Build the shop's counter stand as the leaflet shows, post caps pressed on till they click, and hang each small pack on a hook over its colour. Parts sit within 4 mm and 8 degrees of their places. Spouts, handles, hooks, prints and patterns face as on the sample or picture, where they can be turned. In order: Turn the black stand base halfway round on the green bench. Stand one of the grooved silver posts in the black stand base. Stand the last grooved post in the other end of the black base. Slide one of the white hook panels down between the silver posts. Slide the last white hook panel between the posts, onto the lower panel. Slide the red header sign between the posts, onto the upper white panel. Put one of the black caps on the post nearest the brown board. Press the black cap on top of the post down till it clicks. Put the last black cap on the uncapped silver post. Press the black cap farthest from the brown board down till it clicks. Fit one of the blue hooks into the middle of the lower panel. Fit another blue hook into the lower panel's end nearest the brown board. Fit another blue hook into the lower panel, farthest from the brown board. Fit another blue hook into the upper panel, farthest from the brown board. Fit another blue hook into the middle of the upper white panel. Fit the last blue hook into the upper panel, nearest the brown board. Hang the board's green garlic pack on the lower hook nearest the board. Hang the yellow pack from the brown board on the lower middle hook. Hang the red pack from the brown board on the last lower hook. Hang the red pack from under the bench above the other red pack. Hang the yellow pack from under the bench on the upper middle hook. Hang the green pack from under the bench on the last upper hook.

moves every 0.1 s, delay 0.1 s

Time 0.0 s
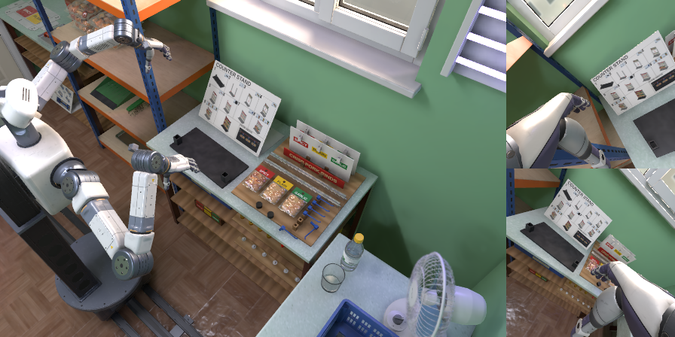C551 R433779469500600500565500576096t515488623i521606624m504606625r487607622l472604602e406784389 L402749594500600500435500424096t515512623i521394624m504394625r487393622l472396602e312737591

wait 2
Li501500500r500511501l500502501
Li502500500m501500500r500542494l502524507
Li502500500m502500500r502564467l506554496
Lr503551448l507561468
Ll504538454
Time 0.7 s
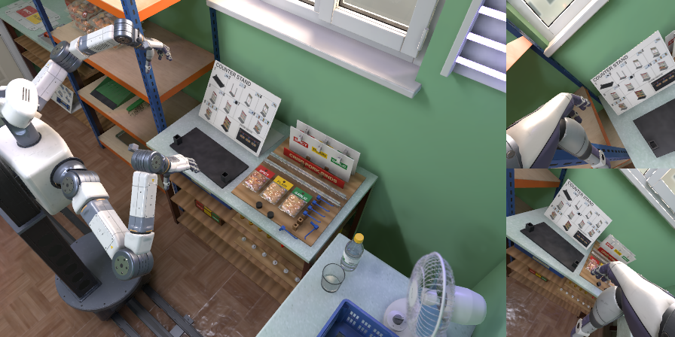C551 R433779469500600500565500576096t515488623i521606624m504606625r487607622l472604602e406784389 L402749594500600500435500424096t515512623i523395624m505394625r488437614l474423609e312737591

Ll502511463
Ll500500484
Lr500500495l501500494
Ll500500498
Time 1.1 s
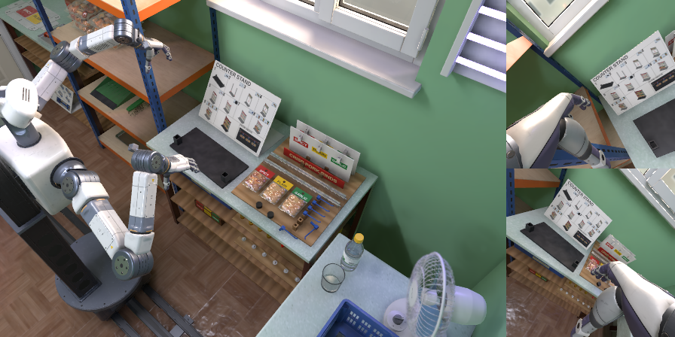C551 R433779469500600500565500576096t515488623i521606624m504606625r487607622l472604602e406784389 L402749594500600500435500424096t515512623i523394624m506394625r490460571l479461562e312737591

Ri501500500r500489501l500498501 Lr500499497
Ri502500500m501500500r500458494l502476507
Ri502500500m502500500r502437467l506446496
Rm502500500r503449447l507439468
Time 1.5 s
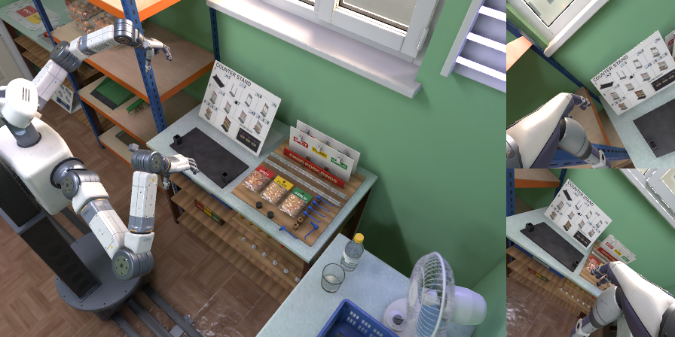C551 R433779469500600500565500576096t515488623i522605624m504606625r487590622l472598605e406784389 L402749594500600500435500424096t515512623i523394624m506394625r490460567l479461560e312737591

Rr502476456l505461455
Rr501496479l501489465
Rl500501483
Rt500501500i501499500m500499500r500501495 Lt500499500i501501500m500501500
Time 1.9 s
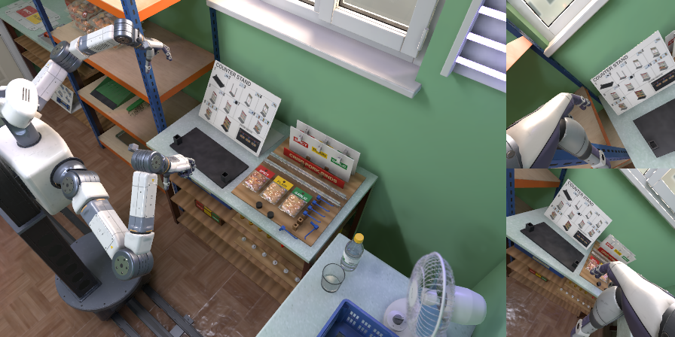C551 R433779469500600500565500576096t515488623i523606624m506606625r490539571l479538566e406784389 L402749594500600500435500424096t515512623i523394624m506394625r490460567l479461560e312737591

R500499500t500512501i500485501m500488500r500501496l501500497 L500499500t500488501i501515501m500512500
R500498500i500485501 L500498500i500515501
R500498500t500514501i500487500m500488500 Lt500486501i500513500m500512500
Rt500512500i500489500m500488500 L500499500t500489500i500512500m500512500
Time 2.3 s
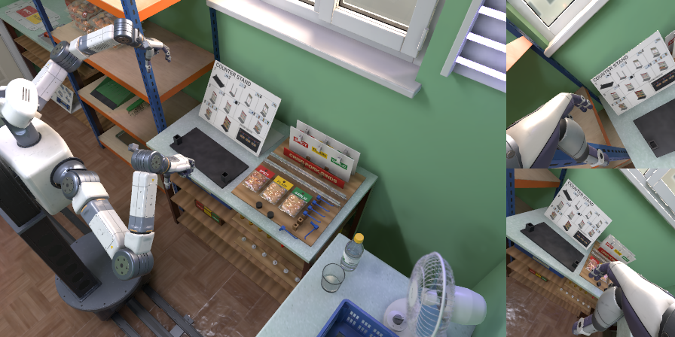C551 R433779469500600500565500576083t515497624i523593626m506597625r490540566l479539560e406784389 L402748594500600500435500424083t515503624i524407626m506403625r490460567l479461560e312736591

Rt500513500i500488500m500488500 Lt500488500i500512500m500512500
Rt500512500i500494500m500488500 Lt500487500i500505500m500512500
Rt500505500i500495500m500495500 Lt500495500i500505500m500505500
Rt500503500i500497500m500495500 Lt500497500m500505500
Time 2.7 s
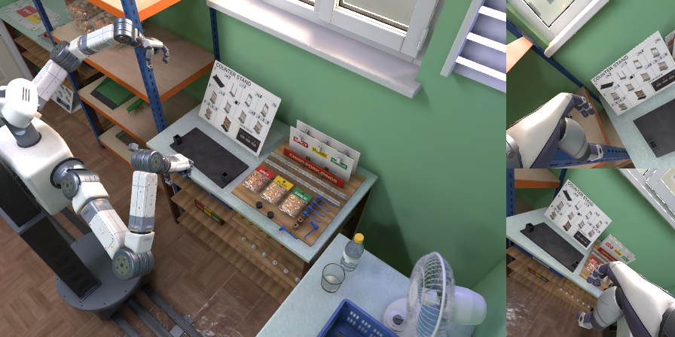C551 R433779469500600500565500576055t515512624i523580625m506583625r490540566l479539560e406784389 L402748594500600500435500424055t515489624i524420625m506417625r490460567l479461560e312736590

Rt500499500i500499500m500499500 Lt500501500i500501500m500501500 B500497501
Rt501513498i500494499m500493498r500500498l500500498 Lt501487498i499506499m500507498r500500498l500500499 B500489503
Rt500501500i500499500m500499500r500500499l500500499 Lt500499500i500501500m500501500r500500499l501500500 B500478506
Rt501514498i500492499m500492499r500500498l500500499 Lt501486498i499508499m500508499r500500498l500500499 B500467509
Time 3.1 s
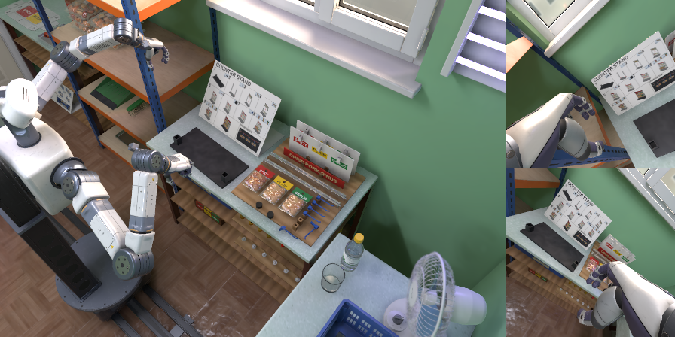C551 R433778468500600500565500576047t515516624i523577625m506578625r490540566l479539559e407784388 L402748594500600500435500424047t515484624i524422625m506422625r490459566l479461560e313736589

Rt499496501i500502501m500501501r500500501l500500501 Lt499504501i500498501m501498501r500500501l500500501 B500457512
Ri500502500 B499448515
B499441517
Lt500503500m500499500 B498434519
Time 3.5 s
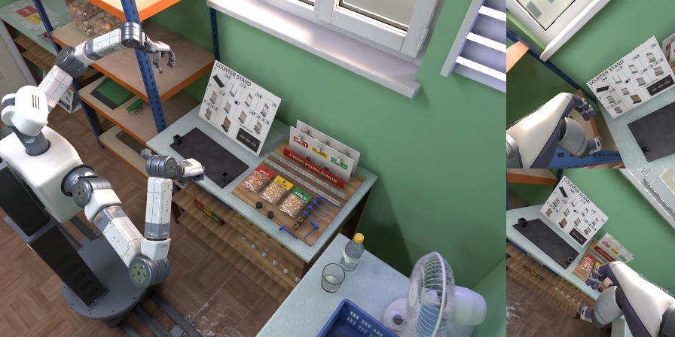C551 R449778461500600500562500579043t515518625i523576625m506576625r490540566l479539559e428784378 L412748585500600500438500421043t515482625i523424626m507423625r490460566l479461560e325736575

B497430519
Ll500500499 B496428520
B495429520
B493430520
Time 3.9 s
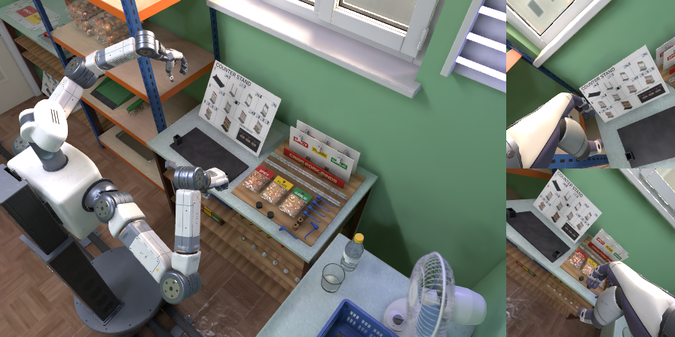C551 R468779451500600500558500582045t515517625i523577625m506577625r490540566l479539560e448784369 L426748573500600500442500418045t515484624i523423626m507423625r490460566l478461560e337736562

B493435519
B493439518
B493447515
B494455513
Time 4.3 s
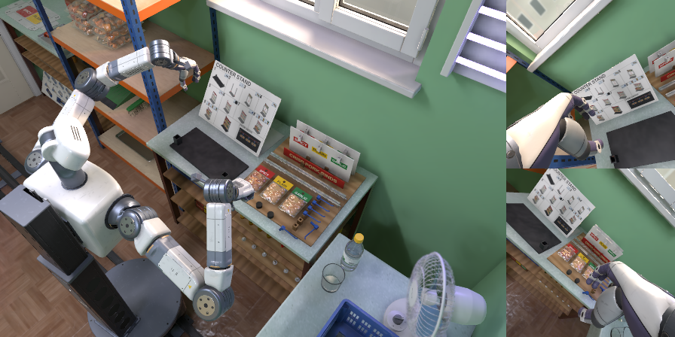C551 R489779440500600500553500585045t515517625i523577625m506577625r490540566l479539560e473784358 L440748560500600500447500415045t515483624i523423626m507423625r490460566l478461559e351736544

B495463510
B496475507
B497486504
hold
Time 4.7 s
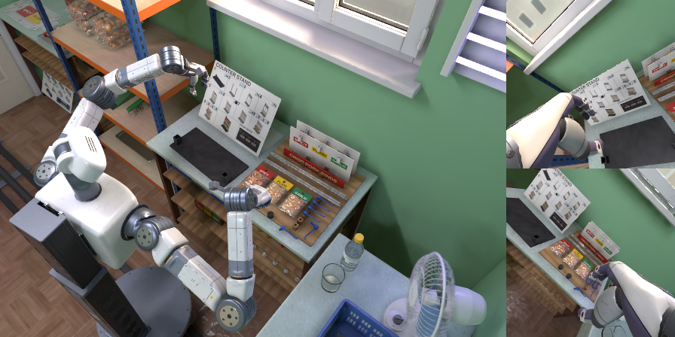C551 R501779434500600500551500586045t515517625i523577625m506577625r490540566l479539560e488784351 L448748552500600500449500414045t515483624i523423626m507423625r490460566l478461559e360736533

hold
hold
hold
hold
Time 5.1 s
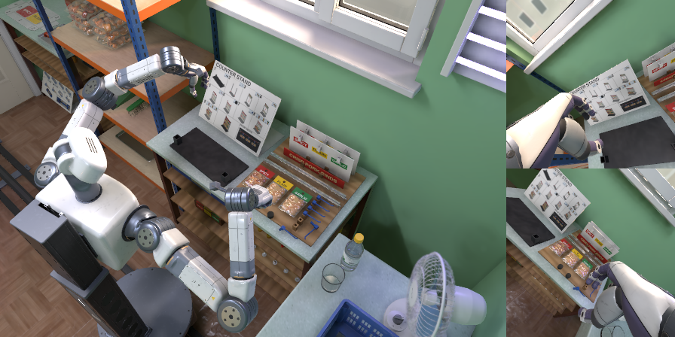C551 R501778434500600500550500586045t515517625i523577625m506577625r490540566l479539560e489784351 L448748552500600500450500414045t515483624i523423626m507423625r490460566l478461559e360736533

hold
hold
hold
L500501501
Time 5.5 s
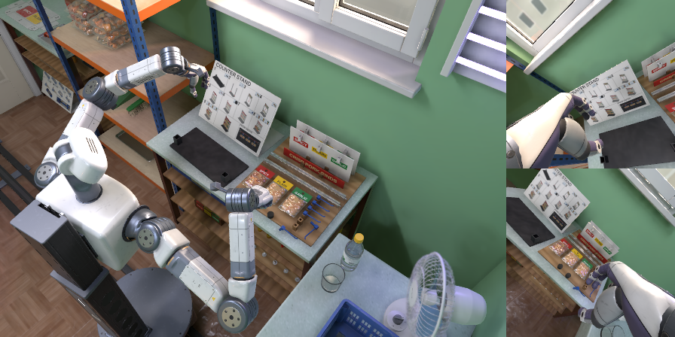C551 R501779434500600500550500586045t515517625i523577625m506577625r490540566l479539560e489784351 L448748552500600500450500414045t515483624i523423626m507423625r490460566l478461559e361736533

L498508504499496500500
L494521512498491500500
L488539522496483500500
L482556531495476500500e488526515
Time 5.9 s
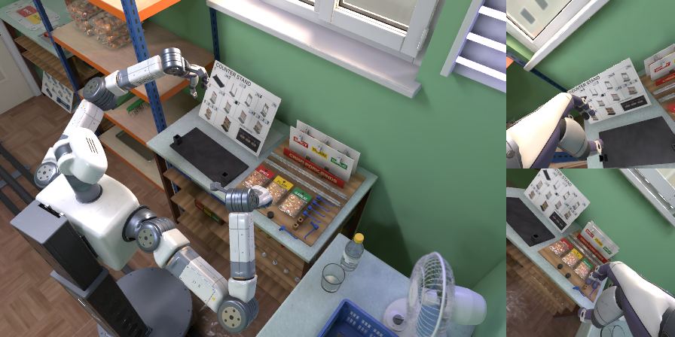C551 R501779434500600500550500586045t515517625i523577625m506577625r490540566l479539560e489784351 L447751553500600499454499411045t515483624i523423626m507423625r490460566l478461559e360738534

L475572535495470500500e484531517
L468582536497467501500e481537518
L461589533498465501500e479541517
L456592529500465502500e477541514
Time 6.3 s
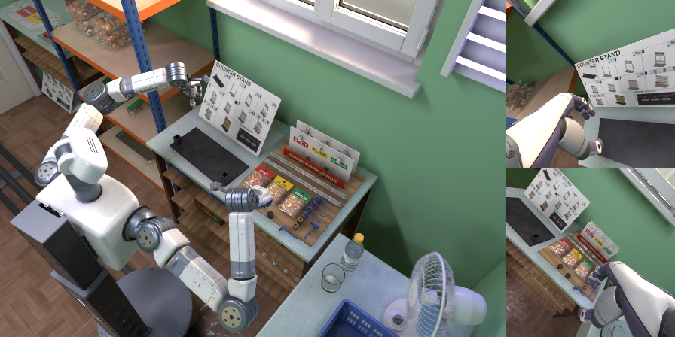C551 R501779434500600500550500586045t515517625i523577625m506577625r490540566l479539560e489784351 L438777566502600493489493401045t515483624i523423626m507423625r490460566l478461559e354750540

L452592523501466502500e477543512
L452584516503469503500e477540509
Re500499500 L454573509504473502500e479533506
L461558504504479502500e482527503
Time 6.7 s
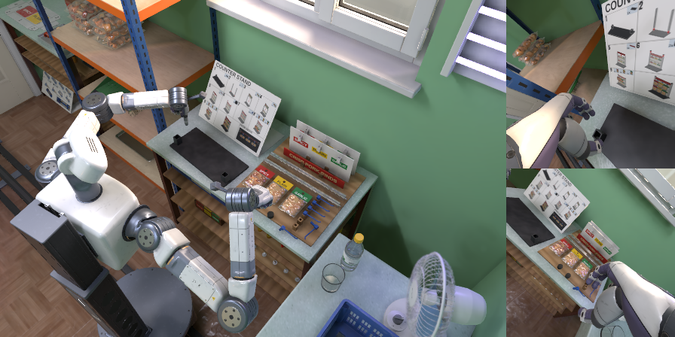C551 R501778434500600500550500586045t515517625i523577625m506577625r490540566l479539560e488784350 L420812575502600495534495406045t515483624i523423626m507423625r490460566l478461559e345766545

L471542502503485502500e488518502
L483523501502492502500e493510500
Re501501501 L493510500501497501500e497504499
hold
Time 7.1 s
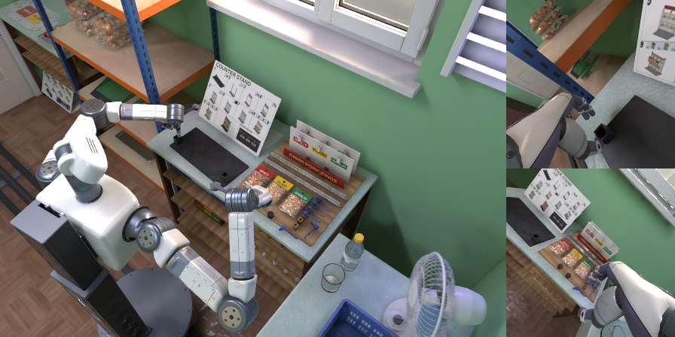C551 R501779434500600500550500586045t515517625i523577625m506577625r490540566l479539560e489784351 L408830577500600500554500416045t515483624i523423626m507423625r490460566l478461559e339774546

hold
hold
hold
hold
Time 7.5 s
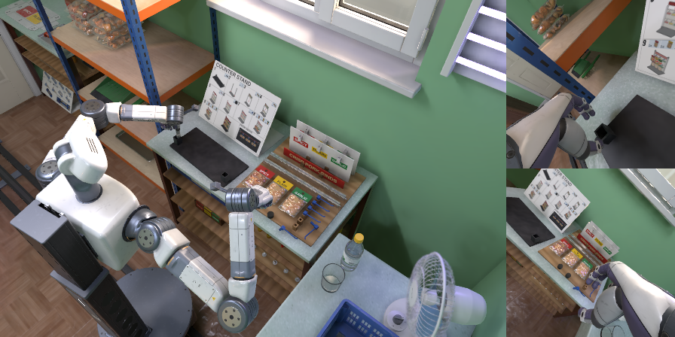C551 R501779434500600500550500586045t515517625i523577625m506577625r490540566l479539560e489784351 L408830577500600500554500416045t515483624i523423626m507423625r490460566l478461559e339774546

R500501500
R501502500500499501500
R502504500500497501500
R502505500499496502500e500505501
R502507500499496503500e500507501
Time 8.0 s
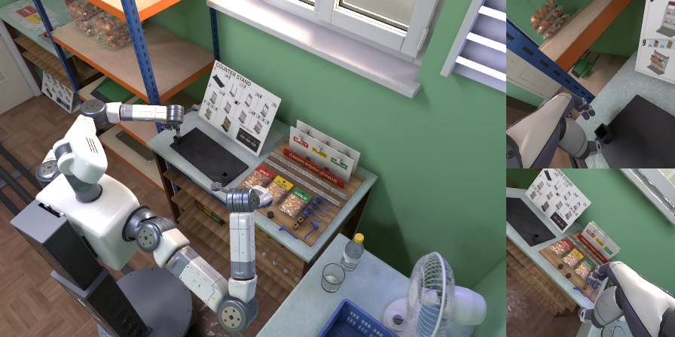C551 R501779434499600500549500587045t515517625i523577625m506577625r490540566l479539560e488785351 L408830577500600500554500416045t515483624i523423626m507423625r490460566l478461559e339774546

R503509500499495503500e500509503
R503511501500494503500e499511502
R503512502500492504500e499512502
R503514503500491505500e500512504
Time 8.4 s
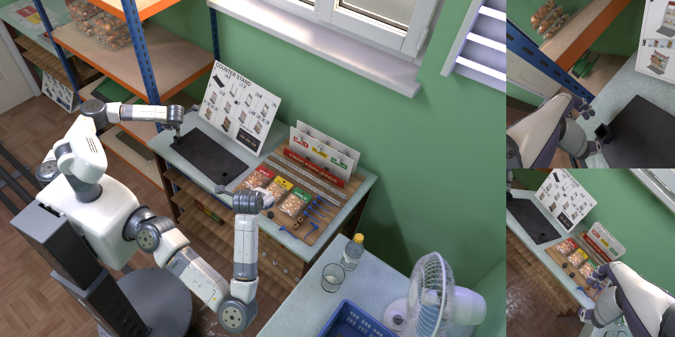C551 R502783434496600499543503590045t515517625i523577625m506577625r490540566l479539560e488788351 L408830577500600500554500416045t515483624i523423626m507423625r490460566l478461559e339774546

R503515504500490505500e500514505
R503517505501489505500e500516507
R502518506502487505500e500516509
R502520508502486506500e500518509
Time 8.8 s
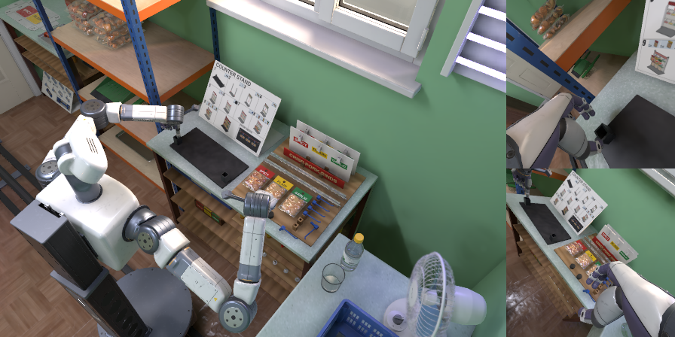C551 R503788436489599498530505595045t515517625i523577625m506577625r490540566l479539560e488793353 L408830577500600500554500416045t515483624i523423626m507423625r490460566l478461559e339774546

R501521511503485506500e501518511
R499523514504483506500e502519514
R498524517505482505500e502520516
R496523519505481505500e503520518
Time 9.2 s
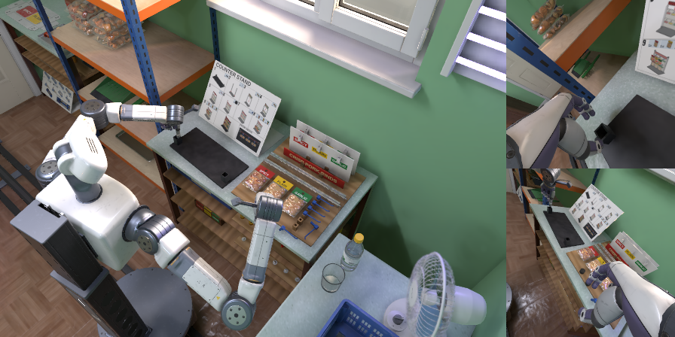C551 R503796440481598499510503599045t515517625i523577625m506577625r490540566l479539560e489800358 L408830577500600500554500416045t515483624i523423626m507423625r490460566l478461559e339774546

R494524523506480505500e504519522
R492524526508478505500e504519524
R490523529509478505500e504518525
R487522532510477504500e505518528
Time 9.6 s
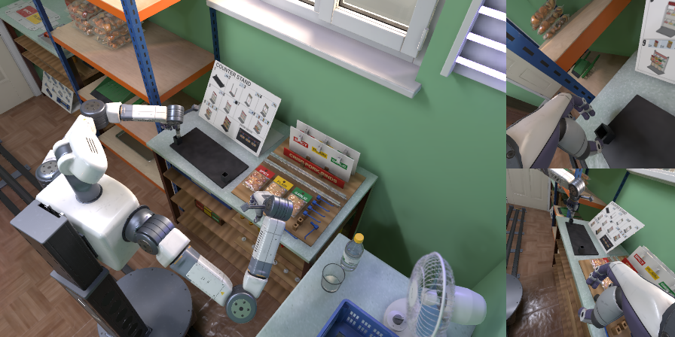C551 R500806448475597500483495598045t515517625i523577625m506577625r490540566l479539560e490807365 L408830577500600500554500416045t515483624i523423626m507423625r490460566l478461559e339774546

R485521534510477503500e506516531
R483520536510476503500
R480518538511476503500
R478517539512476502500e506508536
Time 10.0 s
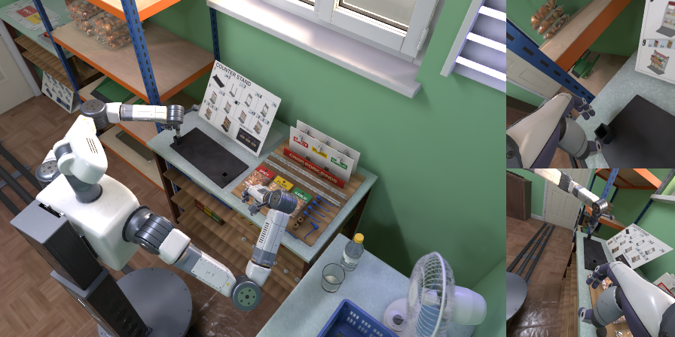C551 R495814461469595504453481586045t515517625i523577625m506577625r490540566l479539560e492813377 L408830577500600500554500416045t515483624i523423626m507423625r490460566l478461559e339774546

R476515540512475501500e507505537
R474514540512475500500e508501538
R472512540512475500500e507500540
R471510539512476499500e507496539
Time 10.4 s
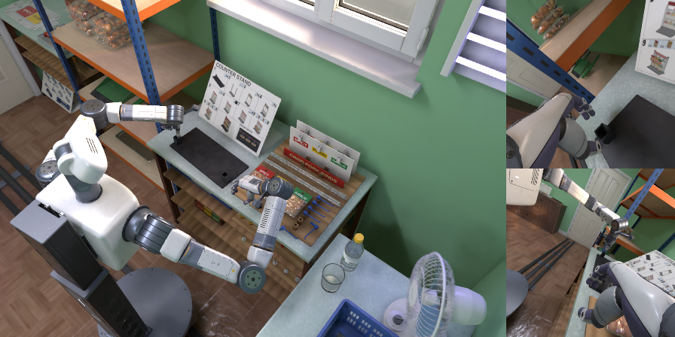C551 R485820477466594507428469562045t515517625i523577625m506577625r490540566l479539560e495816392 L408830577500600500554500416045t515483624i523423626m507423625r490460566l478461559e339774546

R471509538512477498500e507492540
R472508535511477498500e506489539
R474508532511478497500e506486537
R475508529510479497500e505484536
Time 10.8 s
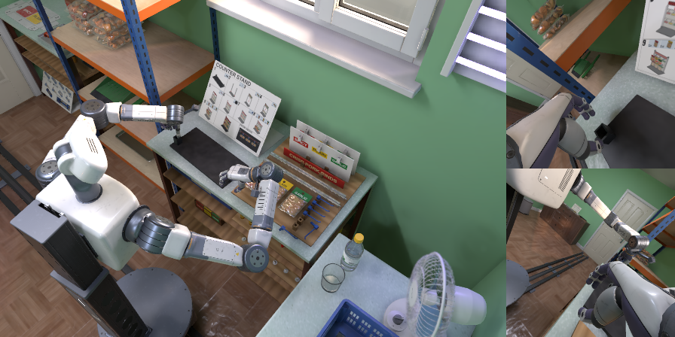C551 R474824492464593510412463531045t515517625i523577625m506577625r490540566l479539560e498813408 L408830577500600500554500416045t515483624i523423626m507423625r490460566l478461559e339774546

R476507528510480496500e505482535
R479506525509481495500e504479534
R482506522508482494500e503478532
R486506520508483494500e502477530
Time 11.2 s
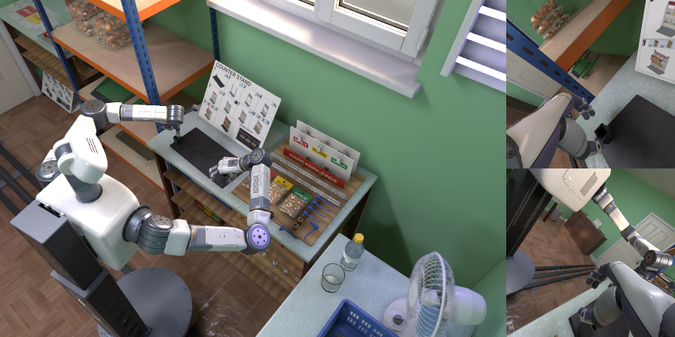C551 R465826503466593513406466500045t515517625i523577625m506577625r490540566l479539560e500806422 L408830577500600500554500416045t515483624i523423626m507423625r490460566l478461559e339774546

R489506518507484494500e502475527
R493506516506485494500e501474525
R496505514506486493500e500475524
R499504512506487493500e500475520
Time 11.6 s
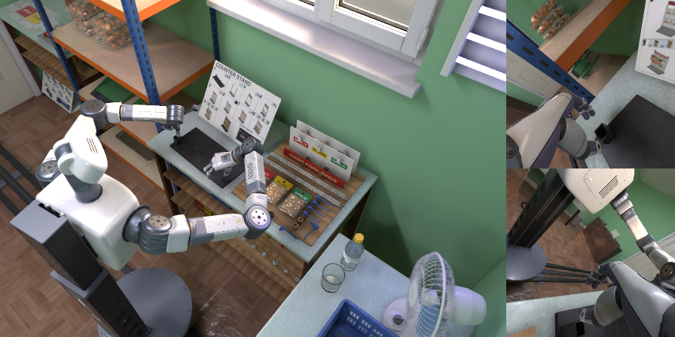C551 R460829510471595514406475476045t515517625i523577625m506577625r490540566l479539560e500796433 L408830577500600500554500416045t515483624i523423626m507423625r490460566l478461559e339774546

R502503511505489493500e500474517
R504503510504490493500e499475516
R505502509504491494500e498478514
R507501507503492494500e498480512
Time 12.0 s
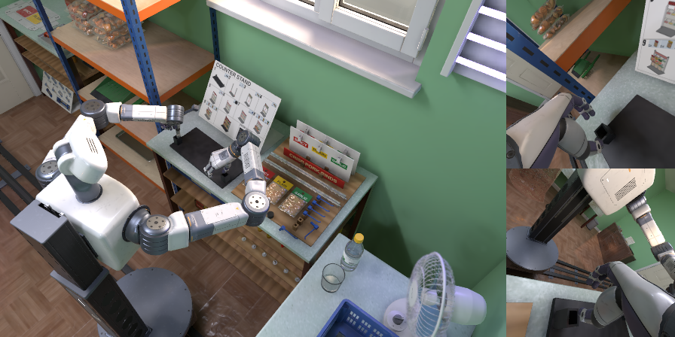C551 R461830515477596517410485460045t515517625i523577625m506577625r490540566l479539560e500787441 L408830577500600500554500416045t515483624i523423626m507423625r490460566l478461559e339774546

R508500506503493494500e498481511
R508500505503494494500e498483510
R508499505502495495500e498484507
R508499504502496496500e498487507
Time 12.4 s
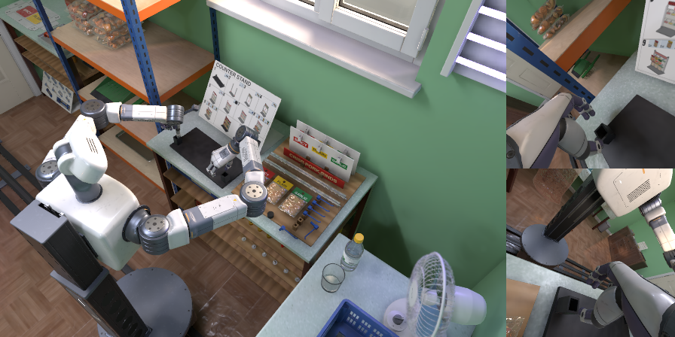C551 R464831518483597519413494450045t515517625i523577625m506577625r490540566l479539560e499779445 L408830577500600500554500416045t515483624i523423626m507423625r490460566l478461559e339774546

R506499503501497497500e498490506
R505499502501498498500e499493504
R503500501501498498500e500494501
hold
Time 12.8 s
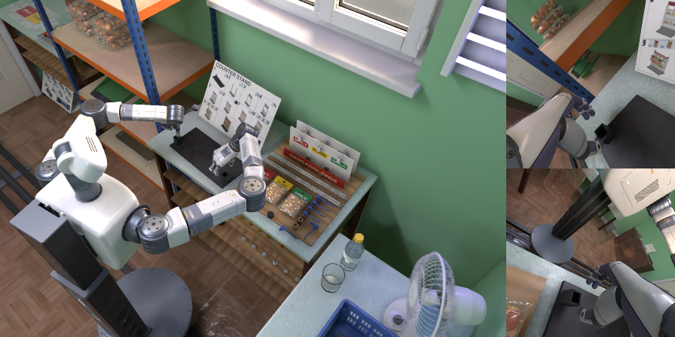C551 R467830519486597520416499446045t515517625i523577625m506577625r490540566l479539560e498775447 L408830577500600500554500416045t515483624i523423626m507423625r490460566l478461559e339774546

hold
hold
hold
hold
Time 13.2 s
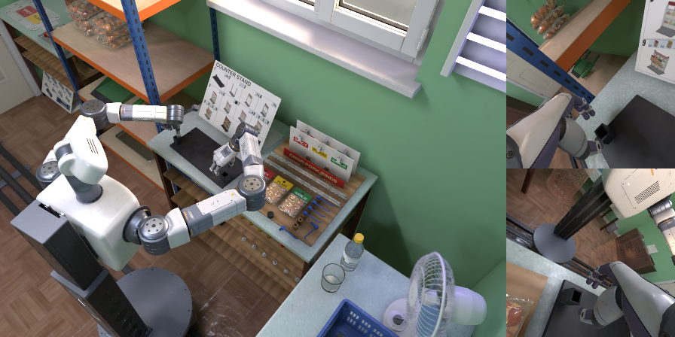C551 R467830519487597521416500445045t515517625i523577625m506577625r490540566l479539560e499774447 L408830577500600500554500416045t515483624i523423626m507423625r490460566l478461559e339775546

R501508500 L500508500
R502515499 L501515499
R503521499 L502521498
R503521499 L503521498
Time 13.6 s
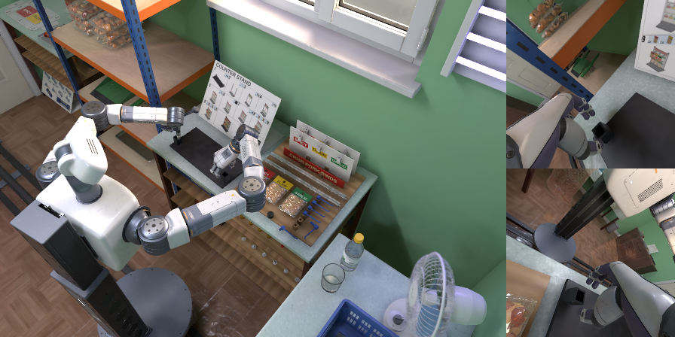C551 R467834519487597521416500445045t515517625i523577625m506577625r490540566l479539560e498775447 L408834576500600500554500416045t515483624i523423626m507423625r490460566l478461559e339776546

R502520498 L502520499
R501518498 L502518499e502507498
R501511499 L501511500e502502499
hold
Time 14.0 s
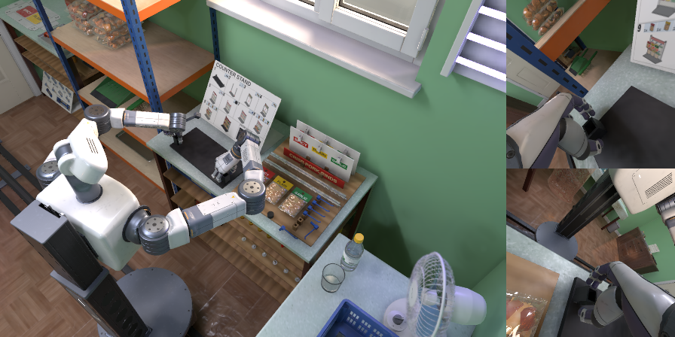C551 R468841518487597520416500446045t515517625i523577625m506577625r490540566l479539560e498779447 L409841576500600500554500416045t515483624i523423626m507423625r490460566l478461559e341780545

hold
hold
hold
Rt500506500i500496500m500495500 Lt500495500i500506499m500505500
hold
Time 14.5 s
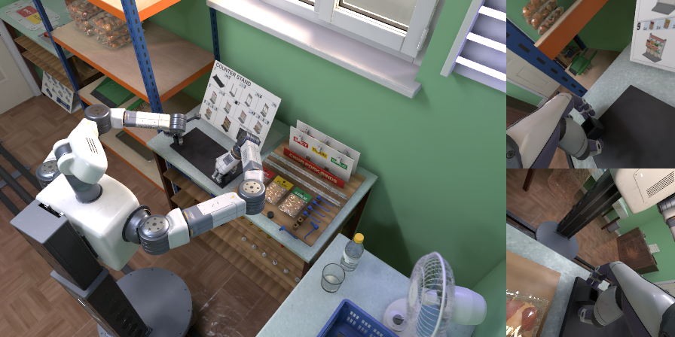C551 R468842518487597520416500445045t515517625i523577625m506577625r490540566l479539560e498780447 L409842576500600500554500416045t515483624i523423626m507423625r490460566l478461559e341780545

Rt500506500i500496500m500495500 Lt500495500i500506500m500505500
Rt500505500i500496500m500495500 Lt500496500i500504500m500505500
Rt500505500i500496500m500495500 Lt500496500i500504500m500505500
Rt500505500i500496501m500499500 Lt500496500i500505500m500505500
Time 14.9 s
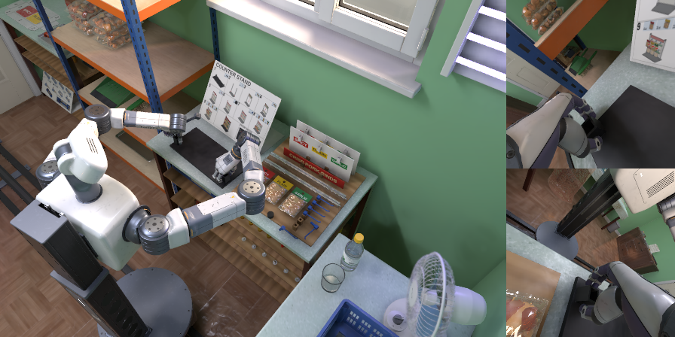C551 R468842518487597520416500445032t515524625i523571625m506571626r490540566l479539560e498780447 L409842576500600500554500416032t515477624i523430625m506430625r490460566l478461559e341780545

Rt500502499i500496500 Lt500496500i501500500m500505500
Rt500500499i500495500 Lt499500500m500505500
Ri500494500 Lt500501500i500499500m500505500
Ri501500500 Lt500490498i499506499m500504499r500500499
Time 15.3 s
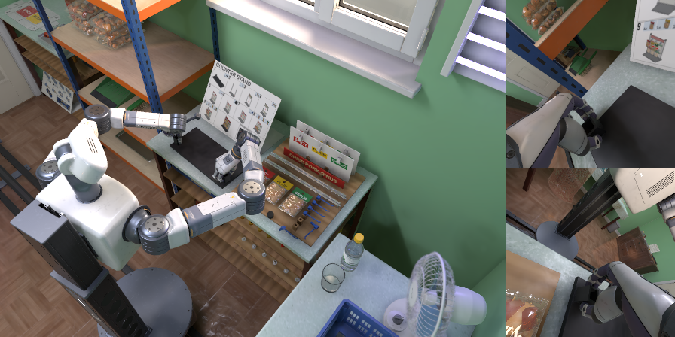C551 R468842518487597520416500445028t515526624i523567625m506571626r490540566l479539560e498780447 L409842576500600500554500416028t515476625i524431626m507435625r490460566l478461559e341780545

Rt502521494i499492497m500490496r500500499l500500499 Lt503469489i498516496m499513494r500500497l501499498
Rt505540483i497482493m499480492r500500497l501500497 Lt506452476i497524491m499521488
Rt507550472i496475489m499474488 Lt507449471i497527489m498524486r500500497l501499497
Rt507544477i497477491m499477490r500500497 Li496527489m497525486r500500497
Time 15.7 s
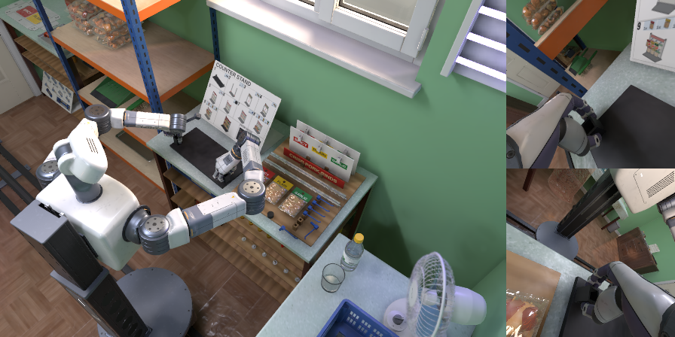C551 R468842518487597520416500445024t514529623i523565625m506569625r490540564l479539558e498780447 L409842576500600500555500416023t517473624i524433625m510437625r490459564l479460557e341780545

Rt509547473i497475489m499475488r500500497l501500497 Lt505450471i495527489l500500498
Lr500500497l500500498
Rr500500497 Ll500500498
Ri501473489r500500497l500500498 Lr500500497l500499498
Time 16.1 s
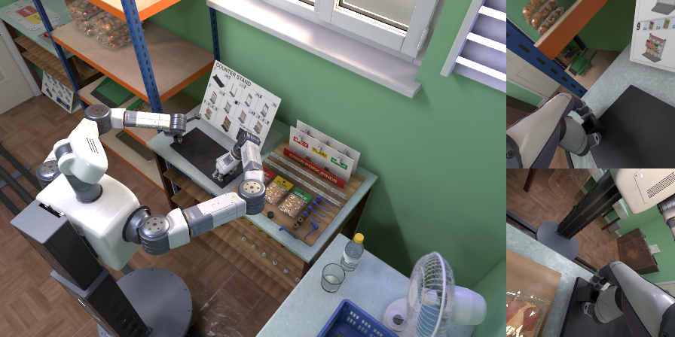C551 R469842518487597520416500445022t513530623i519566625m499566624r490540561l479539555e498780447 L409842576500600500554500416022t516472624i521433625m507436625r491460560l479460555e341780545

Rt509546473i501471488m506482491l500500498
Lr499499497l500499498
R501497498t505545473i496470487m505487493r500501498l500501499 L499496499
R501494496 L499493500
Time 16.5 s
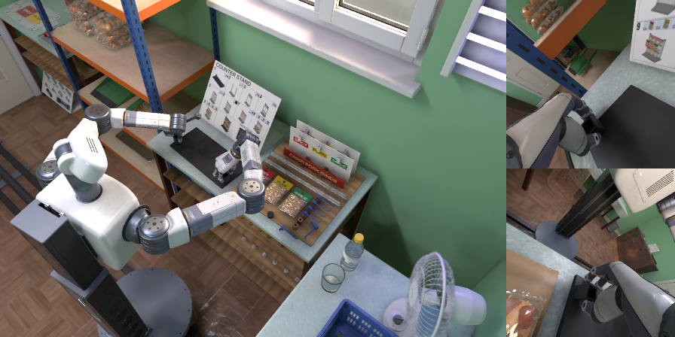C551 R468842519487597521416500446017t519531623i532565625m504559623r491539558l479539553e498780447 L409842576500600500554500416022t516472624i521433625m507437625r490459557l479459552e341780545

R495492492500502500500 L501492504500503500500
R486491487500505500500t502544474i495469486r499501499l500501499 L503490508501506500500t505451471r500498499l500499499
R477492482500509500500 L505490512501509499500
R471492480500511500500t504545473i498472489m500484491r499501499l500501499e511495479 L508491515501511499500
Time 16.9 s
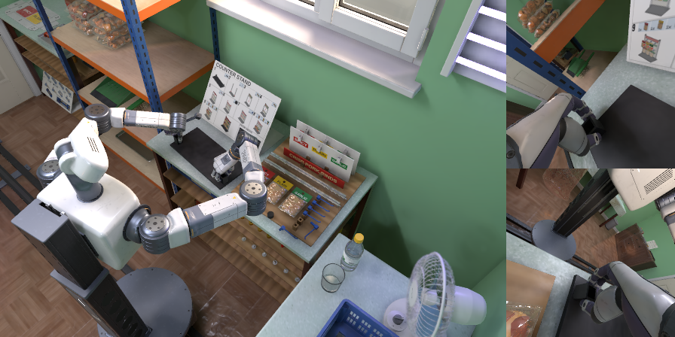C551 R465841517488597521413500450018t518531623i522568625m505560623r490541557l479541552e499779445 L409841577499600499550500413022t516472624i520434625m506437625r490458556l478458551e341780545

R466493479500513501500e511492478 L511492516501513499500
R461493478500514501500e510494478 L514491517502515499500
R455494477500515501500i491474489m500489493r500502499e508497481 L518491517502517499500
R451494479500516500500e506495486 L521490516502518499500
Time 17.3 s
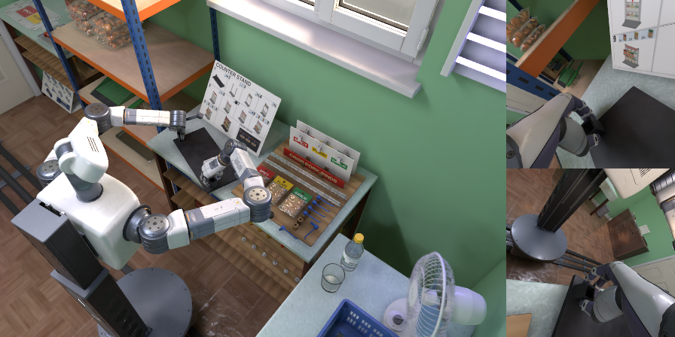C551 R452841512492597523405500468015t519531623i530566625m505555621r490541556l478541551e503778438 L414842583499600499534499406022t514473624i521435625m506437625r490457556l478458551e341779545

R448494482500517500500e503493494 L523491513501518499500
R445494485500518501500e500490502 L526491511501519499500t508449471i500524490
R443494490500519501500e497490510 L528491507501520498500t510449470i499525489
R443494493501519501500e493488518 L532490504501521498500
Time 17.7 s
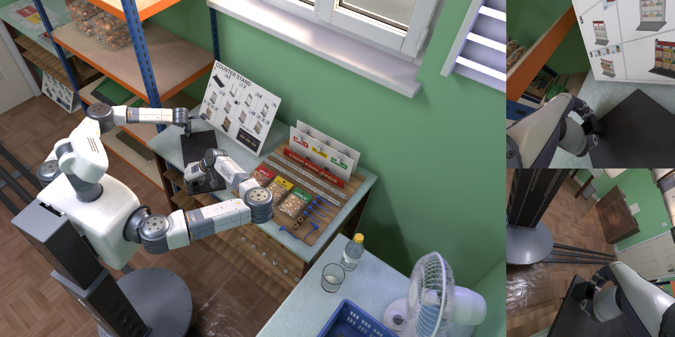C551 R435841507499597523400501492015t521531623i519568625m505554621r490543556l478541551e504776435 L422842587498600499510499401022t511473624i523436625m507437625r490457556l478458551e344778545

R446494499501519501500e488486527 L535491501501520498500
R448494504501518502500e485483533 L538491499501520499500
R453494510501518502500 L538491497501520499500
R457494514501517502500 L540491496501519498500t516449471i503523491
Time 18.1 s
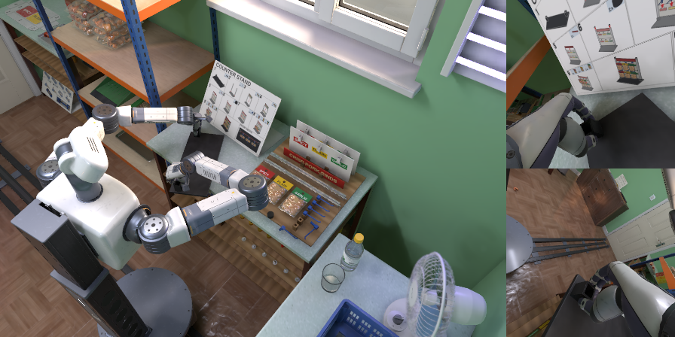C551 R415841510506597522402501521014t523532623i519568625m505553620r490543556l478541551e498770448 L436842588498600499480499402021t507473623i518437624m506436625r490457556l478458551e351779543

R462494518502516501500t500544473i501471488m500493495 L538491495501518498500
R466494519502514501500 L535491492501516499500
R470494519502513501500 L531491491501515499500
R473494519502512502500 L527491491501513499500t516448470
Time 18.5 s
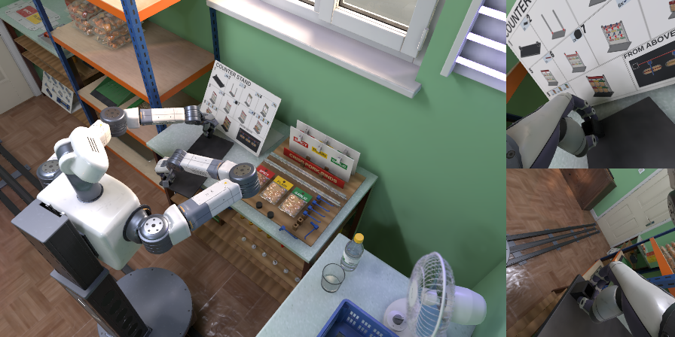C551 R406841517511597521408502540013t525532623i519568625m505552619r490543556l478541551e492770457 L448842586499600499461499408021t508473624i526439624m508436625r490457556l478458551e357780541

R477494516502509501500 L522491492500511499500e514496493
R479494513502507501500 L517492492500508499500
R484497507 L511494495501505499500t518448469m497526485
R488499502 L505497498
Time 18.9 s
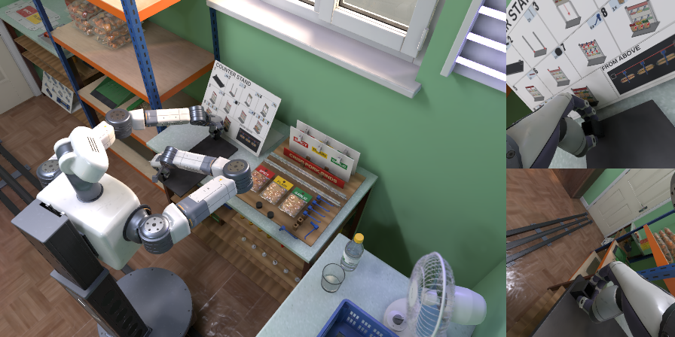C551 R401841523514597519415502553012t527532622i518568625m505551619r490543556l478541551e486773464 L455842583499600499449499414020t507473624i526439624m508436625r490457556l478458551e363780538

R490501499 L502499500
R491503498 L501500500t520448469
L501501501
R492503497
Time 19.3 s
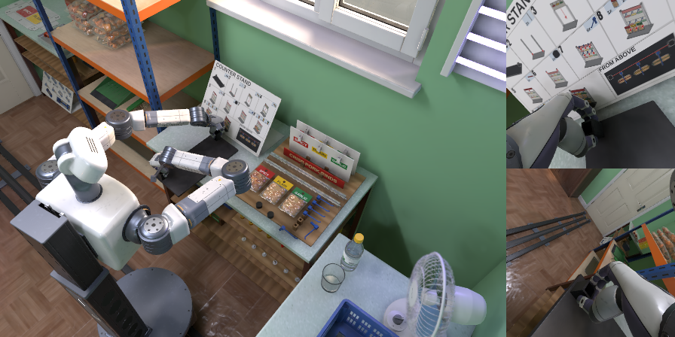C551 R400841524513597520415501553012t527533622i518569625m504552619r490543556l478541551e485774465 L456842583499600500447500415020t507473624i526440624m508436625r490457556l478458551e364781538

Lt521447468i494520490
hold
hold
Rt497523491i502483496m501497498 Lt514469490i500511496m498514494
Rt500499500i500499500m500499500 Lt501500500i502501500m501500500
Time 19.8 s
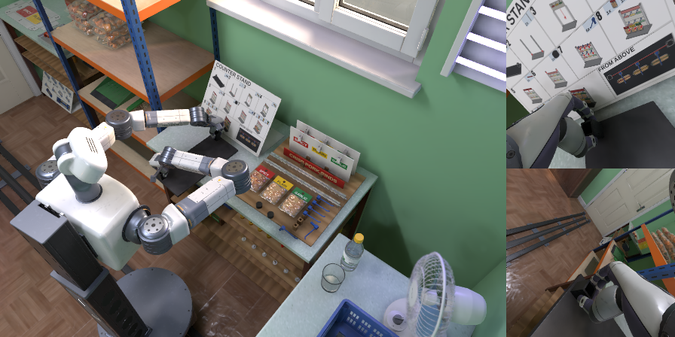C551 R400841524513597520415500553012t527534622i518569625m504552619r490543556l478541551e485774465 L456842582499600500447500415021t507474624i521440624m507437625r490457556l478458551e364781538

Rt500498500i499502500m500502500 Lt501502500i502498500m501498500
Rt499496500i499504500m500504500 Lt501503499i502495500m501495500
Rt496488501i500511500m500516503r500499502l500499501 L500500500t504507499i502488501m500489500r500501502l500501501
Rt491484502i503512500m500526506r500498506l501497503 Lt507509500i501486501m499488500r500503503l501502504
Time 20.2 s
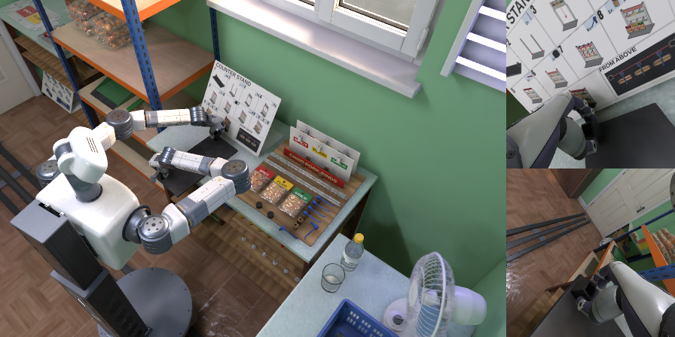C551 R399842524513597520415500553019t527529622i518573626m504553618r490543556l478541551e485775465 L456842583499600500448500415030t506480623i524437624m508433625r490457556l478458551e364781538

Rt490487502i504505500m501529506r500499504l501498505 Lt509507500i500489501r500502506l500501503
Rt493495501i504498500m502523503r500497504 Lt505501501i499494501r500501504l501502505
R500500500500500500500t496500500i503496500m502504501r500499505l500500502 Lt502497501l500500503
Rt498501500i502497500m501495500l500501503 Lm499499500r500500502l500500503
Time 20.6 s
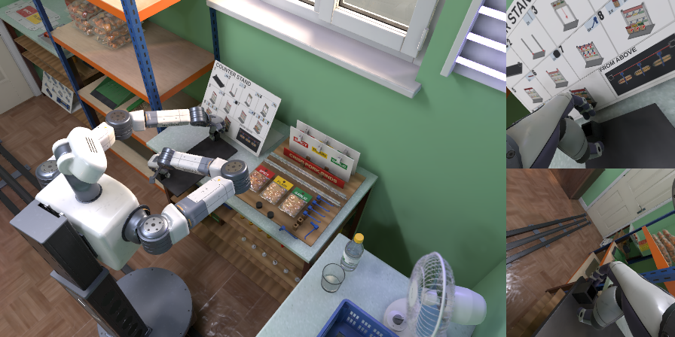C551 R398842523513597521414500552052t517516624i522579626m505585625r490540561l479539556e484775465 L456842583500600500448500415049t515487624i524423625m507423625r490460561l478460556e364781537

Rm501492500 Lr500500502l500500502
Rr500500502l500500503 Lr500500502
Rt499500500r500500501 Lr500500502
Lr500500502l501500501
Lr500500502
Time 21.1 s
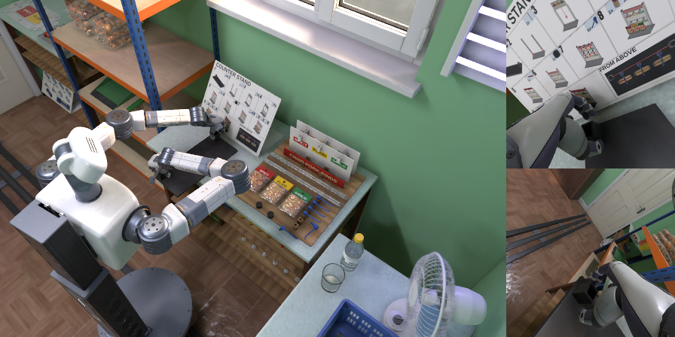C551 R398842523512597520414500552046t515516624i523577626m507577625r490540566l478539559e484775465 L456842583500600500448500415046t515484625i524423625m506422625r490460564l478460558e364781538

R500498500 L500498500l500501501
R500486500 L500488500l500501501
R503474500 L498477499499499500500
R519469502500502500500 L490468492499497500500
R538474504500504500500e522478477 L480466483498493500500e476477513
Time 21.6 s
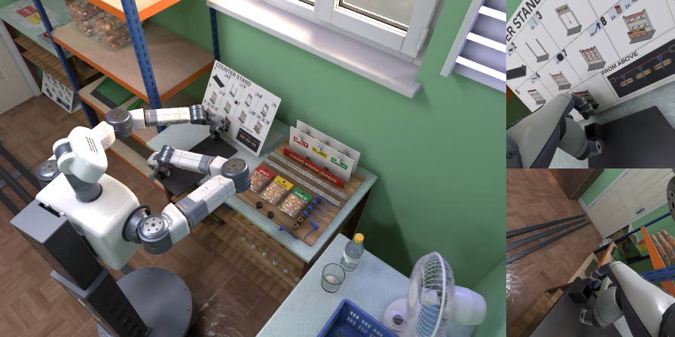C551 R399837524512597521414500552046t515516624i523577626m507577625r490540566l478539559e485772465 L456838583500600500448500414046t515484625i524423625m506422625r490460566l479461560e364779538

R556482507500506500500e527482467 L468470473498489500500
R565490508500507500500e527488463 L460478466497486500500
R569495508500507500500 L454483462496485500500
R569497509500507500500 L452483462495484500500
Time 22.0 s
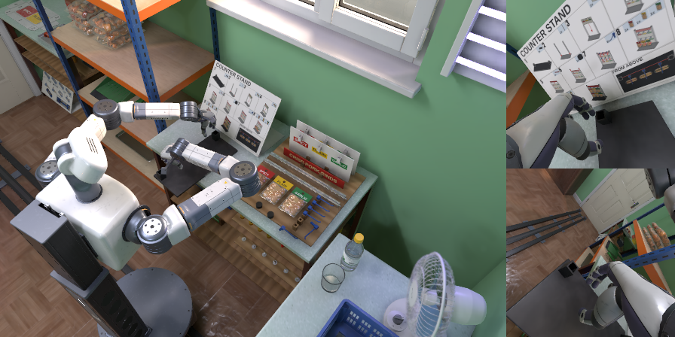C551 R417829526514597520418500558046t515516624i523577626m507577625r490540566l478539559e494765454 L445826574500600498460498409046t515484625i524423625m506422625r490460566l479461560e352771543

R569496509500507500500 L452482462495484501500
R567497511500507500500 L453484461495484501500e471488504
R562498520500508499500e507500485 L454485460495484501500
R555499533500509499500e499501503 L454488460495482501500
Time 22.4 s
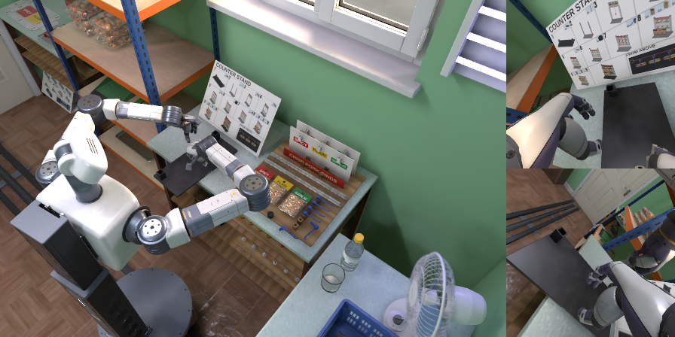C551 R444828529515597519424499565046t515516624i523577626m507577625r490540566l478539559e502766440 L427820558502600493480493402046t515484625i524423625m506422625r490460566l479461560e338768546

R535500550499510499500e487501527 L454495459494479501500
R515504562499510500500e476506546 L457505458494476501500
R497506569500510500500e466507557 L463516459493473501500e495499500
R490505570501510499500e459507557 L469522461493472500500e502490499
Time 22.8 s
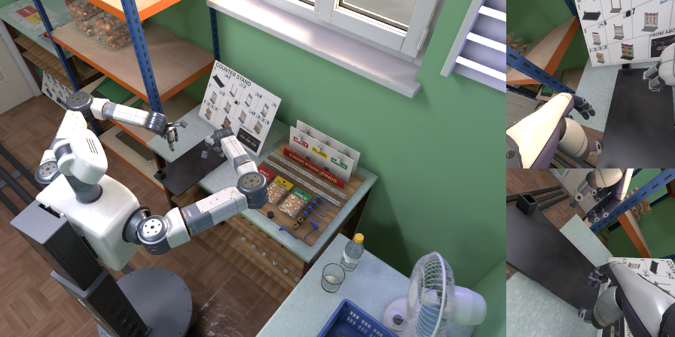C551 R460828546517597515433500574046t515516624i523577626m507577625r490540566l478539559e498767447 L410817542505599487506487401046t515484625i524423625m506422625r490460566l479461560e329766547

R487505567501509499500e453510555 L475527464493473501500e506488499
R487504563501508499500e448511552 L479527468493475501500e505494500
R489504552501507500500 L484523475494479501500e506502500
R491504539501505499500 L488517482496485500500
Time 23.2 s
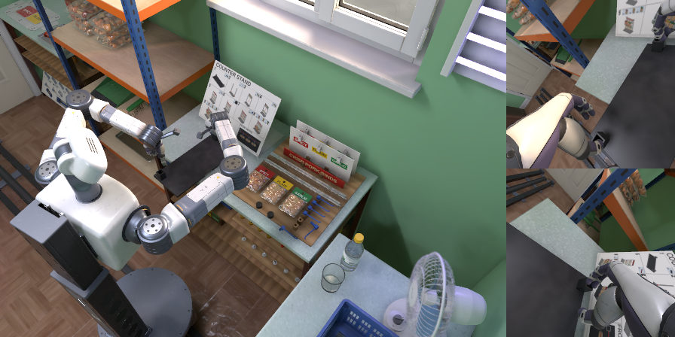C551 R456830572519597513442500582046t515516624i523577626m507577625r490540566l478539559e481771469 L400826528511598482540479411046t515484625i524423625m506422625r490460566l479461560e330762546

R495501522 L493509490497492500500
hold
hold
R499501499500500500500
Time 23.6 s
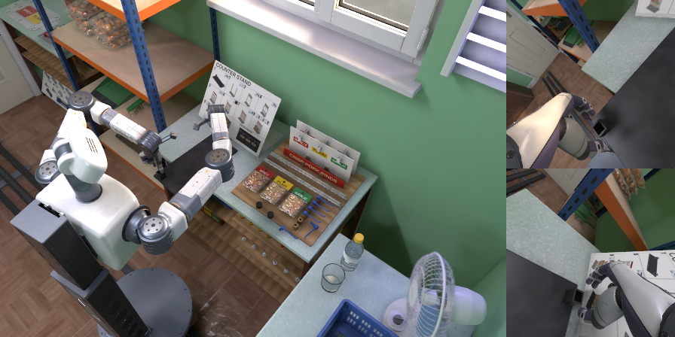C551 R454831582521597513446500584046t515516624i523577626m507577625r490540566l478539559e470773477 L396831523513597479552475419046t515484625i524423625m506422625r490460566l479461560e330764547

hold
R499504500 L500504500
R499511500 L500511500
R500517500 L500518500
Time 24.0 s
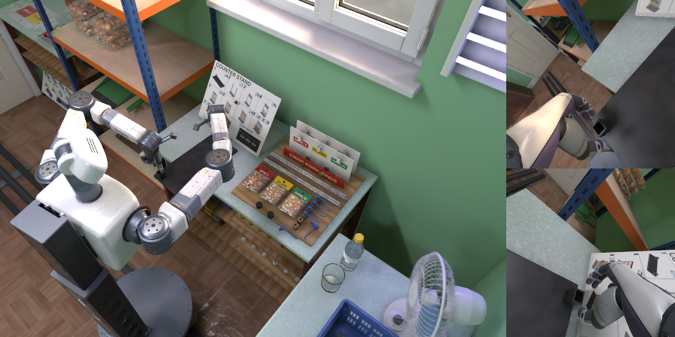C551 R454831582520597513446500584046t515516624i523577626m507577625r490540566l478539559e470774477 L397831523513597479552475418046t515484625i524423625m506422625r490460566l479461560e330765547

R500521500 L500521500
R500521500 L500520500
R500519500 L500518500
R500513500 L500514500
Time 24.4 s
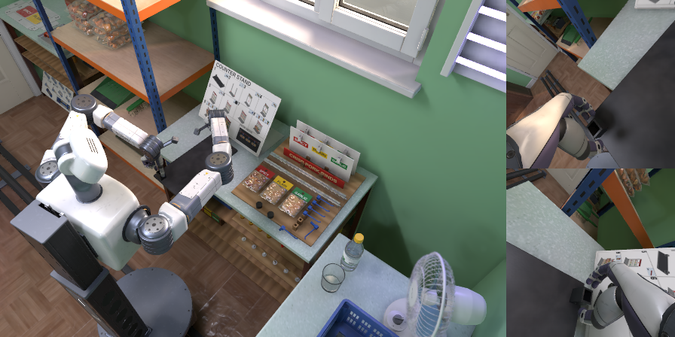C551 R454839582520597513446500584046t515516624i523577626m507577625r490540566l478539559e469778477 L397838523513597479552475418046t515484625i524423625m506422625r490460566l479461560e331769547

R500507500
hold
hold
hold
Rt500504500i500495500m500495500 Lt500495500i500505500m500504500
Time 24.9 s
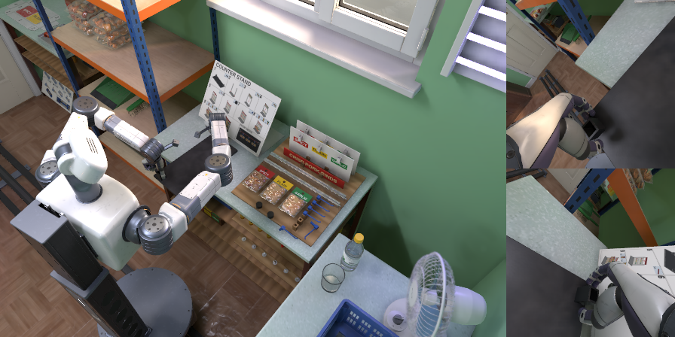C551 R454842582520597513446500584046t515516624i523577626m507577625r490540566l478539559e468780477 L397842523513597479552475418046t515484625i524423625m506422625r490460566l479461560e331771547

hold
Rt500504500i500494500m500495500 Lt500495500i500505500m500504501
Rt500504500i500494500m500495500 Lt500495500i500505500m500504501
Ri500494500m500495500 Lt500495500i500505500m500505500
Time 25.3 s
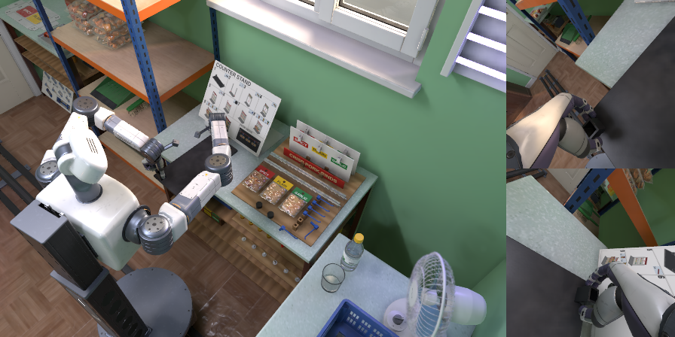C551 R454842582520597513446500584037t515520624i523571626m507572625r490540566l478539559e468780477 L397842523513597479552475418037t515479625i524428625m506426625r490460566l479461560e331771547

Rt500503500i500494500m500495500 Lt500495500i500505500m500506500
Rt500504500i500494500m500501500 Lt500500499i500501500m500506500
Rt500504500i500494500m500501500 Lm500505500
Rt500504500i500499499 Lm500506500
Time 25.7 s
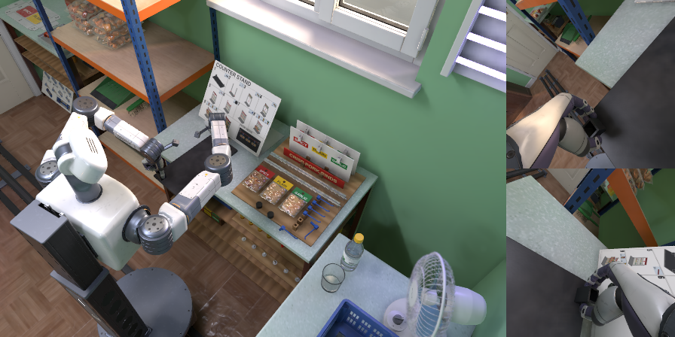C551 R454842582520597513446500584029t515524624i524565626m507570626r490540566l478539559e468780477 L396842523513597479552475418030t515477624i524431626m506433626r490460566l479461560e331771547

Rt500508498i499493498m500494498 Lm500506499
Rt503528490i498483494m499484494r500501498l501500498 Lt501491499i499506499m500505498l500500499
Rt506544478i496473489m499476489r500500497 L501500499t503470491i498517495m499513493r500500498l500499498
Rt507548473i495471487m498475488r500500497l501501497 Lt506454479i497525491m499522488r500500497l501500497
Rt507549472i495471486m498475488r500500497 Lt506450473i497527489m499525486l501499497
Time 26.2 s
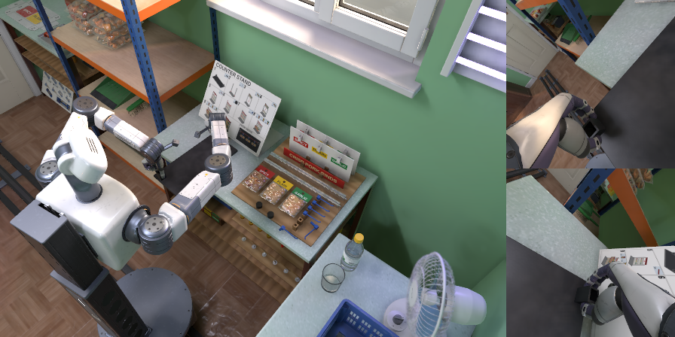C551 R454842582521597513446500584024t515527624i524564626m507568625r490540564l479539558e468780477 L396842523513597479552475418026t515476624i524432626m506436625r490460565l478461559e331771547

Rr500500497l501500498 Lt506450473i496528489m498527486r500500497
Ri493469485m502478489r500500497l500500498 Lm496527485r500500497l501500498
Ri493468485r500500497l500500498 Ll500500498
Lr500500497l500500498
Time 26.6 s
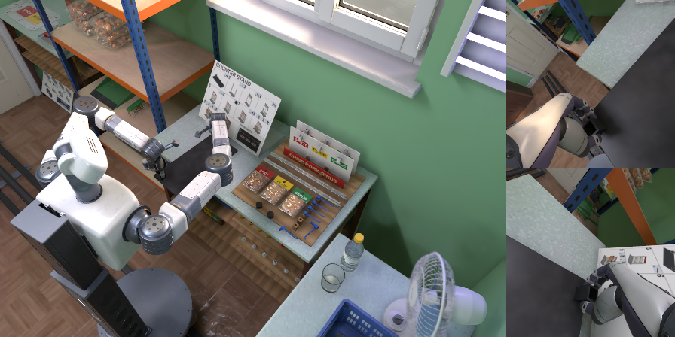C551 R454842582520597513446500584020t517529623i526565626m503563624r490540561l479540555e469780477 L397842523513597480553476419024t516474624i521434625m505437625r490460562l479460556e332771547

Ri493466484m505488494r500501497l500501498
Lt505451472r500499497l500499498
R498497500 L501497500
R497494499500500500500i493464482r500501499l500501498 L500494501
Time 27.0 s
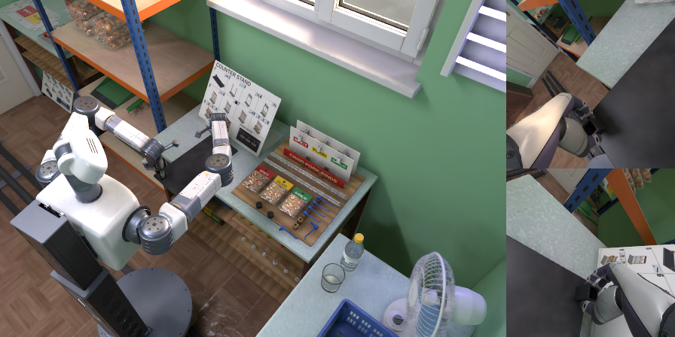C551 R455842582520597513447500584017t517530623i525566626m503559623r490541558l478541553e469780477 L396842523512597480553477418024t516474624i520434625m505437625r490460559l479460553e332771547

R501492497500502500500t503545473 L498492505500503499500r500499498l500499498
R506491494500505500500 L496491511500506499500
R512492490500508499500r499501499e513487494 L494491518500508499500
R516492487500509499500e516485491 L493492523500510498500t504450472r499498499
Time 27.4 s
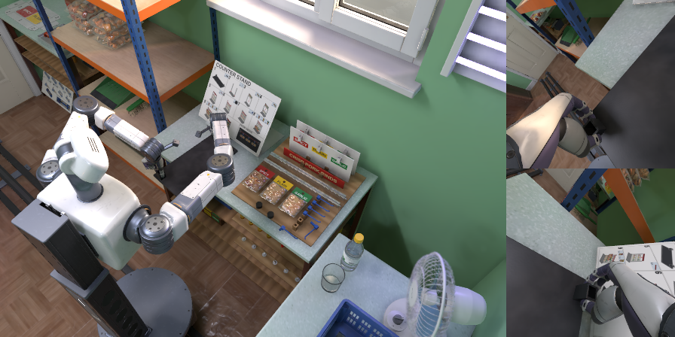C551 R456842582520597512449500586017t517532623i527567626m505560624r490542557l478542551e470779476 L396842525511597479550477416024t516475624i520434625m506437625r490458556l478458551e331770547

R518492483500511499500t503543475i491462481e519482487 L493492527500512498500t507450472i500527488
R520492480500513500500e521483485 L494492531500514498500
R520492478500514500500e521481484 L495492535500515499500
R519493476500515500500t503541476i491460480r500501500 L496492538500515499500
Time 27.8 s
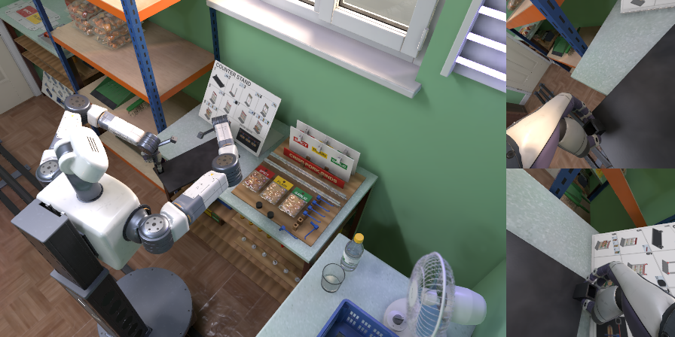C551 R464841577522597509463500593016t517533622i527568627m505560624r490542556l478542551e477774472 L393841534508597478536476410023t515475624i517436624m505437625r490457556l478458551e322769547

R519493473500516499500 L500492542500516498500
R518493471500517500500t505542474i492465485m500482489 L503492544499517498500
R518493470500517500500 L509492548499518498500i503523490m499524486e490492498
R516493470500517500500e516484482 L513492549500518499500
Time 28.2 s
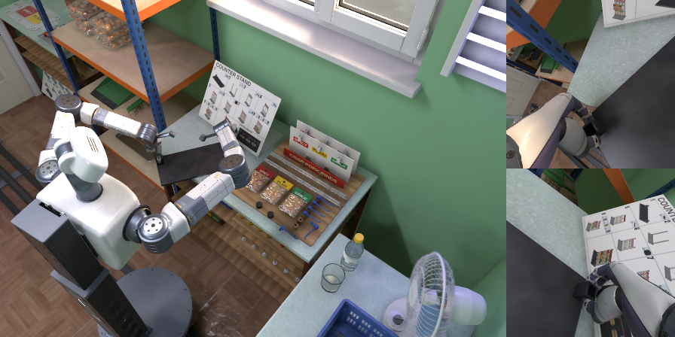C551 R473841567524597503485500599016t517534622i527570627m505560624r490543556l478542551e485768465 L392841548503597476515476404023t513476624i517438624m505438625r490457556l478458551e315767546

R514493469500517499500t504540475i492462484m501486492 L519491551500518499500
R511493469500517500500 L523492550500518499500
R507493470500517500500 L526492546500518498500
R503493470500517500500t502539476i493460483m501488493 L529491544500518498500
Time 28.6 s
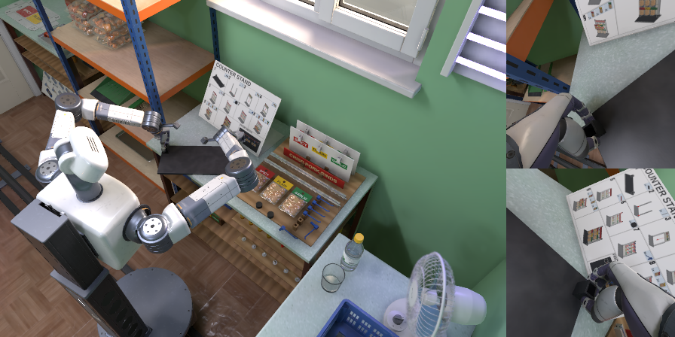C551 R481841556524597497510500599014t519536622i526572627m504557622r490543556l478542551e491764458 L398842565496597476491476403023t511477624i518439623m507439624r490457556l478458551e316766546

R500493472500516499500 L531491541499517499500
R497493473500515499500t502539475i493461484m501487492e505492492 L533491539499517499500
R494493476500514500500e503491494 L533492532500516499500
R491493477500513500500e502493496 L532491529500514499500
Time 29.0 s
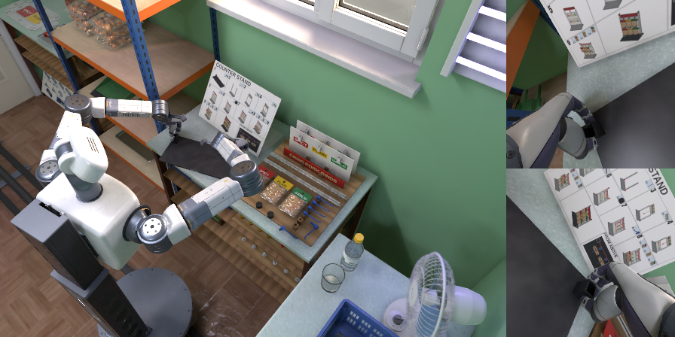C551 R483841545523597491534500594013t521536622i526573627m504556621r490543556l478542551e494763453 L408842581491597477469475408023t509478624i518440623m507439624r490457556l478458551e325769547

R490494481500511500500e501493497 L531491524499512499500
R489494483500509500500 L530491521499511499500t514447472i502520491
R489494487500507500500 L526491515500510500500
R488494489500505500500 L523492512500508500500
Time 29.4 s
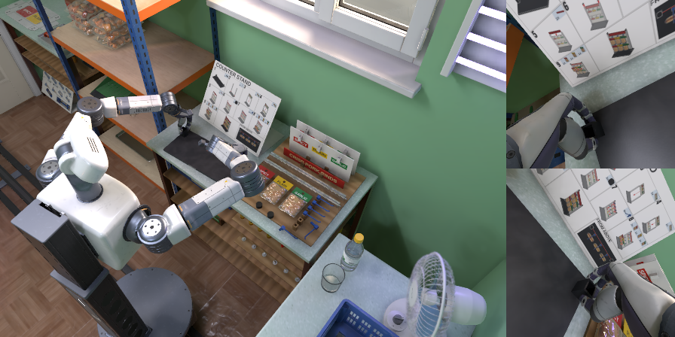C551 R482841537521597487551500586013t524537621i527574627m504555620r490543556l478542551e495761452 L417842591488597479453476415023t507478624i519441623m508439624r490457556l478458551e336772546

R490497494 L516494506
R491499497500499500500 L510497501
R492501500 L506499499
R493503501 L506501499
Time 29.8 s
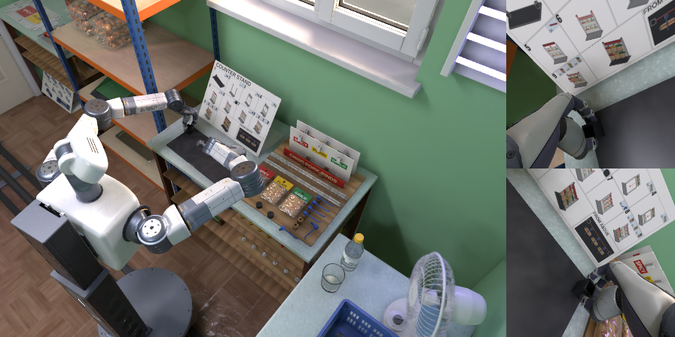C551 R481841533520597486557500582013t524537621i527574627m504555620r490543556l478542551e495761452 L422842594487597481447477418022t507477624i522442623m509438624r490457556l478458551e343774545

L505501498
hold
hold
Rt498530485i494469490m501492496 Lt512457483i498515494m496519491
Rt499511496i498489498m500497499 Lt504485497i500505498m498507497
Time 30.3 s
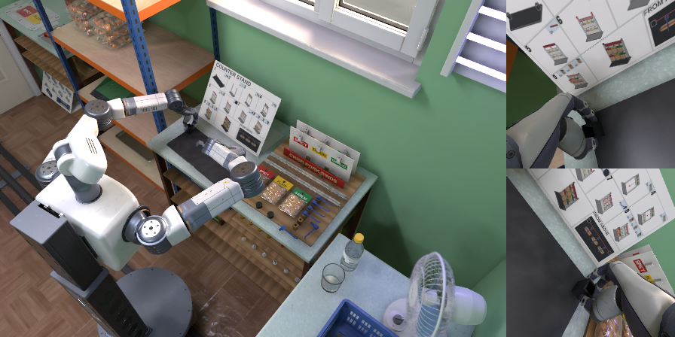C551 R481841533520597486557500582013t525536621i527573627m504554620r490543556l478542551e495762452 L422842594487597481447478418022t506477623i522442623m509438624r490457556l478458551e343774545

Rt500499500i500501500m500501500 Lt501501500i500499500m501499500
Rt500497500i500503500m500503500 Lt502503500i501497500m503498500
Rt500496500i500505499m500505500 Lt502504499i500495500m502495500
R496502502t495483502i498509498m500520504r500498503l500498504 Lt507510500i501482501m500485500r500502504l500502504
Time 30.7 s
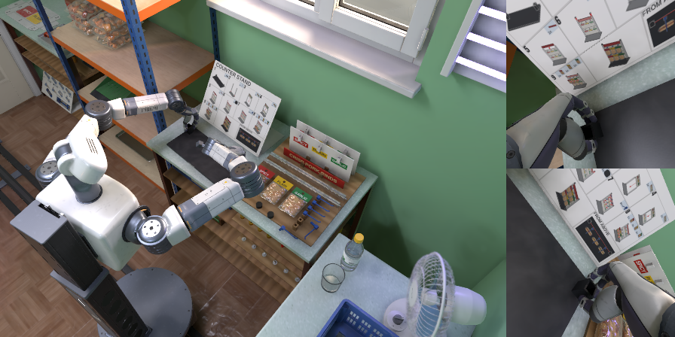C551 R481841533520597486556500583017t525534622i527576628m504555620r490543556l478542551e495762452 L423842594487597480447477419026t505480623i522440623m508437624r490457556l478458551e344774545

Rt492482503i497505498m501526505r500499503l500499503 Lt509508501i501486502m499487501l500501503
Rt492487502i498500499m502527504r500498506l501498506 Lt508503501i501490502m498491501r500502507l501502506
Ri499496500m503519502l501499503 Lt504497501i501497501r500500504l501500503
Rt497499500i500496500m503500501r500500502l500500503 Lr500500502l500500503
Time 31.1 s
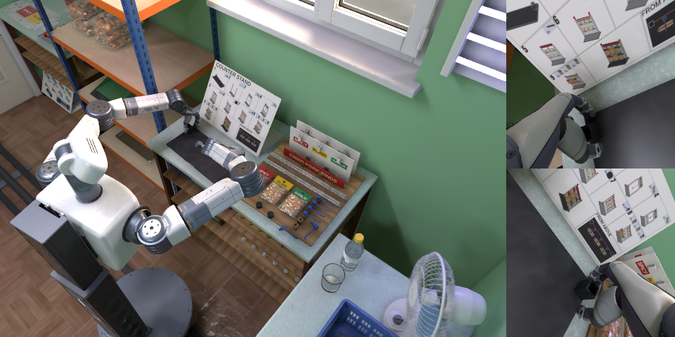C551 R479842534520597486555500583049t518517624i524582626m504580625r490541560l478540554e495762452 L423842594487597480447476419049t513488624i523424625m508423625r490459560l478460555e345774545

Rm501492500r500500502l500500502 Li500499500m499500500r500500502l500500502
Rm500490500r500500502 Lr500500502
Ri500499500l501500502 Lr500500502
Ri499498500m500498500r500500502 Lr500500502l501500501
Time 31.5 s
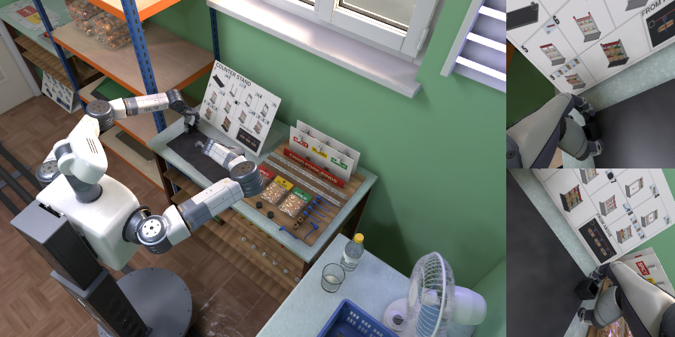C551 R479842534520597486555500584048t515516624i524579626m506579625r490541564l478539558e495762453 L423842594487597480447476419046t515484624i524423625m507422625r490459564l478460558e345774545

Rl501500501
Lr500501501
R500494500t500510500i500499500m500495500r500499501 L500494500r500501501
R500482500 L500482500e499488501
R500473500t500504500m500495500 L500473500
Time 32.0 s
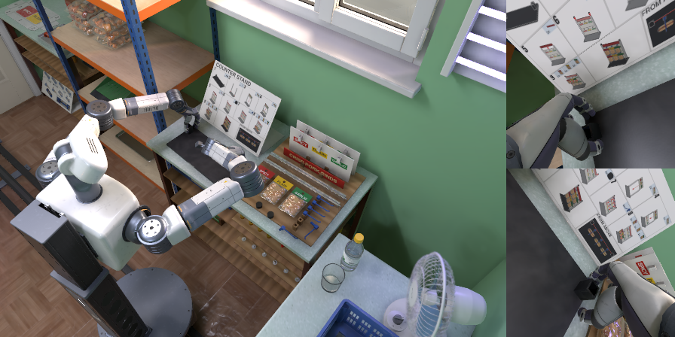C551 R480842534520597486555501584044t515518624i523578626m506577625r490541566l479539559e495762452 L423842594486597480447476419046t515484624i524423625m506422625r490460566l479460559e345774545

R499470499t500503500m500499500 L500470500
R499478499t501511498i500493499m500493498r500500499l500500499 L499478500
R500488500t503530490i499483497m499485495r500500497l500500498 L500489500
Rt499500500i500496500m500496500r500501500l500500501
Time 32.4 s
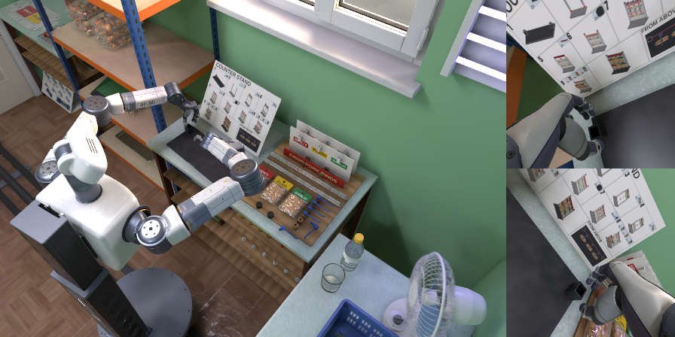C551 R479831533520597487555500584032t515527624i524576625m506572625r490540566l479539559e495757450 L423831594487597480447476419046t515484624i524423625m506422625r490460566l479460559e344769545

Ri500497501r500500501l500500501 L500500500
hold
hold
hold
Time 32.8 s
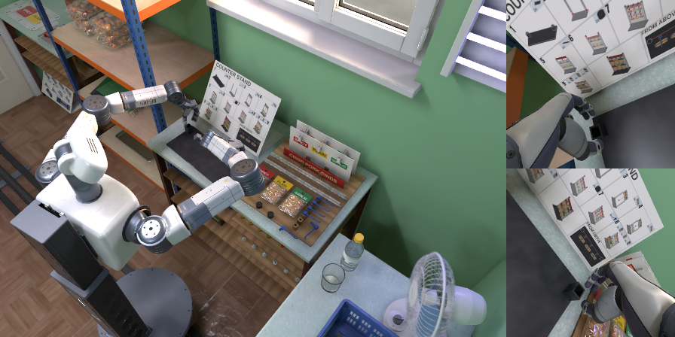C551 R479831533520597486555500584024t515529624i523568626m506567625r490540566l478539559e495756450 L423831594487597480447476419046t515484624i524423625m506422625r490460566l479460559e344768545

R500499501 L500499501
R500495501t501499500e499492500 L500495500e500494500
R500488500e499486500 L500488500e500487500
R500481500e500481499 L500481500e500482500
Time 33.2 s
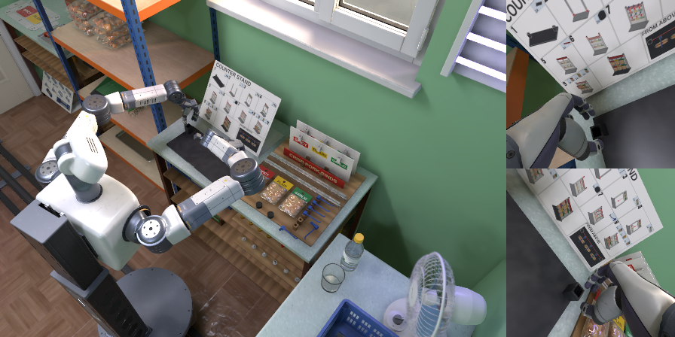C551 R480829534520597486555500584026t515527624i523567626m506567625r490540566l478539559e495756450 L423829594487597480447476419046t515484624i524423625m506422625r490460566l479460559e344768545

R500477499e501480499 L500477500e500480500
R500476500e501477499 L500476500e500478500
R500474500e500475499 L500475500e500475500
R500479500e500478500 L500479500e500478500
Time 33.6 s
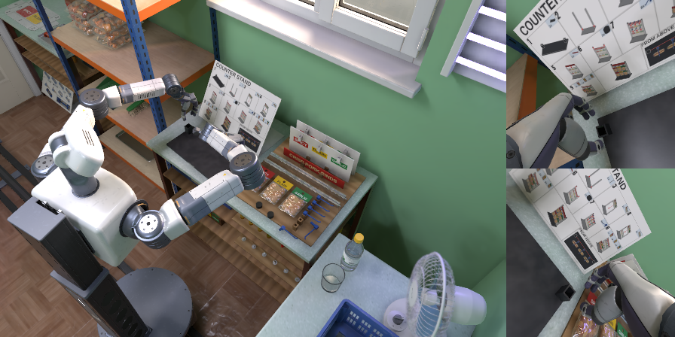C551 R479820534520597486555500584026t515526624i523567626m506567625r490540566l478539559e495748450 L423820594487597480447476419046t515484624i524423625m506422625r490460566l479460559e344760545

R500478500e500478499 L500478500e500478500
R500481500e500480500 L500480500e500480500
R500480500e500480500 L500480500e500480500
R500481500e501481500 L500481500e500481500
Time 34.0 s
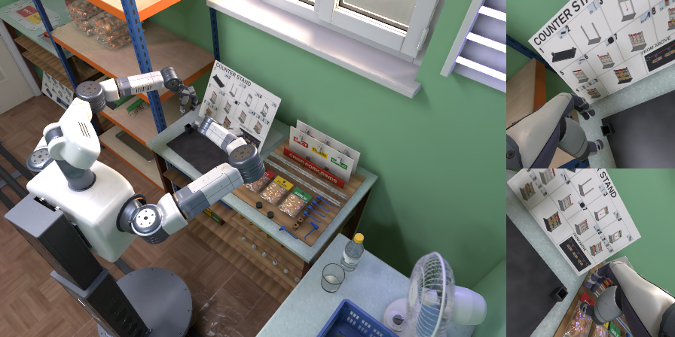C551 R479812534520597486555500584026t515526624i523567626m506567625r490540566l478539559e495739450 L423812594487597480447476419046t515484624i524423625m506422625r490460566l479460559e344751545

R500477500e501477500 L500477500e500478500
R500477500e500476500 L500477500e500476500
R500477500e500476500 L500477500e500476500
R500477500e500477500 L500477500e500476500
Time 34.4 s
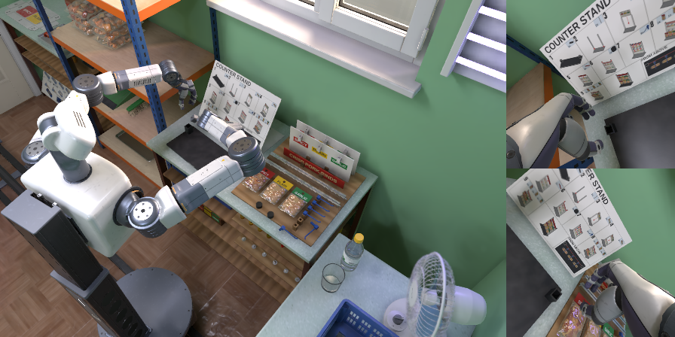C551 R479803534520597486555500584026t515526624i523567626m506567625r490540566l478539559e495730450 L423803594487597480447476419046t515484624i524423625m506422625r490460566l479460559e344743545

R500476500e500476499 L500475500e499475501
R500478500e500478499 L500478500e500478500
R500481500e500481500 L500481500e500482500
R500481500e500480500 L500481500e500481500
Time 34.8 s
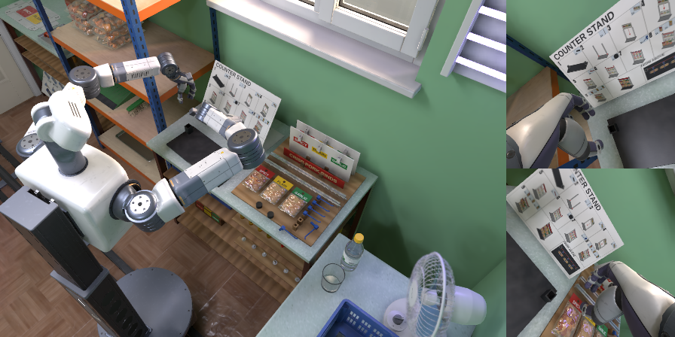C551 R479794533520597486555500584026t515526624i523567626m506567625r490540566l478539559e495721450 L423794594487597480447476419046t515484624i524423625m506422625r490460566l479460559e344733545

R500481500e500480500 L500481500e500480500
R500484500e500482500 L500484500e500482500
R500489500e500486501 L500489500e500486500
hold
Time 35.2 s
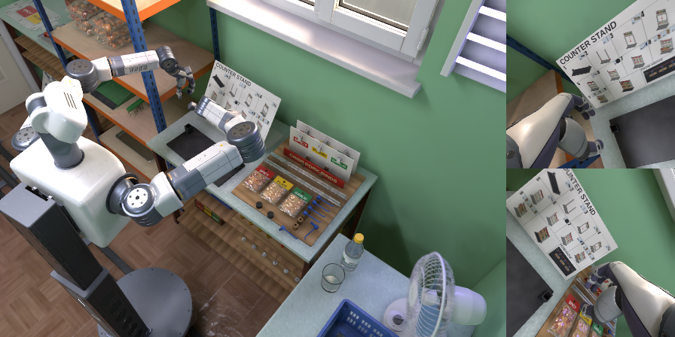C551 R479788534520597486555500584026t515526624i523567626m506567625r490540566l478539559e495714450 L423787594487597480447476419046t515484624i524423625m506422625r490460566l479460559e344726545

hold
hold
hold
L500499500
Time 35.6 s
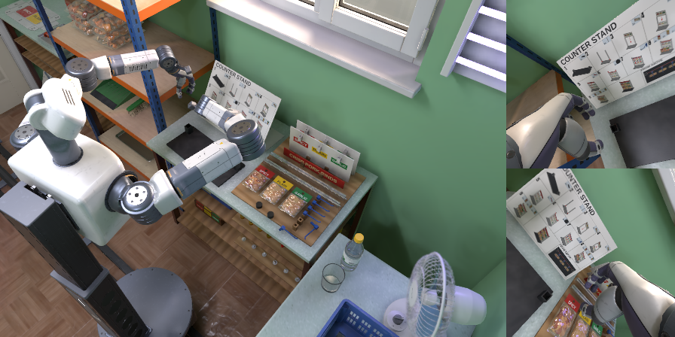C551 R480787534520597486555501584026t515526624i523567626m506567625r490540566l478539559e495712450 L423787594487597480447476419046t515484624i524423625m506422625r490460566l479460559e344724545

hold
R501501501500500501500
R505505504500500503500
R511511508500499506500e505514496
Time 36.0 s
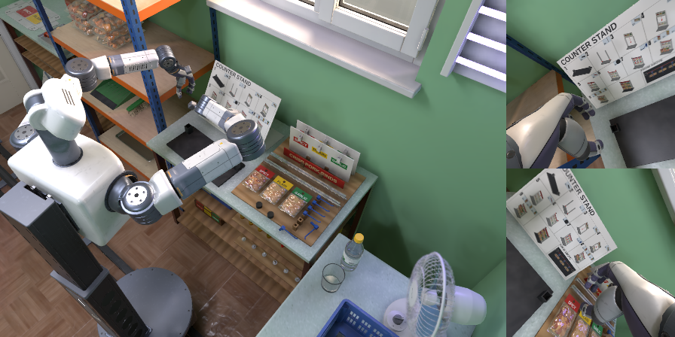C551 R480787534519597486555501584026t515526624i523567626m506567625r490540566l478539559e495712450 L423787594487597480447476419046t515484624i524423625m506422625r490460566l479460559e344724545

R520518512501499509500e508525493
R531526514502498511500e510536490
R543533513503499512500e510541486 Le500499500
R556539507504500512500e510544481
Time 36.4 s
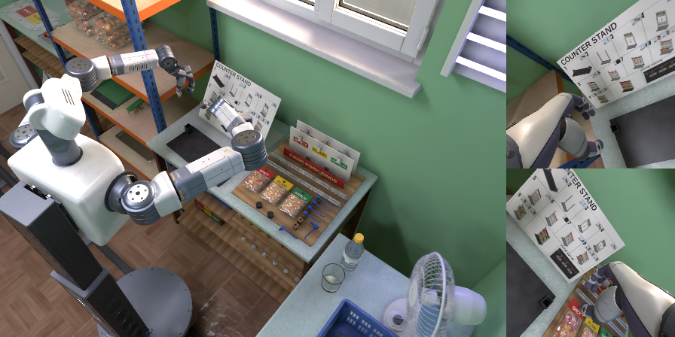C551 R488795539508599487553507585026t515526624i523567626m506567625r490540566l478539559e498721448 L423787594487597480447476419046t515484624i524423625m506422625r490460566l479460559e344724545

R570545498506502511500e509547479
R581550486507503508500e508546474
R586551473507505503500e506542472
R587551461506506500500e504539471
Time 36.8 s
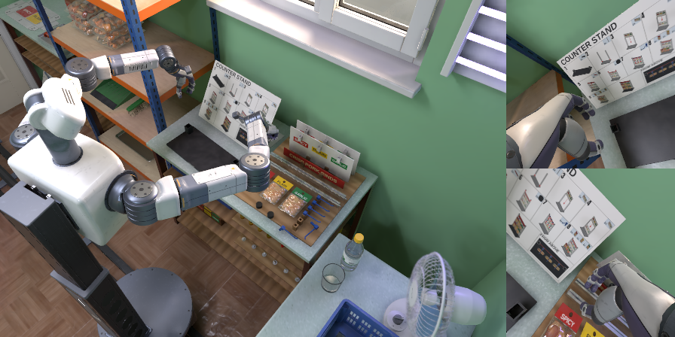C551 R515813537494600494554508584026t515526624i523567626m506567625r490540566l478539559e501738441 L423787594487597480447476419046t515484624i524423625m506422625r490460566l479460559e344724545

R582546453505507497500e502533471
R570539451503507496500e501526475
R557531454502506495500e501519480
R538521466501504496500e500513485
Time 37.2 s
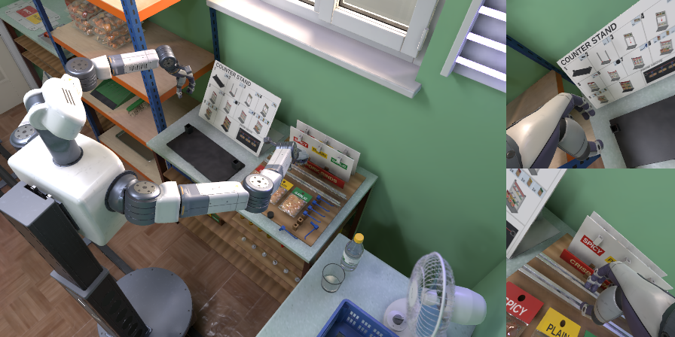C551 R544830520497600499561503579026t515526624i523567626m506567625r490540566l478539559e502751430 L424787594487597480447476419046t515484624i524423625m506422625r490460566l479460559e344724545

R520510482500502497500
hold
R501500500
hold
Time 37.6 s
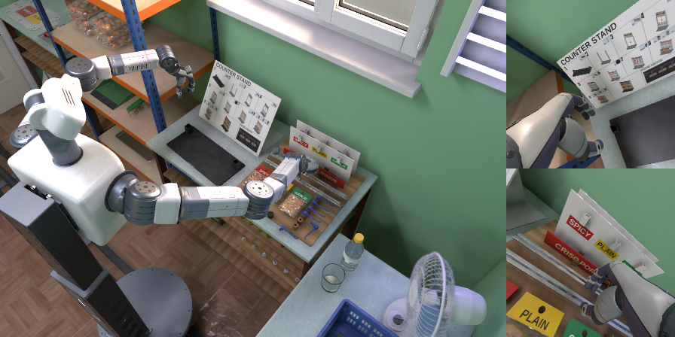C551 R552834513500600500563500577026t515526624i523567626m506567625r490540566l478539559e502754427 L423787594487597480447476419046t515484624i524423625m506422625r490460566l479460559e344724545

R500500500
R500502500
R499509500
R498517500
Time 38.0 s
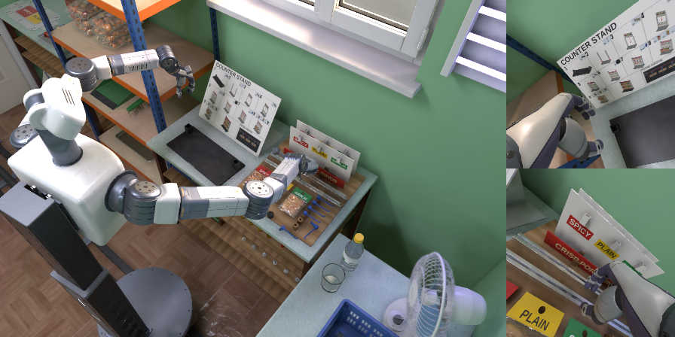C551 R552834513500600500563500577026t515526624i523567626m506567625r490540566l478539559e502754427 L423787594487597480447476419046t515484624i524423625m506422625r490460566l479460559e344724545

R498521500
R498520500
R499518500
R499515500
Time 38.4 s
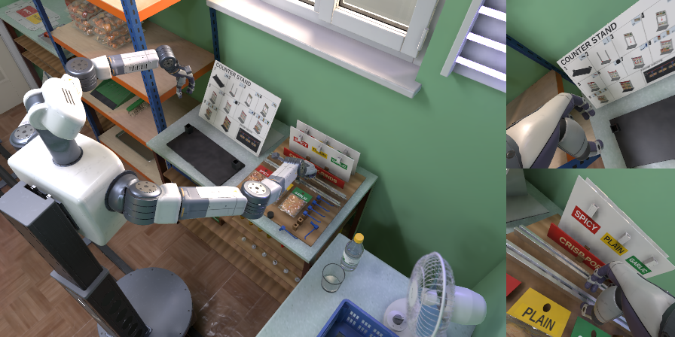C551 R551842513500600500563500577026t515526624i523567626m506567625r490540566l478539559e499758429 L423787594487597480447476419046t515484624i524423625m506422625r490460566l479460559e344724545

R500509500
hold
hold
hold
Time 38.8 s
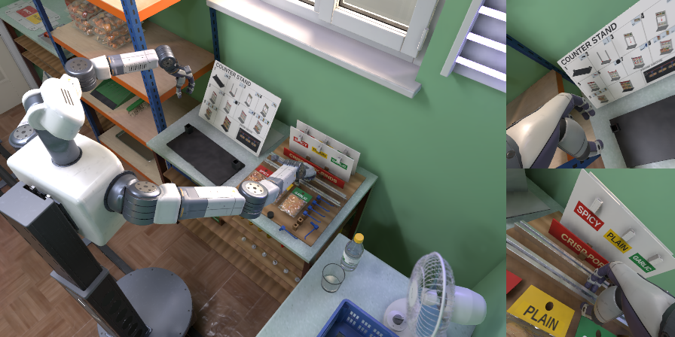C551 R551845513500600500564500577025t515526624i523567626m506566625r490540566l478539559e498760431 L423787594487597480447476419046t515484624i524423625m506422625r490460566l479460559e344724545

R500501501500500500500m500502501
R500500500
hold
Rt500504500i500494500m500495500
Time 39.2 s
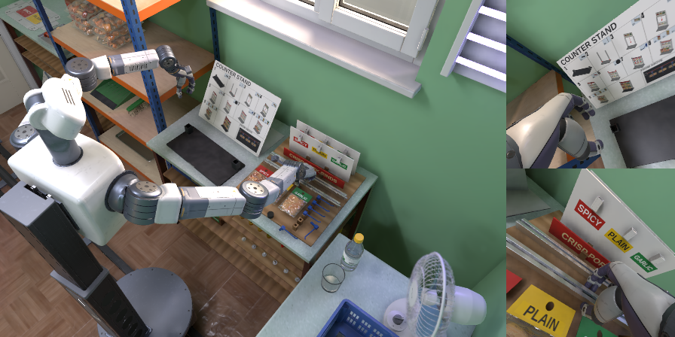C551 R551845513500600500563500577026t515526624i523567626m506568626r490540566l478539559e498761431 L423787594487597480447476419046t515484624i524423625m506422625r490460566l479460559e344724545

hold
Ri500494500m500494500
Rt500503500i500499499m500494499
Rt500499500m500494499
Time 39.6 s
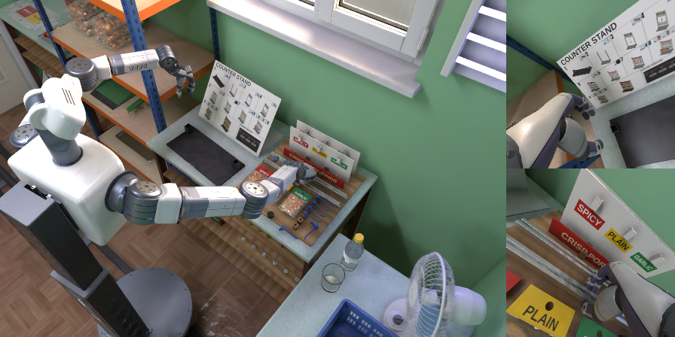C551 R552845513500600500564500577018t515529624i524562626m506563626r490540566l478539559e498761431 L423787594487597480447476419046t515484624i524423625m506422625r490460566l479460559e344724545

Rt501518494i499489496m499491496r500500499l500500499
Rt504538483i497479493m499483491r500500497l501500497
Rt507550470i496473488m498477486
Rr500500497
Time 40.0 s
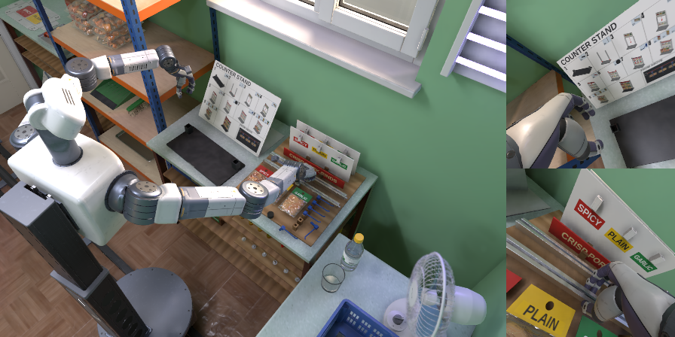C551 R551845513500600500564500577014t515531624i524559625m507560625r490540564l479539558e498761431 L423787594487597480447476419046t515484624i524423625m506422625r490460566l479460559e344724545

Rt507549470i495473487m497476486r500500497l501500498
Rl500500498
Rr500500497l500500498
Rr500500497l500500498
hold
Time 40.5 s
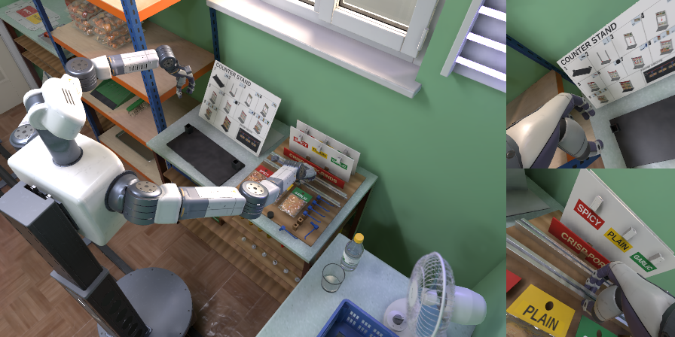C551 R552845513500600500564500577013t516532624i524560625m508560625r490540561l479539555e498761431 L423787594487597480447476419046t515484624i524423625m506422625r490460566l479460559e344724545

Rr500501498l500501498
hold
R499500501
Ri494472486r500501499l500501499
hold
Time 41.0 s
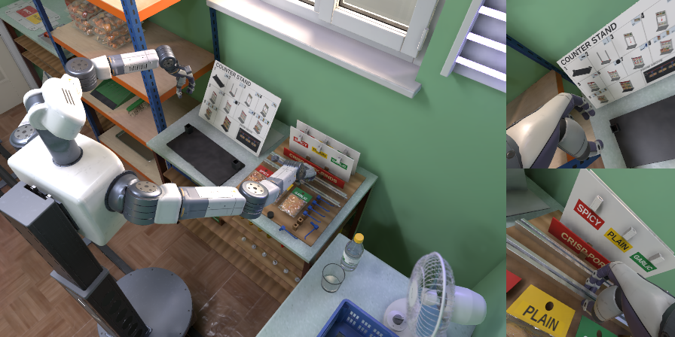C551 R551845513500600500564500577013t516532624i525560625m508560625r490541558l478540552e498761431 L423787594487597480447476419046t515484624i524423625m506422625r490460566l479460559e344724545

hold
R500488500t508548470r499501499l500501499 L491506491
R499475500 L481512481501499499500
R496460497 L467520469503498498500
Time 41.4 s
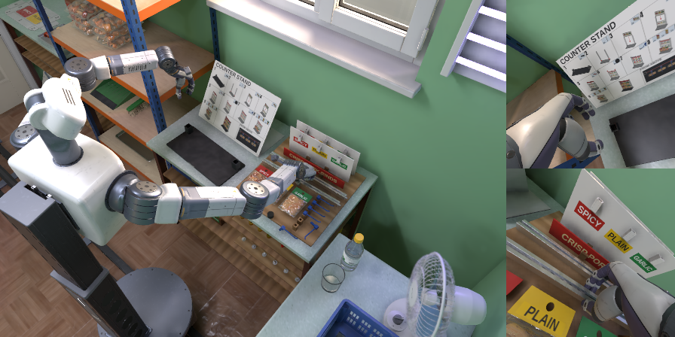C551 R551843513500600500563500577013t515532624i524560625m508560625r490542557l478542551e498760430 L422788592486597480447476419046t515484624i524423625m506422625r490460566l479460559e343724545

R489454491 L460523461504497498500
R478454482e519471458 L455526456503496498500e445502500
R468459475 L456527455503496498500e449504497
R460465469 L456527454503496498500e452506494
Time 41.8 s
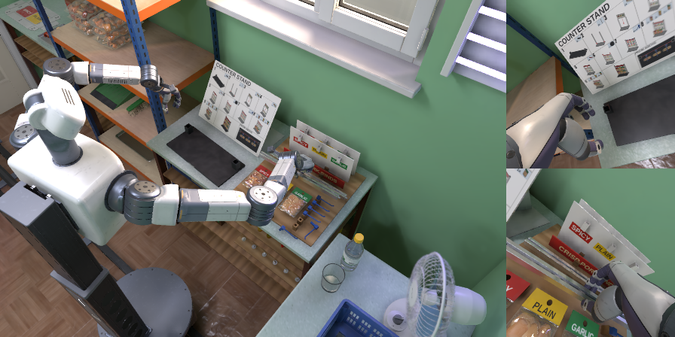C551 R546826509501600500564499577013t516532624i524560625m508560625r490542556l478542551e505751419 L407797577490598484450482415046t515484624i524423625m506422625r490460566l479460559e322725547

R458466467 L455529453503497499500e456509492
R458468468 L455528454503497499500
R461470471 L455529454503496499500
R469476477 L456528455503496498500
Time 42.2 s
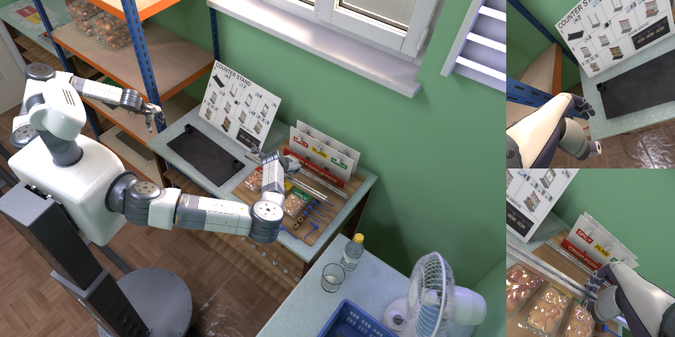C551 R530813497501600500564499577013t516532624i524560625m508560625r490542556l478542551e508743399 L389809560493599489454487412046t515484624i524423625m506422625r490460566l479460559e304728543

R477483483 L455529455503496498500
R488491491 L455528456503497498500e465515482
L455529455503496499500e469515482
L456528455503496498500e470514481
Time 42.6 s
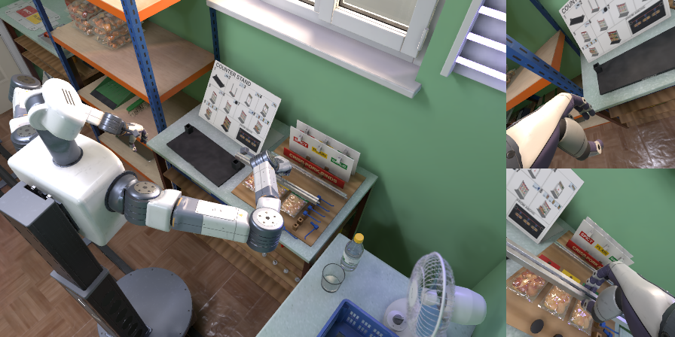C551 R522807491501600500564499577013t516532624i524560625m508560625r490542556l478542551e508739391 L372819542496600493458492409046t515484624i524423625m506422625r490460566l479460559e289736537

R500501500 L456529455503496498500
L456527457503497498500
L459526459503497499500
L467521467503497499500
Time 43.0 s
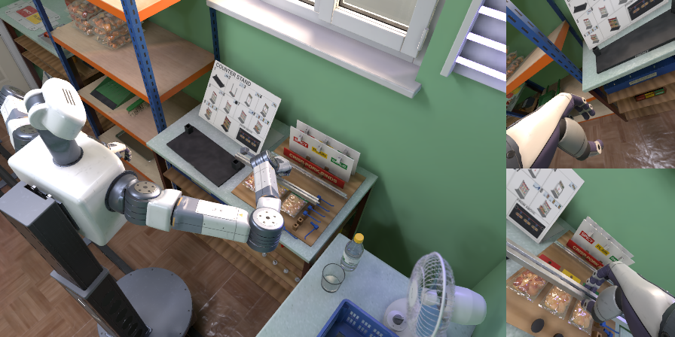C551 R522808491500600500563500577013t516532624i524560625m508560625r490542556l478542551e508739391 L355830525499600497463497407046t515484624i524423625m506422625r490460566l479460559e278742529

L476515476
L487508488e491506490
hold
hold
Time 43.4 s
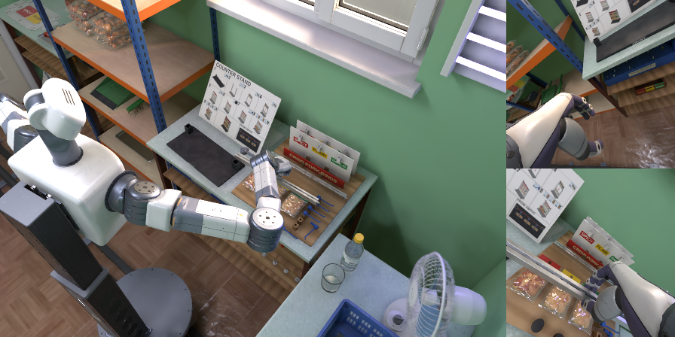C551 R522808491500600500563500577013t516532624i524560625m508560625r490542556l478542551e508739391 L347835517500600500465500406046t515484624i524423625m506422625r490460566l479460559e272745523

L500500500
hold
B500500502
B500499509
B500498520
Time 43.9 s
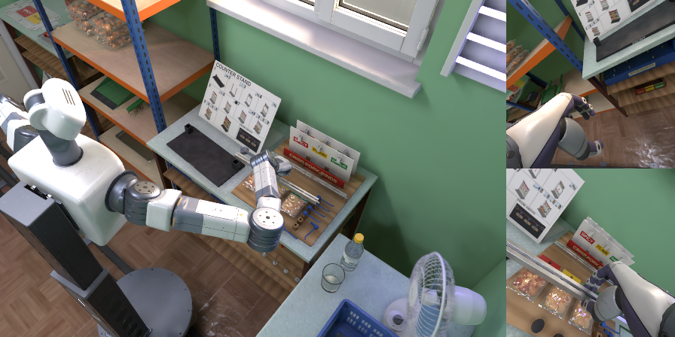C551 R522808491500600500563500577013t516532624i524560625m508560625r490542556l478542551e508739391 L346835517500600500466500406046t515484624i524423625m506422625r490460566l479460559e272746523

B500497532
B499497543
B499496552
B499495561
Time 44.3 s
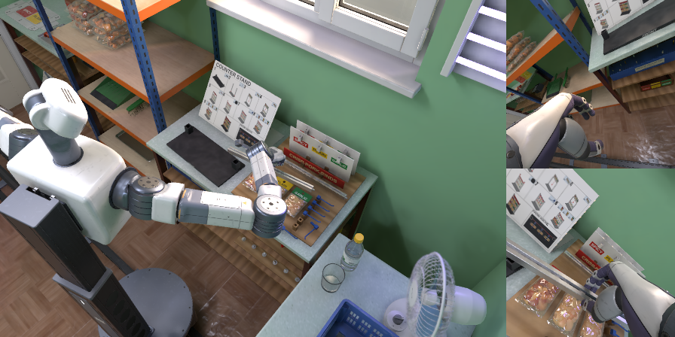C551 R515808505500600500555500583013t516532624i524560625m508560625r490542556l478542551e510739402 L338835513500600500475500403046t515484624i524423625m506422625r490460566l479460559e264746514

B498494568
B497493574
B497493579
B497493584
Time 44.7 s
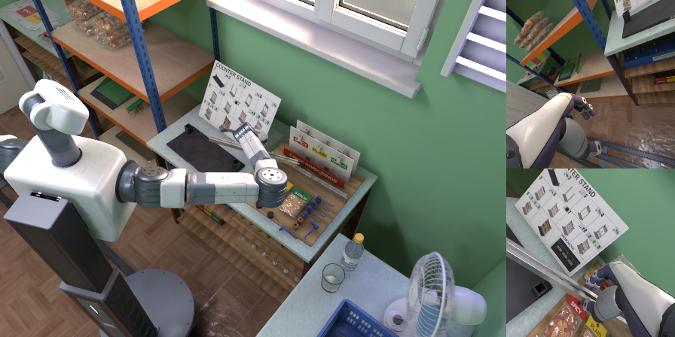C551 R497808531500600500538500593013t516532624i524560625m508560625r490542556l478542551e512739427 L322835504500600500494500400046t515484624i524423625m506422625r490460566l479460559e250746491

B496493585
B496493584
B495494583
Rt509548470i494471485m497476486r500501499 B495495581
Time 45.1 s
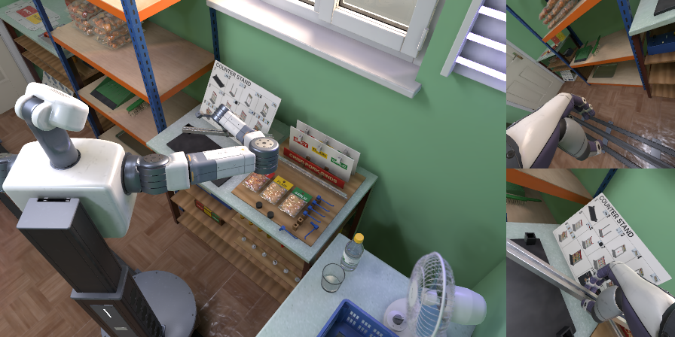C551 R468808556500600500515500599013t516532624i524560625m508560625r490542556l478542551e508739458 L304836488500600500518500402046t515484624i524423625m506422625r490460566l479460559e238746459

B495495575
B496495571
B496496563
B496497554
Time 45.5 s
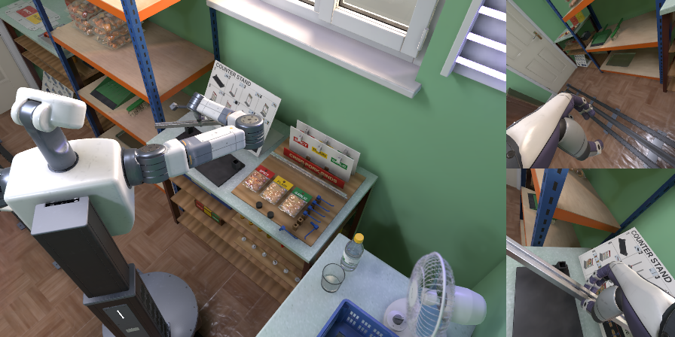C551 R438808571500600500493500600013t516532624i525560625m507560625r490543556l478542551e497739485 L292835470500600500539500408046t515484624i524423625m506422625r490460566l479460559e233746426

B497498544
B498498534
B498499524
B499500512
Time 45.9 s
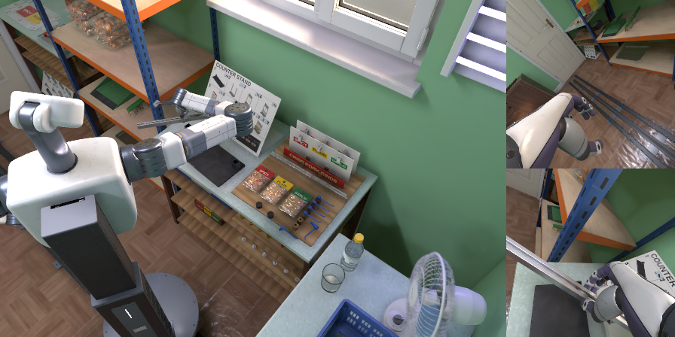C551 R420808576500600500482500598013t516532624i525560625m507560625r490543556l478542551e488739500 L287835459500600500549500413046t515484624i524423625m506422625r490460566l479460559e234746406

hold
hold
hold
Rm498477487
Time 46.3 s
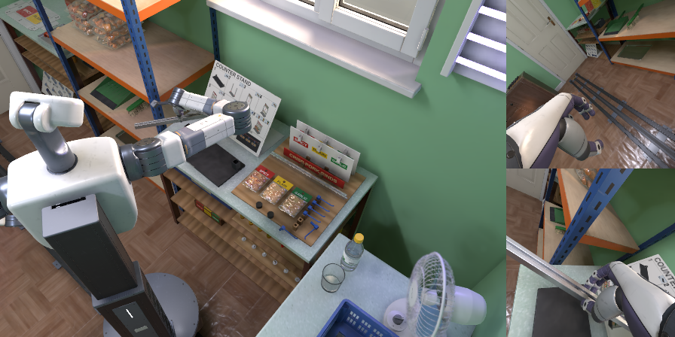C551 R418808577500600500480500598013t516532624i525560625m507560625r490543556l478542551e486739502 L287835457500600500551500414046t515484624i524423625m506422625r490460566l479460559e234746403

hold
hold
hold
Re500507498
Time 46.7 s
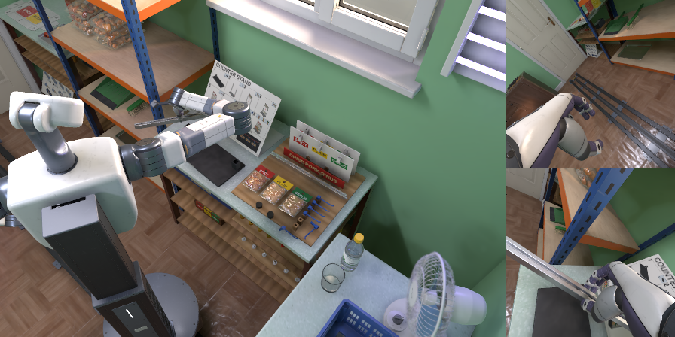C551 R418808577500600500480500598013t516532624i525559625m507560625r490543556l478542551e486739502 L287835457500600500551500414046t515484624i524423625m506422625r490460566l479460559e234746403

Re501515495
Re500520494
Re500519494
Re499520494
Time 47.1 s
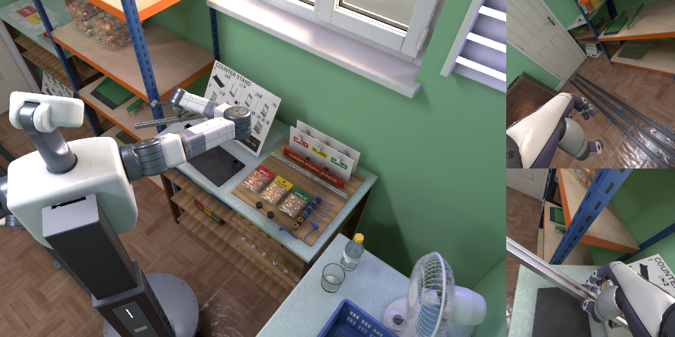C551 R418808577500600500480500598013t516532624i525560625m507560625r490543556l478542551e486743501 L287835457500600500551500414046t515484624i524423625m506422625r490460566l479460559e234746403

Re497523494
Re497523493
Re496523493
Re494526492
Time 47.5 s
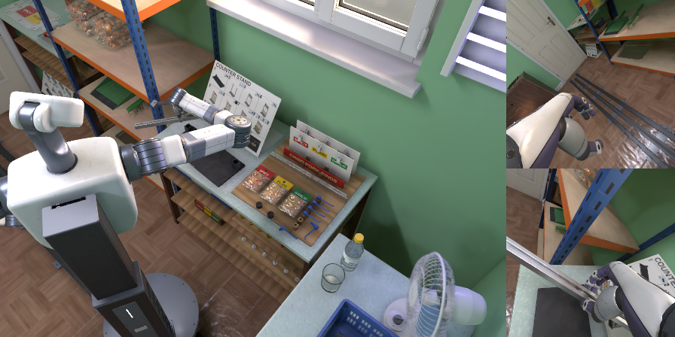C551 R418808577500600500480500598013t516532624i525560625m507560625r490543556l478542551e486752498 L287835457500600500551500414046t515484624i524423625m506422625r490460566l479460559e234746403

Re492530491
Re490532490
Re487533491
Ri493470484e484534490
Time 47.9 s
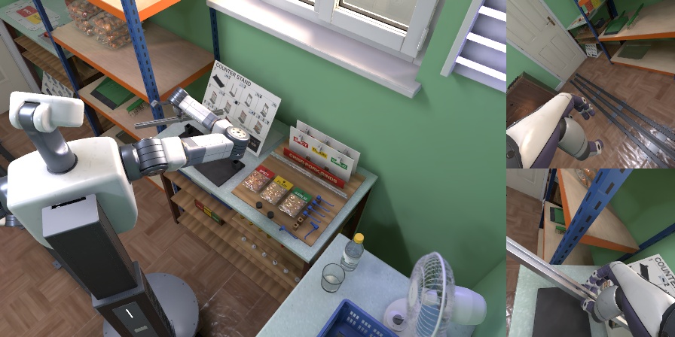C551 R418808577500600500480500598013t516532624i525559625m507560625r490543556l478542551e483763495 L287836457500600500551500414046t515484624i524423625m506422625r490460566l479460559e234746403

R499499500e480537490
Re476537490
Re472537490
Re468536490
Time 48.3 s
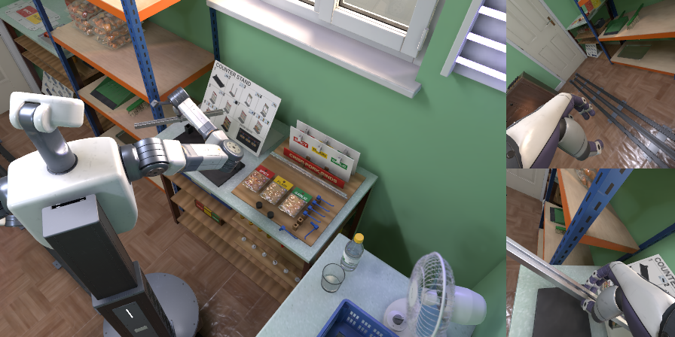C551 R418808577500600500480500598013t516532624i525559625m507560625r490543556l478542551e476776491 L287835457500600500551500414046t515484624i524423625m506422625r490460566l479460559e234746403

R500500500e464535490
Re462532492
Re459529493
Re464523495
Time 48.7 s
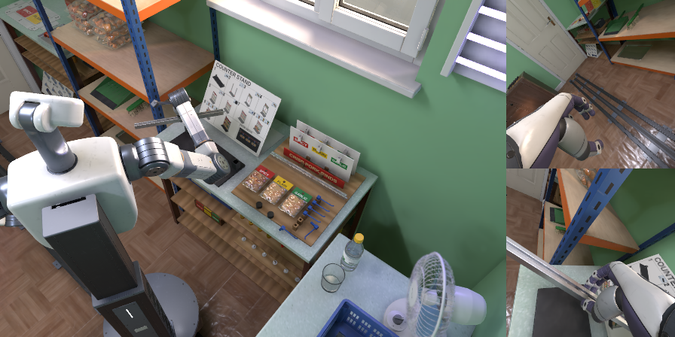C551 R418808577500600500480500598013t516532624i525559625m507560625r490543556l478542551e462790487 L287836457500600500551500414046t515484624i524423625m506422625r490460566l479460559e234746403

hold
R500499500
hold
hold
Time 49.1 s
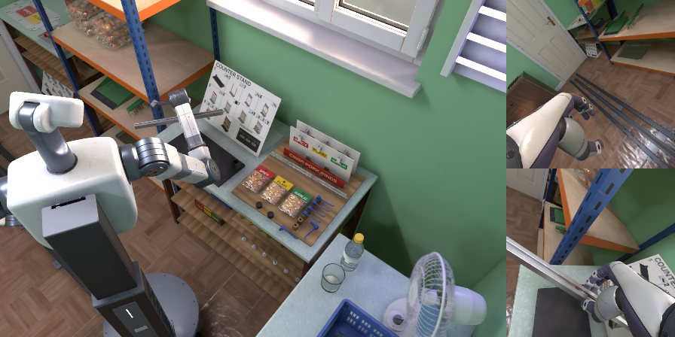C551 R418808577500600500480500598013t516532624i525559625m507560625r490543556l478542551e453796486 L287835457500600500551500414046t515484624i524423625m506422625r490460566l479460559e234746403

hold
R500494499505496498500
R500489497510492495500i493470483m498478488
R501483496516488493500
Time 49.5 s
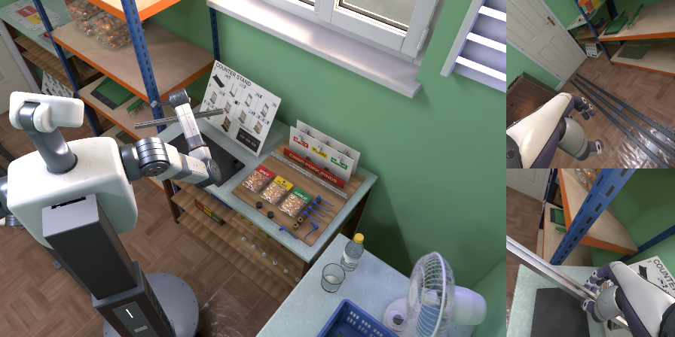C551 R418807577502600504477497597013t516532624i525559625m507560625r490543556l478542551e454796485 L286836457500600500551499414046t515484624i524423625m506422625r490460566l479460559e234746403

R501479495520485491500
R501476495522483490500
R501476494523482490500
R502476494524482490500
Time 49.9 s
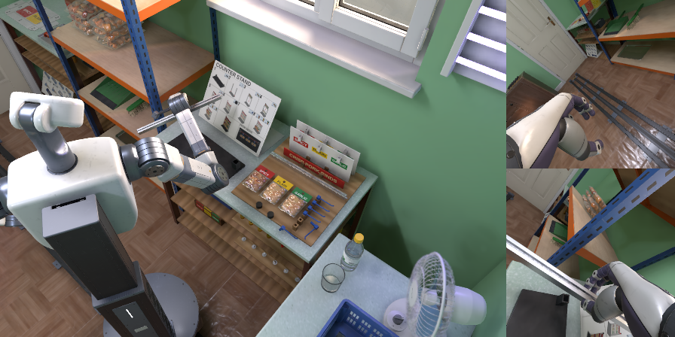C551 R418798576510594531457476587013t516531624i524559625m506560625r490543556l478542551e461795478 L287835457500600500551500414046t515484624i524423625m506422625r490460566l479460559e234746403

R502477494524482490500
R503477495523482490500
R503478495523482489500
R504478496523482490500
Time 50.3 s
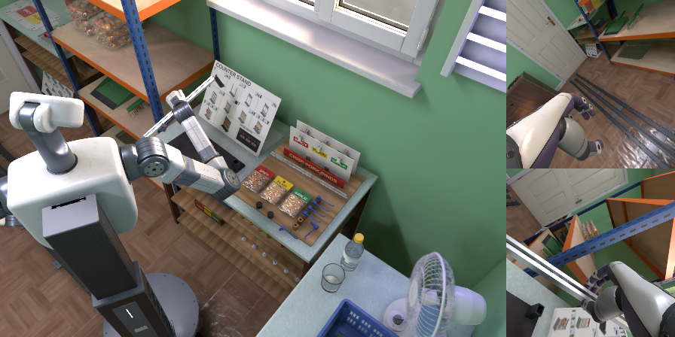C551 R419789575511578562434460563013t516531624i524559625m506560625r490543556l478542551e473791469 L287835457500600500551500414046t515484624i524423625m506422625r490460566l479460559e234746403

R503479496524482490500
R504480496524482490500
R503485496523482490500
R503489497523482490500
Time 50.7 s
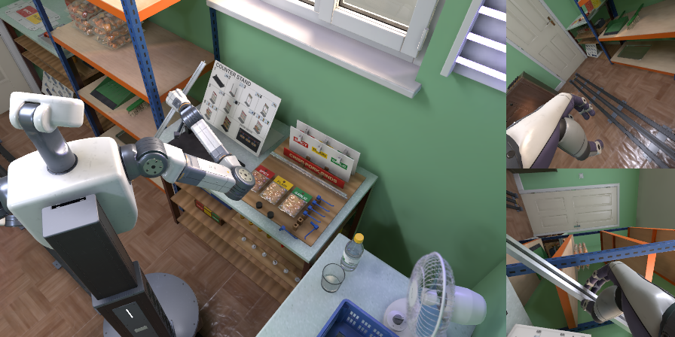C551 R420780574503553584416455531013t516531624i524559625m506560625r490543556l478542551e486781462 L287835457500600500551500414046t515484624i524423625m506422625r490460566l479460559e234746403

R503494498523482490500
R503499499524482489500
R503503499524482489500
R502505499524481490500
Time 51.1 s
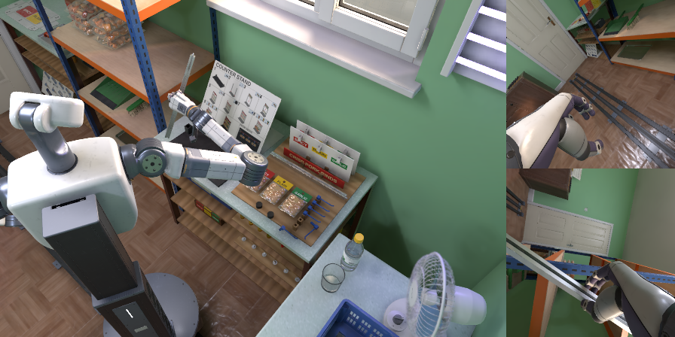C551 R421777574486525596407464496013t516531624i524559625m506560625r490543556l478542551e498761464 L287835457500600500551500414046t515484624i524423625m506422625r490460566l479460559e234746403

R503505499523481490500
R503504500523481490500
R503505500523482489500
R503505501524482489500t507548470i493469482m499479489
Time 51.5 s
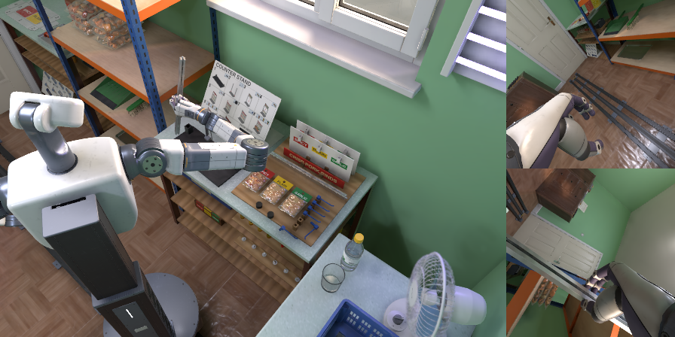C551 R421778574464499593408484464013t516531624i524559625m505560625r490543556l478542551e500752471 L287835457500600500551500414046t515484624i524423625m506422625r490460566l479460559e234746403

R502504501523482490500
R502504502523482490500
R502505502522482489500
R502511502519485490500
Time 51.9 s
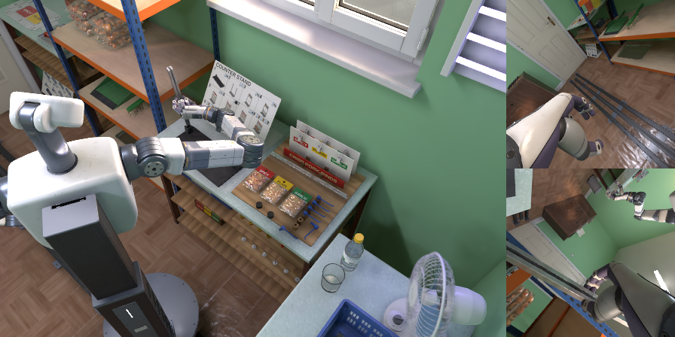C551 R422780573441478578419511442013t515531624i525559625m509560626r490543556l478542551e496755478 L287835457500600500551500414046t515484624i524423625m506422625r490460566l479460559e234746403

R501517501515488491500
R499522499508493494500
R499521499502497496500
R499515499
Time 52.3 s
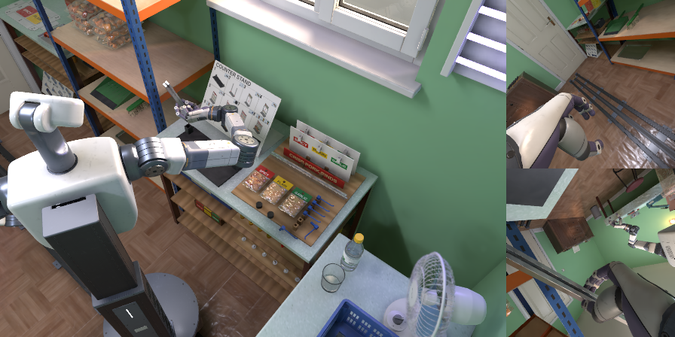C551 R421786573428472564431530435013t515531624i525559625m509560626r490543556l478542551e491761483 L287835457500600500551500414046t515484624i524423625m506422625r490460566l479460559e234746403

Rt509548470i493470483m496477488
hold
hold
hold
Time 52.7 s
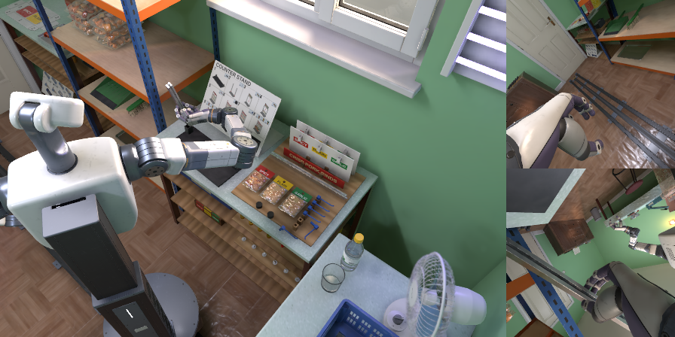C551 R421789573428474564431530434013t515531624i524559625m505559626r490543556l478542551e490763484 L287835457500600500551500414046t515484624i524423625m506422625r490460566l479460559e234746403

hold
Rm501479489
R501499500
hold
hold
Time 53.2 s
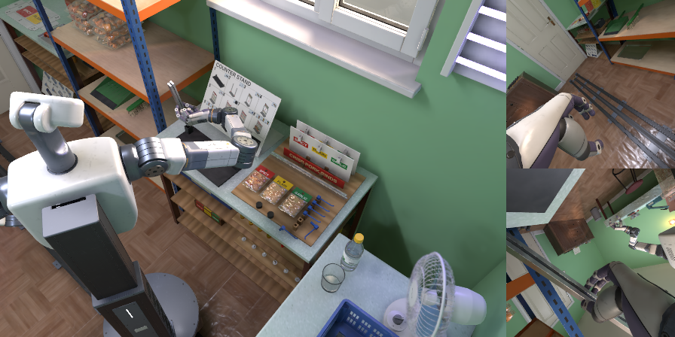C551 R422789573428474564431530434013t516531624i524559625m504559626r490543556l478542551e490763484 L287835457500600500551500414046t515484624i524423625m506422625r490460566l479460559e234746403

hold
R499500499503500501500
R499501498505501502500
hold
R500501499501500501500
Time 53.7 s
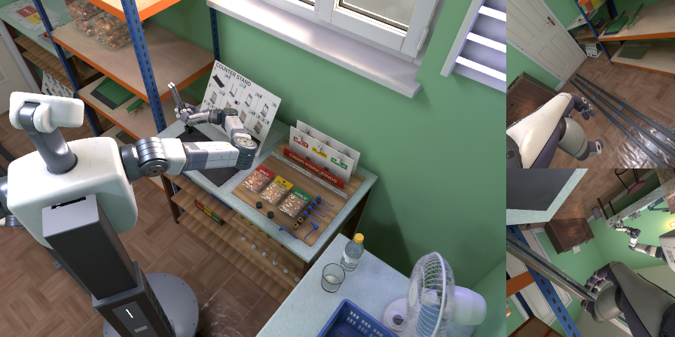C551 R421789573429470563430532436013t516531624i524559625m504559626r490543556l478542551e490764483 L287835457500600500551500414046t515484624i524423625m506422625r490460566l479460559e234746403

R500500500
hold
hold
R499503500501500500500
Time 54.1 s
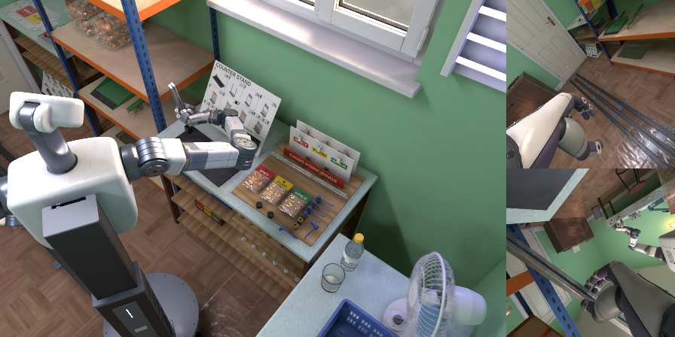C551 R421789573428470563430531436013t516531624i524559625m504559626r490543556l478542551e489765483 L287835457500600500551500414046t515484624i524423625m506422625r490460566l479460559e234746403

R499505500
R499507500
R499506500
R499505499t507548470i494468482m501479488
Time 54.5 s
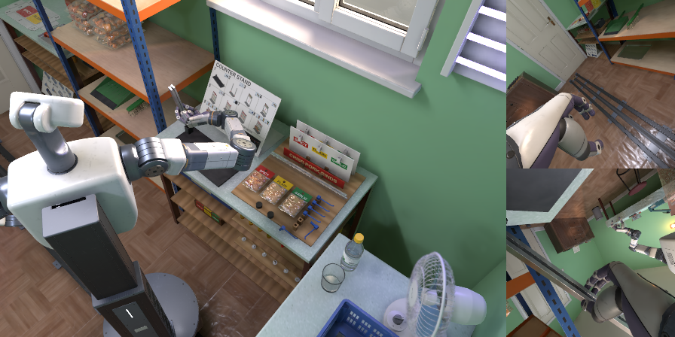C551 R421792573428469563430532436013t516531624i524559625m504559626r490543556l478542551e488766484 L287835457500600500551500414046t515484624i524423625m506422625r490460566l479460559e234746403

R500503497
R501501495
R501500494
R500500494
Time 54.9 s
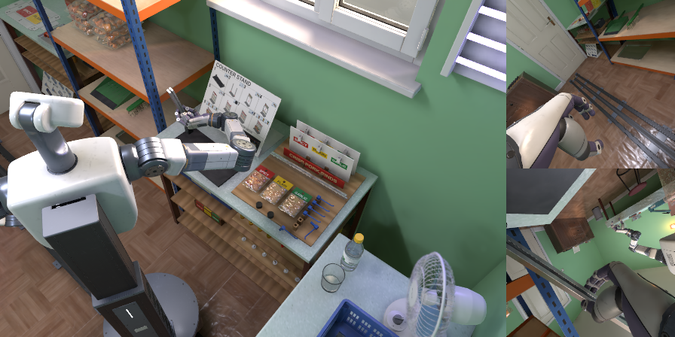C551 R421793571428469563430532436013t516531624i524559625m507559626r490543556l478542551e488766483 L287835457500600500551500414046t515484624i524423625m506422625r490460566l479460559e234746403

R499499496498500500500
R500497503495500500500
R500494511491500500500
R500492519488500500500
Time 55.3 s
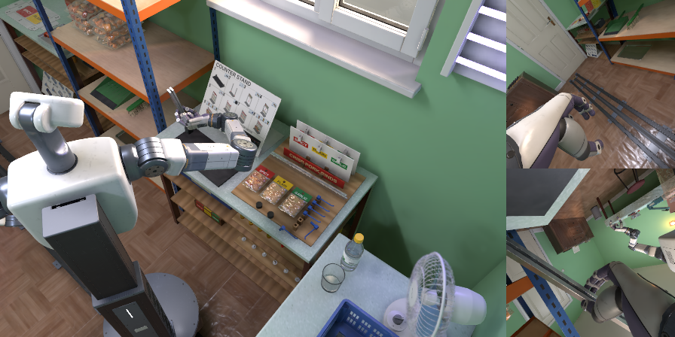C551 R421792571429472564430529435013t516531624i524559625m507559626r490543556l478542551e489765482 L287835457500600500551500414046t515484624i524423625m506422625r490460566l479460559e234746403

R499491524485500499500
R499492527484501499500
R500494528483501499500
R500497527485500500500
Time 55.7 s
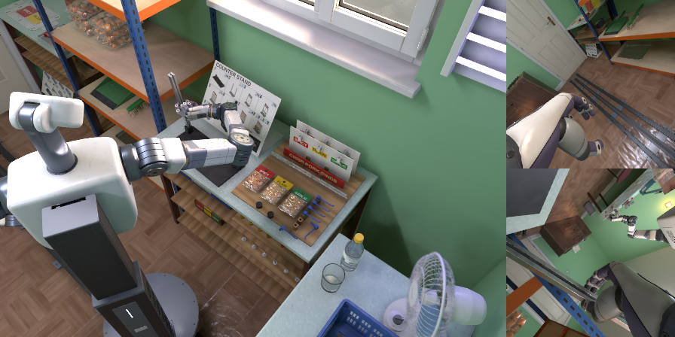C551 R421789580429485568430517431013t515531624i524559625m507559626r490543556l478542551e487764488 L287835457500600500551500414046t515484624i524423625m506422625r490460566l479460559e234746403

R500500525486500500500
R500502521489500500500
R501505516491500499500
R501509510
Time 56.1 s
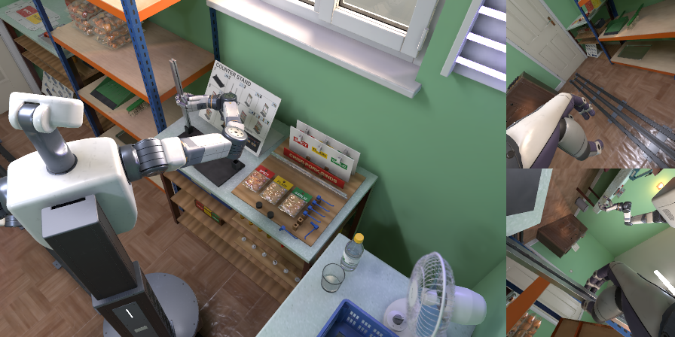C551 R421788589428496570430504428013t515531624i524559625m507559626r490543556l478542551e481764496 L286835457500600500551500414046t515484624i524423625m506422625r490460566l479460559e234746403

R500512506
R501513503
hold
hold
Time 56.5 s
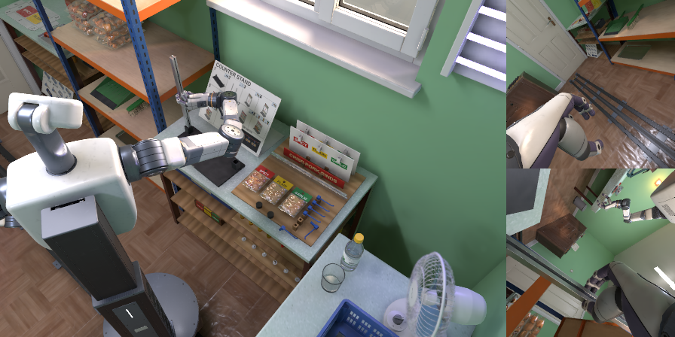C551 R420788591428498570430502428013t514531624i523559625m507559626r490543556l478542551e477764499 L286835457500600500551500414046t515484624i524423625m506422625r490460566l479460559e234746403

R501512501t509549470i496473487m498476484
hold
R501510499500501499500
R501507495503501499500
R502505490506500499500
R502505485509500499500
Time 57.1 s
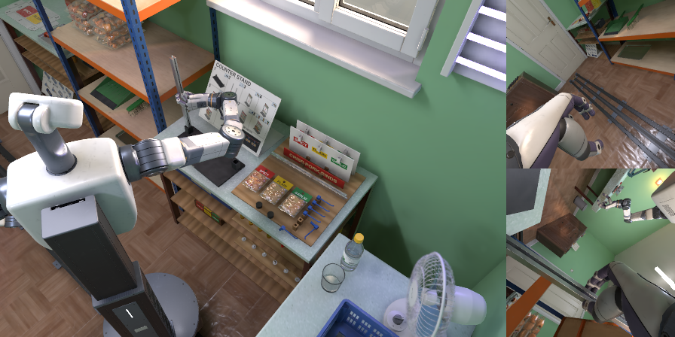C551 R420788591429497570430503429013t513532624i522559625m506560625r490543556l478542551e478765498 L286836457500600500551500414046t515484624i524423625m506422625r490460566l479460559e234746403

R502506483511500500500
R501505481512500500500
R501505482512499500500
R501504482512499500500
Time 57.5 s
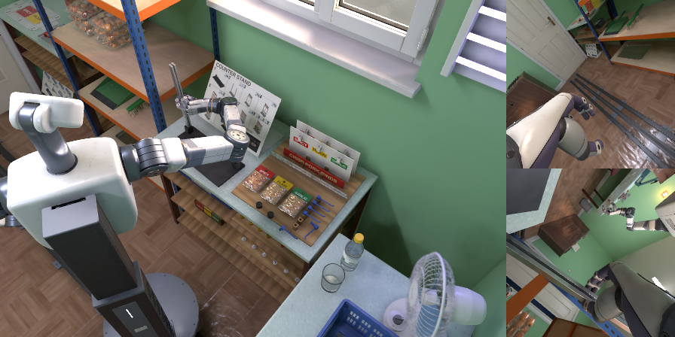C551 R421788585429488569430512430013t514532624i522559625m506560625r490543556l478542551e483765493 L287835457500600500551500414046t515484624i524423625m506422625r490460566l479460559e234746403

R500502482512500501500
R500501481512500501500
R500500482512499501500
R500500484511499501500
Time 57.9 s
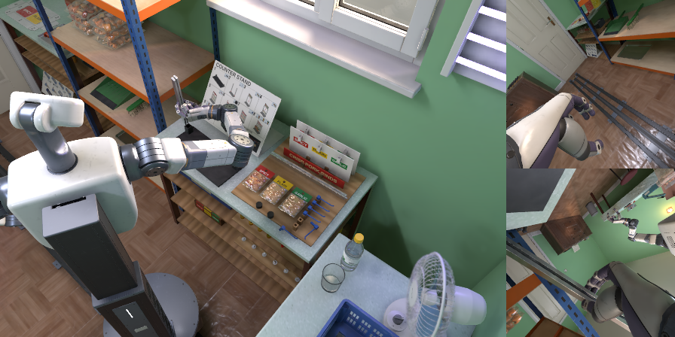C551 R421789578429477566430523432013t515531624i522559626m506559625r490543556l478542551e487765487 L287835457500600500551500414046t515484624i524423625m506422625r490460566l479460559e234746403

R500500488508499501500
hold
hold
Rt507548470i496472486m499476486
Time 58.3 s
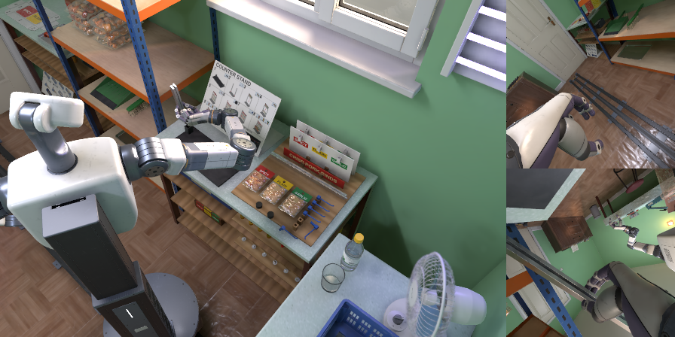C551 R421789573428469562430530434013t515531624i522559626m506559625r490543556l478542551e488766484 L287835457500600500551500414046t515484624i524423625m506422625r490460566l479460559e234746403

hold
hold
hold
R500500500
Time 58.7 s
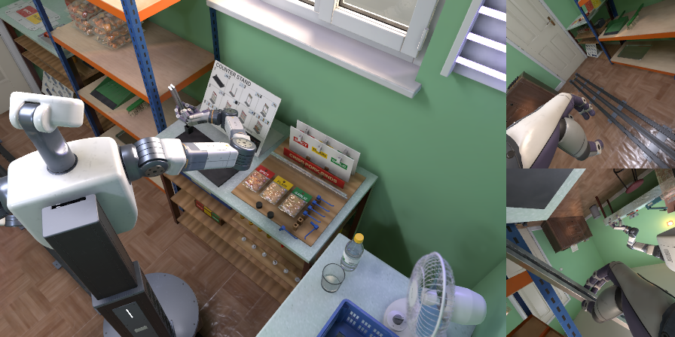C551 R421789573428469562431529434013t514531624i524559625m505560625r490543556l478542551e488766484 L287835457500600500551500414046t515484624i524423625m506422625r490460566l479460559e234746403

R500501500
hold
hold
hold
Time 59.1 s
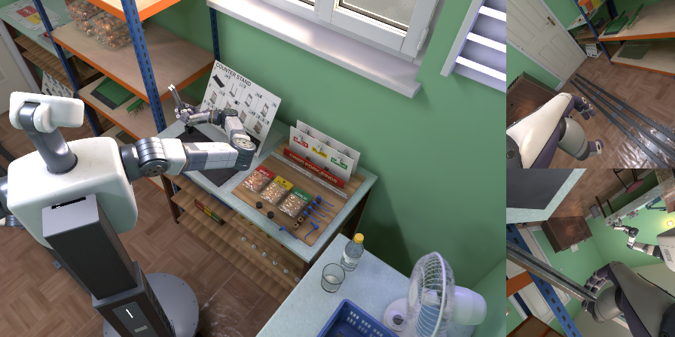C551 R421789573428469562431529434013t514531624i524559625m505560625r490543556l478542551e488766484 L287835457500600500551500414046t515484624i524423625m506422625r490460566l479460559e234746403

R500502499499501500500
R500505499497502501500
R500507499
R500507499
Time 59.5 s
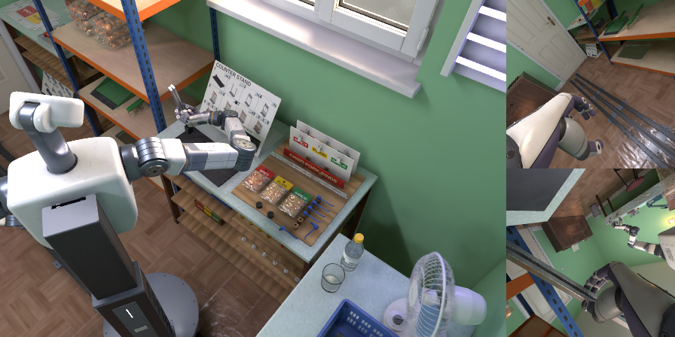C551 R421791573429470564429527435013t514531624i524559625m505560625r490543556l478542551e488766483 L287835457500600500551500414046t515484624i524423625m506422625r490460566l479460559e234746403

R500506498
R500504497
R500502495
R500500494e504494498
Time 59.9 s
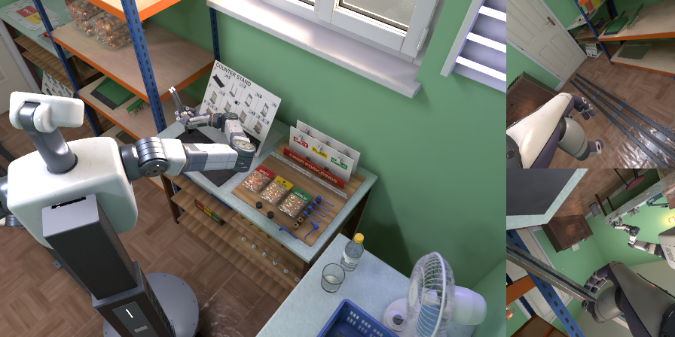C551 R421793572429470564429527435013t514531624i524559625m505560625r490543556l478542551e488767483 L287835457500600500551500414046t515484624i524423625m506422625r490460566l479460559e234746403

R500499494499500500500
R500499496498500500500
R500497503495500500500
R500494511491500500500
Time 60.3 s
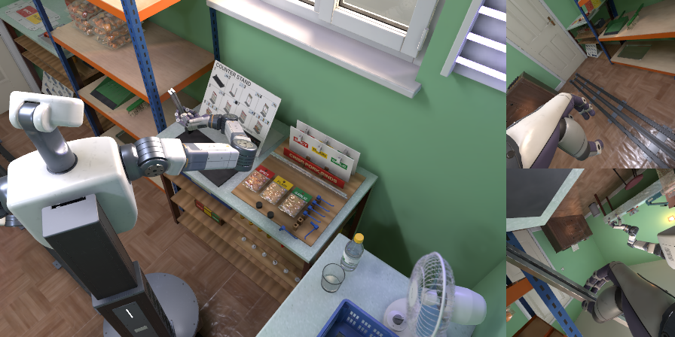C551 R421793570429472565429526434013t514531624i524559625m505560625r490543556l478542551e489765482 L287835457500600500551500414046t515484624i524423625m506422625r490460566l479460559e234746403

R500491520488500500500
R499491525485500500500
R499492528484500500500
R499493527484500500500
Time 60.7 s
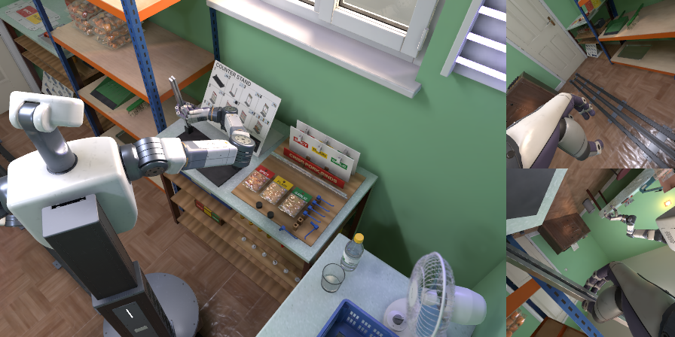C551 R421790578429483569429514431013t513531624i524559625m505560625r490543556l478542551e488764486 L287835457500600500551500414046t515484624i524423625m506422625r490460566l479460559e234746403

R499496525485500499500
R500498524486500499500
R500501521489500500500t508548470i494472485m499476486
R500503516492500500500
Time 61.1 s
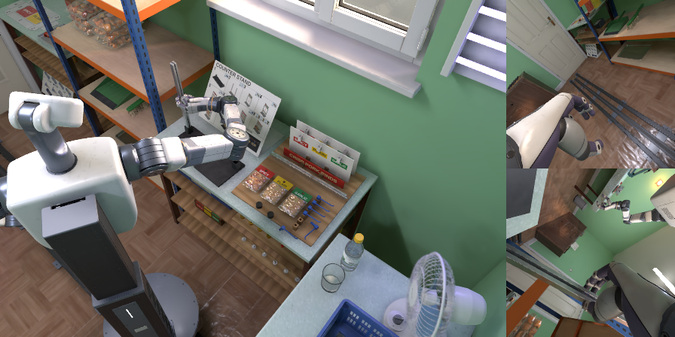C551 R421788588429497570430501429013t513531624i524559625m505560625r490543556l478542551e482763494 L287835457500600500551500414046t515484624i524423625m506422625r490460566l479460559e234746403

R500505511
R500506506m498477487
R500505502
hold
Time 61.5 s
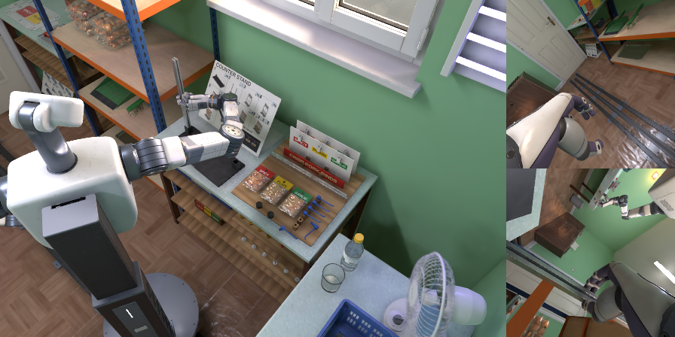C551 R421790592429501570430497429013t514531624i524559625m506560625r490543556l478542551e478765499 L287835457500600500551500414046t515484624i524423625m506422625r490460566l479460559e234746403

hold
hold
R501509501499500500500
R501518502
R500521502
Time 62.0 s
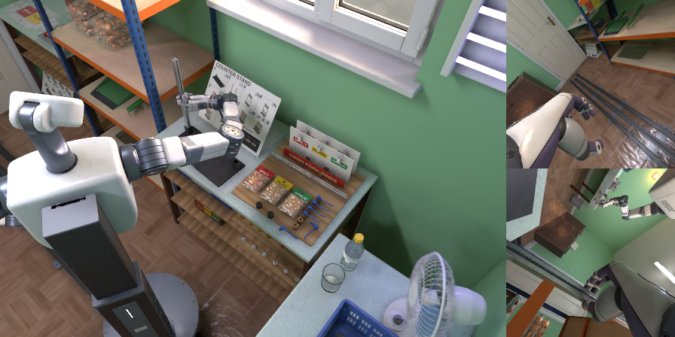C551 R421791591429501570430497429013t513531624i524559625m505560625r490543556l478542551e477765499 L287835457500600500551500414046t515484624i524423625m506422625r490460566l479460559e234746403

R500517502
R500509500
hold
hold
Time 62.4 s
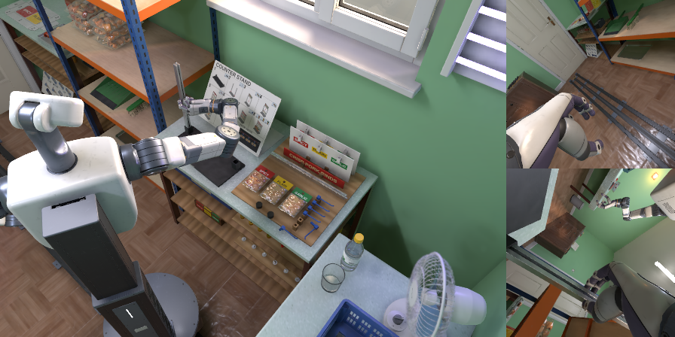C551 R421798592429501570430497429013t513531624i524559625m505560625r490543556l478542551e473768501 L287835457500600500551500414046t515484624i524423625m506422625r490460566l479460559e234746403

hold
R500503501t505540480i496478489m500482490
Rt501515495i499492497m500493497
Rt500499500i500501500m499501500
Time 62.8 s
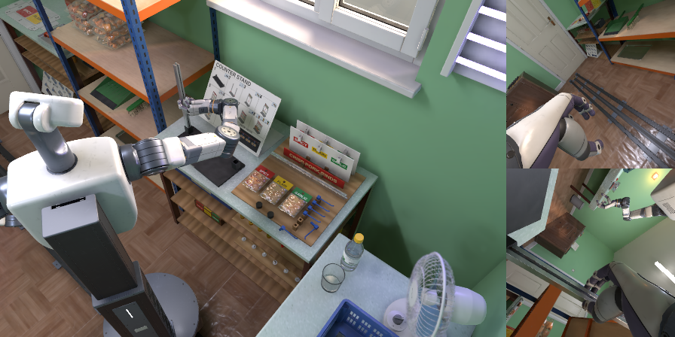C551 R421798592429501570430497429013t513531624i524559625m506560625r490543556l478542551e473768501 L287835457500600500551500414046t515484624i524423625m506422625r490460566l479460559e234746403

Rt500497500i500503500m499503500
Rt500496500i500505500m499505500
Rt502491500i500512500m500512500r500499504l501498503
Rt502492500m501509500l501497505
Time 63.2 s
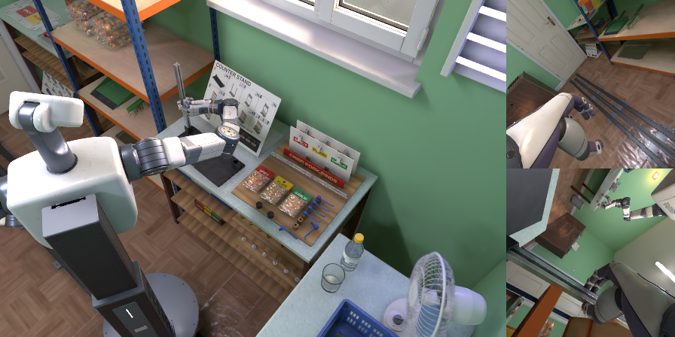C551 R421798592429501570430497429020t512527624i524562625m505563626r490543556l478542551e473768501 L287836457500600500551500414046t515484624i524423625m506422625r490460566l479460559e234746403

Rt502496500i500506500r500498507l500499503
Rr500499503l500499505
Rt501502501r500500502
Rr500500502l501499504
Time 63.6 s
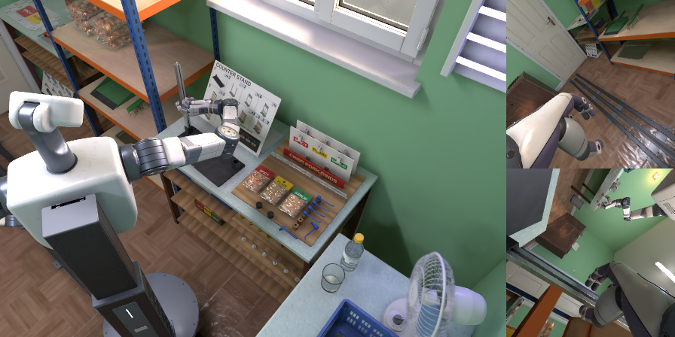C551 R421798592429501570430497429036t515521624i524572625m506572626r490541562l478540555e473768501 L287835457500600500551500414046t515484624i524423625m506422625r490460566l479460559e234746403

Rt500501500
Rr500500502
Rr500500502
Rr500500502
hold
R501500499t500504500i500496500m500496500
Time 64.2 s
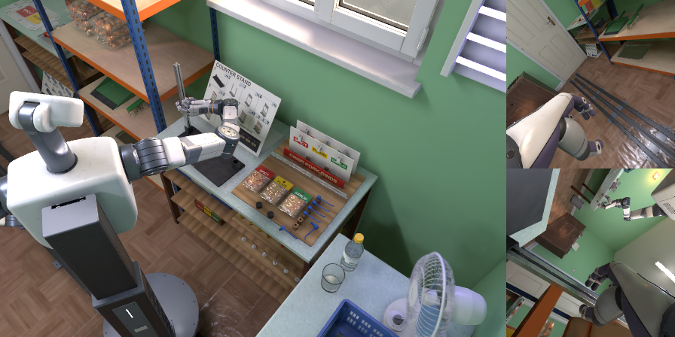C551 R421798592429501570430497429034t515522624i524571625m506572626r490540565l479539559e473768501 L287835457500600500551500414046t515484624i524423625m506422625r490460566l479460559e234746403

R506500494t501513498i499493499m500493498r500500499l500500499
R512500488t500503500i500497500m500496500r500500501l500500501
R518499483t501514496i499492498m500492497r500500499l500500499
R520500480t500496501i500501501m500501501r500500501l500500501
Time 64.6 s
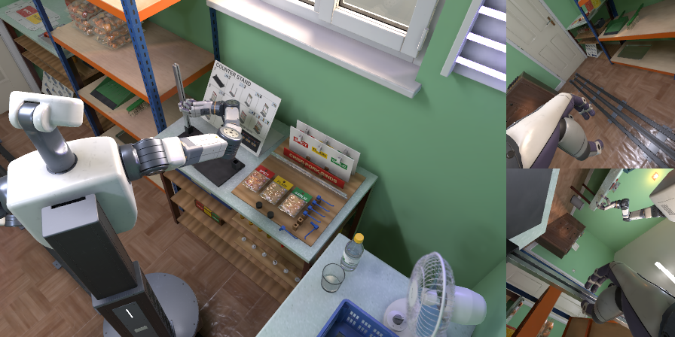C551 R424798589429501570430497429022t515530624i523566625m506566625r490540566l478539559e475767499 L286836457500600500551500414046t515484624i524423625m506422625r490460566l479460559e234746403

R518500482
R514500486i501504501
R508499492
hold
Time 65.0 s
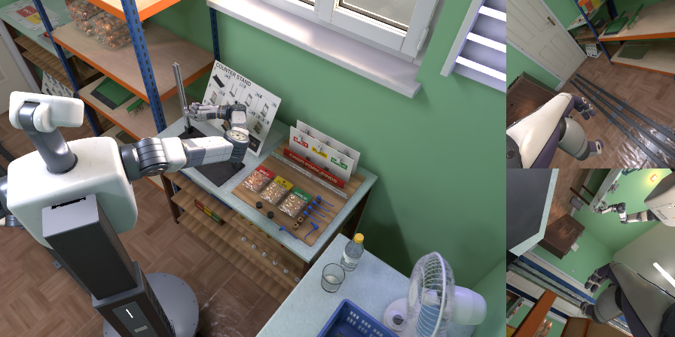C551 R431798583429501570430497429025t515527624i524567626m506567625r490540566l478539560e482765493 L287835457500600500551500414046t515484624i524423625m506422625r490460566l479460559e234746403

hold
hold
B499499498
B493496488
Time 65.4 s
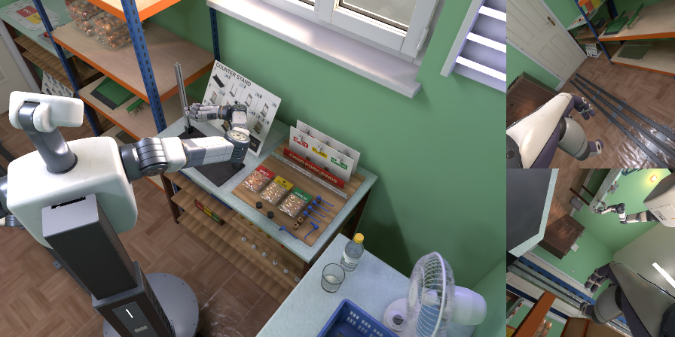C551 R431798582429501570430497429026t515526624i524567626m506567625r490540566l478539560e483765492 L287835457500600500551500414046t515484624i524423625m506422625r490460566l479460559e234746403

B481490471
B469482453
R505499497500500501500 B461476441
B459473436
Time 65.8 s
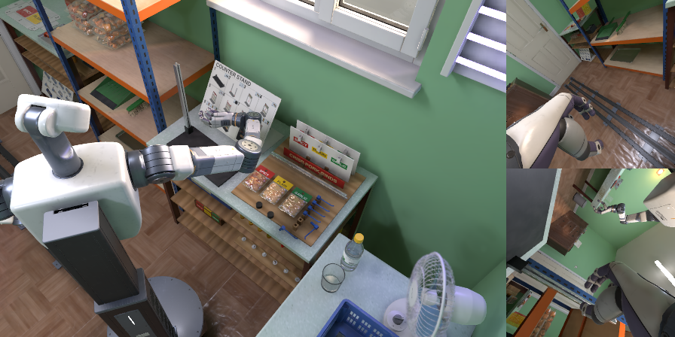C551 R454798570436502577423497436026t515526624i524567626m506567625r490540566l478539560e494765479 L298836460501600499542499409046t515484624i524423625m506422625r490460566l479460559e240746409

B462472437
B469475447
B479482462
R497500501 B490491482
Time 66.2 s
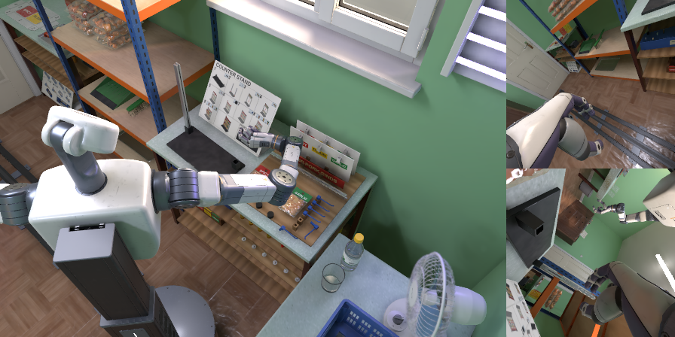C551 R496798544449501586414496449026t515526624i524567626m506567625r490540566l478539560e520765447 L324835460500600500527500404046t515484624i524423625m506422625r490460566l479460559e257746421

hold
hold
hold
hold
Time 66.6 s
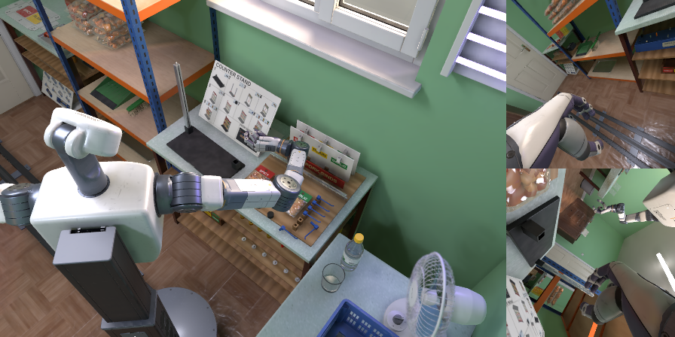C551 R498798541451501587413496451026t515526624i524567626m506567625r490540566l478539560e524765440 L325836461500600499525499403046t515484624i524423625m506422625r490460566l479460559e261746423

hold
hold
hold
hold
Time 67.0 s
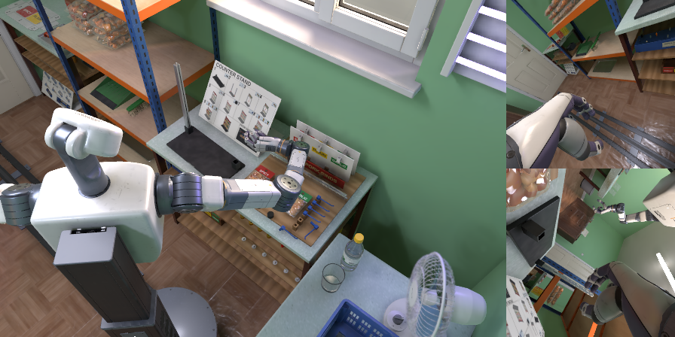C551 R499798541451501587413496451026t515526624i524567626m506567625r490540566l478539560e524765441 L326835461500600500525500403046t515484624i524423625m506422625r490460566l479460559e261746423

hold
R505503498498504504500
R510506496495509508500
R515510493491515512500
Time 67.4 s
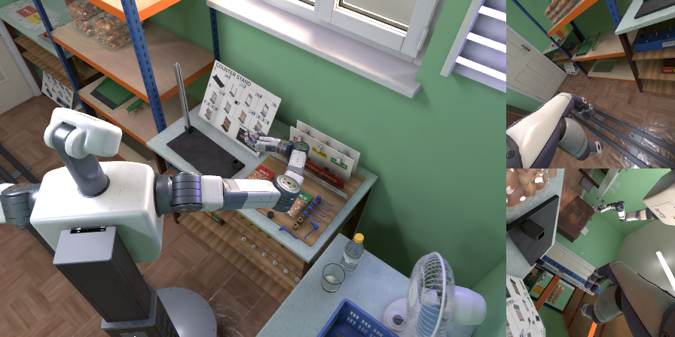C551 R500799541453501589412493454026t515526624i524567626m506567625r490540566l478539560e524765440 L326835461500600500525500403046t515484624i524423625m506422625r490460566l479460559e261746423

R518511491489518515500
R520513490488520517500
R522513491488521518500
R522513492488522518500
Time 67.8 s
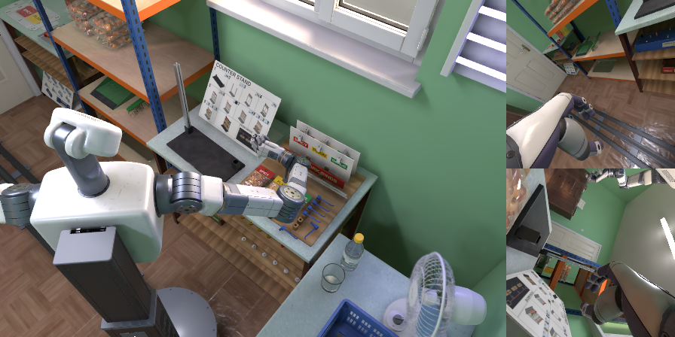C551 R508804538475508597407469479026t515526624i524567626m506567625r490540566l478539560e527766430 L326835461500600500525500403046t515484624i524423625m506422625r490460566l479460559e261746423

R522513492488522518500
R521513492488522518500
R521513492488522519500
R522513492487522519500
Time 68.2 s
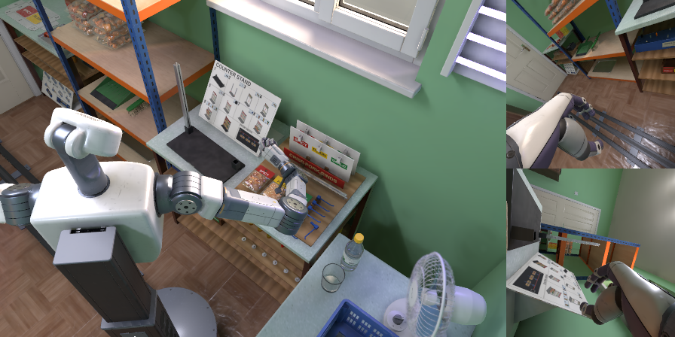C551 R517809535501521598417446512026t515526624i524567626m506567625r490540566l478539560e528767420 L326835461500600500525500403046t515484624i524423625m506422625r490460566l479460559e261746423

R523512493488522518500
R522512493488521518500
R522513493488521518500
R523512493487522518500
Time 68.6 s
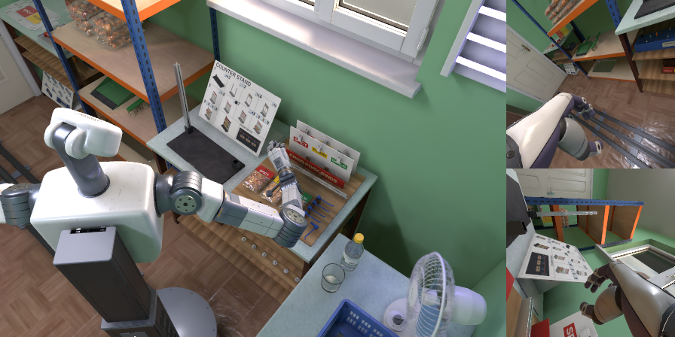C551 R527815532520541589441433544026t515526624i524567626m506567625r490540566l478539560e527769410 L326835461500600500525500403046t515484624i524423625m506422625r490460566l479460559e261746423

R523512494487522518500
R524512494487522518500
R524511495488521518500
R525511494488522518500
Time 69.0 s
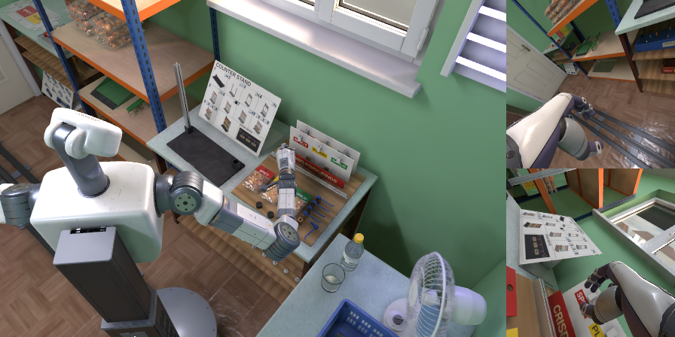C551 R537820529532561572474432569026t515526624i524567626m506567625r490540566l478539560e521777402 L326835461500600500525500403046t515484624i524423625m506422625r490460566l479460559e261746423

R524512495488522518500
R524513494487522518500
R524514494487521518500
R525514494487521518500
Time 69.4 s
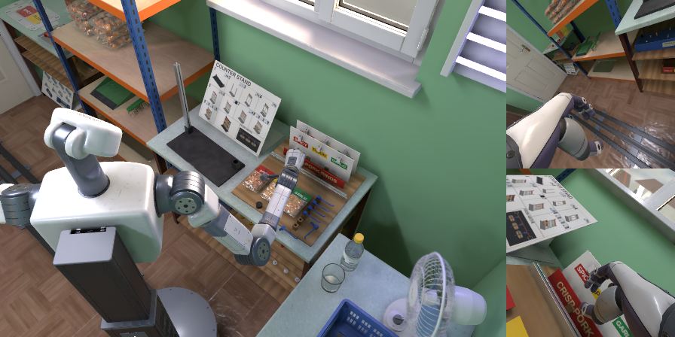C551 R546825526532580551512443581026t515526624i524567626m506567625r490540566l478539560e499798405 L326835461500600500525500403046t515484624i524423625m506422625r490460566l479460559e261746423

R527515494487522518500
R526513495487522517500
R524512495487520516500
R520508497490517513500
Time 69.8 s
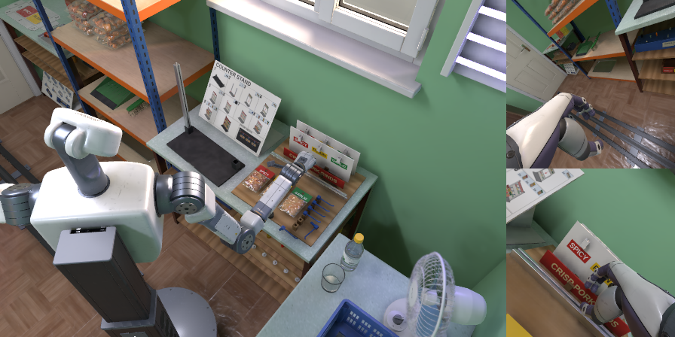C551 R555832523522593529546464581026t515526624i524567626m506567625r490540566l478539560e486804422 L326835461500600500525500403046t515484624i524423625m506422625r490460566l479460559e261746423

R515506498493512509500
R509503499496507504500
hold
hold
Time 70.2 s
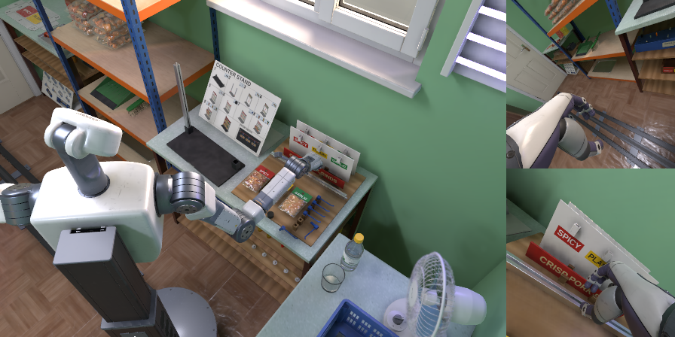C551 R560834521514597518561477576026t515526624i524567626m506567625r490540566l478539560e486802432 L326835461500600500525500403046t515484624i524423625m506422625r490460566l479460559e261746423

hold
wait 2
R500509501
R500517501
R500522501
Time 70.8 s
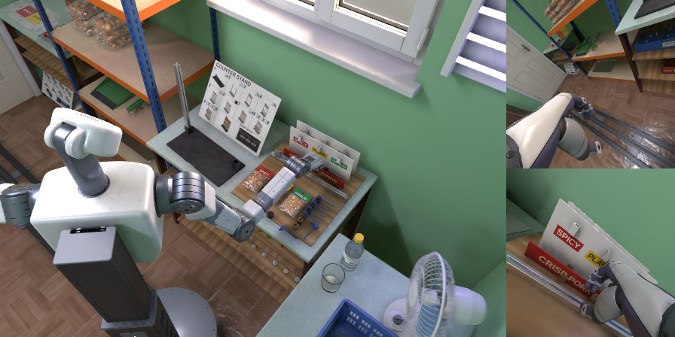C551 R561835521515597518561477576026t515526624i524567626m506567625r490540566l478539560e486802433 L326835461500600500525500403046t515484624i524423625m506422625r490460566l479460559e261746423

R501520501
R501519501
R501515501
R500509501
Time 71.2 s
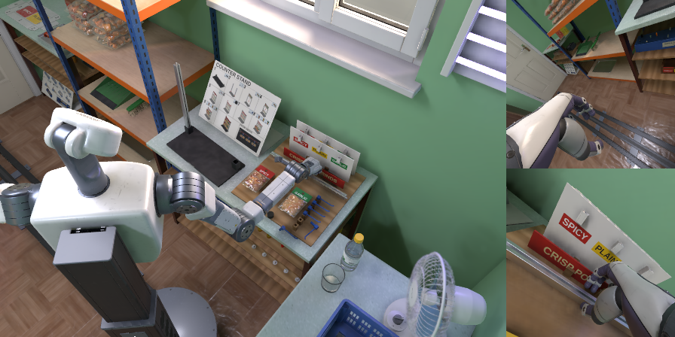C551 R561843522515597518561477576026t515526624i524567626m506567625r490540566l478539560e485802433 L326835461500600500525500403046t515484624i524423625m506422625r490460566l479460559e261746423

hold
Rm501502500
R501502501m501503500
hold
Rt499505500i500494500m500501500
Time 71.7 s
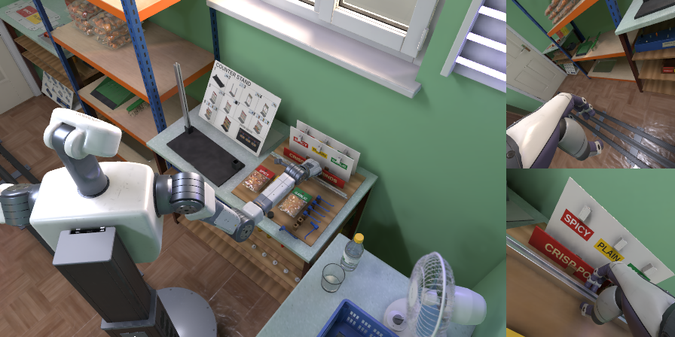C551 R561845522515597518561476575025t516526624i524567626m506566625r490540566l478539560e485802433 L326835461500600500525500403046t515484624i524423625m506422625r490460566l479460559e261746423

hold
Ri500494500
Rt500505500i500500499
Rt502519494i498490497m500493498r500500499l501500498
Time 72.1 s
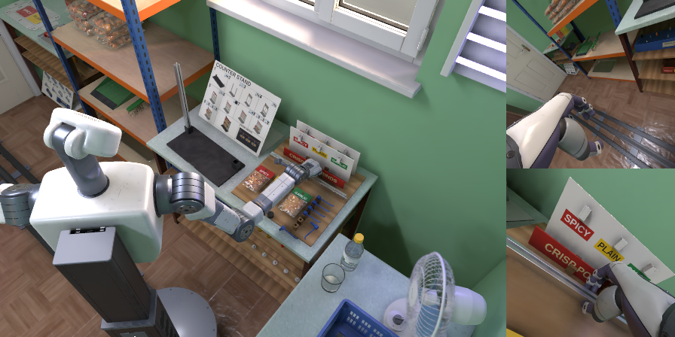C551 R561845522515597518561476575019t515530625i524563626m506565624r490540566l478539560e485802433 L326835461500600500525500403046t515484624i524423625m506422625r490460566l479460559e261746423

Rt505537482i496480492m499484493r500500497
Rt508547470i495471487m499476488l501500497
Rr500500497
Rt508546471i496470486m500476487r500500497l501501497
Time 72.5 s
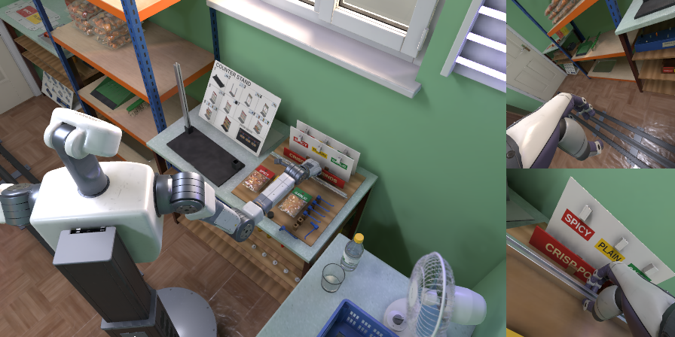C551 R561845522515597518561477576014t515534624i523563625m504563624r490540564l479539557e485802433 L326835461500600500525500403046t515484624i524423625m506422625r490460566l479460559e261746423

Rr500500497
Rr500500497l501501498
Rt508546470m501477488r500500497l500500498
hold
R500499500r500501497l500500498
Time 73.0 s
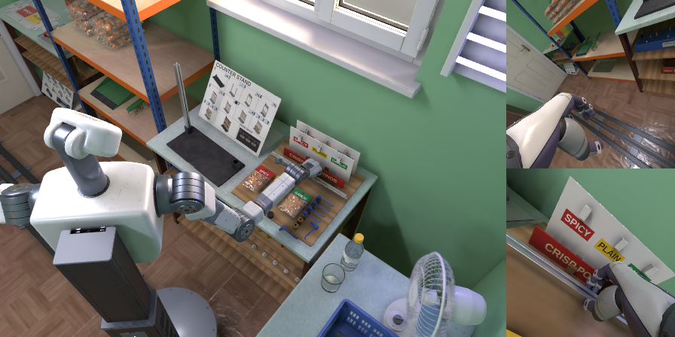C551 R561845522515597518561477576014t514534624i523562625m504562624r490540559l479540554e486802433 L326835461500600500525500403046t515484624i524423625m506422625r490460566l479460559e261746423

R500487500e498500503
R499472501499500500500
R492456503498501497500m501478488r499501499l500501499
R482449503495501493500
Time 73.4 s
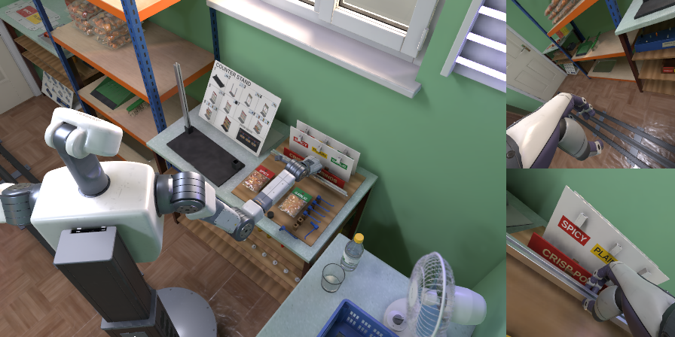C551 R561839522515597517561478576014t514533624i523562625m504562624r490541557l479540552e485802434 L326835461500600500525500403046t515484624i524423625m506422625r490460566l479460559e261746423

R466449506491502486500
R453451509487504481500t507547470r500501499l500501499
R444454512484505477500e471506511
R442454512484505476500e480502512
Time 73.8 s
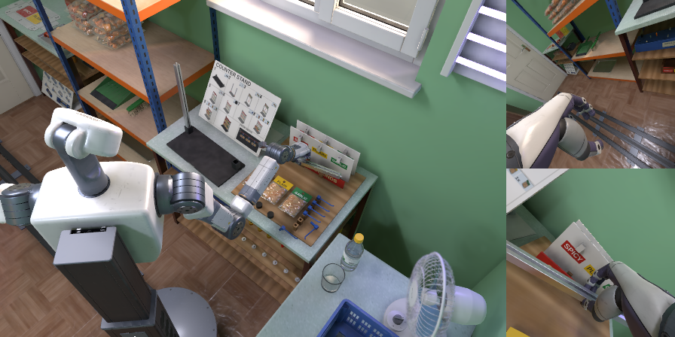C551 R547819524534594504560475576014t514533624i523561625m508562624r490542556l478541551e477804436 L326835461500600500525500403046t515484624i524423625m506422625r490460566l479460559e261746423

R443456511484505476500e493498511
R442457511484505476500e495495517
R442458511483505476500e492493523
R440461512482505475500t509547470i496473487r500501500e493491528
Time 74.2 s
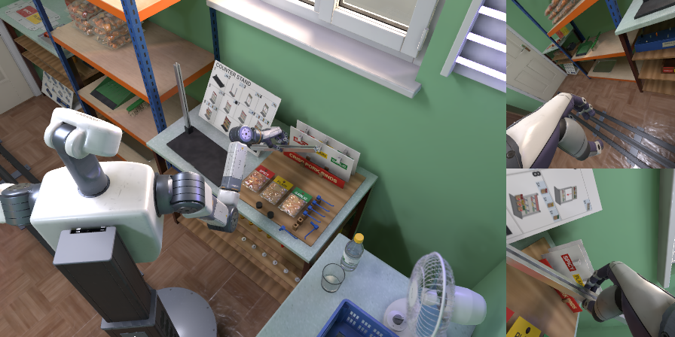C551 R526802527562577482556473578013t514533624i523561625m508562624r490542556l478542551e472804441 L326835461500600500525500403046t515484624i524423625m506422625r490460566l479460559e261746423

R438466512482505474500e493488530
R439474512482505474500e488488529
R438482511481505473500e479489528
R437488511481506473500e474489527
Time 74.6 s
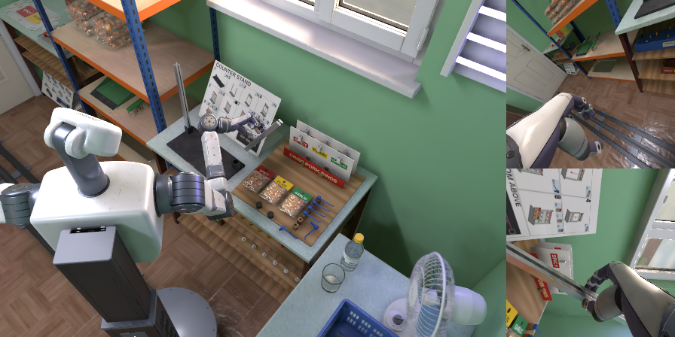C551 R504788531581546463552472581013t514533624i522561625m508562624r490543556l478542551e468800452 L326835461500600500525500403046t515484624i524423625m506422625r490460566l479460559e261746423

R438492511481506473500e468489524
R438494511482506473500e465488522
R440496510482505473500
R442497509482505474500
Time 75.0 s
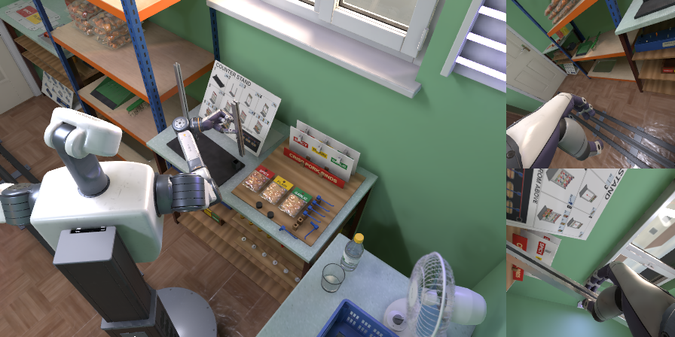C551 R480783534587503450549474583013t514533624i522561625m508562624r490543556l478542551e456796461 L326835461500600500525500403046t515484624i524423625m506422625r490460566l479460559e261746423

R446501509483505476500
R454508507486505479500e476481520
R471517504490503486500e484484517
R489522501495502493500
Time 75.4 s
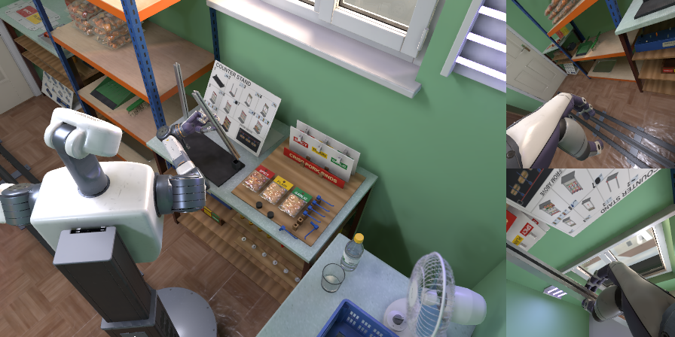C551 R459783537578466448546477585013t514533624i522561625m508562624r490543556l478542551e445790469 L326836461500600500525500403046t515484624i524423625m506422625r490460566l479460559e261746423

R499517500
hold
hold
hold
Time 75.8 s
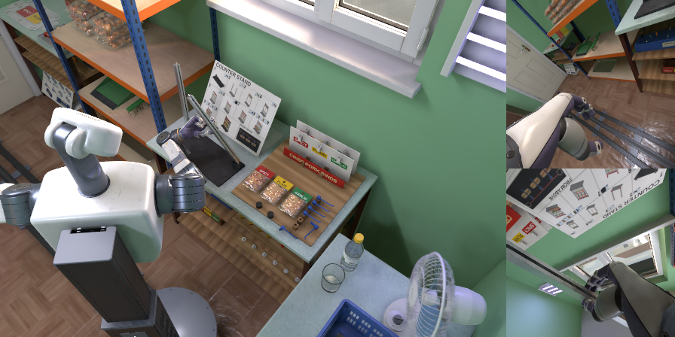C551 R458788537576462448547477585013t514533624i522561625m508562624r490543556l478542551e442786472 L326835461500600500525500403046t515484624i524423625m506422625r490460566l479460559e261746423

R500500500502500500500
R500501500504500500500
R500500500505500500500e494498501
R500500500504500501500e494499500
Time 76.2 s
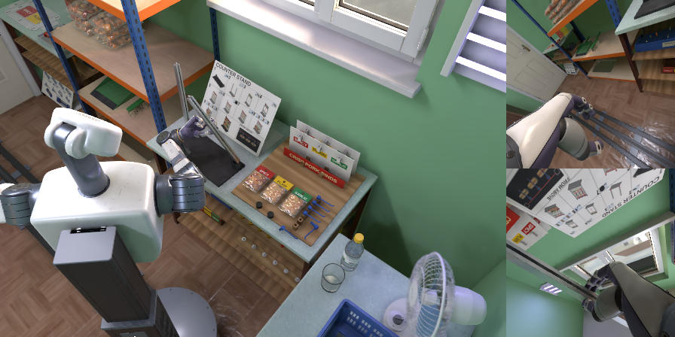C551 R458789537577464447547475585013t514533624i522561625m508562624r490543556l478542551e441786472 L326835461500600500525500403046t515484624i524423625m506422625r490460566l479460559e261746423

Re496500499
R500499500501500500500
hold
R500500500
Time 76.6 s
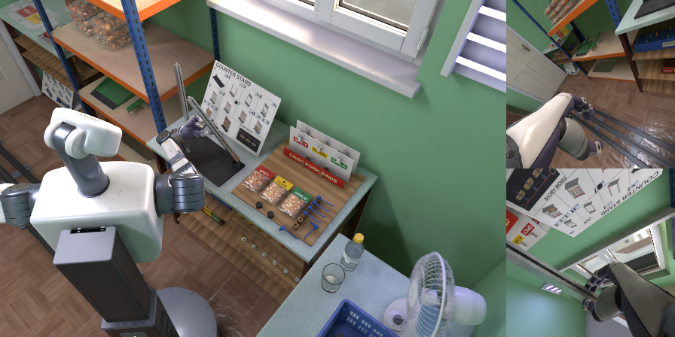C551 R458789537577466446547472584013t514533624i522561625m508562624r490543556l478542551e439786472 L326835461500600500525500403046t515484624i524423625m506422625r490460566l479460559e261746423

hold
hold
R500502500
R499505500500500499500
R499507500t510547469i497474487m497477487
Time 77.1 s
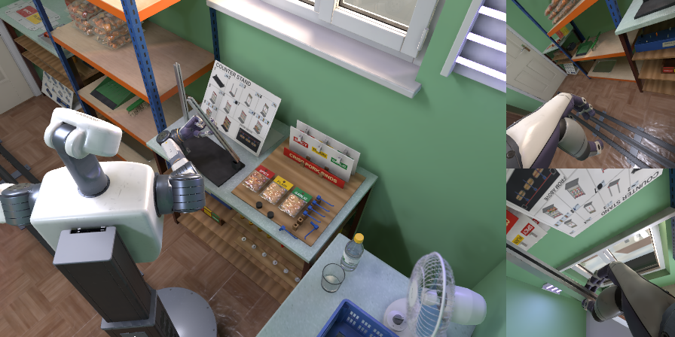C551 R458789537577466446547472584013t514533624i522561625m508562624r490543556l478542551e439785472 L326835461500600500525500403046t515484624i524423625m506422625r490460566l479460559e261746423

R499506500
R499505500
R497503499
R495502499e492499499
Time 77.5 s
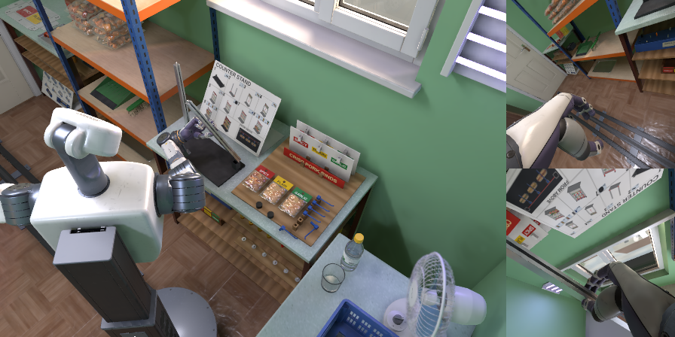C551 R457791538576465446547472584014t515533624i523561625m507562624r490543556l478542551e437784473 L326835461500600500525500403046t515484624i524423625m506422625r490460566l479460559e261746423

R494502500e490498499
R495501500500500501500e492498499
R497499500500500502500
R504496500500500505500
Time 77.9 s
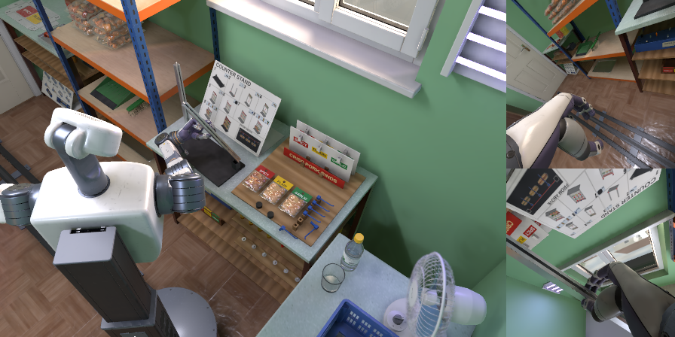C551 R455792537577465446547472584013t516533624i523561625m507561624r490543556l478542551e434783473 L326835461500600500525500403046t515484624i524423625m506422625r490460566l479460559e261746423

R512494500500500509500t507547469m498478488e517512493
R521492500500500513500e526514492
R525491501500500515500e529512493
R528492501500499516500e523512492
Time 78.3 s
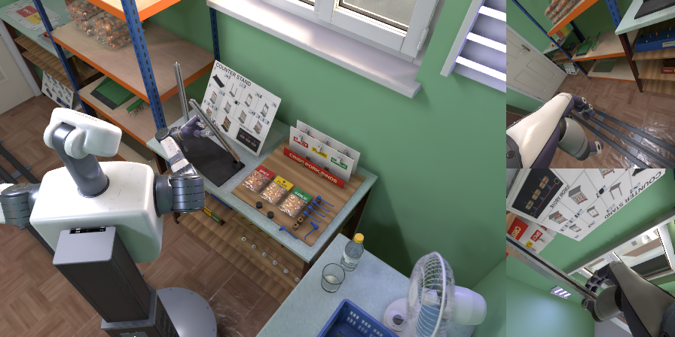C551 R460790537580476446550478584013t515533624i522561625m506561623r490543556l478542551e439787471 L325835461500600500525500403046t515484624i524423625m506422625r490460566l479460559e261746423

R529494500500500516500e518511491
R528497500499500515500t508547470m499479489
R526500500499500514500
R522503501499500511500
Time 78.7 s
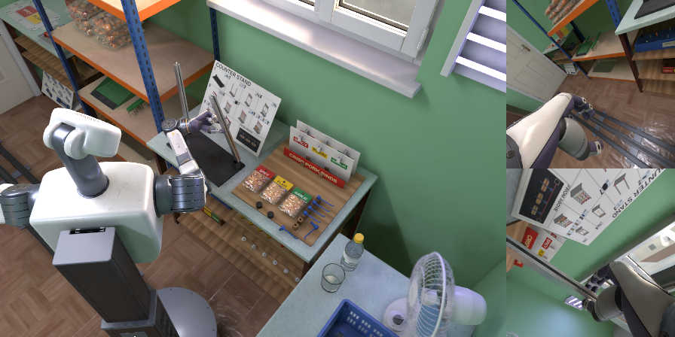C551 R471787538584492446553489584014t514533624i522561625m506561623r490543556l478542551e447790468 L325836460500600500525500403046t515484624i524423625m506422625r490460566l479460559e261746423

R518505501499500509500
R512510501
R508514500
hold
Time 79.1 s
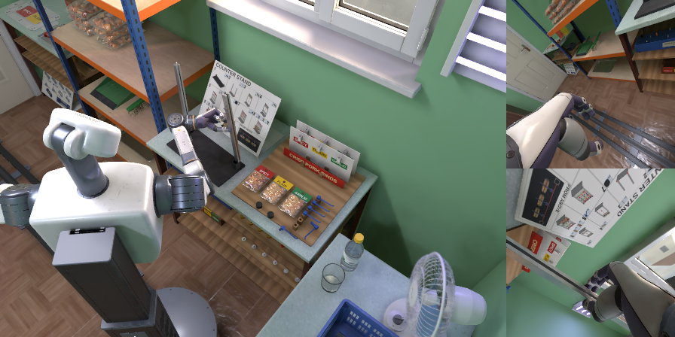C551 R477787538585500447553493584013t512533623i522561625m506562624r490543556l478542551e450791467 L325835460500600500525500403046t515484624i524423625m506422625r490460566l479460559e261746423

hold
hold
R498509500498501500500
R494507500498501497500
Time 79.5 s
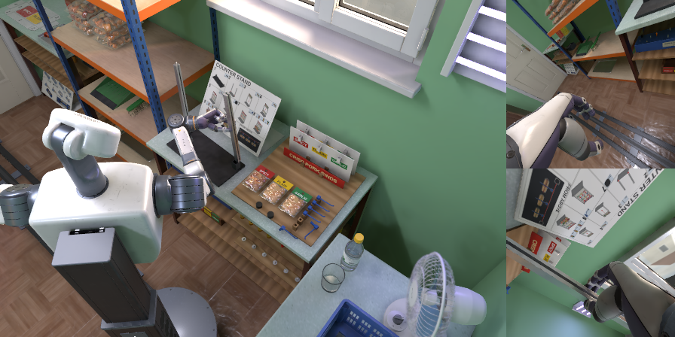C551 R477787538585500447553492584013t511534623i522562625m506562624r490543556l478542551e450792467 L325836460500600500525500403046t515484624i524423625m506422625r490460566l479460559e261746423

R488507500498501493500
R485507500498501491500
R482507500498501490500
R482506500498501490500
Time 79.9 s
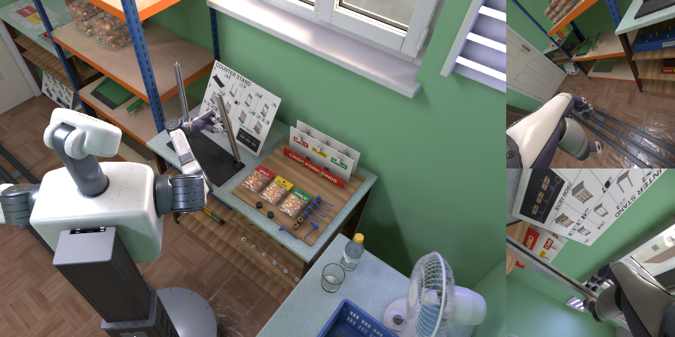C551 R472787538584491446553488584013t512533623i522562625m506562624r490543556l478542551e449791468 L326836461500600500525500403046t515484624i524423625m506422625r490460566l479460559e261746423

R482505500499501489500
R482504500499501489500
R482503500499500489500
R482501500499500489500e492491508
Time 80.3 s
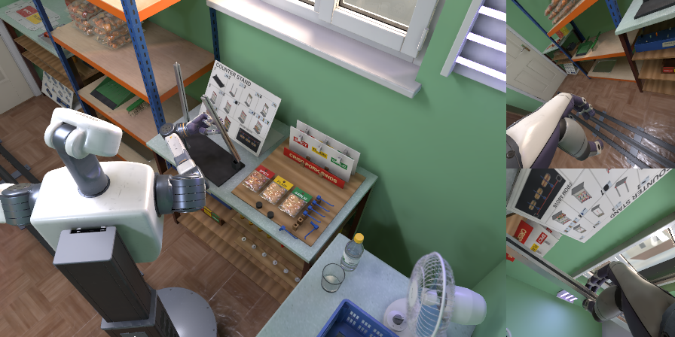C551 R465788538581478445552482583013t513533623i522561625m506562624r490543556l478542551e445789470 L326835461500600500525500403046t515484624i524423625m506422625r490460566l479460559e261746423

R483500499500501489500e489490508
R486500499500501491500e486492506
R491501500500501495500t509547470i497472487
hold
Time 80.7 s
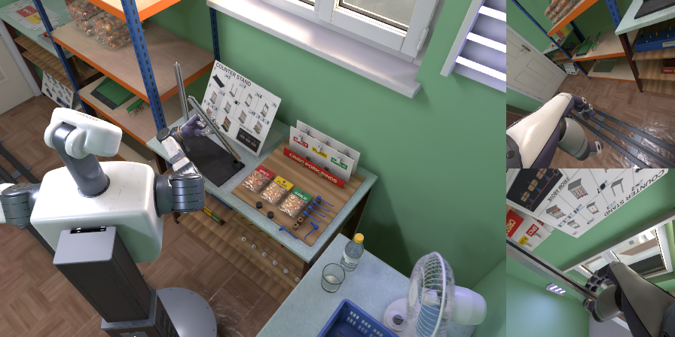C551 R459788537577468445550475583013t513533623i522561625m506562624r490543556l478542551e440786472 L326835461500600500525500403046t515484624i524423625m506422625r490460566l479460559e261746423

hold
hold
R499502499501499500500
R499505498
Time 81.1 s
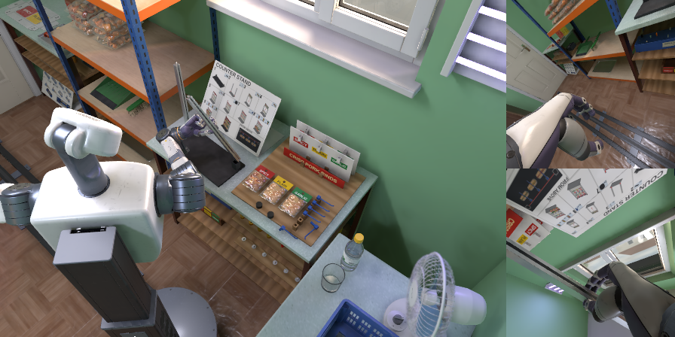C551 R458788538576467444550475583013t512533623i522561625m506562624r490543556l478542551e439785473 L326835461500600500525500403046t515484624i524423625m506422625r490460566l479460559e261746423

R499506499501499500500
R500506499
R498505500
R497504500
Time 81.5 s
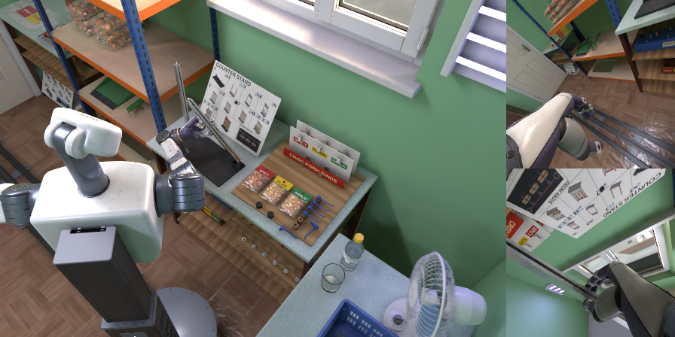C551 R458791537577468445549474583013t512533623i522561625m506562624r490543556l478542551e438785473 L326835461500600500525500403046t515484624i524423625m506422625r490460566l479460559e261746423

R495502500e491497501
R494501500e491498499
R494500499500500501500e492499499
R496499500500500502500e497500499
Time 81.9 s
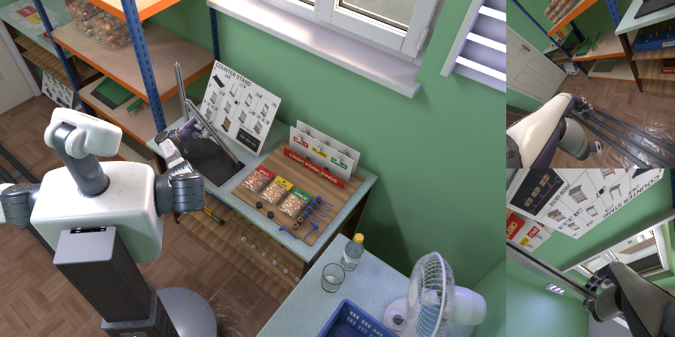C551 R456792537577468445549474583013t512533623i522561625m506562624r490543556l478542551e435784473 L326836461500600500525500403046t515484624i524423625m506422625r490460566l479460559e261746423

R504496500500500506500e506505497
R512494500500500509500e516511494
R521492500500500513500e525513494
R525491500500500515500e527512494
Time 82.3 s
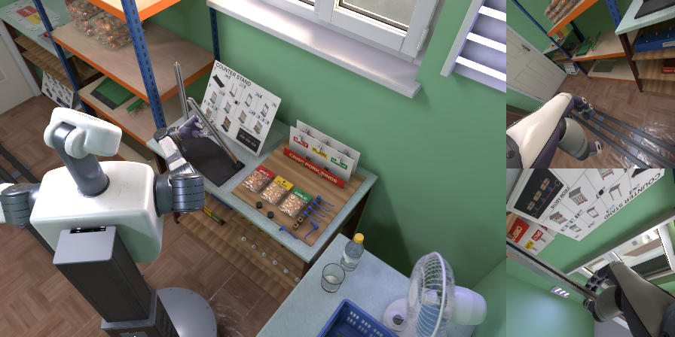C551 R458790537580475445551478583013t512534623i522562625m506562624r490543556l478542551e437785472 L326836461500600500525500403046t515484624i524423625m506422625r490460566l479460559e261746423

R528491500500500516500e522511493
R528493500499500515500
R526496500499500514500
R525497500500500513500
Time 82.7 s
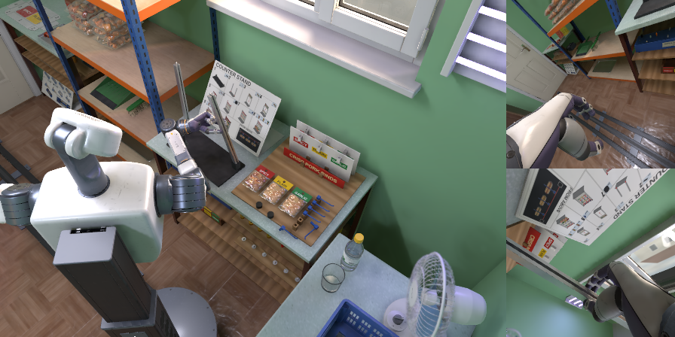C551 R469788537583492445554490583013t512534623i522562626m506562624r490543556l478542551e446790469 L326835461500600500525500403046t515484624i524423625m506422625r490460566l479460559e261746423

R521499500500500511500t508547470
R516500500500500508500
R509503501
R505505501
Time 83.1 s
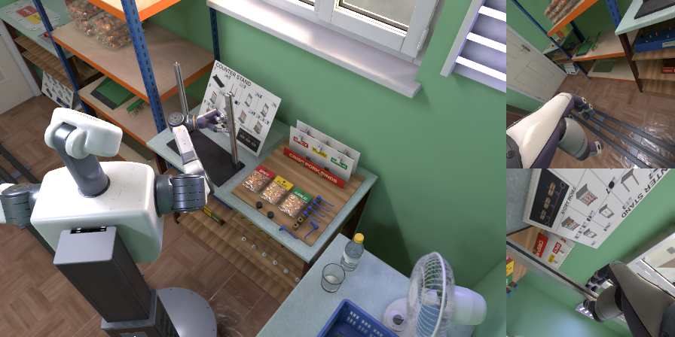C551 R477788537583503445555497583013t512534623i522562625m506562624r490543556l478542551e450791468 L326835461500600500525500403046t515484624i524423625m506422625r490460566l479460559e261746423

R502506500
hold
R500500499500500501500
R500499500
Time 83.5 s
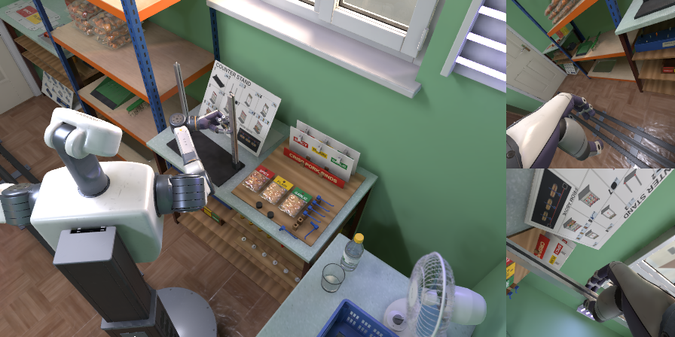C551 R478790538583503445555497583013t511534623i522561625m506562624r490543556l478542551e450792467 L326835461500600500525500403046t515484624i524423625m506422625r490460566l479460559e261746423

hold
R500504500
R500512500499500501500
R500517500
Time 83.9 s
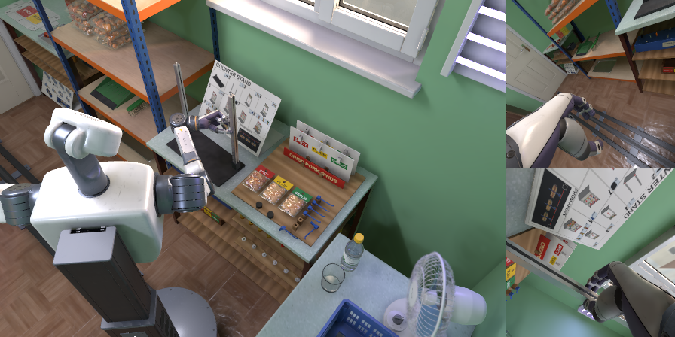C551 R478791538583504445555497583013t511534623i522562625m506562624r490543556l478542551e450792468 L326835461500600500525500403046t515484624i524423625m506422625r490460566l479460559e261746423

R499517500
R500512499
R500506499
hold
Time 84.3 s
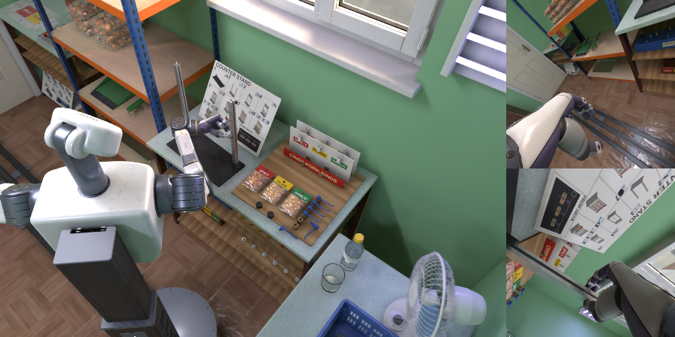C551 R478796538583504445555498583013t511534623i522562625m506562624r490543556l478542551e449792467 L326835461500600500525500403046t515484624i524423625m506422625r490460566l479460559e261746423

hold
Rt504527489i499485495m499488495
Rt501500500i500499500m500499500
Rt500498500i500502500m500502500
Rt500497500i499504500m500504500
Rt501489499i500510499m500511500r500499502l500499501
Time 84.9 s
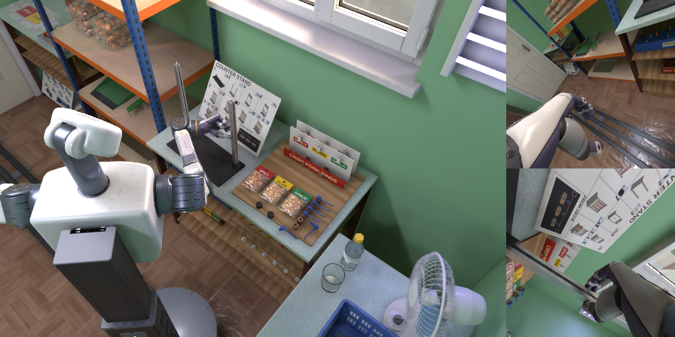C551 R478796537583504445555499583018t511531624i522563626m506563625r490543556l478542551e449792467 L326835461500600500525500403046t515484624i524423625m506422625r490460566l479460559e261746423

Rt503489500i501510499m500511500r500500504l501497503
Rt503493501i502505500m501506501r500499504l501498505
Rt502499501m500499501r500497504
Rr500497504l500500502
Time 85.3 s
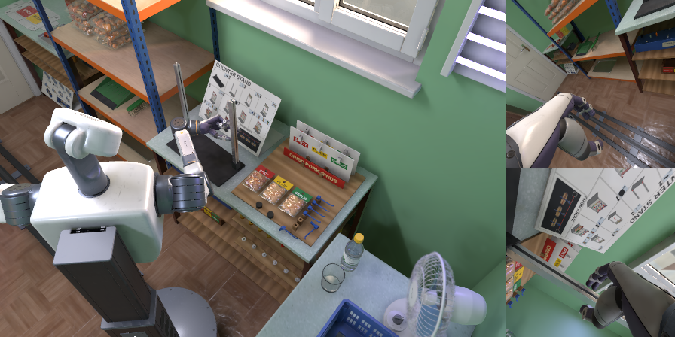C551 R478797537583504445555499583038t514521624i523573625m506574625r490543559l479539554e449792467 L326835461500600500525500403046t515484624i524423625m506422625r490460566l479460559e261746423

Rt501501500m500498500r500499504l500500503
Ri500499500r500501503
Rr500500502l500500503
Rr500500502
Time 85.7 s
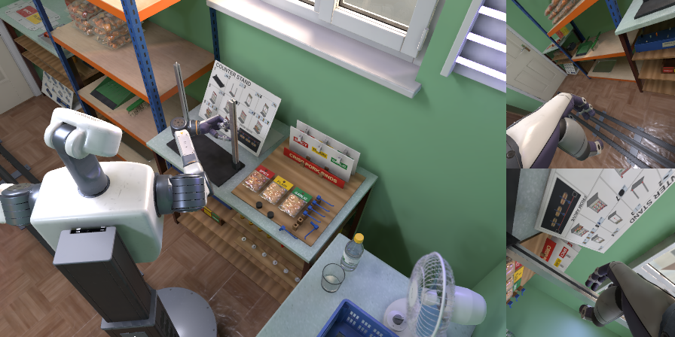C551 R478797537583504445555499583035t515522624i523572626m506572625r490540564l478539558e449792467 L326835461500600500525500403046t515484624i524423625m506422625r490460566l479460559e261746423

hold
hold
hold
hold
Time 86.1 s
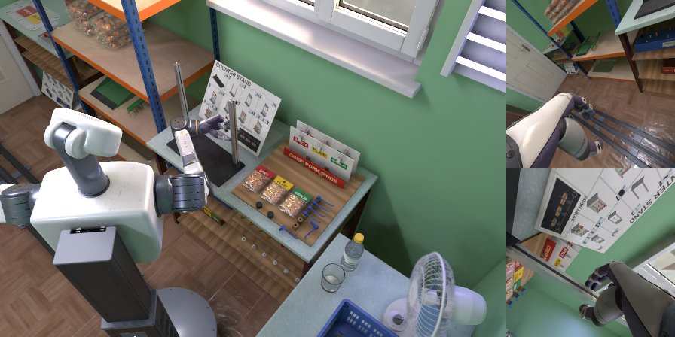C551 R478796537583504445555499583034t515522624i523571626m506571625r490540566l478539559e449792467 L326835461500600500525500403046t515484624i524423625m506422625r490460566l479460559e261746423

hold
R493500505t500505500i500494500m500495500
R486499510
R478499515m500495500e486483517
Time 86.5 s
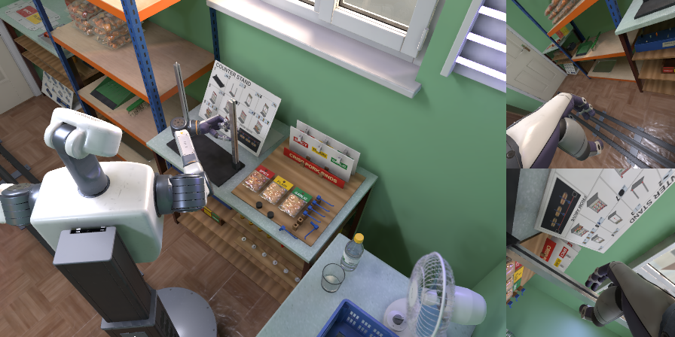C551 R477797538583504445556499583033t515523624i523570626m506571625r490540566l478539559e449792467 L326835461500600500525500403046t515484624i524423625m506422625r490460566l479460559e261746423

R476499516t500503499i500497499m500498499l501500500e487479520
R479499514t501513497i499493498m500493498r500500498l501500499e489479519
R483499511t500503499i500498499m500498499r499500500l501500500e492482516
R491499506t501510498i500495499m500495499r500500498l500500498
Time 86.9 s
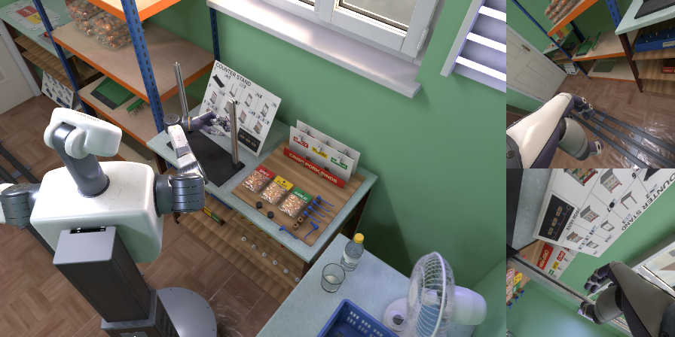C551 R469796544583504445555499583019t515530623i523563625m506565625r490540566l479539559e443784474 L326835461500600500525500403046t515484624i524423625m506422625r490460566l479460559e261746423

Rt499494502i501504501m500503501r500500501l500500501
R500500500
R500500500
hold
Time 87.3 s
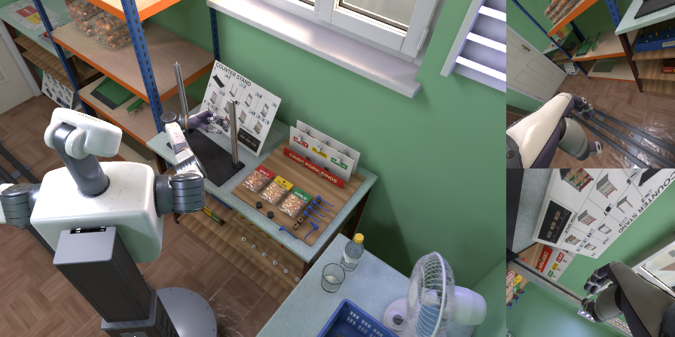C551 R466796545583504445555499583018t515531624i524563625m506564625r490540566l479539559e442782477 L326835461500600500525500403046t515484624i524423625m506422625r490460566l479460559e261746423

B500500503
B499499511
B498498522
B497497535
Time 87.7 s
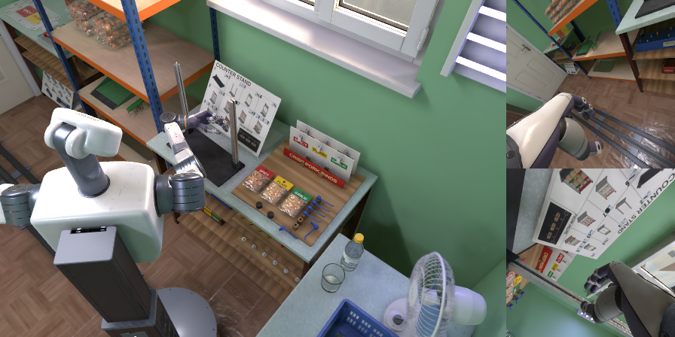C551 R465796546584504446555499584022t515528624i524565625m506565625r490540566l479539560e441782477 L325835460500600500526500403046t515484624i524423625m506422625r490460566l479460559e260746421

B496496546
B494495557
B493494565
B493494572
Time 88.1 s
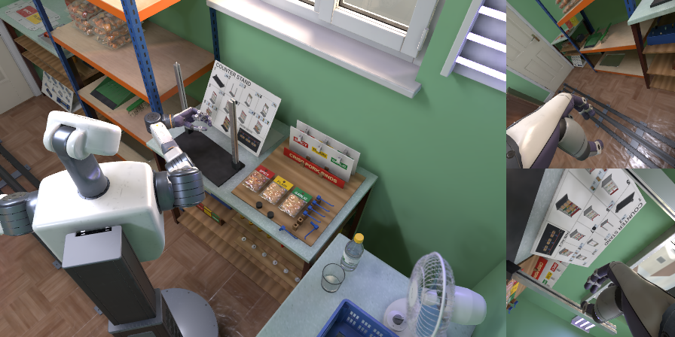C551 R447796551590504456544499590022t515528624i524565625m506565625r490540566l479539560e432782480 L319836449500600500538500407046t515484624i524423625m506422625r490460566l479460559e259746403

B492494578
B490494581
B490495583
B490495583
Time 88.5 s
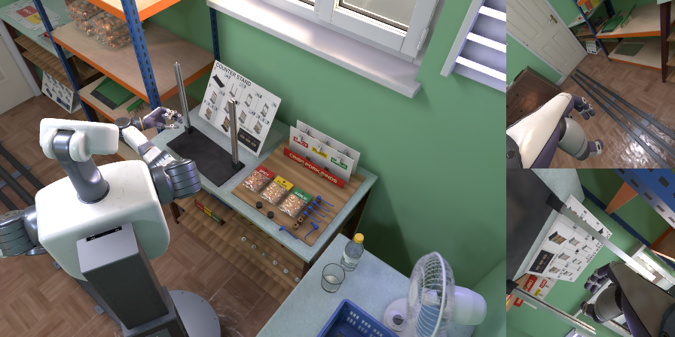C551 R414796555597504476524499597022t515528624i524565625m506565625r490540566l479539560e415782482 L311836427500600500557500418046t515484624i524423625m506422625r490460566l479460559e263746369

B490496581
B490497576
B491498572
B492498563
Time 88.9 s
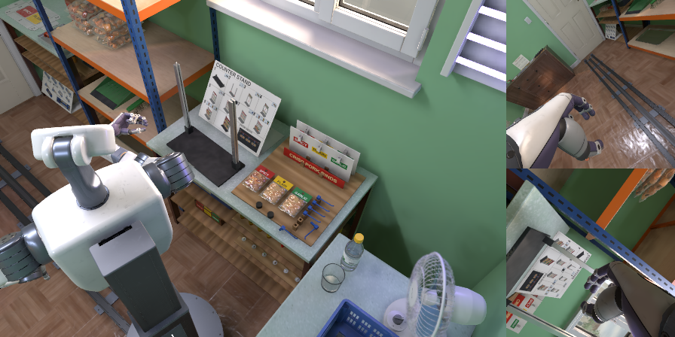C551 R379796550600504499501499600022t515528624i524565625m506565625r490540566l479539560e396782479 L308835402500600500574500433046t515484624i524423625m506422625r490460566l479460559e274746334

B493499555
B494500544
B496500533
B497499521
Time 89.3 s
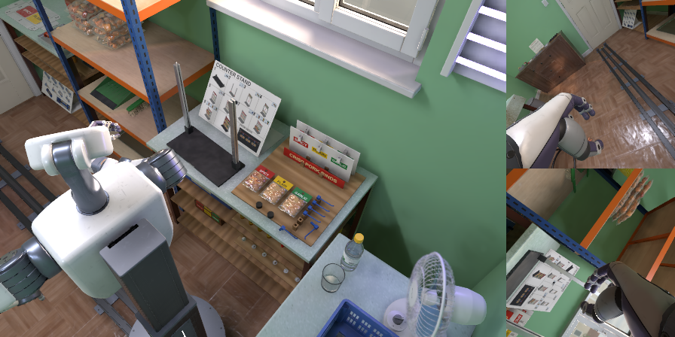C551 R355796541599504516484499599022t515528624i524565625m506565625r490540566l479539560e383782474 L309835384500600500584500446046t515484624i524423625m506422625r490460566l479460559e286746312

hold
hold
hold
hold
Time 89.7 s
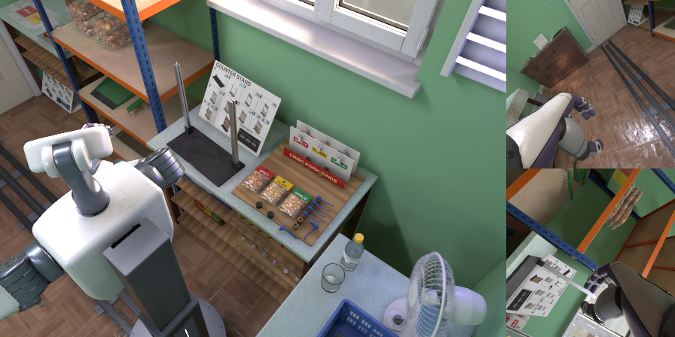C551 R350796538598504519481499598022t515528624i524565625m506565625r490540566l479539560e381782473 L310835379500600500586500449046t515484624i524423625m506422625r490460566l479460559e290746307

hold
hold
hold
R513502497499501503500
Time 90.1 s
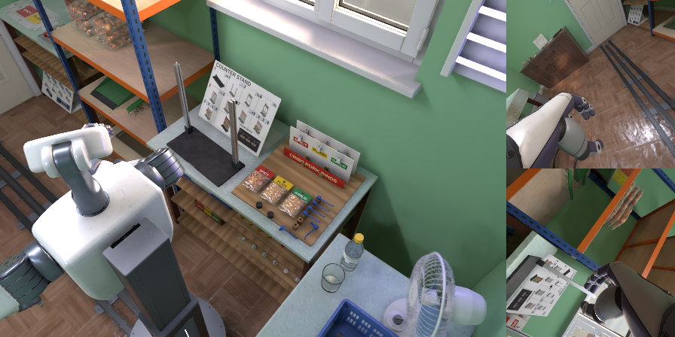C551 R350796538598504519481499598022t515528624i524565625m506565625r490540566l479539560e381782473 L309835380500600500586500449046t515484624i524423625m506422625r490460566l479460559e290746307

R527504493498503506500
R546507489497505510500
R556508487497507513500
R564510485496507515500e552535487
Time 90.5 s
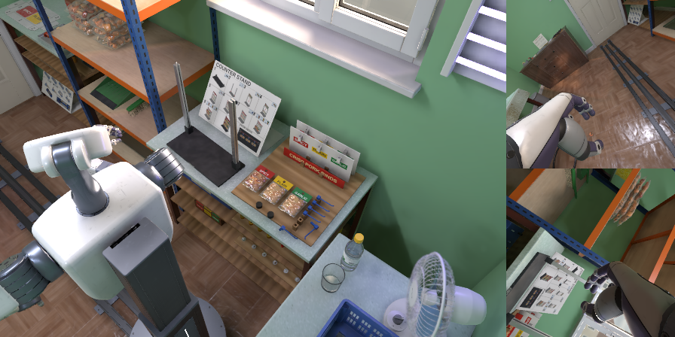C551 R362798535598514515485500599022t515528624i524565625m506565625r490540566l479539560e390789473 L309836380500600500586499449046t515484624i524423625m506422625r490460566l479460559e290746307

R565509485496507515500e549532480
R566509484496508515500e547528476
R565509484497508515500e545523476
R566510484497508515500
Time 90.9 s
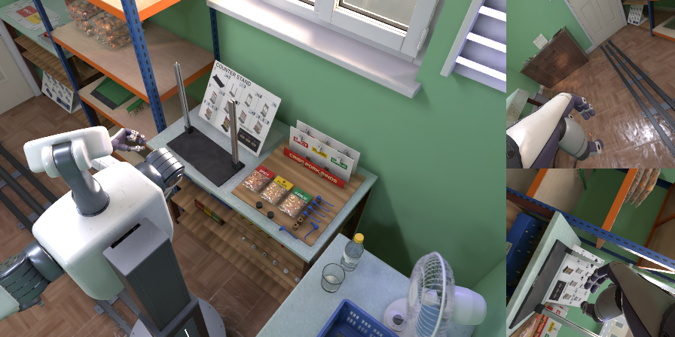C551 R387803529594535504494503600022t515528624i524565625m506565625r490540566l479539560e410802466 L309836380500600500586500449046t515484624i524423625m506422625r490460566l479460559e290746307

R565510485496508515500
R565510485496508515500
R566510484496508515500
R566510484496507515500
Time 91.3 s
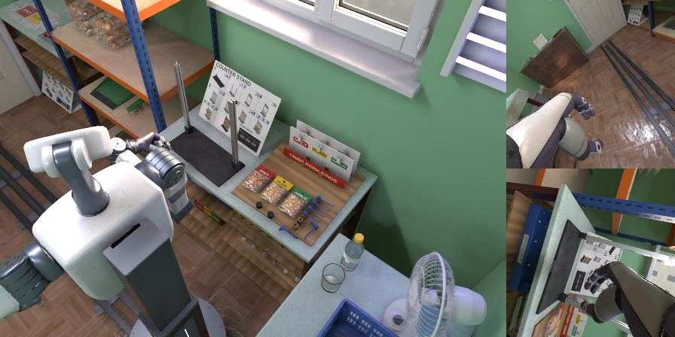C551 R412807523584554493503508600022t515528624i524565625m506565625r490540566l479539560e428808457 L309835380500600500586500449046t515484624i524423625m506422625r490460566l479460559e290746307

R565509484496507515500
R566510485496507515500
R566510484496507514500
R567510484496507514500e532496468
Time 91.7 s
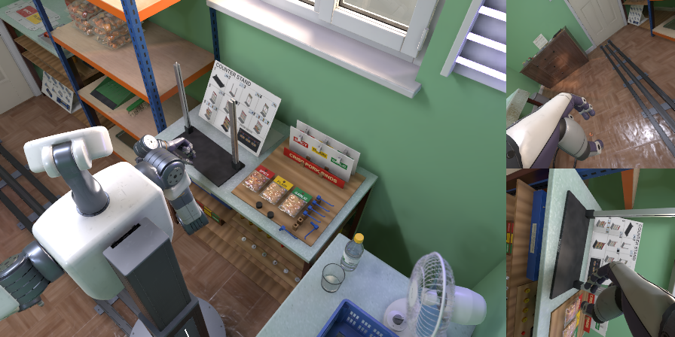C551 R438812516570569482510515598022t515528624i524565625m506565625r490540566l479539560e443810444 L309835380500600500586500449046t515484624i524423625m506422625r490460566l479460559e290746307

R567510484496508515500e529495469
R568510486497508515500
R568509488498508515500
R568506492501508514500
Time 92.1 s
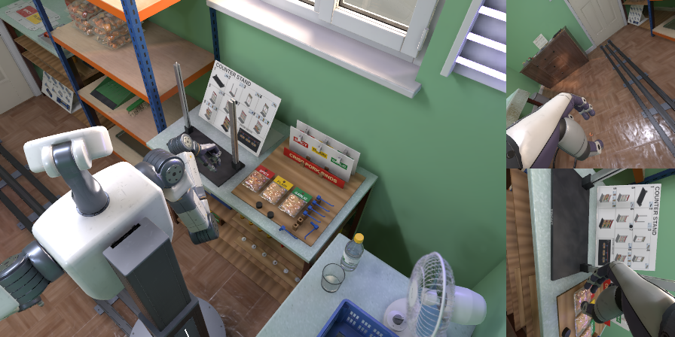C551 R463816510553580472516523596022t515528624i524565625m506565625r490540566l479539560e455809433 L309835380500600500586500449046t515484624i524423625m506422625r490460566l479460559e290746307

R571502497503508514500
R570497504507509512500
R569493510510509511500
R567490515512510510500
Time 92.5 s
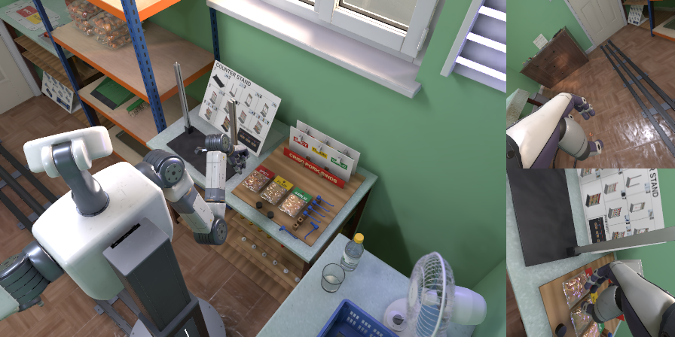C551 R489817510534590471523522595022t515528624i524565625m506565625r490540566l479539560e462806429 L309835380500600500586500449046t515484624i524423625m506422625r490460566l479460559e290746307

R567488517514510510500
R566488518514511509500
R566489517514511509500
R566489517513510509500
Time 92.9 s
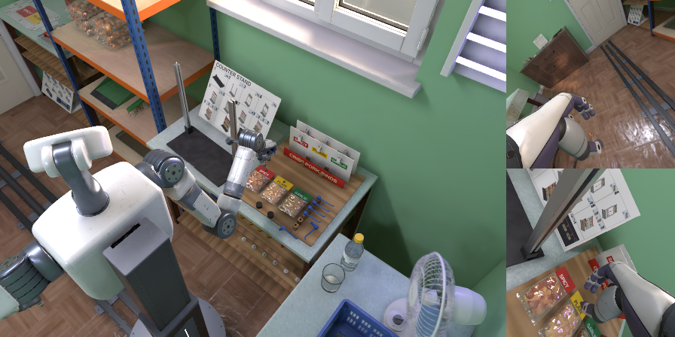C551 R515813517517597484534509594022t515528624i524565625m506565625r490540566l479539560e469804436 L309835380500600500586500449046t515484624i524423625m506422625r490460566l479460559e290746307

R566489517514510509500
R567489518514510509500
R566490518513511509500
R566489518513511509500
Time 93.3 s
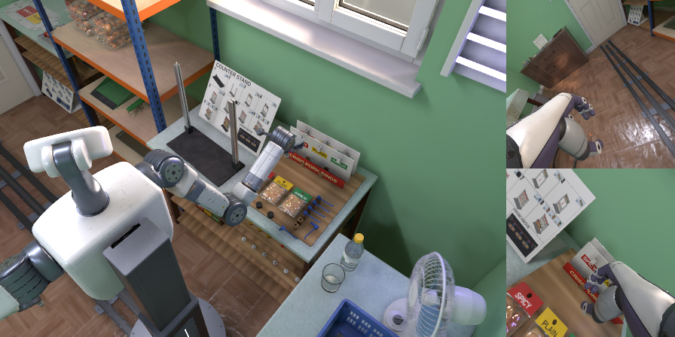C551 R540809524502600501546498589022t515528624i524565625m506565625r490540566l479539560e478798446 L309835380500600500586500449046t515484624i524423625m506422625r490460566l479460559e290746307

R565490517513511508500
R564490516513510508500
R560491515512509508500
R548493513509508506500
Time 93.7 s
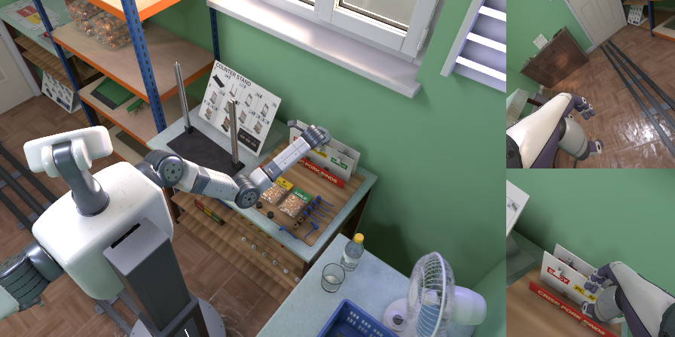C551 R565804531491598519559490580022t515528624i524565625m506565625r490540566l479539560e490786457 L309835380500600500586500449046t515484624i524423625m506422625r490460566l479460559e290746307

R535496510507506504500
R518499505
hold
R501500500
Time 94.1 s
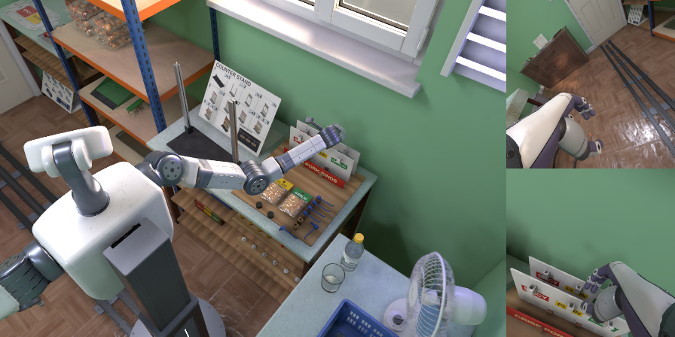C551 R577803535487595528564486575022t515528624i524565625m506565625r490540566l479539560e499774463 L309835380500600500586500449046t515484624i524423625m506422625r490460566l479460559e290746307

hold
hold
R500509500500501500500
R499517500
R499522500
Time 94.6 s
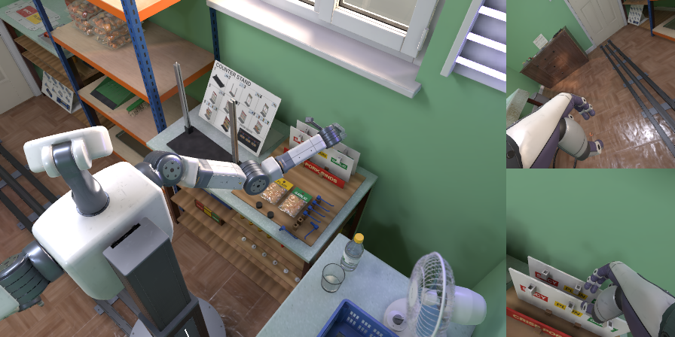C551 R577803535488595528565486575022t515528624i524565625m506565625r490540566l479539560e499774463 L309835380500600500586500449046t515484624i524423625m506422625r490460566l479460559e290746307

R500520500
R500518500
R500514500
R500508500
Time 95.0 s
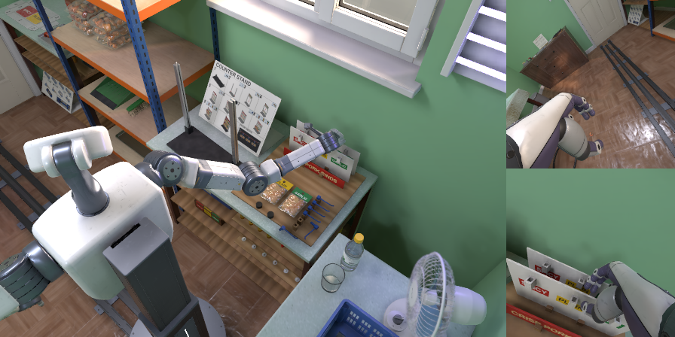C551 R577811535487595528565486575022t515528624i524565625m506565625r490540566l479539560e498775463 L309835380500600500586500449046t515484624i524423625m506422625r490460566l479460559e290746307

hold
hold
Rt500506500i500496500m500496500
hold
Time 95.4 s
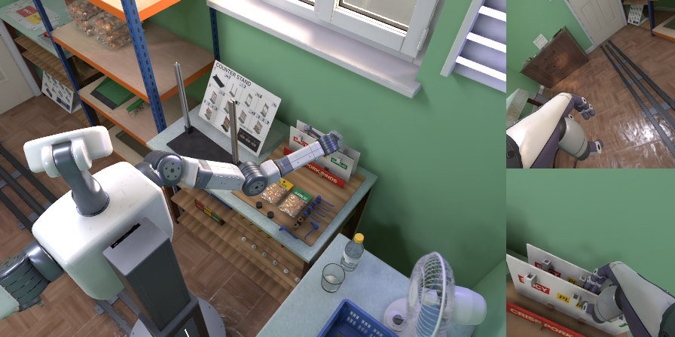C551 R577813535488595528565486575022t515528624i524565625m506565625r490540566l479539560e497775463 L309835380500600500586500449046t515484624i524423625m506422625r490460566l479460559e290746307

Rt500506500i500496500m500496500
Rt500505500i500496500m500496500
Rt500505500i500496500m500496500
Rt500505500i500496500m500495500
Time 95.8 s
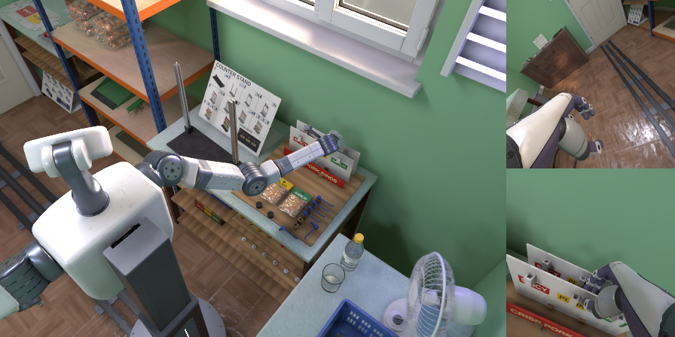C551 R577813535488595528565486575009t515536625i524559625m506560625r490540566l479539560e497775463 L309835380500600500586500449046t515484624i524423625m506422625r490460566l479460559e290746307

Rt500505500i500495500m500495500
Rt500505500i500495500m500495500
Rt500501500i500495500m500499500
Rt502521491i498492496m499492495r500500499l500500499
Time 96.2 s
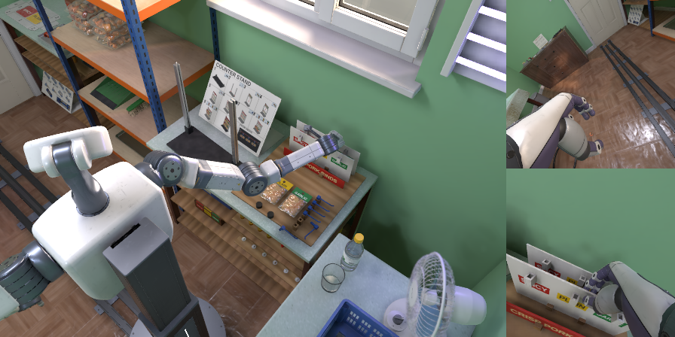C551 R577813535488595528565486575001t515539625i524555626m506555626r490540566l479539560e497775463 L309835380500600500586500449046t515484624i524423625m506422625r490460566l479460559e290746307

Rt506539477i495483491m498483489r500500497l500500497
Rt509550463i494476486m498476484l501500497
Rt509547465i496474485r500500497
Rt509546466r500500497l501501498
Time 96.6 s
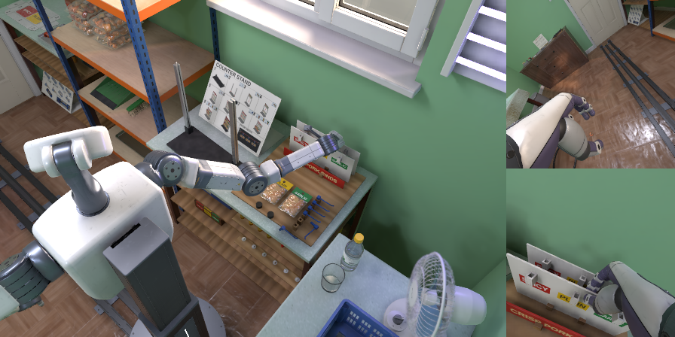C551 R577813535488595528565486575000t515543624i521555625m507555625r490540563l479539557e497775463 L309835380500600500586500449046t515484624i524423625m506422625r490460566l479460559e290746307

Rt508546467l501500498
Rr500500497l500500498
Ri495475486r500500497l500500498
hold
Rr500501497l500501498
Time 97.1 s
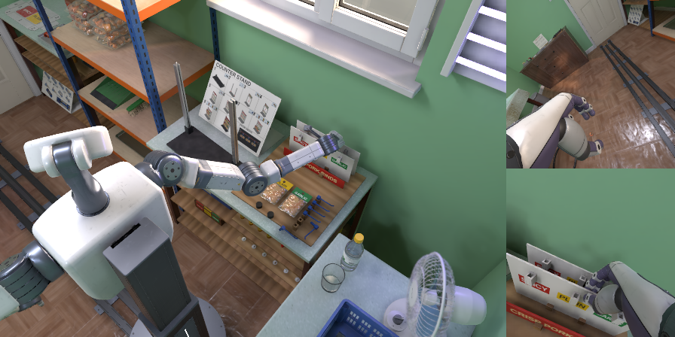C551 R577813535488595528565486575000t515543624i523555625m506555625r490540559l479540554e497775463 L309835380500600500586500449046t515484624i524423625m506422625r490460566l479460559e290746307

hold
hold
R500498500r499501499l500501499
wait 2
Rt507546467r500502499
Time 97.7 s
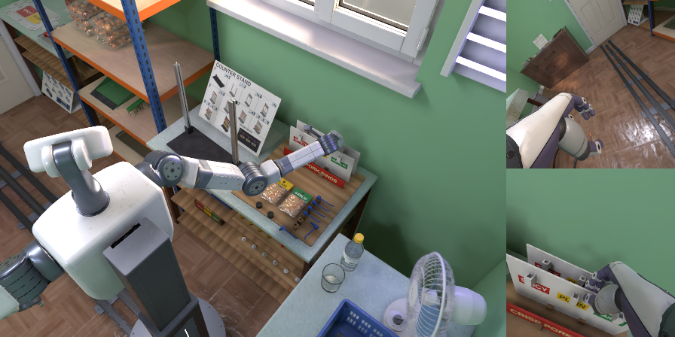C551 R577813535488595528565486575000t515543624i524555625m506555625r490542556l478541551e497775463 L309835380500600500586500449046t515484624i524423625m506422625r490460566l479460559e290746307

hold
R499494499
R499485499
R500475500
R500466500
R500461500e505492503
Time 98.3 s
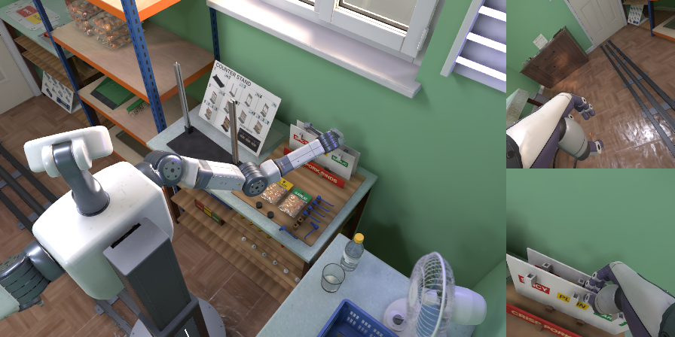C551 R577809535488595528565486575000t515543624i524555625m506555625r490543556l478541551e498775463 L309835380500600500586500449046t515484624i524423625m506422625r490460566l479460559e290746307

R500461499
R500465500
R500472500
R500481500
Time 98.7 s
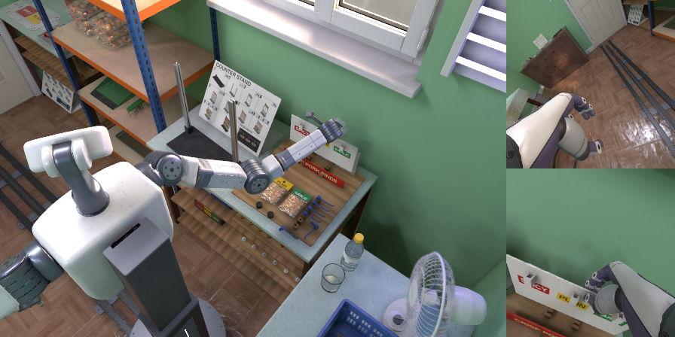C551 R577794535488595528565486575000t515543624i524555625m506555625r490543556l478541551e500772463 L309835380500600500586500449046t515484624i524423625m506422625r490460566l479460559e290746307

hold
hold
hold
hold
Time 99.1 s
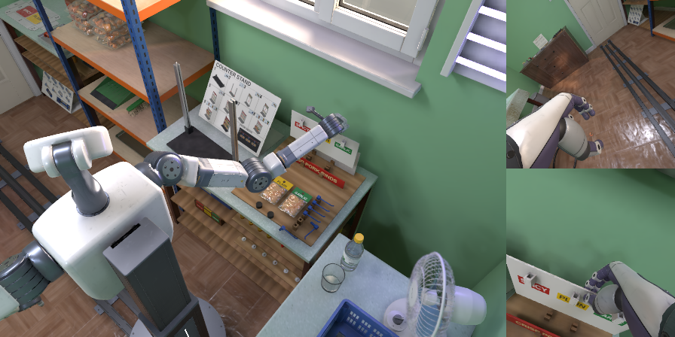C551 R577789535488595528565486575000t515543624i524555625m506555625r490543556l478541551e501770464 L309835380500600500586500449046t515484624i524423625m506422625r490460566l479460559e290746307

hold
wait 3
B501500499
Rt506545468 B504500496
B508500492
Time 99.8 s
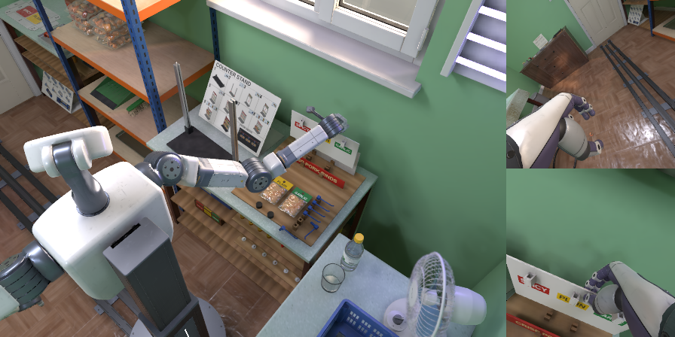C551 R577789535488595528565486575000t515543624i524555625m506555625r490543556l478541551e501770464 L309835380500600500586500449046t515484624i524423625m506422625r490460566l479460559e290746307

B513501487
B518501483
B523500478
B527501474
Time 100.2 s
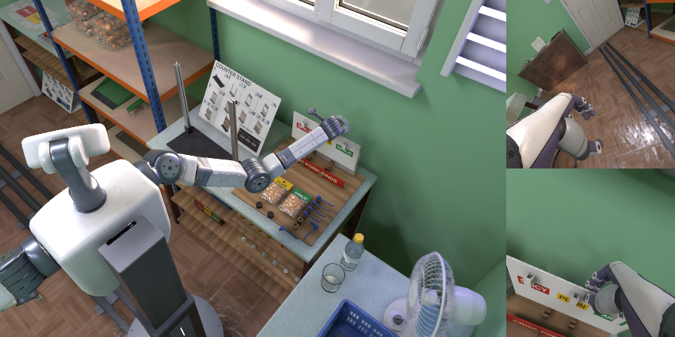C551 R578789532489595529568486572000t515543624i524554625m506555625r490543556l478541551e500770463 L306835386500600500584500446046t515484624i524423625m506422625r490460566l479460559e283746314

B531502470
B536503466
R499499500 B540504462
B545506458
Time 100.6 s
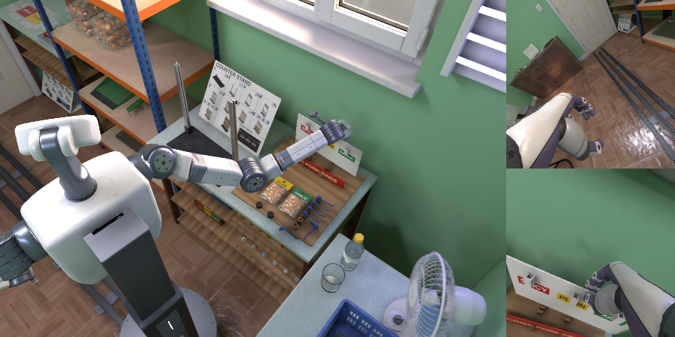C551 R581789526491595530573486567000t515543624i524554625m506555625r490543556l478541551e497770464 L297835402500600500579500439046t515484624i524423625m506422625r490460566l479460559e269746332

B549507455
B554510452
B558513448
B561515446
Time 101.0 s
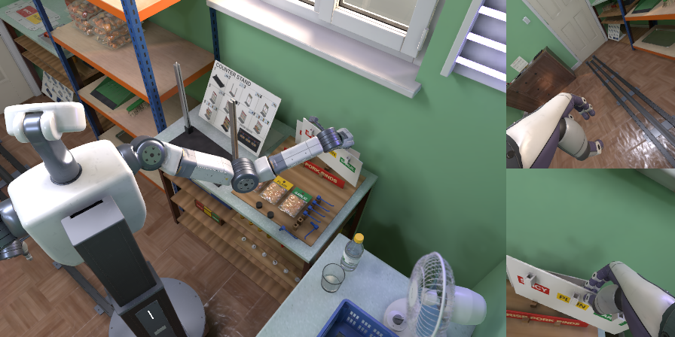C551 R581790515495595530581486557000t515543624i524554625m506555625r490543556l478541551e489770463 L284835428500600500571500430046t515484624i524423625m506422625r490460566l479460559e247746362

B563518444
B566523442
B567526440
B569530438
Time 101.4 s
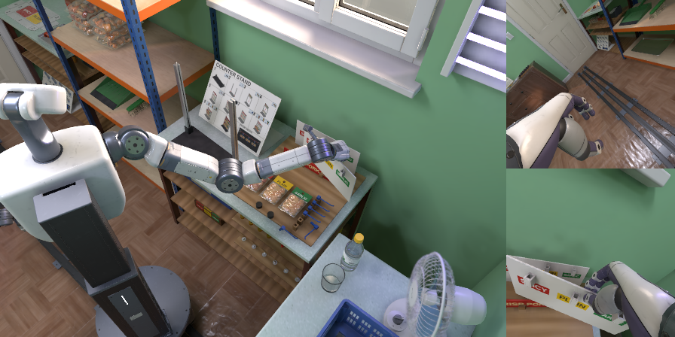C551 R575790499499595531589486543000t515543624i524554625m506555625r490543556l478541551e477770463 L268835460500600500559500419046t515484624i524423625m506422625r490460566l479460559e221746401

B569534437
B569537436
B567540436
B566544436
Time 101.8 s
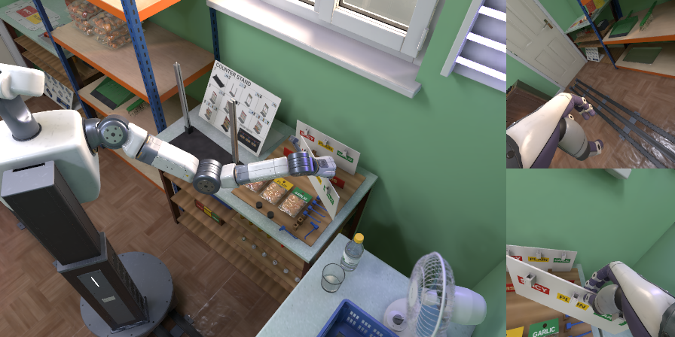C551 R561789480505595530595486527000t515543624i524554625m506555625r490543556l478541551e458770462 L252836497500600500544499410046t515484624i524423625m506422625r490460566l479460559e196746447

B563547437
B562550436
B557551437
B554552438
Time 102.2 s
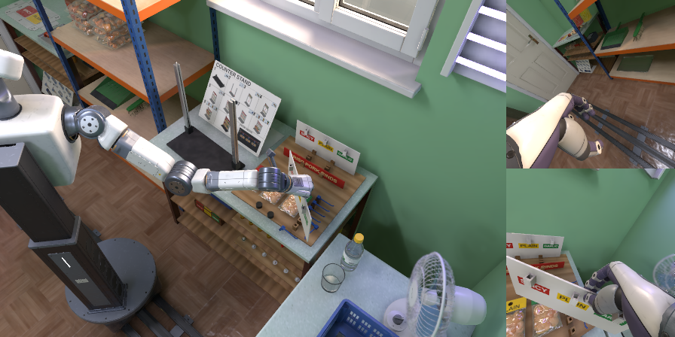C551 R536789457511595529599486507000t515543624i524554625m506555625r490543556l478541551e428770460 L237835537500600499524499403046t515484624i524423625m506422625r490460566l479460559e169746505

B549552440
B546553441
B541552444
B537551447
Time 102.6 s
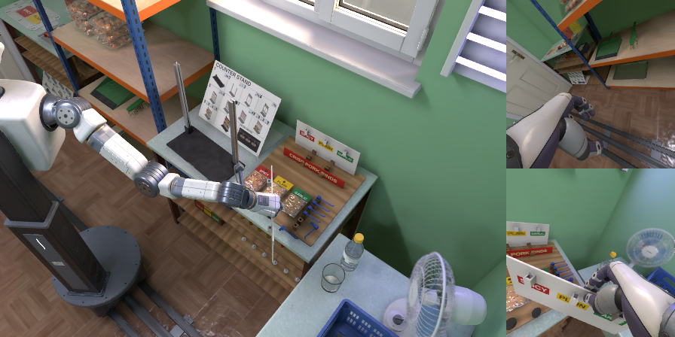C551 R512790440515595527599486491000t515543624i524554625m506555625r490543556l478541551e409770459 L229835564500600499509499400046t515484624i524423625m506422625r490460566l479460559e158746537

B533550448
B528547451
B525545454
B521541458
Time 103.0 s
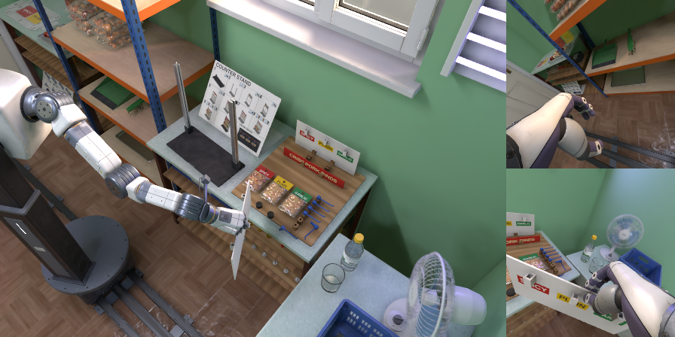C551 R484789423519595524596486477000t515543624i524554625m506555625r490543556l478541551e385770457 L222836588500600499494499400046t515484624i524423625m506422625r490460566l479460559e149746572

Rt505545469m498475484 B518538461
B515534465
B512530469
B510526473
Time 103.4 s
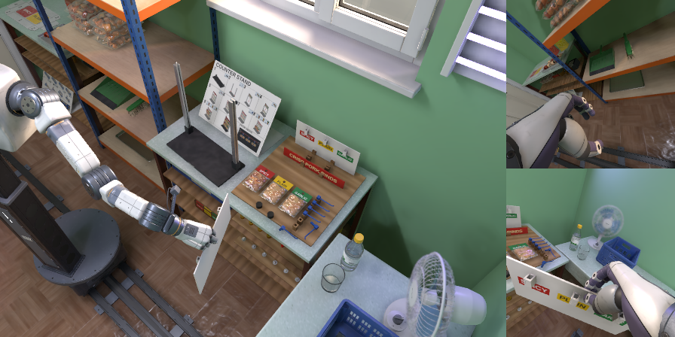C551 R460789411522595522593486466000t515543624i524554625m506555625r490543556l478541551e366770456 L219836605500600499483499401046t515484624i524423625m506422625r490460566l479460559e144746597

B508522477
B506518482
B504513486
B503509490
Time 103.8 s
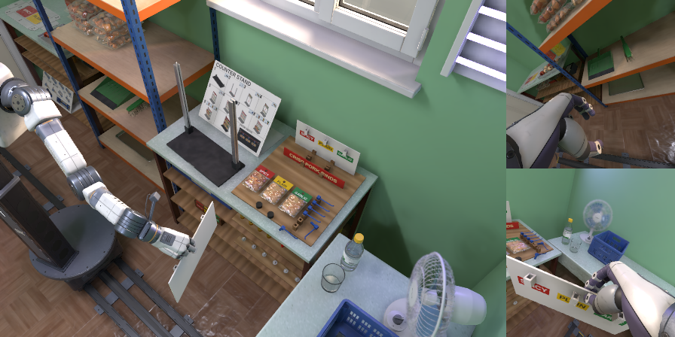C551 R446789404523595520591486460000t515543624i524554625m506555625r490543556l478541551e355770455 L218836613500600499476499403046t515484624i524423625m506422625r490460566l479460559e143746611

hold
hold
hold
hold
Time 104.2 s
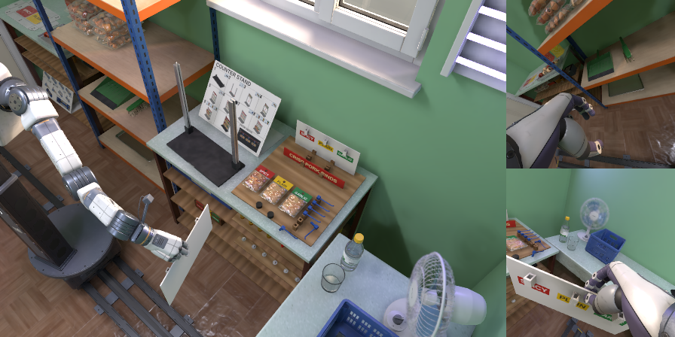C551 R442789402524595520590486458000t515543624i524554625m506555625r490543556l478541551e352771455 L218836616500600500475499403046t515484624i524423625m506422625r490460566l479460559e142746614

hold
hold
R498500514501497500500
R498501528503494499500
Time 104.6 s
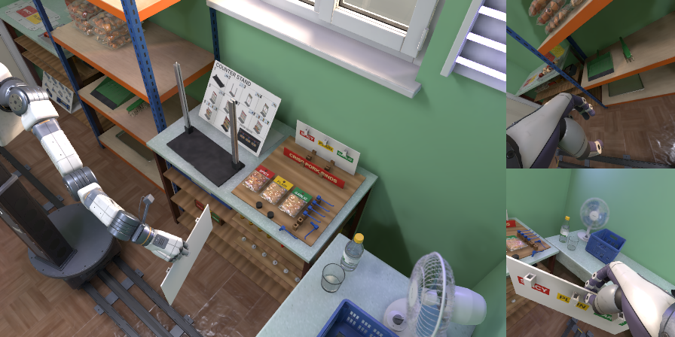C551 R442789402524595520590486458000t515543624i524554625m506555625r490543556l478541551e352770455 L218835615500600500475500403046t515484624i524423625m506422625r490460566l479460559e143746614

R497503546505490498500
R496503557506487498500
R495504564506486498500
R495504567507485498500
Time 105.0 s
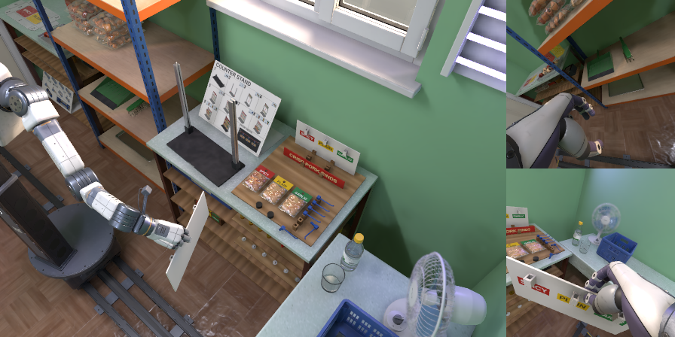C551 R441791418523594527594487468000t515543624i524554625m506555625r490543556l478541551e350779461 L218835615500600500475500403046t515484624i524423625m506422625r490460566l479460559e143746614

R495504567508485498500
R495505568508484499500
R495505567507485499500
R495504568507484498500
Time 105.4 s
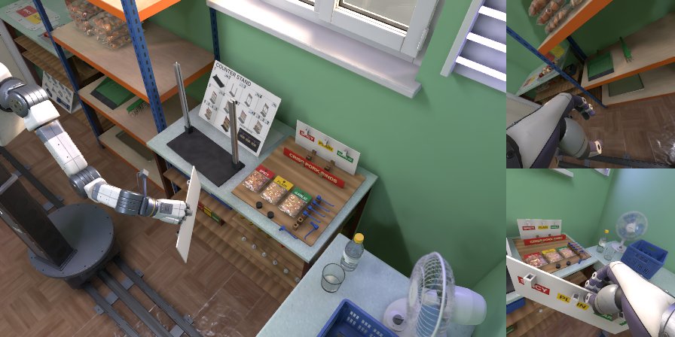C551 R439792444518590539598486486000t515543624i524554625m506555625r490543556l478541551e347788470 L218835615500600500475500403046t515484624i524423625m506422625r490460566l479460559e143746614

R496502568507485498500e499516528
R497497567506485498500e502512527
R500488566505485499500
R502477562502486499500
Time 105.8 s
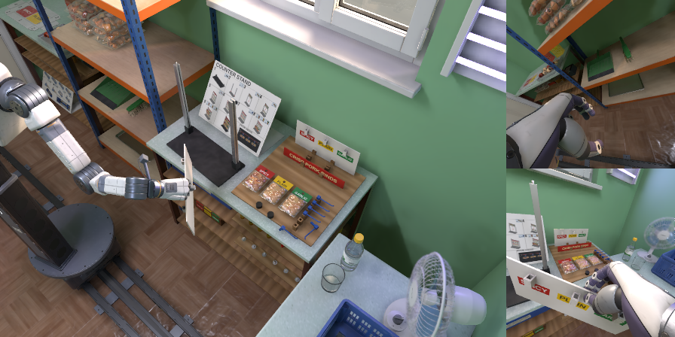C551 R437793471512586549599484504000t515543624i524554625m506555625r490543556l478541551e346794481 L218835615500600500475500403046t515484624i524423625m506422625r490460566l479460559e143746614

R506464557500487499500
R508455551498489498500
R510450546497490498500
R510448545496490499500
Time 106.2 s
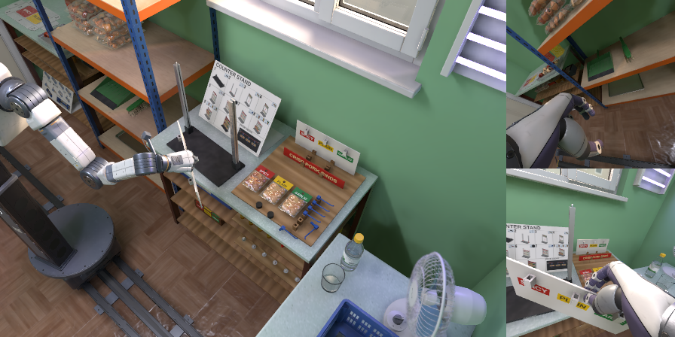C551 R438781493504586550596483521000t515543624i524554625m506555625r490543556l478541551e352793485 L218835616500600500475500403046t515484624i524423625m506422625r490460566l479460559e143746614

R510447544495490499500
R510447544495491499500
R510446544496491499500
R511447545496491499500
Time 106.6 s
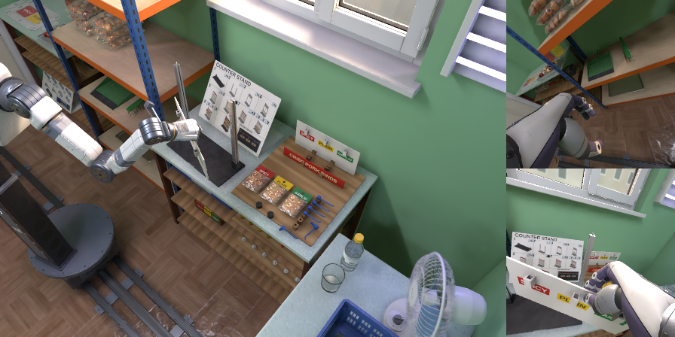C551 R442761510499590544592483535000t515543624i524554625m506555625r490543556l478541551e365782485 L218835615500600500475500403046t515484624i524423625m506422625r490460566l479460559e143746614

R511447544496490499500t505544470
R510447545495490498500
R510446544496491498500
R510447545496491498500
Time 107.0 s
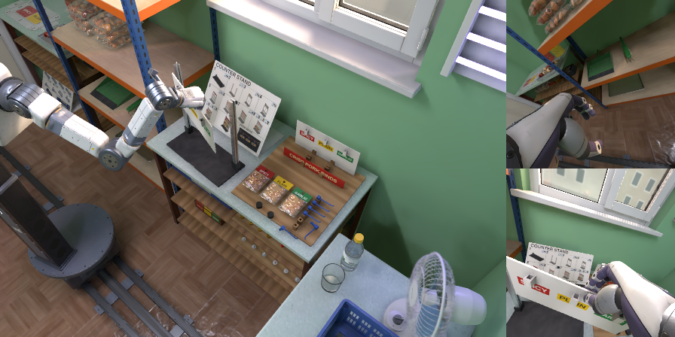C551 R446741528495592538587485548000t515543624i524554625m506555625r490543556l478541551e378764485 L218835616500600500475500403046t515484624i524423625m506422625r490460566l479460559e143746614

R510447545496491499500
R510447545496490499500
R509449541496491499500
R510451538497492498500e491390494
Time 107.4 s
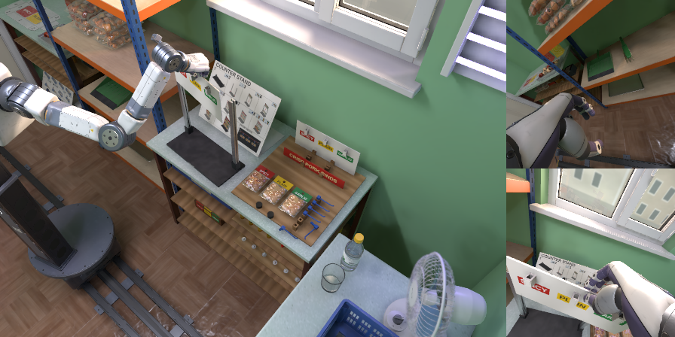C551 R450721545492595530579488560000t515543624i524554625m506555625r490543556l478541551e386735482 L218835616500600500475500403046t515484624i524423625m506422625r490460566l479460559e143746614

R509459536498494498500e491411516
R508470538499494498500
R506492528
R504510513501499499500
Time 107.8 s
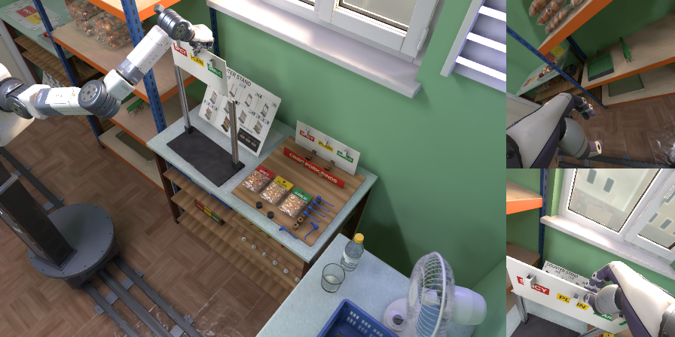C551 R452705558491596525573490567000t515543624i524554625m506555625r490543556l478541551e383699486 L218836615500600500475500403046t515484624i524423625m506422625r490460566l479460559e143746614

R502516500
hold
hold
hold
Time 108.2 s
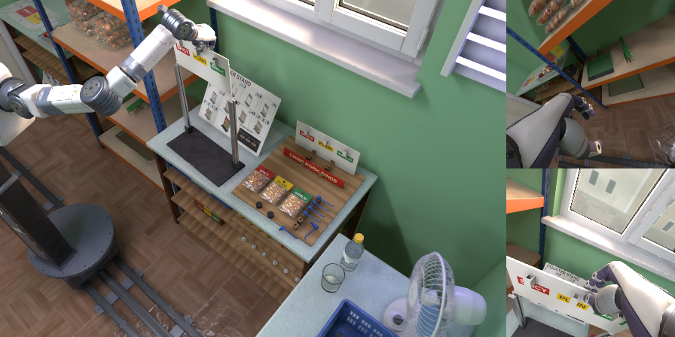C551 R454709562491596525572489568000t515543624i524554625m506555625r490543556l478541551e383700486 L218835615500600500475500403046t515484624i524423625m506422625r490460566l479460559e142746614

hold
R500500501
R500500499501500500500
R501500498
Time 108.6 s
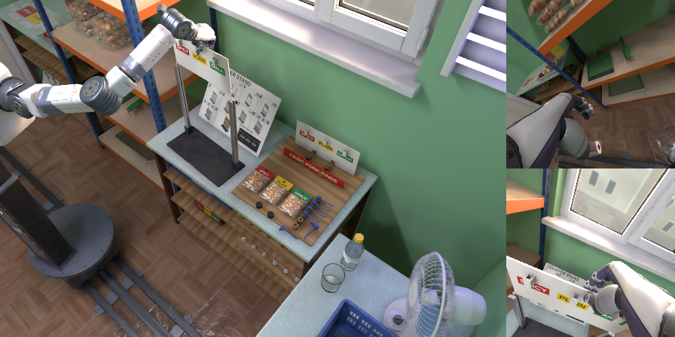C551 R453709562491596525572489568000t515543624i524554625m506555625r490543556l478541551e383700486 L218836616500600499475499403046t515484624i524423625m506422625r490460566l479460559e142746614

hold
hold
hold
hold
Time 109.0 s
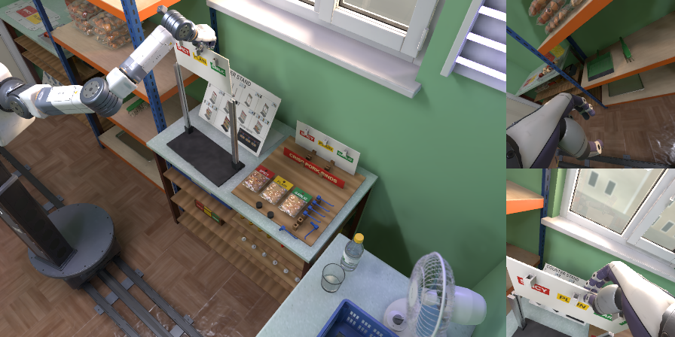C551 R454709562492596526572488568000t515543624i524554625m506555625r490543556l478541551e383701486 L218835615500600500475500403046t515484624i524423625m506422625r490460566l479460559e143746614

hold
R499502498499500500500
R497503498
R497504498
R499503499
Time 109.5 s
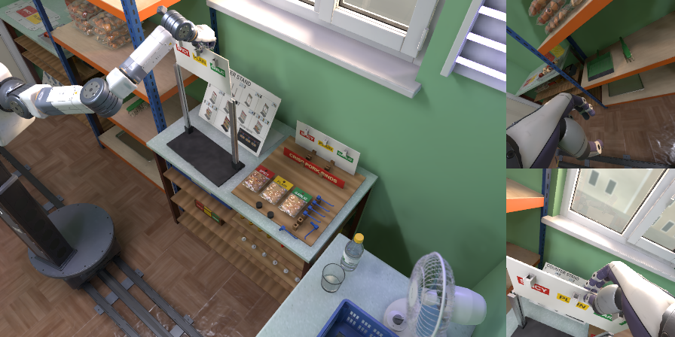C551 R453710561492596525572489568000t515543624i524554625m506555625r490543556l478541551e383701486 L218835615500600500475500403046t515484624i524423625m506422625r490460566l479460559e143746614

R500504499
R500504500
R499504501
R499503501
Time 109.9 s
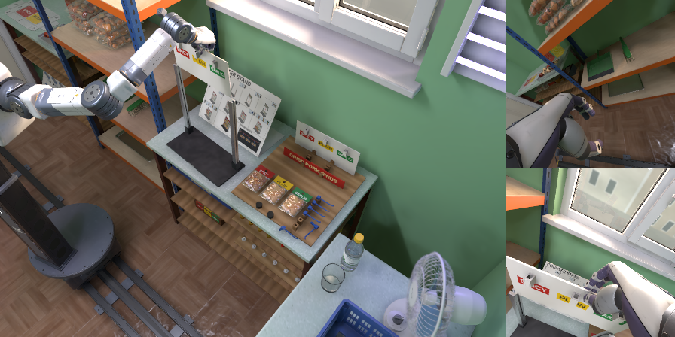C551 R453711561492596525572489568000t515543624i524554625m506555625r490543556l478541551e384703485 L218835615500600500475500403046t515484624i524423625m506422625r490460566l479460559e143746614

R498502501
R497502502
hold
Rt504544471i494475485m498475483
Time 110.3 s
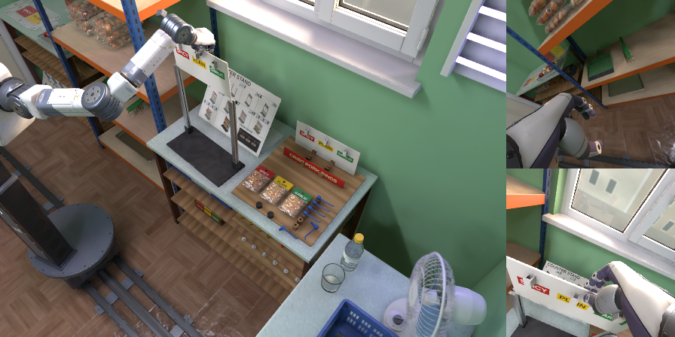C551 R453712562492596525572489568000t515543624i524554625m506555625r490543556l478541551e384704484 L218835615500600500475500403046t515484624i524423625m506422625r490460566l479460559e143746614

hold
hold
hold
hold
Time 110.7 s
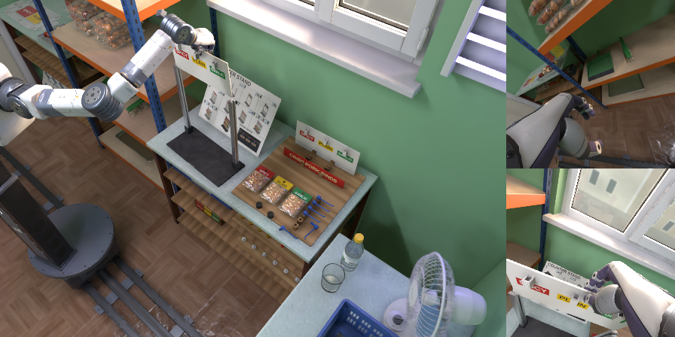C551 R452713562492596525572489568000t514542624i523554625m506555625r490543556l478541551e384704484 L218835616500600500475500403046t515484624i524423625m506422625r490460566l479460559e143746614

R499499500
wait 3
R500498500498502502500
R500497501497504503500
hold
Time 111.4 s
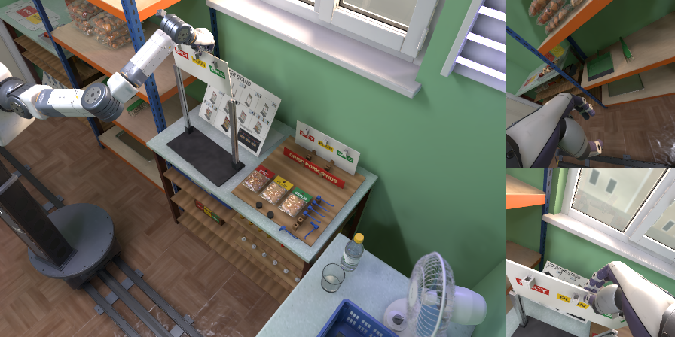C551 R452713562491597525573490568000t514542624i523553624m506555625r490543556l478541551e384704484 L218835615500600500475500403046t515484624i524423625m506422625r490460566l479460559e143746614

R499499501499502501500
hold
hold
hold
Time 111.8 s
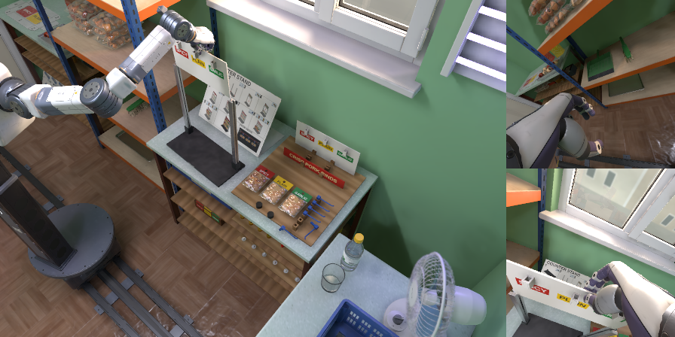C551 R452712562490597523576493565000t514542624i523553624m506555625r490543556l478541551e383701485 L218836616500600500475500403046t515484624i524423625m506422625r490460566l479460559e143746614

hold
R500500500
R501501500
R501502499
R501503499500500501500
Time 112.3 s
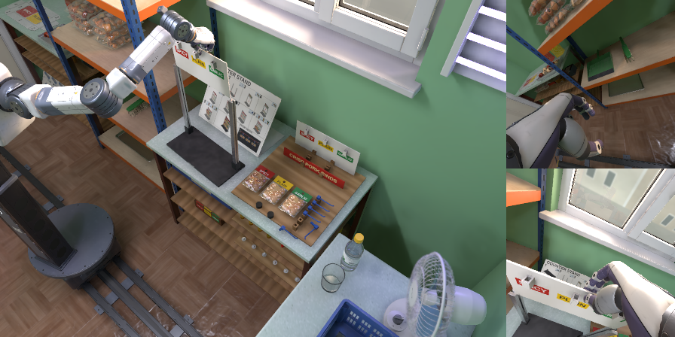C551 R452712562490597523575493565000t514542624i523553624m506555625r490543556l478541551e384701485 L218835616500600500475500403046t515484624i524423625m506422625r490460566l479460559e143746614

R500503499
R500503500
R500503500
R500504499501500500500
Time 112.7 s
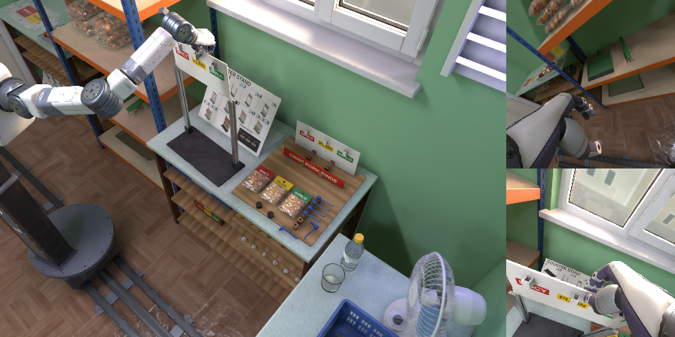C551 R453714562489597523575493565000t514542624i523553624m506555625r490543556l478541551e384702485 L218835615500600500475500403046t515484624i524423625m506422625r490460566l479460559e143746614

R500503499
hold
hold
hold
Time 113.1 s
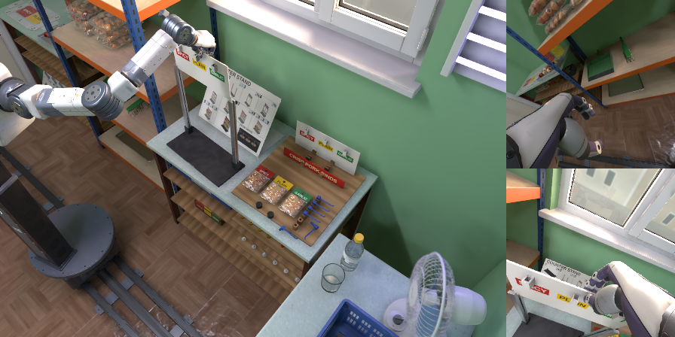C551 R453715562489597523575493565000t514542624i523553624m506555625r490543556l478541551e384704485 L218835615500600500475500403046t515484624i524423625m506422625r490460566l479460559e142746614

R502511498501500502500
R504524495502500503500t506545470i494476487
R504540495
R502546497
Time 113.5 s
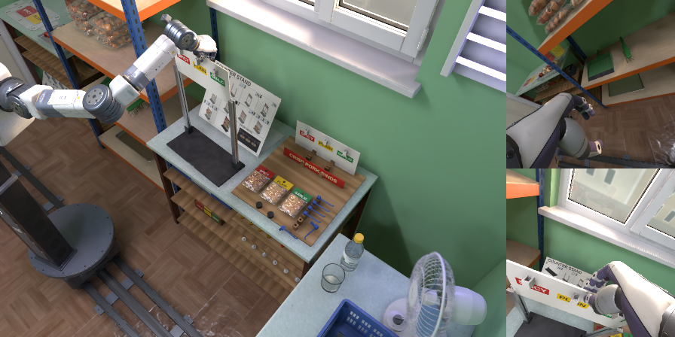C551 R453721561487596525576494565000t514542624i524553625m506555625r490543556l478541551e384707484 L218836616500600500475500403046t515484624i524423625m506422625r490460566l479460559e142746614

R500551500
R499551501
R499551501
R499551500
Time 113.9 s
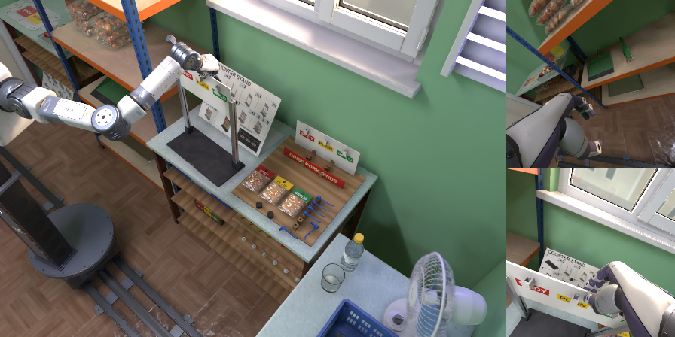C551 R454740561486596525576494565000t514542624i524553625m506555625r490543556l478541551e386723481 L218835615500600500475500403046t515484624i524423625m506422625r490460566l479460559e143746614

R500552499
R500550500e494535498
R500550500
R499551500
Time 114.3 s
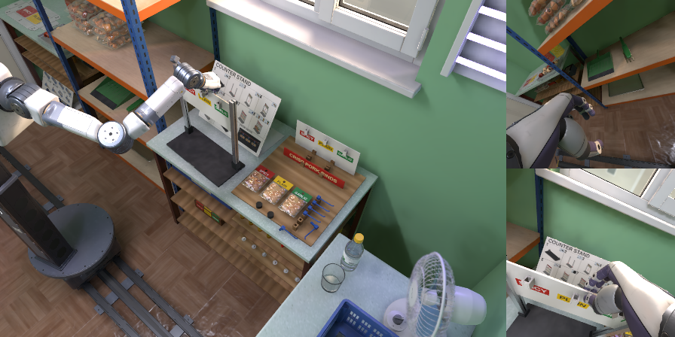C551 R454760561486596525576494565000t514542624i524553625m506555625r490543556l478541551e384740481 L218835616500600500475500403046t515484624i524423625m506422625r490460566l479460559e142746614

R499551500
R500552500
R500551500
R500551500e493520501
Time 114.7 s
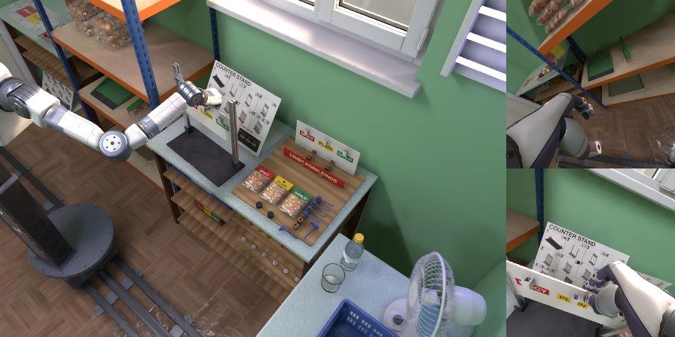C551 R454783561486596525576494565000t514542624i524553625m506555625r490543556l478541551e381754481 L218835616500600500475500403046t515484624i524423625m506422625r490460566l479460559e143746614

R500547500
R500542499
R500531500
R500520500
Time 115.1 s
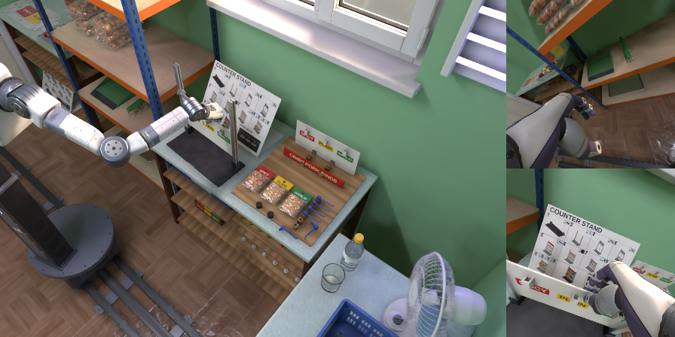C551 R454799561486596525576494565000t514542624i524553625m506555625r490543556l478541551e379759481 L218835616500600500475500403046t515484624i524423625m506422625r490460566l479460559e143746614

R500508500
hold
hold
hold
R500500500t502525488i497488494m499486492
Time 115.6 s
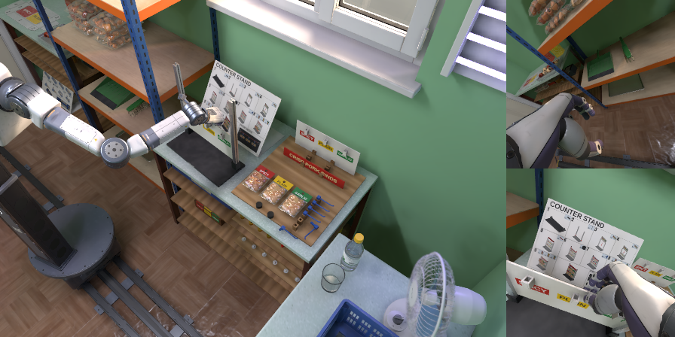C551 R454802561486596525576494565000t514542624i524553625m506555625r490543556l478541551e378761482 L218835615500600500475500403046t515484624i524423625m506422625r490460566l479460559e143746614

Rt500499500i500499500m500499500
Rt500498500i500502500m499502500
Rt499497499i500504500m498504500
Rt499491499i501509500m500509500r500499502l500499502
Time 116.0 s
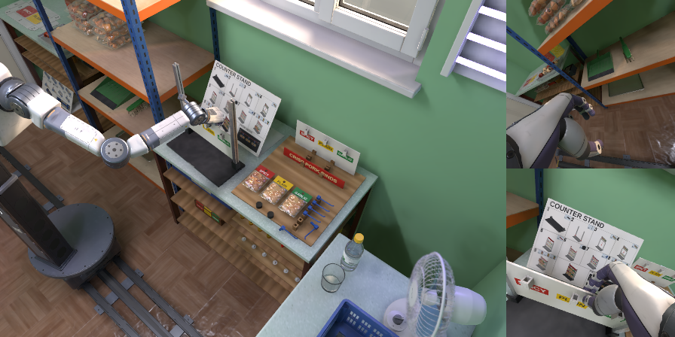C551 R454802561486596525576494565001t515539625i524554625m508556625r490543556l478541551e378761482 L218835615500600500475500403046t515484624i524423625m506422625r490460566l479460559e143746614

Rt500490499i500510500m499509500r500500504l500499504
Rt500494500i499505500m499504500r500499504l500499503
Ri499500500m499499500r500497504l501499505
Rt501501501r500497504
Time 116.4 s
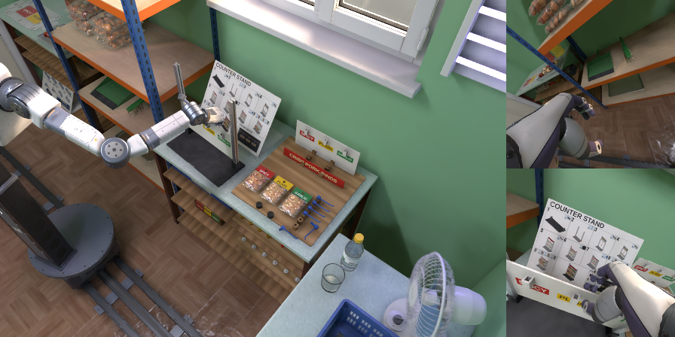C551 R454802561486596525576494565019t514530623i524564625m506565625r490543559l478540554e378761482 L218835615500600500475500403046t515484624i524423625m506422625r490460566l479460559e143746614

Rr500499504l501499504
Rr500501503l500500502
Rr500500502
Rr500500502
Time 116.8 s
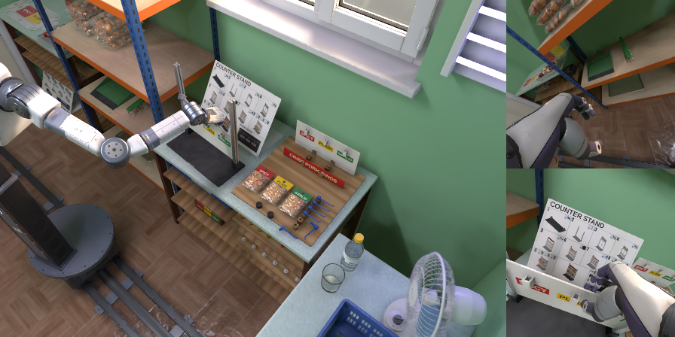C551 R454802561486596525576494565016t515531624i524562625m506562625r490541564l478539559e378761482 L218835615500600500475500403046t515484624i524423625m506422625r490460566l479460559e143746614

R500498500t500496500i500505500m500504500
R500488500
R497477500
R485470498
R469472496
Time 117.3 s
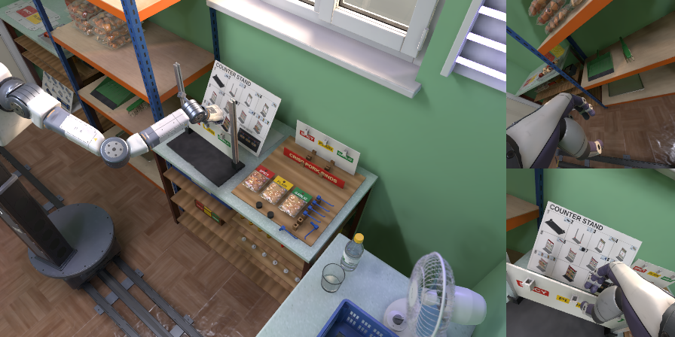C551 R453798561487596525576494565024t515528624i524566625m506566625r490540566l478539559e378760481 L218835616500600500475500403046t515484624i524423625m506422625r490460566l479460559e143746614

R453480495
R443488494
R438494492
R438495492
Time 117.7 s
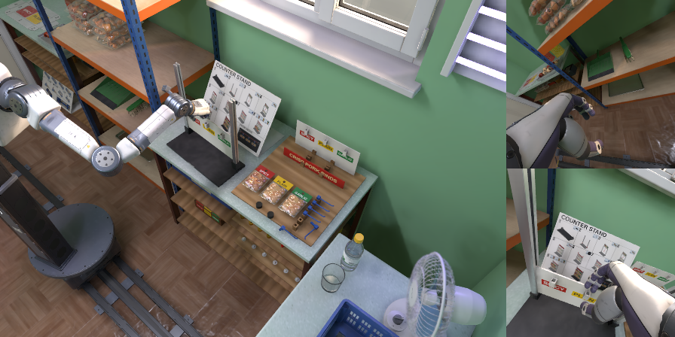C551 R438790559487596525576493565024t515527624i524567625m506566625r490540566l478539559e372763471 L218835615500600500475500403046t515484624i524423625m506422625r490460566l479460559e143746614

R438496492
R437495493
R440496493
R445496494
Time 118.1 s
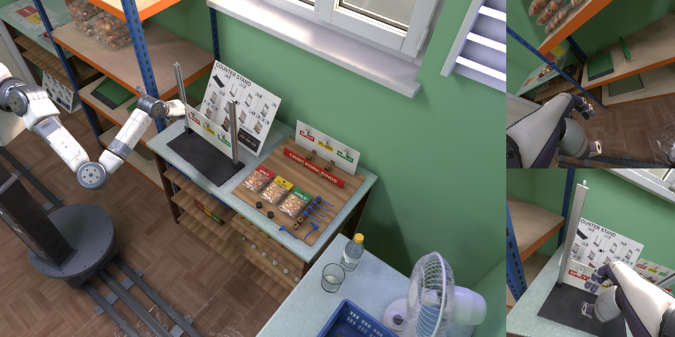C551 R414788556487596525576493565024t515527624i524567625m506566625r490540566l478539559e359772462 L218835615500600500475500403046t515484624i524423625m506422625r490460566l479460559e143746614

R455497496e479506487
R468498497e486503491
R483499499
hold
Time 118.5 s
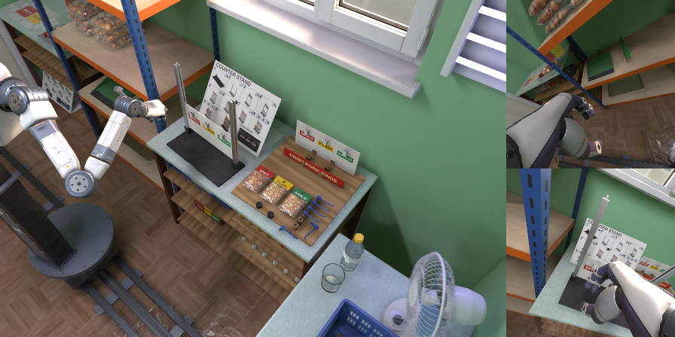C551 R396786553487596525576493565024t515527624i524567625m506566625r490540566l478539559e350775457 L218835615500600500475500403046t515484624i524423625m506422625r490460566l479460559e143746614

hold
hold
R500500500
B500499500
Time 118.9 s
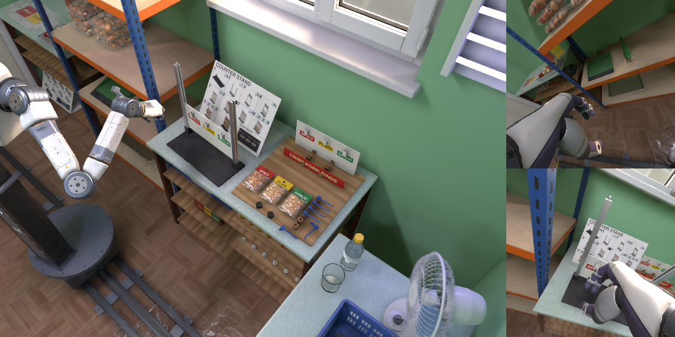C551 R394786553487596525576494565024t515527624i524567625m506566625r490540566l478539559e349775457 L218835615500600500475500403046t515484624i524423625m506422625r490460566l479460559e142746614

B499495501
B497490502
R501501499 B495484503
B494478504
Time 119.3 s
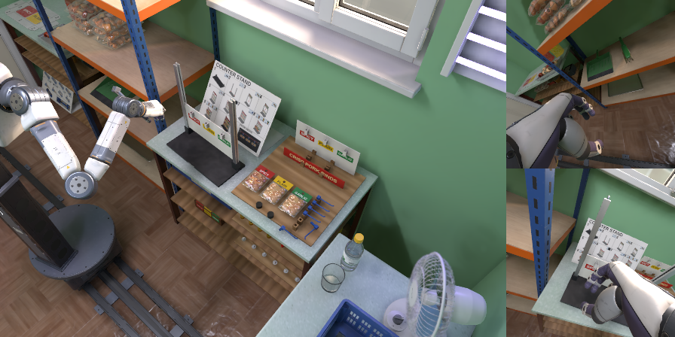C551 R396786553487596525575494565024t515527624i524567625m506566625r490540566l478539559e351775456 L219836614500600499475499403046t515484624i524423625m506422625r490460566l479460559e144746613

B492472505
B490467506
B489463507
B487458508
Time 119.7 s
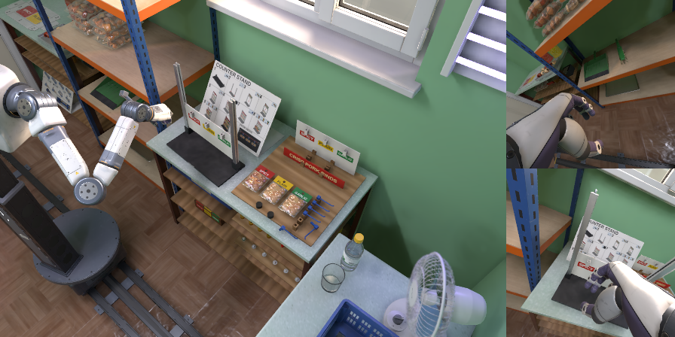C551 R405786546486596525574494566024t515527624i524567625m506566625r490540566l478539559e360775450 L227836605500600499477499403046t515484624i524423625m506422625r490460566l479460559e151746604

B486454509
B484449509
B482444510
B481441511
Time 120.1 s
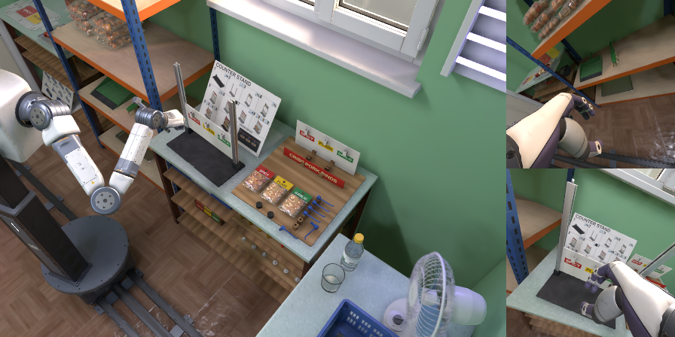C551 R419786537486596524573494568024t515527624i524567625m506566625r490540566l478539559e376775440 L240836591500600499479499402046t515484624i524423625m506422625r490460566l479460559e163746589

B480438512
B477435512
B476433512
B475431513
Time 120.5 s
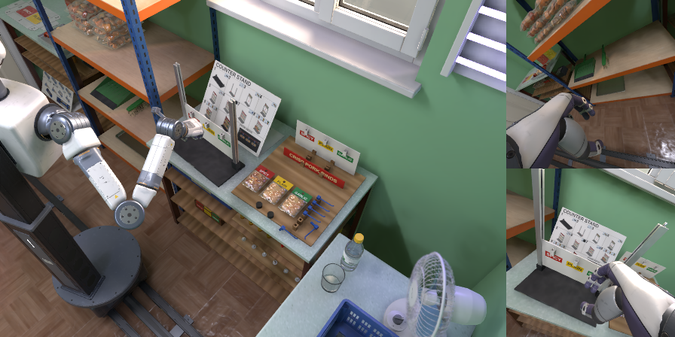C551 R439786524485596524570494571024t515527624i524567625m506566625r490540566l478539559e398775426 L258836572500600499482499402046t515484624i524423625m506422625r490460566l479460559e181746568

B474430514
B472428514
B471428514
B470427514
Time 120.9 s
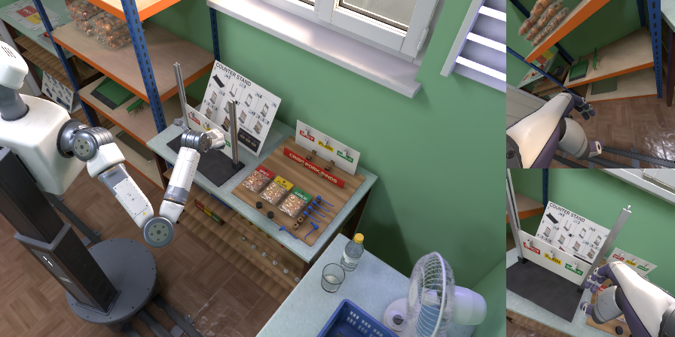C551 R460786509484596523568494573024t515527624i524567625m506566625r490540566l478539559e424775411 L278836551500600500486500401046t515484624i524423625m506422625r490460566l479460559e201746544

B470426514
B469427514
B468428514
B468431513
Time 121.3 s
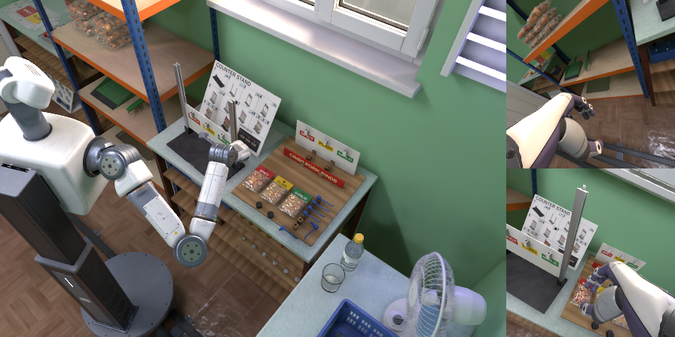C551 R483786494483596523565494576024t515527624i524567625m506566625r490540566l478539559e451775394 L299835528500600500490500400046t515484624i524423625m506422625r490460566l479460559e223746518

B468433513
B469435513
B469436513
B470440512
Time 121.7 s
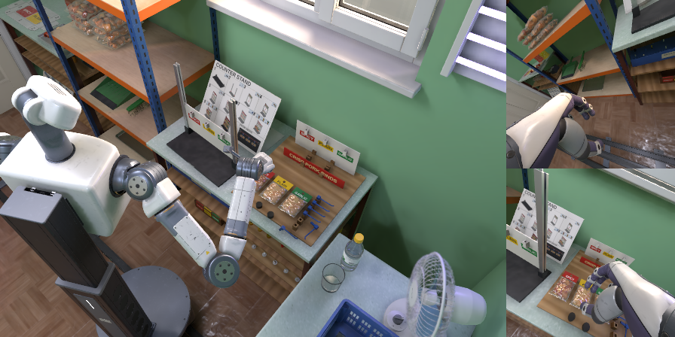C551 R504786479482596522562494578024t515527624i524567625m506566625r490540566l478539559e476775378 L319835506500600500494500400046t515484624i524423625m506422625r490460566l479460559e243746494

B471443511
B472446511
B473451510
B475455509
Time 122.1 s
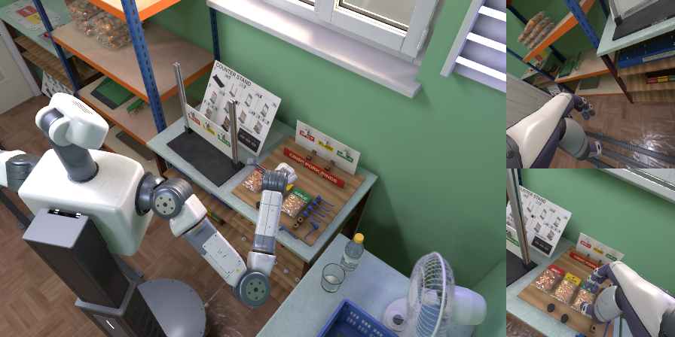C551 R522786467481596521559494580024t515527624i524567625m506566625r490540566l478539559e497775365 L336835488500600500497500400046t515484624i524423625m506422625r490460566l479460559e261746472

B477459508
B479463507
B482468507
B485473506
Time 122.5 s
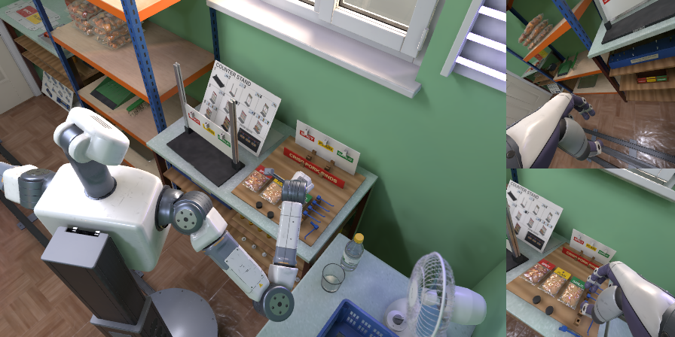C551 R535786458481596521557494582024t515527624i524567625m506566625r490540566l478539559e513775354 L349835475500600500499500400046t515484624i524423625m506422625r490460566l479460559e274746456

B487477505
B489482503
B492487502
B496492502
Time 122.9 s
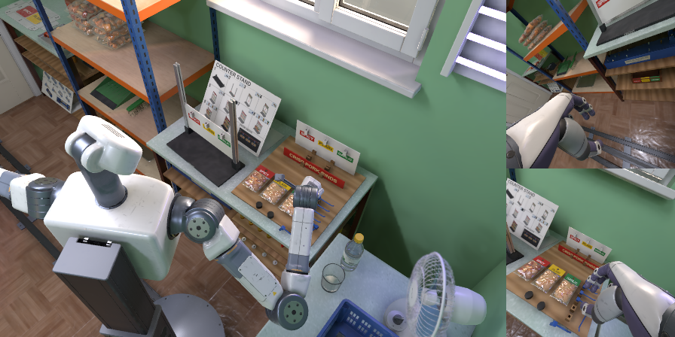C551 R542786453480596521556494582024t515527624i524567625m506566625r490540566l478539559e522775349 L355835467500600500501500400046t515484624i524423625m506422625r490460566l479460559e282746447

hold
hold
hold
hold
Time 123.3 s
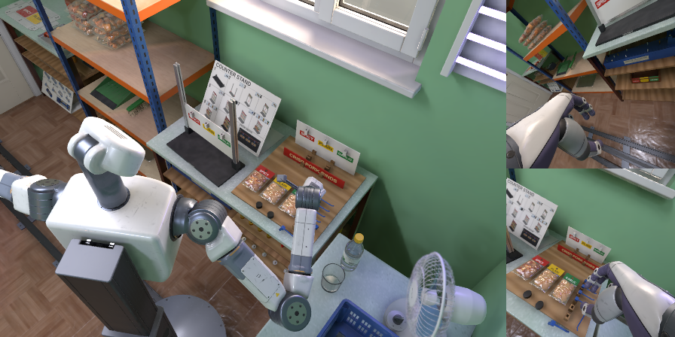C551 R542786453480596521556494583024t515527624i524567625m506566625r490540566l478539559e524775348 L356836467500600500501500400046t515484624i524423625m506422625r490460566l479460559e284746445

hold
hold
hold
hold
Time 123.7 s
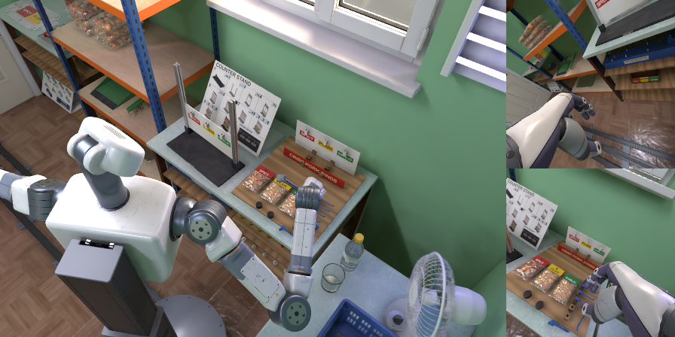C551 R542786452480596521556494583024t515527624i524567625m506566625r490540566l478539559e524775348 L356835466500600500501500400046t515484624i524423625m506422625r490460566l479460559e284746446

R505502512500501498500
R511504525501501497500
R518507542502502495500
R523510552502502493500
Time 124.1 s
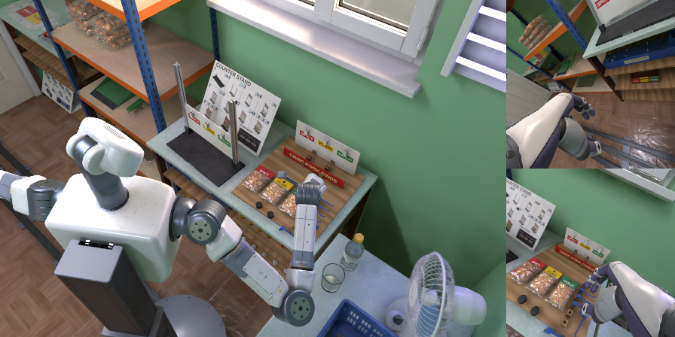C551 R545787458483596522557492582024t515527624i524567625m506566625r490540566l478539559e527775351 L356835466500600500501500400046t515484624i524423625m506422625r490460566l479460559e284746445

R525511559502503492500
R526511560502503492500
R526510560502503492500
R527511560503503491500
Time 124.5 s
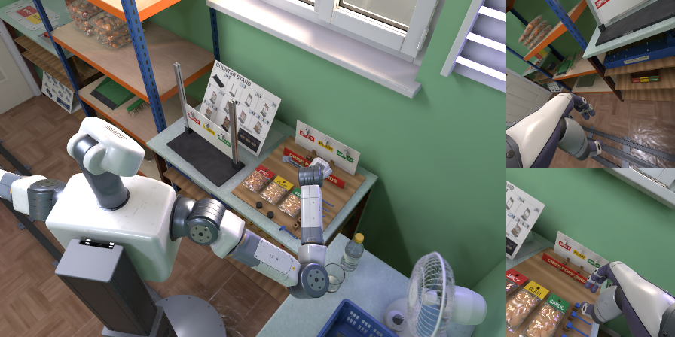C551 R555791481493597524558484580024t515527624i524567625m506566625r490540566l478539559e538770367 L356835466500600500501500400046t515484624i524423625m506422625r490460566l479460559e284746446

R527511560503504491500
R526511561503504492500
R526510561503503492500
R525511561503503491500
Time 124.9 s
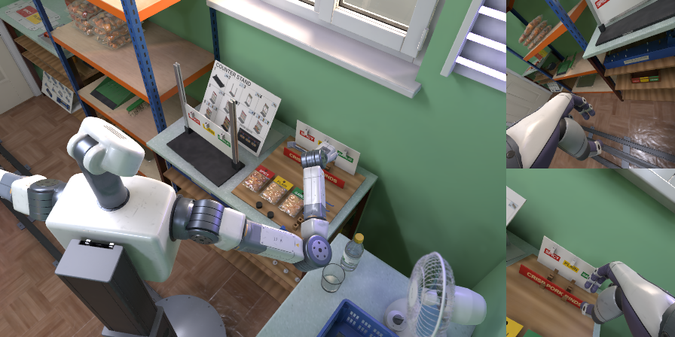C551 R566795504505596527560476576025t515527624i524567625m506566625r490540566l478539559e542769388 L356835466500600500501500400046t515484624i524423625m506422625r490460566l479460559e284746446

R525512561503503491500
R525512562503503492500
R525512561502503492500
R523511557502503492500
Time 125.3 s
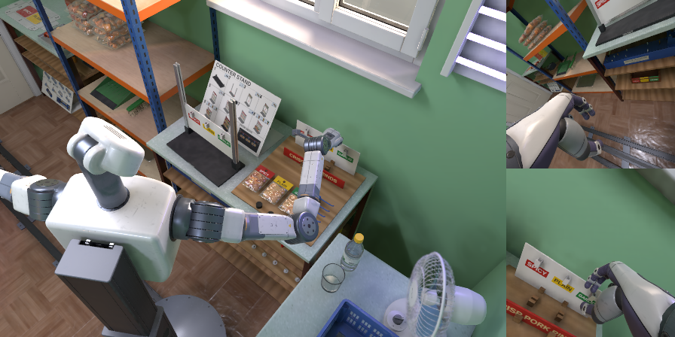C551 R577800528516594529560467573025t515527624i524567625m506566625r490540566l478539559e536774412 L356835466500600500501500400046t515484624i524423625m506422625r490460566l479460559e284746446

R517509546502502493500
R512506534502501495500
R506503518
hold
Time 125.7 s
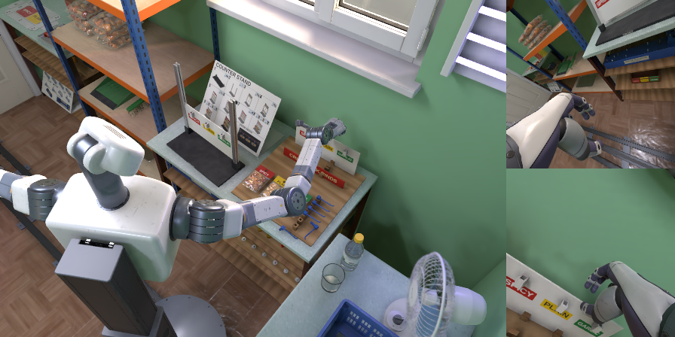C551 R584803544524592530558461571025t515527624i524567625m506566625r490540566l478539559e527769434 L356836467500600500501500400046t515484624i524423625m506422625r490460566l479460559e284746446

hold
hold
hold
R500500501500500499500
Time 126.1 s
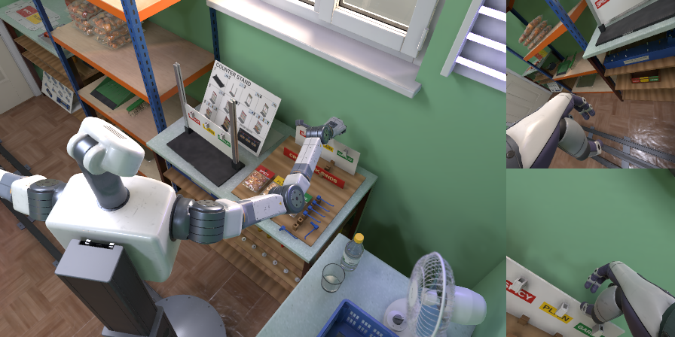C551 R584803545524592531558461571025t515527624i524567625m506566625r490540566l478539559e526768436 L356835466500600500501500400046t515484624i524423625m506422625r490460566l479460559e284746445

R500501501
R500508500
R500516500
R500521500
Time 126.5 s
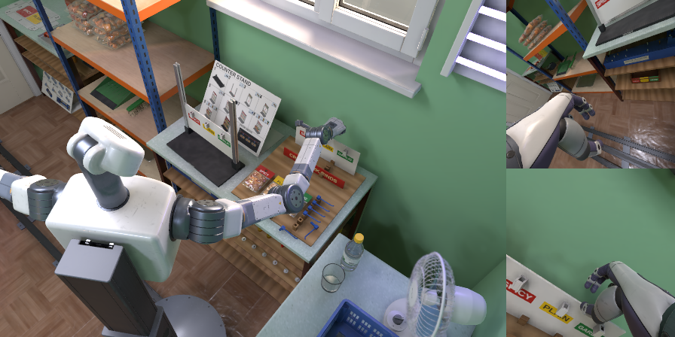C551 R584804545525592531558460571025t515527624i524567625m506566625r490540566l478539559e526769436 L356835466500600500501500400046t515484624i524423625m506422625r490460566l479460559e284746446

R500520500
R499517500
R500514499
R500508500
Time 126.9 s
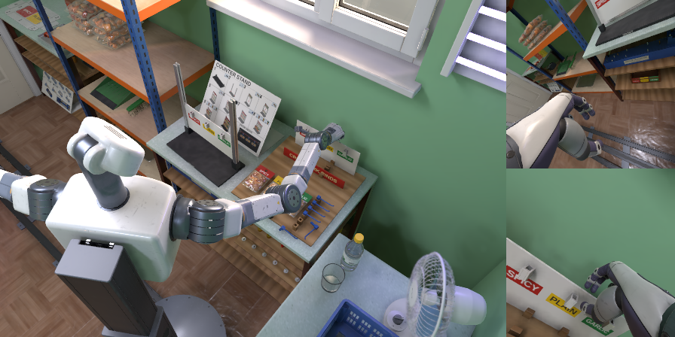C551 R584812545525592531558460571025t515527624i524567625m506566625r490540566l478539559e524770437 L356835467500600500501500400046t515484624i524423625m506422625r490460566l479460559e284746446

hold
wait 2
Rt500506500i500496500m500496500
hold
Rt500506500m500496500
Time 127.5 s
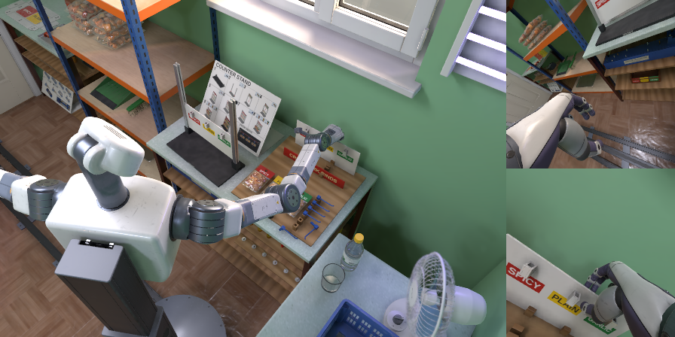C551 R584813545525592531558460571023t515528624i524566625m506565625r490540566l478539559e523770438 L356835467500600500501500400046t515484624i524423625m506422625r490460566l479460559e284746445

Rt500505500i500496500m500496500
Rt500504500i500496500m500496500
Rt500504500i500496500m500496500
Rt500505500i500496500m500496500
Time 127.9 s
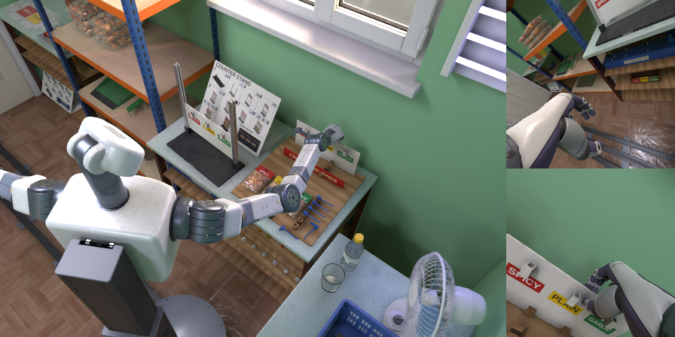C551 R584813545525592531558460571010t515535624i524561625m506560625r490540566l478539559e524770438 L356835467500600500501500400046t515484624i524423625m506422625r490460566l479460559e284746445

Ri500496500m500496500
Rt500505500i500496500m500496500
Rt500500499i500496500m500501500
Rt501510497i499496499m500496498
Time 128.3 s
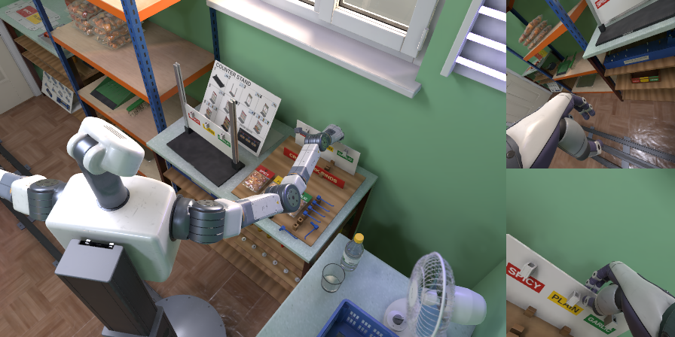C551 R584813545525592531558460571003t515539625i524557625m506556626r490540566l478539559e524770438 L356835466500600500501500400046t515484624i524423625m506422625r490460566l479460559e284746446

R500501500t503530485i497487494m499486492r500500498l501500498
Rt507546471i495479489m498478487r500500497
Rt508548465i494475486m498476484l501500497
Rt508546467r500500497
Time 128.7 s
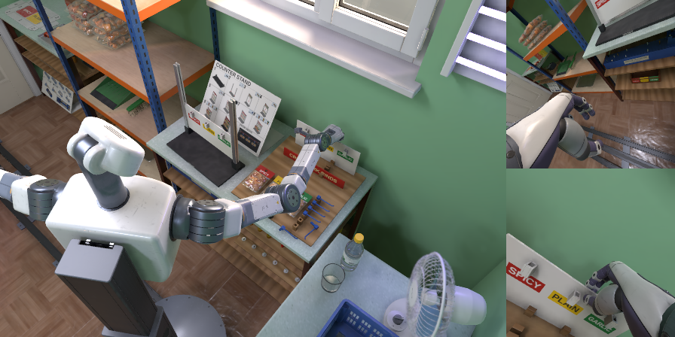C551 R584813545525592531558460571000t515542624i524555625m507556625r490540564l479540558e523770438 L356835467500600500501500400046t515484624i524423625m506422625r490460566l479460559e284746446

Rm498475484r500500497l501500498
Rr500500497l500500498
Rr500500497l500500498
hold
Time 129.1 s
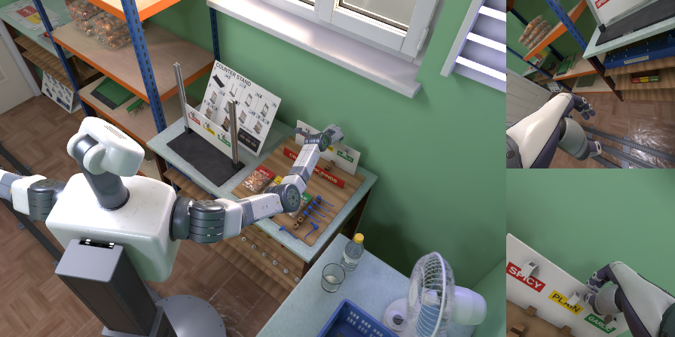C551 R584813545525592531558461571000t515543623i524555625m506556625r490540561l479540555e523770438 L356835467500600500501500400046t515484624i524423625m506422625r490460566l479460559e284746446

Rr500501497l500501498
R500493500
R499481499
R498467496t508545468i494475486r500501499l500501498
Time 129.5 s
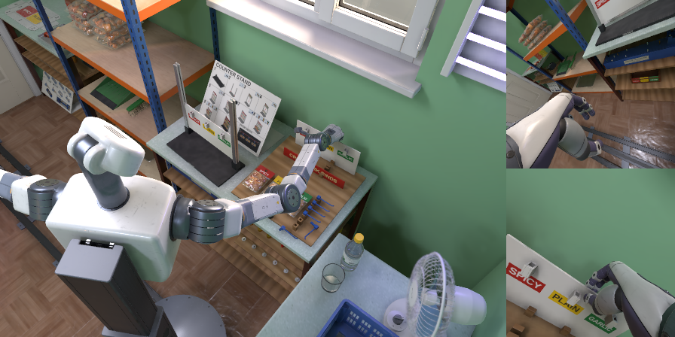C551 R584812545525592531558461571000t515543623i524555625m506556625r490541558l479541553e524770438 L356835467500600500501500400046t515484624i524423625m506422625r490460566l479460559e284746445

R494458492
R490453487
R485453482r499501499
R480455475e518501470
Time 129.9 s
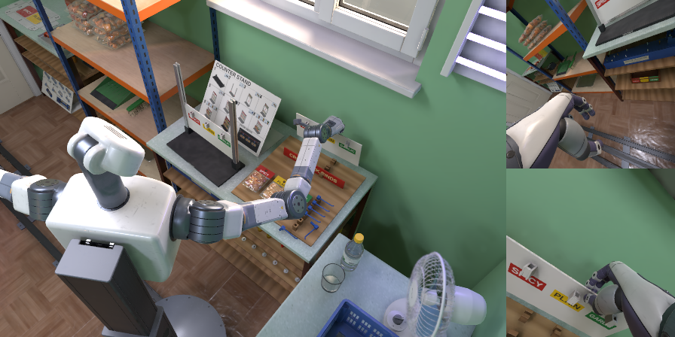C551 R581796541525592531558460571000t515543623i524555625m506555625r490542557l478541551e528770432 L356835467500600500501500400046t515484624i524423625m506422625r490460566l479460559e284746445

R474460467
R469463459
R466465455500500501500
R465467454
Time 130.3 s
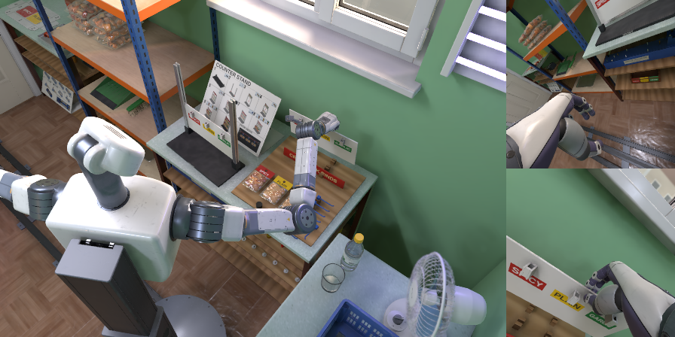C551 R571781528526592531558460571000t515543623i524555625m506555625r490542556l478541551e535772419 L356835467500600500501500400046t515484624i524423625m506422625r490460566l479460559e284746446

R466468455
R470473461
R477478470
R486487481
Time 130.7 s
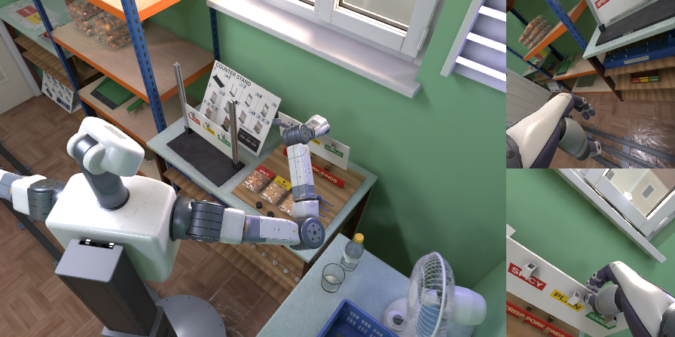C551 R559769512525592531558460571000t515543623i524555625m506555625r490542556l478541551e540771405 L356835466500600500501500400046t515484624i524423625m506422625r490460566l479460559e284746445

R494494491e504495494
Re503496498
hold
hold
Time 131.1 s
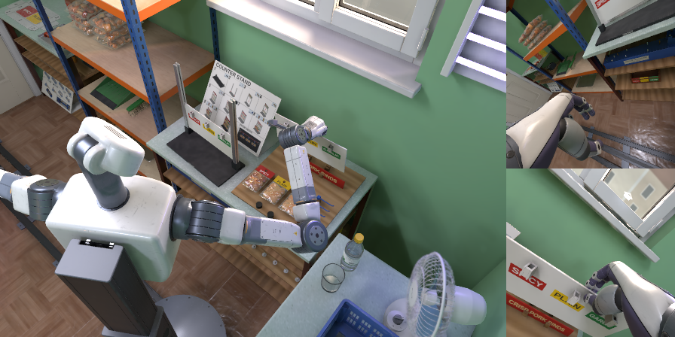C551 R556767509525592531558460571000t515543623i524555625m506555625r490542556l478541551e541769402 L356836467500600500501500400046t515484624i524423625m506422625r490460566l479460559e284746445

hold
B502504495
B506511486
B511519475
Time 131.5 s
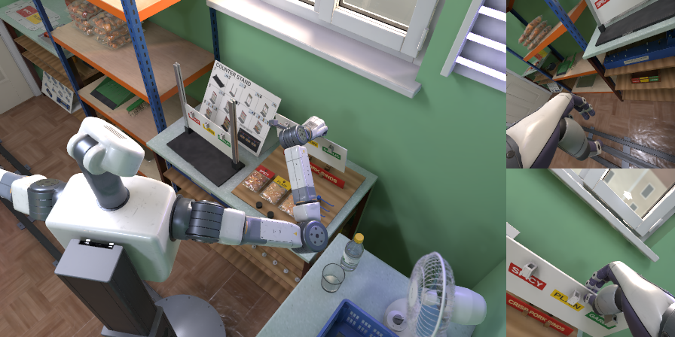C551 R557767508525592531559461570000t515543623i524555625m506555625r490542556l478541551e541769402 L356835467500600500500500400046t515484624i524423625m506422625r490460566l479460559e284746446

B516527465
B519535455
B522543446
B524550439
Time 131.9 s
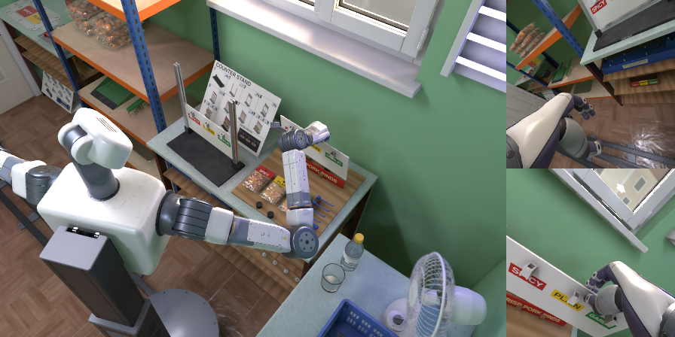C551 R559767500528592528566461564000t515543623i524555625m506555625r490542556l478541551e533769397 L355835481500600500489500401046t515484624i524423625m506422625r490460566l479460559e281746465

B524556433
R499499501 B524563427
B521567424
B518571421
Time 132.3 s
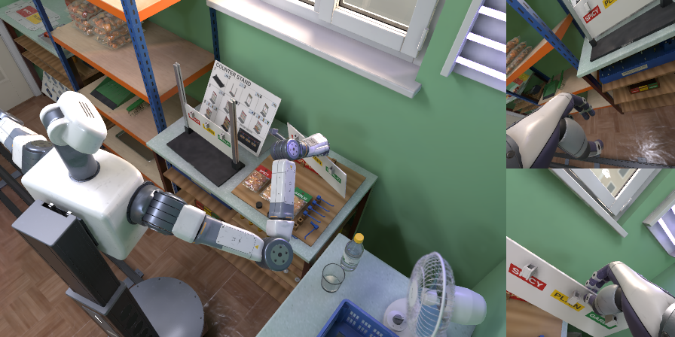C551 R558767484533592522577461550000t515543623i524555625m506555625r490542556l478541551e514769388 L354835505500600500470500404046t515484624i524423625m506422625r490460566l479460559e279746502

B515572421
B511572422
B506570425
Rt508545469i494475486r500501499 B502567427
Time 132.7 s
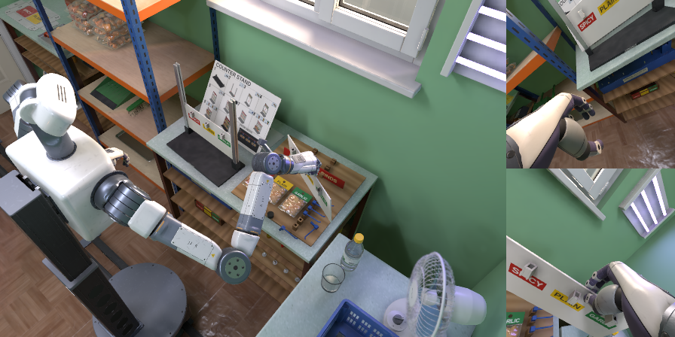C551 R547767462537592514586460532000t515543623i524555625m506555625r490542556l478541551e484769379 L353836528500600499450499413046t515484624i524423625m506422625r490460566l479460559e280746542

B499561432
B496554440
B494546448
B494539455
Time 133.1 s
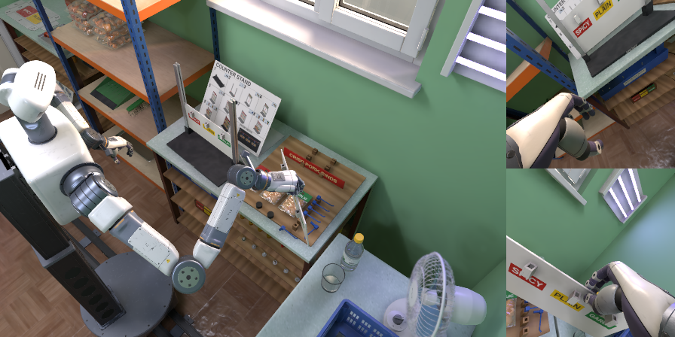C551 R531767442539592507591460515000t515543623i524555625m506555625r490543556l478541551e453769372 L353836542500600499435499424046t515484624i524423625m506422625r490460566l479460559e285746572

B495529465
B495520476
B497511486
hold
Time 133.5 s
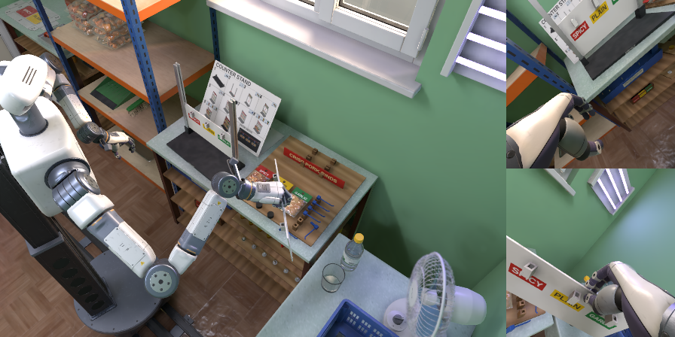C551 R522767432540592503592460507000t515543623i524555625m506555625r490543556l478541551e435769369 L354836548500600499428499431046t515484624i524423625m506422625r490460566l479460559e289746585

hold
hold
hold
hold
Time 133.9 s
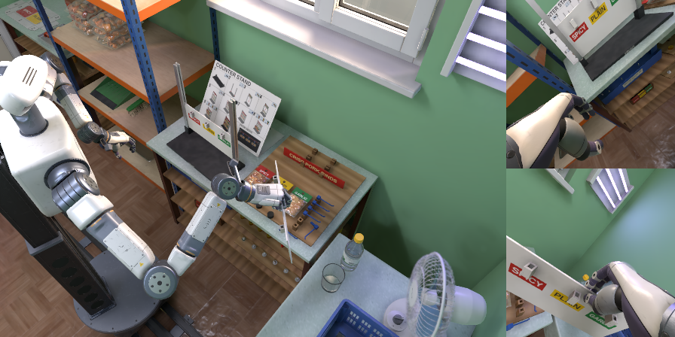C551 R522767431539592503592461506000t515543623i524555625m506555625r490543556l478541551e434769369 L354835548500600500428499431046t515484624i524423625m506422625r490460566l479460559e289746586

R499485501499496501500
R501469502498492503500
R503450503497487504500i494474485m498476484
R502440505497484505500
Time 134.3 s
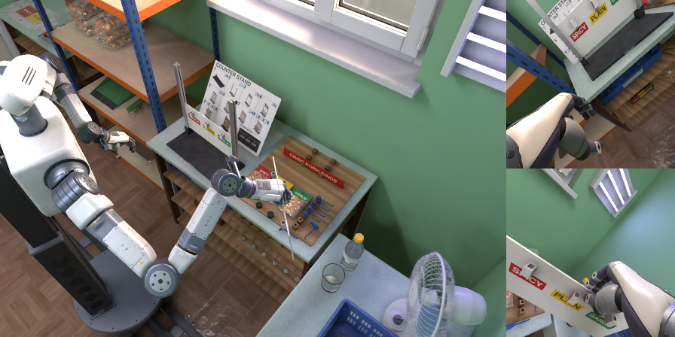C551 R522760431537593504592463513000t515543623i524555625m506555625r490543556l478541551e436766369 L354835548500600500428500431046t515484624i524423625m506422625r490460566l479460559e289746586

R502432505497481505500
R502429505496480506500
R502429505496480506500
R502429507496480506500
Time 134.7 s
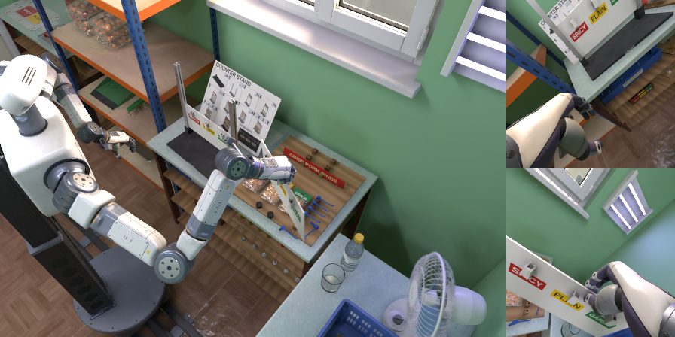C551 R523734433528596507588471537000t515542623i523554625m507555625r490543556l478541551e446753374 L354835548500600500428500431046t515484624i524423625m506422625r490460566l479460559e289746586

R500430510497481506500
R497432516497481505500
R488442530497484504500
R479456544497488503500
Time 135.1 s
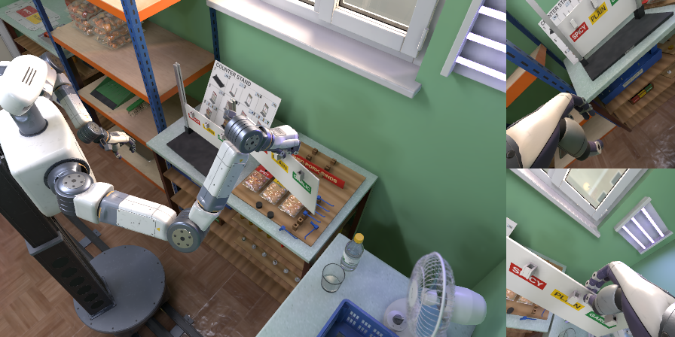C551 R522708438518598508577481560000t515542623i523554625m507555624r490543556l478541551e456734388 L354835548500600500428500431046t515484624i524423625m506422625r490460566l479460559e289746586

R471475554498493502500
R468488559
R467498560500499500500e503499527
R467499561e502494525
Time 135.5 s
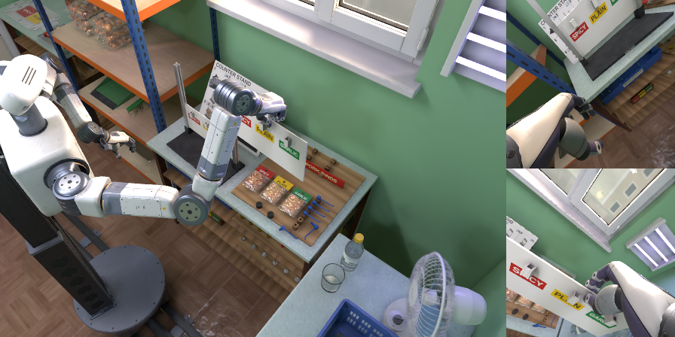C551 R511699459515599507572484567000t515542623i523554625m507555624r490543556l478541551e460725403 L354836548500600500428500431046t515484624i524423625m506422625r490460566l479460559e289746586

R466499560500499500500e501493527
R466499561
R465499561501498501500e499490533
R466500561e497488532
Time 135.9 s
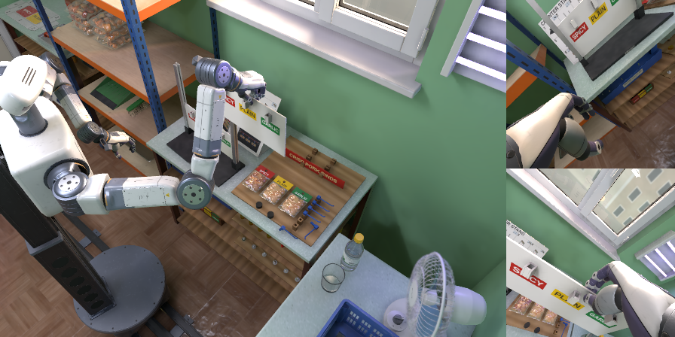C551 R498699483515599507571484568000t515542623i523554625m507555624r490543556l478542551e460722415 L354835548500600500428500431046t515484624i524423625m506422625r490460566l479460559e289746586

R467500560500499501500e495487536
R466499561e492489545
R466498562500499500500e490487545
R466500561e487489545
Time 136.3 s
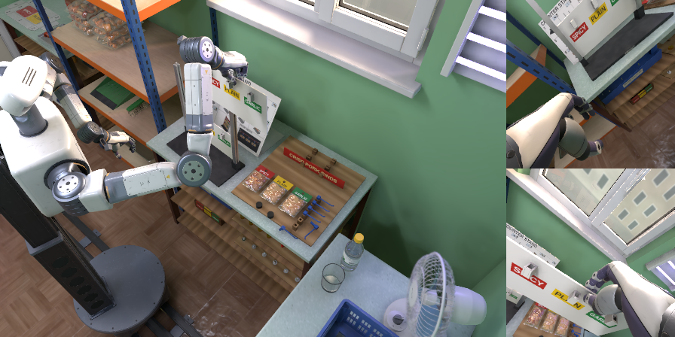C551 R484699506514599507571485569000t515542623i523554625m507555624r490543556l478541551e458718429 L354835548500600500428500431046t515484624i524423625m506422625r490460566l479460559e289746586

R466499561500499500500e484486544
R466500560500499501500e482480538
R466499560e480468530
R465499560501499500500e477466529
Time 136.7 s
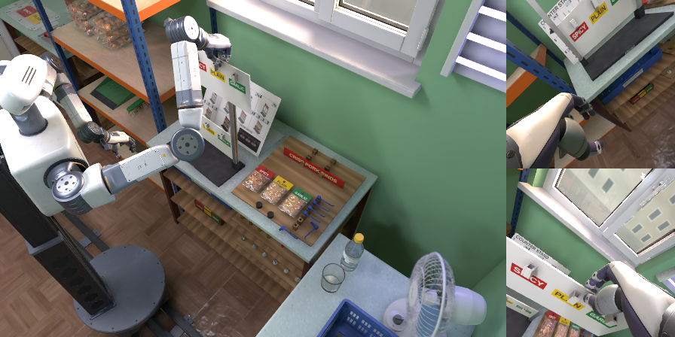C551 R471700530513599507570486570000t515542624i523554625m507555624r490543556l478541551e452712446 L354835548500600500428500431046t515484624i524423625m506422625r490460566l479460559e289746586

R466499560501499500500e471473537
R467500560e466481543
R471507553502499499500e471488534
R476513541504499497500e483493518
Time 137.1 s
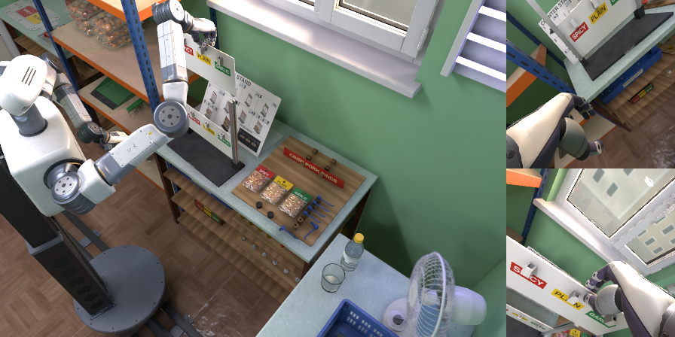C551 R458700554513599507569486571000t515542624i523554625m507555624r490543556l478541551e441701461 L354835548500600500428500431046t515484624i524423625m506422625r490460566l479460559e289746586

R486520522507499496500e501501501
R495522506508500496500e513510489
R501517498
hold
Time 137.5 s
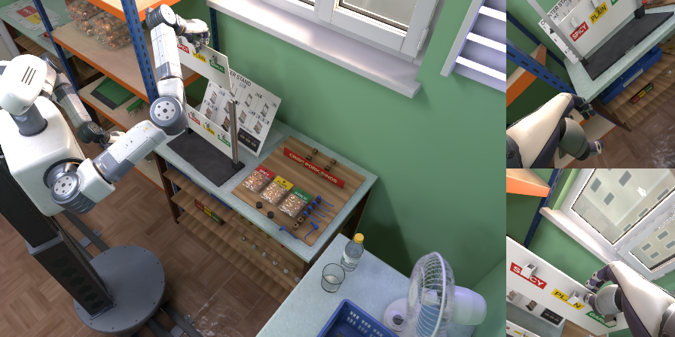C551 R453707562518597515568477570000t515542624i523554625m507555624r490543556l478541551e439700463 L354836548500600500428500431046t515484624i524423625m506422625r490460566l479460559e289746586

hold
hold
Rt508544470
R499499498499500501500
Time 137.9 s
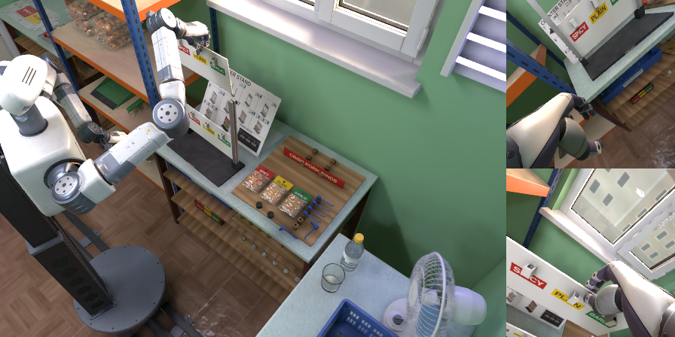C551 R453708562518597515568476570000t515542624i523554625m507555624r490543556l478541551e440702462 L354836548500600500428500431046t515484624i524423625m506422625r490460566l479460559e289746586

R500499497498500504500
R499499498497499504500
R499499500
hold
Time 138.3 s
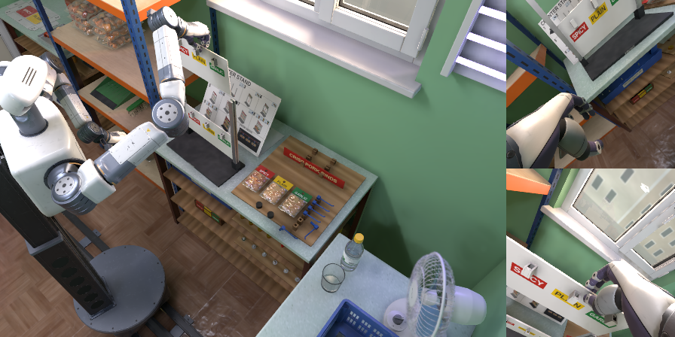C551 R452708562514598513568481571000t515542624i523554625m507555624r490543556l478541551e440701463 L354835548500600500428500431046t515484624i524423625m506422625r490460566l479460559e289746586

hold
hold
hold
hold
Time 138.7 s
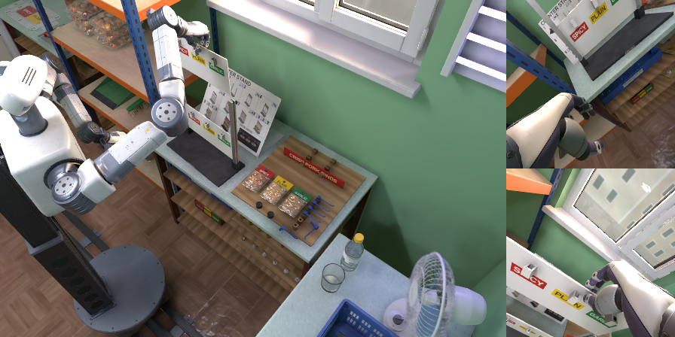C551 R452708562514598512568481571000t515542624i523554625m507554624r490543556l478541551e439701463 L354835548500600500428500431046t515484624i524423625m506422625r490460566l479460559e289746586

hold
R500500499
R501500499
hold
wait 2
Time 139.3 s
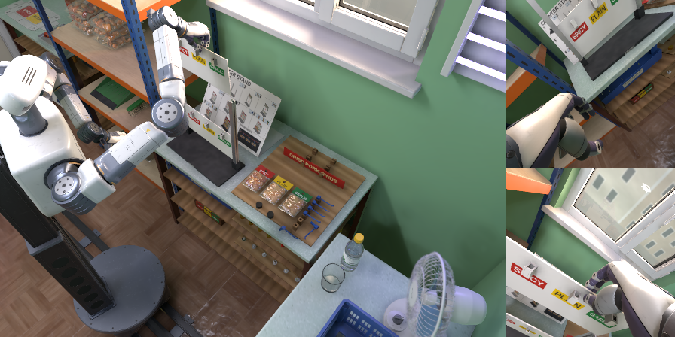C551 R453708561514598512568481571000t515542624i523554625m507554624r490543556l478541551e439701463 L354835548500600500428500431046t515484624i524423625m506422625r490460566l479460559e289746586

R499502500500501501500
R500504501
R500505501
R501504500
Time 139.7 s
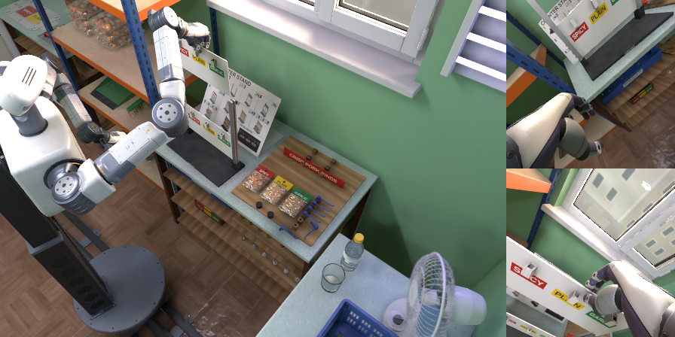C551 R453709562514598512569482570000t515542624i523554625m507555624r490543556l478541551e439702463 L354835548500600500428500431046t515484624i524423625m506422625r490460566l479460559e289746586

R500503499
R500503499
R499503500
R499503501
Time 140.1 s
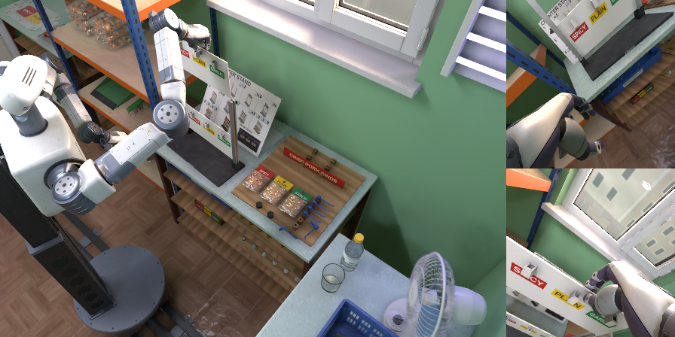C551 R453711562514598512569482570000t515542624i523554625m507555624r490543556l478541551e440703463 L354835548500600500428500431046t515484624i524423625m506422625r490460566l479460559e289746586

R498503502
R497503502
hold
hold
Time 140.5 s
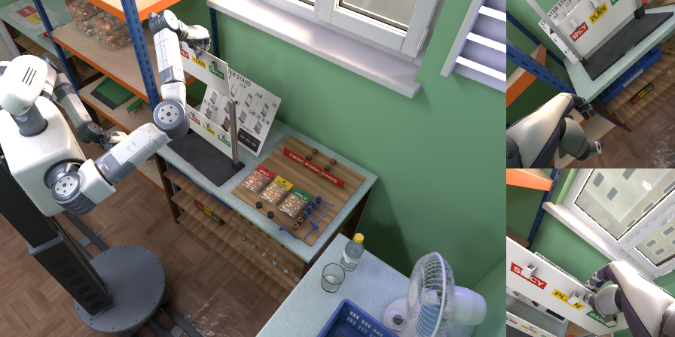C551 R452712562514598512569482570000t515542624i523554625m507555624r490543556l478541551e440703463 L354835548500600500428500431046t515484624i524423625m506422625r490460566l479460559e289746586

hold
R500500500
R500500500500499500500
R500501500
R500502500
R500503500500500501500
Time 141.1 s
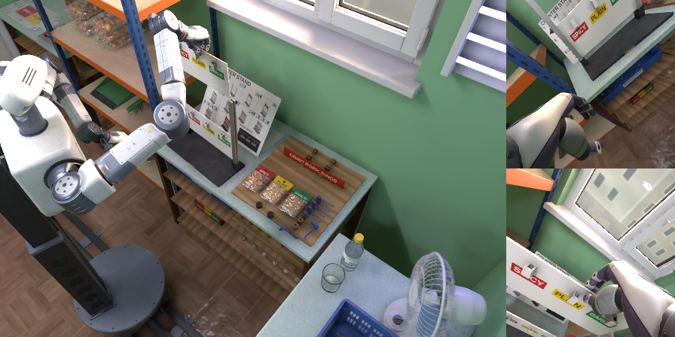C551 R452713562514598512568482571000t515542624i523554625m507554624r490543556l478541551e440704463 L354835548500600500428500431046t515484624i524423625m506422625r490460566l479460559e289746586

R500503500
R500504499501500501500
R501504499
R501503499
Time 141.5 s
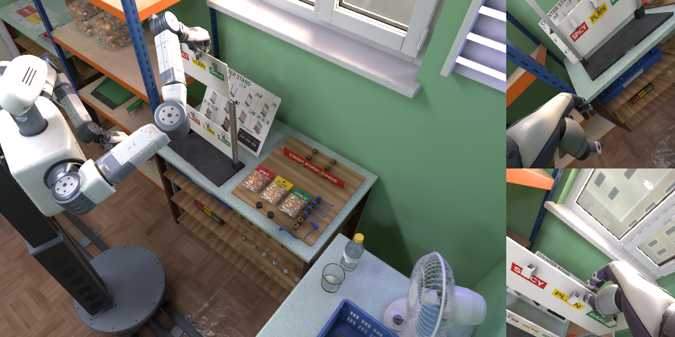C551 R452714562513598512568482571000t515542624i523554625m507554624r490543556l478541551e441705463 L354835548500600500428500431046t515484624i524423625m506422625r490460566l479460559e289746586

hold
hold
hold
R501511497501500501500
R503525494503500502500
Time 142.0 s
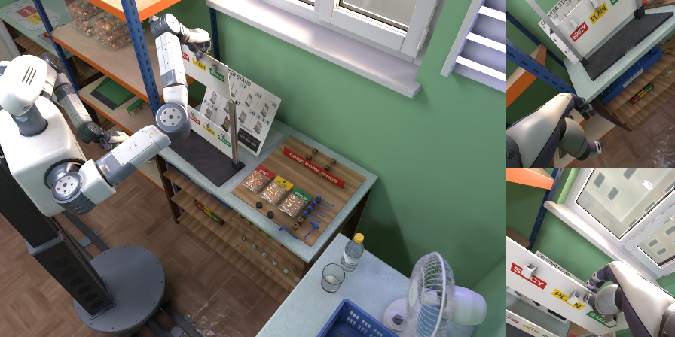C551 R452715562513598513568482571000t515542624i523554625m507554624r490543556l478541551e441706463 L354835548500600500428500431046t515484624i524423625m506422625r490460566l479460559e289746586

R504541494e516525486
R503547497
R500551500500500501500
R499552500
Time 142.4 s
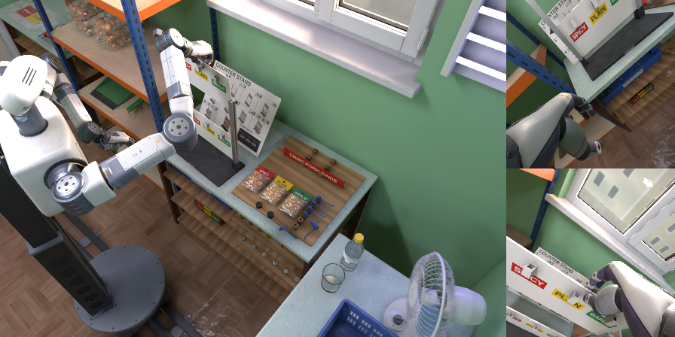C551 R453728561511598516569481570000t515542624i523554625m507554624r490543556l478541551e446714458 L354835548500600500428500431046t515484624i524423625m506422625r490460566l479460559e289746586

R499553500
R500552500e505526494
R500548500
R500543500
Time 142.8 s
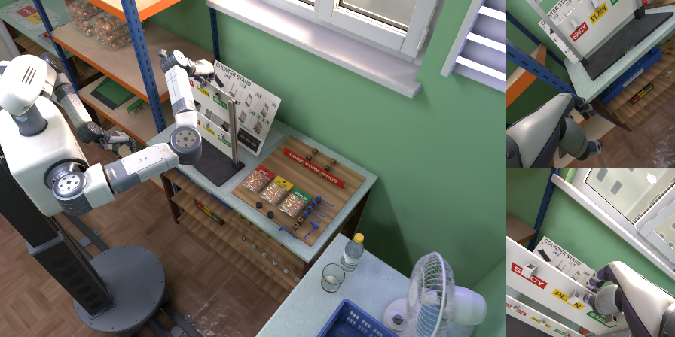C551 R453749561510598515569482570000t515542624i523554625m507554624r490543556l478541551e449726456 L354836548500600500428500431046t515484624i524423625m506422625r490460566l479460559e289746586

R499533500
R499521500
R500510499
hold
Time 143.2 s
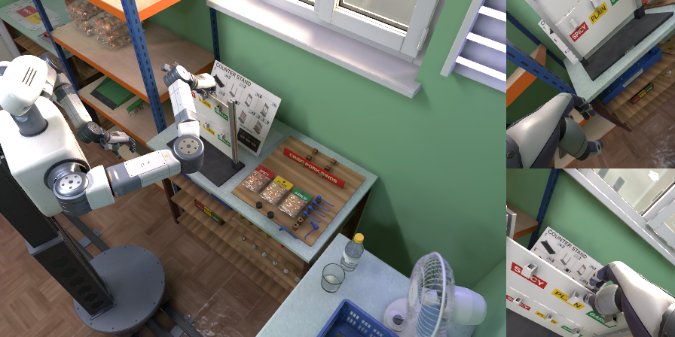C551 R453763561510598515569482570000t515542624i523554625m507554624r490543556l478541551e449733455 L354835548500600500428500431046t515484624i524423625m506422625r490460566l479460559e289746586

hold
R500500500
hold
Rt504525488i497486493m499487493
R500501500t501500500i500499500m500499500
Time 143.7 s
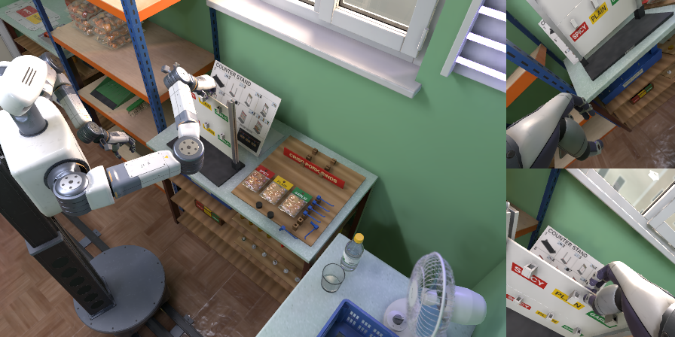C551 R453764561510598515569482570000t515542624i523554625m507554624r490543556l478541551e449734455 L354835548500600500428500431046t515484624i524423625m506422625r490460566l479460559e289746586

Rt500498500i500502500m499502500
Rt499497499i500505500m499504500
Rt499491499i500509500m500509500r500499502l500499501
Rt500490499i500509500m499509500r500497503l501498505
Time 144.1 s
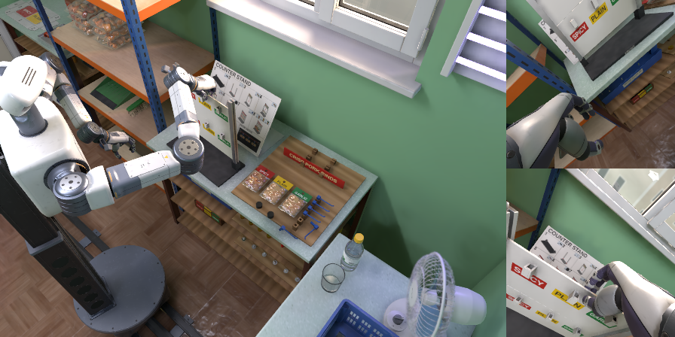C551 R453764561510598515569482570003t515539624i524557625m507557624r490543556l478541551e449734455 L354835548500600500428500431046t515484624i524423625m506422625r490460566l479460559e289746586

Rt500493501i500503501m499504501r500498506l500499504
R500499500t500498501r500499504l501498504
Rt500501501l501499505
Rm500499500r500500502
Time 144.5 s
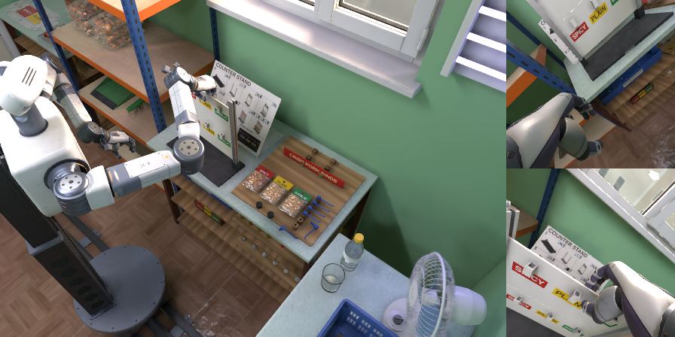C551 R453764561510598515569482570019t515530624i524563626m506564625r490540561l478540555e449734455 L354835548500600500428500431046t515484624i524423625m506422625r490460566l479460559e289746586

Rm500499500r500500502
Rr500500502
Rr500500502
R500498500t500497500i500503500m500503500r500500502
R500488500r500500502
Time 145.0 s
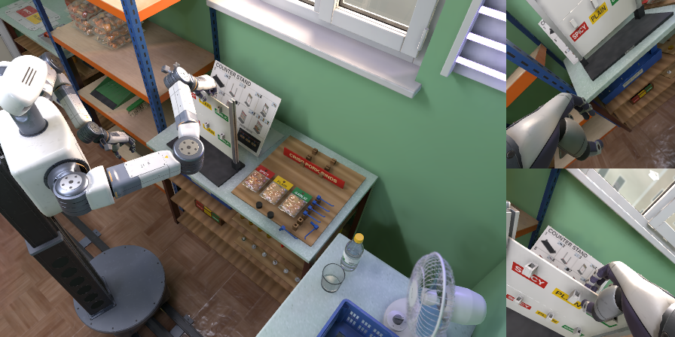C551 R453764561510598515569482570016t515531624i524562626m506562625r490540564l479539559e449734455 L354835548500600500428500431046t515484624i524423625m506422625r490460566l479460559e289746586

R500477500
R500471500
R499474500
R499483500e500487501
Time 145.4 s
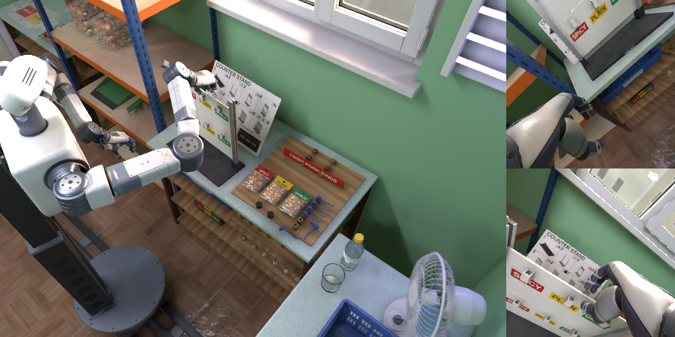C551 R453757561510598516569482570022t515528624i524565626m506565625r490540566l479539559e449730455 L354835548500600500428500431046t515484624i524423625m506422625r490460566l479460559e289746586

Re500492500
hold
hold
hold
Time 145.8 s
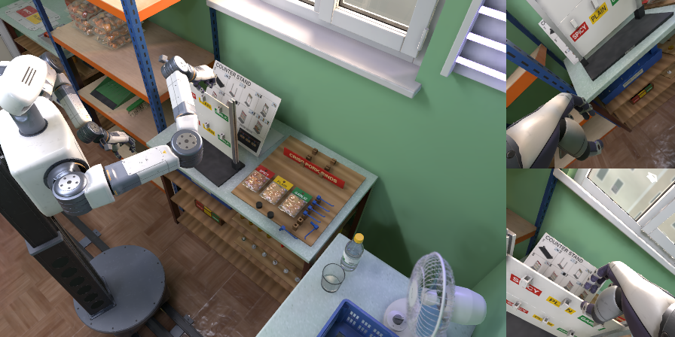C551 R453752561510598515569482570022t515528624i524565626m506565625r490540566l479539559e449727456 L354835548500600500428500431046t515484624i524423625m506422625r490460566l479460559e289746586

B500498503
B502492510
B505483522
B507474534
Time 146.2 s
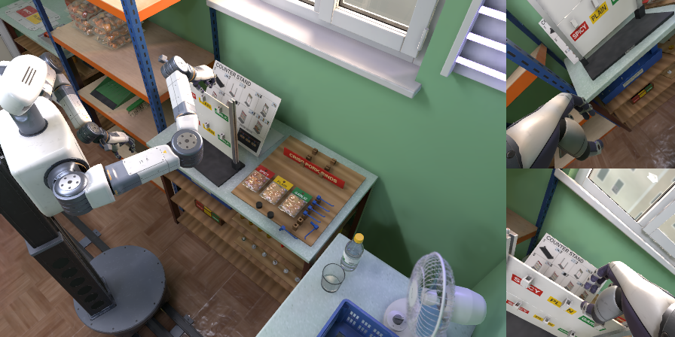C551 R452752561510598516568482571022t515528624i524565626m506565625r490540566l479539559e450727456 L354836548500600500428500430046t515484624i524423625m506422625r490460566l479460559e289746585

B509465545
B510457555
B510449565
B508443573
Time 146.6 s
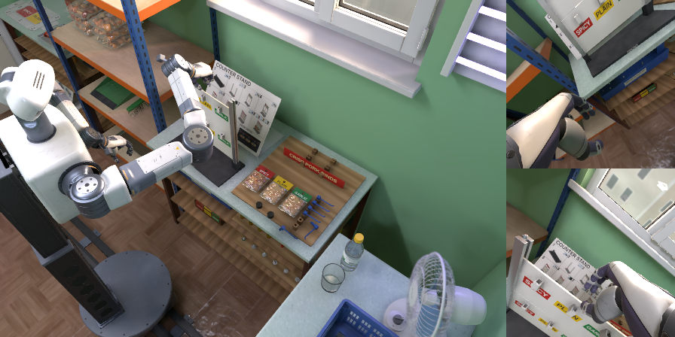C551 R449752566508598516559482578022t515528624i524565626m506565625r490540566l479539559e458727462 L352836541500600500437500422046t515484624i524423625m506422625r490460566l479460559e283746571

B506438577
B503434581
B500432582
B496431584
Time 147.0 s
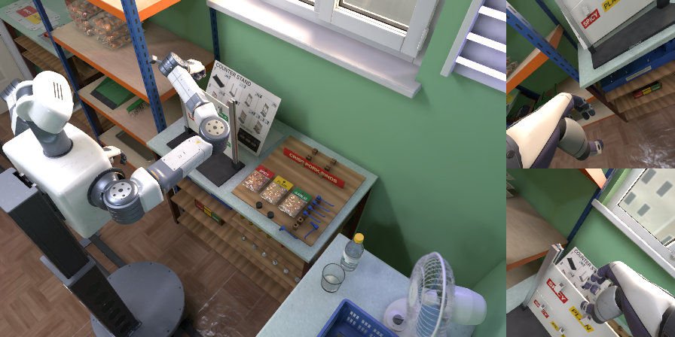C551 R438752570505598518541482589022t515528624i524565626m506565625r490540566l479539559e470727470 L350835525500600500455500411046t515484624i524423625m506422625r490460566l479460559e276746539

B491433582
B487438578
B486443572
B485449567
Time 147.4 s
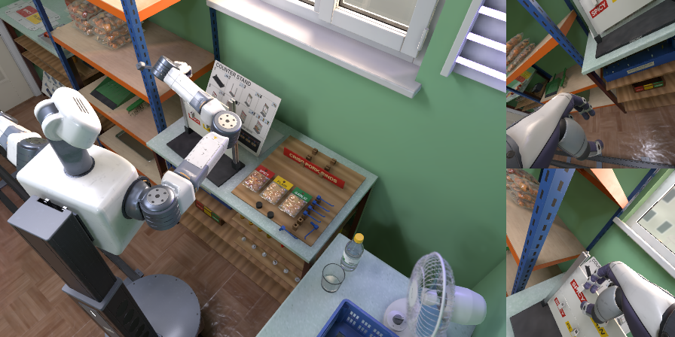C551 R424752566500598518519482596022t515528624i524565626m506565625r490540566l479539559e478727477 L348835502500600500477500403046t515484624i524423625m506422625r490460566l479460559e273746499

B484456559
B485465550
B487473539
B491483526
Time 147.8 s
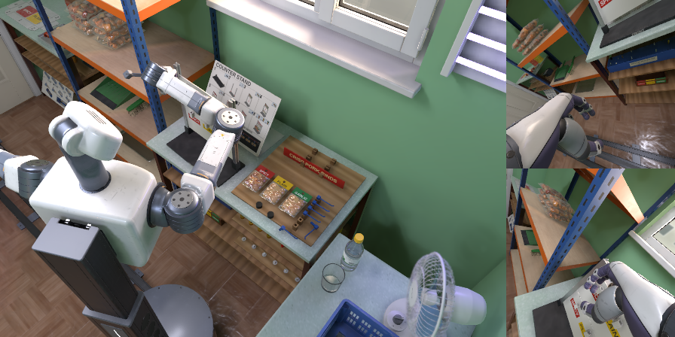C551 R411752559497598518502482598022t515528624i524565626m506565625r490540566l479539559e479727480 L347835482500600500494500400046t515484624i524423625m506422625r490460566l479460559e273746466

B495490514
hold
hold
hold
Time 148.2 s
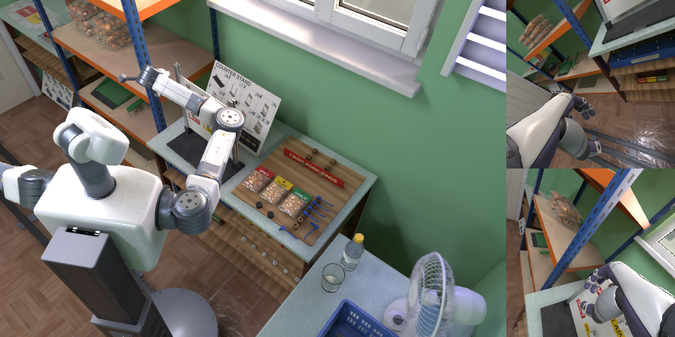C551 R406752556496598518497482598022t515528624i524565626m506565625r490540566l479539559e479727480 L347835476500600500500500400046t515484624i524423625m506422625r490460566l479460559e274746456

hold
hold
hold
hold
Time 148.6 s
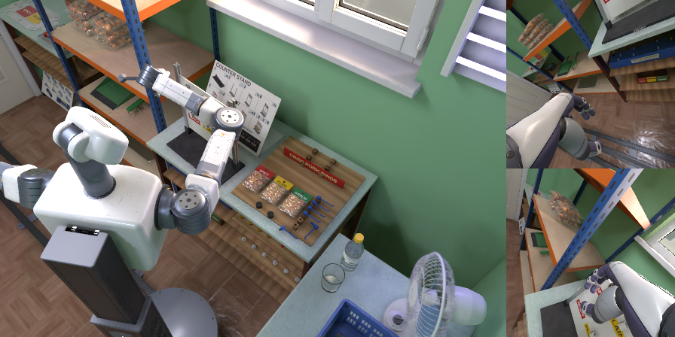C551 R406752556496598518497482598022t515528624i524565626m506565625r490540566l479539559e479727480 L347835476500600500499500400046t515484624i524423625m506422625r490460566l479460559e274746456

hold
hold
R508506490500502500500
R518513480499504500500
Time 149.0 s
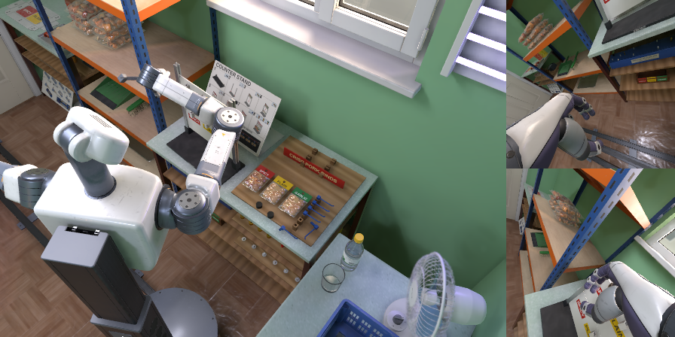C551 R406752556496598518497482598022t515528624i524565626m506565625r490540566l479539559e479727480 L347835476500600500499500400046t515484624i524423625m506422625r490460566l479460559e274746456

R531522469499506500500
R538526461499507500500
R542530456498507500500e547517478
R542531454498508500500
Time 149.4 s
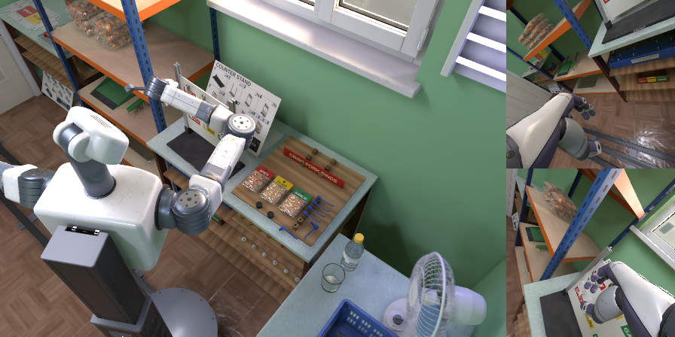C551 R416760546497598518504482598022t515528624i524565626m506565625r490540566l479539559e491732476 L347836476500600500499500400046t515484624i524423625m506422625r490460566l479460559e274746456

R542531454498508500500
R542531454498508500500
R543531454497508500500e538514468
R543531454497509500500e538513465
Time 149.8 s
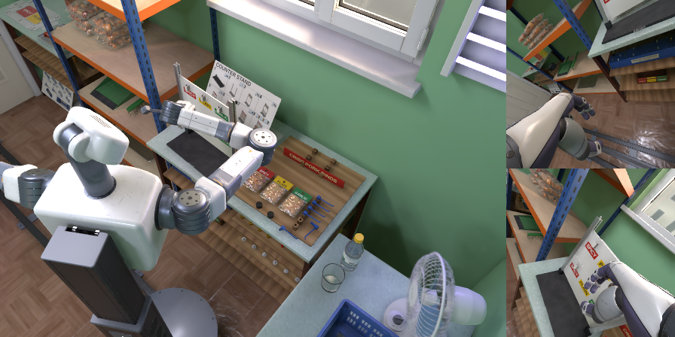C551 R433771528498599516514484598022t515528624i524565626m506565625r490540566l479539559e508740466 L347835476500600500499500400046t515484624i524423625m506422625r490460566l479460559e274746456

R543531454498509500500e536512462
R544531457498508500500e535513457
R549532462498508500500e534509452
R553531472498508500500e533504449
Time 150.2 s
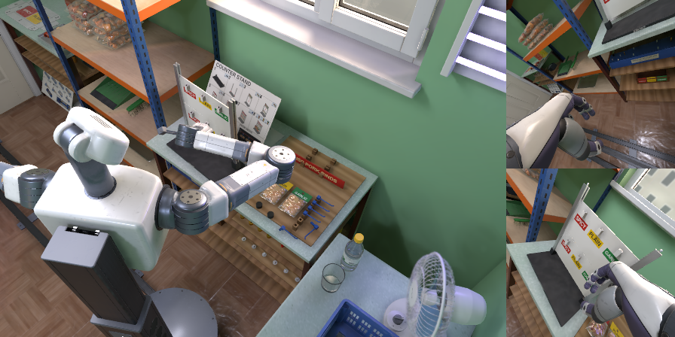C551 R450783510500599514526486596022t515528624i524565626m506565625r490540566l479539559e522745451 L347835476500600500499500400046t515484624i524423625m506422625r490460566l479460559e274746456

R558530485498508500500e530499449
R562529498498508500500e525495452
R564526510498507500500
R564524517498506500500
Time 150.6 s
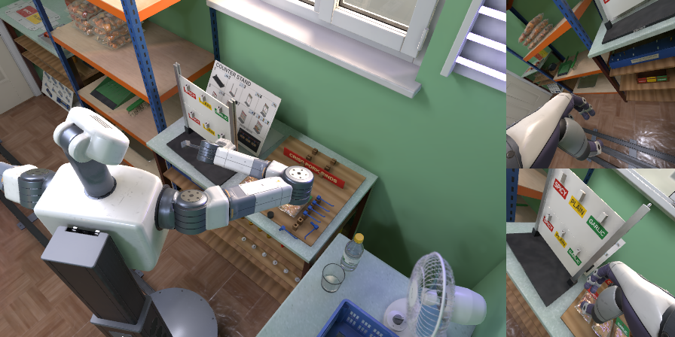C551 R472795503501599512536489593022t515528624i524565626m506565625r490540566l479539559e534745431 L347835476500600500499500400046t515484624i524423625m506422625r490460566l479460559e274746456

R563523520499506500500
R563522521499506500500
R562522520499506500500
R562522520499506500500e503496493
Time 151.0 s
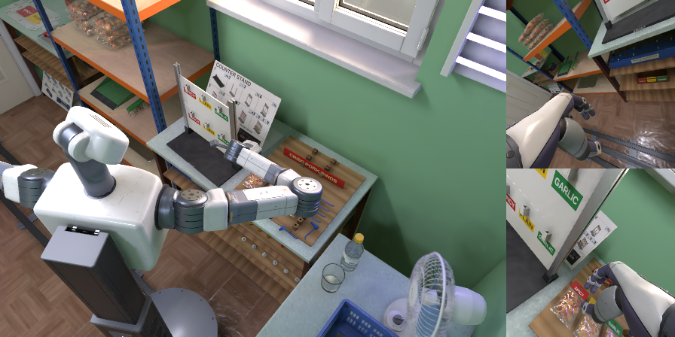C551 R496805510502600509543491590022t515528624i524565626m506565625r490540566l479539559e539743420 L347835476500600500499500400046t515484624i524423625m506422625r490460566l479460559e274746456

R563523519500506500500
R563522519500506499500
R562522519499506499500
R562522520499507500500
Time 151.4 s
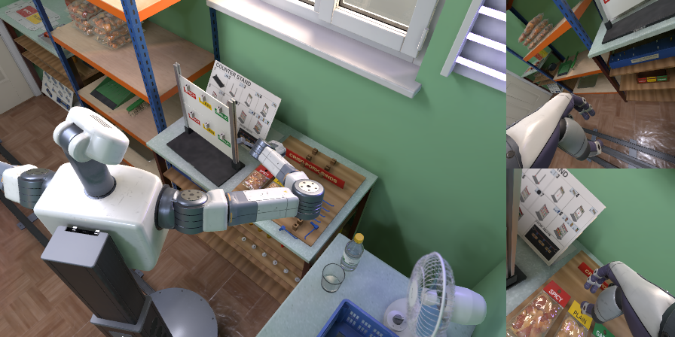C551 R521813517502600508550492586022t515528624i524565626m506565625r490540566l479539559e539743419 L347835476500600500499500400046t515484624i524423625m506422625r490460566l479460559e274746456

R563523520499507500500
R561523519499506500500e491509521
R560522519499506500500e489509526
R557520518500505499500e486511528
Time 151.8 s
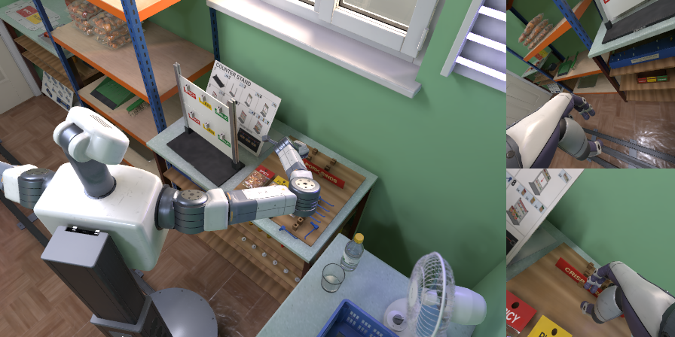C551 R546822525502600505558494581022t515528624i524565626m506565625r490540566l479539559e537746424 L347835476500600500499500400046t515484624i524423625m506422625r490460566l479460559e274746456

R546517515500505499500e485511527
R533512511
R517507507500502500500
hold
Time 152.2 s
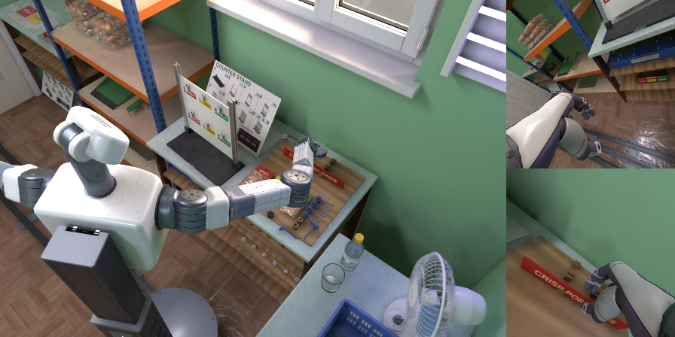C551 R564829531503600505563495578022t515528624i524565626m506565625r490540566l479539559e531750435 L347835476500600500499500400046t515484624i524423625m506422625r490460566l479460559e274746456

hold
hold
hold
hold
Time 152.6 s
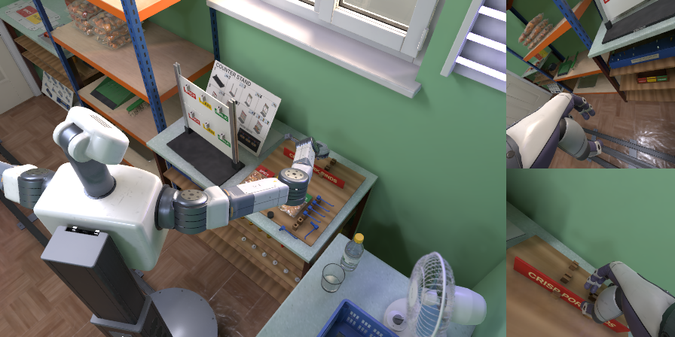C551 R566829531503600505563494577022t515528624i524565626m506565625r490540566l479539559e530750436 L347835476500600500499500400046t515484624i524423625m506422625r490460566l479460559e274746456

hold
hold
R499501501
hold
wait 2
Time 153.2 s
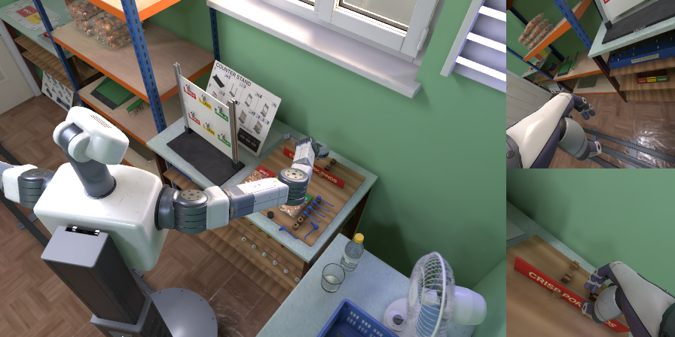C551 R566830532503600505563494577022t515528624i524565626m506565625r490540566l479539559e530751436 L347835476500600500499500400046t515484624i524423625m506422625r490460566l479460559e274746456

R500508500
R500516500
R500521500
R501520500
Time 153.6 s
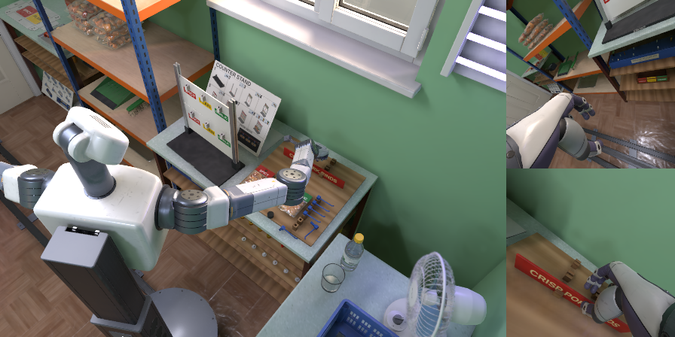C551 R566834532503600505563494577022t515528624i524565626m506565625r490540566l479539559e529752437 L347835476500600500499500400046t515484624i524423625m506422625r490460566l479460559e274746456

R500517500
R500514499
R500508500
hold
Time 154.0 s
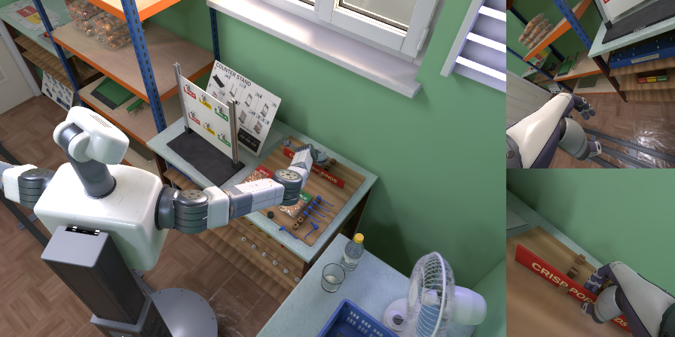C551 R566840532503600505563494577022t515528624i524565626m506565625r490540566l479539559e526756440 L347835476500600500499500400046t515484624i524423625m506422625r490460566l479460559e274746456

hold
hold
Rt500506500i500494500m500495500
hold
Ri500494500m500495500
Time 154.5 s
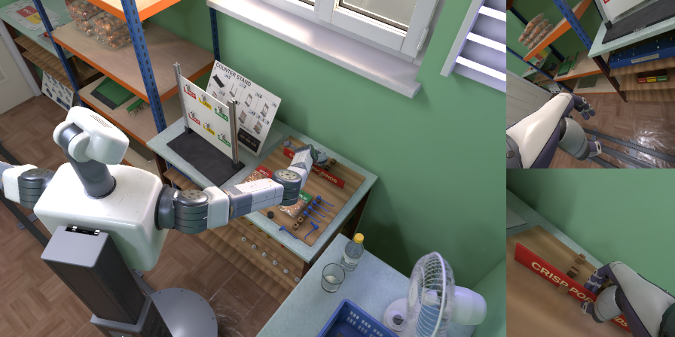C551 R566840532503600505563494577017t515531624i524563626m506563625r490540566l479539559e526757440 L347835476500600500499500400046t515484624i524423625m506422625r490460566l479460559e274746456

Rt500505500i500493500m500495500
Rt500504500i500494500m500495500
Rt500504500i500493499m500495500
Rt500504500i500495499m500495500
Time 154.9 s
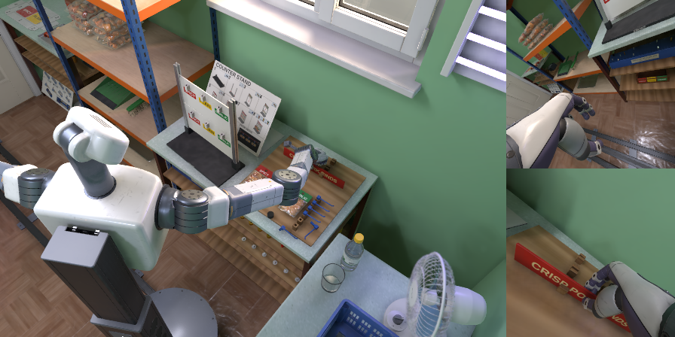C551 R566840532503600505563494577004t515537624i524555626m506557625r490540566l479539559e526757440 L347835476500600500499500400046t515484624i524423625m506422625r490460566l479460559e274746456

Rt500500499i500498500m500495500
Rt501511497i498494498m500496498
Rt504530486i496485493m499488492r500500498l500501498
Rt507546471i494477487m498480486r500500497l500500497
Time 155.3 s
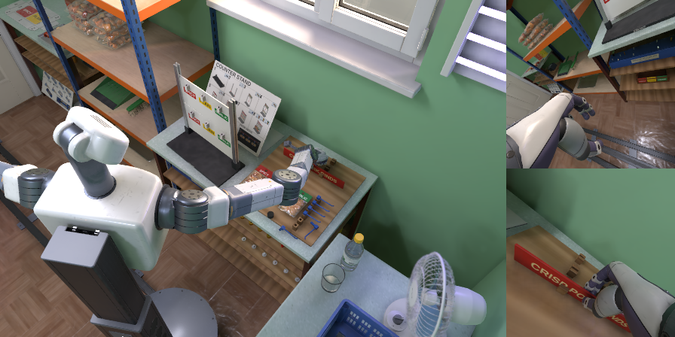C551 R566840532503600505563494577000t515538624i524552626m507553625r490540566l479539559e526757440 L347835476500600500499500400046t515484624i524423625m506422625r490460566l479460559e274746456

Rt508547466i493474485m497478484l501500497
Rt508547467i492473485m497477485r500500497l501501497
Rr500500497l501501498
Rl500500498
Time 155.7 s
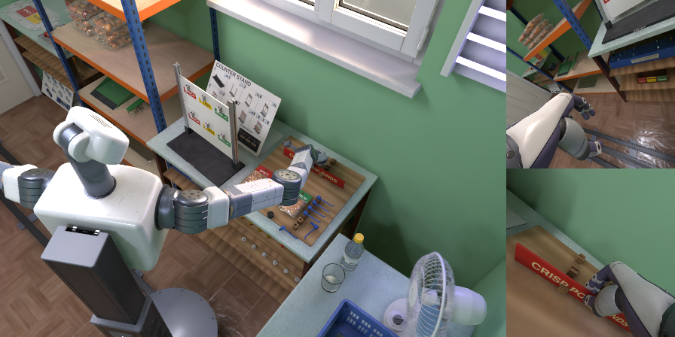C551 R566840532503600505563494577000t515541623i524553626m506553625r490540562l479540555e526757440 L347835476500600500499500400046t515484624i524423625m506422625r490460566l479460559e274746456

Ri492472484m498477484r500500497l500500498
hold
Rr500501497l500501498
R500492500
R500479500
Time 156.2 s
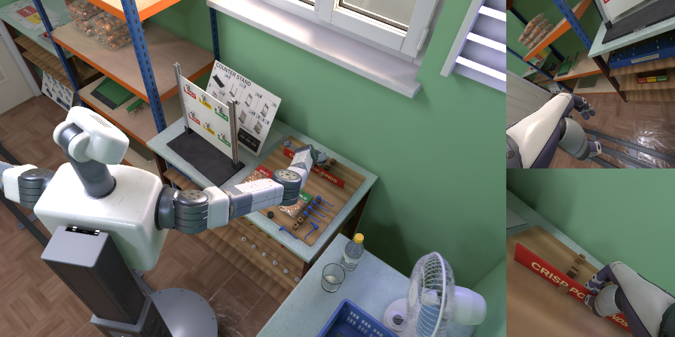C551 R566840532503600505563494577000t515541623i524552626m506553625r490541558l479540553e526757440 L347835476500600500499500400046t515484624i524423625m506422625r490460566l479460559e274746456

R499464500r500501499l500501499
R499453500
R495447500e517472485
R490443503r499501499e515470488
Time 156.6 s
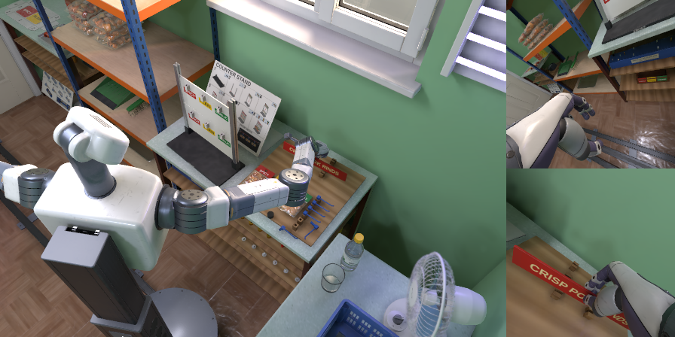C551 R566826532503600505563494577000t515540623i524552626m506553625r490542557l478541551e530751436 L347835476500600500499500400046t515484624i524423625m506422625r490460566l479460559e274746456

R481442506
R473442508499501500500
R466440510
R463439511500501499500
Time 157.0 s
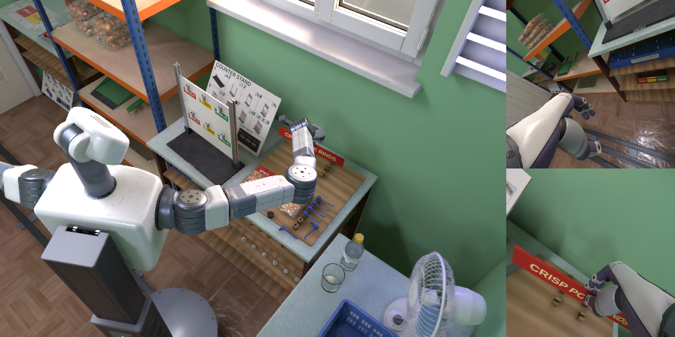C551 R558804534504600505564494577000t515540623i524552626m506553625r490542556l478541551e535741431 L347835476500600500499500400046t515484624i524423625m506422625r490460566l479460559e274746456

R462440511
R462441511
R462441511e495480515
R463440511499501500500e493477517
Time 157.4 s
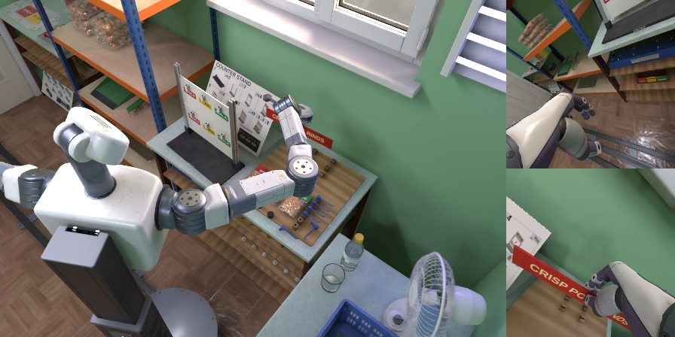C551 R543780538505600505564493576000t515540623i524552626m506553625r490542556l478541551e535734433 L347835476500600500499500400046t515484624i524423625m506422625r490460566l479460559e274746456

R462439512500501499500e491477521
R462441511e488477522
R462440512
R462440511
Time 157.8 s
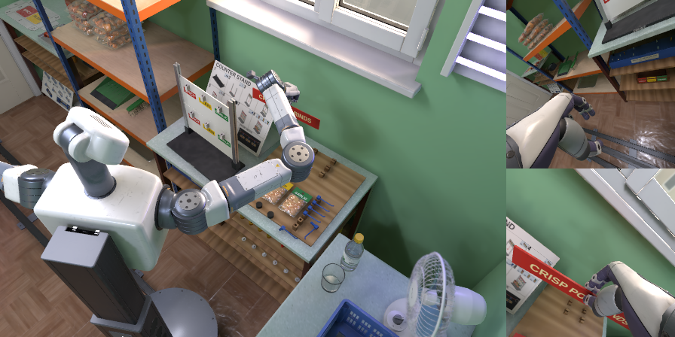C551 R529757542506600505565492576000t515540623i524552626m506553625r490542556l478541551e532725440 L347836476500600500499500400046t515484624i524423625m506422625r490460566l479460559e274746456

R461441512499501500500
R460444512499501499500
R453450514500501499500e471471529
R445460516500501499500
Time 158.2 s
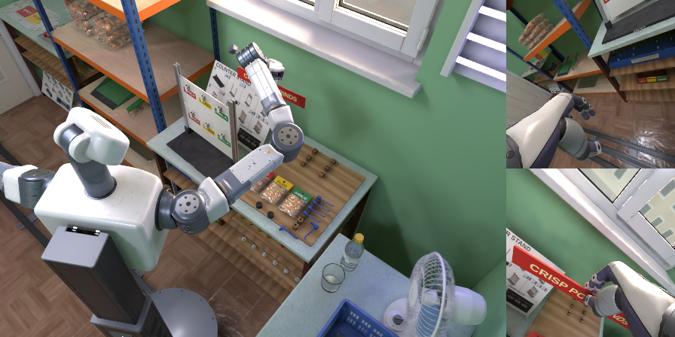C551 R513734547506600504566492575000t515540623i524552626m506553625r490542556l478541551e524715451 L347835476500600500499500400046t515484624i524423625m506422625r490460566l479460559e274746456

R439474518500501499500
R434487520500501499500
R432497520500501499500i492472483m498477485
R432502520500502499500e452492530
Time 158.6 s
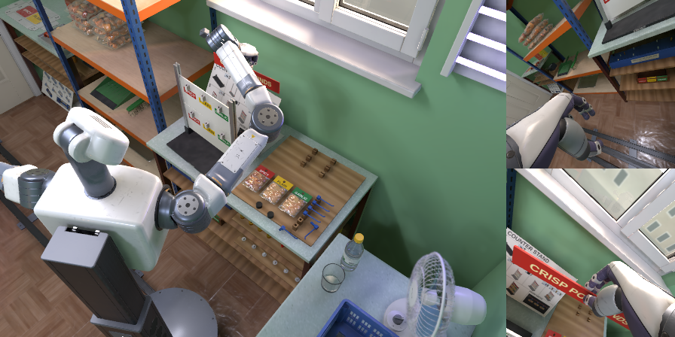C551 R489725554508600505567492574000t515540623i524552626m506553625r490542556l478541551e510707463 L347835476500600500499500400046t515484624i524423625m506422625r490460566l479460559e274746456

R431503520e447491528
R431503520501501498500e442493527
R436507519501501498500e444497521
R446514516
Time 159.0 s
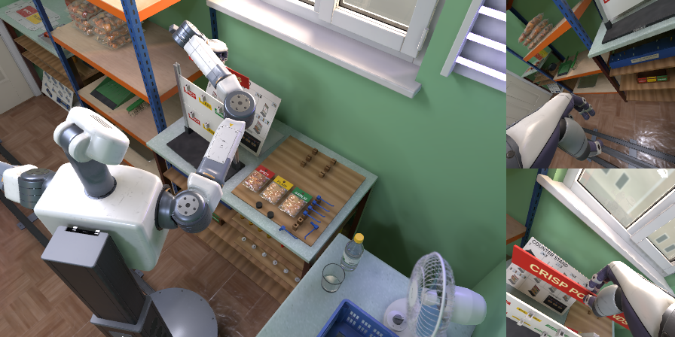C551 R463726561510599505568490573000t515540623i524552626m506553625r490542556l478541551e490705474 L347835476500600500499500400046t515484624i524423625m506422625r490460566l479460559e274746456

R464520511501501500500
R483525505
R497521502501500500500
R501512500
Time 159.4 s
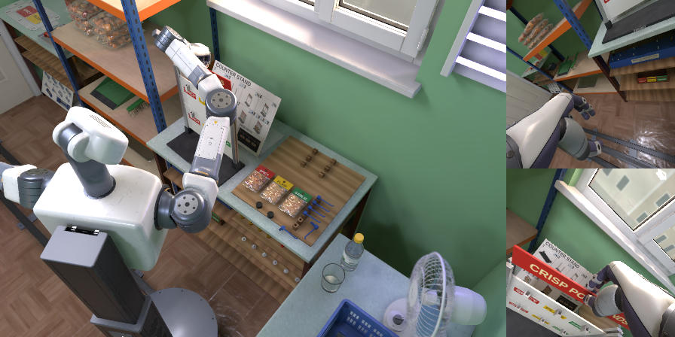C551 R450734565510599505569489572000t515540623i524552626m506553625r490542556l478541551e476707479 L347836476500600500499500400046t515484624i524423625m506422625r490460566l479460559e274746456

hold
hold
hold
hold
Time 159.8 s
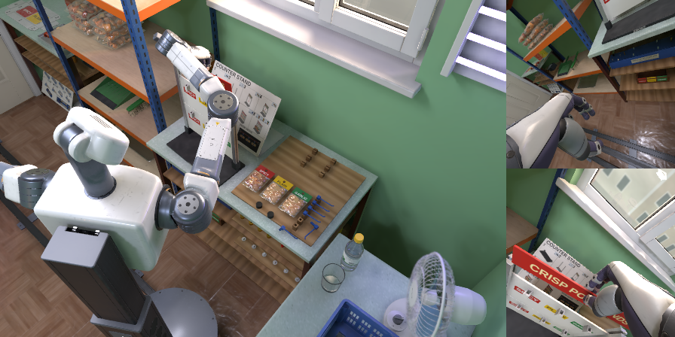C551 R450736565510599506568489572000t515540623i524552626m506553625r490542556l478541551e477709479 L347835476500600500499500400046t515484624i524423625m506422625r490460566l479460559e274746456

hold
R502499500
hold
hold
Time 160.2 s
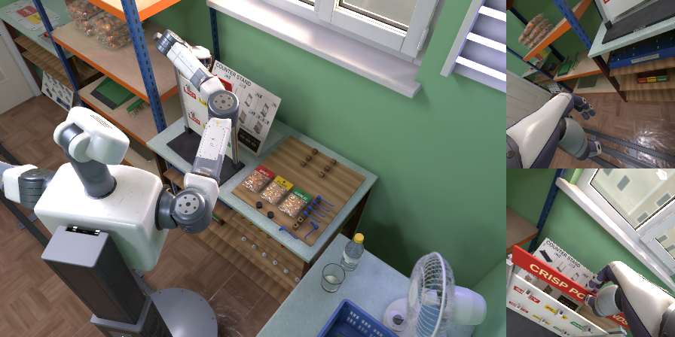C551 R450736565510599506568489572000t515540623i524552626m506553625r490542556l478541551e477709479 L347835476500600500499500400046t515484624i524423625m506422625r490460566l479460559e274746456

hold
R500500499502502500500
R499500498504503500500
hold
hold
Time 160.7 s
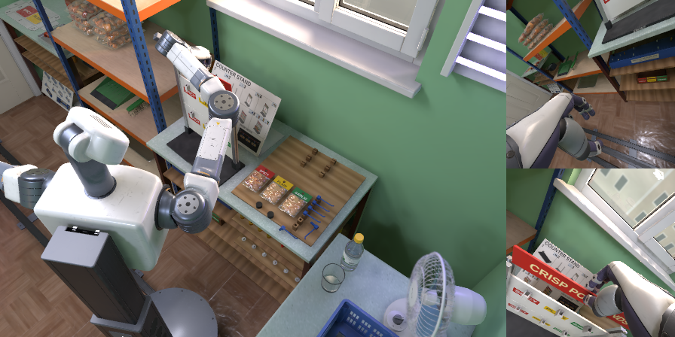C551 R450736565510599508570487570000t515540623i524552626m506553625r490542556l478541551e478709479 L347835476500600500499500400046t515484624i524423625m506422625r490460566l479460559e274746456

Rt509545469i492471483
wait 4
R499500500
hold
hold
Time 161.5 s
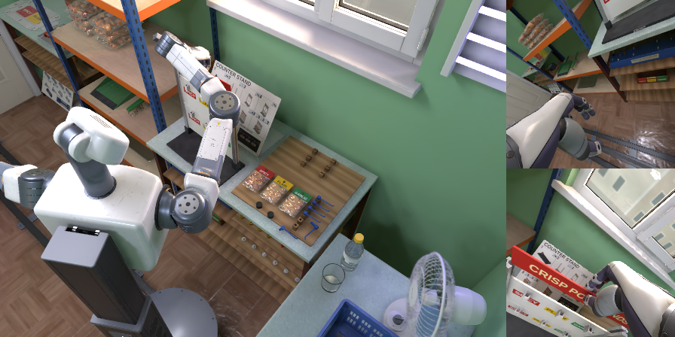C551 R450736565510599509570486570000t515540623i524552626m506553625r490542556l478541551e478709479 L347835476500600500499500400046t515484624i524423625m506422625r490460566l479460559e274746456

hold
R500503500500501500500
R500506500
R500507500
R501505500
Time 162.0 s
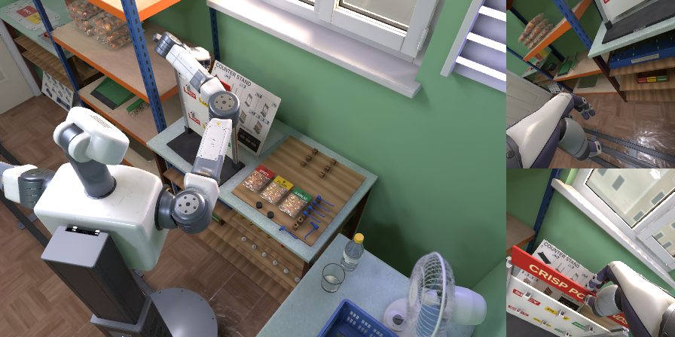C551 R450737565511599509571486569000t515540623i524552626m506553625r490542556l478541551e478710479 L347835476500600500499500400046t515484624i524423625m506422625r490460566l479460559e274746456

R501504500
R500504500
R499503500
R499503501
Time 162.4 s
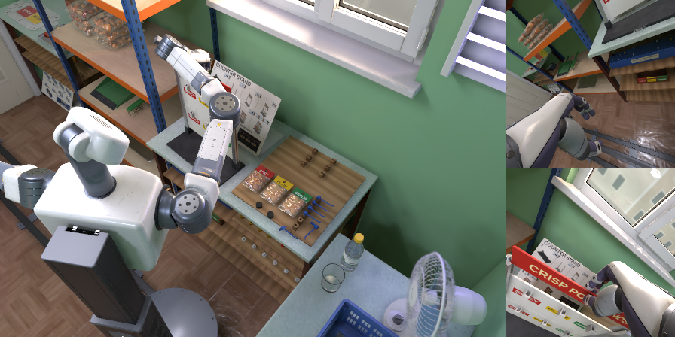C551 R450739565511599509571486569000t515540623i524552626m506553625r490542556l478541551e478711479 L347835476500600500499500400046t515484624i524423625m506422625r490460566l479460559e274746456

R498503502
R498503502
hold
hold
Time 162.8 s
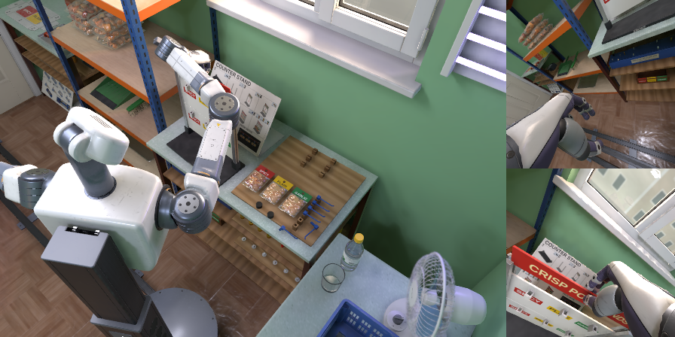C551 R449740566511599509571486569000t515540623i524552626m506553625r490542556l478541551e477711479 L347835476500600500499500400046t515484624i524423625m506422625r490460566l479460559e274746456

R500500500
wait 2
R499500500
R499499501
R499500501501501500500
R500502500i491471482
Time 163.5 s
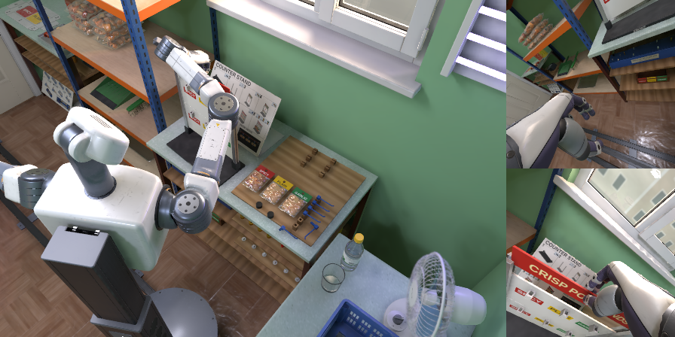C551 R449740566511599509571486569000t515540623i524552626m506553625r490542556l478541551e477711479 L347835476500600500499500400046t515484624i524423625m506422625r490460566l479460559e274746456

R500504499
R501504499
R500504500
R500504500
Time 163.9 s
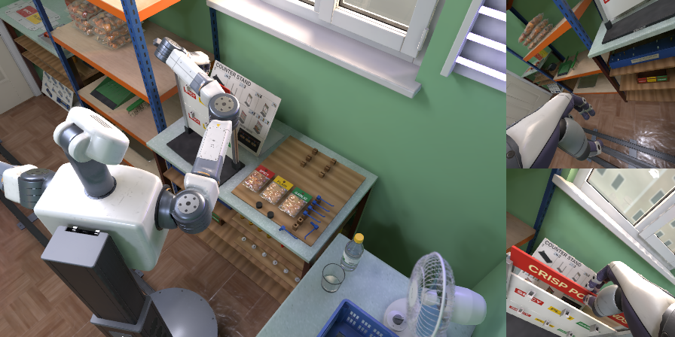C551 R449742566511599510571486568000t515540624i524552626m506553625r490542556l478541551e477712480 L347835476500600500499500400046t515484624i524423625m506422625r490460566l479460559e274746456

R500503500
hold
hold
hold
R502508498502500502500
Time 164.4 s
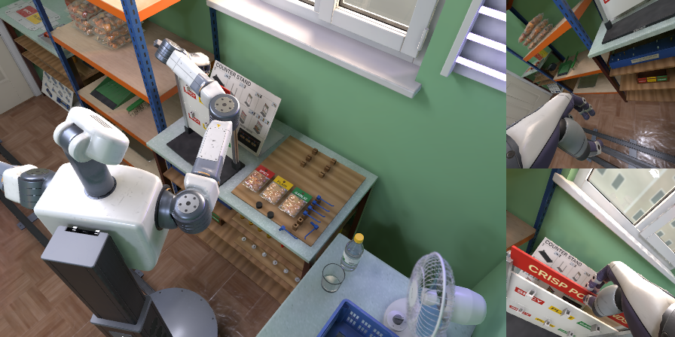C551 R449743566511599510571486568000t515540624i524552626m506553625r490542556l478541551e478713480 L347835476500600500499500400046t515484624i524423625m506422625r490460566l479460559e274746456

R503515497503500503500
R503520497
R501517499e507506498
R499516500
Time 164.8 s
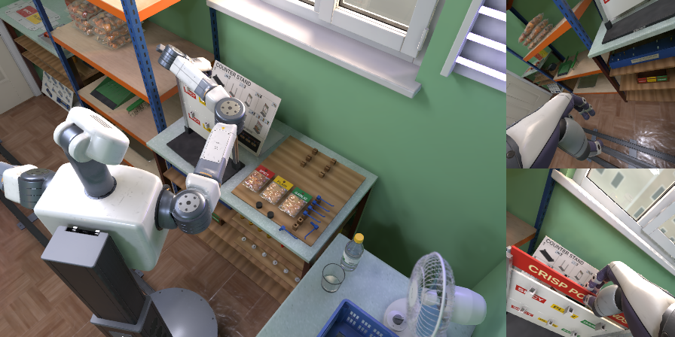C551 R450748565508599512572486568000t515540624i524552626m506553625r490542556l478541551e482716479 L347835476500600500499500400046t515484624i524423625m506422625r490460566l479460559e274746456

R499513500
hold
R501503500
hold
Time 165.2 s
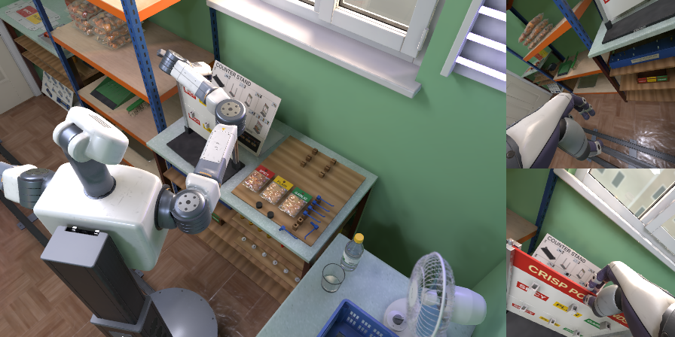C551 R450752565508599512572486568000t515540623i524552626m506553625r490542556l478541551e482718479 L347835476500600500499500400046t515484624i524423625m506422625r490460566l479460559e274746456

hold
R500502500
Rt504526488i495484492m499488493
Rt501500500i500499500m500499500
Rt500498500i500502500m500502500
Rt499497500i499504500m499504500
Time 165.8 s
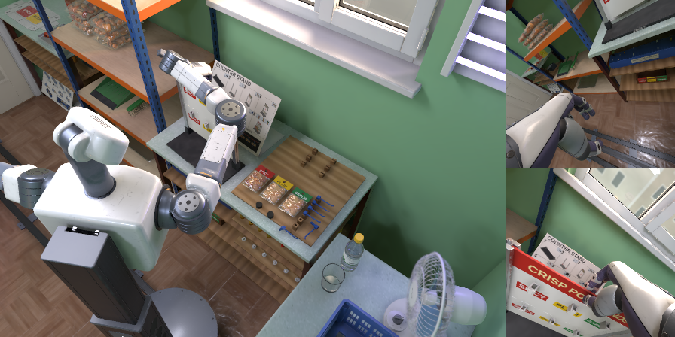C551 R450752565508599512572486568000t516539624i525552626m508553625r490542556l478541551e482718479 L347835476500600500499500400046t515484624i524423625m506422625r490460566l479460559e274746456

Rt499493500i501511500m500508500r500499502l500499502
Rt500492500i499512499m499509500r501497503l500499504
Rt500495500i499507499m499505500r500499506l500499503
Rt500499500i499501500r500499504l501499505
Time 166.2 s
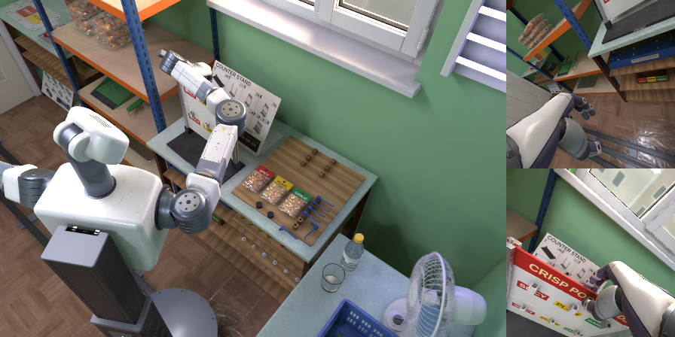C551 R450753565508599512572486568014t515532624i525562626m507561625r490541558l478541553e482718479 L347836476500600500499500400046t515484624i524423625m506422625r490460566l479460559e274746456

Rl501499504
Rr500500502l501499504
Rr500500502l500500502
Rr500500502
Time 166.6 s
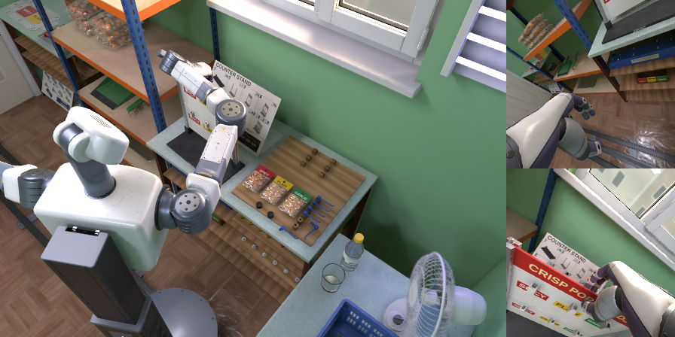C551 R450753565508599512572486568017t515531624i524563626m506562625r490540562l479539558e482718479 L347835476500600500499500400046t515484624i524423625m506422625r490460566l479460559e274746456

Rr500500502l500500501
R500498500t500494500i500506499m500506500r500500502
R500488500t500487500i500513499m500513500
R500477500i500512500
R500471500
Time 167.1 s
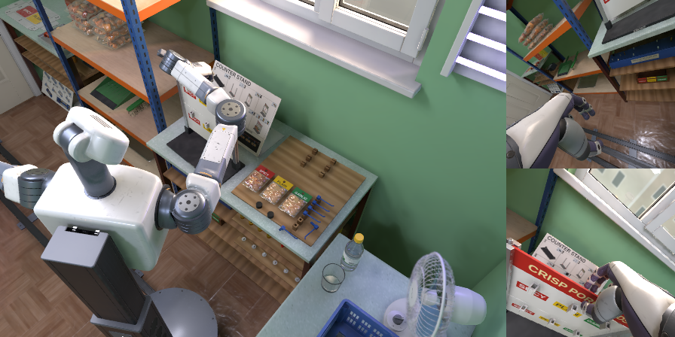C551 R450751565508599512572486568027t515526624i524568625m506568625r490540566l478539560e482717479 L347835476500600500499500400046t515484624i524423625m506422625r490460566l479460559e274746456

R499474499
R499484500
R500493500
hold
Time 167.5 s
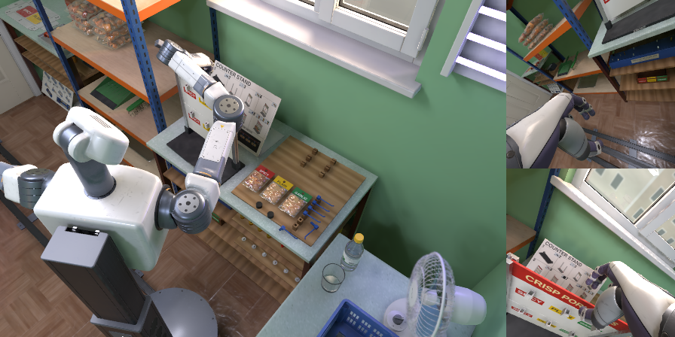C551 R450741565508599512572486568042t515518624i524575625m506575625r490540566l478539560e481713479 L347835476500600500499500400046t515484624i524423625m506422625r490460566l479460559e274746456

hold
hold
B500500499
B500500492
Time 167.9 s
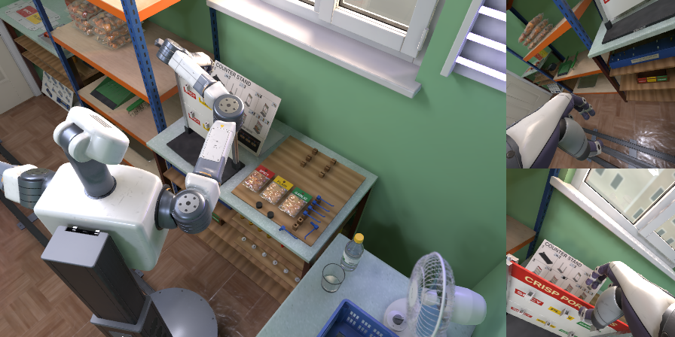C551 R450741565508599512572486568042t515518624i524575625m506575625r490540566l478539560e481713479 L347835476500600500499500400046t515484624i524423625m506422625r490460566l479460559e274746456

B500501479
R501500500500500501500 B500501464
B500501450
B500501438
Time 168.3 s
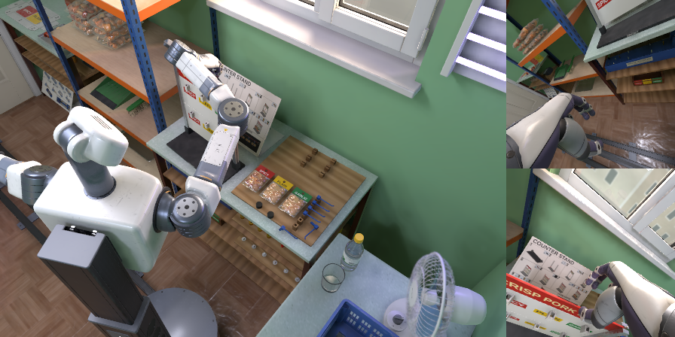C551 R461741561509599512577486563042t515518624i524575625m506575625r490540566l478539560e485713474 L352836480500600500492500400046t515484624i524423625m506422625r490460566l479460559e278746463

B501501430
R500500500 B501501424
B500501422
B500501423
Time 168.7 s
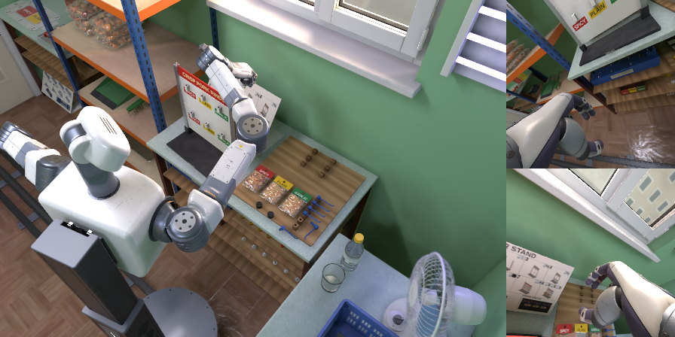C551 R494741546510599510588486546042t515518624i524575625m506575625r490540566l478539560e499713457 L371836488500600499472499404046t515484624i524423625m506422625r490460566l479460559e293746485

B500501429
B500501438
B500501449
B501501462
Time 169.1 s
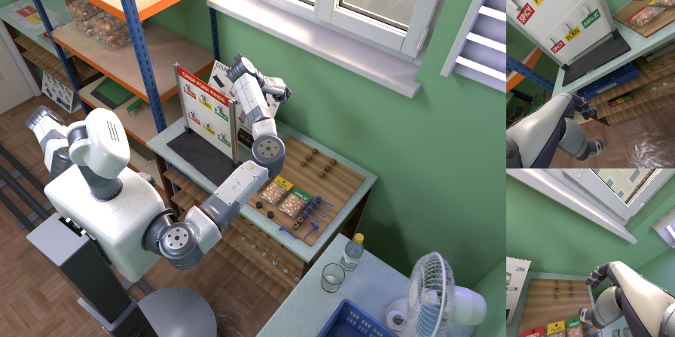C551 R522741524512599508595486528042t515518624i524575625m506575625r490540566l478539560e510713435 L390835491500600500454499411046t515484624i524423625m506422625r490460566l479460559e314746505

B500501477
hold
hold
hold
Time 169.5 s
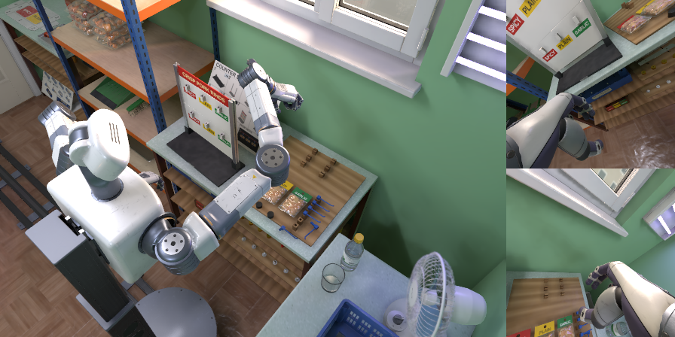C551 R529741517512599507596487523042t515518624i524575625m506575625r490540566l478539560e513713427 L396835492500600500449499414046t515484624i524423625m506422625r490460566l479460559e323746511

hold
hold
hold
hold
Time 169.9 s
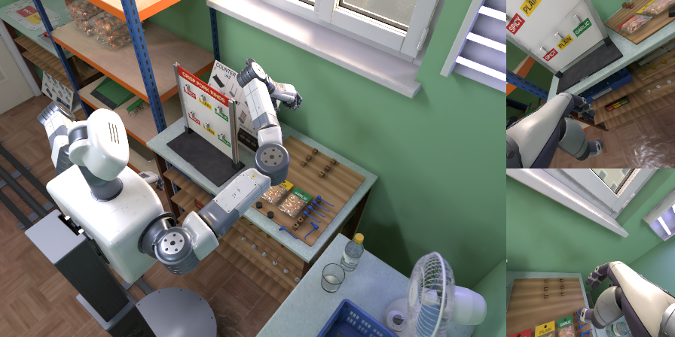C551 R529741518512599507596486523042t515518624i524575625m506575625r490540566l478539560e513713427 L396835492500600500449500414046t515484624i524423625m506422625r490460566l479460559e323746511

hold
hold
hold
R499513494499493500500
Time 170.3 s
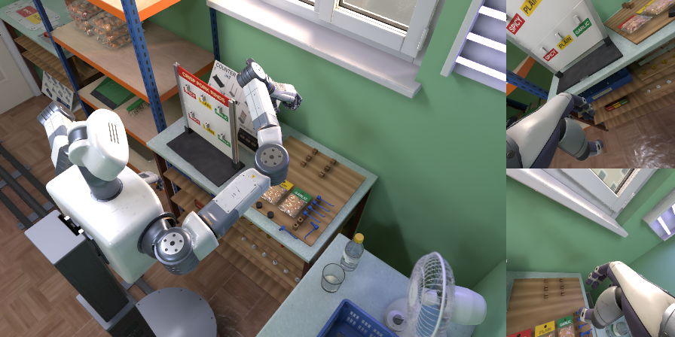C551 R529741517512599507596486523042t515518624i524575625m506575625r490540566l478539560e513713427 L396835492500600500449500414046t515484624i524423625m506422625r490460566l479460559e323746511

R497526487499486500500
R496543478498478501500
R495552473498472501500e535528456
R494560470497468501500
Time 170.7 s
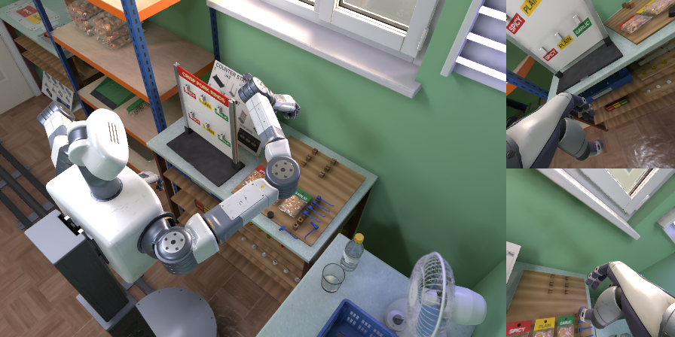C551 R528752512511599507590487543042t515518624i524575625m506575625r490540566l478539560e520718420 L395836492500600500449500414046t515484624i524423625m506422625r490460566l479460559e323746511

R492561470497467501500
R492561471497468501500
R492561471497467501500e517528452
R493561471497467501500e513523454
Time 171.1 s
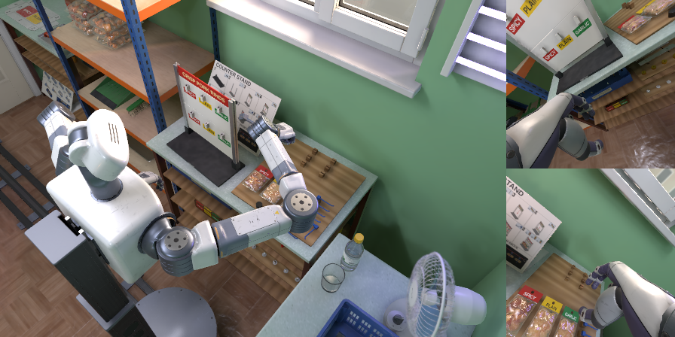C551 R525776500507599507563490577042t515518624i524575625m506575625r490540566l478539560e532731401 L396835492500600500449500414046t515484624i524423625m506422625r490460566l479460559e323746511

R493560470497468501500e509520458
R493561470497468501500e505520465
R493561470497467501500e503517470
R493562471497467501500e501515477
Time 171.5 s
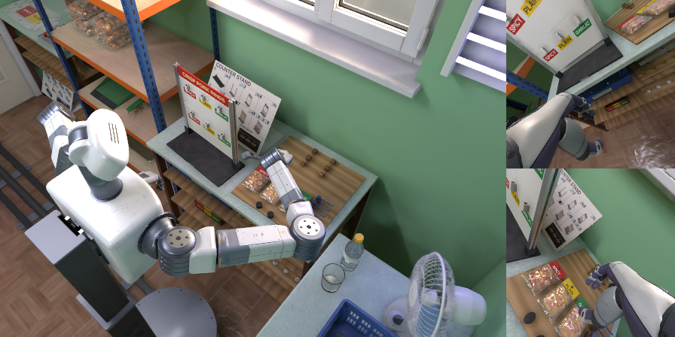C551 R521800489503600505524494597042t515518624i524575625m506575625r490540566l478539560e535739385 L396835492500600500449500414046t515484624i524423625m506422625r490460566l479460559e323746511

R493561471497468501500e500512483
R493558472498469501500
R493555474498470501500
R494545479498475501500
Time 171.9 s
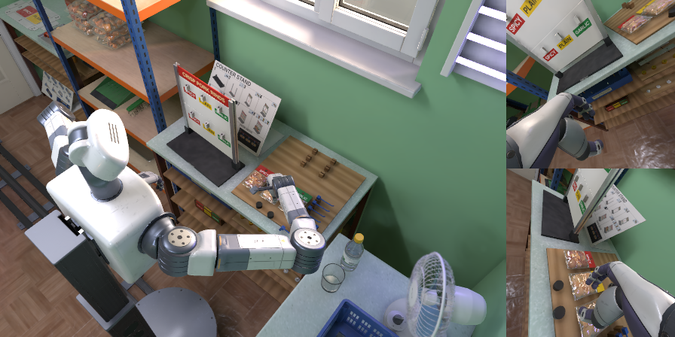C551 R518823477500600502482498598042t515518624i524575625m506575625r490540566l478539560e535745378 L396835492500600500449500414046t515484624i524423625m506422625r490460566l479460559e323746511

R495533484499481500500
R498517492500490500500
hold
R500500500500499500500
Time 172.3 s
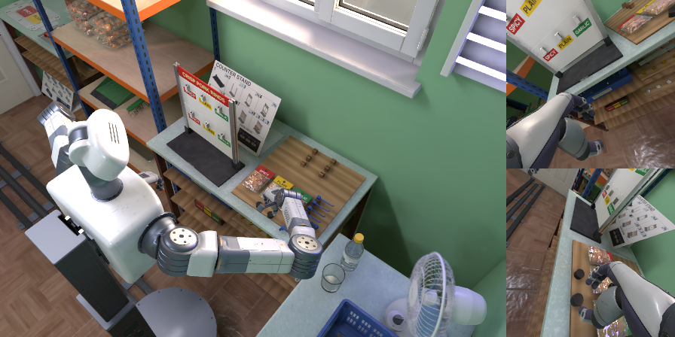C551 R517835472500600501461499592042t515518624i524575625m506575625r490540566l478539560e534751377 L396835492500600500449500414046t515484624i524423625m506422625r490460566l479460559e323746511

hold
hold
R500509500499500500500
R500517500
R500523500
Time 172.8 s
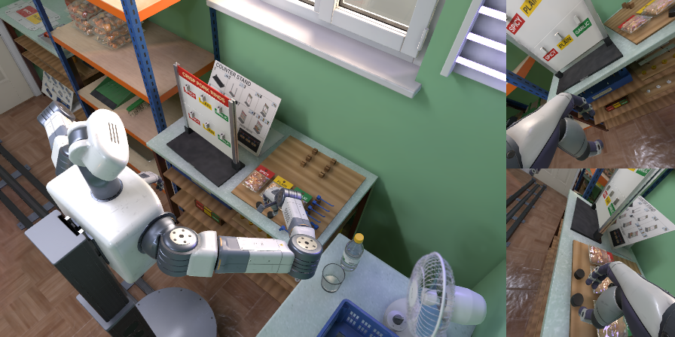C551 R517835472500600500460500592042t515518624i524575625m506575625r490540566l478539560e534752377 L396835492500600500449500414046t515484624i524423625m506422625r490460566l479460559e323746511

R500521500
R500518500
R500515499
R500509500
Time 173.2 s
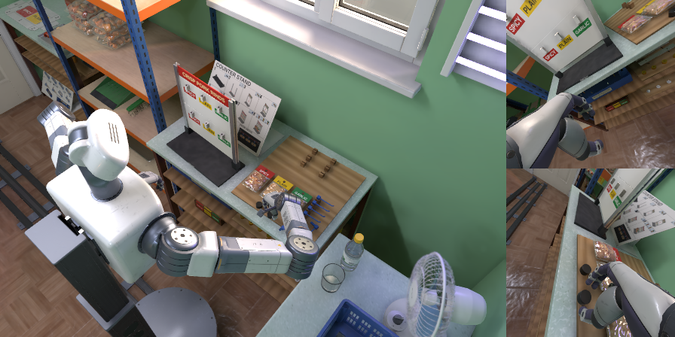C551 R517844472500600500460500592042t515518624i524575625m506575625r490540566l478539560e532757379 L396835492500600500449500414046t515484624i524423625m506422625r490460566l479460559e323746511

hold
hold
hold
Rt500505500i500495500m500496500
hold
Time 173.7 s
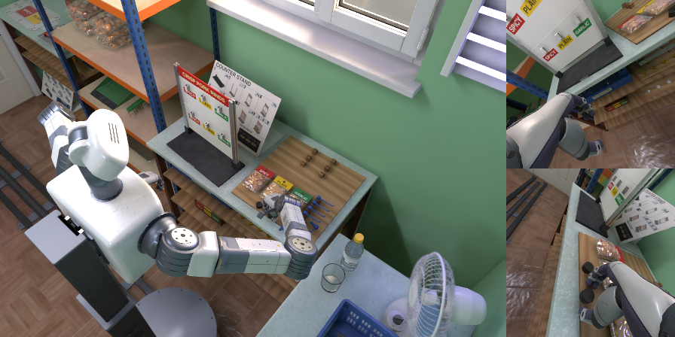C551 R517846472500600500460500592042t515518624i524575625m506575625r490540566l478539560e531758379 L396835492500600500449500414046t515484624i524423625m506422625r490460566l479460559e323746511

Rt500505500i500495500m500496500
Rt500504500i500495500m500496500
Rt500503500i500495500m500496500
Rt500503500i500495500m500496500
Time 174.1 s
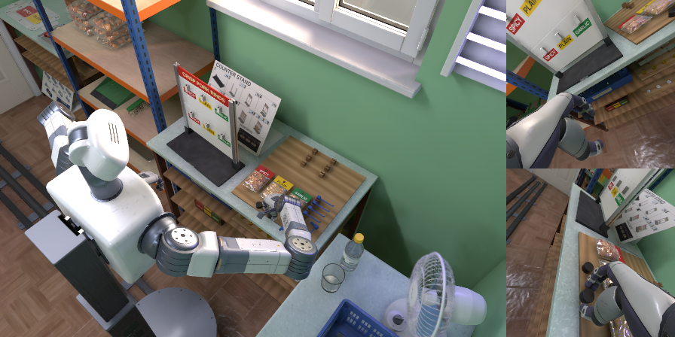C551 R517846472500600500460500592030t515524624i524568625m506570625r490540566l478539560e531758379 L396835492500600500449500414046t515484624i524423625m506422625r490460566l479460559e323746511

Rt500503500i500495500m500496500
Rt500503500i500495500m500496500
Rt500499500i500499500m500496500
Rm500496500
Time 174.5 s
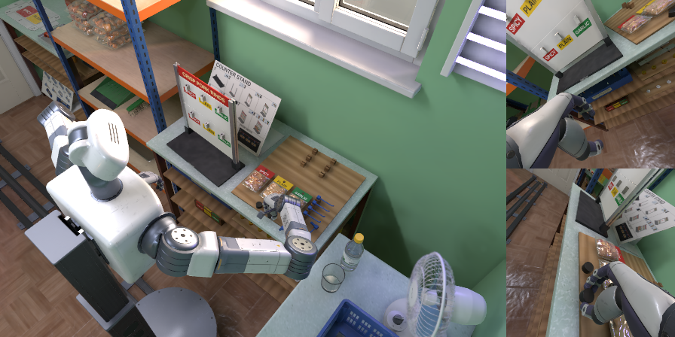C551 R517846472500600500460500592023t515526624i524564626m506565625r490540566l478539560e531758379 L396835492500600500449500414046t515484624i524423625m506422625r490460566l479460559e323746511

Rm500495500
Rt500501500i500498500m500501500
Rt501507499i499496499m500499499l501500499
Rt501510498i499495498m500498498r500500497l501500497
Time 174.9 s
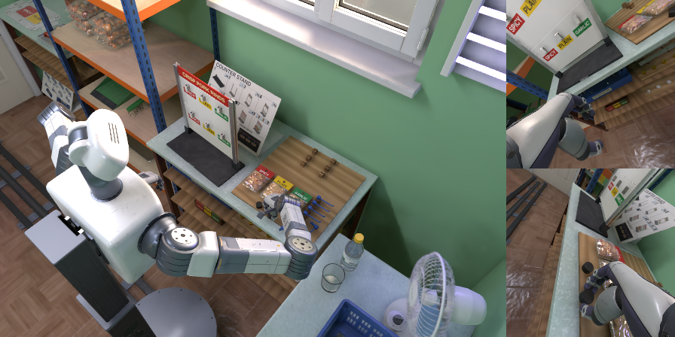C551 R517846472500600500460500592024t515525624i524563626m506563625r490540566l478539560e531758379 L396835492500600500449500414046t515484624i524423625m506422625r490460566l479460559e323746511

Ri499496499
Rt500509498i499495499m500496499r500500497
Rt501510498i499494499r500500497l501500497
Rt501511498i499493498m500495499
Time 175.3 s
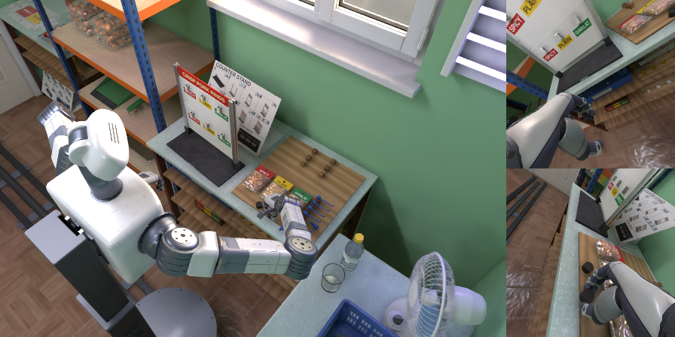C551 R517846472500600500460500592021t515527624i524563626m506562625r490540563l479539557e531758379 L396835492500600500449500414046t515484624i524423625m506422625r490460566l479460559e323746511

Rt501512497i499493498r500500497
R500498500m500495498r500501497l500500498
R500486500i499493498l500500498e504490498
R500472501e508479496
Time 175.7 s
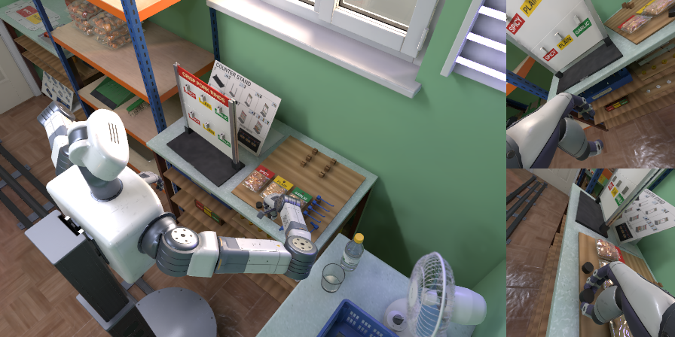C551 R517845472500600500460500592020t515527624i524563626m507562625r490540559l479539554e531758379 L396835492500600500449500414046t515484624i524423625m506422625r490460566l479460559e323746511

R499456503501502500500r500501498l500501498
R496447506501504500500
R492440512503507500500
R489437517504509499500r499501499l500501499
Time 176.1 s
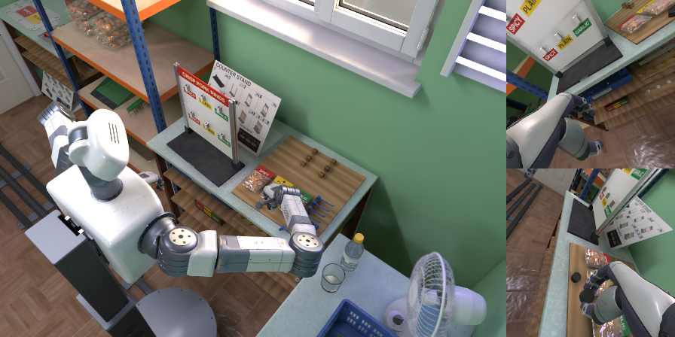C551 R516828473500600501464499593020t515527624i524562626m507562625r490541557l479540552e534749377 L396835492500600500449500414046t515484624i524423625m506422625r490460566l479460559e323746511

R487435520505510499500
R486434521505511499500t501513497i499492498m499495498r500501499e504473504
R486435521506511499500t501514497m499494498r500501499l500501500e503475505
R487435522506511499500t501512497i499493498m500495498e502475508
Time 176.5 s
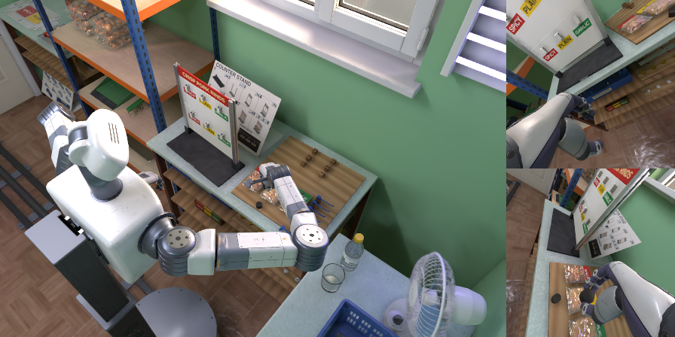C551 R511803481502600508477493597020t515527624i524562626m506562625r490542556l478541551e537738377 L396835492500600500449500414046t515484624i524423625m506422625r490460566l479460559e323746511

R487436521506511499500m500495498
R486434522506512500500t501513497i498492498m500494498
R486435521505512499500
R486435521505511499500e496474522
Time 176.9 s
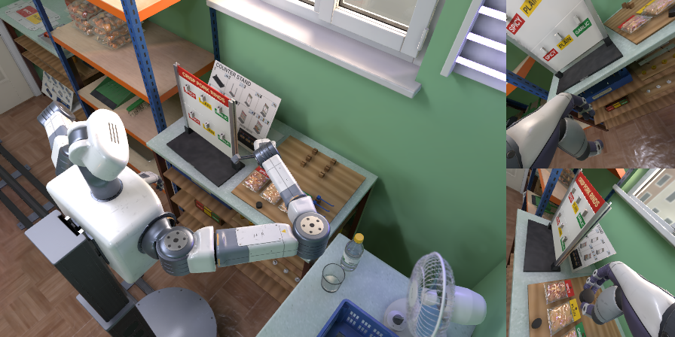C551 R506777490505599516492485598020t514527624i524562626m506562625r490543556l478542551e537730381 L396835492500600500449500414046t515484624i524423625m506422625r490460566l479460559e323746511

R487435521505511499500e495472522
R486435522506511499500t502512497i499493497m500496498e492471526
R483438526507513499500e488470532
R480444531508516498500e483471540
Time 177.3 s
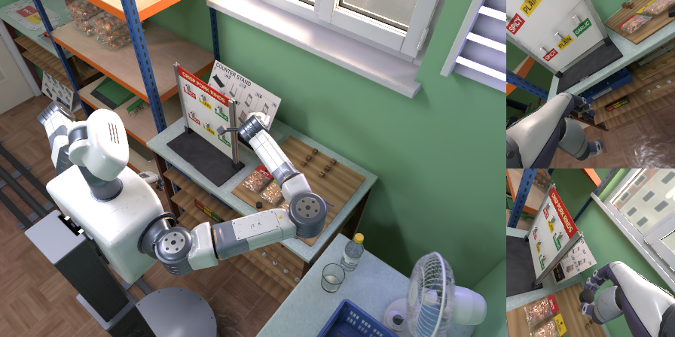C551 R501752498510597522506478597020t514527624i523562626m506561625r490543556l478542551e535719390 L396835492500600500449500414046t515484624i524423625m506422625r490460566l479460559e323746511

R474456540511521498500e476476551
R469469548513525497500t501513496i499493498e466480562
R465482554514528497500t501515496i499492498m499495498e455487571
R465492555514528497500t501517496i499491498m499494498e446494572
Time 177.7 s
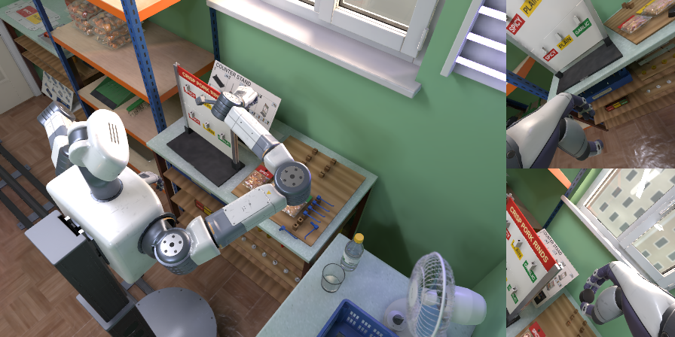C551 R491735515520593532533463587020t515527624i524562625m506562625r490543556l478542551e526709408 L396835492500600500449500414046t515484624i524423625m506422625r490460566l479460559e323746511

R466501552514527497500t502517495m500493497e441500566
R470508546513524497500i498490497e441505556
R481516529508516497500
R493522513504507498500
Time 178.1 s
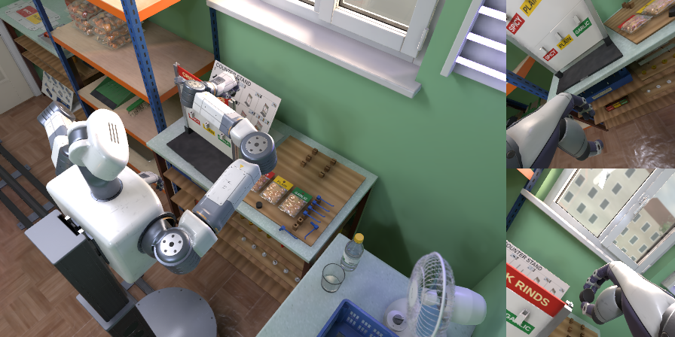C551 R479735534535586538558449564019t514528624i524562626m507562625r490543556l478542551e504708434 L395836492500600500449500414046t515484624i524423625m506422625r490460566l479460559e323746511

R501518502
Rt501511498i499493498m499495499
hold
hold
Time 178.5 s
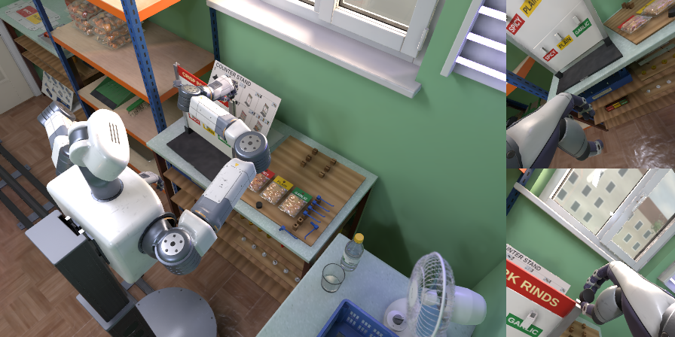C551 R479741536537585538559447561020t514527624i524562626m506562625r490543556l478542551e500712438 L396835492500600500449500414046t515484624i524423625m506422625r490460566l479460559e323746511

Rt502512497
hold
hold
R502500499
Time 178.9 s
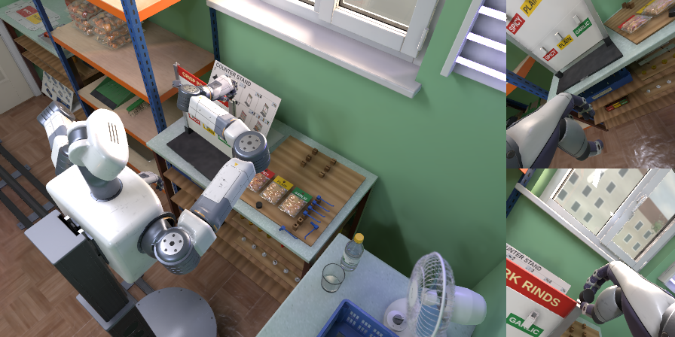C551 R478741536537585538559447561020t515527624i524562626m506561625r490543556l478542551e500712438 L396836492500600500449500414046t515484624i524423625m506422625r490460566l479460559e323746511

hold
R501500500
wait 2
R499502499
R498504498501499499500
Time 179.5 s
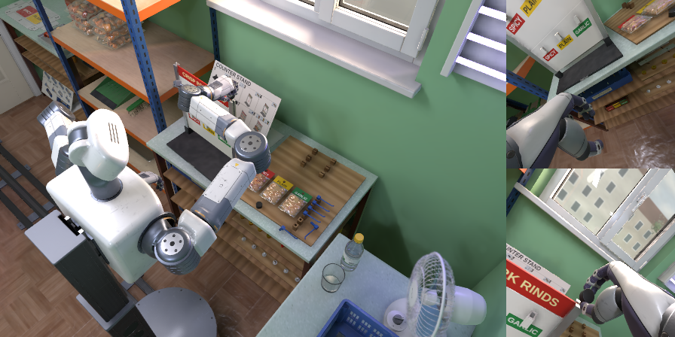C551 R479741536537585538559447561020t515527624i524562626m506561625r490543556l478542551e500712438 L396835492500600500449500414046t515484624i524423625m506422625r490460566l479460559e323746511

R498506498
R499506499
R500505500
R501503501e501505500
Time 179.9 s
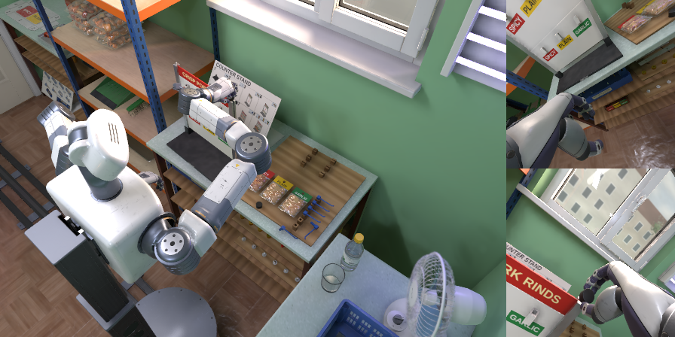C551 R478742535538584539558446561020t515527624i524562626m506561625r490543556l478542551e501713438 L396835492500600500449500414046t515484624i524423625m506422625r490460566l479460559e323746511

R502501502497500503500e500505501
R504500503494500506500
R504498504490500510500
R504498505487500512500t500512497m500496498
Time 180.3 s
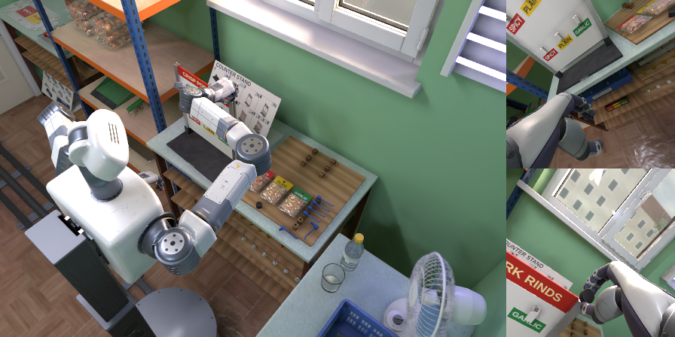C551 R479743536535587536560450563020t515527624i524562626m506561625r490543556l478542551e501714438 L396835492500600500449500414046t515484624i524423625m506422625r490460566l479460559e323746511

R504498505486500514500
R504499504486500514500e492492504
R504499504486500515500e489485505
R503498504486500514500e486483505
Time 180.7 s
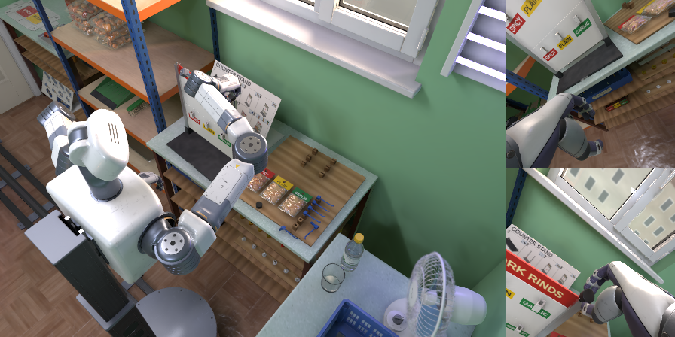C551 R480743537519596520566473570020t514527624i524562626m506562625r490543556l478542551e498714439 L396835492500600500449500414046t515484624i524423625m506422625r490460566l479460559e323746511

R502499503488500512500t502513496i499492497m500494497e487491505
R501500501491500508500
R500502500495500505500m500495498
R499503499t502512497i499494498m500496499
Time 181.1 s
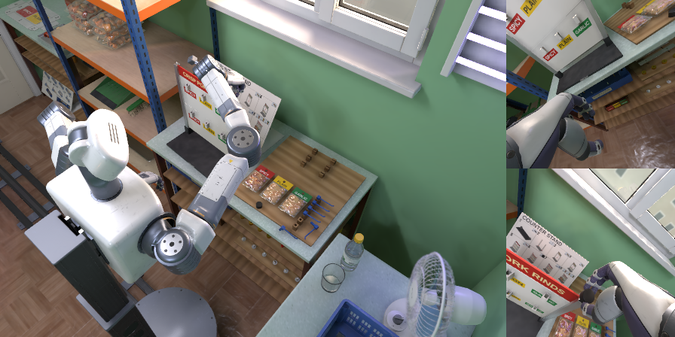C551 R480743537503600503569496572020t514527624i524562625m506561625r490543556l478542551e493709441 L396835492500600500449500414046t515484624i524423625m506422625r490460566l479460559e323746511

hold
hold
hold
hold
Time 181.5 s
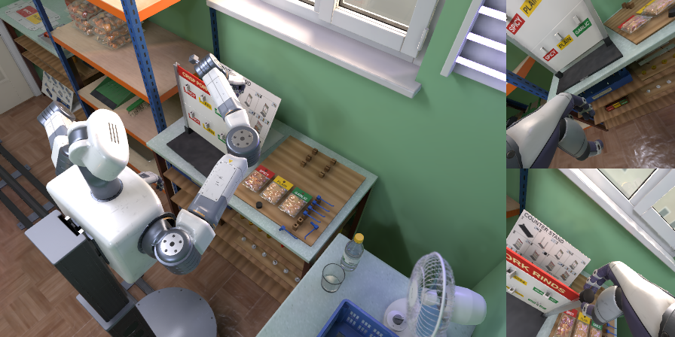C551 R480744537501600502569498572020t514527624i524562625m506562625r490543556l478542551e493710441 L396835492500600500449500414046t515484624i524423625m506422625r490460566l479460559e323746511

hold
Rt501509498i499495499m500497499
Rt500503500i500498500m500499500
Rt500499500i500501500m500501500
Rt500497500i500503500m500503500
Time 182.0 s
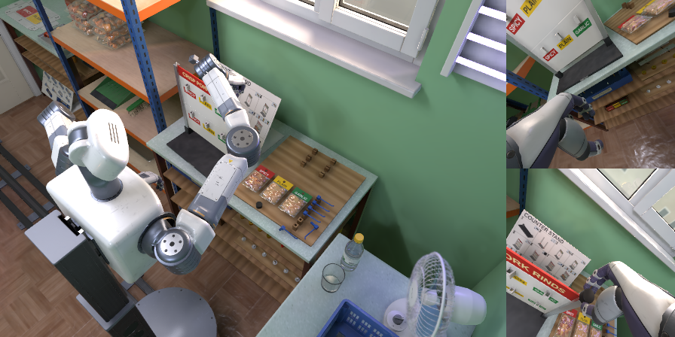C551 R480744537501600502569498572021t514526624i524563626m506562625r490543556l478542551e493710441 L396835492500600500449500414046t515484624i524423625m506422625r490460566l479460559e323746511

Rt500495500i500505500m500505500
Rt501494500i500508500m500509500r500500503l501498502
Rt501498500m500507500r500499504l500499503
Ri499504500m500504500r500498507l501498506
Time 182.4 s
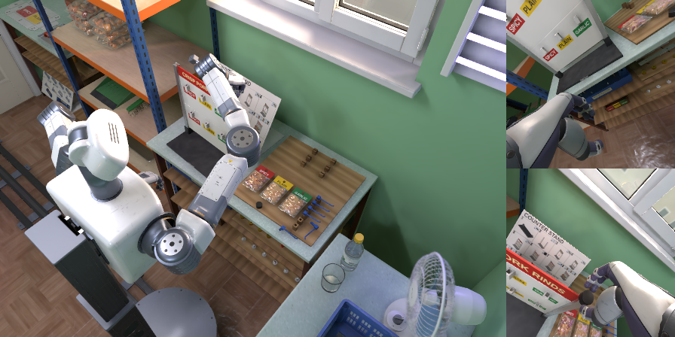C551 R480744537501600502569498572034t514521624i524569626m506569625r490542557l478541552e493710441 L396835492500600500449500414046t515484624i524423625m506422625r490460566l479460559e323746511

Rr500499504l500499503
Rr500500504l501498503
Rt500501500r500500502l501499503
Rr500500502
Rr500500502
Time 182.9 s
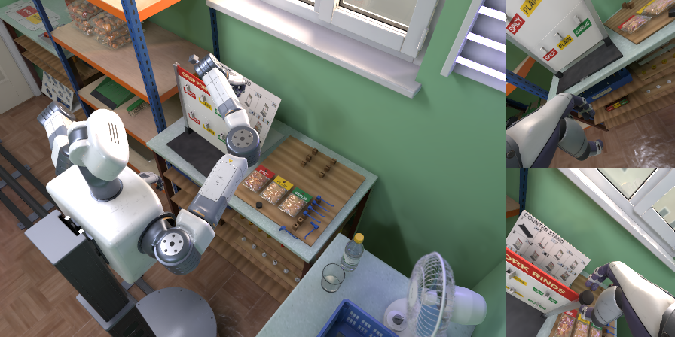C551 R480744537501600502569498572035t515522624i523572626m506571625r490541563l479539557e493710441 L396835492500600500449500414046t515484624i524423625m506422625r490460566l479460559e323746511

hold
Rr500499501
Rr500499501
R499500500
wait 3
R500495500
R501489499499500501500
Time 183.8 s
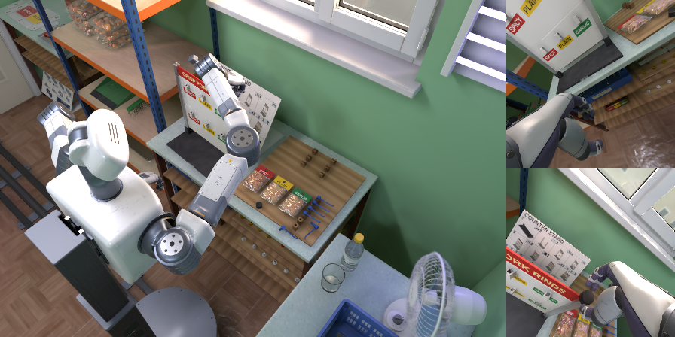C551 R480744537501600502569498572034t515522624i523572626m506571625r490540566l479539559e493710441 L396835492500600500449500414046t515484624i524423625m506422625r490460566l479460559e323746511

R501486499e496488500
R500487499e496488500
R500492500499500500500e495491501
hold
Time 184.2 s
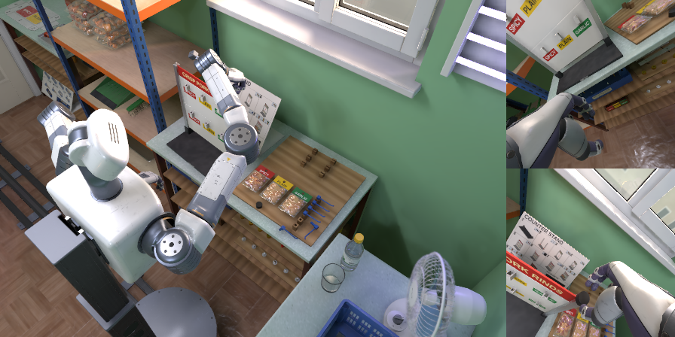C551 R480739537500600501569500572034t515522624i523572626m506571625r490540566l479539559e492706441 L396835492500600500449500414046t515484624i524423625m506422625r490460566l479460559e323746511

hold
R500500500
hold
Rt500504500i500494500m500495500
hold
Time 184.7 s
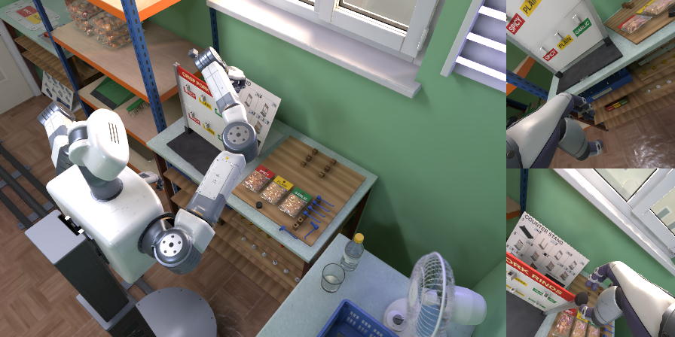C551 R480739537500600500569500572034t515522624i523572626m506571625r490540566l479539559e491705441 L396835492500600500449500414046t515484624i524423625m506422625r490460566l479460559e323746511

Rt500504500i500494500m500495500
Rt500504500i500494500m500495500
Rt500504500i500494500m500495500
Rt500504500i500494500m500495500
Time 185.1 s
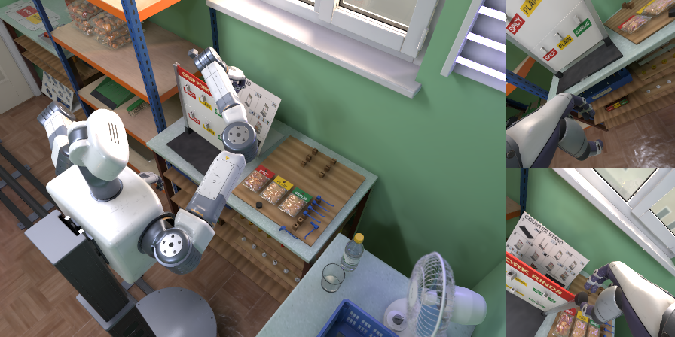C551 R480738537500600500569500572023t515527624i523564626m506565625r490540566l479539559e491705441 L396835492500600500449500414046t515484624i524423625m506422625r490460566l479460559e323746511

Rt500504500i500493500m500495500
Rt500504500i500494500m500495500
Rt500504500i500493499m500495500
Rt500504500i500494499m500495500
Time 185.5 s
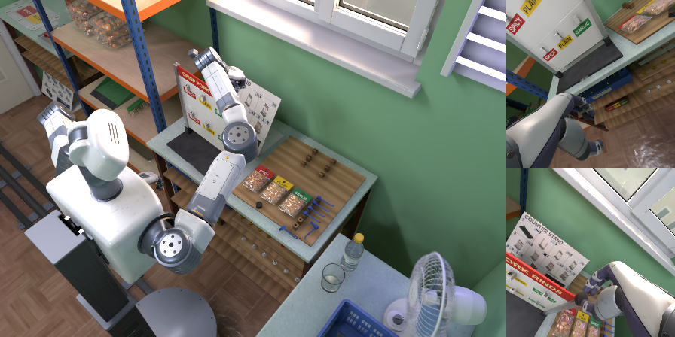C551 R480738537500600500569500572011t515532624i524556626m506559626r490540566l479539559e491705441 L396835492500600500449500414046t515484624i524423625m506422625r490460566l479460559e323746511

Rt500504500m500495500
Rt500504500i500498500m500494500
Rt500504500
Rt500504500
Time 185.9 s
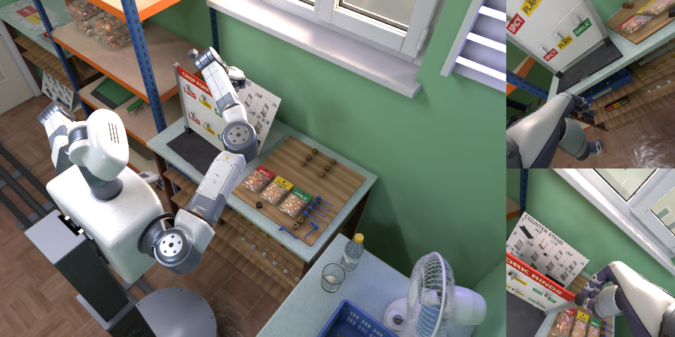C551 R480739537500600500569500572000t515537624i524551625m506553626r490540566l479539559e491705441 L396835492500600500449500414046t515484624i524423625m506422625r490460566l479460559e323746511

Rt500505500
Rt500502500
Rt500505498i499497499m500497498r500500499
Rt501511496i498494498m500495497r500500497l500501498
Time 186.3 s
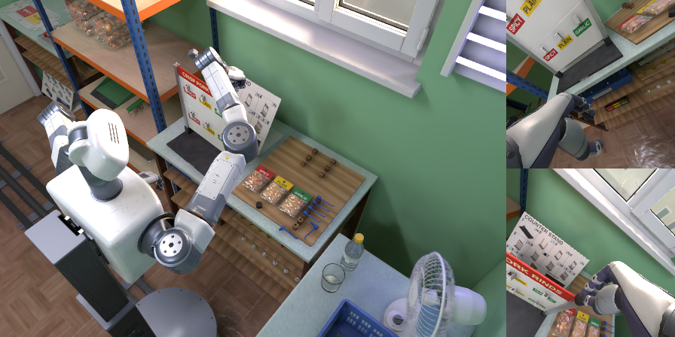C551 R480739537500600500569500572000t515540625i524551625m506550626r490540566l479539559e491705441 L396835492500600500449500414046t515484624i524423625m506422625r490460566l479460559e323746511

Rt501511496l501500497
R500501500t500503499i500498499m500499499r500500497l501500497
R500504500r500500497l500500498
R500508499l500501498
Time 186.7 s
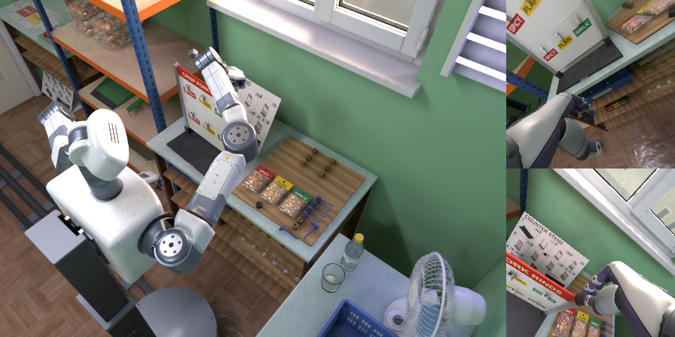C551 R480739537500600500569500572000t515541624i524550625m507550625r490540563l479539556e491705441 L396835492500600500449500414046t515484624i524423625m506422625r490460566l479460559e323746511

R500510499r500501498
R499509500l500501499
R499506500
Rt501509497i498496498m499496498
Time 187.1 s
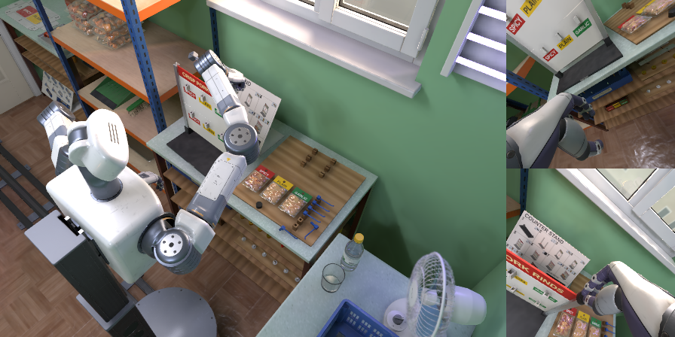C551 R479741536500600500569500572000t515541624i524550625m507550625r490541560l479540554e492707441 L396835492500600500449500414046t515484624i524423625m506422625r490460566l479460559e323746511

R501506501t502515494i498493497m499493496r499501499
Rt502516494i497492497m499492496r500501498l500501498
Ri498492497r500501497
Rl500501498
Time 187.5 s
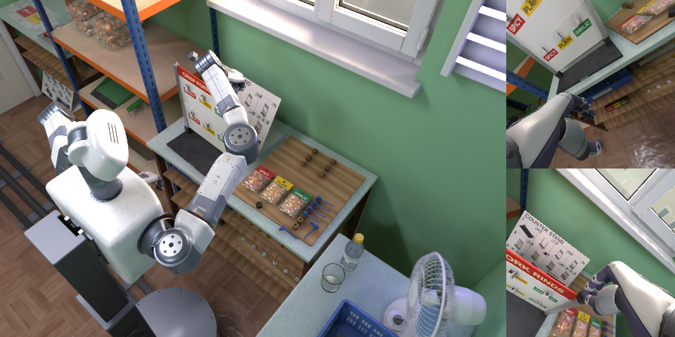C551 R479741536500600500569500572000t515543623i523549625m506549624r490542559l478541553e492707441 L395835492500600500449500414046t515484624i524423625m506422625r490460566l479460559e323746511

R500507501r500501498l500501498
R501510502
R501515502r499501499
R501519502
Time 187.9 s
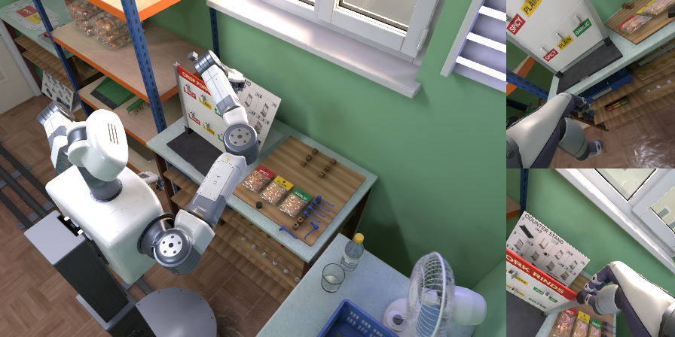C551 R479741537500600501569499572000t515543623i524549625m506549624r490543557l478542551e492707441 L395835492500600500449500414046t515484624i524423625m506422625r490460566l479460559e323746511

R501522502
hold
R502522503
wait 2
R502521503
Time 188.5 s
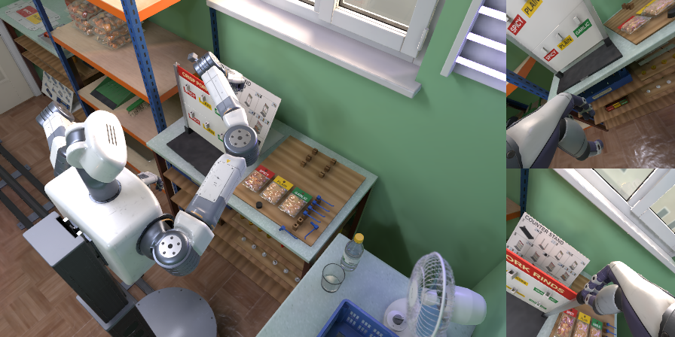C551 R479741536500600502569498572000t515543623i524549625m506548624r490543556l478542551e493708441 L395835491500600500449500414046t515484624i524423625m506422625r490460566l479460559e323746511

R502514502
R501505502
R501493502
R501480502
R500469500r500500499
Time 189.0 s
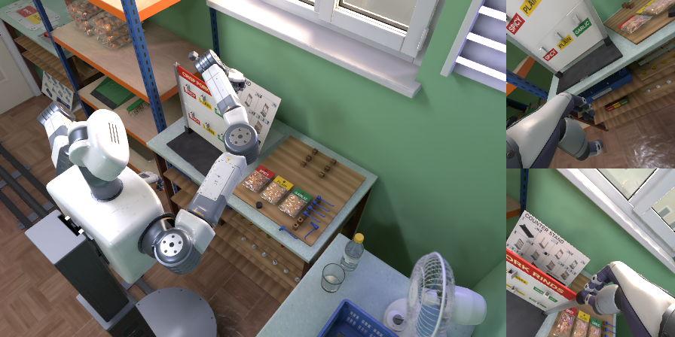C551 R480740537500600500569500572000t515543623i524549625m506548624r490543556l478542551e492707441 L396836492500600499449499414046t515484624i524423625m506422625r490460566l479460559e323746511

R498468498
R498479498
hold
hold
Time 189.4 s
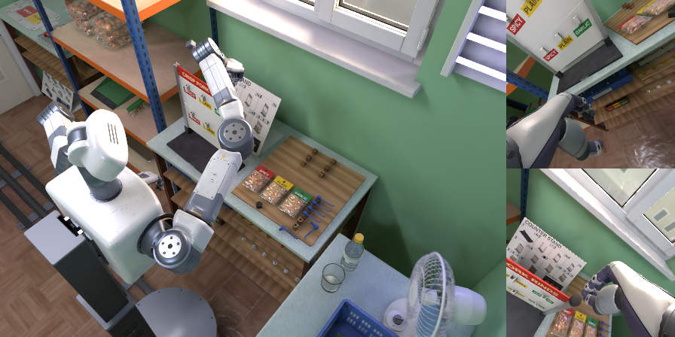C551 R479730536500600500569500572000t515543623i524549625m506548624r490543556l478542551e489702442 L395835492500600500449500414046t515484624i524423625m506422625r490460566l479460559e323746511

hold
Rt501506498i498497499m500497499r500501498l500501499
R500499500t500504498i499499499m500500499r500501499l500500499
R500498500t500492500i501510501m500511501r500499504l500499501
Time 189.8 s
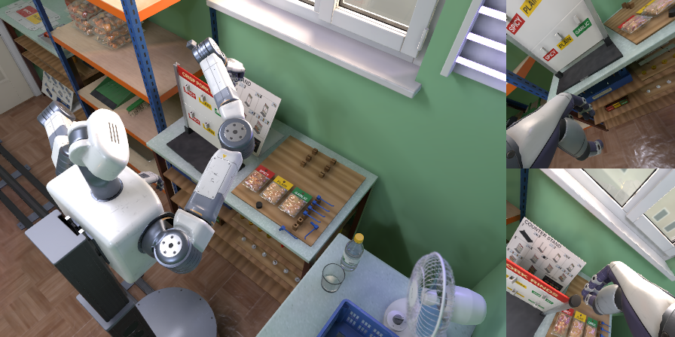C551 R479730536500600500569500572000t515543624i524550625m506549625r490543555l478543550e489702442 L396835492500600500449500414046t515484624i524423625m506422625r490460566l479460559e323746511

Rt500480500i502520501m500523501r500498508l502496506
Rt500476501i501520501m500521501r500497510l501497507
R500500500i499517500m500516500
hold
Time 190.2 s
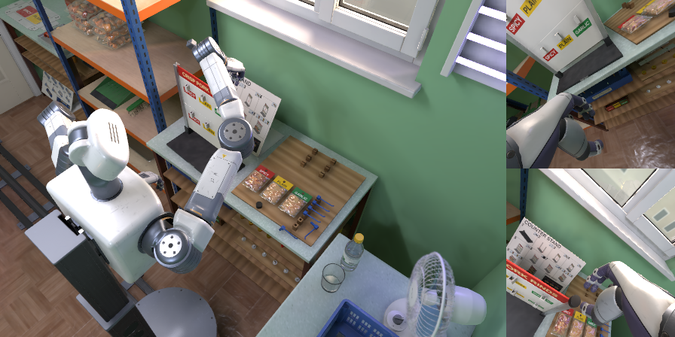C551 R480730537500600500569500572032t515523624i525569626m506570626r490540564l479539556e488702442 L396835492500600500449500414046t515484624i524423625m506422625r490460566l479460559e323746511

Rl500500502
Rr500500501
Rl501500502 B500503497
B500510489
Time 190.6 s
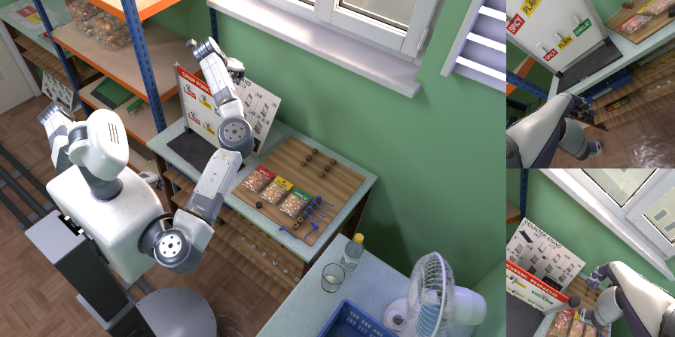C551 R480729537500600500569500572042t515518624i524575626m506575625r490540566l478539558e488702442 L396835492500600500449500414046t515484624i524423625m506422625r490460566l479460559e323746511

B500522477
B500534465
B499546454
B497554445
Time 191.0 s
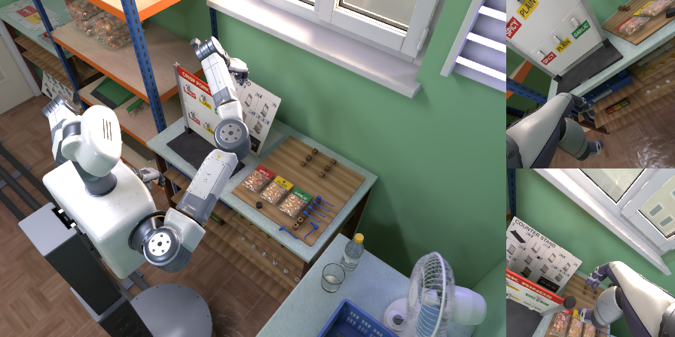C551 R483729536500600500574500567043t515518624i524575626m506575625r490540566l479539559e485702441 L396835498499600500443500418046t515484624i524423625m506422625r490460566l479460559e324746520

B494562438
B491567432
B488568430
B485568429
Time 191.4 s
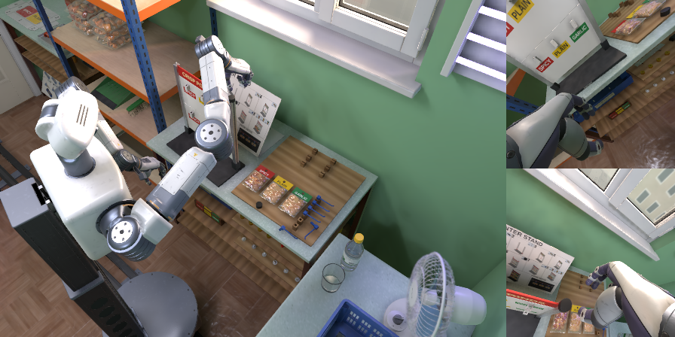C551 R486729535500600500585500553043t515518624i524575626m506575625r490540566l479539559e473702441 L394835513500600500429500429046t515484624i524423625m506422625r490460566l479460559e327746546

B482564433
B480557438
B480551444
B482541454
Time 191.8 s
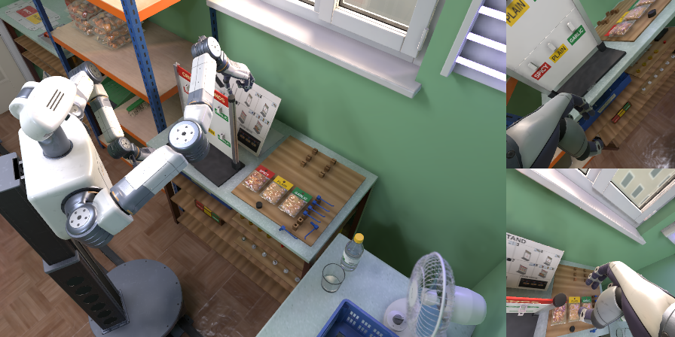C551 R486730529500600500593500536043t515518624i524575626m506575625r490540566l479539559e456702439 L391836524500600500417499444046t515484624i524423625m506422625r490460566l479460559e333746570

B485531464
B489520475
B495509488
hold
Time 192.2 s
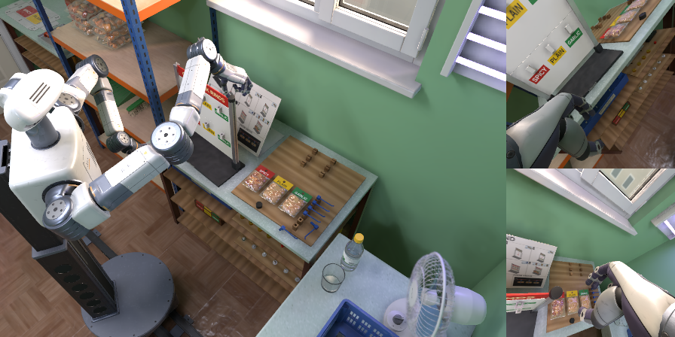C551 R485729524500600500596500527043t515518624i524575626m506575625r490540566l479539559e445702438 L390836529500600500412500452046t515484624i524423625m506422625r490460566l479460559e337746582

hold
hold
hold
hold
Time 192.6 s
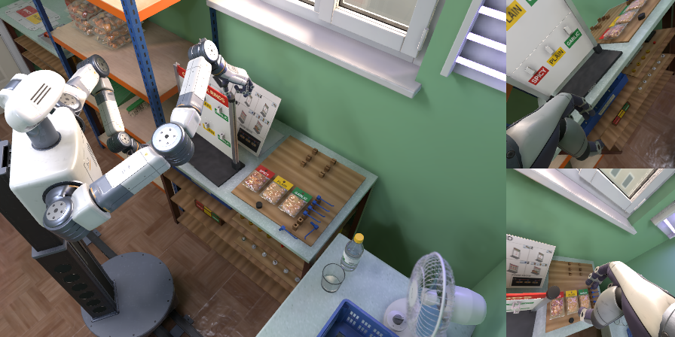C551 R486730523500600500596500527043t515518624i524575626m506575625r490540566l479539559e444702437 L391835528500600500412500452046t515484624i524423625m506422625r490460566l479460559e338746582

R496512494500502500500e506499490
R495526486500505500500e512502480
R493543476500508500500e519511472
R490552471500509500500e522524471
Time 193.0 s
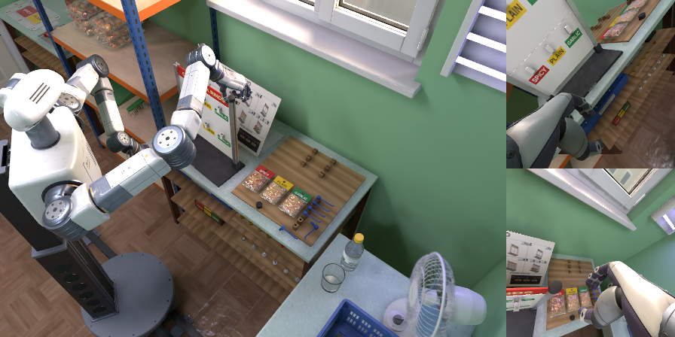C551 R484736520500600500597500523043t515518624i524575626m506575625r490540566l479539559e446702434 L390835528500600500412500452046t515484624i524423625m506422625r490460566l479460559e337746582

R487560468500510500500e522532471
R487560469500510500500e517529475
R487561468500511501500
R489561469500511501500
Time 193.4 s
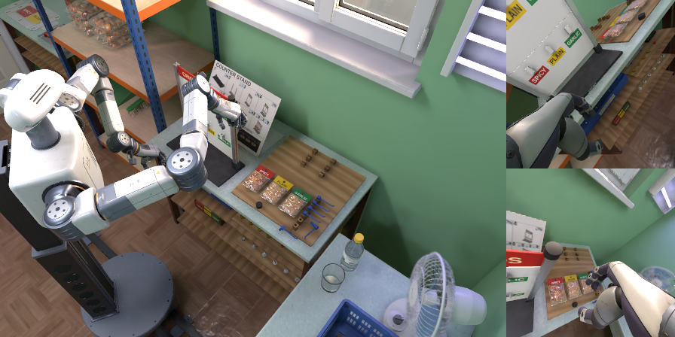C551 R479759508501600500600499510043t515518624i524575626m506575625r490540566l479539559e454712423 L390836528500600500412500452046t515484624i524423625m506422625r490460566l479460559e337746582

R493562470499511501500
R501563472499511500500e506530486
R511562476499511500500
R520562480500511500500
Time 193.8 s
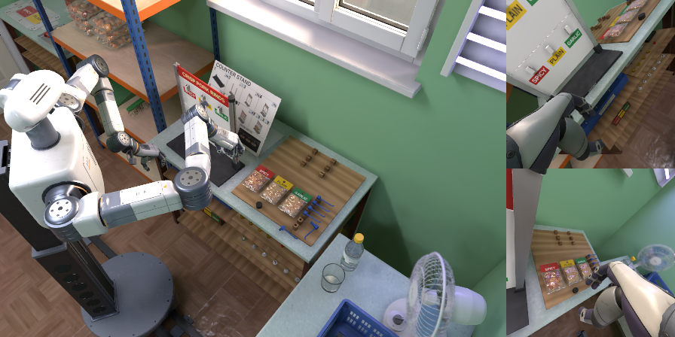C551 R478783497500600500600500494043t515518624i524575626m506575625r490540566l479539559e458724416 L390835528500600500412500452046t515484624i524423625m506422625r490460566l479460559e337746582

R527561484500511500500
R532561485500511500500e496533501
R535559486500510500500e495528506
R535558487500510500500
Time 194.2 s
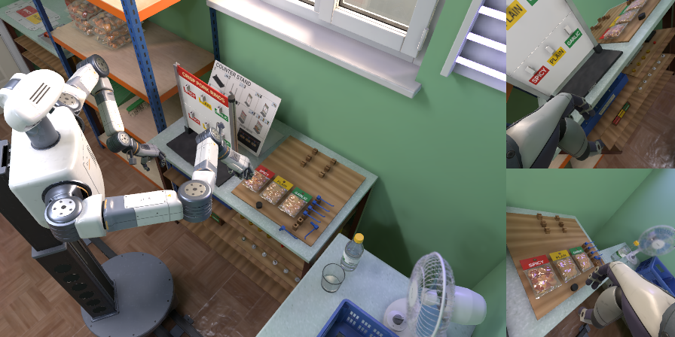C551 R488807490500600500598500480043t515518624i524575626m506575625r490540566l479539559e458737414 L390835528500600500412500452046t515484624i524423625m506422625r490460566l479460559e337746582

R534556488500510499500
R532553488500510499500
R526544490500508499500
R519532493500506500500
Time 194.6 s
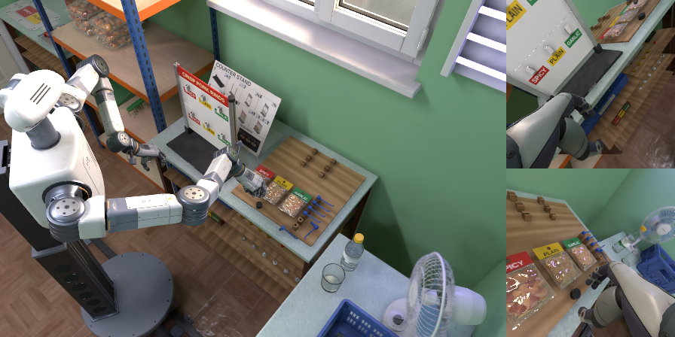C551 R501828485500600499594500467043t515518624i524575626m506575625r490540566l479539559e454749418 L390835528500600500412500452046t515484624i524423625m506422625r490460566l479460559e337746582

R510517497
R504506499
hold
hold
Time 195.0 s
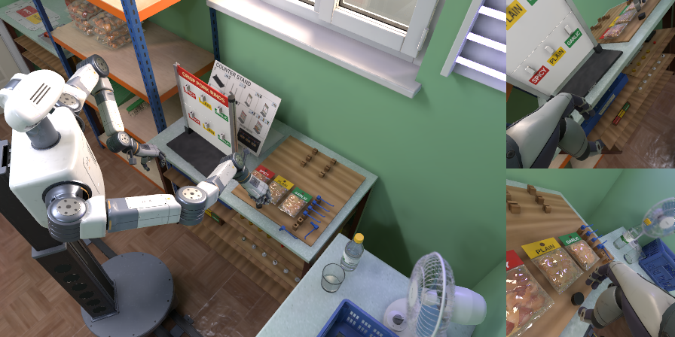C551 R505835484500600499593500464043t515518624i524575626m506575625r490540566l479539559e451755422 L390835528500600500412500452046t515484624i524423625m506422625r490460566l479460559e337746582

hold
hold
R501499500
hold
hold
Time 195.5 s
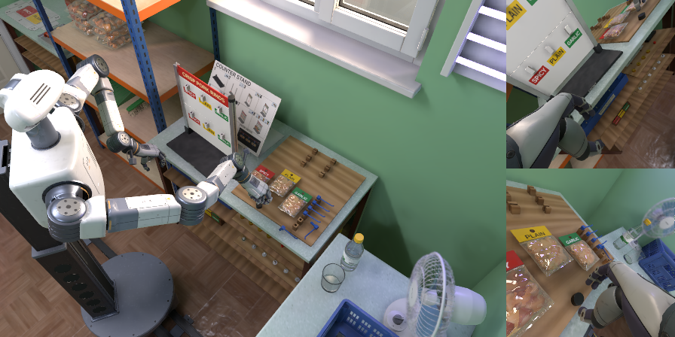C551 R505835484500600499593500464043t515518624i524575626m506575625r490540566l479539559e451755422 L390835528500600500412500452046t515484624i524423625m506422625r490460566l479460559e337746582

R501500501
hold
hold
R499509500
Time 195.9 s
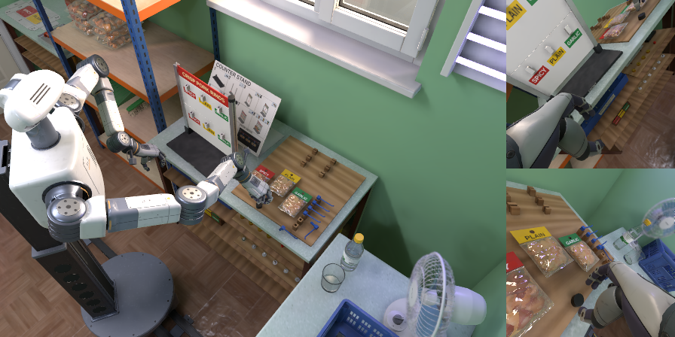C551 R505835484500600500593500464043t515518624i524575626m506575625r490540566l479539559e451755422 L390835528500600500412500452046t515484624i524423625m506422625r490460566l479460559e337746582

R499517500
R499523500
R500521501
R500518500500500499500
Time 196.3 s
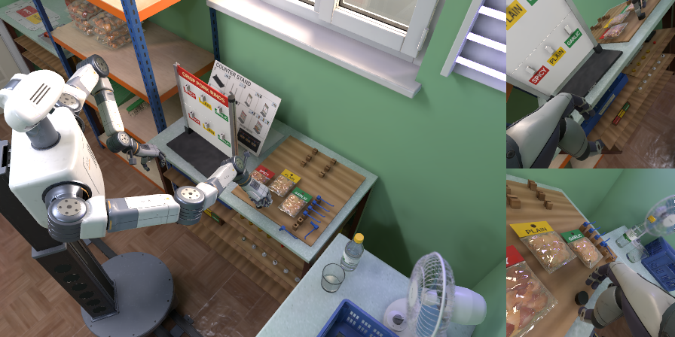C551 R505841484500600500593500464043t515518624i524575626m506575625r490540566l479539559e449758424 L390835528500600500412500452046t515484624i524423625m506422625r490460566l479460559e337746582

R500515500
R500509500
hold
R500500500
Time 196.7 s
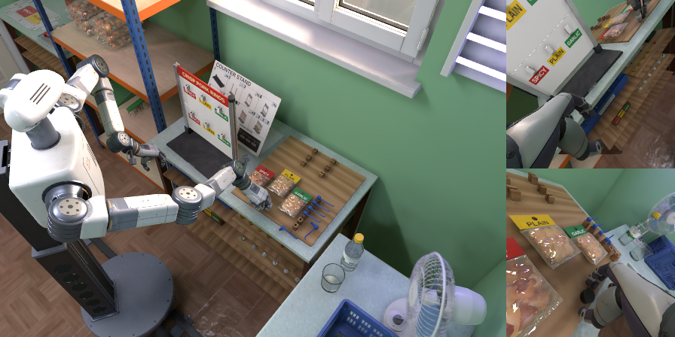C551 R505846484500600500593500464043t515518624i524575626m506575625r490540566l479539559e446762427 L390835528500600500412500452046t515484624i524423625m506422625r490460566l479460559e337746582

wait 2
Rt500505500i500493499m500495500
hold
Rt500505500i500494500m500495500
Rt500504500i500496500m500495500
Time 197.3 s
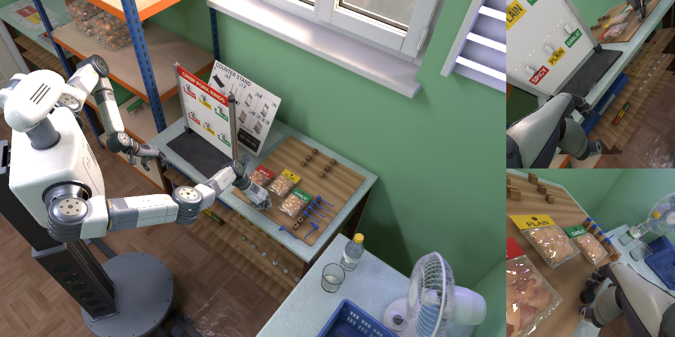C551 R505846484500600500593499464035t515521624i524570625m506571625r490540566l479539559e446762427 L390835528500600500412500452046t515484624i524423625m506422625r490460566l479460559e337746582

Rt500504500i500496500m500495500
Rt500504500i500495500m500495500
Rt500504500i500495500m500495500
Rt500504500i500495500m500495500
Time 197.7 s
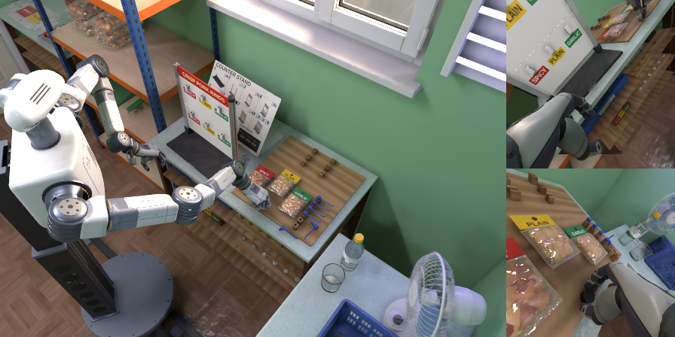C551 R505846484500600500593499464025t515526624i524565625m506566625r490540566l479539559e446762427 L390835528500600500412500452046t515484624i524423625m506422625r490460566l479460559e337746582

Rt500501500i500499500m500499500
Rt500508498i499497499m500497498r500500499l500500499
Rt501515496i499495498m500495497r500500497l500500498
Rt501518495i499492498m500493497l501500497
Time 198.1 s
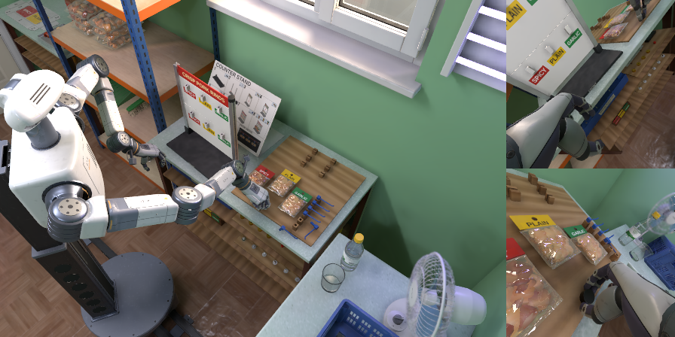C551 R505846484500600500593499464023t515526625i524563626m506564626r490540566l479539559e446762427 L390835528500600500412500452046t515484624i524423625m506422625r490460566l479460559e337746582

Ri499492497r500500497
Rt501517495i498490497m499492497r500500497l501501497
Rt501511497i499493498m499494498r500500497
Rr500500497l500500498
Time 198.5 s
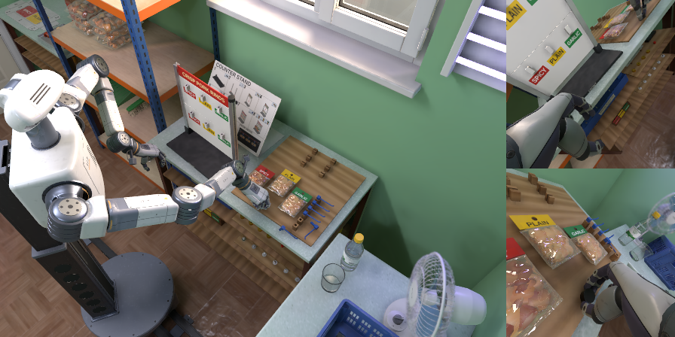C551 R505846484500600500593499464020t515528624i524563625m506563625r490540563l479539556e446762427 L390835528500600500412500452046t515484624i524423625m506422625r490460566l479460559e337746582

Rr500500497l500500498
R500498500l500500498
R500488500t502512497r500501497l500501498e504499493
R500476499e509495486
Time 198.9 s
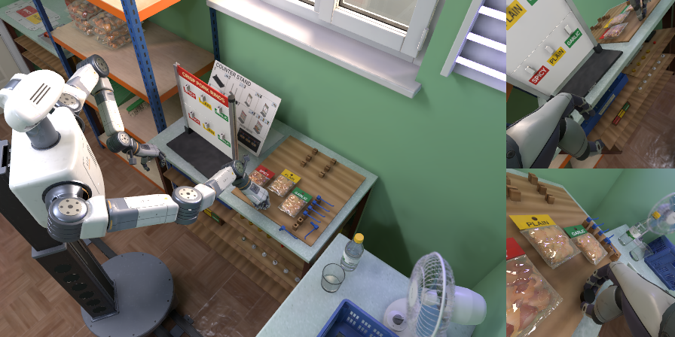C551 R505846484500600500593499464020t515527624i524563625m506563625r490540559l479540553e446762427 L390835528500600500412500452046t515484624i524423625m506422625r490460566l479460559e337746582

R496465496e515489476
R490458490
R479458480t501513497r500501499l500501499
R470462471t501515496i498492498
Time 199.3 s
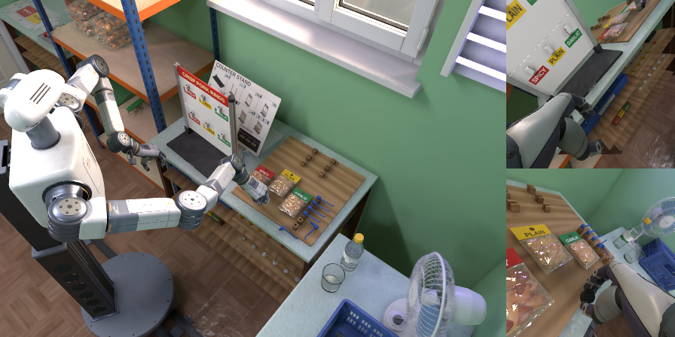C551 R503834483501600500593499464020t516527624i524563625m506563625r490541557l479541552e451758418 L390836528500600500412500452046t515484624i524423625m506422625r490460566l479460559e337746582

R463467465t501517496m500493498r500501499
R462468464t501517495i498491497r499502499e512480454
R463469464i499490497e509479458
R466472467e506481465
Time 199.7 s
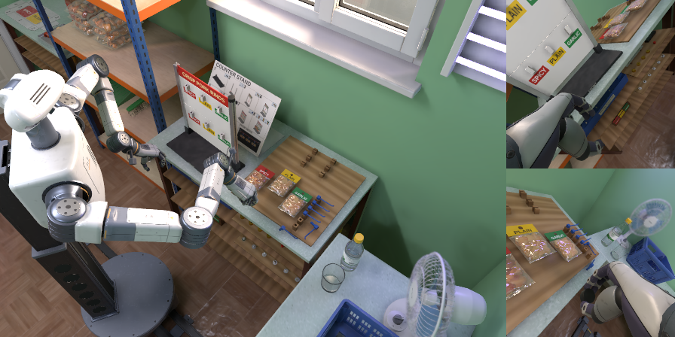C551 R491820470501600500593499464020t515528624i523563626m506563625r490542556l478542551e457752399 L390835528500600500412500452046t515484624i524423625m506422625r490460566l479460559e337746582

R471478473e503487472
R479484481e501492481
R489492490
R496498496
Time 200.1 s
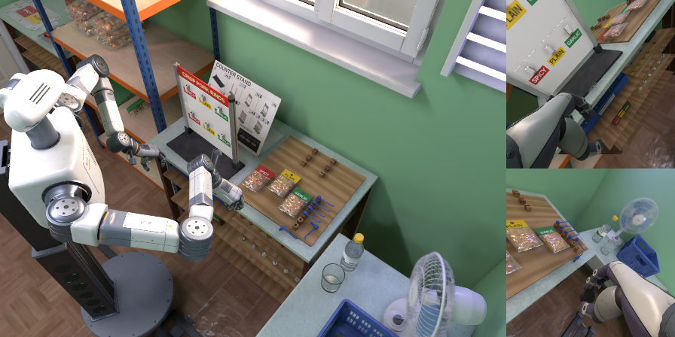C551 R480810460501600500593499464020t515528624i524563626m506563625r490543556l478542551e459746387 L390835528500600500412500452046t515484624i524423625m506422625r490460566l479460559e337746582

Rt501511497i498493498m500495498
hold
hold
Rt501512497
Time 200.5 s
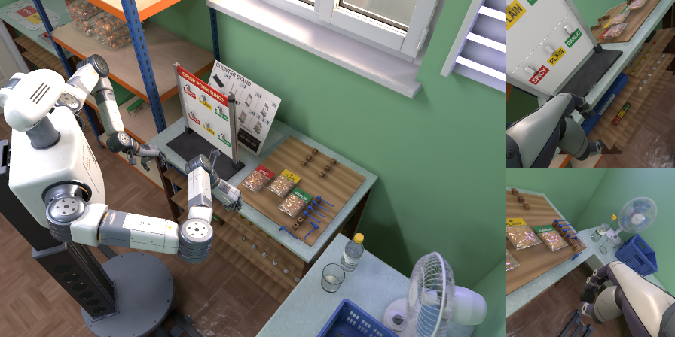C551 R479810459501600500593499463020t515528624i524563626m506563625r490543556l478542551e459746386 L390836528500600500412500452046t515484624i524423625m506422625r490460566l479460559e338746582

hold
R499501500
hold
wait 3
B497504503
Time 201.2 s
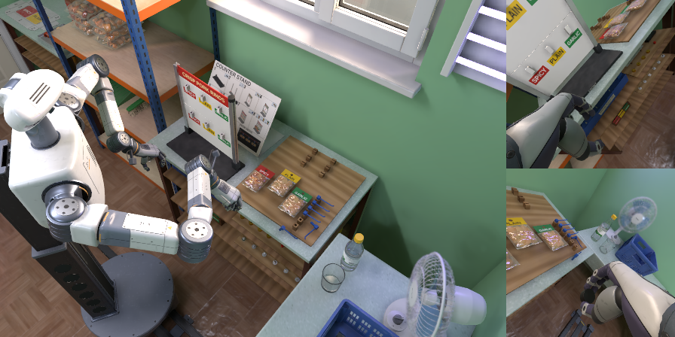C551 R478810459500600500593499464020t515527624i523563626m506563625r490543556l478542551e459746386 L390835528500600500412500452046t515484624i524423625m506422625r490460566l479460559e338746582

B492513509
R499499501 B485525516
B479536522
B474546527
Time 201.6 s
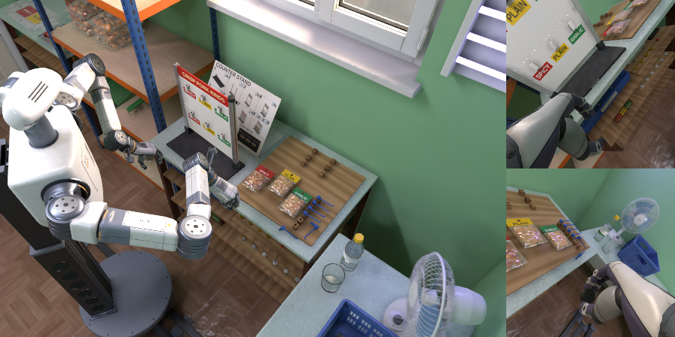C551 R475810464500600500594500466020t515527624i523563626m506563625r490543556l478542551e456746392 L385835532499600500414499450046t515484624i524423625m506422625r490460566l479460559e330746585

B472553531
B470558534
B470562536
B471563536
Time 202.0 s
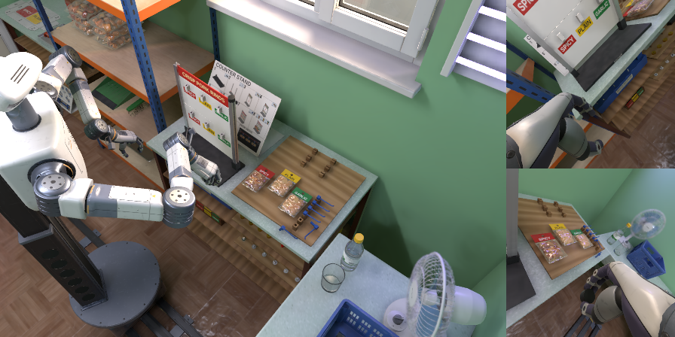C551 R454810492500600500596500474020t515527624i523563626m506563625r490543556l478542551e442746418 L358835552500600500418500443046t515484624i524423625m506422625r490460566l479460559e300746599

B473563536
B477559534
B480554531
B484547527
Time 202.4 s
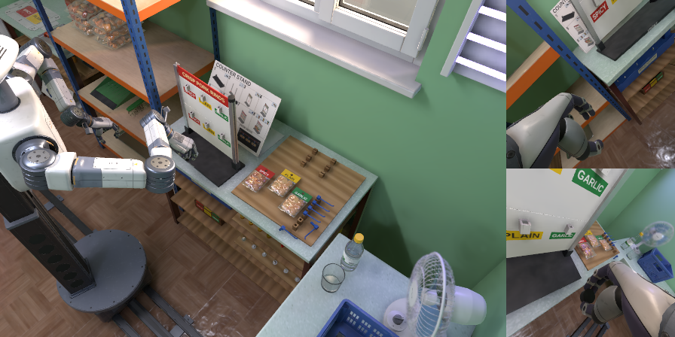C551 R425810527501600499599499485020t515527624i523563626m506563625r490543556l478542551e420746455 L324836576500600500425500434046t515484624i524423625m506422625r490460566l479460559e257746618

B488538522
B492528516
B495516508
hold
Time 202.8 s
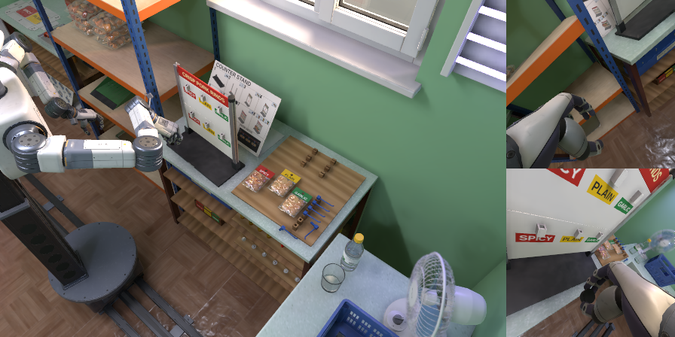C551 R411809544501600499600499490020t515527624i523563626m506563625r490543556l478542551e412746468 L307836587500600499429500430046t515484624i524423625m506422625r490460566l479460559e243746624

hold
hold
hold
hold
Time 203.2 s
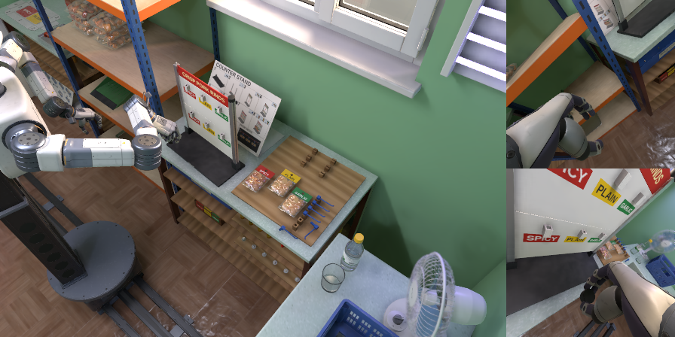C551 R411810544501600500600499490020t515527624i523563626m506563625r490543556l478542551e411746470 L307835587500600500429500430046t515484624i524423625m506422625r490460566l479460559e241746624

hold
hold
hold
R496488503501496498500
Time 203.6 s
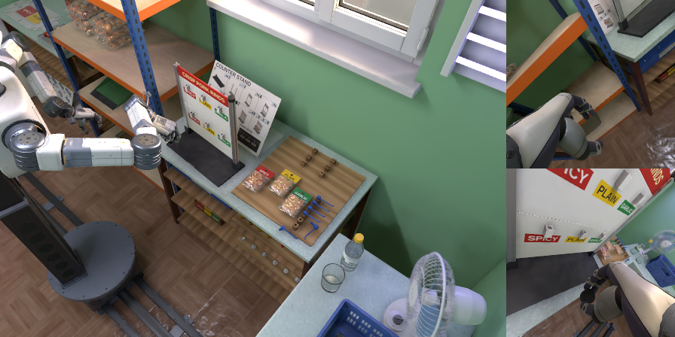C551 R410810545501600500600499491020t515527624i523563626m506563625r490543556l478542551e411746470 L306836587500600500429500430046t515484624i524423625m506422625r490460566l479460559e241746624

R490474508502492495500
R482456513503486491500
R478447515504483489500e503473508
R478441517505481488500e503465509
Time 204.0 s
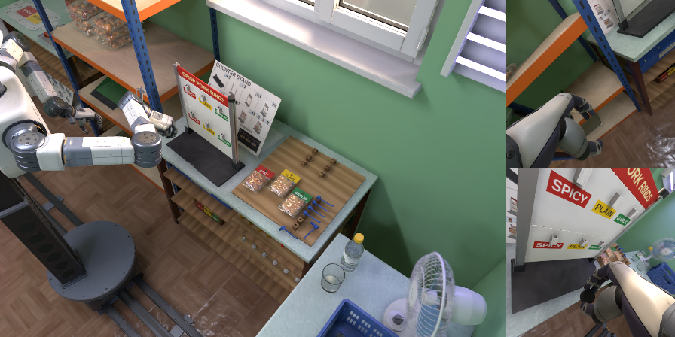C551 R407801547506600502600494500020t515527624i523563626m506563625r490543556l478542551e412742471 L306835587500600500429500430046t515484624i524423625m506422625r490460566l479460559e241746624

R480439519504480488500t501514497i499492498
R487439524504480488500t500512497i499493498
R495441529504480488500
R506445534505481489500e499469502
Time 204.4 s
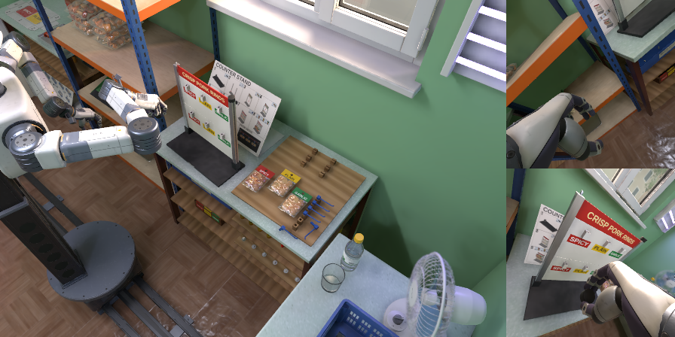C551 R400778555521597512594477525020t515527624i523563626m506563625r490543556l478542551e413729474 L306835587500600500429500430046t515484624i524423625m506422625r490460566l479460559e241746624

R515449538504483490500t501513497e498469502
R522453541504484490500i499492498e498474501
R525455542504485491500t502515496i499492497m500494498e497480503
R527456542504485491500t502517495i499491497m500493497e497484503
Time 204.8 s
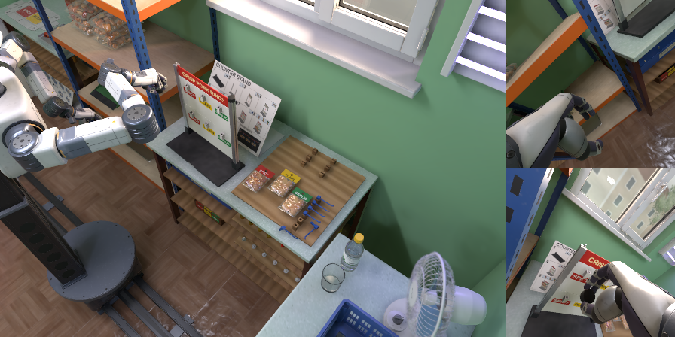C551 R405757570530592523581462544020t515527624i523563626m506563625r490543556l478542551e412718475 L306835587500600500429500429046t515484624i524423625m506422625r490460566l479460559e241746624

R528457541504485491500e497486503
R527462540504485492500e497489504
R523472535503486495500i498491497e498495504
R516491524502489501500e500502501
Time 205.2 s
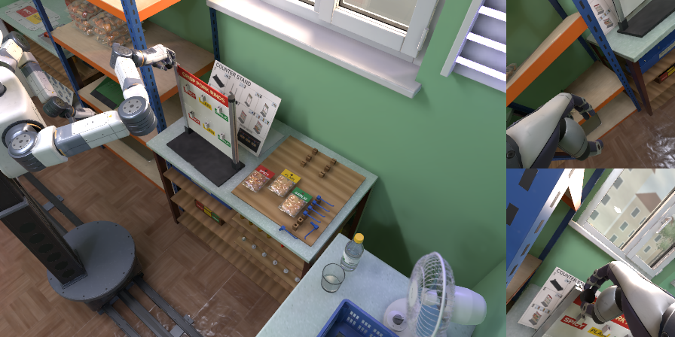C551 R415740586535587533566452558020t515528624i524562625m506563625r490543556l478542551e410711477 L306835587500600500429500430046t515484624i524423625m506422625r490460566l479460559e241746624

R508511511501493505500e502508498
R503516502501496505500e503510496
Rt501512497i499493498m500496499
hold
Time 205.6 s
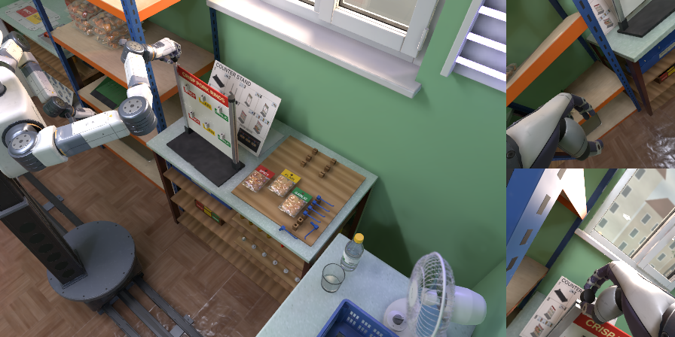C551 R419740593528588539560452564020t515528624i523562625m506563625r490543556l478542551e411713477 L306835587500600500429500430046t515484624i524423625m506422625r490460566l479460559e241746624

hold
Rt502512497m500495498
hold
R501501500500501500500
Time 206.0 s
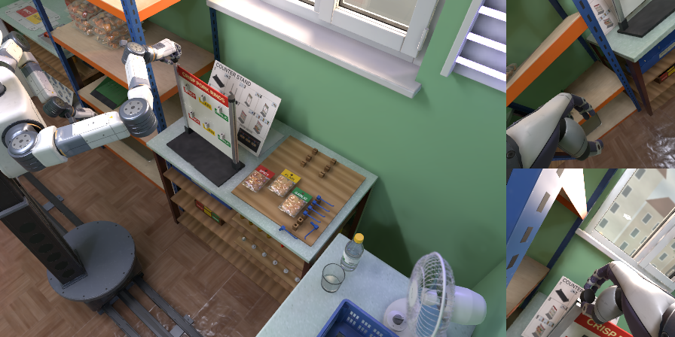C551 R419741593528588539560452564020t515528624i523563625m506563626r490543556l478542551e411713477 L306835587500600500429500430046t515484624i524423625m506422625r490460566l479460559e241746624

R500504500498503497500
R498506500497505494500
R498507501497504495500
R499507501
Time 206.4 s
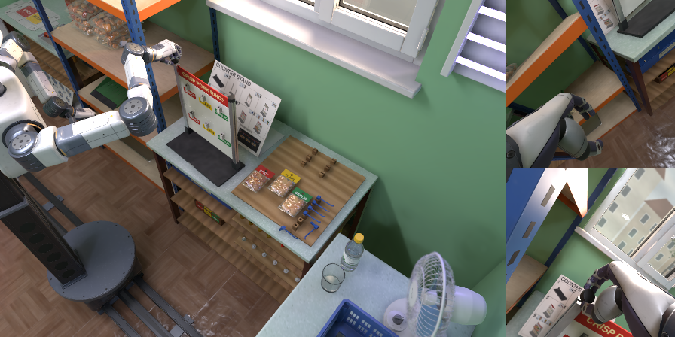C551 R419742593532587536561451563020t515527624i523563625m506563625r490543556l478542551e410713478 L306835587500600500429500430046t515484624i524423625m506422625r490460566l479460559e241746624

hold
R501503500
R503501502497500502500
R504500504494500506500
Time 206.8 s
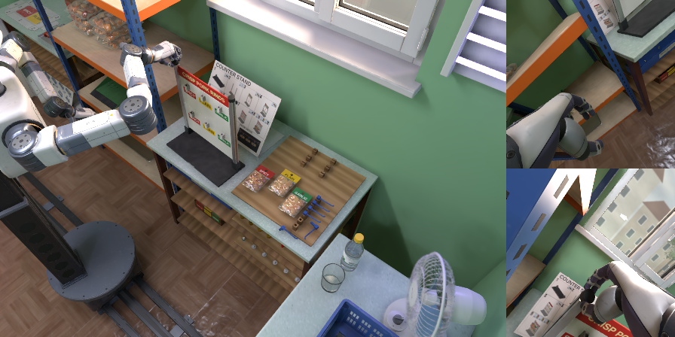C551 R419744593535587534561451563020t515528624i523563625m506563625r490543556l478542551e410714480 L306835587500600500429500430046t515484624i524423625m506422625r490460566l479460559e241746624

R504498505490500510500
R504499504487500512500
R504499504485500514500
R504498503485500514500e489488520
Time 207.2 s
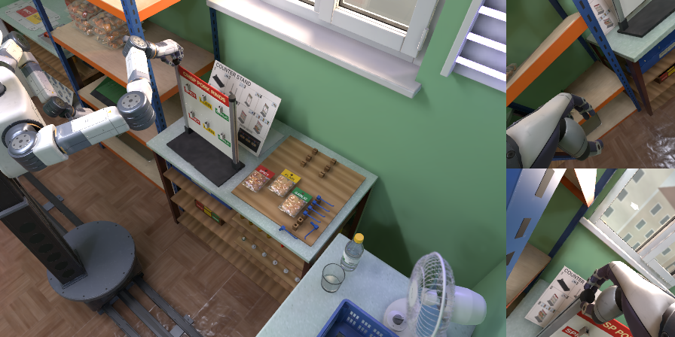C551 R420744594525594523565466568020t515528624i523563625m506563625r490543556l478542551e408711483 L306835587500600500429500429046t515484624i524423625m506422625r490460566l479460559e241746624

R503499504485500514500
R503499503486500514500
R502500503488500512500
R502500501492500509500
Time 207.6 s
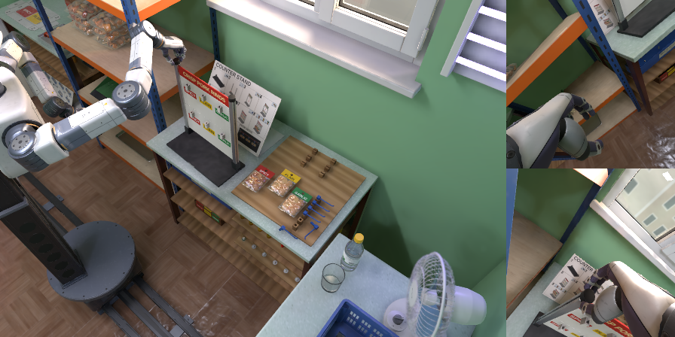C551 R421744594506600504569493572020t516527624i523563625m506563625r490543556l478542551e404708492 L306835587500600500429500430046t515484624i524423625m506422625r490460566l479460559e241746624

R500502500495500504500
R499502498
hold
R500501499
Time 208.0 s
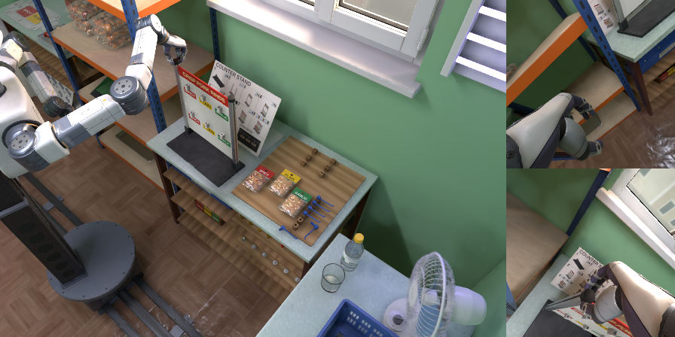C551 R420744594498600495569505572020t516527624i523563625m506563625r490543556l478542551e401708496 L306835587500600500429500430046t515484624i524423625m506422625r490460566l479460559e241746624

hold
hold
Rt500506499i500496499m500498499
Rt501500500i500500501m500499500
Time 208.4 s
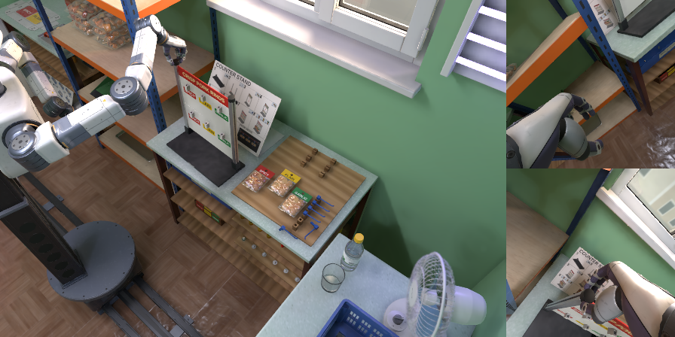C551 R420745594498600495569505572020t516527624i523563625m506563625r490543556l478542551e401708496 L306835587500600500429500430046t515484624i524423625m506422625r490460566l479460559e241746624

Rt500498500i500502500m500502500
Rt500496500i499504500m500504500
Rt500494500i500508499m500509500r500499502l500499501
Rt499495500m500507500r501497503l501498505
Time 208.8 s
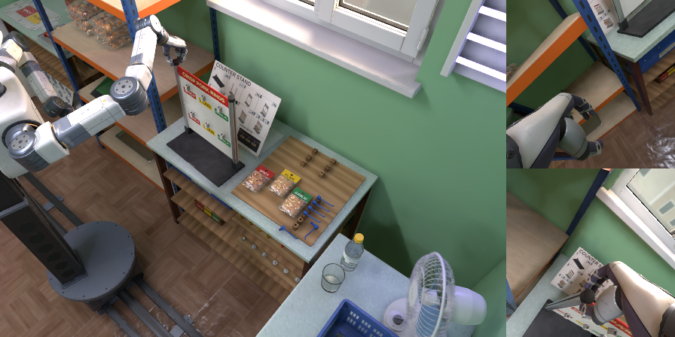C551 R420745594498600495569505572027t516524625i523566626m506566625r490543556l478542551e401708496 L306835587500600500429500430046t515484624i524423625m506422625r490460566l479460559e241746624

Rt500499500r500498506l500499504
Ri500501500r500499504l501498504
Rl500499504
Rr500500502l501499504
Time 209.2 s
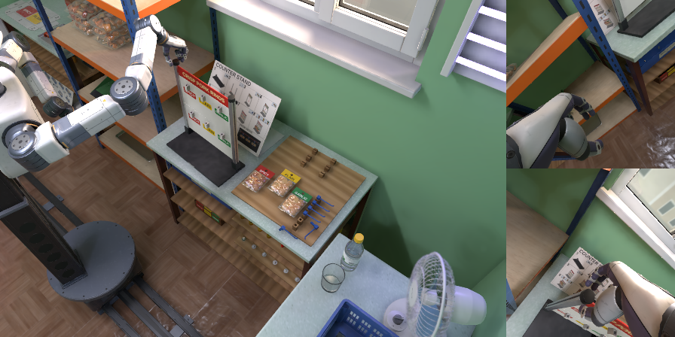C551 R420745594498600495569505572035t515522625i524571625m506572625r490540561l478539556e401708496 L306835587500600500429500430046t515484624i524423625m506422625r490460566l479460559e241746624

Rr500500502l500501503
Rr500500502l501500502
Rr500500502
R500499500r500500502
R500493500502500500500r500500502
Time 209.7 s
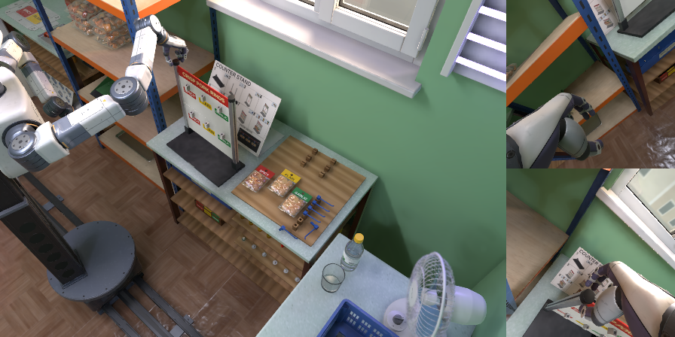C551 R420745594498600495569505572035t515522625i524571625m506572625r490540564l479539560e401708496 L306835587500600500429500430046t515484624i524423625m506422625r490460566l479460559e241746624

R499487499503500499500
R499484498503500499500
R499486498503500499500
R500491499
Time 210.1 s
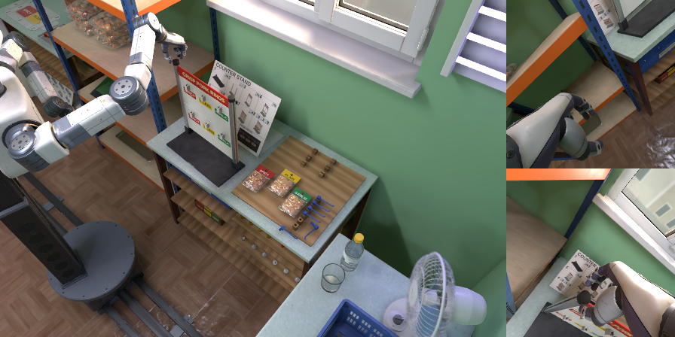C551 R420740594499600499569502572035t515522625i524571625m506572625r490540566l479539560e402707495 L306835587500600500429500430046t515484624i524423625m506422625r490460566l479460559e241746624

hold
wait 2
R500500500
Rt500506500i500495500m500495500
hold
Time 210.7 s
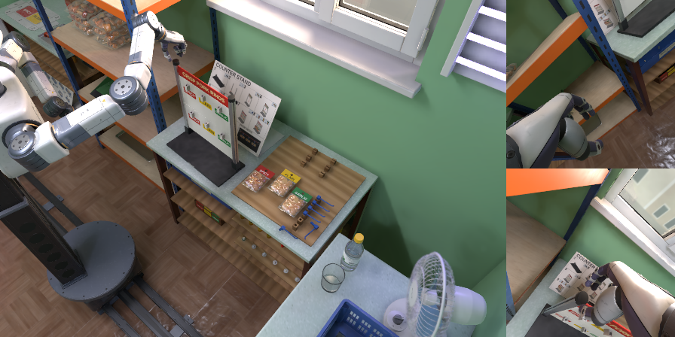C551 R420738594499600500569500572035t515522625i524571625m506572625r490540566l479539560e402706494 L306835587500600500429500430046t515484624i524423625m506422625r490460566l479460559e241746624

Ri500495500m500495500
Rt499505500i500495500m500495500
Rt499505500i500495500m500495500
Ri500495500m500495500
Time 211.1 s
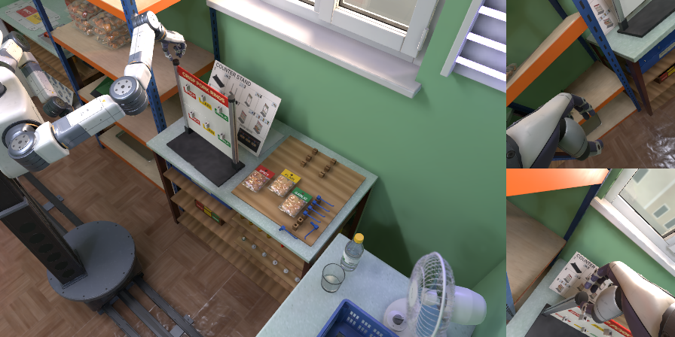C551 R420738594499600500569500572022t515528625i524565625m506566626r490540566l479539560e402706494 L306835587500600500429500430046t515484624i524423625m506422625r490460566l479460559e241746624

Rt500505500i500495500m500494500
Rt500505500i500495500m500494500
Rt500505500i500495500m500494500
Rt500505500i500495500m500494500
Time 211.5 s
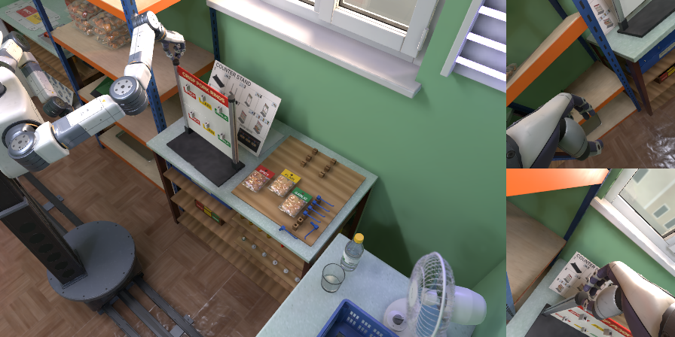C551 R420738594499600500569500572010t515534625i524559626m506559626r490540566l479539560e402706494 L306835587500600500429500430046t515484624i524423625m506422625r490460566l479460559e241746624

Rt500505500i500495500m500494500
Rt500505500i500494500
Rt500503499i500498499m500498499
Rt501509497i499495498m500495498r500500499l500501499
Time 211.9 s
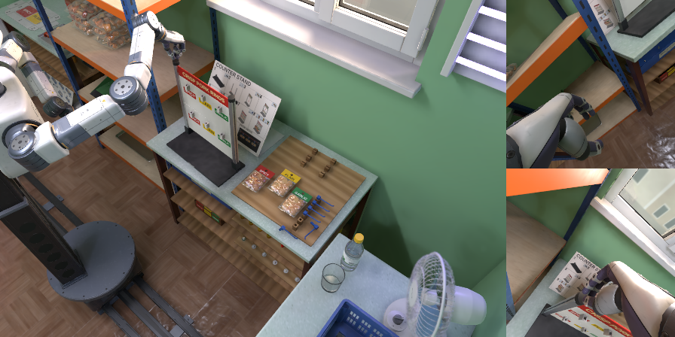C551 R420738594499600500569500572000t515540625i524553626m506552626r490540566l479539560e402706494 L306835587500600500429500430046t515484624i524423625m506422625r490460566l479460559e241746624

Rt501515494i498493497m499493496r500500497l500500497
Rt501514495l501500497
Rt500504499i499498500m500498499r500500497l501501497
R500501500t501503500r500500497l501501497
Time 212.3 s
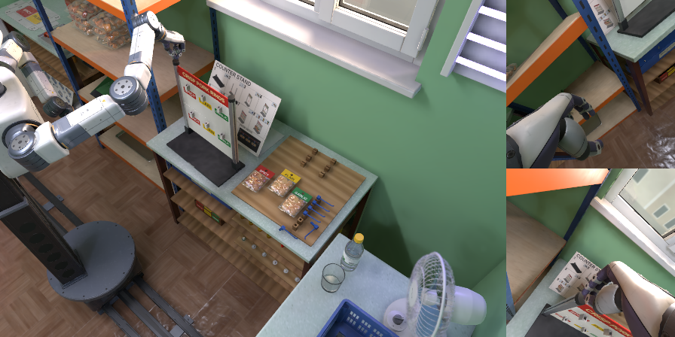C551 R420738594499600500569500572000t515544624i524551625m505550625r490540563l479539557e402706494 L306835587500600500429500430046t515484624i524423625m506422625r490460566l479460559e241746624

R500504500t501503499
R500509500i500498499r500501498l500501498
R500510500t500503499m500498499r500501500l499500500
R500509501t500504499l500500501
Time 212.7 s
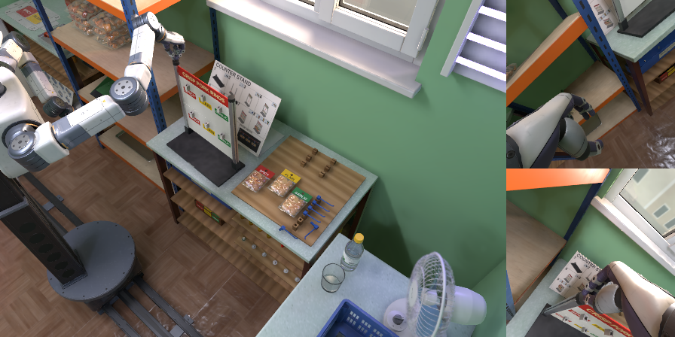C551 R420740594499600500569500572000t515542624i523551626m506550625r490541560l479540555e402707494 L306835587500600500429500430046t515484624i524423625m506422625r490460566l479460559e241746624

R499506501l500500501
Rt501510496i499495498m499495497e500499499
Rt502516494i498492497m499493496r500500498l500500499
Rt502517493m499492496l500501498
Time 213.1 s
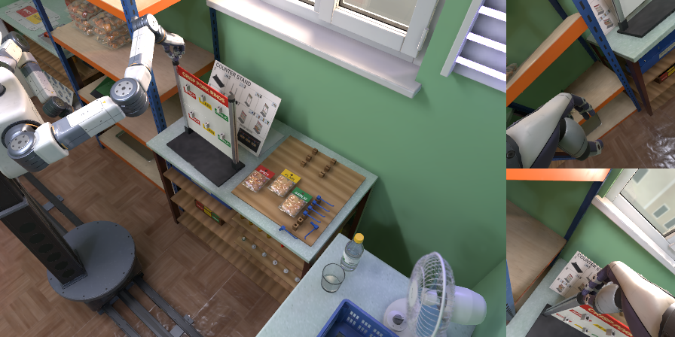C551 R420741594500600501569500572000t515542624i524551625m506550625r490541561l478540555e403707494 L306835587500600500429500429046t515484624i524423625m506422625r490460566l479460559e241746624

Rr500501497
R501508500r500501497l501501498
R502512501l500501498
R502516501r499501498
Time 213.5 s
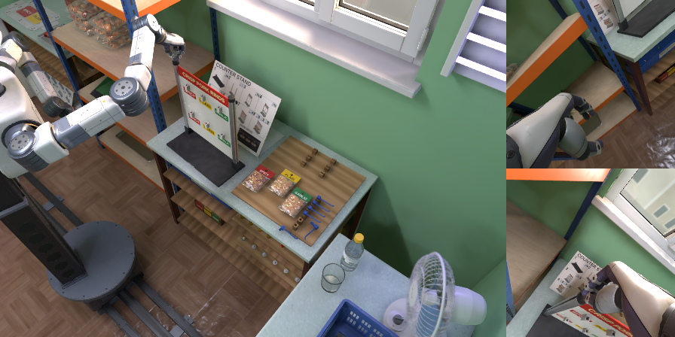C551 R420741594500600501569499572000t515544624i524550625m506549624r490542557l479541553e403707493 L306835587500600500429500430046t515484624i524423625m506422625r490460566l479460559e241746624

R503520502499500500500l500500499
R503521502m500494497
R503522502
Rt501514494
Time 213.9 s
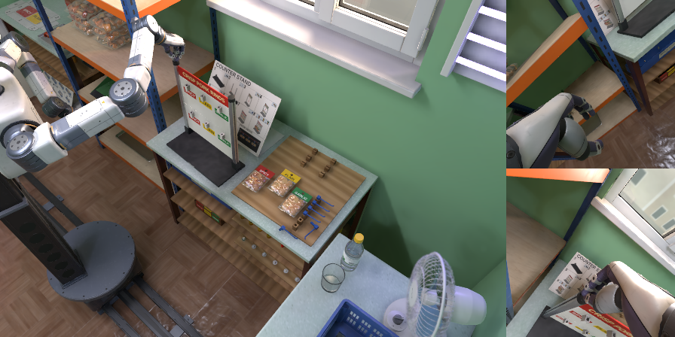C551 R420741594501600502569498572000t515544624i524550625m506549624r490543556l478542551e403708493 L306835587500600500429500430046t515484624i524423625m506422625r490460566l479460559e241746624

hold
hold
R502514501
R501505500
R501493501
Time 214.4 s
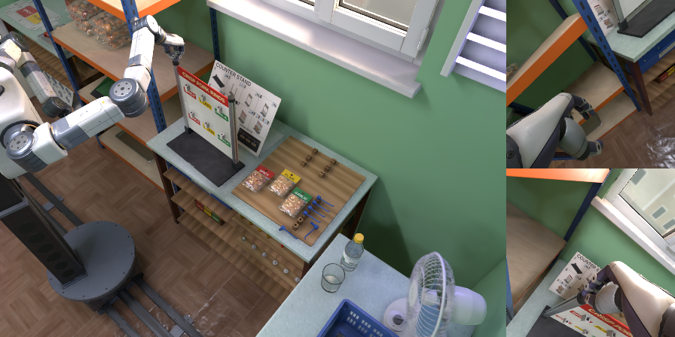C551 R420741594500600502569498572000t515544623i524549625m506549624r489543556l478542551e403708493 L306835587500600500429500430046t515484624i524423625m506422625r490460566l479460559e241746624

R500480501t502515494
R499468500t501514495
R498468498
R499479499t501513495i497494497m499494497
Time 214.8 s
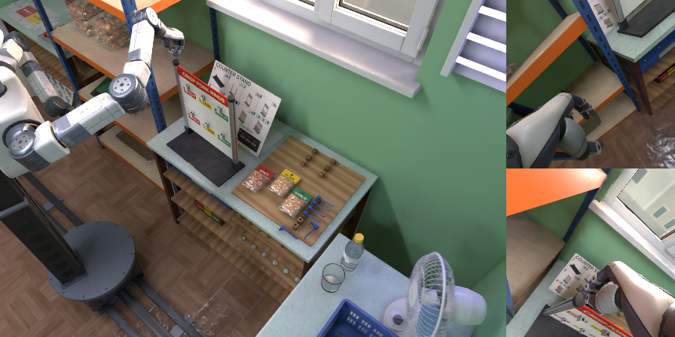C551 R420733594500600500569500572000t516544624i524550625m506549625r489543556l478542551e401705494 L306835587500600500429499430046t515484624i524423625m506422625r490460566l479460559e241746624

Rt501512495m499495497
Rr500500501
Rt501514494i498492497m499493496
Rt501508497i499495498m500496498r500501498l500501498
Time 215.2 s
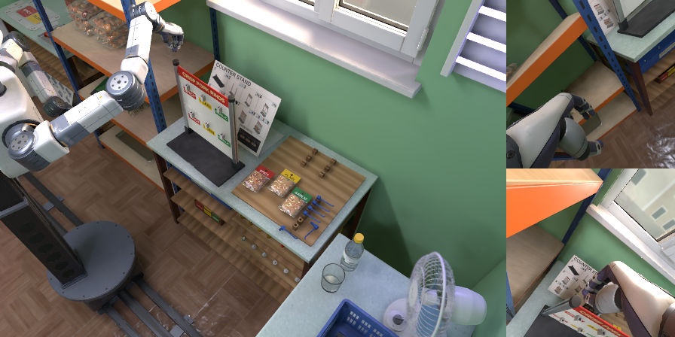C551 R420730594500600500569500572000t515544624i523551625m506549625r490543557l478542551e400702495 L306835587500600500429500430046t515484624i524423625m506422625r490460566l479460559e241746624

Rt500502500i500498500m500499500r500501499l500500499 Li500498500m500501500
Rt500501499r500500501l501499501 Lt500506501i498491501m499511495
Rm499500500r500499503l501499503 Lt500516501i495481501m499526480
Rt500501499i500498499r500498504l501499504 Lt500524499i494476499m500531460
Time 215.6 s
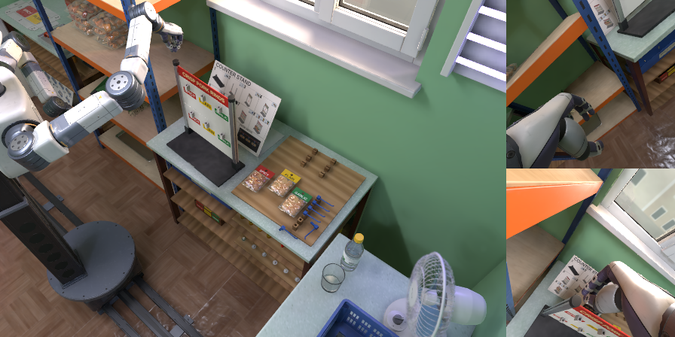C551 R420730594500600500569500572000t515543624i524551626m506550625r490543557l478541551e400702495 L306835587500600500429500430049t514488625i523417626m506430622r490460566l479460559e241746624

Rt500503499m500499499r500499504l501499503 Lt501521498i494481497m500520461
Rr500499502 Li498490497m500508475
Li498497499m501503490
Lm501501494
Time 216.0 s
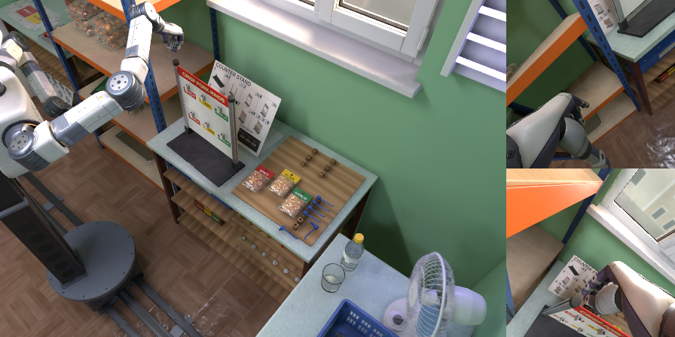C551 R420730594500600500569500572000t515543624i524551626m506550625r490541561l479540555e400702495 L306835587500600500429500430070t515511623i517396624m505456580r490460566l479460559e241746624

Lm501500495
Lt500496501i499502501
Ri499498499 L500499500t499485501i499512501
L500498500t500485501
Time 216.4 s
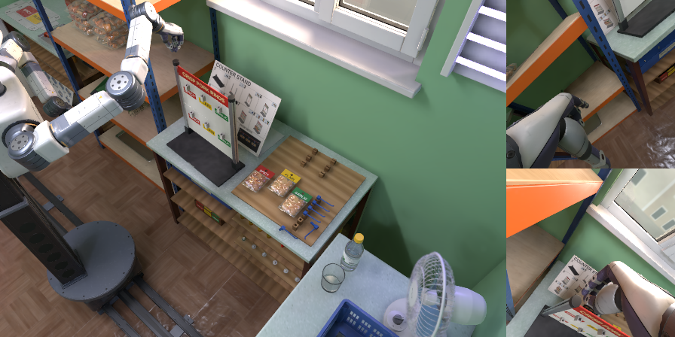C551 R420730594500600500569500572000t515543624i524551626m506550625r490541561l479540555e400702495 L306835587500600500429500430067t515509624i515397625m506457575r490460566l479460559e241746624

L500498500t500488500i500513500
Lt500490500i500512500
Lt500488500i500513500
Lt500487500i500513500
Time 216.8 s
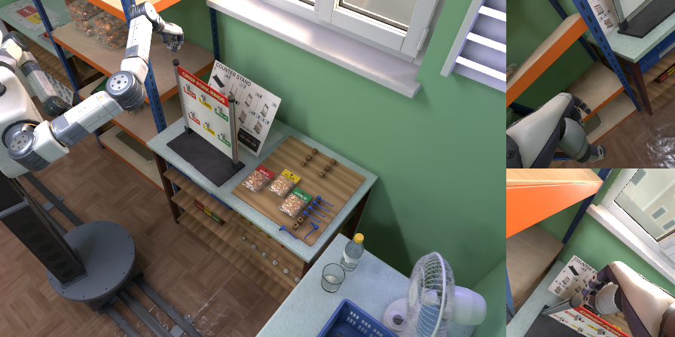C551 R420730594500600500569500572000t515543624i524551625m506550625r490541561l479540555e400702495 L306835587500600500429500430041t515492625i515415625m506457574r490460566l479460559e241745624

Lt500490500i500512500
Lt500491500i500512500
Lt500491500i500511500 B501498500
Lt500491500i500505500 B502494500
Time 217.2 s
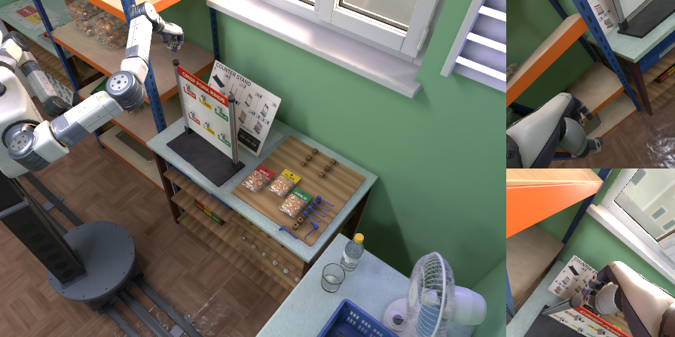C551 R420730594500600500569500572000t515543624i524551625m506550625r490541561l479540555e400702495 L306835587500600500429500430021t515479625i515430625m507457574r490460566l479460559e241745624

Lt500496500i500504500 B503487500
B505481500
Lt501491497i502512497m500500498r500500498l500500499 B507475500
Lt500498500i500501500m499500500r500499500l500500501 B508469500
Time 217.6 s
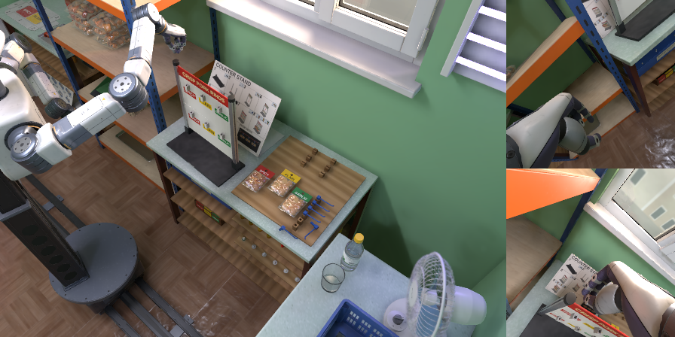C551 R424730590500600500569500572000t515543624i524551625m506550625r490541561l479540555e404702492 L311835584500600500429500430012t515473625i515435625m507457574r490460566l479460559e244745621

B510463500
Lm500500501r500500501 B511458500
B512453499
B514448499
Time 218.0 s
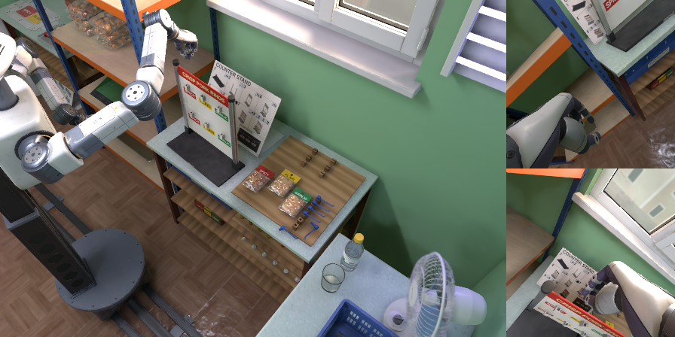C551 R437730580500600500569500572000t515543624i524551625m506550625r490541561l479540555e415702483 L323835573500600500429500430009t515471625i515436625m506457574r490460566l479460560e256745612

B515444500
B516440500
B517436500
B518433499
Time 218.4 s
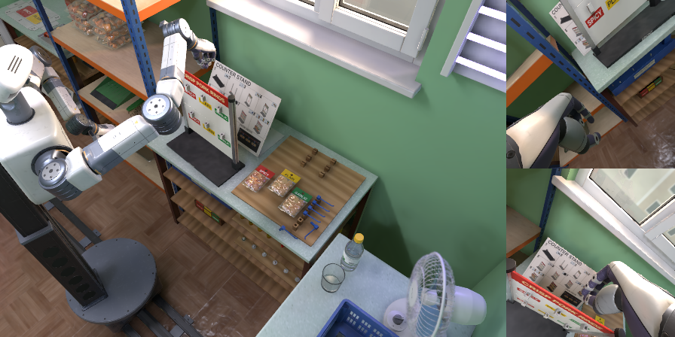C551 R455730564500600500570500572000t515543624i524551625m506550625r490541561l479540555e433702467 L342835557500600500429500430010t515471625i515436625m506457574r490460566l479460560e274745597

B518430499
B519428499
R500500499 B520426500
B520425500
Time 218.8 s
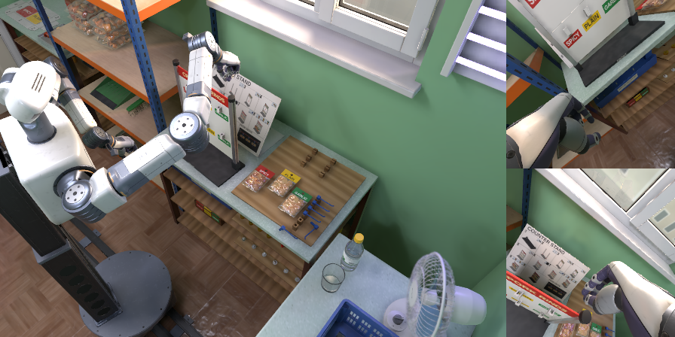C551 R478730544500600500570500572000t515543624i524551625m506550625r490541561l479540555e455702448 L365835538500600500429500430010t515471625i515436625m506457574r490460566l479460560e296745578

B520424500
B521424499
B520425499
B520425500
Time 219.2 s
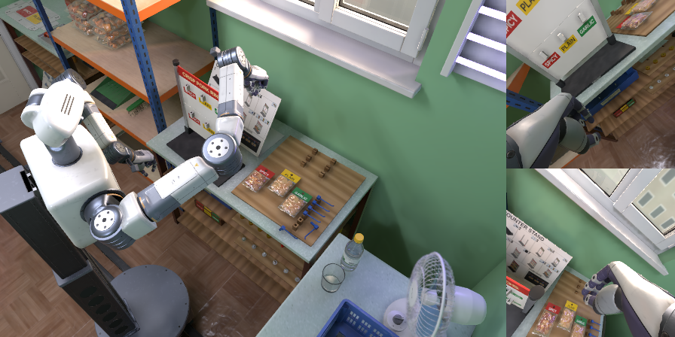C551 R503730523500600500570500572000t515543624i524551625m506550625r490541561l479540555e479702428 L389835517500600500429500430010t515471625i515436625m506457574r490460566l479460560e321745557

B520426500
B519429500
B518431499
B518434499
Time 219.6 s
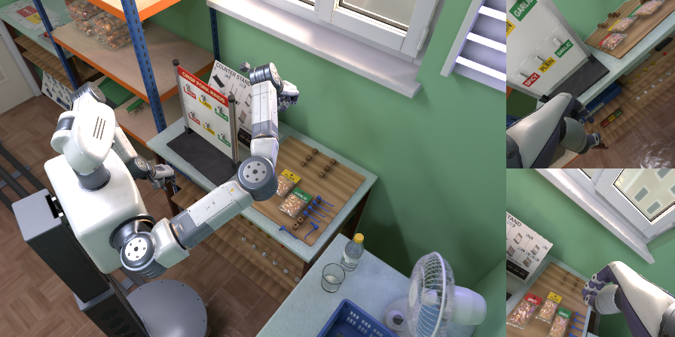C551 R529730501500600500570500572000t515543624i524551625m506550625r490541561l479540555e509702402 L416835495500600500429500430010t515471625i515436625m506457574r490460566l479460560e350745532

B517438500
B516442500
B514446500
B513450499
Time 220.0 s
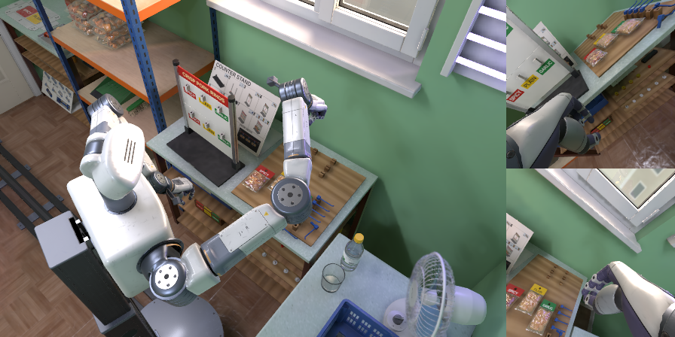C551 R547730486500600500570500571000t515543624i524551625m506550625r490541561l479540555e524702390 L433835480500600500429500430010t515471625i515436625m506457574r490460566l479460560e365745520

B512456500
B511460500
B509466500
B508472499
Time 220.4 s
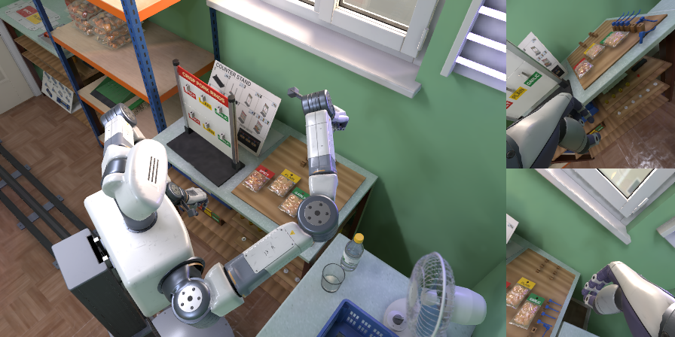C551 R561730474500600500570500571000t515543624i524551625m506550625r490541561l479540555e539702377 L447835468500600500429500430010t515471625i515436625m506457574r490460566l479460560e380745507

B506478500
B504484500
B503490500
hold
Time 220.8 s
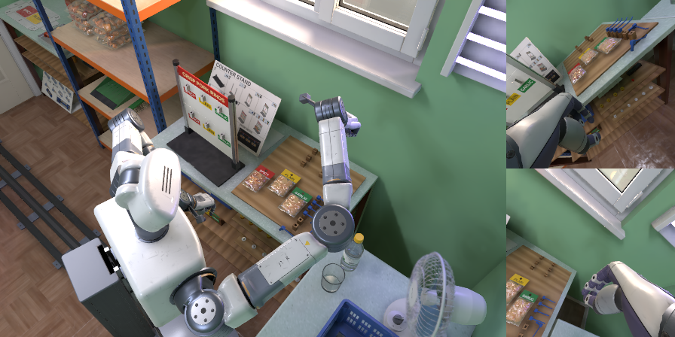C551 R567730468500600500570500571000t515543624i524551625m506550625r490541561l479540555e546702370 L454835463499600500429500430010t515471625i515436625m506457574r490460566l479460560e388745501

hold
hold
hold
hold
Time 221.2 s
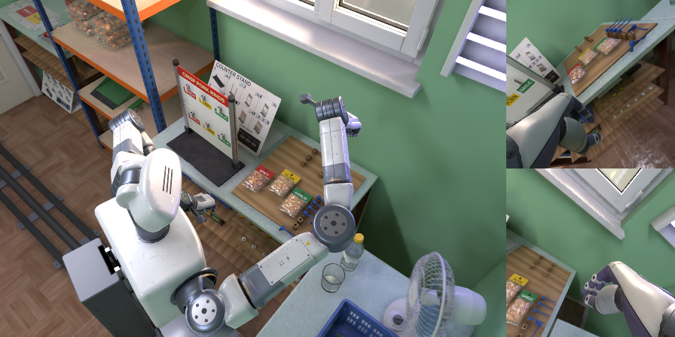C551 R567730468500600500570500571000t515543624i524551625m506550625r490541561l479540555e547702370 L454835463500600500429500430010t515471625i515436625m506457574r490460566l479460560e389745500

hold
hold
hold
hold
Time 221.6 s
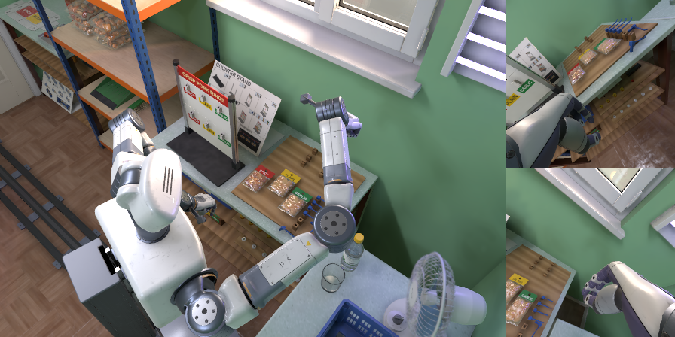C551 R568730468500600500570500571000t515543624i524551625m506550625r490541561l479540555e547702370 L454835462500600500429500430010t515471625i515436625m506457574r490460566l479460560e389745500

L513499500503501502500
L529499500506502504500
L548498499509502507500
L559498499511503509500e576521502
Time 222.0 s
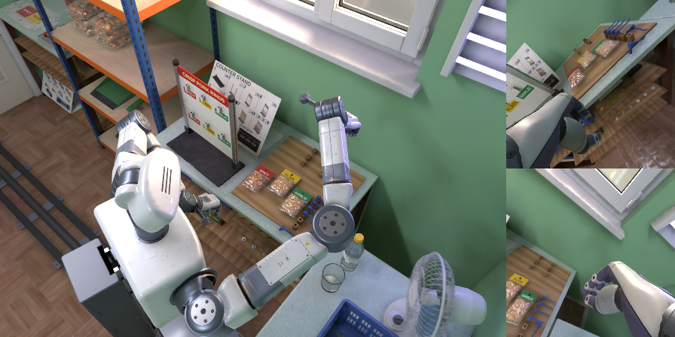C551 R567730468500600500570500571000t515543624i524551625m506550625r490541561l479540555e547702370 L460835463497600505427501431010t515471625i515436625m506457574r490460566l479460560e395748501

L566497498513504511500e586518496
L567497499513504511500e582513489
L568497498513503510500e578510482
Rm500499500 L568497498513503510500e575506477
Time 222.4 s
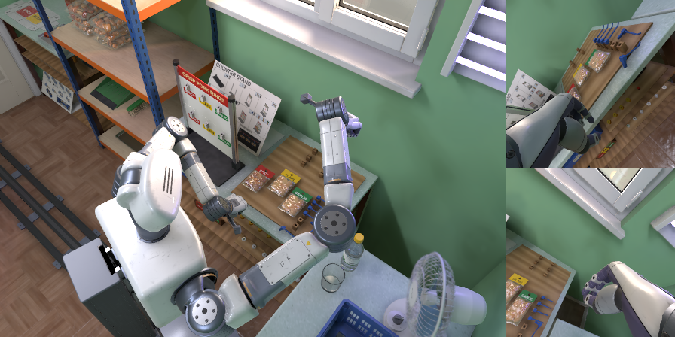C551 R568730468500600500570500571000t515543624i524551625m506550625r490541561l479540555e547702370 L485834463483596521424501435010t515471625i515436625m506457574r490460566l479460560e425755500

L568497498514504510500e571503472
L568498499514504511500e566501467
L568498499513504510500e561500462
L568498499513504510500e557499458
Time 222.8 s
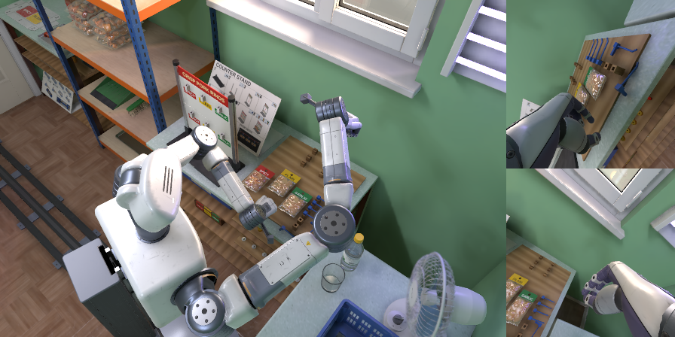C551 R568730468500600500570500571000t515543624i524551625m506550625r490541561l479540555e547702370 L511832463471587539421501439010t515471625i515436625m506457574r490460566l479460560e453757490

L568498498513504510500e554500452
L568498499514504510500e550500446
L566499499513504509500
L561499500512504508500e534511439
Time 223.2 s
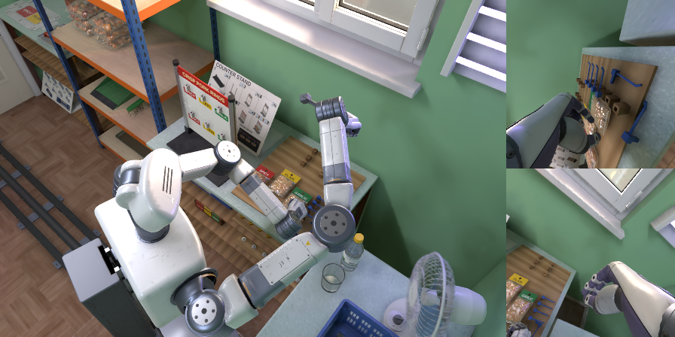C551 R568730468500600500570500571000t515543624i524551625m506550625r490541561l479540555e547702370 L540831464460572557418500443010t515471625i515436625m506457574r490460566l479460560e479757465

L549500500510504507500e523516444
L534500501508503505500e514516455
L518501501e506509474
L507501502
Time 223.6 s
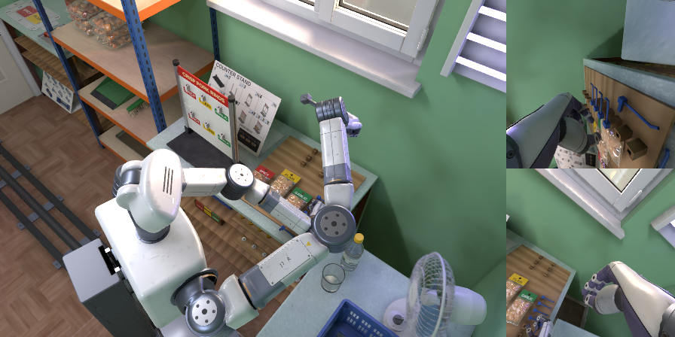C551 R568730468500600500570500571000t515543624i524551625m506550625r490541561l479540555e547702370 L555830463457563564416499445010t515471625i515436625m506457574r490460566l479460560e485761449

hold
L499501501500501500500
hold
hold
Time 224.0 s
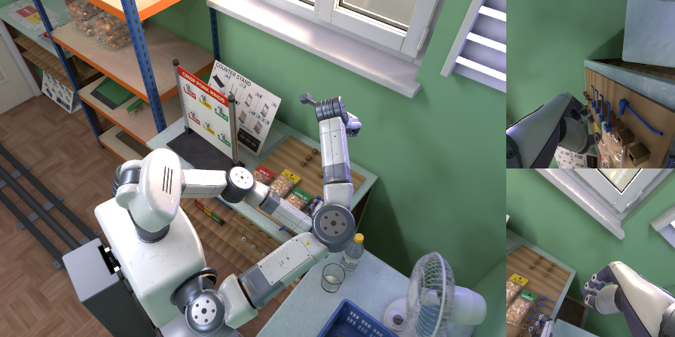C551 R568730468500600500570500571000t515543624i524551625m506550625r490541561l479540555e547702370 L555830464458563565416499446010t515471625i515436625m506457574r490460566l479460560e486762447

L498507504
L496513507e493514499
L495518509e491519498
L495517508e491518497
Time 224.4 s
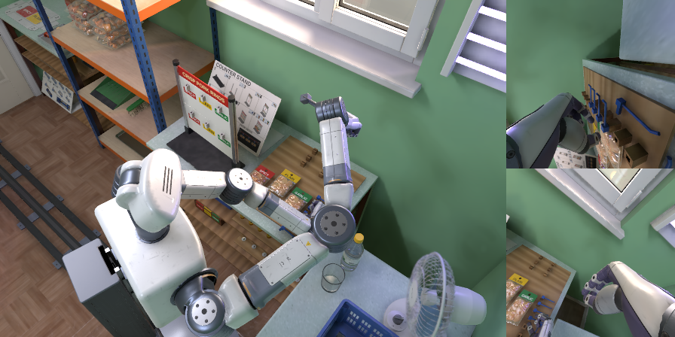C551 R568730468500600500570500571000t515543624i524551625m506550625r490541561l479540555e547702370 L555833465458563565416499446010t515471625i515436625m506457574r490460566l479460560e485764447

L496515507e493513498
L496512505e495510498
L498507503
hold
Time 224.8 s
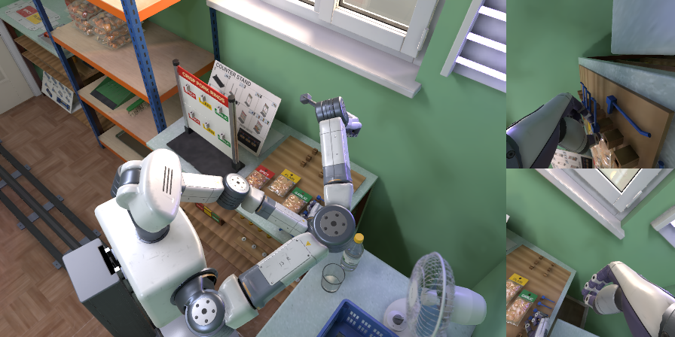C551 R568730468500600500570500571000t515543624i524551625m506550625r490541561l479540555e547702370 L553839468457563565416499446010t515471625i515436625m506457574r490460566l479460560e482770446

L500500500
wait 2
Lt500493500i500505500
hold
Lt500493500i501505500
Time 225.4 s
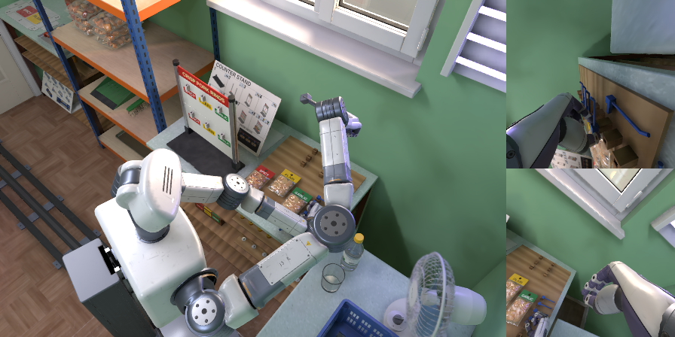C551 R568730468500600500570500571000t515543624i524551625m506550625r490541561l479540555e547702370 L553839468458563565416499446006t515468625i515438626m506457574r490460566l479460560e481770446

Lt500498499
Lt500492497i501507498m500500499r500500499l500500499
Lt501485495i502513495m500500497r500500497l500500497
Lt502481493i503517493l501500497
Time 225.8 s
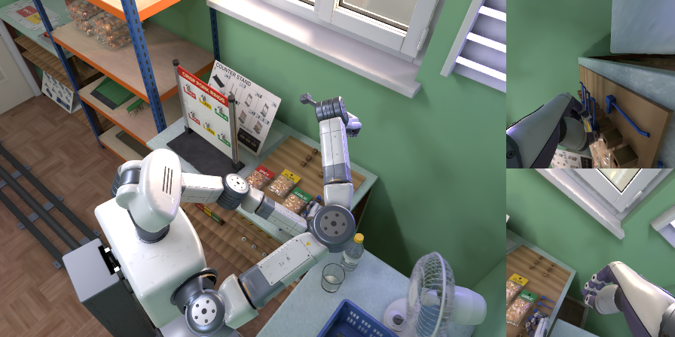C551 R568730468500600500570500571000t515543624i524551625m506550625r490541561l479540555e547702370 L553839468458563565416499446003t515466625i516440626m506457574r490460566l478460559e481770446

Lm500500497r500500497
Lm500500497r500500497l501499498
Lm500500497l501500498
Lm500500497r500500497l500500498
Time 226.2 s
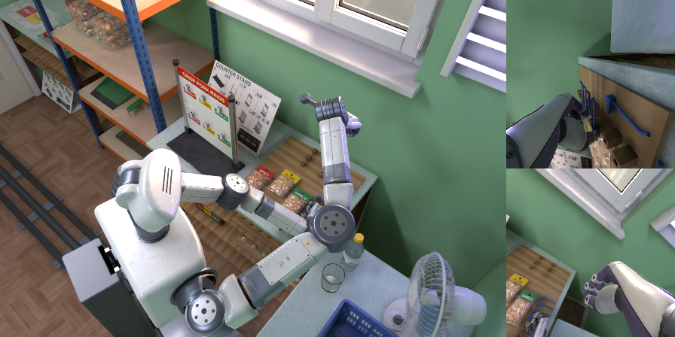C551 R568730468500600500570500571000t515543624i524551625m506550625r490541561l479540555e547702370 L553839468458563565416499446001t516466624i517441625m507456569r490460562l479460556e481770446

Lm500500497r500500497l500500498
hold
L501499500m500500497r500499497l500499498
L501492499
L501484499e497500510
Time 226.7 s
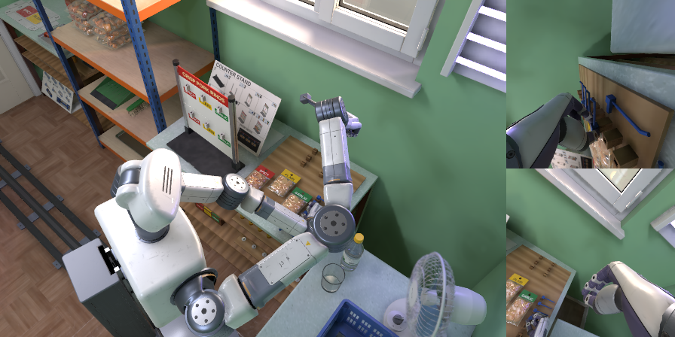C551 R568730468500600500570500571000t515543624i524551625m506550625r490541561l479540555e547702370 L553839468458563565416499446001t516466624i517441625m507456566r490460559l479460553e481770446

L501475499m500499498r500499499l500499498
L501472500
L501473500
L499479501r499499499
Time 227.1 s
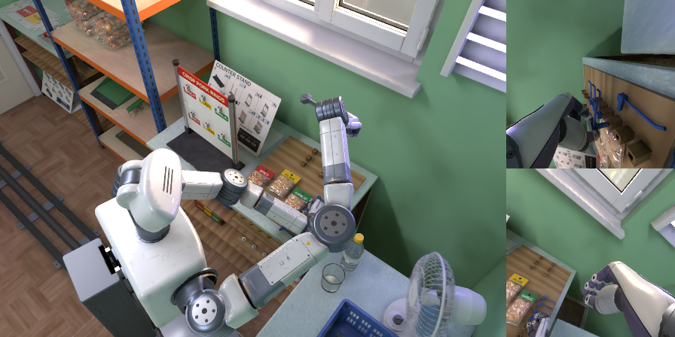C551 R568730468500600500570500571000t515543624i524551625m506550625r490541561l479540555e547702370 L553831468458563565416499446001t515465624i517441625m507455563r490459557l478458551e480769451

L500487500
hold
hold
Lt504483494r500499500
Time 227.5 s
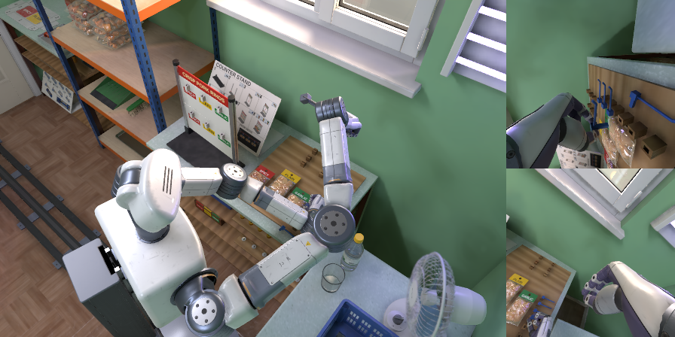C551 R568730468500600500570500571000t515543624i524551625m506550625r490541561l479540555e547702370 L553825468458563565416499446001t514465624i517441625m507455563r490458556l478458551e480767454

hold
B499503505
B496512518
B493525536
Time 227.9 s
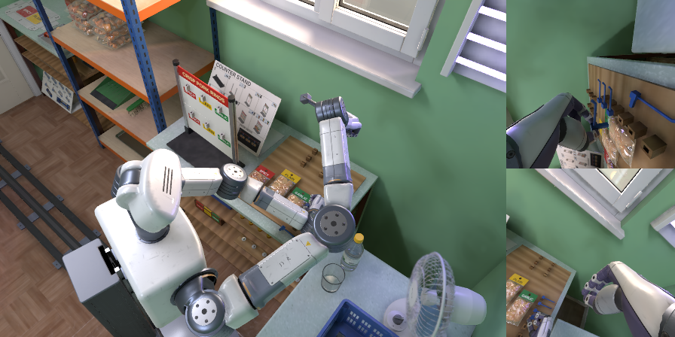C551 R567730469500600500570500572000t515543624i524551625m506550625r490541561l479540555e547702370 L553825468457563565416499446002t515465624i517441625m507455563r490457556l478458551e480767454

B491537553
B491543562
B492544563
Lt505482494 B494540557
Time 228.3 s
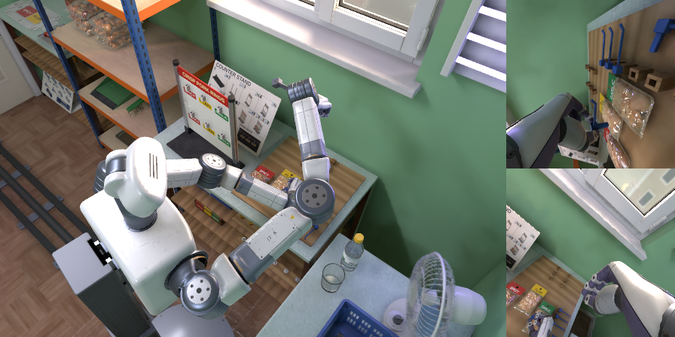C551 R542730495500600500560500580000t515543624i524551625m506550625r490541561l479540555e535702394 L528825492449563559424499435002t515465624i517441625m507455563r490457556l478458551e458767468

B497530543
B500516523
hold
L504500497501500501500
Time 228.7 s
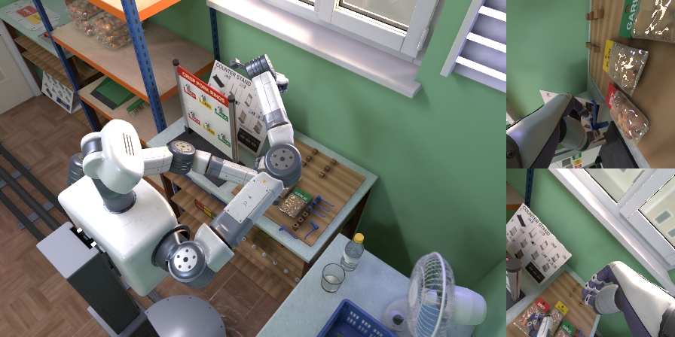C551 R514730518500600500549500587000t515543624i524551625m506550625r490541561l479540555e521702417 L501825514443563552432499426002t516465624i517442625m507455563r490457556l478458551e435767481

hold
hold
L497500502
hold
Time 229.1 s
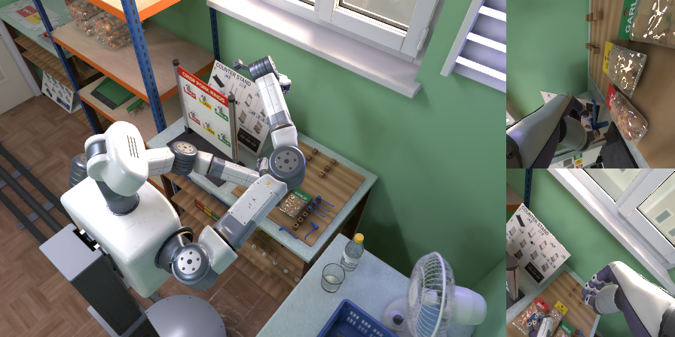C551 R517730517500600500549500587000t515543624i524551625m506550625r490541561l479540555e522702417 L503825512442562553432499426002t517465624i517442625m507455563r490457556l478458551e436767480

L500501501
hold
hold
hold
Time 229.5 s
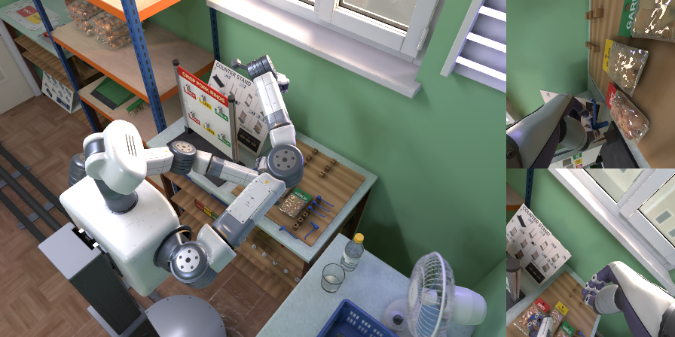C551 R516730517500600500549500587000t515543624i524551625m506550625r490541561l479540555e522702417 L502825513442562552432499426002t517465624i517442625m507455563r490457556l478458551e435767481

hold
Le498506498
Le495514494
Le493520489
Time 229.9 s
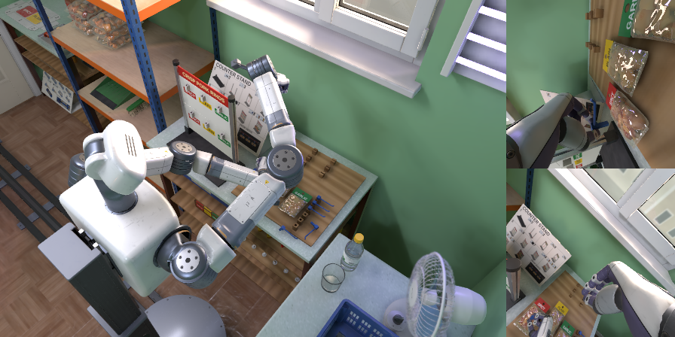C551 R516730517500600500549500587000t515543624i524551625m506550625r490541561l479540555e522702417 L502825513442562553432499426002t517465624i517442625m507455563r490457556l478458551e435767480

Rm500499499 Le493522486
L500500500e494522484
Le494522483
Le495520482
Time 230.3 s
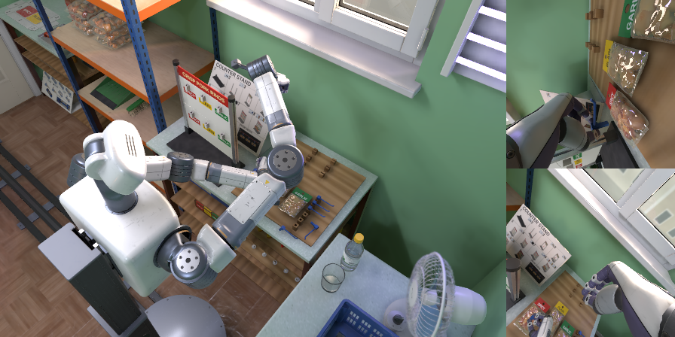C551 R516730517500600500549500587000t515543624i524551625m506550625r490541561l479540555e522702417 L502825513442563552433499426002t517465624i517442625m507455563r490457556l478458551e433775476

Le496518480
Le498516479
Le499516476
Le500514476
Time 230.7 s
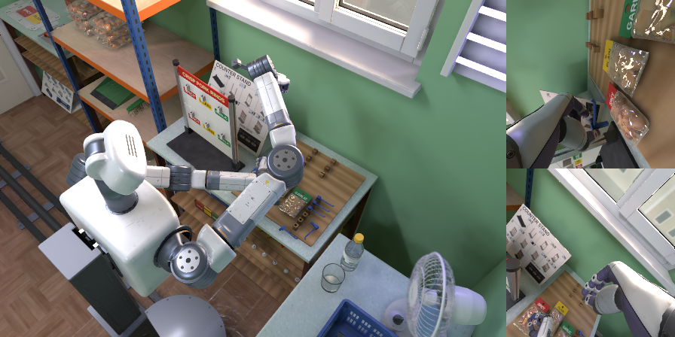C551 R516730517500600500549500587000t515543624i524551625m506550625r490541561l479540555e522702417 L502825513442563552433499426002t517465624i517442625m507455563r490457556l478458551e431782468

Le500512476
L500500500
hold
hold
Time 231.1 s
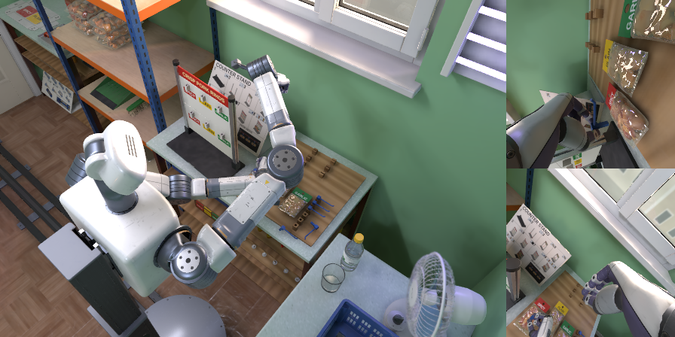C551 R516730517500600500549500587000t515543624i524551625m506550625r490541561l479540555e522702417 L502825513442563552433499426002t517465624i517442625m507455563r490457556l478458551e431787460

hold
L495486500501503501500e490503509
L490470500501505501500e481504523
L483453500502508502500e473499540
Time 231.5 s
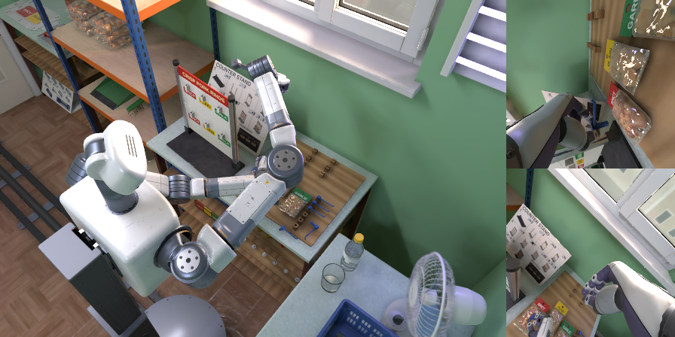C551 R516730517500600500549500587000t515543624i524551625m506550625r490541561l479540555e522702417 L501822513443562554431499428002t517465624i517442625m507455563r490457556l478458551e430787461

L479443500502511503500e472495543
L476436500502513504500e472494539
L474434501502514505500e473494533
L469435505503519506500e467492535
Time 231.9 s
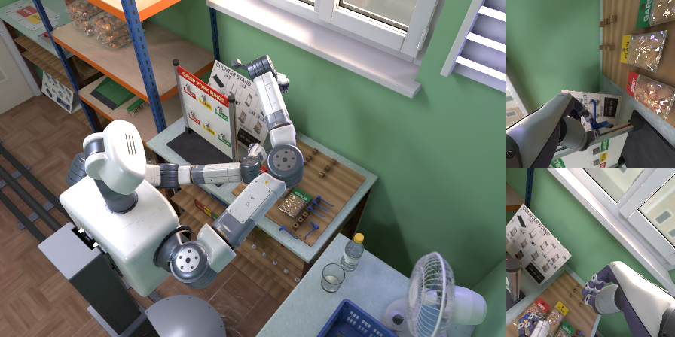C551 R516730518500600500549500587000t515543624i524551625m506550625r490541561l479540555e522702417 L493800514450558564421499439002t517465624i517442625m507455563r490457556l478458551e419787475

L465441510504524507500e459494533
L462455516505528508500
L461467520506530509500
L462475522506530509500
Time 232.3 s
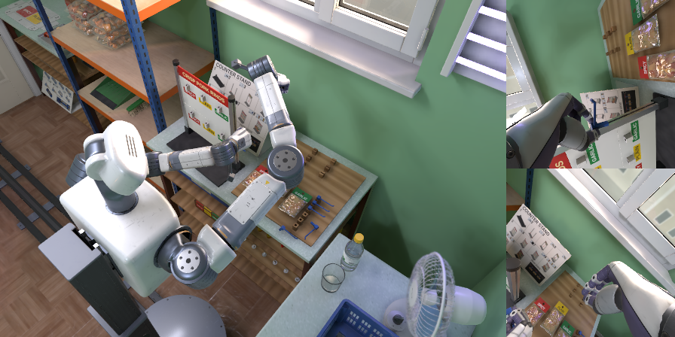C551 R516730517500600500549500587000t515543624i524551625m506550625r490541561l479540555e522702417 L481779518469550581405493468002t517465624i517442625m507455563r490457556l478458551e403785488

L463478523506530509500
L463480523506531509500
L463480523505532509500
L463480523505532509500
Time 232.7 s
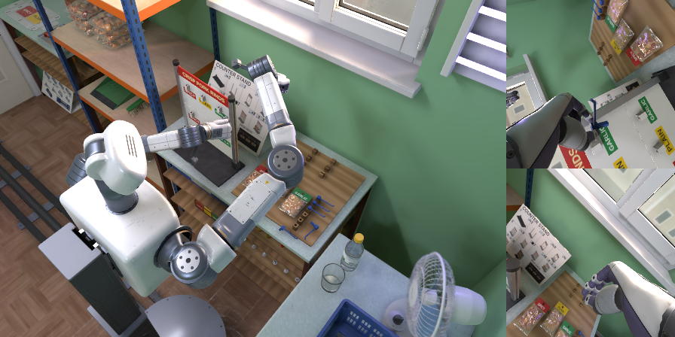C551 R516730517500600500549500587000t515543624i524551625m506550625r490541561l479540555e522702417 L467770527500541591402482508002t517465624i517442625m507455563r490457556l478458551e375777500

L463480524505531509500
L464484525505531509500
L466489526505530508500
L469503528504527507500
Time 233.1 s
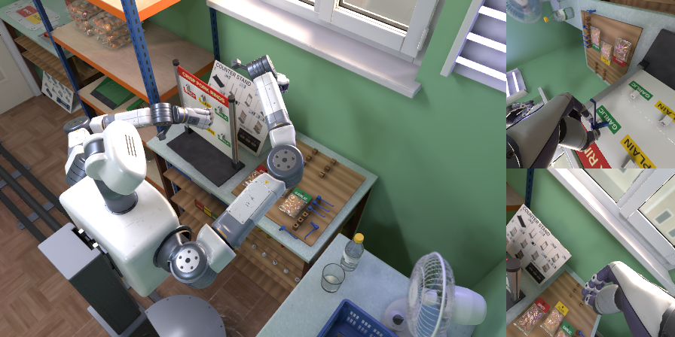C551 R516730517500600500549500587000t515543624i524551625m506550625r490541561l479540555e522702417 L455764536533537587417468545002t517465624i517442625m507455563r490457556l478458551e344757503

L474518528503524506500
L478532529503522506500
L482546529504520505500
L487557529504517504500
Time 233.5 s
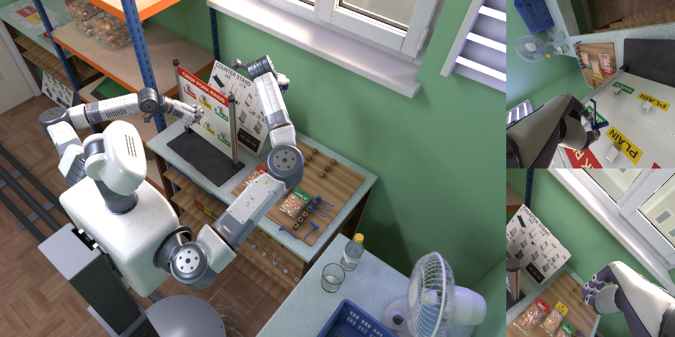C551 R516730517500600500549500587000t515543624i524551625m506550625r490541561l479540555e522702417 L445771546556536574438459567002t517465624i517442625m507455563r490457556l478458551e329742499

L495556527503512502500
L503548525503506499500
L511533520503499496500
L514520515502495495500
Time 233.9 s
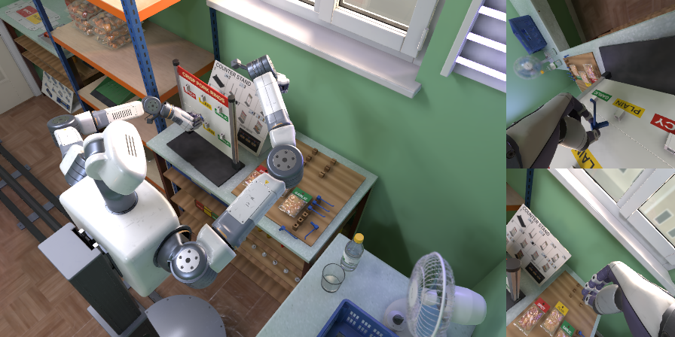C551 R516730517500600500549500587000t515543624i524551625m506550625r490541561l479540555e522702417 L444791556565534568448456573002t517465624i517442625m507455563r490457556l478458551e333750499

L510507508
hold
hold
hold
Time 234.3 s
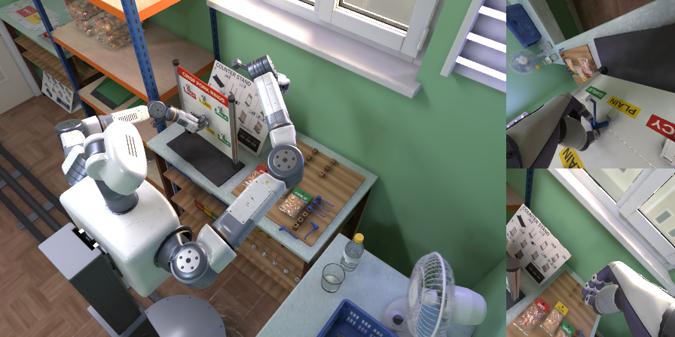C551 R516730517500600500549500587000t515543624i524551625m506550625r490541561l479540555e522702417 L447794559564531571443457570002t517465624i517442625m507455563r490457556l478458551e337756499

L500502500501500500500
L501503500
L501505500
L500505500
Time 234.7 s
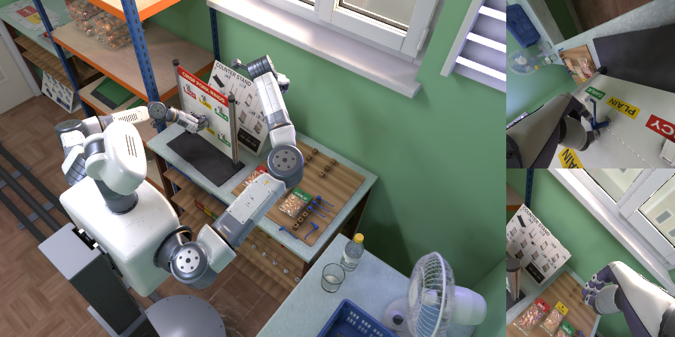C551 R516730517500600500549500587000t515543624i524551625m506550625r490541561l479540555e522702417 L448795559564530571443456570002t517465624i517442625m507455563r490457556l478458551e337756499

L499505500
L500504499
L500503498
L500502496
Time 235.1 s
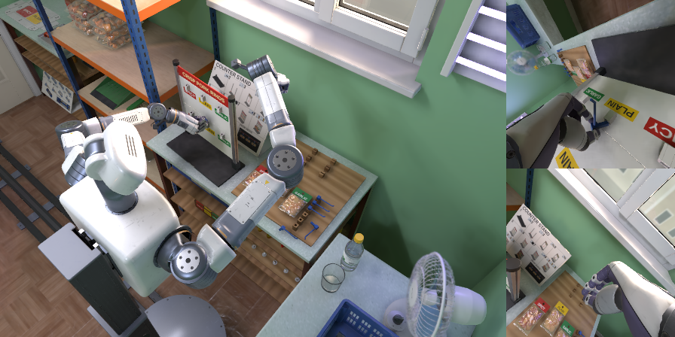C551 R516730517500600500549500587000t515543624i524551625m506550625r490541561l479540555e522702417 L447797559564530571443456569002t517465624i517442625m507455563r490457556l478458551e337757499

L500501496496500500500
L500500497492500500500
L500498501487500500500
L500497504484500500500
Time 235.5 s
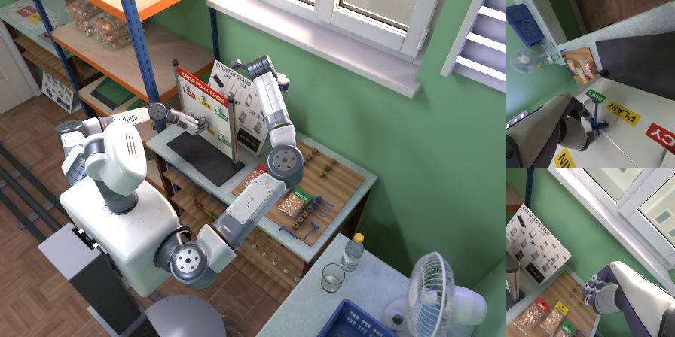C551 R516730517500600500549500587000t515543624i524551625m506550625r490541561l479540555e522702417 L447797558564534569443461572002t516465624i517442625m507455563r490457556l478458551e337757499

L501496506482500499500
L501497507482500499500
L500498507482500500500
L500498507482500500500
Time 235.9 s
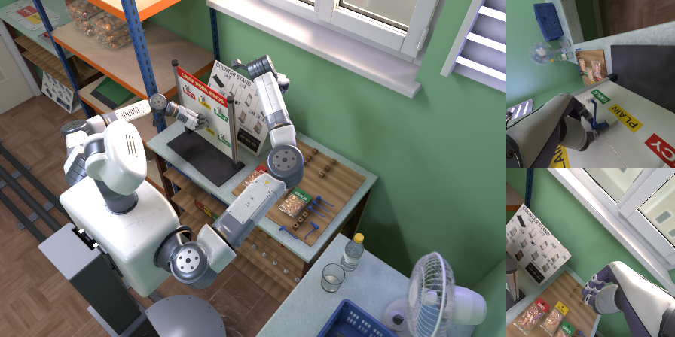C551 R516730517500600500549500587000t515543624i524551625m506550625r490541561l479540555e522702417 L447797560564549559443479579002t516465624i517442625m507455563r490457556l478458551e341758501

L500498507482500500500e517500508
L501499507485500500500e516499507
L501501506491500500500
L500503504496500500500
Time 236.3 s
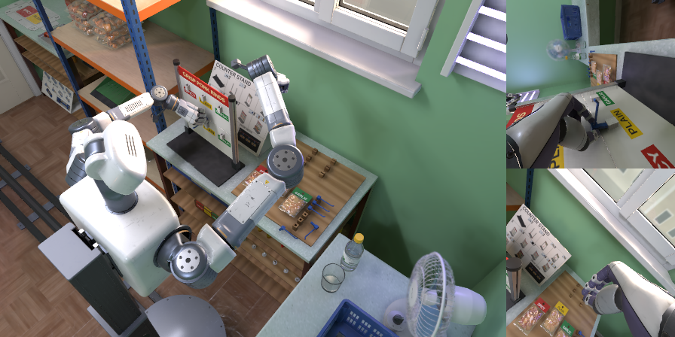C551 R516730517500600500549500587000t515543624i524551625m506550625r490541561l479540555e522702417 L447796562564561547443497582002t516465624i517442625m507455563r490457556l478458551e347759504

hold
hold
hold
hold
L500501500
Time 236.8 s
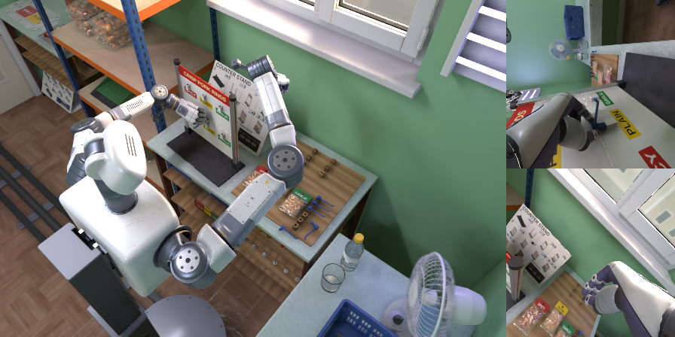C551 R516730517500600500549500587000t515543624i524551625m506550625r490541561l479540555e522702417 L447797563564562546443499582002t516465624i517441625m507455563r490457556l478458551e349759504

L500503501499500501500
L501507501497500503500
L502510502495500505500
L502512503494500506500
L502513502495500506500
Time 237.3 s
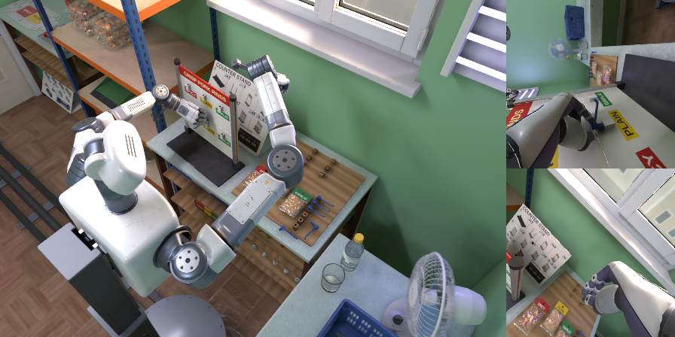C551 R516730517500600500549500587000t515543624i524551625m506550625r490541561l479540555e522702417 L447798563562565544442500582001t516465624i517441625m507455563r490457556l478458551e351759505

Lt506484494i502516494
hold
Lt502484495i502517494
hold
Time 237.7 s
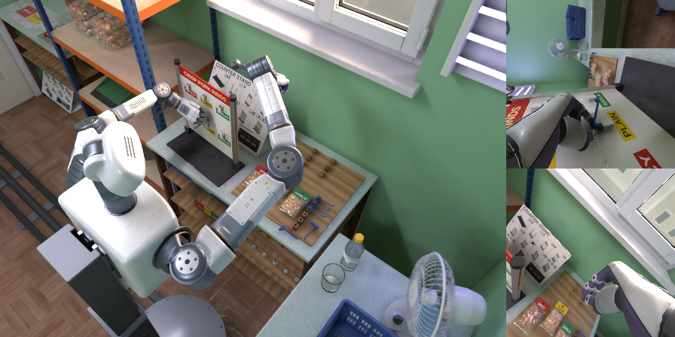C551 R516730517500600500549500587000t515543624i524551625m506550625r490541561l479540555e522702417 L447799563559568542442500581001t515463624i516440625m507455563r490457556l478458551e353758506

Lt502488496i502514495
Lt502496498i501506498
Lt501501500i500500499
Lt502504500i500498499
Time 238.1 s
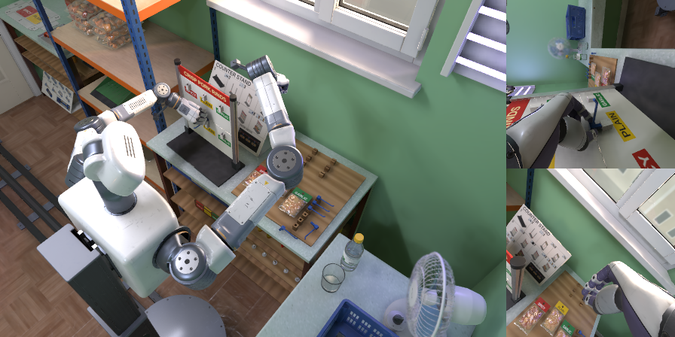C551 R515730517500600500549500587000t515543624i524551625m506550625r490541561l479540555e522702417 L447799563559569542442500581001t513463623i515439626m507455563r490457556l478458551e353758506

Lt503505501i500497500
hold
hold
Lt503504501i500501500
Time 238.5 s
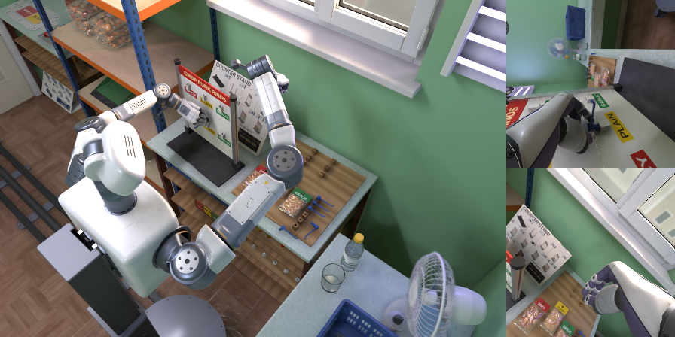C551 R516730517500600500549500587000t515543624i524551625m506550625r490541561l479540555e522702417 L447801563559569542442500582005t513466623i515436625m507455563r490457556l478458551e353759506

Li500501500
Lt499504501
Lt498504501
Lt497504501
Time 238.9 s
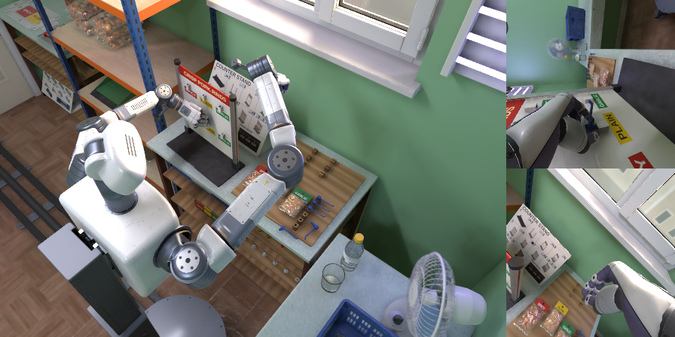C551 R516730517500600500549500587000t515543624i524551625m506550625r490541561l479540555e522702417 L448802563559570541443500582006t517467623i515436625m507455563r490457556l478458551e354759506

L500498502500501499500
L499493502501503498500t496504501
L499488502502505497500t496504501
L499484501503507497500t495504501
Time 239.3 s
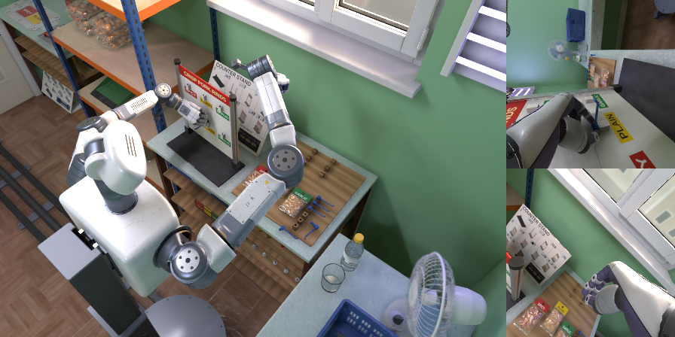C551 R516730517500600500549500587000t515543624i524551625m506550625r490541561l479540555e522702417 L447800563561569540445500583007t517468624i515436625m507455563r490457556l478458551e354759506

L499484502503507497500
L500485502502506497500t495503500
L500489502501505497500t494503500
L501493501t494503500
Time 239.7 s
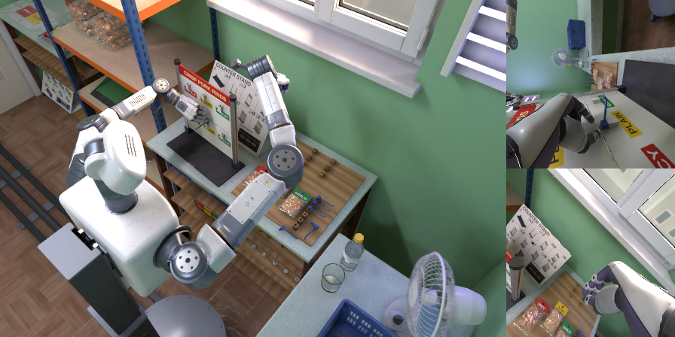C551 R516730517500600500549500587000t515543624i524551625m506550625r490541561l479540555e522702417 L447795563566565537452500587007t517468624i515436625m507455563r490457556l478458551e354758506

Rt500504499m500498499 Lt494503500
Lt494503500
Rt500503499
Lt496500501i500505500m500501511r500503510l501503509
Lt499499501
Lt499498501i500505500
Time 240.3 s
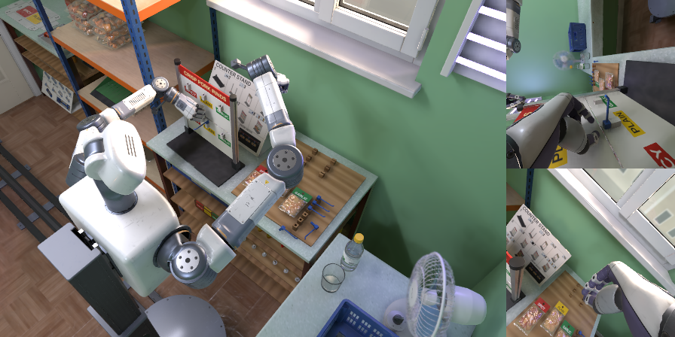C551 R516730517500600500549500587000t515543624i524551625m506550625r490541561l479540555e522702417 L447794563567565536453500588006t515468624i515437626m507456565r490458558l478459552e355758507

Lt500497500i501505500
Lt499497500i501505500
Rm500499500 Lt499497500i501506500
Lt498497500i500506500
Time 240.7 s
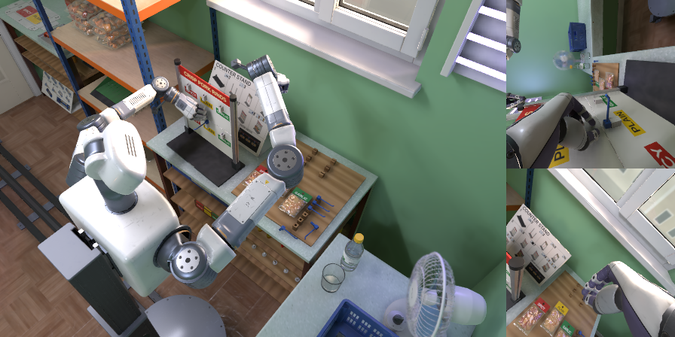C551 R516730517500600500549500587000t515543624i524551625m506550625r490541561l479540555e522702417 L447794563568564536453500588000t517464624i516443626m507456574r490460566l479461560e355758507

Lt498497500
Lt498497500
Lt499496500
Lt499499500i500502500
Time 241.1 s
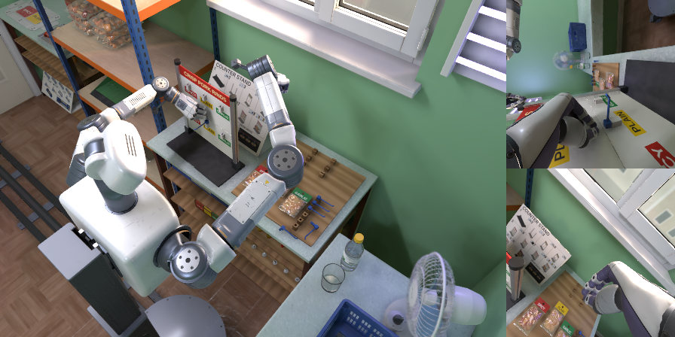C551 R516730517500600500549500587000t515543624i524551625m506550625r490541561l479540555e522702417 L447793563568564536453500588000t516461625i517449626m507456574r490460566l479461560e355758507

Lt499496498i501505498m500500499r500500499l500500499
Lt499496498i501506498m500500497r500500497l500500498
Lt499495498i501506498l501500497
Lt499496499m500500497r500500497
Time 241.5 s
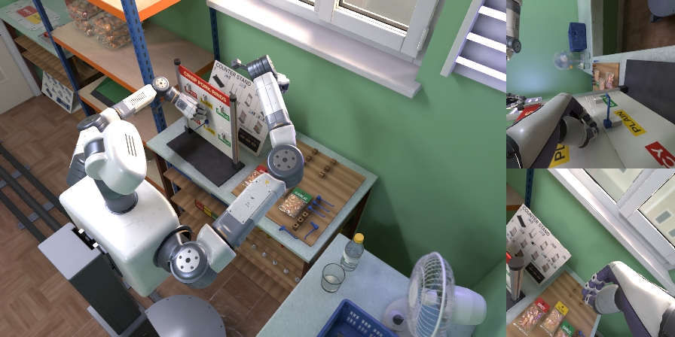C551 R516730517500600500549500587000t515543624i524551625m506550625r490541561l479540555e522702417 L447793563568564536453500588000t516460624i517449625m507456572r490460564l479461558e355758507

L500501500m500500497r500499498l501499498
L500504500r500499498
L500508500i501505499l500499499
L501510500r500499499
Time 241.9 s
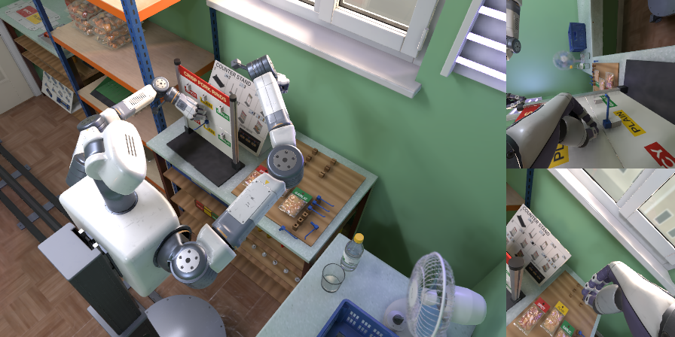C551 R516730517500600500549500587000t515543624i524551625m506550625r490541561l479540555e522702417 L447794563568564536453500588000t516460624i517449625m507456569r490459562l479460556e355758507

L500511501t500497499l500500499
L500509501i501504499
L500507501
L501499500
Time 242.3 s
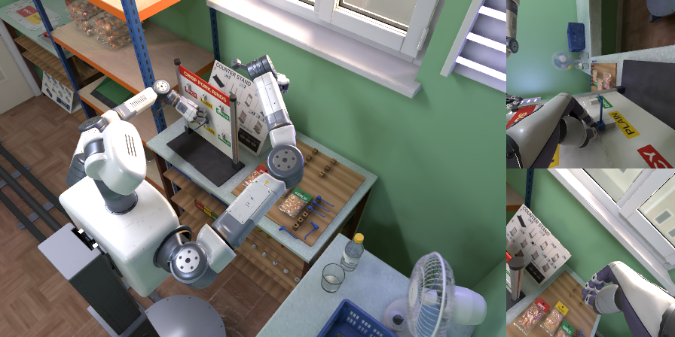C551 R516730517500600500549500587000t515543624i524551625m506550625r490541561l479540555e522702417 L447798563568564536453500588000t516461624i517450625m507456569r490459561l479460555e356759506

L501492500i500503499
L501491501
L500494501
hold
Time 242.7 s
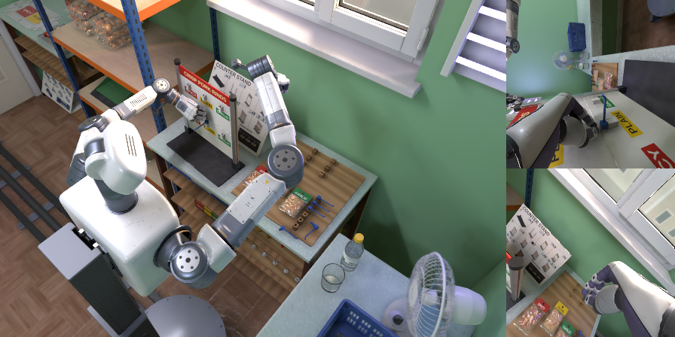C551 R516730517500600500549500587000t515543624i524551625m506550625r490541561l479540555e522702417 L447795563568564536453500588000t516460624i517449625m507456569r490459561l479460555e355759506

Lt499497499i501503499
Lt499497498
L497497498t499499498i501501499
L489489494t499504500i499494501m500500502r500500502l500500502e483491498
L480480489t499509500i498485501m500500505
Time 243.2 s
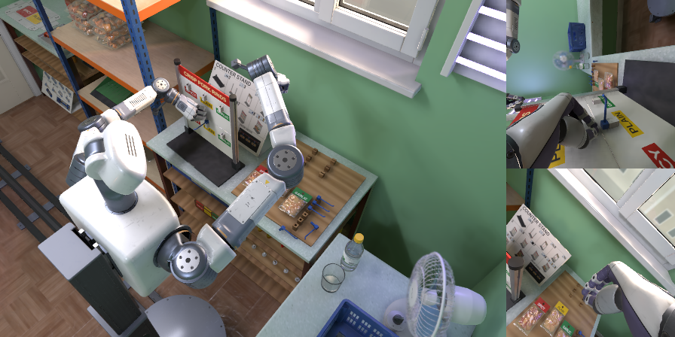C551 R516730517500600500549500587000t515543624i524551625m506550625r490541561l479540555e522702417 L447795563568564536453500588000t516462624i518450625m507456569r490459561l479460555e355759506

L474472485t499511500i497479502m499500505
L477464480t499508500i498487499r500500502l500500502
L484453476t500504500i499495499r500500502
L491445472l500500502
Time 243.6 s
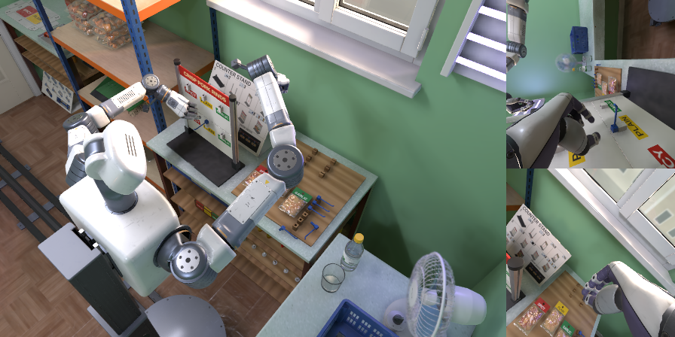C551 R516730517500600500549500587000t515543624i524551625m506550625r490541561l479540555e522702417 L438783557568564536453500588012t515473624i515434626m506456574r490459564l478460558e340750503

L495441469t500499500r500501501e475471494
L496450463r500501501
L495469454l501501501
L494491452r500500501
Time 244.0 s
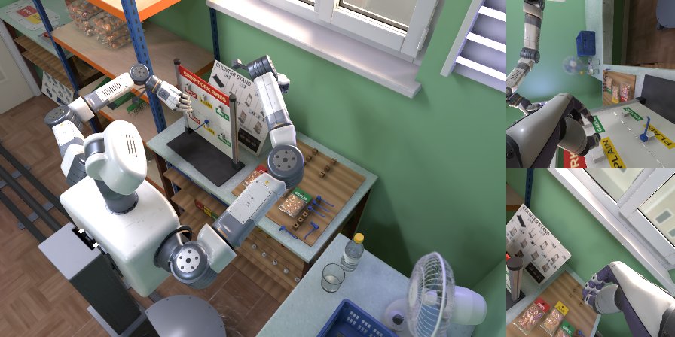C551 R516730517500600500549500587000t515543624i524551625m506550625r490541561l479540555e522702417 L436764546567564536453500588012t515472624i515434626m506456574r490459565l478460559e332742501

L494505460
L496508473
L499506487
hold
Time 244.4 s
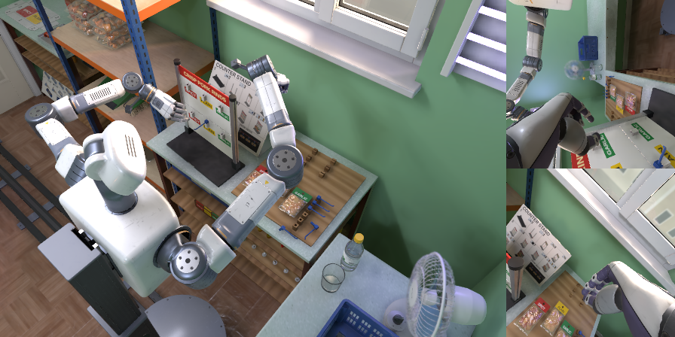C551 R516730517500600500549500587000t515543624i524551625m506550625r490541561l479540555e522702417 L433762530567564536453500588011t515472624i515434626m506456574r490460566l479461560e322734495

hold
hold
B500499499
B500493491
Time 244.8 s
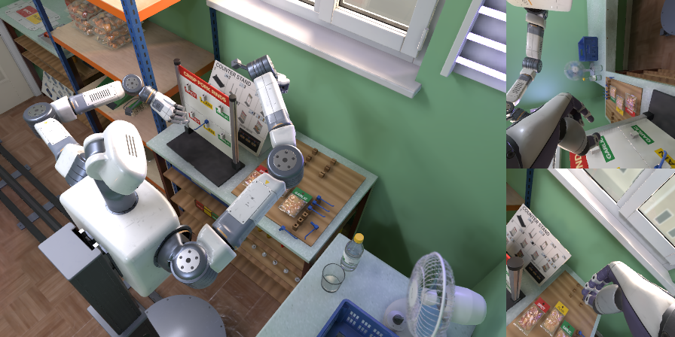C551 R516730517500600500549500587000t515543624i524551625m506550625r490541561l479540555e522702417 L434763529568564536453500588011t515472624i515434626m506456574r490460566l479461560e322733494

B500480475
B500464456
L506498496501500501500 B501452442
B504447435
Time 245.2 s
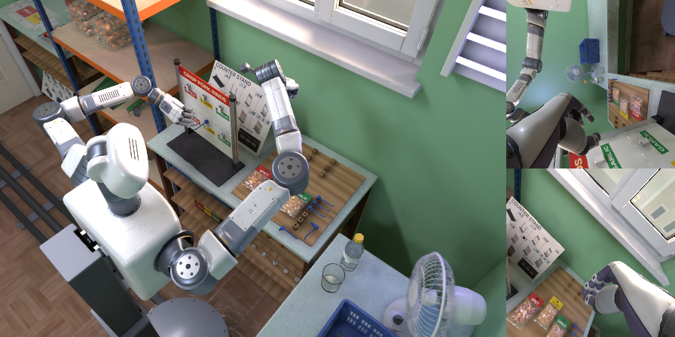C551 R527730507501600500554500584000t515543624i524551625m506550625r490541561l479540555e529702405 L446764524570564531459501591011t515472624i515434626m506456574r490460566l479461560e335733495

B506451438
B506460449
B505474467
B503489486
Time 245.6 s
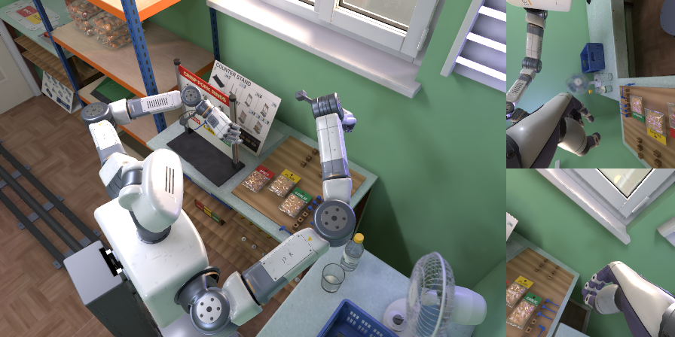C551 R567730470499600501568500573000t515543624i524551625m506550625r490541561l479540555e548702372 L490763501574565519475499597011t515472624i515434626m506456574r490459566l479461560e371733494

hold
hold
hold
hold
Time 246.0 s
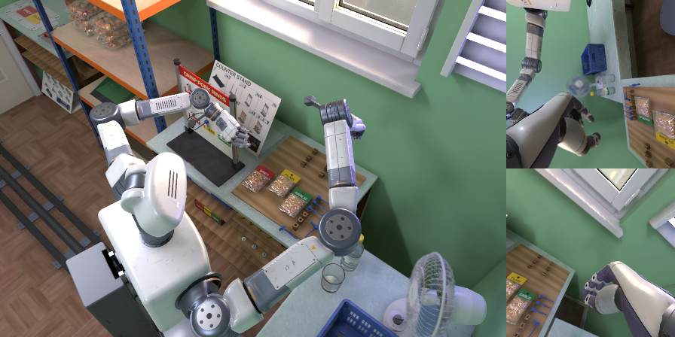C551 R570730467500600500570500572000t515543624i524551625m506550625r490541561l479540555e550702368 L493763499575564517477500597011t515472624i515434626m506456574r490459566l479461560e377733494

hold
hold
hold
L499501501
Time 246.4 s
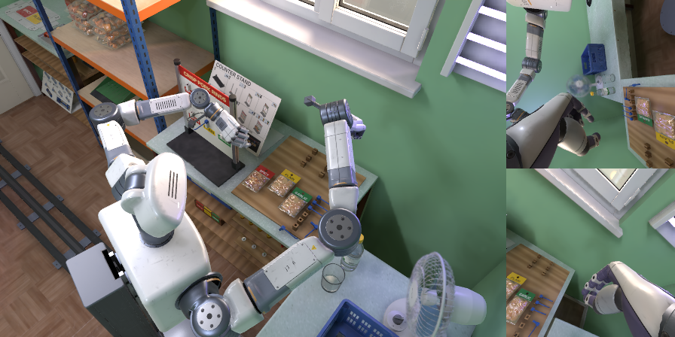C551 R570730466500600500570500571000t515543624i524551625m506550625r490541561l479540555e550702368 L494763498574564517477500597011t515472624i515434626m506456574r490459566l479461560e377733494

hold
hold
R501501499
R500505500e500505500 L500505500e500505500
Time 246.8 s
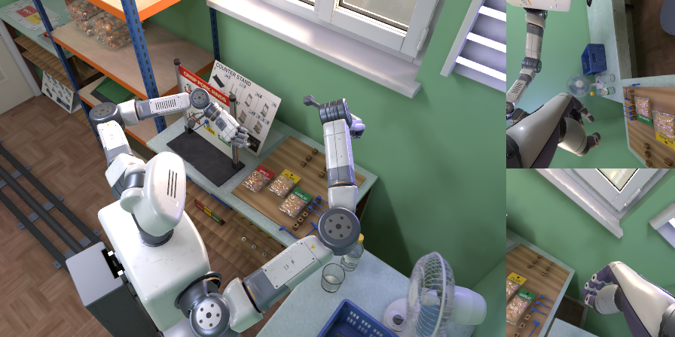C551 R570730466500600500570500572000t515543624i524551625m506550625r490541561l479540555e550702368 L493763499575564517477500597011t515472624i515434626m506456574r490460566l479461560e377733494

R500513500e500513500 L500513501e500513500
R500522501e500521500 L500522501e500521500
R500528501e501525499 L500527501e500524500
R500527500e501525499 L500527500e499523500
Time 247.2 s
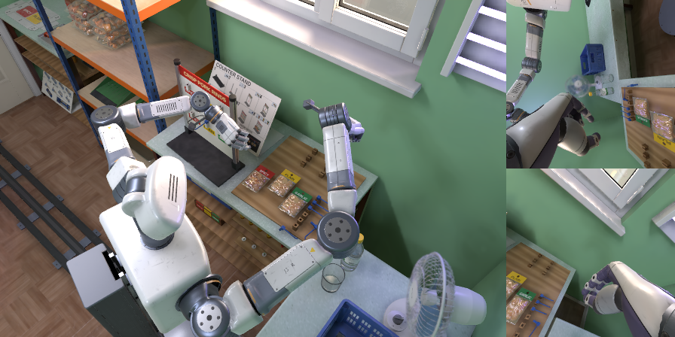C551 R570735466500600500570500572000t515543624i524551625m506550625r490541561l479540555e550707367 L493768499575564517478500597011t515472624i515434626m506456574r490460566l479461560e377737494

R500526499e501526499 L500527499e500524500
R500523499e500524500 L500524499e500524500
R500524500e500524500 L500524500e500524500
R500523501e500523500 L500523500e500523500
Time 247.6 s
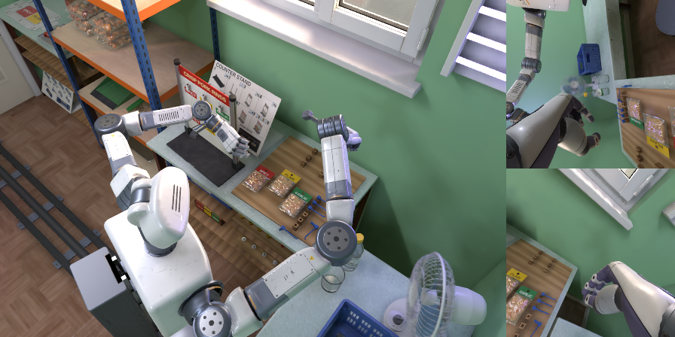C551 R570745466500600500570500572000t515543624i524551625m506550625r490541561l479540555e550717367 L494778498575564517477500597011t515472624i515434626m506456574r490459566l479461560e377747494

R500519501e499520501 L500519500e500521500
R500511500e498514501 L500511500e500517500
hold
hold
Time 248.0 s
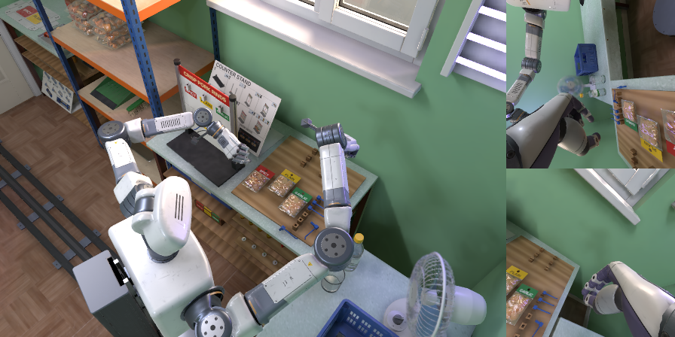C551 R570753466500600500570500572000t515543624i524551625m506550625r490541561l479540555e550725368 L494786499575564517478500597011t515472624i515434626m506456574r490459566l479461560e377755494

hold
hold
hold
L507502496500494500500
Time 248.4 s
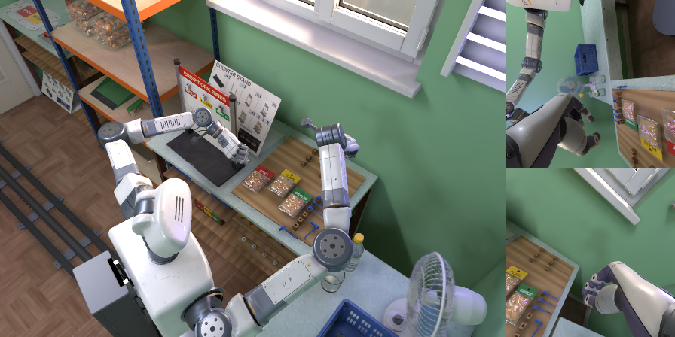C551 R570752466500600500570500572000t515543624i524551625m506550625r490541561l479540555e550725368 L493785499575564517477500597011t515472624i515434626m506456574r490459566l479461560e377756494

L515504492499487499500
L523505487499480498500
L528505486499476497500
L529504485499475497500
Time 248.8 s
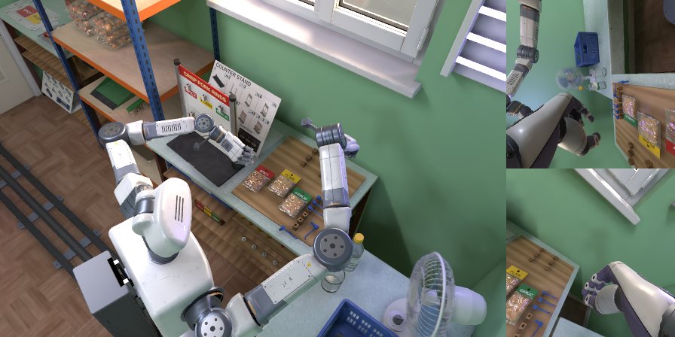C551 R570752466500600500570500572000t515543624i524551625m506550625r490541561l479540555e550725368 L498787497572564528463501593011t515472624i515434626m506456574r490460566l479461560e377756494

L527503486498477497500
L525503487498479497500
L526503486499479497500
L528504486499478497500
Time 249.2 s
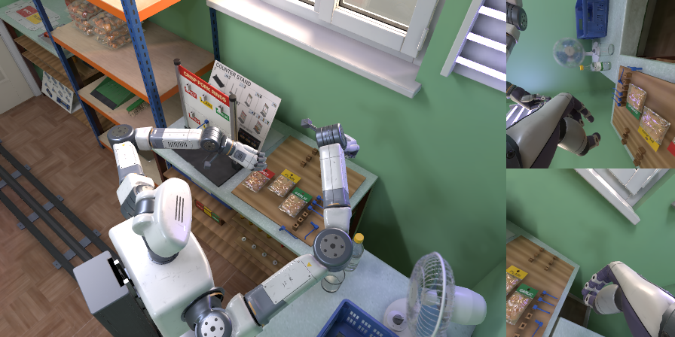C551 R570752466500600500570500572000t515543624i524551625m506550625r490541561l479540555e550725368 L508788492562563547437504577011t515472624i515434626m506456574r490460566l479461560e384762496

L531504487499475496500e550551500
L534507487498472496500e563561492
L536511486498469496500e575562483
L538516485498468496500e579556475
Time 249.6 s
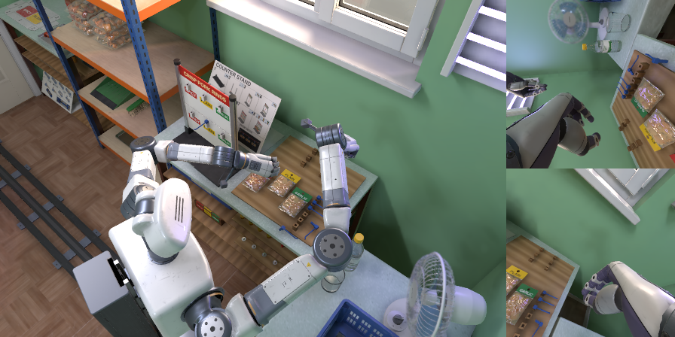C551 R570752466500600500570500572000t515543624i524551625m506550625r490541561l479540555e550725368 L520790487547561564416509554011t515472624i515434626m506456574r490460566l479461560e402780497

L538524484499468497500
L538531483499468497500
L537536484499469497500
L537540484498469497500
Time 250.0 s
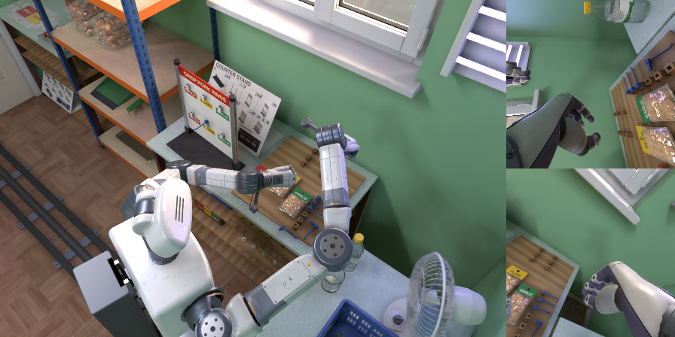C551 R570752466500600500570500572000t515543624i524551625m506550625r490541561l479540555e550725368 L533798482520562576402514514011t515472624i515434626m506456574r490460566l479461560e432800485

L538542485499469497500
L539543485499469498500
L538543485499469498500e557501446
L536541486498471498500e555492447
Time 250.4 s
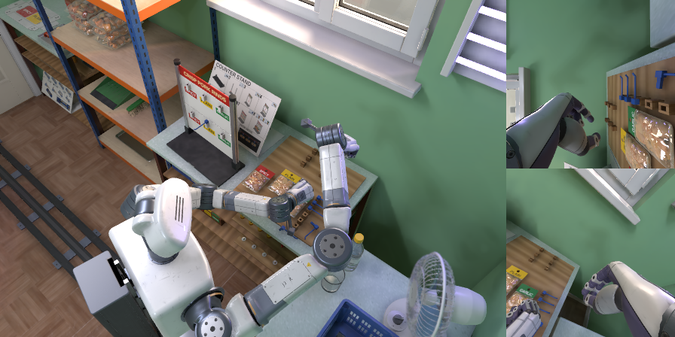C551 R570752466500600500570500572000t515543624i524551625m506550625r490541561l479540555e550725368 L547814476491564577405518473011t515472624i515434626m506456574r490460566l479461560e455808465

L531536488499474498500e549482455
L524529491499480498500e541477466
L517521495499485499500e531478476
L508511498499493499500e516488488
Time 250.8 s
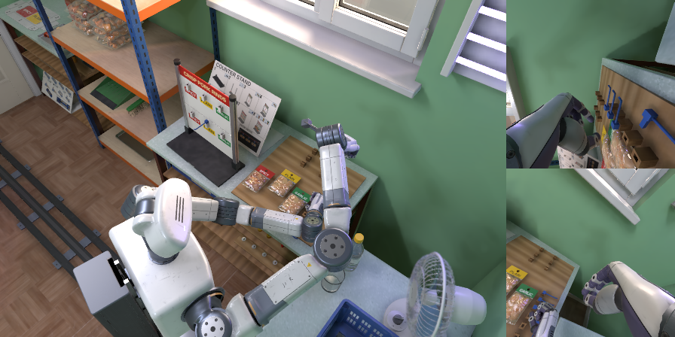C551 R570752466500600500570500572000t515543624i524551625m506550625r490541561l479540555e550725368 L558827471467565568421521442011t515472624i515434626m506456574r490460566l479461560e475802447

hold
hold
hold
L498507504e499499505
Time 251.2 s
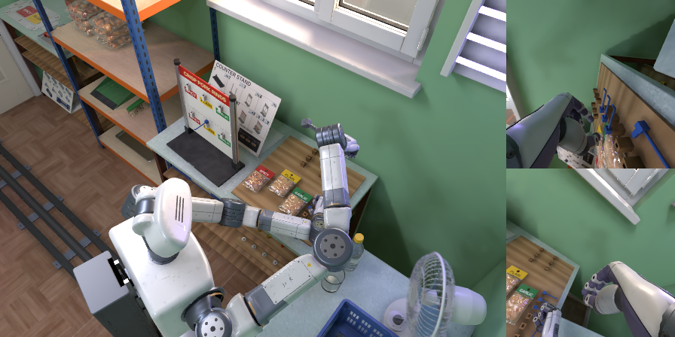C551 R570752466500600500570500572000t515543624i524551625m506550625r490541561l479540555e550725368 L560830470463566565425521437011t515472624i515434626m506456574r490460566l479461560e479799444

L497514506e498498509
L496518509e497498511
L496517508e498498509
Rt500504499m500498499 L496515507e498498508
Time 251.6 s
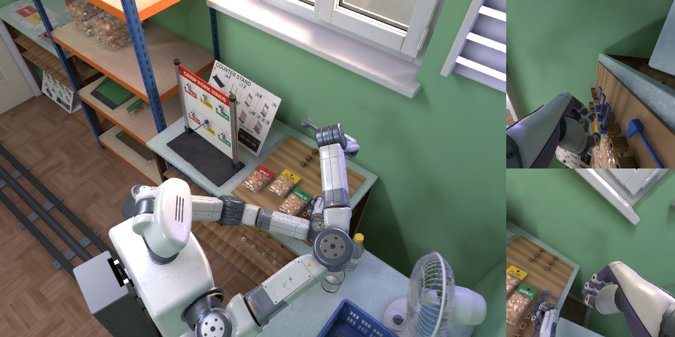C551 R570753466500600500570500572000t515543624i524551625m506550625r490541561l479540555e550725368 L559834472463566565425521437011t515472624i515434626m506456574r490460566l479461560e478799446

L497512505e498498505
Rt500503499 L498508503e499500503
L499503502
Lt501500501
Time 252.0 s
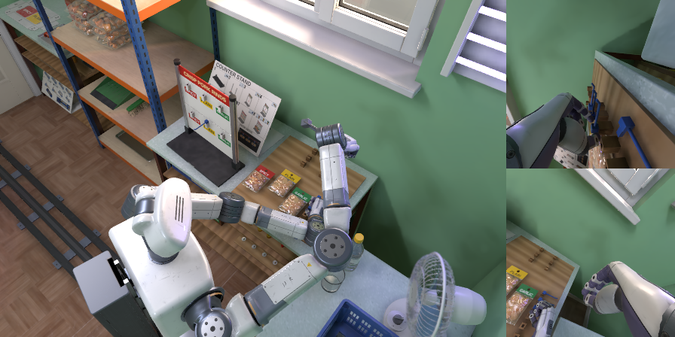C551 R570752466500600500570500572000t515543624i524551625m506550625r490541561l479540555e550725368 L558839474463566565425521437011t514471624i515434626m506456574r490459566l479461560e478798449

hold
Rm500499499
Lt501496500i500504500
Lt500495500
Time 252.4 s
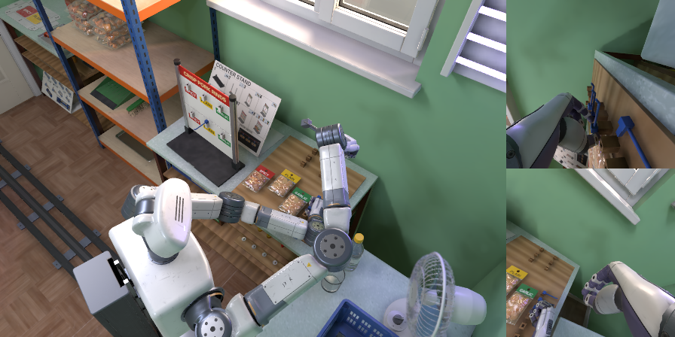C551 R570752466500600500570500572000t515543624i524551625m506550625r490541561l479540555e550725368 L558839474463566565425521437010t515471624i515434626m506456574r490460566l479461560e478798449

Lt500495500i500504500
Lt500501500i500504500
Li501504500
Lt501501500i501505500
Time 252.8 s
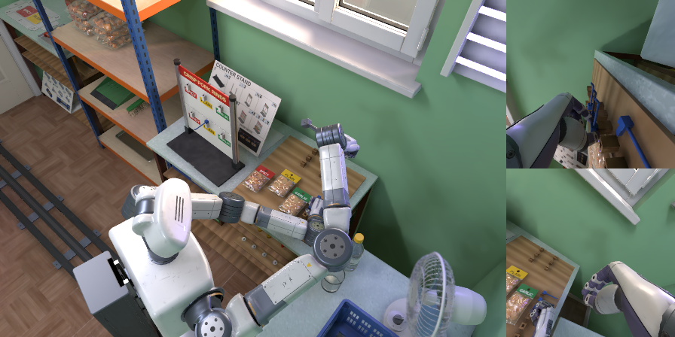C551 R570752466500600500570500572000t515543624i524551625m506550625r490541561l479540555e550725368 L558839474463566565425521437005t514468625i516439626m506456574r490460566l479461560e478798449

Li501505500
Lt501495499i500503499
Lt501489497i501508497m501500498r500500498l500500498
Lt501489497i501509496m501500497r500500497l501500497
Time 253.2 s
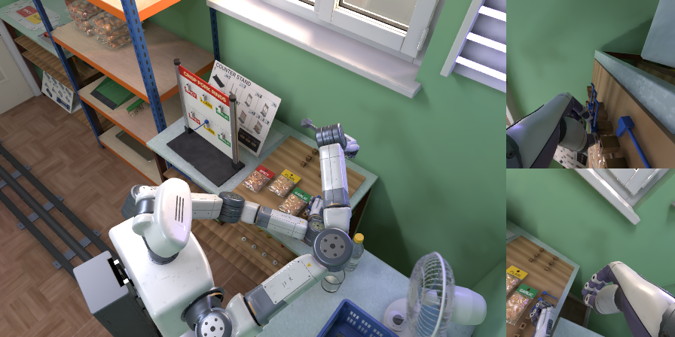C551 R570752466500600500570500572000t515543624i524551625m506550625r490541561l479540555e550725368 L558839474463566565425521437005t515469625i516442626m506456574r490459566l479461560e478798449

Lt501489497i502511496
Lm500500497r500500497l501500497
Lm500500497r500500497
Lm500500497l500500497
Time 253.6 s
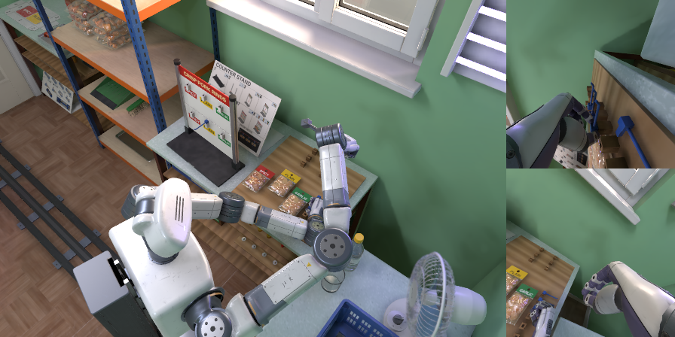C551 R570752466500600500570500572000t515543624i524551625m506550625r490541561l479540555e550725368 L558839474463566565425521437003t514467624i517443625m507456571r490460563l480461557e478798449

Lm500500497r500500497
R498501500500500501500 L500498499
R491504502500502506500 L501489499m500500497r500499497l500499498e502493506
R481507504499505512500 L500477499e503488513
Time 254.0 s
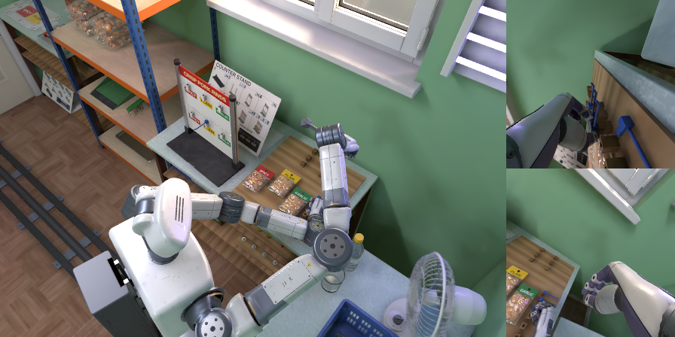C551 R570753466499600500570501571000t515543624i524551625m506550625r490541561l479540555e550725368 L558839474463566565425521437002t515467624i517442626m507456567r490460559l479461554e478798449

R469511507499509520500 L497465500501501499500t501488497i501513496m500500497e499487520
R462515509498511525500 L491461502501503499500t502486496i502514495m500499498r499499498l500499499e491492525
R461516509498511526500 L476469505502509498500m500499498e472504536
R465515509498509524500 L462479508503514497500t502484494i502515494l500499499e454513545
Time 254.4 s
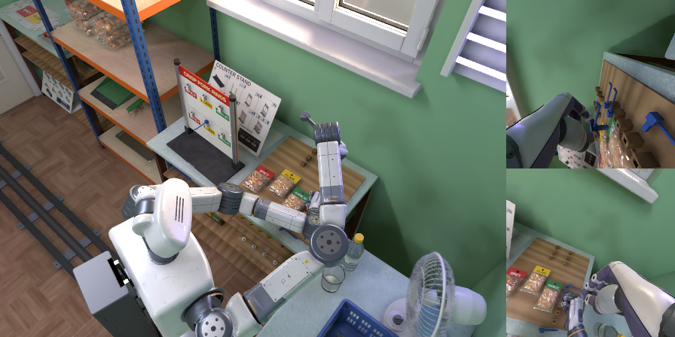C551 R557757469472596500575522563000t515543624i524551625m506550625r490541561l479540555e548727372 L556826475466566567424522439003t515467625i517443626m507455564r490459557l479460552e477794456

R465514508499509523500 L449486510505517496500t502482494i502516493r500498499l500499499e439514552
R461516509499510525500 L441484512506520495500e429506555
R457519509498512528500 L434483513507523495500e417496557
R455520509498513530500 L429482515507525494500t503482494e406486554
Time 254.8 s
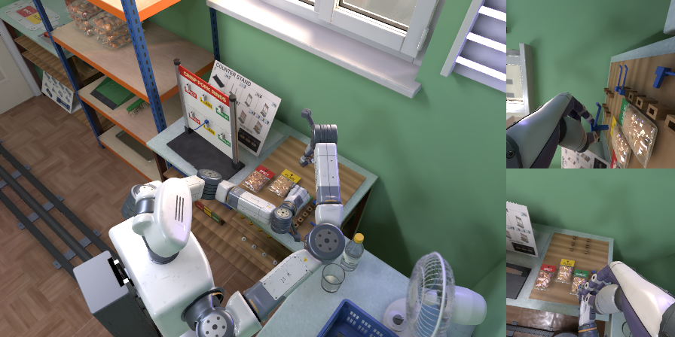C551 R541763472443582505571547552000t515543624i524551625m506550625r490541561l479540555e546733376 L537819479488563577413531461002t514467624i517444625m507455563r490457556l478458551e456798474

R454520509498512530500 L430483515507525494500e401474546
R454520509499512529500 L432483516506524494500e397462537
R454520508499512529500 L434483518506524494500e392450525
R455520508498512529500 L437484525506524494500e386442510
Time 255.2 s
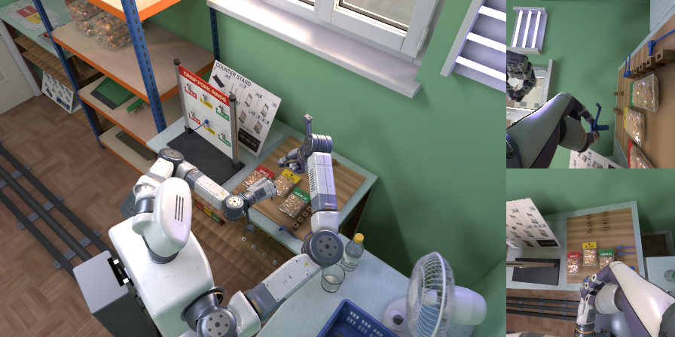C551 R522770476417554515555574540000t515543624i524551625m506550625r490541561l479540555e547745378 L512812485520555581409540495002t514467624i517444625m507455563r490457556l478458551e419789493

R455519508498511528500 L441483531507524494500e391431495
R456519508498511527500 L448483537507523495500
R459518507499510525500 L457485538506522495500
R463517506499510523500 L464487540505519496500
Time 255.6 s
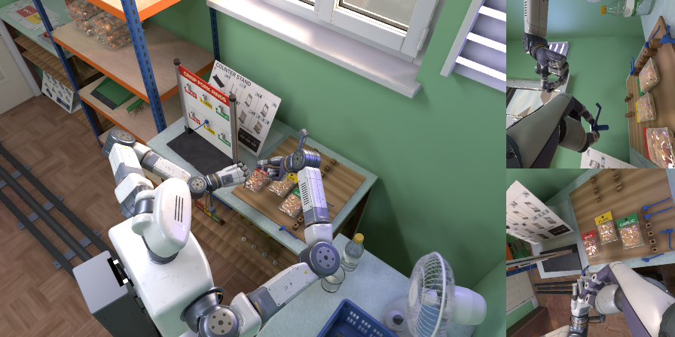C551 R504776480406521528529591531000t515543624i524551625m506550625r490541561l479540555e546761377 L491804496548545575415546527002t514467624i517444625m507455563r490457556l478458551e378764493

R465516506499509522500 L467490540504518497500
R465515506499509521500 L469489540504517496500t503487496i501510496
R463516507499509522500 L468489542504517496500t503491498i500506498e492466491
R459518507499510524500 L466487545505518495500e502472497
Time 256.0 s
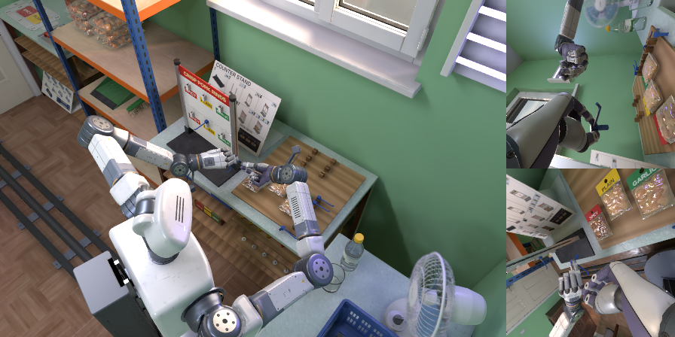C551 R490781483408493540505596528000t515543624i524551625m506550625r490541561l479540555e543776376 L479800511567538564427548549003t515467624i517443625m507455563r490457556l478458551e366741487

R456519508499510526500e483535495 L464486548505521495500
R452520508499511528500e485528496 L462485551505523494500i501508497r500500501l500500501
R455518508499511526500e486521498 L464487547504521496500t501489497i501510497
R468513505498508518500e489516499 L477493532503514497500t501487496i502512496
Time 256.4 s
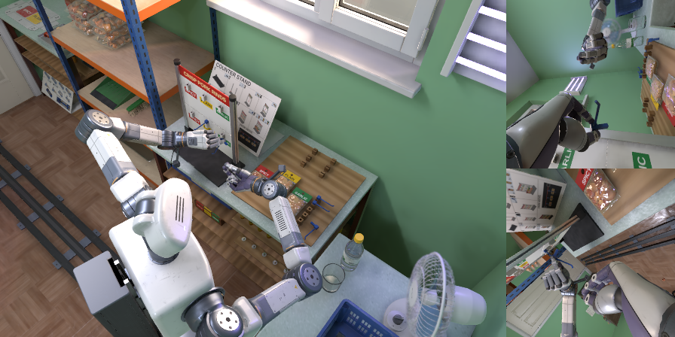C551 R473787486423463552474593528000t515543624i524551625m506550625r490541561l479540555e536789374 L465793530585528545447548570003t516467625i516443625m507455563r490457556l478458551e367734487

R485507503499504509500e494508500 L491498516t501485495i502513495r500500499l501500500
R493504501500502505500e496504501 L499500507500502499500t501486496i502513496
R494503500500502504500 L500499506500502499500t500492498i501507498
R492503501500502504500 L499499508501502499500
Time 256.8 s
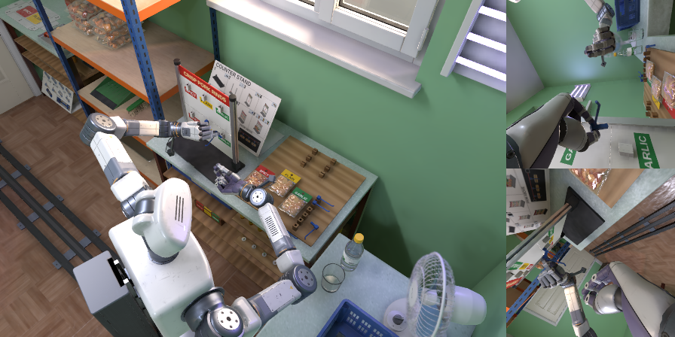C551 R466789488432454557463589528000t515543624i524551625m506550625r490541561l479540555e533794374 L461792536589526537455548575003t515467625i516443626m507455563r490457556l478458551e368740488

R490503502500502504500e495504501 L498500509501502499500
R491503502500502505500e495504502 L497500508m500500501
R492503501499501505500e496503501 L497499508500502500500e504505503
R492504501499501505500e495505501 L497499508501502500500e507501505
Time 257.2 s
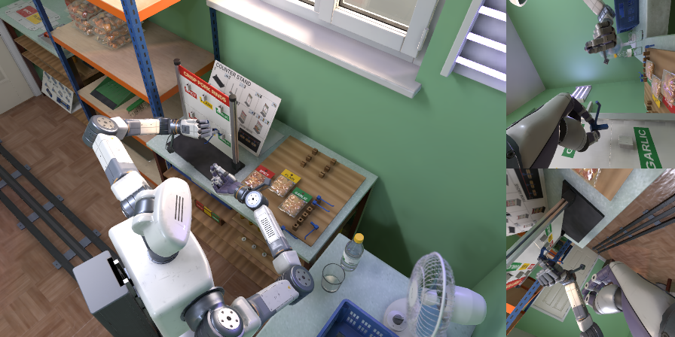C551 R463790489437450559459586529000t515543624i524551625m506550625r490541561l479540555e531795374 L460792540590525535457547577003t515467625i516443626m507455563r490457556l478458551e369743489

R492503501500502504500e494505501 L498500508501502499500e510499506
R492503502500502504500t500502499e494506501 L499501508500502499500e511499507
R490503502500502505500e492507501 L502502508e511502506
R489505502499503506500e491508501 L505505508e510505506
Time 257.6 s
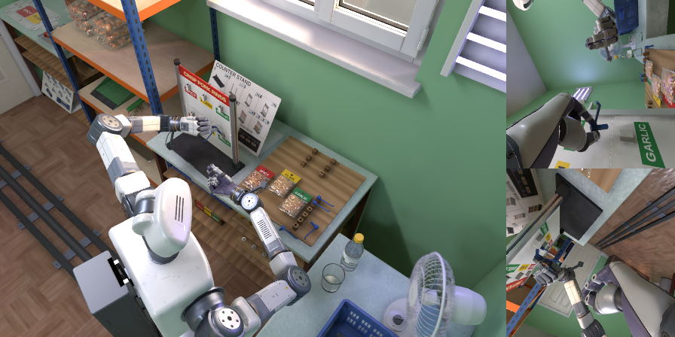C551 R460791489441447561454584530000t515543624i524551625m506550625r490541561l479540555e529798375 L459792543591524532460547578003t515467625i516443626m507455564r490457556l478458551e372743491

R487505502500503507500e489509501 L508506508499499499500e511505506
R487505502500503507500 L509507508499498499500e510504506
R492503501500502505500 L507505505e508502504
R497501500
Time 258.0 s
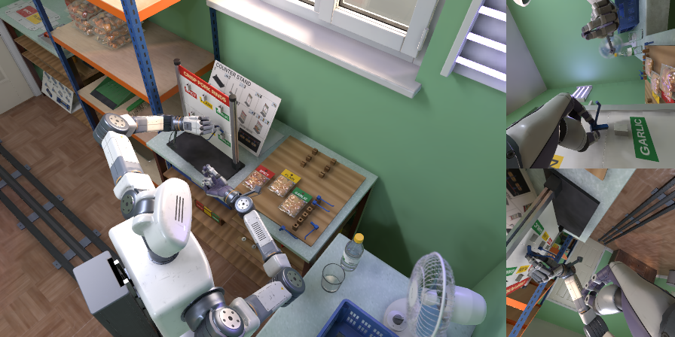C551 R455793490449442563448580531000t515543624i524551625m506550625r490541561l479540555e525801375 L462794546591524533459548577003t515467625i516443626m507455564r490457556l478458551e376745494

hold
hold
hold
hold
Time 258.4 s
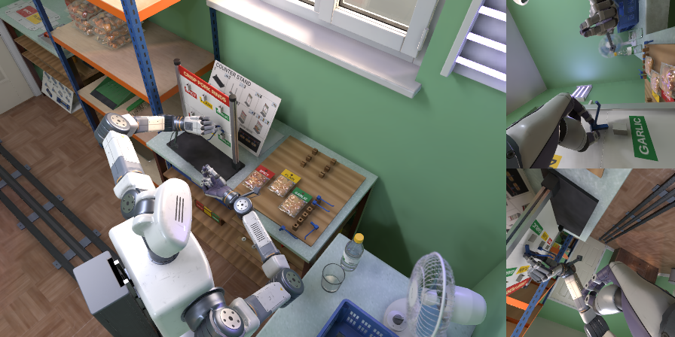C551 R455793490449441563448579532000t515543624i524551625m506550625r490541561l479540555e524802375 L462794546591524533459548577003t515467625i516443626m507455564r490457556l478458551e377745494

hold
R499500501t500503499
hold
hold
hold
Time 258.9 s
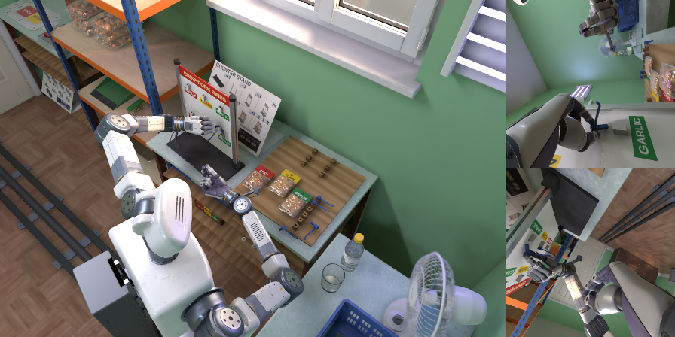C551 R455793490449441563448579531000t515543624i524551625m506550625r490541561l479540555e524802375 L462794546591524533459548577003t515467625i516443626m507455564r490457556l478458551e377745494

L500500500501498503500e495499497
Re498500499 L500501499502496505500e490497494
L502502498502495505500
L501503497502495505500t499491497r500500501
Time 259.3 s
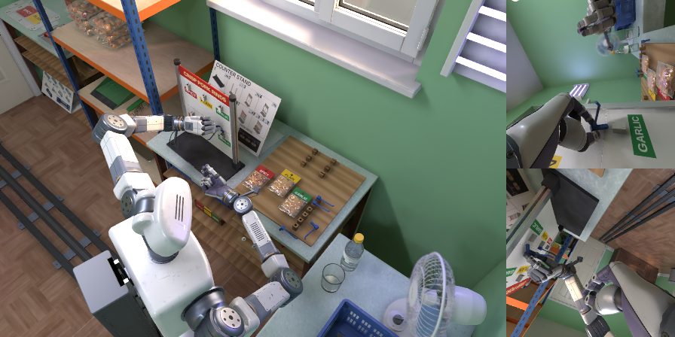C551 R455793490449441563448579531000t515543624i524551625m506550625r490541561l479540555e523802375 L462795546589527537455545577003t515467625i516443626m507455564r490457556l478458551e375744493

L501503499501496505500
L500503500501498503500
L499505501
L498505501e503503502
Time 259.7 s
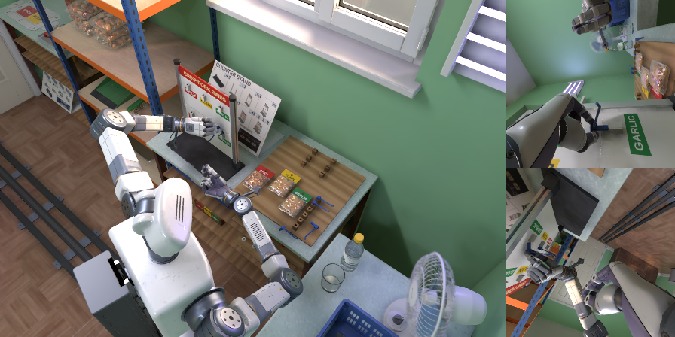C551 R455793490449441563448579532000t515543624i524551625m506550625r490541561l479540555e523802375 L463796545586530541449542575003t513467624i516442626m507455564r490457557l478458551e376739493

L497503500t502492498i501508497e504498502
L498502500e505495502
L497501499500500502500e507489502
L497500500500500506500e512480503
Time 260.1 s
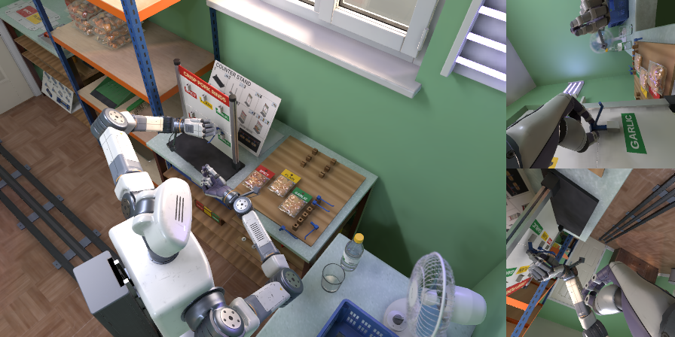C551 R455793490449441563448579532000t515543624i524551625m506550625r490541561l479540555e523802375 L462797546586530541449542575003t514467624i516443625m507455564r490457557l478458551e377739493

L499498500500500511500e519468503
L503497501500500516500e527459502
L505497500499500518500t500490497i501509497r500500499
L507498500499500518500m500500499
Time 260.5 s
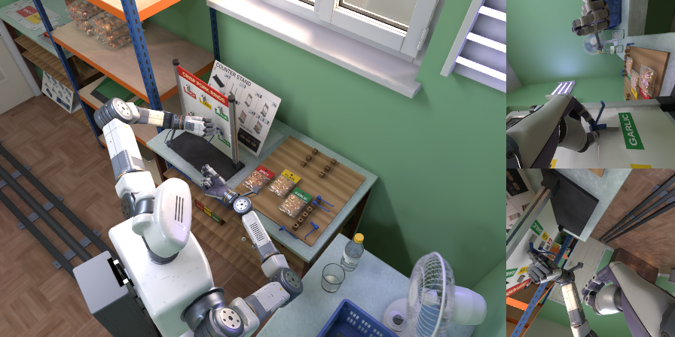C551 R455793490449441563448579532000t515543624i524551625m506550625r490541561l479540555e523802375 L462797546580543541444534575003t515467624i516443625m507455564r490457557l478458551e383728494

L507498500500500518500e533464498
L506499501500500519500t501490497e541464497
L507499501500500519500t502489497i502510497e544467496
L508500501500500517500i502511496e548473495
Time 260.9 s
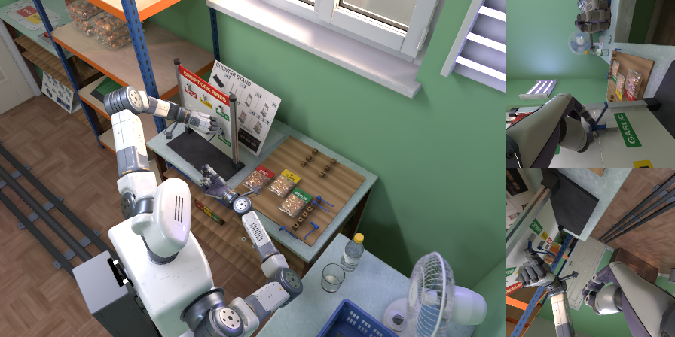C551 R455793490449441563448579532000t515543624i524551625m506550625r490541561l479540555e523802375 L463797545567562541437519575003t514467624i516442625m507455563r490457556l478458551e396714494

L507501501500500512500t502488497i502513496e541482496
L505504500t502490497i502511496e526493498
Lt502488497i502512496
Lt502486496i502514495
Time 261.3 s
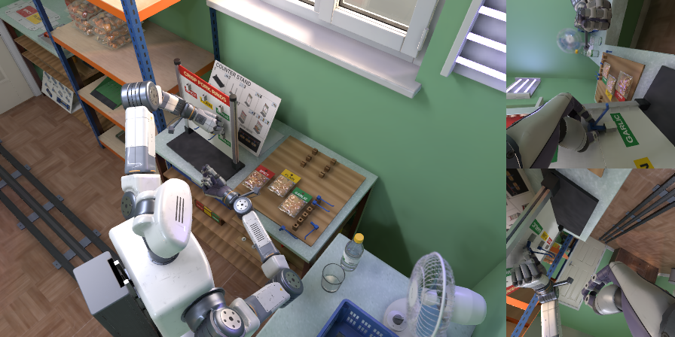C551 R455793490449441563448579532000t515543624i524551625m506550625r490541561l479540555e523802375 L465797545558571541435510575002t514466624i516443626m507455563r490457556l478458551e411706492

Lt502485495i502516494
L501502501t503483494i503517493
hold
L501501501
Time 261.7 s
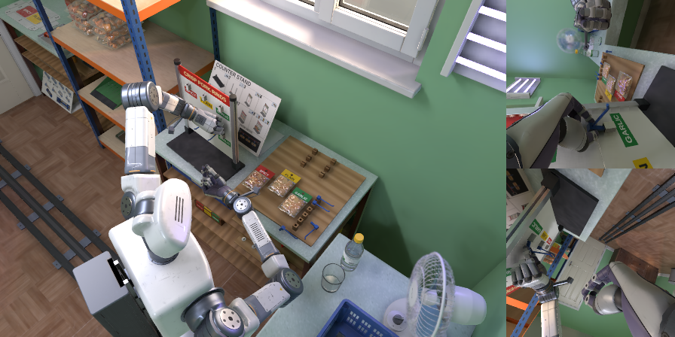C551 R455793490449441563448579532000t515543624i524551625m506550625r490541561l479540555e523802375 L465797545558571541435510575002t513466624i516443625m507455563r490457556l478458551e411706492

L500498501498500498500e501501501
L499495502496499496500e503502502
L499495502495499493500e504506504
L498497501494499491500t502489496i501512496l500500499e504509505
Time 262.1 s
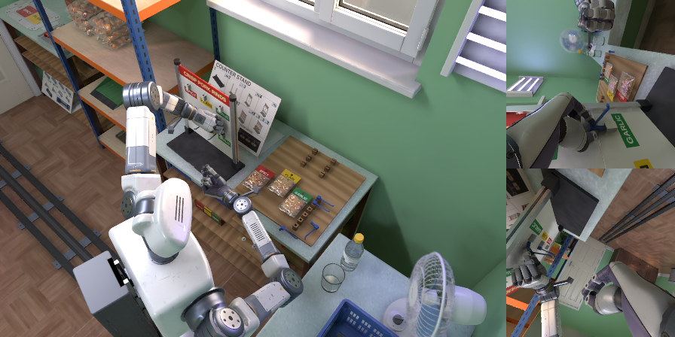C551 R455793490449441563448579531000t515543624i524551625m506550625r490541561l479540555e523802375 L465796546560570539435515574002t514466624i516443625m507455563r490457556l478458551e412706492

L498499501494499491500t502493498i501507498e505512507
L497500501493499491500i501508498e507512506
L497500501493499491500l500500501e511512506
L497500501493499491500m500500501e516513506
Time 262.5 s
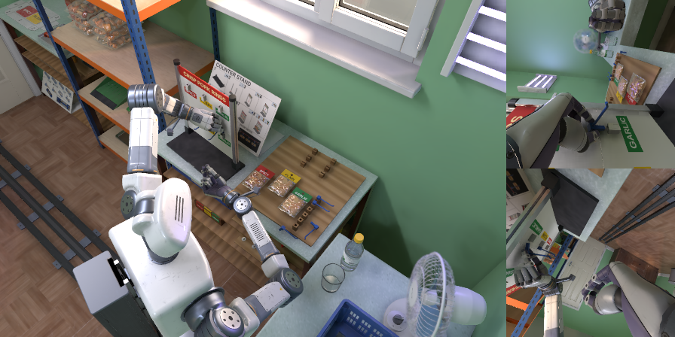C551 R455793490449441563448579531000t515543624i524551625m506550625r490541561l479540555e523802375 L465796546567566534436529572003t515467624i516442626m507455563r490457556l478458550e414710494

L498500501494498492500e526515506
L498501500494498492500e538519505
L499501500496499494500t501491498i502509497e532517504
L500500500498500495500t501489497i502511496m500500499
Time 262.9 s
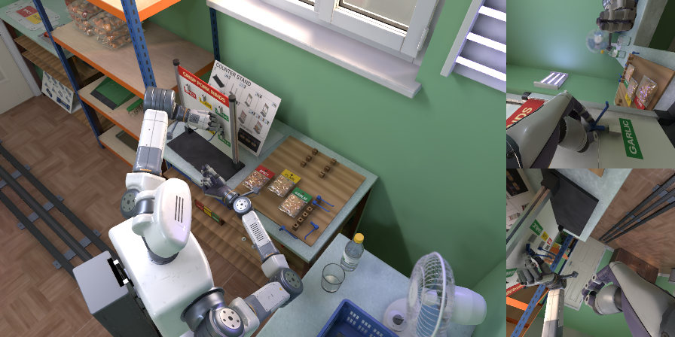C551 R455793490449441563448579531000t515543624i524551625m506550625r490541561l479540555e523802375 L464795546574561530439542567003t515467624i516442626m507455564r490457556l478458551e424716497

Lt501491498i501509497
L498500499t501491497l500500499e501502500
Rt500504499m500498499
hold
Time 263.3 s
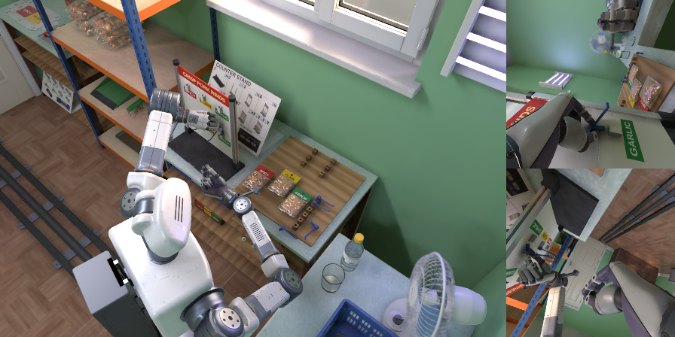C551 R455793490449441563448579531000t515543624i524551625m506550625r490541561l479540555e523802375 L463795546576558529440544567003t514467624i516443626m507455563r490457556l478458551e427719497

hold
Rt500503499 L499500500
L497500499500499500500 B500501498
L494500499 B499502495
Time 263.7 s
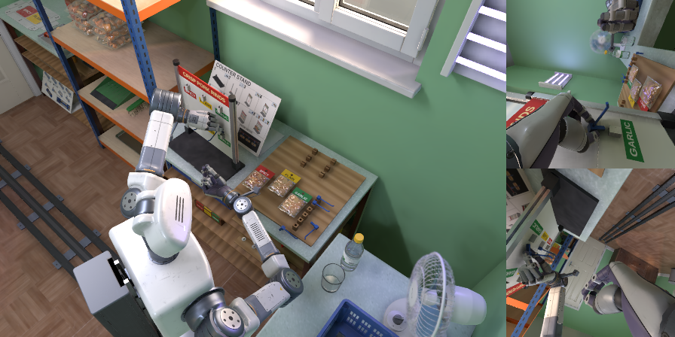C551 R455793490449441563448579532000t515543624i524551625m506550625r490541561l479540555e523802375 L463795546576558529440544567003t514467624i516443626m507455563r490457556l478458551e428719497

L492500500499498500500 B499504491
L489500499500498500500 B499505489
L487501499500497500500 B498506487
L485501498500497500500 B498506485
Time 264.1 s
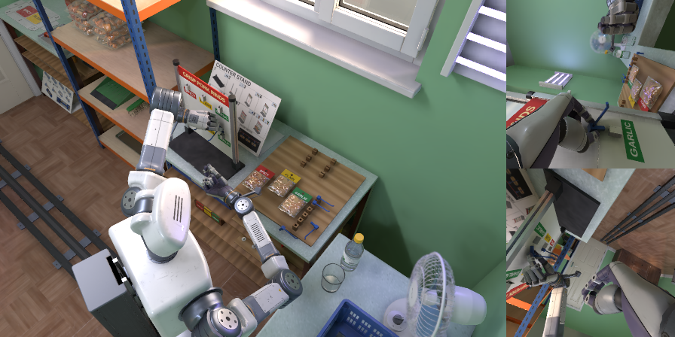C551 R457793491451441565448579533000t515543624i524551625m506550625r490541561l479540555e523802374 L464795546576559529440544567003t514467624i516443626m507455563r490457556l478458551e428718498

Rm500499500 L483499498500496500500 B498507482
L482499498500496500500 B497508480
L480500498500495500500e493497500 B497509479
L478500499500495500500e493497500 B497510478
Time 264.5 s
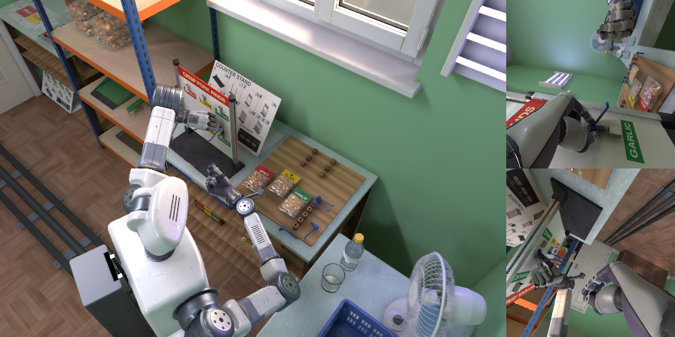C551 R461793491454441567450579535000t515543624i524551625m506551625r490541561l479540555e521802372 L464795545576559529440544567003t514467624i516443626m507455563r490457556l478458551e429717500

L477501499500495500500e493497500 B496510476
L478500498500495500500 B496510475
L477500498500495500500 B496510475
L478500498500495500500 B496510476
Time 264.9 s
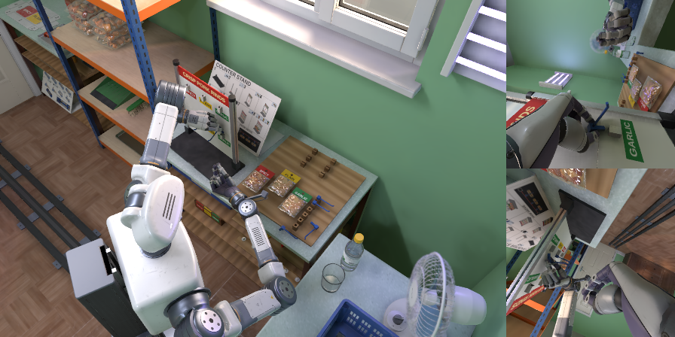C551 R466793492459441570453579539000t515543624i524551625m506551625r490541561l479540555e518802368 L464795546576558529440544566003t514467624i516443626m507455563r490457556l478458551e432715503

L477500499500495500500 B496511475
L477500499500495500500 B496510476
L479500500500495500500 B495509477
L480500499500496500500e495500501 B495508478
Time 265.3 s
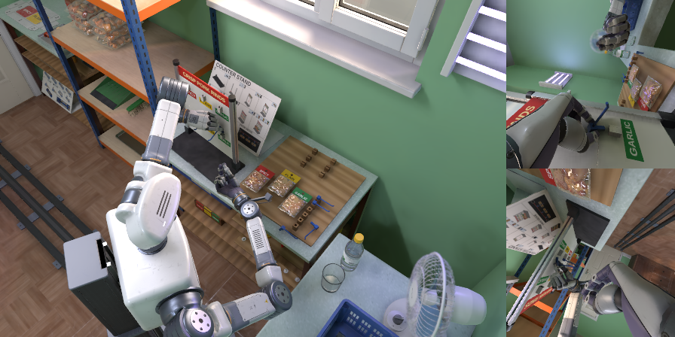C551 R472793492465441573456579542000t515543624i524551625m506551625r490541561l479540555e513802364 L464796546576558529440544566003t514467624i516443626m507455563r490457556l478458551e434714506

L481499499500496500500 B496508479
L483501499499496500500 B496508481
L486501500499496500500 B496507483
L486500500500497500500 B496506485
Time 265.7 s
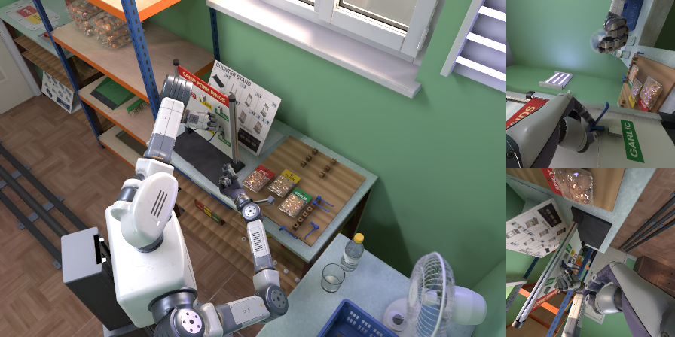C551 R476793491468441575458579544000t515543624i524551625m506551625r490541561l479540555e511802362 L464796546576559529440545566003t514467624i516443626m507455563r490457556l478458551e436714507

L488499500501498500500 B497505487
L491500499500498500500 B498504490
L494501500 B499503492
Rm500498499 L496500500500499500500 B499502495
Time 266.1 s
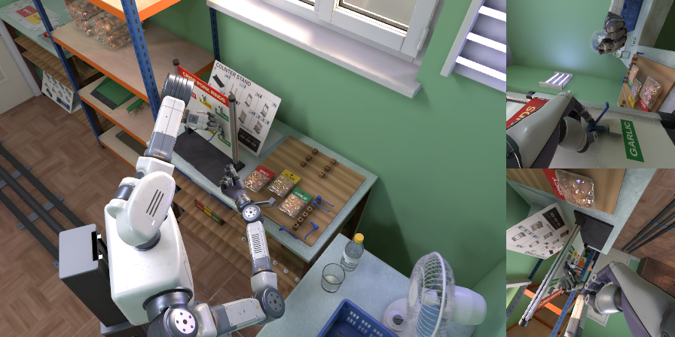C551 R478793490471441576460579546000t515543624i524551625m506551625r490541561l479540555e508802360 L463795546576558529440545566003t514467624i516443626m507455563r490457556l478458551e437713509

hold
Lt500492498
L500500500l501500501
Lm500500501
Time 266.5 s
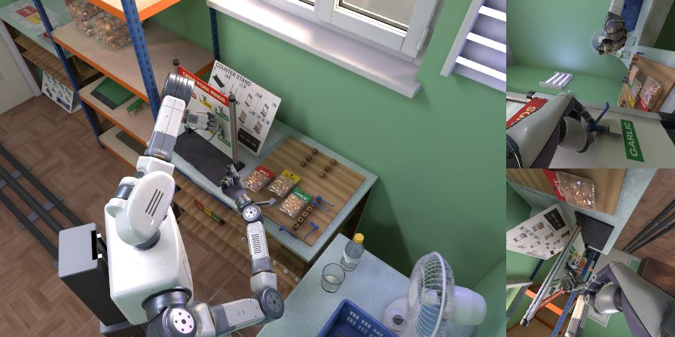C551 R478793490471441576460579546000t515543624i524551625m506550625r490541561l479540555e508802360 L463795546576558529440545567003t514467624i516443626m507455563r490457556l478458551e438713509

Li501508497
hold
hold
L499501499502501498500
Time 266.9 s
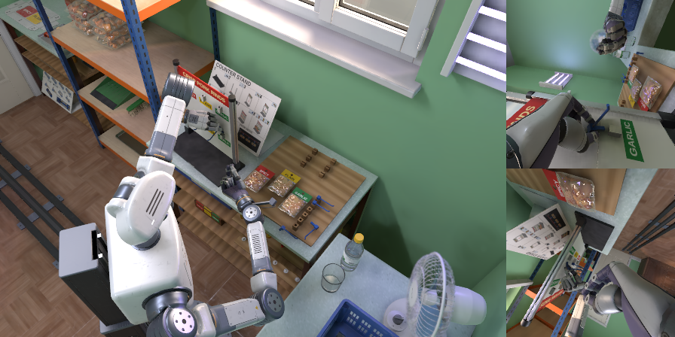C551 R478793490471441576460579546000t515543624i524551625m506550625r490541561l479540555e508802360 L463795546576558529440544567003t514467624i516443625m507455564r490457556l478458551e438713509

L498503498503503497500e488502504
L498505499
Rm500499499 L499505500e486500503
L500504500e488500502
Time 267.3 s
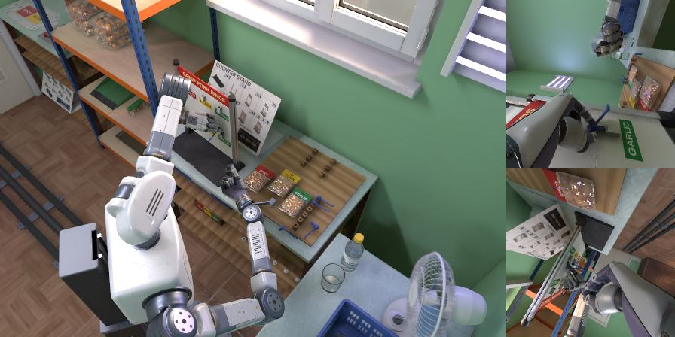C551 R478793490471441576460579546000t515543624i524551625m506550625r490541561l479540555e508802360 L463797545578556529443544569003t514467624i516443625m507455564r490457556l478458551e435714510

L500503500e488498501
L498503500e489499501
L496503500t502491498i501507498e490499501
L495501500500500504500e498495498
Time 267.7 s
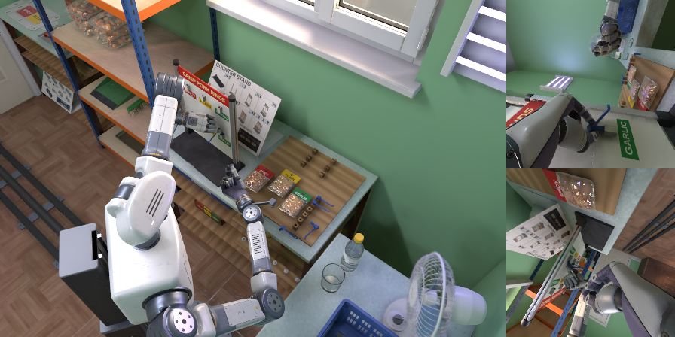C551 R478793490471441576460579546000t515543624i524551625m506551625r490541561l479540555e508802360 L463798545578556529443544569003t513467624i516443625m507455564r490457556l478458551e430714511

L497499500500500508500e509491495
L502498500500500513500
L505498499500500516500
L506498500500500518500
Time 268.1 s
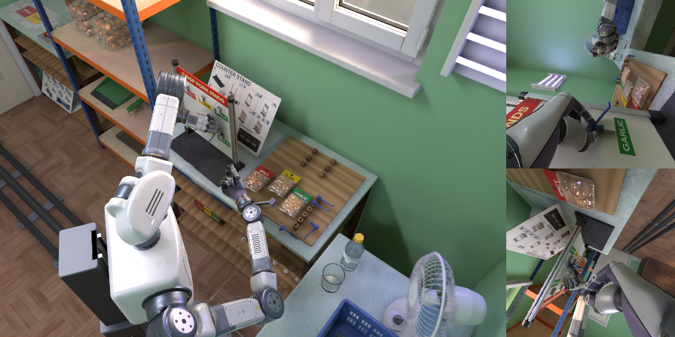C551 R478793490471441576460579546000t515543624i524551625m506551625r490541561l479540555e508802360 L462798545571564529438537569003t515467624i516442626m507455564r490457556l478458551e432711509

L506498500500500518500e524483483
L507499500499500519500e519483483
L507498501499500518500e525488483
L506499500500500516500i502510497e548504482
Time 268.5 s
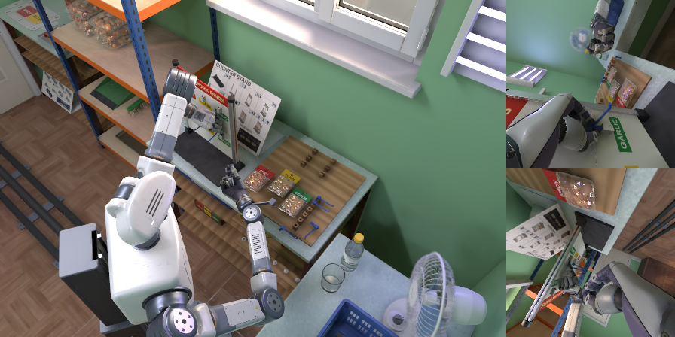C551 R478793490471441576460579546000t515543624i524551625m506551625r490541561l479540555e508802360 L464798545553580528431521569003t514467624i516442626m507455564r490457556l478458551e441704503

L504501500500500511500t502490497i502512496e545511486
L504503499t502488496i502514495m500500499e524508493
L504504500t503486496i503515495e502501499
L503504501t503485495i503516494
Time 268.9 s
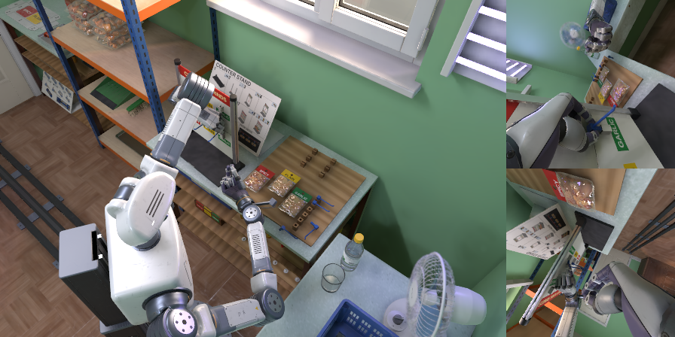C551 R478793490471441576460579546000t515543624i524551625m506551625r490541561l479540555e508802360 L464798545543585529429513569002t513467624i516443626m507455563r490457556l479459550e455705498

Lt503483494i503517493
Lt504483494
hold
Rm499499500
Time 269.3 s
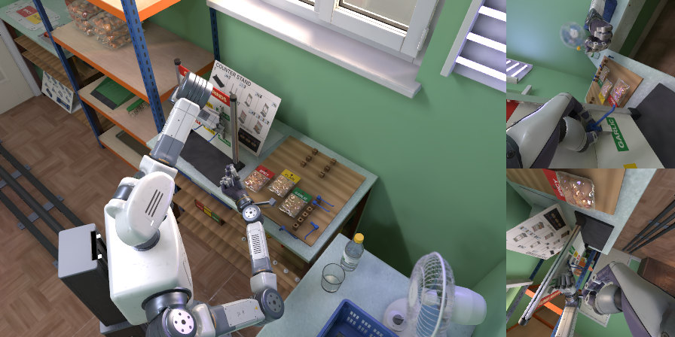C551 R478793490471441576460579546000t515543624i524551625m506551625r490541561l479540555e508802360 L464798545544585529429513569002t513466624i516443626m507455563r490457556l479459551e454705498

L502502501499500500500
L501498502498501498500e489497504
L500496502497501494500e478495508
L498496502496501491500e471497512
L497496502495500489500e472503514
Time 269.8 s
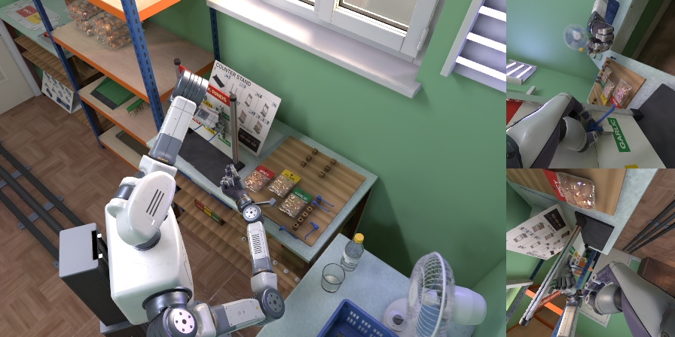C551 R478793490471441576460579546000t515543624i524551625m505551625r490541561l479540555e508802360 L465797545548583527430518569002t514466624i516443625m507455563r490457556l479458551e450704499

L496498501495501488500e476507514
Rm501498499 L496499501496501488500t502488497i502512496l500500499
L496499501496501488500t502492498i501507497
Rt501503499 L496499501496500488500
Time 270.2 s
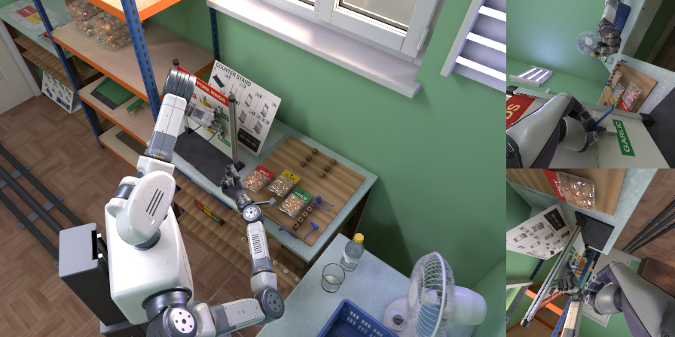C551 R478793490471441576460579546000t515543624i524551625m506550625r490541561l479540555e508802360 L463796545561576522435532569003t514467624i516443626m507455563r490457556l478458551e440706504

L496499500497500489500l500500501
L497500500498500492500i501508498
hold
hold
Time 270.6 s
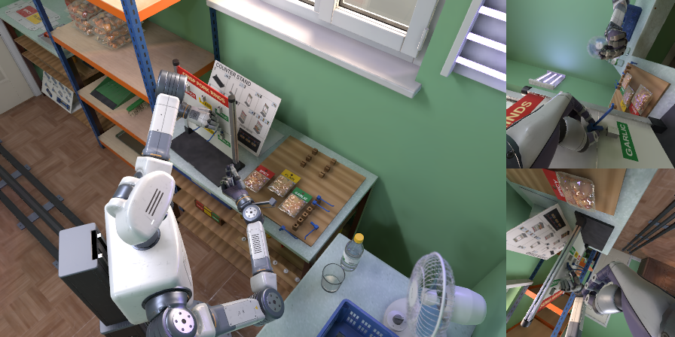C551 R478793490471441576460579546000t515543624i524551625m506550625r490541561l479540555e508802360 L462795545570569519440543567003t515467624i516442626m507455563r490457556l478458551e433709508

L500499500
hold
R498500500500499500500t500503499
R487500500500495500500
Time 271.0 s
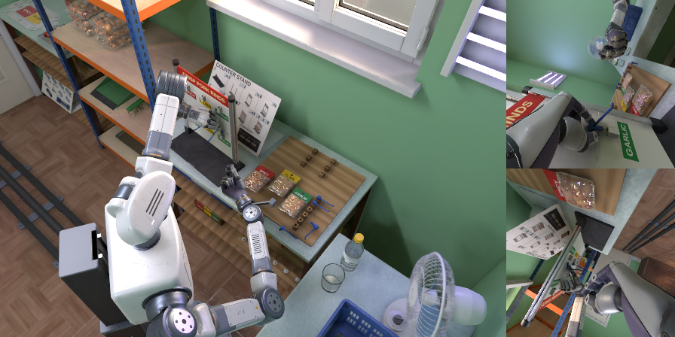C551 R478793490471441576460579546000t515543624i524551625m506550625r490541561l479540555e508802360 L462795545570569519440543567003t515467624i516442626m507455563r490457556l478458551e433710509

R474501500500490500500e499497508
R459501499500484500500e496496514
R453501499500481500500
R455500499500482500500
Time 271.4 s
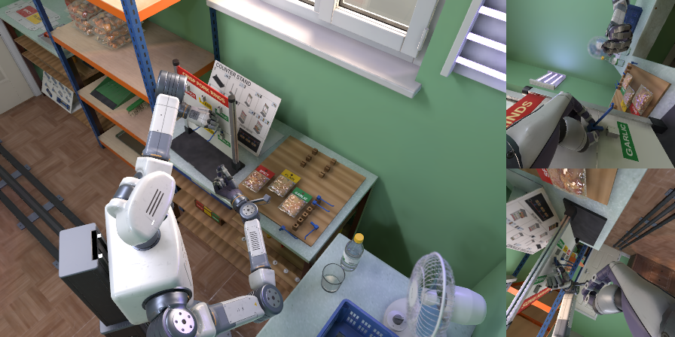C551 R467793490460441571453579540000t515543624i524551625m506550625r490541561l479540555e507802363 L462795546570569519440543567003t515467624i516442626m507455563r490457556l478458551e433710508

R466501500500486500500
R482501500500492499500
hold
hold
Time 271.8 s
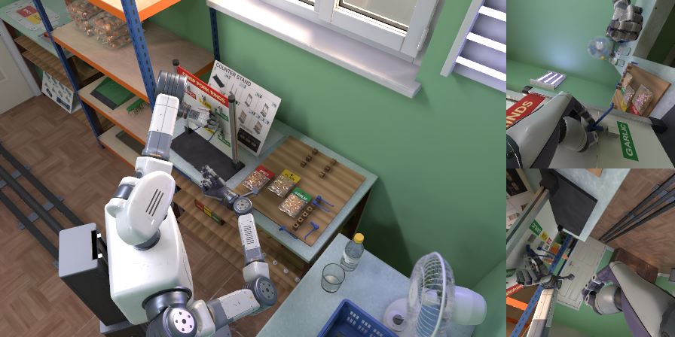C551 R455794489449441563448579531000t515543624i524551625m506550625r490541561l479540555e503802368 L462795546570569519440543567003t515467624i516442626m507455563r490457556l478458551e433710508

hold
hold
Re504496500 Lt500492498m499500501
Re509489501
Re513484502
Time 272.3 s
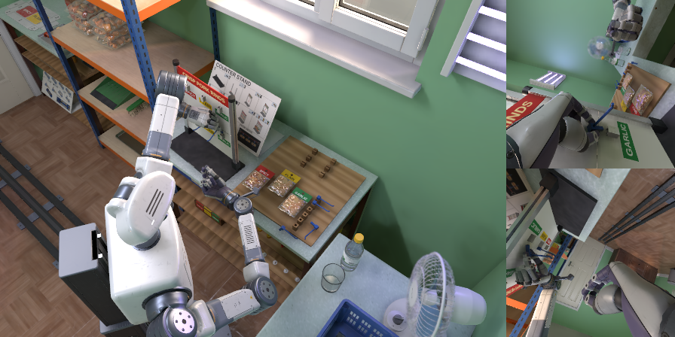C551 R455794489449442563448579531000t515543624i524551625m506550625r490541561l479540555e503801369 L462795546570569519440543567003t515467624i516442626m507455563r490457556l478458551e433710508

Re513482503
Re512482503
Re511482504
R500500500e509484504
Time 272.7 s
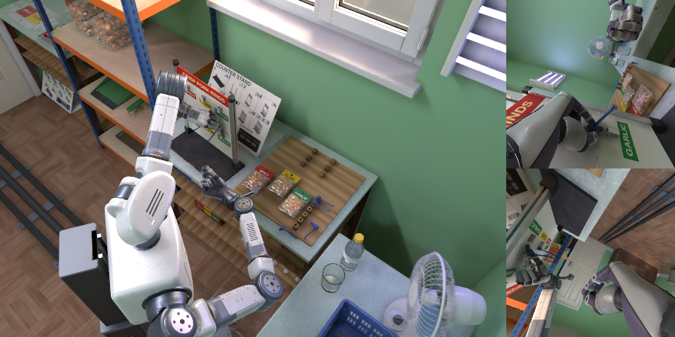C551 R455793489449442563448579531000t515543624i524551625m506550625r490541561l479540555e508794370 L462795546570569519440543567003t514467624i516442626m506455563r490457556l478458551e433710508

Re506490502
hold
hold
hold
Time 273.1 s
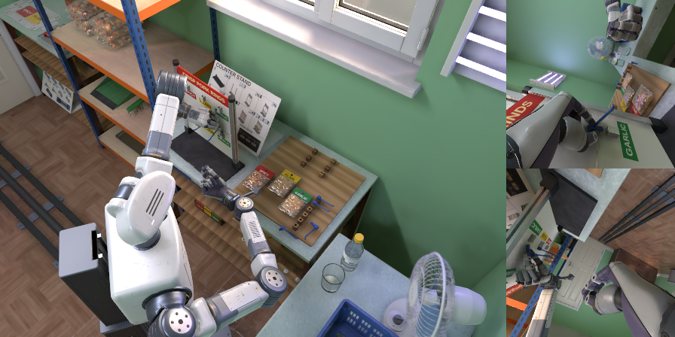C551 R455793489449442563448579531000t515543624i524551625m506550625r490541561l479540555e510790371 L462795546570569519440543567003t514467624i516442626m506455563r490457556l478458551e433710508

hold
L498500501 B500500498
L495500502 B500500496
L491500502500499499500 B500500493
L488500502500498499500 B500500491
L485500503500497500500 B500500488
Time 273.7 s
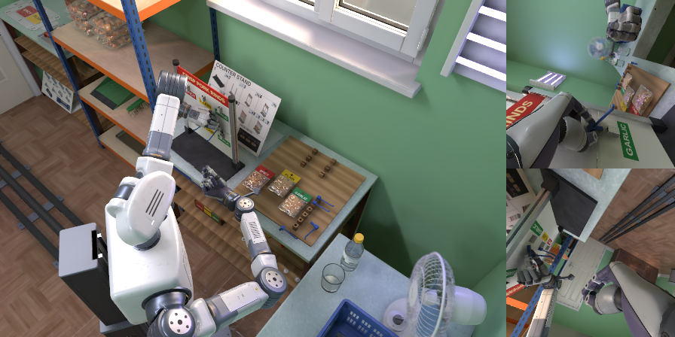C551 R456793489449442564448579532000t515543624i524551625m506550625r490541561l479540555e510790370 L462795546571568519440543568003t514467624i516442626m506455563r490457556l478458551e433710509

L482500504500496500500 B500500485
L480500505500496500500 B500500483
L477501506500496500500 B500500481
L475500506500496500500 B500500480
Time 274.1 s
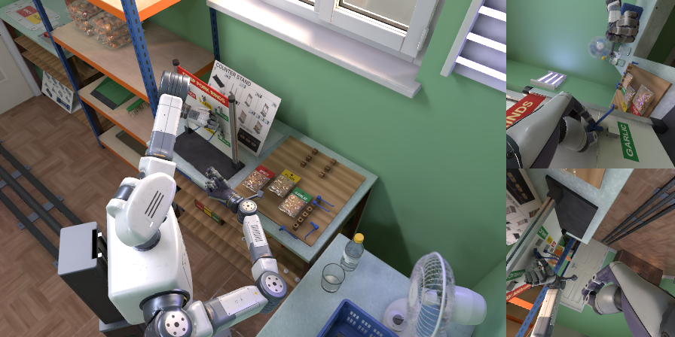C551 R460793487452442565449579534000t515543624i524551625m506550625r490541561l479540555e510790366 L462795545571568519440543567003t514467624i516442626m506455563r490457556l478458551e435710509

L473500506500495500500e493505504 B500500478
L472500506500495500500 B500500477
L471500507500495501500 B500500476
Rt501502499 L469500507500495500500 B500500475
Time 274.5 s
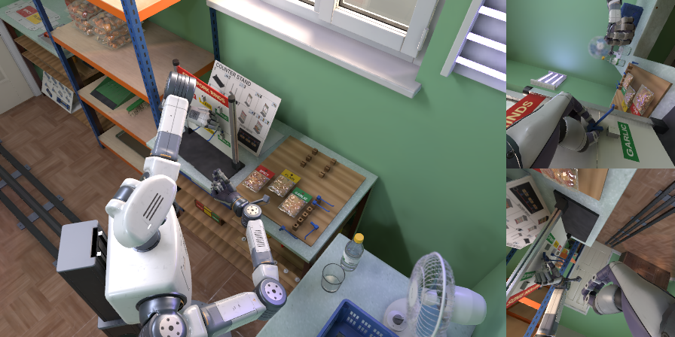C551 R468793484457442569452579537000t515543624i524551625m506550625r490541561l479540555e509790359 L463795545571568519440543567003t514467624i516442626m506455563r490457556l478458551e441713509

Rm499499500 L469500507500495500500 B500500475
L469501507500495500500 B500500475
L470500507500495500500t502492498 B500500475
Rm500499499 L471500507500495500500 B500500476
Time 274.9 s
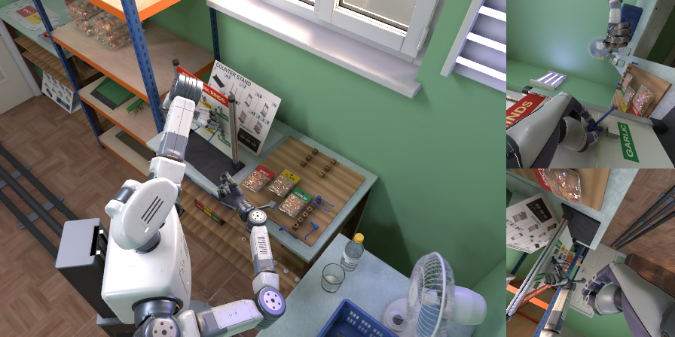C551 R475793481461442571454579540000t515542624i524551625m505550625r490541561l479540555e508790354 L463795545571568519440543568003t514467624i516442626m506455563r490457556l478458551e445714509

L472500506500495500500 B500500478
L474500506500496500500 B500500479
Rm501499499 L475500506500496500500 B500500480
L478500506500496500500 B500500482
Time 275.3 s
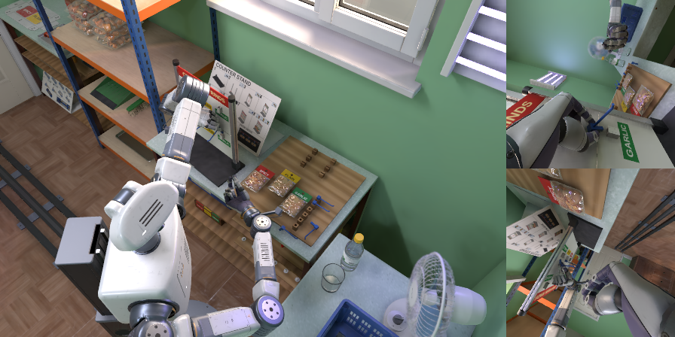C551 R481793477466442574457579543000t515542624i524551625m505550625r490541561l479540555e506790348 L463795545571568519440543568003t514467624i516442626m506455564r490457556l478458551e450717509

L480501505500496500500 B500500484
Rt500503499 L483500504500497500500 B500500486
L486500503500498500500 B500500488
L489500503500498500500 B500500491
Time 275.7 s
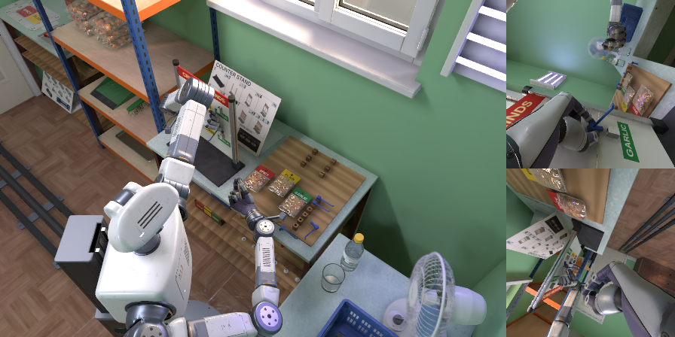C551 R486793474469442575459579545000t516542624i524551625m506550625r490541561l479540555e505790344 L463795545571568519440543568003t514467624i516442626m506455564r490457556l478458551e453719509

L492500502 B500500493
hold
L498500500
hold
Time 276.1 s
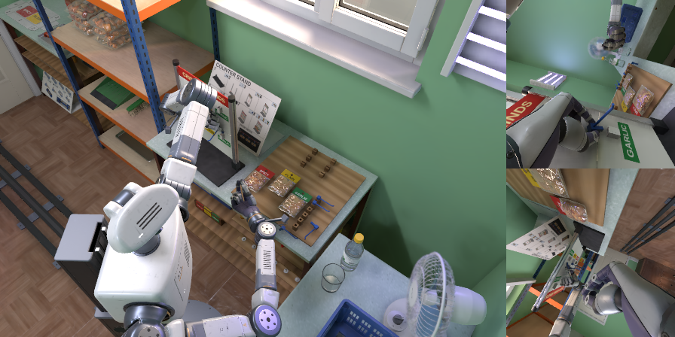C551 R488793472471442576460579546000t515542624i524551625m506550625r490541561l479540555e504790342 L463795545571568518441543568003t514467624i516442626m506455564r490457556l478458551e455721509

hold
Rm500498499
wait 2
L500501498505499501500e499493498
L500501497509497501500e497485495
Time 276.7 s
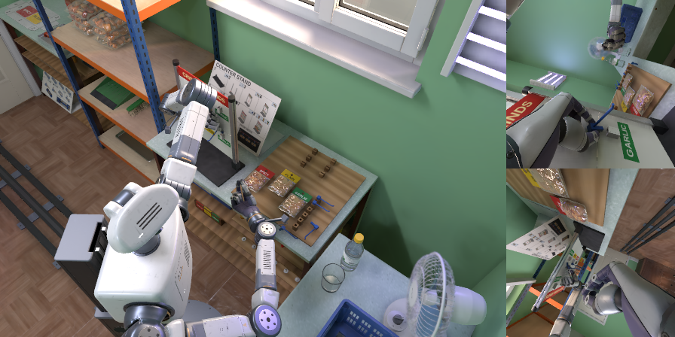C551 R488793472471442576460579546000t515542624i524551625m507550625r490541561l479540555e504790342 L463795545571568518440543568003t514467624i516442626m506455564r490457556l478458551e455721509

Rm499498500 L500501496513496501500e495480493
L501501495514496502500e494479492
L501502495515496502500e494478491
L501502495515496502500i502510497e493479491
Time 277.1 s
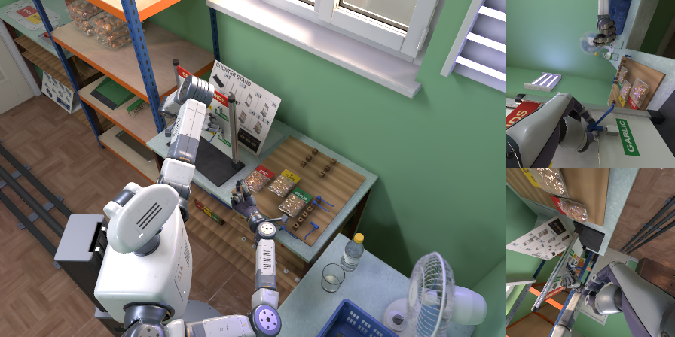C551 R488793472471442576460579546000t515542624i524551625m506550625r490541561l479540555e504790342 L463796545568566532437532571003t514467624i516442626m506455564r490457556l478458551e453714507

L500502495515496502500i502509497e496484492
L500502495515496502500t501492498
L500503495515496502500
L501503496515496502500
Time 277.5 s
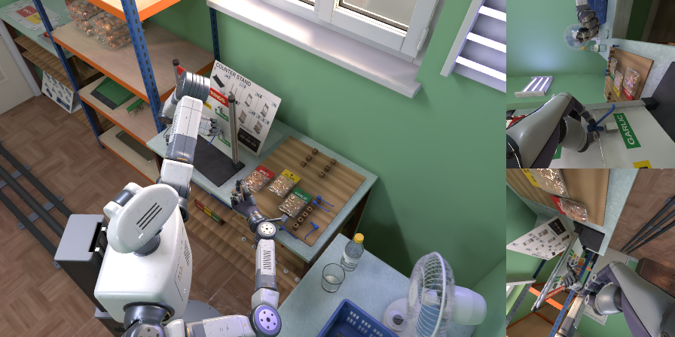C551 R488793472471442576460579546000t515542624i524551625m506550625r490541561l479540555e504790342 L463796543564559549432515572003t514467624i517443626m506455564r490457556l478458551e451707504

L501503496513497502500
L501502497511497502500
hold
L501500500
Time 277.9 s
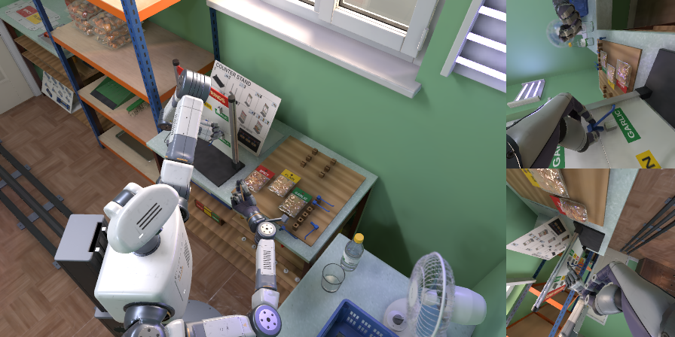C551 R488793472471442576460579546000t515542624i524551625m506550625r490541561l479540555e504790342 L463797542560551562428500570003t514467624i517443626m506455564r490457556l478458551e452704502

L502499502
L502498502
L502497502
L502497502
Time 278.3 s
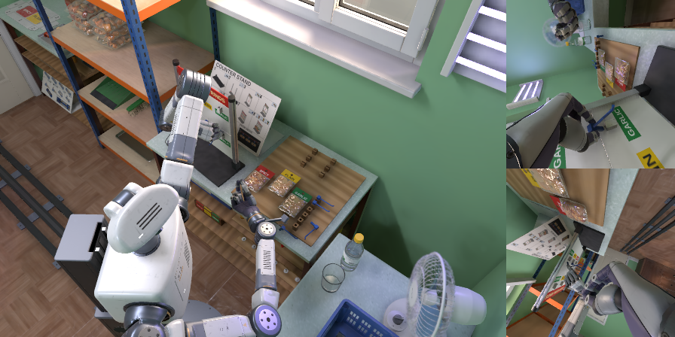C551 R488793472471442576460579546000t515542624i524551625m506550625r490541561l479540555e504790342 L463797543560550563428499569003t514467624i517443626m506455564r490457556l478458551e453704502

L503497502501500499500
L503498502
L503498502
Rt500504499 L502498503
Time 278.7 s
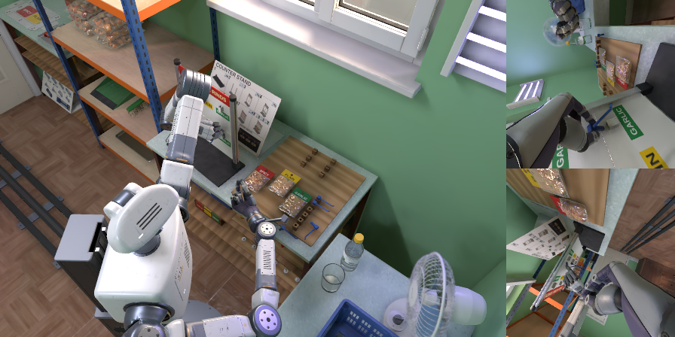C551 R488793472471442576460579546000t515542624i524551625m506550625r490541561l479540555e504790342 L464796543560549563428499569003t514467624i517443626m506455564r490457556l478458551e453703501

L502498503
L502499503
L501500500503500501500
L500500497506500502500
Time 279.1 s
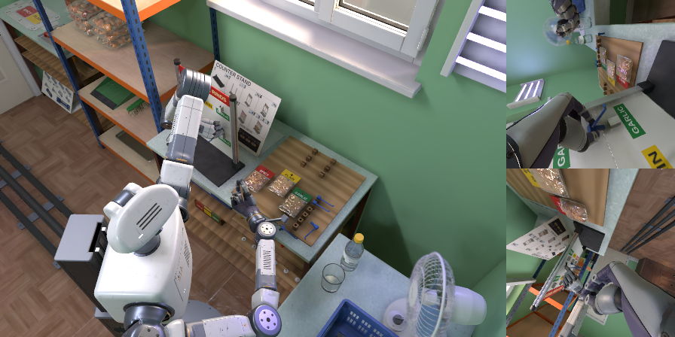C551 R488793472471442576460579546000t515543624i524551625m506550625r490541561l479540555e504790342 L465795544560549563428499569003t514467625i517443626m506455564r490457556l478458551e453703501

L499501495510499503500
L500502496513499504500
L501503496515499504500
L502503497515499504500t502491498i500508498
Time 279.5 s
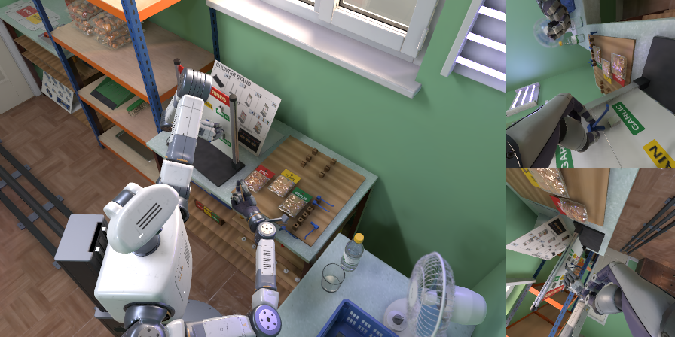C551 R488793472471442576460579546000t515543624i524551625m506550625r490541561l479540555e504790342 L465795543558543569428488568003t514467625i517443626m506455564r490457556l478458551e454701500

L501503497515499504500
L501503497515499504500
L501503497513499504500e504501500
L501503498510499503500
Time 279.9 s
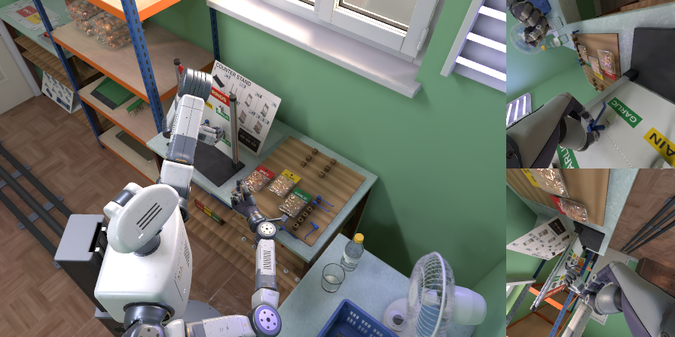C551 R488793472471442576460579546000t515543624i524551625m506550625r490541561l479540555e504790342 L465796542555531578428471563003t515467625i516442626m506455564r490457556l478458551e454700499

L501502499506499502500
hold
hold
hold
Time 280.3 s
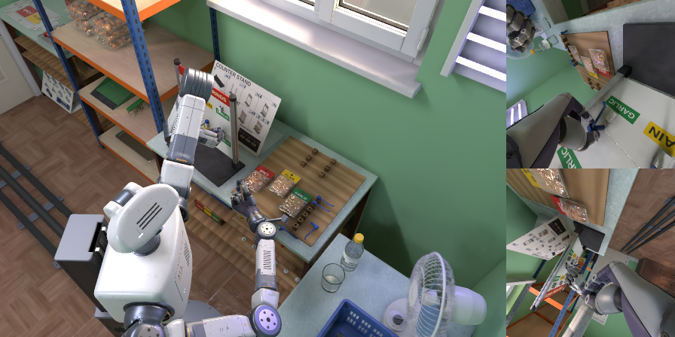C551 R488793472471442576460579546000t515543624i524551625m506550625r490541561l479540555e504790342 L465796542553525581428463559003t515467625i516442626m506455564r490457556l478458551e455700499

L501499501
L502498501
L503497502
L503497502
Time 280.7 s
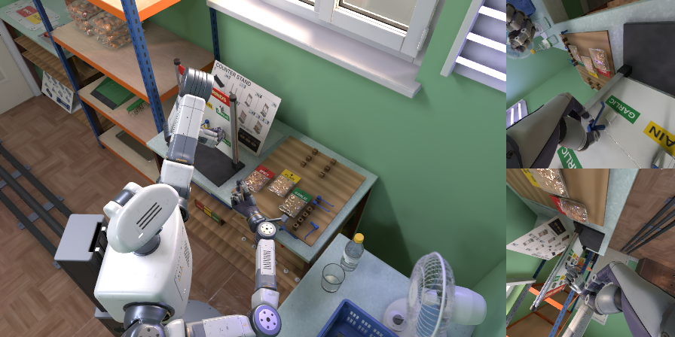C551 R488793472471442576460579546000t515543624i524551625m506550625r490541561l479540555e504790342 L466796542553525581428463559003t515467625i516443626m506455564r490457556l478458551e456700498

L503497503
L503498503
L503498503t500492498i502509497
hold
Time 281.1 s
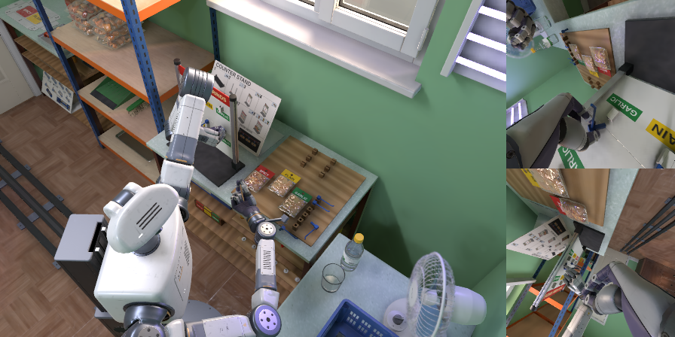C551 R488793472471442576460579546000t515543624i524551625m506550625r490541561l479540555e504790342 L467795543553525581428463559003t515467625i516443626m506455564r490457556l478458551e456699498

L500500500
L498501498
L497501498
hold
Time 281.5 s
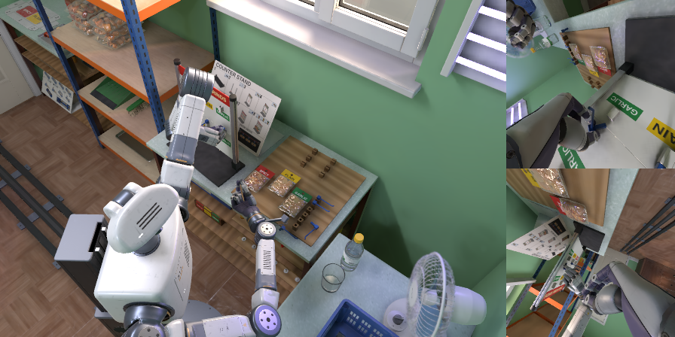C551 R488793472471442576460579546000t515543624i524551625m506550625r490541561l479540555e504790342 L467795543553525581428463559003t515467625i517443626m506455564r490457556l478458551e456699497

hold
hold
L500501500497500501500
L500501500494499501500
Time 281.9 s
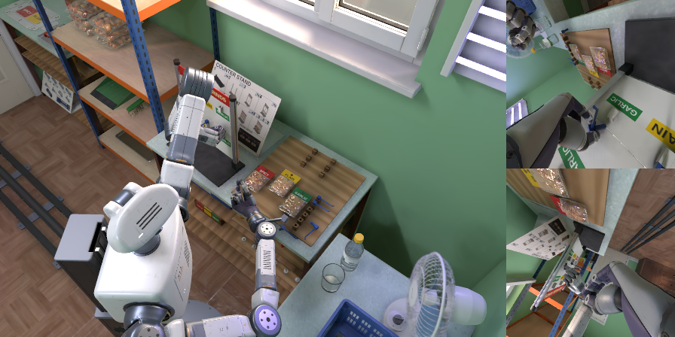C551 R488793472471442576460579546000t515543624i524551625m506550625r490541561l479540555e504790342 L466795542553525581428463559003t515467625i517443626m506455564r490457556l478458551e456699498

L501501500493499502500
L501501500494499501500
L500502500496500501500
L500504500
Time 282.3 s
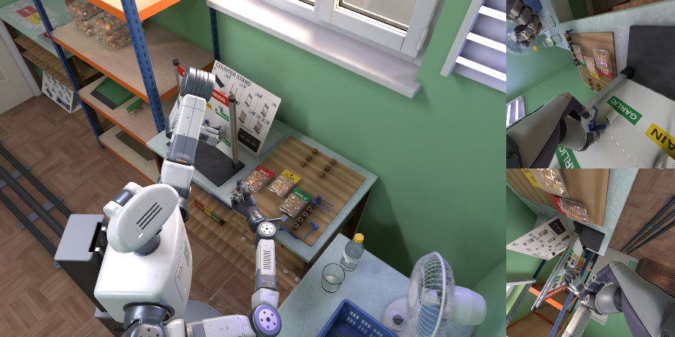C551 R488793472471442576460579546000t515543624i524551625m506550625r490541561l479540555e504790342 L467795542552532579428466561003t515467625i517443626m506455564r490457556l478458551e457698497

L500504500
hold
hold
L500500500
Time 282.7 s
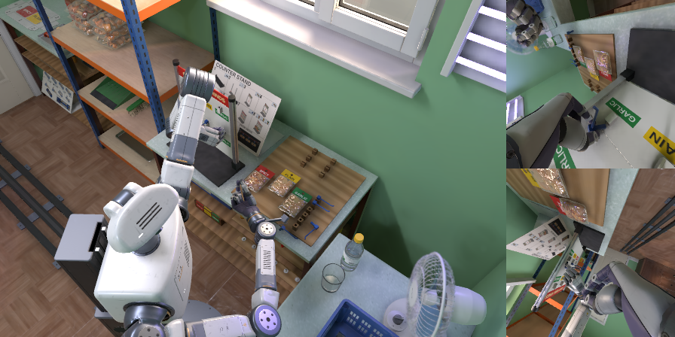C551 R488793472471442576460579546000t515543624i524551625m506550625r490541561l479540555e504790342 L466797542552534579428467561003t515467625i517443626m506455564r490457556l478458551e457699497

hold
L499501500499499499500
L499503500498498498500
L499504500498498497500
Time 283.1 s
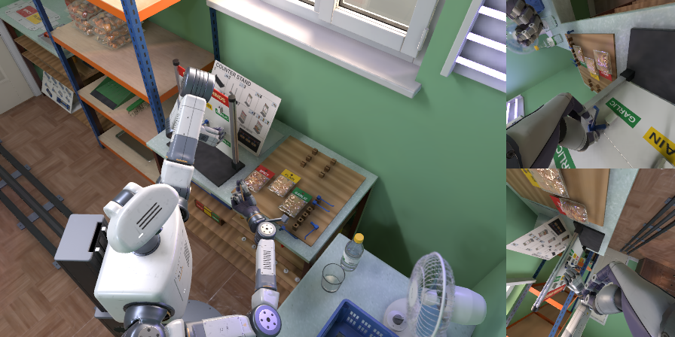C551 R488793472471442576460579546000t515543624i524551625m506550625r490541561l479540555e504790342 L466797542551534579428468561003t515467625i517443626m506455564r490457556l478458551e457699497

L499504499
hold
L500501498499500500500
L500500498496500500500
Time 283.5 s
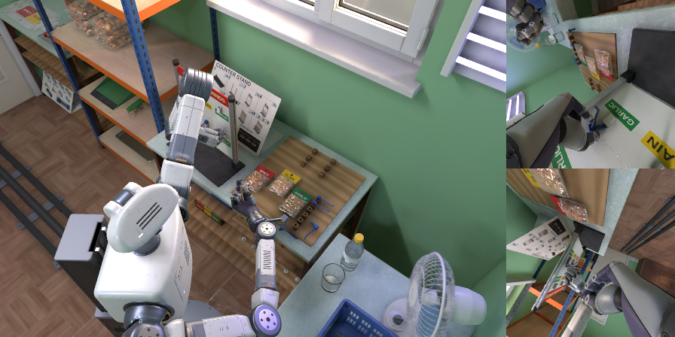C551 R488793472471442576460579546000t515543624i524551625m506550625r490541561l479540555e504790342 L466798542551534579426470561003t515467625i517443626m506455564r490457556l478458551e455700499

L500499498493500500500
L500498501490500500500
L500498503487500500500
L500498504485500500500t502491497i500507497e505501499
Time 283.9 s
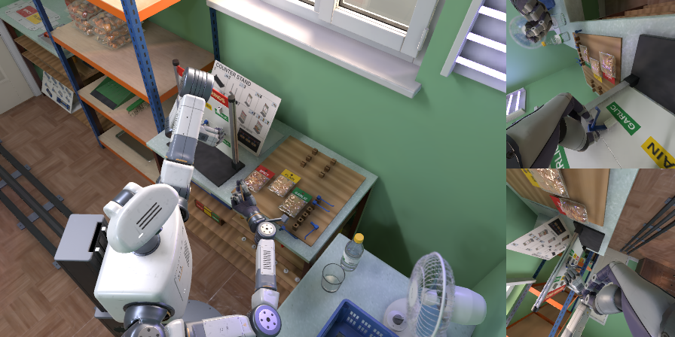C551 R488793472471442576460579546000t515543624i524551625m506550625r490541561l479540555e504790342 L466798542551542575426477563003t514467625i517443626m506455564r490457556l478458551e456699498

L500498505483500500500
L500498506482500500500
Rt500504499 L500499507481500499500
L500499506482500499500
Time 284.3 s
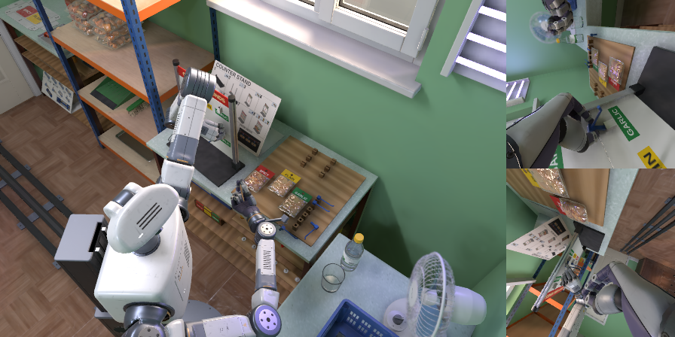C551 R488793472471442576460579546000t515543624i524551625m506550625r490541561l479540555e504790342 L466798543551558564426492567003t513467624i516443625m506455564r490457556l478458551e457700498

L500500507483500500500t504490498i502510497
L501502506487500500500t504489497i502512496m500500499
L500504504t504487496i502513495
L501505502t504485495i502515494
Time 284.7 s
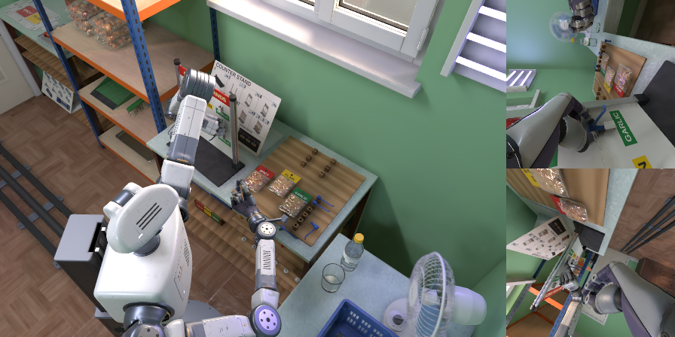C551 R488793472471442576460579546000t515543624i524551625m506550625r490541561l479540555e504790342 L466798545551569551426506567001t515466624i516444625m506455563r490457556l478458551e456702499

Lt501493498i501506498l500500499
Lt501495499i501504499l501500500
hold
L500500500
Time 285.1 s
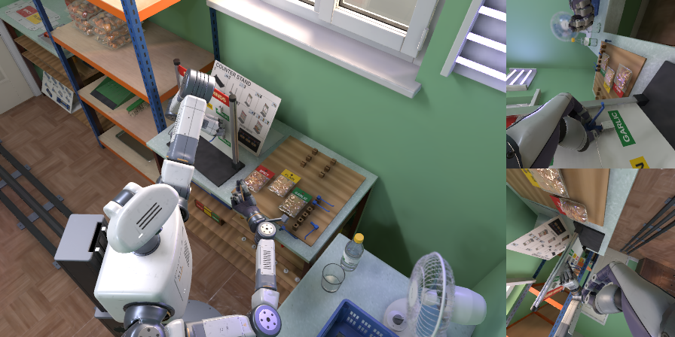C551 R488793472471442576460579546000t515543624i524551625m506550625r490541561l479540555e504790342 L466799545552569551426506567000t516465624i517445625m506455563r490457556l478458551e456703500

Rt501503499 Lt500494498i500506498m500500501
hold
hold
Rt500503499
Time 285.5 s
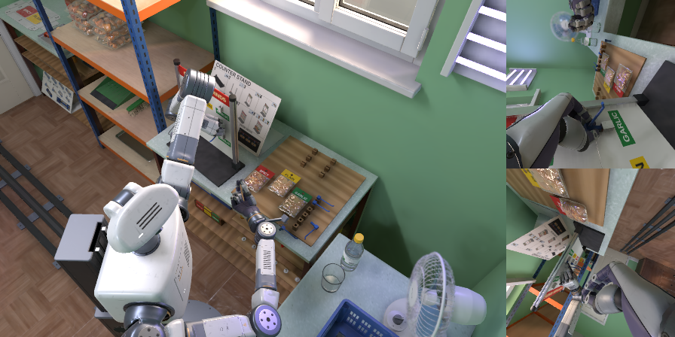C551 R488793472471442576460579546000t515543624i524551625m506550625r490541561l479540555e504790342 L466799545552569551426506567000t515465624i516445625m506455564r490457556l479458551e456703500

hold
hold
L494498494
L488498487
L482506479503499499500
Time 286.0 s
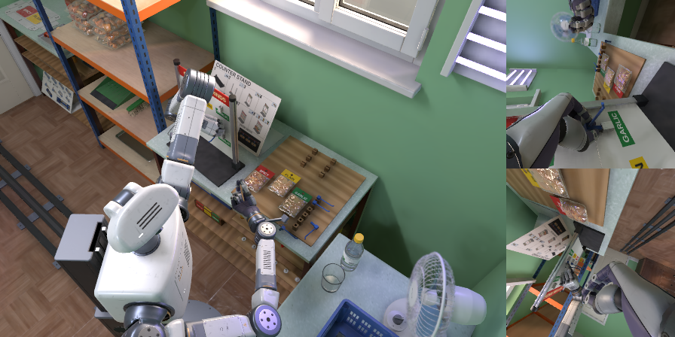C551 R488794472471442576460579546000t515543624i524551625m506550625r490541561l479540555e504790342 L465799544552569551426506567000t515465624i516445625m506455564r490457556l479458551e456703500

L481518475508497497500
L488532478514493494500e485519515
L498542485519491492500e480531522
L504547490521490491500e477542526
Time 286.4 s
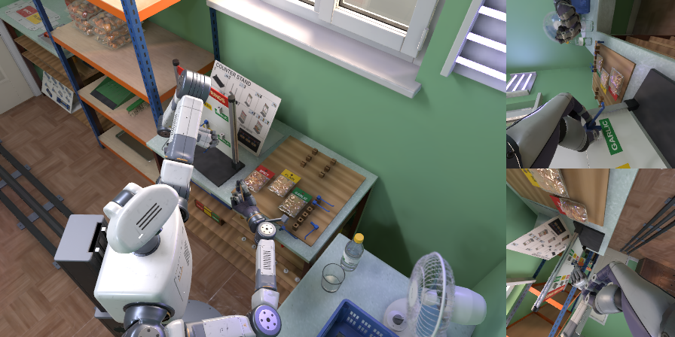C551 R488793472471442576460579546000t515543624i524551625m506550625r490541561l479540555e504790342 L459806536552559562422502563000t515465624i516445625m506455564r490457556l479458551e452705503

L506548490522490491500
L506548489522489492500i501507498
L506548490522489492500
L505544492520491493500t500493498
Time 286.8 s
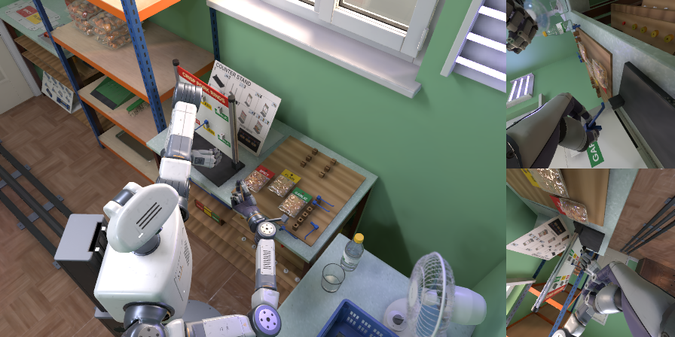C551 R488793472471442576460579546000t515543624i524551625m506550625r490541561l479540555e504790342 L461824533547532582414495551000t515465624i516445625m506455564r490457556l479458551e443724512

L504539494516493495500i501506498
L502528499509496497500t501492498i502508497m500500499
L502521503t501493499i501506498
Rt500504499 L501516506
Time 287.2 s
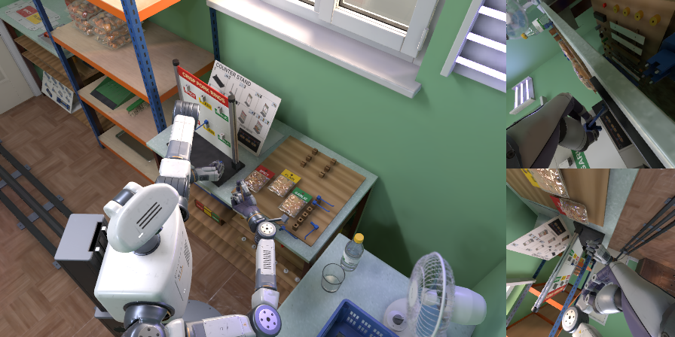C551 R488794472471442576460579546000t515543624i524551625m506550625r490541561l479540555e504790342 L462837532541513590410492542000t515465624i517446625m506455563r490457556l479458551e439748516

L501514506t501493498
L501513506m500500501
L501512506
L500508503
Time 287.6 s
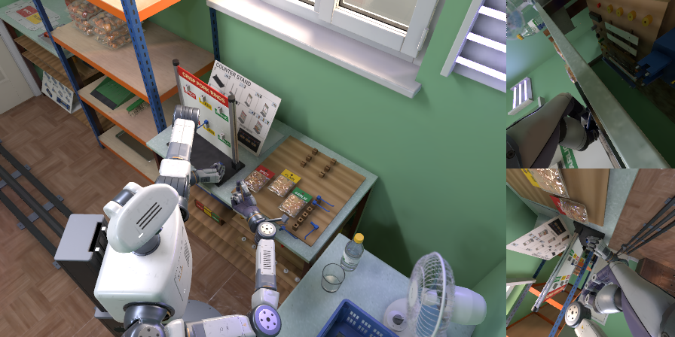C551 R488793472471442576460579546000t515543624i524551625m506550626r490541561l479540555e504790342 L463842534541513590410492542000t515464624i516446625m506455563r490457556l479458551e438753516

hold
L500500500
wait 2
L498491498
L495481496500501501500
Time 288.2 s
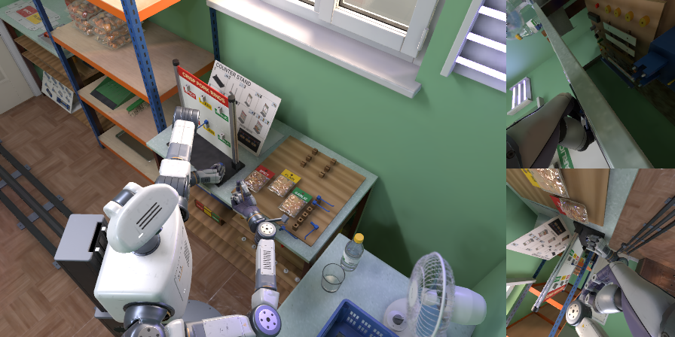C551 R488793472471442576460579546000t515543624i524551625m506550626r490541561l479540555e504790342 L463844535541513590410492542000t515464624i516446625m506455564r490457556l479458551e438755516

Rt501503499 L494468497500503504500
L494459499501506506500
L495450502501508508500
L495447503501510509500
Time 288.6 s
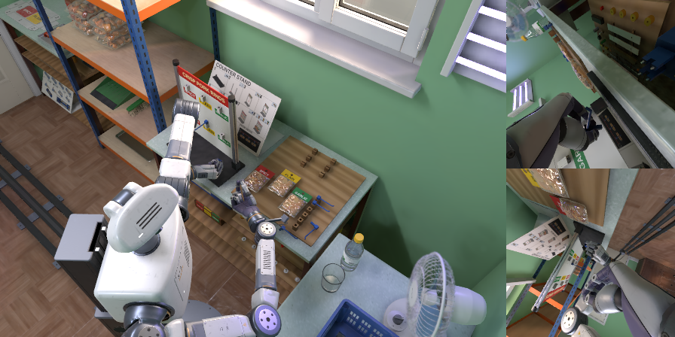C551 R488793472471442576460579546000t515543624i524551625m506550626r490541561l479540555e504790342 L461833534544515589412488546000t515464624i516445625m506455564r490457556l479458551e439743516

Rt500503499 L495446504500510510500t501492497i501508497
L495446504500510510500t501493498i501507498m500500499
L496447505501510510500t501494498i501506498
L498450507501509509500
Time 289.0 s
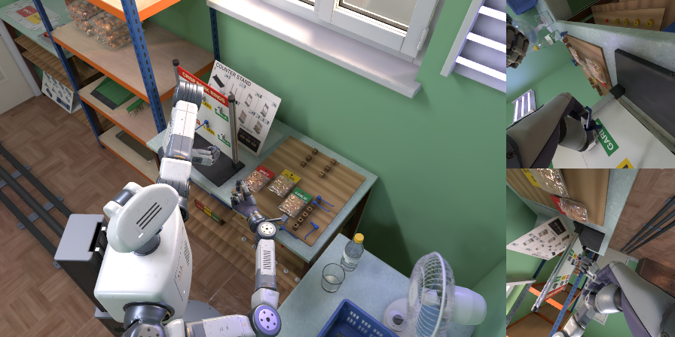C551 R488793472471441576460579546000t515543624i524551625m506550626r490541561l479540555e504790342 L459813534553521582421478556000t515464624i516446625m506455564r490457556l479458551e445719511

L505464511500507506500t501493498i501507497
L512479516500504504500t501494498i501506498
L516492519
L515498517i501505498m500500501
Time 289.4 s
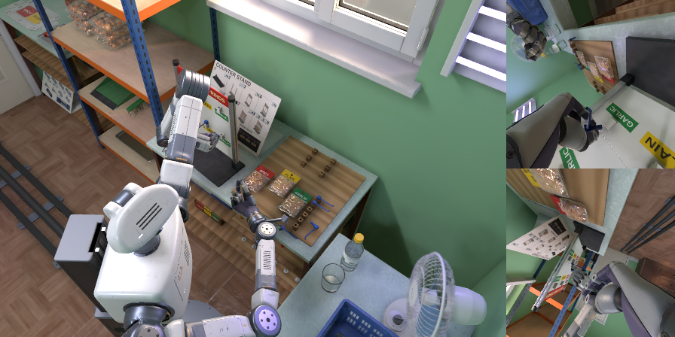C551 R488793472471441576460579546000t515543624i524551625m506550626r490541561l479540555e504790342 L461798538558526577429470564000t515465624i516446625m506455563r490457556l479458551e452704502

L509500510
hold
hold
hold
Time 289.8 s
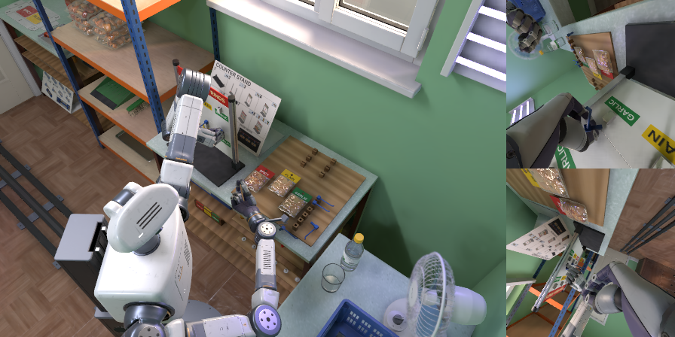C551 R488793472471442576460579546000t515543624i524551625m506550626r490541561l479540555e504790342 L465797543558526577429469564000t515464624i517446625m506455564r490457556l479458551e453703501

hold
L503503501496497498500
L504505502493495497500
L504506502493495498500
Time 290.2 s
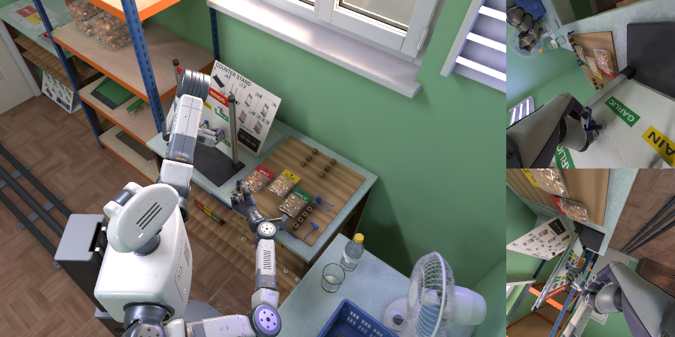C551 R488793472471442576460579546000t515543624i524551625m506550626r490541561l479540555e504790342 L466798543557527577428472563000t515464624i517445625m506455564r490457556l479458551e452703501

L501505501
L500504500
L500504499
L500503498
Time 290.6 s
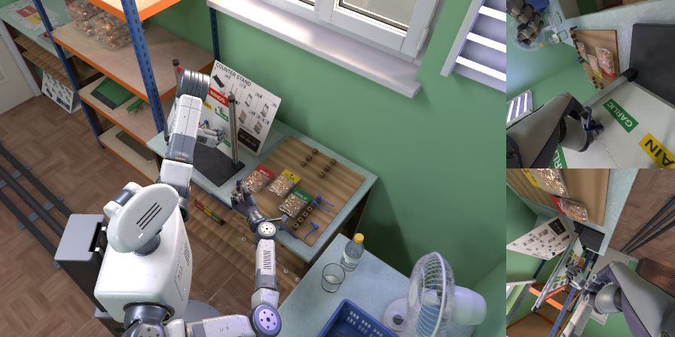C551 R488793472471442576460579546000t515543624i524551625m506550626r490541561l479540555e504790342 L466800543555530578425476562000t515464624i517445625m506455564r490457556l479458551e452704502

L500502496
L500501496496500500500
L500499496492500500500
L500498499487500500500
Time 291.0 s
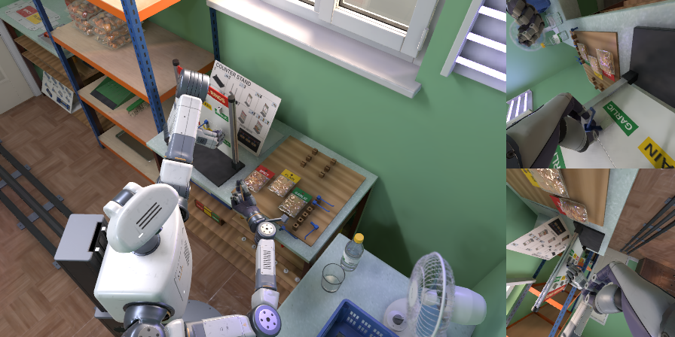C551 R488793472471442576460579546000t515543624i524551625m506550626r490541561l479540555e504790342 L466801542555532577425478562000t514465624i517446625m506455564r490457556l479458551e452704502

Rt500504499 L500498501485500500500e505498497
L500499502489500500500
Lt504492498
Lt504490498i501507498m500500499
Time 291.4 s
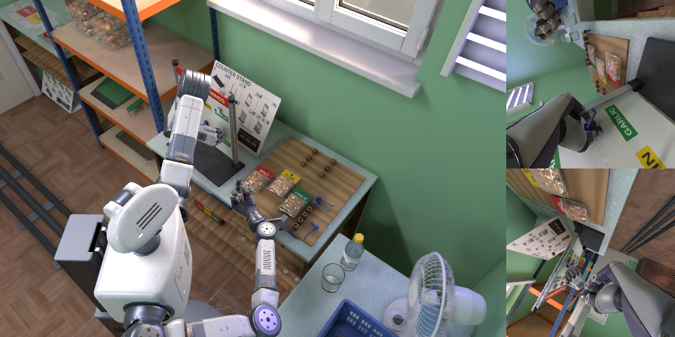C551 R488793472471442576460579546000t515543624i524551625m506550626r490541561l479540555e504790342 L466800542555544571425488565000t513465624i517446625m506455564r490457556l479458551e453703501

Lt504488497i501509497
Rt500503499 Lt504487496i501510496
L501500500t504485495i502512495
Lt505483494i503513494
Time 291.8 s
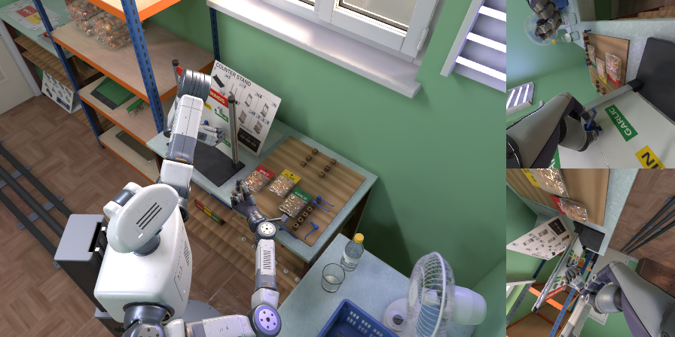C551 R488793472471442576460579546000t515543624i524551625m506550626r490541561l479540555e504790342 L466800542555544571425488565000t514465624i517447625m506455563r490457556l479458551e453703501

Li502513495
hold
hold
hold
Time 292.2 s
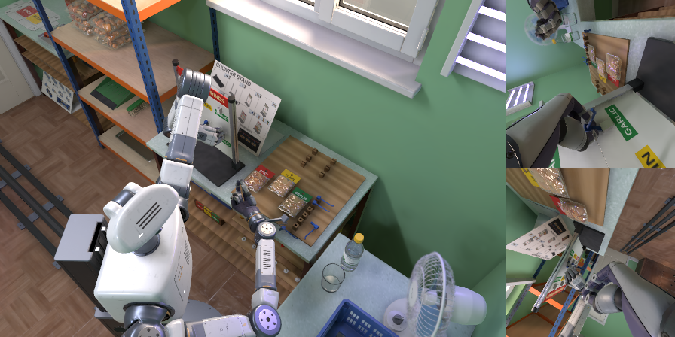C551 R488793472471442576460579546000t515543624i524551625m506550626r490541561l479540555e504790342 L466800542555544571425488565000t514464624i516447625m506455563r490457556l479458551e453703501

hold
hold
hold
hold
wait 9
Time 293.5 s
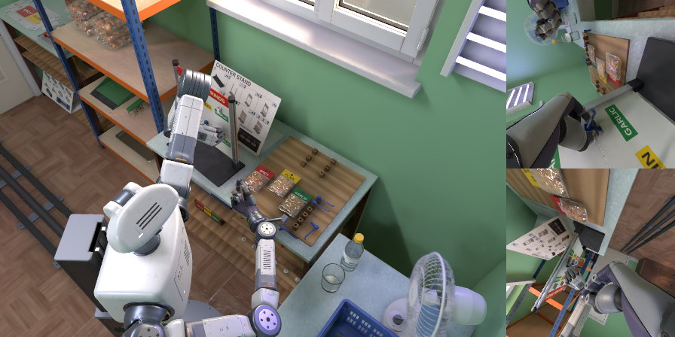C551 R488793472471442576460579546000t515543624i524551625m506550626r490541561l479540555e504790342 L466800542555544571425488565000t514464624i516447625m506455563r490457556l479458551e453703501

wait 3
Lt506483494i502512495
Rt501503498
hold
hold
L501500501492501499500
L501499503486501499500
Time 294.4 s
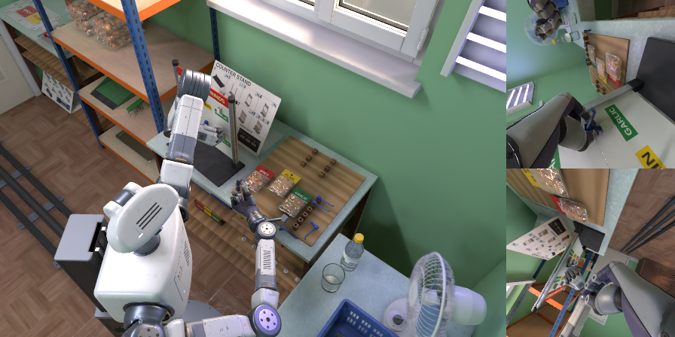C551 R488793472471442576460579546000t515543623i524551625m506550625r490541561l479540555e504790342 L466800542555544571425488565000t514464624i516447625m506455563r490457556l479458551e453703501

L501498505482500499500
L501499505482500500500
L501499505482500500500
L500500505484500500500
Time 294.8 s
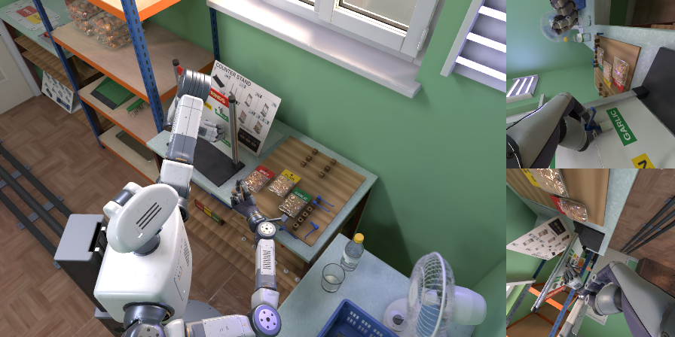C551 R488793472471442576460579546000t515543623i524551625m506550625r490541561l479540555e504790342 L466800543556557561425502567000t514465624i517447625m506455563r490457556l479458551e453704501

L500501504489500500500
hold
Lt504485495i501509496
Lt504491497i501504498
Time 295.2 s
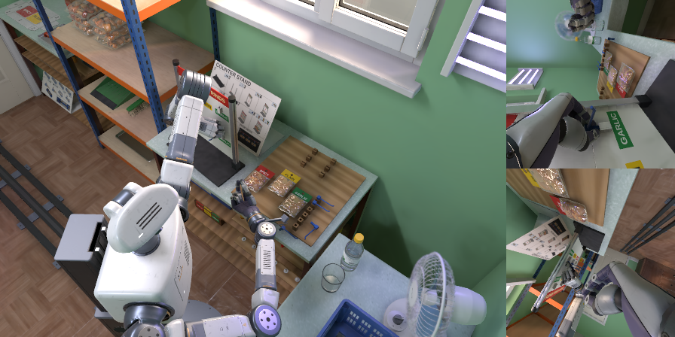C551 R488793472471442576460579546000t515543623i524551625m506550625r490541561l479540555e504790342 L466801545556565551426512566000t515464624i516447625m506455563r490457556l479458551e453705503

Lt504489497i501506498
Lt504487496i501508497
L501500500t504486495i502511496
L501501501t504483494i503513495
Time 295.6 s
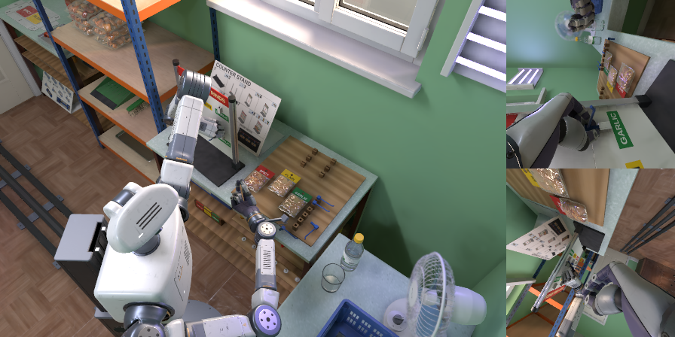C551 R488793472471442576460579546000t515543623i524551625m506550625r490541561l479540555e504790342 L466801545556565551426512566000t516464624i516446625m506455563r490457556l479458551e453705503

Li502513495
L501502501
L501503501t503484494
L501503501
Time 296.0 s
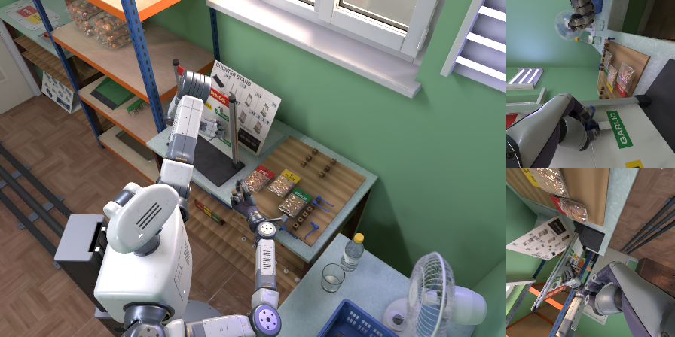C551 R488793472471442576460579546000t515543623i524551625m506550625r490541561l479540555e504790342 L466801545556565551426512566000t516464624i516446625m506455563r490457556l479458551e453706503

hold
hold
Lt503488496i502510496
Lt501496499i501504499
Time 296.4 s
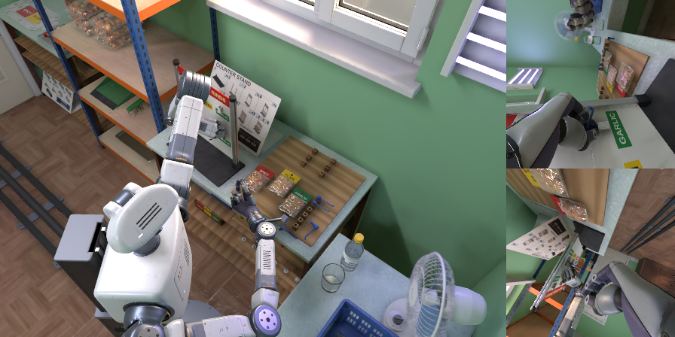C551 R488793472471442576460579546000t515543623i524551625m506550625r490541561l479540555e504790342 L466801545556565551426512566000t515463624i516446625m506455563r490457556l479458551e453706503

Lt500501500i500499500
Lt500503500i499497500
Lt500505500i499495500
Lt501508500i499490500m500502503r500502503l500501501
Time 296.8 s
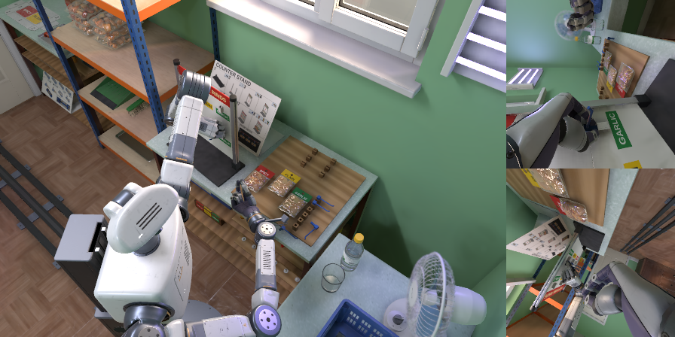C551 R488793472471442576460579546000t515543623i524551625m506550625r490541561l479540555e504790342 L466802545556565551426512566001t514466624i516443625m506455563r490457556l479458551e453706503

Lt501509500i499492500m500501504r500502506l500502505
Lt500506500i499493500m500501508r500501504l500501504
Lt500500501r500501502l500501503
Lm500500503r500500502l500500502
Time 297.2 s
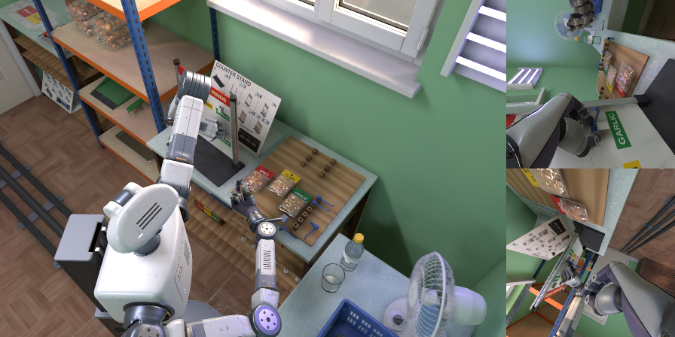C551 R488793472471442576460579546000t515543623i524551625m506550625r490541561l479540555e504790342 L466802545556565551426512566013t515474624i515435625m506457569r490459561l478460555e453706503

Li499498500m500500502
Lt500499500m500500502r500500502
Lr500500502l500500502
Li500500501m500500502
L497497498r500500502
L493491493l501500501
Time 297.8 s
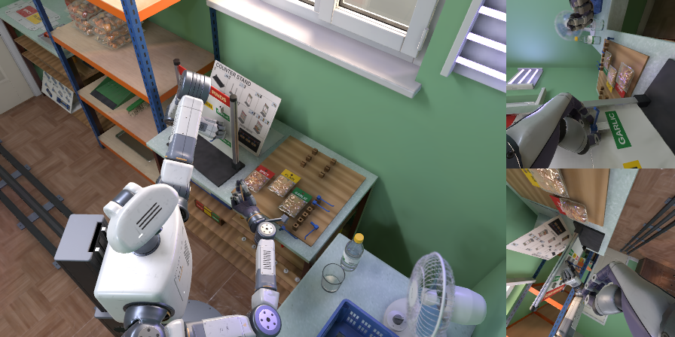C551 R488793472471442576460579546000t515543623i524551625m506550625r490541561l479540555e504790342 L466802545556565551426512566012t515472625i515433625m506457573r490459564l478460558e453706503

L488485489i500501500
L484481485r500501501
L483481485l500501501e504491493
L485484487i500501500
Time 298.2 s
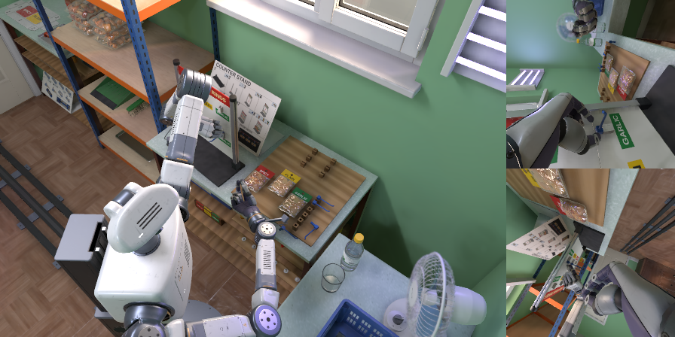C551 R488793472471442576460579546000t515543623i524551625m506550625r490541561l479540555e504790342 L462797541556565551426512566011t515472625i515433626m506457574r490459565l479460559e453703501

L490490491
hold
L499499499
hold
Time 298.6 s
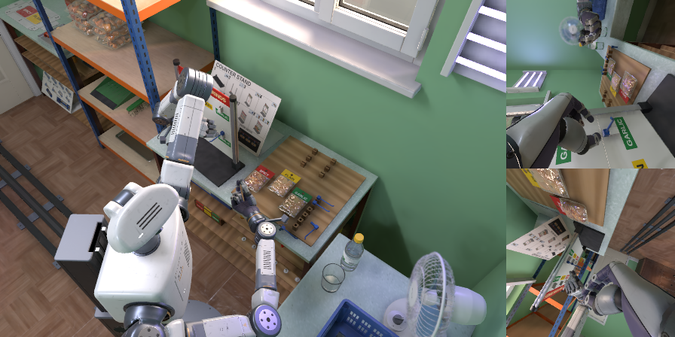C551 R488793472471442576460579546000t515543623i524551625m506550625r490541561l479540555e504790342 L458792537556565551425512566011t515472625i515434626m506457574r490460566l478461560e454700499

hold
Rt501502500i499500500m500498499
Rt500491502i501513503m500493491
Rt500473504i499531504m499487474r500500502l500500501
Rt499461502i494546499m500491459r500499503l500500502
Rt500461499i494539496m501500463r500498504l501499503
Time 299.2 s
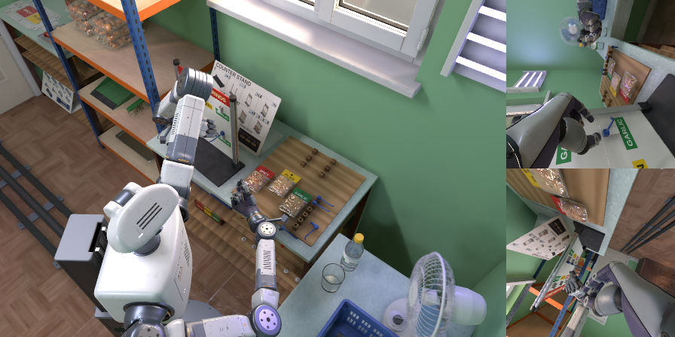C551 R488793472471442576460579546005t516533626i525565629m505542615r490541561l479540555e504790342 L458792538556565551426512566011t515472625i515434626m506457574r490460566l478461560e454700499

Rt500472497i493525495m501506476r500499503l501499503
Rt500482497i496511497m501505490r500500502
Rl500500502
Rt500495499r500500501
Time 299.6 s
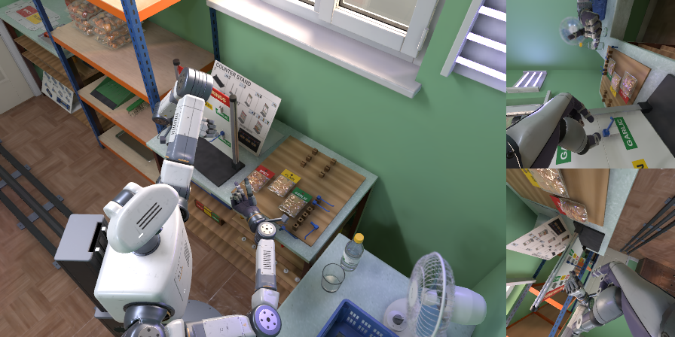C551 R488793472471442576460579546067t515492624i517605624m506543575r490540565l479539558e504790342 L458792538556565551426512566011t515472625i515434626m506457574r490460566l478461560e454700499

Rt500509501i499494502
R500499500t500512501i499488502
R500498500t500514501i500488501
Ri500489500
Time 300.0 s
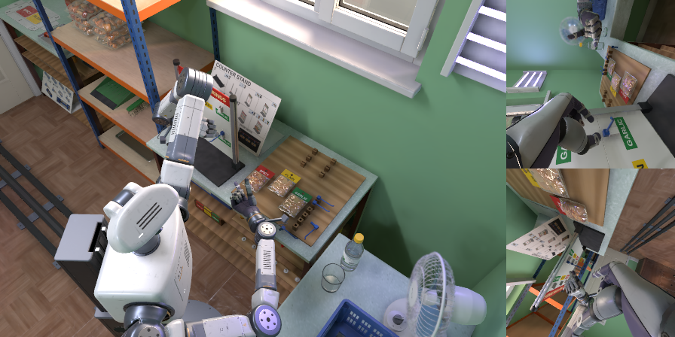C551 R488793472471442576460579546062t515495624i515600626m507544575r490540566l479539560e504790342 L458792538556565551426512566011t515472625i515434626m506457574r490460566l478461560e454700499

R500499500i500490500
Rt500503498i500489500
Rt500509500i500489500
Rt500511500i500490500
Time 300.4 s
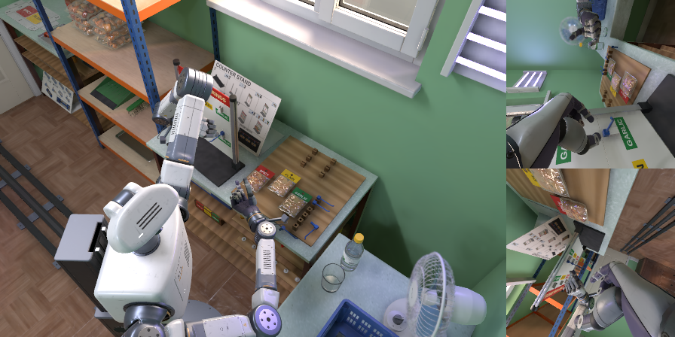C551 R488793472471442576460579546045t515504625i515585626m507544575r490540566l479539560e505790342 L458792538556565551426512566011t515472625i515434626m506457574r490460566l478461560e454700499

Rt500511500i500488500 B498501502
Rt500509500i500487500 B493505509
Rt500509500i500494500 L499500500 B483514521
Rt500509500i500493500 L498501502500500499500 B472523534
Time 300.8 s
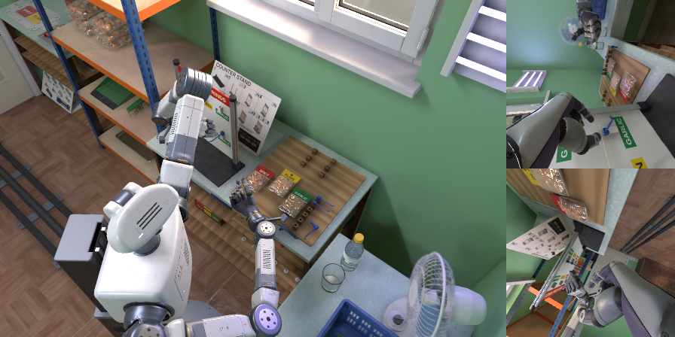C551 R487793473470441575460579546025t515517625i515570626m507544575r490540566l479539560e504790344 L456792538555565552425512565011t515472625i515434626m506457574r490460566l478461560e452700500

Rt500507500i500498500 L496502504 B462532546
Rt500503499i501491498m500500499r500500499l500500499 B456539555
Rt500505500i500498500r500501500l500501500 B453545561
Rt500505499i500495499l500500499 B454548562
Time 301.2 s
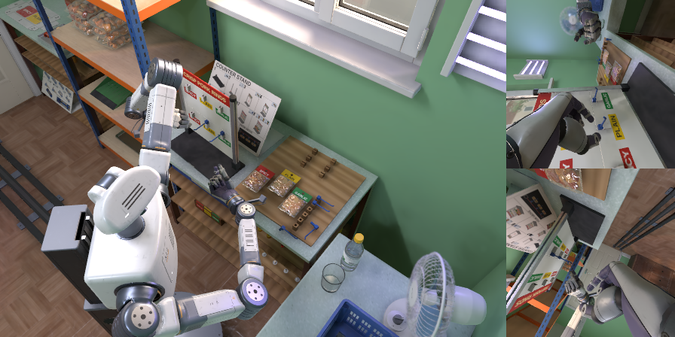C551 R461793493461442571455579540013t515526625i516564625m507544574r490540566l479539560e493790366 L422792554549565558418512556011t515472625i515434626m506457574r490460566l478461560e423700515

Rt499500500i499502500r500500501l500500501 B459547560
Rt499501500m500500501 B465544554
B472539546
B480529534
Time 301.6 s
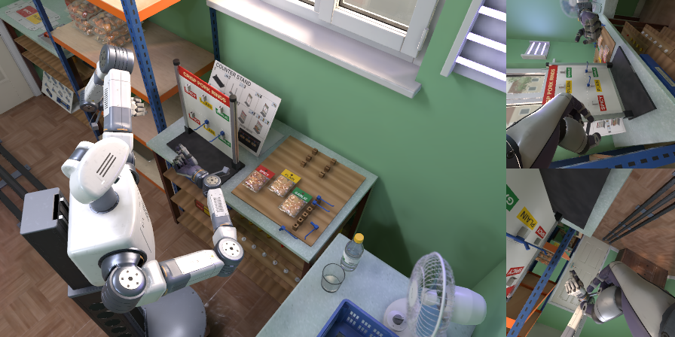C551 R421793518450442564448579532010t515528624i515562625m507544574r490540566l478539560e476790399 L373792572539565565410513541011t515472625i515434626m506457574r490460566l478461560e381701534

Rt500501500 B488518521
hold
hold
hold
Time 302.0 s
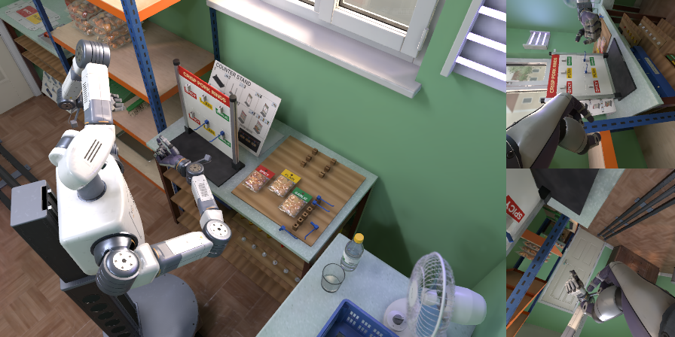C551 R405793528445442560446580528009t515529624i515563625m507544575r490540566l478539560e468790412 L353792578534565568407513535011t515472625i515434626m506457574r490460566l478461560e364701540

hold
hold
hold
hold
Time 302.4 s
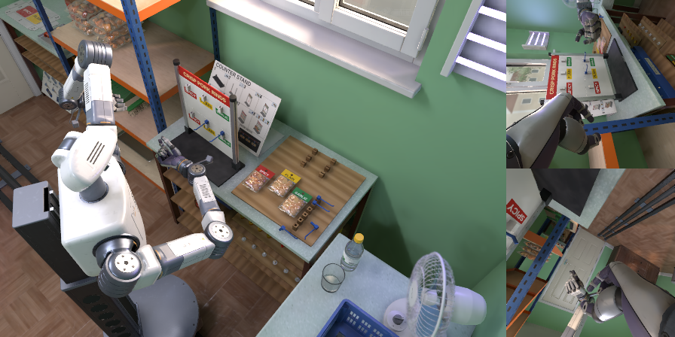C551 R406793527446442560446579529009t515530624i515563625m507544575r490540566l478539560e468790411 L354792577534565568407512535011t515472625i515434626m506457574r490460566l478461560e365700540

hold
hold
hold
R501498486500497494500e511494492
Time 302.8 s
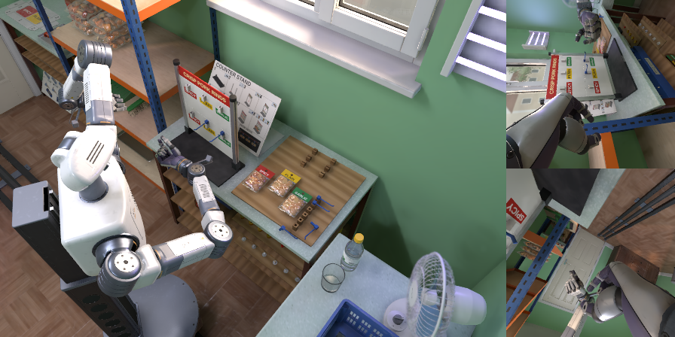C551 R406793527446442560446579529009t515530624i515563625m507544575r490540566l478539560e468790411 L354792577534565568407512535011t515472625i515434626m506457574r490460566l478461560e364700540

R505496470500494488500e524485480
R511494452499491480500e536474469
R516494443499488476500e540465463
R525496443499486472500e539456463
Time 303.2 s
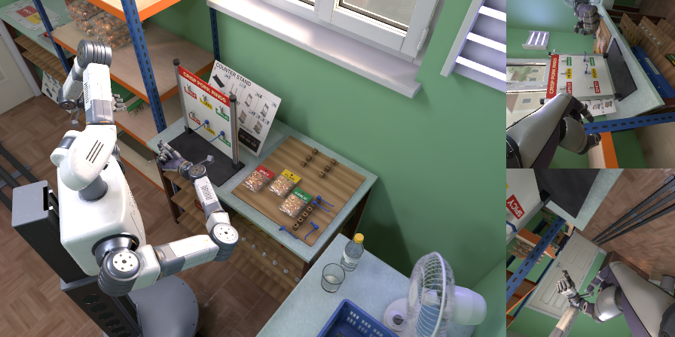C551 R407792517434450557456586525009t515530624i515563625m507544575r490540566l478539560e476785405 L354792577534565568407512535011t515472625i515434626m506457574r490460566l478461560e364700540

R534500450499486471500
R546505460499486470500
R555509467499485469500
R561513472499484469500
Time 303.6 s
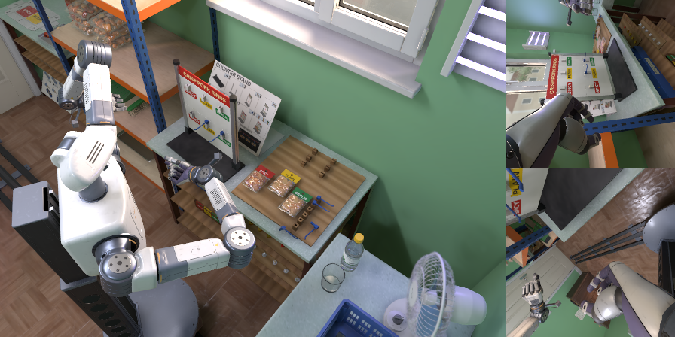C551 R419793496412481544488597519009t515530624i515563625m507544575r490540566l478539560e489767392 L354792577534565568407512535011t515472625i515434626m506457574r490460566l478461560e364700540

R563514474499484470500e508464487
R564514475499485470500e506463489
R562513476499486470500
R563514476499485469500
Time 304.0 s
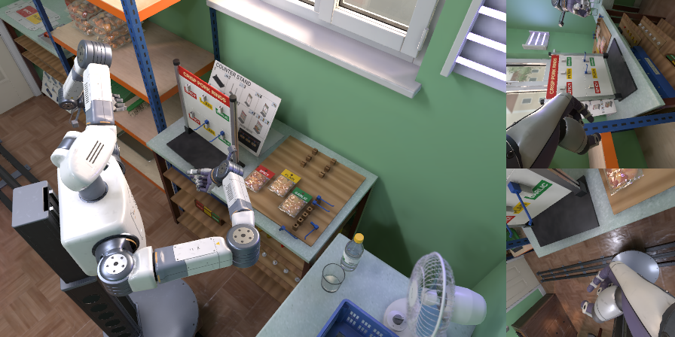C551 R442800485405518525523595519009t515530624i515563625m507544575r490540566l478539560e493753386 L354792577534565568407512535011t515472625i515434626m506457574r490460566l478461560e364701540

R562514475499485469500
R560515476499485470500
R560515475499486470500e500475493
R560515475499486470500
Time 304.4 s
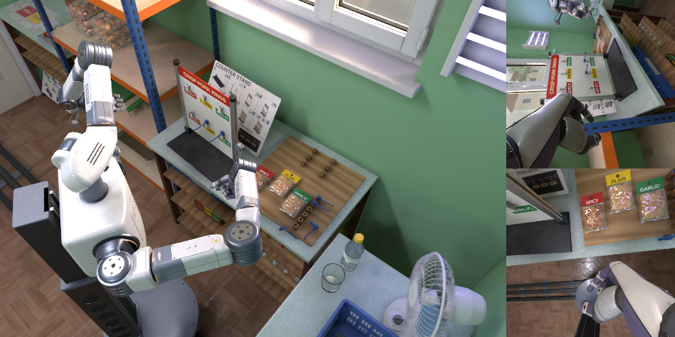C551 R467807475417556507556579526009t515530624i515563625m507544575r490540566l478539560e493743383 L354792577534565568407512535011t515472625i515434626m506457574r490460566l478461560e365701539

R559515475499486469500
R558517475499486470500
R558516476499486470500
R560518478499486471500e500491491
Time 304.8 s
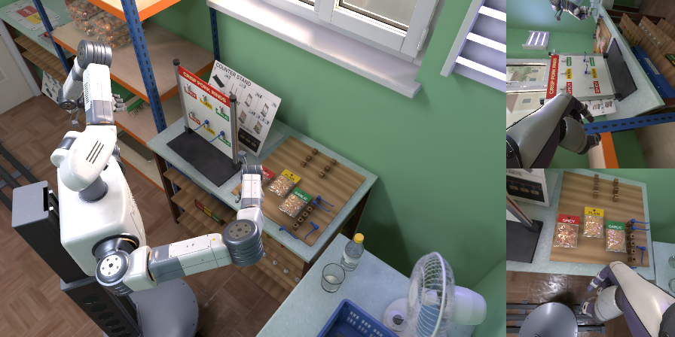C551 R491814465446584493576553538009t515530624i515563625m507544575r490540566l478539560e494735379 L354792577534565568407512535011t515472625i515434626m506457574r490460566l478461560e364701540

R560520483499487472500
R562522490499488475500
R563524498499490477500
R563524505500491480500e502529509
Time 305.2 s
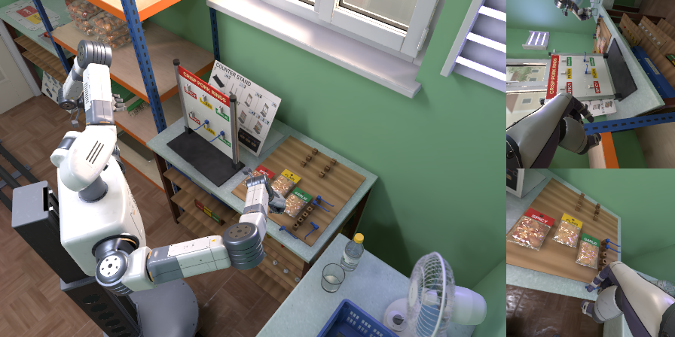C551 R516821457482597485582523552009t515530624i515563625m507544575r490540566l478539560e494735376 L354792577534565568407512535011t515472625i515434626m506457574r490460566l478461560e364700540

R562526509500492482500e502543510
R561526511500492484500
R558525510500493485500
R547520509500495487500
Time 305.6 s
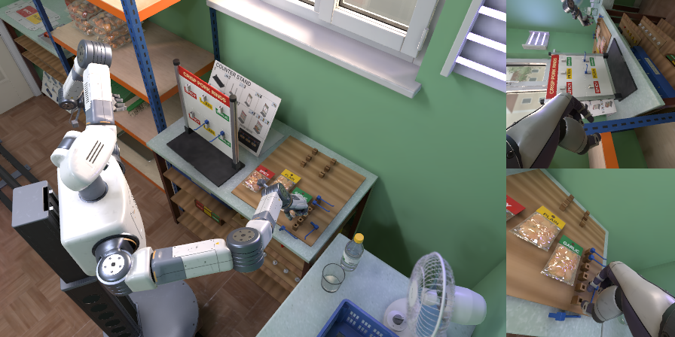C551 R542831460507598484579504561009t515530624i515563625m507544575r490540566l478539560e494748381 L354792577534565568407512535011t515472625i515434626m506457574r490460566l478461560e364700540

R534515507501496491500
R518509505501498495500
R508504503
R500501502
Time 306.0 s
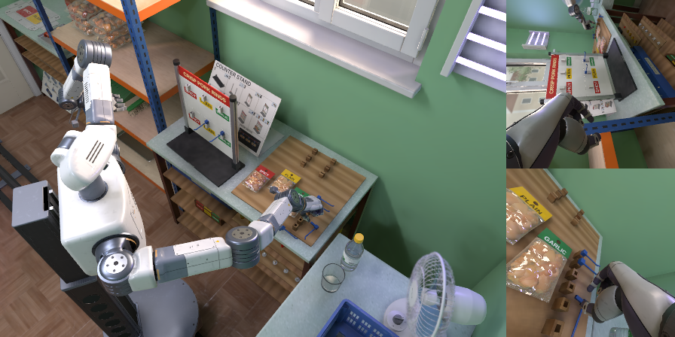C551 R557837462521597484575495566009t515530624i515563625m507544575r490540566l478539560e492757387 L354792577534565568407512535011t515472625i515434626m506457574r490460566l478461560e364700540

hold
hold
R502507499
R503515497
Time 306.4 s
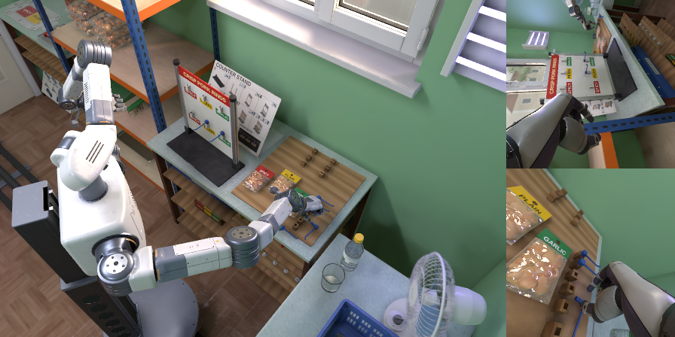C551 R557837463521596485575494566009t515530624i515563625m507544575r490540566l478539560e492758388 L354792577534565568407512535011t515472625i515434626m506457574r490460566l478461560e364700540

R503520496
R503518497
R503515498
R503512498
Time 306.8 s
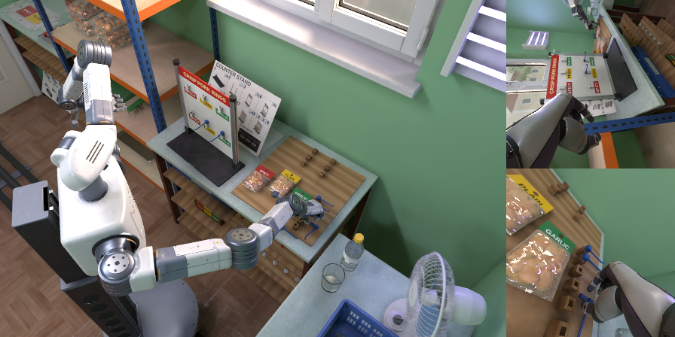C551 R559843462521597485575494566009t515530624i515563625m507544575r490540566l478539560e491762389 L354792577534565568407512535011t515472625i515434626m506457574r490460566l478461560e364700540

R502508499
hold
hold
Rt501500500
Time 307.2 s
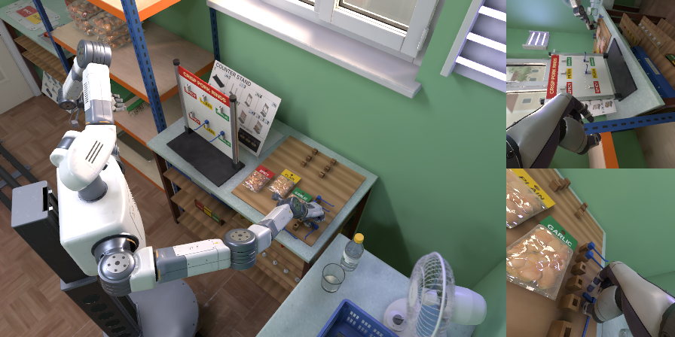C551 R559846461521597485575494566009t514530624i515563625m507544575r490540566l478539560e490765390 L354792577534565568407512535011t515472625i515434626m506457574r490460566l478461560e364700540

hold
R500504499500499499500
R500505498t502500501
R501506498499499500500
R501506498
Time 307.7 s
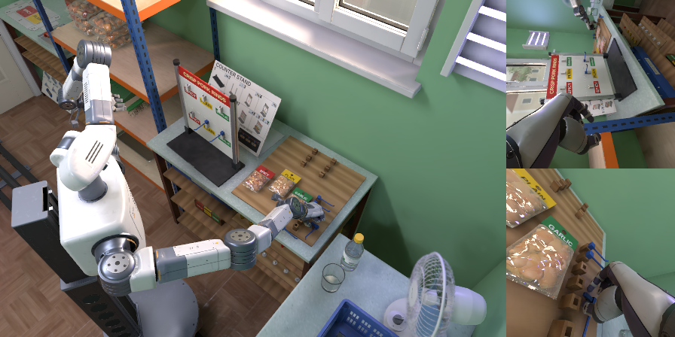C551 R559846461522596485575493566008t514530624i515563625m507544575r490540566l478539560e490765389 L354792577534565568407512535011t515472625i515434626m506457574r490460566l478461560e364700540

hold
hold
Rt503498500
Rt501505500i500497500
hold
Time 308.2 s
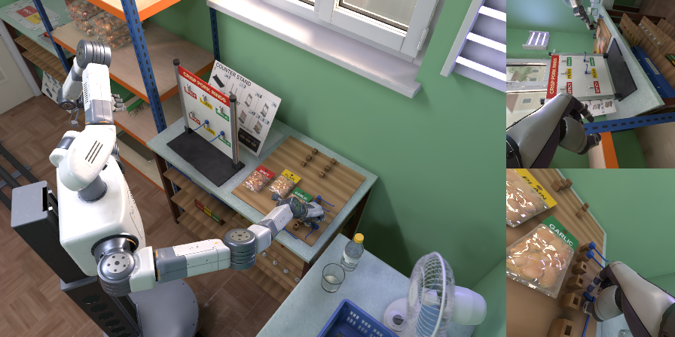C551 R559846461522596484574494567007t514531624i515563625m507544575r490540566l478539560e490765390 L354792577534565568407512535011t515472625i515434626m506457574r490460566l478461560e364700540

hold
Rt501506500i500497501
Rt501507500i500497501
Rt501508499i500495500
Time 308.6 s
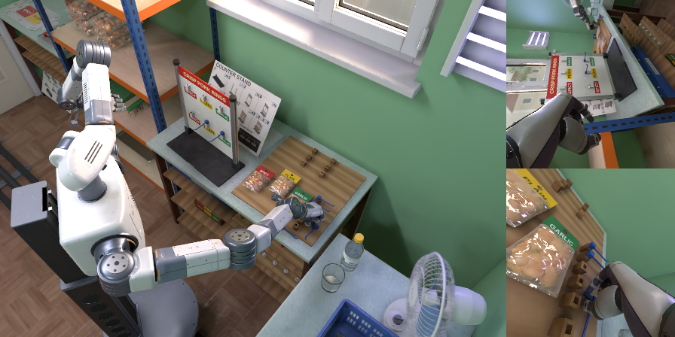C551 R559846461522596484574494567004t514533625i516560625m507544575r490540566l478539560e490765390 L354792577534565568407512535011t515472625i515434626m506457574r490460566l478461560e364700540

Rt501510499i501493500
Ri501493500
Rt502508498i501495498
Rt503514495i502488495m500500497r500500498l501500498
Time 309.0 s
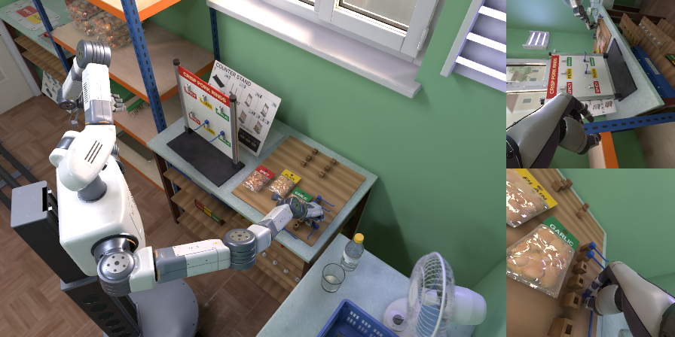C551 R559846461522596484574494567000t513537626i516556627m507544575r490540566l478539560e490765390 L354792577534565568407512535011t515472625i515434626m506457574r490460566l478461560e364700540

Rt504522491i504482491r500500497l501500497
Rt504524490i504480491m500500497
Rm500500497r500500497l501500497
Rt507522492m500500497r500500497
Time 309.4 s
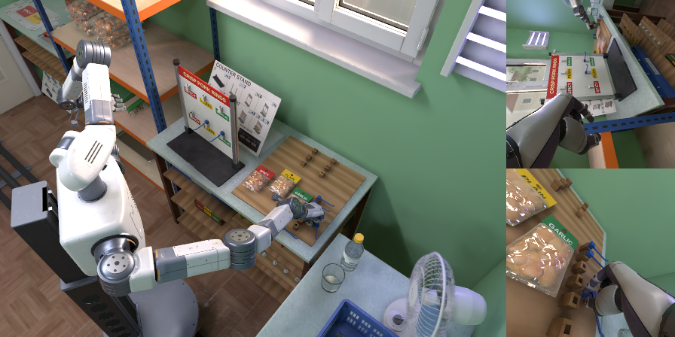C551 R559846461522596484574494567000t512539624i522553625m507544572r490540564l479539558e490765389 L354792577534565568407512535011t515472625i515434626m506457574r490460566l478461560e364700540

R502497497t511523491m500500497r500500497l500500498 Lt500501500
R502485497i503483493m500500497r500500497l500500498
R499469498502500501500
R493456500506500503500t508517495i502487495m500500497r500501497l500501498
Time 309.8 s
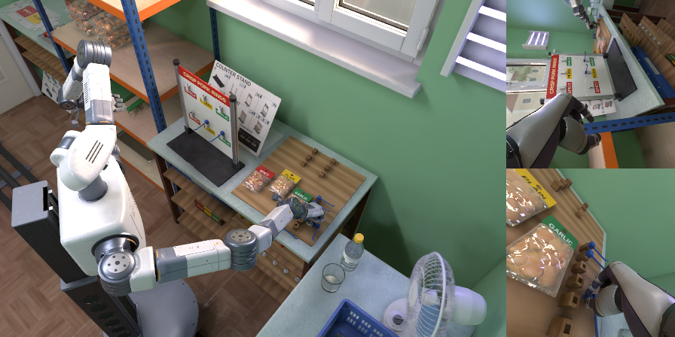C551 R559844461522596484574494567000t512538625i517554625m507544568r490540561l479539555e491764388 L354792577534565568407512535012t515472625i515434626m506457574r490460566l478461560e364700540

R484454500512500507500t506509498i497489496m500500497l500501498e511469466
R475462500519500511500m500500497r500501498l500501498
R469471499525500514500t506513496i500487495m500501498r500501498
R467476499527500516500t504516494i502486494m500501498l500501499
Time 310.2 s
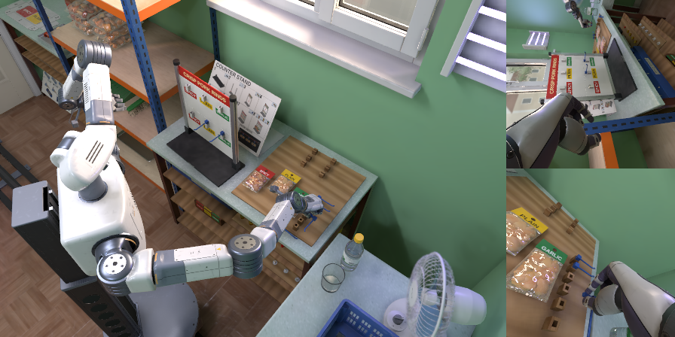C551 R554828461514599499575490566000t515538625i516556626m507544564r490541558l479540552e495753376 L354792577534565568407512535012t515473625i515434626m506457574r490460566l478461560e364700540

R466476500528499516500t503519493i503484493r499501499
R465477500527499516500t503520493i503482493r499501499l500501499e497508455
R464477500528499516500t503521492i504480492r499502499e495511458
R465478501527500516500t503522491i504479491e493513462
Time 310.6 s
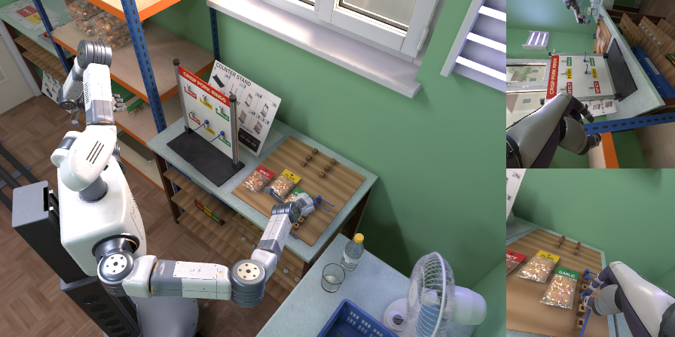C551 R540818462494594534577483561000t516538625i516556626m507545563r490542556l478541551e495754357 L354792577534565568407512535012t515473625i515434626m506457574r490460566l478461560e364700540

R465479501527500516500t502522491
R465479501528499516500
R465479501528499516500
R465480502527500515500
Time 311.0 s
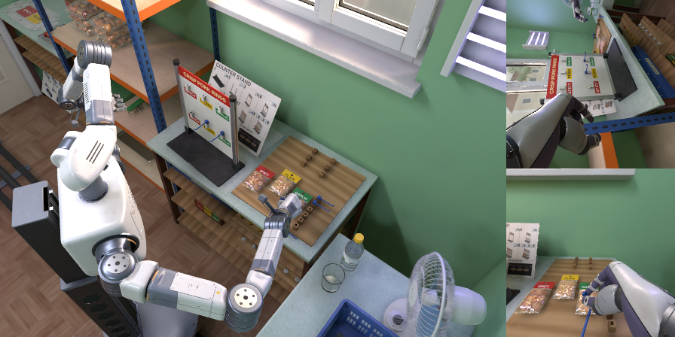C551 R526809464476572565581478554000t516539625i516556626m507545563r490543556l478542551e492761343 L354792577534565568407512535012t515473625i515434626m506457574r490460566l478461560e364700540

R464480503527500515500
R464480503527499515500
R464480503528499516500
R464480504527499516500
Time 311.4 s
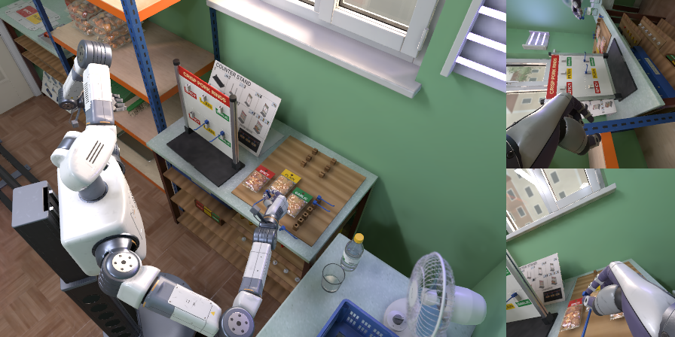C551 R512799465465538585586477546000t516539625i516556626m507545563r490543556l478542551e485779335 L354792577534565568407512535012t515473625i515434626m506457574r490460566l478461560e364700540

R463481504527500516500
R463480505527500515500
R463481505527500515500t502519493i504481492
R462480506528499515500t502521492i504479491
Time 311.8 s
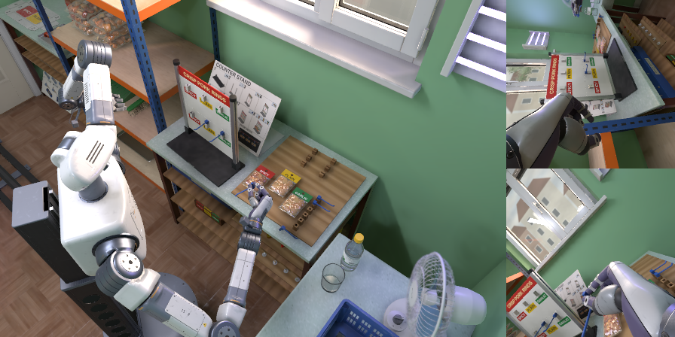C551 R497790467460498592590480539000t516539625i516556626m507545563r490543556l478542551e473799335 L354792577534565568407512535012t515473625i515434626m506457574r490460566l478461560e364700540

R462480506528500515500i501478490
R462480506528500515500t507519492i497479489
R463480507527500515500t510513496i500485494
R464480507526499515500t510510498i500491497
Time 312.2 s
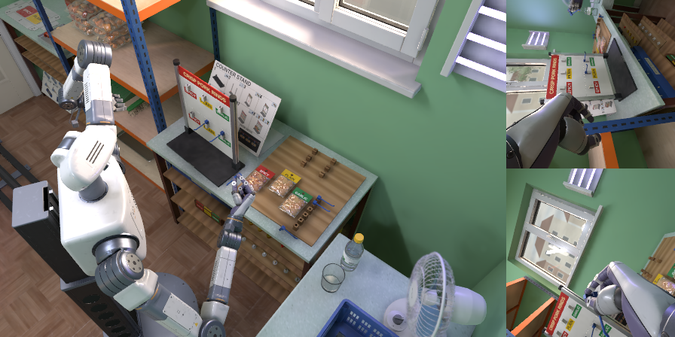C551 R483780469465458584594486532000t509540624i517554626m507545563r490543556l478542551e461814343 L354792577534565568407512535012t515473625i515434626m506457574r490460566l478461560e364700540

R469483506522499513500t510512497
R475487504517499510500t506512496
R484491503511500506500t503512496i502489496
Rt501511497
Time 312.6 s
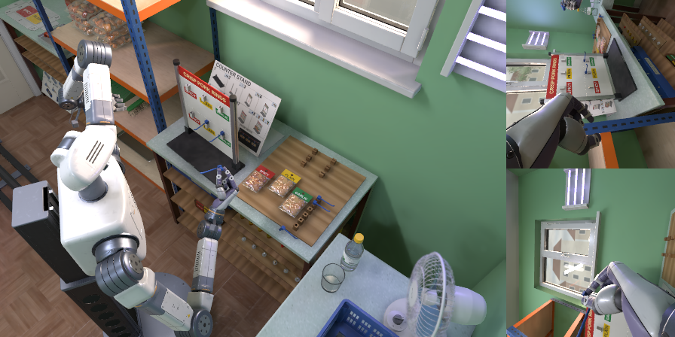C551 R471772470474429566595493530000t517538625i516556626m507545563r490543556l478542551e450823354 L354792577534565568407512535012t515473625i515434626m506457574r490460566l478461560e364700540

R499499501502500501500
hold
R500500500
Rt501512496
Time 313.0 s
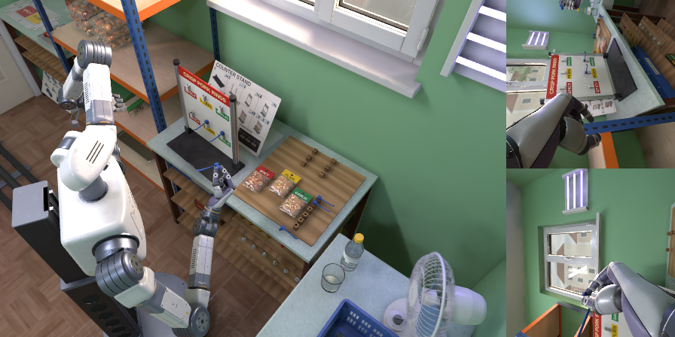C551 R470771470476425562595495530000t516537626i516555626m507545563r490543556l478542551e449824356 L354792577534565568407512535012t515473625i515434626m506457574r490460566l478461560e364700540

L501505497498500499500
L505517489495499495500e488508504
L511534478490499490500e476517507
L521549466485499486500e466528510
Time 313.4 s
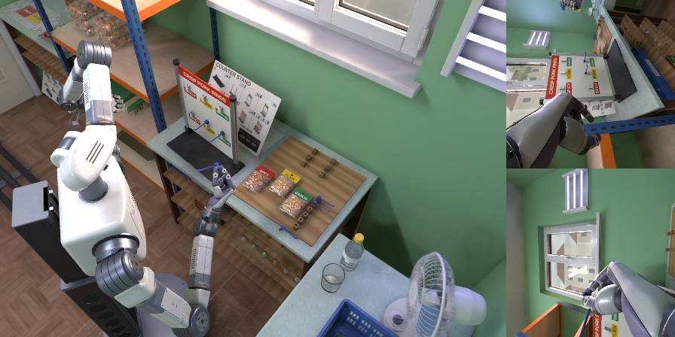C551 R470771470476425562595494530000t516538625i516556626m507545563r490543556l478542551e449824356 L355794575535566566407515534012t515473625i515434626m506457574r490460566l478461560e363702540

L534557456481501482500e463538512
R500500500 L548556448479503480500e465547513
L557548445480505479500e470550512
Rt501511497 L560537446481506480500e478549510
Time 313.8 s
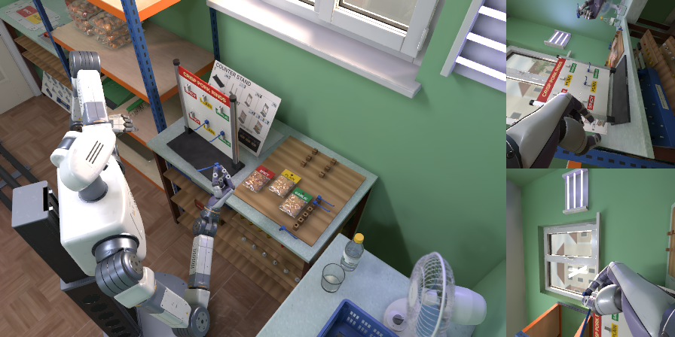C551 R469771470476426562595494530000t516538625i516556626m507545563r490543556l478542551e449824356 L368815559551570550414543528012t515473625i515434626m506457574r490460566l478461560e349715545

L553524454485507483500e487542508
L541514465489506487500e492532505
L523506480494504493500
L509502492
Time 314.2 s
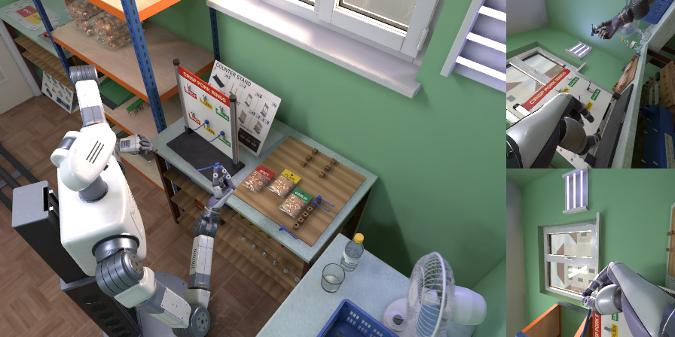C551 R470771470476425562595494530000t515537625i516555626m507545563r490543556l478542551e449824356 L389826540570564531429567523012t515473625i515434626m506457574r490460566l478461560e343732548

hold
L500499500500500500500
hold
hold
R504506503505499499500t501512496i502489496
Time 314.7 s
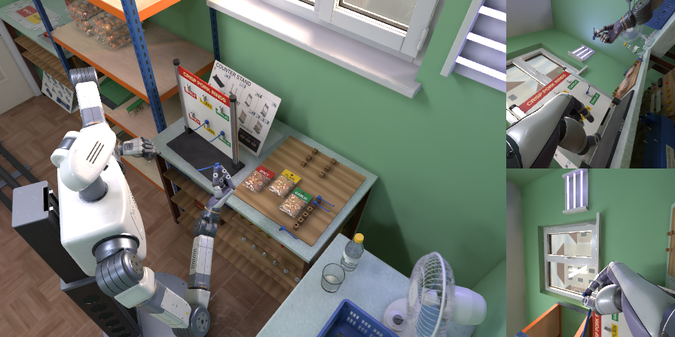C551 R470771470476425562595494530000t515537625i516555626m507545563r490543556l478542551e449825356 L392826538572563529431569522012t515473625i515434626m506457574r490460566l478461560e343734548

R510513507510497497500
R515520512516495495500
R517523513519493494500 L500501501
R516522512518493495500
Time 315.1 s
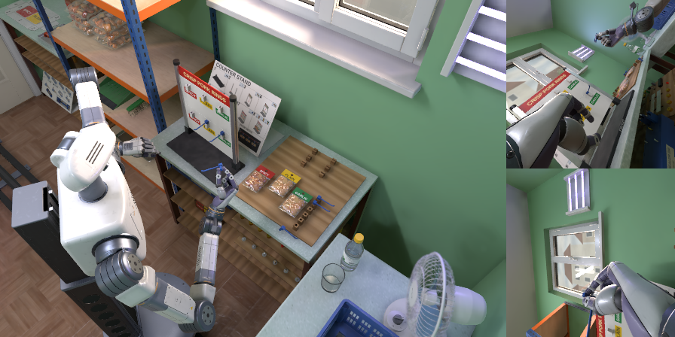C551 R473775472472420553594488532000t514538625i517555626m507545563r490543556l478542551e455822361 L392826538572563529431569522012t515473625i515434626m506457574r490460566l478461560e343734548

R513518510515495495500
R508511506510497497500
hold
hold
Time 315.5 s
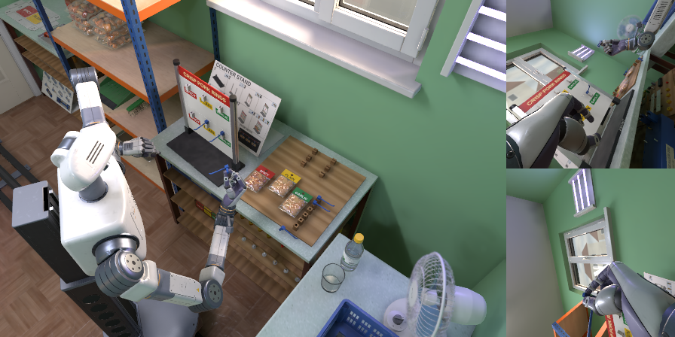C551 R477782475463413532590474535000t513538625i517555626m507545563r490543556l478542551e459818376 L392826538572563529431569522012t515473625i515434626m506457574r490460566l478461560e343734548

hold
hold
R500500500 L508492494498501496500
L517482488496503493500
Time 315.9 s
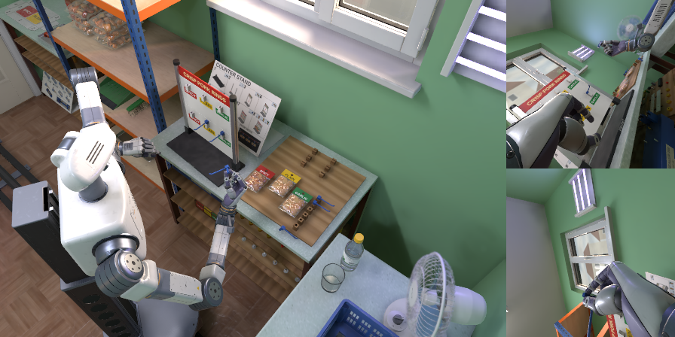C551 R477782475463413531590474535000t513538625i517555626m507545563r490543556l478542551e459818376 L392826538572563529431569522012t515473625i515434626m506457574r490460566l478461560e343734548

L527471480494505488500
Rt503511497 L533465475493506485500
L538461471492507483500
L539459471492507483500
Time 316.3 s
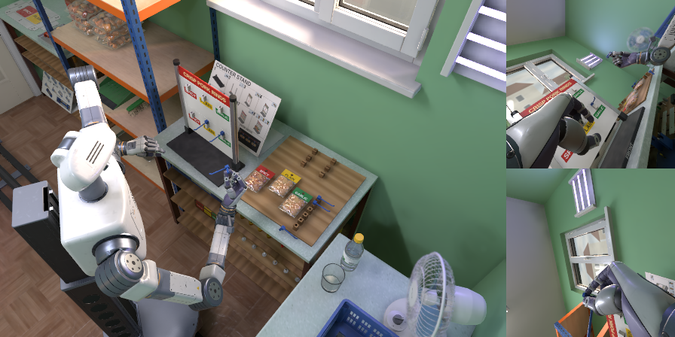C551 R477782475463413532590474535000t513538625i517555626m507545563r490543556l478542551e459818376 L401816531582554521442579520012t515473625i515434626m506457574r490460566l478461560e342732548

L540458470492508482500
L540460470492508482500
L542464469491508481500
L545469467490508481500
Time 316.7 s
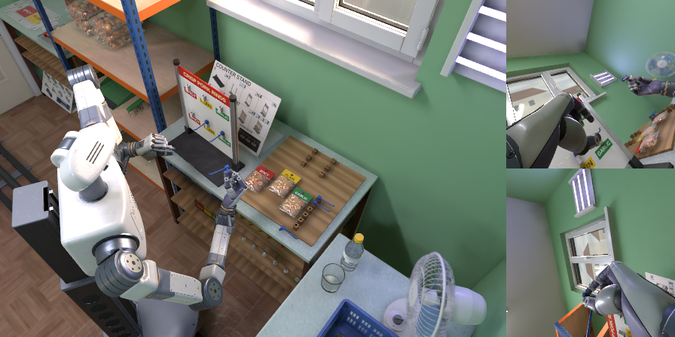C551 R477782475463413532590474535000t514537625i517555626m507545563r490543556l478542551e459818376 L417800519593535507464592516012t515473625i515434626m506457574r490460566l478461560e342732548

L547477465490508480500
L550484463489509478500
L553491461489509477500
Rt504512496 L554497461489510478500
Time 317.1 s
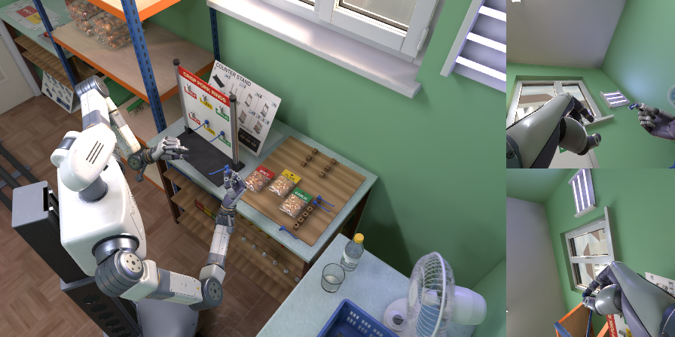C551 R477782475463413532590474535000t514537625i517555626m507545563r490543556l478542551e459818376 L435789505599509494492600505012t515473625i515434626m506457574r490460566l478461560e346752551

L552499462490509479500e551582488
L548500464490508480500
L539500470492507484500
L530500478494505488500
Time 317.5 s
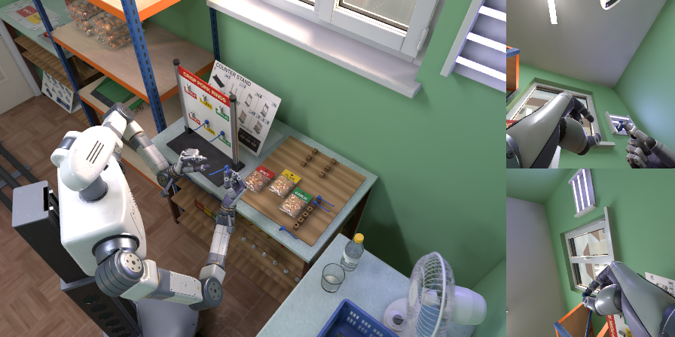C551 R477782475463413532590474535000t515537625i517555626m507545563r490543556l478542551e459818376 L456786490596478483521597491012t515473625i515434626m506457574r490460566l478461560e364784547

L516500489497503494500
hold
hold
L499500500
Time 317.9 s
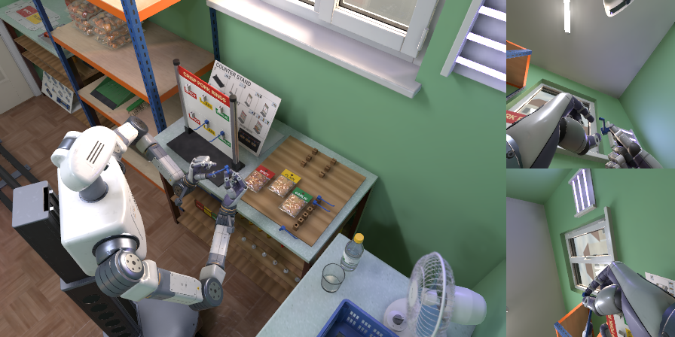C551 R478782475463413532590474535000t515537625i517555626m507545563r490543556l478542551e459818376 L464786484592466479531594484012t515473625i515434626m506457574r490460566l478461560e374794542

hold
L503499500502501499500
L509497500505504497500
L515494500506507496500
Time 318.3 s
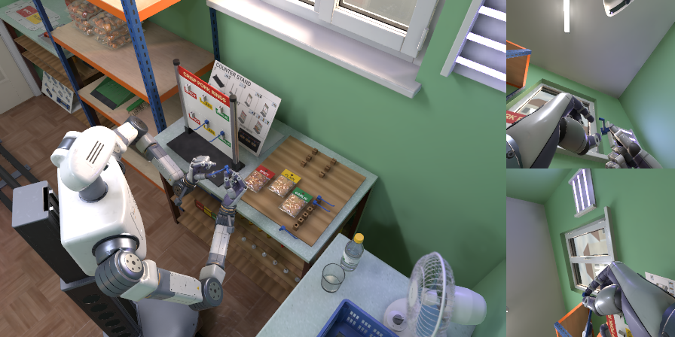C551 R477782475463413532590474535000t515537625i517555626m507545563r490543556l478542551e459818376 L464786484592466479531594484012t515473625i515434626m506457574r490460566l478461560e374794542

L520493499506507497500
L520492497505506498500
L517493495
L512495496
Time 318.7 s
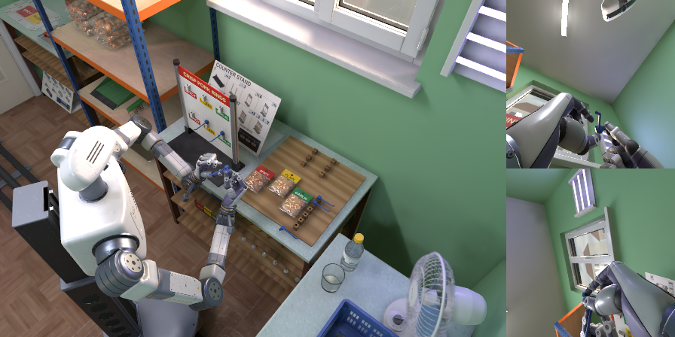C551 R477782475463413532590474535000t515537625i517555626m507545563r490543556l478542551e459818376 L470783483588464468534593489012t515473625i515434626m506457574r490460566l478461560e379792543

hold
hold
hold
Lt500494500i501507500
hold
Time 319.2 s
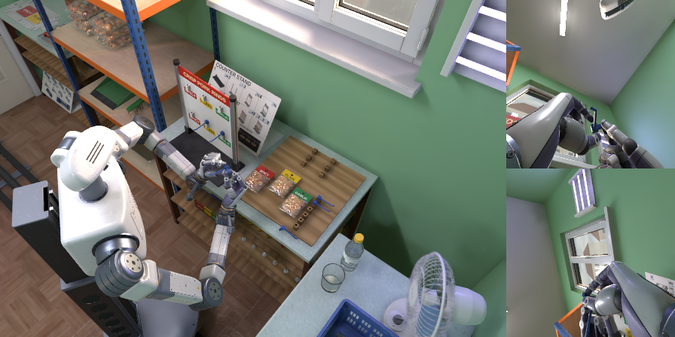C551 R477782475463413532590474535000t515537625i517555626m507545563r490543556l478542551e459818376 L473782482587464467534593489012t515473625i515434626m506457574r490460566l478461560e381793542

Lt500494500i501507500
Lt500495500i501507500
Lt500498499i500503499
Lt501491497i501510496m500500499r500499499l500499499
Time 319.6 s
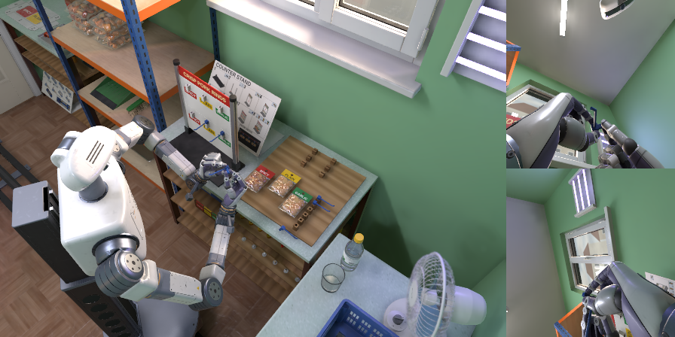C551 R477782475463413532590474535000t515538625i517555626m507545563r490543556l478542551e459818376 L473782482587464467534593489003t515467625i516441627m506457574r490460566l478461560e381793542

Lt502483494i503517493m500500497r500500497l501500497
Lt502478492i504521491
Lm500500497r500500497l501499497
Li502522490m500500497r500500497l501499497
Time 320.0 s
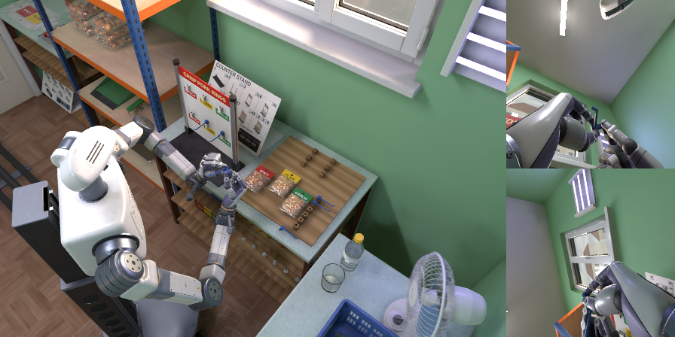C551 R477782475463413532590474535000t515537625i517555626m507545563r490543556l478542551e459818376 L473782482587464467534593489001t515466624i518442626m506457571r491460564l479461557e381793542

Rt502513496i501487495 Lm500500497
Rt503515495i502485494 Lm500500497r500500497l500500498
Rt503511497i502489496 L500500500
Ri502489496 Lt503479492i504521491m500500497r499500497l500500498
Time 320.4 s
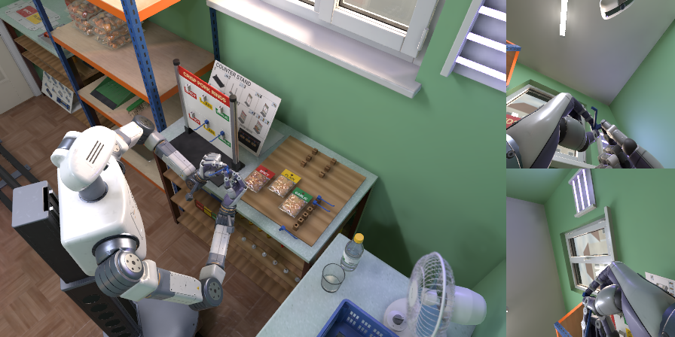C551 R477782475463413532590474535000t514538625i516555626m507545563r490543556l478542551e459818376 L473782482587464467534593489001t515465624i516443625m507457568r491460560l479460555e381793542

Rt501506498i500494498
Rt499500500i499500500
Rt500498500i500502500 Lm500499498r500499499l500499499
Rt500496500i499504500
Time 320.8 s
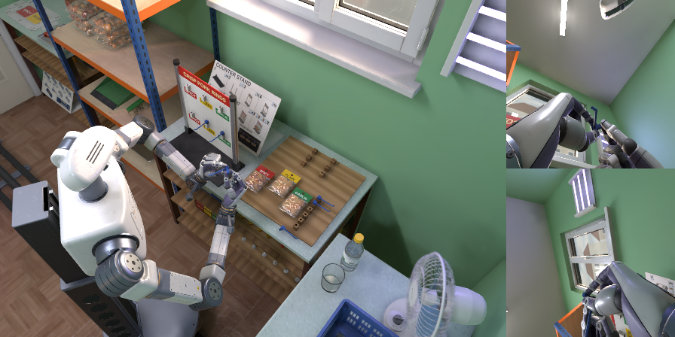C551 R477782475463413532590474535000t514537625i516556626m507545563r490543556l478542551e459818376 L473782482587464467534593489001t515465624i516442626m507457565r490460558l479460553e381793542

Rt501490499i499510499m500500502r500499502l500499501
Ri499510499m500497504r501497503l501497503 Lm500499499r500499499l500499499
Rt501495500i500506500m500500505r500499505l501498505
Rt500499500i500501500m500500504r500499503
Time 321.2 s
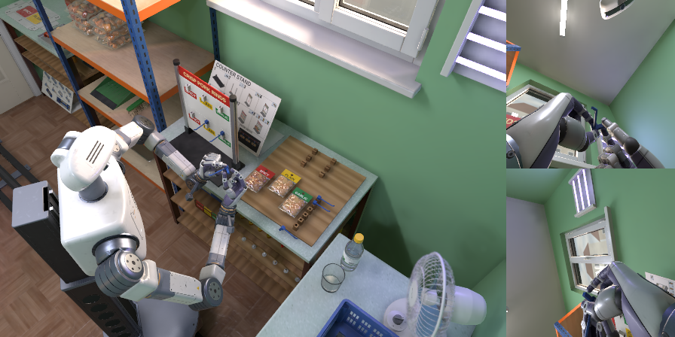C551 R477782475463413532590474535011t515529625i515564625m507544564r490542557l478540552e459818376 L473782482587464467534593489001t515465624i516442626m507455564r490459557l478459552e381793542

Rt500501500m499500507r500501505l500500502 Lt504480492r500498499
Rr500499505l500501503
Rm500500505r500499505
hold
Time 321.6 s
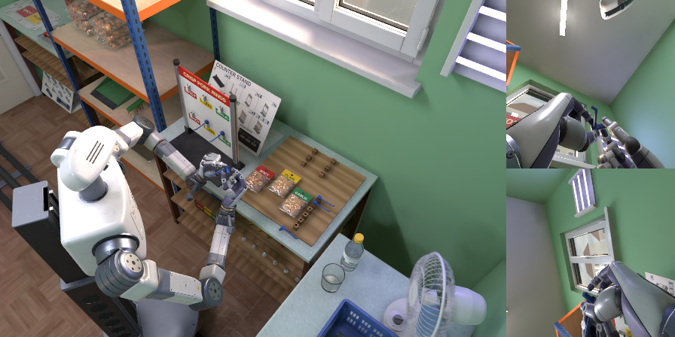C551 R477782475463413532590474535012t515528625i515566625m506543572r490541563l478539556e459818376 L473782482587464467534593489002t515465624i516443626m507455563r490457556l478458551e381793542

Rl500500501
R501501499 L500499500
R504509497 L498494502
R507518493l501499501 L495489504
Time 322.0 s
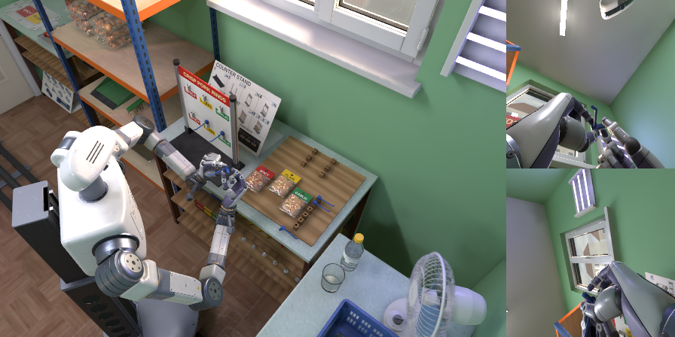C551 R478782475463413532590474535012t515528625i515566625m507543574r490540566l478540558e459818376 L473782482587464467534593489002t516465624i516443626m507455563r490457556l478458551e381793542

R510526491 L494486505
R512529489 L494487505
R512528490 L497491503500500499500
R510524491
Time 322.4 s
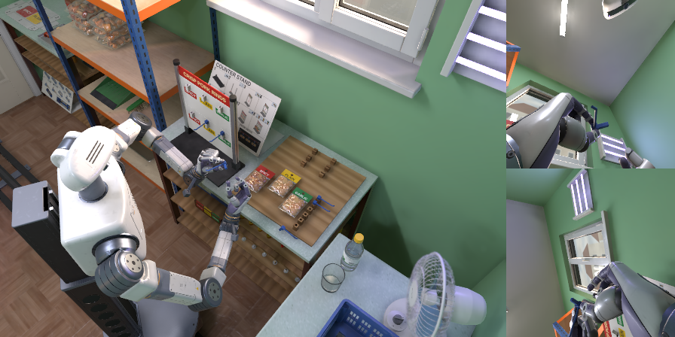C551 R482792472463413532590474535012t515528625i515566625m507543574r490540566l479539559e458818376 L471777483588464467534593489002t516465624i516443626m507455563r490457556l478458551e379790544

R506515495
hold
R500501500 L499500500
hold
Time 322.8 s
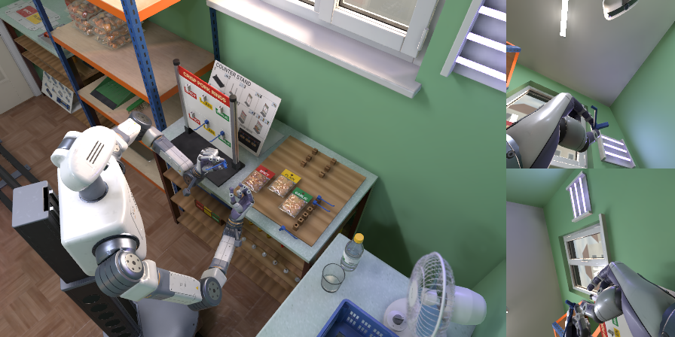C551 R484798470463413532590474535012t515528625i515566625m507543574r490540566l479539559e458819377 L471776484587464467535593489002t516465624i516443626m507455563r490457556l478458551e379789545

hold
B499502500
B496508500
B491516500
B485525500
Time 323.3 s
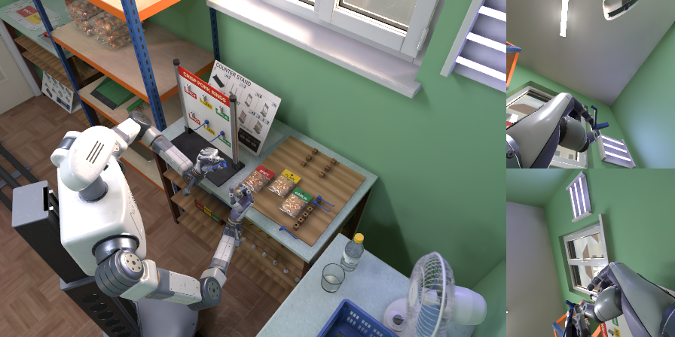C551 R483798470463413532590475535012t515528625i515566625m507543574r490540566l479539559e457819378 L471776484587464467535593489002t516465624i516443626m507455563r490457556l478458551e378789545

B480534499
B476542499
B472549499
B468554500
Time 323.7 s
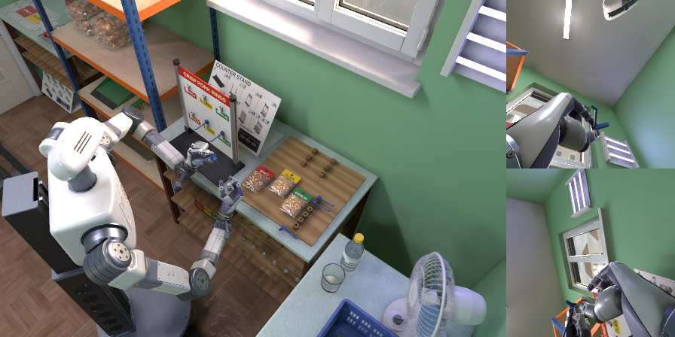C551 R472798480463413532590474534012t515528625i515566625m507543574r490540566l479539559e446818387 L459776493587464467535593489002t516465624i516443626m507455563r490457556l478458551e367789555

B466557499
B465561499
B464563499
B463563499
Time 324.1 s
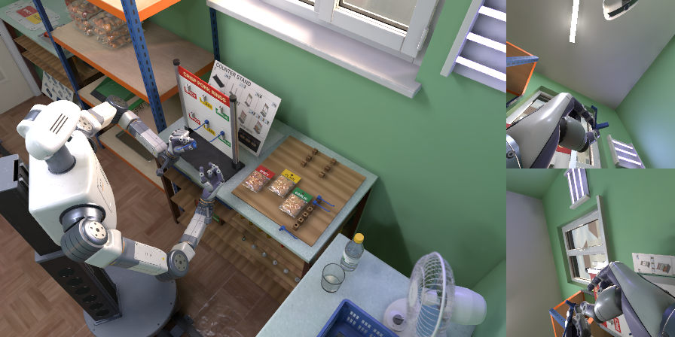C551 R451797497463413532590474534012t515528625i515566625m507543574r490540566l479539559e425818404 L439776511587464467535593489002t516465624i516443626m507455563r490457556l478458551e347789572

B464561499
B465560499
B467556500
B469552500
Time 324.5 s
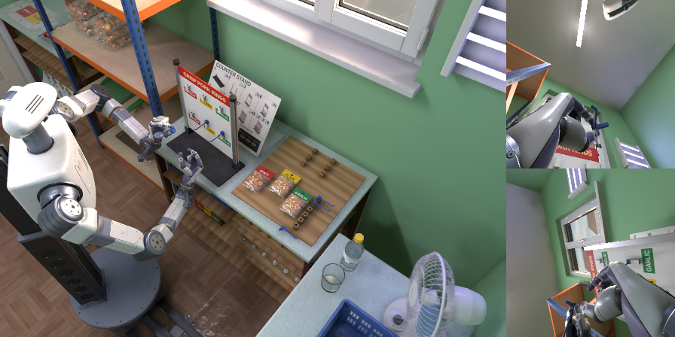C551 R426797518463413532590474534012t515528625i515566625m507543574r490540566l479539559e397819427 L414776532587464467535593489002t516465624i516443626m507455563r490457556l478458551e319789596

B473546499
Lt502480493i504522491 B478538499
B483530500
B487522500
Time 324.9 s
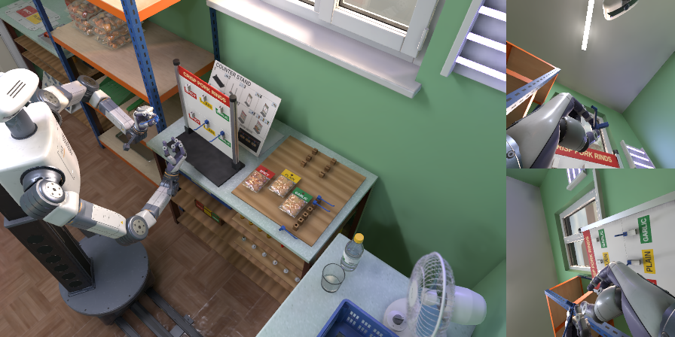C551 R411797531463413532590474534012t515528625i515566625m507543574r490540566l479539559e385819438 L399776545587464466535593489002t515466624i516443626m507455563r490457556l478458551e307789606

B492513500
B497505500
hold
hold
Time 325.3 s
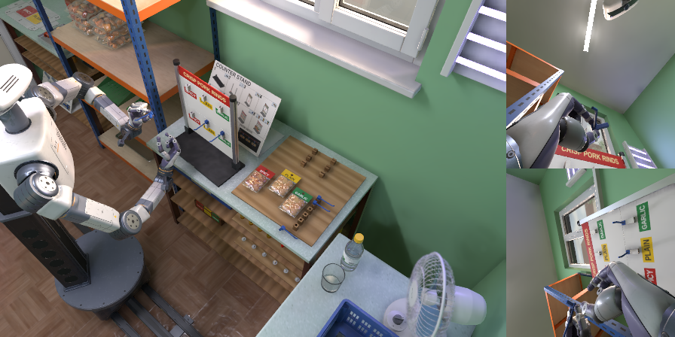C551 R406797535463413532590474534012t515528625i515566625m507543574r490540566l479539559e380819442 L393776549587464467535593489002t515466624i516443626m507455563r490457556l478458551e302789611

hold
hold
hold
hold
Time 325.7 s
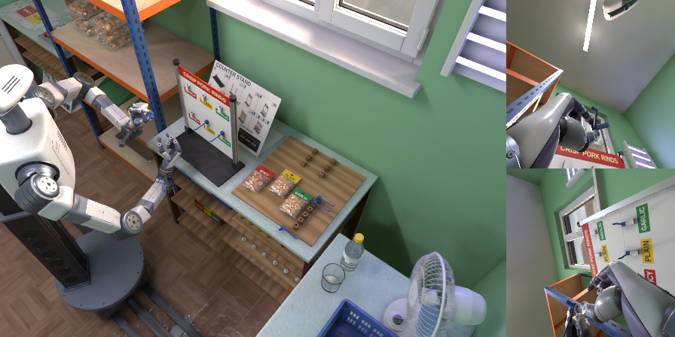C551 R407798535463413532591474534012t515528625i515566625m507543574r490540566l479539559e380819442 L394776549587464466535593489002t515466624i516443626m507455563r490457556l478458551e302789611

hold
R499503497496502496500 L503489503504496503500
R497506495490503492500 L506476507509492506500
R496509491484505488500 L510460512515487509500
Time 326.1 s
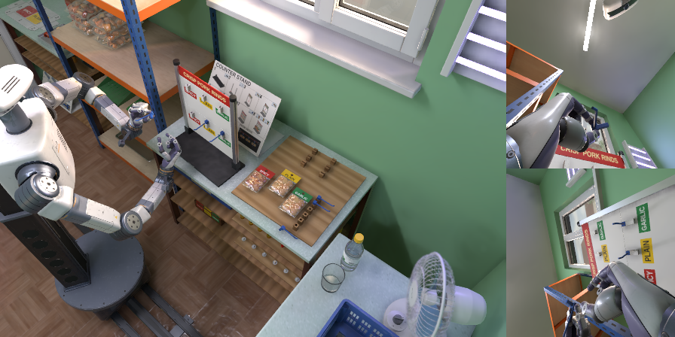C551 R406798535462414533590474534012t515528625i515566625m507543574r490540566l479539559e380818441 L394775549588465467534594491002t515466624i516443626m507455563r490457556l478458551e301789611

R496511489481507485500 L513452513519485511500
R495512487479508483500 L515445515521483512500
R495513488477508482500 L515445515522482513500
R496513489476508482500 L516450516522481514500
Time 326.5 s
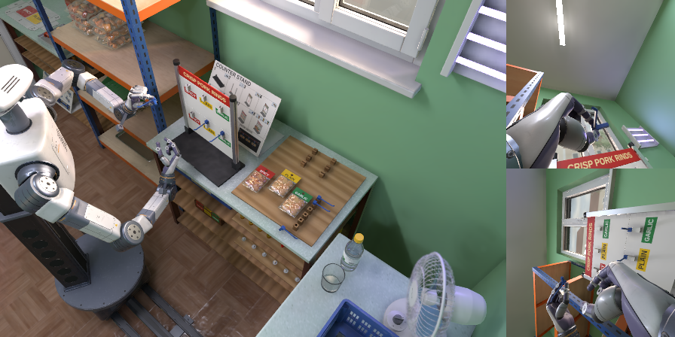C551 R404803532452432555588465533012t515528625i515566625m507543574r490540566l479539559e384816428 L399759555596484479520596518002t515466624i516443626m507455563r490457556l478458551e294774617

R501512492477509482500 L515460515522481514500
R509512496477509481500 L516480514522481514500
R517512501477508481500 L517502514522482513500
R527512506477508482500 L519529513522482513500
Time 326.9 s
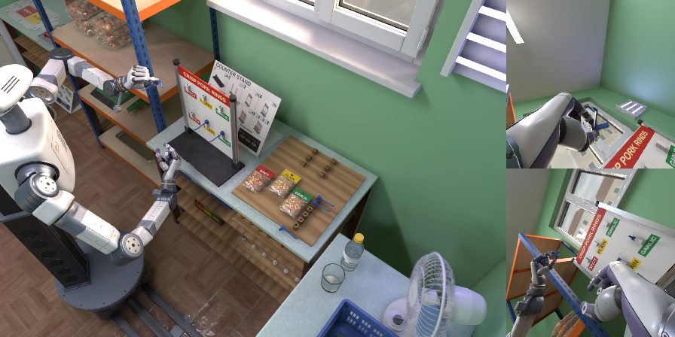C551 R404809530447466578582455536012t515528625i515566625m507543574r490540566l479539559e388811413 L406744561600505503494588547002t515466624i516443626m507455563r490457556l478458551e289762620

R535512511477508482500 L520547513521482513500e514501501
R541511514477508482500 L520559512520483513500
R543511516477508482500 L519563512520483512500
R543512516478508483500 L518565511520484512500
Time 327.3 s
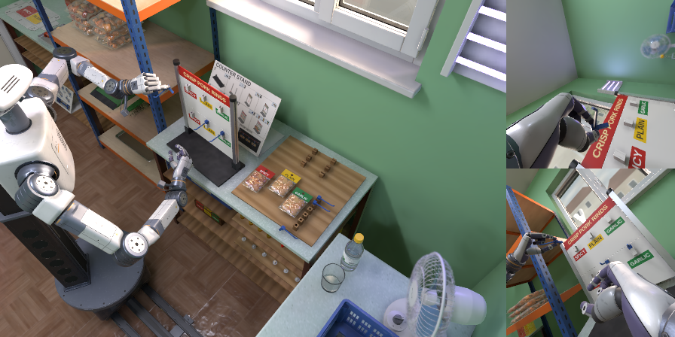C551 R417815534452505588574448543012t515528625i515566625m507543574r490540566l479539559e396802410 L413759567594518529467569565002t515466624i516443626m507455563r490457556l478458551e293762620

R540510516479508484500 L518564512520484512500
R533508513483507486500 L519557514517486511500e528517494
R523506509487505490500 L520548515512489508500e525514494
R512504504493503495500 L519533516507494505500
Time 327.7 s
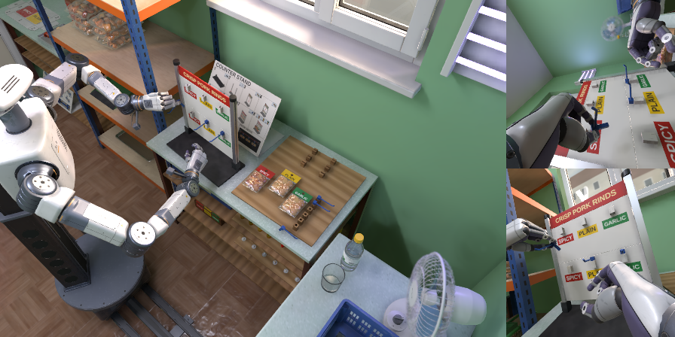C551 R433820540466538586567445551012t515528625i515566625m507543574r490540566l479539559e403794415 L420784573582521552444544570002t515466624i516443626m507455563r490457556l478458551e304770618

R505501501497501498500 L516521515502497502500
R500500500 L509509510
hold
hold
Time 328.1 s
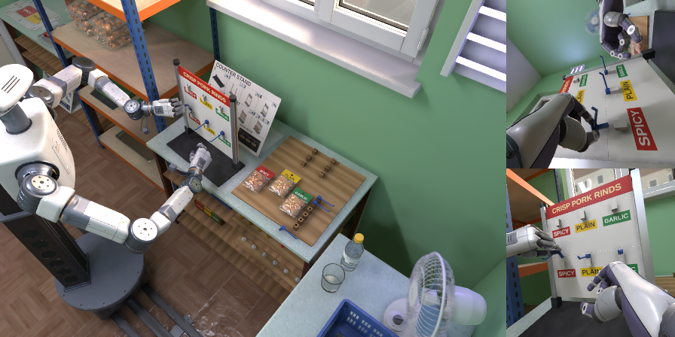C551 R436822540470545584565445553012t515528625i515566625m507543574r490540566l479539559e405791416 L426794579578522559438538569002t515466624i516443626m507455563r490457556l478458551e308773617

hold
hold
hold
L500503500501501500500
L501505500
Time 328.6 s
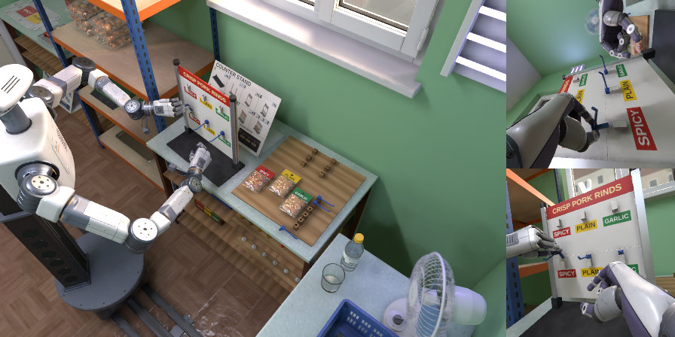C551 R436821541470545584565445553012t515528625i515566625m507543574r490540566l479539559e405792416 L426794579578522558438538569002t515466624i516443626m507455563r490457556l478458551e308773617

L501507500
L501506500
L500504500
L499502500
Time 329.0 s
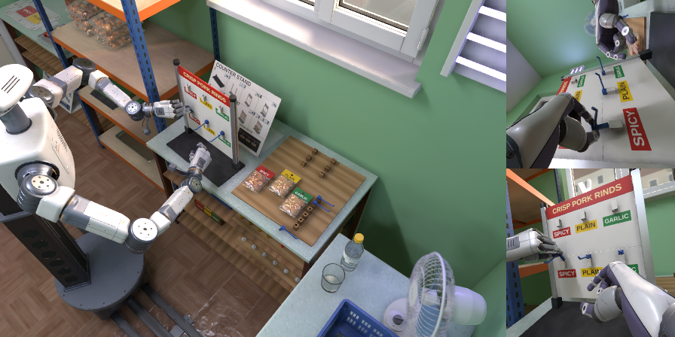C551 R436821541470545584565446553012t515528625i515566625m507543574r490540566l479539559e405792416 L426796579579521558439537570002t515466624i516443626m507455563r490457556l478458551e308774616

L497502500
L496502500500500501500
L496501501500500504500
L498499501500500508500
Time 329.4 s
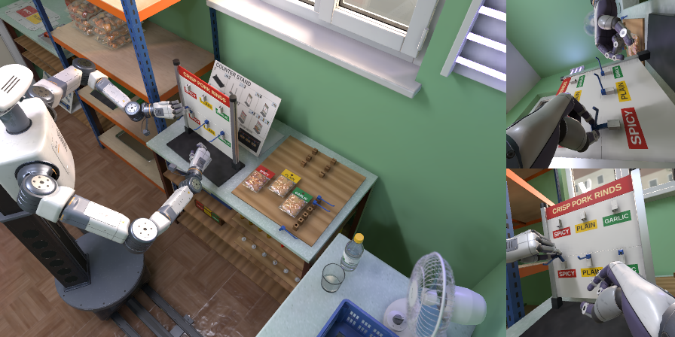C551 R436821541470545584565446553012t515528625i515566625m507543574r490540566l479539559e405792416 L425797579579522558438537570002t515466624i516443626m507455563r490457556l478458551e308774616

L501498500500500513500
L503498500500500515500
L503498500500500511500
hold
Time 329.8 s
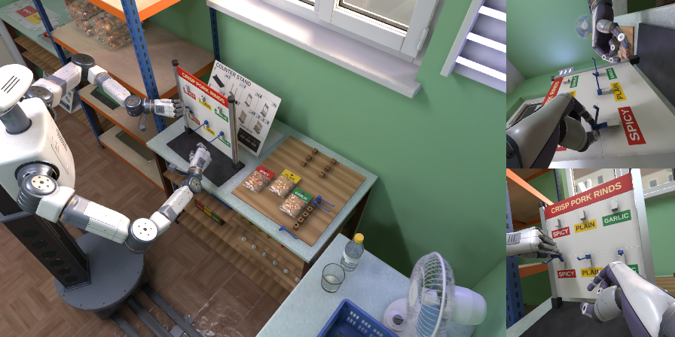C551 R436821540470545584565445552012t515528625i515566625m507543574r490540566l479539559e405792416 L425797579574534558433526570002t516466624i516443626m507455563r490457556l478458551e309769618

hold
hold
hold
hold
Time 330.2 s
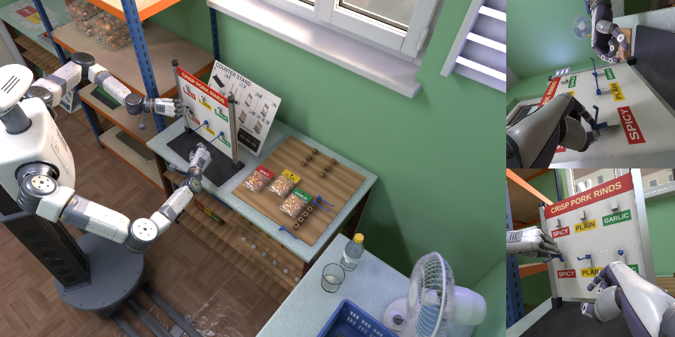C551 R436821541470545584565445553012t515528625i515566625m507543574r490540566l479539559e405792416 L425797579573536558433525570002t516466624i516443626m507455563r490457556l478458551e310768618

hold
L502499500499500507500
L505498501499500514500
L507497501500500518500
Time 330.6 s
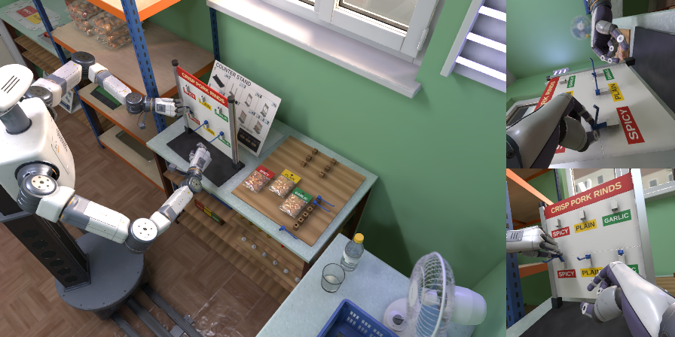C551 R436821541470545584565445553012t515528625i515566625m507543574r490540566l479539559e405792416 L426797579571540558432522569002t516466624i516443626m507455563r490457556l478458551e310767618

L507498500500500519500
L507499499500500518500
L507499500499500516500e518476498
L505501500499500510500
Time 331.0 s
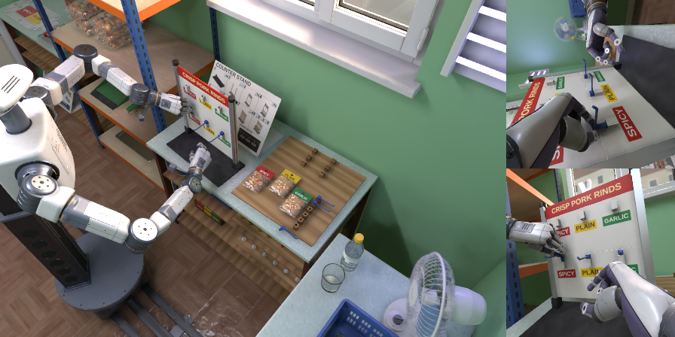C551 R436821540470545584565445553012t515528625i515566625m507543574r490540566l479539559e405792416 L428797579560555558428505569002t516466624i516443626m507455563r490457556l478458551e317758618

L503501500
hold
L500501500
hold
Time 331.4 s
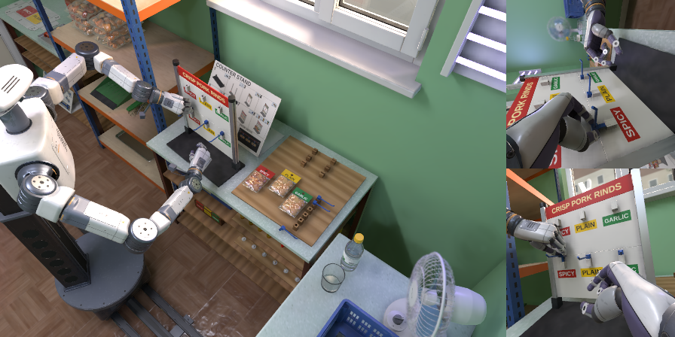C551 R436821541470545584565446553012t515528625i515566625m507543574r490540566l479539559e405792416 L429797579556559557428501569002t515466624i516443626m507455563r490457556l478458551e320754617

hold
hold
L500504500501500501500
L500508499502501501500
L500511499502501502500
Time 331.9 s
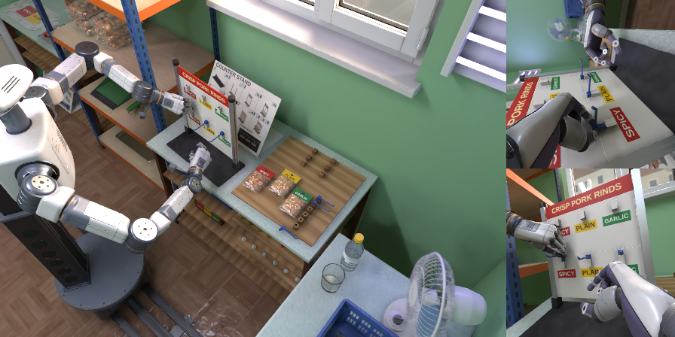C551 R436821541470545584565445553012t515528625i515566625m507543574r490540566l479539559e405792416 L429798579556559558428501569002t515466624i516443626m507455563r490457556l478458551e320754617

L500510500502501501500
L500507500
hold
hold
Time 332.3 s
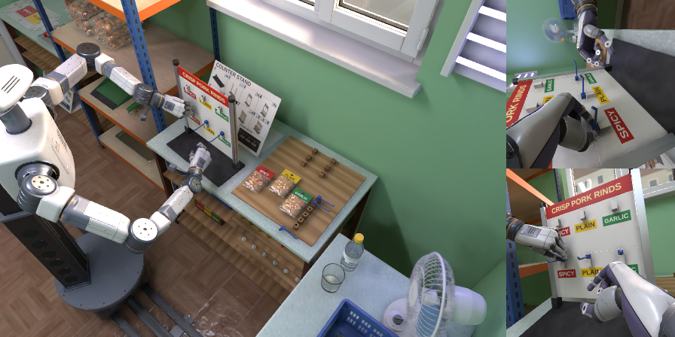C551 R436821541470545584565446553012t515528625i515566625m507543574r490540566l479539559e405792416 L429801579556559558429498570002t515466624i516443626m507455563r490457556l478458551e321756617

hold
Lt501489497i502511496
Lt500499500i500500501
Lt500502500i500498500
Lt500504500i499496500
Lt500506500i499493499m500500502r500501502l500501501
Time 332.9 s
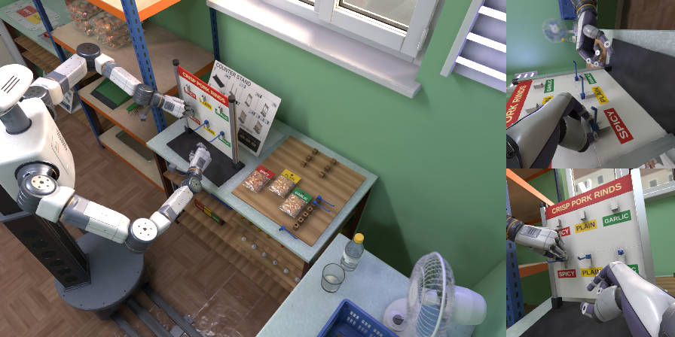C551 R436821540470545584565445553012t515528625i515566625m507543574r490540566l479539559e405792416 L429801579556559558429498570005t515468625i516441626m507455563r490457556l478458551e321756617

Li499493499m500502506r500503503l500500503
Lt500501500i499496500m500501504r500502506l500501503
Li500499500m500501507r500501504l501502506
hold
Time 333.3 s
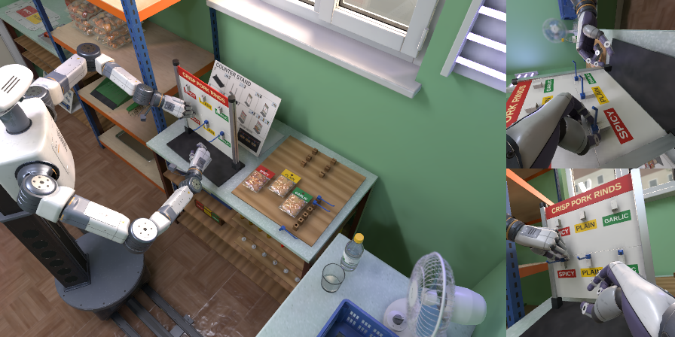C551 R436821541470545584565445553012t515528625i515566625m507543574r490540566l479539559e405792416 L429801579556559558429498570012t515473625i515434626m507456568r490460560l478459554e321756617

Lm499500505r500500502l500500503
Ll500500502
Lm500500502r500500502
Lr500500502
Rt500501500 L499499499m500500501r500500502
Rt501506499i501495499r500500499 L495495495r500500502
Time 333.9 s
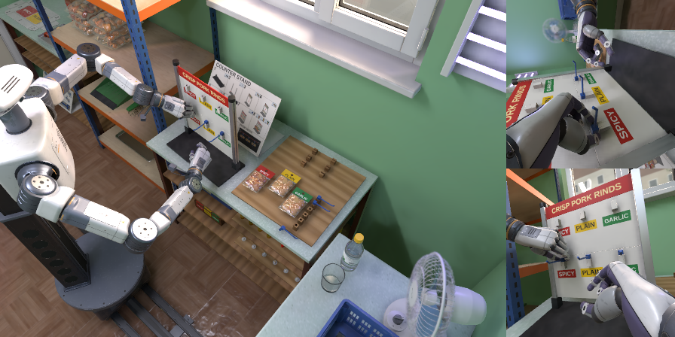C551 R436821541470545584565445553012t515528625i515566625m507543574r490540566l479539559e405792416 L429801579556559558429498570011t515472625i515435626m506457574r490460564l478461559e321756617

Rt500502500i500498500r500501500 L490489490
Rt501507498i501494499m500500499r500500499 L485484484
Rt500499500i499502500m499500500r500500501 L483482483
Ri499502500r500499500 L485484484
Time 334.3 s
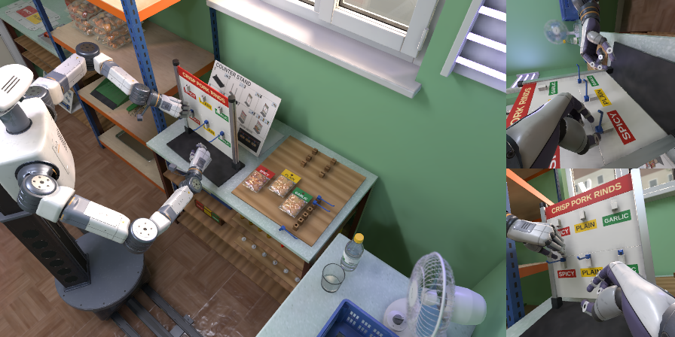C551 R436821541470545584565446553006t515532624i516562625m507544574r490540566l479539559e405792416 L426798575556559558429498570011t515472625i515435626m506457574r490460566l479461559e320755617

Rt499496501i499503501m500500501r500500501 L488486487
Rr500501500 L493493492500500501500
L497497497
hold
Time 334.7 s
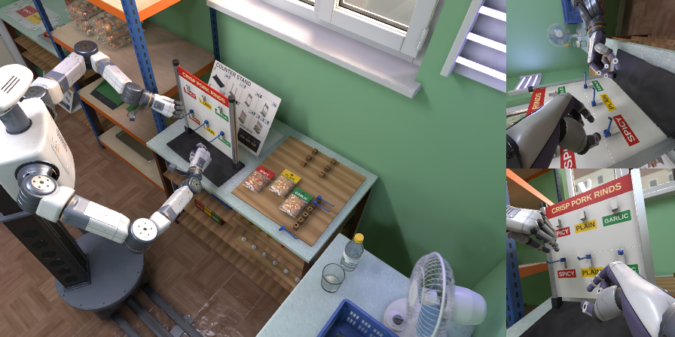C551 R436821540470545584565445553009t515530624i515564625m506544574r490540567l479539559e405792416 L421792570556559558429498570011t515472625i515435626m506457574r490460566l479461559e320753618

hold
R499500500
R496500498501501500500e499501496
R491500494e496503491
R484500490502502500500e493506484
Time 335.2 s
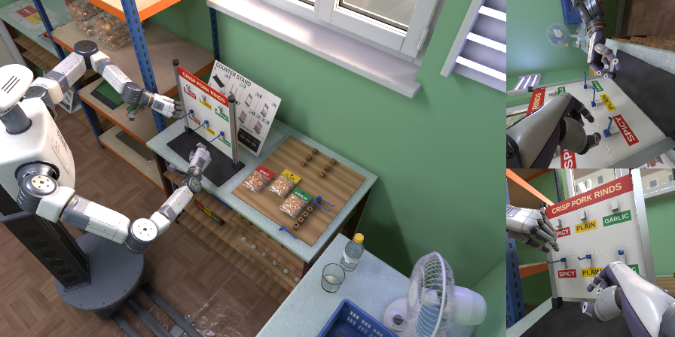C551 R435821540470544584565445552009t515530624i515564625m507543574r490541566l479539559e405792416 L421792570556559558429498570011t515472625i515435626m506457574r490460566l479461559e320753618

R477498486502503500500e489508478
R470498483502503500500e486510473
R466496480501502500500e483509470
R461497478e482508469
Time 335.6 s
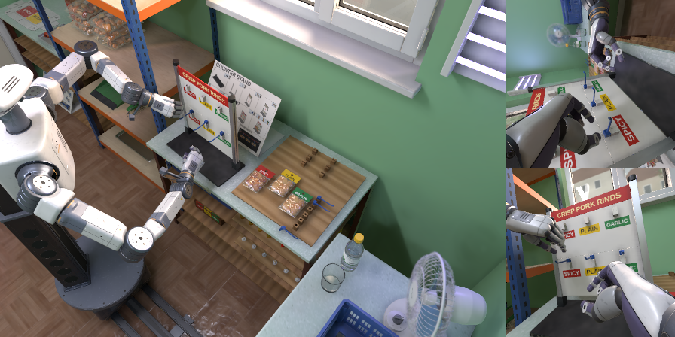C551 R428821536473542586567444548009t515530624i515564625m507543574r490541566l479539559e401795408 L421792570556559558429498570011t515472625i515435626m506457574r490460566l479461559e320753618

R459495478499500500500e482505469
R458494479498498500500r500499500e482503470
R460492481498497500500e484501474
R465493484499497500500e487499479
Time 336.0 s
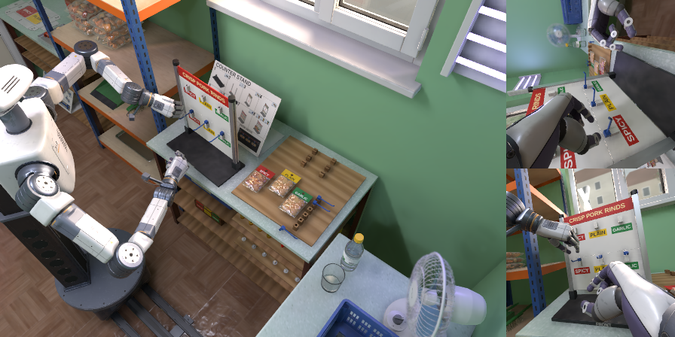C551 R412819527473543586568445549009t515530624i515564625m507543574r490541566l479539559e393797396 L421792570556559558429498570011t515472625i515435626m506457574r490460566l479461559e320753618

R473494488499497500500
R484496493
hold
hold
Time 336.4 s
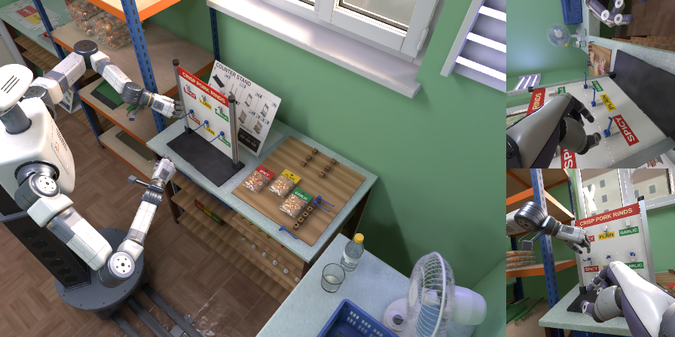C551 R401817522470545584566446552009t515530624i515564625m507543574r490540566l479539559e389798389 L421792570556559558429498570011t515472625i515435626m506457574r490460566l479461559e320753618

hold
hold
hold
B502497500
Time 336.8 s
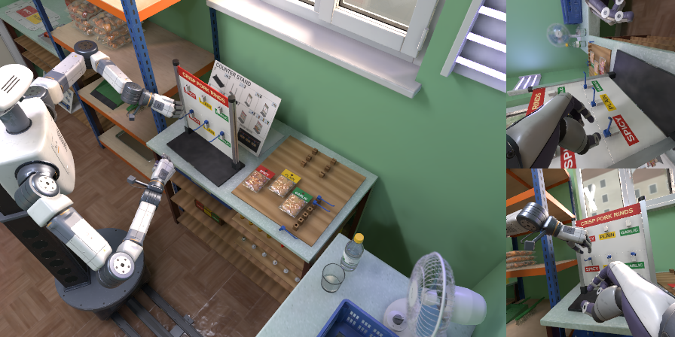C551 R401817522470545584566446552009t515530624i515564625m507543574r490540566l479539559e388798389 L421792570556559558429498570011t515472625i515435626m506457574r490460566l479461559e320753618

B506489500
R500500500 B513477500
B521465500
B527455500
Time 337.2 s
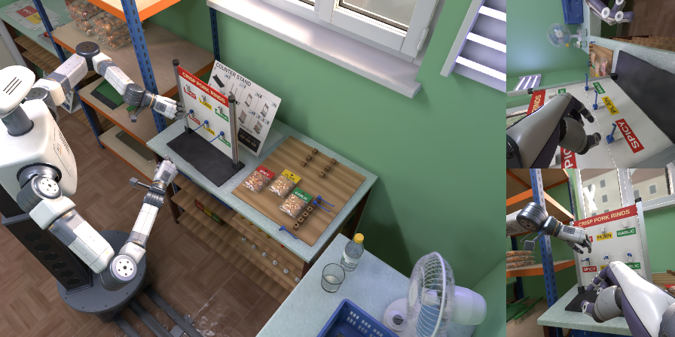C551 R405816518470545584565445552009t515530624i515564625m507543574r490540566l479539559e392798385 L425792566556559558429498570011t515472625i515435626m506457574r490460566l479461559e323753614

B531448500
B533444500
B534442500
B532445500
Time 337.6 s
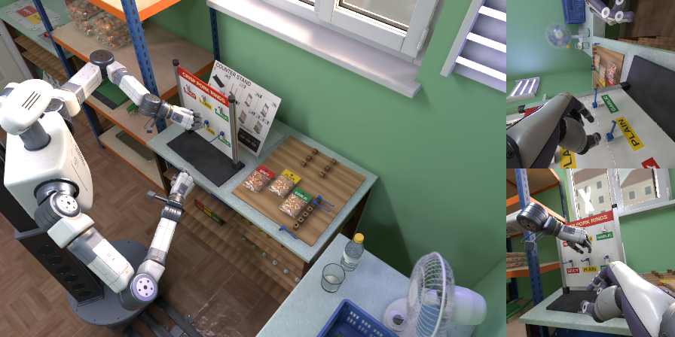C551 R425817501470545584566446552009t515530624i515564625m507543574r490540566l479539559e410798370 L445793550556559558429498570011t515472625i515435626m506457574r490460566l479461559e341753599

B529451500
B524459501
B518469501
B512480500
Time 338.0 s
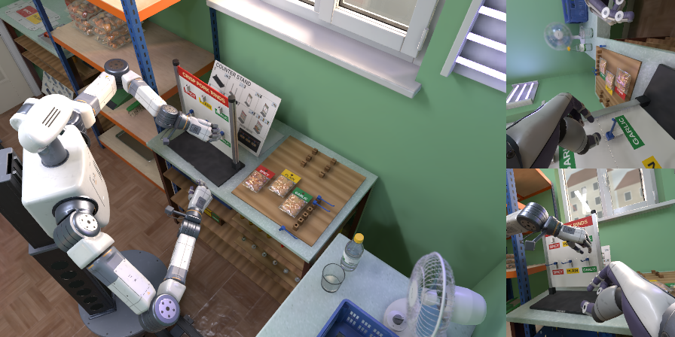C551 R442817486470544584566446552009t515530624i515564625m507543574r490540566l479539559e428798355 L463793535555559559429497570011t515472625i515435626m506457574r490460566l479461559e360753584

B505492499
hold
hold
hold
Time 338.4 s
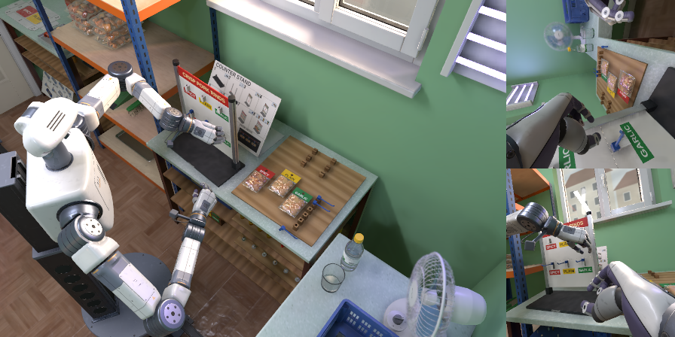C551 R445817484470545584566446552009t515530624i515564625m507543574r490540566l479539559e433798351 L465793532556559558429497570011t515472625i515435626m506457574r490460566l479461559e365753580

hold
hold
hold
hold
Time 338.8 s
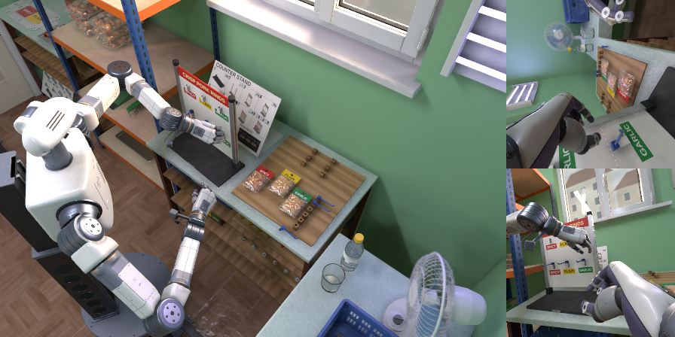C551 R445817484470544584566446552009t515530624i515564625m507543574r490540566l479539559e432798351 L465793532556559558429497570011t515472625i515435626m506457574r490460566l479461559e364753580

R501500500499500499500
R509502497496501496500
R519505493491502493500
R531508489486503488500
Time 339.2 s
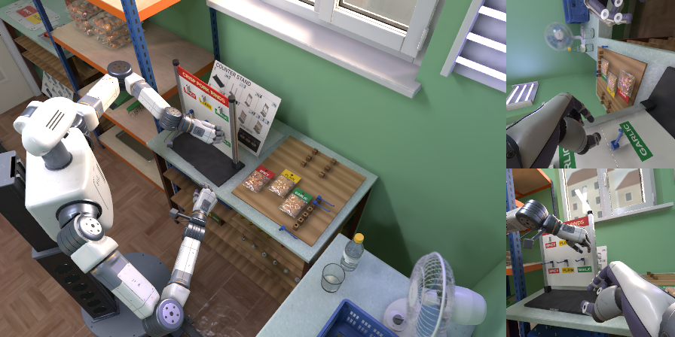C551 R447817483472548583564445554009t515530624i515564625m507543574r490540566l479539559e432798351 L465792533556559558429498570011t515472625i515435626m506457574r490460566l479461559e364753580

R540510486482504484500
R546512484479504482500
R547513483478505481500
R548513483478505481500
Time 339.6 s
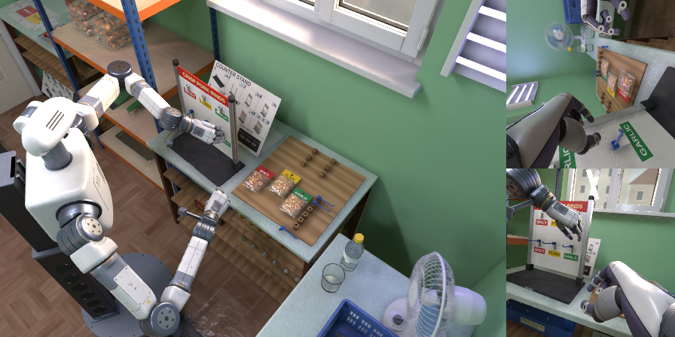C551 R463822478488571569556447564009t515530624i515564625m507543574r490540566l479539559e429802351 L465792532556559558429498570011t515472625i515435626m506457574r490460566l479461559e364753580

R547513484478505481500
R547513484478505481500
R547514485478505480500
R547515485478505480500
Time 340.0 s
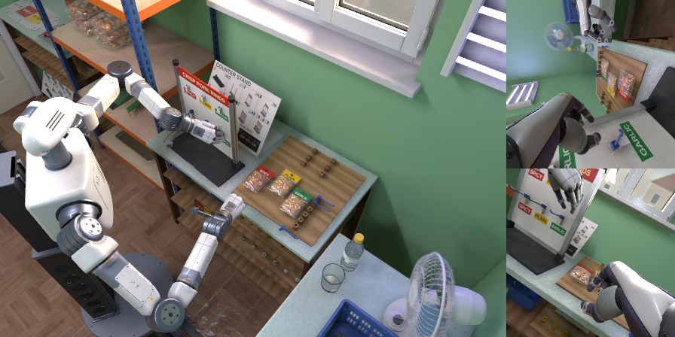C551 R482828470513588545547454575009t515530624i515564625m507543574r490540566l479539559e433800353 L465792532556559558429498570011t515472625i515435626m506457574r490460566l479461559e364753580

R547516485478505481500
R547515485478505481500
R546515485478504481500
R545515486479504481500
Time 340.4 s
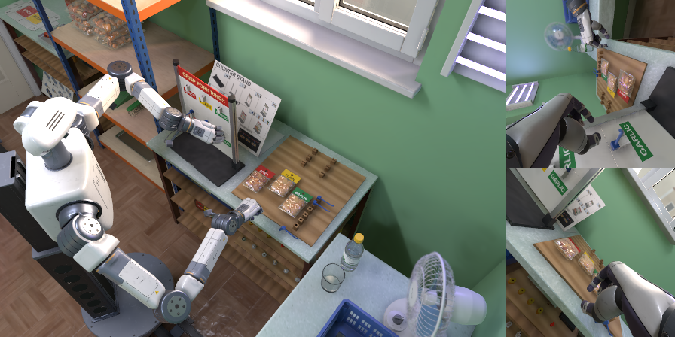C551 R502834463538591517542466584009t515530624i515564625m507543574r490540566l479539559e437799359 L465792532556559558429497570011t515472625i515435626m506457574r490460566l479461559e364753580

R542515487480504482500
R533513490484504486500
R524508492489503490500
R513505495494501494500
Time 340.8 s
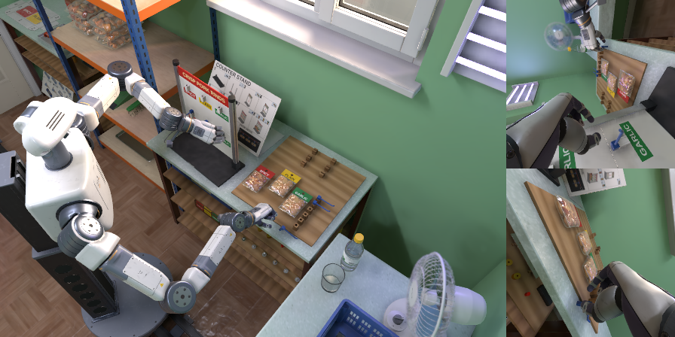C551 R518839458557582494541479589009t515530624i515564625m507543574r490540566l479539559e440799367 L465793533556559558429497570011t515472625i515435626m506457574r490460566l479461559e364753580

hold
hold
hold
R504506500
R509512499
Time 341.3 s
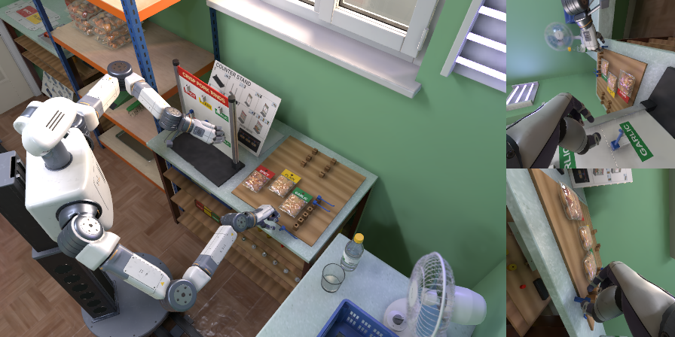C551 R520840457560579490540480590009t515530624i515564625m507543574r490540566l479539559e441800368 L465792532556559558429498570011t515472625i515435626m506457574r490460566l479461559e364753580

R512516498
R512515498
R509513498
R507510499
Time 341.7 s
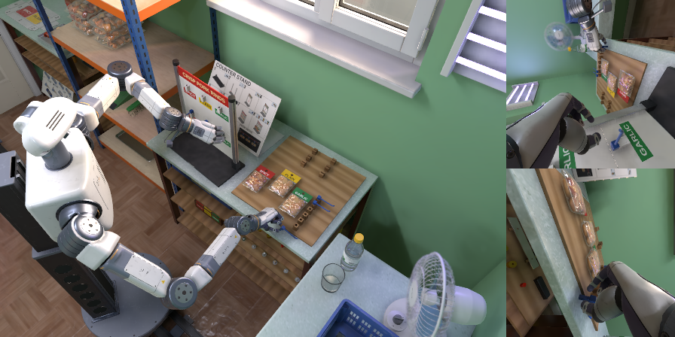C551 R524845456560579490540480589009t515530624i515564625m507543574r490540566l479539559e441801371 L465792533556559558429498570011t515472625i515435626m506457574r490460566l479461559e364753580

R504506499
hold
hold
hold
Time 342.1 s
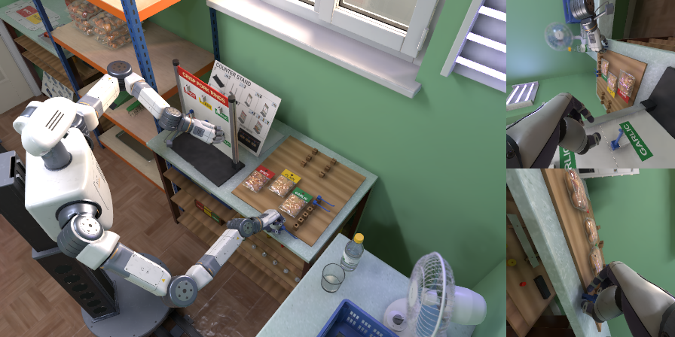C551 R526847456560579491540480590009t515530624i515563625m507543574r490540566l479539559e441801372 L465792532556559558429498570011t515472625i515435626m506457574r490460566l479461559e364753580

R502504498499501501500
R502505498
R502505497
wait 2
R502505498t500505500i500496500
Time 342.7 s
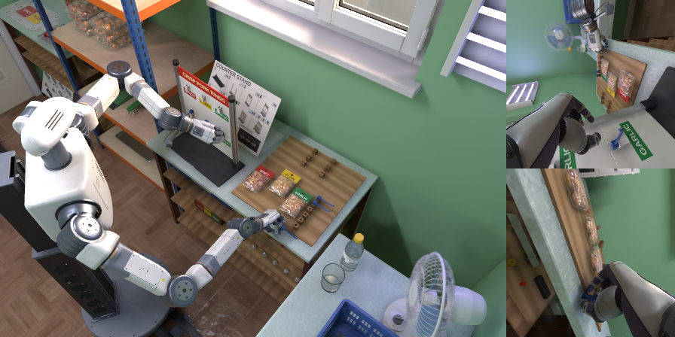C551 R526847456560579491540480589009t515530624i515564625m507543574r490540566l479539559e441801372 L465792533556559558429498570011t515472625i515435626m506457574r490460566l479461559e364753580

hold
Rt500505500i500495500
Rt500505500i501494500
Rt500505500i501494500
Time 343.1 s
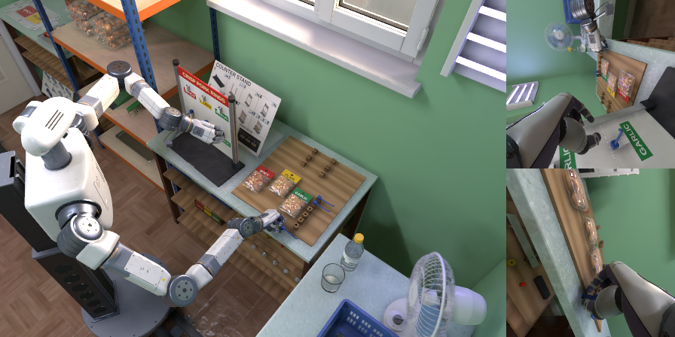C551 R526847456560579491540480589003t515535624i515562626m507543574r490540566l479539559e441801372 L465792533556559558429498570011t515472625i515435626m506457574r490460566l479461559e364753580

Rt500505500i501492500
Rt500505500i501491499
Rt500502500
Rt501508497i502487495m500500499r500501499
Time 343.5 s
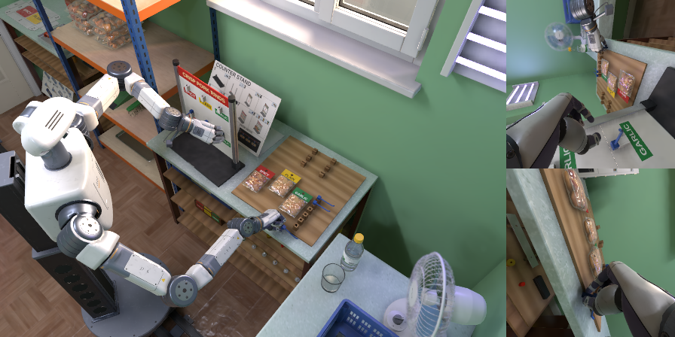C551 R526847456560579491540480589000t515539625i515559627m507543574r490540566l479539559e441801372 L465792532556559558429498570011t515472625i515435626m506457574r490460566l479461559e364753580

Rt502515494i504480492m500500497r500500497l500500498
Rt503520491i505475489
Rt502518492m500500497r500500497l501500497
Rt502517493i504474490m500500497r500500497
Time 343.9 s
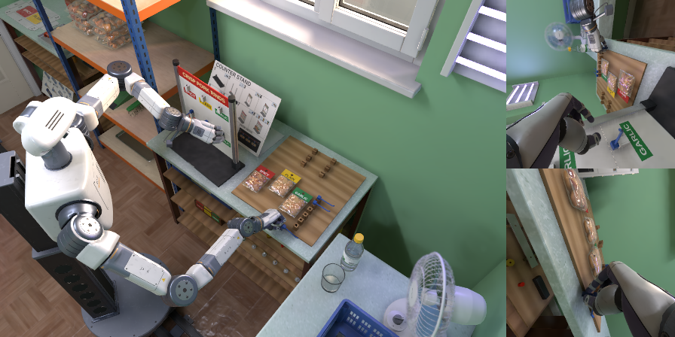C551 R526847456560579491540480589000t515542624i515559627m507544572r490540564l479539558e441801372 L465792533556559558429498570011t515472625i515435626m506457574r490460566l479461559e364753580

Rm500500497r500500497l501501498
Rm500500497r500500497l500500498
hold
Ri504474489m500500497r500500497l500500498
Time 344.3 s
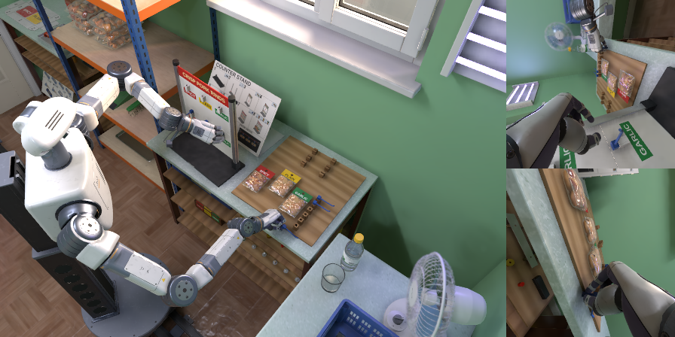C551 R526847456561579491540480589000t515542624i516559627m507544568r490540561l479539555e441801372 L465792533556559558429498570011t515472625i515435626m506457574r490460566l479461559e364753580

R500505497 L501501499499499500500t500501500i500499500
R500495497m500500497r500501498l500501498 L501501492495496502500
R500481497e507487492 L501501484490492503500
R495464498496500498500 L500501475483487505500
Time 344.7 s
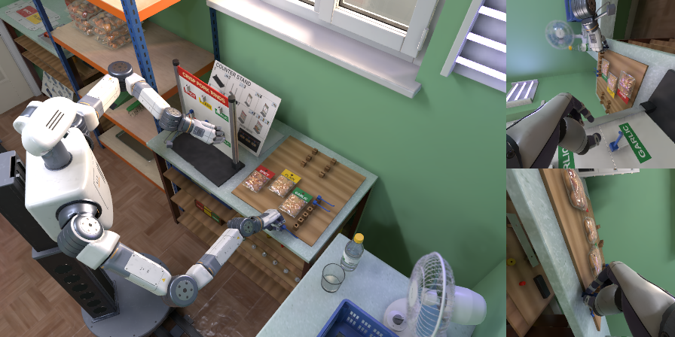C551 R526845456560580490541481589000t515540624i516557627m507544565r491540558l479540552e442799371 L465793530552564557426500567012t515473625i516434626m506457574r490460566l479461559e367753579

R488457499492500494500t503517493i504479491m500501498r499501499l500501499 L499502469479483506500
R476468501485499489500t502512496i502485495 L499503466476481507500
R470482500480499485500t502514495i503484494r499501499l500501499 L499503466476481507500
R464491501476499482500t503518493i503482493r500501499 L500503466475480507500
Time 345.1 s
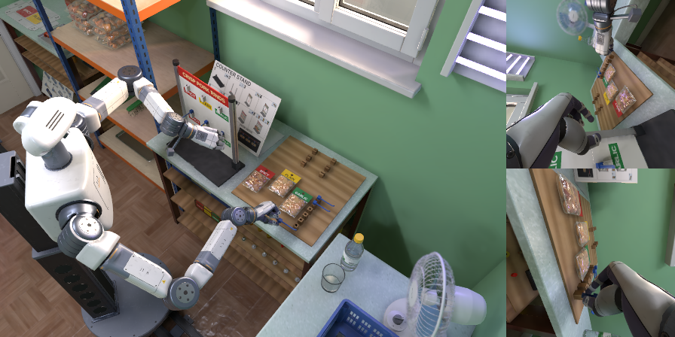C551 R520832455568571480538489592000t515539624i516556626m507545563r490541557l478541552e443796368 L464794519536581547413510549012t515473625i516434626m506456574r490460566l479461559e375755576

R464492500476499481500t503520493i504480492 L499503466476480507500e527507484
R464492500476498481500t503522491i504478491r500502499 L499503466475480507500
R464492499476499481500 L499504466475480507500
R465492498476499481500 L499505466475480507500
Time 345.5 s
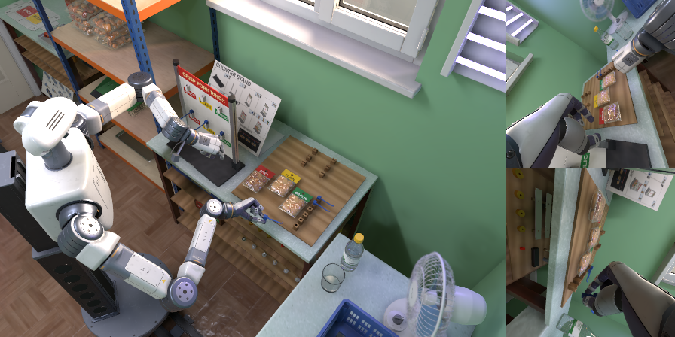C551 R507827454583542463536509593000t515539624i516556626m507545563r490543556l478542551e441799369 L463796504517596524403513519012t515473625i516434626m506456574r490460566l479461559e386758569

R465493499477499481500t504520492e498506508 L498505467476481507500
R465494498477499481500e499505508 L498505467475481507500
R465493498476499481500 L498505467475481507500
R466493497476499481500 L498505467475480507500
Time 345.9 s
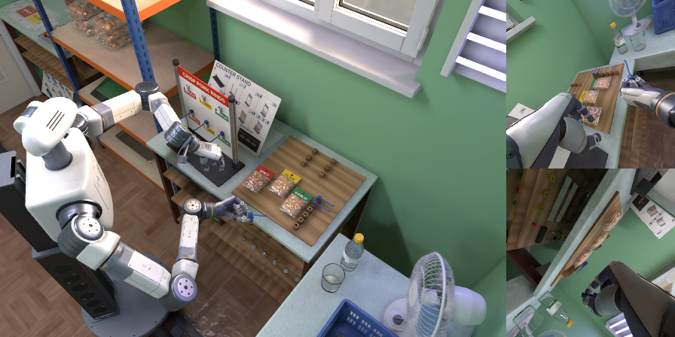C551 R493823453590507457540528588000t515539624i517556626m507545563r490543556l478542551e440802372 L462798490506600494401505490012t515473625i516434626m506456574r490460566l479461559e393765563

R467493497476499482500 L497506467476480507500e509519486
R466493497476499481500 L497507467475480507500
R466493496476499481500 L497507466475480507500
R467493495476499481500 L497506468476481507500
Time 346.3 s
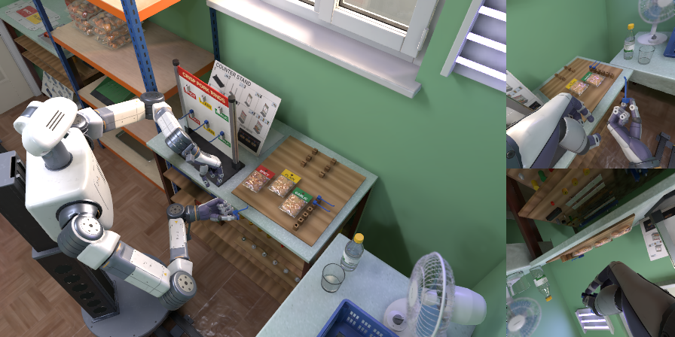C551 R480819452588470463547543577000t515539624i517556626m507545563r490543556l478542551e439804374 L461800476502593462407488465012t515473625i516434626m506456574r490460566l479461559e397773557

R468493495476499481500 L496506469477482506500
R469493496477499481500e493506498 L497505475481485505500
R471493496479499483500e487511493 L498504481487490504500
R476494496483499486500t504518493i503481492e485512490 L499502490493494502500
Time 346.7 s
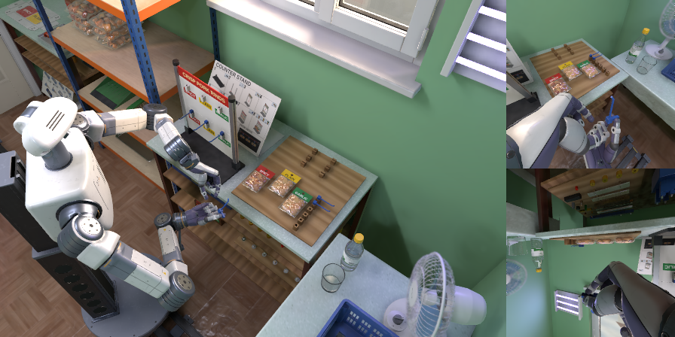C551 R467815451577440478558552562000t515539624i517556626m507545563r490543556l478542551e437806374 L460802464507579439418469451012t515473625i516434626m506456574r490460566l479461559e398783551

R483496497488500490500t503512496i501487495e489508492
R492497498493500494500t503510496i501489496
R497499500i500489496
hold
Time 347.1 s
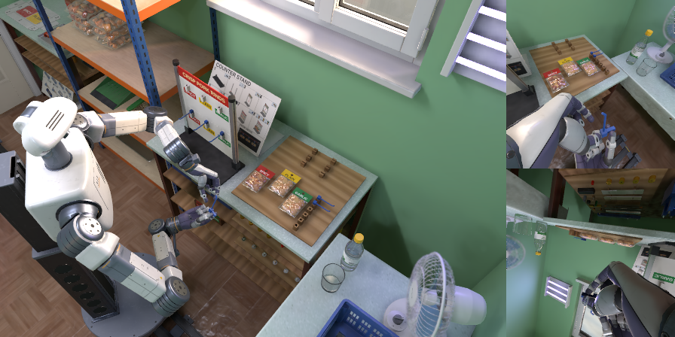C551 R461812450569428489564553555000t516538624i516556626m507545563r490543556l478542551e433809371 L460802462508576436420466450012t515473625i516434626m506456574r490460566l479461559e398785549

hold
hold
L500504496500498503500
L500509491500496506500
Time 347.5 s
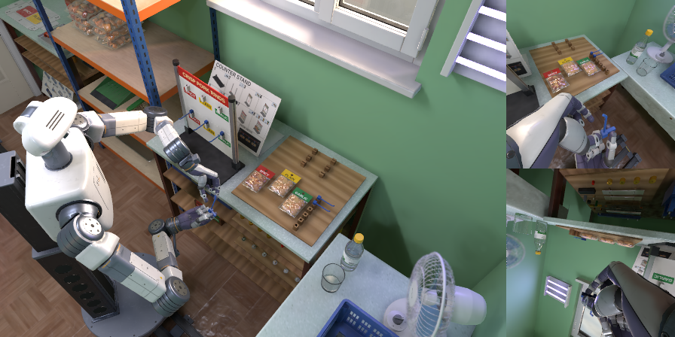C551 R461813450569428489565553555000t516538624i516556626m507545563r490543556l478542551e433809371 L460802462508576436420466450012t515473625i516434626m506456574r490460566l479461559e398785549

L500513487500495507500
L500515486500496506500
L500514488
L500511491
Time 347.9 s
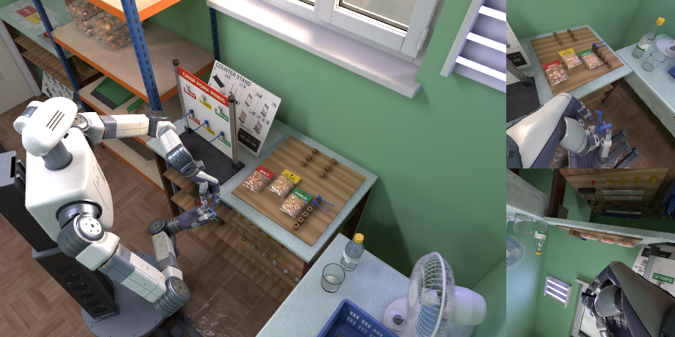C551 R461813450569428489565553555000t516538624i516556626m507545563r490543556l478542551e433809371 L460807457505577436427459446012t515473625i516434626m506456574r490460566l479461559e400787544

L500507495
hold
hold
hold
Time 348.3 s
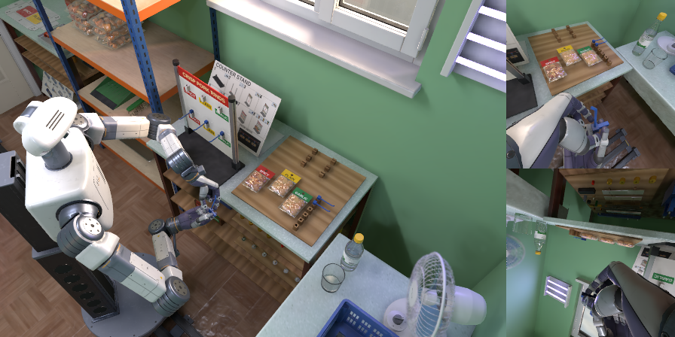C551 R461813450569428489565553555000t516538624i516556626m507545563r490543556l478542551e433809371 L460810455505577436427459445012t515473625i516434626m506456574r490460566l479461559e401789542

Rt501512497i502490497 Lt500494500i500505500
hold
Lt500494500i500506500
Lt500495500i500506500
Lt500495500i501506500
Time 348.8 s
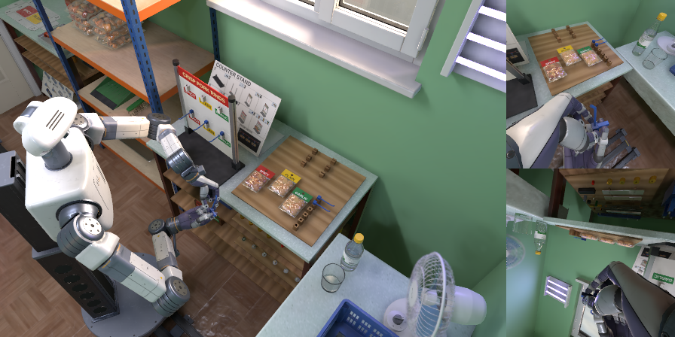C551 R461813450569428489565553555000t516539625i516557627m507545563r490543556l478542551e433809371 L460810456505577436427459445004t515467625i516439626m506456574r490460566l479461559e401789542

Rt501510496i501488496 Lt500496499i501504499
Lt501488496i502512496m500500498r500500498l500500499
Lt502481492i503519492m500500497r500500497l501500497
Lt502478491i503521491m500500497
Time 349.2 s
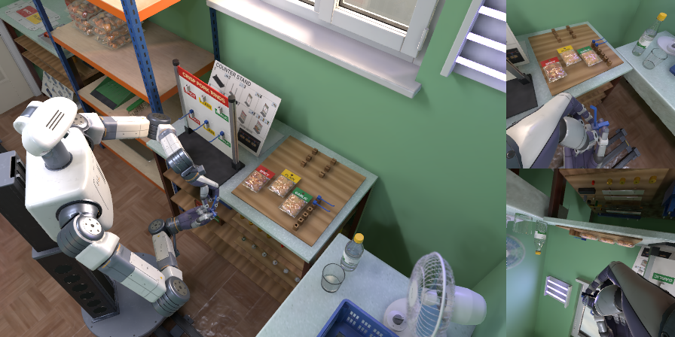C551 R461813450569428489565553555000t515539624i516557626m507545563r490543556l478542551e433809371 L460810456505577436427459445001t515465625i516441626m506456573r490460565l478461559e401789542

Lt502477491i504522490m500500497r500500497
Li504522491m500500497r500500497l500500498
Lm500500497l500500498
Lm500500497r499500497l500499498
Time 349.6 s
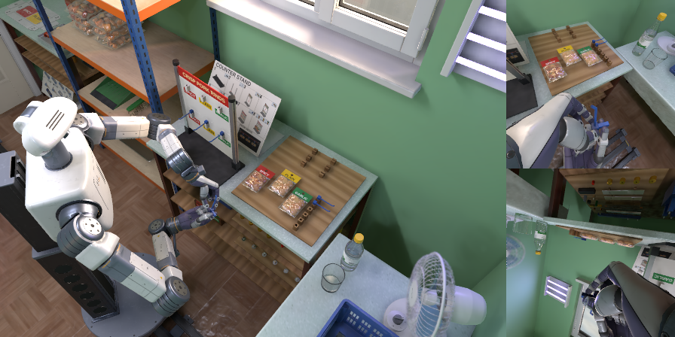C551 R461813450569428489565553555000t515538624i516556626m507545563r490543556l478542551e433809371 L460810456505577436427459445000t515464624i519442626m506456569r491460561l479461555e401789542

hold
Rt501506498i501495498 L500499499t503479492i501523490m500500497r500499497l500499498
Rt501500500i500500501
Rt500498500i500502500 Lt504479492m500500497r500499498l500499498
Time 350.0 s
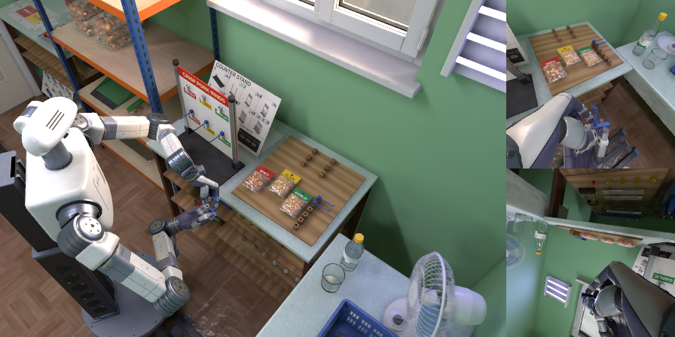C551 R461813450569428489565553555000t515538624i516557626m507545563r490543556l478542551e433809371 L460809456505577436427459445000t515464624i516441626m506456566r490459558l479459553e401789542

Rt500496500i499504500
Rt500490500i499510499m500500502r500499502l500499501
Ri499509499m500497504r500498505l501497503 Li504522491m500499498r500499499l500499499
Rt500494500i500505499m500499507r500499504l501498505
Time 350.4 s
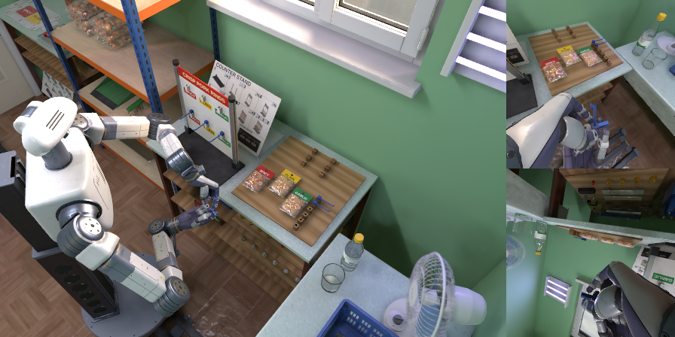C551 R461813450569428489565553555008t515531625i515563626m507545564r490543557l478541552e433809371 L460809455505577436427459445001t516464624i516442626m506456564r490459557l478459552e401788542

Rt500499500m500500504r500497504
Ri500499500m500500503r500498504l500500502
Rm500500502l500500502
hold
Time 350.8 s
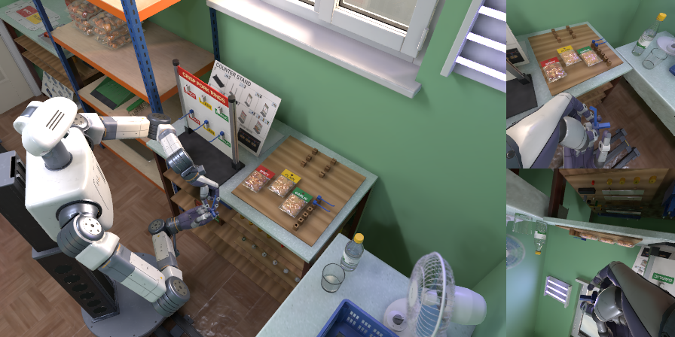C551 R461813450569428489565553555012t515528625i515566625m507543569r490540563l478539556e433809371 L460809455505577436427459445001t515464624i519442626m506455562r490458556l478458551e401788542

Rm500500502r500500502l500500502
Rm499500502
Rm499500502r500500502l501500502
Rm500500502r500501501 Lt505478492i501523490r499499500
R499501500m500500502 L501500500
R493507501m500501502 L505496499
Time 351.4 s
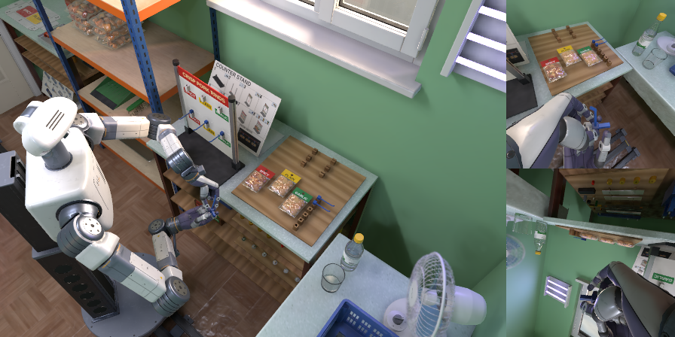C551 R461813450569428489565553555011t515528625i515566626m506543572r490540566l479539559e433809371 L460809455505577436427459445001t515464624i517442626m506455562r490458556l478458551e401789542

R486515502e486513503 L509491498i504521491e508491497
R480522504e478520503 L511488498
R477524504e476520505 L509489498
R477523504e476519505 L506493499
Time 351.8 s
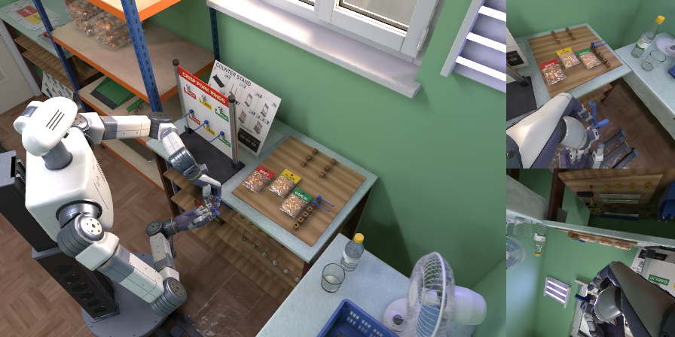C551 R457817451569428489565553555012t515528625i515566626m506543574r490540566l479539559e428813372 L462807455505577436427459445001t518464625i516442626m506455562r490457556l478458551e403786541

R481519503e477516503
R488512502e484511501 Lt501478492i504522491
hold
hold
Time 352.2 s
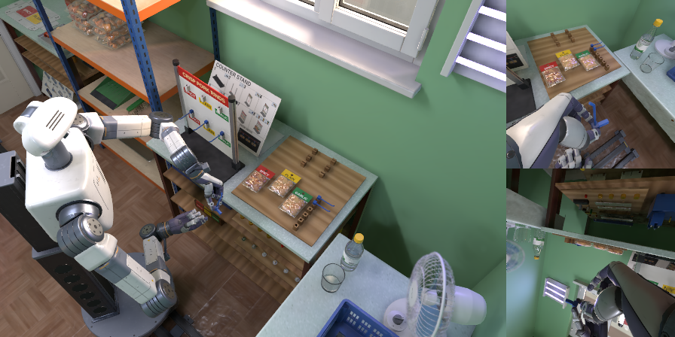C551 R449825452569428489565553555012t515528625i515566626m506544574r490540566l479539559e420820373 L464805455505577436427459445001t518465625i516442626m506455562r490457556l478458551e404785541

hold
L500500500
R500500500 B499501501
B496507510
Lt500478491 B489519527
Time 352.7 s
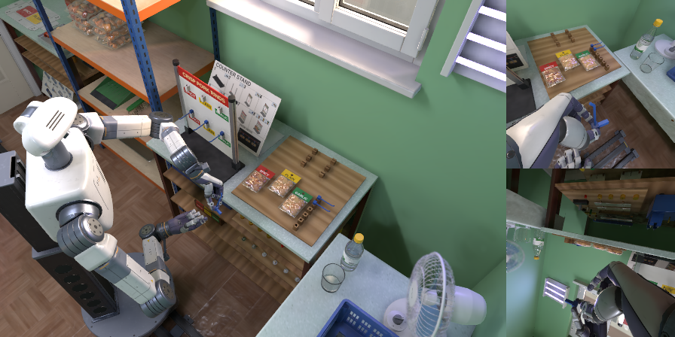C551 R449825452569428489564553555012t515528625i515566626m506544574r490540566l479539559e420820374 L464805455505577436427459445001t518464625i516442626m506455562r490457556l478458551e404785541

B482532546
B477542560
L497498504499500500500 B476547566
B480545562
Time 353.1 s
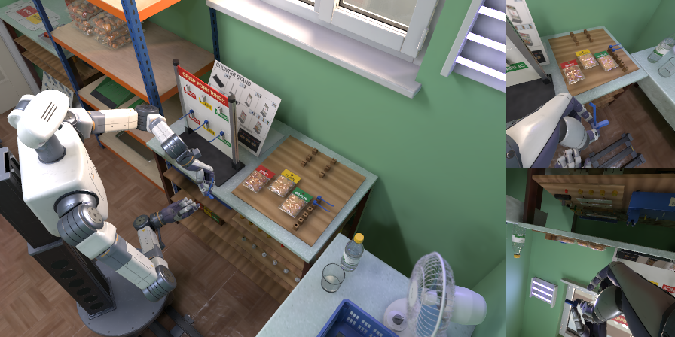C551 R437825472570428497558553562012t515528625i515566626m506544574r490540566l479539559e417820391 L452805476512577437433459437001t517464625i516441626m506455562r490457556l478458551e383785555

B485538551
B491525534
R502501498
hold
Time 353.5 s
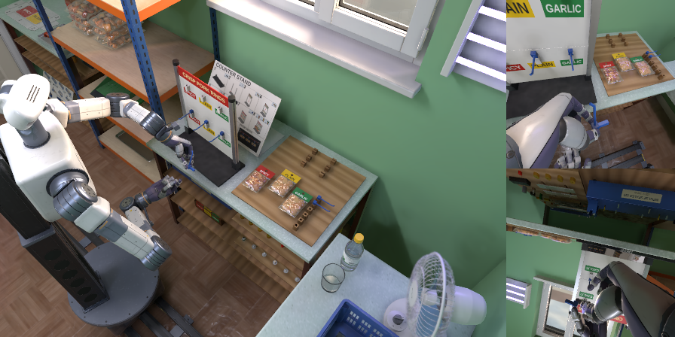C551 R418825499569428507548553569012t515528625i515566626m506544574r490540566l479539559e411820415 L432805506522576439443459429001t516464625i516441626m506455562r490457556l478458551e353785573

hold
hold
hold
hold
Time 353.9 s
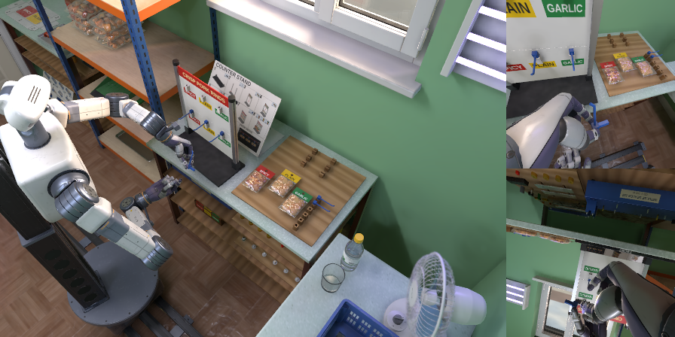C551 R420825498569428507548553570012t515528625i515566626m506544574r490540566l479539559e412820415 L434805505521577439444459428001t516464625i516441626m506455562r490457556l478458551e353785573

hold
hold
R497498510497497496500 L499487505505502499500
R493496524493494492500 L497472512511505497500t500479492i504523490
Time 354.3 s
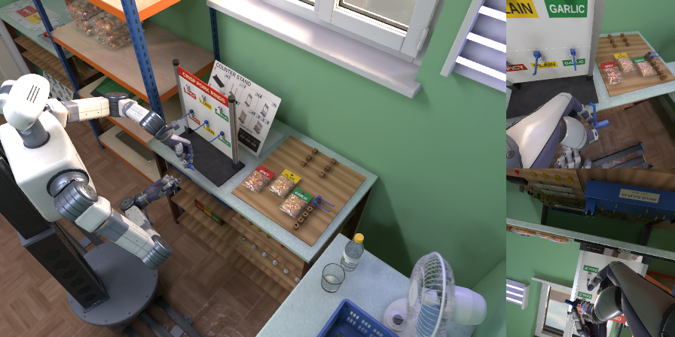C551 R419825499569428507548553570012t515528625i515566626m506544574r490540566l479539559e411820415 L433805505521577439444459428001t516464625i516441626m506455562r490457556l478458551e353785573

R489493539488490487500 L496454519518508495500
R487491547485488484500 L496445522523510494500
R485489553483486481500e515489528 L496438524526512493500e508445513
R484488555482485480500e517486529 L495436525526512493500e503443513
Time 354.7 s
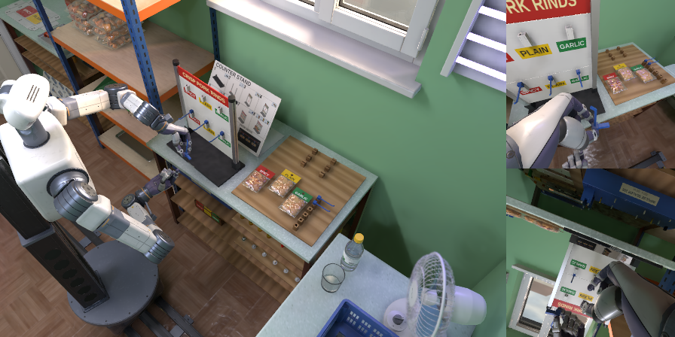C551 R415823512556421524548555568012t515528625i515566626m506544574r490540566l479539559e413819422 L432790512521586454435477427001t514464624i518441626m506455562r490457556l478458551e356773576

R484488556481484480500e519483528 L494436526526512493500t505479492
R484487556481485481500e518482527 L494436526526512493500
R485487557482485481500e518479529 L494437526527512494500
R485487556482485481500e518477530 L494438526527512494500t506479492
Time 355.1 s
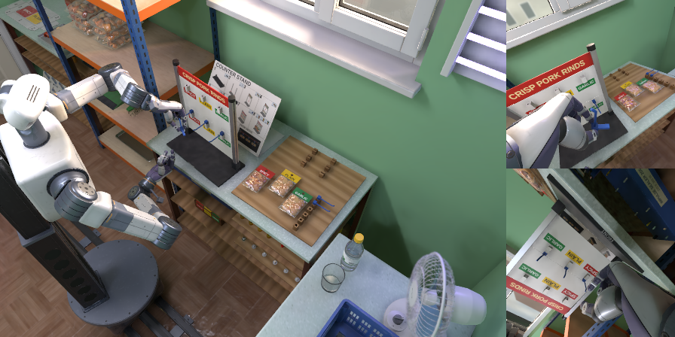C551 R407818535527419552551558564012t515528625i515566626m506544574r490540566l479539559e420813433 L430766523525595484423509437000t513464624i518441626m506455562r490457556l478458551e356752581

R486487555483485481500e517474530 L493440526527512493500
R487487551484486482500e515473529 L493445526527512492500
R490489541487489486500e512476524 L493457527527512492500
R492492530490492490500 L493470528528513493500
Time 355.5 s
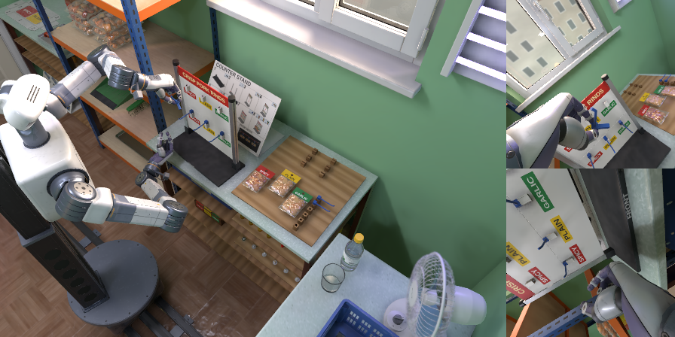C551 R400813559491432573554558561012t515528625i515566626m506544574r490540566l479539559e427801448 L427740536535592518416539461001t514464624i518441626m506455562r490457556l478458551e347733586

R496496516494496494500 L493488528528513493500t506479492
L493501528528513493500
R500500500499500500500 L493514528528513492500
L493518529528513492500
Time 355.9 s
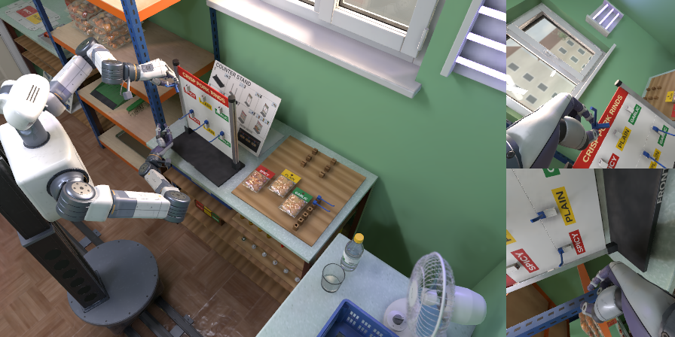C551 R398811565483438577555558560012t515528625i515566626m506544574r490540566l479539559e428799450 L425735546546579540416554490001t515464624i518441626m506455562r490457556l478458551e337733591

R500500500 L493521529528513492500
L493521530528513493500
L493522530528513493500t505479492
L493521530528513493500e446522508
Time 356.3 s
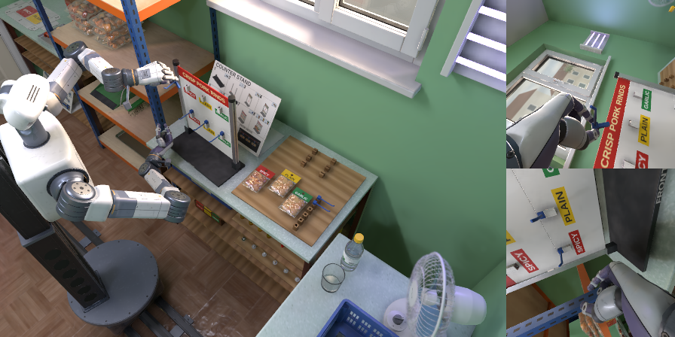C551 R398811565483438577555559559012t515528625i515566626m506544574r490540566l479539559e428799450 L423741558562555557424559526001t516464625i518441626m506455562r490457556l478458551e319743598

Re500500500 L494521530528513492500e447520504
L495521530527513493500
L500521528524511499500
L507520525519509504500
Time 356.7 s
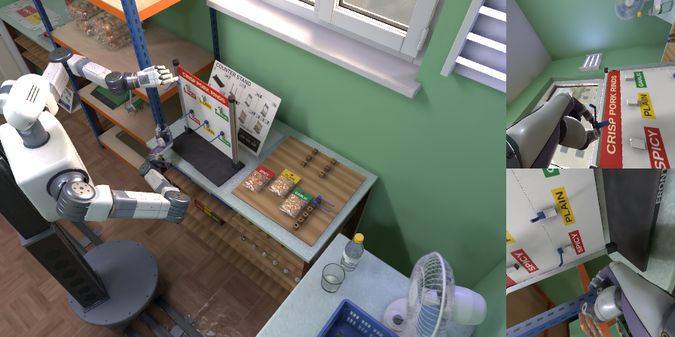C551 R398811565483438577555559559012t515528625i515566626m506544574r490540566l479539559e428799450 L421748570576525560436549559001t517464625i518442626m506455562r490457556l478458551e299751600

L512515520514506507500
L513512515510504508500
L508505508
L503502503
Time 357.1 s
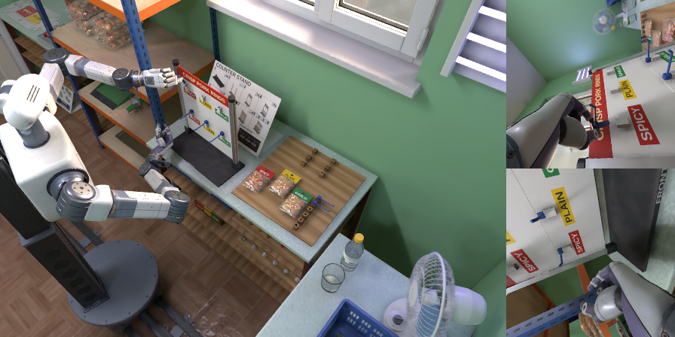C551 R398811565483438577555559559012t515528625i515566626m506544574r490540566l479539559e428799450 L425755579580519558440530574001t517464625i518442626m506455562r490457556l478458551e295750600

L500500500500500500500
hold
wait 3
R501500500 L501500499
hold
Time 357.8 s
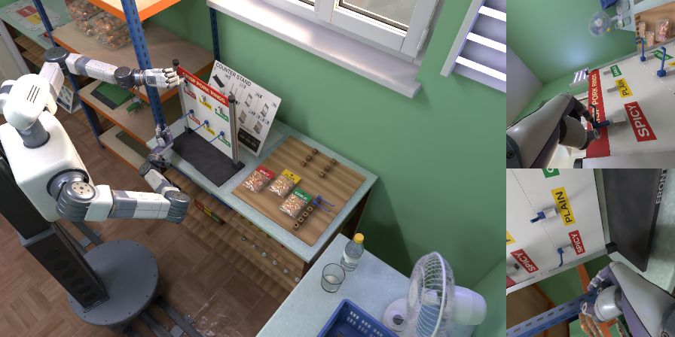C551 R398811565483438577555559559012t515528625i515566626m506544574r490540566l479539559e428799450 L425755579580519558439528575001t517464625i518442626m506455562r490457556l478458551e296749600

hold
hold
hold
L500502500499499498500
L500504501498499496500
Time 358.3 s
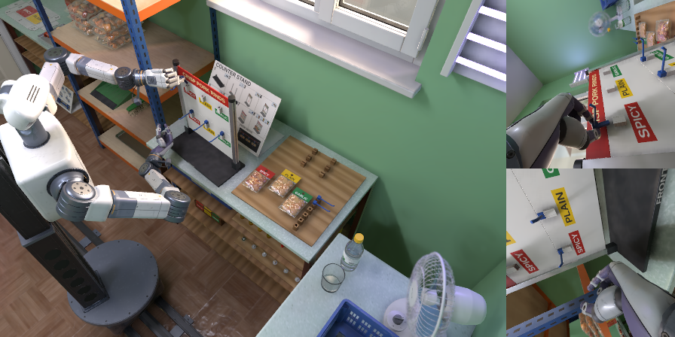C551 R398811565483438577555559559012t515528625i515566626m506544574r490540566l479539559e428799450 L426755579580519558439528574001t517464625i518442626m506455562r490457556l478458551e296749600

L500506501498499496500
L499506501
L499504500
L499503500
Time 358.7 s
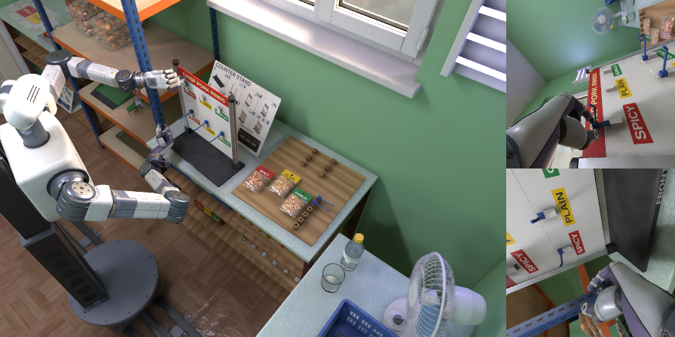C551 R398811565483438577555559559012t515528625i515566626m506544574r490540566l479539559e428799450 L426757580580517558440532573001t517464625i518442626m506455562r490457556l478458551e296753600

L498502500
L497502500
L497500500500500504500
L498499500500500508500
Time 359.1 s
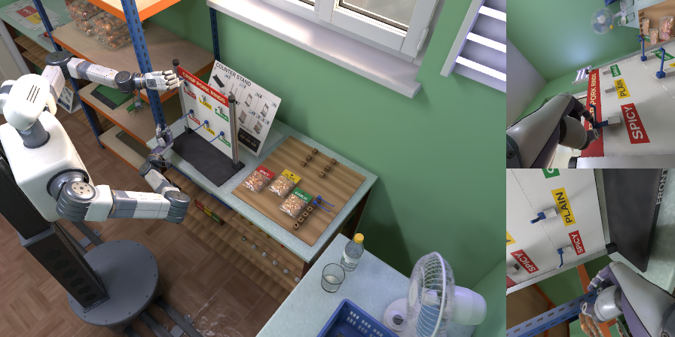C551 R398811565483438577555559559012t515528625i515566626m506544574r490540566l479539559e428799450 L425758579580517558440532573001t518464625i518442626m506455562r490457556l478458551e295754600

L501497500500500513500
L503498500500500515500
L503498500500500511500
hold
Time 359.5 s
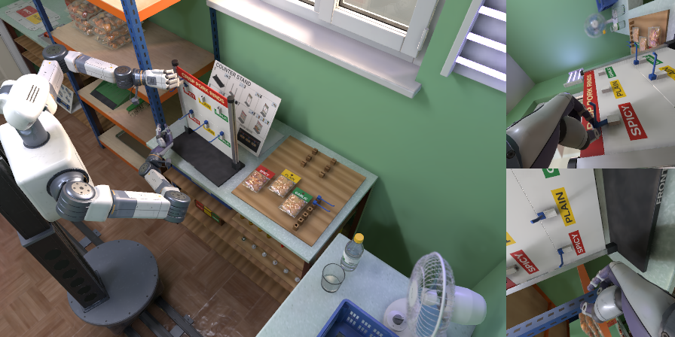C551 R398811565483438577555559560012t515528625i515566626m506544574r490540566l479539559e428799450 L425757579576528558436523573001t519465625i517442626m506455562r490457556l478458551e296744600

hold
L500500501t500479492
hold
L502499500500500504500
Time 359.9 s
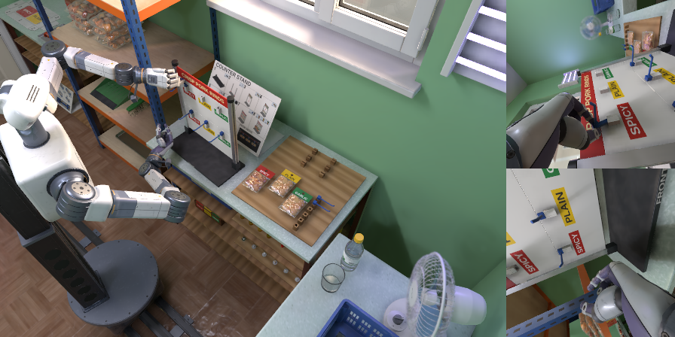C551 R398811565483438577555559559012t515528625i515566626m506544574r490540566l479539559e428799450 L425757579575531558435521573001t519465625i517442626m506455562r490457556l478458551e297741600

L504499500500500511500
L506498500499500516500e514453492
L507498500499500518500
L508498500500500518500
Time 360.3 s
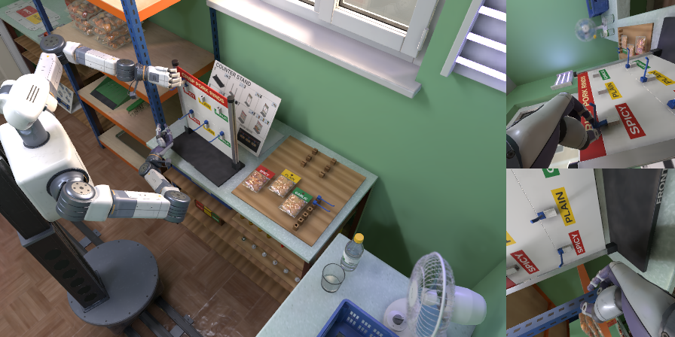C551 R398811565483438577555559559012t515528625i515566626m506544574r490540566l479539559e428799450 L426757580571540558433513573001t518465625i517442626m506455562r490457556l478458551e300732599

L508498501500500517500
L506499501499500513500e516469487
L504501500499500507500e509491496
L501503499
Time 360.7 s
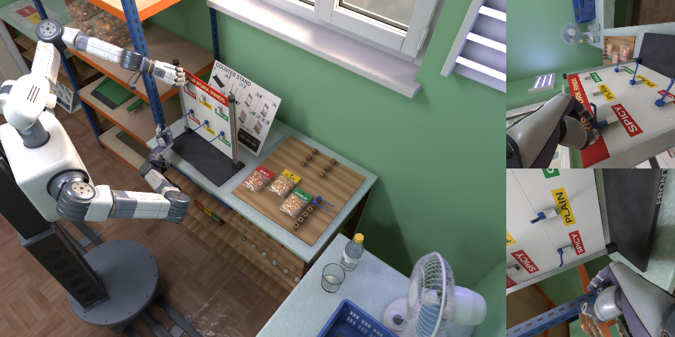C551 R398811565483438577555559560012t515528625i515566626m506544574r490540566l479539559e428799450 L429757580561554558432498573001t518465625i517442626m506455562r490457556l478458551e307713593

hold
hold
hold
L501504500500500501500
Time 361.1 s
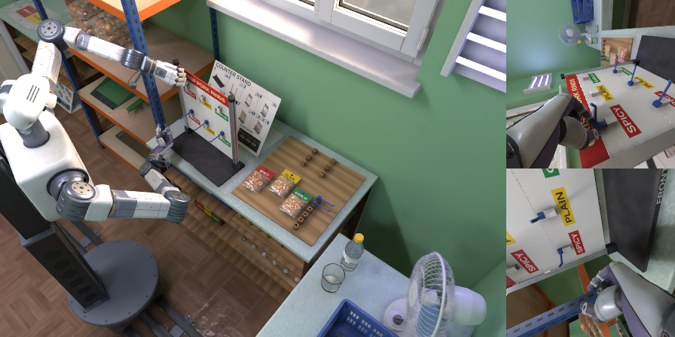C551 R398811565483438577555559559012t515528625i515566626m506544574r490540566l479539559e428799450 L429758580560556558432497573001t518464625i517442626m506455562r490457556l478458551e308714593

L501509500
L501512500499499502500
L500510500499499502500
L500508500
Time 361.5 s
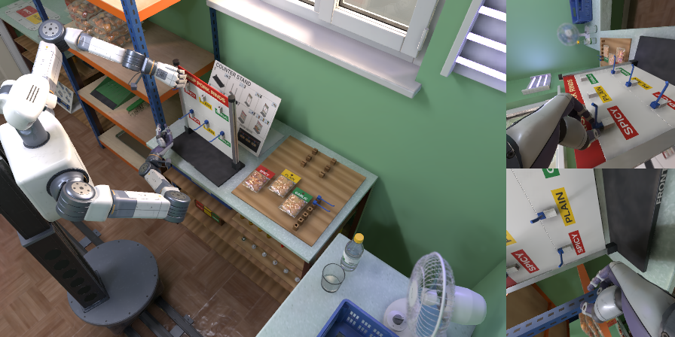C551 R398811565483438577555559559012t515528625i515566626m506544574r490540566l479539559e428799450 L429760580559556558432497573001t516464625i517442626m506455562r490457556l478458551e309715593

L501508501
hold
hold
hold
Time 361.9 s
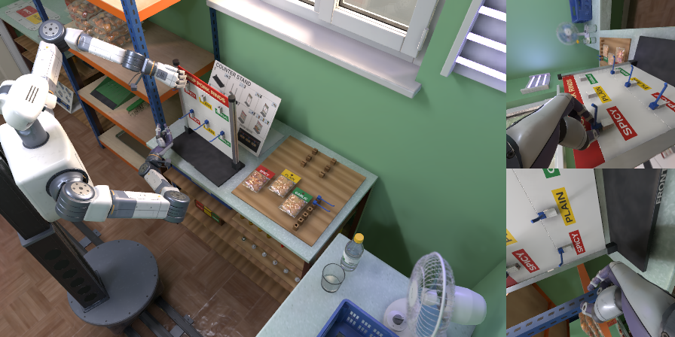C551 R398811565483438577555559560012t515528625i515566626m506544574r490540566l479539559e428799450 L429760580558557558431496573001t515464625i517442626m506455562r489457556l478458551e309715593

Lt503485495i502517494
Lt501496499i500505499
Lt500501500i500499500
Lt501503500i500497500
Lt502505500i500495499m500500501
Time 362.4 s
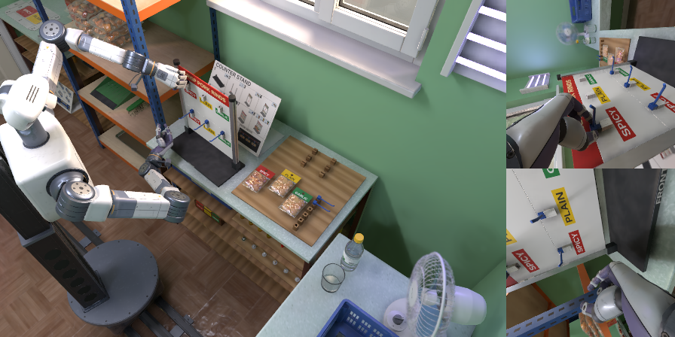C551 R398811565483438577555559559012t515528625i515566626m506544574r490540566l479539559e428799450 L429762580558557558431496573004t513466625i517440626m506455562r489457556l478458551e309715593

Lt501506499i499494499m500500502r500500503l500500503
Li499496499m500501507r500501504l500501504
Lt500502500i499499500r500502507l501503506
Ll501502503
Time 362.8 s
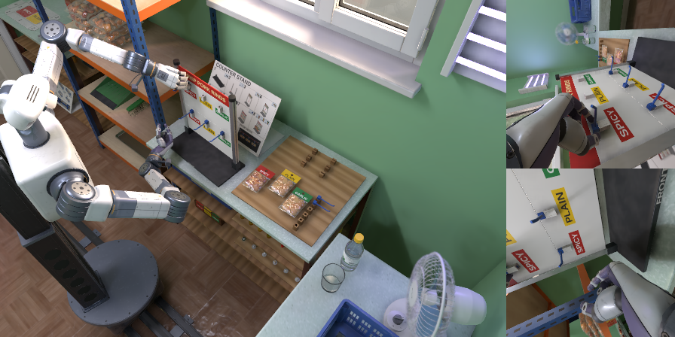C551 R398811565483438577555559559012t515528625i515566626m506544574r490540566l479539559e428799450 L430762580558558558431496573012t515472624i516434625m506456567r490458559l478459554e309715593

Lm500500502r500500503
Lt500499500m500500502r500500502l500500502
Lm500500502r500500502
Lm500500502
Ri500499500 Lm500500502l501500501
L496497497m500500502r500501501
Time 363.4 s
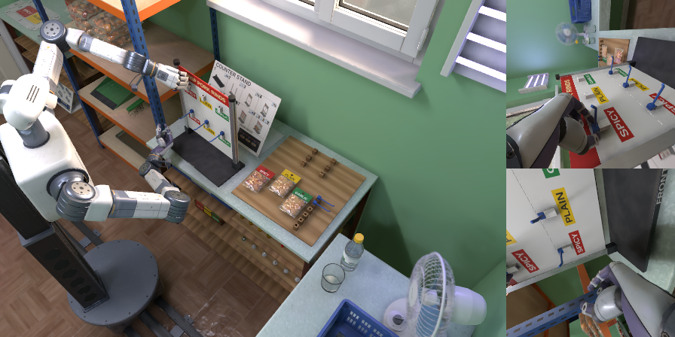C551 R398811565483438577555559559012t515528625i515566626m506544574r490540566l479539559e428799450 L430762580558558558431496573011t515472624i516435625m506456571r490459565l478460558e309715593

L491492492m500500502
L486486486m500500502l500501501
L483483483
L483483483
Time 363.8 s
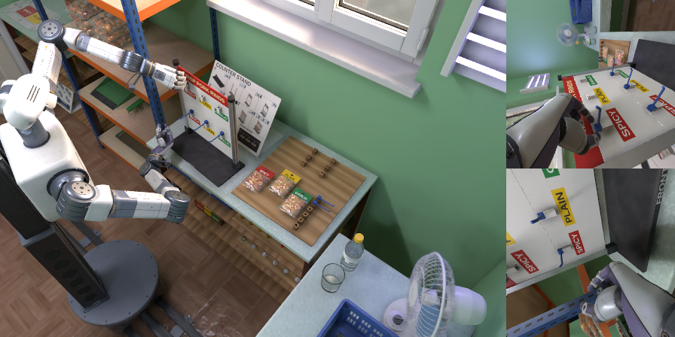C551 R398811565483438577555559559011t515528625i515565626m506544574r490540566l479539559e428799450 L427760577558558558431496573010t515471624i516435625m507457573r490460566l479461559e307715593

L485485485
L491490490
hold
hold
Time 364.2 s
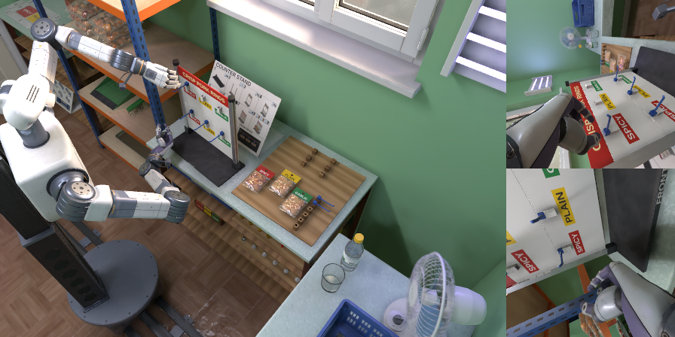C551 R398811565483438577555559560011t515528625i515565626m506544574r490540566l479539559e428798450 L421754571558558558431496573010t515471624i516435625m507457574r490460566l478461560e302713593

L500501500
hold
B500499501
B501496504
B503491510
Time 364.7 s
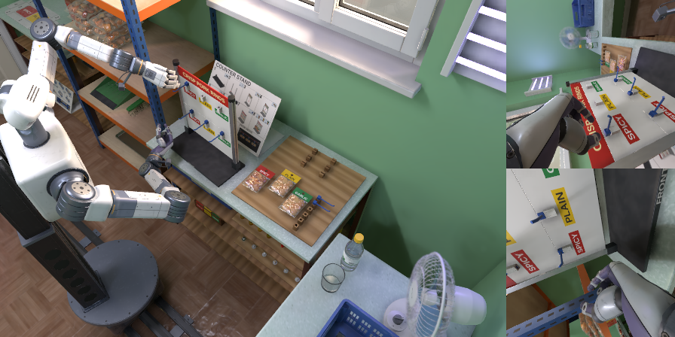C551 R398811565483438577555559559011t515528625i515565626m506544574r490540566l479539559e428799450 L421754571558558558431496573010t515471624i516435625m507457574r490460566l478461560e302713592

L501500500 B505484518
B506477527
B507471534
B508464541
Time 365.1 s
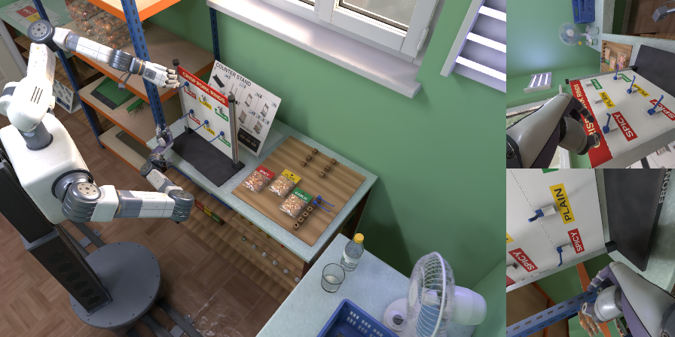C551 R398811565480438576552559562011t515528625i515565626m506544574r490540566l479539559e433799451 L420754572555558560428496569010t515471624i516435625m507457574r490460566l478461560e301713588

B508458547
B508452553
B508445559
B506440563
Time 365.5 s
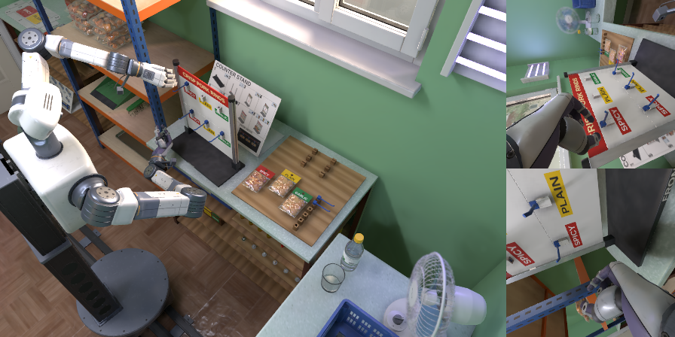C551 R395811563470438573543559568011t515528625i515565626m506544574r490540566l479539559e445799455 L417754573547558567420496559010t515471624i516435625m507457574r490460566l478461560e296713573

B503435567
B500431571
B497428573
B493425576
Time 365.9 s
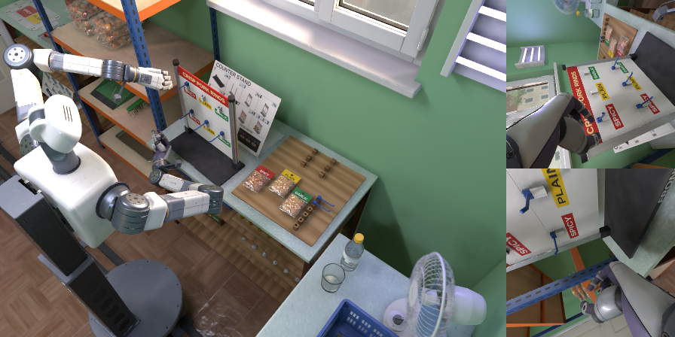C551 R392811555457438566530559575011t515528625i515565626m506544574r490540566l479539559e461799458 L411754569534558574410496544010t515471624i516435625m507457574r490460566l478461560e293713546

B488424577
B484424578
B480426577
B477429576
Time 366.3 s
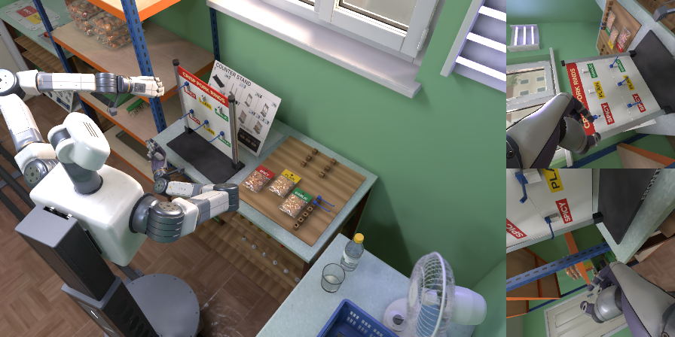C551 R387811539444438555513559580011t515528625i515565626m506544574r490540566l479539559e476799460 L403754557517558580403496523010t515471624i516435625m507457574r490460566l478461560e292713509

B474433572
B472438570
B471443567
B471449563
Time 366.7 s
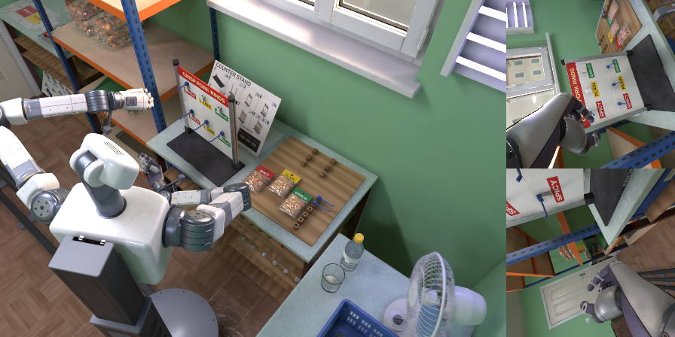C551 R382811519434438542496559581011t515528625i515565626m506544574r490540566l479539559e486799459 L394754539499558582400496502010t515471624i516435625m507457574r490460566l478461560e296713469

B470455558
B472462552
B475467546
B477472540
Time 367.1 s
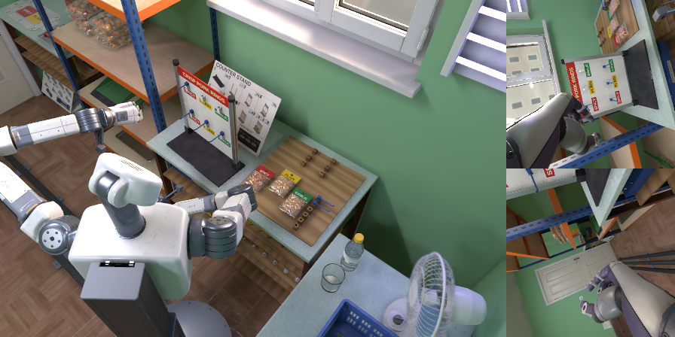C551 R378811498427438530482559579011t515528625i515565626m506544574r490540566l479539559e490799458 L386753520486558581401496485010t515471624i516435625m507457574r490460566l478461560e301713435

B481479532
B485484526
B489489519
B493494511
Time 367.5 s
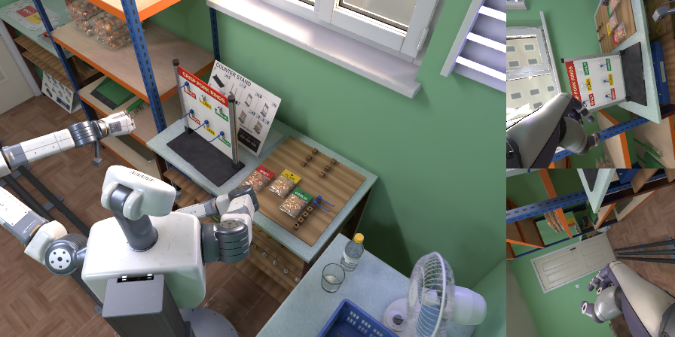C551 R375811485425438523474559577011t515528625i515565626m506544574r490540566l479539559e491799456 L381753508478558579403496475010t515471624i516435625m507457574r490460566l478461560e305713415

hold
hold
hold
hold
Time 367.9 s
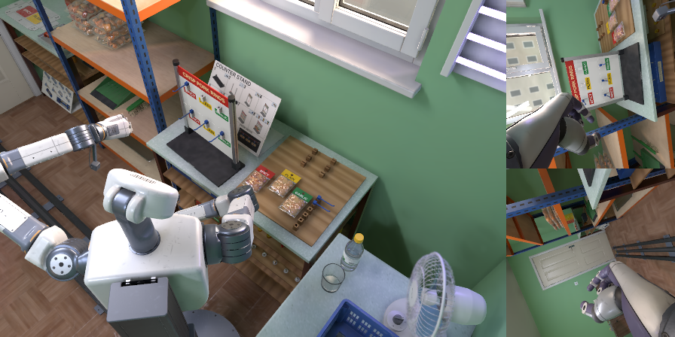C551 R374811483424438521473559576011t515528625i515565626m506544574r490540566l479539559e490799456 L380753506476558578404496473010t515471624i516435625m507457574r490460566l478461560e306713411

hold
R513500504498501500500
R527501509495502500500
R545502516491503500500
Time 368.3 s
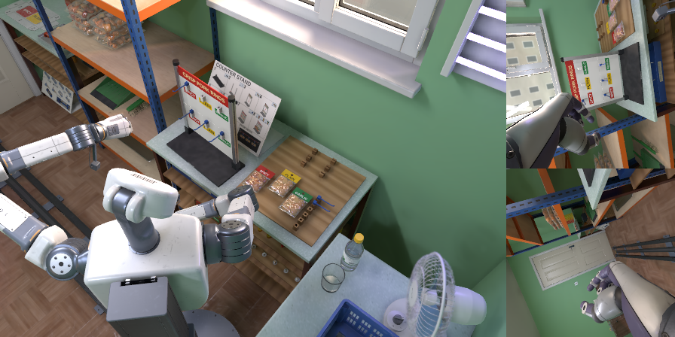C551 R375811483424438522473559576011t515528625i515565626m506544574r490540566l479539559e491798456 L380753506476558578404496473010t515471624i516435625m507457574r490460566l478461560e306713411

R555501519489504500500e549485499
R563501522488505500500e555481497
R563501522488505500500e555479493
R564502522487504500500e554478489
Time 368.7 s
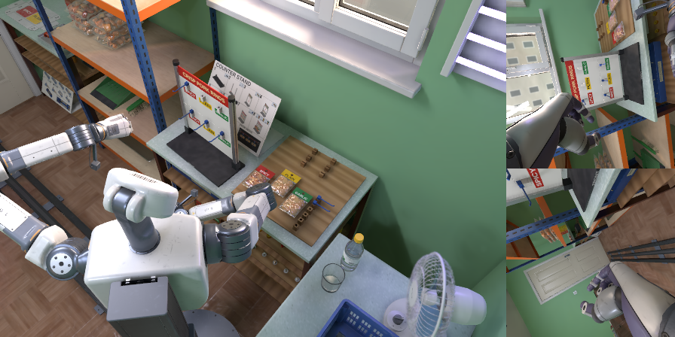C551 R395812491426442534477569568011t515528625i515565626m506544574r490540566l479539559e509793455 L380754506476558578404496473010t515471624i516435625m507457574r490460566l478461560e306713411

R564501522487504500500e552475486
R565502522487505500500e550474483
R564501522488505500500e546473481
R563501522488505500500
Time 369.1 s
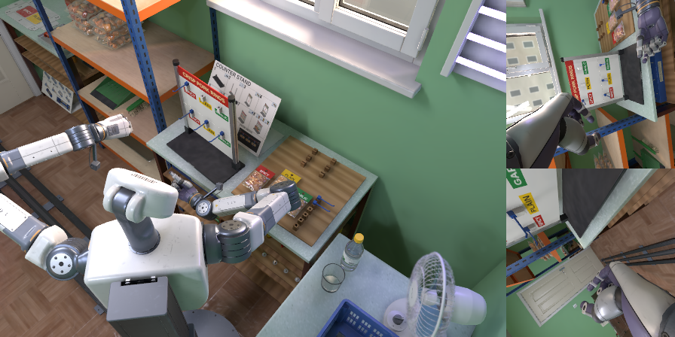C551 R424813501428451550482582555011t515528625i515565626m506544574r490540566l479539559e535781448 L380754506476558578404496473010t515471624i516435625m507457574r490460566l478461560e306713411

R564501523488505500500
R563501522488504500500
R563501522487504500500
R564501523487505500500
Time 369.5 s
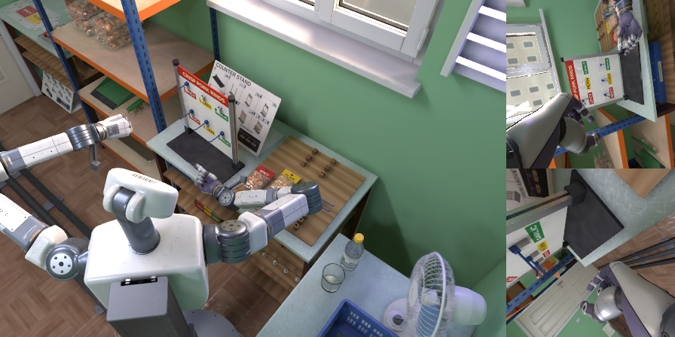C551 R446814509431459560485589543011t515528625i515565626m506544574r490540566l479539559e546774441 L380754506476558578404496473010t515471624i516435625m507457574r490460566l478461560e306713411

R564502523487505499500
R564502523488505499500
R563501523488505500500
R564501523487505500500
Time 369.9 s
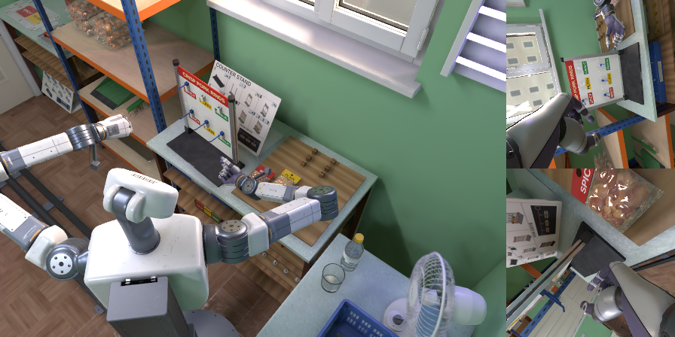C551 R470815518435471570488595528011t515528625i515565626m506544574r490540566l479539559e557766430 L380754506476558578404496473010t515471624i516435625m507457574r490460566l478461560e306713411

R564501523487505500500
R563501523488504499500
R563502522487505499500
R563501523487505500500
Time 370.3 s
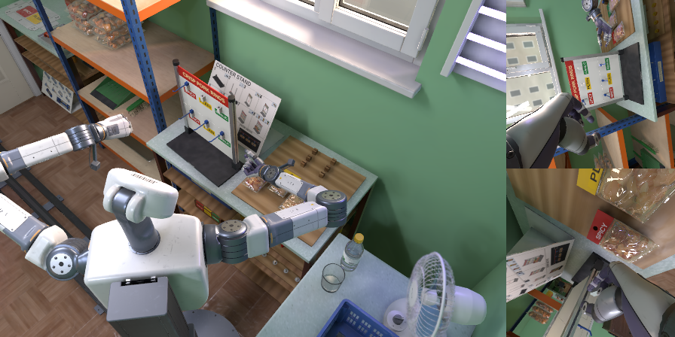C551 R496816528440484578489599512011t515528625i515565626m506544574r490540566l479539559e562762423 L380754506476558578404496473010t515471624i516435625m507457574r490460566l478461560e306713411

R564501522487505500500
R565502517485505502500
R564503509482506504500
R558504492478507507500
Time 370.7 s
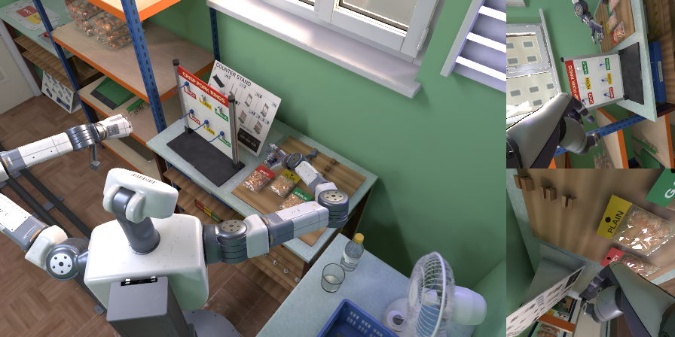C551 R521817536445498583489599495011t515528625i515565626m506544574r490540566l479539559e562760422 L380754506476558578404496473010t515471624i516435625m507457574r490460566l478461560e306713411

R549506475475508511500
R538507459473508513500
R530508452473508515500
R526508450473507515500
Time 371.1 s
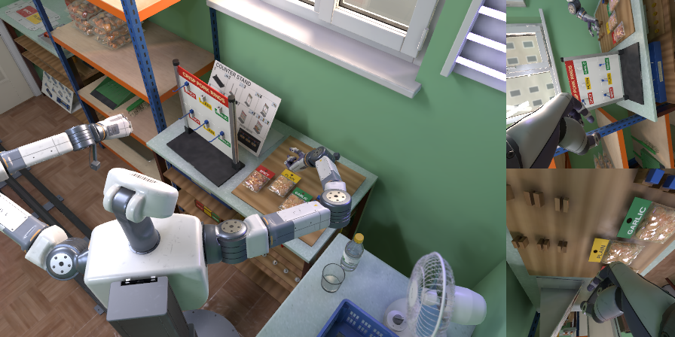C551 R541820529452519586474590466011t515528625i515565626m506544574r490540566l479539559e564758419 L380754506476558578404496473010t515471624i516435625m507457574r490460566l478461560e306713411

R525509450474507516500
R525509449473508516500
R525509449473508516500
R525509450473507516500
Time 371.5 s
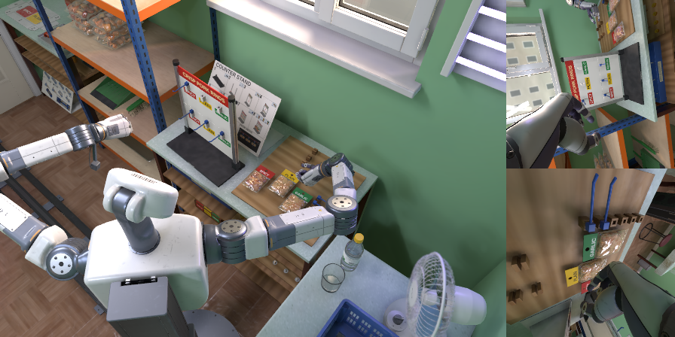C551 R552824509455539580453566441011t515528625i515565626m506544574r490540566l479539559e567755412 L380754506476558578404496473010t515471624i516435625m507457574r490460566l478461560e306713411

R525510451474507516500
R525510452475507515500
R523509455476507514500
R518507464480505512500
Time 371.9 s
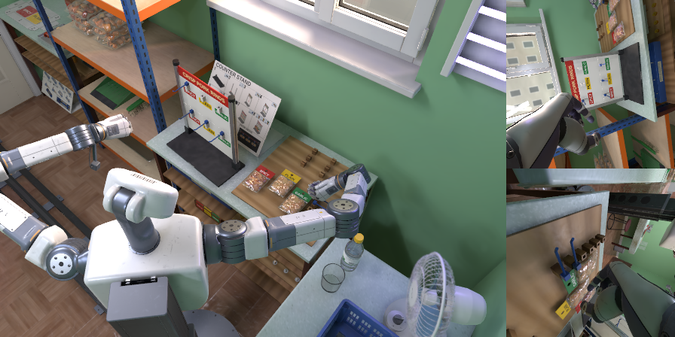C551 R562828489453556568436531430011t515528625i515565626m506544574r490540566l479539559e567756410 L380754506476558578404496473010t515471624i516435625m507457574r490460566l478461560e306713411

R513505474485504509500
R507503486
hold
R500500500500500500500
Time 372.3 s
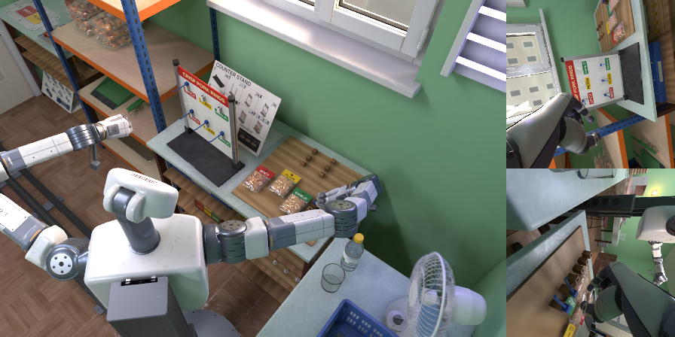C551 R567830477449563558429507430011t515528625i515565626m506544574r490540566l479539559e566758411 L380754506476558578404496473010t515471624i516435625m507457574r490460566l478461560e306713411

hold
hold
R497507503
R495514505
R493518506
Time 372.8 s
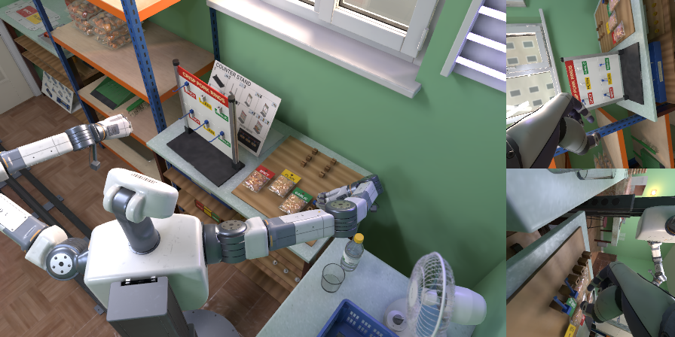C551 R567831478449563558429507430011t515528625i515565626m506544574r490540566l479539559e566759412 L380754506476558578404496473010t515471624i516435625m507457574r490460566l478461560e306713411

R494517506
R494515506
R496512504
R498507503
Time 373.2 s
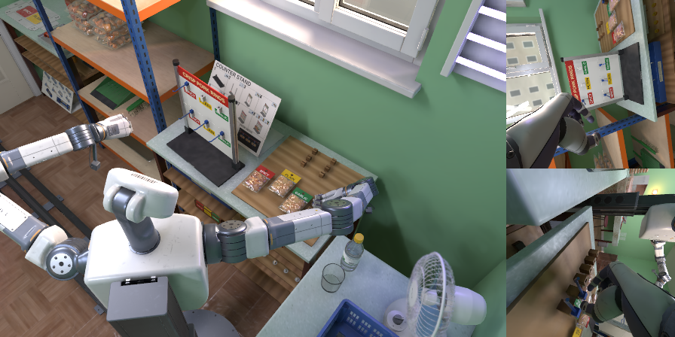C551 R565837480449563558429507430011t515528625i515565626m506544574r490540566l479539559e564762415 L380754506476558578404496473010t515471624i516435625m507457574r490460566l478461560e306713411

R499503501500500500500
R500501501
hold
hold
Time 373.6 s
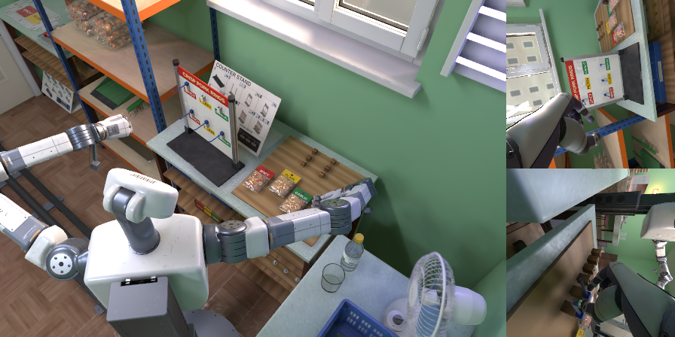C551 R564839481449563558429507430010t515530624i515565626m506544574r490540566l479539559e564764417 L380754506476558578404496473010t515471624i516435625m507457574r490460566l478461560e306713411

hold
Rt500504500i501494500
hold
Ri500494500
Rt500504500i500499500
Rt500504500
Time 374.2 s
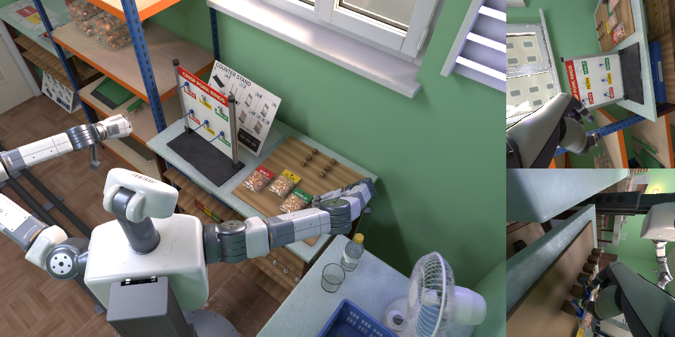C551 R564839481449563558429507430004t515533624i516561626m506544574r490540566l479539559e564764417 L380754506476558578404496473010t515471624i516435625m507457574r490460566l478461560e306713411

R500500500t500506498i501491497m500500499
Rt501512495i502483494m500500497r500500497l500500498
Rt502518493i504477491
Ri504479492m500500497r500500497l501500497
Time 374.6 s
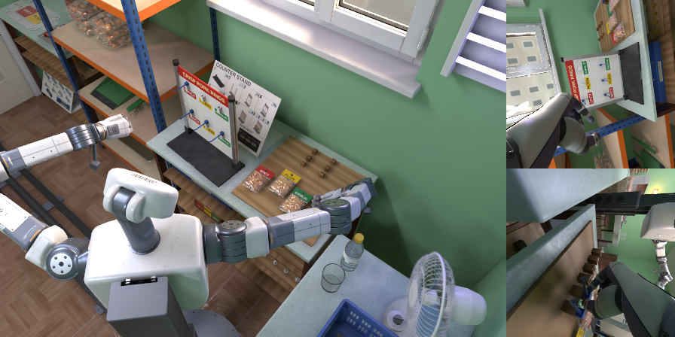C551 R564839481449563558429507430002t515535624i516560626m506544573r490540565l479539559e564764417 L380754506476558578404496473010t515471624i516435625m507457574r490460566l478461560e306713411

Rm500500497r500500497
Rm500500497r500500497l501501498
Rt501518493m500500497r500500497l500500498
hold
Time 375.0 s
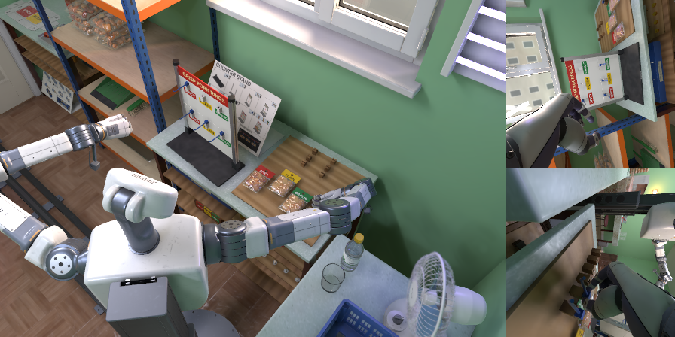C551 R564839481449563558429507430001t516535624i518559626m506544569r490540561l479539556e564764417 L380754506476558578404496473010t515471624i516435625m507457574r490460566l478461560e306713411

R501499500m500500497r500501497l500500498 L500499502501500499500
R501490500 L501493510504502495500
R501478500m500500497r500501498l500501498 L502486521508504490500
R500466503500501500500 L503476533513506485500
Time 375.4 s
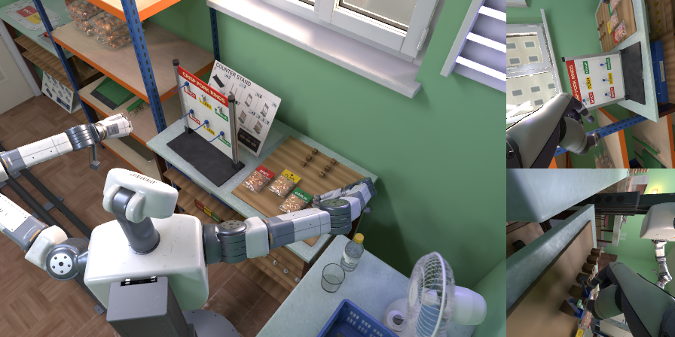C551 R564838481449563558429507430001t516536624i518559626m506544566r490541558l479540553e564763416 L380753507478557579403499474010t515471624i516435625m507457574r490460566l478461560e305713411

R495461508499503501500m500501498r499501498 L504471541516508481500
R483465525497508504500t502517493m500501498l500501499 L505470548519509478500
R471474541494513507500 L505475550520510476500
R464482550493515508500e495501519 L505485549519509477500
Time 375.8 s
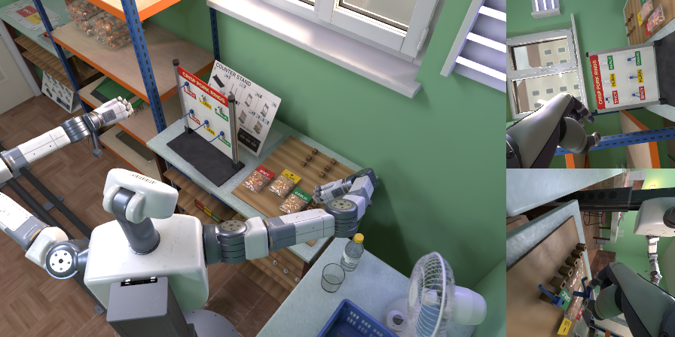C551 R562825484450564559426505433001t515536623i519559626m506545563r490542557l478541552e567757412 L383742522498543590404526486010t515471624i516435625m507457574r490460566l478461560e304722416

R465484550493515508500t505517494r500501499l500501499 L503494547517509479500
R466483549493515508500 L503504546518508479500
R464483550493516509500 L504512547519509477500
R463483551493516508500 L505521548519508477500
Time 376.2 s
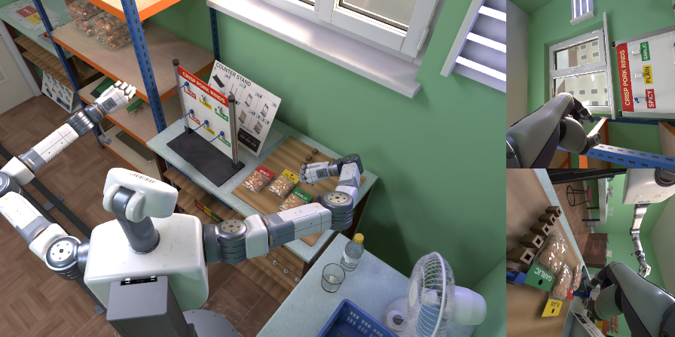C551 R548818503456565562414490449001t516536623i519559626m506545563r490543556l478542551e564758419 L385737541519518597415553506010t515471624i516435625m507457574r490460566l478461560e308746429

R464484549494516508500 L505523547518508479500
R464482545495517507500 L506523542516506481500e559529538
R459478538497520507500 L505519533513505485500
R452472528500523506500 L505512522510504489500
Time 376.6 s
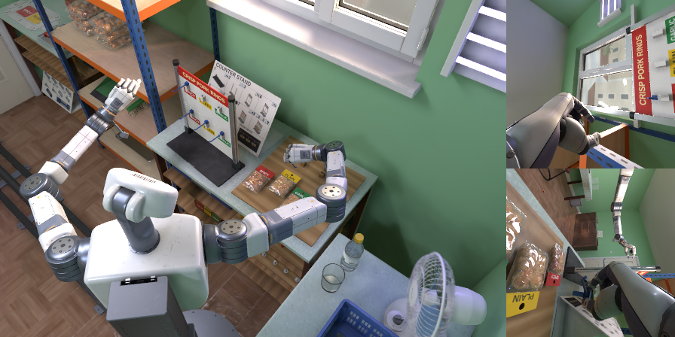C551 R534812523463566565407477470001t516535624i519558626m506545563r490543555l478542551e560759426 L387744559530489595435570529010t515471624i516435625m507457574r490460566l478461560e327765444

R449470512505525505500 L503507510
R449469499508526502500
R460475491508521501500 L498499500
R471481490506515500500t505518494
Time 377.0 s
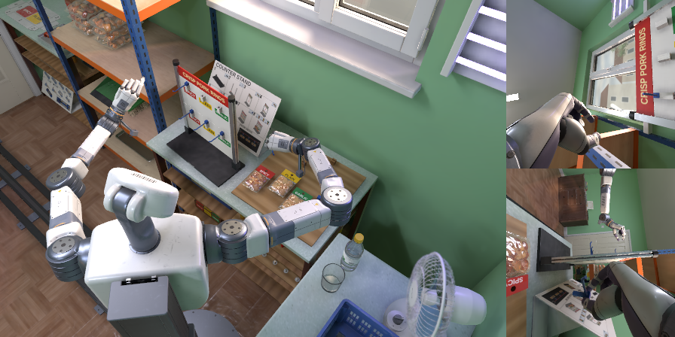C551 R516801530481562576404471500001t516535624i519558626m506545563r490543555l478542551e564755419 L389747564532478592443573538010t515471624i516435625m507457574r490460566l478461560e341767451

R481489492505511500500
R483490493504509499500
R482489493504509499500
R481487493505509500500
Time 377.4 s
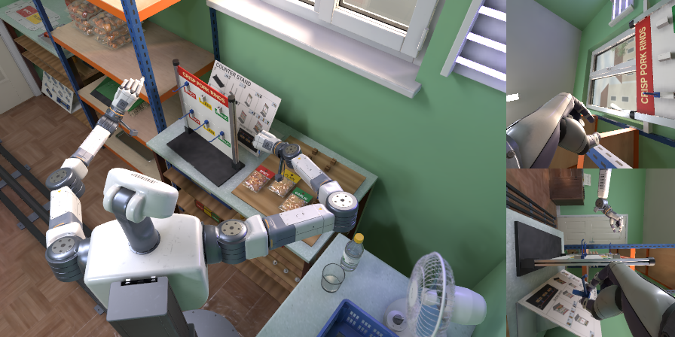C551 R507795527496557582406471515002t518535624i519558626m506545563r490543555l478542551e566753414 L388747564532478592443573537010t515471624i516435625m507457574r490460566l478461560e341767451

R477486492506510500500
R475485491506512500500
R472483490506514499500
R471484489506515499500
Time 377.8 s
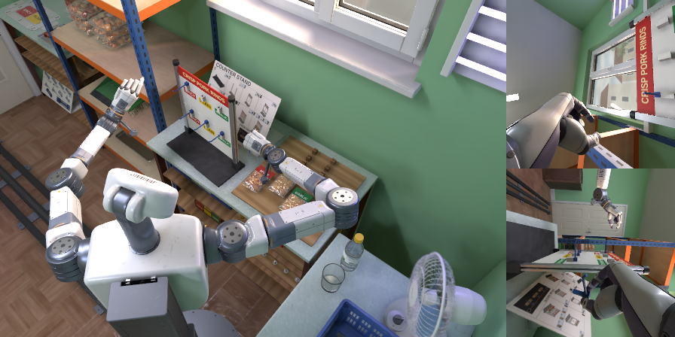C551 R498788524509550586409469528002t518535624i519558626m506545563r490543555l478542551e565746416 L388747564532478592443573537010t515471624i516435625m507457574r490460566l478461560e341767451

R466480489507517499500
R459476487508521499500
R452471488510524499500
R447467494510525498500
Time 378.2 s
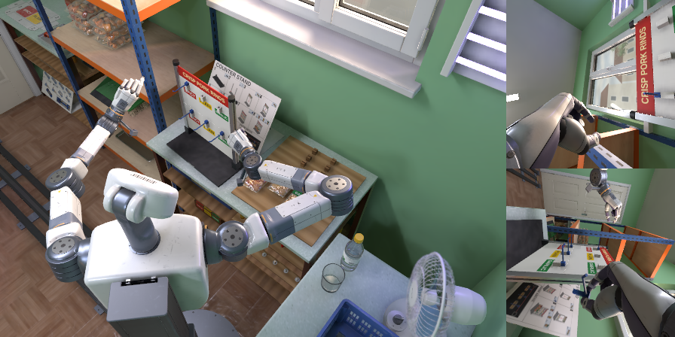C551 R487781520527542586416467543002t518535624i519558626m506545563r490543555l478542551e561743426 L388747564532478592443573537010t515471624i516435625m507457574r490460566l478461560e341767451

R444464504509524498500
R446466520506519498500
R451468535504514499500
R458471547502509499500e443484534
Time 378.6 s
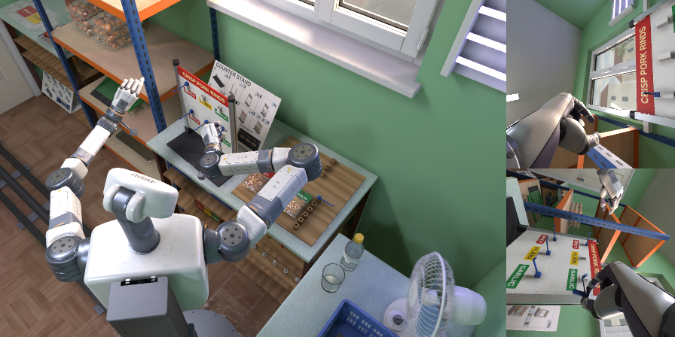C551 R467768520553532578431463562002t518535624i519558626m506545563r490543555l478542551e537738454 L388747564532478592443573537010t515471624i516435625m507457574r490460566l478461560e341767451

R463473552500505499500e450485524
R465474556499503499500e453487519
R467477556498502499500e455493516
R476483553e462497512
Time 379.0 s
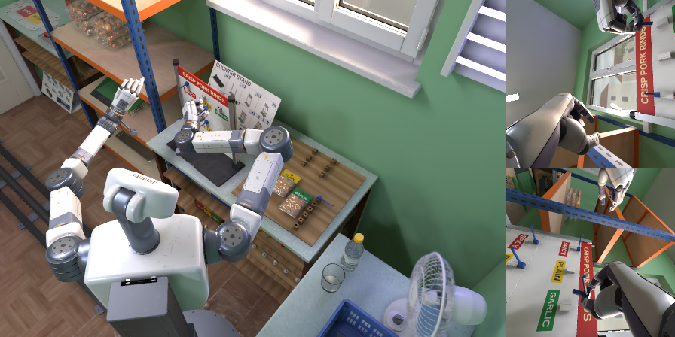C551 R452757539561531573437464569002t518535624i519558626m506545563r490543555l478542551e516732465 L388747564532478592443573537010t515471624i516435625m507457574r490460566l478461560e341767451

R488492546499500500500e473501508
R502502534
R510508521
R511508511
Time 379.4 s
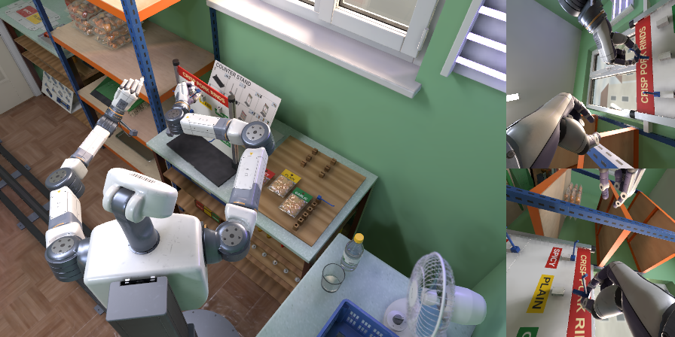C551 R445753557563532571438466570002t518535624i519558626m506545563r490543555l478542551e504732468 L388747564532478592443573537010t515471624i516435625m507457574r490460566l478461560e341767451

hold
hold
hold
hold
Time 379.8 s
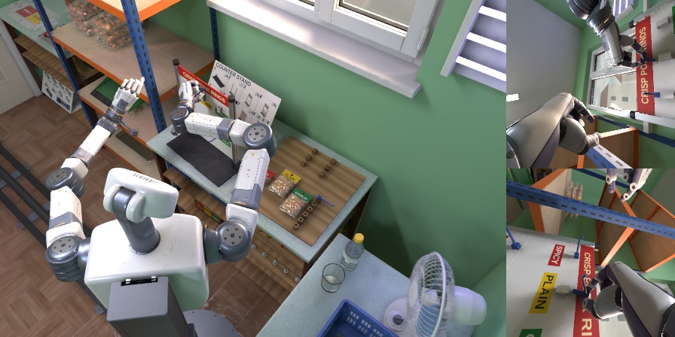C551 R448755559562532572437466570002t518535624i519558626m506545563r490543555l478542551e505733468 L388747564532478592443573537010t515471624i516435625m507457574r490460566l478461560e341767451

hold
L500500500
hold
hold
R499502498503495498500
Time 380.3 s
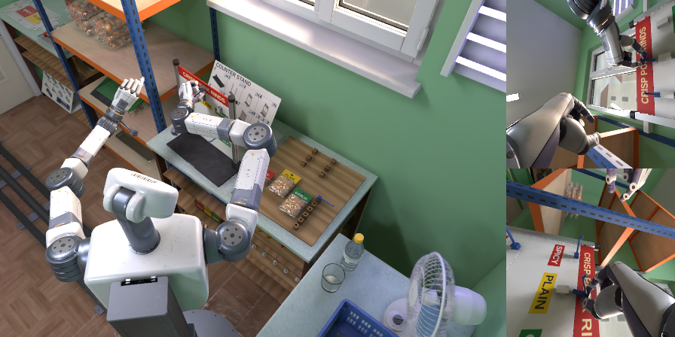C551 R448755559562532572437466570002t518535624i519558626m506545563r490543555l478542551e506733468 L388747564532478592443573537010t515471624i516435625m507457574r490460566l478461560e341767451

R499505497506490497500
R500507497505491497500
R501506499503496499500
R500505500
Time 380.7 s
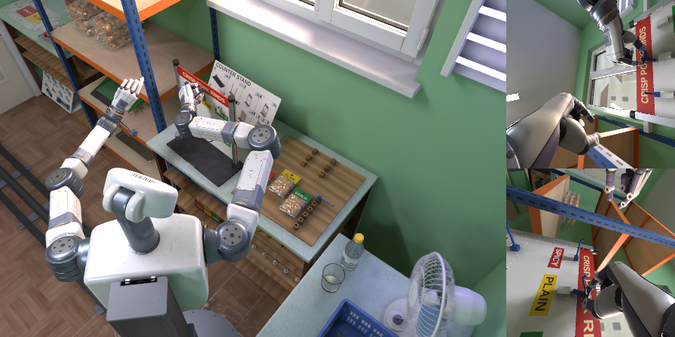C551 R447756559556526579430464562002t518535624i519558626m506545563r490543555l478542551e510735468 L388747564532478592443573537010t515471624i516435625m507457574r490460566l478461560e341767451

R499504499
R500502498 L499500500
R501501496499500500500
R501500496496500500500
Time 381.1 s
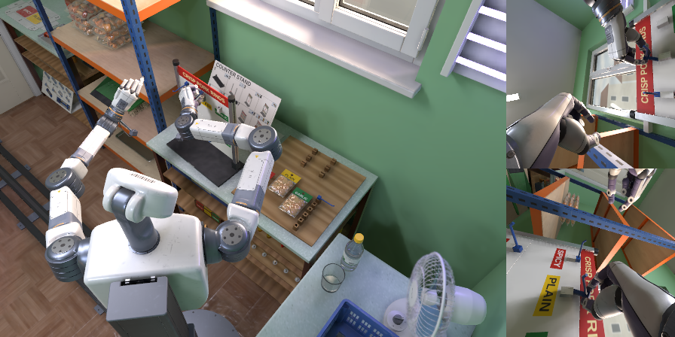C551 R447758558556525579430463561002t518535624i519558626m506545563r490543555l478542551e510736468 L388747564532478592443573537010t515471624i516435625m507457574r490460566l478461560e341767451

R500498498492500500500
R499497501487500500500
R500497504485500500500e497485498
R499498503489500500500
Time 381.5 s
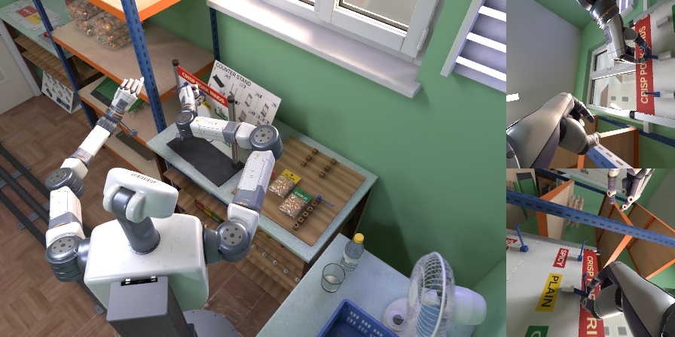C551 R448758558556532576430469564002t519535624i518559626m506545563r490543555l478542551e511734467 L388747564532478592443573537010t515471624i516435625m507457574r490460566l478461560e341767451

hold
hold
hold
hold
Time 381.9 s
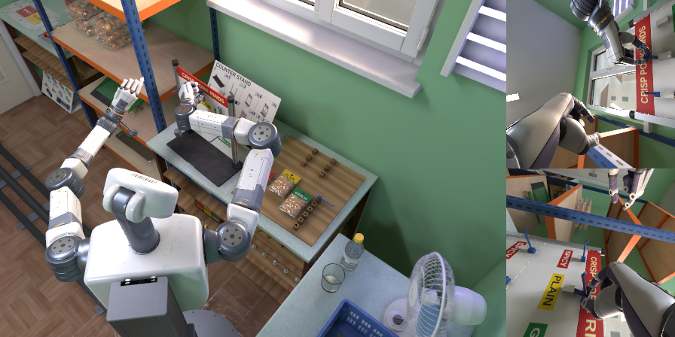C551 R447758558556540573430476567002t519535624i518559626m506545563r490543555l478542551e509731467 L388747564532478592443573537010t515471624i516435625m507457574r490460566l478461560e341767451

R501499503493500500500
R500498506486500500500
R500497508482500500500t500518493
R499498508481500500500
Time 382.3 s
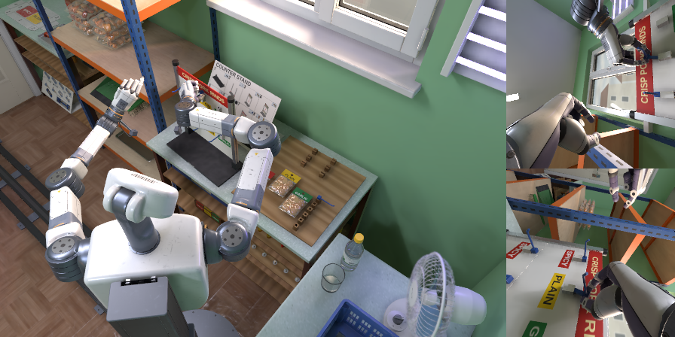C551 R448757559556545569430481569002t519535624i518559626m506545563r490543555l478542551e508729467 L388747564532478592443573537010t515471624i516435625m507457574r490460566l478461560e341767451

R500498508482500500500
R500499507485500500500
R500500505491500500500
R499502503496500500500
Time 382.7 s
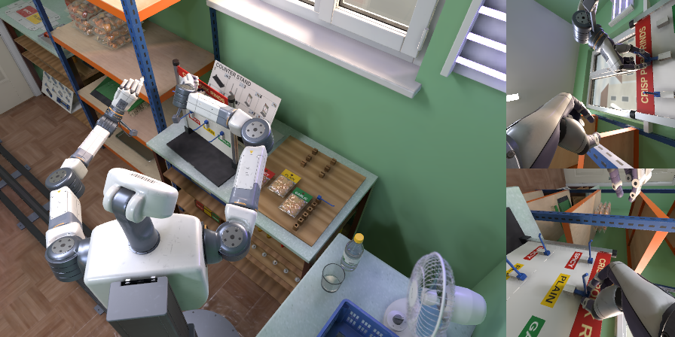C551 R448757562556560557430498571002t518535624i518559626m506545563r490543555l478542551e503727467 L388747564532478592443573537010t515471624i516435625m507457574r490460566l478461560e341767451

R500502501
hold
hold
hold
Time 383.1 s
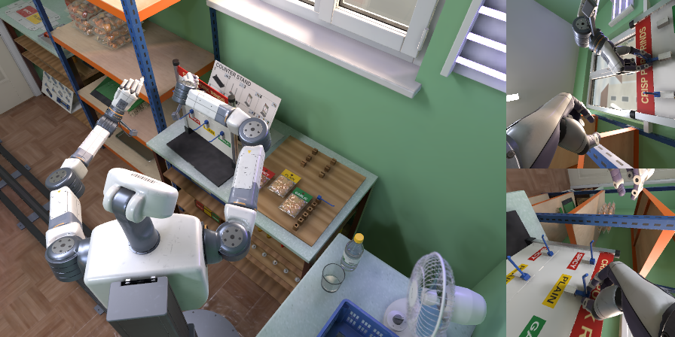C551 R447758562556562554430501571001t518535624i518559626m506545563r490543555l478542551e502727468 L388747564532478592443573537010t515471624i516435625m507457574r490460566l478461560e341767451

R500505500
R500509500e500501500
R500512500500500499500e500502500
R500510500e500501500
R500507500
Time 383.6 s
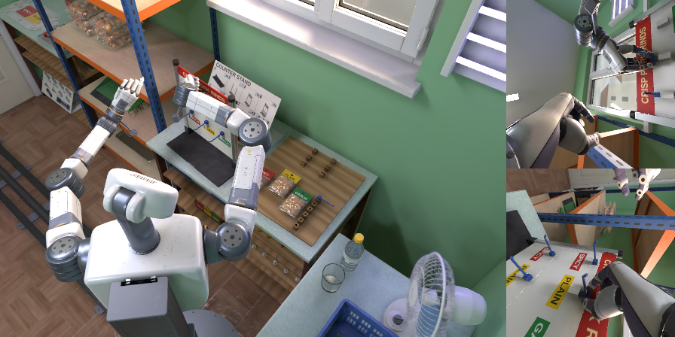C551 R447761562557562555430501571002t518535624i518559626m506545563r490543555l478542551e502727468 L388747564532478592443573537010t515471624i516435625m507457574r490460566l478461560e341767451

R500503500
hold
hold
Rt503516494i501481492
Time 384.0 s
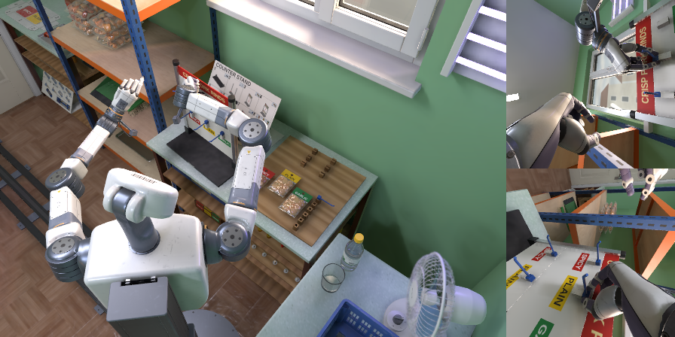C551 R447762562557562555430501571001t517535624i518559626m506545563r490543555l478542551e502728468 L388747564532478592443573537010t515471624i516435625m507457574r490460566l478461560e341767451

Rt501507498i500492497
Rt500499500i500501500
Rt500498500i500503500
Rt500496500i500504500
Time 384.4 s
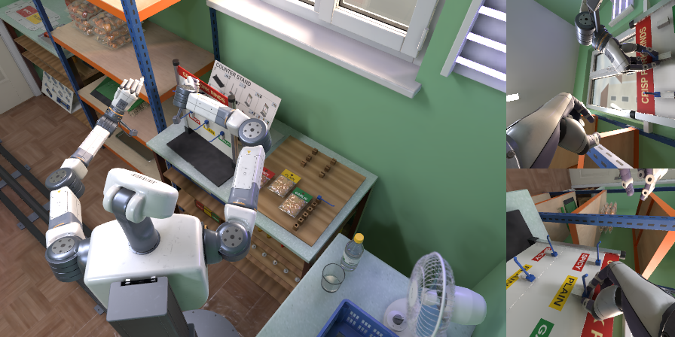C551 R447762562557562555430501571004t517534624i518560626m506545563r490543555l478542551e502728468 L388747564532478592443573537010t515471624i516435625m507457574r490460566l478461560e341767451

Rt500496500i500504500
Rt500498500
Rt500499500i500501500
hold
hold
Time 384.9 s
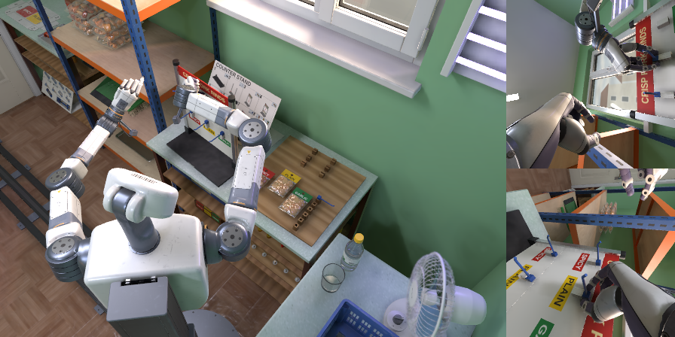C551 R447762562557562555430501571009t517530624i518564626m506545563r490543555l478542551e502728468 L388747564532478592443573537010t515471624i516435625m507457574r490460566l478461560e341767451

R492492493
R486484484501500500500
R483479472503500500500t499499500i499501500m500499504r500499502l500499501
R489483463506500501500i498501499m500498507r500498506l501498505
R507496455511501501500m500499509r500499505l501498504
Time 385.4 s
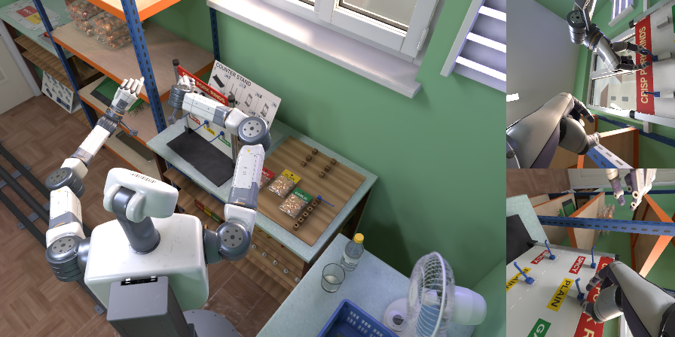C551 R443758557557561556430500571009t517530624i518564626m506545563r490542556l478542551e502725467 L388747564532478592443573537010t515471624i516435625m507457574r490460566l478461560e341767451

R527511449516502502500t498499501i498500500r500499507l501498504e547501486
R539521445519502502500t499499500m500500502l500499504
R542523444519502503500m500500502r500499504
R543526444519501503500m500500502r500500502l500500503
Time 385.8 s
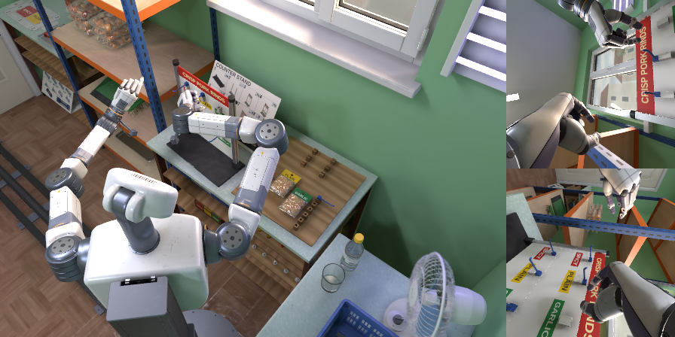C551 R450759539556550566431485571011t515529625i516565626m506543572r490540564l478539556e517725462 L388747564532478592443573537010t515471624i516435625m507457574r490460566l478461560e341767451

R546527449517499503500l501500502e551525475
R552531462512492503500r500500501e561526460
R558534477505485502500m500500501e572527440
R559536493498480502500e570527427
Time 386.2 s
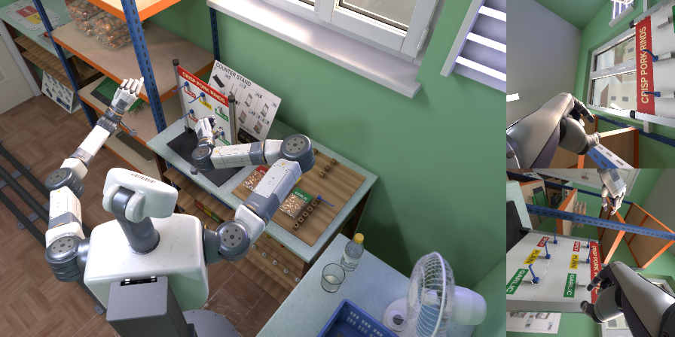C551 R467768520551537577430466563011t515529624i515565626m506543573r490540566l479539560e538734452 L388747564532478592443573537010t515471624i516435625m507457574r490460566l478461560e341767451

R556534505493477501500e557523424
R552532514490475501500e542518431
R551531517489474501500
R548528517490476502500
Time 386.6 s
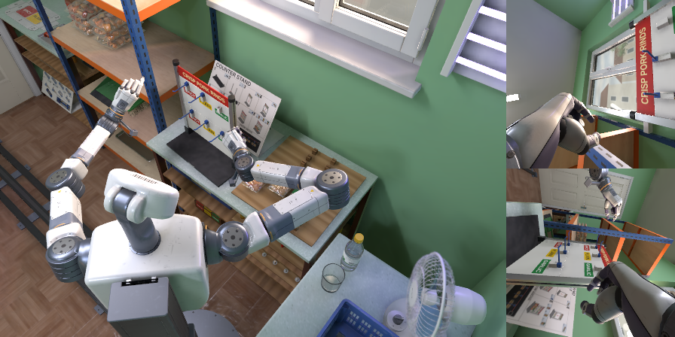C551 R488781520527543586415468542010t515529624i515565626m506543574r490540566l479539560e562743425 L388747564532478592443573537010t515471624i516435625m507457574r490460566l478461560e341767451

R538523512492482501500
R524516507494488500500
R514510505496492500500
R513509505496494500500
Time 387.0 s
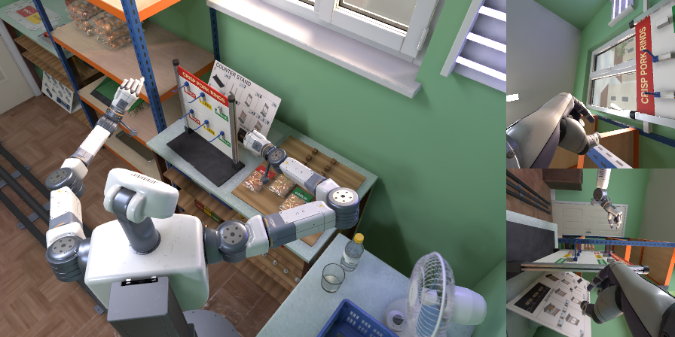C551 R501790525504552585407470523010t515529624i515565626m506543574r490540566l479539560e566749414 L388747564532478592443573537010t515471624i516435625m507457574r490460566l478461560e341767451

R513509505497494500500
R513507505498494500500
R513508505498493500500
R513507505497493500500
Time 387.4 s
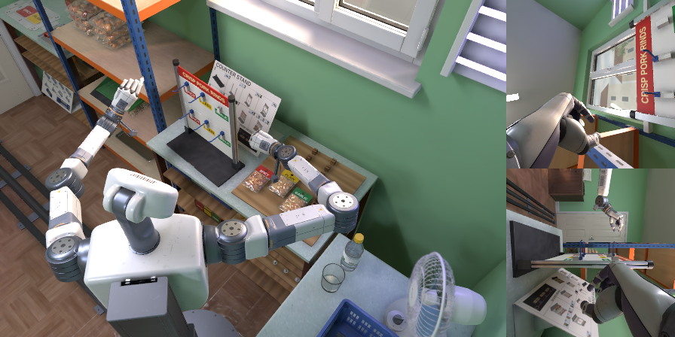C551 R506794527497556583406471516010t515529624i515565626m506543574r490540566l479539560e566753413 L388747564532478592443573537010t515471624i516435625m507457574r490460566l478461560e341767451

R514508506497493501500
R523514507495489500500e495510511
R537523510493482500500
R550530506492477498500
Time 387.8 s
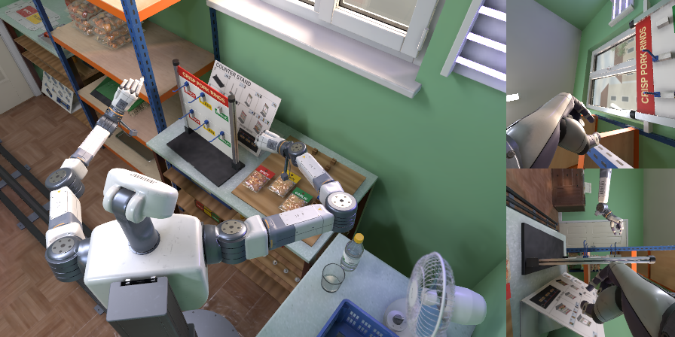C551 R513798529485560578404471504010t515529624i515565626m506543574r490540566l479539560e564757418 L388747564532478592443573537010t515471624i516435625m507457574r490460566l478461560e341767451

R555532495495475496500
R556531480498476493500
R553529464502479491500
R549526453506482489500
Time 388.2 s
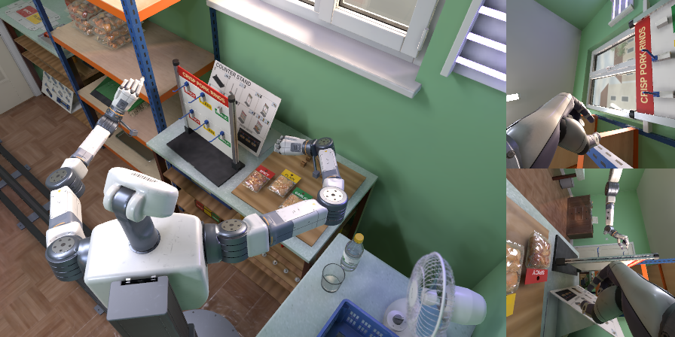C551 R531810527467566568406475478010t515529624i515565626m506543574r490540566l479539560e560762425 L388747564532478592443573537010t515471624i516435625m507457574r490460566l478461560e341767451

R547524449508484489500
R547523447508484488500
R546523448508485489500
R544523449508485489500
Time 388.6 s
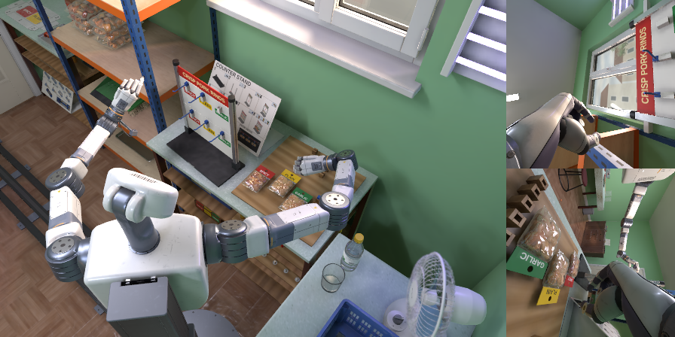C551 R549819509461564566411491456010t515529624i515565626m506543574r490540566l479539560e563762420 L388747564532478592443573537010t515471624i516435625m507457574r490460566l478461560e341767451

R544522450508485489500
R540520455507486490500
R531516465506489492500
R520511476504493494500
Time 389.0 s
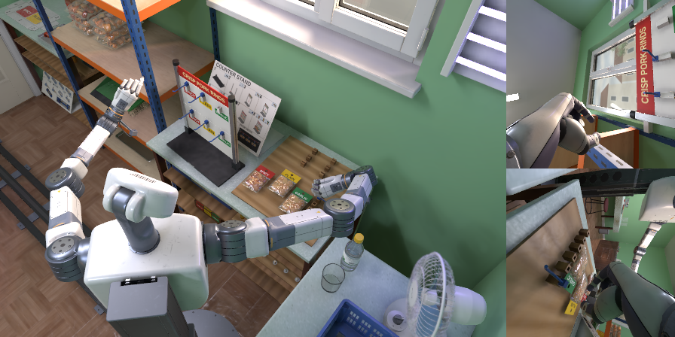C551 R566828489457563565421509439010t515529624i515565626m506543574r490540566l479539560e565761413 L388747564532478592443573537010t515471624i516435625m507457574r490460566l478461560e341767451

R510505489502496497500
hold
hold
hold
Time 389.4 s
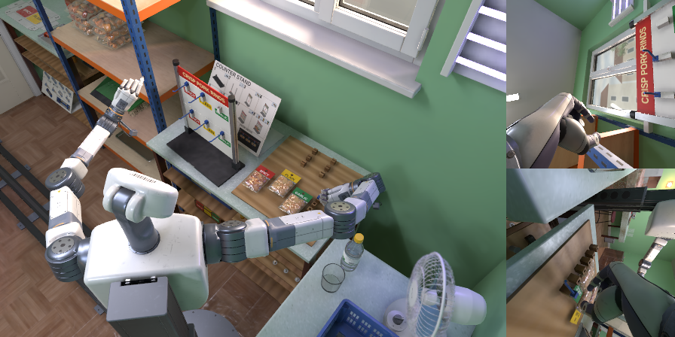C551 R572830483455562565426516434010t515529624i515565626m506543574r490540566l479539560e566761412 L388747564532478592443573537010t515471624i516435625m507457574r490460566l478461560e341767451

hold
hold
R498507503
R496514506
R494518507
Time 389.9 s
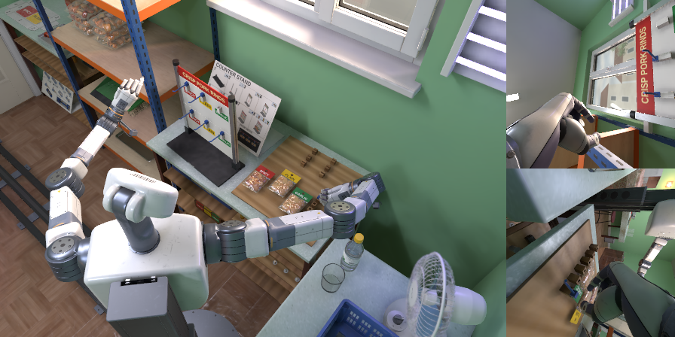C551 R572831483456562564426516434010t515529624i515565626m506543574r490540566l479539560e566761413 L388747564532478592443573537010t515471624i516435625m507457574r490460566l478461560e341767451

R495517507
R496514506
R496512505
R498507503
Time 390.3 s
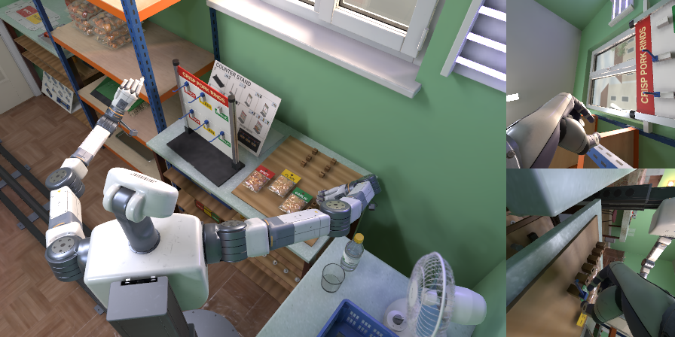C551 R569837486455562564426515434010t515529624i515565626m506543574r490540566l479539560e563766417 L388747564532478592443573537010t515471624i516435625m507457574r490460566l478461560e341767451

hold
hold
hold
Rt500504501i501494500
Rt500504500
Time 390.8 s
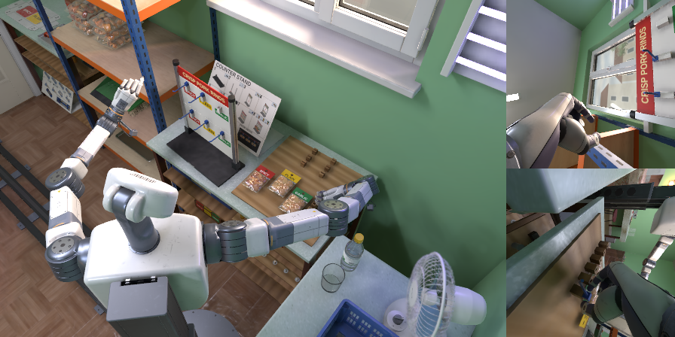C551 R569839487455562564426516434010t515529624i515565626m506543574r490540566l479539560e562767418 L388747564532478592443573537010t515471624i516435625m507457574r490460566l478461560e341767451

Rt499504500i500494500
Rt500505500i500499500
hold
Rt500503499i501493498
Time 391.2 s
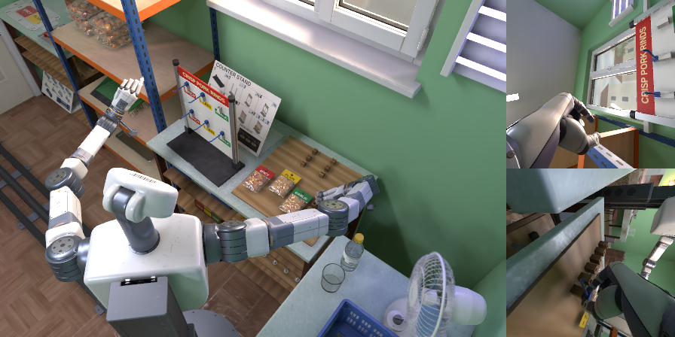C551 R569839487456562564426516434004t515533625i516561626m506543574r490540566l479539560e562767418 L388747564532478592443573537010t515471624i516435625m507457574r490460566l478461560e341767451

Rt501509496i502485495m500500498r500500498l500501498
Rt502516494i504478492m500500497r500500497l501500497
Rt502519493i504478491m500500497
Rm500500497r500500497l501500497
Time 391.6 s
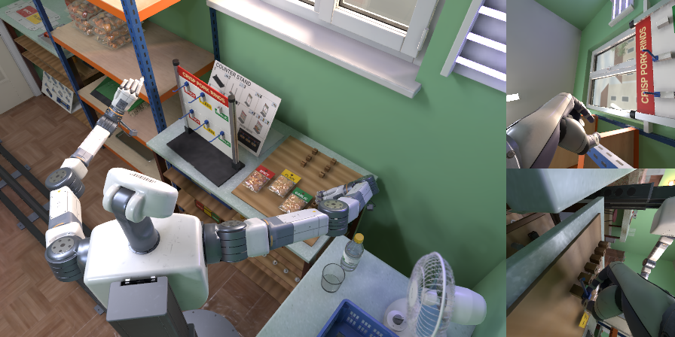C551 R569839487455562564426515434002t516534624i518558626m506543572r490540564l479539558e562767418 L388747564532478592443573537010t515471624i516435625m507457574r490460566l478461560e341767451

Rm500500497r500500497
Rm500500497l500500498
Rm500500497r500500497l500500498
R502499500 L502501499501500500500
R502490500m500500497r500501497l500501498 L506506491506499503500
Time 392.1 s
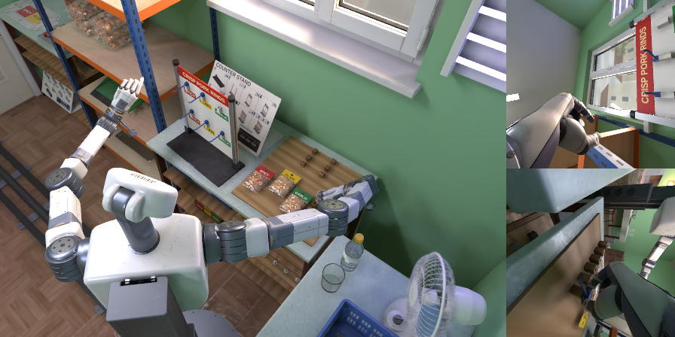C551 R568839487455562564426515434002t516534624i519558626m506543568r490540560l479539555e562767418 L388747564532478592443573537010t515471624i516435625m507457574r490460566l478461560e341767451

R502478501 L513512481511497507500
R499465503499501500500m500500497r500501498l500501498 L519519469518495511500
R493459508499503502500 L524523461523494514500
R479464524496508505500 L527527456527494516500
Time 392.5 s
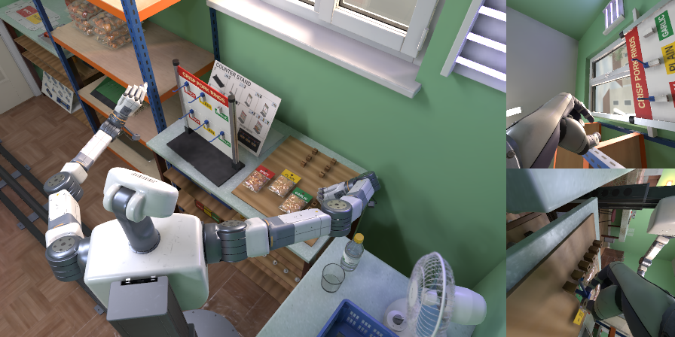C551 R569832487455563564426515434001t516535624i519558626m507543565r490541558l479540552e564763415 L392751558531468590436563544010t515471624i516435625m507457574r490460566l478461560e338772448

R465474540493513509500t504518493m500501499r499501499l500501499e498494508 L528527456527494517500
R455480551491516512500 L528528456528494518500
R454481553491517512500t506518494m500502499r500502499 L528528457528494518500
R454481551491516512500 L527527457527494517500e491511489
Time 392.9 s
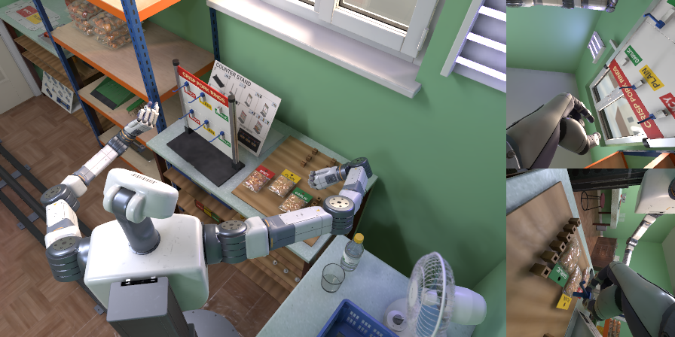C551 R557821500459564565416502445001t514535623i519558626m506544563r490541556l478541551e564760417 L403760540533445577421529554010t515471624i516435625m507457574r490460566l478461560e334781442

R454480550491517512500 L527526457527494517500
R453479550492518512500 L527526461527494517500
R452478546493519511500 L526526468527494517500
R446475537497521510500t506518493 L526525477528494518500
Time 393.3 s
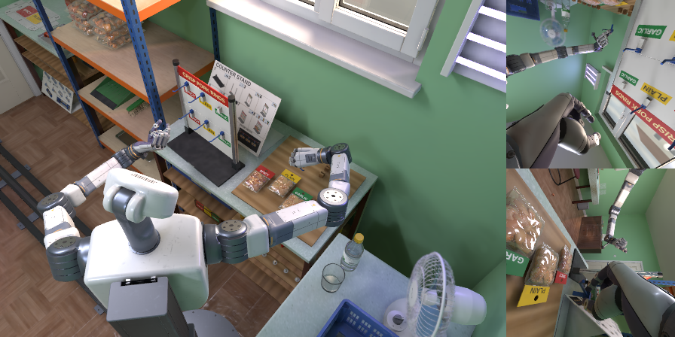C551 R539813520463566566408482466002t515535624i519558626m506546562r490543556l478542551e561762425 L414770523542429557414490551010t515471624i516435625m507457574r490460566l478461560e330785438

R444471523501524508500 L524525484527494517500
R444469505506526505500 L523522491526494516500
R447468492508527502500 L521521495524494515500
R458475487508522500500 L516516498519495512500e506496507
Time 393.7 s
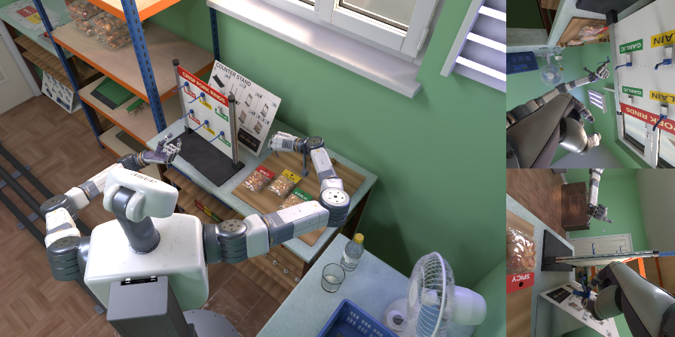C551 R519802531478563574404471495002t517535624i519558626m506546562r490543556l478542551e563759421 L424780515555423534417455533010t515471624i516435625m507457574r490460566l478461560e332788438

R473483490506514500500 L510511499512497508500e503496505
R486491494504507500500 L505506501506498505500
R491493497503505500500 L505504501504499504500
R490494496503505500500 L505504500504499503500
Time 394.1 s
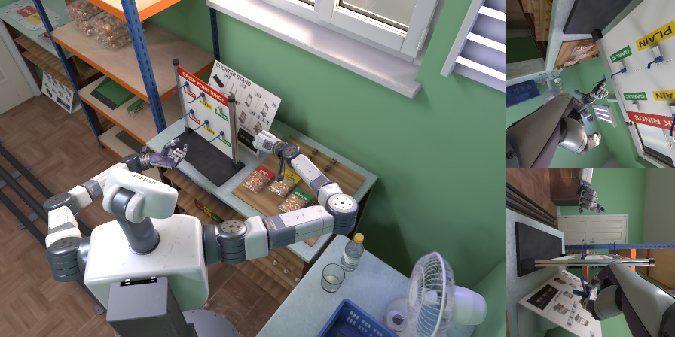C551 R507794527495557582405471514002t517535624i519558626m506546562r490543556l478542551e566755414 L429785514563425522422440519010t515471624i516435625m507457574r490460566l478461560e334787440

R489494496503505500500 L504503499504499503500
R488494495502505500500 L504504500505499503500
R487493496502505500500 L504504500505499503500
R489492497503505500500 L504505500505499503500
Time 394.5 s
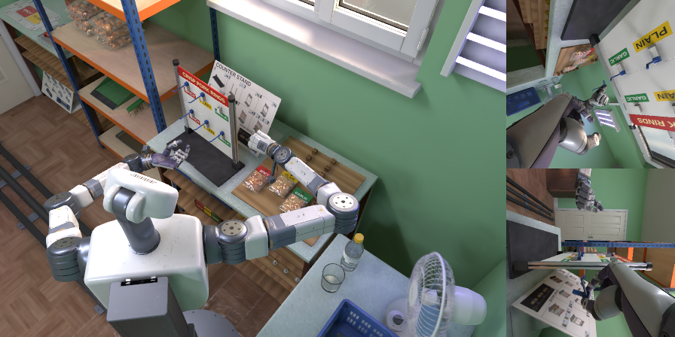C551 R503792526501554584407470520002t517535624i519558626m506546562r490543556l478542551e566752413 L431786513566427518425436514010t515471624i516435625m507457574r490460566l478461560e335787440

R490493496503505500500 L504505500505499503500
R491494496502506499500 L504504500505499503500
R481488494504510499500 L508507499508498505500
R467480490507517499500e491484522 L513512499514496509500
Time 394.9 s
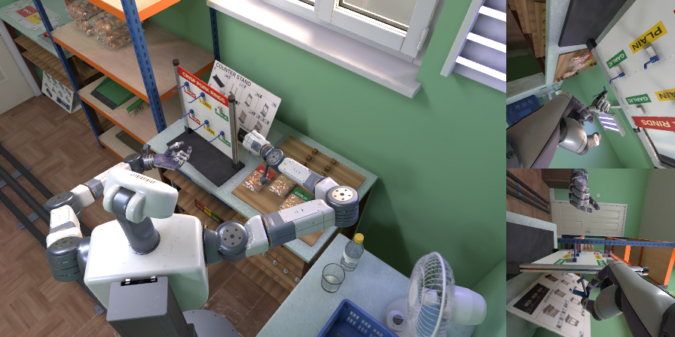C551 R499789524508550586409470526002t517535624i519558626m506546562r490543556l478542551e565744416 L433788513569429514428431507010t515471624i516435625m507457574r490460566l478461560e336787441

R455475485509522499500t505518493e484490536 L517517498520495513500
R451472483510525498500e475496551 L518518498522494514500
R451470485510526498500e461498565 L518518498522495514500
R451465494509526498500e443489575 L516515499518495512500
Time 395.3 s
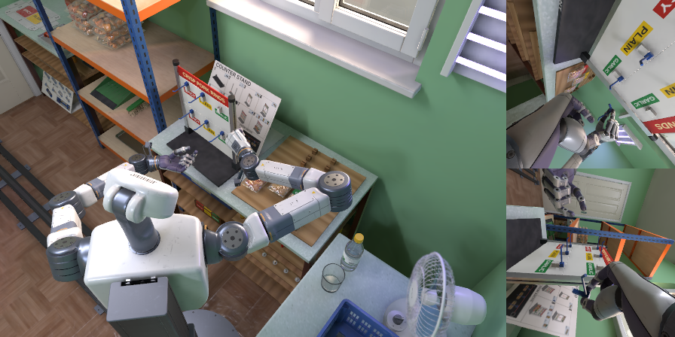C551 R485780519530541586417467545002t519535624i519558626m506546562r490543556l478542551e560741428 L439794512578437503438423487010t515471624i516435625m507457574r490460566l478461560e338787442

R450459507507525497500e429479575 L513513499515496510500
R455454524502521496500e430472559 L507508499509497506500
R464453539497517495500t501518494e439470540 L503504499
R478460547494512496500e453475524
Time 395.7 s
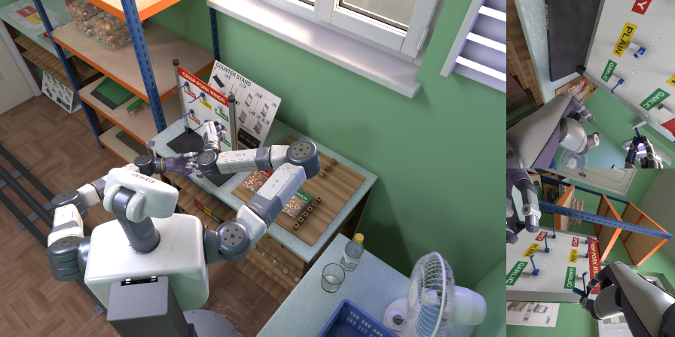C551 R468765521557533575433466566002t520535624i519558626m506546562r490543556l478542551e536735454 L444799512586448495450420467010t515471624i516435625m507457574r490460566l478461560e340787442

R490471548494508497500e468483514
R502487540496504498500e484494507
R511500530e499502501
R512507517
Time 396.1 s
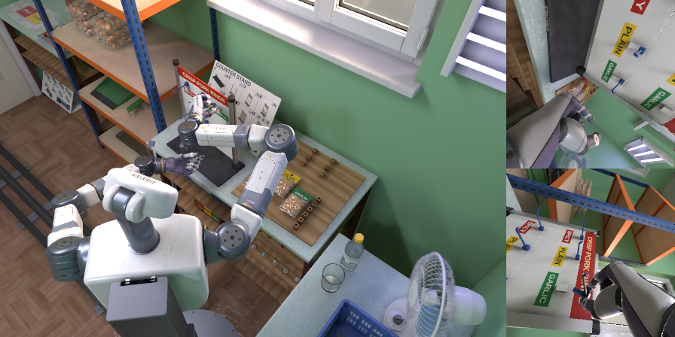C551 R462753537568535564441474576002t520535624i519558626m506546562r490543556l478542551e522728461 L445800511586449495450420467010t515471624i516435625m507457574r490460566l478461560e340787442

hold
hold
hold
hold
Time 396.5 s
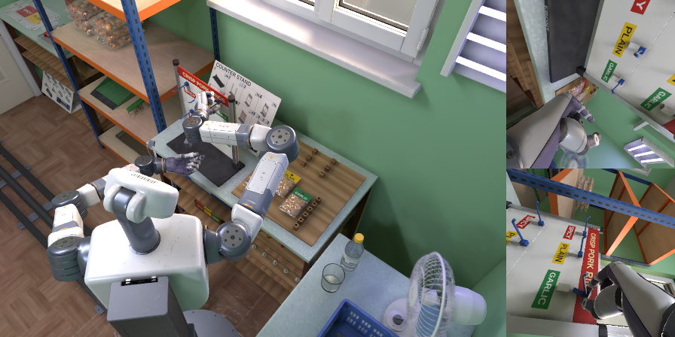C551 R465755541568535565441474576002t520535624i519558626m506546562r490543556l478542551e523729461 L445800511586449495450420467010t515471624i516435625m507457574r490460566l478461560e339787442

hold
R501500500501497498500
R501500499502494497500
R502500498503492496500
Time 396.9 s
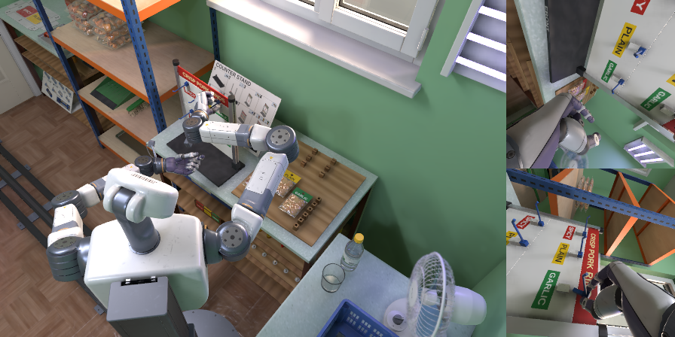C551 R465755542567534566439475575002t520535624i519558626m506546562r490543556l478542551e523729461 L445800512586449495450420467010t515471624i516435625m507457574r490460566l478461560e339787442

R502500498503492496500
R501500499503492496500
R500500499503493497500
R500501499
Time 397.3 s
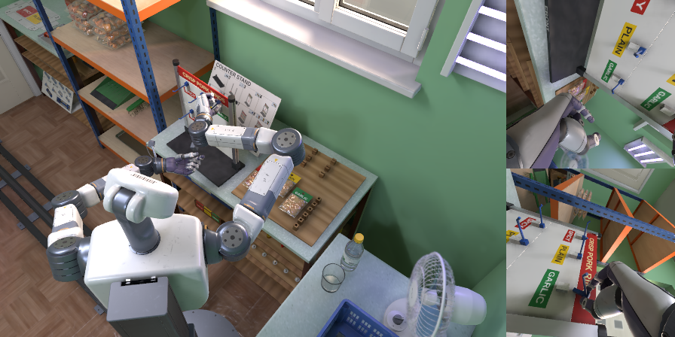C551 R466755541562528574430475567002t520535624i519558626m506546562r490543556l478542551e528730458 L445800511586449495450420467010t515471624i516435625m507457574r490460566l478461560e339787442

Rt500518493
hold
hold
R500502501500499500500
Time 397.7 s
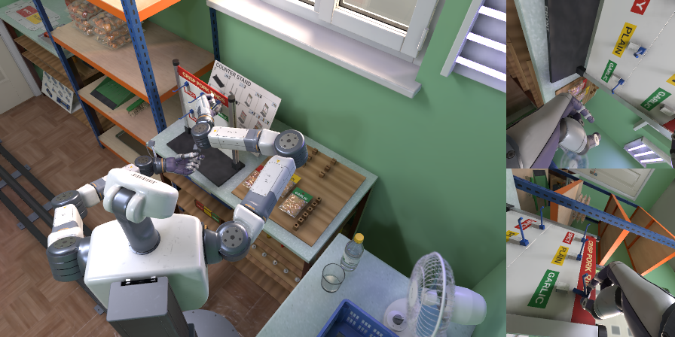C551 R465755541559526576428475564002t518535624i519558626m506546562r490543556l478542551e530731458 L445800512586449495450420467010t515471624i516435625m507457574r490460566l478461560e339787442

R500504501501499500500
R500505501
R500505500
R500504500
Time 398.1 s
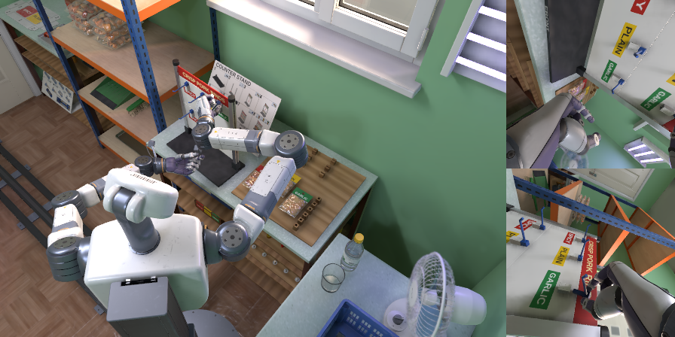C551 R465756541559525577427475564002t518535624i519558626m506546562r490543556l478542551e530732458 L445800511586449495450420467010t515471624i516435625m507457574r490460566l478461560e339787442

R500503499
R500502498
R500501496499500500500
R500500497496500500500
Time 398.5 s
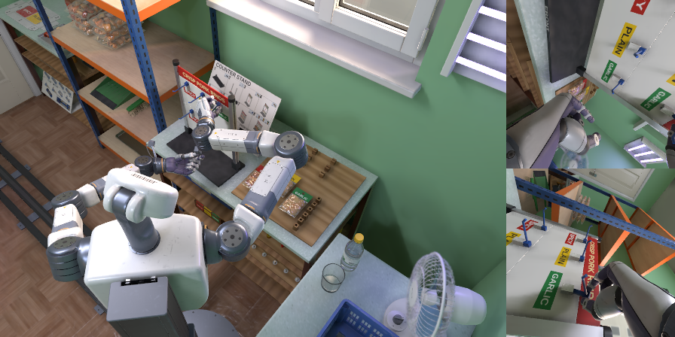C551 R465758541559525577427475564002t518535624i519558626m506546562r490543556l478542551e530732458 L445800512586449495450420467010t515471624i516435625m507457574r490460566l478461560e339787442

R500499498492500500500e499490498
R500498501487500500500
R500498503485500500500
R500498503489500500500
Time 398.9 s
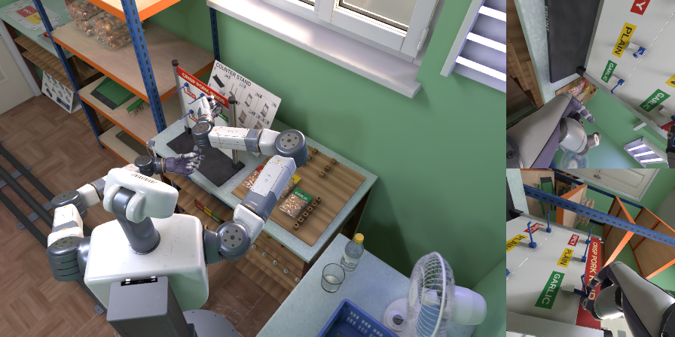C551 R465758540559532574427481566002t518535624i519558626m506546562r490543556l478542551e530729457 L445800512586449495450420467010t515471624i516435625m507457574r490460566l478461560e339787442

hold
hold
R501500500
hold
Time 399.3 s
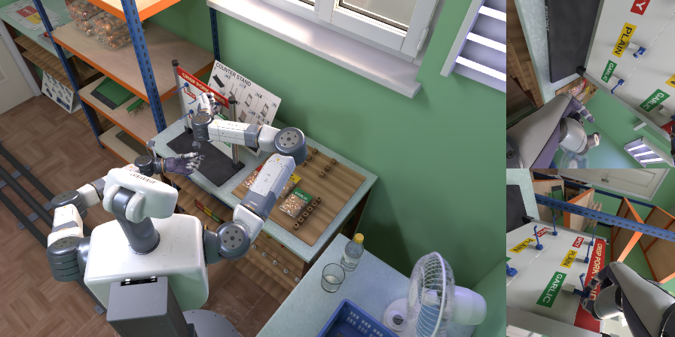C551 R465757541559539571427487567002t518535624i519558626m506546562r490543556l478542551e529727457 L445800512586449495450420467010t515471624i516435625m507457574r490460566l478461560e339787442

R501500502496500500500
R501499504489501500500
R500498507484501500500t503518493
R500498508482500500500
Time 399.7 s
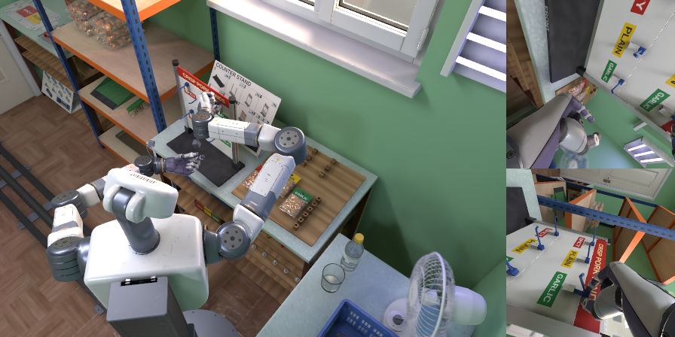C551 R465757542559543568427491568002t518535624i519558626m506546562r490543556l478542551e529726457 L445800511586449495450420467010t515471624i516435625m507457574r490460566l478461560e339787442

R500499508482500500500e489487502
R500500508483500500500
R500501506487500500500
R500503505
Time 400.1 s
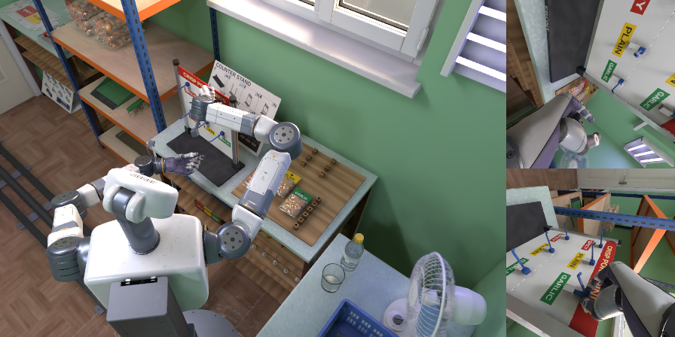C551 R465757544559557556428507569002t518535624i519558626m506546562r490543556l478542551e524721458 L445799511586449495450420467010t515471624i516435625m507457574r490460566l478461560e339787442

hold
hold
hold
hold
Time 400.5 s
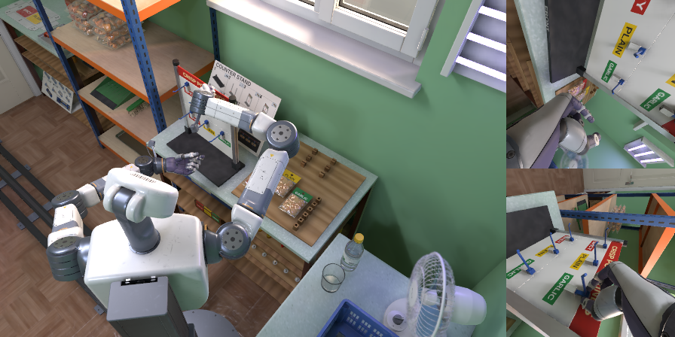C551 R465758545559561553428512568002t518535624i519558626m506546562r490543556l478542551e523721459 L445800512586449495450420467010t515471624i516435625m507457574r490460566l478461560e340787442

hold
R501505500500501501500
R501510500501501503500
R501512500501502504500
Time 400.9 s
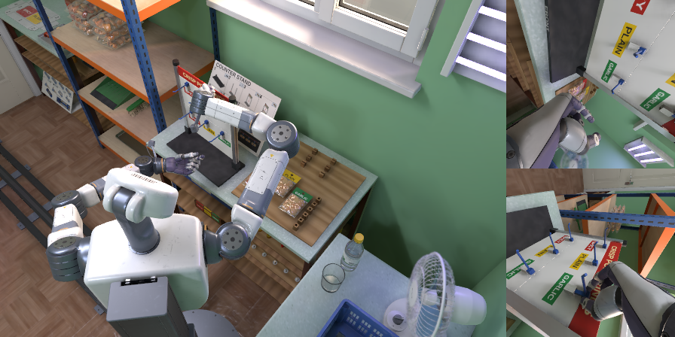C551 R465758545559561553428511568002t518535624i519558626m506546562r490543556l478542551e523721459 L445800511586449495450420467010t515471624i516435625m507457574r490460566l478461560e339787442

R501510500502502503500
R500507499
hold
R500500500500500501500
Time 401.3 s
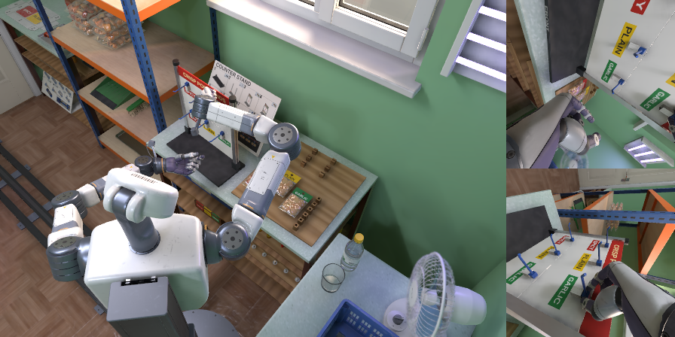C551 R466762545558562553429507570002t519535624i519558626m506546562r490543556l478542551e524724459 L445800511586449495450420467010t515471624i516435625m507457574r490460566l478461560e339787442

hold
hold
Rt501509497i500489496
Rt500499500i500499500
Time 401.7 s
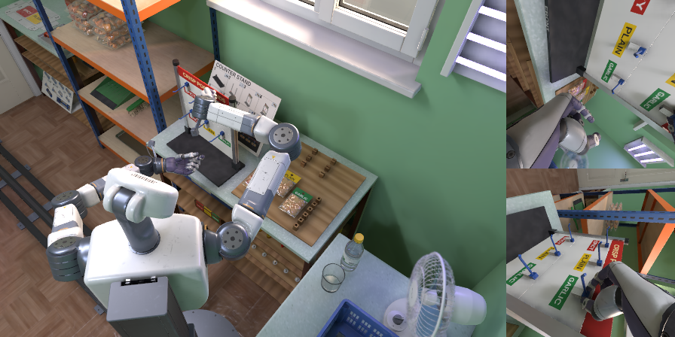C551 R466762545558563553429506570002t518535624i519558626m506546562r490543556l478542551e525724459 L445800512586449495450420467010t515471624i516435625m507457574r490460566l478461560e339787442

Rt500498500i500502500
Rt500496500i500504500
Ri500504500
Ri500503500
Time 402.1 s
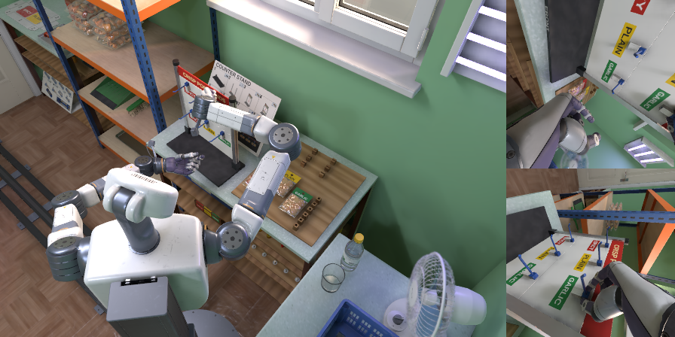C551 R466762545558563553429506570007t518531624i519561626m506546562r490543556l478542551e525724459 L445800512586449495450420467010t515471624i516435625m507457574r490460566l478461560e339787442

Ri499503500m500499503r500499502l500499501
hold
hold
Rr500500501l500500501
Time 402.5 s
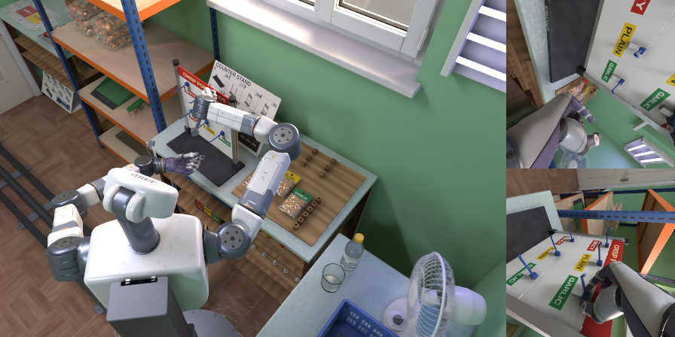C551 R466762545558563553429506570010t518530624i518564626m506545565r490542557l478541552e525724459 L445800511586449495450420467010t515471624i516435625m507457574r490460566l478461560e339787442

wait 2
R495495495
R489489490
R483482486t499500501i499500500m500499503r500500502l501500502 L500500500
R482481484t498500501i498500500m500499505r500499505e489485500
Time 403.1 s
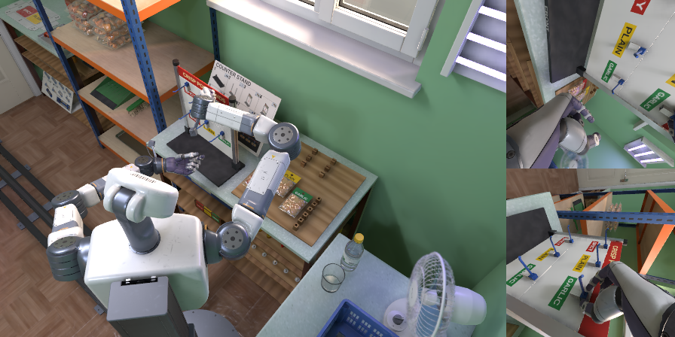C551 R464760543557563553429506570010t518530624i518565626m506545565r490542558l478541552e524723459 L445800512586449495450420467010t515471624i516435625m507457574r490460566l478461560e339787442

R483483486t498500500m500500506l501497503
R488486489t498499500m500500502r500499504l501498503
R493493493m500500502r500499503l500499503
Ri499500499m500500502r499500502l500500502
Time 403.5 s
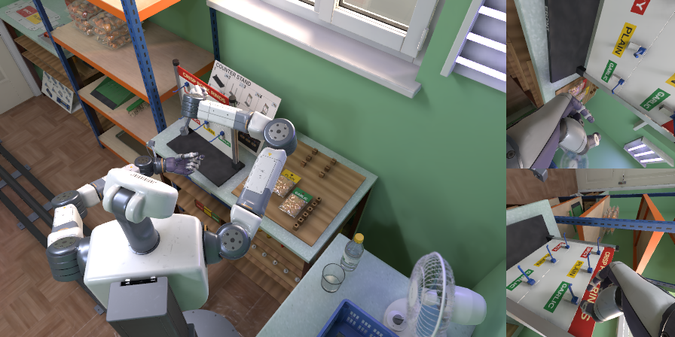C551 R458754538558563553429506570010t516529624i516565626m507544571r491541563l479539556e521718458 L445800511586449495450420467010t515471624i516435625m507457574r490460566l478461560e340787442

Rr499500502l500500502
Rm500500502
Rm500500502r500500501l500500501
Rt500499500i500502501
Rt499491501i500512502m499501512
Rt499476502i502525502m498510532
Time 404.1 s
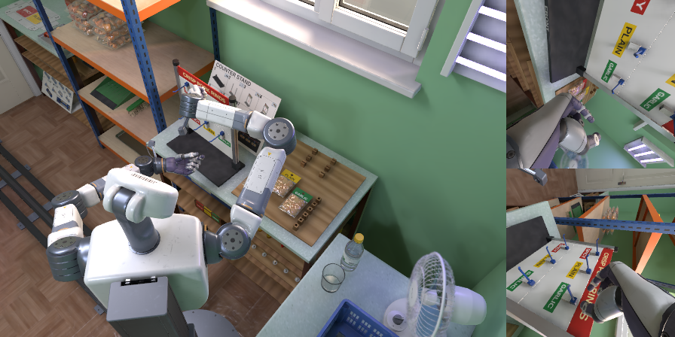C551 R457753537558563553429506570011t515528624i515566625m507543574r490540566l478539559e520718458 L445800512586449495450420467010t515471624i516435625m507457574r490460566l478461560e340787442

Rt500466500i505533500m498538547
Rt501468497i508528497m498557538l501500501
Rm502546519
Rm502529502
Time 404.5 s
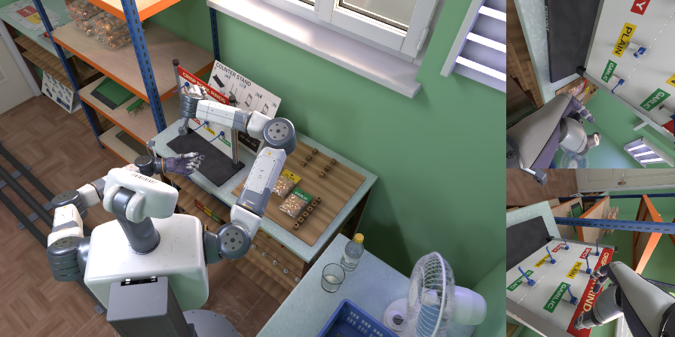C551 R457753537558563553429506570077t515496625i520599626m504576623r490540566l479539559e520718458 L445800512586449495450420467010t515471624i516435625m507457574r490460566l478461560e340787442

Rm502512499
hold
R500499500
R500496500e499496500 L500497500e501496500
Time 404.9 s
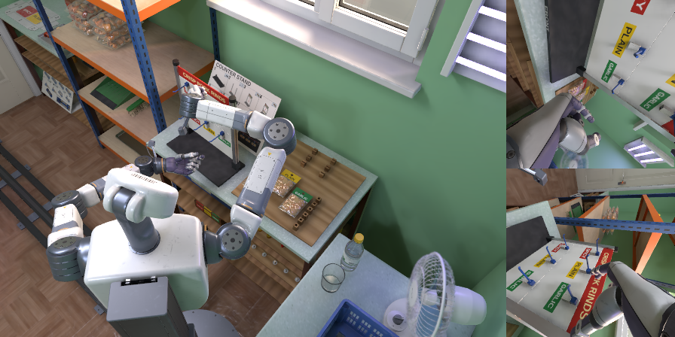C551 R457753537558563553429506570096t516488623i523605624m506606625r490540566l479539560e520718458 L445800512586449495450420467010t515471624i516435625m507457574r490460566l478461560e340787442

R500491500e499490500 L500491500e501491500
R500484500e499484500 L500484500e500484500
R500479500e499479500 L500478500e500479501
R500473500e499476500 L500473500e499475501
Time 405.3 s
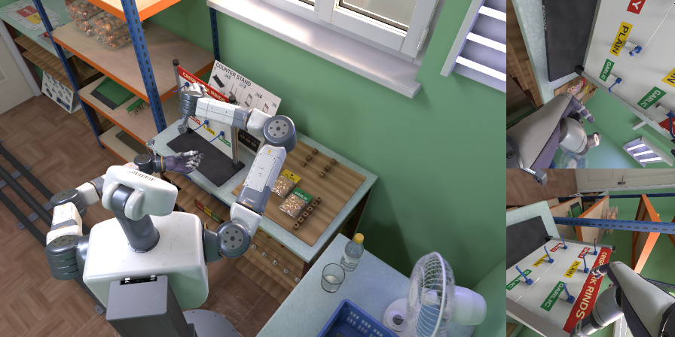C551 R457750537558563553429507570096t516487623i523605624m506606625r490540566l479539560e520715458 L445796512586449495450420467010t515471624i516435625m507457574r490460566l478461560e340784442

R500471500e499474500 L500471500e499473501
R500472499e499475500 L500472500e499474501
R500477500e499477500 L500477500e500477500
R500478500e499478500 L500479500e500478500
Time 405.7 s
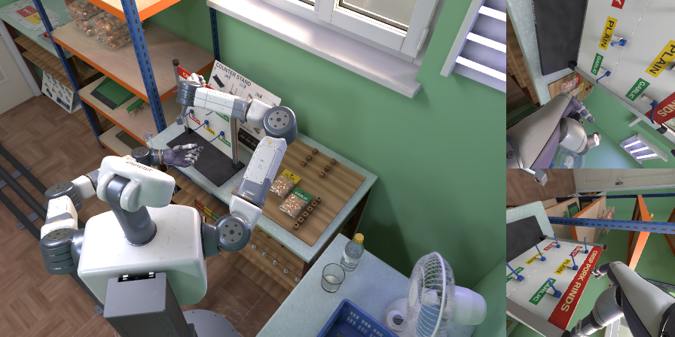C551 R457739537558563553429506570096t516487623i523605624m506606625r490540566l479539560e520705458 L445786512586449495450420467010t515471624i516435625m507457574r490460566l478461560e339774443

R500477500e499478500 L500478500e500478500
R500478500e499478500 L500478500e500478500
R500480500e499479501 L500480499e501480500
R500479500e499478501 L500479499e501479500
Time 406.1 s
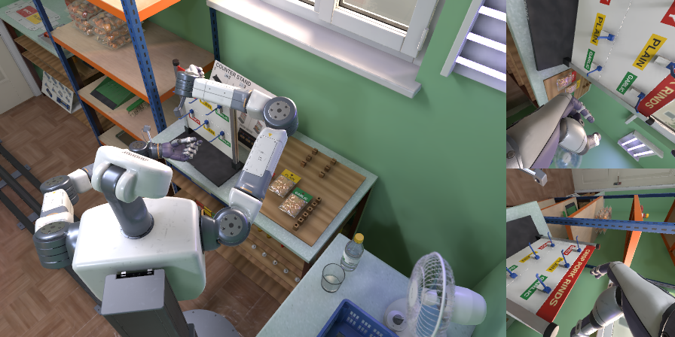C551 R457730537558563553429506570096t516487623i523605624m506606625r490540566l479539560e520696458 L445777512586449495450420467010t515471624i516435625m507457574r490460566l478461560e339765443

R500477500e499477501 L500477500e501477500
R500476500e499476500 L500476500e501476501
R500476500e499476500 L500476500e501476501
R500478500e499477500 L500477500e501477500
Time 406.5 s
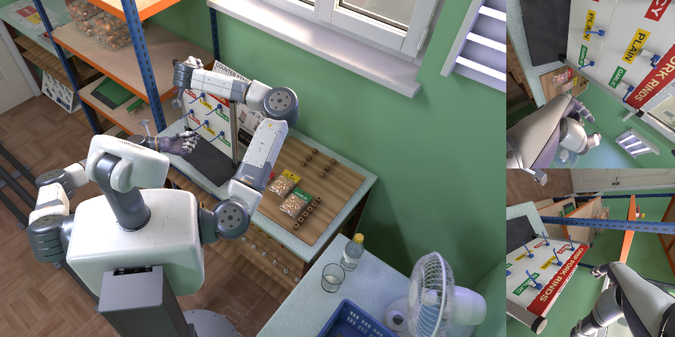C551 R457721537558563553429506570096t516487623i523605624m506606625r490540566l479539560e520687458 L445768512586449495450420467010t515471624i516435625m507457574r490460566l478461560e339757442

R500478500e500477501 L500477500e501477500
R500480500e500477501 L500480500e502478500
R500484500e500480501 L500485500e502481500
R500492500 L500492500
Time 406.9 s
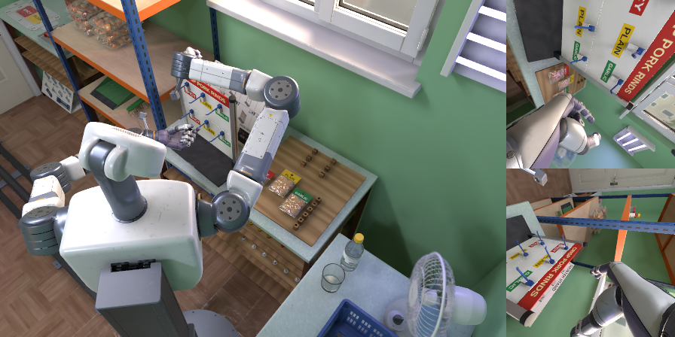C551 R457713537558563553429506570096t516487623i523605624m506606625r490540566l479539560e520678458 L445759512586449495450420467010t515471624i516435625m507457574r490460566l478461560e339748442

hold
hold
hold
hold
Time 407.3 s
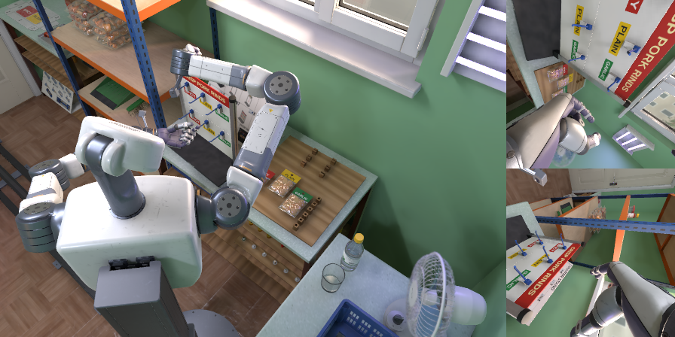C551 R457711537558563553429507570096t516487623i523605624m506606625r490540566l479539560e520676458 L445758511586449495450420467010t515471624i516435625m507457574r490460566l478461560e340745442

hold
hold
hold
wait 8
R513505501500498501500t499505501i500495501m500495500
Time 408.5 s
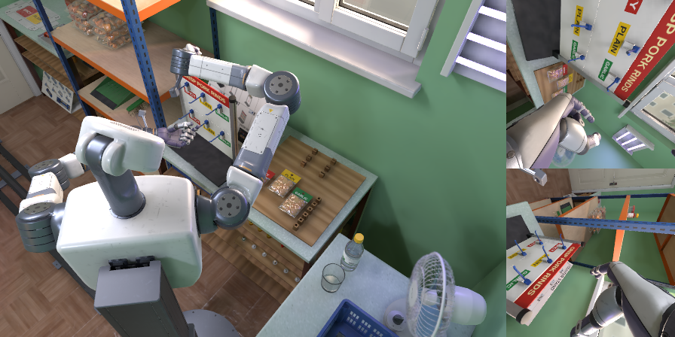C551 R457711537558563553429506570096t516487623i523605624m506606625r490540566l479539560e520676458 L445757512586449495450420467010t515471624i516435625m507457574r490460566l478461560e339745442

R528511502500495503500t499510502m500497500r500500499l500501500
R546518504500492506500t500504501m500496500
R557522505501490507500e554524471
R564525506501489508500t500498500
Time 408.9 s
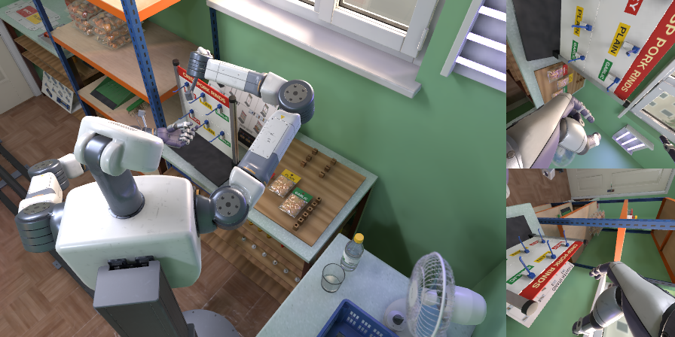C551 R468715538550565557424503565092t515494624i523600625m506602625r490540566l479539560e530680455 L444757512586449495450420467010t515471624i516435625m507457574r490460566l478461560e339745442

R566526506501489508500
R564526506501488509500
R564527506500488508500
R562528504500489508500
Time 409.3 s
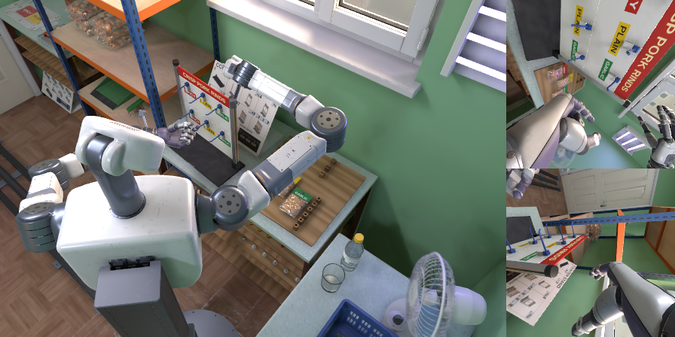C551 R493726541533569564415493552093t515493624i523600625m506601625r490540566l479539560e551691440 L445757511586449495451420467010t515471624i516435625m507457574r490460566l478461560e339745442

R560530502499490508500
R558534497498491507500
R554538492496492506500
R549543485493494506500
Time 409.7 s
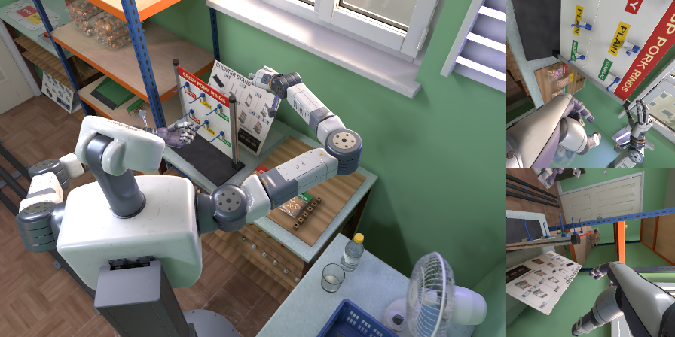C551 R515738541518573566410485541093t515493624i523600625m506601625r490540566l479539560e560700427 L445757512586449495451420467010t515471624i516435625m507457574r490460566l478461560e339745442

R544546480491495506500
R541547478491495505500
R540548477491495504500e505509489
R540549477490496504500
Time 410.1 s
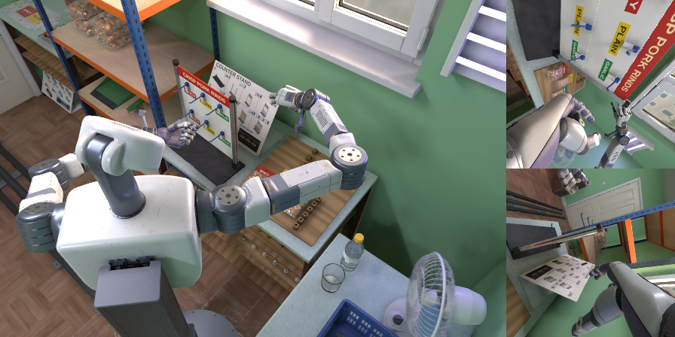C551 R533757533508581558409483537093t515493624i523600625m506601625r490540566l479539560e564707420 L445757512586449495451420467010t515471624i516435625m507457574r490460566l478461560e339745442

R540550477489496504500
R540550477490496505500
R539549476490496505500
R533550474490498504500e496521505
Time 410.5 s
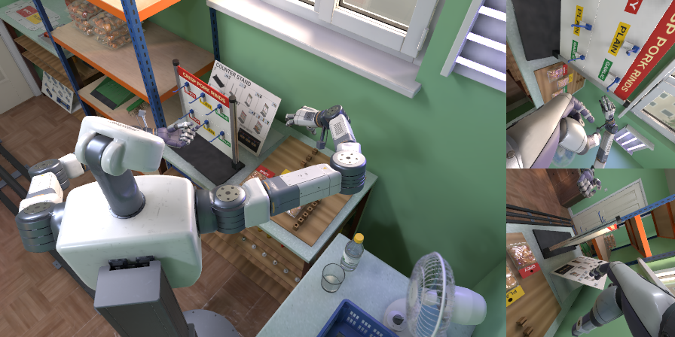C551 R548776524500588547408482534093t515493624i523600625m506601625r490540566l479539560e564711419 L445757512586449495450420467010t515471624i516435625m507457574r490460566l478461560e339745442

R526552470488500503500e496524500
R510553466487503503500e499524491
R497552462487506502500e503516486
R484550460487508501500
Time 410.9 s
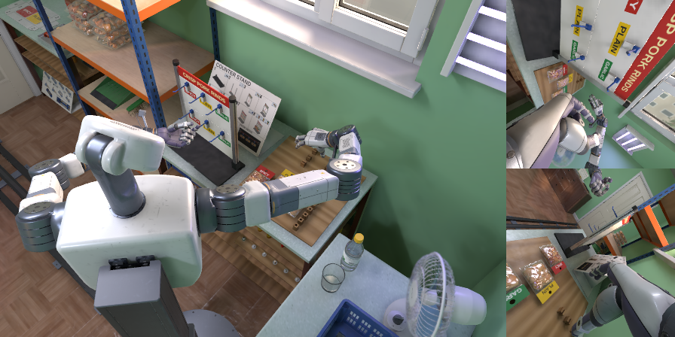C551 R556797511495594532409483538093t515493624i523600625m506601625r490540566l479539560e563720420 L445757512586449495450420467010t515471624i516435625m507457574r490460566l478461560e340745442

R477546459487509500500
R472546459487510500500
R472546459487510500500
R472545461487510500500
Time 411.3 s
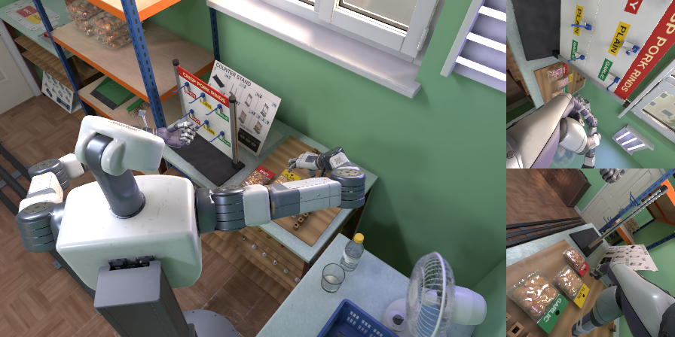C551 R547815495498599516415490551093t515493624i523600625m506601625r490540566l479539560e565722413 L445757511586449495450420467010t515471624i516435625m507457574r490460566l478461560e340745442

R474542463488509500500
R478535470490507500500
R484526477493505500500
R491514488496503500500
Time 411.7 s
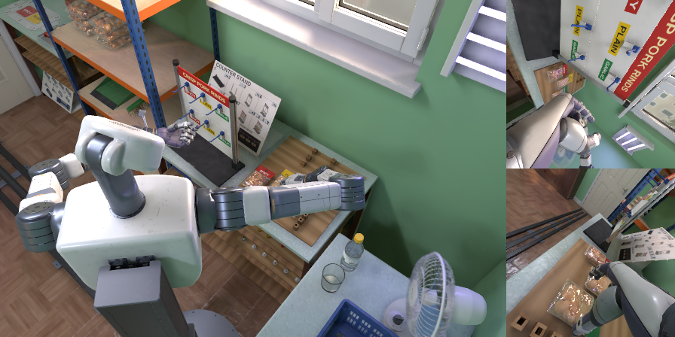C551 R538831481499600501421499561093t515493624i523600625m506601625r490540566l479539560e565724412 L445757512586449495450420467010t515471624i516435625m507457574r490460566l478461560e340745442

R497505495
hold
hold
R500508500
R500516500500501500500e496515501
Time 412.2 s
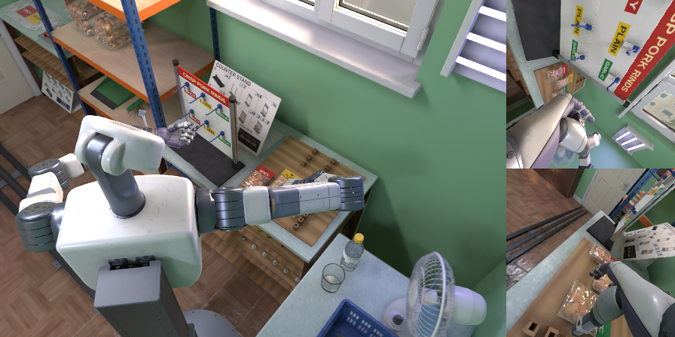C551 R537833479499600499422500563093t515493624i523600625m506601625r490540566l479539560e565725412 L445757512586449495450420467010t515471624i516435625m507457574r490460566l478461560e340745442

R499521500e494521501
R499520500e494520499
R500517500e495517500
R500514500e496514500
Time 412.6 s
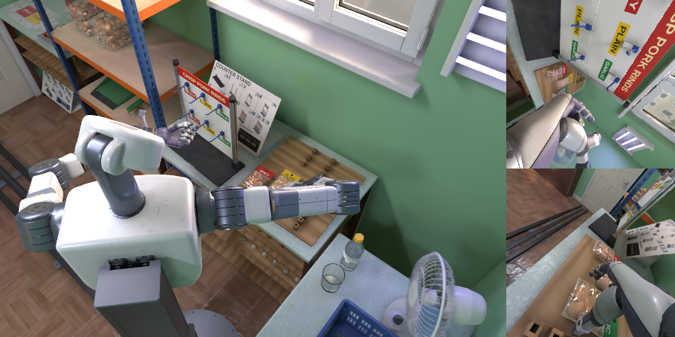C551 R536840479499600499423500563093t515493624i523600625m506601625r490540566l479539560e563731412 L445757512586449495451420467010t515471624i516435625m507457574r490460566l478461560e340745442

R500508500
hold
hold
hold
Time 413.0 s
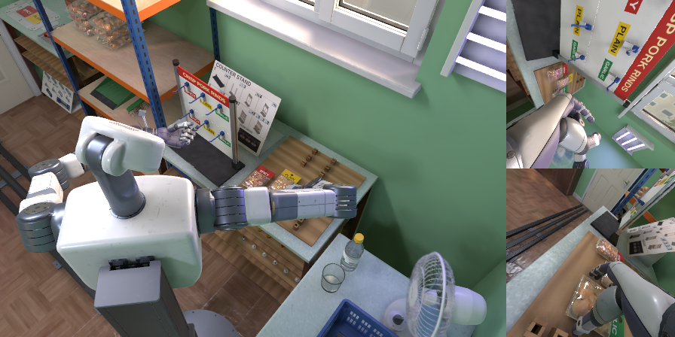C551 R536843479499600499423500564093t515493624i523600625m506601625r490540566l479539560e562735412 L445757512586449495450420467010t515471624i516435625m507457574r490460566l478461560e339745442

hold
Rt500504500i500495500m500495500
hold
Rt500504500i500496500m500495500
Rt500504500i500496500m500495500
Rt500504500i500496500m500495500
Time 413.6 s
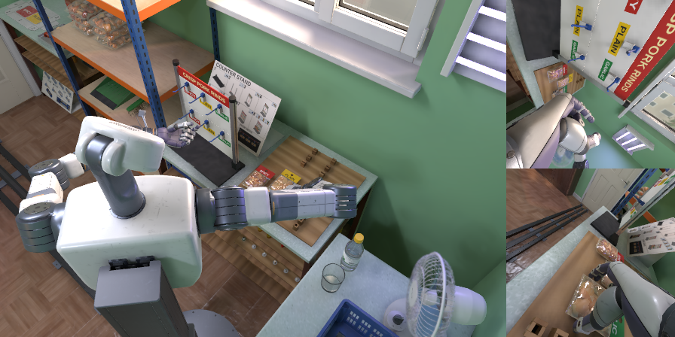C551 R536843479499600499423500564084t515497625i523595625m506596625r490540566l479539560e562735412 L445757512586449495450420467010t515471624i516435625m507457574r490460566l478461560e339745442

Rt500504500i500496500m500495500
Rt500499500i500501500m500495500
Rt500504500i500499500m500498500
Rt500512501i500495501m500496500r500500498l500500498
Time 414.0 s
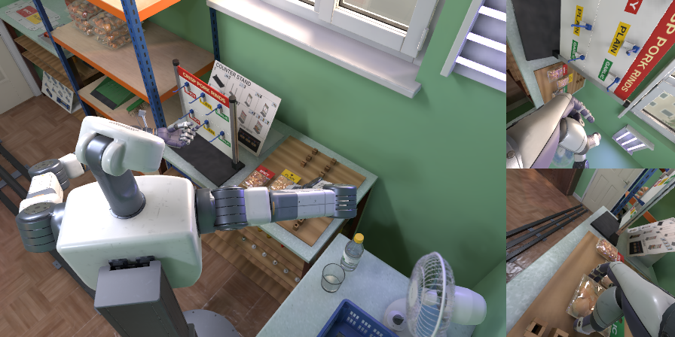C551 R536843479499600499423500564079t515498624i523593625m506592625r490540566l479539560e562735412 L445757512586449495450420467010t515471624i516435625m507457574r490460566l478461560e339745442

Rt500521501i500491501m500493500r500500497
Rt500520501i500491501m500491500l501500497
Rt501519500i500490500m500490499r500500497
Rr500500497l501501498
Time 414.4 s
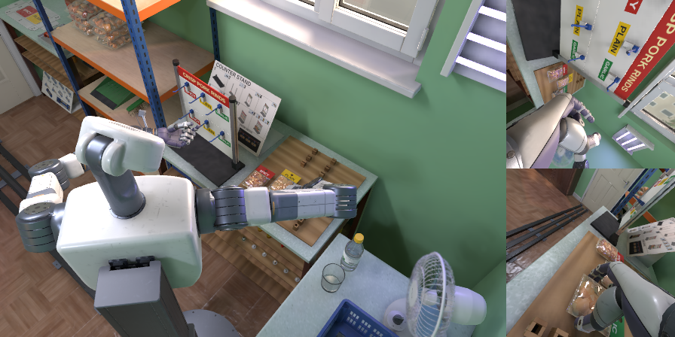C551 R536843479499600499423500564075t515502625i524592626m506591626r490540563l479539557e562735412 L445757511586449495450420467010t515471624i516435625m507457574r490460566l478461560e339745442

Ri499490500l500500498
Rr500500497l500500498
hold
R500493500t501519500r500501497l500501498
R500480500
R496465503501500499500
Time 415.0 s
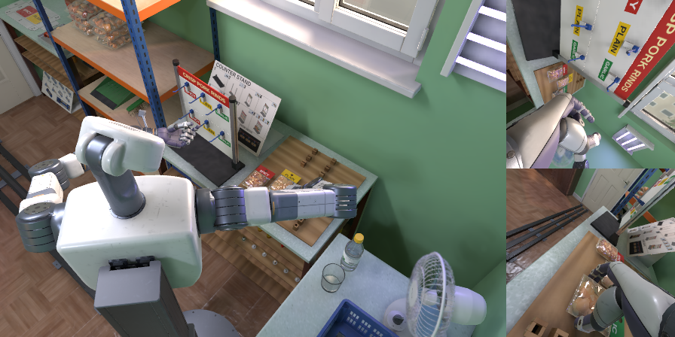C551 R536843479499600499423500564075t515501625i523591626m506591625r490540559l479540554e562735412 L445757512586449495450420467010t515471624i516435625m507457574r490460566l478461560e339745442

R488456506504500497500r500501498l500501498
R481460507505500495500
R480475506505500495500
R482488507505500495500r499502499
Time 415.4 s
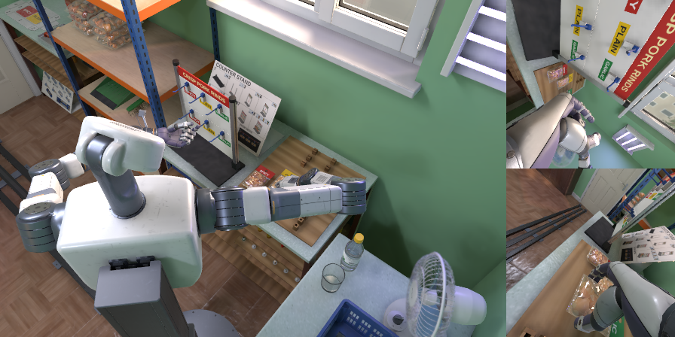C551 R533828480503600503423501564075t515501625i523591626m506591625r490542556l478541551e566724409 L445757511586449495450420467010t515471624i516435625m507457574r490460566l478461560e339745442

R484494507505500496500
R484494506505501496500e499493507
R484493505505501496500
R482492506505500496500
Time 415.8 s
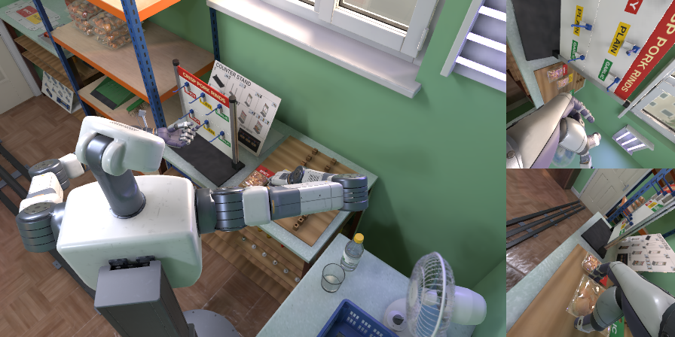C551 R527825483509599509423501564075t515501625i523591626m506591625r490543556l478542551e566721410 L445757512586449495450420467010t515471624i516435625m507457574r490460566l478461560e339745442

R482493505505500496500
R481493506505500496500
R481493507506500495500
R480492508506500494500
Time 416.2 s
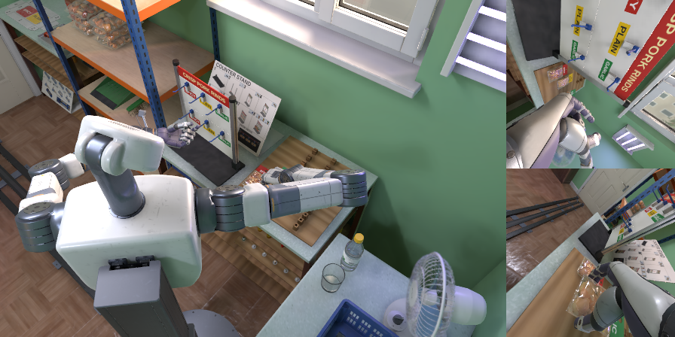C551 R520821485515598516423501564075t515501625i523591626m506591625r489543556l478542551e566720412 L445757512586449495450420467010t515471624i516435625m507457574r490460566l478461560e340745442

R480492508506501494500e498516497
R480491508506501495500e497517497
R478492508507501494500
R465487513511500490500
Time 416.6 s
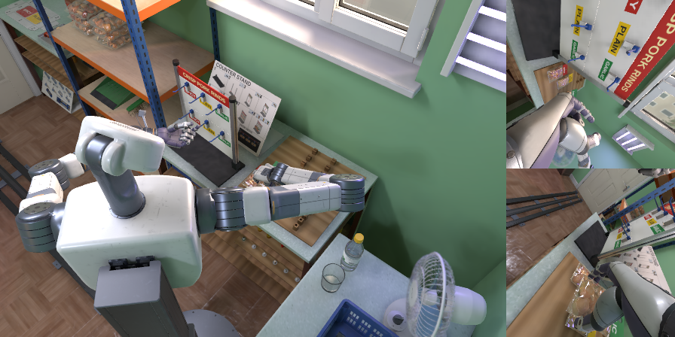C551 R512818489522595523424502565075t515501625i523591626m506591625r489543556l478542551e565725411 L445757512586449495450420467010t515471624i516435625m507457574r490460566l478461560e339745442

R450484519515500486500
R438484524518501484500
R435490525520502483500e459557531
R434500525520501483500
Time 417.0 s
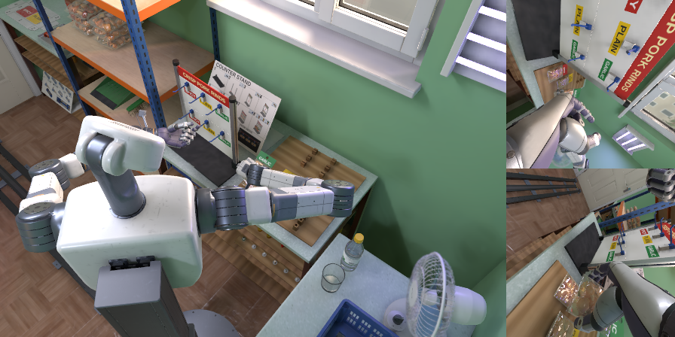C551 R495813496537584539425502566075t515501625i523591626m506591625r489543556l478542551e558739417 L445757511586449495450420467010t515471624i516435625m507457574r490460566l478461560e340745442

R433508526520501482500
R435516525520501482500
R434520524520501482500
R436523524519501482500e419538520
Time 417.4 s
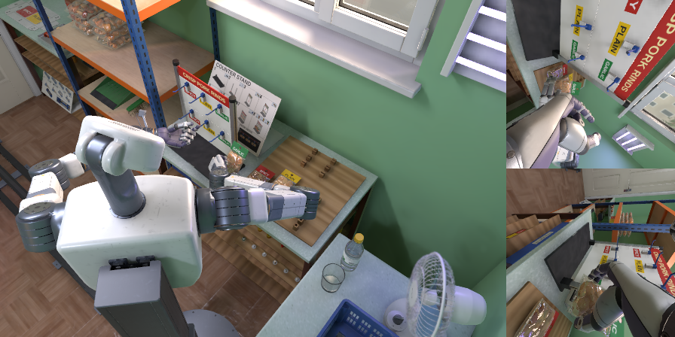C551 R471813507554561558427501568075t515501625i523591626m506591625r489543556l478542551e535762428 L445757512586449495450420467010t515471624i516435625m507457574r490460566l478461560e340745442

R437523525519501482500e416528520
R446522527517500484500e421517517
R460519528514500486500e432509513
R485513526508500491500
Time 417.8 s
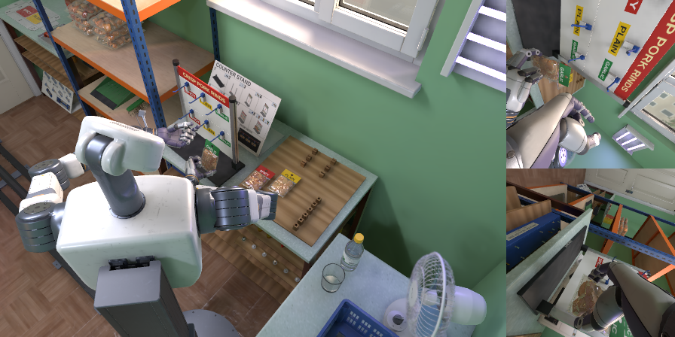C551 R447820516566532568428500570075t515501625i523591626m506591625r489543556l478542551e504774435 L445757512586449495450420467010t515471624i516435625m507457574r490460566l478461560e340745442

R505507522
R514504514500500499500
hold
hold
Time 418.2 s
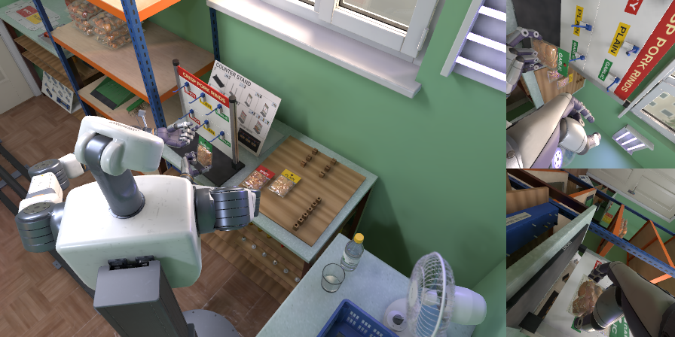C551 R445823525569521569429501570075t515501625i523591626m506591625r489543556l478542551e494774438 L445757512586449495450420467010t515471624i516435625m507457574r490460566l478461560e339745442

hold
hold
hold
R506503504499501499500
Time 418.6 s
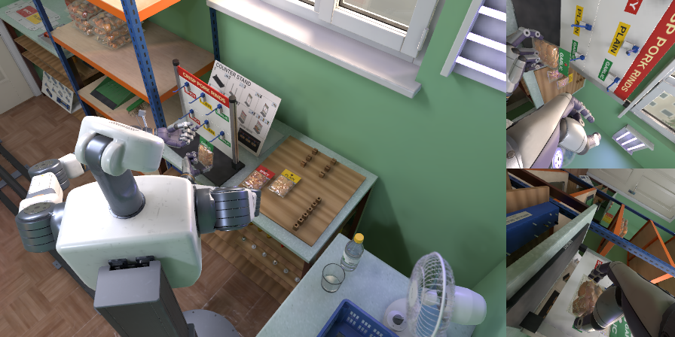C551 R445824525569521570429501570075t515501625i523591626m506591625r489543556l478542551e494774438 L444757512586449495450420467010t515471624i516435625m507457574r490460566l478461560e339745442

R511506509498501498500
R513507512
R512508512
R512506512
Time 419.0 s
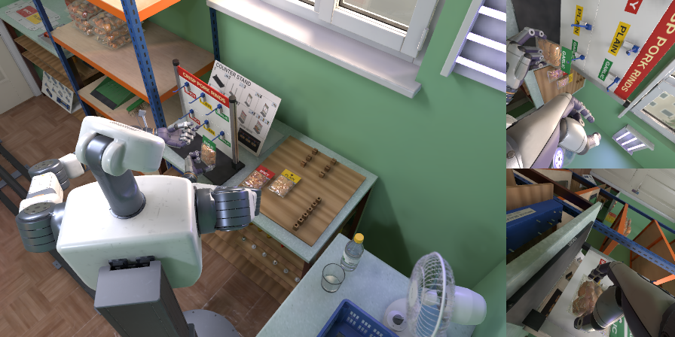C551 R449825528570521569429503571075t515501625i523591626m506591625r489543556l478542551e494773439 L445757512586449495450420467010t515471624i516435625m507457574r490460566l478461560e339745442

R512504512
R508501508
hold
hold
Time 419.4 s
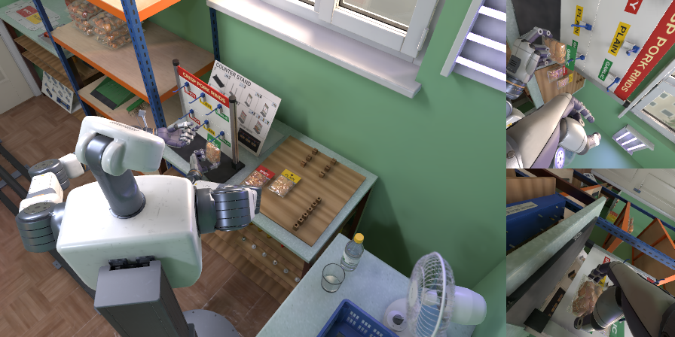C551 R453827532570521569429503571075t515501625i523591626m506591625r489543556l478542551e494772440 L445757512586449495450420467010t515471624i516435625m507457574r490460566l478461560e339745442

hold
Rt502519500
Rt502514501i500493501m500493500
Rt500505500i500498500m500498500
Rt499499500i500501500m500501500
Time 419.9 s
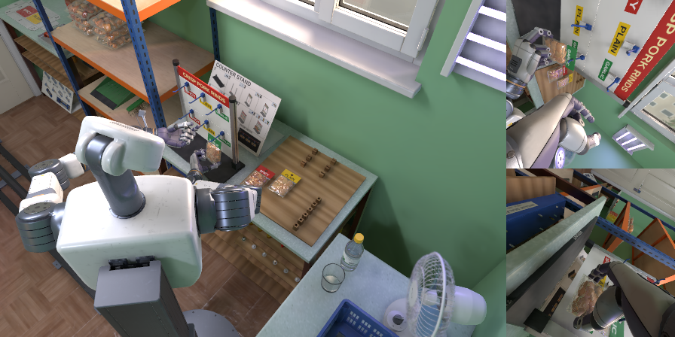C551 R453827532570521569429503571075t516501625i524591626m506591625r489543556l478542551e494772440 L445757512586449495450420467010t515471624i516435625m507457574r490460566l478461560e339745442

Rt499497500i500503500m500503500
Rt499496500i500505500m500505500
Rt499493500i500508500m500510500r500498504l500498504
Rt500495500m500507500l500499503
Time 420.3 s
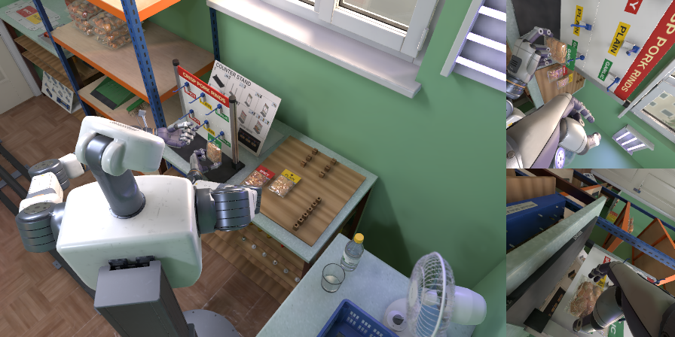C551 R453827532570521569429503571084t515497625i524596626m506595625r489543556l478542551e494772440 L445757512586449495450420467010t515471624i516435625m507457574r490460566l478461560e339745442

Rr500498507l501498506
Rr500500504
Rr500500504l500500503
Rl500500502
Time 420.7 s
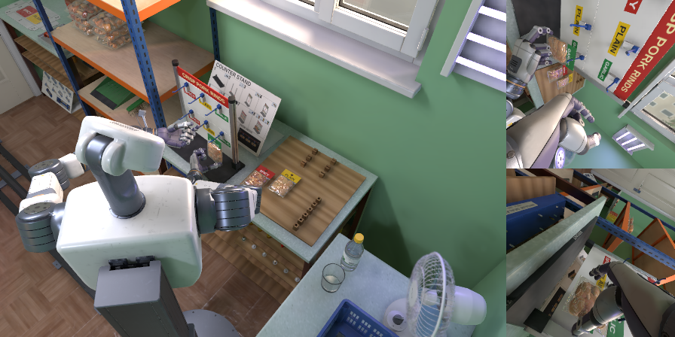C551 R453827532570521569429503571093t515493625i524601626m506601625r490541563l478539557e494772440 L445757512586449495450420467010t515471624i516435625m507457574r490460566l478461560e339745442

Rr500500502
hold
Rr500500501l501500501
Rr500499501
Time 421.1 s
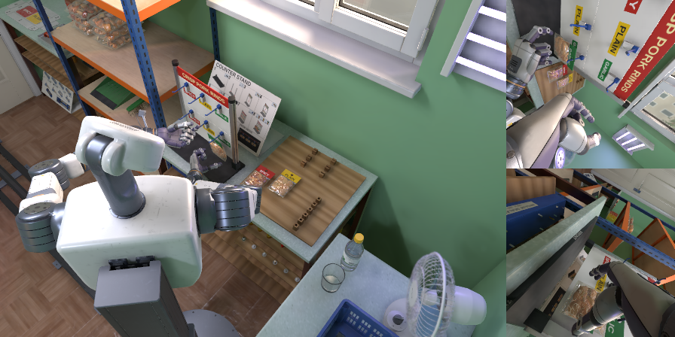C551 R453827532570521569429503571093t515493625i524601626m506601625r490541565l478539559e494772440 L445757512586449495450420467010t515471624i516435625m507457574r490460566l478461560e339745442

hold
Rr500499501
R499500499
R493500494
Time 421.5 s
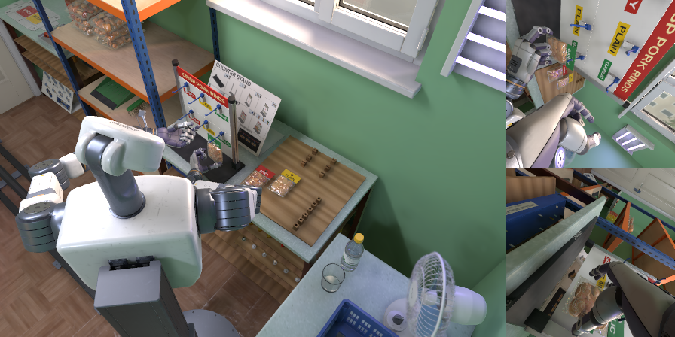C551 R453827532570521569429503571093t515493625i524601626m506601625r490540566l479539559e494772440 L445757512586449495450420467010t515471624i516435625m507457574r490460566l478461560e339745442

R487500487
R481500481
R479500478
R480500480
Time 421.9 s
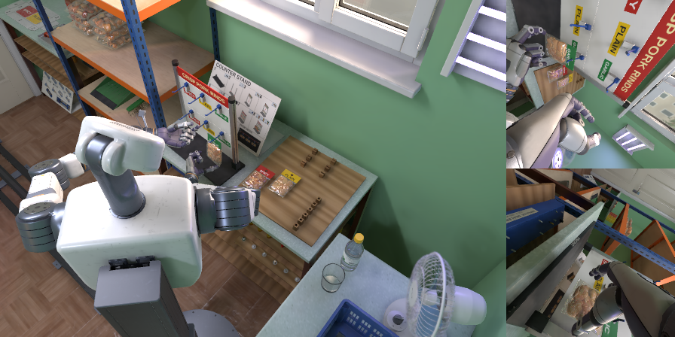C551 R448827527570522569429503571093t515493625i524601626m506601625r490540566l479539559e493774438 L445757512586449495450420467010t515471624i516435625m507457574r490460566l478461560e339745442

R485500484
R491500491
hold
hold
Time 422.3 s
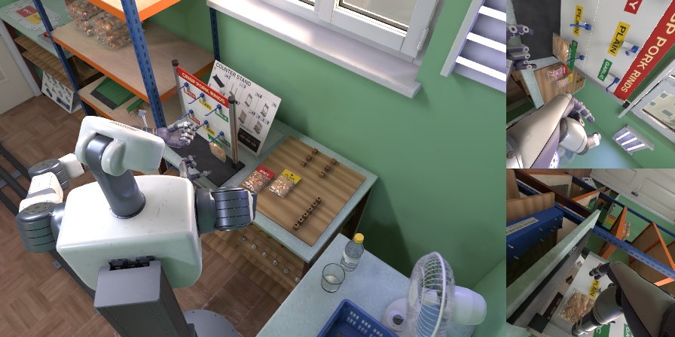C551 R442827521570521569429503571093t515493625i524601626m506601625r490540566l479539559e490776436 L445757512586449495450420467010t515471624i516435625m507457574r490460566l478461560e339745442

hold
B501501500
R500500500 B507506499
B518516498
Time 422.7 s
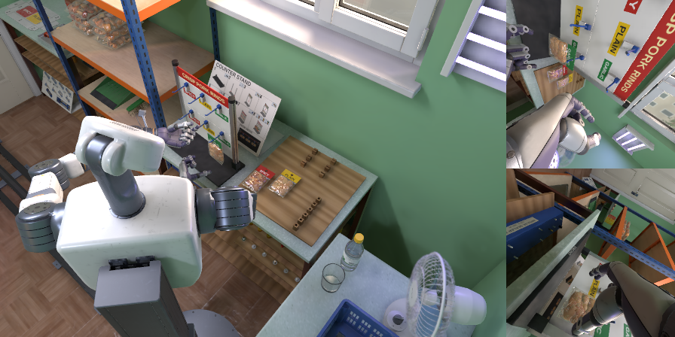C551 R442827522570521569429503571093t515493625i524601626m506601625r490540566l479539559e490776437 L444757512586449495451420467010t515471624i516435625m507457574r490460566l478461560e339745443

B530528497
B537536496
B539538496
B536534496
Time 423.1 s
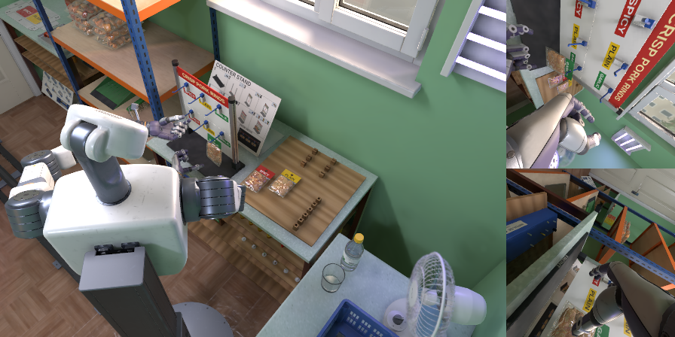C551 R431827532570522568430503571093t515493625i524601626m506601625r490540566l479539559e480776445 L433757522586449495450420467010t515471624i516435625m507457574r490460566l478461560e329745452

B527525497
B514513498
hold
hold
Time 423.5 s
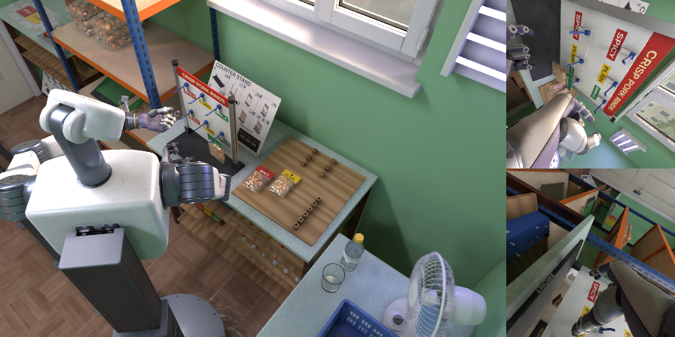C551 R422828542571521567431504572093t515493625i524601626m506601625r490540566l479539559e468776455 L423758532586449494450420468010t515471624i516435625m507457574r490460566l478461560e318745463

hold
hold
L498501503500500500500
hold
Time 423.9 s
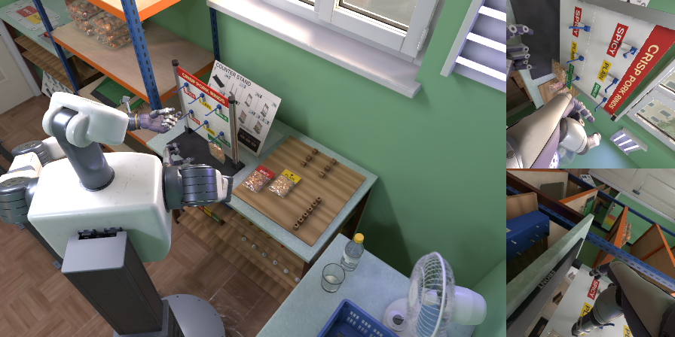C551 R423827540571521567431503572093t515493625i524601626m506601625r490540566l479539559e469776454 L425757530586449494450420468010t515471624i516435625m507457574r490460566l478461560e319745463

L500500500
hold
hold
hold
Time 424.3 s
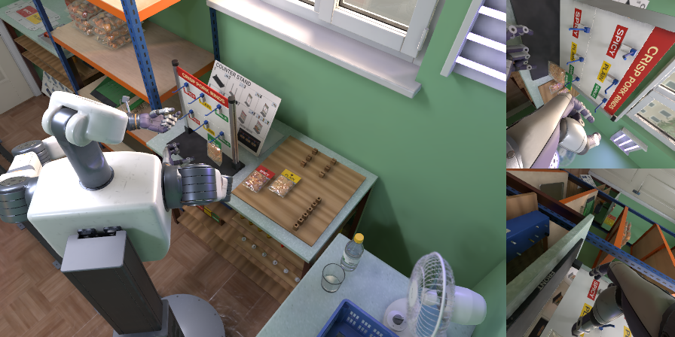C551 R423827540571521567431503572093t515493625i524601626m506601625r490540566l479539559e469776454 L425757530586449494450420468010t515471624i516435625m507457574r490460566l478461560e318745463

hold
hold
hold
hold
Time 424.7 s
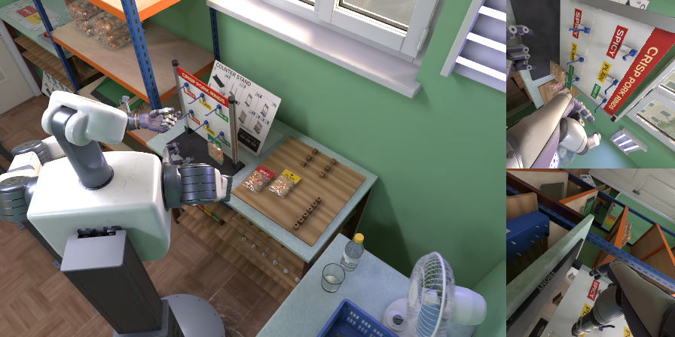C551 R423827541571521567431503572093t515493625i524601626m506601625r490540566l479539559e469776454 L425757531586449494450420468010t515471624i516435625m507457574r490460566l478461560e318745463

hold
hold
hold
hold
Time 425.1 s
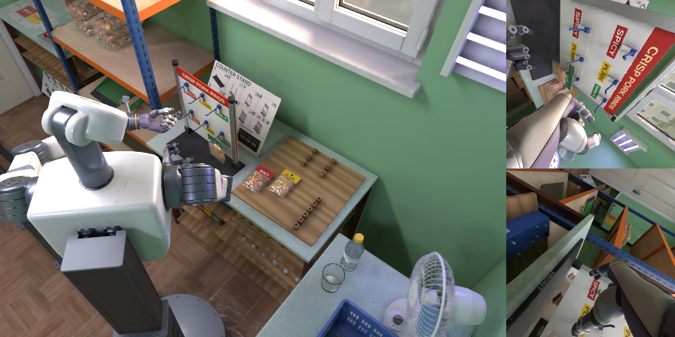C551 R423827540571521567431503572093t515493625i524601626m506601625r490540566l479539559e469776454 L425757531586449494450420468010t515471624i516435625m507457574r490460566l478461560e318745463

R508501488500500503500
R517502474500500507500
R528504458499500512500
R535504449499500515500
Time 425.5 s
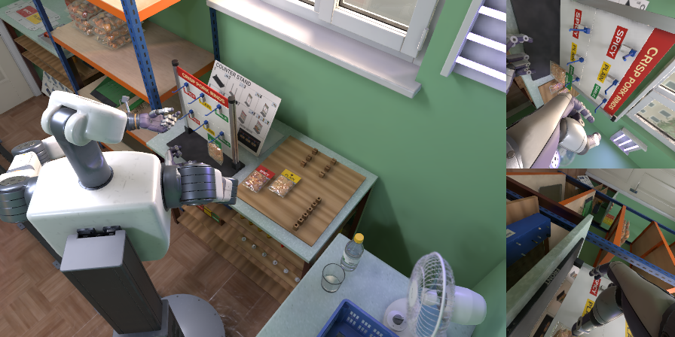C551 R426828534569526567430499572093t515493625i524601626m506601625r490540566l479539559e474777452 L424757531586449494450420468010t515471624i516435625m507457574r490460566l478461560e318745463

R539504443499500516500e559500467
R540504441500500516500e557495466
R540505440500501517500e554490464
R540505441499501517500e550487463
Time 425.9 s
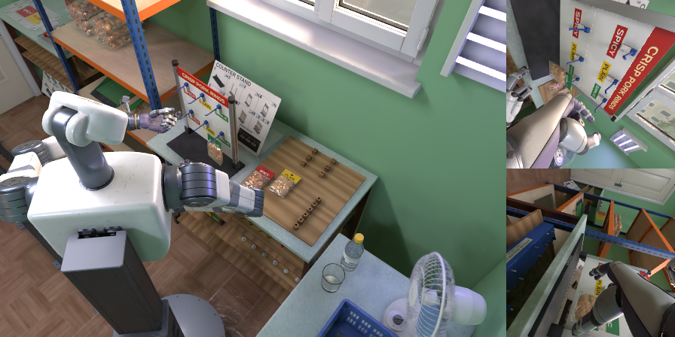C551 R441830512561541567432485571093t515493625i524601626m506601625r490540566l479539559e497777439 L425757531586449494450420468010t515471624i516435625m507457574r490460566l478461560e318745463

R542505442498500517500e549481464
R544505446497499517500e549474468
R553504458493498517500e553460475
R562503472487497517500e557445484
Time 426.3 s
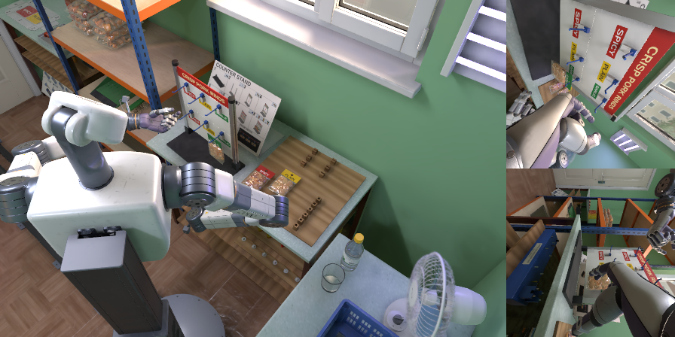C551 R457832490549557566437472572093t515493625i524601626m506601625r490540566l479539559e516770426 L425757531586449494450420468010t515471624i516435625m507457574r490460566l478461560e318745463

R568500495481494515500
R569499511477492513500
R571497523475491512500
R566497524476491512500
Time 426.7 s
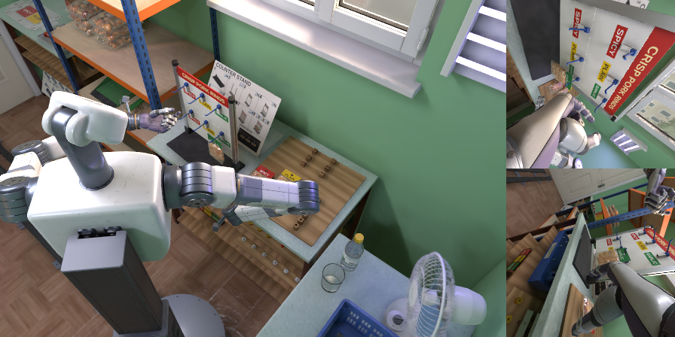C551 R482833488531580551435478573093t515493625i524601626m506601625r490540566l479539559e537746422 L425757531586449494450420468010t515471624i516435625m507457574r490460566l478461560e318745463

R550497519482493509500
R529499510488496505500
R515500505493497503500
R514499505495498502500
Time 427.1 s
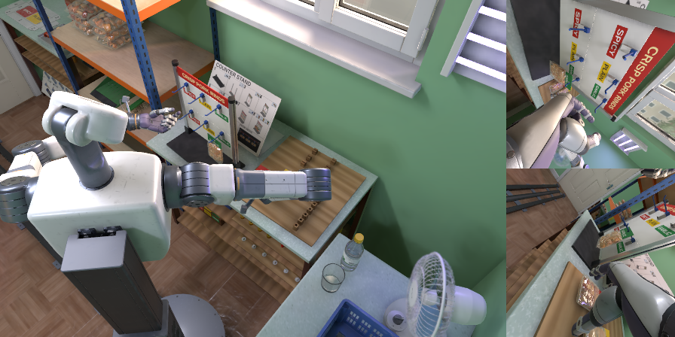C551 R499833494519592534431487572093t515493625i524601626m506601625r490540566l479539559e544729422 L425757531586449494450420468010t515471624i516435625m507457574r490460566l478461560e318745463

R514500505495498502500
R514499506495498503500
R514500506495498503500
R513500506494498503500
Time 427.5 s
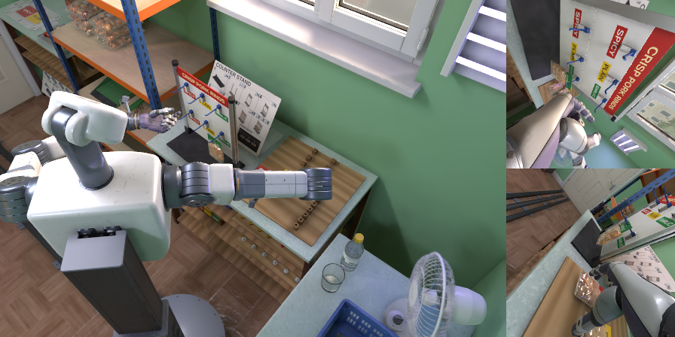C551 R505833496514595528430490570093t515493625i524601626m506601625r490540566l479539559e544727421 L425757531586449494450420468010t515471624i516435625m507457574r490460566l478461560e318745463

R513500506494497502500e498513488
R525501509491497503500e496520486
R543502514485495505500e493524495
R550498520483494508500
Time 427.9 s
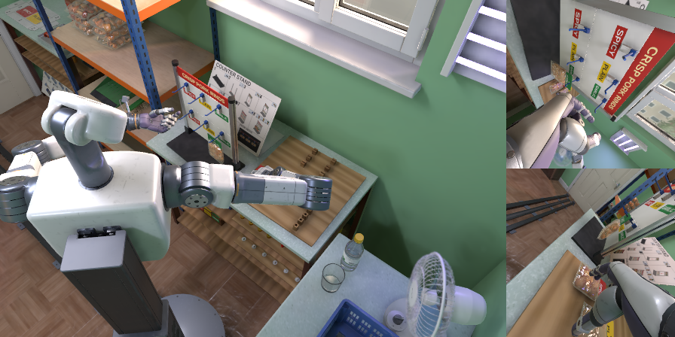C551 R513834498510598518427495568093t515493625i524601626m506601625r490540566l479539559e544732417 L424757531586449494450420468010t515471624i516435625m507457574r490460566l478461560e318745463

R543497519485493508500
R530499513489495506500
R515499506494497503500
hold
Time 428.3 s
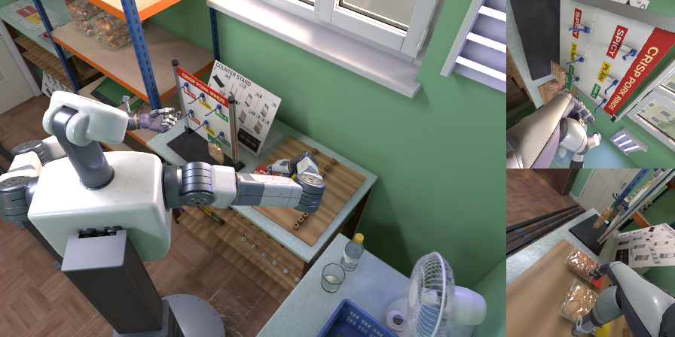C551 R527833504500600500422500563093t515493625i524601626m506601625r490540566l479539559e539741423 L425758531586449494450420468010t515471624i516435625m507457574r490460566l478461560e318745463

R500500499499500500500
hold
R500501500
R500500500
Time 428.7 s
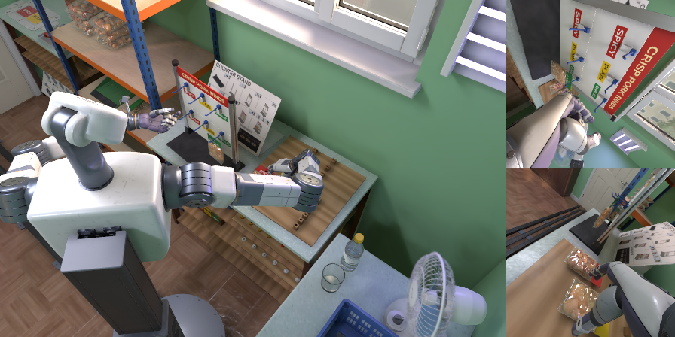C551 R528833504499600499422500563093t515493625i524601626m506601625r490540566l479539559e538742424 L425757530586449494450420468010t515471624i516435625m507457574r490460566l478461560e318745463

hold
R500502500
R500510500
R499518500
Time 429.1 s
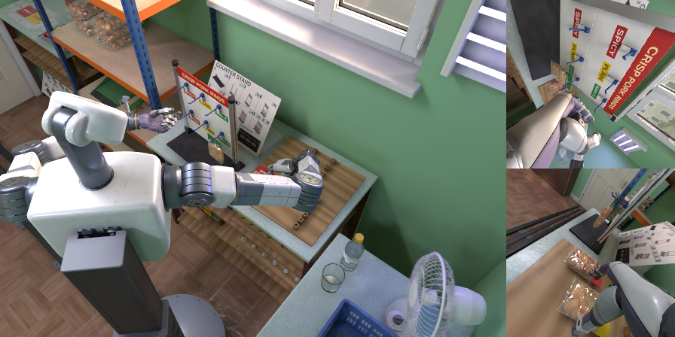C551 R528833504500600499422500563093t515493625i524601626m506601625r490540566l479539559e539742424 L425757531586449494450420468010t515471624i516435625m507457574r490460566l478461560e318745463

R499521500
R500519500
R500516500
R500512500
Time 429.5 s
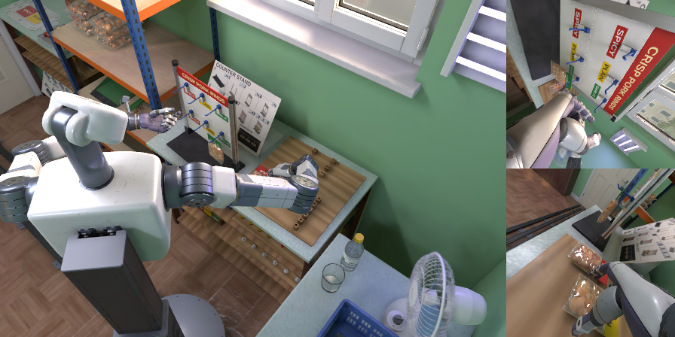C551 R528841504499600499422500563093t515493625i524601626m506601625r490540566l479539559e535747426 L425757531586449494450420468010t515471624i516435625m507457574r490460566l478461560e318745463

hold
hold
hold
Rt500504500i500495500m500495500
hold
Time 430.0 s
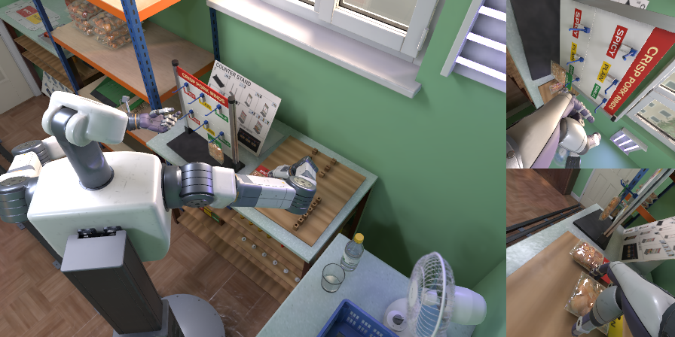C551 R528843504499600499422500563093t515493625i524601626m506601625r490540566l479539559e534749427 L425757531586449494450420468010t515471624i516435625m507457574r490460566l478461560e318745463

Rt500504500m500495500
R500501500t500503500i500496500m500495500
Rt500504500i500496500m500495500
Ri500496500m500495500
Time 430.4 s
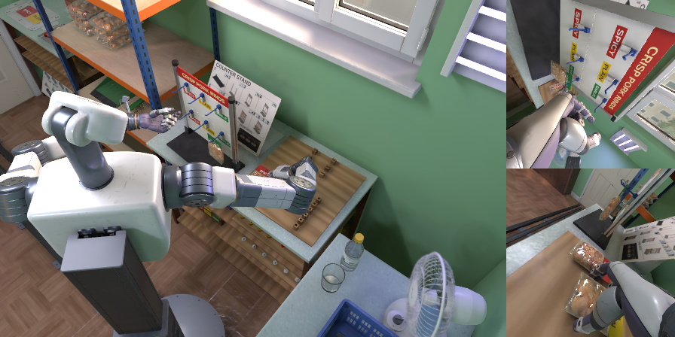C551 R528843504500600499422500563081t515498625i524594626m506594625r490540566l479539559e534749427 L425757531586449494450420468010t515471624i516435625m507457574r490460566l478461560e318745463

Rt500499500i500501500m500499500
Rt500506501i500499500m500497500r500500499
Rt500514502i500495501m500494500r500500497l500500497
Rt500521501i499491501m500491500l501500497
R500500500t500519500m500491499r500500497
Rr500500497l501501498
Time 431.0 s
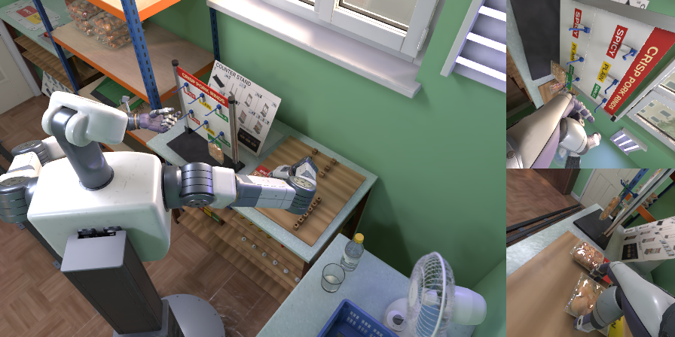C551 R528843504500600499422500563077t515501625i524592626m506592626r490540564l479539557e534749427 L425757531586449494450420468010t515471624i516435625m507457574r490460566l478461560e318745463

Rm500491499l501500498
Ri500492500r500500497l500500498
Rr500501497l500500498
R500499500
R500488500r500501497l500501498
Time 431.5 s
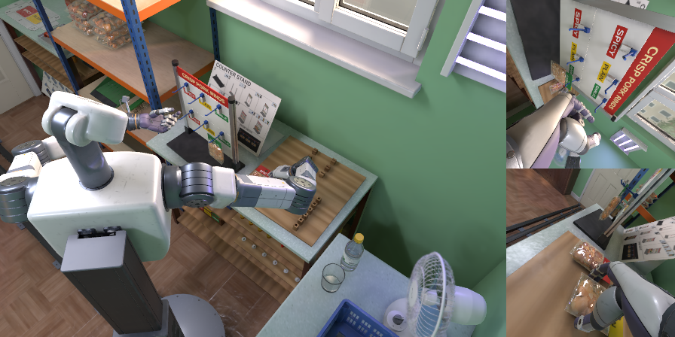C551 R528844504499600499422500563075t515502625i524592626m506592625r490540559l479540554e534750427 L425757531586449494450420468010t515471624i516435625m507457574r490460566l478461560e318745463

R500475500
R493464497505501497500
R480461493511501495500r500501499l500501499
R463472486519501491500
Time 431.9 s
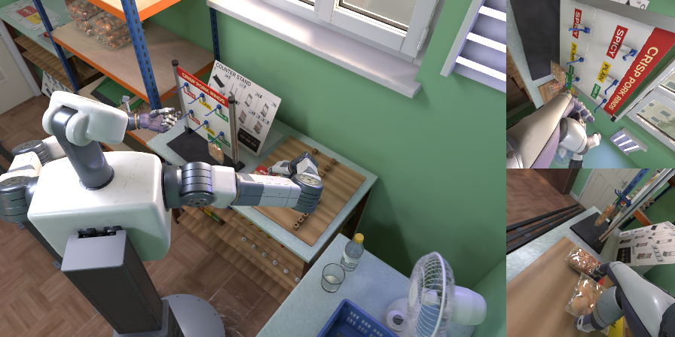C551 R526834504502600503423500563075t515502625i524592626m506592625r490541557l478541552e538743424 L425758531586449494450420468010t515471624i516435625m507457574r490460566l478461560e318745463

R451486481525500488500
R444497479528500487500t501516501r500501499l500501499
R445499480529501488500
R446500482529501488500
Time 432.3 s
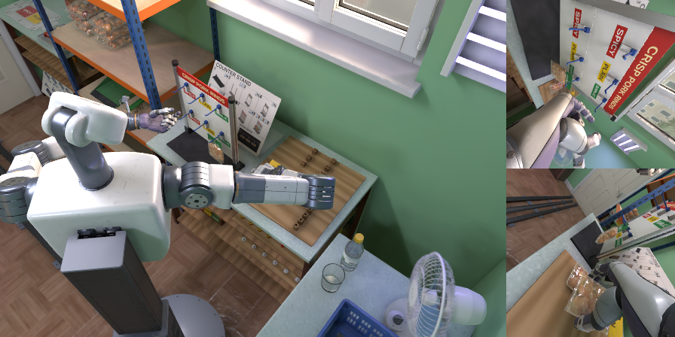C551 R509828497517592534422491562075t515501625i524592626m506592625r490542556l478542551e545728415 L425757530586449494450420468010t515471624i516435625m507457574r490460566l478461560e318745463

R446502480529501487500t501519500i499491500m499490499r499501500
R445502480530502485500
R444501479531502485500
R441500486529502485500
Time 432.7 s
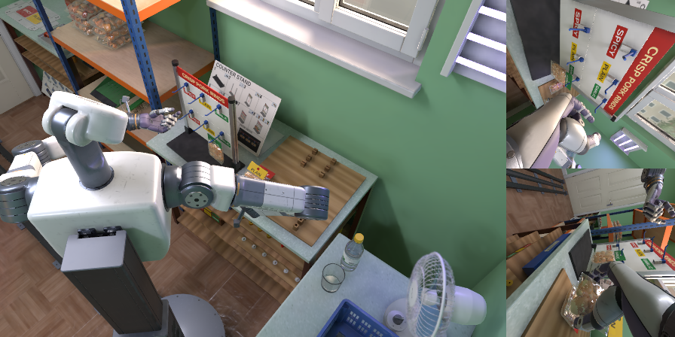C551 R488828491533568566421482558075t516502625i523591625m506591625r490543556l478542551e542738412 L425757531586449494450420468010t515471624i516435625m507457574r490460566l478461560e318745463

R438500496527503485500
R437500513521504485500
R439498529513505487500
R443496544506505489500
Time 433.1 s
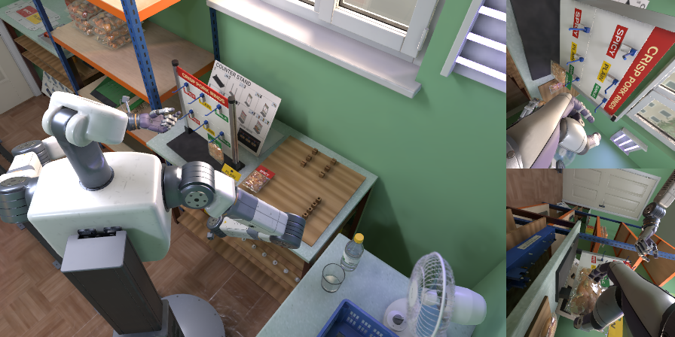C551 R465826492546535581419479555075t516502625i523591625m506591625r489543556l478542551e526764405 L425757530586449494450420468010t515471624i516435625m507457574r490460566l478461560e318745463

R447495550501506491500
R450495553499506491500e443531534
R451495554498506492500e440525539
R451495554498506492500e438518541
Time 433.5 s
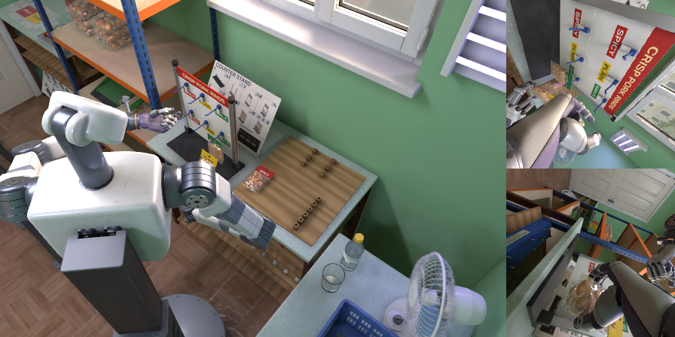C551 R445824511557526578422488562075t516502625i523591625m506591625r489543556l478542551e503781414 L425757531586449494450420468010t515471624i516435625m507457574r490460566l478461560e318745463

R451495552497506492500t499518500i500491501m501490500e435512541
R458496551498505493500e442503543
R469498549498504494500e453495543
R488500542498503497500e472492534
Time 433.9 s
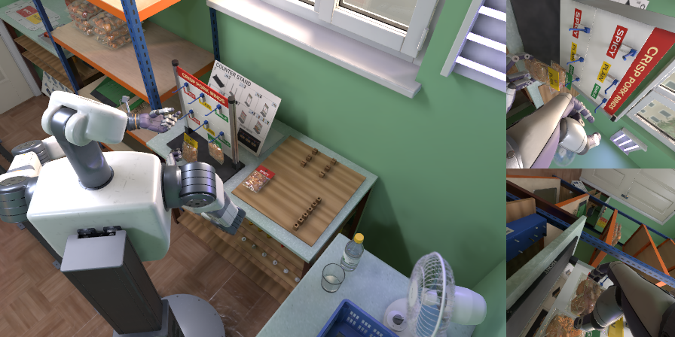C551 R427822531566522572427498568075t515501625i524591626m507591626r489543556l478542551e478786430 L424757531586449494450420468010t515471624i516435625m507457574r490460566l478461560e318745463

R504501532498501499500e489492523
R511503519
hold
hold
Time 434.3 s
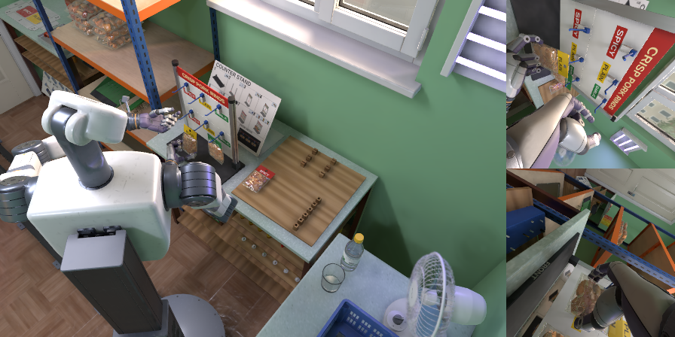C551 R427823542568522570428501569075t515501625i524591626m507591626r489543556l478542551e471783440 L425757531586449494450420468010t515471624i516435625m507457574r490460566l478461560e318745463

R500500499
Rt501518500m499490499
hold
hold
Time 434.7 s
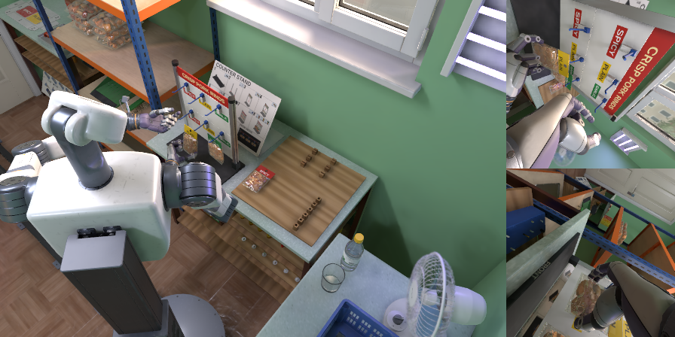C551 R428823542567522570428501569075t515501625i524591626m506591626r489543556l478542551e472783440 L425757531586449494450420468010t515471624i516435625m507457574r490460566l478461560e318745463

hold
R500500499
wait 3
R502501503501501498500
R505502506501502496500
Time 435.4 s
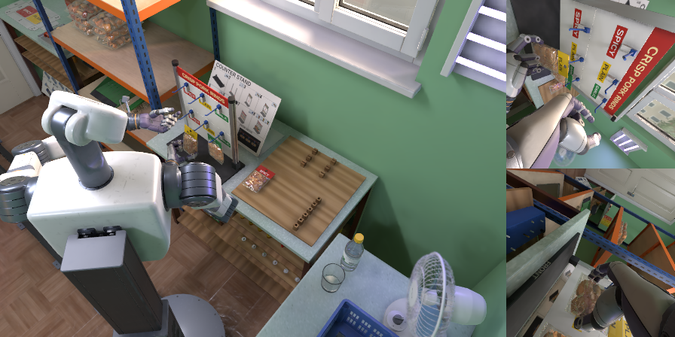C551 R428823542567522570428501569075t515501625i524591626m506591626r489543556l478542551e472783440 L425757531586449494450420468010t515471624i516435625m507457574r490460566l478461560e318745463

R507504508501502496500
R509505509501501498500
R510506510
R511505511
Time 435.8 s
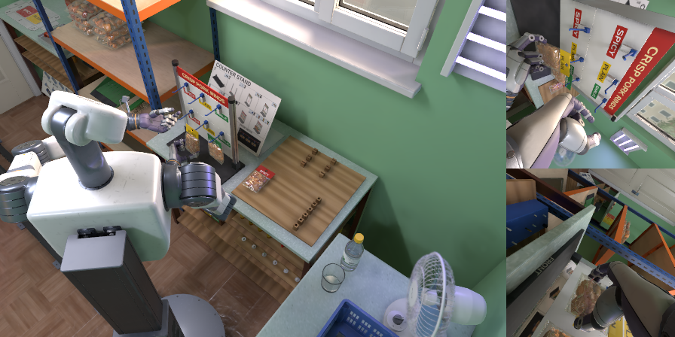C551 R430824545570518569429503571075t515501625i524591626m506591626r489543556l478542551e470783442 L425757531586449494450420468010t515471624i516435625m507457574r490460566l478461560e318745463

R511504510
R510502510
hold
R502500503
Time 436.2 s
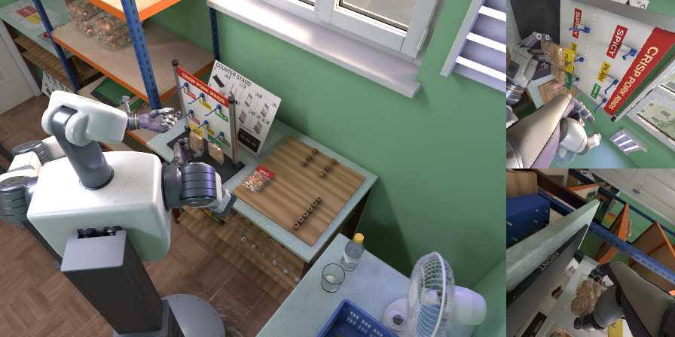C551 R434826549570518569429503571075t515501625i524591626m506591626r489543556l478542551e471781444 L425757531586449494450420468010t515471624i516435625m507457574r490460566l478461560e318745463

hold
hold
R500500500t502519500
Rt501509501i500496501m500495500
Rt499500500i500499500m500499500
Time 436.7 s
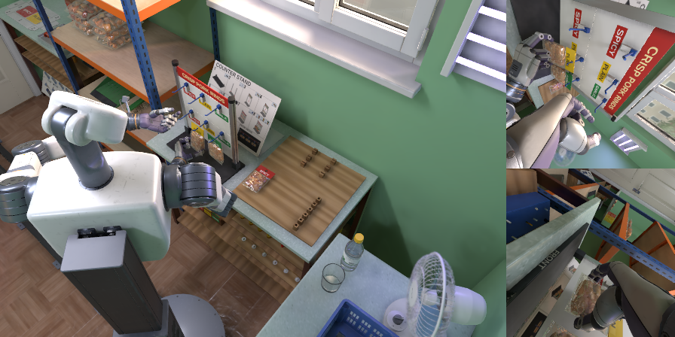C551 R435826549570518569429502571075t515501625i524591626m506591626r489543556l478542551e471781445 L425757531586449494450420468010t515471624i516435625m507457574r490460566l478461560e318745463

Rt499498500i500502500m500502500
Rt499496500i500504500m500504500
Rt500494500i500508500m500509500r500499502l500499501
Rr500500504l501498505
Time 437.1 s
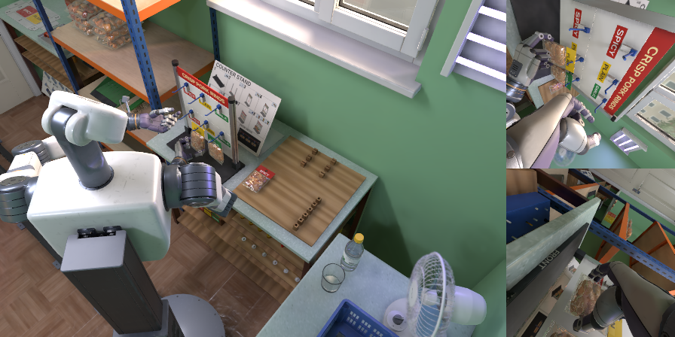C551 R435826549570518569429502571081t515498625i524594626m506593626r489543556l478542551e471781445 L425757531586449494450420468010t515471624i516435625m507457574r490460566l478461560e318745463

Rr500499504l500499503
Rr500498506l501498505
Rr500498505l500500503
Rr500499504
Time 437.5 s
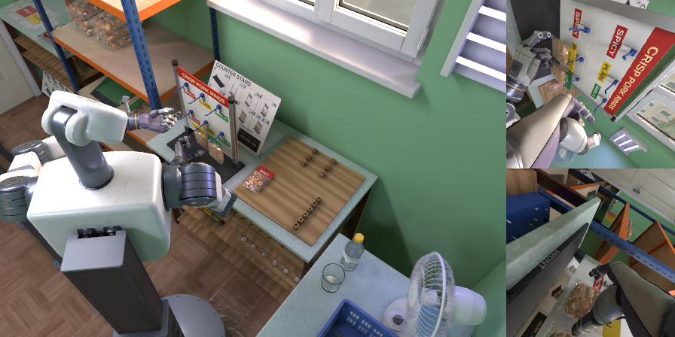C551 R435826549570518569429502571093t515493625i524600626m506601626r490541561l478540555e471781445 L425757531586449494450420468010t515471624i516435625m507457574r490460566l478461560e318745463

Ri500501500l501500502
Rr500500502l501500501
hold
Rl500499501
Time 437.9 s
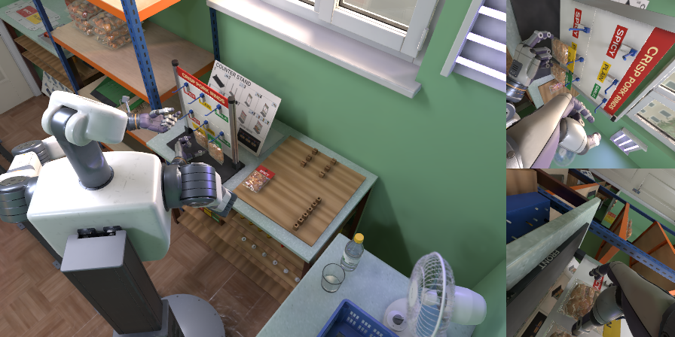C551 R435826549570518569429502571093t515493625i524601626m506601626r490540565l478540558e471781445 L425757531586449494450420468010t515471624i516435625m507457574r490460566l478461560e318745463

hold
hold
Rl501500501
hold
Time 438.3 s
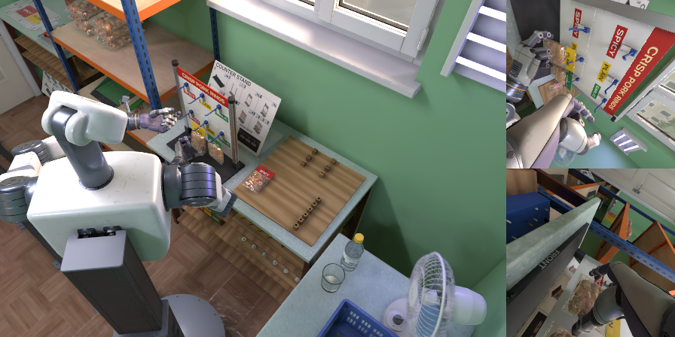C551 R435826549570518569429502571093t515493625i524601626m506601626r490540566l478539559e471781445 L425757531586449494450420468010t515471624i516435625m507457574r490460566l478461560e318745463

hold
hold
hold
hold
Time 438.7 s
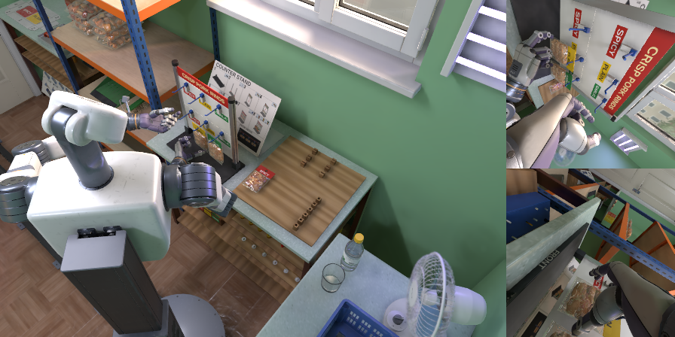C551 R435826549570518569429502571093t515493625i524601626m506601626r490540566l479539560e471781445 L425757531586449494450420468010t515471624i516435625m507457574r490460566l478461560e318745463

hold
hold
hold
hold
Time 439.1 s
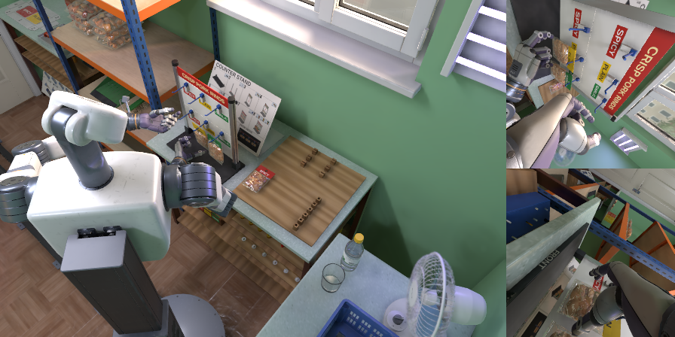C551 R435826549570518569429502571093t515493625i524601626m506601626r490540566l479539560e471781445 L425757531586449494450420468010t515471624i516435625m507457574r490460566l478461560e318745463

hold
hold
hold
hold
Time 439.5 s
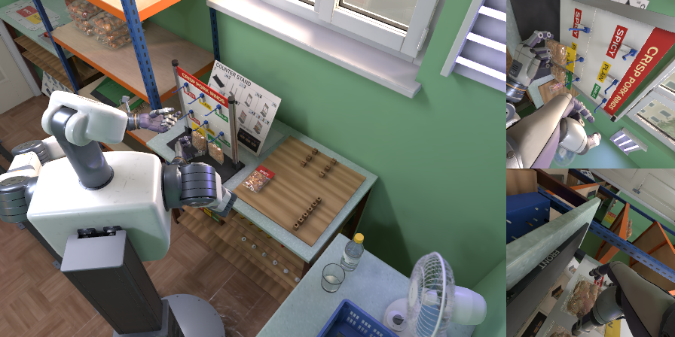C551 R435826549570518569429502571093t515493625i524601626m506601626r490540566l479539560e471781445 L425757531586449494450420468010t515471624i516435625m507457574r490460566l478461560e318745463

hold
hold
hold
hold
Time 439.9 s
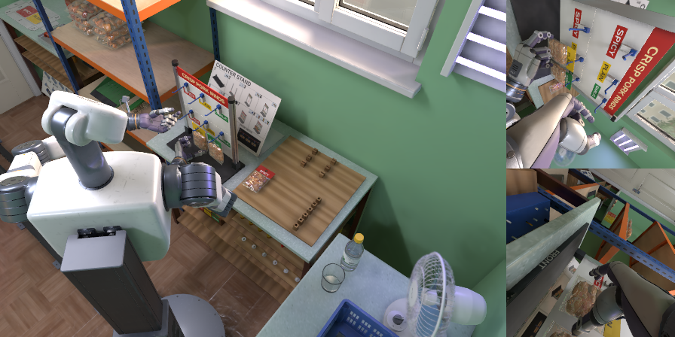C551 R435826549570518569429502571093t515493625i524601626m506601626r490540566l479539560e471781445 L425757531586449494450420468010t515471624i516435625m507457574r490460566l478461560e318745463

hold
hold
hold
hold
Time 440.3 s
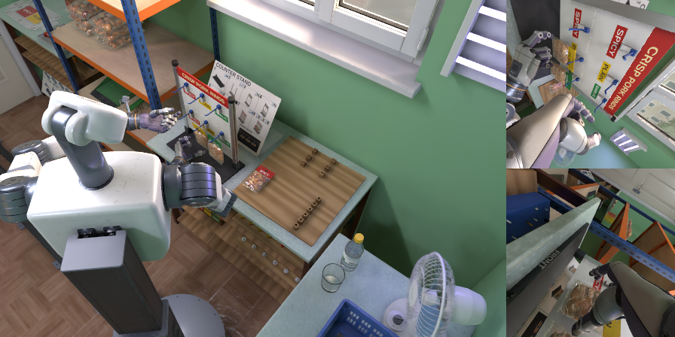C551 R435826549570518569429502571093t515493625i524601626m506601626r490540566l479539560e471781445 L425757531586449494450420468010t515471624i516435625m507457574r490460566l478461560e318745463

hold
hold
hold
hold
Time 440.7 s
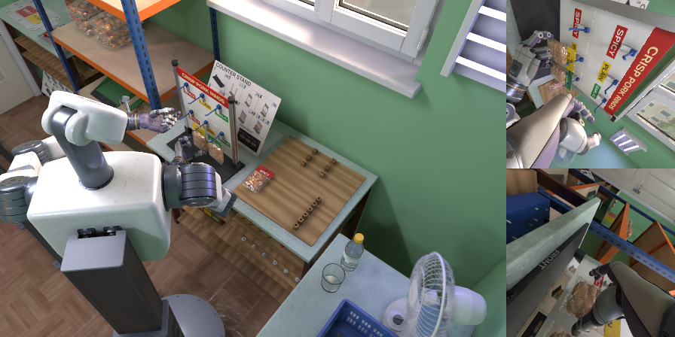C551 R435826549570518569429502571093t515493625i524601626m506601626r490540566l479539560e471781445 L425757531586449494450420468010t515471624i516435625m507457574r490460566l478461560e318745463

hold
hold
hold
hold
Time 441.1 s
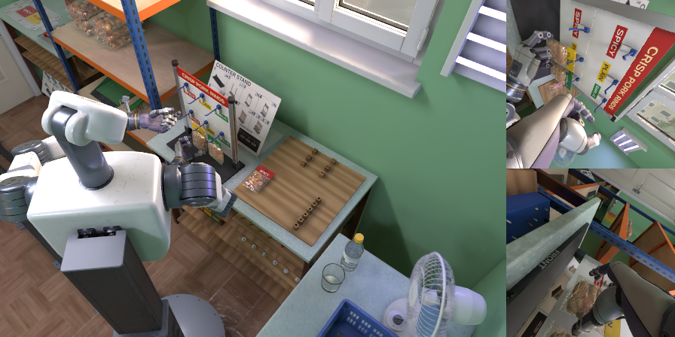C551 R435826549570518569429502571093t515493625i524601626m506601626r490540566l479539560e471781445 L425757531586449494450420468010t515471624i516435625m507457574r490460566l478461560e318745463

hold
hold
R498500498
R491500491
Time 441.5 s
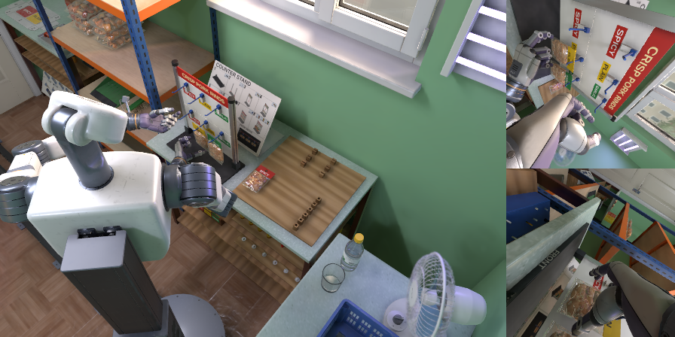C551 R435826549570518569429502571093t515493625i524601626m506601626r490540566l479539560e471781445 L425757531586449494450420468010t515471624i516435625m507457574r490460566l478461560e318745463

R483500481
R479499471498502501500
R483498464494503503500
R500496459486507507500
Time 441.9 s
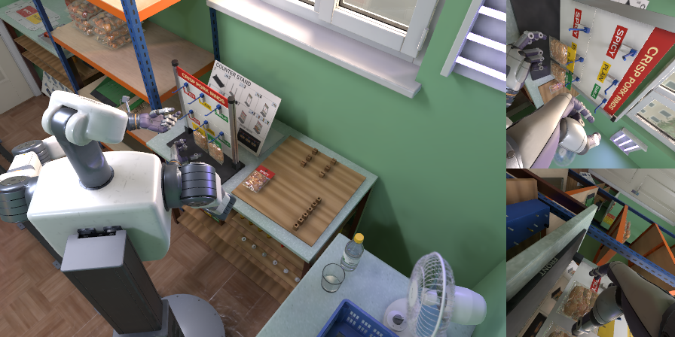C551 R430826543570519569430503571093t515493625i524601626m506601626r490540566l479539560e470783441 L425757531586449494450420468010t515471624i516435625m507457574r490460566l478461560e318745463

R520495457479510510500e523509470
R534494459476512512500e528506473
R538495459475513513500e527503476
R539495459474513513500
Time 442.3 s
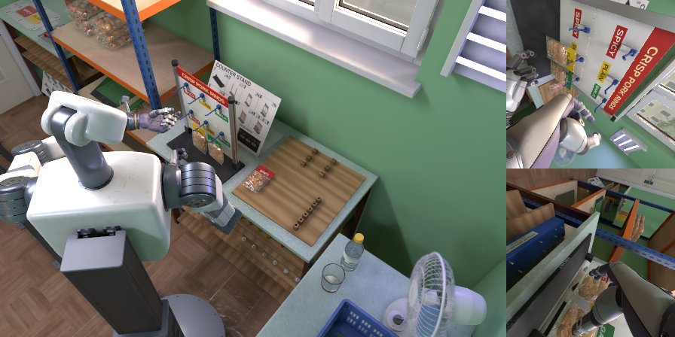C551 R434825526573542553437512577093t515493625i524601626m506601626r490540566l479539560e476787430 L425757531586449494450420468010t515471624i516435625m507457574r490460566l478461560e318745463

R539495460473513513500
R542497465474511515500
R546499471475510518500
R551502481478506521500
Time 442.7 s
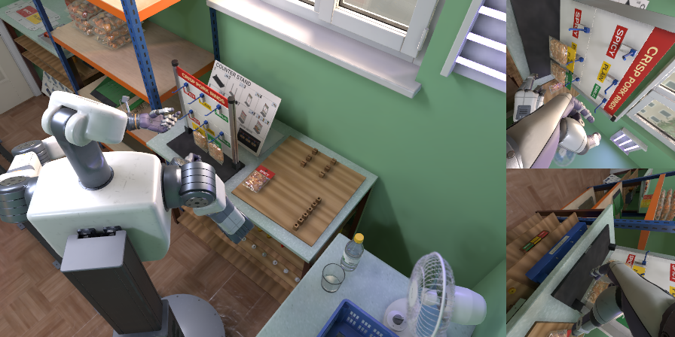C551 R449824510569569523445529579093t515493625i524601626m506601626r490540566l479539560e486786422 L424757531586449494450420468010t515471624i516435625m507457574r490460566l478461560e318745463

R554504491481502524500
R555507501485499527500
R555509508487498529500
R555510511489497531500
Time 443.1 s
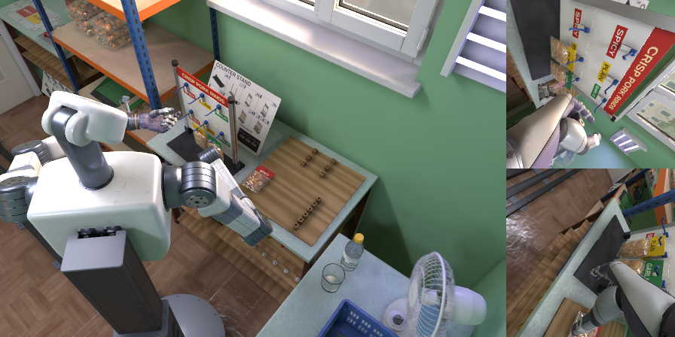C551 R468827504545589500438532572093t515493625i524601626m506601626r490540566l479539560e502781418 L425757531586449494450420468010t515471624i516435625m507457574r490460566l478461560e318745463

R554509512490496530500
R553509512491497530500e516485517
R549509512491497528500e505490526
R538508509493497523500
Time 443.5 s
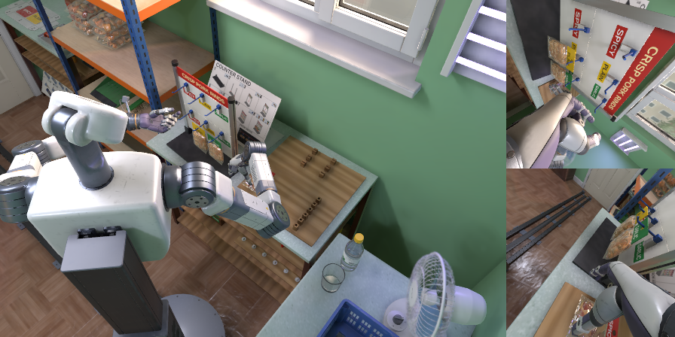C551 R488831508508599487426515566093t515493625i524601626m506601626r490540566l479539560e514773421 L425757531586449494450420468010t515471624i516435625m507457574r490460566l478461560e318745463

R527506507495497517500
R514503503
R505501501499500503500
R500500499
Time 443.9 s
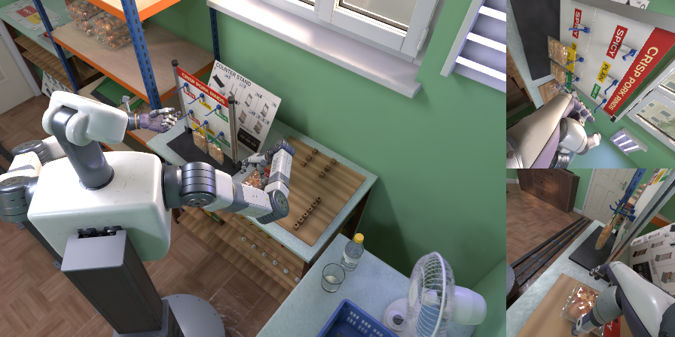C551 R499833511484597480422500563093t515493625i524601626m506601626r490540566l479539560e514770431 L425757531586449494450420468010t515471624i516435625m507457574r490460566l478461560e318745463

hold
hold
hold
hold
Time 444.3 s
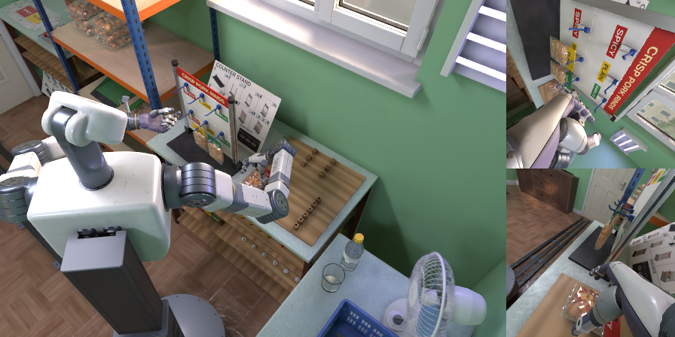C551 R499833511484597480422500563093t515493625i524601626m506601626r490540566l479539560e514770431 L425757531586449494450420468010t515471624i516435625m507457574r490460566l478461560e318745463

hold
hold
hold
hold
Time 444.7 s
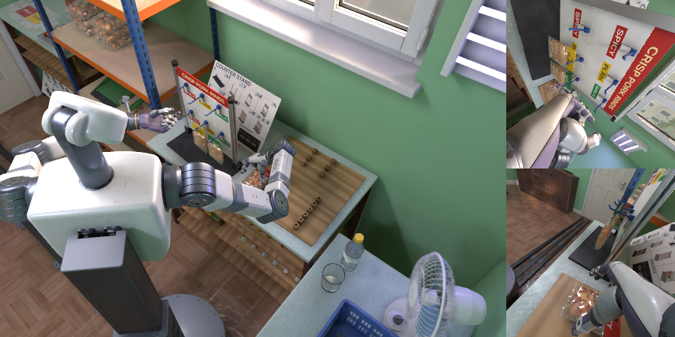C551 R499833511484597480422500563093t515493625i524601626m506601626r490540566l479539560e514770431 L425757531586449494450420468010t515471624i516435625m507457574r490460566l478461560e318745463

R500508500
R500516500
R500521500
R500520500
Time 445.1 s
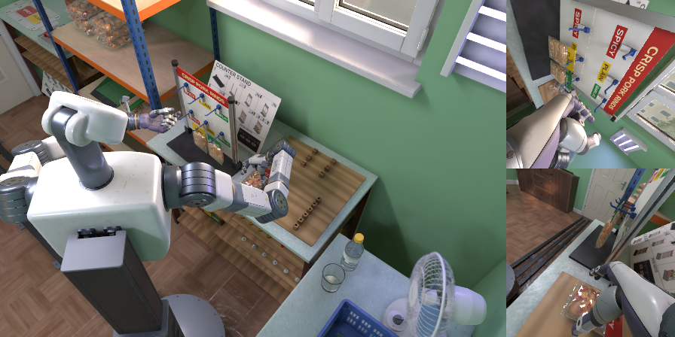C551 R499836511484596479422500563093t515493625i524601626m506601626r490540566l479539560e513771431 L425757531586449494450420468010t515471624i516435625m507457574r490460566l478461560e318745463

R500517500
R500514500
R500508500
hold
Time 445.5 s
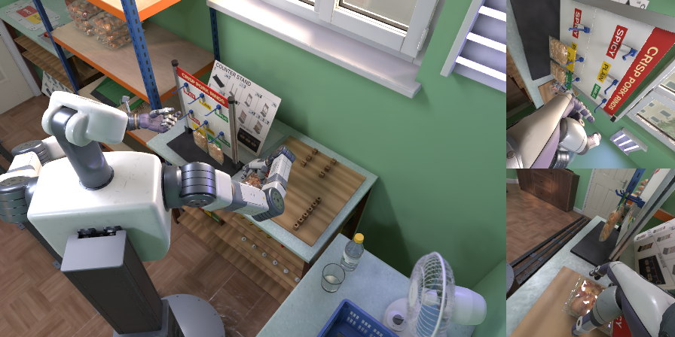C551 R499843511484596479422500563093t515493625i524601626m506601626r490540566l479539560e510772434 L425757531586449494450420468010t515471624i516435625m507457574r490460566l478461560e318745463

hold
R500500500
hold
Rt500504500i500498500m500496500
hold
Ri500498500m500496500
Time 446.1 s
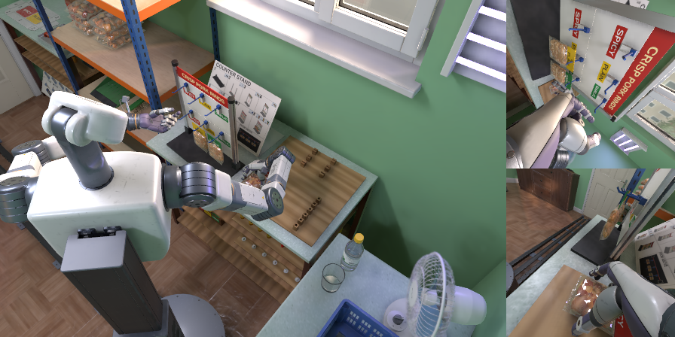C551 R499844511484597480422500563092t515494625i524600626m506600626r490540566l479539560e510772434 L425757531586449494450420468010t515471624i516435625m507457574r490460566l478461560e318745463

Rt500503500i500497500m500496500
Rt500504500m500496500
Rm500496500
Rt499501500i500498500m500500499
Rt499498500
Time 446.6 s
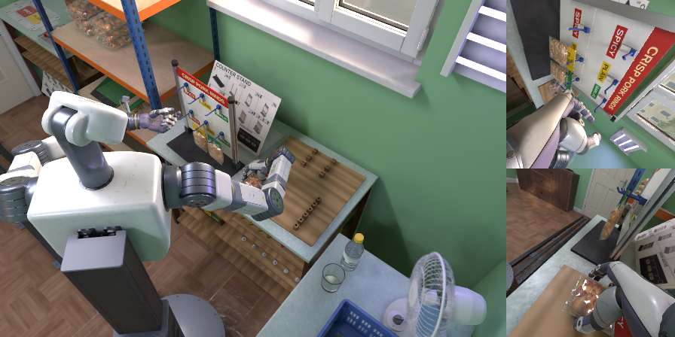C551 R499844511484597480422500563081t515499625i524596626m506595625r490540566l479539560e510772434 L425757531586449494450420468010t515471624i516435625m507457574r490460566l478461560e318745463

Ri500498499m500501500
Rt500499500
Ri500497500
Rt500499500i500495500
Ri500495500
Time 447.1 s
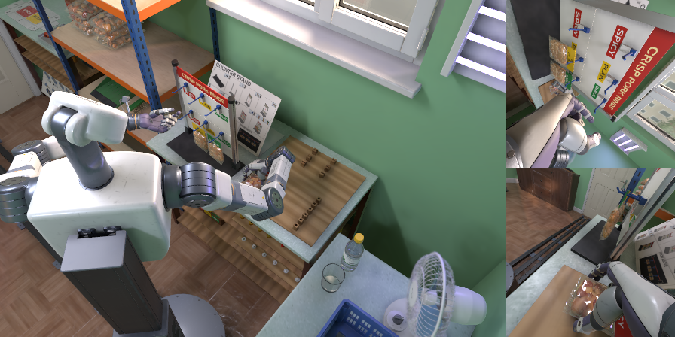C551 R499844511484597480422500563082t515497625i524593625m506596625r490540566l479539560e510772434 L425757531586449494450420468010t515471624i516435625m507457574r490460566l478461560e318745463

Rt500503500i500499500m500499500
Rt501512501i500499500m500495500r500500498l500500498
Rt501520502i500495501m500491500r500500497
Rt501519501i499491501m500491500l501500497
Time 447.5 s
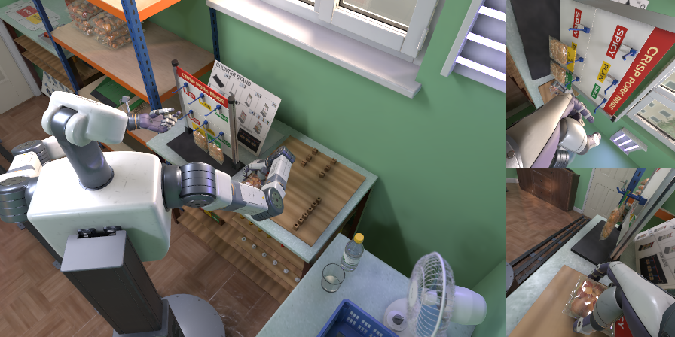C551 R499844511484597479422500563080t515498625i524592625m506594625r490540566l479539559e510772434 L425757531586449494450420468010t515471624i516435625m507457574r490460566l478461560e318745463

Rt500518500i499488500m500490499r500500497
Rr500500497l501501498
Rl500500498
Rt501518500r500500497l500500498
R500498500 L499500501
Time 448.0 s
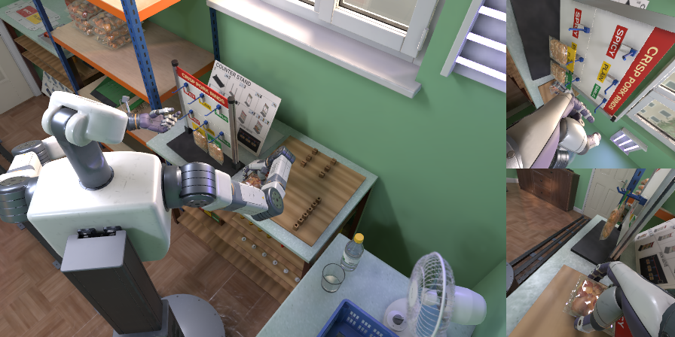C551 R499844511484597479422500563075t515500625i524590625m506592625r490540562l479540555e510772434 L425757531586449494450420468010t515471624i516435625m507457574r490460566l478461560e318745463

R500486500m500493500r500501497l500501498 L494499505501500503500
R500472499 L489498510502500506500
R495458494499500500500 L485497513503500509500
R487454485498499500500r500501498l500501498 L484498513503500509500
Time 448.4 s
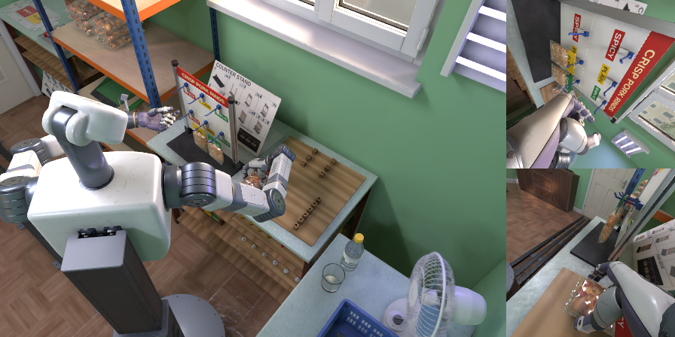C551 R500839511484597480422500563075t515501625i524590625m506592625r490541559l478540553e512771432 L423757533588452493453418467010t515471624i516435625m507457574r490460566l478461560e317742464

R476457471498498500500 L483498514503499510500
R468463459497497500500 L483499514503499509500
R461468451496496500500r500501499 L485498513503499509500
R460468451496496500500 L487499511503500508500
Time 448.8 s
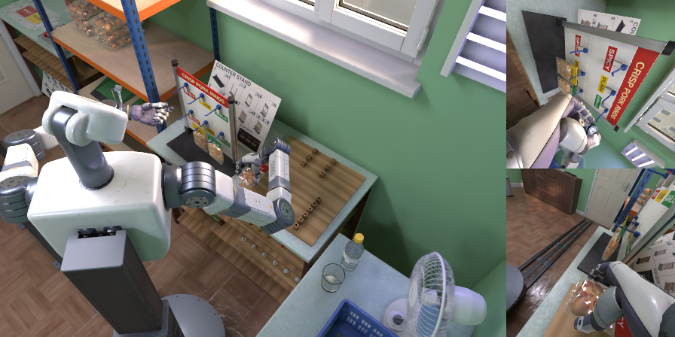C551 R491822501485596477421502561075t515501625i524590625m506592625r490542557l478541551e518770419 L416757538593464492464414463010t515471624i516435625m507457574r490460566l478461560e315735466

R457469451496497500500 L492498508
R455470455498498498500
R447475463502499493500 L500500501
R439481473506500487500e491508492
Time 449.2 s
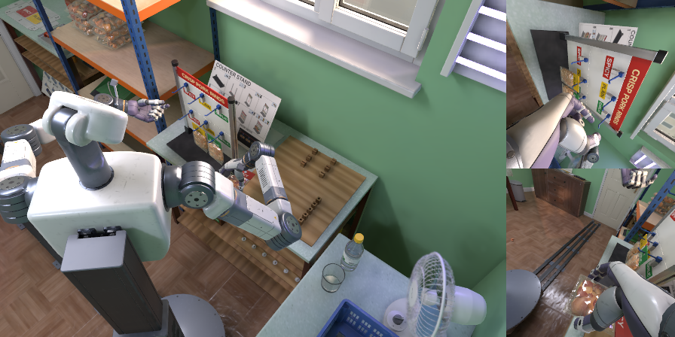C551 R476810482488595472419506558075t515501625i524590625m506592625r490542556l478541551e522768405 L413757541595471491470413461010t515471624i516435625m507457574r490460566l478461560e315731467

R430490486512502482500e476520508
R428497498516504478500e460531521
R428501506518505477500e446537530
R431502510519506476500e435536533
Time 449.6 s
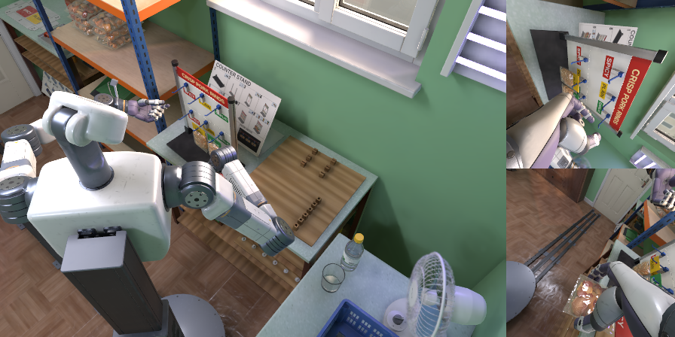C551 R451806475509599486422516561075t515501625i524590625m506592625r490542556l478541551e514775406 L413757541595471491470413461010t515471624i516435625m507457574r490460566l478461560e315731467

R432504513520505476500e427531534
R432505516521505475500e424523534
R439507527521503477500
R447510540522501480500
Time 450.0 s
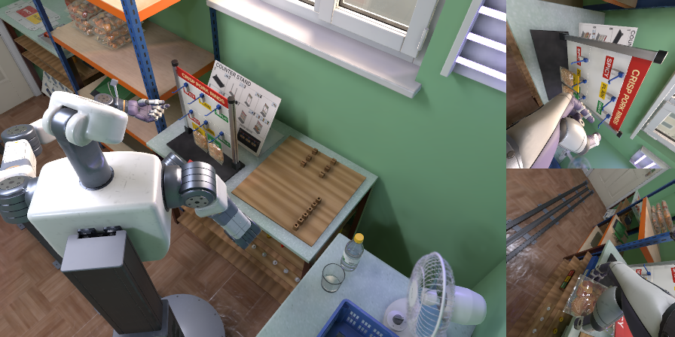C551 R422807482544589511435523573075t515501625i524590625m506592625r490542556l478541551e480788423 L413757541595471491470413461010t515471624i516435625m507457574r490460566l478461560e315731467

R465513554520498485500
R479515562517496489500
R490516566515495492500
R493517568515494494500
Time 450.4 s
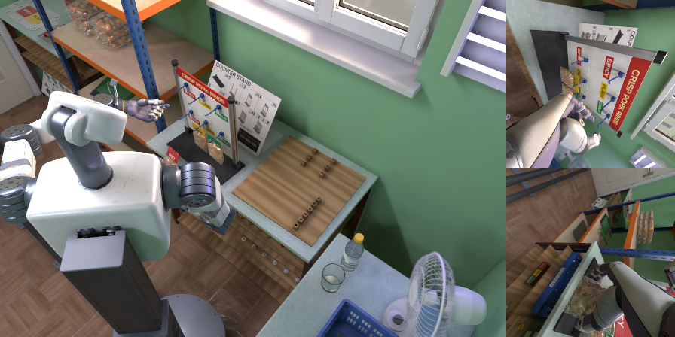C551 R410810500559575531438517577075t515501625i524590625m506592625r490542556l478541551e469787433 L413757541595471491470413461010t515471624i516435625m507457574r490460566l478461560e315731467

R494517568515493494500e492486532
R493517569514493494500e489484532
R494517569514494494500e483483532
R495518568514494495500e478482530 L500500500
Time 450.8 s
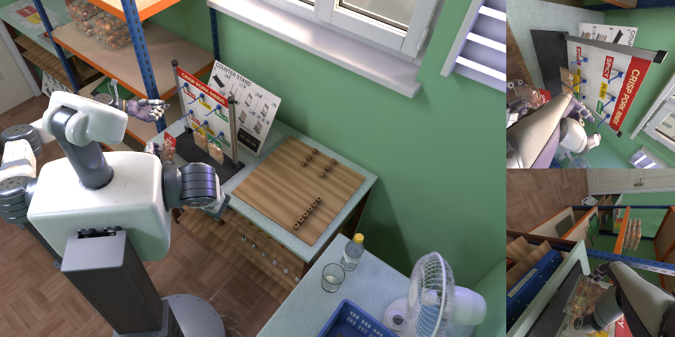C551 R406815527562561549433508574075t515501625i524590625m506592625r490542556l478541551e464781445 L413757541595471491470413461010t515471624i516435625m507457574r490460566l478461560e315731467

R500516562512495496500
R507514556509496497500
R514512542505497498500
R518509529502498500500
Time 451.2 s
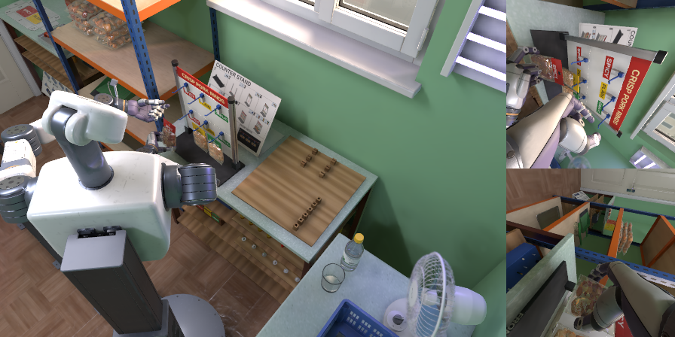C551 R404820552562548562429501571075t515501625i524590625m506592625r490542556l478541551e455774456 L413757541595471491470413461010t515471624i516435625m507457574r490460566l478461560e315731467

R515506515
R509502506
hold
hold
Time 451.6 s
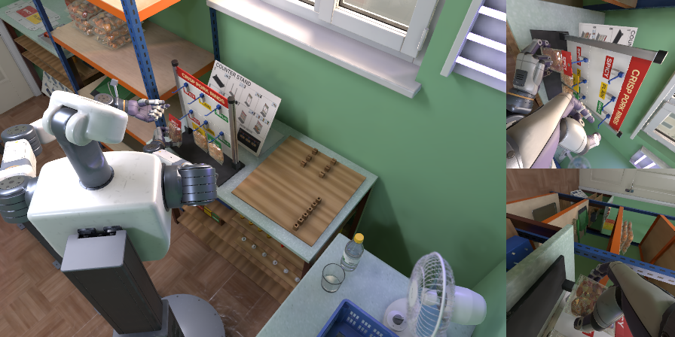C551 R409822559561547564428499569075t515501625i524590625m506592625r490542556l478541551e455772459 L413757541595471491470413461010t515471624i516435625m507457574r490460566l478461560e315731467

hold
R504503504502501499500
R508506508503502497500
R510507510503501497500
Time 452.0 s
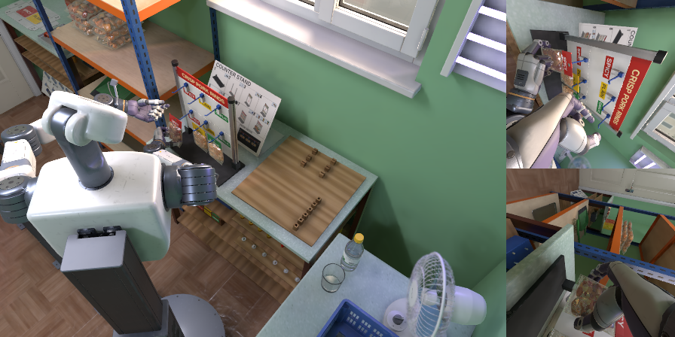C551 R410823560562546564428499570075t515501625i524590625m506592625r490542556l478541551e454771459 L413757541595471491470413461010t515471624i516435625m507457574r490460566l478461560e315731467

R509506509
R510505510
R511505510
R510504510
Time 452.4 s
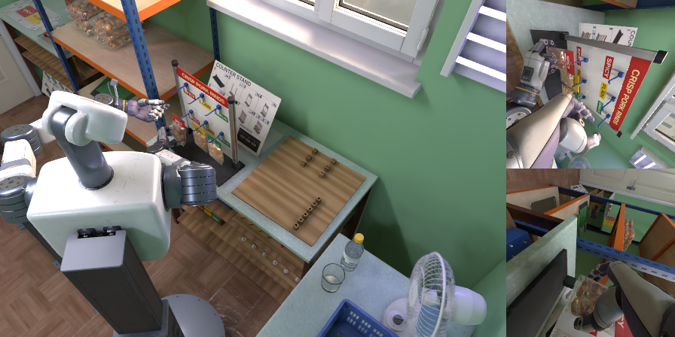C551 R413825564563543565429499570075t515501625i524590625m506592625r490542556l478541551e453770461 L413757541595471491470413461010t515471624i516435625m507457574r490460566l478461560e315731467

R509502509
R506501506
R503500503
hold
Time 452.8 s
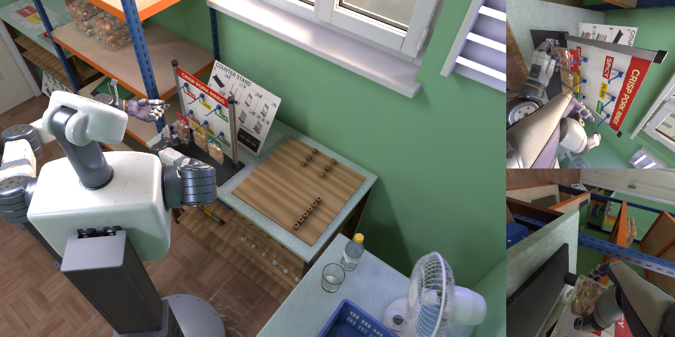C551 R417826567563543565429499570075t515501625i524590625m506592625r490542556l478541551e452768463 L413757541595471491470413461010t515471624i516435625m507457574r490460566l478461560e315731467

hold
hold
Rt500509501i500495501m500496500
Rt499500500i500499500m500499500
Rt500498500i500502500m500502500
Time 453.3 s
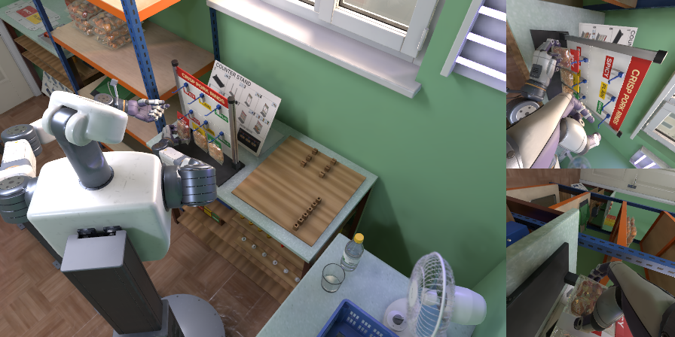C551 R417826567563543565429499570076t515501625i524590625m506592625r490542556l478541551e452768463 L413757541595471491470413461010t515471624i516435625m507457574r490460566l478461560e315731467

Rt500497500i500504500m500504500
Rt500493500i500510500m500509500r500499502l500499501
Ri500509500r500497503l501497503
Rt500497500i500505500r500499506l501498505
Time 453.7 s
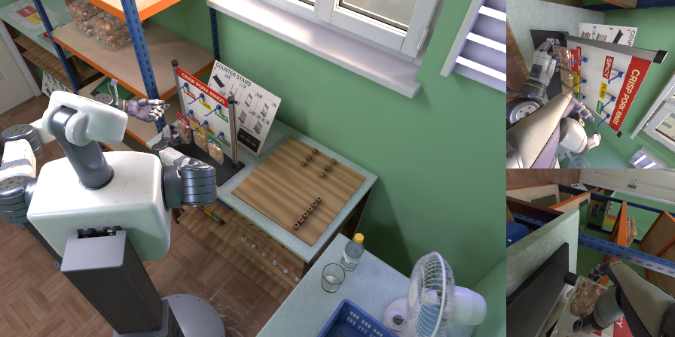C551 R417826567563543565429499570086t515496625i524596626m506597625r490542557l478541551e452768463 L413757541595471491470413461010t515471624i516435625m507457574r490460566l478461560e315731467

Rm500501500r500499504l501499503
Rr500500503l500500502
Rr500500502l500500502
Rr500500502
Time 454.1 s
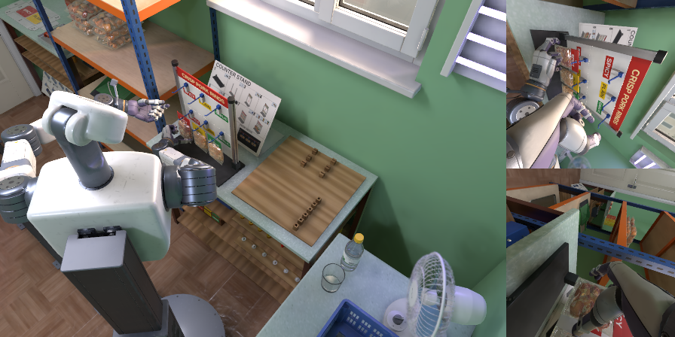C551 R417826567563543565429499570094t515492624i524601626m506601625r490540562l479539555e452768463 L413757541595471491470413461010t515471624i516435625m507457574r490460566l478461560e315731467

Rr500500502
Rr500500502l501500502
Rr500500502
hold
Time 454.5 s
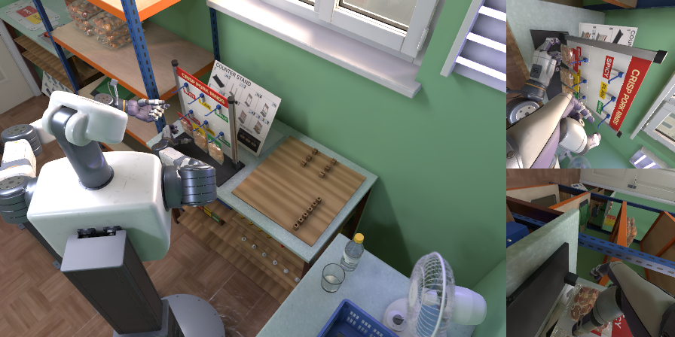C551 R417826567563543565429499570093t515493624i524601626m506601625r490540564l479539558e452768463 L413757541595471491470413461010t515471624i516435625m507457574r490460566l478461560e315731467

Rl500500501
hold
hold
hold
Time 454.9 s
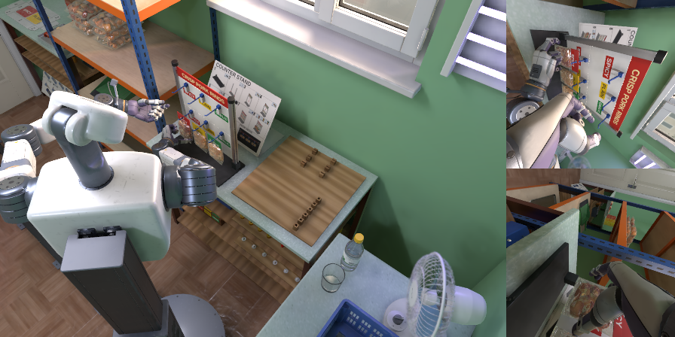C551 R417826567563543565429499570093t515493624i524601626m506601625r490540566l479539559e452768463 L413757541595471491470413461010t515471624i516435625m507457574r490460566l478461560e315731467

hold
hold
hold
hold
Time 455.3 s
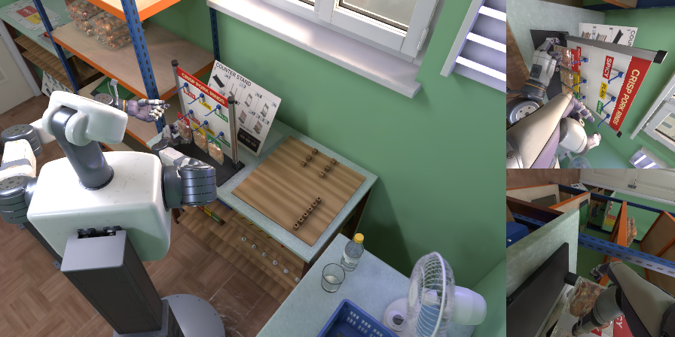C551 R417826567563543565429499570093t515493624i524601626m506601625r490540566l479539559e452768463 L413757541595471491470413461010t515471624i516435625m507457574r490460566l478461560e315731467

hold
hold
hold
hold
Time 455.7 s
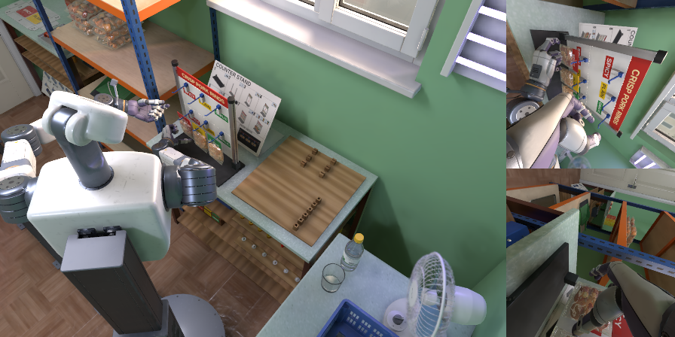C551 R417826567563543565429499570093t515493624i524601626m506601625r490540566l479539559e452768463 L413757541595471491470413461010t515471624i516435625m507457574r490460566l478461560e315731467

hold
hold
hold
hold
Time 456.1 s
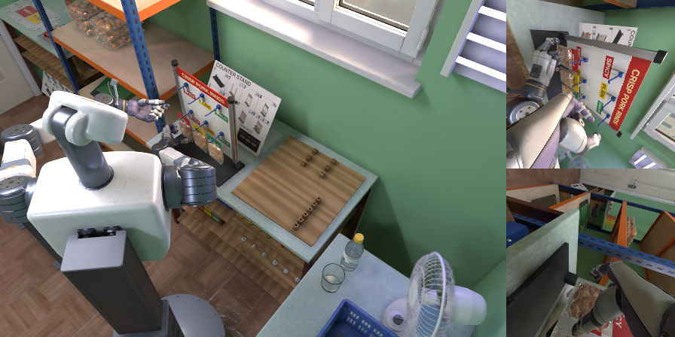C551 R417826567563543565429499570093t515493624i524601626m506601625r490540566l479539559e452768463 L413757541595471491470413461010t515471624i516435625m507457574r490460566l478461560e315731467

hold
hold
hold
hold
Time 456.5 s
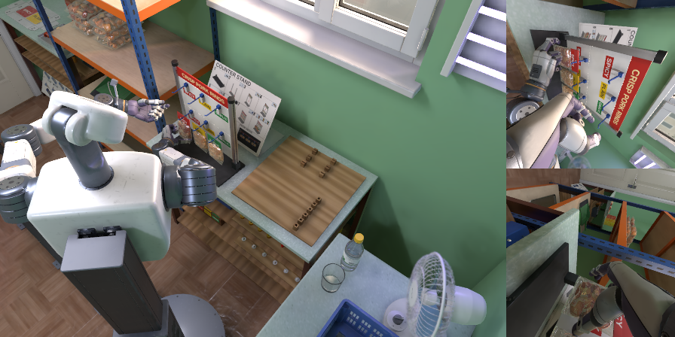C551 R417826567563543565429499570093t515493624i524601626m506601625r490540566l479539559e452768463 L413757541595471491470413461010t515471624i516435625m507457574r490460566l478461560e315731467

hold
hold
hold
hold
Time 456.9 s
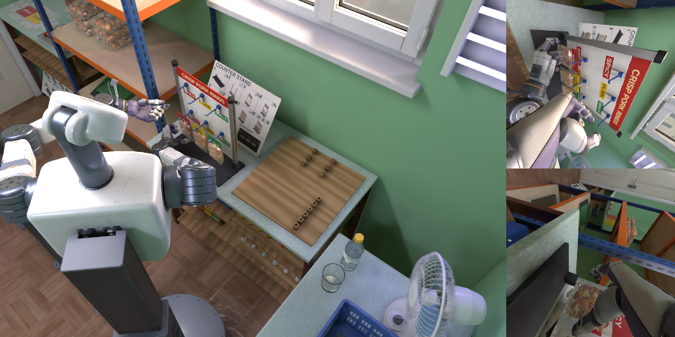C551 R417826567563543565429499570093t515493624i524601626m506601625r490540566l479539559e452768463 L413757541595471491470413461010t515471624i516435625m507457574r490460566l478461560e315731467

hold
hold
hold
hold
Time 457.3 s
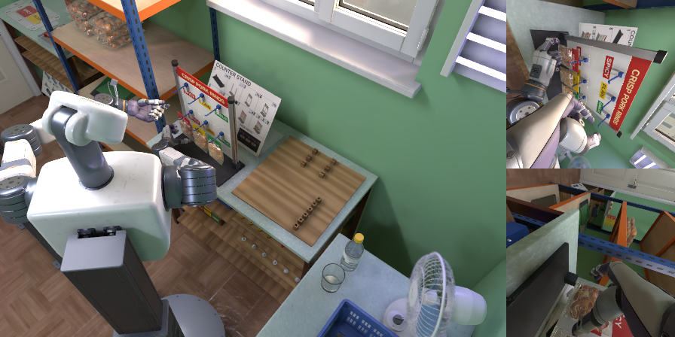C551 R417826567563543565429499570093t515493624i524601626m506601625r490540566l479539559e452768463 L413757541595471491470413461010t515471624i516435625m507457574r490460566l478461560e315731467

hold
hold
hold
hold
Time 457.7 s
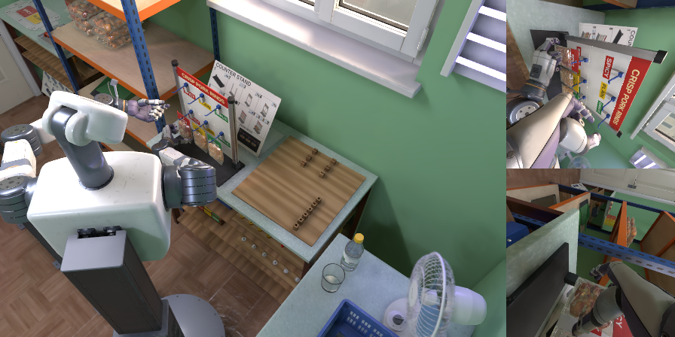C551 R417826567563543565429499570093t515493624i524601626m506601625r490540566l479539559e452768463 L413757541595471491470413461010t515471624i516435625m507457574r490460566l478461560e315731467

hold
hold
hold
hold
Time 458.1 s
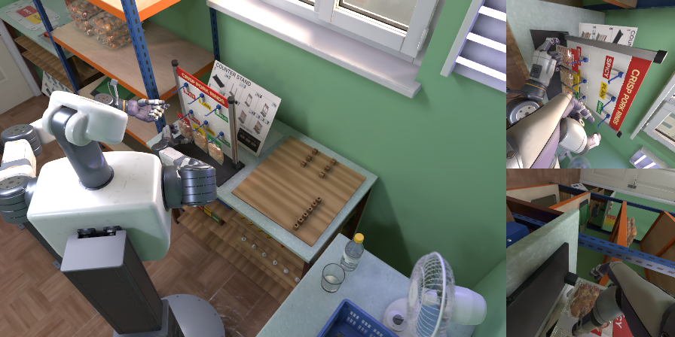C551 R417826567563543565429499570093t515493624i524601626m506601625r490540566l479539559e452768463 L413757541595471491470413461010t515471624i516435625m507457574r490460566l478461560e315731467

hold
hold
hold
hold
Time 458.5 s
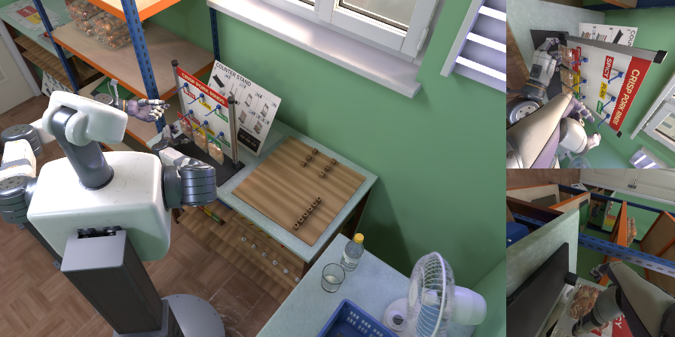C551 R417826567563543565429499570093t515493624i524601626m506601625r490540566l479539559e452768463 L413757541595471491470413461010t515471624i516435625m507457574r490460566l478461560e315731467

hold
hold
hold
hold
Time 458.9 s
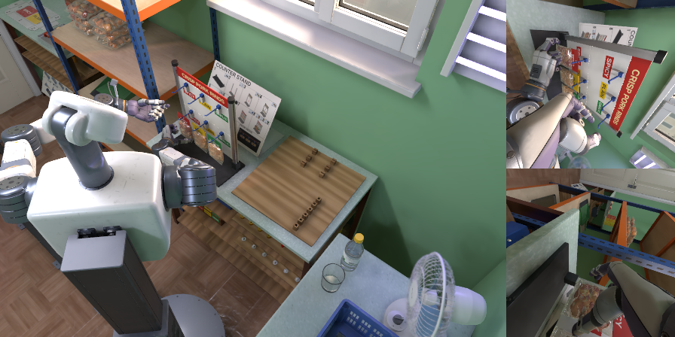C551 R417826567563543565429499570093t515493624i524601626m506601625r490540566l479539559e452768463 L413757541595471491470413461010t515471624i516435625m507457574r490460566l478461560e315731467

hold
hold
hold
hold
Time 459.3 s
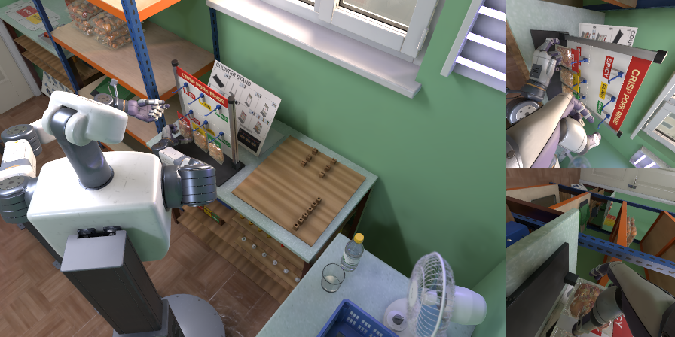C551 R417826567563543565429499570093t515493624i524601626m506601625r490540566l479539559e452768463 L413757541595471491470413461010t515471624i516435625m507457574r490460566l478461560e315731467

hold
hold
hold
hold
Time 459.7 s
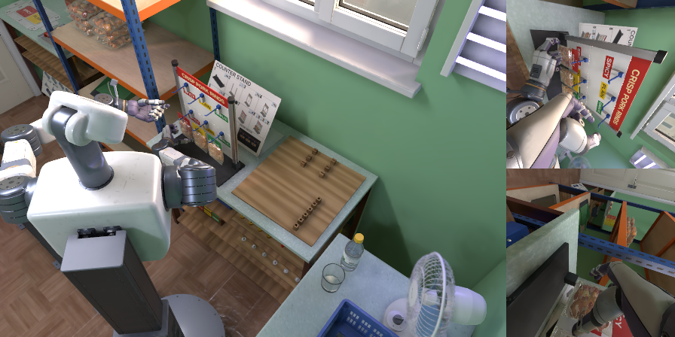C551 R417826567563543565429499570093t515493624i524601626m506601625r490540566l479539559e452768463 L413757541595471491470413461010t515471624i516435625m507457574r490460566l478461560e315731467

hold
R493500493
R487500487
R481500481500501500500
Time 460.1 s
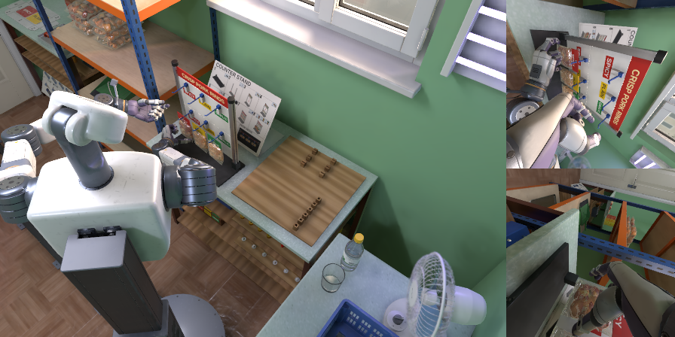C551 R416826567563543565429499570093t515493624i524601626m506601625r490540566l479539559e452768462 L413757541595471491470413461010t515471624i516435625m507457574r490460566l478461560e315731467

R480499480e497504495
R481500480e498502498
R484500484e500499501
R491500491
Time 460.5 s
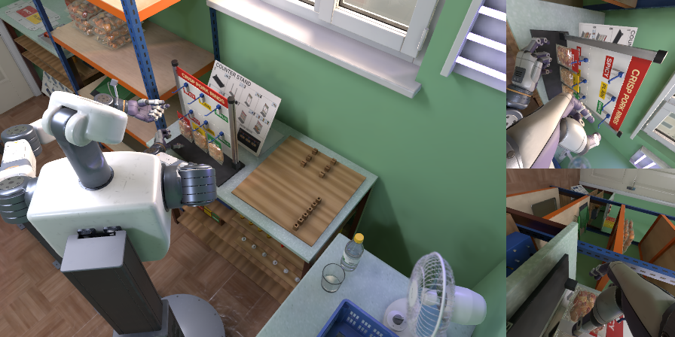C551 R409826559564543564429499571093t515493624i524601626m506601625r490540566l479539559e451770460 L413757541595471491470413461010t515471624i516435625m507457574r490460566l478461560e315731467

hold
hold
hold
L500499500
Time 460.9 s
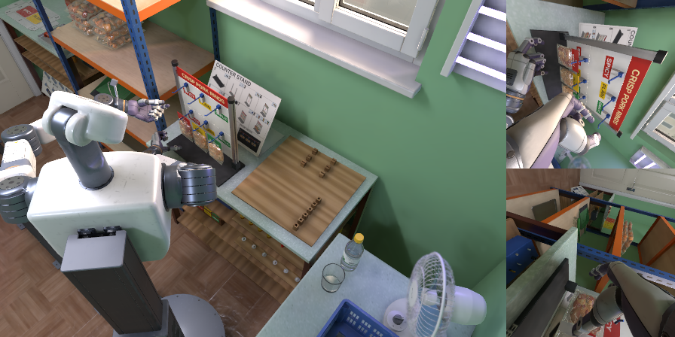C551 R407826557564543564429499571093t515493624i524601626m506601625r490540566l479539559e451770460 L413757541595471491470413461010t515471624i516435625m507457574r490460566l478461560e315731467

L499495501502500501500
L496487501505502502500
L493476502509503504500
L490465502513504505500e491484500
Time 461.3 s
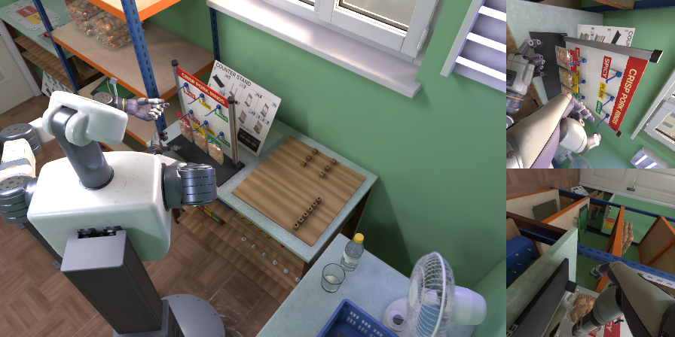C551 R407826557564543564429499571093t515493624i524601626m506601625r490540566l479539559e451770460 L413755541596472490471414458010t515471624i516435625m507457574r490460566l478461560e314730468

L488455503517505507500e489483498
L484447503521506509500e487478497
L479438503525505512500e485471498
L475432502527504514500e482468494
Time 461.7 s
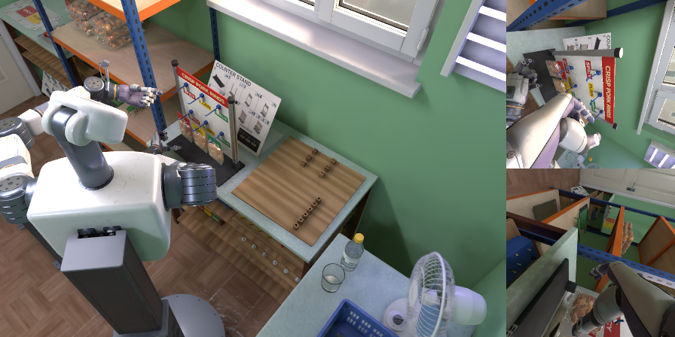C551 R407826557564543564429499571093t515493624i524601626m506601625r490540566l479539559e451770460 L408739542597485479475422442010t515471624i516435625m507457574r490460566l478461560e310723467

L470425500530503517500e481467492
R500500500 L465419499533501519500e481464490
L460414498535498521500e480463487
L455406496537494522500e479462483
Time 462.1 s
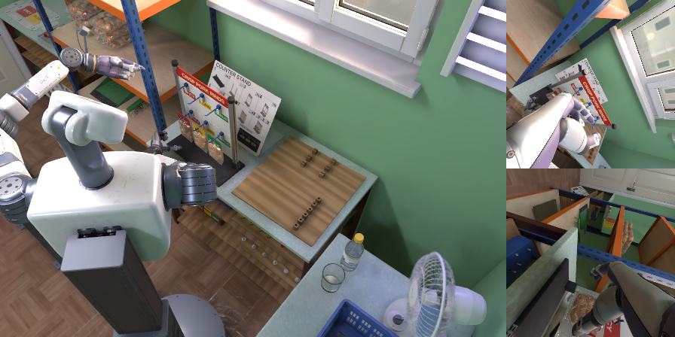C551 R407826557564543564429499571093t515493624i524601626m506601625r490540566l479539559e451770460 L397712542596516475487446417010t515471624i516435625m507457574r490460566l478461560e303709465

L449400492538490522500e479463480
L443395487538486522500e480464478
L438390480538482521500e480466475
L435388471538478519500e481468473
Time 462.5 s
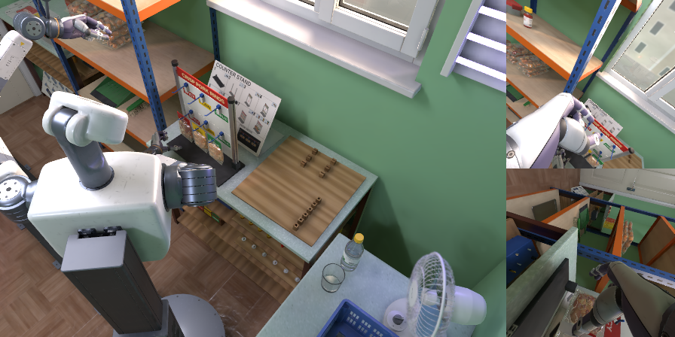C551 R407826557564543564429499571093t515493624i524601626m506601625r490540566l479539559e451770460 L377675540587550503508493401010t515471624i516435625m507457574r490460566l478461560e295695457

L432387460538475516500e481470470
L430389449537473513500e483476471
L431394438535472509500e485478471
L434403429532472505500e486482472
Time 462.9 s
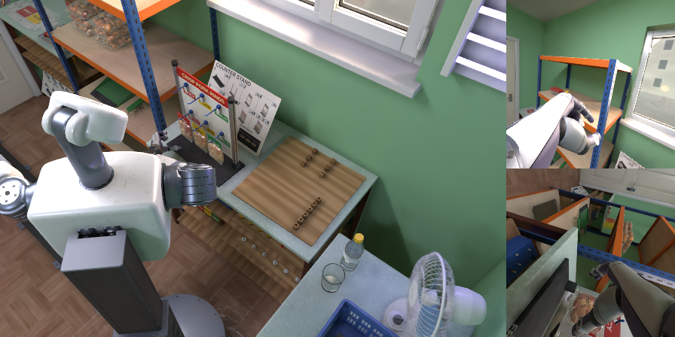C551 R407826557564543564429499571093t515493624i524601626m506601625r490540566l479539559e451770460 L350632528564553555534545417010t515471624i516435625m507457574r490460566l478461560e288683446

L439415424530474502500e488484473
L443426421528476500500e489488475
L450441425524479499500e491491478
L457453430521481497500e492493481
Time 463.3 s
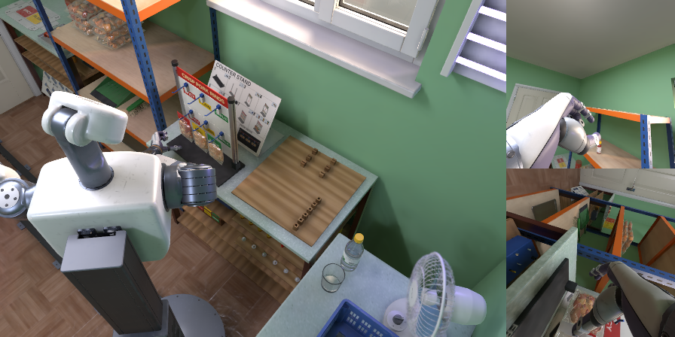C551 R407826557564543564429499571093t515493624i524601626m506601625r490540566l479539559e451770460 L324596500536525590554574459010t515471624i516435625m507457574r490460566l478461560e283677436

L467466440517485497500e494495484
L475476452514489497500e495497487
L484485469509493498500e497499493
L492493485505496499500
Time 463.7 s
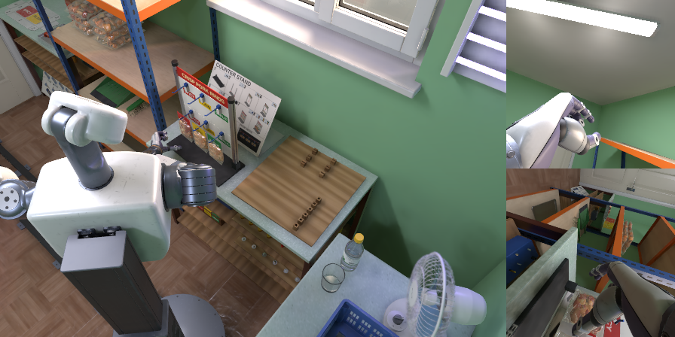C551 R407826557564543564429499571093t515493624i524601626m506601625r490540566l479539559e451770460 L309580475516500599562578490010t515471624i516435625m507457574r490460566l478461560e280675429

L498498496
L500500501
hold
hold
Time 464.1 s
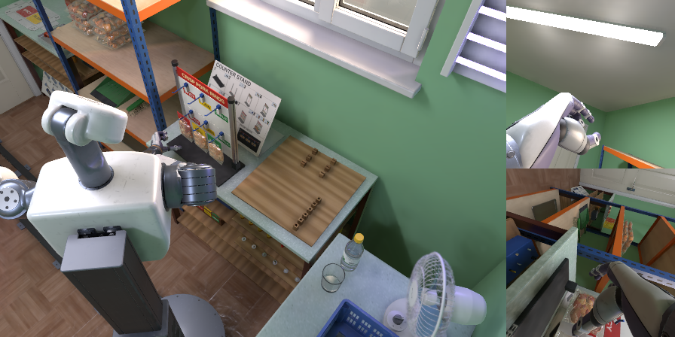C551 R407826557564543564429499571093t515493624i524601626m506601625r490540566l479539559e451770460 L307578471512496599563578496010t515471624i516435625m507457574r490460566l478461560e280674428

R508496490501500504500
R517491480502501508500
R530487467504503512500
R536482460505503515500
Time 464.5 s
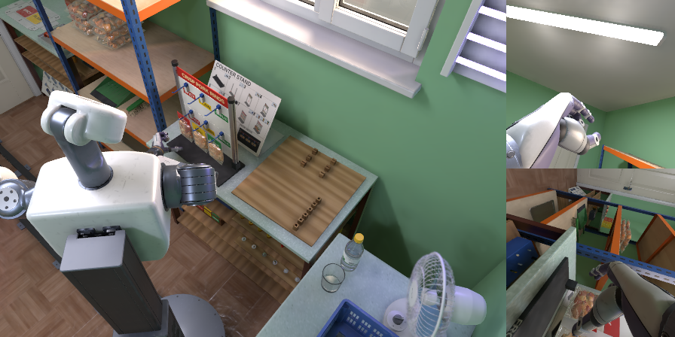C551 R409825553562545564430495571093t515493624i524601626m506601625r490540566l479539559e458773458 L306578471512496599563578496010t515471624i516435625m507457574r490460566l478461560e280674428

R541481454505504517500e567514468
R542479452506504518500e565508465
R542479450506504519500e562503461
R542479451506504519500e557499459
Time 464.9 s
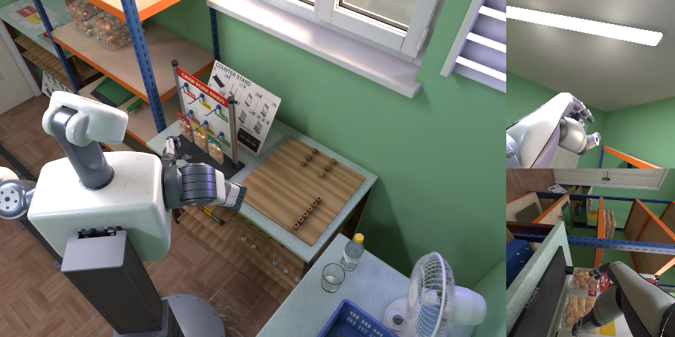C551 R424818537554554565436475573093t515493624i524601626m506601625r490540566l479539559e483778446 L307578471512496599563578496010t515471624i516435625m507457574r490460566l478461560e280674428

R542480452505504518500e554494459
R542480452505505518500e552489458
R543479451505505519500e551483457 L500500500
R543480451506504519500e550477458
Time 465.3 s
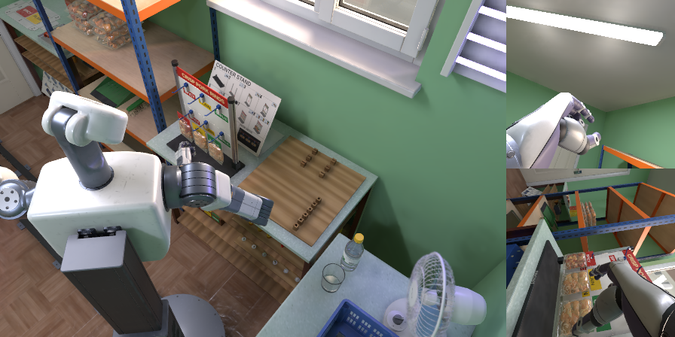C551 R439810518543561566449456574093t515493624i524601626m506601625r490540566l479539559e505776430 L307578471512496599563578496010t515471624i516435625m507457574r490460566l478461560e280674428

R543480451506504518500e548471460
R542480451506504518500e545464462
R542480451505504519500e543458466
R543481451505504519500e541451471
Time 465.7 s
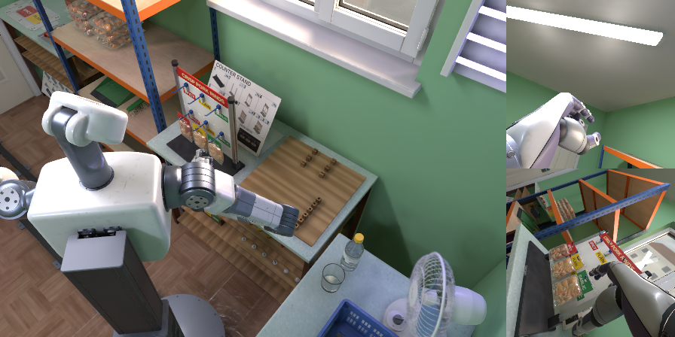C551 R455802499530566569466439572093t515493624i524601626m506601625r490540566l479539559e524765415 L307578471512496599563578496010t515471624i516435625m507457574r490460566l478461560e280674428

R543481451506505518500e537448477
R542481451506505518500
R541482453506504518500
R539483456505503517500
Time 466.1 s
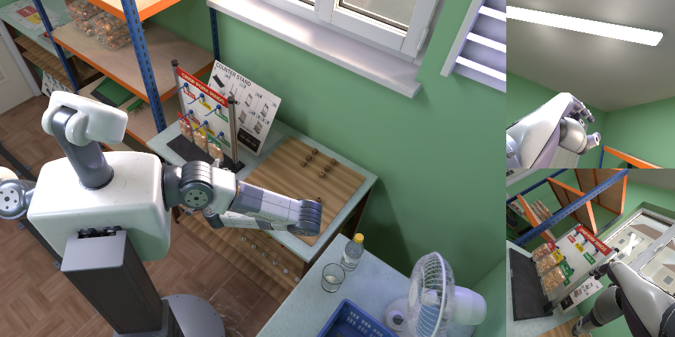C551 R471794480517566573487428568093t515493624i524601626m506601625r490540566l479539559e539745405 L307578471512496599563578496010t515471624i516435625m507457574r490460566l478461560e280674428

R531487465504503514500
R522491474503503510500
R512495487
hold
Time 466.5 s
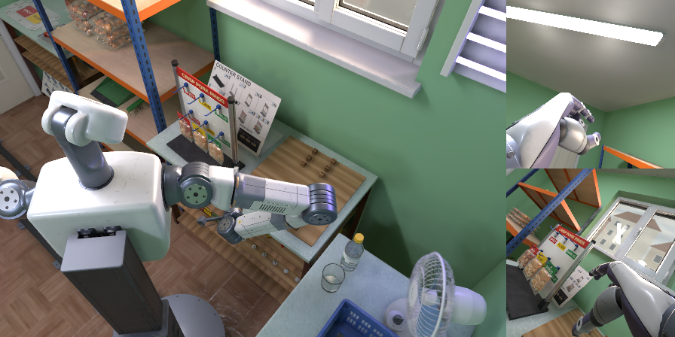C551 R483789466506565576504424565093t515493624i524601626m506601625r490540566l479539559e546728405 L307578471512496599563578496010t515471624i516435625m507457574r490460566l478461560e280674428

R501500499500500500500
hold
hold
hold
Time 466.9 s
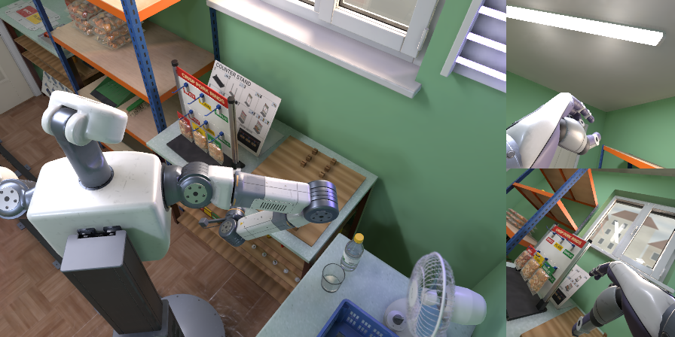C551 R484788464506564576505423564093t515493624i524601626m506601625r490540566l479539559e546727405 L307578471512496599563578496010t515471624i516435625m507457574r490460566l478461560e280674428

B501501498
B505506491
B512512481
B520519470
B526526460
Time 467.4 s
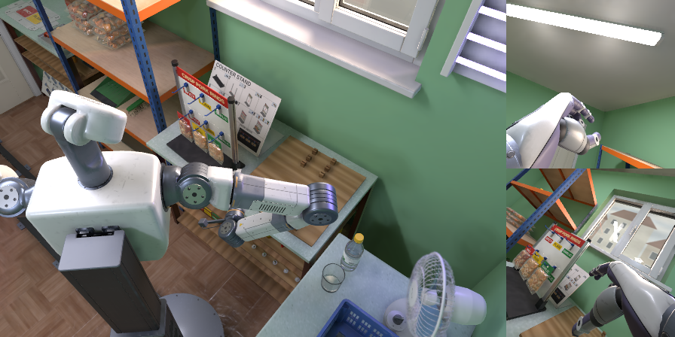C551 R484788464508564576507423564093t515493624i524601626m506601625r490540566l479539559e544727404 L308577474514495599562578494010t515471624i516435625m507457574r490460566l478461560e279674433

B530533451
B534539443
B537545436
R500500500 B539552430
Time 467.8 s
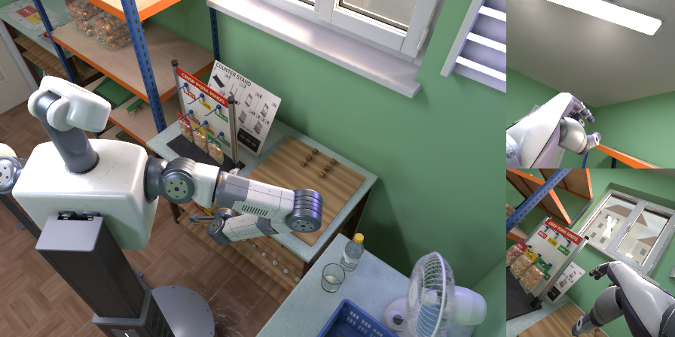C551 R481788465518564575515423563093t515493624i524601626m506601625r490540566l479539559e533727397 L306578499527496596561578486010t515471624i516435625m507457574r490460566l478461560e273674460

B539557426
B537562424
B534565423
B530566424
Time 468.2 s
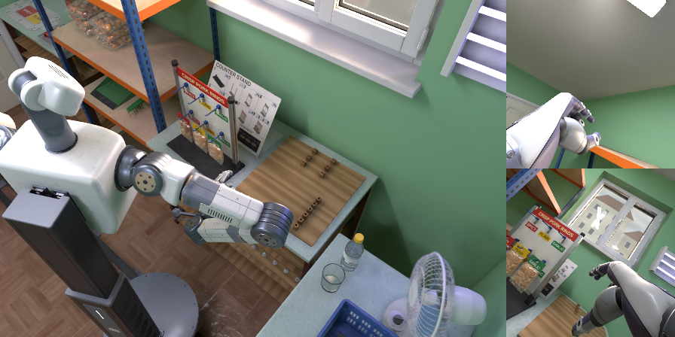C551 R470788463535564568529423557093t515493624i524601626m506601625r490540566l479539559e501727383 L309578537549496587556578472010t515471624i516435625m507457574r490460566l478461560e267674513

B526565426
B522564427
B517559433
B512554439
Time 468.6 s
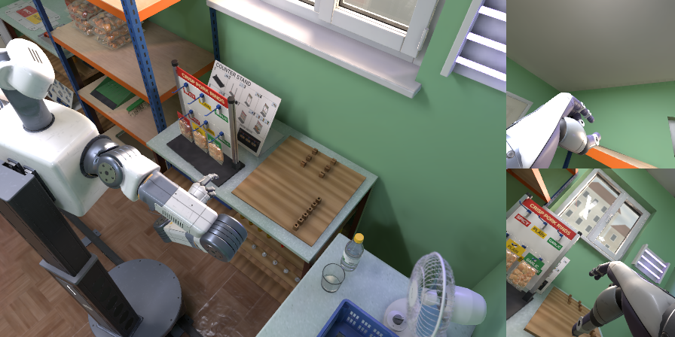C551 R458788460547564561539423551093t515493624i524601626m506601625r490540566l479539559e477727377 L313578562564496576550578462010t515471624i516435625m507457574r490460566l478461560e267674541

B508547447
B505540456
B503532464
B501523474
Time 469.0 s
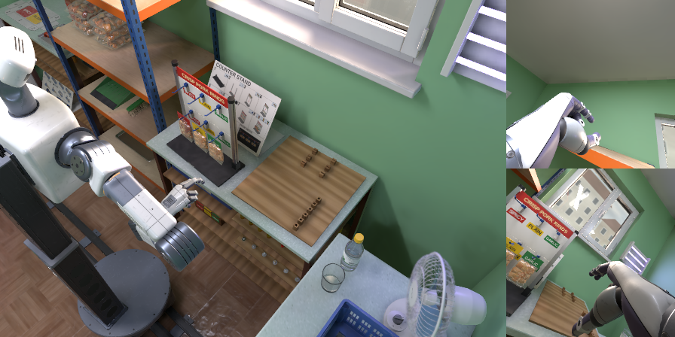C551 R445788456556564552547423544093t515493624i524601626m506601625r490540566l479539559e451727371 L317578581576496565544578455010t515471624i516435625m507457574r490460566l478461560e269674566

B500513485
hold
hold
hold
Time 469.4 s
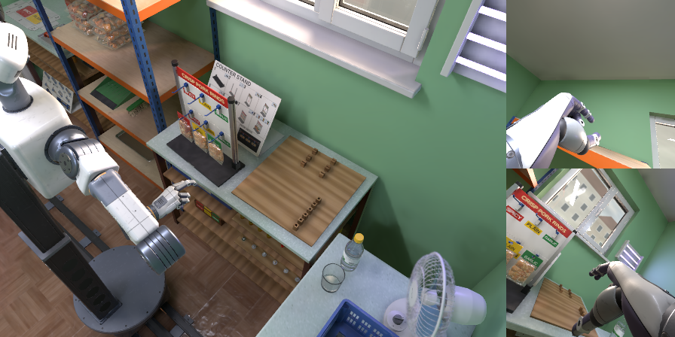C551 R440788455559564549549423542093t515493624i524601626m506601625r490540566l479539559e442727369 L319578586579496561541578452010t515471624i516435625m507457574r490460566l478461560e270674574

hold
hold
hold
L499501501
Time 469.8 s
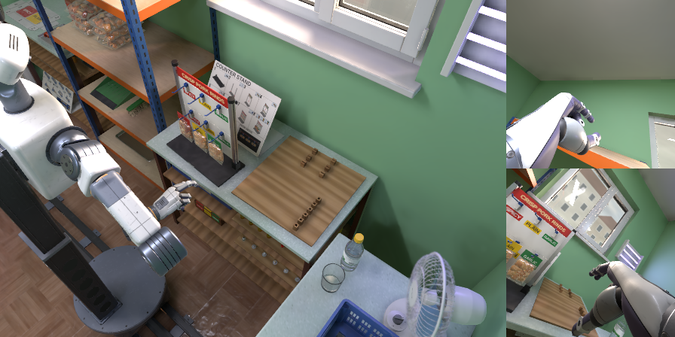C551 R441788454558564550549423542093t515493624i524601626m506601625r490540566l479539559e442727369 L320578584579496561541578453010t515471624i516435625m507457574r490460566l478461560e270674573

R500503500 L501502499
R501506499e500506500 L501505499e500506500
R500510500e500510500 L500509499e501510500
R500513500e501513500 L500513501e501514500
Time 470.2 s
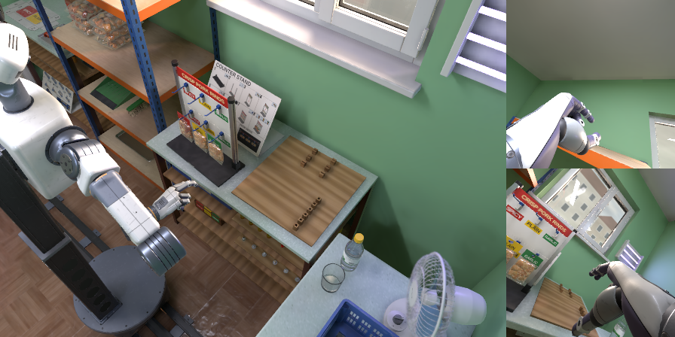C551 R441789455558564550549423542093t515493624i524601626m506601625r490540566l479539559e442728369 L320579585579496561541578453010t515471624i516435625m507457574r490460566l478461560e270675574

R500516501e500516500 L500516501e500516500
R500520500e500520500 L500520501e499520500
R500523500e500523500 L500523499e499523500
R500526500e499526500 L500527499e499526500
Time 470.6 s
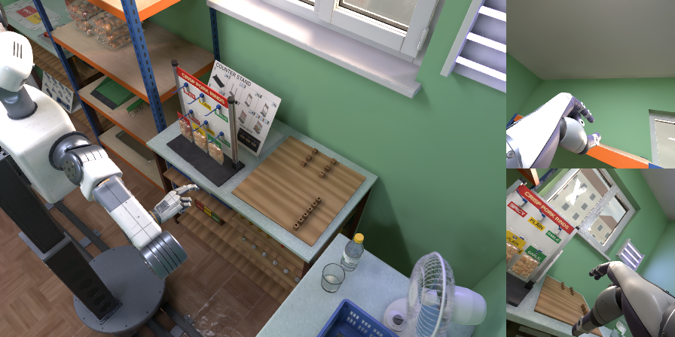C551 R441795455558564550549423542093t515493624i524601626m506601625r490540566l479539559e442734369 L320585585579496561541578453010t515471624i516435625m507457574r490460566l478461560e270681574

R500528500e498528499 L500529500e498528501
R500528500e498527500 L500528501e498527501
R500523500e500523500 L500523501e499523500
R500522500e501522500 L500522500e500522500
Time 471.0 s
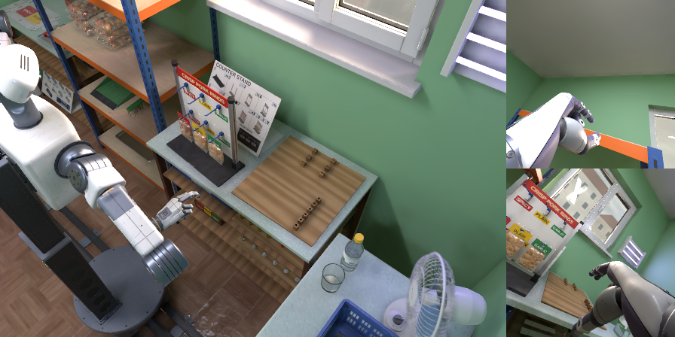C551 R440806455558564550549423542093t515493624i524601626m506601625r490540566l479539559e441745369 L320596585579496561541578453010t515471624i516435625m507457574r490460566l478461560e269692574

R500523499e500523500 L500523499e500523500
R500524500e500523500 L501523499e500523500
R500521500e500522500 L500521500e501522500
R500524500e500524500 L500524501e500524500
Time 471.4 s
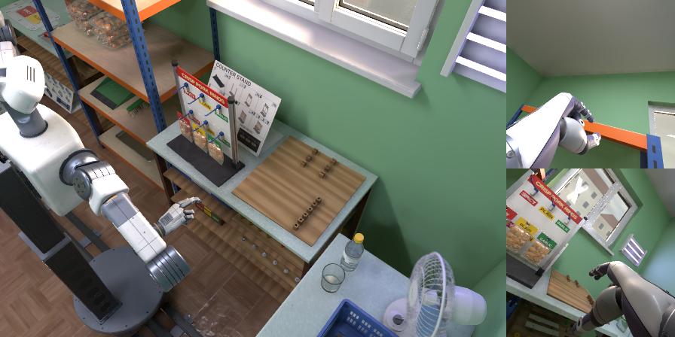C551 R441815455558564550549423542093t515493624i524601626m506601625r490540566l479539559e442753369 L320605585579496561541578453010t515471624i516435625m507457574r490460566l478461560e269701574

R500523500e501523500 L500524501e501524500
R500524500e500524500 L500524500e500524500
R500524500e500524500 L500524500e500524500
R500524500e500524500 L500524499e500524500
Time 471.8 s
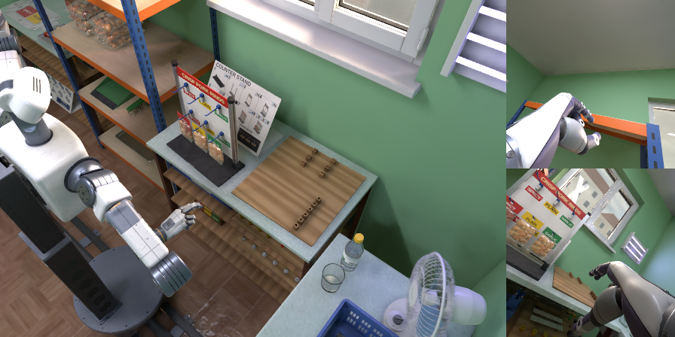C551 R440824455558564550549423542093t515493624i524601626m506601625r490540566l479539559e442763369 L320614585579496561541578453010t515471624i516435625m507457574r490460566l478461560e269710574

R500524500e500524500 L500525500e500524500
R500524500e500523500 L500523500e500523500
R500523500e500523500 L500523501e500523500
R500522500e501522500 L500521500e501522500
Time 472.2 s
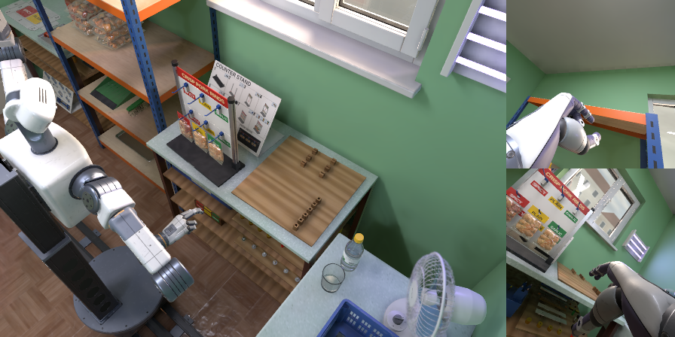C551 R440834455558564550549423542093t515493624i524601626m506601625r490540566l479539559e441772369 L320623585579496561541578453010t515471624i516435625m507457574r490460566l478461560e269720574

R500524500e500524500 L500524500e500524500
R500524500e500523500 L500524500e500523500
R500523500e500522500 L500523500e499523500
R500521500e500521500 L500522500e500522500
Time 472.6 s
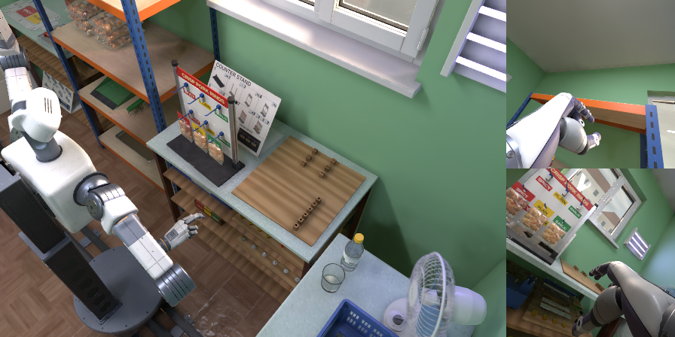C551 R441843455558564550549423542093t515493624i524601626m506601625r490540566l479539559e441781369 L320632585579496561541578453010t515471624i516435625m507457574r490460566l478461560e269729574

R500521500e500522500 L500521500e500522500
R500521500e501521500 L500521500e501522500
R500523500e500523500 L500522500e500522500
R500522500e500522500 L500523500e500522500
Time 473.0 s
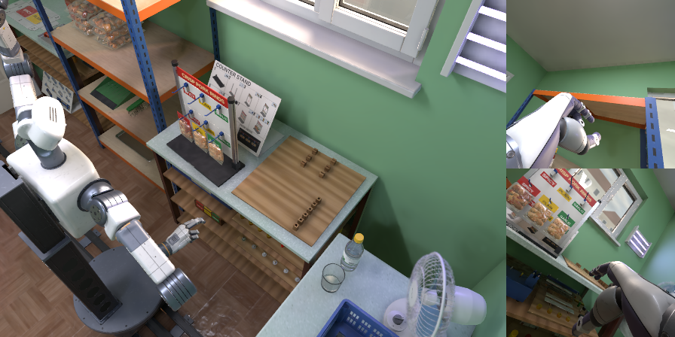C551 R440851455558564550549423542093t515493624i524601626m506601625r490540566l479539559e442790369 L320641585579496561541578453010t515471624i516435625m507457574r490460566l478461560e269737574

R500523500e499523500 L500524500e499523500
R500522500e500522500 L500522500e500522500
R500523500e500523500 L500522500e500522500
R500522500e500522500 L500522500e500522500
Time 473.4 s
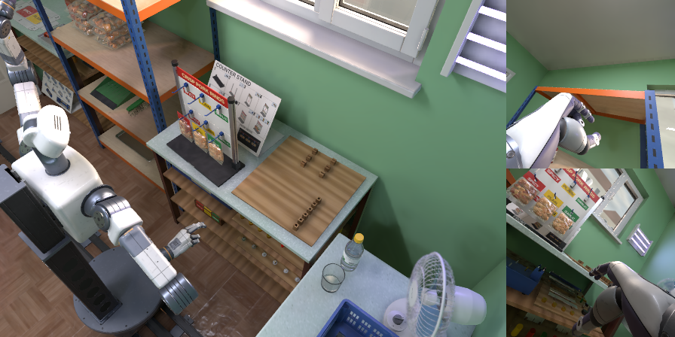C551 R441860455558564550549423542093t515493624i524601626m506601625r490540566l479539559e441798369 L320650585579496561541578453010t515471624i516435625m507457574r490460566l478461560e269746574

R500521500e501521500 L500521500e501521500
R500522500e500522500 L500522500e500522500
R500521500e501521500 L500521500e501521500
R500522500e500522500 L500522500e500522500
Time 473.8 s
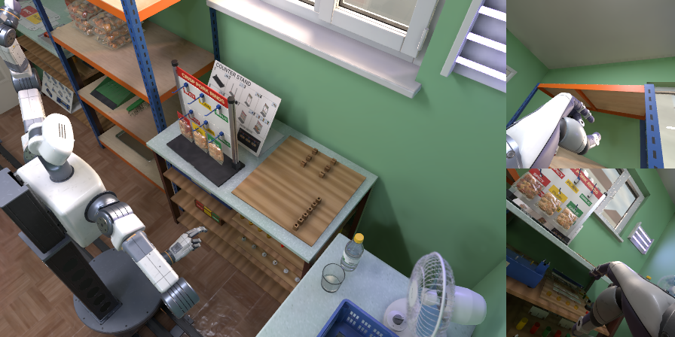C551 R440869455558564550549423542093t515493624i524601626m506601625r490540566l479539559e442807369 L320658585579496561541578453010t515471624i516435625m507457574r490460566l478461560e269754574

R500522500e500522500 L500522500e500522500
R500523500e500523500 L500523500e500522500
R500523500e500523500 L500523500e500523500
R500522500e500522500 L500522500e501522500
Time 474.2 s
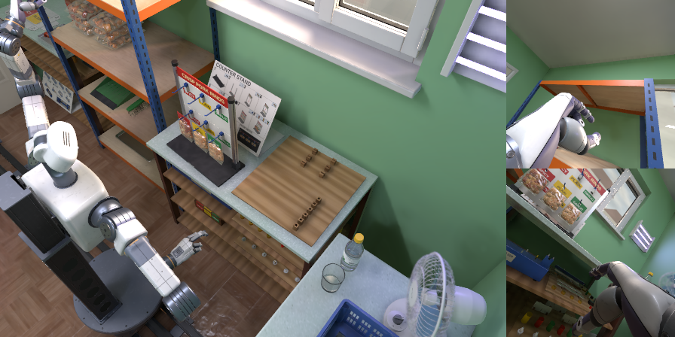C551 R441877455558564550549423542093t515493624i524601626m506601625r490540566l479539559e442816369 L320667585579496561541578453010t515471624i516435625m507457574r490460566l478461560e269763574

R500520500e501521500 L500520500e501521500
R500517500e502518501 L500517500e503518499
R500514500e502515501 L500514500e503515499
R500510500e501511500 L500510500e502511499
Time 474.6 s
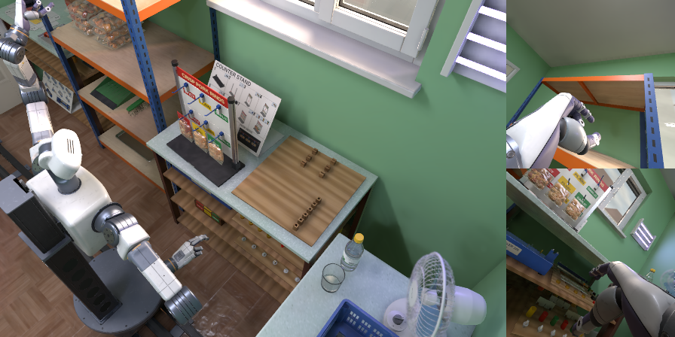C551 R441885455558564550549423542093t515493624i524601626m506601625r490540566l479539559e442824369 L320675585579496561541578452010t515471624i516435625m507457574r490460566l478461560e270771574

R500507500e500507500 L500506500
hold
R500501500
hold
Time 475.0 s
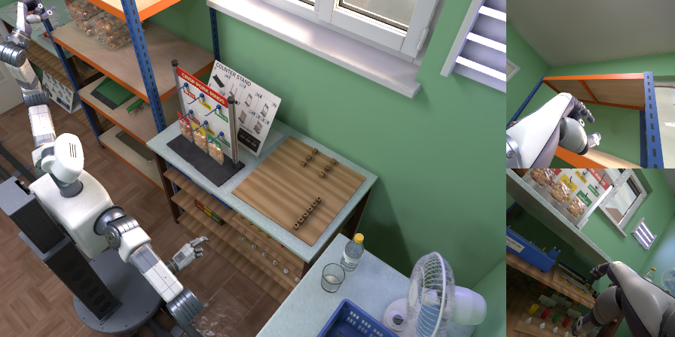C551 R441888455558564550549423542093t515493624i524601626m506601625r490540566l479539559e442827369 L320677585579496561541578453010t515471624i516435625m507457574r490460566l478461560e270774573

hold
L500501500
R500502500 L500502500
R500506500e500506500 L500506500e500506500
R500511500e500512500 L500512500e500512500
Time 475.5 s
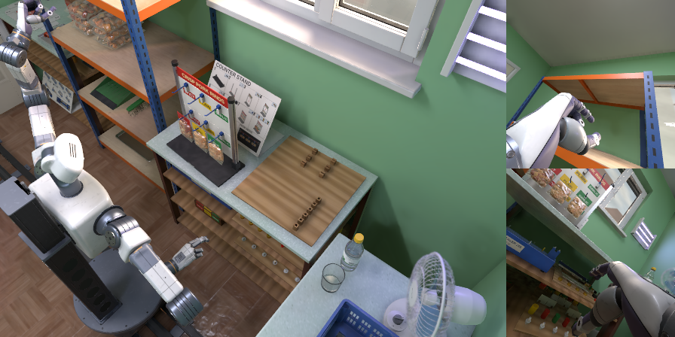C551 R441888455558564550549423542093t515493624i524601626m506601625r490540566l479539559e442827369 L320678585579496561541578453010t515471624i516435625m507457574r490460566l478461560e270774573

R500518500e500518500 L500518500e501518500
R500522500e500522500 L500522500e500522500
R500528500e499527500 L500527500e498527501
R500528500e498528500 L500529500e497528501
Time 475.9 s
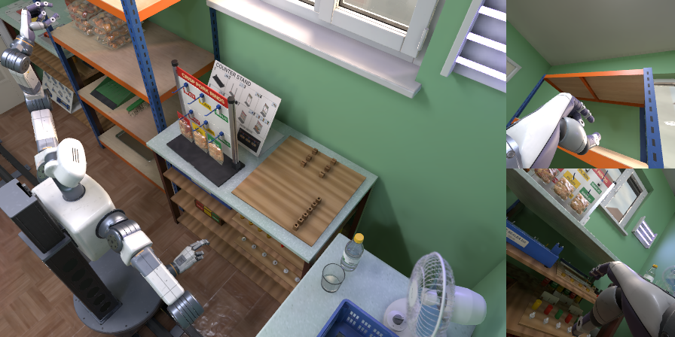C551 R441896455558564550549423542093t515493624i524601626m506601625r490540566l479539559e442833369 L320685585579496561541578453010t515471624i516435625m507457574r490460566l478461560e270781574

R500527500e498526499 L500527500e498526501
R500524500e499524500 L500524500e499523500
R500523500e500523500 L500522500e500522500
R500523500e500523500 L500523500e500523500
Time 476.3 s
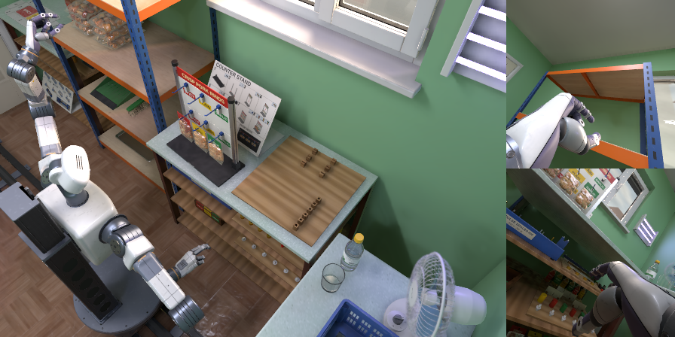C551 R440906455558564550549423542093t515493624i524601626m506601625r490540566l479539559e441843369 L320696585579496561541578453010t515471624i516435625m507457574r490460566l478461560e269791574

R500522500e500522500 L500522500e501522500
R500523500e500523500 L500523500e500523500
R500522500e501522500 L500522500e500522500
R500523500e500523500 L500523500e500523500
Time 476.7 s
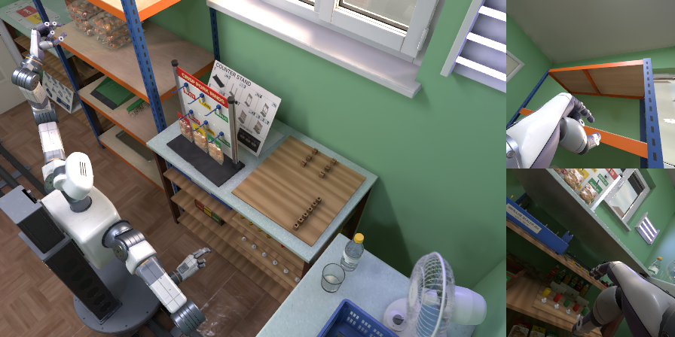C551 R440915455558564550549423542093t515493624i524601626m506601625r490540566l479539559e442852369 L320704585579496561541578453010t515471624i516435625m507457574r490460566l478461560e269800574

R500523500e500523500 L500523500e500523500
R500524500e500523500 L500524500e500524500
R500523500e500523500 L500523500e500523500
R500522500e500522500 L500522500e500522500
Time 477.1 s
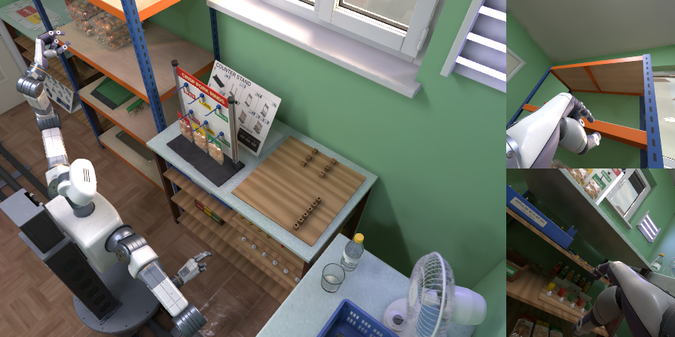C551 R440924455558564550549423542093t515493624i524601626m506601625r490540566l479539559e441861369 L320714585579496561541578453010t515471624i516435625m507457574r490460566l478461560e269809574

R500521500e500521500 L500521500e500521500
R500521500e500520500 L500521500e500521500
R500520500e500520500 L500521500e500521500
R500521500e500521500 L500521500e500521500
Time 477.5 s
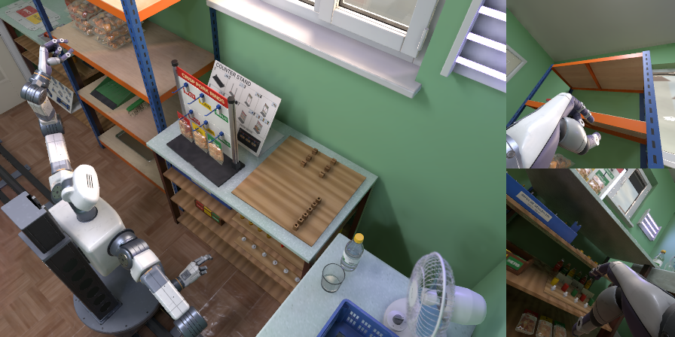C551 R441932455558564550549423542093t515493624i524601626m506601625r490540566l479539559e442870369 L320722585579496561541578453010t515471624i516435625m507457574r490460566l478461560e269817574

R500519500e501520500 L500520500e501520499
R500517500e503518501 L500517500e504518499
R500511500e503512501 L500511500e504513499
R500505500
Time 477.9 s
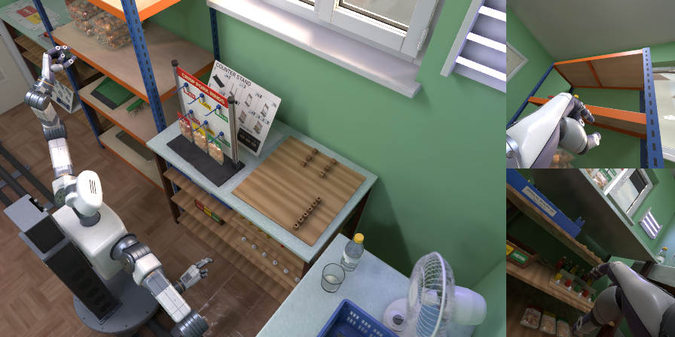C551 R440939455558564550549423542093t515493624i524601626m506601625r490540566l479539559e442877369 L320729585579496561541578452010t515471624i516435625m507457574r490460566l478461560e270825574

hold
hold
hold
hold
L500501500
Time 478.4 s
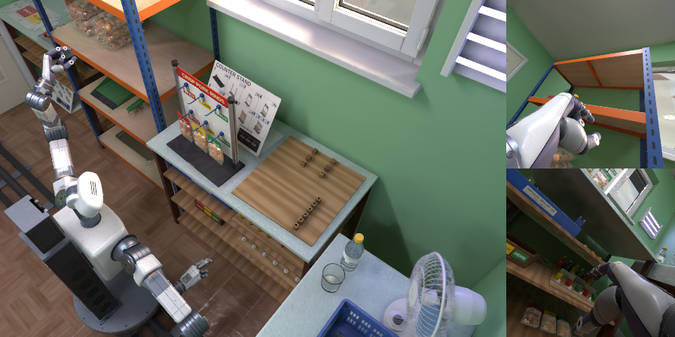C551 R440940455558564550549423542093t515493624i524601626m506601625r490540566l479539559e442879369 L320729585579496561541578453010t515471624i516435625m507457574r490460566l478461560e270826574

R500502500 L500502500
R500507500e500507500 L500507500e500507500
R500514500e500514500 L500514500e500514500
R500521500e500521500 L500521501e500521500
R500526500e499525500 L500526501e498525500
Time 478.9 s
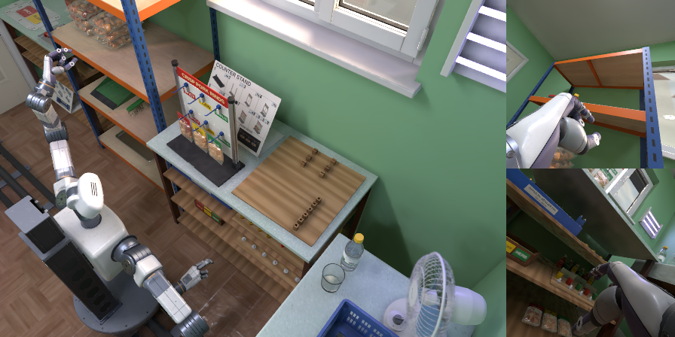C551 R440943455558564550549423542093t515493624i524601626m506601625r490540566l479539559e442881369 L320732585579496561541578453010t515471624i516435625m507457574r490460566l478461560e270829574

R500530500e497529499 L500530500e496529501
R500528500e498527499 L500528499e497527500
R500524500e500524500 L501524499e500524500
R500524500e500524500 L500524500e500524500
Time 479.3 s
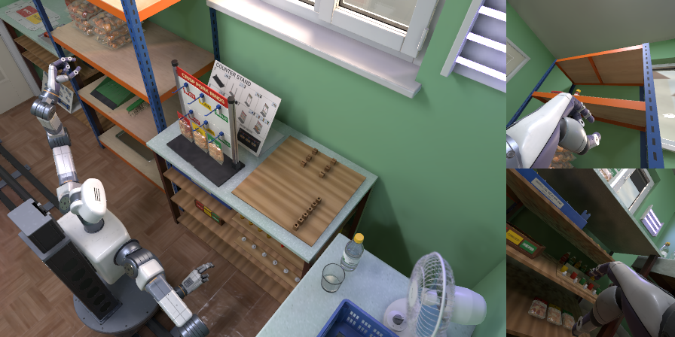C551 R440953455558564550549423542093t515493624i524601626m506601625r490540566l479539559e441892369 L320743585579496561541578453010t515471624i516435625m507457574r490460566l478461560e269839574

R500522500e501522500 L500522501e501522500
R500524500e500524500 L500524500e500524500
R500524500e500524500 L500524500e500524500
R500525500e500525500 L501525500e500525500
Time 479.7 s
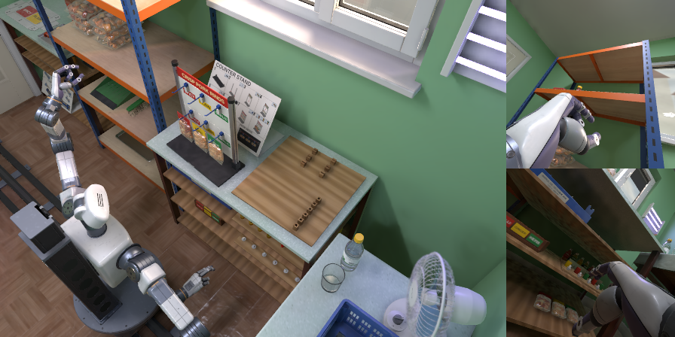C551 R440962455558564550549423542093t515493624i524601626m506601625r490540566l479539559e442901369 L320752585579496561541578453010t515471624i516435625m507457574r490460566l478461560e269848574

R500524500e500524500 L500524500e500524500
R500523500e501523500 L500523500e501523500
R500521500e501521500 L500521500e502522500
R500516500e503518501 L500516500e504518499
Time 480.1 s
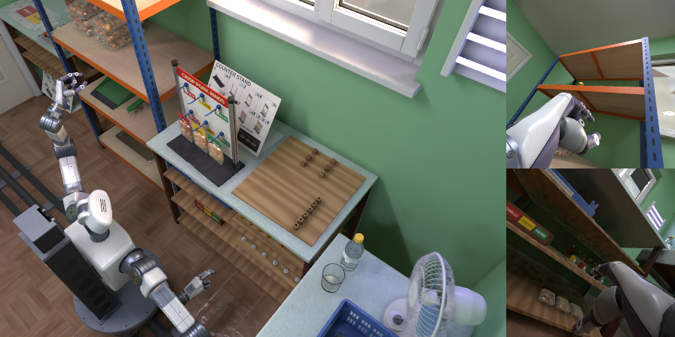C551 R440972455558564550549423542093t515493624i524601626m506601625r490540566l479539559e442910369 L320761585579496561541578453010t515471624i516435625m507457574r490460566l478461560e269858574

R500509500 L500509500e503510499
hold
hold
hold
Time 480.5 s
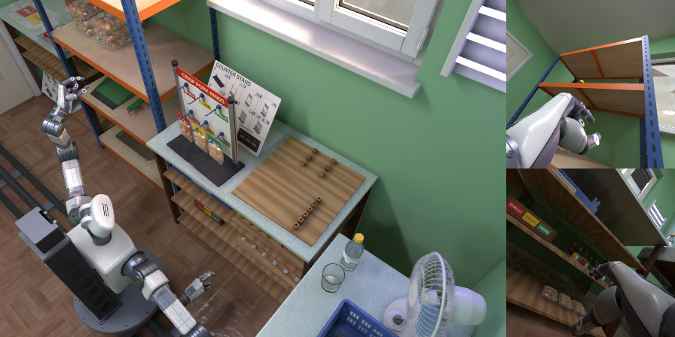C551 R440976455558564550549423542093t515493624i524601626m506601625r490540566l479539559e442915369 L320765585579496561541578452010t515471624i516435625m507457574r490460566l478461560e270862573

hold
hold
R505508510496495499500 L509497492501500506500
R509516520492490498500 L519492485503501511500
R516526533487484496500 L530487476504502517500
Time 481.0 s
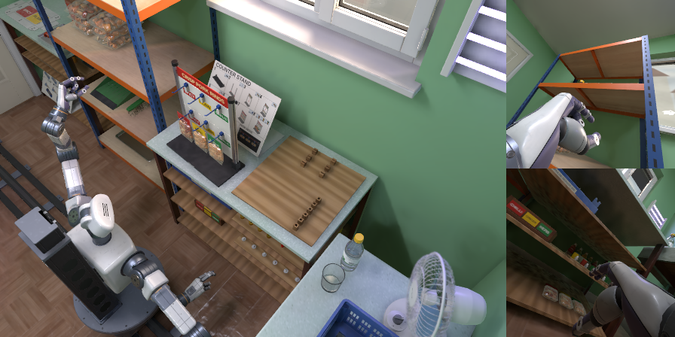C551 R441977456558565550548424544093t515493624i524601626m506601625r490540566l479539559e442915369 L321766584579497562540579453010t515471624i516435625m507457574r490460566l478461560e271862573

R518532541484480496500 L533485474505502519500
R521536547482477496500 L535485472505502520500
R521537548481476496500 L536485471505501521500
R522537548481476495500 L535485472505501521500
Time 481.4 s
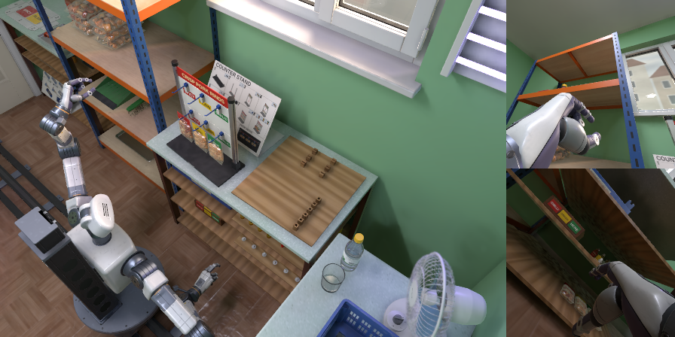C551 R448991473548573549527435571093t515493624i524601626m506601625r490540566l479539559e444920373 L335760573579515560515589458010t515471624i516435625m507457574r490460566l478461560e280846568

R522537549481476495500 L536484471505502521500
R522537547482476495500 L536485472505502520500
R522534544483475495500 L535486473505502519500
R519523530488479495500 L528489478504501516500
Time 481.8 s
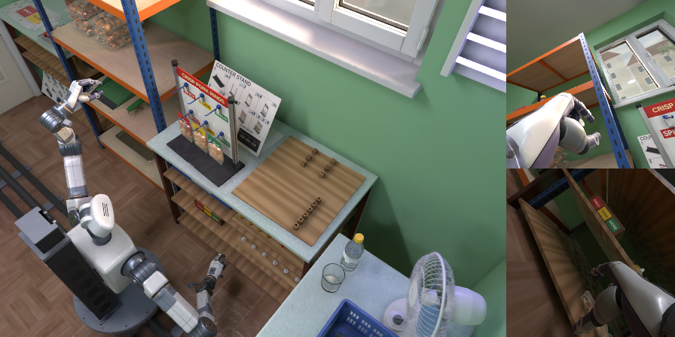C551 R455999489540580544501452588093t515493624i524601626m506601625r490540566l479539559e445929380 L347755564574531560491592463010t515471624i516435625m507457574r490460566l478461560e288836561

R514512520493482495500 L521491484503501512500
R513507509495486496500e480529500 L516493487502501509500
R514509504495488496500e466541498 L515494488502501509500
R521507495496486495500e459544498 L517493487502501509500
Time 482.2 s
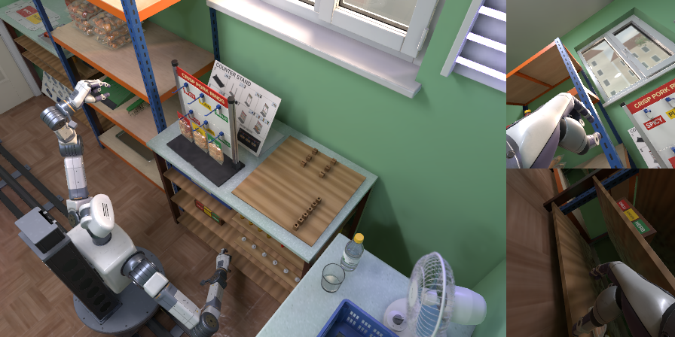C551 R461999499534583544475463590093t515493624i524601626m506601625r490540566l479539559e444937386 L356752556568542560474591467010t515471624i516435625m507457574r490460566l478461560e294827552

R525501487499481493500e468534502 L518492486502501510500
R531496481502477490500 L516494487502500508500
R533494481504476487500 L510497492502500505500
R533496487504477483500 L503499498
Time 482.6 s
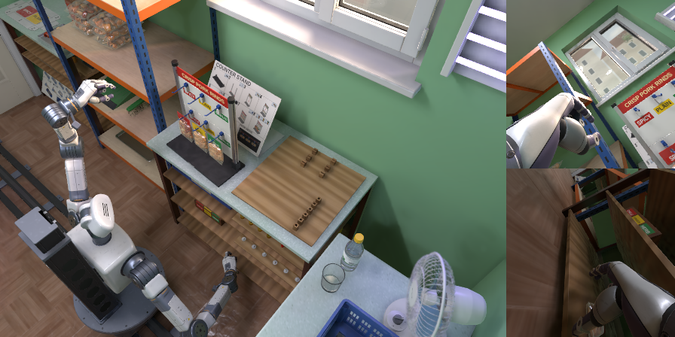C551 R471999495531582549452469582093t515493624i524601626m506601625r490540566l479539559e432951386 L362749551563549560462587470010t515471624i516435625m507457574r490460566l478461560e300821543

R528502500504483479500
R522509513503489477500
R517514522503494476500
R515515525502497477500
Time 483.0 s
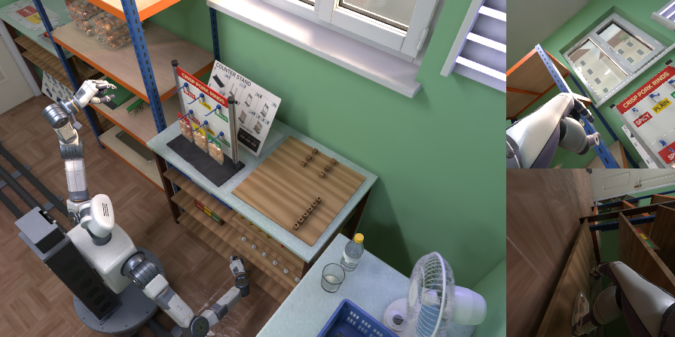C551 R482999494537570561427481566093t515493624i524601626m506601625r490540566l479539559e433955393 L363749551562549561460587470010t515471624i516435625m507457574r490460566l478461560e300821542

R510513522502499481500
R507509516502500487500
R503505508501500493500
R502502503
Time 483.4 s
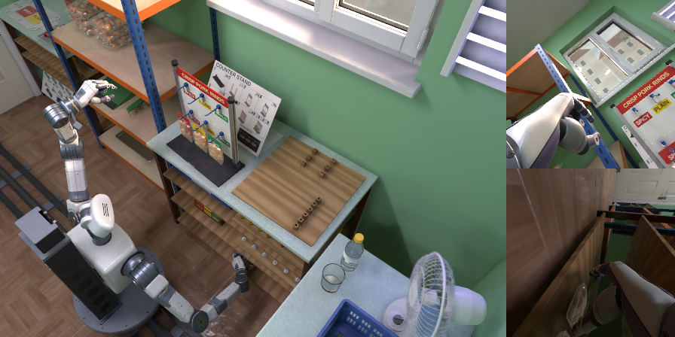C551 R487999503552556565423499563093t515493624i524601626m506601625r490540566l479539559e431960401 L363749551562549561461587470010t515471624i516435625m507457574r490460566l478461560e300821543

hold
hold
R506504507
R512508514
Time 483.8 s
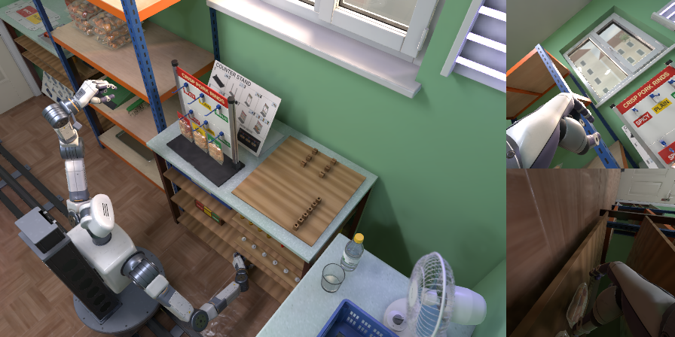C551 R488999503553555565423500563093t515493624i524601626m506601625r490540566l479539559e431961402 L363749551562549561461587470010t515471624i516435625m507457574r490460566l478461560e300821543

R515511519
R513511517
R512509515
R509507512
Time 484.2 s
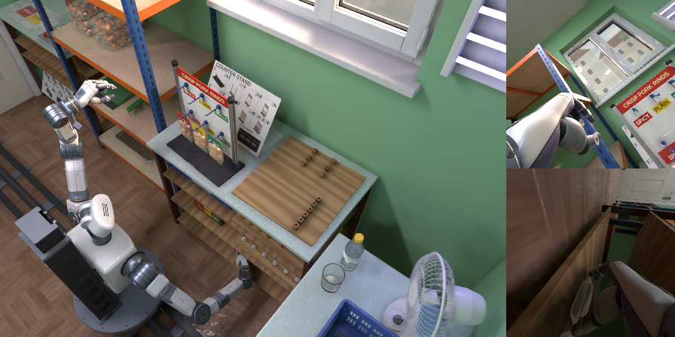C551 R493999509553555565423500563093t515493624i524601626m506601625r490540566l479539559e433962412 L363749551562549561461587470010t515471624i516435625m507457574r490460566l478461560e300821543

R506504508
hold
hold
hold
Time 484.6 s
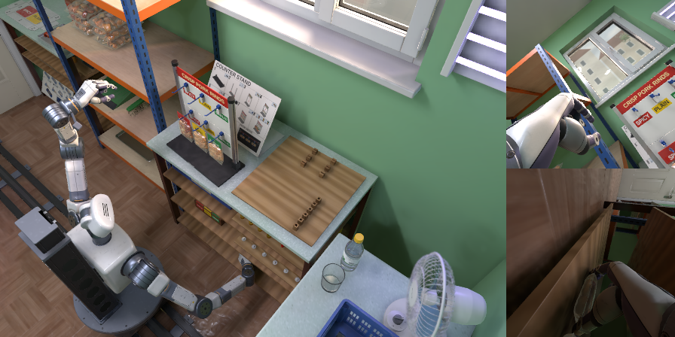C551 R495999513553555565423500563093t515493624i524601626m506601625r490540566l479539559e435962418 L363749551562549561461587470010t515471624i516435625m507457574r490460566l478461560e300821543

Rt500504500i500496500m500495500
hold
Rt500504500i500496500m500495500
Rt500503500i500496500m500495500
Rt500504500i500496500m500495500
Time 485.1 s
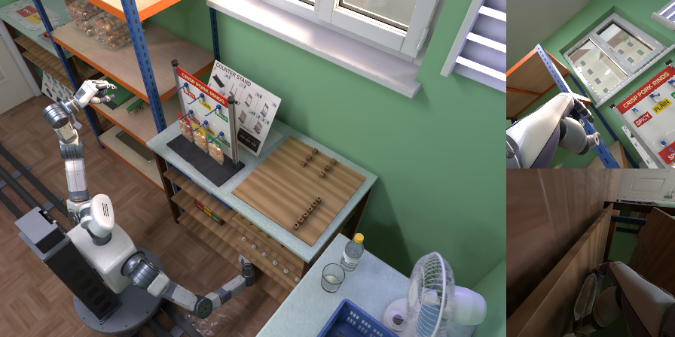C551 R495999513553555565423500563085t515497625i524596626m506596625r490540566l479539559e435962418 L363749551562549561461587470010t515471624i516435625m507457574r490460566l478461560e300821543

Ri500496500m500495500
Rt500499500i500502500m500495500
Rt500501500i500501500m500499500
Rt500509501i500497500m500497500r500500499l500500499
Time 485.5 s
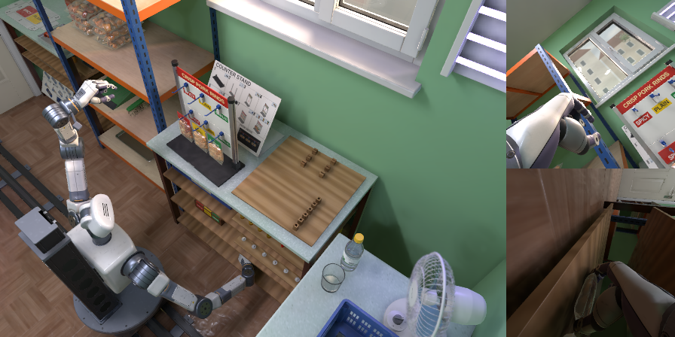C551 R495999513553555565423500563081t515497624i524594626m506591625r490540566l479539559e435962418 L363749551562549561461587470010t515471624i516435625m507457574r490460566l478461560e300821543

Rt501518501i499492500m500495499r500500497l500500497
Rt501521500i499491500m500491499l501500497
Ri499492501r500500497
Rt501520500i500491501m500489499r500500497l501501497
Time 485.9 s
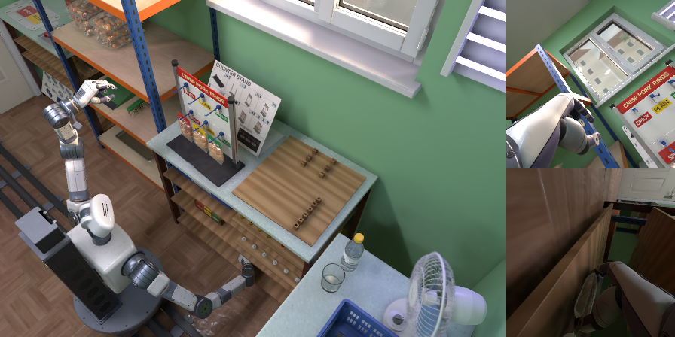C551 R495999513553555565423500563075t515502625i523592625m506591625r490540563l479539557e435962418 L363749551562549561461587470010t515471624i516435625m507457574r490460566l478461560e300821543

Ri500490501
Rr500500497
Rr500500497l500500498
hold
R499499498
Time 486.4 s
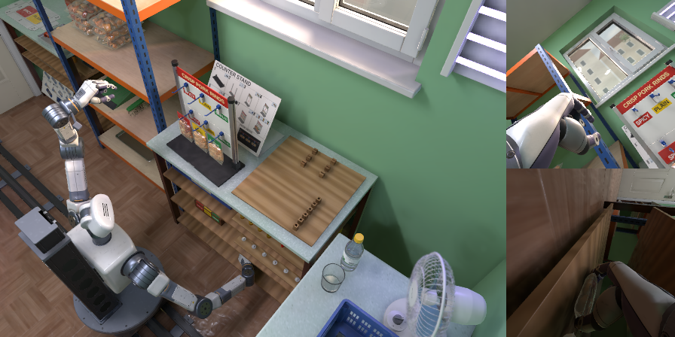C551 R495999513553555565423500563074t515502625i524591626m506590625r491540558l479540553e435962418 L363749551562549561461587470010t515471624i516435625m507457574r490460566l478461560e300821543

R494492491r499501498l500501499
R486485482
R474483469e486497451
R464487459i499491500r500502499l500501499
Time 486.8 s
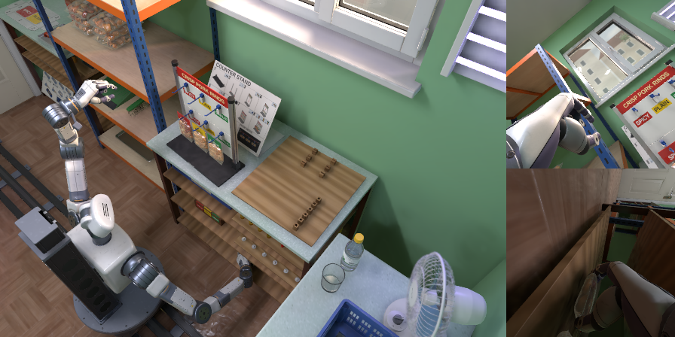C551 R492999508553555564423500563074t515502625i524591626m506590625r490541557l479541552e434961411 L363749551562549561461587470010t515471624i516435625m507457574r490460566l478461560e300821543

R459490452
R459491452
R459491451
R459490451e467482449
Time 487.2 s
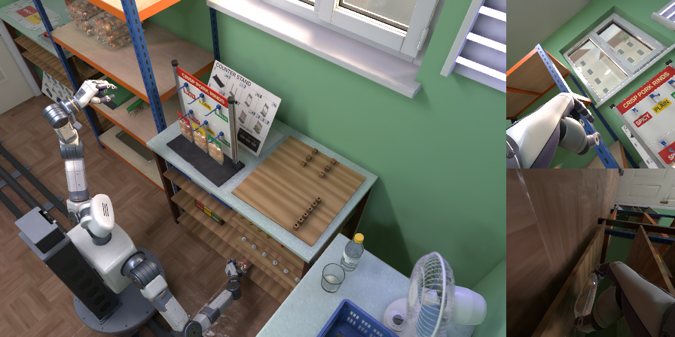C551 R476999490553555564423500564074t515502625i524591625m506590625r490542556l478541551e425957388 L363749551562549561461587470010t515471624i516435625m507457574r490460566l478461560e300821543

R459487451502499500500
R460483452505497500500
R463473454511494500500
R468463458517491500500
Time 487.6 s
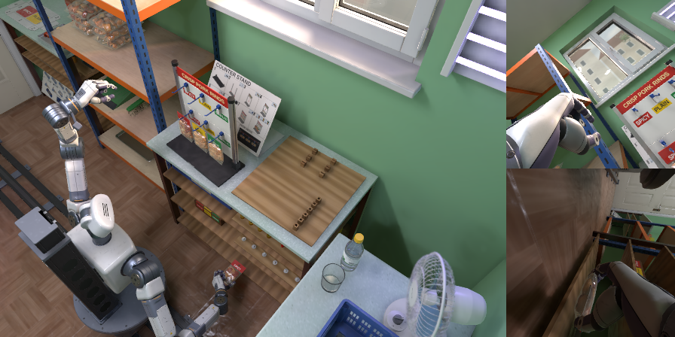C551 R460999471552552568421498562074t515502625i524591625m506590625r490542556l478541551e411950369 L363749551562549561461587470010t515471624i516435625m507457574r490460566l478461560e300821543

R473454462523488500500
R477448467526486499500
R480444474527486498500
R481440480527487497500
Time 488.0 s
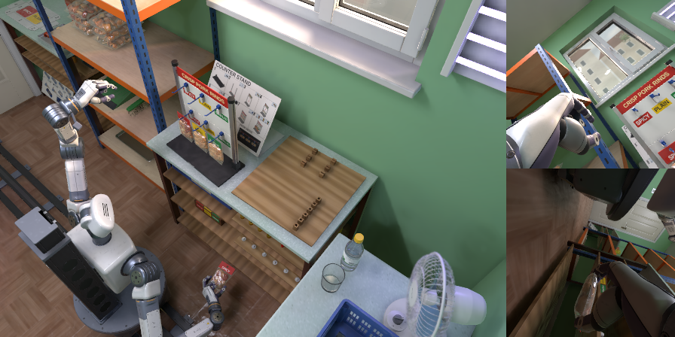C551 R449989457539529587413482545074t515502625i524591625m506590625r490542556l478541551e395946361 L363749551562549561461587470010t515471624i516435625m507457574r490460566l478461560e300821543

R484438492525489496500
R487437502523491495500e492507505
R490436512521492494500
R492435517520494493500
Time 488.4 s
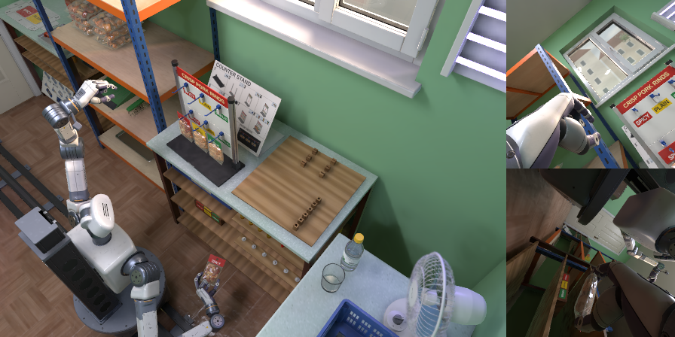C551 R443963455527498596406476526074t515502625i524591625m506590625r490542556l478541551e389946360 L363749551562549561461587470010t515471624i516435625m507457574r490460566l478461560e300821543

R494436520520494492500
R494436520520495492500
R493436520519495492500
R493436520518495493500
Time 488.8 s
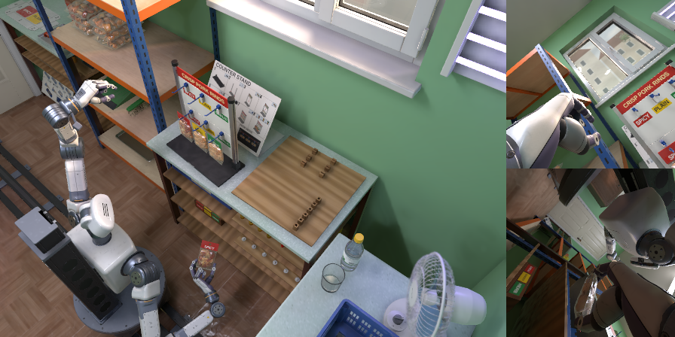C551 R440937462518471594403481513074t515502625i524591625m506590625r490542556l478541551e391951364 L363749551562549561461587470010t515471624i516435625m507457574r490460566l478461560e300821543

R493436521519495493500
R494436521519495493500
R493437521519495492500
R493435521518495492500
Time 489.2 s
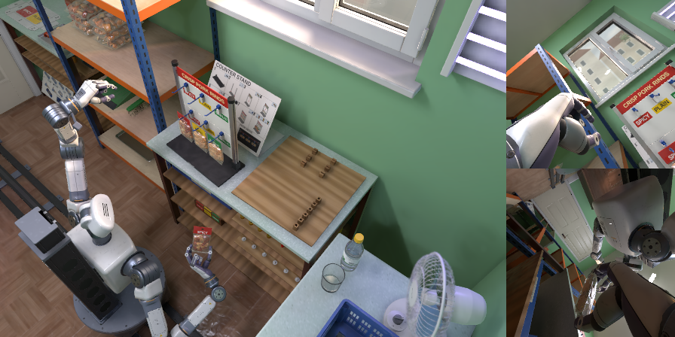C551 R437911470508448585401489503074t515502625i524591625m506590625r490542556l478541551e400957372 L363749551562549561461587470010t515471624i516435625m507457574r490460566l478461560e300821543

R493436521518495493500
R494435521518495493500
R494436521517495495500t499519500r500501499
R495435520515495497500
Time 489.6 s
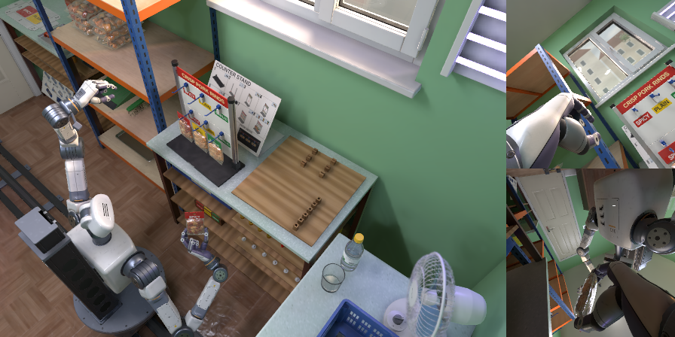C551 R433885478496429570400499494074t515502625i524591625m506590625r490542556l478541551e418961387 L363749551562549561461587470010t515471624i516435625m507457574r490460566l478461560e300821543

R495434520512495501500
R495434520509496505500
R492436524504499506500
R488439529501504506500
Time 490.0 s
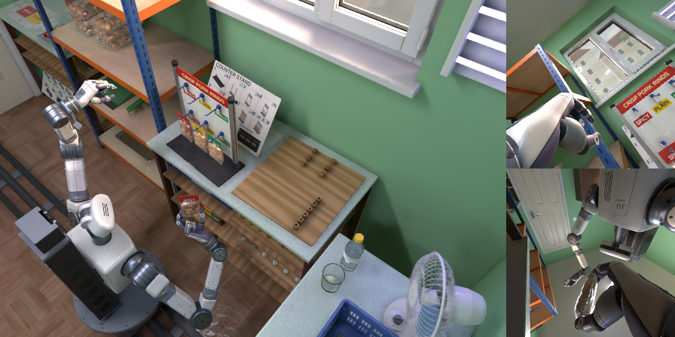C551 R431859485494419558401498487074t514502625i524591625m506590625r490543556l478541551e437957406 L363749551562549561461587470010t515471624i516435625m507457574r490460566l478461560e300821543

R484444536498510504500
R480448540496515503500
R480456539494516502500
R481461536494516501500t501519500
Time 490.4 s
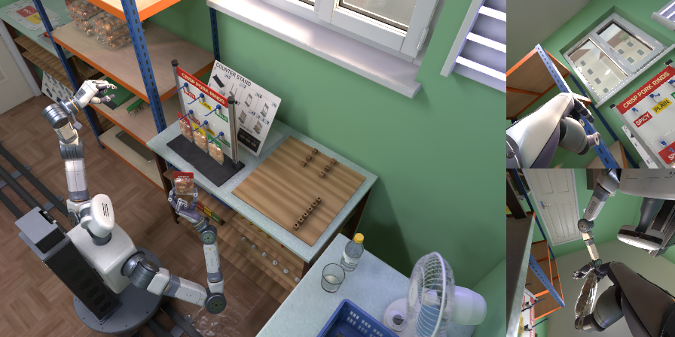C551 R425837499506421560400494501074t514502625i524591625m506590625r490543556l478541551e454942418 L363749551562549561461587470010t515471624i516435625m507457574r490460566l478461560e300821543

R484466533494514501500
R486468531495513501500
R487471528496512501500
R488472527496512501500e511429506
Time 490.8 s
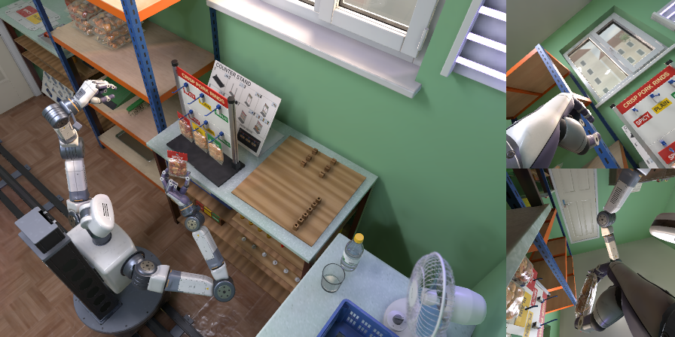C551 R419824512518425563402493520074t514502625i524591625m506590625r490543556l478541551e466915421 L363749551562549561461587470010t515471624i516435625m507457574r490460566l478461560e300821543

R487470528495513501500e505432513
R486467532494514500500e500434524 Le502500501
R483465535494514500500e495436533
R481461540493516501500e487432541
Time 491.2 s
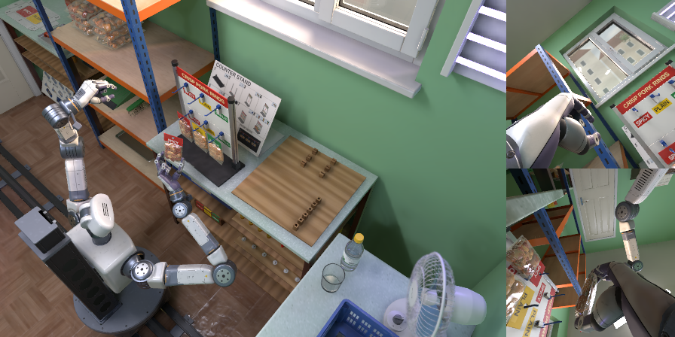C551 R414811523530429563407494537074t514502625i524591625m506590625r490543556l478541551e469889427 L363749550562549561461587471010t515471624i516435625m507457574r490460566l478461560e300821543

R479455544493517501500e477426544
R476452547492519501500
R477453547493519501500
R483459546493517501500
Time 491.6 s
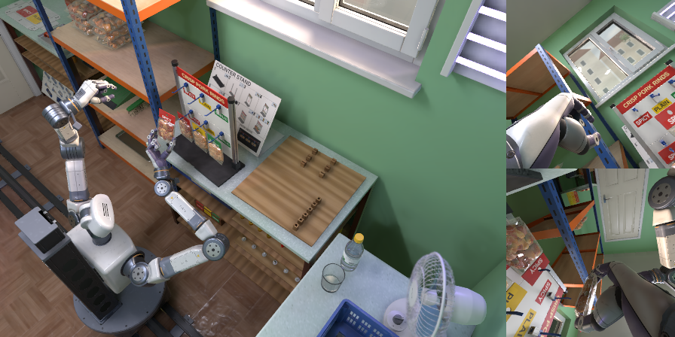C551 R407794540545435561418497558074t514502625i524591625m506590625r490543556l478541551e461862443 L363749551562549561461587470010t515471624i516435625m507457574r490460566l478461560e301821543

R493469543495513501500
R506484536497507501500t502519500
R513497526
R512502514499500500500
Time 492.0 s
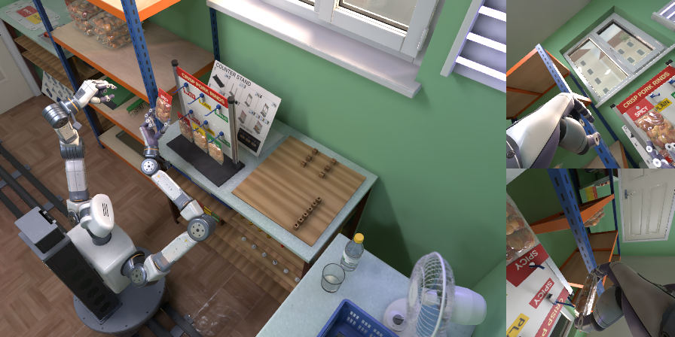C551 R405784554555438556428500570074t515502625i524591625m506590625r490543556l478541551e448845456 L363749551562549561461587470010t515471624i516435625m507457574r490460566l478461560e301821543

R505501506
R500500501
hold
hold
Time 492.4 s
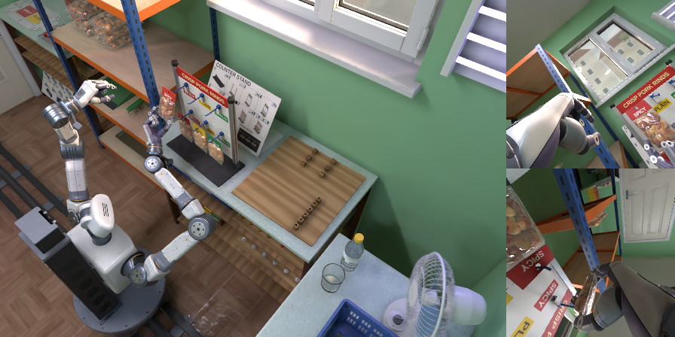C551 R407784557555439557428500569074t516501625i524591625m506590625r490543556l478541551e448846457 L363749551562549561461587470010t515471624i516435625m507457574r490460566l478461560e301821543

hold
R503501503499502499500
R507503506498503498500
R509505508498503498500
R509506509t499519500
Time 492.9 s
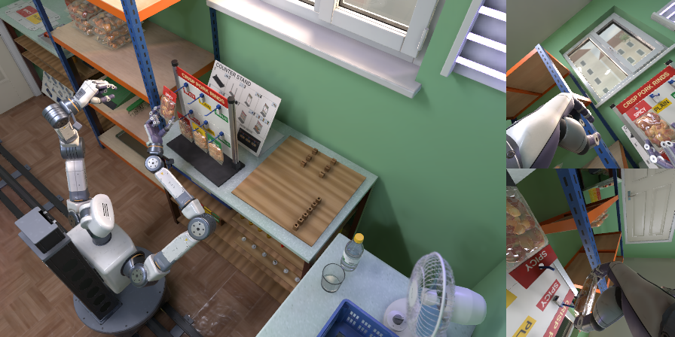C551 R409785558555439557430503571074t516501625i524591625m506590625r490543556l478541551e448846457 L363749551562549561461587470010t515471624i516435625m507457574r490460566l478461560e301821543

R510506510499501499500
R510506511
R511503510
R510502511
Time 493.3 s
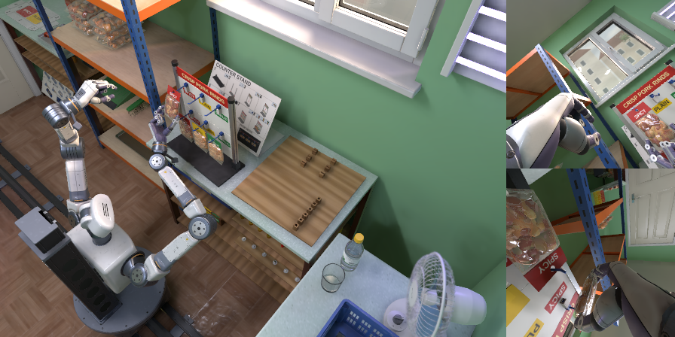C551 R412787562555439556431504572074t515502625i524591625m506590625r490543556l478541551e448847458 L363749551562549561461587470010t515471624i516435625m507457574r490460566l478461560e301821543

R510501511
R509502510
R506501506
hold
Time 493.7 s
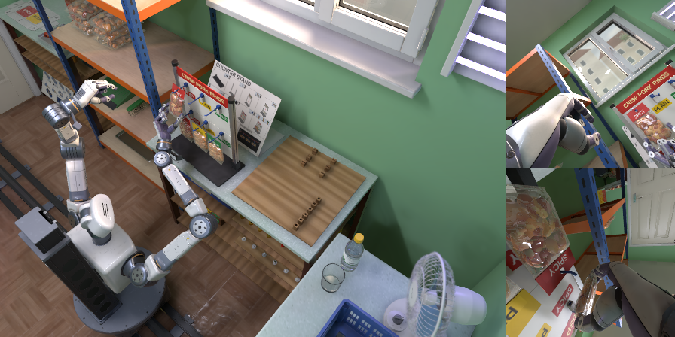C551 R416788566555439557431504572074t515502625i524591625m506590625r490543556l478541551e448849460 L363749551562549561461587470010t515471624i516435625m507457574r490460566l478461560e301821543

hold
hold
Rt500509501i500496501m500495500
Rt500499500i500499500m500499500
Rt500498500i500502500m500502500
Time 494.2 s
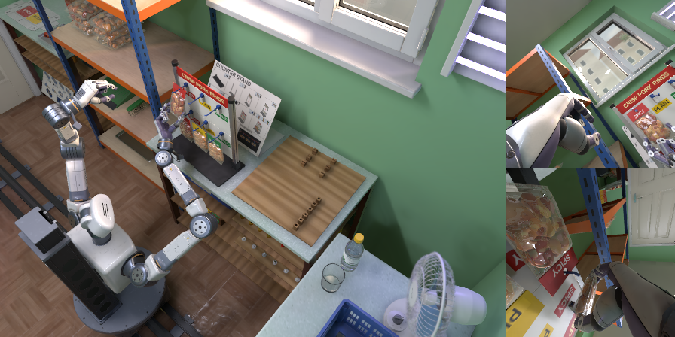C551 R417788566555439557431504572075t515501625i524591625m506590625r490543556l478541551e449849460 L363749551562549561461587470010t515471624i516435625m507457574r490460566l478461560e301821543

Rt500497500i500504500m500504500
Rt500493500i500509500m500511500r500499502l500499501
Rt500493500i500509500r500496503l501497503
Rt501497500i500505500m500506500r500498506l500498505
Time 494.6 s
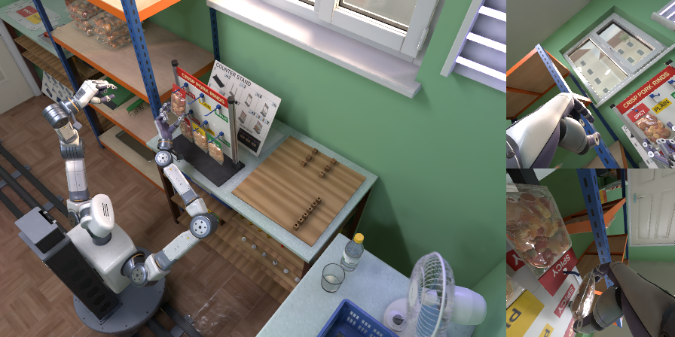C551 R417788566555439557431504572085t514496625i524596626m506595625r490543556l478541551e449849460 L363749551562549561461587470010t515471624i516435625m507457574r490460566l478461560e301821543

Rm500501500r500499504
Ri500499500r500500503l500500502
Rr500500502l500501503
Rr500500502
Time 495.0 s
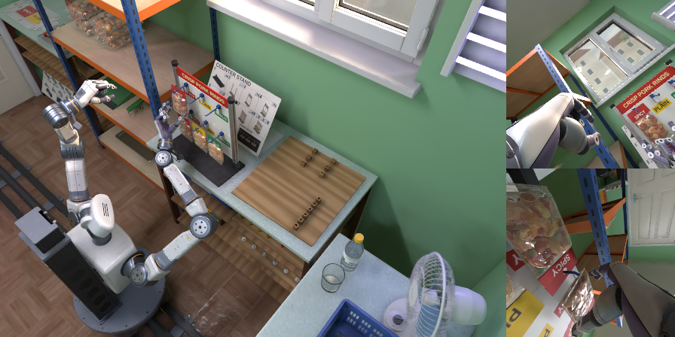C551 R417788566555439557431504572094t515493624i524601626m506601625r490540561l478539556e449849460 L363749551562549561461587470010t515471624i516435625m507457574r490460566l478461560e301821543

Rr500500502
Rr500500502l501500501
Rr500500502
Rr500500502
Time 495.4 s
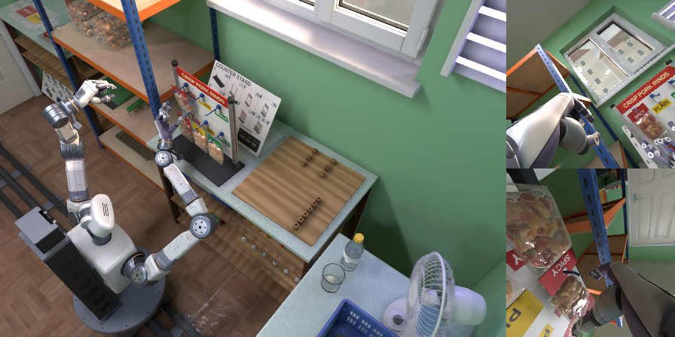C551 R417788566555439557431504572093t515493625i524601625m506601625r490540564l478540558e449849460 L363749551562549561461587470010t515471624i516435625m507457574r490460566l478461560e301821543

Rl500499501
hold
R499500498
R493500493e500496494
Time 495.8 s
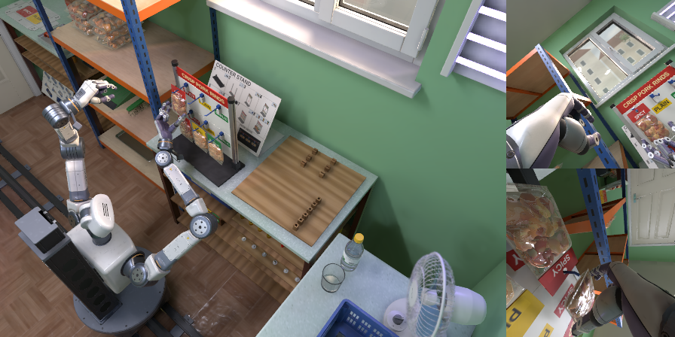C551 R417788566555439557431504572093t515493625i524601625m506601625r490540566l479539559e449849460 L363749551562549561461587470010t515471624i516435625m507457574r490460566l478461560e301821543

R487500486e500493491
R481499481
R479500479
R481500481
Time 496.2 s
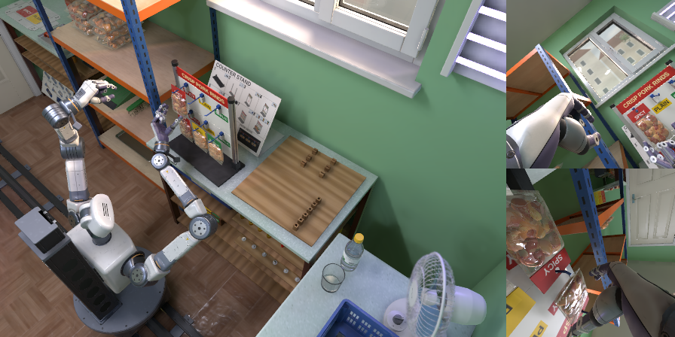C551 R413788562555439557431504572093t515493625i524601625m506601625r490540566l478539560e448847458 L363749551562549561461587470010t515471624i516435625m507457574r490460566l478461560e301821543

R485500484
R492500491
hold
hold
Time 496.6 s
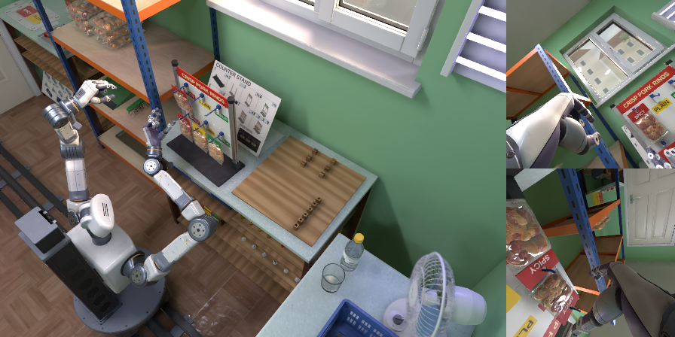C551 R407788556555439557431504572093t515493625i524601625m506601625r490540566l478539560e448845455 L363749551562549561461587470010t515471624i516435625m507457574r490460566l478461560e301821543

hold
hold
hold
B500494500
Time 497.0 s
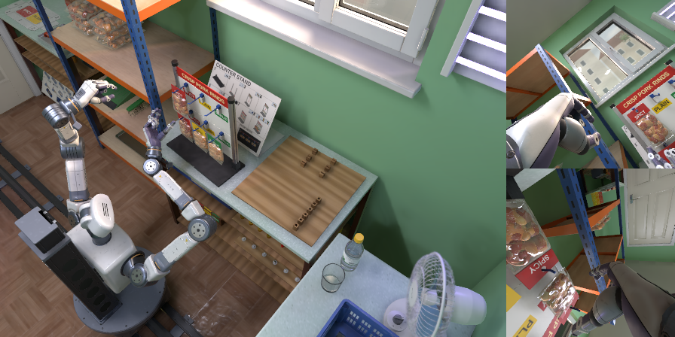C551 R407788555555439557431504572093t515493625i524601625m506601625r490540566l478539560e448845455 L363749551562549561461587470010t515471624i516435625m507457574r490460566l478461560e301821543

B500481500
B500465501
B500451501
B499443501
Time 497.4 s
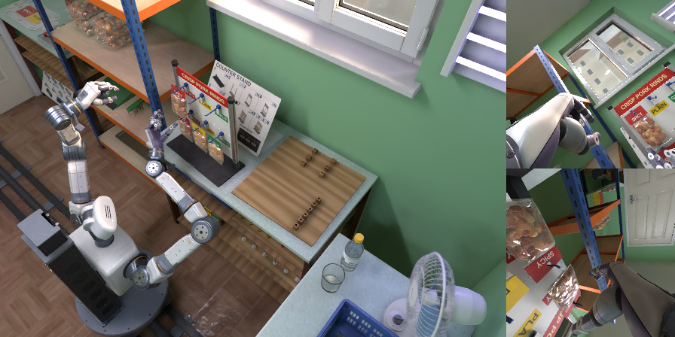C551 R411788552555439557431504572093t515493625i524601625m506601625r490540566l478539560e453845451 L368749547562549561461587470010t515471624i516435625m507457574r490460566l478461560e306821539

B499442501
B500448501
B500460500
B499475500
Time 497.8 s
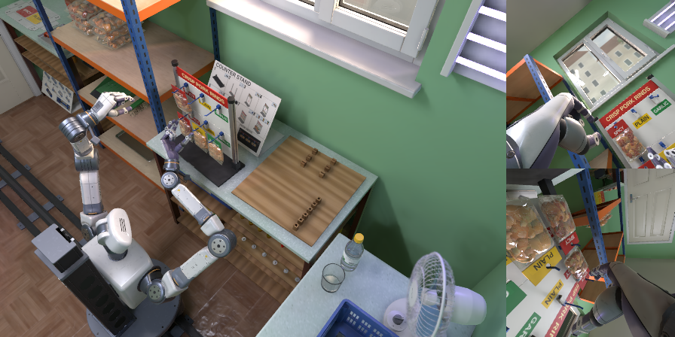C551 R429788536555439557431504572093t515493625i524601625m506601625r490540566l478539560e471845437 L386749531562549561461587471010t515471624i516435625m507457574r490460566l478461560e323821524

hold
R498500501
hold
hold
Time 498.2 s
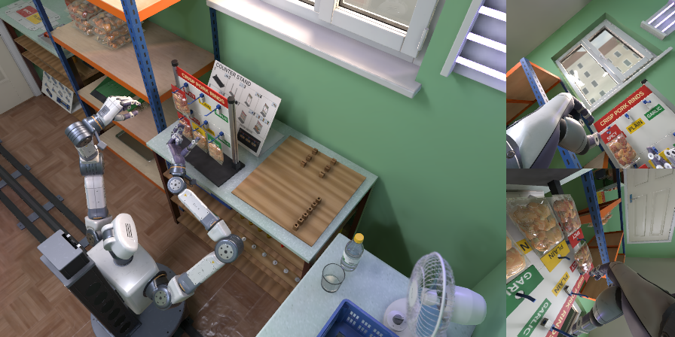C551 R434788533555439557430504572093t515493625i524601625m506601625r490540566l478539560e476845433 L390749528562549561461587470010t515471624i516435625m507457574r490460566l478461560e328821520

hold
hold
hold
hold
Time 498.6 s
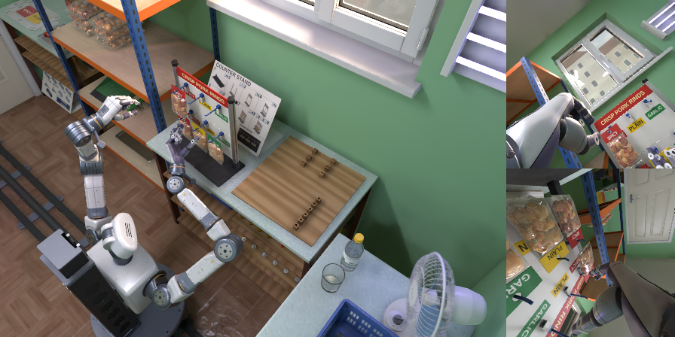C551 R433788533555439557431504572093t515493625i524601625m506601625r490540566l478539560e475845433 L390749528562549561461587470010t515471624i516435625m507457574r490460566l478461560e328821520

hold
hold
hold
hold
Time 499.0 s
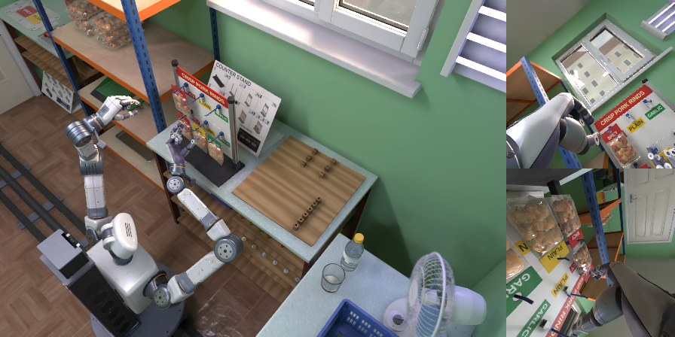C551 R433788533555439557431504572093t515493625i524601625m506601625r490540566l478539560e475845433 L390749528562549561461587470010t515471624i516435625m507457574r490460566l478461560e328821520

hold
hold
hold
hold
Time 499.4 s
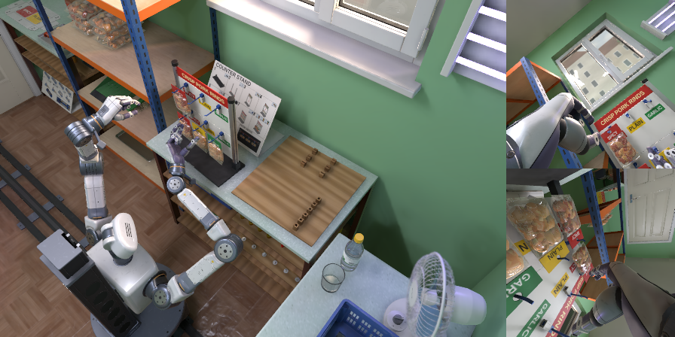C551 R433788533555439557431504572093t515493625i524601625m506601625r490540566l478539560e475845433 L390749528562549561461587470010t515471624i516435625m507457574r490460566l478461560e328821520

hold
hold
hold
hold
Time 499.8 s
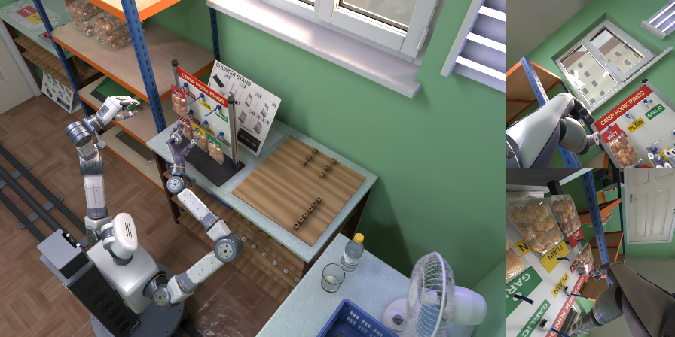C551 R433788533555439557431504572093t515493625i524601625m506601625r490540566l478539560e475845433 L390749528562549561461587470010t515471624i516435625m507457574r490460566l478461560e328821520

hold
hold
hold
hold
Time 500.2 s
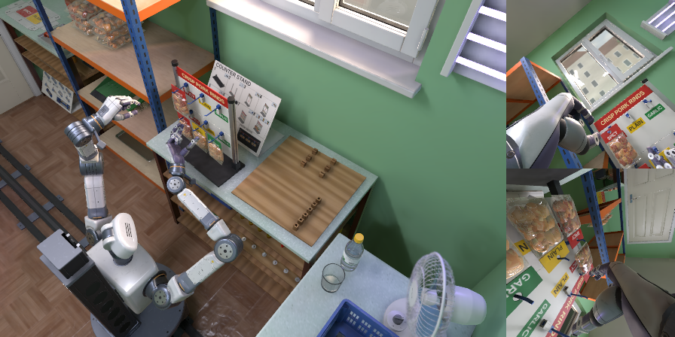C551 R433788533555439557431504572093t515493625i524601625m506601625r490540566l478539560e475845433 L390749528562549561461587470010t515471624i516435625m507457574r490460566l478461560e328821520

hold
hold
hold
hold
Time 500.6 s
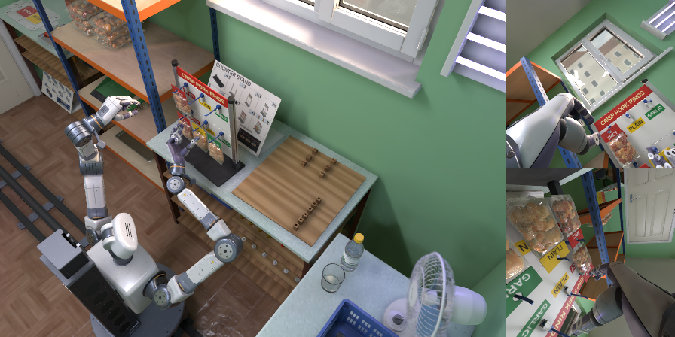C551 R433788533555439557431504572093t515493625i524601625m506601625r490540566l478539560e475845433 L390749528562549561461587470010t515471624i516435625m507457574r490460566l478461560e328821520

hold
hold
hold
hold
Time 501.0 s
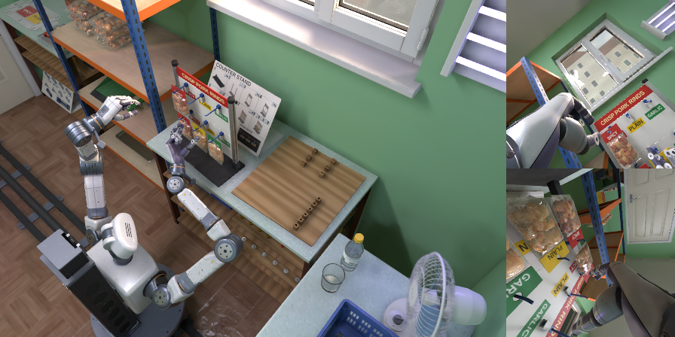C551 R433788533555439557431504572093t515493625i524601625m506601625r490540566l478539560e475845433 L390749528562549561461587470010t515471624i516435625m507457574r490460566l478461560e328821520

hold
R503504491503495502500
R507508481505489505500
R514514469508482508500
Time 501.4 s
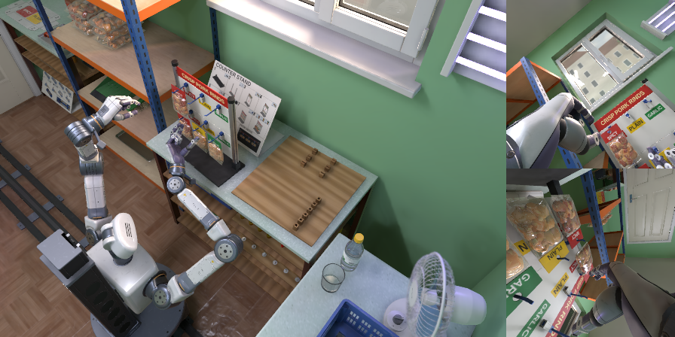C551 R433788532554438557429503571093t515493625i524601625m506601625r490540566l478539560e476846432 L390749528562549561461587470010t515471624i516435625m507457574r490460566l478461560e328821520

R517517462511478510500
R518522457512475511500
R517525457512473511500
R514531456511472511500
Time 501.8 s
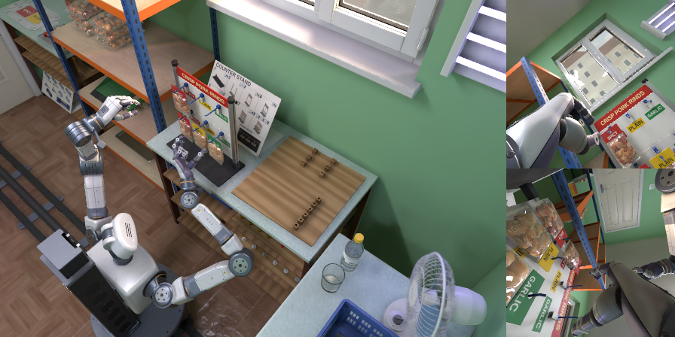C551 R439795519546437563414485548093t515493625i524601625m506601625r490540566l478539560e489866426 L390749528562549561461587470010t515471624i516435625m507457574r490460566l478461560e328821520

R512538457510471511500
R508544459508472509500
R506549462507472508500
R504553464506472506500
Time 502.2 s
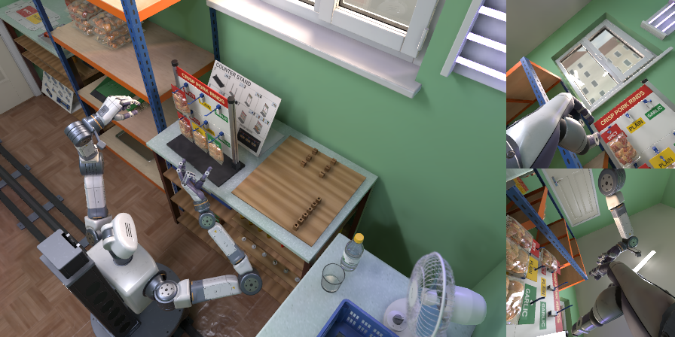C551 R443808502529434570406468510093t515493625i524601625m506601625r490540566l478539560e495900420 L390749528562549561461587470010t515471624i516435625m507457574r490460566l478461560e328821520

R503556465505471506500e470595491
R503557465504472506500
R503560466503472506500
R504560468502475504500
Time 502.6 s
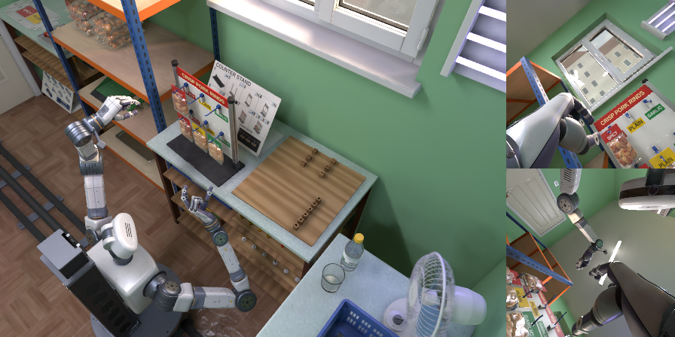C551 R443829488508432573412461473093t515493625i524601625m506601625r490540566l478539560e485935415 L390749528562549561461587470010t515471624i516435625m507457574r490460566l478461560e328821520

R505562471501477501500
R507562475498482497500
R509563478495486494500
R510564482492490491500
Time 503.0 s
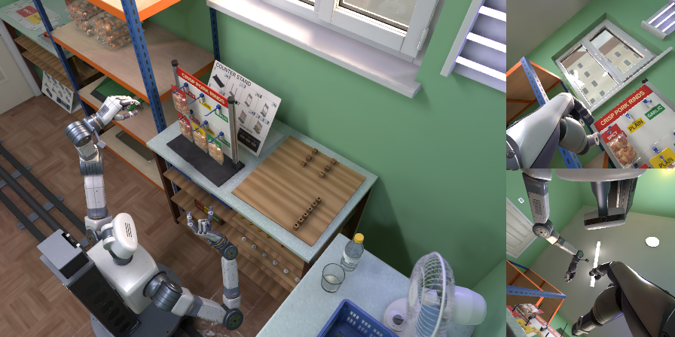C551 R444853476487431571425460448093t515493625i524601625m506601625r490540566l478539560e470956401 L390749528562549561461587470010t515471624i516435625m507457574r490460566l478461560e328821520

R511565484491494490500
R514566486488498490500
R515564487485502491500
R516562489482507492500
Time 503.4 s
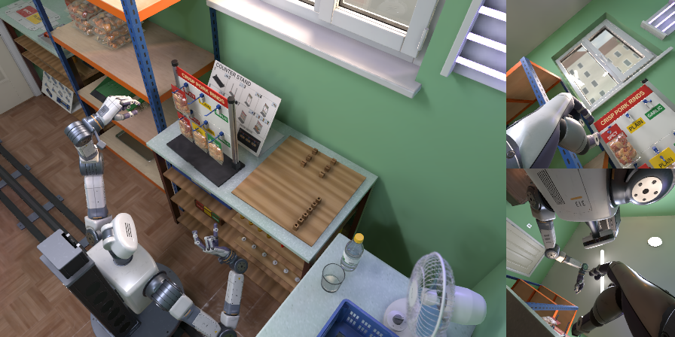C551 R448879470473443577425463446093t515493625i524601625m506601625r490540566l478539560e464956380 L390749528562549561461587470010t515471624i516435625m507457574r490460566l478461560e328821520

R517562490480512493500
R519561490478516494500
R519561491476518495500
R519560492475519495500
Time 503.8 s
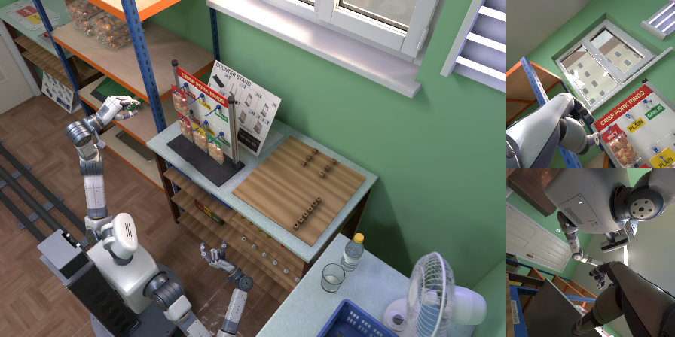C551 R454904466480467592415459467093t515493625i524601625m506601625r490540566l478539560e458948358 L390749528562549561461587470010t515471624i516435625m507457574r490460566l478461560e328821520

R519561493475519495500
R519561493476519495500
R519560493476519495500
R519560493476519495500
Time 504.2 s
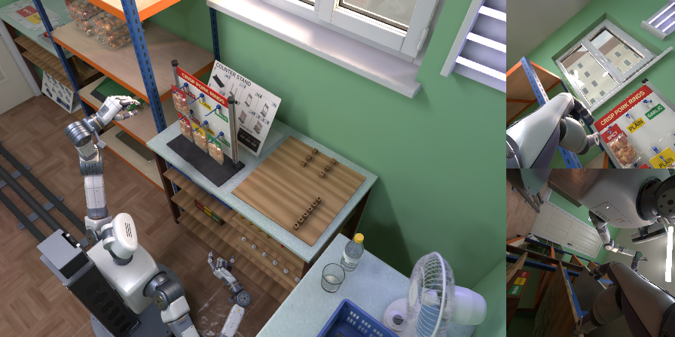C551 R463929464504500600408460504093t515493625i524601625m506601625r490540566l478539560e449939343 L390749528562549561461587470010t515471624i516435625m507457574r490460566l478461560e328821520

R519561494475520494500
R518560495476519495500
R518560495476519495500
R519560496476519495500
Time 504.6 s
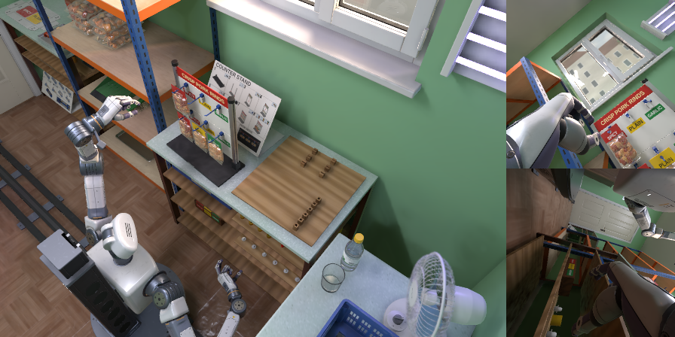C551 R471954461530529591412473538093t515493625i524601625m506601625r490540566l478539560e447930336 L390749528562549561461587470010t515471624i516435625m507457574r490460566l478461560e328821520

R518557496477518495500
R515548497481515496500
R511535497486511497500
R507520498491507498500
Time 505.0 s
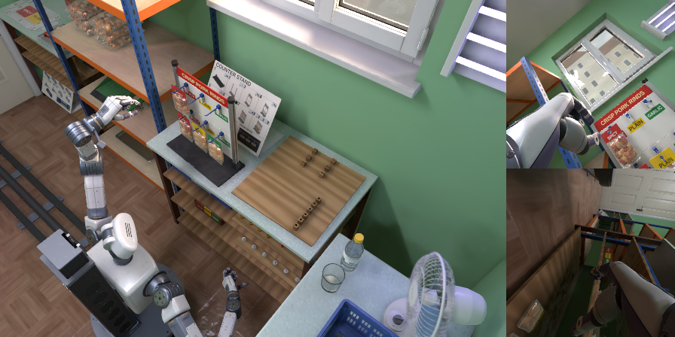C551 R479977459552551569422494563093t515493625i524601625m506601625r490540566l478539560e458919338 L390749528562549561461587470010t515471624i516435625m507457574r490460566l478461560e328821520

R503508499
hold
hold
hold
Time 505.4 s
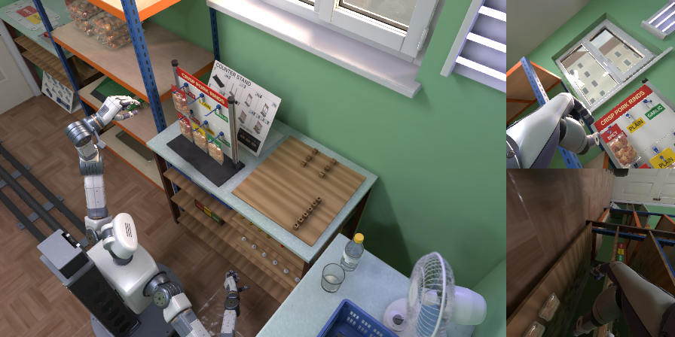C551 R481982458557555561426500568093t515493625i524601625m506601625r490540566l478539560e465914342 L390749528562549561461587470010t515471624i516435625m507457574r490460566l478461560e328821520

R500500500
hold
R500500501
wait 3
R505511504
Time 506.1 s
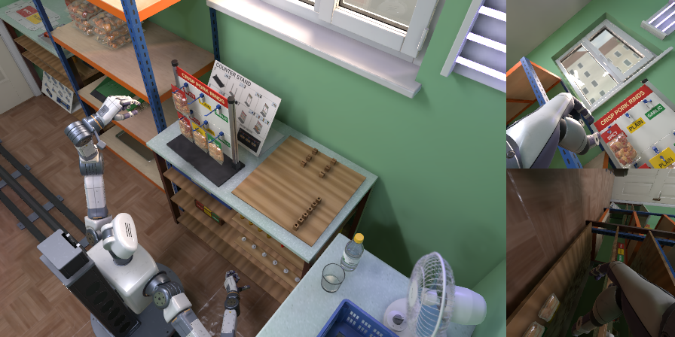C551 R481982458557555561426500568093t515493625i524601625m506601625r490540566l478539560e465914342 L390749528562549561461587470010t515471624i516435625m507457574r490460566l478461560e328821520

R510522509500499500500
R517534514
R520541517500498500500
R523546521500498500500
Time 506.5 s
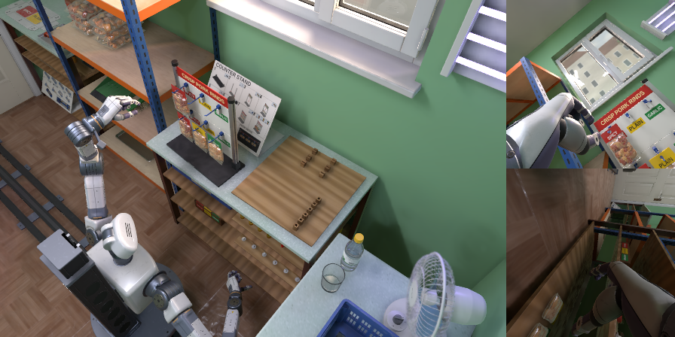C551 R485991462556555562426500567093t515493625i524601625m506601625r490540566l478539560e465926347 L390749528562549561461587470010t515471624i516435625m507457574r490460566l478461560e328821520

R524545523500498500500
R525540528500498500500
R526533531
R529526536e503533543
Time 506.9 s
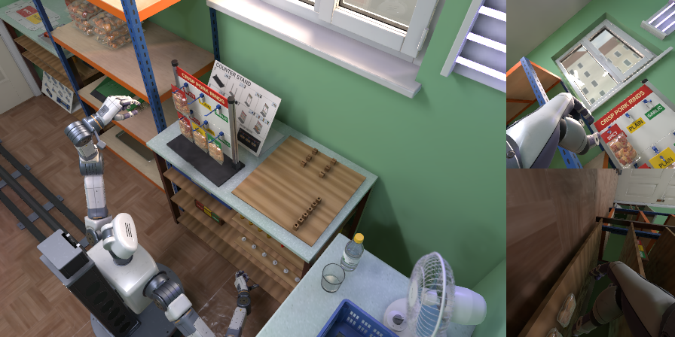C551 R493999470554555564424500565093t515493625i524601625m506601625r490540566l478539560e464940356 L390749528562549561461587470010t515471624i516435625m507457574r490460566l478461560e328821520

R529521536
R524515532
R517510524500500500500
R510506514
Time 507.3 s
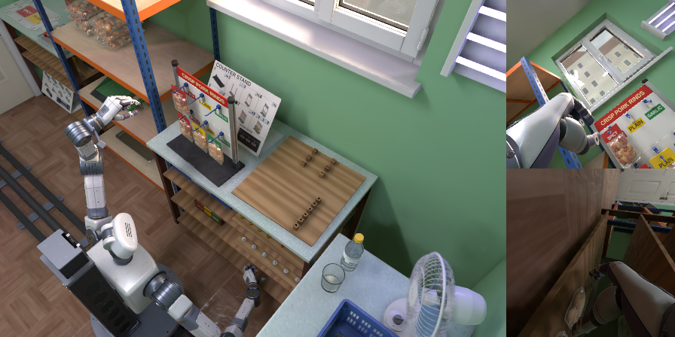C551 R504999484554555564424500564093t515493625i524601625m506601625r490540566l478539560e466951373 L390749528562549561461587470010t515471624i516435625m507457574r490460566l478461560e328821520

hold
hold
hold
hold
hold
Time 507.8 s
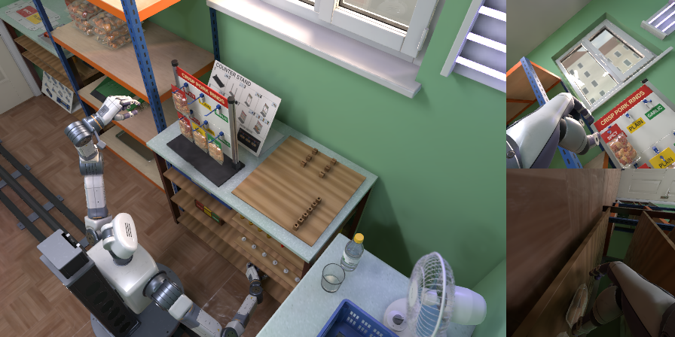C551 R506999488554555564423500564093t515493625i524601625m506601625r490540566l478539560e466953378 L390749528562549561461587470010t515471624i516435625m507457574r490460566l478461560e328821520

R506504507
R512509514
R515511518
R514510517
R512508514
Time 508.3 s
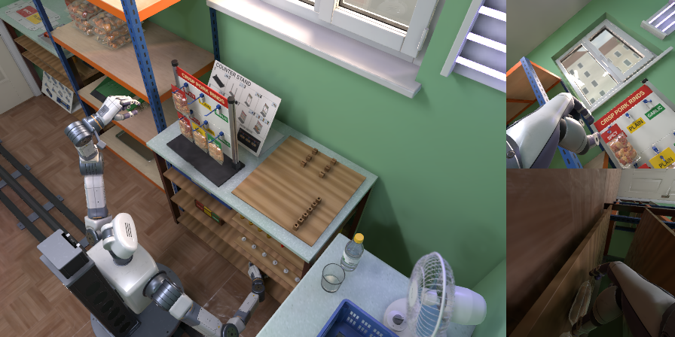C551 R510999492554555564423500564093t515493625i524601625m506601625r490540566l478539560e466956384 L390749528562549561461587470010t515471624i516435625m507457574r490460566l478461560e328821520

R510507512
R506504507
hold
hold
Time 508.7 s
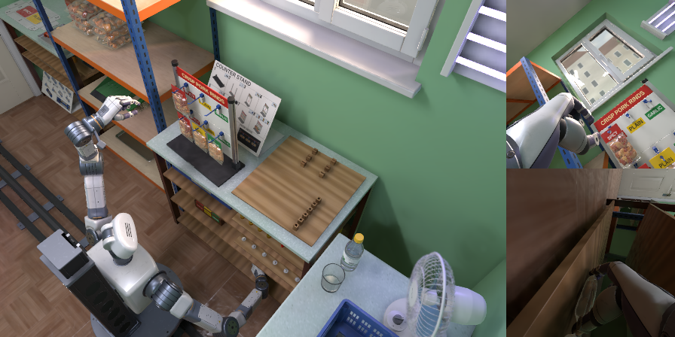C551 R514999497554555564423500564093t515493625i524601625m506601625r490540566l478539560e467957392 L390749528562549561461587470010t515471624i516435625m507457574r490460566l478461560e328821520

hold
Rt500504500i500495500m500495500
hold
Rt500504500i500496500m500495500
Rt500503500i500496500m500495500
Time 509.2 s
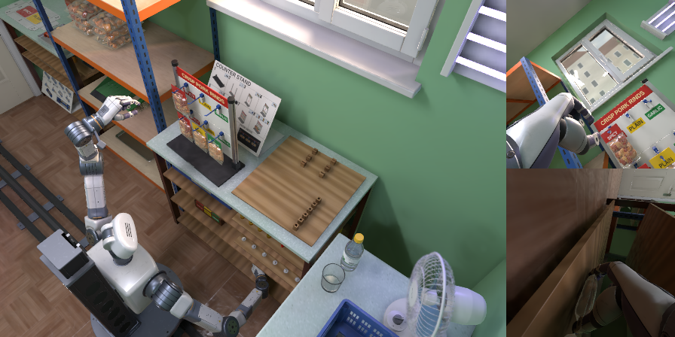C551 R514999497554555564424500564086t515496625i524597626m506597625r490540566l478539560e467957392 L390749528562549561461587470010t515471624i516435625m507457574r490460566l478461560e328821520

Rt500504500i500496500m500495500
Ri500496500m500495500
Rt500499500i500501500m500499500
Rt500507501i500498500m500497500r500500499l501500499
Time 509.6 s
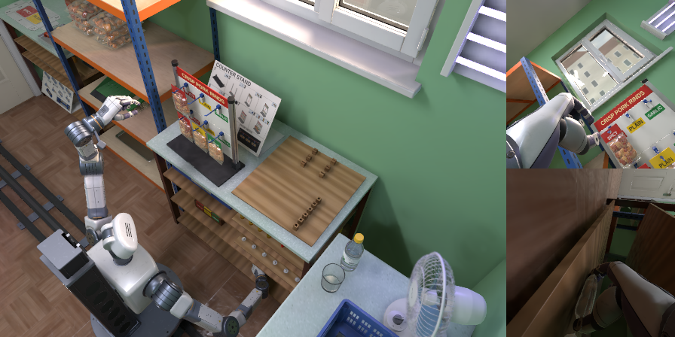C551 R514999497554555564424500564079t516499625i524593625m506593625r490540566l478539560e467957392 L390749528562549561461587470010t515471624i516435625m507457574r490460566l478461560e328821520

Rt500515502i499494501m500494500r500500497l501500497
Rt500521501i499491501m500491500
Rt500518500m500491499r500500497l501500497
Ri499491500m500490499r500500497l501500497
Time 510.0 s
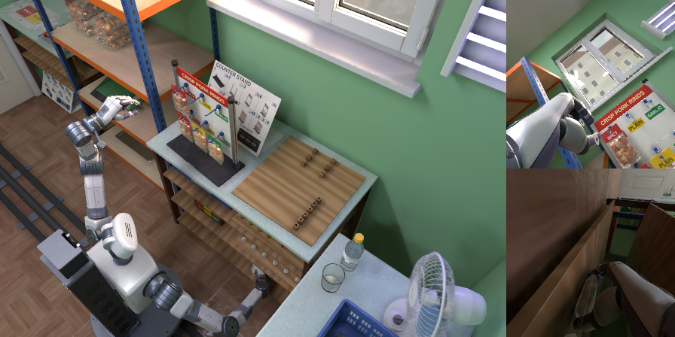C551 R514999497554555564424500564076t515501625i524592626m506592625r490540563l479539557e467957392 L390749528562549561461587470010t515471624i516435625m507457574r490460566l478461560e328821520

hold
Rr500500497l500500498
Ri500493501r500500497l500500498
R499499499
R494492492
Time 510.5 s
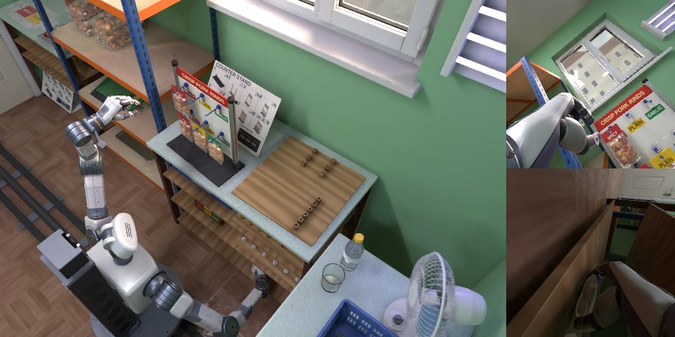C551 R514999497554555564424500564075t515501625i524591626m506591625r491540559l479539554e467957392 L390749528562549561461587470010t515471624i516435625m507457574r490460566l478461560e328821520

R486485482r499501498l500501499
R475484469
R465488460
R459490453r500502499l500501499
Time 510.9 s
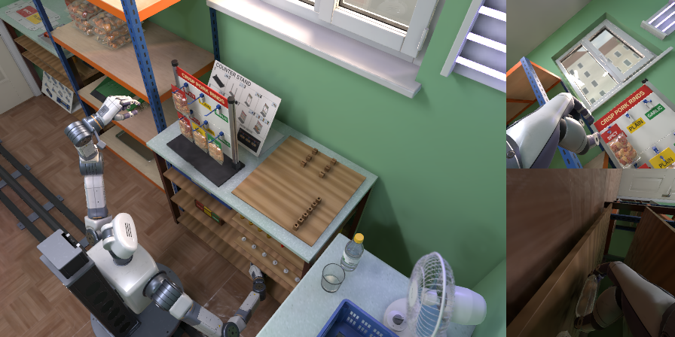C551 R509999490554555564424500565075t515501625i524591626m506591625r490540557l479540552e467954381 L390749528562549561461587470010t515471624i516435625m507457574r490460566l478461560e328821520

R459490452
R459491451
R459491452
R460487453502499500500
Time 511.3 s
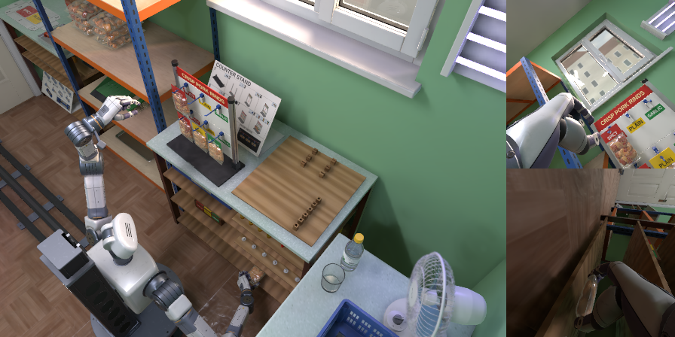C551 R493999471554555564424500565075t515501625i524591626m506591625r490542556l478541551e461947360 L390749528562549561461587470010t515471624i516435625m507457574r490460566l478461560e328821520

R461482452504498500500e456485454
R469470456510495501500
R476458460516493501500
R485446467522491501500
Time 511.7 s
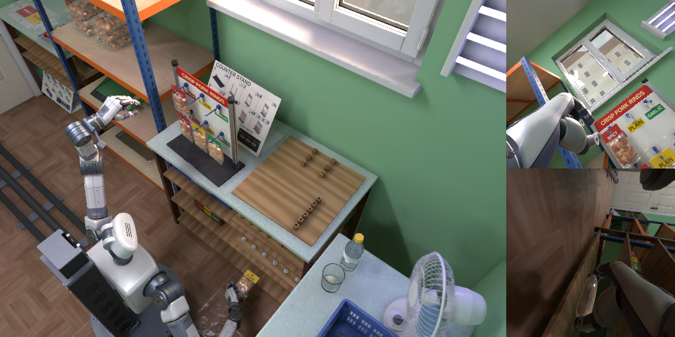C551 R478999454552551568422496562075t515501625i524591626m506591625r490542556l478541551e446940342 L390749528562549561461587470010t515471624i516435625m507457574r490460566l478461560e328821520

R489442474524490500500
R492438482526489499500
R491436489526489498500
R491435498526490497500
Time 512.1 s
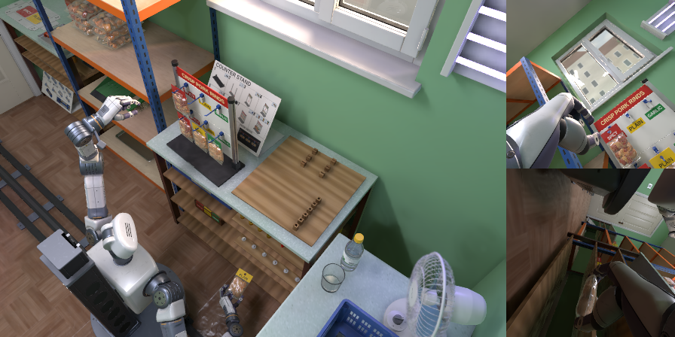C551 R473983444541528586415479548075t515501625i524591626m506591625r490542556l478541551e429938334 L390749528562549561461587470010t515471624i516435625m507457574r490460566l478461560e328821520

R491435504526491496500t501517500r499501499l500501500
R492436509526491495500
R492436510526491495500
R492436511526491495500
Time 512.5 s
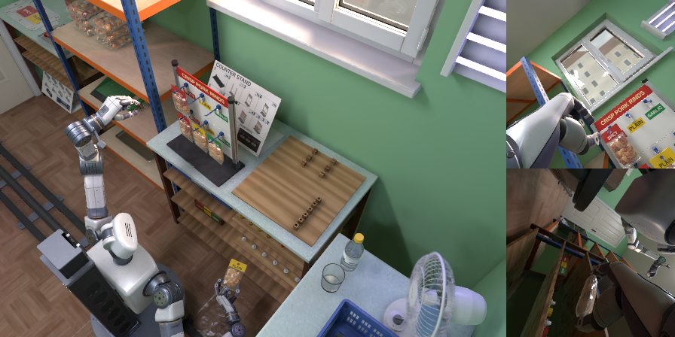C551 R469957444530496595408471528075t515501625i524591626m506591625r490543556l478542551e425941335 L390749528562549561461587470010t515471624i516435625m507457574r490460566l478461560e328821520

R491436510525492495500
R492436511525492495500
R491436511525492495500
R491436511525492495500
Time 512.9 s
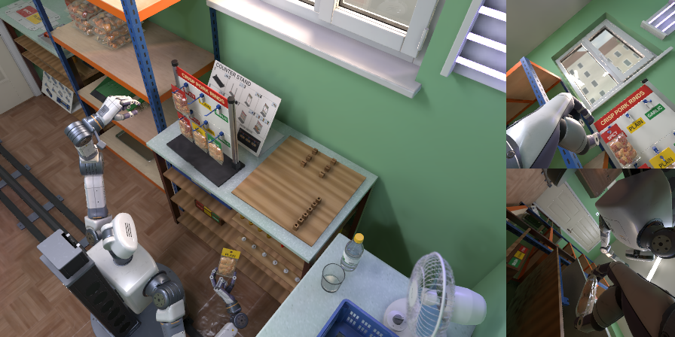C551 R465930448518462591404471507075t515501625i524591626m506591625r489543556l478542551e428949342 L390749528562549561461587470010t515471624i516435625m507457574r490460566l478461560e328821520

R491436511525492495500
R491435512525491495500
R490436514524491495500
R487437516522490495500
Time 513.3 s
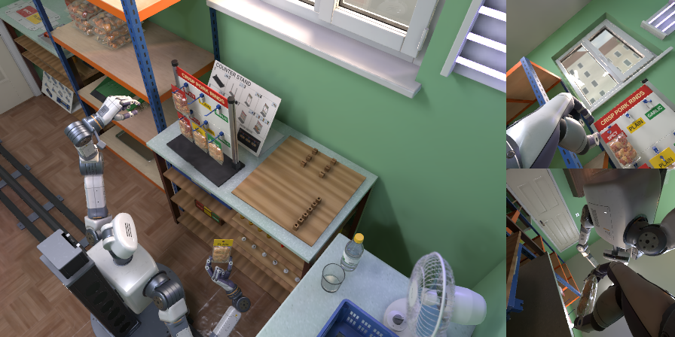C551 R461904452505434575403479488075t515501625i524591626m506591625r489543556l478542551e437958355 L390749528562549561461587470010t515471624i516435625m507457574r490460566l478461560e328821520

R482439519520489496500
R477441522518487496500
R474443525515487496500
R473445528511491496500
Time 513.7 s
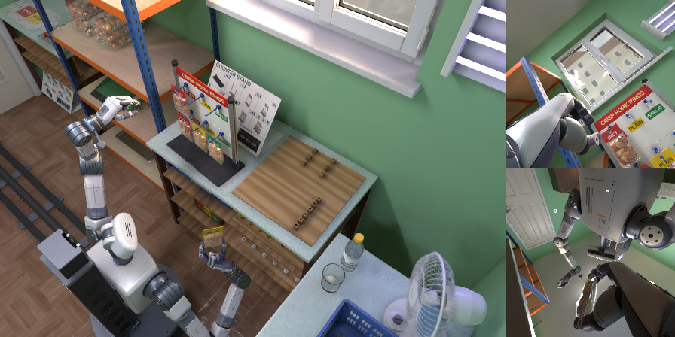C551 R452876459489414551406492466075t515501625i524591626m506591625r489543556l478542551e457963384 L390749528562549561461587470010t515471624i516435625m507457574r490460566l478461560e328821520

R473445531507496496500
R475447535502504498500
R477446538498511499500
R480449540494518501500
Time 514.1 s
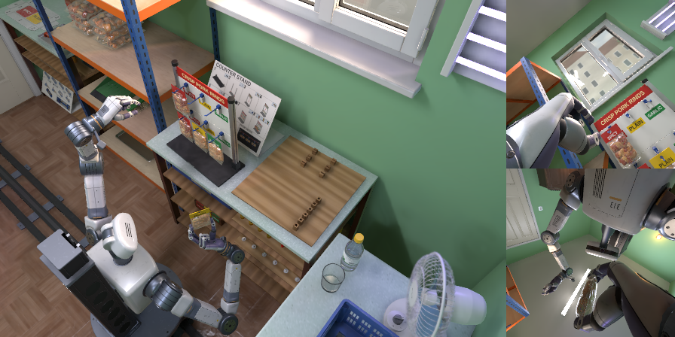C551 R443857470483411543408499461075t515501625i524591626m506591625r489543556l478542551e467958403 L390749528562549561461587470010t515471624i516435625m507457574r490460566l478461560e328821520

R482448542492522501500
R483450543490524502500
R484451542490524502500
R486455538491522502500
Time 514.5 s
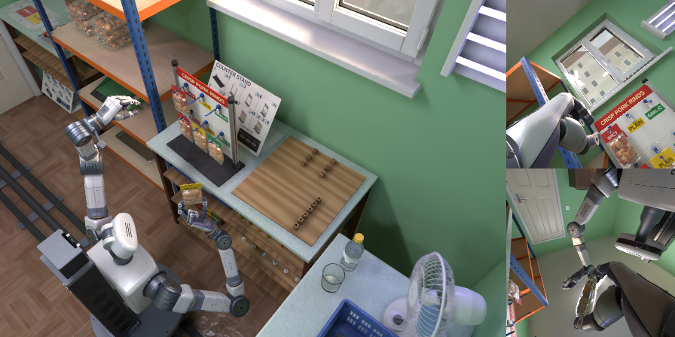C551 R436837487496415553401496486075t515501625i524591626m506591625r489543556l478542551e481941416 L390749528562549561461587470010t515471624i516435625m507457574r490460566l478461560e328821520

R487457535492521502500
R489459534492520502500e522406508
R489458535492521502500e509409518
R487456539490522502500e497412527
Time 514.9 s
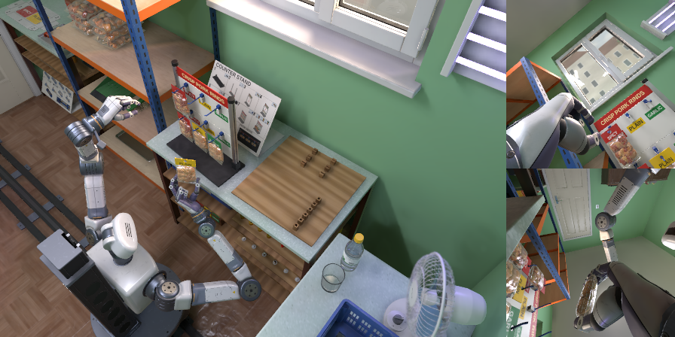C551 R430820501514421560401493514075t515501625i524591626m506591625r489543556l478542551e494908421 L390749528562549561461587470010t515471624i516435625m507457574r490460566l478461560e328821520

R484453542490523502500
R483451544489523501500
R483448545490524502500
R485449544490524502500
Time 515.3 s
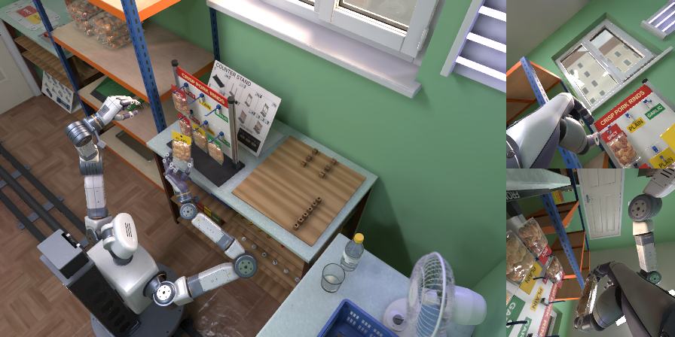C551 R425803517534430562410495544075t515501625i524591626m506591625r489543556l478542551e489873433 L390749528562549561461587470010t515471624i516435625m507457574r490460566l478461560e328821520

R490457543491521502500
R499467540493516502500
R509483534495509502500
R515495525498504501500
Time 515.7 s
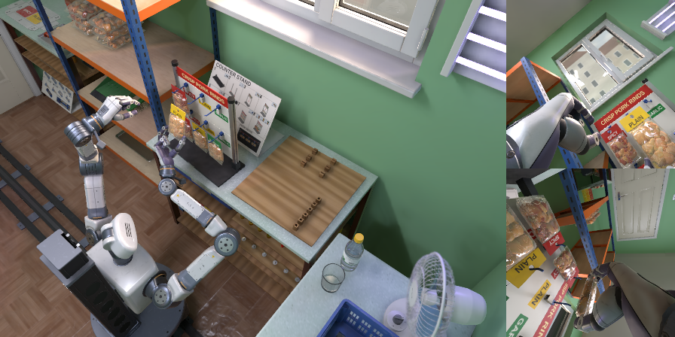C551 R421786533552437557426499567075t515501625i524591626m506591625r489543556l478542551e472848443 L390749528562549561461587470010t515471624i516435625m507457574r490460566l478461560e328821520

R513501513
hold
hold
hold
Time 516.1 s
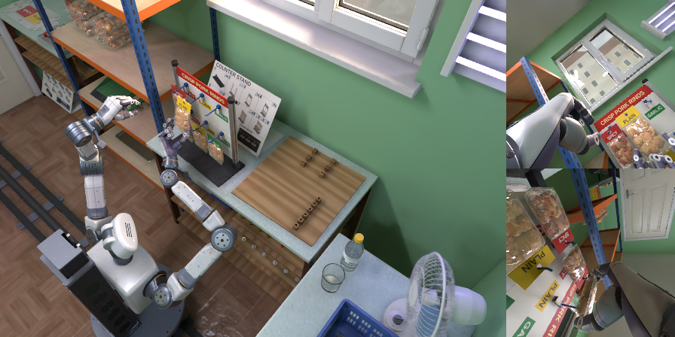C551 R425785540555439557428500570075t515501625i524591626m506591625r489543556l478542551e470848446 L390749528562549561461587470010t515471624i516435625m507457574r490460566l478461560e328821520

hold
R499503498500499501500
R498506496
R498506496501499501500
hold
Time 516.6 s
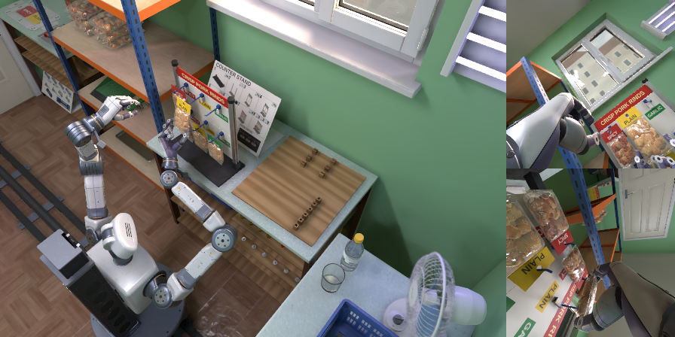C551 R425786539555439557428499569075t515501625i524591626m506591625r489543556l478542551e471849445 L390749528562549561461587470010t515471624i516435625m507457574r490460566l478461560e328821520

R500500500
hold
hold
R505501505499499501500
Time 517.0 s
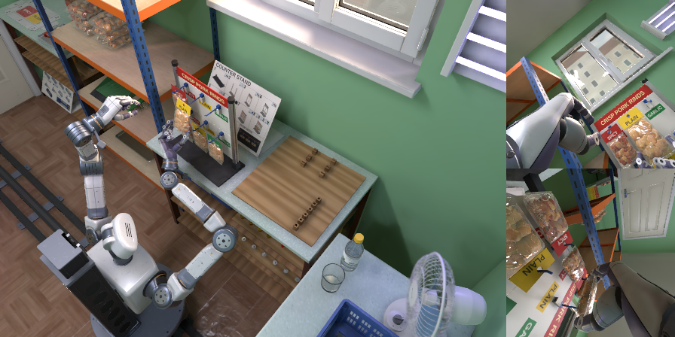C551 R425787538555439557427499569075t515501625i524591626m506591625r489543556l478542551e471850446 L390749528562549561461587470010t515471624i516435625m507457574r490460566l478461560e328821520

R509503510
R513506513
R512508513
R513506513
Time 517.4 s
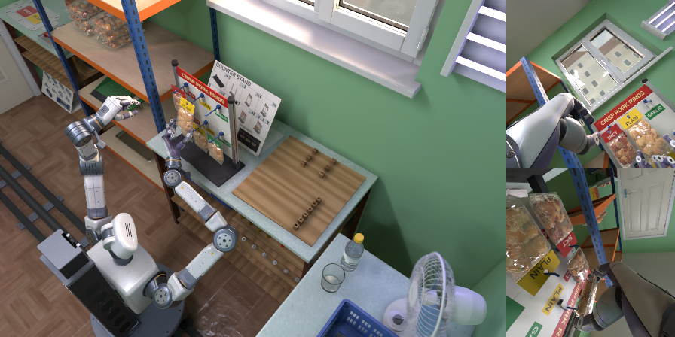C551 R428788542555440558427498568075t515501625i524591626m506591625r489543556l478542551e472851446 L390749528562549561461587470010t515471624i516435625m507457574r490460566l478461560e328821520

R513503513
R513502513
R511501511
R507501508
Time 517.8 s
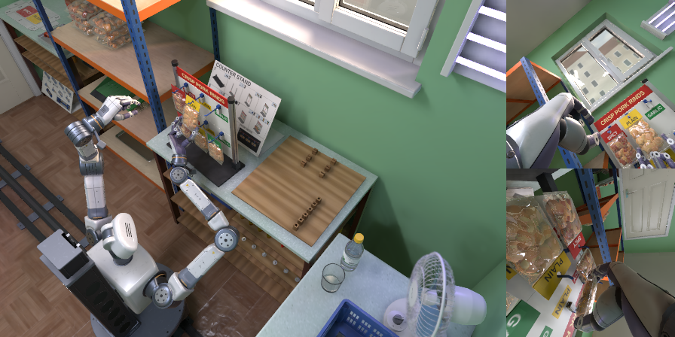C551 R433790547555440558427498568075t515501625i524591626m506591625r489543556l478542551e473854448 L390749528562549561461587470010t515471624i516435625m507457574r490460566l478461560e328821520

hold
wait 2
Rt501513501i499495500m500494500
Rt500504500i500498500m500498500
Rt500499500i500501500m500501500
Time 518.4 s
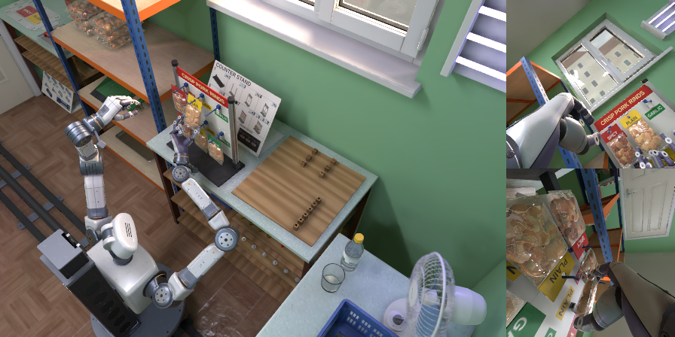C551 R434790549555440558427498568075t516501625i524591626m506591625r489543556l478542551e473855449 L390749528562549561461587470010t515471624i516435625m507457574r490460566l478461560e328821520

Rt500497500i500503500m500503500
Rt500496500i500505500m500505500
Rt500493500i500508500m500509500r500498504l501498502
Rt500495500i500506500m500507500r500499504l500499503
Rm500504500r500498507l501498506
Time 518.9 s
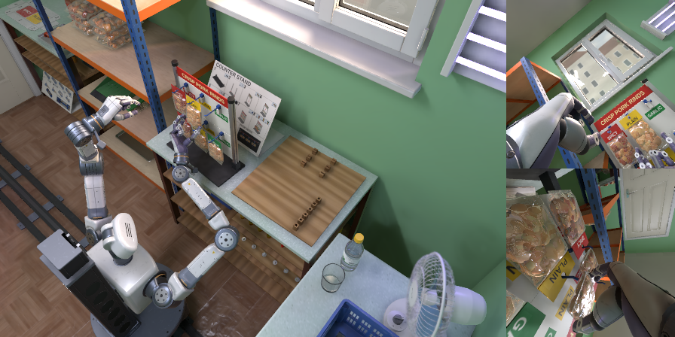C551 R434790548555440558427498568088t515495625i524598626m506597625r489542556l478541551e473855449 L390749528562549561461587470010t515471624i516435625m507457574r490460566l478461560e328821520

hold
Rr500500504l500500502
Rr500500502l500500502
Rr500500502
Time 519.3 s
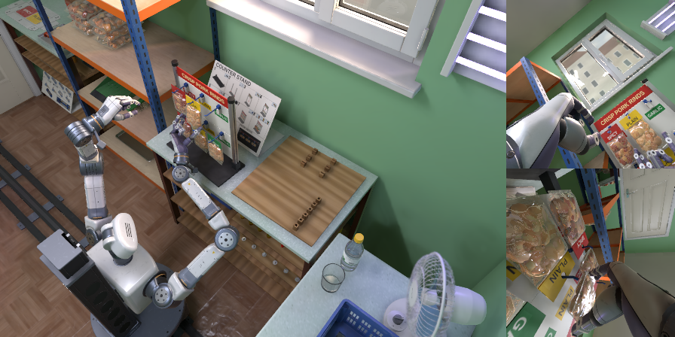C551 R434790548555440558427498568094t515493624i524601626m506601625r490541563l478539557e473855449 L390749528562549561461587470010t515471624i516435625m507457574r490460566l478461560e328821520

Rl501499502
Rr500500502l501500501
Rl501500501
hold
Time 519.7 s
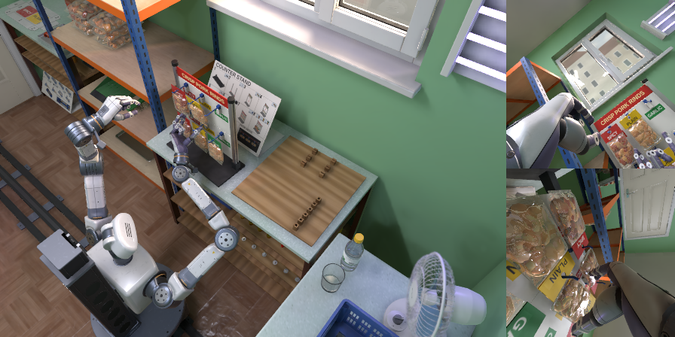C551 R434790548555440558427498568093t515493625i524601626m506601625r490541565l479539559e473855449 L390749528562549561461587470010t515471624i516435625m507457574r490460566l478461560e328821520

hold
hold
hold
hold
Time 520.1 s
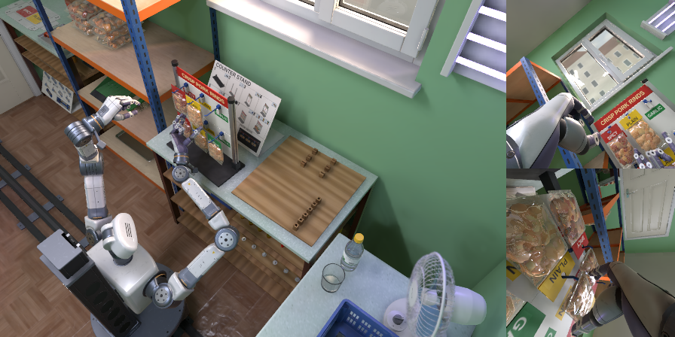C551 R434790548555440558427498568093t515493624i524601626m506601625r490541566l479539559e473855449 L390749528562549561461587470010t515471624i516435625m507457574r490460566l478461560e328821520

hold
hold
hold
hold
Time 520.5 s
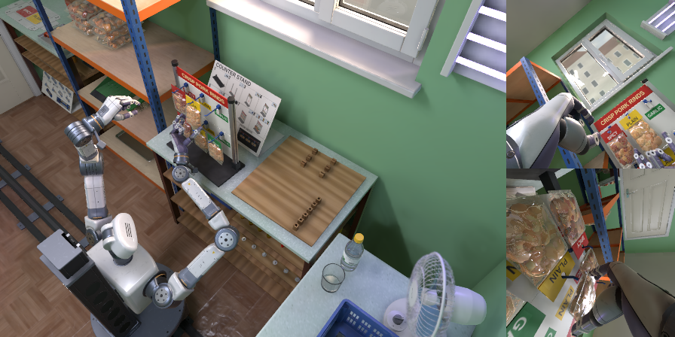C551 R434790548555440558427498568093t515493624i524601626m506601625r490541566l479539559e473855449 L390749528562549561461587470010t515471624i516435625m507457574r490460566l478461560e328821520

hold
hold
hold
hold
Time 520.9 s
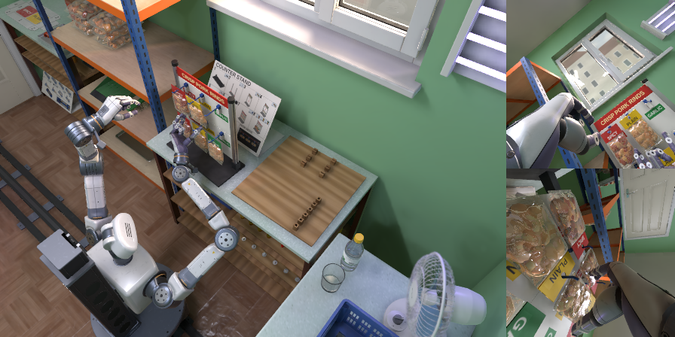C551 R434790548555440558427498568093t515493624i524601626m506601625r490541566l479539559e473855449 L390749528562549561461587470010t515471624i516435625m507457574r490460566l478461560e328821520

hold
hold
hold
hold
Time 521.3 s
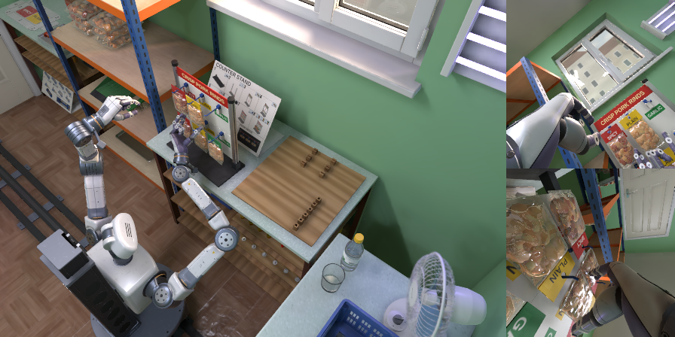C551 R434790548555440558427498568093t515493624i524601626m506601625r490541566l479539559e473855449 L390749528562549561461587470010t515471624i516435625m507457574r490460566l478461560e328821520

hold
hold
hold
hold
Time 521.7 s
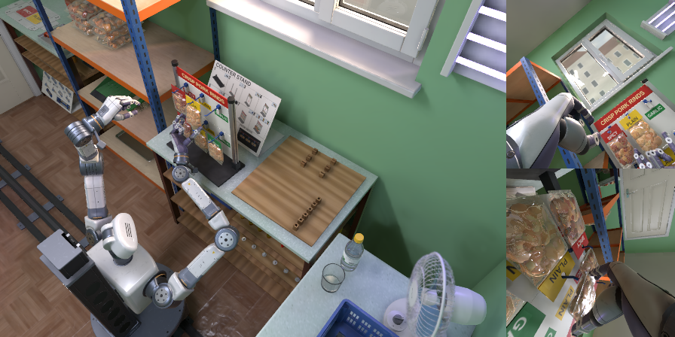C551 R434790548555440558427498568093t515493624i524601626m506601625r490541566l479539559e473855449 L390749528562549561461587470010t515471624i516435625m507457574r490460566l478461560e328821520

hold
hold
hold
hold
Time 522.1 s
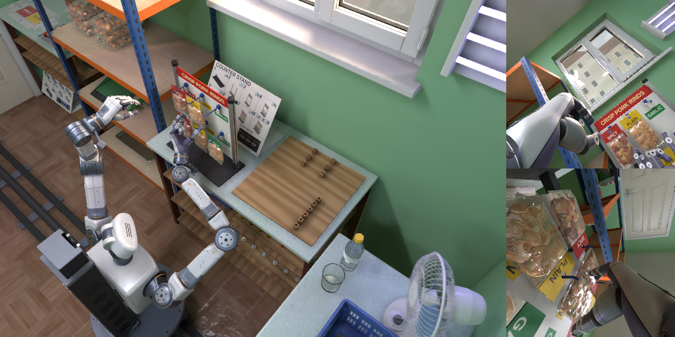C551 R434790548555440558427498568093t515493624i524601626m506601625r490541566l479539559e473855449 L390749528562549561461587470010t515471624i516435625m507457574r490460566l478461560e328821520

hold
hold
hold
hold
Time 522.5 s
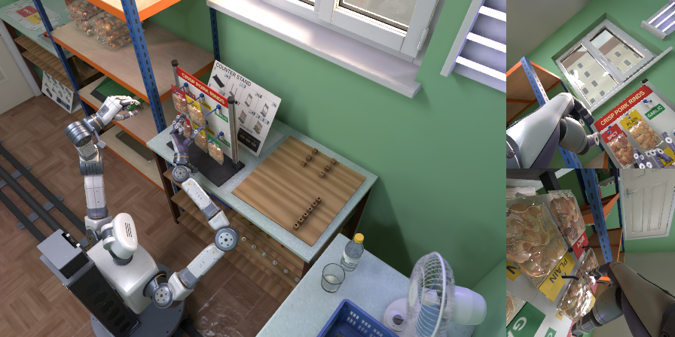C551 R434790548555440558427498568093t515493624i524601626m506601625r490541566l479539559e473855449 L390749528562549561461587470010t515471624i516435625m507457574r490460566l478461560e328821520

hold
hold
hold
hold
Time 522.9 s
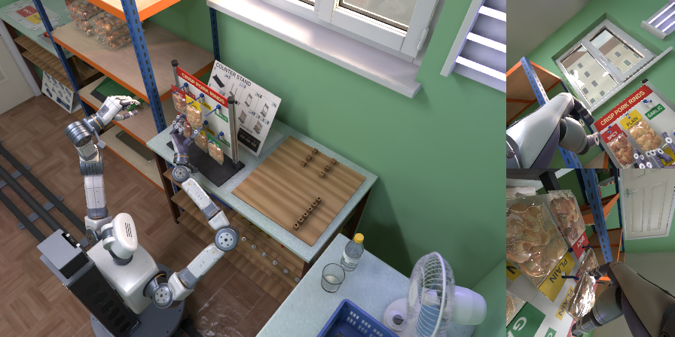C551 R434790548555440558427498568093t515493624i524601626m506601625r490541566l479539559e473855449 L390749528562549561461587470010t515471624i516435625m507457574r490460566l478461560e328821520

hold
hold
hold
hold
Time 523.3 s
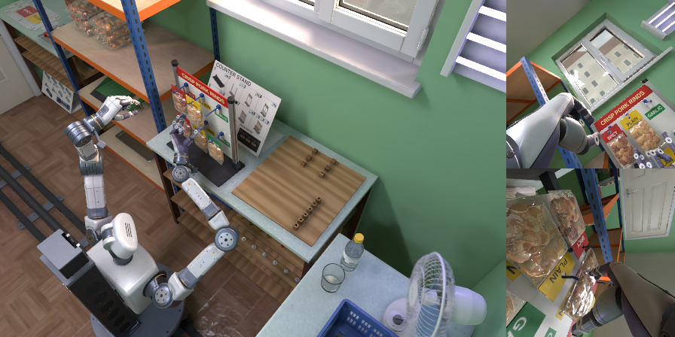C551 R434790548555440558427498568093t515493624i524601626m506601625r490541566l479539559e473855449 L390749528562549561461587470010t515471624i516435625m507457574r490460566l478461560e328821520

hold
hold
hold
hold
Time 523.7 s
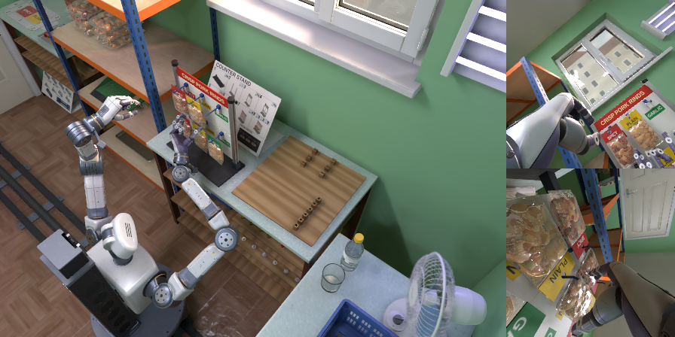C551 R434790548555440558427498568093t515493624i524601626m506601625r490541566l479539559e473855449 L390749528562549561461587470010t515471624i516435625m507457574r490460566l478461560e328821520

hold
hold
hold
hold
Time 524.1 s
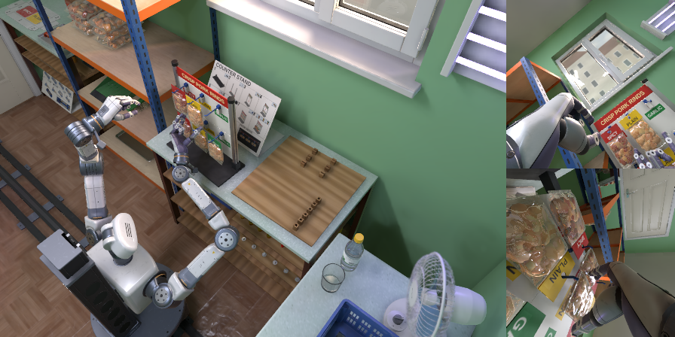C551 R434790548555440558427498568093t515493624i524601626m506601625r490541566l479539559e473855449 L390749528562549561461587470010t515471624i516435625m507457574r490460566l478461560e328821520

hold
R491500491t500497499i500503499m500503500
R482501480e501492492
R475504469501498500500e505494488
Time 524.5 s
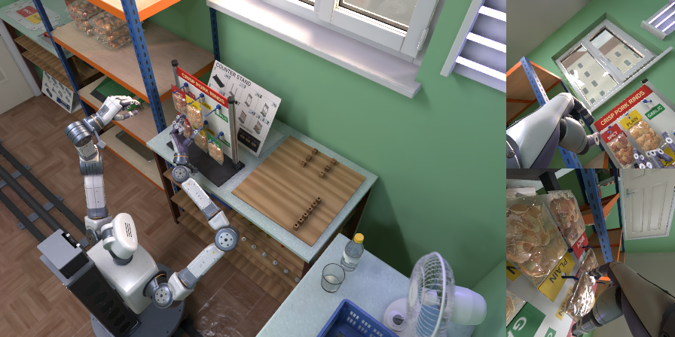C551 R434790548555440558427499568094t515492624i524601626m506602625r490541566l479539559e473855449 L390749528562549561461587470010t515471624i516435625m507457574r490460566l478461560e328821520

R476512464502494500500
R486528460506486501500
R496544457509479502500
R505555456511474502500
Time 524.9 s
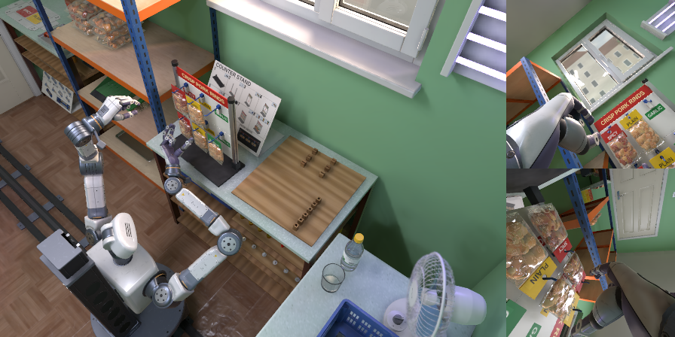C551 R424794534550438560421496561096t515490624i524604625m506604625r490541566l479539559e477857444 L390749528562549561461587470010t515471624i516435625m507457574r490460566l478461560e328821520

R506557457511473502500
R506556458511474502500e521599476
R505553461511475502500e509596476
R504549464510476501500e496597479
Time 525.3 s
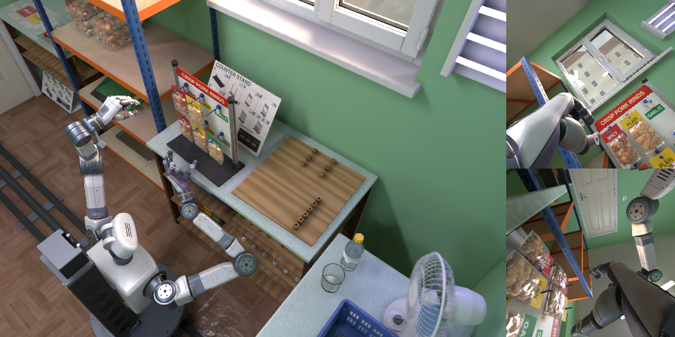C551 R425815518530431565405487530096t515490624i524604625m506604625r490541566l479539559e491891435 L390749528562549561461587470010t515471624i516435625m507457574r490460566l478461560e328821520

R504545468509478501500e480600488
R504544470509480501500
R505545470509479502500
R505547468509479502500
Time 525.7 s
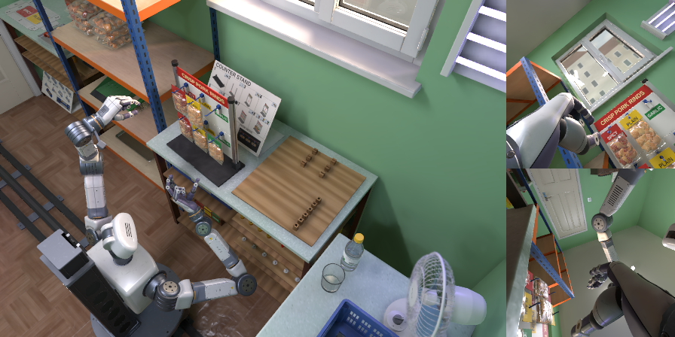C551 R426833504512423563401483498096t515490624i524604625m506604625r490541566l479539559e485929429 L390749528562549561461587470010t515471624i516435625m507457574r490460566l478461560e328821520

R506550465510477502500
R506554462511475502500
R508555459511474502500
R510555456511475502500
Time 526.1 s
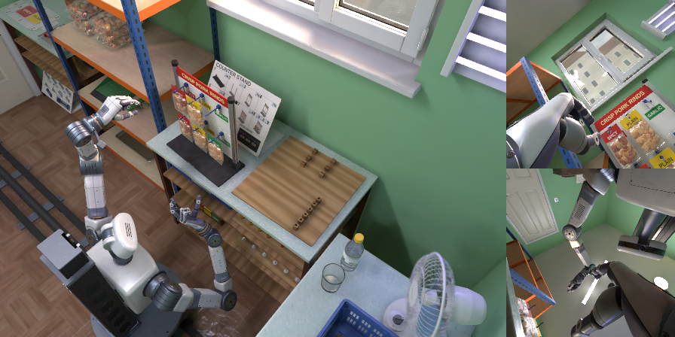C551 R427851490496416554407483467096t515490624i524604625m506604625r490541566l479539559e460961424 L390749528562549561461587470010t515471624i516435625m507457574r490460566l478461560e328821520

R516548453508480502500
R525540449503487502500
R534528445497496501500
R540516444493504501500
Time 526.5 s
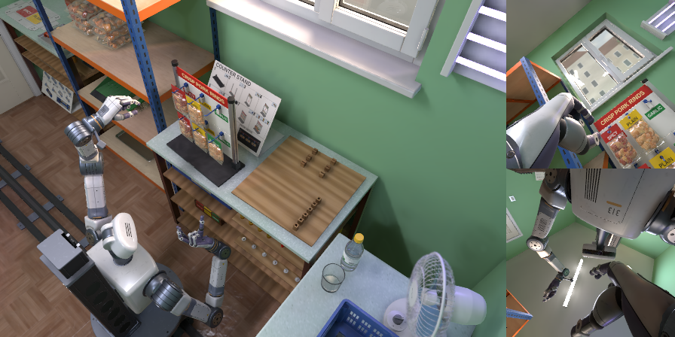C551 R433870472485411543420485442096t515490624i524604625m506604625r490541566l479539559e446971408 L390749528562549561461587470010t515471624i516435625m507457574r490460566l478461560e328821520

R544507444490510500500
R546504444489513500500
R546509445487514499500e486483434
R543519448485515498500
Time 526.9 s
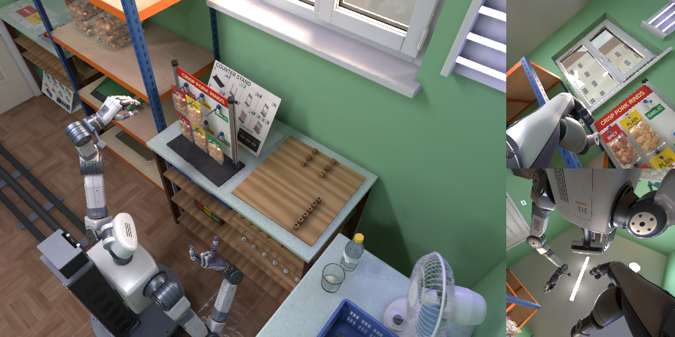C551 R451875448491418557414478454096t515490624i524604625m506604625r490541566l479539559e444966373 L390749528562549561461587470010t515471624i516435625m507457574r490460566l478461560e328821520

R534534456482514497500
R522550468480513495500
R511562480479511494500
R504568488478510494500
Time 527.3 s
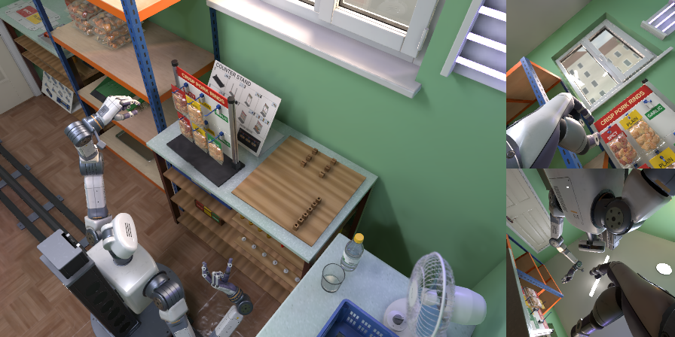C551 R462887434498433574407474474096t515490624i524604625m506604625r490541566l479539559e434961357 L390749528562549561461587470010t515471624i516435625m507457574r490460566l478461560e328821520

R499568493479509494500
R498569494478509494500
R497569495478508494500
R498569495478508494500
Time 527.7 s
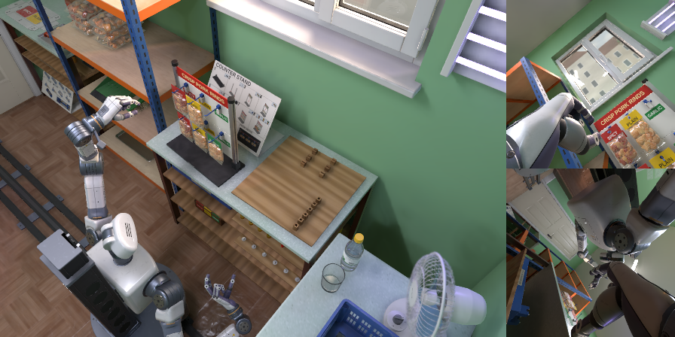C551 R463914431504456590403478493096t515490624i524604625m506604625r490541566l479539559e420956347 L390749528562549561461587470010t515471624i516435625m507457574r490460566l478461560e328821520

R500568496478509494500
R504566498477511496500
R513561502475515499500
R523554506475518503500
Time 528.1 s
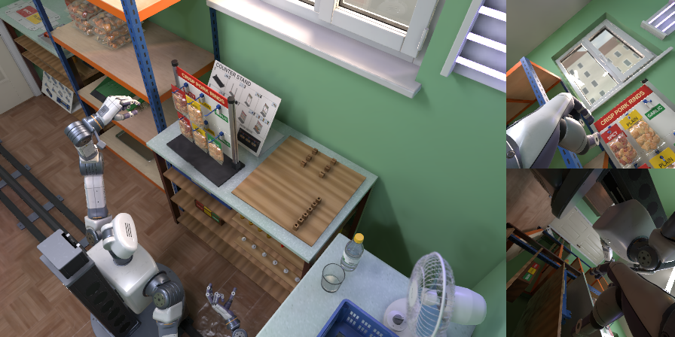C551 R463942430514483598402486512096t515490624i524604625m506604625r490541566l479539559e411952342 L390749528562549561461587470010t515471624i516435625m507457574r490460566l478461560e328821520

R532546510476521506500
R537539513478523508500
R541534515479524508500
R543532516479525509500
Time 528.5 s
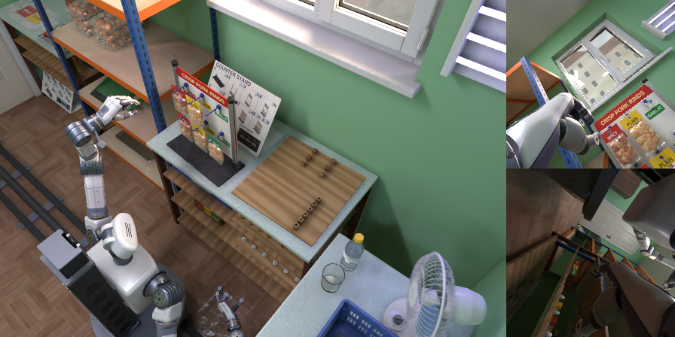C551 R475962433539515591409488541096t515490624i524604625m506604625r490541566l479539559e410950340 L390749528562549561461587470010t515471624i516435625m507457574r490460566l478461560e328821520

R542530516480524509500
R541529516480524509500
R536525515483521508500
R529519512487517506500
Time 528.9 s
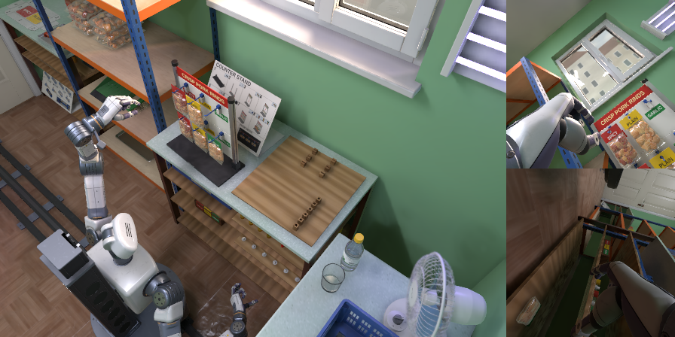C551 R492976439561543566429494570096t515490624i524604625m506604625r490541566l479539559e421946338 L390749528562549561461587470010t515471624i516435625m507457574r490460566l478461560e328821520

R518512508492511504500
R508505504
R502501502
hold
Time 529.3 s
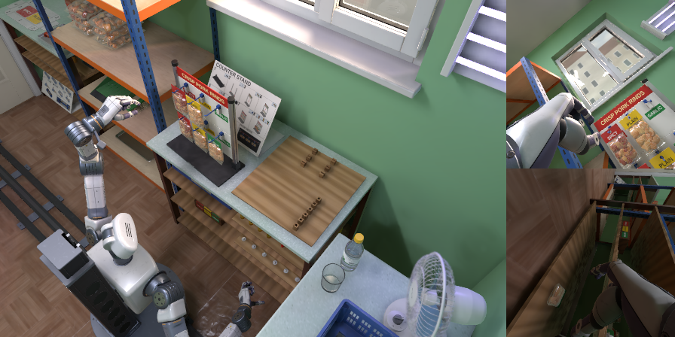C551 R501983441568555549441500581096t515490624i524604625m506604625r490541566l479539559e435939336 L390749528562549561461587470010t515471624i516435625m507457574r490460566l478461560e328821520

R500499501500500500500
hold
hold
R504510505
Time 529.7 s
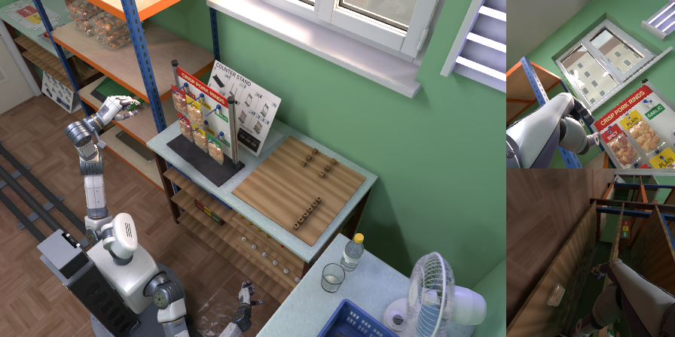C551 R501982442568555549441500581096t515490624i524604625m506604625r490541566l479539559e435939336 L390749528562549561461587470010t515471624i516435625m507457574r490460566l478461560e328821520

R510522510
R515535516
R518541519
R520545523500499500500
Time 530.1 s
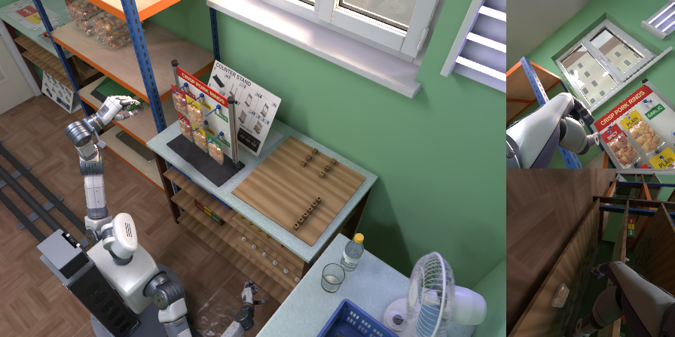C551 R505992446568555549441500581096t515490624i524604625m506604625r490541566l479539559e438944341 L390749528562549561461587470010t515471624i516435625m507457574r490460566l478461560e328821520

R521544524
R524540528
R526534532
R529527536
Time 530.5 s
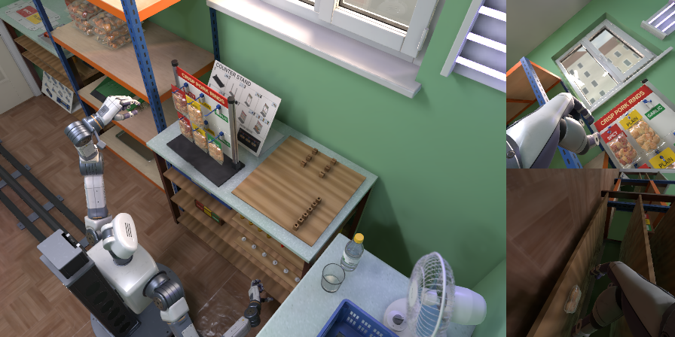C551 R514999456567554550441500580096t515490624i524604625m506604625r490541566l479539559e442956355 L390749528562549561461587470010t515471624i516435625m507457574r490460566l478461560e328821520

R529521536
R525514530
R519510523
R510506513
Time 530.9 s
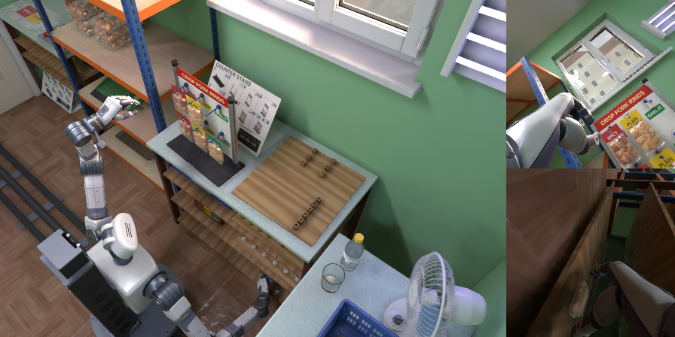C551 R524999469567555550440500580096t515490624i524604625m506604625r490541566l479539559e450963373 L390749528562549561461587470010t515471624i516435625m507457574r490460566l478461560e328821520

R504502505
hold
hold
hold
R507505507
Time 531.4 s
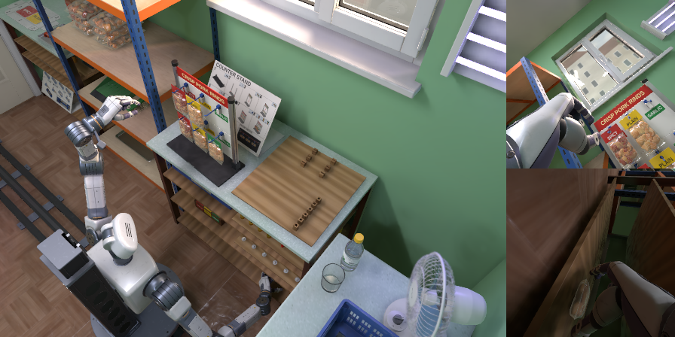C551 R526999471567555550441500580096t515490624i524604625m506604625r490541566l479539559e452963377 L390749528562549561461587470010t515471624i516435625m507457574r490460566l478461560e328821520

R513509514
R515511519
R514510517
R512508514
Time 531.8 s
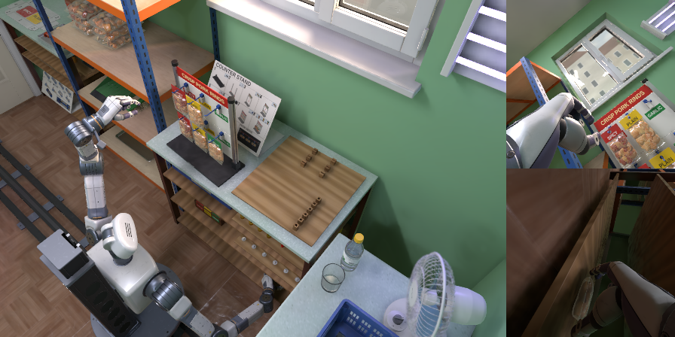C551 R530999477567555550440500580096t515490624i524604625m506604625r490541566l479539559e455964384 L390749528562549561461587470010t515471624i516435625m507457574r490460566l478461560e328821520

R510507512
R506504507
R503502503
hold
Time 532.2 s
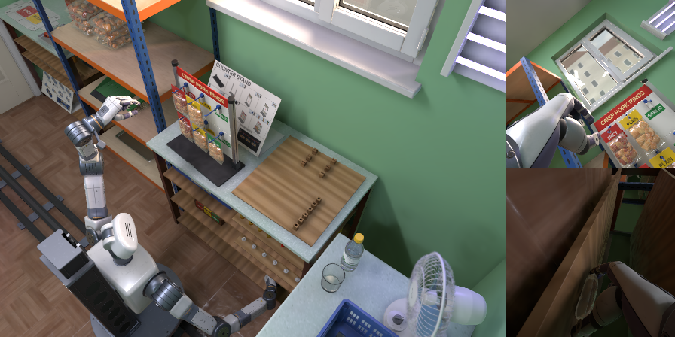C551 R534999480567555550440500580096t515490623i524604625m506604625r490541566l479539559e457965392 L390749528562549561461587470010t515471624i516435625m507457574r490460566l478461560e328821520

hold
Rt500508501i500494501m500495500
Ri500493501
Rt500507501i500493501m500495500
Rt500505500i500495500m500495500
Rt500504500i500495500m500495500
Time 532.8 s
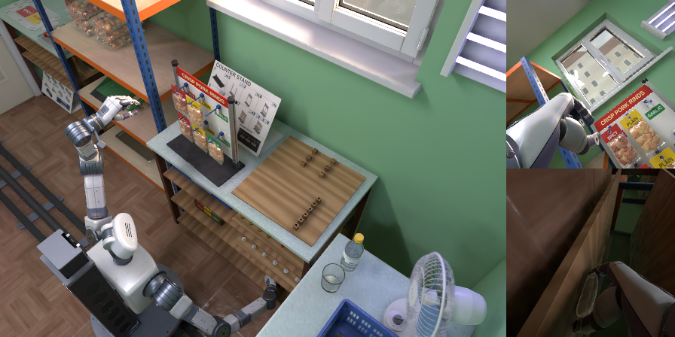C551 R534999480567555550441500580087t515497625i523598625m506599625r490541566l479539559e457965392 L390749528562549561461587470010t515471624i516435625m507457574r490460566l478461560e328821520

Rt500499500m501500500
Ri501495500m500501500
Rt500506500i501498500m500498500
Rt500516501i501496501m500493500r500500497l500500498
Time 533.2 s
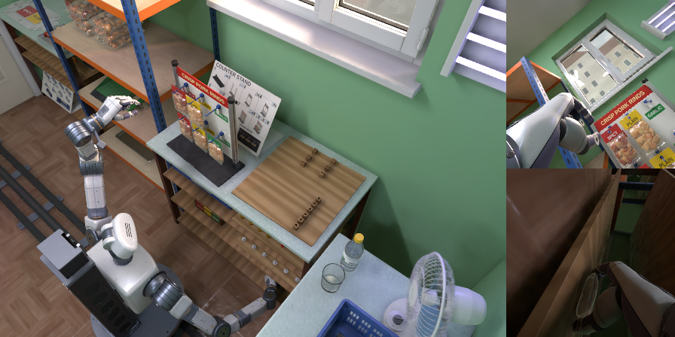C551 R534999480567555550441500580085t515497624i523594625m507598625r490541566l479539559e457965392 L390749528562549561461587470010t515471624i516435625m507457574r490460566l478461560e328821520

Rt500522500i500492501m500490500
Rt500520500i500490501m500489500r500500497l501500497
Ri500489501m500488500r500500497l501501497
Ri500488501
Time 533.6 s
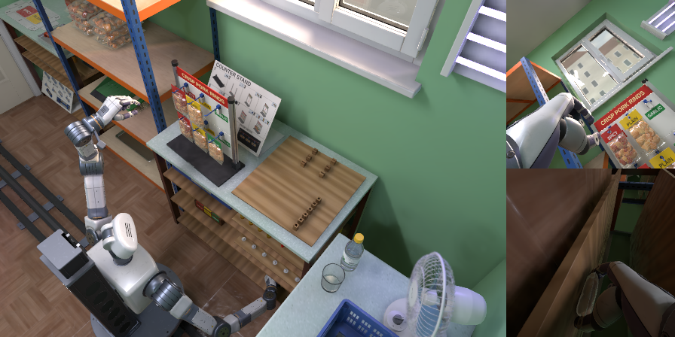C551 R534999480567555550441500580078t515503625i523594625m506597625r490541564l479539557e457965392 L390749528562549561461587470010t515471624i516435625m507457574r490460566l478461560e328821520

Rr500500497l500500498
Rr500500497l500500498
hold
R497496495t501518500r500501497l500501498e496501493
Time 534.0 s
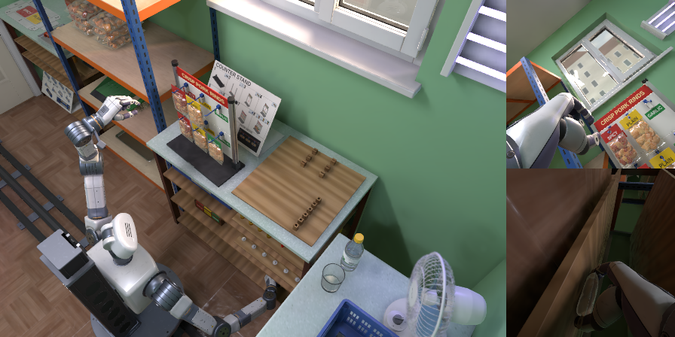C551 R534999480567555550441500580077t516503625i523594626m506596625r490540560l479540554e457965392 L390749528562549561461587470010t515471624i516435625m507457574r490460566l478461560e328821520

R490489487e492500478
R479484476e486498459
R469484464t500518500r500501498l500501498e479495446
R462488456e472493442
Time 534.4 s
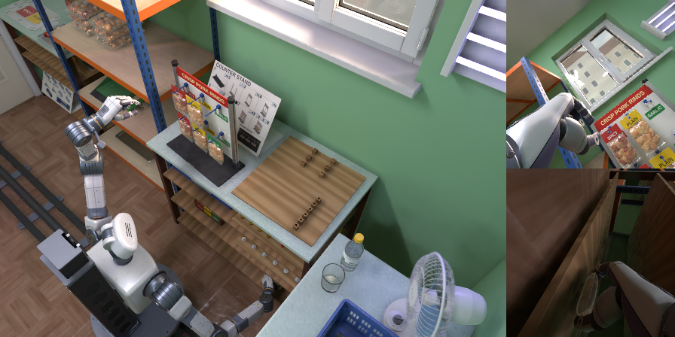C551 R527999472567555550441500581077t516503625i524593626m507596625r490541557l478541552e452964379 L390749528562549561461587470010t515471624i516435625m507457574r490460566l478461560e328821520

R459490451e467490443
R458491450e464487445
R458491451e462485451
R459489453500500499500e459483455
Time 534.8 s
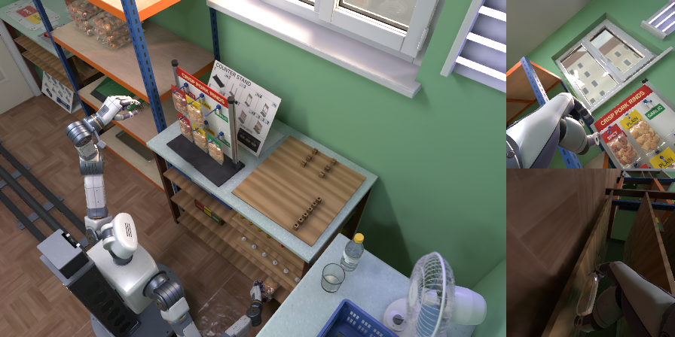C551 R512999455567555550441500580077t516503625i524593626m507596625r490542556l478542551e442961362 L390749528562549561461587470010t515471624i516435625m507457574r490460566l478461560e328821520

R457486453500500498500e455480458
R456479459500499494500e451478462
R454470468499499490500e448475466
R456458479500496486500
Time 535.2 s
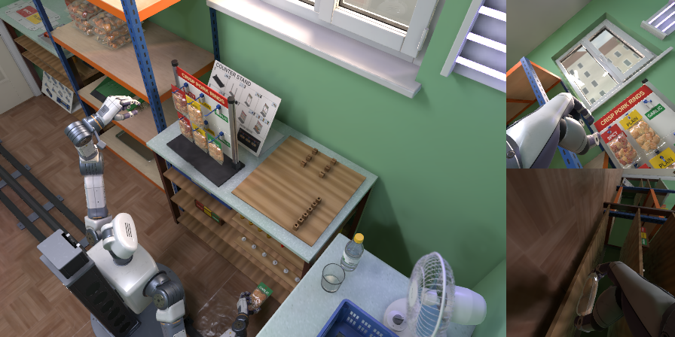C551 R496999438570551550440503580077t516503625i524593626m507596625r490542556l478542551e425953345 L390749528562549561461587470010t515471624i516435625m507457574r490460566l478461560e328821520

R460449490502493485500
R468442499506488486500
R475439507510482489500
R482437512513478492500
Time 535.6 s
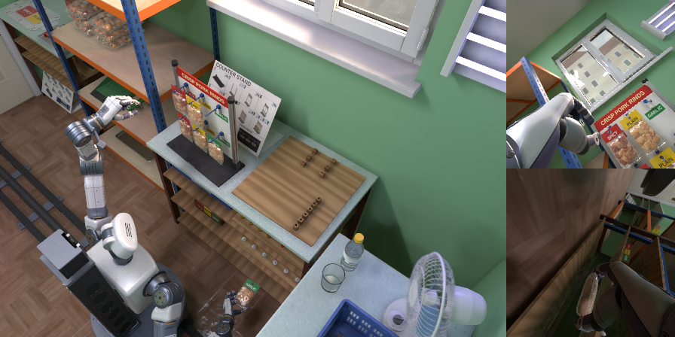C551 R481987435572536560433512574077t516503625i524593626m507596625r490542556l478542551e408943335 L390749528562549561461587470010t515471624i516435625m507457574r490460566l478461560e328821520

R485437515514476494500
R487436516514475495500
R487435516514474495500
R487436516514475494500
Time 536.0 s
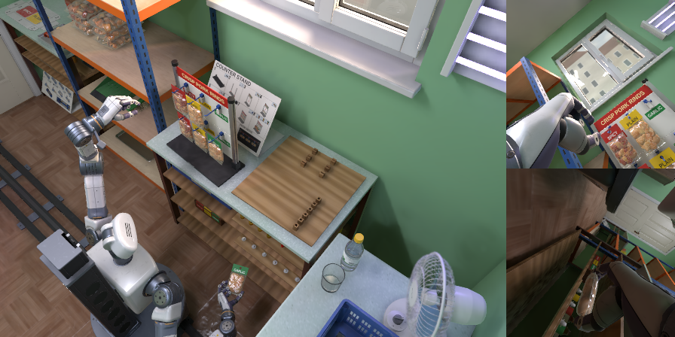C551 R474961441551518584414507550077t516503625i524593626m507596625r490542556l478542551e411942334 L390749528562549561461587470010t515471624i516435625m507457574r490460566l478461560e328821520

R487437516514475494500
R487437517514475494500
R488437517514476495500
R488436518515476495500
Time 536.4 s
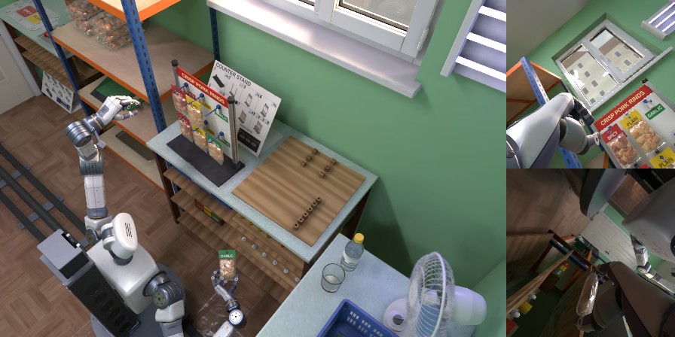C551 R467936448520499598402508520077t516503625i524593626m507596625r490542556l478542551e426943337 L390749528562549561461587470010t515471624i516435625m507457574r490460566l478461560e328821520

R488436518515476495500
R487437519515478497500
R487438521517482499500
R486439523519486503500
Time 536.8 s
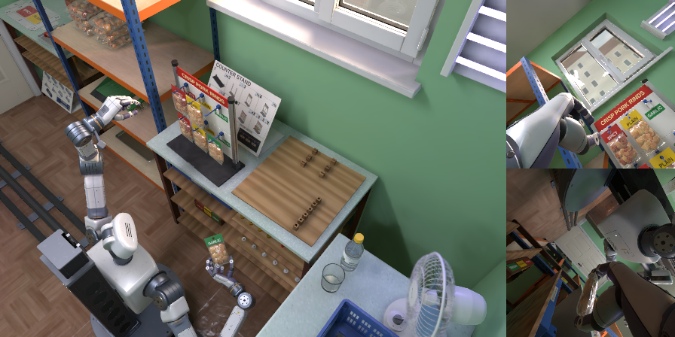C551 R461910455489479597401512492077t516503625i524593626m507596625r490542556l478542551e448943345 L390749528562549561461587470010t515471624i516435625m507457574r490460566l478461560e328821520

R486439525521490506500
R485440526522493510500
R485440528524496513500
R485441528524498515500
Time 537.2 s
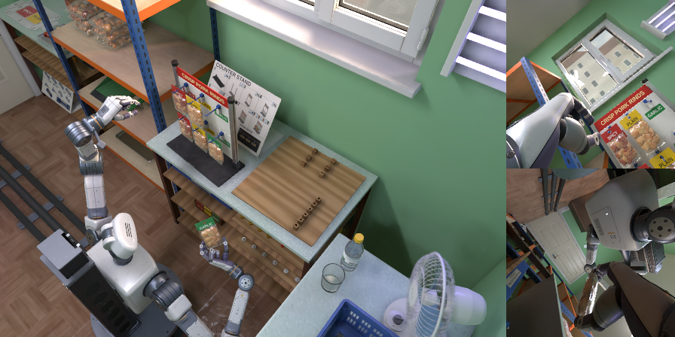C551 R455885464480452586402507481077t516503625i524593626m507596625r490542556l478542551e463944359 L390749528562549561461587470010t515471624i516435625m507457574r490460566l478461560e328821520

R485441529524498516500
R484441529522499515500
R484440530521501514500
R485440531517506513500
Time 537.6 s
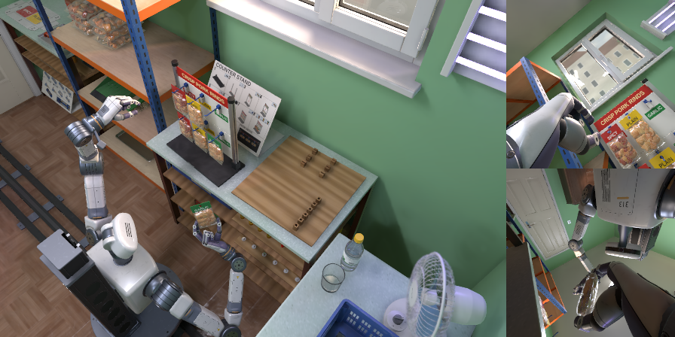C551 R449861474490426566402494479077t516503625i524593626m507596625r490542556l478542551e470952385 L390749528562549561461587470010t515471624i516435625m507457574r490460566l478461560e328821520

R486438532512510512500
R487440532504515509500
R488441531498520507500
R489444530494523506500
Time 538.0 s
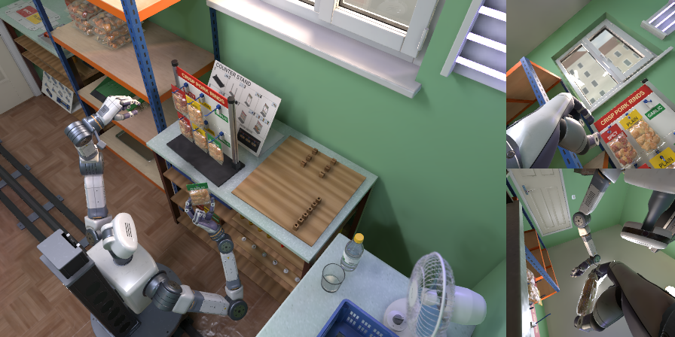C551 R445837486510418556402483491077t516503625i524593626m507596625r490542556l478542551e477948413 L390749528562549561461587470010t515471624i516435625m507457574r490460566l478461560e328821520

R491449526493523505500
R493453525493522505500e532408508
R494452526492524505500e518412520
R493449530490525505500e503415539
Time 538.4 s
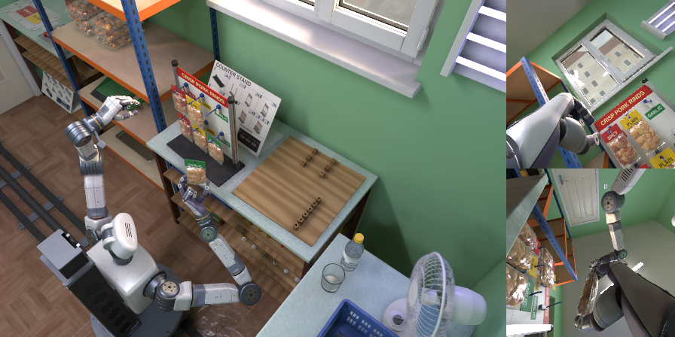C551 R442817497532424556405476522077t516503625i524593626m507596625r490542556l478542551e493915417 L390749528562549561461587470010t515471624i516435625m507457574r490460566l478461560e328821520

R490444533489527505500e491412546
R489442535488527505500e478409547
R491443536489527505500e469412541
R497452535490523505500
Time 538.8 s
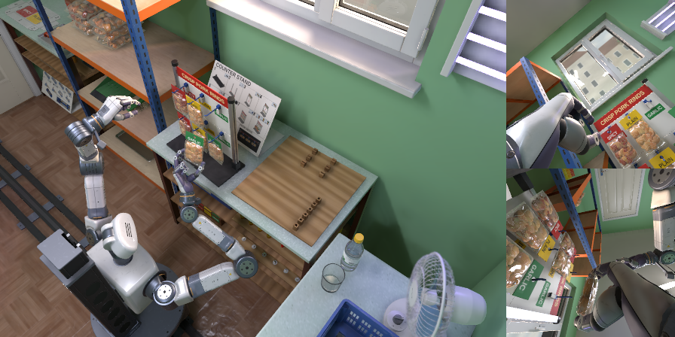C551 R439796509556434551421476557077t516503625i524593626m507596625r490542556l478542551e491882433 L390749528562549561461587470010t515471624i516435625m507457574r490460566l478461560e328821520

R505468533493517504500
R513486528496509502500
R514499520
R510502510
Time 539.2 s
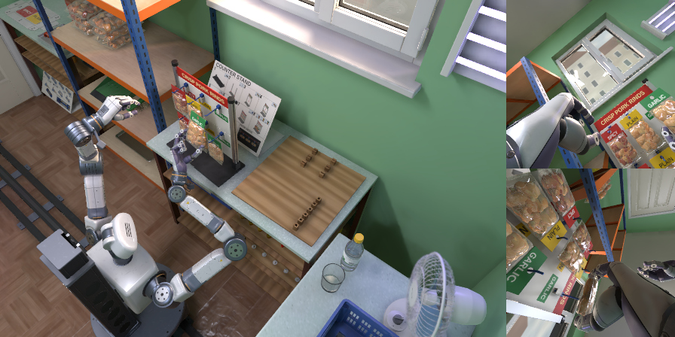C551 R442785520568441543435479573077t516503625i524593626m507596625r490542556l478542551e480862443 L390749528562549561461587470010t515471624i516435625m507457574r490460566l478461560e328821520

R503501503
hold
hold
R503501503498502501500t501518500i498489500r500501500
R505502506497504501500
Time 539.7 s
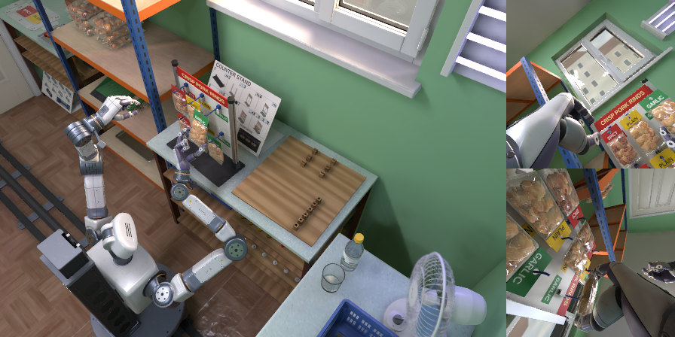C551 R443785522568441543435479573077t516503625i524593626m507596625r490542556l478542551e481864444 L390749528562549561461587470010t515471624i516435625m507457574r490460566l478461560e328821520

R508504509497504501500
R509506510
R511507511
R511506511
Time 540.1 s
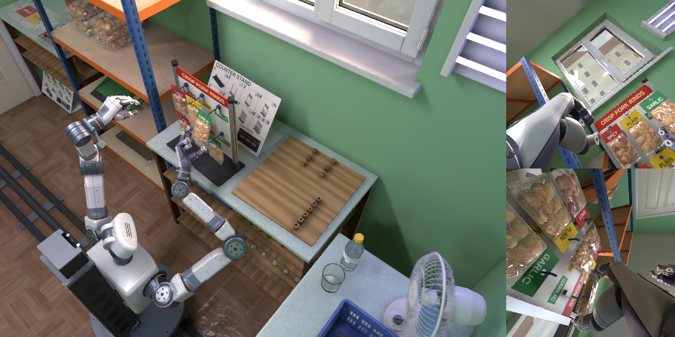C551 R446787525570443542438481576077t517503625i523593625m506596625r490543556l478542551e480863444 L390749528562549561461587470010t515471624i516435625m507457574r490460566l478461560e328821520

R512504512
R511501512
R511501512
R510501510
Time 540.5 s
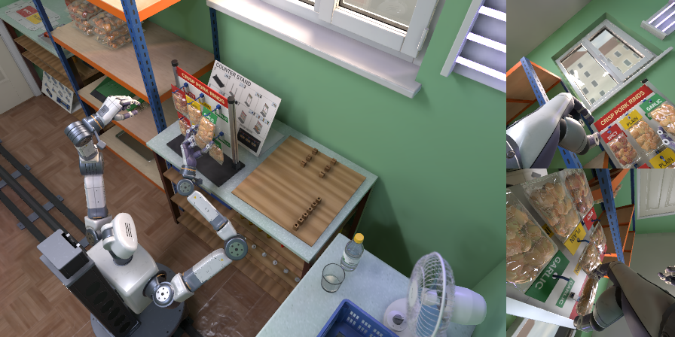C551 R451788529570443542438480576077t517503625i523593625m506596625r490543556l478542551e481866445 L390749528562549561461587470010t515471624i516435625m507457574r490460566l478461560e328821520

R507501506
Rt499518500i500490501
R500500501
hold
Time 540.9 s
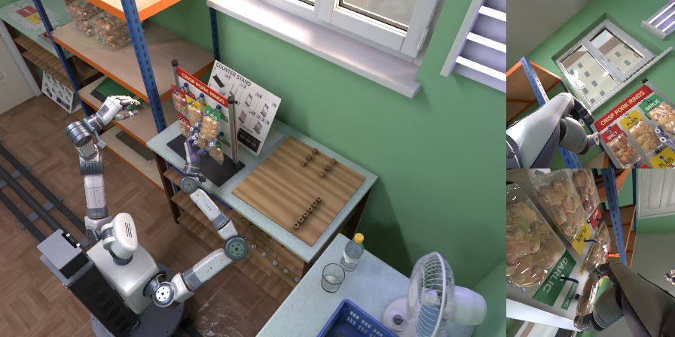C551 R453789532570443542438481576077t517503625i523593625m506596625r490543556l478542551e481867446 L390749528562549561461587470010t515471624i516435625m507457574r490460566l478461560e328821520

hold
Rt500509500i499495500m500494500
Rt501500500i499500500m500499500
Rt500498500i500502500m500502500
Rt500497500i500504500m500504500
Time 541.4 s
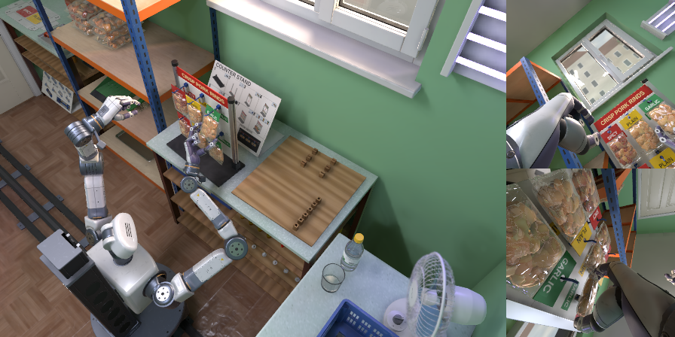C551 R453789532570443542438481576080t516501624i523594625m506597625r490543556l478542551e481867446 L390749528562549561461587470010t515471624i516435625m507457574r490460566l478461560e328821520

Rt500491500i500506501m500508500r500499502l500499501
Rt499491500i501507500m500508500r500497503l501498505
Rt499495500i501503500m500502500r500498506l500499504
Rm500498500r500499504l501498504
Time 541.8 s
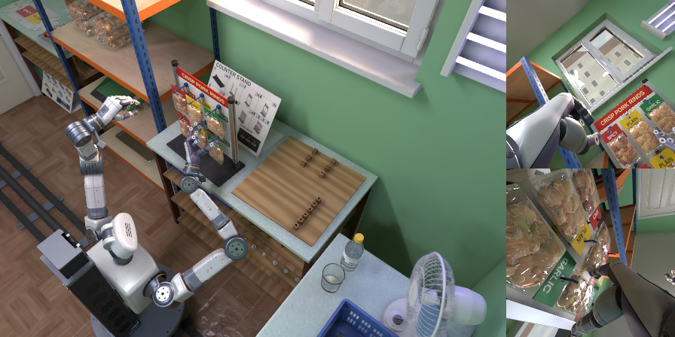C551 R453789532570443542438481576096t516491624i523602626m506605626r490541558l478540553e481867446 L390749528562549561461587470010t515471624i516435625m507457574r490460566l478461560e328821520

Rr500500503l501499504
Rr500500502l501499504
Rr500500502l500501503
Rr500500502l500500502
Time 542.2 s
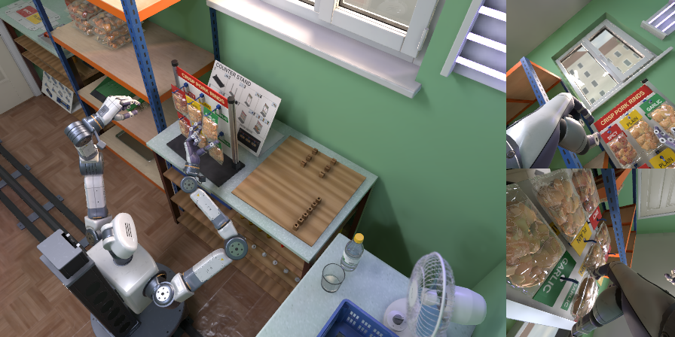C551 R453789532570443542438481576094t515492624i524600626m506602626r490540563l479539558e481867446 L390749528562549561461587470010t515471624i516435625m507457574r490460566l478461560e328821520

Rr500500502l500500501
Rr500500502
hold
hold
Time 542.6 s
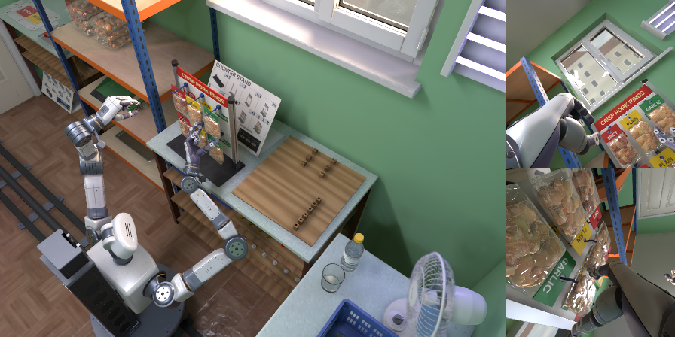C551 R453789532570443542438481576094t515492624i524600626m506602626r490540565l479539560e481867446 L390749528562549561461587470010t515471624i516435625m507457574r490460566l478461560e328821520

hold
hold
hold
hold
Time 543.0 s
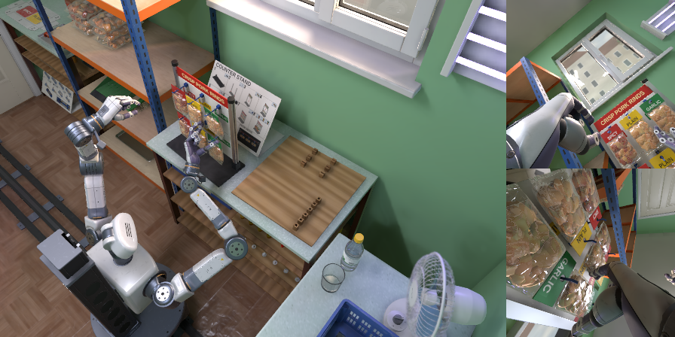C551 R453789532570443542438481576094t515492624i524600626m506602626r490540566l479539560e481867446 L390749528562549561461587470010t515471624i516435625m507457574r490460566l478461560e328821520

hold
hold
hold
hold
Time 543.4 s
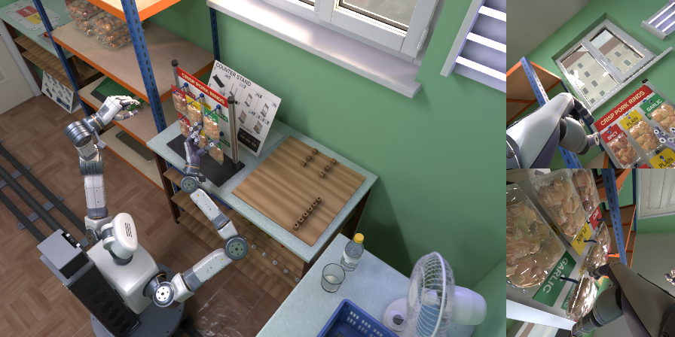C551 R453789532570443542438481576094t515492624i524600626m506602626r490540566l479539560e481867446 L390749528562549561461587470010t515471624i516435625m507457574r490460566l478461560e328821520

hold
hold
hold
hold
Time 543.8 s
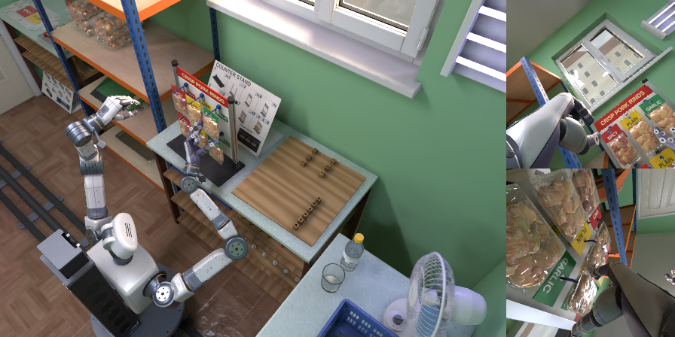C551 R453789532570443542438481576094t515492624i524600626m506602626r490540566l479539560e481867446 L390749528562549561461587470010t515471624i516435625m507457574r490460566l478461560e328821520

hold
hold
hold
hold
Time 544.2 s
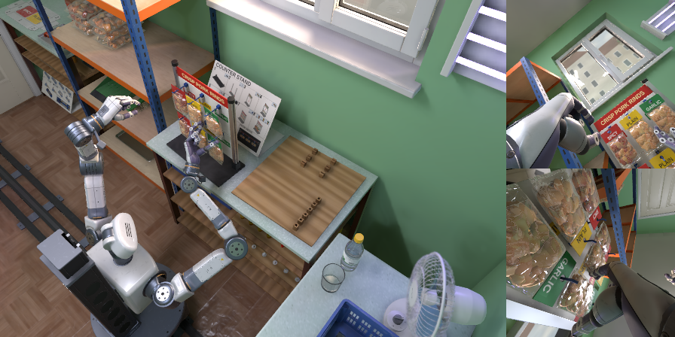C551 R453789532570443542438481576094t515492624i524600626m506602626r490540566l479539560e481867446 L390749528562549561461587470010t515471624i516435625m507457574r490460566l478461560e328821520

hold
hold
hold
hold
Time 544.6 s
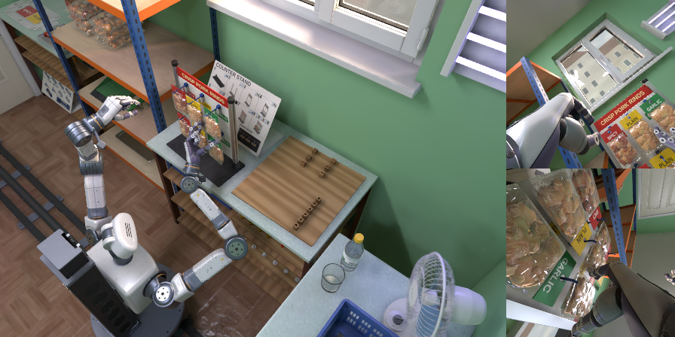C551 R453789532570443542438481576094t515492624i524600626m506602626r490540566l479539560e481867446 L390749528562549561461587470010t515471624i516435625m507457574r490460566l478461560e328821520

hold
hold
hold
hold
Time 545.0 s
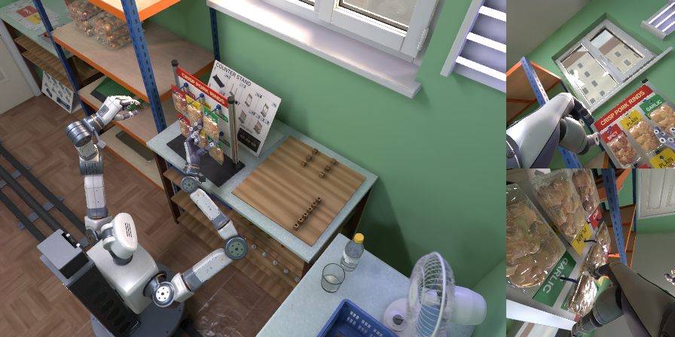C551 R453789532570443542438481576094t515492624i524600626m506602626r490540566l479539560e481867446 L390749528562549561461587470010t515471624i516435625m507457574r490460566l478461560e328821520

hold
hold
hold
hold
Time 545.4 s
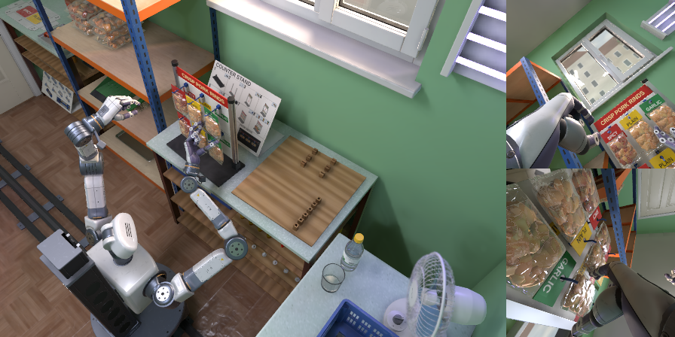C551 R453789532570443542438481576094t515492624i524600626m506602626r490540566l479539560e481867446 L390749528562549561461587470010t515471624i516435625m507457574r490460566l478461560e328821520

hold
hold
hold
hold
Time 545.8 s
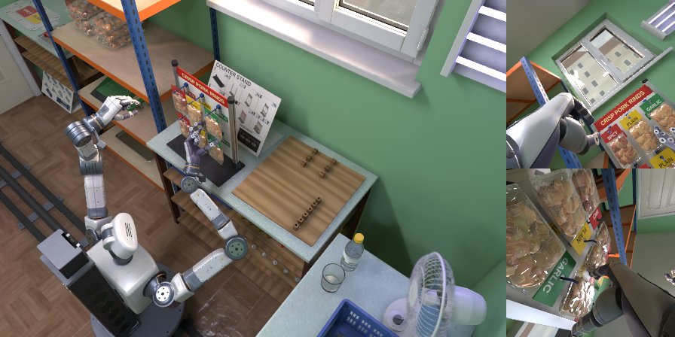C551 R453789532570443542438481576094t515492624i524600626m506602626r490540566l479539560e481867446 L390749528562549561461587470010t515471624i516435625m507457574r490460566l478461560e328821520

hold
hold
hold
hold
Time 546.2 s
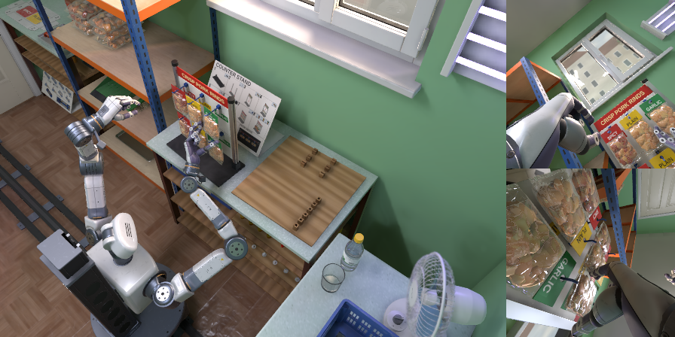C551 R453789532570443542438481576094t515492624i524600626m506602626r490540566l479539560e481867446 L390749528562549561461587470010t515471624i516435625m507457574r490460566l478461560e328821520

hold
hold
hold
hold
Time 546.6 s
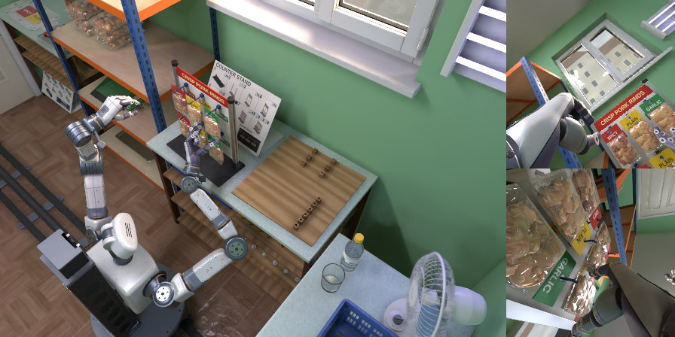C551 R453789532570443542438481576094t515492624i524600626m506602626r490540566l479539560e481867446 L390749528562549561461587470010t515471624i516435625m507457574r490460566l478461560e328821520

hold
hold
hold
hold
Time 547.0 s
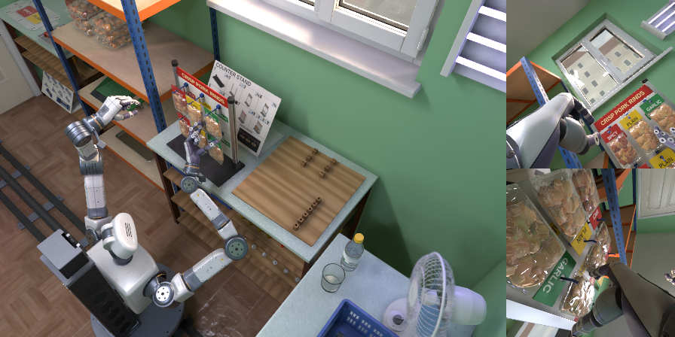C551 R453789532570443542438481576094t515492624i524600626m506602626r490540566l479539560e481867446 L390749528562549561461587470010t515471624i516435625m507457574r490460566l478461560e328821520

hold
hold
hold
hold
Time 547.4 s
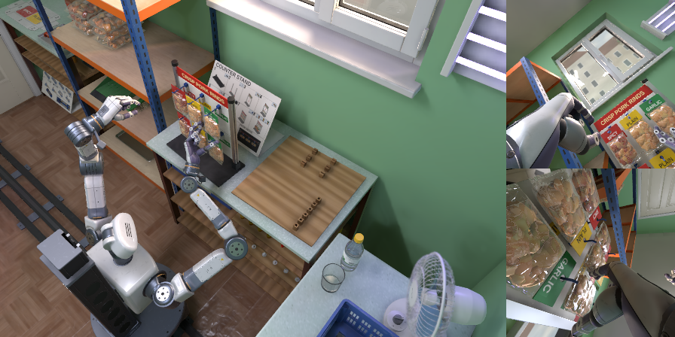C551 R453789532570443542438481576094t515492624i524600626m506602626r490540566l479539560e481867446 L390749528562549561461587470010t515471624i516435625m507457574r490460566l478461560e328821520

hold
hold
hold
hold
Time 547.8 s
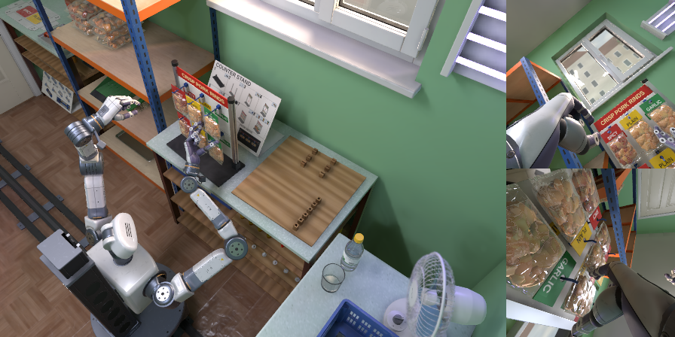C551 R453789532570443542438481576094t515492624i524600626m506602626r490540566l479539560e481867446 L390749528562549561461587470010t515471624i516435625m507457574r490460566l478461560e328821520

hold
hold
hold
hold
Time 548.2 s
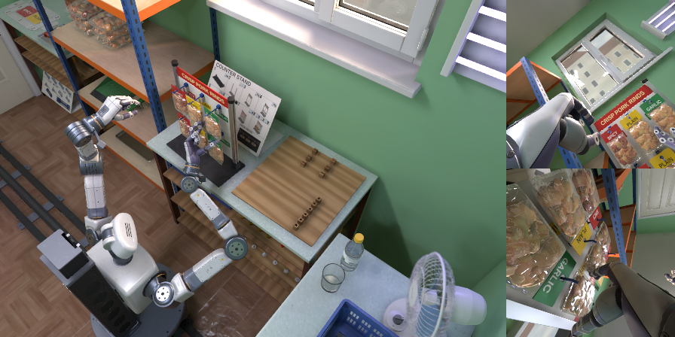C551 R453789532570443542438481576094t515492624i524600626m506602626r490540566l479539560e481867446 L390749528562549561461587470010t515471624i516435625m507457574r490460566l478461560e328821520

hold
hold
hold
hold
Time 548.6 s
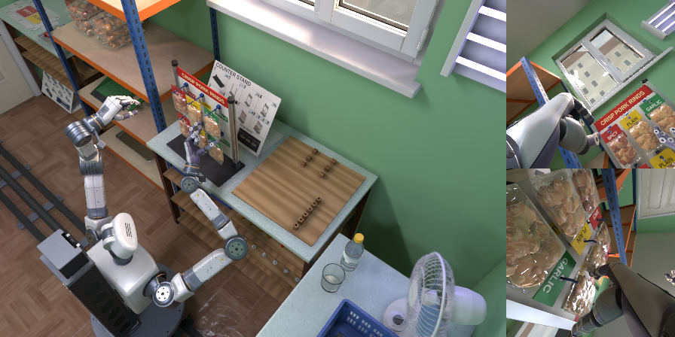C551 R453789532570443542438481576094t515492624i524600626m506602626r490540566l479539560e481867446 L390749528562549561461587470010t515471624i516435625m507457574r490460566l478461560e328821520

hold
R493500493t500506500i500498499m500495500
R487500486t500512500i500492499m500489500
R480499480t500511500m500489500
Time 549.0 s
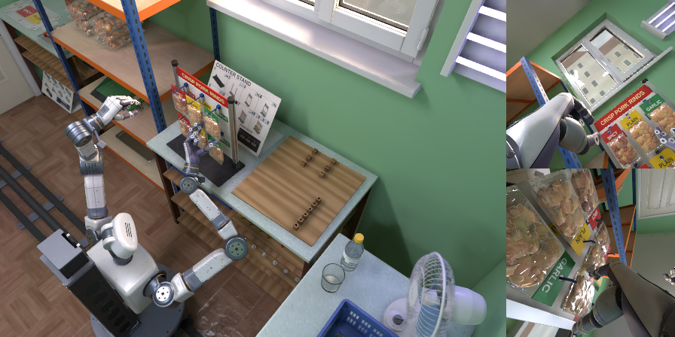C551 R452789531570443542438481576088t515496625i524598627m506599626r490540566l479539560e481867446 L390749528562549561461587470010t515471624i516435625m507457574r490460566l478461560e328821520

R480500479t500510500m500488500
R481500480t500511500i500492499m500488500
R485500484t500510500i500488500m500490500e499491495
R491500490t500503500i500489500m500495500
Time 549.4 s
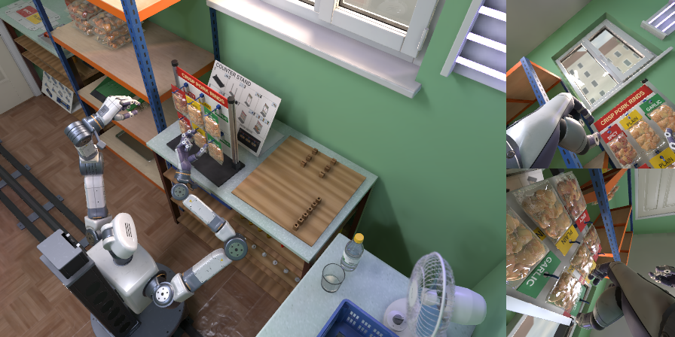C551 R445789523570443542438481576061t515510625i524588625m506584626r490540566l479539560e481865445 L390749528562549561461587470010t515471624i516435625m507457574r490460566l478461560e328821520

Rt500502500i500495500m500497500
R500500500i500499500
Rt500508499i500498500m500495499r500500499l500500498
Rt500501500m500498500r499500500l501500500
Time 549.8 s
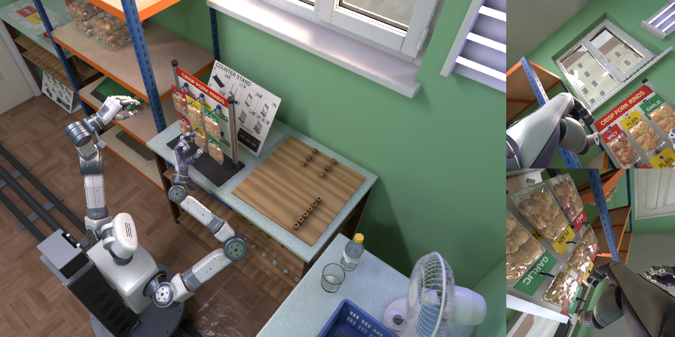C551 R443789521570443542438481576052t515513625i524580625m506579626r490540566l479539560e480863444 L390749528562549561461587470010t515471624i516435625m507457574r490460566l478461560e328821520

Ri500499500m500501500r500500501
Rr500500501l500500501
R500496500t500499500e500496500 L500496500e500496500
R500490500e500490500 L500490500e500490500
R500482500e500482500 L500482500e500482500
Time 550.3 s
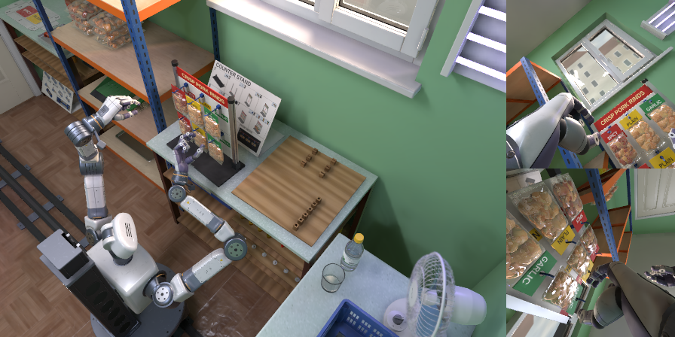C551 R443788521570443542438481576050t515514625i524579625m506579625r490540566l479539560e480863444 L390749528562549561461587470010t515471624i516435625m507457574r490460566l478461560e328821520

R500476499e499476500 L500476499e501477498
R500470500e498472500 L500469500e502472493
R500472499e498474501 L500472499e501474495
R500475500e499476501 L499475500e500476498
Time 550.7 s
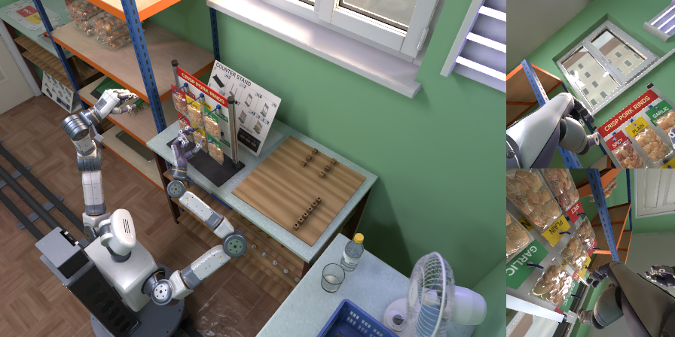C551 R443779521570443542438481576050t515514625i524579625m506579625r490540566l479539560e480854444 L390740528562549561461587470010t515471624i516435625m507457574r490460566l478461560e328812519

R500478501e500477500 L500478500e499478501
R500479501e500477500 L500478501e500478501
R500478500e500477500 L500478500e500478501
R500478500e500478500 L500478500e500478501
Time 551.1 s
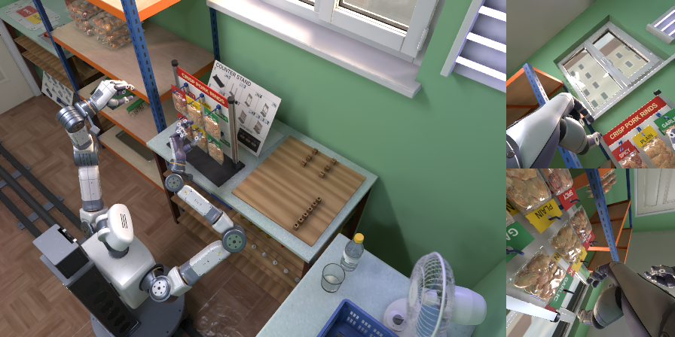C551 R443770521570443542438481576050t515514625i524579625m506579625r490540566l479539560e480845444 L390730528562549561461587470010t515471624i516435625m507457574r490460566l478461560e328803518

R500478500e500477500 L500477500e500477500
R500478500e500478500 L500478500e499477501
R500478500e500478500 L500478500e499478502
R500482500e501480500 L500482500e498480506
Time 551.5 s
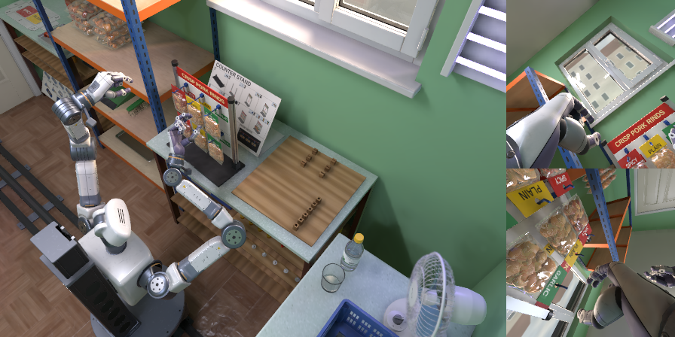C551 R443761521570443542438481576050t515514625i524579625m506579625r490540566l479539560e480836444 L390722528562549561461587470010t515471624i516435625m507457574r490460566l478461560e328794518

R500488500e502486500 L500488500e499486506
hold
hold
hold
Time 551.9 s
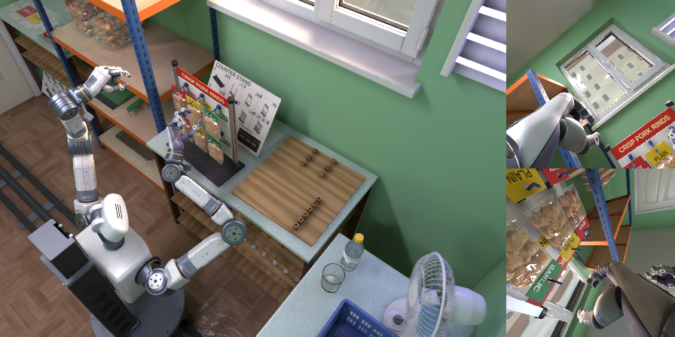C551 R443756521570443542438481576050t515514625i524579625m506579625r490540566l479539560e480830444 L390717528562549561461587470010t515471624i516435625m507457574r490460566l478461560e328788520

hold
hold
R506499499496495501500
R514498499492490501500
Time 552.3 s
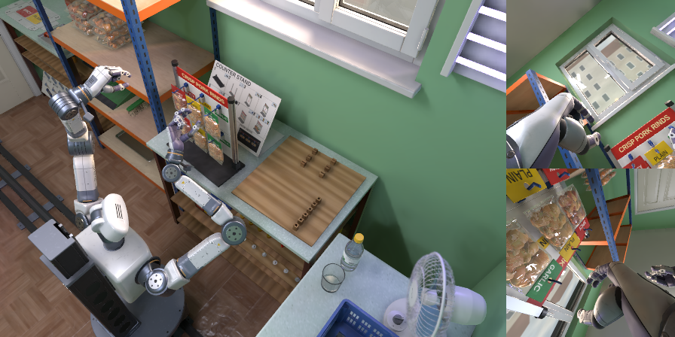C551 R443756521570443542438481576050t515514625i524579625m506579625r490540566l479539560e480831444 L390717528562549561461587470010t515471624i516435625m507457574r490460566l478461560e328788520

R522497497488484502500
R524497497486481502500
R526496497485480503500
R528496497485479503500e509497468
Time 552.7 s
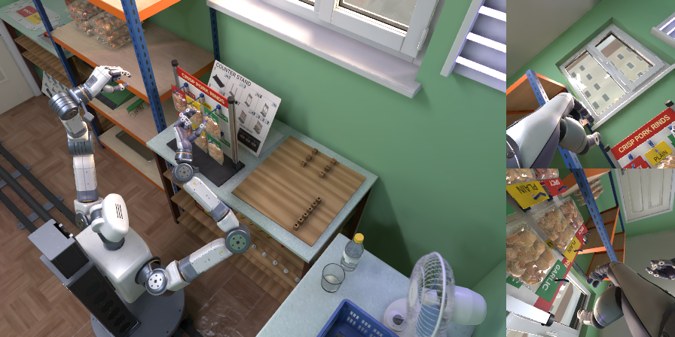C551 R449756521562451562426489566050t515514625i524579625m506579625r490540566l479539560e485830434 L390717528562549561461587470010t515471624i516435625m507457574r490460566l478461560e328788520

R528496497486479503500e506504485
R528496498486479503500e503509504
R527497499485479503500e499507514
R525497501485479502500
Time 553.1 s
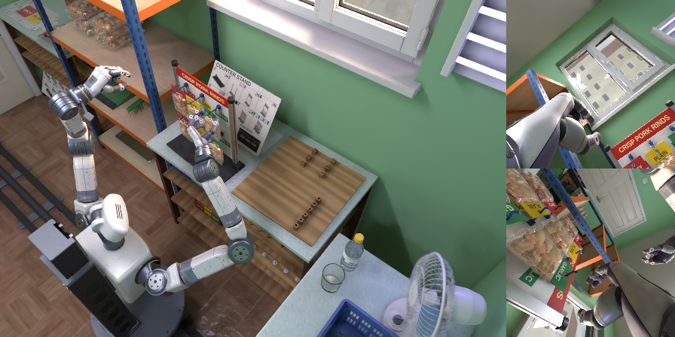C551 R460755521544468584411497545050t515514625i524579625m506579625r490540566l479539560e488831426 L390717528562549561461587470010t515471624i516435625m507457574r490460566l478461560e328788520

R526496506488482502500
R526497513490485501500
R523499519
R519500522497496500500
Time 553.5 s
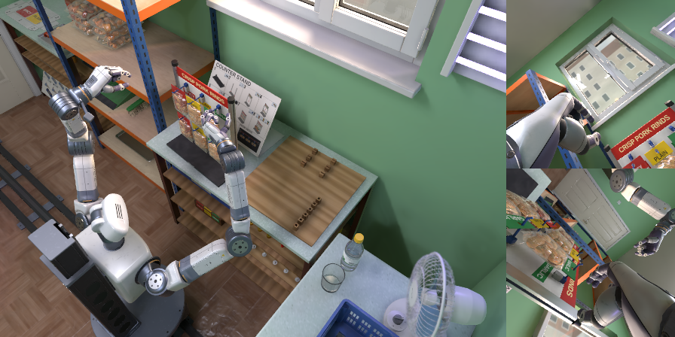C551 R469754524522484596402500522050t515514625i524579625m506579625r490540566l479539560e485830434 L390717528562549561461587470010t515471624i516435625m507457574r490460566l478461560e328788520

R511500520
R503499514 L500500500
R498499509
R496500505
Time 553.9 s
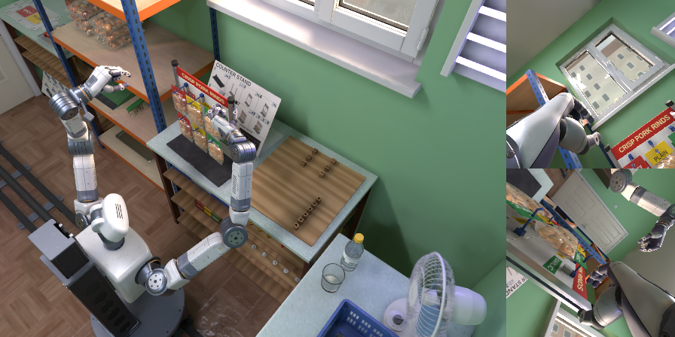C551 R474754531518487597402501518050t515514625i524579625m506579625r490540566l479539560e480827440 L390717528562549561461587470010t515471624i516435625m507457574r490460566l478461560e328788520

R497500504
R498500503
hold
R499500501
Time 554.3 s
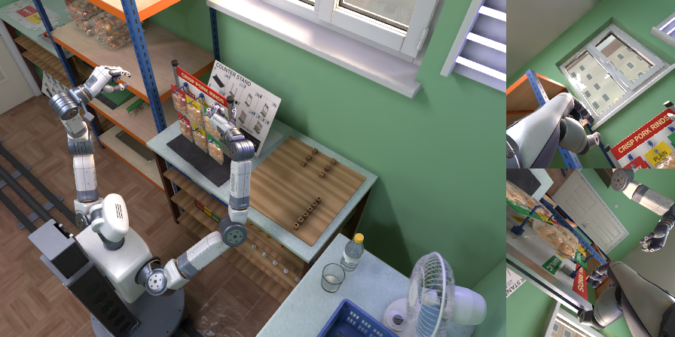C551 R473754533518487597402501519051t515514625i524579625m506579625r490540566l479539560e480826442 L390717528562549561461587470010t515471624i516435625m507457574r490460566l478461560e328788520

hold
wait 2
R502500497
R504500494t500501500
R502500489
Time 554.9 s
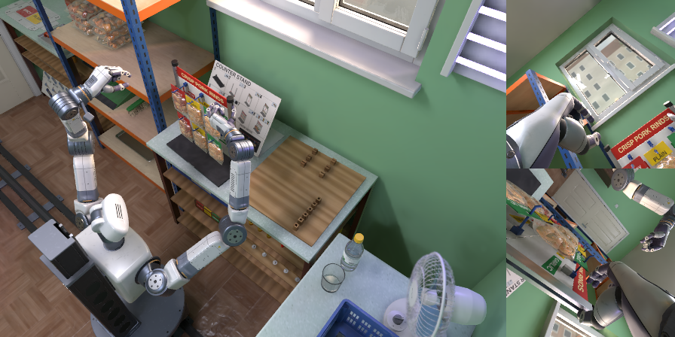C551 R473754533519487597402501519051t515514625i524579625m506579625r490540566l479539560e480827441 L390717528562549561461587470010t515471624i516435625m507457574r490460566l478461560e328788520

R497500485
R488500478e510505484
R480500473e512506478
R469503470500501500500
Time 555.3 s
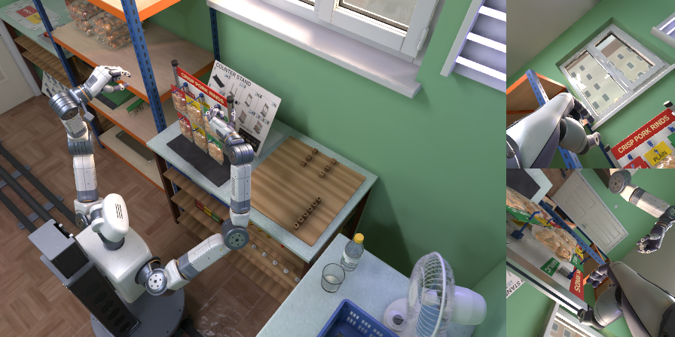C551 R472754527519487597402500519050t515514625i524579625m506579625r490540566l479539560e482828438 L390717528562549561461587470010t515471624i516435625m507457574r490460566l478461560e328788520

R458508472499503500500
R451517483499505501500
R449525498498508501500
R452533518497510501500
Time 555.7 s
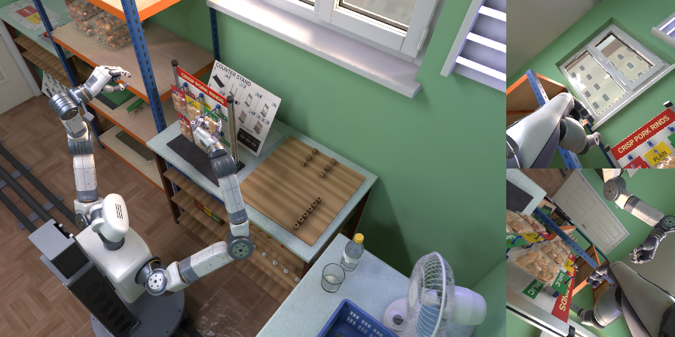C551 R457757517523487597403500523050t515514625i524579625m506579625r490540566l479539560e487830429 L390717528562549561461587470010t515471624i516435625m507457574r490460566l478461560e328788520

R456536531497511501500
R459538538497511502500e491490514
R459540540497512502500
R459540540497513502500
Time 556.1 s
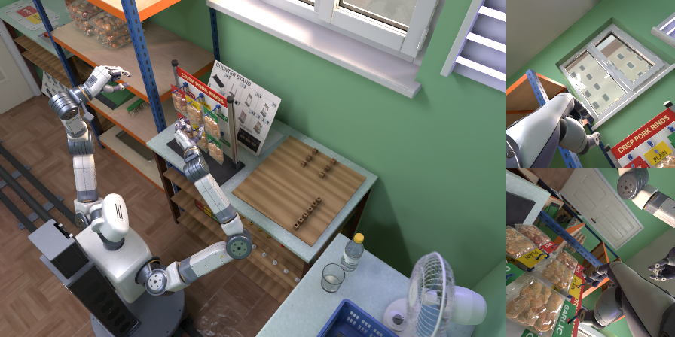C551 R440771526537491593407500537050t515514625i524579625m506579625r490540566l479539560e486828430 L390717528562549561461587470010t515471624i516435625m507457574r490460566l478461560e328788520

R459539540497513502500
R461538539497512502500
R461539539497512501500
R461539539498512501500
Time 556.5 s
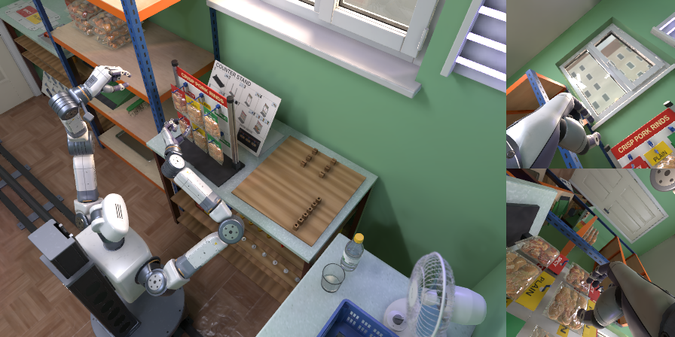C551 R425786542552496585415500552050t515514625i524579625m506579625r490540566l479539560e477825444 L390717528562549561461587470010t515471624i516435625m507457574r490460566l478461560e328788520

R463537539498512501500
R476531539498510501500
R492523538498508501500
R510512534
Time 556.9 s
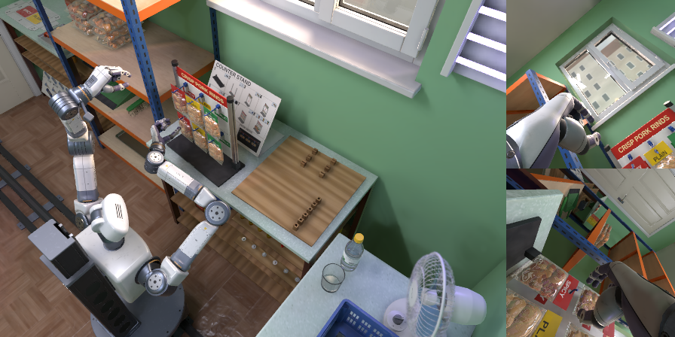C551 R412801556565499576424500565050t515514625i524579625m506579625r490540566l479539560e463825461 L390717528562549561461587470010t515471624i516435625m507457574r490460566l478461560e328788520

R518504527
R518500519
R513500513
R508500508
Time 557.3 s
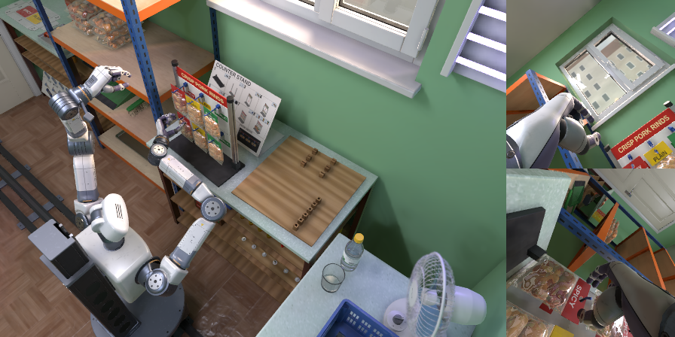C551 R417804568568500574426500568050t515514625i524579625m506579625r490540566l479539560e460828465 L390717528562549561461587470010t515471624i516435625m507457574r490460566l478461560e328788520

R506500506e501499499
R505500504
R504500503
hold
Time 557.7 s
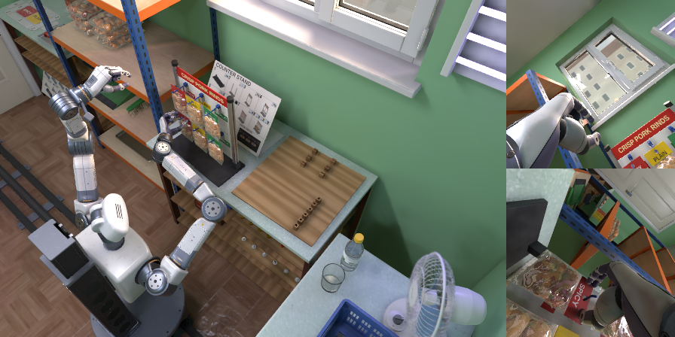C551 R420804570568500574426500568050t515514625i524579625m506579625r490540566l479539560e461828465 L390717528562549561461587470010t515471624i516435625m507457574r490460566l478461560e328788520

hold
hold
hold
hold
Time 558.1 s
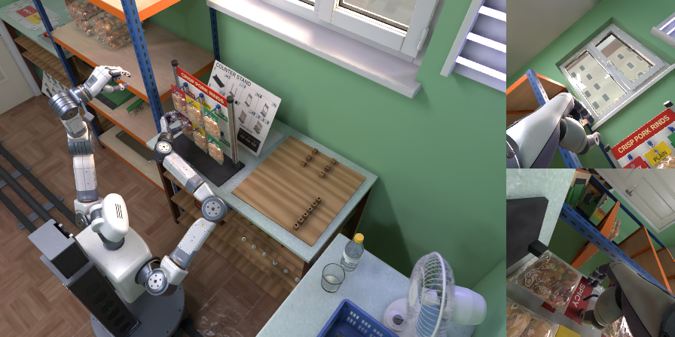C551 R420804571567500574426500567050t515514625i524579625m506579625r490540566l479539560e461828465 L390717528562549561461587470010t515471624i516435625m507457574r490460566l478461560e328788520

hold
hold
R492499491
R483499483
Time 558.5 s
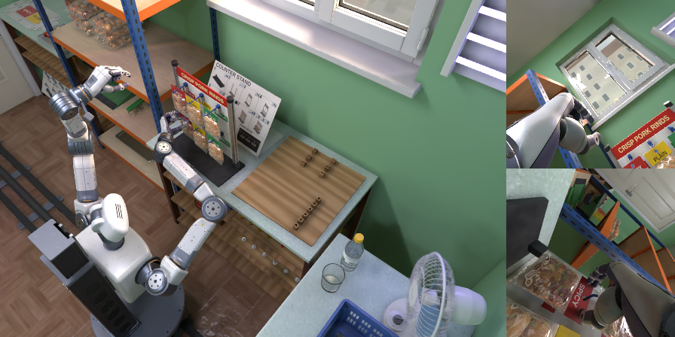C551 R420804571567500574426500567050t515514625i524579625m506579625r490540566l479539560e461828465 L390717528562549561461587470010t515471624i516435625m507457574r490460566l478461560e328788520

R476499475
R477496474
R489481472
R503464471
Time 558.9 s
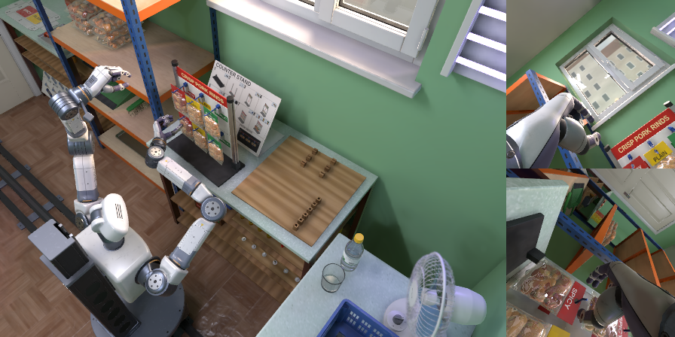C551 R413804563567500574426501567050t515514625i524579625m506579625r490540566l479539560e460826464 L390717528562549561461587470010t515471624i516435625m507457574r490460566l478461560e328788520

R516450470e507475475
R522445470e506474473
R524442471e505475473
R525443474
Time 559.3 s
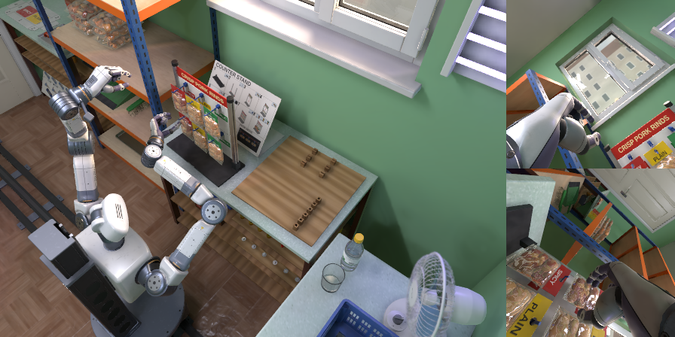C551 R417787551567500574426500567050t515514625i524579625m506579625r490540566l479539560e462817456 L390717528562549561461587470010t515471624i516435625m507457574r490460566l478461560e328789520

R528450483
R530461495
R529479510
R526491519
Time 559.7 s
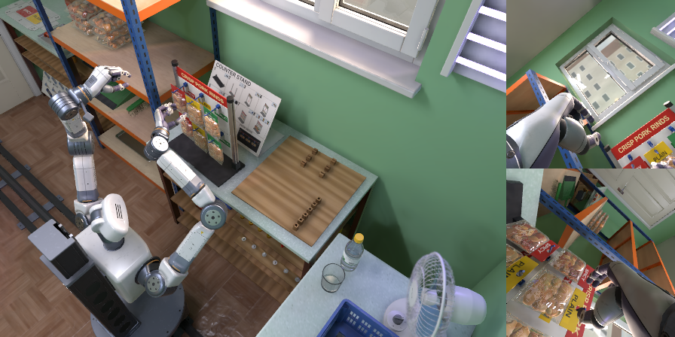C551 R427767544567501574426501567050t515514625i524579625m506579625r490540566l479539560e463811449 L390717527562549561461587470010t515471624i516435625m507457574r490460566l478461560e328788520

R519500520
R514501515
R509501509
R506500506
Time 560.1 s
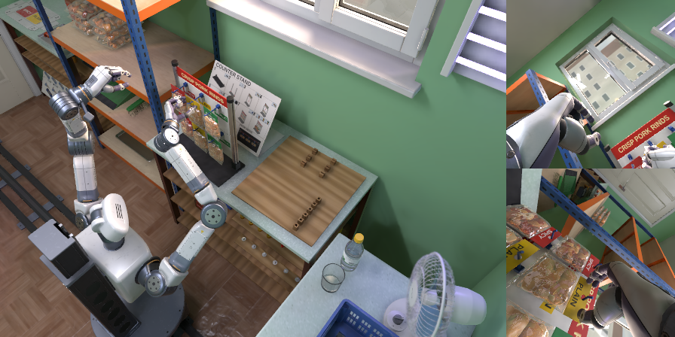C551 R435765551567501574426501567050t515514625i524579625m506579625r490540566l479539560e463812451 L390717528562549561461587470010t515471624i516435625m507457574r490460566l478461560e328788520

R504500505
hold
R502500502
hold
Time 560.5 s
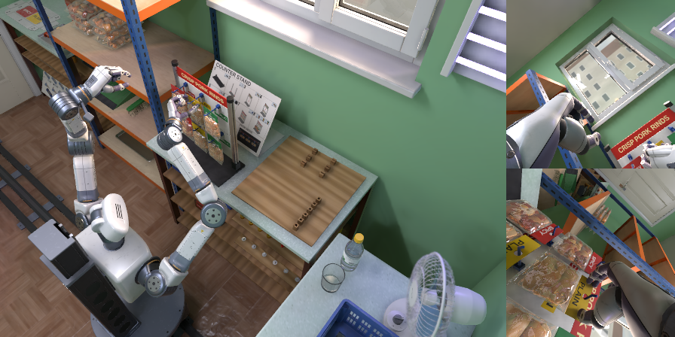C551 R437765553567500574426501567050t515514625i524579625m506579625r490540566l479539560e463813452 L390717528562549561461587470010t515471624i516435625m507457574r490460566l478461560e328788520

hold
hold
hold
hold
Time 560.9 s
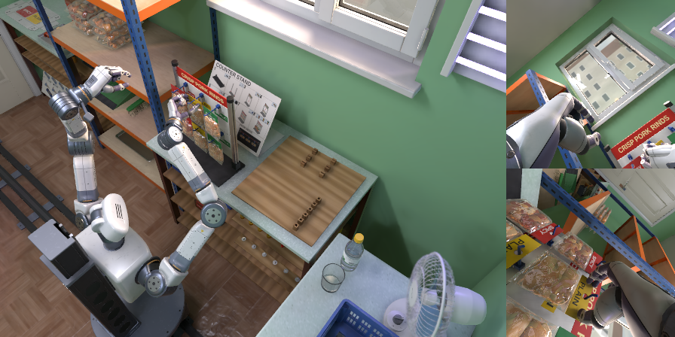C551 R437765553567500574426500567050t515514625i524579625m506579625r490540566l479539560e463813452 L390717528562549561461587470010t515471624i516435625m507457574r490460566l478461560e328788520

hold
hold
hold
R492500492
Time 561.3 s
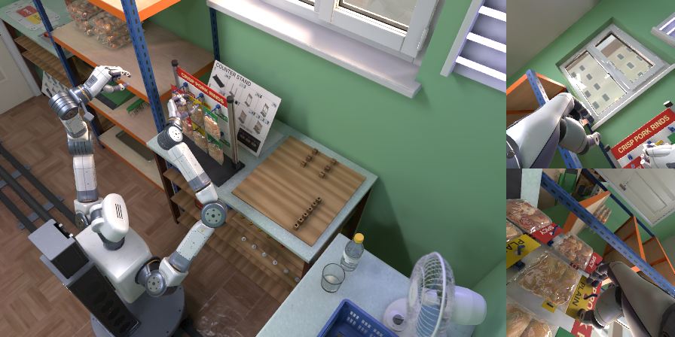C551 R437765553567500574426500567050t515514625i524579625m506579625r490540566l479539560e463813452 L390717528562549561461587470010t515471624i516435625m507457574r490460566l478461560e328788520

R484500483
R477499476
R479497475
R488489478502501498500e499489488
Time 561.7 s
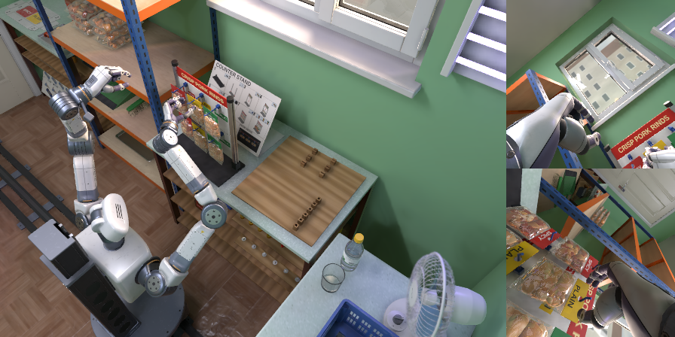C551 R432765548567500574426500567050t515514625i524579625m506579625r490540566l479539560e463812450 L390717528562549561461587470010t515471624i516435625m507457574r490460566l478461560e328788520

R500478482503502497500
R513469487505503496500
R521468494505503496500
R527476506504502496500
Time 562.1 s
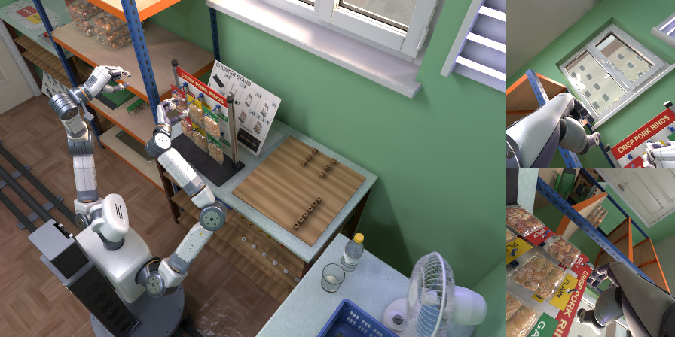C551 R431758540569495572428500569050t515514625i524579625m506579625r490540566l479539560e462808446 L390717528562549561461587470010t515471624i516435625m507457574r490460566l478461560e328788520

R527485515
R524494520501501499500
R519498518
R512500512
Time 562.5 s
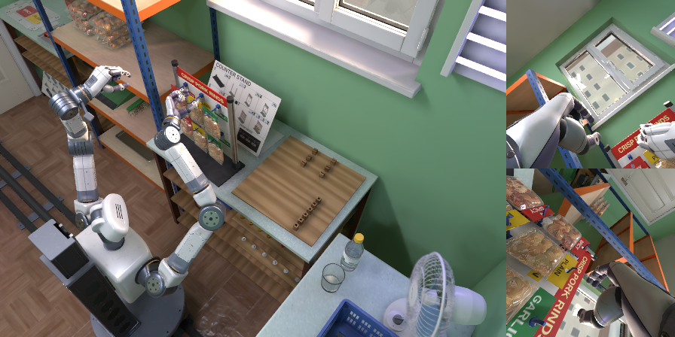C551 R441750544570490571429500570050t515514625i524579625m506579625r490540566l479539560e462808447 L390717528562549561461587470010t515471624i516435625m507457574r490460566l478461560e328788520

hold
hold
hold
hold
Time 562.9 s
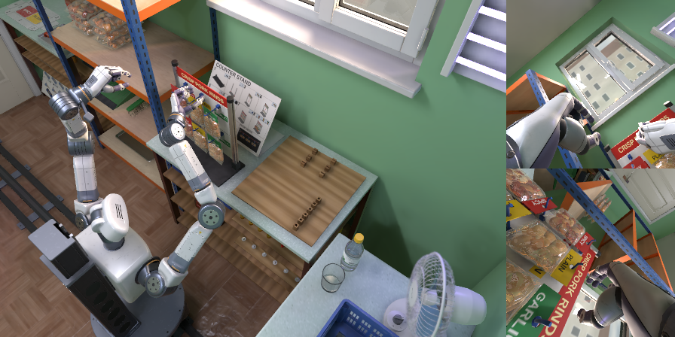C551 R444750547570490570429500571050t515514625i524579625m506579625r490540566l479539560e461808449 L390717528562549561461587470010t515471624i516435625m507457574r490460566l478461560e328788520

R506500507
R513500514
R517501518
R516500516
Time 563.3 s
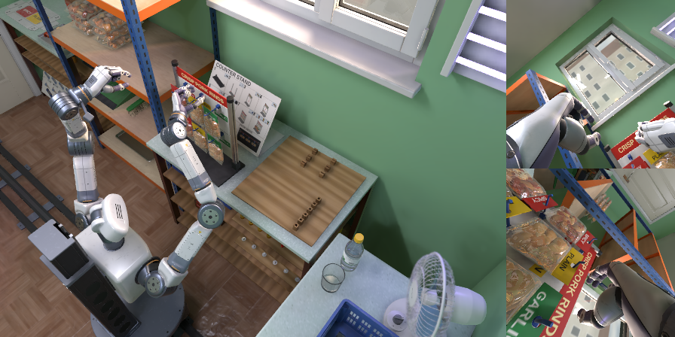C551 R446750550570490570429500571050t515514625i524579625m506579625r490540566l479539560e461809450 L390717528562549561461587470010t515471624i516435625m507457574r490460566l478461560e328788520

R512500512
R509500509
R507500507
R505500506
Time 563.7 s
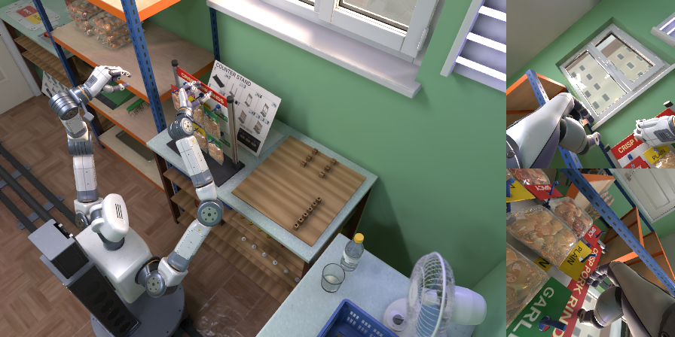C551 R451750555570490570429500571050t515514625i524579625m506579625r490540566l479539560e459810452 L390717528562549561461587470010t515471624i516435625m507457574r490460566l478461560e328788520

R504500505
R504500504
R504500504
R503500503
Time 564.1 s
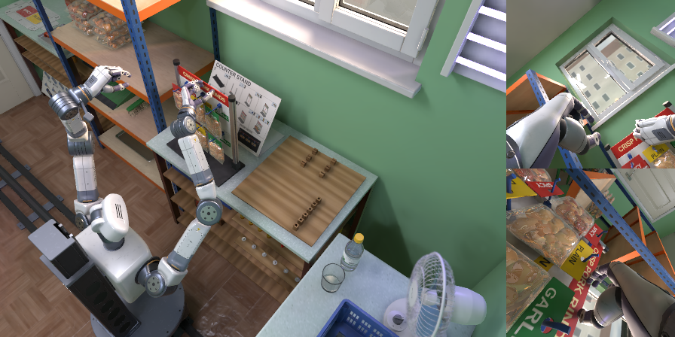C551 R453750557570490570429500571050t515514625i524579625m506579625r490540566l479539560e458810453 L390717528562549561461587470010t515471624i516435625m507457574r490460566l478461560e328788520

R503500503i500501500
hold
R502500501
R501500500
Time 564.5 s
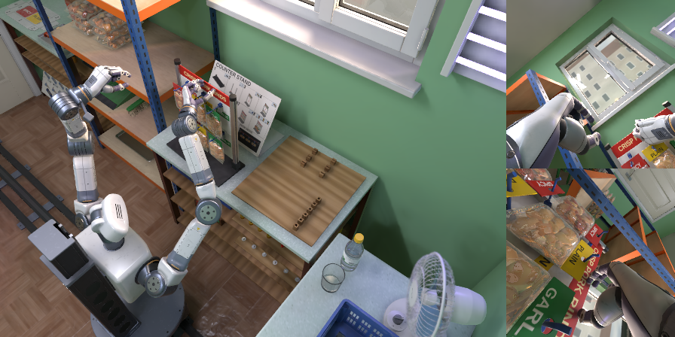C551 R454750558570490571429500571050t515514625i524579625m506579625r490540566l479539560e458810454 L390717528562549561461587470010t515471624i516435625m507457574r490460566l478461560e328788520

R500500499
R499500498
R499500498
R498500498
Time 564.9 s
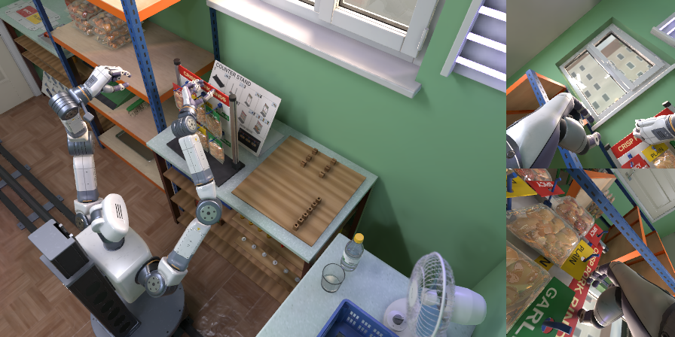C551 R454750557570490570429500571050t515514625i524579625m506579625r490540566l479539560e458810454 L390717528562549561461587470010t515471624i516435625m507457574r490460566l478461560e328788520

hold
R499500499
R499500499
hold
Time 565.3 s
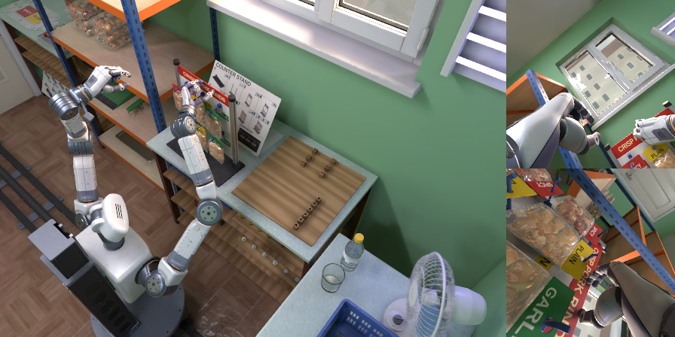C551 R453750557570490570429500571050t515514625i524580625m506579625r490540566l479539560e459810453 L390717528562549561461587470010t515471624i516435625m507457574r490460566l478461560e328788520

R499500499
R499500499
hold
R499500499
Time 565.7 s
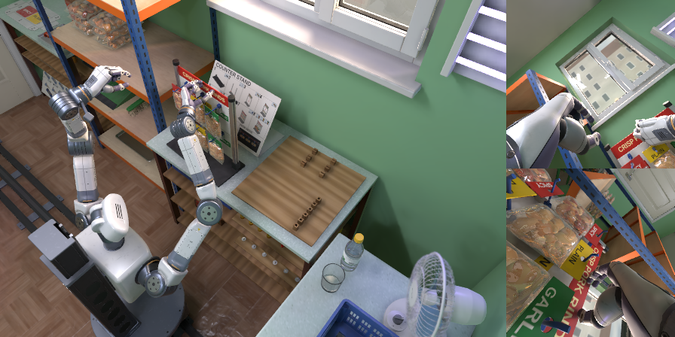C551 R453750556570490570429500571050t515514625i524580625m506579625r490540566l479539560e459810453 L390717528562549561461587470010t515471624i516435625m507457574r490460566l478461560e328788520

Ri500499500
R499500499
hold
R499500499
R498500499
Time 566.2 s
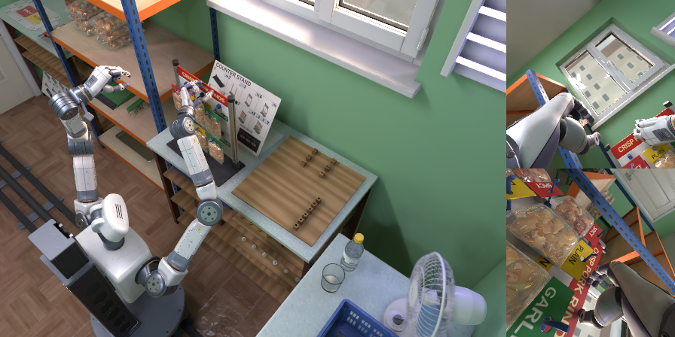C551 R452750556570490570429500571050t515514625i523579625m506579625r490540566l479539560e459810453 L390717528562549561461587470010t515471624i516435625m507457574r490460566l478461560e328788520

R498500498
R496500496e502497495
R493500493
R489499489
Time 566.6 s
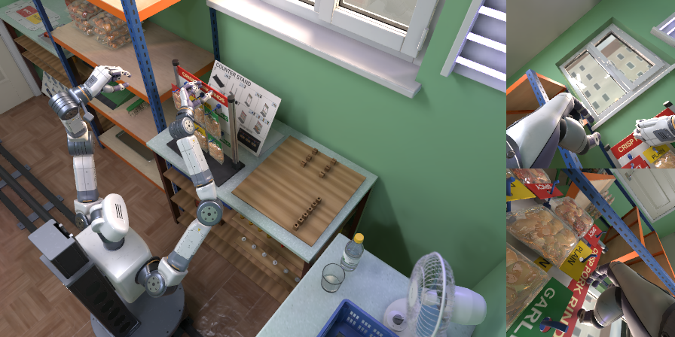C551 R452750555570490570429500571050t515514625i523579625m506579625r490540566l479539560e459810452 L390717528562549561461587470010t515471624i516435625m507457574r490460566l478461560e328788520

R486500486
R484500483
R484500484
R490500489
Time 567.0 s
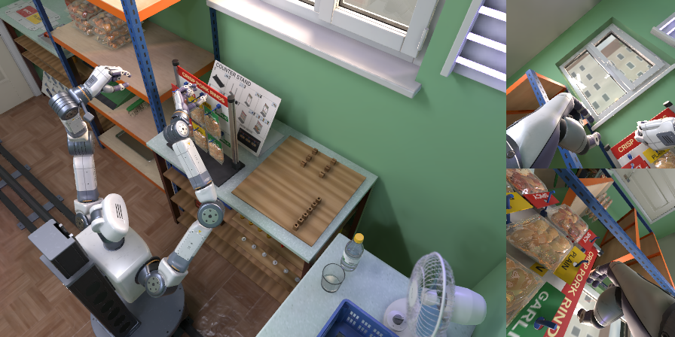C551 R447750550570490570429500571050t515514625i524579625m506579625r490540566l479539560e461809449 L390717528562549561461587470010t515471624i516435625m507457574r490460566l478461560e328788520

hold
hold
hold
hold
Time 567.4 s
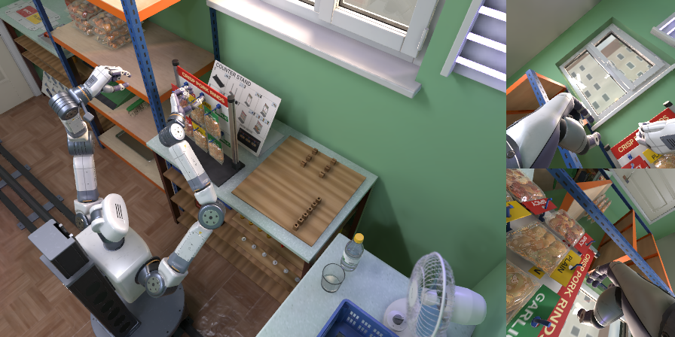C551 R444750547570490570429500571050t515514625i523579625m506579625r490540566l479539560e461808448 L390717528562549561461587470010t515471624i516435625m507457574r490460566l478461560e328788520

R492500489t500493500i500507500m500507500 Lt500507500i499493500
R484500477t500490500i500510500m500510500 Lt500514500i499486500
R476498466i500509500
R473499463 Li500492500
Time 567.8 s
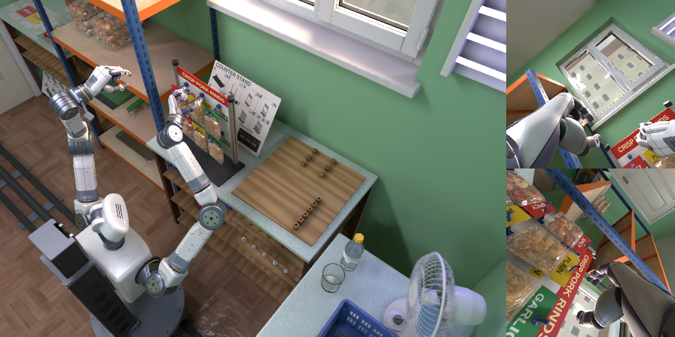C551 R441750543570490570429500571061t515509625i524585625m506585625r490540566l479539560e462808447 L390717528562549561461587470019t515477624i515429626m507456574r490460566l478461560e328788520

R473500462e503490481
R473500462
R477500466 Lt500501500
R480500472
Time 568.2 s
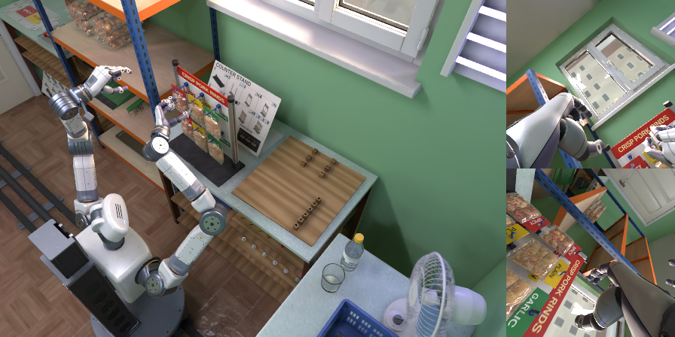C551 R431750529570489570429500571070t515505625i524589625m506589625r490540566l479539560e464804440 L390717528562549561461587470031t515485624i515421626m507456574r490460566l478461560e328788520

R489500485
hold
R500500500
hold
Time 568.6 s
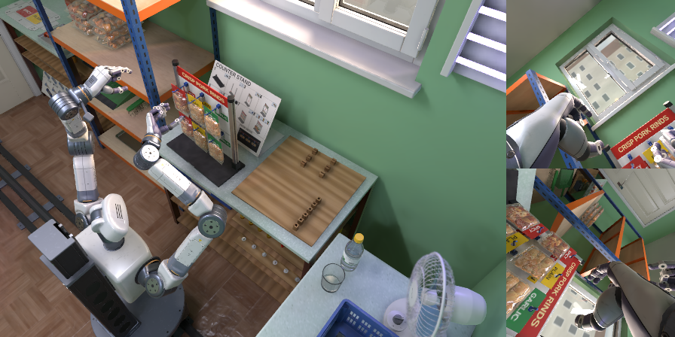C551 R426750521570490570429500571070t515505625i524589625m506589625r490540566l479539560e463802437 L390717528562549561461587470032t515486624i515421626m507456574r490460566l478461560e328788520

hold
hold
hold
hold
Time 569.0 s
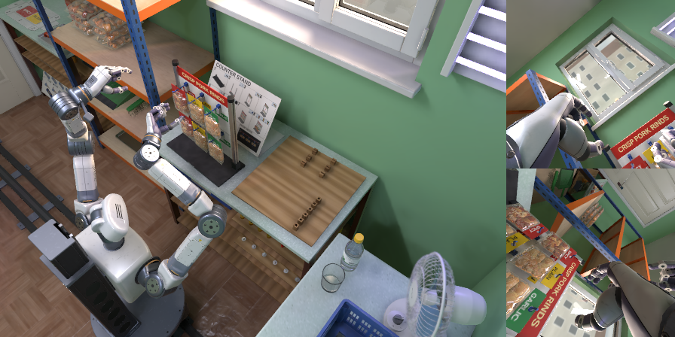C551 R426750521570490570429500571070t515505625i524589625m506589625r490540566l479539560e463802437 L390717528562549561461587470032t515486624i515421626m507456574r490460566l478461560e328788520

hold
hold
hold
hold
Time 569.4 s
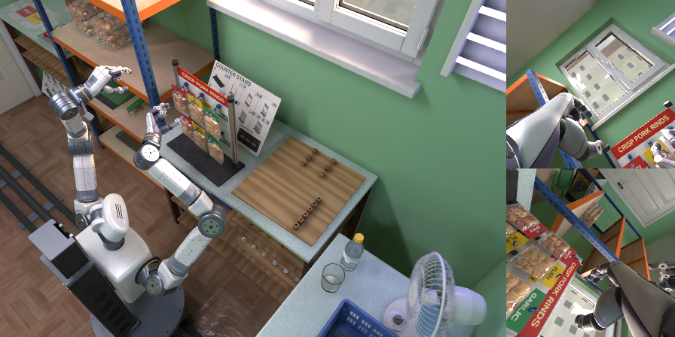C551 R426750521570490570429500571070t515505625i524589625m506589625r490540566l479539560e463802437 L390717528562549561461587470032t515486624i515421626m507456574r490460566l478461560e328788520

done
